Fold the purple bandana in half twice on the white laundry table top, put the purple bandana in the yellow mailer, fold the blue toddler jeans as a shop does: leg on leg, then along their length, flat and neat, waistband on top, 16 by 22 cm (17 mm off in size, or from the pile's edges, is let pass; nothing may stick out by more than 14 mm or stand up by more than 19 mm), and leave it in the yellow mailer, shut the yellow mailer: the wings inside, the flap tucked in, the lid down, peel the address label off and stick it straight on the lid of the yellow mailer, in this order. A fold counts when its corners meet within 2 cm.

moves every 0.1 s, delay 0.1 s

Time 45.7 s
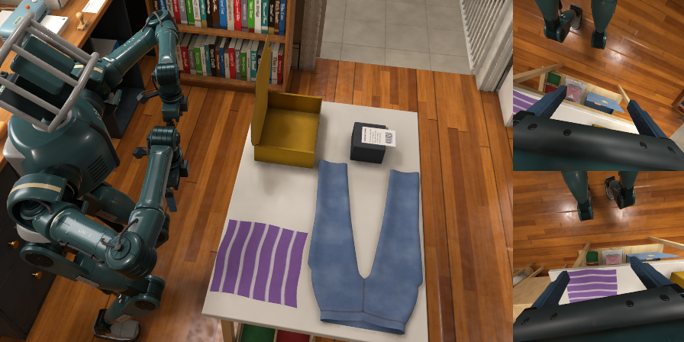C551 R447773450500600500503500600110e436730376 L439780518499600501503499600110e426735590

hold
B501499499
B504495498
B508489496
B512483494
B515479492
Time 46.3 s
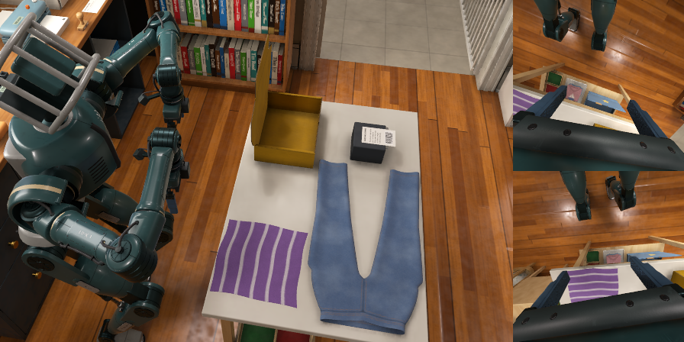C551 R449773446500600500504500600110e438730371 L442780514499600500504500600110e430735585

B518475490
B521471488
B524467487
B525465486
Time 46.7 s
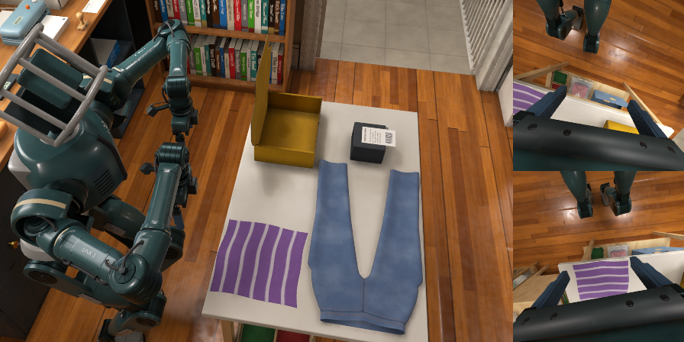C551 R456773432500600500507500600110e443730356 L451780499499600500507500600110e442735570

B526464486
B526464485
B526463485
B526464486
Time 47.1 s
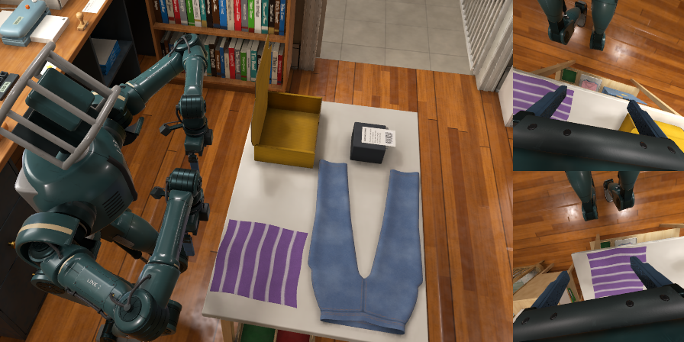C551 R465773411500600500512500599110e448730336 L463780479499600501511499599110e457735550

B525466487
B522469488
B520473489
B517476490
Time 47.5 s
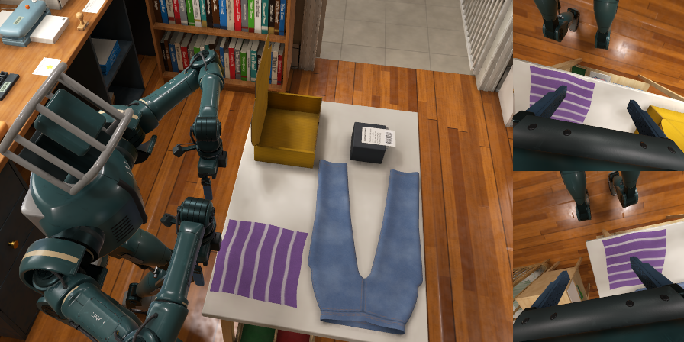C551 R472773393500600500516500599110e452730319 L473780460499600501515499599110e469735533

B514480492
B511485494
B507491496
hold
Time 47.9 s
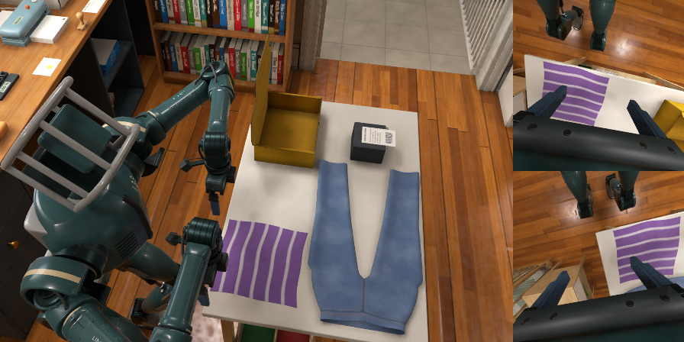C551 R476773382500600500518500598110e454730310 L478780450499600501517499599110e475735523

hold
hold
hold
hold
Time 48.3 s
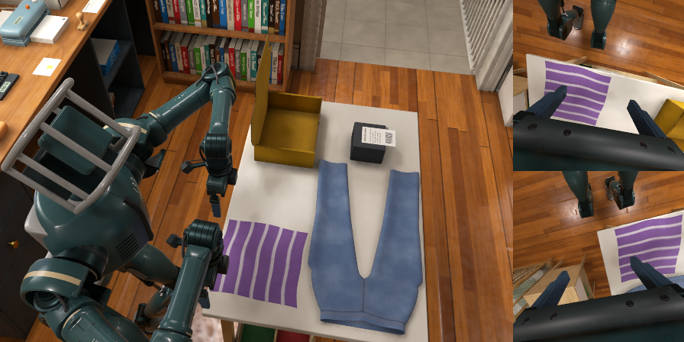C551 R476773382500600500518500598110e454730310 L478780450499600501517499598110e475735524

R500498500 L500498500
R500492500e500492500 L500492500e500492500
R500484500e500483500 L500484500e500483500
R500478500e500478500 L500478500e500478500
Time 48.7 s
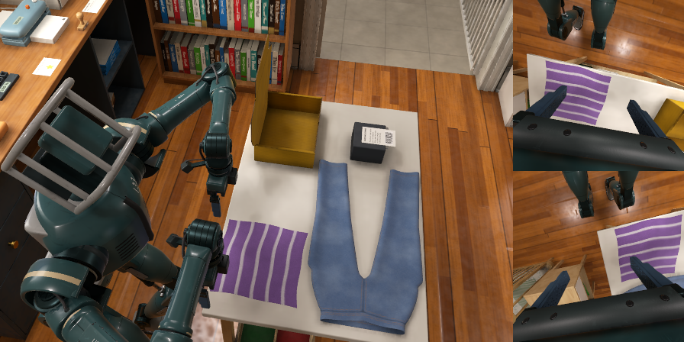C551 R476769382500600500518500598110e454726310 L478776449499600501517499598110e475731524

R500477500e500478500 L500477500e500478500
R500480500e500480500 L500480500e500479500
R500486500e500485500 L500486500e500485500
Le500493500
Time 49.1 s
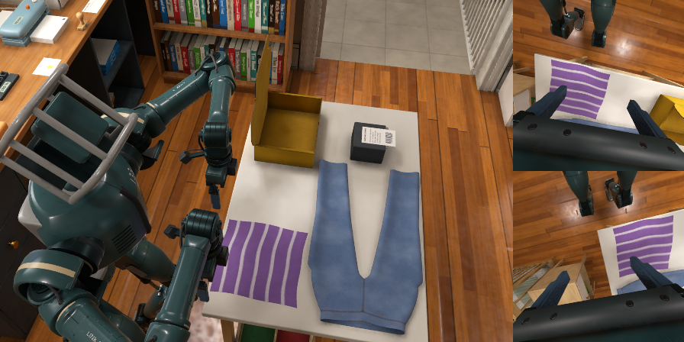C551 R476760382500600500518500598110e454718310 L478768449500600501517499598110e475723523

hold
hold
hold
hold
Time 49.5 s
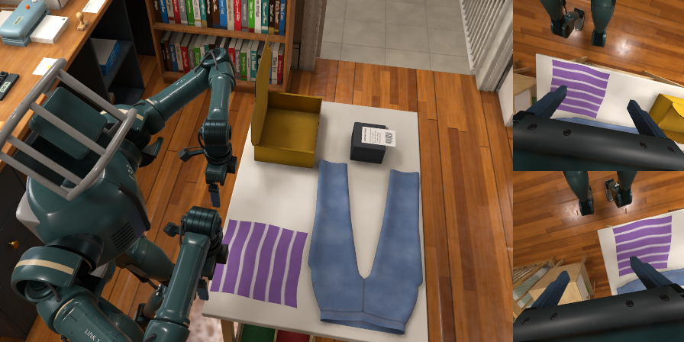C551 R476760382500600500518500598110e454718310 L478767449499600501517499598110e475723524

R504504501500504500460 L504504500500496500460
R508509502500507500460 L509508500500493500460
R512514503500510500460 L514511500500490500460
R514516503500513500460 L517513499500487500460
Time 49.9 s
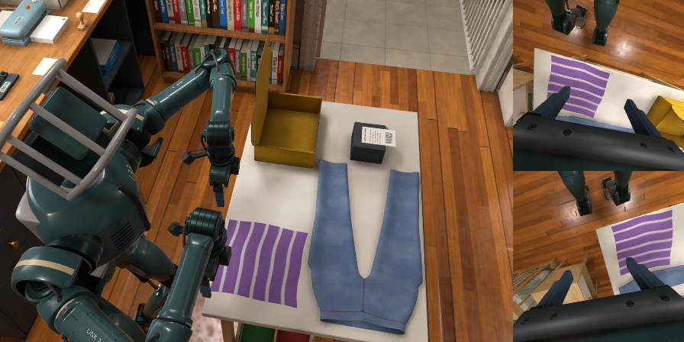C551 R479764382500600500527500596088e455719311 L482770449499600501508499600089e476724523

R515518503500515500460 L519516499500485500460
R517519504500516500460 L520517499500484500460
R518520504500516500460 L521517499500484500460
R518520504500516500467 L521517499500484499466
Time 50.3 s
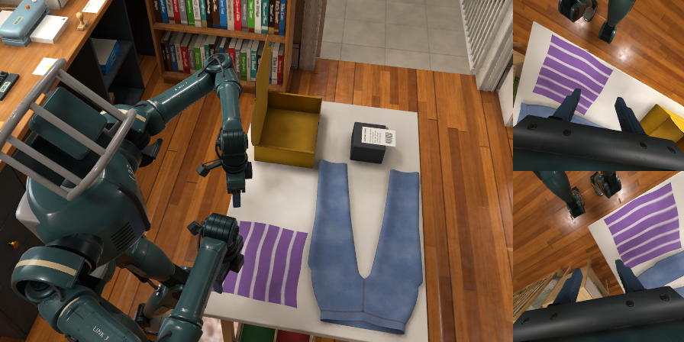C551 R486772384500600500549500587052e458723314 L490778449499600501485499599053e477728522

R517519504500516499500 L521517499500484499500
R518520504500516499500 L521517500499484500500
R518520504500516500500 L521517500499484500500
R517520504500516500500 L521517499500484499500
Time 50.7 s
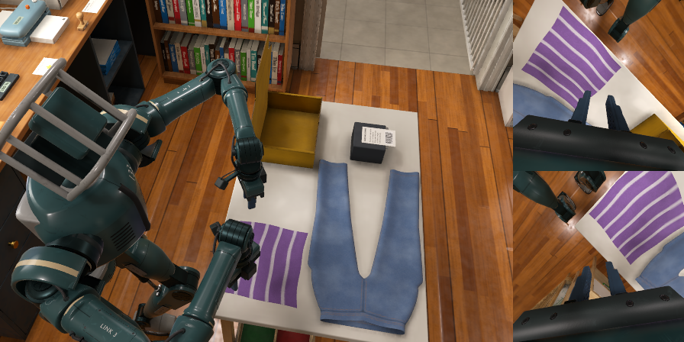C551 R495782386500600500571500570028e462727318 L500786449499600500458499591028e479731521

R518520504500517499500 L521517499500484499500
R517519504500516499500 L520517499500484500500e505504494
R517519504500516500500 L521517499500484500500e505504494
R518520504500516500500 L521517499500484500500e505506494
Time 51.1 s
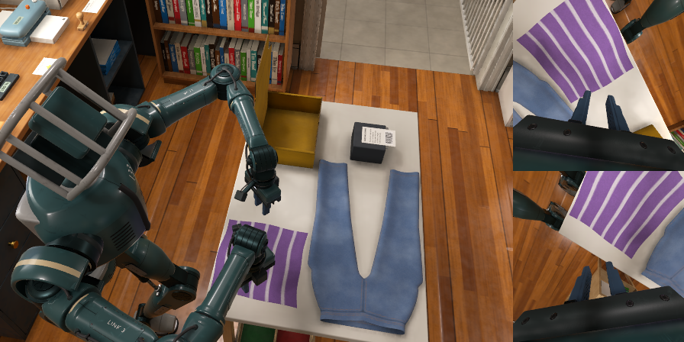C551 R502791388500600500586500551028e465730322 L509794448499600500437499578028e481733518

R518520504500516500500 L521517499500484499500e505506493
R517519504500516499500e506506511 L521517499500484499500
R518521504500516499500e507508513 L521517499500483500500
R519519504500516499500 L521517499500484500500
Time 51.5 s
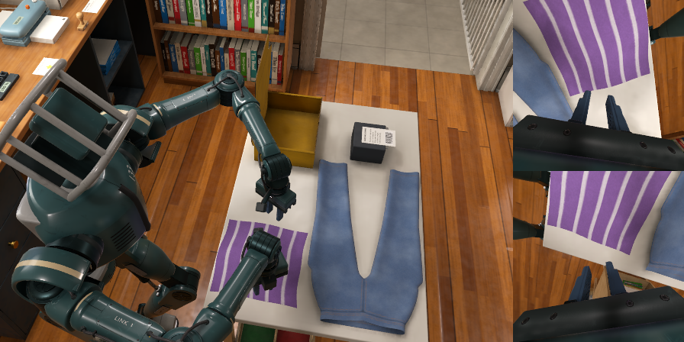C551 R509798389500600499595500531028e468734327 L517800448499600500422499563028e484736514

R517520505501516500500 L521518500500484499500
R517520504500516500500 L520517500499484499500
R518520504500516500500 L521516499499484500500
R518519504500516499500 L521517499500484500500
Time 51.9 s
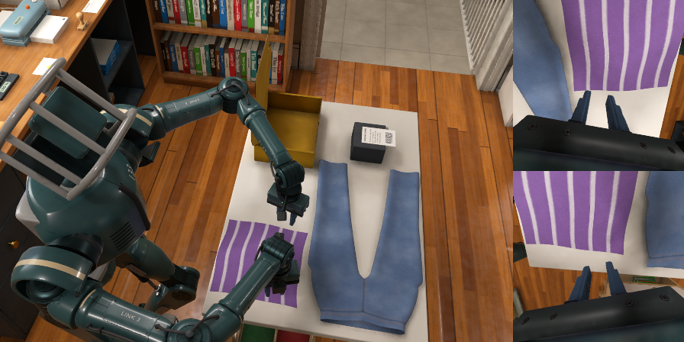C551 R518808391499600500600501504028e470740333 L528809447499600500408499539028e486739510

R516518504500515499500 L520516499500485499500
R515516503500514500500 L517514499500486499500
R512514503500511500500 L514512499500489500500
R509511502500508499500 L511509500500492500500
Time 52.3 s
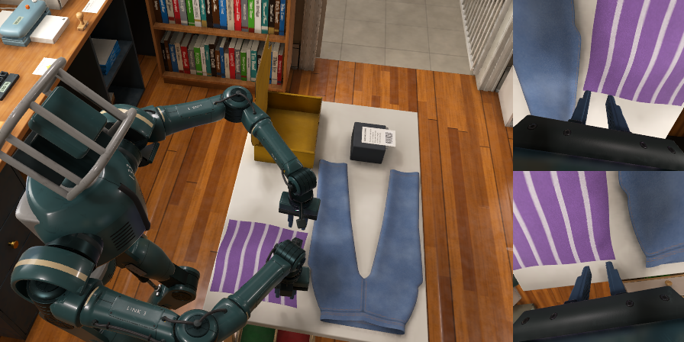C551 R523814393499600500599501487028e472744340 L534814447499600500403499522028e489743504

R505506501500505499500 L506505500500495499500
hold
hold
hold
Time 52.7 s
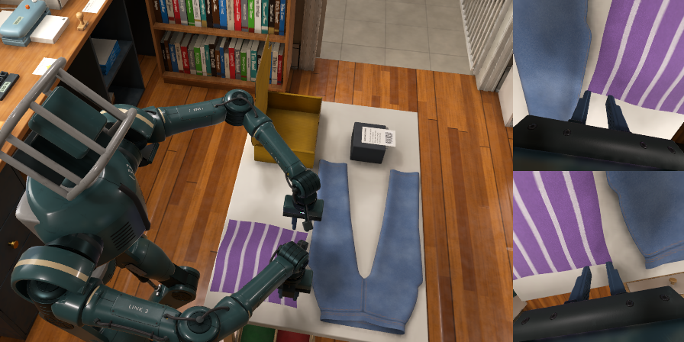C551 R525816393500600500598500482028e472745341 L536816447500600500402500518028e489744504

hold
Le502493498
Le502485498
R500500500 Le503481496
Re500500500 L500500499e503481494
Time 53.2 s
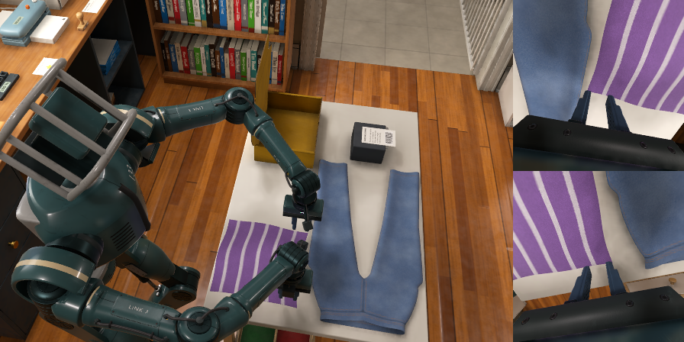C551 R525816393500600500598500482028e472746341 L536816447500600500402500518028e490738503

Le503481492
hold
Le501493497
L500500500
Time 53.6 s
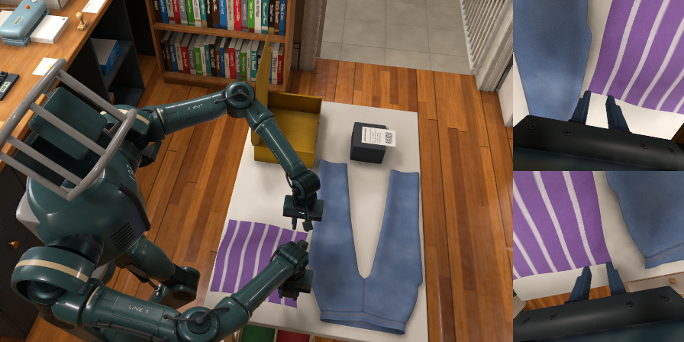C551 R525816393500600500598500482028e472745341 L535816447500600500402500518028e490733500

hold
hold
hold
R501503500 L500504500
R501507500 L500509500
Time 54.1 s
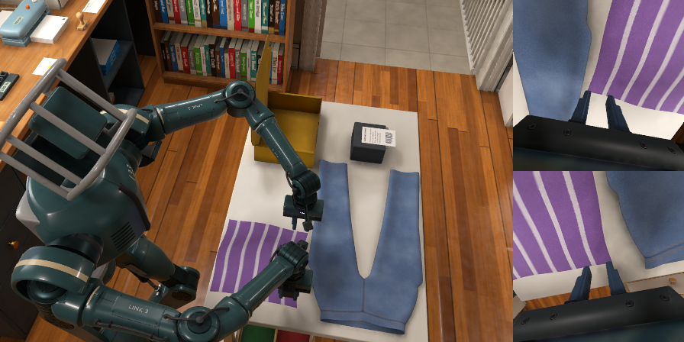C551 R525816393500600500598500482028e472745341 L536816447500600500402500518028e491733500

R502512500 L501513501
R502513500 L501514501
R501514501 L501515500
R502513501 L501515500
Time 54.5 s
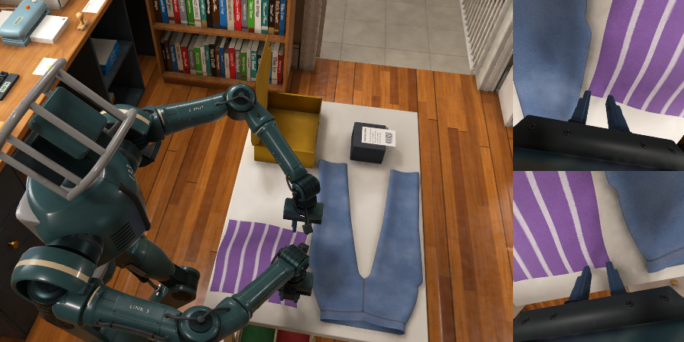C551 R525821393500600500598500482028e472748343 L536821447500600500402500518028e491736499

R502512500 L501514500
R501509500 L501511500
R500505500 L500506500
hold
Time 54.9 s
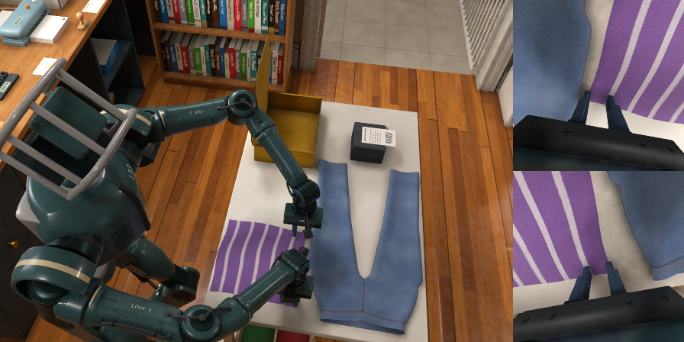C551 R526825393500600500598500482028e472750344 L536826447500600500402500518028e491738498

hold
R500502500500500500493 L500503500500500500493
hold
hold
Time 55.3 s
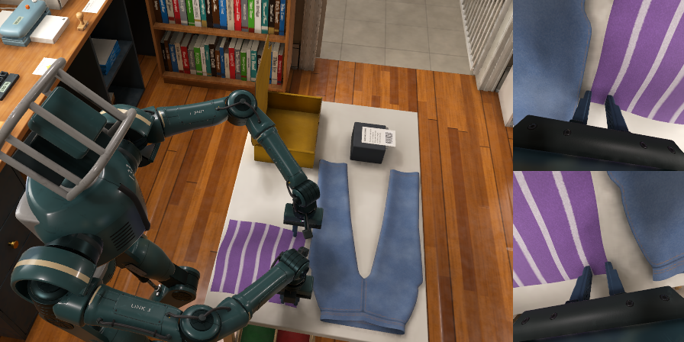C551 R526825393500600500598500482021e472750344 L536826447500600500402500518021e492738498

R501502500500500500493 L500502501500500500493
hold
R500502500500500501495 L500502500500500500494
hold
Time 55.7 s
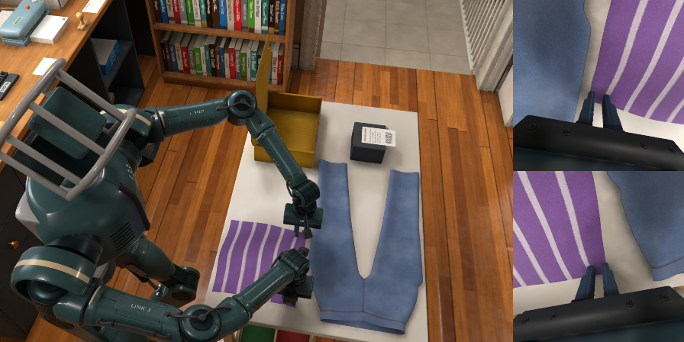C551 R526825393500600500598500482009e472750344 L536826447500600500402500518008e491738498

R500502500500500500497 L500502500500500500497
hold
R500502499500500500497
hold
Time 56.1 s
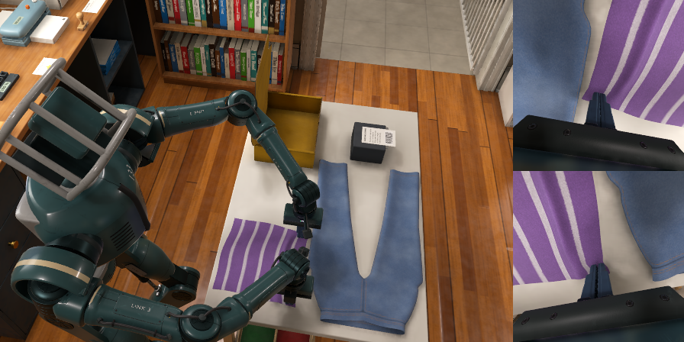C551 R526825393500600500598500482000e472750344 L536826447500600500402500518000e492738498

hold
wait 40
R500499500500500500540 L500499501500500500540
R499495500500500500540 L500495501500500500540
R498493500500500500540 L499492500500500500540
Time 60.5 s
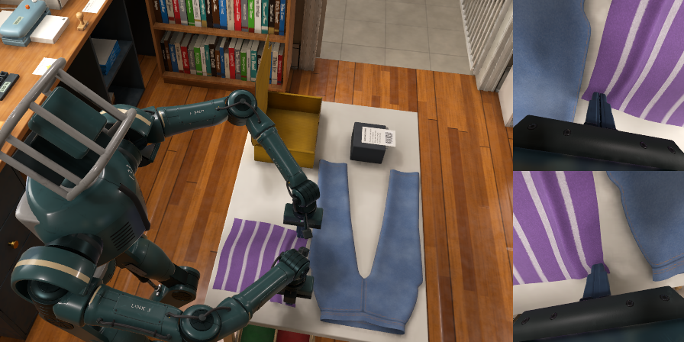C551 R526825393500600500598500482004e472750343 L536826447500600500402500518009e491738498

R497493500500500500540 L498492500499500500534
R495496500 L497495501
R493499501 L496498501
R493501502 L495501500
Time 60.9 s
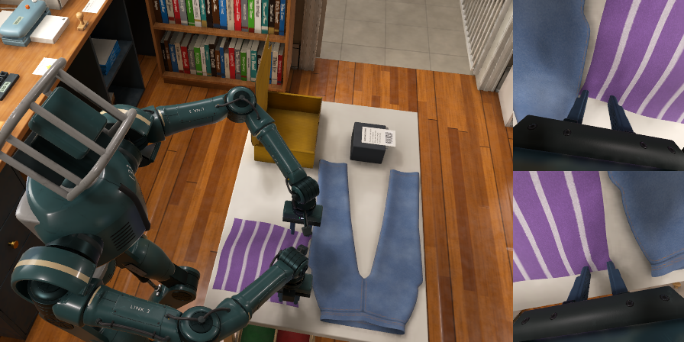C551 R524822393500600500598500482044e472749341 L535823447500600499402500518048e491737500

R493501502 L496502500
hold
R499501500 L499501500
hold
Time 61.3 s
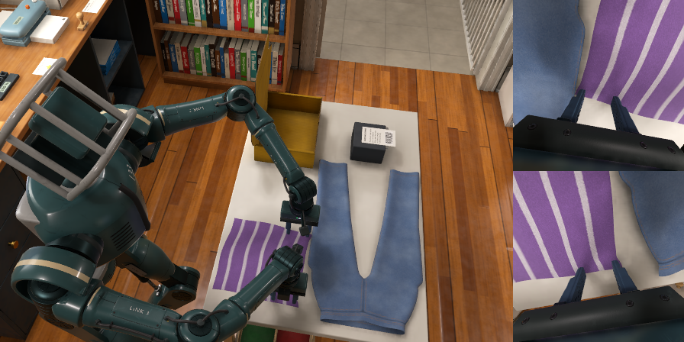C551 R522823394500600500598500482048e472749341 L534824447500600500402500518048e491737500

hold
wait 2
R501502500 L501502500
R501504500 L502504500
R501504500 L503504500
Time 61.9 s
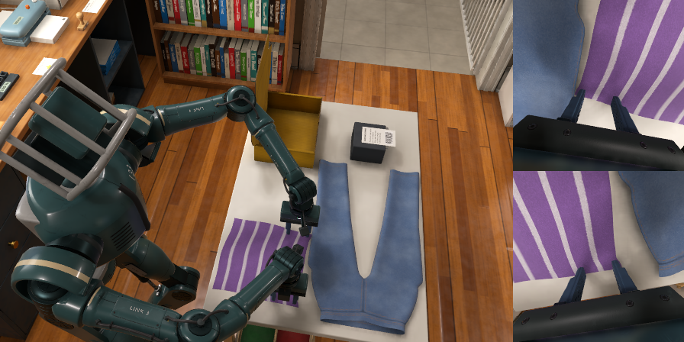C551 R522824394500600500598500482048e472749341 L534825447500600500402500518048e491737500

R502504500 L503504500
R502505500 L503505500
R502504500 L502505499
R501502500 L501503499
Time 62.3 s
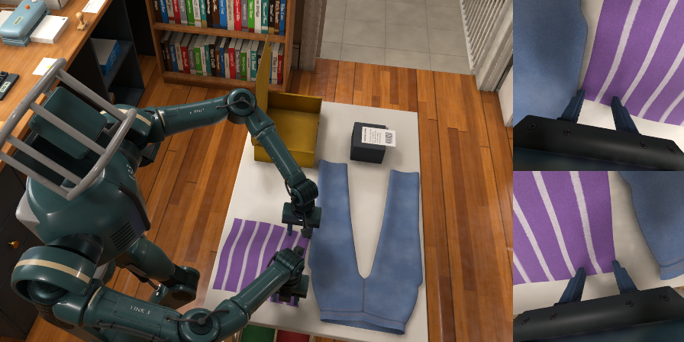C551 R523825394500600500598500482048e472750342 L535826447500600500402500518048e491738499

hold
hold
R500502500500500500493 L500502500500500500493
hold
R500502500500500500493
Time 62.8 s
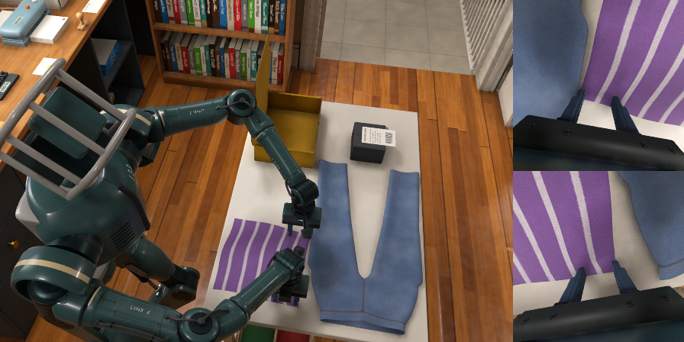C551 R523825394500600500598500482042e472750342 L535826447500600500402500518041e491739499

L501502500500500500493
R500502499500500501493
L500502500500500500493
R500502500500500500493
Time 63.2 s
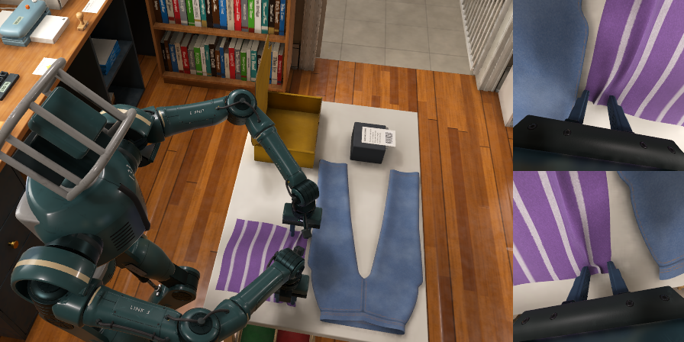C551 R523825394500600500598500482030e472750342 L535826447499600500402499518030e491739499

L500502501500500499493
R500502500500500500493
L501502500500500500493
R500502500500500500494
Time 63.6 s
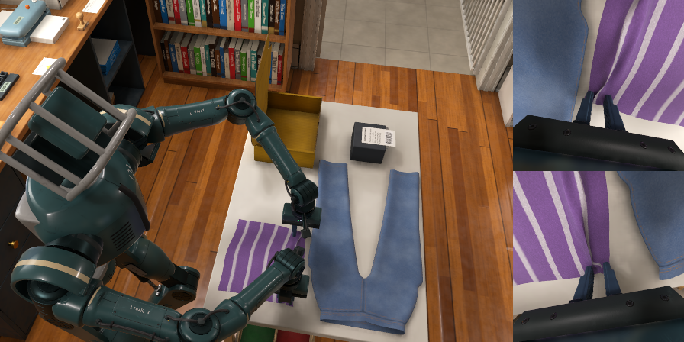C551 R523825394500600500598500482016e472750342 L535826447500600500402500518016e491739499

L500502500500500500495
R500503499499500500497
L500502501500500500497
R500502500500500500497
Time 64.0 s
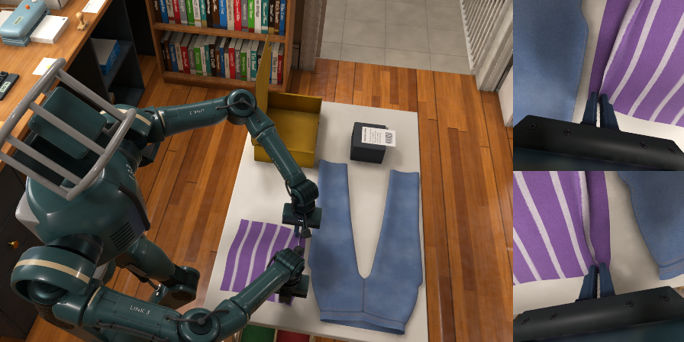C551 R523825394500600500598500482005e472750342 L535826447500600500402500518002e491739499

L500502501500500500497
hold
hold
L501502500501500500504
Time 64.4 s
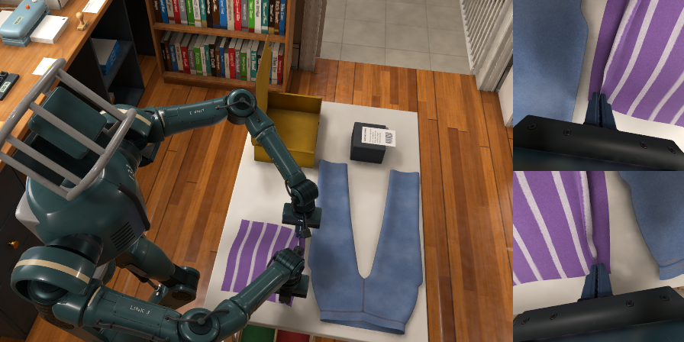C551 R523825394500600500598500483002e472750342 L535826447500600500402500518002e491739499

R501502499500500500504
L500502501500500500500
hold
R500502500
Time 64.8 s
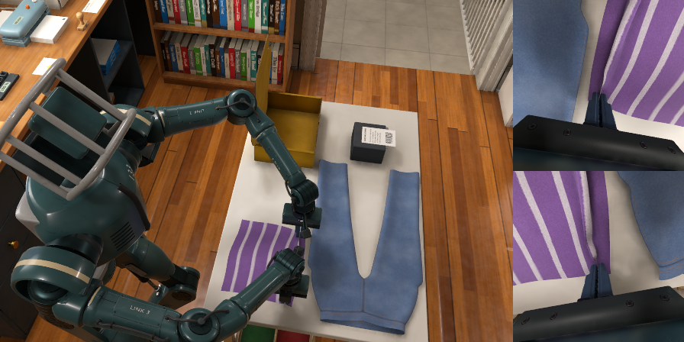C551 R523825394500600500598500483002e472750342 L535826447500600500402500518002e491739499

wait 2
R499498500 L499497501
R497493501499501499500 L497493501500500499500
R495488501499501498500 L495488501500500498500
R493485501500500498500 L494485502500500497500
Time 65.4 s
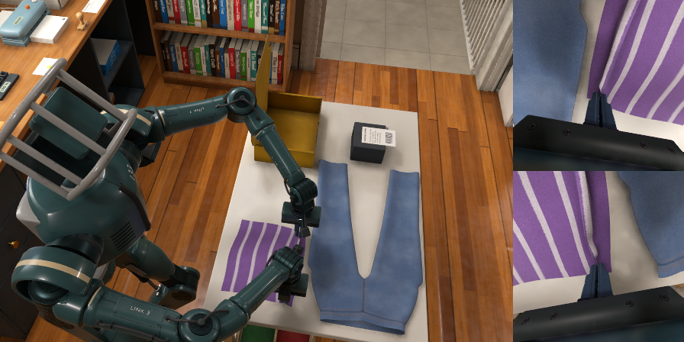C551 R522822394502600499598498482002e472748340 L534823448502600500402502518002e490737501

R492485502500500497500 L492485502499500497500
R491486503499500497500 L490486503499500497500
R488488503499500496500 L489487503499500496500
R487489504499500494500 L488489503499500494500
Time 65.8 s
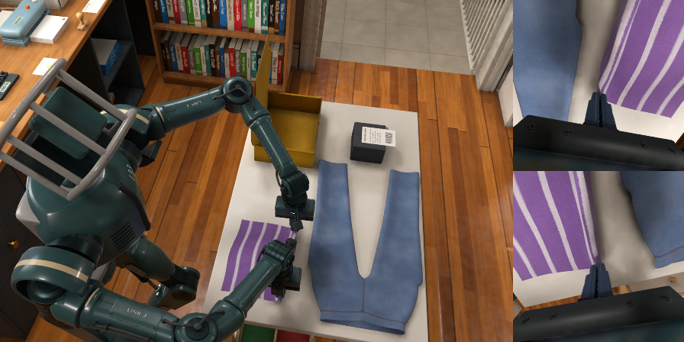C551 R517816395509600499598491482002e471744336 L530816449509600498402509518002e488732507

R485490504499500493500 L485491504499500493500e490488517
R484491505499500493500 L484491505499500493500
R483493505499500493500 L483492505499500494500
R483494505498500494500 L483494505499500494500
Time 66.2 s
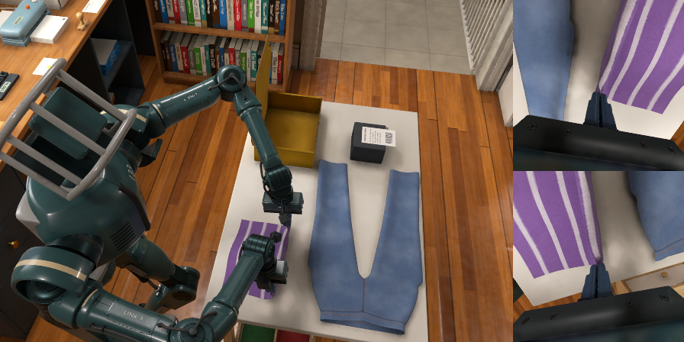C551 R511812397518598497597482482002e470741332 L523813451518598497403518518002e483728514

R484497505498500494500e500491499 L484497506499500493500
R484499505499500493500 L484500506499500493500
R483502505499500492500 L484503505499500492500
R483505504498500492500 L483505505499500492500
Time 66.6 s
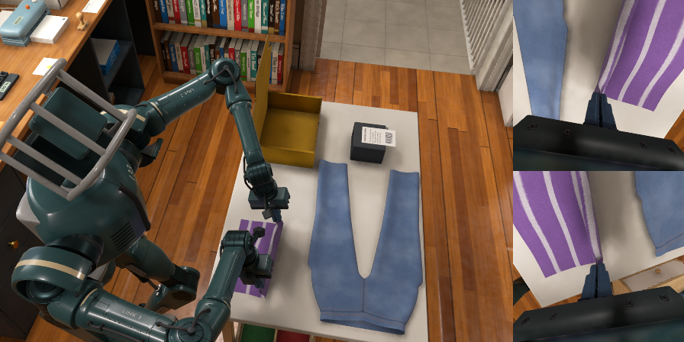C551 R504811399529596495594471482002e470738332 L516813453529596495406529518002e479728520

R484508505498500492500 L483507505498500492500
R485508505499500493500 L485508505498500492500
R485509504499500493500 L486510504499500493500
R487510504498500493500 L487511504499500493500e492518510
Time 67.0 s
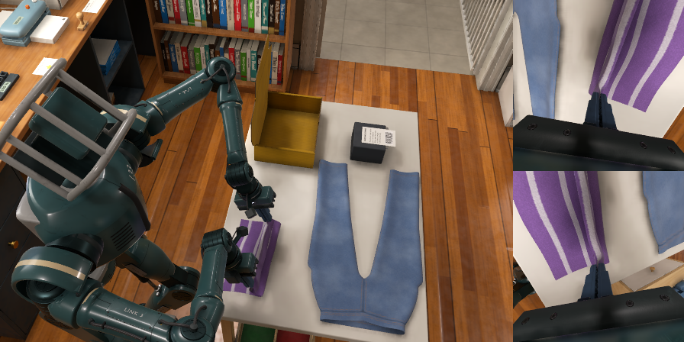C551 R496816401541591493589458483002e471740334 L509817455541591492411542517002e475732525

R489512503498500493500 L489511503499499494500
R491511503499500494500 L491511503499500494500
R493510502499500495500 L493511502499500495500
R495509502 L495509502499500496500
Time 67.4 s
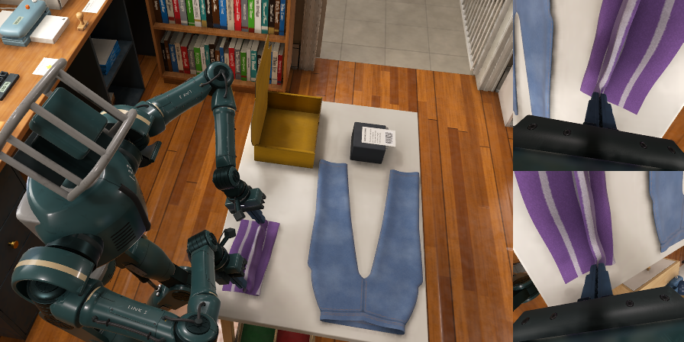C551 R493820403548587491586451484002e472744338 L505821456548587491414549516002e473739528

R497506501500499498500 L498505502
L499502500
R500500500500500500500
L500500500
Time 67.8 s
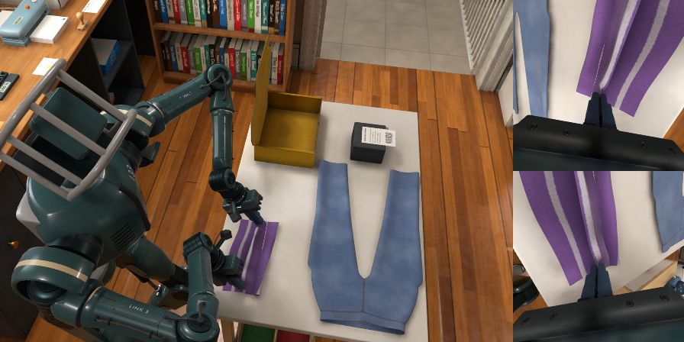C551 R492821403549587492585450485002e472745338 L505822456549587491415550515002e473740528

hold
hold
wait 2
R499499500500500500538 L499499500500500500538
R498498500 L498498501
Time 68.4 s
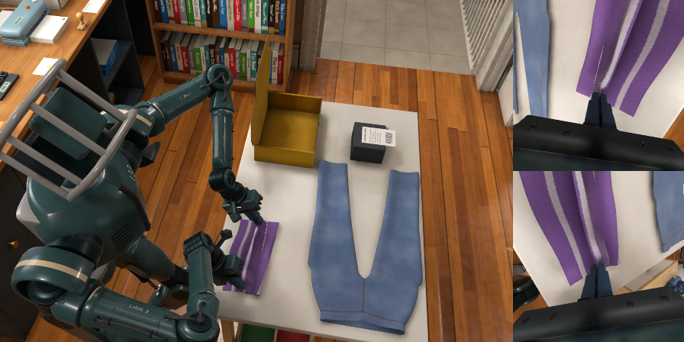C551 R492821403549587491585450485002e472745338 L505822456549587491415550516005e472740528

R497497500 L497497501
R497497500 L497497501
R497497500 L497498500
R498498501 L497498500
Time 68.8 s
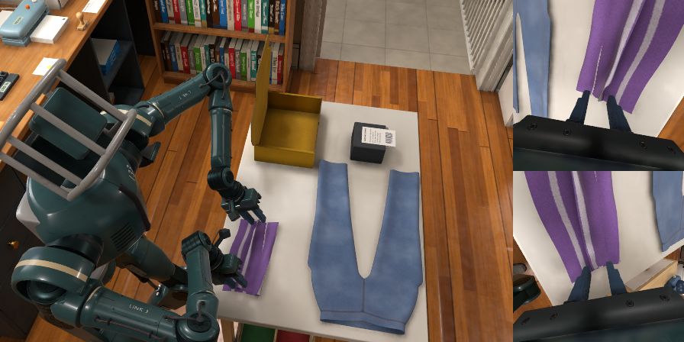C551 R491820403549587491585450485038e472745338 L503821457549587491415550515040e472740529

R499499501
hold
hold
R503495499500500500460 L503496499500500500460
R507491498 L507491499
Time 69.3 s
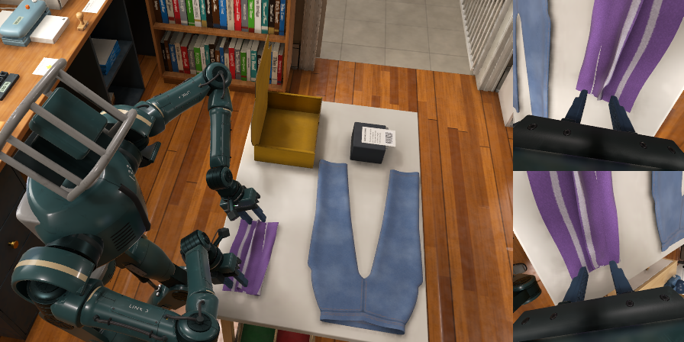C551 R491819403549587491585450485040e472744338 L503820457549587491415550515038e471739529

R511491498 L510490498
R513494498 L512493498
R515498497 L513498497
R515503497 L513503497
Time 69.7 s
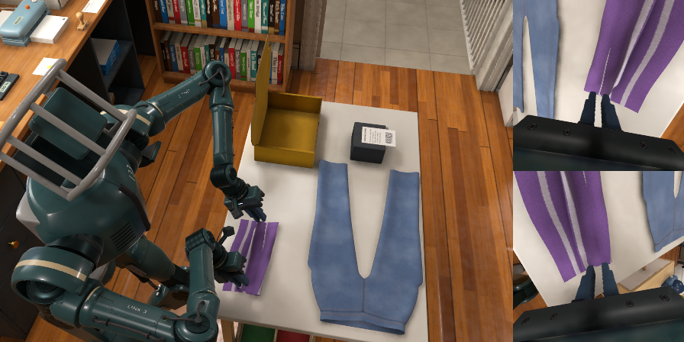C551 R496816402549587491585450485000e471742336 L508817456549587491415550515000e472737528

R513507497 L511507498
R510508497 L509508498
R505505498 L505505499
hold
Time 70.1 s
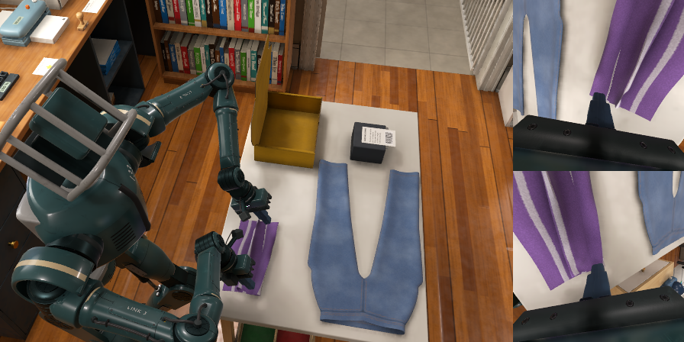C551 R501818401549587491585450485000e471743336 L512820455549587491415550516000e474739526

R500500500
L500500500
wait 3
R500500501
hold
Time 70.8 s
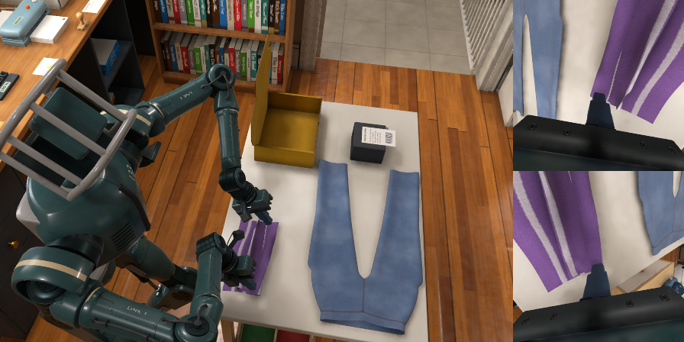C551 R501819401549587491585450485000e471743336 L512820455549587491415550515000e474739526

hold
hold
R498504500 L499504500
R497508501 L498508501e502502497
R495510501 L495510501e502501498
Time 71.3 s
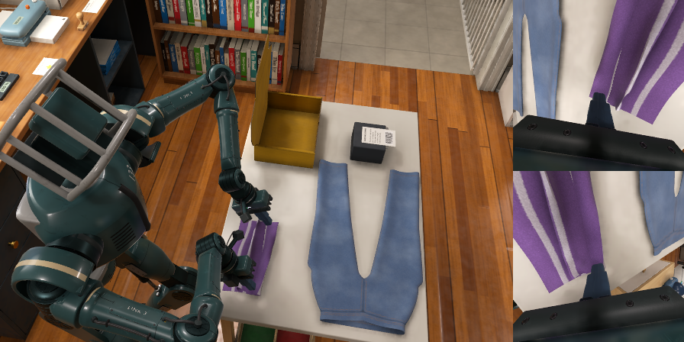C551 R500820401549587491585450485000e471744336 L512821455549587491415550515000e475739526

R494509501 L493509501e500505499
R490506502 L490506501e498505502
R487503502 L488502502e497502503
R486501503 L486501503
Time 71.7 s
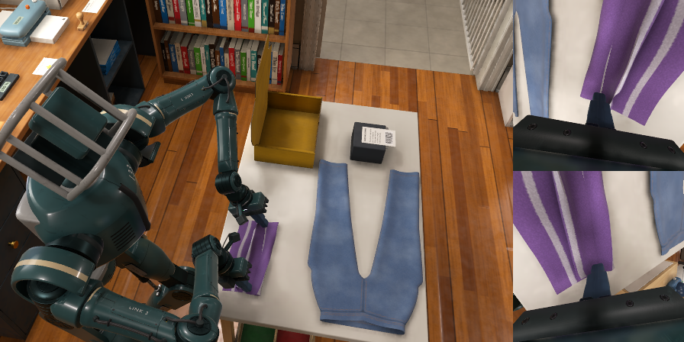C551 R495823402549587491585450485000e471746337 L507824456549587491415550515000e474740526

R485500503 L484501503
R485500503 L485501503e493506507
R485500503 L485500503e490511508
R485500502 L485500503
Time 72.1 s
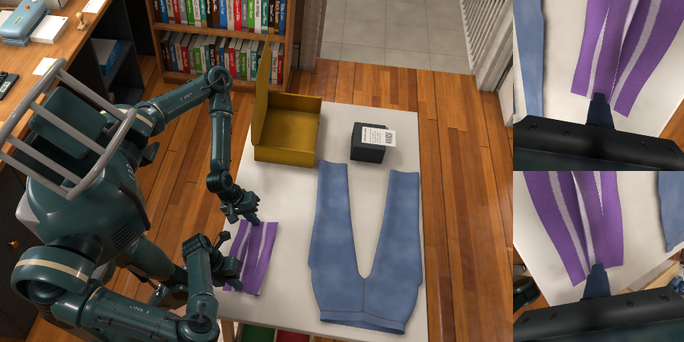C551 R489823403549587491585450485000e471747339 L500824457549587491415550515000e471743529

R485500503 L486500503
R485500503 L486500503
R485500503 L486501503
R486500503e502499508 L487500503
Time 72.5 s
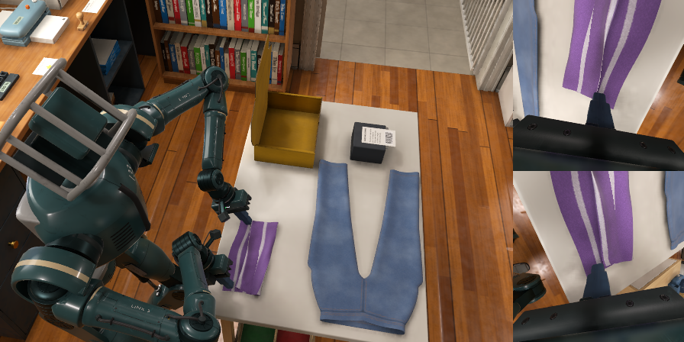C551 R483823405549587491585450485000e472749340 L495824458549587491415550515000e468745532

R488500503e502499506 L488500502
R490500502 L490500502
R492500501 L492500501
R496500501 L496500501
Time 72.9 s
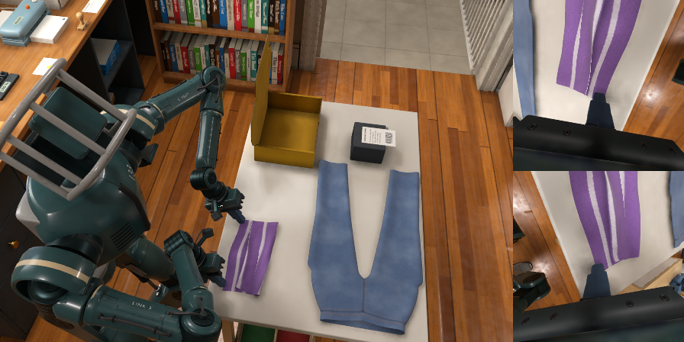C551 R479823406549587491585450485000e472749343 L490824459549587491415550515000e467746533

hold
R500500500
hold
R500499499500500500540 L500499500500500501540
R501494499501500504540 L501494500501500504540
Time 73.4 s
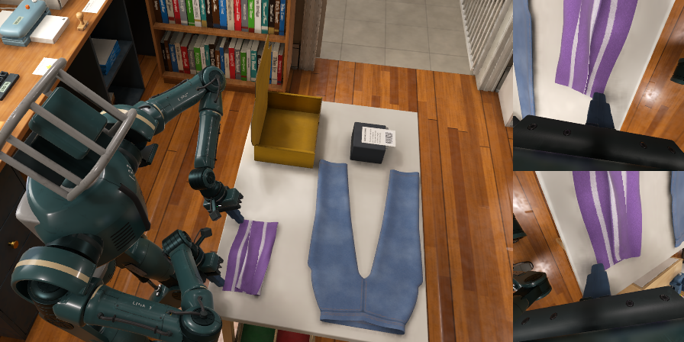C551 R478823406549587491585450485000e472749343 L490824459549587491415550515001e467745533

R503488500501500508540 L502489499502500508540
R505487500502500512540 L503487498502500512540
R508490498502500515540 L504490499503500514540
R513495497503500517540 L509495498503500517540
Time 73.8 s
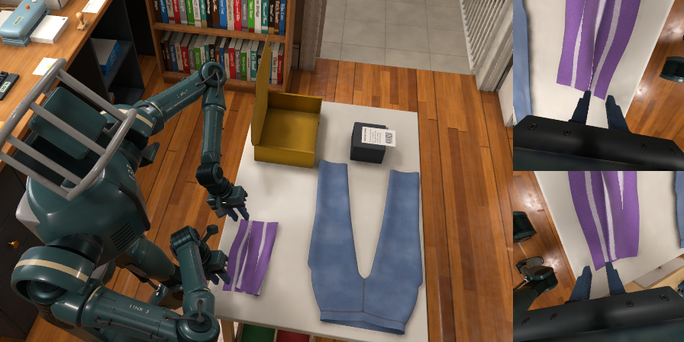C551 R481818405531595494593468483040e471745337 L492819459531595495407532517042e468740532

R518499498504500518535 L513499497503500519533
R520501498504500519500 L514501496503500519500e519489483
R517503498503500518500e499500497 L512502497503500518500e518491482
R510506498503500513500e499508500 L507505498502500513500
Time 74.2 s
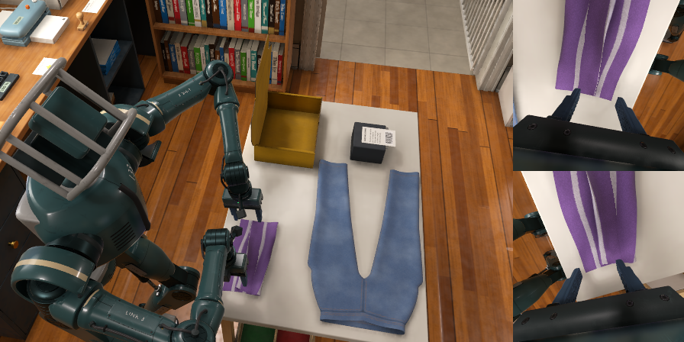C551 R488818404507600498598493482070e470744333 L497819457507600499402507518070e475735525

R503509500502500507500 L502509499501500508500
R500513500500500503500 L499513500
R500515500 L500515501
R500510500 L500511501
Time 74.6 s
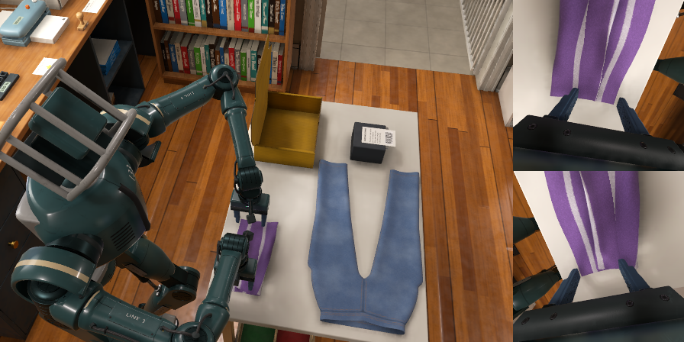C551 R489824404500600500598500482070e470749334 L497825458500600500402500518070e478738523

hold
R500500500
hold
hold
R497500500 L498500500
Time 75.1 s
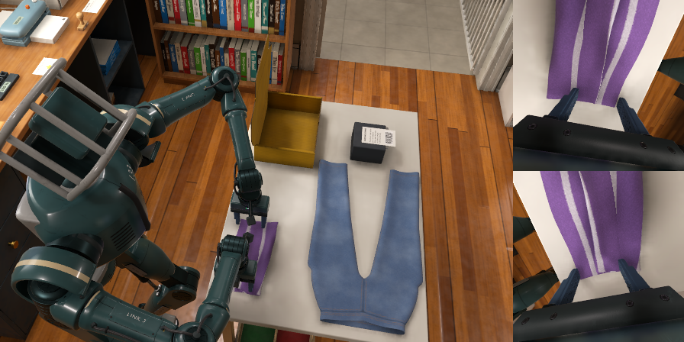C551 R489824404500600500598500482070e470749334 L497825457500600500402500518070e478738523

R495501500 L496500501
R494501501 L494501502
R493500502 L492501502
R491500502 L491500501
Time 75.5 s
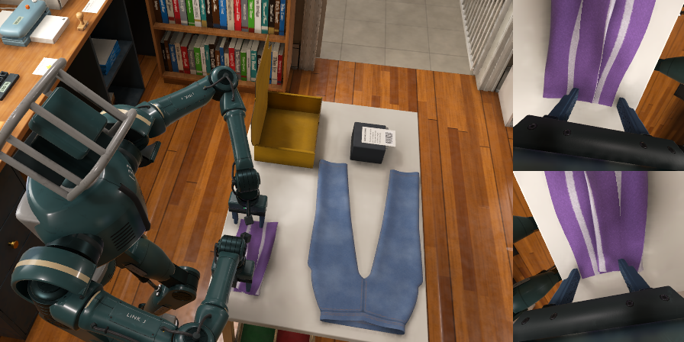C551 R486825404500600500598500482070e470749334 L495826458500600500402500518070e477738524

R490500501 L490500501
R491500501 L491500502
R492500502 L492500502
R493500502 L493500501
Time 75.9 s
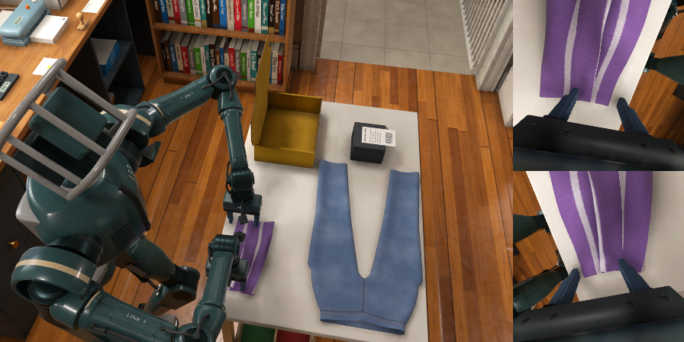C551 R482825405500600500598500482070e469750334 L491825459500600500402501518070e475739525

R494500501 L494501501
hold
L499500500
hold
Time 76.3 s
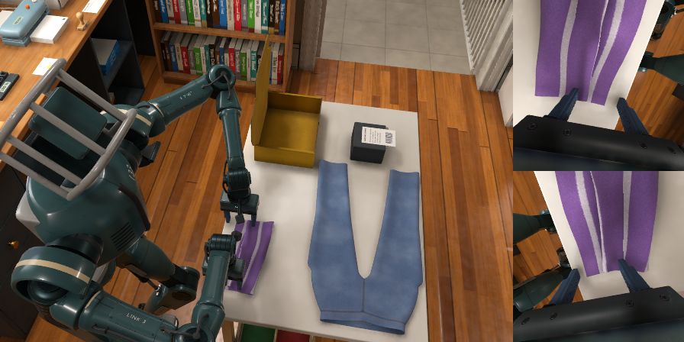C551 R481825405500600500598500482070e469750334 L489826459500600500402500518070e475739526

R500500500
hold
R498501500 L498501500
R496501501 L495501501
R494501501 L491501502
R492501501 L489501502
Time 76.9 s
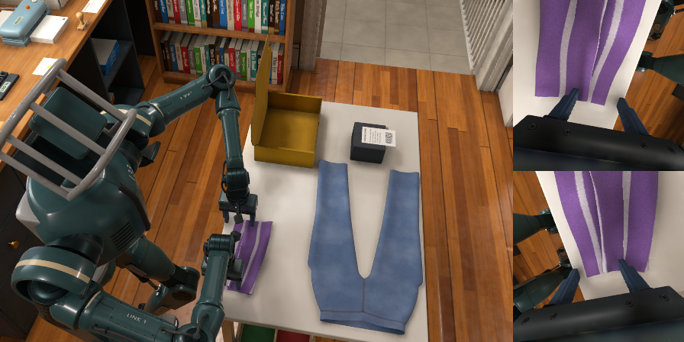C551 R479825406500600500598500482070e469750334 L487826459501600500402501518070e474739526

R491500502 L488501502
R490500502 L487501503
R489501502 L487501503
R490501502 L487501503e498499501
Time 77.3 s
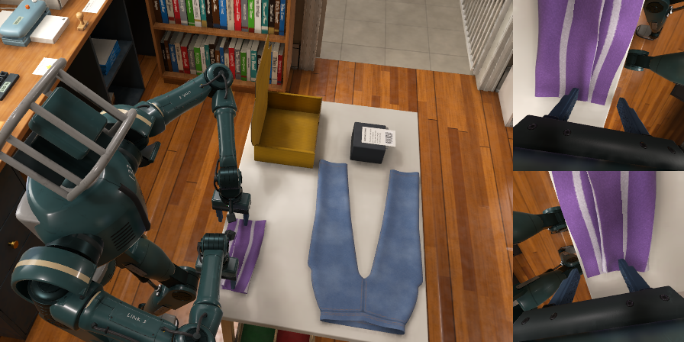C551 R475825406500600500598500482070e469750334 L482826460501600499402501518070e472740528

R490500502 L487501502
R490500502 L488501502
R492500501 L490501502
R494500501 L492501502501500501500
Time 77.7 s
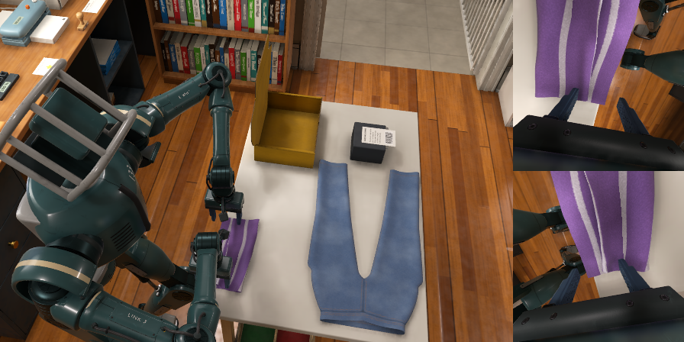C551 R471825407500600500598500482070e469751334 L477826461501600499402501518070e471740530

R497501501
L498501501
R499500500
hold
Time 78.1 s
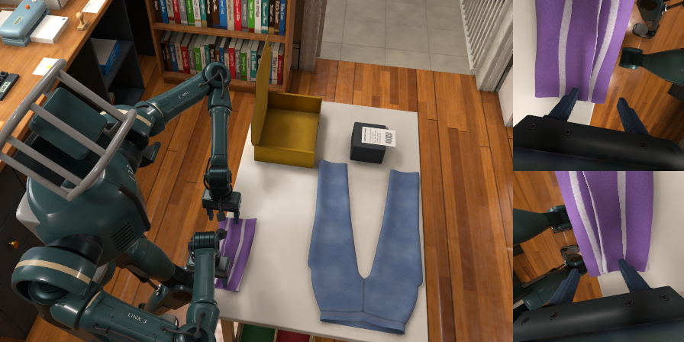C551 R470825407500600500598500482070e469751334 L476826461501600500402500518070e471740530

hold
R501493500500500500480 L500494500500500501480
R501486500 L500486500
R500483500 L501482500
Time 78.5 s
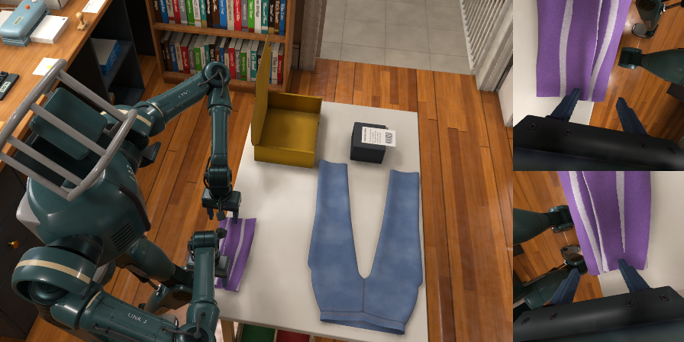C551 R470822407500600500598500482062e470750334 L476823461500600500402500518058e470738530

R500484500 L500484500
R500490500 L500491500
R500497500 L500497500
hold
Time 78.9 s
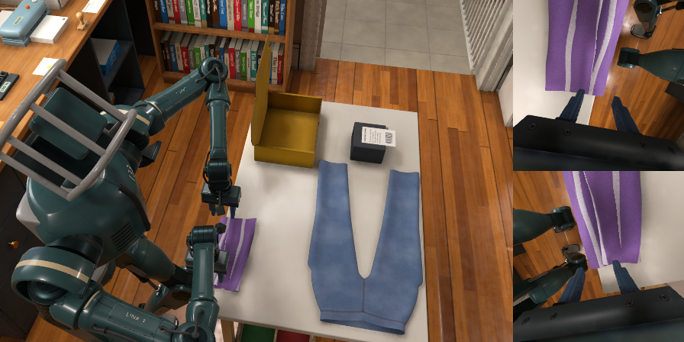C551 R470817407500600500598500482050e470747333 L476818461500600500402500518050e469737531

hold
B499500500
B490500500
B475500501
B461500501
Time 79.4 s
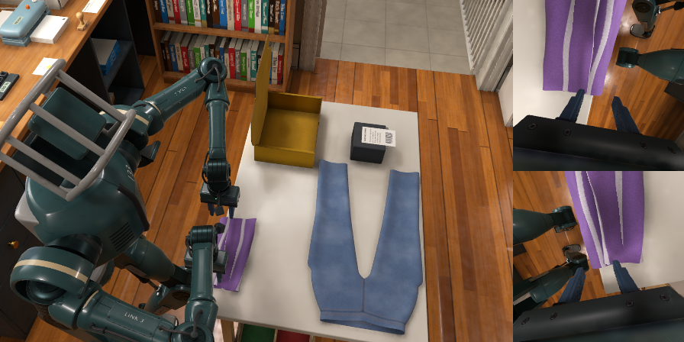C551 R466818408500600500598500482050e465747334 L472819462499600500402499518050e465737532

B453500501
B454500500
L501500500 B463500500
B479500500
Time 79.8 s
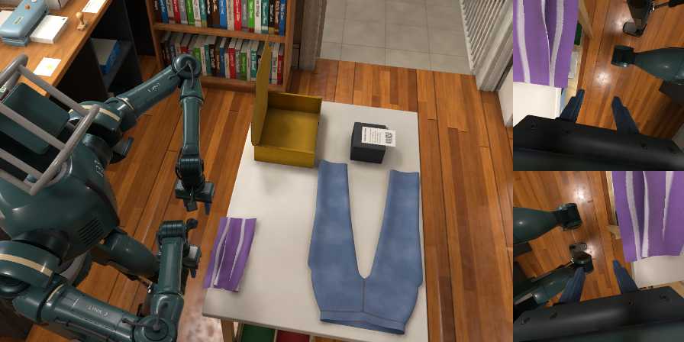C551 R445817412501600500598499483050e447747338 L451818466500600500402500518050e446737536

hold
hold
hold
hold
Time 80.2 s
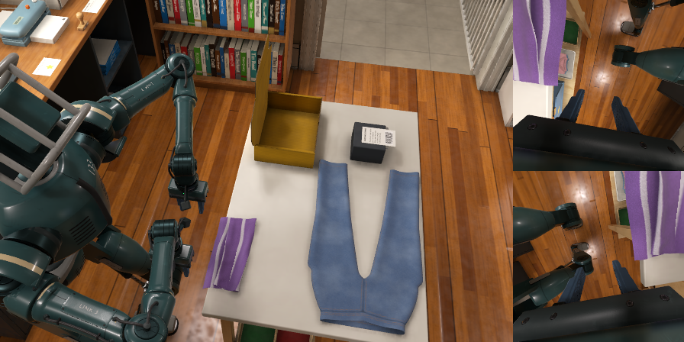C551 R446818412500600500598500483050e446747338 L451818466500600500402500518050e444737536

hold
hold
R505499499499500496504 L507499499499501496506
R510498498499500493500 L514497499498502492500
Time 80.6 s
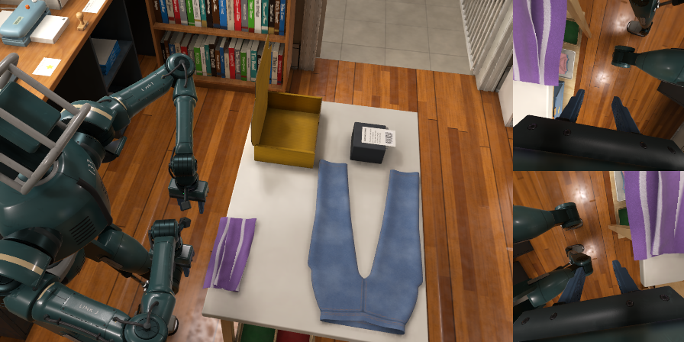C551 R447817412504600499598496483054e446747338 L453818466504600499402504519055e444737536

R514498497498500490500 L519497499498503490500
R517499497498500487500 L521498498497504487500
R518499497498500485500 L522498497497504485500
R517499497497500484500 L522498498497504484500
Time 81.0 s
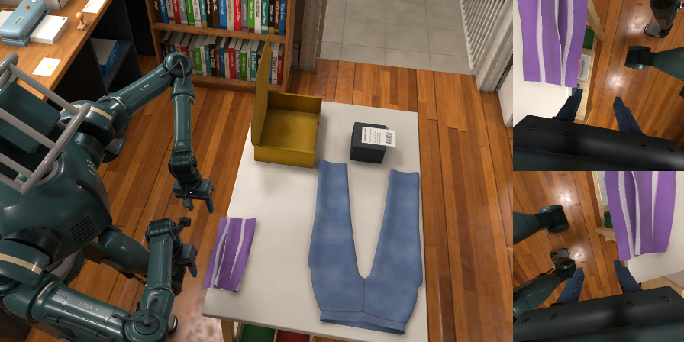C551 R453817410521598496596479483054e446745339 L461817465520598495405521523056e442737538

R515500497497500484500 L519499498496505485500
R514501497497500483500 L515502498495505486500
R512503498497500483500 L512504498496505486500
R511506498497500483500 L511507498496505487500
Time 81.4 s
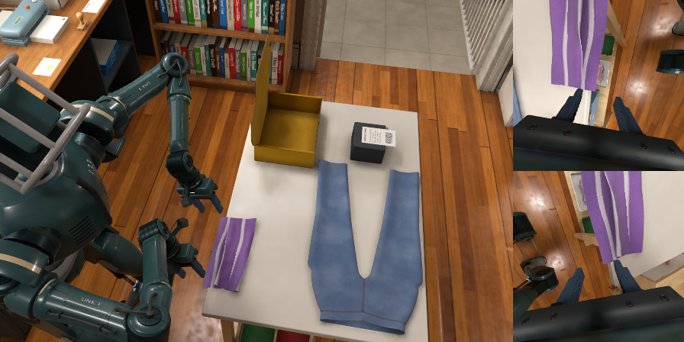C551 R460817409547588491586452485054e448744343 L469818464542589486415545529056e438740541

R511508498497500483500 L511509498495505487500
R510509498497500484500 L511509498495505487500e489514505
R507507499498500489500 L507507497497503491500e491516504
R505505499499500495500 L505505498499501496500e494514502
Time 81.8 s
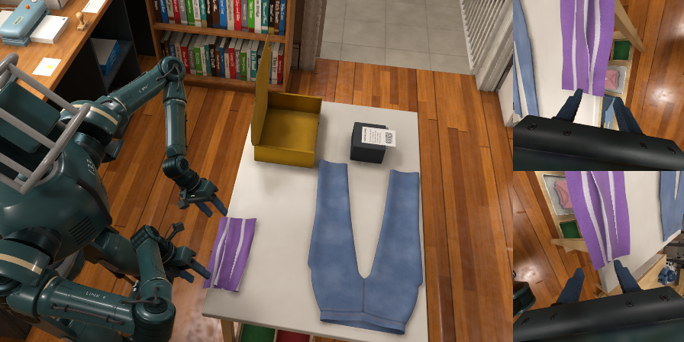C551 R464821409563577489575436487054e448748349 L473822462554581478424558530056e434746543

R505504499500500497500 L505504498e493516502
R504504499500500498500 L504504497499501499500e487522503
R504504499 L503504499499501499500e482525504
R505506499499500499500 L505506501500500498500e483524503
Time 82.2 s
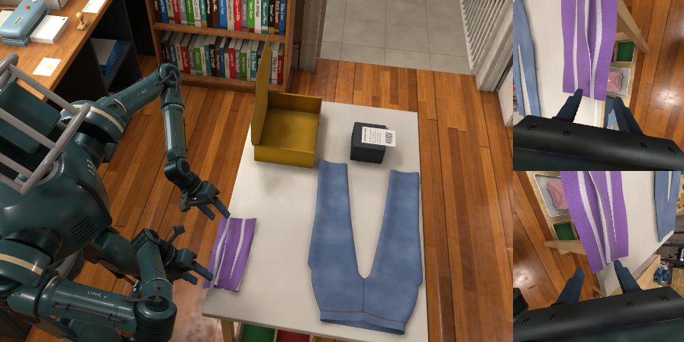C551 R466822408565575488574434487054e448749349 L474824462555580477426560530056e429755544

R508509498 L507509500e489522499
R507508499 L506508498e494516498
R504504499 Le497508499
hold
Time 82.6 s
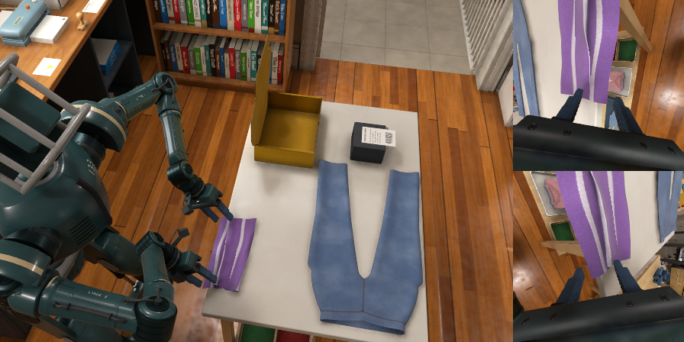C551 R468825408566574488573433487054e448750349 L476826462556580478426560530056e426761543

hold
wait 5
R501501499 L501501499
hold
R501501500 L501501500
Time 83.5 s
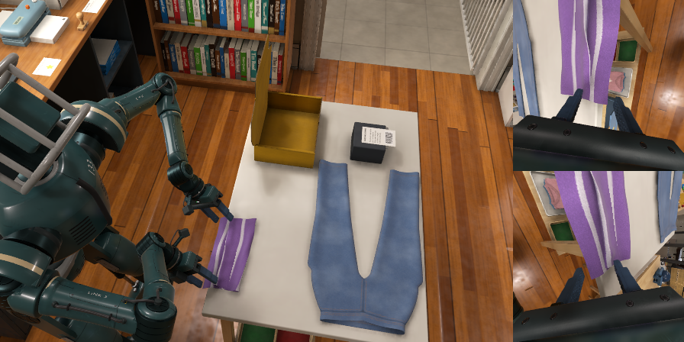C551 R469825407566574488573433487054e448750349 L477826461556580477426560530056e426762543

hold
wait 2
R500500500500500500493 L500500500500500500493
hold
R500500500500500500493
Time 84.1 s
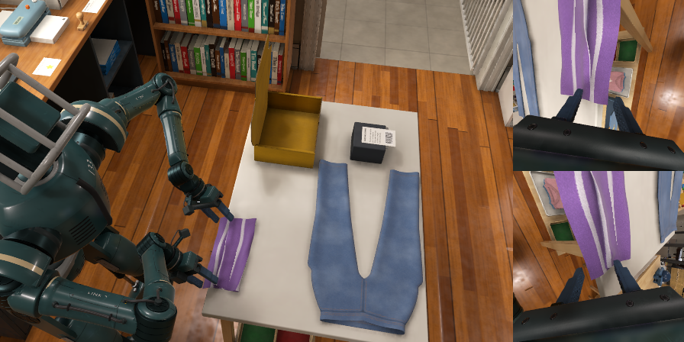C551 R469825407566574488573433487047e448750349 L477826461556580477426560530050e426762543

L500500500500500500493
R500500500500500500493
L500500500500500500493
R500500500500500500493
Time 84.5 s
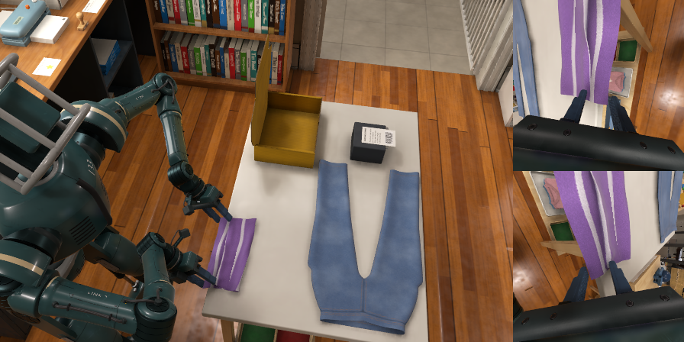C551 R469825407566574488573433487036e448750349 L477826461556580477426560530038e426762543

L500500500500500500493
R500500500500500500493
L500500500500500500493
R500500500500500500493
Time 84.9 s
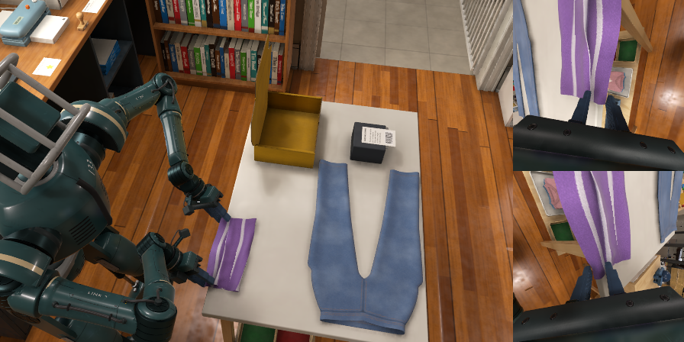C551 R469825407566574488573433487022e448750349 L477826461556580477426560530024e426762543

L500500500500500500493
R500500500500500500494
L500500500500500500495
R500500500500500500497
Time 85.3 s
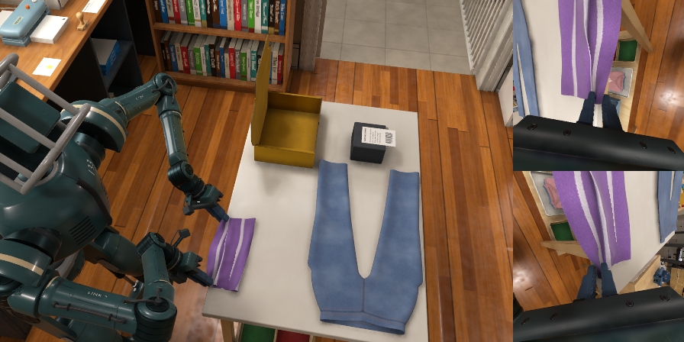C551 R469825407566574488573433487008e448750349 L477826461556580477426560530010e426762543

L500500500500500500497
R501501499500500500497
L499503500500500501497
L500502500
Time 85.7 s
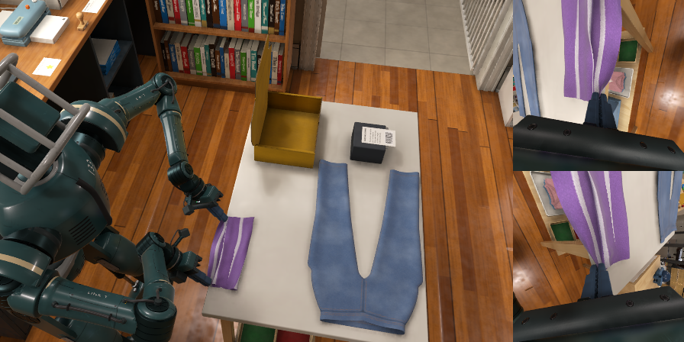C551 R468825408566574488573433487002e448750349 L477826461556580477426561530002e426762543

R501501500500500500504
L500502500501500501504
hold
hold
hold
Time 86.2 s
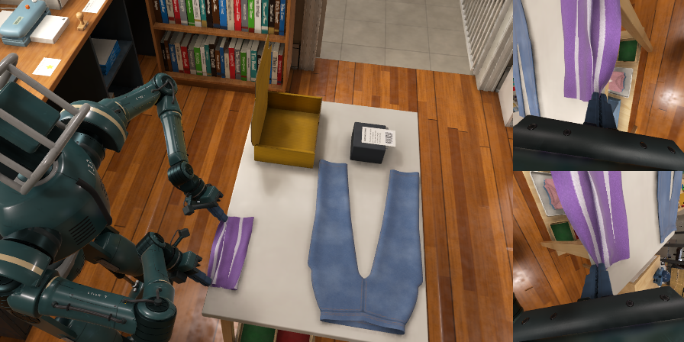C551 R468825408566574488573433487002e448750349 L477826461556580478426560530002e426762543

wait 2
R502495499501500502500 L501496500500500502500
R504489499501500504500 L503489500501499503500
R505483499501500505500 L505482499502498504500
R505479499501500506500e500479491 L506479499502498505500
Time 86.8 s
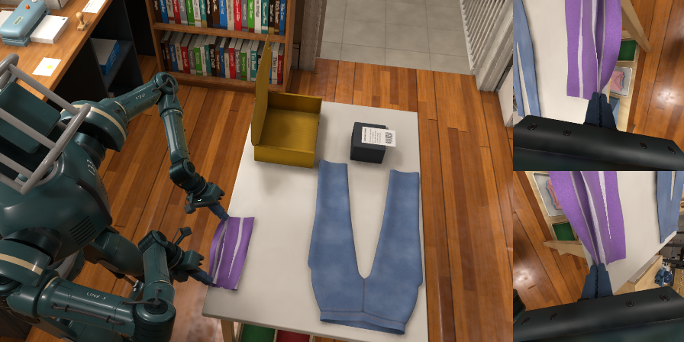C551 R470821407562577489576437486002e448746346 L478822461553582479424557530002e428760543

R506475499501500508500 L507476499502498505500
R507474499501500508500 L507474498502499506500
R509474499502500508500 L509473498502499506500
R510474498502501507500 L510473498502499505500
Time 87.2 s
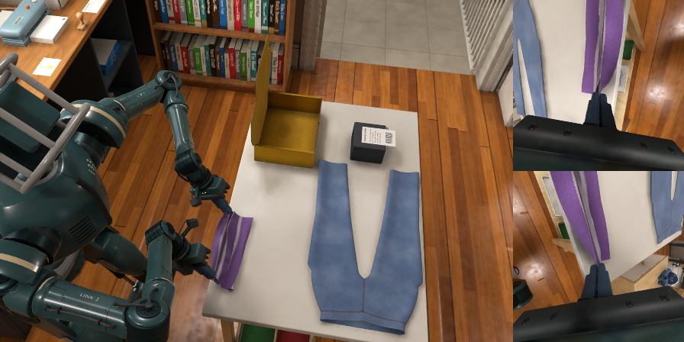C551 R473810407553584491583446485002e447737341 L481811460546587483418549530002e433757541

R511473498501500507500 L510474498502500505500
R511474498501500507500 L510474498502500506500
R511474498501500507500 L511474498502500506500
R511474498501500507500 L511474498502500505500
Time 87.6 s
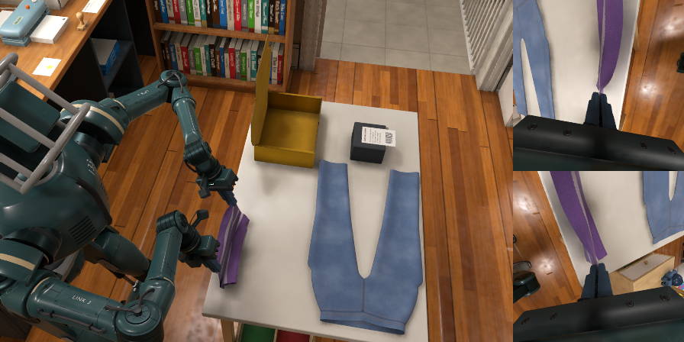C551 R477798406544590492588456484002e446730338 L486799460539591486415541532002e439754538

R510474498501500507500 L511473499502500505500
R510474499501500507500 L509474498502500505500
R509473499501500507500 L508473498502500506500
R507473498501500507500 L507473499502500506500
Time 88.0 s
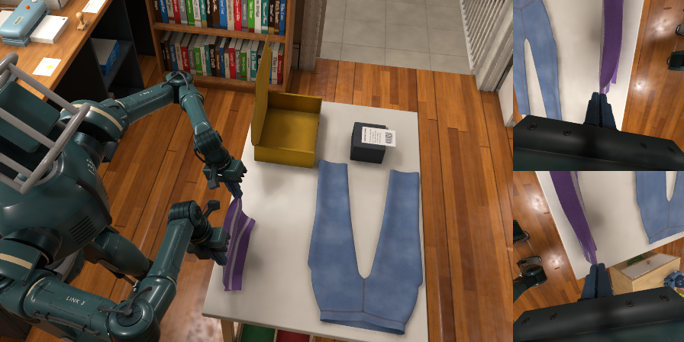C551 R482785405532594494593467484002e444725336 L490786459530595489411532533002e445751533

R506473498501500505500 L505473499502500505500
R505472499501500504500 L505472499502500504500
R504471500501501504500 L504471499502500504500
R504471499500501504500 L504472499501500504500
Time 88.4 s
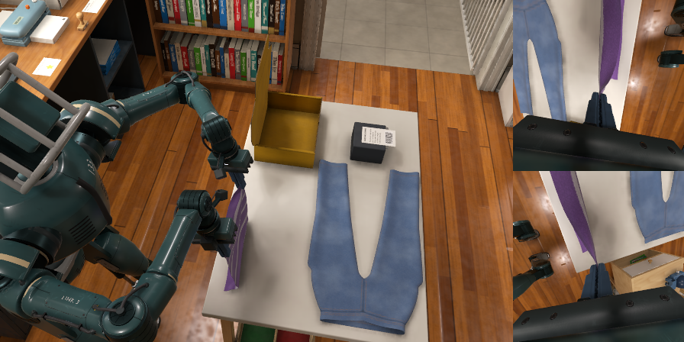C551 R484774405527596495595473482002e443720336 L492775458525596491410526534002e451747529

R503474499500500504500 L503474500501500503500
R503476500501500503500 L502476500501500503500e507485494
R502480500501500503500 L501480500501500503500e505481496
R501484500 L501484500501500502500e503482498
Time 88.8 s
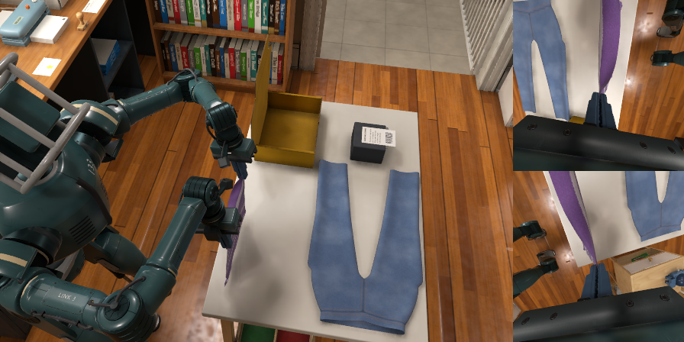C551 R485764404522598496596478482002e443716337 L493765458520598492409522534002e454740526

R501491500500500501500 L501491500e502488498
R500497500
hold
hold
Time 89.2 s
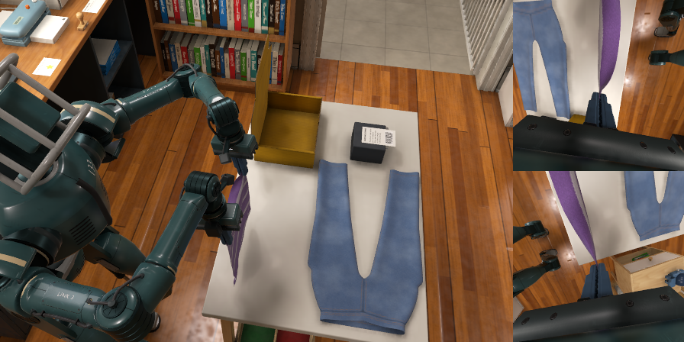C551 R485761404521598496596479482002e443715338 L493763458520598493408521534002e454738526

hold
hold
hold
hold
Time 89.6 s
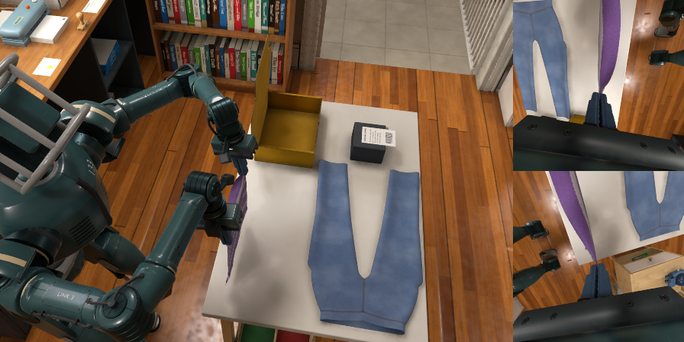C551 R485762404521598496596479482002e443715338 L493763458520598493408521534002e454738526

hold
hold
hold
hold
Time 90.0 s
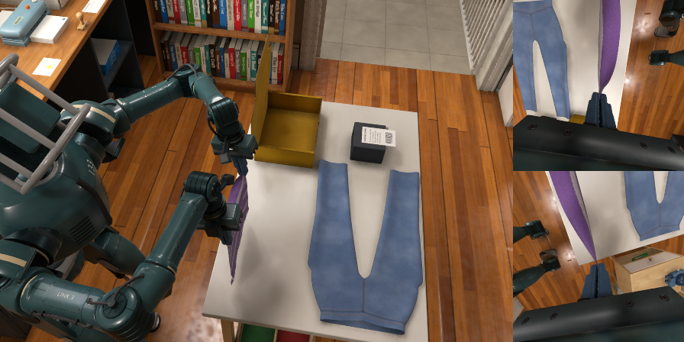C551 R485762404521598496596479482002e443715338 L493763458520598493408521534002e454738526

hold
hold
hold
hold
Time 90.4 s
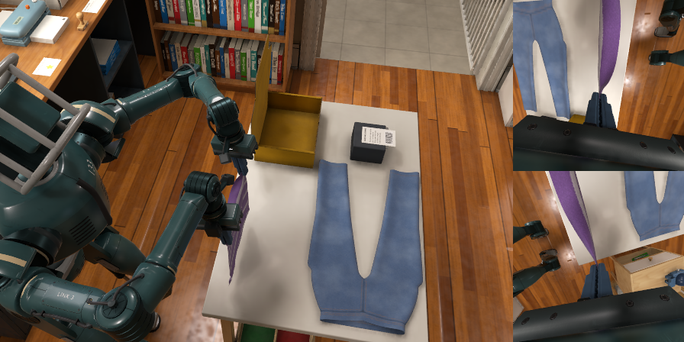C551 R485762404521598496596479482002e443715338 L493763458520598493408521534002e454738526

hold
hold
hold
hold
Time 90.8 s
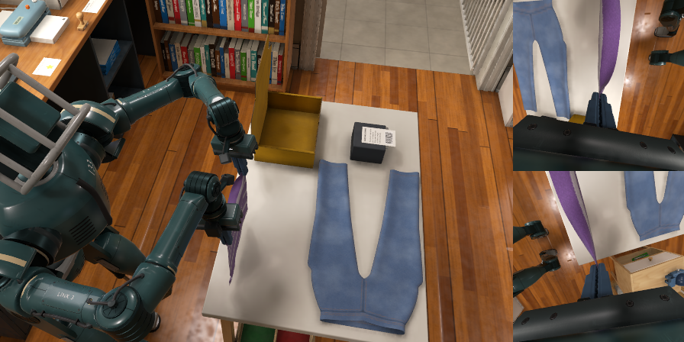C551 R485762404521598496596479482002e443715338 L493763458520598493408521534002e454738526

hold
hold
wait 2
R501505500 L501504500
R502510500 L502509500
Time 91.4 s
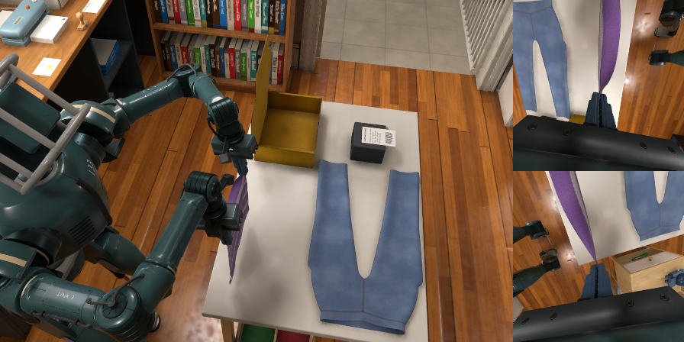C551 R485762404521598496596479482002e443715338 L493763458520598493408521534002e454738526

R504513499 L504514499
R505515499 L505516499
R508516499 L508516499
R510517498 L510516498
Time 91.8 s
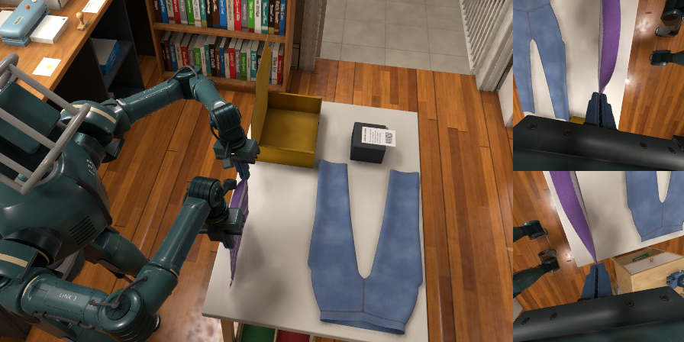C551 R487769404521598496596479482002e444719338 L496770458520598493408521534002e454741526

R512516498500500499500 L512515498500500499500
R513515497 L514515498
R515514497500500499500 L515515498500500499500
R516514497500500499500 L516514497499500499500
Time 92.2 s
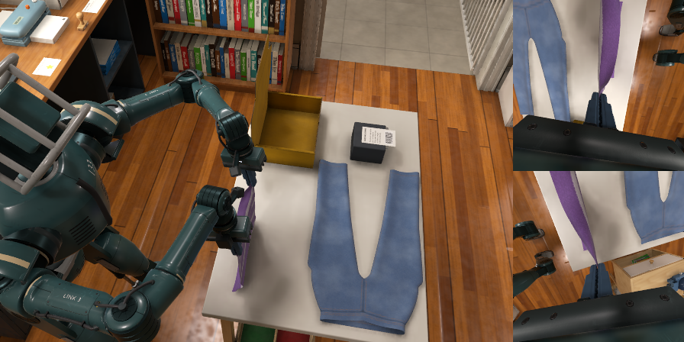C551 R493775403522598496596478482002e445722339 L502776457521598493409522534002e455743524

R516514497499500499500 L516514497499500498500
R516515497499500498500 L516514497
R516514497 L516514497
R515515497500500498500 L516515497500500499500
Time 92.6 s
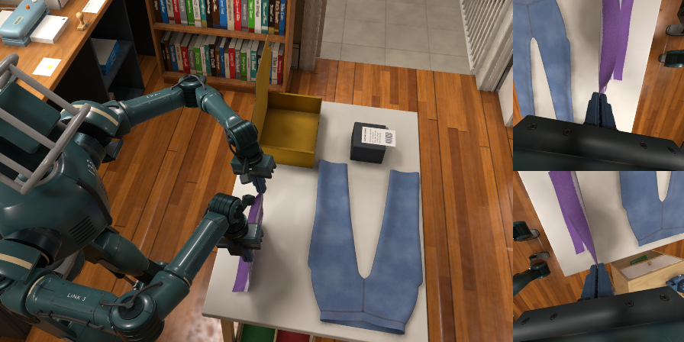C551 R499781402523597495595476483002e446726341 L508782456522597492409524534002e457746522

R516515497500500498500 L516515497499500498500
R517515497500500498500 L517515497499500497500
R518516497500500497500 L518516497499500497500
R517516497500500497500 L517516497499500497500
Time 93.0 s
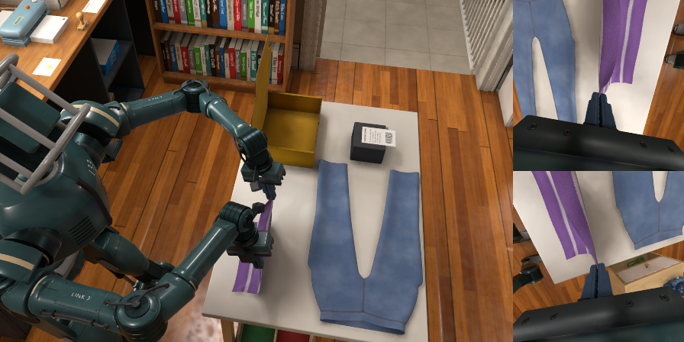C551 R507788400526596495595474482002e447730343 L515789454525596491410527534002e458749519

R514515498499500498500 L514515498
R511515498499500497500 L510515498499500497500
R504515499500499496500 L504515499499500496500
R498515500500500496500e499502496 L499514501499500496500
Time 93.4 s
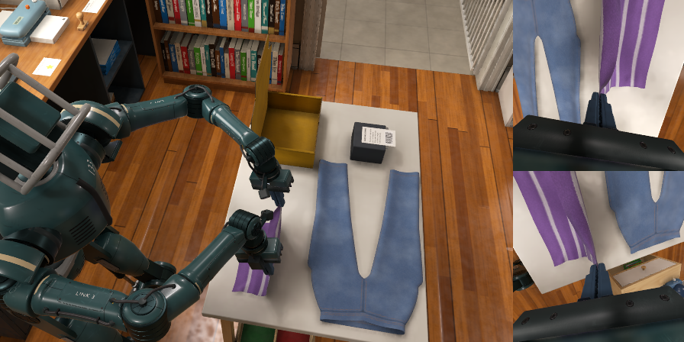C551 R512795399531595495593469483002e448734344 L520796453530595489411531533002e458752518

R491514502499500495500 L491514502498500496500
R486513503499500495500 L486514503498500495500
R484514502499500496500 L485514503498500495500
R485514502499500497500 L485514502499500496500
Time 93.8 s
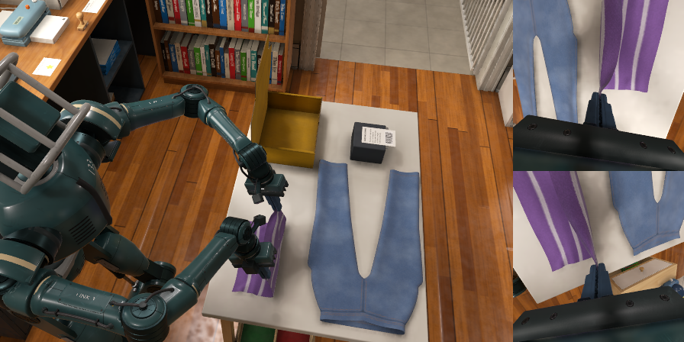C551 R507801400538592493591462483002e447734342 L515802454536592487414538532002e453755524

R485514503500500497500 L485514503499500497500
R485513503500500497500 L485513503499500497500
R486512502499500497500 L486511503499500498500
R487510502499500497500 L488510502499500498500
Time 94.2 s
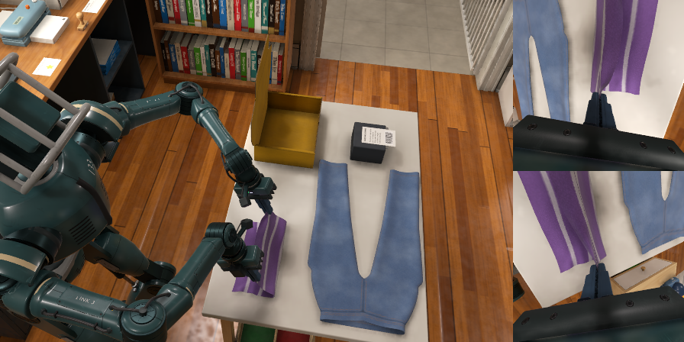C551 R502806401541591493589458484002e447737340 L510807455540591485415542532002e449757528

R489508502 L490509502499500498500
R491507502500500498500 L491507501499500498500
R495504501 L495504501
hold
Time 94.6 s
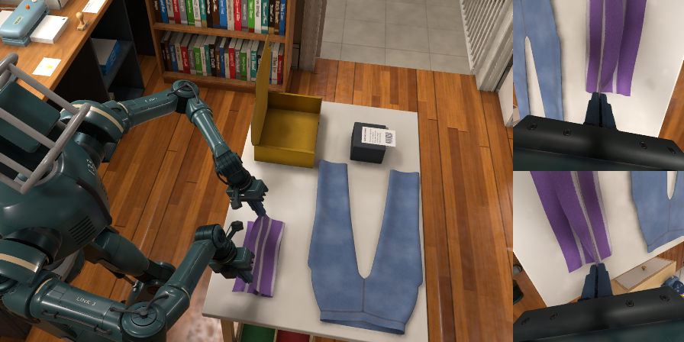C551 R497810402545589492588455484002e447738340 L505811456542589484416545531002e446758531

hold
hold
hold
hold
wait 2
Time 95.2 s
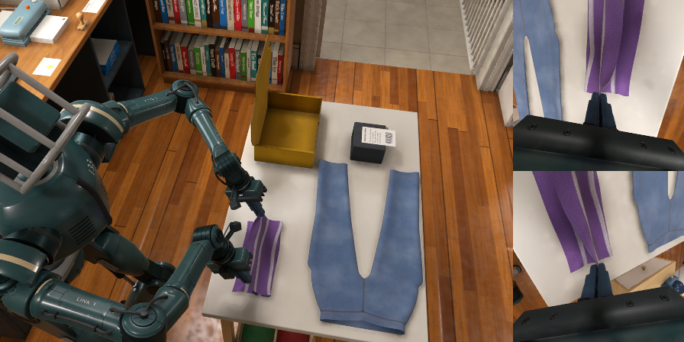C551 R497810402545589492588455484002e447738340 L506811456542589484416545531002e446758530

R497503501500500499500 L498503500500500499500
R494507501499500498500 L495506501500500498500
R492510501499500497500 L492510501499500498500
R491511502499500497500 L492512502499500498500
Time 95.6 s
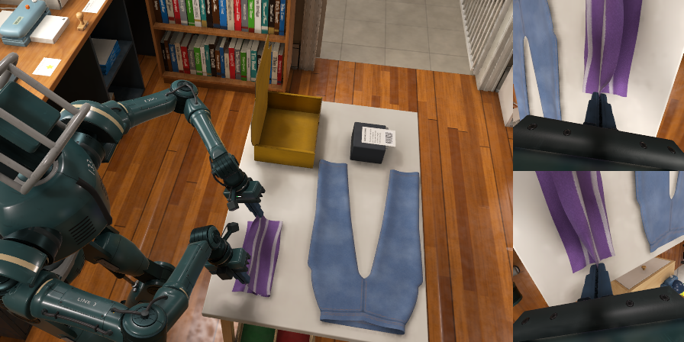C551 R495813403548588491586452484002e447739340 L503814456544588484417547531002e444759532

R491513502500500496500 L491514502499500497500
R491515502500500496500 L491515502499500497500
R491515501499500496500 L492515501499500497500
R492514501499500496500 L493514501499500498500
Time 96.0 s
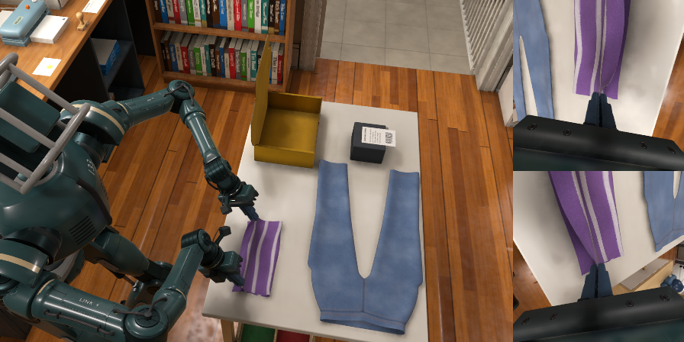C551 R491818403552585491584447485002e447743341 L500819457548586482419551530002e441761533

R494512501499500497500 L495512501499500498500
R496510501500500498500 L497509501
R498505501500500499500 L498506500500500499500
hold
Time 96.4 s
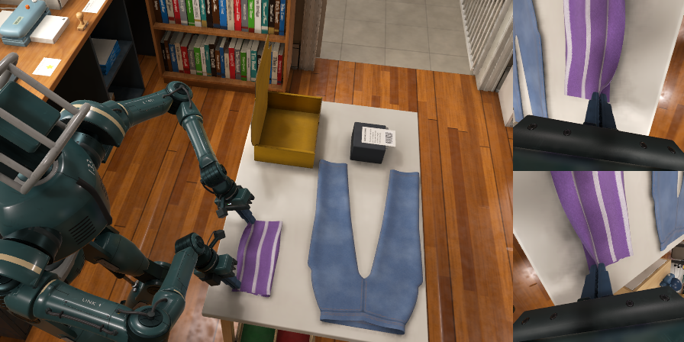C551 R489823404555583490582444485002e447746341 L498823457550585482420553530002e440763534

hold
R500500500
R500500500500500500522 L500499500500500500522
R500499500
R500498500 L500498501
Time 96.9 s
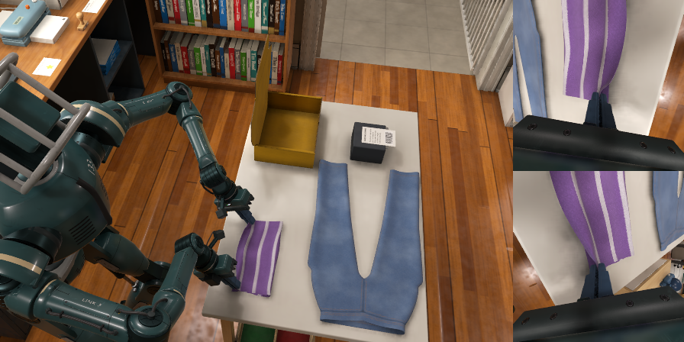C551 R489823404555583490582444485011e447746342 L498823457550585482420553530008e440763534

R499498500 L499498501
R498499500 L498497500
R496497500 L496497500
R494495501 L494495501
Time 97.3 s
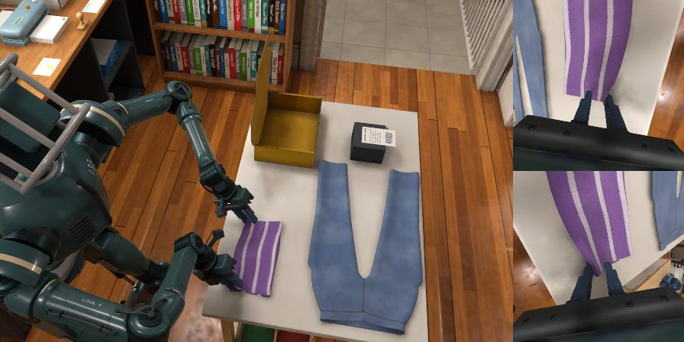C551 R488821404555583490582444485024e447745341 L497822457550585482420553530024e439762535

R491490502 L490491502
R488485502 L488486502
R486481502 L487481503
R487481502 L487480502
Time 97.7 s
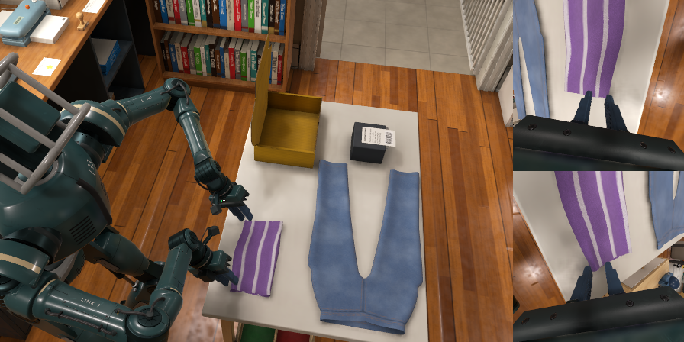C551 R484816405555583490582444485024e447742340 L493818458550585482421553530024e437759537

R493487501 L492487502
R498496500
L500500500
hold
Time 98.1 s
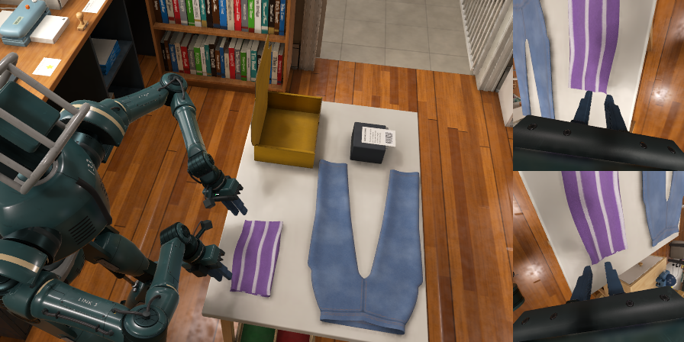C551 R482812405555583490582444485024e447741340 L490813459550585482420553530024e436758539

R499500500 L500500500500499500538
R497497498500500501500 L501498499500497501500
R495494496500500502500 L502497497500494503500
R492492494501500503500 L503495495500490504500
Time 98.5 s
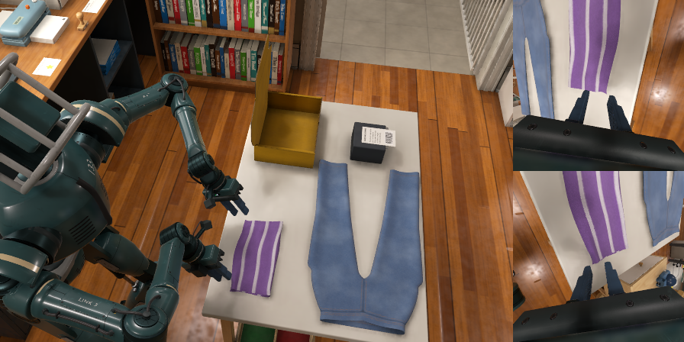C551 R480811404554584490582445485024e446740339 L491812458549586484418551526047e438759537

R490491493501500503500e497490490 L504495494500488504500
R489490491501500504500 L504495494500487504500e516502486
R488490491500500505500 L504494494500486505500
R488489490500500504500 L504494494500485505500
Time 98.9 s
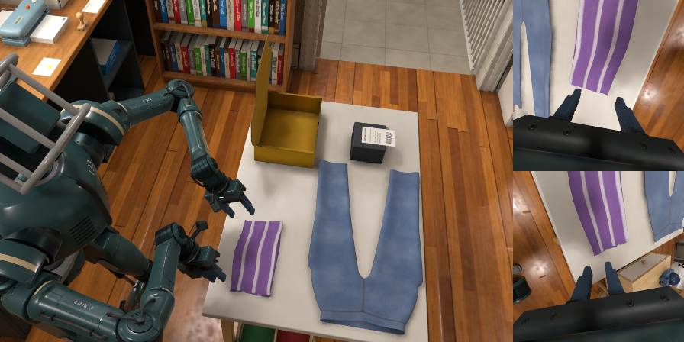C551 R476807401549586491585450484024e445736334 L492810456546588492412547512062e445760531

R488489490501500504500 L504495493500485505500
R488489491501500504500 L504496493500485506500
R488490491501500505500 L504497493500485506500
R488490491500500505500 L504497493500485505500
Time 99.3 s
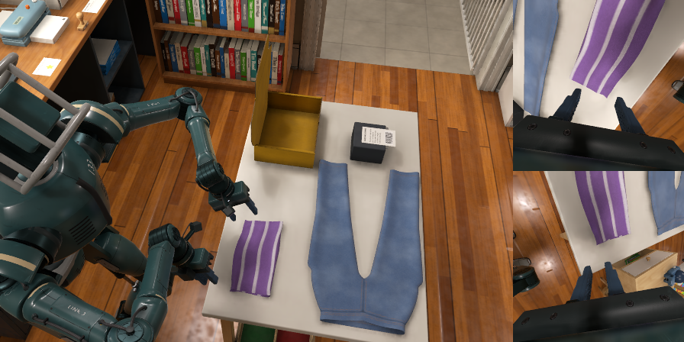C551 R470802397543590493588456484024e442733328 L494808453538593503408538488062e451762523

R488490491500500505500 L503498492500485505500
R488491491501500504500 L503499492499485505500
R489492491501501504500 L504500492499486505500
R489491491501501504500 L504500492498486504500
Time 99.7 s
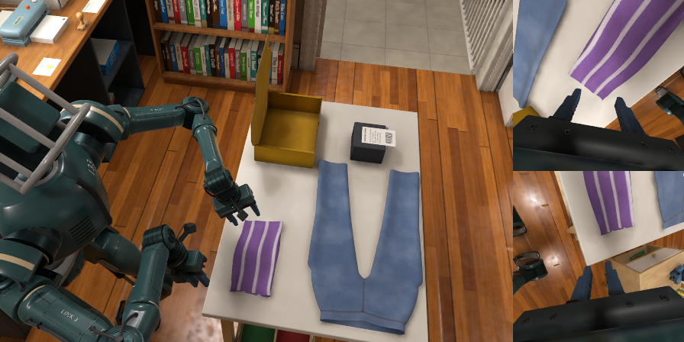C551 R465798393537593493591462483024e438730323 L496808449529595510411531468062e456764515

R489491491500500503500 L504500492497485503500
R489492492500500503500 L504501491497485503500
R490492492500500503500 L503501490496485503500
R490492491501500503500 L503502491496485503500
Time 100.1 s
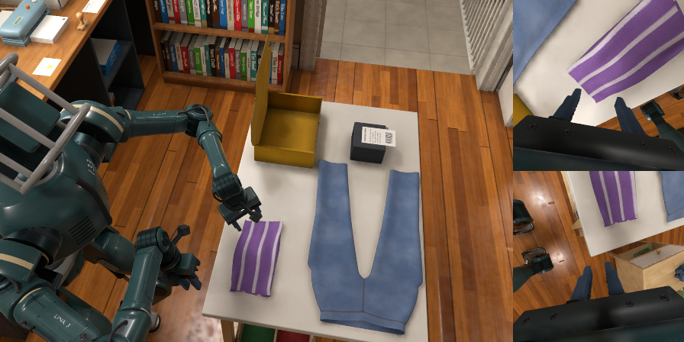C551 R461795389533594494592466483024e435728319 L497808446523597511418525449062e458765509

R490492491501500503500 L504502491496485502500
R490492492500500503500 L504502490497485503500
R490492492500500503500 L504502490497485503500
R490493492500500503500 L504502491496485503500
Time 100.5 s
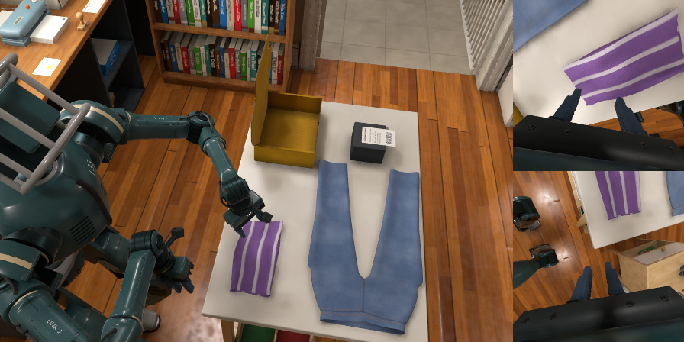C551 R456791386529595495594470483024e431726314 L499809442516598511431519430062e460767503

R490493492501500503500 L504503491496485502500
R490493492501500503500 L504504490496485502500
R490493492500500503500 L504504489496486503500
R490493493500500503500 L503505489496486503500
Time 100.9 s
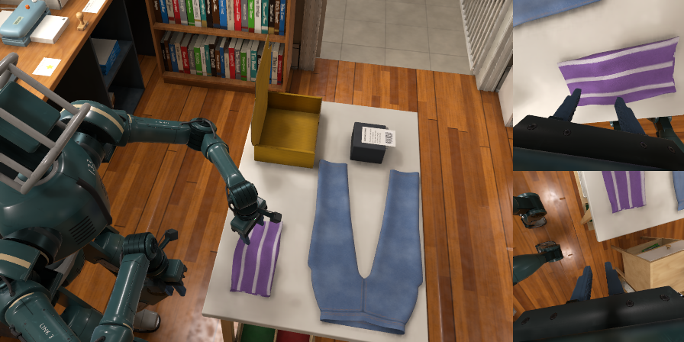C551 R452788382525597496595474483024e427725310 L500810438510599508448512415062e461769498

R490493493500500503500 L503505490497485503500
R491494492501500503500 L504505490497485503500
R491494492501500503500 L505506490496485503500
R491495493500500503500 L504506490496486502500
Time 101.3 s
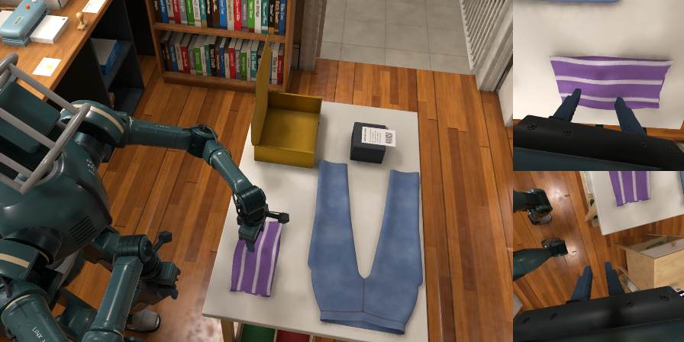C551 R447785378521598497596479483024e423724306 L502813432503600504470504405062e461771493

R493496494500500503500 L503506491497488502500
R494496496 L502505492498490502500
R495497496500500502500 L502504494498492501500
hold
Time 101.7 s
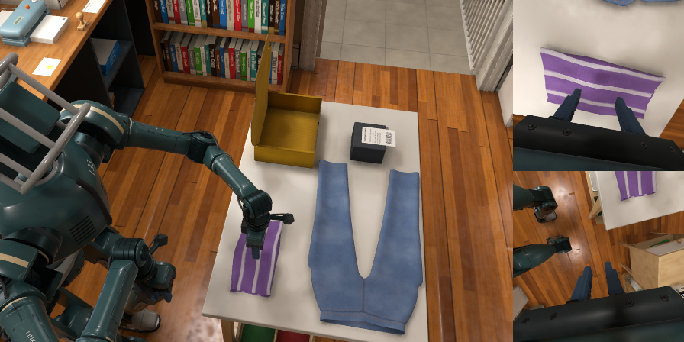C551 R445783376518598497597482483024e420723304 L503815429500600501485501401062e461772490

L501501499500499500500
hold
R500500500 L500500500500500500500
L500501501
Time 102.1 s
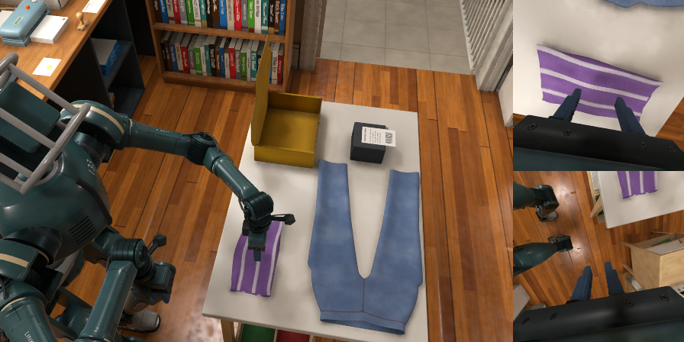C551 R444783376517599497597483483024e420723304 L504815429500600500487500401062e461772490

L500504501
L500509500
L500513500
L500515500
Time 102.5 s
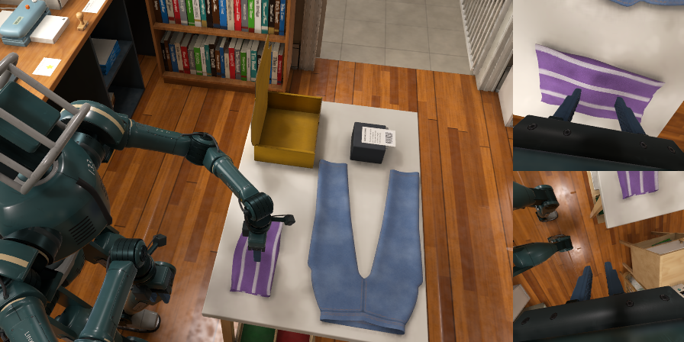C551 R444783376517599497597483483024e420723304 L504818429500600500487500401062e461773490

L500516501
L500516501
L500514501
L500510500
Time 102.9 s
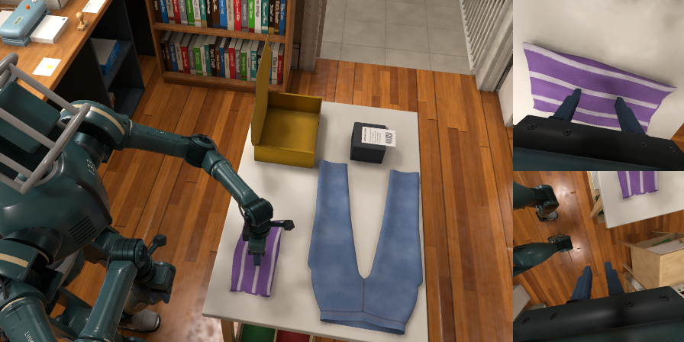C551 R444783376517599497597483483024e420723304 L504825429500600500487500401062e459776490

L500505500
hold
L500503500
hold
L500503500500500500493
hold
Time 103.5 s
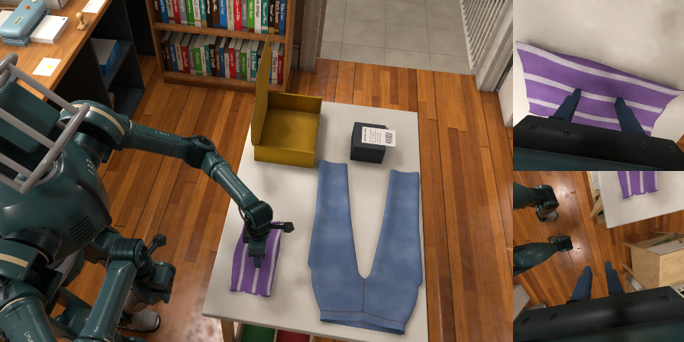C551 R444783376517599497597483483024e420723304 L504826429500600500487500401062e459776489

L500503500500500500493
L500503500500500500493
L500503500500500500493
L499503500500500501493
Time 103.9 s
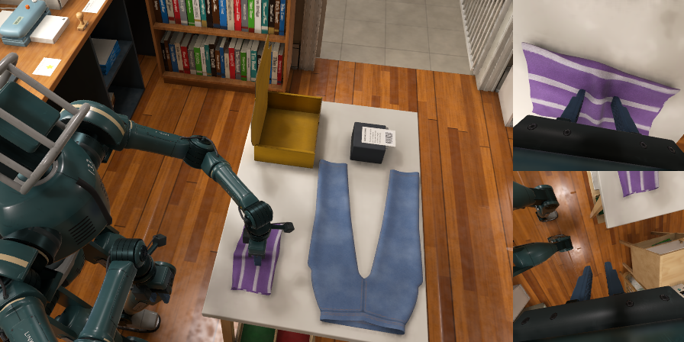C551 R444783376517599497597483483024e420723304 L504826429500600500487500401045e459776489

L499503500500500501493
L499503501500500500493
L500503501500500500493
L500503500500500500493
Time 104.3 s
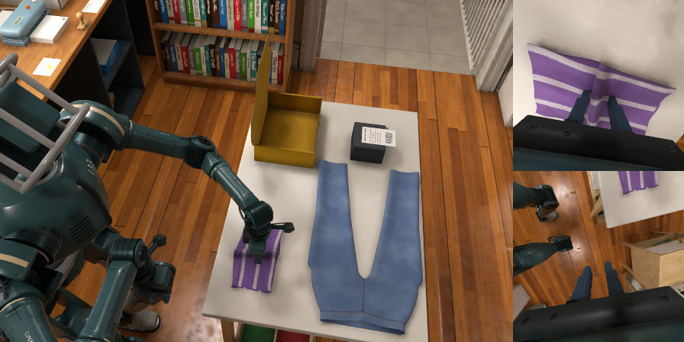C551 R444783376517599497597483483024e420723304 L504826429500600500487500401031e459776489

L499503500500500500493
L499503500500500500493
L499503501500500501493
L500503501500500501493
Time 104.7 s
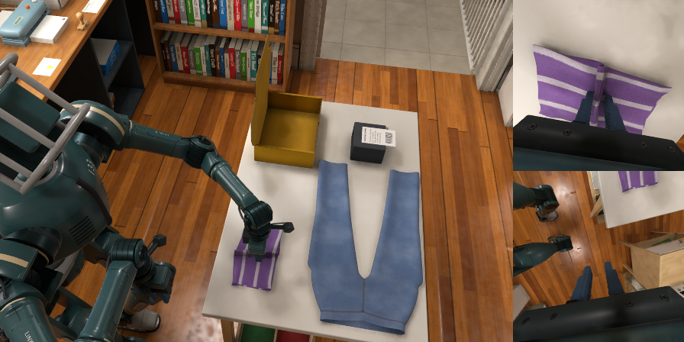C551 R444783376517599497597483483024e420723304 L504826429501600500487500401018e459776489

L500503500500500500493
L499503500500500500495
L499503501500500500496
hold
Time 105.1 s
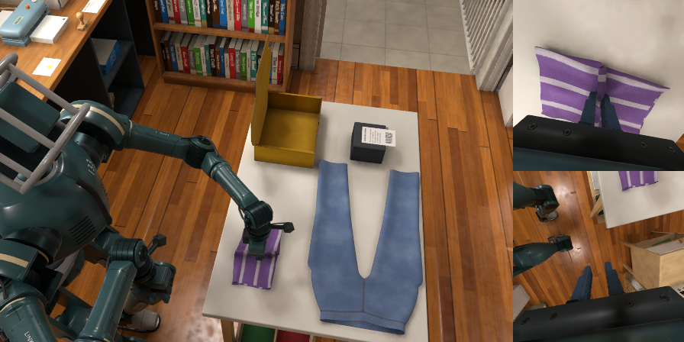C551 R444783376517599497597483483024e420723304 L504826429500600500487500401010e459776490

L499503501500500501497
L499503501500500501497
L500503501500500500497
L500503501501500500497
L499503501501500500497
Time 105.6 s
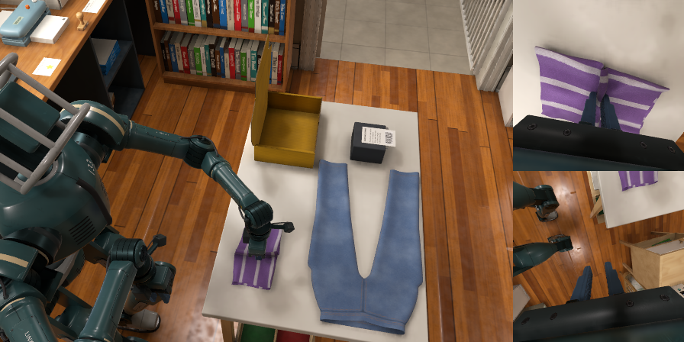C551 R444783376517599497597483483024e420723304 L504826429500600500487500401010e459776490

L499502501500500501497
L499497501500500501497
L499490500500500500497
L500482499500500500497
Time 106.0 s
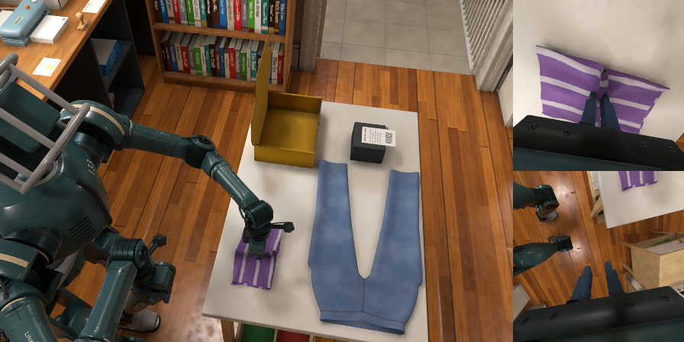C551 R444783376517599497597483483024e420723304 L504825429500600500487500401009e460775490

L500478500
L500476499500500500497
L500474498500500500504
L500472497
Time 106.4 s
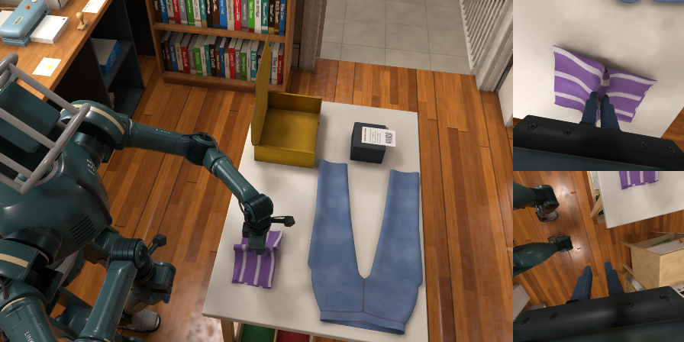C551 R444783376517599497597483483024e420723304 L503815429500600500487500401009e462771490

L499474496e508484499
L499476494e509479500
L499478494e509478500
Re499496500 L499481494e507480500
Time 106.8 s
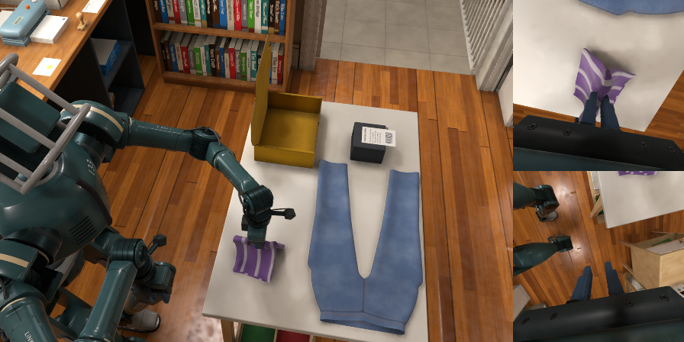C551 R444783376517599497597483483024e420723304 L503804427500600500487500401009e465763490

L499486495e506483499
L499492497e503489500
hold
hold
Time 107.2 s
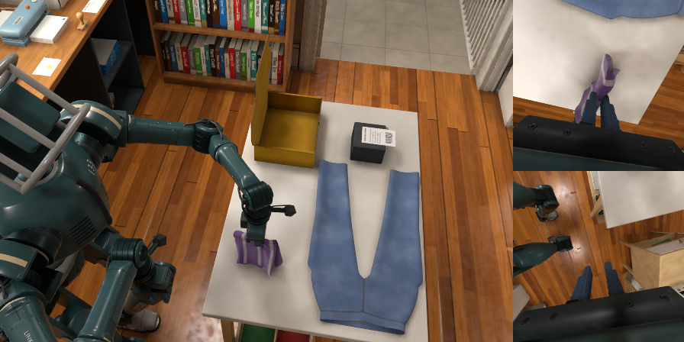C551 R444783376517599497597483483024e420722304 L503799425500600500487500401009e467758490

hold
hold
hold
hold
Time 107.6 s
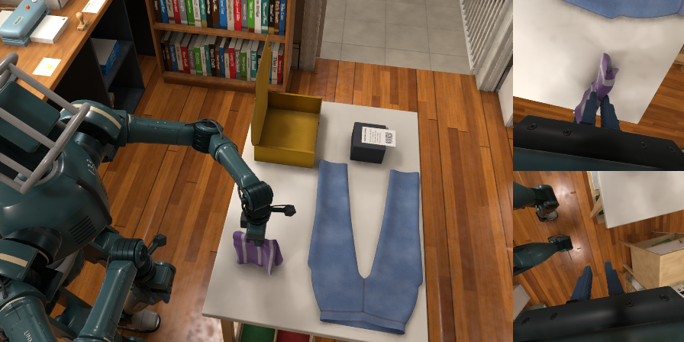C551 R444783376517599497597483483024e420722304 L503799425500600500487500401009e467759490

hold
hold
hold
hold
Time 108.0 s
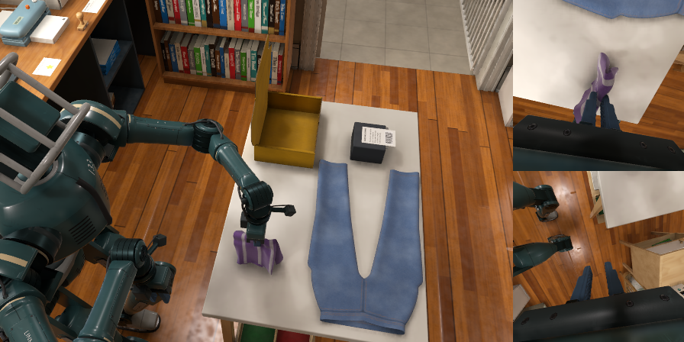C551 R444783376517599497597483483024e420722304 L503799425500600500487500401009e467759490

hold
L501502504498500500500
L502504507496500500500
L502505510495500501500
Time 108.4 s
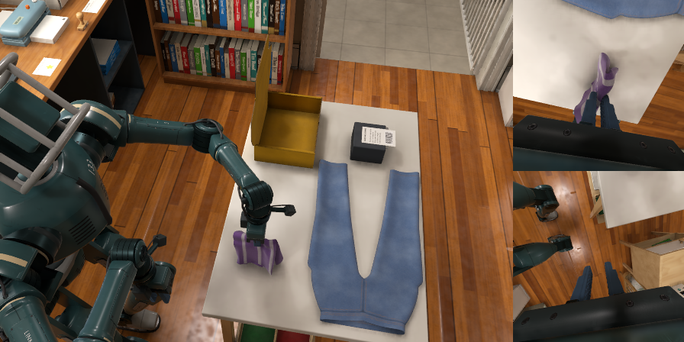C551 R444783376517599497597483483024e420722304 L503800427500600497487497401009e466759492

L502507512494500502500
L503508514493500501500
L503510515492500501500
L503510514491500502500
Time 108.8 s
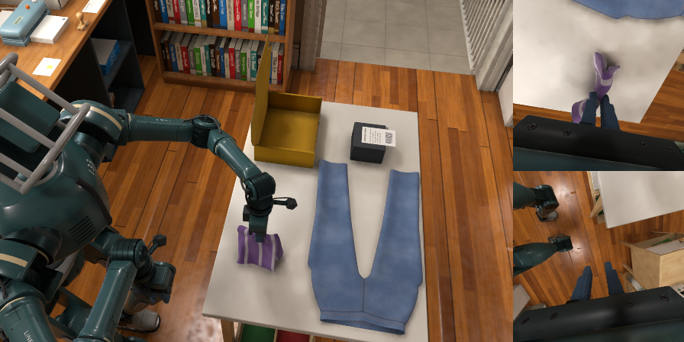C551 R444783376517599497597483483024e420722304 L504803432498599488487488402009e463762500

L502511514491500502500
L502511513491500501500
L502511513491500501500
L503511513491500502500
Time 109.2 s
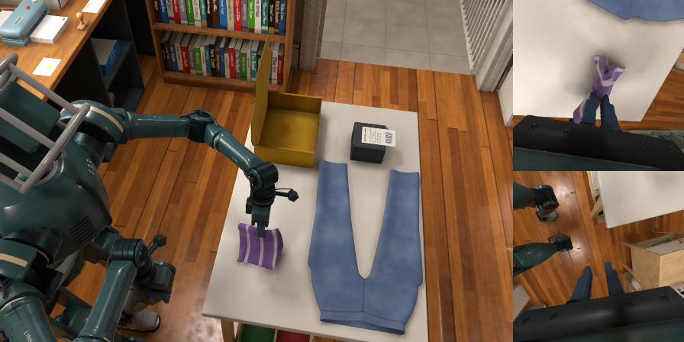C551 R444783376517599497597483483024e420722304 L505808438495596473488473405009e458766508

L503512514491500502500
L502512513491500501500
L502511514491499501500
L503511514492500502500
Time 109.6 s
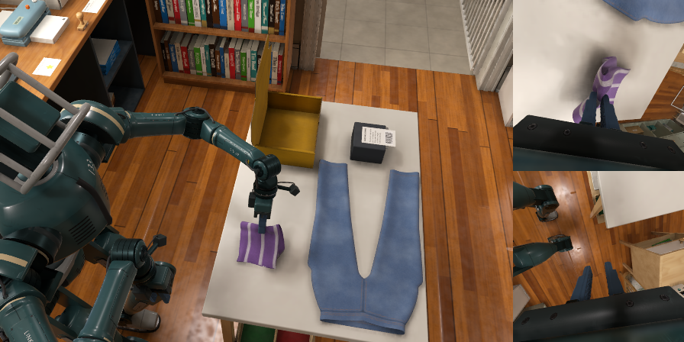C551 R444783376517599497597483483024e420722304 L506813443493592462488461409009e453769515

L503511514492500502500
L503511514492500501500
L502510514492500501504
L502510513493500501500
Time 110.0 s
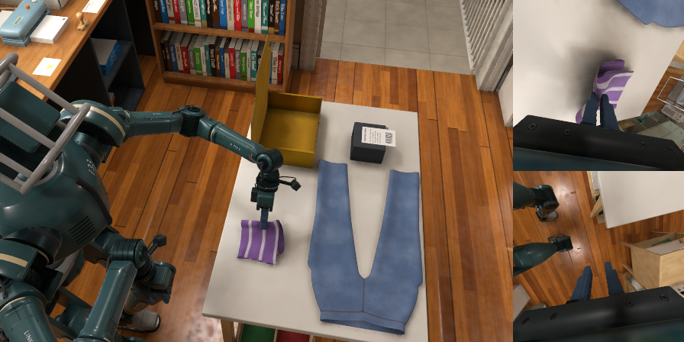C551 R444783376517599497597483483024e420722304 L507818450491586449490449415003e449772518

L502509512494500501504
L502507510495500501500
L501505508496500501500
L501503504
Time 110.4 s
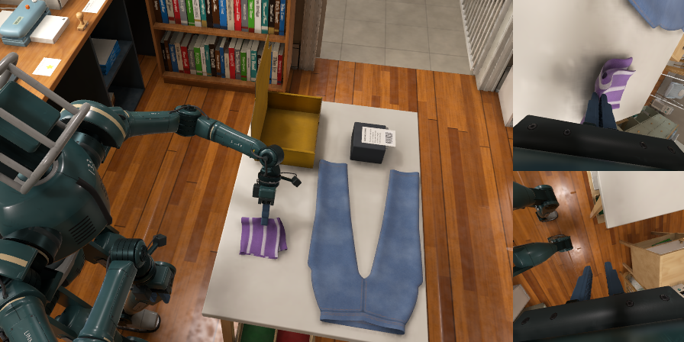C551 R444783376517599497597483483024e420722304 L508821454490582443491442419002e447773520

hold
L500500500
hold
L500499500
L500493498502500499500
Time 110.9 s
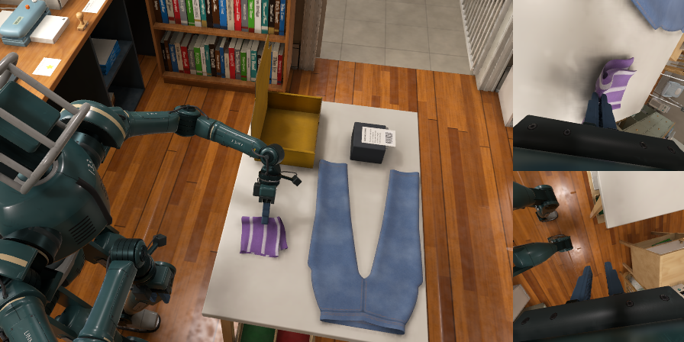C551 R444783376517599497597483483024e420722304 L508821455489581442491441419002e447773520

L499486496505500499500
L499480494508500499500
L498477493510500499500
L498475490511500498500
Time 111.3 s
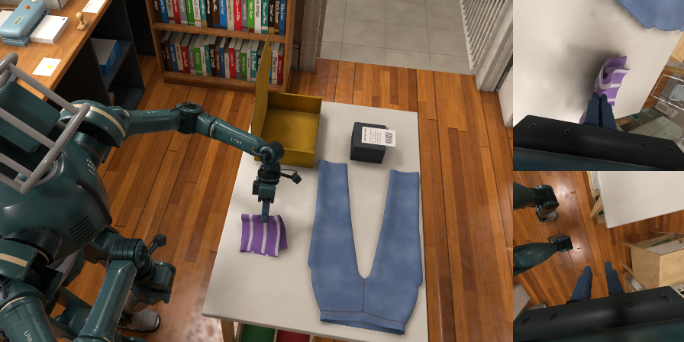C551 R444783376517599497597483483024e420722304 L508812452491588453490453413002e450769520

L498476487512500498500
L497479485511500498500
L497483484510500498500
L496486482508500499500
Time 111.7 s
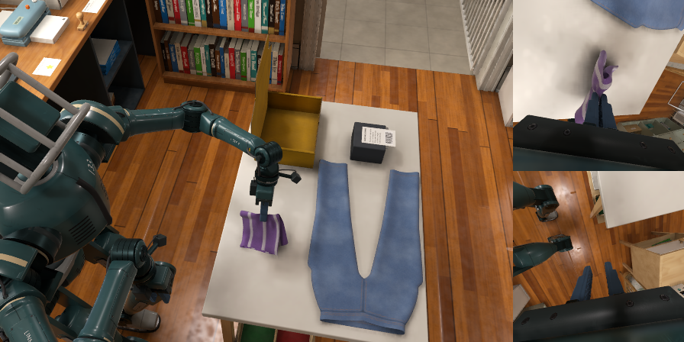C551 R444783376517599497597483483024e420722304 L507804447494594467488466407002e455765515

L496487478506500500500
L495488475505500499500
L495488473505500499500
L494490471505500499500
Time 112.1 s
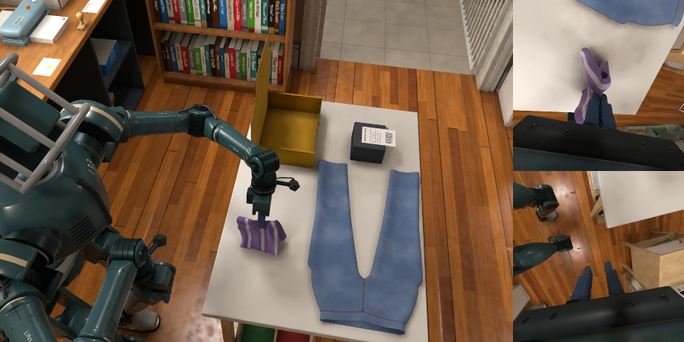C551 R444783376517599497597483483024e420722304 L505799436495597475488474404002e461762507

L495491470505500499500
L494492470506500499500
L494493469506500499500
L494495469505500499500
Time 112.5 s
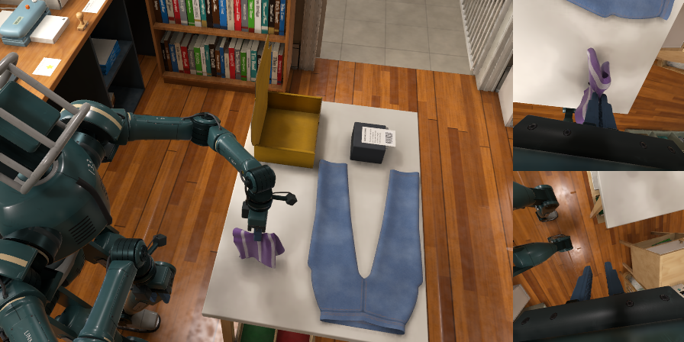C551 R444783376517599497597483483024e420722304 L502795423497599483488483402002e466759494

L494496470505500499500
L494498470504500499500
L494499469504500499500
L493500467504500499500
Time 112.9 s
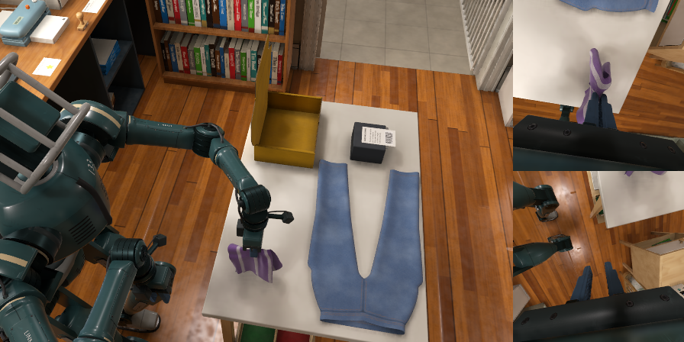C551 R444783376517599497597483483024e420722304 L499794410498599490488490401002e468757481

L492500464
L492501462502500500500
L492501461502500500500
L492502463503500499500
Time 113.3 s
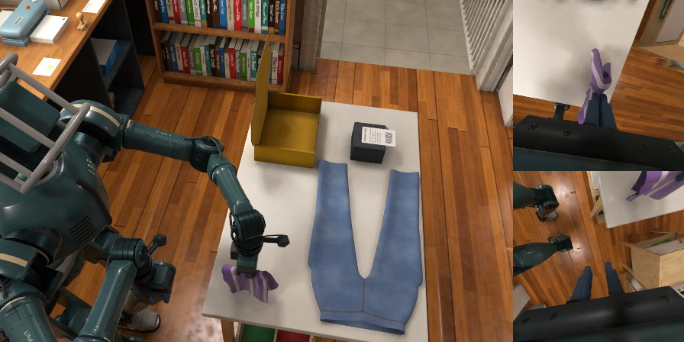C551 R444783376517599497597483483024e420722304 L496795393498600494488494401002e468754464

L493503466503500499500
L494503470502500499500
L495503476502500499500
L496504484
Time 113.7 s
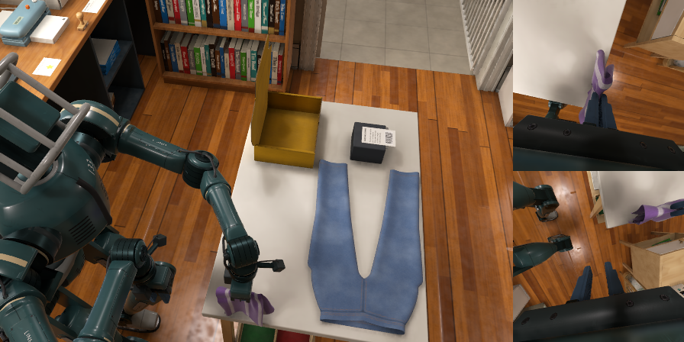C551 R444783376517599497597483483024e420722304 L493796380500600499488499401002e464751450

L498507492499500500500
L501517502494500501500
L502526509490501502500e503528526
L503526513487500502500e503531534
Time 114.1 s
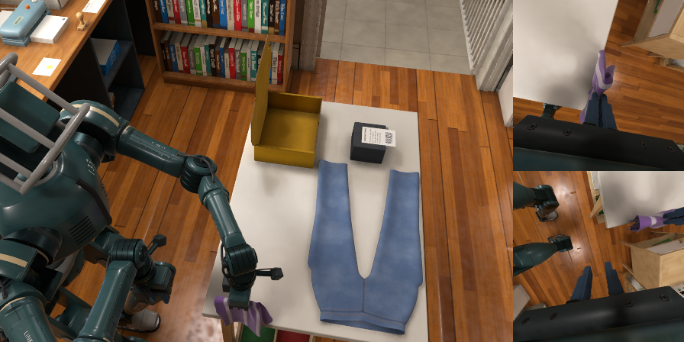C551 R444783376517599497597483483024e420722304 L493804381498599488487488402002e464757454

L503521515486500503500
L503517517485500503500
L503516518484500503500
L503515519484500503500
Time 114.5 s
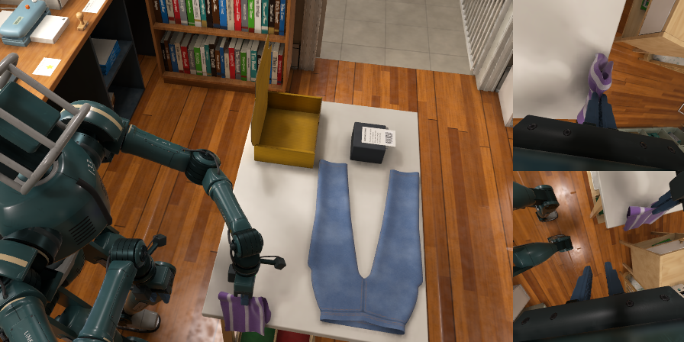C551 R444783376517599497597483483024e420722304 L494811387494595469488468406002e464768471

L504514518485500503500
L504514518485500503500
L503514518485500503500
L503512517486500502500
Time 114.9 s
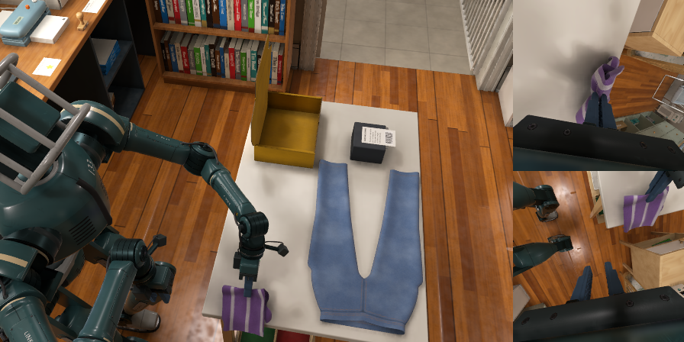C551 R444783376517599497597483483024e420722304 L496817395490585448490447416002e459777485

L503511516488500502500
L502509513490500502500
L502507510492500501500
L501504505495500500500
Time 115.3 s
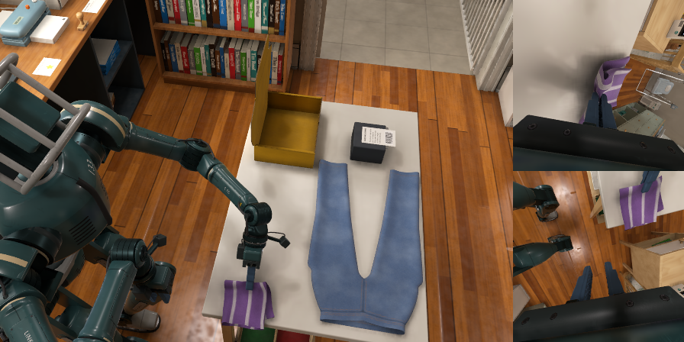C551 R444783376517599497597483483024e420722304 L497821401488575435492434425002e454783493

hold
L500500500
hold
R501500500500500500526
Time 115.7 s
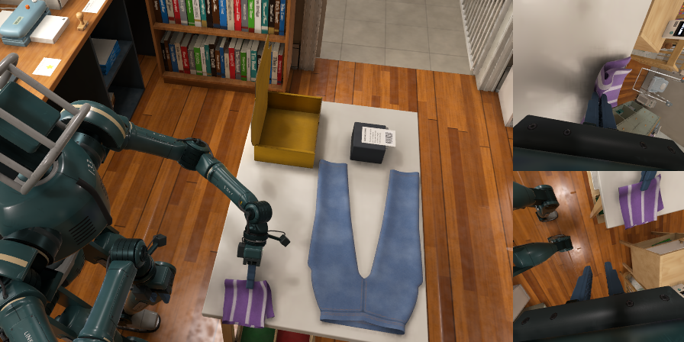C551 R444783376517599497597483483025e420722304 L497821401488574434492433426002e454783494

R504503498501497500500
R509506495502493500500
R513508493503490500500
R515510492504488500500
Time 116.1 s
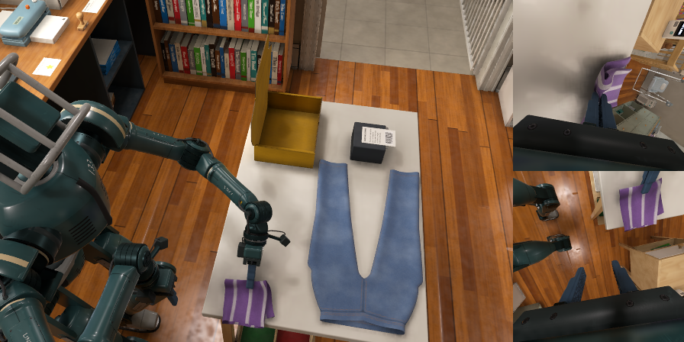C551 R448785374517599501598483491050e417725302 L497821401488574434492433426002e454783494

R517511492505486500500
R519512492505485499500
R519512492504485499500
R518512492504484500500
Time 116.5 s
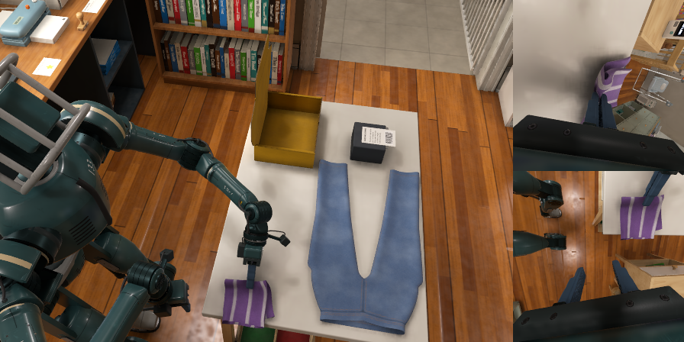C551 R455790371516598511598483511050e412730298 L497821401488574434492433426002e454783494

R518512493505484500500
R517512493505485499500
R517511494505484499500
R517511495505484500500
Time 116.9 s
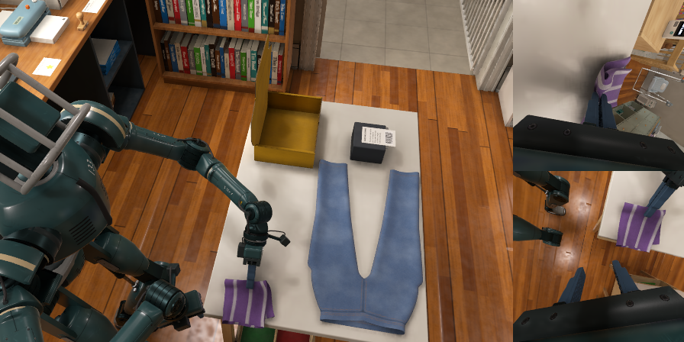C551 R464796367511597523591481536050e410735297 L497821401488574434492433426002e454783494

R516511496504485500500
R516510497504485499500
R516510498505485498500
R516511498505485496500e505504503
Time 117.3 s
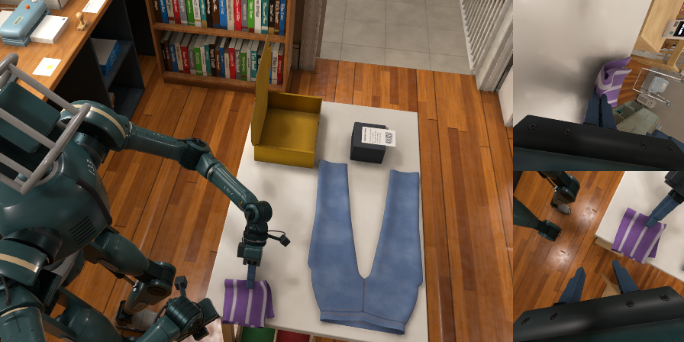C551 R471801366507595531581476554050e412738298 L497821401488574434492433426002e454783494

R516510499505486493500e503504502
R516508499505487492500e501507501
R516508500505487492500e501509501
R516507500506487491500e499510500
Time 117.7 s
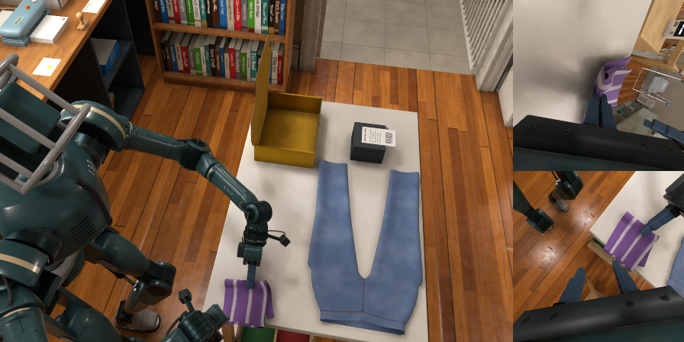C551 R477804366510592539567465565050e413741298 L497821401488574434492433426002e454783494

R515508501506487491500
R514507501505488491500
R514507502505488492500
R514508502505487492500
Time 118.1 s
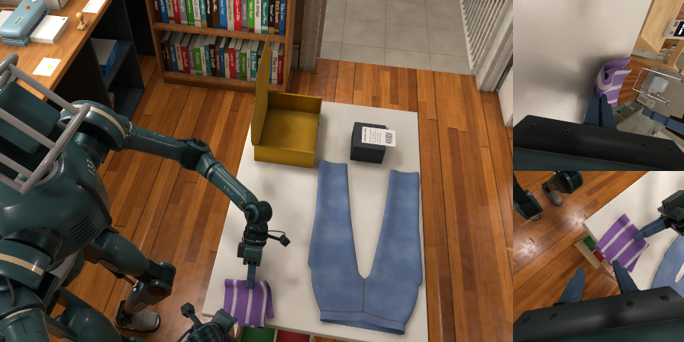C551 R483807366513586549549452573050e414746299 L497821401488574434492433426002e454783494

R514509502506487492500
R515510502506487491500
R515511503505487491500
R515512504505488492500
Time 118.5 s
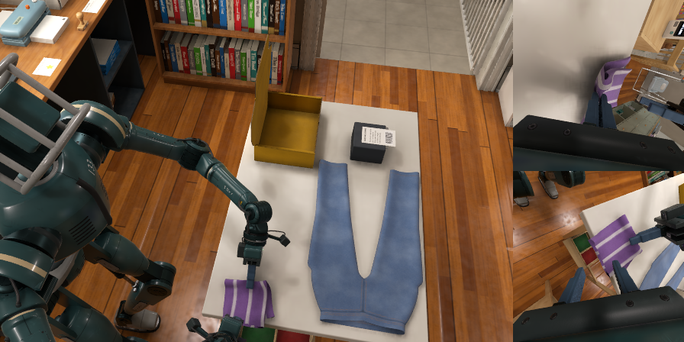C551 R490811367513580558527441576050e417752302 L497821401488574434492433426002e454783494

R514513506506490493500
R514514508508493494500
R513515512508497496500
R511515514507499498500
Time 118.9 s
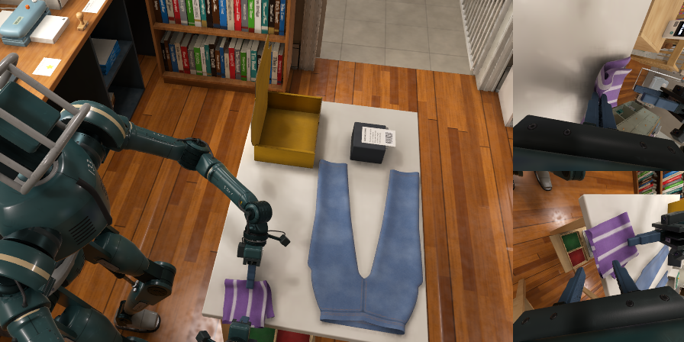C551 R496818372512572569513430570050e421760308 L497821401488574434492433426002e454783494

R506509509504500499500
R502503503
hold
hold
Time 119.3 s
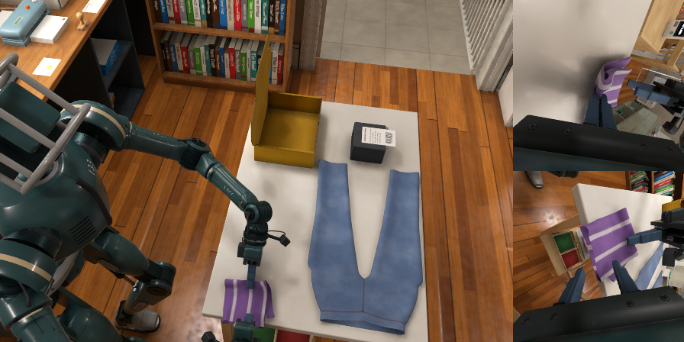C551 R498820373513570570513428569050e422762310 L497821401488574434492433426002e454783494

R502502503500501500500
R503505507
R503506509500501500500
R503506508500502500500
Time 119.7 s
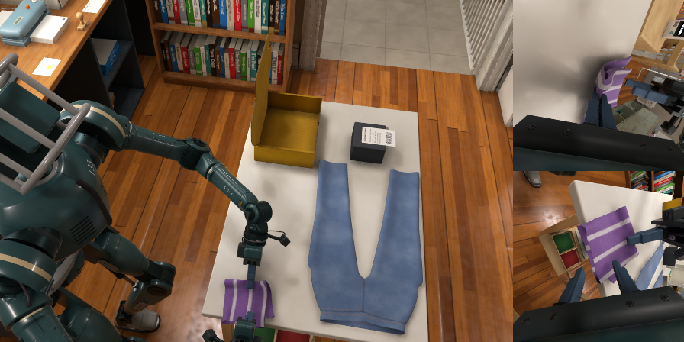C551 R499822376514570570514428568050e423763311 L497821401488574434492433426002e454783494

R503506507
R502506507500501500500
hold
R501501501
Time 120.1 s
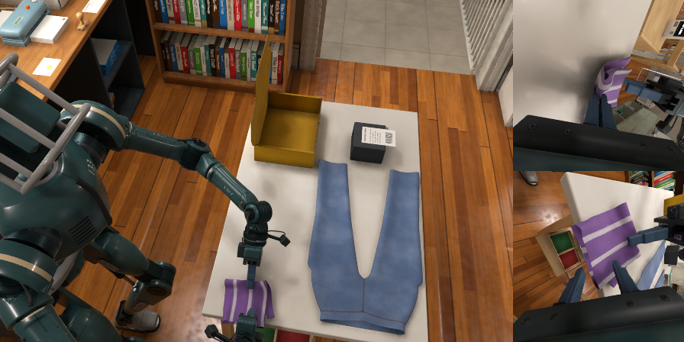C551 R499824379515570570515428568050e424764313 L497821401488574434492433426002e454783494

hold
hold
R500499500500500500493
hold
R500500500500500500493
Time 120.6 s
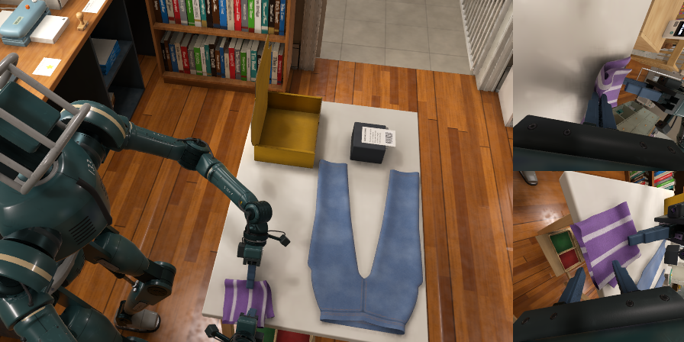C551 R500824379515570570515428568043e424764313 L497821401488574434492433426002e454783494

hold
R500500500500500500493
hold
R500500500500500500493
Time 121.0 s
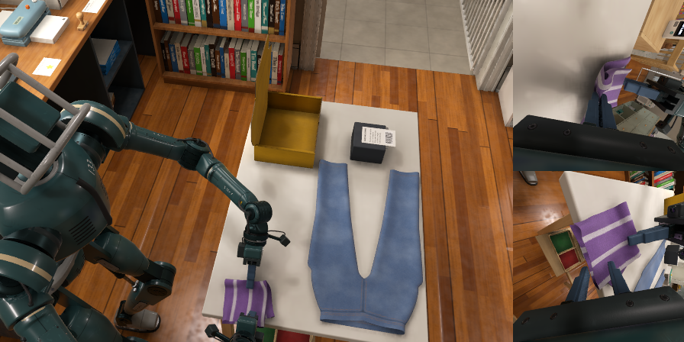C551 R500824379515570570515428568032e424764313 L497821401488574434492433426002e454783494

hold
R500500500500501500493
hold
R500500500500500500493
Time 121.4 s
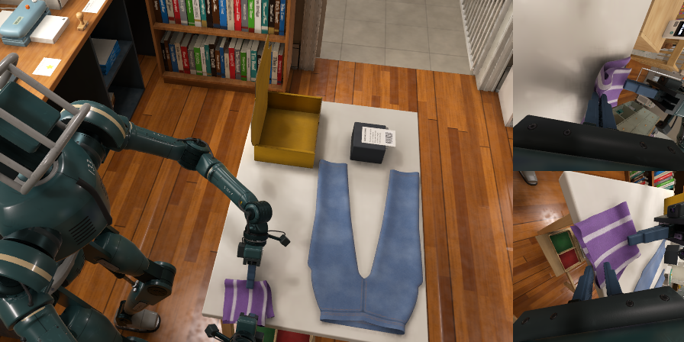C551 R500823379516570570515428568017e424764313 L497821401488574434492433426002e454783494

hold
R500500500500500500497
hold
R500500500500500500497
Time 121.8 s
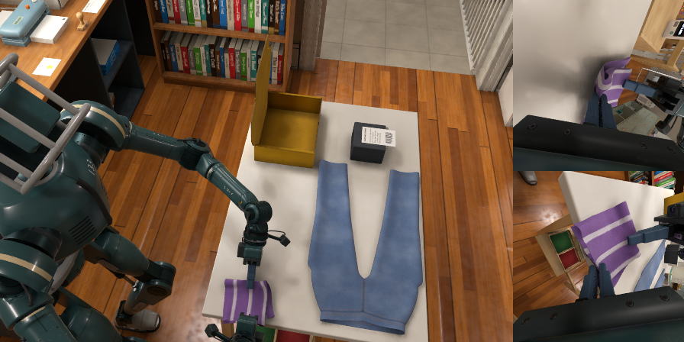C551 R500824379515570570515428568005e424764313 L497821401488574434492433426002e454783494

hold
hold
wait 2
R499501500500500500504
hold
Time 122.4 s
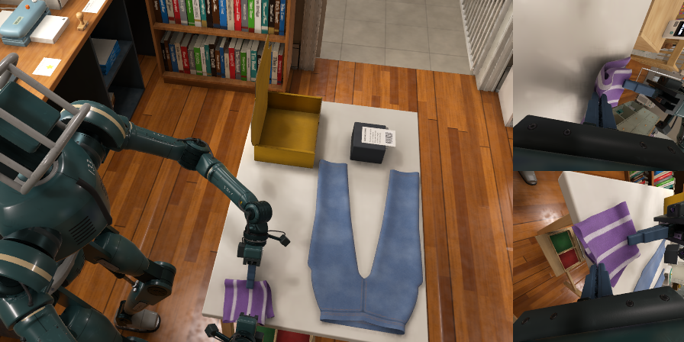C551 R500824379515570570515428568002e424764313 L497821401488574434492433426002e454783494

hold
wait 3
L500499500500500500531
hold
L501498503
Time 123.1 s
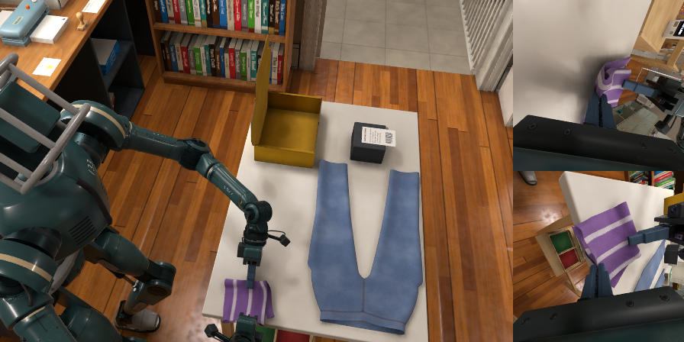C551 R499824379515570570515428568002e424765313 L497821401488574434492433426012e454783494

L501498506
L502495511
L503492517
L505488527
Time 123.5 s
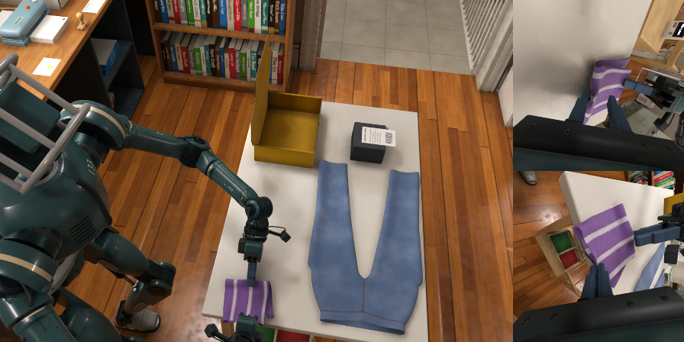C551 R499824379515570570515428568002e424765313 L498819406488574434492433426033e453782497

L506485534
L507481538
L506479537
L505482530
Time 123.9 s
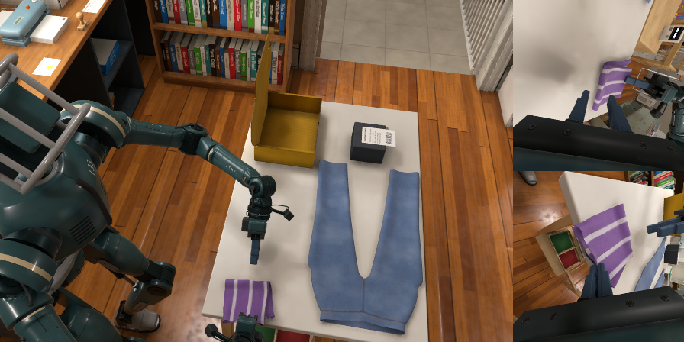C551 R499824379515570570515428568002e424765313 L501811422489574434492433426033e452778508

L503487520
L502493510
hold
hold
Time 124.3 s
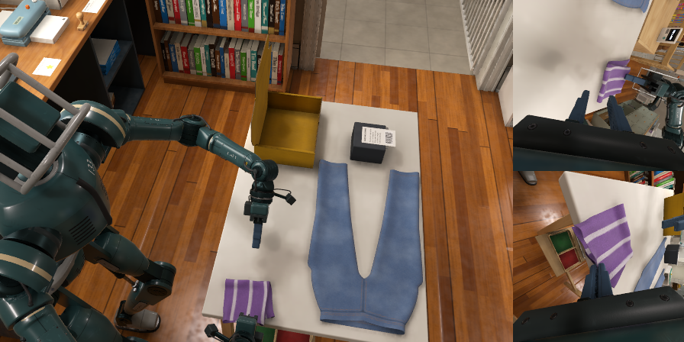C551 R499824379515570570515428568002e424765313 L502808427488574434492433426033e451776512

hold
R501496501499499500500
R501492503498499500500
R501489505496499501500
R501488506495499501500
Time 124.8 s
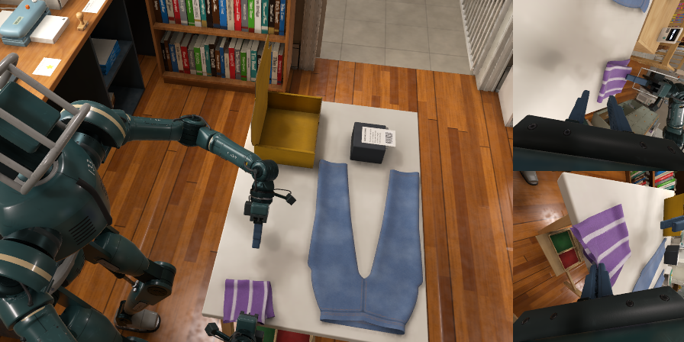C551 R500822379515571569515430570002e425762313 L502808427488574434492433426033e451776511

R502486507495499501500
R502485508495499501500e510483503
R502485508494498501500
R502485509493498501500
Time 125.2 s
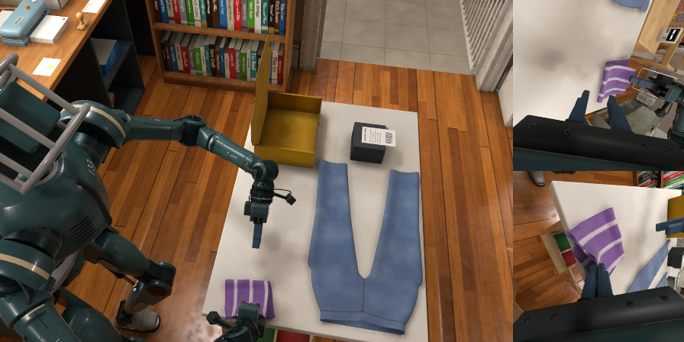C551 R501815383513577563514436575002e429756314 L502808427488574434492433426033e451776511

R502486509493498501500
R503486510492497501500
R503487510492497502500
R503488510492498502500
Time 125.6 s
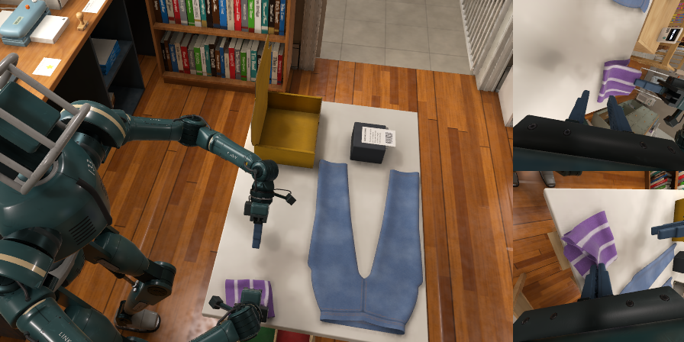C551 R502809387509583554512445582002e434749318 L502808427488574434492433426033e451776511

R503488511492498501500
R504488511492497500500
R504490511492497501500
R504490511493498501500
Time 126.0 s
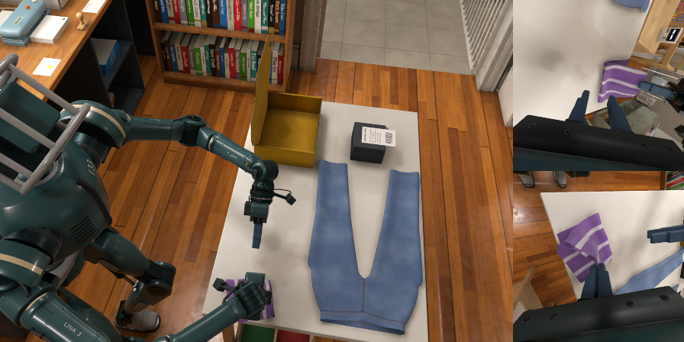C551 R503804392505590543510457590002e440744325 L502808427488574434492433426033e451776511

R503492509494498501500
R502494506496499500500
R501497504498500500500
hold
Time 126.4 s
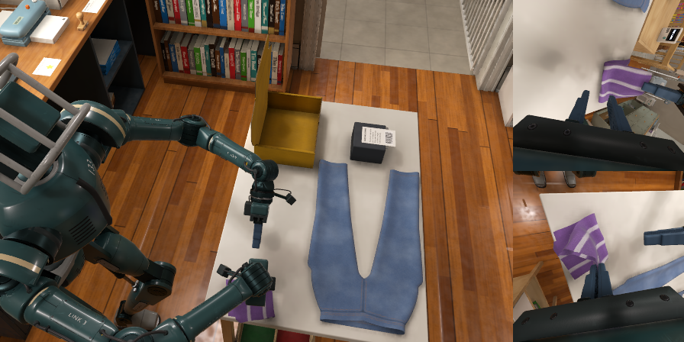C551 R504801395504593538509462592002e442741329 L502808427488574434492433426033e451776511

hold
hold
hold
R500494501499500500500
R500487501498500501500
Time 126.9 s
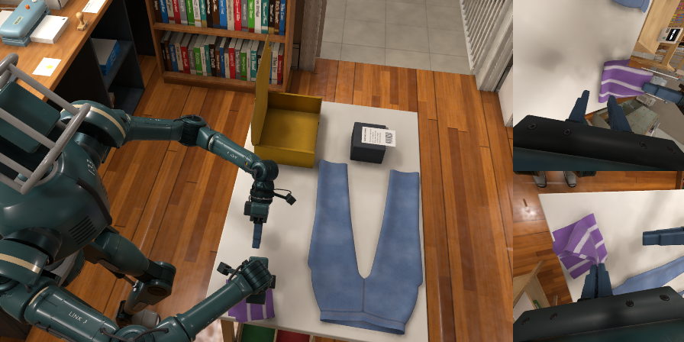C551 R504800395504593537509463592002e442740330 L502808427488574434492433426033e451776511

R500481502497501501500
R499479502496501500500
R499476501495501500500
R499474500495501501500
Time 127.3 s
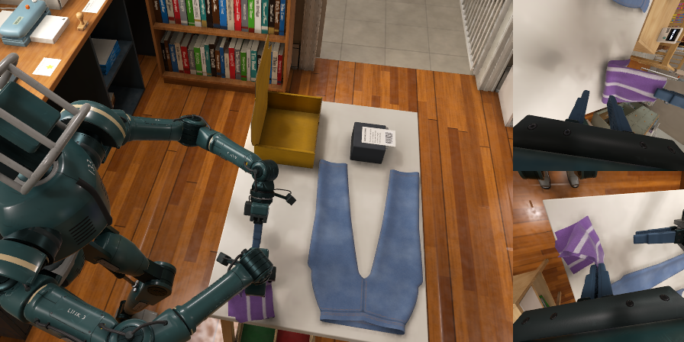C551 R504791396504595532510468594002e443734331 L502808427488574434492433426033e451776511

R499472500496502501500
R499472499496502501500
R499472497496501501500
R499473496496501501500
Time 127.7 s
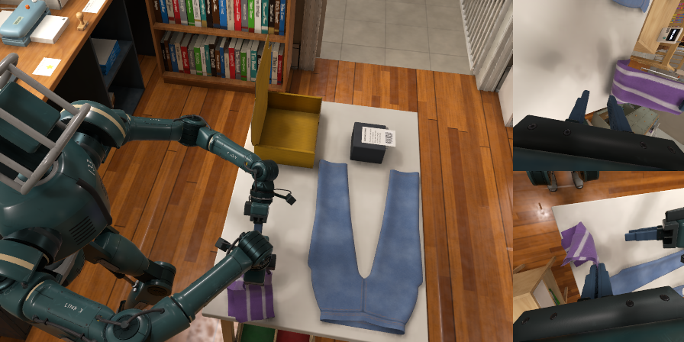C551 R503779395503597526513474596002e444727333 L502808427488574434492433426033e451776511

R498473494496502500500
R497473493496502500500
R497475492497502501500e496481501
R498478492497502501500e496484501
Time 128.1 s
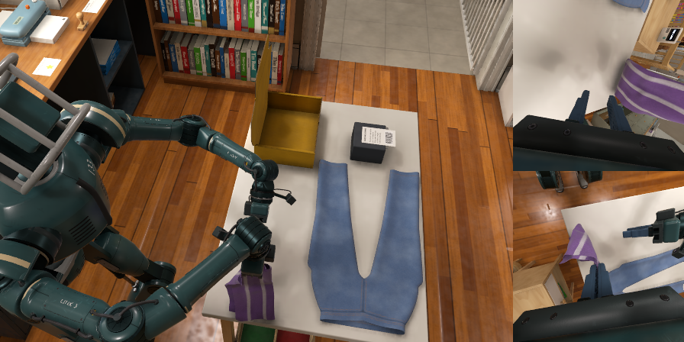C551 R502766392503598520516480597002e442720334 L502808427488574434492433426033e451776511

R498481492497501501500
R498486493498501500500
R499492497
R500497499499500500500
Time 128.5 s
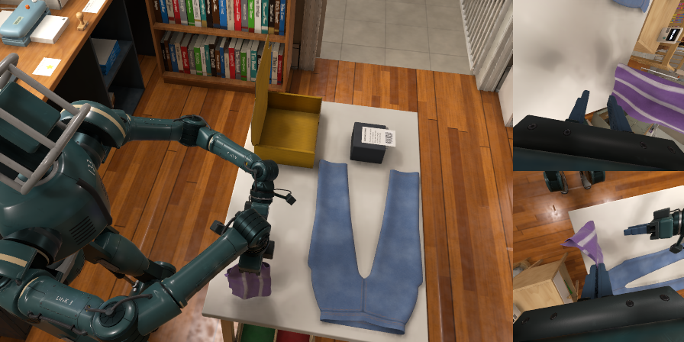C551 R501761390503598518518482597002e441716333 L502808427488574434492433426033e451776511

hold
hold
hold
hold
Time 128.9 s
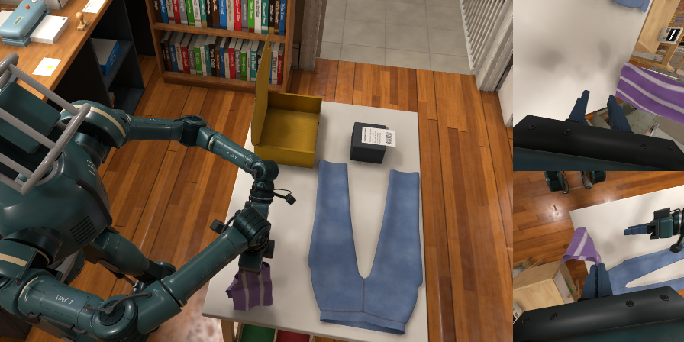C551 R502761390503599517517483597002e441716334 L502808427488574434492433426033e451776511

hold
hold
hold
hold
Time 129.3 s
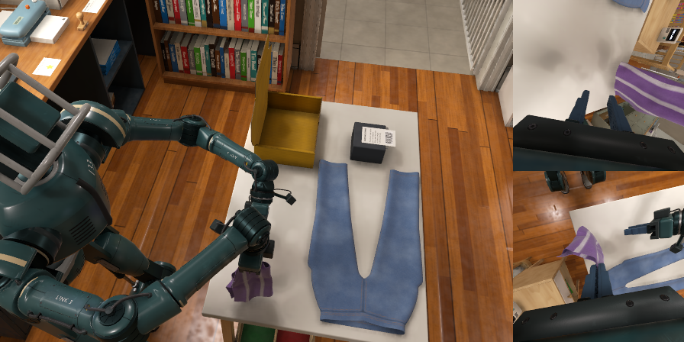C551 R502761390503599517517483597002e441716334 L502808427488574434492433426033e451776511

hold
hold
hold
hold
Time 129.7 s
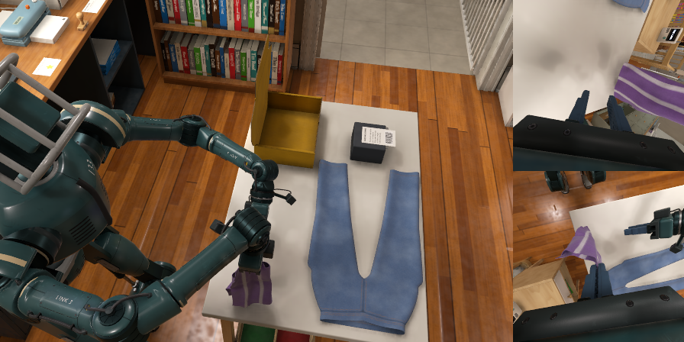C551 R502761390503599517517483597002e441716334 L502808427488574434492433426033e451776511

hold
hold
hold
hold
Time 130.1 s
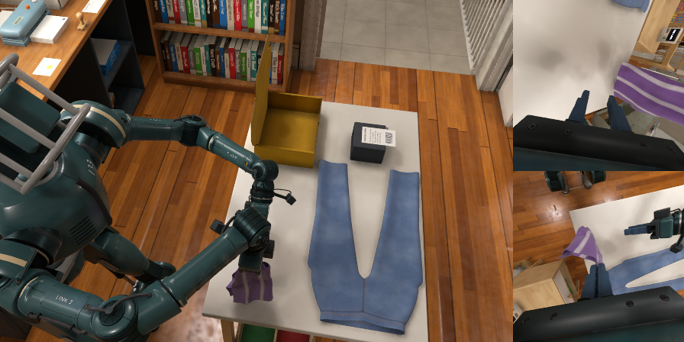C551 R502761390503599517517483597002e441716334 L502808427488574434492433426033e451776511

hold
hold
hold
hold
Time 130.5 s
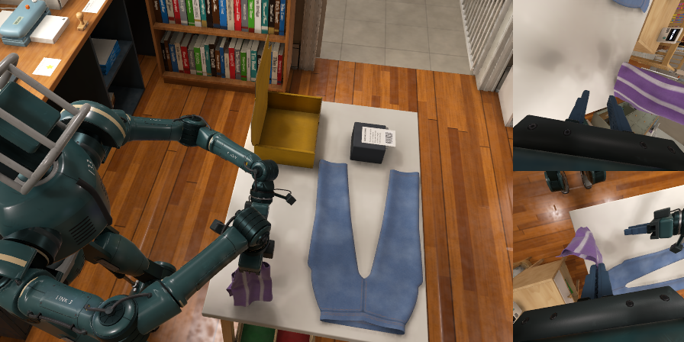C551 R502761390503599517517483597002e441716334 L502808427488574434492433426033e451776511

hold
hold
hold
hold
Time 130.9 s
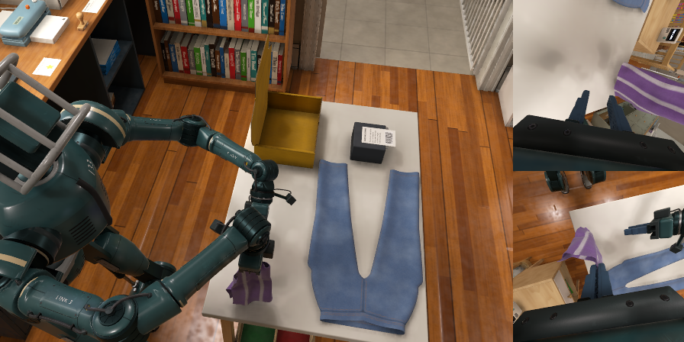C551 R502761390503599517517483597002e441716334 L502808427488574434492433426033e451776511

hold
hold
hold
hold
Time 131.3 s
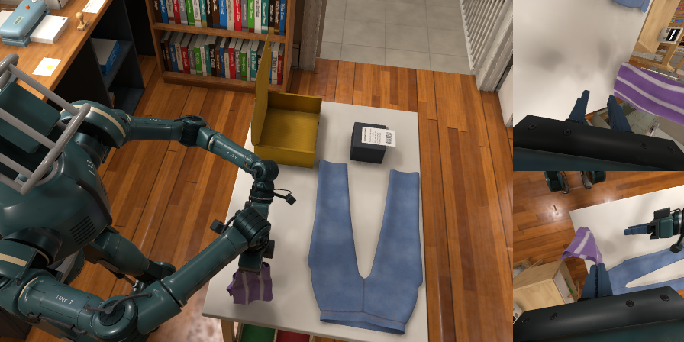C551 R502761390503599517517483597002e441716334 L502808427488574434492433426033e451776511

hold
hold
hold
R500504502 L500500502
R501509504 L501500503
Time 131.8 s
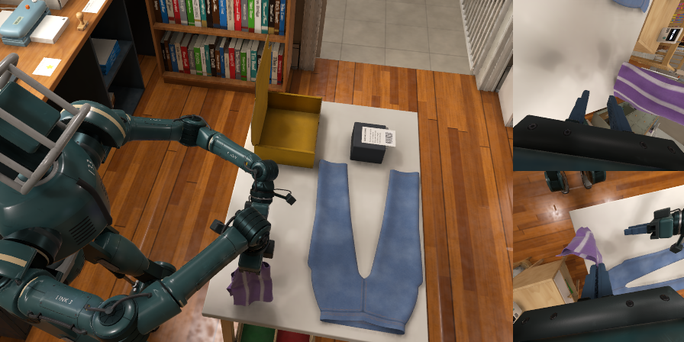C551 R502762390503599517517483597002e441716334 L502808427488574434492433426033e451776512

R501513506 L501500504
R501515507 L501500504
R502516510 L501500505
R502516512501500500500 L501500506
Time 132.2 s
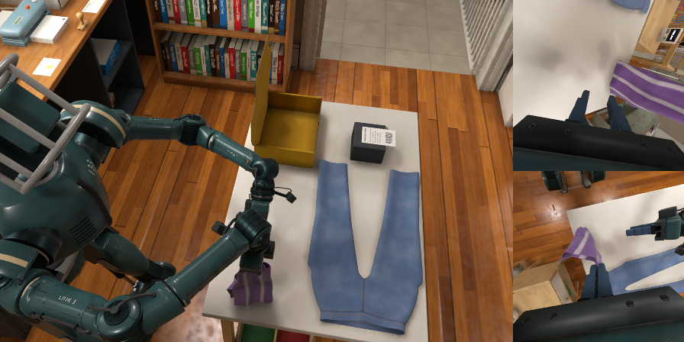C551 R502768393503599517517483597002e443719336 L502808429488574434492433426033e451776513

R502516513 L501500506
R503515513501500499500 L501500505
R503515515 L501500505
R503514516501500500500 L501500506
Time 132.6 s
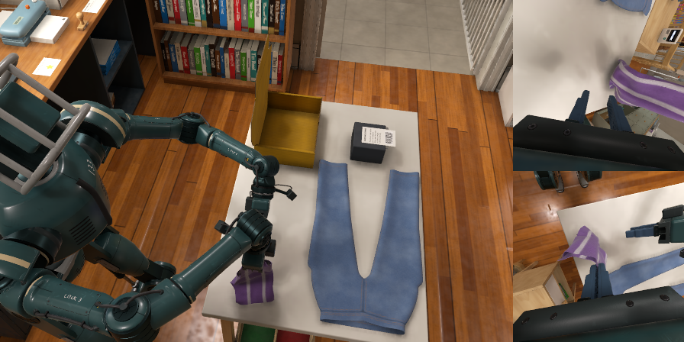C551 R503774399504598518517481597002e445723339 L502808431488574434492433426033e450775514

R503514516502500500500 L501500506
R502515516 L501500505
R503515515502501499500 L501500505
R503515515 L501500505
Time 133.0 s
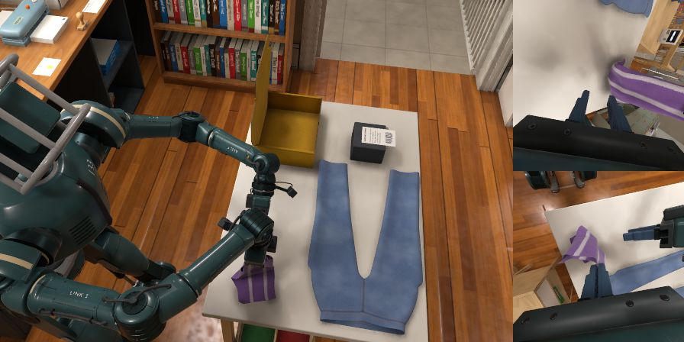C551 R505781406504598521518479596002e447726343 L503808434488574434492433426033e450775515

R503515516502500500500 L501501505
R503516517503499500500 L501501505
R503517516503500499500 L501500505
R502517514503500499500 L500500504
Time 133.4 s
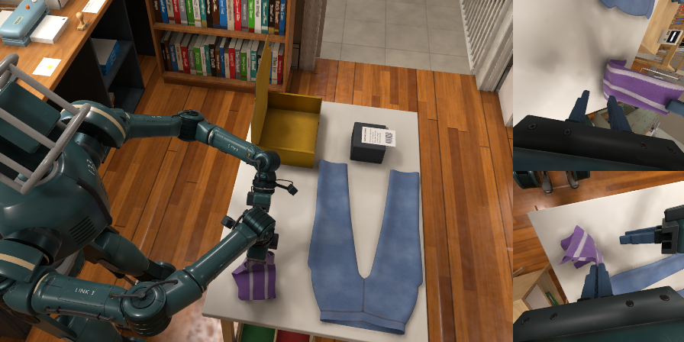C551 R506788413504597524517475595002e449731348 L503808436488574434492433426033e449775516

R501516509503500499500 L500500503
R501516505504500499500
R500514498504500499500
R498513493504500499500
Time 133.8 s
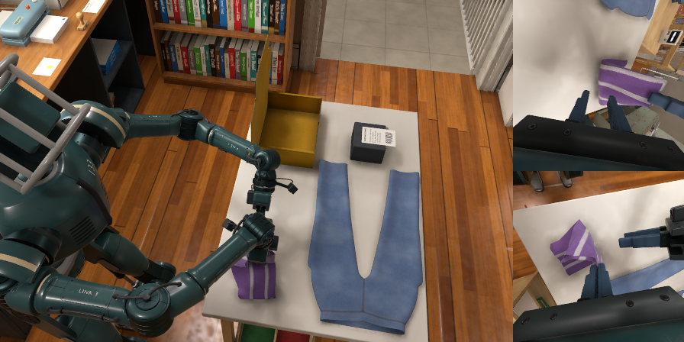C551 R506795415505595529517470594002e449736347 L503808437488574434492433426033e449775516

R498511490504500499500
R498508491503500500500
R499504495
R500501498501500500500
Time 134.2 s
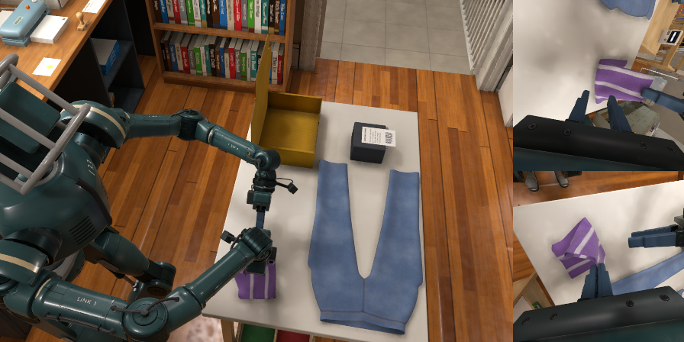C551 R506798412506594533517466593002e448739342 L503808437488574434492433426033e449775516

R500500500
hold
hold
hold
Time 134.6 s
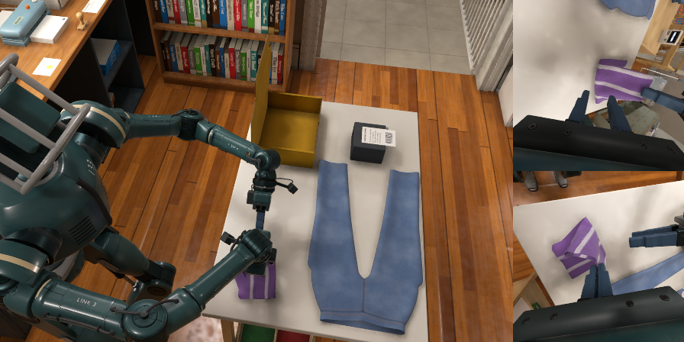C551 R506798412506594534517466592002e447739342 L503808437488574434492433426033e449775516

hold
R500494498499500500500
R500488497e500489500 Le500499500
R499483496498500500500
R499481494497500501500
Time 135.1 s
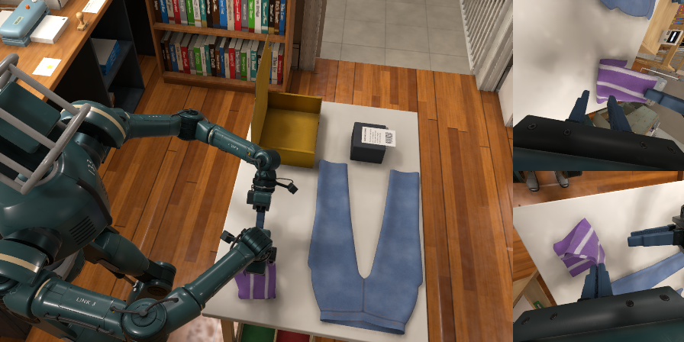C551 R506795411506594533517467593002e447735342 L503808437488574434492433426033e449774516

R499479492497500501500
R498477491497500501500
R498477490497500501500
R498477489497500501500
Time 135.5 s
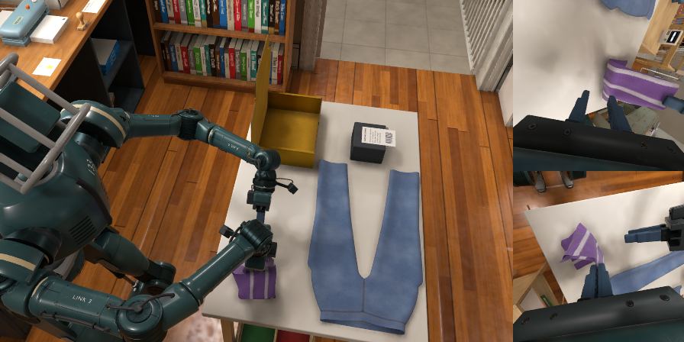C551 R505785408505596528517471594002e447729340 L503808437488574434492433426033e449774516

R498479488497500501500
R498479488497500500500
R498479487497500500500
R498478486497500501500
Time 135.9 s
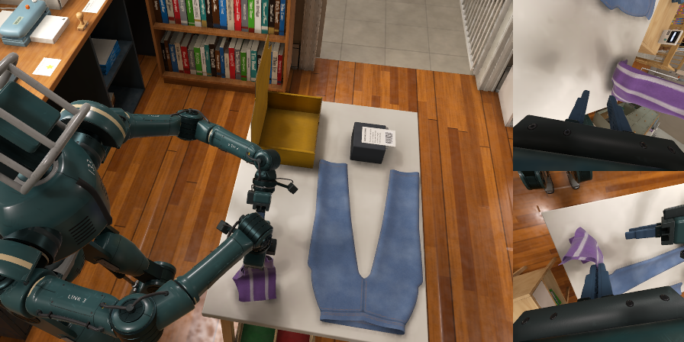C551 R504776402505597524517475595002e445724338 L503808437488574434492433426033e449774516

R497477485
R497478484498500501500
R497479482497500500500
R497481481497500500500
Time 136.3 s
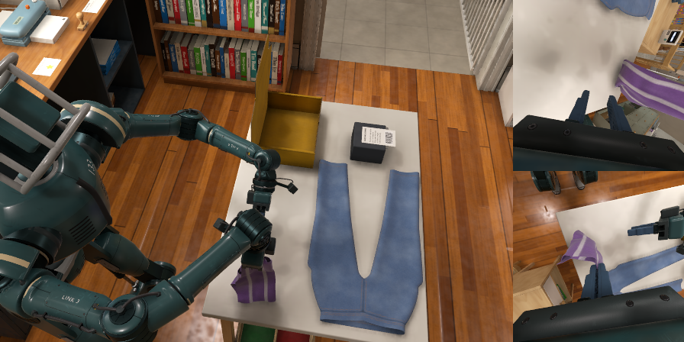C551 R503766396504598521517479596002e443719335 L503808437488574434492433426033e449774516

R496486480497500501500
R496492478
R496497476498500501500
R495500473
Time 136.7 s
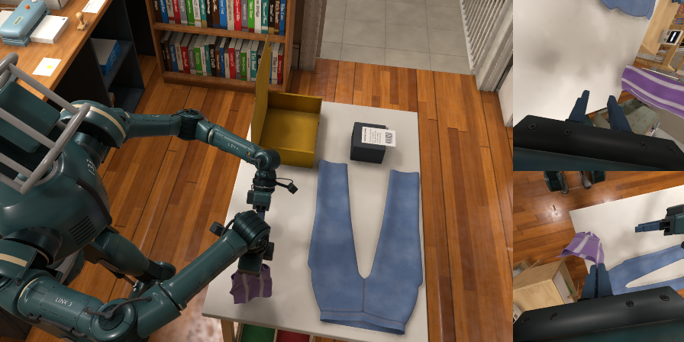C551 R501761386503598517518482597002e440717330 L503808437488574434492433426033e449774516

R494502471498500500500e488497481
R494503470498500500500
R496502477498500501500
R498505485
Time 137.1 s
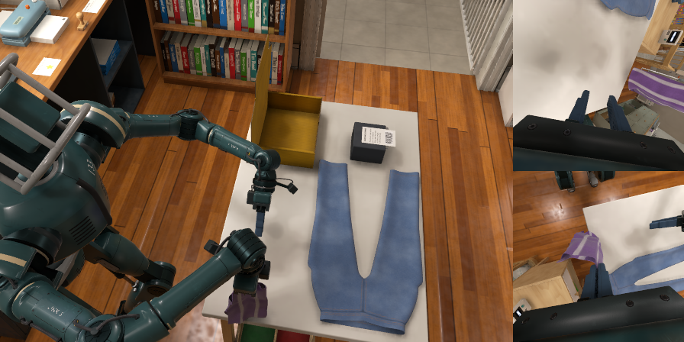C551 R498762373503599515518485597002e435717323 L503808437488574434492433426033e449774516

R499513494
R500520500
R501526503
R501528505
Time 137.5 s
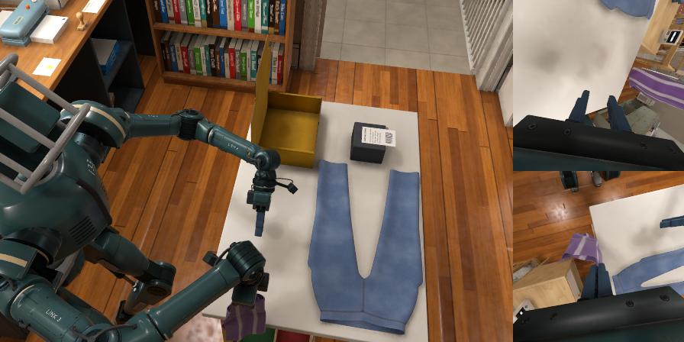C551 R498768372502599514518486597002e436720322 L503808437488574434492433426033e449774516

R501524508
R502517511
R502512517501500499500
R503511522502500499500
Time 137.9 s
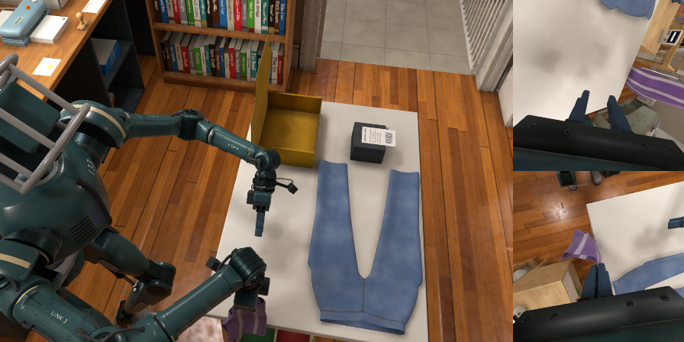C551 R499777376502599514518486597002e438724323 L503808437488574434492433426033e449774516

R505510525
R506509527501500500500
R505509526501500499500
R504510524502500499500
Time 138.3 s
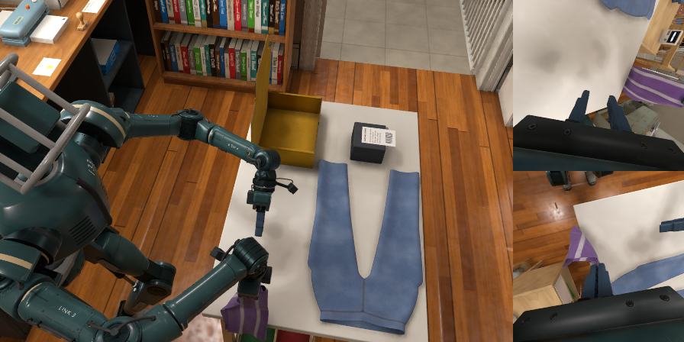C551 R501782388503599516517483597002e442727330 L503808437488574434492433426033e449774516

R504510523
R504511523501500500500
R504511523501500500500e507504517
R504511522502500499500e506503515
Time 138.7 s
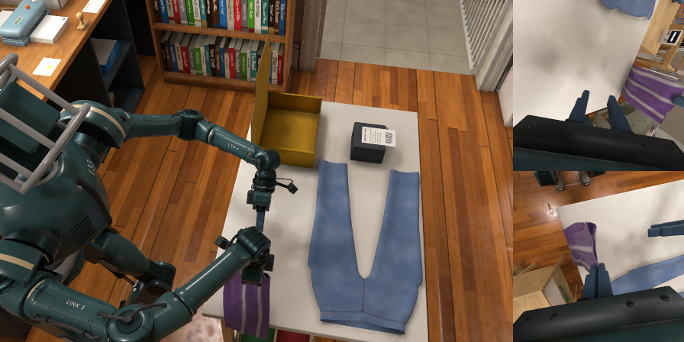C551 R503787398503598518517481597002e446729338 L503808437488574434492433426033e449774516

R504511522
R504512522502500500500
R504512522502500500500
R504511522503500499500
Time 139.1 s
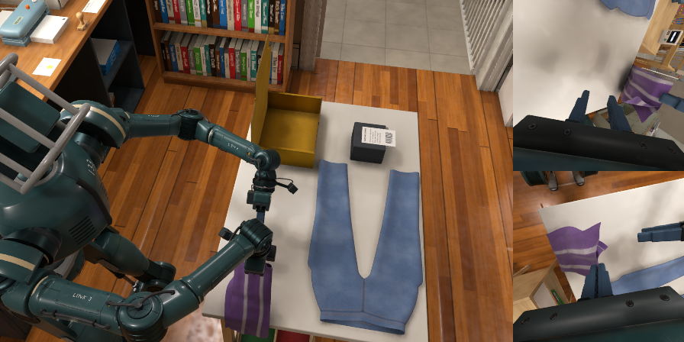C551 R505792408503598521517479596002e448732345 L503808437488574434492433426033e449774516

R504510521504500499500
R503510519504500499500
R503508516503500499500
R502506512502500499500
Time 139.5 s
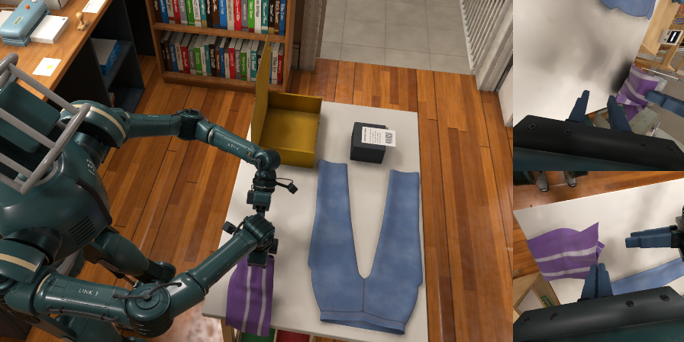C551 R506796415504597526517474595002e450736350 L503808437488574434492433426033e449774516

R502503507
hold
hold
hold
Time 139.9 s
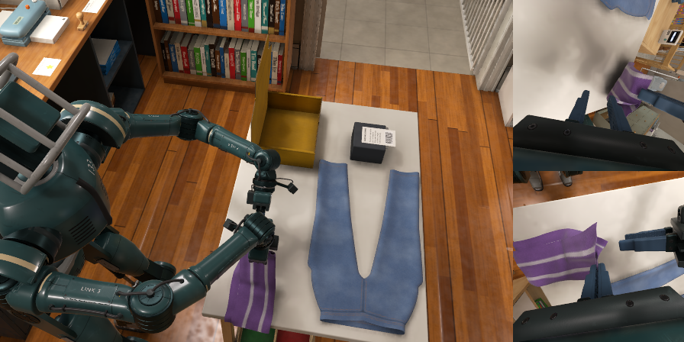C551 R507797418505596527517473595002e450737351 L503808437488574434492433426033e449774516

hold
hold
hold
hold
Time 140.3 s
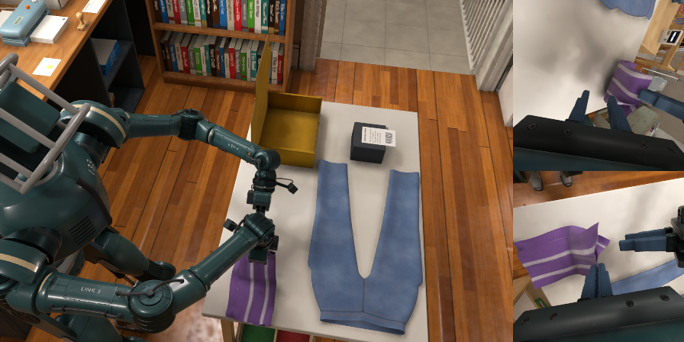C551 R507797418505596527517473595002e450737351 L503808437488574434492433426033e449774516

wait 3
L499500501
L497497503501503498500
L495495506502506496500
L492492508504508495500
L490491510505510494500
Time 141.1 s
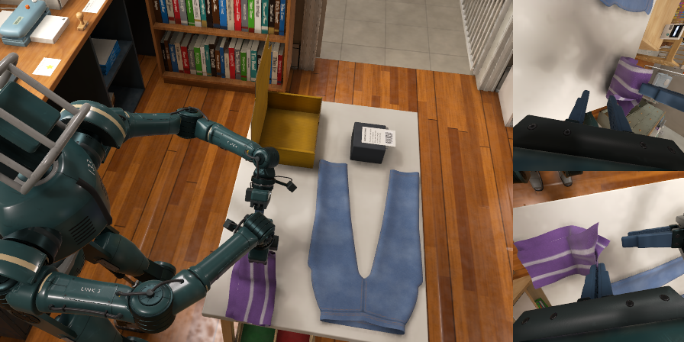C551 R507797418505596527517473595002e450737351 L501805440487578438481437425033e449773518

L489490512505511492500
L488489513505512491500
L487489513505513492500
L487490512505513492500
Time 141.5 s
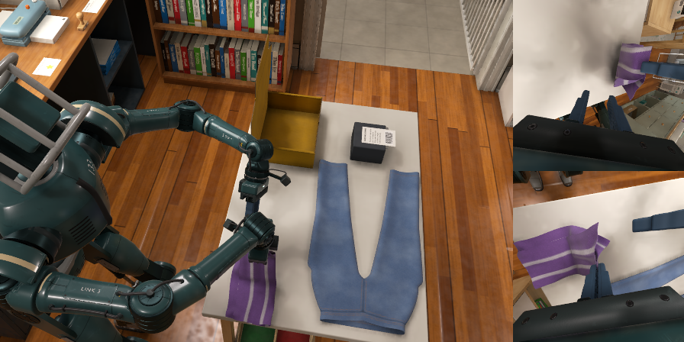C551 R507797418505596527517473595002e450737351 L495801445487584447459447426033e448769523

L488490511505512492500
L488490512506512492500
L487491512506513491500
L487491511505513491500
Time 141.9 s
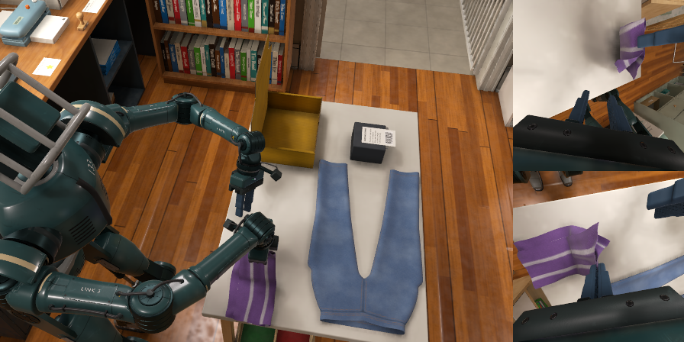C551 R507797418505596527517473595002e450737351 L491797450489589455442458431033e446765527

L487491511505513492500
L488492511506513492500
L487493510506513492500
L486494510505513492500
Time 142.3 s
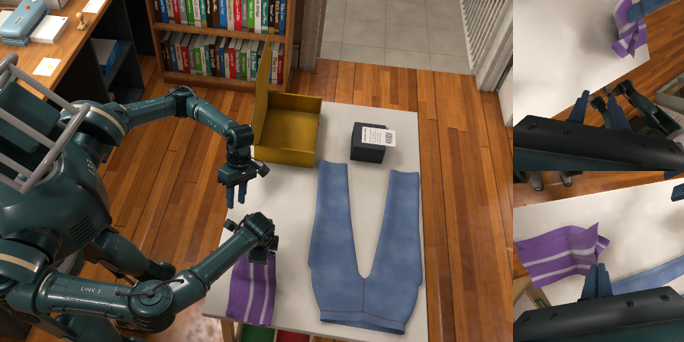C551 R507797418505596527517473595002e450737351 L484793455493594466423473443033e444762531

L486494510505513493500
L487494510506513494500
L487494509506514495500
L486494509506514495500
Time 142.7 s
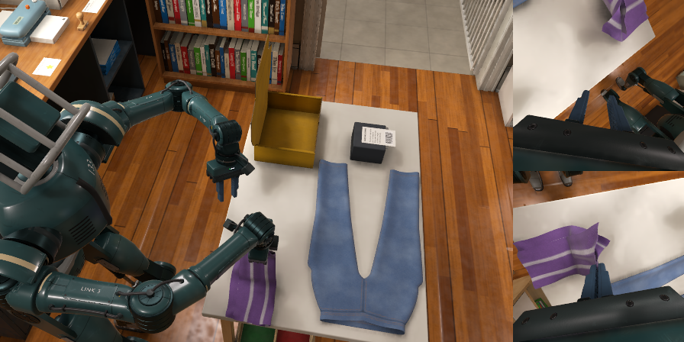C551 R507797418505596527517473595002e450737351 L479791459496596474412484456033e442759534

L486494509506514494500
L486494509506514494500
L486494509506514495500
L487495509506513495500
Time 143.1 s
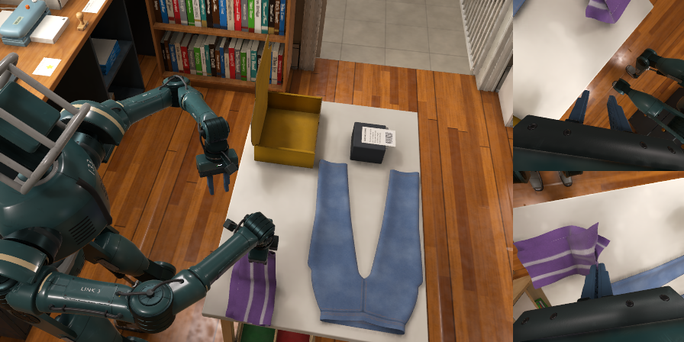C551 R507797418505596527517473595002e450737351 L473788463500599483403495475033e440756536

L487496509506514494500
L486496508506514494500
L486495508506513495500
L486496508506513495500
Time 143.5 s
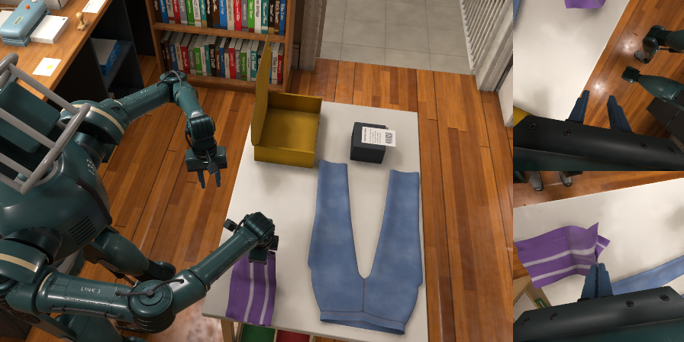C551 R507797418505596527517473595002e450737351 L467786467506599491400506496033e438754538

L487497507505513495500
L489497506505512495500
L490497505504510496500
L492498503503507497500
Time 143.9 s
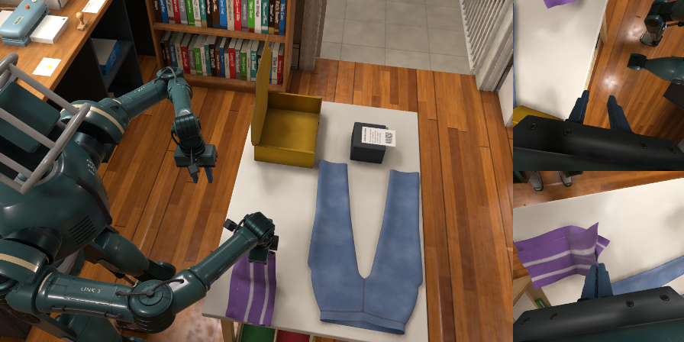C551 R507797418505596527517473595002e450737351 L462785469512599497402513514033e436752541

L496500502502504499500
hold
L500500500500500500500
hold
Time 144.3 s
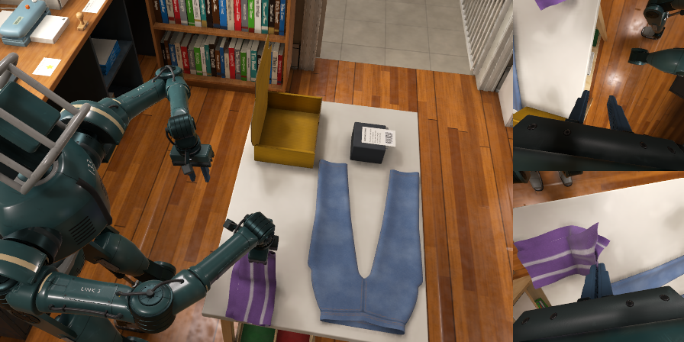C551 R507797418505596527517473595002e450737351 L461784470513599498403514518033e436751541

hold
R499500499 B501501500
R497500498 B502502500
R496500497 B504503500
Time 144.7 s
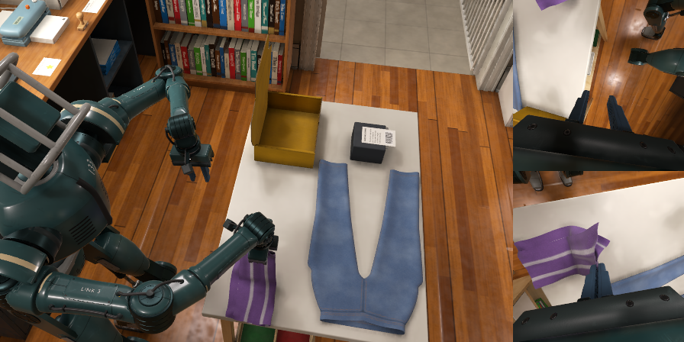C551 R506797418505596527517473595002e450737351 L462784470514599498403514518033e436751541

R495500496 B505505500
R493500495 B506506500
R492500494 B507507500
R491500493 B508508500
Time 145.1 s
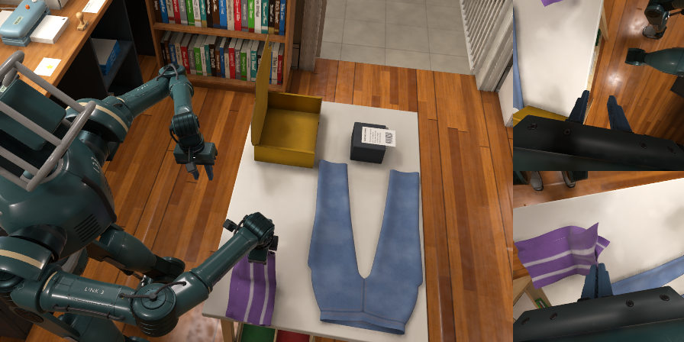C551 R507797418505596527517473595002e452736349 L465784472514599498403514518033e439751543

R489500493500500501500 B509509500
R488500492 B510510500
R488500492 B511511500
R487500491 B511511500
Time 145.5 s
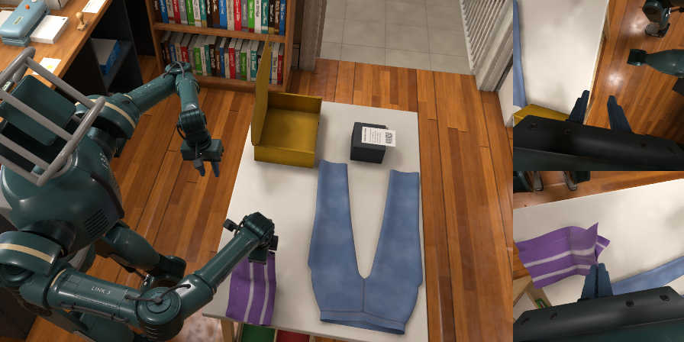C551 R507797418505596527517473595002e455735346 L470784476514599498403514518033e444751547

R487501491 B511511500
R486501490 B511511500
R487500490 B511512500
R487500491 B511511500
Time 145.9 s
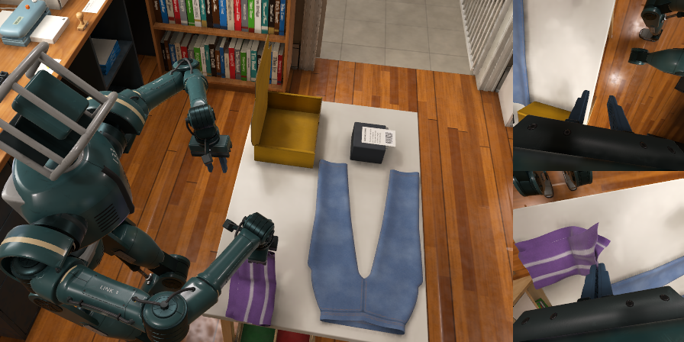C551 R506797418505596527517473595002e458734344 L475784479514599498403514518033e450751551

R488500492 B511511500
R488500492 B510510500
R489500492 B509509500
R490499494 B508508500
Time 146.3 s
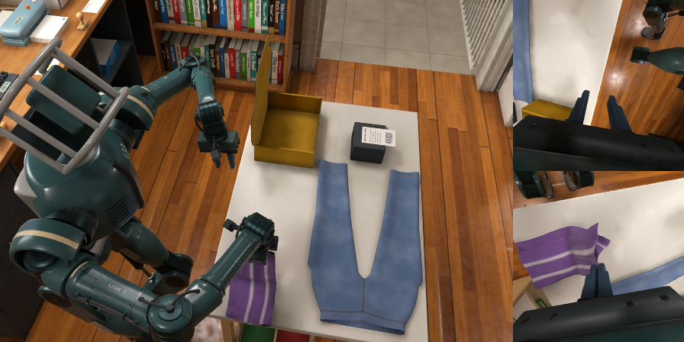C551 R506797418505596527517473595002e461734342 L481784484514599498403514518033e455751554

R492499494 B507507500
R493500495 B506506500
R494500496 B505505500
R495500497 B504504500
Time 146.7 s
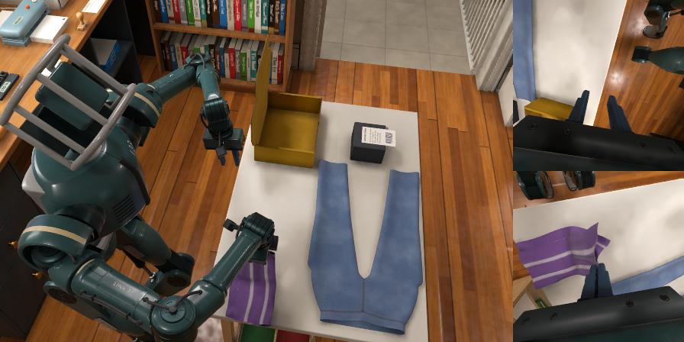C551 R506797418505596527517473595002e462733341 L483784486514599498403514518033e458751556

B503503500
R499500499
hold
hold
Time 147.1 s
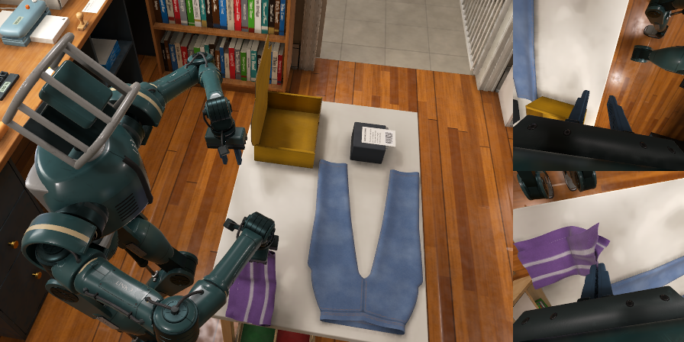C551 R507797418505596527517473595002e463733341 L484784486514599498403514518033e459751557

hold
hold
hold
R500502503497500501500
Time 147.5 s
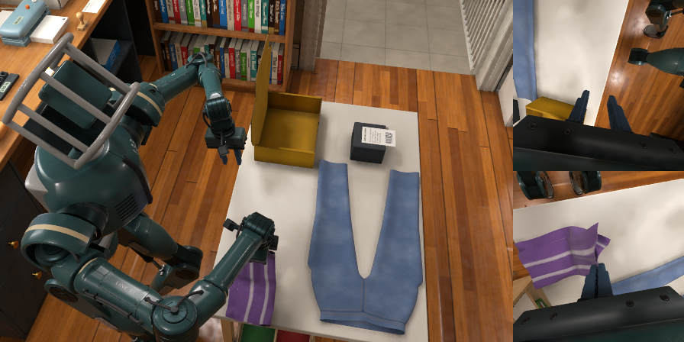C551 R507797418505596527517473595002e463733341 L484784486514599498403514518033e459751557

R501504506493500501500
R502506509490500501500
R502508510488500502500
R502509511487500502500
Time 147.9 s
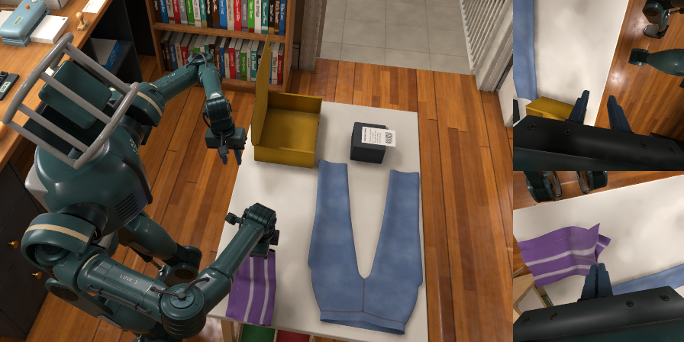C551 R507800421502599513517486598002e468732350 L484784486514599498403514518033e459751557

R502510512485500502500
R502510512485500503500
R503510512485500503500
R502511511485500502500
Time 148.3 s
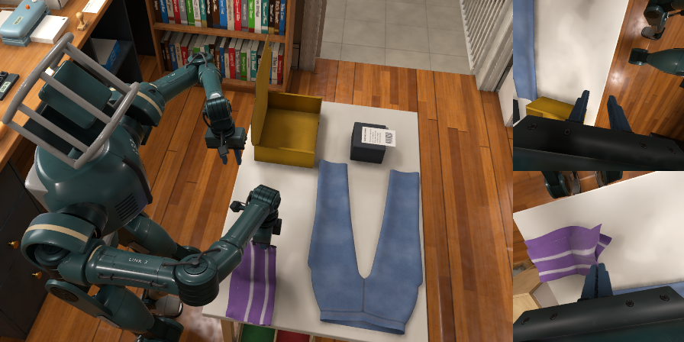C551 R508805427497599489518512598002e473732368 L484784486514599498403514518033e459751557

R502512511485500502500
R502511510485500502500
R502511510485500502500
R502511510487500502500
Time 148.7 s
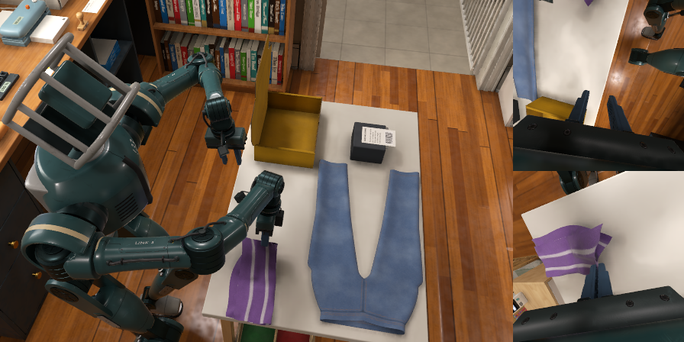C551 R509809431494595469517531593002e474735387 L484784486514599498403514518033e459751557

R502510509488500502500
R502509507490499502500
R501506505492499501500
R500503503495500500500
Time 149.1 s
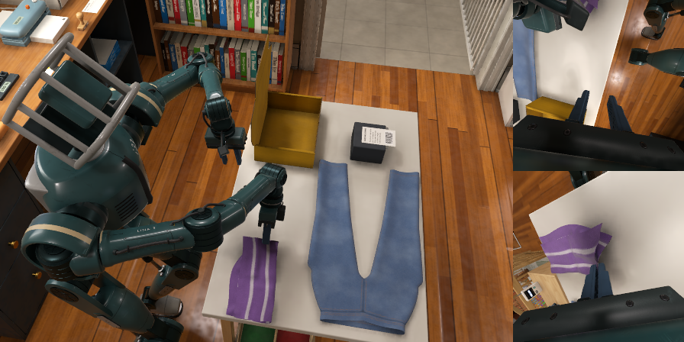C551 R509813434492589454515547587002e471741402 L484784486514599498403514518033e459751557

hold
hold
hold
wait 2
R501504500
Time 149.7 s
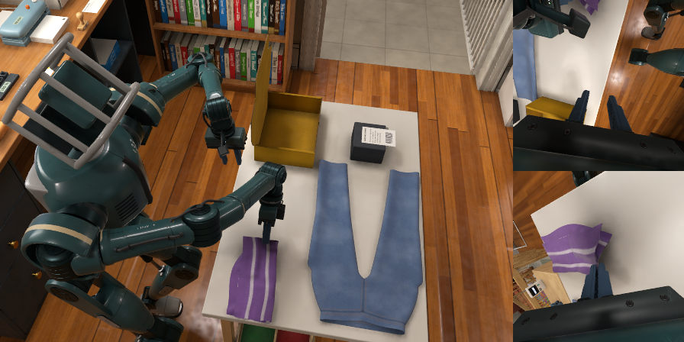C551 R509813435492588454516547587002e471742403 L484784486514599498403514518033e459751557

R502507500499500500500e498517501
R501510501498499500500e497530503
R501512500498499500500e494536502
R500513499498500500500e491536503
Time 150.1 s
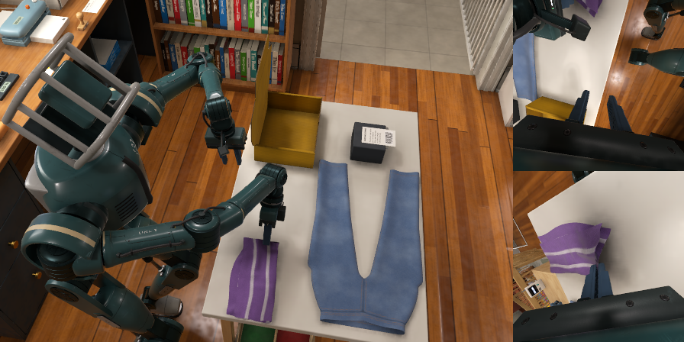C551 R510817435492587452515549586002e469752404 L484784486514599498403514518033e459751557

R500513497e490533503
R500508497e494521501
Re499507500
hold
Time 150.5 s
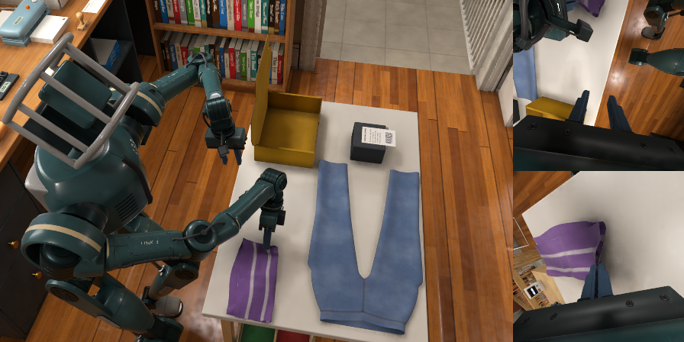C551 R510821434491587451515550585002e466761404 L484784486514599498403514518033e459751557

R500500500
hold
hold
R500497500500501500524
R500494500
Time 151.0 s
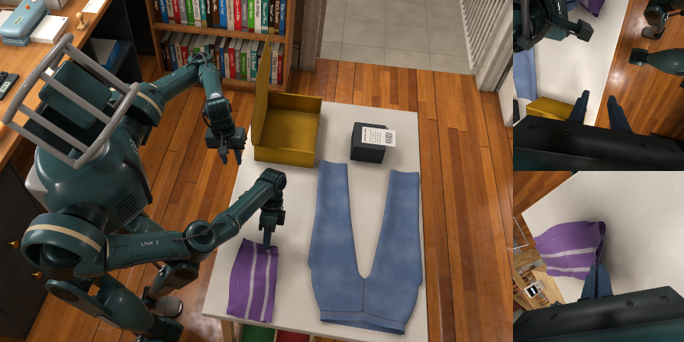C551 R510821434491587451515550585003e467761404 L484784486514599498403514518033e459751557

R500495501
R500496501
R500494502
R501490502
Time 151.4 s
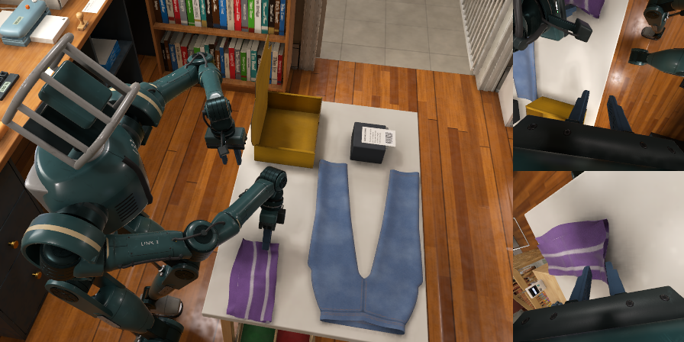C551 R510818434491587451516550585026e467760404 L484784486514599498403514518033e459751557

R501485503e504487501
R500482503e506483500
R500488502
hold
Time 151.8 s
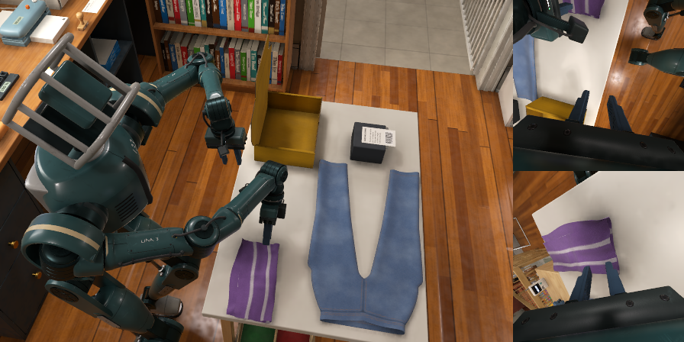C551 R510812435491587451516550585026e468755404 L484784486514599498403514518033e459751557

hold
R499497496502502499500
R497493492505505498500
R496490488507507498500e509493466
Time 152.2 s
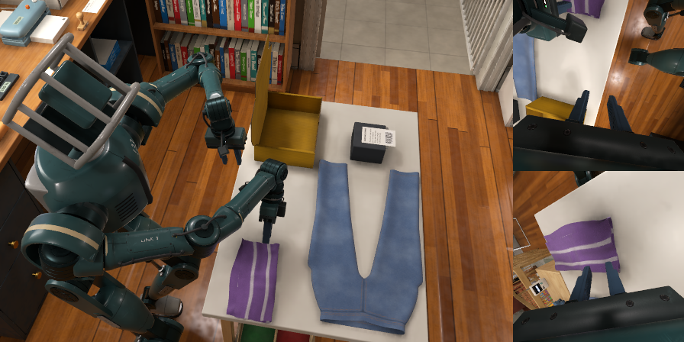C551 R509810434491589455520546586026e470755398 L484784486514599498403514518033e459751557

R495489487508508498500e509488464
R494488485509510497500e507488459
R493488484510511497500e505488458
R493489484510511497500e502488459
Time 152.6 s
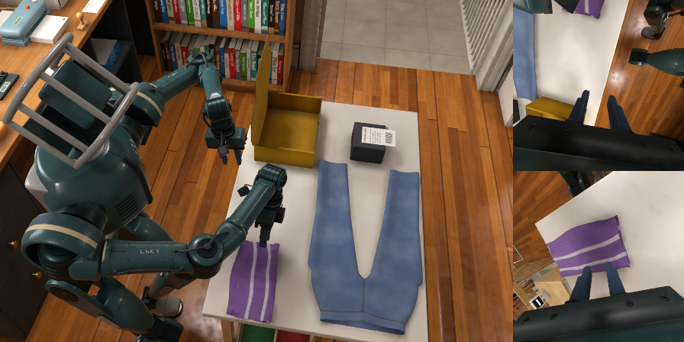C551 R507806428490594466532535588026e473750381 L484784486514599498403514518033e459751557

R493491485510511497500e499488460
R493494485510511497500e497490462
R493496485509512497500
R493499485506514497500
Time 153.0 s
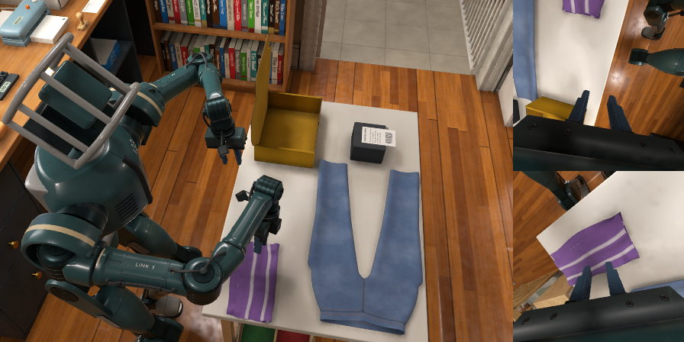C551 R504802422491598482548520585026e472746364 L484784486514599498403514518033e459751557

R494500485503515498500
R493501485501515498500
R493502485501515498500
R493502485501515498500
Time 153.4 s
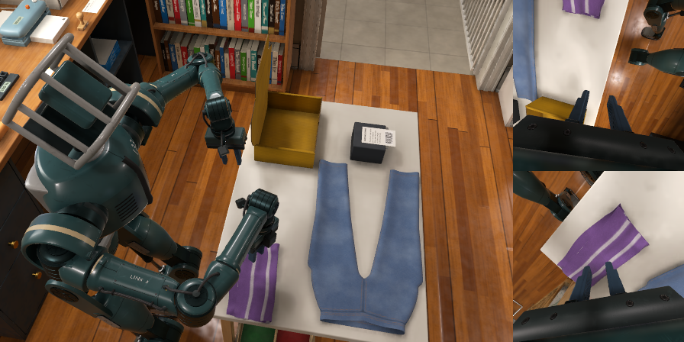C551 R501802415492599489567514573026e469747354 L484784486514599498403514518033e459751557

R493501486501515498500
R493502486501515498500
R493503486501515498500
R493503486501515498500
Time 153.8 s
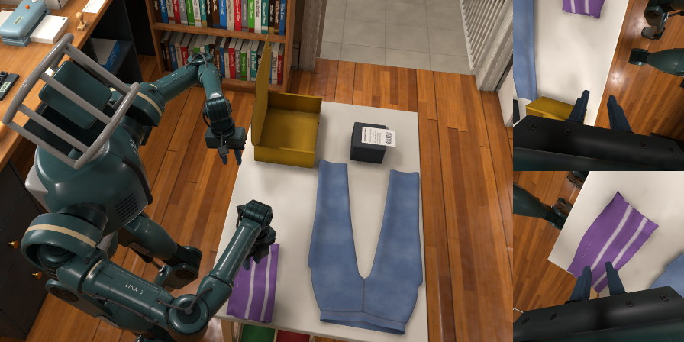C551 R498803409493599492582510556026e465749346 L484784486514599498403514518033e459751557

R493503486502515498500
R493504486502515498500
R492505486501515498500
R492505486501515498500
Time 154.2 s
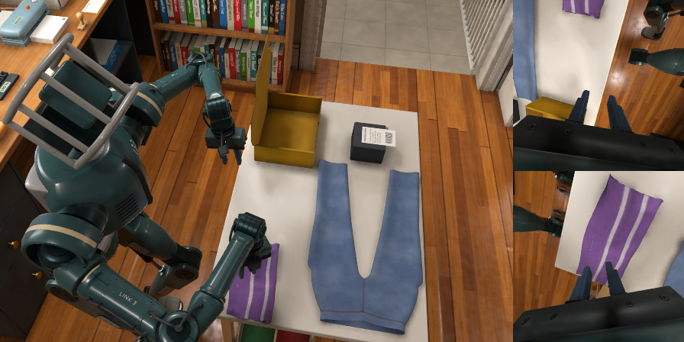C551 R495805402495600496594506534026e460750338 L484784486514599498403514518033e459751557

R493505486501515498500
R493505485501515498500
R493506485501515498500
R493507484501515498500
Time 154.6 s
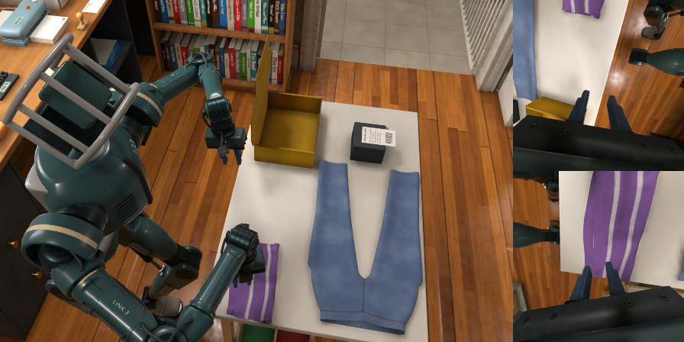C551 R492808395498600499599502511026e454752331 L484784486514599498403514518033e459751557

R493508483501515498500
R493512483501514499500
R494517484500513500500
R495519487500511500500
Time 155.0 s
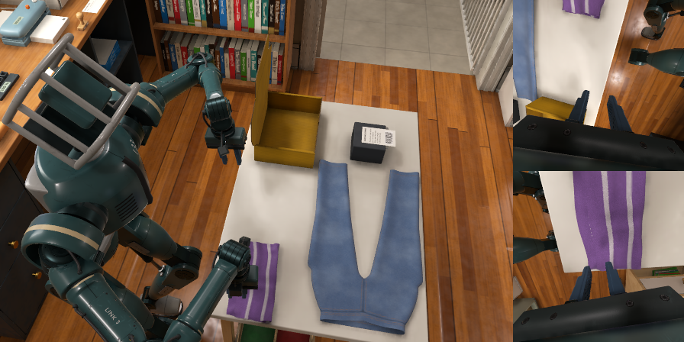C551 R489812389500600500600500492026e448754325 L484784486514599498403514518033e459751557

R496519489500509500500
R497512493
hold
hold
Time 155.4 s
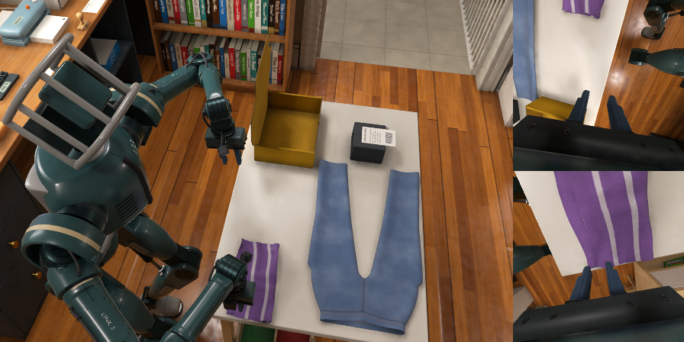C551 R488818385500600500598500482026e445757323 L484784486514599498403514518033e459751557

hold
R500504500
R500509500
R500512500
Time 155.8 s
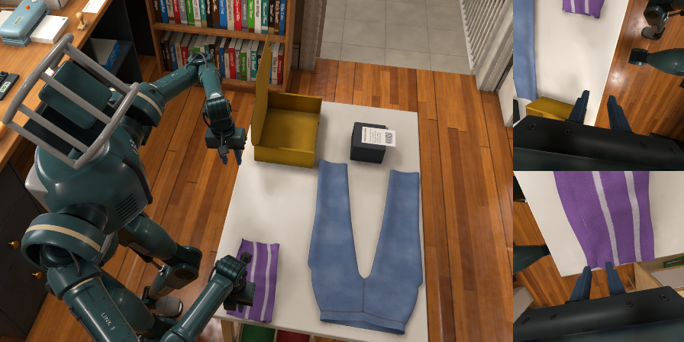C551 R488820385500600500598500482026e445757324 L484784486514599498403514518033e459751557

R500512500
R499512500
R499510500
R500506500
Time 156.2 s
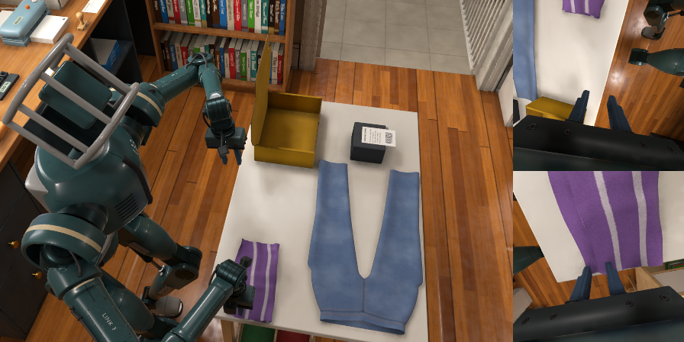C551 R487825385500600500598500482026e444760324 L484784486514599498403514518033e459751557

hold
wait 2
R500502500500500500497
hold
hold
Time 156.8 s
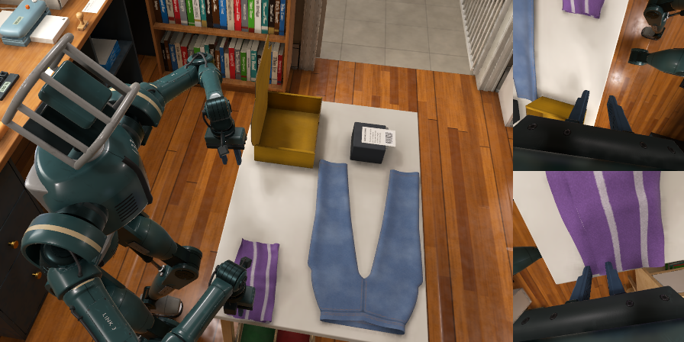C551 R488825385500600500598500482023e444760324 L484784486514599498403514518033e459751557

R499502500500500500497
hold
R498502500500500501497
hold
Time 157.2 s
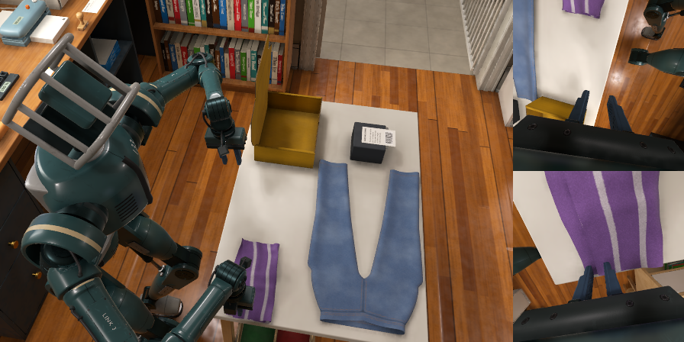C551 R488825385501600500598499482017e444760324 L484784486514599498403514518033e459751557

R499502500500500501497
hold
R499502500501500501497
hold
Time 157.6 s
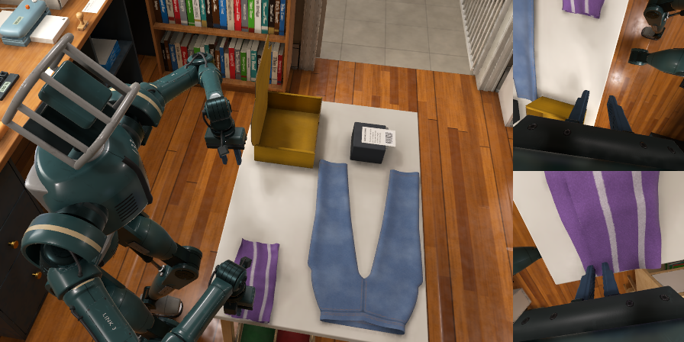C551 R488825385500600500598500482012e444760324 L484784486514599498403514518033e459751557

hold
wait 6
R498498500500500500515
R498494500
R499494500500500499500
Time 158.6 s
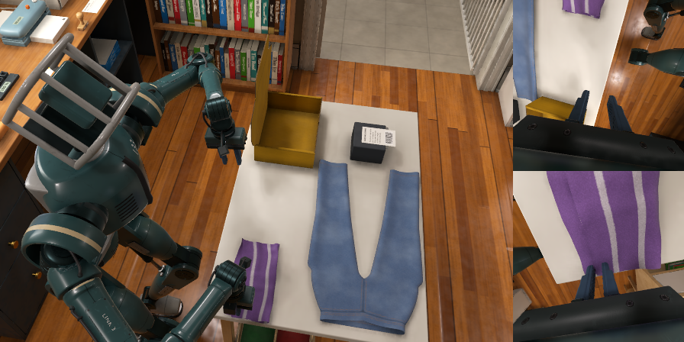C551 R487824385500600500598500482023e444759324 L484784486514599498403514518033e459752557

R499497500499500498500
R499500500499500498500
R499501500500500498500
R499501500500500498500
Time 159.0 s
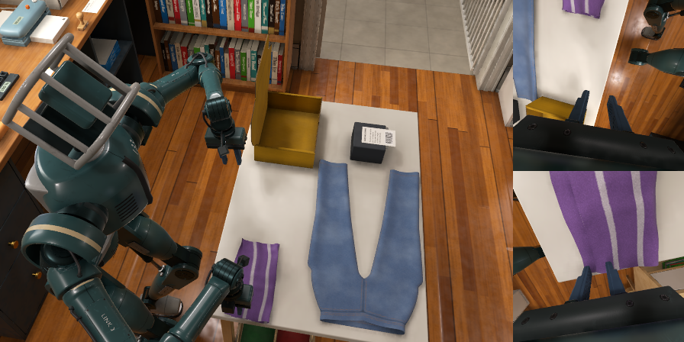C551 R487823385503600500598497482027e443759323 L484784486514599498403514518033e459751557

hold
hold
hold
R500502500
R500504500
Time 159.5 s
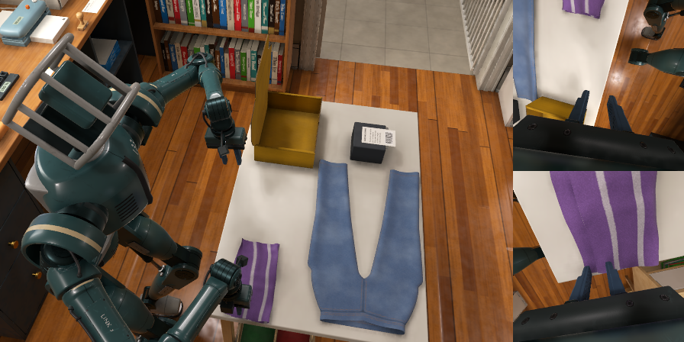C551 R487823385504600499598496482027e443759323 L484784486514599498403514518033e459751557

R500505500
R501504500
hold
R500502500
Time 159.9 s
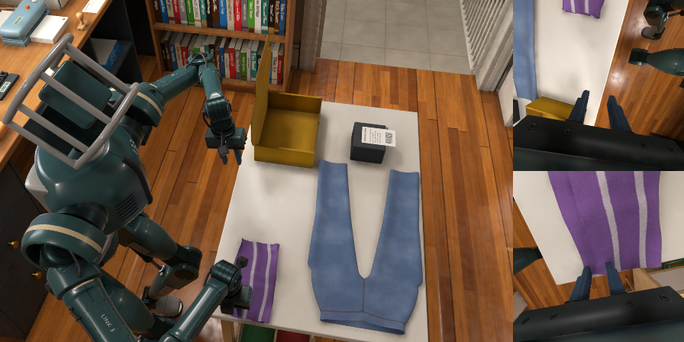C551 R487825385504600499598496482027e443760323 L484784486514599498403514518033e459751557

hold
hold
R500502500500500500497
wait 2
R501502499500501499497
hold
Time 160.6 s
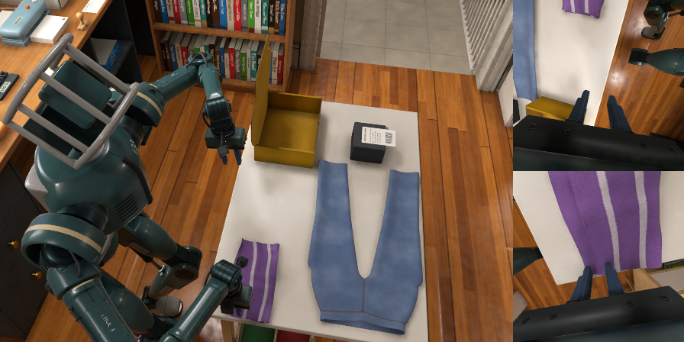C551 R487825385504600500598496482021e443760323 L484784486514599498403514518033e459751557

R500502500500500500497
hold
R500502500500500500497
hold
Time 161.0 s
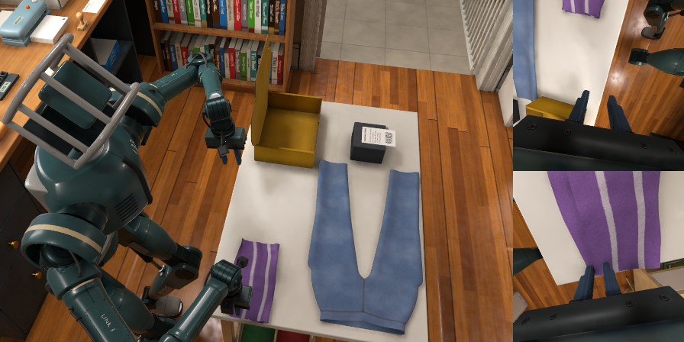C551 R487825385504600500598496482015e443760323 L484784486514599498403514518033e459751557

R500502499500500499497
hold
hold
hold
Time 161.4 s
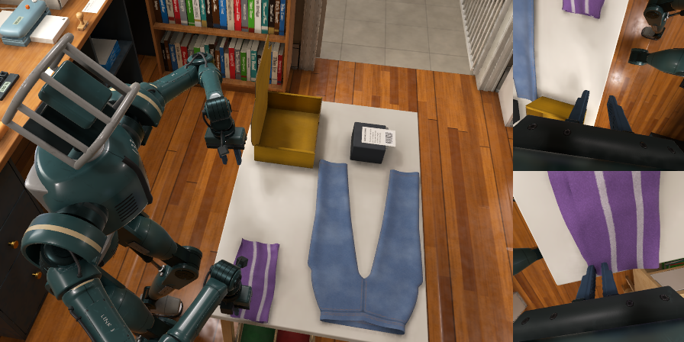C551 R487825385505600500598495482012e443760323 L484784486514599498403514518033e459751557

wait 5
R500502496
R500502493
R499502492
R498502492
R498502492
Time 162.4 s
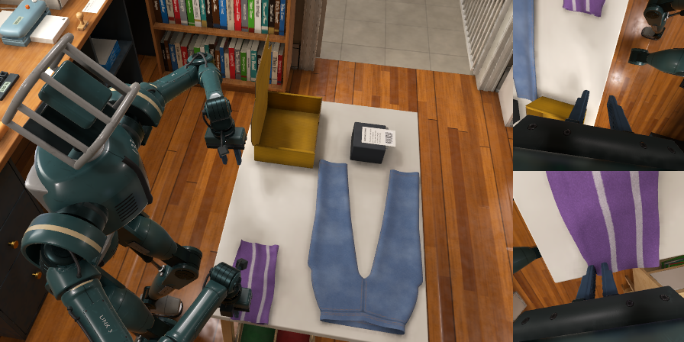C551 R486825383505600500598495482012e441759321 L484784486514599498403514518033e459751557

R499502492
hold
hold
hold
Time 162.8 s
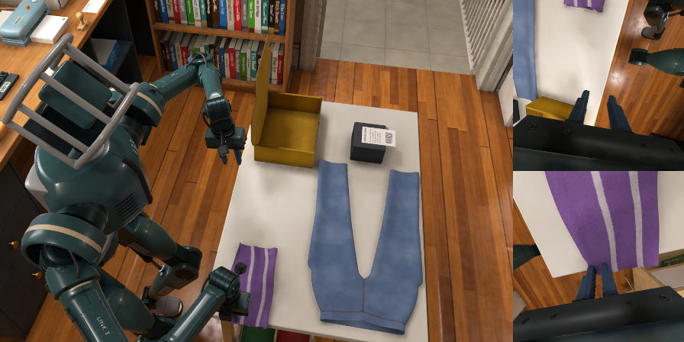C551 R486825381505600500598495482012e440759320 L484784486514599498403514518033e459751557

R500491497500500503500
R500483496500500504500
R500486498
R500495500500500501500
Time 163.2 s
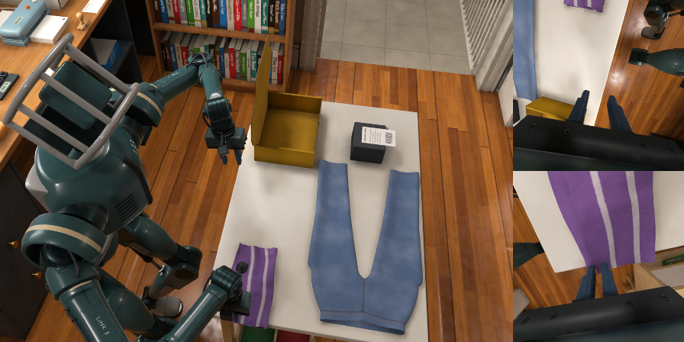C551 R486821380501600500598499482012e440757320 L484784486514599498403514518033e459751557

R500499500
hold
R500499500500499500540
R501498498502496499500
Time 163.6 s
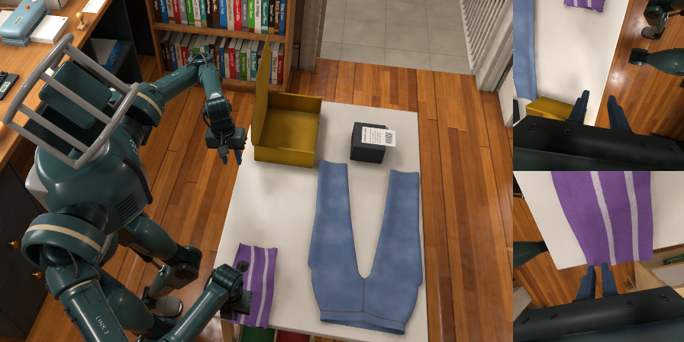C551 R486820380501600500598499483013e440757320 L484784486514599498403514518033e459751557

R501497496504491498500
R501496496505488497500
R501496496505486497500
R501496496506485497500
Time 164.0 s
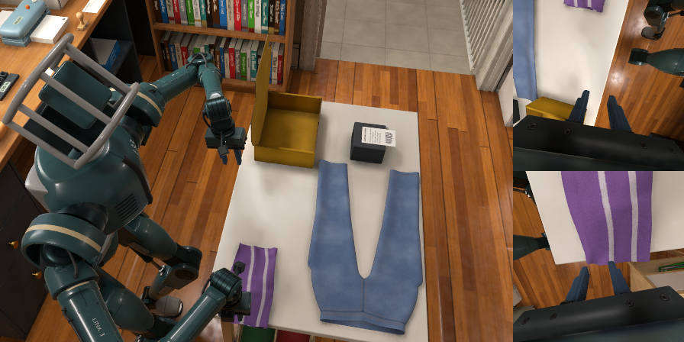C551 R486818378504600506600497496044e436755317 L484784486514599498403514518033e459751557

R501497495506485496500
R501498495506486496500
R500498495506486497500
R500498495506486496500
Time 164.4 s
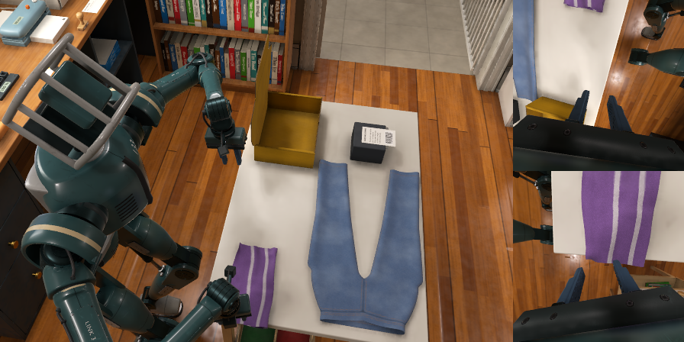C551 R487817376507599516598491518052e431754313 L484784486514599498403514518033e459751557

R500498496506485496500
R500499497506485496500
R500499497505485497500
R500499498505485497500
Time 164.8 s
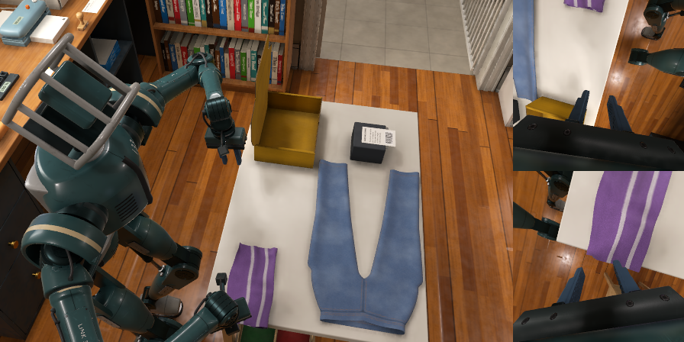C551 R487817375508596526591483538052e426754311 L484784486514599498403514518033e459751557

R500499498506486496500
R501500499506487494500
R501500500506487493500
R501500500505487492500
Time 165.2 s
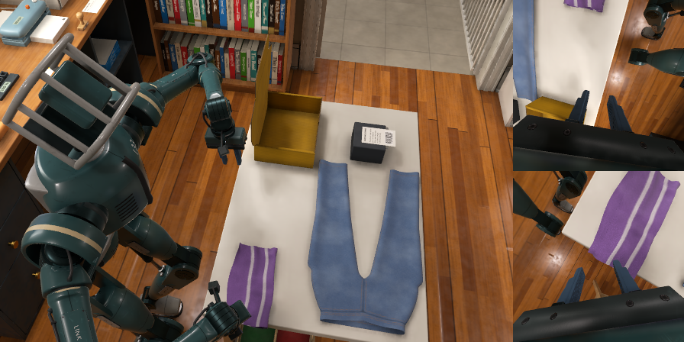C551 R487816374508593537577471556052e422754310 L484784486514599498403514518033e459751557

R501501500505487492500
R502501500506488491500
R502501500506488491500
R501502500506488492500
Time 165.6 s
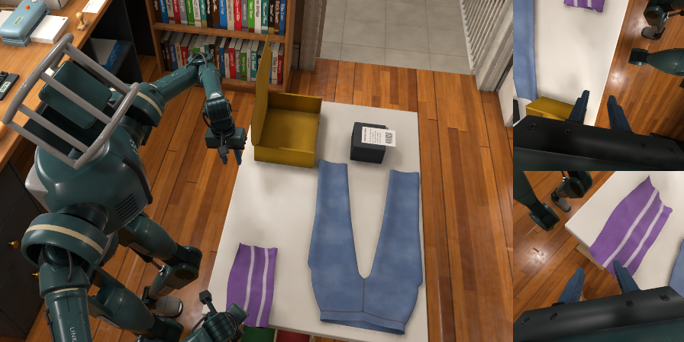C551 R488816374512589545563458565052e419754309 L484784486514599498403514518033e459751557

R501502500506487491500e495500499
R501502500505487491500
R501503500505488491500
R501504501506488492500
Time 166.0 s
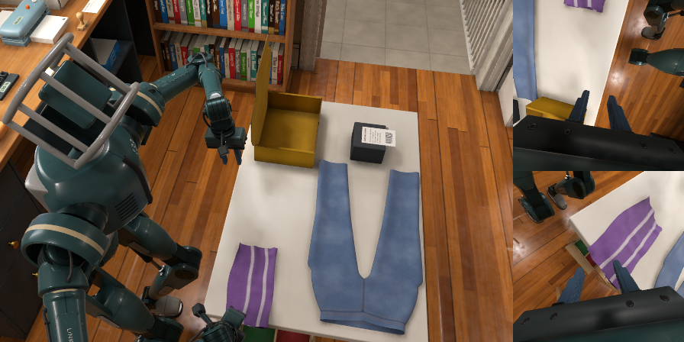C551 R488817374514583554543446572052e416755308 L484784486514599498403514518033e459751557

R501503501506488492500
R500503502505488492500
R500503501505489492500
R500503501504491493500
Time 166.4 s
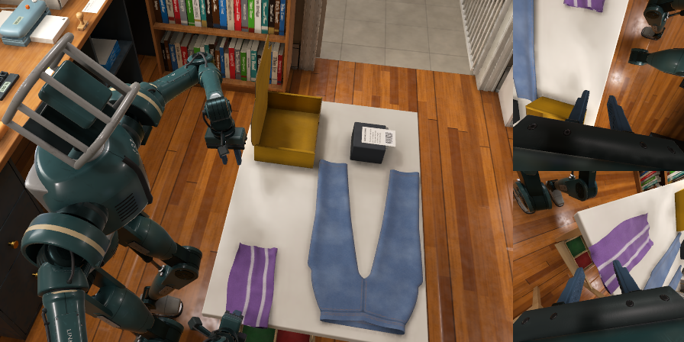C551 R488819375513576563523435573052e415758309 L484784486514599498403514518033e459751557

R501502501503494495500
R500502501502497498500
hold
hold
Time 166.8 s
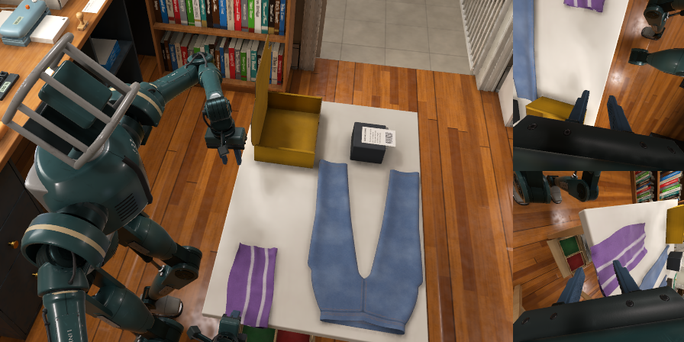C551 R488820375512573568514431571052e415759309 L484784486514599498403514518033e459751557

hold
R500503503
R500506507
R500508509
R501507509
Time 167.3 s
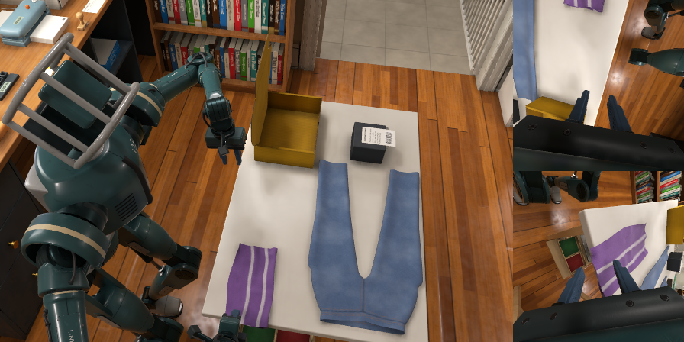C551 R489821377512573567514431571052e416760310 L484784486514599498403514518033e459751557

R501507509
R500507509
R500505505
hold
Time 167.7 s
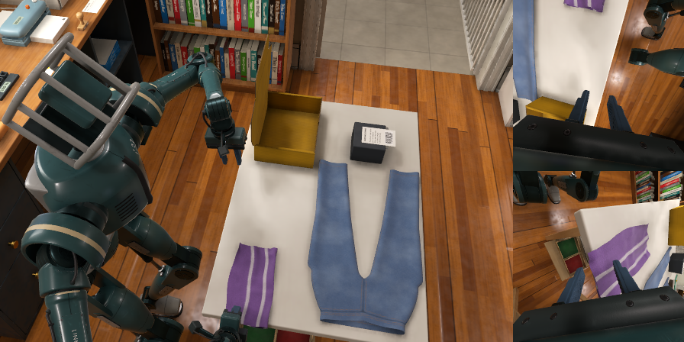C551 R489824380512573567514431572052e418762311 L484784486514599498403514518033e459751557

hold
hold
R500500500500499500493
hold
R500499501500500500493
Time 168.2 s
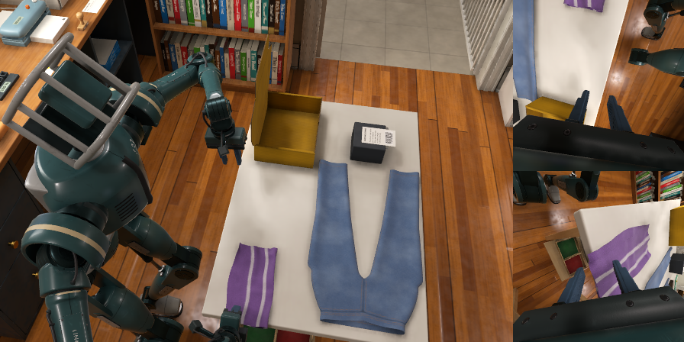C551 R489825381512573568513431572045e418762311 L484784486514599498403514518033e459751557

hold
R500500500500500500493
hold
R500500500500500500493
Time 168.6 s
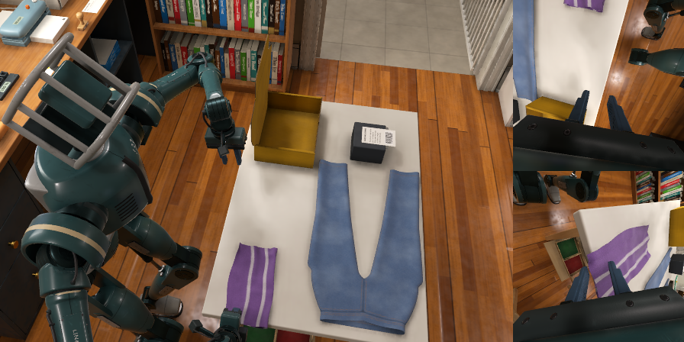C551 R489825381512573567513432572033e418762311 L484784486514599498403514518033e459751557

hold
R500500500500500500493
hold
R500500500500500500493
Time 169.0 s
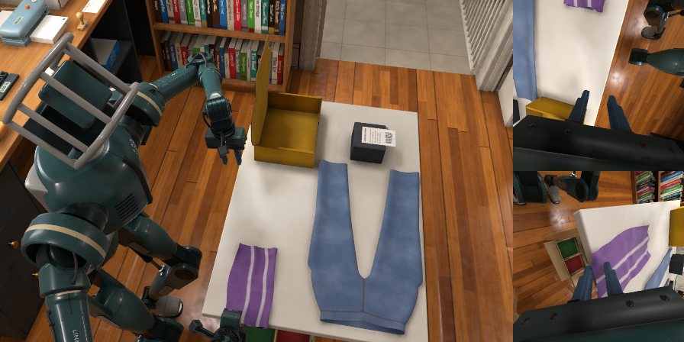C551 R489825381512573567513432572019e418762311 L484784486514599498403514518033e459751557

hold
R500500500500500500496
hold
R500501499499500500497
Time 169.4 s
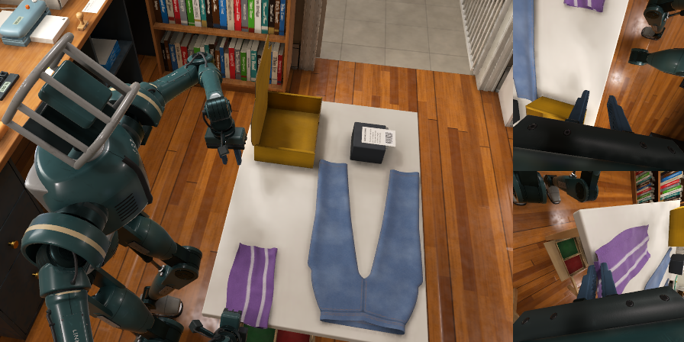C551 R489824381512573568513431572010e418762311 L484784486514599498403514518033e459751557

hold
R500501500500500500497
R500501500500500500497
R500501500500500500497
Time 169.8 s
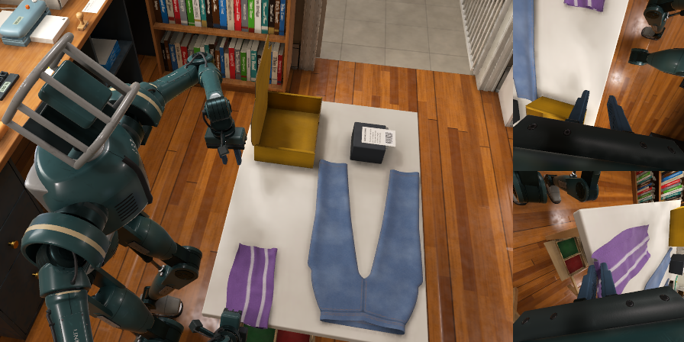C551 R489824381512573567513432572009e418762311 L484784486514599498403514518033e459751557

hold
R500500500500500500497
R500500500500500500504
hold
R500498501499500500500
R500494502497500500500
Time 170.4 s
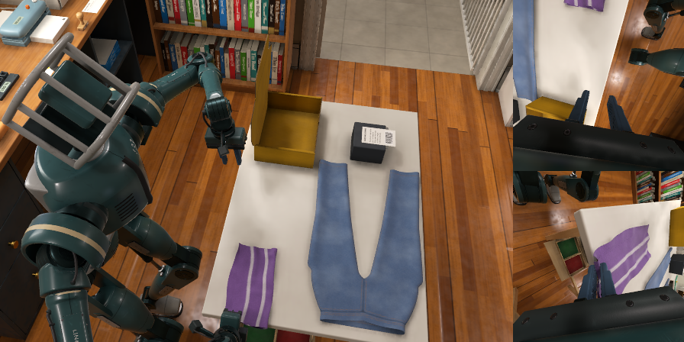C551 R489825381512573567513432572009e418762311 L484784486514599498403514518033e459751557

R501490504496500501500
R501487506494500501500
R501485508493500501500
R501484509492500501500
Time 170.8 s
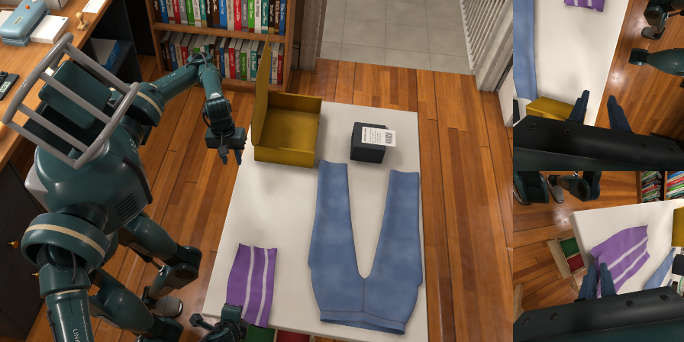C551 R489820383511578562514437577009e421759311 L484784486514599498403514518033e459751557

R502483510492500502500e514490502
R502484512491500502500e518490504
R502485513491500502500
R502485513491500502500
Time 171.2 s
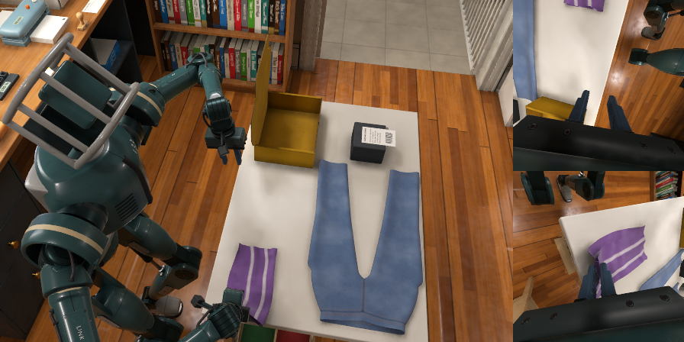C551 R490813387509585551515448584009e428755312 L484784486514599498403514518033e459751557

R502485514491500502500
R502486516491500501500
R503486517491500501500
R503487518491499502500
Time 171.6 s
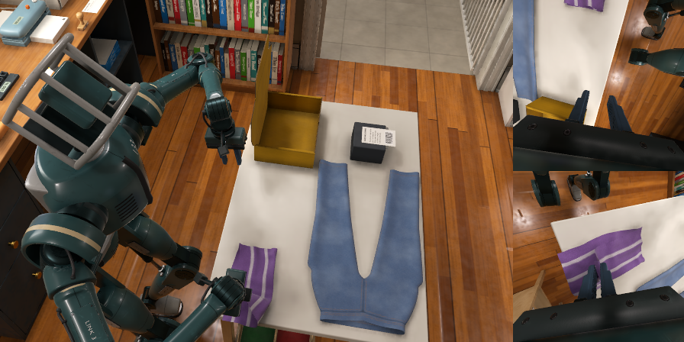C551 R491806394507592539517460590009e438753317 L484784486514599498403514518033e459751557

R503488518491499502500
R503490518491500502500
R503492518491500502500
R503495518491500501500
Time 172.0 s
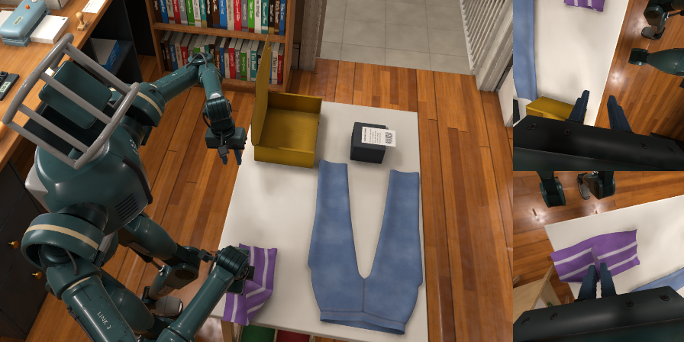C551 R492802402504596526517474595009e450750326 L484784486514599498403514518033e459751557

R503497518490500501500
R503500518489500502500
R503504518489500502500
R503506518489500502500
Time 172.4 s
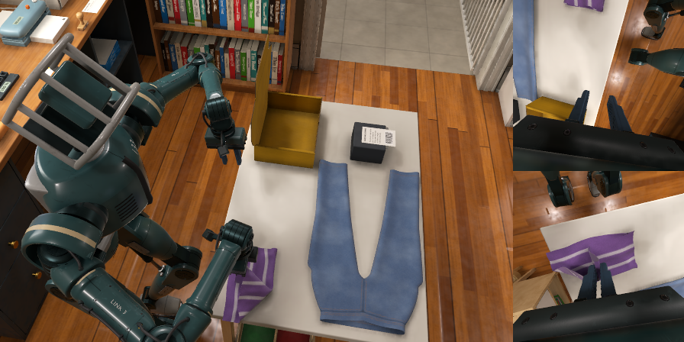C551 R493801410502599511518489598009e460747338 L484784486514599498403514518033e459751557

R502508518489500502500
R503509518489500501500
R503510518489500501500
R502511518489500502500
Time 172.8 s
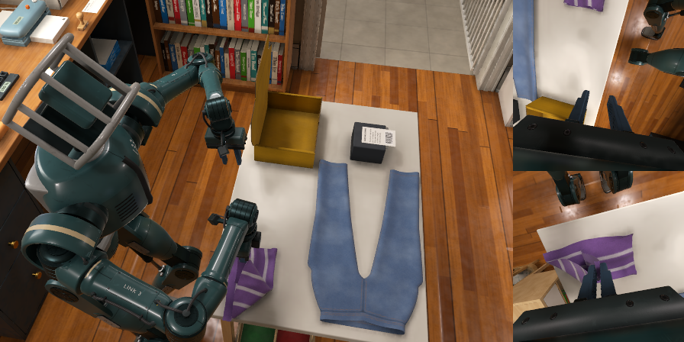C551 R495805418499600492518508598009e468747353 L484784486514599498403514518033e459751557

R502512517490500502500
R503512516490500502500
R503511515490500501500
R502511514491500501500
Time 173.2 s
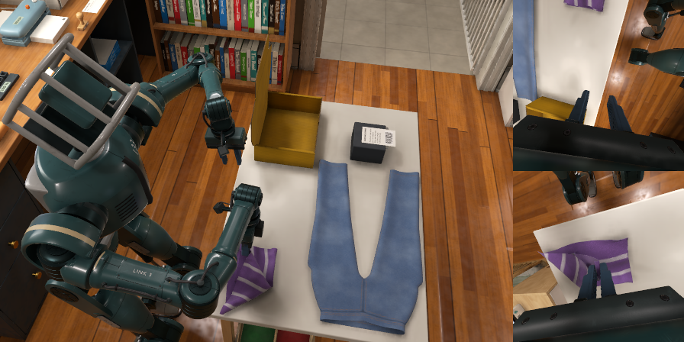C551 R496810425495597478518523596009e472748369 L484784486514599498403514518033e459751557

R501510512492500501500
R501509510494500501500
R501507507496499500500
hold
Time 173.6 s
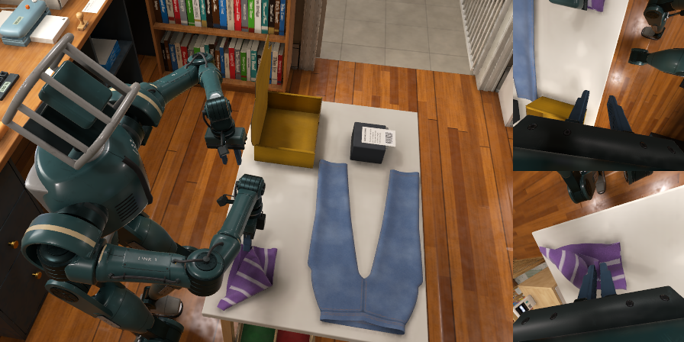C551 R496814430494594467517533593009e473749379 L484784486514599498403514518033e459751557

R500501501500500500500
R500500500
hold
R500499499
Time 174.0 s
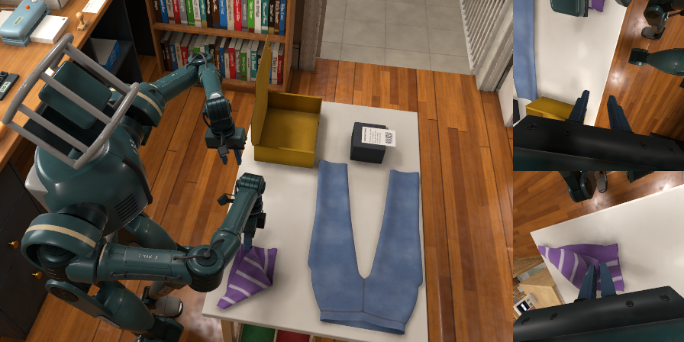C551 R496814430494594467517534593009e473749379 L484784486514599498403514518033e459751557

R500497496502500500500
R499494492505500499500
R498492489507500499500
R498491487508500499500
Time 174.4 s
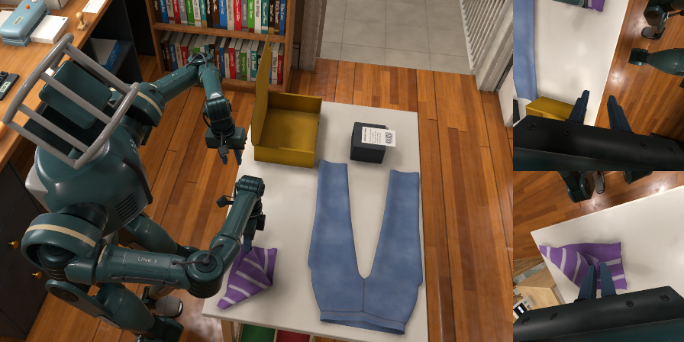C551 R496812427496597474517526595009e473748372 L484784486514599498403514518033e459751557

R499490486508500499500
R499490485509500499500
R498491485509500499500
R497493484509500499500
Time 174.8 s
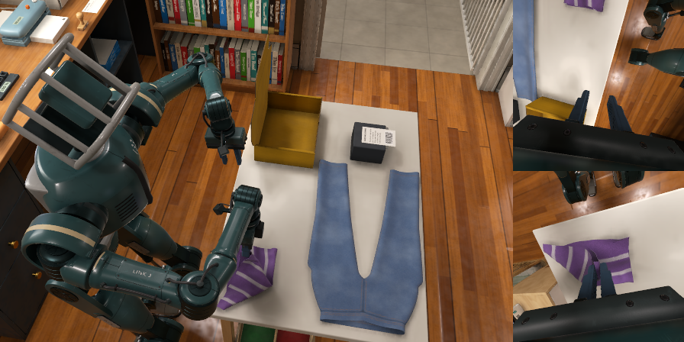C551 R495808421497599486518515597009e470747358 L484784486514599498403514518033e459751557

R498494484509500498500
R498494483510501498500
R499494483510501499500
R499494482510500499500
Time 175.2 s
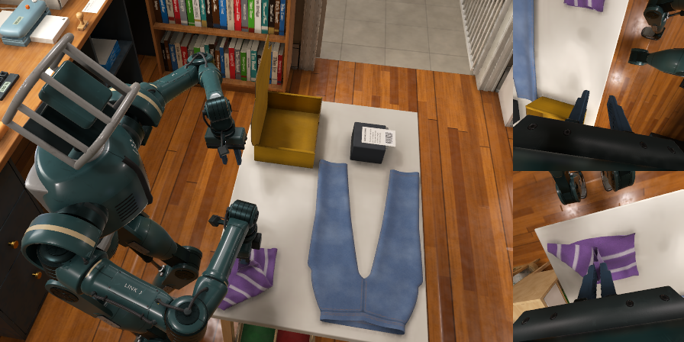C551 R494805413500600500518500598009e464747344 L484784486514599498403514518033e459751557

R498494482510500498500
R498495482510500498500
R498496483510500499500
R498497483510500499500
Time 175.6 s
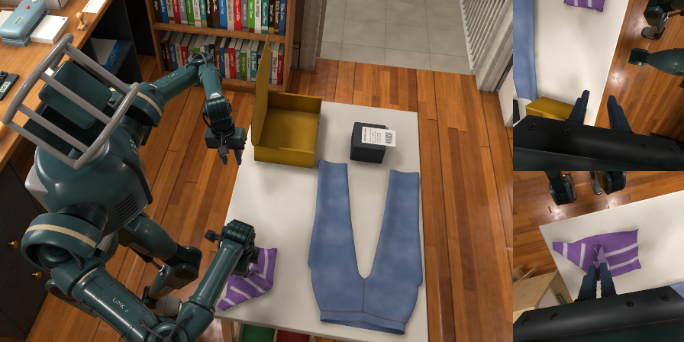C551 R494803406503599516518484597009e455749331 L484784486514599498403514518033e459751557

R499499483510500498500
R498501484509500498500
R498503484509500499500
R498506484509500499500
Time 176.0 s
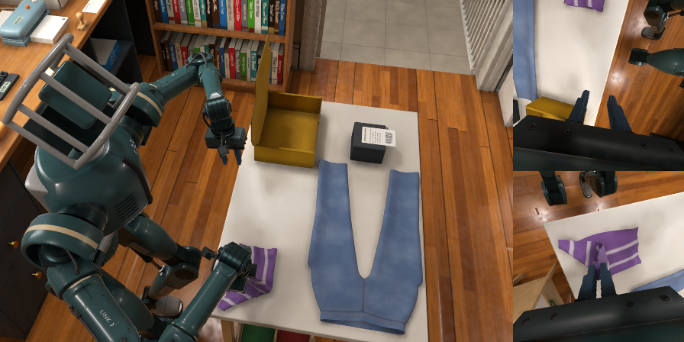C551 R493803398505595529517470594009e445751322 L484784486514599498403514518033e459751557

R498508483509500498500
R497510484509500498500
R497511485510500498500
R498513485509500498500
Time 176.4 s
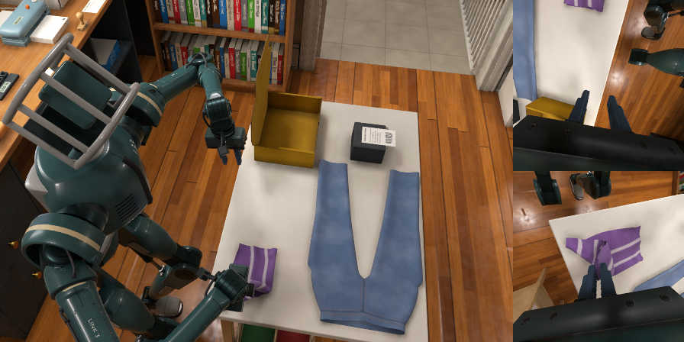C551 R492807392508590543516457589009e434754315 L484784486514599498403514518033e459751557

R498513485509500499500
R498513486509500499500
R497513487509501498500
R497513489508501498500
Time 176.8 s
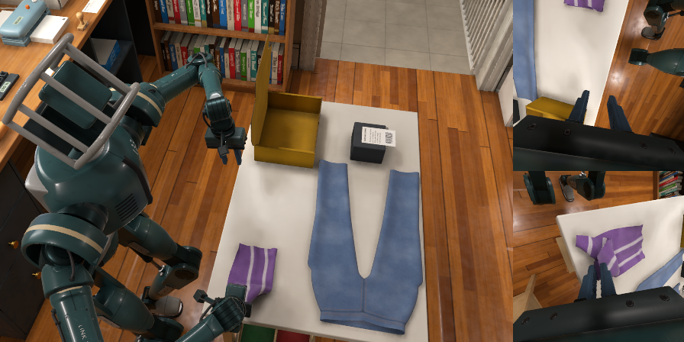C551 R491814385511582556515443581009e425756311 L484784486514599498403514518033e459751557

R497512490507500499500
R497511492506500499500
R497510493505500499500
R497508495504500499500
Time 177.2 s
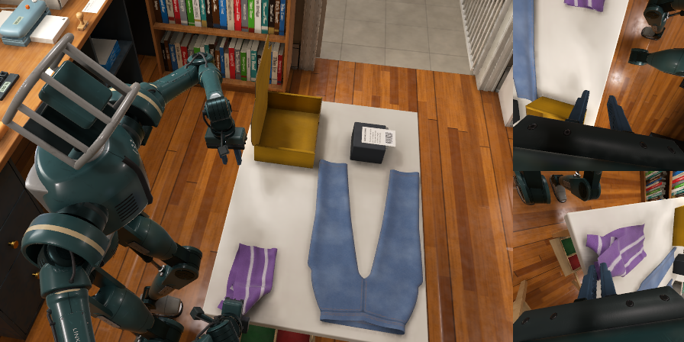C551 R490818382512578562514437576009e420758310 L484784486514599498403514518033e459751557

hold
hold
hold
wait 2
R500495500499500501500
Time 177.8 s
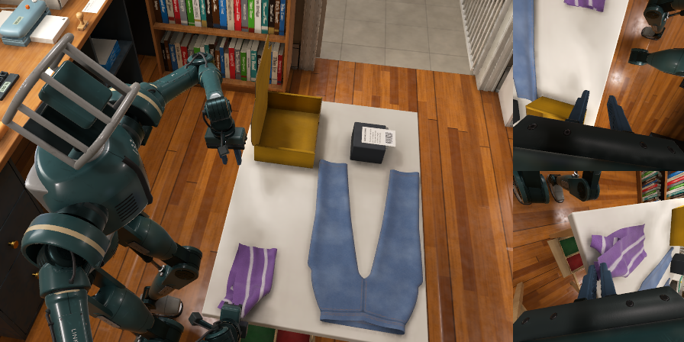C551 R489819381512576563514436575009e419759310 L484784486514599498403514518033e459751557

R501490500498500501500
R502486499497500500500
R503484498496500501500
R505481497496500501500e506488499
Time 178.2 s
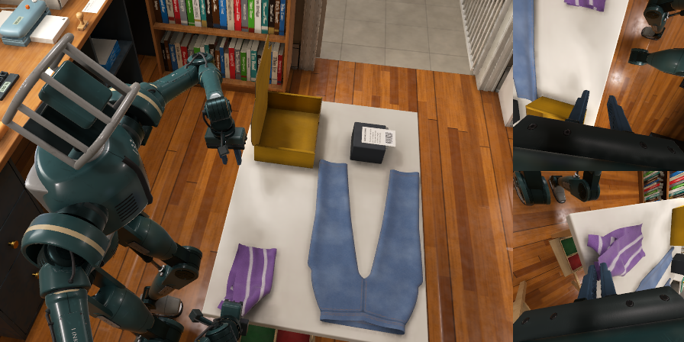C551 R490814381511579561514438577009e420756309 L484784486514599498403514518033e459751557

R506480497496499501500
R506481497495499501500
R507481497495500501500
R508482496496500501500
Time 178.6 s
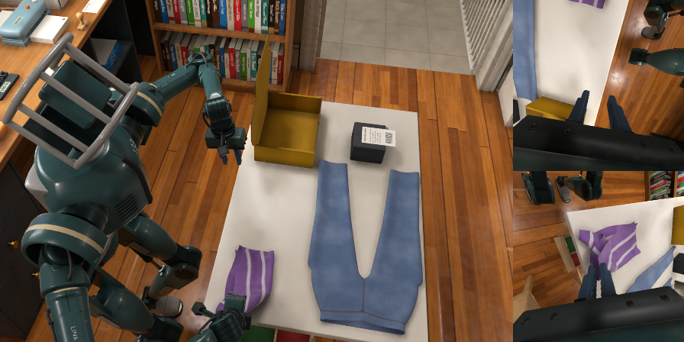C551 R492806379510583555515444582009e423752310 L484784486514599498403514518033e459751557

R508484496496500501500
R509485496496500501500
R511485495496500500500
R513485494496500500500
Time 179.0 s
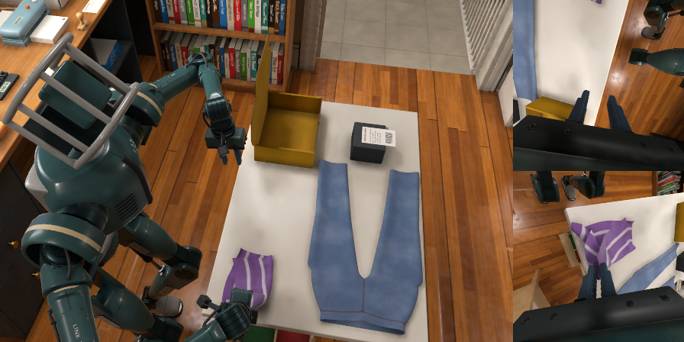C551 R496798378509586550516449585009e427750311 L484784486514599498403514518033e459751557

R514485494496500501500
R515486493496500501500
R516487493496500500500
R516489493496500500500
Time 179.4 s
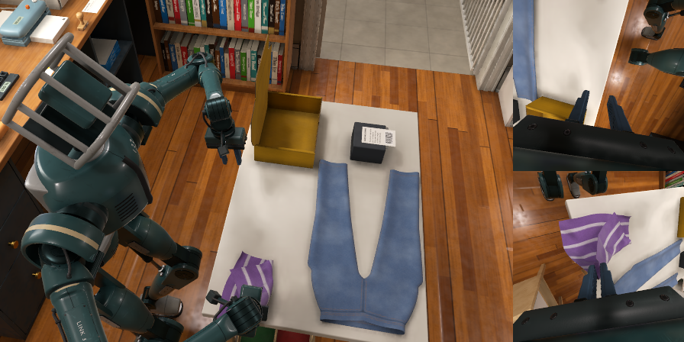C551 R502792375508589545516455588009e433747313 L484784486514599498403514518033e459751557

R515491493497500501500
R513492494497500501500
R511494495
R506497497
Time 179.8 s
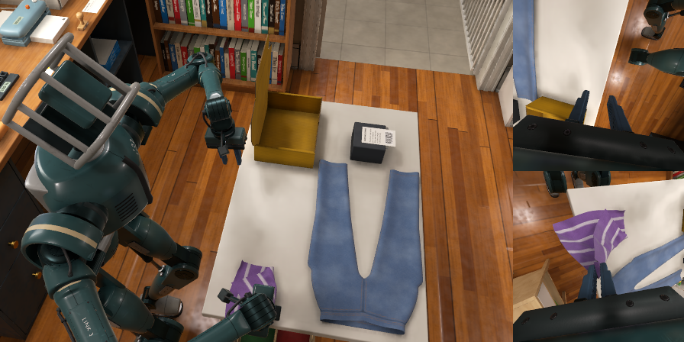C551 R509788372507591541516459590009e438745316 L484784486514599498403514518033e459751557

hold
hold
hold
hold
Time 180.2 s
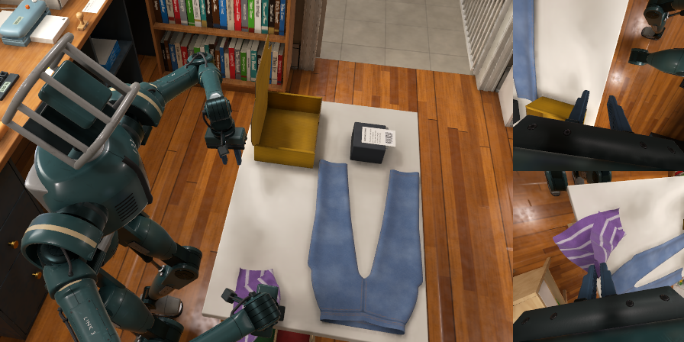C551 R509788371507591541516459590009e438745316 L484784486514599498403514518033e459751557

hold
R500501500
hold
hold
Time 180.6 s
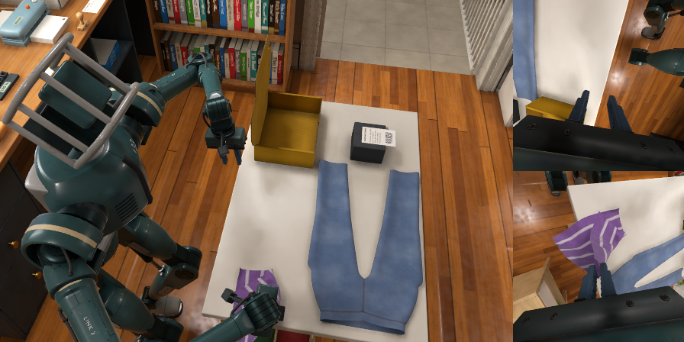C551 R509788371507591541517459590009e438745316 L484784486514599498403514518033e459751557

hold
R499495503499503500500
R499489506499506500500
R499484508498508500500
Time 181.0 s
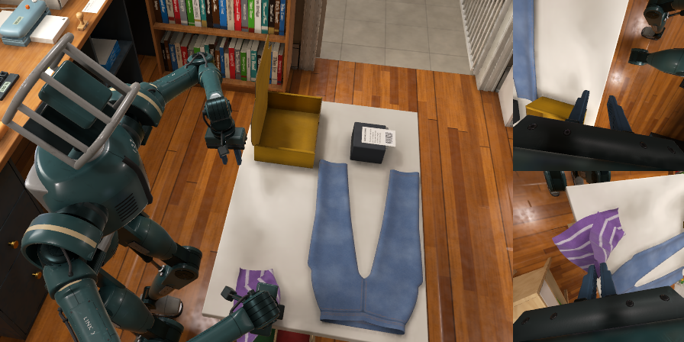C551 R509785373509592539522460589009e438745316 L484784486514599498403514518033e459751557

R499482509498510501500
R498479511499512501500
R497478511499512501500
R497478511498512501500
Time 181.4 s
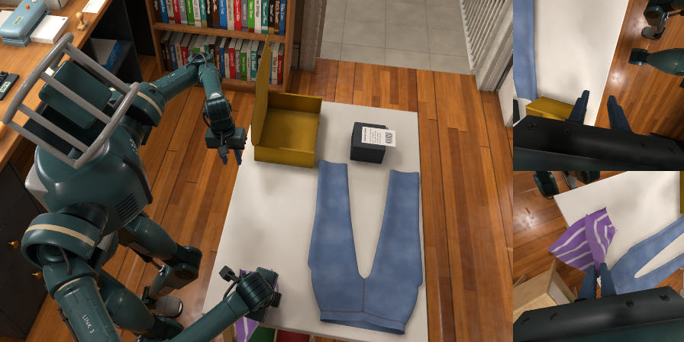C551 R508776377514593534538463585009e439741316 L484784486514599498403514518033e459751557

R497478512498513501500
R496479512498513501500e505486503
R495480511498513500500e504485503
R495481511498514499500
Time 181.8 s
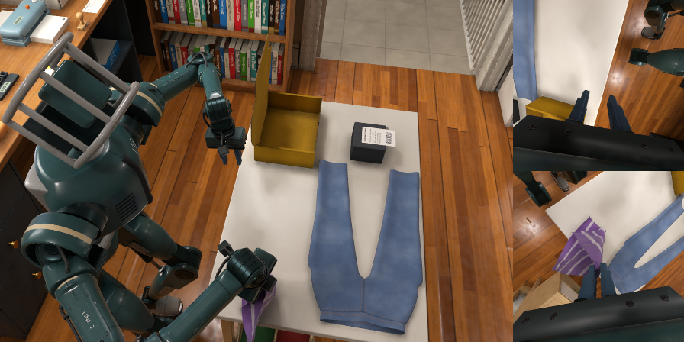C551 R506767383520594528554465577009e441735317 L484784486514599498403514518033e459751557

R495481511498514499500
R494480512497514499500
R492481512497515498500
R491481512497516498500
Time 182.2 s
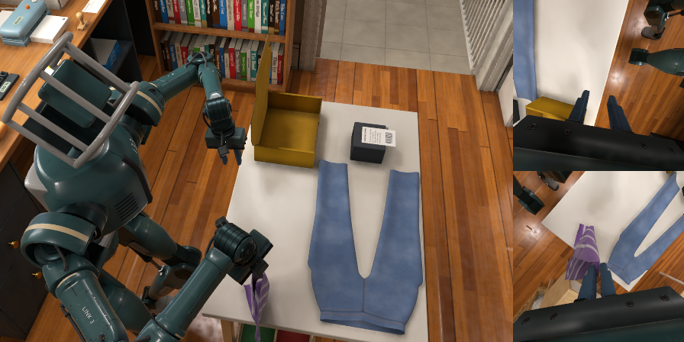C551 R503759387527594520567467566009e444729320 L484784486514599498403514518033e459751557

R492482512498515498500
R491482512498515498500
R490483511497515498500
R490483511497515499500
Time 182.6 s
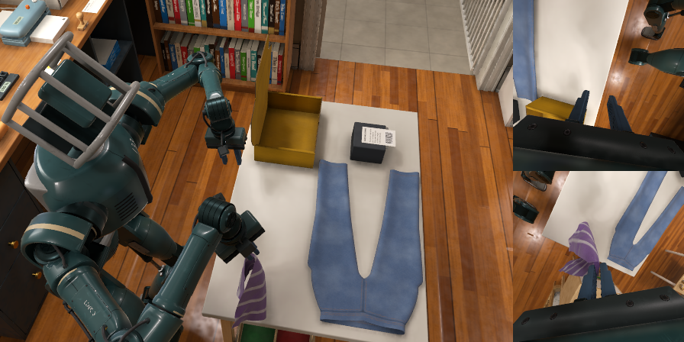C551 R499751393534594508581467548009e447723324 L484784486514599498403514518033e459751557

R491484510497515499500
R492485508497515498500e505480512
R492485506497515498500
R492486504499515497500
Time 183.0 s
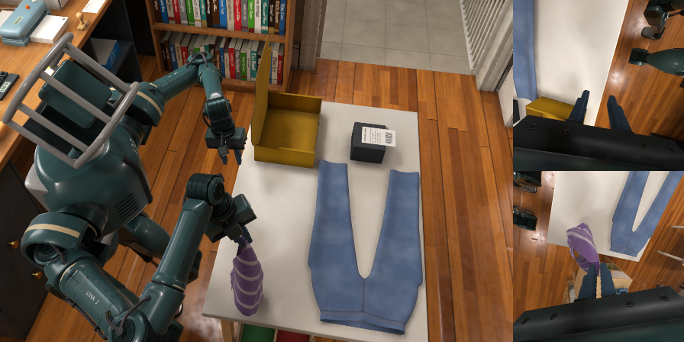C551 R495744396537593496589466530009e450714329 L484784486514599498403514518033e459751557

R494487503502514497500
R495488503504513496500
R495488503505513495500
R495489503505513494500
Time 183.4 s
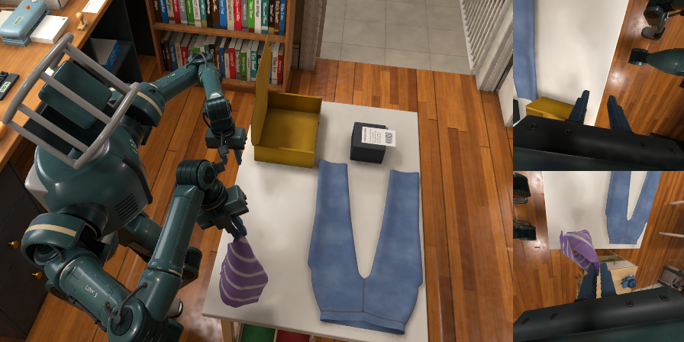C551 R493739397541591493591460512009e450710331 L484784486514599498403514518033e459751557

R496490503505513494500
R497491502505512495500
R497493501505511495500e494489500
R498494501504509496500e492486500
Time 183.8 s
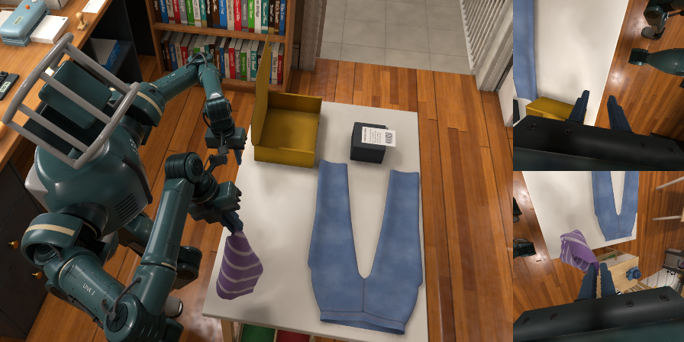C551 R491735398547588492587452492009e448707332 L484784486514599498403514518033e459751557

R498495500503507497500e493489500
R499498500502504499500e496495500
hold
hold
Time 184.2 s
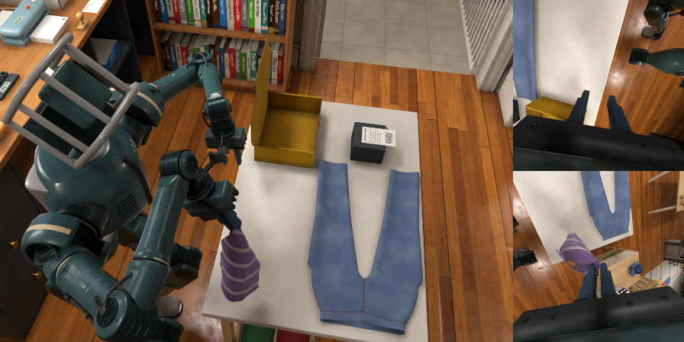C551 R491734398549587491585450484009e446704332 L484784486514599498403514518033e459751557

hold
hold
hold
hold
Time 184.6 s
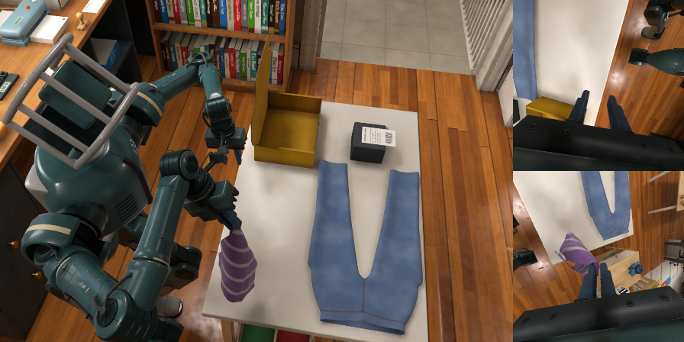C551 R491734398549587491585450484009e446704332 L484784486514599498403514518033e459751557

hold
hold
hold
hold
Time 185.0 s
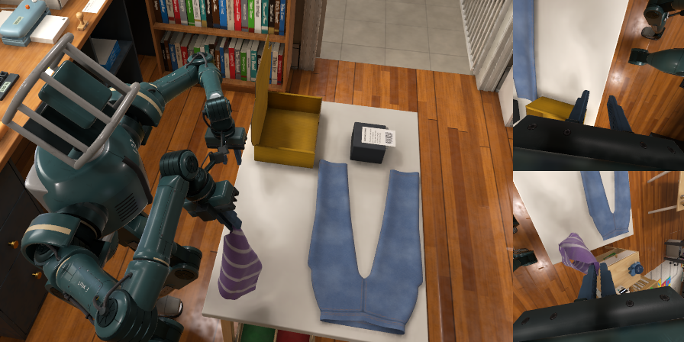C551 R491734398549587491585450484009e446704332 L484784486514599498403514518033e459751557

hold
hold
hold
hold
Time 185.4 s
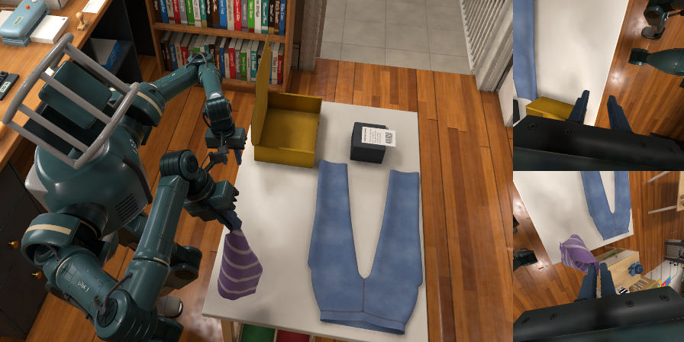C551 R491734398549587491585450484009e446704332 L484784486514599498403514518033e459751557

hold
hold
hold
hold
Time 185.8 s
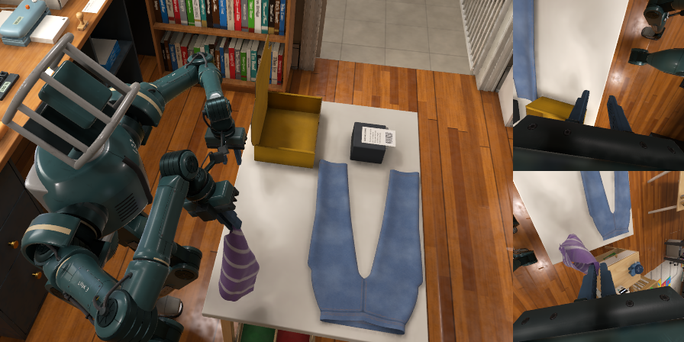C551 R491734398549587491585450484009e446704332 L484784486514599498403514518033e459751557

hold
hold
hold
hold
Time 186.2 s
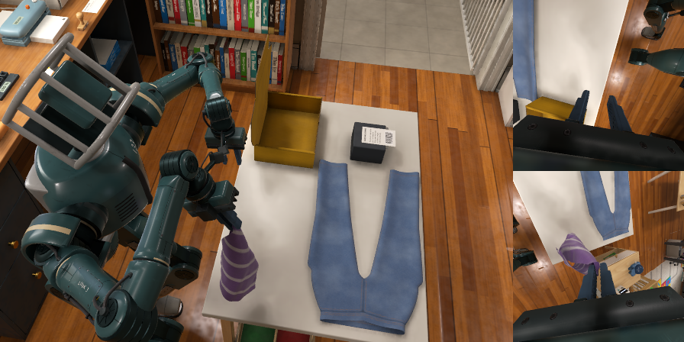C551 R491734398549587491585450484009e446704332 L484784486514599498403514518033e459751557

hold
hold
hold
hold
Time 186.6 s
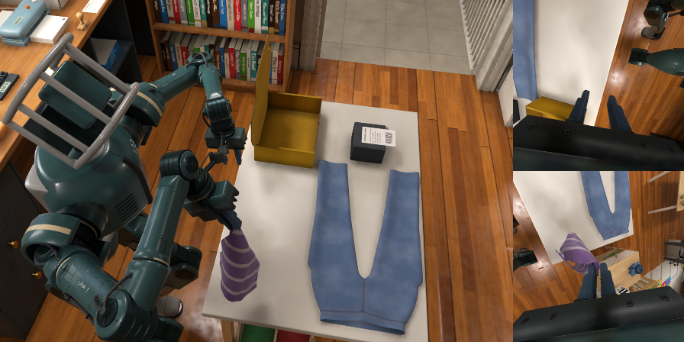C551 R491734398549587491585450484009e446704332 L484784486514599498403514518033e459751557

hold
hold
hold
hold
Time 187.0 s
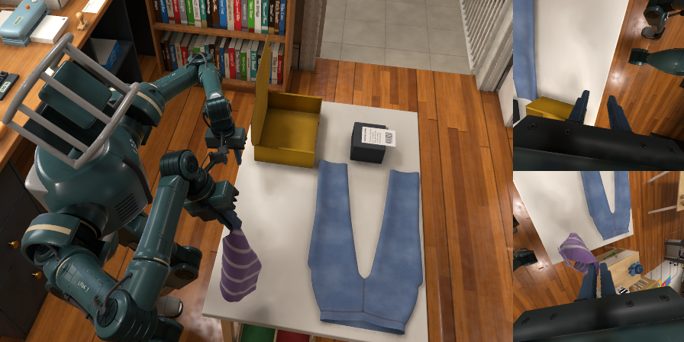C551 R491734398549587491585450484009e446704332 L484784486514599498403514518033e459751557

hold
hold
hold
hold
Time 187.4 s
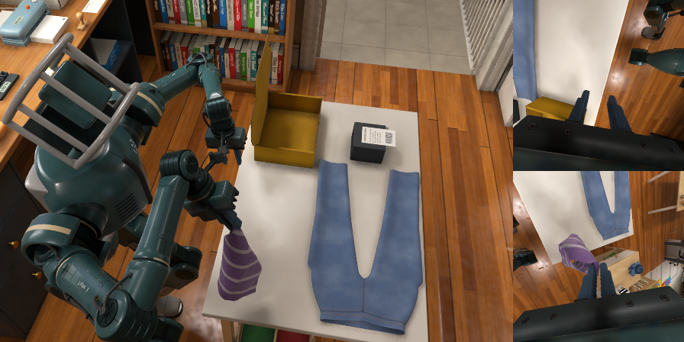C551 R491734398549587491585450484009e446704332 L484784486514599498403514518033e459751557

hold
hold
hold
hold
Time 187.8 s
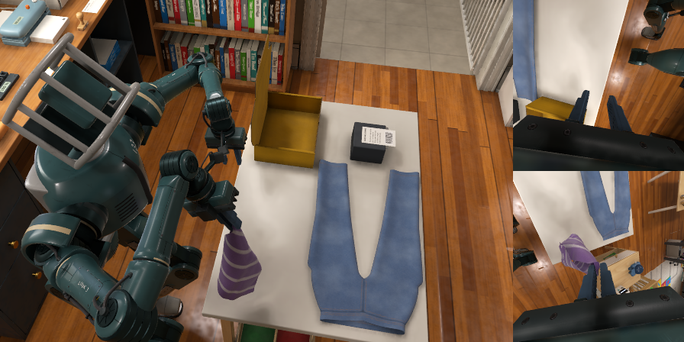C551 R491734398549587491585450484009e446704332 L484784486514599498403514518033e459751557

hold
hold
hold
hold
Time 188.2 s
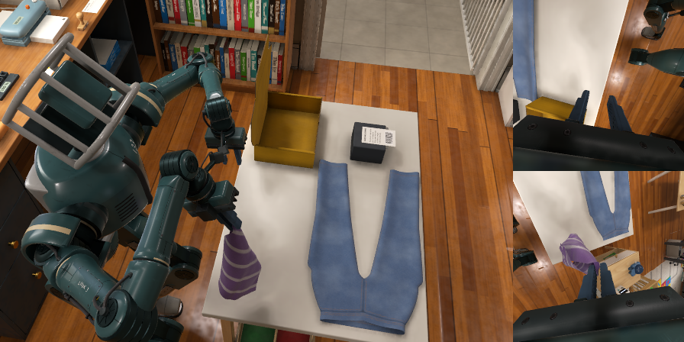C551 R491734398549587491585450484009e446704332 L484784486514599498403514518033e459751557

hold
hold
hold
hold
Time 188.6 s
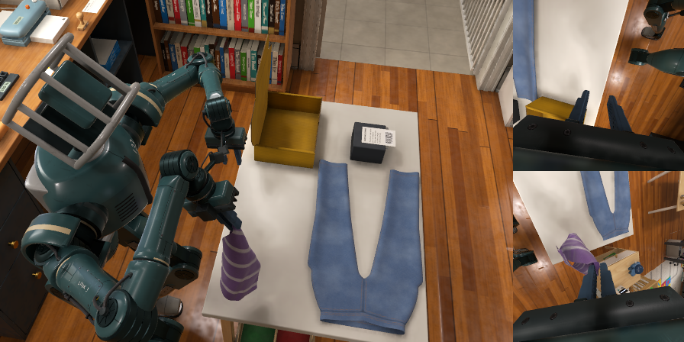C551 R491734398549587491585450484009e446704332 L484784486514599498403514518033e459751557

hold
hold
hold
hold
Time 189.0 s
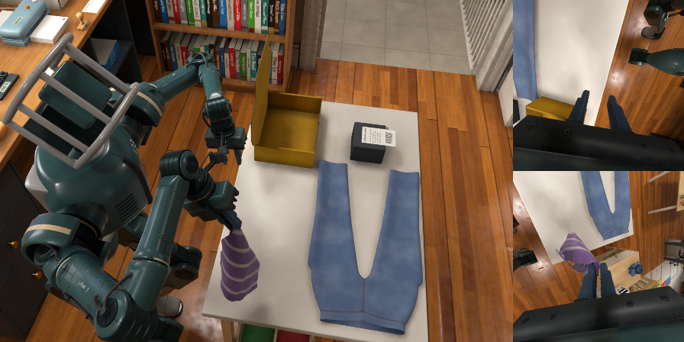C551 R491734398549587491585450484009e446704332 L484784486514599498403514518033e459751557

L499501496497500501507
L499501491493500503500
L499502487491501504500
L498502485489501504500
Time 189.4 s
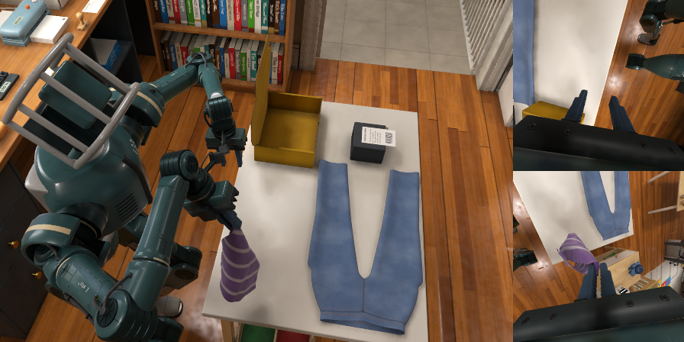C551 R491734398549587491585450484009e446704332 L484785483510599489402512517040e458752557

L497502482487501505500
L498502481486501506500
L498502479485501506500
L498502479485501506500
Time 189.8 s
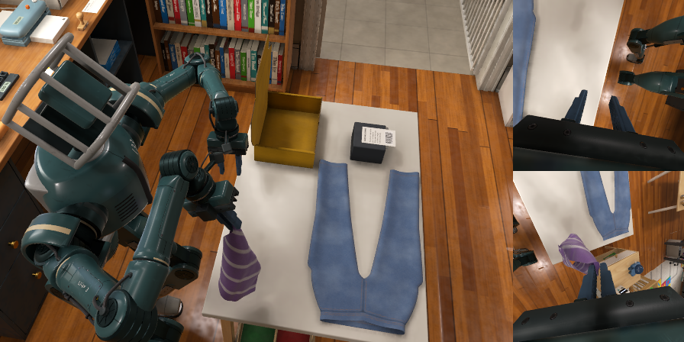C551 R491734398549587491585450484009e446704332 L483786474501595469402507517040e456753559

L498502479485501506500
L498502478485501506500
L498502478485501506500
L498502478485501505500
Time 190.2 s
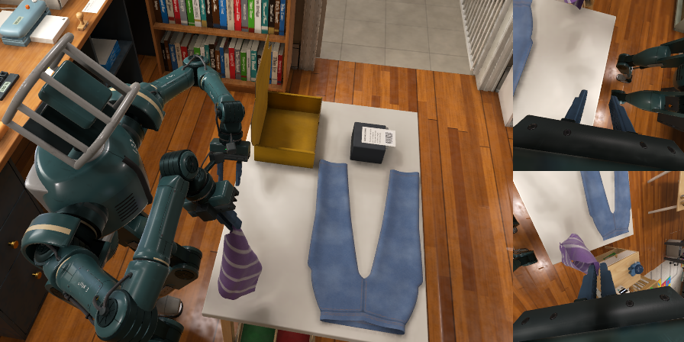C551 R491734398549587491585450484009e446704332 L481787464491584447402501517040e454756559

L498501478485501504500
L499501478485501503500
L500501477485500503500
L500501477484500503500
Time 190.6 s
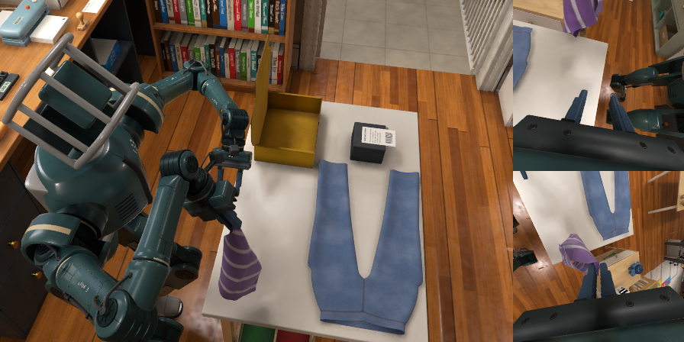C551 R491734398549587491585450484009e446704332 L481787455487572431402500518040e453761558

L500501477484500502500
L500501477485500502500
L500501478486500503500
L500500480487500502500
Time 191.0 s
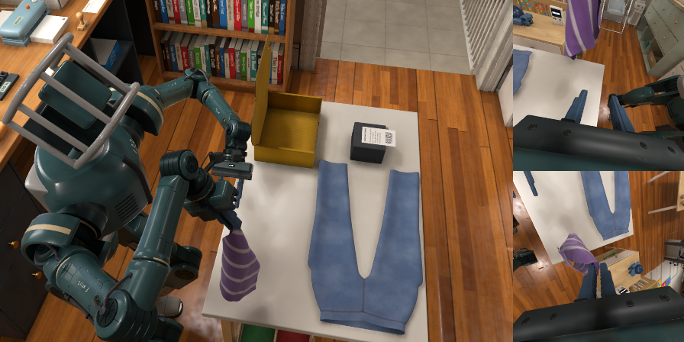C551 R491734398549587491585450484009e446704332 L481788445484554417402500518040e452768555

L500500483489499501500
L500500487492499501500
L500500493495500501500
hold
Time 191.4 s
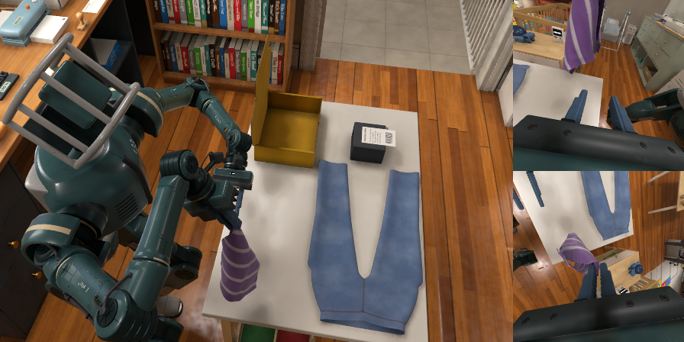C551 R491734398549587491585450484009e446704332 L481788439484542411402500518040e452774552

hold
L500500500
hold
hold
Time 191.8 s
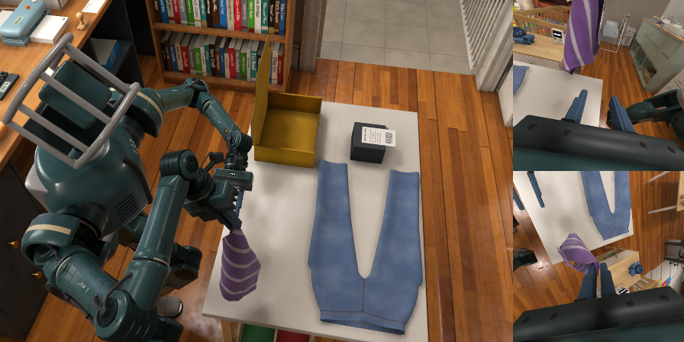C551 R491734398549587491585450484009e446704332 L481788439484542411402500518040e452774552

L499500499
hold
hold
hold
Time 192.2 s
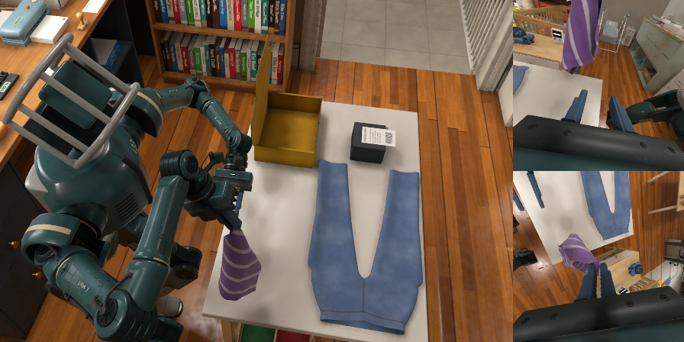C551 R491734398549587491585450484009e446704332 L481788439484542411402500518040e452774552

hold
hold
hold
hold
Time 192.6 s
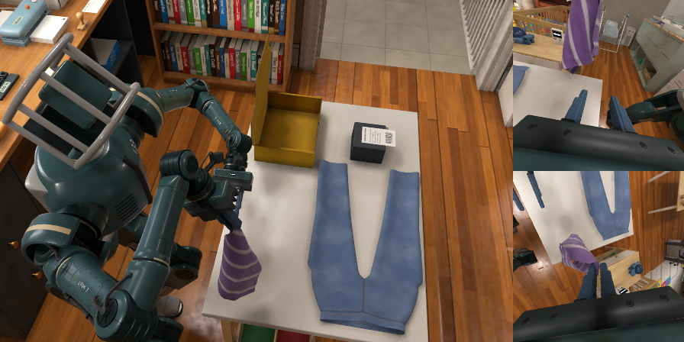C551 R491734398549587491585450484009e446704332 L481788439484542411402500518040e452774552

hold
hold
L510496498499504501483
L521491495498508501500
R501500500 L528488493497511502500
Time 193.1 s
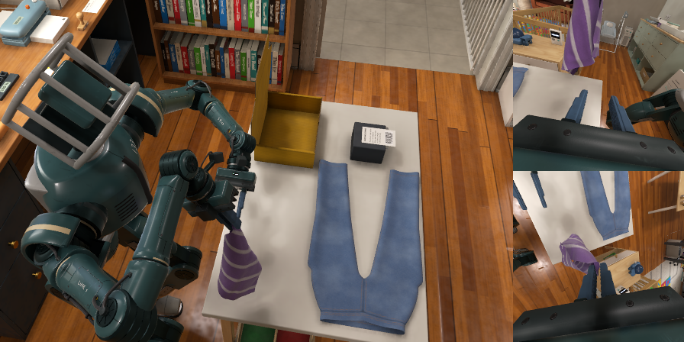C551 R491734398549587491585450484009e446704332 L487785438476540411403499525026e456776548

L528488491497513502500
L525488489496515502500
L520489488495516503500
L514491487495516503500
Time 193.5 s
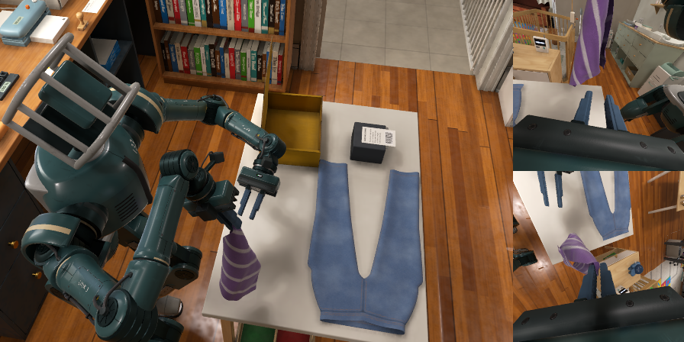C551 R491734398549587491585450484009e446704332 L496781434458534416410498544023e469779533

L509493486495516503500
L504495486496516503500
L500496486496516502500
L497497485495517502500
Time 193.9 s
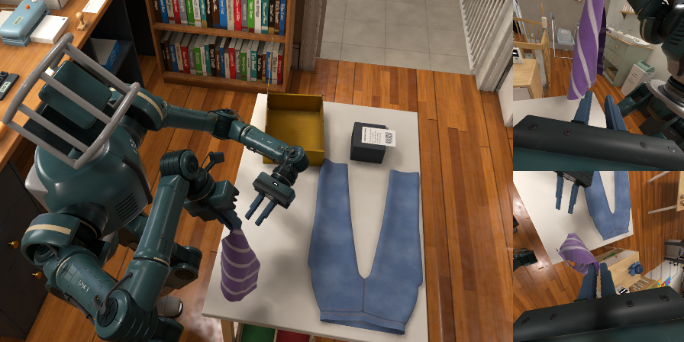C551 R491734398549587491585450484009e446704332 L498778428437526427424498565023e478778517

L494498484495516502500
L488502482497510502500
L482504480499504501500
L478506481
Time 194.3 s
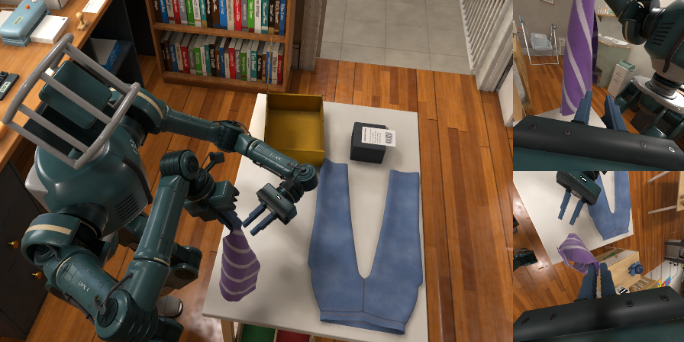C551 R491734398549587491585450484009e446704332 L492779419425521437436500577023e481779506

L479506483
L487504490500500500500
L496501497
hold
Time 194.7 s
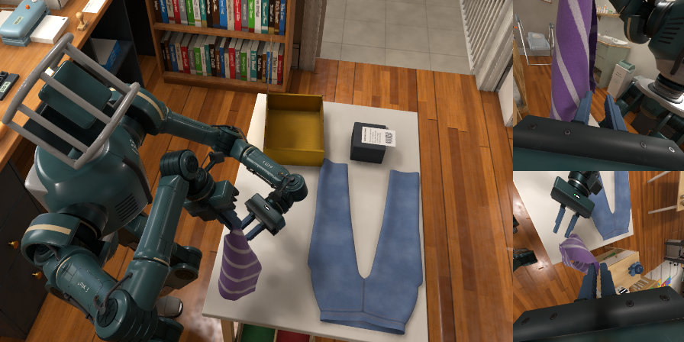C551 R491734398549587491585450484009e446704332 L487780415425521437436500577023e479781505

hold
L500500500
hold
L499500499
L497501497
L494501496
L493501495
L492502494
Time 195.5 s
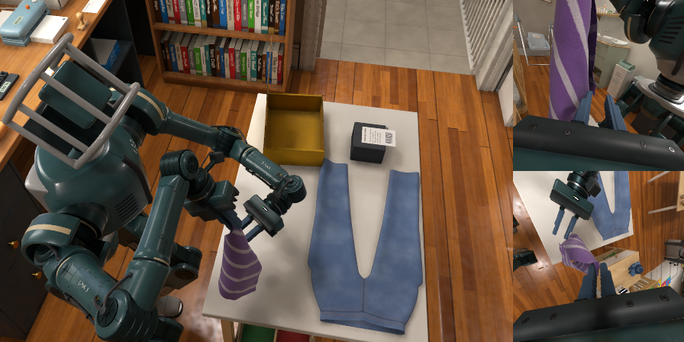C551 R491734398549587491585450484009e446704332 L485781414425521437436500577023e479782505

L491502492
L491502492
L491502493
L492502494
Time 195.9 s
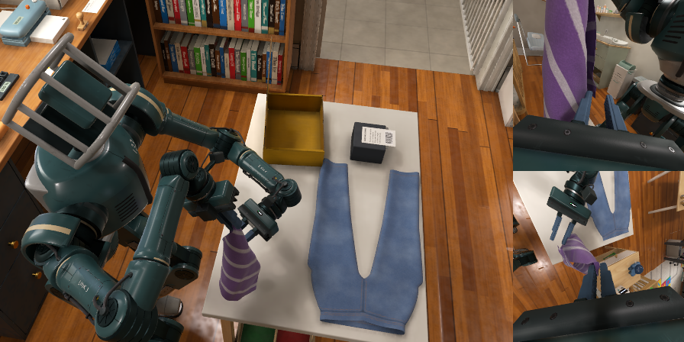C551 R491734398549587491585450484009e446704332 L482781411425521437436500577023e478783504

L494501495
L496501497
hold
hold
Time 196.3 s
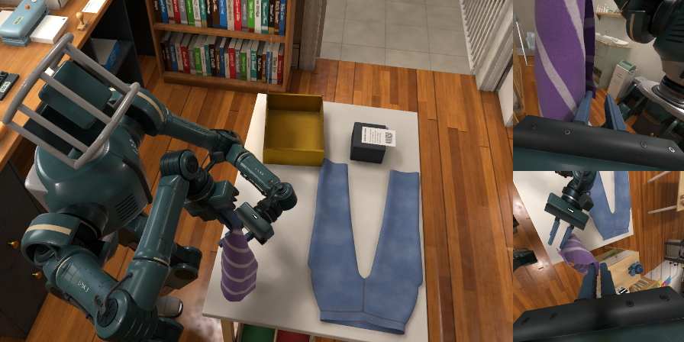C551 R491734398549587491585450484009e446704332 L479782409425521437436500577023e477784503

hold
hold
hold
hold
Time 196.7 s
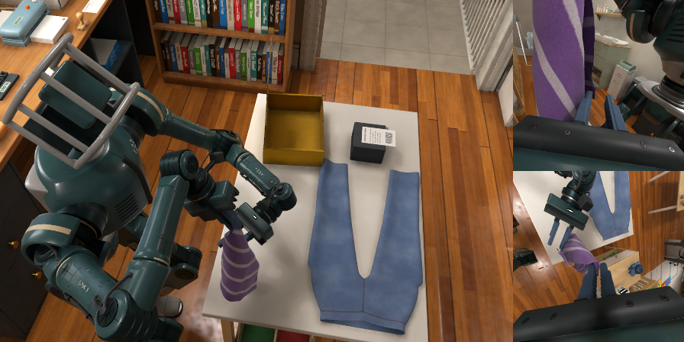C551 R491734398549587491585450484009e446704332 L479782409425521437436500577023e477784503

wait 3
L498500500
L497500500
L496501501
L496501500
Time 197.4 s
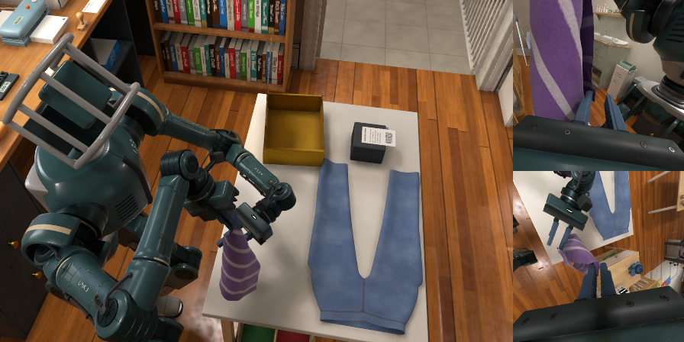C551 R491734398549587491585450484009e446704332 L479782409425521437436500577023e477785504

L496501499
L496501497
L496501497
L497501497
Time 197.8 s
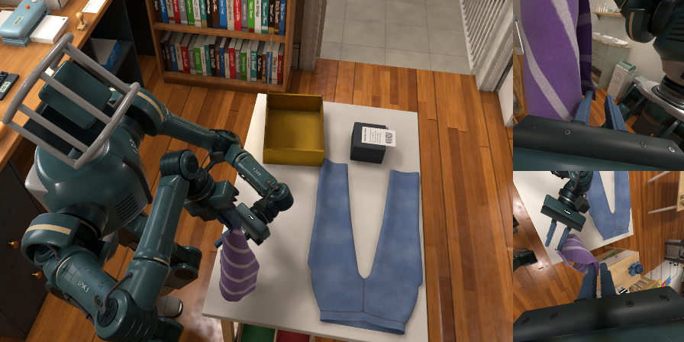C551 R491734398549587491585450484009e446704332 L477782409425521437436500577023e476785504

hold
hold
L500500500
hold
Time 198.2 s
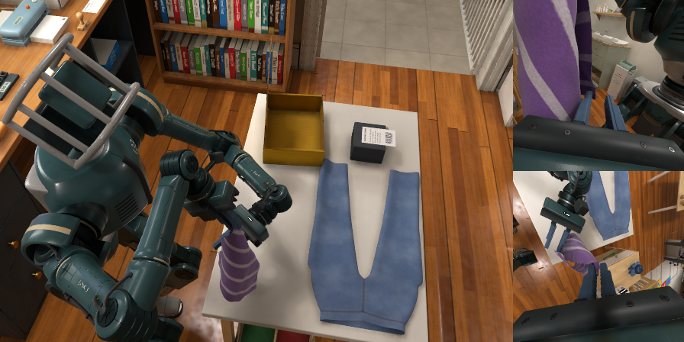C551 R491734398549587491585450484009e446704332 L476783408425521437436500577023e476785504

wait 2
L500500500500497500500
L499500500500494500500
L499500500500492500500
L500500499500490500500
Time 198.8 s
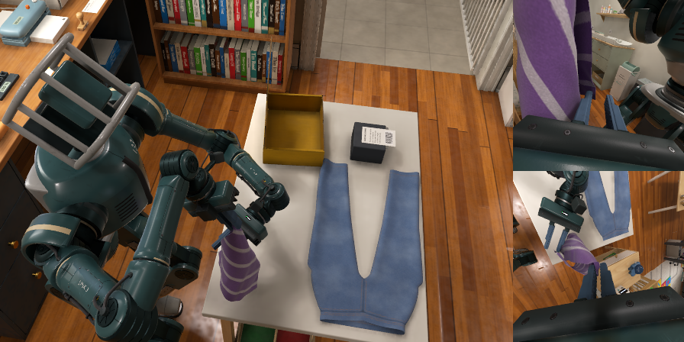C551 R491734398549587491585450484009e446704332 L476783408430521432430500572023e474787507

L500500499500489500500
L500499499500488500500
L499500499500487500500
L499500499500487500500e490502519
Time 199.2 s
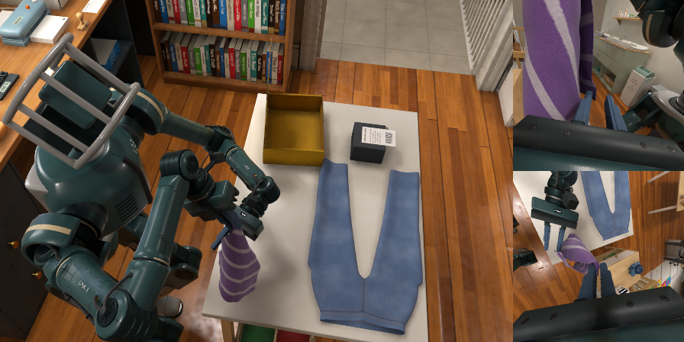C551 R491734398549587492585450484009e446704332 L476783407445521419417500556023e470789514

L499500499500488500500
L500500499500488500500
L500501499500487500500
L499500499500487500500
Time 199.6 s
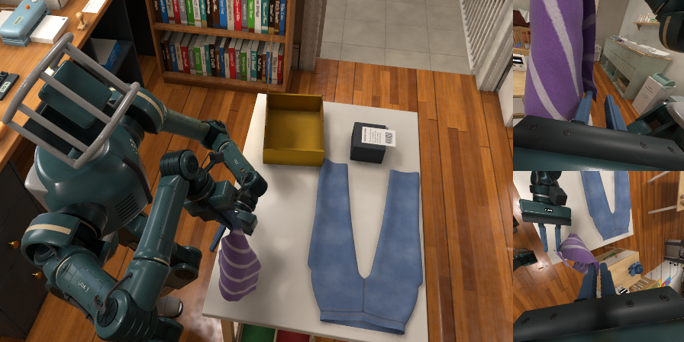C551 R491734398549587491585450484009e446704332 L476783407459521411409500542023e466790521

L499500499500487500500
L500500499499488500500
L500500499499489500500
L500500499500490500500
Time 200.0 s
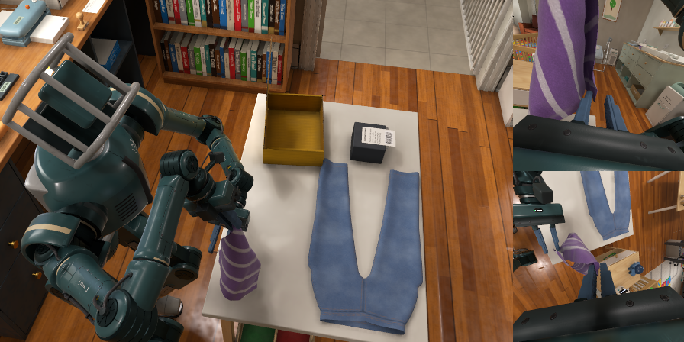C551 R491734398549587491585450484009e446704332 L475783406478521405403500522023e462790527

L499500499500491500500
L500500500500493500500
L500500500
hold
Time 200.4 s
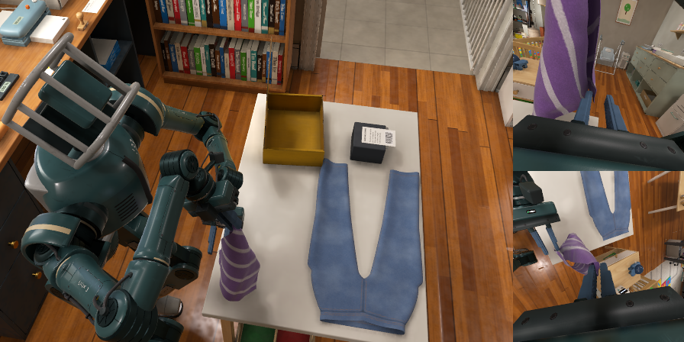C551 R491734398549587491585450484009e446704332 L475783406486521403401500514023e461790529

hold
hold
hold
hold
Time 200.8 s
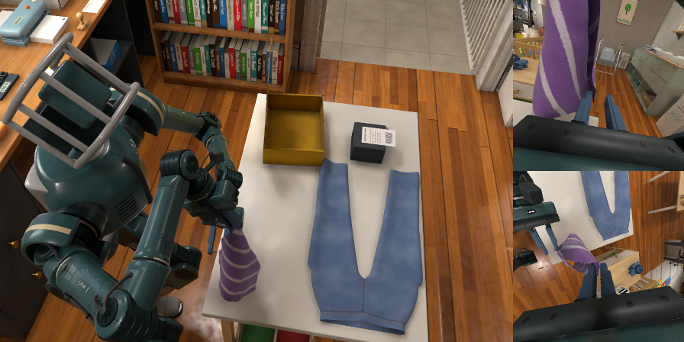C551 R491734398549587491585450484009e446704332 L475783406486521403401500514023e461790529

hold
hold
hold
L501500499
L502501497
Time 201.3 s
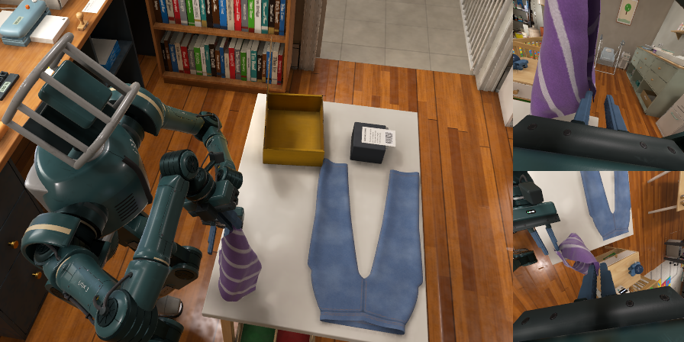C551 R491734398549587491585450484009e446704332 L475783406486521403401500515023e461790529

L502501496
L502501496
L501501496
L500500496
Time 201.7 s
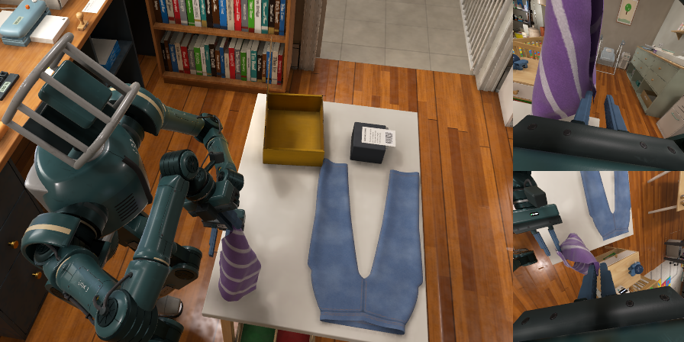C551 R491734398549587491585450484009e446704332 L476783404486521403401500515023e462790527

hold
hold
hold
hold
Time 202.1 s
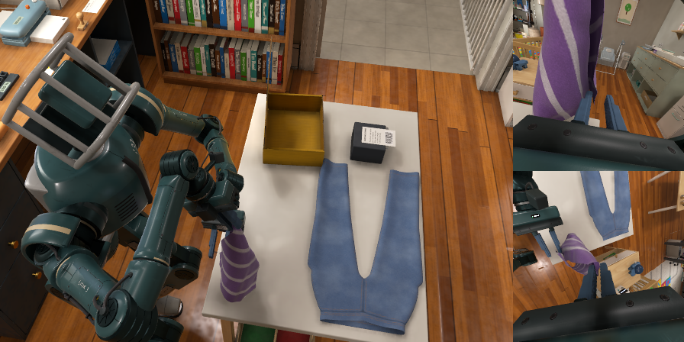C551 R491734398549587491585450484009e446704332 L476783404486521403401500515023e462790526

hold
L500501500500499500477
hold
L500500500
hold
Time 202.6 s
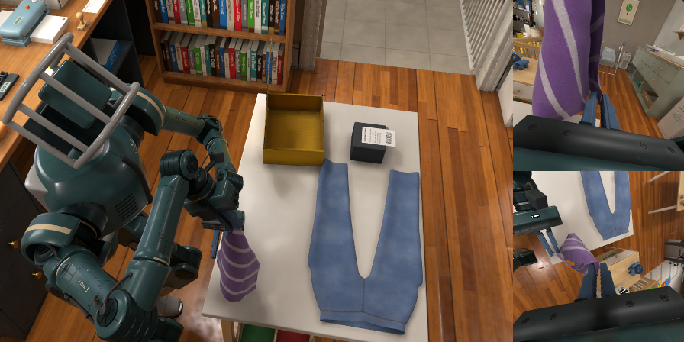C551 R491734398549587491585450484009e446704332 L476783404487521403401500514002e462790526

hold
hold
hold
hold
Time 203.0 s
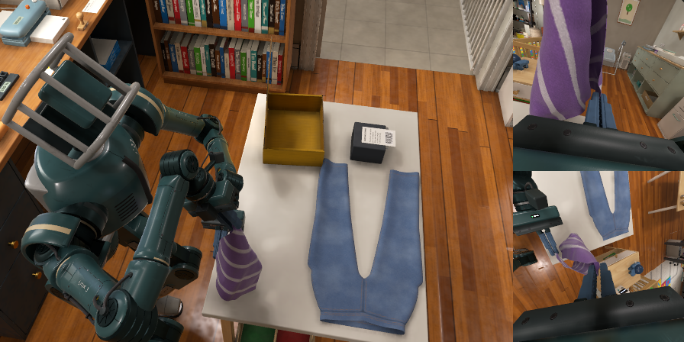C551 R491734398549587491585450484009e446704332 L476783404487521403401500514002e462790526

hold
hold
hold
hold
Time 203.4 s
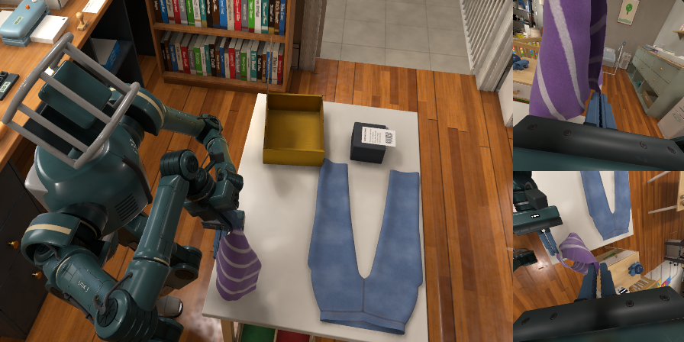C551 R491734398549587491585450484009e446704332 L476783404487521403401500514002e462790526

hold
hold
hold
hold
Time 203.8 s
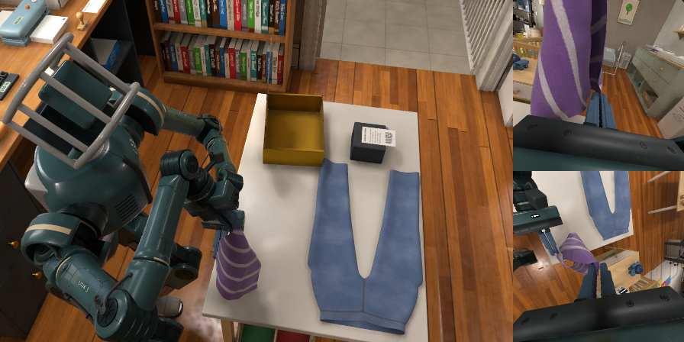C551 R491734398549587491585450484009e446704332 L476783404487521403401500514002e462790526

R501500501 L501500501 B500499500
R501500503 L501500503 B499497500
R502500505 L502500506 B499494500
R503500507 L503500508 B498492500
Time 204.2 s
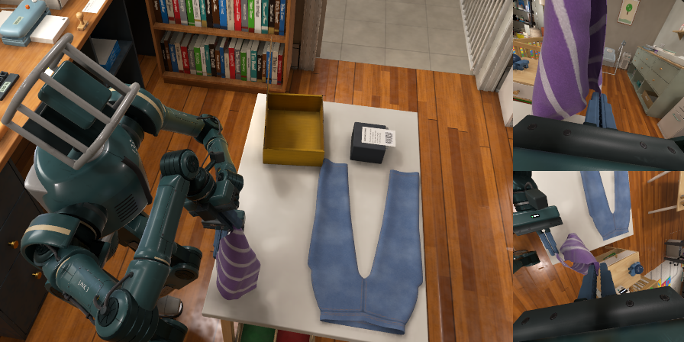C551 R491734398549587491585450484009e447703331 L476783404487521403401500514002e461790526

R504500509 L504500509 B498490500
R505500512 L505501511 B497488500
R505500513500500499500 L505500512 B497486500
R505500513 L506500513 B496485500
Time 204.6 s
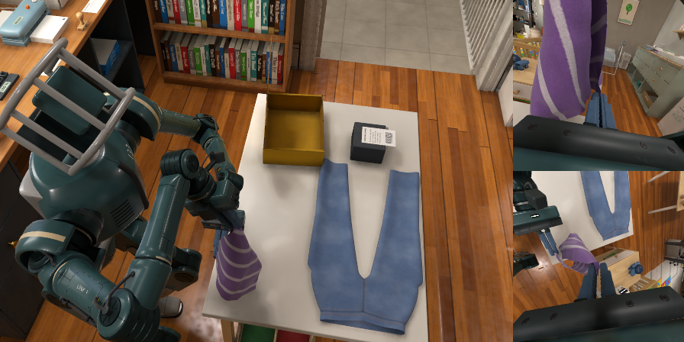C551 R491734398549587491585450484009e448702331 L476783404487521403401500514002e458789525

R506500513 L505500513 B497485500
R506500513 L506500513 B497486500
R506500512 L505500512 B497487500
R505500511 L505500512 B497488500
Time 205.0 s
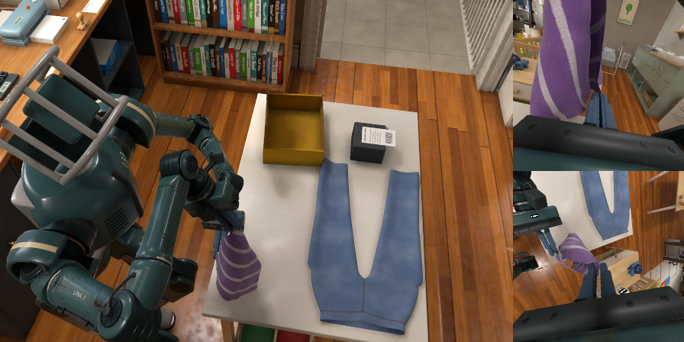C551 R491734398549586491585450484009e449701330 L476783403487521403401500514002e453787523

R503500510 L504500510 B498490500
R503500508 L504500507 B498492500
R503500506 L503500505 B498494500
L501500503
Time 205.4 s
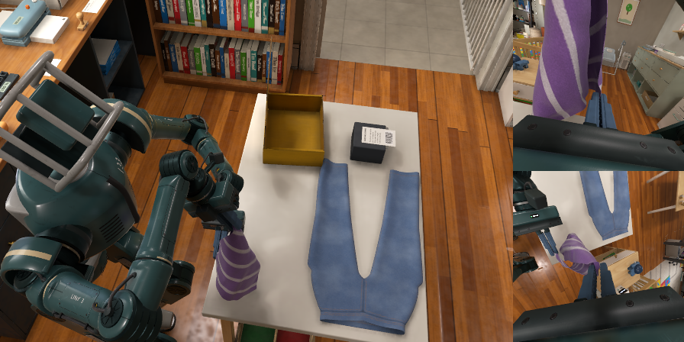C551 R491734398549586491585450484009e449701330 L476783403487521403401500514002e450786522

hold
hold
hold
hold
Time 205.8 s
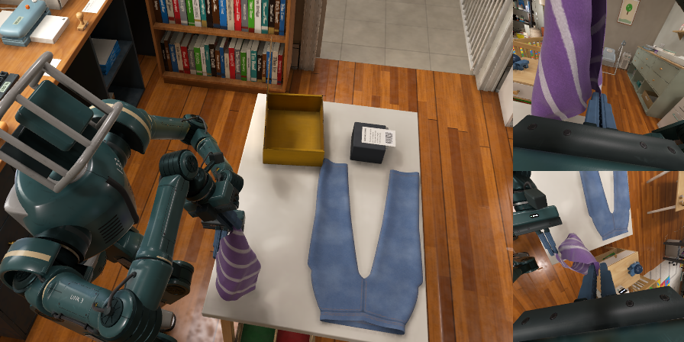C551 R491734398550586491585450484009e449701330 L476783404487521403401500514002e450786522

hold
hold
hold
hold
hold
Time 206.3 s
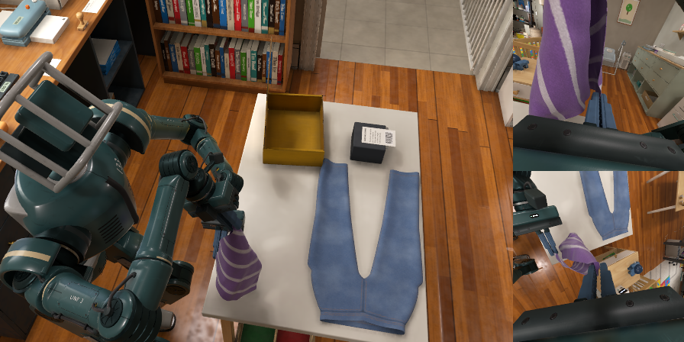C551 R491734398550586491585450484009e449701330 L476783403487521403401500514002e450786522

hold
hold
hold
hold
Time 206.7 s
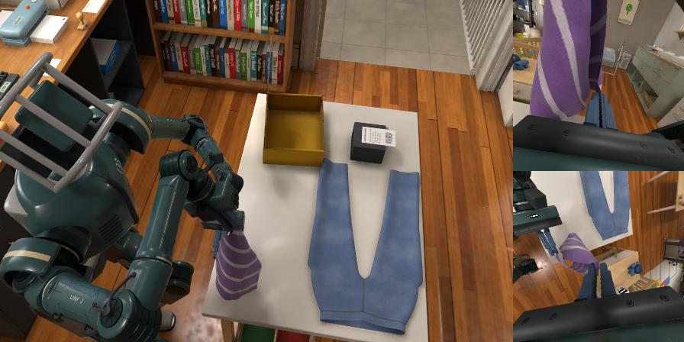C551 R491734398550586491585450484009e449701330 L476783403487521403401500514002e450786522

hold
hold
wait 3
R500501500501503500500 L500499502501500500500
R499501499503506501500 L500497505503500500500
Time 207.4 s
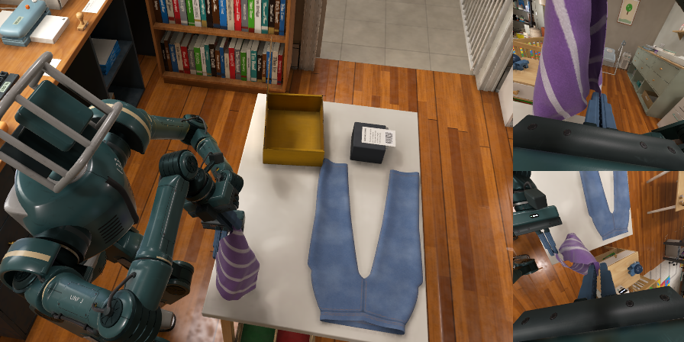C551 R491734398549586491585450482009e449701330 L476783404487522403401500514002e450786523

R499502499505509501500 L500496507504499499500
R499502498505511501500 L499495508505499499500
R499503498506513501500 L499495509505499500500
R499503498506513501500 L500495509505500500500
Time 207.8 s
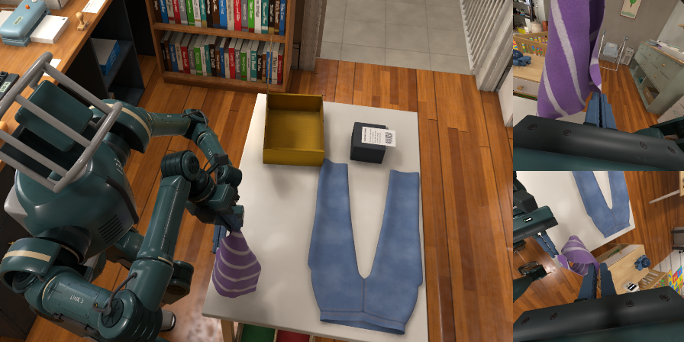C551 R490735397547588490581453465009e449701330 L476781407488528405401500512002e452781526

R499503498506514501500 L500494509506500499500
R498503498507514501500 L500494509506499499500
R498504498507514501500 L500494509506499500500
R498504498507513501500 L501494509505499500500
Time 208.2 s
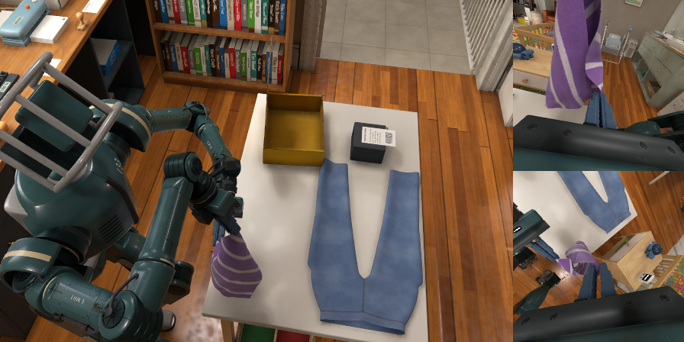C551 R490737396543590490571460442008e449702330 L476778412489538408401500512002e453776529

R499504498507514502500 L501495509506500499500
R498503498507514502500 L501495509506500499500
R498504498506514501500 L501495509506499499500
R498504498506514501500 L501495508506499499500
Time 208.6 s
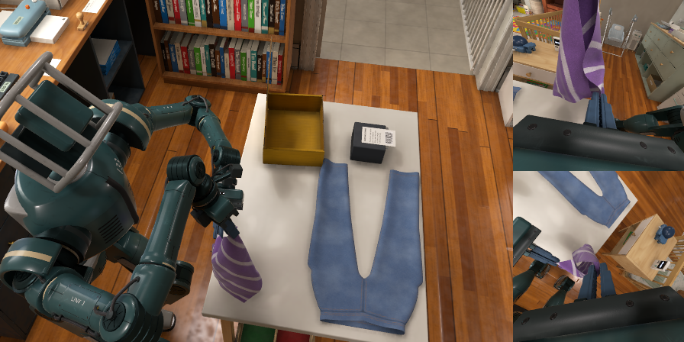C551 R489738395539592491559467427008e449703329 L476776415490545411401500511002e455772531

R498504498507513501500 L502494508506499500500
R499504497507513501500 L502495508505499500500
R498504497507514501500 L501495508505500499500
R498504498506514502500 L501495508506500499500
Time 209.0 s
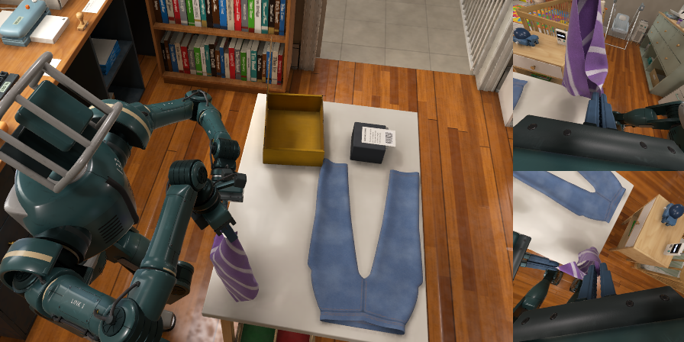C551 R488740394536593493543476413008e449704327 L477774419492552415400500510002e456768532

R498505497506514502500 L501495508507499499500
R498505497506514501500 L502495508507499499500
R498505497505514501500 L502495508507500498500
R498505497504514501500 L503496508507501498500
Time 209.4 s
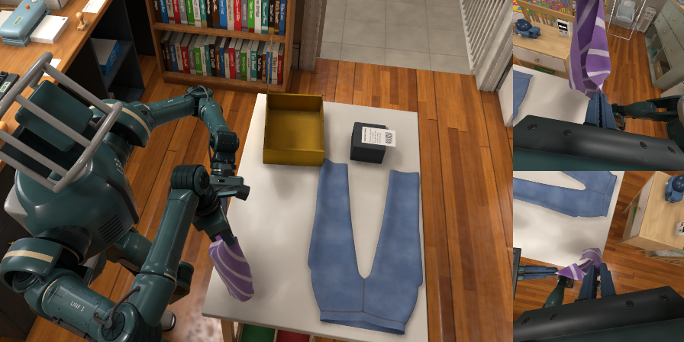C551 R487742393532594494524485404008e449705326 L478772422493561421400501509002e458764532

R498505496504515501500 L503496508507501498500
R497506496505515501504 L504495508508501498500
R497506496505515501500 L505495508508501497500
R498506496504515501500e497499496 L505496507508501497500
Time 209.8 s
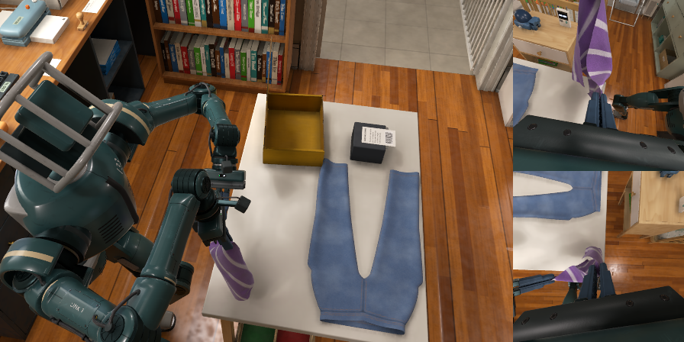C551 R486745391529595493499493400007e448706324 L480770426495571430401504511002e461760531

R498506496504514502500 L505496508508501497500
R497506495505514501500 L505496508508501498500
R497506495505515501500 L506496507507501498500
R497506495504515501500 L506495506507501497500
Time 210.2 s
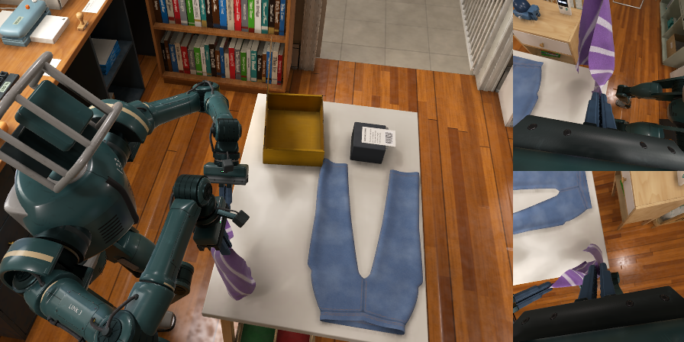C551 R485747389526596494479499402005e447707322 L482768429496578437401506514002e465757529

R497506496504514502504 L506495507508500497500
R498507496504514502504 L505496506508500497500
R498506496504515501500 L505497505508501497500
R498506497505515501500 L505497505508501497500
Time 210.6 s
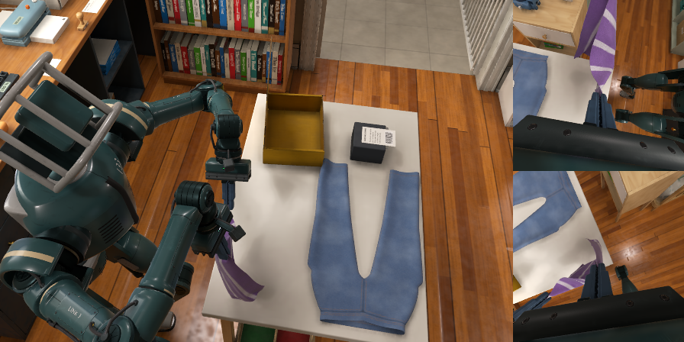C551 R484750388523597494458504409002e446708321 L484766432499585447402509515002e468753526

R498506497505515501500 L504497504508501498500
R498506497504515501500 L504497503507501498500
R498506497504515501500 L503498502507500497500
R498505497503515501500 L503498502507500497500
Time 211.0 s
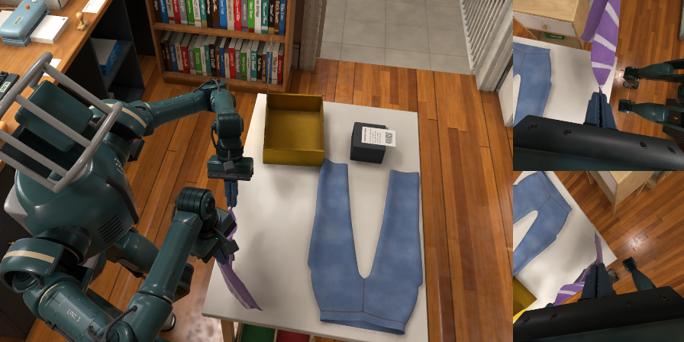C551 R483753386520598496439510422002e445709319 L486765433502590457402511517002e472750523

R498505497503515501500 L502498501507499497500
R499505497503515501500 L502498501507499497500
R499505497503515501500 L503498501507499497500
R499505498502515501500 L503498501507499497500
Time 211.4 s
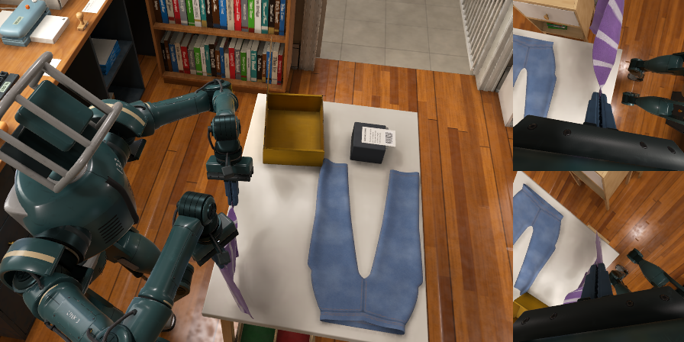C551 R483755385518598496422512438002e445710318 L487764434506594467402513517002e475747519

R499505498502515502500 L502498501506499497500
R499505498503515502500e498498499 L502498501506499497500
R499505497503515501500 L502498501507499497500e505487494
R498504497502515501500 L502498501507499497500
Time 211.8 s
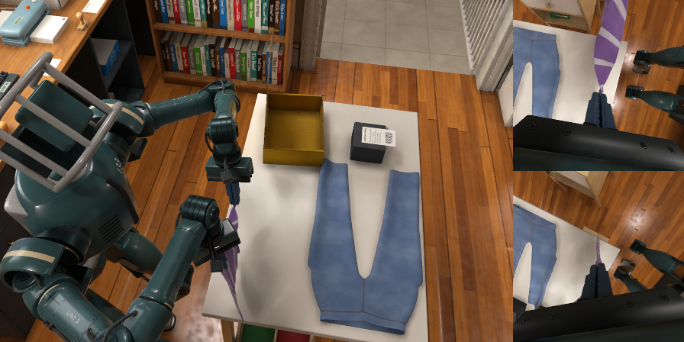C551 R482757384515599496410512458002e444709317 L488763434511596476403515517002e478743515

R498505498503516501500 L502498501507499497500e504485495
R499505498503516501500 L502499501506499497500
R499505498502515501500 L502498501506498496500e504487494
R499505499502515501500e499502500 L501499501507498497500e504486493
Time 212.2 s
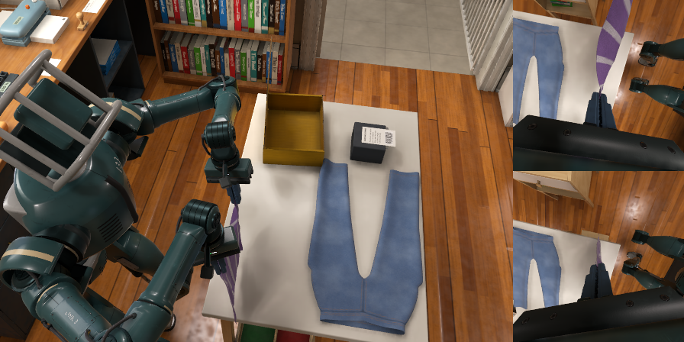C551 R482760383513599497403512480002e444710316 L489763435516598486403519517002e479737512

R499503499503514501500e498502499 L501499500506499497500
R499503499503512501500 L501499500505500497500e502488494
R500503499502510501500 L501499500505500498500e501485496
R500502499501508501500 L501499500504499499500
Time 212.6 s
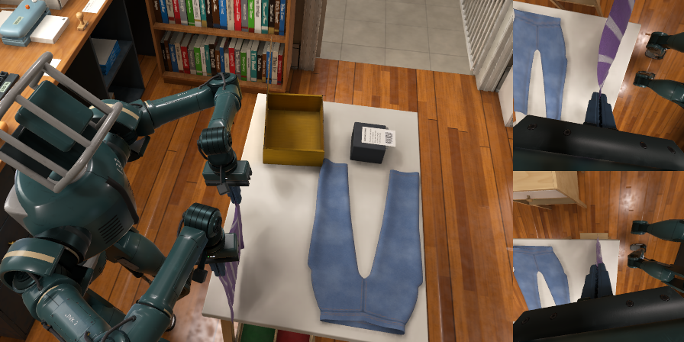C551 R481761383510599498401510501002e443710316 L490762435520598495404521518002e480731510

R500501499500505500500
R500501500500502500500
hold
hold
hold
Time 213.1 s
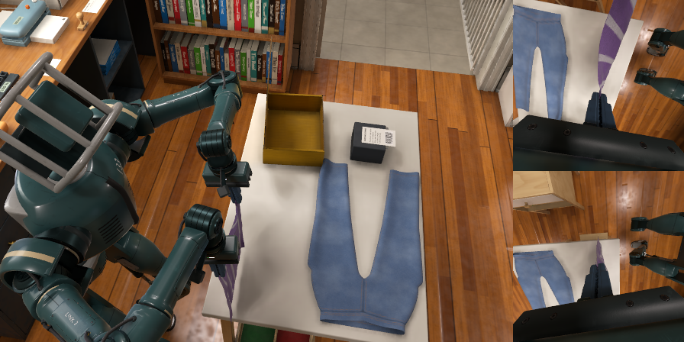C551 R481761383510599498401510504002e443711316 L490762435520598496404521517002e481730509

hold
hold
hold
R496500504 L496500505500500499500e496492507
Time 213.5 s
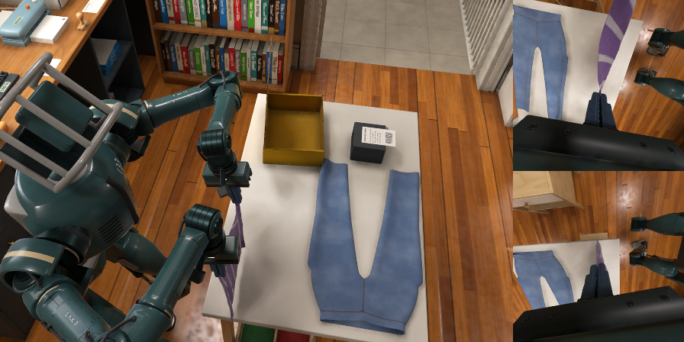C551 R481761383510599498401510504002e443711316 L490762435520598496404521517002e481730509

R492500508 L492500510e492486514
R488500511 L488500513500500498500e491489516
R485500512 L486501514
R482500511 L483501512499500499500
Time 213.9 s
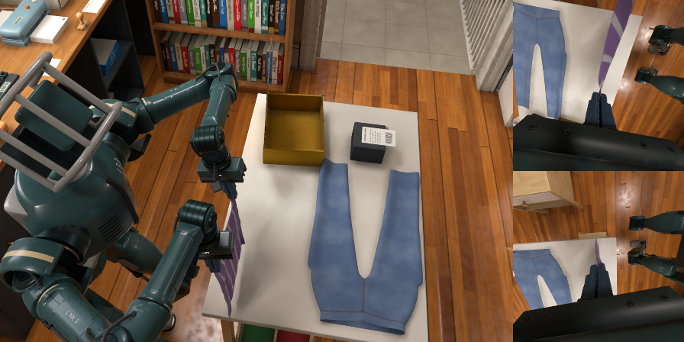C551 R476762387510599498401510504002e444709317 L484763441523597496404523517002e477726515

R479501510 L479501511499500499500
R475502508500500501500 L475503508500500500500
R472504506501500503500e493488499 L472504506501500502500
R477507504501500503500e490480501 L478506504
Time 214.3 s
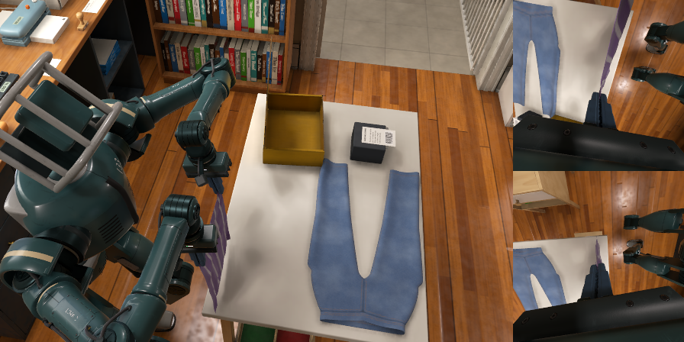C551 R466763390509600499400509504002e443706318 L475764444522597496404523517002e475726518

R485509502e490480503 L486510503501500502500
R493517501500500502500e494485505 L494518501
R499524500e498489507 L499524500
R503525500500500500500e501492507 L503525500
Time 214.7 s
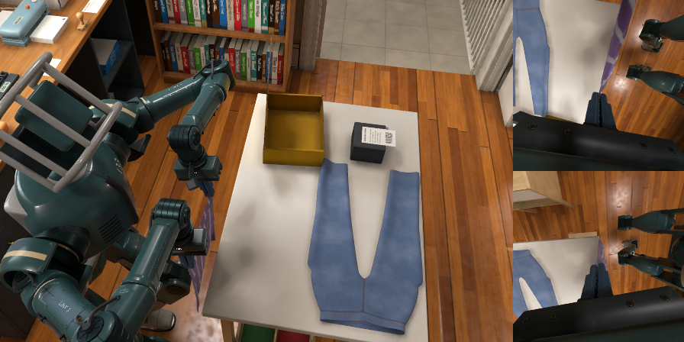C551 R462770391506600499400506504002e441699320 L471771444520598497404521517002e476730519

R505521499e502494507 L505522499
R511517498500500499500e503499505 L511517498499500498500
R518514496500500498500 L518514497
R523512496500500498500 L524512496
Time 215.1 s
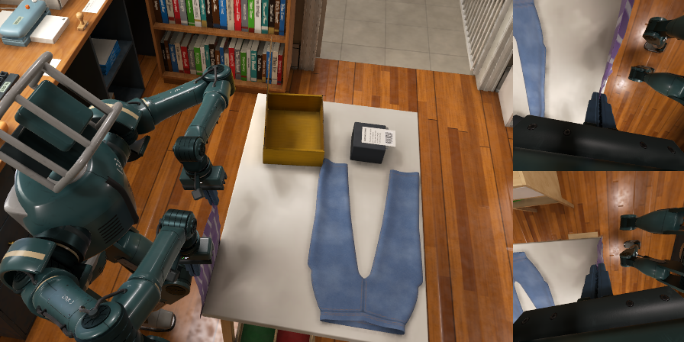C551 R468778390508600499400508504002e442699323 L477780443522598496404522517002e475735519

R526511496 L527511495500500498500
R526511495500500498500 L526511495
R525512495 L525511496500500498500
R524512495499500498500 L523512496500500498500
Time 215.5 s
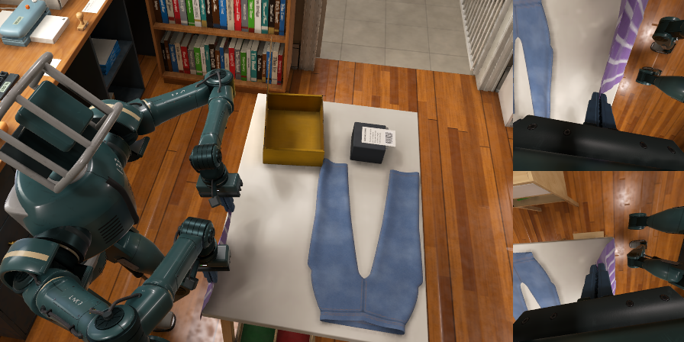C551 R478783388510599499401510504002e445703323 L487784442523597496404524517002e476738519

R522513496499500498500 L522512496499500498500
R521513496 L522512496499500498500
R522512496500500498500 L522512496499500498500
R522512496500500498500 L522512496500500498500
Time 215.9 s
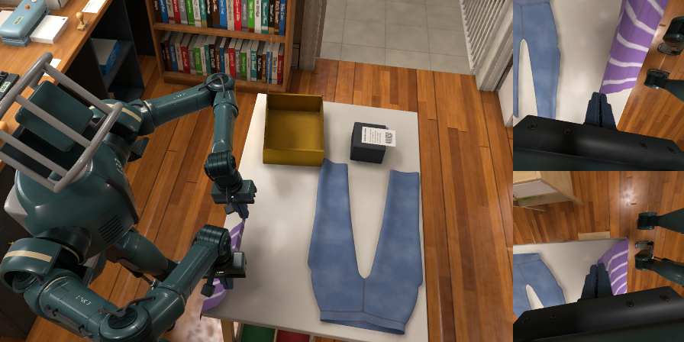C551 R488788386512599498401512503002e449707325 L496789440526597495405526517002e477741517

R522512496500500498500 L522512496500500498500
R522512496500500498500 L522512496500500498500
R522511496500500498500 L523511496499500498500
R521511496499500498500 L521510497499500498500
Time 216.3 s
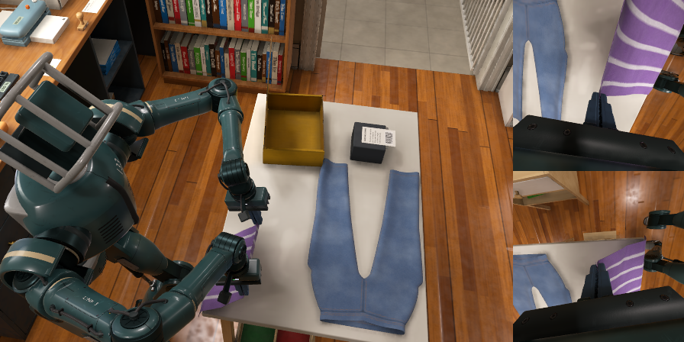C551 R499794384515599498401515503002e452712326 L507795438528596495406529517002e478744515

R518509497 L518509497500500498500
R515508498500500498500 L516508497500500498500
R512506497e503501504 L513506498
R507503498e502499503 L507503499
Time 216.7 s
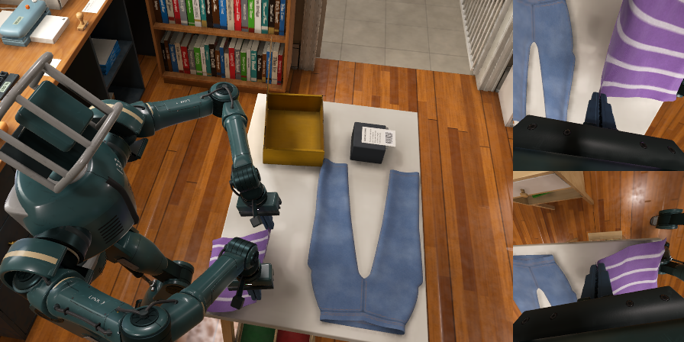C551 R504797383517599497401517503002e454714329 L513798437530595495406530517002e479745513

Re501500501 L502501500500500499500
L500500500
hold
R500500500
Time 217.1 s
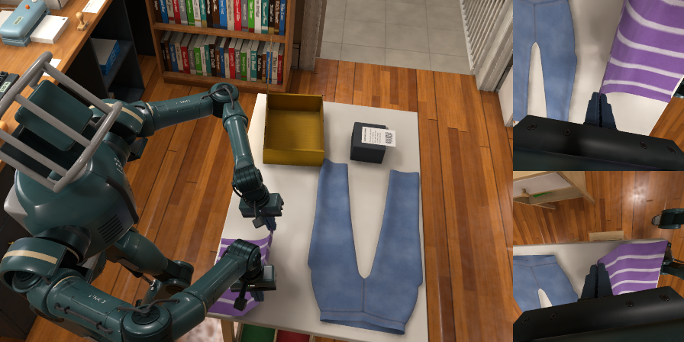C551 R505797383517599497402517503002e454714329 L514798437530595495406531517002e479745513

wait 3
R507500500 L505500500
R514500500 L509500500
R517500500 L511500501
R515500500 L510500501
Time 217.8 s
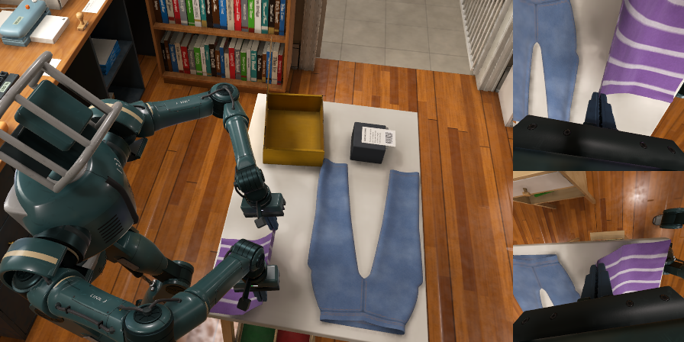C551 R509797383517599497401517503002e456716331 L516798437530595495406531517002e479745512

R508500500
R500501501 L499500501500500499500
R490502502 L491502503
R482504503 L485505504500500499500
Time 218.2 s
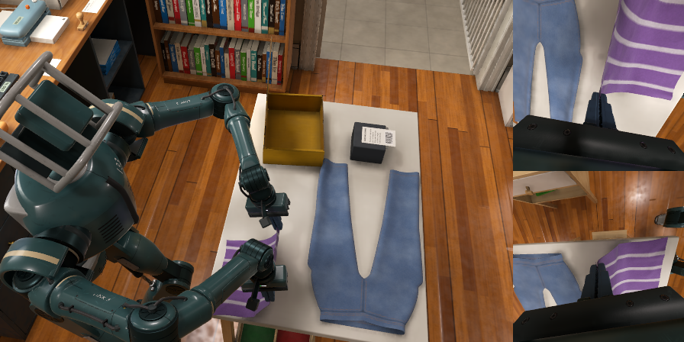C551 R510798384517599497402517503002e456716331 L516799437531595495407532517002e479745513

R479505504 L482506503500500499500
R480506503 L482506503500500498500
R481506503 L484506503499500498500
R482506503499500499500 L484507503499500498500
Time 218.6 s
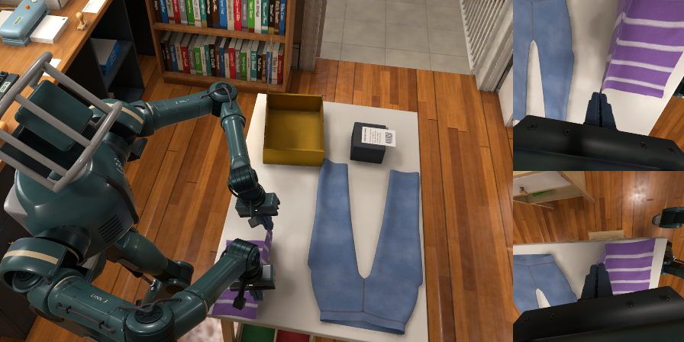C551 R502800385517598497402517503002e455715329 L510801439533594494407534517002e477747516

R483507503 L484508503500500498500
R484508503 L485509503500500498500
R484510503500499499500 L485509503500500498500
R484510503e500498502 L485510503500500497500
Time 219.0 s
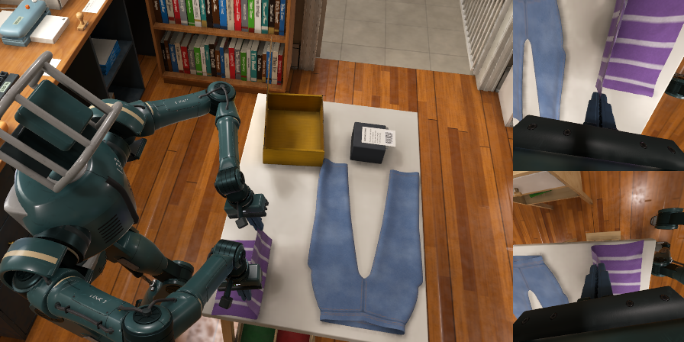C551 R495803386518598496402519503002e455715329 L503804440536593494408537517002e475749518

R485510503 L486510502
R486509504e501506498 L487509502499500498500
R487509505500499500500e501530486 L489508502499500498500
R491506502500499499500e497549476 L491507501
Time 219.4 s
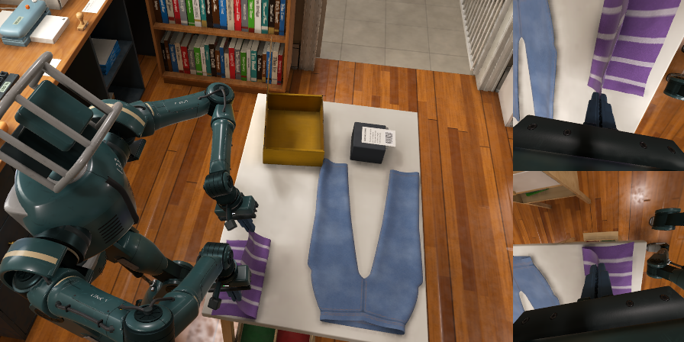C551 R489807388519598497402519502002e455720327 L497808441539592493410540516002e473752520

R497504498e496538482
Re498515494
L500500501
R500500500
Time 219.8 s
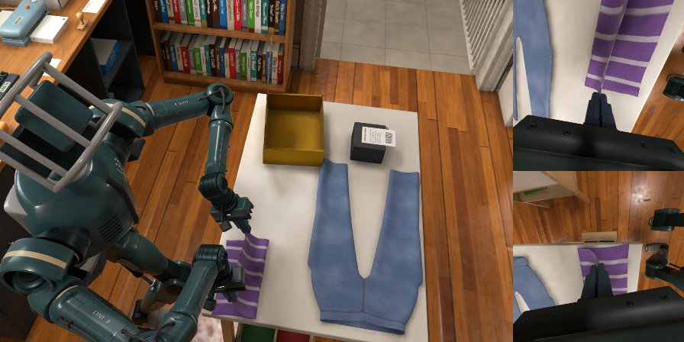C551 R487809388520598497402520501002e454730322 L495810441540592493410540516002e473752520

hold
hold
hold
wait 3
R497502500 L497502500500500499500
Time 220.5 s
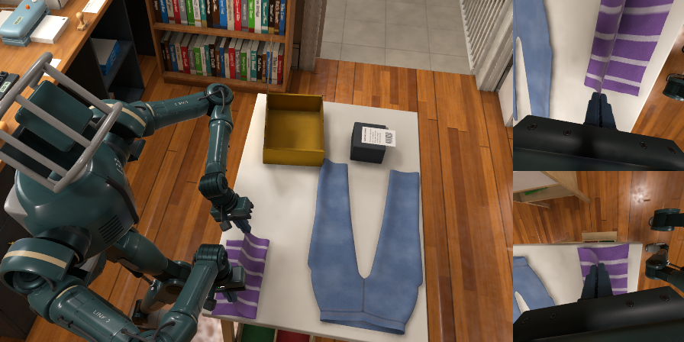C551 R487809388520598497402520501002e454730322 L495810441540592493410540516002e473752520

R494504500500500501500 L493504499
R492506500500499502500 L491506499
R491507500500499503500 L490507499
R490508500500498503500 L489509499500500499500
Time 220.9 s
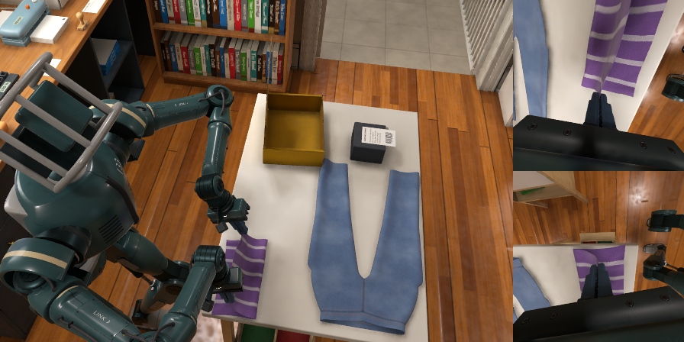C551 R484811388518598497402518500002e454731322 L492812441540591493410541516002e473754520

R489509500500498503500 L488510499
R489510499501498503500 L489511500
R490511499501498503500 L489511500
R491512500500498503500 L489512499500500499500
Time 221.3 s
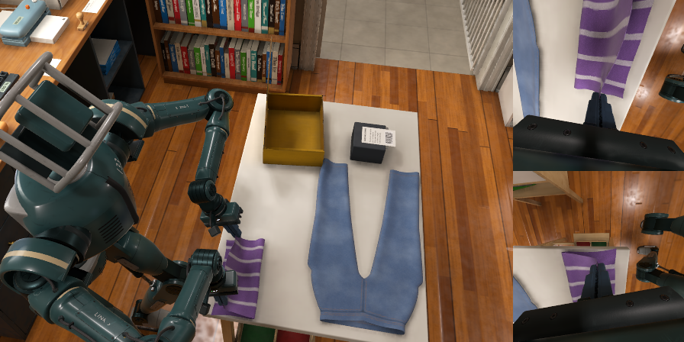C551 R480815388513599498401513497002e453734321 L487817441541591493411542516002e472758519

R491512500500498503500 L491511499
R492512500500498502500 L493511500499500499500
R493512499500499502500 L494511500
R494510500500499502500 L495509500500500499500
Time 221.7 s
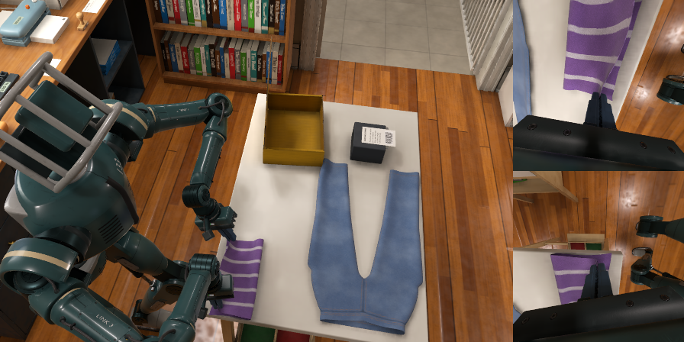C551 R476821388510600498401510495002e454737321 L483821441542590492411543516002e471761519

R496508500 L496507500
R498504500500499500500 L498504500
L499502500
R500500500
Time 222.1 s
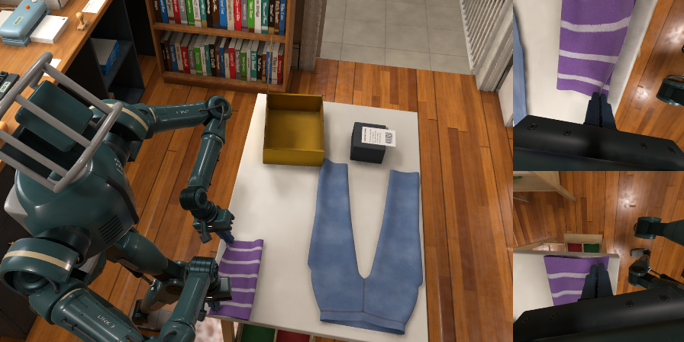C551 R475823388509600498401509493002e454738321 L482824441543590492411544516002e471763518

hold
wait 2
R499500500500500500522 L500499500500500500522
R498499500 L499499500
L498499500
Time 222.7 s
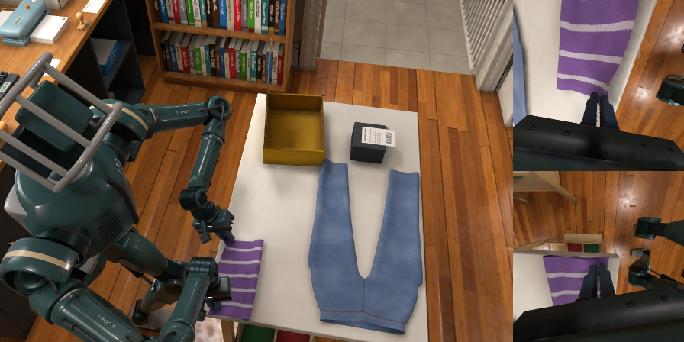C551 R474823388509600498401509493016e454738321 L482823441543590492411544516016e471763518

R499499500 L498499501
R498499501
R498498501 L499499500
L499499500
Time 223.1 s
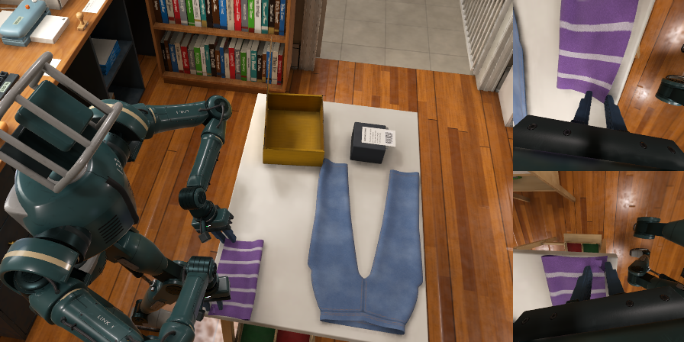C551 R474822388509600498401509493024e454738321 L481823441543590492411544516024e471763518

hold
hold
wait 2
R496492500e500493499 L493492501
R492483501e498487498 L487484502e501496500
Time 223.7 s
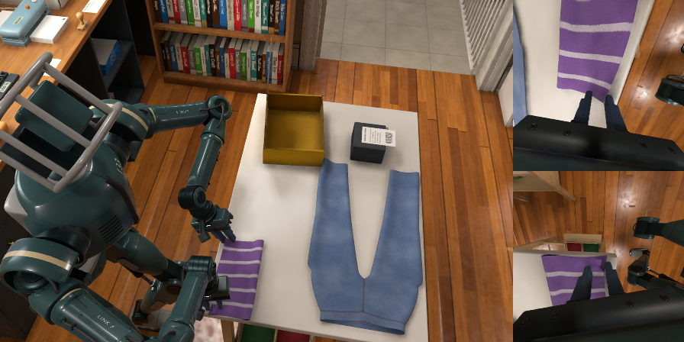C551 R473821388509600498401509493024e453737321 L480822441543590492411544516024e471762518

R492478501 L486480503e503493500
R494478501 L488480503
R496477501 L491478501
R497479501 L494481500
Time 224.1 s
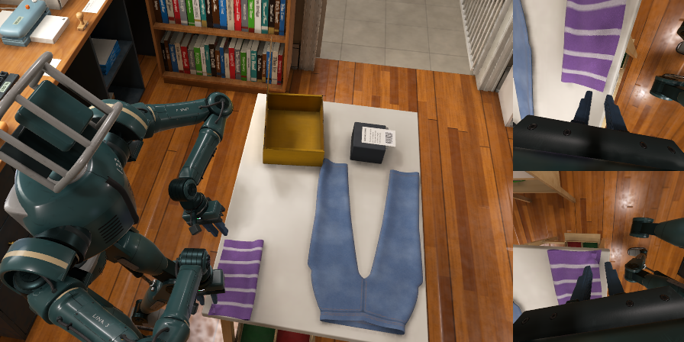C551 R470811388509600498401509493024e452731320 L475812442543590492412544516024e472759518

R499487501 L497489500
R500496500 L500497500
hold
hold
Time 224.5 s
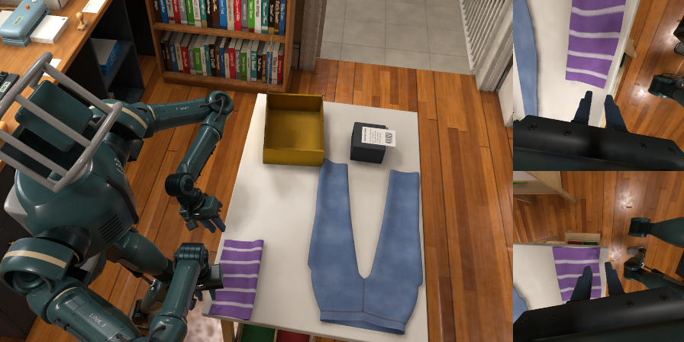C551 R470808388509600498401509493024e452729319 L474810442543590492411544516024e473758518

R500504498500499501536
R500509495500497501500
R500514493500496501500 L500500500
R500516493500495501500
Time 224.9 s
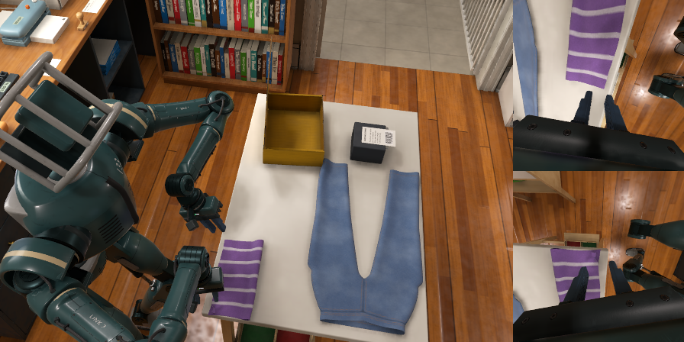C551 R470811387508600499401507490047e451731318 L474810442543590492411544516024e473758518

R500518494500494501500
R499520495500494500500e500508500
R498519497500496500500
R497517498
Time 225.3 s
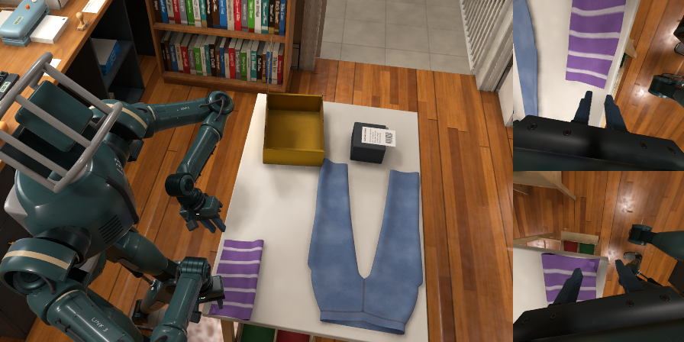C551 R469820384507600499402506482060e451735317 L474810442543590492411544516024e473758518

R497515499
R497512500
R498506500
hold
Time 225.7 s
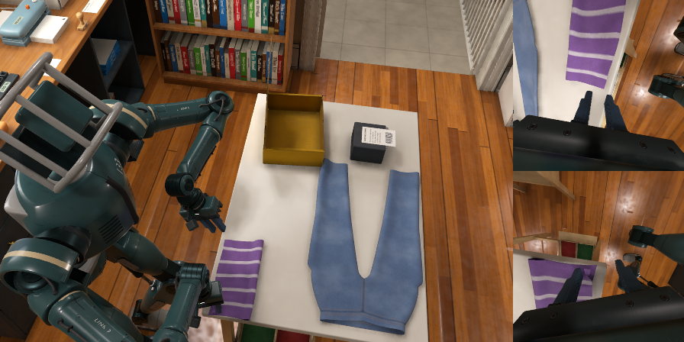C551 R469825384507600499402506482060e451738318 L474810442543590492411544516024e473758518

R500500500
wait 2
R498500500
R496499500
R495498500
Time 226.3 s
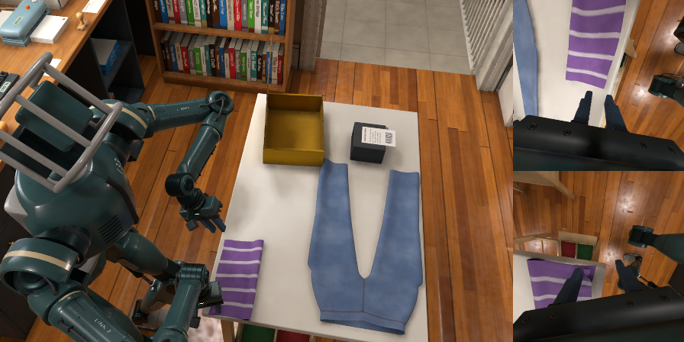C551 R468824384507600499402507482060e451738318 L474810442543590492411544516024e473758518

R496497501
R496497501
R495498501
R494498501
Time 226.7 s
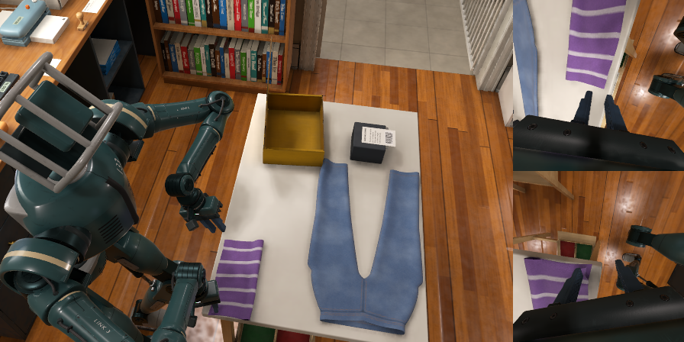C551 R466823385507600499402507482060e451738317 L474810442543590492411544516024e473758518

R494499501
R494500501
R494501501
R495501501
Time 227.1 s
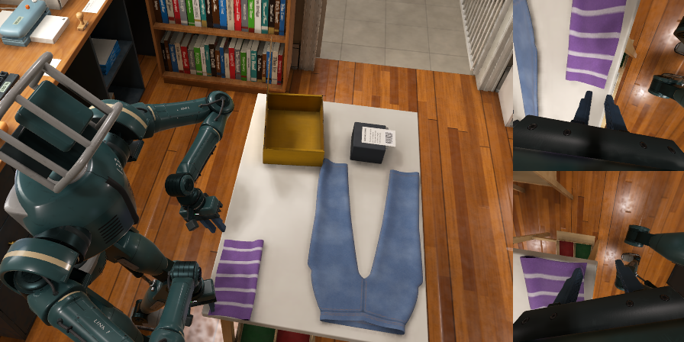C551 R463823385507600499402507482060e450738317 L474810442543590492411544516024e473758518

R495501501
R494501501e498507498
R494501501e497510497
R495501501e498508498
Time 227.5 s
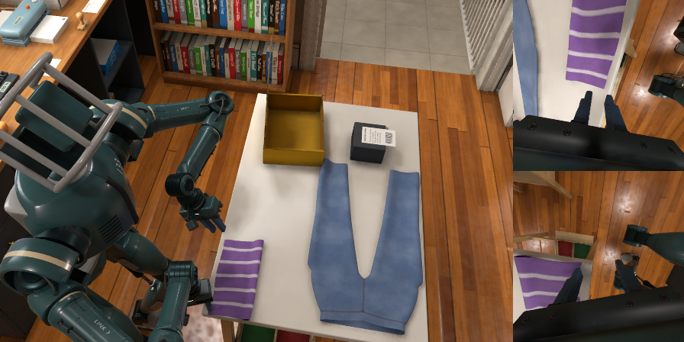C551 R461824385507600499402507482060e450741316 L474809442543590492411544516024e473758518

R496501501
R497500501
hold
hold
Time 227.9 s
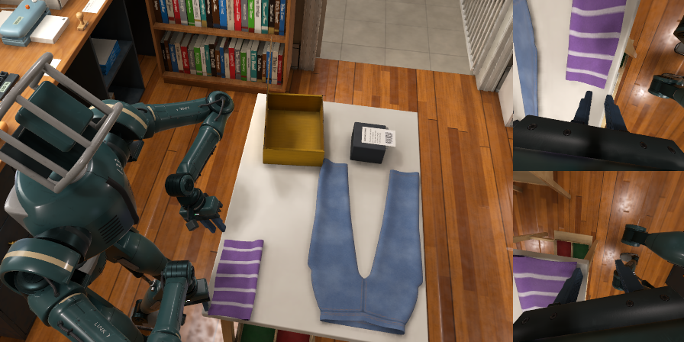C551 R459824386507600499402507482060e450742316 L474810442543590492411544516024e473758518

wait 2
R500496500
R501493500
R502492499
R503493499
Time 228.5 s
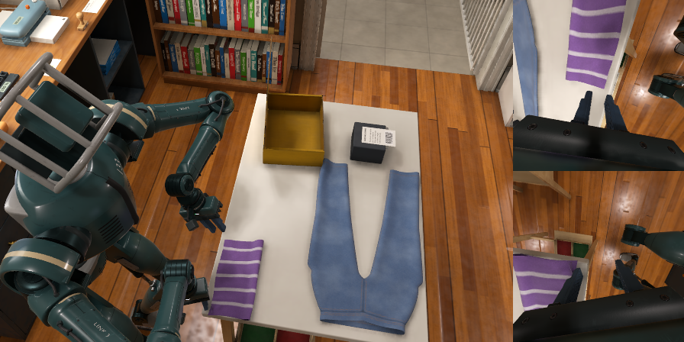C551 R460822386507600499402507482060e449740316 L474810442543590492411544516024e473758518

R504496499
R506498499
R508498499
R509499498
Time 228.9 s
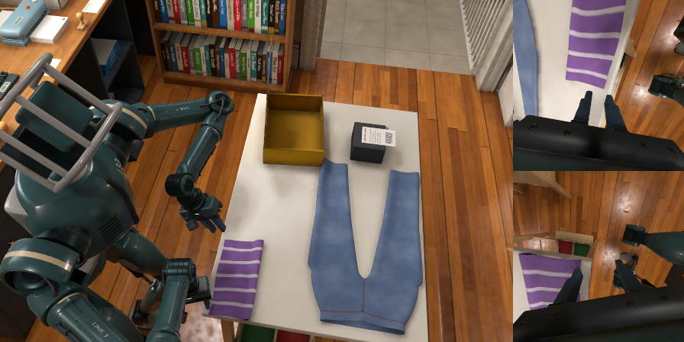C551 R462820385507600499402507482060e449739316 L474810442543590492411544516024e473758518

R510500498
R509500499
R506501499
R504504499
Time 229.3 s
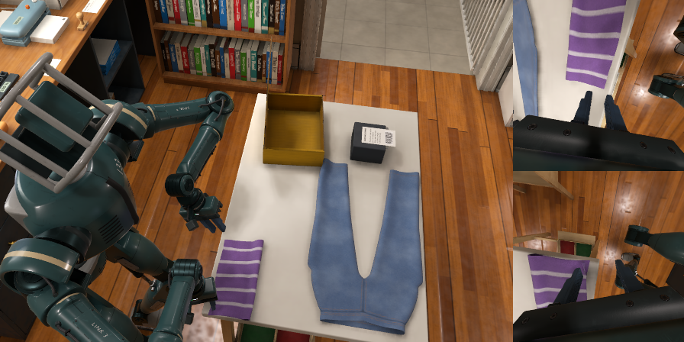C551 R466820385507600499402507482060e449739316 L474810442543590492411544516024e473758518

R503507499
R503509500
R501508500
R498505500
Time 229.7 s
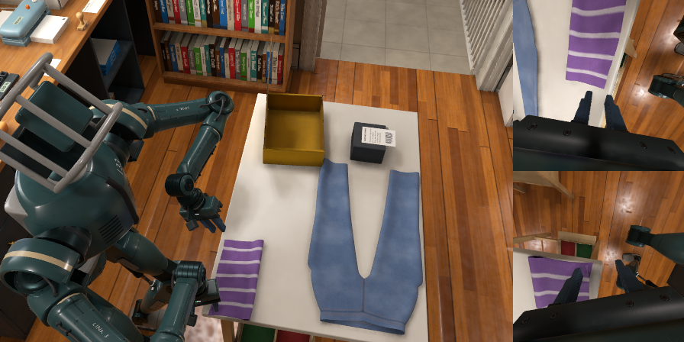C551 R467823384507600499402506482060e450741316 L474810442543590492411544516024e473758518

R494503501
R491502501
R491502501e501499502
R492502501
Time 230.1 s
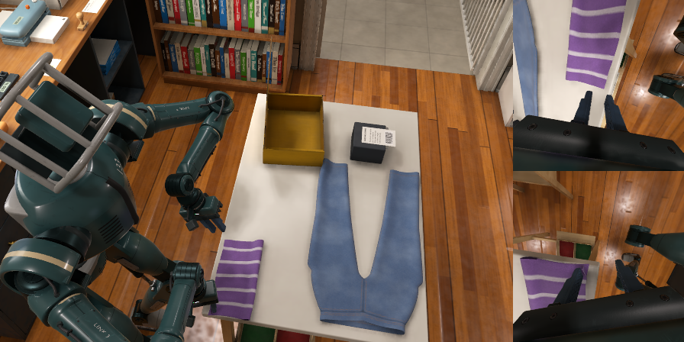C551 R464824385507600499402507482060e450742316 L474810442543590492411544516024e473758518

R494503501
R497505500
R499503500
hold
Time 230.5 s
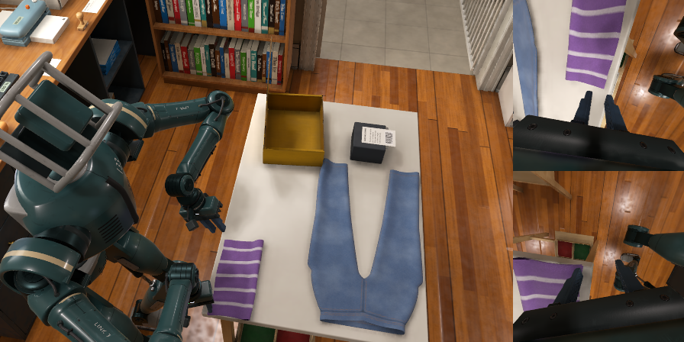C551 R462826385507600499402507482060e450743316 L474810442543590492411544516024e473758518

hold
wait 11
R500497500500499501490 L498504503501500503500
R500492500 L495508506501500507500
R500488500500500500500 L494511509501500510500
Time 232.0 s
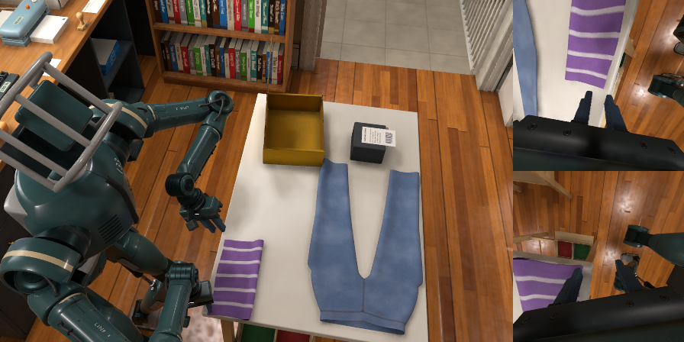C551 R462825385506600499402506481055e449742316 L474811443540591493410541517024e472758519

R500486500 L493513512502500512500
R501487499500496500500 L493512515502500512500
R502489499500491501500 L494511517502500510500
R504490498500488502500 L496510519501500508500
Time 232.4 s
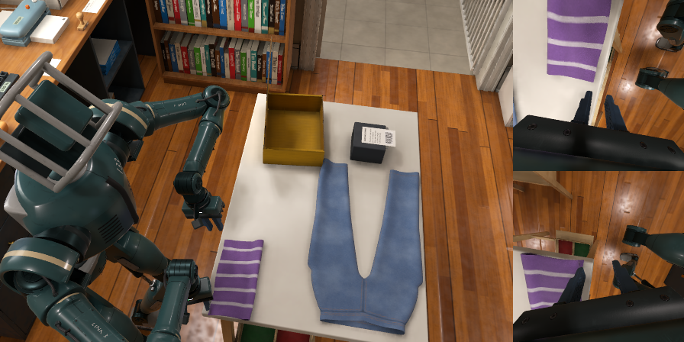C551 R462819385506600500403506475050e449738315 L471816449523597496404523517024e468756526

R507491496500486502500 L497509520501500506500
R509492494500484502500 L497507521501500505500
R510492492500484502500e497488498 L497507522501500506500
R511493491500484501500e496491497 L498507523501500506500
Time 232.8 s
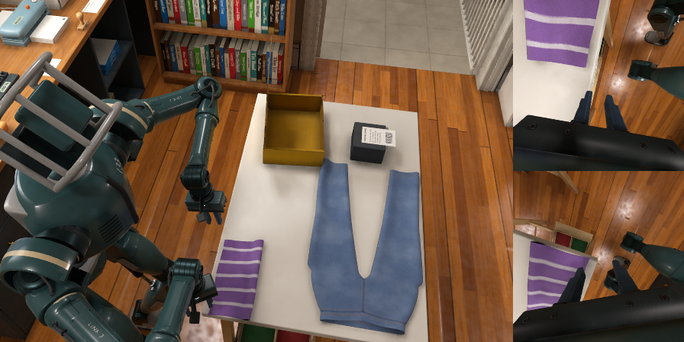C551 R465815383503600500410503456050e447734313 L469819457515599497403515518024e460754534

R513495491499484501500e497494497 L498506524501500505500
R512496491499484502500 L497505523501500505500
R511497491500484502500 L497506523501500506500
R511499491500484501500 L497507523501500505500
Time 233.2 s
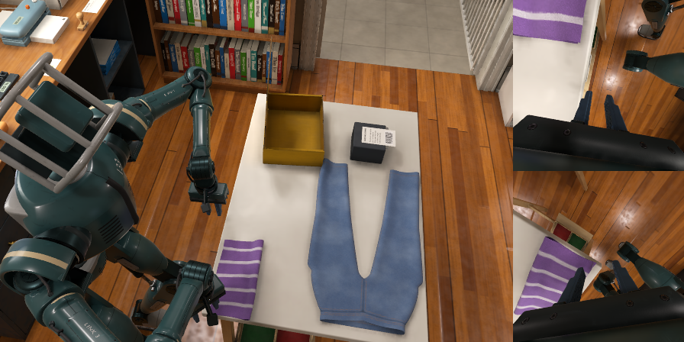C551 R470813379501600500423501436050e446732312 L468822467507600498402507518024e452751542

R510500492500484500500 L497507522
R509500493500485500500 L496507522501500501500
R509500493500485500500 L496507522501500501500
R510500492500484500500 L497507522500500501500
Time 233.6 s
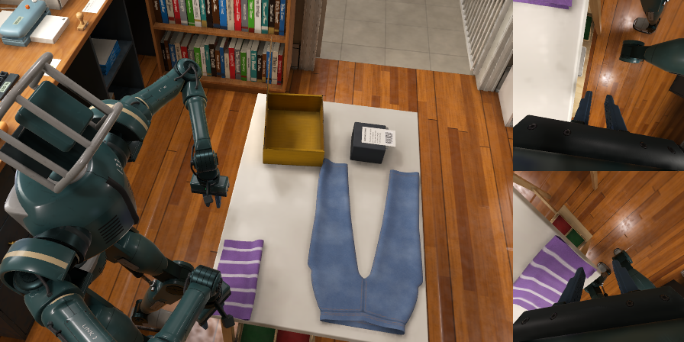C551 R475813375500600500443500418050e445732311 L467826478503600500402503518024e444748547

R509500492500484500500 L496507522500500501500
R509500493500484500500 L495507521
R509500493500484500500e499497499 L496507521500500501500
R508500493500485500500e499496499 L496506520
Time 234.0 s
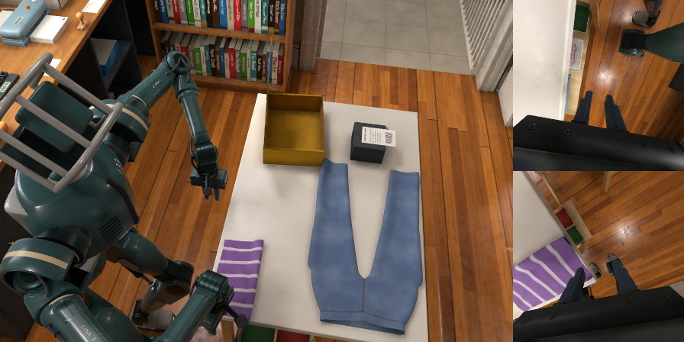C551 R479813372500600500462500408050e444732310 L465828486502600499402502518024e436744551

R508500494500487500500 L496505519501500501500
R507500495500489500500 L496504515
R505500496500491500500 L497504512
L498502507
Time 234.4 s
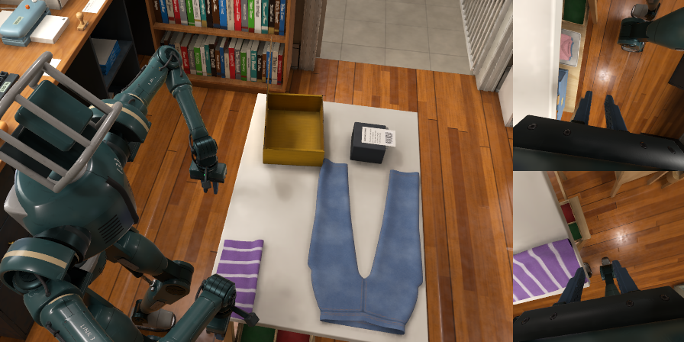C551 R482813370499600500481500402050e444731310 L463831494500600500402500518024e430742553

R501500499 L499501502
hold
hold
hold
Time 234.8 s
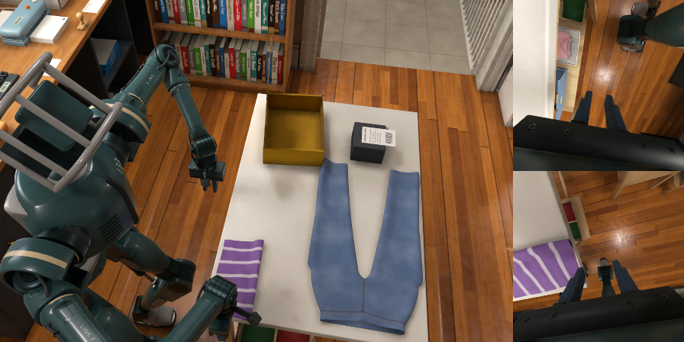C551 R482813369499600500482500402050e444731310 L463831495500600500402500518024e430741553

B500505500
B500512500
B500520500
B500526500
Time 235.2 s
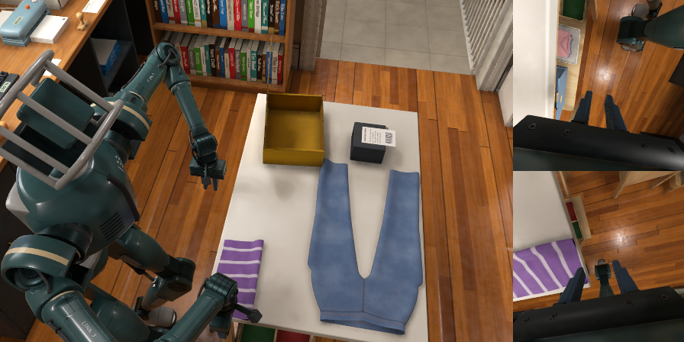C551 R483813375500600500482500402050e445732315 L464831501500600500402500518024e431741558

B500530500
B500531500
B500529500
B500525500
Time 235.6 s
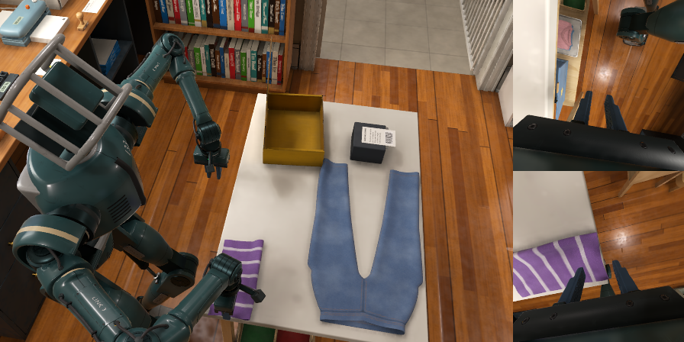C551 R485813387499600500482500402050e447731327 L466831512500600500402500518024e433741570

B500519500
B500511500
hold
hold
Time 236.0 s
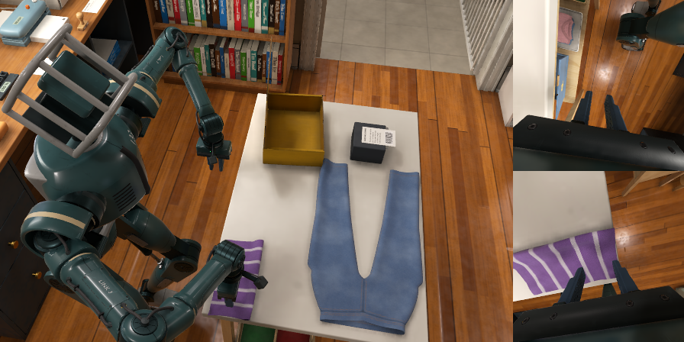C551 R486813392499600500482500402050e448731333 L467831518500600500402500518024e434741576

R500503502 B500500500
R501506506
R502509508
R502512508
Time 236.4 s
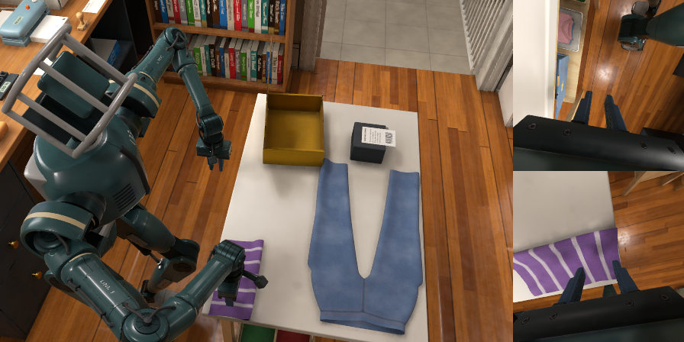C551 R487815394499600500482500402050e450733335 L467831518500600500402500518024e434741576

R501514507
R501515507500500499500
R501515506
R501514503
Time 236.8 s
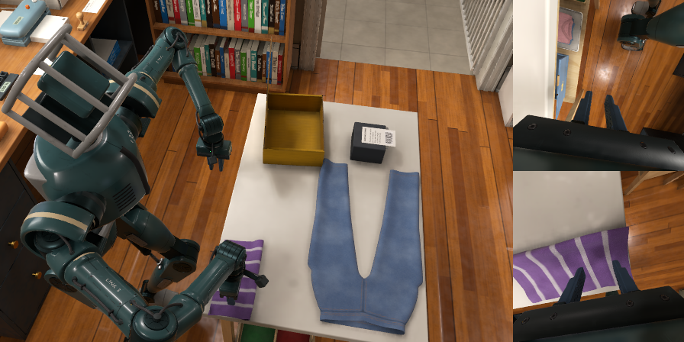C551 R487821397500600500482500402050e452736337 L467831518500600500402500518024e434741576

R500512501
R500509501
R500505501
hold
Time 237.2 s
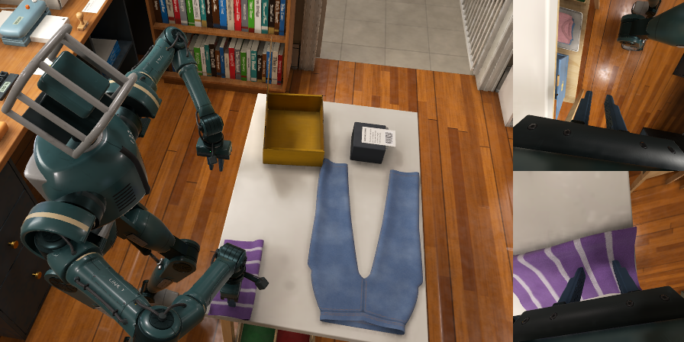C551 R487825398500600500482500402050e453739338 L467831518500600500402500518024e434741576

hold
R500501498
R499501495
R499502493
R499502491
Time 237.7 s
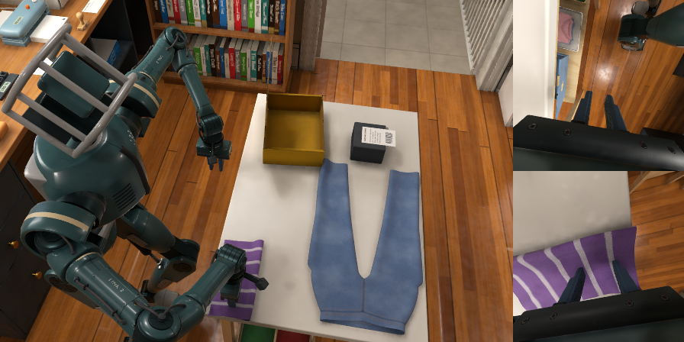C551 R487825397500600500482500402050e452738337 L467831518500600500402500518024e434741576

R499501490
R499502490
R499502492
R499501494
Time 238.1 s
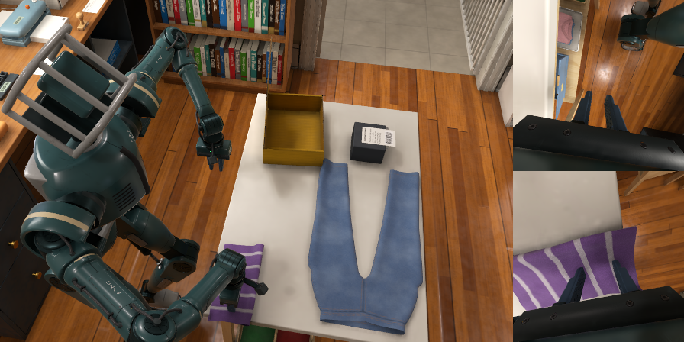C551 R487825393500600500482500402050e450738335 L467831518500600500402500518024e434741576

R499502496
hold
hold
hold
R500495497
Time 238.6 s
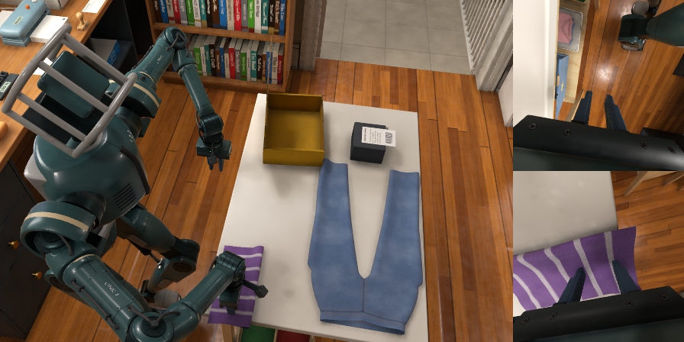C551 R487825392501600500482500402050e450738335 L467831518500600500402500518024e434741576

R499488496501500500500
R500486496507500499500
R499489494512500498500
R497492489515500498500
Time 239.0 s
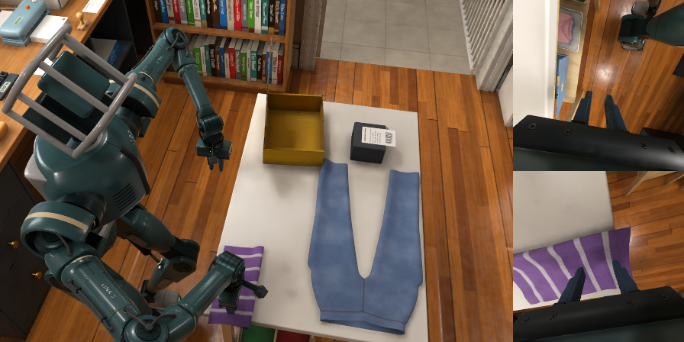C551 R487821390501600507482507402050e444737329 L467831518500600500402500518024e434741576

R497493485516500497500e466502475
R496494483516500497500
R496495482516500497500
R497497484517500497500
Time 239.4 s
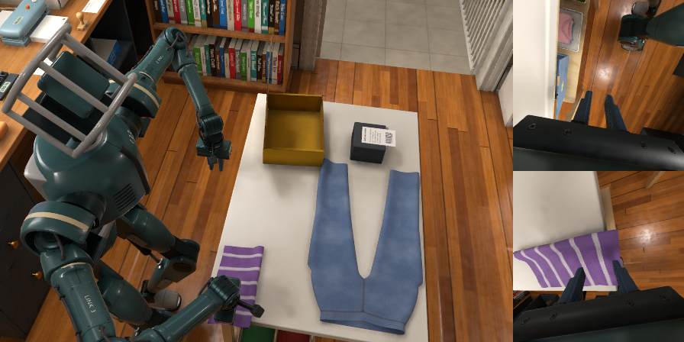C551 R485818384505595530483530406050e428739319 L467831518500600500402500518024e434741576

R498498486517500497500
R498500487517500497500
R497503487517500497500
R497506487516500497500
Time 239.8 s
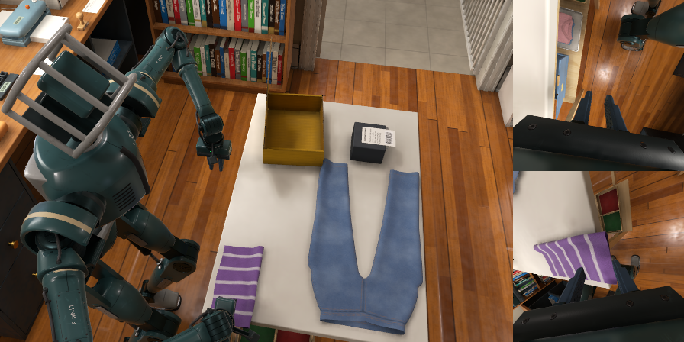C551 R484817377509584553485554417050e417743314 L467831518500600500402500518024e434741576

R498507488516500497500
R498507491516500497500
R499508495517500497500
R500510500517500497500
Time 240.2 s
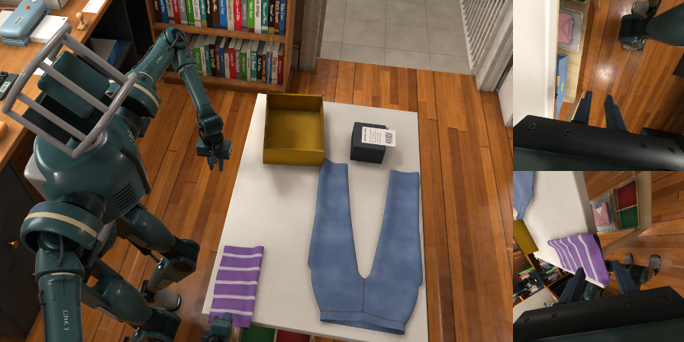C551 R483821373513566574488575435050e412749314 L467831518500600500402500518024e434741576

R501511504516500497500
R502509508513500497500
R502506512511500498500
R502504516506500499500
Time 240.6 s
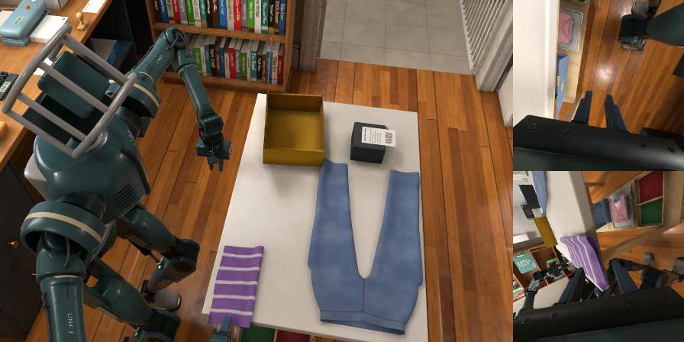C551 R484824375515550585491587451050e414756316 L467831518500600500402500518024e434741576

R503502517502500499500
R502500511
hold
hold
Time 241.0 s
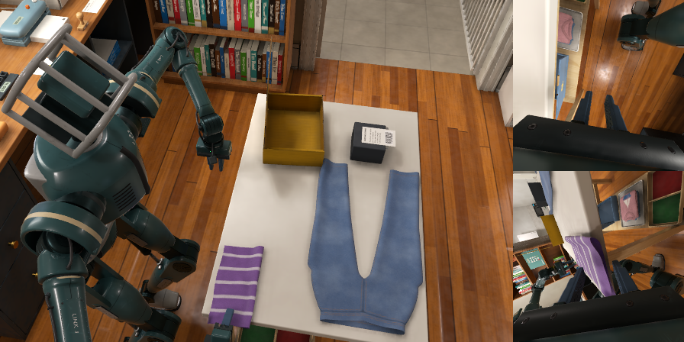C551 R485825381516547587492588454050e415758317 L467831518500600500402500518024e434741576

R500500500
R500500500500500500493
hold
R500500500500500500493
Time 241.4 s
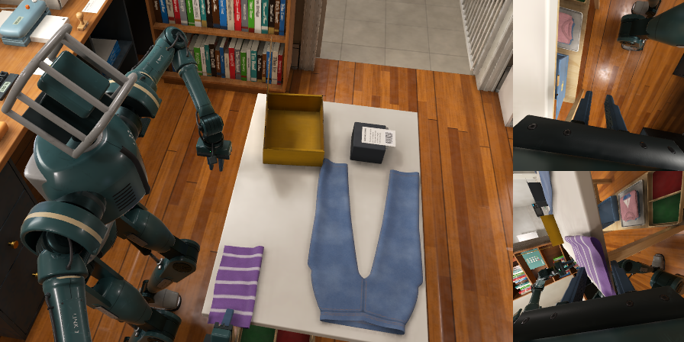C551 R485825381516547587492588454043e415758317 L467831518500600500402500518024e434741576

hold
R500500500500500500493
hold
R500500500500500500493
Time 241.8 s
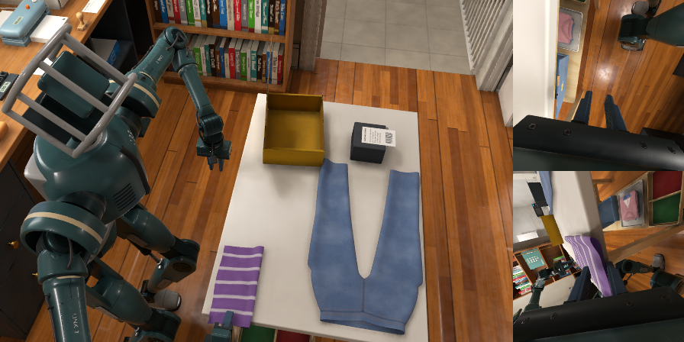C551 R485825381516547587492588454030e415758317 L467831518500600500402500518024e434741576

hold
R500500500500500500493
hold
R500500500500500500494
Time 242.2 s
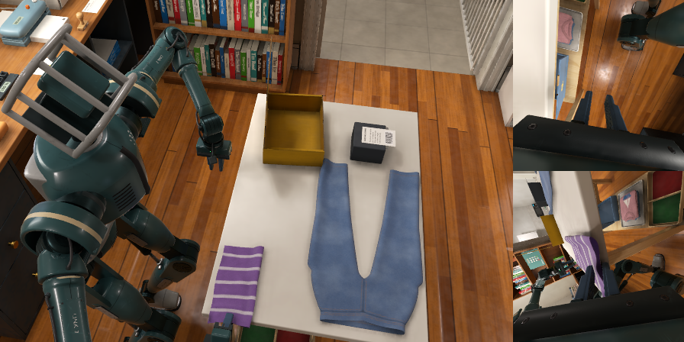C551 R485825381516547587492588454016e415758317 L467831518500600500402500518024e434741576

hold
R500500500500500500497
hold
R500500500500500500497
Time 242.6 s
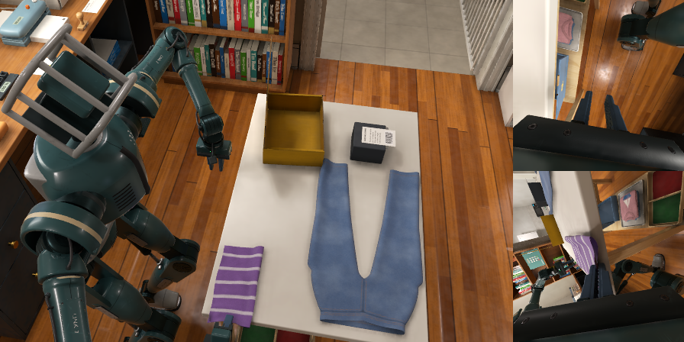C551 R485825381516546587492589454002e415758317 L467831518500600500402500518024e434741576

hold
hold
hold
R500497500498500501500
R500492501496500501504
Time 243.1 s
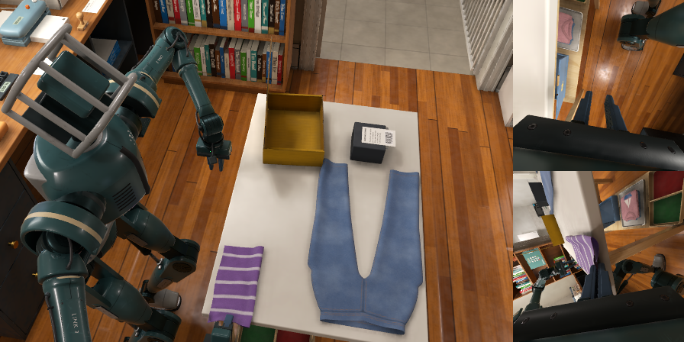C551 R485824381516547587492589454002e415757317 L467831518500600500402500518024e434741576

R500486502494500501500
R500484503493500501500
R501483505491500502500e503482497
R502483507489500502500
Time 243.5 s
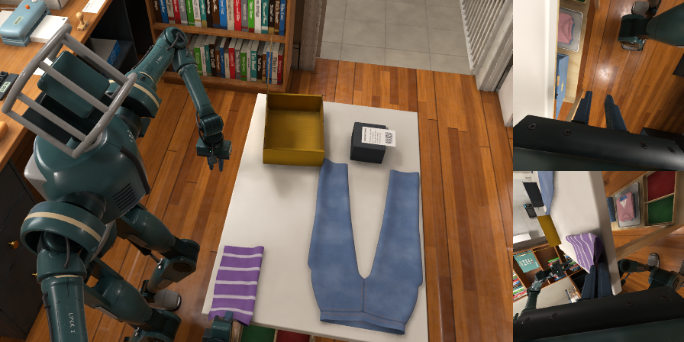C551 R485819382515555582490584446002e414751315 L467831518500600500402500518024e434741576

R502482509487500502500
R501483511486500503500
R502484512486500503500
R502486513486499503500
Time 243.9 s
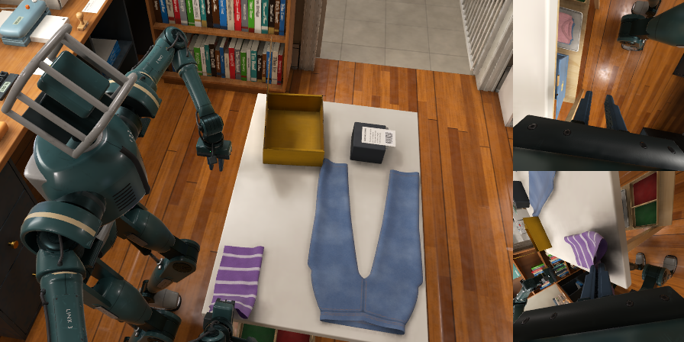C551 R485811386513571570487571430002e418743315 L467831518500600500402500518024e434741576

R502488514486499503500
R503489515486500503500
R503490515485500503500
R503491515485500503500e529479515
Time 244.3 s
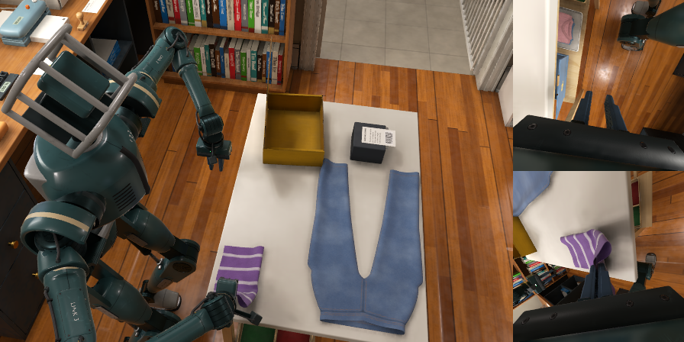C551 R487806392509584553485554417002e427736318 L467831518500600500402500518024e434741576

R503492515484500503500
R503493516484500503500
R503494517484500503500
R503495517485501502500
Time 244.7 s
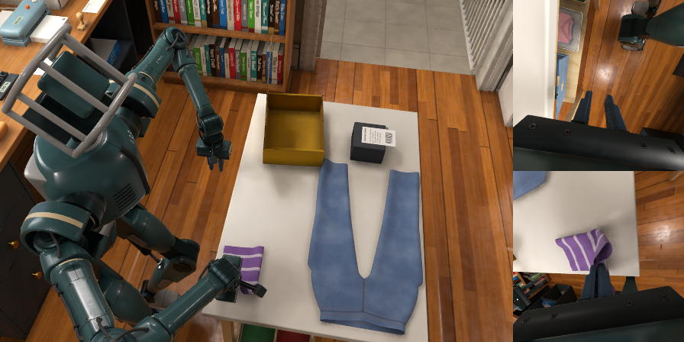C551 R488802399505595531484532407002e441727328 L467831518500600500402500518024e434741576

R503496517485500502500
R503498517484500503500
R504500517484500503500
R503503518485500502500
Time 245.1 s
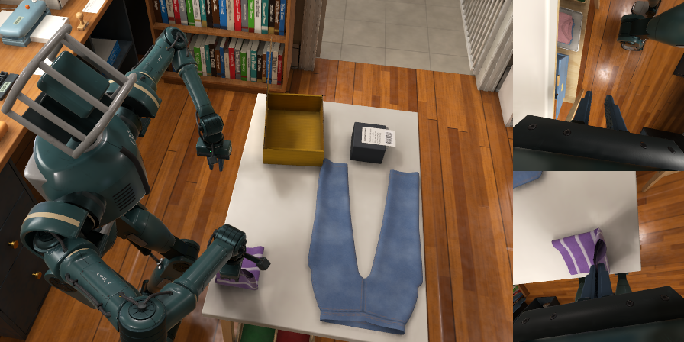C551 R489801407502600508482509402002e454721343 L467831518500600500402500518024e434741576

R503505518486500502500
R504507518485500503500
R504508518485500503500
R503509518486500502500
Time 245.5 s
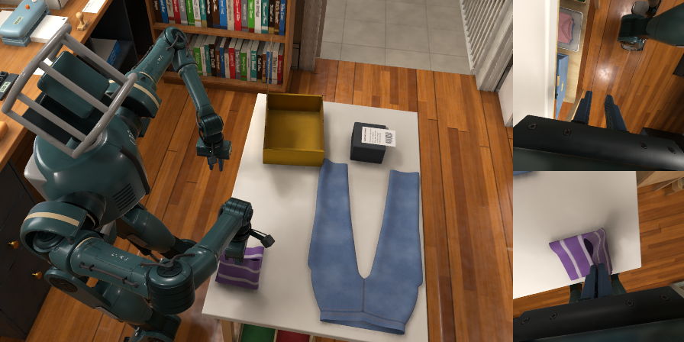C551 R491804415497599486482486403002e465720362 L467831518500600500402500518024e434741576

R503509516486500502500
R503510515486500502500e511506545
R503511514488500502500e508507542
R502513513489499502500e506513538
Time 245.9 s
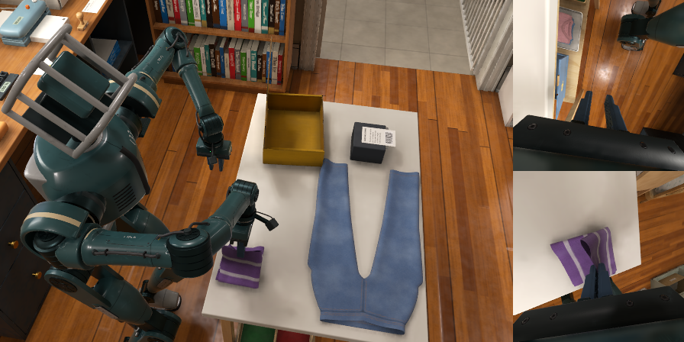C551 R492808422494594466483465408002e470723381 L467831518500600500402500518024e434742576

R502514512489499502500
R502515510490500501500
R502513508492500501500
R501510505494500501500e500515516
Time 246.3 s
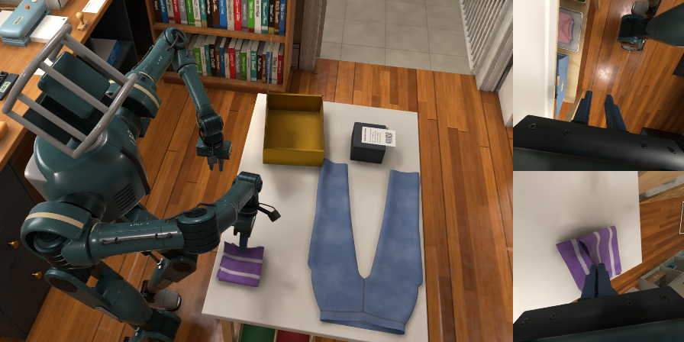C551 R493814427491587452484451414002e471730394 L467831518500600500402500518024e434742576

R500505503e500510506
R500502501499500500500
hold
hold
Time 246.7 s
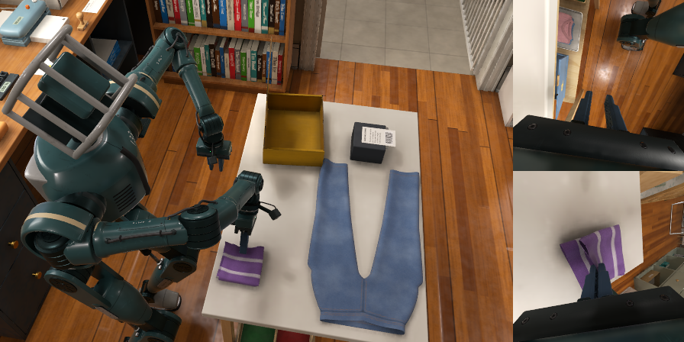C551 R493816428491585448485447417002e471733396 L467831518500600500402500518024e434742576

hold
L500501495498503499500
L500501489497506498500
L500501485496509497500
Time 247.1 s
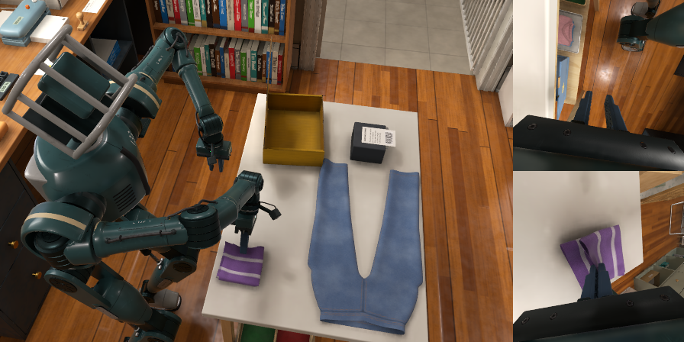C551 R493816428491585448485447416002e471733396 L467831515502600497403503524024e434742576

L500501482494511496500
L500502479493513496500
L500502477493514496500
L501502477493514495500
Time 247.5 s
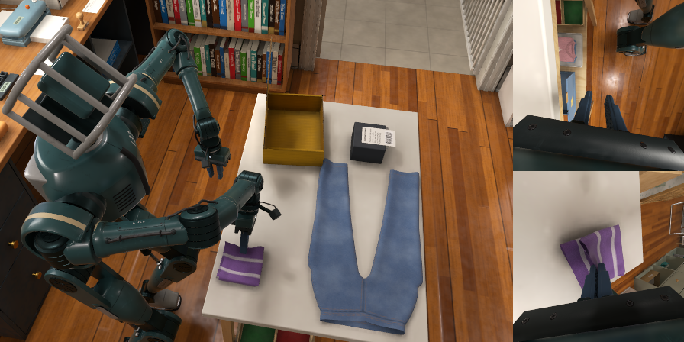C551 R493816428491585448485447416002e471733396 L467832507506599487409511539024e436744575

L500501477493514495500
L500501476493514496500
L500501476493514496500
L500502477492514495500
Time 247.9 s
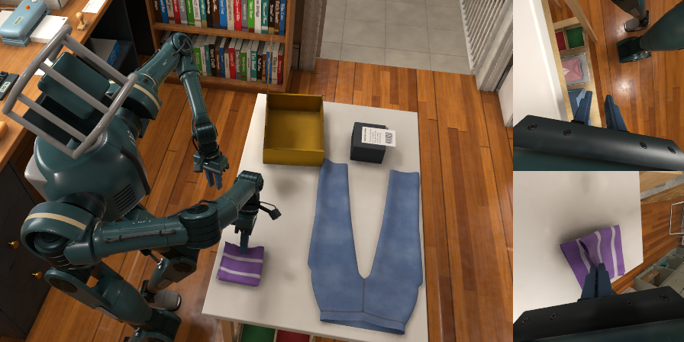C551 R493816428491585448485447416002e471733396 L467832496509597475420522556024e440747574

L499501477492514495500
L500501477493514495500
L500501477493514495500
L499501477493514496500e512504494
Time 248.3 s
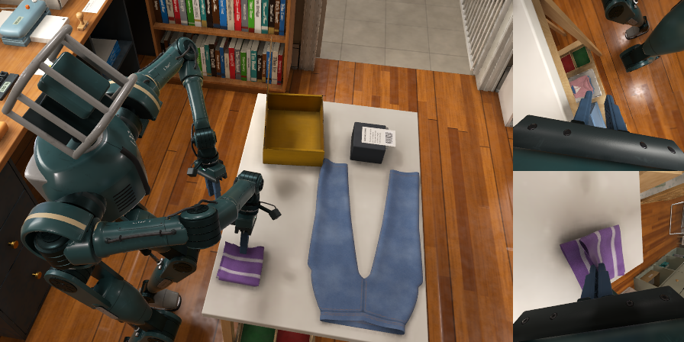C551 R493816428491585448485447416002e471733396 L467833486509592463436534569024e443750572

L499501477493513496500
L499501476493514495500
L499502478493514495500
L499501479493513496500
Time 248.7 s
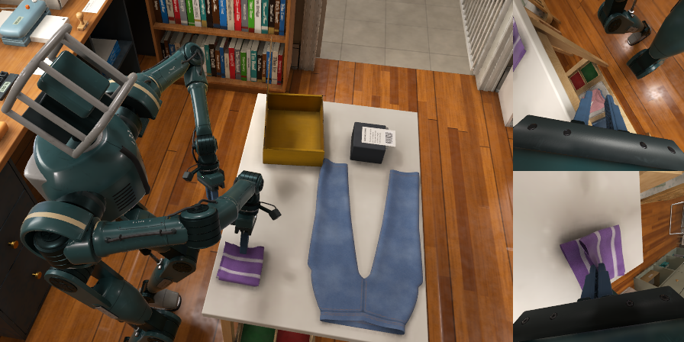C551 R493816428491585448485447416002e471732396 L467834476506587452454545576024e448752569

L499500481494511496500
L499500484495510497500
L499500488496508498500
L500500493497504498500
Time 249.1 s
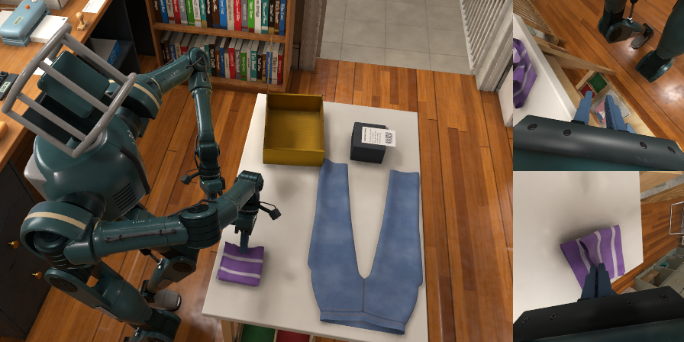C551 R493816428491585448485447416002e471732396 L466834469502583444468553578024e452755566

hold
hold
L500500500
R499500500
R497500502499499502500
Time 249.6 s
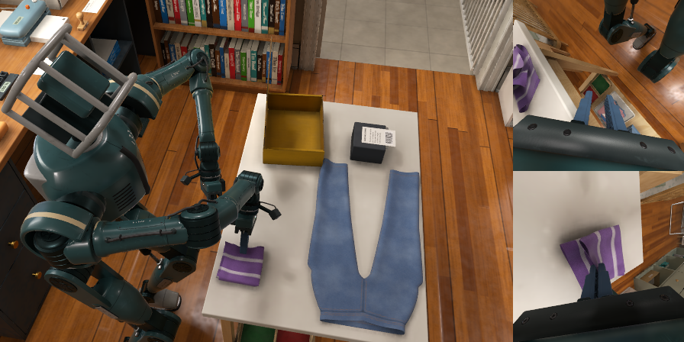C551 R493816428491585448485447416002e471732396 L466834469503582443469555578024e452755566

R495500503499499504500
R493501504498499506500
R493501504498498508500
R495502505498498508500
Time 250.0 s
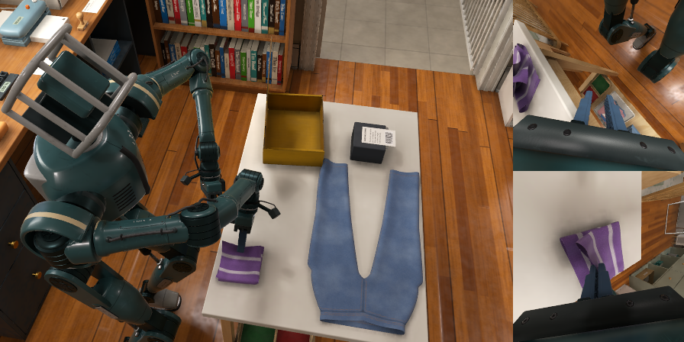C551 R490816429485583446491444417002e471735399 L466834469503582443469555578024e452755566

R497504505497498508500
R499505504496497507500
R501506503496497506500
R503506502497498504500
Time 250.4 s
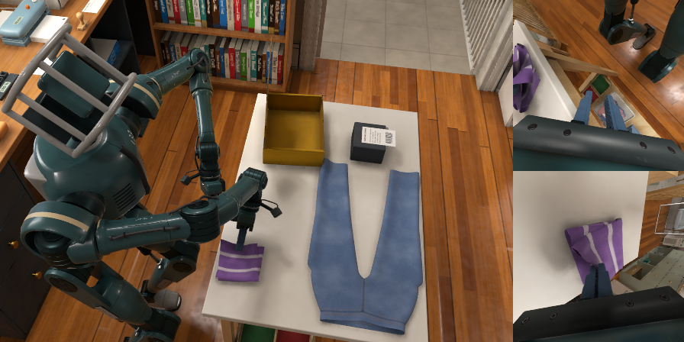C551 R490818431478578441501440420002e470740405 L466834469503582443469555578024e452755566

R503505501498499503500e498514508
R502503501499499502500e499511504
hold
hold
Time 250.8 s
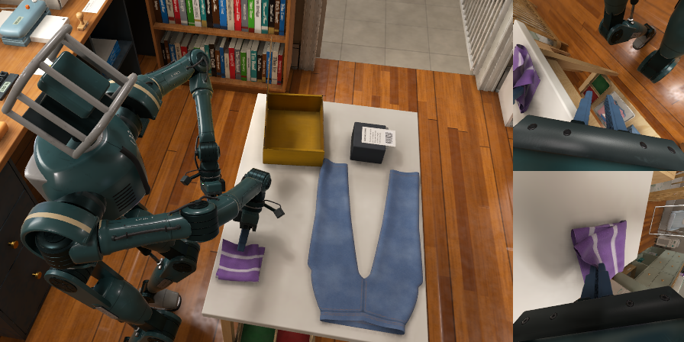C551 R491820431476576439504438421002e469744407 L466834469503582443469555578024e452755566

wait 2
R502502500499500498500
R503503500499500496500
R503504500499500495500
R504504500499500494500e500503499
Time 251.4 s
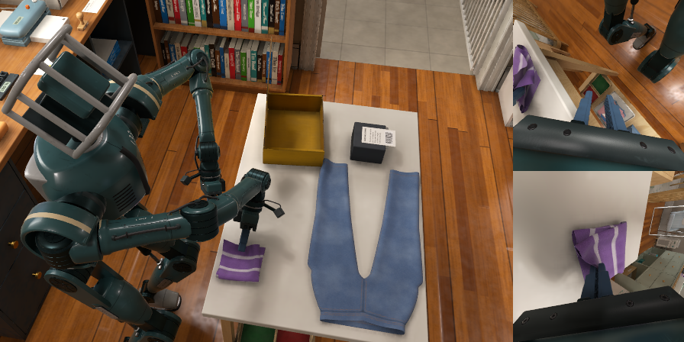C551 R492820431479576439501437422002e469744408 L466834469503582443469555578024e452755566

R504504500499500493500e500504496
R503504500499500493500e500503496
R503503500499500494500
R502503500499500495500
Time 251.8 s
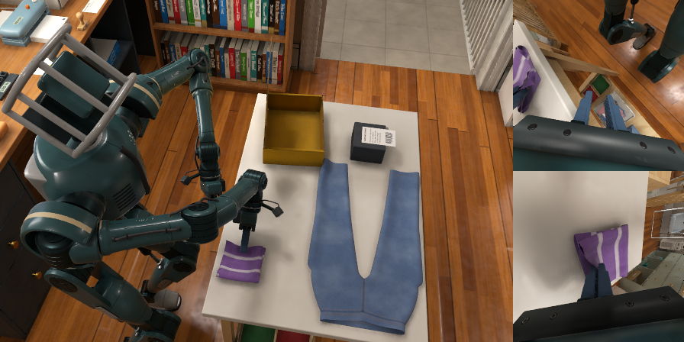C551 R493822431487577438495436423002e469746407 L466834469503582443469555578024e452755566

hold
R500500500
hold
hold
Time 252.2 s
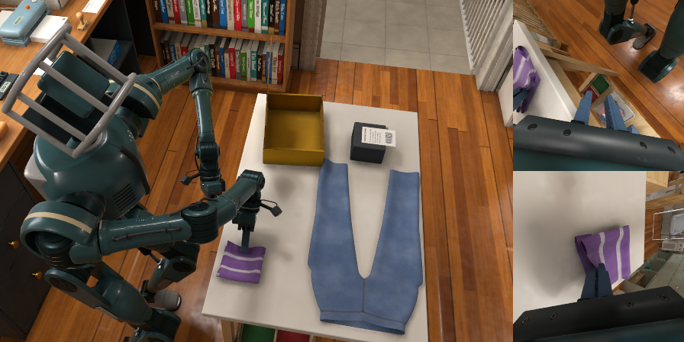C551 R493823431489577437493436423002e469745407 L466834469503582443469555578024e452755566

R500499500500500500522
R500498501500500499500
R500498501501500499500
R500498502501500499500
R500500502
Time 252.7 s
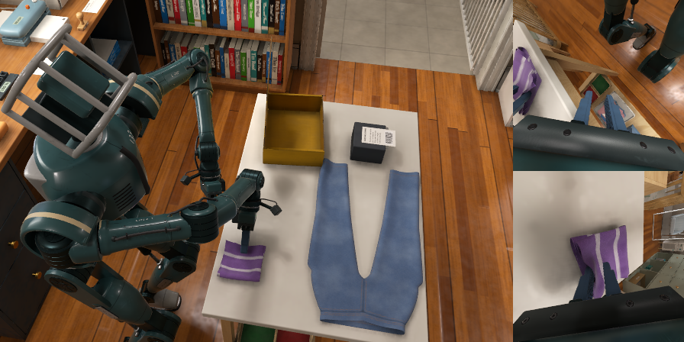C551 R494821432490577437492437423024e469744406 L466834469503582443469555578024e452755566

R500500502501500499500
R500499501
hold
hold
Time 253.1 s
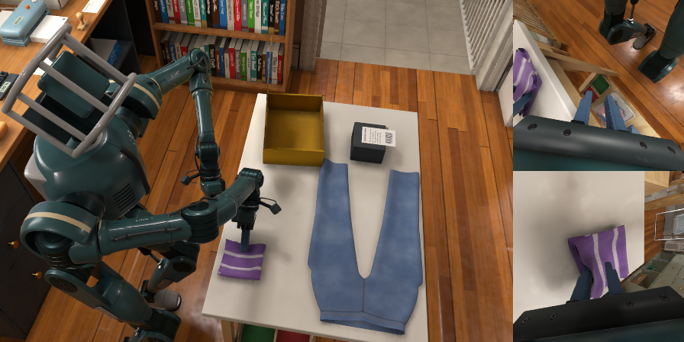C551 R494821432491578438491437422024e469744406 L466834469503582443469555578024e452755566

hold
R501497505504500499500
R502494509509500498500
R502491509513501497500
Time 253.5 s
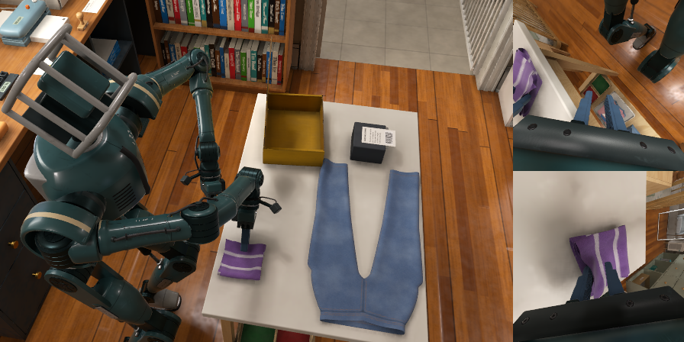C551 R494820434492582443490443419024e470742404 L466834469503582443469555578024e452755566

R501489506516502497500
R500487504517503497500
R500486503516503498500
R500487501514502498500
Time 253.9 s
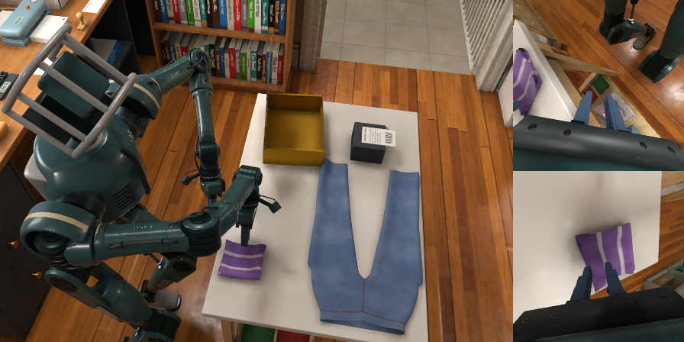C551 R494814436495593464485464408024e471735391 L466834469503582443469555578024e452755566

R500490499511502499500
R500494499506502499500
R500498500502501500500
hold
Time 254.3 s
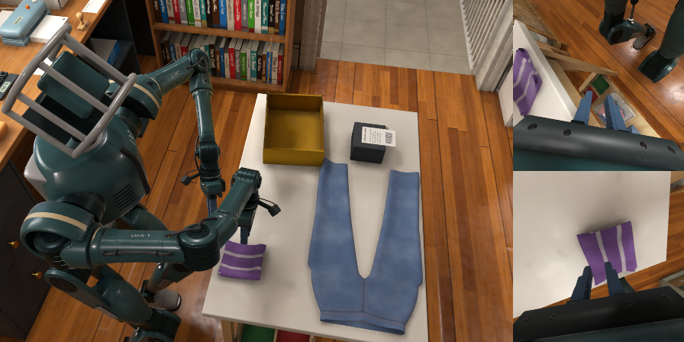C551 R494811436496597475483474405024e471733384 L466834469503582443469555578024e452755566

hold
R496503497503500500500
R492506494507500499500
R489508492510500498500
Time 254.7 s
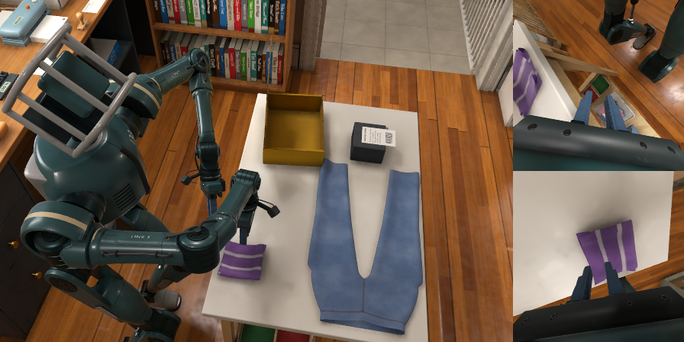C551 R493813435496598479482479404024e471733379 L466834469503582443469555578024e452755566

R489510492511500498500
R490513494513500498500
R492515496513500498500
R495516498508500499500
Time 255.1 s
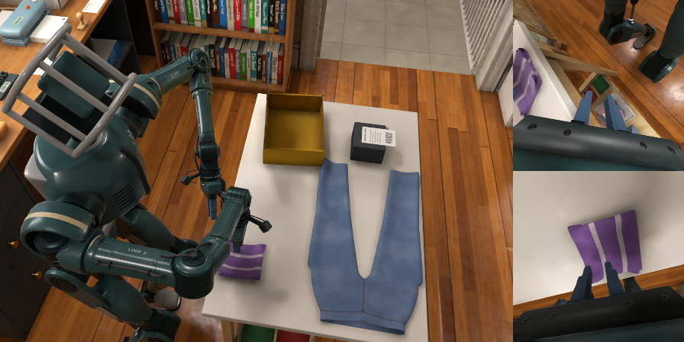C551 R488819432500600499482499402024e468737366 L466834469503582443469555578024e452755566

R497516498
R498515499
R499512499
R500507500
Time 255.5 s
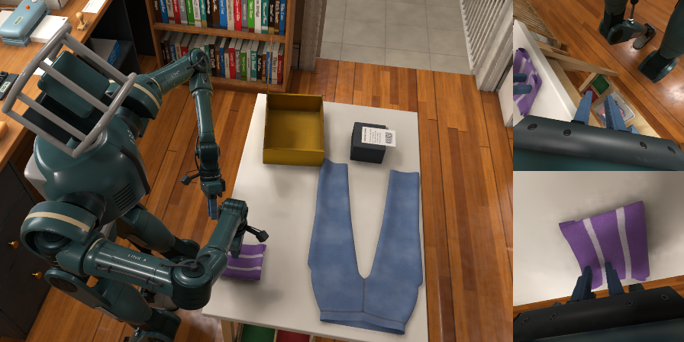C551 R488824432500600500482500402024e468741365 L466834469503582443469555578024e452755566

hold
hold
R497501500
R495501501
R492501501
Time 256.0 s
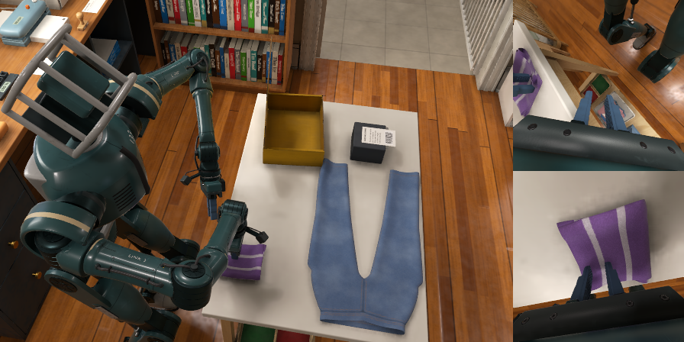C551 R487825432500600500482500402024e468741365 L466834469503582443469555578024e452755566

R490501502
R489501502500500500500
R488501502
R489501501
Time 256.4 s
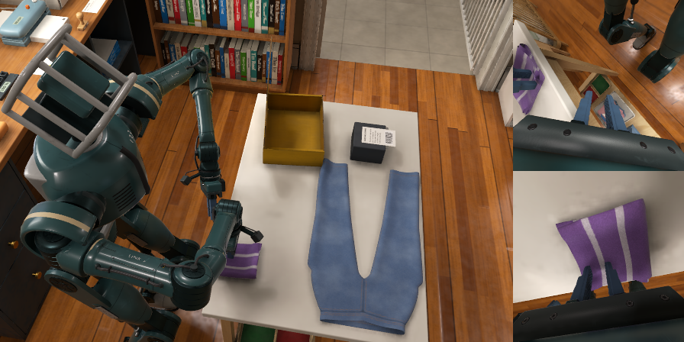C551 R483825433500600500482500402024e468741365 L466834469503582443469555578024e452755566

R490501501
R491501501
R493501501
R496501500
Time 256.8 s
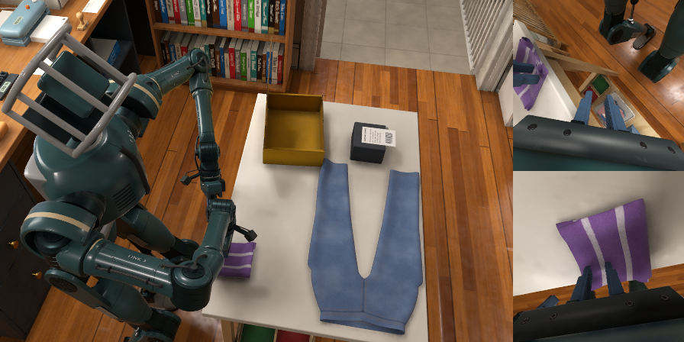C551 R479825433500600500482500402024e468741364 L466834469503582443469555578024e452755566

R498501500
hold
hold
R499492500
R499482499
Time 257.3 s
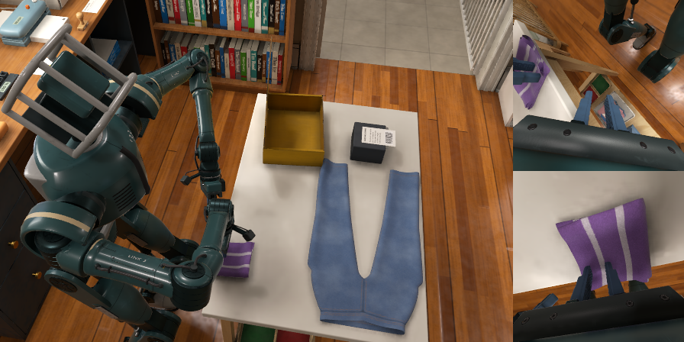C551 R478823433500600500482500402024e468740364 L466834469503582443469555578024e452755566

R499477495
R497477489
R491478477
R487480465e483481464
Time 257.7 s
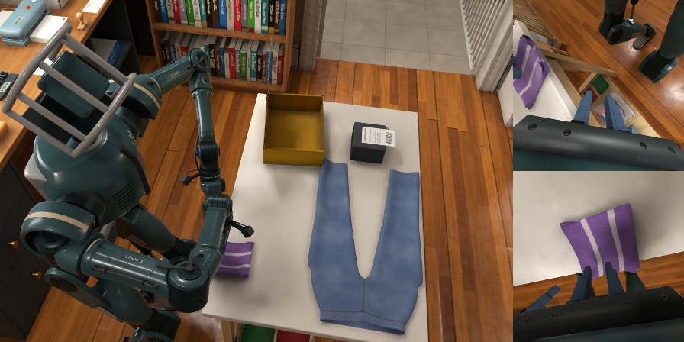C551 R477815430500600500482500402024e465734358 L466834469503582443469555578024e452755566

R485482460500499500500e479482462
R484484460500497500500
R484486461500493500500
R483488463500489501500
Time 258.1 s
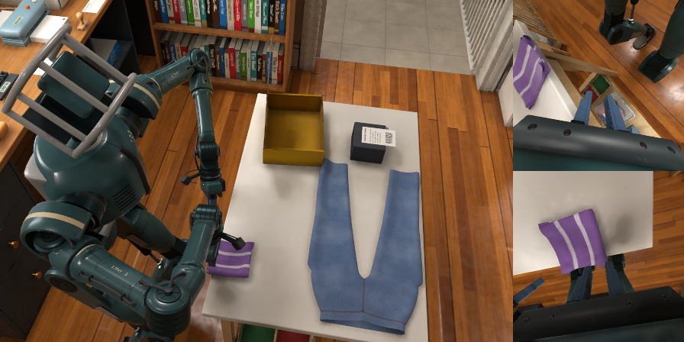C551 R470806411501600501487501401024e454728340 L466834469503582443469555578024e452755566

R484489464500487501500
R484489464499487501500
R484491466499488500500
R486493469500489500500e465496475
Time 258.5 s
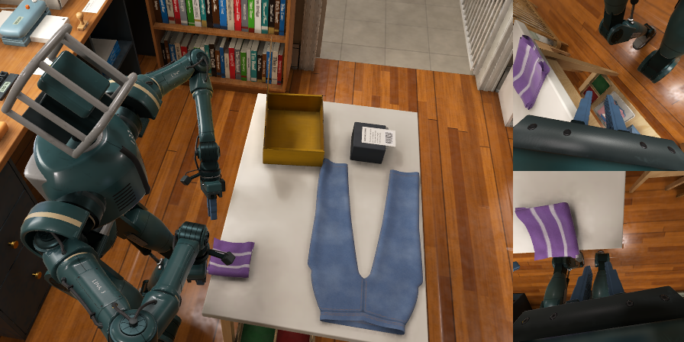C551 R463802395500600500506500400024e439726327 L466834469502582443469555578024e452755566

R488496473500491500500
R490497480500493500500
R494499489
hold
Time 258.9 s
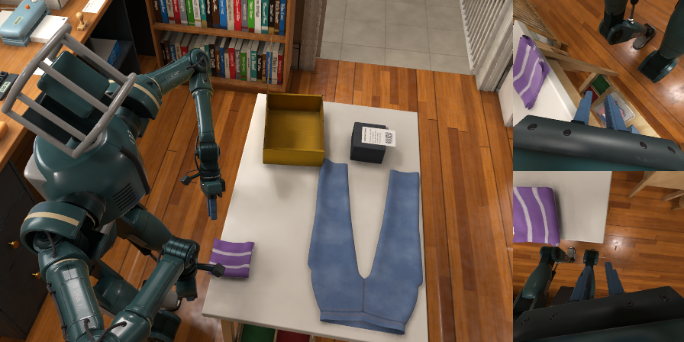C551 R459800386501600501517501401024e428726320 L466834469503582443469555578024e452755566

R500500500
hold
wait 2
R501500500
R501499500
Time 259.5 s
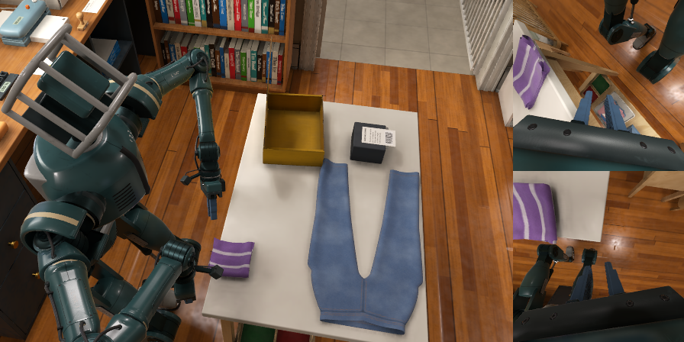C551 R458800386500600500517500401024e428726320 L466834469503582443469555578024e452755566

hold
hold
hold
B495500500
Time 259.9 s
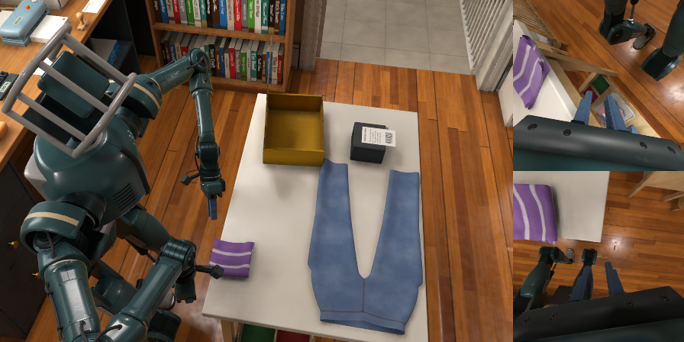C551 R459800386500600500516500401024e428726320 L466834469503582443469555578024e452755566

B483500500
R499500500 B468500500
B459500500
B461500500
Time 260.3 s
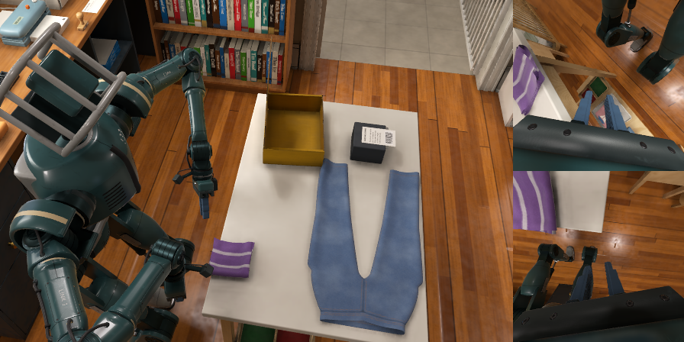C551 R447800388500600500517500401024e417726322 L454834471502582443469555578024e441755568

B473500499
B489500499
hold
hold
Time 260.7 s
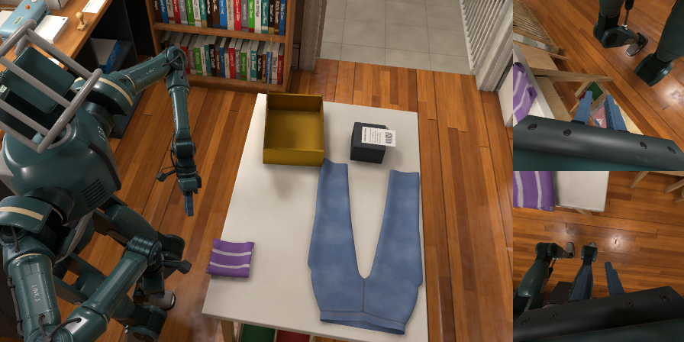C551 R440800389500600500516500401024e409726323 L447834472503582443469555578024e434755569

hold
hold
hold
hold
L499499499499500501500
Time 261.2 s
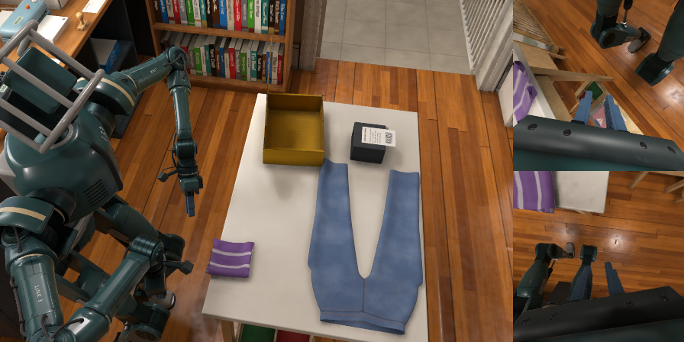C551 R440800389500600500516500401024e410726323 L448834472502582443469555578024e434755569

L497497494497498503500
L493494486494496506500
L489490478491494511500e507503495
L486485471487491516500e511503491
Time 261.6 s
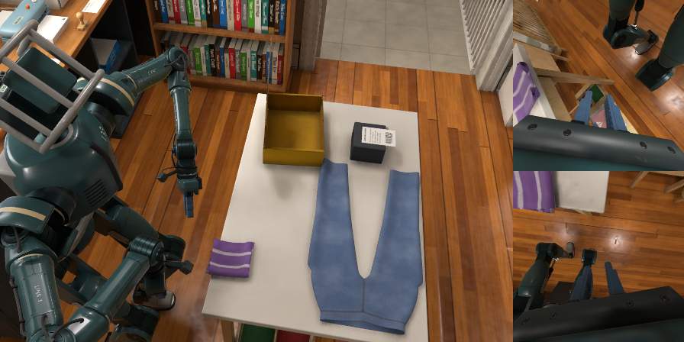C551 R440800389500600500516500401024e410726323 L445832468499579438462557573024e435756568

L484480465484488520500e512504491
L482474460482485525500e513507489
L483468458481483531500e515507486
L485463457480482535500e517506484
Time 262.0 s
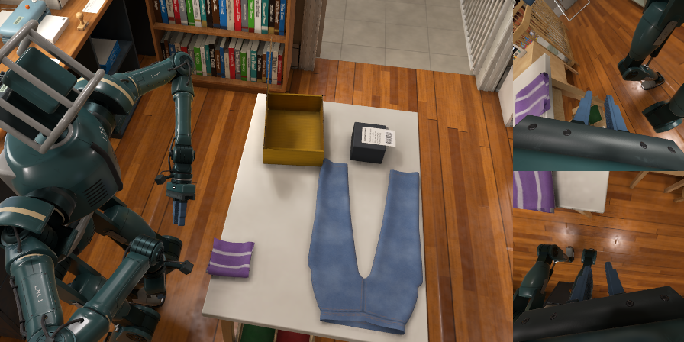C551 R440800389500600500516500401024e410726323 L438822452490560420431553548024e441758563

L489461458480480539500e520506483
L495461462481479543500e519506481
L501462465483478547500e520506477
L509468470486477549500e521504475
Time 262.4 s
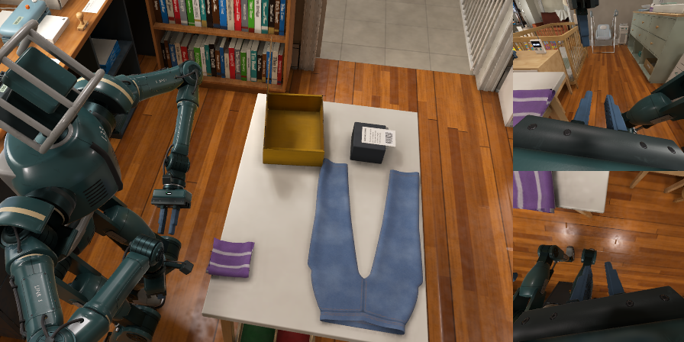C551 R440800389500600500516500401024e410726323 L435805435491528404401508512024e449761555

L515476475487476551500e520503474
L520486481489474550500e519503472
L523497487491473549500e519501472
L524509494494473547500e517500472
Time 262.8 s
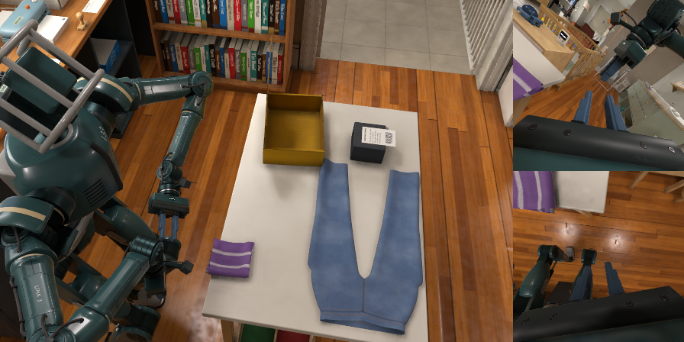C551 R440800389500600500516500401024e410726323 L443797424518512402432430479024e458762543

L524517500497472543500e516498472
L522524506499471539500e515498471
L519528513500471534500e513497471
L516530519502471529500e512495472
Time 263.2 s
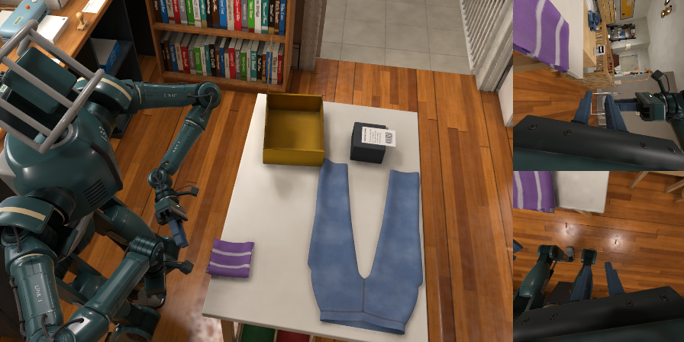C551 R440800389500600500516500401024e410726323 L453807426546529416496406465024e464761531

L513528523503472523500e510496473
L510526525504474518500e508497475
L508522526505476514500e507496477
L506517526505478510500e505497479
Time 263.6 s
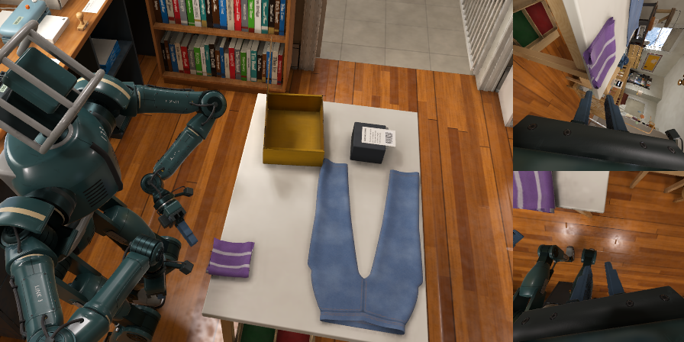C551 R440800389500600500516500401024e410726323 L457817435562547437533412466024e468759520

L505512524504482506500e504496482
L504508520503486504500e503496487
L503506515503489502500e502499490
L502503510502493501500e501499492
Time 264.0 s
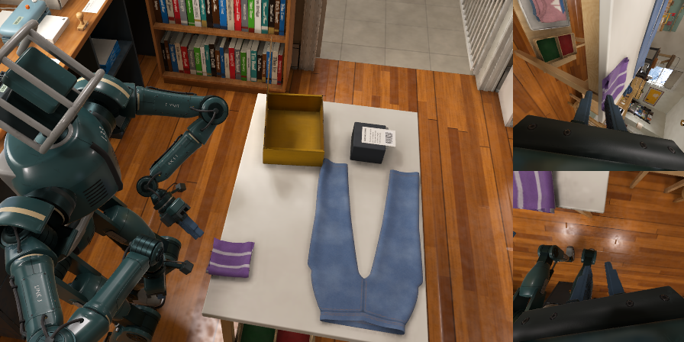C551 R440800389500600500516500401024e410726323 L459822446571557458549417472024e470757514

L501501505501497501500
L500500502501499500500
hold
hold
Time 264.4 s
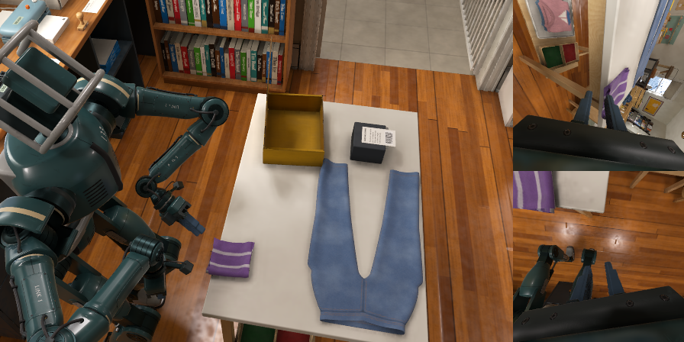C551 R440800389500600500516500401024e410726323 L459823447572557461550418473024e470757513

hold
L503501497500499500526e499504502
L505502494500498500500e498507503
L507503493500498500500e497508502
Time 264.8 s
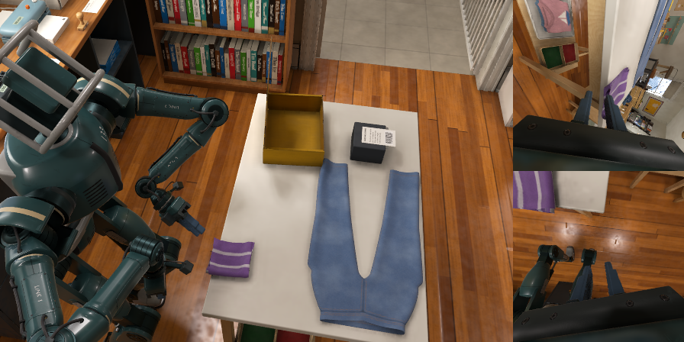C551 R440800389500600500516500401024e410726323 L460823446573557462551418473032e469759514

L509503492500498500500e497508502
L512504491500497500500e496511503
L513503491500497500500e495512505
L513503492500498500500
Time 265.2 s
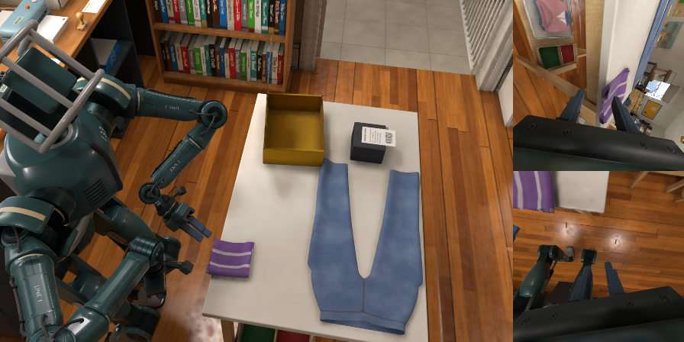C551 R440800389500600500516500401024e410726323 L465824443574557465552418475050e468763515

L514502493500498500500
L513502494
L512502495
L511501496
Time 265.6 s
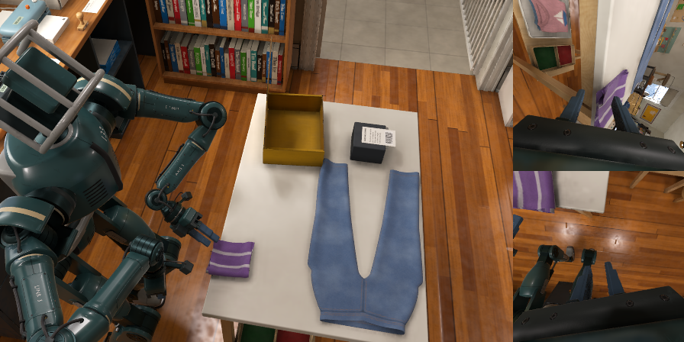C551 R440800389500600500516500401024e410726323 L470825440575557467552418476050e468763515

L509500497
L505500498
hold
hold
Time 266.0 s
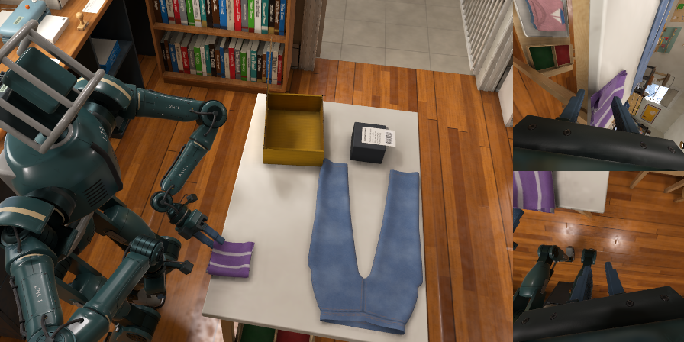C551 R440800389500600500516500401024e410726323 L473826438575557467552418476050e468762515

hold
L500500500500500500494
hold
L500500500500500500494
hold
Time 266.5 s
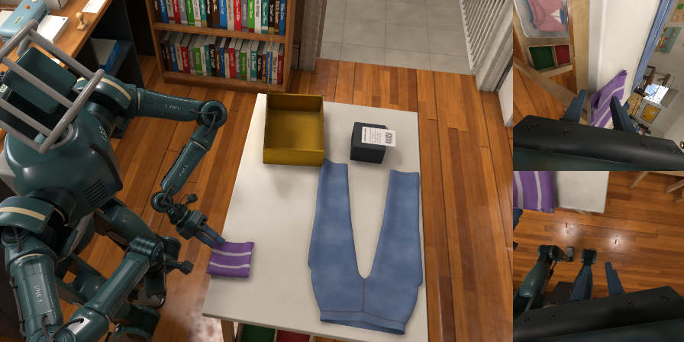C551 R440800389500600500516500401024e410726323 L473826438575557467552418476039e468762515

L500500500500500500494
hold
L500500500500500500494
hold
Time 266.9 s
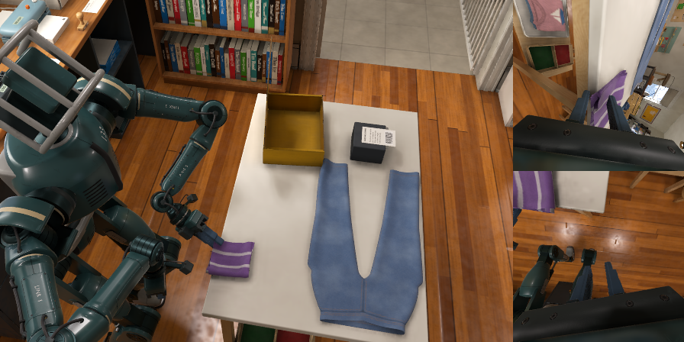C551 R440800389500600500516500401024e410726323 L473826438575557467552418476028e468762515

L500500500500500500494
hold
L500500500500500500494
hold
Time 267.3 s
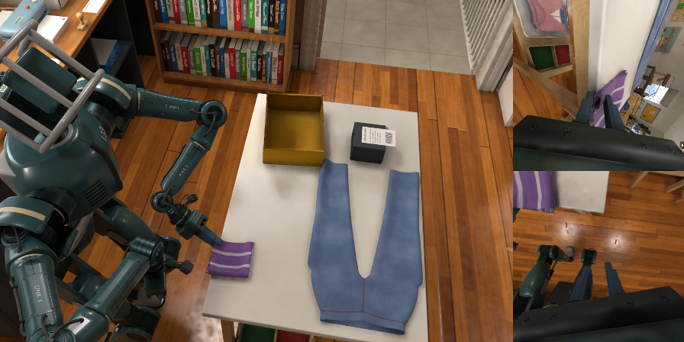C551 R440800389500600500516500401024e410726323 L473826438575557467552418476016e468762515

L500500500500500500495
hold
L501499500499500500497
L501499500
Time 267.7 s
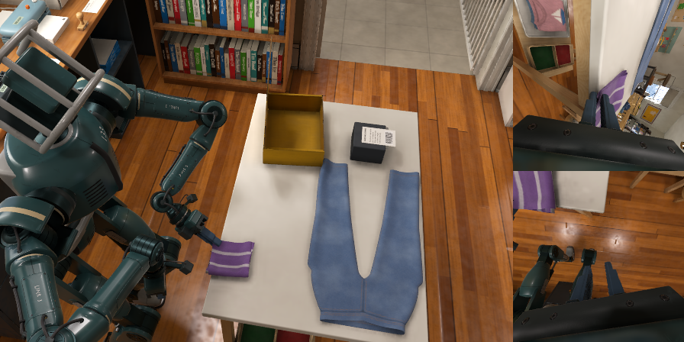C551 R440800389500600500516500401024e410726323 L473826438574558467553418476007e468762515

L502500500500500499497
hold
L500503501
hold
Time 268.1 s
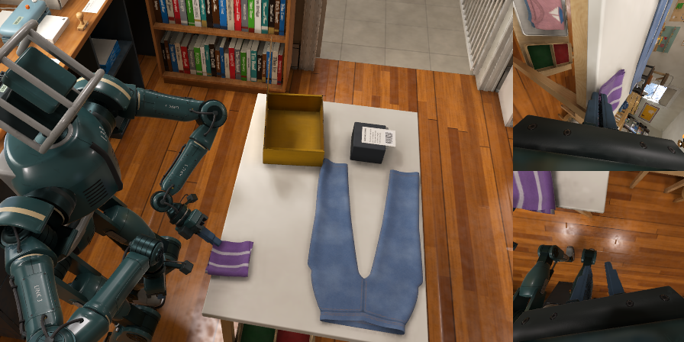C551 R440800389500600500516500401024e410726323 L473825438575557466552417477003e468762515

hold
L500503501501500501504
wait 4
L499495501
L498486501
L499480501503498503500e505485497
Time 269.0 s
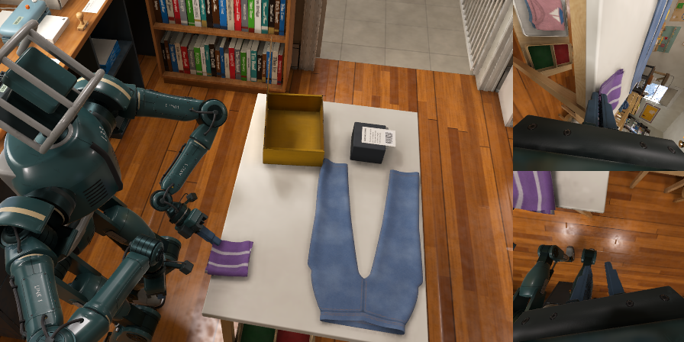C551 R440800389500600500516500401024e410726323 L473822438575557466552418476003e468761516

L500478500506497506500
L501477497509496508500
L502477495510495510500
L502477494510495511500
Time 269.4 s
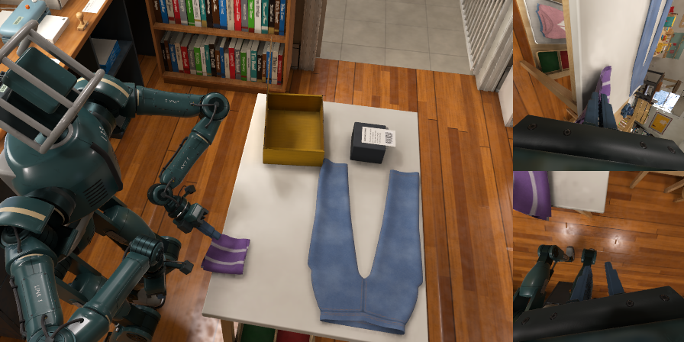C551 R440800389500600500516500401024e410726323 L473812438569569478562428470003e471753512

L502477494511495511500
L501477496511495511500
L499476498510495511500
L496474501509494510500e502481487
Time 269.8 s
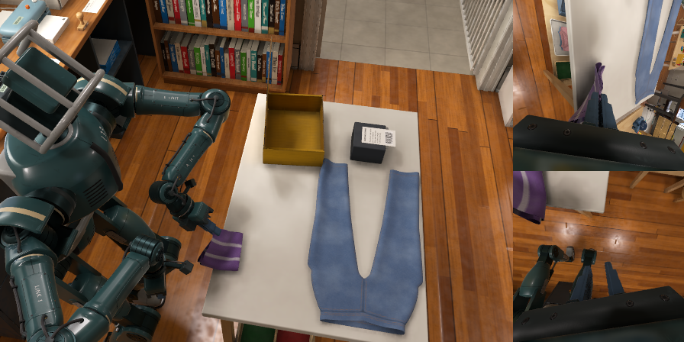C551 R440800389500600500516500401024e410726323 L474802436558581494575444465003e473745506

L494472505509492510500e502479489
Re500501500 L492470508509492511500e501471491
L490469510509492511500e500462494
L488469511508491511500e497458493
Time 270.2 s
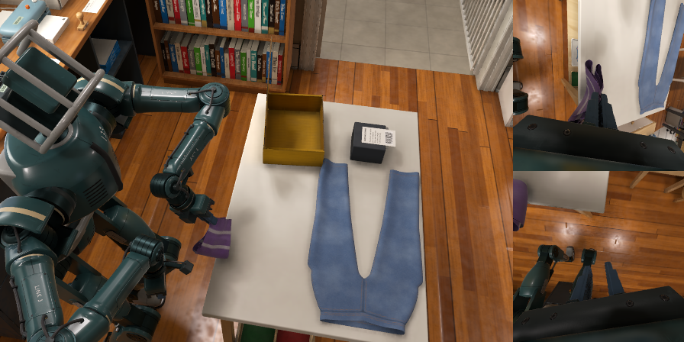C551 R440800389500600500516500401024e410726323 L471789439544589512586461468003e473732502

L487470513508491510500e495458497
L488471514506494508500e492458501
L488473515504496506500e490459506
L489475519e489464514
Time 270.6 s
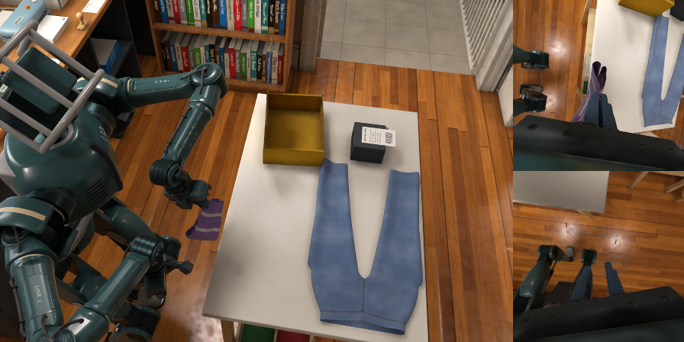C551 R440800389500600500516500401024e410726323 L465775446531592524593475475003e470714503

L489476523501499501500e490473520
L490479525e488475523
L491482524e488477524
L491485522e490485522
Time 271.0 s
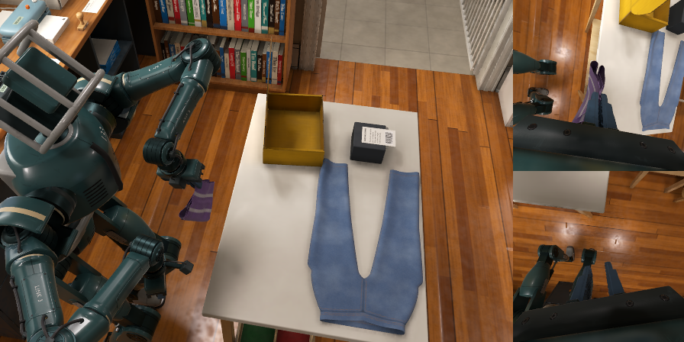C551 R440800389500600501516500401024e410726323 L461767455531592524593475475003e465702513

L493489518
L497494510
L499498503
hold
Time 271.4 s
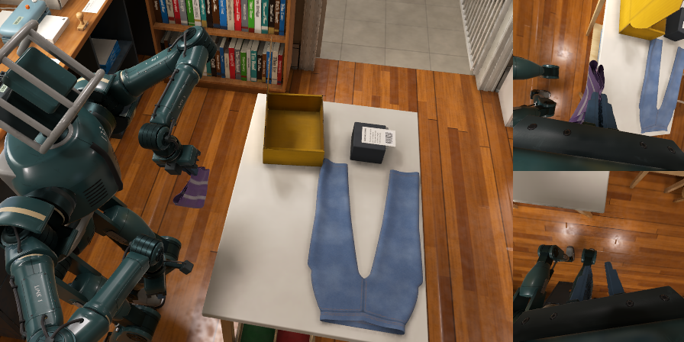C551 R440800389500600500516500401024e410726323 L459764460531592525594475475003e463701518

hold
hold
hold
hold
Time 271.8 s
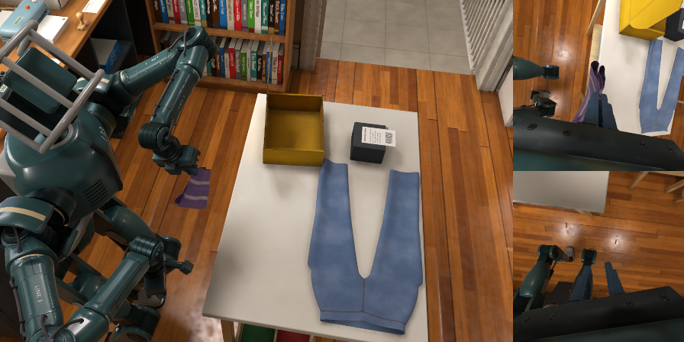C551 R440800389500600500516500401024e410726323 L459764460531592525594475475003e463701517

L501500500
hold
hold
hold
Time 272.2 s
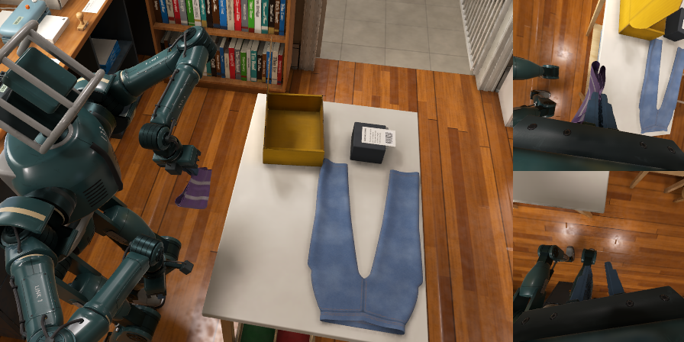C551 R440800389500600500516500401024e410726323 L459764460531592525594475475003e463701518

hold
hold
hold
hold
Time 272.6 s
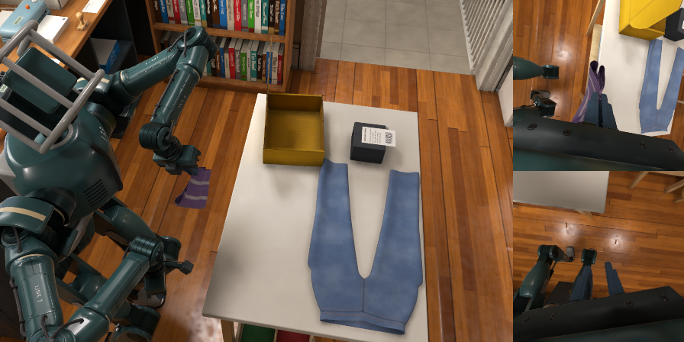C551 R440800389500600500516500401024e410726323 L459764460531592525594475475003e463701518

hold
hold
hold
hold
hold
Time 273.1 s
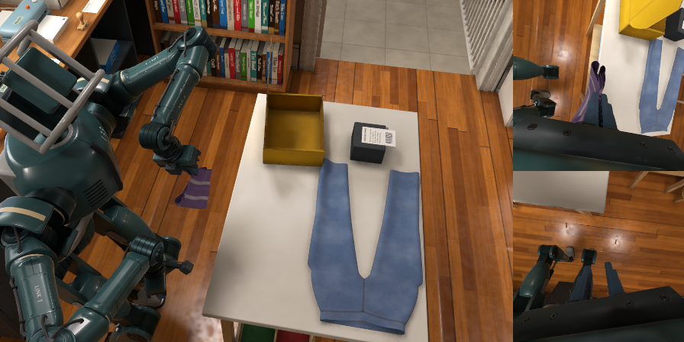C551 R440800389500600500516500401024e410726323 L459764460531592525594475475003e463701518

B500502500
B500504500
B500506500
B500508500
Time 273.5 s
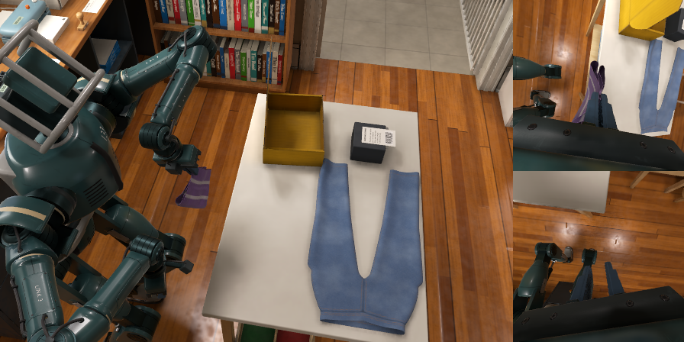C551 R440800391500600500516500401024e410726324 L460764461531592525594475475003e463701519

B500511500
B500513500
B499514500
B499515500
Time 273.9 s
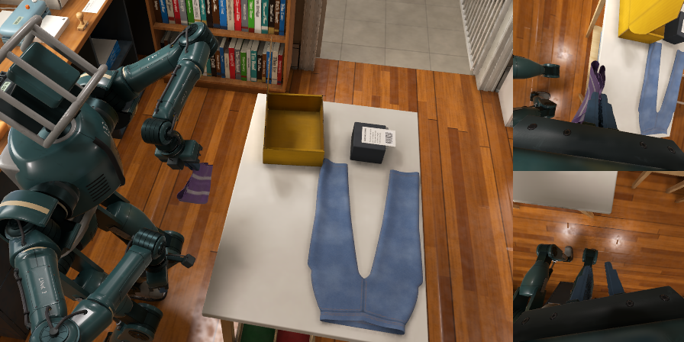C551 R441800395500600500516500401024e411726330 L460764466531592525594475475003e464701524

B499517500
B499520500
B499522500
B499523500
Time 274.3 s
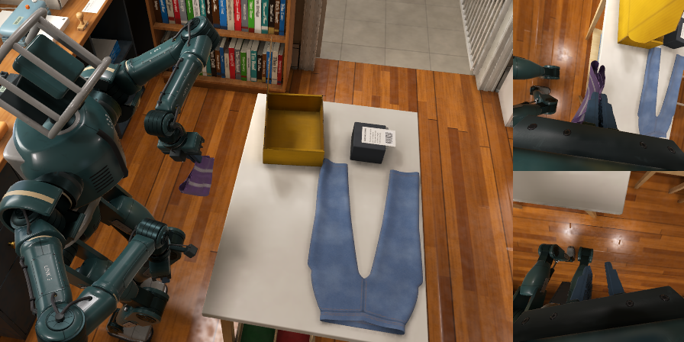C551 R442800404500600500516500401024e412726338 L461764475531592525594475475003e465701533

B499524500
B499526500
B499528500
B499530500
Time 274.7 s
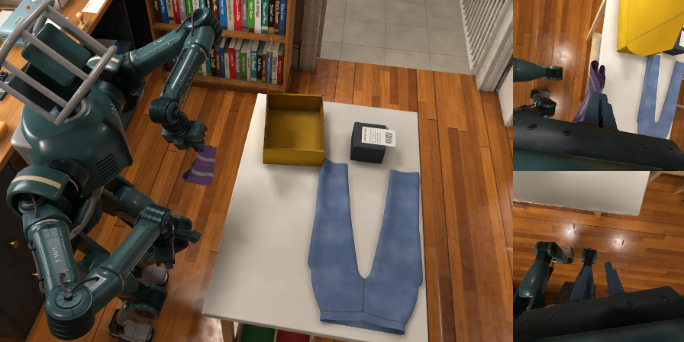C551 R444800414500600501516500401024e413726349 L463764484531592525594475475003e467701544

B499531500
B499531500
B499533500
B499534500
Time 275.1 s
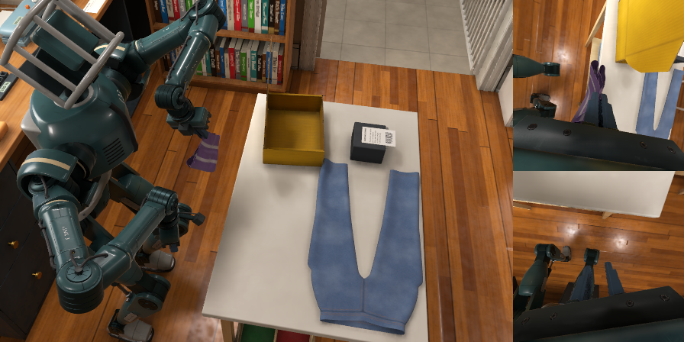C551 R446800427500600500516500401024e415726363 L465764498531592525594475475003e469701557

B499536500
B498537500
B498537500
B499538500
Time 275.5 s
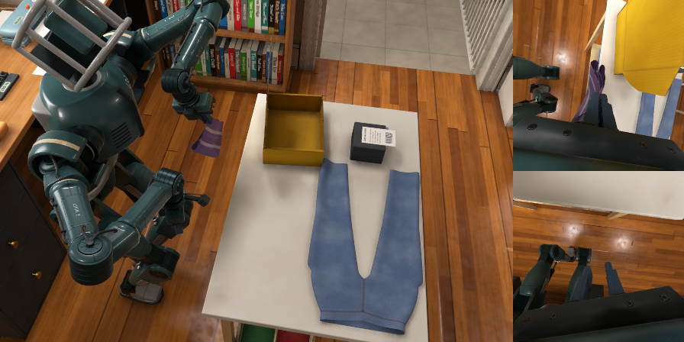C551 R448800443500600500516500401024e417726378 L467764513531592525594475475003e471701573

B499538500
B498539500
B498540501
B499540500
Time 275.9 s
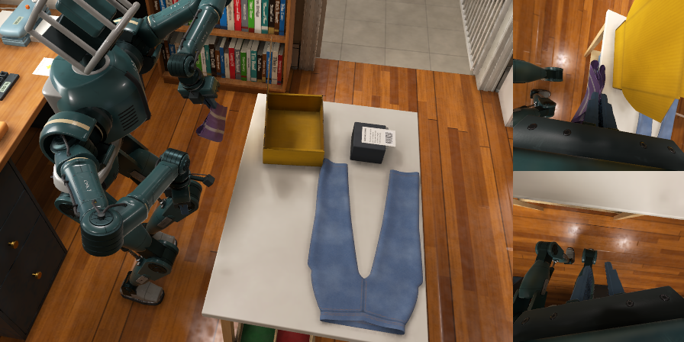C551 R450800460500600500516500401024e420726395 L469764530531592525594475475003e473701590

B499541500
B498541500
B498541500
B498540500
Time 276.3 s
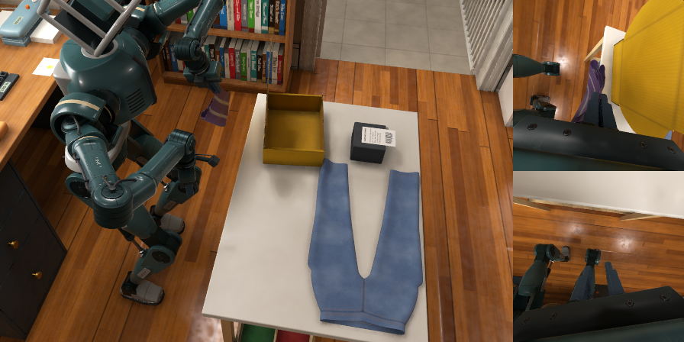C551 R453800477500600500516500401024e422726413 L472764548531592525594475475003e476701608

B499540500
B499540500
B499541500
B498540500
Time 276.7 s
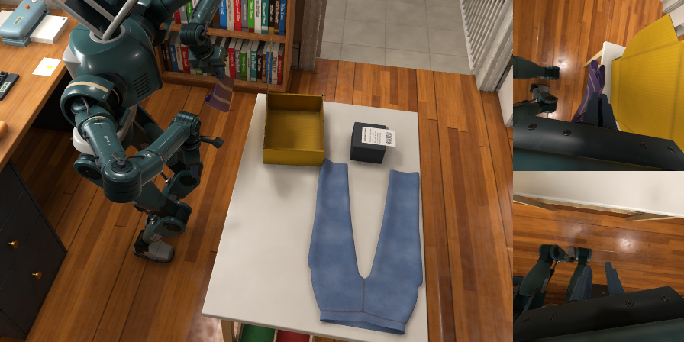C551 R455800495500600500516500401024e425726430 L474764565531592525594475475003e478701625

B498540500
B498539500
B499538500
B499537500
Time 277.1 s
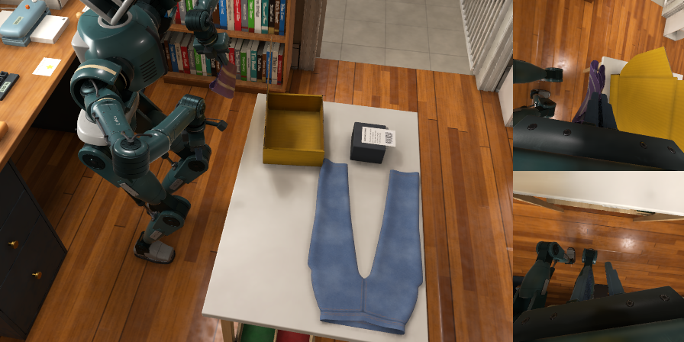C551 R457800512500600500516500401024e427726447 L476764582531592525594475475003e480701642

B499536500
B498535500
B498534501
B499533501
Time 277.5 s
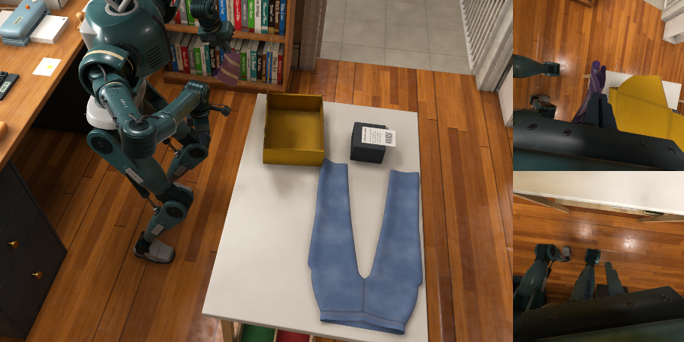C551 R459800527500600500516500401024e429726463 L478764598531592525594475475003e482701657

B499532500
B499530499
B499529500
B499528500
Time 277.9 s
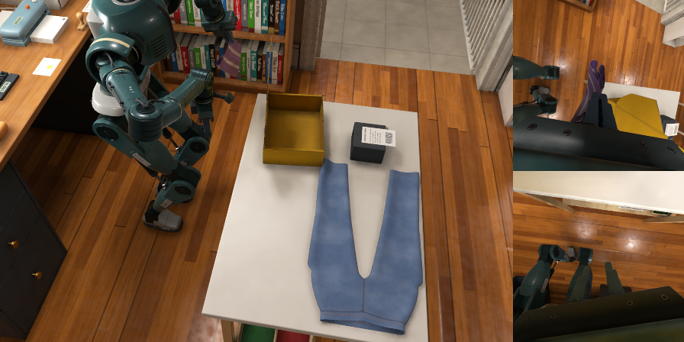C551 R461800541500600500516500401024e431726476 L480764611531592525594475475003e484701671

B499526500
B499524500
B499523500
B499521500
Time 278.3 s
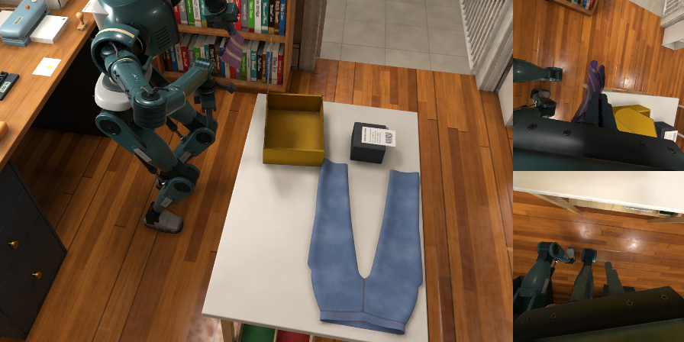C551 R463800553500600500516500401024e433726487 L482764624531592525594475475003e486701681

B499519500
B499517500
B499516500
B500514500
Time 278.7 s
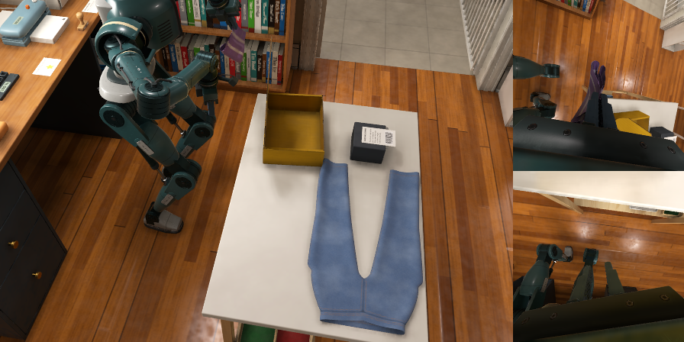C551 R464800560500600500516500401024e434726494 L483764631531592525594475475003e487701689

B500512500
B500510500
B499508500
B500506500
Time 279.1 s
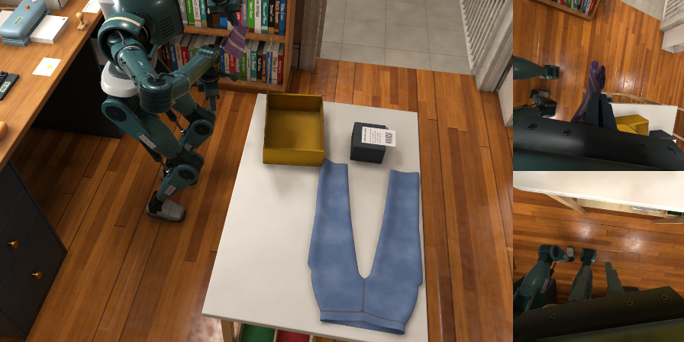C551 R465800565500600500516500401024e434726499 L484764636531592525594475475003e487701694

B500504500
hold
B500501499
B500503497
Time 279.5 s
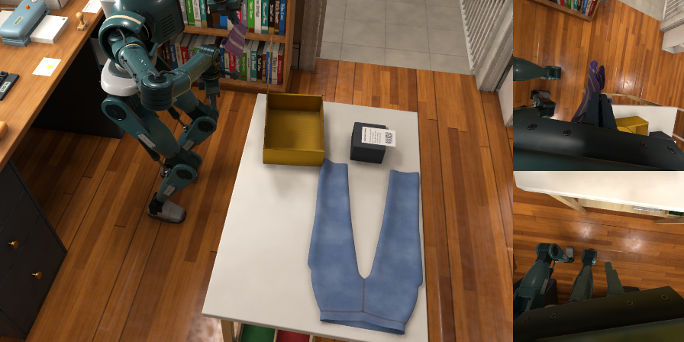C551 R465800566500600500516500401024e434726500 L484764637531592525594475475003e488701695

B500507493
B500511489
B500514486
B500517483
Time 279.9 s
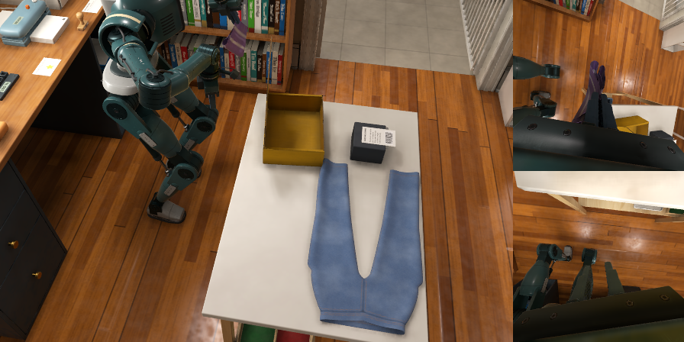C551 R464800568500600500514500401024e431726503 L485764638532592524593475473003e490701696

B501520480
B501523477
B501526474
B501528472
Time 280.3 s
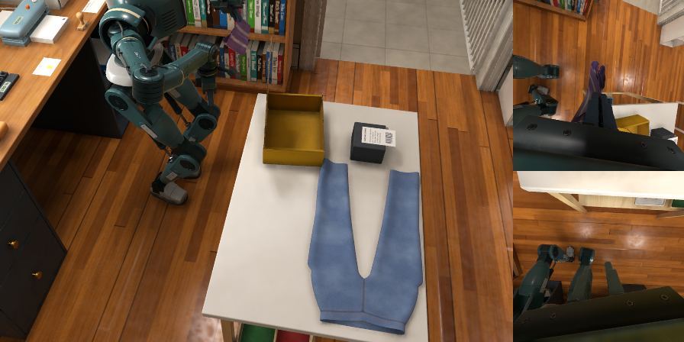C551 R462800574500600500507500400024e425726510 L488764642533592522591475466003e497701699

B501530470
B501532468
B501535465
B501536464
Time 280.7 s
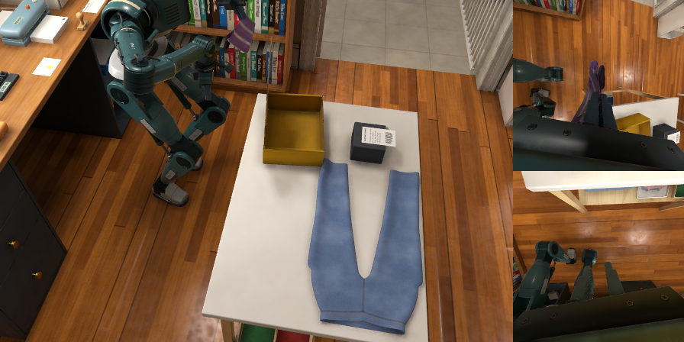C551 R460800580500600500498500400024e417726522 L491764646535592519587475458003e507701703

B501537462
B502537462
B502539461
B502539461
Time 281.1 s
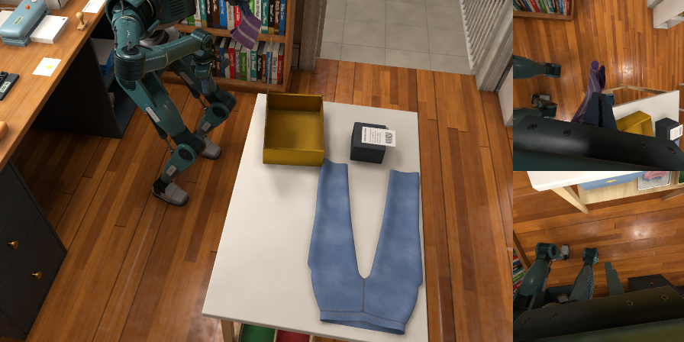C551 R458800590501600500485500401024e408726537 L497764652537592514581475447003e519701705

B502539460
B502539461
B501539461
B501538462
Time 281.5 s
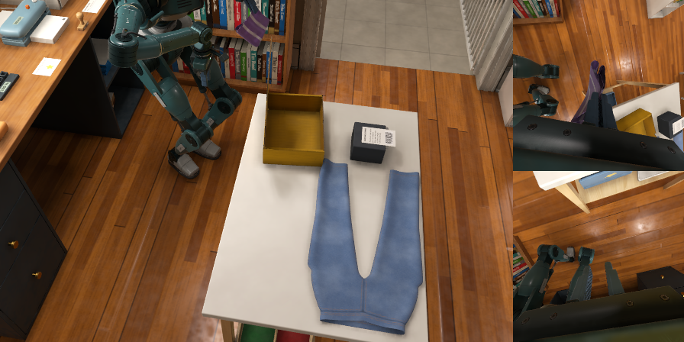C551 R457800599501600500475500403024e401726553 L503764656538592510575475439003e531701707

B501536463
B502535464
B502533466
B501532468
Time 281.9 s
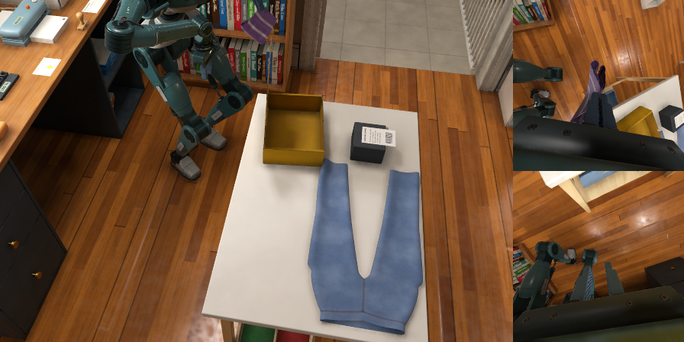C551 R457800608501600500464500407024e397726568 L509764659539592506568475431003e543701707

B501530470
B501527472
B501524475
B500522478
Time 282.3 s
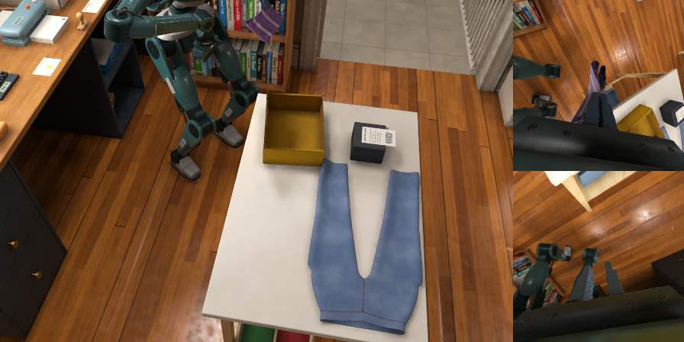C551 R458800615501600500456500410024e394726580 L514764661539592502562475425003e552701706

B500519481
B500516484
B500513487
B500509491
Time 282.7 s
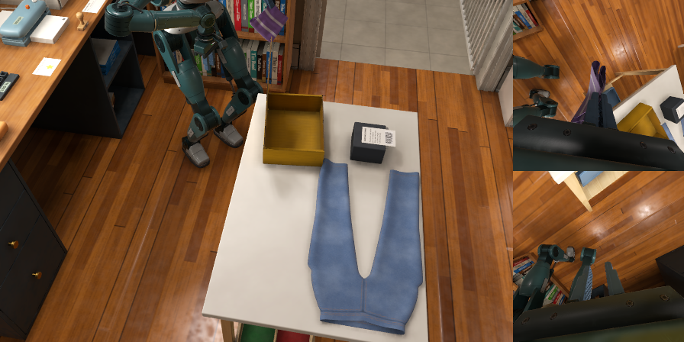C551 R459800619501600500451500413024e393726587 L518764663540592500558475422003e557701705

B500506494
hold
B501502498
B501504495
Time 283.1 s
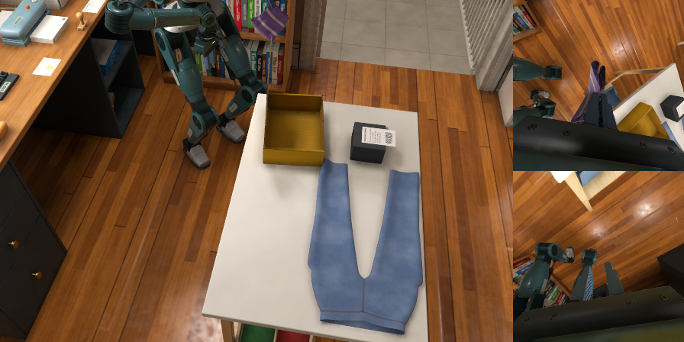C551 R459800621501600500450500413024e393726589 L519764663540592499556475421003e558701705

B502508490
B503512486
B504515483
B504518479
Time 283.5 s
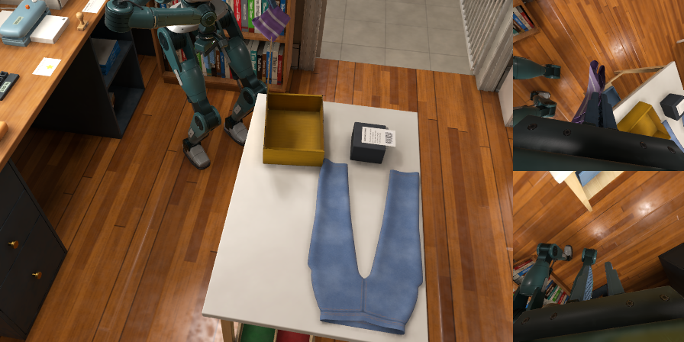C551 R460800622501600500447500415024e393726593 L521764662540592498554475419003e562701703

B505521475
B506524471
B507526468
B508529465
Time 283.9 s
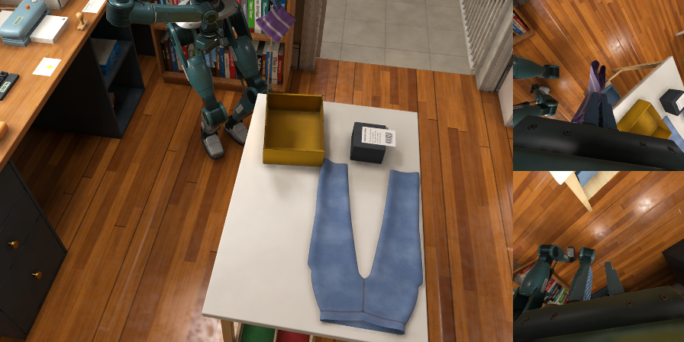C551 R461800625501600500441500420024e392726602 L525764661539592495547475415003e571701697

B509531463
B509533461
B509535458
B510536456
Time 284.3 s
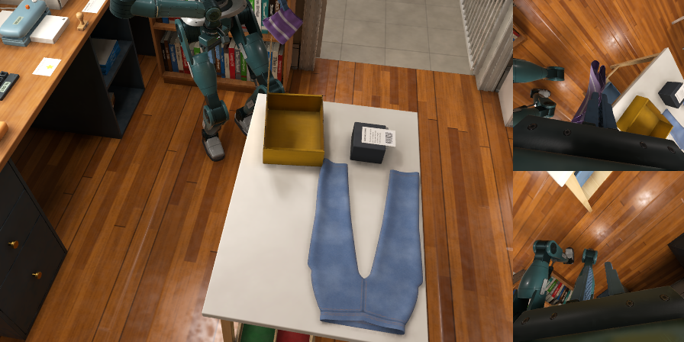C551 R465800630501600500432500427024e394726615 L532764658538592491537475410003e582701689

B511537455
B511538455
B511539454
B510538454
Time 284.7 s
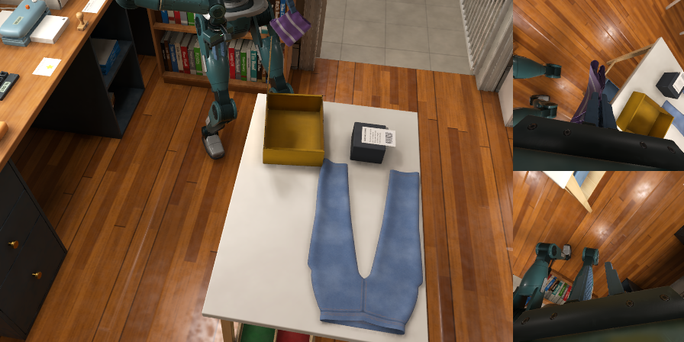C551 R469800635501600500422500437024e397726630 L540764653537592485525475406003e593701677

B510538453
B511538454
B511538455
B510537457
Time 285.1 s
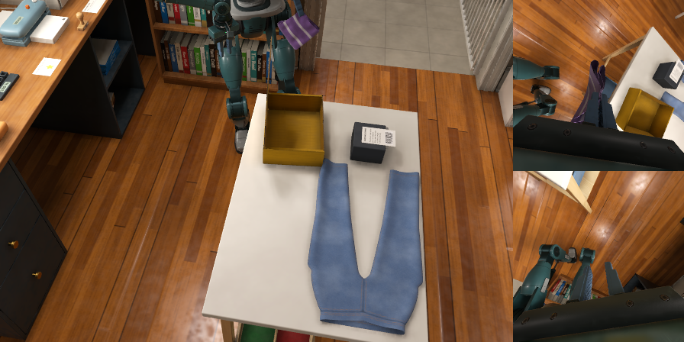C551 R474800639501600500414500448024e402726645 L547764647534592480511475404003e603701663

B509535458
B509533460
B509531462
B508528466
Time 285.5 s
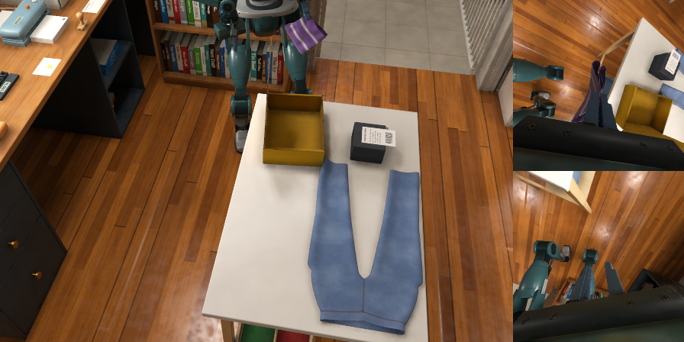C551 R480800643501600500408500461024e408726657 L553764641531592476498475403003e610701651

B507526468
B506524472
B505521475
B505518479
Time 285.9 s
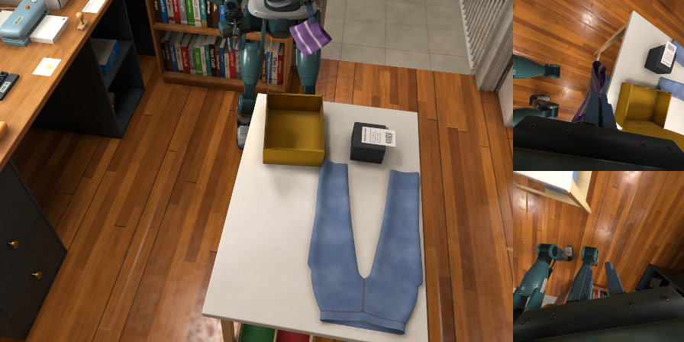C551 R483800644501600500405500468024e413726665 L556764637529592473490475404003e614701641

B504514483
B503511487
B501508490
B501504495
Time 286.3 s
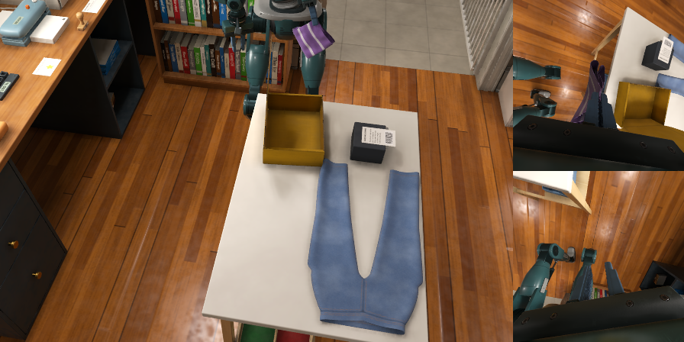C551 R486800645500600500404500473024e416726668 L558764634528592472485475404003e616701636

B503502497
B513503496
B527507491
B541511487
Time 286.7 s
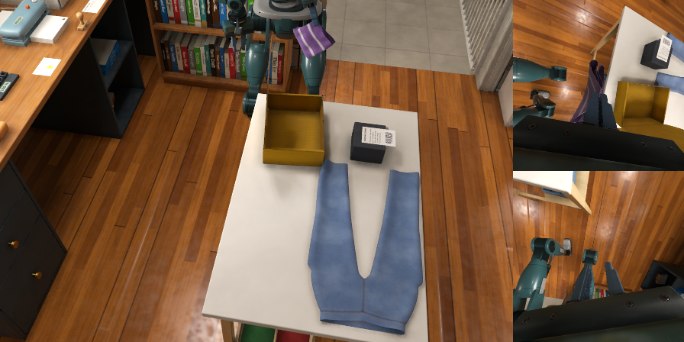C551 R486800643501600499403500474024e417726665 L558763630528592471484475405003e616701629

B550514484
B554514482
B554514482
B549513484
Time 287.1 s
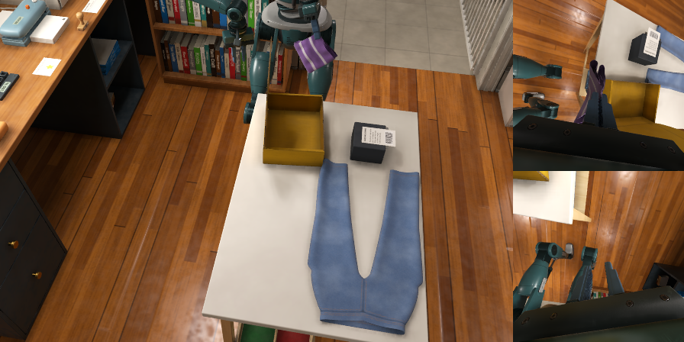C551 R486800620500600500402500480024e418726648 L557764604526592470479475405003e615701602

B538510488
B524506492
B510502496
hold
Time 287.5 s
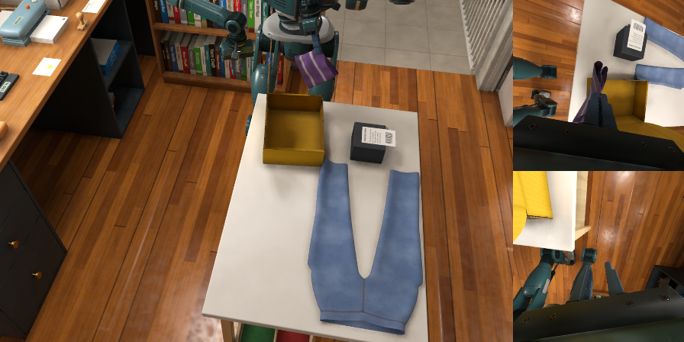C551 R485800609500600500402500482024e419726639 L556764591525592470476476406003e614701588

hold
hold
hold
hold
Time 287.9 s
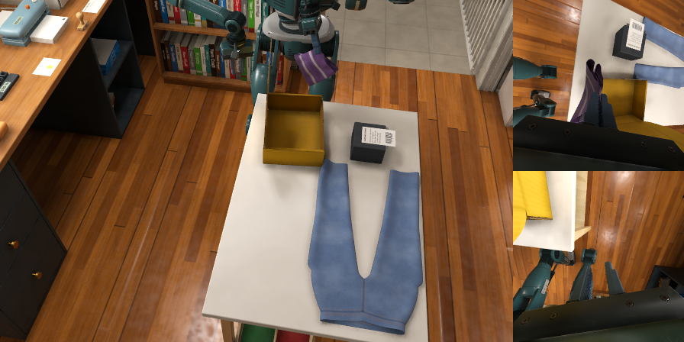C551 R485800610500600500402500482024e418726639 L556764592525592469476475406003e614701589

hold
hold
hold
hold
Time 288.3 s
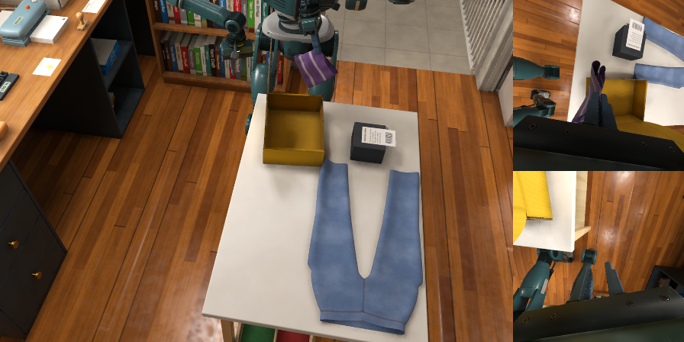C551 R485800610500600500402500482024e418726639 L556764592525592469476475406003e614701589

hold
hold
hold
hold
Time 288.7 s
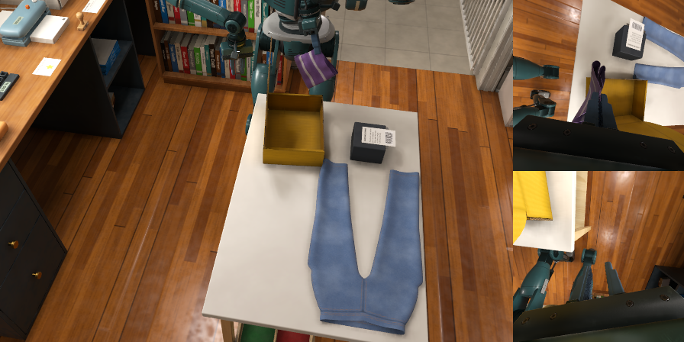C551 R485800610500600500402500482024e418726639 L556764592525592469476475406003e614701589

hold
hold
L499500493499502501500
L497499485499503502500
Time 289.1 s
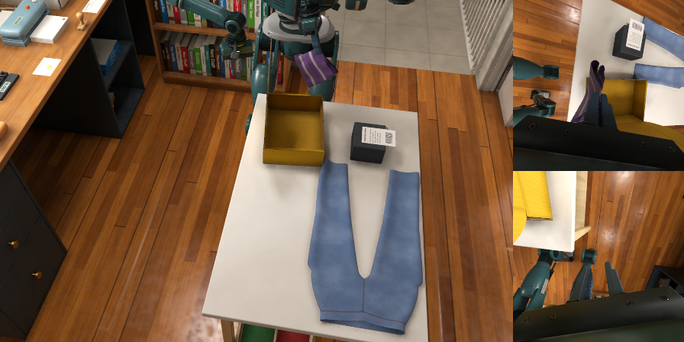C551 R485800610500600500402500482024e418726639 L556764591525592469476475406003e614701589

L496499479499504503500
L496499475498505503500
L496499472498506504500
L495499470498506505500
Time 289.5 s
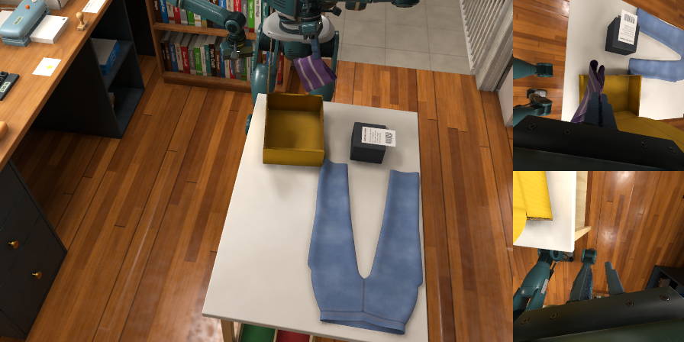C551 R485800610500600500402500482024e418726639 L554763582519592466471472408003e619704588

L495500470497506505500
L495500470497506504500
L496501470497505504500e507505500
L497503469497503503500
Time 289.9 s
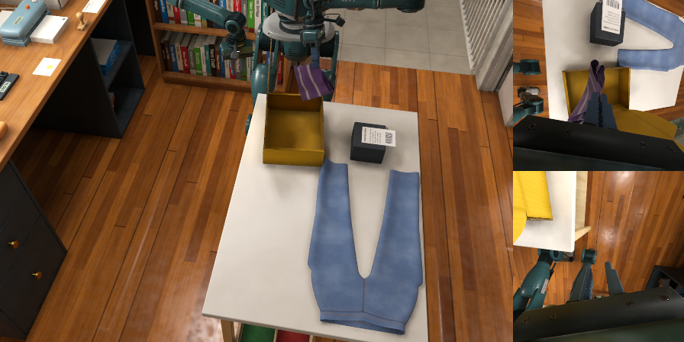C551 R485800610500600500402500482024e418726639 L552764567508592461465467413003e622708588

L498507468496502503500
L498512468496501503500
L498516470497501503500
L498518473497501502500
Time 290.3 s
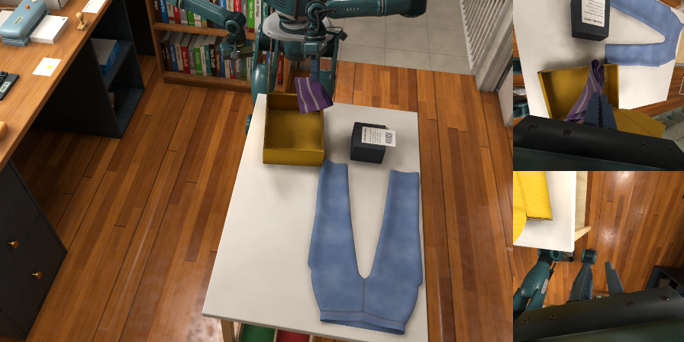C551 R485800610500600500402500482024e419726639 L551768553504590457464461415003e623713586

L499519478496501502500
L498520484496501503500
L498523488497500504500e502511498
L498527491498500504500
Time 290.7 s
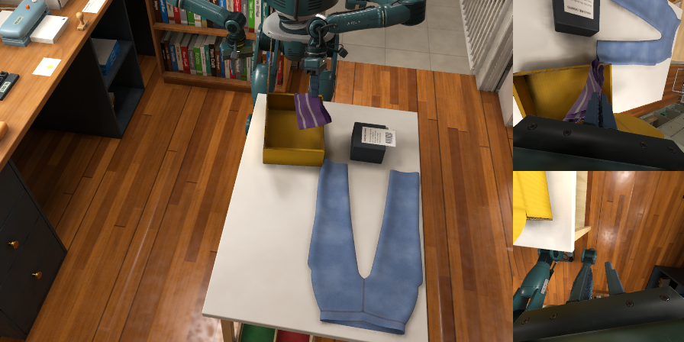C551 R485800610500600500402500482024e419726639 L550776546500588453465456417003e624718585

L498531493498501504500
L498532495498501504500
L498531497498500504500
L498528501499500504500
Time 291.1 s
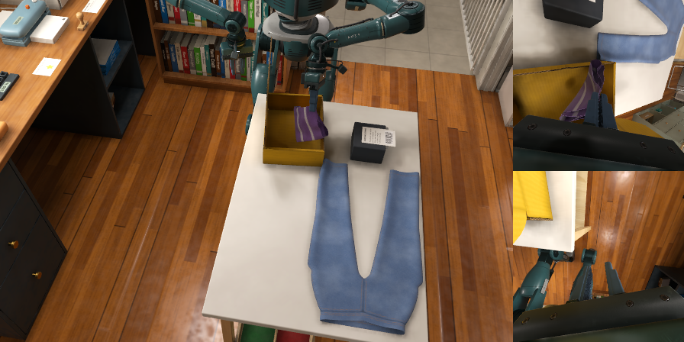C551 R485800610500600500402500482024e419726639 L549790543495587451467452419003e624726583

L499525509501501505500
L500523518503500506500
L500522523505500505500e508510502
L499522524506500504500e504508501
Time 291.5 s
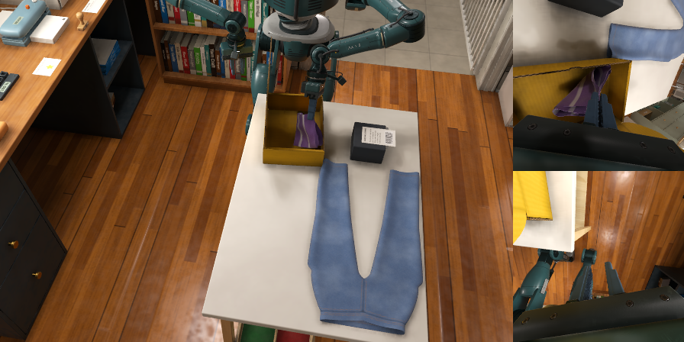C551 R485800610500600500402500482024e418726639 L549800548488588453471452417003e628732584

L499521522506500501500
L499520519506500499500
L499517516506500498500
L499513512505500499500
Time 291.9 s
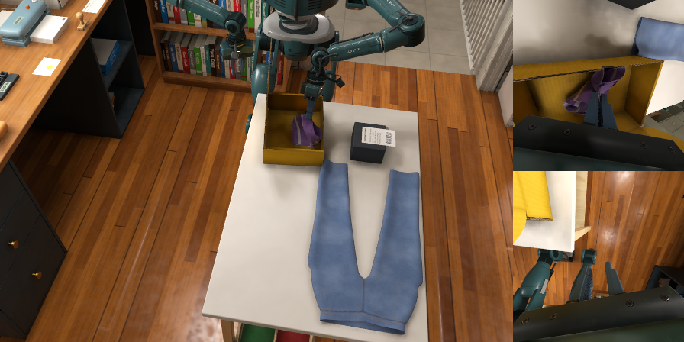C551 R485800610500600500402500482024e419726639 L549810558488592462471460413003e627736583

L499507507503500499500
hold
hold
hold
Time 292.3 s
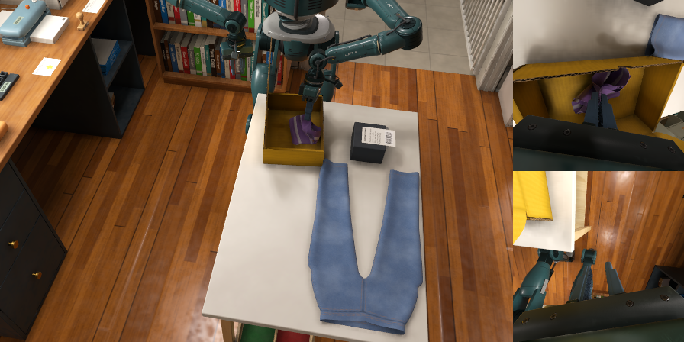C551 R485800610500600500402500482024e419726639 L548812560489593465471463412003e626736583

hold
hold
hold
L500500501
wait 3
L499494499
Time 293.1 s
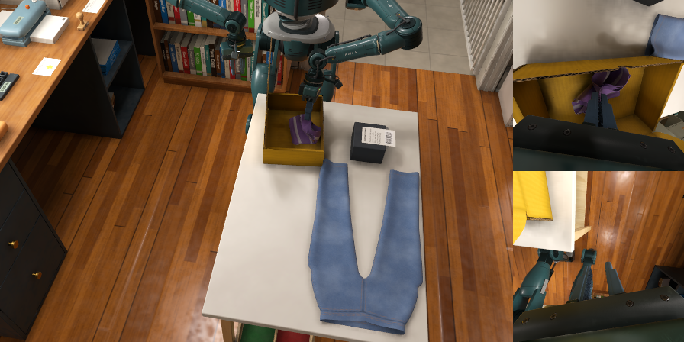C551 R485800610500600500402500482024e419726639 L548812560489593464471463412003e626736583

L497488499499499499500
L496484499499499497500
L495484499499499496500
L495484499499498496500
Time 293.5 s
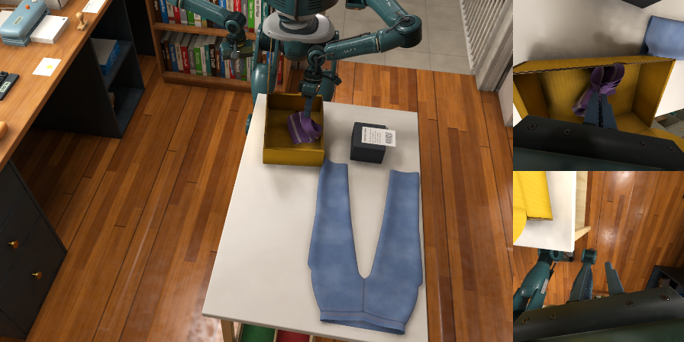C551 R485800610500600500402500482024e419726639 L547807560492593463471463412003e623733582

L494485500499498496500
L495489500499498496500
L495494501498498497500
L495498505497498499500
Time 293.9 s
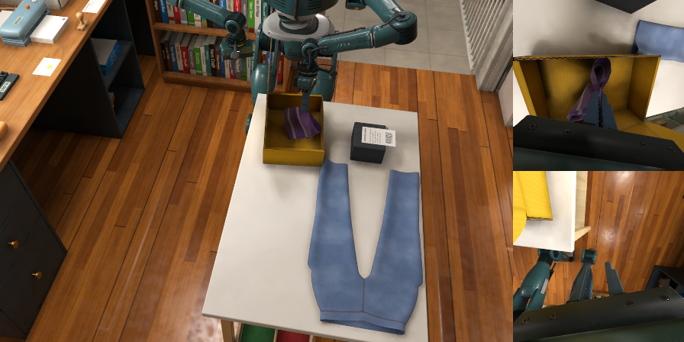C551 R485800610500600500402500482024e419726639 L545801560498592462472463412003e618730581

L496501509496498500500
L497504513495498501500
L498506516495498501500e492501499
L499507517496498501500
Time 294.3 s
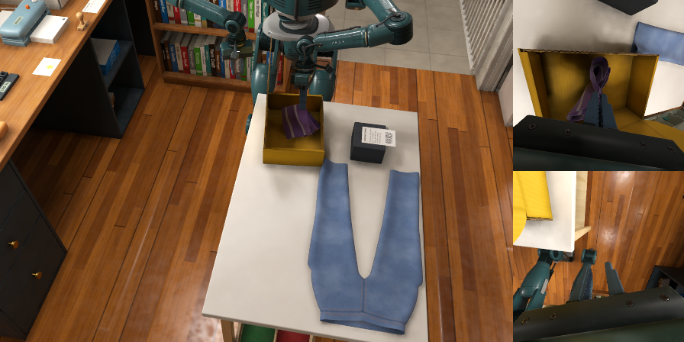C551 R485800610500600500402500482024e419726639 L543802564499590456474457413003e615731580

L499507516497498501500
L500508515498498502500
L501510513
L501511512501499501500
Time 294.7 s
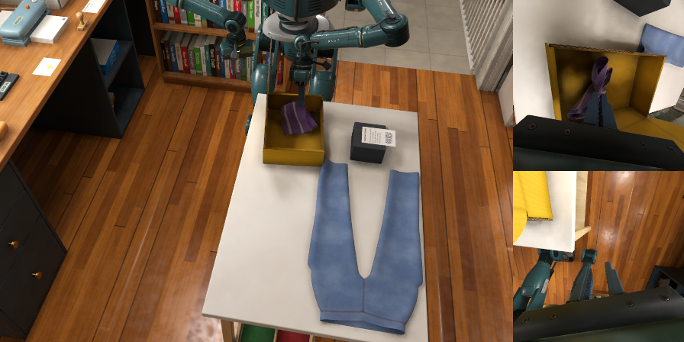C551 R485800610500600500402500482024e418726640 L543806572498588452478453415003e613733580

L500510510501498502500
L501509508
L501508506500499501500
hold
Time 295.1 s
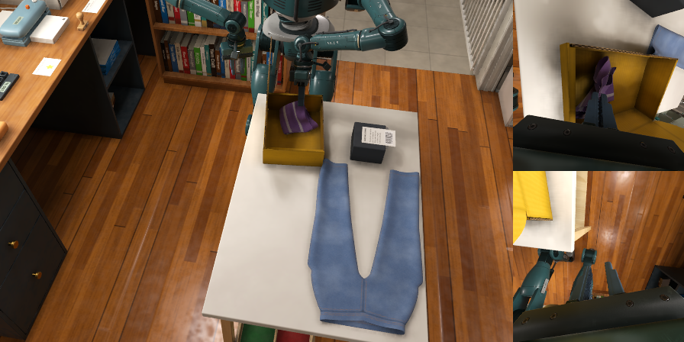C551 R485800610500600500402500482024e418726640 L544809575498588453480453414003e613736579

L500501501
hold
hold
hold
L499494499
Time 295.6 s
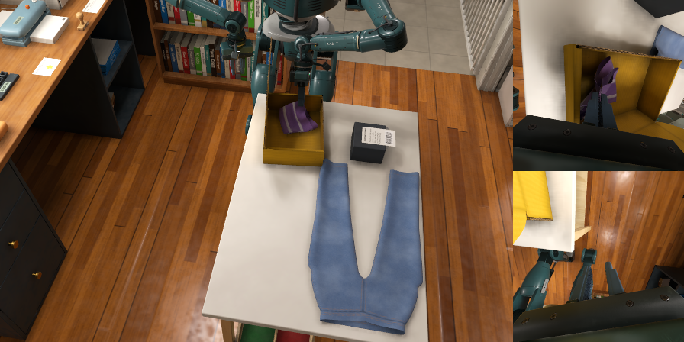C551 R485800610500600500402500482024e418726640 L544810576498588453481453414003e612737579

L499487498501499499500
L498482497503498498500
L497480495503498498500
L498478493503498498500
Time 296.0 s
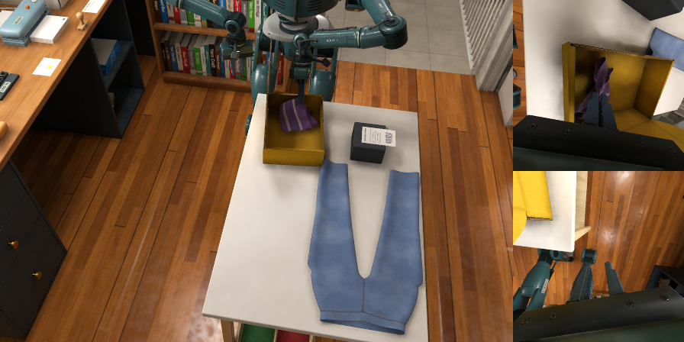C551 R485800610500600500402500482024e418726640 L543803574501590456482456412003e612733580

L498477490503498498500
L498476488503498498500
L498477486503498498500
L498478483502498498500
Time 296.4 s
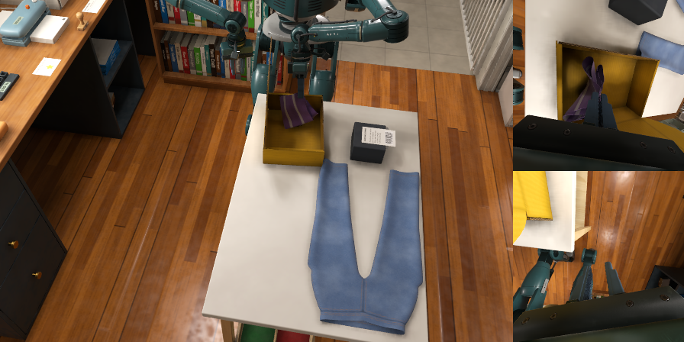C551 R485800610500600500402500482024e418726640 L542792568505592460483462409003e612727580

L498479480502498498500
L497481479502498498500
L497484477502499499500e495491501
L497490476501499499500e494495500
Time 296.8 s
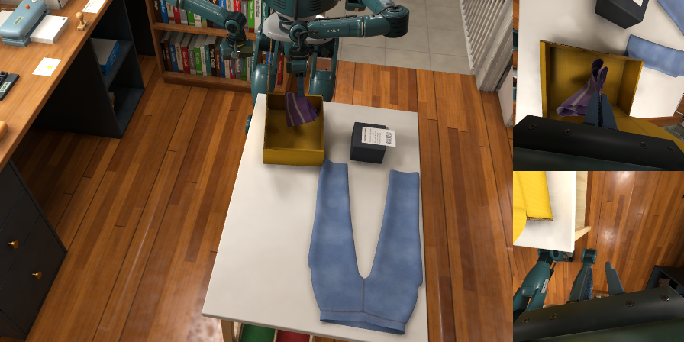C551 R485800610500600500402500482024e418726640 L541785560508593463484465408003e611723581

L497495474e494497500
L497500471498499500500
L497501467496499500500
L497502466495499500500
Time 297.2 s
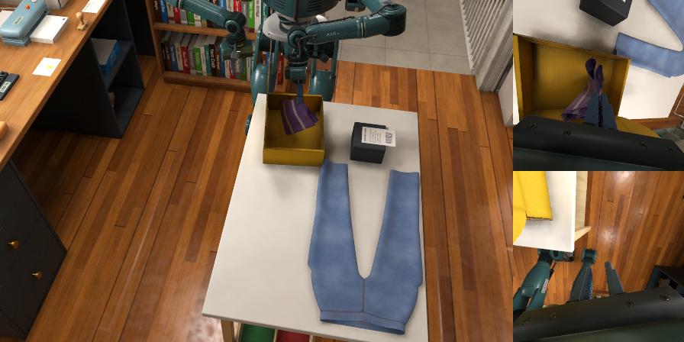C551 R485800610500600500402500482024e418727640 L539784545509591461486462409003e608723580

L497503468495499501500
L498504475495499501500
L499506484495500500500
L499513495494500501500
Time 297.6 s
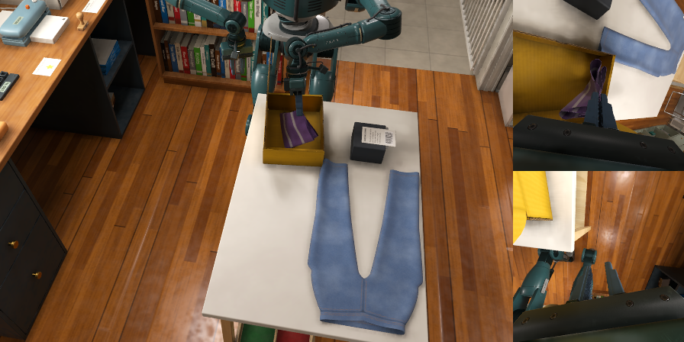C551 R485800610500600500402500482024e418727640 L538786536509589455487457411003e605726580

L500521503493501501500
L501524509493501500500
L501524512494500500500e501508499
L501522516e499507499
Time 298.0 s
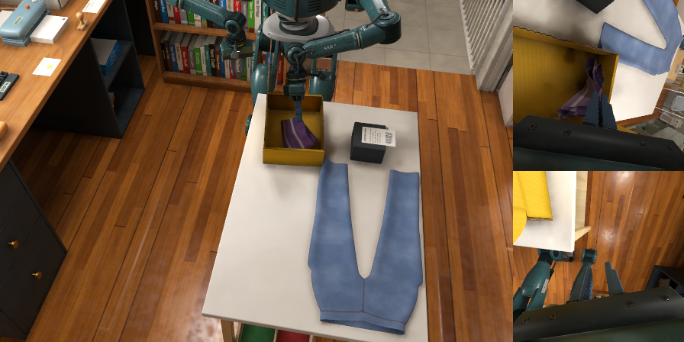C551 R485800610500600500402500482024e418727640 L539797540508584446486447416003e606730579

L501519520e500508499
L501517522e502506500
L502517523
L502516523502500501500
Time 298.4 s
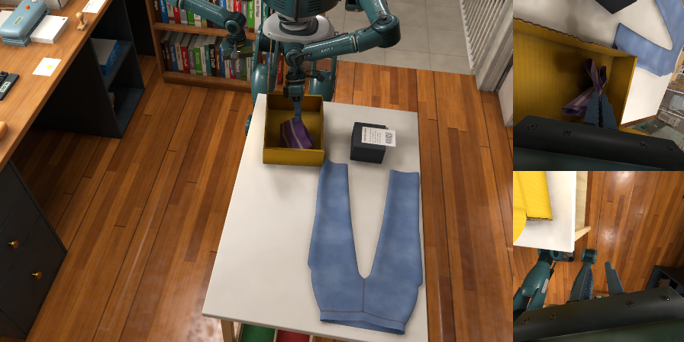C551 R485800610501600500402500482024e418727640 L539804550508584446486448416003e606733579

L502515523505500501500
L503516522506499501500
L502514520505499501500
L502511517505500501500
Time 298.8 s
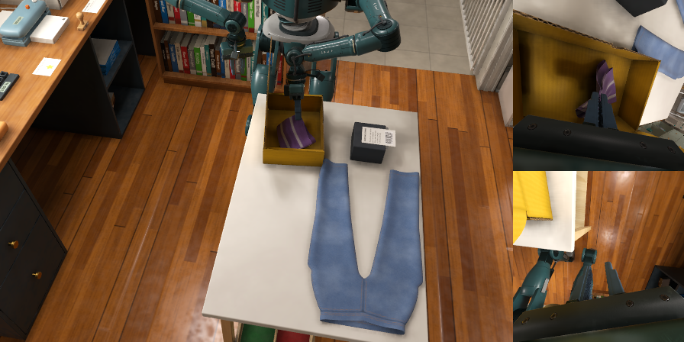C551 R485800610501600500402500482024e418727640 L540811559507588453488454412003e607737579

L502508513504500501500
L501505507
hold
hold
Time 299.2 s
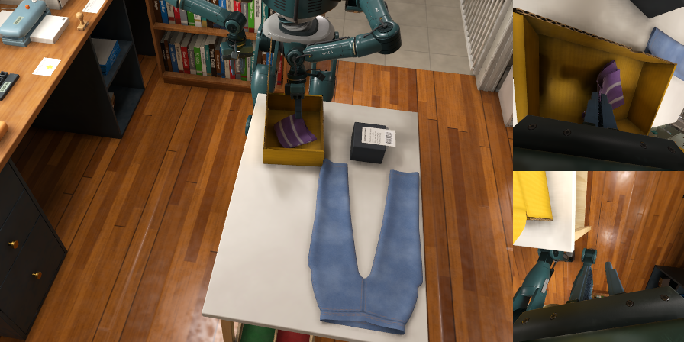C551 R485800610500600500402500482024e418727640 L541812562506589456488456411003e608738579

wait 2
Re500495498 L500503503502498501500
L501505507504497501500
L502507509505497502500
L503509510506496502500
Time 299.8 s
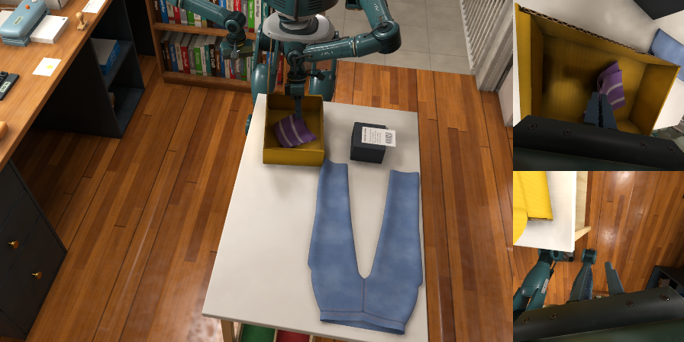C551 R485800610500600500402500482024e419726639 L541814564506592460492461408003e608739579

L503508510507495502500
L503509510509494502500
L503508508510495503500
L503507507509495503500
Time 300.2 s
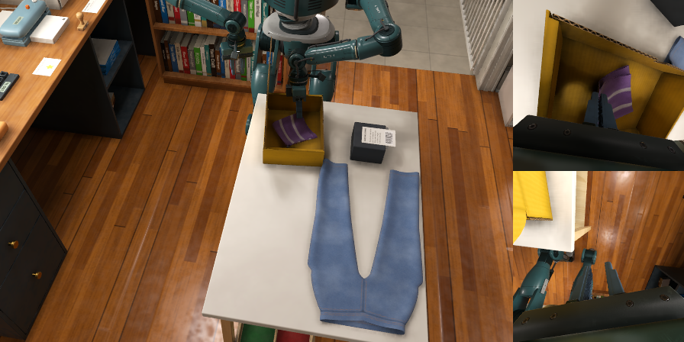C551 R485800610500600500402500482024e418726639 L542817568506595471500471404003e611742579

L502505506507496502500
L501504504506497501500
hold
hold
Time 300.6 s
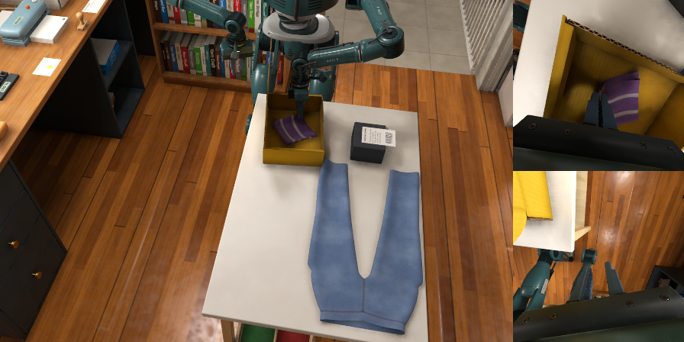C551 R485800610500600500402500482024e418726639 L543820570505598481506481402003e612744580

hold
L501499501500500500521
L502499502
L502499502
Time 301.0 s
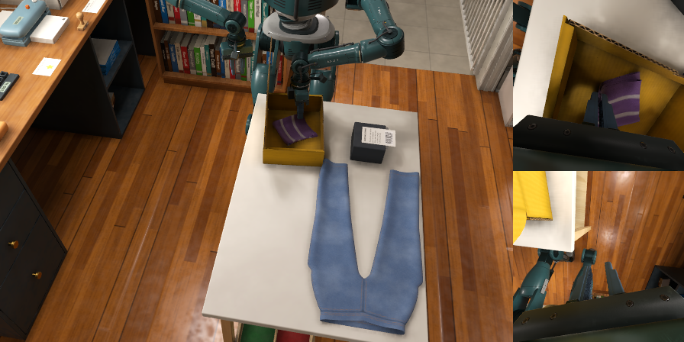C551 R485800610500600500402500482024e418726639 L543819571505598481506481402018e613744580

L501499502
hold
hold
hold
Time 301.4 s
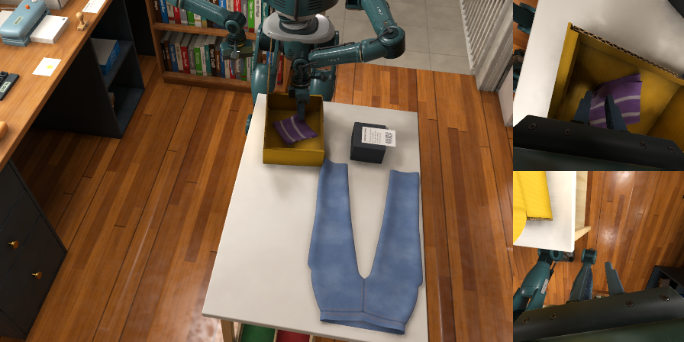C551 R485800610500600500402500482024e418726639 L544819571505598481506481402024e613743580

hold
L501494502501500500500
L501488504502500501500
L501483504503500501500
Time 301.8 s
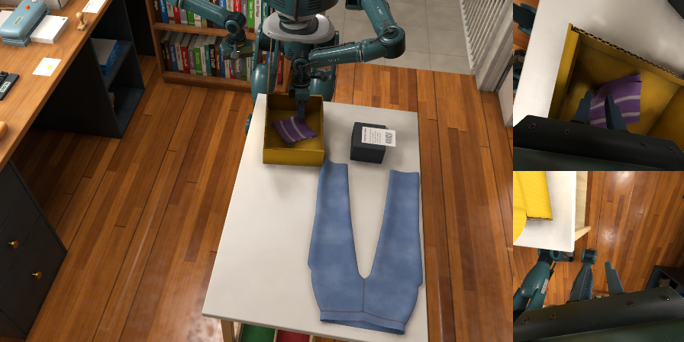C551 R485800610500600500402500482024e418726639 L544817572505598482506482402024e614742580

L501480503503501501500
L501478502504502501500
L501475500504503501500
L502476498503503501500
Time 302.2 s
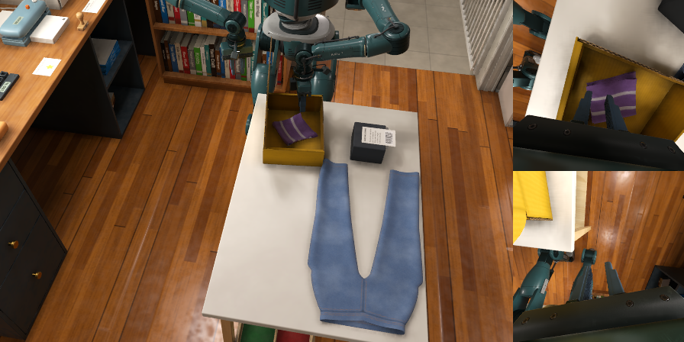C551 R485800610500600500402500482024e418726639 L545807573502599488503487401024e617738580

L502478497503503502500
L502483497503503501500e507488502
L501487497502502501500e502490501
L500492498e503495501
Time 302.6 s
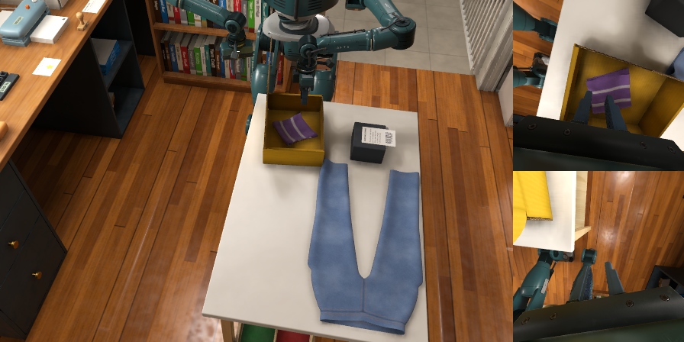C551 R485800610500600500402500482024e418727640 L545800571500600491500491400024e620734581

L501497499e500500500
hold
hold
hold
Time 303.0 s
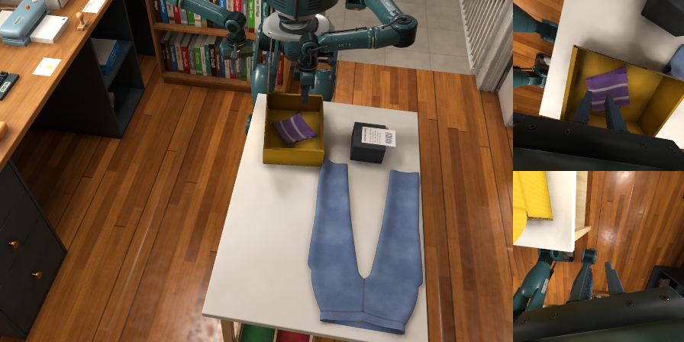C551 R485800610500600500402500482024e419726639 L545798571500600491500491400024e620734581

hold
L506500505501501504500
L514501509503502508500
L521502513505503512500
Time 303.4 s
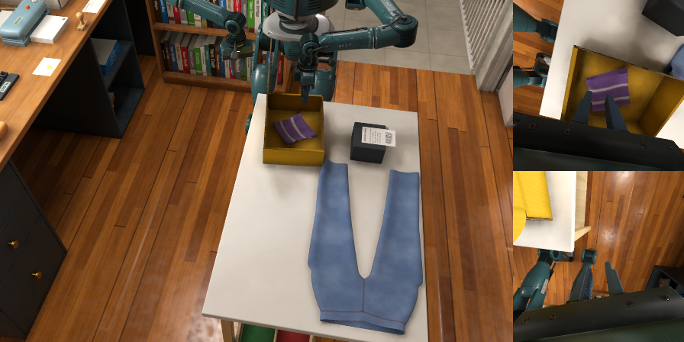C551 R485800610501600500402500482024e418726639 L547798572496600492499492400024e626735583

L524503516506503514500
L525502517505503515500
L524502516505504515500
L522502514505503513500
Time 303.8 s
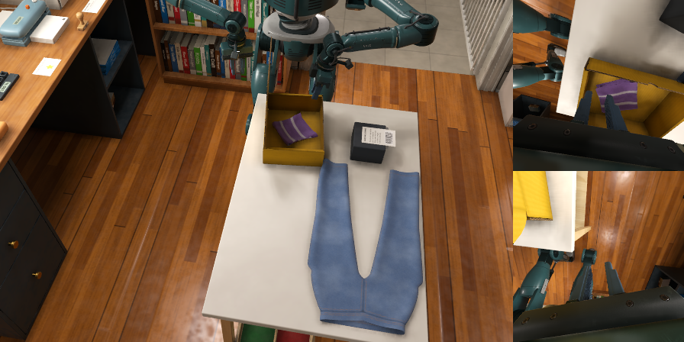C551 R485800610501600500402500482024e418726639 L557799579475597501495500400024e647740595

L517501511504502510500
L509500506503502506500
L503500502501501502500
hold
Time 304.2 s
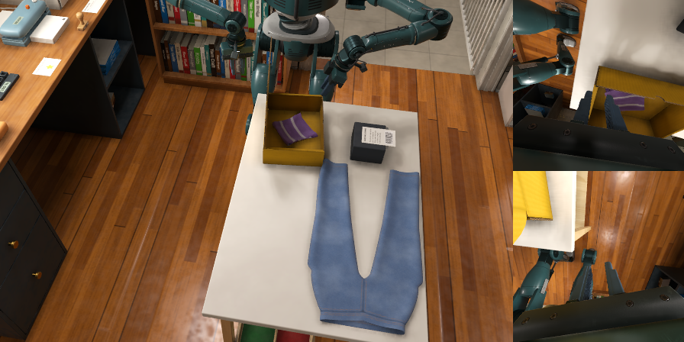C551 R485800610501600500402500482024e418726639 L563799583463593507492504400024e655741602

hold
L495501502500495500500
L490501504500491501500
L487500506500489502500
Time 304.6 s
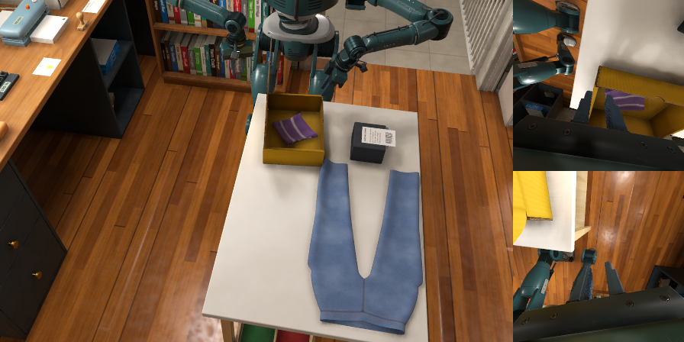C551 R485800610500600500402500482024e418726639 L561800584462592504498504400024e655742601

L488500506501489502500
L488501505501489502500
L489501505500490501500e494500494
L493500503e496496495
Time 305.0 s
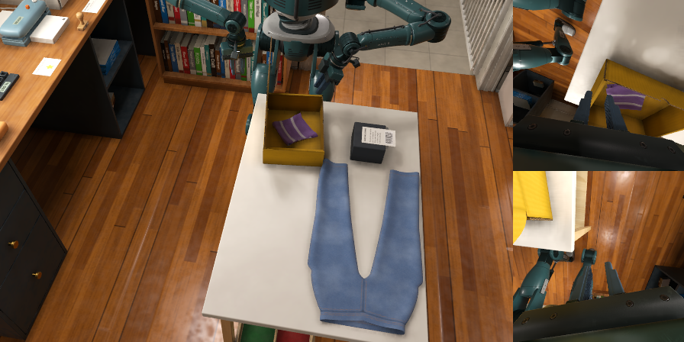C551 R485800610500600500402500482024e418726639 L556800586460591498515504401024e652742599

Le499497498
L500499500500499501500
hold
L500500500500500500500
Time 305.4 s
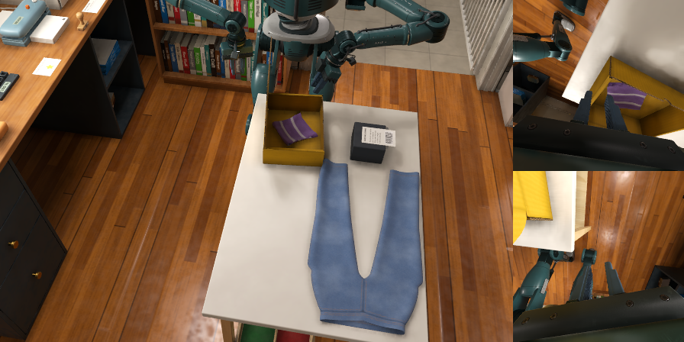C551 R485800610500600500402500482024e418726639 L556800587459591497516504401024e652742599

L500501498500501499476
L498501494500501496500
L495502489500500493500
L492504484501501489500
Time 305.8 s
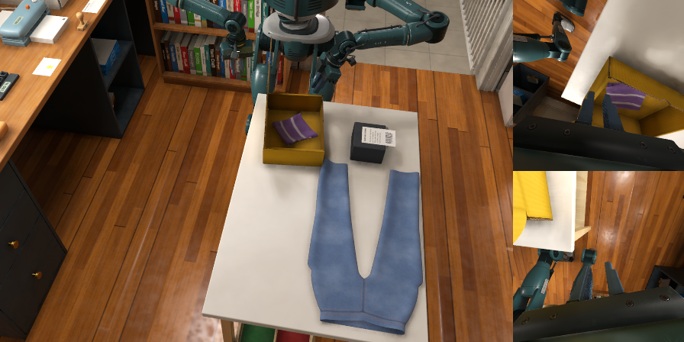C551 R485800610500600500402500482024e418726639 L555800585463593498516504401007e648741596

L491506481501501487500
L491508480501501485500
L492511480501501484500
L492512482500501483500
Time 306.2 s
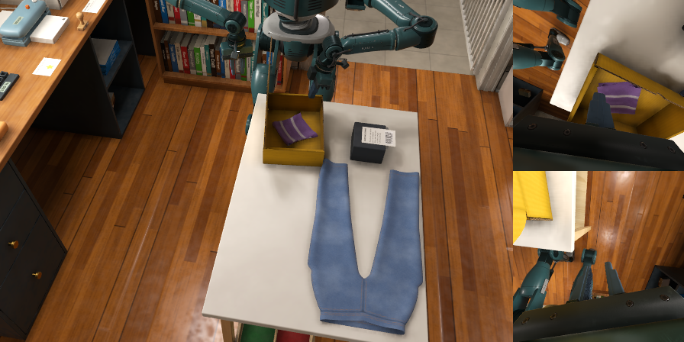C551 R485800610500600500402500482024e418726639 L551803577482598500515502401000e633740586

L493513485500501485500
L492516487500500491500
L491519489500499497500
L492523490500498499500
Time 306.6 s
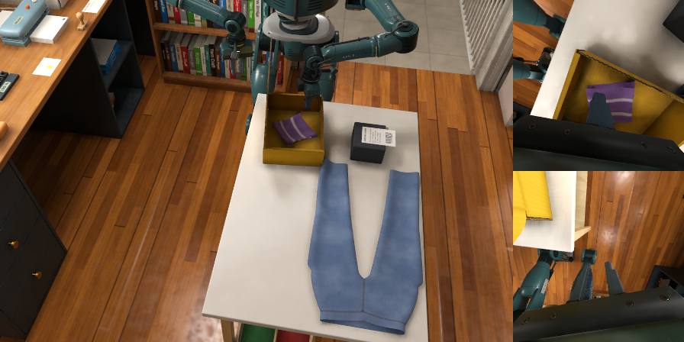C551 R485800610500600500402500482024e418726639 L547811570500600500515500401000e620741581

L493525492500498500500
L496524496e492510499
L499522499499499501500
L499518500
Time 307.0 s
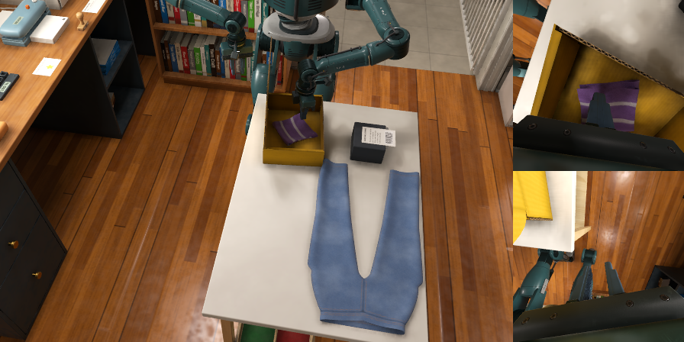C551 R485800610500600500402500482024e418726639 L545820567500600501516500401000e617746581

L500514500
L500508500
hold
hold
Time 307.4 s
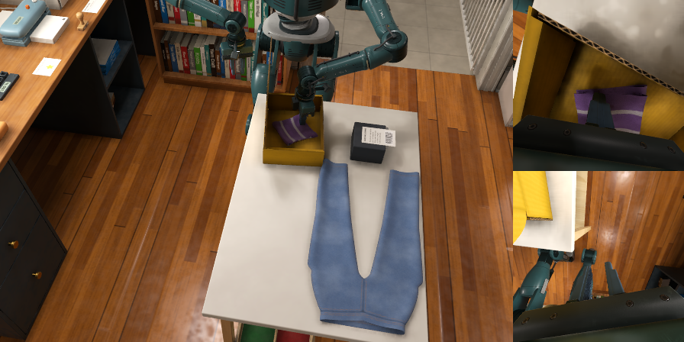C551 R485800610500600500402500482024e418726639 L545825568500600500517500401000e616748581

L500501502
L500501504
L501501506
L501501508
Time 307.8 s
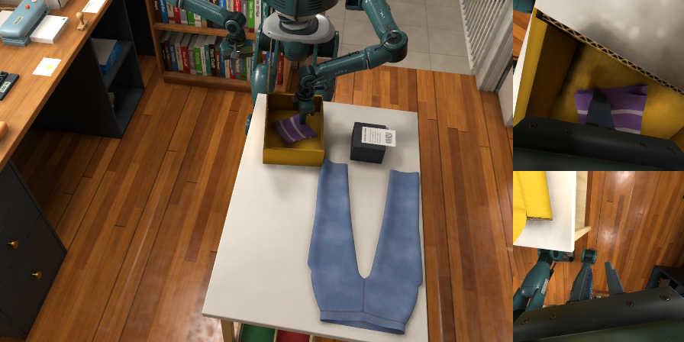C551 R485800610500600500402500482024e418726639 L545825569500600500517500401000e617748581

L500501510
L500501511
L501501511
L501501510
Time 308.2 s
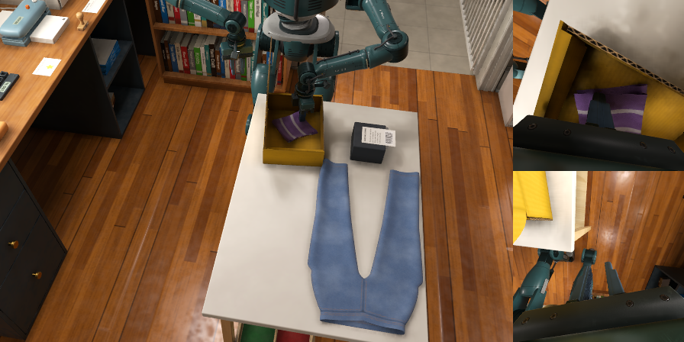C551 R485800610500600500402500482024e418726639 L545825573499600499517500401000e617749581

L500501510
L500501509
L501501508
L501501506
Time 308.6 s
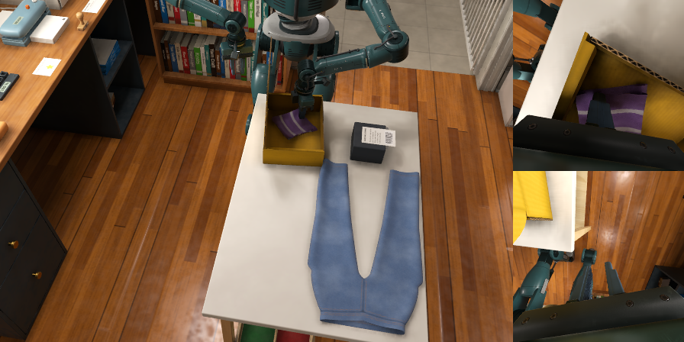C551 R485800610500600500402500482024e418726639 L545825576499600499517500401000e618749581

hold
L501501502
hold
hold
L500493501
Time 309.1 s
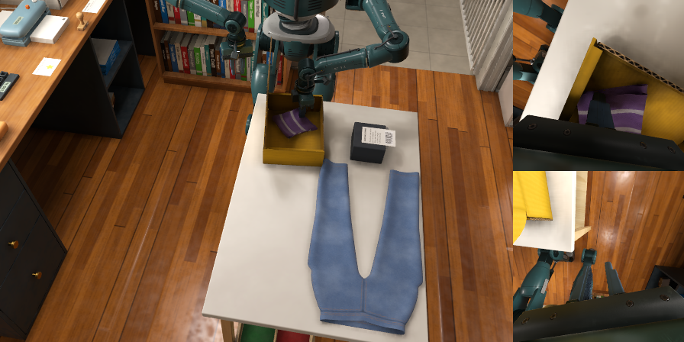C551 R485800610500600500402500482024e418726639 L545825577499600500517500401000e618749581

L500484501
L500476499500501500500e501483498
L501472498500503500500e503482499
L502469497500505499500e505484500
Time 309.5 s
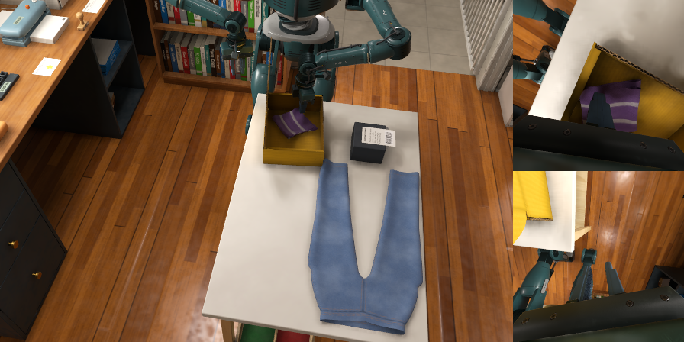C551 R485800610501600500402500482024e418726640 L546816577500600500515500401000e619743581

L502467495500507500500e503482500
L503468492501508500500
L504471491501508500500
L504477492500506500500
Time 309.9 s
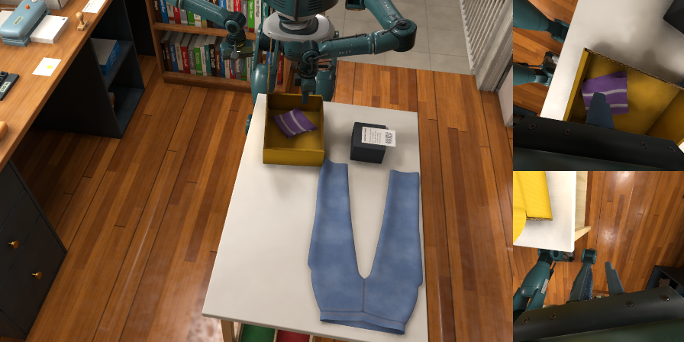C551 R485800610500600500402500482024e418726639 L547802574500600500504500400000e621736581

L504482493500504500500
L502489496500503500500
L501497499
hold
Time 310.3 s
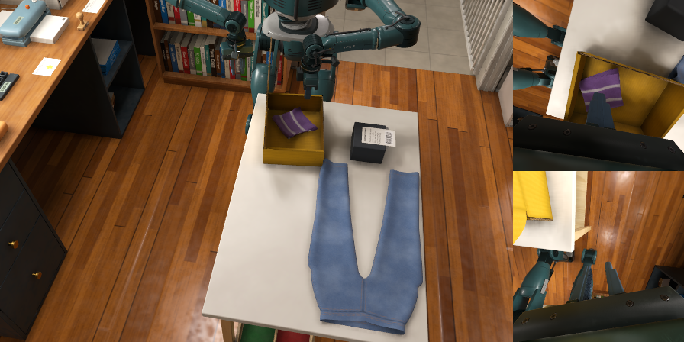C551 R485800610500600500402500482024e418726639 L548797572500600500499500400000e622734582

hold
B496500500
B485501500
B470502500
B456503499
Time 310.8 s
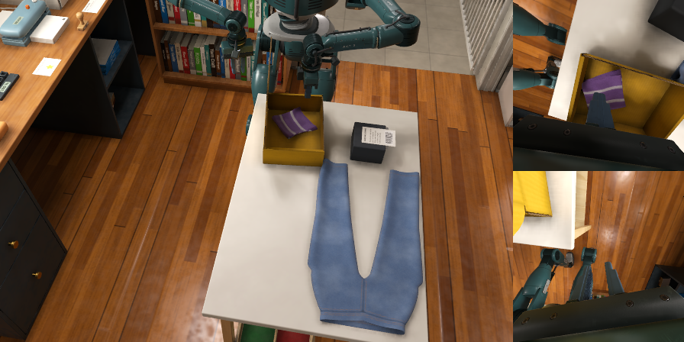C551 R487800615501600500402501482024e420726645 L549797577500600501499501400000e624734588

B447504499
B444504499
B445504499
B451503499
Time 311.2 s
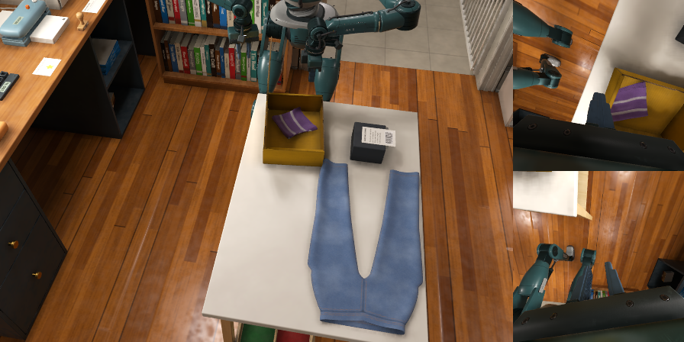C551 R493800642500600500402500483024e425726669 L555797604500600500499500400000e629734611

B462502500
B476501500
hold
B500502499
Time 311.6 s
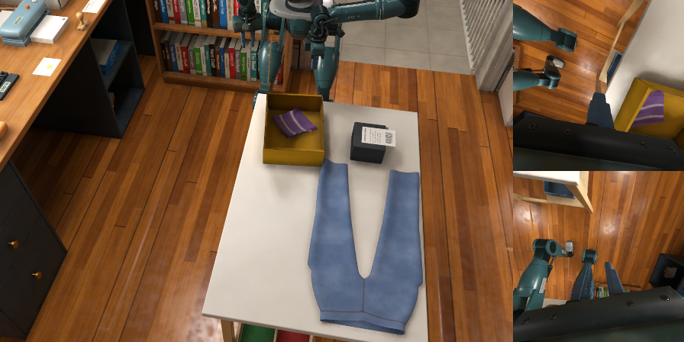C551 R495800651500600499402500483024e428726681 L557797613499600500499500400000e631734622

B502504499
B500507499
B499510498
B499513497
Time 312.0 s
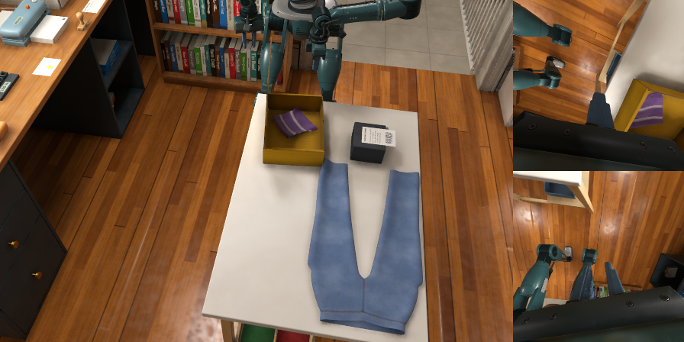C551 R497800650501600500401500483024e430726680 L559797612500600500498500400000e634734621

B500515496
B500518496
B499520496
L500500500 B499522495
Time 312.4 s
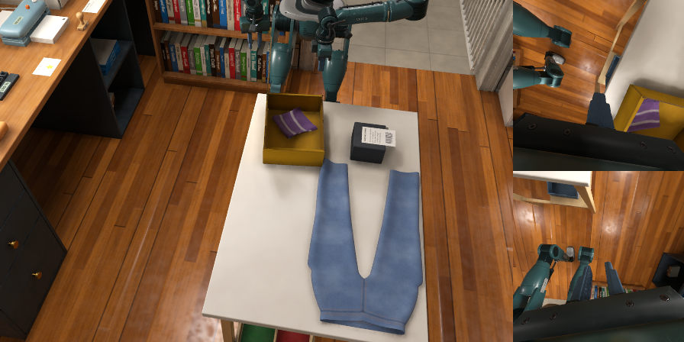C551 R504800649501600500401500484024e437726681 L565797610500600500497500400000e640734619

B500524494
B500527494
B500529493
B500530493
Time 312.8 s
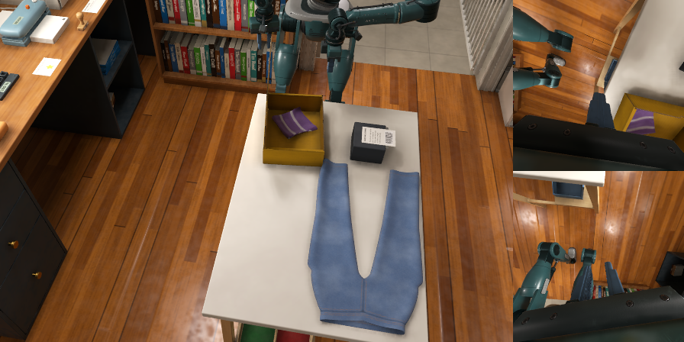C551 R515800648500600500401500487024e448726681 L576797608500600500495500400000e649734615

B500532493
B499534492
B499535492
B500536492
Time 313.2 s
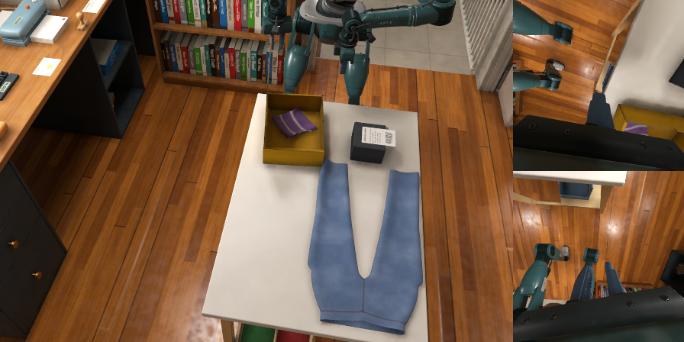C551 R526800647500600500401500489024e462726681 L586797606500600500493500400000e661734611

B500538492
B500539491
B500539491
B500539491
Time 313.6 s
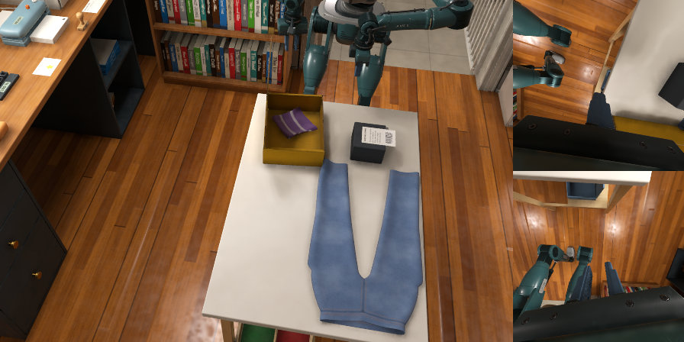C551 R541800645500600500400500491024e477726681 L600797602500600500490500400000e675734605

B499539491
B499540491
B500540491
B500540491
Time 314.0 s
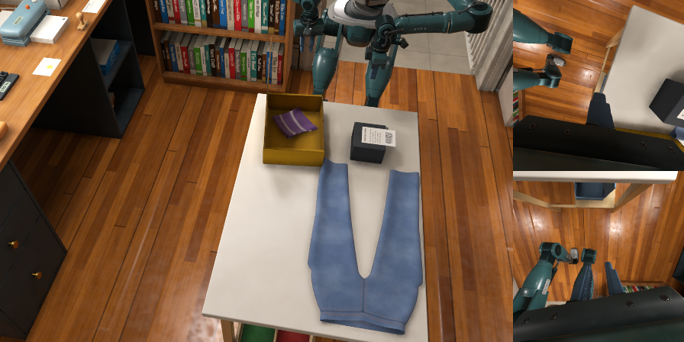C551 R556800643500600500400500494024e493726680 L614797598500600500488500401000e689734599

B500539491
B500539491
B500538491
B500536491
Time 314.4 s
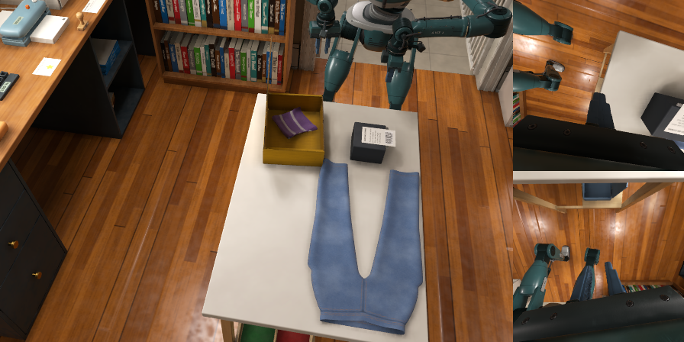C551 R571800640500600500400500497024e509726679 L627797593500600500485500401000e702734593

B500534492
B499533493
B499532493
B500531493
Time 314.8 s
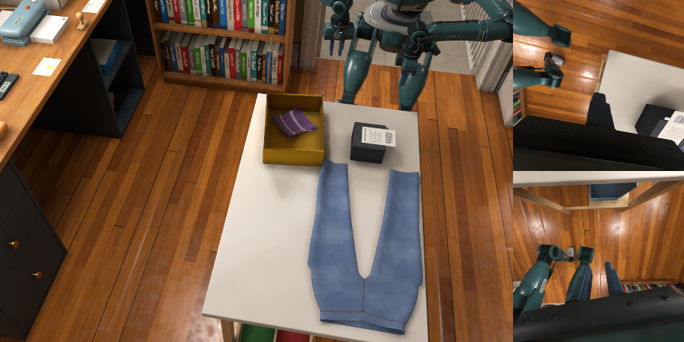C551 R584800637500600500400500499024e522726678 L639797589500600500483500402000e714734587

B500529493
B500527494
B500525494
B500522495
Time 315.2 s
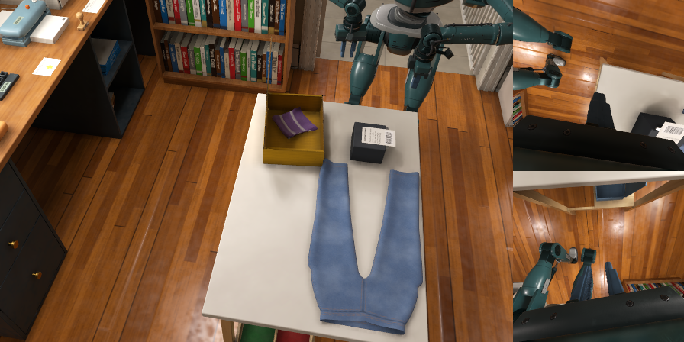C551 R594800635500600500400500501024e533726676 L648797586500600500481500402000e723734582

B500520495
B500518496
B500515497
B499512497
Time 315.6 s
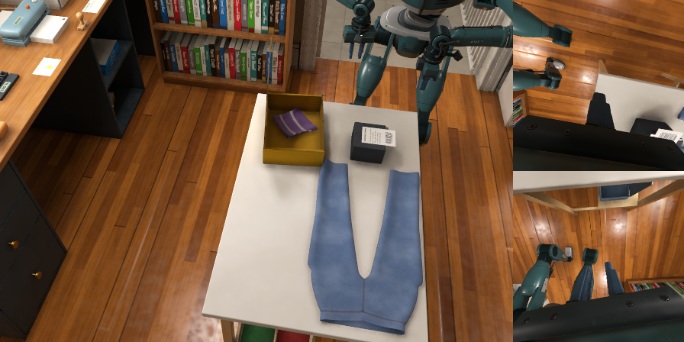C551 R601800633500600500400500502024e541726675 L655797583499600500479500402000e729734578

B499509498
B500507498
B500504499
hold
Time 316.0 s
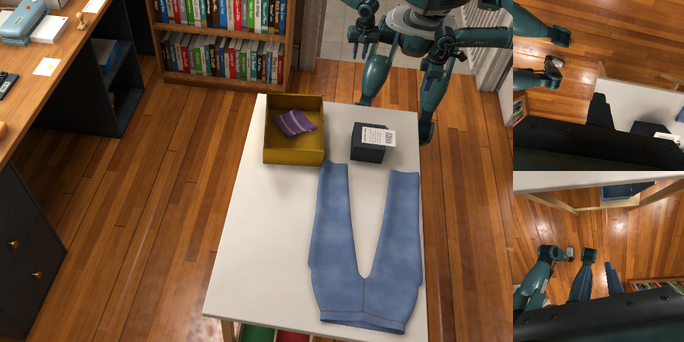C551 R603800632500600500400500503024e544726675 L657797582500600500479500402000e731734577

B500502498
B500505495
B500509491
B500513487
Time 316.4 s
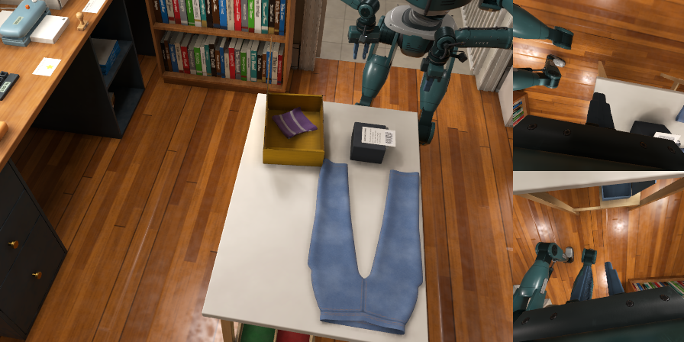C551 R604800633500600500400500504024e545726676 L657797582500600500478500403000e732734576

B499516483
B499518480
B499521478
B499524475
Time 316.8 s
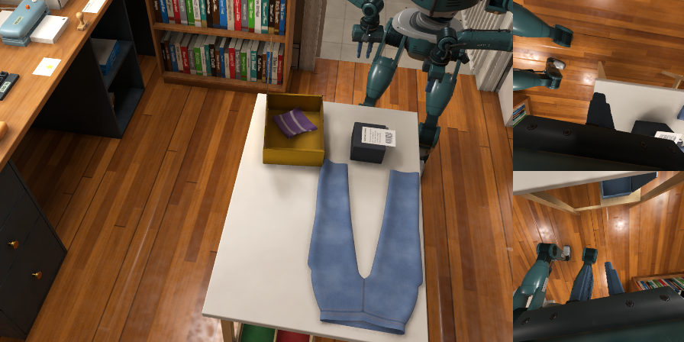C551 R608800634500600499400500510024e552726681 L658797581500600500472500404000e733734570

B499527471
B499529469
B500531466
B500533465
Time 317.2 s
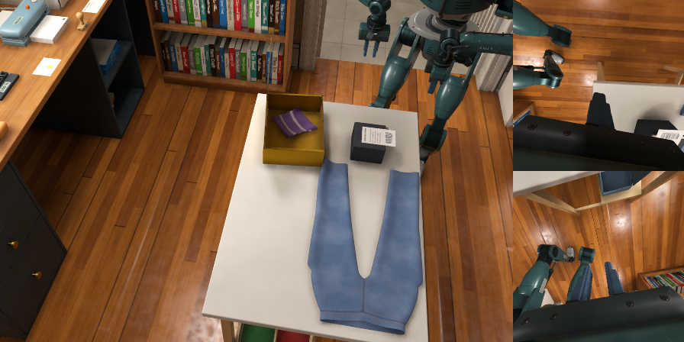C551 R616800637500600499402500519024e564726688 L660797579500600500463500407000e733734561

B499535462
B499536461
B499537460
B499538459
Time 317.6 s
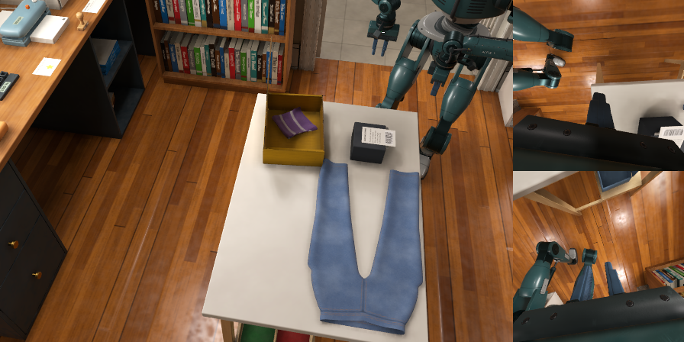C551 R626800638500600499405500532024e580726696 L662797575500600500451500413000e733734549

B499539458
B500539458
B500540458
B499539459
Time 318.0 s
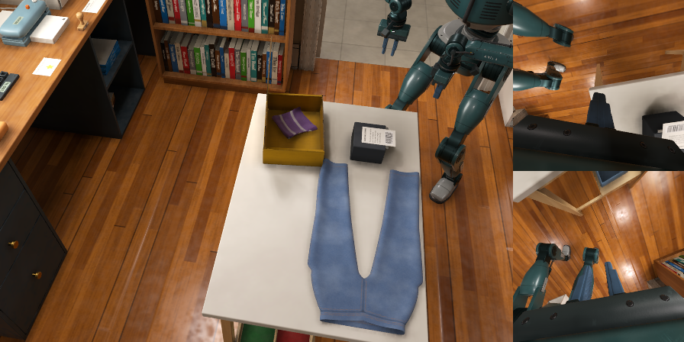C551 R635800639500600499409500542024e597726702 L664797572500600500442500419000e730734537

B499538459
B499537460
B500536461
B499534463
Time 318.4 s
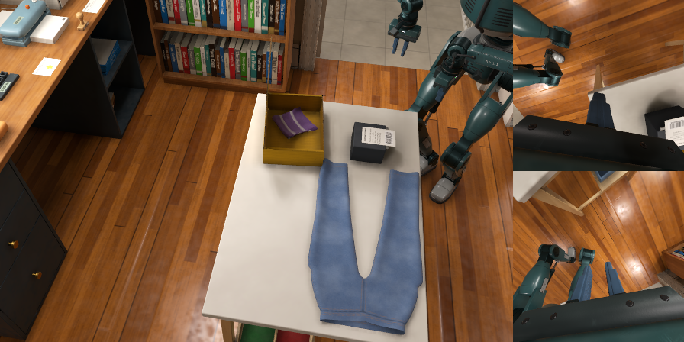C551 R645800638500600499415500553024e615726705 L665797568500600500432500427000e727734525

B499533465
B499531466
B500529469
B499526472
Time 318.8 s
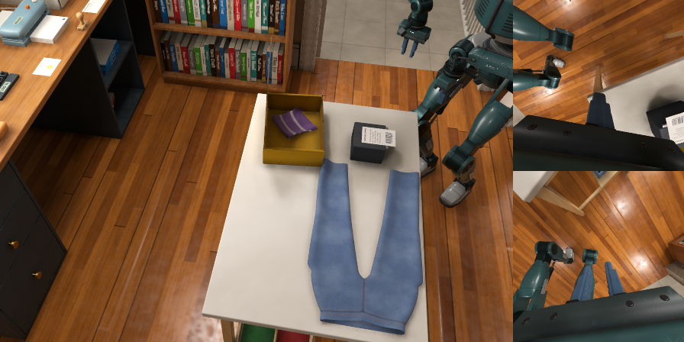C551 R653800637500600499421500562024e630726706 L666797565500600500425500434000e723734516

B499524475
B499521478
B500518481
B500514484
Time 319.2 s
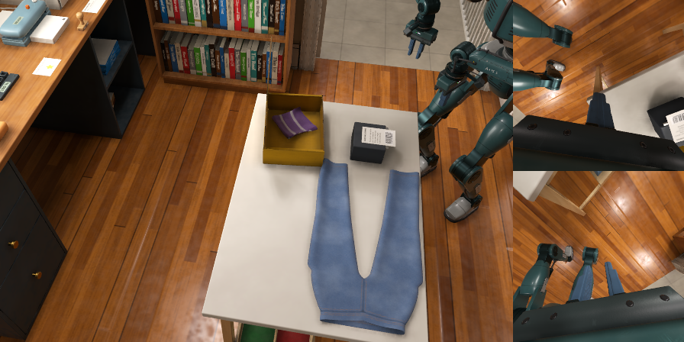C551 R658800635500600499426500567024e640726706 L666797562500600501421500439000e720734510

B499511487
B499508491
B500505495
hold
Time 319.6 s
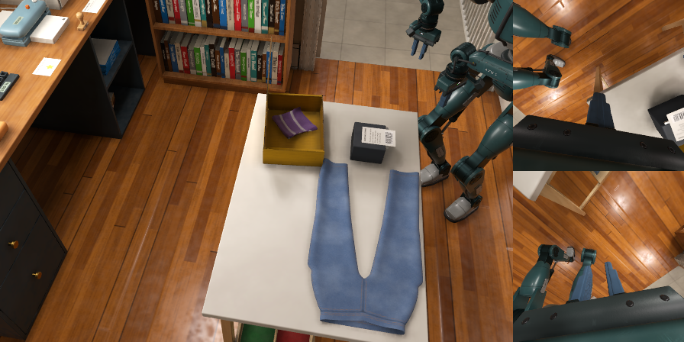C551 R660800635500600499428500569024e644726706 L666797562500600501419500442000e718734508

B500502497
B500506494
B500510490
B500513487
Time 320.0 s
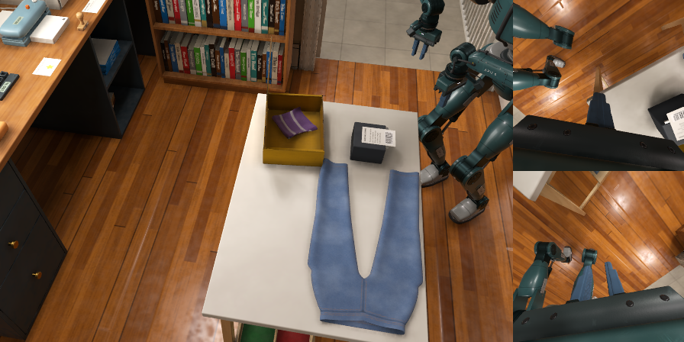C551 R661800634500600499429500570024e647726706 L666797561500600500418500443000e717734506

B500516484
B500519480
B500523477
B500526474
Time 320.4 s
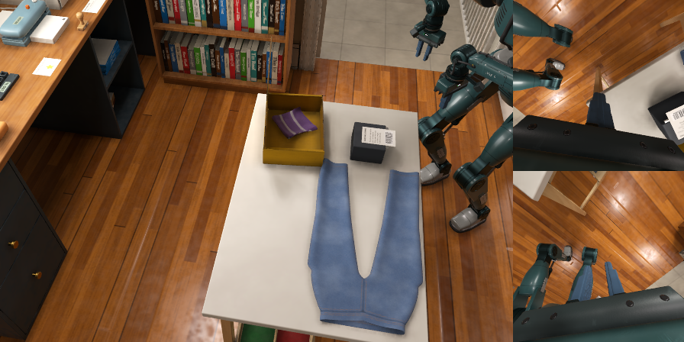C551 R666800632500600499434500575024e655726705 L666797558500600500414500449000e714734501

B500528471
B501530469
B501532467
B501534465
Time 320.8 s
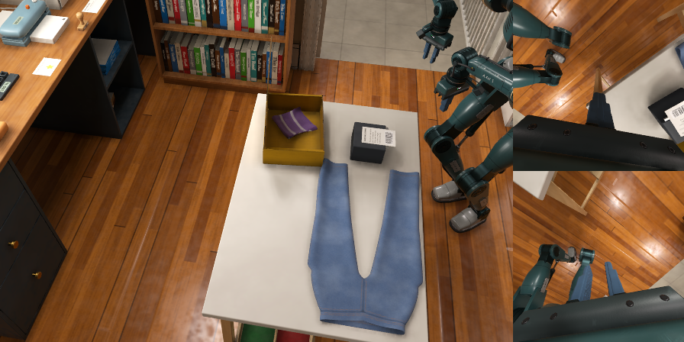C551 R672800627500600499441500581024e668726701 L666797555500600500410500457000e708734493

B501536463
B501537462
B501538461
B501538461
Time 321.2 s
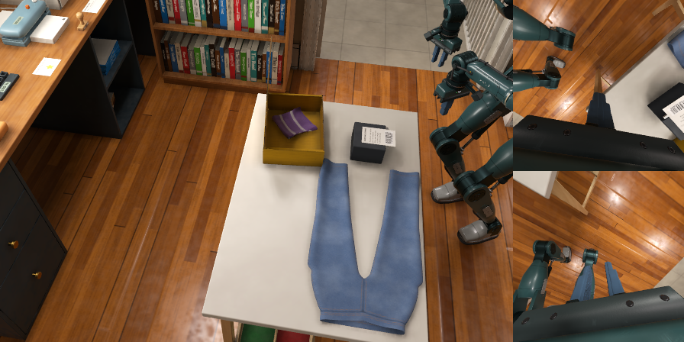C551 R679800622500600499450500586024e684726695 L665797551500600500406500467000e699734484

B501539460
B501539460
B501539460
B501537461
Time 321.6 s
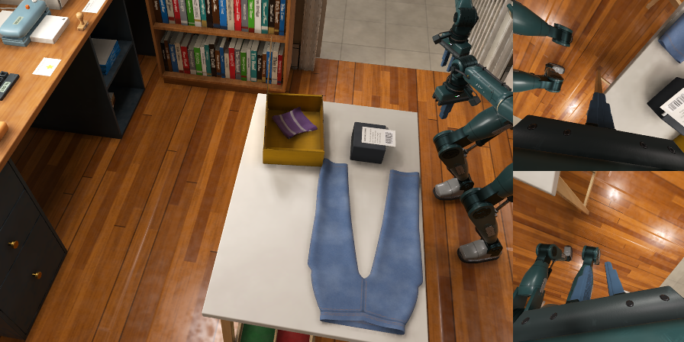C551 R686800615500600499461500592024e700726687 L663797546500600500402500478000e689734476

B501537462
B501535464
B501534465
B501532467
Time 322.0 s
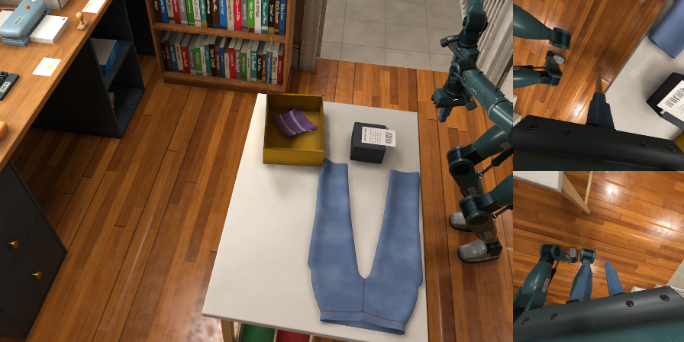C551 R691800609500600500471500596024e713726678 L661797542500600500401500489000e679734469

B501529470
B501527472
B500525475
B500522478
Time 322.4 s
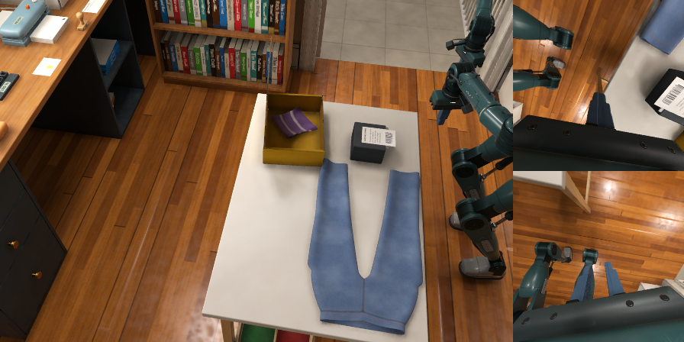C551 R695800603500600500480500598024e723726670 L659797539500600500400500498000e671734465

B500518481
B500515484
B500512487
B500509491
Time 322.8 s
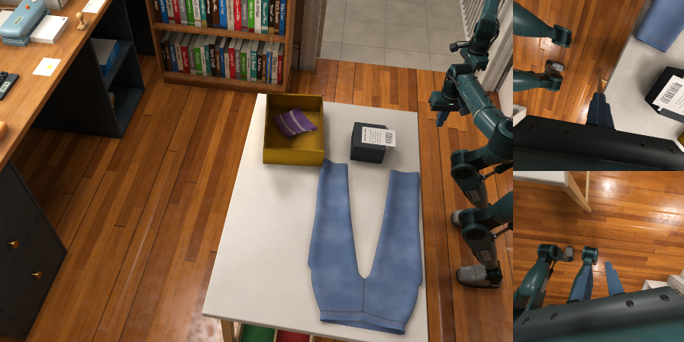C551 R697800599500600500485500599024e728726666 L658797538500600500400500503000e666734463

B500505495
hold
B500502500
B500504500
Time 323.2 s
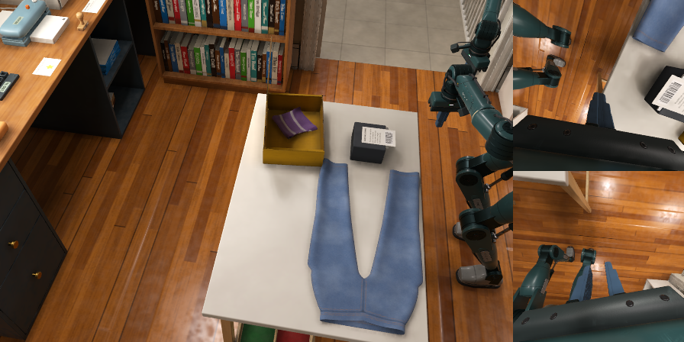C551 R697800599500600499485500599024e729726664 L657797537500600500400500504000e665734462

B501507500
B501510500
B501513500
B500515500
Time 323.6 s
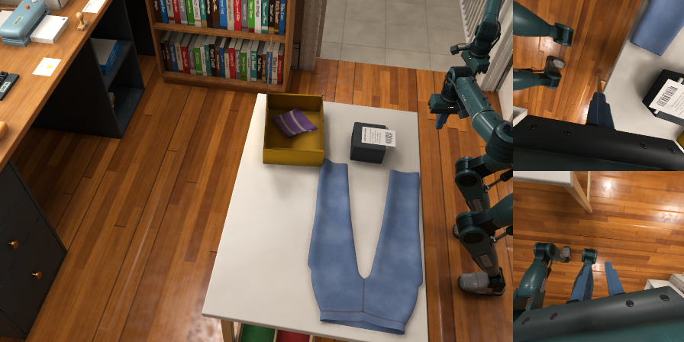C551 R696800594500600499485500599024e728726661 L656797533500600500400500504000e664734459

B501517500
B501520500
B501522500
B501524500
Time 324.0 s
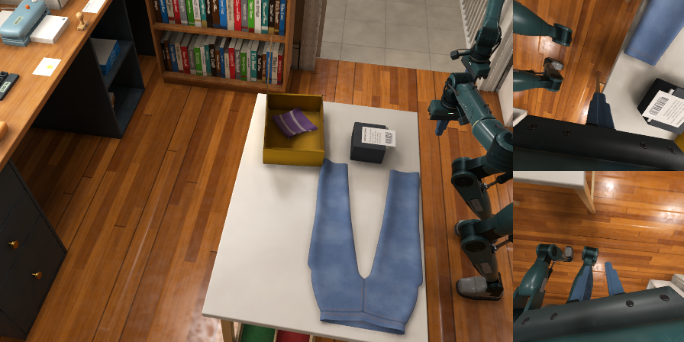C551 R694800586500600499485500599024e726726652 L654797525500600500400500504000e662734450

B502526499
B502528499
B502530500
B502532500
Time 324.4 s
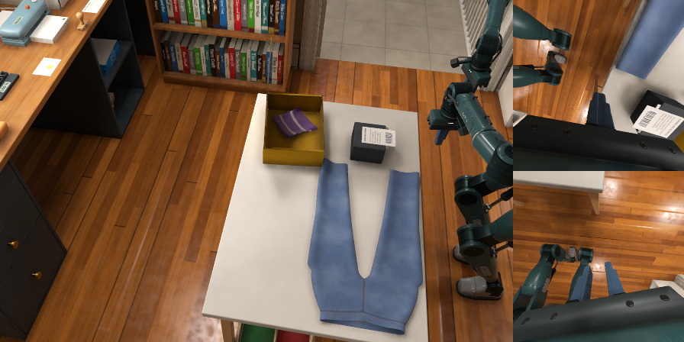C551 R691800575500600499486500599024e723726641 L651797514500600500400500504000e659734439

B502534500
B502535500
B502536500
B502537500
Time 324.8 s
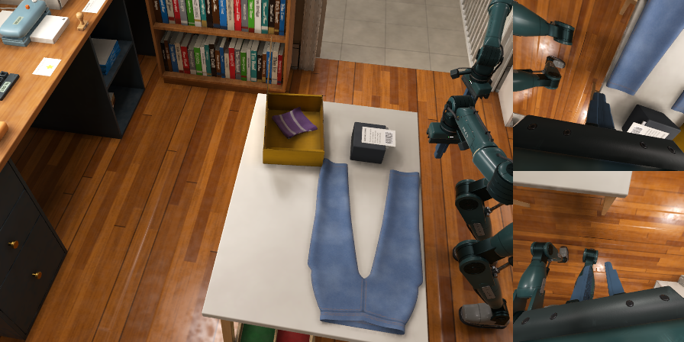C551 R687800560500600500486500599024e719726626 L647797499500600500400500504000e655734424

B502538499
B502539499
B502540500
B502540500
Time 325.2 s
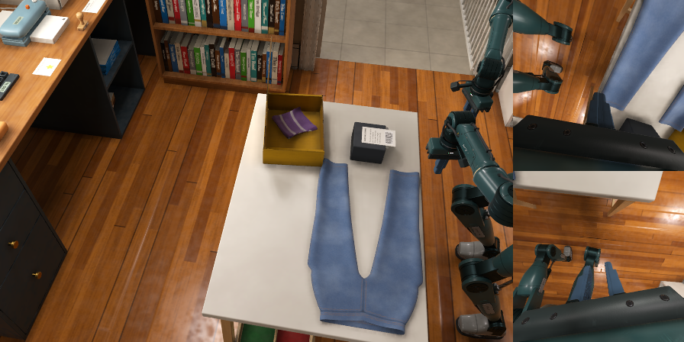C551 R683800544500600499486500599024e715726610 L643797483500600500400500504000e651734408

B502540500
B502540500
B502539500
B503539499
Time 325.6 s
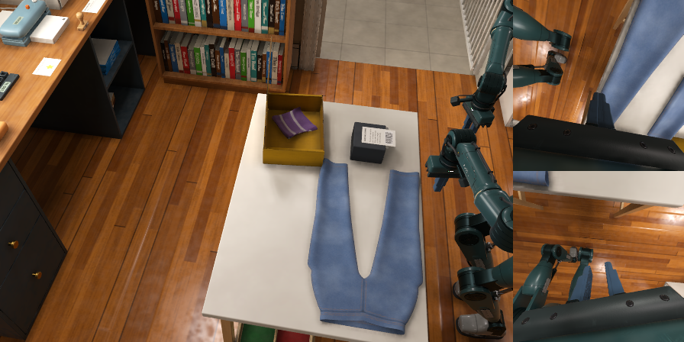C551 R679800527500600500486500599024e711726593 L639797466500600501400500504000e646734391

B503539499
B502538500
B502537500
B502537500
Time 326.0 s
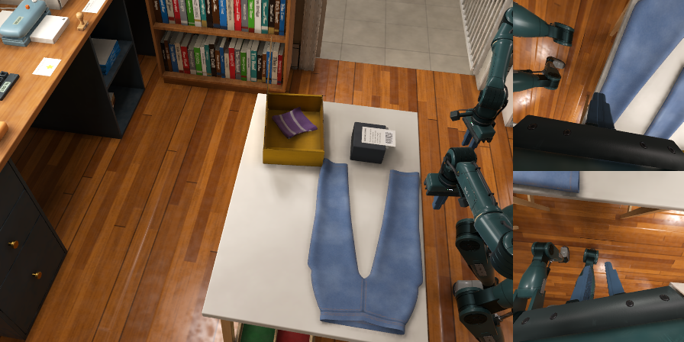C551 R674800509500600500486500599024e707726577 L634797448500600500400500504000e642734375

B502535500
B502533500
B502532499
B502531499
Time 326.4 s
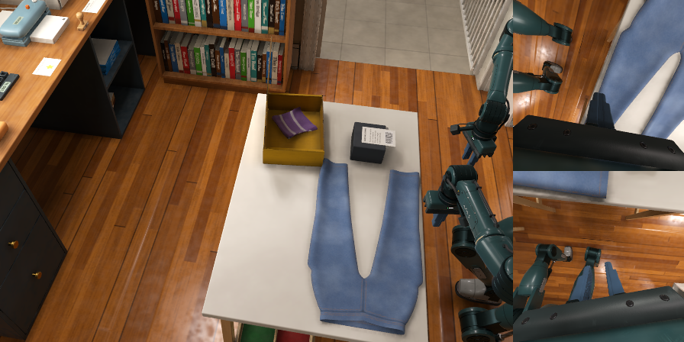C551 R671800495500600500486500599024e703726562 L630797434500600500400500505000e638734361

B501529500
B501526500
B501524500
B502522500
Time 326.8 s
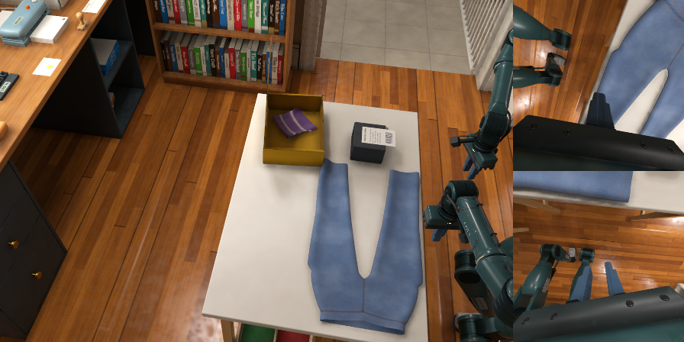C551 R668800485500600500486500599024e700726551 L628797424500600500400500505000e635734349

B501520500
B501518500
B501515500
B501513500
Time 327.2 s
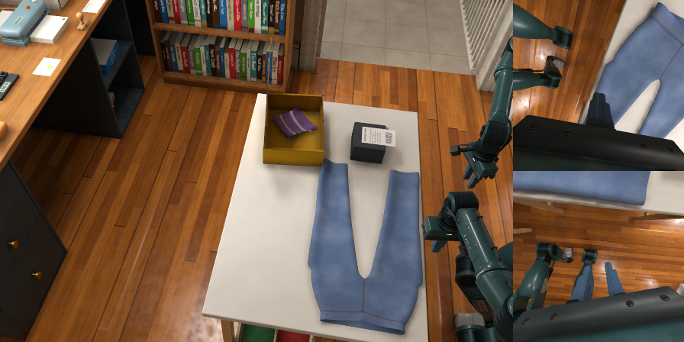C551 R666800477500600500486500599024e698726543 L626797416500600501400500505000e633734342

B500510500
B500507500
B500504500
hold
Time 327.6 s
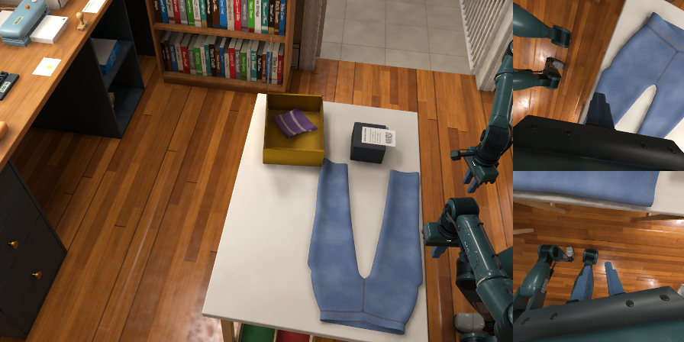C551 R665800474500600500486500599024e698726540 L625797413500600501400500505000e632734338

hold
hold
L494502493500501500540
L486505486500502500540
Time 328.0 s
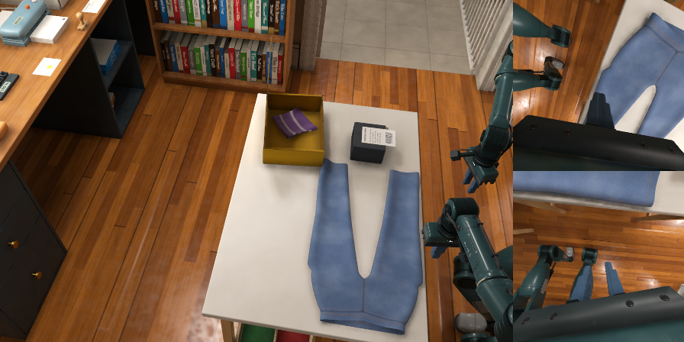C551 R665800474500600500486500599024e698726540 L624797412500600500400500505001e633734338

L480508479500503500540
L477509475500504500540
L474510472500504500540
L472510471499504500540
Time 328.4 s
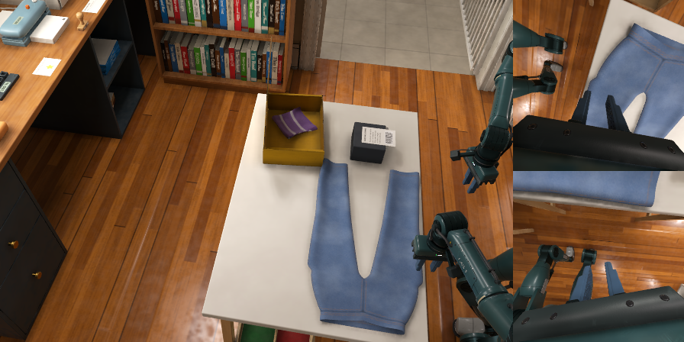C551 R665800474500600500486500599024e698726540 L613802400500600500401500511042e635737330

L473510471499505500540
L476509474500504501540
L479508478500503501540e504500491
L484506483500503500536
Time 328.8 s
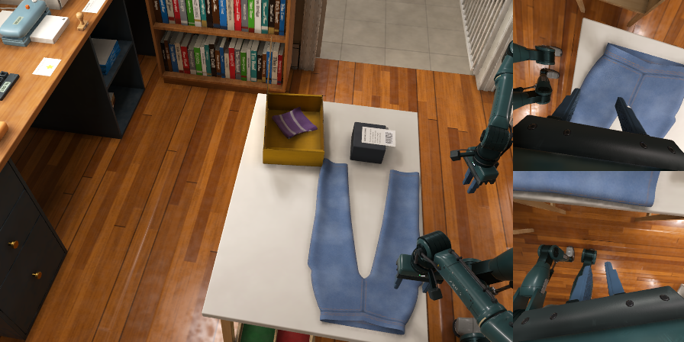C551 R665800474500600500486500599024e698726540 L604805391500600500401500516073e637738324

L491503491
L497501497
hold
hold
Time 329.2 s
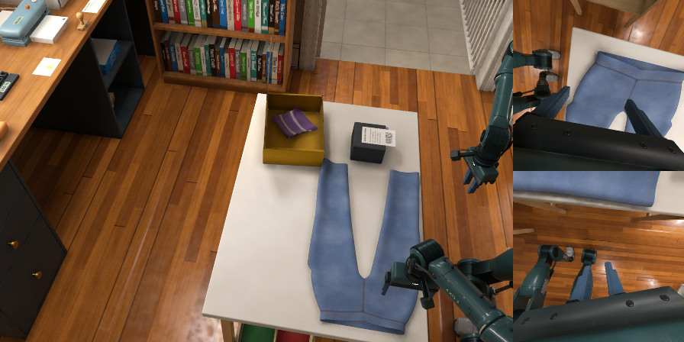C551 R665800474500600500486500599024e698726540 L601806388500600500402500518100e638738324

hold
R500500499
R501500495498500499500
R502500490495499498500
R502499486492499497500
R503498481490499496500e497498498
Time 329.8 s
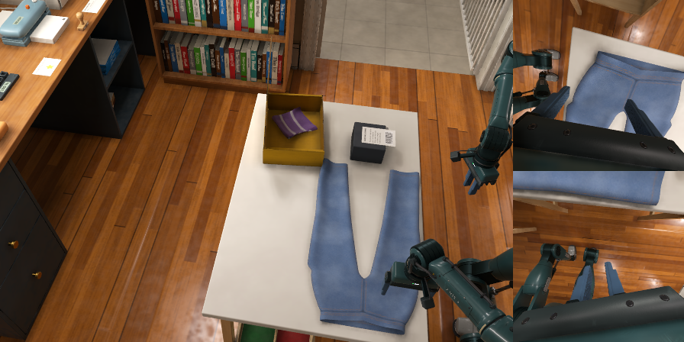C551 R666800471502600495485506599024e697727540 L601806388500600500402500518100e638738324

R503497475487500495500e496497498
R502494470485500494500e494499497
R501491466483501494500e494501498
R499487462480502495500e495501498
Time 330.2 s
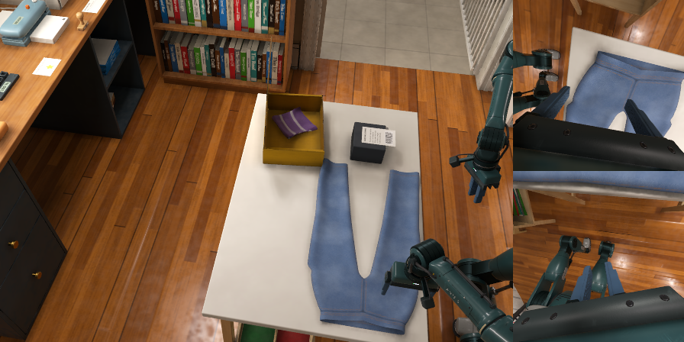C551 R667798460510596475486526595024e694726538 L601806388500600500402500518100e638738324

R496483459478503495500e494501497
R492478457476505495500e493501496
R486473457474507496500e494501497
R480469457473509497500e492502495
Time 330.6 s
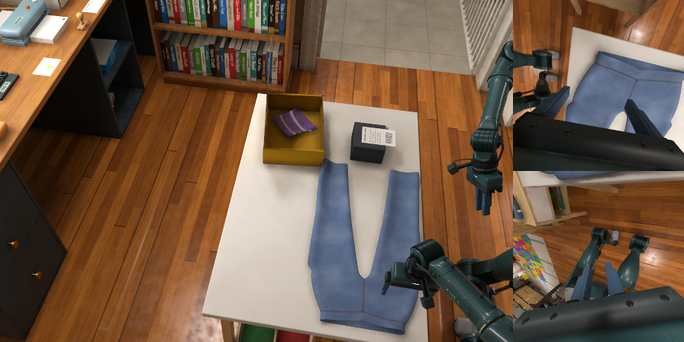C551 R665790442514582444494557582024e691726537 L601806388500600500402500518100e638738324

R472465459473512498500e492502496
R464462463474516499500e492503496
R455460469475520499500e492503496
R448461476476523499500e490503493
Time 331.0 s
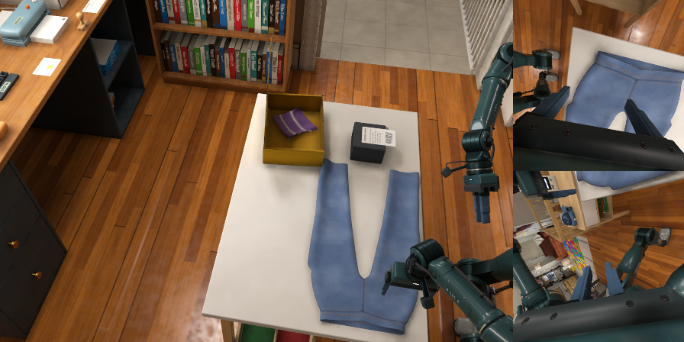C551 R651775425501554416510584553024e687727534 L601806388500600500402500518100e638738324

R441464485478525500500e490503493
R436469494481528499500e490504493
R433476505485531497500e491505494
R433485514489532496500e491505494
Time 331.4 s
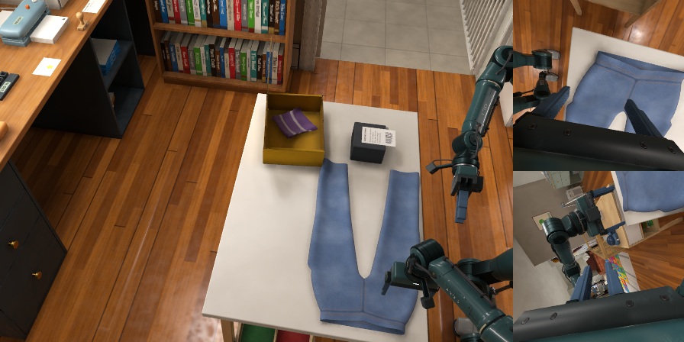C551 R622759420462525411527595515024e682728531 L601806388500600500402500518100e638738324

R435494522493533494500e489504491
R440505529496533491500e490504492
R449515535500532488500e490504491
R458524538503531485500e490504491
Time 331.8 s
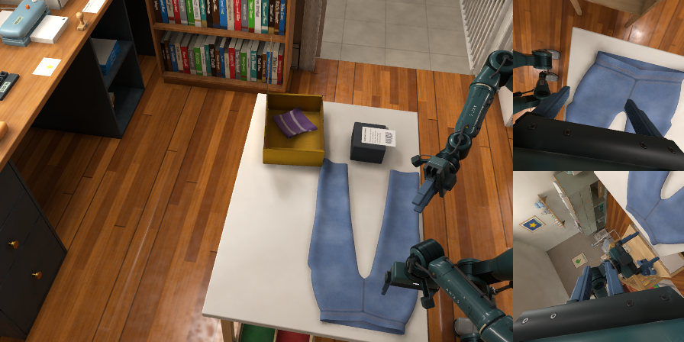C551 R599759430431525432539592494024e678729527 L601806388500600500402500518100e638738324

R469531538506528483500e491503492
R480536537508525480500e491506492
R492539534509521478500e491504491
R503540531510518476500e492503492
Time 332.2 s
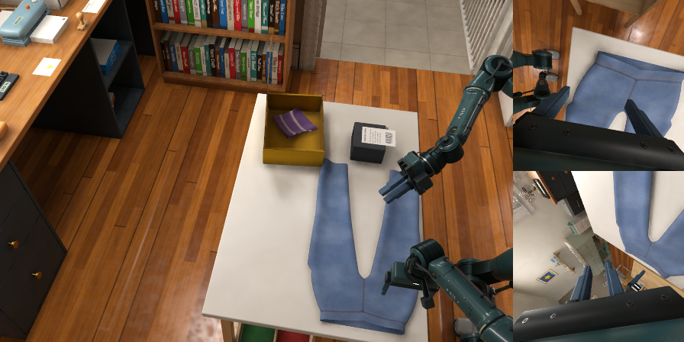C551 R587775447422554469561577482024e674731524 L601806388500600500402500518100e638738324

R512538526510515475500e493503493
R520535520509511474500e492502491
R526532515508508475500e493502492
R529526512507506475500e493503492
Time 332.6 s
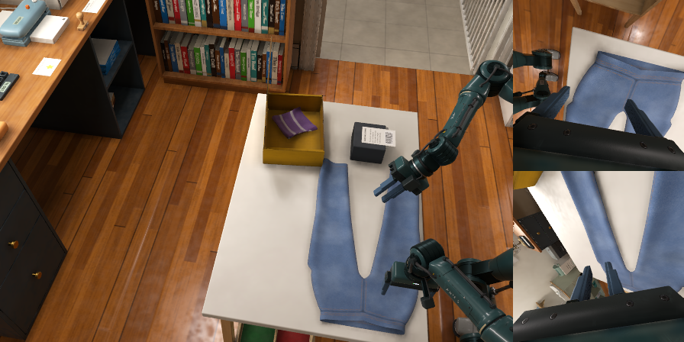C551 R593789456441580489580556479024e671733521 L601806388500600500402500518100e638738324

R531521508506503476500e494504493
R531517505505501477500
R529512503504500479500
R527507500503499482500
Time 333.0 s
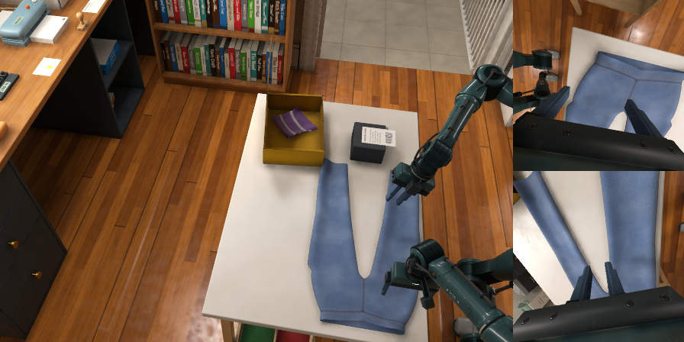C551 R606797459472596498594527479024e669734518 L601806388500600500402500518100e638738324

R524505500502499485500
R521503500501499487500
R516502499500499489500
R512501499500499492500
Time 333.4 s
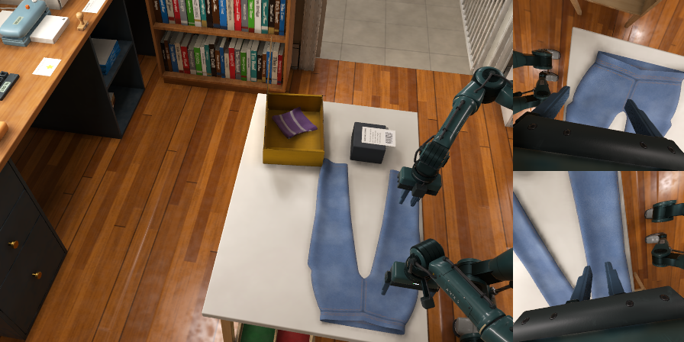C551 R616799459494600500598506481024e668734516 L601806388500600500402500518100e638738324

R507500500500499495500
R503500500
hold
R500500500
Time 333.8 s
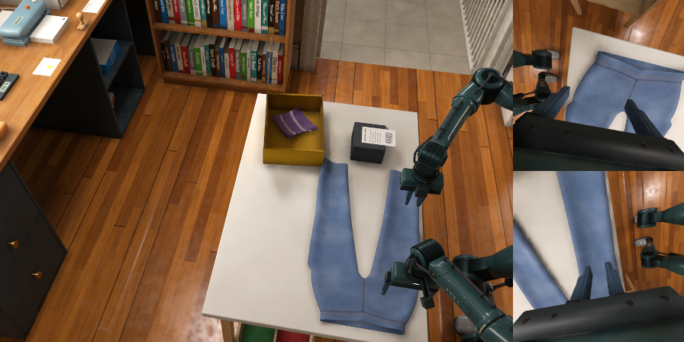C551 R619800459500600500598500482024e667735516 L601806388500600500402500518100e638738324

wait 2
B506500501
B520501503
B535502504
B545502505
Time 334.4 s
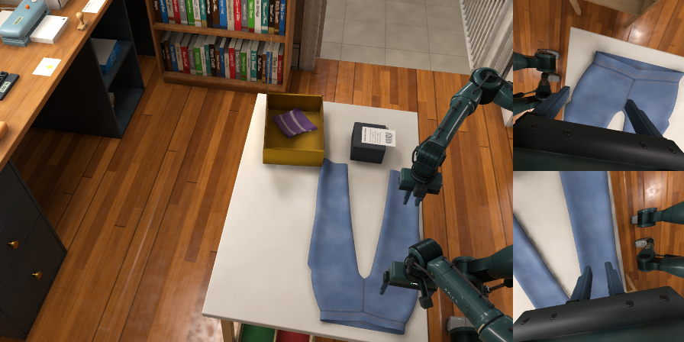C551 R614799459500600500598500483024e659735517 L597805388500600500402500517100e631738324

B546502506
B538501505
B523501503
hold
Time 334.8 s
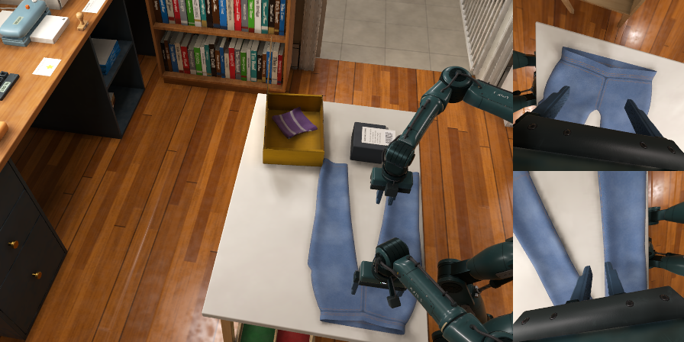C551 R595800460500600500599500484024e641735518 L578806389500600500401500516100e616738325

hold
hold
hold
hold
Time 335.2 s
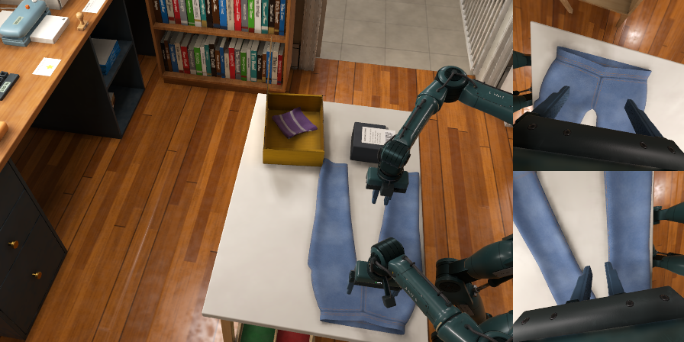C551 R595799460500600500599500484024e642735518 L579806389500600500401500516100e616738325

hold
R497503495500500500540 L500502501
R494507490500500500540 L500505502
R492511486500500500540 L500508502
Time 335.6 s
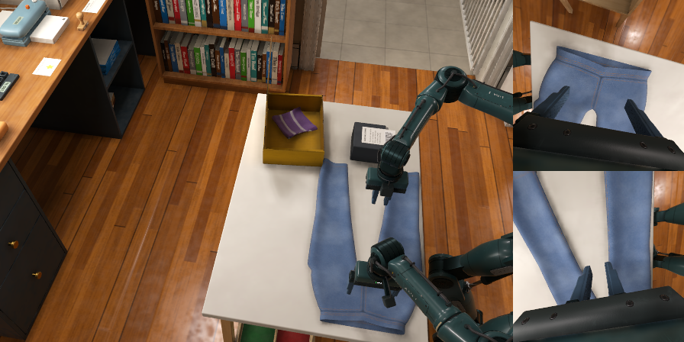C551 R594800459500600500599500484030e640736516 L578806389500600500401500516100e616739326

R491514484500501500540 L500510502500501500500
R490516484500501500540 L500512502
R490518484500500500540 L499513502
R491520485500500501540 L499514503
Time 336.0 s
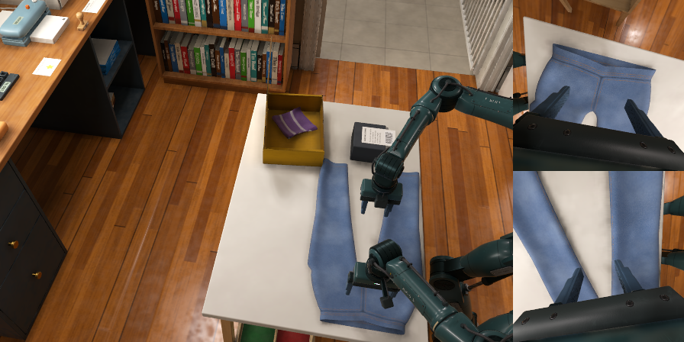C551 R590807452501600500599499483066e636740509 L578811390500600500401500517100e615741327

R493520487500501501539 L500516503500501500500
R494520489 L500517503
R495521490 L500517503
R497521493 L500516502
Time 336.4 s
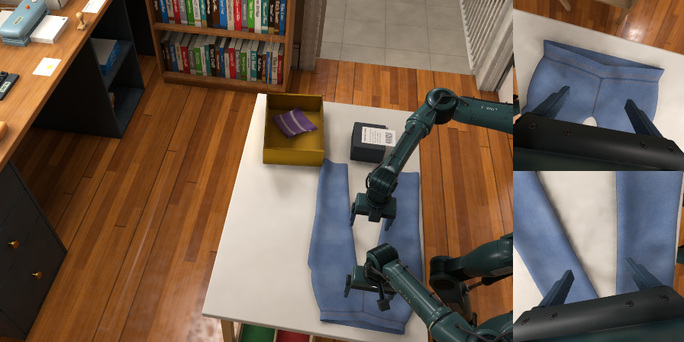C551 R587816446500600500598500482102e634745502 L578818392500600500402500518100e615745329

R499520495e497506491 L500515502
R500517496e498505493 L501514502
R499513497 L500511501
R500508499500500500500 L500506501
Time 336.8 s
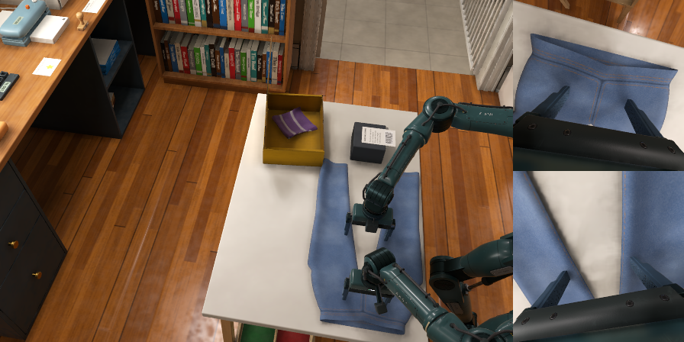C551 R586824444500600500598500482110e633748499 L578825392500600500402500518100e614748330

hold
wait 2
L500501499
R500501500 L500502500
L500502500
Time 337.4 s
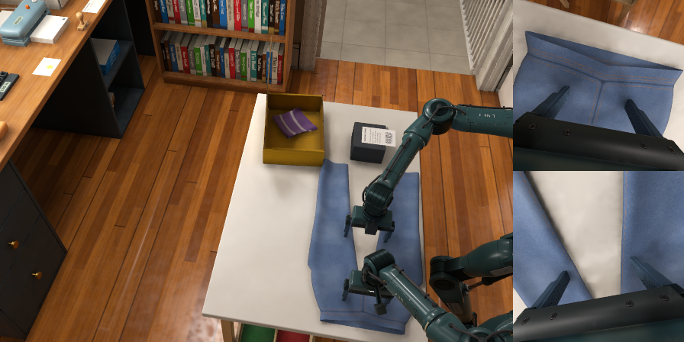C551 R586825444500600500598500482110e633749499 L578826393500600500402500518100e614748330

hold
hold
R502501498 L502501498
R504501496 L505501496
R506501494500499500500 L507502494500499500500
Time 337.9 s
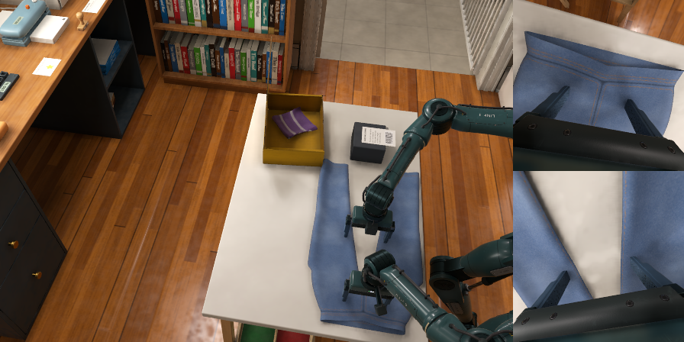C551 R587824443500600500598500482110e633749499 L580826392500600500402500517100e615748329

R507501493 L509502493
R508501493500498499500 L510501492500499500500
R509501492 L511501492
R510501492500498500500 L511502492499499500500e504496491
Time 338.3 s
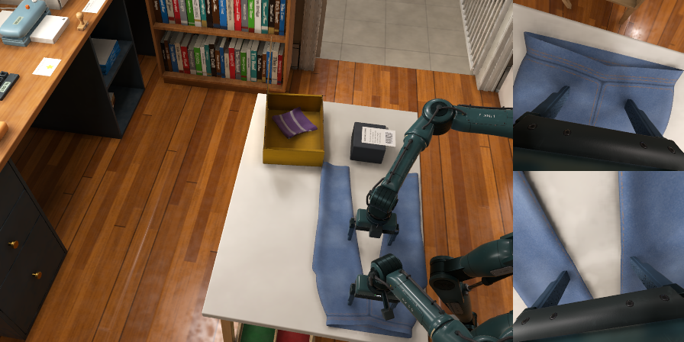C551 R589824440500600500599500484110e633749499 L583826389500600501401500516100e617748325

R510501492 L511502491499498500500
R509501492500499499500 L511501491
R509501492500499499500 L511501491500499500500
R509501492500498500500 L510502492500499500500
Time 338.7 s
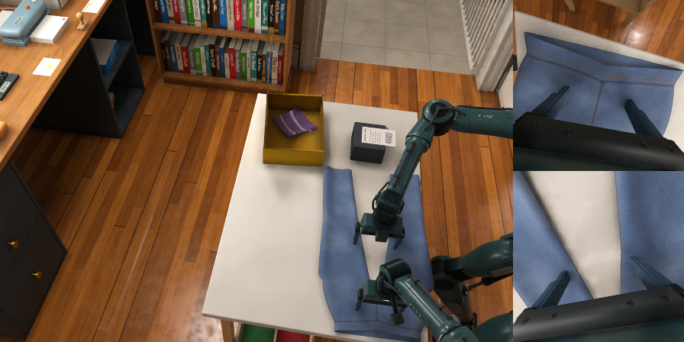C551 R594824437500600500599501487110e632749498 L589826385500600500401500513100e619747321

R508501493 L509502493500499500500
R506501494500499499500 L508501494500499500500
R506501495 L506502495
L504502497
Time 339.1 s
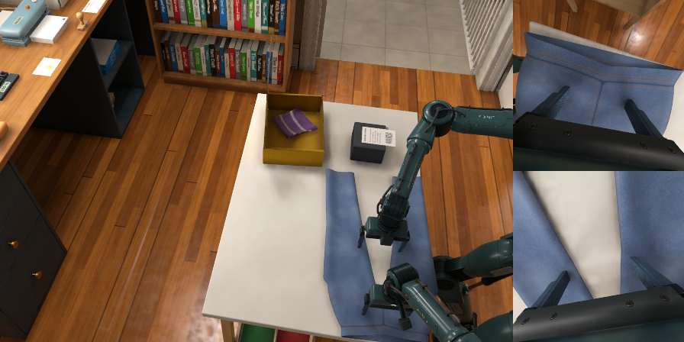C551 R596824434500600500599500488110e632749497 L592826383500600500401500512100e621746318

hold
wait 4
L500501500
R501497500e500494500 L500497500e499495501
R501489500e500486500 L500489500e500487501
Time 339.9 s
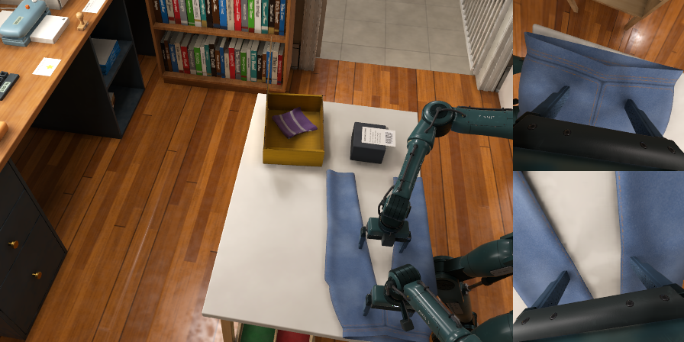C551 R596824434500600500599500488110e632748497 L592825383500600500401500512100e621746318

R500480500e500479500 L499480500e500480500
R500475500e500477501 L499475500e500477499
R500478500e500480501 L499478500e500480499
R500481500e500482501 L500481500e500482500
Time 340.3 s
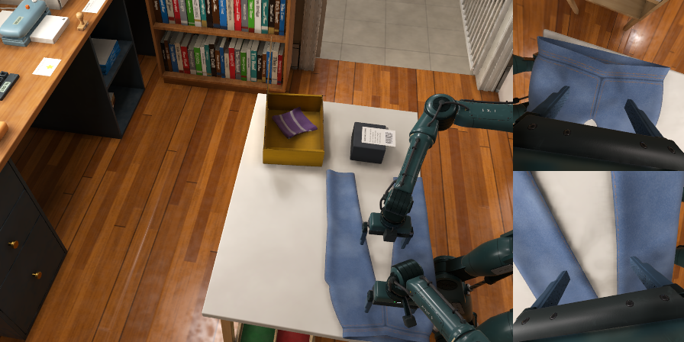C551 R596815434500600500599500488110e632739497 L592816382500600500401500512100e621737317

R500484500e500484501 L500484500e501485501
R500482500e501482501 L500482500e500482500
R500481500e500480501 L500481500e500479501
R500482500e500481500 L500482500e500481501
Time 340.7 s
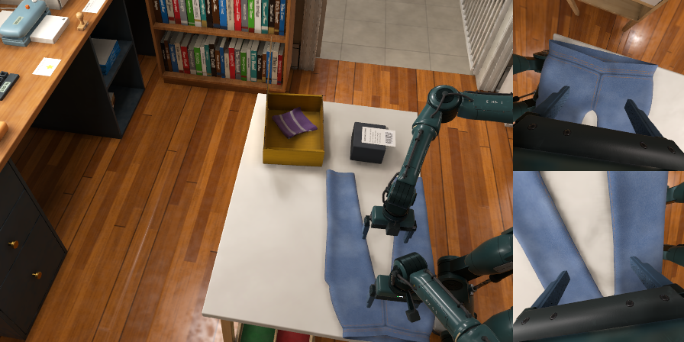C551 R596808434500600500599500488110e632731497 L592809382500600500401500512100e621729317

R500488500e500485499 L500488500e500485501
hold
hold
hold
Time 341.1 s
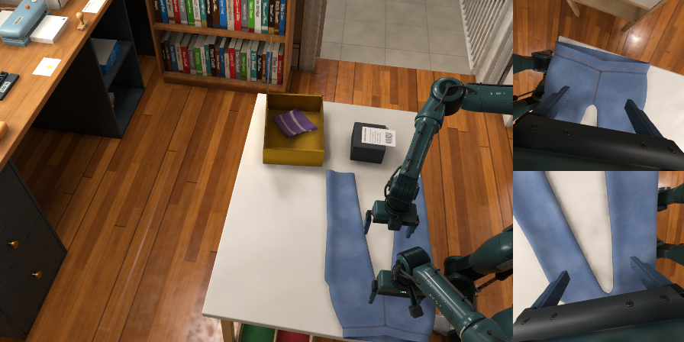C551 R596804434500600500599500488110e632727497 L592805382500600500401500512100e621725318

hold
hold
R505500507500500500460 L506500499500500502460
R510501515500500500460 L513501498500500504500
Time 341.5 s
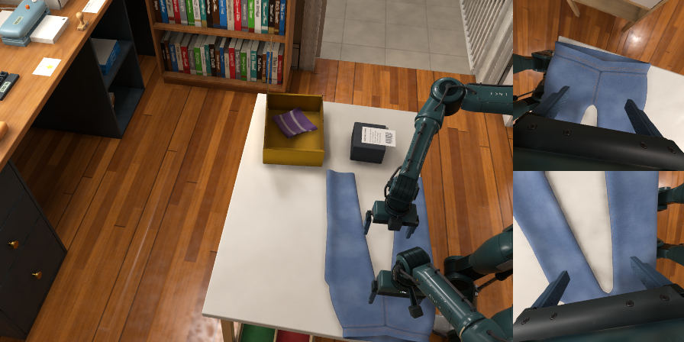C551 R597804435500600500599500488109e632727498 L593805382499600500401499512096e622725317

R514503522499500500460 L519502496501500506500
R516504526499500500460 L522503495501500507500
R518505529500500500460 L526504495501500508500
R519505531500500500460 L528505495501500509500
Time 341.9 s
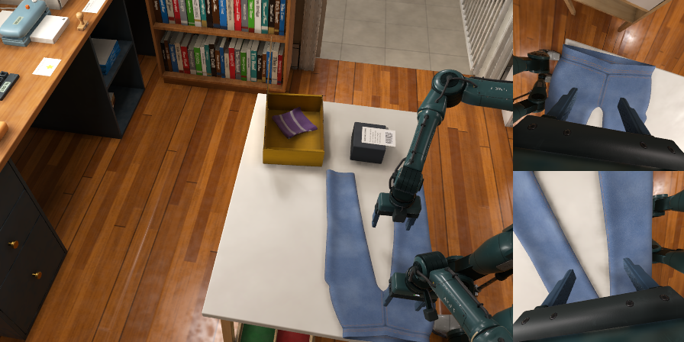C551 R604805446500600500599500488073e637727510 L602806380488599501401488512060e626726311

R520506531500500500460e517496529 L528505494501500509500
R519507531500500500466 L528506494501500509500
R518507531 L528506494501500511500
R518508532 L528506495501500513500
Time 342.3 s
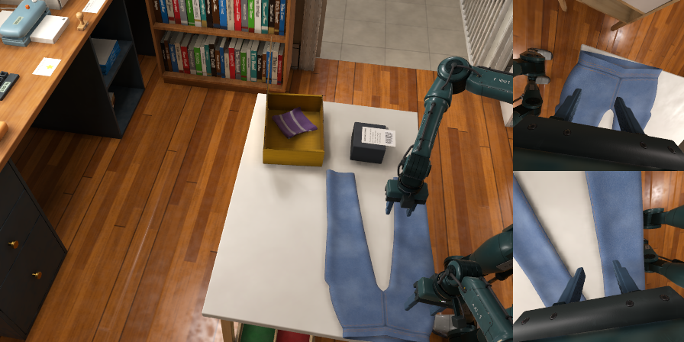C551 R611808458499600499599501488042e646726522 L613808378476597503404476512060e632729306

R519508533 L529506494501500515500
R519509534 L530506494502500516500
R518511533 L529507495502500516500
R516512530e522499518 L525509496502500516500e508525503
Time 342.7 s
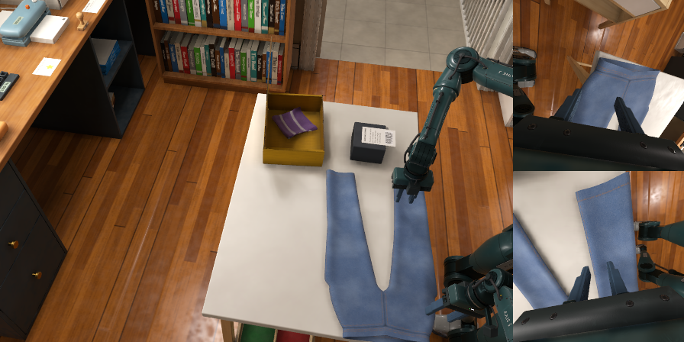C551 R620812475499600499599501488030e657727533 L628811375453588505413452510060e638738303

R512513524 L520510497502500517500
R508514517 L516511497502500517500e512528504
R505517511 L511515498502500515500e516528504
R501519506 L506519499502500514500e517527504
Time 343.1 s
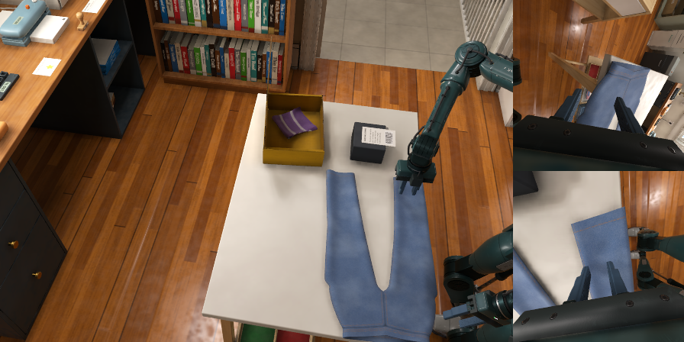C551 R624818482499600500599500488030e662728537 L635815374435576507425435509060e643749305

R500518503 L502519500501501512500e515523504
R500514501 L501516500501501509500e510517504
R500508501 L500510500
R500503500 L500503500
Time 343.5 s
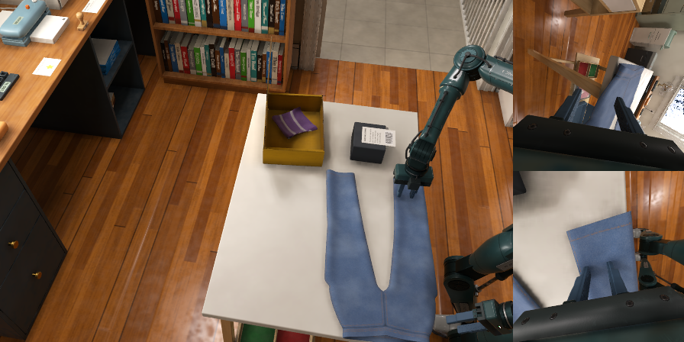C551 R624825483500600500599500488030e661731536 L636823374424564509436424507060e648757307

L500500500500500500500
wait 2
R503501499500501500500
R506501498500502500500
R508501497500502499500
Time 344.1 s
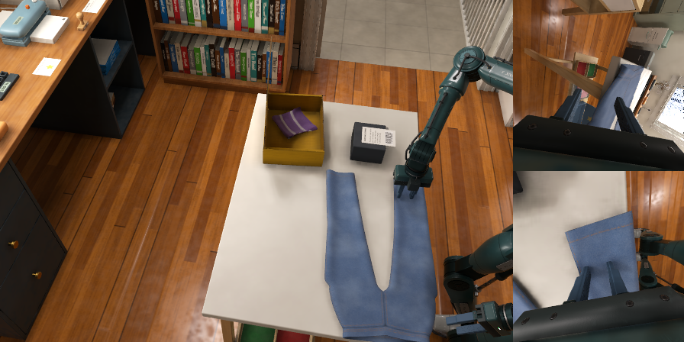C551 R624825483499600500599501487030e662731536 L636823374424564509436423507060e648757307

R508501497500502499500
R508501497500503500500
R508501497
hold
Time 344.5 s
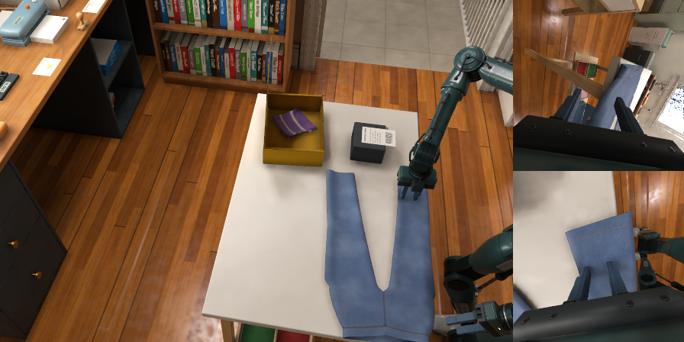C551 R628825482499600500599500484030e663732537 L636823374424564509436423507060e648757307

R502501500
hold
hold
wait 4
R501491500
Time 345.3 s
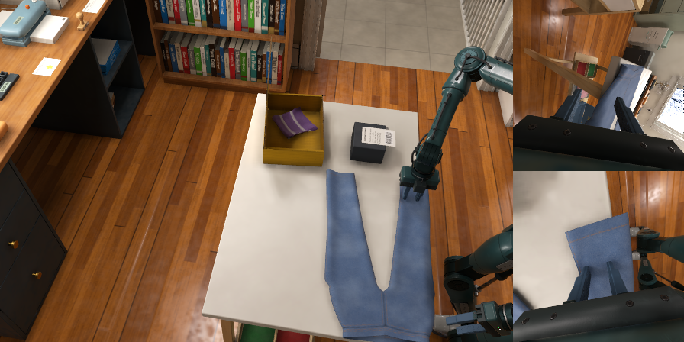C551 R628825482499600500599500484030e663732537 L636823374424564509436423507060e648757307

R502482500500501500500
R502480500500500503500
R503483501501500505500
R502490501501500504500
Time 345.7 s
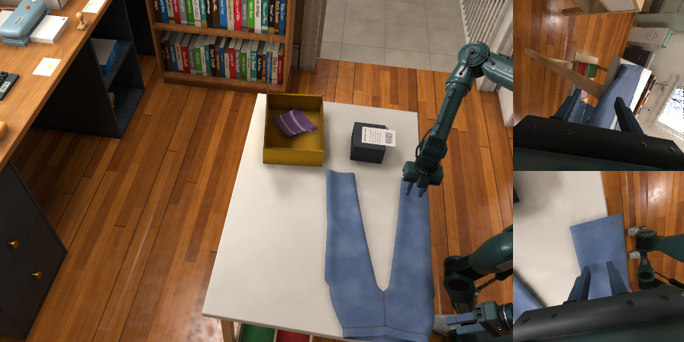C551 R630817482495600500598505483030e666728540 L636823374424564509436423507060e648757307

R500497500
hold
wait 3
R501500500
hold
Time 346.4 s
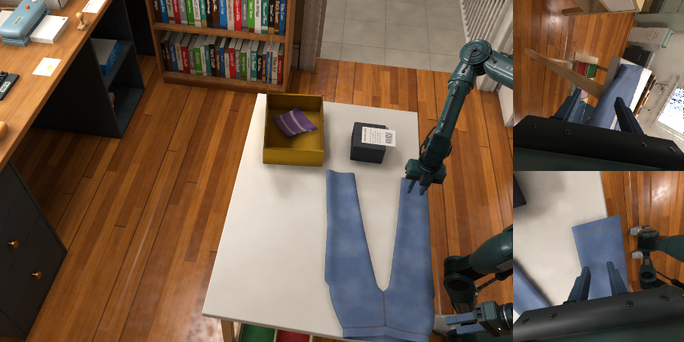C551 R630816482494600501598506483030e666728540 L636823374424564509436423507060e648757307

R501501501
hold
R500500500
hold
R505497500501499504530
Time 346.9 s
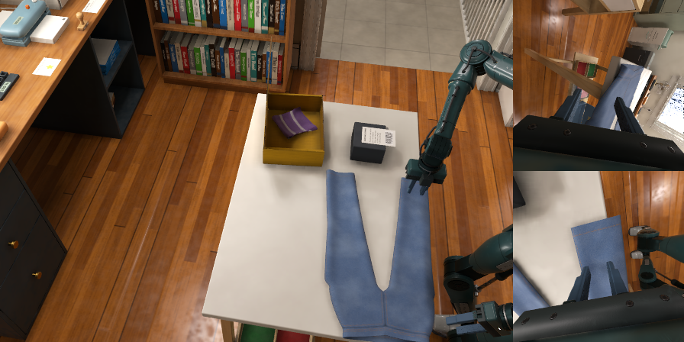C551 R630817482495600501598506483030e667728540 L636823374424564509436423507060e648757307

R513493500502499511500
R522491500502499515500
R527491498502499517500e525504511
R527494498502499517500e523507508
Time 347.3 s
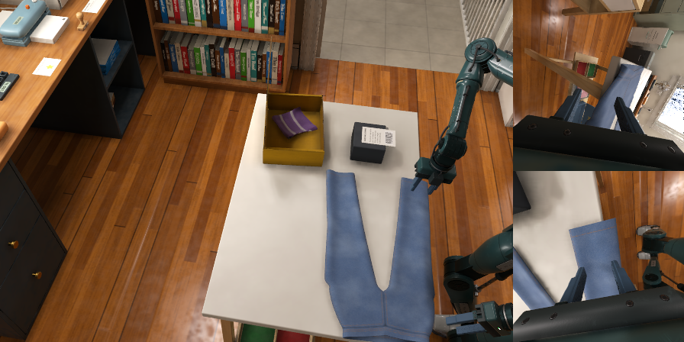C551 R638813482475597504596525486060e675729544 L636823374424564509436423507060e648757307

R525496498503499517500
R524499498503499517500
R524503497502499517500e525523502
R522506497502498517500e528526500
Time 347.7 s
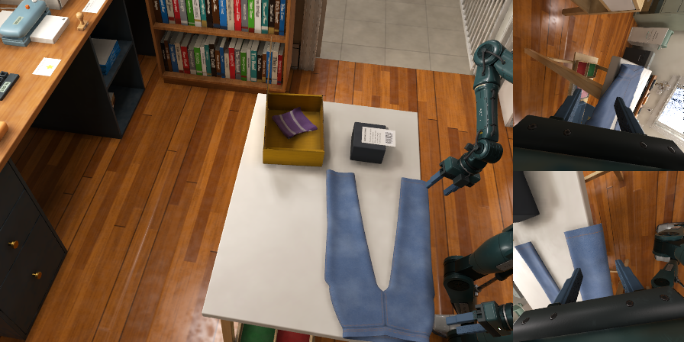C551 R648813481454589506588546488060e685736546 L636823374424564509436423507060e648757307

R519507498502498517500e526525498
R513509500502499517500e521522496
R506512501502499516500e517521494
R501514501502499514500e511519494
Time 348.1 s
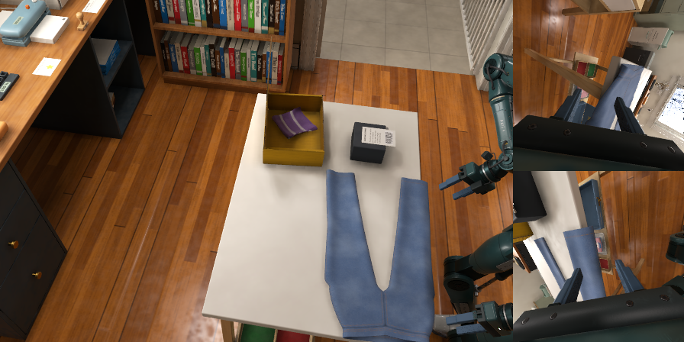C551 R656816480434575508574567491060e695746545 L636823374424564509436423507060e648757307

R498517502501500511500
R498514501501500507500
hold
hold
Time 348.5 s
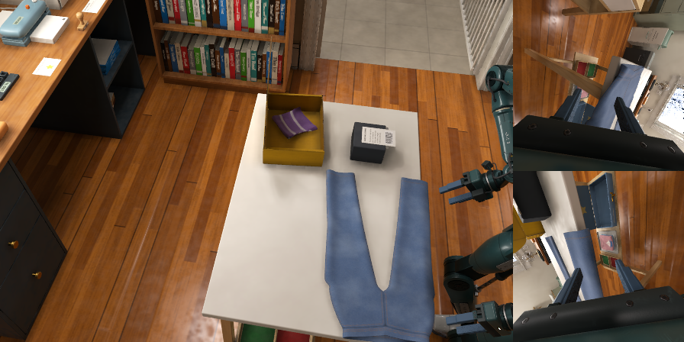C551 R655823481424564509564577493060e695752542 L636823374424564509436423507060e648757307

hold
R497503501500500502500 L497502502500502502500
R493507502500500504500 L493504504500505504500
R490510502500500505500 L490506506501507505500
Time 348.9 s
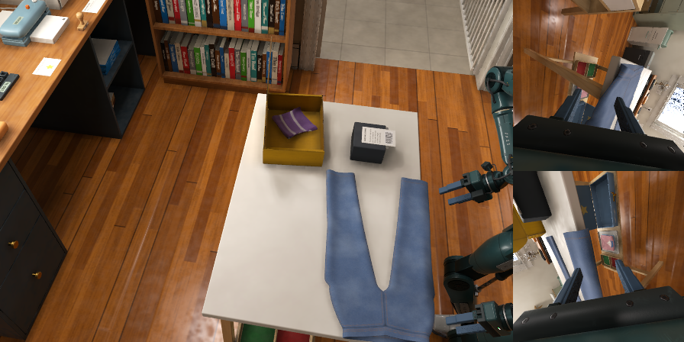C551 R654824481422562509562578493060e695752542 L634824375422562512439422509060e647757307

R489510503501500506500 L488506506502509506500
R487509503501500507500 L486505508502510507500e501497497
R484507504501500508500 L486504508502511507500e504497496
R483504503501500507500 L486502509502509507500e502498497
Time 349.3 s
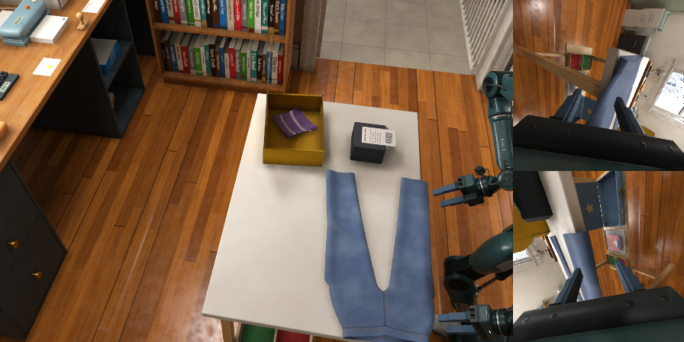C551 R649828482417555510554584494060e693756539 L629826378420555523447416515060e648756306

R483501503501500506500 L485500508502506506500
R483499503500500505500 L486500508501504505500
R484499503500500505500 L488499507501503504500
R487500503501500504500 L490499506502502503500
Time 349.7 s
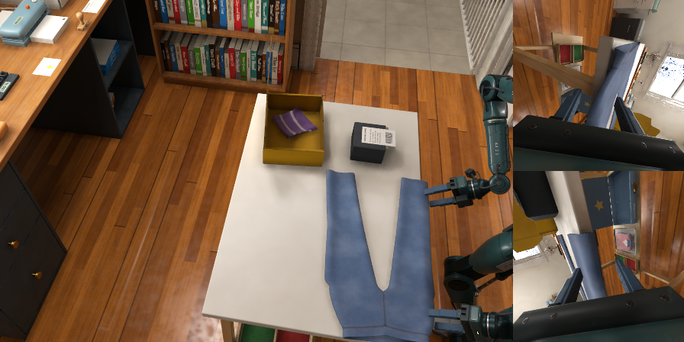C551 R642828484412547510547588494060e691757538 L623827381418547532456412517060e647756307

R490500502501500503500 L492499505501502503500
R494499501 L495500503
hold
R500500500
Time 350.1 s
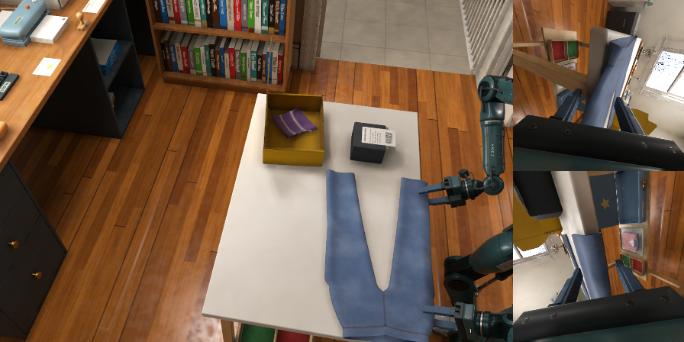C551 R638828485411544511543590495060e690757538 L620826383417544534459410517060e646756308

hold
R500500500500500500493 L501500499500500500493
R501499500 L501499499
R502497500500500500493 L502499499
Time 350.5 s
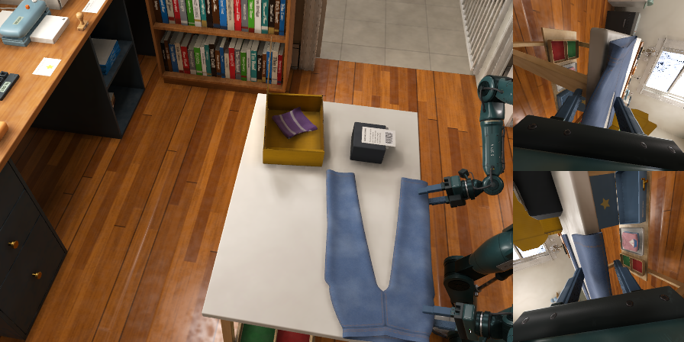C551 R638828485411544511543590495053e691757538 L620826382417544534459410517053e646756307

R503496500 L502499499500500500493
R503497500500500500493 L503499499
R503497500 L503499500500500500493
R503496500500500500493 L503499500
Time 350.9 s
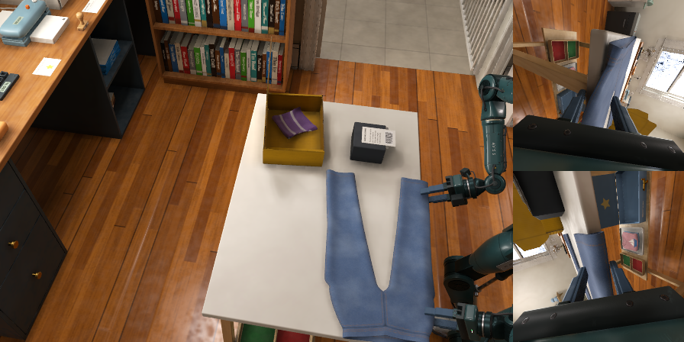C551 R639826484411544511543590495041e691756539 L622826382417544534459410517039e647756307

R503496500 L502499500501500500493
R502497500500500500493 L502499499
L501500499500500500493
R500499500500500500493
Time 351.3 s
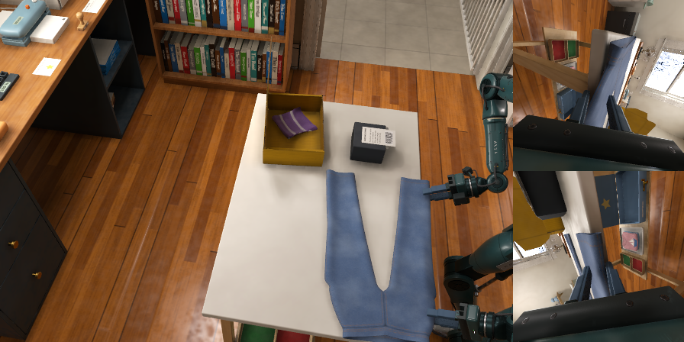C551 R640825485411544511544590495022e692756539 L622825382417544534459410516025e647756307

R500500500 L500500500500500500493
R500500500500500500493e496499500
L500500500500500500493
R500500499500500500495
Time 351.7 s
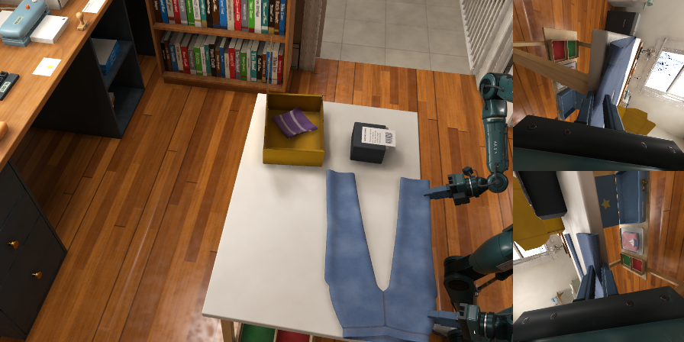C551 R640825485411544511544590495009e691756539 L622825382417544534459410516011e647756307

L500500500500500500496
R500500500500500500497
L500500500500500500497
hold
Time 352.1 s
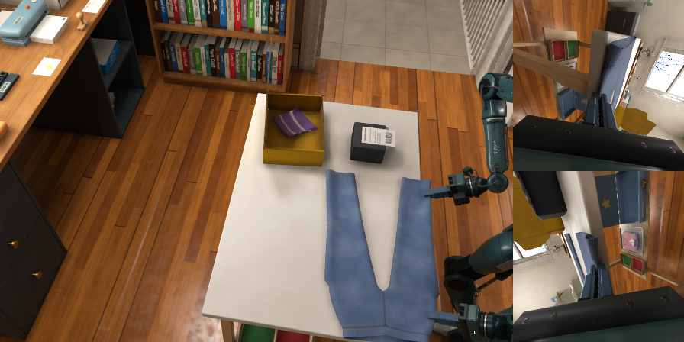C551 R640825484411544511544590495003e691756539 L622825382417544534459410516003e647756307

hold
R500500500500500500497
hold
L500500500500500500504
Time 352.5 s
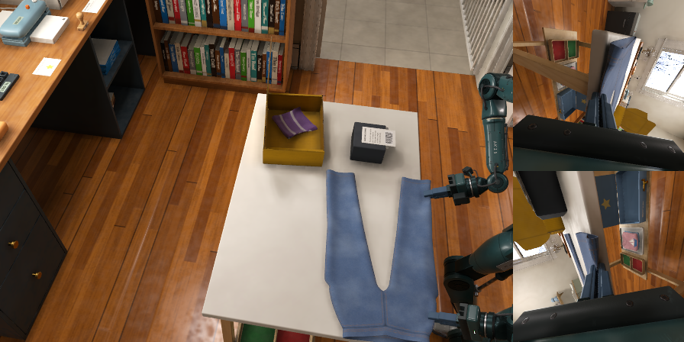C551 R640825484411544511543590495003e691756539 L622825382417544534459410516003e647756307

R500500500500500500504
R499497500499500498500 L499497500499500498500
R499492501499500495500 L498492500499500495500
R498488501499500492500 L498488500499500492500
R497486501499500490500 L498486500499500490500
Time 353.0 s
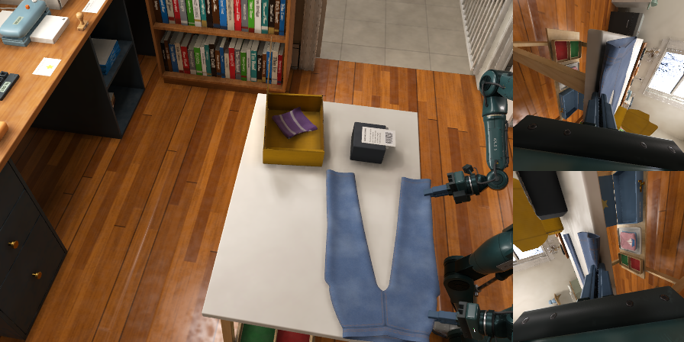C551 R640821485415552510551586494003e692752541 L622822382421552534452414518003e647752304

R495485501499500488500 L496485500499500488500e495478491
R493484501499500487500 L495484501499500487500
R491485501498500486500 L494485501498500486500
R491487500498500486500 L494485500498500486500
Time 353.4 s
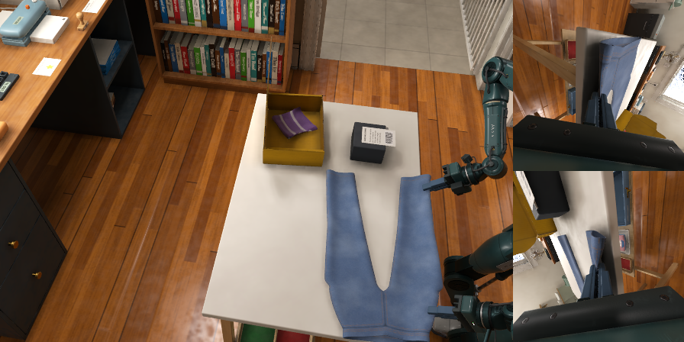C551 R637815485425566509565575492003e692743545 L620816382431565532438424519003e645743300

R489488500498500487500 L493486500498500487500
R487489500499500486500 L492488501498500487500
R486491501499500486500 L492489501499500486500
R487493501498500486500 L492489501499500485500
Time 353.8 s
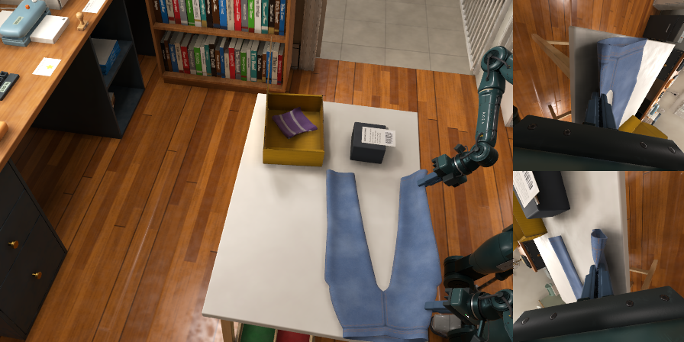C551 R631810485440580507579561491003e688737546 L616810382446578531424439521003e644734298

R486494501498500486500e483485499 L491490501498500486500
R485494501498500486500 L490491501498499486500
R484495502499500486500 L489492501498499486500
R483496503499500486500 L489492501498500486500
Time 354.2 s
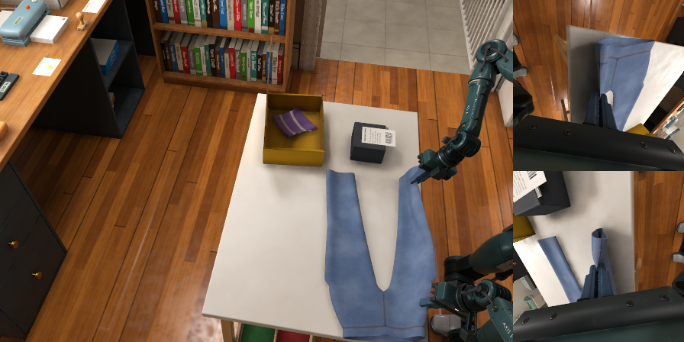C551 R625808486457590505590543490003e680731546 L612806383463588528413456522003e640727299

R483496502498500486500 L489493501499500486500
R483497502498500487500 L489494501499500487500e488485507
R485498502499500490500 L490495501499500490500
R487499501499500492500 L492496501499500492500
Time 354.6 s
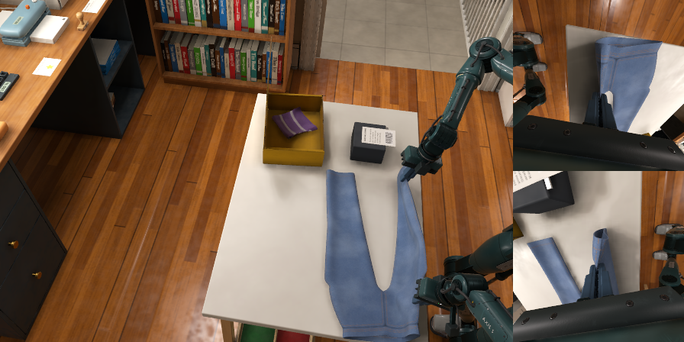C551 R617806487474597502596526489003e673728543 L607803383479594527406473523003e635721302

R492499500500500495500 L496498501499500494500
R497500501500501498500
L500500500
R501500500
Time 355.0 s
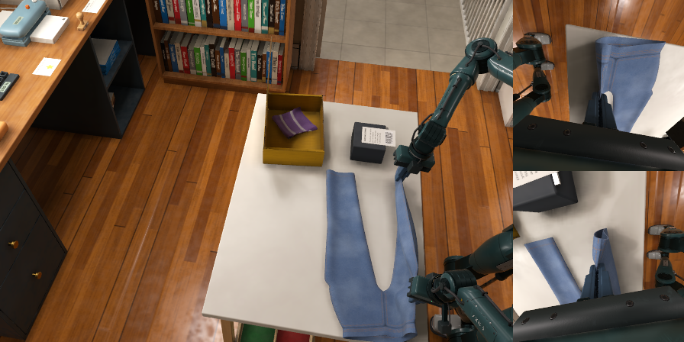C551 R615806487479598502597521488003e670728542 L606803384484595526405478523003e633720303

hold
hold
hold
hold
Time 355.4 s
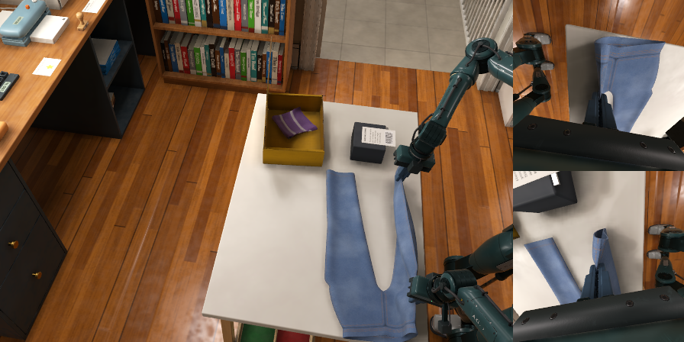C551 R615806487479598502597521488003e670728542 L606803384484595526405478523003e633720303

hold
hold
hold
hold
B501500500
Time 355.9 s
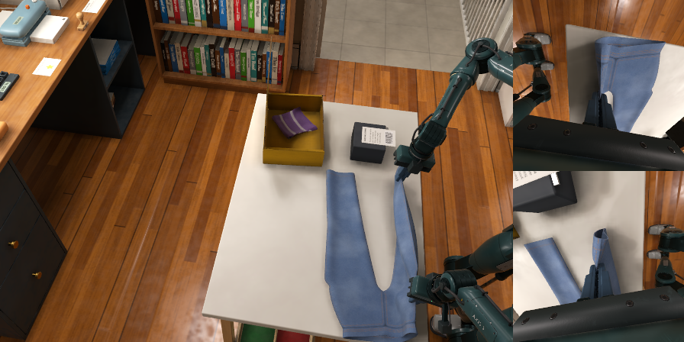C551 R615806487479598502597521488003e670728542 L606803384484595526405478523003e633720303

B503500500
B505500500
B506501500
B506501500
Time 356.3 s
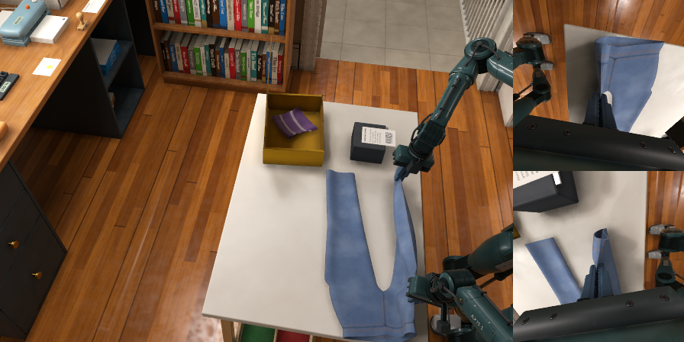C551 R613806487479598502597521488003e669728542 L604803384484595526405478523003e632720303

B507500500
B508500500
B509501500
B509501500
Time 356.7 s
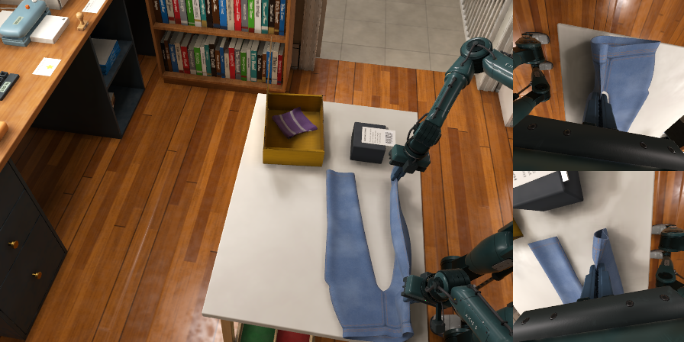C551 R610806487479598502597521488003e665728543 L601803385484595526405478523003e628720304

B510500500
B510500499
B511501499
B511501500
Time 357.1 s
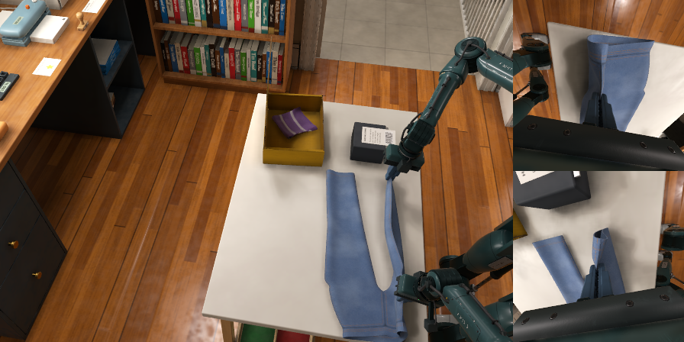C551 R606806488479598502597521488003e661728543 L597803385484595526405478523003e624720304

B510501500
B510501500
B510501500
B509500500
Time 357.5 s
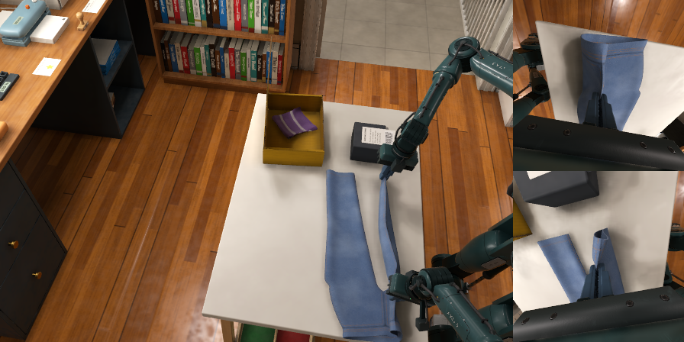C551 R601806488479598502597521488003e656728544 L592803386484595526405478523003e619720305

B508500500
B508500500
B507501500
B506501500
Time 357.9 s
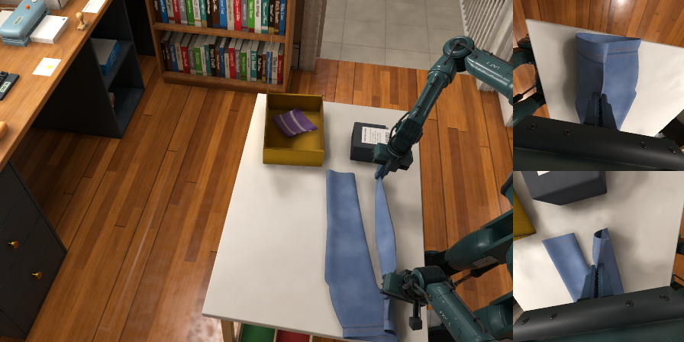C551 R598806489479598502597521488003e653728544 L589803386484595526405478523003e616720305

B505500500
B504500500
B503500500
R500500500
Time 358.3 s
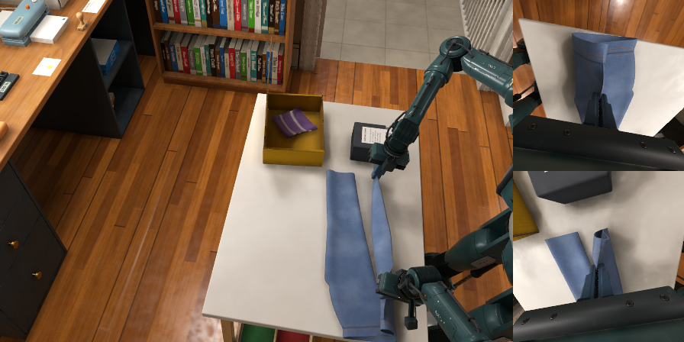C551 R596806489479598502597521488003e651728544 L587803386484595526405478523003e614720306

hold
hold
hold
hold
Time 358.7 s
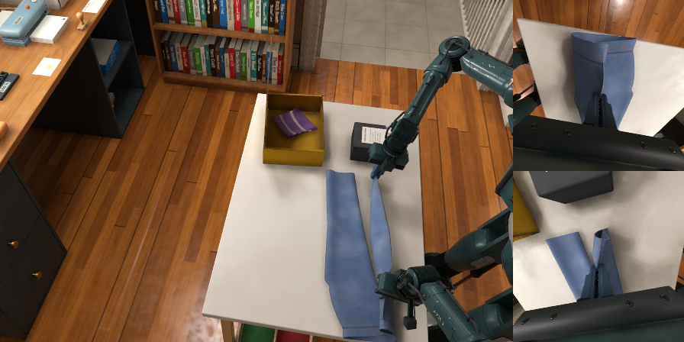C551 R596806489479598502597521488003e651728544 L587803386484595526405478523003e614720306

hold
hold
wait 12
R500499500 L500499500
Re501504501 Le502504498
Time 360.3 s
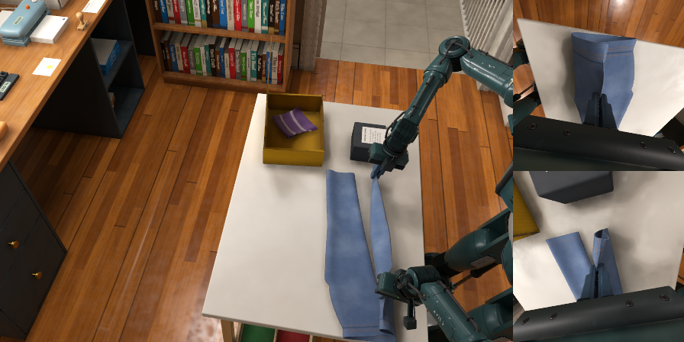C551 R596806489479598502597521488003e651728545 L587803386484595526405478523003e614720306

Re502507502 Le503507497
Re502509502 Le503509497
Re502509502 Le503510497
Re502510502 Le504511497
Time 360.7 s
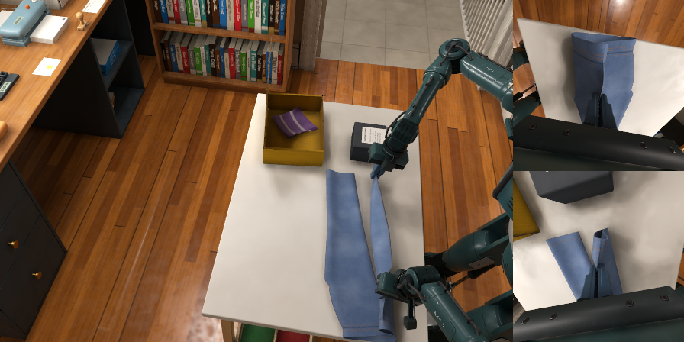C551 R596806489479598502597521488003e652731545 L587803386484595526405478523003e615724304

Re502510502 Le503510497
Re502510502 Le503511497
Re502511502 Le504512497
Re502512502 Le504513497
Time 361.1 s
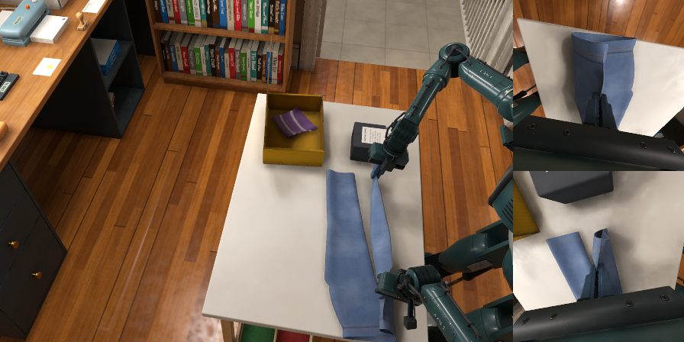C551 R596806489479598502597521488003e653736546 L587803386484595526405478523003e617729303

R500501500e501512501 Le503513498
Re501509501 L501500500e502510498
Re501507500 Le502506499
Re500504500 L500501500e501504499
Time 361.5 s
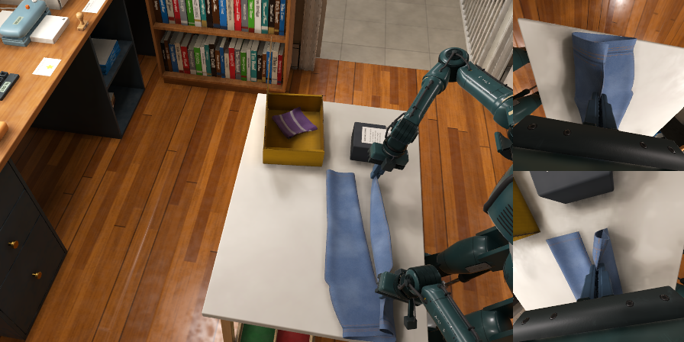C551 R596806489479598502597521488003e654740547 L587803386484595526405478523003e618733302

hold
hold
hold
hold
hold
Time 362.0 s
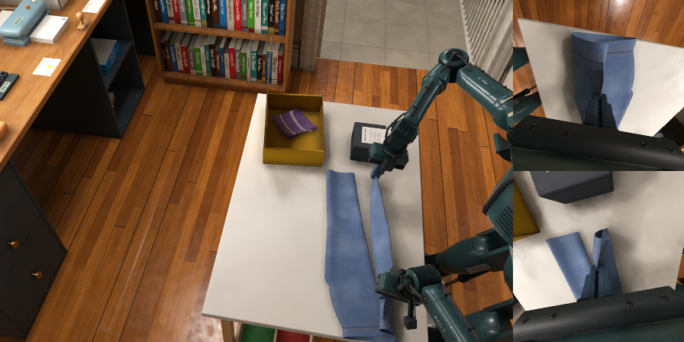C551 R596806489479598502597521488003e654741547 L587803386484595526405478523003e618734302

R496501500500500497500 L497501500500500497500
R491501501499500493500 L494501500499500494500
R487501501499500491500 L492501500499500491500
R485501502499500489500 L490500501499500489500
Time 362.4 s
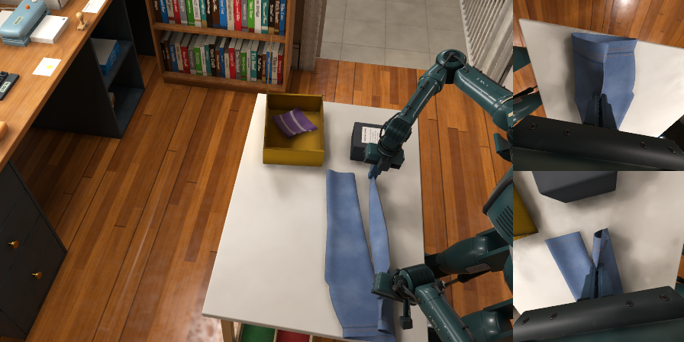C551 R593806490487599501598513488003e649741545 L585803386492596525404486523003e616734304

R483500502499500488500 L488500501499500488500
R482500502499500487500 L487501501498500487500
R482501502499500486500 L487501501498500486500
R482501502499500486500 L487501501499500486500
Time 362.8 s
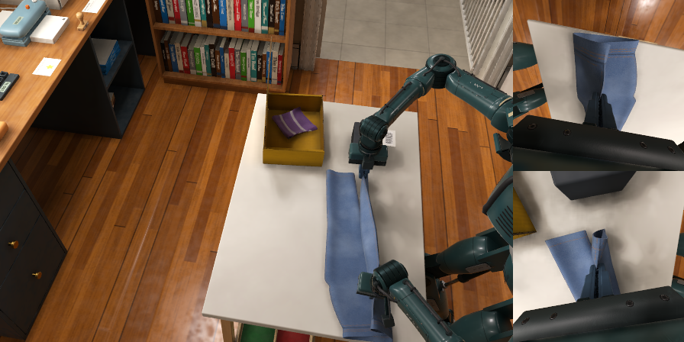C551 R585807490507600499599493488003e639741538 L579803387511597523403506523003e609734310

R482503502499500488500 L485503502499500488500
R481504502499500489500 L484507502499500489500
R481507503499500489500 L483510502498500489500
R481509503499500490500 L483513502498500489500e483507524
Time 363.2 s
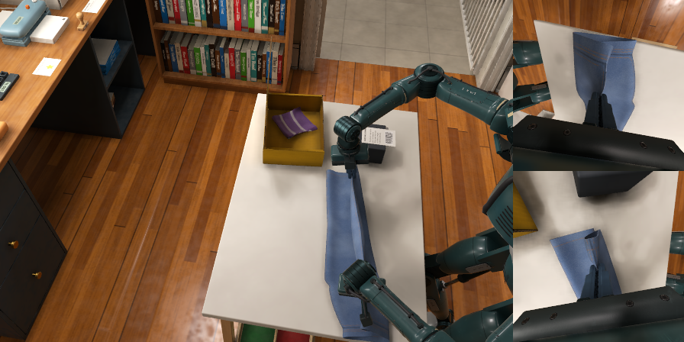C551 R577808491525597497596475488003e629743528 L572806388528594521406524523003e602736319

R483511503499500490500 L484515502499500490500e484507525
R484511503499500490500 L485516502499500490500
R486511503499500491500 L487515501499500491500
R488511503500500493500 L490514501499500493500
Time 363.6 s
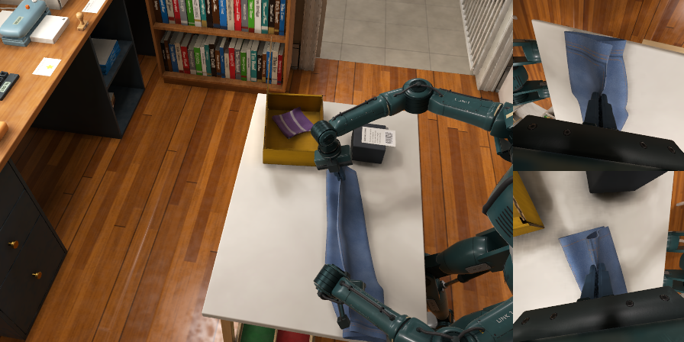C551 R570813492539592495591460489003e620748515 L566813388543588519410538523003e596741330

R491510502500500495500 L492512501499500495500
R494508501500500496500 L494510501499500496500
R497505501 L497506500
hold
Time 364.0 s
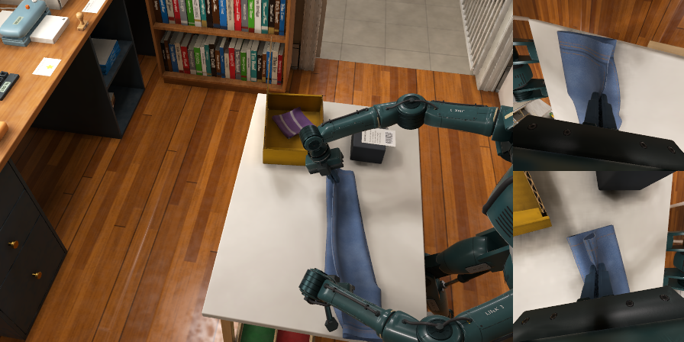C551 R567817493545589495588455489003e615751506 L563817389548586518413544522003e593744336

hold
L500500500
hold
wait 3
R499500501
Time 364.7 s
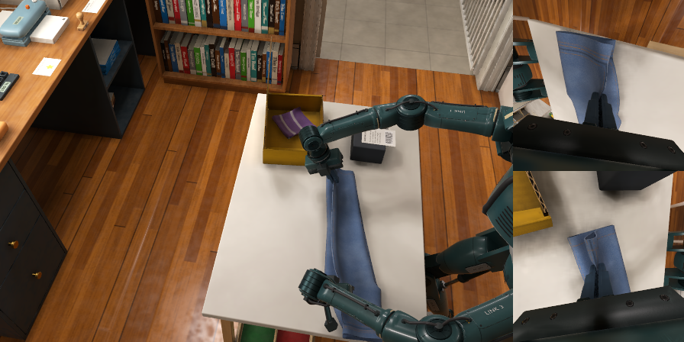C551 R567817493545589495589455489003e615751506 L563817389548586518413544522003e593744336

hold
R500500500
hold
hold
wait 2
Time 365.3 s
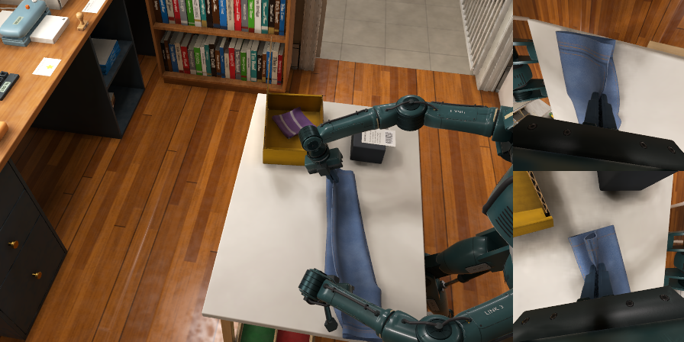C551 R567817493545589495589455489003e615751505 L563817389548586518413544522003e593744336

R500502500500500499500 L499502500500500499500
R499504500 L499505500
R499505500500500499500 L499506500500500499500
R499504500 L498505500
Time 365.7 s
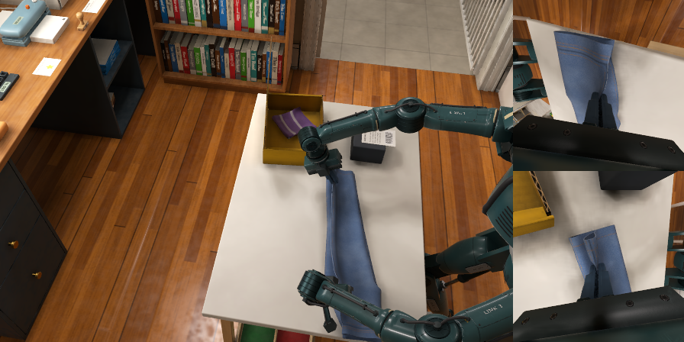C551 R567818493546589495588454489003e615752503 L563819389549585518413545522003e593746337

R499504500500500499500 L498505500500500499500
R499504500 L499505500
R499503500 L499503500
hold
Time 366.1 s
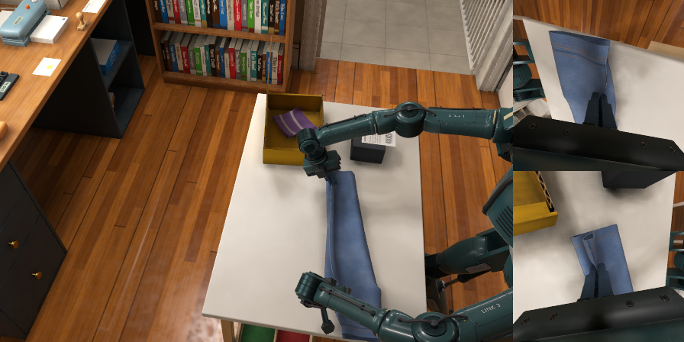C551 R566819493546588494588453489003e614753500 L562820389549585518414545522003e593747338

hold
hold
R500499500500500500527 L500499500500500500527
R500498500
R499498500500500501500 L499498500
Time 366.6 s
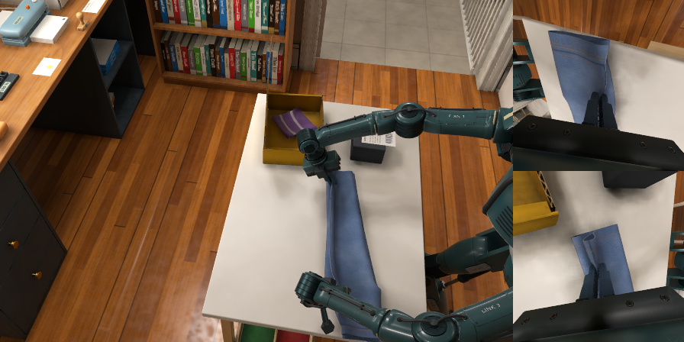C551 R566819493546589495588453489019e614753500 L562820389549585518414545522017e593747338

R499498500 L499498500
L499498500
R500498500 L499498500
hold
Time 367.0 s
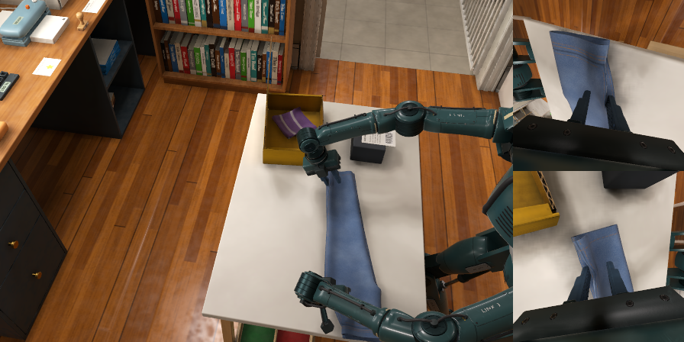C551 R566818493546589495588454489030e614752501 L562819389549585518414545522030e593747338

R500500500500500501500
hold
hold
hold
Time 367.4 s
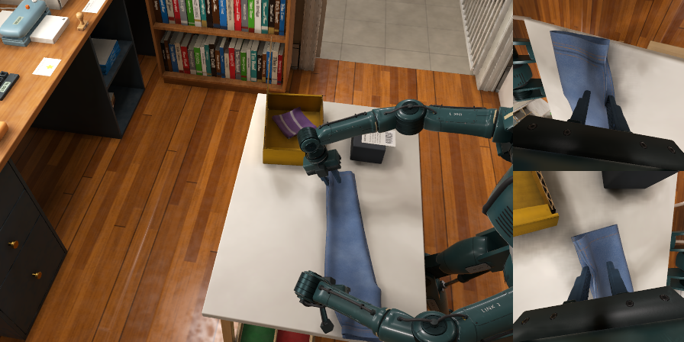C551 R566818493545589495589455489030e614752502 L562819389549585518414545522030e593747339

R496497500500500502500 L497498501500500502500
R493494501500500505500 L493495501500500503500
R492492501501500507500 L490492501501500505500
R491491501501500509500e505487517 L490490501501500506500
R492489501501500510500 L492488501501500507500
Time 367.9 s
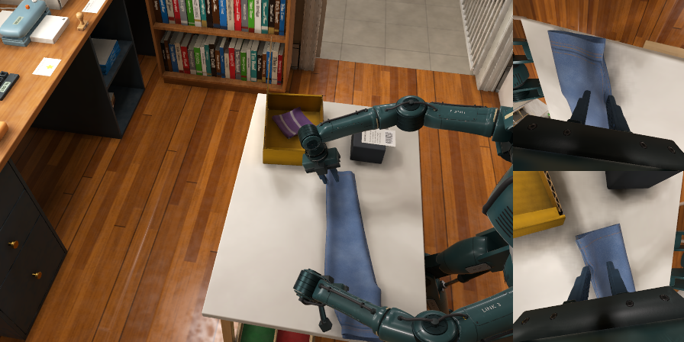C551 R562815493536593496593464489030e616748507 L558816389543588519411539522030e593744338

R495488501501500510500 L494487501501500509500
R497487500501500510500 L496487500501500510500
R498486500501500510500 L498486500501500511500
R499486500501500508500 L499486500501500510500e507486483
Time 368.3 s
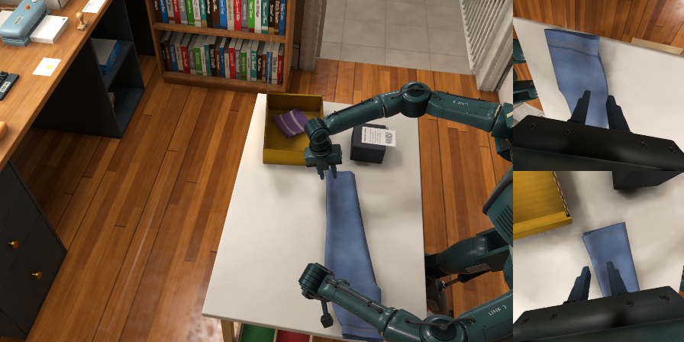C551 R561810494521598498597479489030e620743517 L556810390530593520406525523030e595739331

R500487500501500507500 L499487500501500509500e508487485
R501489500501500507500 L499489500501500508500e506491488
R501492500500500505500 L500491500501500506500e505493491
R500495500500500503500 L500495501501500503500
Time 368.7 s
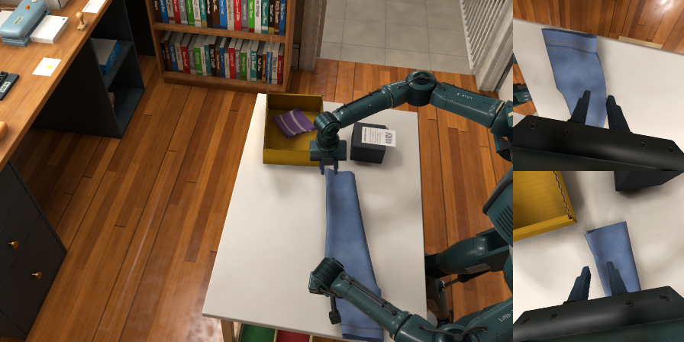C551 R561805494512599499599488488030e624740523 L556806390519596522404514523030e597735326

L500499500
R500500500
hold
hold
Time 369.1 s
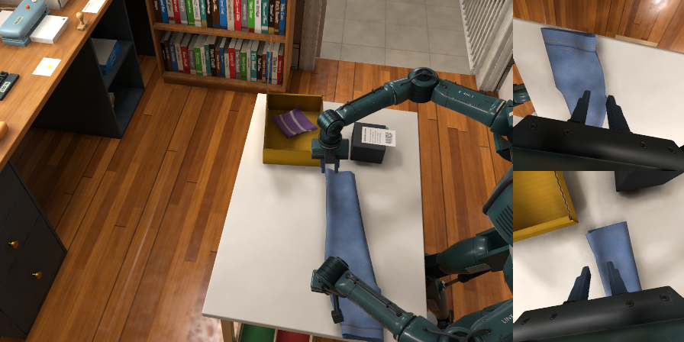C551 R561804494510599499599490488030e624740523 L556805390518596522404513523030e598735326

hold
R504501496500500500516 L506501503498499501540
R509502492500500501500 L513502507497499503540
R512503490500500502500 L519502510496498504540
R514505490500500503500 L522504511495498504540
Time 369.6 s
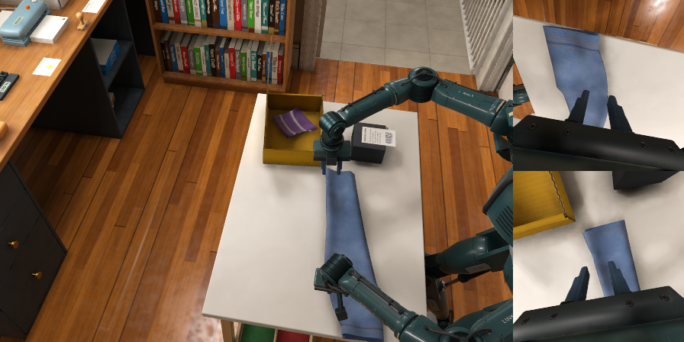C551 R564805491509600499599491488046e626740525 L561806392514597519403510521047e598734325

R515508488500500503500 L522506511494498504532
R514509489500500503500 L521508510493497504500
R512511489500500502500 L519510510493497504500
R510512492500500502500e503501504 L516512508493497505500e494494512
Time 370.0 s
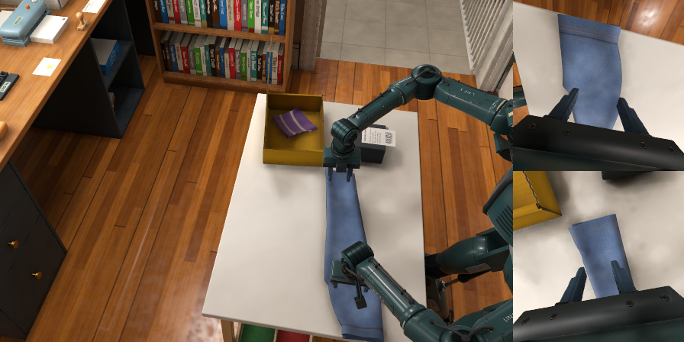C551 R570809486504600499599496488046e629742529 L570809397507599510402506516079e597732327

R508514493500500503500 L511513505493497505500
R505513495500500503500 L507513503494497504500
R502515498500500502500 L504515502496498503500
R501517500 L501517500498499502500
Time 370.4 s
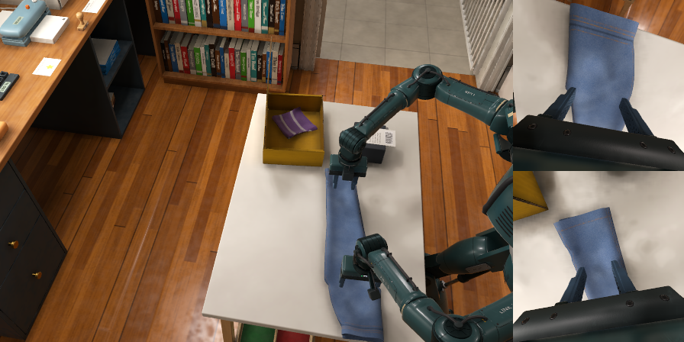C551 R572814484501600500599499488046e630743530 L573814398501600502401501512079e595731332

R500518500 L500519500
R500518499 L500520500
R499516500 L500518500
R500513500 L500515500
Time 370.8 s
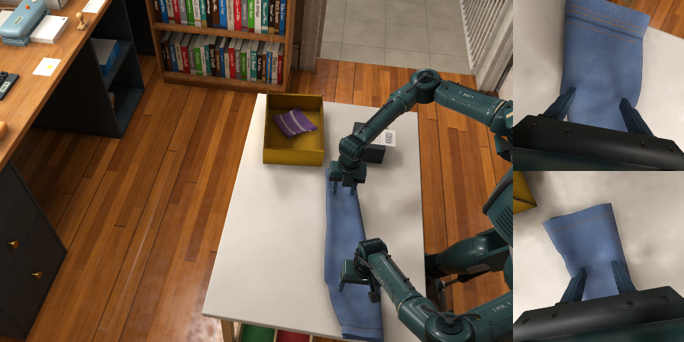C551 R572822484500600500599500488046e630747529 L574823398500600500401500512079e594736333

R501507500 L500509500
hold
L500503500499500500500
hold
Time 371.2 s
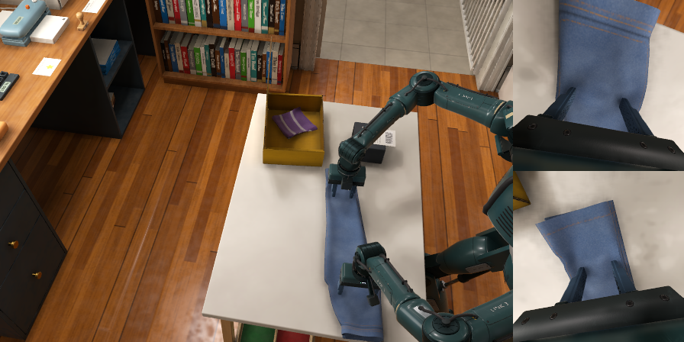C551 R572824484500600500599500488046e630748528 L574825398500600500401500512080e594737334

hold
R505502501501502500500 L498502500500502500500
R510502501501505500500 L495502501500505500500
R514502502500507499500 L493502503500507500500
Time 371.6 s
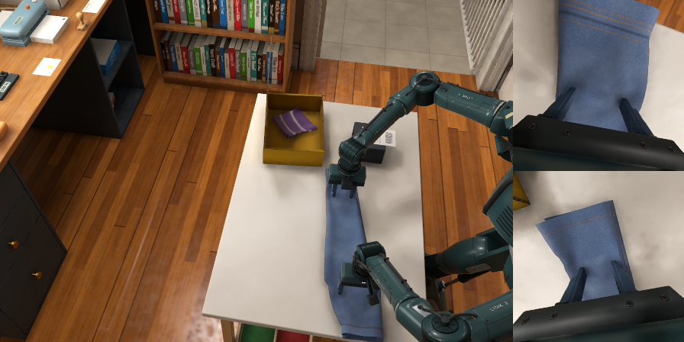C551 R573824484499600500599501486046e631748530 L573825398500600500401500514079e593737334

R517502502500508499500 L491502504500508500500
R520502502500510499500 L490502505500510500500
R522502502500511499500e511496511 L489502505500511500500e496499508
R523502501500511499500 L489502506500511500500
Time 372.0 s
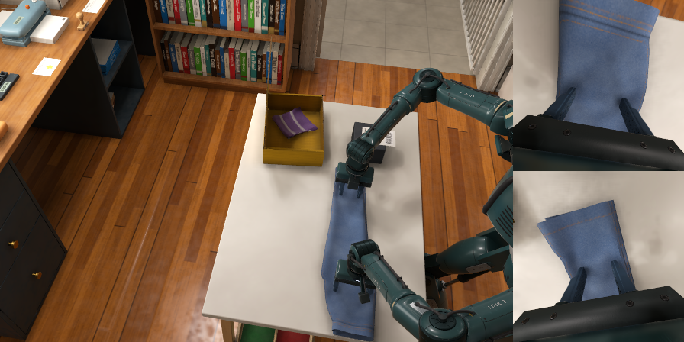C551 R581824485500600500596501473046e635747534 L569825400500600500404500527079e592737337

R523502500500511499500 L489502507500511500500
R523502500500511499500 L489502508500512500500
R523502499500511499500 L489502509501512500500
R523502498500512499500 L489502510501511500500
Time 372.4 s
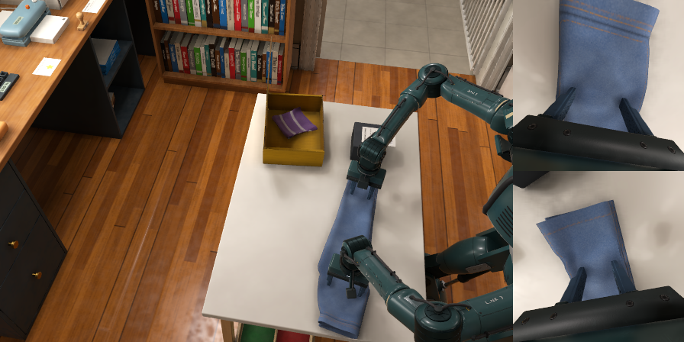C551 R591824484499600500590500456046e640747538 L564825404501600500410501544079e591738341

R522502497500512499500 L490502510500511501500
R522502497500512500500 L490502511500512501500
R523502496500512499500 L490502512500512500500
R522501495500511499500 L491502513500512500500
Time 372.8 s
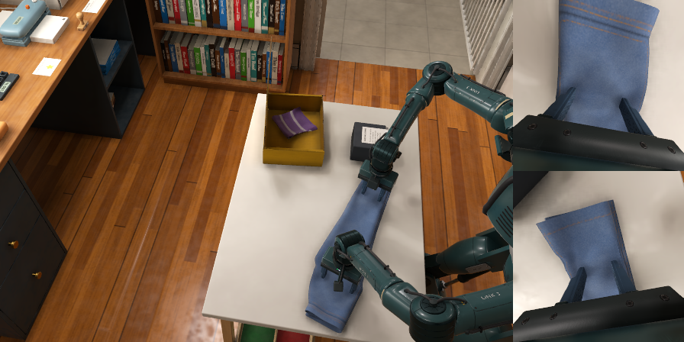C551 R600824483499600500581501441046e644747541 L560825408500600500419500558079e590739346

R522501495500511499500 L491502514500512500500
R522502494500512499500 L491502515500513500500
R521502493500513499500e504501502 L492502515500513500500
R521501493500513500500e503499501 L493502516501513500500
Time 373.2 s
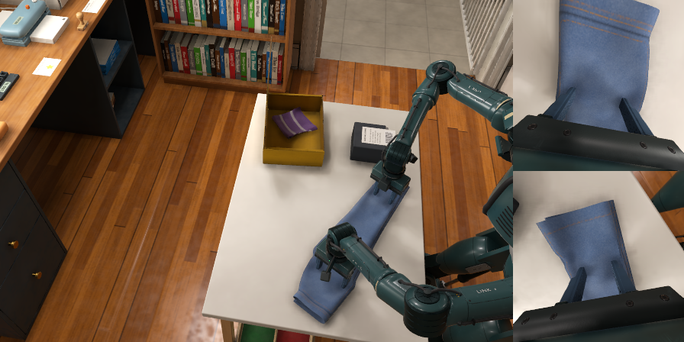C551 R609824480500600500569500428046e647748542 L556825414500600499431501572079e589741353

R521501492500512500500e504502502 L493502517501512500500
R521501491500512499500 L493502518500512500500
R519501490500512499500 L494502518500513500500
R518501490500512499500 L495502518500513500500
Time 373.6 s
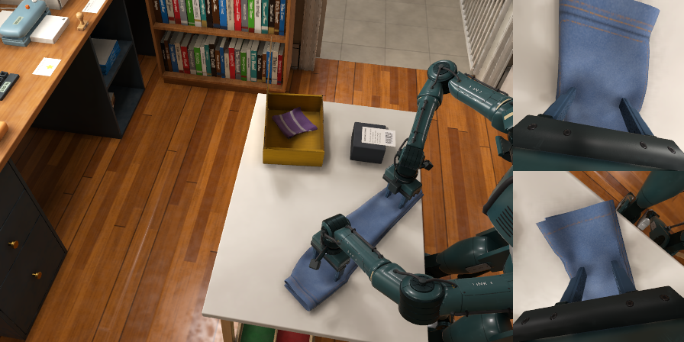C551 R617824476499600500555500417046e648749543 L553825421500600500445500583079e588743360

R516501490500511499500 L496502517500511500500e500501519
R513501492500509500500 L497502515500509500500
R510501493500508500500 L498502512501508500500
R506501496 L500502507
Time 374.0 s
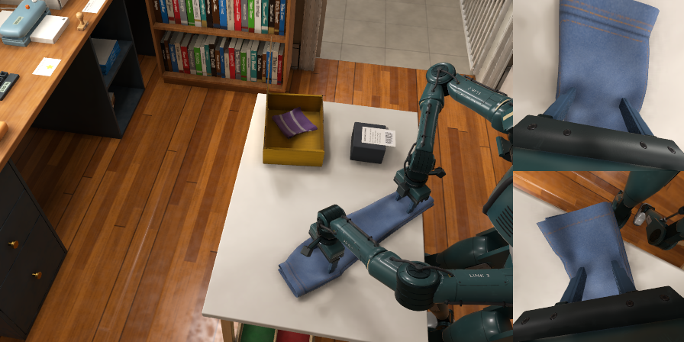C551 R623824473500600500543500410046e647751542 L552825427500600500457500590079e588743367

L500502503
R501501500 L500502501500501500500
hold
hold
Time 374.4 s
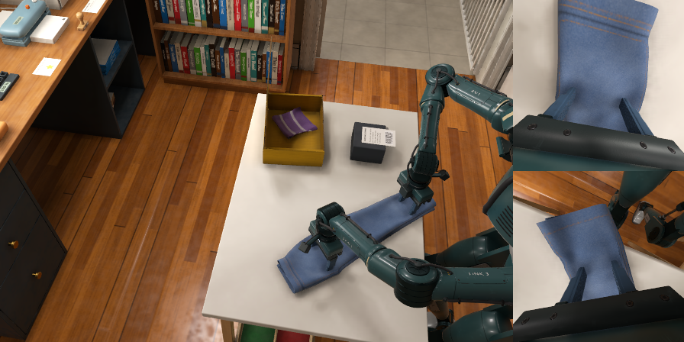C551 R623824472500600500542500409046e647752542 L552825428500600500458500591079e588744367

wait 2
R500497500e500495500 L501498501e500497501
R500489500e500487500 L501490501e500489501
R500482500e500480500 L500482501e500481501
R500478501e500477500 L500477500e500477500
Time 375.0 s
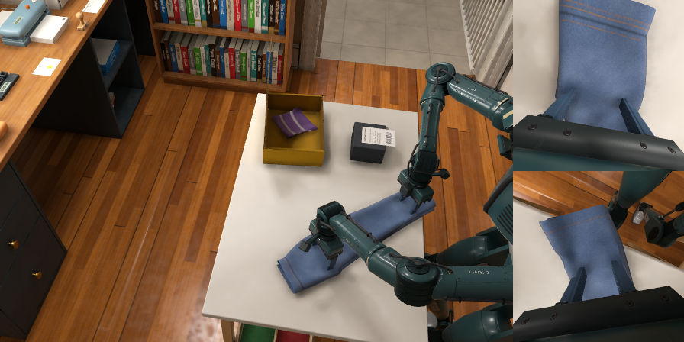C551 R623821472500600500542500409046e647747542 L552822428500600500458500591079e588739368

R500479501e500479500 L500479500e500479500
R500485500e500485500 L500485500e500485500
L500493500
hold
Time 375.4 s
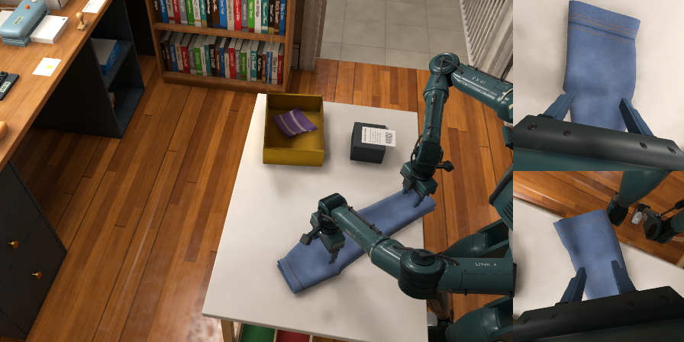C551 R623813472500600500542500409046e647740542 L552814428500600500458500591079e588732368

R500500500
hold
hold
B498500500
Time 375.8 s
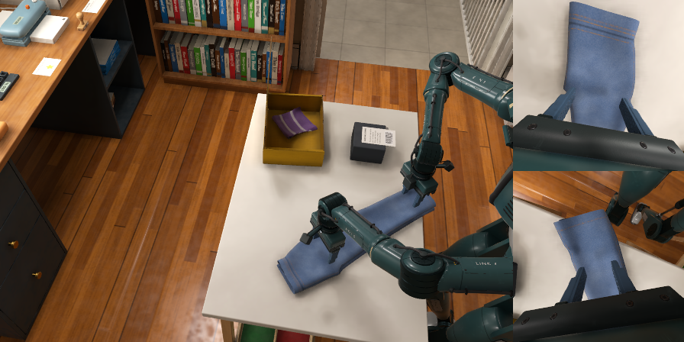C551 R623813472500600500542500409046e647740542 L552814428500600500458500591079e588733368

B489500500
B475500500
B464500500
B464500500
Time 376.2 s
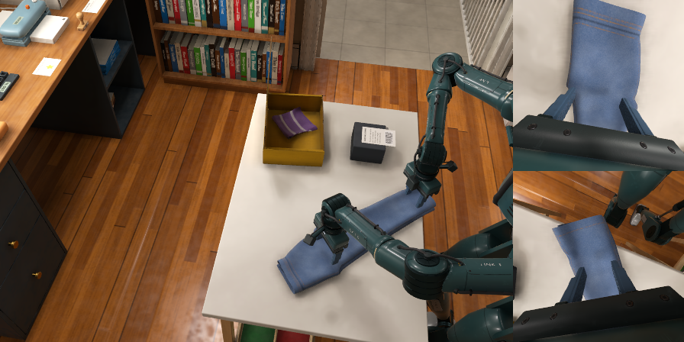C551 R630813471500600500542500409046e656740540 L558814427500600500458500591079e597733366

B475500500
hold
hold
hold
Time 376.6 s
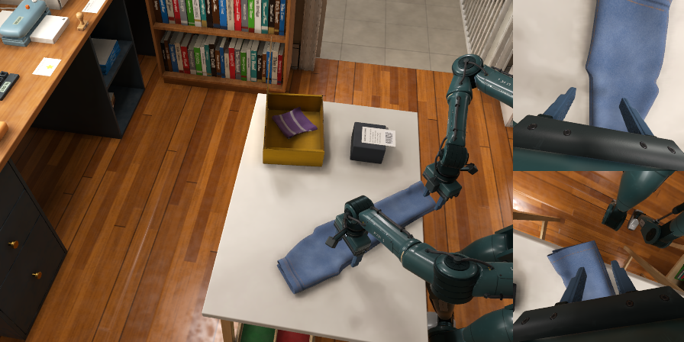C551 R639813470500600500542500409046e663740539 L567814425500600500458500591079e604732365

hold
hold
hold
R498500503501497501514 L501499497500499500500
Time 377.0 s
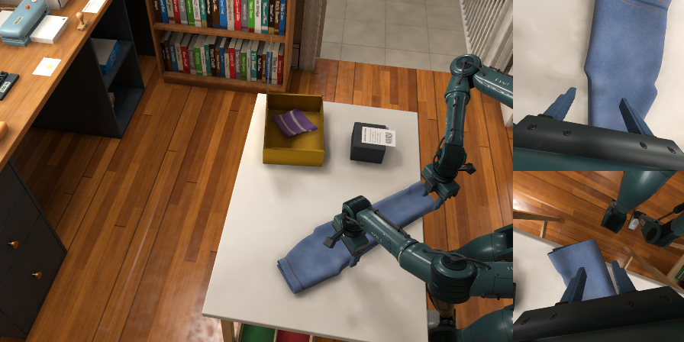C551 R638813470500600500542500409046e662740539 L567814425500600500458500591079e603732365

R498500507501493501500 L502496493500497500500
R497499510502490502500 L503494490500495500500
R496499511503488503500 L504494489500495500500
R495499512503487503500 L504494487500495500500
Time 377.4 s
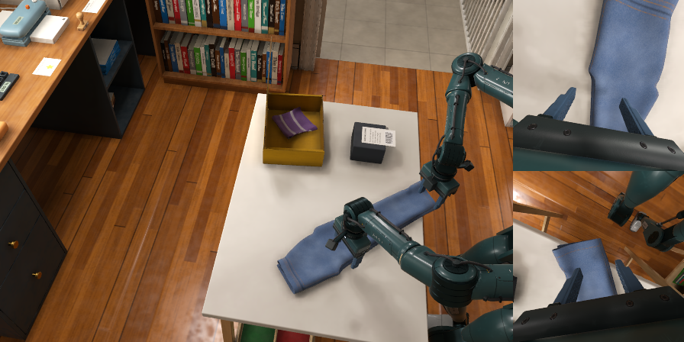C551 R637813473497600502552503415060e664739540 L568812422500600500454500589079e603730360

R496499513503486503500 L504493486500494500500
R496500513503485503500 L505493485500493500500
R496500513503485503500 L506494485500493499500
R497499512503485503500 L506494486500494499500
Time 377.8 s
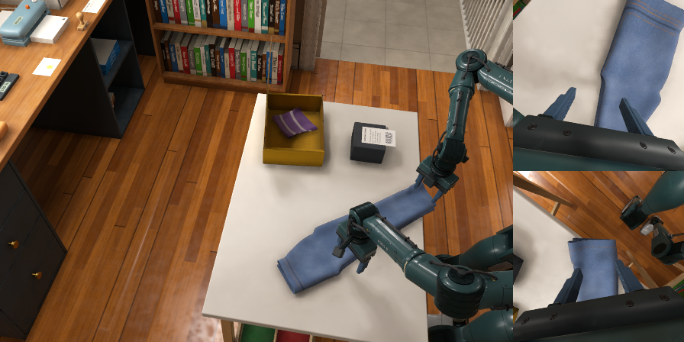C551 R635813479492599506569510428060e668737543 L570809416500600500446500584079e603728352

R498499512503485503500 L505494486500494500500
R498500512503485504500 L505495486500494500500
R498500511503485504500 L506495486500494500500e503492486
R499500510503485504500 L506495486499494500500e503490487
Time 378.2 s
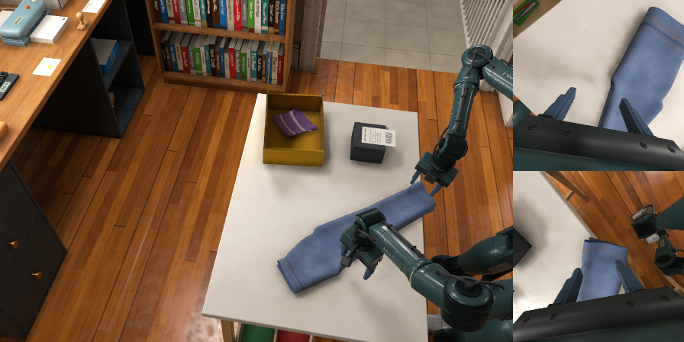C551 R634813484485599508583517446060e673735545 L573807410500600500438500578079e604725346

R500500510503486504500 L506496485499493500500
R500499510502486506500 L506497486500494499500
R500499508502486508500 L505496486500494499500
R501500507501487509500 L506497487500494500500
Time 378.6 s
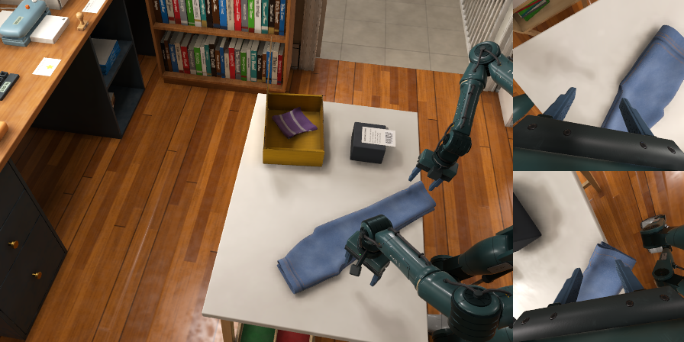C551 R634812488475597507591526466060e681734548 L575805403500600500431500572079e606723340

R501500507501488509500 L506497487500494500500
R501499508501487509500 L506497487500494500500
R502499507501487509500 L506497487500495500500
R502500506501487509500 L506498487500495500500
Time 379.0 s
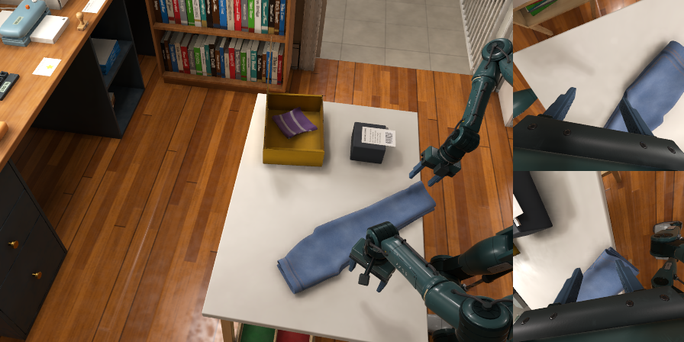C551 R635812491461592503591539485060e693733550 L578804398500600500425500566079e608722333

R502500506501487508500 L506498486500494500500
R503500506500487508500 L507498486500494500500
R504499506500487509500 L507498486500494500500
R504500506501487509500 L508498485500494499500
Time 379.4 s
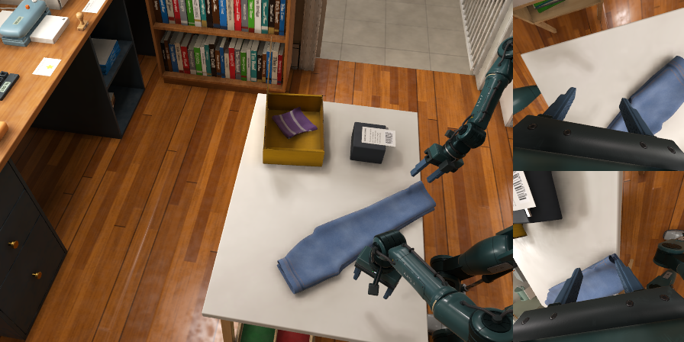C551 R636812494450587495587550503060e706731551 L581803392500600500419500559079e611721327

R504500506501488509500 L508498484500495499500
R507500506499489510500 L509498484500495500500e508496486
R510500506497491512500 L511498483500494500500e509493486
R514501506496492512500 L512498483500494500500e510495485
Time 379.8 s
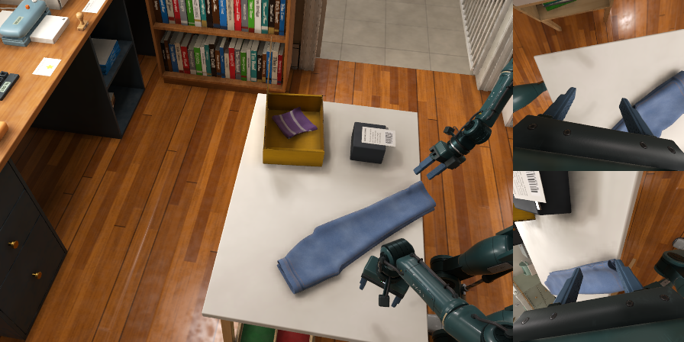C551 R639812497438577484574564518060e718728549 L585802384500600500414500551079e615719320

R517501505496493511500e528490493 L511498483500494500500e511499484
R517501504497494509500e524493493 L510499485499495500500e510500485
R514502502498495507500e522500493 L508499489500496500500
R510502501498496506500e521505492 L506499492500497500500e505502494
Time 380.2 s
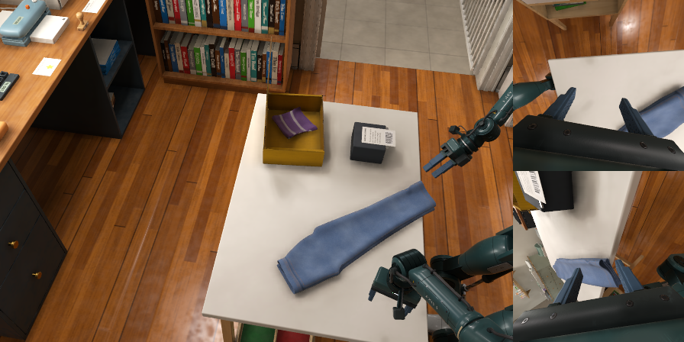C551 R646813499430567475563575522060e730725546 L589801378500600500410500544079e619719314

R508501500498497506500e519506492 L506499492500498500500e505500494
R509502500498497506500e519506490 L506499492500498500500
R511505500499497505500e509502495 L506500491500497500500
R512507498499496505500e494497503 L506500490500497500500
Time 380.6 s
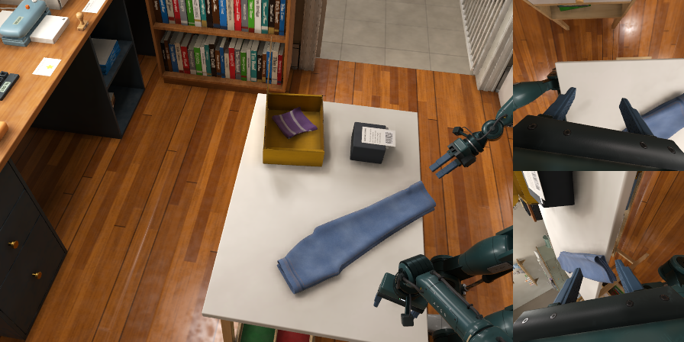C551 R651814499426560470556580523060e737727542 L592801374500600500409500540079e622719310

R511506495498496505500e483495508 L507500489500497499500
R510508491497497506500e471498512 L508501489500497499500
R510514486497498505500 L509500488500497500500
R509519482498499504500 L508500489
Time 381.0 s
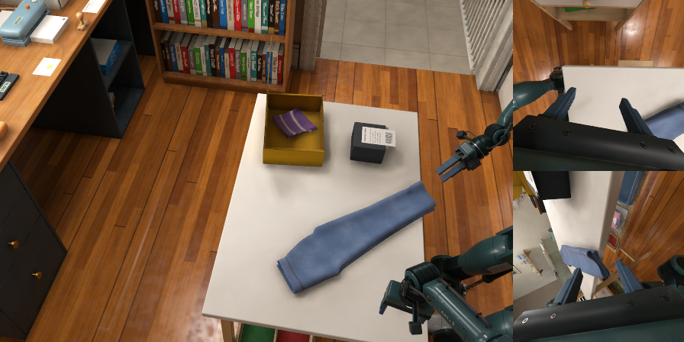C551 R655817496423554465549584522060e724727548 L595801370500600500407500537079e626719306

R506519482499500503500 L506500490499498500500
R504514487 L504500494
R502506494 L502500497
hold
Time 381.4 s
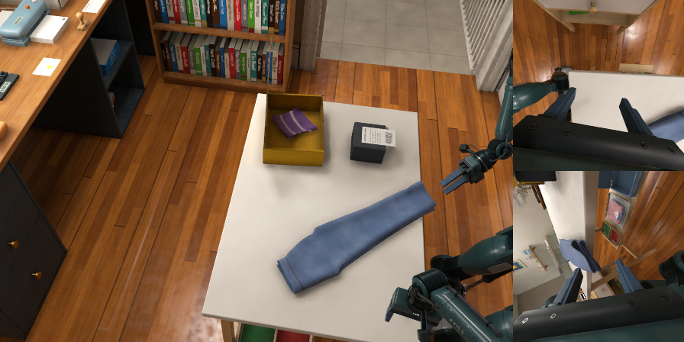C551 R657824490422550464546586521060e709734550 L597801366500600500406500535079e629720303

R500500500
hold
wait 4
R497501498
R493503496e494507499
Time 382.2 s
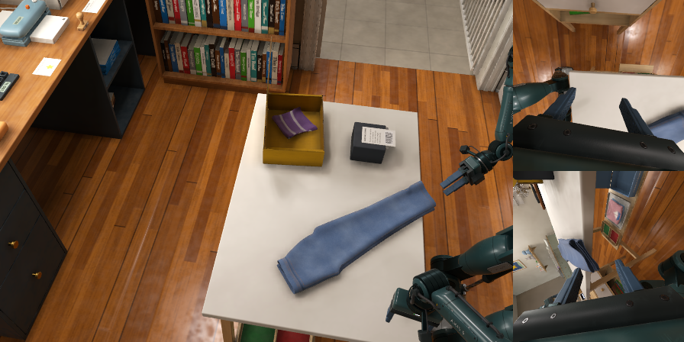C551 R657825489422551464546586521060e708734550 L597801366500600500406500535079e629720303

R490505494e492508500
R489505493e491510499 L499500500
R487504492e491511498
R486504492e492509499
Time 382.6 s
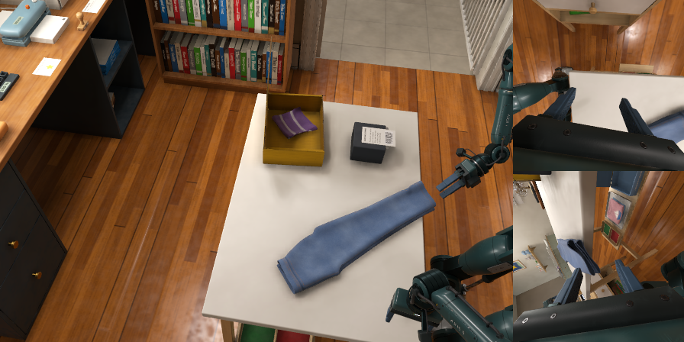C551 R653826487422550464546586521060e705738550 L597801366500600500406500535079e629720303

R485503492e493510498
R485502492e495508499
R485501492e496507499
R485500493e496508498
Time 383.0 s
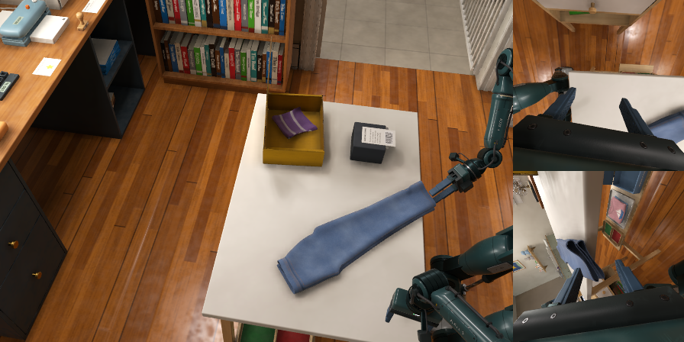C551 R645828483422550464546586521060e702742549 L597801366500600500406500535079e629720303

R485499493e497506499
R487499493
R489499495
R491499497
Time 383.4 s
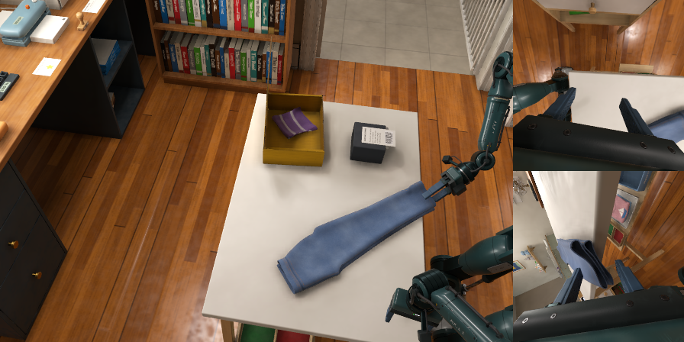C551 R639827480422550464546586521060e700745549 L597801366500600500406500535079e629720303

R495499498
hold
hold
hold
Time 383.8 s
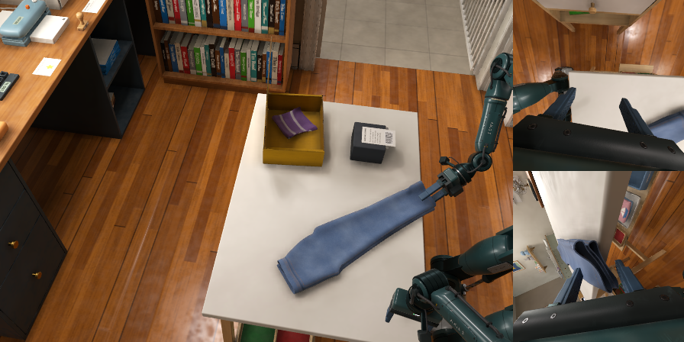C551 R638827479422550464546586521060e699745549 L597801366500600500406500535079e629720303

R501499501500500500493
R503498502
R503497502
R503497501500500500493
R503497501
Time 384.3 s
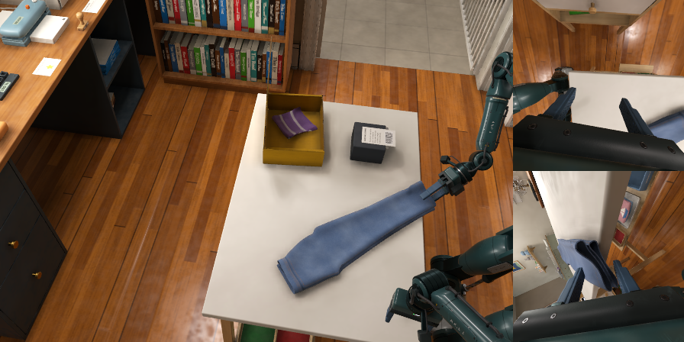C551 R639826480422551464546586521049e701744549 L597801366500600500406500535079e629720303

R504498501500500500493
R503498501
R503497502500500500493
hold
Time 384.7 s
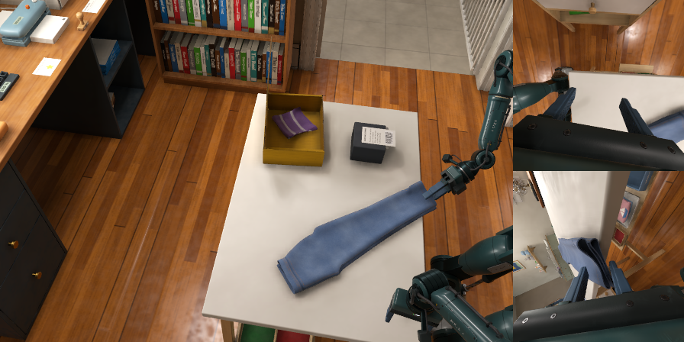C551 R641825481422551464546586521032e702742549 L597801366500600500406500535079e629720303

R501499500500500500493
hold
R499500500500500500493
hold
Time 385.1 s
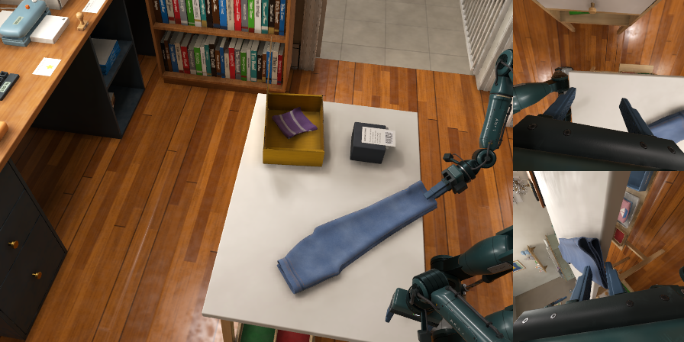C551 R641825481422551464546586521020e702742549 L597801366500600500406500535079e629720303

R500500500500500501493
hold
R500501500500500500496
hold
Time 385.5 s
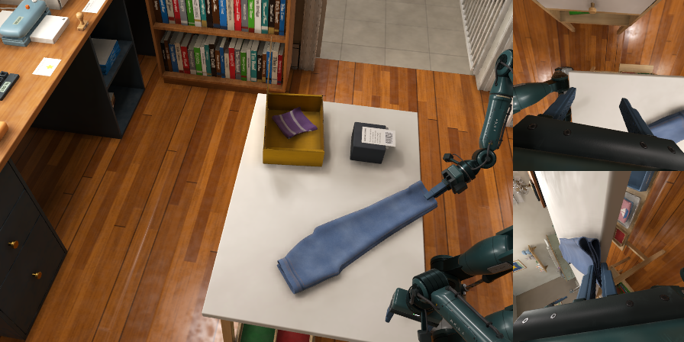C551 R641825481421550464545587521007e702742549 L597801366500600500406500535079e629720303

R500500500500500500497
hold
hold
R499496500501500497504
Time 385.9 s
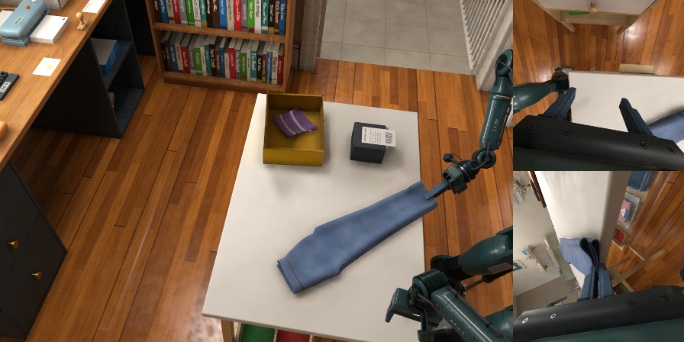C551 R641825481421550464545587521005e702742549 L597801366500600500406500535079e629720303

R498491500503500494500
R497487499504500492500
R497485498504500490500
R496484498505500489500
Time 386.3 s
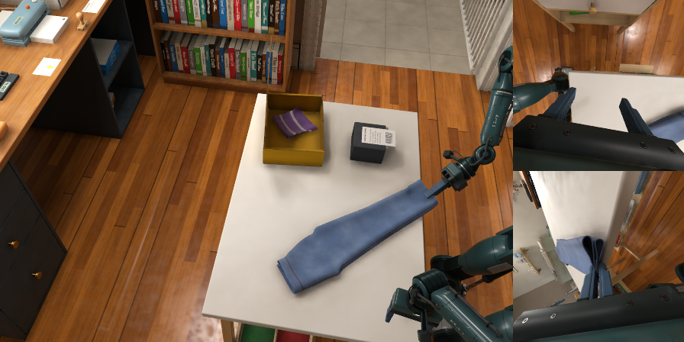C551 R640821481426559467554581525005e705737550 L597801366500600500406500535079e629720303

R495484498506500488500
R494485497506500488500
R494486496506500488500
R494488496506500487500
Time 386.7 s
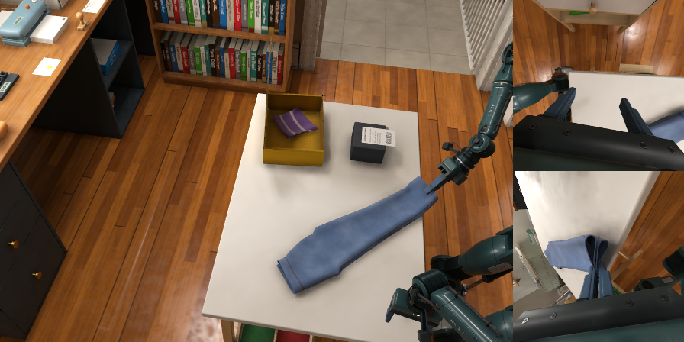C551 R637813479438573472566568531005e703734551 L597801366500600499406500535079e629720303

R493489496505500486500
R492489496505500486500
R492489495506499487500
R491490495506499487500
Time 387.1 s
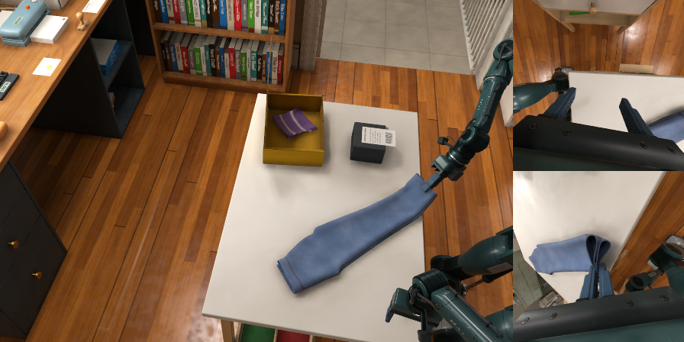C551 R634808478453586478578552536005e693733550 L597801366500600499406500535079e629720303

R490491495506500487500e460493493
R488491494506501487500
R486491494506500487500
R484492493506500487500
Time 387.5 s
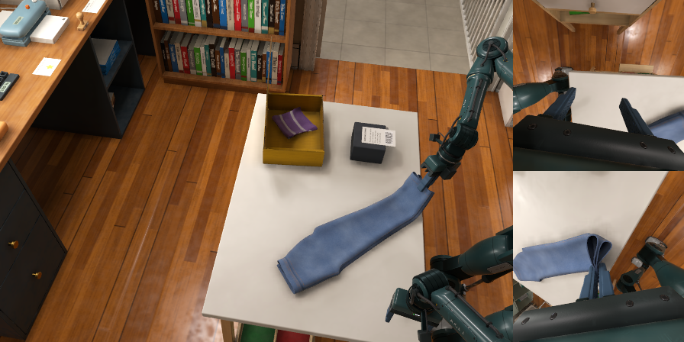C551 R629804475470595486586533539005e675730547 L597801366500600499406500535079e629720303

R483492492506500487500
R482493491506500487500
R482494491506500488500
R482496492506500488500
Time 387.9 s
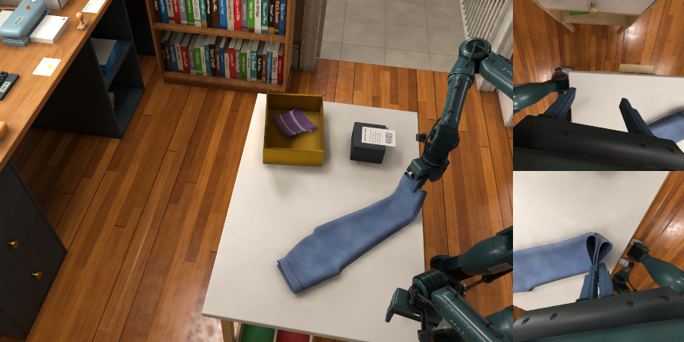C551 R621800471489599495590512542005e658726538 L597801366500600499406500535079e629720303

R483498492506500488500
R482500491506500488500
R482502491505500489500
R482504492505500489500
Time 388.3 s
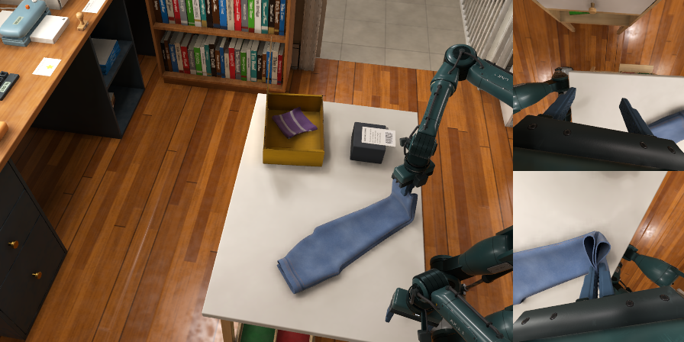C551 R614800467508600504590492542005e645726527 L597801366500600499406500535079e629720303

R482505492506500489500
R482506491506500489500
R483507491505500489500
R484507492505500490500e482506469
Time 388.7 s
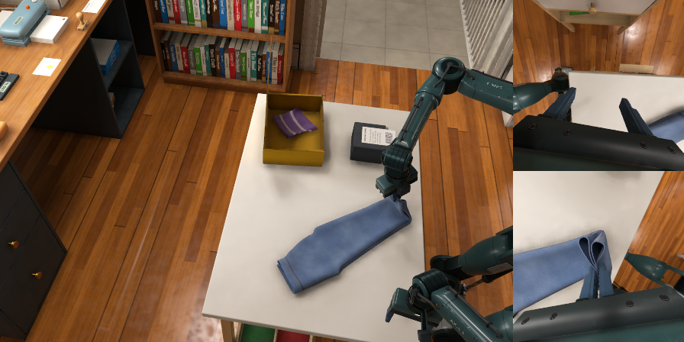C551 R605803463527596512587471540005e635729514 L597801366500600499406500535079e629720303

R485508493505500491500e483506467
R485510493505500491500
R485512493504500492500
R487513494504500493500
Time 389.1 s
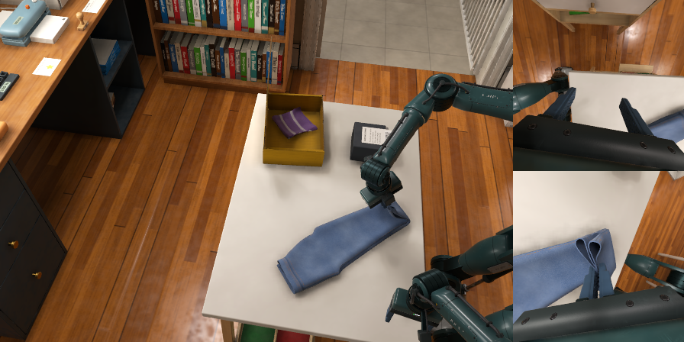C551 R599806460538591518582458538005e629733499 L597801366500600499406500535079e628719304

R488512495504500493500
R490511495503500494500
R493509496502500496500
R496505498501500498500
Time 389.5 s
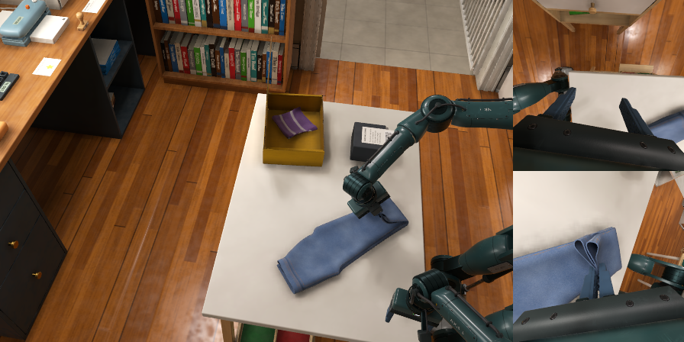C551 R595811458547586522578448536005e626739487 L597801366500600499406500535079e628719304

hold
hold
hold
R501501501501500498500
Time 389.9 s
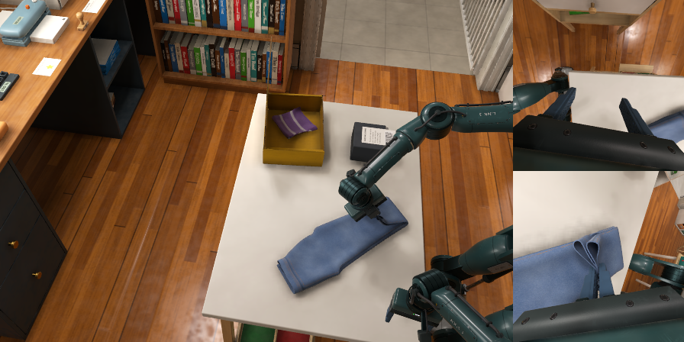C551 R594812458548585522577447535005e626739486 L597801366500600500406500535079e628719304

R503503501502500496500
R504504501502500495500
R504505502503500495500
R503506502503500495500
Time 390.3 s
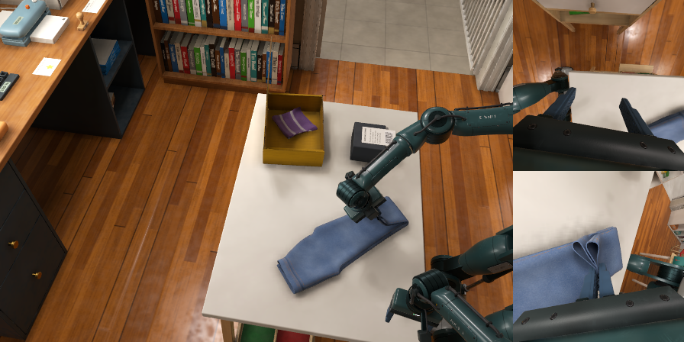C551 R595814459553581525574441534005e626742482 L597801366500600500406500535079e628719304

R503506501503500494500
R503506501502500495500
R502506501502500496500
R501505501502500497500
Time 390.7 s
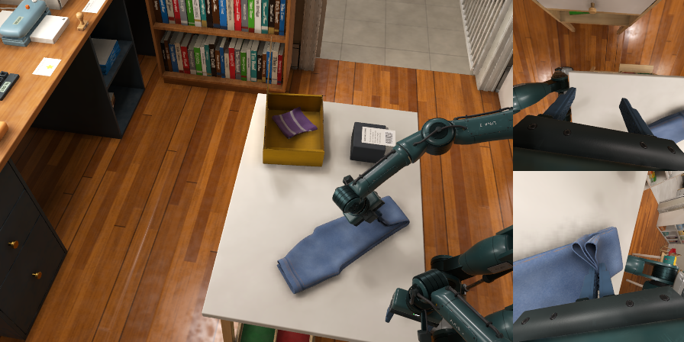C551 R597817459560575527569434531005e627746475 L597801366500600499406500535079e628719304

R501504500501499498500
R501502501501499499500
hold
R500500500
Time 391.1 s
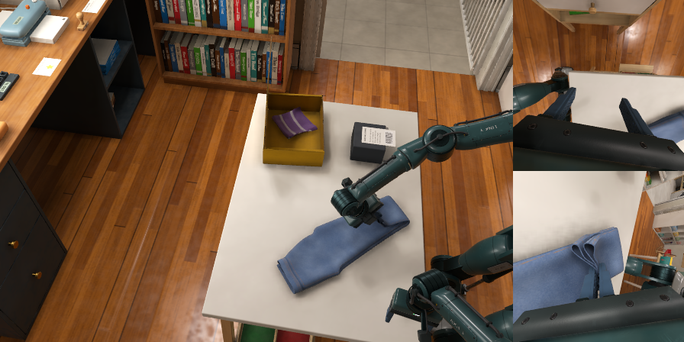C551 R597817459560574529568433531005e627748472 L597801366500600500406500535079e628719304

hold
hold
R500499500499501500525
R500498500499501501500
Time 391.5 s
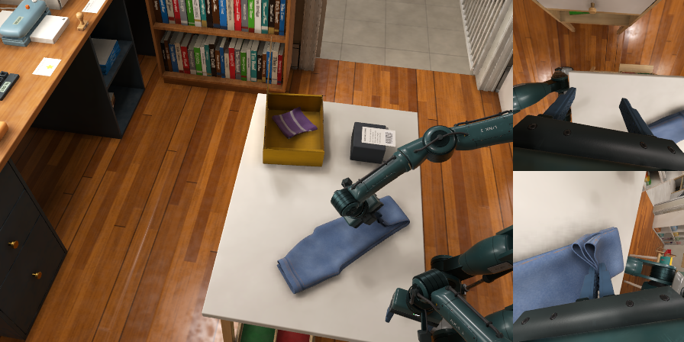C551 R597817459561574528568433531009e627748472 L597801366500600500406500535079e628719304

R499498500
R499498500499499501500
R499498500499500502500
R499498500
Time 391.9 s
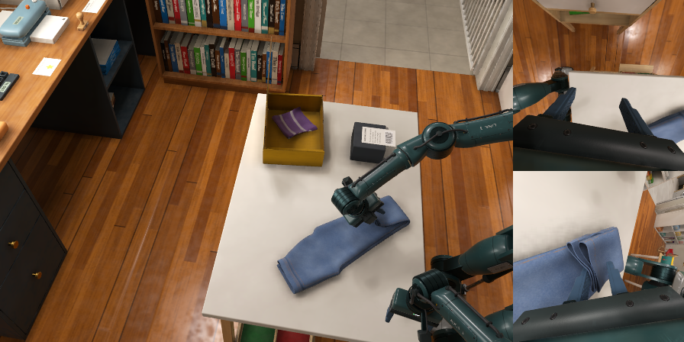C551 R596816459559576527570436532030e627746475 L597801366500600500406500535079e628719304

hold
R500499499
hold
hold
R497499499499500503500
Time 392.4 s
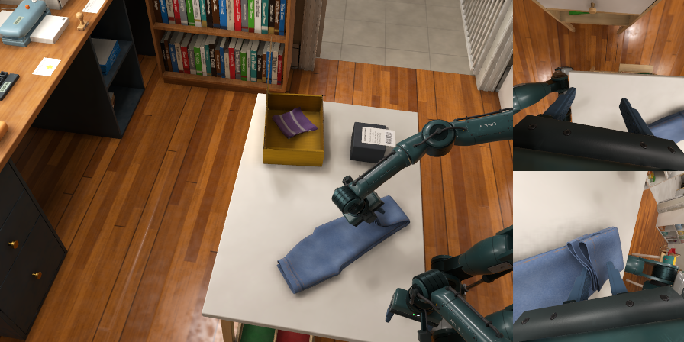C551 R596816459559576527570436532030e626746476 L597801366500600500406500535079e628719304

R493498497497500506500
R490496496496500508500
R489494495496500509500
R490492495495500510500
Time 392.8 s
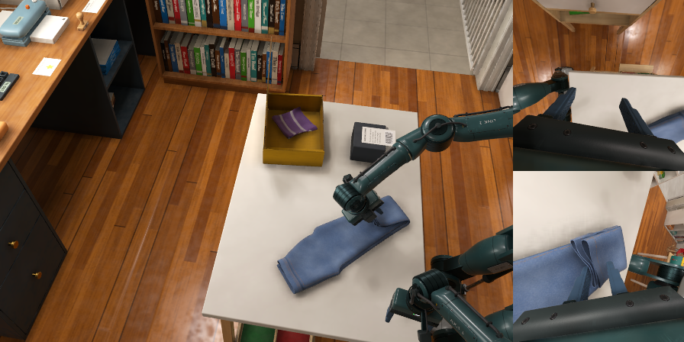C551 R592814457550584523576445535030e626742481 L597801366500600500406500535079e628719304

R491491496495500511500e499483522
R493489498495500512500
R495487498494500512500
R496484498494500511500
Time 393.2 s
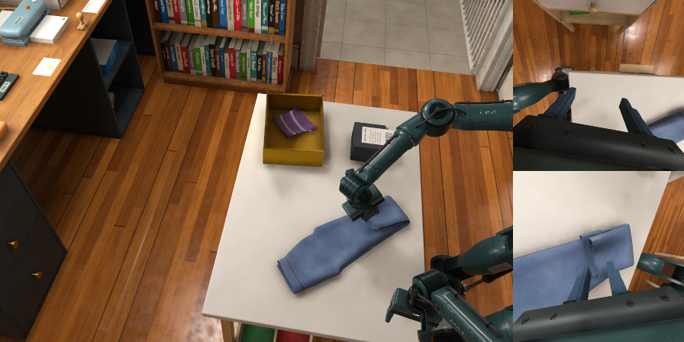C551 R590810456536592517583460538030e626735492 L597801366500600500406500535079e629720303

R497484498494500511500
R499485498495500511500
R502485499495500510500
R506486500496500508500
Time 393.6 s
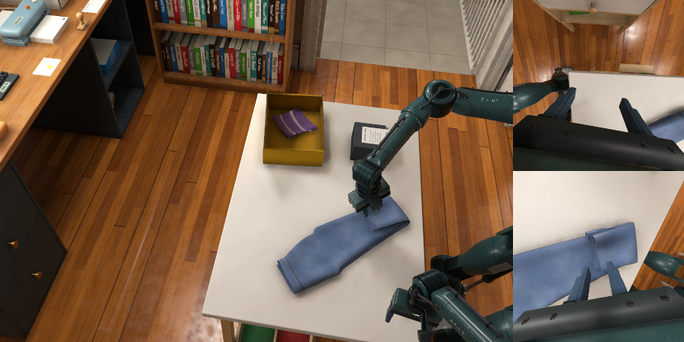C551 R589803455520598510589478541030e629729503 L597801366500600500406500535079e629720303

R509488501496500507500
R509491501497500506500e508490518
R508493501498500505500e506491512
R505497500
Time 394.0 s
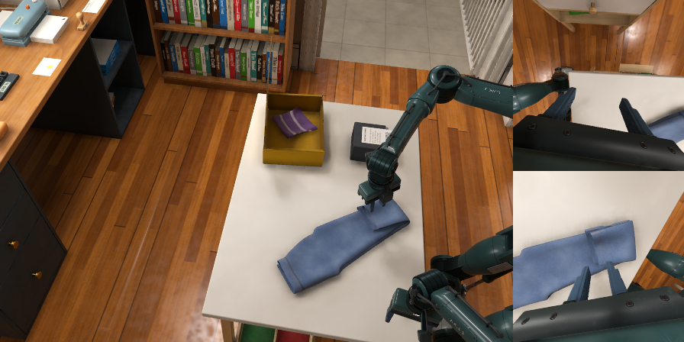C551 R593798455508600504590491542030e633725510 L597801366500600500406500535079e629719303

R502499500
hold
hold
R501500502499500500506 L495500514500502500490
R503500503 L488500528500505500500
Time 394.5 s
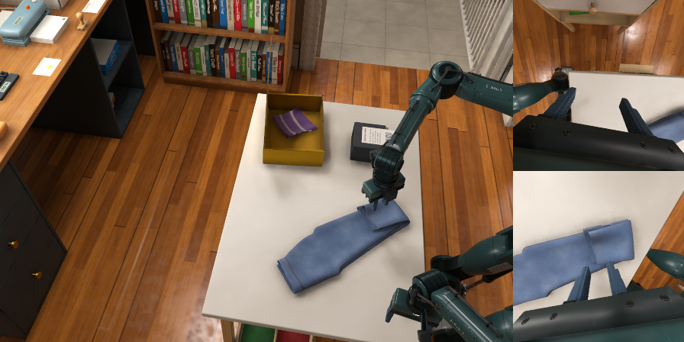C551 R593798455508600504591491542030e634725511 L597801367500600499406500535079e627719305

R504501504500500501500 L483500538500507500500
R505501504500500501500 L481501544500508500500
R506501505 L480501549501509500500e470498545
R506502505499500501500 L479501551501510500500
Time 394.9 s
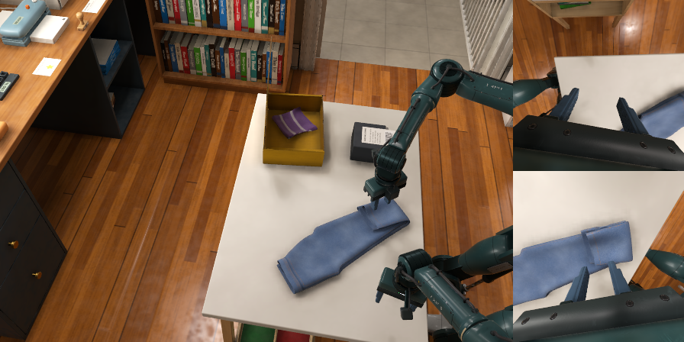C551 R595798457507600503591492542036e635725514 L589801384500600499411501545069e614719322

R506503505 L478501550500510500500
R506503505500500501500 L480502547500510500500
R506503505500500501500 L481503544500510501500
R506504504499500501500 L482504542501511501500
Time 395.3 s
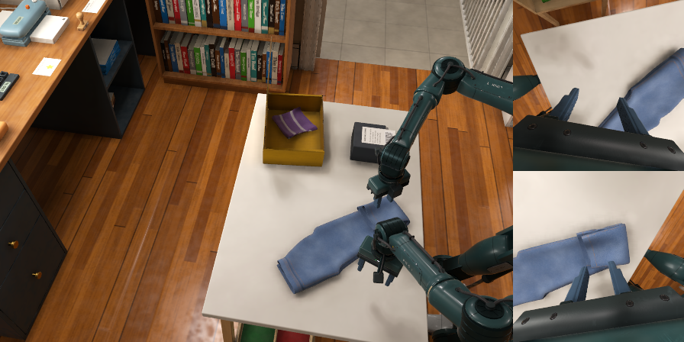C551 R598799459505600503591494542036e637725518 L580802405501600499419501558069e605722342

R505505504499500501500 L483504539501511500500e493506539
R504505503 L484505535500510500500
R503505503500500501500 L485505532500510501500
R503506503 L487506529500510501500
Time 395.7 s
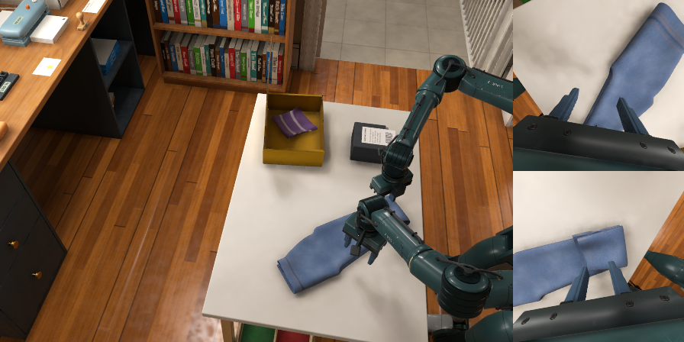C551 R599801461504600502591496542036e639726520 L573804422501600500429501570069e603726359

R503506503499500501500e502498504 L489507525500510501500
R503507502e502499504 L490507523500510500500
R502507502500500501500 L492507519501511500500
R502509502500500501500 L493508516501511501500
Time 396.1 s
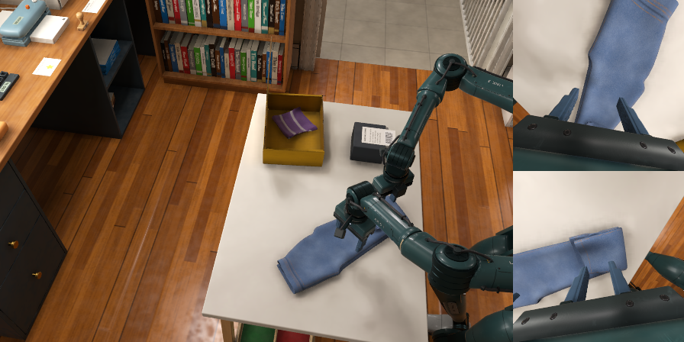C551 R601804462502600501591497542036e640727521 L569807433501600499441501580069e604730372

R501509501 L494509512500510501500
R501510501499500501500 L496510509500510500500
R500511500 L497511505500509500500
R501514500500500501500 L498514503500507501500
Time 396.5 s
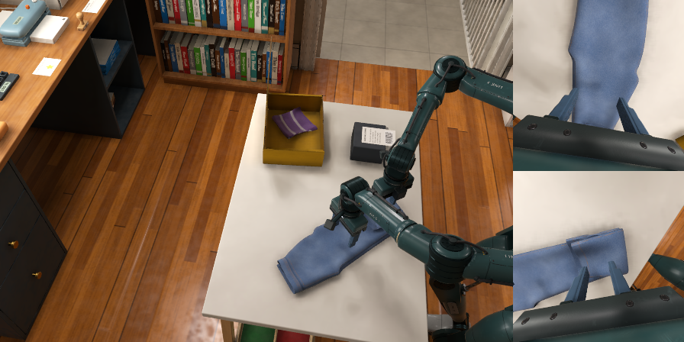C551 R601808463501600500591499542036e640729522 L566811438501600500454500589069e605735378

R500521500 L500521501
R500527500 L500527500
R500527500 L499528500500500500500e506514510
R500523500 L500524500
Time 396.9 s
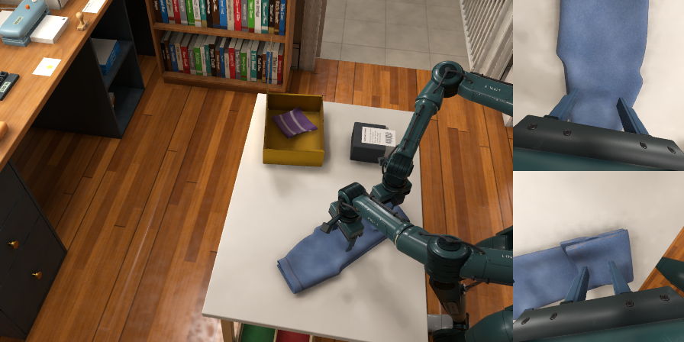C551 R601819463500600500591499542036e640735520 L566822438500600500458500591069e607741381

R500513500 L500513500
hold
hold
hold
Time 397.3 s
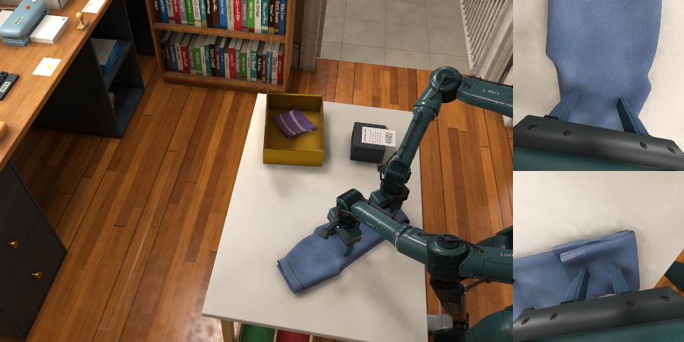C551 R601822462500600500591500542036e639736519 L566825438500600500458500591069e608742382

R501502500500497500500 L503502496500497500500
R501502500500494500500 L506502492500494500500
R501501499500492500500 L509502487500491499500
R501501498500490500500 L511502485500489499500
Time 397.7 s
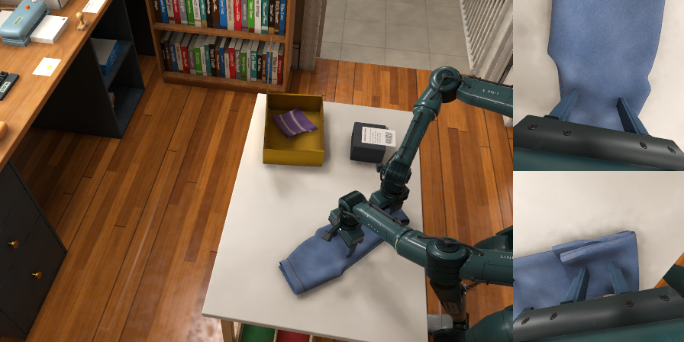C551 R601822462500600500587500550036e639736519 L569825435500600500450500586069e606741378

R501502498500488500500 L513502483500488500500
R500502497500487499500 L514502482500487500500
R500501496500486499500 L514502481500487499500
R499501496499486500500 L514503481499487499500
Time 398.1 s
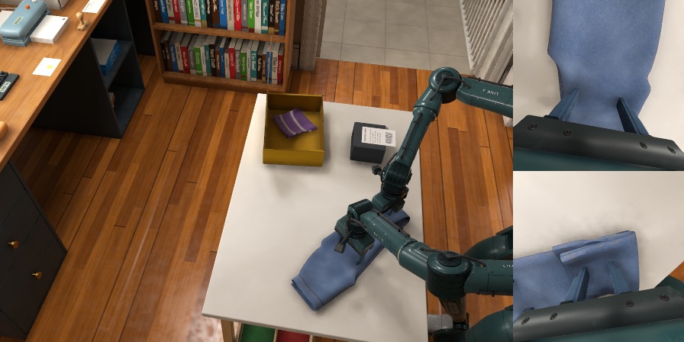C551 R601822461500600501577500564036e639736518 L574825429499600501437499577069e604739367

R499501495499487500500 L515503482499486499500e498492481
R499502495500487500500 L516502482500486499500
R498501494500486500500e494497492 L516502481500486499500
R497501493500486500500 L516502482500486500500
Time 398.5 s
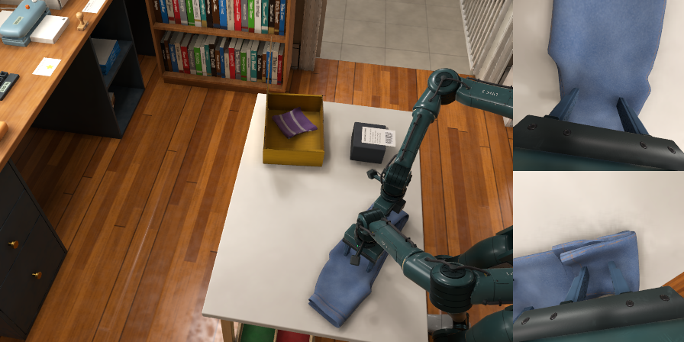C551 R601822459500600500563500578036e637735517 L580825422500600500423500563069e604735359

R497501492500487500500 L516503482499486500500
R497502492500487499500 L516503482499486499500
R497501491500486499500 L516503483500486499500
R496501490500486500500 L516503483500487500500
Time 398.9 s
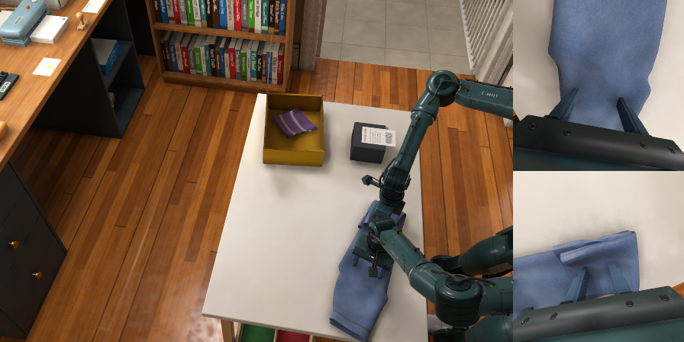C551 R599822456500600501547499588036e635735513 L586825415500600500412500547069e604734351

R496501490499486500500 L517502483500486499500
R496501489499487500500 L517503483499486499500
R496502489500488500500 L516503484499487500500
R497502489500488500500 L514502486499488500500e502496489
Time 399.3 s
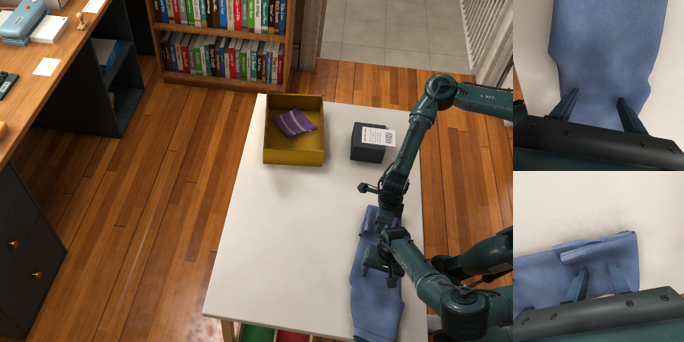C551 R598823452500600500529500596036e633736510 L593825408500600500404500529069e605733344

R497501491500490500500 L512503488500490499500
R498501493499493500500 L510503491500492499500
R499501495499496500500 L507503494
hold
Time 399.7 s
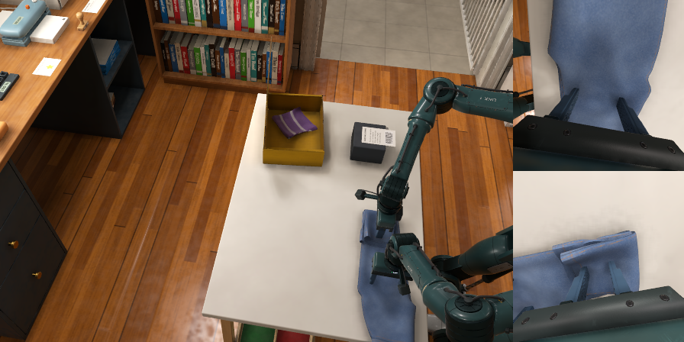C551 R597822449500600500519500598036e632736507 L597825405500600501402500518069e606732341

hold
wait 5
R500490499 L501491498
R500479499 L501480498499499500500
R501476500500502500500 L500477499500496500500
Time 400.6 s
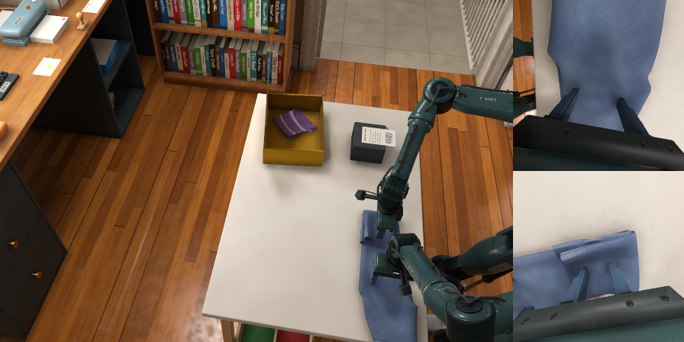C551 R597818448500600500518500598036e632734508 L597821405500600500402500518069e606729339

R501481501500504500500e500485503 L500483499500494500500
R500488501e499490500 L500491500
R500496501500501499500 L500497500500498500500
R501500501500501499500
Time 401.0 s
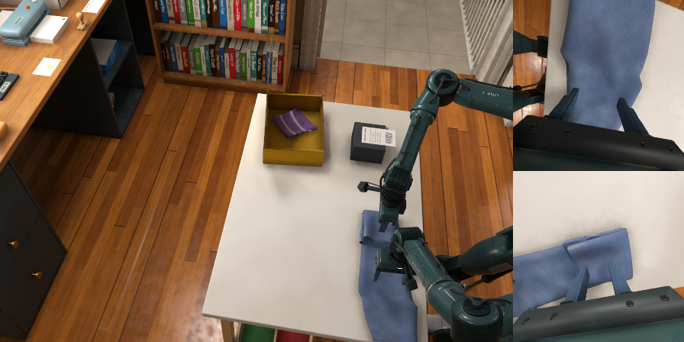C551 R597813449500600500522500598036e633730509 L597816404500600500401500512069e606727338

hold
hold
R503494504500505500500 L500497497500494500495
R507488510500510500500 L500495494500487500500e501495495
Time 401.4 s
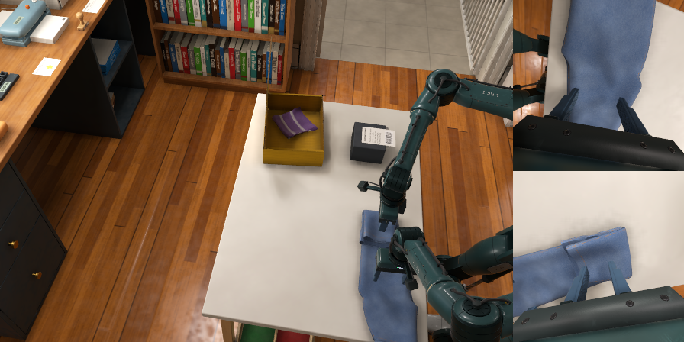C551 R598812450500600500525500597036e633730510 L597816404500600500400500508067e607727337

R510487515500513500500 L500494491500484500500
R513489519500513500500 L500494488500483500500
R516490523500512500500 L500495486500484500500
R518492526501512500500 L500497485500484500500
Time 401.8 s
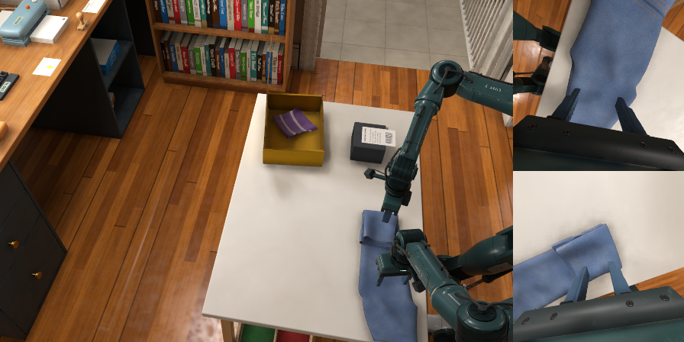C551 R602807456500600500541500591036e639726519 L597813400500600500401500486064e608725333

R520493528501513500500 L499497484500484500500
R520493528500513500500 L499497484500484500500
R521494528500512499500 L499498484500484500500
R521495529500512499500e527494524 L499498483500484500500e507496486
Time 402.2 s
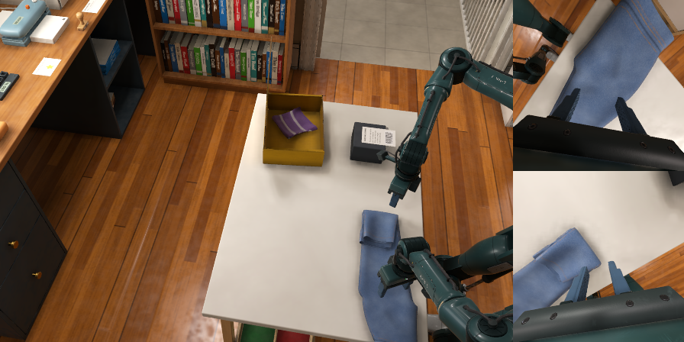C551 R611804468499600500558500582036e649724531 L596812393500600500407500463064e611725326

R520496527500513500500e528494523 L500498484500484500500
R520496526500513500500 L500498486500484500500
R520496525500511499500 L499499486501484499500
R519496524500510499500 L499499487501484499500
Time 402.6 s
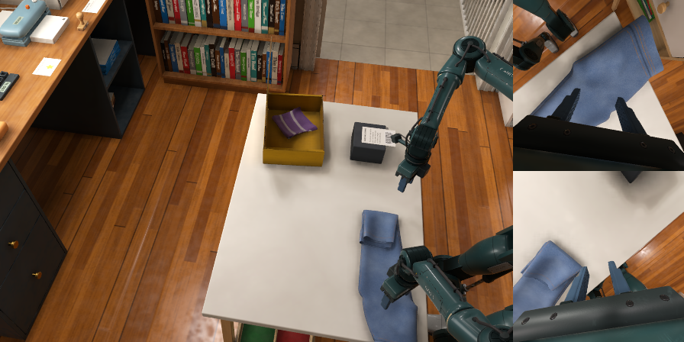C551 R621802482500600500573500568036e662723540 L596811386500600501421501439064e615724320

R519497523501511500500 L500499487501484499500
R520497523501511500500 L500499488502484499500
R521496524500510500500 L499498488502484499500
R521496525500510500500 L499498488502484499500
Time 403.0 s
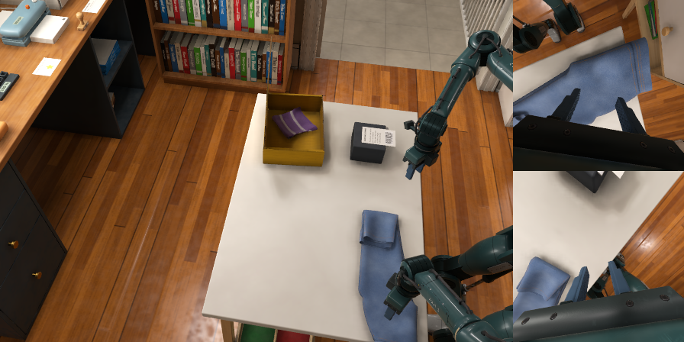C551 R628800490500600500582500557036e676723547 L596811381501600503436503424064e619724314

R521497525500511499500 L499499487501484499500
R521498524500511499500 L500499487501484499500
R523498525500511500500 L499499487502484499500e510498490
R523498525501510500500 L499499488502485499500
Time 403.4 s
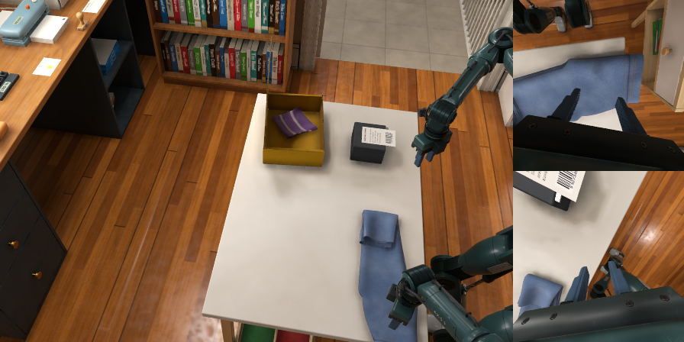C551 R638799501500600500590500543036e694725551 L596810375502600506456506410064e623724309

R522499523500510500500 L499499488501486499500
R519499521500509500500 L499499490501487499500
R517500518500507499500 L500500491501488499500
R513500514500506499500 L500500493501491499500
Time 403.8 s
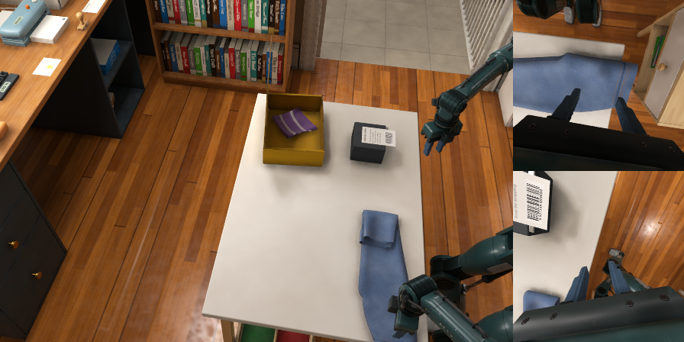C551 R647798511500600500596501529036e711728550 L595810371502600508476508403064e627725305

R507500508
L499500499500499500500
hold
R500500500
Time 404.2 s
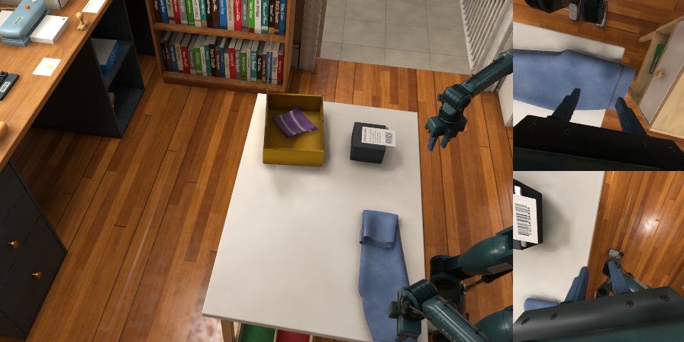C551 R649798514500600500597500526036e714728550 L595810369502600509482509402064e627725304

L500500499
L498501493504500500500
L497501485508500499500
L496502479510500498500
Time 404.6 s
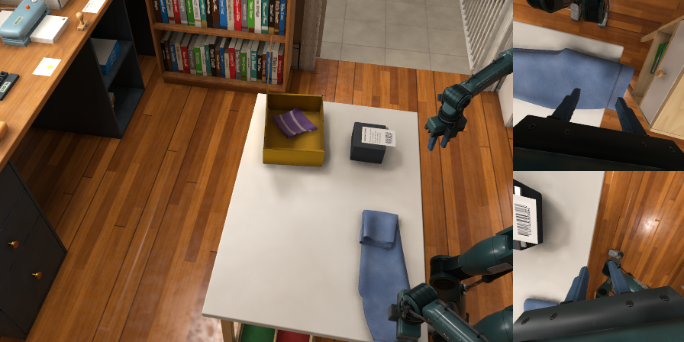C551 R649798514500600500597500526036e714728550 L594810366503599514482515403064e631726301

L495503476512500498500
L495504475515500497500
L495505475516500497500
L496507477516500497500
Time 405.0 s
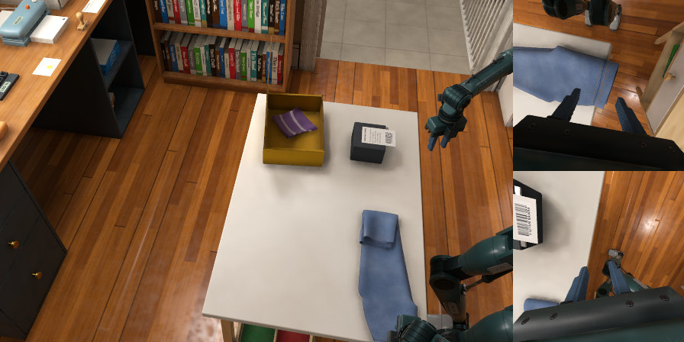C551 R649798514500600500597500526036e714728550 L592812356507594535483535408064e642728294

L497508480516500497500
L496508482517500497500
L496510483517501497500
L496513485517501497500
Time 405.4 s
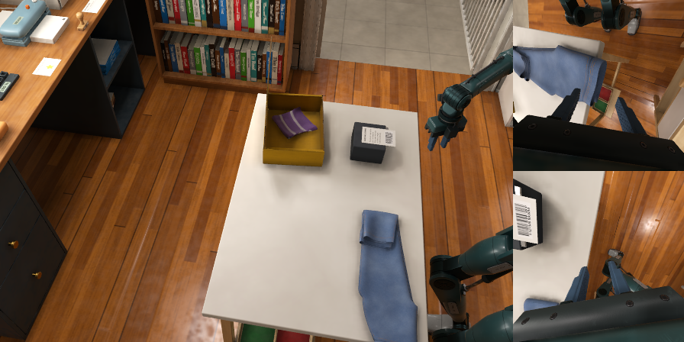C551 R649798514500600500597500526036e714728550 L590815347511582557486558420064e645732292

L498515488517500497500e490511507
L498514491517500498500
L498513496516500498500
L501515506514500498500e492524510
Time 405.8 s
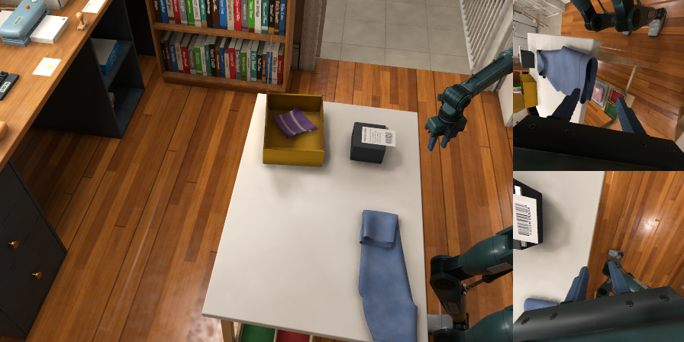C551 R649798514500600500597500526036e714727550 L589822343514562577489578439064e640738296

L503515517512500498500e494525510
L505512527510500498500e498523508
L506508533508500499500e501520506
L506504531505500499500e503513503
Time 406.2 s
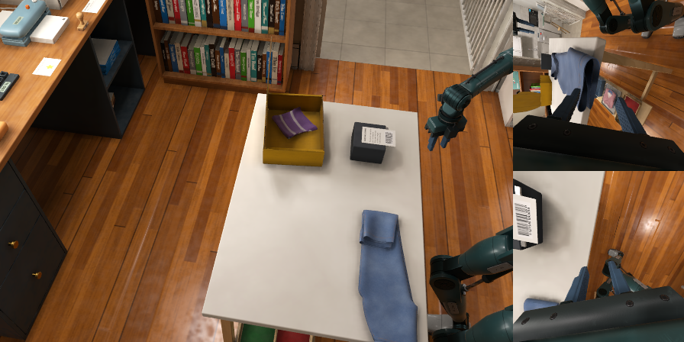C551 R649798514500600500597500526036e714728550 L591827354516551584491586450064e639748300

L505501527e503508501
L504499521e504505499
L503498516e504504499
L501499509
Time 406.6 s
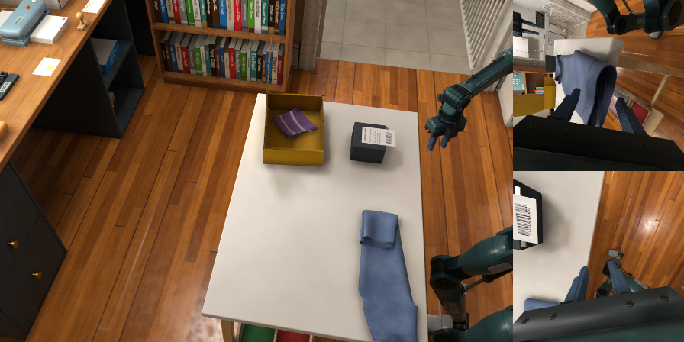C551 R649798514500600500597500526036e714728550 L593827364516550585491587451064e640751300

hold
L500500501
hold
L500500500500500500493
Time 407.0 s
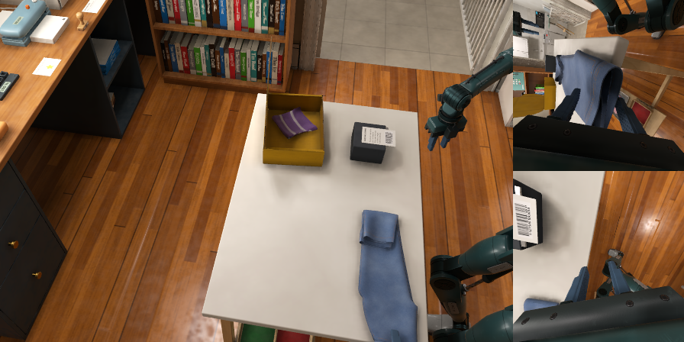C551 R649798514500600500597500526036e714727550 L593827364516550585491587451064e640751300

L500499498
L499499498500500500493
L499499498500500500493e503503499
L500499498e504504499
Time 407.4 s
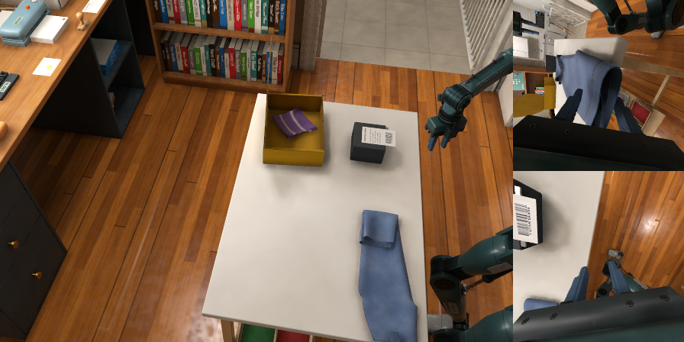C551 R649798514500600500597500526036e714728550 L593826364516550585491587451050e641752300

L501499497500500500493e503504499
L499499497e503502499
L499500497500500500493e504501499
L500499498e503501499
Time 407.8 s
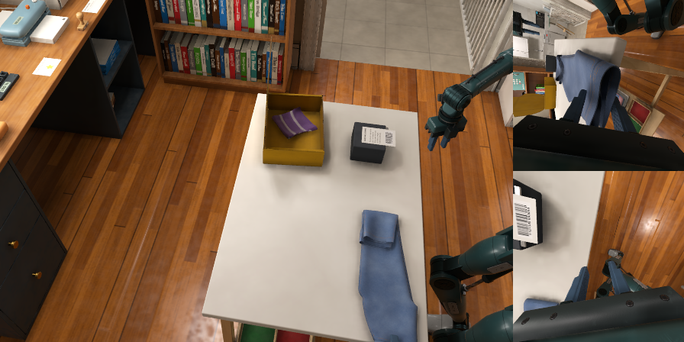C551 R649798514500600500597500526036e714728550 L593826362516550585491587451036e642753299

L500499498500500500493
L500499497
L499498497500500500493
hold
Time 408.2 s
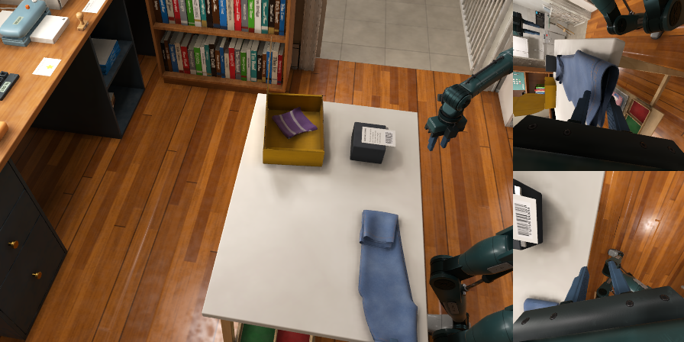C551 R649798514500600500597500526036e714728550 L593825361516550585491587451022e642753299

L499499499500500500493
hold
L500500500500500500494
hold
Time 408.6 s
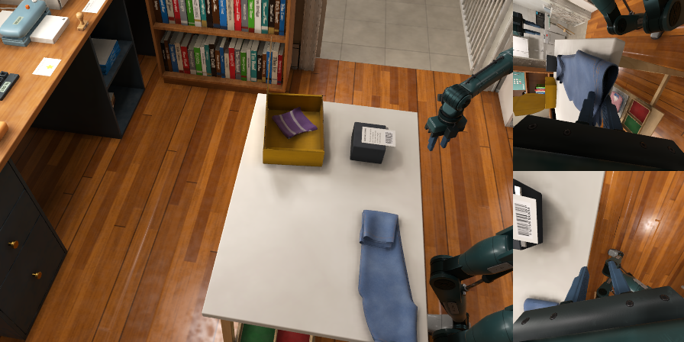C551 R649798514500600500597500526036e714728550 L593825361516550585491587451009e642753299

L500501500500500500497
hold
L500502499499500500497
hold
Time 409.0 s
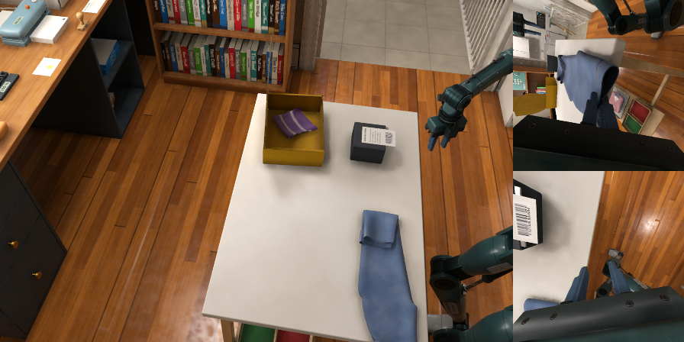C551 R650798514500600500597500526036e714728550 L593825361516549585491587451006e642753299

hold
L500496499498500501500
L500490499495499501500
L500485500493500501500
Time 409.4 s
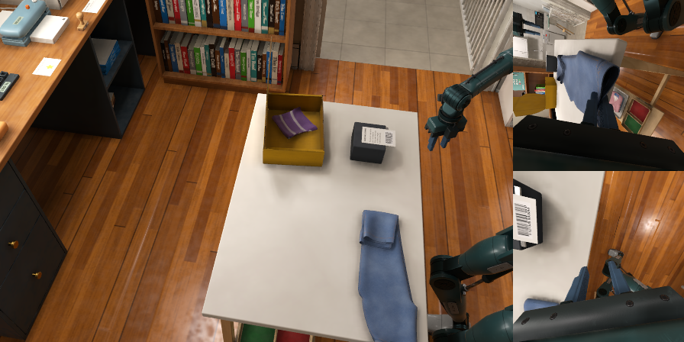C551 R649798514500600500597500526036e714728550 L593823361515552584491585448006e643751297

L501481501492500501500
L501478503491500502500
L501477504490500502500
L501476506490500502500
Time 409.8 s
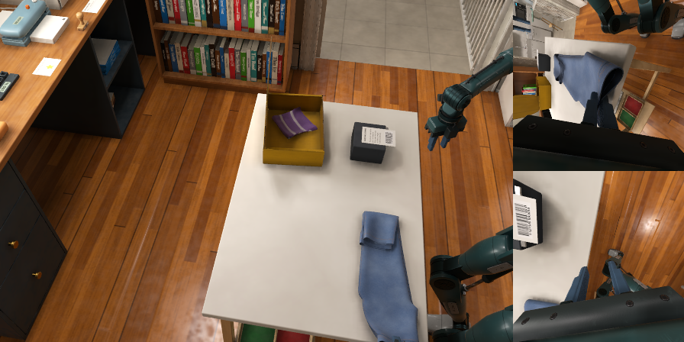C551 R649798514500600500597500526036e714728550 L593813363513565575488576436006e646743293

L501477507490500502500
L502478509489500502500
L502478511489500501500
L502478512490500501500
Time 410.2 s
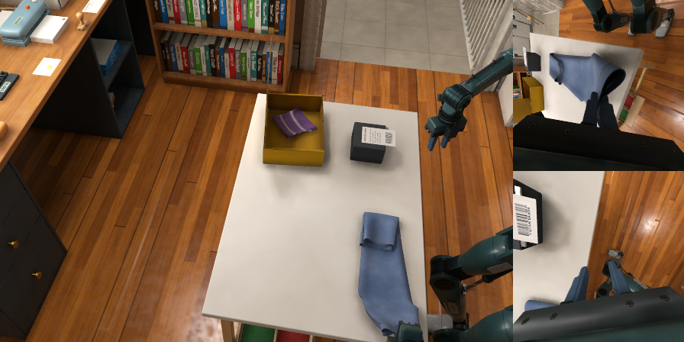C551 R649798514500600500597500526036e714728550 L594804366512575565487566426006e647738292

L502479513490500501500
L502480513489500502500
L503481514489501502500
L503482516490500502500
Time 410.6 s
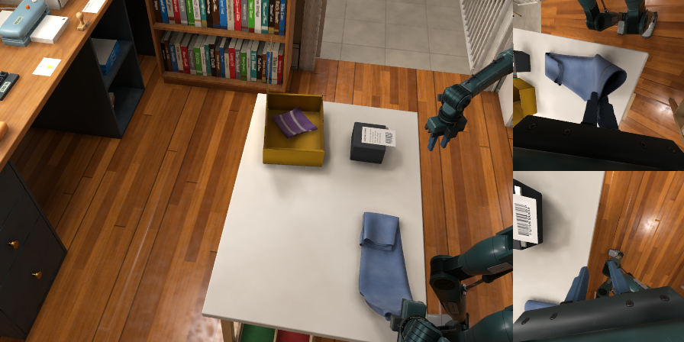C551 R649798514500600500597500526036e714728550 L595795372510585552484553417006e644736293

L503482517490500502500
L503483518489500502500e480495512
L503484519489500501500e478493513
L503486519489500502500e476496517
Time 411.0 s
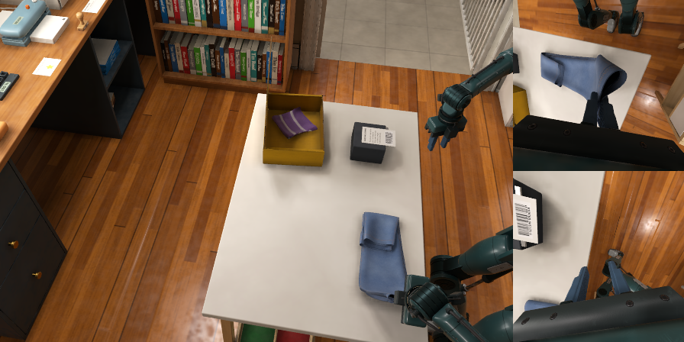C551 R649798514500600500597500526036e714728550 L596788380507592538483539409006e636734298

L504487519489500502500
L504488520490500502500
L504489521491500502500
L504490522490500501500
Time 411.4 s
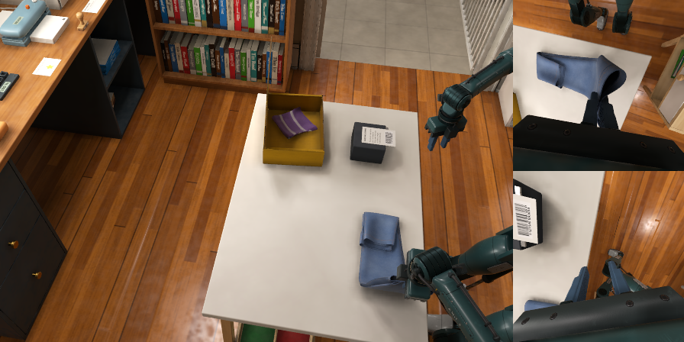C551 R649798514500600500597500526036e714728550 L598782390504597522482522404006e625733307

L504491522490500501500
L504493521491500502500
L503494519492500502500
L503495516493500501500
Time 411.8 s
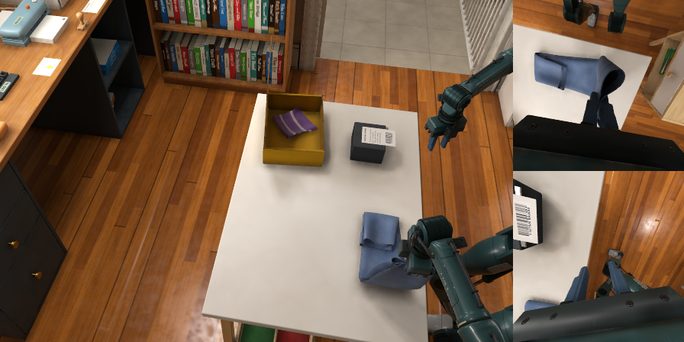C551 R649798514500600500597500526036e714728550 L600779399501600509482509402006e615731319

L502496513495500501500
L502498507497500500500
L501499502
hold
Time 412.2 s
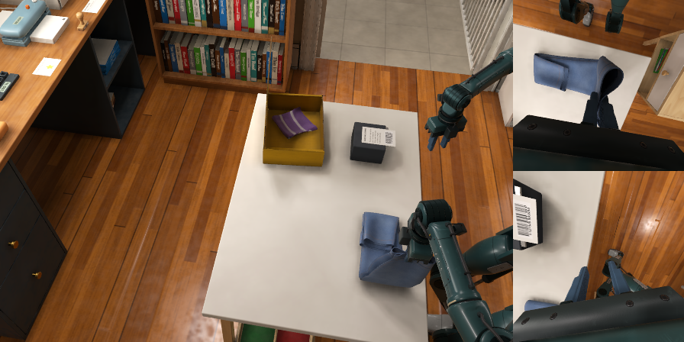C551 R649798514500600500597500526036e714728550 L600778401501600505482505402006e612730325

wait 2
L500500500
hold
L500500499
L500500498 B500498500
L499500497 B500497500
L499500496 B500496500
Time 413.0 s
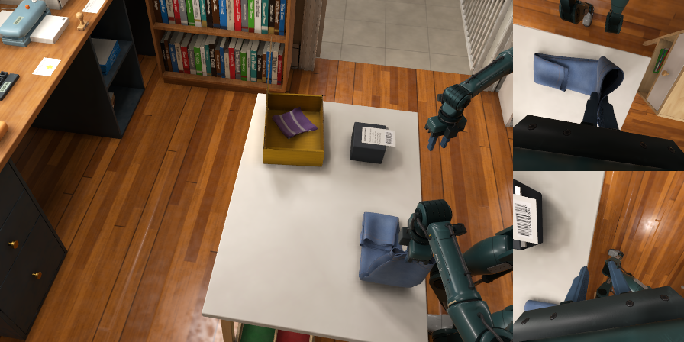C551 R650798515500600500597500526036e714728551 L600779401501600505482506402006e613730324

L499500494 B500495500
L499500493 B500493500
L499499493 B500492500
L499499492 B500491500
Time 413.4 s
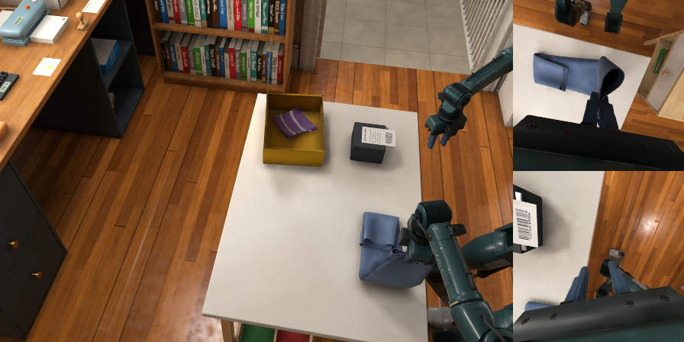C551 R650798517500600500597500526036e715728553 L600779401501600506482506402006e614730325

L498500490 B500490500
L498500488e506496490 B500489500
L498500488 B500488500
L498499488 B500487500
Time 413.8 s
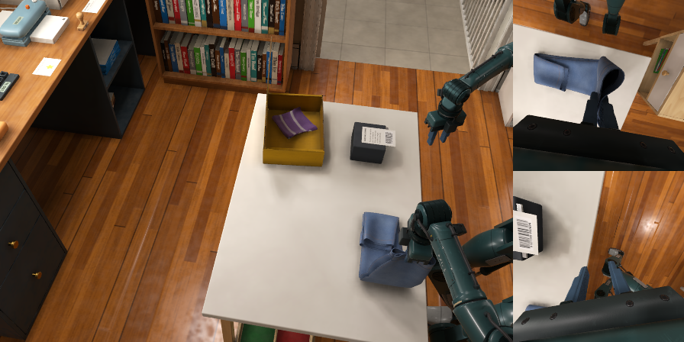C551 R651798522500600500597500526036e715728558 L600779401501600506482506402006e618729325

L498500487 B500487500
L497500486 B500486500
L497500484 B500485500
L498499484 B500485500
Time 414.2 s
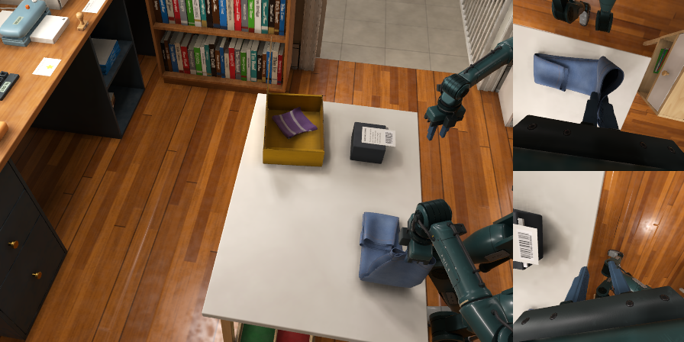C551 R652798528500600500597500526036e716728564 L600779401501600506482506402006e623729327

L498499484 B500484500
L497500483 B500484500
L497500484 B500484500
L497500484 B500483500
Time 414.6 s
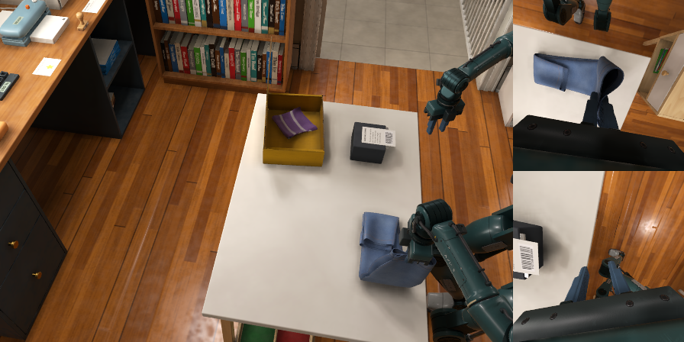C551 R653798535500600500597500526036e718728571 L600778401501600506482506402006e628729328

L497500483 B500483500
L497500483 B500483500
L497500483 B500483500
L496500483 B500483500
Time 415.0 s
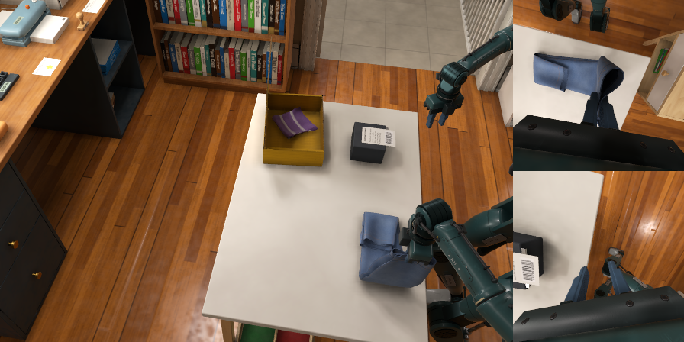C551 R654798542500600500597500526036e719728578 L600779401501600506482506402006e634729331

L497499484 B500483500
L497499484 B500484500
L497500483 B500484500
L498500485 B500485500
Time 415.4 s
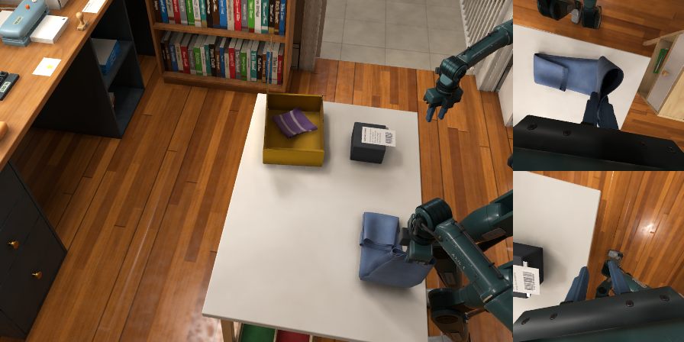C551 R656798549500600500597500526036e720728585 L600778401501600506482506402006e640728335

L498500486 B500485500
L497500486 B500486500
L497500486 B500487500
L498499487 B500488500
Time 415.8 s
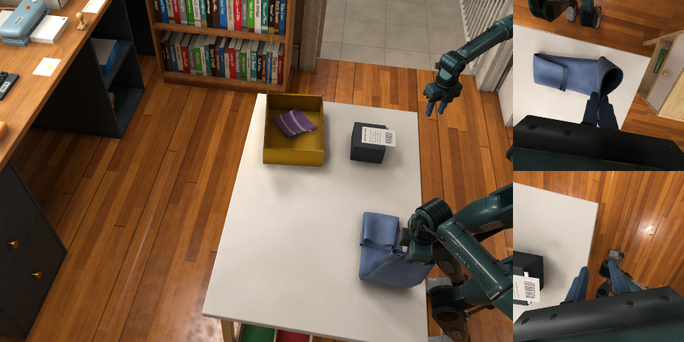C551 R657798555500600500597500526036e721728591 L600779401501600506482506402006e645728338

L498499488 B500488500
L498500490 B500489500
L499500490 B500490500
L499500491 B500491500
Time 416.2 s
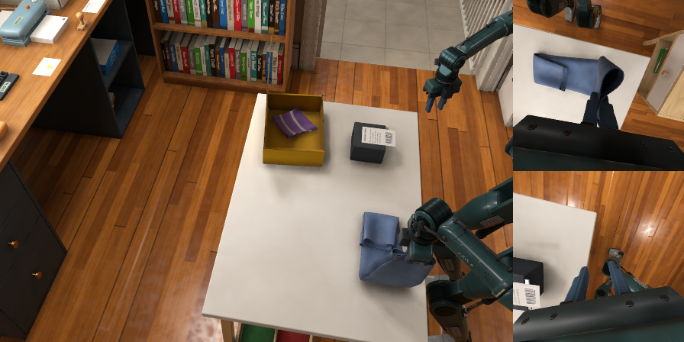C551 R658798560500600500597500526036e722728596 L600779401501600506482506402006e648728341

L499500492 B500492500
L498500494 B500494500
L499500495 B500495500
L499500495 B500496500
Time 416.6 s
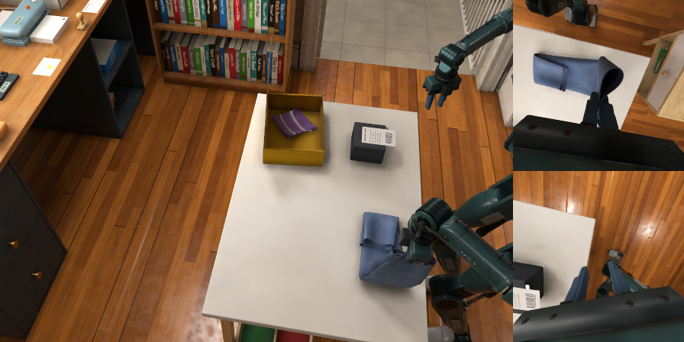C551 R658798563500600500597500526036e723728599 L600779401501600506482506402006e650728343

B500497500
L500499499
hold
hold
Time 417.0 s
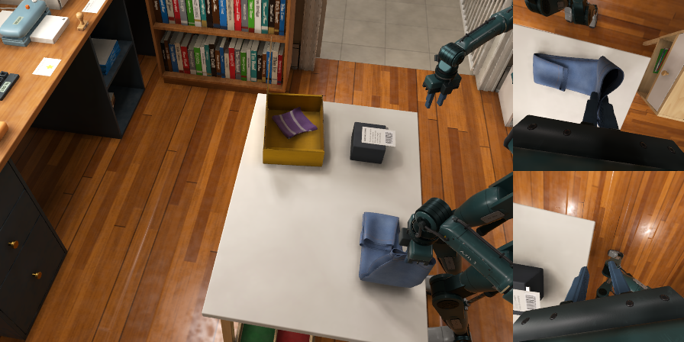C551 R659798564500600500597500526036e723728600 L600778401501600506482506402006e651728343

hold
hold
L501500505498500500500
L502500511496500501500
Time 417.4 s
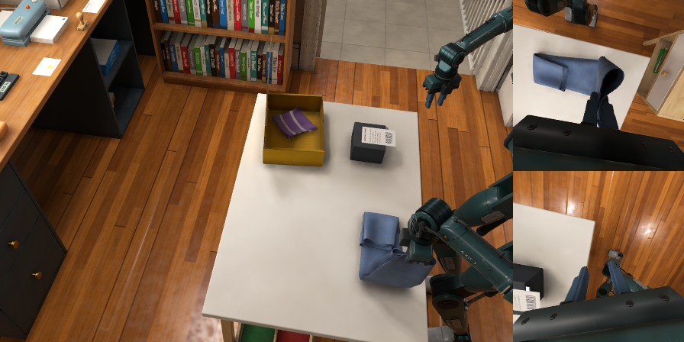C551 R659798564500600500597500526036e723728600 L600778401501600505482505402006e650728344

L503500515495500501500
L503500518494500501500
L504500520493500501500
L504500521493500501500
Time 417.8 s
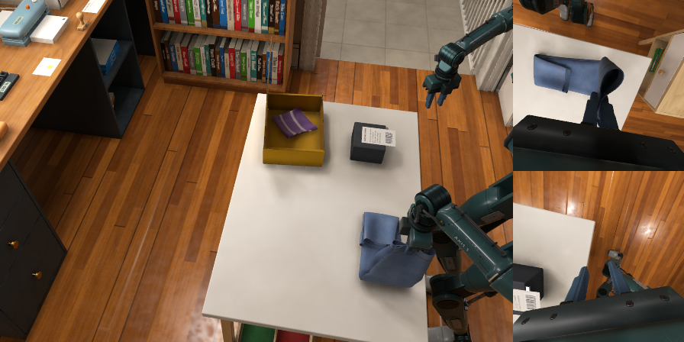C551 R659798564500600500597500526036e723728600 L602779409500600496482496402006e643729348

L504500522493500502500
L504500522493500502500
L504500522492500501500
L504500522492500501500
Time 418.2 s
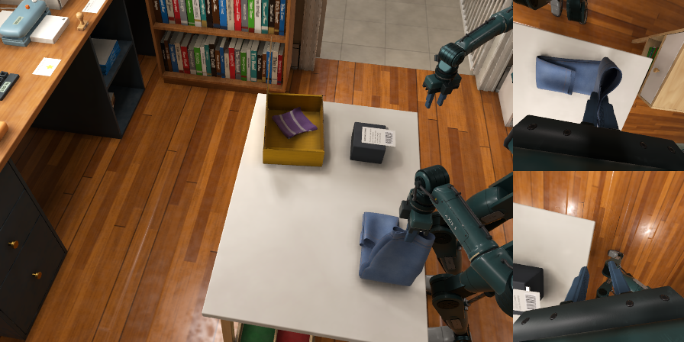C551 R659798564500600500597500526036e723728600 L603779418497599485482485403006e633729357

L504502521493500501500e479499525
L504504521493500501500e480494525
L504507521492500501500e480491527
L504509521492500502500e481490529
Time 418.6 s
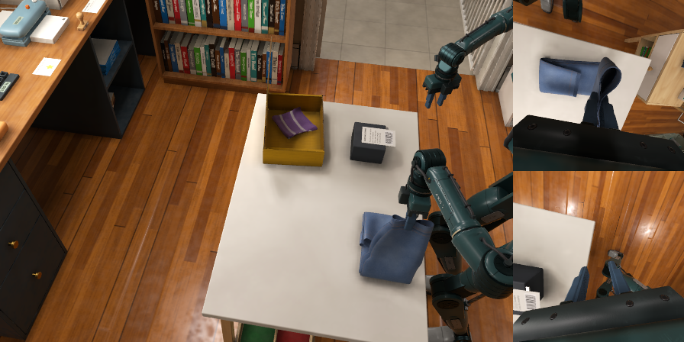C551 R659798564500600500597500526036e723728600 L605781428496597474482474405006e624727368

Re500499500 L503511521492500502500e483489530
L503512520493500501500e484489533
L504513519493500501500e486490532
L504513518492500502500e487490535
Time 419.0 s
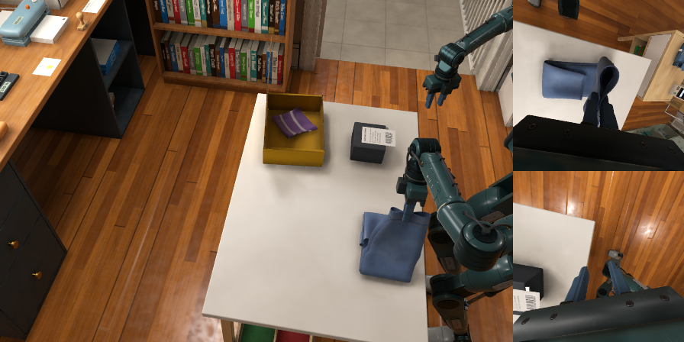C551 R659798564500600500597500526036e723727600 L607786436493593464483463409006e617723382

L503513518492500501500e489491535
L503513517493500501500e491494537
L503515516492500501500e493494535
L503515516492500502500e494500537
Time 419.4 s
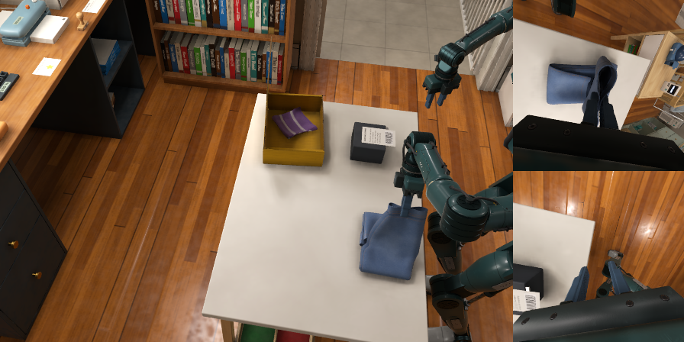C551 R658798564500600500597500526036e723727600 L608792444492588453484452414006e613720398

L503517515492500502500
L503518514492500501500
L503520513492500501500
L502518512492500502500
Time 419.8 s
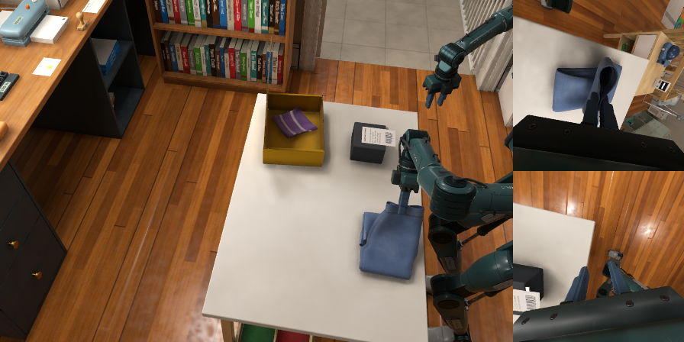C551 R659798564500600500597500526036e723727600 L609800450490581443485442420006e612725413

L501517510493500502500
L501517508493500501500
L501514506494500501500
L501511504495500501500
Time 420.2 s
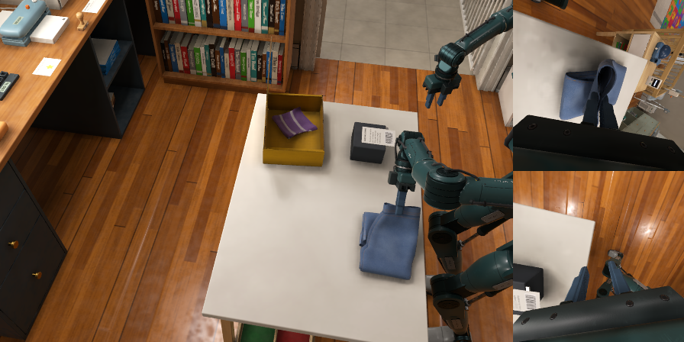C551 R659798564500600500597500526036e723727600 L610807454488575434487433427006e613731423

L501506502
hold
hold
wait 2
L499502500499500500500
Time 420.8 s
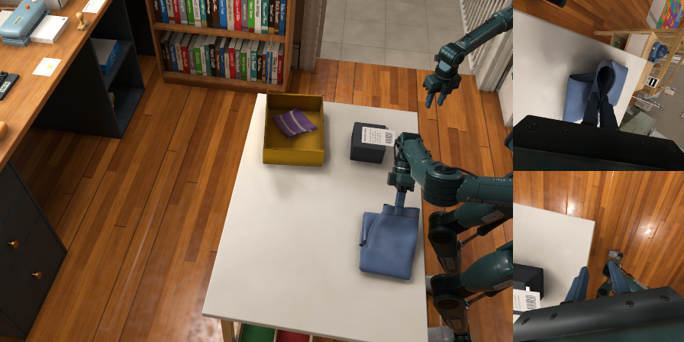C551 R659798564500600500597500526036e723727600 L610809454488573433487432428006e614733425

L499504500498500500500
L500506499497500501500
L500506499497500501500
L500507500497500501500
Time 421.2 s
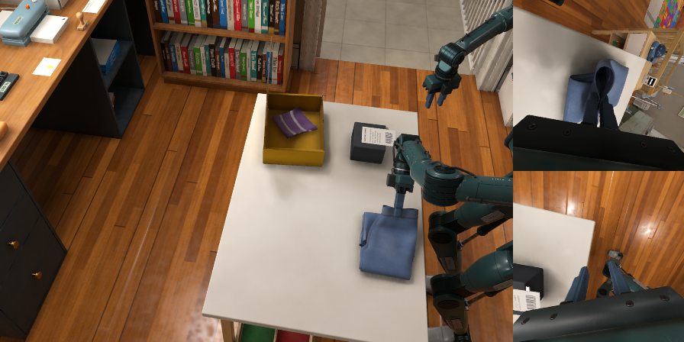C551 R659798564500600500597500526036e723727600 L610811454487571430488429431006e614735427

L499508500497500500500
L499508499497500500500
L500507499497500501500
L500506500
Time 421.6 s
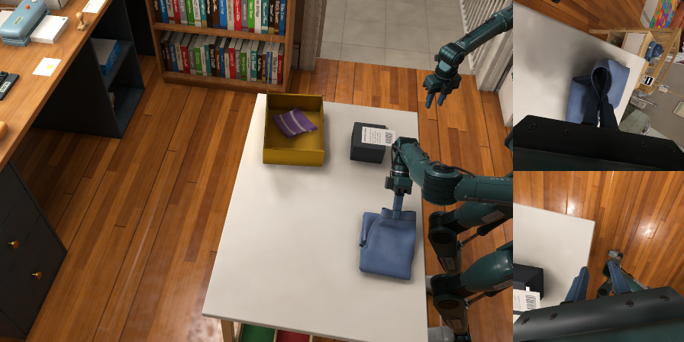C551 R659798564500600500597500526036e723727600 L610814454487568428488426433006e616738429

L500505500498501500500
L500503499
hold
hold
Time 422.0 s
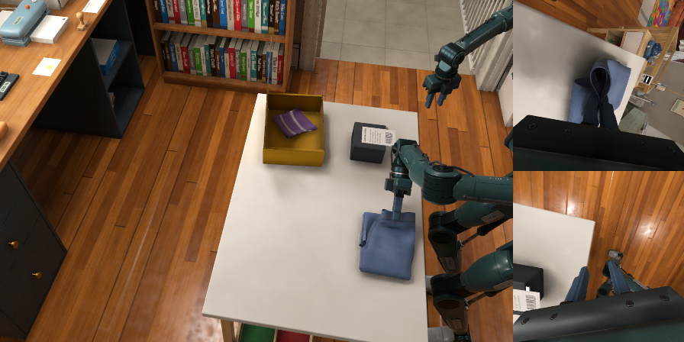C551 R659798564500600500597500526036e723727600 L610816454487567427488425435006e616739430

hold
L500499500500499500524
L500497501
L500497501500500500500
L500497501
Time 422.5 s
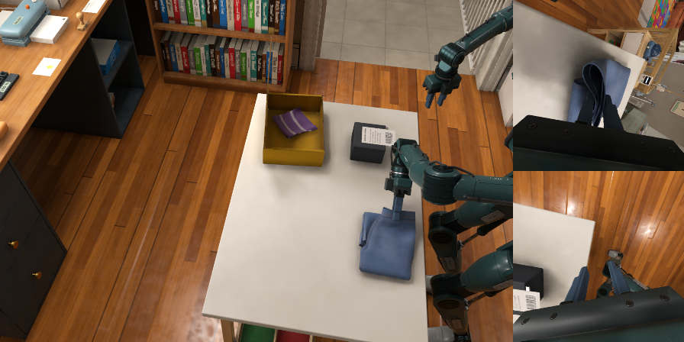C551 R659798564500600500597500526036e723727600 L610815454487567427488426434026e616738430

L500497501e499495502
L500497501
hold
L500499501
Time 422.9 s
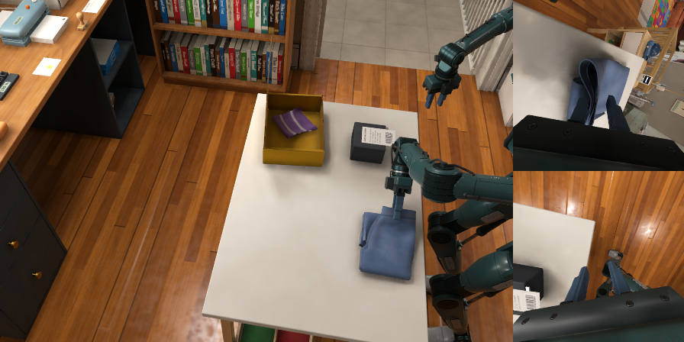C551 R659798564500600500597500526036e723728600 L610814454487567427488426434030e616737431

hold
hold
hold
L501498505501500500500
L502495511503500500500
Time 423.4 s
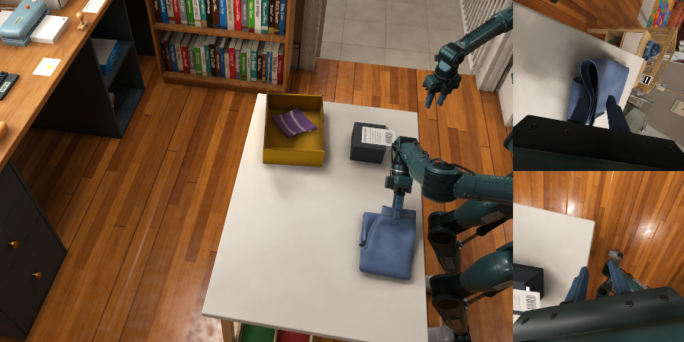C551 R659798564500600500597500526036e723728600 L610814454487567427488426434030e616737431

L503493515504500500500
L503492516504500499500e501490507
L502490513506500499500e500481506
Re500499500 L501489510509500499500
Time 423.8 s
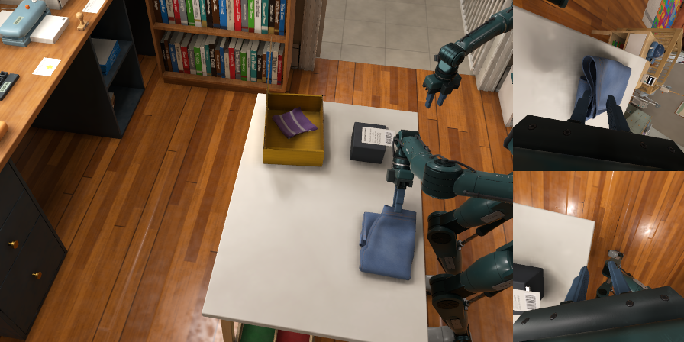C551 R659798564500600500597500526036e723727600 L611810461488572432487431429030e616732433

L500488508512500498500
L499487507513500497500
L498484507513500497500
L498485506513500498500
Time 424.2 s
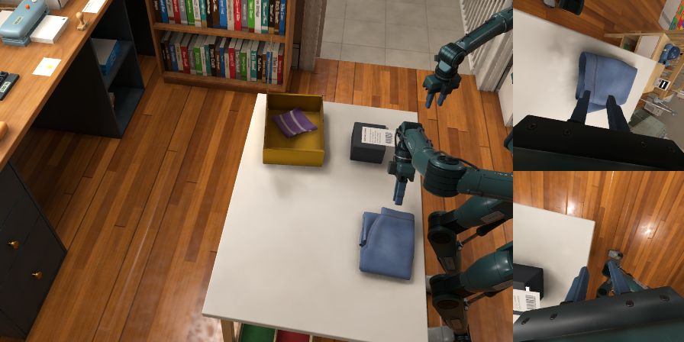C551 R659798564500600500597500526036e723728600 L611804465490584447485446417030e614727425

L498486503513500498500e496487477
Re500500500 L497487501512500498500e497487475
L497488498513500497500
L498488495513500497500
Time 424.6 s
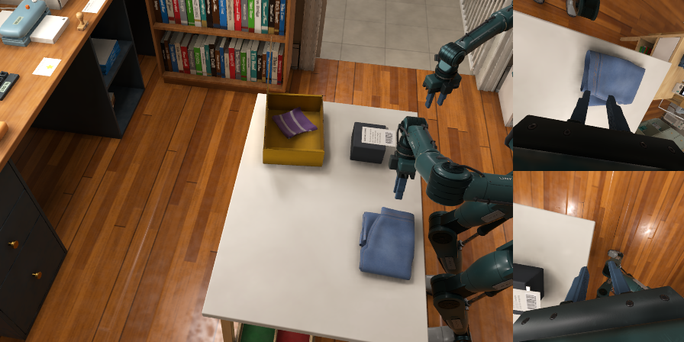C551 R659799564500600500597500525036e723728600 L610799465493592461484461410030e612722414

L497487492512500498500e501497466
Re500499500 L497490491510500498500e502502468
L497491492509500498500
L497493493507500499500
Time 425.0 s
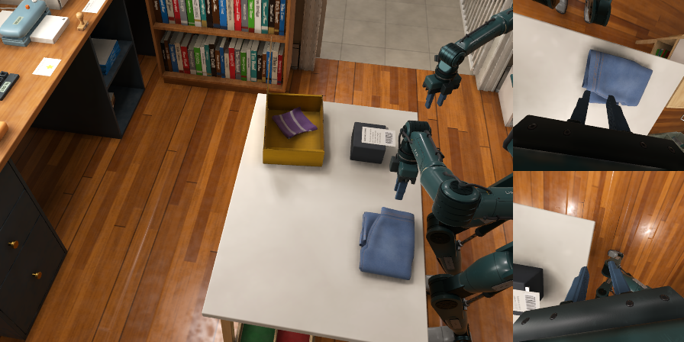C551 R658798564500600500597500526036e723727600 L608793462496598480482479404030e613721400

L499498495
hold
hold
L499502494501500499540
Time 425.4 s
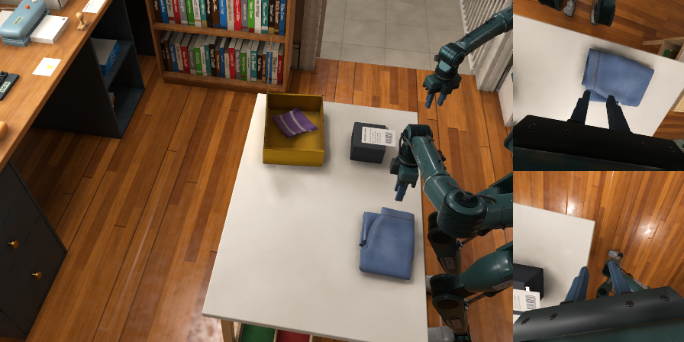C551 R659798564500600500597500526036e723727600 L608792461497598483482482403030e613721397

L497504488503500499540
L496505483504500500540
L496507480504500500540
L495509478504500499540
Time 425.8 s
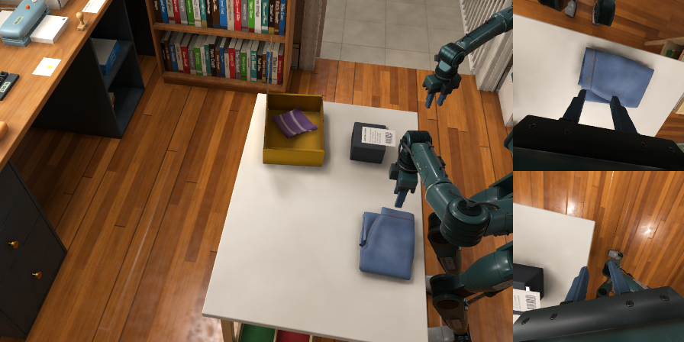C551 R659798564500600500597500526036e723727600 L607794455497599487482487403053e615723388

L495511478505500499538
L495512479505500499500
L495513481505500499500
L496514484505500499500
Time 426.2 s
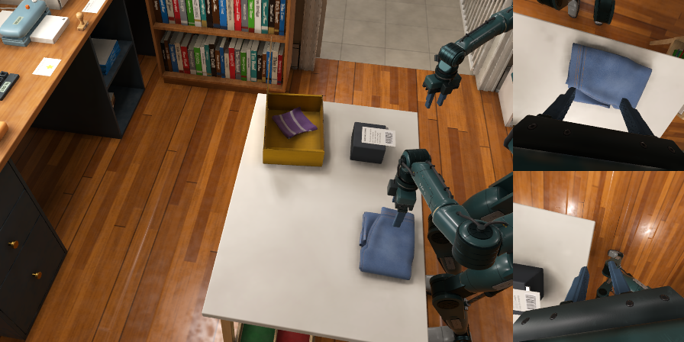C551 R659798564500600500597500526036e723727600 L605799446499600494482494402089e620726376

L497515485505500499500
L497515488505500499500
L497516491505500499500e507505489
L497517493
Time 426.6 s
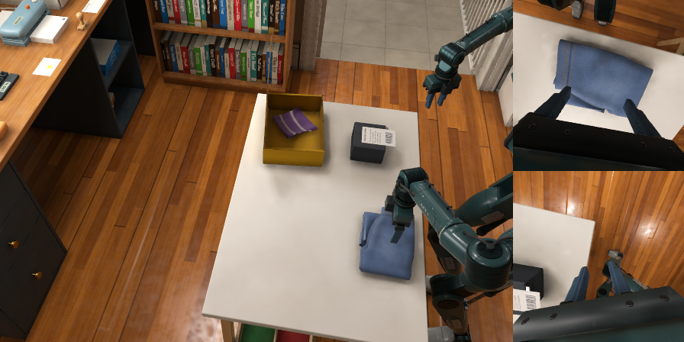C551 R659798564500600500597500526036e723727600 L603806440501600503482503402096e624730369

L498518495502500500500
L499520496
L499521496
L499521497
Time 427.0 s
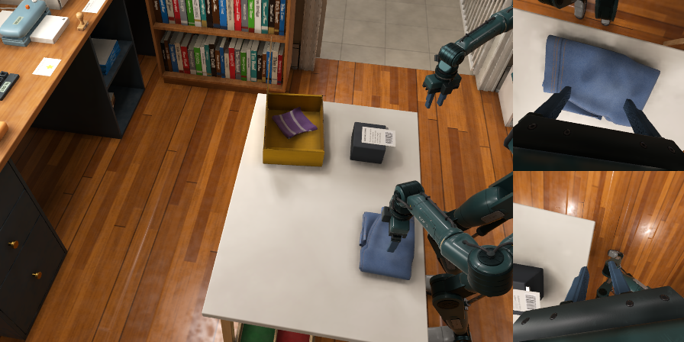C551 R659798564500600500597500526036e723727600 L603814438501600505482505402096e625733369

L499520498
L500517499
L500514499
L500508499
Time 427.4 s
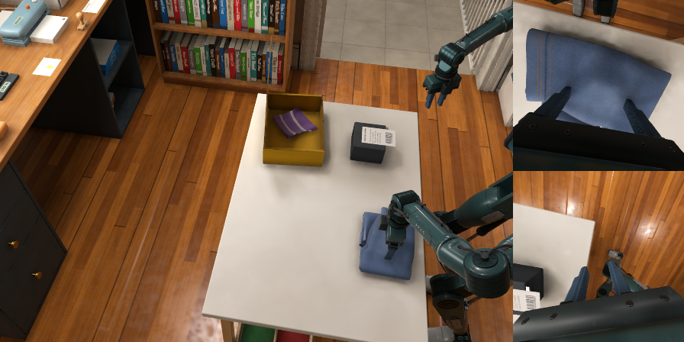C551 R659798564500600500597500526036e723727600 L602822437501600505482505402096e625737370

hold
hold
L500502499500503500500
L500502498500507500500
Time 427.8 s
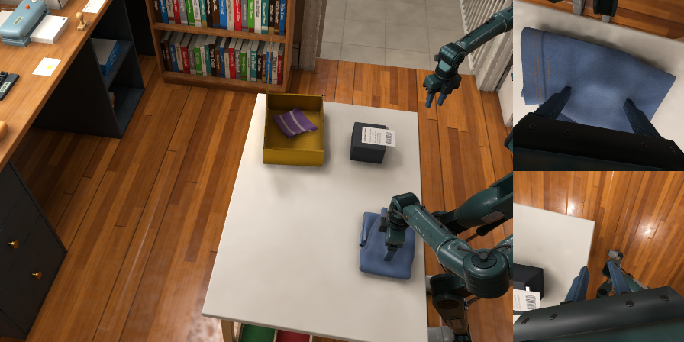C551 R659798564500600500597500526036e723727600 L602823437501600505481505402096e625737370

L500502497500510500500
L500502496499512499500
L500502495499514499500e499496500
L501502495500515500500e500494498
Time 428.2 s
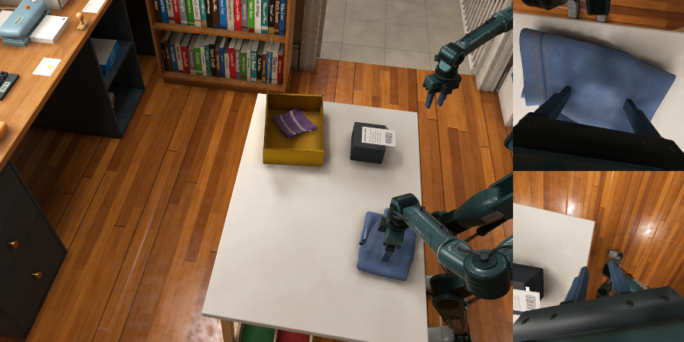C551 R659798564500600500597500526036e723727600 L602823436502600505467505406096e625736369

L501501495500515500500e501498498
L501502494499516500500e501499498
L501502494499516500500
L501501495499516500500
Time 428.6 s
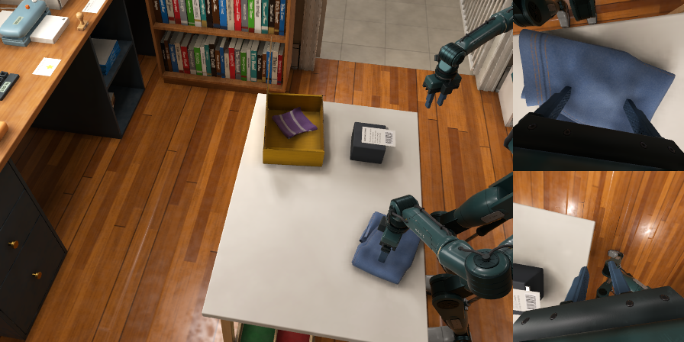C551 R659798564500600500597500526036e723728600 L602823434502600505447505416096e625735368

L502502495499516500500
L502502495500516499500
L502502494500516499500
L502502494499516500500
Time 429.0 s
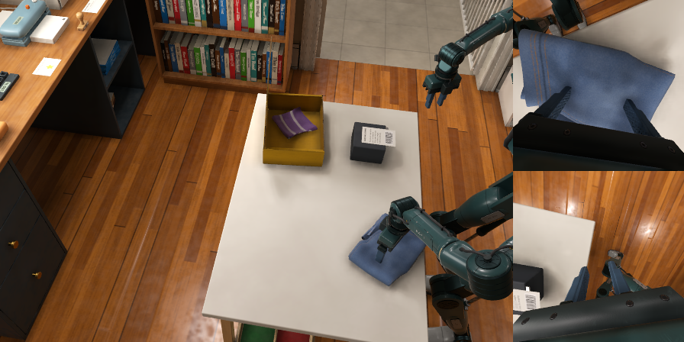C551 R659798564500600500597500526036e723728600 L603823433504600504429506430096e626735367

L503502495499516500500
L503502495499516500500
L503502494500516500500
L503502494500516500500
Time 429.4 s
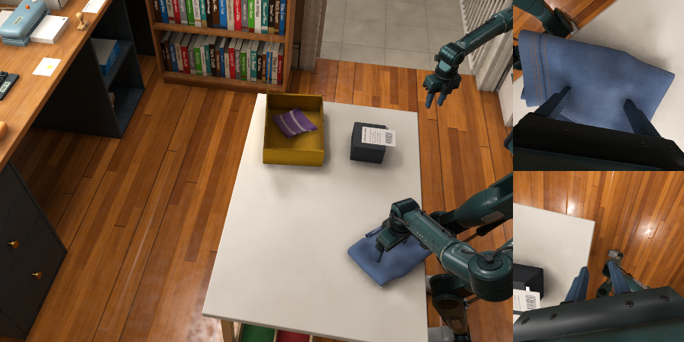C551 R659798564500600500597500526036e723728600 L604823431504600503413505451096e626735366

L504502494499516500500e500497500
L504501495499516500500e499495501
L504502495500516499500
L504502494500516499500
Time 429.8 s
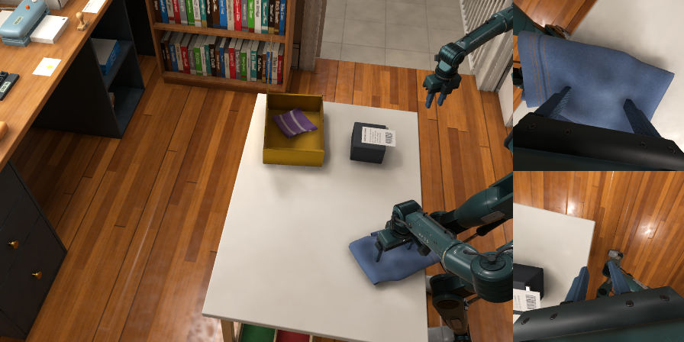C551 R659798564500600500597500526036e723727600 L605823429504600502405505469096e627733365

L505502494499516500500
L505502495499515500500
L505502494500516500500
L505502494500516500500
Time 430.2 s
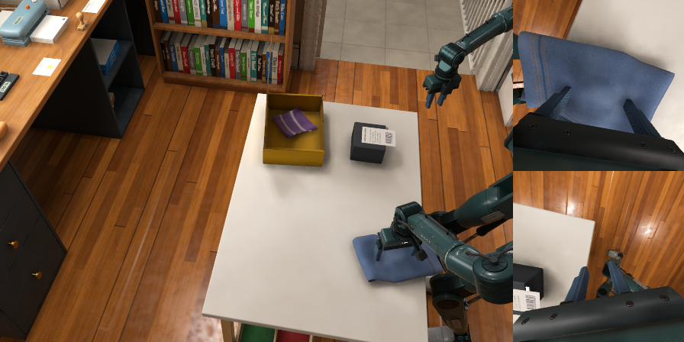C551 R659798564500600500597500526036e723727600 L606823427505600501401505491096e628733364

L506502494499515500500
L505502495499513499500
L504502496499511499500
L504502496500509500500
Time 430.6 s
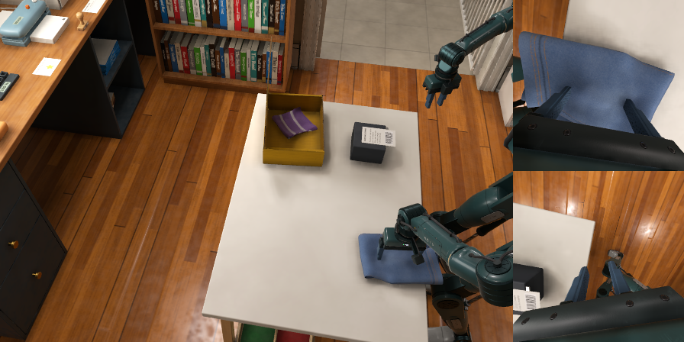C551 R659798564500600500597500526036e723727600 L608823425505600500401505511096e629732363

L503501497500506500500
hold
hold
hold
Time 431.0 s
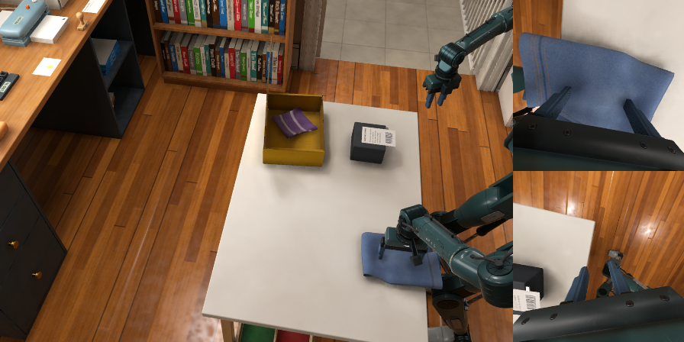C551 R659798564500600500597500526036e723728600 L608823424505600500402505518096e629732362

L502496499
L502490499500500501500
L501485500500500502500
L500481500500500502500
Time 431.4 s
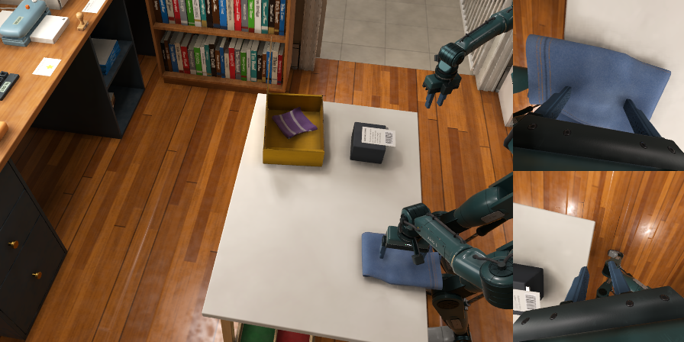C551 R659798564500600500597500526036e723728600 L609819424503600500402503518096e630731361

L501479500500500502500e504488494
L501479500501500502500e504488495
L501483500500500502500
L500487500
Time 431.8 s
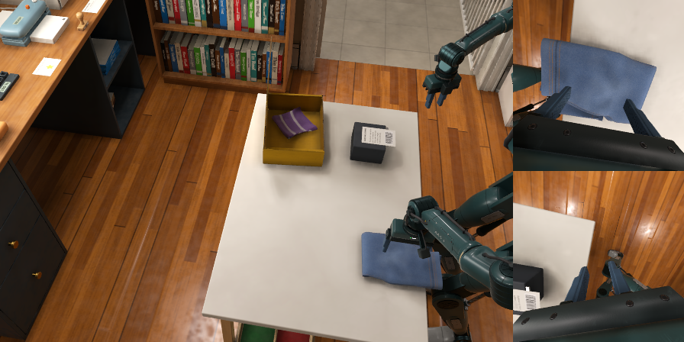C551 R659798564500600500597500526036e723728600 L609810424500600500402500518096e632726359

L500492500
hold
hold
hold
B496500500
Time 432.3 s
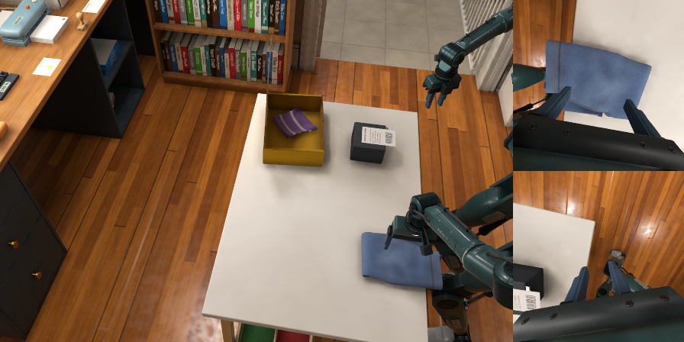C551 R659798564500600500597500526036e723728600 L609808424500600500402500518096e632725358

B485500500
B470500500
B456500501
B447500501
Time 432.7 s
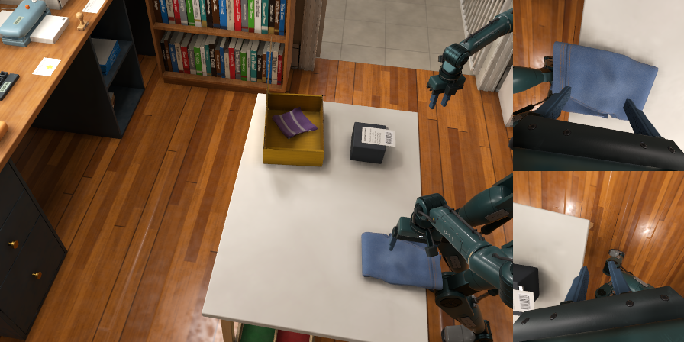C551 R667798562501600500597500526036e734728598 L618808423500600500402500518096e644725356

B443500501
B444500501
B451500501
B461500500
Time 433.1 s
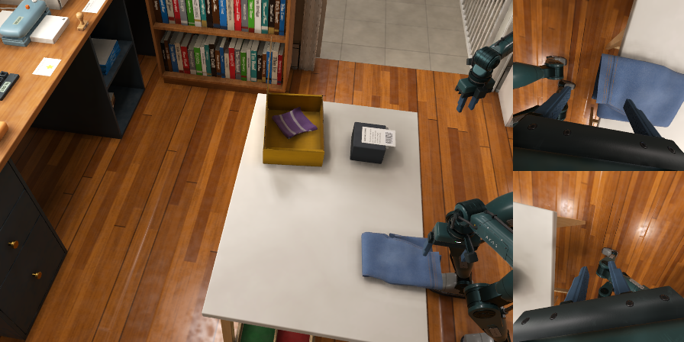C551 R691798558500600500597500526036e757728593 L642808418500600500402500517096e667725351

B476500500
B491500500
hold
hold
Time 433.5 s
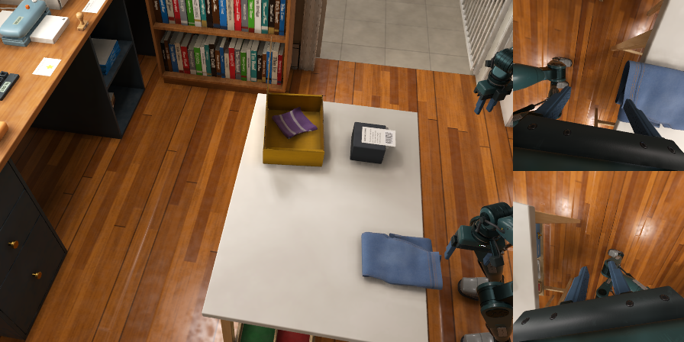C551 R700798556500600500597500526036e764728592 L651808416500600500402500517096e674725350

hold
hold
hold
L500500500500500501484
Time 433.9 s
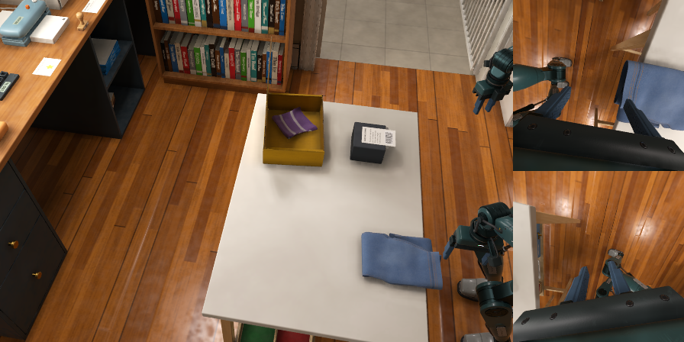C551 R699798556500600500597500526036e763728592 L650808416500600500402500517096e673725350

L500501500501500503500
L500501500501500507500
L499501500501500510500
L499502501502500512500
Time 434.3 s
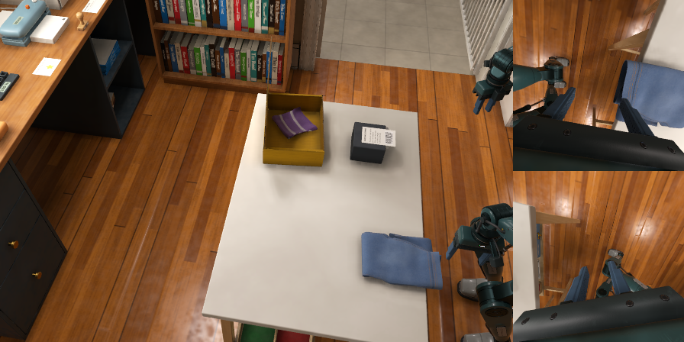C551 R699798556500600500597500526036e763728592 L650808416493600501402493517080e675726349

L498502501503500514500
L498502500503500515500
L499503500503500516500
L499503501503500516500
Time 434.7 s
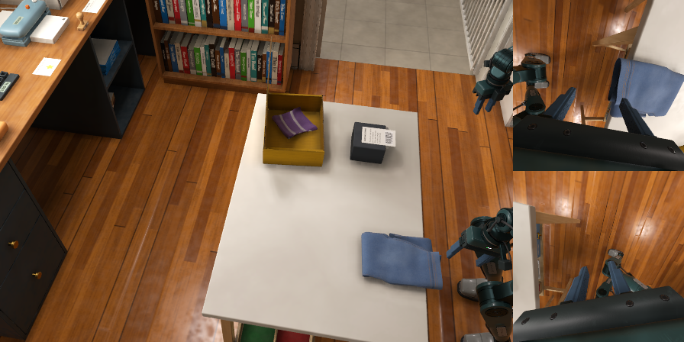C551 R699798556500600500597500526036e763728592 L650809417472596505406472517080e679729345

L498502502503500516500
L497502501502500516500
L498503500502501516500
L498503500503501516500
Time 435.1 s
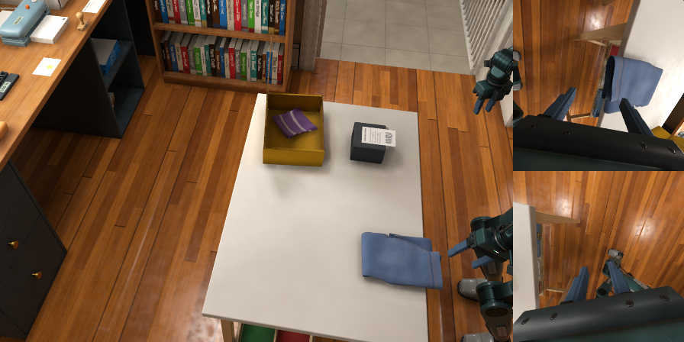C551 R699798556500600500597500526036e763728592 L649811417450586508415449515080e682734343

L497502501503500516500
L497502501503500516500e500511502
L497503501503500516500
L497502501503500516500
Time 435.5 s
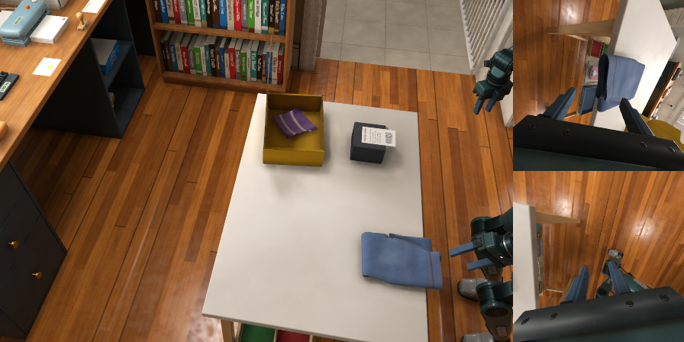C551 R699798556500600500597500526036e763728592 L648812417431572512430430513080e683739344

L497503501503500516500
L497503501502500516500
L497503501502501516500e504520504
L497503501503501516500
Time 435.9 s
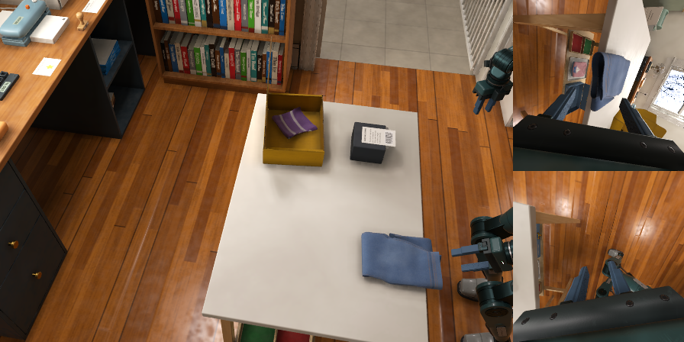C551 R699798556500600500597500526036e763728592 L647813418416553515448415510080e683747345

L498504500503500516500
L498504501503500516500
L498505501503500516500
L498505501503500516500
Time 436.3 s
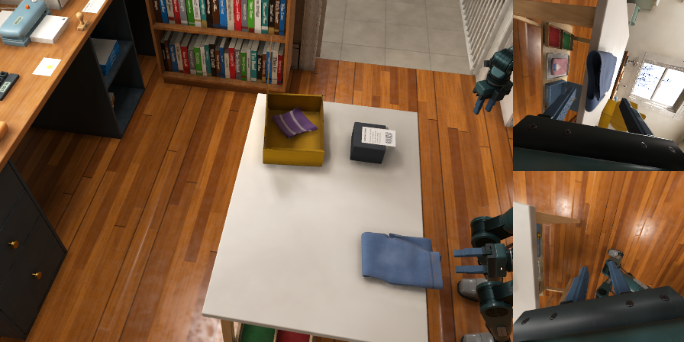C551 R699798556500600500597500526036e763728592 L645815418405528517473404505080e684756349

L497505501503500516500
L497505501503500516500e505522510
L498506500502500516500e509524509
L498507500502500515500
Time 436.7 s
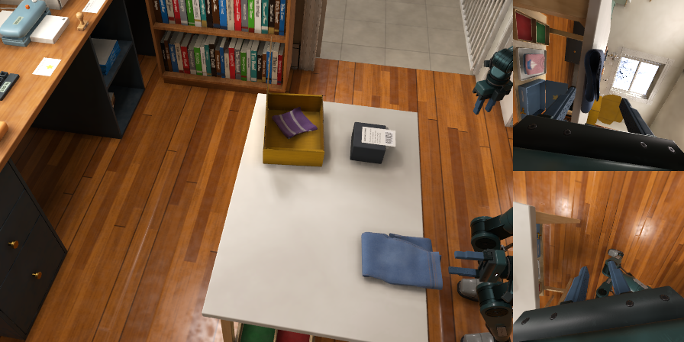C551 R699798556500600500597500526036e763728592 L644817418402506518494400501080e686766354

L498506500502500514500
L498505501503500513500e505518512
L499505500502500511500e508516509
L499505500501500508500e507513507
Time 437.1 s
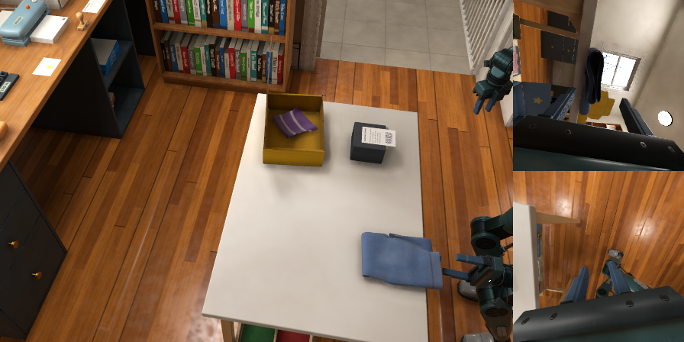C551 R699798556500600500597500526036e763728592 L643820419403485518515401497080e688773359

L499502500501500504500
hold
hold
hold
L493500501
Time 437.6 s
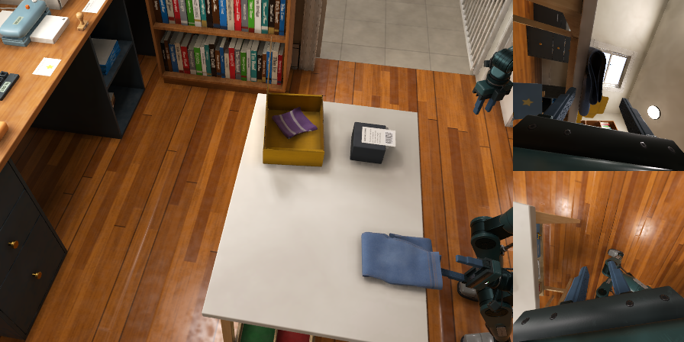C551 R699798556500600500597500526036e763728592 L643821418404479518520402496080e689775360

L486500503
L482500503
L482500503
L482500503
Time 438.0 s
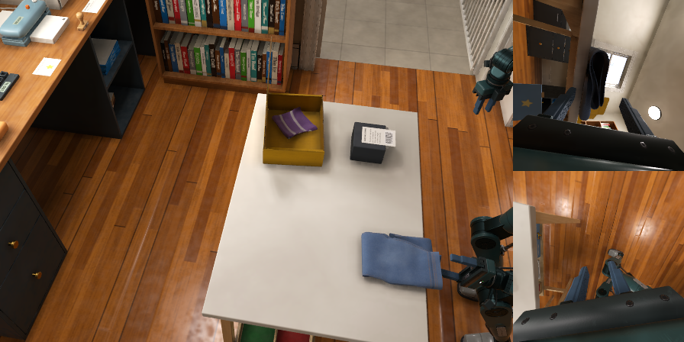C551 R699798556500600500597500526036e763728592 L637821420404479518520402496080e687775361

L484500503
L490500502
hold
hold
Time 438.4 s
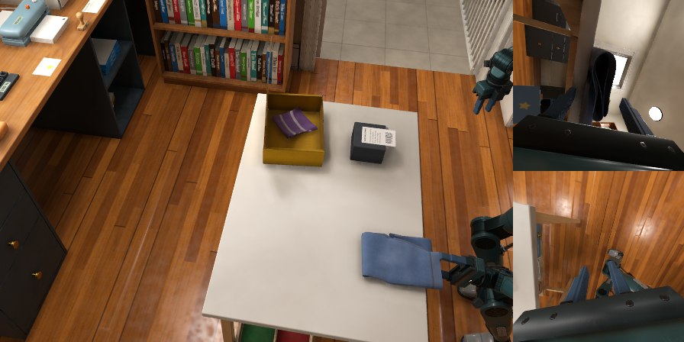C551 R699798556500600500597500526036e763728592 L632821421404479518520402496080e686774362

hold
L500500500500500500492
hold
L500500500500500500492
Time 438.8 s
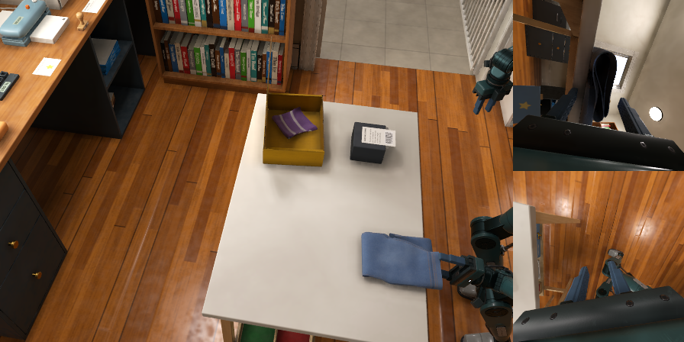C551 R699798556500600500597500526036e763728592 L632821421404479518520402496072e686774362

hold
L500500500500500500492
hold
L500500500500500500492
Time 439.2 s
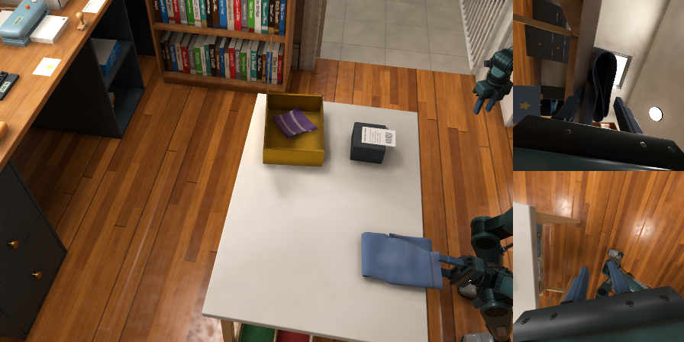C551 R699798556500600500597500526036e763728592 L632821421404479518520402496058e686774362

hold
L500500500500500500492
hold
L500499500500500500492
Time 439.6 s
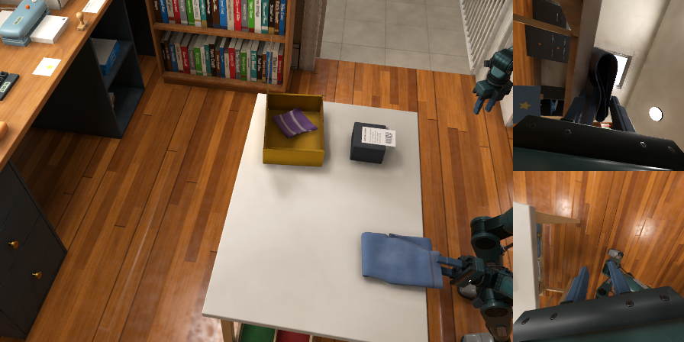C551 R699798556500600500597500526036e763728592 L632821421404480518520402496037e686774362

hold
L500500499500500500492
hold
L500500500500500500492
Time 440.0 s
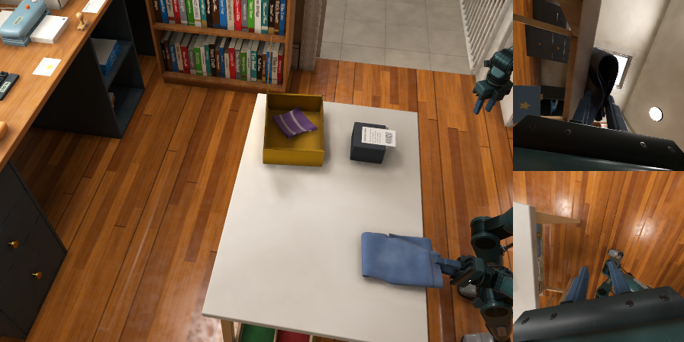C551 R699798556500600500597500526036e763728592 L632821420404480518520402496026e686774362

hold
L500500500500499500492
hold
L501500500500500501494
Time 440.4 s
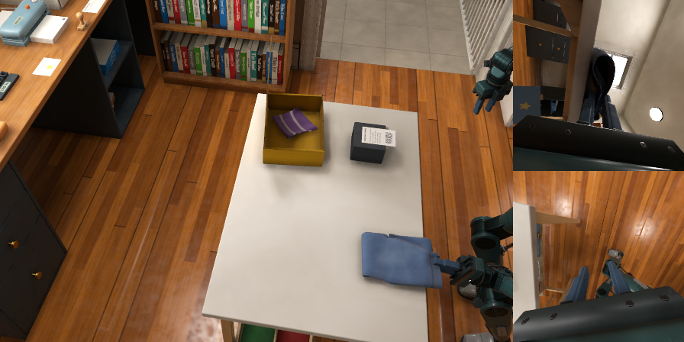C551 R699798556500600500597500526036e763728592 L632821421404480517520402496014e686775362

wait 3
L500500500500500500495
hold
hold
L500499500
L502499500
L506500499
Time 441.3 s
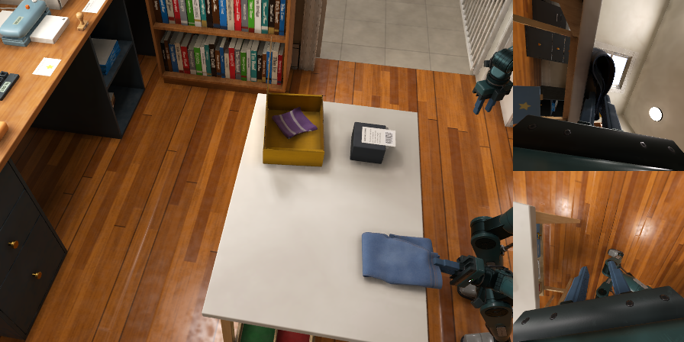C551 R699798556500600500597500526036e763728592 L632821421404479517520402496012e686775362

L509501498
L510502498
L508501499
hold
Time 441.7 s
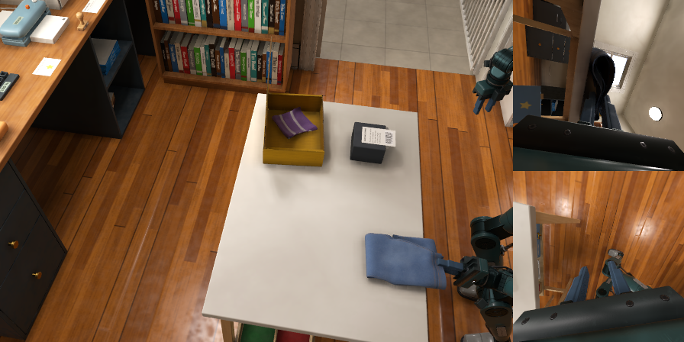C551 R699798556500600500597500526036e763728592 L636821420404479517520402496012e687775361

hold
hold
hold
L500500500500500500540
L500500500500500500540
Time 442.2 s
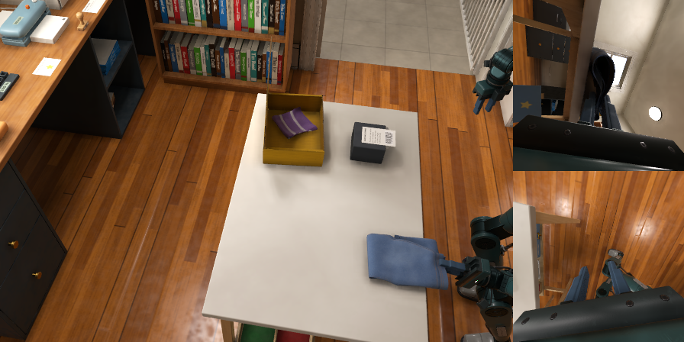C551 R699798556500600500597500526036e763728592 L636821420404479517520402496021e687775361

L500500500500500500540
L500500500500500500540
L500500500500500500540
L500500500500500500536
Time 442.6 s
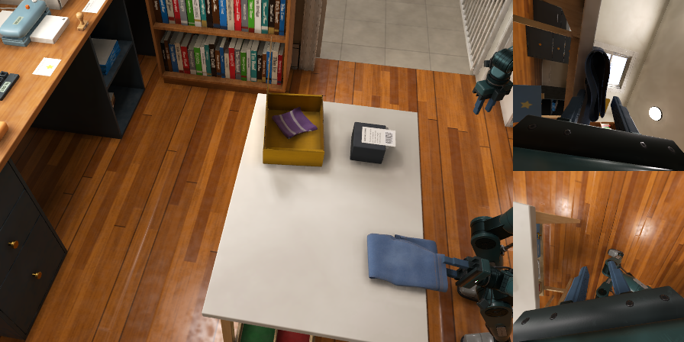C551 R699798556500600500597500526036e763728592 L636821420404479517520402496061e687775361

hold
hold
hold
hold
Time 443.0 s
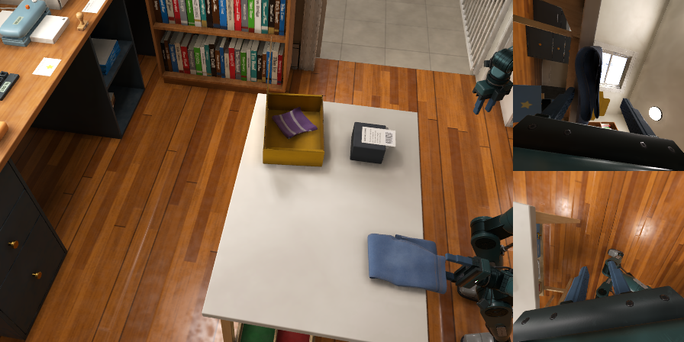C551 R699798556500600500597500526036e763728592 L636821420404479517520402496084e687775361

hold
L500499500
hold
L500499500
L500499500
hold
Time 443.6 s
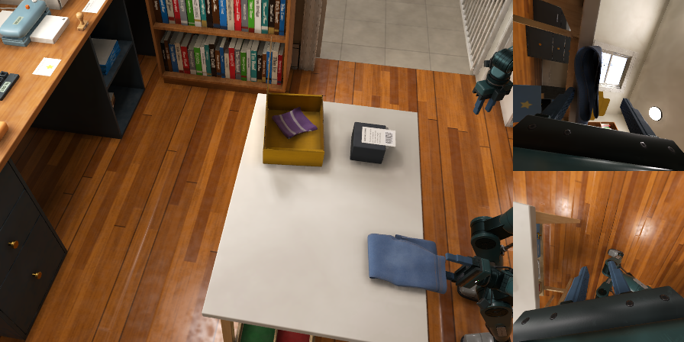C551 R699798556500600500597500526036e763728592 L636821420404479517520402496084e687775361

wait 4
L496500500500500501500
L493500501500500502500e495500506
L491500502500500502500
L492500502501500502500
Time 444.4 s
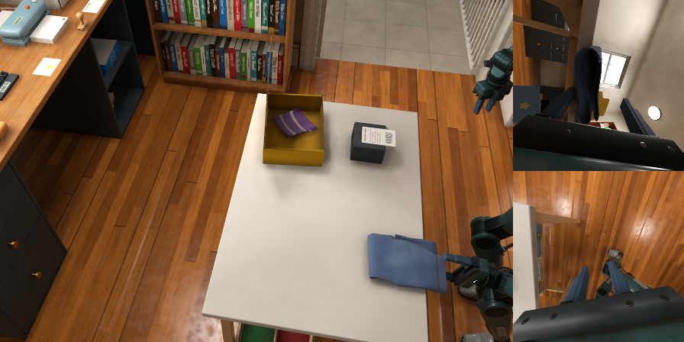C551 R699798556500600500597500526036e763728592 L634821420404477517522403496084e686775363

L495500501
hold
hold
L500500500500500500460
L500500500500500500460
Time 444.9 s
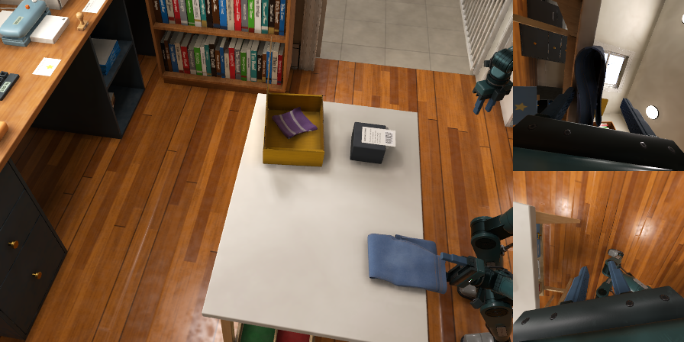C551 R699798556500600500597500526036e763728592 L632821420404476517524403495084e686775364

L500500500500500500460
L500500500500500500460
L500500500500500500460
L500500500500500500460
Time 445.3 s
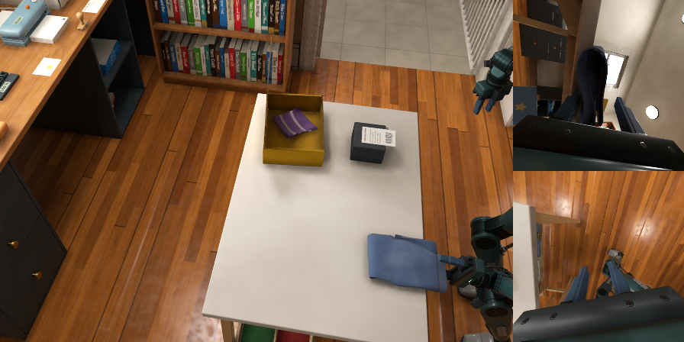C551 R699798556500600500597500526036e763728592 L632821420404476517524403495052e686775364

L500500500500500500460
L500500500500500500462
hold
hold
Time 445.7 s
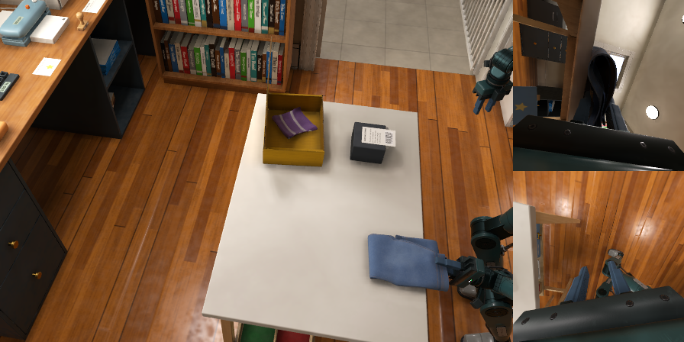C551 R699798556500600500597500526036e763728592 L632821420404476517523403495017e686775364

hold
hold
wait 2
L500497500499500498500
L500494500499500495500
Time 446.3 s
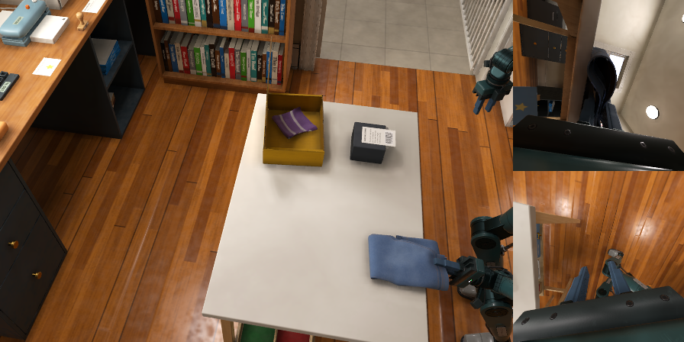C551 R699798556500600500597500526036e763728592 L632821421404476517523403496013e686775363

L499492500499500492500
L498491501499500490500
L498489500498500489500
L497487500498500489500
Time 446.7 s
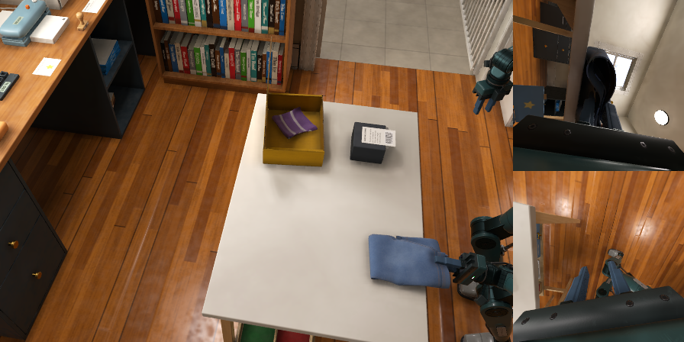C551 R699798556500600500597500526036e763728592 L632817421402489517511401498013e685769357

L497487500498500488500
L497487500498500487500
L497487500498501488500
L496487501498500488500e497480489
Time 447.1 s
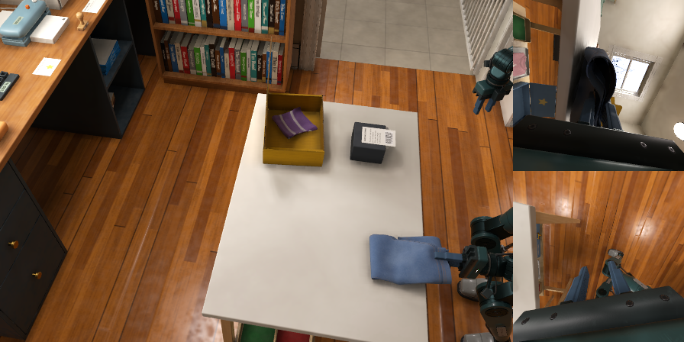C551 R699798556500600500597500526036e763728592 L630811421402509518491400502013e685761351

L496487501498500488500
L496487501498500487500
L496486501498500487500
L495486501498500488500
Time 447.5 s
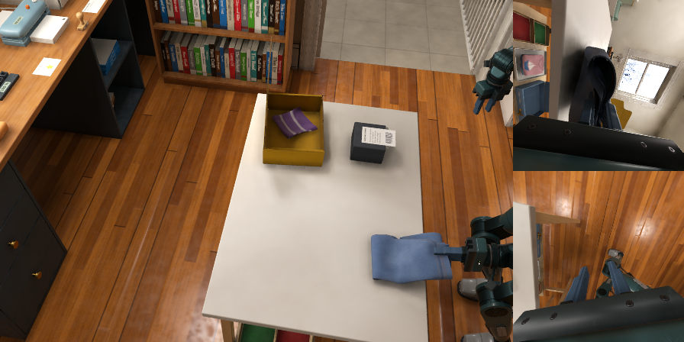C551 R699798556500600500597500526036e763728592 L628805421406528517472404505013e684752346

L494486501498500488500
L494485501498500487500
L494485501498500487500
L494485501498500488500
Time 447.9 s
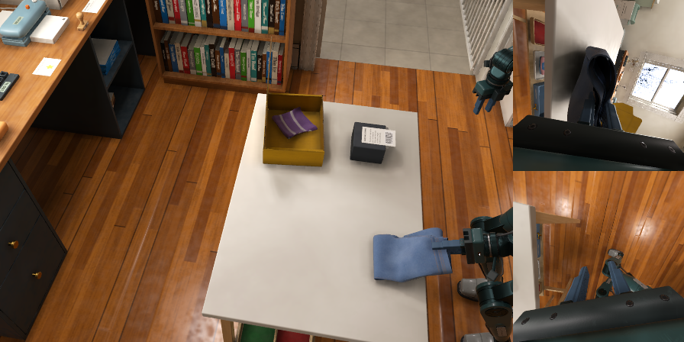C551 R699798556500600500597500526036e763728592 L626799422411543516458410508013e684745344

L493486501498500488500
L493486501498500487500
L492486502498500487500e492481503
L492487502498500487500e491482505
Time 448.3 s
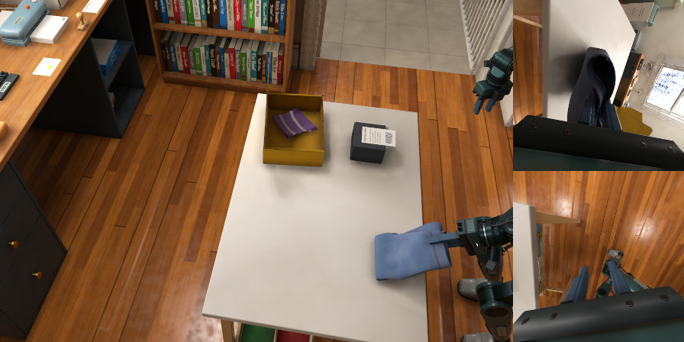C551 R699798556500600500597500526036e763728592 L623793422420559515442419510013e682738344

L491488501498500487500e492484505
L491488501498500487500e491485507
L490487502498500488500
L490487502498500488500
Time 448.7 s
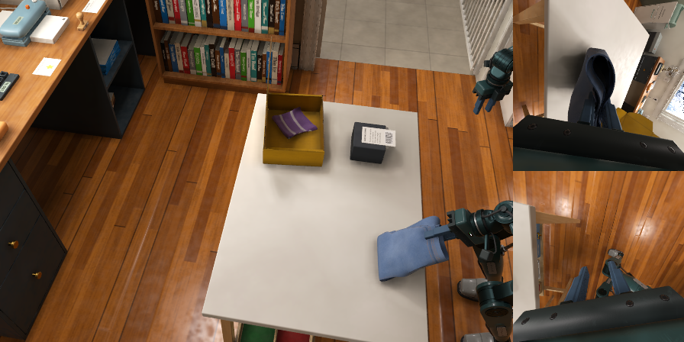C551 R699798556500600500597500526036e763728592 L619788423432573513429431513013e678731346

L490486502497500487500
L490486502497500487500
L490484502498499487500
L490483502498499487500
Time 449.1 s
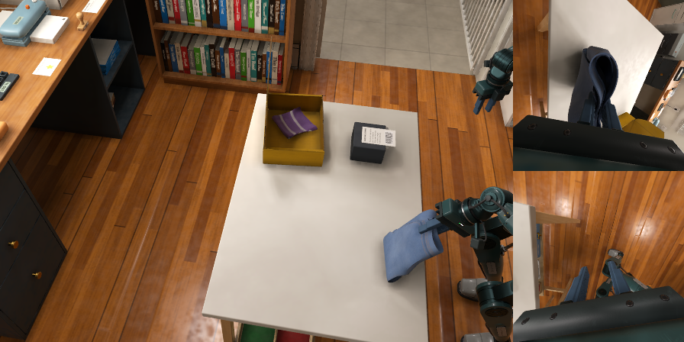C551 R699798556500600500597500526036e763728592 L614782424447584510417446515013e673726351

L489482503498500488500
L488480503498500488500
L491479503498500487500
L494478504498500488500
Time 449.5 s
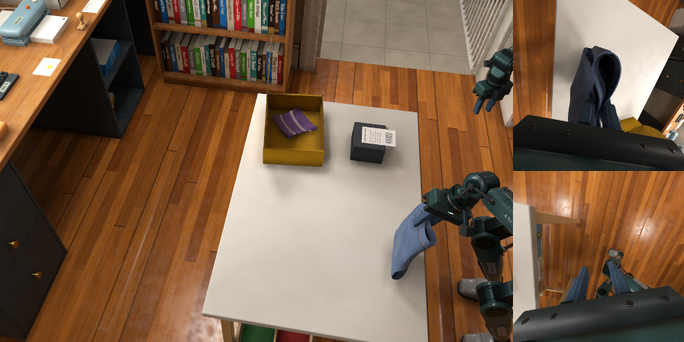C551 R699798556500600500597500526036e763728592 L609773425465594506408465517013e668721358

L499476504498500491500
L503474505499500493500
L507472507499500495500e496483510
L510470509499500496500
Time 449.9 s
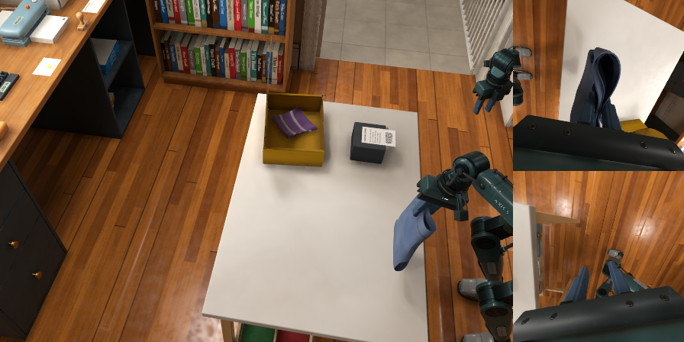C551 R699798556500600500597500526036e763728592 L609763427475597505405474517013e665716363

L513472511499500496500
L514476512499500496500
L515480513
L518483514
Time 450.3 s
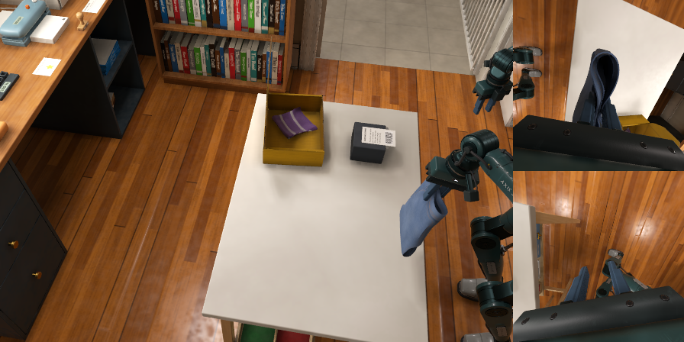C551 R699798556500600500597500526036e763728592 L615752432479598504404479518013e664710366

L520486514
L520489514
L518493512
L515496509
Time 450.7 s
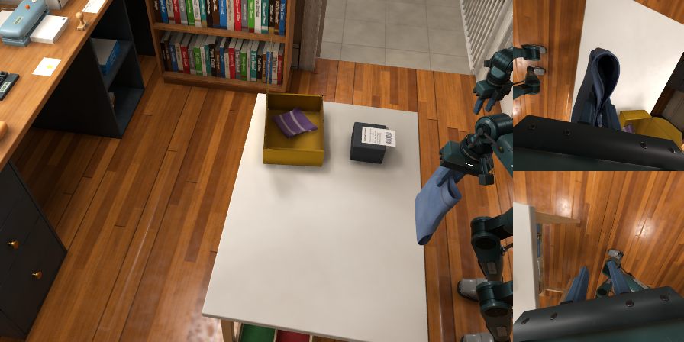C551 R699798556500600500597500526036e763728592 L624746438479598503404479518013e664708368

L509498505
hold
L500499500
hold
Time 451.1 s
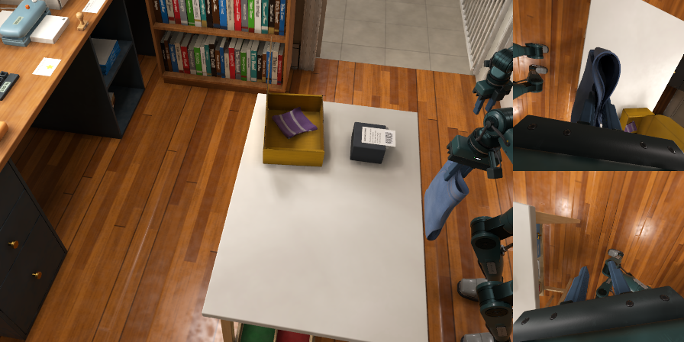C551 R699798556500600500597500526036e763728592 L626746440479598504404479518013e664707369

L500499500500500499500
hold
hold
hold
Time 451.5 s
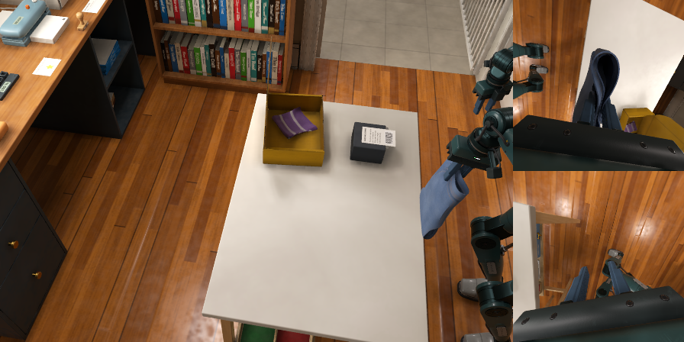C551 R699798556500600500597500526036e763728592 L626746440480598504404479518013e664707369

hold
hold
hold
hold
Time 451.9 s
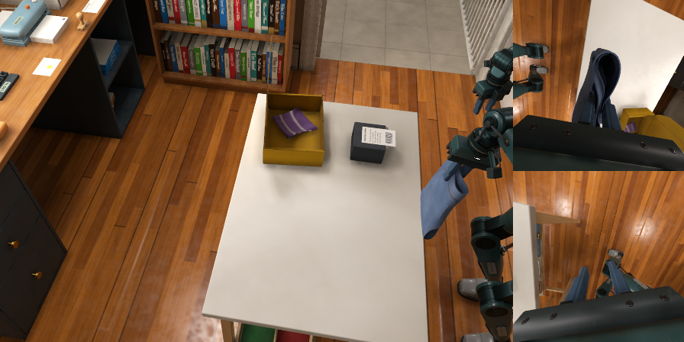C551 R699798556500600500597500526036e763728592 L626746440480598504404479518013e664707369

hold
hold
hold
hold
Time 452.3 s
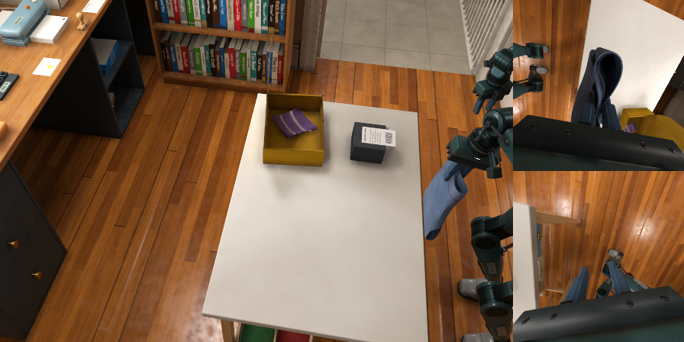C551 R699798556500600500597500526036e763728592 L626746440480598504404479518013e664707369

hold
hold
hold
hold
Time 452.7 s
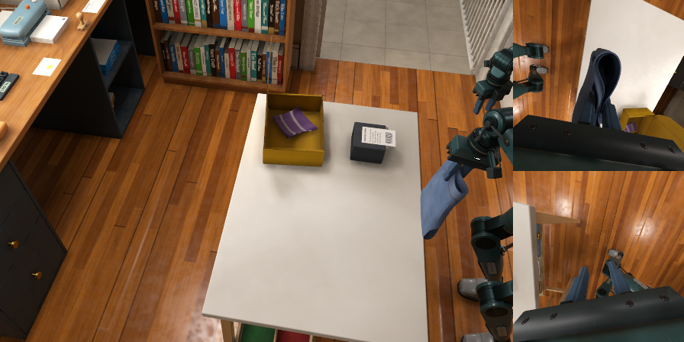C551 R699798556500600500597500526036e763728592 L626746440480598504404479518013e664707369

hold
hold
B501499500
B501496500
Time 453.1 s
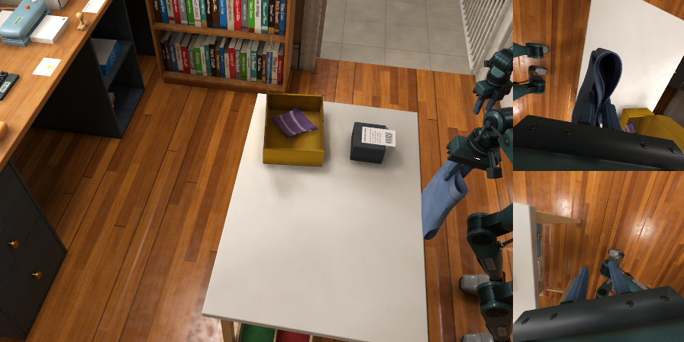C551 R699798556500600500597500526036e763728592 L626746440480598504404479518013e663707369

B501492500
B500488500
B500484500
B501481500
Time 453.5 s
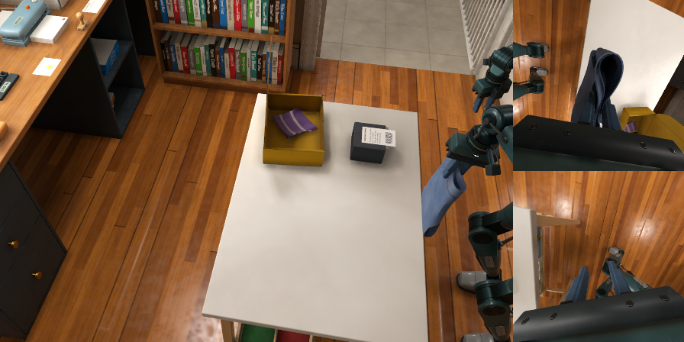C551 R699798560500600500597500526036e764728597 L626746443480598504404479518013e664707374

B501477500
B501474500
B501472500
B501469500
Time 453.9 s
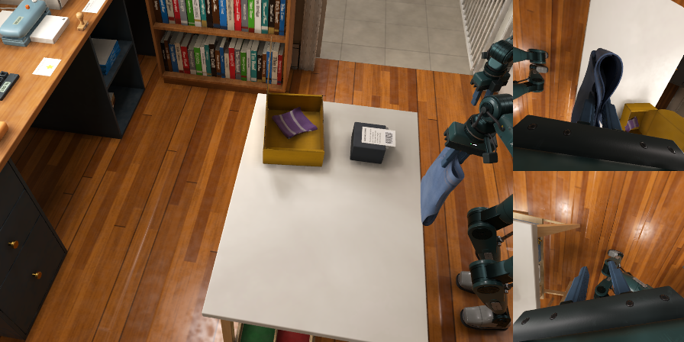C551 R701798570500600500597500526036e765728608 L628746454480598504404479518013e666707385

B502467500
B502465500
B502464500
B501462500
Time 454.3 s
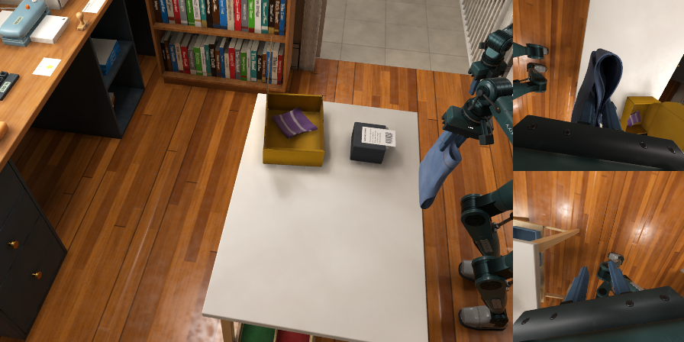C551 R703798585500600500597500526036e767728623 L629746468480598504404479518013e667707400

B501462500
B502462500
B502462500
B502462500
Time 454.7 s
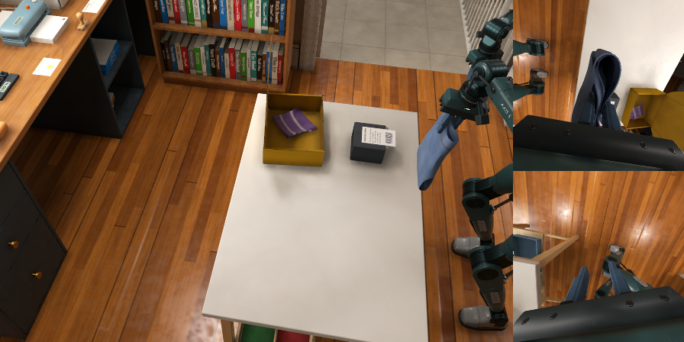C551 R705798601500600500597500526036e770728639 L632746485480598504404479518013e670707416

B501462500
B501464500
B501466500
B502468500
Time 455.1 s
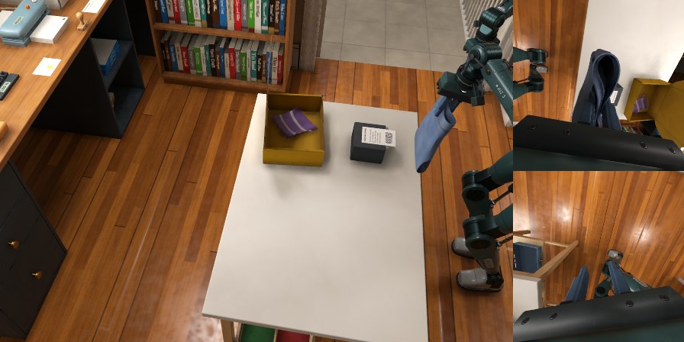C551 R707798618500600500597500526036e772728655 L634746501480598504404479518013e672707432

B502470500
B501473500
B501476500
B501479500
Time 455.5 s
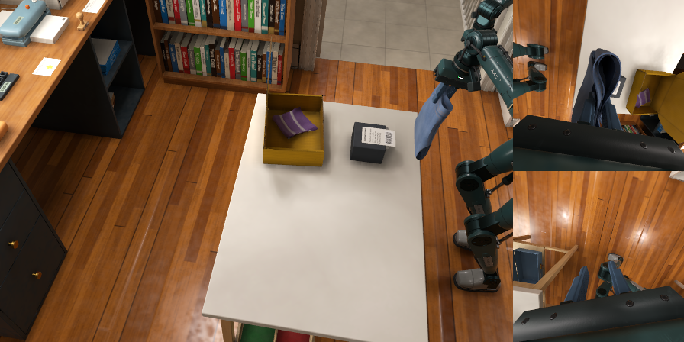C551 R709798630500600500597500526036e773728667 L636746514480598503404479518013e674707444

B501482500
B500485500
B500489500
B500493500
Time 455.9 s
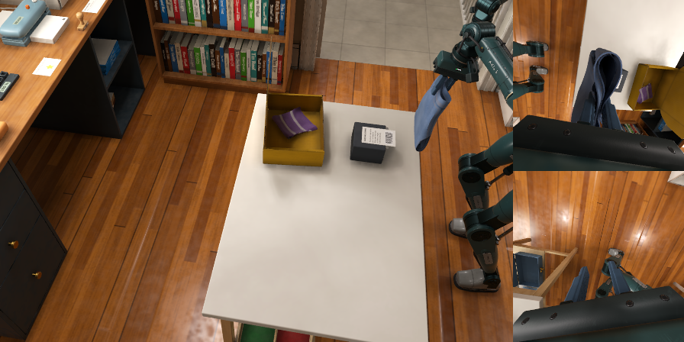C551 R710798638500600500597500526036e774728674 L637746521480598504404479518013e675707450

hold
B500498501
B501496504
B501492509
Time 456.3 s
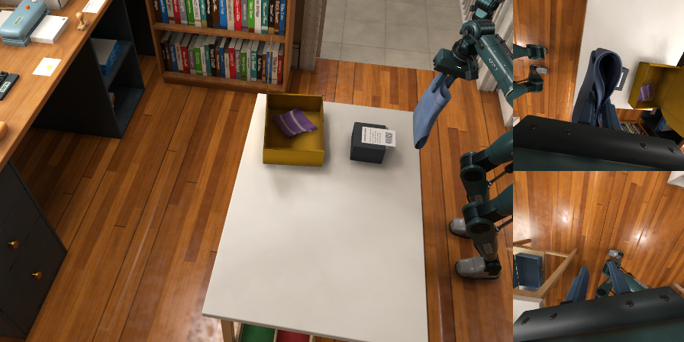C551 R710798639500600500597500526036e774728675 L637746522480598504404479518013e675707451

B500488513
B500484517
B501481520
B501478524
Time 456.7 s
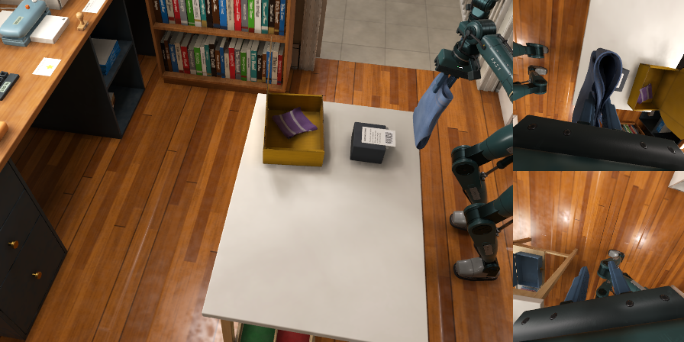C551 R707798642500600500595500530036e768728682 L639746522479598503403479513013e680707454

B501475527
B501472530
B501469532
B502467535
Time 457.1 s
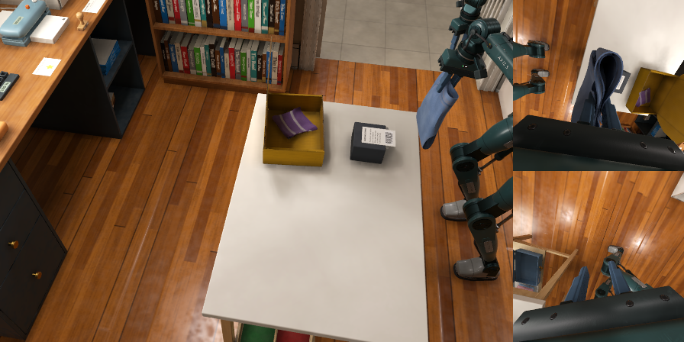C551 R699798648500600500592500538036e757728694 L642746523479598501402479505013e690707458

B502466537
B502464539
B502463540
L500499501500499500500 B502462541
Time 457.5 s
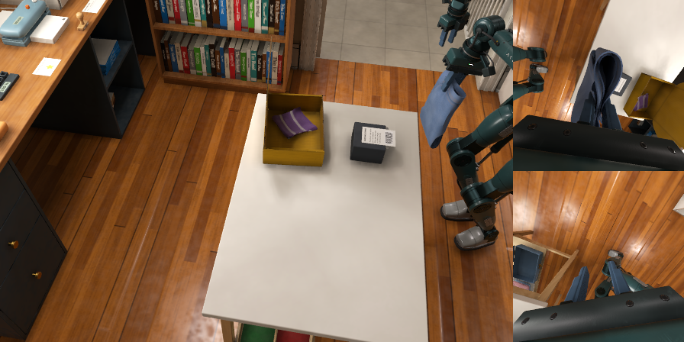C551 R689798655500600500587500548036e740728707 L646746524480598499402479494013e701707466

L500500501 B502462541
B502462542
B502462542
B502462541
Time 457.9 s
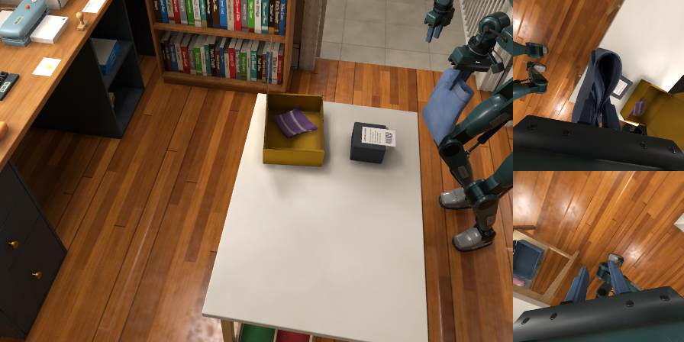C551 R677798661500600500581500559036e721728719 L651746526480598496404479482013e713707475

B502462540
B502464538
B502466537
L500499499 B502468535
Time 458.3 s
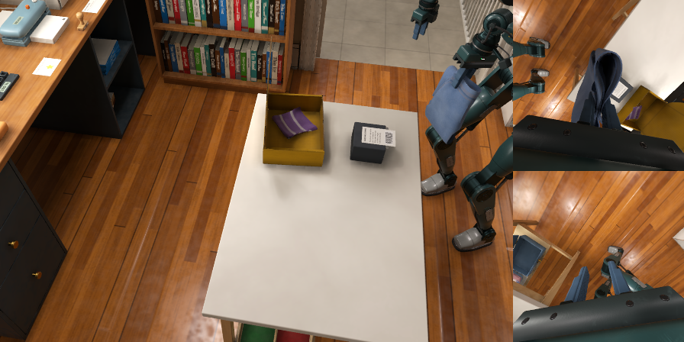C551 R663798666501600500572500569036e701728729 L655746529480598493407479469013e722707485

B502470533
B501472530
B501475527
B501478524
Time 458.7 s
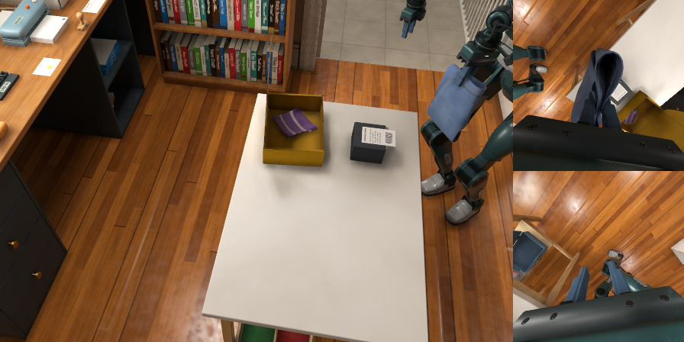C551 R654798668501600500566500575036e685728735 L657746531481598492410479462013e729707494

B501481520
B500484517
B500488514
B500492510
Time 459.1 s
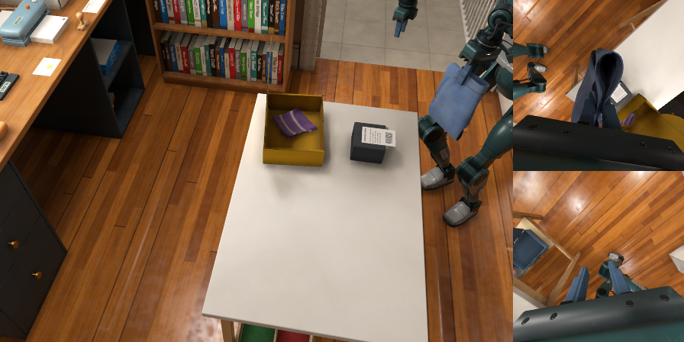C551 R647798669501600500561500579036e676728737 L659746532482598490412479456013e732707499

B500495505
hold
B500498502
B501495506
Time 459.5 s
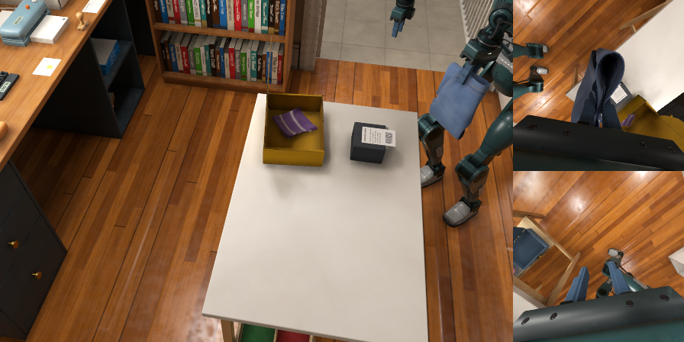C551 R646798670500600500560500580036e674728738 L660746533482598490413479455013e733707500

B501490510
B501487513
B501484517
B502481520
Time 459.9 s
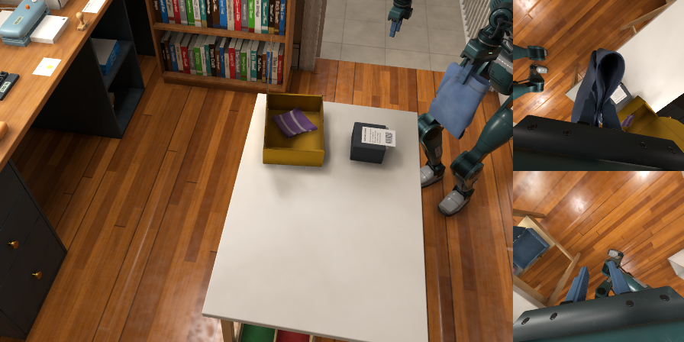C551 R641798670500600500557500582036e667728739 L661746534482598490415479452013e735707504

B502478523
B502476526
B502473529
B503471532
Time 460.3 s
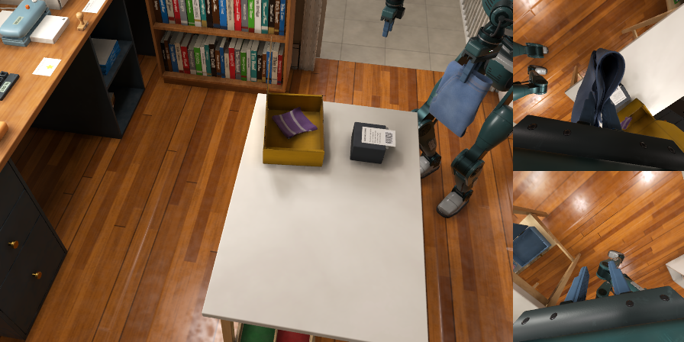C551 R632798670500600500551500586036e653728741 L662746536483598488419479445013e739707512

B503468534
B504467535
B504465537
B504464538
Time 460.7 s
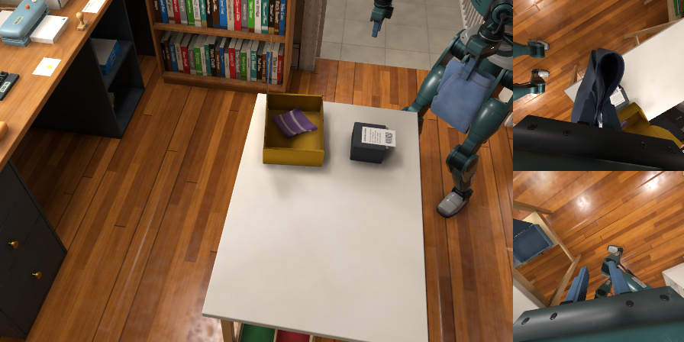C551 R621798669500600500542500591036e632728742 L664746538484598487424479438013e742707523

B504463540
B504462541
B504461541
B504461541
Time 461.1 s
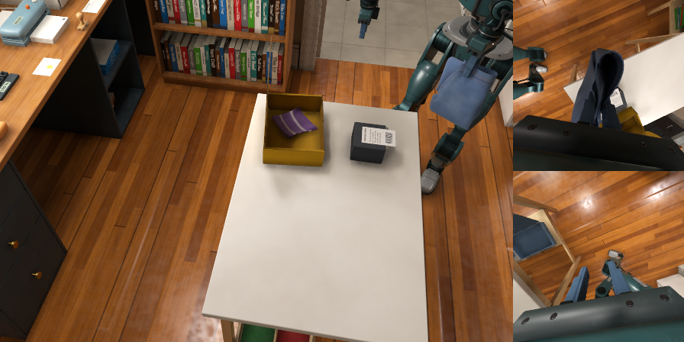C551 R607798667500600500531500595036e609728740 L665746542486598485433479429013e745707537

B504461542
B504461542
B504462541
B504463540
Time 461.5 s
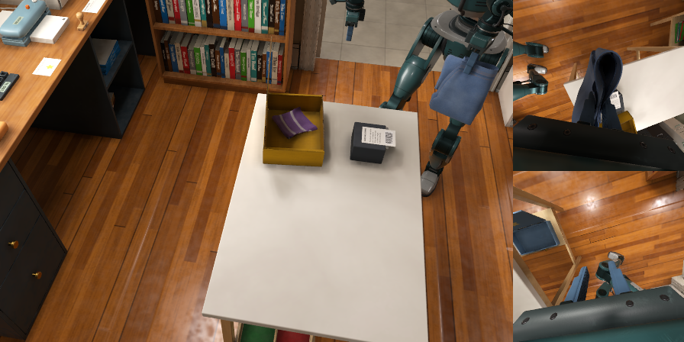C551 R593798662500600500519500598036e586728735 L666746546488598483442479421013e747707551

B504464538
B504466537
B503467535
B503469533
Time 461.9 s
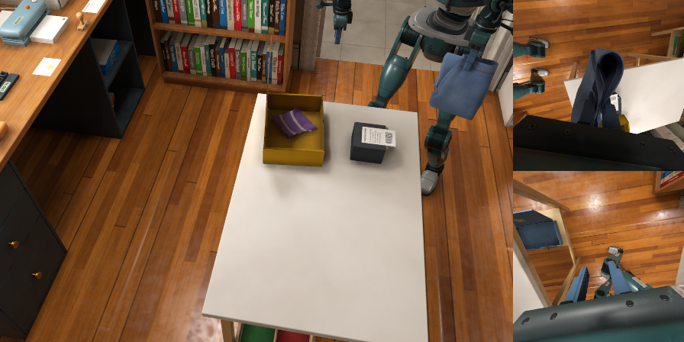C551 R581798657501600500507500600036e566728728 L667746550490598482451479415013e746707563

B503471531
B503474528
B502477525
B501480522
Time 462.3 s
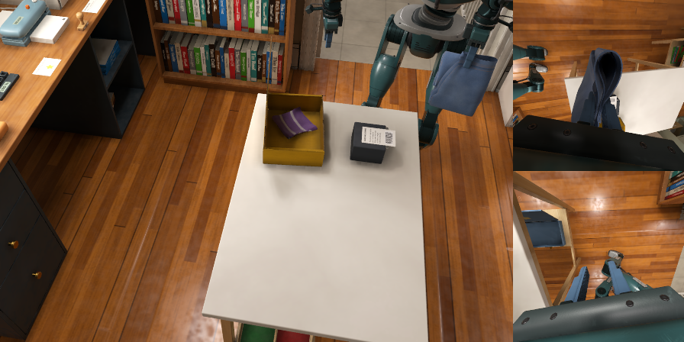C551 R572798651500600500498500600036e551728722 L667746552492598481459479411013e745707573

B501482519
B501485516
B501488513
B501491509
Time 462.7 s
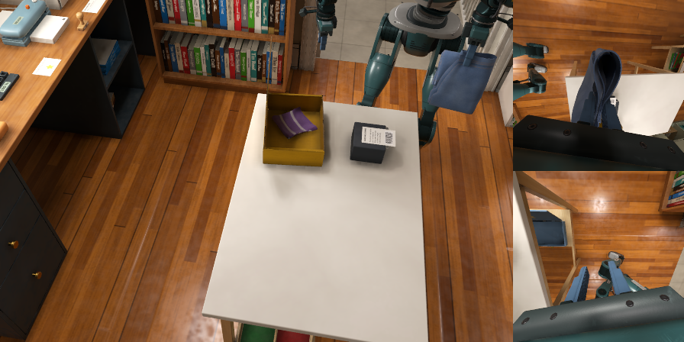C551 R567798648500600500493500600036e543728717 L667746554493598481464479409013e744707579

B501495505
hold
B500498501
B500495501
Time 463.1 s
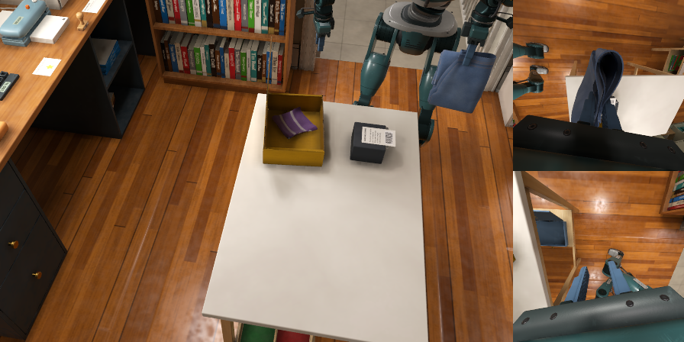C551 R565798647500600500491500600036e541728717 L667746555493598481466479408013e743707580

B500492502
B500489503
B500486504
B500483505
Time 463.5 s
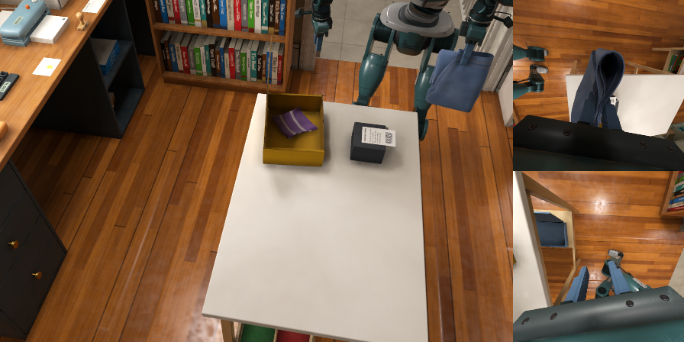C551 R561798648500600500490500600036e536728717 L664746556493598481466479408013e740707582

B500480506
B500478506
B500475507
B501473507
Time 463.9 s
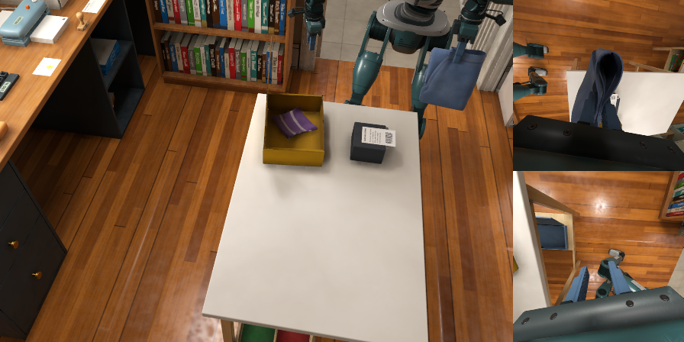C551 R554798649500600500489500599036e527728718 L659746559493598480468479408013e733707586

B501471508
B500469508
B500467509
B501466510
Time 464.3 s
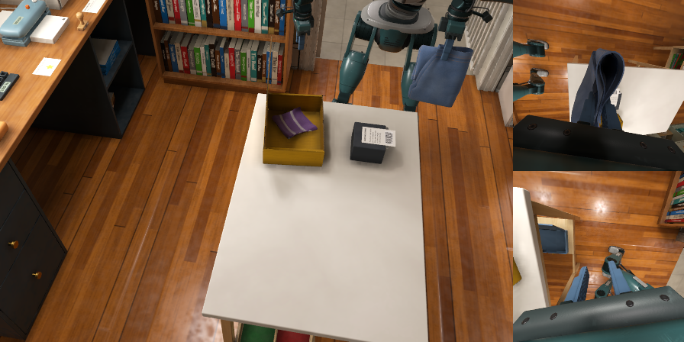C551 R543798650500600500486500599036e513728718 L649746563494598480470479407013e723707592

B501464510
B501463510
B500462510
B500461511
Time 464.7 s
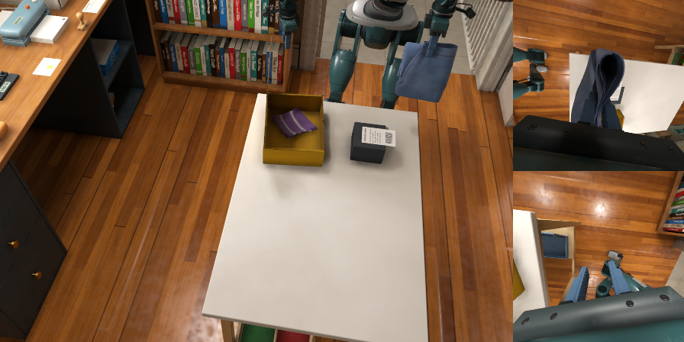C551 R529798651500600500483500599036e497728718 L638746567495598480473479406013e710707599

B501461511
B501461511
B501461511
B500461511
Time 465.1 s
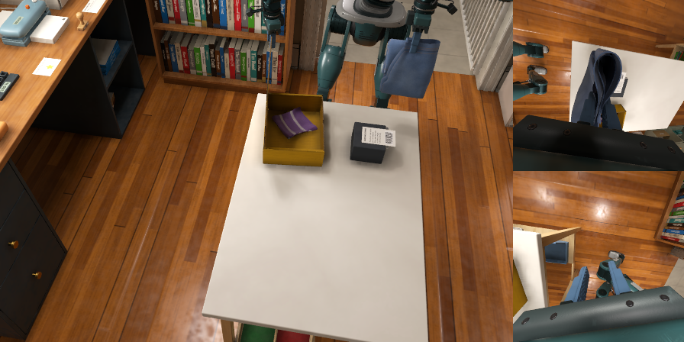C551 R514798652500600500480500598036e480728718 L626746572495598480476479405013e697707606

B500461511
B501462510
B501463510
B501464510
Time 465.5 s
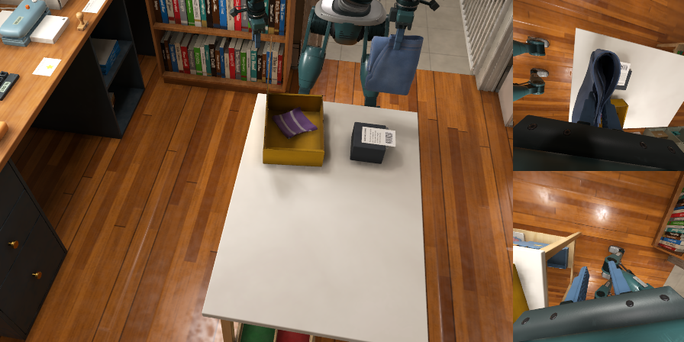C551 R499798652500600500477500597036e463728717 L613746576496598480479479404013e683707612

B500466509
B500468509
B500469508
B501471508
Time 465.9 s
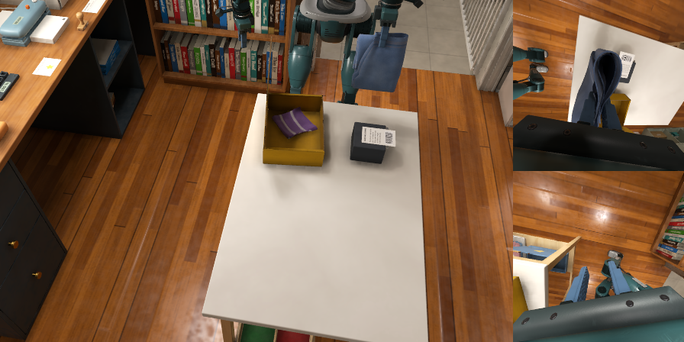C551 R486798652500600500474500597036e449728716 L603746579497598480482479404013e672707617

B501474507
B500476507
B500479506
B500481505
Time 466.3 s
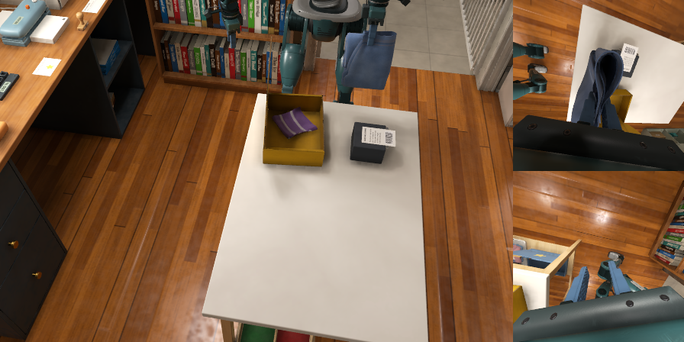C551 R476798652500600500472500596036e438728715 L594746581497598480484479403013e663707620

B500484504
B500487504
B500491503
B500493502
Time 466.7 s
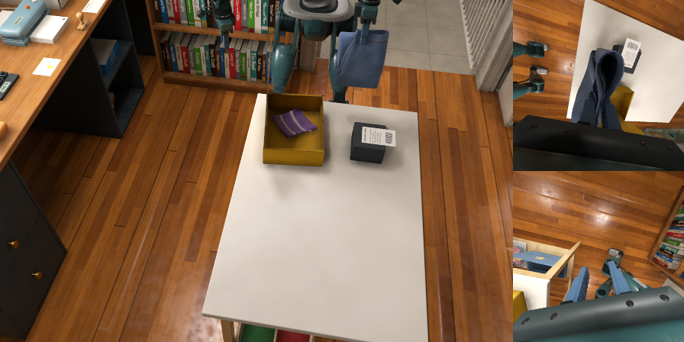C551 R470798651500600500471500596036e432728714 L589746582497598480485479403013e658707622

hold
hold
hold
hold
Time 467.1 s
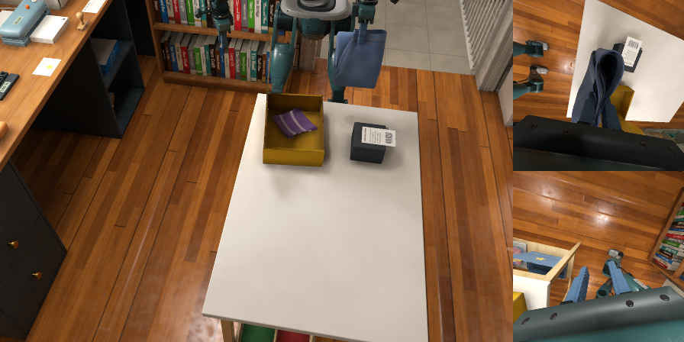C551 R469798651500600500471500596036e431728714 L588746582497598480485479403013e658707623

hold
hold
hold
hold
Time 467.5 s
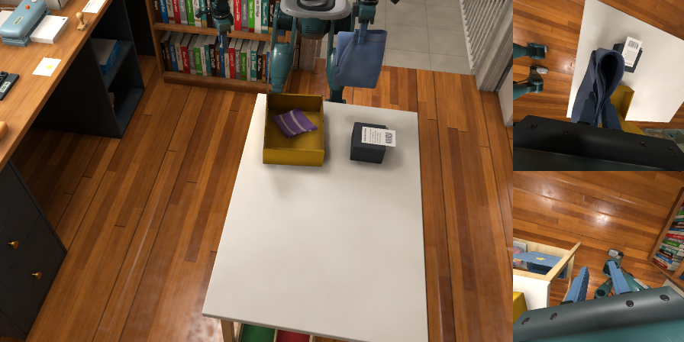C551 R469798651500600500471500596036e431728714 L588746582497598480485479403013e658707623

hold
hold
hold
hold
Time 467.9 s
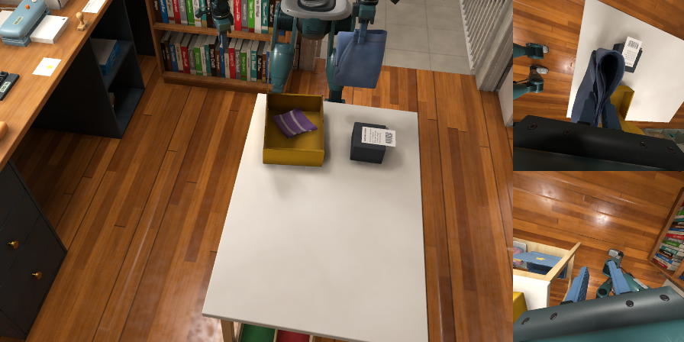C551 R469798651500600500471500596036e431728714 L588746582497598480485479403013e658707623

hold
hold
hold
hold
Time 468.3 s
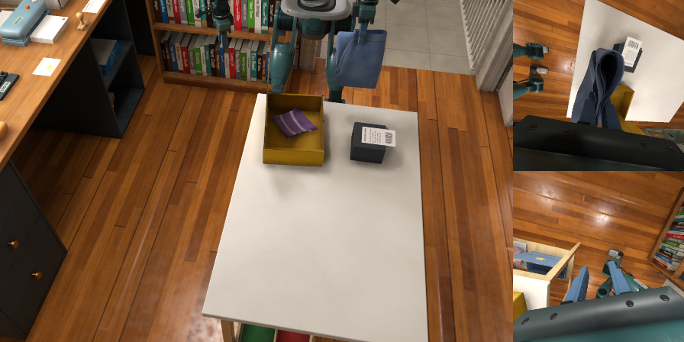C551 R469798651500600500471500596036e431728714 L588746582497598480485479403013e658707623

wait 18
B502499500
B509493501
B520486503
B531478504
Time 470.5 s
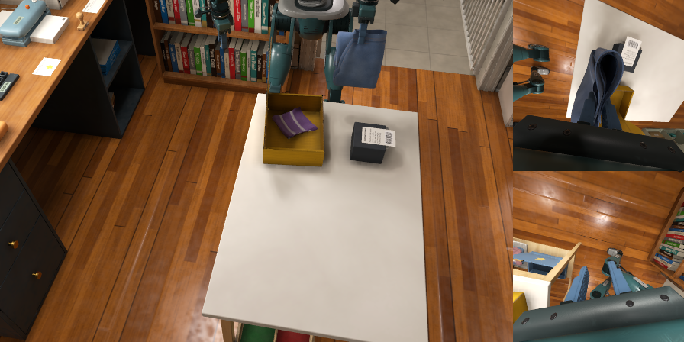C551 R468798649500600500470500596036e428728710 L587746581497598479486479403013e655707619

B538473505
B542470505
B543469505
B540471505
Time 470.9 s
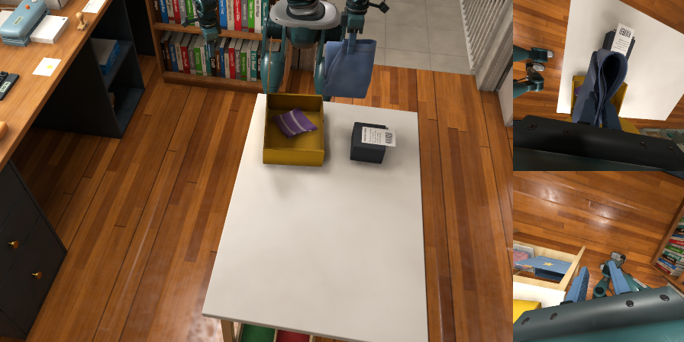C551 R454798633500600500469500595036e413728693 L574746566498598480487479403013e641707605

B535474505
B527480504
B517488502
hold
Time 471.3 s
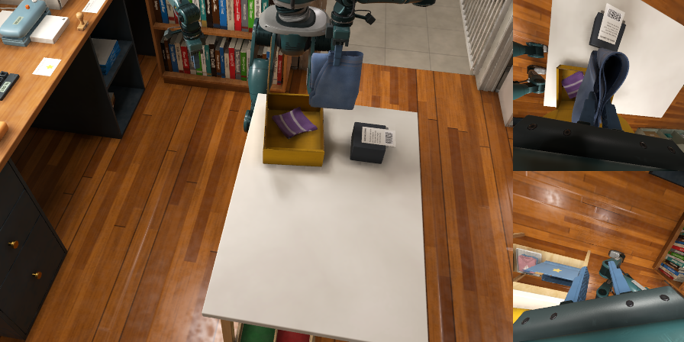C551 R443799618501600501468500595036e402728680 L564746553498598480488480403013e632707595

hold
hold
hold
hold
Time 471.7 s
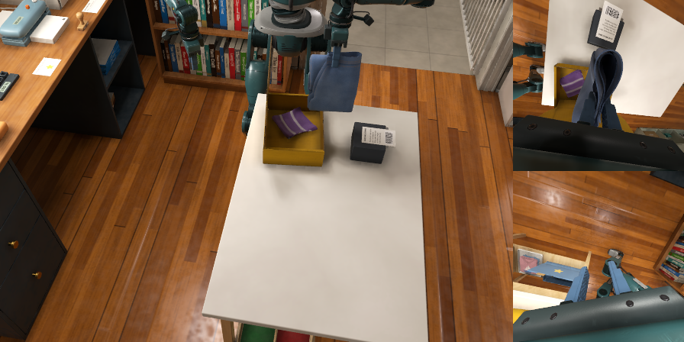C551 R443798618500600500468500595036e403728680 L564746553498598479488479403013e632707595

hold
hold
hold
hold
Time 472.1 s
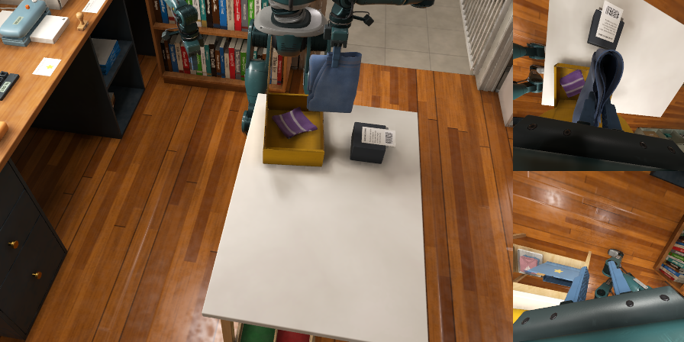C551 R443798618500600500468500595036e403728680 L564746553498598480488479403013e632707595

hold
hold
hold
hold
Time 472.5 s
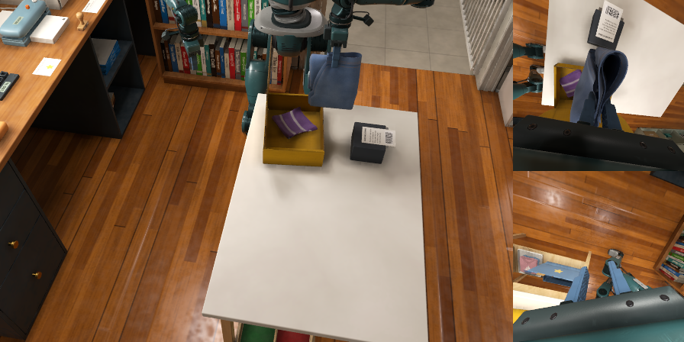C551 R443798618500600500468500595036e402728680 L564746553498598480488479403013e632707595

hold
hold
hold
hold
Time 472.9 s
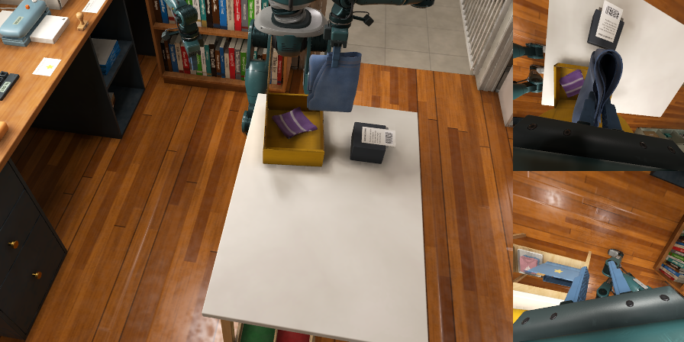C551 R443798618500600500468500595036e402728680 L564746553498598480488479403013e632707595

hold
hold
hold
hold
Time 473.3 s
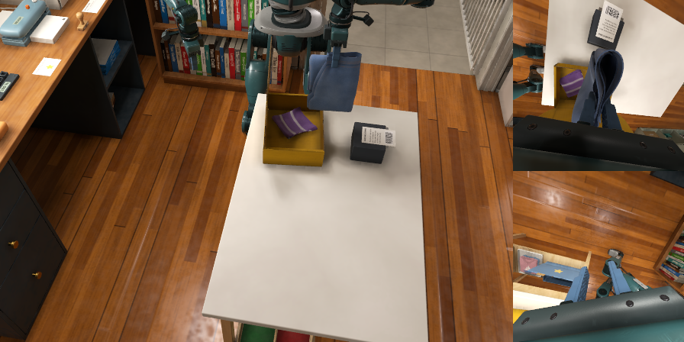C551 R443798618500600500468500595036e402728680 L564746553498598480488479403013e632707595

hold
hold
hold
hold
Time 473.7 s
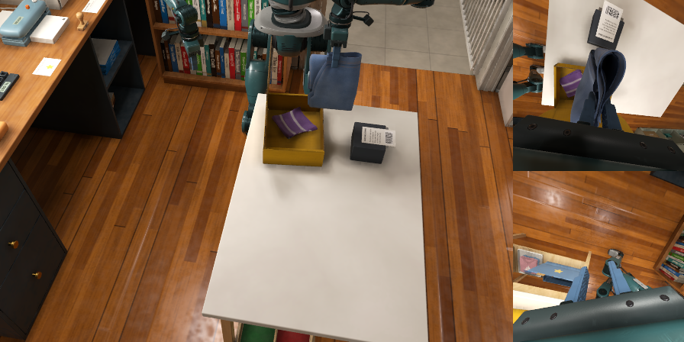C551 R443798618500600500468500595036e402728680 L564746553498598480488479403013e632707595

hold
hold
hold
hold
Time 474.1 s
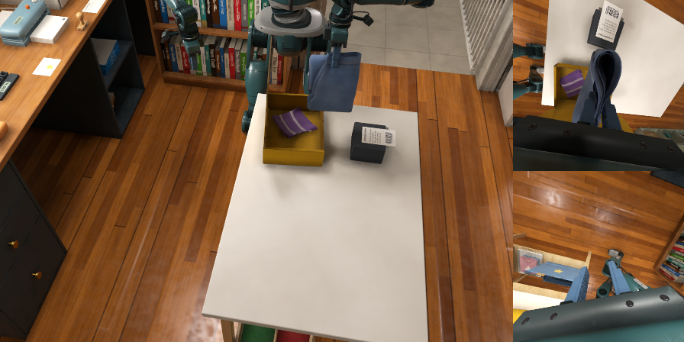C551 R443798618500600500468500595036e402728680 L564746553498598480488479403013e632707595

hold
hold
hold
hold
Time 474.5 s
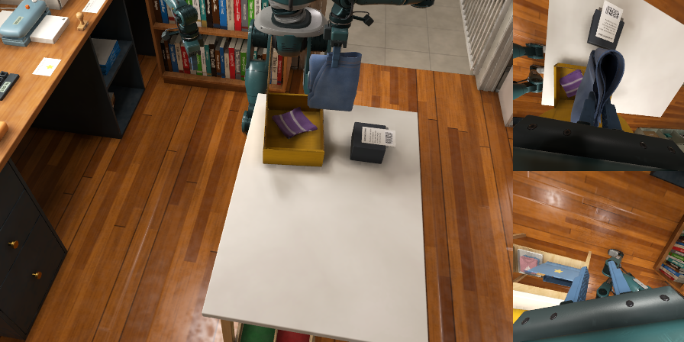C551 R443798618500600500468500595036e402728680 L564746553498598480488479403013e632707595

hold
hold
hold
hold
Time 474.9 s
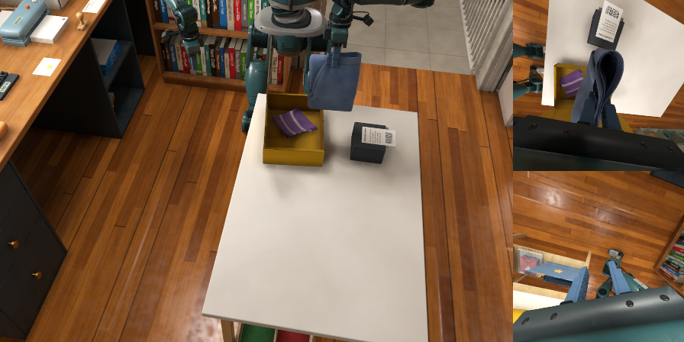C551 R443798618500600500468500595036e402728680 L564746553498598480488479403013e632707595

hold
L491499499
L482500497
L475500495500498500500
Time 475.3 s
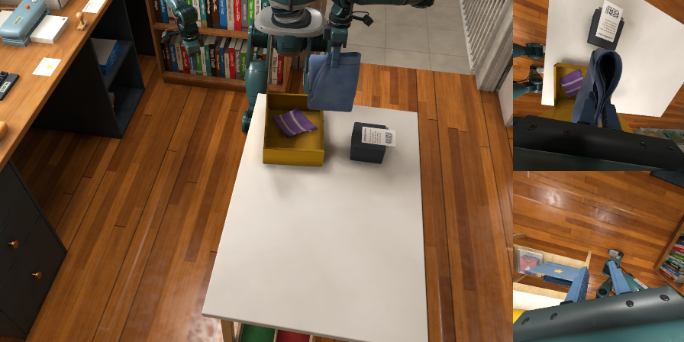C551 R443798618500600500468500595036e402728680 L561746552498598480488479403013e628707593

L473501494
L471502493
L470502492501499501500
L471502491501498501500
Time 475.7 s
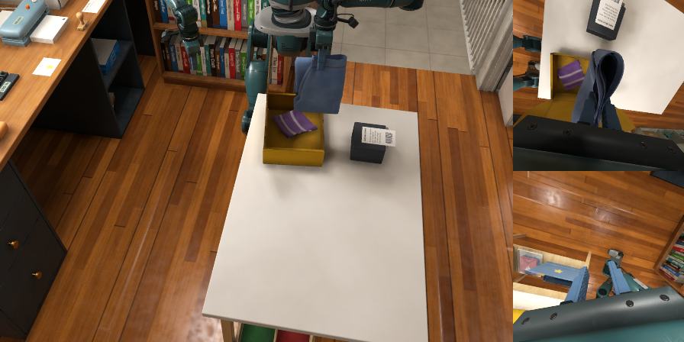C551 R443798618500600500468500595036e402728680 L547747549498598480490480402013e617706588

L475503490
L479505490500498500500
L483506489e480499496
L487506488500498500500
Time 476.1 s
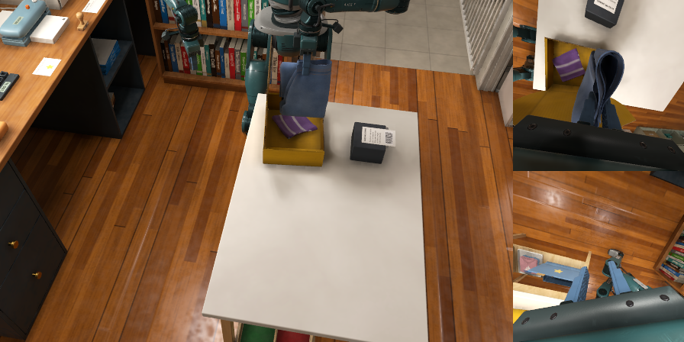C551 R443798618500600500468500595036e402728680 L539749545499598481491481402013e606707586

L491506488
L495510487
L497513487501499501500
L498517487
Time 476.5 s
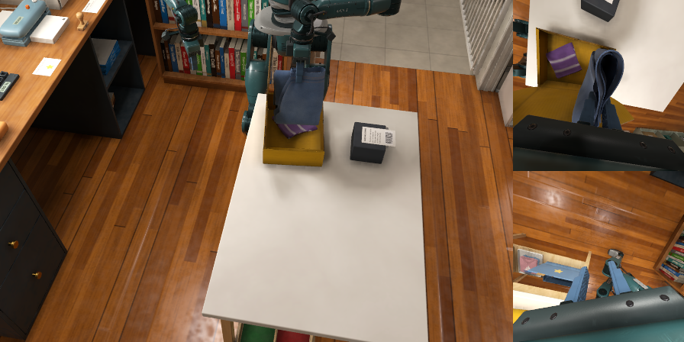C551 R443798618500600500468500595036e402728680 L535753540499598481492481402013e602709584

L499519488
L500518490500499500500
L500514493501499500500
L500508496
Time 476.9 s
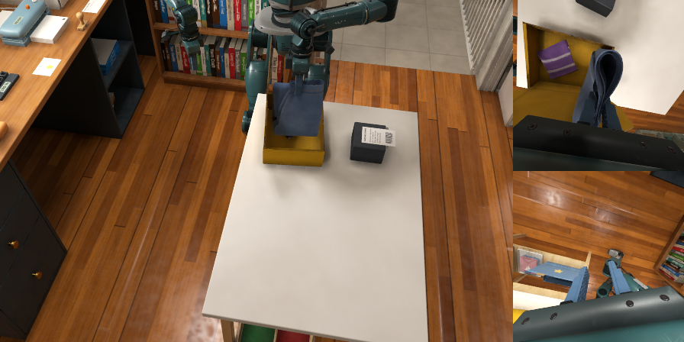C551 R443798618500600500468500595036e402728680 L535761534498598483493483402013e599713583

hold
hold
hold
hold
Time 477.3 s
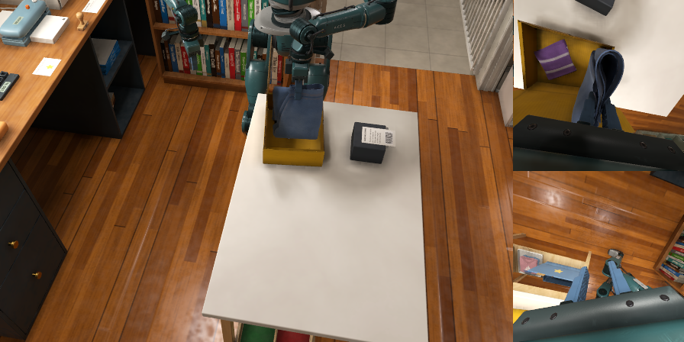C551 R443798618500600500468500595036e402728680 L535762534499598483493483402013e599714583

L500499501
hold
L500499501
hold
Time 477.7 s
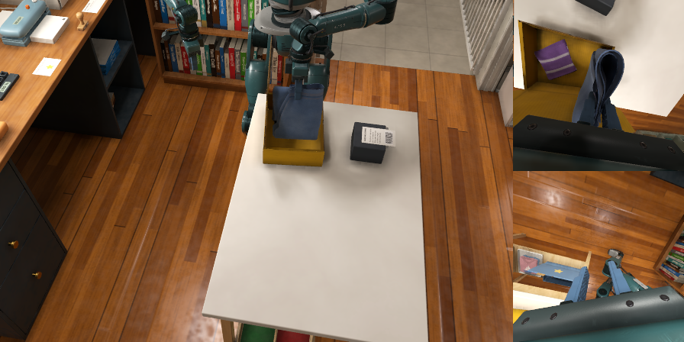C551 R443798618500600500468500595036e402728680 L535762534498598483493483402013e599714583

hold
hold
hold
hold
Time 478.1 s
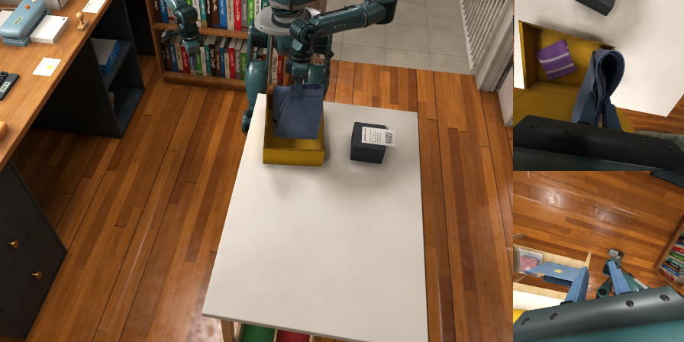C551 R443798618500600500468500595036e402728680 L535762534498598483493483402013e599714583

hold
L500502499
L499506497499500500500
L498509495
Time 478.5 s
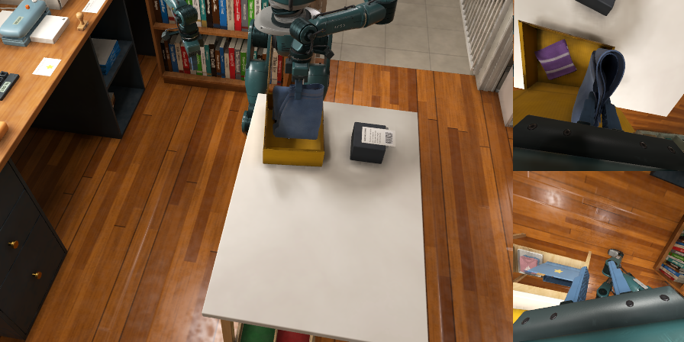C551 R443798618500600500468500595036e402728680 L535763534499598482492482402013e599715583

L498511494498499500500
L498513494
L498514494498499500500
L499514494498499501500e500503500
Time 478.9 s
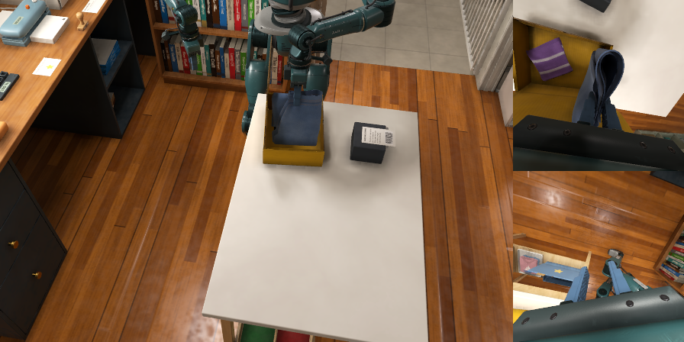C551 R443798618500600500468500595036e402728680 L534768532499598480493480402013e598717583

L499515495498499501500
L499515496497499501500
L499516497497500500500
L500516497497500500500
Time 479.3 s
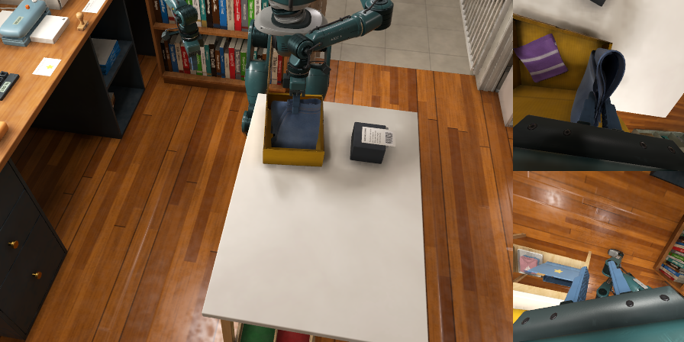C551 R443798618500600500468500595036e402728680 L533775529498597477493476403013e598720583

L499515498497499501500
L499512500497499501500
L500508502496499500500
L501505507496499500500
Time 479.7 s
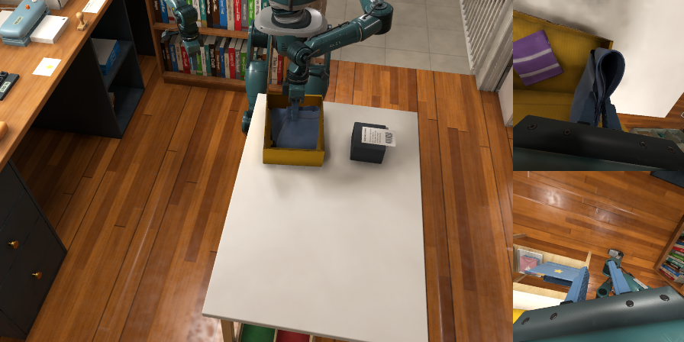C551 R443798618500600500468500595036e402728680 L533782529498596472493472404013e599723582

L501503513496500501500
L501502517497500501500
L501502518497499500500
L501503518497499500500
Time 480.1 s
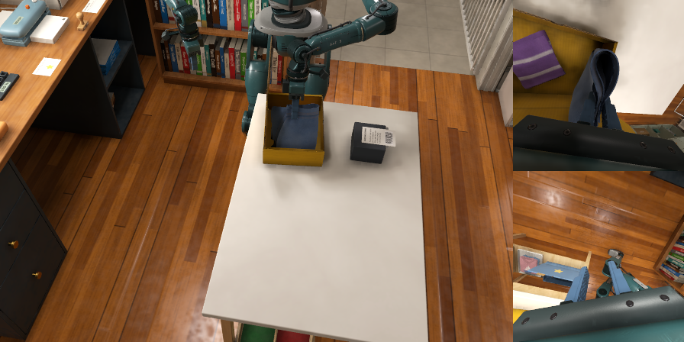C551 R443798618500600500468500595036e402728680 L534783535497595468493467406013e604723583

L502504518497500500500
L501504516497500500500
L501505514496499501500e506499501
L501506514496499501500e505497501
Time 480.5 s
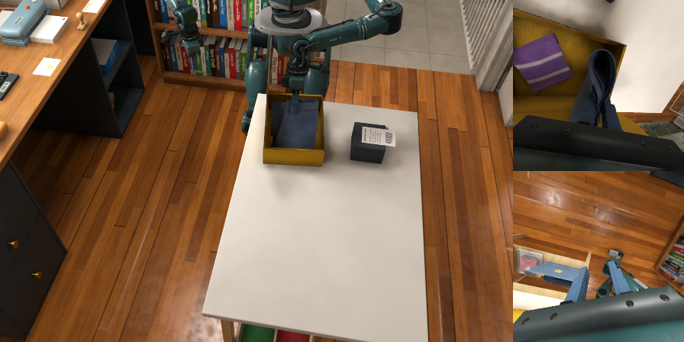C551 R443798618500600500468500595036e402728680 L534785543497593462493462408013e607723584

L501506514496500500500e505499501
L501507513496500500500
L501508513497500501500
L500508513497500501500
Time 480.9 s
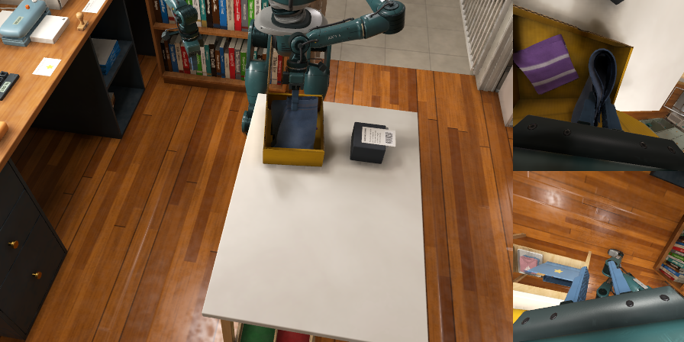C551 R443798618500600500468500595036e402728680 L535788548497591458493458410013e609723584

L500508513496499500500
L501509513496499500500
L501509513497500500500
L501509512497500501500
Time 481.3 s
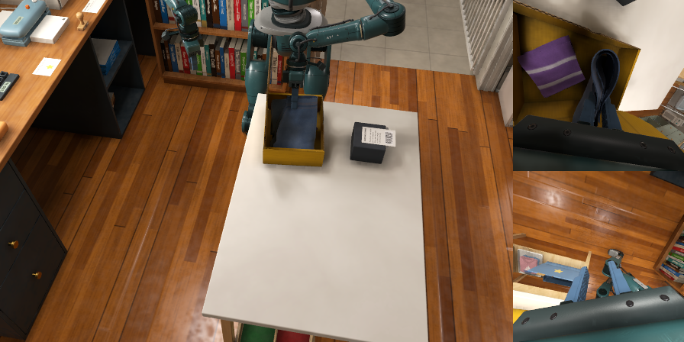C551 R443798618500600500468500595036e402728680 L535792554497589454493454412013e610725584

L501510511496500501500
L501511511496500500500
L500511511496499500500
L500510510496499500500
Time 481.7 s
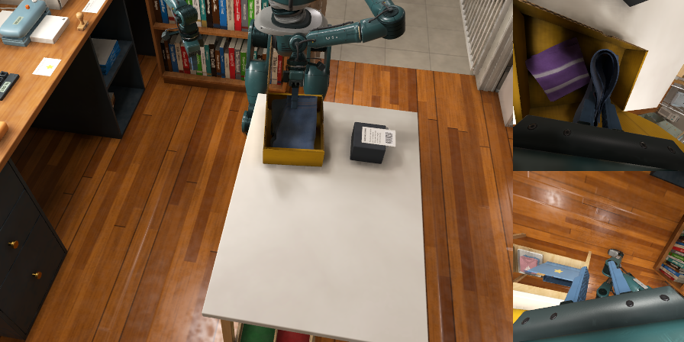C551 R443798618500600500468500595036e402728680 L535797559496586450493449414013e610729584

L501511510496500500500
L501512509496500501500
L500512509496500501500
L500512508496500500500
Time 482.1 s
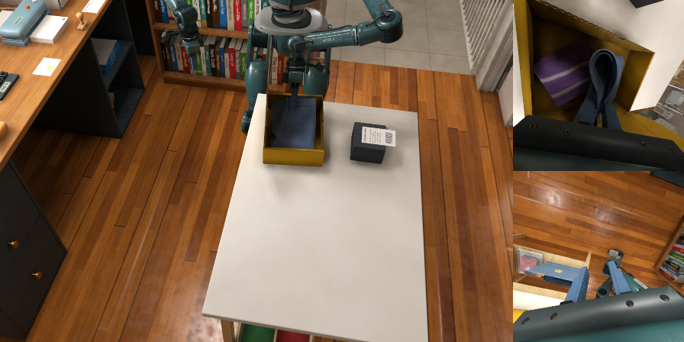C551 R443798618500600500468500595036e402728680 L536802563496583445494445417012e609733584

L501513508496500500500
L501514508496500501500
L500513507497500501500
L500513506497500500500e494507500
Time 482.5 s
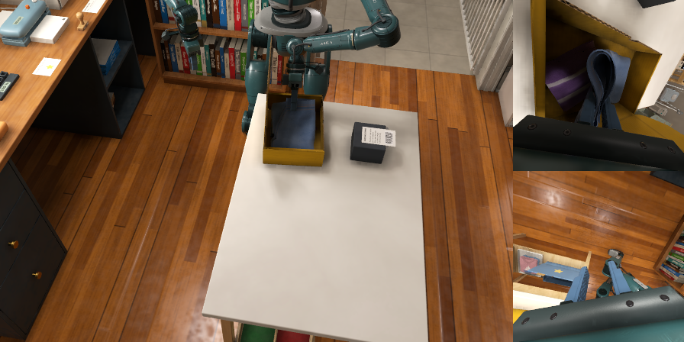C551 R443798618500600500468500595036e402728680 L536808567495580441494440420012e607737584

L500512505
L501510504498499500500
L501507502
L500505501
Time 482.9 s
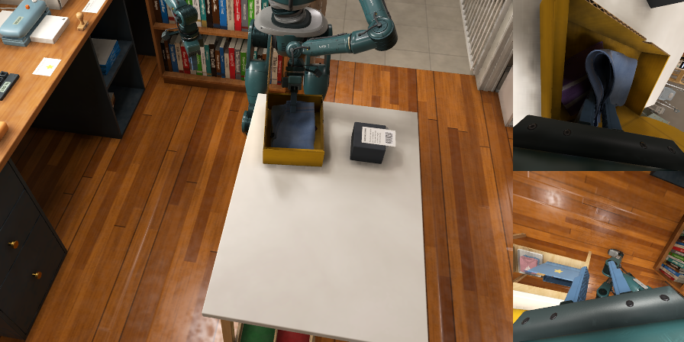C551 R443798618500600500468500595036e402728680 L536812569496579439494439421012e605740584

hold
L500500500
L500499500499500501500
hold
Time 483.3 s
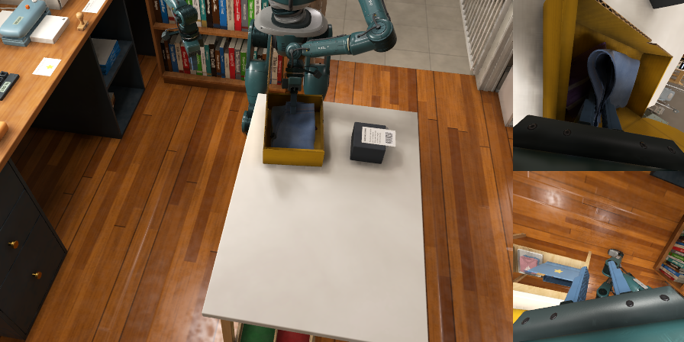C551 R443798618500600500468500595036e402728680 L536813569495579439494439421012e605740584

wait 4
L500500499
hold
hold
hold
L500499498500500500522
L500497496
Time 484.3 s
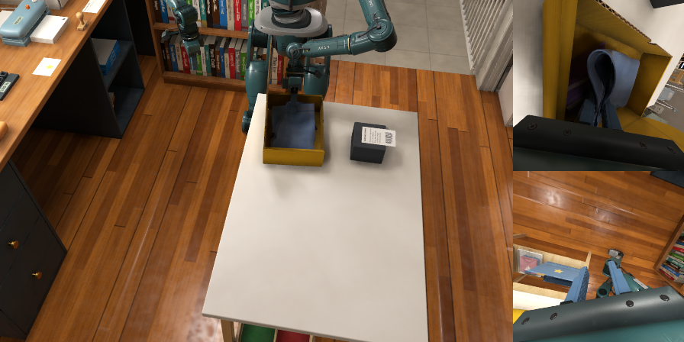C551 R443798618500600500468500595036e402728680 L536813569495579439494439421012e606740585

L499496494
L499496495
L500497497
hold
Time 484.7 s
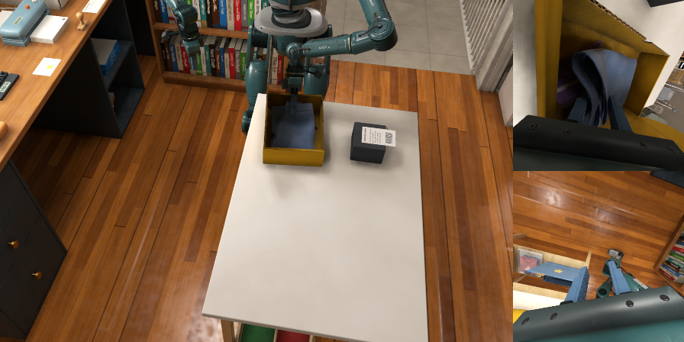C551 R443798618500600500468500595036e402728680 L536812566495579439494438421035e606739584

hold
hold
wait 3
L500496503
L500491507
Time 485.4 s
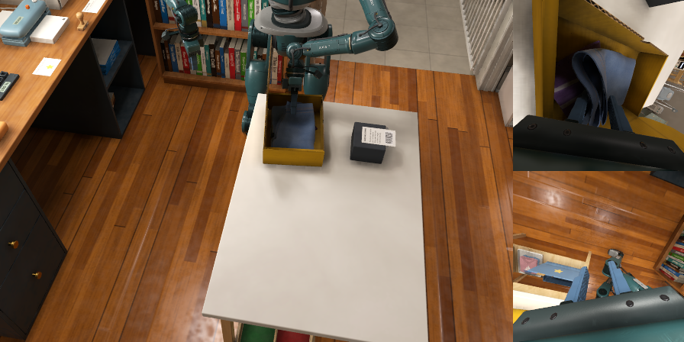C551 R443798618500600500468500595036e402728680 L536811567495579439494439421035e606739584

L501487509
L501485511
L501482514501500499500
L501481515503500499500
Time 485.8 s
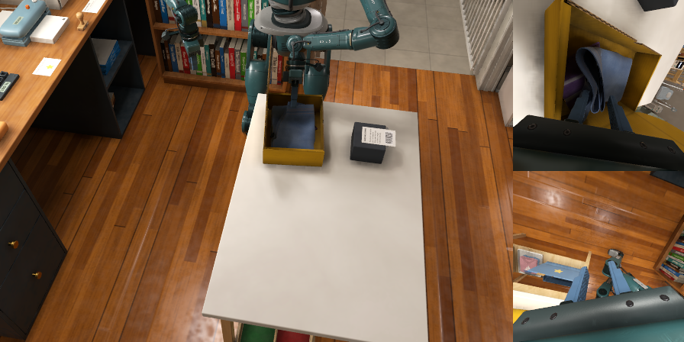C551 R443798618500600500468500595036e402728680 L536804572496579439494439421034e607736584

L500480512504500500500e501487499
L501479507505500500500e505483499
L502478503507500499500
L503477501509500499500
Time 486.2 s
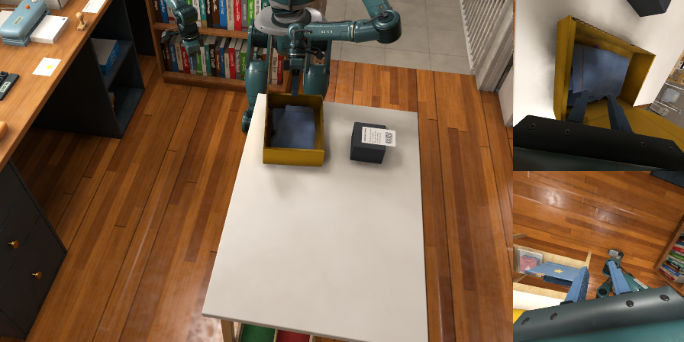C551 R443798618500600500468500595036e402728680 L537794575496585447494447416034e609730584

L505477499510500499500
L506477498510500499500
L505479498509500500500
L505480496509500500500
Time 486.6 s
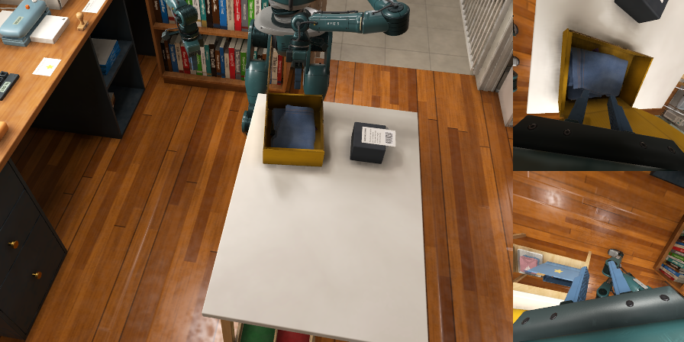C551 R443798618500600500468500595036e402728680 L539785575497591458493458410034e614723585

L506482492509500499500
L507483488508500499500
L507486487507500500500
L506487486507500500500
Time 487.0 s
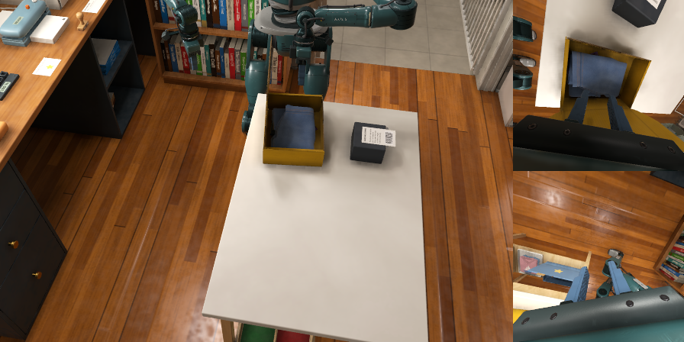C551 R443798618500600500468500595036e402728680 L542778570497595470493469405034e618720586

L505490487506500499500
L504493489504500499500
L503496493
hold
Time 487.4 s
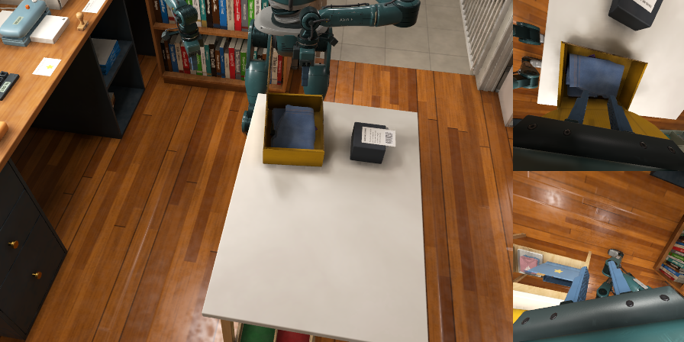C551 R443798618500600500468500595036e402728680 L544775566498597476492476403034e619719587

L500500500
hold
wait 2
L498506500501500500525
L496512499503500500500
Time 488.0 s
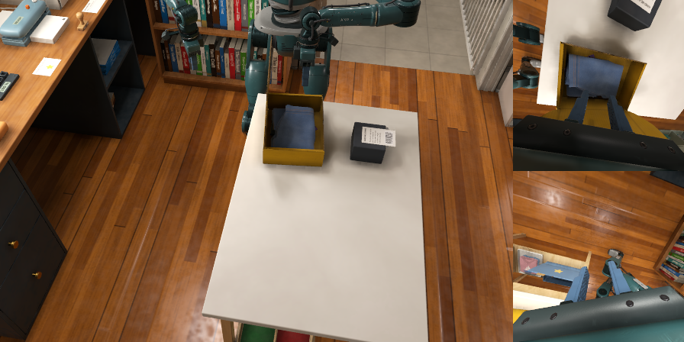C551 R443798618500600500468500595036e402728680 L544775566498597476493476403034e619719587

L494517499504500500500e492506497
L493520499504500500500
L493524500505500499500
L492526499506500500500
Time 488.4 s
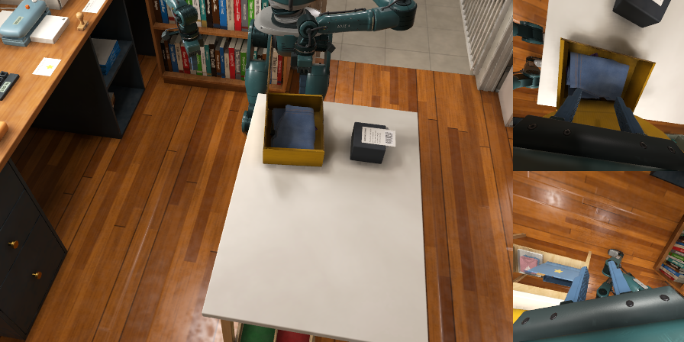C551 R443798618500600500468500595036e402728680 L540784565499599483493483402059e615723585

L492527499506500500500
L493526500505500500500
L494526500505500500500
L494527499504500500500
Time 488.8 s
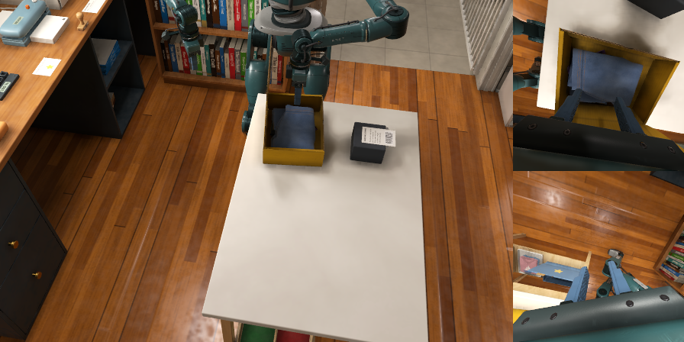C551 R443798618500600500468500595036e402728680 L538794565499600490493490401059e611730584

L494527499504500500500
L495527500504500499500e489512499
L496527500504500499500e491512500
L496526500504500500500e493514501
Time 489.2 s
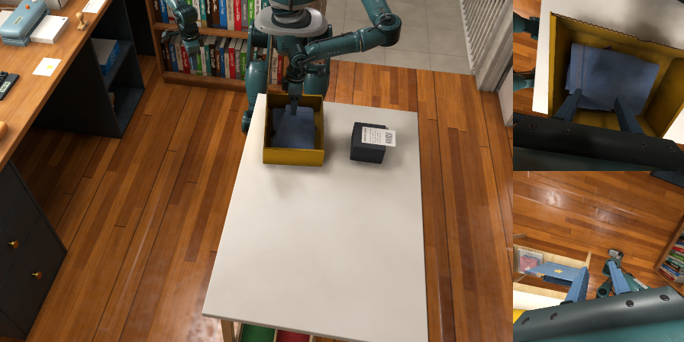C551 R443798618500600500468500595036e402728680 L535807565500600498493498400059e606736584

L498525501e494513501
L499523500
L499518500
L499515500
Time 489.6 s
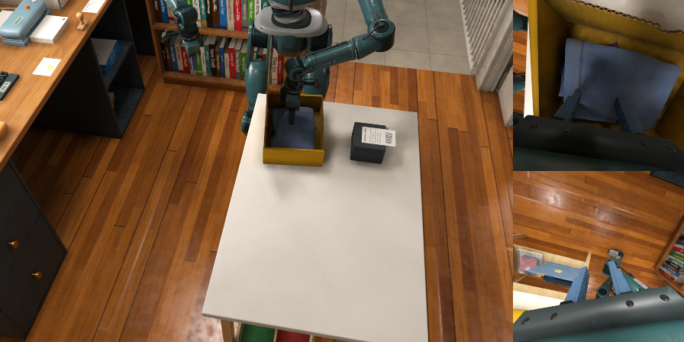C551 R443798618500600500468500595036e402728680 L534817565500600500493500400059e604742585

L500508500
hold
hold
hold
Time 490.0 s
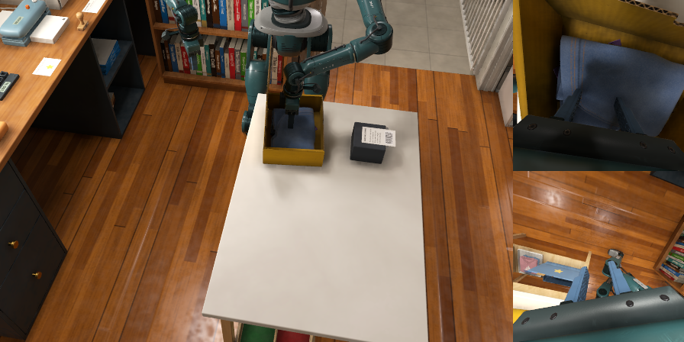C551 R443798618500600500468500595036e402728680 L534819565500600500492500400059e604743585

L500502500
L500503500
L500503500
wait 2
L500501498
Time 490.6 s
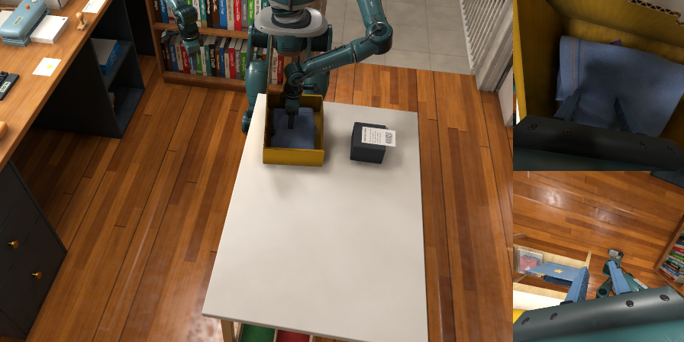C551 R443798618500600500468500595036e402728680 L534820565500600500493500400059e604743585

L500501496
L500501495
L500501494500500500500
L499501494
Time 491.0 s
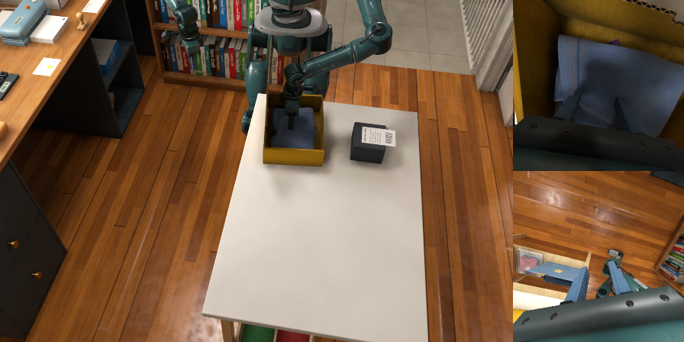C551 R443798618500600500468500595036e402728680 L534820564500600500492500400059e603743585

L499501494
L500501496
L500501498
hold
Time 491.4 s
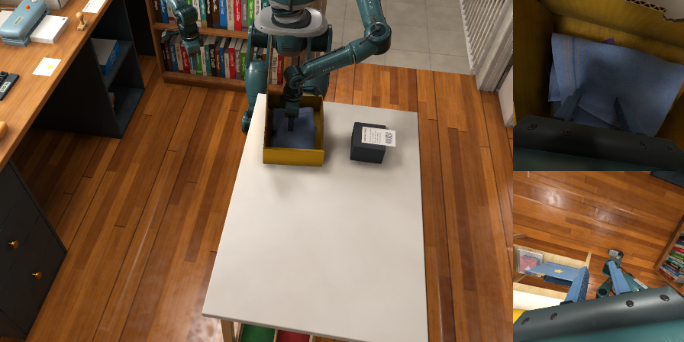C551 R443798618500600500468500595036e402728680 L534820562500600500492500400059e602743585

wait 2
L500501501
L500501504
L501501506
L501501508
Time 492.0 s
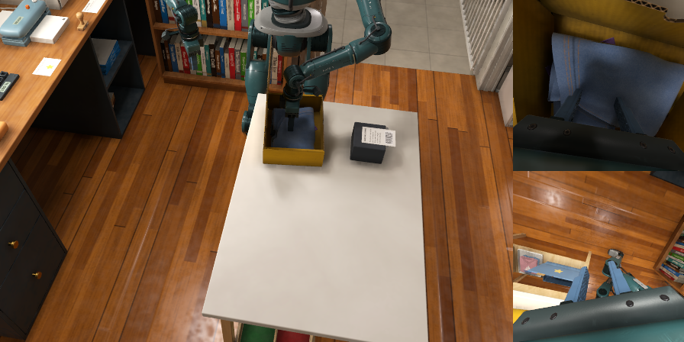C551 R443798618500600500468500595036e402728680 L534820563500600500492500400059e603743585

L501501508
L500501508
hold
hold
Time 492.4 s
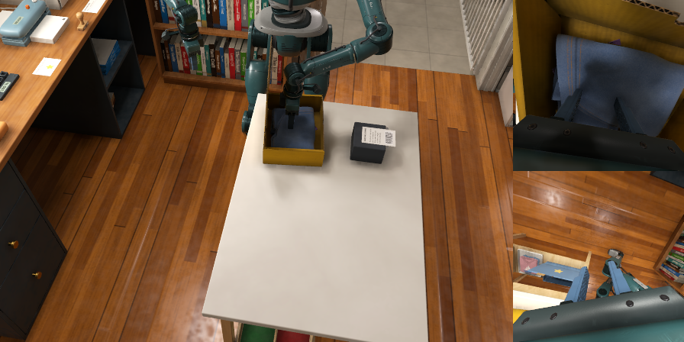C551 R443798618500600500468500595036e402728680 L534820566500600499493499400059e604743585

L501501502
hold
hold
L500502501
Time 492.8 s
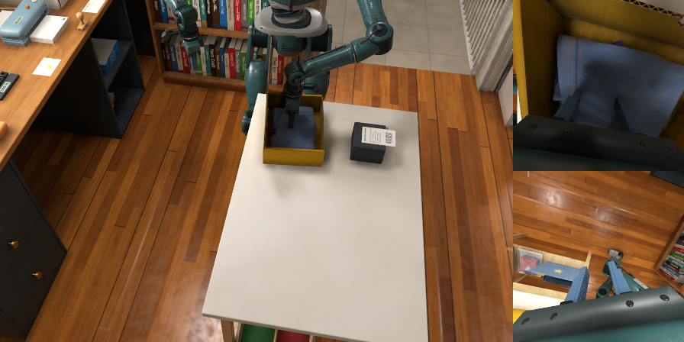C551 R443798618500600500468500595036e402728680 L534820566500600500493500400059e604743585

L500503500
hold
L500502501
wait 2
L500503501
L500504501
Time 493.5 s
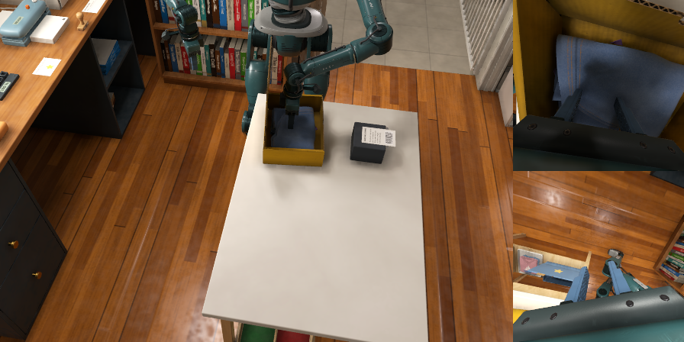C551 R443798618500600500468500595036e402728680 L534820566500600500493500400059e604744585

hold
hold
L500503500
L500503498
L500502497
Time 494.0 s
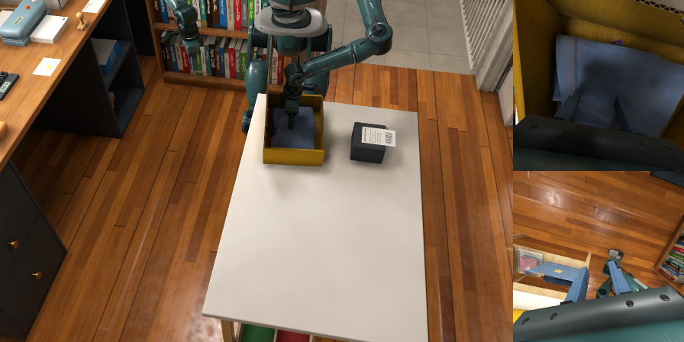C551 R443798618500600500468500595036e402728680 L534821565500600500492500400059e604744585

L500502496
hold
hold
hold
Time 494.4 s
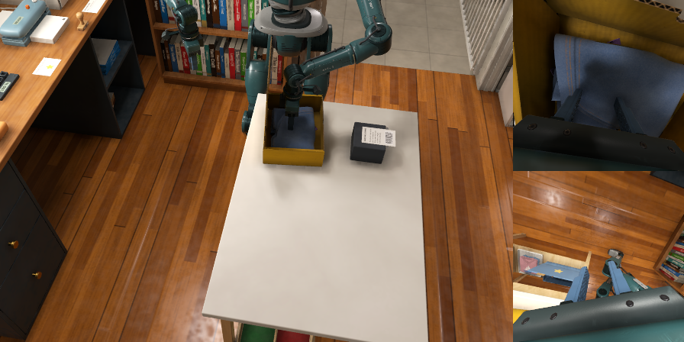C551 R443798618500600500468500595036e402728680 L534821565500600500492500400059e603744585

L500502496
L500502494
L500502494
L500502494
hold
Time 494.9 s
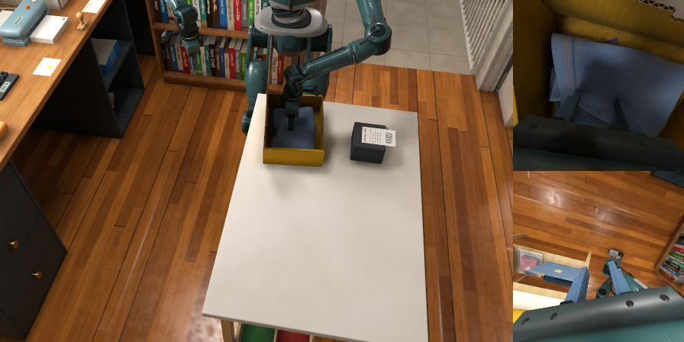C551 R443798618500600500468500595036e402728680 L534821563500600500492500400059e603744585

hold
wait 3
L500500499
L500498500
L500498502
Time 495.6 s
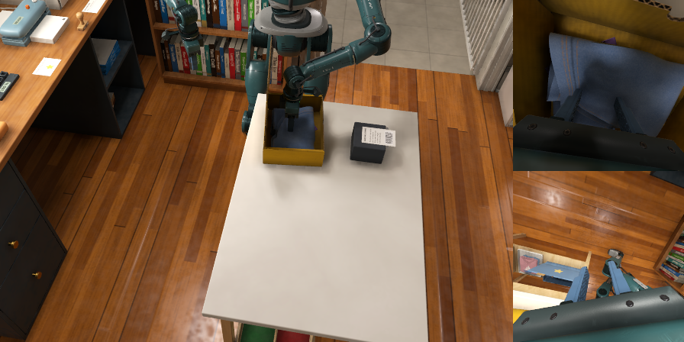C551 R443798618500600500468500595036e402728680 L534820563500600500492500400059e603744585

L500499503
L501500504
L501500504
L500500503
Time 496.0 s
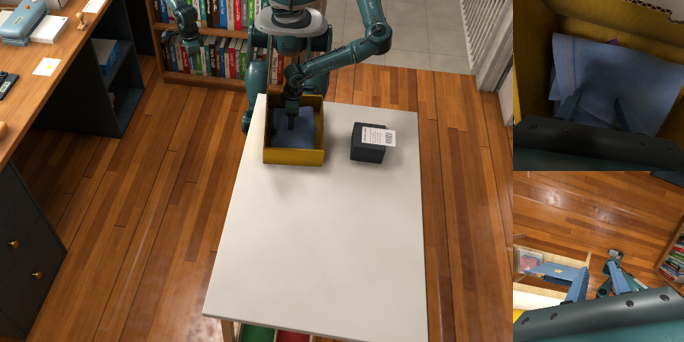C551 R443798618500600500468500595036e402728680 L534820564500600500493500400059e604744585

hold
hold
L500492500e502493499
L500483500e502489498
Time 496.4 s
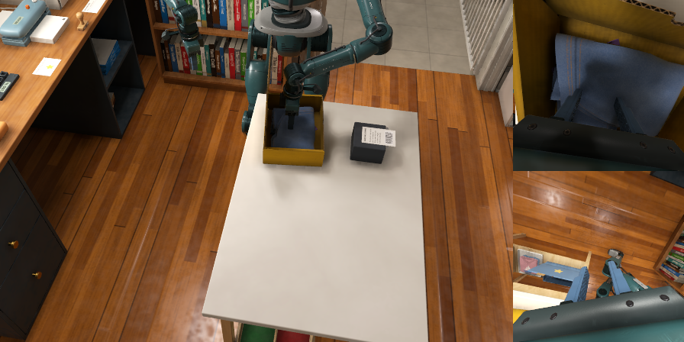C551 R443798618500600500468500595036e402728680 L534819565500600500492500400059e604742585

L500476500e504486498
L500471500e505484498
L502467498499500500500
L503464497497500500500
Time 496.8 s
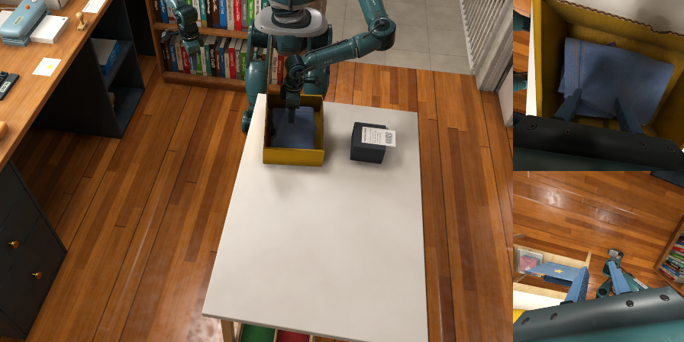C551 R443798618500600500468500595036e402728680 L534808564500600500493500400059e606736584

L507463495496500500500
L509463494496500500500
L510464493496500500500
L509465493496500501500e512479503
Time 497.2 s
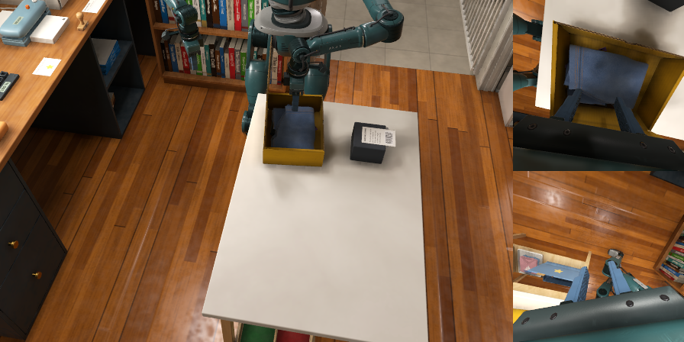C551 R443798618500600500468500595036e402728680 L538792562500600494492494400059e611728584

L509468494496500500500
L508470494497500500500
L506475494497500500500
L505481495497500500500
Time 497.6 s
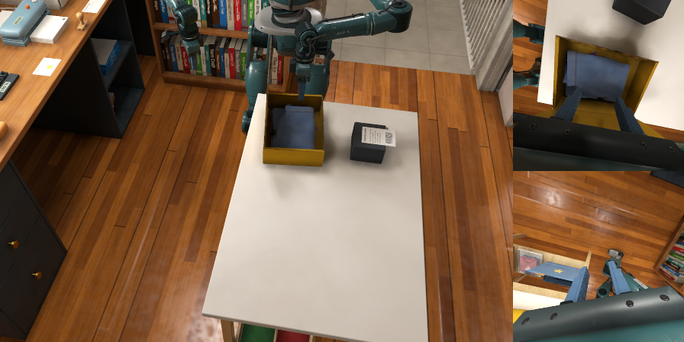C551 R443798618500600500468500595036e402728680 L541778559499599488493488401059e615720585

L503490498
hold
hold
hold
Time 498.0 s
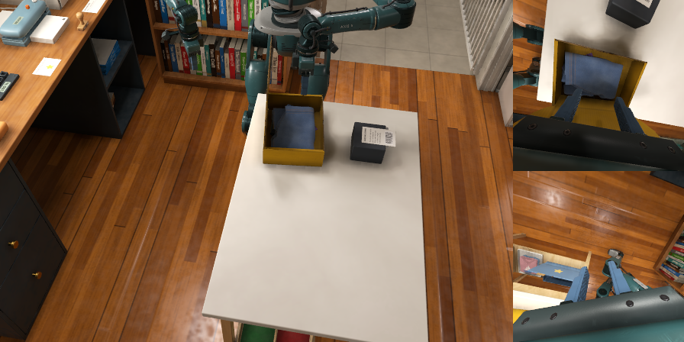C551 R443798618500600500468500595036e402728680 L542774558499599486493486401059e616719586

L500498504500497501484
L499495508500493502500
L498492512499490503500
L498492514499487503500
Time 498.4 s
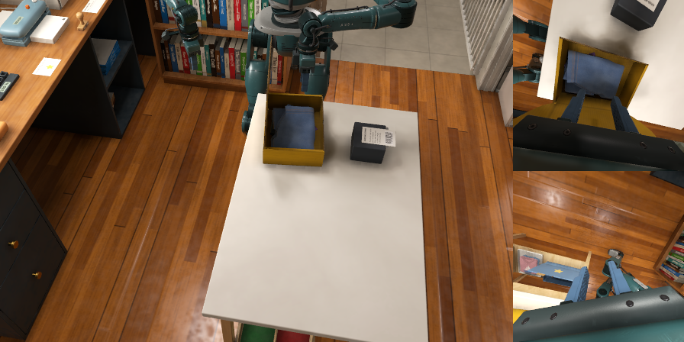C551 R443798618500600500468500595036e402728680 L542772562497599485504485401043e617719586

L497491516499486503500
L496490518499485504500
L496490518498484504500
L496490518498484504500e499492501
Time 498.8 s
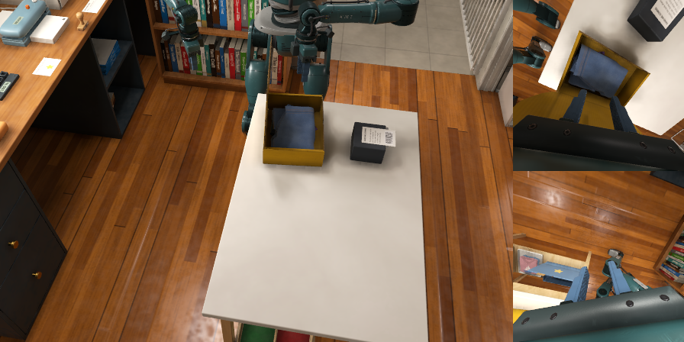C551 R443798618500600500468500595036e402728680 L541768569496598482525484405043e617717587

L495491518499484504500e499490501
L494492518499484504500
L493492518499484505500
L494492517499485505500
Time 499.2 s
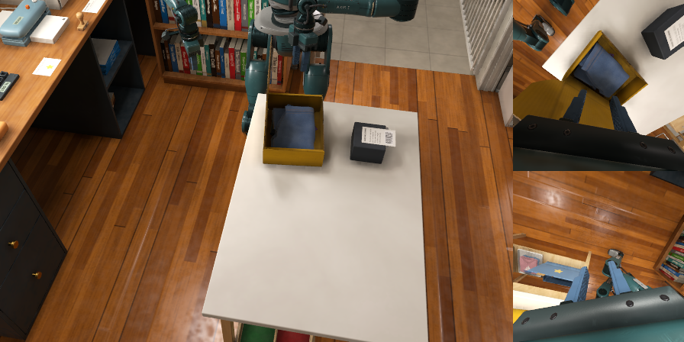C551 R443798618500600500468500595036e402728680 L538765577494598479548484414043e616713587

L494492517499484504500
L493493517499484504500
L493493519499484504500
L493493519499484504500
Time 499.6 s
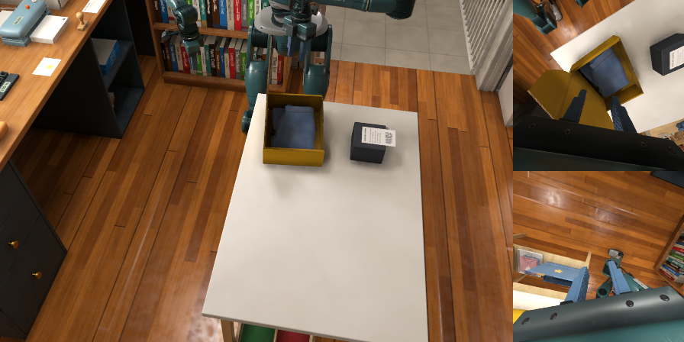C551 R443798618500600500468500595036e402728680 L535761586494597475571486430043e613711586

L494494520499484504500
L493494521499485504500
L493494520498485504500
L492494520498484504500
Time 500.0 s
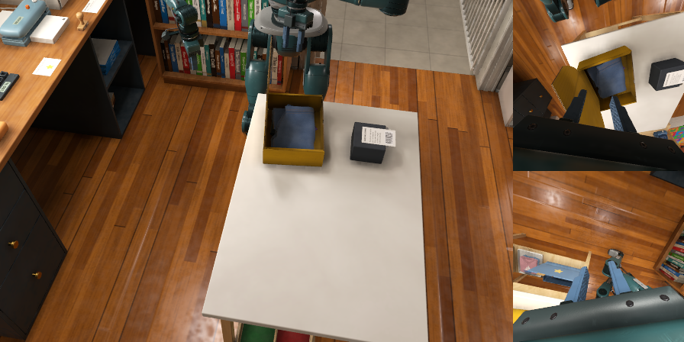C551 R443798618500600500468500595036e402728680 L533758593494596472584489447043e607707586

L490494519499484504500
L488495518499484504500
L486496515499484505500
L484498511499484505500
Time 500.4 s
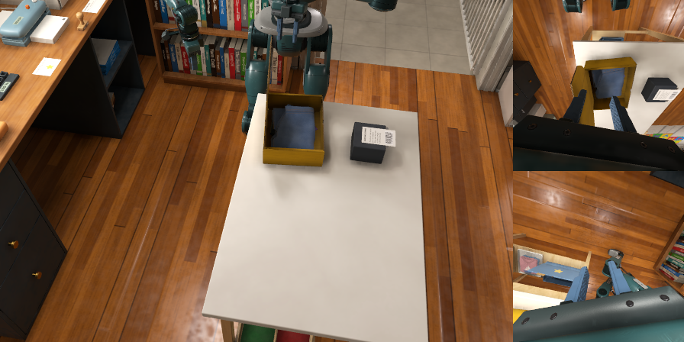C551 R443798618500600500468500595036e402728680 L528756601496595468595494469043e598703586

L480501507499485504500e474492502
L477503504499487503500
L476505502499489503500
L478507501499492503500
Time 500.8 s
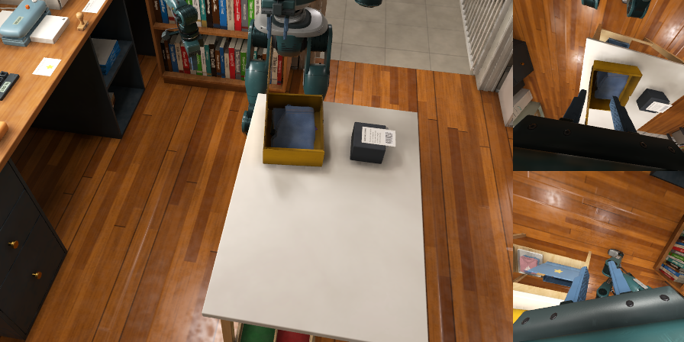C551 R443798618500600500468500595036e402728680 L518757603498594466599498489043e586701587

L486505500500496502500
hold
L500500500500500500500
hold
L501501499
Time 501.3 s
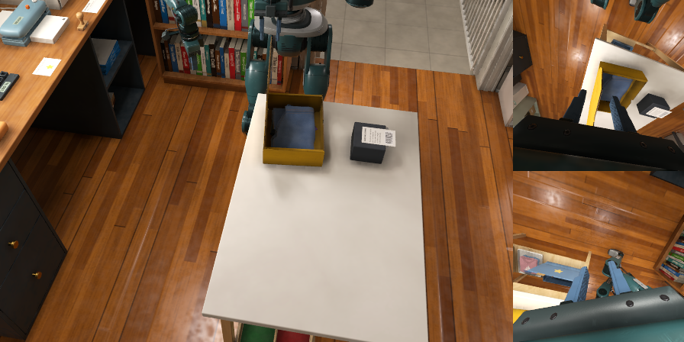C551 R443798618500600500468500595036e402728680 L515759603498594466600500493043e582702587

L502508495500500501500
L504515492500500502500
L503518492500500503500
L501519492
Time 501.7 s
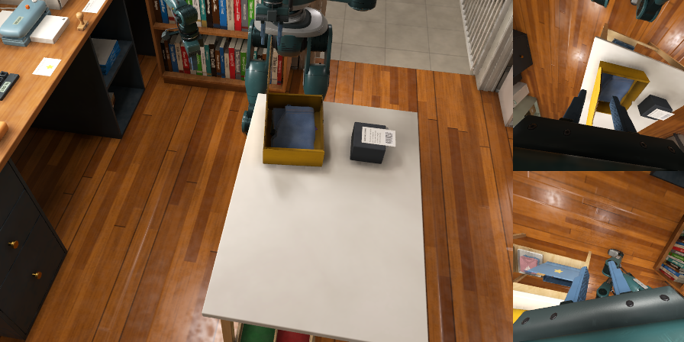C551 R443798618500600500468500595036e402728680 L516764601495594466600502493043e585705585

L499519492500500501500
L499518493
L500511496
hold
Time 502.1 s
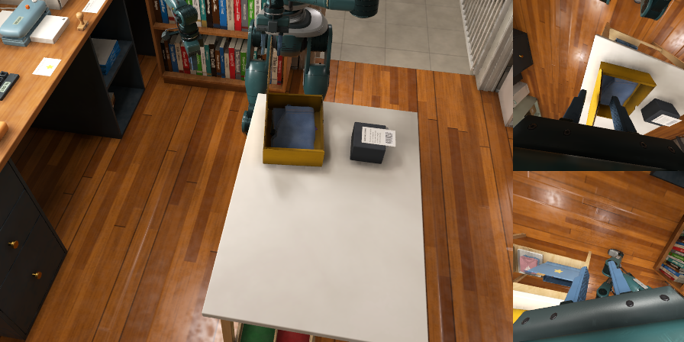C551 R443798618500600500468500595036e402728680 L515771598495594466600503493043e586710584

hold
hold
L500499500500500500497
hold
L500500500500500500497
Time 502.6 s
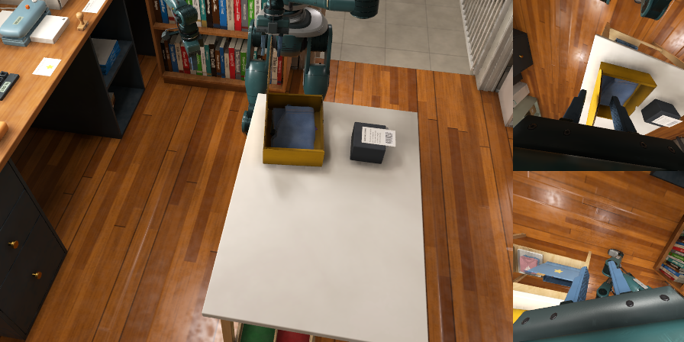C551 R443798618500600500468500595036e402728680 L516771598494594466600503493040e586710584

hold
L500500500500500500497
hold
L500500500500500500497
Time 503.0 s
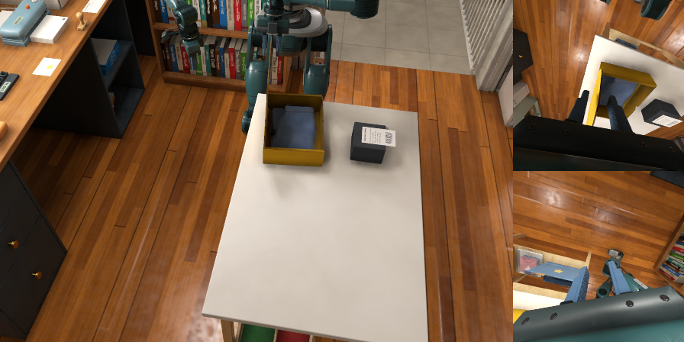C551 R443798618500600500468500595036e402728680 L516771598494594466600503493034e586710584

hold
L500500500500500500497
hold
L500500500500500500497
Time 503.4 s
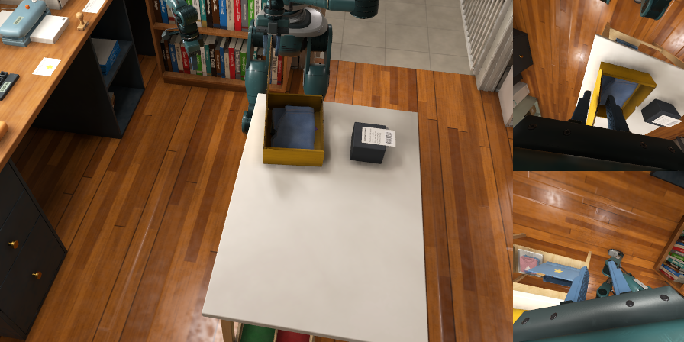C551 R443798618500600500468500595036e402728680 L516771598494594466600503493028e586710584

hold
L500500500500500500497
hold
L500500500500500500497
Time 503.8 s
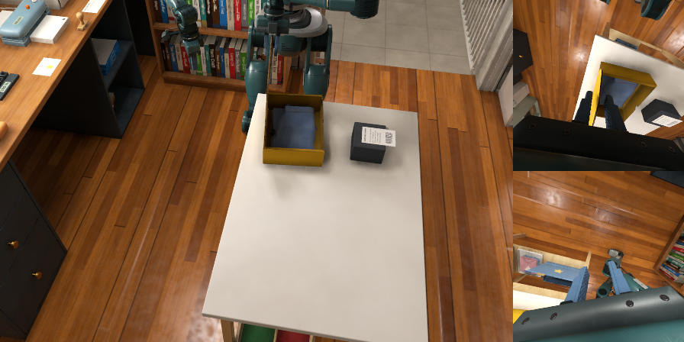C551 R443798618500600500468500595036e402728680 L516771598494594466600503493022e586710584

hold
L500500500500500500497
hold
L500500500500500500497
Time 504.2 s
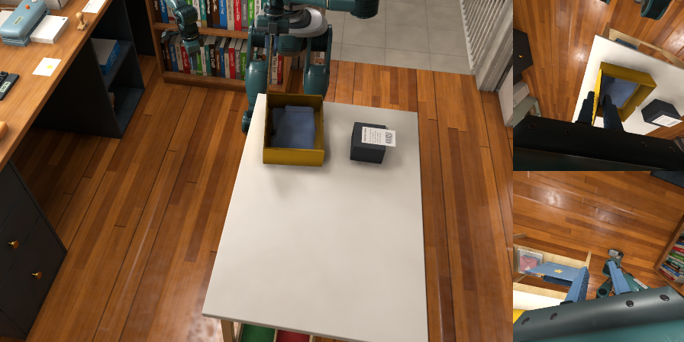C551 R443798618500600500468500595036e402728680 L516771598494594466600503493016e586710584

hold
L500500500500500500497
hold
L500500500500500500497
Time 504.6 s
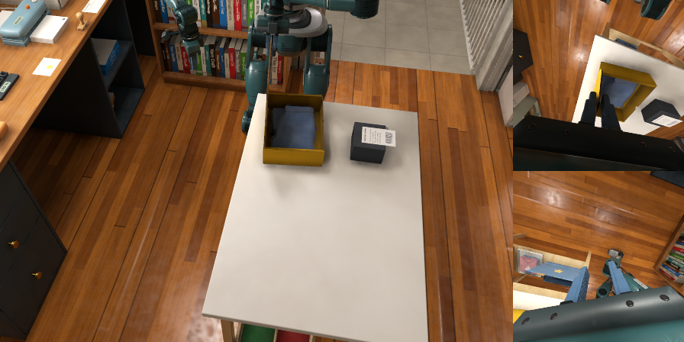C551 R443798618500600500468500595036e402728680 L516771598494594466600503493010e586710584

hold
L500500500500500500497
hold
hold
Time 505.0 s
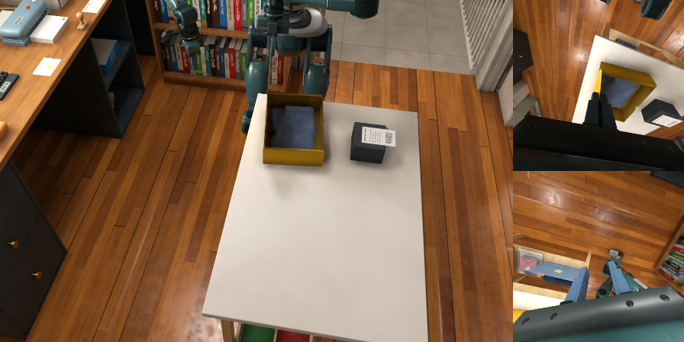C551 R443798618500600500468500595036e402728680 L516771598494594466600503493002e586710584

hold
L501500500500504500500
L503500499500508500507
L505500499499512500500
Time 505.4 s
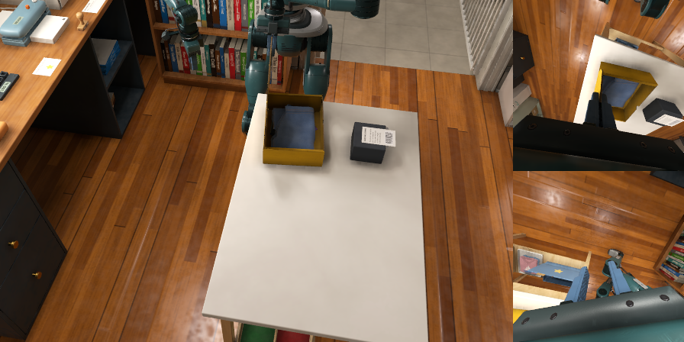C551 R443798618500600500468500595036e402728680 L516771598492594466599503487002e588710584

L507500499499515500500
L507500498499517500500
L508500497499518500500e520499501
L507500496499519500500
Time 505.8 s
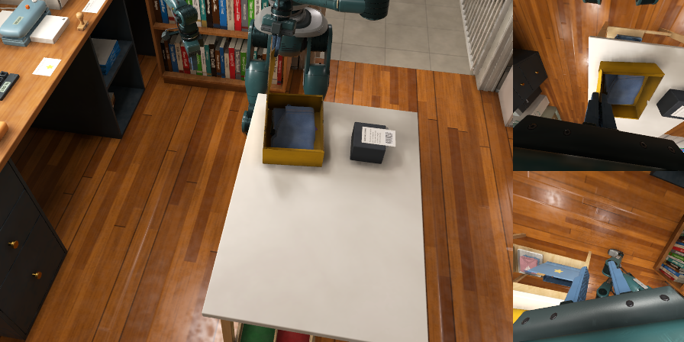C551 R443798618500600500468500595036e402728680 L519771597484594468593503464003e596710584

L507501496499519500500
L507501496499519500500
L506501496499517500500
L504501497499511500500
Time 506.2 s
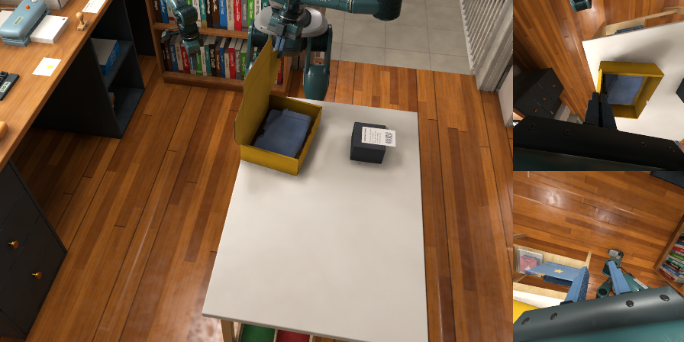C551 R443798618500600500468500595036e402728680 L522771595476593474579503439003e606712584

hold
hold
L500501500
R501500499500500500464 L500501500499499500490
R503499496499500498500
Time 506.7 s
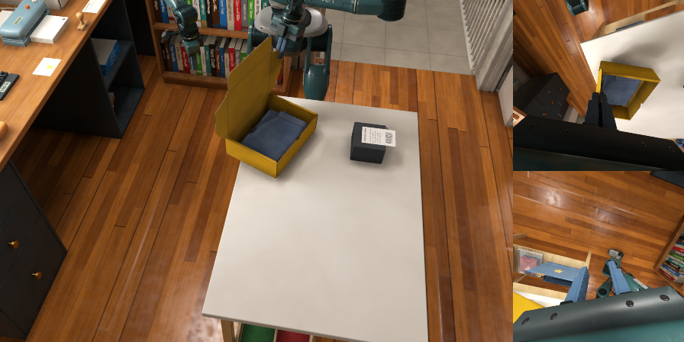C551 R443798618500600500468500595036e402728680 L522771595475593474577503437002e607712585

R505497493498500496500 L500501500500498500500
R508496490496501494500 L500501500500497500500
R510496487496501493500 L500501500499496499500
R512496485495500492500 L500501501499496499500
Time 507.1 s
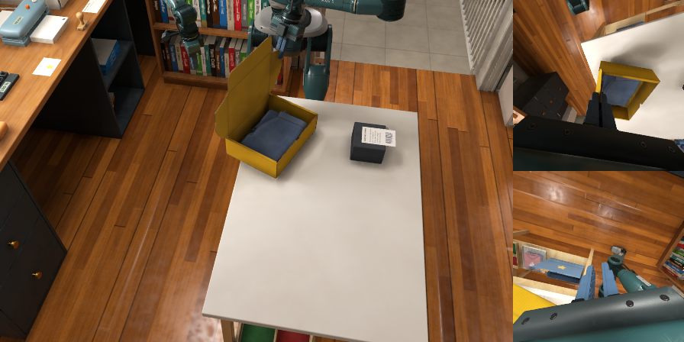C551 R445797615507600496469506595005e402727679 L522771595475593474579504438002e606712584

R513495483495500492500 L499501500500496499500
R513494482495501492500 L499501500500496500500
R514494482494501491500 L499501501500495500500
R514495482494501491500 L499501501499495500500
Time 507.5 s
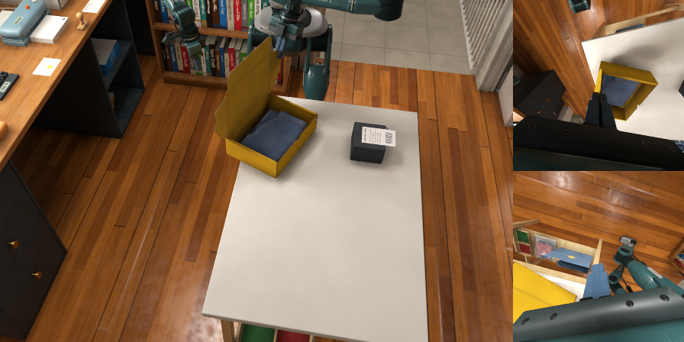C551 R451795607519598489471516594000e402727677 L522771596477593473582504443002e604712584

R514495482495501491500 L498501501499496499500
R514495481495500491500 L498501501500495500500
R514495481495500491500 L498501501500493500500
R514495481495501492500 L498501501500491500500
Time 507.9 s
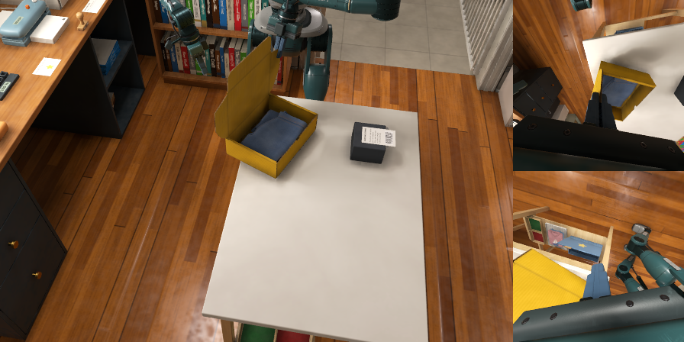C551 R457793599532593481474528593000e402726673 L521771596479593471586503448002e601711584

R514495481495501492500 L497501501500490500500
R515495480495501492500 L496501501500489500500
R515495480495501493500 L495501501500489500500
R515496480495501493500 L495501501500489500500
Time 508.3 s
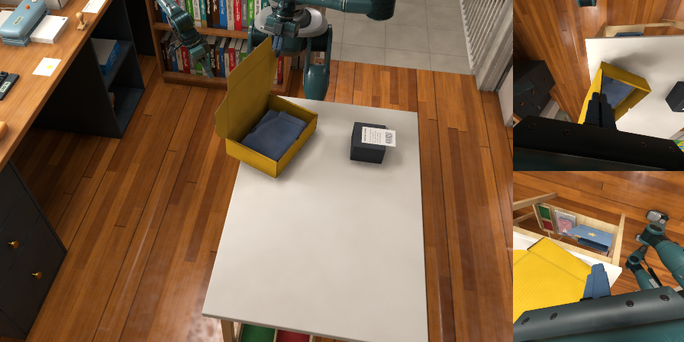C551 R463790591542587474479537591000e402726667 L519771597484594469592503461002e596711584

R515496480495500492500 L495501501500489500500
R515496478495500492500 L494501501500488501500e486496501
R515496478496501492500 L495501501500489501500
R516496478496501493500e502498482 L496501502500490501500
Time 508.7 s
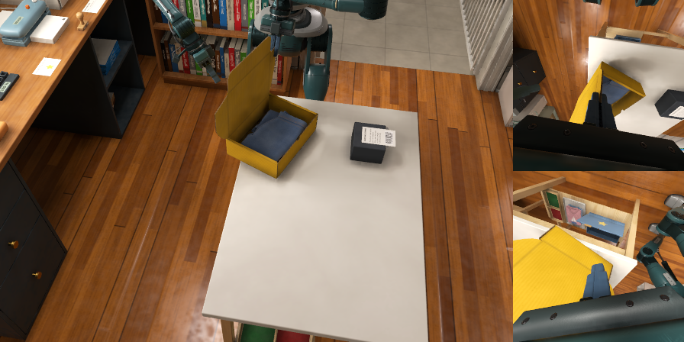C551 R470789582551580468484545588000e403726660 L517771597489594467597503476002e590709584

R516496478496501494500e503498480 L496501502500491501500
R516496477496500494500e505499479 L497501502500494501500
R516497477496500495500 L497501502501496501500
R517497476497501495500 L497501502501497501500
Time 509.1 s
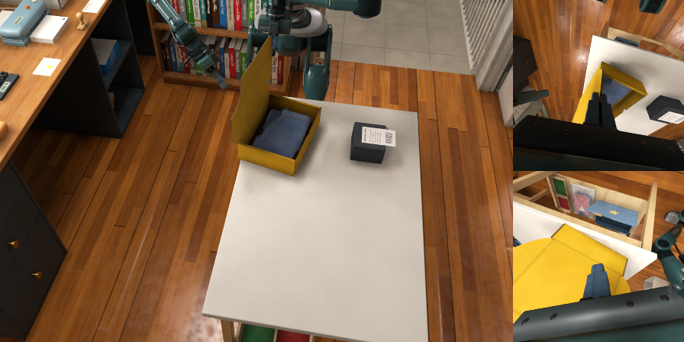C551 R478787571559572463490552585000e405726651 L516771598492594466599503487002e587709584

R517498475497501495500 L498500502501497500500
R517498475497500495500 L498500503501497500500
R518497475497500496500 L498500503501497500500
R519497474497501496500 L498500502501497500500
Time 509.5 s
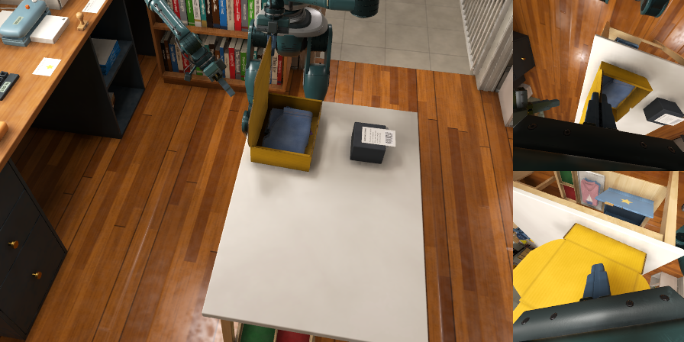C551 R486786560564566460494556583000e409728641 L515771599494594465600503491002e585709585

R519498474497501495500 L498500502501497500500
R517498475497501495500e511505480 L499500502501497501500
R516499478497500496500e512503480 L499500502501497501500
R513498481498500497500e510506485 L500500502
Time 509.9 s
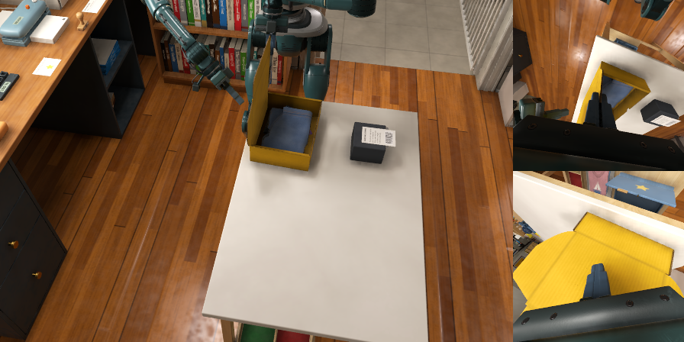C551 R493785550567560457499559581000e414730631 L515771599495594465600503495002e584709585

R510499485499501498500e508507489 L500500502501499500500
R506499491499501499500e505502493 L500500501501499500500
hold
hold
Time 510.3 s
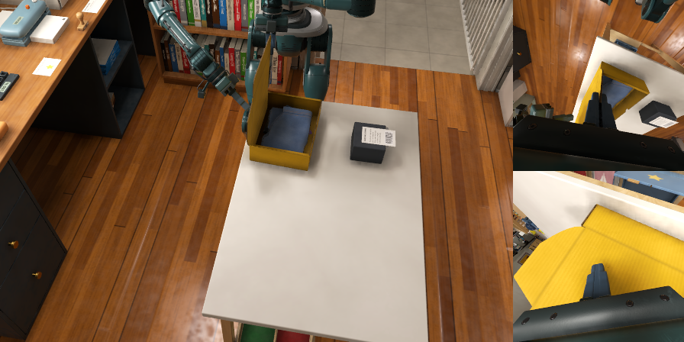C551 R496785545569558456500560580000e417732628 L515771600496594465600503496002e583709585

hold
hold
hold
R503500500 L501500500501501500500
R506500499 L502500500501504500500
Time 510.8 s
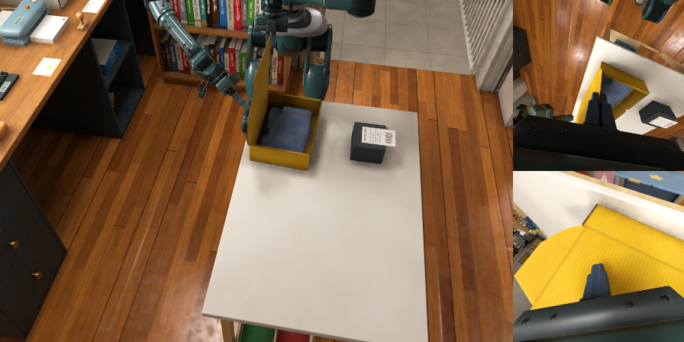C551 R497784545569558456501561580000e417732628 L515771600495594466600503496002e584709585

R508501498 L503501500501506500500
R509501498 L503501500501506500500
R509500499 L504501500501508499500
R509500499 L505501500500511499500
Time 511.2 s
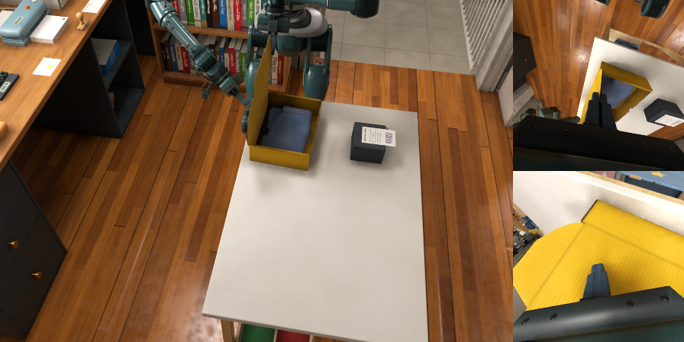C551 R501785544569558456500561580000e418731625 L516771600492594466599504485002e587709584

R508500498 L506501499500512500500
R507500499 L506501499500513500500
R505500499 L506501498500515499500
R504500500 L506501498500517499500
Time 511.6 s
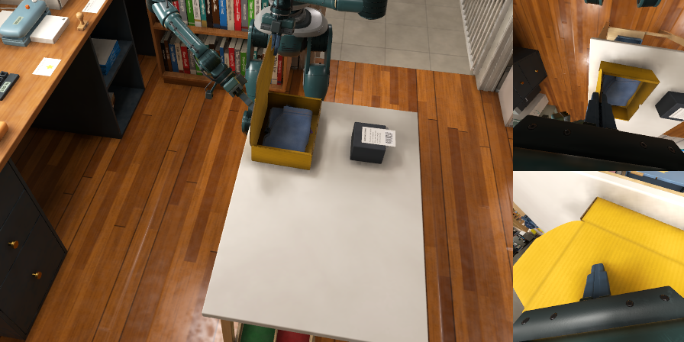C551 R503785544568558456500561580000e420731624 L518771599485593468594504466002e594710584

L507501497500518499500
L507501497500518499500
L507501496500519499500
L506501495500519499500
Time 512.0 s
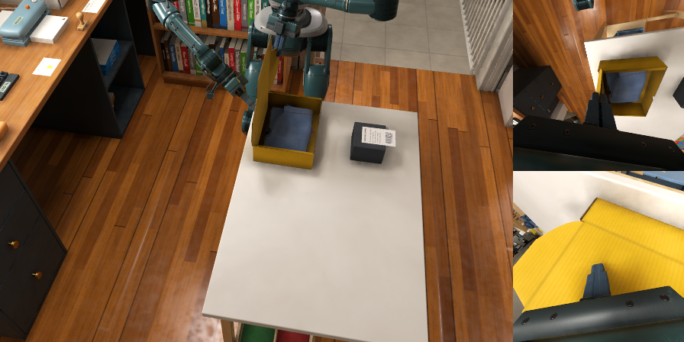C551 R504785544569558456500561580000e420731623 L521771598477593472582503442002e603712584

L506501495500519499500e521501503
L506501494500518499500
L505501495500516499500
L504501495500514499500
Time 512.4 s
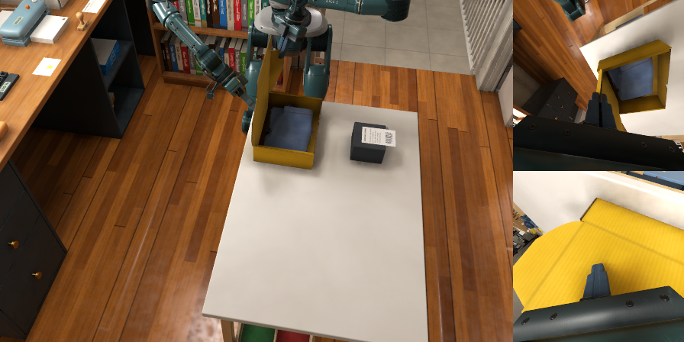C551 R504785544569558456500561579000e420731623 L524771595470593478564503423002e612713585

L502501497500509499500
hold
hold
L501501498500505500500
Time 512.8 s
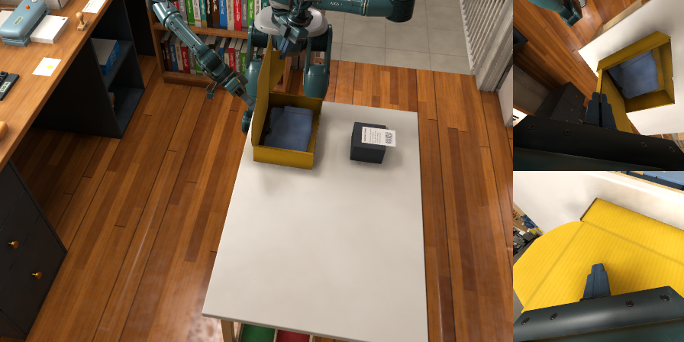C551 R504785544569558456500561580000e420731623 L524771595469593480558502418002e614714586

L503501496500510500500
L503501494500514500500
L503501494499516499500
L503501493499517499500
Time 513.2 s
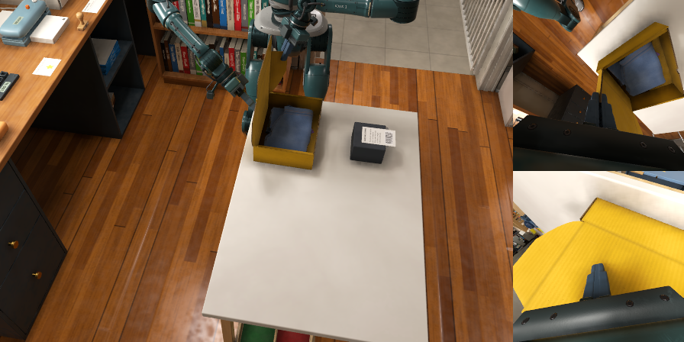C551 R504785544569558456500561580000e420731623 L526771593465593486541502409002e619716587

L503501492499518499500
L502501492499518499500
L502501492499518499500
L501501491499519499500
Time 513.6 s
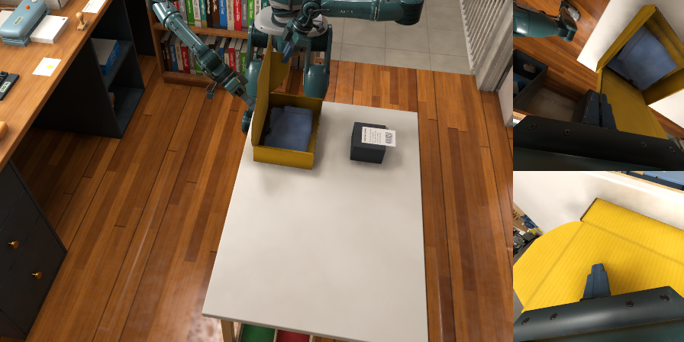C551 R504785544569558456500561579000e420731623 L526771590462593495515501401002e622718588

L501501491499519499500
L500501491499518499500e498503499
L500501491499518499500e498500499
L499501491499518499500
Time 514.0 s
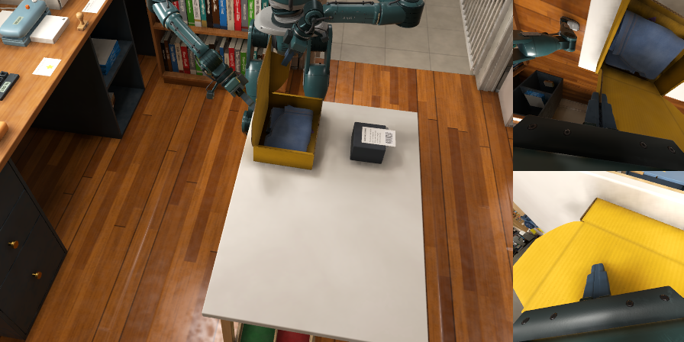C551 R504785544569558455501561579000e420731623 L526771586462592506487501401002e622720588

L499501491498518499500
L498501492498517500500
L498501493498516500500
L497501493498515499500
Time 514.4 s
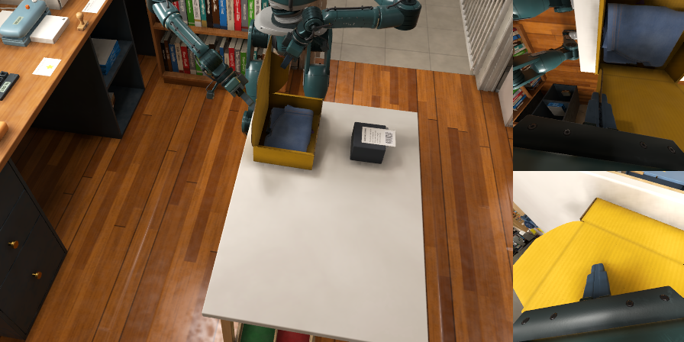C551 R504785544569558456500561579000e420731623 L526771583465592515459500409002e620722587

L497501494498514499500
L498501496
L500501498499502500500
hold
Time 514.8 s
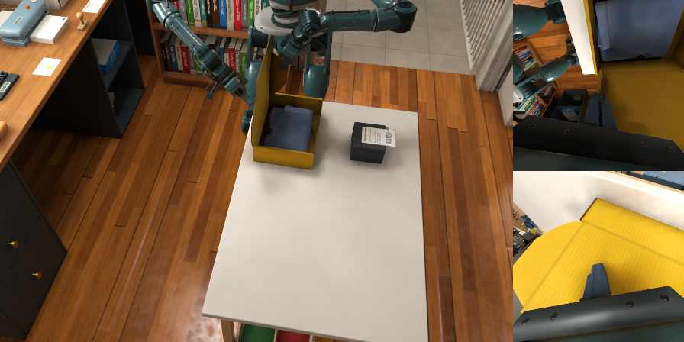C551 R504785544569558456500561579000e420731623 L525771581467592518450499413002e617723586

L500501499
L500501499499500499540
L500501500499497499540
L501501501499494500540
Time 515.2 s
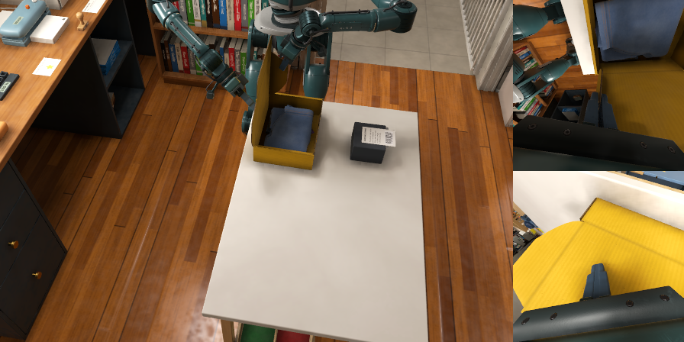C551 R504785544569558456500561580000e420731623 L525771581467593518452499413013e617723586

L502500503499490500537
L502500505500487500500
L502500506501487500500e508493503
L502500505501487500500
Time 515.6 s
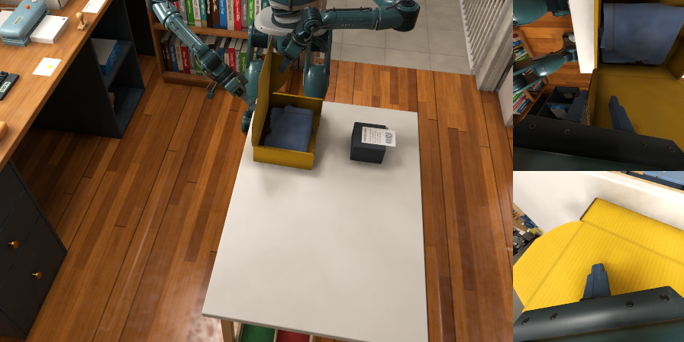C551 R504785544569558456500561580000e420731623 L526771584464593512467499406049e620722587

L501500505500487500500
L501500505500489500500
L501500503500493500500
hold
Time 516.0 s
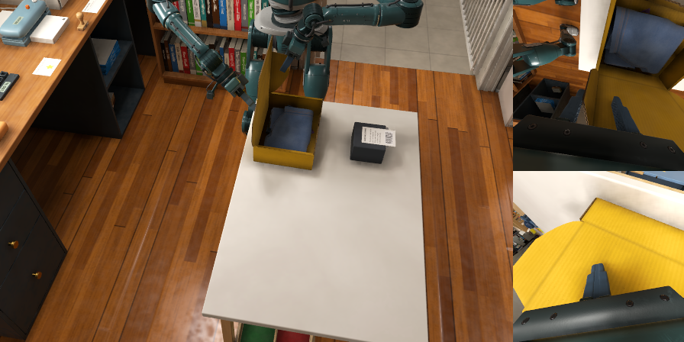C551 R504785544569558456500561580000e420731623 L526771585463593506483499402050e622720588

hold
hold
L500500499500500500540
L500500500500500500540
L500500500500500500540
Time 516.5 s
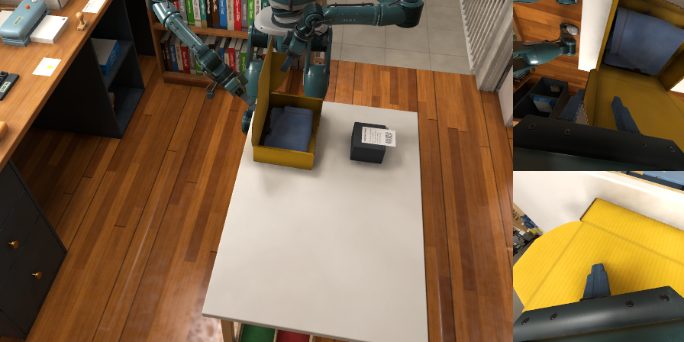C551 R504785544569558456500561580000e420731623 L527771585463593506483499401060e622720588

L500500500500500500540
hold
hold
hold
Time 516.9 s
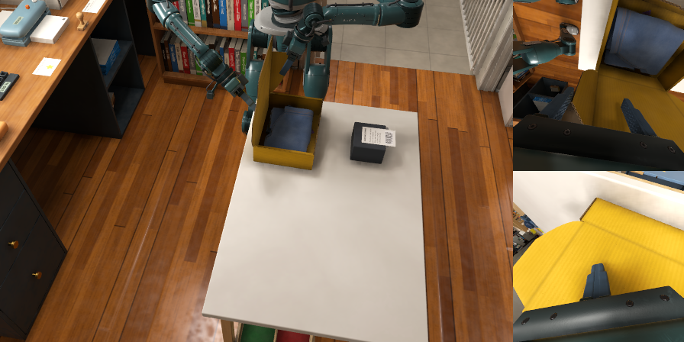C551 R504785543569558456500561580000e420731623 L527771585463593506483499401096e622720588

hold
hold
hold
L504490500
L508480499
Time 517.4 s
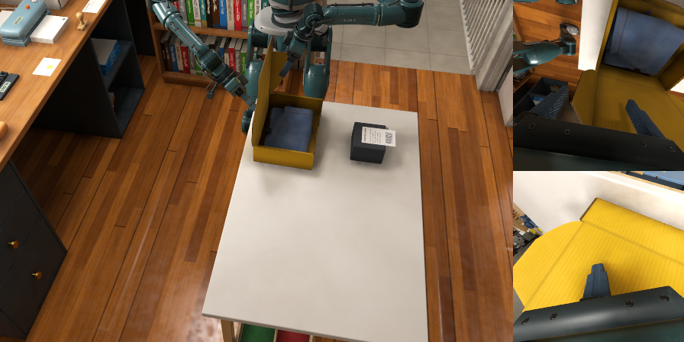C551 R504785543569558456500561580000e420731623 L527771585463593506483500401104e623719588

R500500500 L511474498
L511474498
L507483499
L502494500
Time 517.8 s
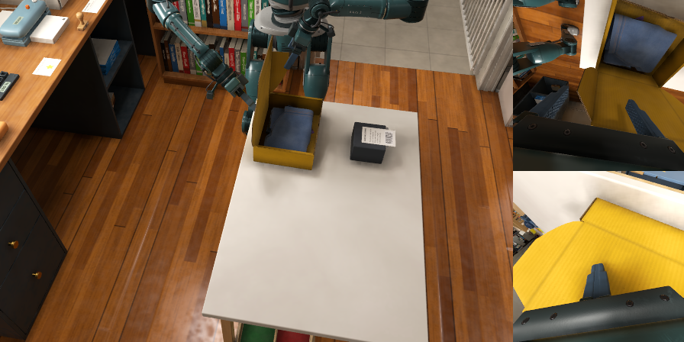C551 R504785543569558456500561580000e420731623 L531760585463593506483499401104e626716590

hold
hold
L501488498501495500460
L503477495501490500460
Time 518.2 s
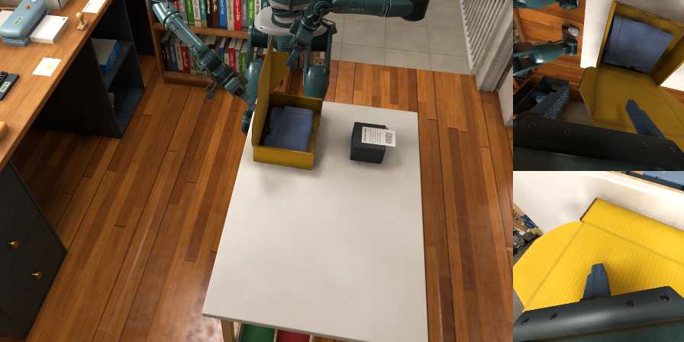C551 R504785543569558456500561580000e420731623 L531758584463593505486500401104e626715590

L503473492501486500460e501483504
L502475489501485500460e500482504
L500477486501485500460
L499479484501485501464
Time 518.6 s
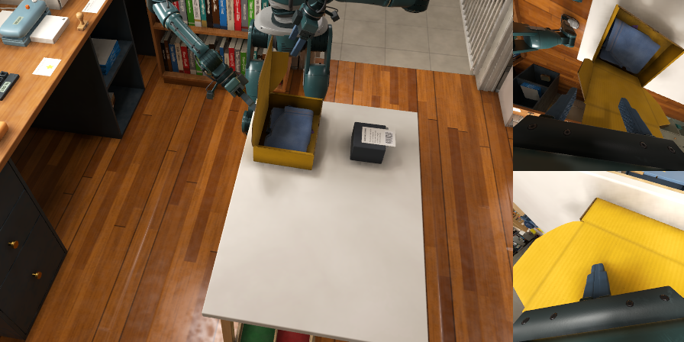C551 R504785543569558456500561580000e420731623 L532746579462593498510502401063e626708592

L499482484501485501500
L499484485501484500500
L498486486501484500500
L497488488501485500500
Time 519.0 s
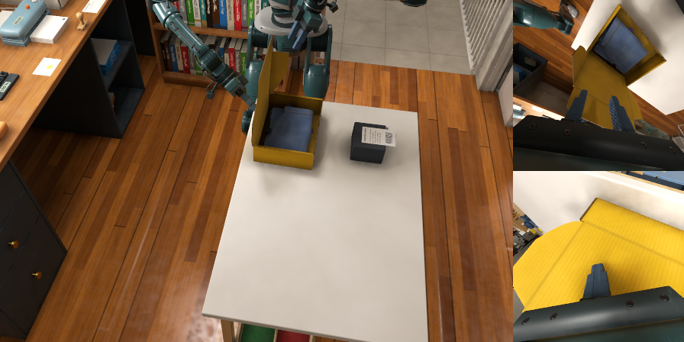C551 R504785543569558456500561580000e420731623 L532740573463592491531503405040e624703592

L496490489501485500500
L495490489501484501500
L495490489501484501500e493487502
L494490489501485500500
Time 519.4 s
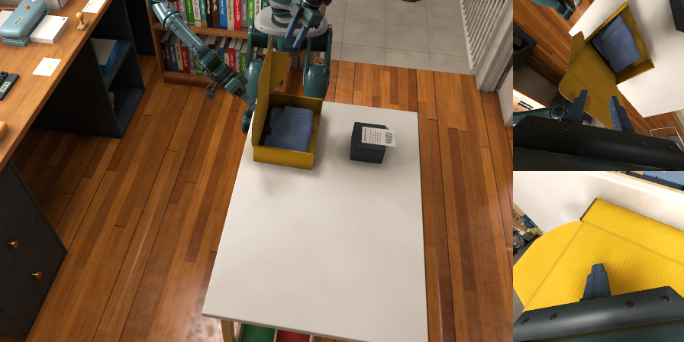C551 R504785543569558456500561580000e420731623 L530735568465592484552505415040e621699592

L493491490501485500500
L492493490501485500500
L492494490501484501500
L492494490500484501500
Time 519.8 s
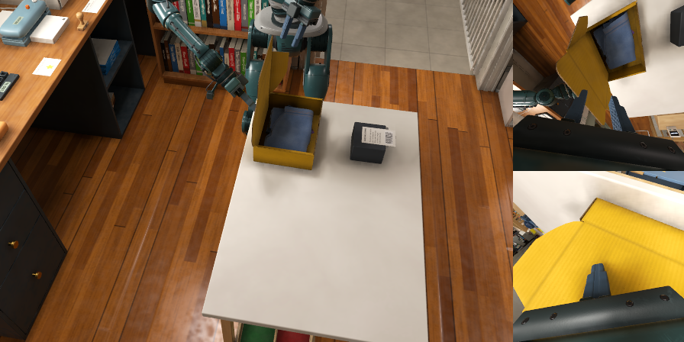C551 R504785543569558456500561580000e420731623 L526732563470593478573507431040e615695592

L492496490500485500500
L491498490501485500500
L490500491501485500500
L490501491501485500500
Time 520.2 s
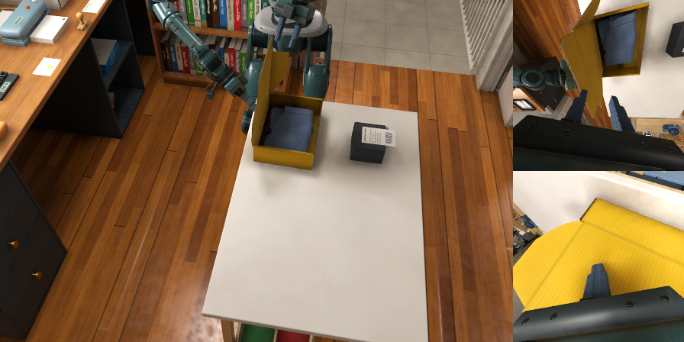C551 R504785543569558456500561580000e420731623 L523731559475593473585507447040e608692592

L489502491501485501500
L487503491501485501500e480493500
L486505492501485500500
L487505494500487500500
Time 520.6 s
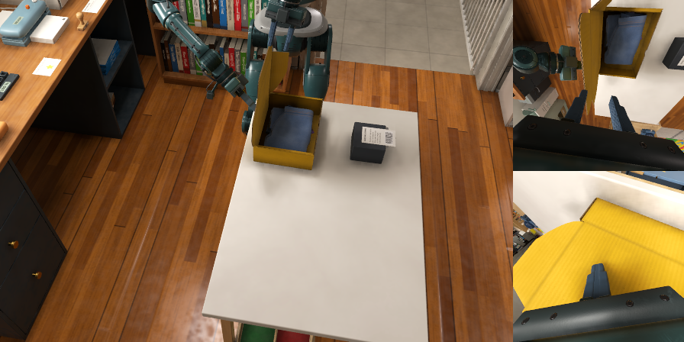C551 R504785543569558456500561580000e420731623 L517732555481594470594508468040e600689591

L489505495500490501500
L492504496500492501500
L495503498500495500500
hold
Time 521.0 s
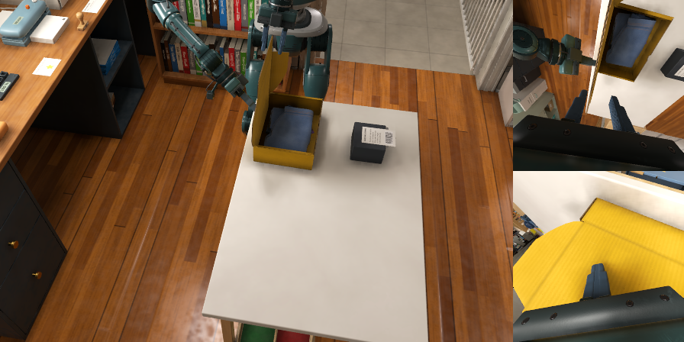C551 R504785543569558456500561580000e420731623 L513734554485593468598509480040e594689591

hold
hold
L494504499500500499500
L488509498500500497500
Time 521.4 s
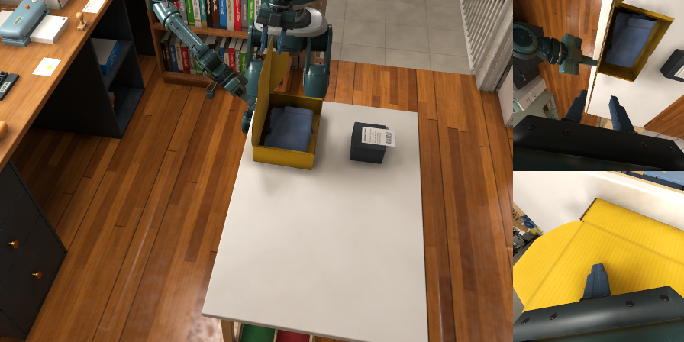C551 R504785543569558456500561580000e420731623 L513735554486593468598508480040e593689591

L488516497500500496500
L491520494499500496500
L495523492
L496524492
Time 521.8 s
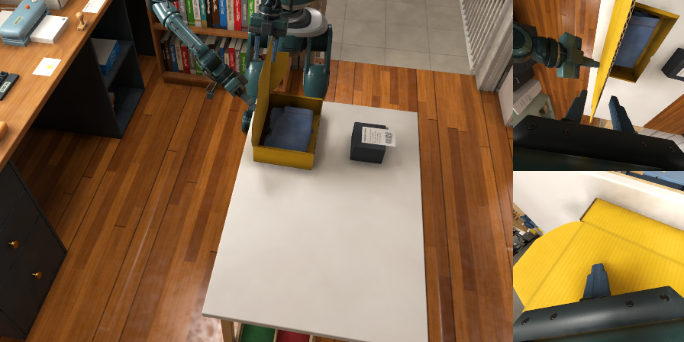C551 R504785543569558456500561580000e420731623 L508743551490594467598503480040e586693590

L498523492e497509497
L498519493
L499510496
L500503499
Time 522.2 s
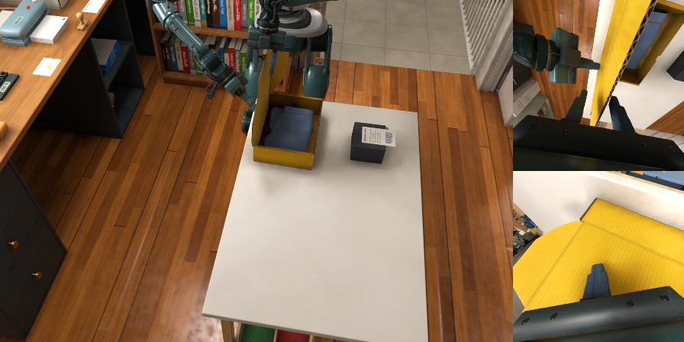C551 R504785543569558456500561580000e420731623 L508751549490594467598503480040e585696589

hold
hold
L500500500500500500460
hold
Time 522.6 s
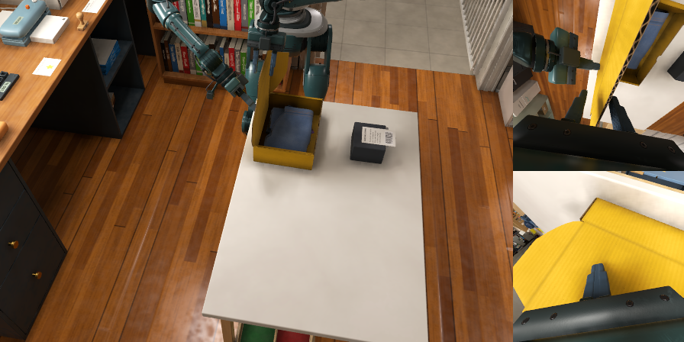C551 R504785543569558456500561580000e420731623 L508751549490594467598503480035e585696589

hold
hold
hold
hold
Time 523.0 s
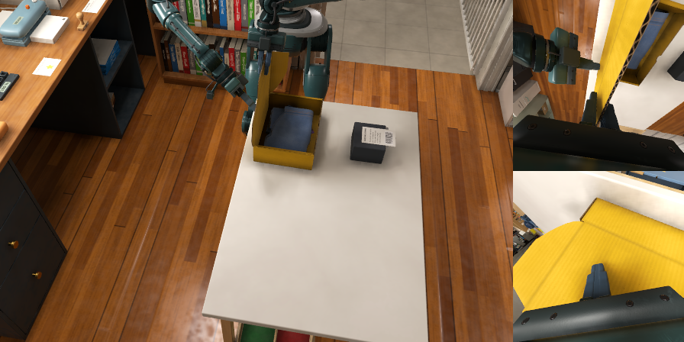C551 R504785543569558456500561580000e420731623 L508751549490594467598503480003e585696589

hold
hold
L501500500501500503500
L502500500501500506500
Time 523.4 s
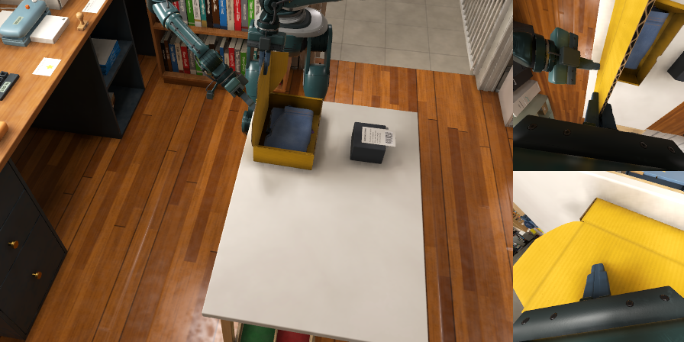C551 R504785543569558456500561580000e420731623 L508751549489594467598505480002e586697588

L503500499502500510500
L502500499503500513500
L503500499503500515500
L503501499503500516500
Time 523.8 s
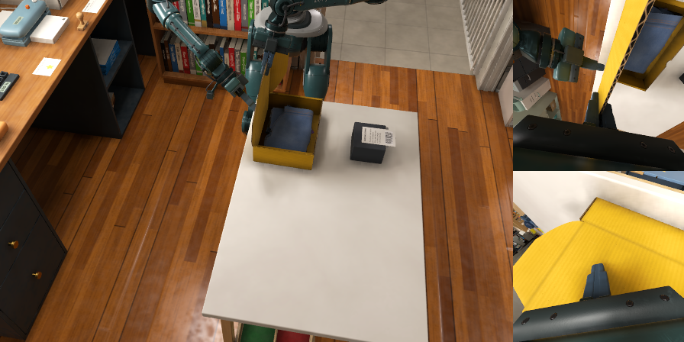C551 R504785543569558456500561580000e420731623 L509751548470591471595525481002e596700587

L503501499503500518500
L503502499504500519500e533517499
L503502499504500519500
L503503499503500519500
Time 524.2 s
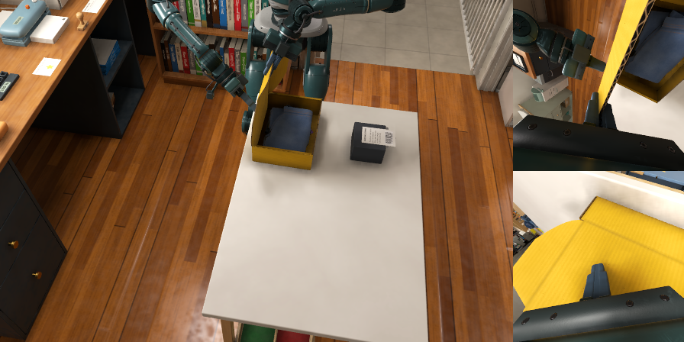C551 R504785543569558456500561580000e420731623 L511751548450583475587547482002e609707586

L503503499503500520500
L503503499503500518500
L501502500502500511500
L499501500
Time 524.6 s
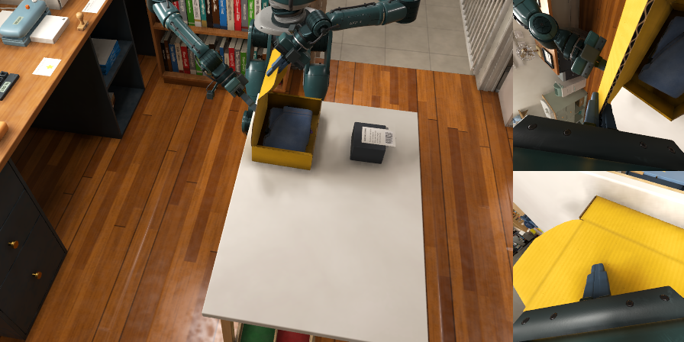C551 R504785543569558456500561580000e420731623 L513752548432571479574566485002e619717587

hold
hold
L501502500501500506500
L501503500502500511500
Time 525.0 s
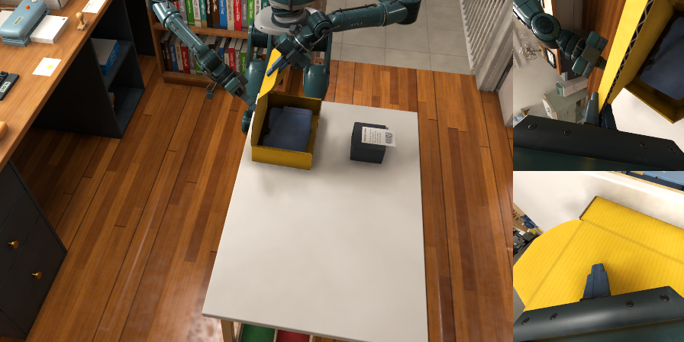C551 R504785544569558456500561580000e420731623 L512752548429567480570570486002e620718587

L502504500502500515500
L501504500503500516500
L501505500503500517500
L501505500503500518500e514528508
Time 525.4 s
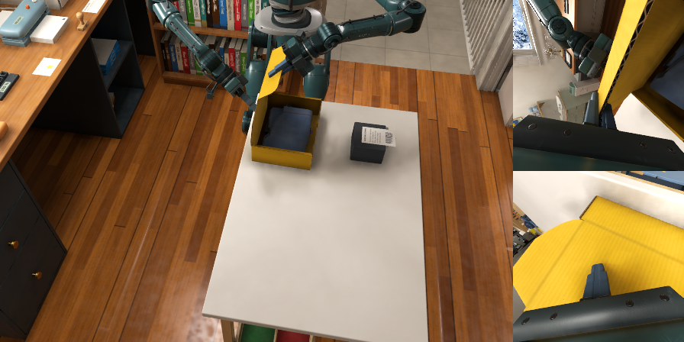C551 R504785543569558456500561580000e420731623 L513753548416552483554583489002e627729590

L502506499503500518500
L501506499503499518500
L501507499503499518500
L500507499503499518500
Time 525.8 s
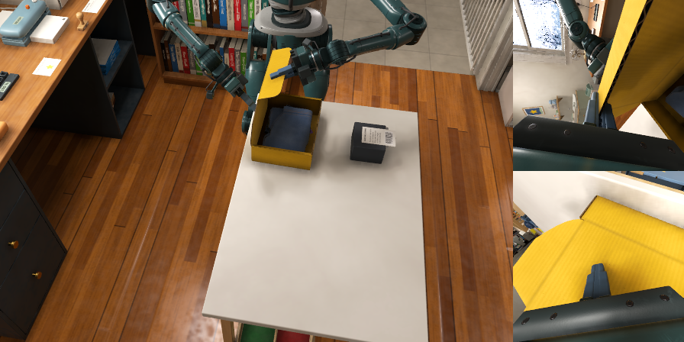C551 R504785544569558456500561580000e420731623 L514755548405528485529595494002e631744594

L500507500503499518500
L499507500503499518500
L499507500503499517500
L499508500503499517500
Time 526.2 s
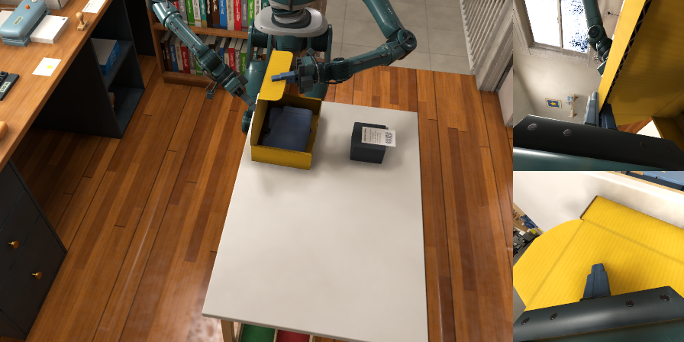C551 R504785544568558456500561580000e420731623 L514757548401498486498600500002e627765602

L499508500503499517500
L498508500503499517500
L498508500503499516500
L498508500503499514500
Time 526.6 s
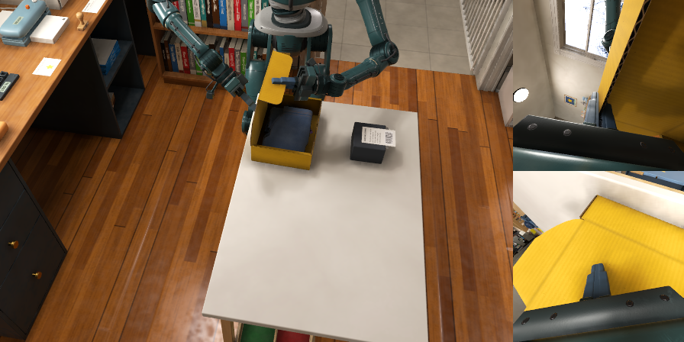C551 R504785544568558456500561580000e420731623 L514758547404476485475597505002e616782611

L498508500503499512500e474523518
L498508500502499510500
L498507500501498506500
hold
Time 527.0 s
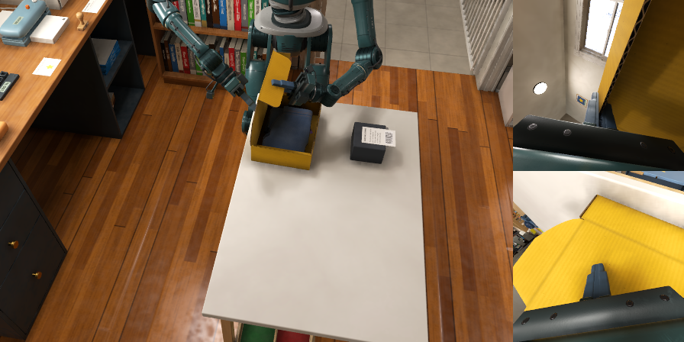C551 R504785544568558456500561579000e420731623 L514759548409461484459591509002e607789617

hold
hold
hold
L499504500499499494500
L499503500498499490500
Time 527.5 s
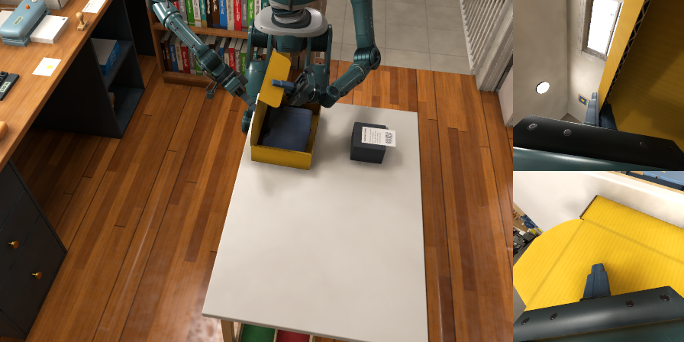C551 R504785544568558456500561579000e420731623 L514759548409462484461592508002e608788616

L500502499497499486500
L500501499496499484500
L500501500496500482500
L500500500496500482500
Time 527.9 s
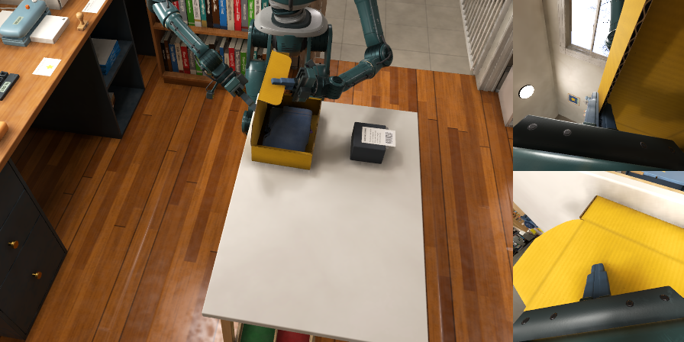C551 R504785544569558456500561579000e420731623 L514758547403483484482598504002e619779610

L500500500496500481500
L500499500496500481500
L499499500496501481500e518455479
L499499500496501482500
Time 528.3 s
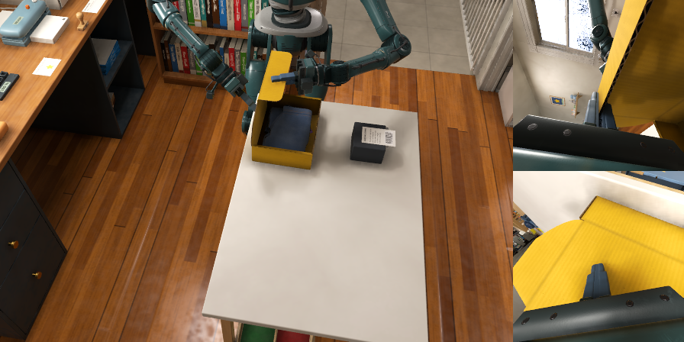C551 R504784544569558456500561579000e420731623 L514756547402512484512599498002e628762600

L499499500496501483500
L499500500496501484500
L500501500498501490500
L500502500499501496500
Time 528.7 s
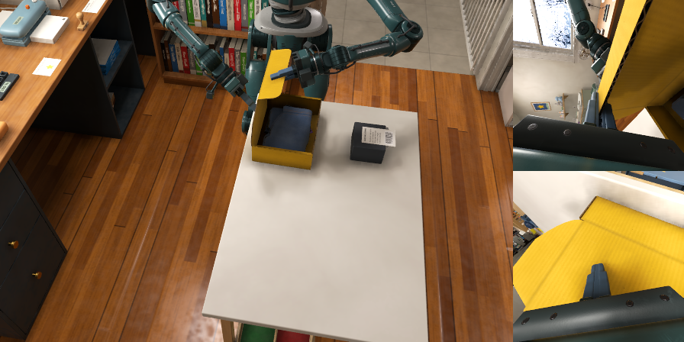C551 R504785544569558456500561579000e420731623 L514755547405528483529595494002e630747595

hold
hold
L499502500499501494540
L498501500498501490540
L498500501498501489540e496477492
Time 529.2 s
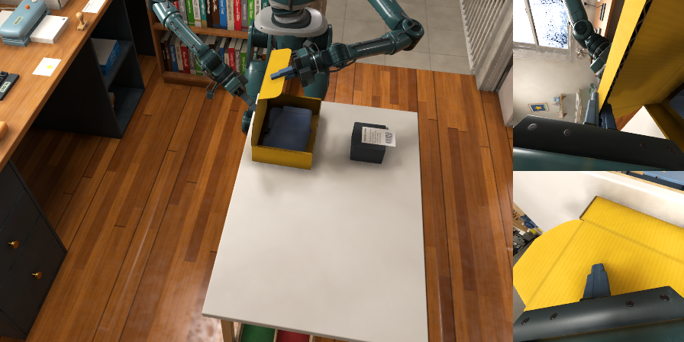C551 R504784544569558456500561579000e420731623 L514754547407533483534594493002e630743593

L498501500498501490540
L499501500498501491540
L499498500498500493540
L500498501499500496540
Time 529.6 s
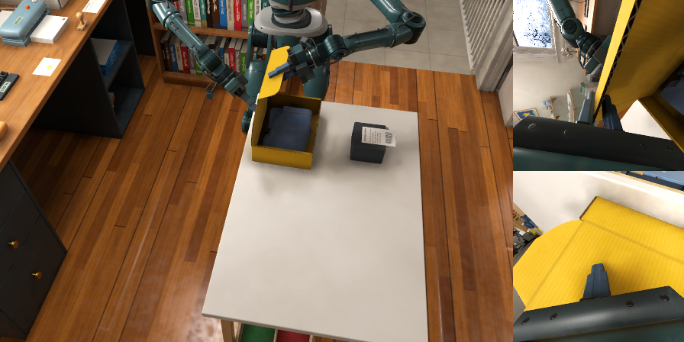C551 R504785543569558456500561580000e420731623 L513755547412545483547588491024e628736591

L500499501500500498532
hold
hold
hold
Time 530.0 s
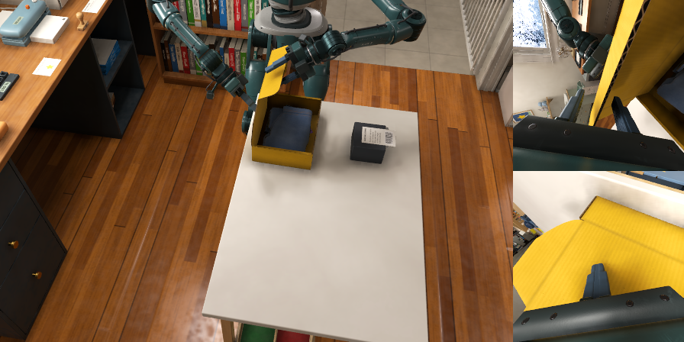C551 R504785543569558456500561580000e420731623 L513754548414547482549586490060e628735591

hold
R490499502502500499540 L500501504499499501500
R479498504504501498540 L500500509499498502500
R470497506505503498540e486501519 L501500512499497503500
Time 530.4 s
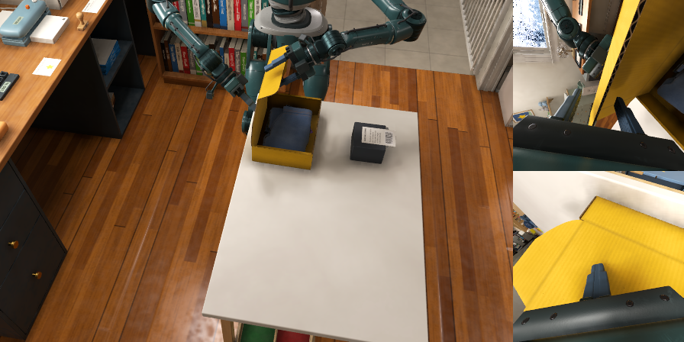C551 R499784544569558457502558581000e418732626 L513754549413546481548587490060e629735591

R466497508507504497540e486498520 L502500512499497503500
R463495510510505496540e486499522 L502501512499497502500
R462495513513506495540e486496523 L502500512499497502500
R463493517514506494540 L502500512499498501500e508497504
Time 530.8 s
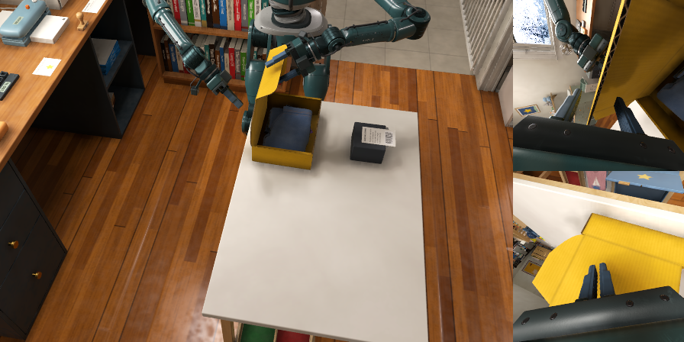C551 R486783548569560459510548587016e412731636 L514754554413543476546588491060e633734594

R465492520514506494540 L503500511499498501500e508495504
R466492523514506495540 L502500511499498501500
R468492526514506495534 L502501511499498501500
R470491529514506495500 L502500509499498501500
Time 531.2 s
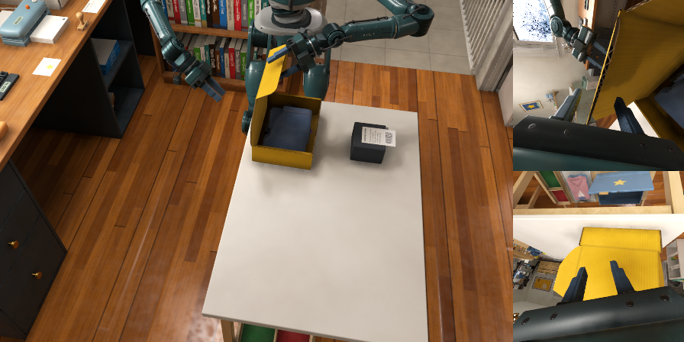C551 R470779557571562465522528594052e406729647 L515754559413541473544589491060e636733595

R472490531514506494500 L502500507499497502500
R473489534514506494500 L502501507
R475488536514506495500 L502500506499498501500
R479489536513506495500 L501499504499498501500
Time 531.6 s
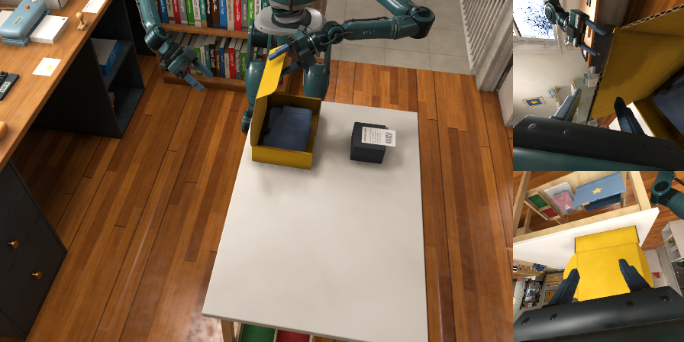C551 R458775571573562471532506594072e403727662 L516754562413539470543590491060e637737597

R483490535512505495500 L501500502499498501500
R487491530510504496500 L501500501499498501500
R490492523508503497500
R495496513 L501500500
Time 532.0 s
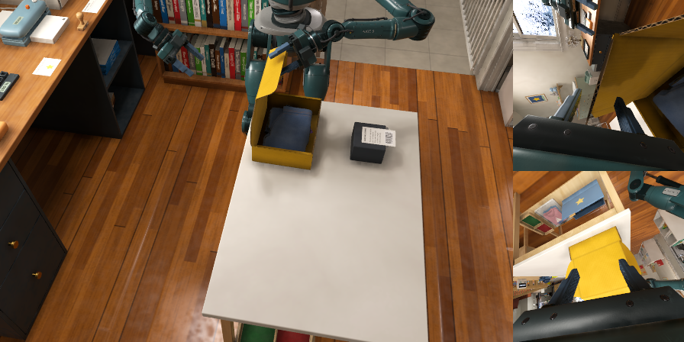C551 R451770586575562476539488591072e402727674 L517754564413537466542590491060e638739597

R498499504
R500500500
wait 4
B500499501
L499500500 B499498503
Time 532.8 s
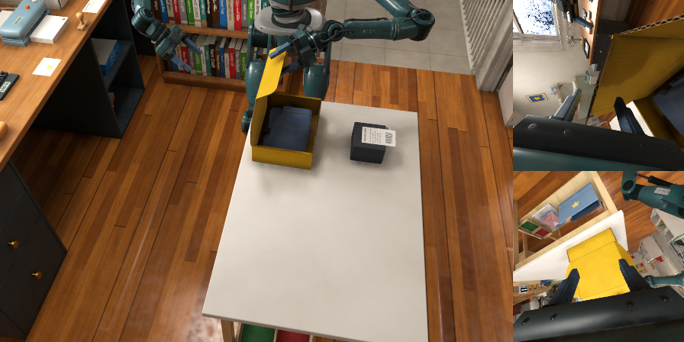C551 R450770588575561477540486591072e402727675 L517754563413537466542590491060e638739598

L499500500500501500500 B499497505
L499500500500502500500 B500496507
L499500500 B500494508
L499501500500502500500 B500493510
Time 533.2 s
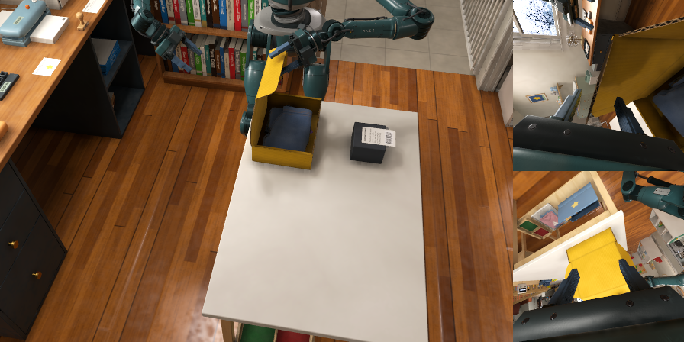C551 R450770587576561478538486591072e400727673 L517754563413537466542590491060e637738600

L498500501500502500500 B499492511
L499500500500502500500 B499492512
L498500500500503500500 B499491513
L498500500500503500500 B500491514
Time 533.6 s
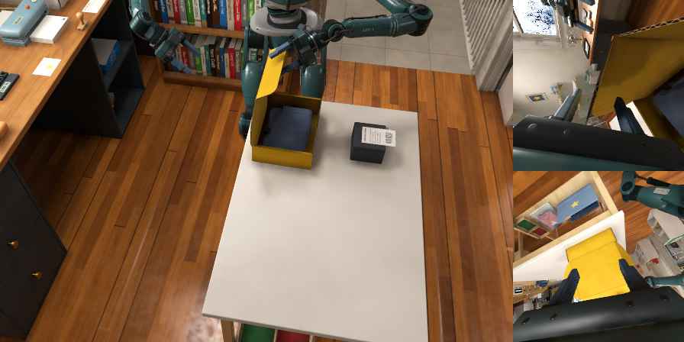C551 R450770584576561481535486593072e397727668 L517754564413537466542591491060e637736604

L498500500500503500500 B500490514
L499500500500503500500e501491499 B499490515
L499500501500503500500 B499489516
L498500501500503500500 B499490515
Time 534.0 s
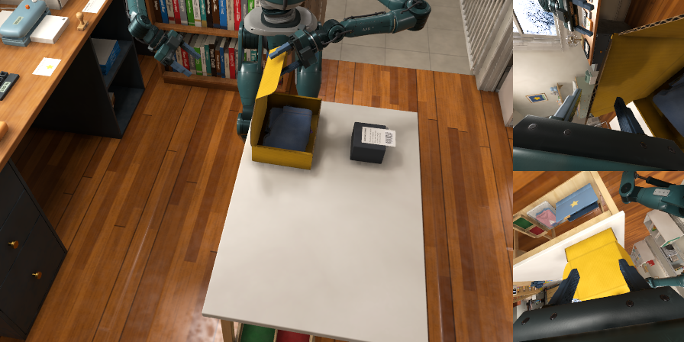C551 R450770581577561485530486594072e393727663 L517754564413537466542591491060e635733608

L498500500500503500500 B500490515
L498500500500503500500 B500490515
L498501500500503500500 B499490515
L498500501500503500500 B499490514
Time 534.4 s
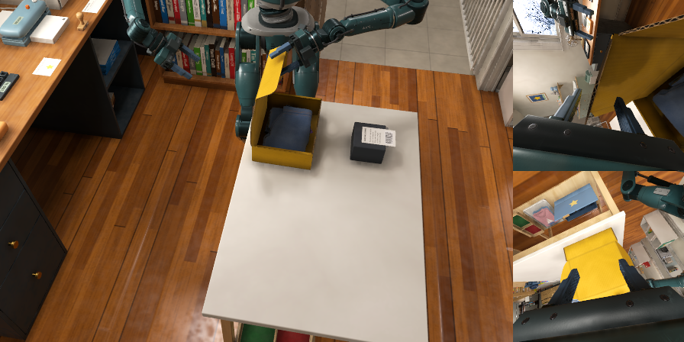C551 R450770578578561488526486595072e390727657 L517754563413537466542591491060e633732613

L498499501500503500500e500495499 B499491513
B500491512
L499501500500502500500 B500492511
L499501500500502500500 B499493510
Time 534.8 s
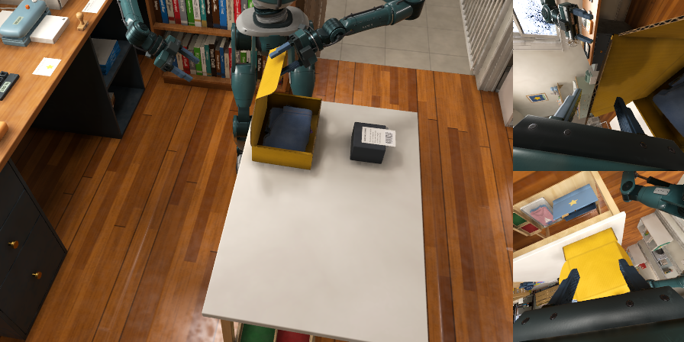C551 R450770575578561491523486596072e387726652 L517754563413536466542591491060e632731616

L499500500500502500500 B499495509
L499499501 B500496507
L499500500500501500500 B500496505
B500497503
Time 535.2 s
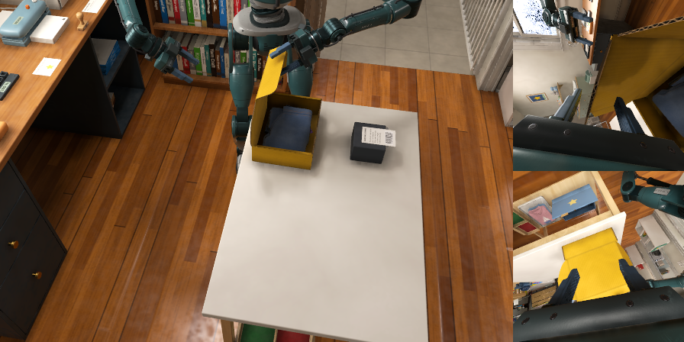C551 R450770573579561493520486597072e386726649 L517754563413536466542591491060e631731618

B500499502
hold
hold
hold
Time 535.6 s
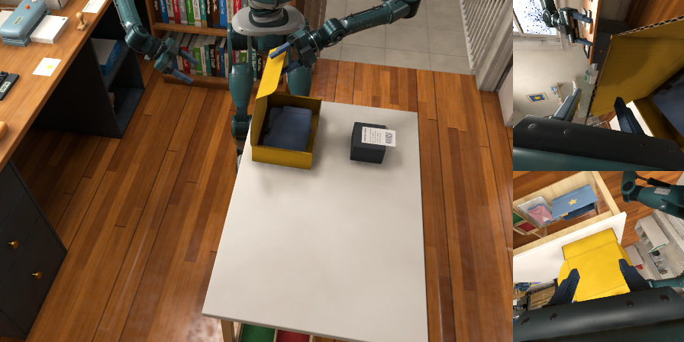C551 R451770573579561493520486597072e386726648 L517754563413536466542591491060e631732619

hold
hold
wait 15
L500500498500501500500 B498498503
L500500496 B496495506
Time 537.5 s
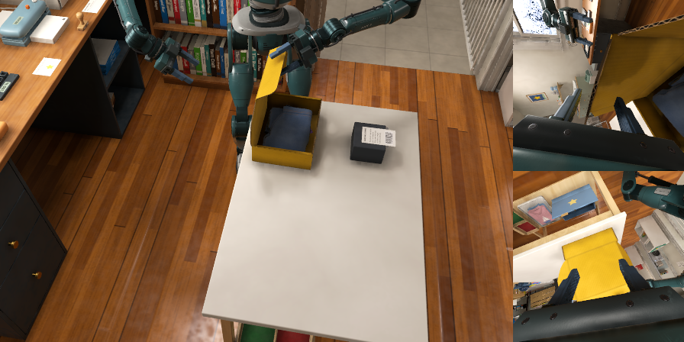C551 R450770573579561493520486597072e385726648 L517754563413536466542591491060e630732619

L500500496500502500500 B495493509
L499500495500502500500 B494491510
L500500493500502500500 B493490512
L499500493500503500500 B492489514
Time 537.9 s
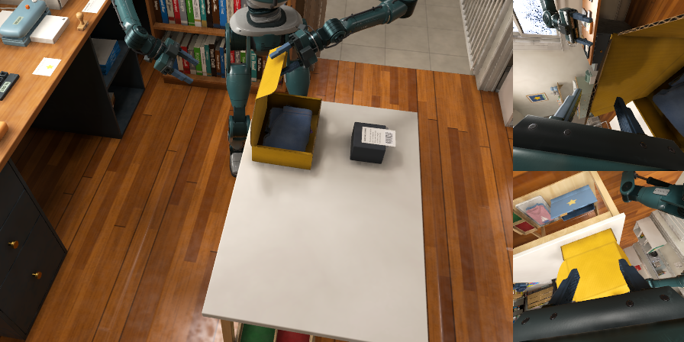C551 R450770573579562495517486597072e382726646 L517754563413536466541591491060e627734624

L499500493500503500500 B491488514
L500500493500503500500 B491488514
L500500493500503500500 B492489513
L500500493500502500500 B493491512
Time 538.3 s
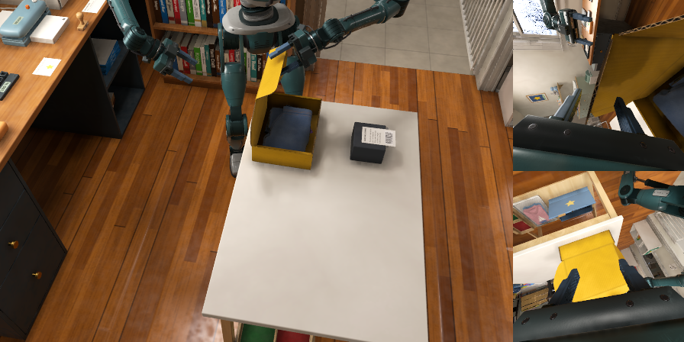C551 R449770574579561499513486598072e379726644 L516754563413536466542591491060e622738630

L501500494500502500500 B495492510
L500500496 B496494507
B497496505
L501500500
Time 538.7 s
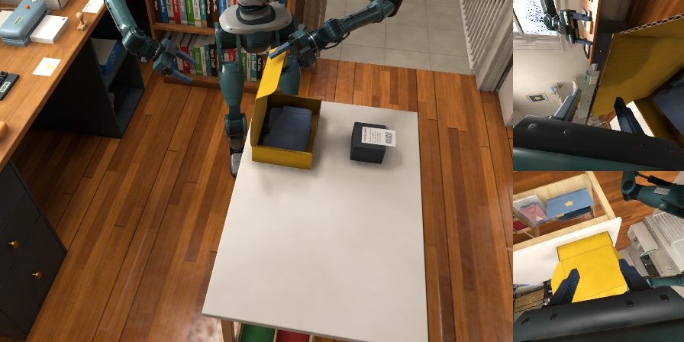C551 R449770574579561501510486598072e377726642 L516754563413537466542591491060e619739633

L503500501
L503500501 B500499501
L501500501500501500500 B500497503
B500496505
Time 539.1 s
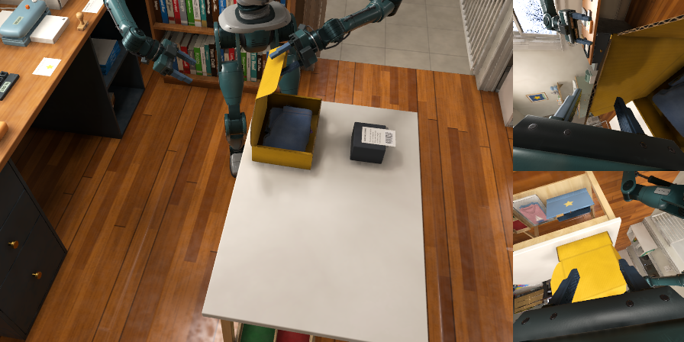C551 R449770574579561501510486598072e376726642 L517754563414536465542591491060e619740635

L498500500500501500500 B500496506
L499500500500502500500 B500495507
L499500500 B499494508
L498500500500502500500 B499493509
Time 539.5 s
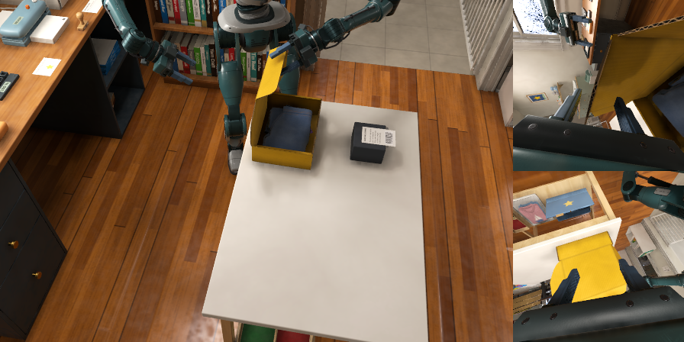C551 R449770572579561503507486599072e375726639 L517754563414536465542590491060e617740636

L498500500500502500500 B500493510
L499500500500502500500 B500492511
L499500500500502500500 B500491512
L498500500500503500500 B499490513
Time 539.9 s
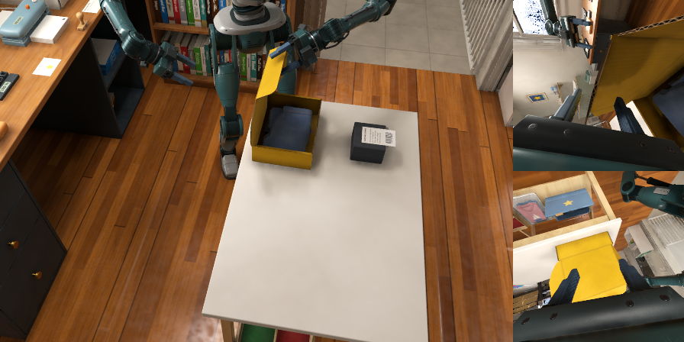C551 R449770570579562505505486599072e373726634 L517754563413536465542591491060e614741638

L498500500500503500500 B499489515
L498500501500503500500 B500488516
L498500501500503500500 B500488516
L498501500500504500500 B500488517
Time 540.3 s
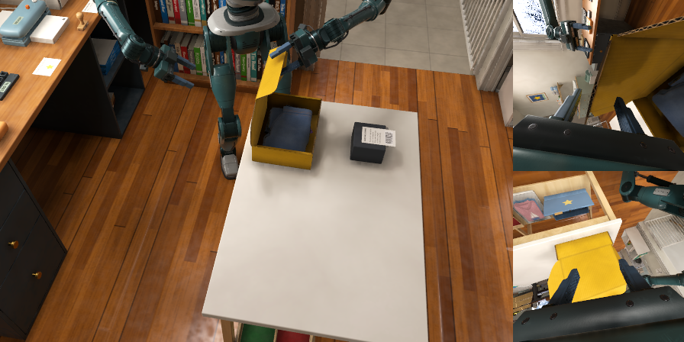C551 R450770567578561509500486599072e371726627 L517754564414536465542591491060e610743642

L498500500500504500500 B499487518
L497500500500504500500 B499486519
L497500500500504500500 B499485519
L497500501500504500500 B500485520
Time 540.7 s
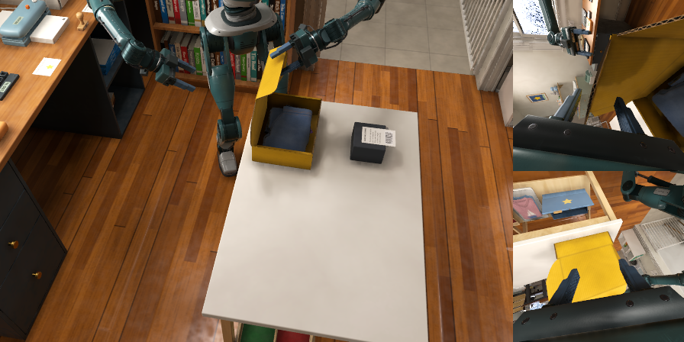C551 R451770563578561513495486599072e369726618 L517754563413536466542591491060e605744645

L497500500500504500500 B500485521
L497500500500504500500 B500484522
L497500501500504500500 B499484522
L497500501500504500500 B499483522
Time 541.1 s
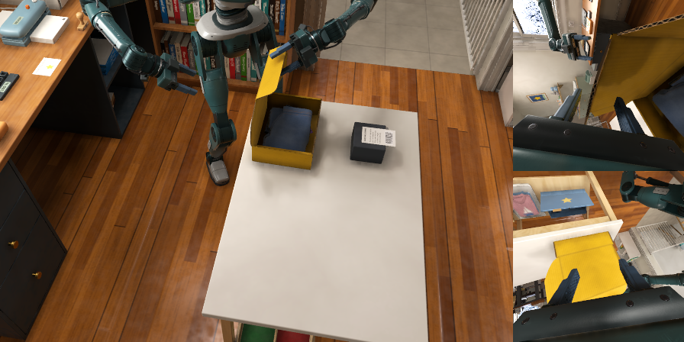C551 R452770558577561518488486598072e367726608 L517754563413536466542591491060e599745648

L497500501500505500500 B499483522
L497500500500505500500 B500483523
L497501500500505500500 B500483523
L497500500501504500500 B499483523
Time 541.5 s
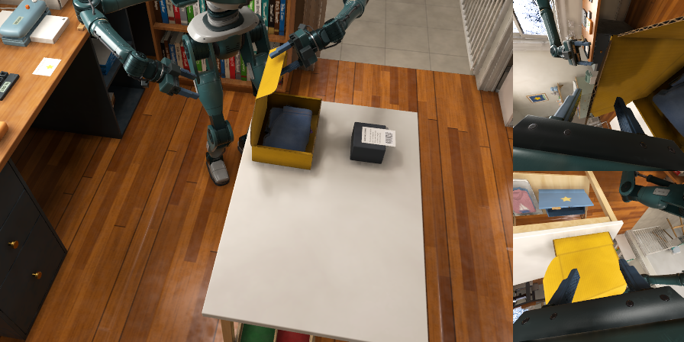C551 R454770553575561524481486597072e365726598 L517754563413536466541591491060e592746651

L497500501500504500500 B499483523
L497499501500505500500 B499483524
L497500500500505500500 B500482524
L497500500500505500500 B500482523
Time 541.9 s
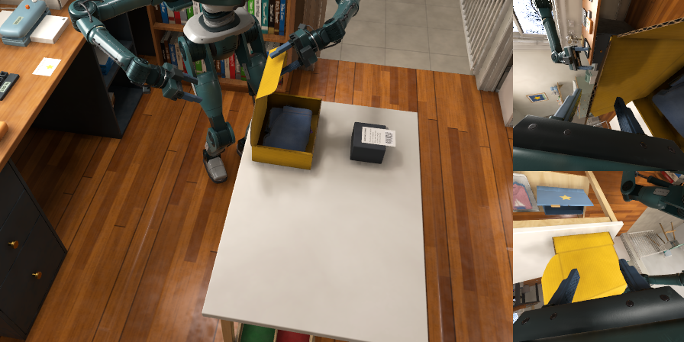C551 R456770549573561529475486596072e365726587 L517754564413536466541591491060e586746654

L497500501500505500500 B500483523
L497500501500504500500 B499483523
L497500501500504500500 B499483523
L497500500500504500500 B499484522
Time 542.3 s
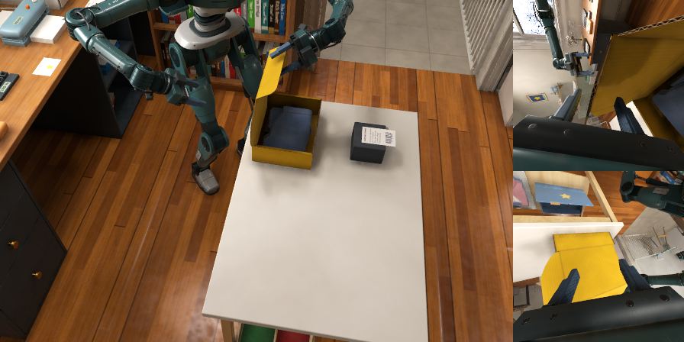C551 R459770545571562534468486594072e365726576 L517754564413536465541591491060e579746655

L497500500500504500500 B500485521
L497500501500505500500 B500484521
L497500500500504500500 B499484521
L497500500500504500500 B499485520
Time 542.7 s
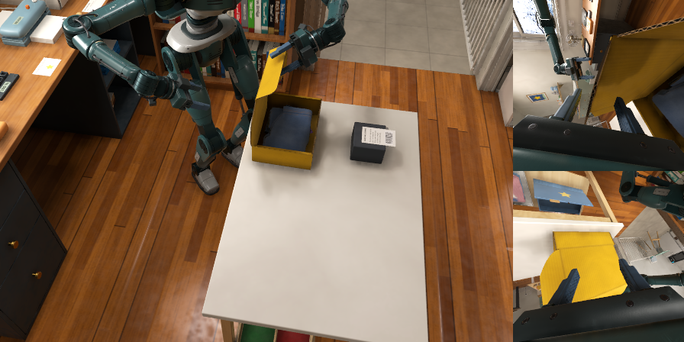C551 R461770541569562538462486591072e365726566 L517754563413536466541591491060e572746656

L498500501500504500500 B499486519
L498500500500504500500 B500486519
L498500500500504500500 B500487518
L497500500500503500500e499495496 B500488517
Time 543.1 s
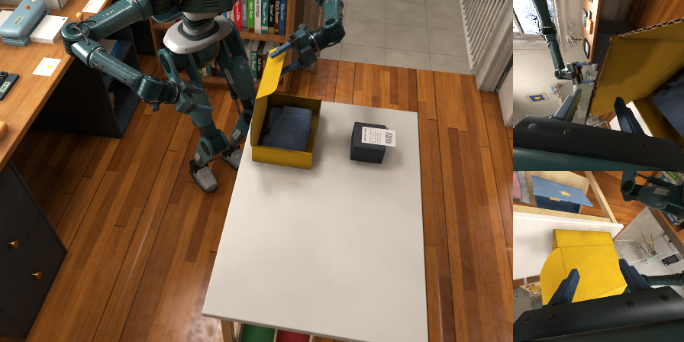C551 R464770537567561542457486589072e367726557 L517754563413536466541591491060e567746656

L498500501500503500500e499496496 B499488516
L499500501500503500500 B499488515
L498500500500503500500 B499489514
L498500500500502500500 B500490513
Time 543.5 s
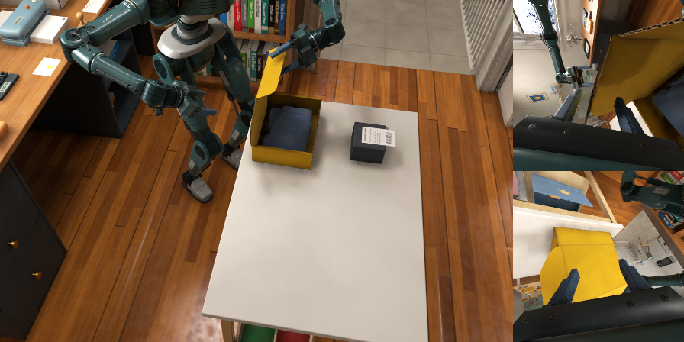C551 R466770534564561546452486587072e368726550 L517754563413536466541591491060e562745657

L498500500500502500500 B500491512
L498500500500503500500 B500492511
B500493510
L499500500500501500500 B500494509
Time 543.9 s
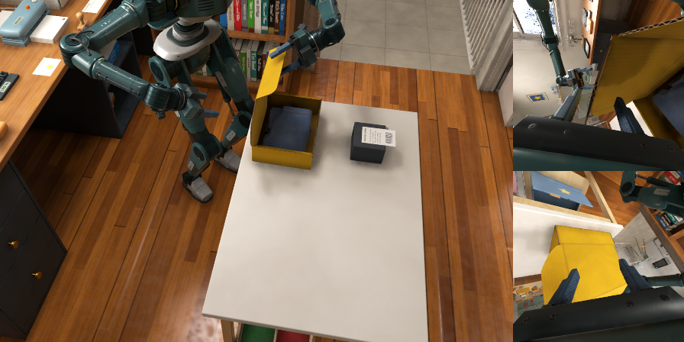C551 R468770533563561548450486585072e369726545 L517754563413536466541591491060e559745656

L500501501500501500500 B499495508
L499501501500502500500 B499495506
B500496505
B500497504
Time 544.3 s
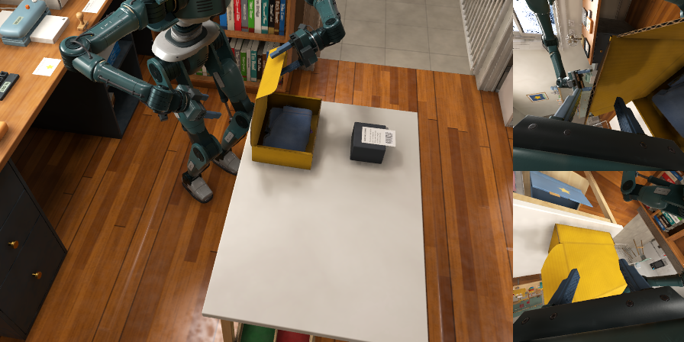C551 R469770532562561549448486584072e370726542 L517754564413536466541591491060e557745656

hold
B500499501
hold
hold
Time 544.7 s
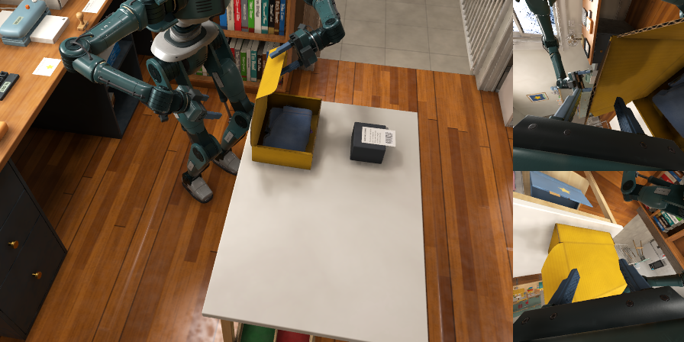C551 R469770532562561549447486584072e370726541 L517754563414536465541591491060e557745657

hold
hold
R513499494 L499499500500500498500
R526498487 L499497500500500496500
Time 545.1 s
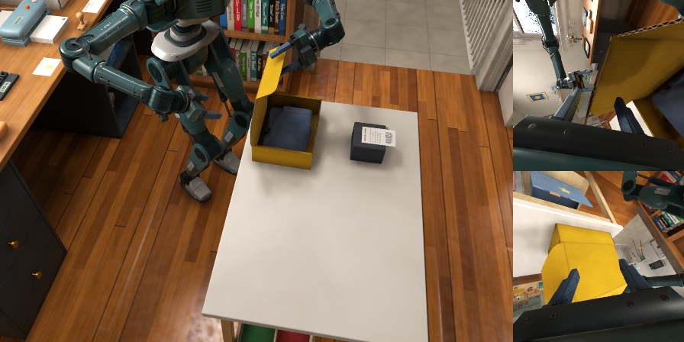C551 R471769530562561549447486584072e372726540 L517754563414537465542590491060e557744657

R532498485500499500500 L500497500500500495500
R532498485 L499497500499501496500
R531497485500499501500 L498496500499501496500
R528497486 L499496500500500496500
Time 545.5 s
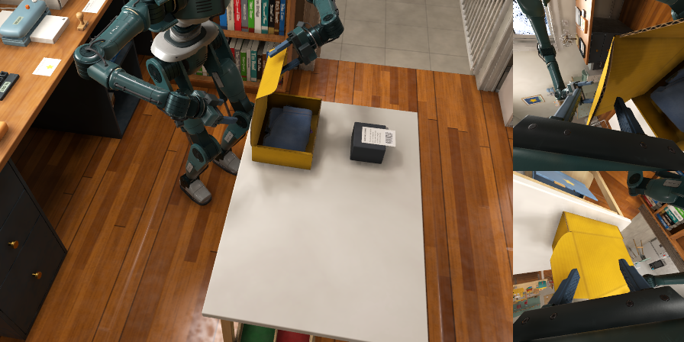C551 R485768524560562551446485583072e386727532 L516753563416542465548587490060e558742656

R518499492 L500498500500500497500
hold
hold
hold
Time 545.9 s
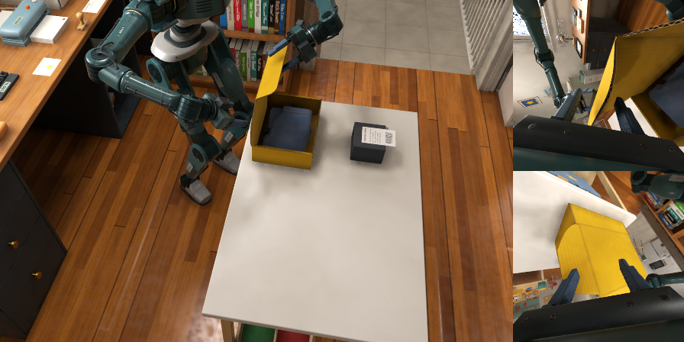C551 R489768522560562551446485583072e390727530 L516752563417545465551586490060e558741656

L500500500500500500460
L500500500500500500460
L500500500500500500460
L500500500500500500460
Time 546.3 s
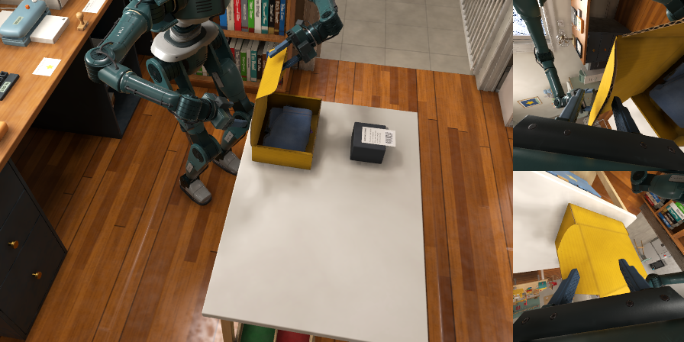C551 R489768522560562550446485583072e390727530 L516752563417545465551586490041e558740656

L500500500500500500460
hold
hold
hold
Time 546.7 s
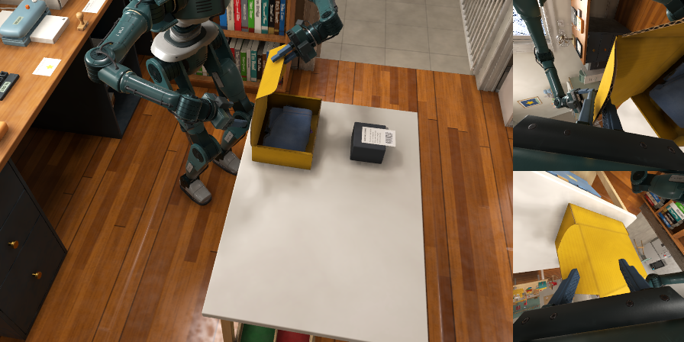C551 R489768522560562550446485583072e390727530 L516752563417545465551586490005e558740656

hold
hold
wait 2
R504500499
R508500498
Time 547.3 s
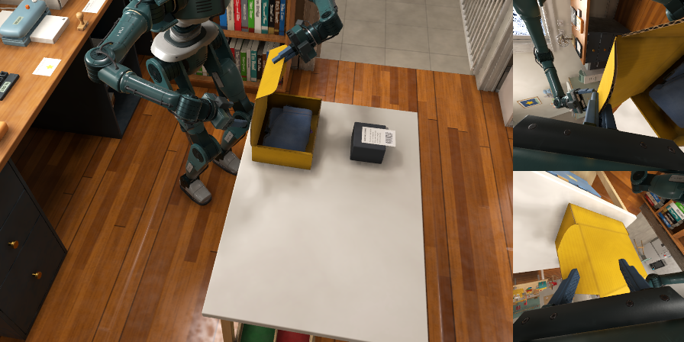C551 R490768522560562550446485583072e391727530 L516752563418545465551586490002e558740656

R509500498
R509500498
R510500498
R511501498e510497497
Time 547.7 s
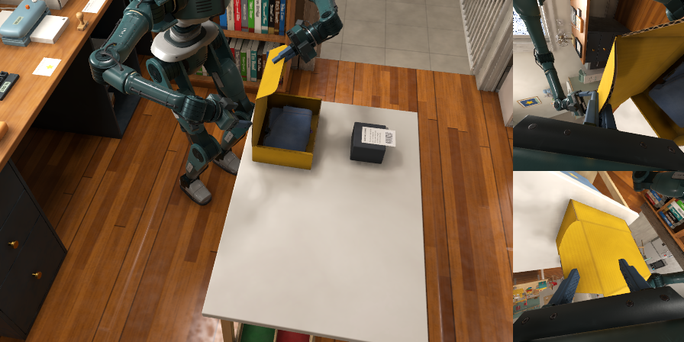C551 R494768521560562551446485583072e395727529 L516752563418545465551585490002e558740657

R512501500
R513501501
R514501503
R514501504
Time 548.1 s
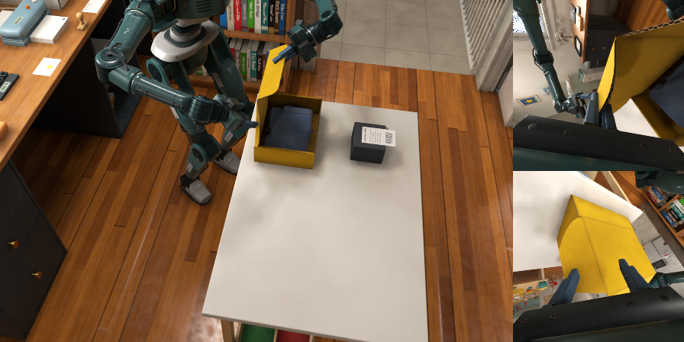C551 R500768521560562550446485583072e399727528 L517752563418545464551585491002e558740657

R512501506
R510501507
R507500505
hold
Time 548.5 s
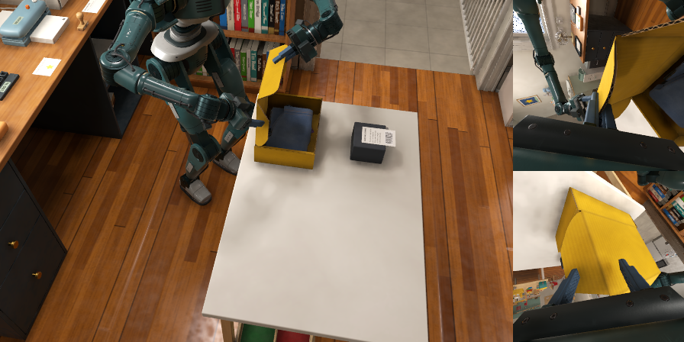C551 R503769522560562550447485583072e402727527 L517752563418545464551585491002e558740657

hold
hold
R504500505
R507500507
R508500510
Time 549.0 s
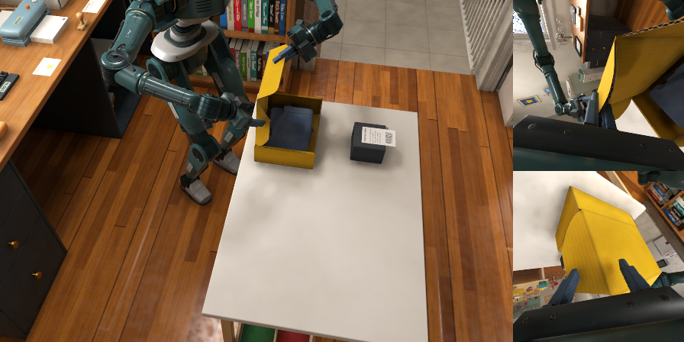C551 R504769523561562550447485583072e403727527 L517752563418545464551585491002e558740657

R507500512
R506500513
R505500513
R505500514
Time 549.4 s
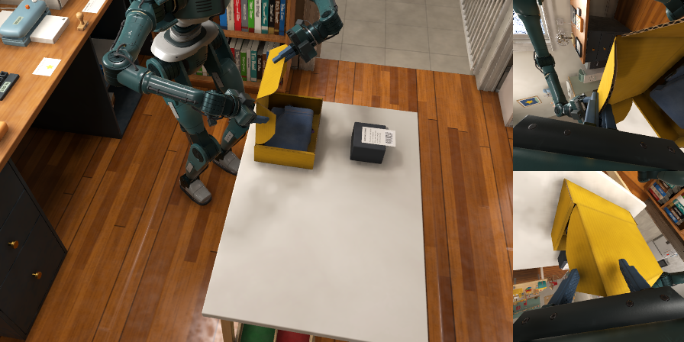C551 R507768527561562550447485583072e403727527 L517752564418545465551585490002e558740657

R504500514
R502500513
R501500512e497497500
R500500511e498496500
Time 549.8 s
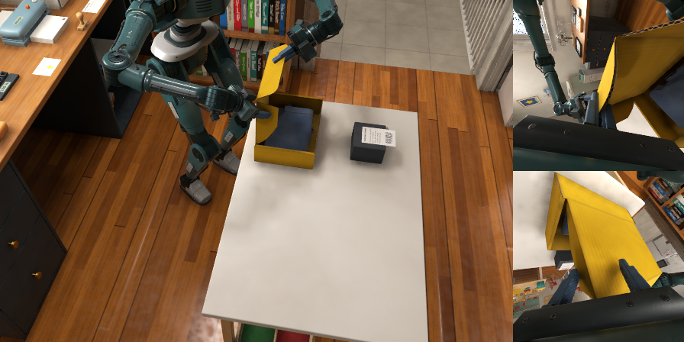C551 R508768533561562550447485583072e403726527 L517752564418545465551585490002e558740657

R499500510
hold
hold
hold
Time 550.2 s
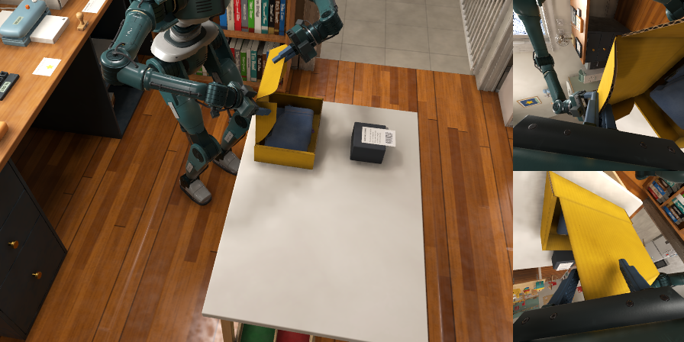C551 R508768535561562550447485583072e402726527 L516752564418545465551586490002e558740657

R501501499
R501501495
R500501491
R498501487
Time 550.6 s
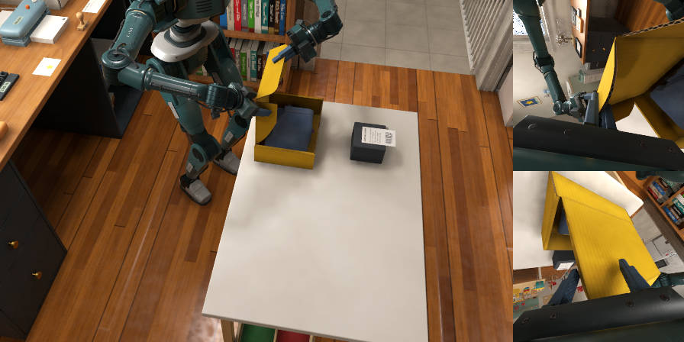C551 R508768532561562550446485583072e403726527 L516752564418545465551586490002e558740657

R496500485
R494500485
R492500486
R490500487
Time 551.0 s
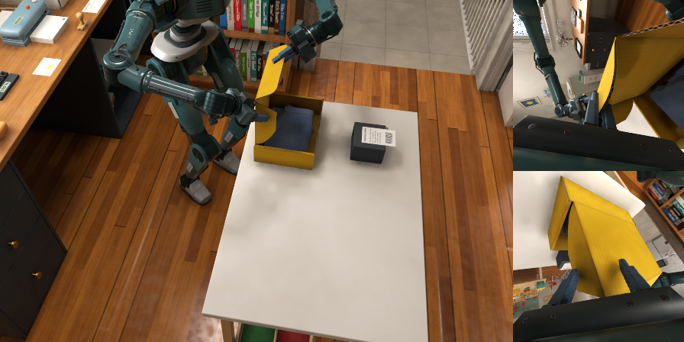C551 R506769526560562551446485583072e403727527 L516752563418545465551586490002e558740656

R490499490
R492499493
R495500496
hold
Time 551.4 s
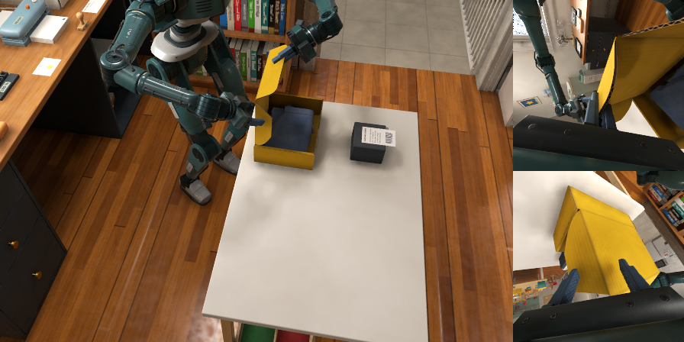C551 R502768523560562551446485583072e401727527 L516752563418545465551586490002e558740656

hold
hold
L500499500500500500540
L500499500500500500540
L500500500500500500540
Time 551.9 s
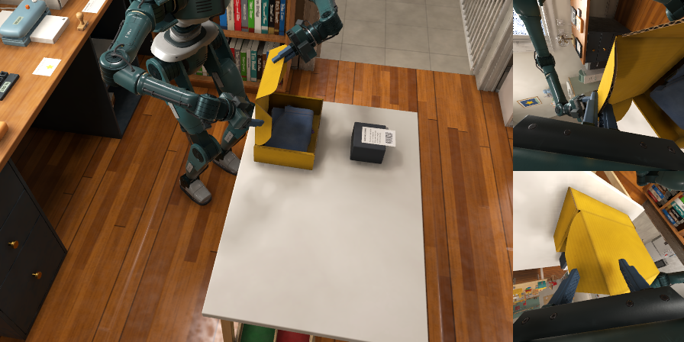C551 R502768523560562551446485583072e401727527 L516752563418545465551585490014e558740656

L500501500500500501540
L500501500500500501540
L500500500500500500540
hold
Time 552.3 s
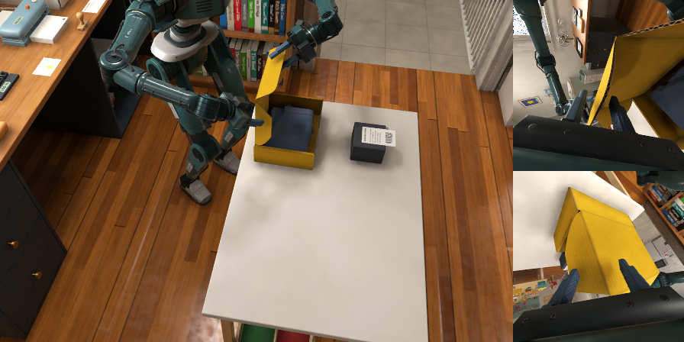C551 R502768523560562551446485583072e401727527 L516752563417544465550586490054e558741656

hold
hold
hold
hold
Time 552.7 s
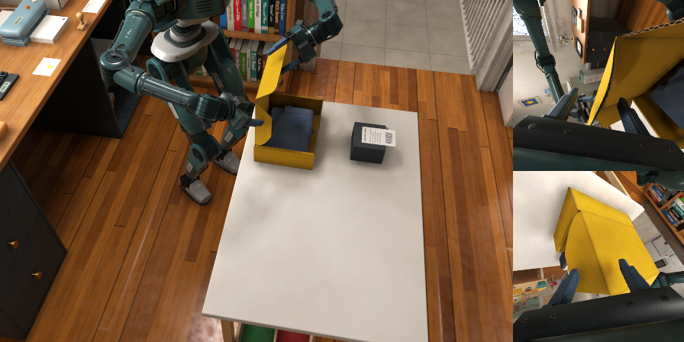C551 R502768523560562551446485583072e401727527 L516752563418545465550586490072e558741656

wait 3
L510495503
L521490506
L527486509
L526486513
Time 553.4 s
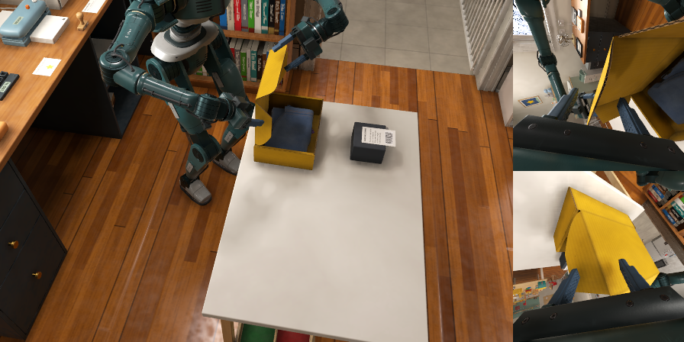C551 R502768523560562551446485583072e401727527 L525748566418544465550586490072e559739658

L519486518500496497500
L510487522501491493500e515488534
L504489526501488491500e516484542
L503490527501488490500e512487542
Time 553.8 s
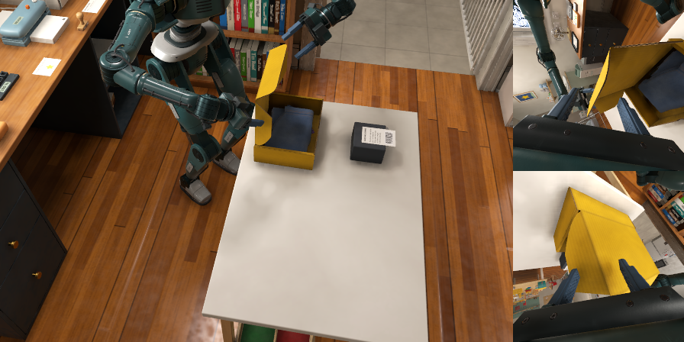C551 R502769523560562551446485583072e401727527 L529743575426551457558581497072e565734671

L502492527501487490500e509486542
L500494525501487490500
L499499522501487490500
L498501519501487490500
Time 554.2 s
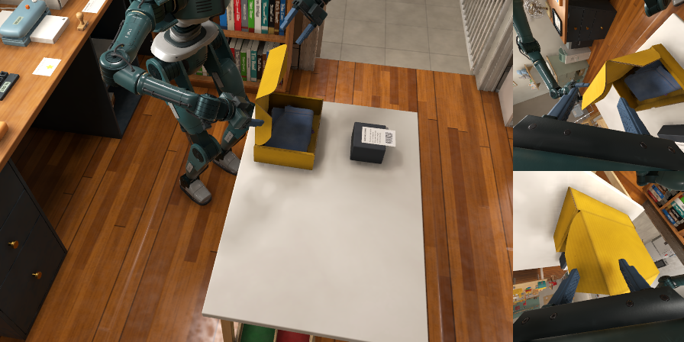C551 R502768523560562551446485583072e401727527 L530741585445562445569571511072e567728688

L495504517501488490500
L493507516501488490500
L491509516501487490500
L489511515501487490500
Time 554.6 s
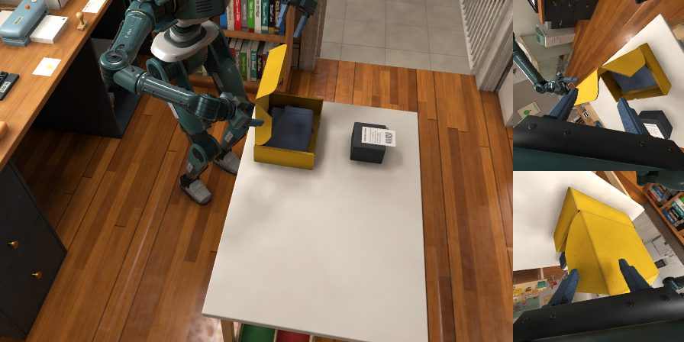C551 R502768523560562551446485583072e401727527 L527743593467570437576560526072e567722697

L488513513501487491500
L487514510501487490500
L486515507501487490500
L484517504501487490500
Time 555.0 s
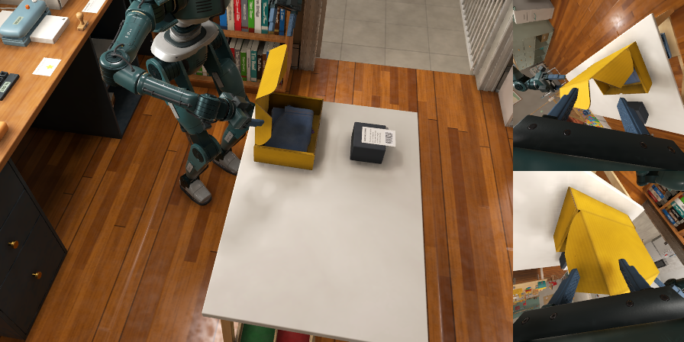C551 R502768523560562551446485583072e401727527 L521750598490574433578547541072e567718697

L483521501501487490500
L482525499500487491500
L488525494499490493500e497502460
L495524490500493495500
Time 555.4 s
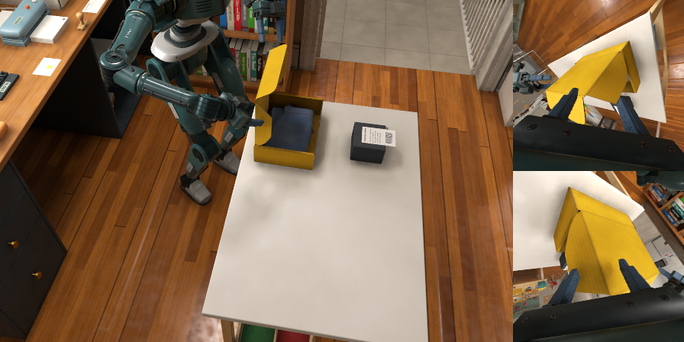C551 R502768523560562550446485583072e401727527 L514760597512574434575537555072e566717680

L501522486
L504518485
L504510490500500500500
hold
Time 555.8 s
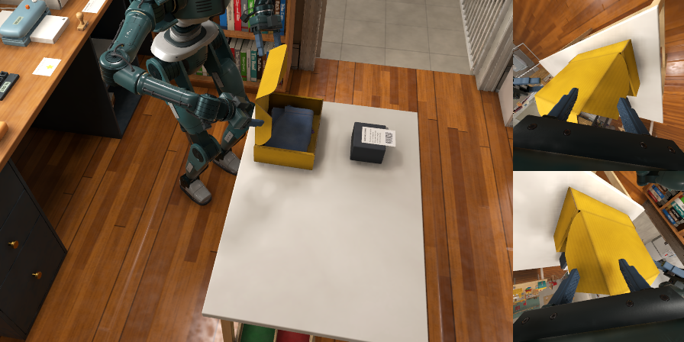C551 R502769523560562550446485583072e401727527 L515767592516574435574535557072e566722674

L500500500
hold
L500501499
R503500500 L503501493500500499500
R506499501500500501500 L505502487500500497500
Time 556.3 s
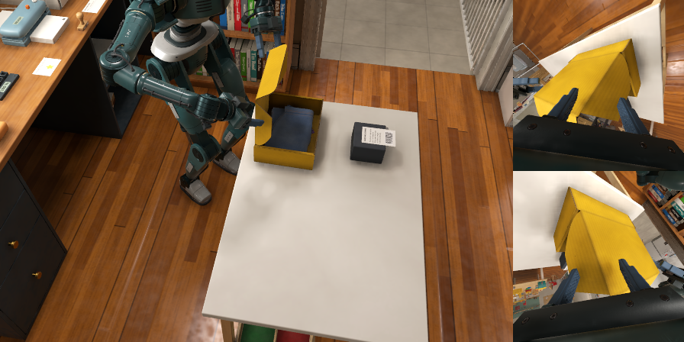C551 R502768523560562550446485583072e402727527 L515767590516574434574535557072e565722673

R507500503 L506502487
R507500504 L504501491
R506500506 L502500492
R506500507 L501500491
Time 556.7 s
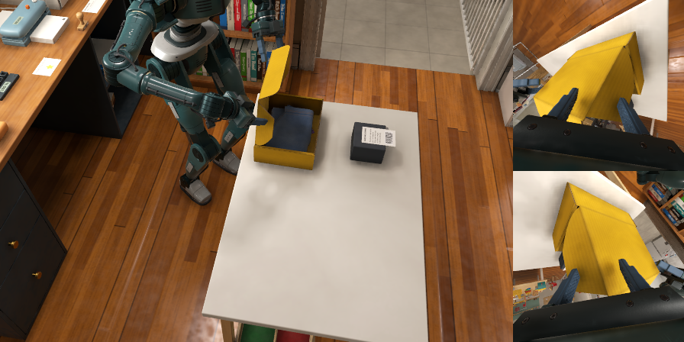C551 R505768525560562551446485583072e404727527 L517768586518573434575533557072e565722670

R507501509 L500500490
R506500510 L499500490
R505500510e502496500 L499500490e498497493
R504500508 L500500490
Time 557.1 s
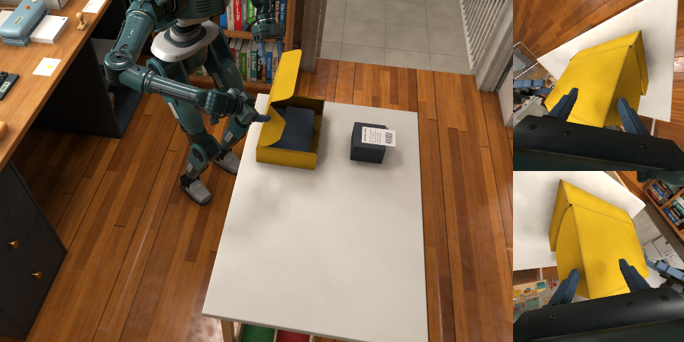C551 R508768528560562550446484583072e405726527 L517768582518573434575533557072e564722667

R505501506500500501500 L502500492500500501500
R507502503500500502500 L505501494
R511504500501500503500 L511504496500500502500
R515506497501500504500 L517506496500500503500
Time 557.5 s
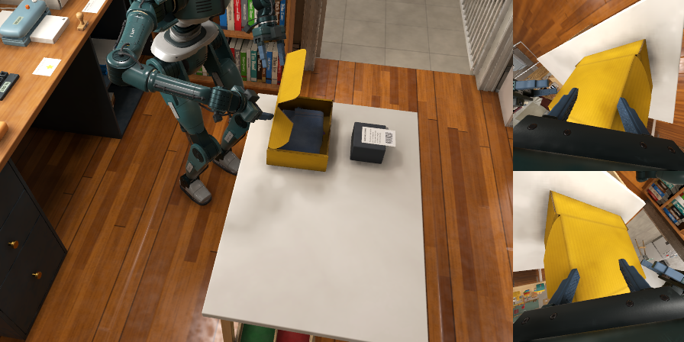C551 R512770530558564551447482583072e408726526 L520769579516574435574535558072e564722667

R518508497501500505500 L520508496500500504500
R518510496501500506500 L520510496501500504500
R518513496501500506500 L521512496501500504500
R518513496501500506500 L520513496501500505500
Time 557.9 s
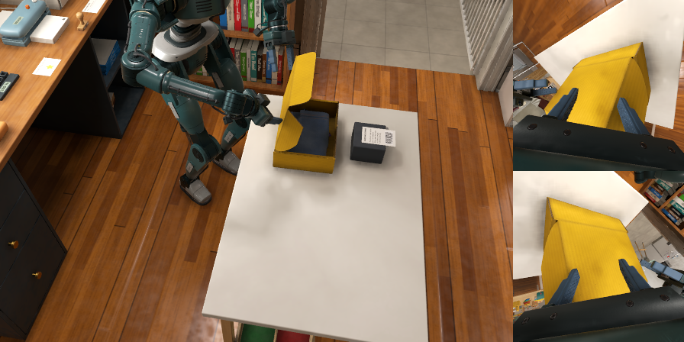C551 R519773528553567552448477582072e420727526 L528773577512575436572538558072e565726673

R512508498501500504500 L512509498
hold
hold
R499500500
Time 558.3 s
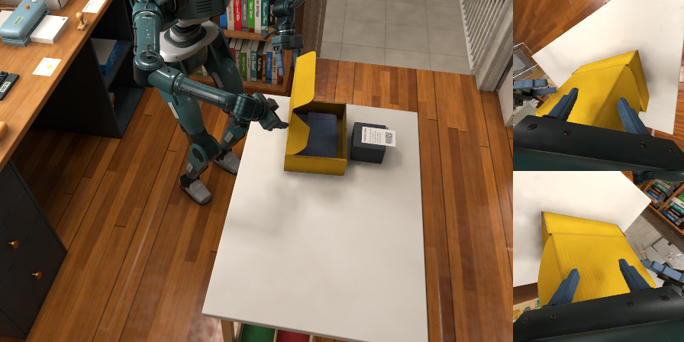C551 R522775528550569553449474582072e425728527 L531775576510576436571540558072e566727675

hold
hold
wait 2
R495498498 L498493506e501493504
R490496497499500498500 L497485513e501488510
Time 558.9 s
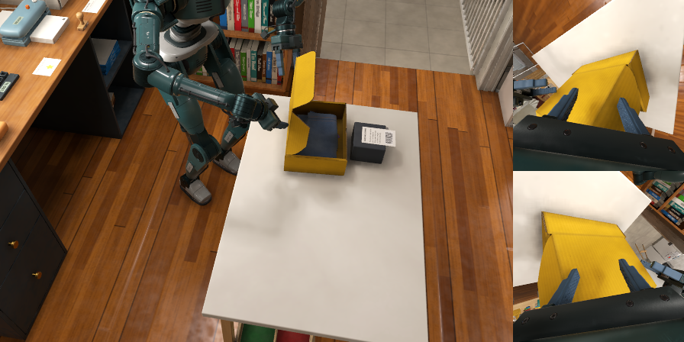C551 R521775527550569553449474582072e424727527 L531774577510576436571540558072e566726676

R487495496499500497500 L497479518499501500500e503487518
R486496495500499497500 L499476520499502502500
R488496495500499497500 L504474520497505505500
R489496497 L508472520495509508500
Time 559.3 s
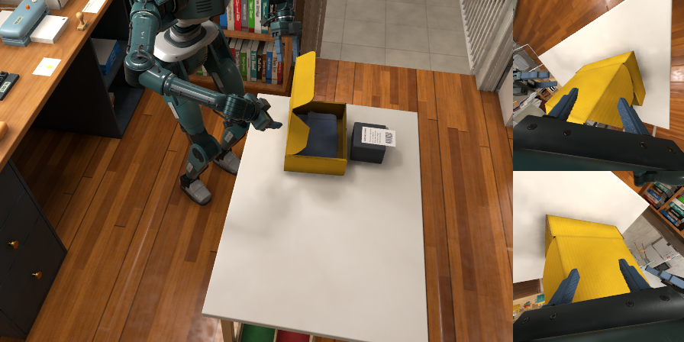C551 R515773525553567552447478582072e417728526 L531762587502574433572546553072e567721686

R491496498499500498500 L512473518494511509500
R492497497499500498500 L514474514494512509500
R491498496500500498500 L514479507494512509500
R491498497500500498500 L514483500494512509500
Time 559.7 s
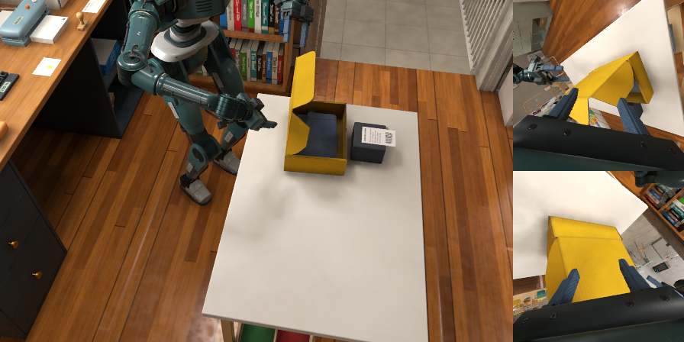C551 R511772524555566552447480582072e413728526 L536753592483567428572558537072e566722703

R491497497500500498500e490496500 L515486497494511509500
R492497497500499498500 L516486495493511510500
R491497497 L517488494493512510500
R491497497500500498500 L518490493494512509500
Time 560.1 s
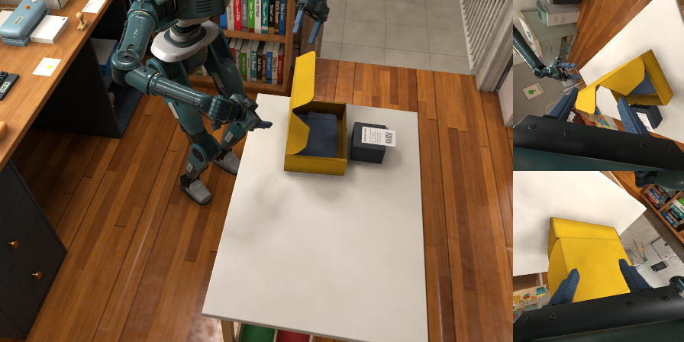C551 R507771523556564552446482582072e409727526 L544746589459555427567573517072e566727704

R491497497 L517493492494511509500
R490497497500500498500 L516496489493511509500
R490496497499500498500 L514500481494510508500e501514473
R491497496499500498500 L512502473495508507500e501509463
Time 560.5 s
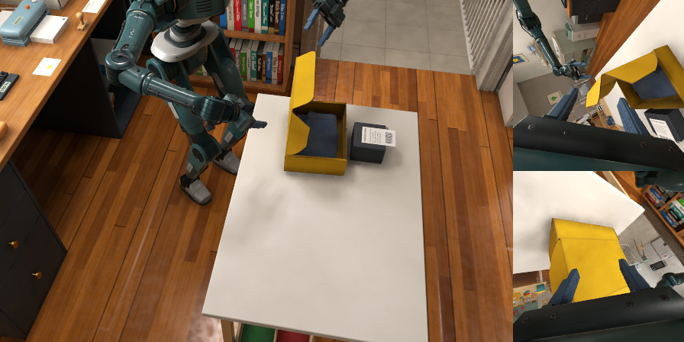C551 R503769522559563551445484582072e404727527 L551745584443543430559581502072e567734695

R492497497500499498500 L509503471496507505500
R493498498 L507504475497505504500
R496499499500500499500 L504502485
L501501495
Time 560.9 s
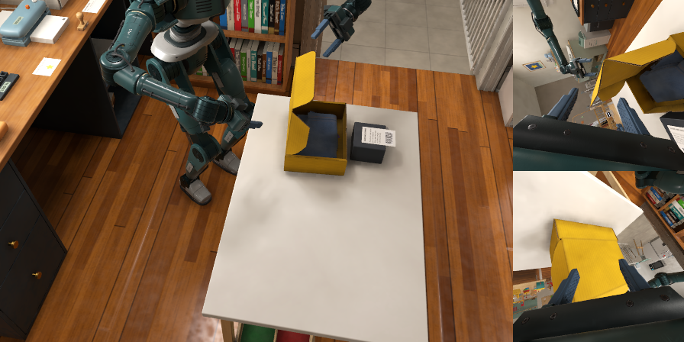C551 R500768521560562551445485582072e401727527 L554746574436536433554584494072e566737682

R500500500 L500500500500500500500
hold
hold
L492504492
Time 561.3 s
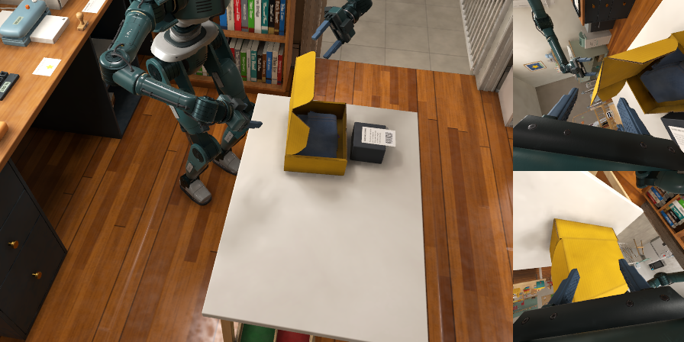C551 R500768521560562551445485582072e401727527 L554746574435536433554584494072e566737682

L485508484
L482511481
L483511481
L482510482
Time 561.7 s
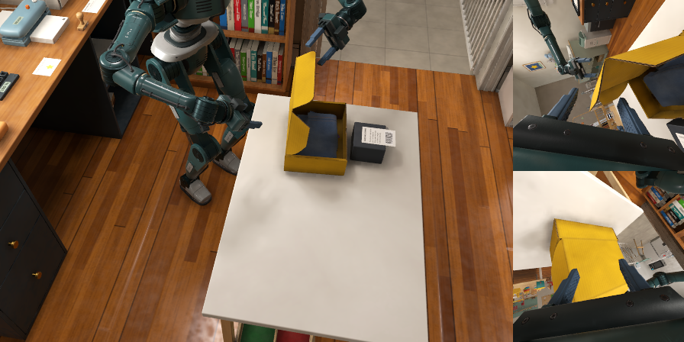C551 R500768521560562551445485582072e401727527 L547750567435536433554584494072e565740676

L483509483e497502487
L490506489e498500492
Le499500498
hold
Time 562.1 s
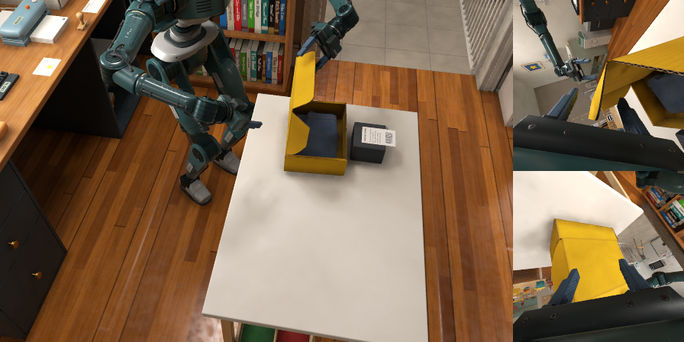C551 R500768521560562551445485582072e401727527 L542752562435536433554584494072e564740672

hold
L498500500500499500460
L497500499500499500460
L498500500500499500460
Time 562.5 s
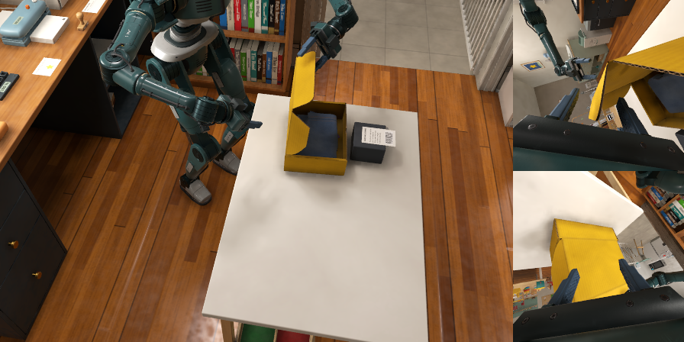C551 R500768521560562551445485582072e401727527 L541752562436536432554584494059e564740673

L499500500500500500460
L500500500500500500460
L500500500500500500460
L500500500
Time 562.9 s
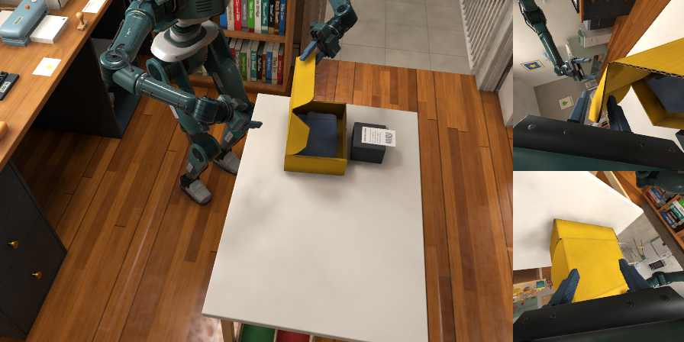C551 R500768521560562551445485582072e401727527 L541752562436536432554584494023e564740673

hold
hold
hold
hold
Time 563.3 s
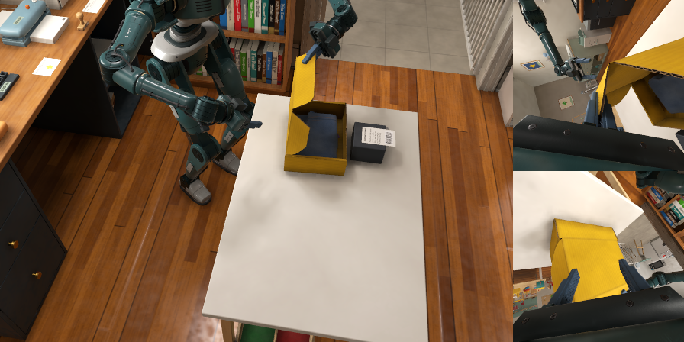C551 R500768521560562551445485582072e401727527 L541752562436536432554584494002e564740673

L495500502
L490501505500501500500
L486501507
L483501509500502500500
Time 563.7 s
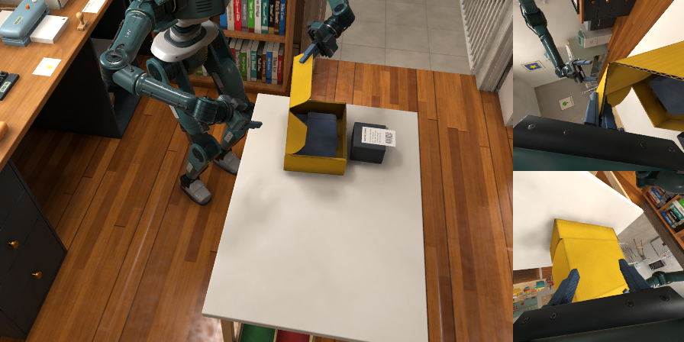C551 R500768521560562551445485582072e401727527 L537752563436536432554584494002e564741675

L480501510501503500500
L478501510e502498508
L477500510500502500500e502497508
L478500511500503500500e502497508
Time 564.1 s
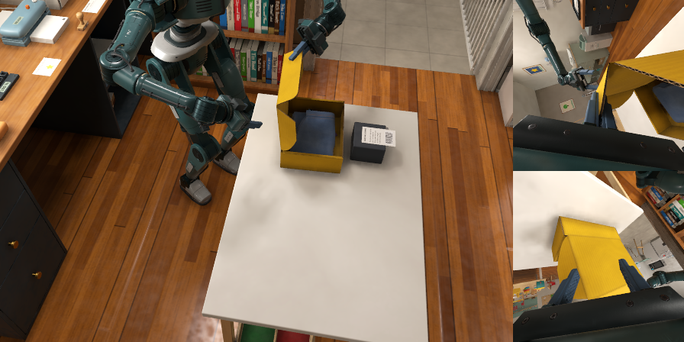C551 R500768521560562551445485582072e401727527 L527753568434537434554584492002e565740679

L479499510e501500505
L481499508500503501500e500502503
L484499507e500501503
L487499506e500500501
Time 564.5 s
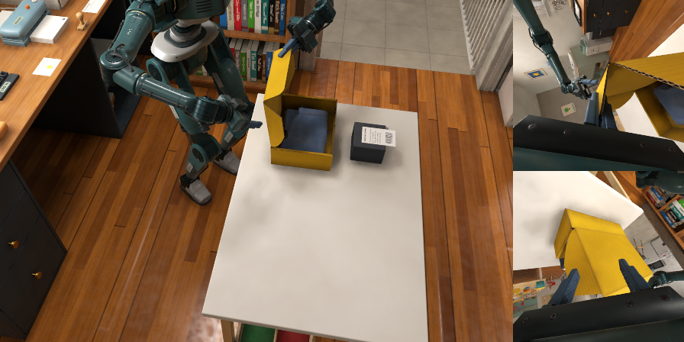C551 R500768521560562551445485582072e401727527 L520752571432536436553584491002e565740681

L493500503500501500500e500501501
hold
hold
hold
R494500501 L494500501
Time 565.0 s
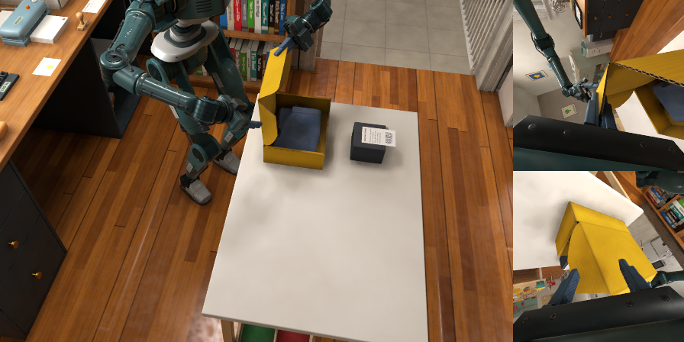C551 R500768521560562551445485582072e401727527 L519752572432536437554584491002e566740681

R488500502 L489500502
R485500502 L485500503
R485499503 L483500503
R486500503 L484499503
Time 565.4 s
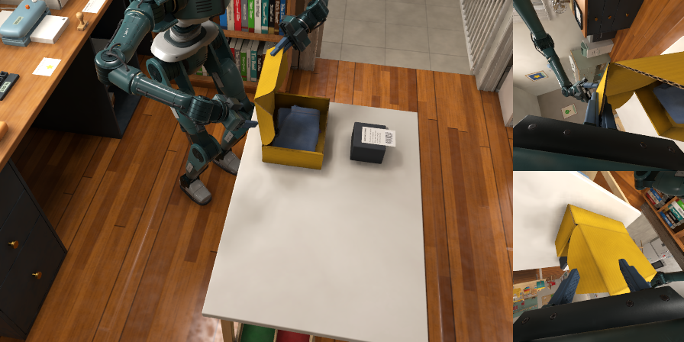C551 R496768521560562551445485582072e396727529 L514753573432536437554584490002e566740681

R488500502 L486499503
R493500502 L490500502
R497500501 L495500501
R501500500 L500500500
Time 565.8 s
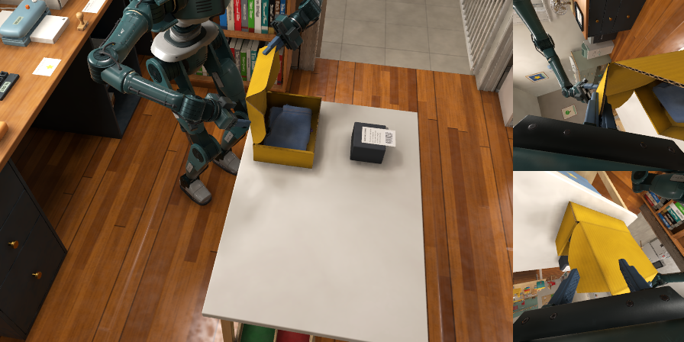C551 R491768522560562551445486582072e392727530 L509752574432536437553584490002e566739681

R504500499 L504500499e500499499
R507500499 L510500498e500499500
R510500498 L514500497
R512500498 L516501497
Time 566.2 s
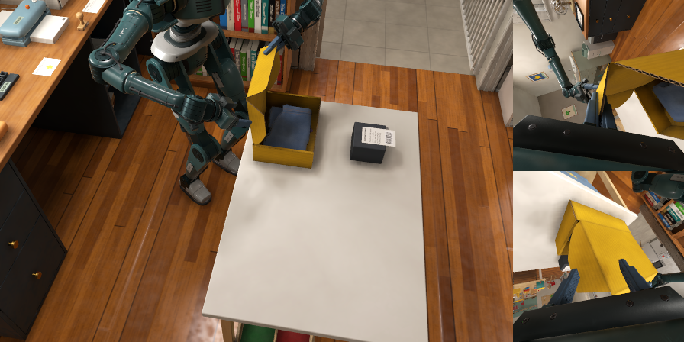C551 R493768522560562551445485582072e395727529 L512752573431536437553584490002e566739681

R513500498 L515501497
R511500497 L512501498
R508501498 L509501498
L505501499
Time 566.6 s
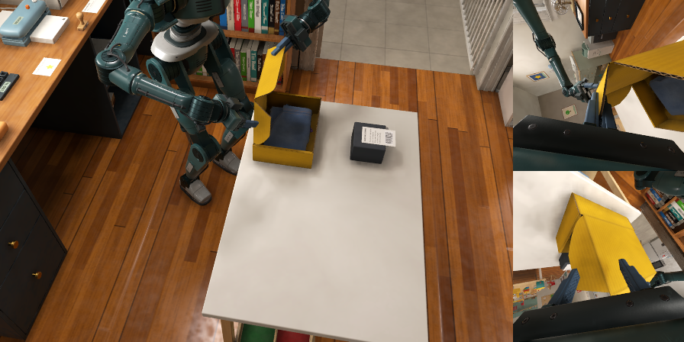C551 R498768521560562551445485582072e400727528 L517752572431536437553584490002e565740681

R501500500
hold
hold
R508502502
R515505504
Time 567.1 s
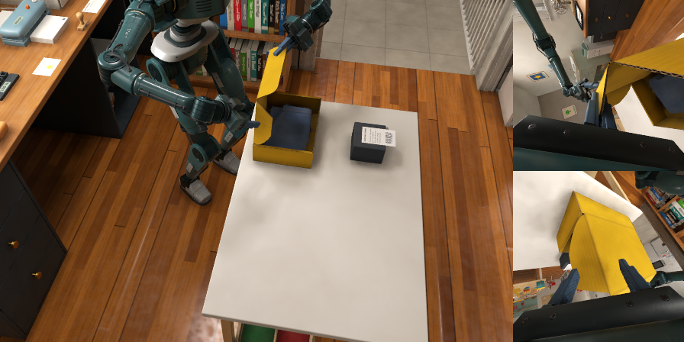C551 R499768521560562551445485582072e401728528 L518752572431536437553584490002e565741681

R514504506
R510502507500501500500
R508500507e504497499
R508500507500500500500e505496499
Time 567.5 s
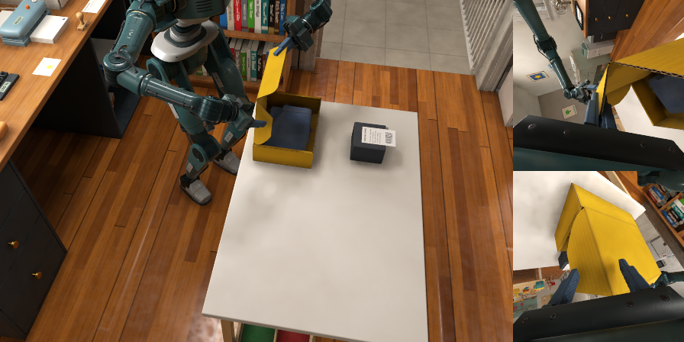C551 R505770524560562551445485582072e404728527 L518752572431536437553584490002e565740681

R507500508500499500500
R507501510501497500500
R505500511502495499500
R504500511503492498500
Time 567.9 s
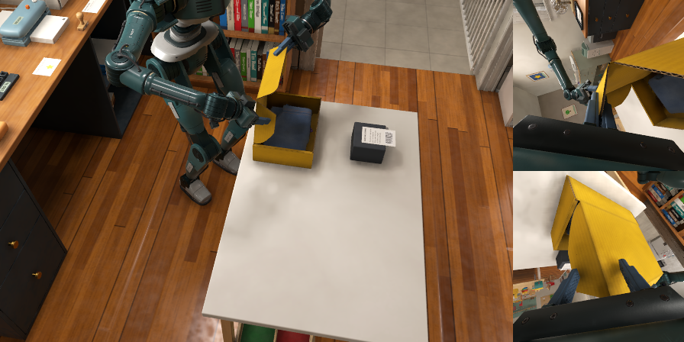C551 R508770528558561554442485580072e407728527 L518752572431536437553584490002e565741681

R502500510504491497500
R501499511504490498500
R499499512504490498500
R498499512504490498500
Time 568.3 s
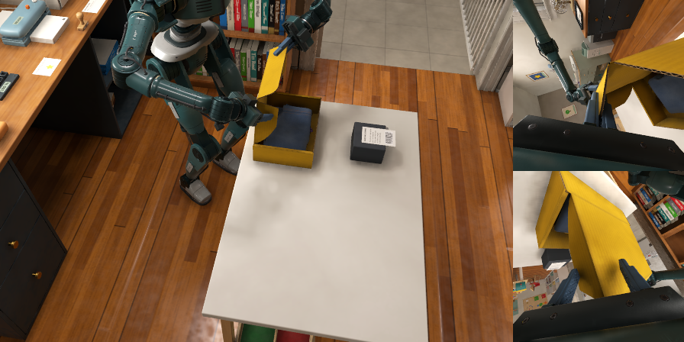C551 R508770532553556564432483571072e411730526 L518752572431536437553584490002e565741681

R497499511503491498500
R496499510503491498500
R495500510504492498500e506509500
R494500509504492498500
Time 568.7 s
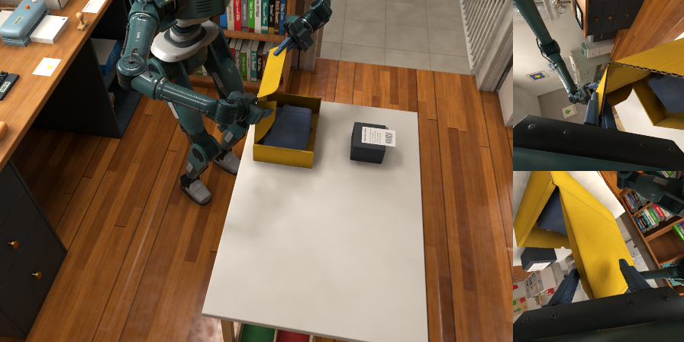C551 R507769536545551573423482561072e414732526 L518752572431536437553584490002e565741681

R493500508503492499500
R494499507503493499500
R495500506502495500500e502507501
R496500504501497500500e500508501
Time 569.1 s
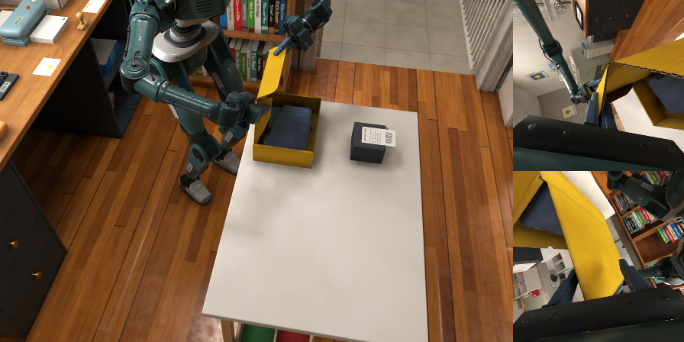C551 R504769539538547580417481552072e415735527 L518752572431536437553584490002e565741681

hold
hold
hold
R502501499500502501500
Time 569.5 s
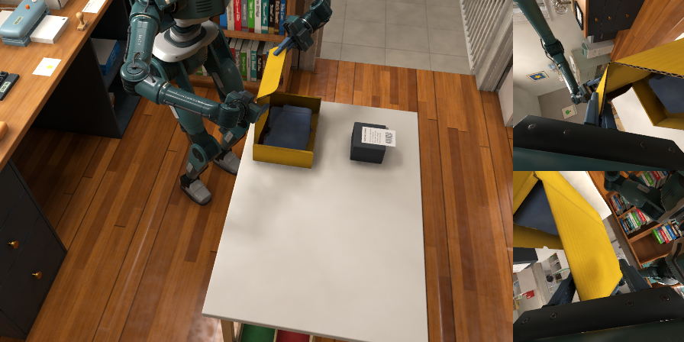C551 R504769540538546580416481551072e415736527 L518752572431536437553584490002e565741681

R505501496499504501500
R507501492497506501500
R508501490496509502500
R508501488495512503500
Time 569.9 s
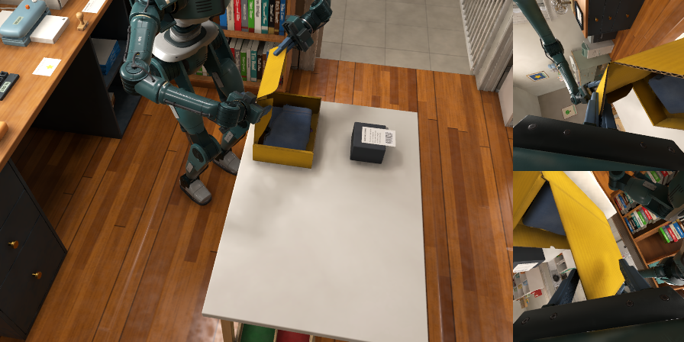C551 R506769537544550575421481559072e414735527 L518752572431536437553584490002e565741681

R506501486495512503500
R504501485495512502500
R502501485495513502500
R500501486495512503500
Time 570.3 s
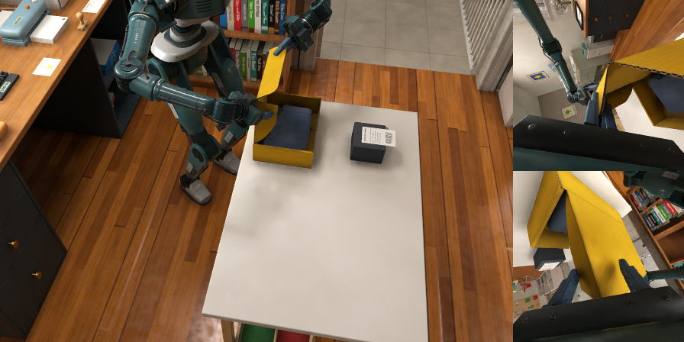C551 R508770531555557561434484574072e409733527 L518752572431536437553584490002e565741681

R498501487496511503500
R497500490497508502500
R497500492498505501500
R498501495
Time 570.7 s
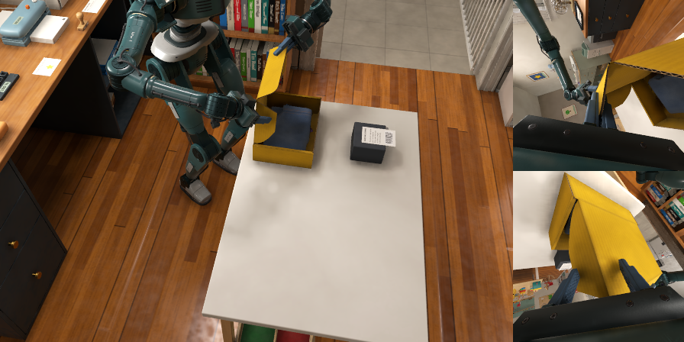C551 R507770526560562551445485582072e405732527 L518752572431536437553584490002e565741681

hold
hold
hold
R502501502501496499500
R504502504501492497500
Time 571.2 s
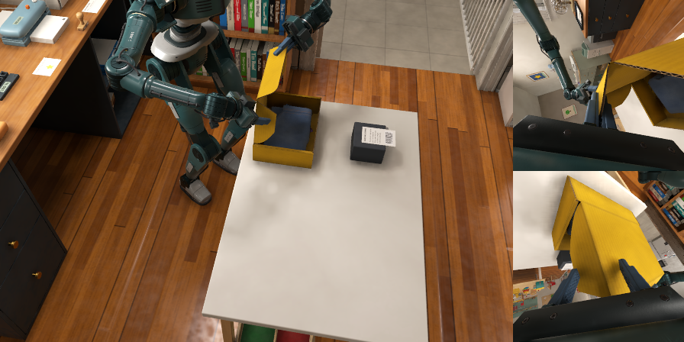C551 R507770526559561553443485581072e406732527 L518752572431536437553584490002e565741681

R503502506502489496500e513503499
R502501507502488496500e514501499
R501500507503487495500
R500500507504486495500
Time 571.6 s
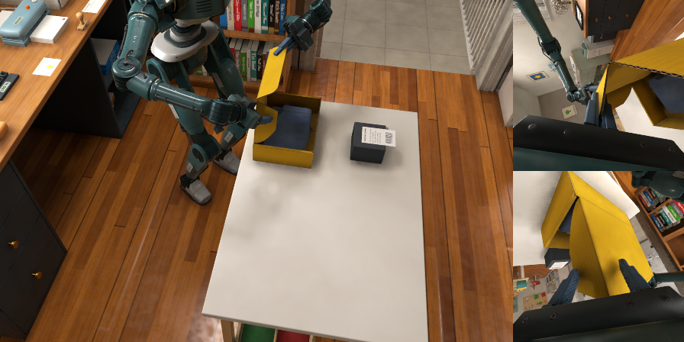C551 R508771529554557562431487571072e412734527 L518752572431536437553584490002e565741681

R499501507504486495500
R499501507504486496500
R498501507503486496500
R498500506503485495500
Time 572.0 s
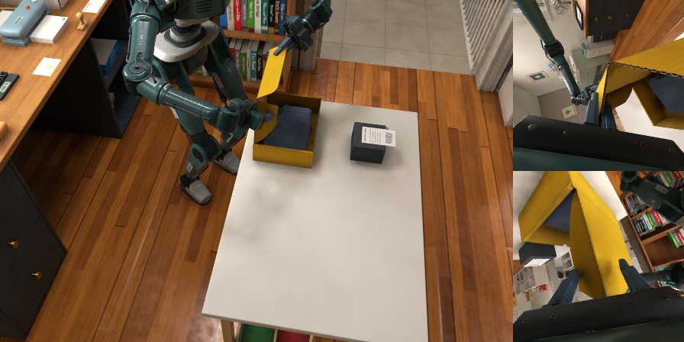C551 R508771531543549576417489554072e420737527 L518752572431536437553584490002e565741681

R497501506504485496500
R497501506504486496500
R497501507503487496500
R496501507503487497500
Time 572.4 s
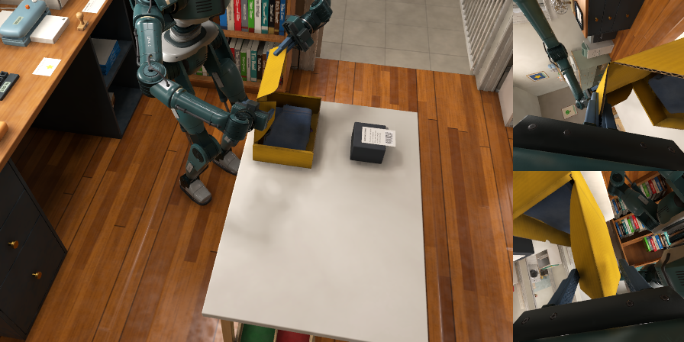C551 R506771534529543586407492535072e429739529 L518752572431536437553584490002e565741681

R496502508502488498500
R496503508501490498500
R498503506501494499500
R499502502
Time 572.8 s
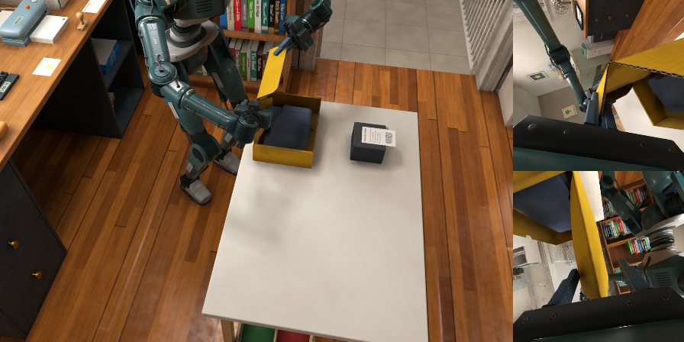C551 R505772537516539591402495520072e435741530 L518752572431536437553584490002e565741681

R500501501500499500500
hold
hold
R500500500500500500494
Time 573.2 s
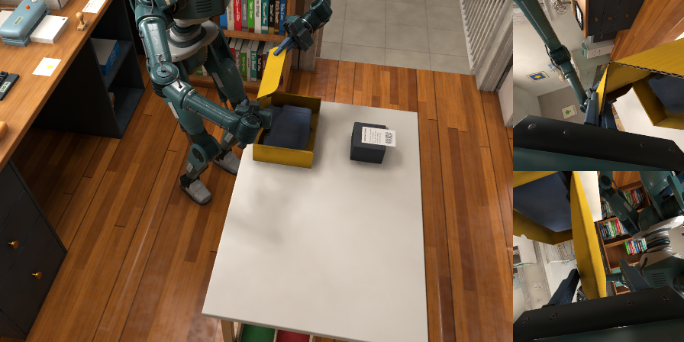C551 R505772537515539591402495519072e435741530 L518752572431536437553584490002e565741681

hold
hold
R499500500500500500494
hold
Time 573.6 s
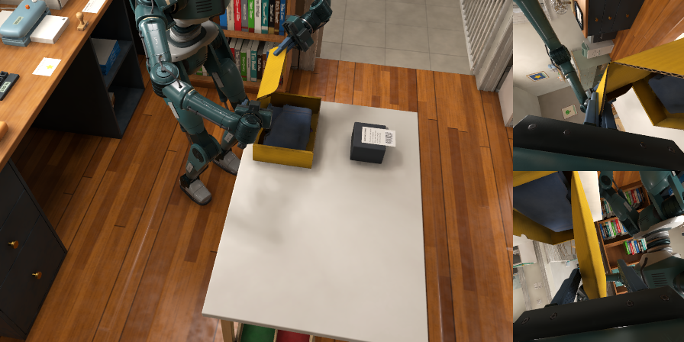C551 R505772538515539591402495519061e435741530 L518752572431536437553584490002e565741681

R500500499500500500494
hold
R500500500500500500494
hold
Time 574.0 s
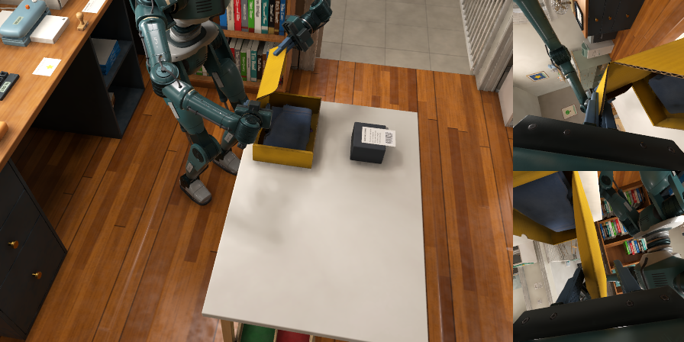C551 R505772537516539591402495519049e435741530 L518752572431536437553584490002e565741681

R499501500500500500494
hold
R500500499500499500494
R500500500
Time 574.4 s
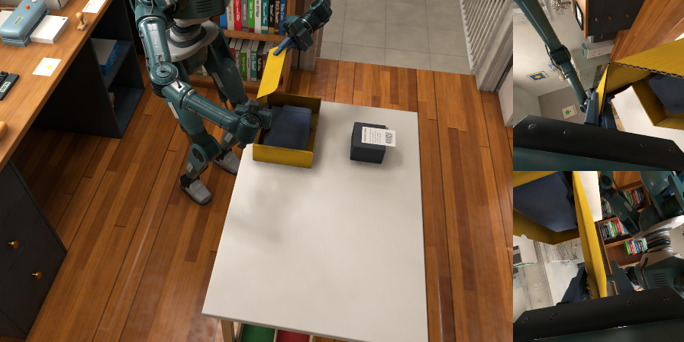C551 R505772537515539591402496519037e435741530 L518752572431536437553584490002e565741681

R500500500500500500494
hold
R499500500500500500494
hold
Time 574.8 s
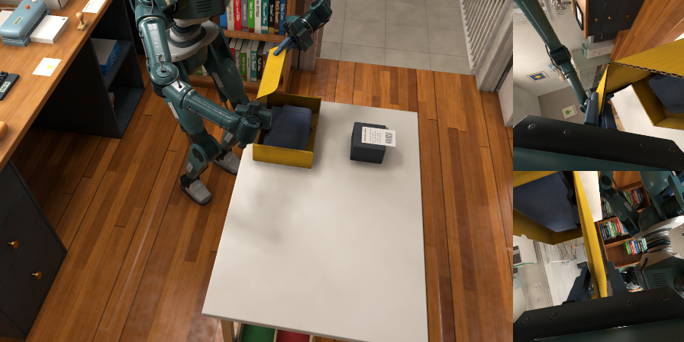C551 R505772538515539591402496519026e435741530 L518752572431536437553584490002e565741681

R500500499500500500494
R500500499e502496499
R500500500500500500494
hold
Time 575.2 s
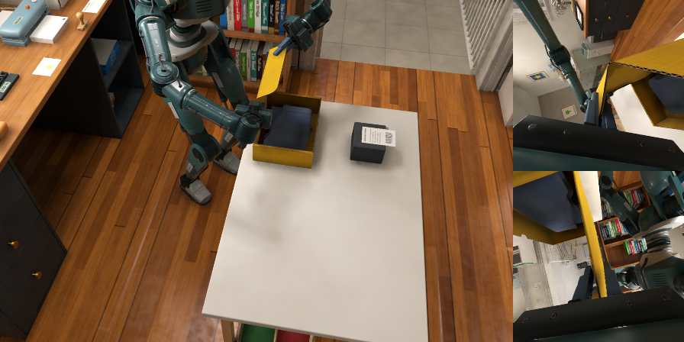C551 R505772537516539591402496519014e435740530 L518752572431536438553584490002e565741681

R499500500500500500495
hold
R499500500500499500497
hold
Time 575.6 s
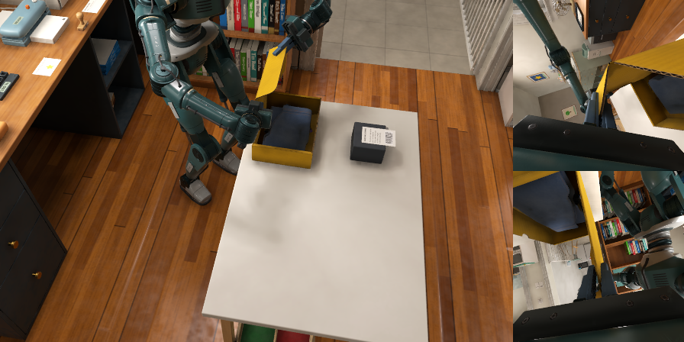C551 R505772537517539590402496520010e434740530 L518752572430536438553584490002e565741681

R498500500500499501497
hold
R498500500500498500500
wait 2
L502501499500499499540
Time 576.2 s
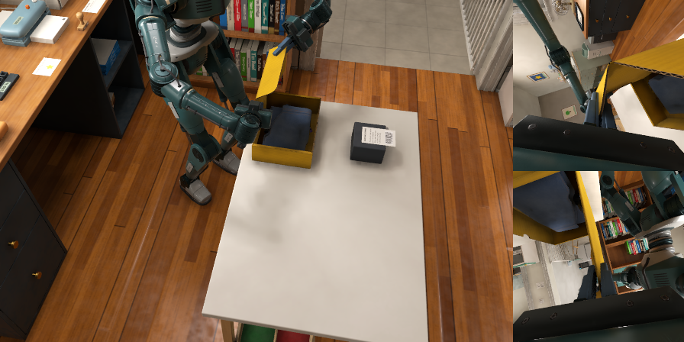C551 R505772537517539590402496520009e434740530 L518752572430536438553584490002e565741681

L502501499500499499540
L501500499500499500540
R499500501500498500497 L500499500500499500540
L500499501500500500540
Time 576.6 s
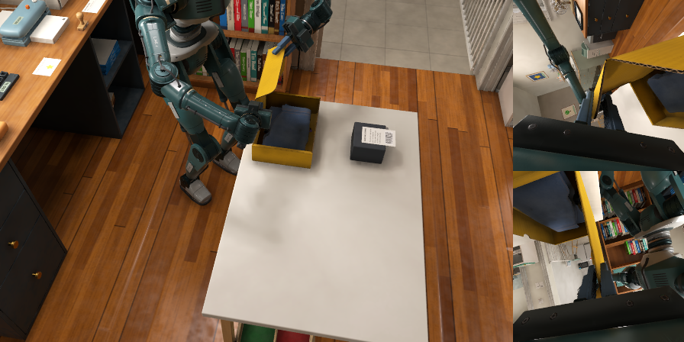C551 R505772537516539591402496520009e434740530 L518753572431536437553584490027e565741681

L500500500500500500540
L500500500
hold
hold
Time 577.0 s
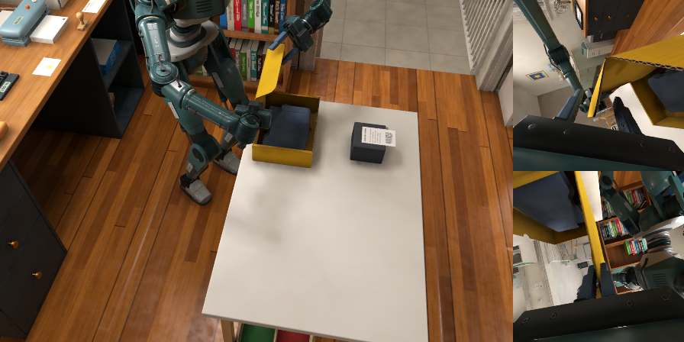C551 R505772537516539591402496519009e434740530 L518752572431536437553584491068e565741681

hold
hold
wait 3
L509495507
L519490514
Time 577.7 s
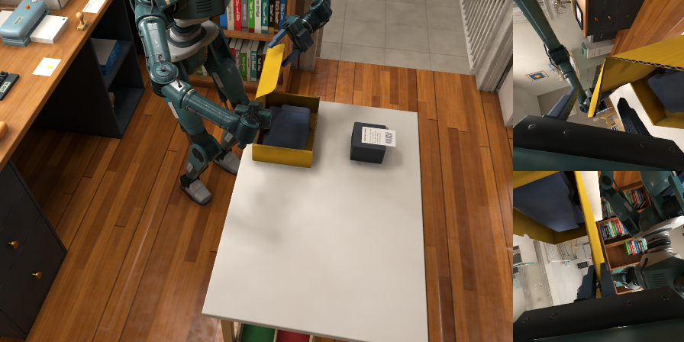C551 R505772537516539591402496519009e434740530 L520752573431536437553584491072e566740682

L524488519e503492520
L522489522499500499500
R500500500 L515492525499499494500
L507497526498497489500
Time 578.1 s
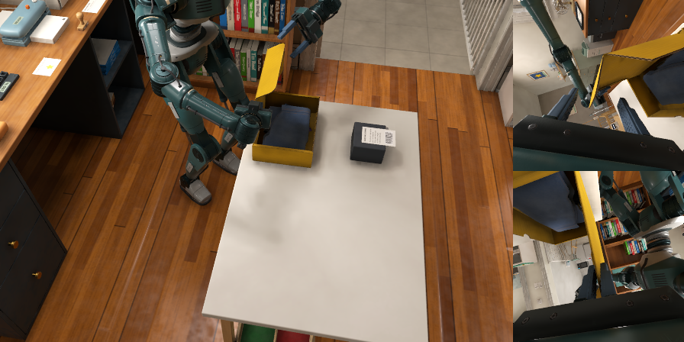C551 R505772537516539591402496519009e435740530 L528748581432537436554583490072e567737692

L502499525497496485500
L499500524497496484500
L496500520498497483500
L493502516498496483500
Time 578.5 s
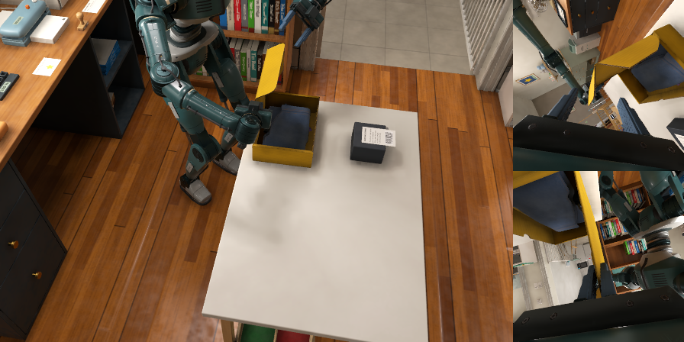C551 R505772537516539591402496519009e435740530 L529747592445548431572569491072e566731705

L487504510498496483500
L481507507498496484500
L475512506497496484500
L473517507497496484500
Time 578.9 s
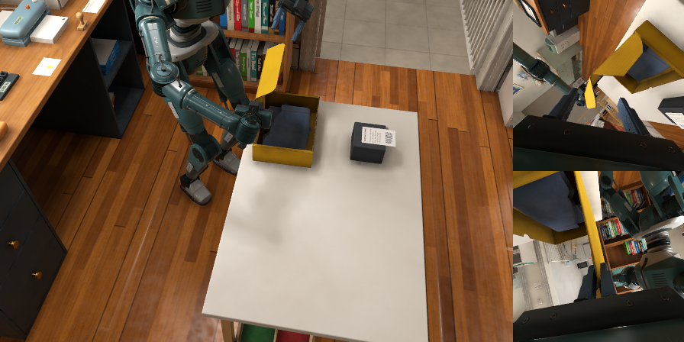C551 R505772537516539591402496519009e435740530 L521750597466558426589545494072e566726708

L476521505497496483500
L482524503497496484500e504502482
Re501499500 L490527501498497488500e502511485
L497529499498498491500e501517489
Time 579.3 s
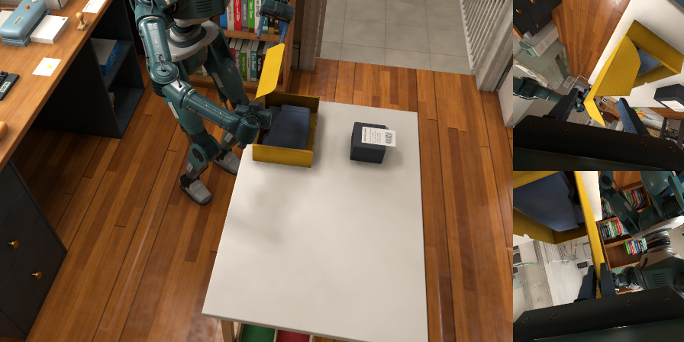C551 R505772537516539591402496519009e435740530 L512759598481560422596526497072e567728702

L500530498499499493500e500521492
L500527499499499495500e499519495
L500516499e499512498
hold
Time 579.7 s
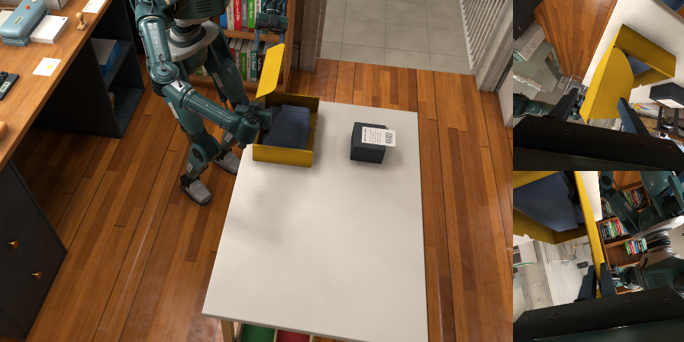C551 R505772537516539591402496519009e435740530 L512771598488560421598517498072e566735699

L501500500
hold
hold
hold
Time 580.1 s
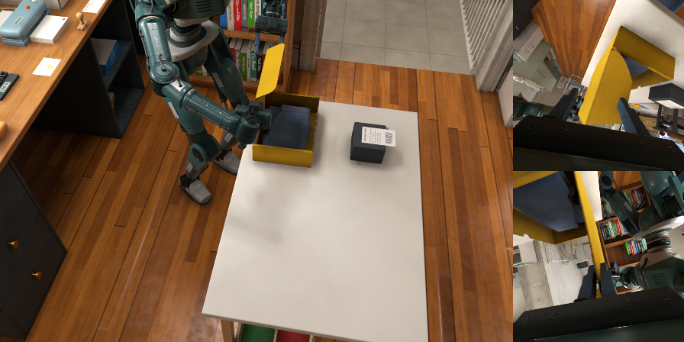C551 R505772537516539591402496519009e435740530 L512771598488560421598517498072e566735700

L501500495500498500500
L502500490500497500500
L503500487500498499500
L505501486499499499500
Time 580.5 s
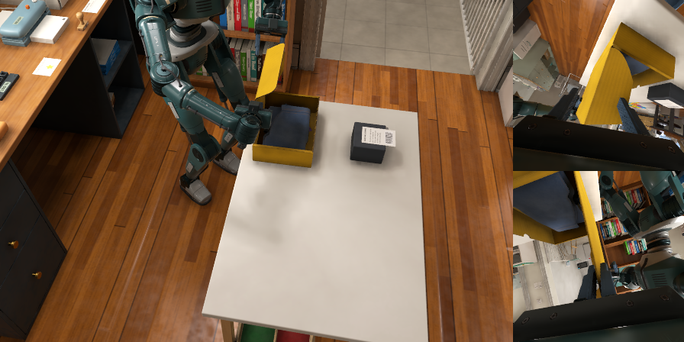C551 R505772537516539591402496519009e435740530 L513771594491560421599517501072e567736695

L506501485498500499500
L506501484497501498500
L503500484496502498500
L499500483495503498500
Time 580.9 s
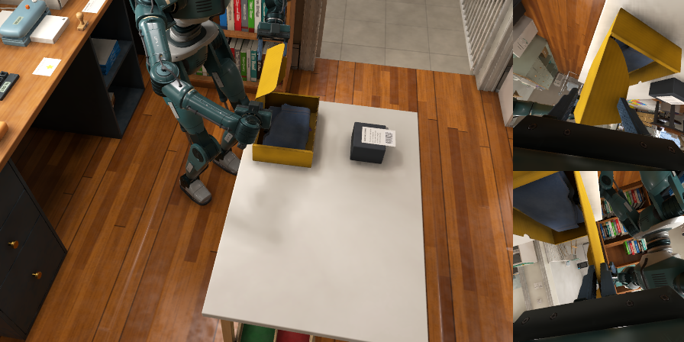C551 R505772537516539591402496519009e435740530 L515772587491557418599514499072e567738692

L496501483494504497500
L494502483493505495500
L493502485492506495500
L492502487493507496500
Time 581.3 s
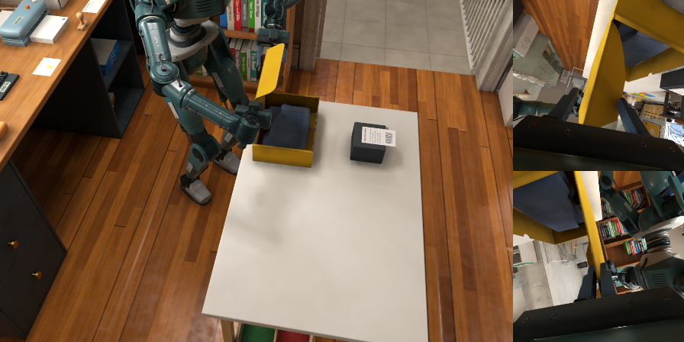C551 R505772537516539591402496519009e435740530 L513772580488548413599507490072e566742687

L493504488494506497500
L494505490495505498500
hold
L499501499
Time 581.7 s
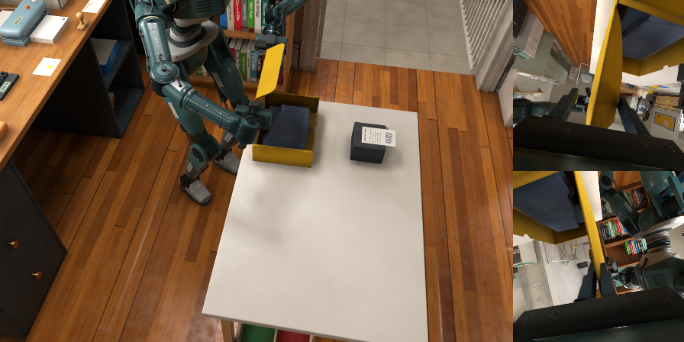C551 R505772537516539591402496519009e435740530 L511774577484544412599504484072e565745685

L499500500500501500500
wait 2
L500500500500500500460
L500500500500500500460
L500500500500500500460
hold
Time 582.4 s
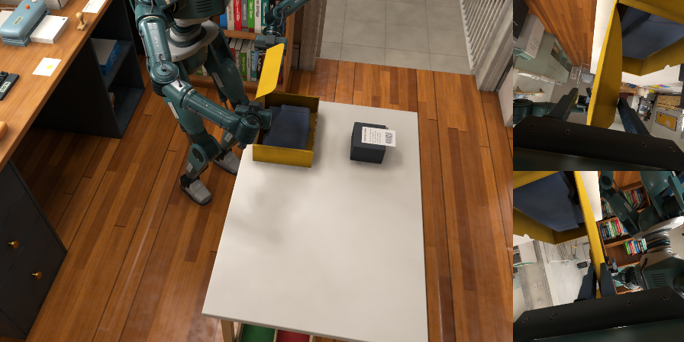C551 R505772537516539591402496519009e435740530 L511774577484544412599504484072e565745685

hold
L499500499500500500460
L499500500500500500460
L499500500500501500463
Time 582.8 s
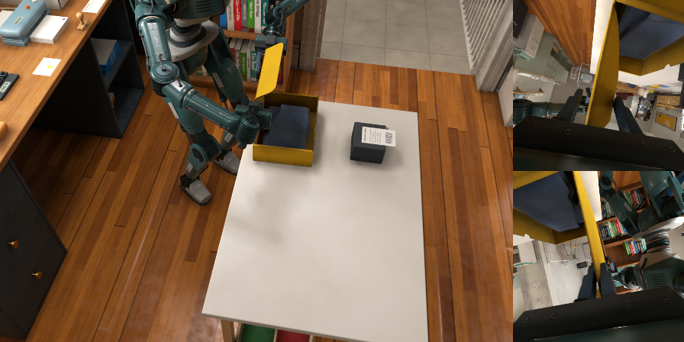C551 R505772537515539591402496518009e435740530 L511774577484544412599504484047e565746685

hold
L500500500500500500500
hold
hold
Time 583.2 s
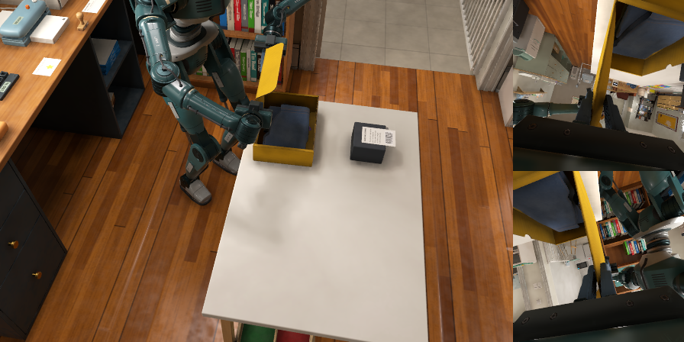C551 R505772537516539591402496519009e435740530 L510774577484544412599504484015e565746685

hold
hold
hold
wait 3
R504500499500499500540 L505501499500500500540
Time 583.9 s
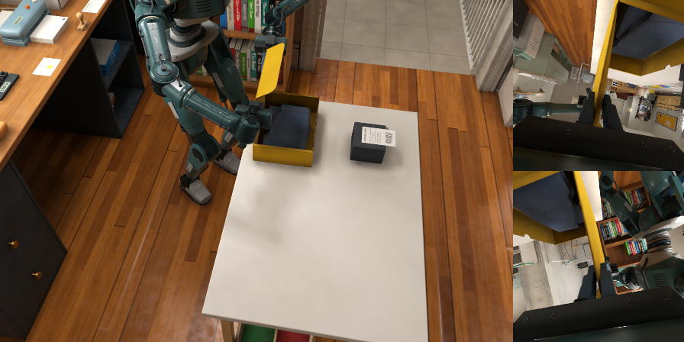C551 R505772537516539591402496519009e435740530 L511774577484544412599504484015e565745685

R509500498500499500540 L510501498500500500540
R511501499500500500540 L511501498500500500540e502493503
R510501500500500500540 L509500499500500500540e502493503
R509500499500500500540 L508500499500500500540e502493503
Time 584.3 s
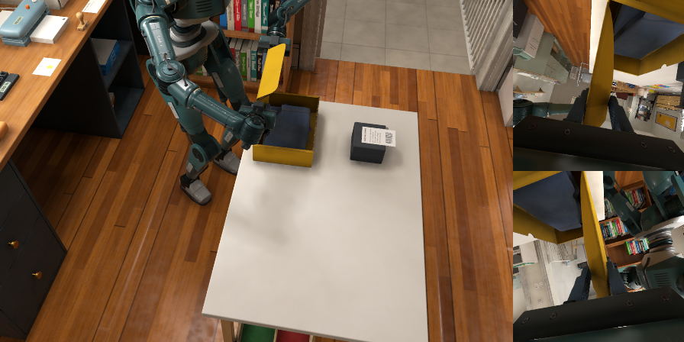C551 R509772537516539591402496519043e441740532 L515774576484544412599504484051e565743687

R509500499500500500540 L508500498500500500540e501496502
R509500499500500500539 L508501498e501497502
R508500499 L507500499
R506501499 L505500500
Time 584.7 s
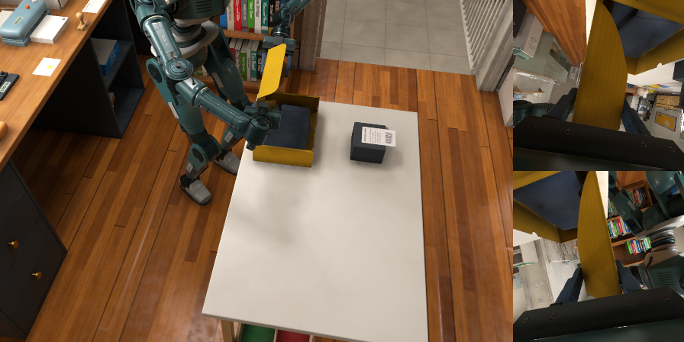C551 R512772536515539591402496519065e447740534 L518774575484544412599504484082e566741688

R504501499 L503500499
R502500499 L502500499
hold
hold
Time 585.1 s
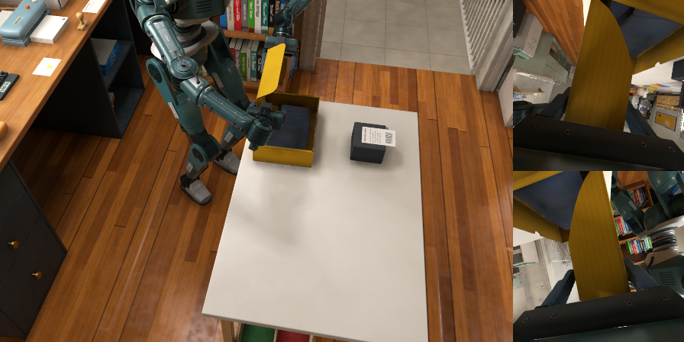C551 R513772536516539591402496519087e449740535 L519774575484544412599504484086e566741688

hold
hold
R499500498500505500500 L500499503
R499500495500511500500 L501497507
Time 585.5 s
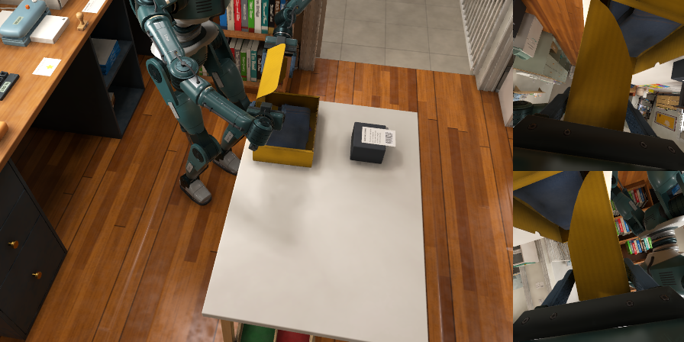C551 R514772536518539590402496521087e447740534 L519774576484544412599504484086e566741689

R497501493499514500500 L501495509
R497501493499515500500 L501495509
R496500493500516500500 L502495510
R496500493500517500500e461509494 L502495511
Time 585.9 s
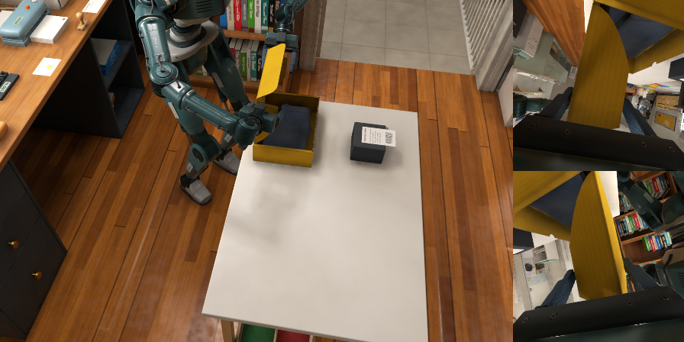C551 R512773532540540582411496545087e430741529 L520772580484544412599504484086e566739693

R495499492499517500500e461510497 L501495511
R495499491499517500500 L502495511
R495499491500517500500 L502494511
R494500492500517500500 L502494511
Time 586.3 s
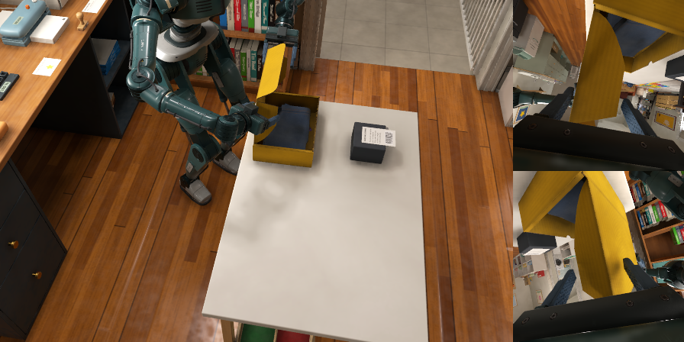C551 R510772529557541571423496564087e414743528 L521770585484544412599504484086e566736698

R492500493499515500500 L502496510
R489500494499513500500 L503497507
R482500496500508500500 L506498504
R475500498 L511498501
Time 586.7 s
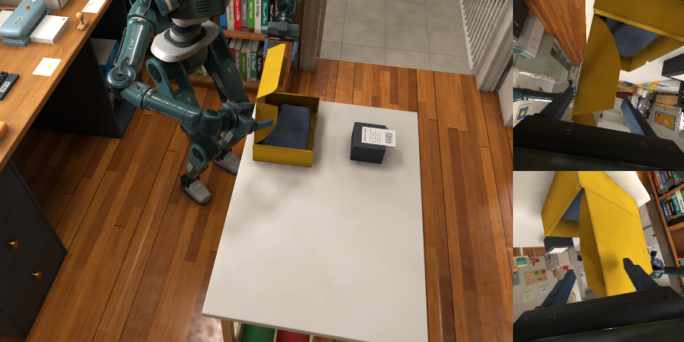C551 R505772526570542559437497577087e400742529 L522768588484544412599504484086e566734703

R471500500 L514499499
R471500502 L514499498
R482500501 L509500499
R494500500 L504500499
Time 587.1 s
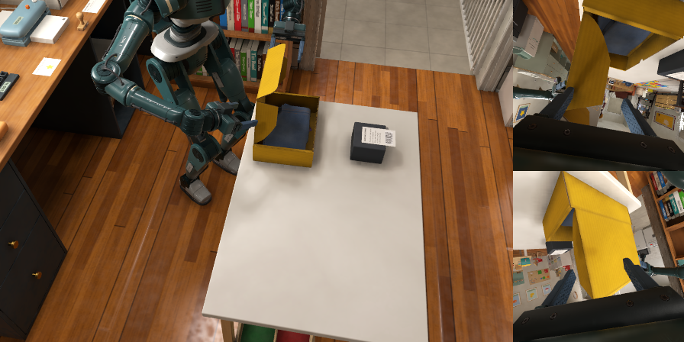C551 R494772527570541558437497578087e391740532 L527768588484544412599504484086e566731704

hold
L500500500
hold
hold
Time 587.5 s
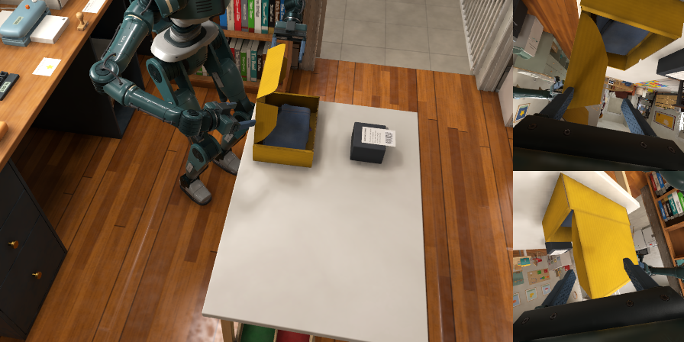C551 R494772527570541559437497577087e391740532 L528768588484544412599504484086e566731704

hold
R497501503497499500500 L503500503500501500460
R493503507493498499500 L505500506500501500460
R491504510491498497500 L508501508501501499460
R489505512489498497500 L510502508501502499460
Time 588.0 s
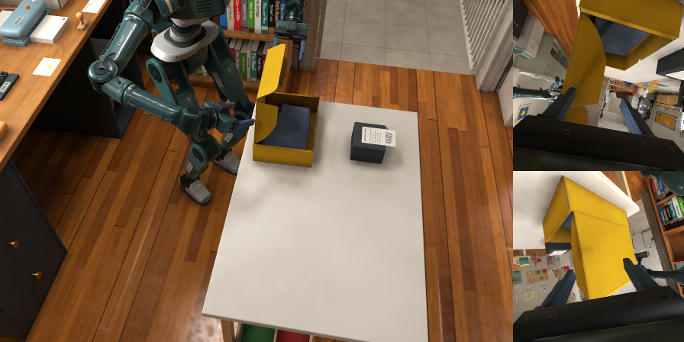C551 R492773529569544557435502576087e387739533 L529768589483544412598504483072e566729707

R489506514487497497500 L513503507501502499460
R489507515485496496500 L514504508501502499460
R491507517485496496500 L515505506502502500460
R493507517486497496500 L516506503502502500460e499473495
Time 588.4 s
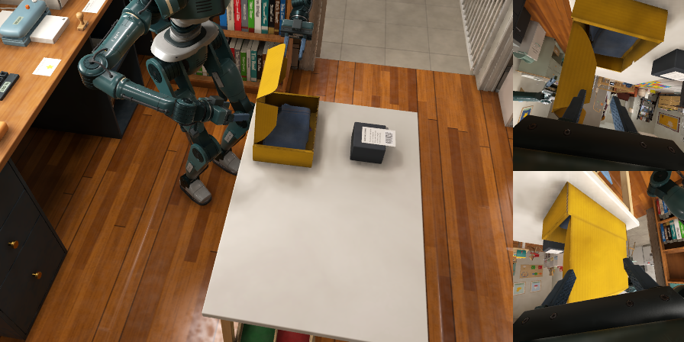C551 R487776535569552550433521571087e380735536 L535769593481546413598503480036e565722710

R497509517486497496500 L516506501501502499500e499468490
R499509518485496496500 L517507499501502499500
R502509519485496497500 L520509496502503499500
R503510520486497497500 L525511493502503499500
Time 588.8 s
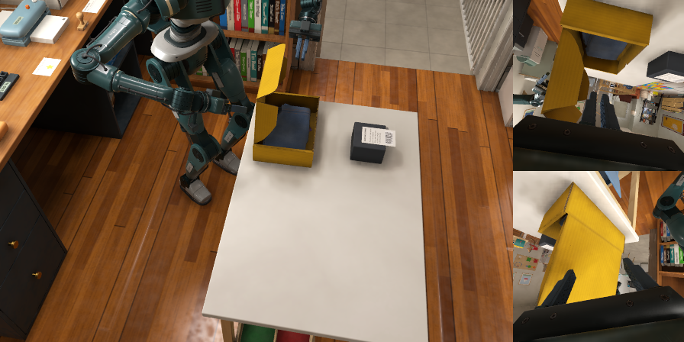C551 R486779543570558542431540560087e376733537 L542772593478547415597503477000e564707703

R503510521486497496500 L528514491502503498500e497478469
R503511523485497496500 L530518491502503499500e501497475
R505511524485496496500 L530520490502503499500e503507477
R505511525486496497500 L529523489503503499500e504514477
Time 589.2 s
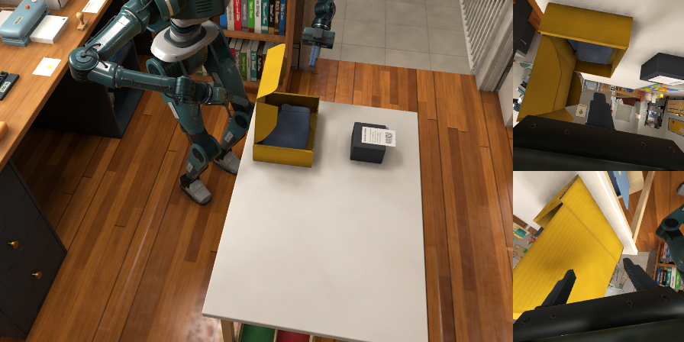C551 R488785554572563530431558544087e375733538 L556780588475550417596501471000e564703690

R505512525486497497500 L525524488502503499500e504518478
R505512526485497496500 L522525488502503499500e504522480
R505512527485496496500 L516526489502503498500e504526483
R506512525485496496500 L510527489502503498500e503527486
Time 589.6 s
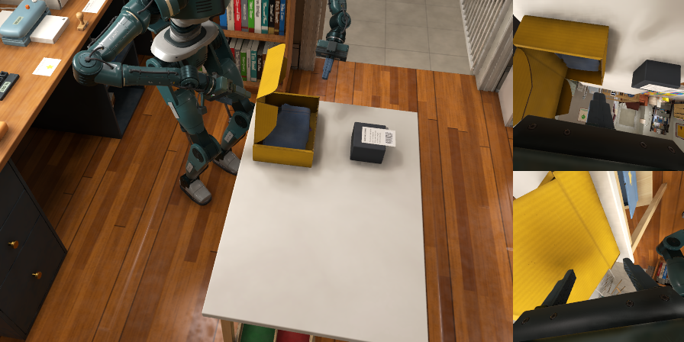C551 R491790565574564521433569527087e379737536 L566791583471554421594501466000e566712682

R508513525485497496500 L503529488502503499500e502530488
R510513524485497496500e520526497 L498531487501502499500e501531487
R513512522486497496500e523529498 L496532487501502499500e499531486
R515511519487497496500e524530500 L496530487501502499500e497528484
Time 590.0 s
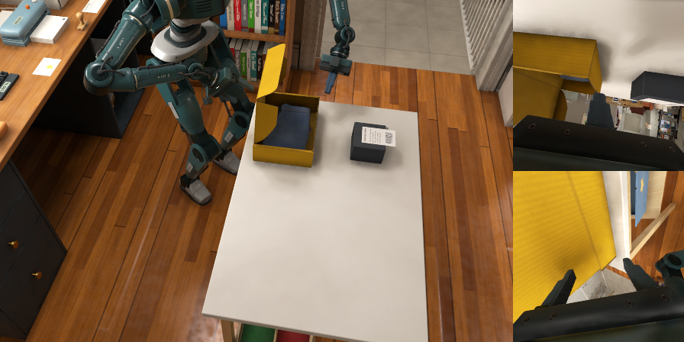C551 R494795575576564512435576510087e387748535 L566803578469556423593500463000e566725675

R513510516489498497500 L496527488501501499500e496524483
R510507513492498498500 L495522490501501499500e495517487
R505504507496499499500 L497512495
R502502502
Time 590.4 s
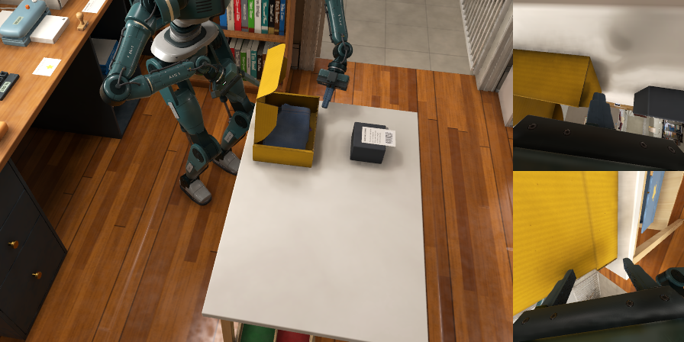C551 R499799581579562505438579497087e394757536 L564813574467557425592500460000e564733670

hold
hold
R504500499 L498502500
R509500499 L495504500
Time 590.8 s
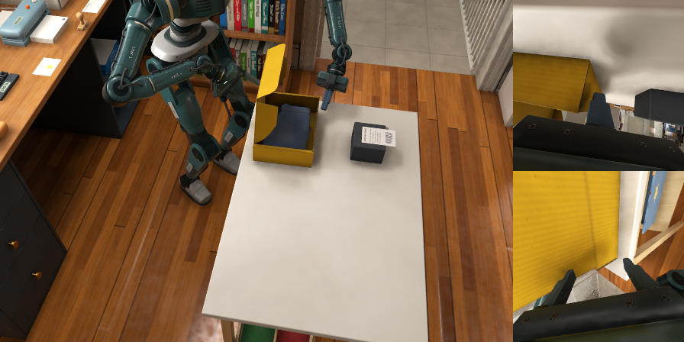C551 R500799581579562505438579496087e395758536 L564814574468557425592500461000e564733670

R509500499 L494503501
R507500499 L496501501
R507500498
R509501498
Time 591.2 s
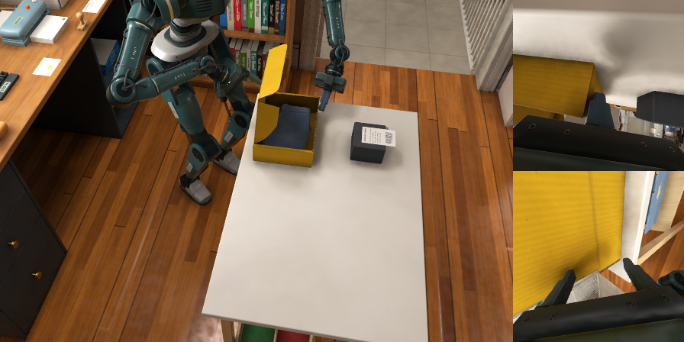C551 R503799581579562505438579497086e398759536 L562815574468557425592500461000e564734670

R509501498
R509502499 L499500500
R509503498
R509504498
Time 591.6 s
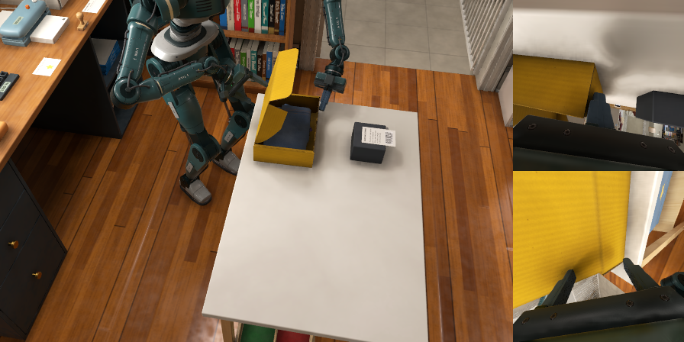C551 R507800580579561505439579496086e401760536 L562815574468557425592500461000e564734670

R509504498
R508505498
R507505498
R507506498
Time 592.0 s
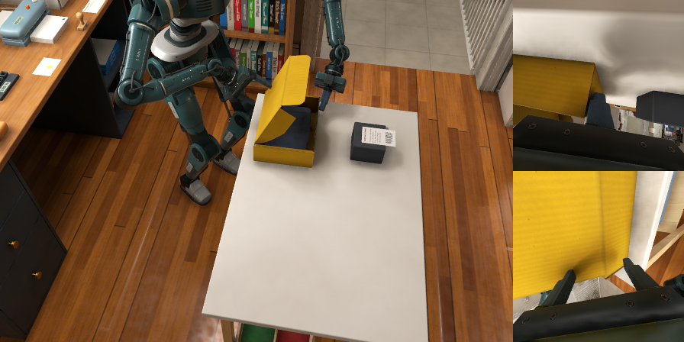C551 R510801580579561505439579496086e403761536 L562815574468557425592500461000e564734670

hold
hold
hold
R502504499
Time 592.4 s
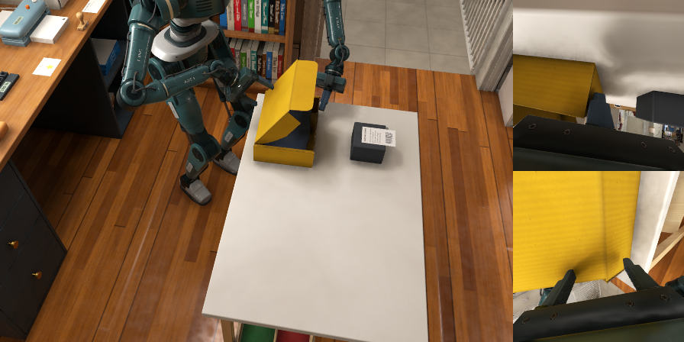C551 R511802580579561505439579496087e404762536 L562815574468557425592500461000e564734670

R503505499
R503505499
R503506499
R503506499
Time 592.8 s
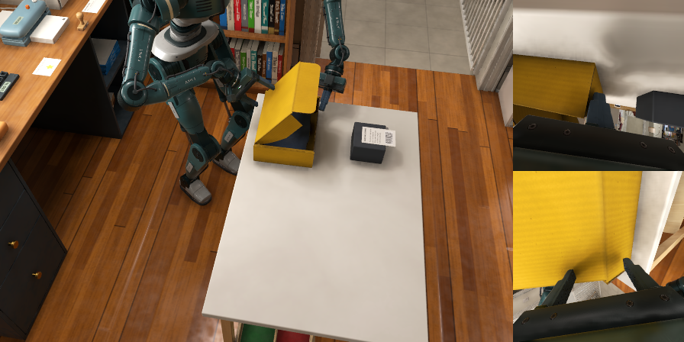C551 R512803579579561505439580496087e405763537 L562815574468557425592500461000e564734670

R503506499
R502506499
hold
hold
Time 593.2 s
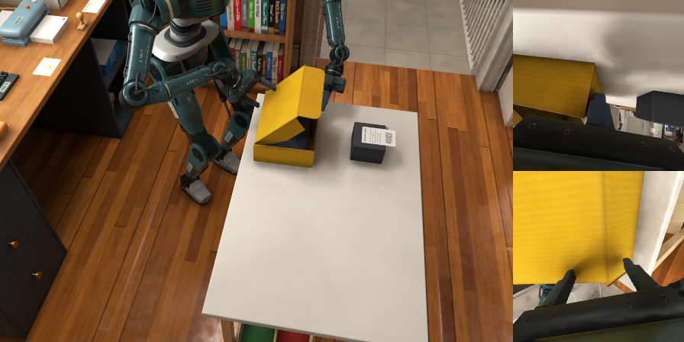C551 R513803579579561505440580496087e406763537 L562815574468557425592500461000e564734670

hold
R500505499
R501506499
R502508499
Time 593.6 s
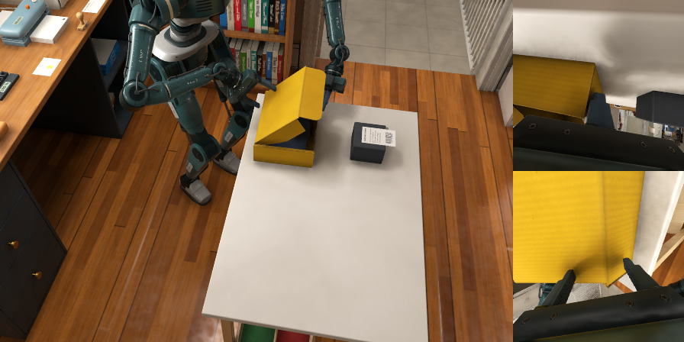C551 R514804579580560505440580496087e406763537 L562815574468557424592500461000e564734670

R501509499
R500510500
R499511500
R499511500500500502500
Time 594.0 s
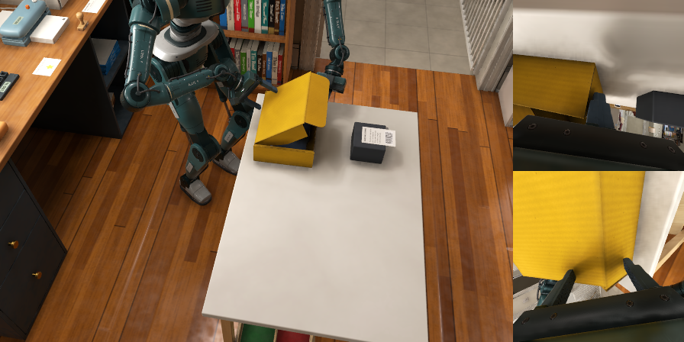C551 R515806579580560505440580496087e407765537 L562815574468557425592500461000e564734670

R499509500
R498507500
hold
hold
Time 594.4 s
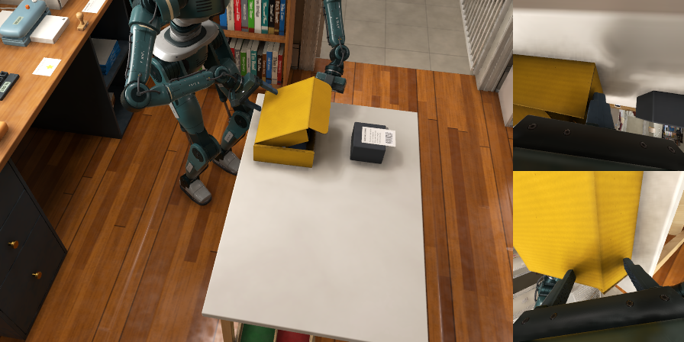C551 R515807579580560505440580496087e407765538 L562815574468557425592500461000e564734670

hold
L503495503
L508490507
L513484509
L513481510e504488513
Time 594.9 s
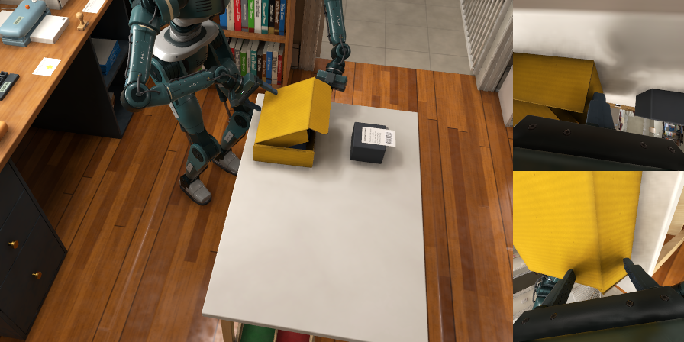C551 R514807579580560505440580496087e407765538 L564812576468557425592500461000e565731673

L513477509e504489516
L513473507e504486514
L512470505e502483512
L510469504e501483513
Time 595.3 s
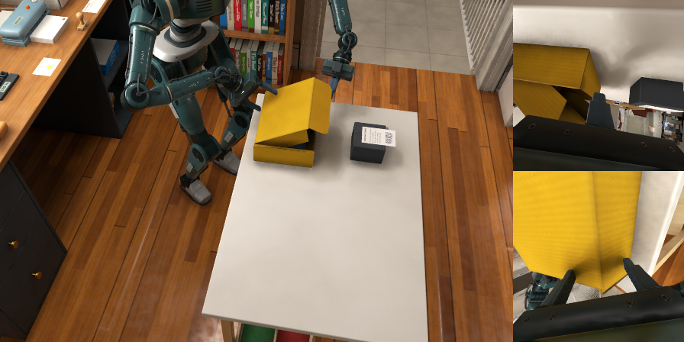C551 R514807579579560505440580496087e407765538 L570801579468557425592500461000e567725679

L505468501e500481510
L501468498e500483506
L495469492e499484502
L491473487
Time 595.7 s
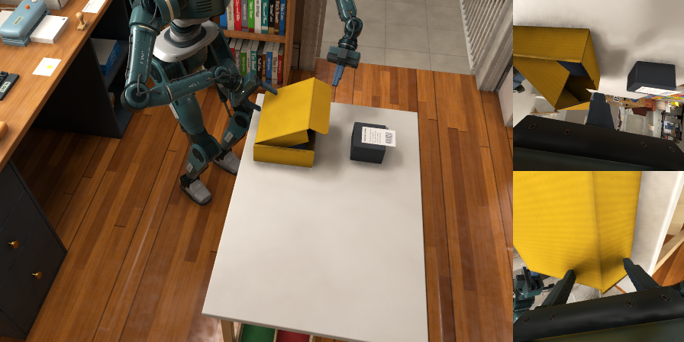C551 R514808579579561505440580496087e407765538 L571785579468557425592500461000e567717682

L487485484
L487497483
L487505484
L488508486
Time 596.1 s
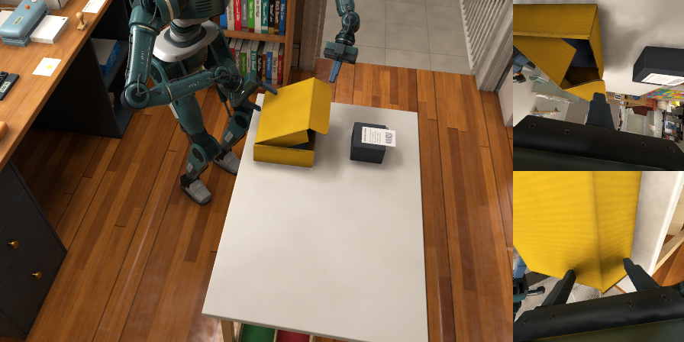C551 R514808579579561505440580496087e407765538 L566782573468558425592500461000e565715677

L493505492
hold
hold
hold
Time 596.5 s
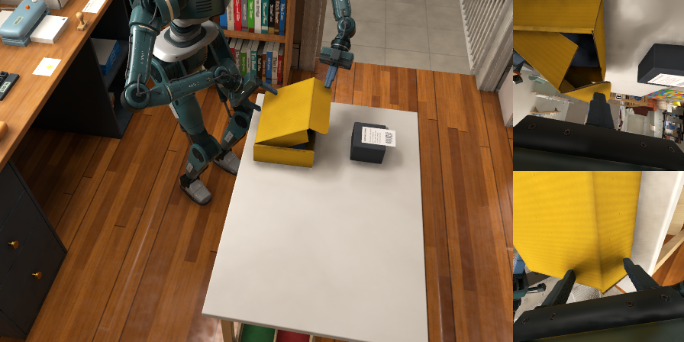C551 R514808579579561505440580496087e407765538 L563784570468557425592500461000e565716675

L499503500
L498506500
L497508501
L496509500
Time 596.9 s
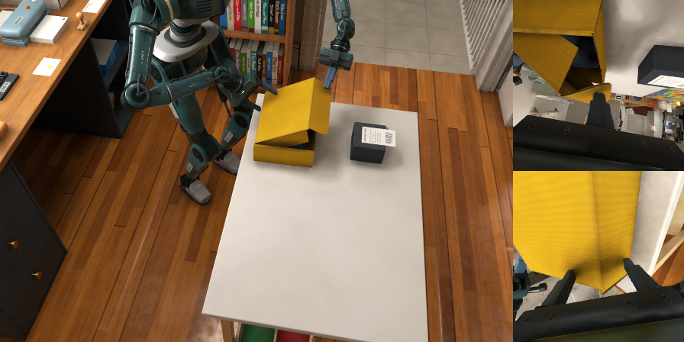C551 R514808579579561505439579496087e407765538 L563785570468557425592500461000e565717675

L495511499
L494511498
L493511498
L491509499
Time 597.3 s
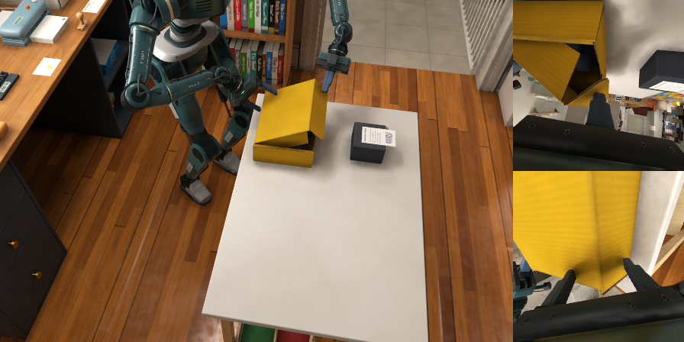C551 R514808579579561505439579496087e407765538 L561790570468557425592500461000e566720675

L489507500
L489505501
L490503501
L491502501
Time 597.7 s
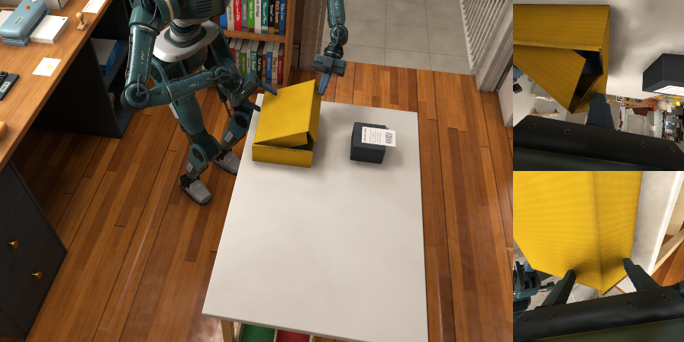C551 R514808579579561505439579496087e407765538 L558792570468557424592499461000e566720675

hold
L496501500
hold
hold
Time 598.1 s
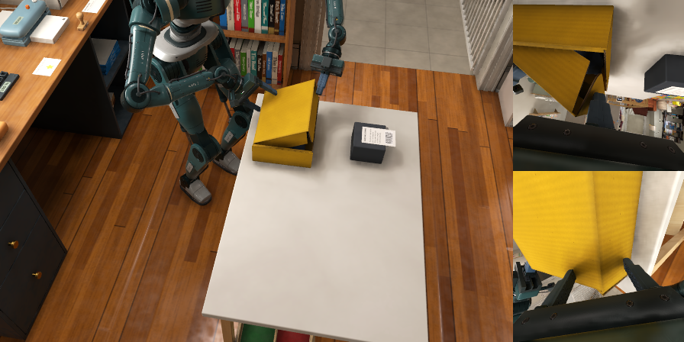C551 R514808579579561505439579496087e407765538 L557792570469557424592499461000e566720675

hold
L496502500
L495502500
R500503501 L495503500
L496504500
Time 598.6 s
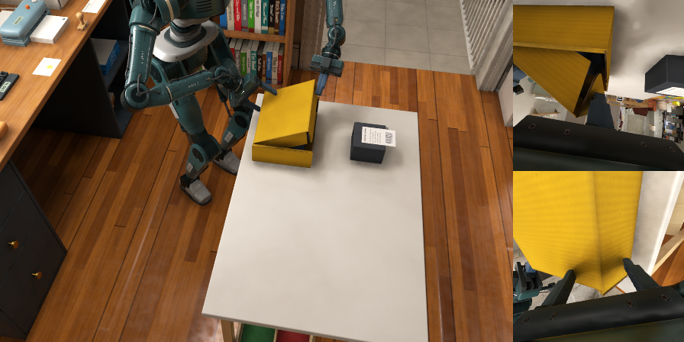C551 R514808579579561505439579496087e407765538 L556792570469557424592499461000e566721675

R500504501 L497505500
L497505500
R500505500 L498506500
L498506500
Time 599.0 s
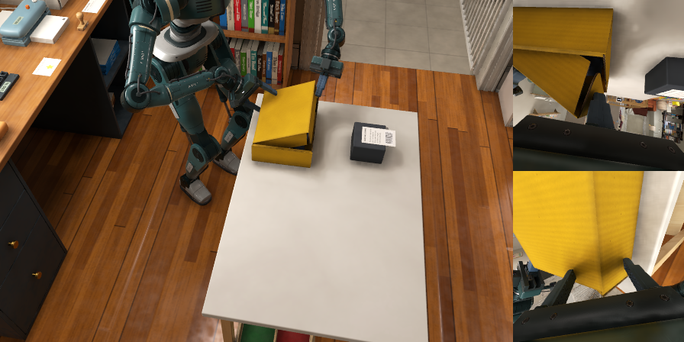C551 R514808579579561505440580496087e406766538 L556794570469557424592499461000e566722675

R499505500 L498506500
R499505500 L498505500
R499505500 L498505500
R500505500 L498505500
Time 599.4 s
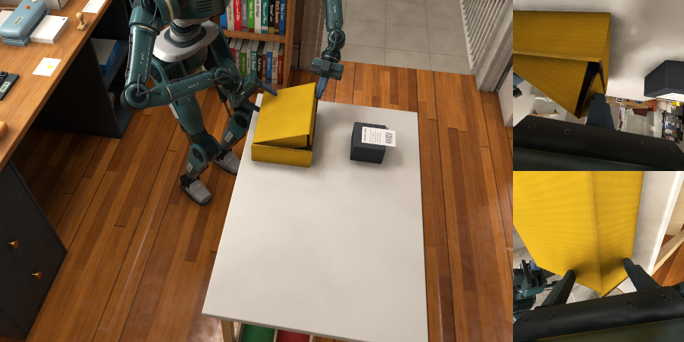C551 R514809579579561505440580496087e406766538 L557796570469557424592499461000e566724674

R500505500 L497504500
L497503500
hold
hold
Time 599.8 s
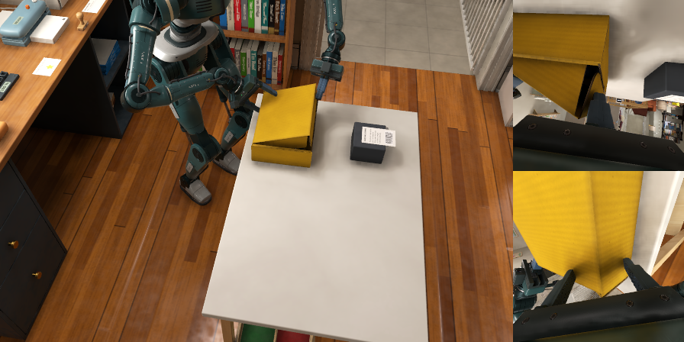C551 R514809579579561505439579496087e406766538 L557797570469557424592499461000e566725674

L497501500
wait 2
R499505500 L497502500
R499506500 L497504500
L497505500
R500507500 L498506500
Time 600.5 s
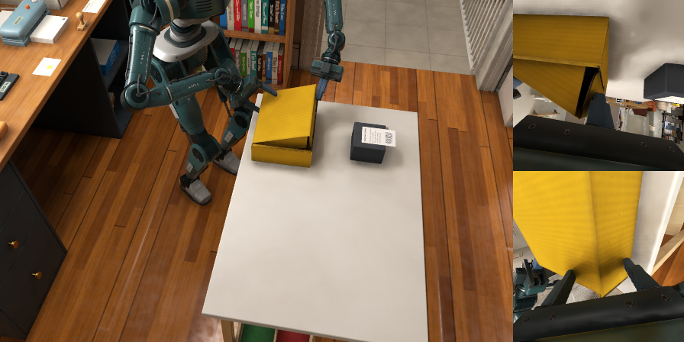C551 R514809579579560505440580496088e406766538 L557798570469557424592499461000e566726674

R500507500 L498507500
R500507500 L497507500
R500507500 L497505500
R500507500 L497504500
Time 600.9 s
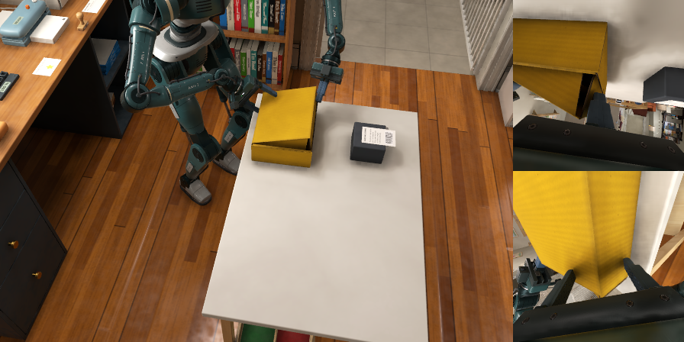C551 R514810579579561505439580496088e406767538 L557801570469557424592499461000e566728674

hold
hold
hold
L504497501
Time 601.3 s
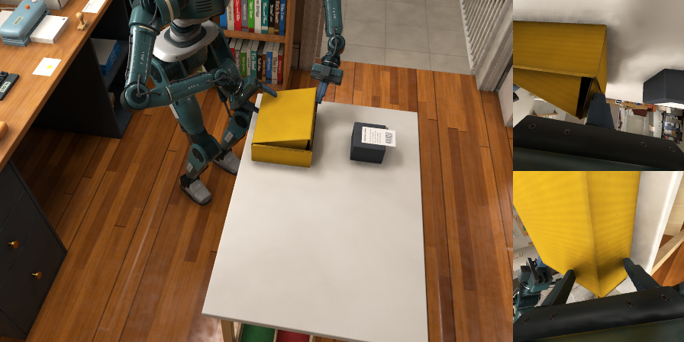C551 R514810579579561505440580496088e406767538 L557802570469557424592499462000e566728674

L510493502
L511486503
L508481502
L502475500
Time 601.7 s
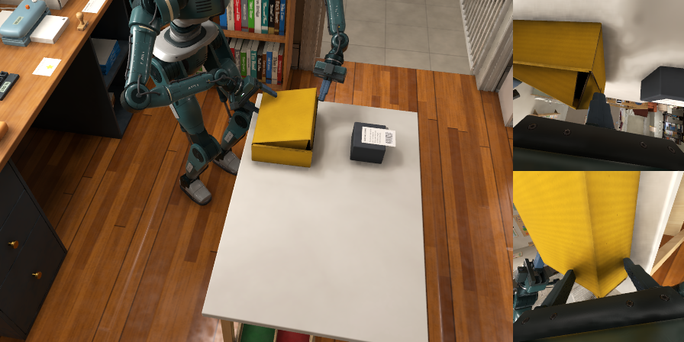C551 R514811579579561505440580496088e406767538 L561797571468557425592500461000e566725675

L496473501
L488480502
L481490502
L477499500
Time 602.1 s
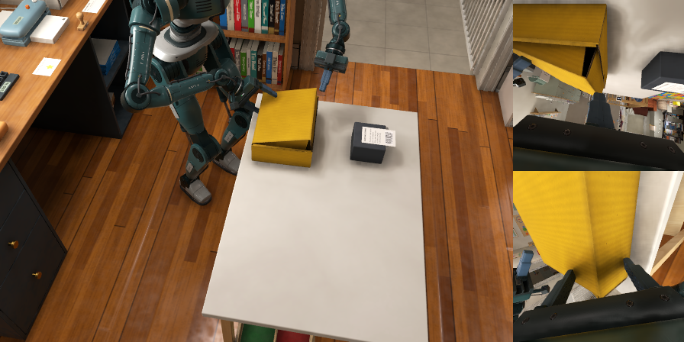C551 R514811579579561505439579496088e406767538 L557788572468557425592500461000e566717677

L478503499
L481507498
L486509497
L492506498
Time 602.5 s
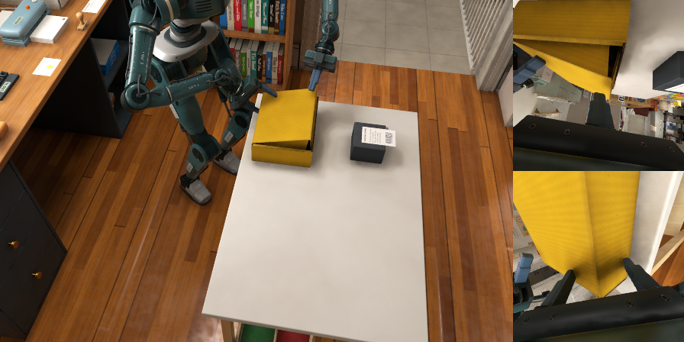C551 R514811579579561505439579496088e406767538 L548790571468557425592500461000e566717676

L498502499
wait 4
L501501499
hold
hold
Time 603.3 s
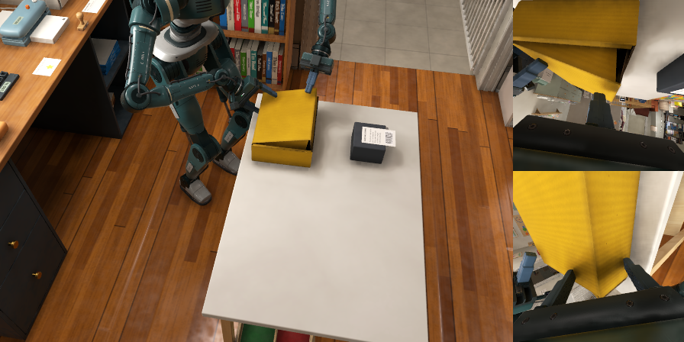C551 R514811579579561505439579496088e406767538 L547791571468557425592500461000e566718675

hold
L501503500
L502505500
L502507500
L503508499
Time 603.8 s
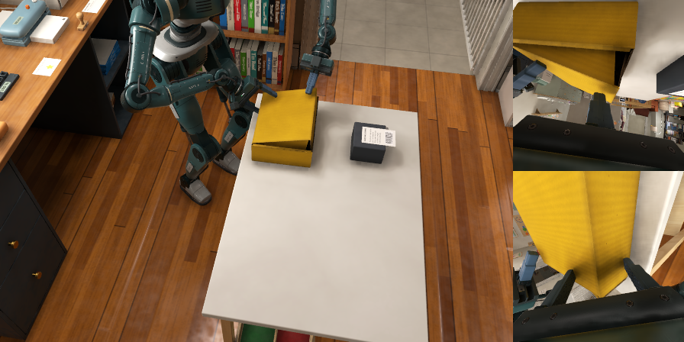C551 R514811579579561505439579496088e406767538 L548792571468557425592500461000e566719675

L503509499
L503510499
R500504500500500501497 L502510500
R500503500500500501496 L502510500
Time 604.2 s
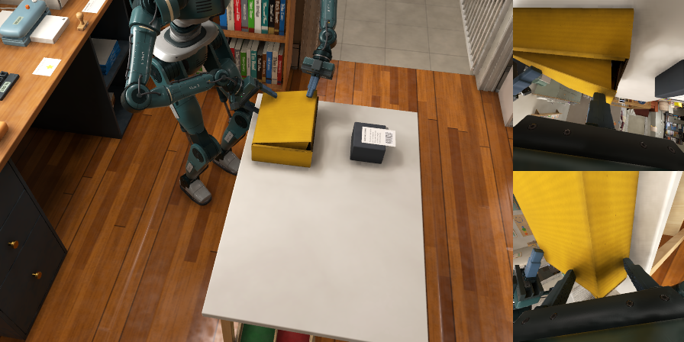C551 R514811579579561505439579496085e407767539 L549796571468557425592500460000e566723675

L502510500
R500502500 L502509499
R500501500500500500503
L500502500
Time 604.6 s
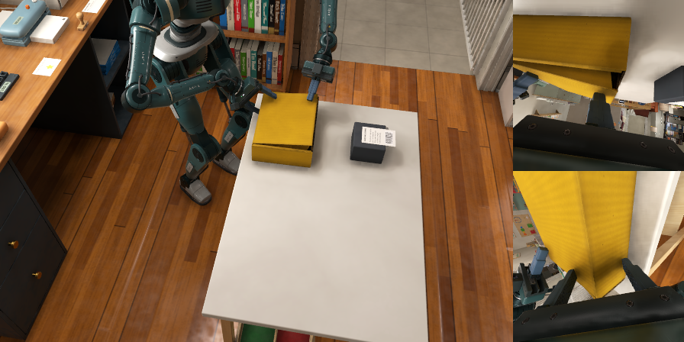C551 R514812579579562505438579496085e407767539 L549799570468557425592500460000e566726674

hold
R499500500 L500500500
R497498500 L501502500
R495497500 L501504500
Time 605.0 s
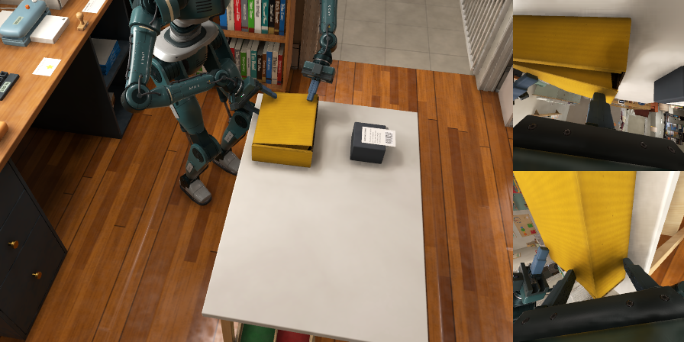C551 R514812579579562505439579496086e406767538 L549800570468557425592500461000e566726674

R493496500 L500505500
R492495500 L500505500
R492494500 L501505500
R492493500 L501505500
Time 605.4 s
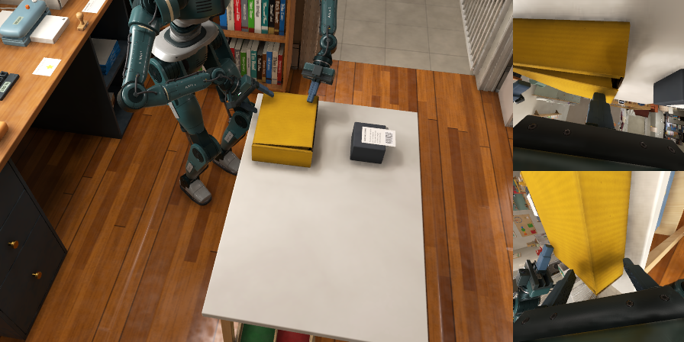C551 R510809579579562505439579496086e403765538 L550802571468557425592500461000e566728674

R491492500 L500505500
R491492500 L500505500
R492492499 L500504500
R492492499 L500504500
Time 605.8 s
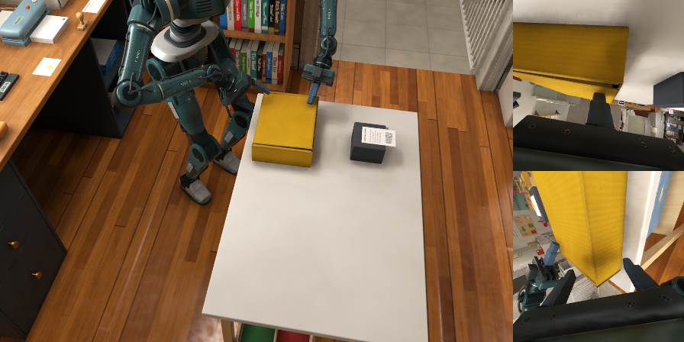C551 R507806579579562505439579496086e400762537 L550803571468557425592500460000e566729674

R492492499 L500504500
R492493500 L500503500
R493493500 L500503500
R494493500 L500503500
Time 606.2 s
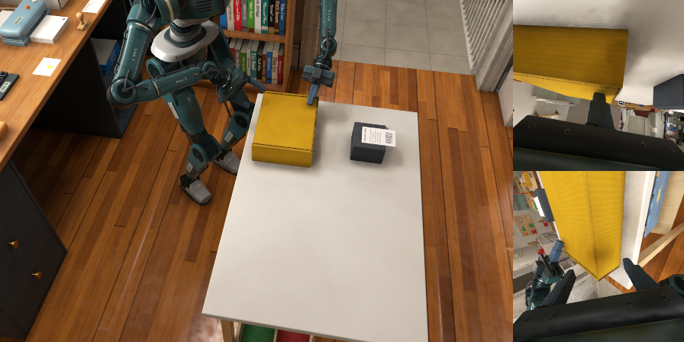C551 R503802579579562505439579496086e396759536 L550805571468557425592500461000e566730674

R495494499
R496496499 L500501500
hold
hold
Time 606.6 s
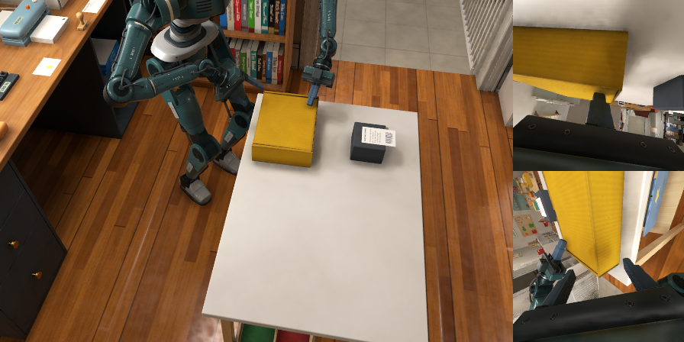C551 R501801579579562505439579496086e395758536 L550805571468557425592500460000e565731674

L500501500
hold
L500499500
L501494502
L503487505
L505482508
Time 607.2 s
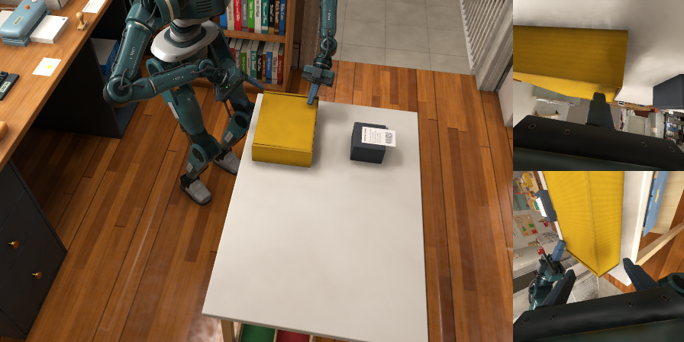C551 R501801578579562505439579496086e395758536 L550803572468557425592500461000e566728675

L506481509
L506481509
L506482510
L505484509
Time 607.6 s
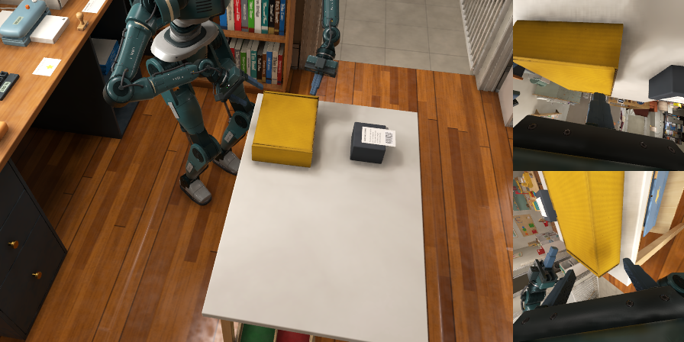C551 R501801579579562505439579496086e395758536 L553794576468557425592500461000e567721680

L504489506
L502496503
hold
L500500500
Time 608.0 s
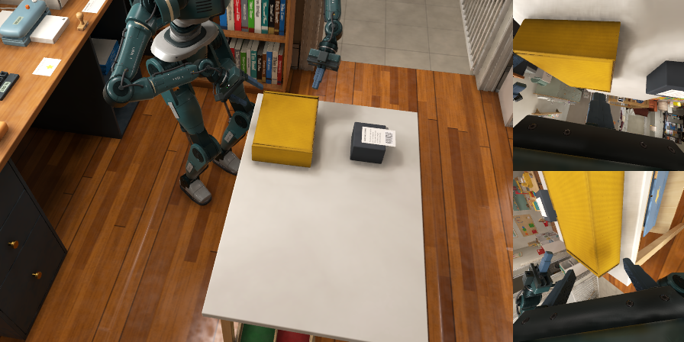C551 R501801579579562505439579496086e395758536 L554792578468557425592500461000e567719682

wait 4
L499499500
hold
L500500500
hold
R500500500500500500460 L500500500500500500530
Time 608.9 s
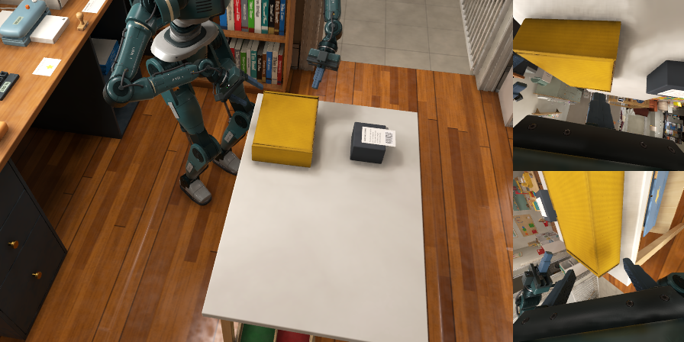C551 R501801579579562505439579496086e395758536 L554791578468557425592500461000e567719682

R499499498500500501460 L501499502498502498500
R499498496500500501460 L503499506497504496500
R498497494500500502460 L505498509495505494500
R497496492500500502460 L505497511494506492500
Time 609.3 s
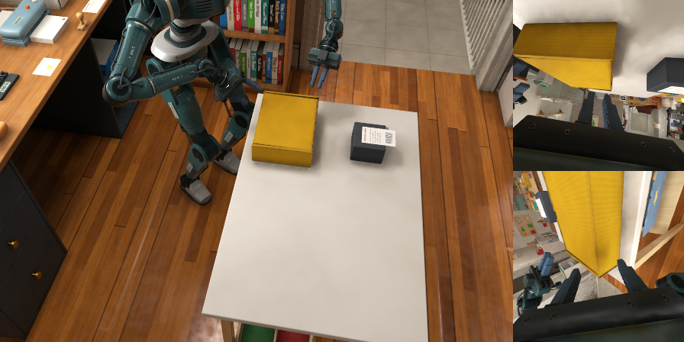C551 R501800577578563505437578496058e394756535 L555791580467556424590493456025e567720685

R497496491500500502460 L506497513493507491500
R497495490500501503460 L506496514492508491500
R497495490500501503460 L507496514492509490500
R496495489500500503500 L507497514492509490500
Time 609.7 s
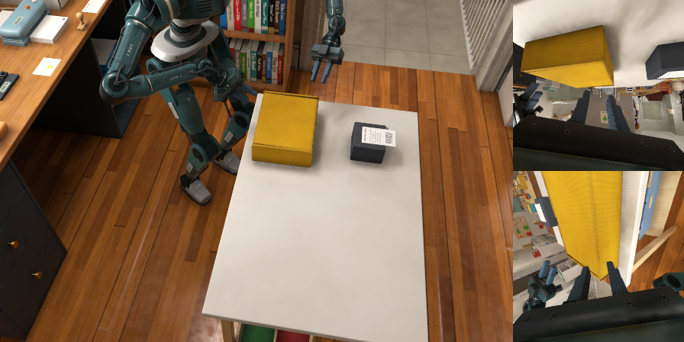C551 R499798573575566504434575497022e393752534 L558789586466552422582475448030e567724694

R496495489500500503500 L506496514492508490500
R497495490 L506496515492508490500
R497495490499500502500 L507496514492509490500
R496495489500501503500 L507496514492509490500
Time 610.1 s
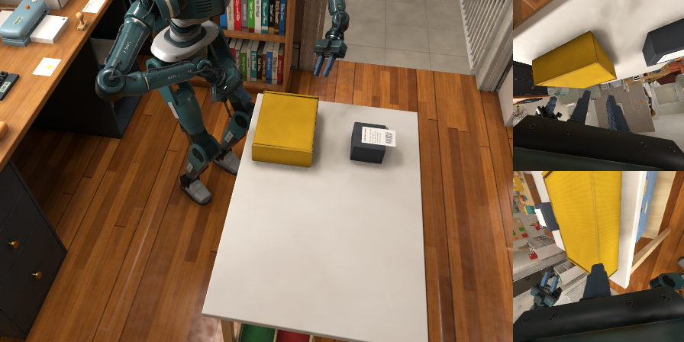C551 R498796568573569504432573496000e391747533 L560787592463547420569457442030e567728702

R496495489500501503500 L507497515492508490500
R496496490500500503500 L506496515492508490500
R497496490500500503500 L506496514492508490500
R497496489499500503500 L506497514492509490500
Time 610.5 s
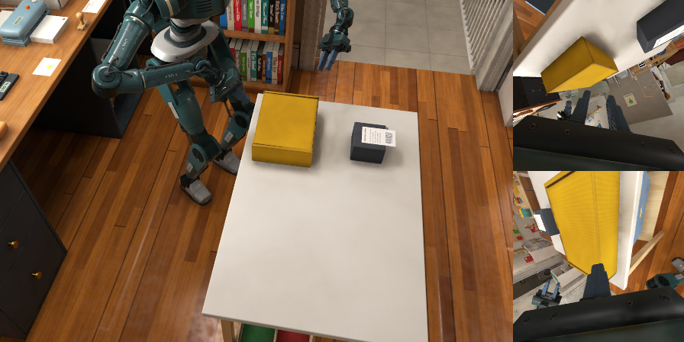C551 R496793563569572503428569497000e389744533 L564785599459543419552438441030e565731708

R496495489499500503500 L506496514492509490500
R496495490500501503500 L507496515492508490500
R497495490500501503500 L506496515492508491500
R496495489500500503500 L506496514492509491500
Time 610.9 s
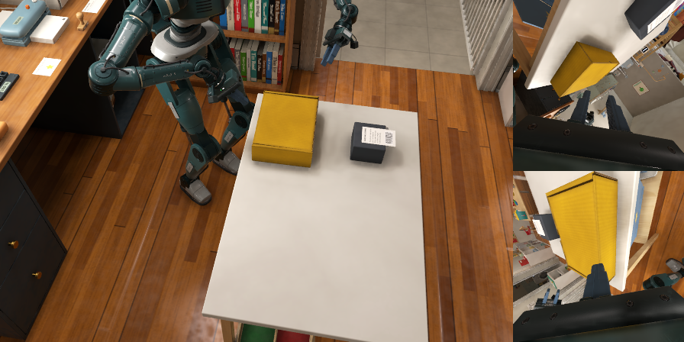C551 R494791559566575502425566497000e388741533 L566784605455539420534425444030e564734713

R496495489500500503500 L506497514492509490500
R496495490500500503500 L506497515492508490500
R497495490500500503500 L506497515492508490500
R497495489500501503500 L507496515492508490500
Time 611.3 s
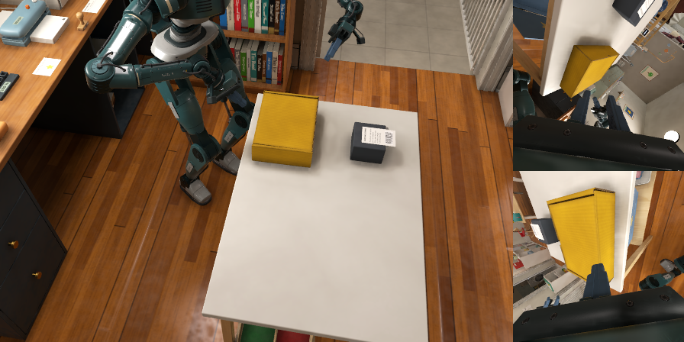C551 R493789555563578503422563497000e386738533 L569782611451537421518415450030e563735716

R496495489500501503500 L507496514492509490500
R496495490499500502500 L506497515492509490500
R497496490499500503500 L506497515492508490500
R497495489500500503500 L506497515492508490500
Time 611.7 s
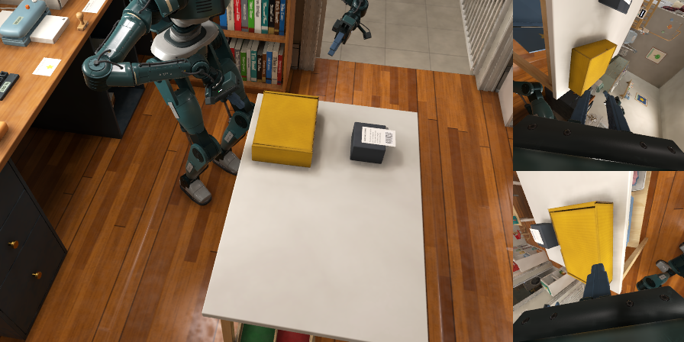C551 R491787549559581502419559497000e385736533 L572781618446535423496408461030e562736718

R497495490500500503500 L506497514493508491500
R496496491 L505497513494508492500
R497496493500501502500 L504497510494506493500
R498497494 L503498508495505494500
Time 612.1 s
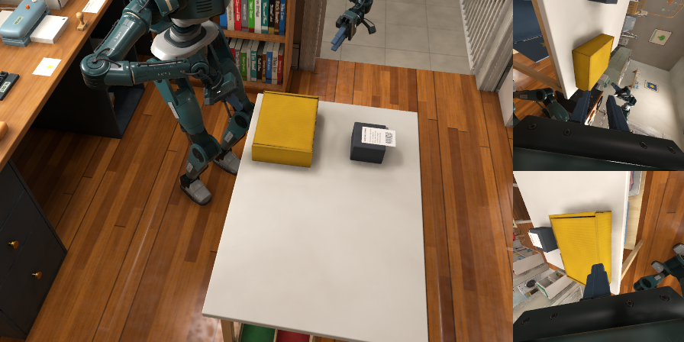C551 R490785546556583501417556498000e384735533 L574779623442534426481406472030e561736719

R499498496500500501500 L502500505497503496500
L501500502
R500500500
hold
hold
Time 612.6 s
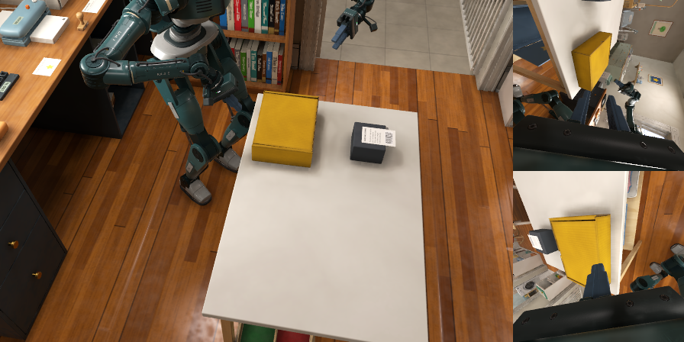C551 R490785545556583501417556498000e384735533 L575779624442534426479406473030e561736720

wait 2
B500503497
B500508492
B500512486
B501516482
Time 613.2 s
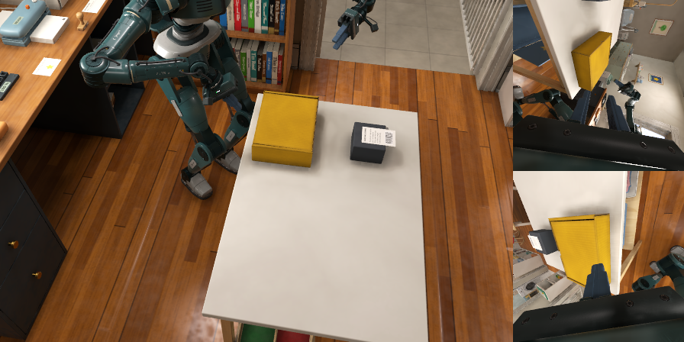C551 R489785546556583500417556500000e384735537 L576779624440534428478406474030e565736719

B501520478
B501524473
B501527469
B502530467
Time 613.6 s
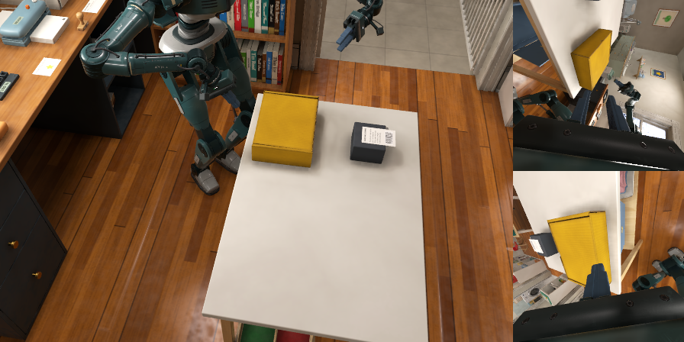C551 R487785550556583496417556506000e381735549 L580779620434534433476406476030e576736717

B502532464
B502534462
B502536460
B502537458
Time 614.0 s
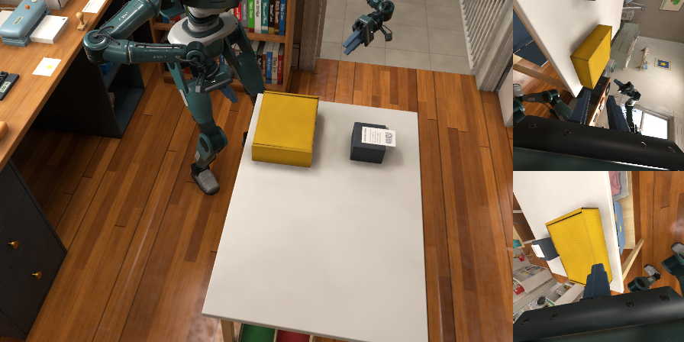C551 R485785556555583489419556516000e380735567 L585779615427534441473406479030e593736711

B502538457
B502538458
B502537459
B502537459
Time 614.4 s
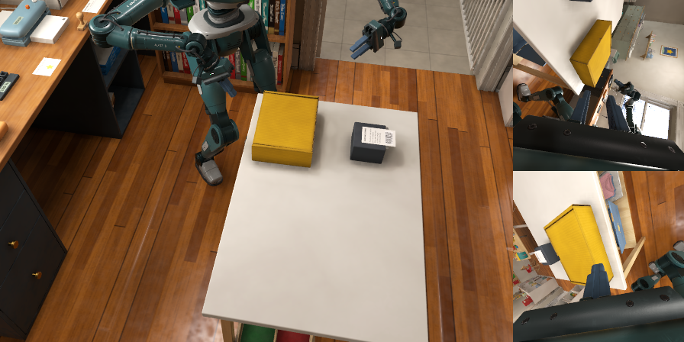C551 R484785563553583482421556526000e381735588 L591779609420534450471406482030e610736703

B502535461
B502533463
B502530466
B501527469
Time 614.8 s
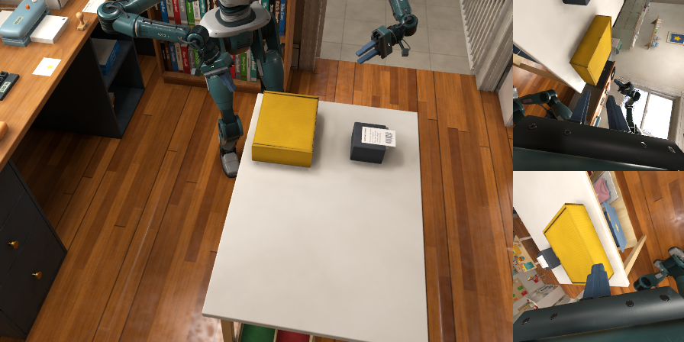C551 R484785570551583476425556535000e384735605 L595779603415534460469406486030e625736694

B501524472
B501521476
B501518481
B500514486
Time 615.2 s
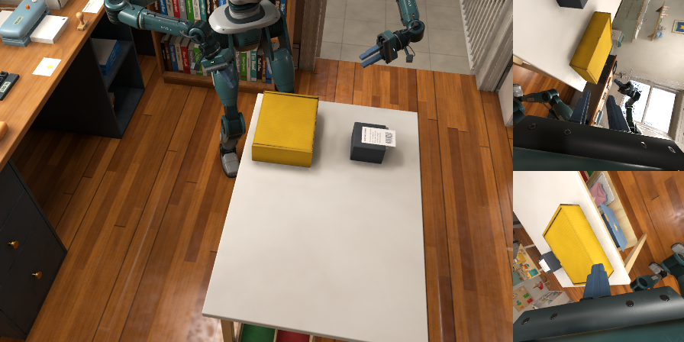C551 R484785574549583473428556540000e387735617 L597779599412534466468406488030e634736688

B500509490
B500504495
B500502498
B501503497
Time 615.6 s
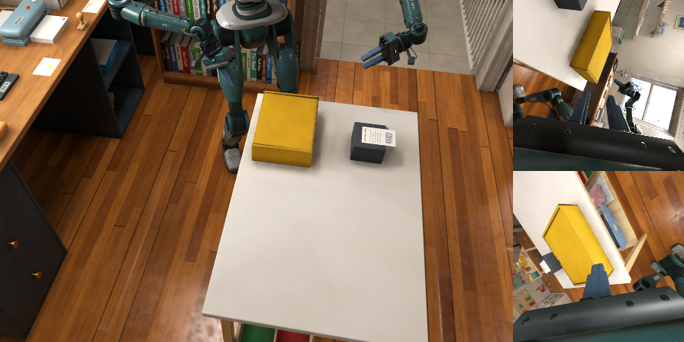C551 R484785575548583472428556542000e388735620 L598779598412534468468406488030e636736686

B503507494
B504511490
B506515487
B507519485
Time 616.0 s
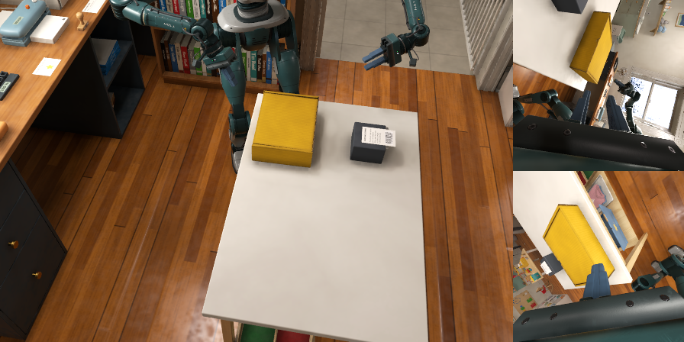C551 R486785575547583470430556544000e391735623 L600779594411534471468406490030e641736682

B508522482
B509525479
B510527477
B511530475
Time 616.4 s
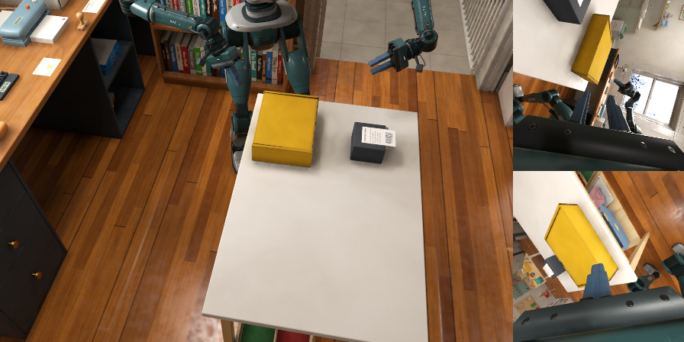C551 R489785576546583468432556548000e398735629 L605779589409534476467406491030e651736673

B512532473
B513534471
B514535470
B515536469
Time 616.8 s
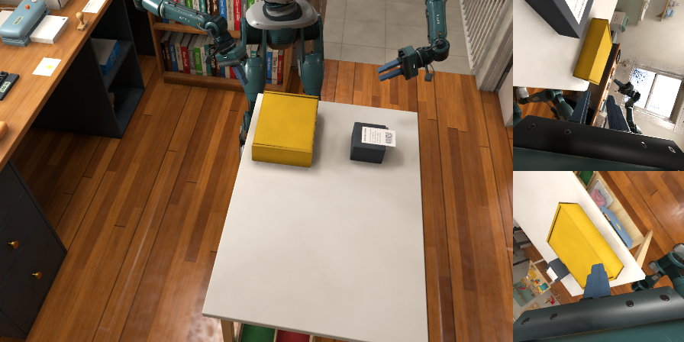C551 R495785576543583464437556553000e408735637 L611779579407534484466406494030e664736659

B515537468
B515538468
B515538468
B515539468
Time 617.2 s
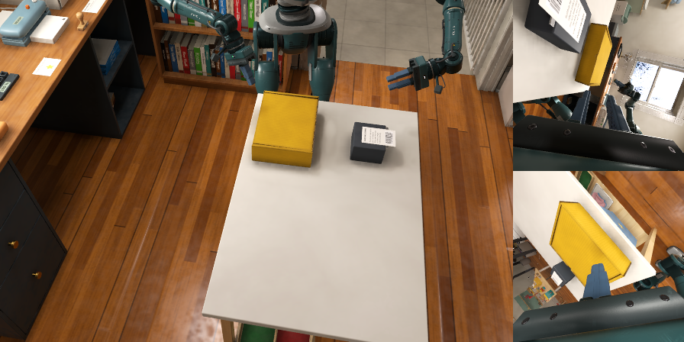C551 R501784576539583460442556559000e421735645 L617779567406534493466406498030e678736642

B514538468
B514537468
B514536469
B513534471
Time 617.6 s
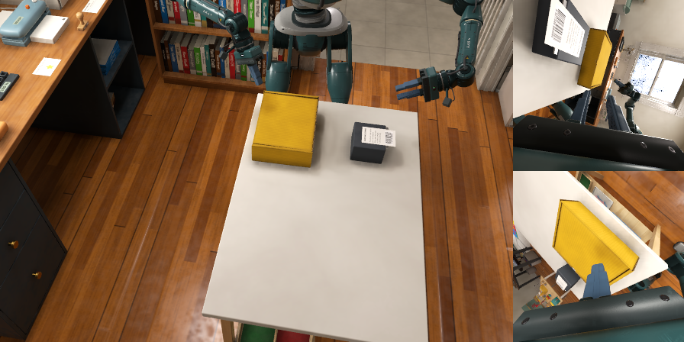C551 R507785575535583456448556565000e434735652 L622779556406534502466406501030e690736624

B512532473
B512530475
B511527477
B509524479
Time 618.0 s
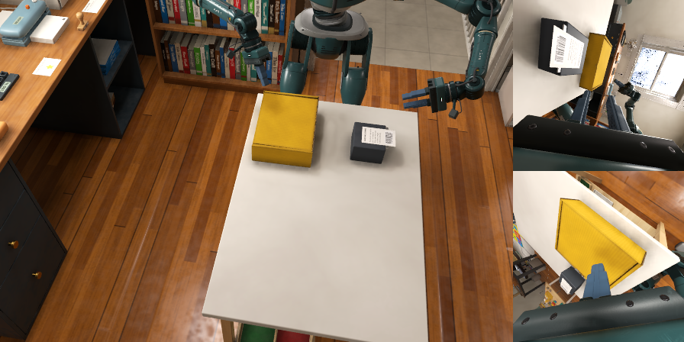C551 R513785574531583453454556569000e445735656 L625779544406534510466406504030e698736608

B508522481
B507519484
B506515487
B504512490
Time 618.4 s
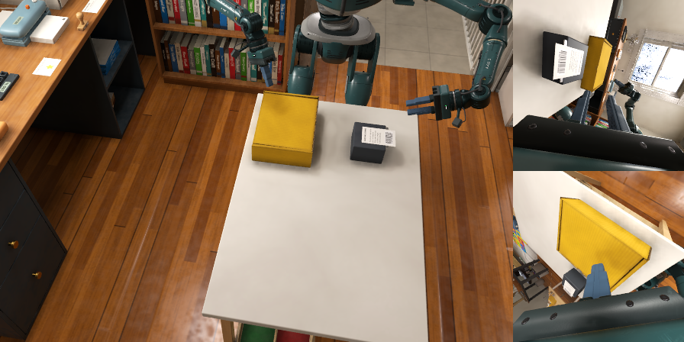C551 R515785573529583452457556571000e452735658 L626779539407534514466406505030e702736598

B503508493
B502504497
hold
hold
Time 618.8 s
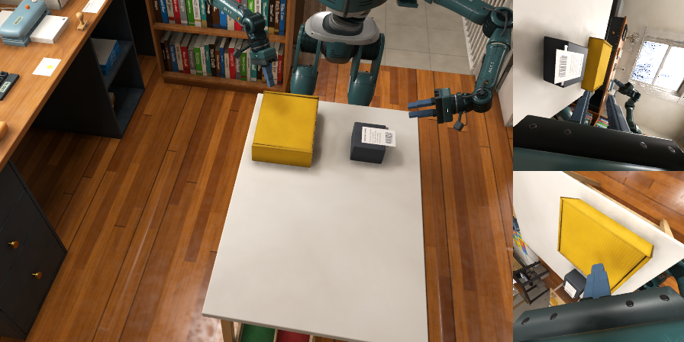C551 R516785573528583452458556571000e454735659 L627779537407534515466406506030e703736595

hold
hold
hold
L501507498
L503515495500501501500
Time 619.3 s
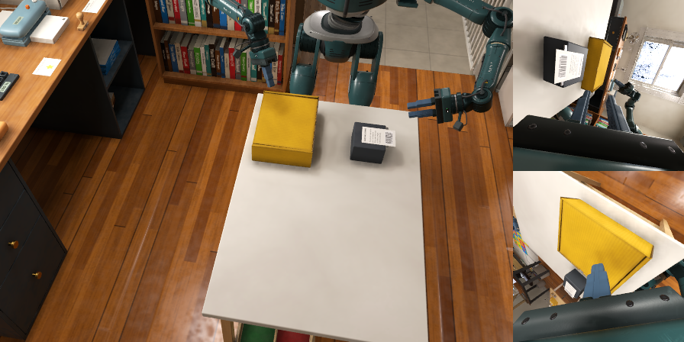C551 R516785573528583452458556571000e454735659 L627780537407534515466406506030e703737595

L503522493501501502500
L503526492501501503500
L501530493500501503500
L500532494500501503500
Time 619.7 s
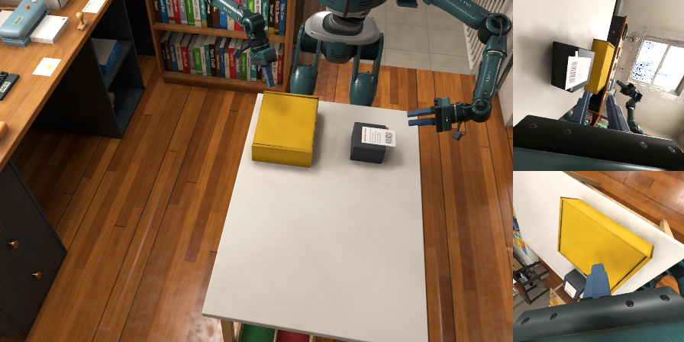C551 R516785573528583452458556571000e454735659 L628790534406531517470405505030e697743591

L499532495501500502500
L497529496501500502500
L496524498500500502500
L497519499
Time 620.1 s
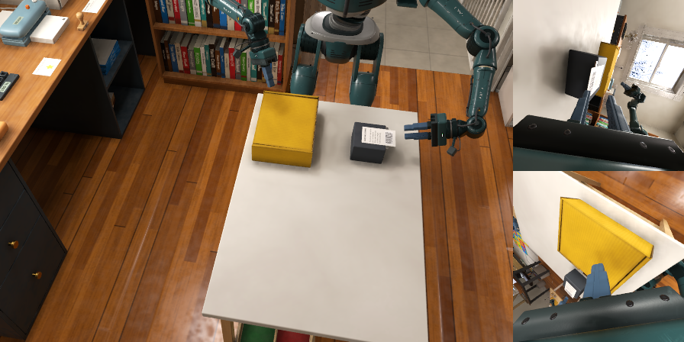C551 R516785573528583452458556571000e454735659 L627803532405527518474404505030e690752587

L498510499
hold
L500500500
hold
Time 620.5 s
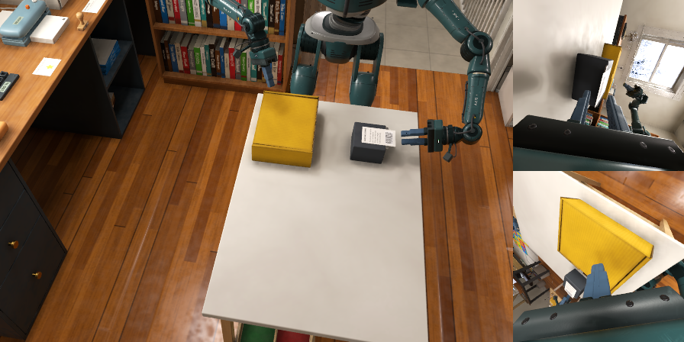C551 R516785573528583452458556571000e454735659 L626806532405526517474404505030e688753586

L500500500
L497501500500500501500
L493501501
L489502502
L488502502
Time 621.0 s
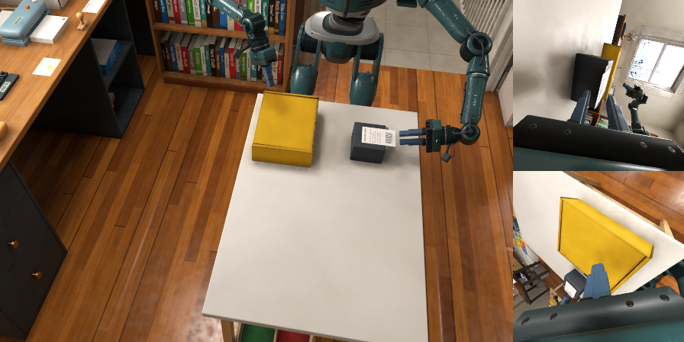C551 R516785573528583452458556571000e454735659 L624807532405526517475403505030e687754586

L487503502
L487502502
L489502502
L492501501
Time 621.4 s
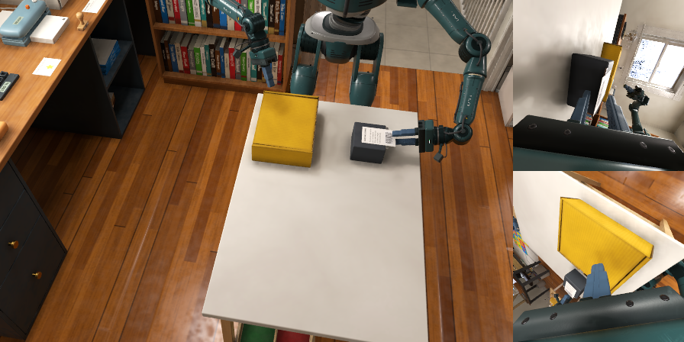C551 R516785573528583452458556571000e454735659 L618808534405526517475403505030e687755586

L495501500
hold
L500500500
hold
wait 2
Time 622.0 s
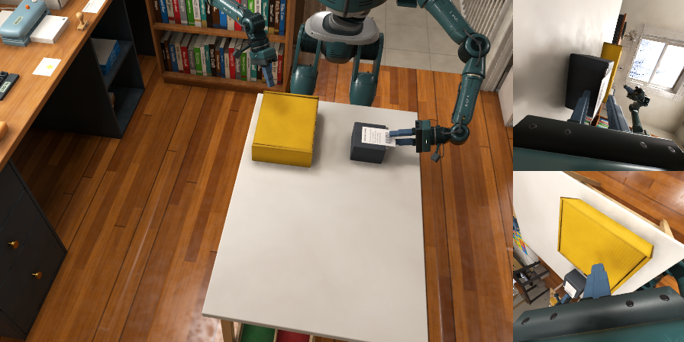C551 R516785573528583452458556571000e454735659 L617808534405526517475403505030e686755586

L500500500500500500470
hold
hold
hold
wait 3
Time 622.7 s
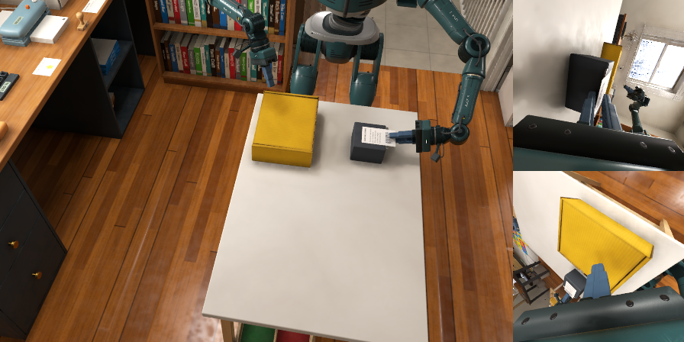C551 R516785573528583452458556571000e454735659 L617808534405525517475403505005e686755586

hold
L501507500500500498500
hold
hold
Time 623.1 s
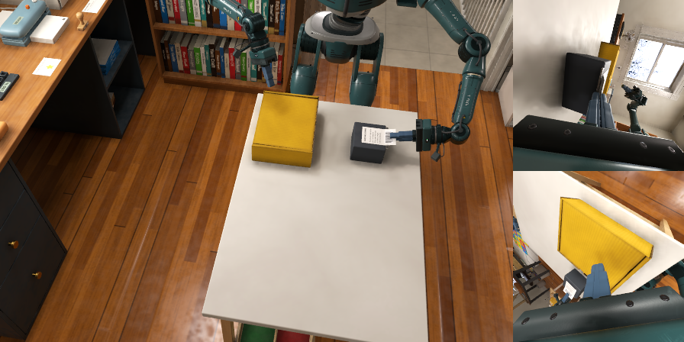C551 R516785573528583452458556571000e454735659 L617806534404524517477403504000e686755586

hold
L501504500499500497500
L501502500499500495500
L500499500499500494500
L500496500499500494500e507486500
L499493500498500493500
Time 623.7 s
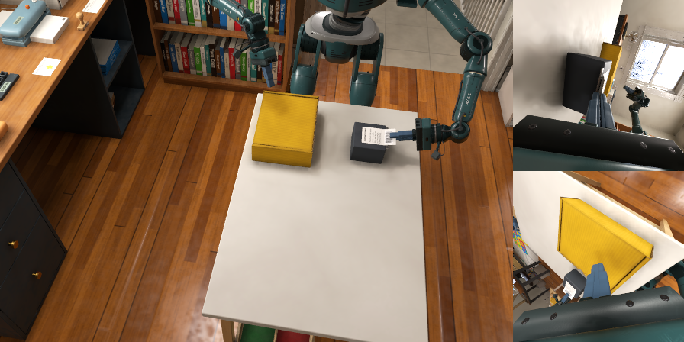C551 R516785573528583452458556571000e454735659 L617806534406529517471404504000e689751586

L499492500498500490500
L498492500498500489500
L498492500497500488500
L497493500497500488500
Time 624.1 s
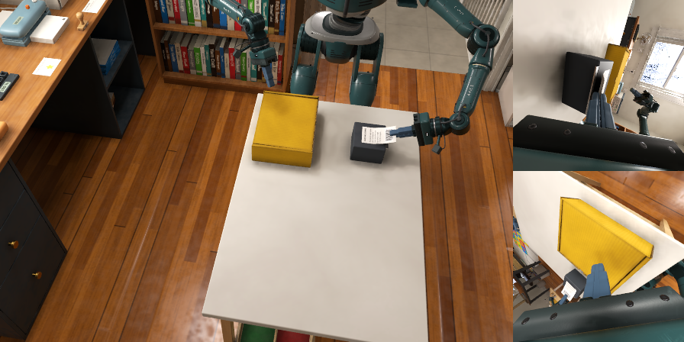C551 R516785573528583452458556571000e454735659 L616803534411543516458410507000e692743586

L497493500498500488500
L496493500498500489500
L496494501498500489500
L496495501498500489500
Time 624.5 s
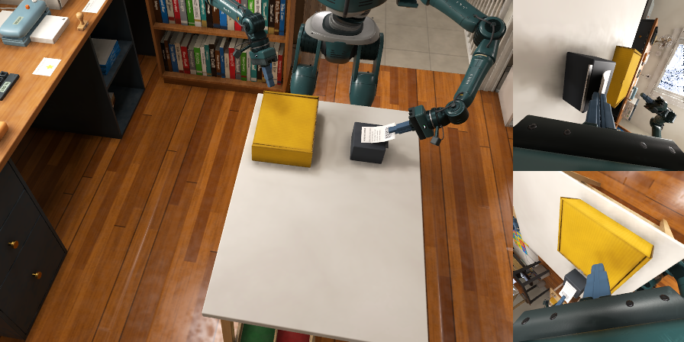C551 R516785573528583452458556571000e454735659 L615800534420558514443419510000e693737585

L496495501498500490500
L496496501498500492500
L498497500499500494500
L499498500
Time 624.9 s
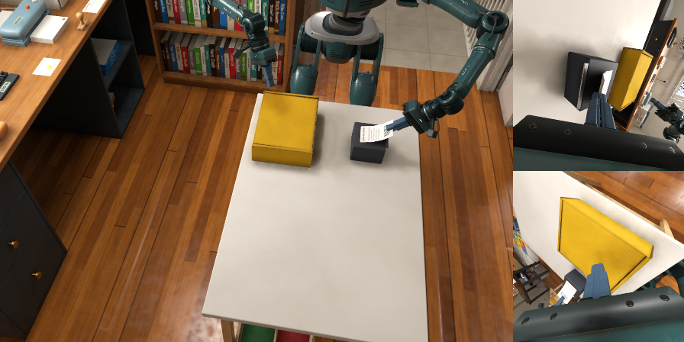C551 R516785573528583452458556571000e454735659 L613798534429569512432428512000e693732584

L499499500500500499500
hold
L500500500
hold
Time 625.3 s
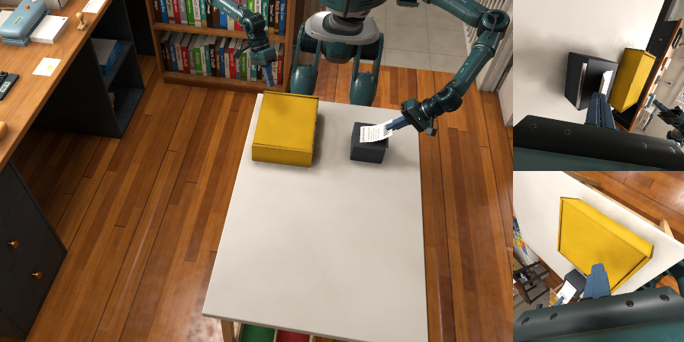C551 R516785573528583452458556571000e454735659 L613797534430571512431429512000e693731584

L500497501
L499494501
L498491500
L497489500
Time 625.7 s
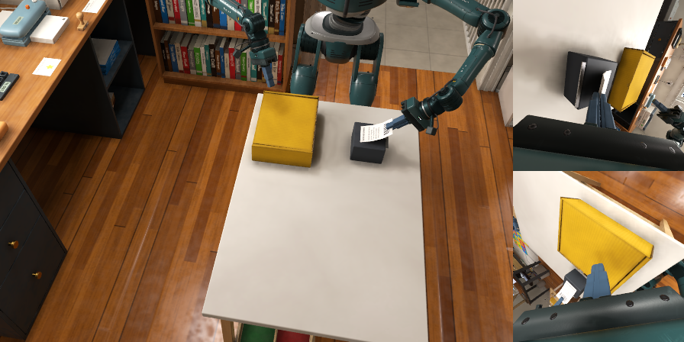C551 R516785573528583452458556571000e454735659 L613796534430570512431429512000e693730584

L495488501
L493489502
L493488501500500501500
L493487501500501502500
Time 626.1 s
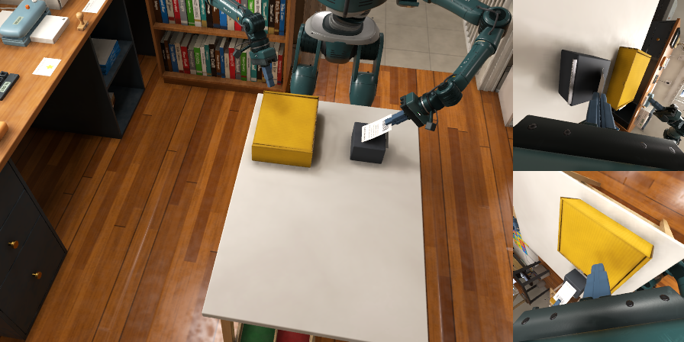C551 R516785573528583452458556571000e454735659 L610790535430570512431429512000e693728584

L495488502501501503500
L496489502501500503500
L497490501
L498491500500500501500e501493500
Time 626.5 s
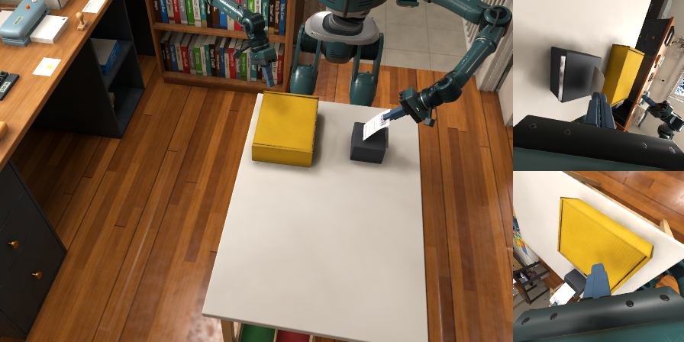C551 R516785573528583452458556571000e454735659 L608786536428568513433426512000e694727585

L499495500500500501500
hold
hold
hold
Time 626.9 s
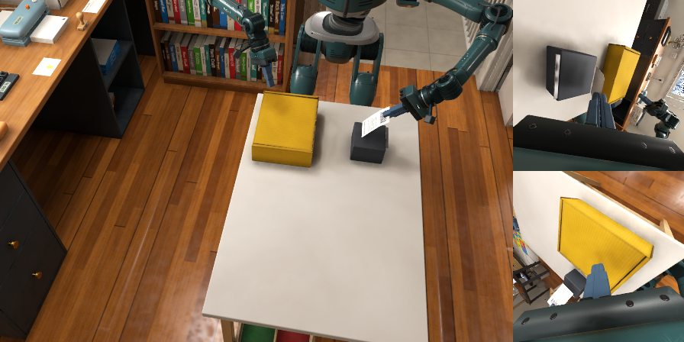C551 R516785573528583452458556571000e454735659 L608784536427567513434426512000e694726585

L492497502500500502500
L482494505501500503500
L474493507501500504500
L470494507501500505500
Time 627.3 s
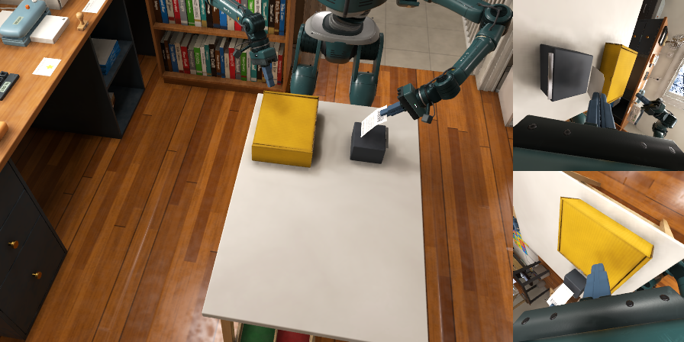C551 R516785573528583452458556571000e454735659 L601782537424564514437423511000e692727583

L466497509501500507500
L462499510501499508500
L461501511501499507500
L461502511501499507500
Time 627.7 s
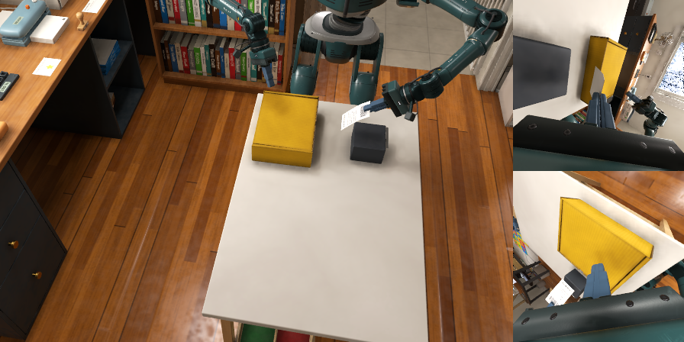C551 R516785573528583452458556571000e454735659 L587781541419557514444418510000e687730579

L461503510501499508500
L461504510501499508500
L462504510501499506500
L462505509501499504500
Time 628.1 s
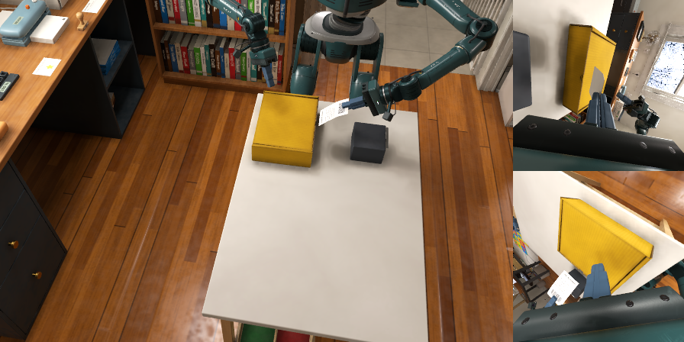C551 R516785573528583452458556571000e454735659 L568783546413546514454411507000e679736575

L462505509501500503500
L462506509500500503500e473508490
L462507509500500504500e471509491
L463508509501500503500e471511493
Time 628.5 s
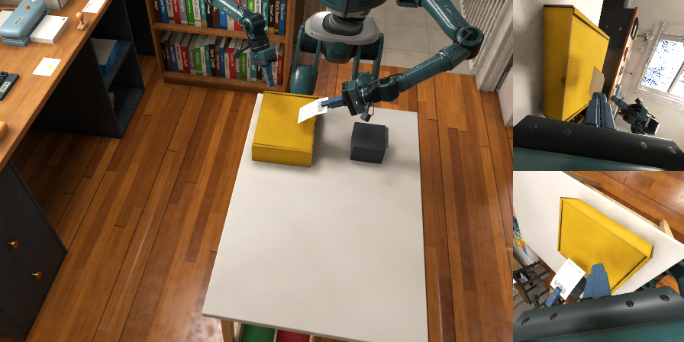C551 R516785573528583452458556571000e454735659 L554785550411543514458410507000e667740571

L466508507501500503500
L469507506500499503500
L474506506500499502500
L480505505500500502500
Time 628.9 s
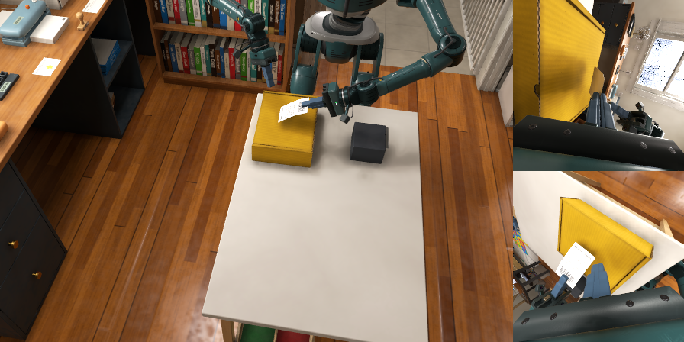C551 R516785573528583452458556571000e454735659 L539788553409538515462408506000e656745570

L489503502
hold
hold
L500500500
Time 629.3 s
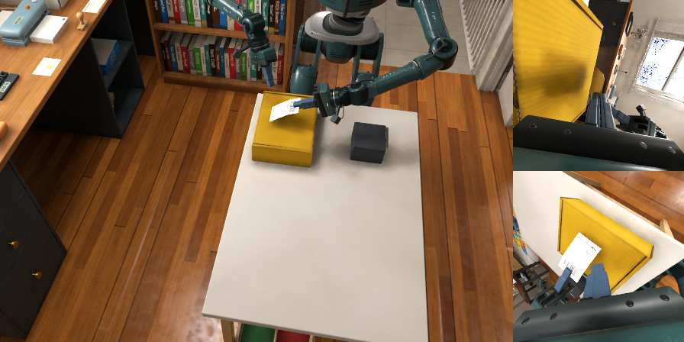C551 R516785573528583452458556571000e454735659 L535789554408537515463407506000e653747570

hold
R500501498 L500503499
R501502496500501500500 L500507499
R502504494 L500510499
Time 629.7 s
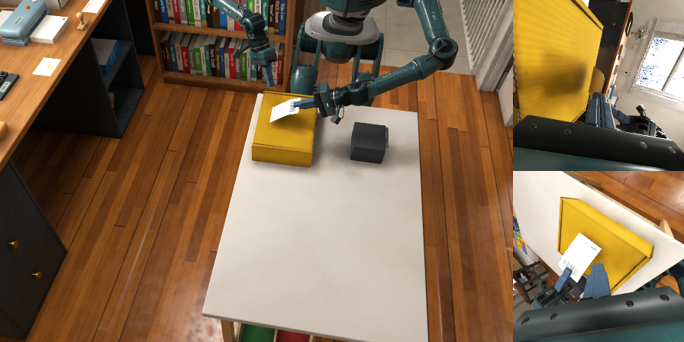C551 R516785572528583452458556571000e454735658 L535790553408537515463407506000e653748570

R501505493500501500500 L501510499
R502506491 L503510499
R503507489 L504509499
R502508487 L505508498
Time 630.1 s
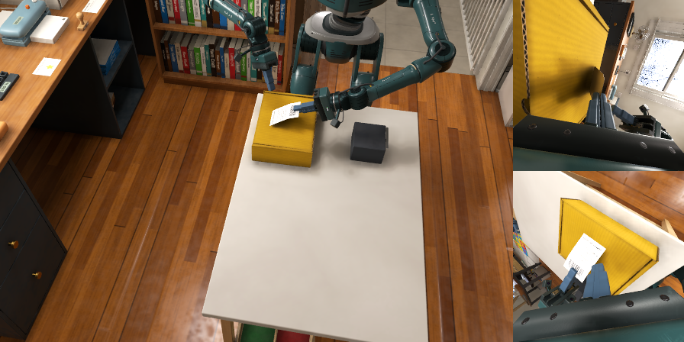C551 R517787569528583451459556572000e455737654 L536794553408537515463407506000e653751571

R502508487 L504507499
R503507488 L504507499
R503507488 L503507499
R503508488 L503507500
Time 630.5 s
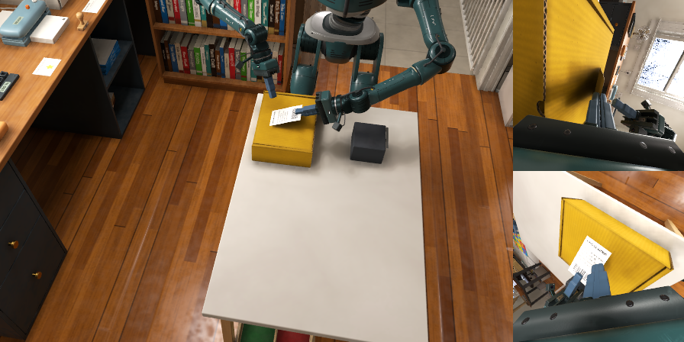C551 R518790563528583452459556572000e457740649 L538798553408537515463407506000e654754572

R502508488 L502507500
R502508489 L502507500
R503509489 L501507500
R502509491 L501507500
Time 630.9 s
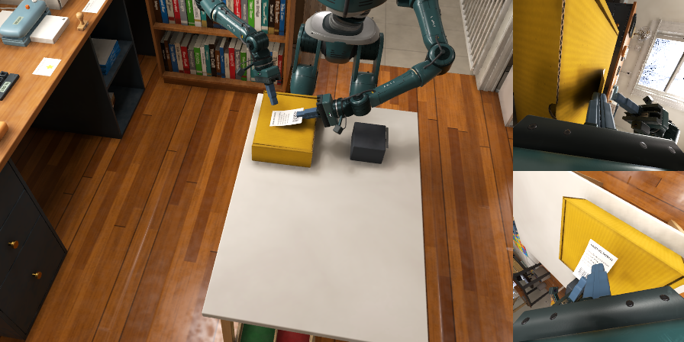C551 R519794558528583452459556572000e458743644 L538801553408537515463407506000e654756573

R502509492 L501507499
R501508494 L501506500
R501506495 L500505500
R501503497 L500503500
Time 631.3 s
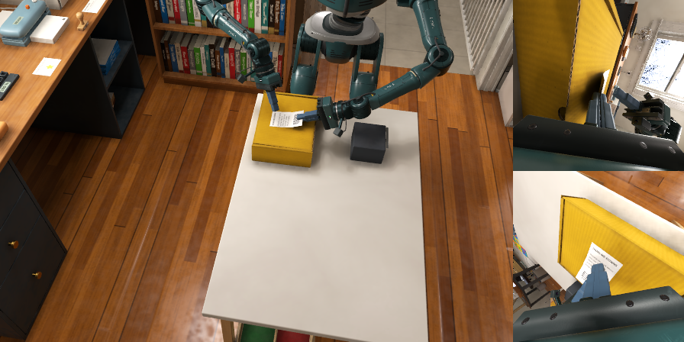C551 R520798555528583452459556572000e460745641 L539803552408537515463407506000e654758574

hold
hold
R499502500
R499505500
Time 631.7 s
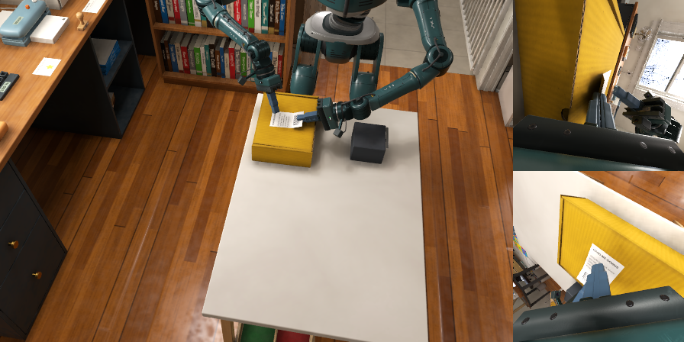C551 R520799554528583451459556572000e460745641 L539804552408537515463407506000e654758574

R498507500
R499508500
R499508500
R500508500
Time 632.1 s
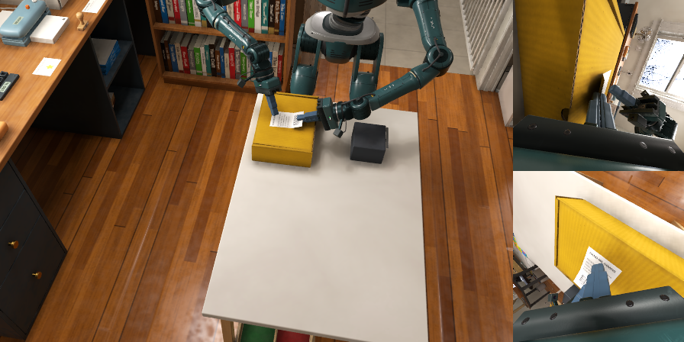C551 R519802554528583451459556572000e460746641 L539804552408537515463407506000e654758574

R500507500
R500506500
hold
hold
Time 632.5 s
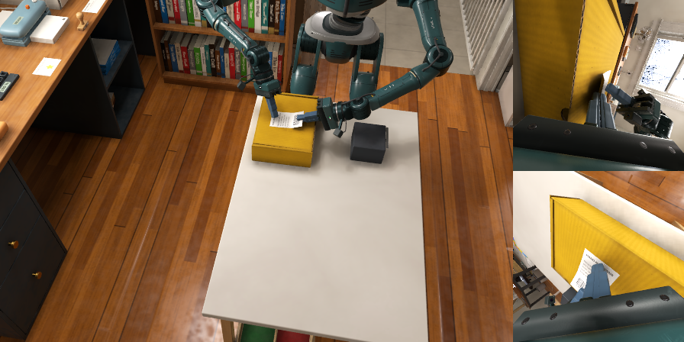C551 R519804554528583451459556572000e460747641 L539804552408537515463407506000e654758574

R500502500
hold
L500500500500500500514
L502498500
L505496499
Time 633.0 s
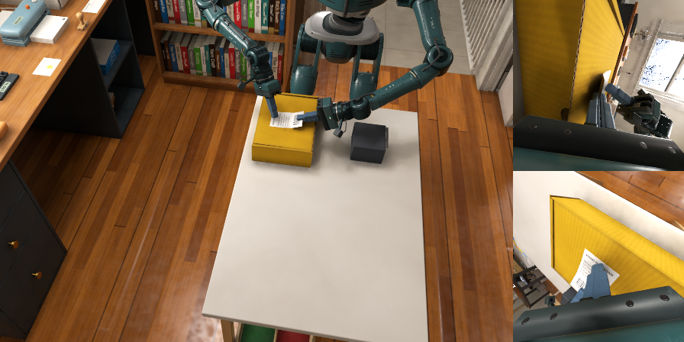C551 R520804554528583451459556572000e460747641 L539803553408537515464407506011e654758574

L509496498
L512496497
L513497497
L513498496
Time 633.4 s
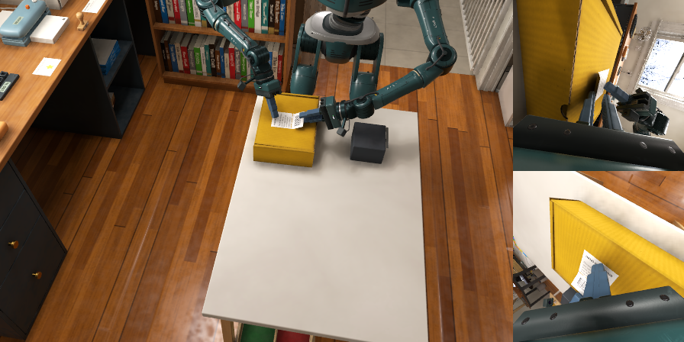C551 R520804554528583451459556572000e460747641 L543802552408537515463407506014e658756574

L511499493
L507500491
L505501487
L503501485
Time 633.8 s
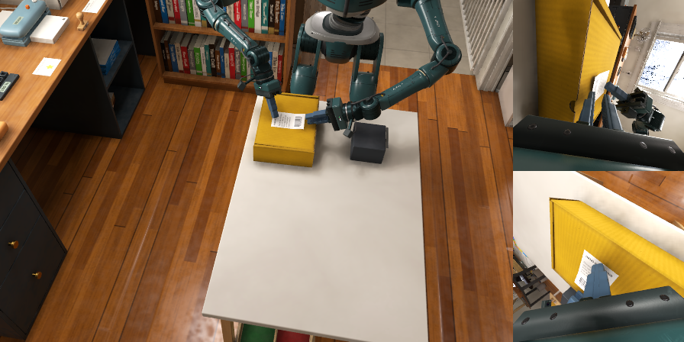C551 R520804554528583451459556572000e460747641 L547801549408537515463407506014e660756574

L502502487
L502504490
L501506493
L501506495
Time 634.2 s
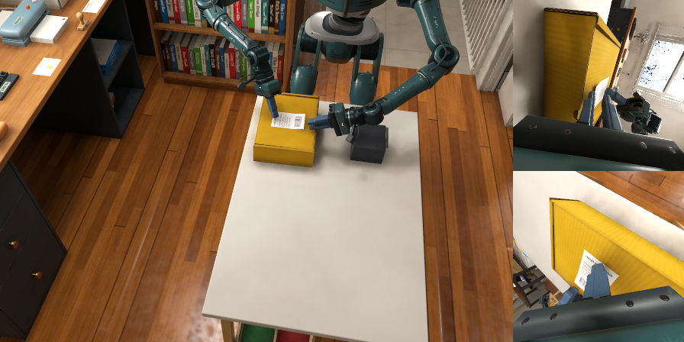C551 R520804554528583451459556572000e460747641 L548803543408537515463407506014e657757574

L500504497
hold
hold
hold
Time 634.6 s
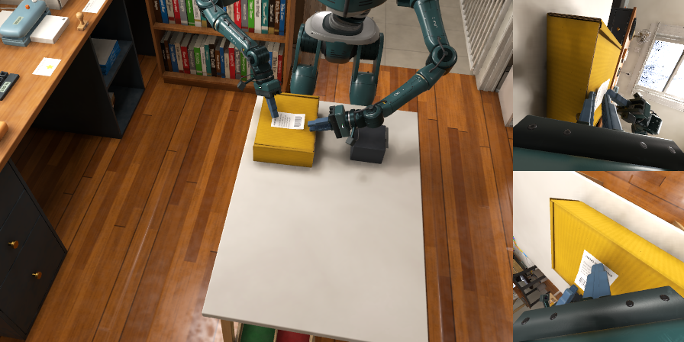C551 R520804554528583451459556572000e460747641 L548803543408536515464407506013e657758574

R503502499
R506502498
R510502497
R513502497
R515502497
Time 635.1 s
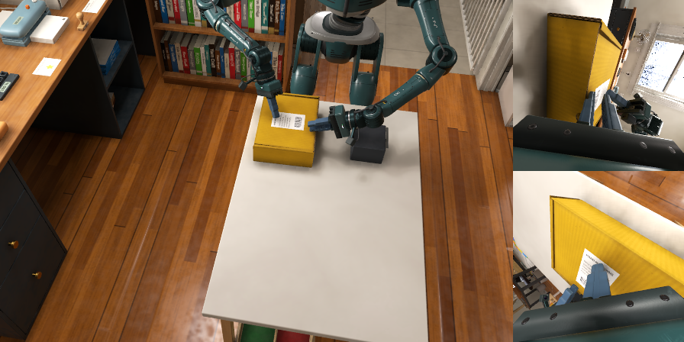C551 R522804554527583451459556572000e462748639 L548803543408537515464407506013e657758574

R516502497
R515502497
R516502496
R515502497
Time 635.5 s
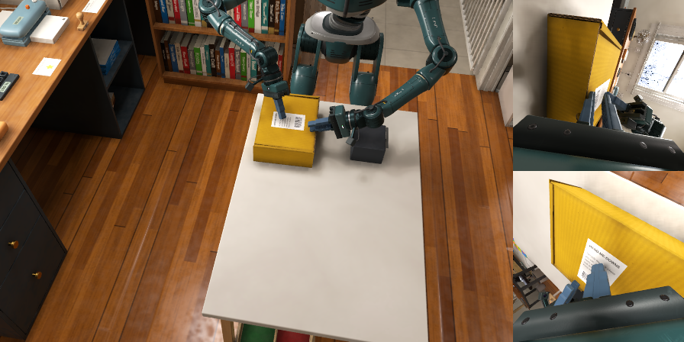C551 R528804553527583451459556572000e464750635 L548803543408537515464407506013e657758574

R515502497
R515502497
R516502497
R515502497
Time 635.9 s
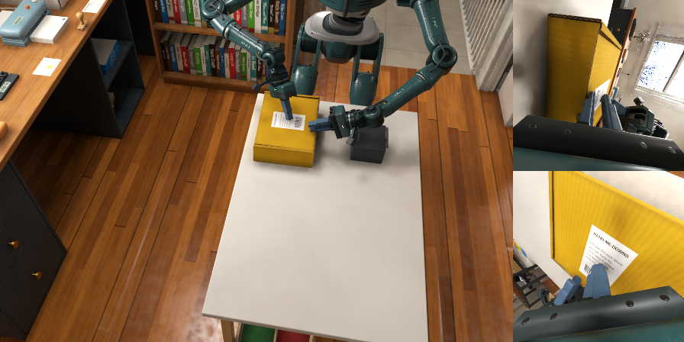C551 R535804552527583451459556572000e467752631 L548803542408537515464407506013e657758574

R515502497
R513502497e506501490
R513502497
R511502497
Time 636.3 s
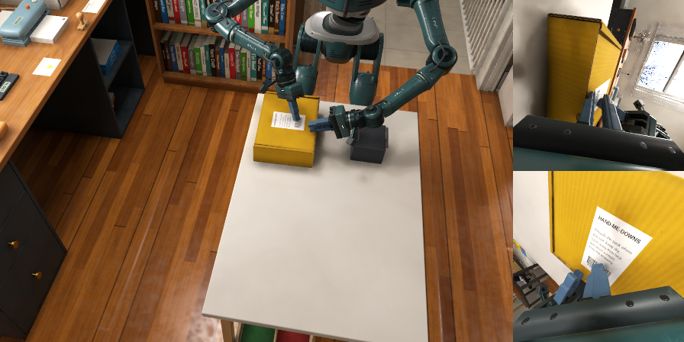C551 R540804551527583451459556572000e469753627 L548803542408537515464407506013e657758574

R508502498
R504502498
R502502499
hold
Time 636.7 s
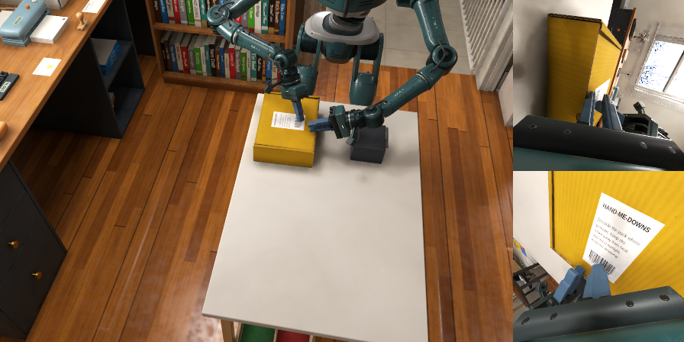C551 R542804550527583451459556572000e470754626 L548803542408537515464407506013e657758574

hold
R501502503
R501502508
R500502512
R497502513
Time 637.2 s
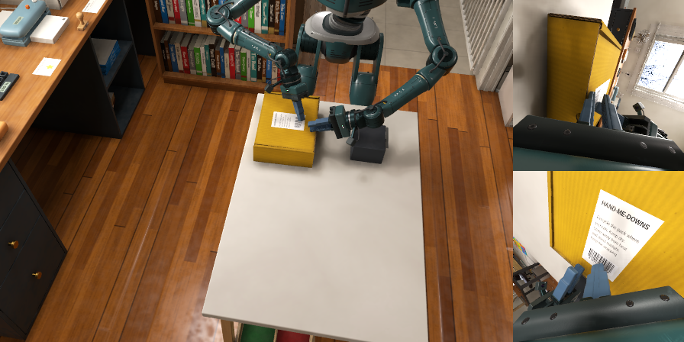C551 R543804552528583451459556571000e470754627 L548803542408537515464407506013e657758574

R490502510
R484502507
R480502505
R479502504
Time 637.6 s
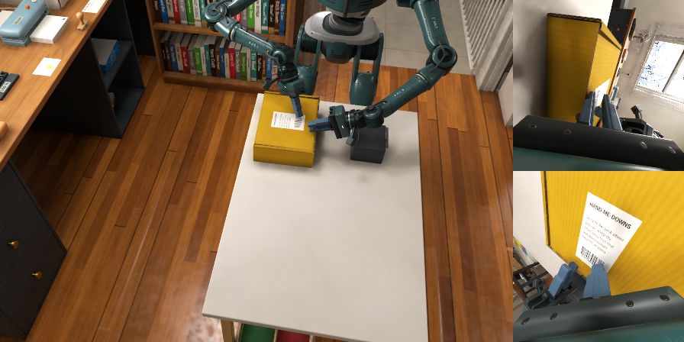C551 R540804556529582451459557571000e466752632 L548803542408536515464407506013e657758574

R478502503
R477502502
R477502502
R477502502
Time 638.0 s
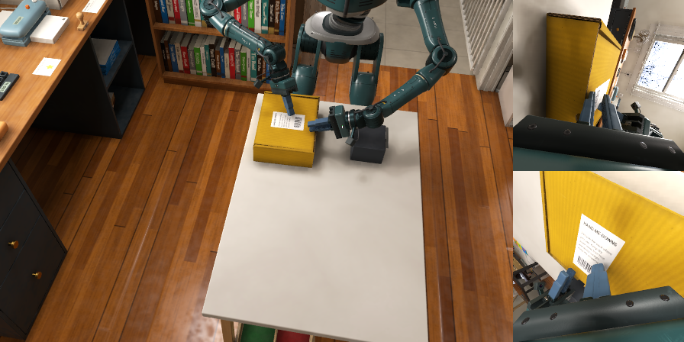C551 R531804558529582451459557571000e463750638 L548803542408536515464407506013e657758574

R477502502
R478502501
R480503497
R482502492
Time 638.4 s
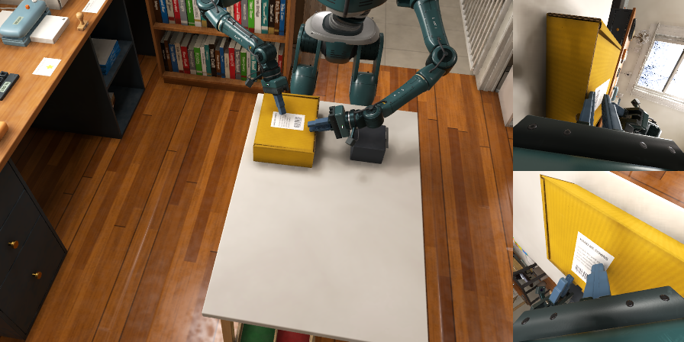C551 R525804558529582451459557571000e460748642 L548803542408536515464407506013e657758574

R485502487
R489503482
R492502480
R494502479
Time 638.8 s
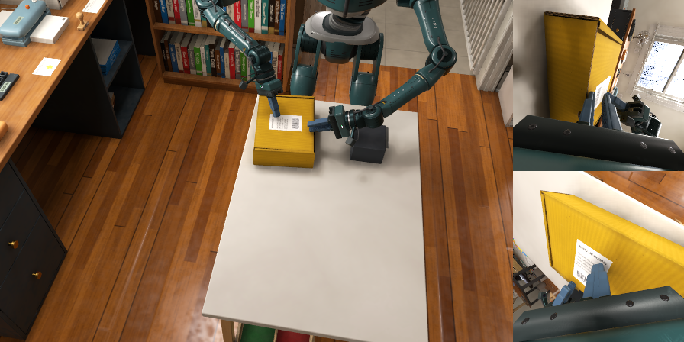C551 R521804554529583452459556572000e461748639 L548803542408536514464407506013e657758574

R498502480
R503503482
R509503487
R513503491
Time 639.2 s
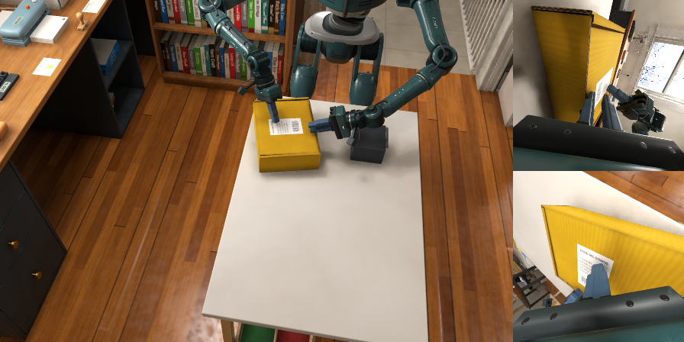C551 R521804547528583452459556572000e464749634 L548803542408537514464407506014e657758574

R516503494
R518503495
R519503495
R519503496
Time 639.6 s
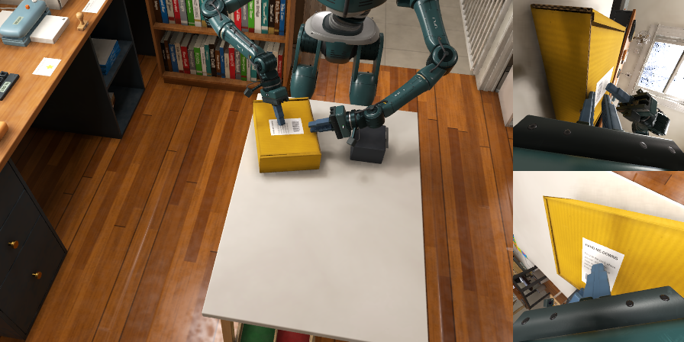C551 R527804545527583451459556572000e467751630 L548803542408537514464407506014e657758574

R520503496
R520503496
R519503496e508502489
R518503497
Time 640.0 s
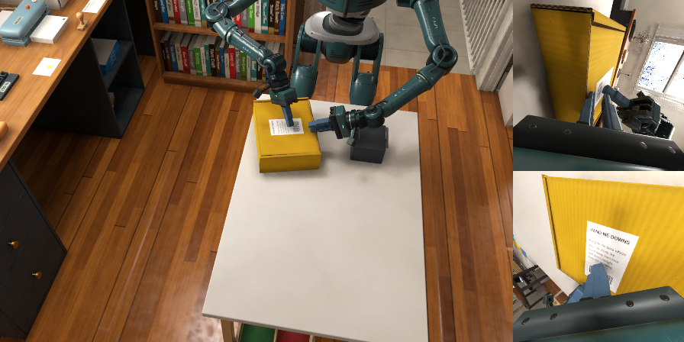C551 R535804544527583451459556572000e470752626 L548803542408537514464407506014e657758574

R516503497
R514503498
R509502498
hold
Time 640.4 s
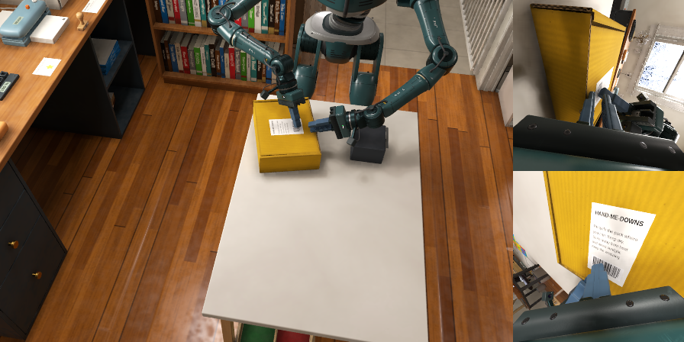C551 R540804543527583451459556572000e472753623 L548803542408537514464407506013e657758574

hold
hold
R497497500
R492493500
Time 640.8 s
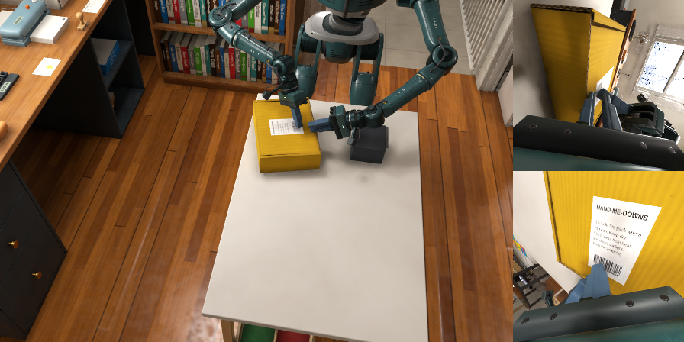C551 R541804543528583452459556572000e472753623 L548803542408537514464407506013e657758574

R486492498
R483495499
R479498499
R476499499
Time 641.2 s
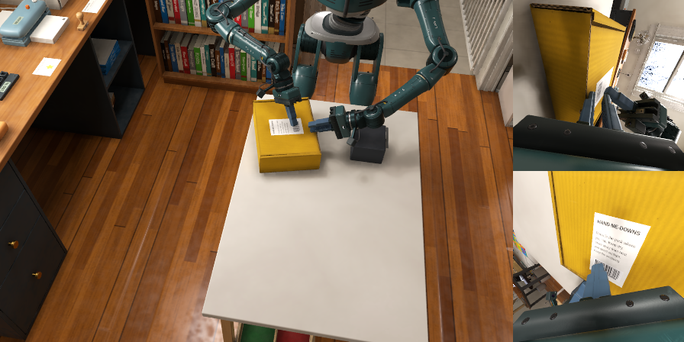C551 R532802543528583451459556572000e469750626 L548803542408537514464407506013e657758574

R474500499
R474500500
R478501501
R482502501
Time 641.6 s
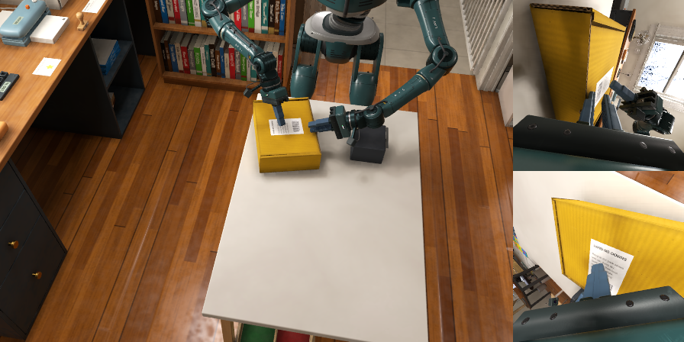C551 R523802543528583451459556572000e465748631 L548803542408537514464407506013e657758574

R487506501
R491509500
R495507500
R498503500
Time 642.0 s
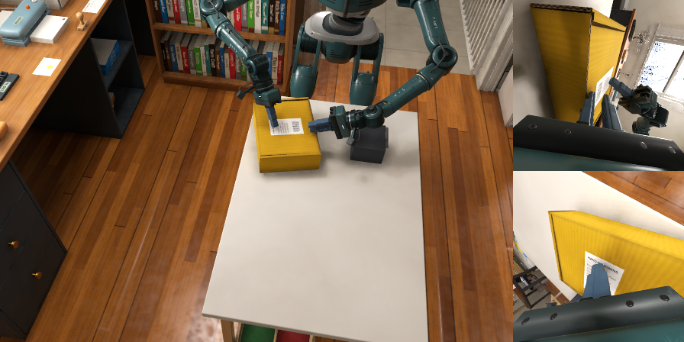C551 R519804543528583451459556572000e464749633 L548803542408537514464407506013e657758574

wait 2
R499502502
R499502504
R500503507
R501503508
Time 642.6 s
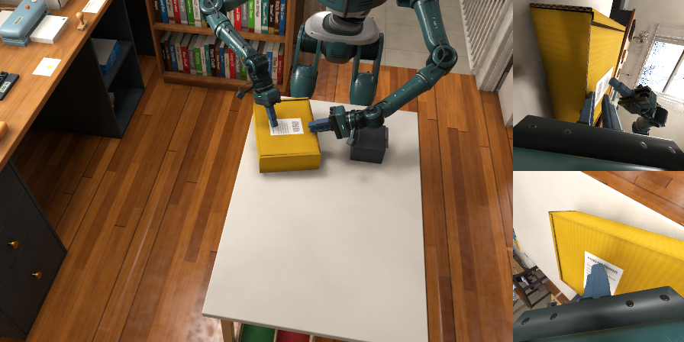C551 R519804544528582451459557571000e464749634 L548803542408537514464407506013e657758574

R502503509 L500503501500500499500
R502503510
R502503511
R502503510
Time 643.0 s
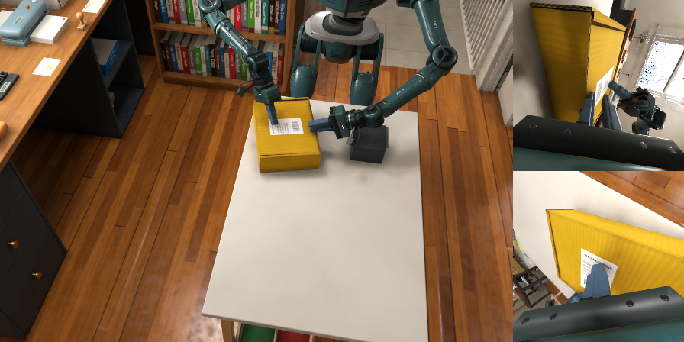C551 R519804547528582451459557571000e463748637 L548803542408537515464407506013e657758574

R503503510
R503503509
R503503508
R503503506
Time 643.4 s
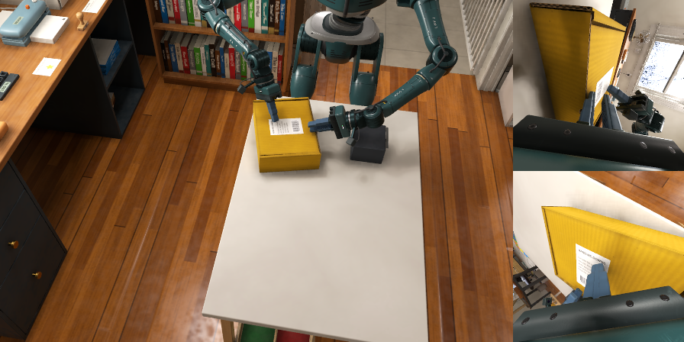C551 R520804550528582450459557571000e462748639 L548803542408537515464407506013e657758574

R502503505
hold
hold
hold
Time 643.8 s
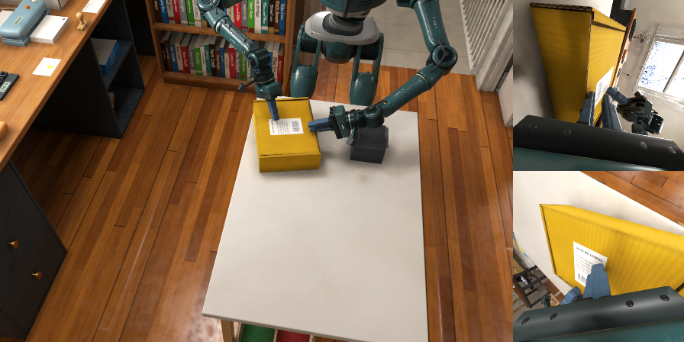C551 R520804551528582451459557571000e462748639 L548803542408537514464407506013e657758574

R498497505
R495491509
R490490510
R485493513
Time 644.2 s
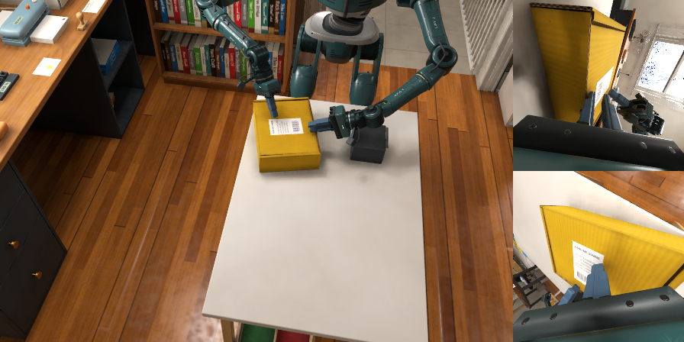C551 R518801554528583451459556572000e460746642 L548803542408537514464407506013e657758574

R479497517
R475499520
R472501521
R471501521
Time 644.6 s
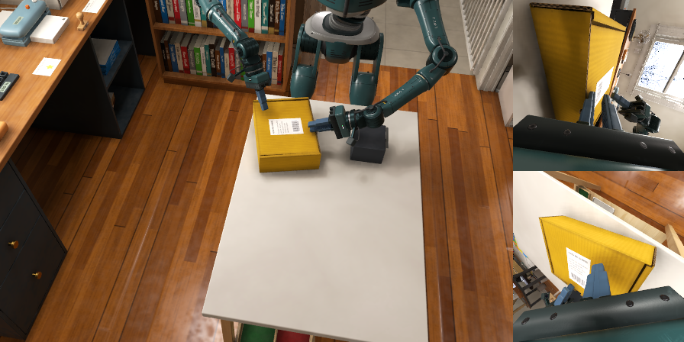C551 R507801563528583451459556572000e456741654 L548803542408537514464407506013e657758574

R473500519
R476501516
R482504510
R487508505
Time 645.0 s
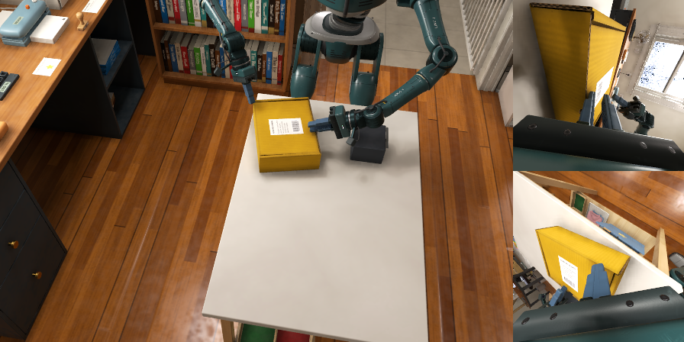C551 R497801569528583451459556572000e454736664 L548803542408537514464407506013e657758574

R493517502
R497524501
R501523500
R502517500
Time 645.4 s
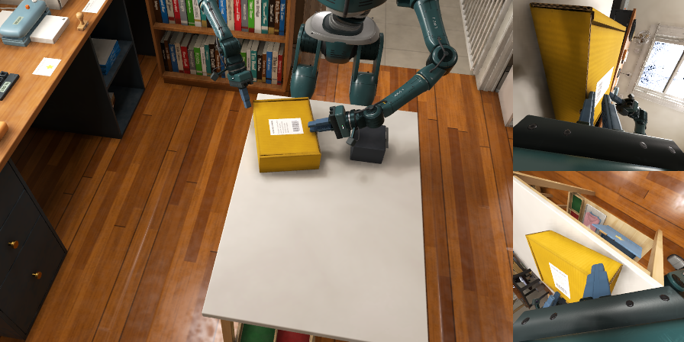C551 R496810570528583451459556572000e454738663 L548803542408537514464407506013e657758574

R503509500
hold
hold
hold
R502500500
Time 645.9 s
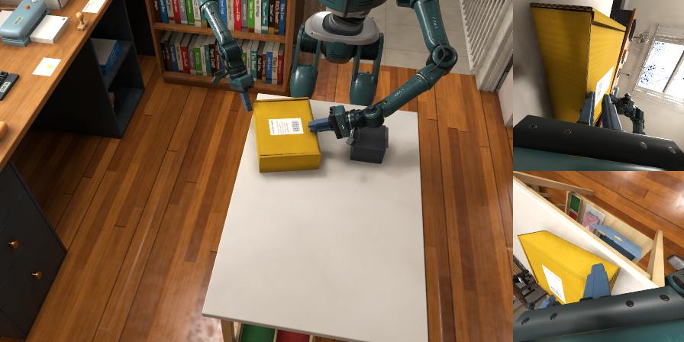C551 R496812570528583451459556572000e455739662 L548803542408537514464407506013e657758574

R505500500
R507500503
R506500506
R508501510
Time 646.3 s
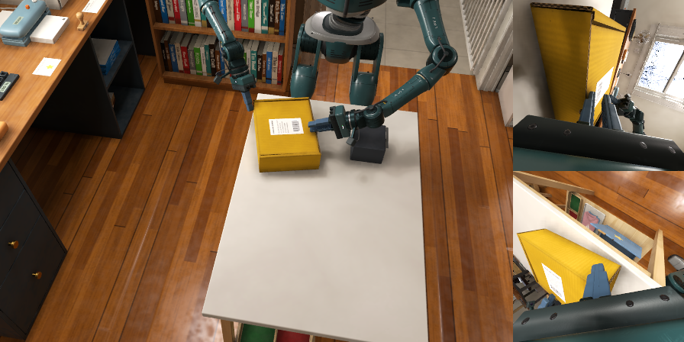C551 R498812571527583451459556572000e455739663 L548803542408537515464407506013e657758574

R508501512
R508501513
R509501512
R509501511
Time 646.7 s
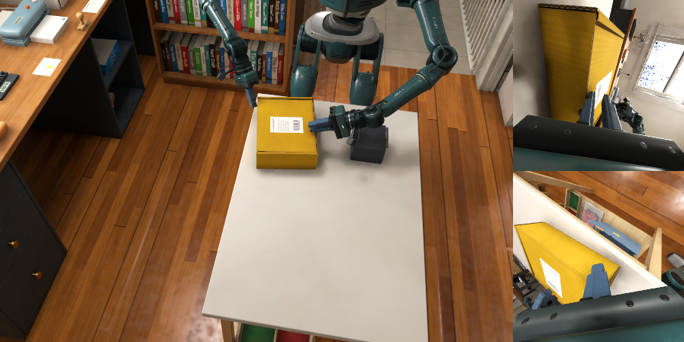C551 R502812576527583451459556572000e454738665 L548803542408537515464407506013e657758574

R509501510
R508501509
R508501508
R507500507
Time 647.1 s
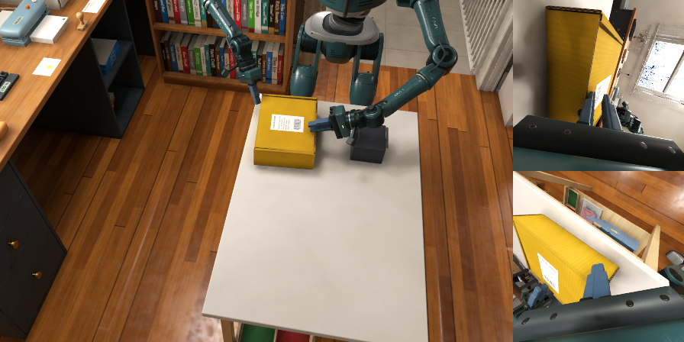C551 R505812580527583451459556572000e454737667 L548803542408537515464407506013e657758574

R506500505
hold
hold
hold
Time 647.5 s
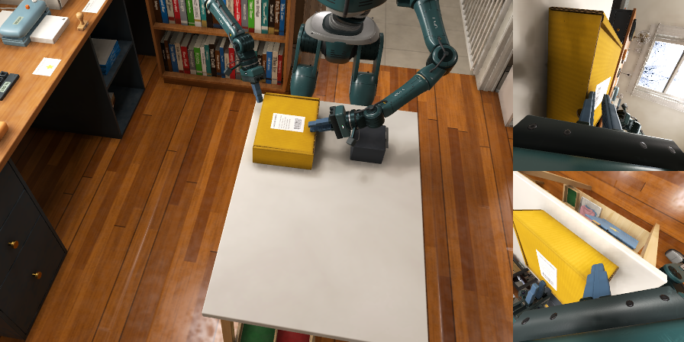C551 R506812582527583451459556572000e454737667 L548803542408537515464407506013e657758574

hold
R496497502 L500497501
R491492504 L501490501
R488487503 L503482502
R488483502 L507478504
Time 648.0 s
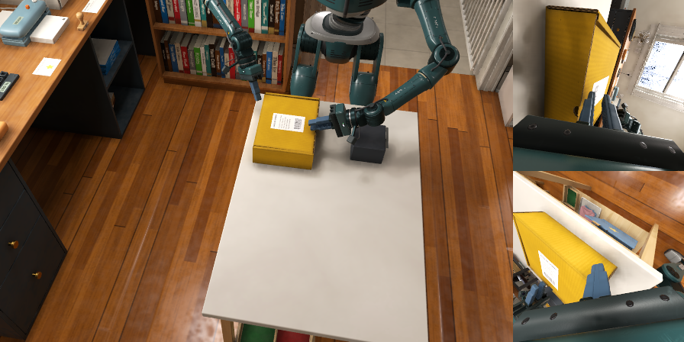C551 R503808583528583451459556572000e454734670 L549798543408537514463407506014e659755573

R489480502 L510476507
R491479502 L512477509
R495486500 L508486506
L503495502
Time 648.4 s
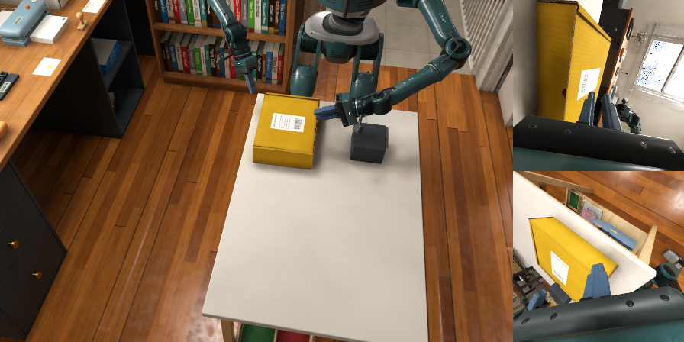C551 R500801584527583451458556572000e454730674 L553791546408538514463407506014e666749573

hold
hold
R496492501500500499540 L506491505500500500540
R493484501500500499540 L512483511500500500540
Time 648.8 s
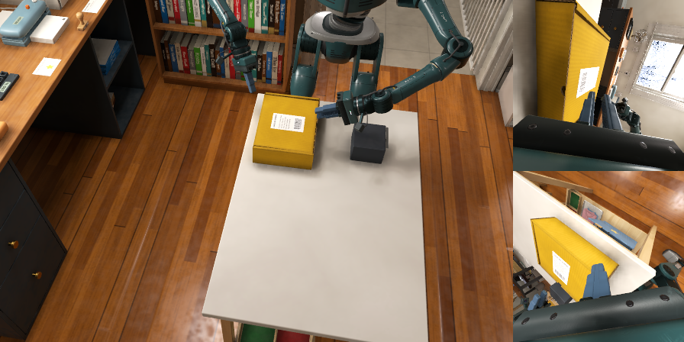C551 R499800584528583452459556572002e454729675 L554789546408538514463407506018e668748573

R492481501500500500540 L515480513500500500540
R492482501500500501540 L515482514500500500540
R492483500500500500540 L515482515500501500540
R492484500500500500540 L516483517500501500540
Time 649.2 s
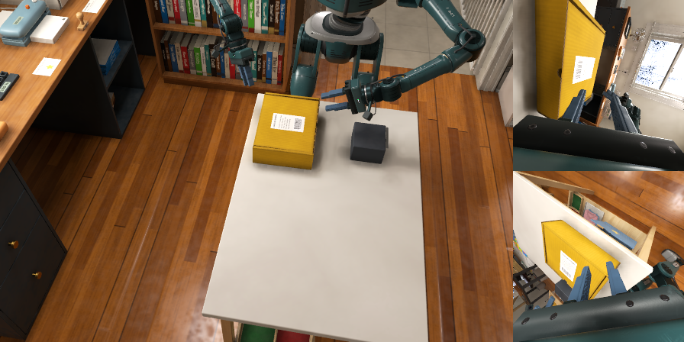C551 R495791584528583451459556572043e454726679 L562780553408538515463407506059e677741576

R493485499500500500540 L517484518500500500540
R494486499500500500540 L517485519500500500540
R495487499500500500540 L516487519500501500538e519487510
R495489498500500500540 L515489518e517489510
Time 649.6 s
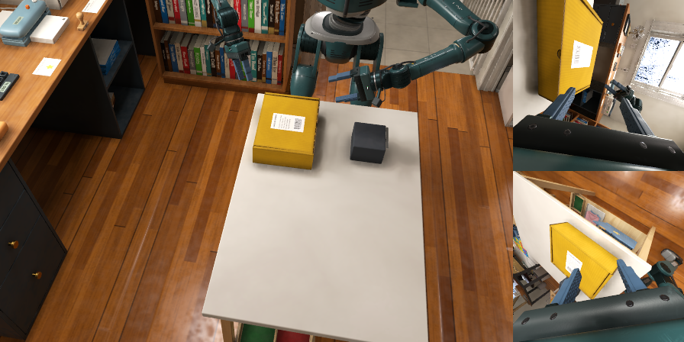C551 R493785584528583451459556572074e455724681 L568774561409538514463407506090e686736580

R496492499500500500536 L513492516e516491510
R497494499 L511495512
L506497507
hold
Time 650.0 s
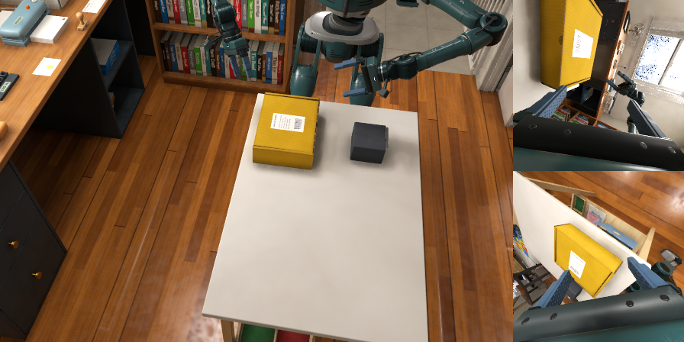C551 R492782583528583451459556572110e455724681 L573772566409538515463407506110e691733583

hold
hold
hold
hold
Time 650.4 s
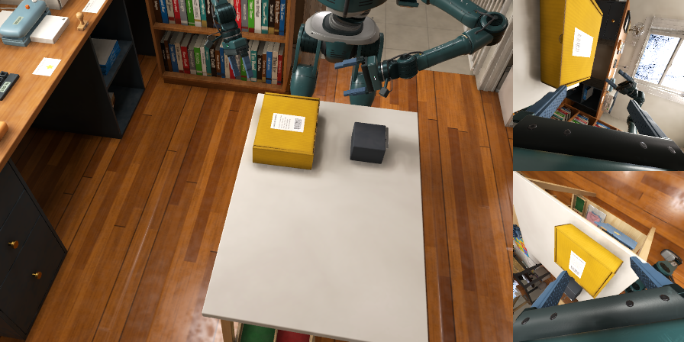C551 R492782583528583451459556572110e455724681 L573772566409538515463407506110e691733583

hold
hold
hold
hold
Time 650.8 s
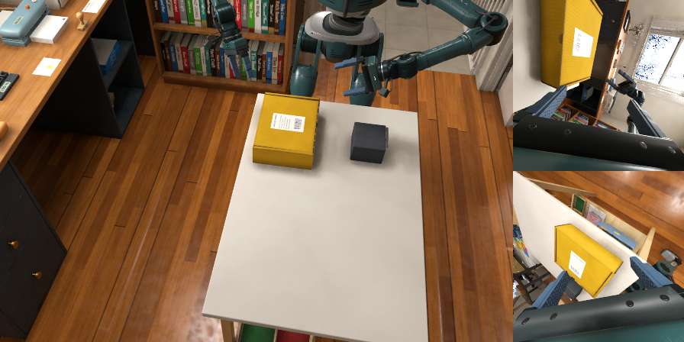C551 R492782583528583451459556572110e455724681 L573772566409538515463407506110e691733583

hold
hold
hold
hold
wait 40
done
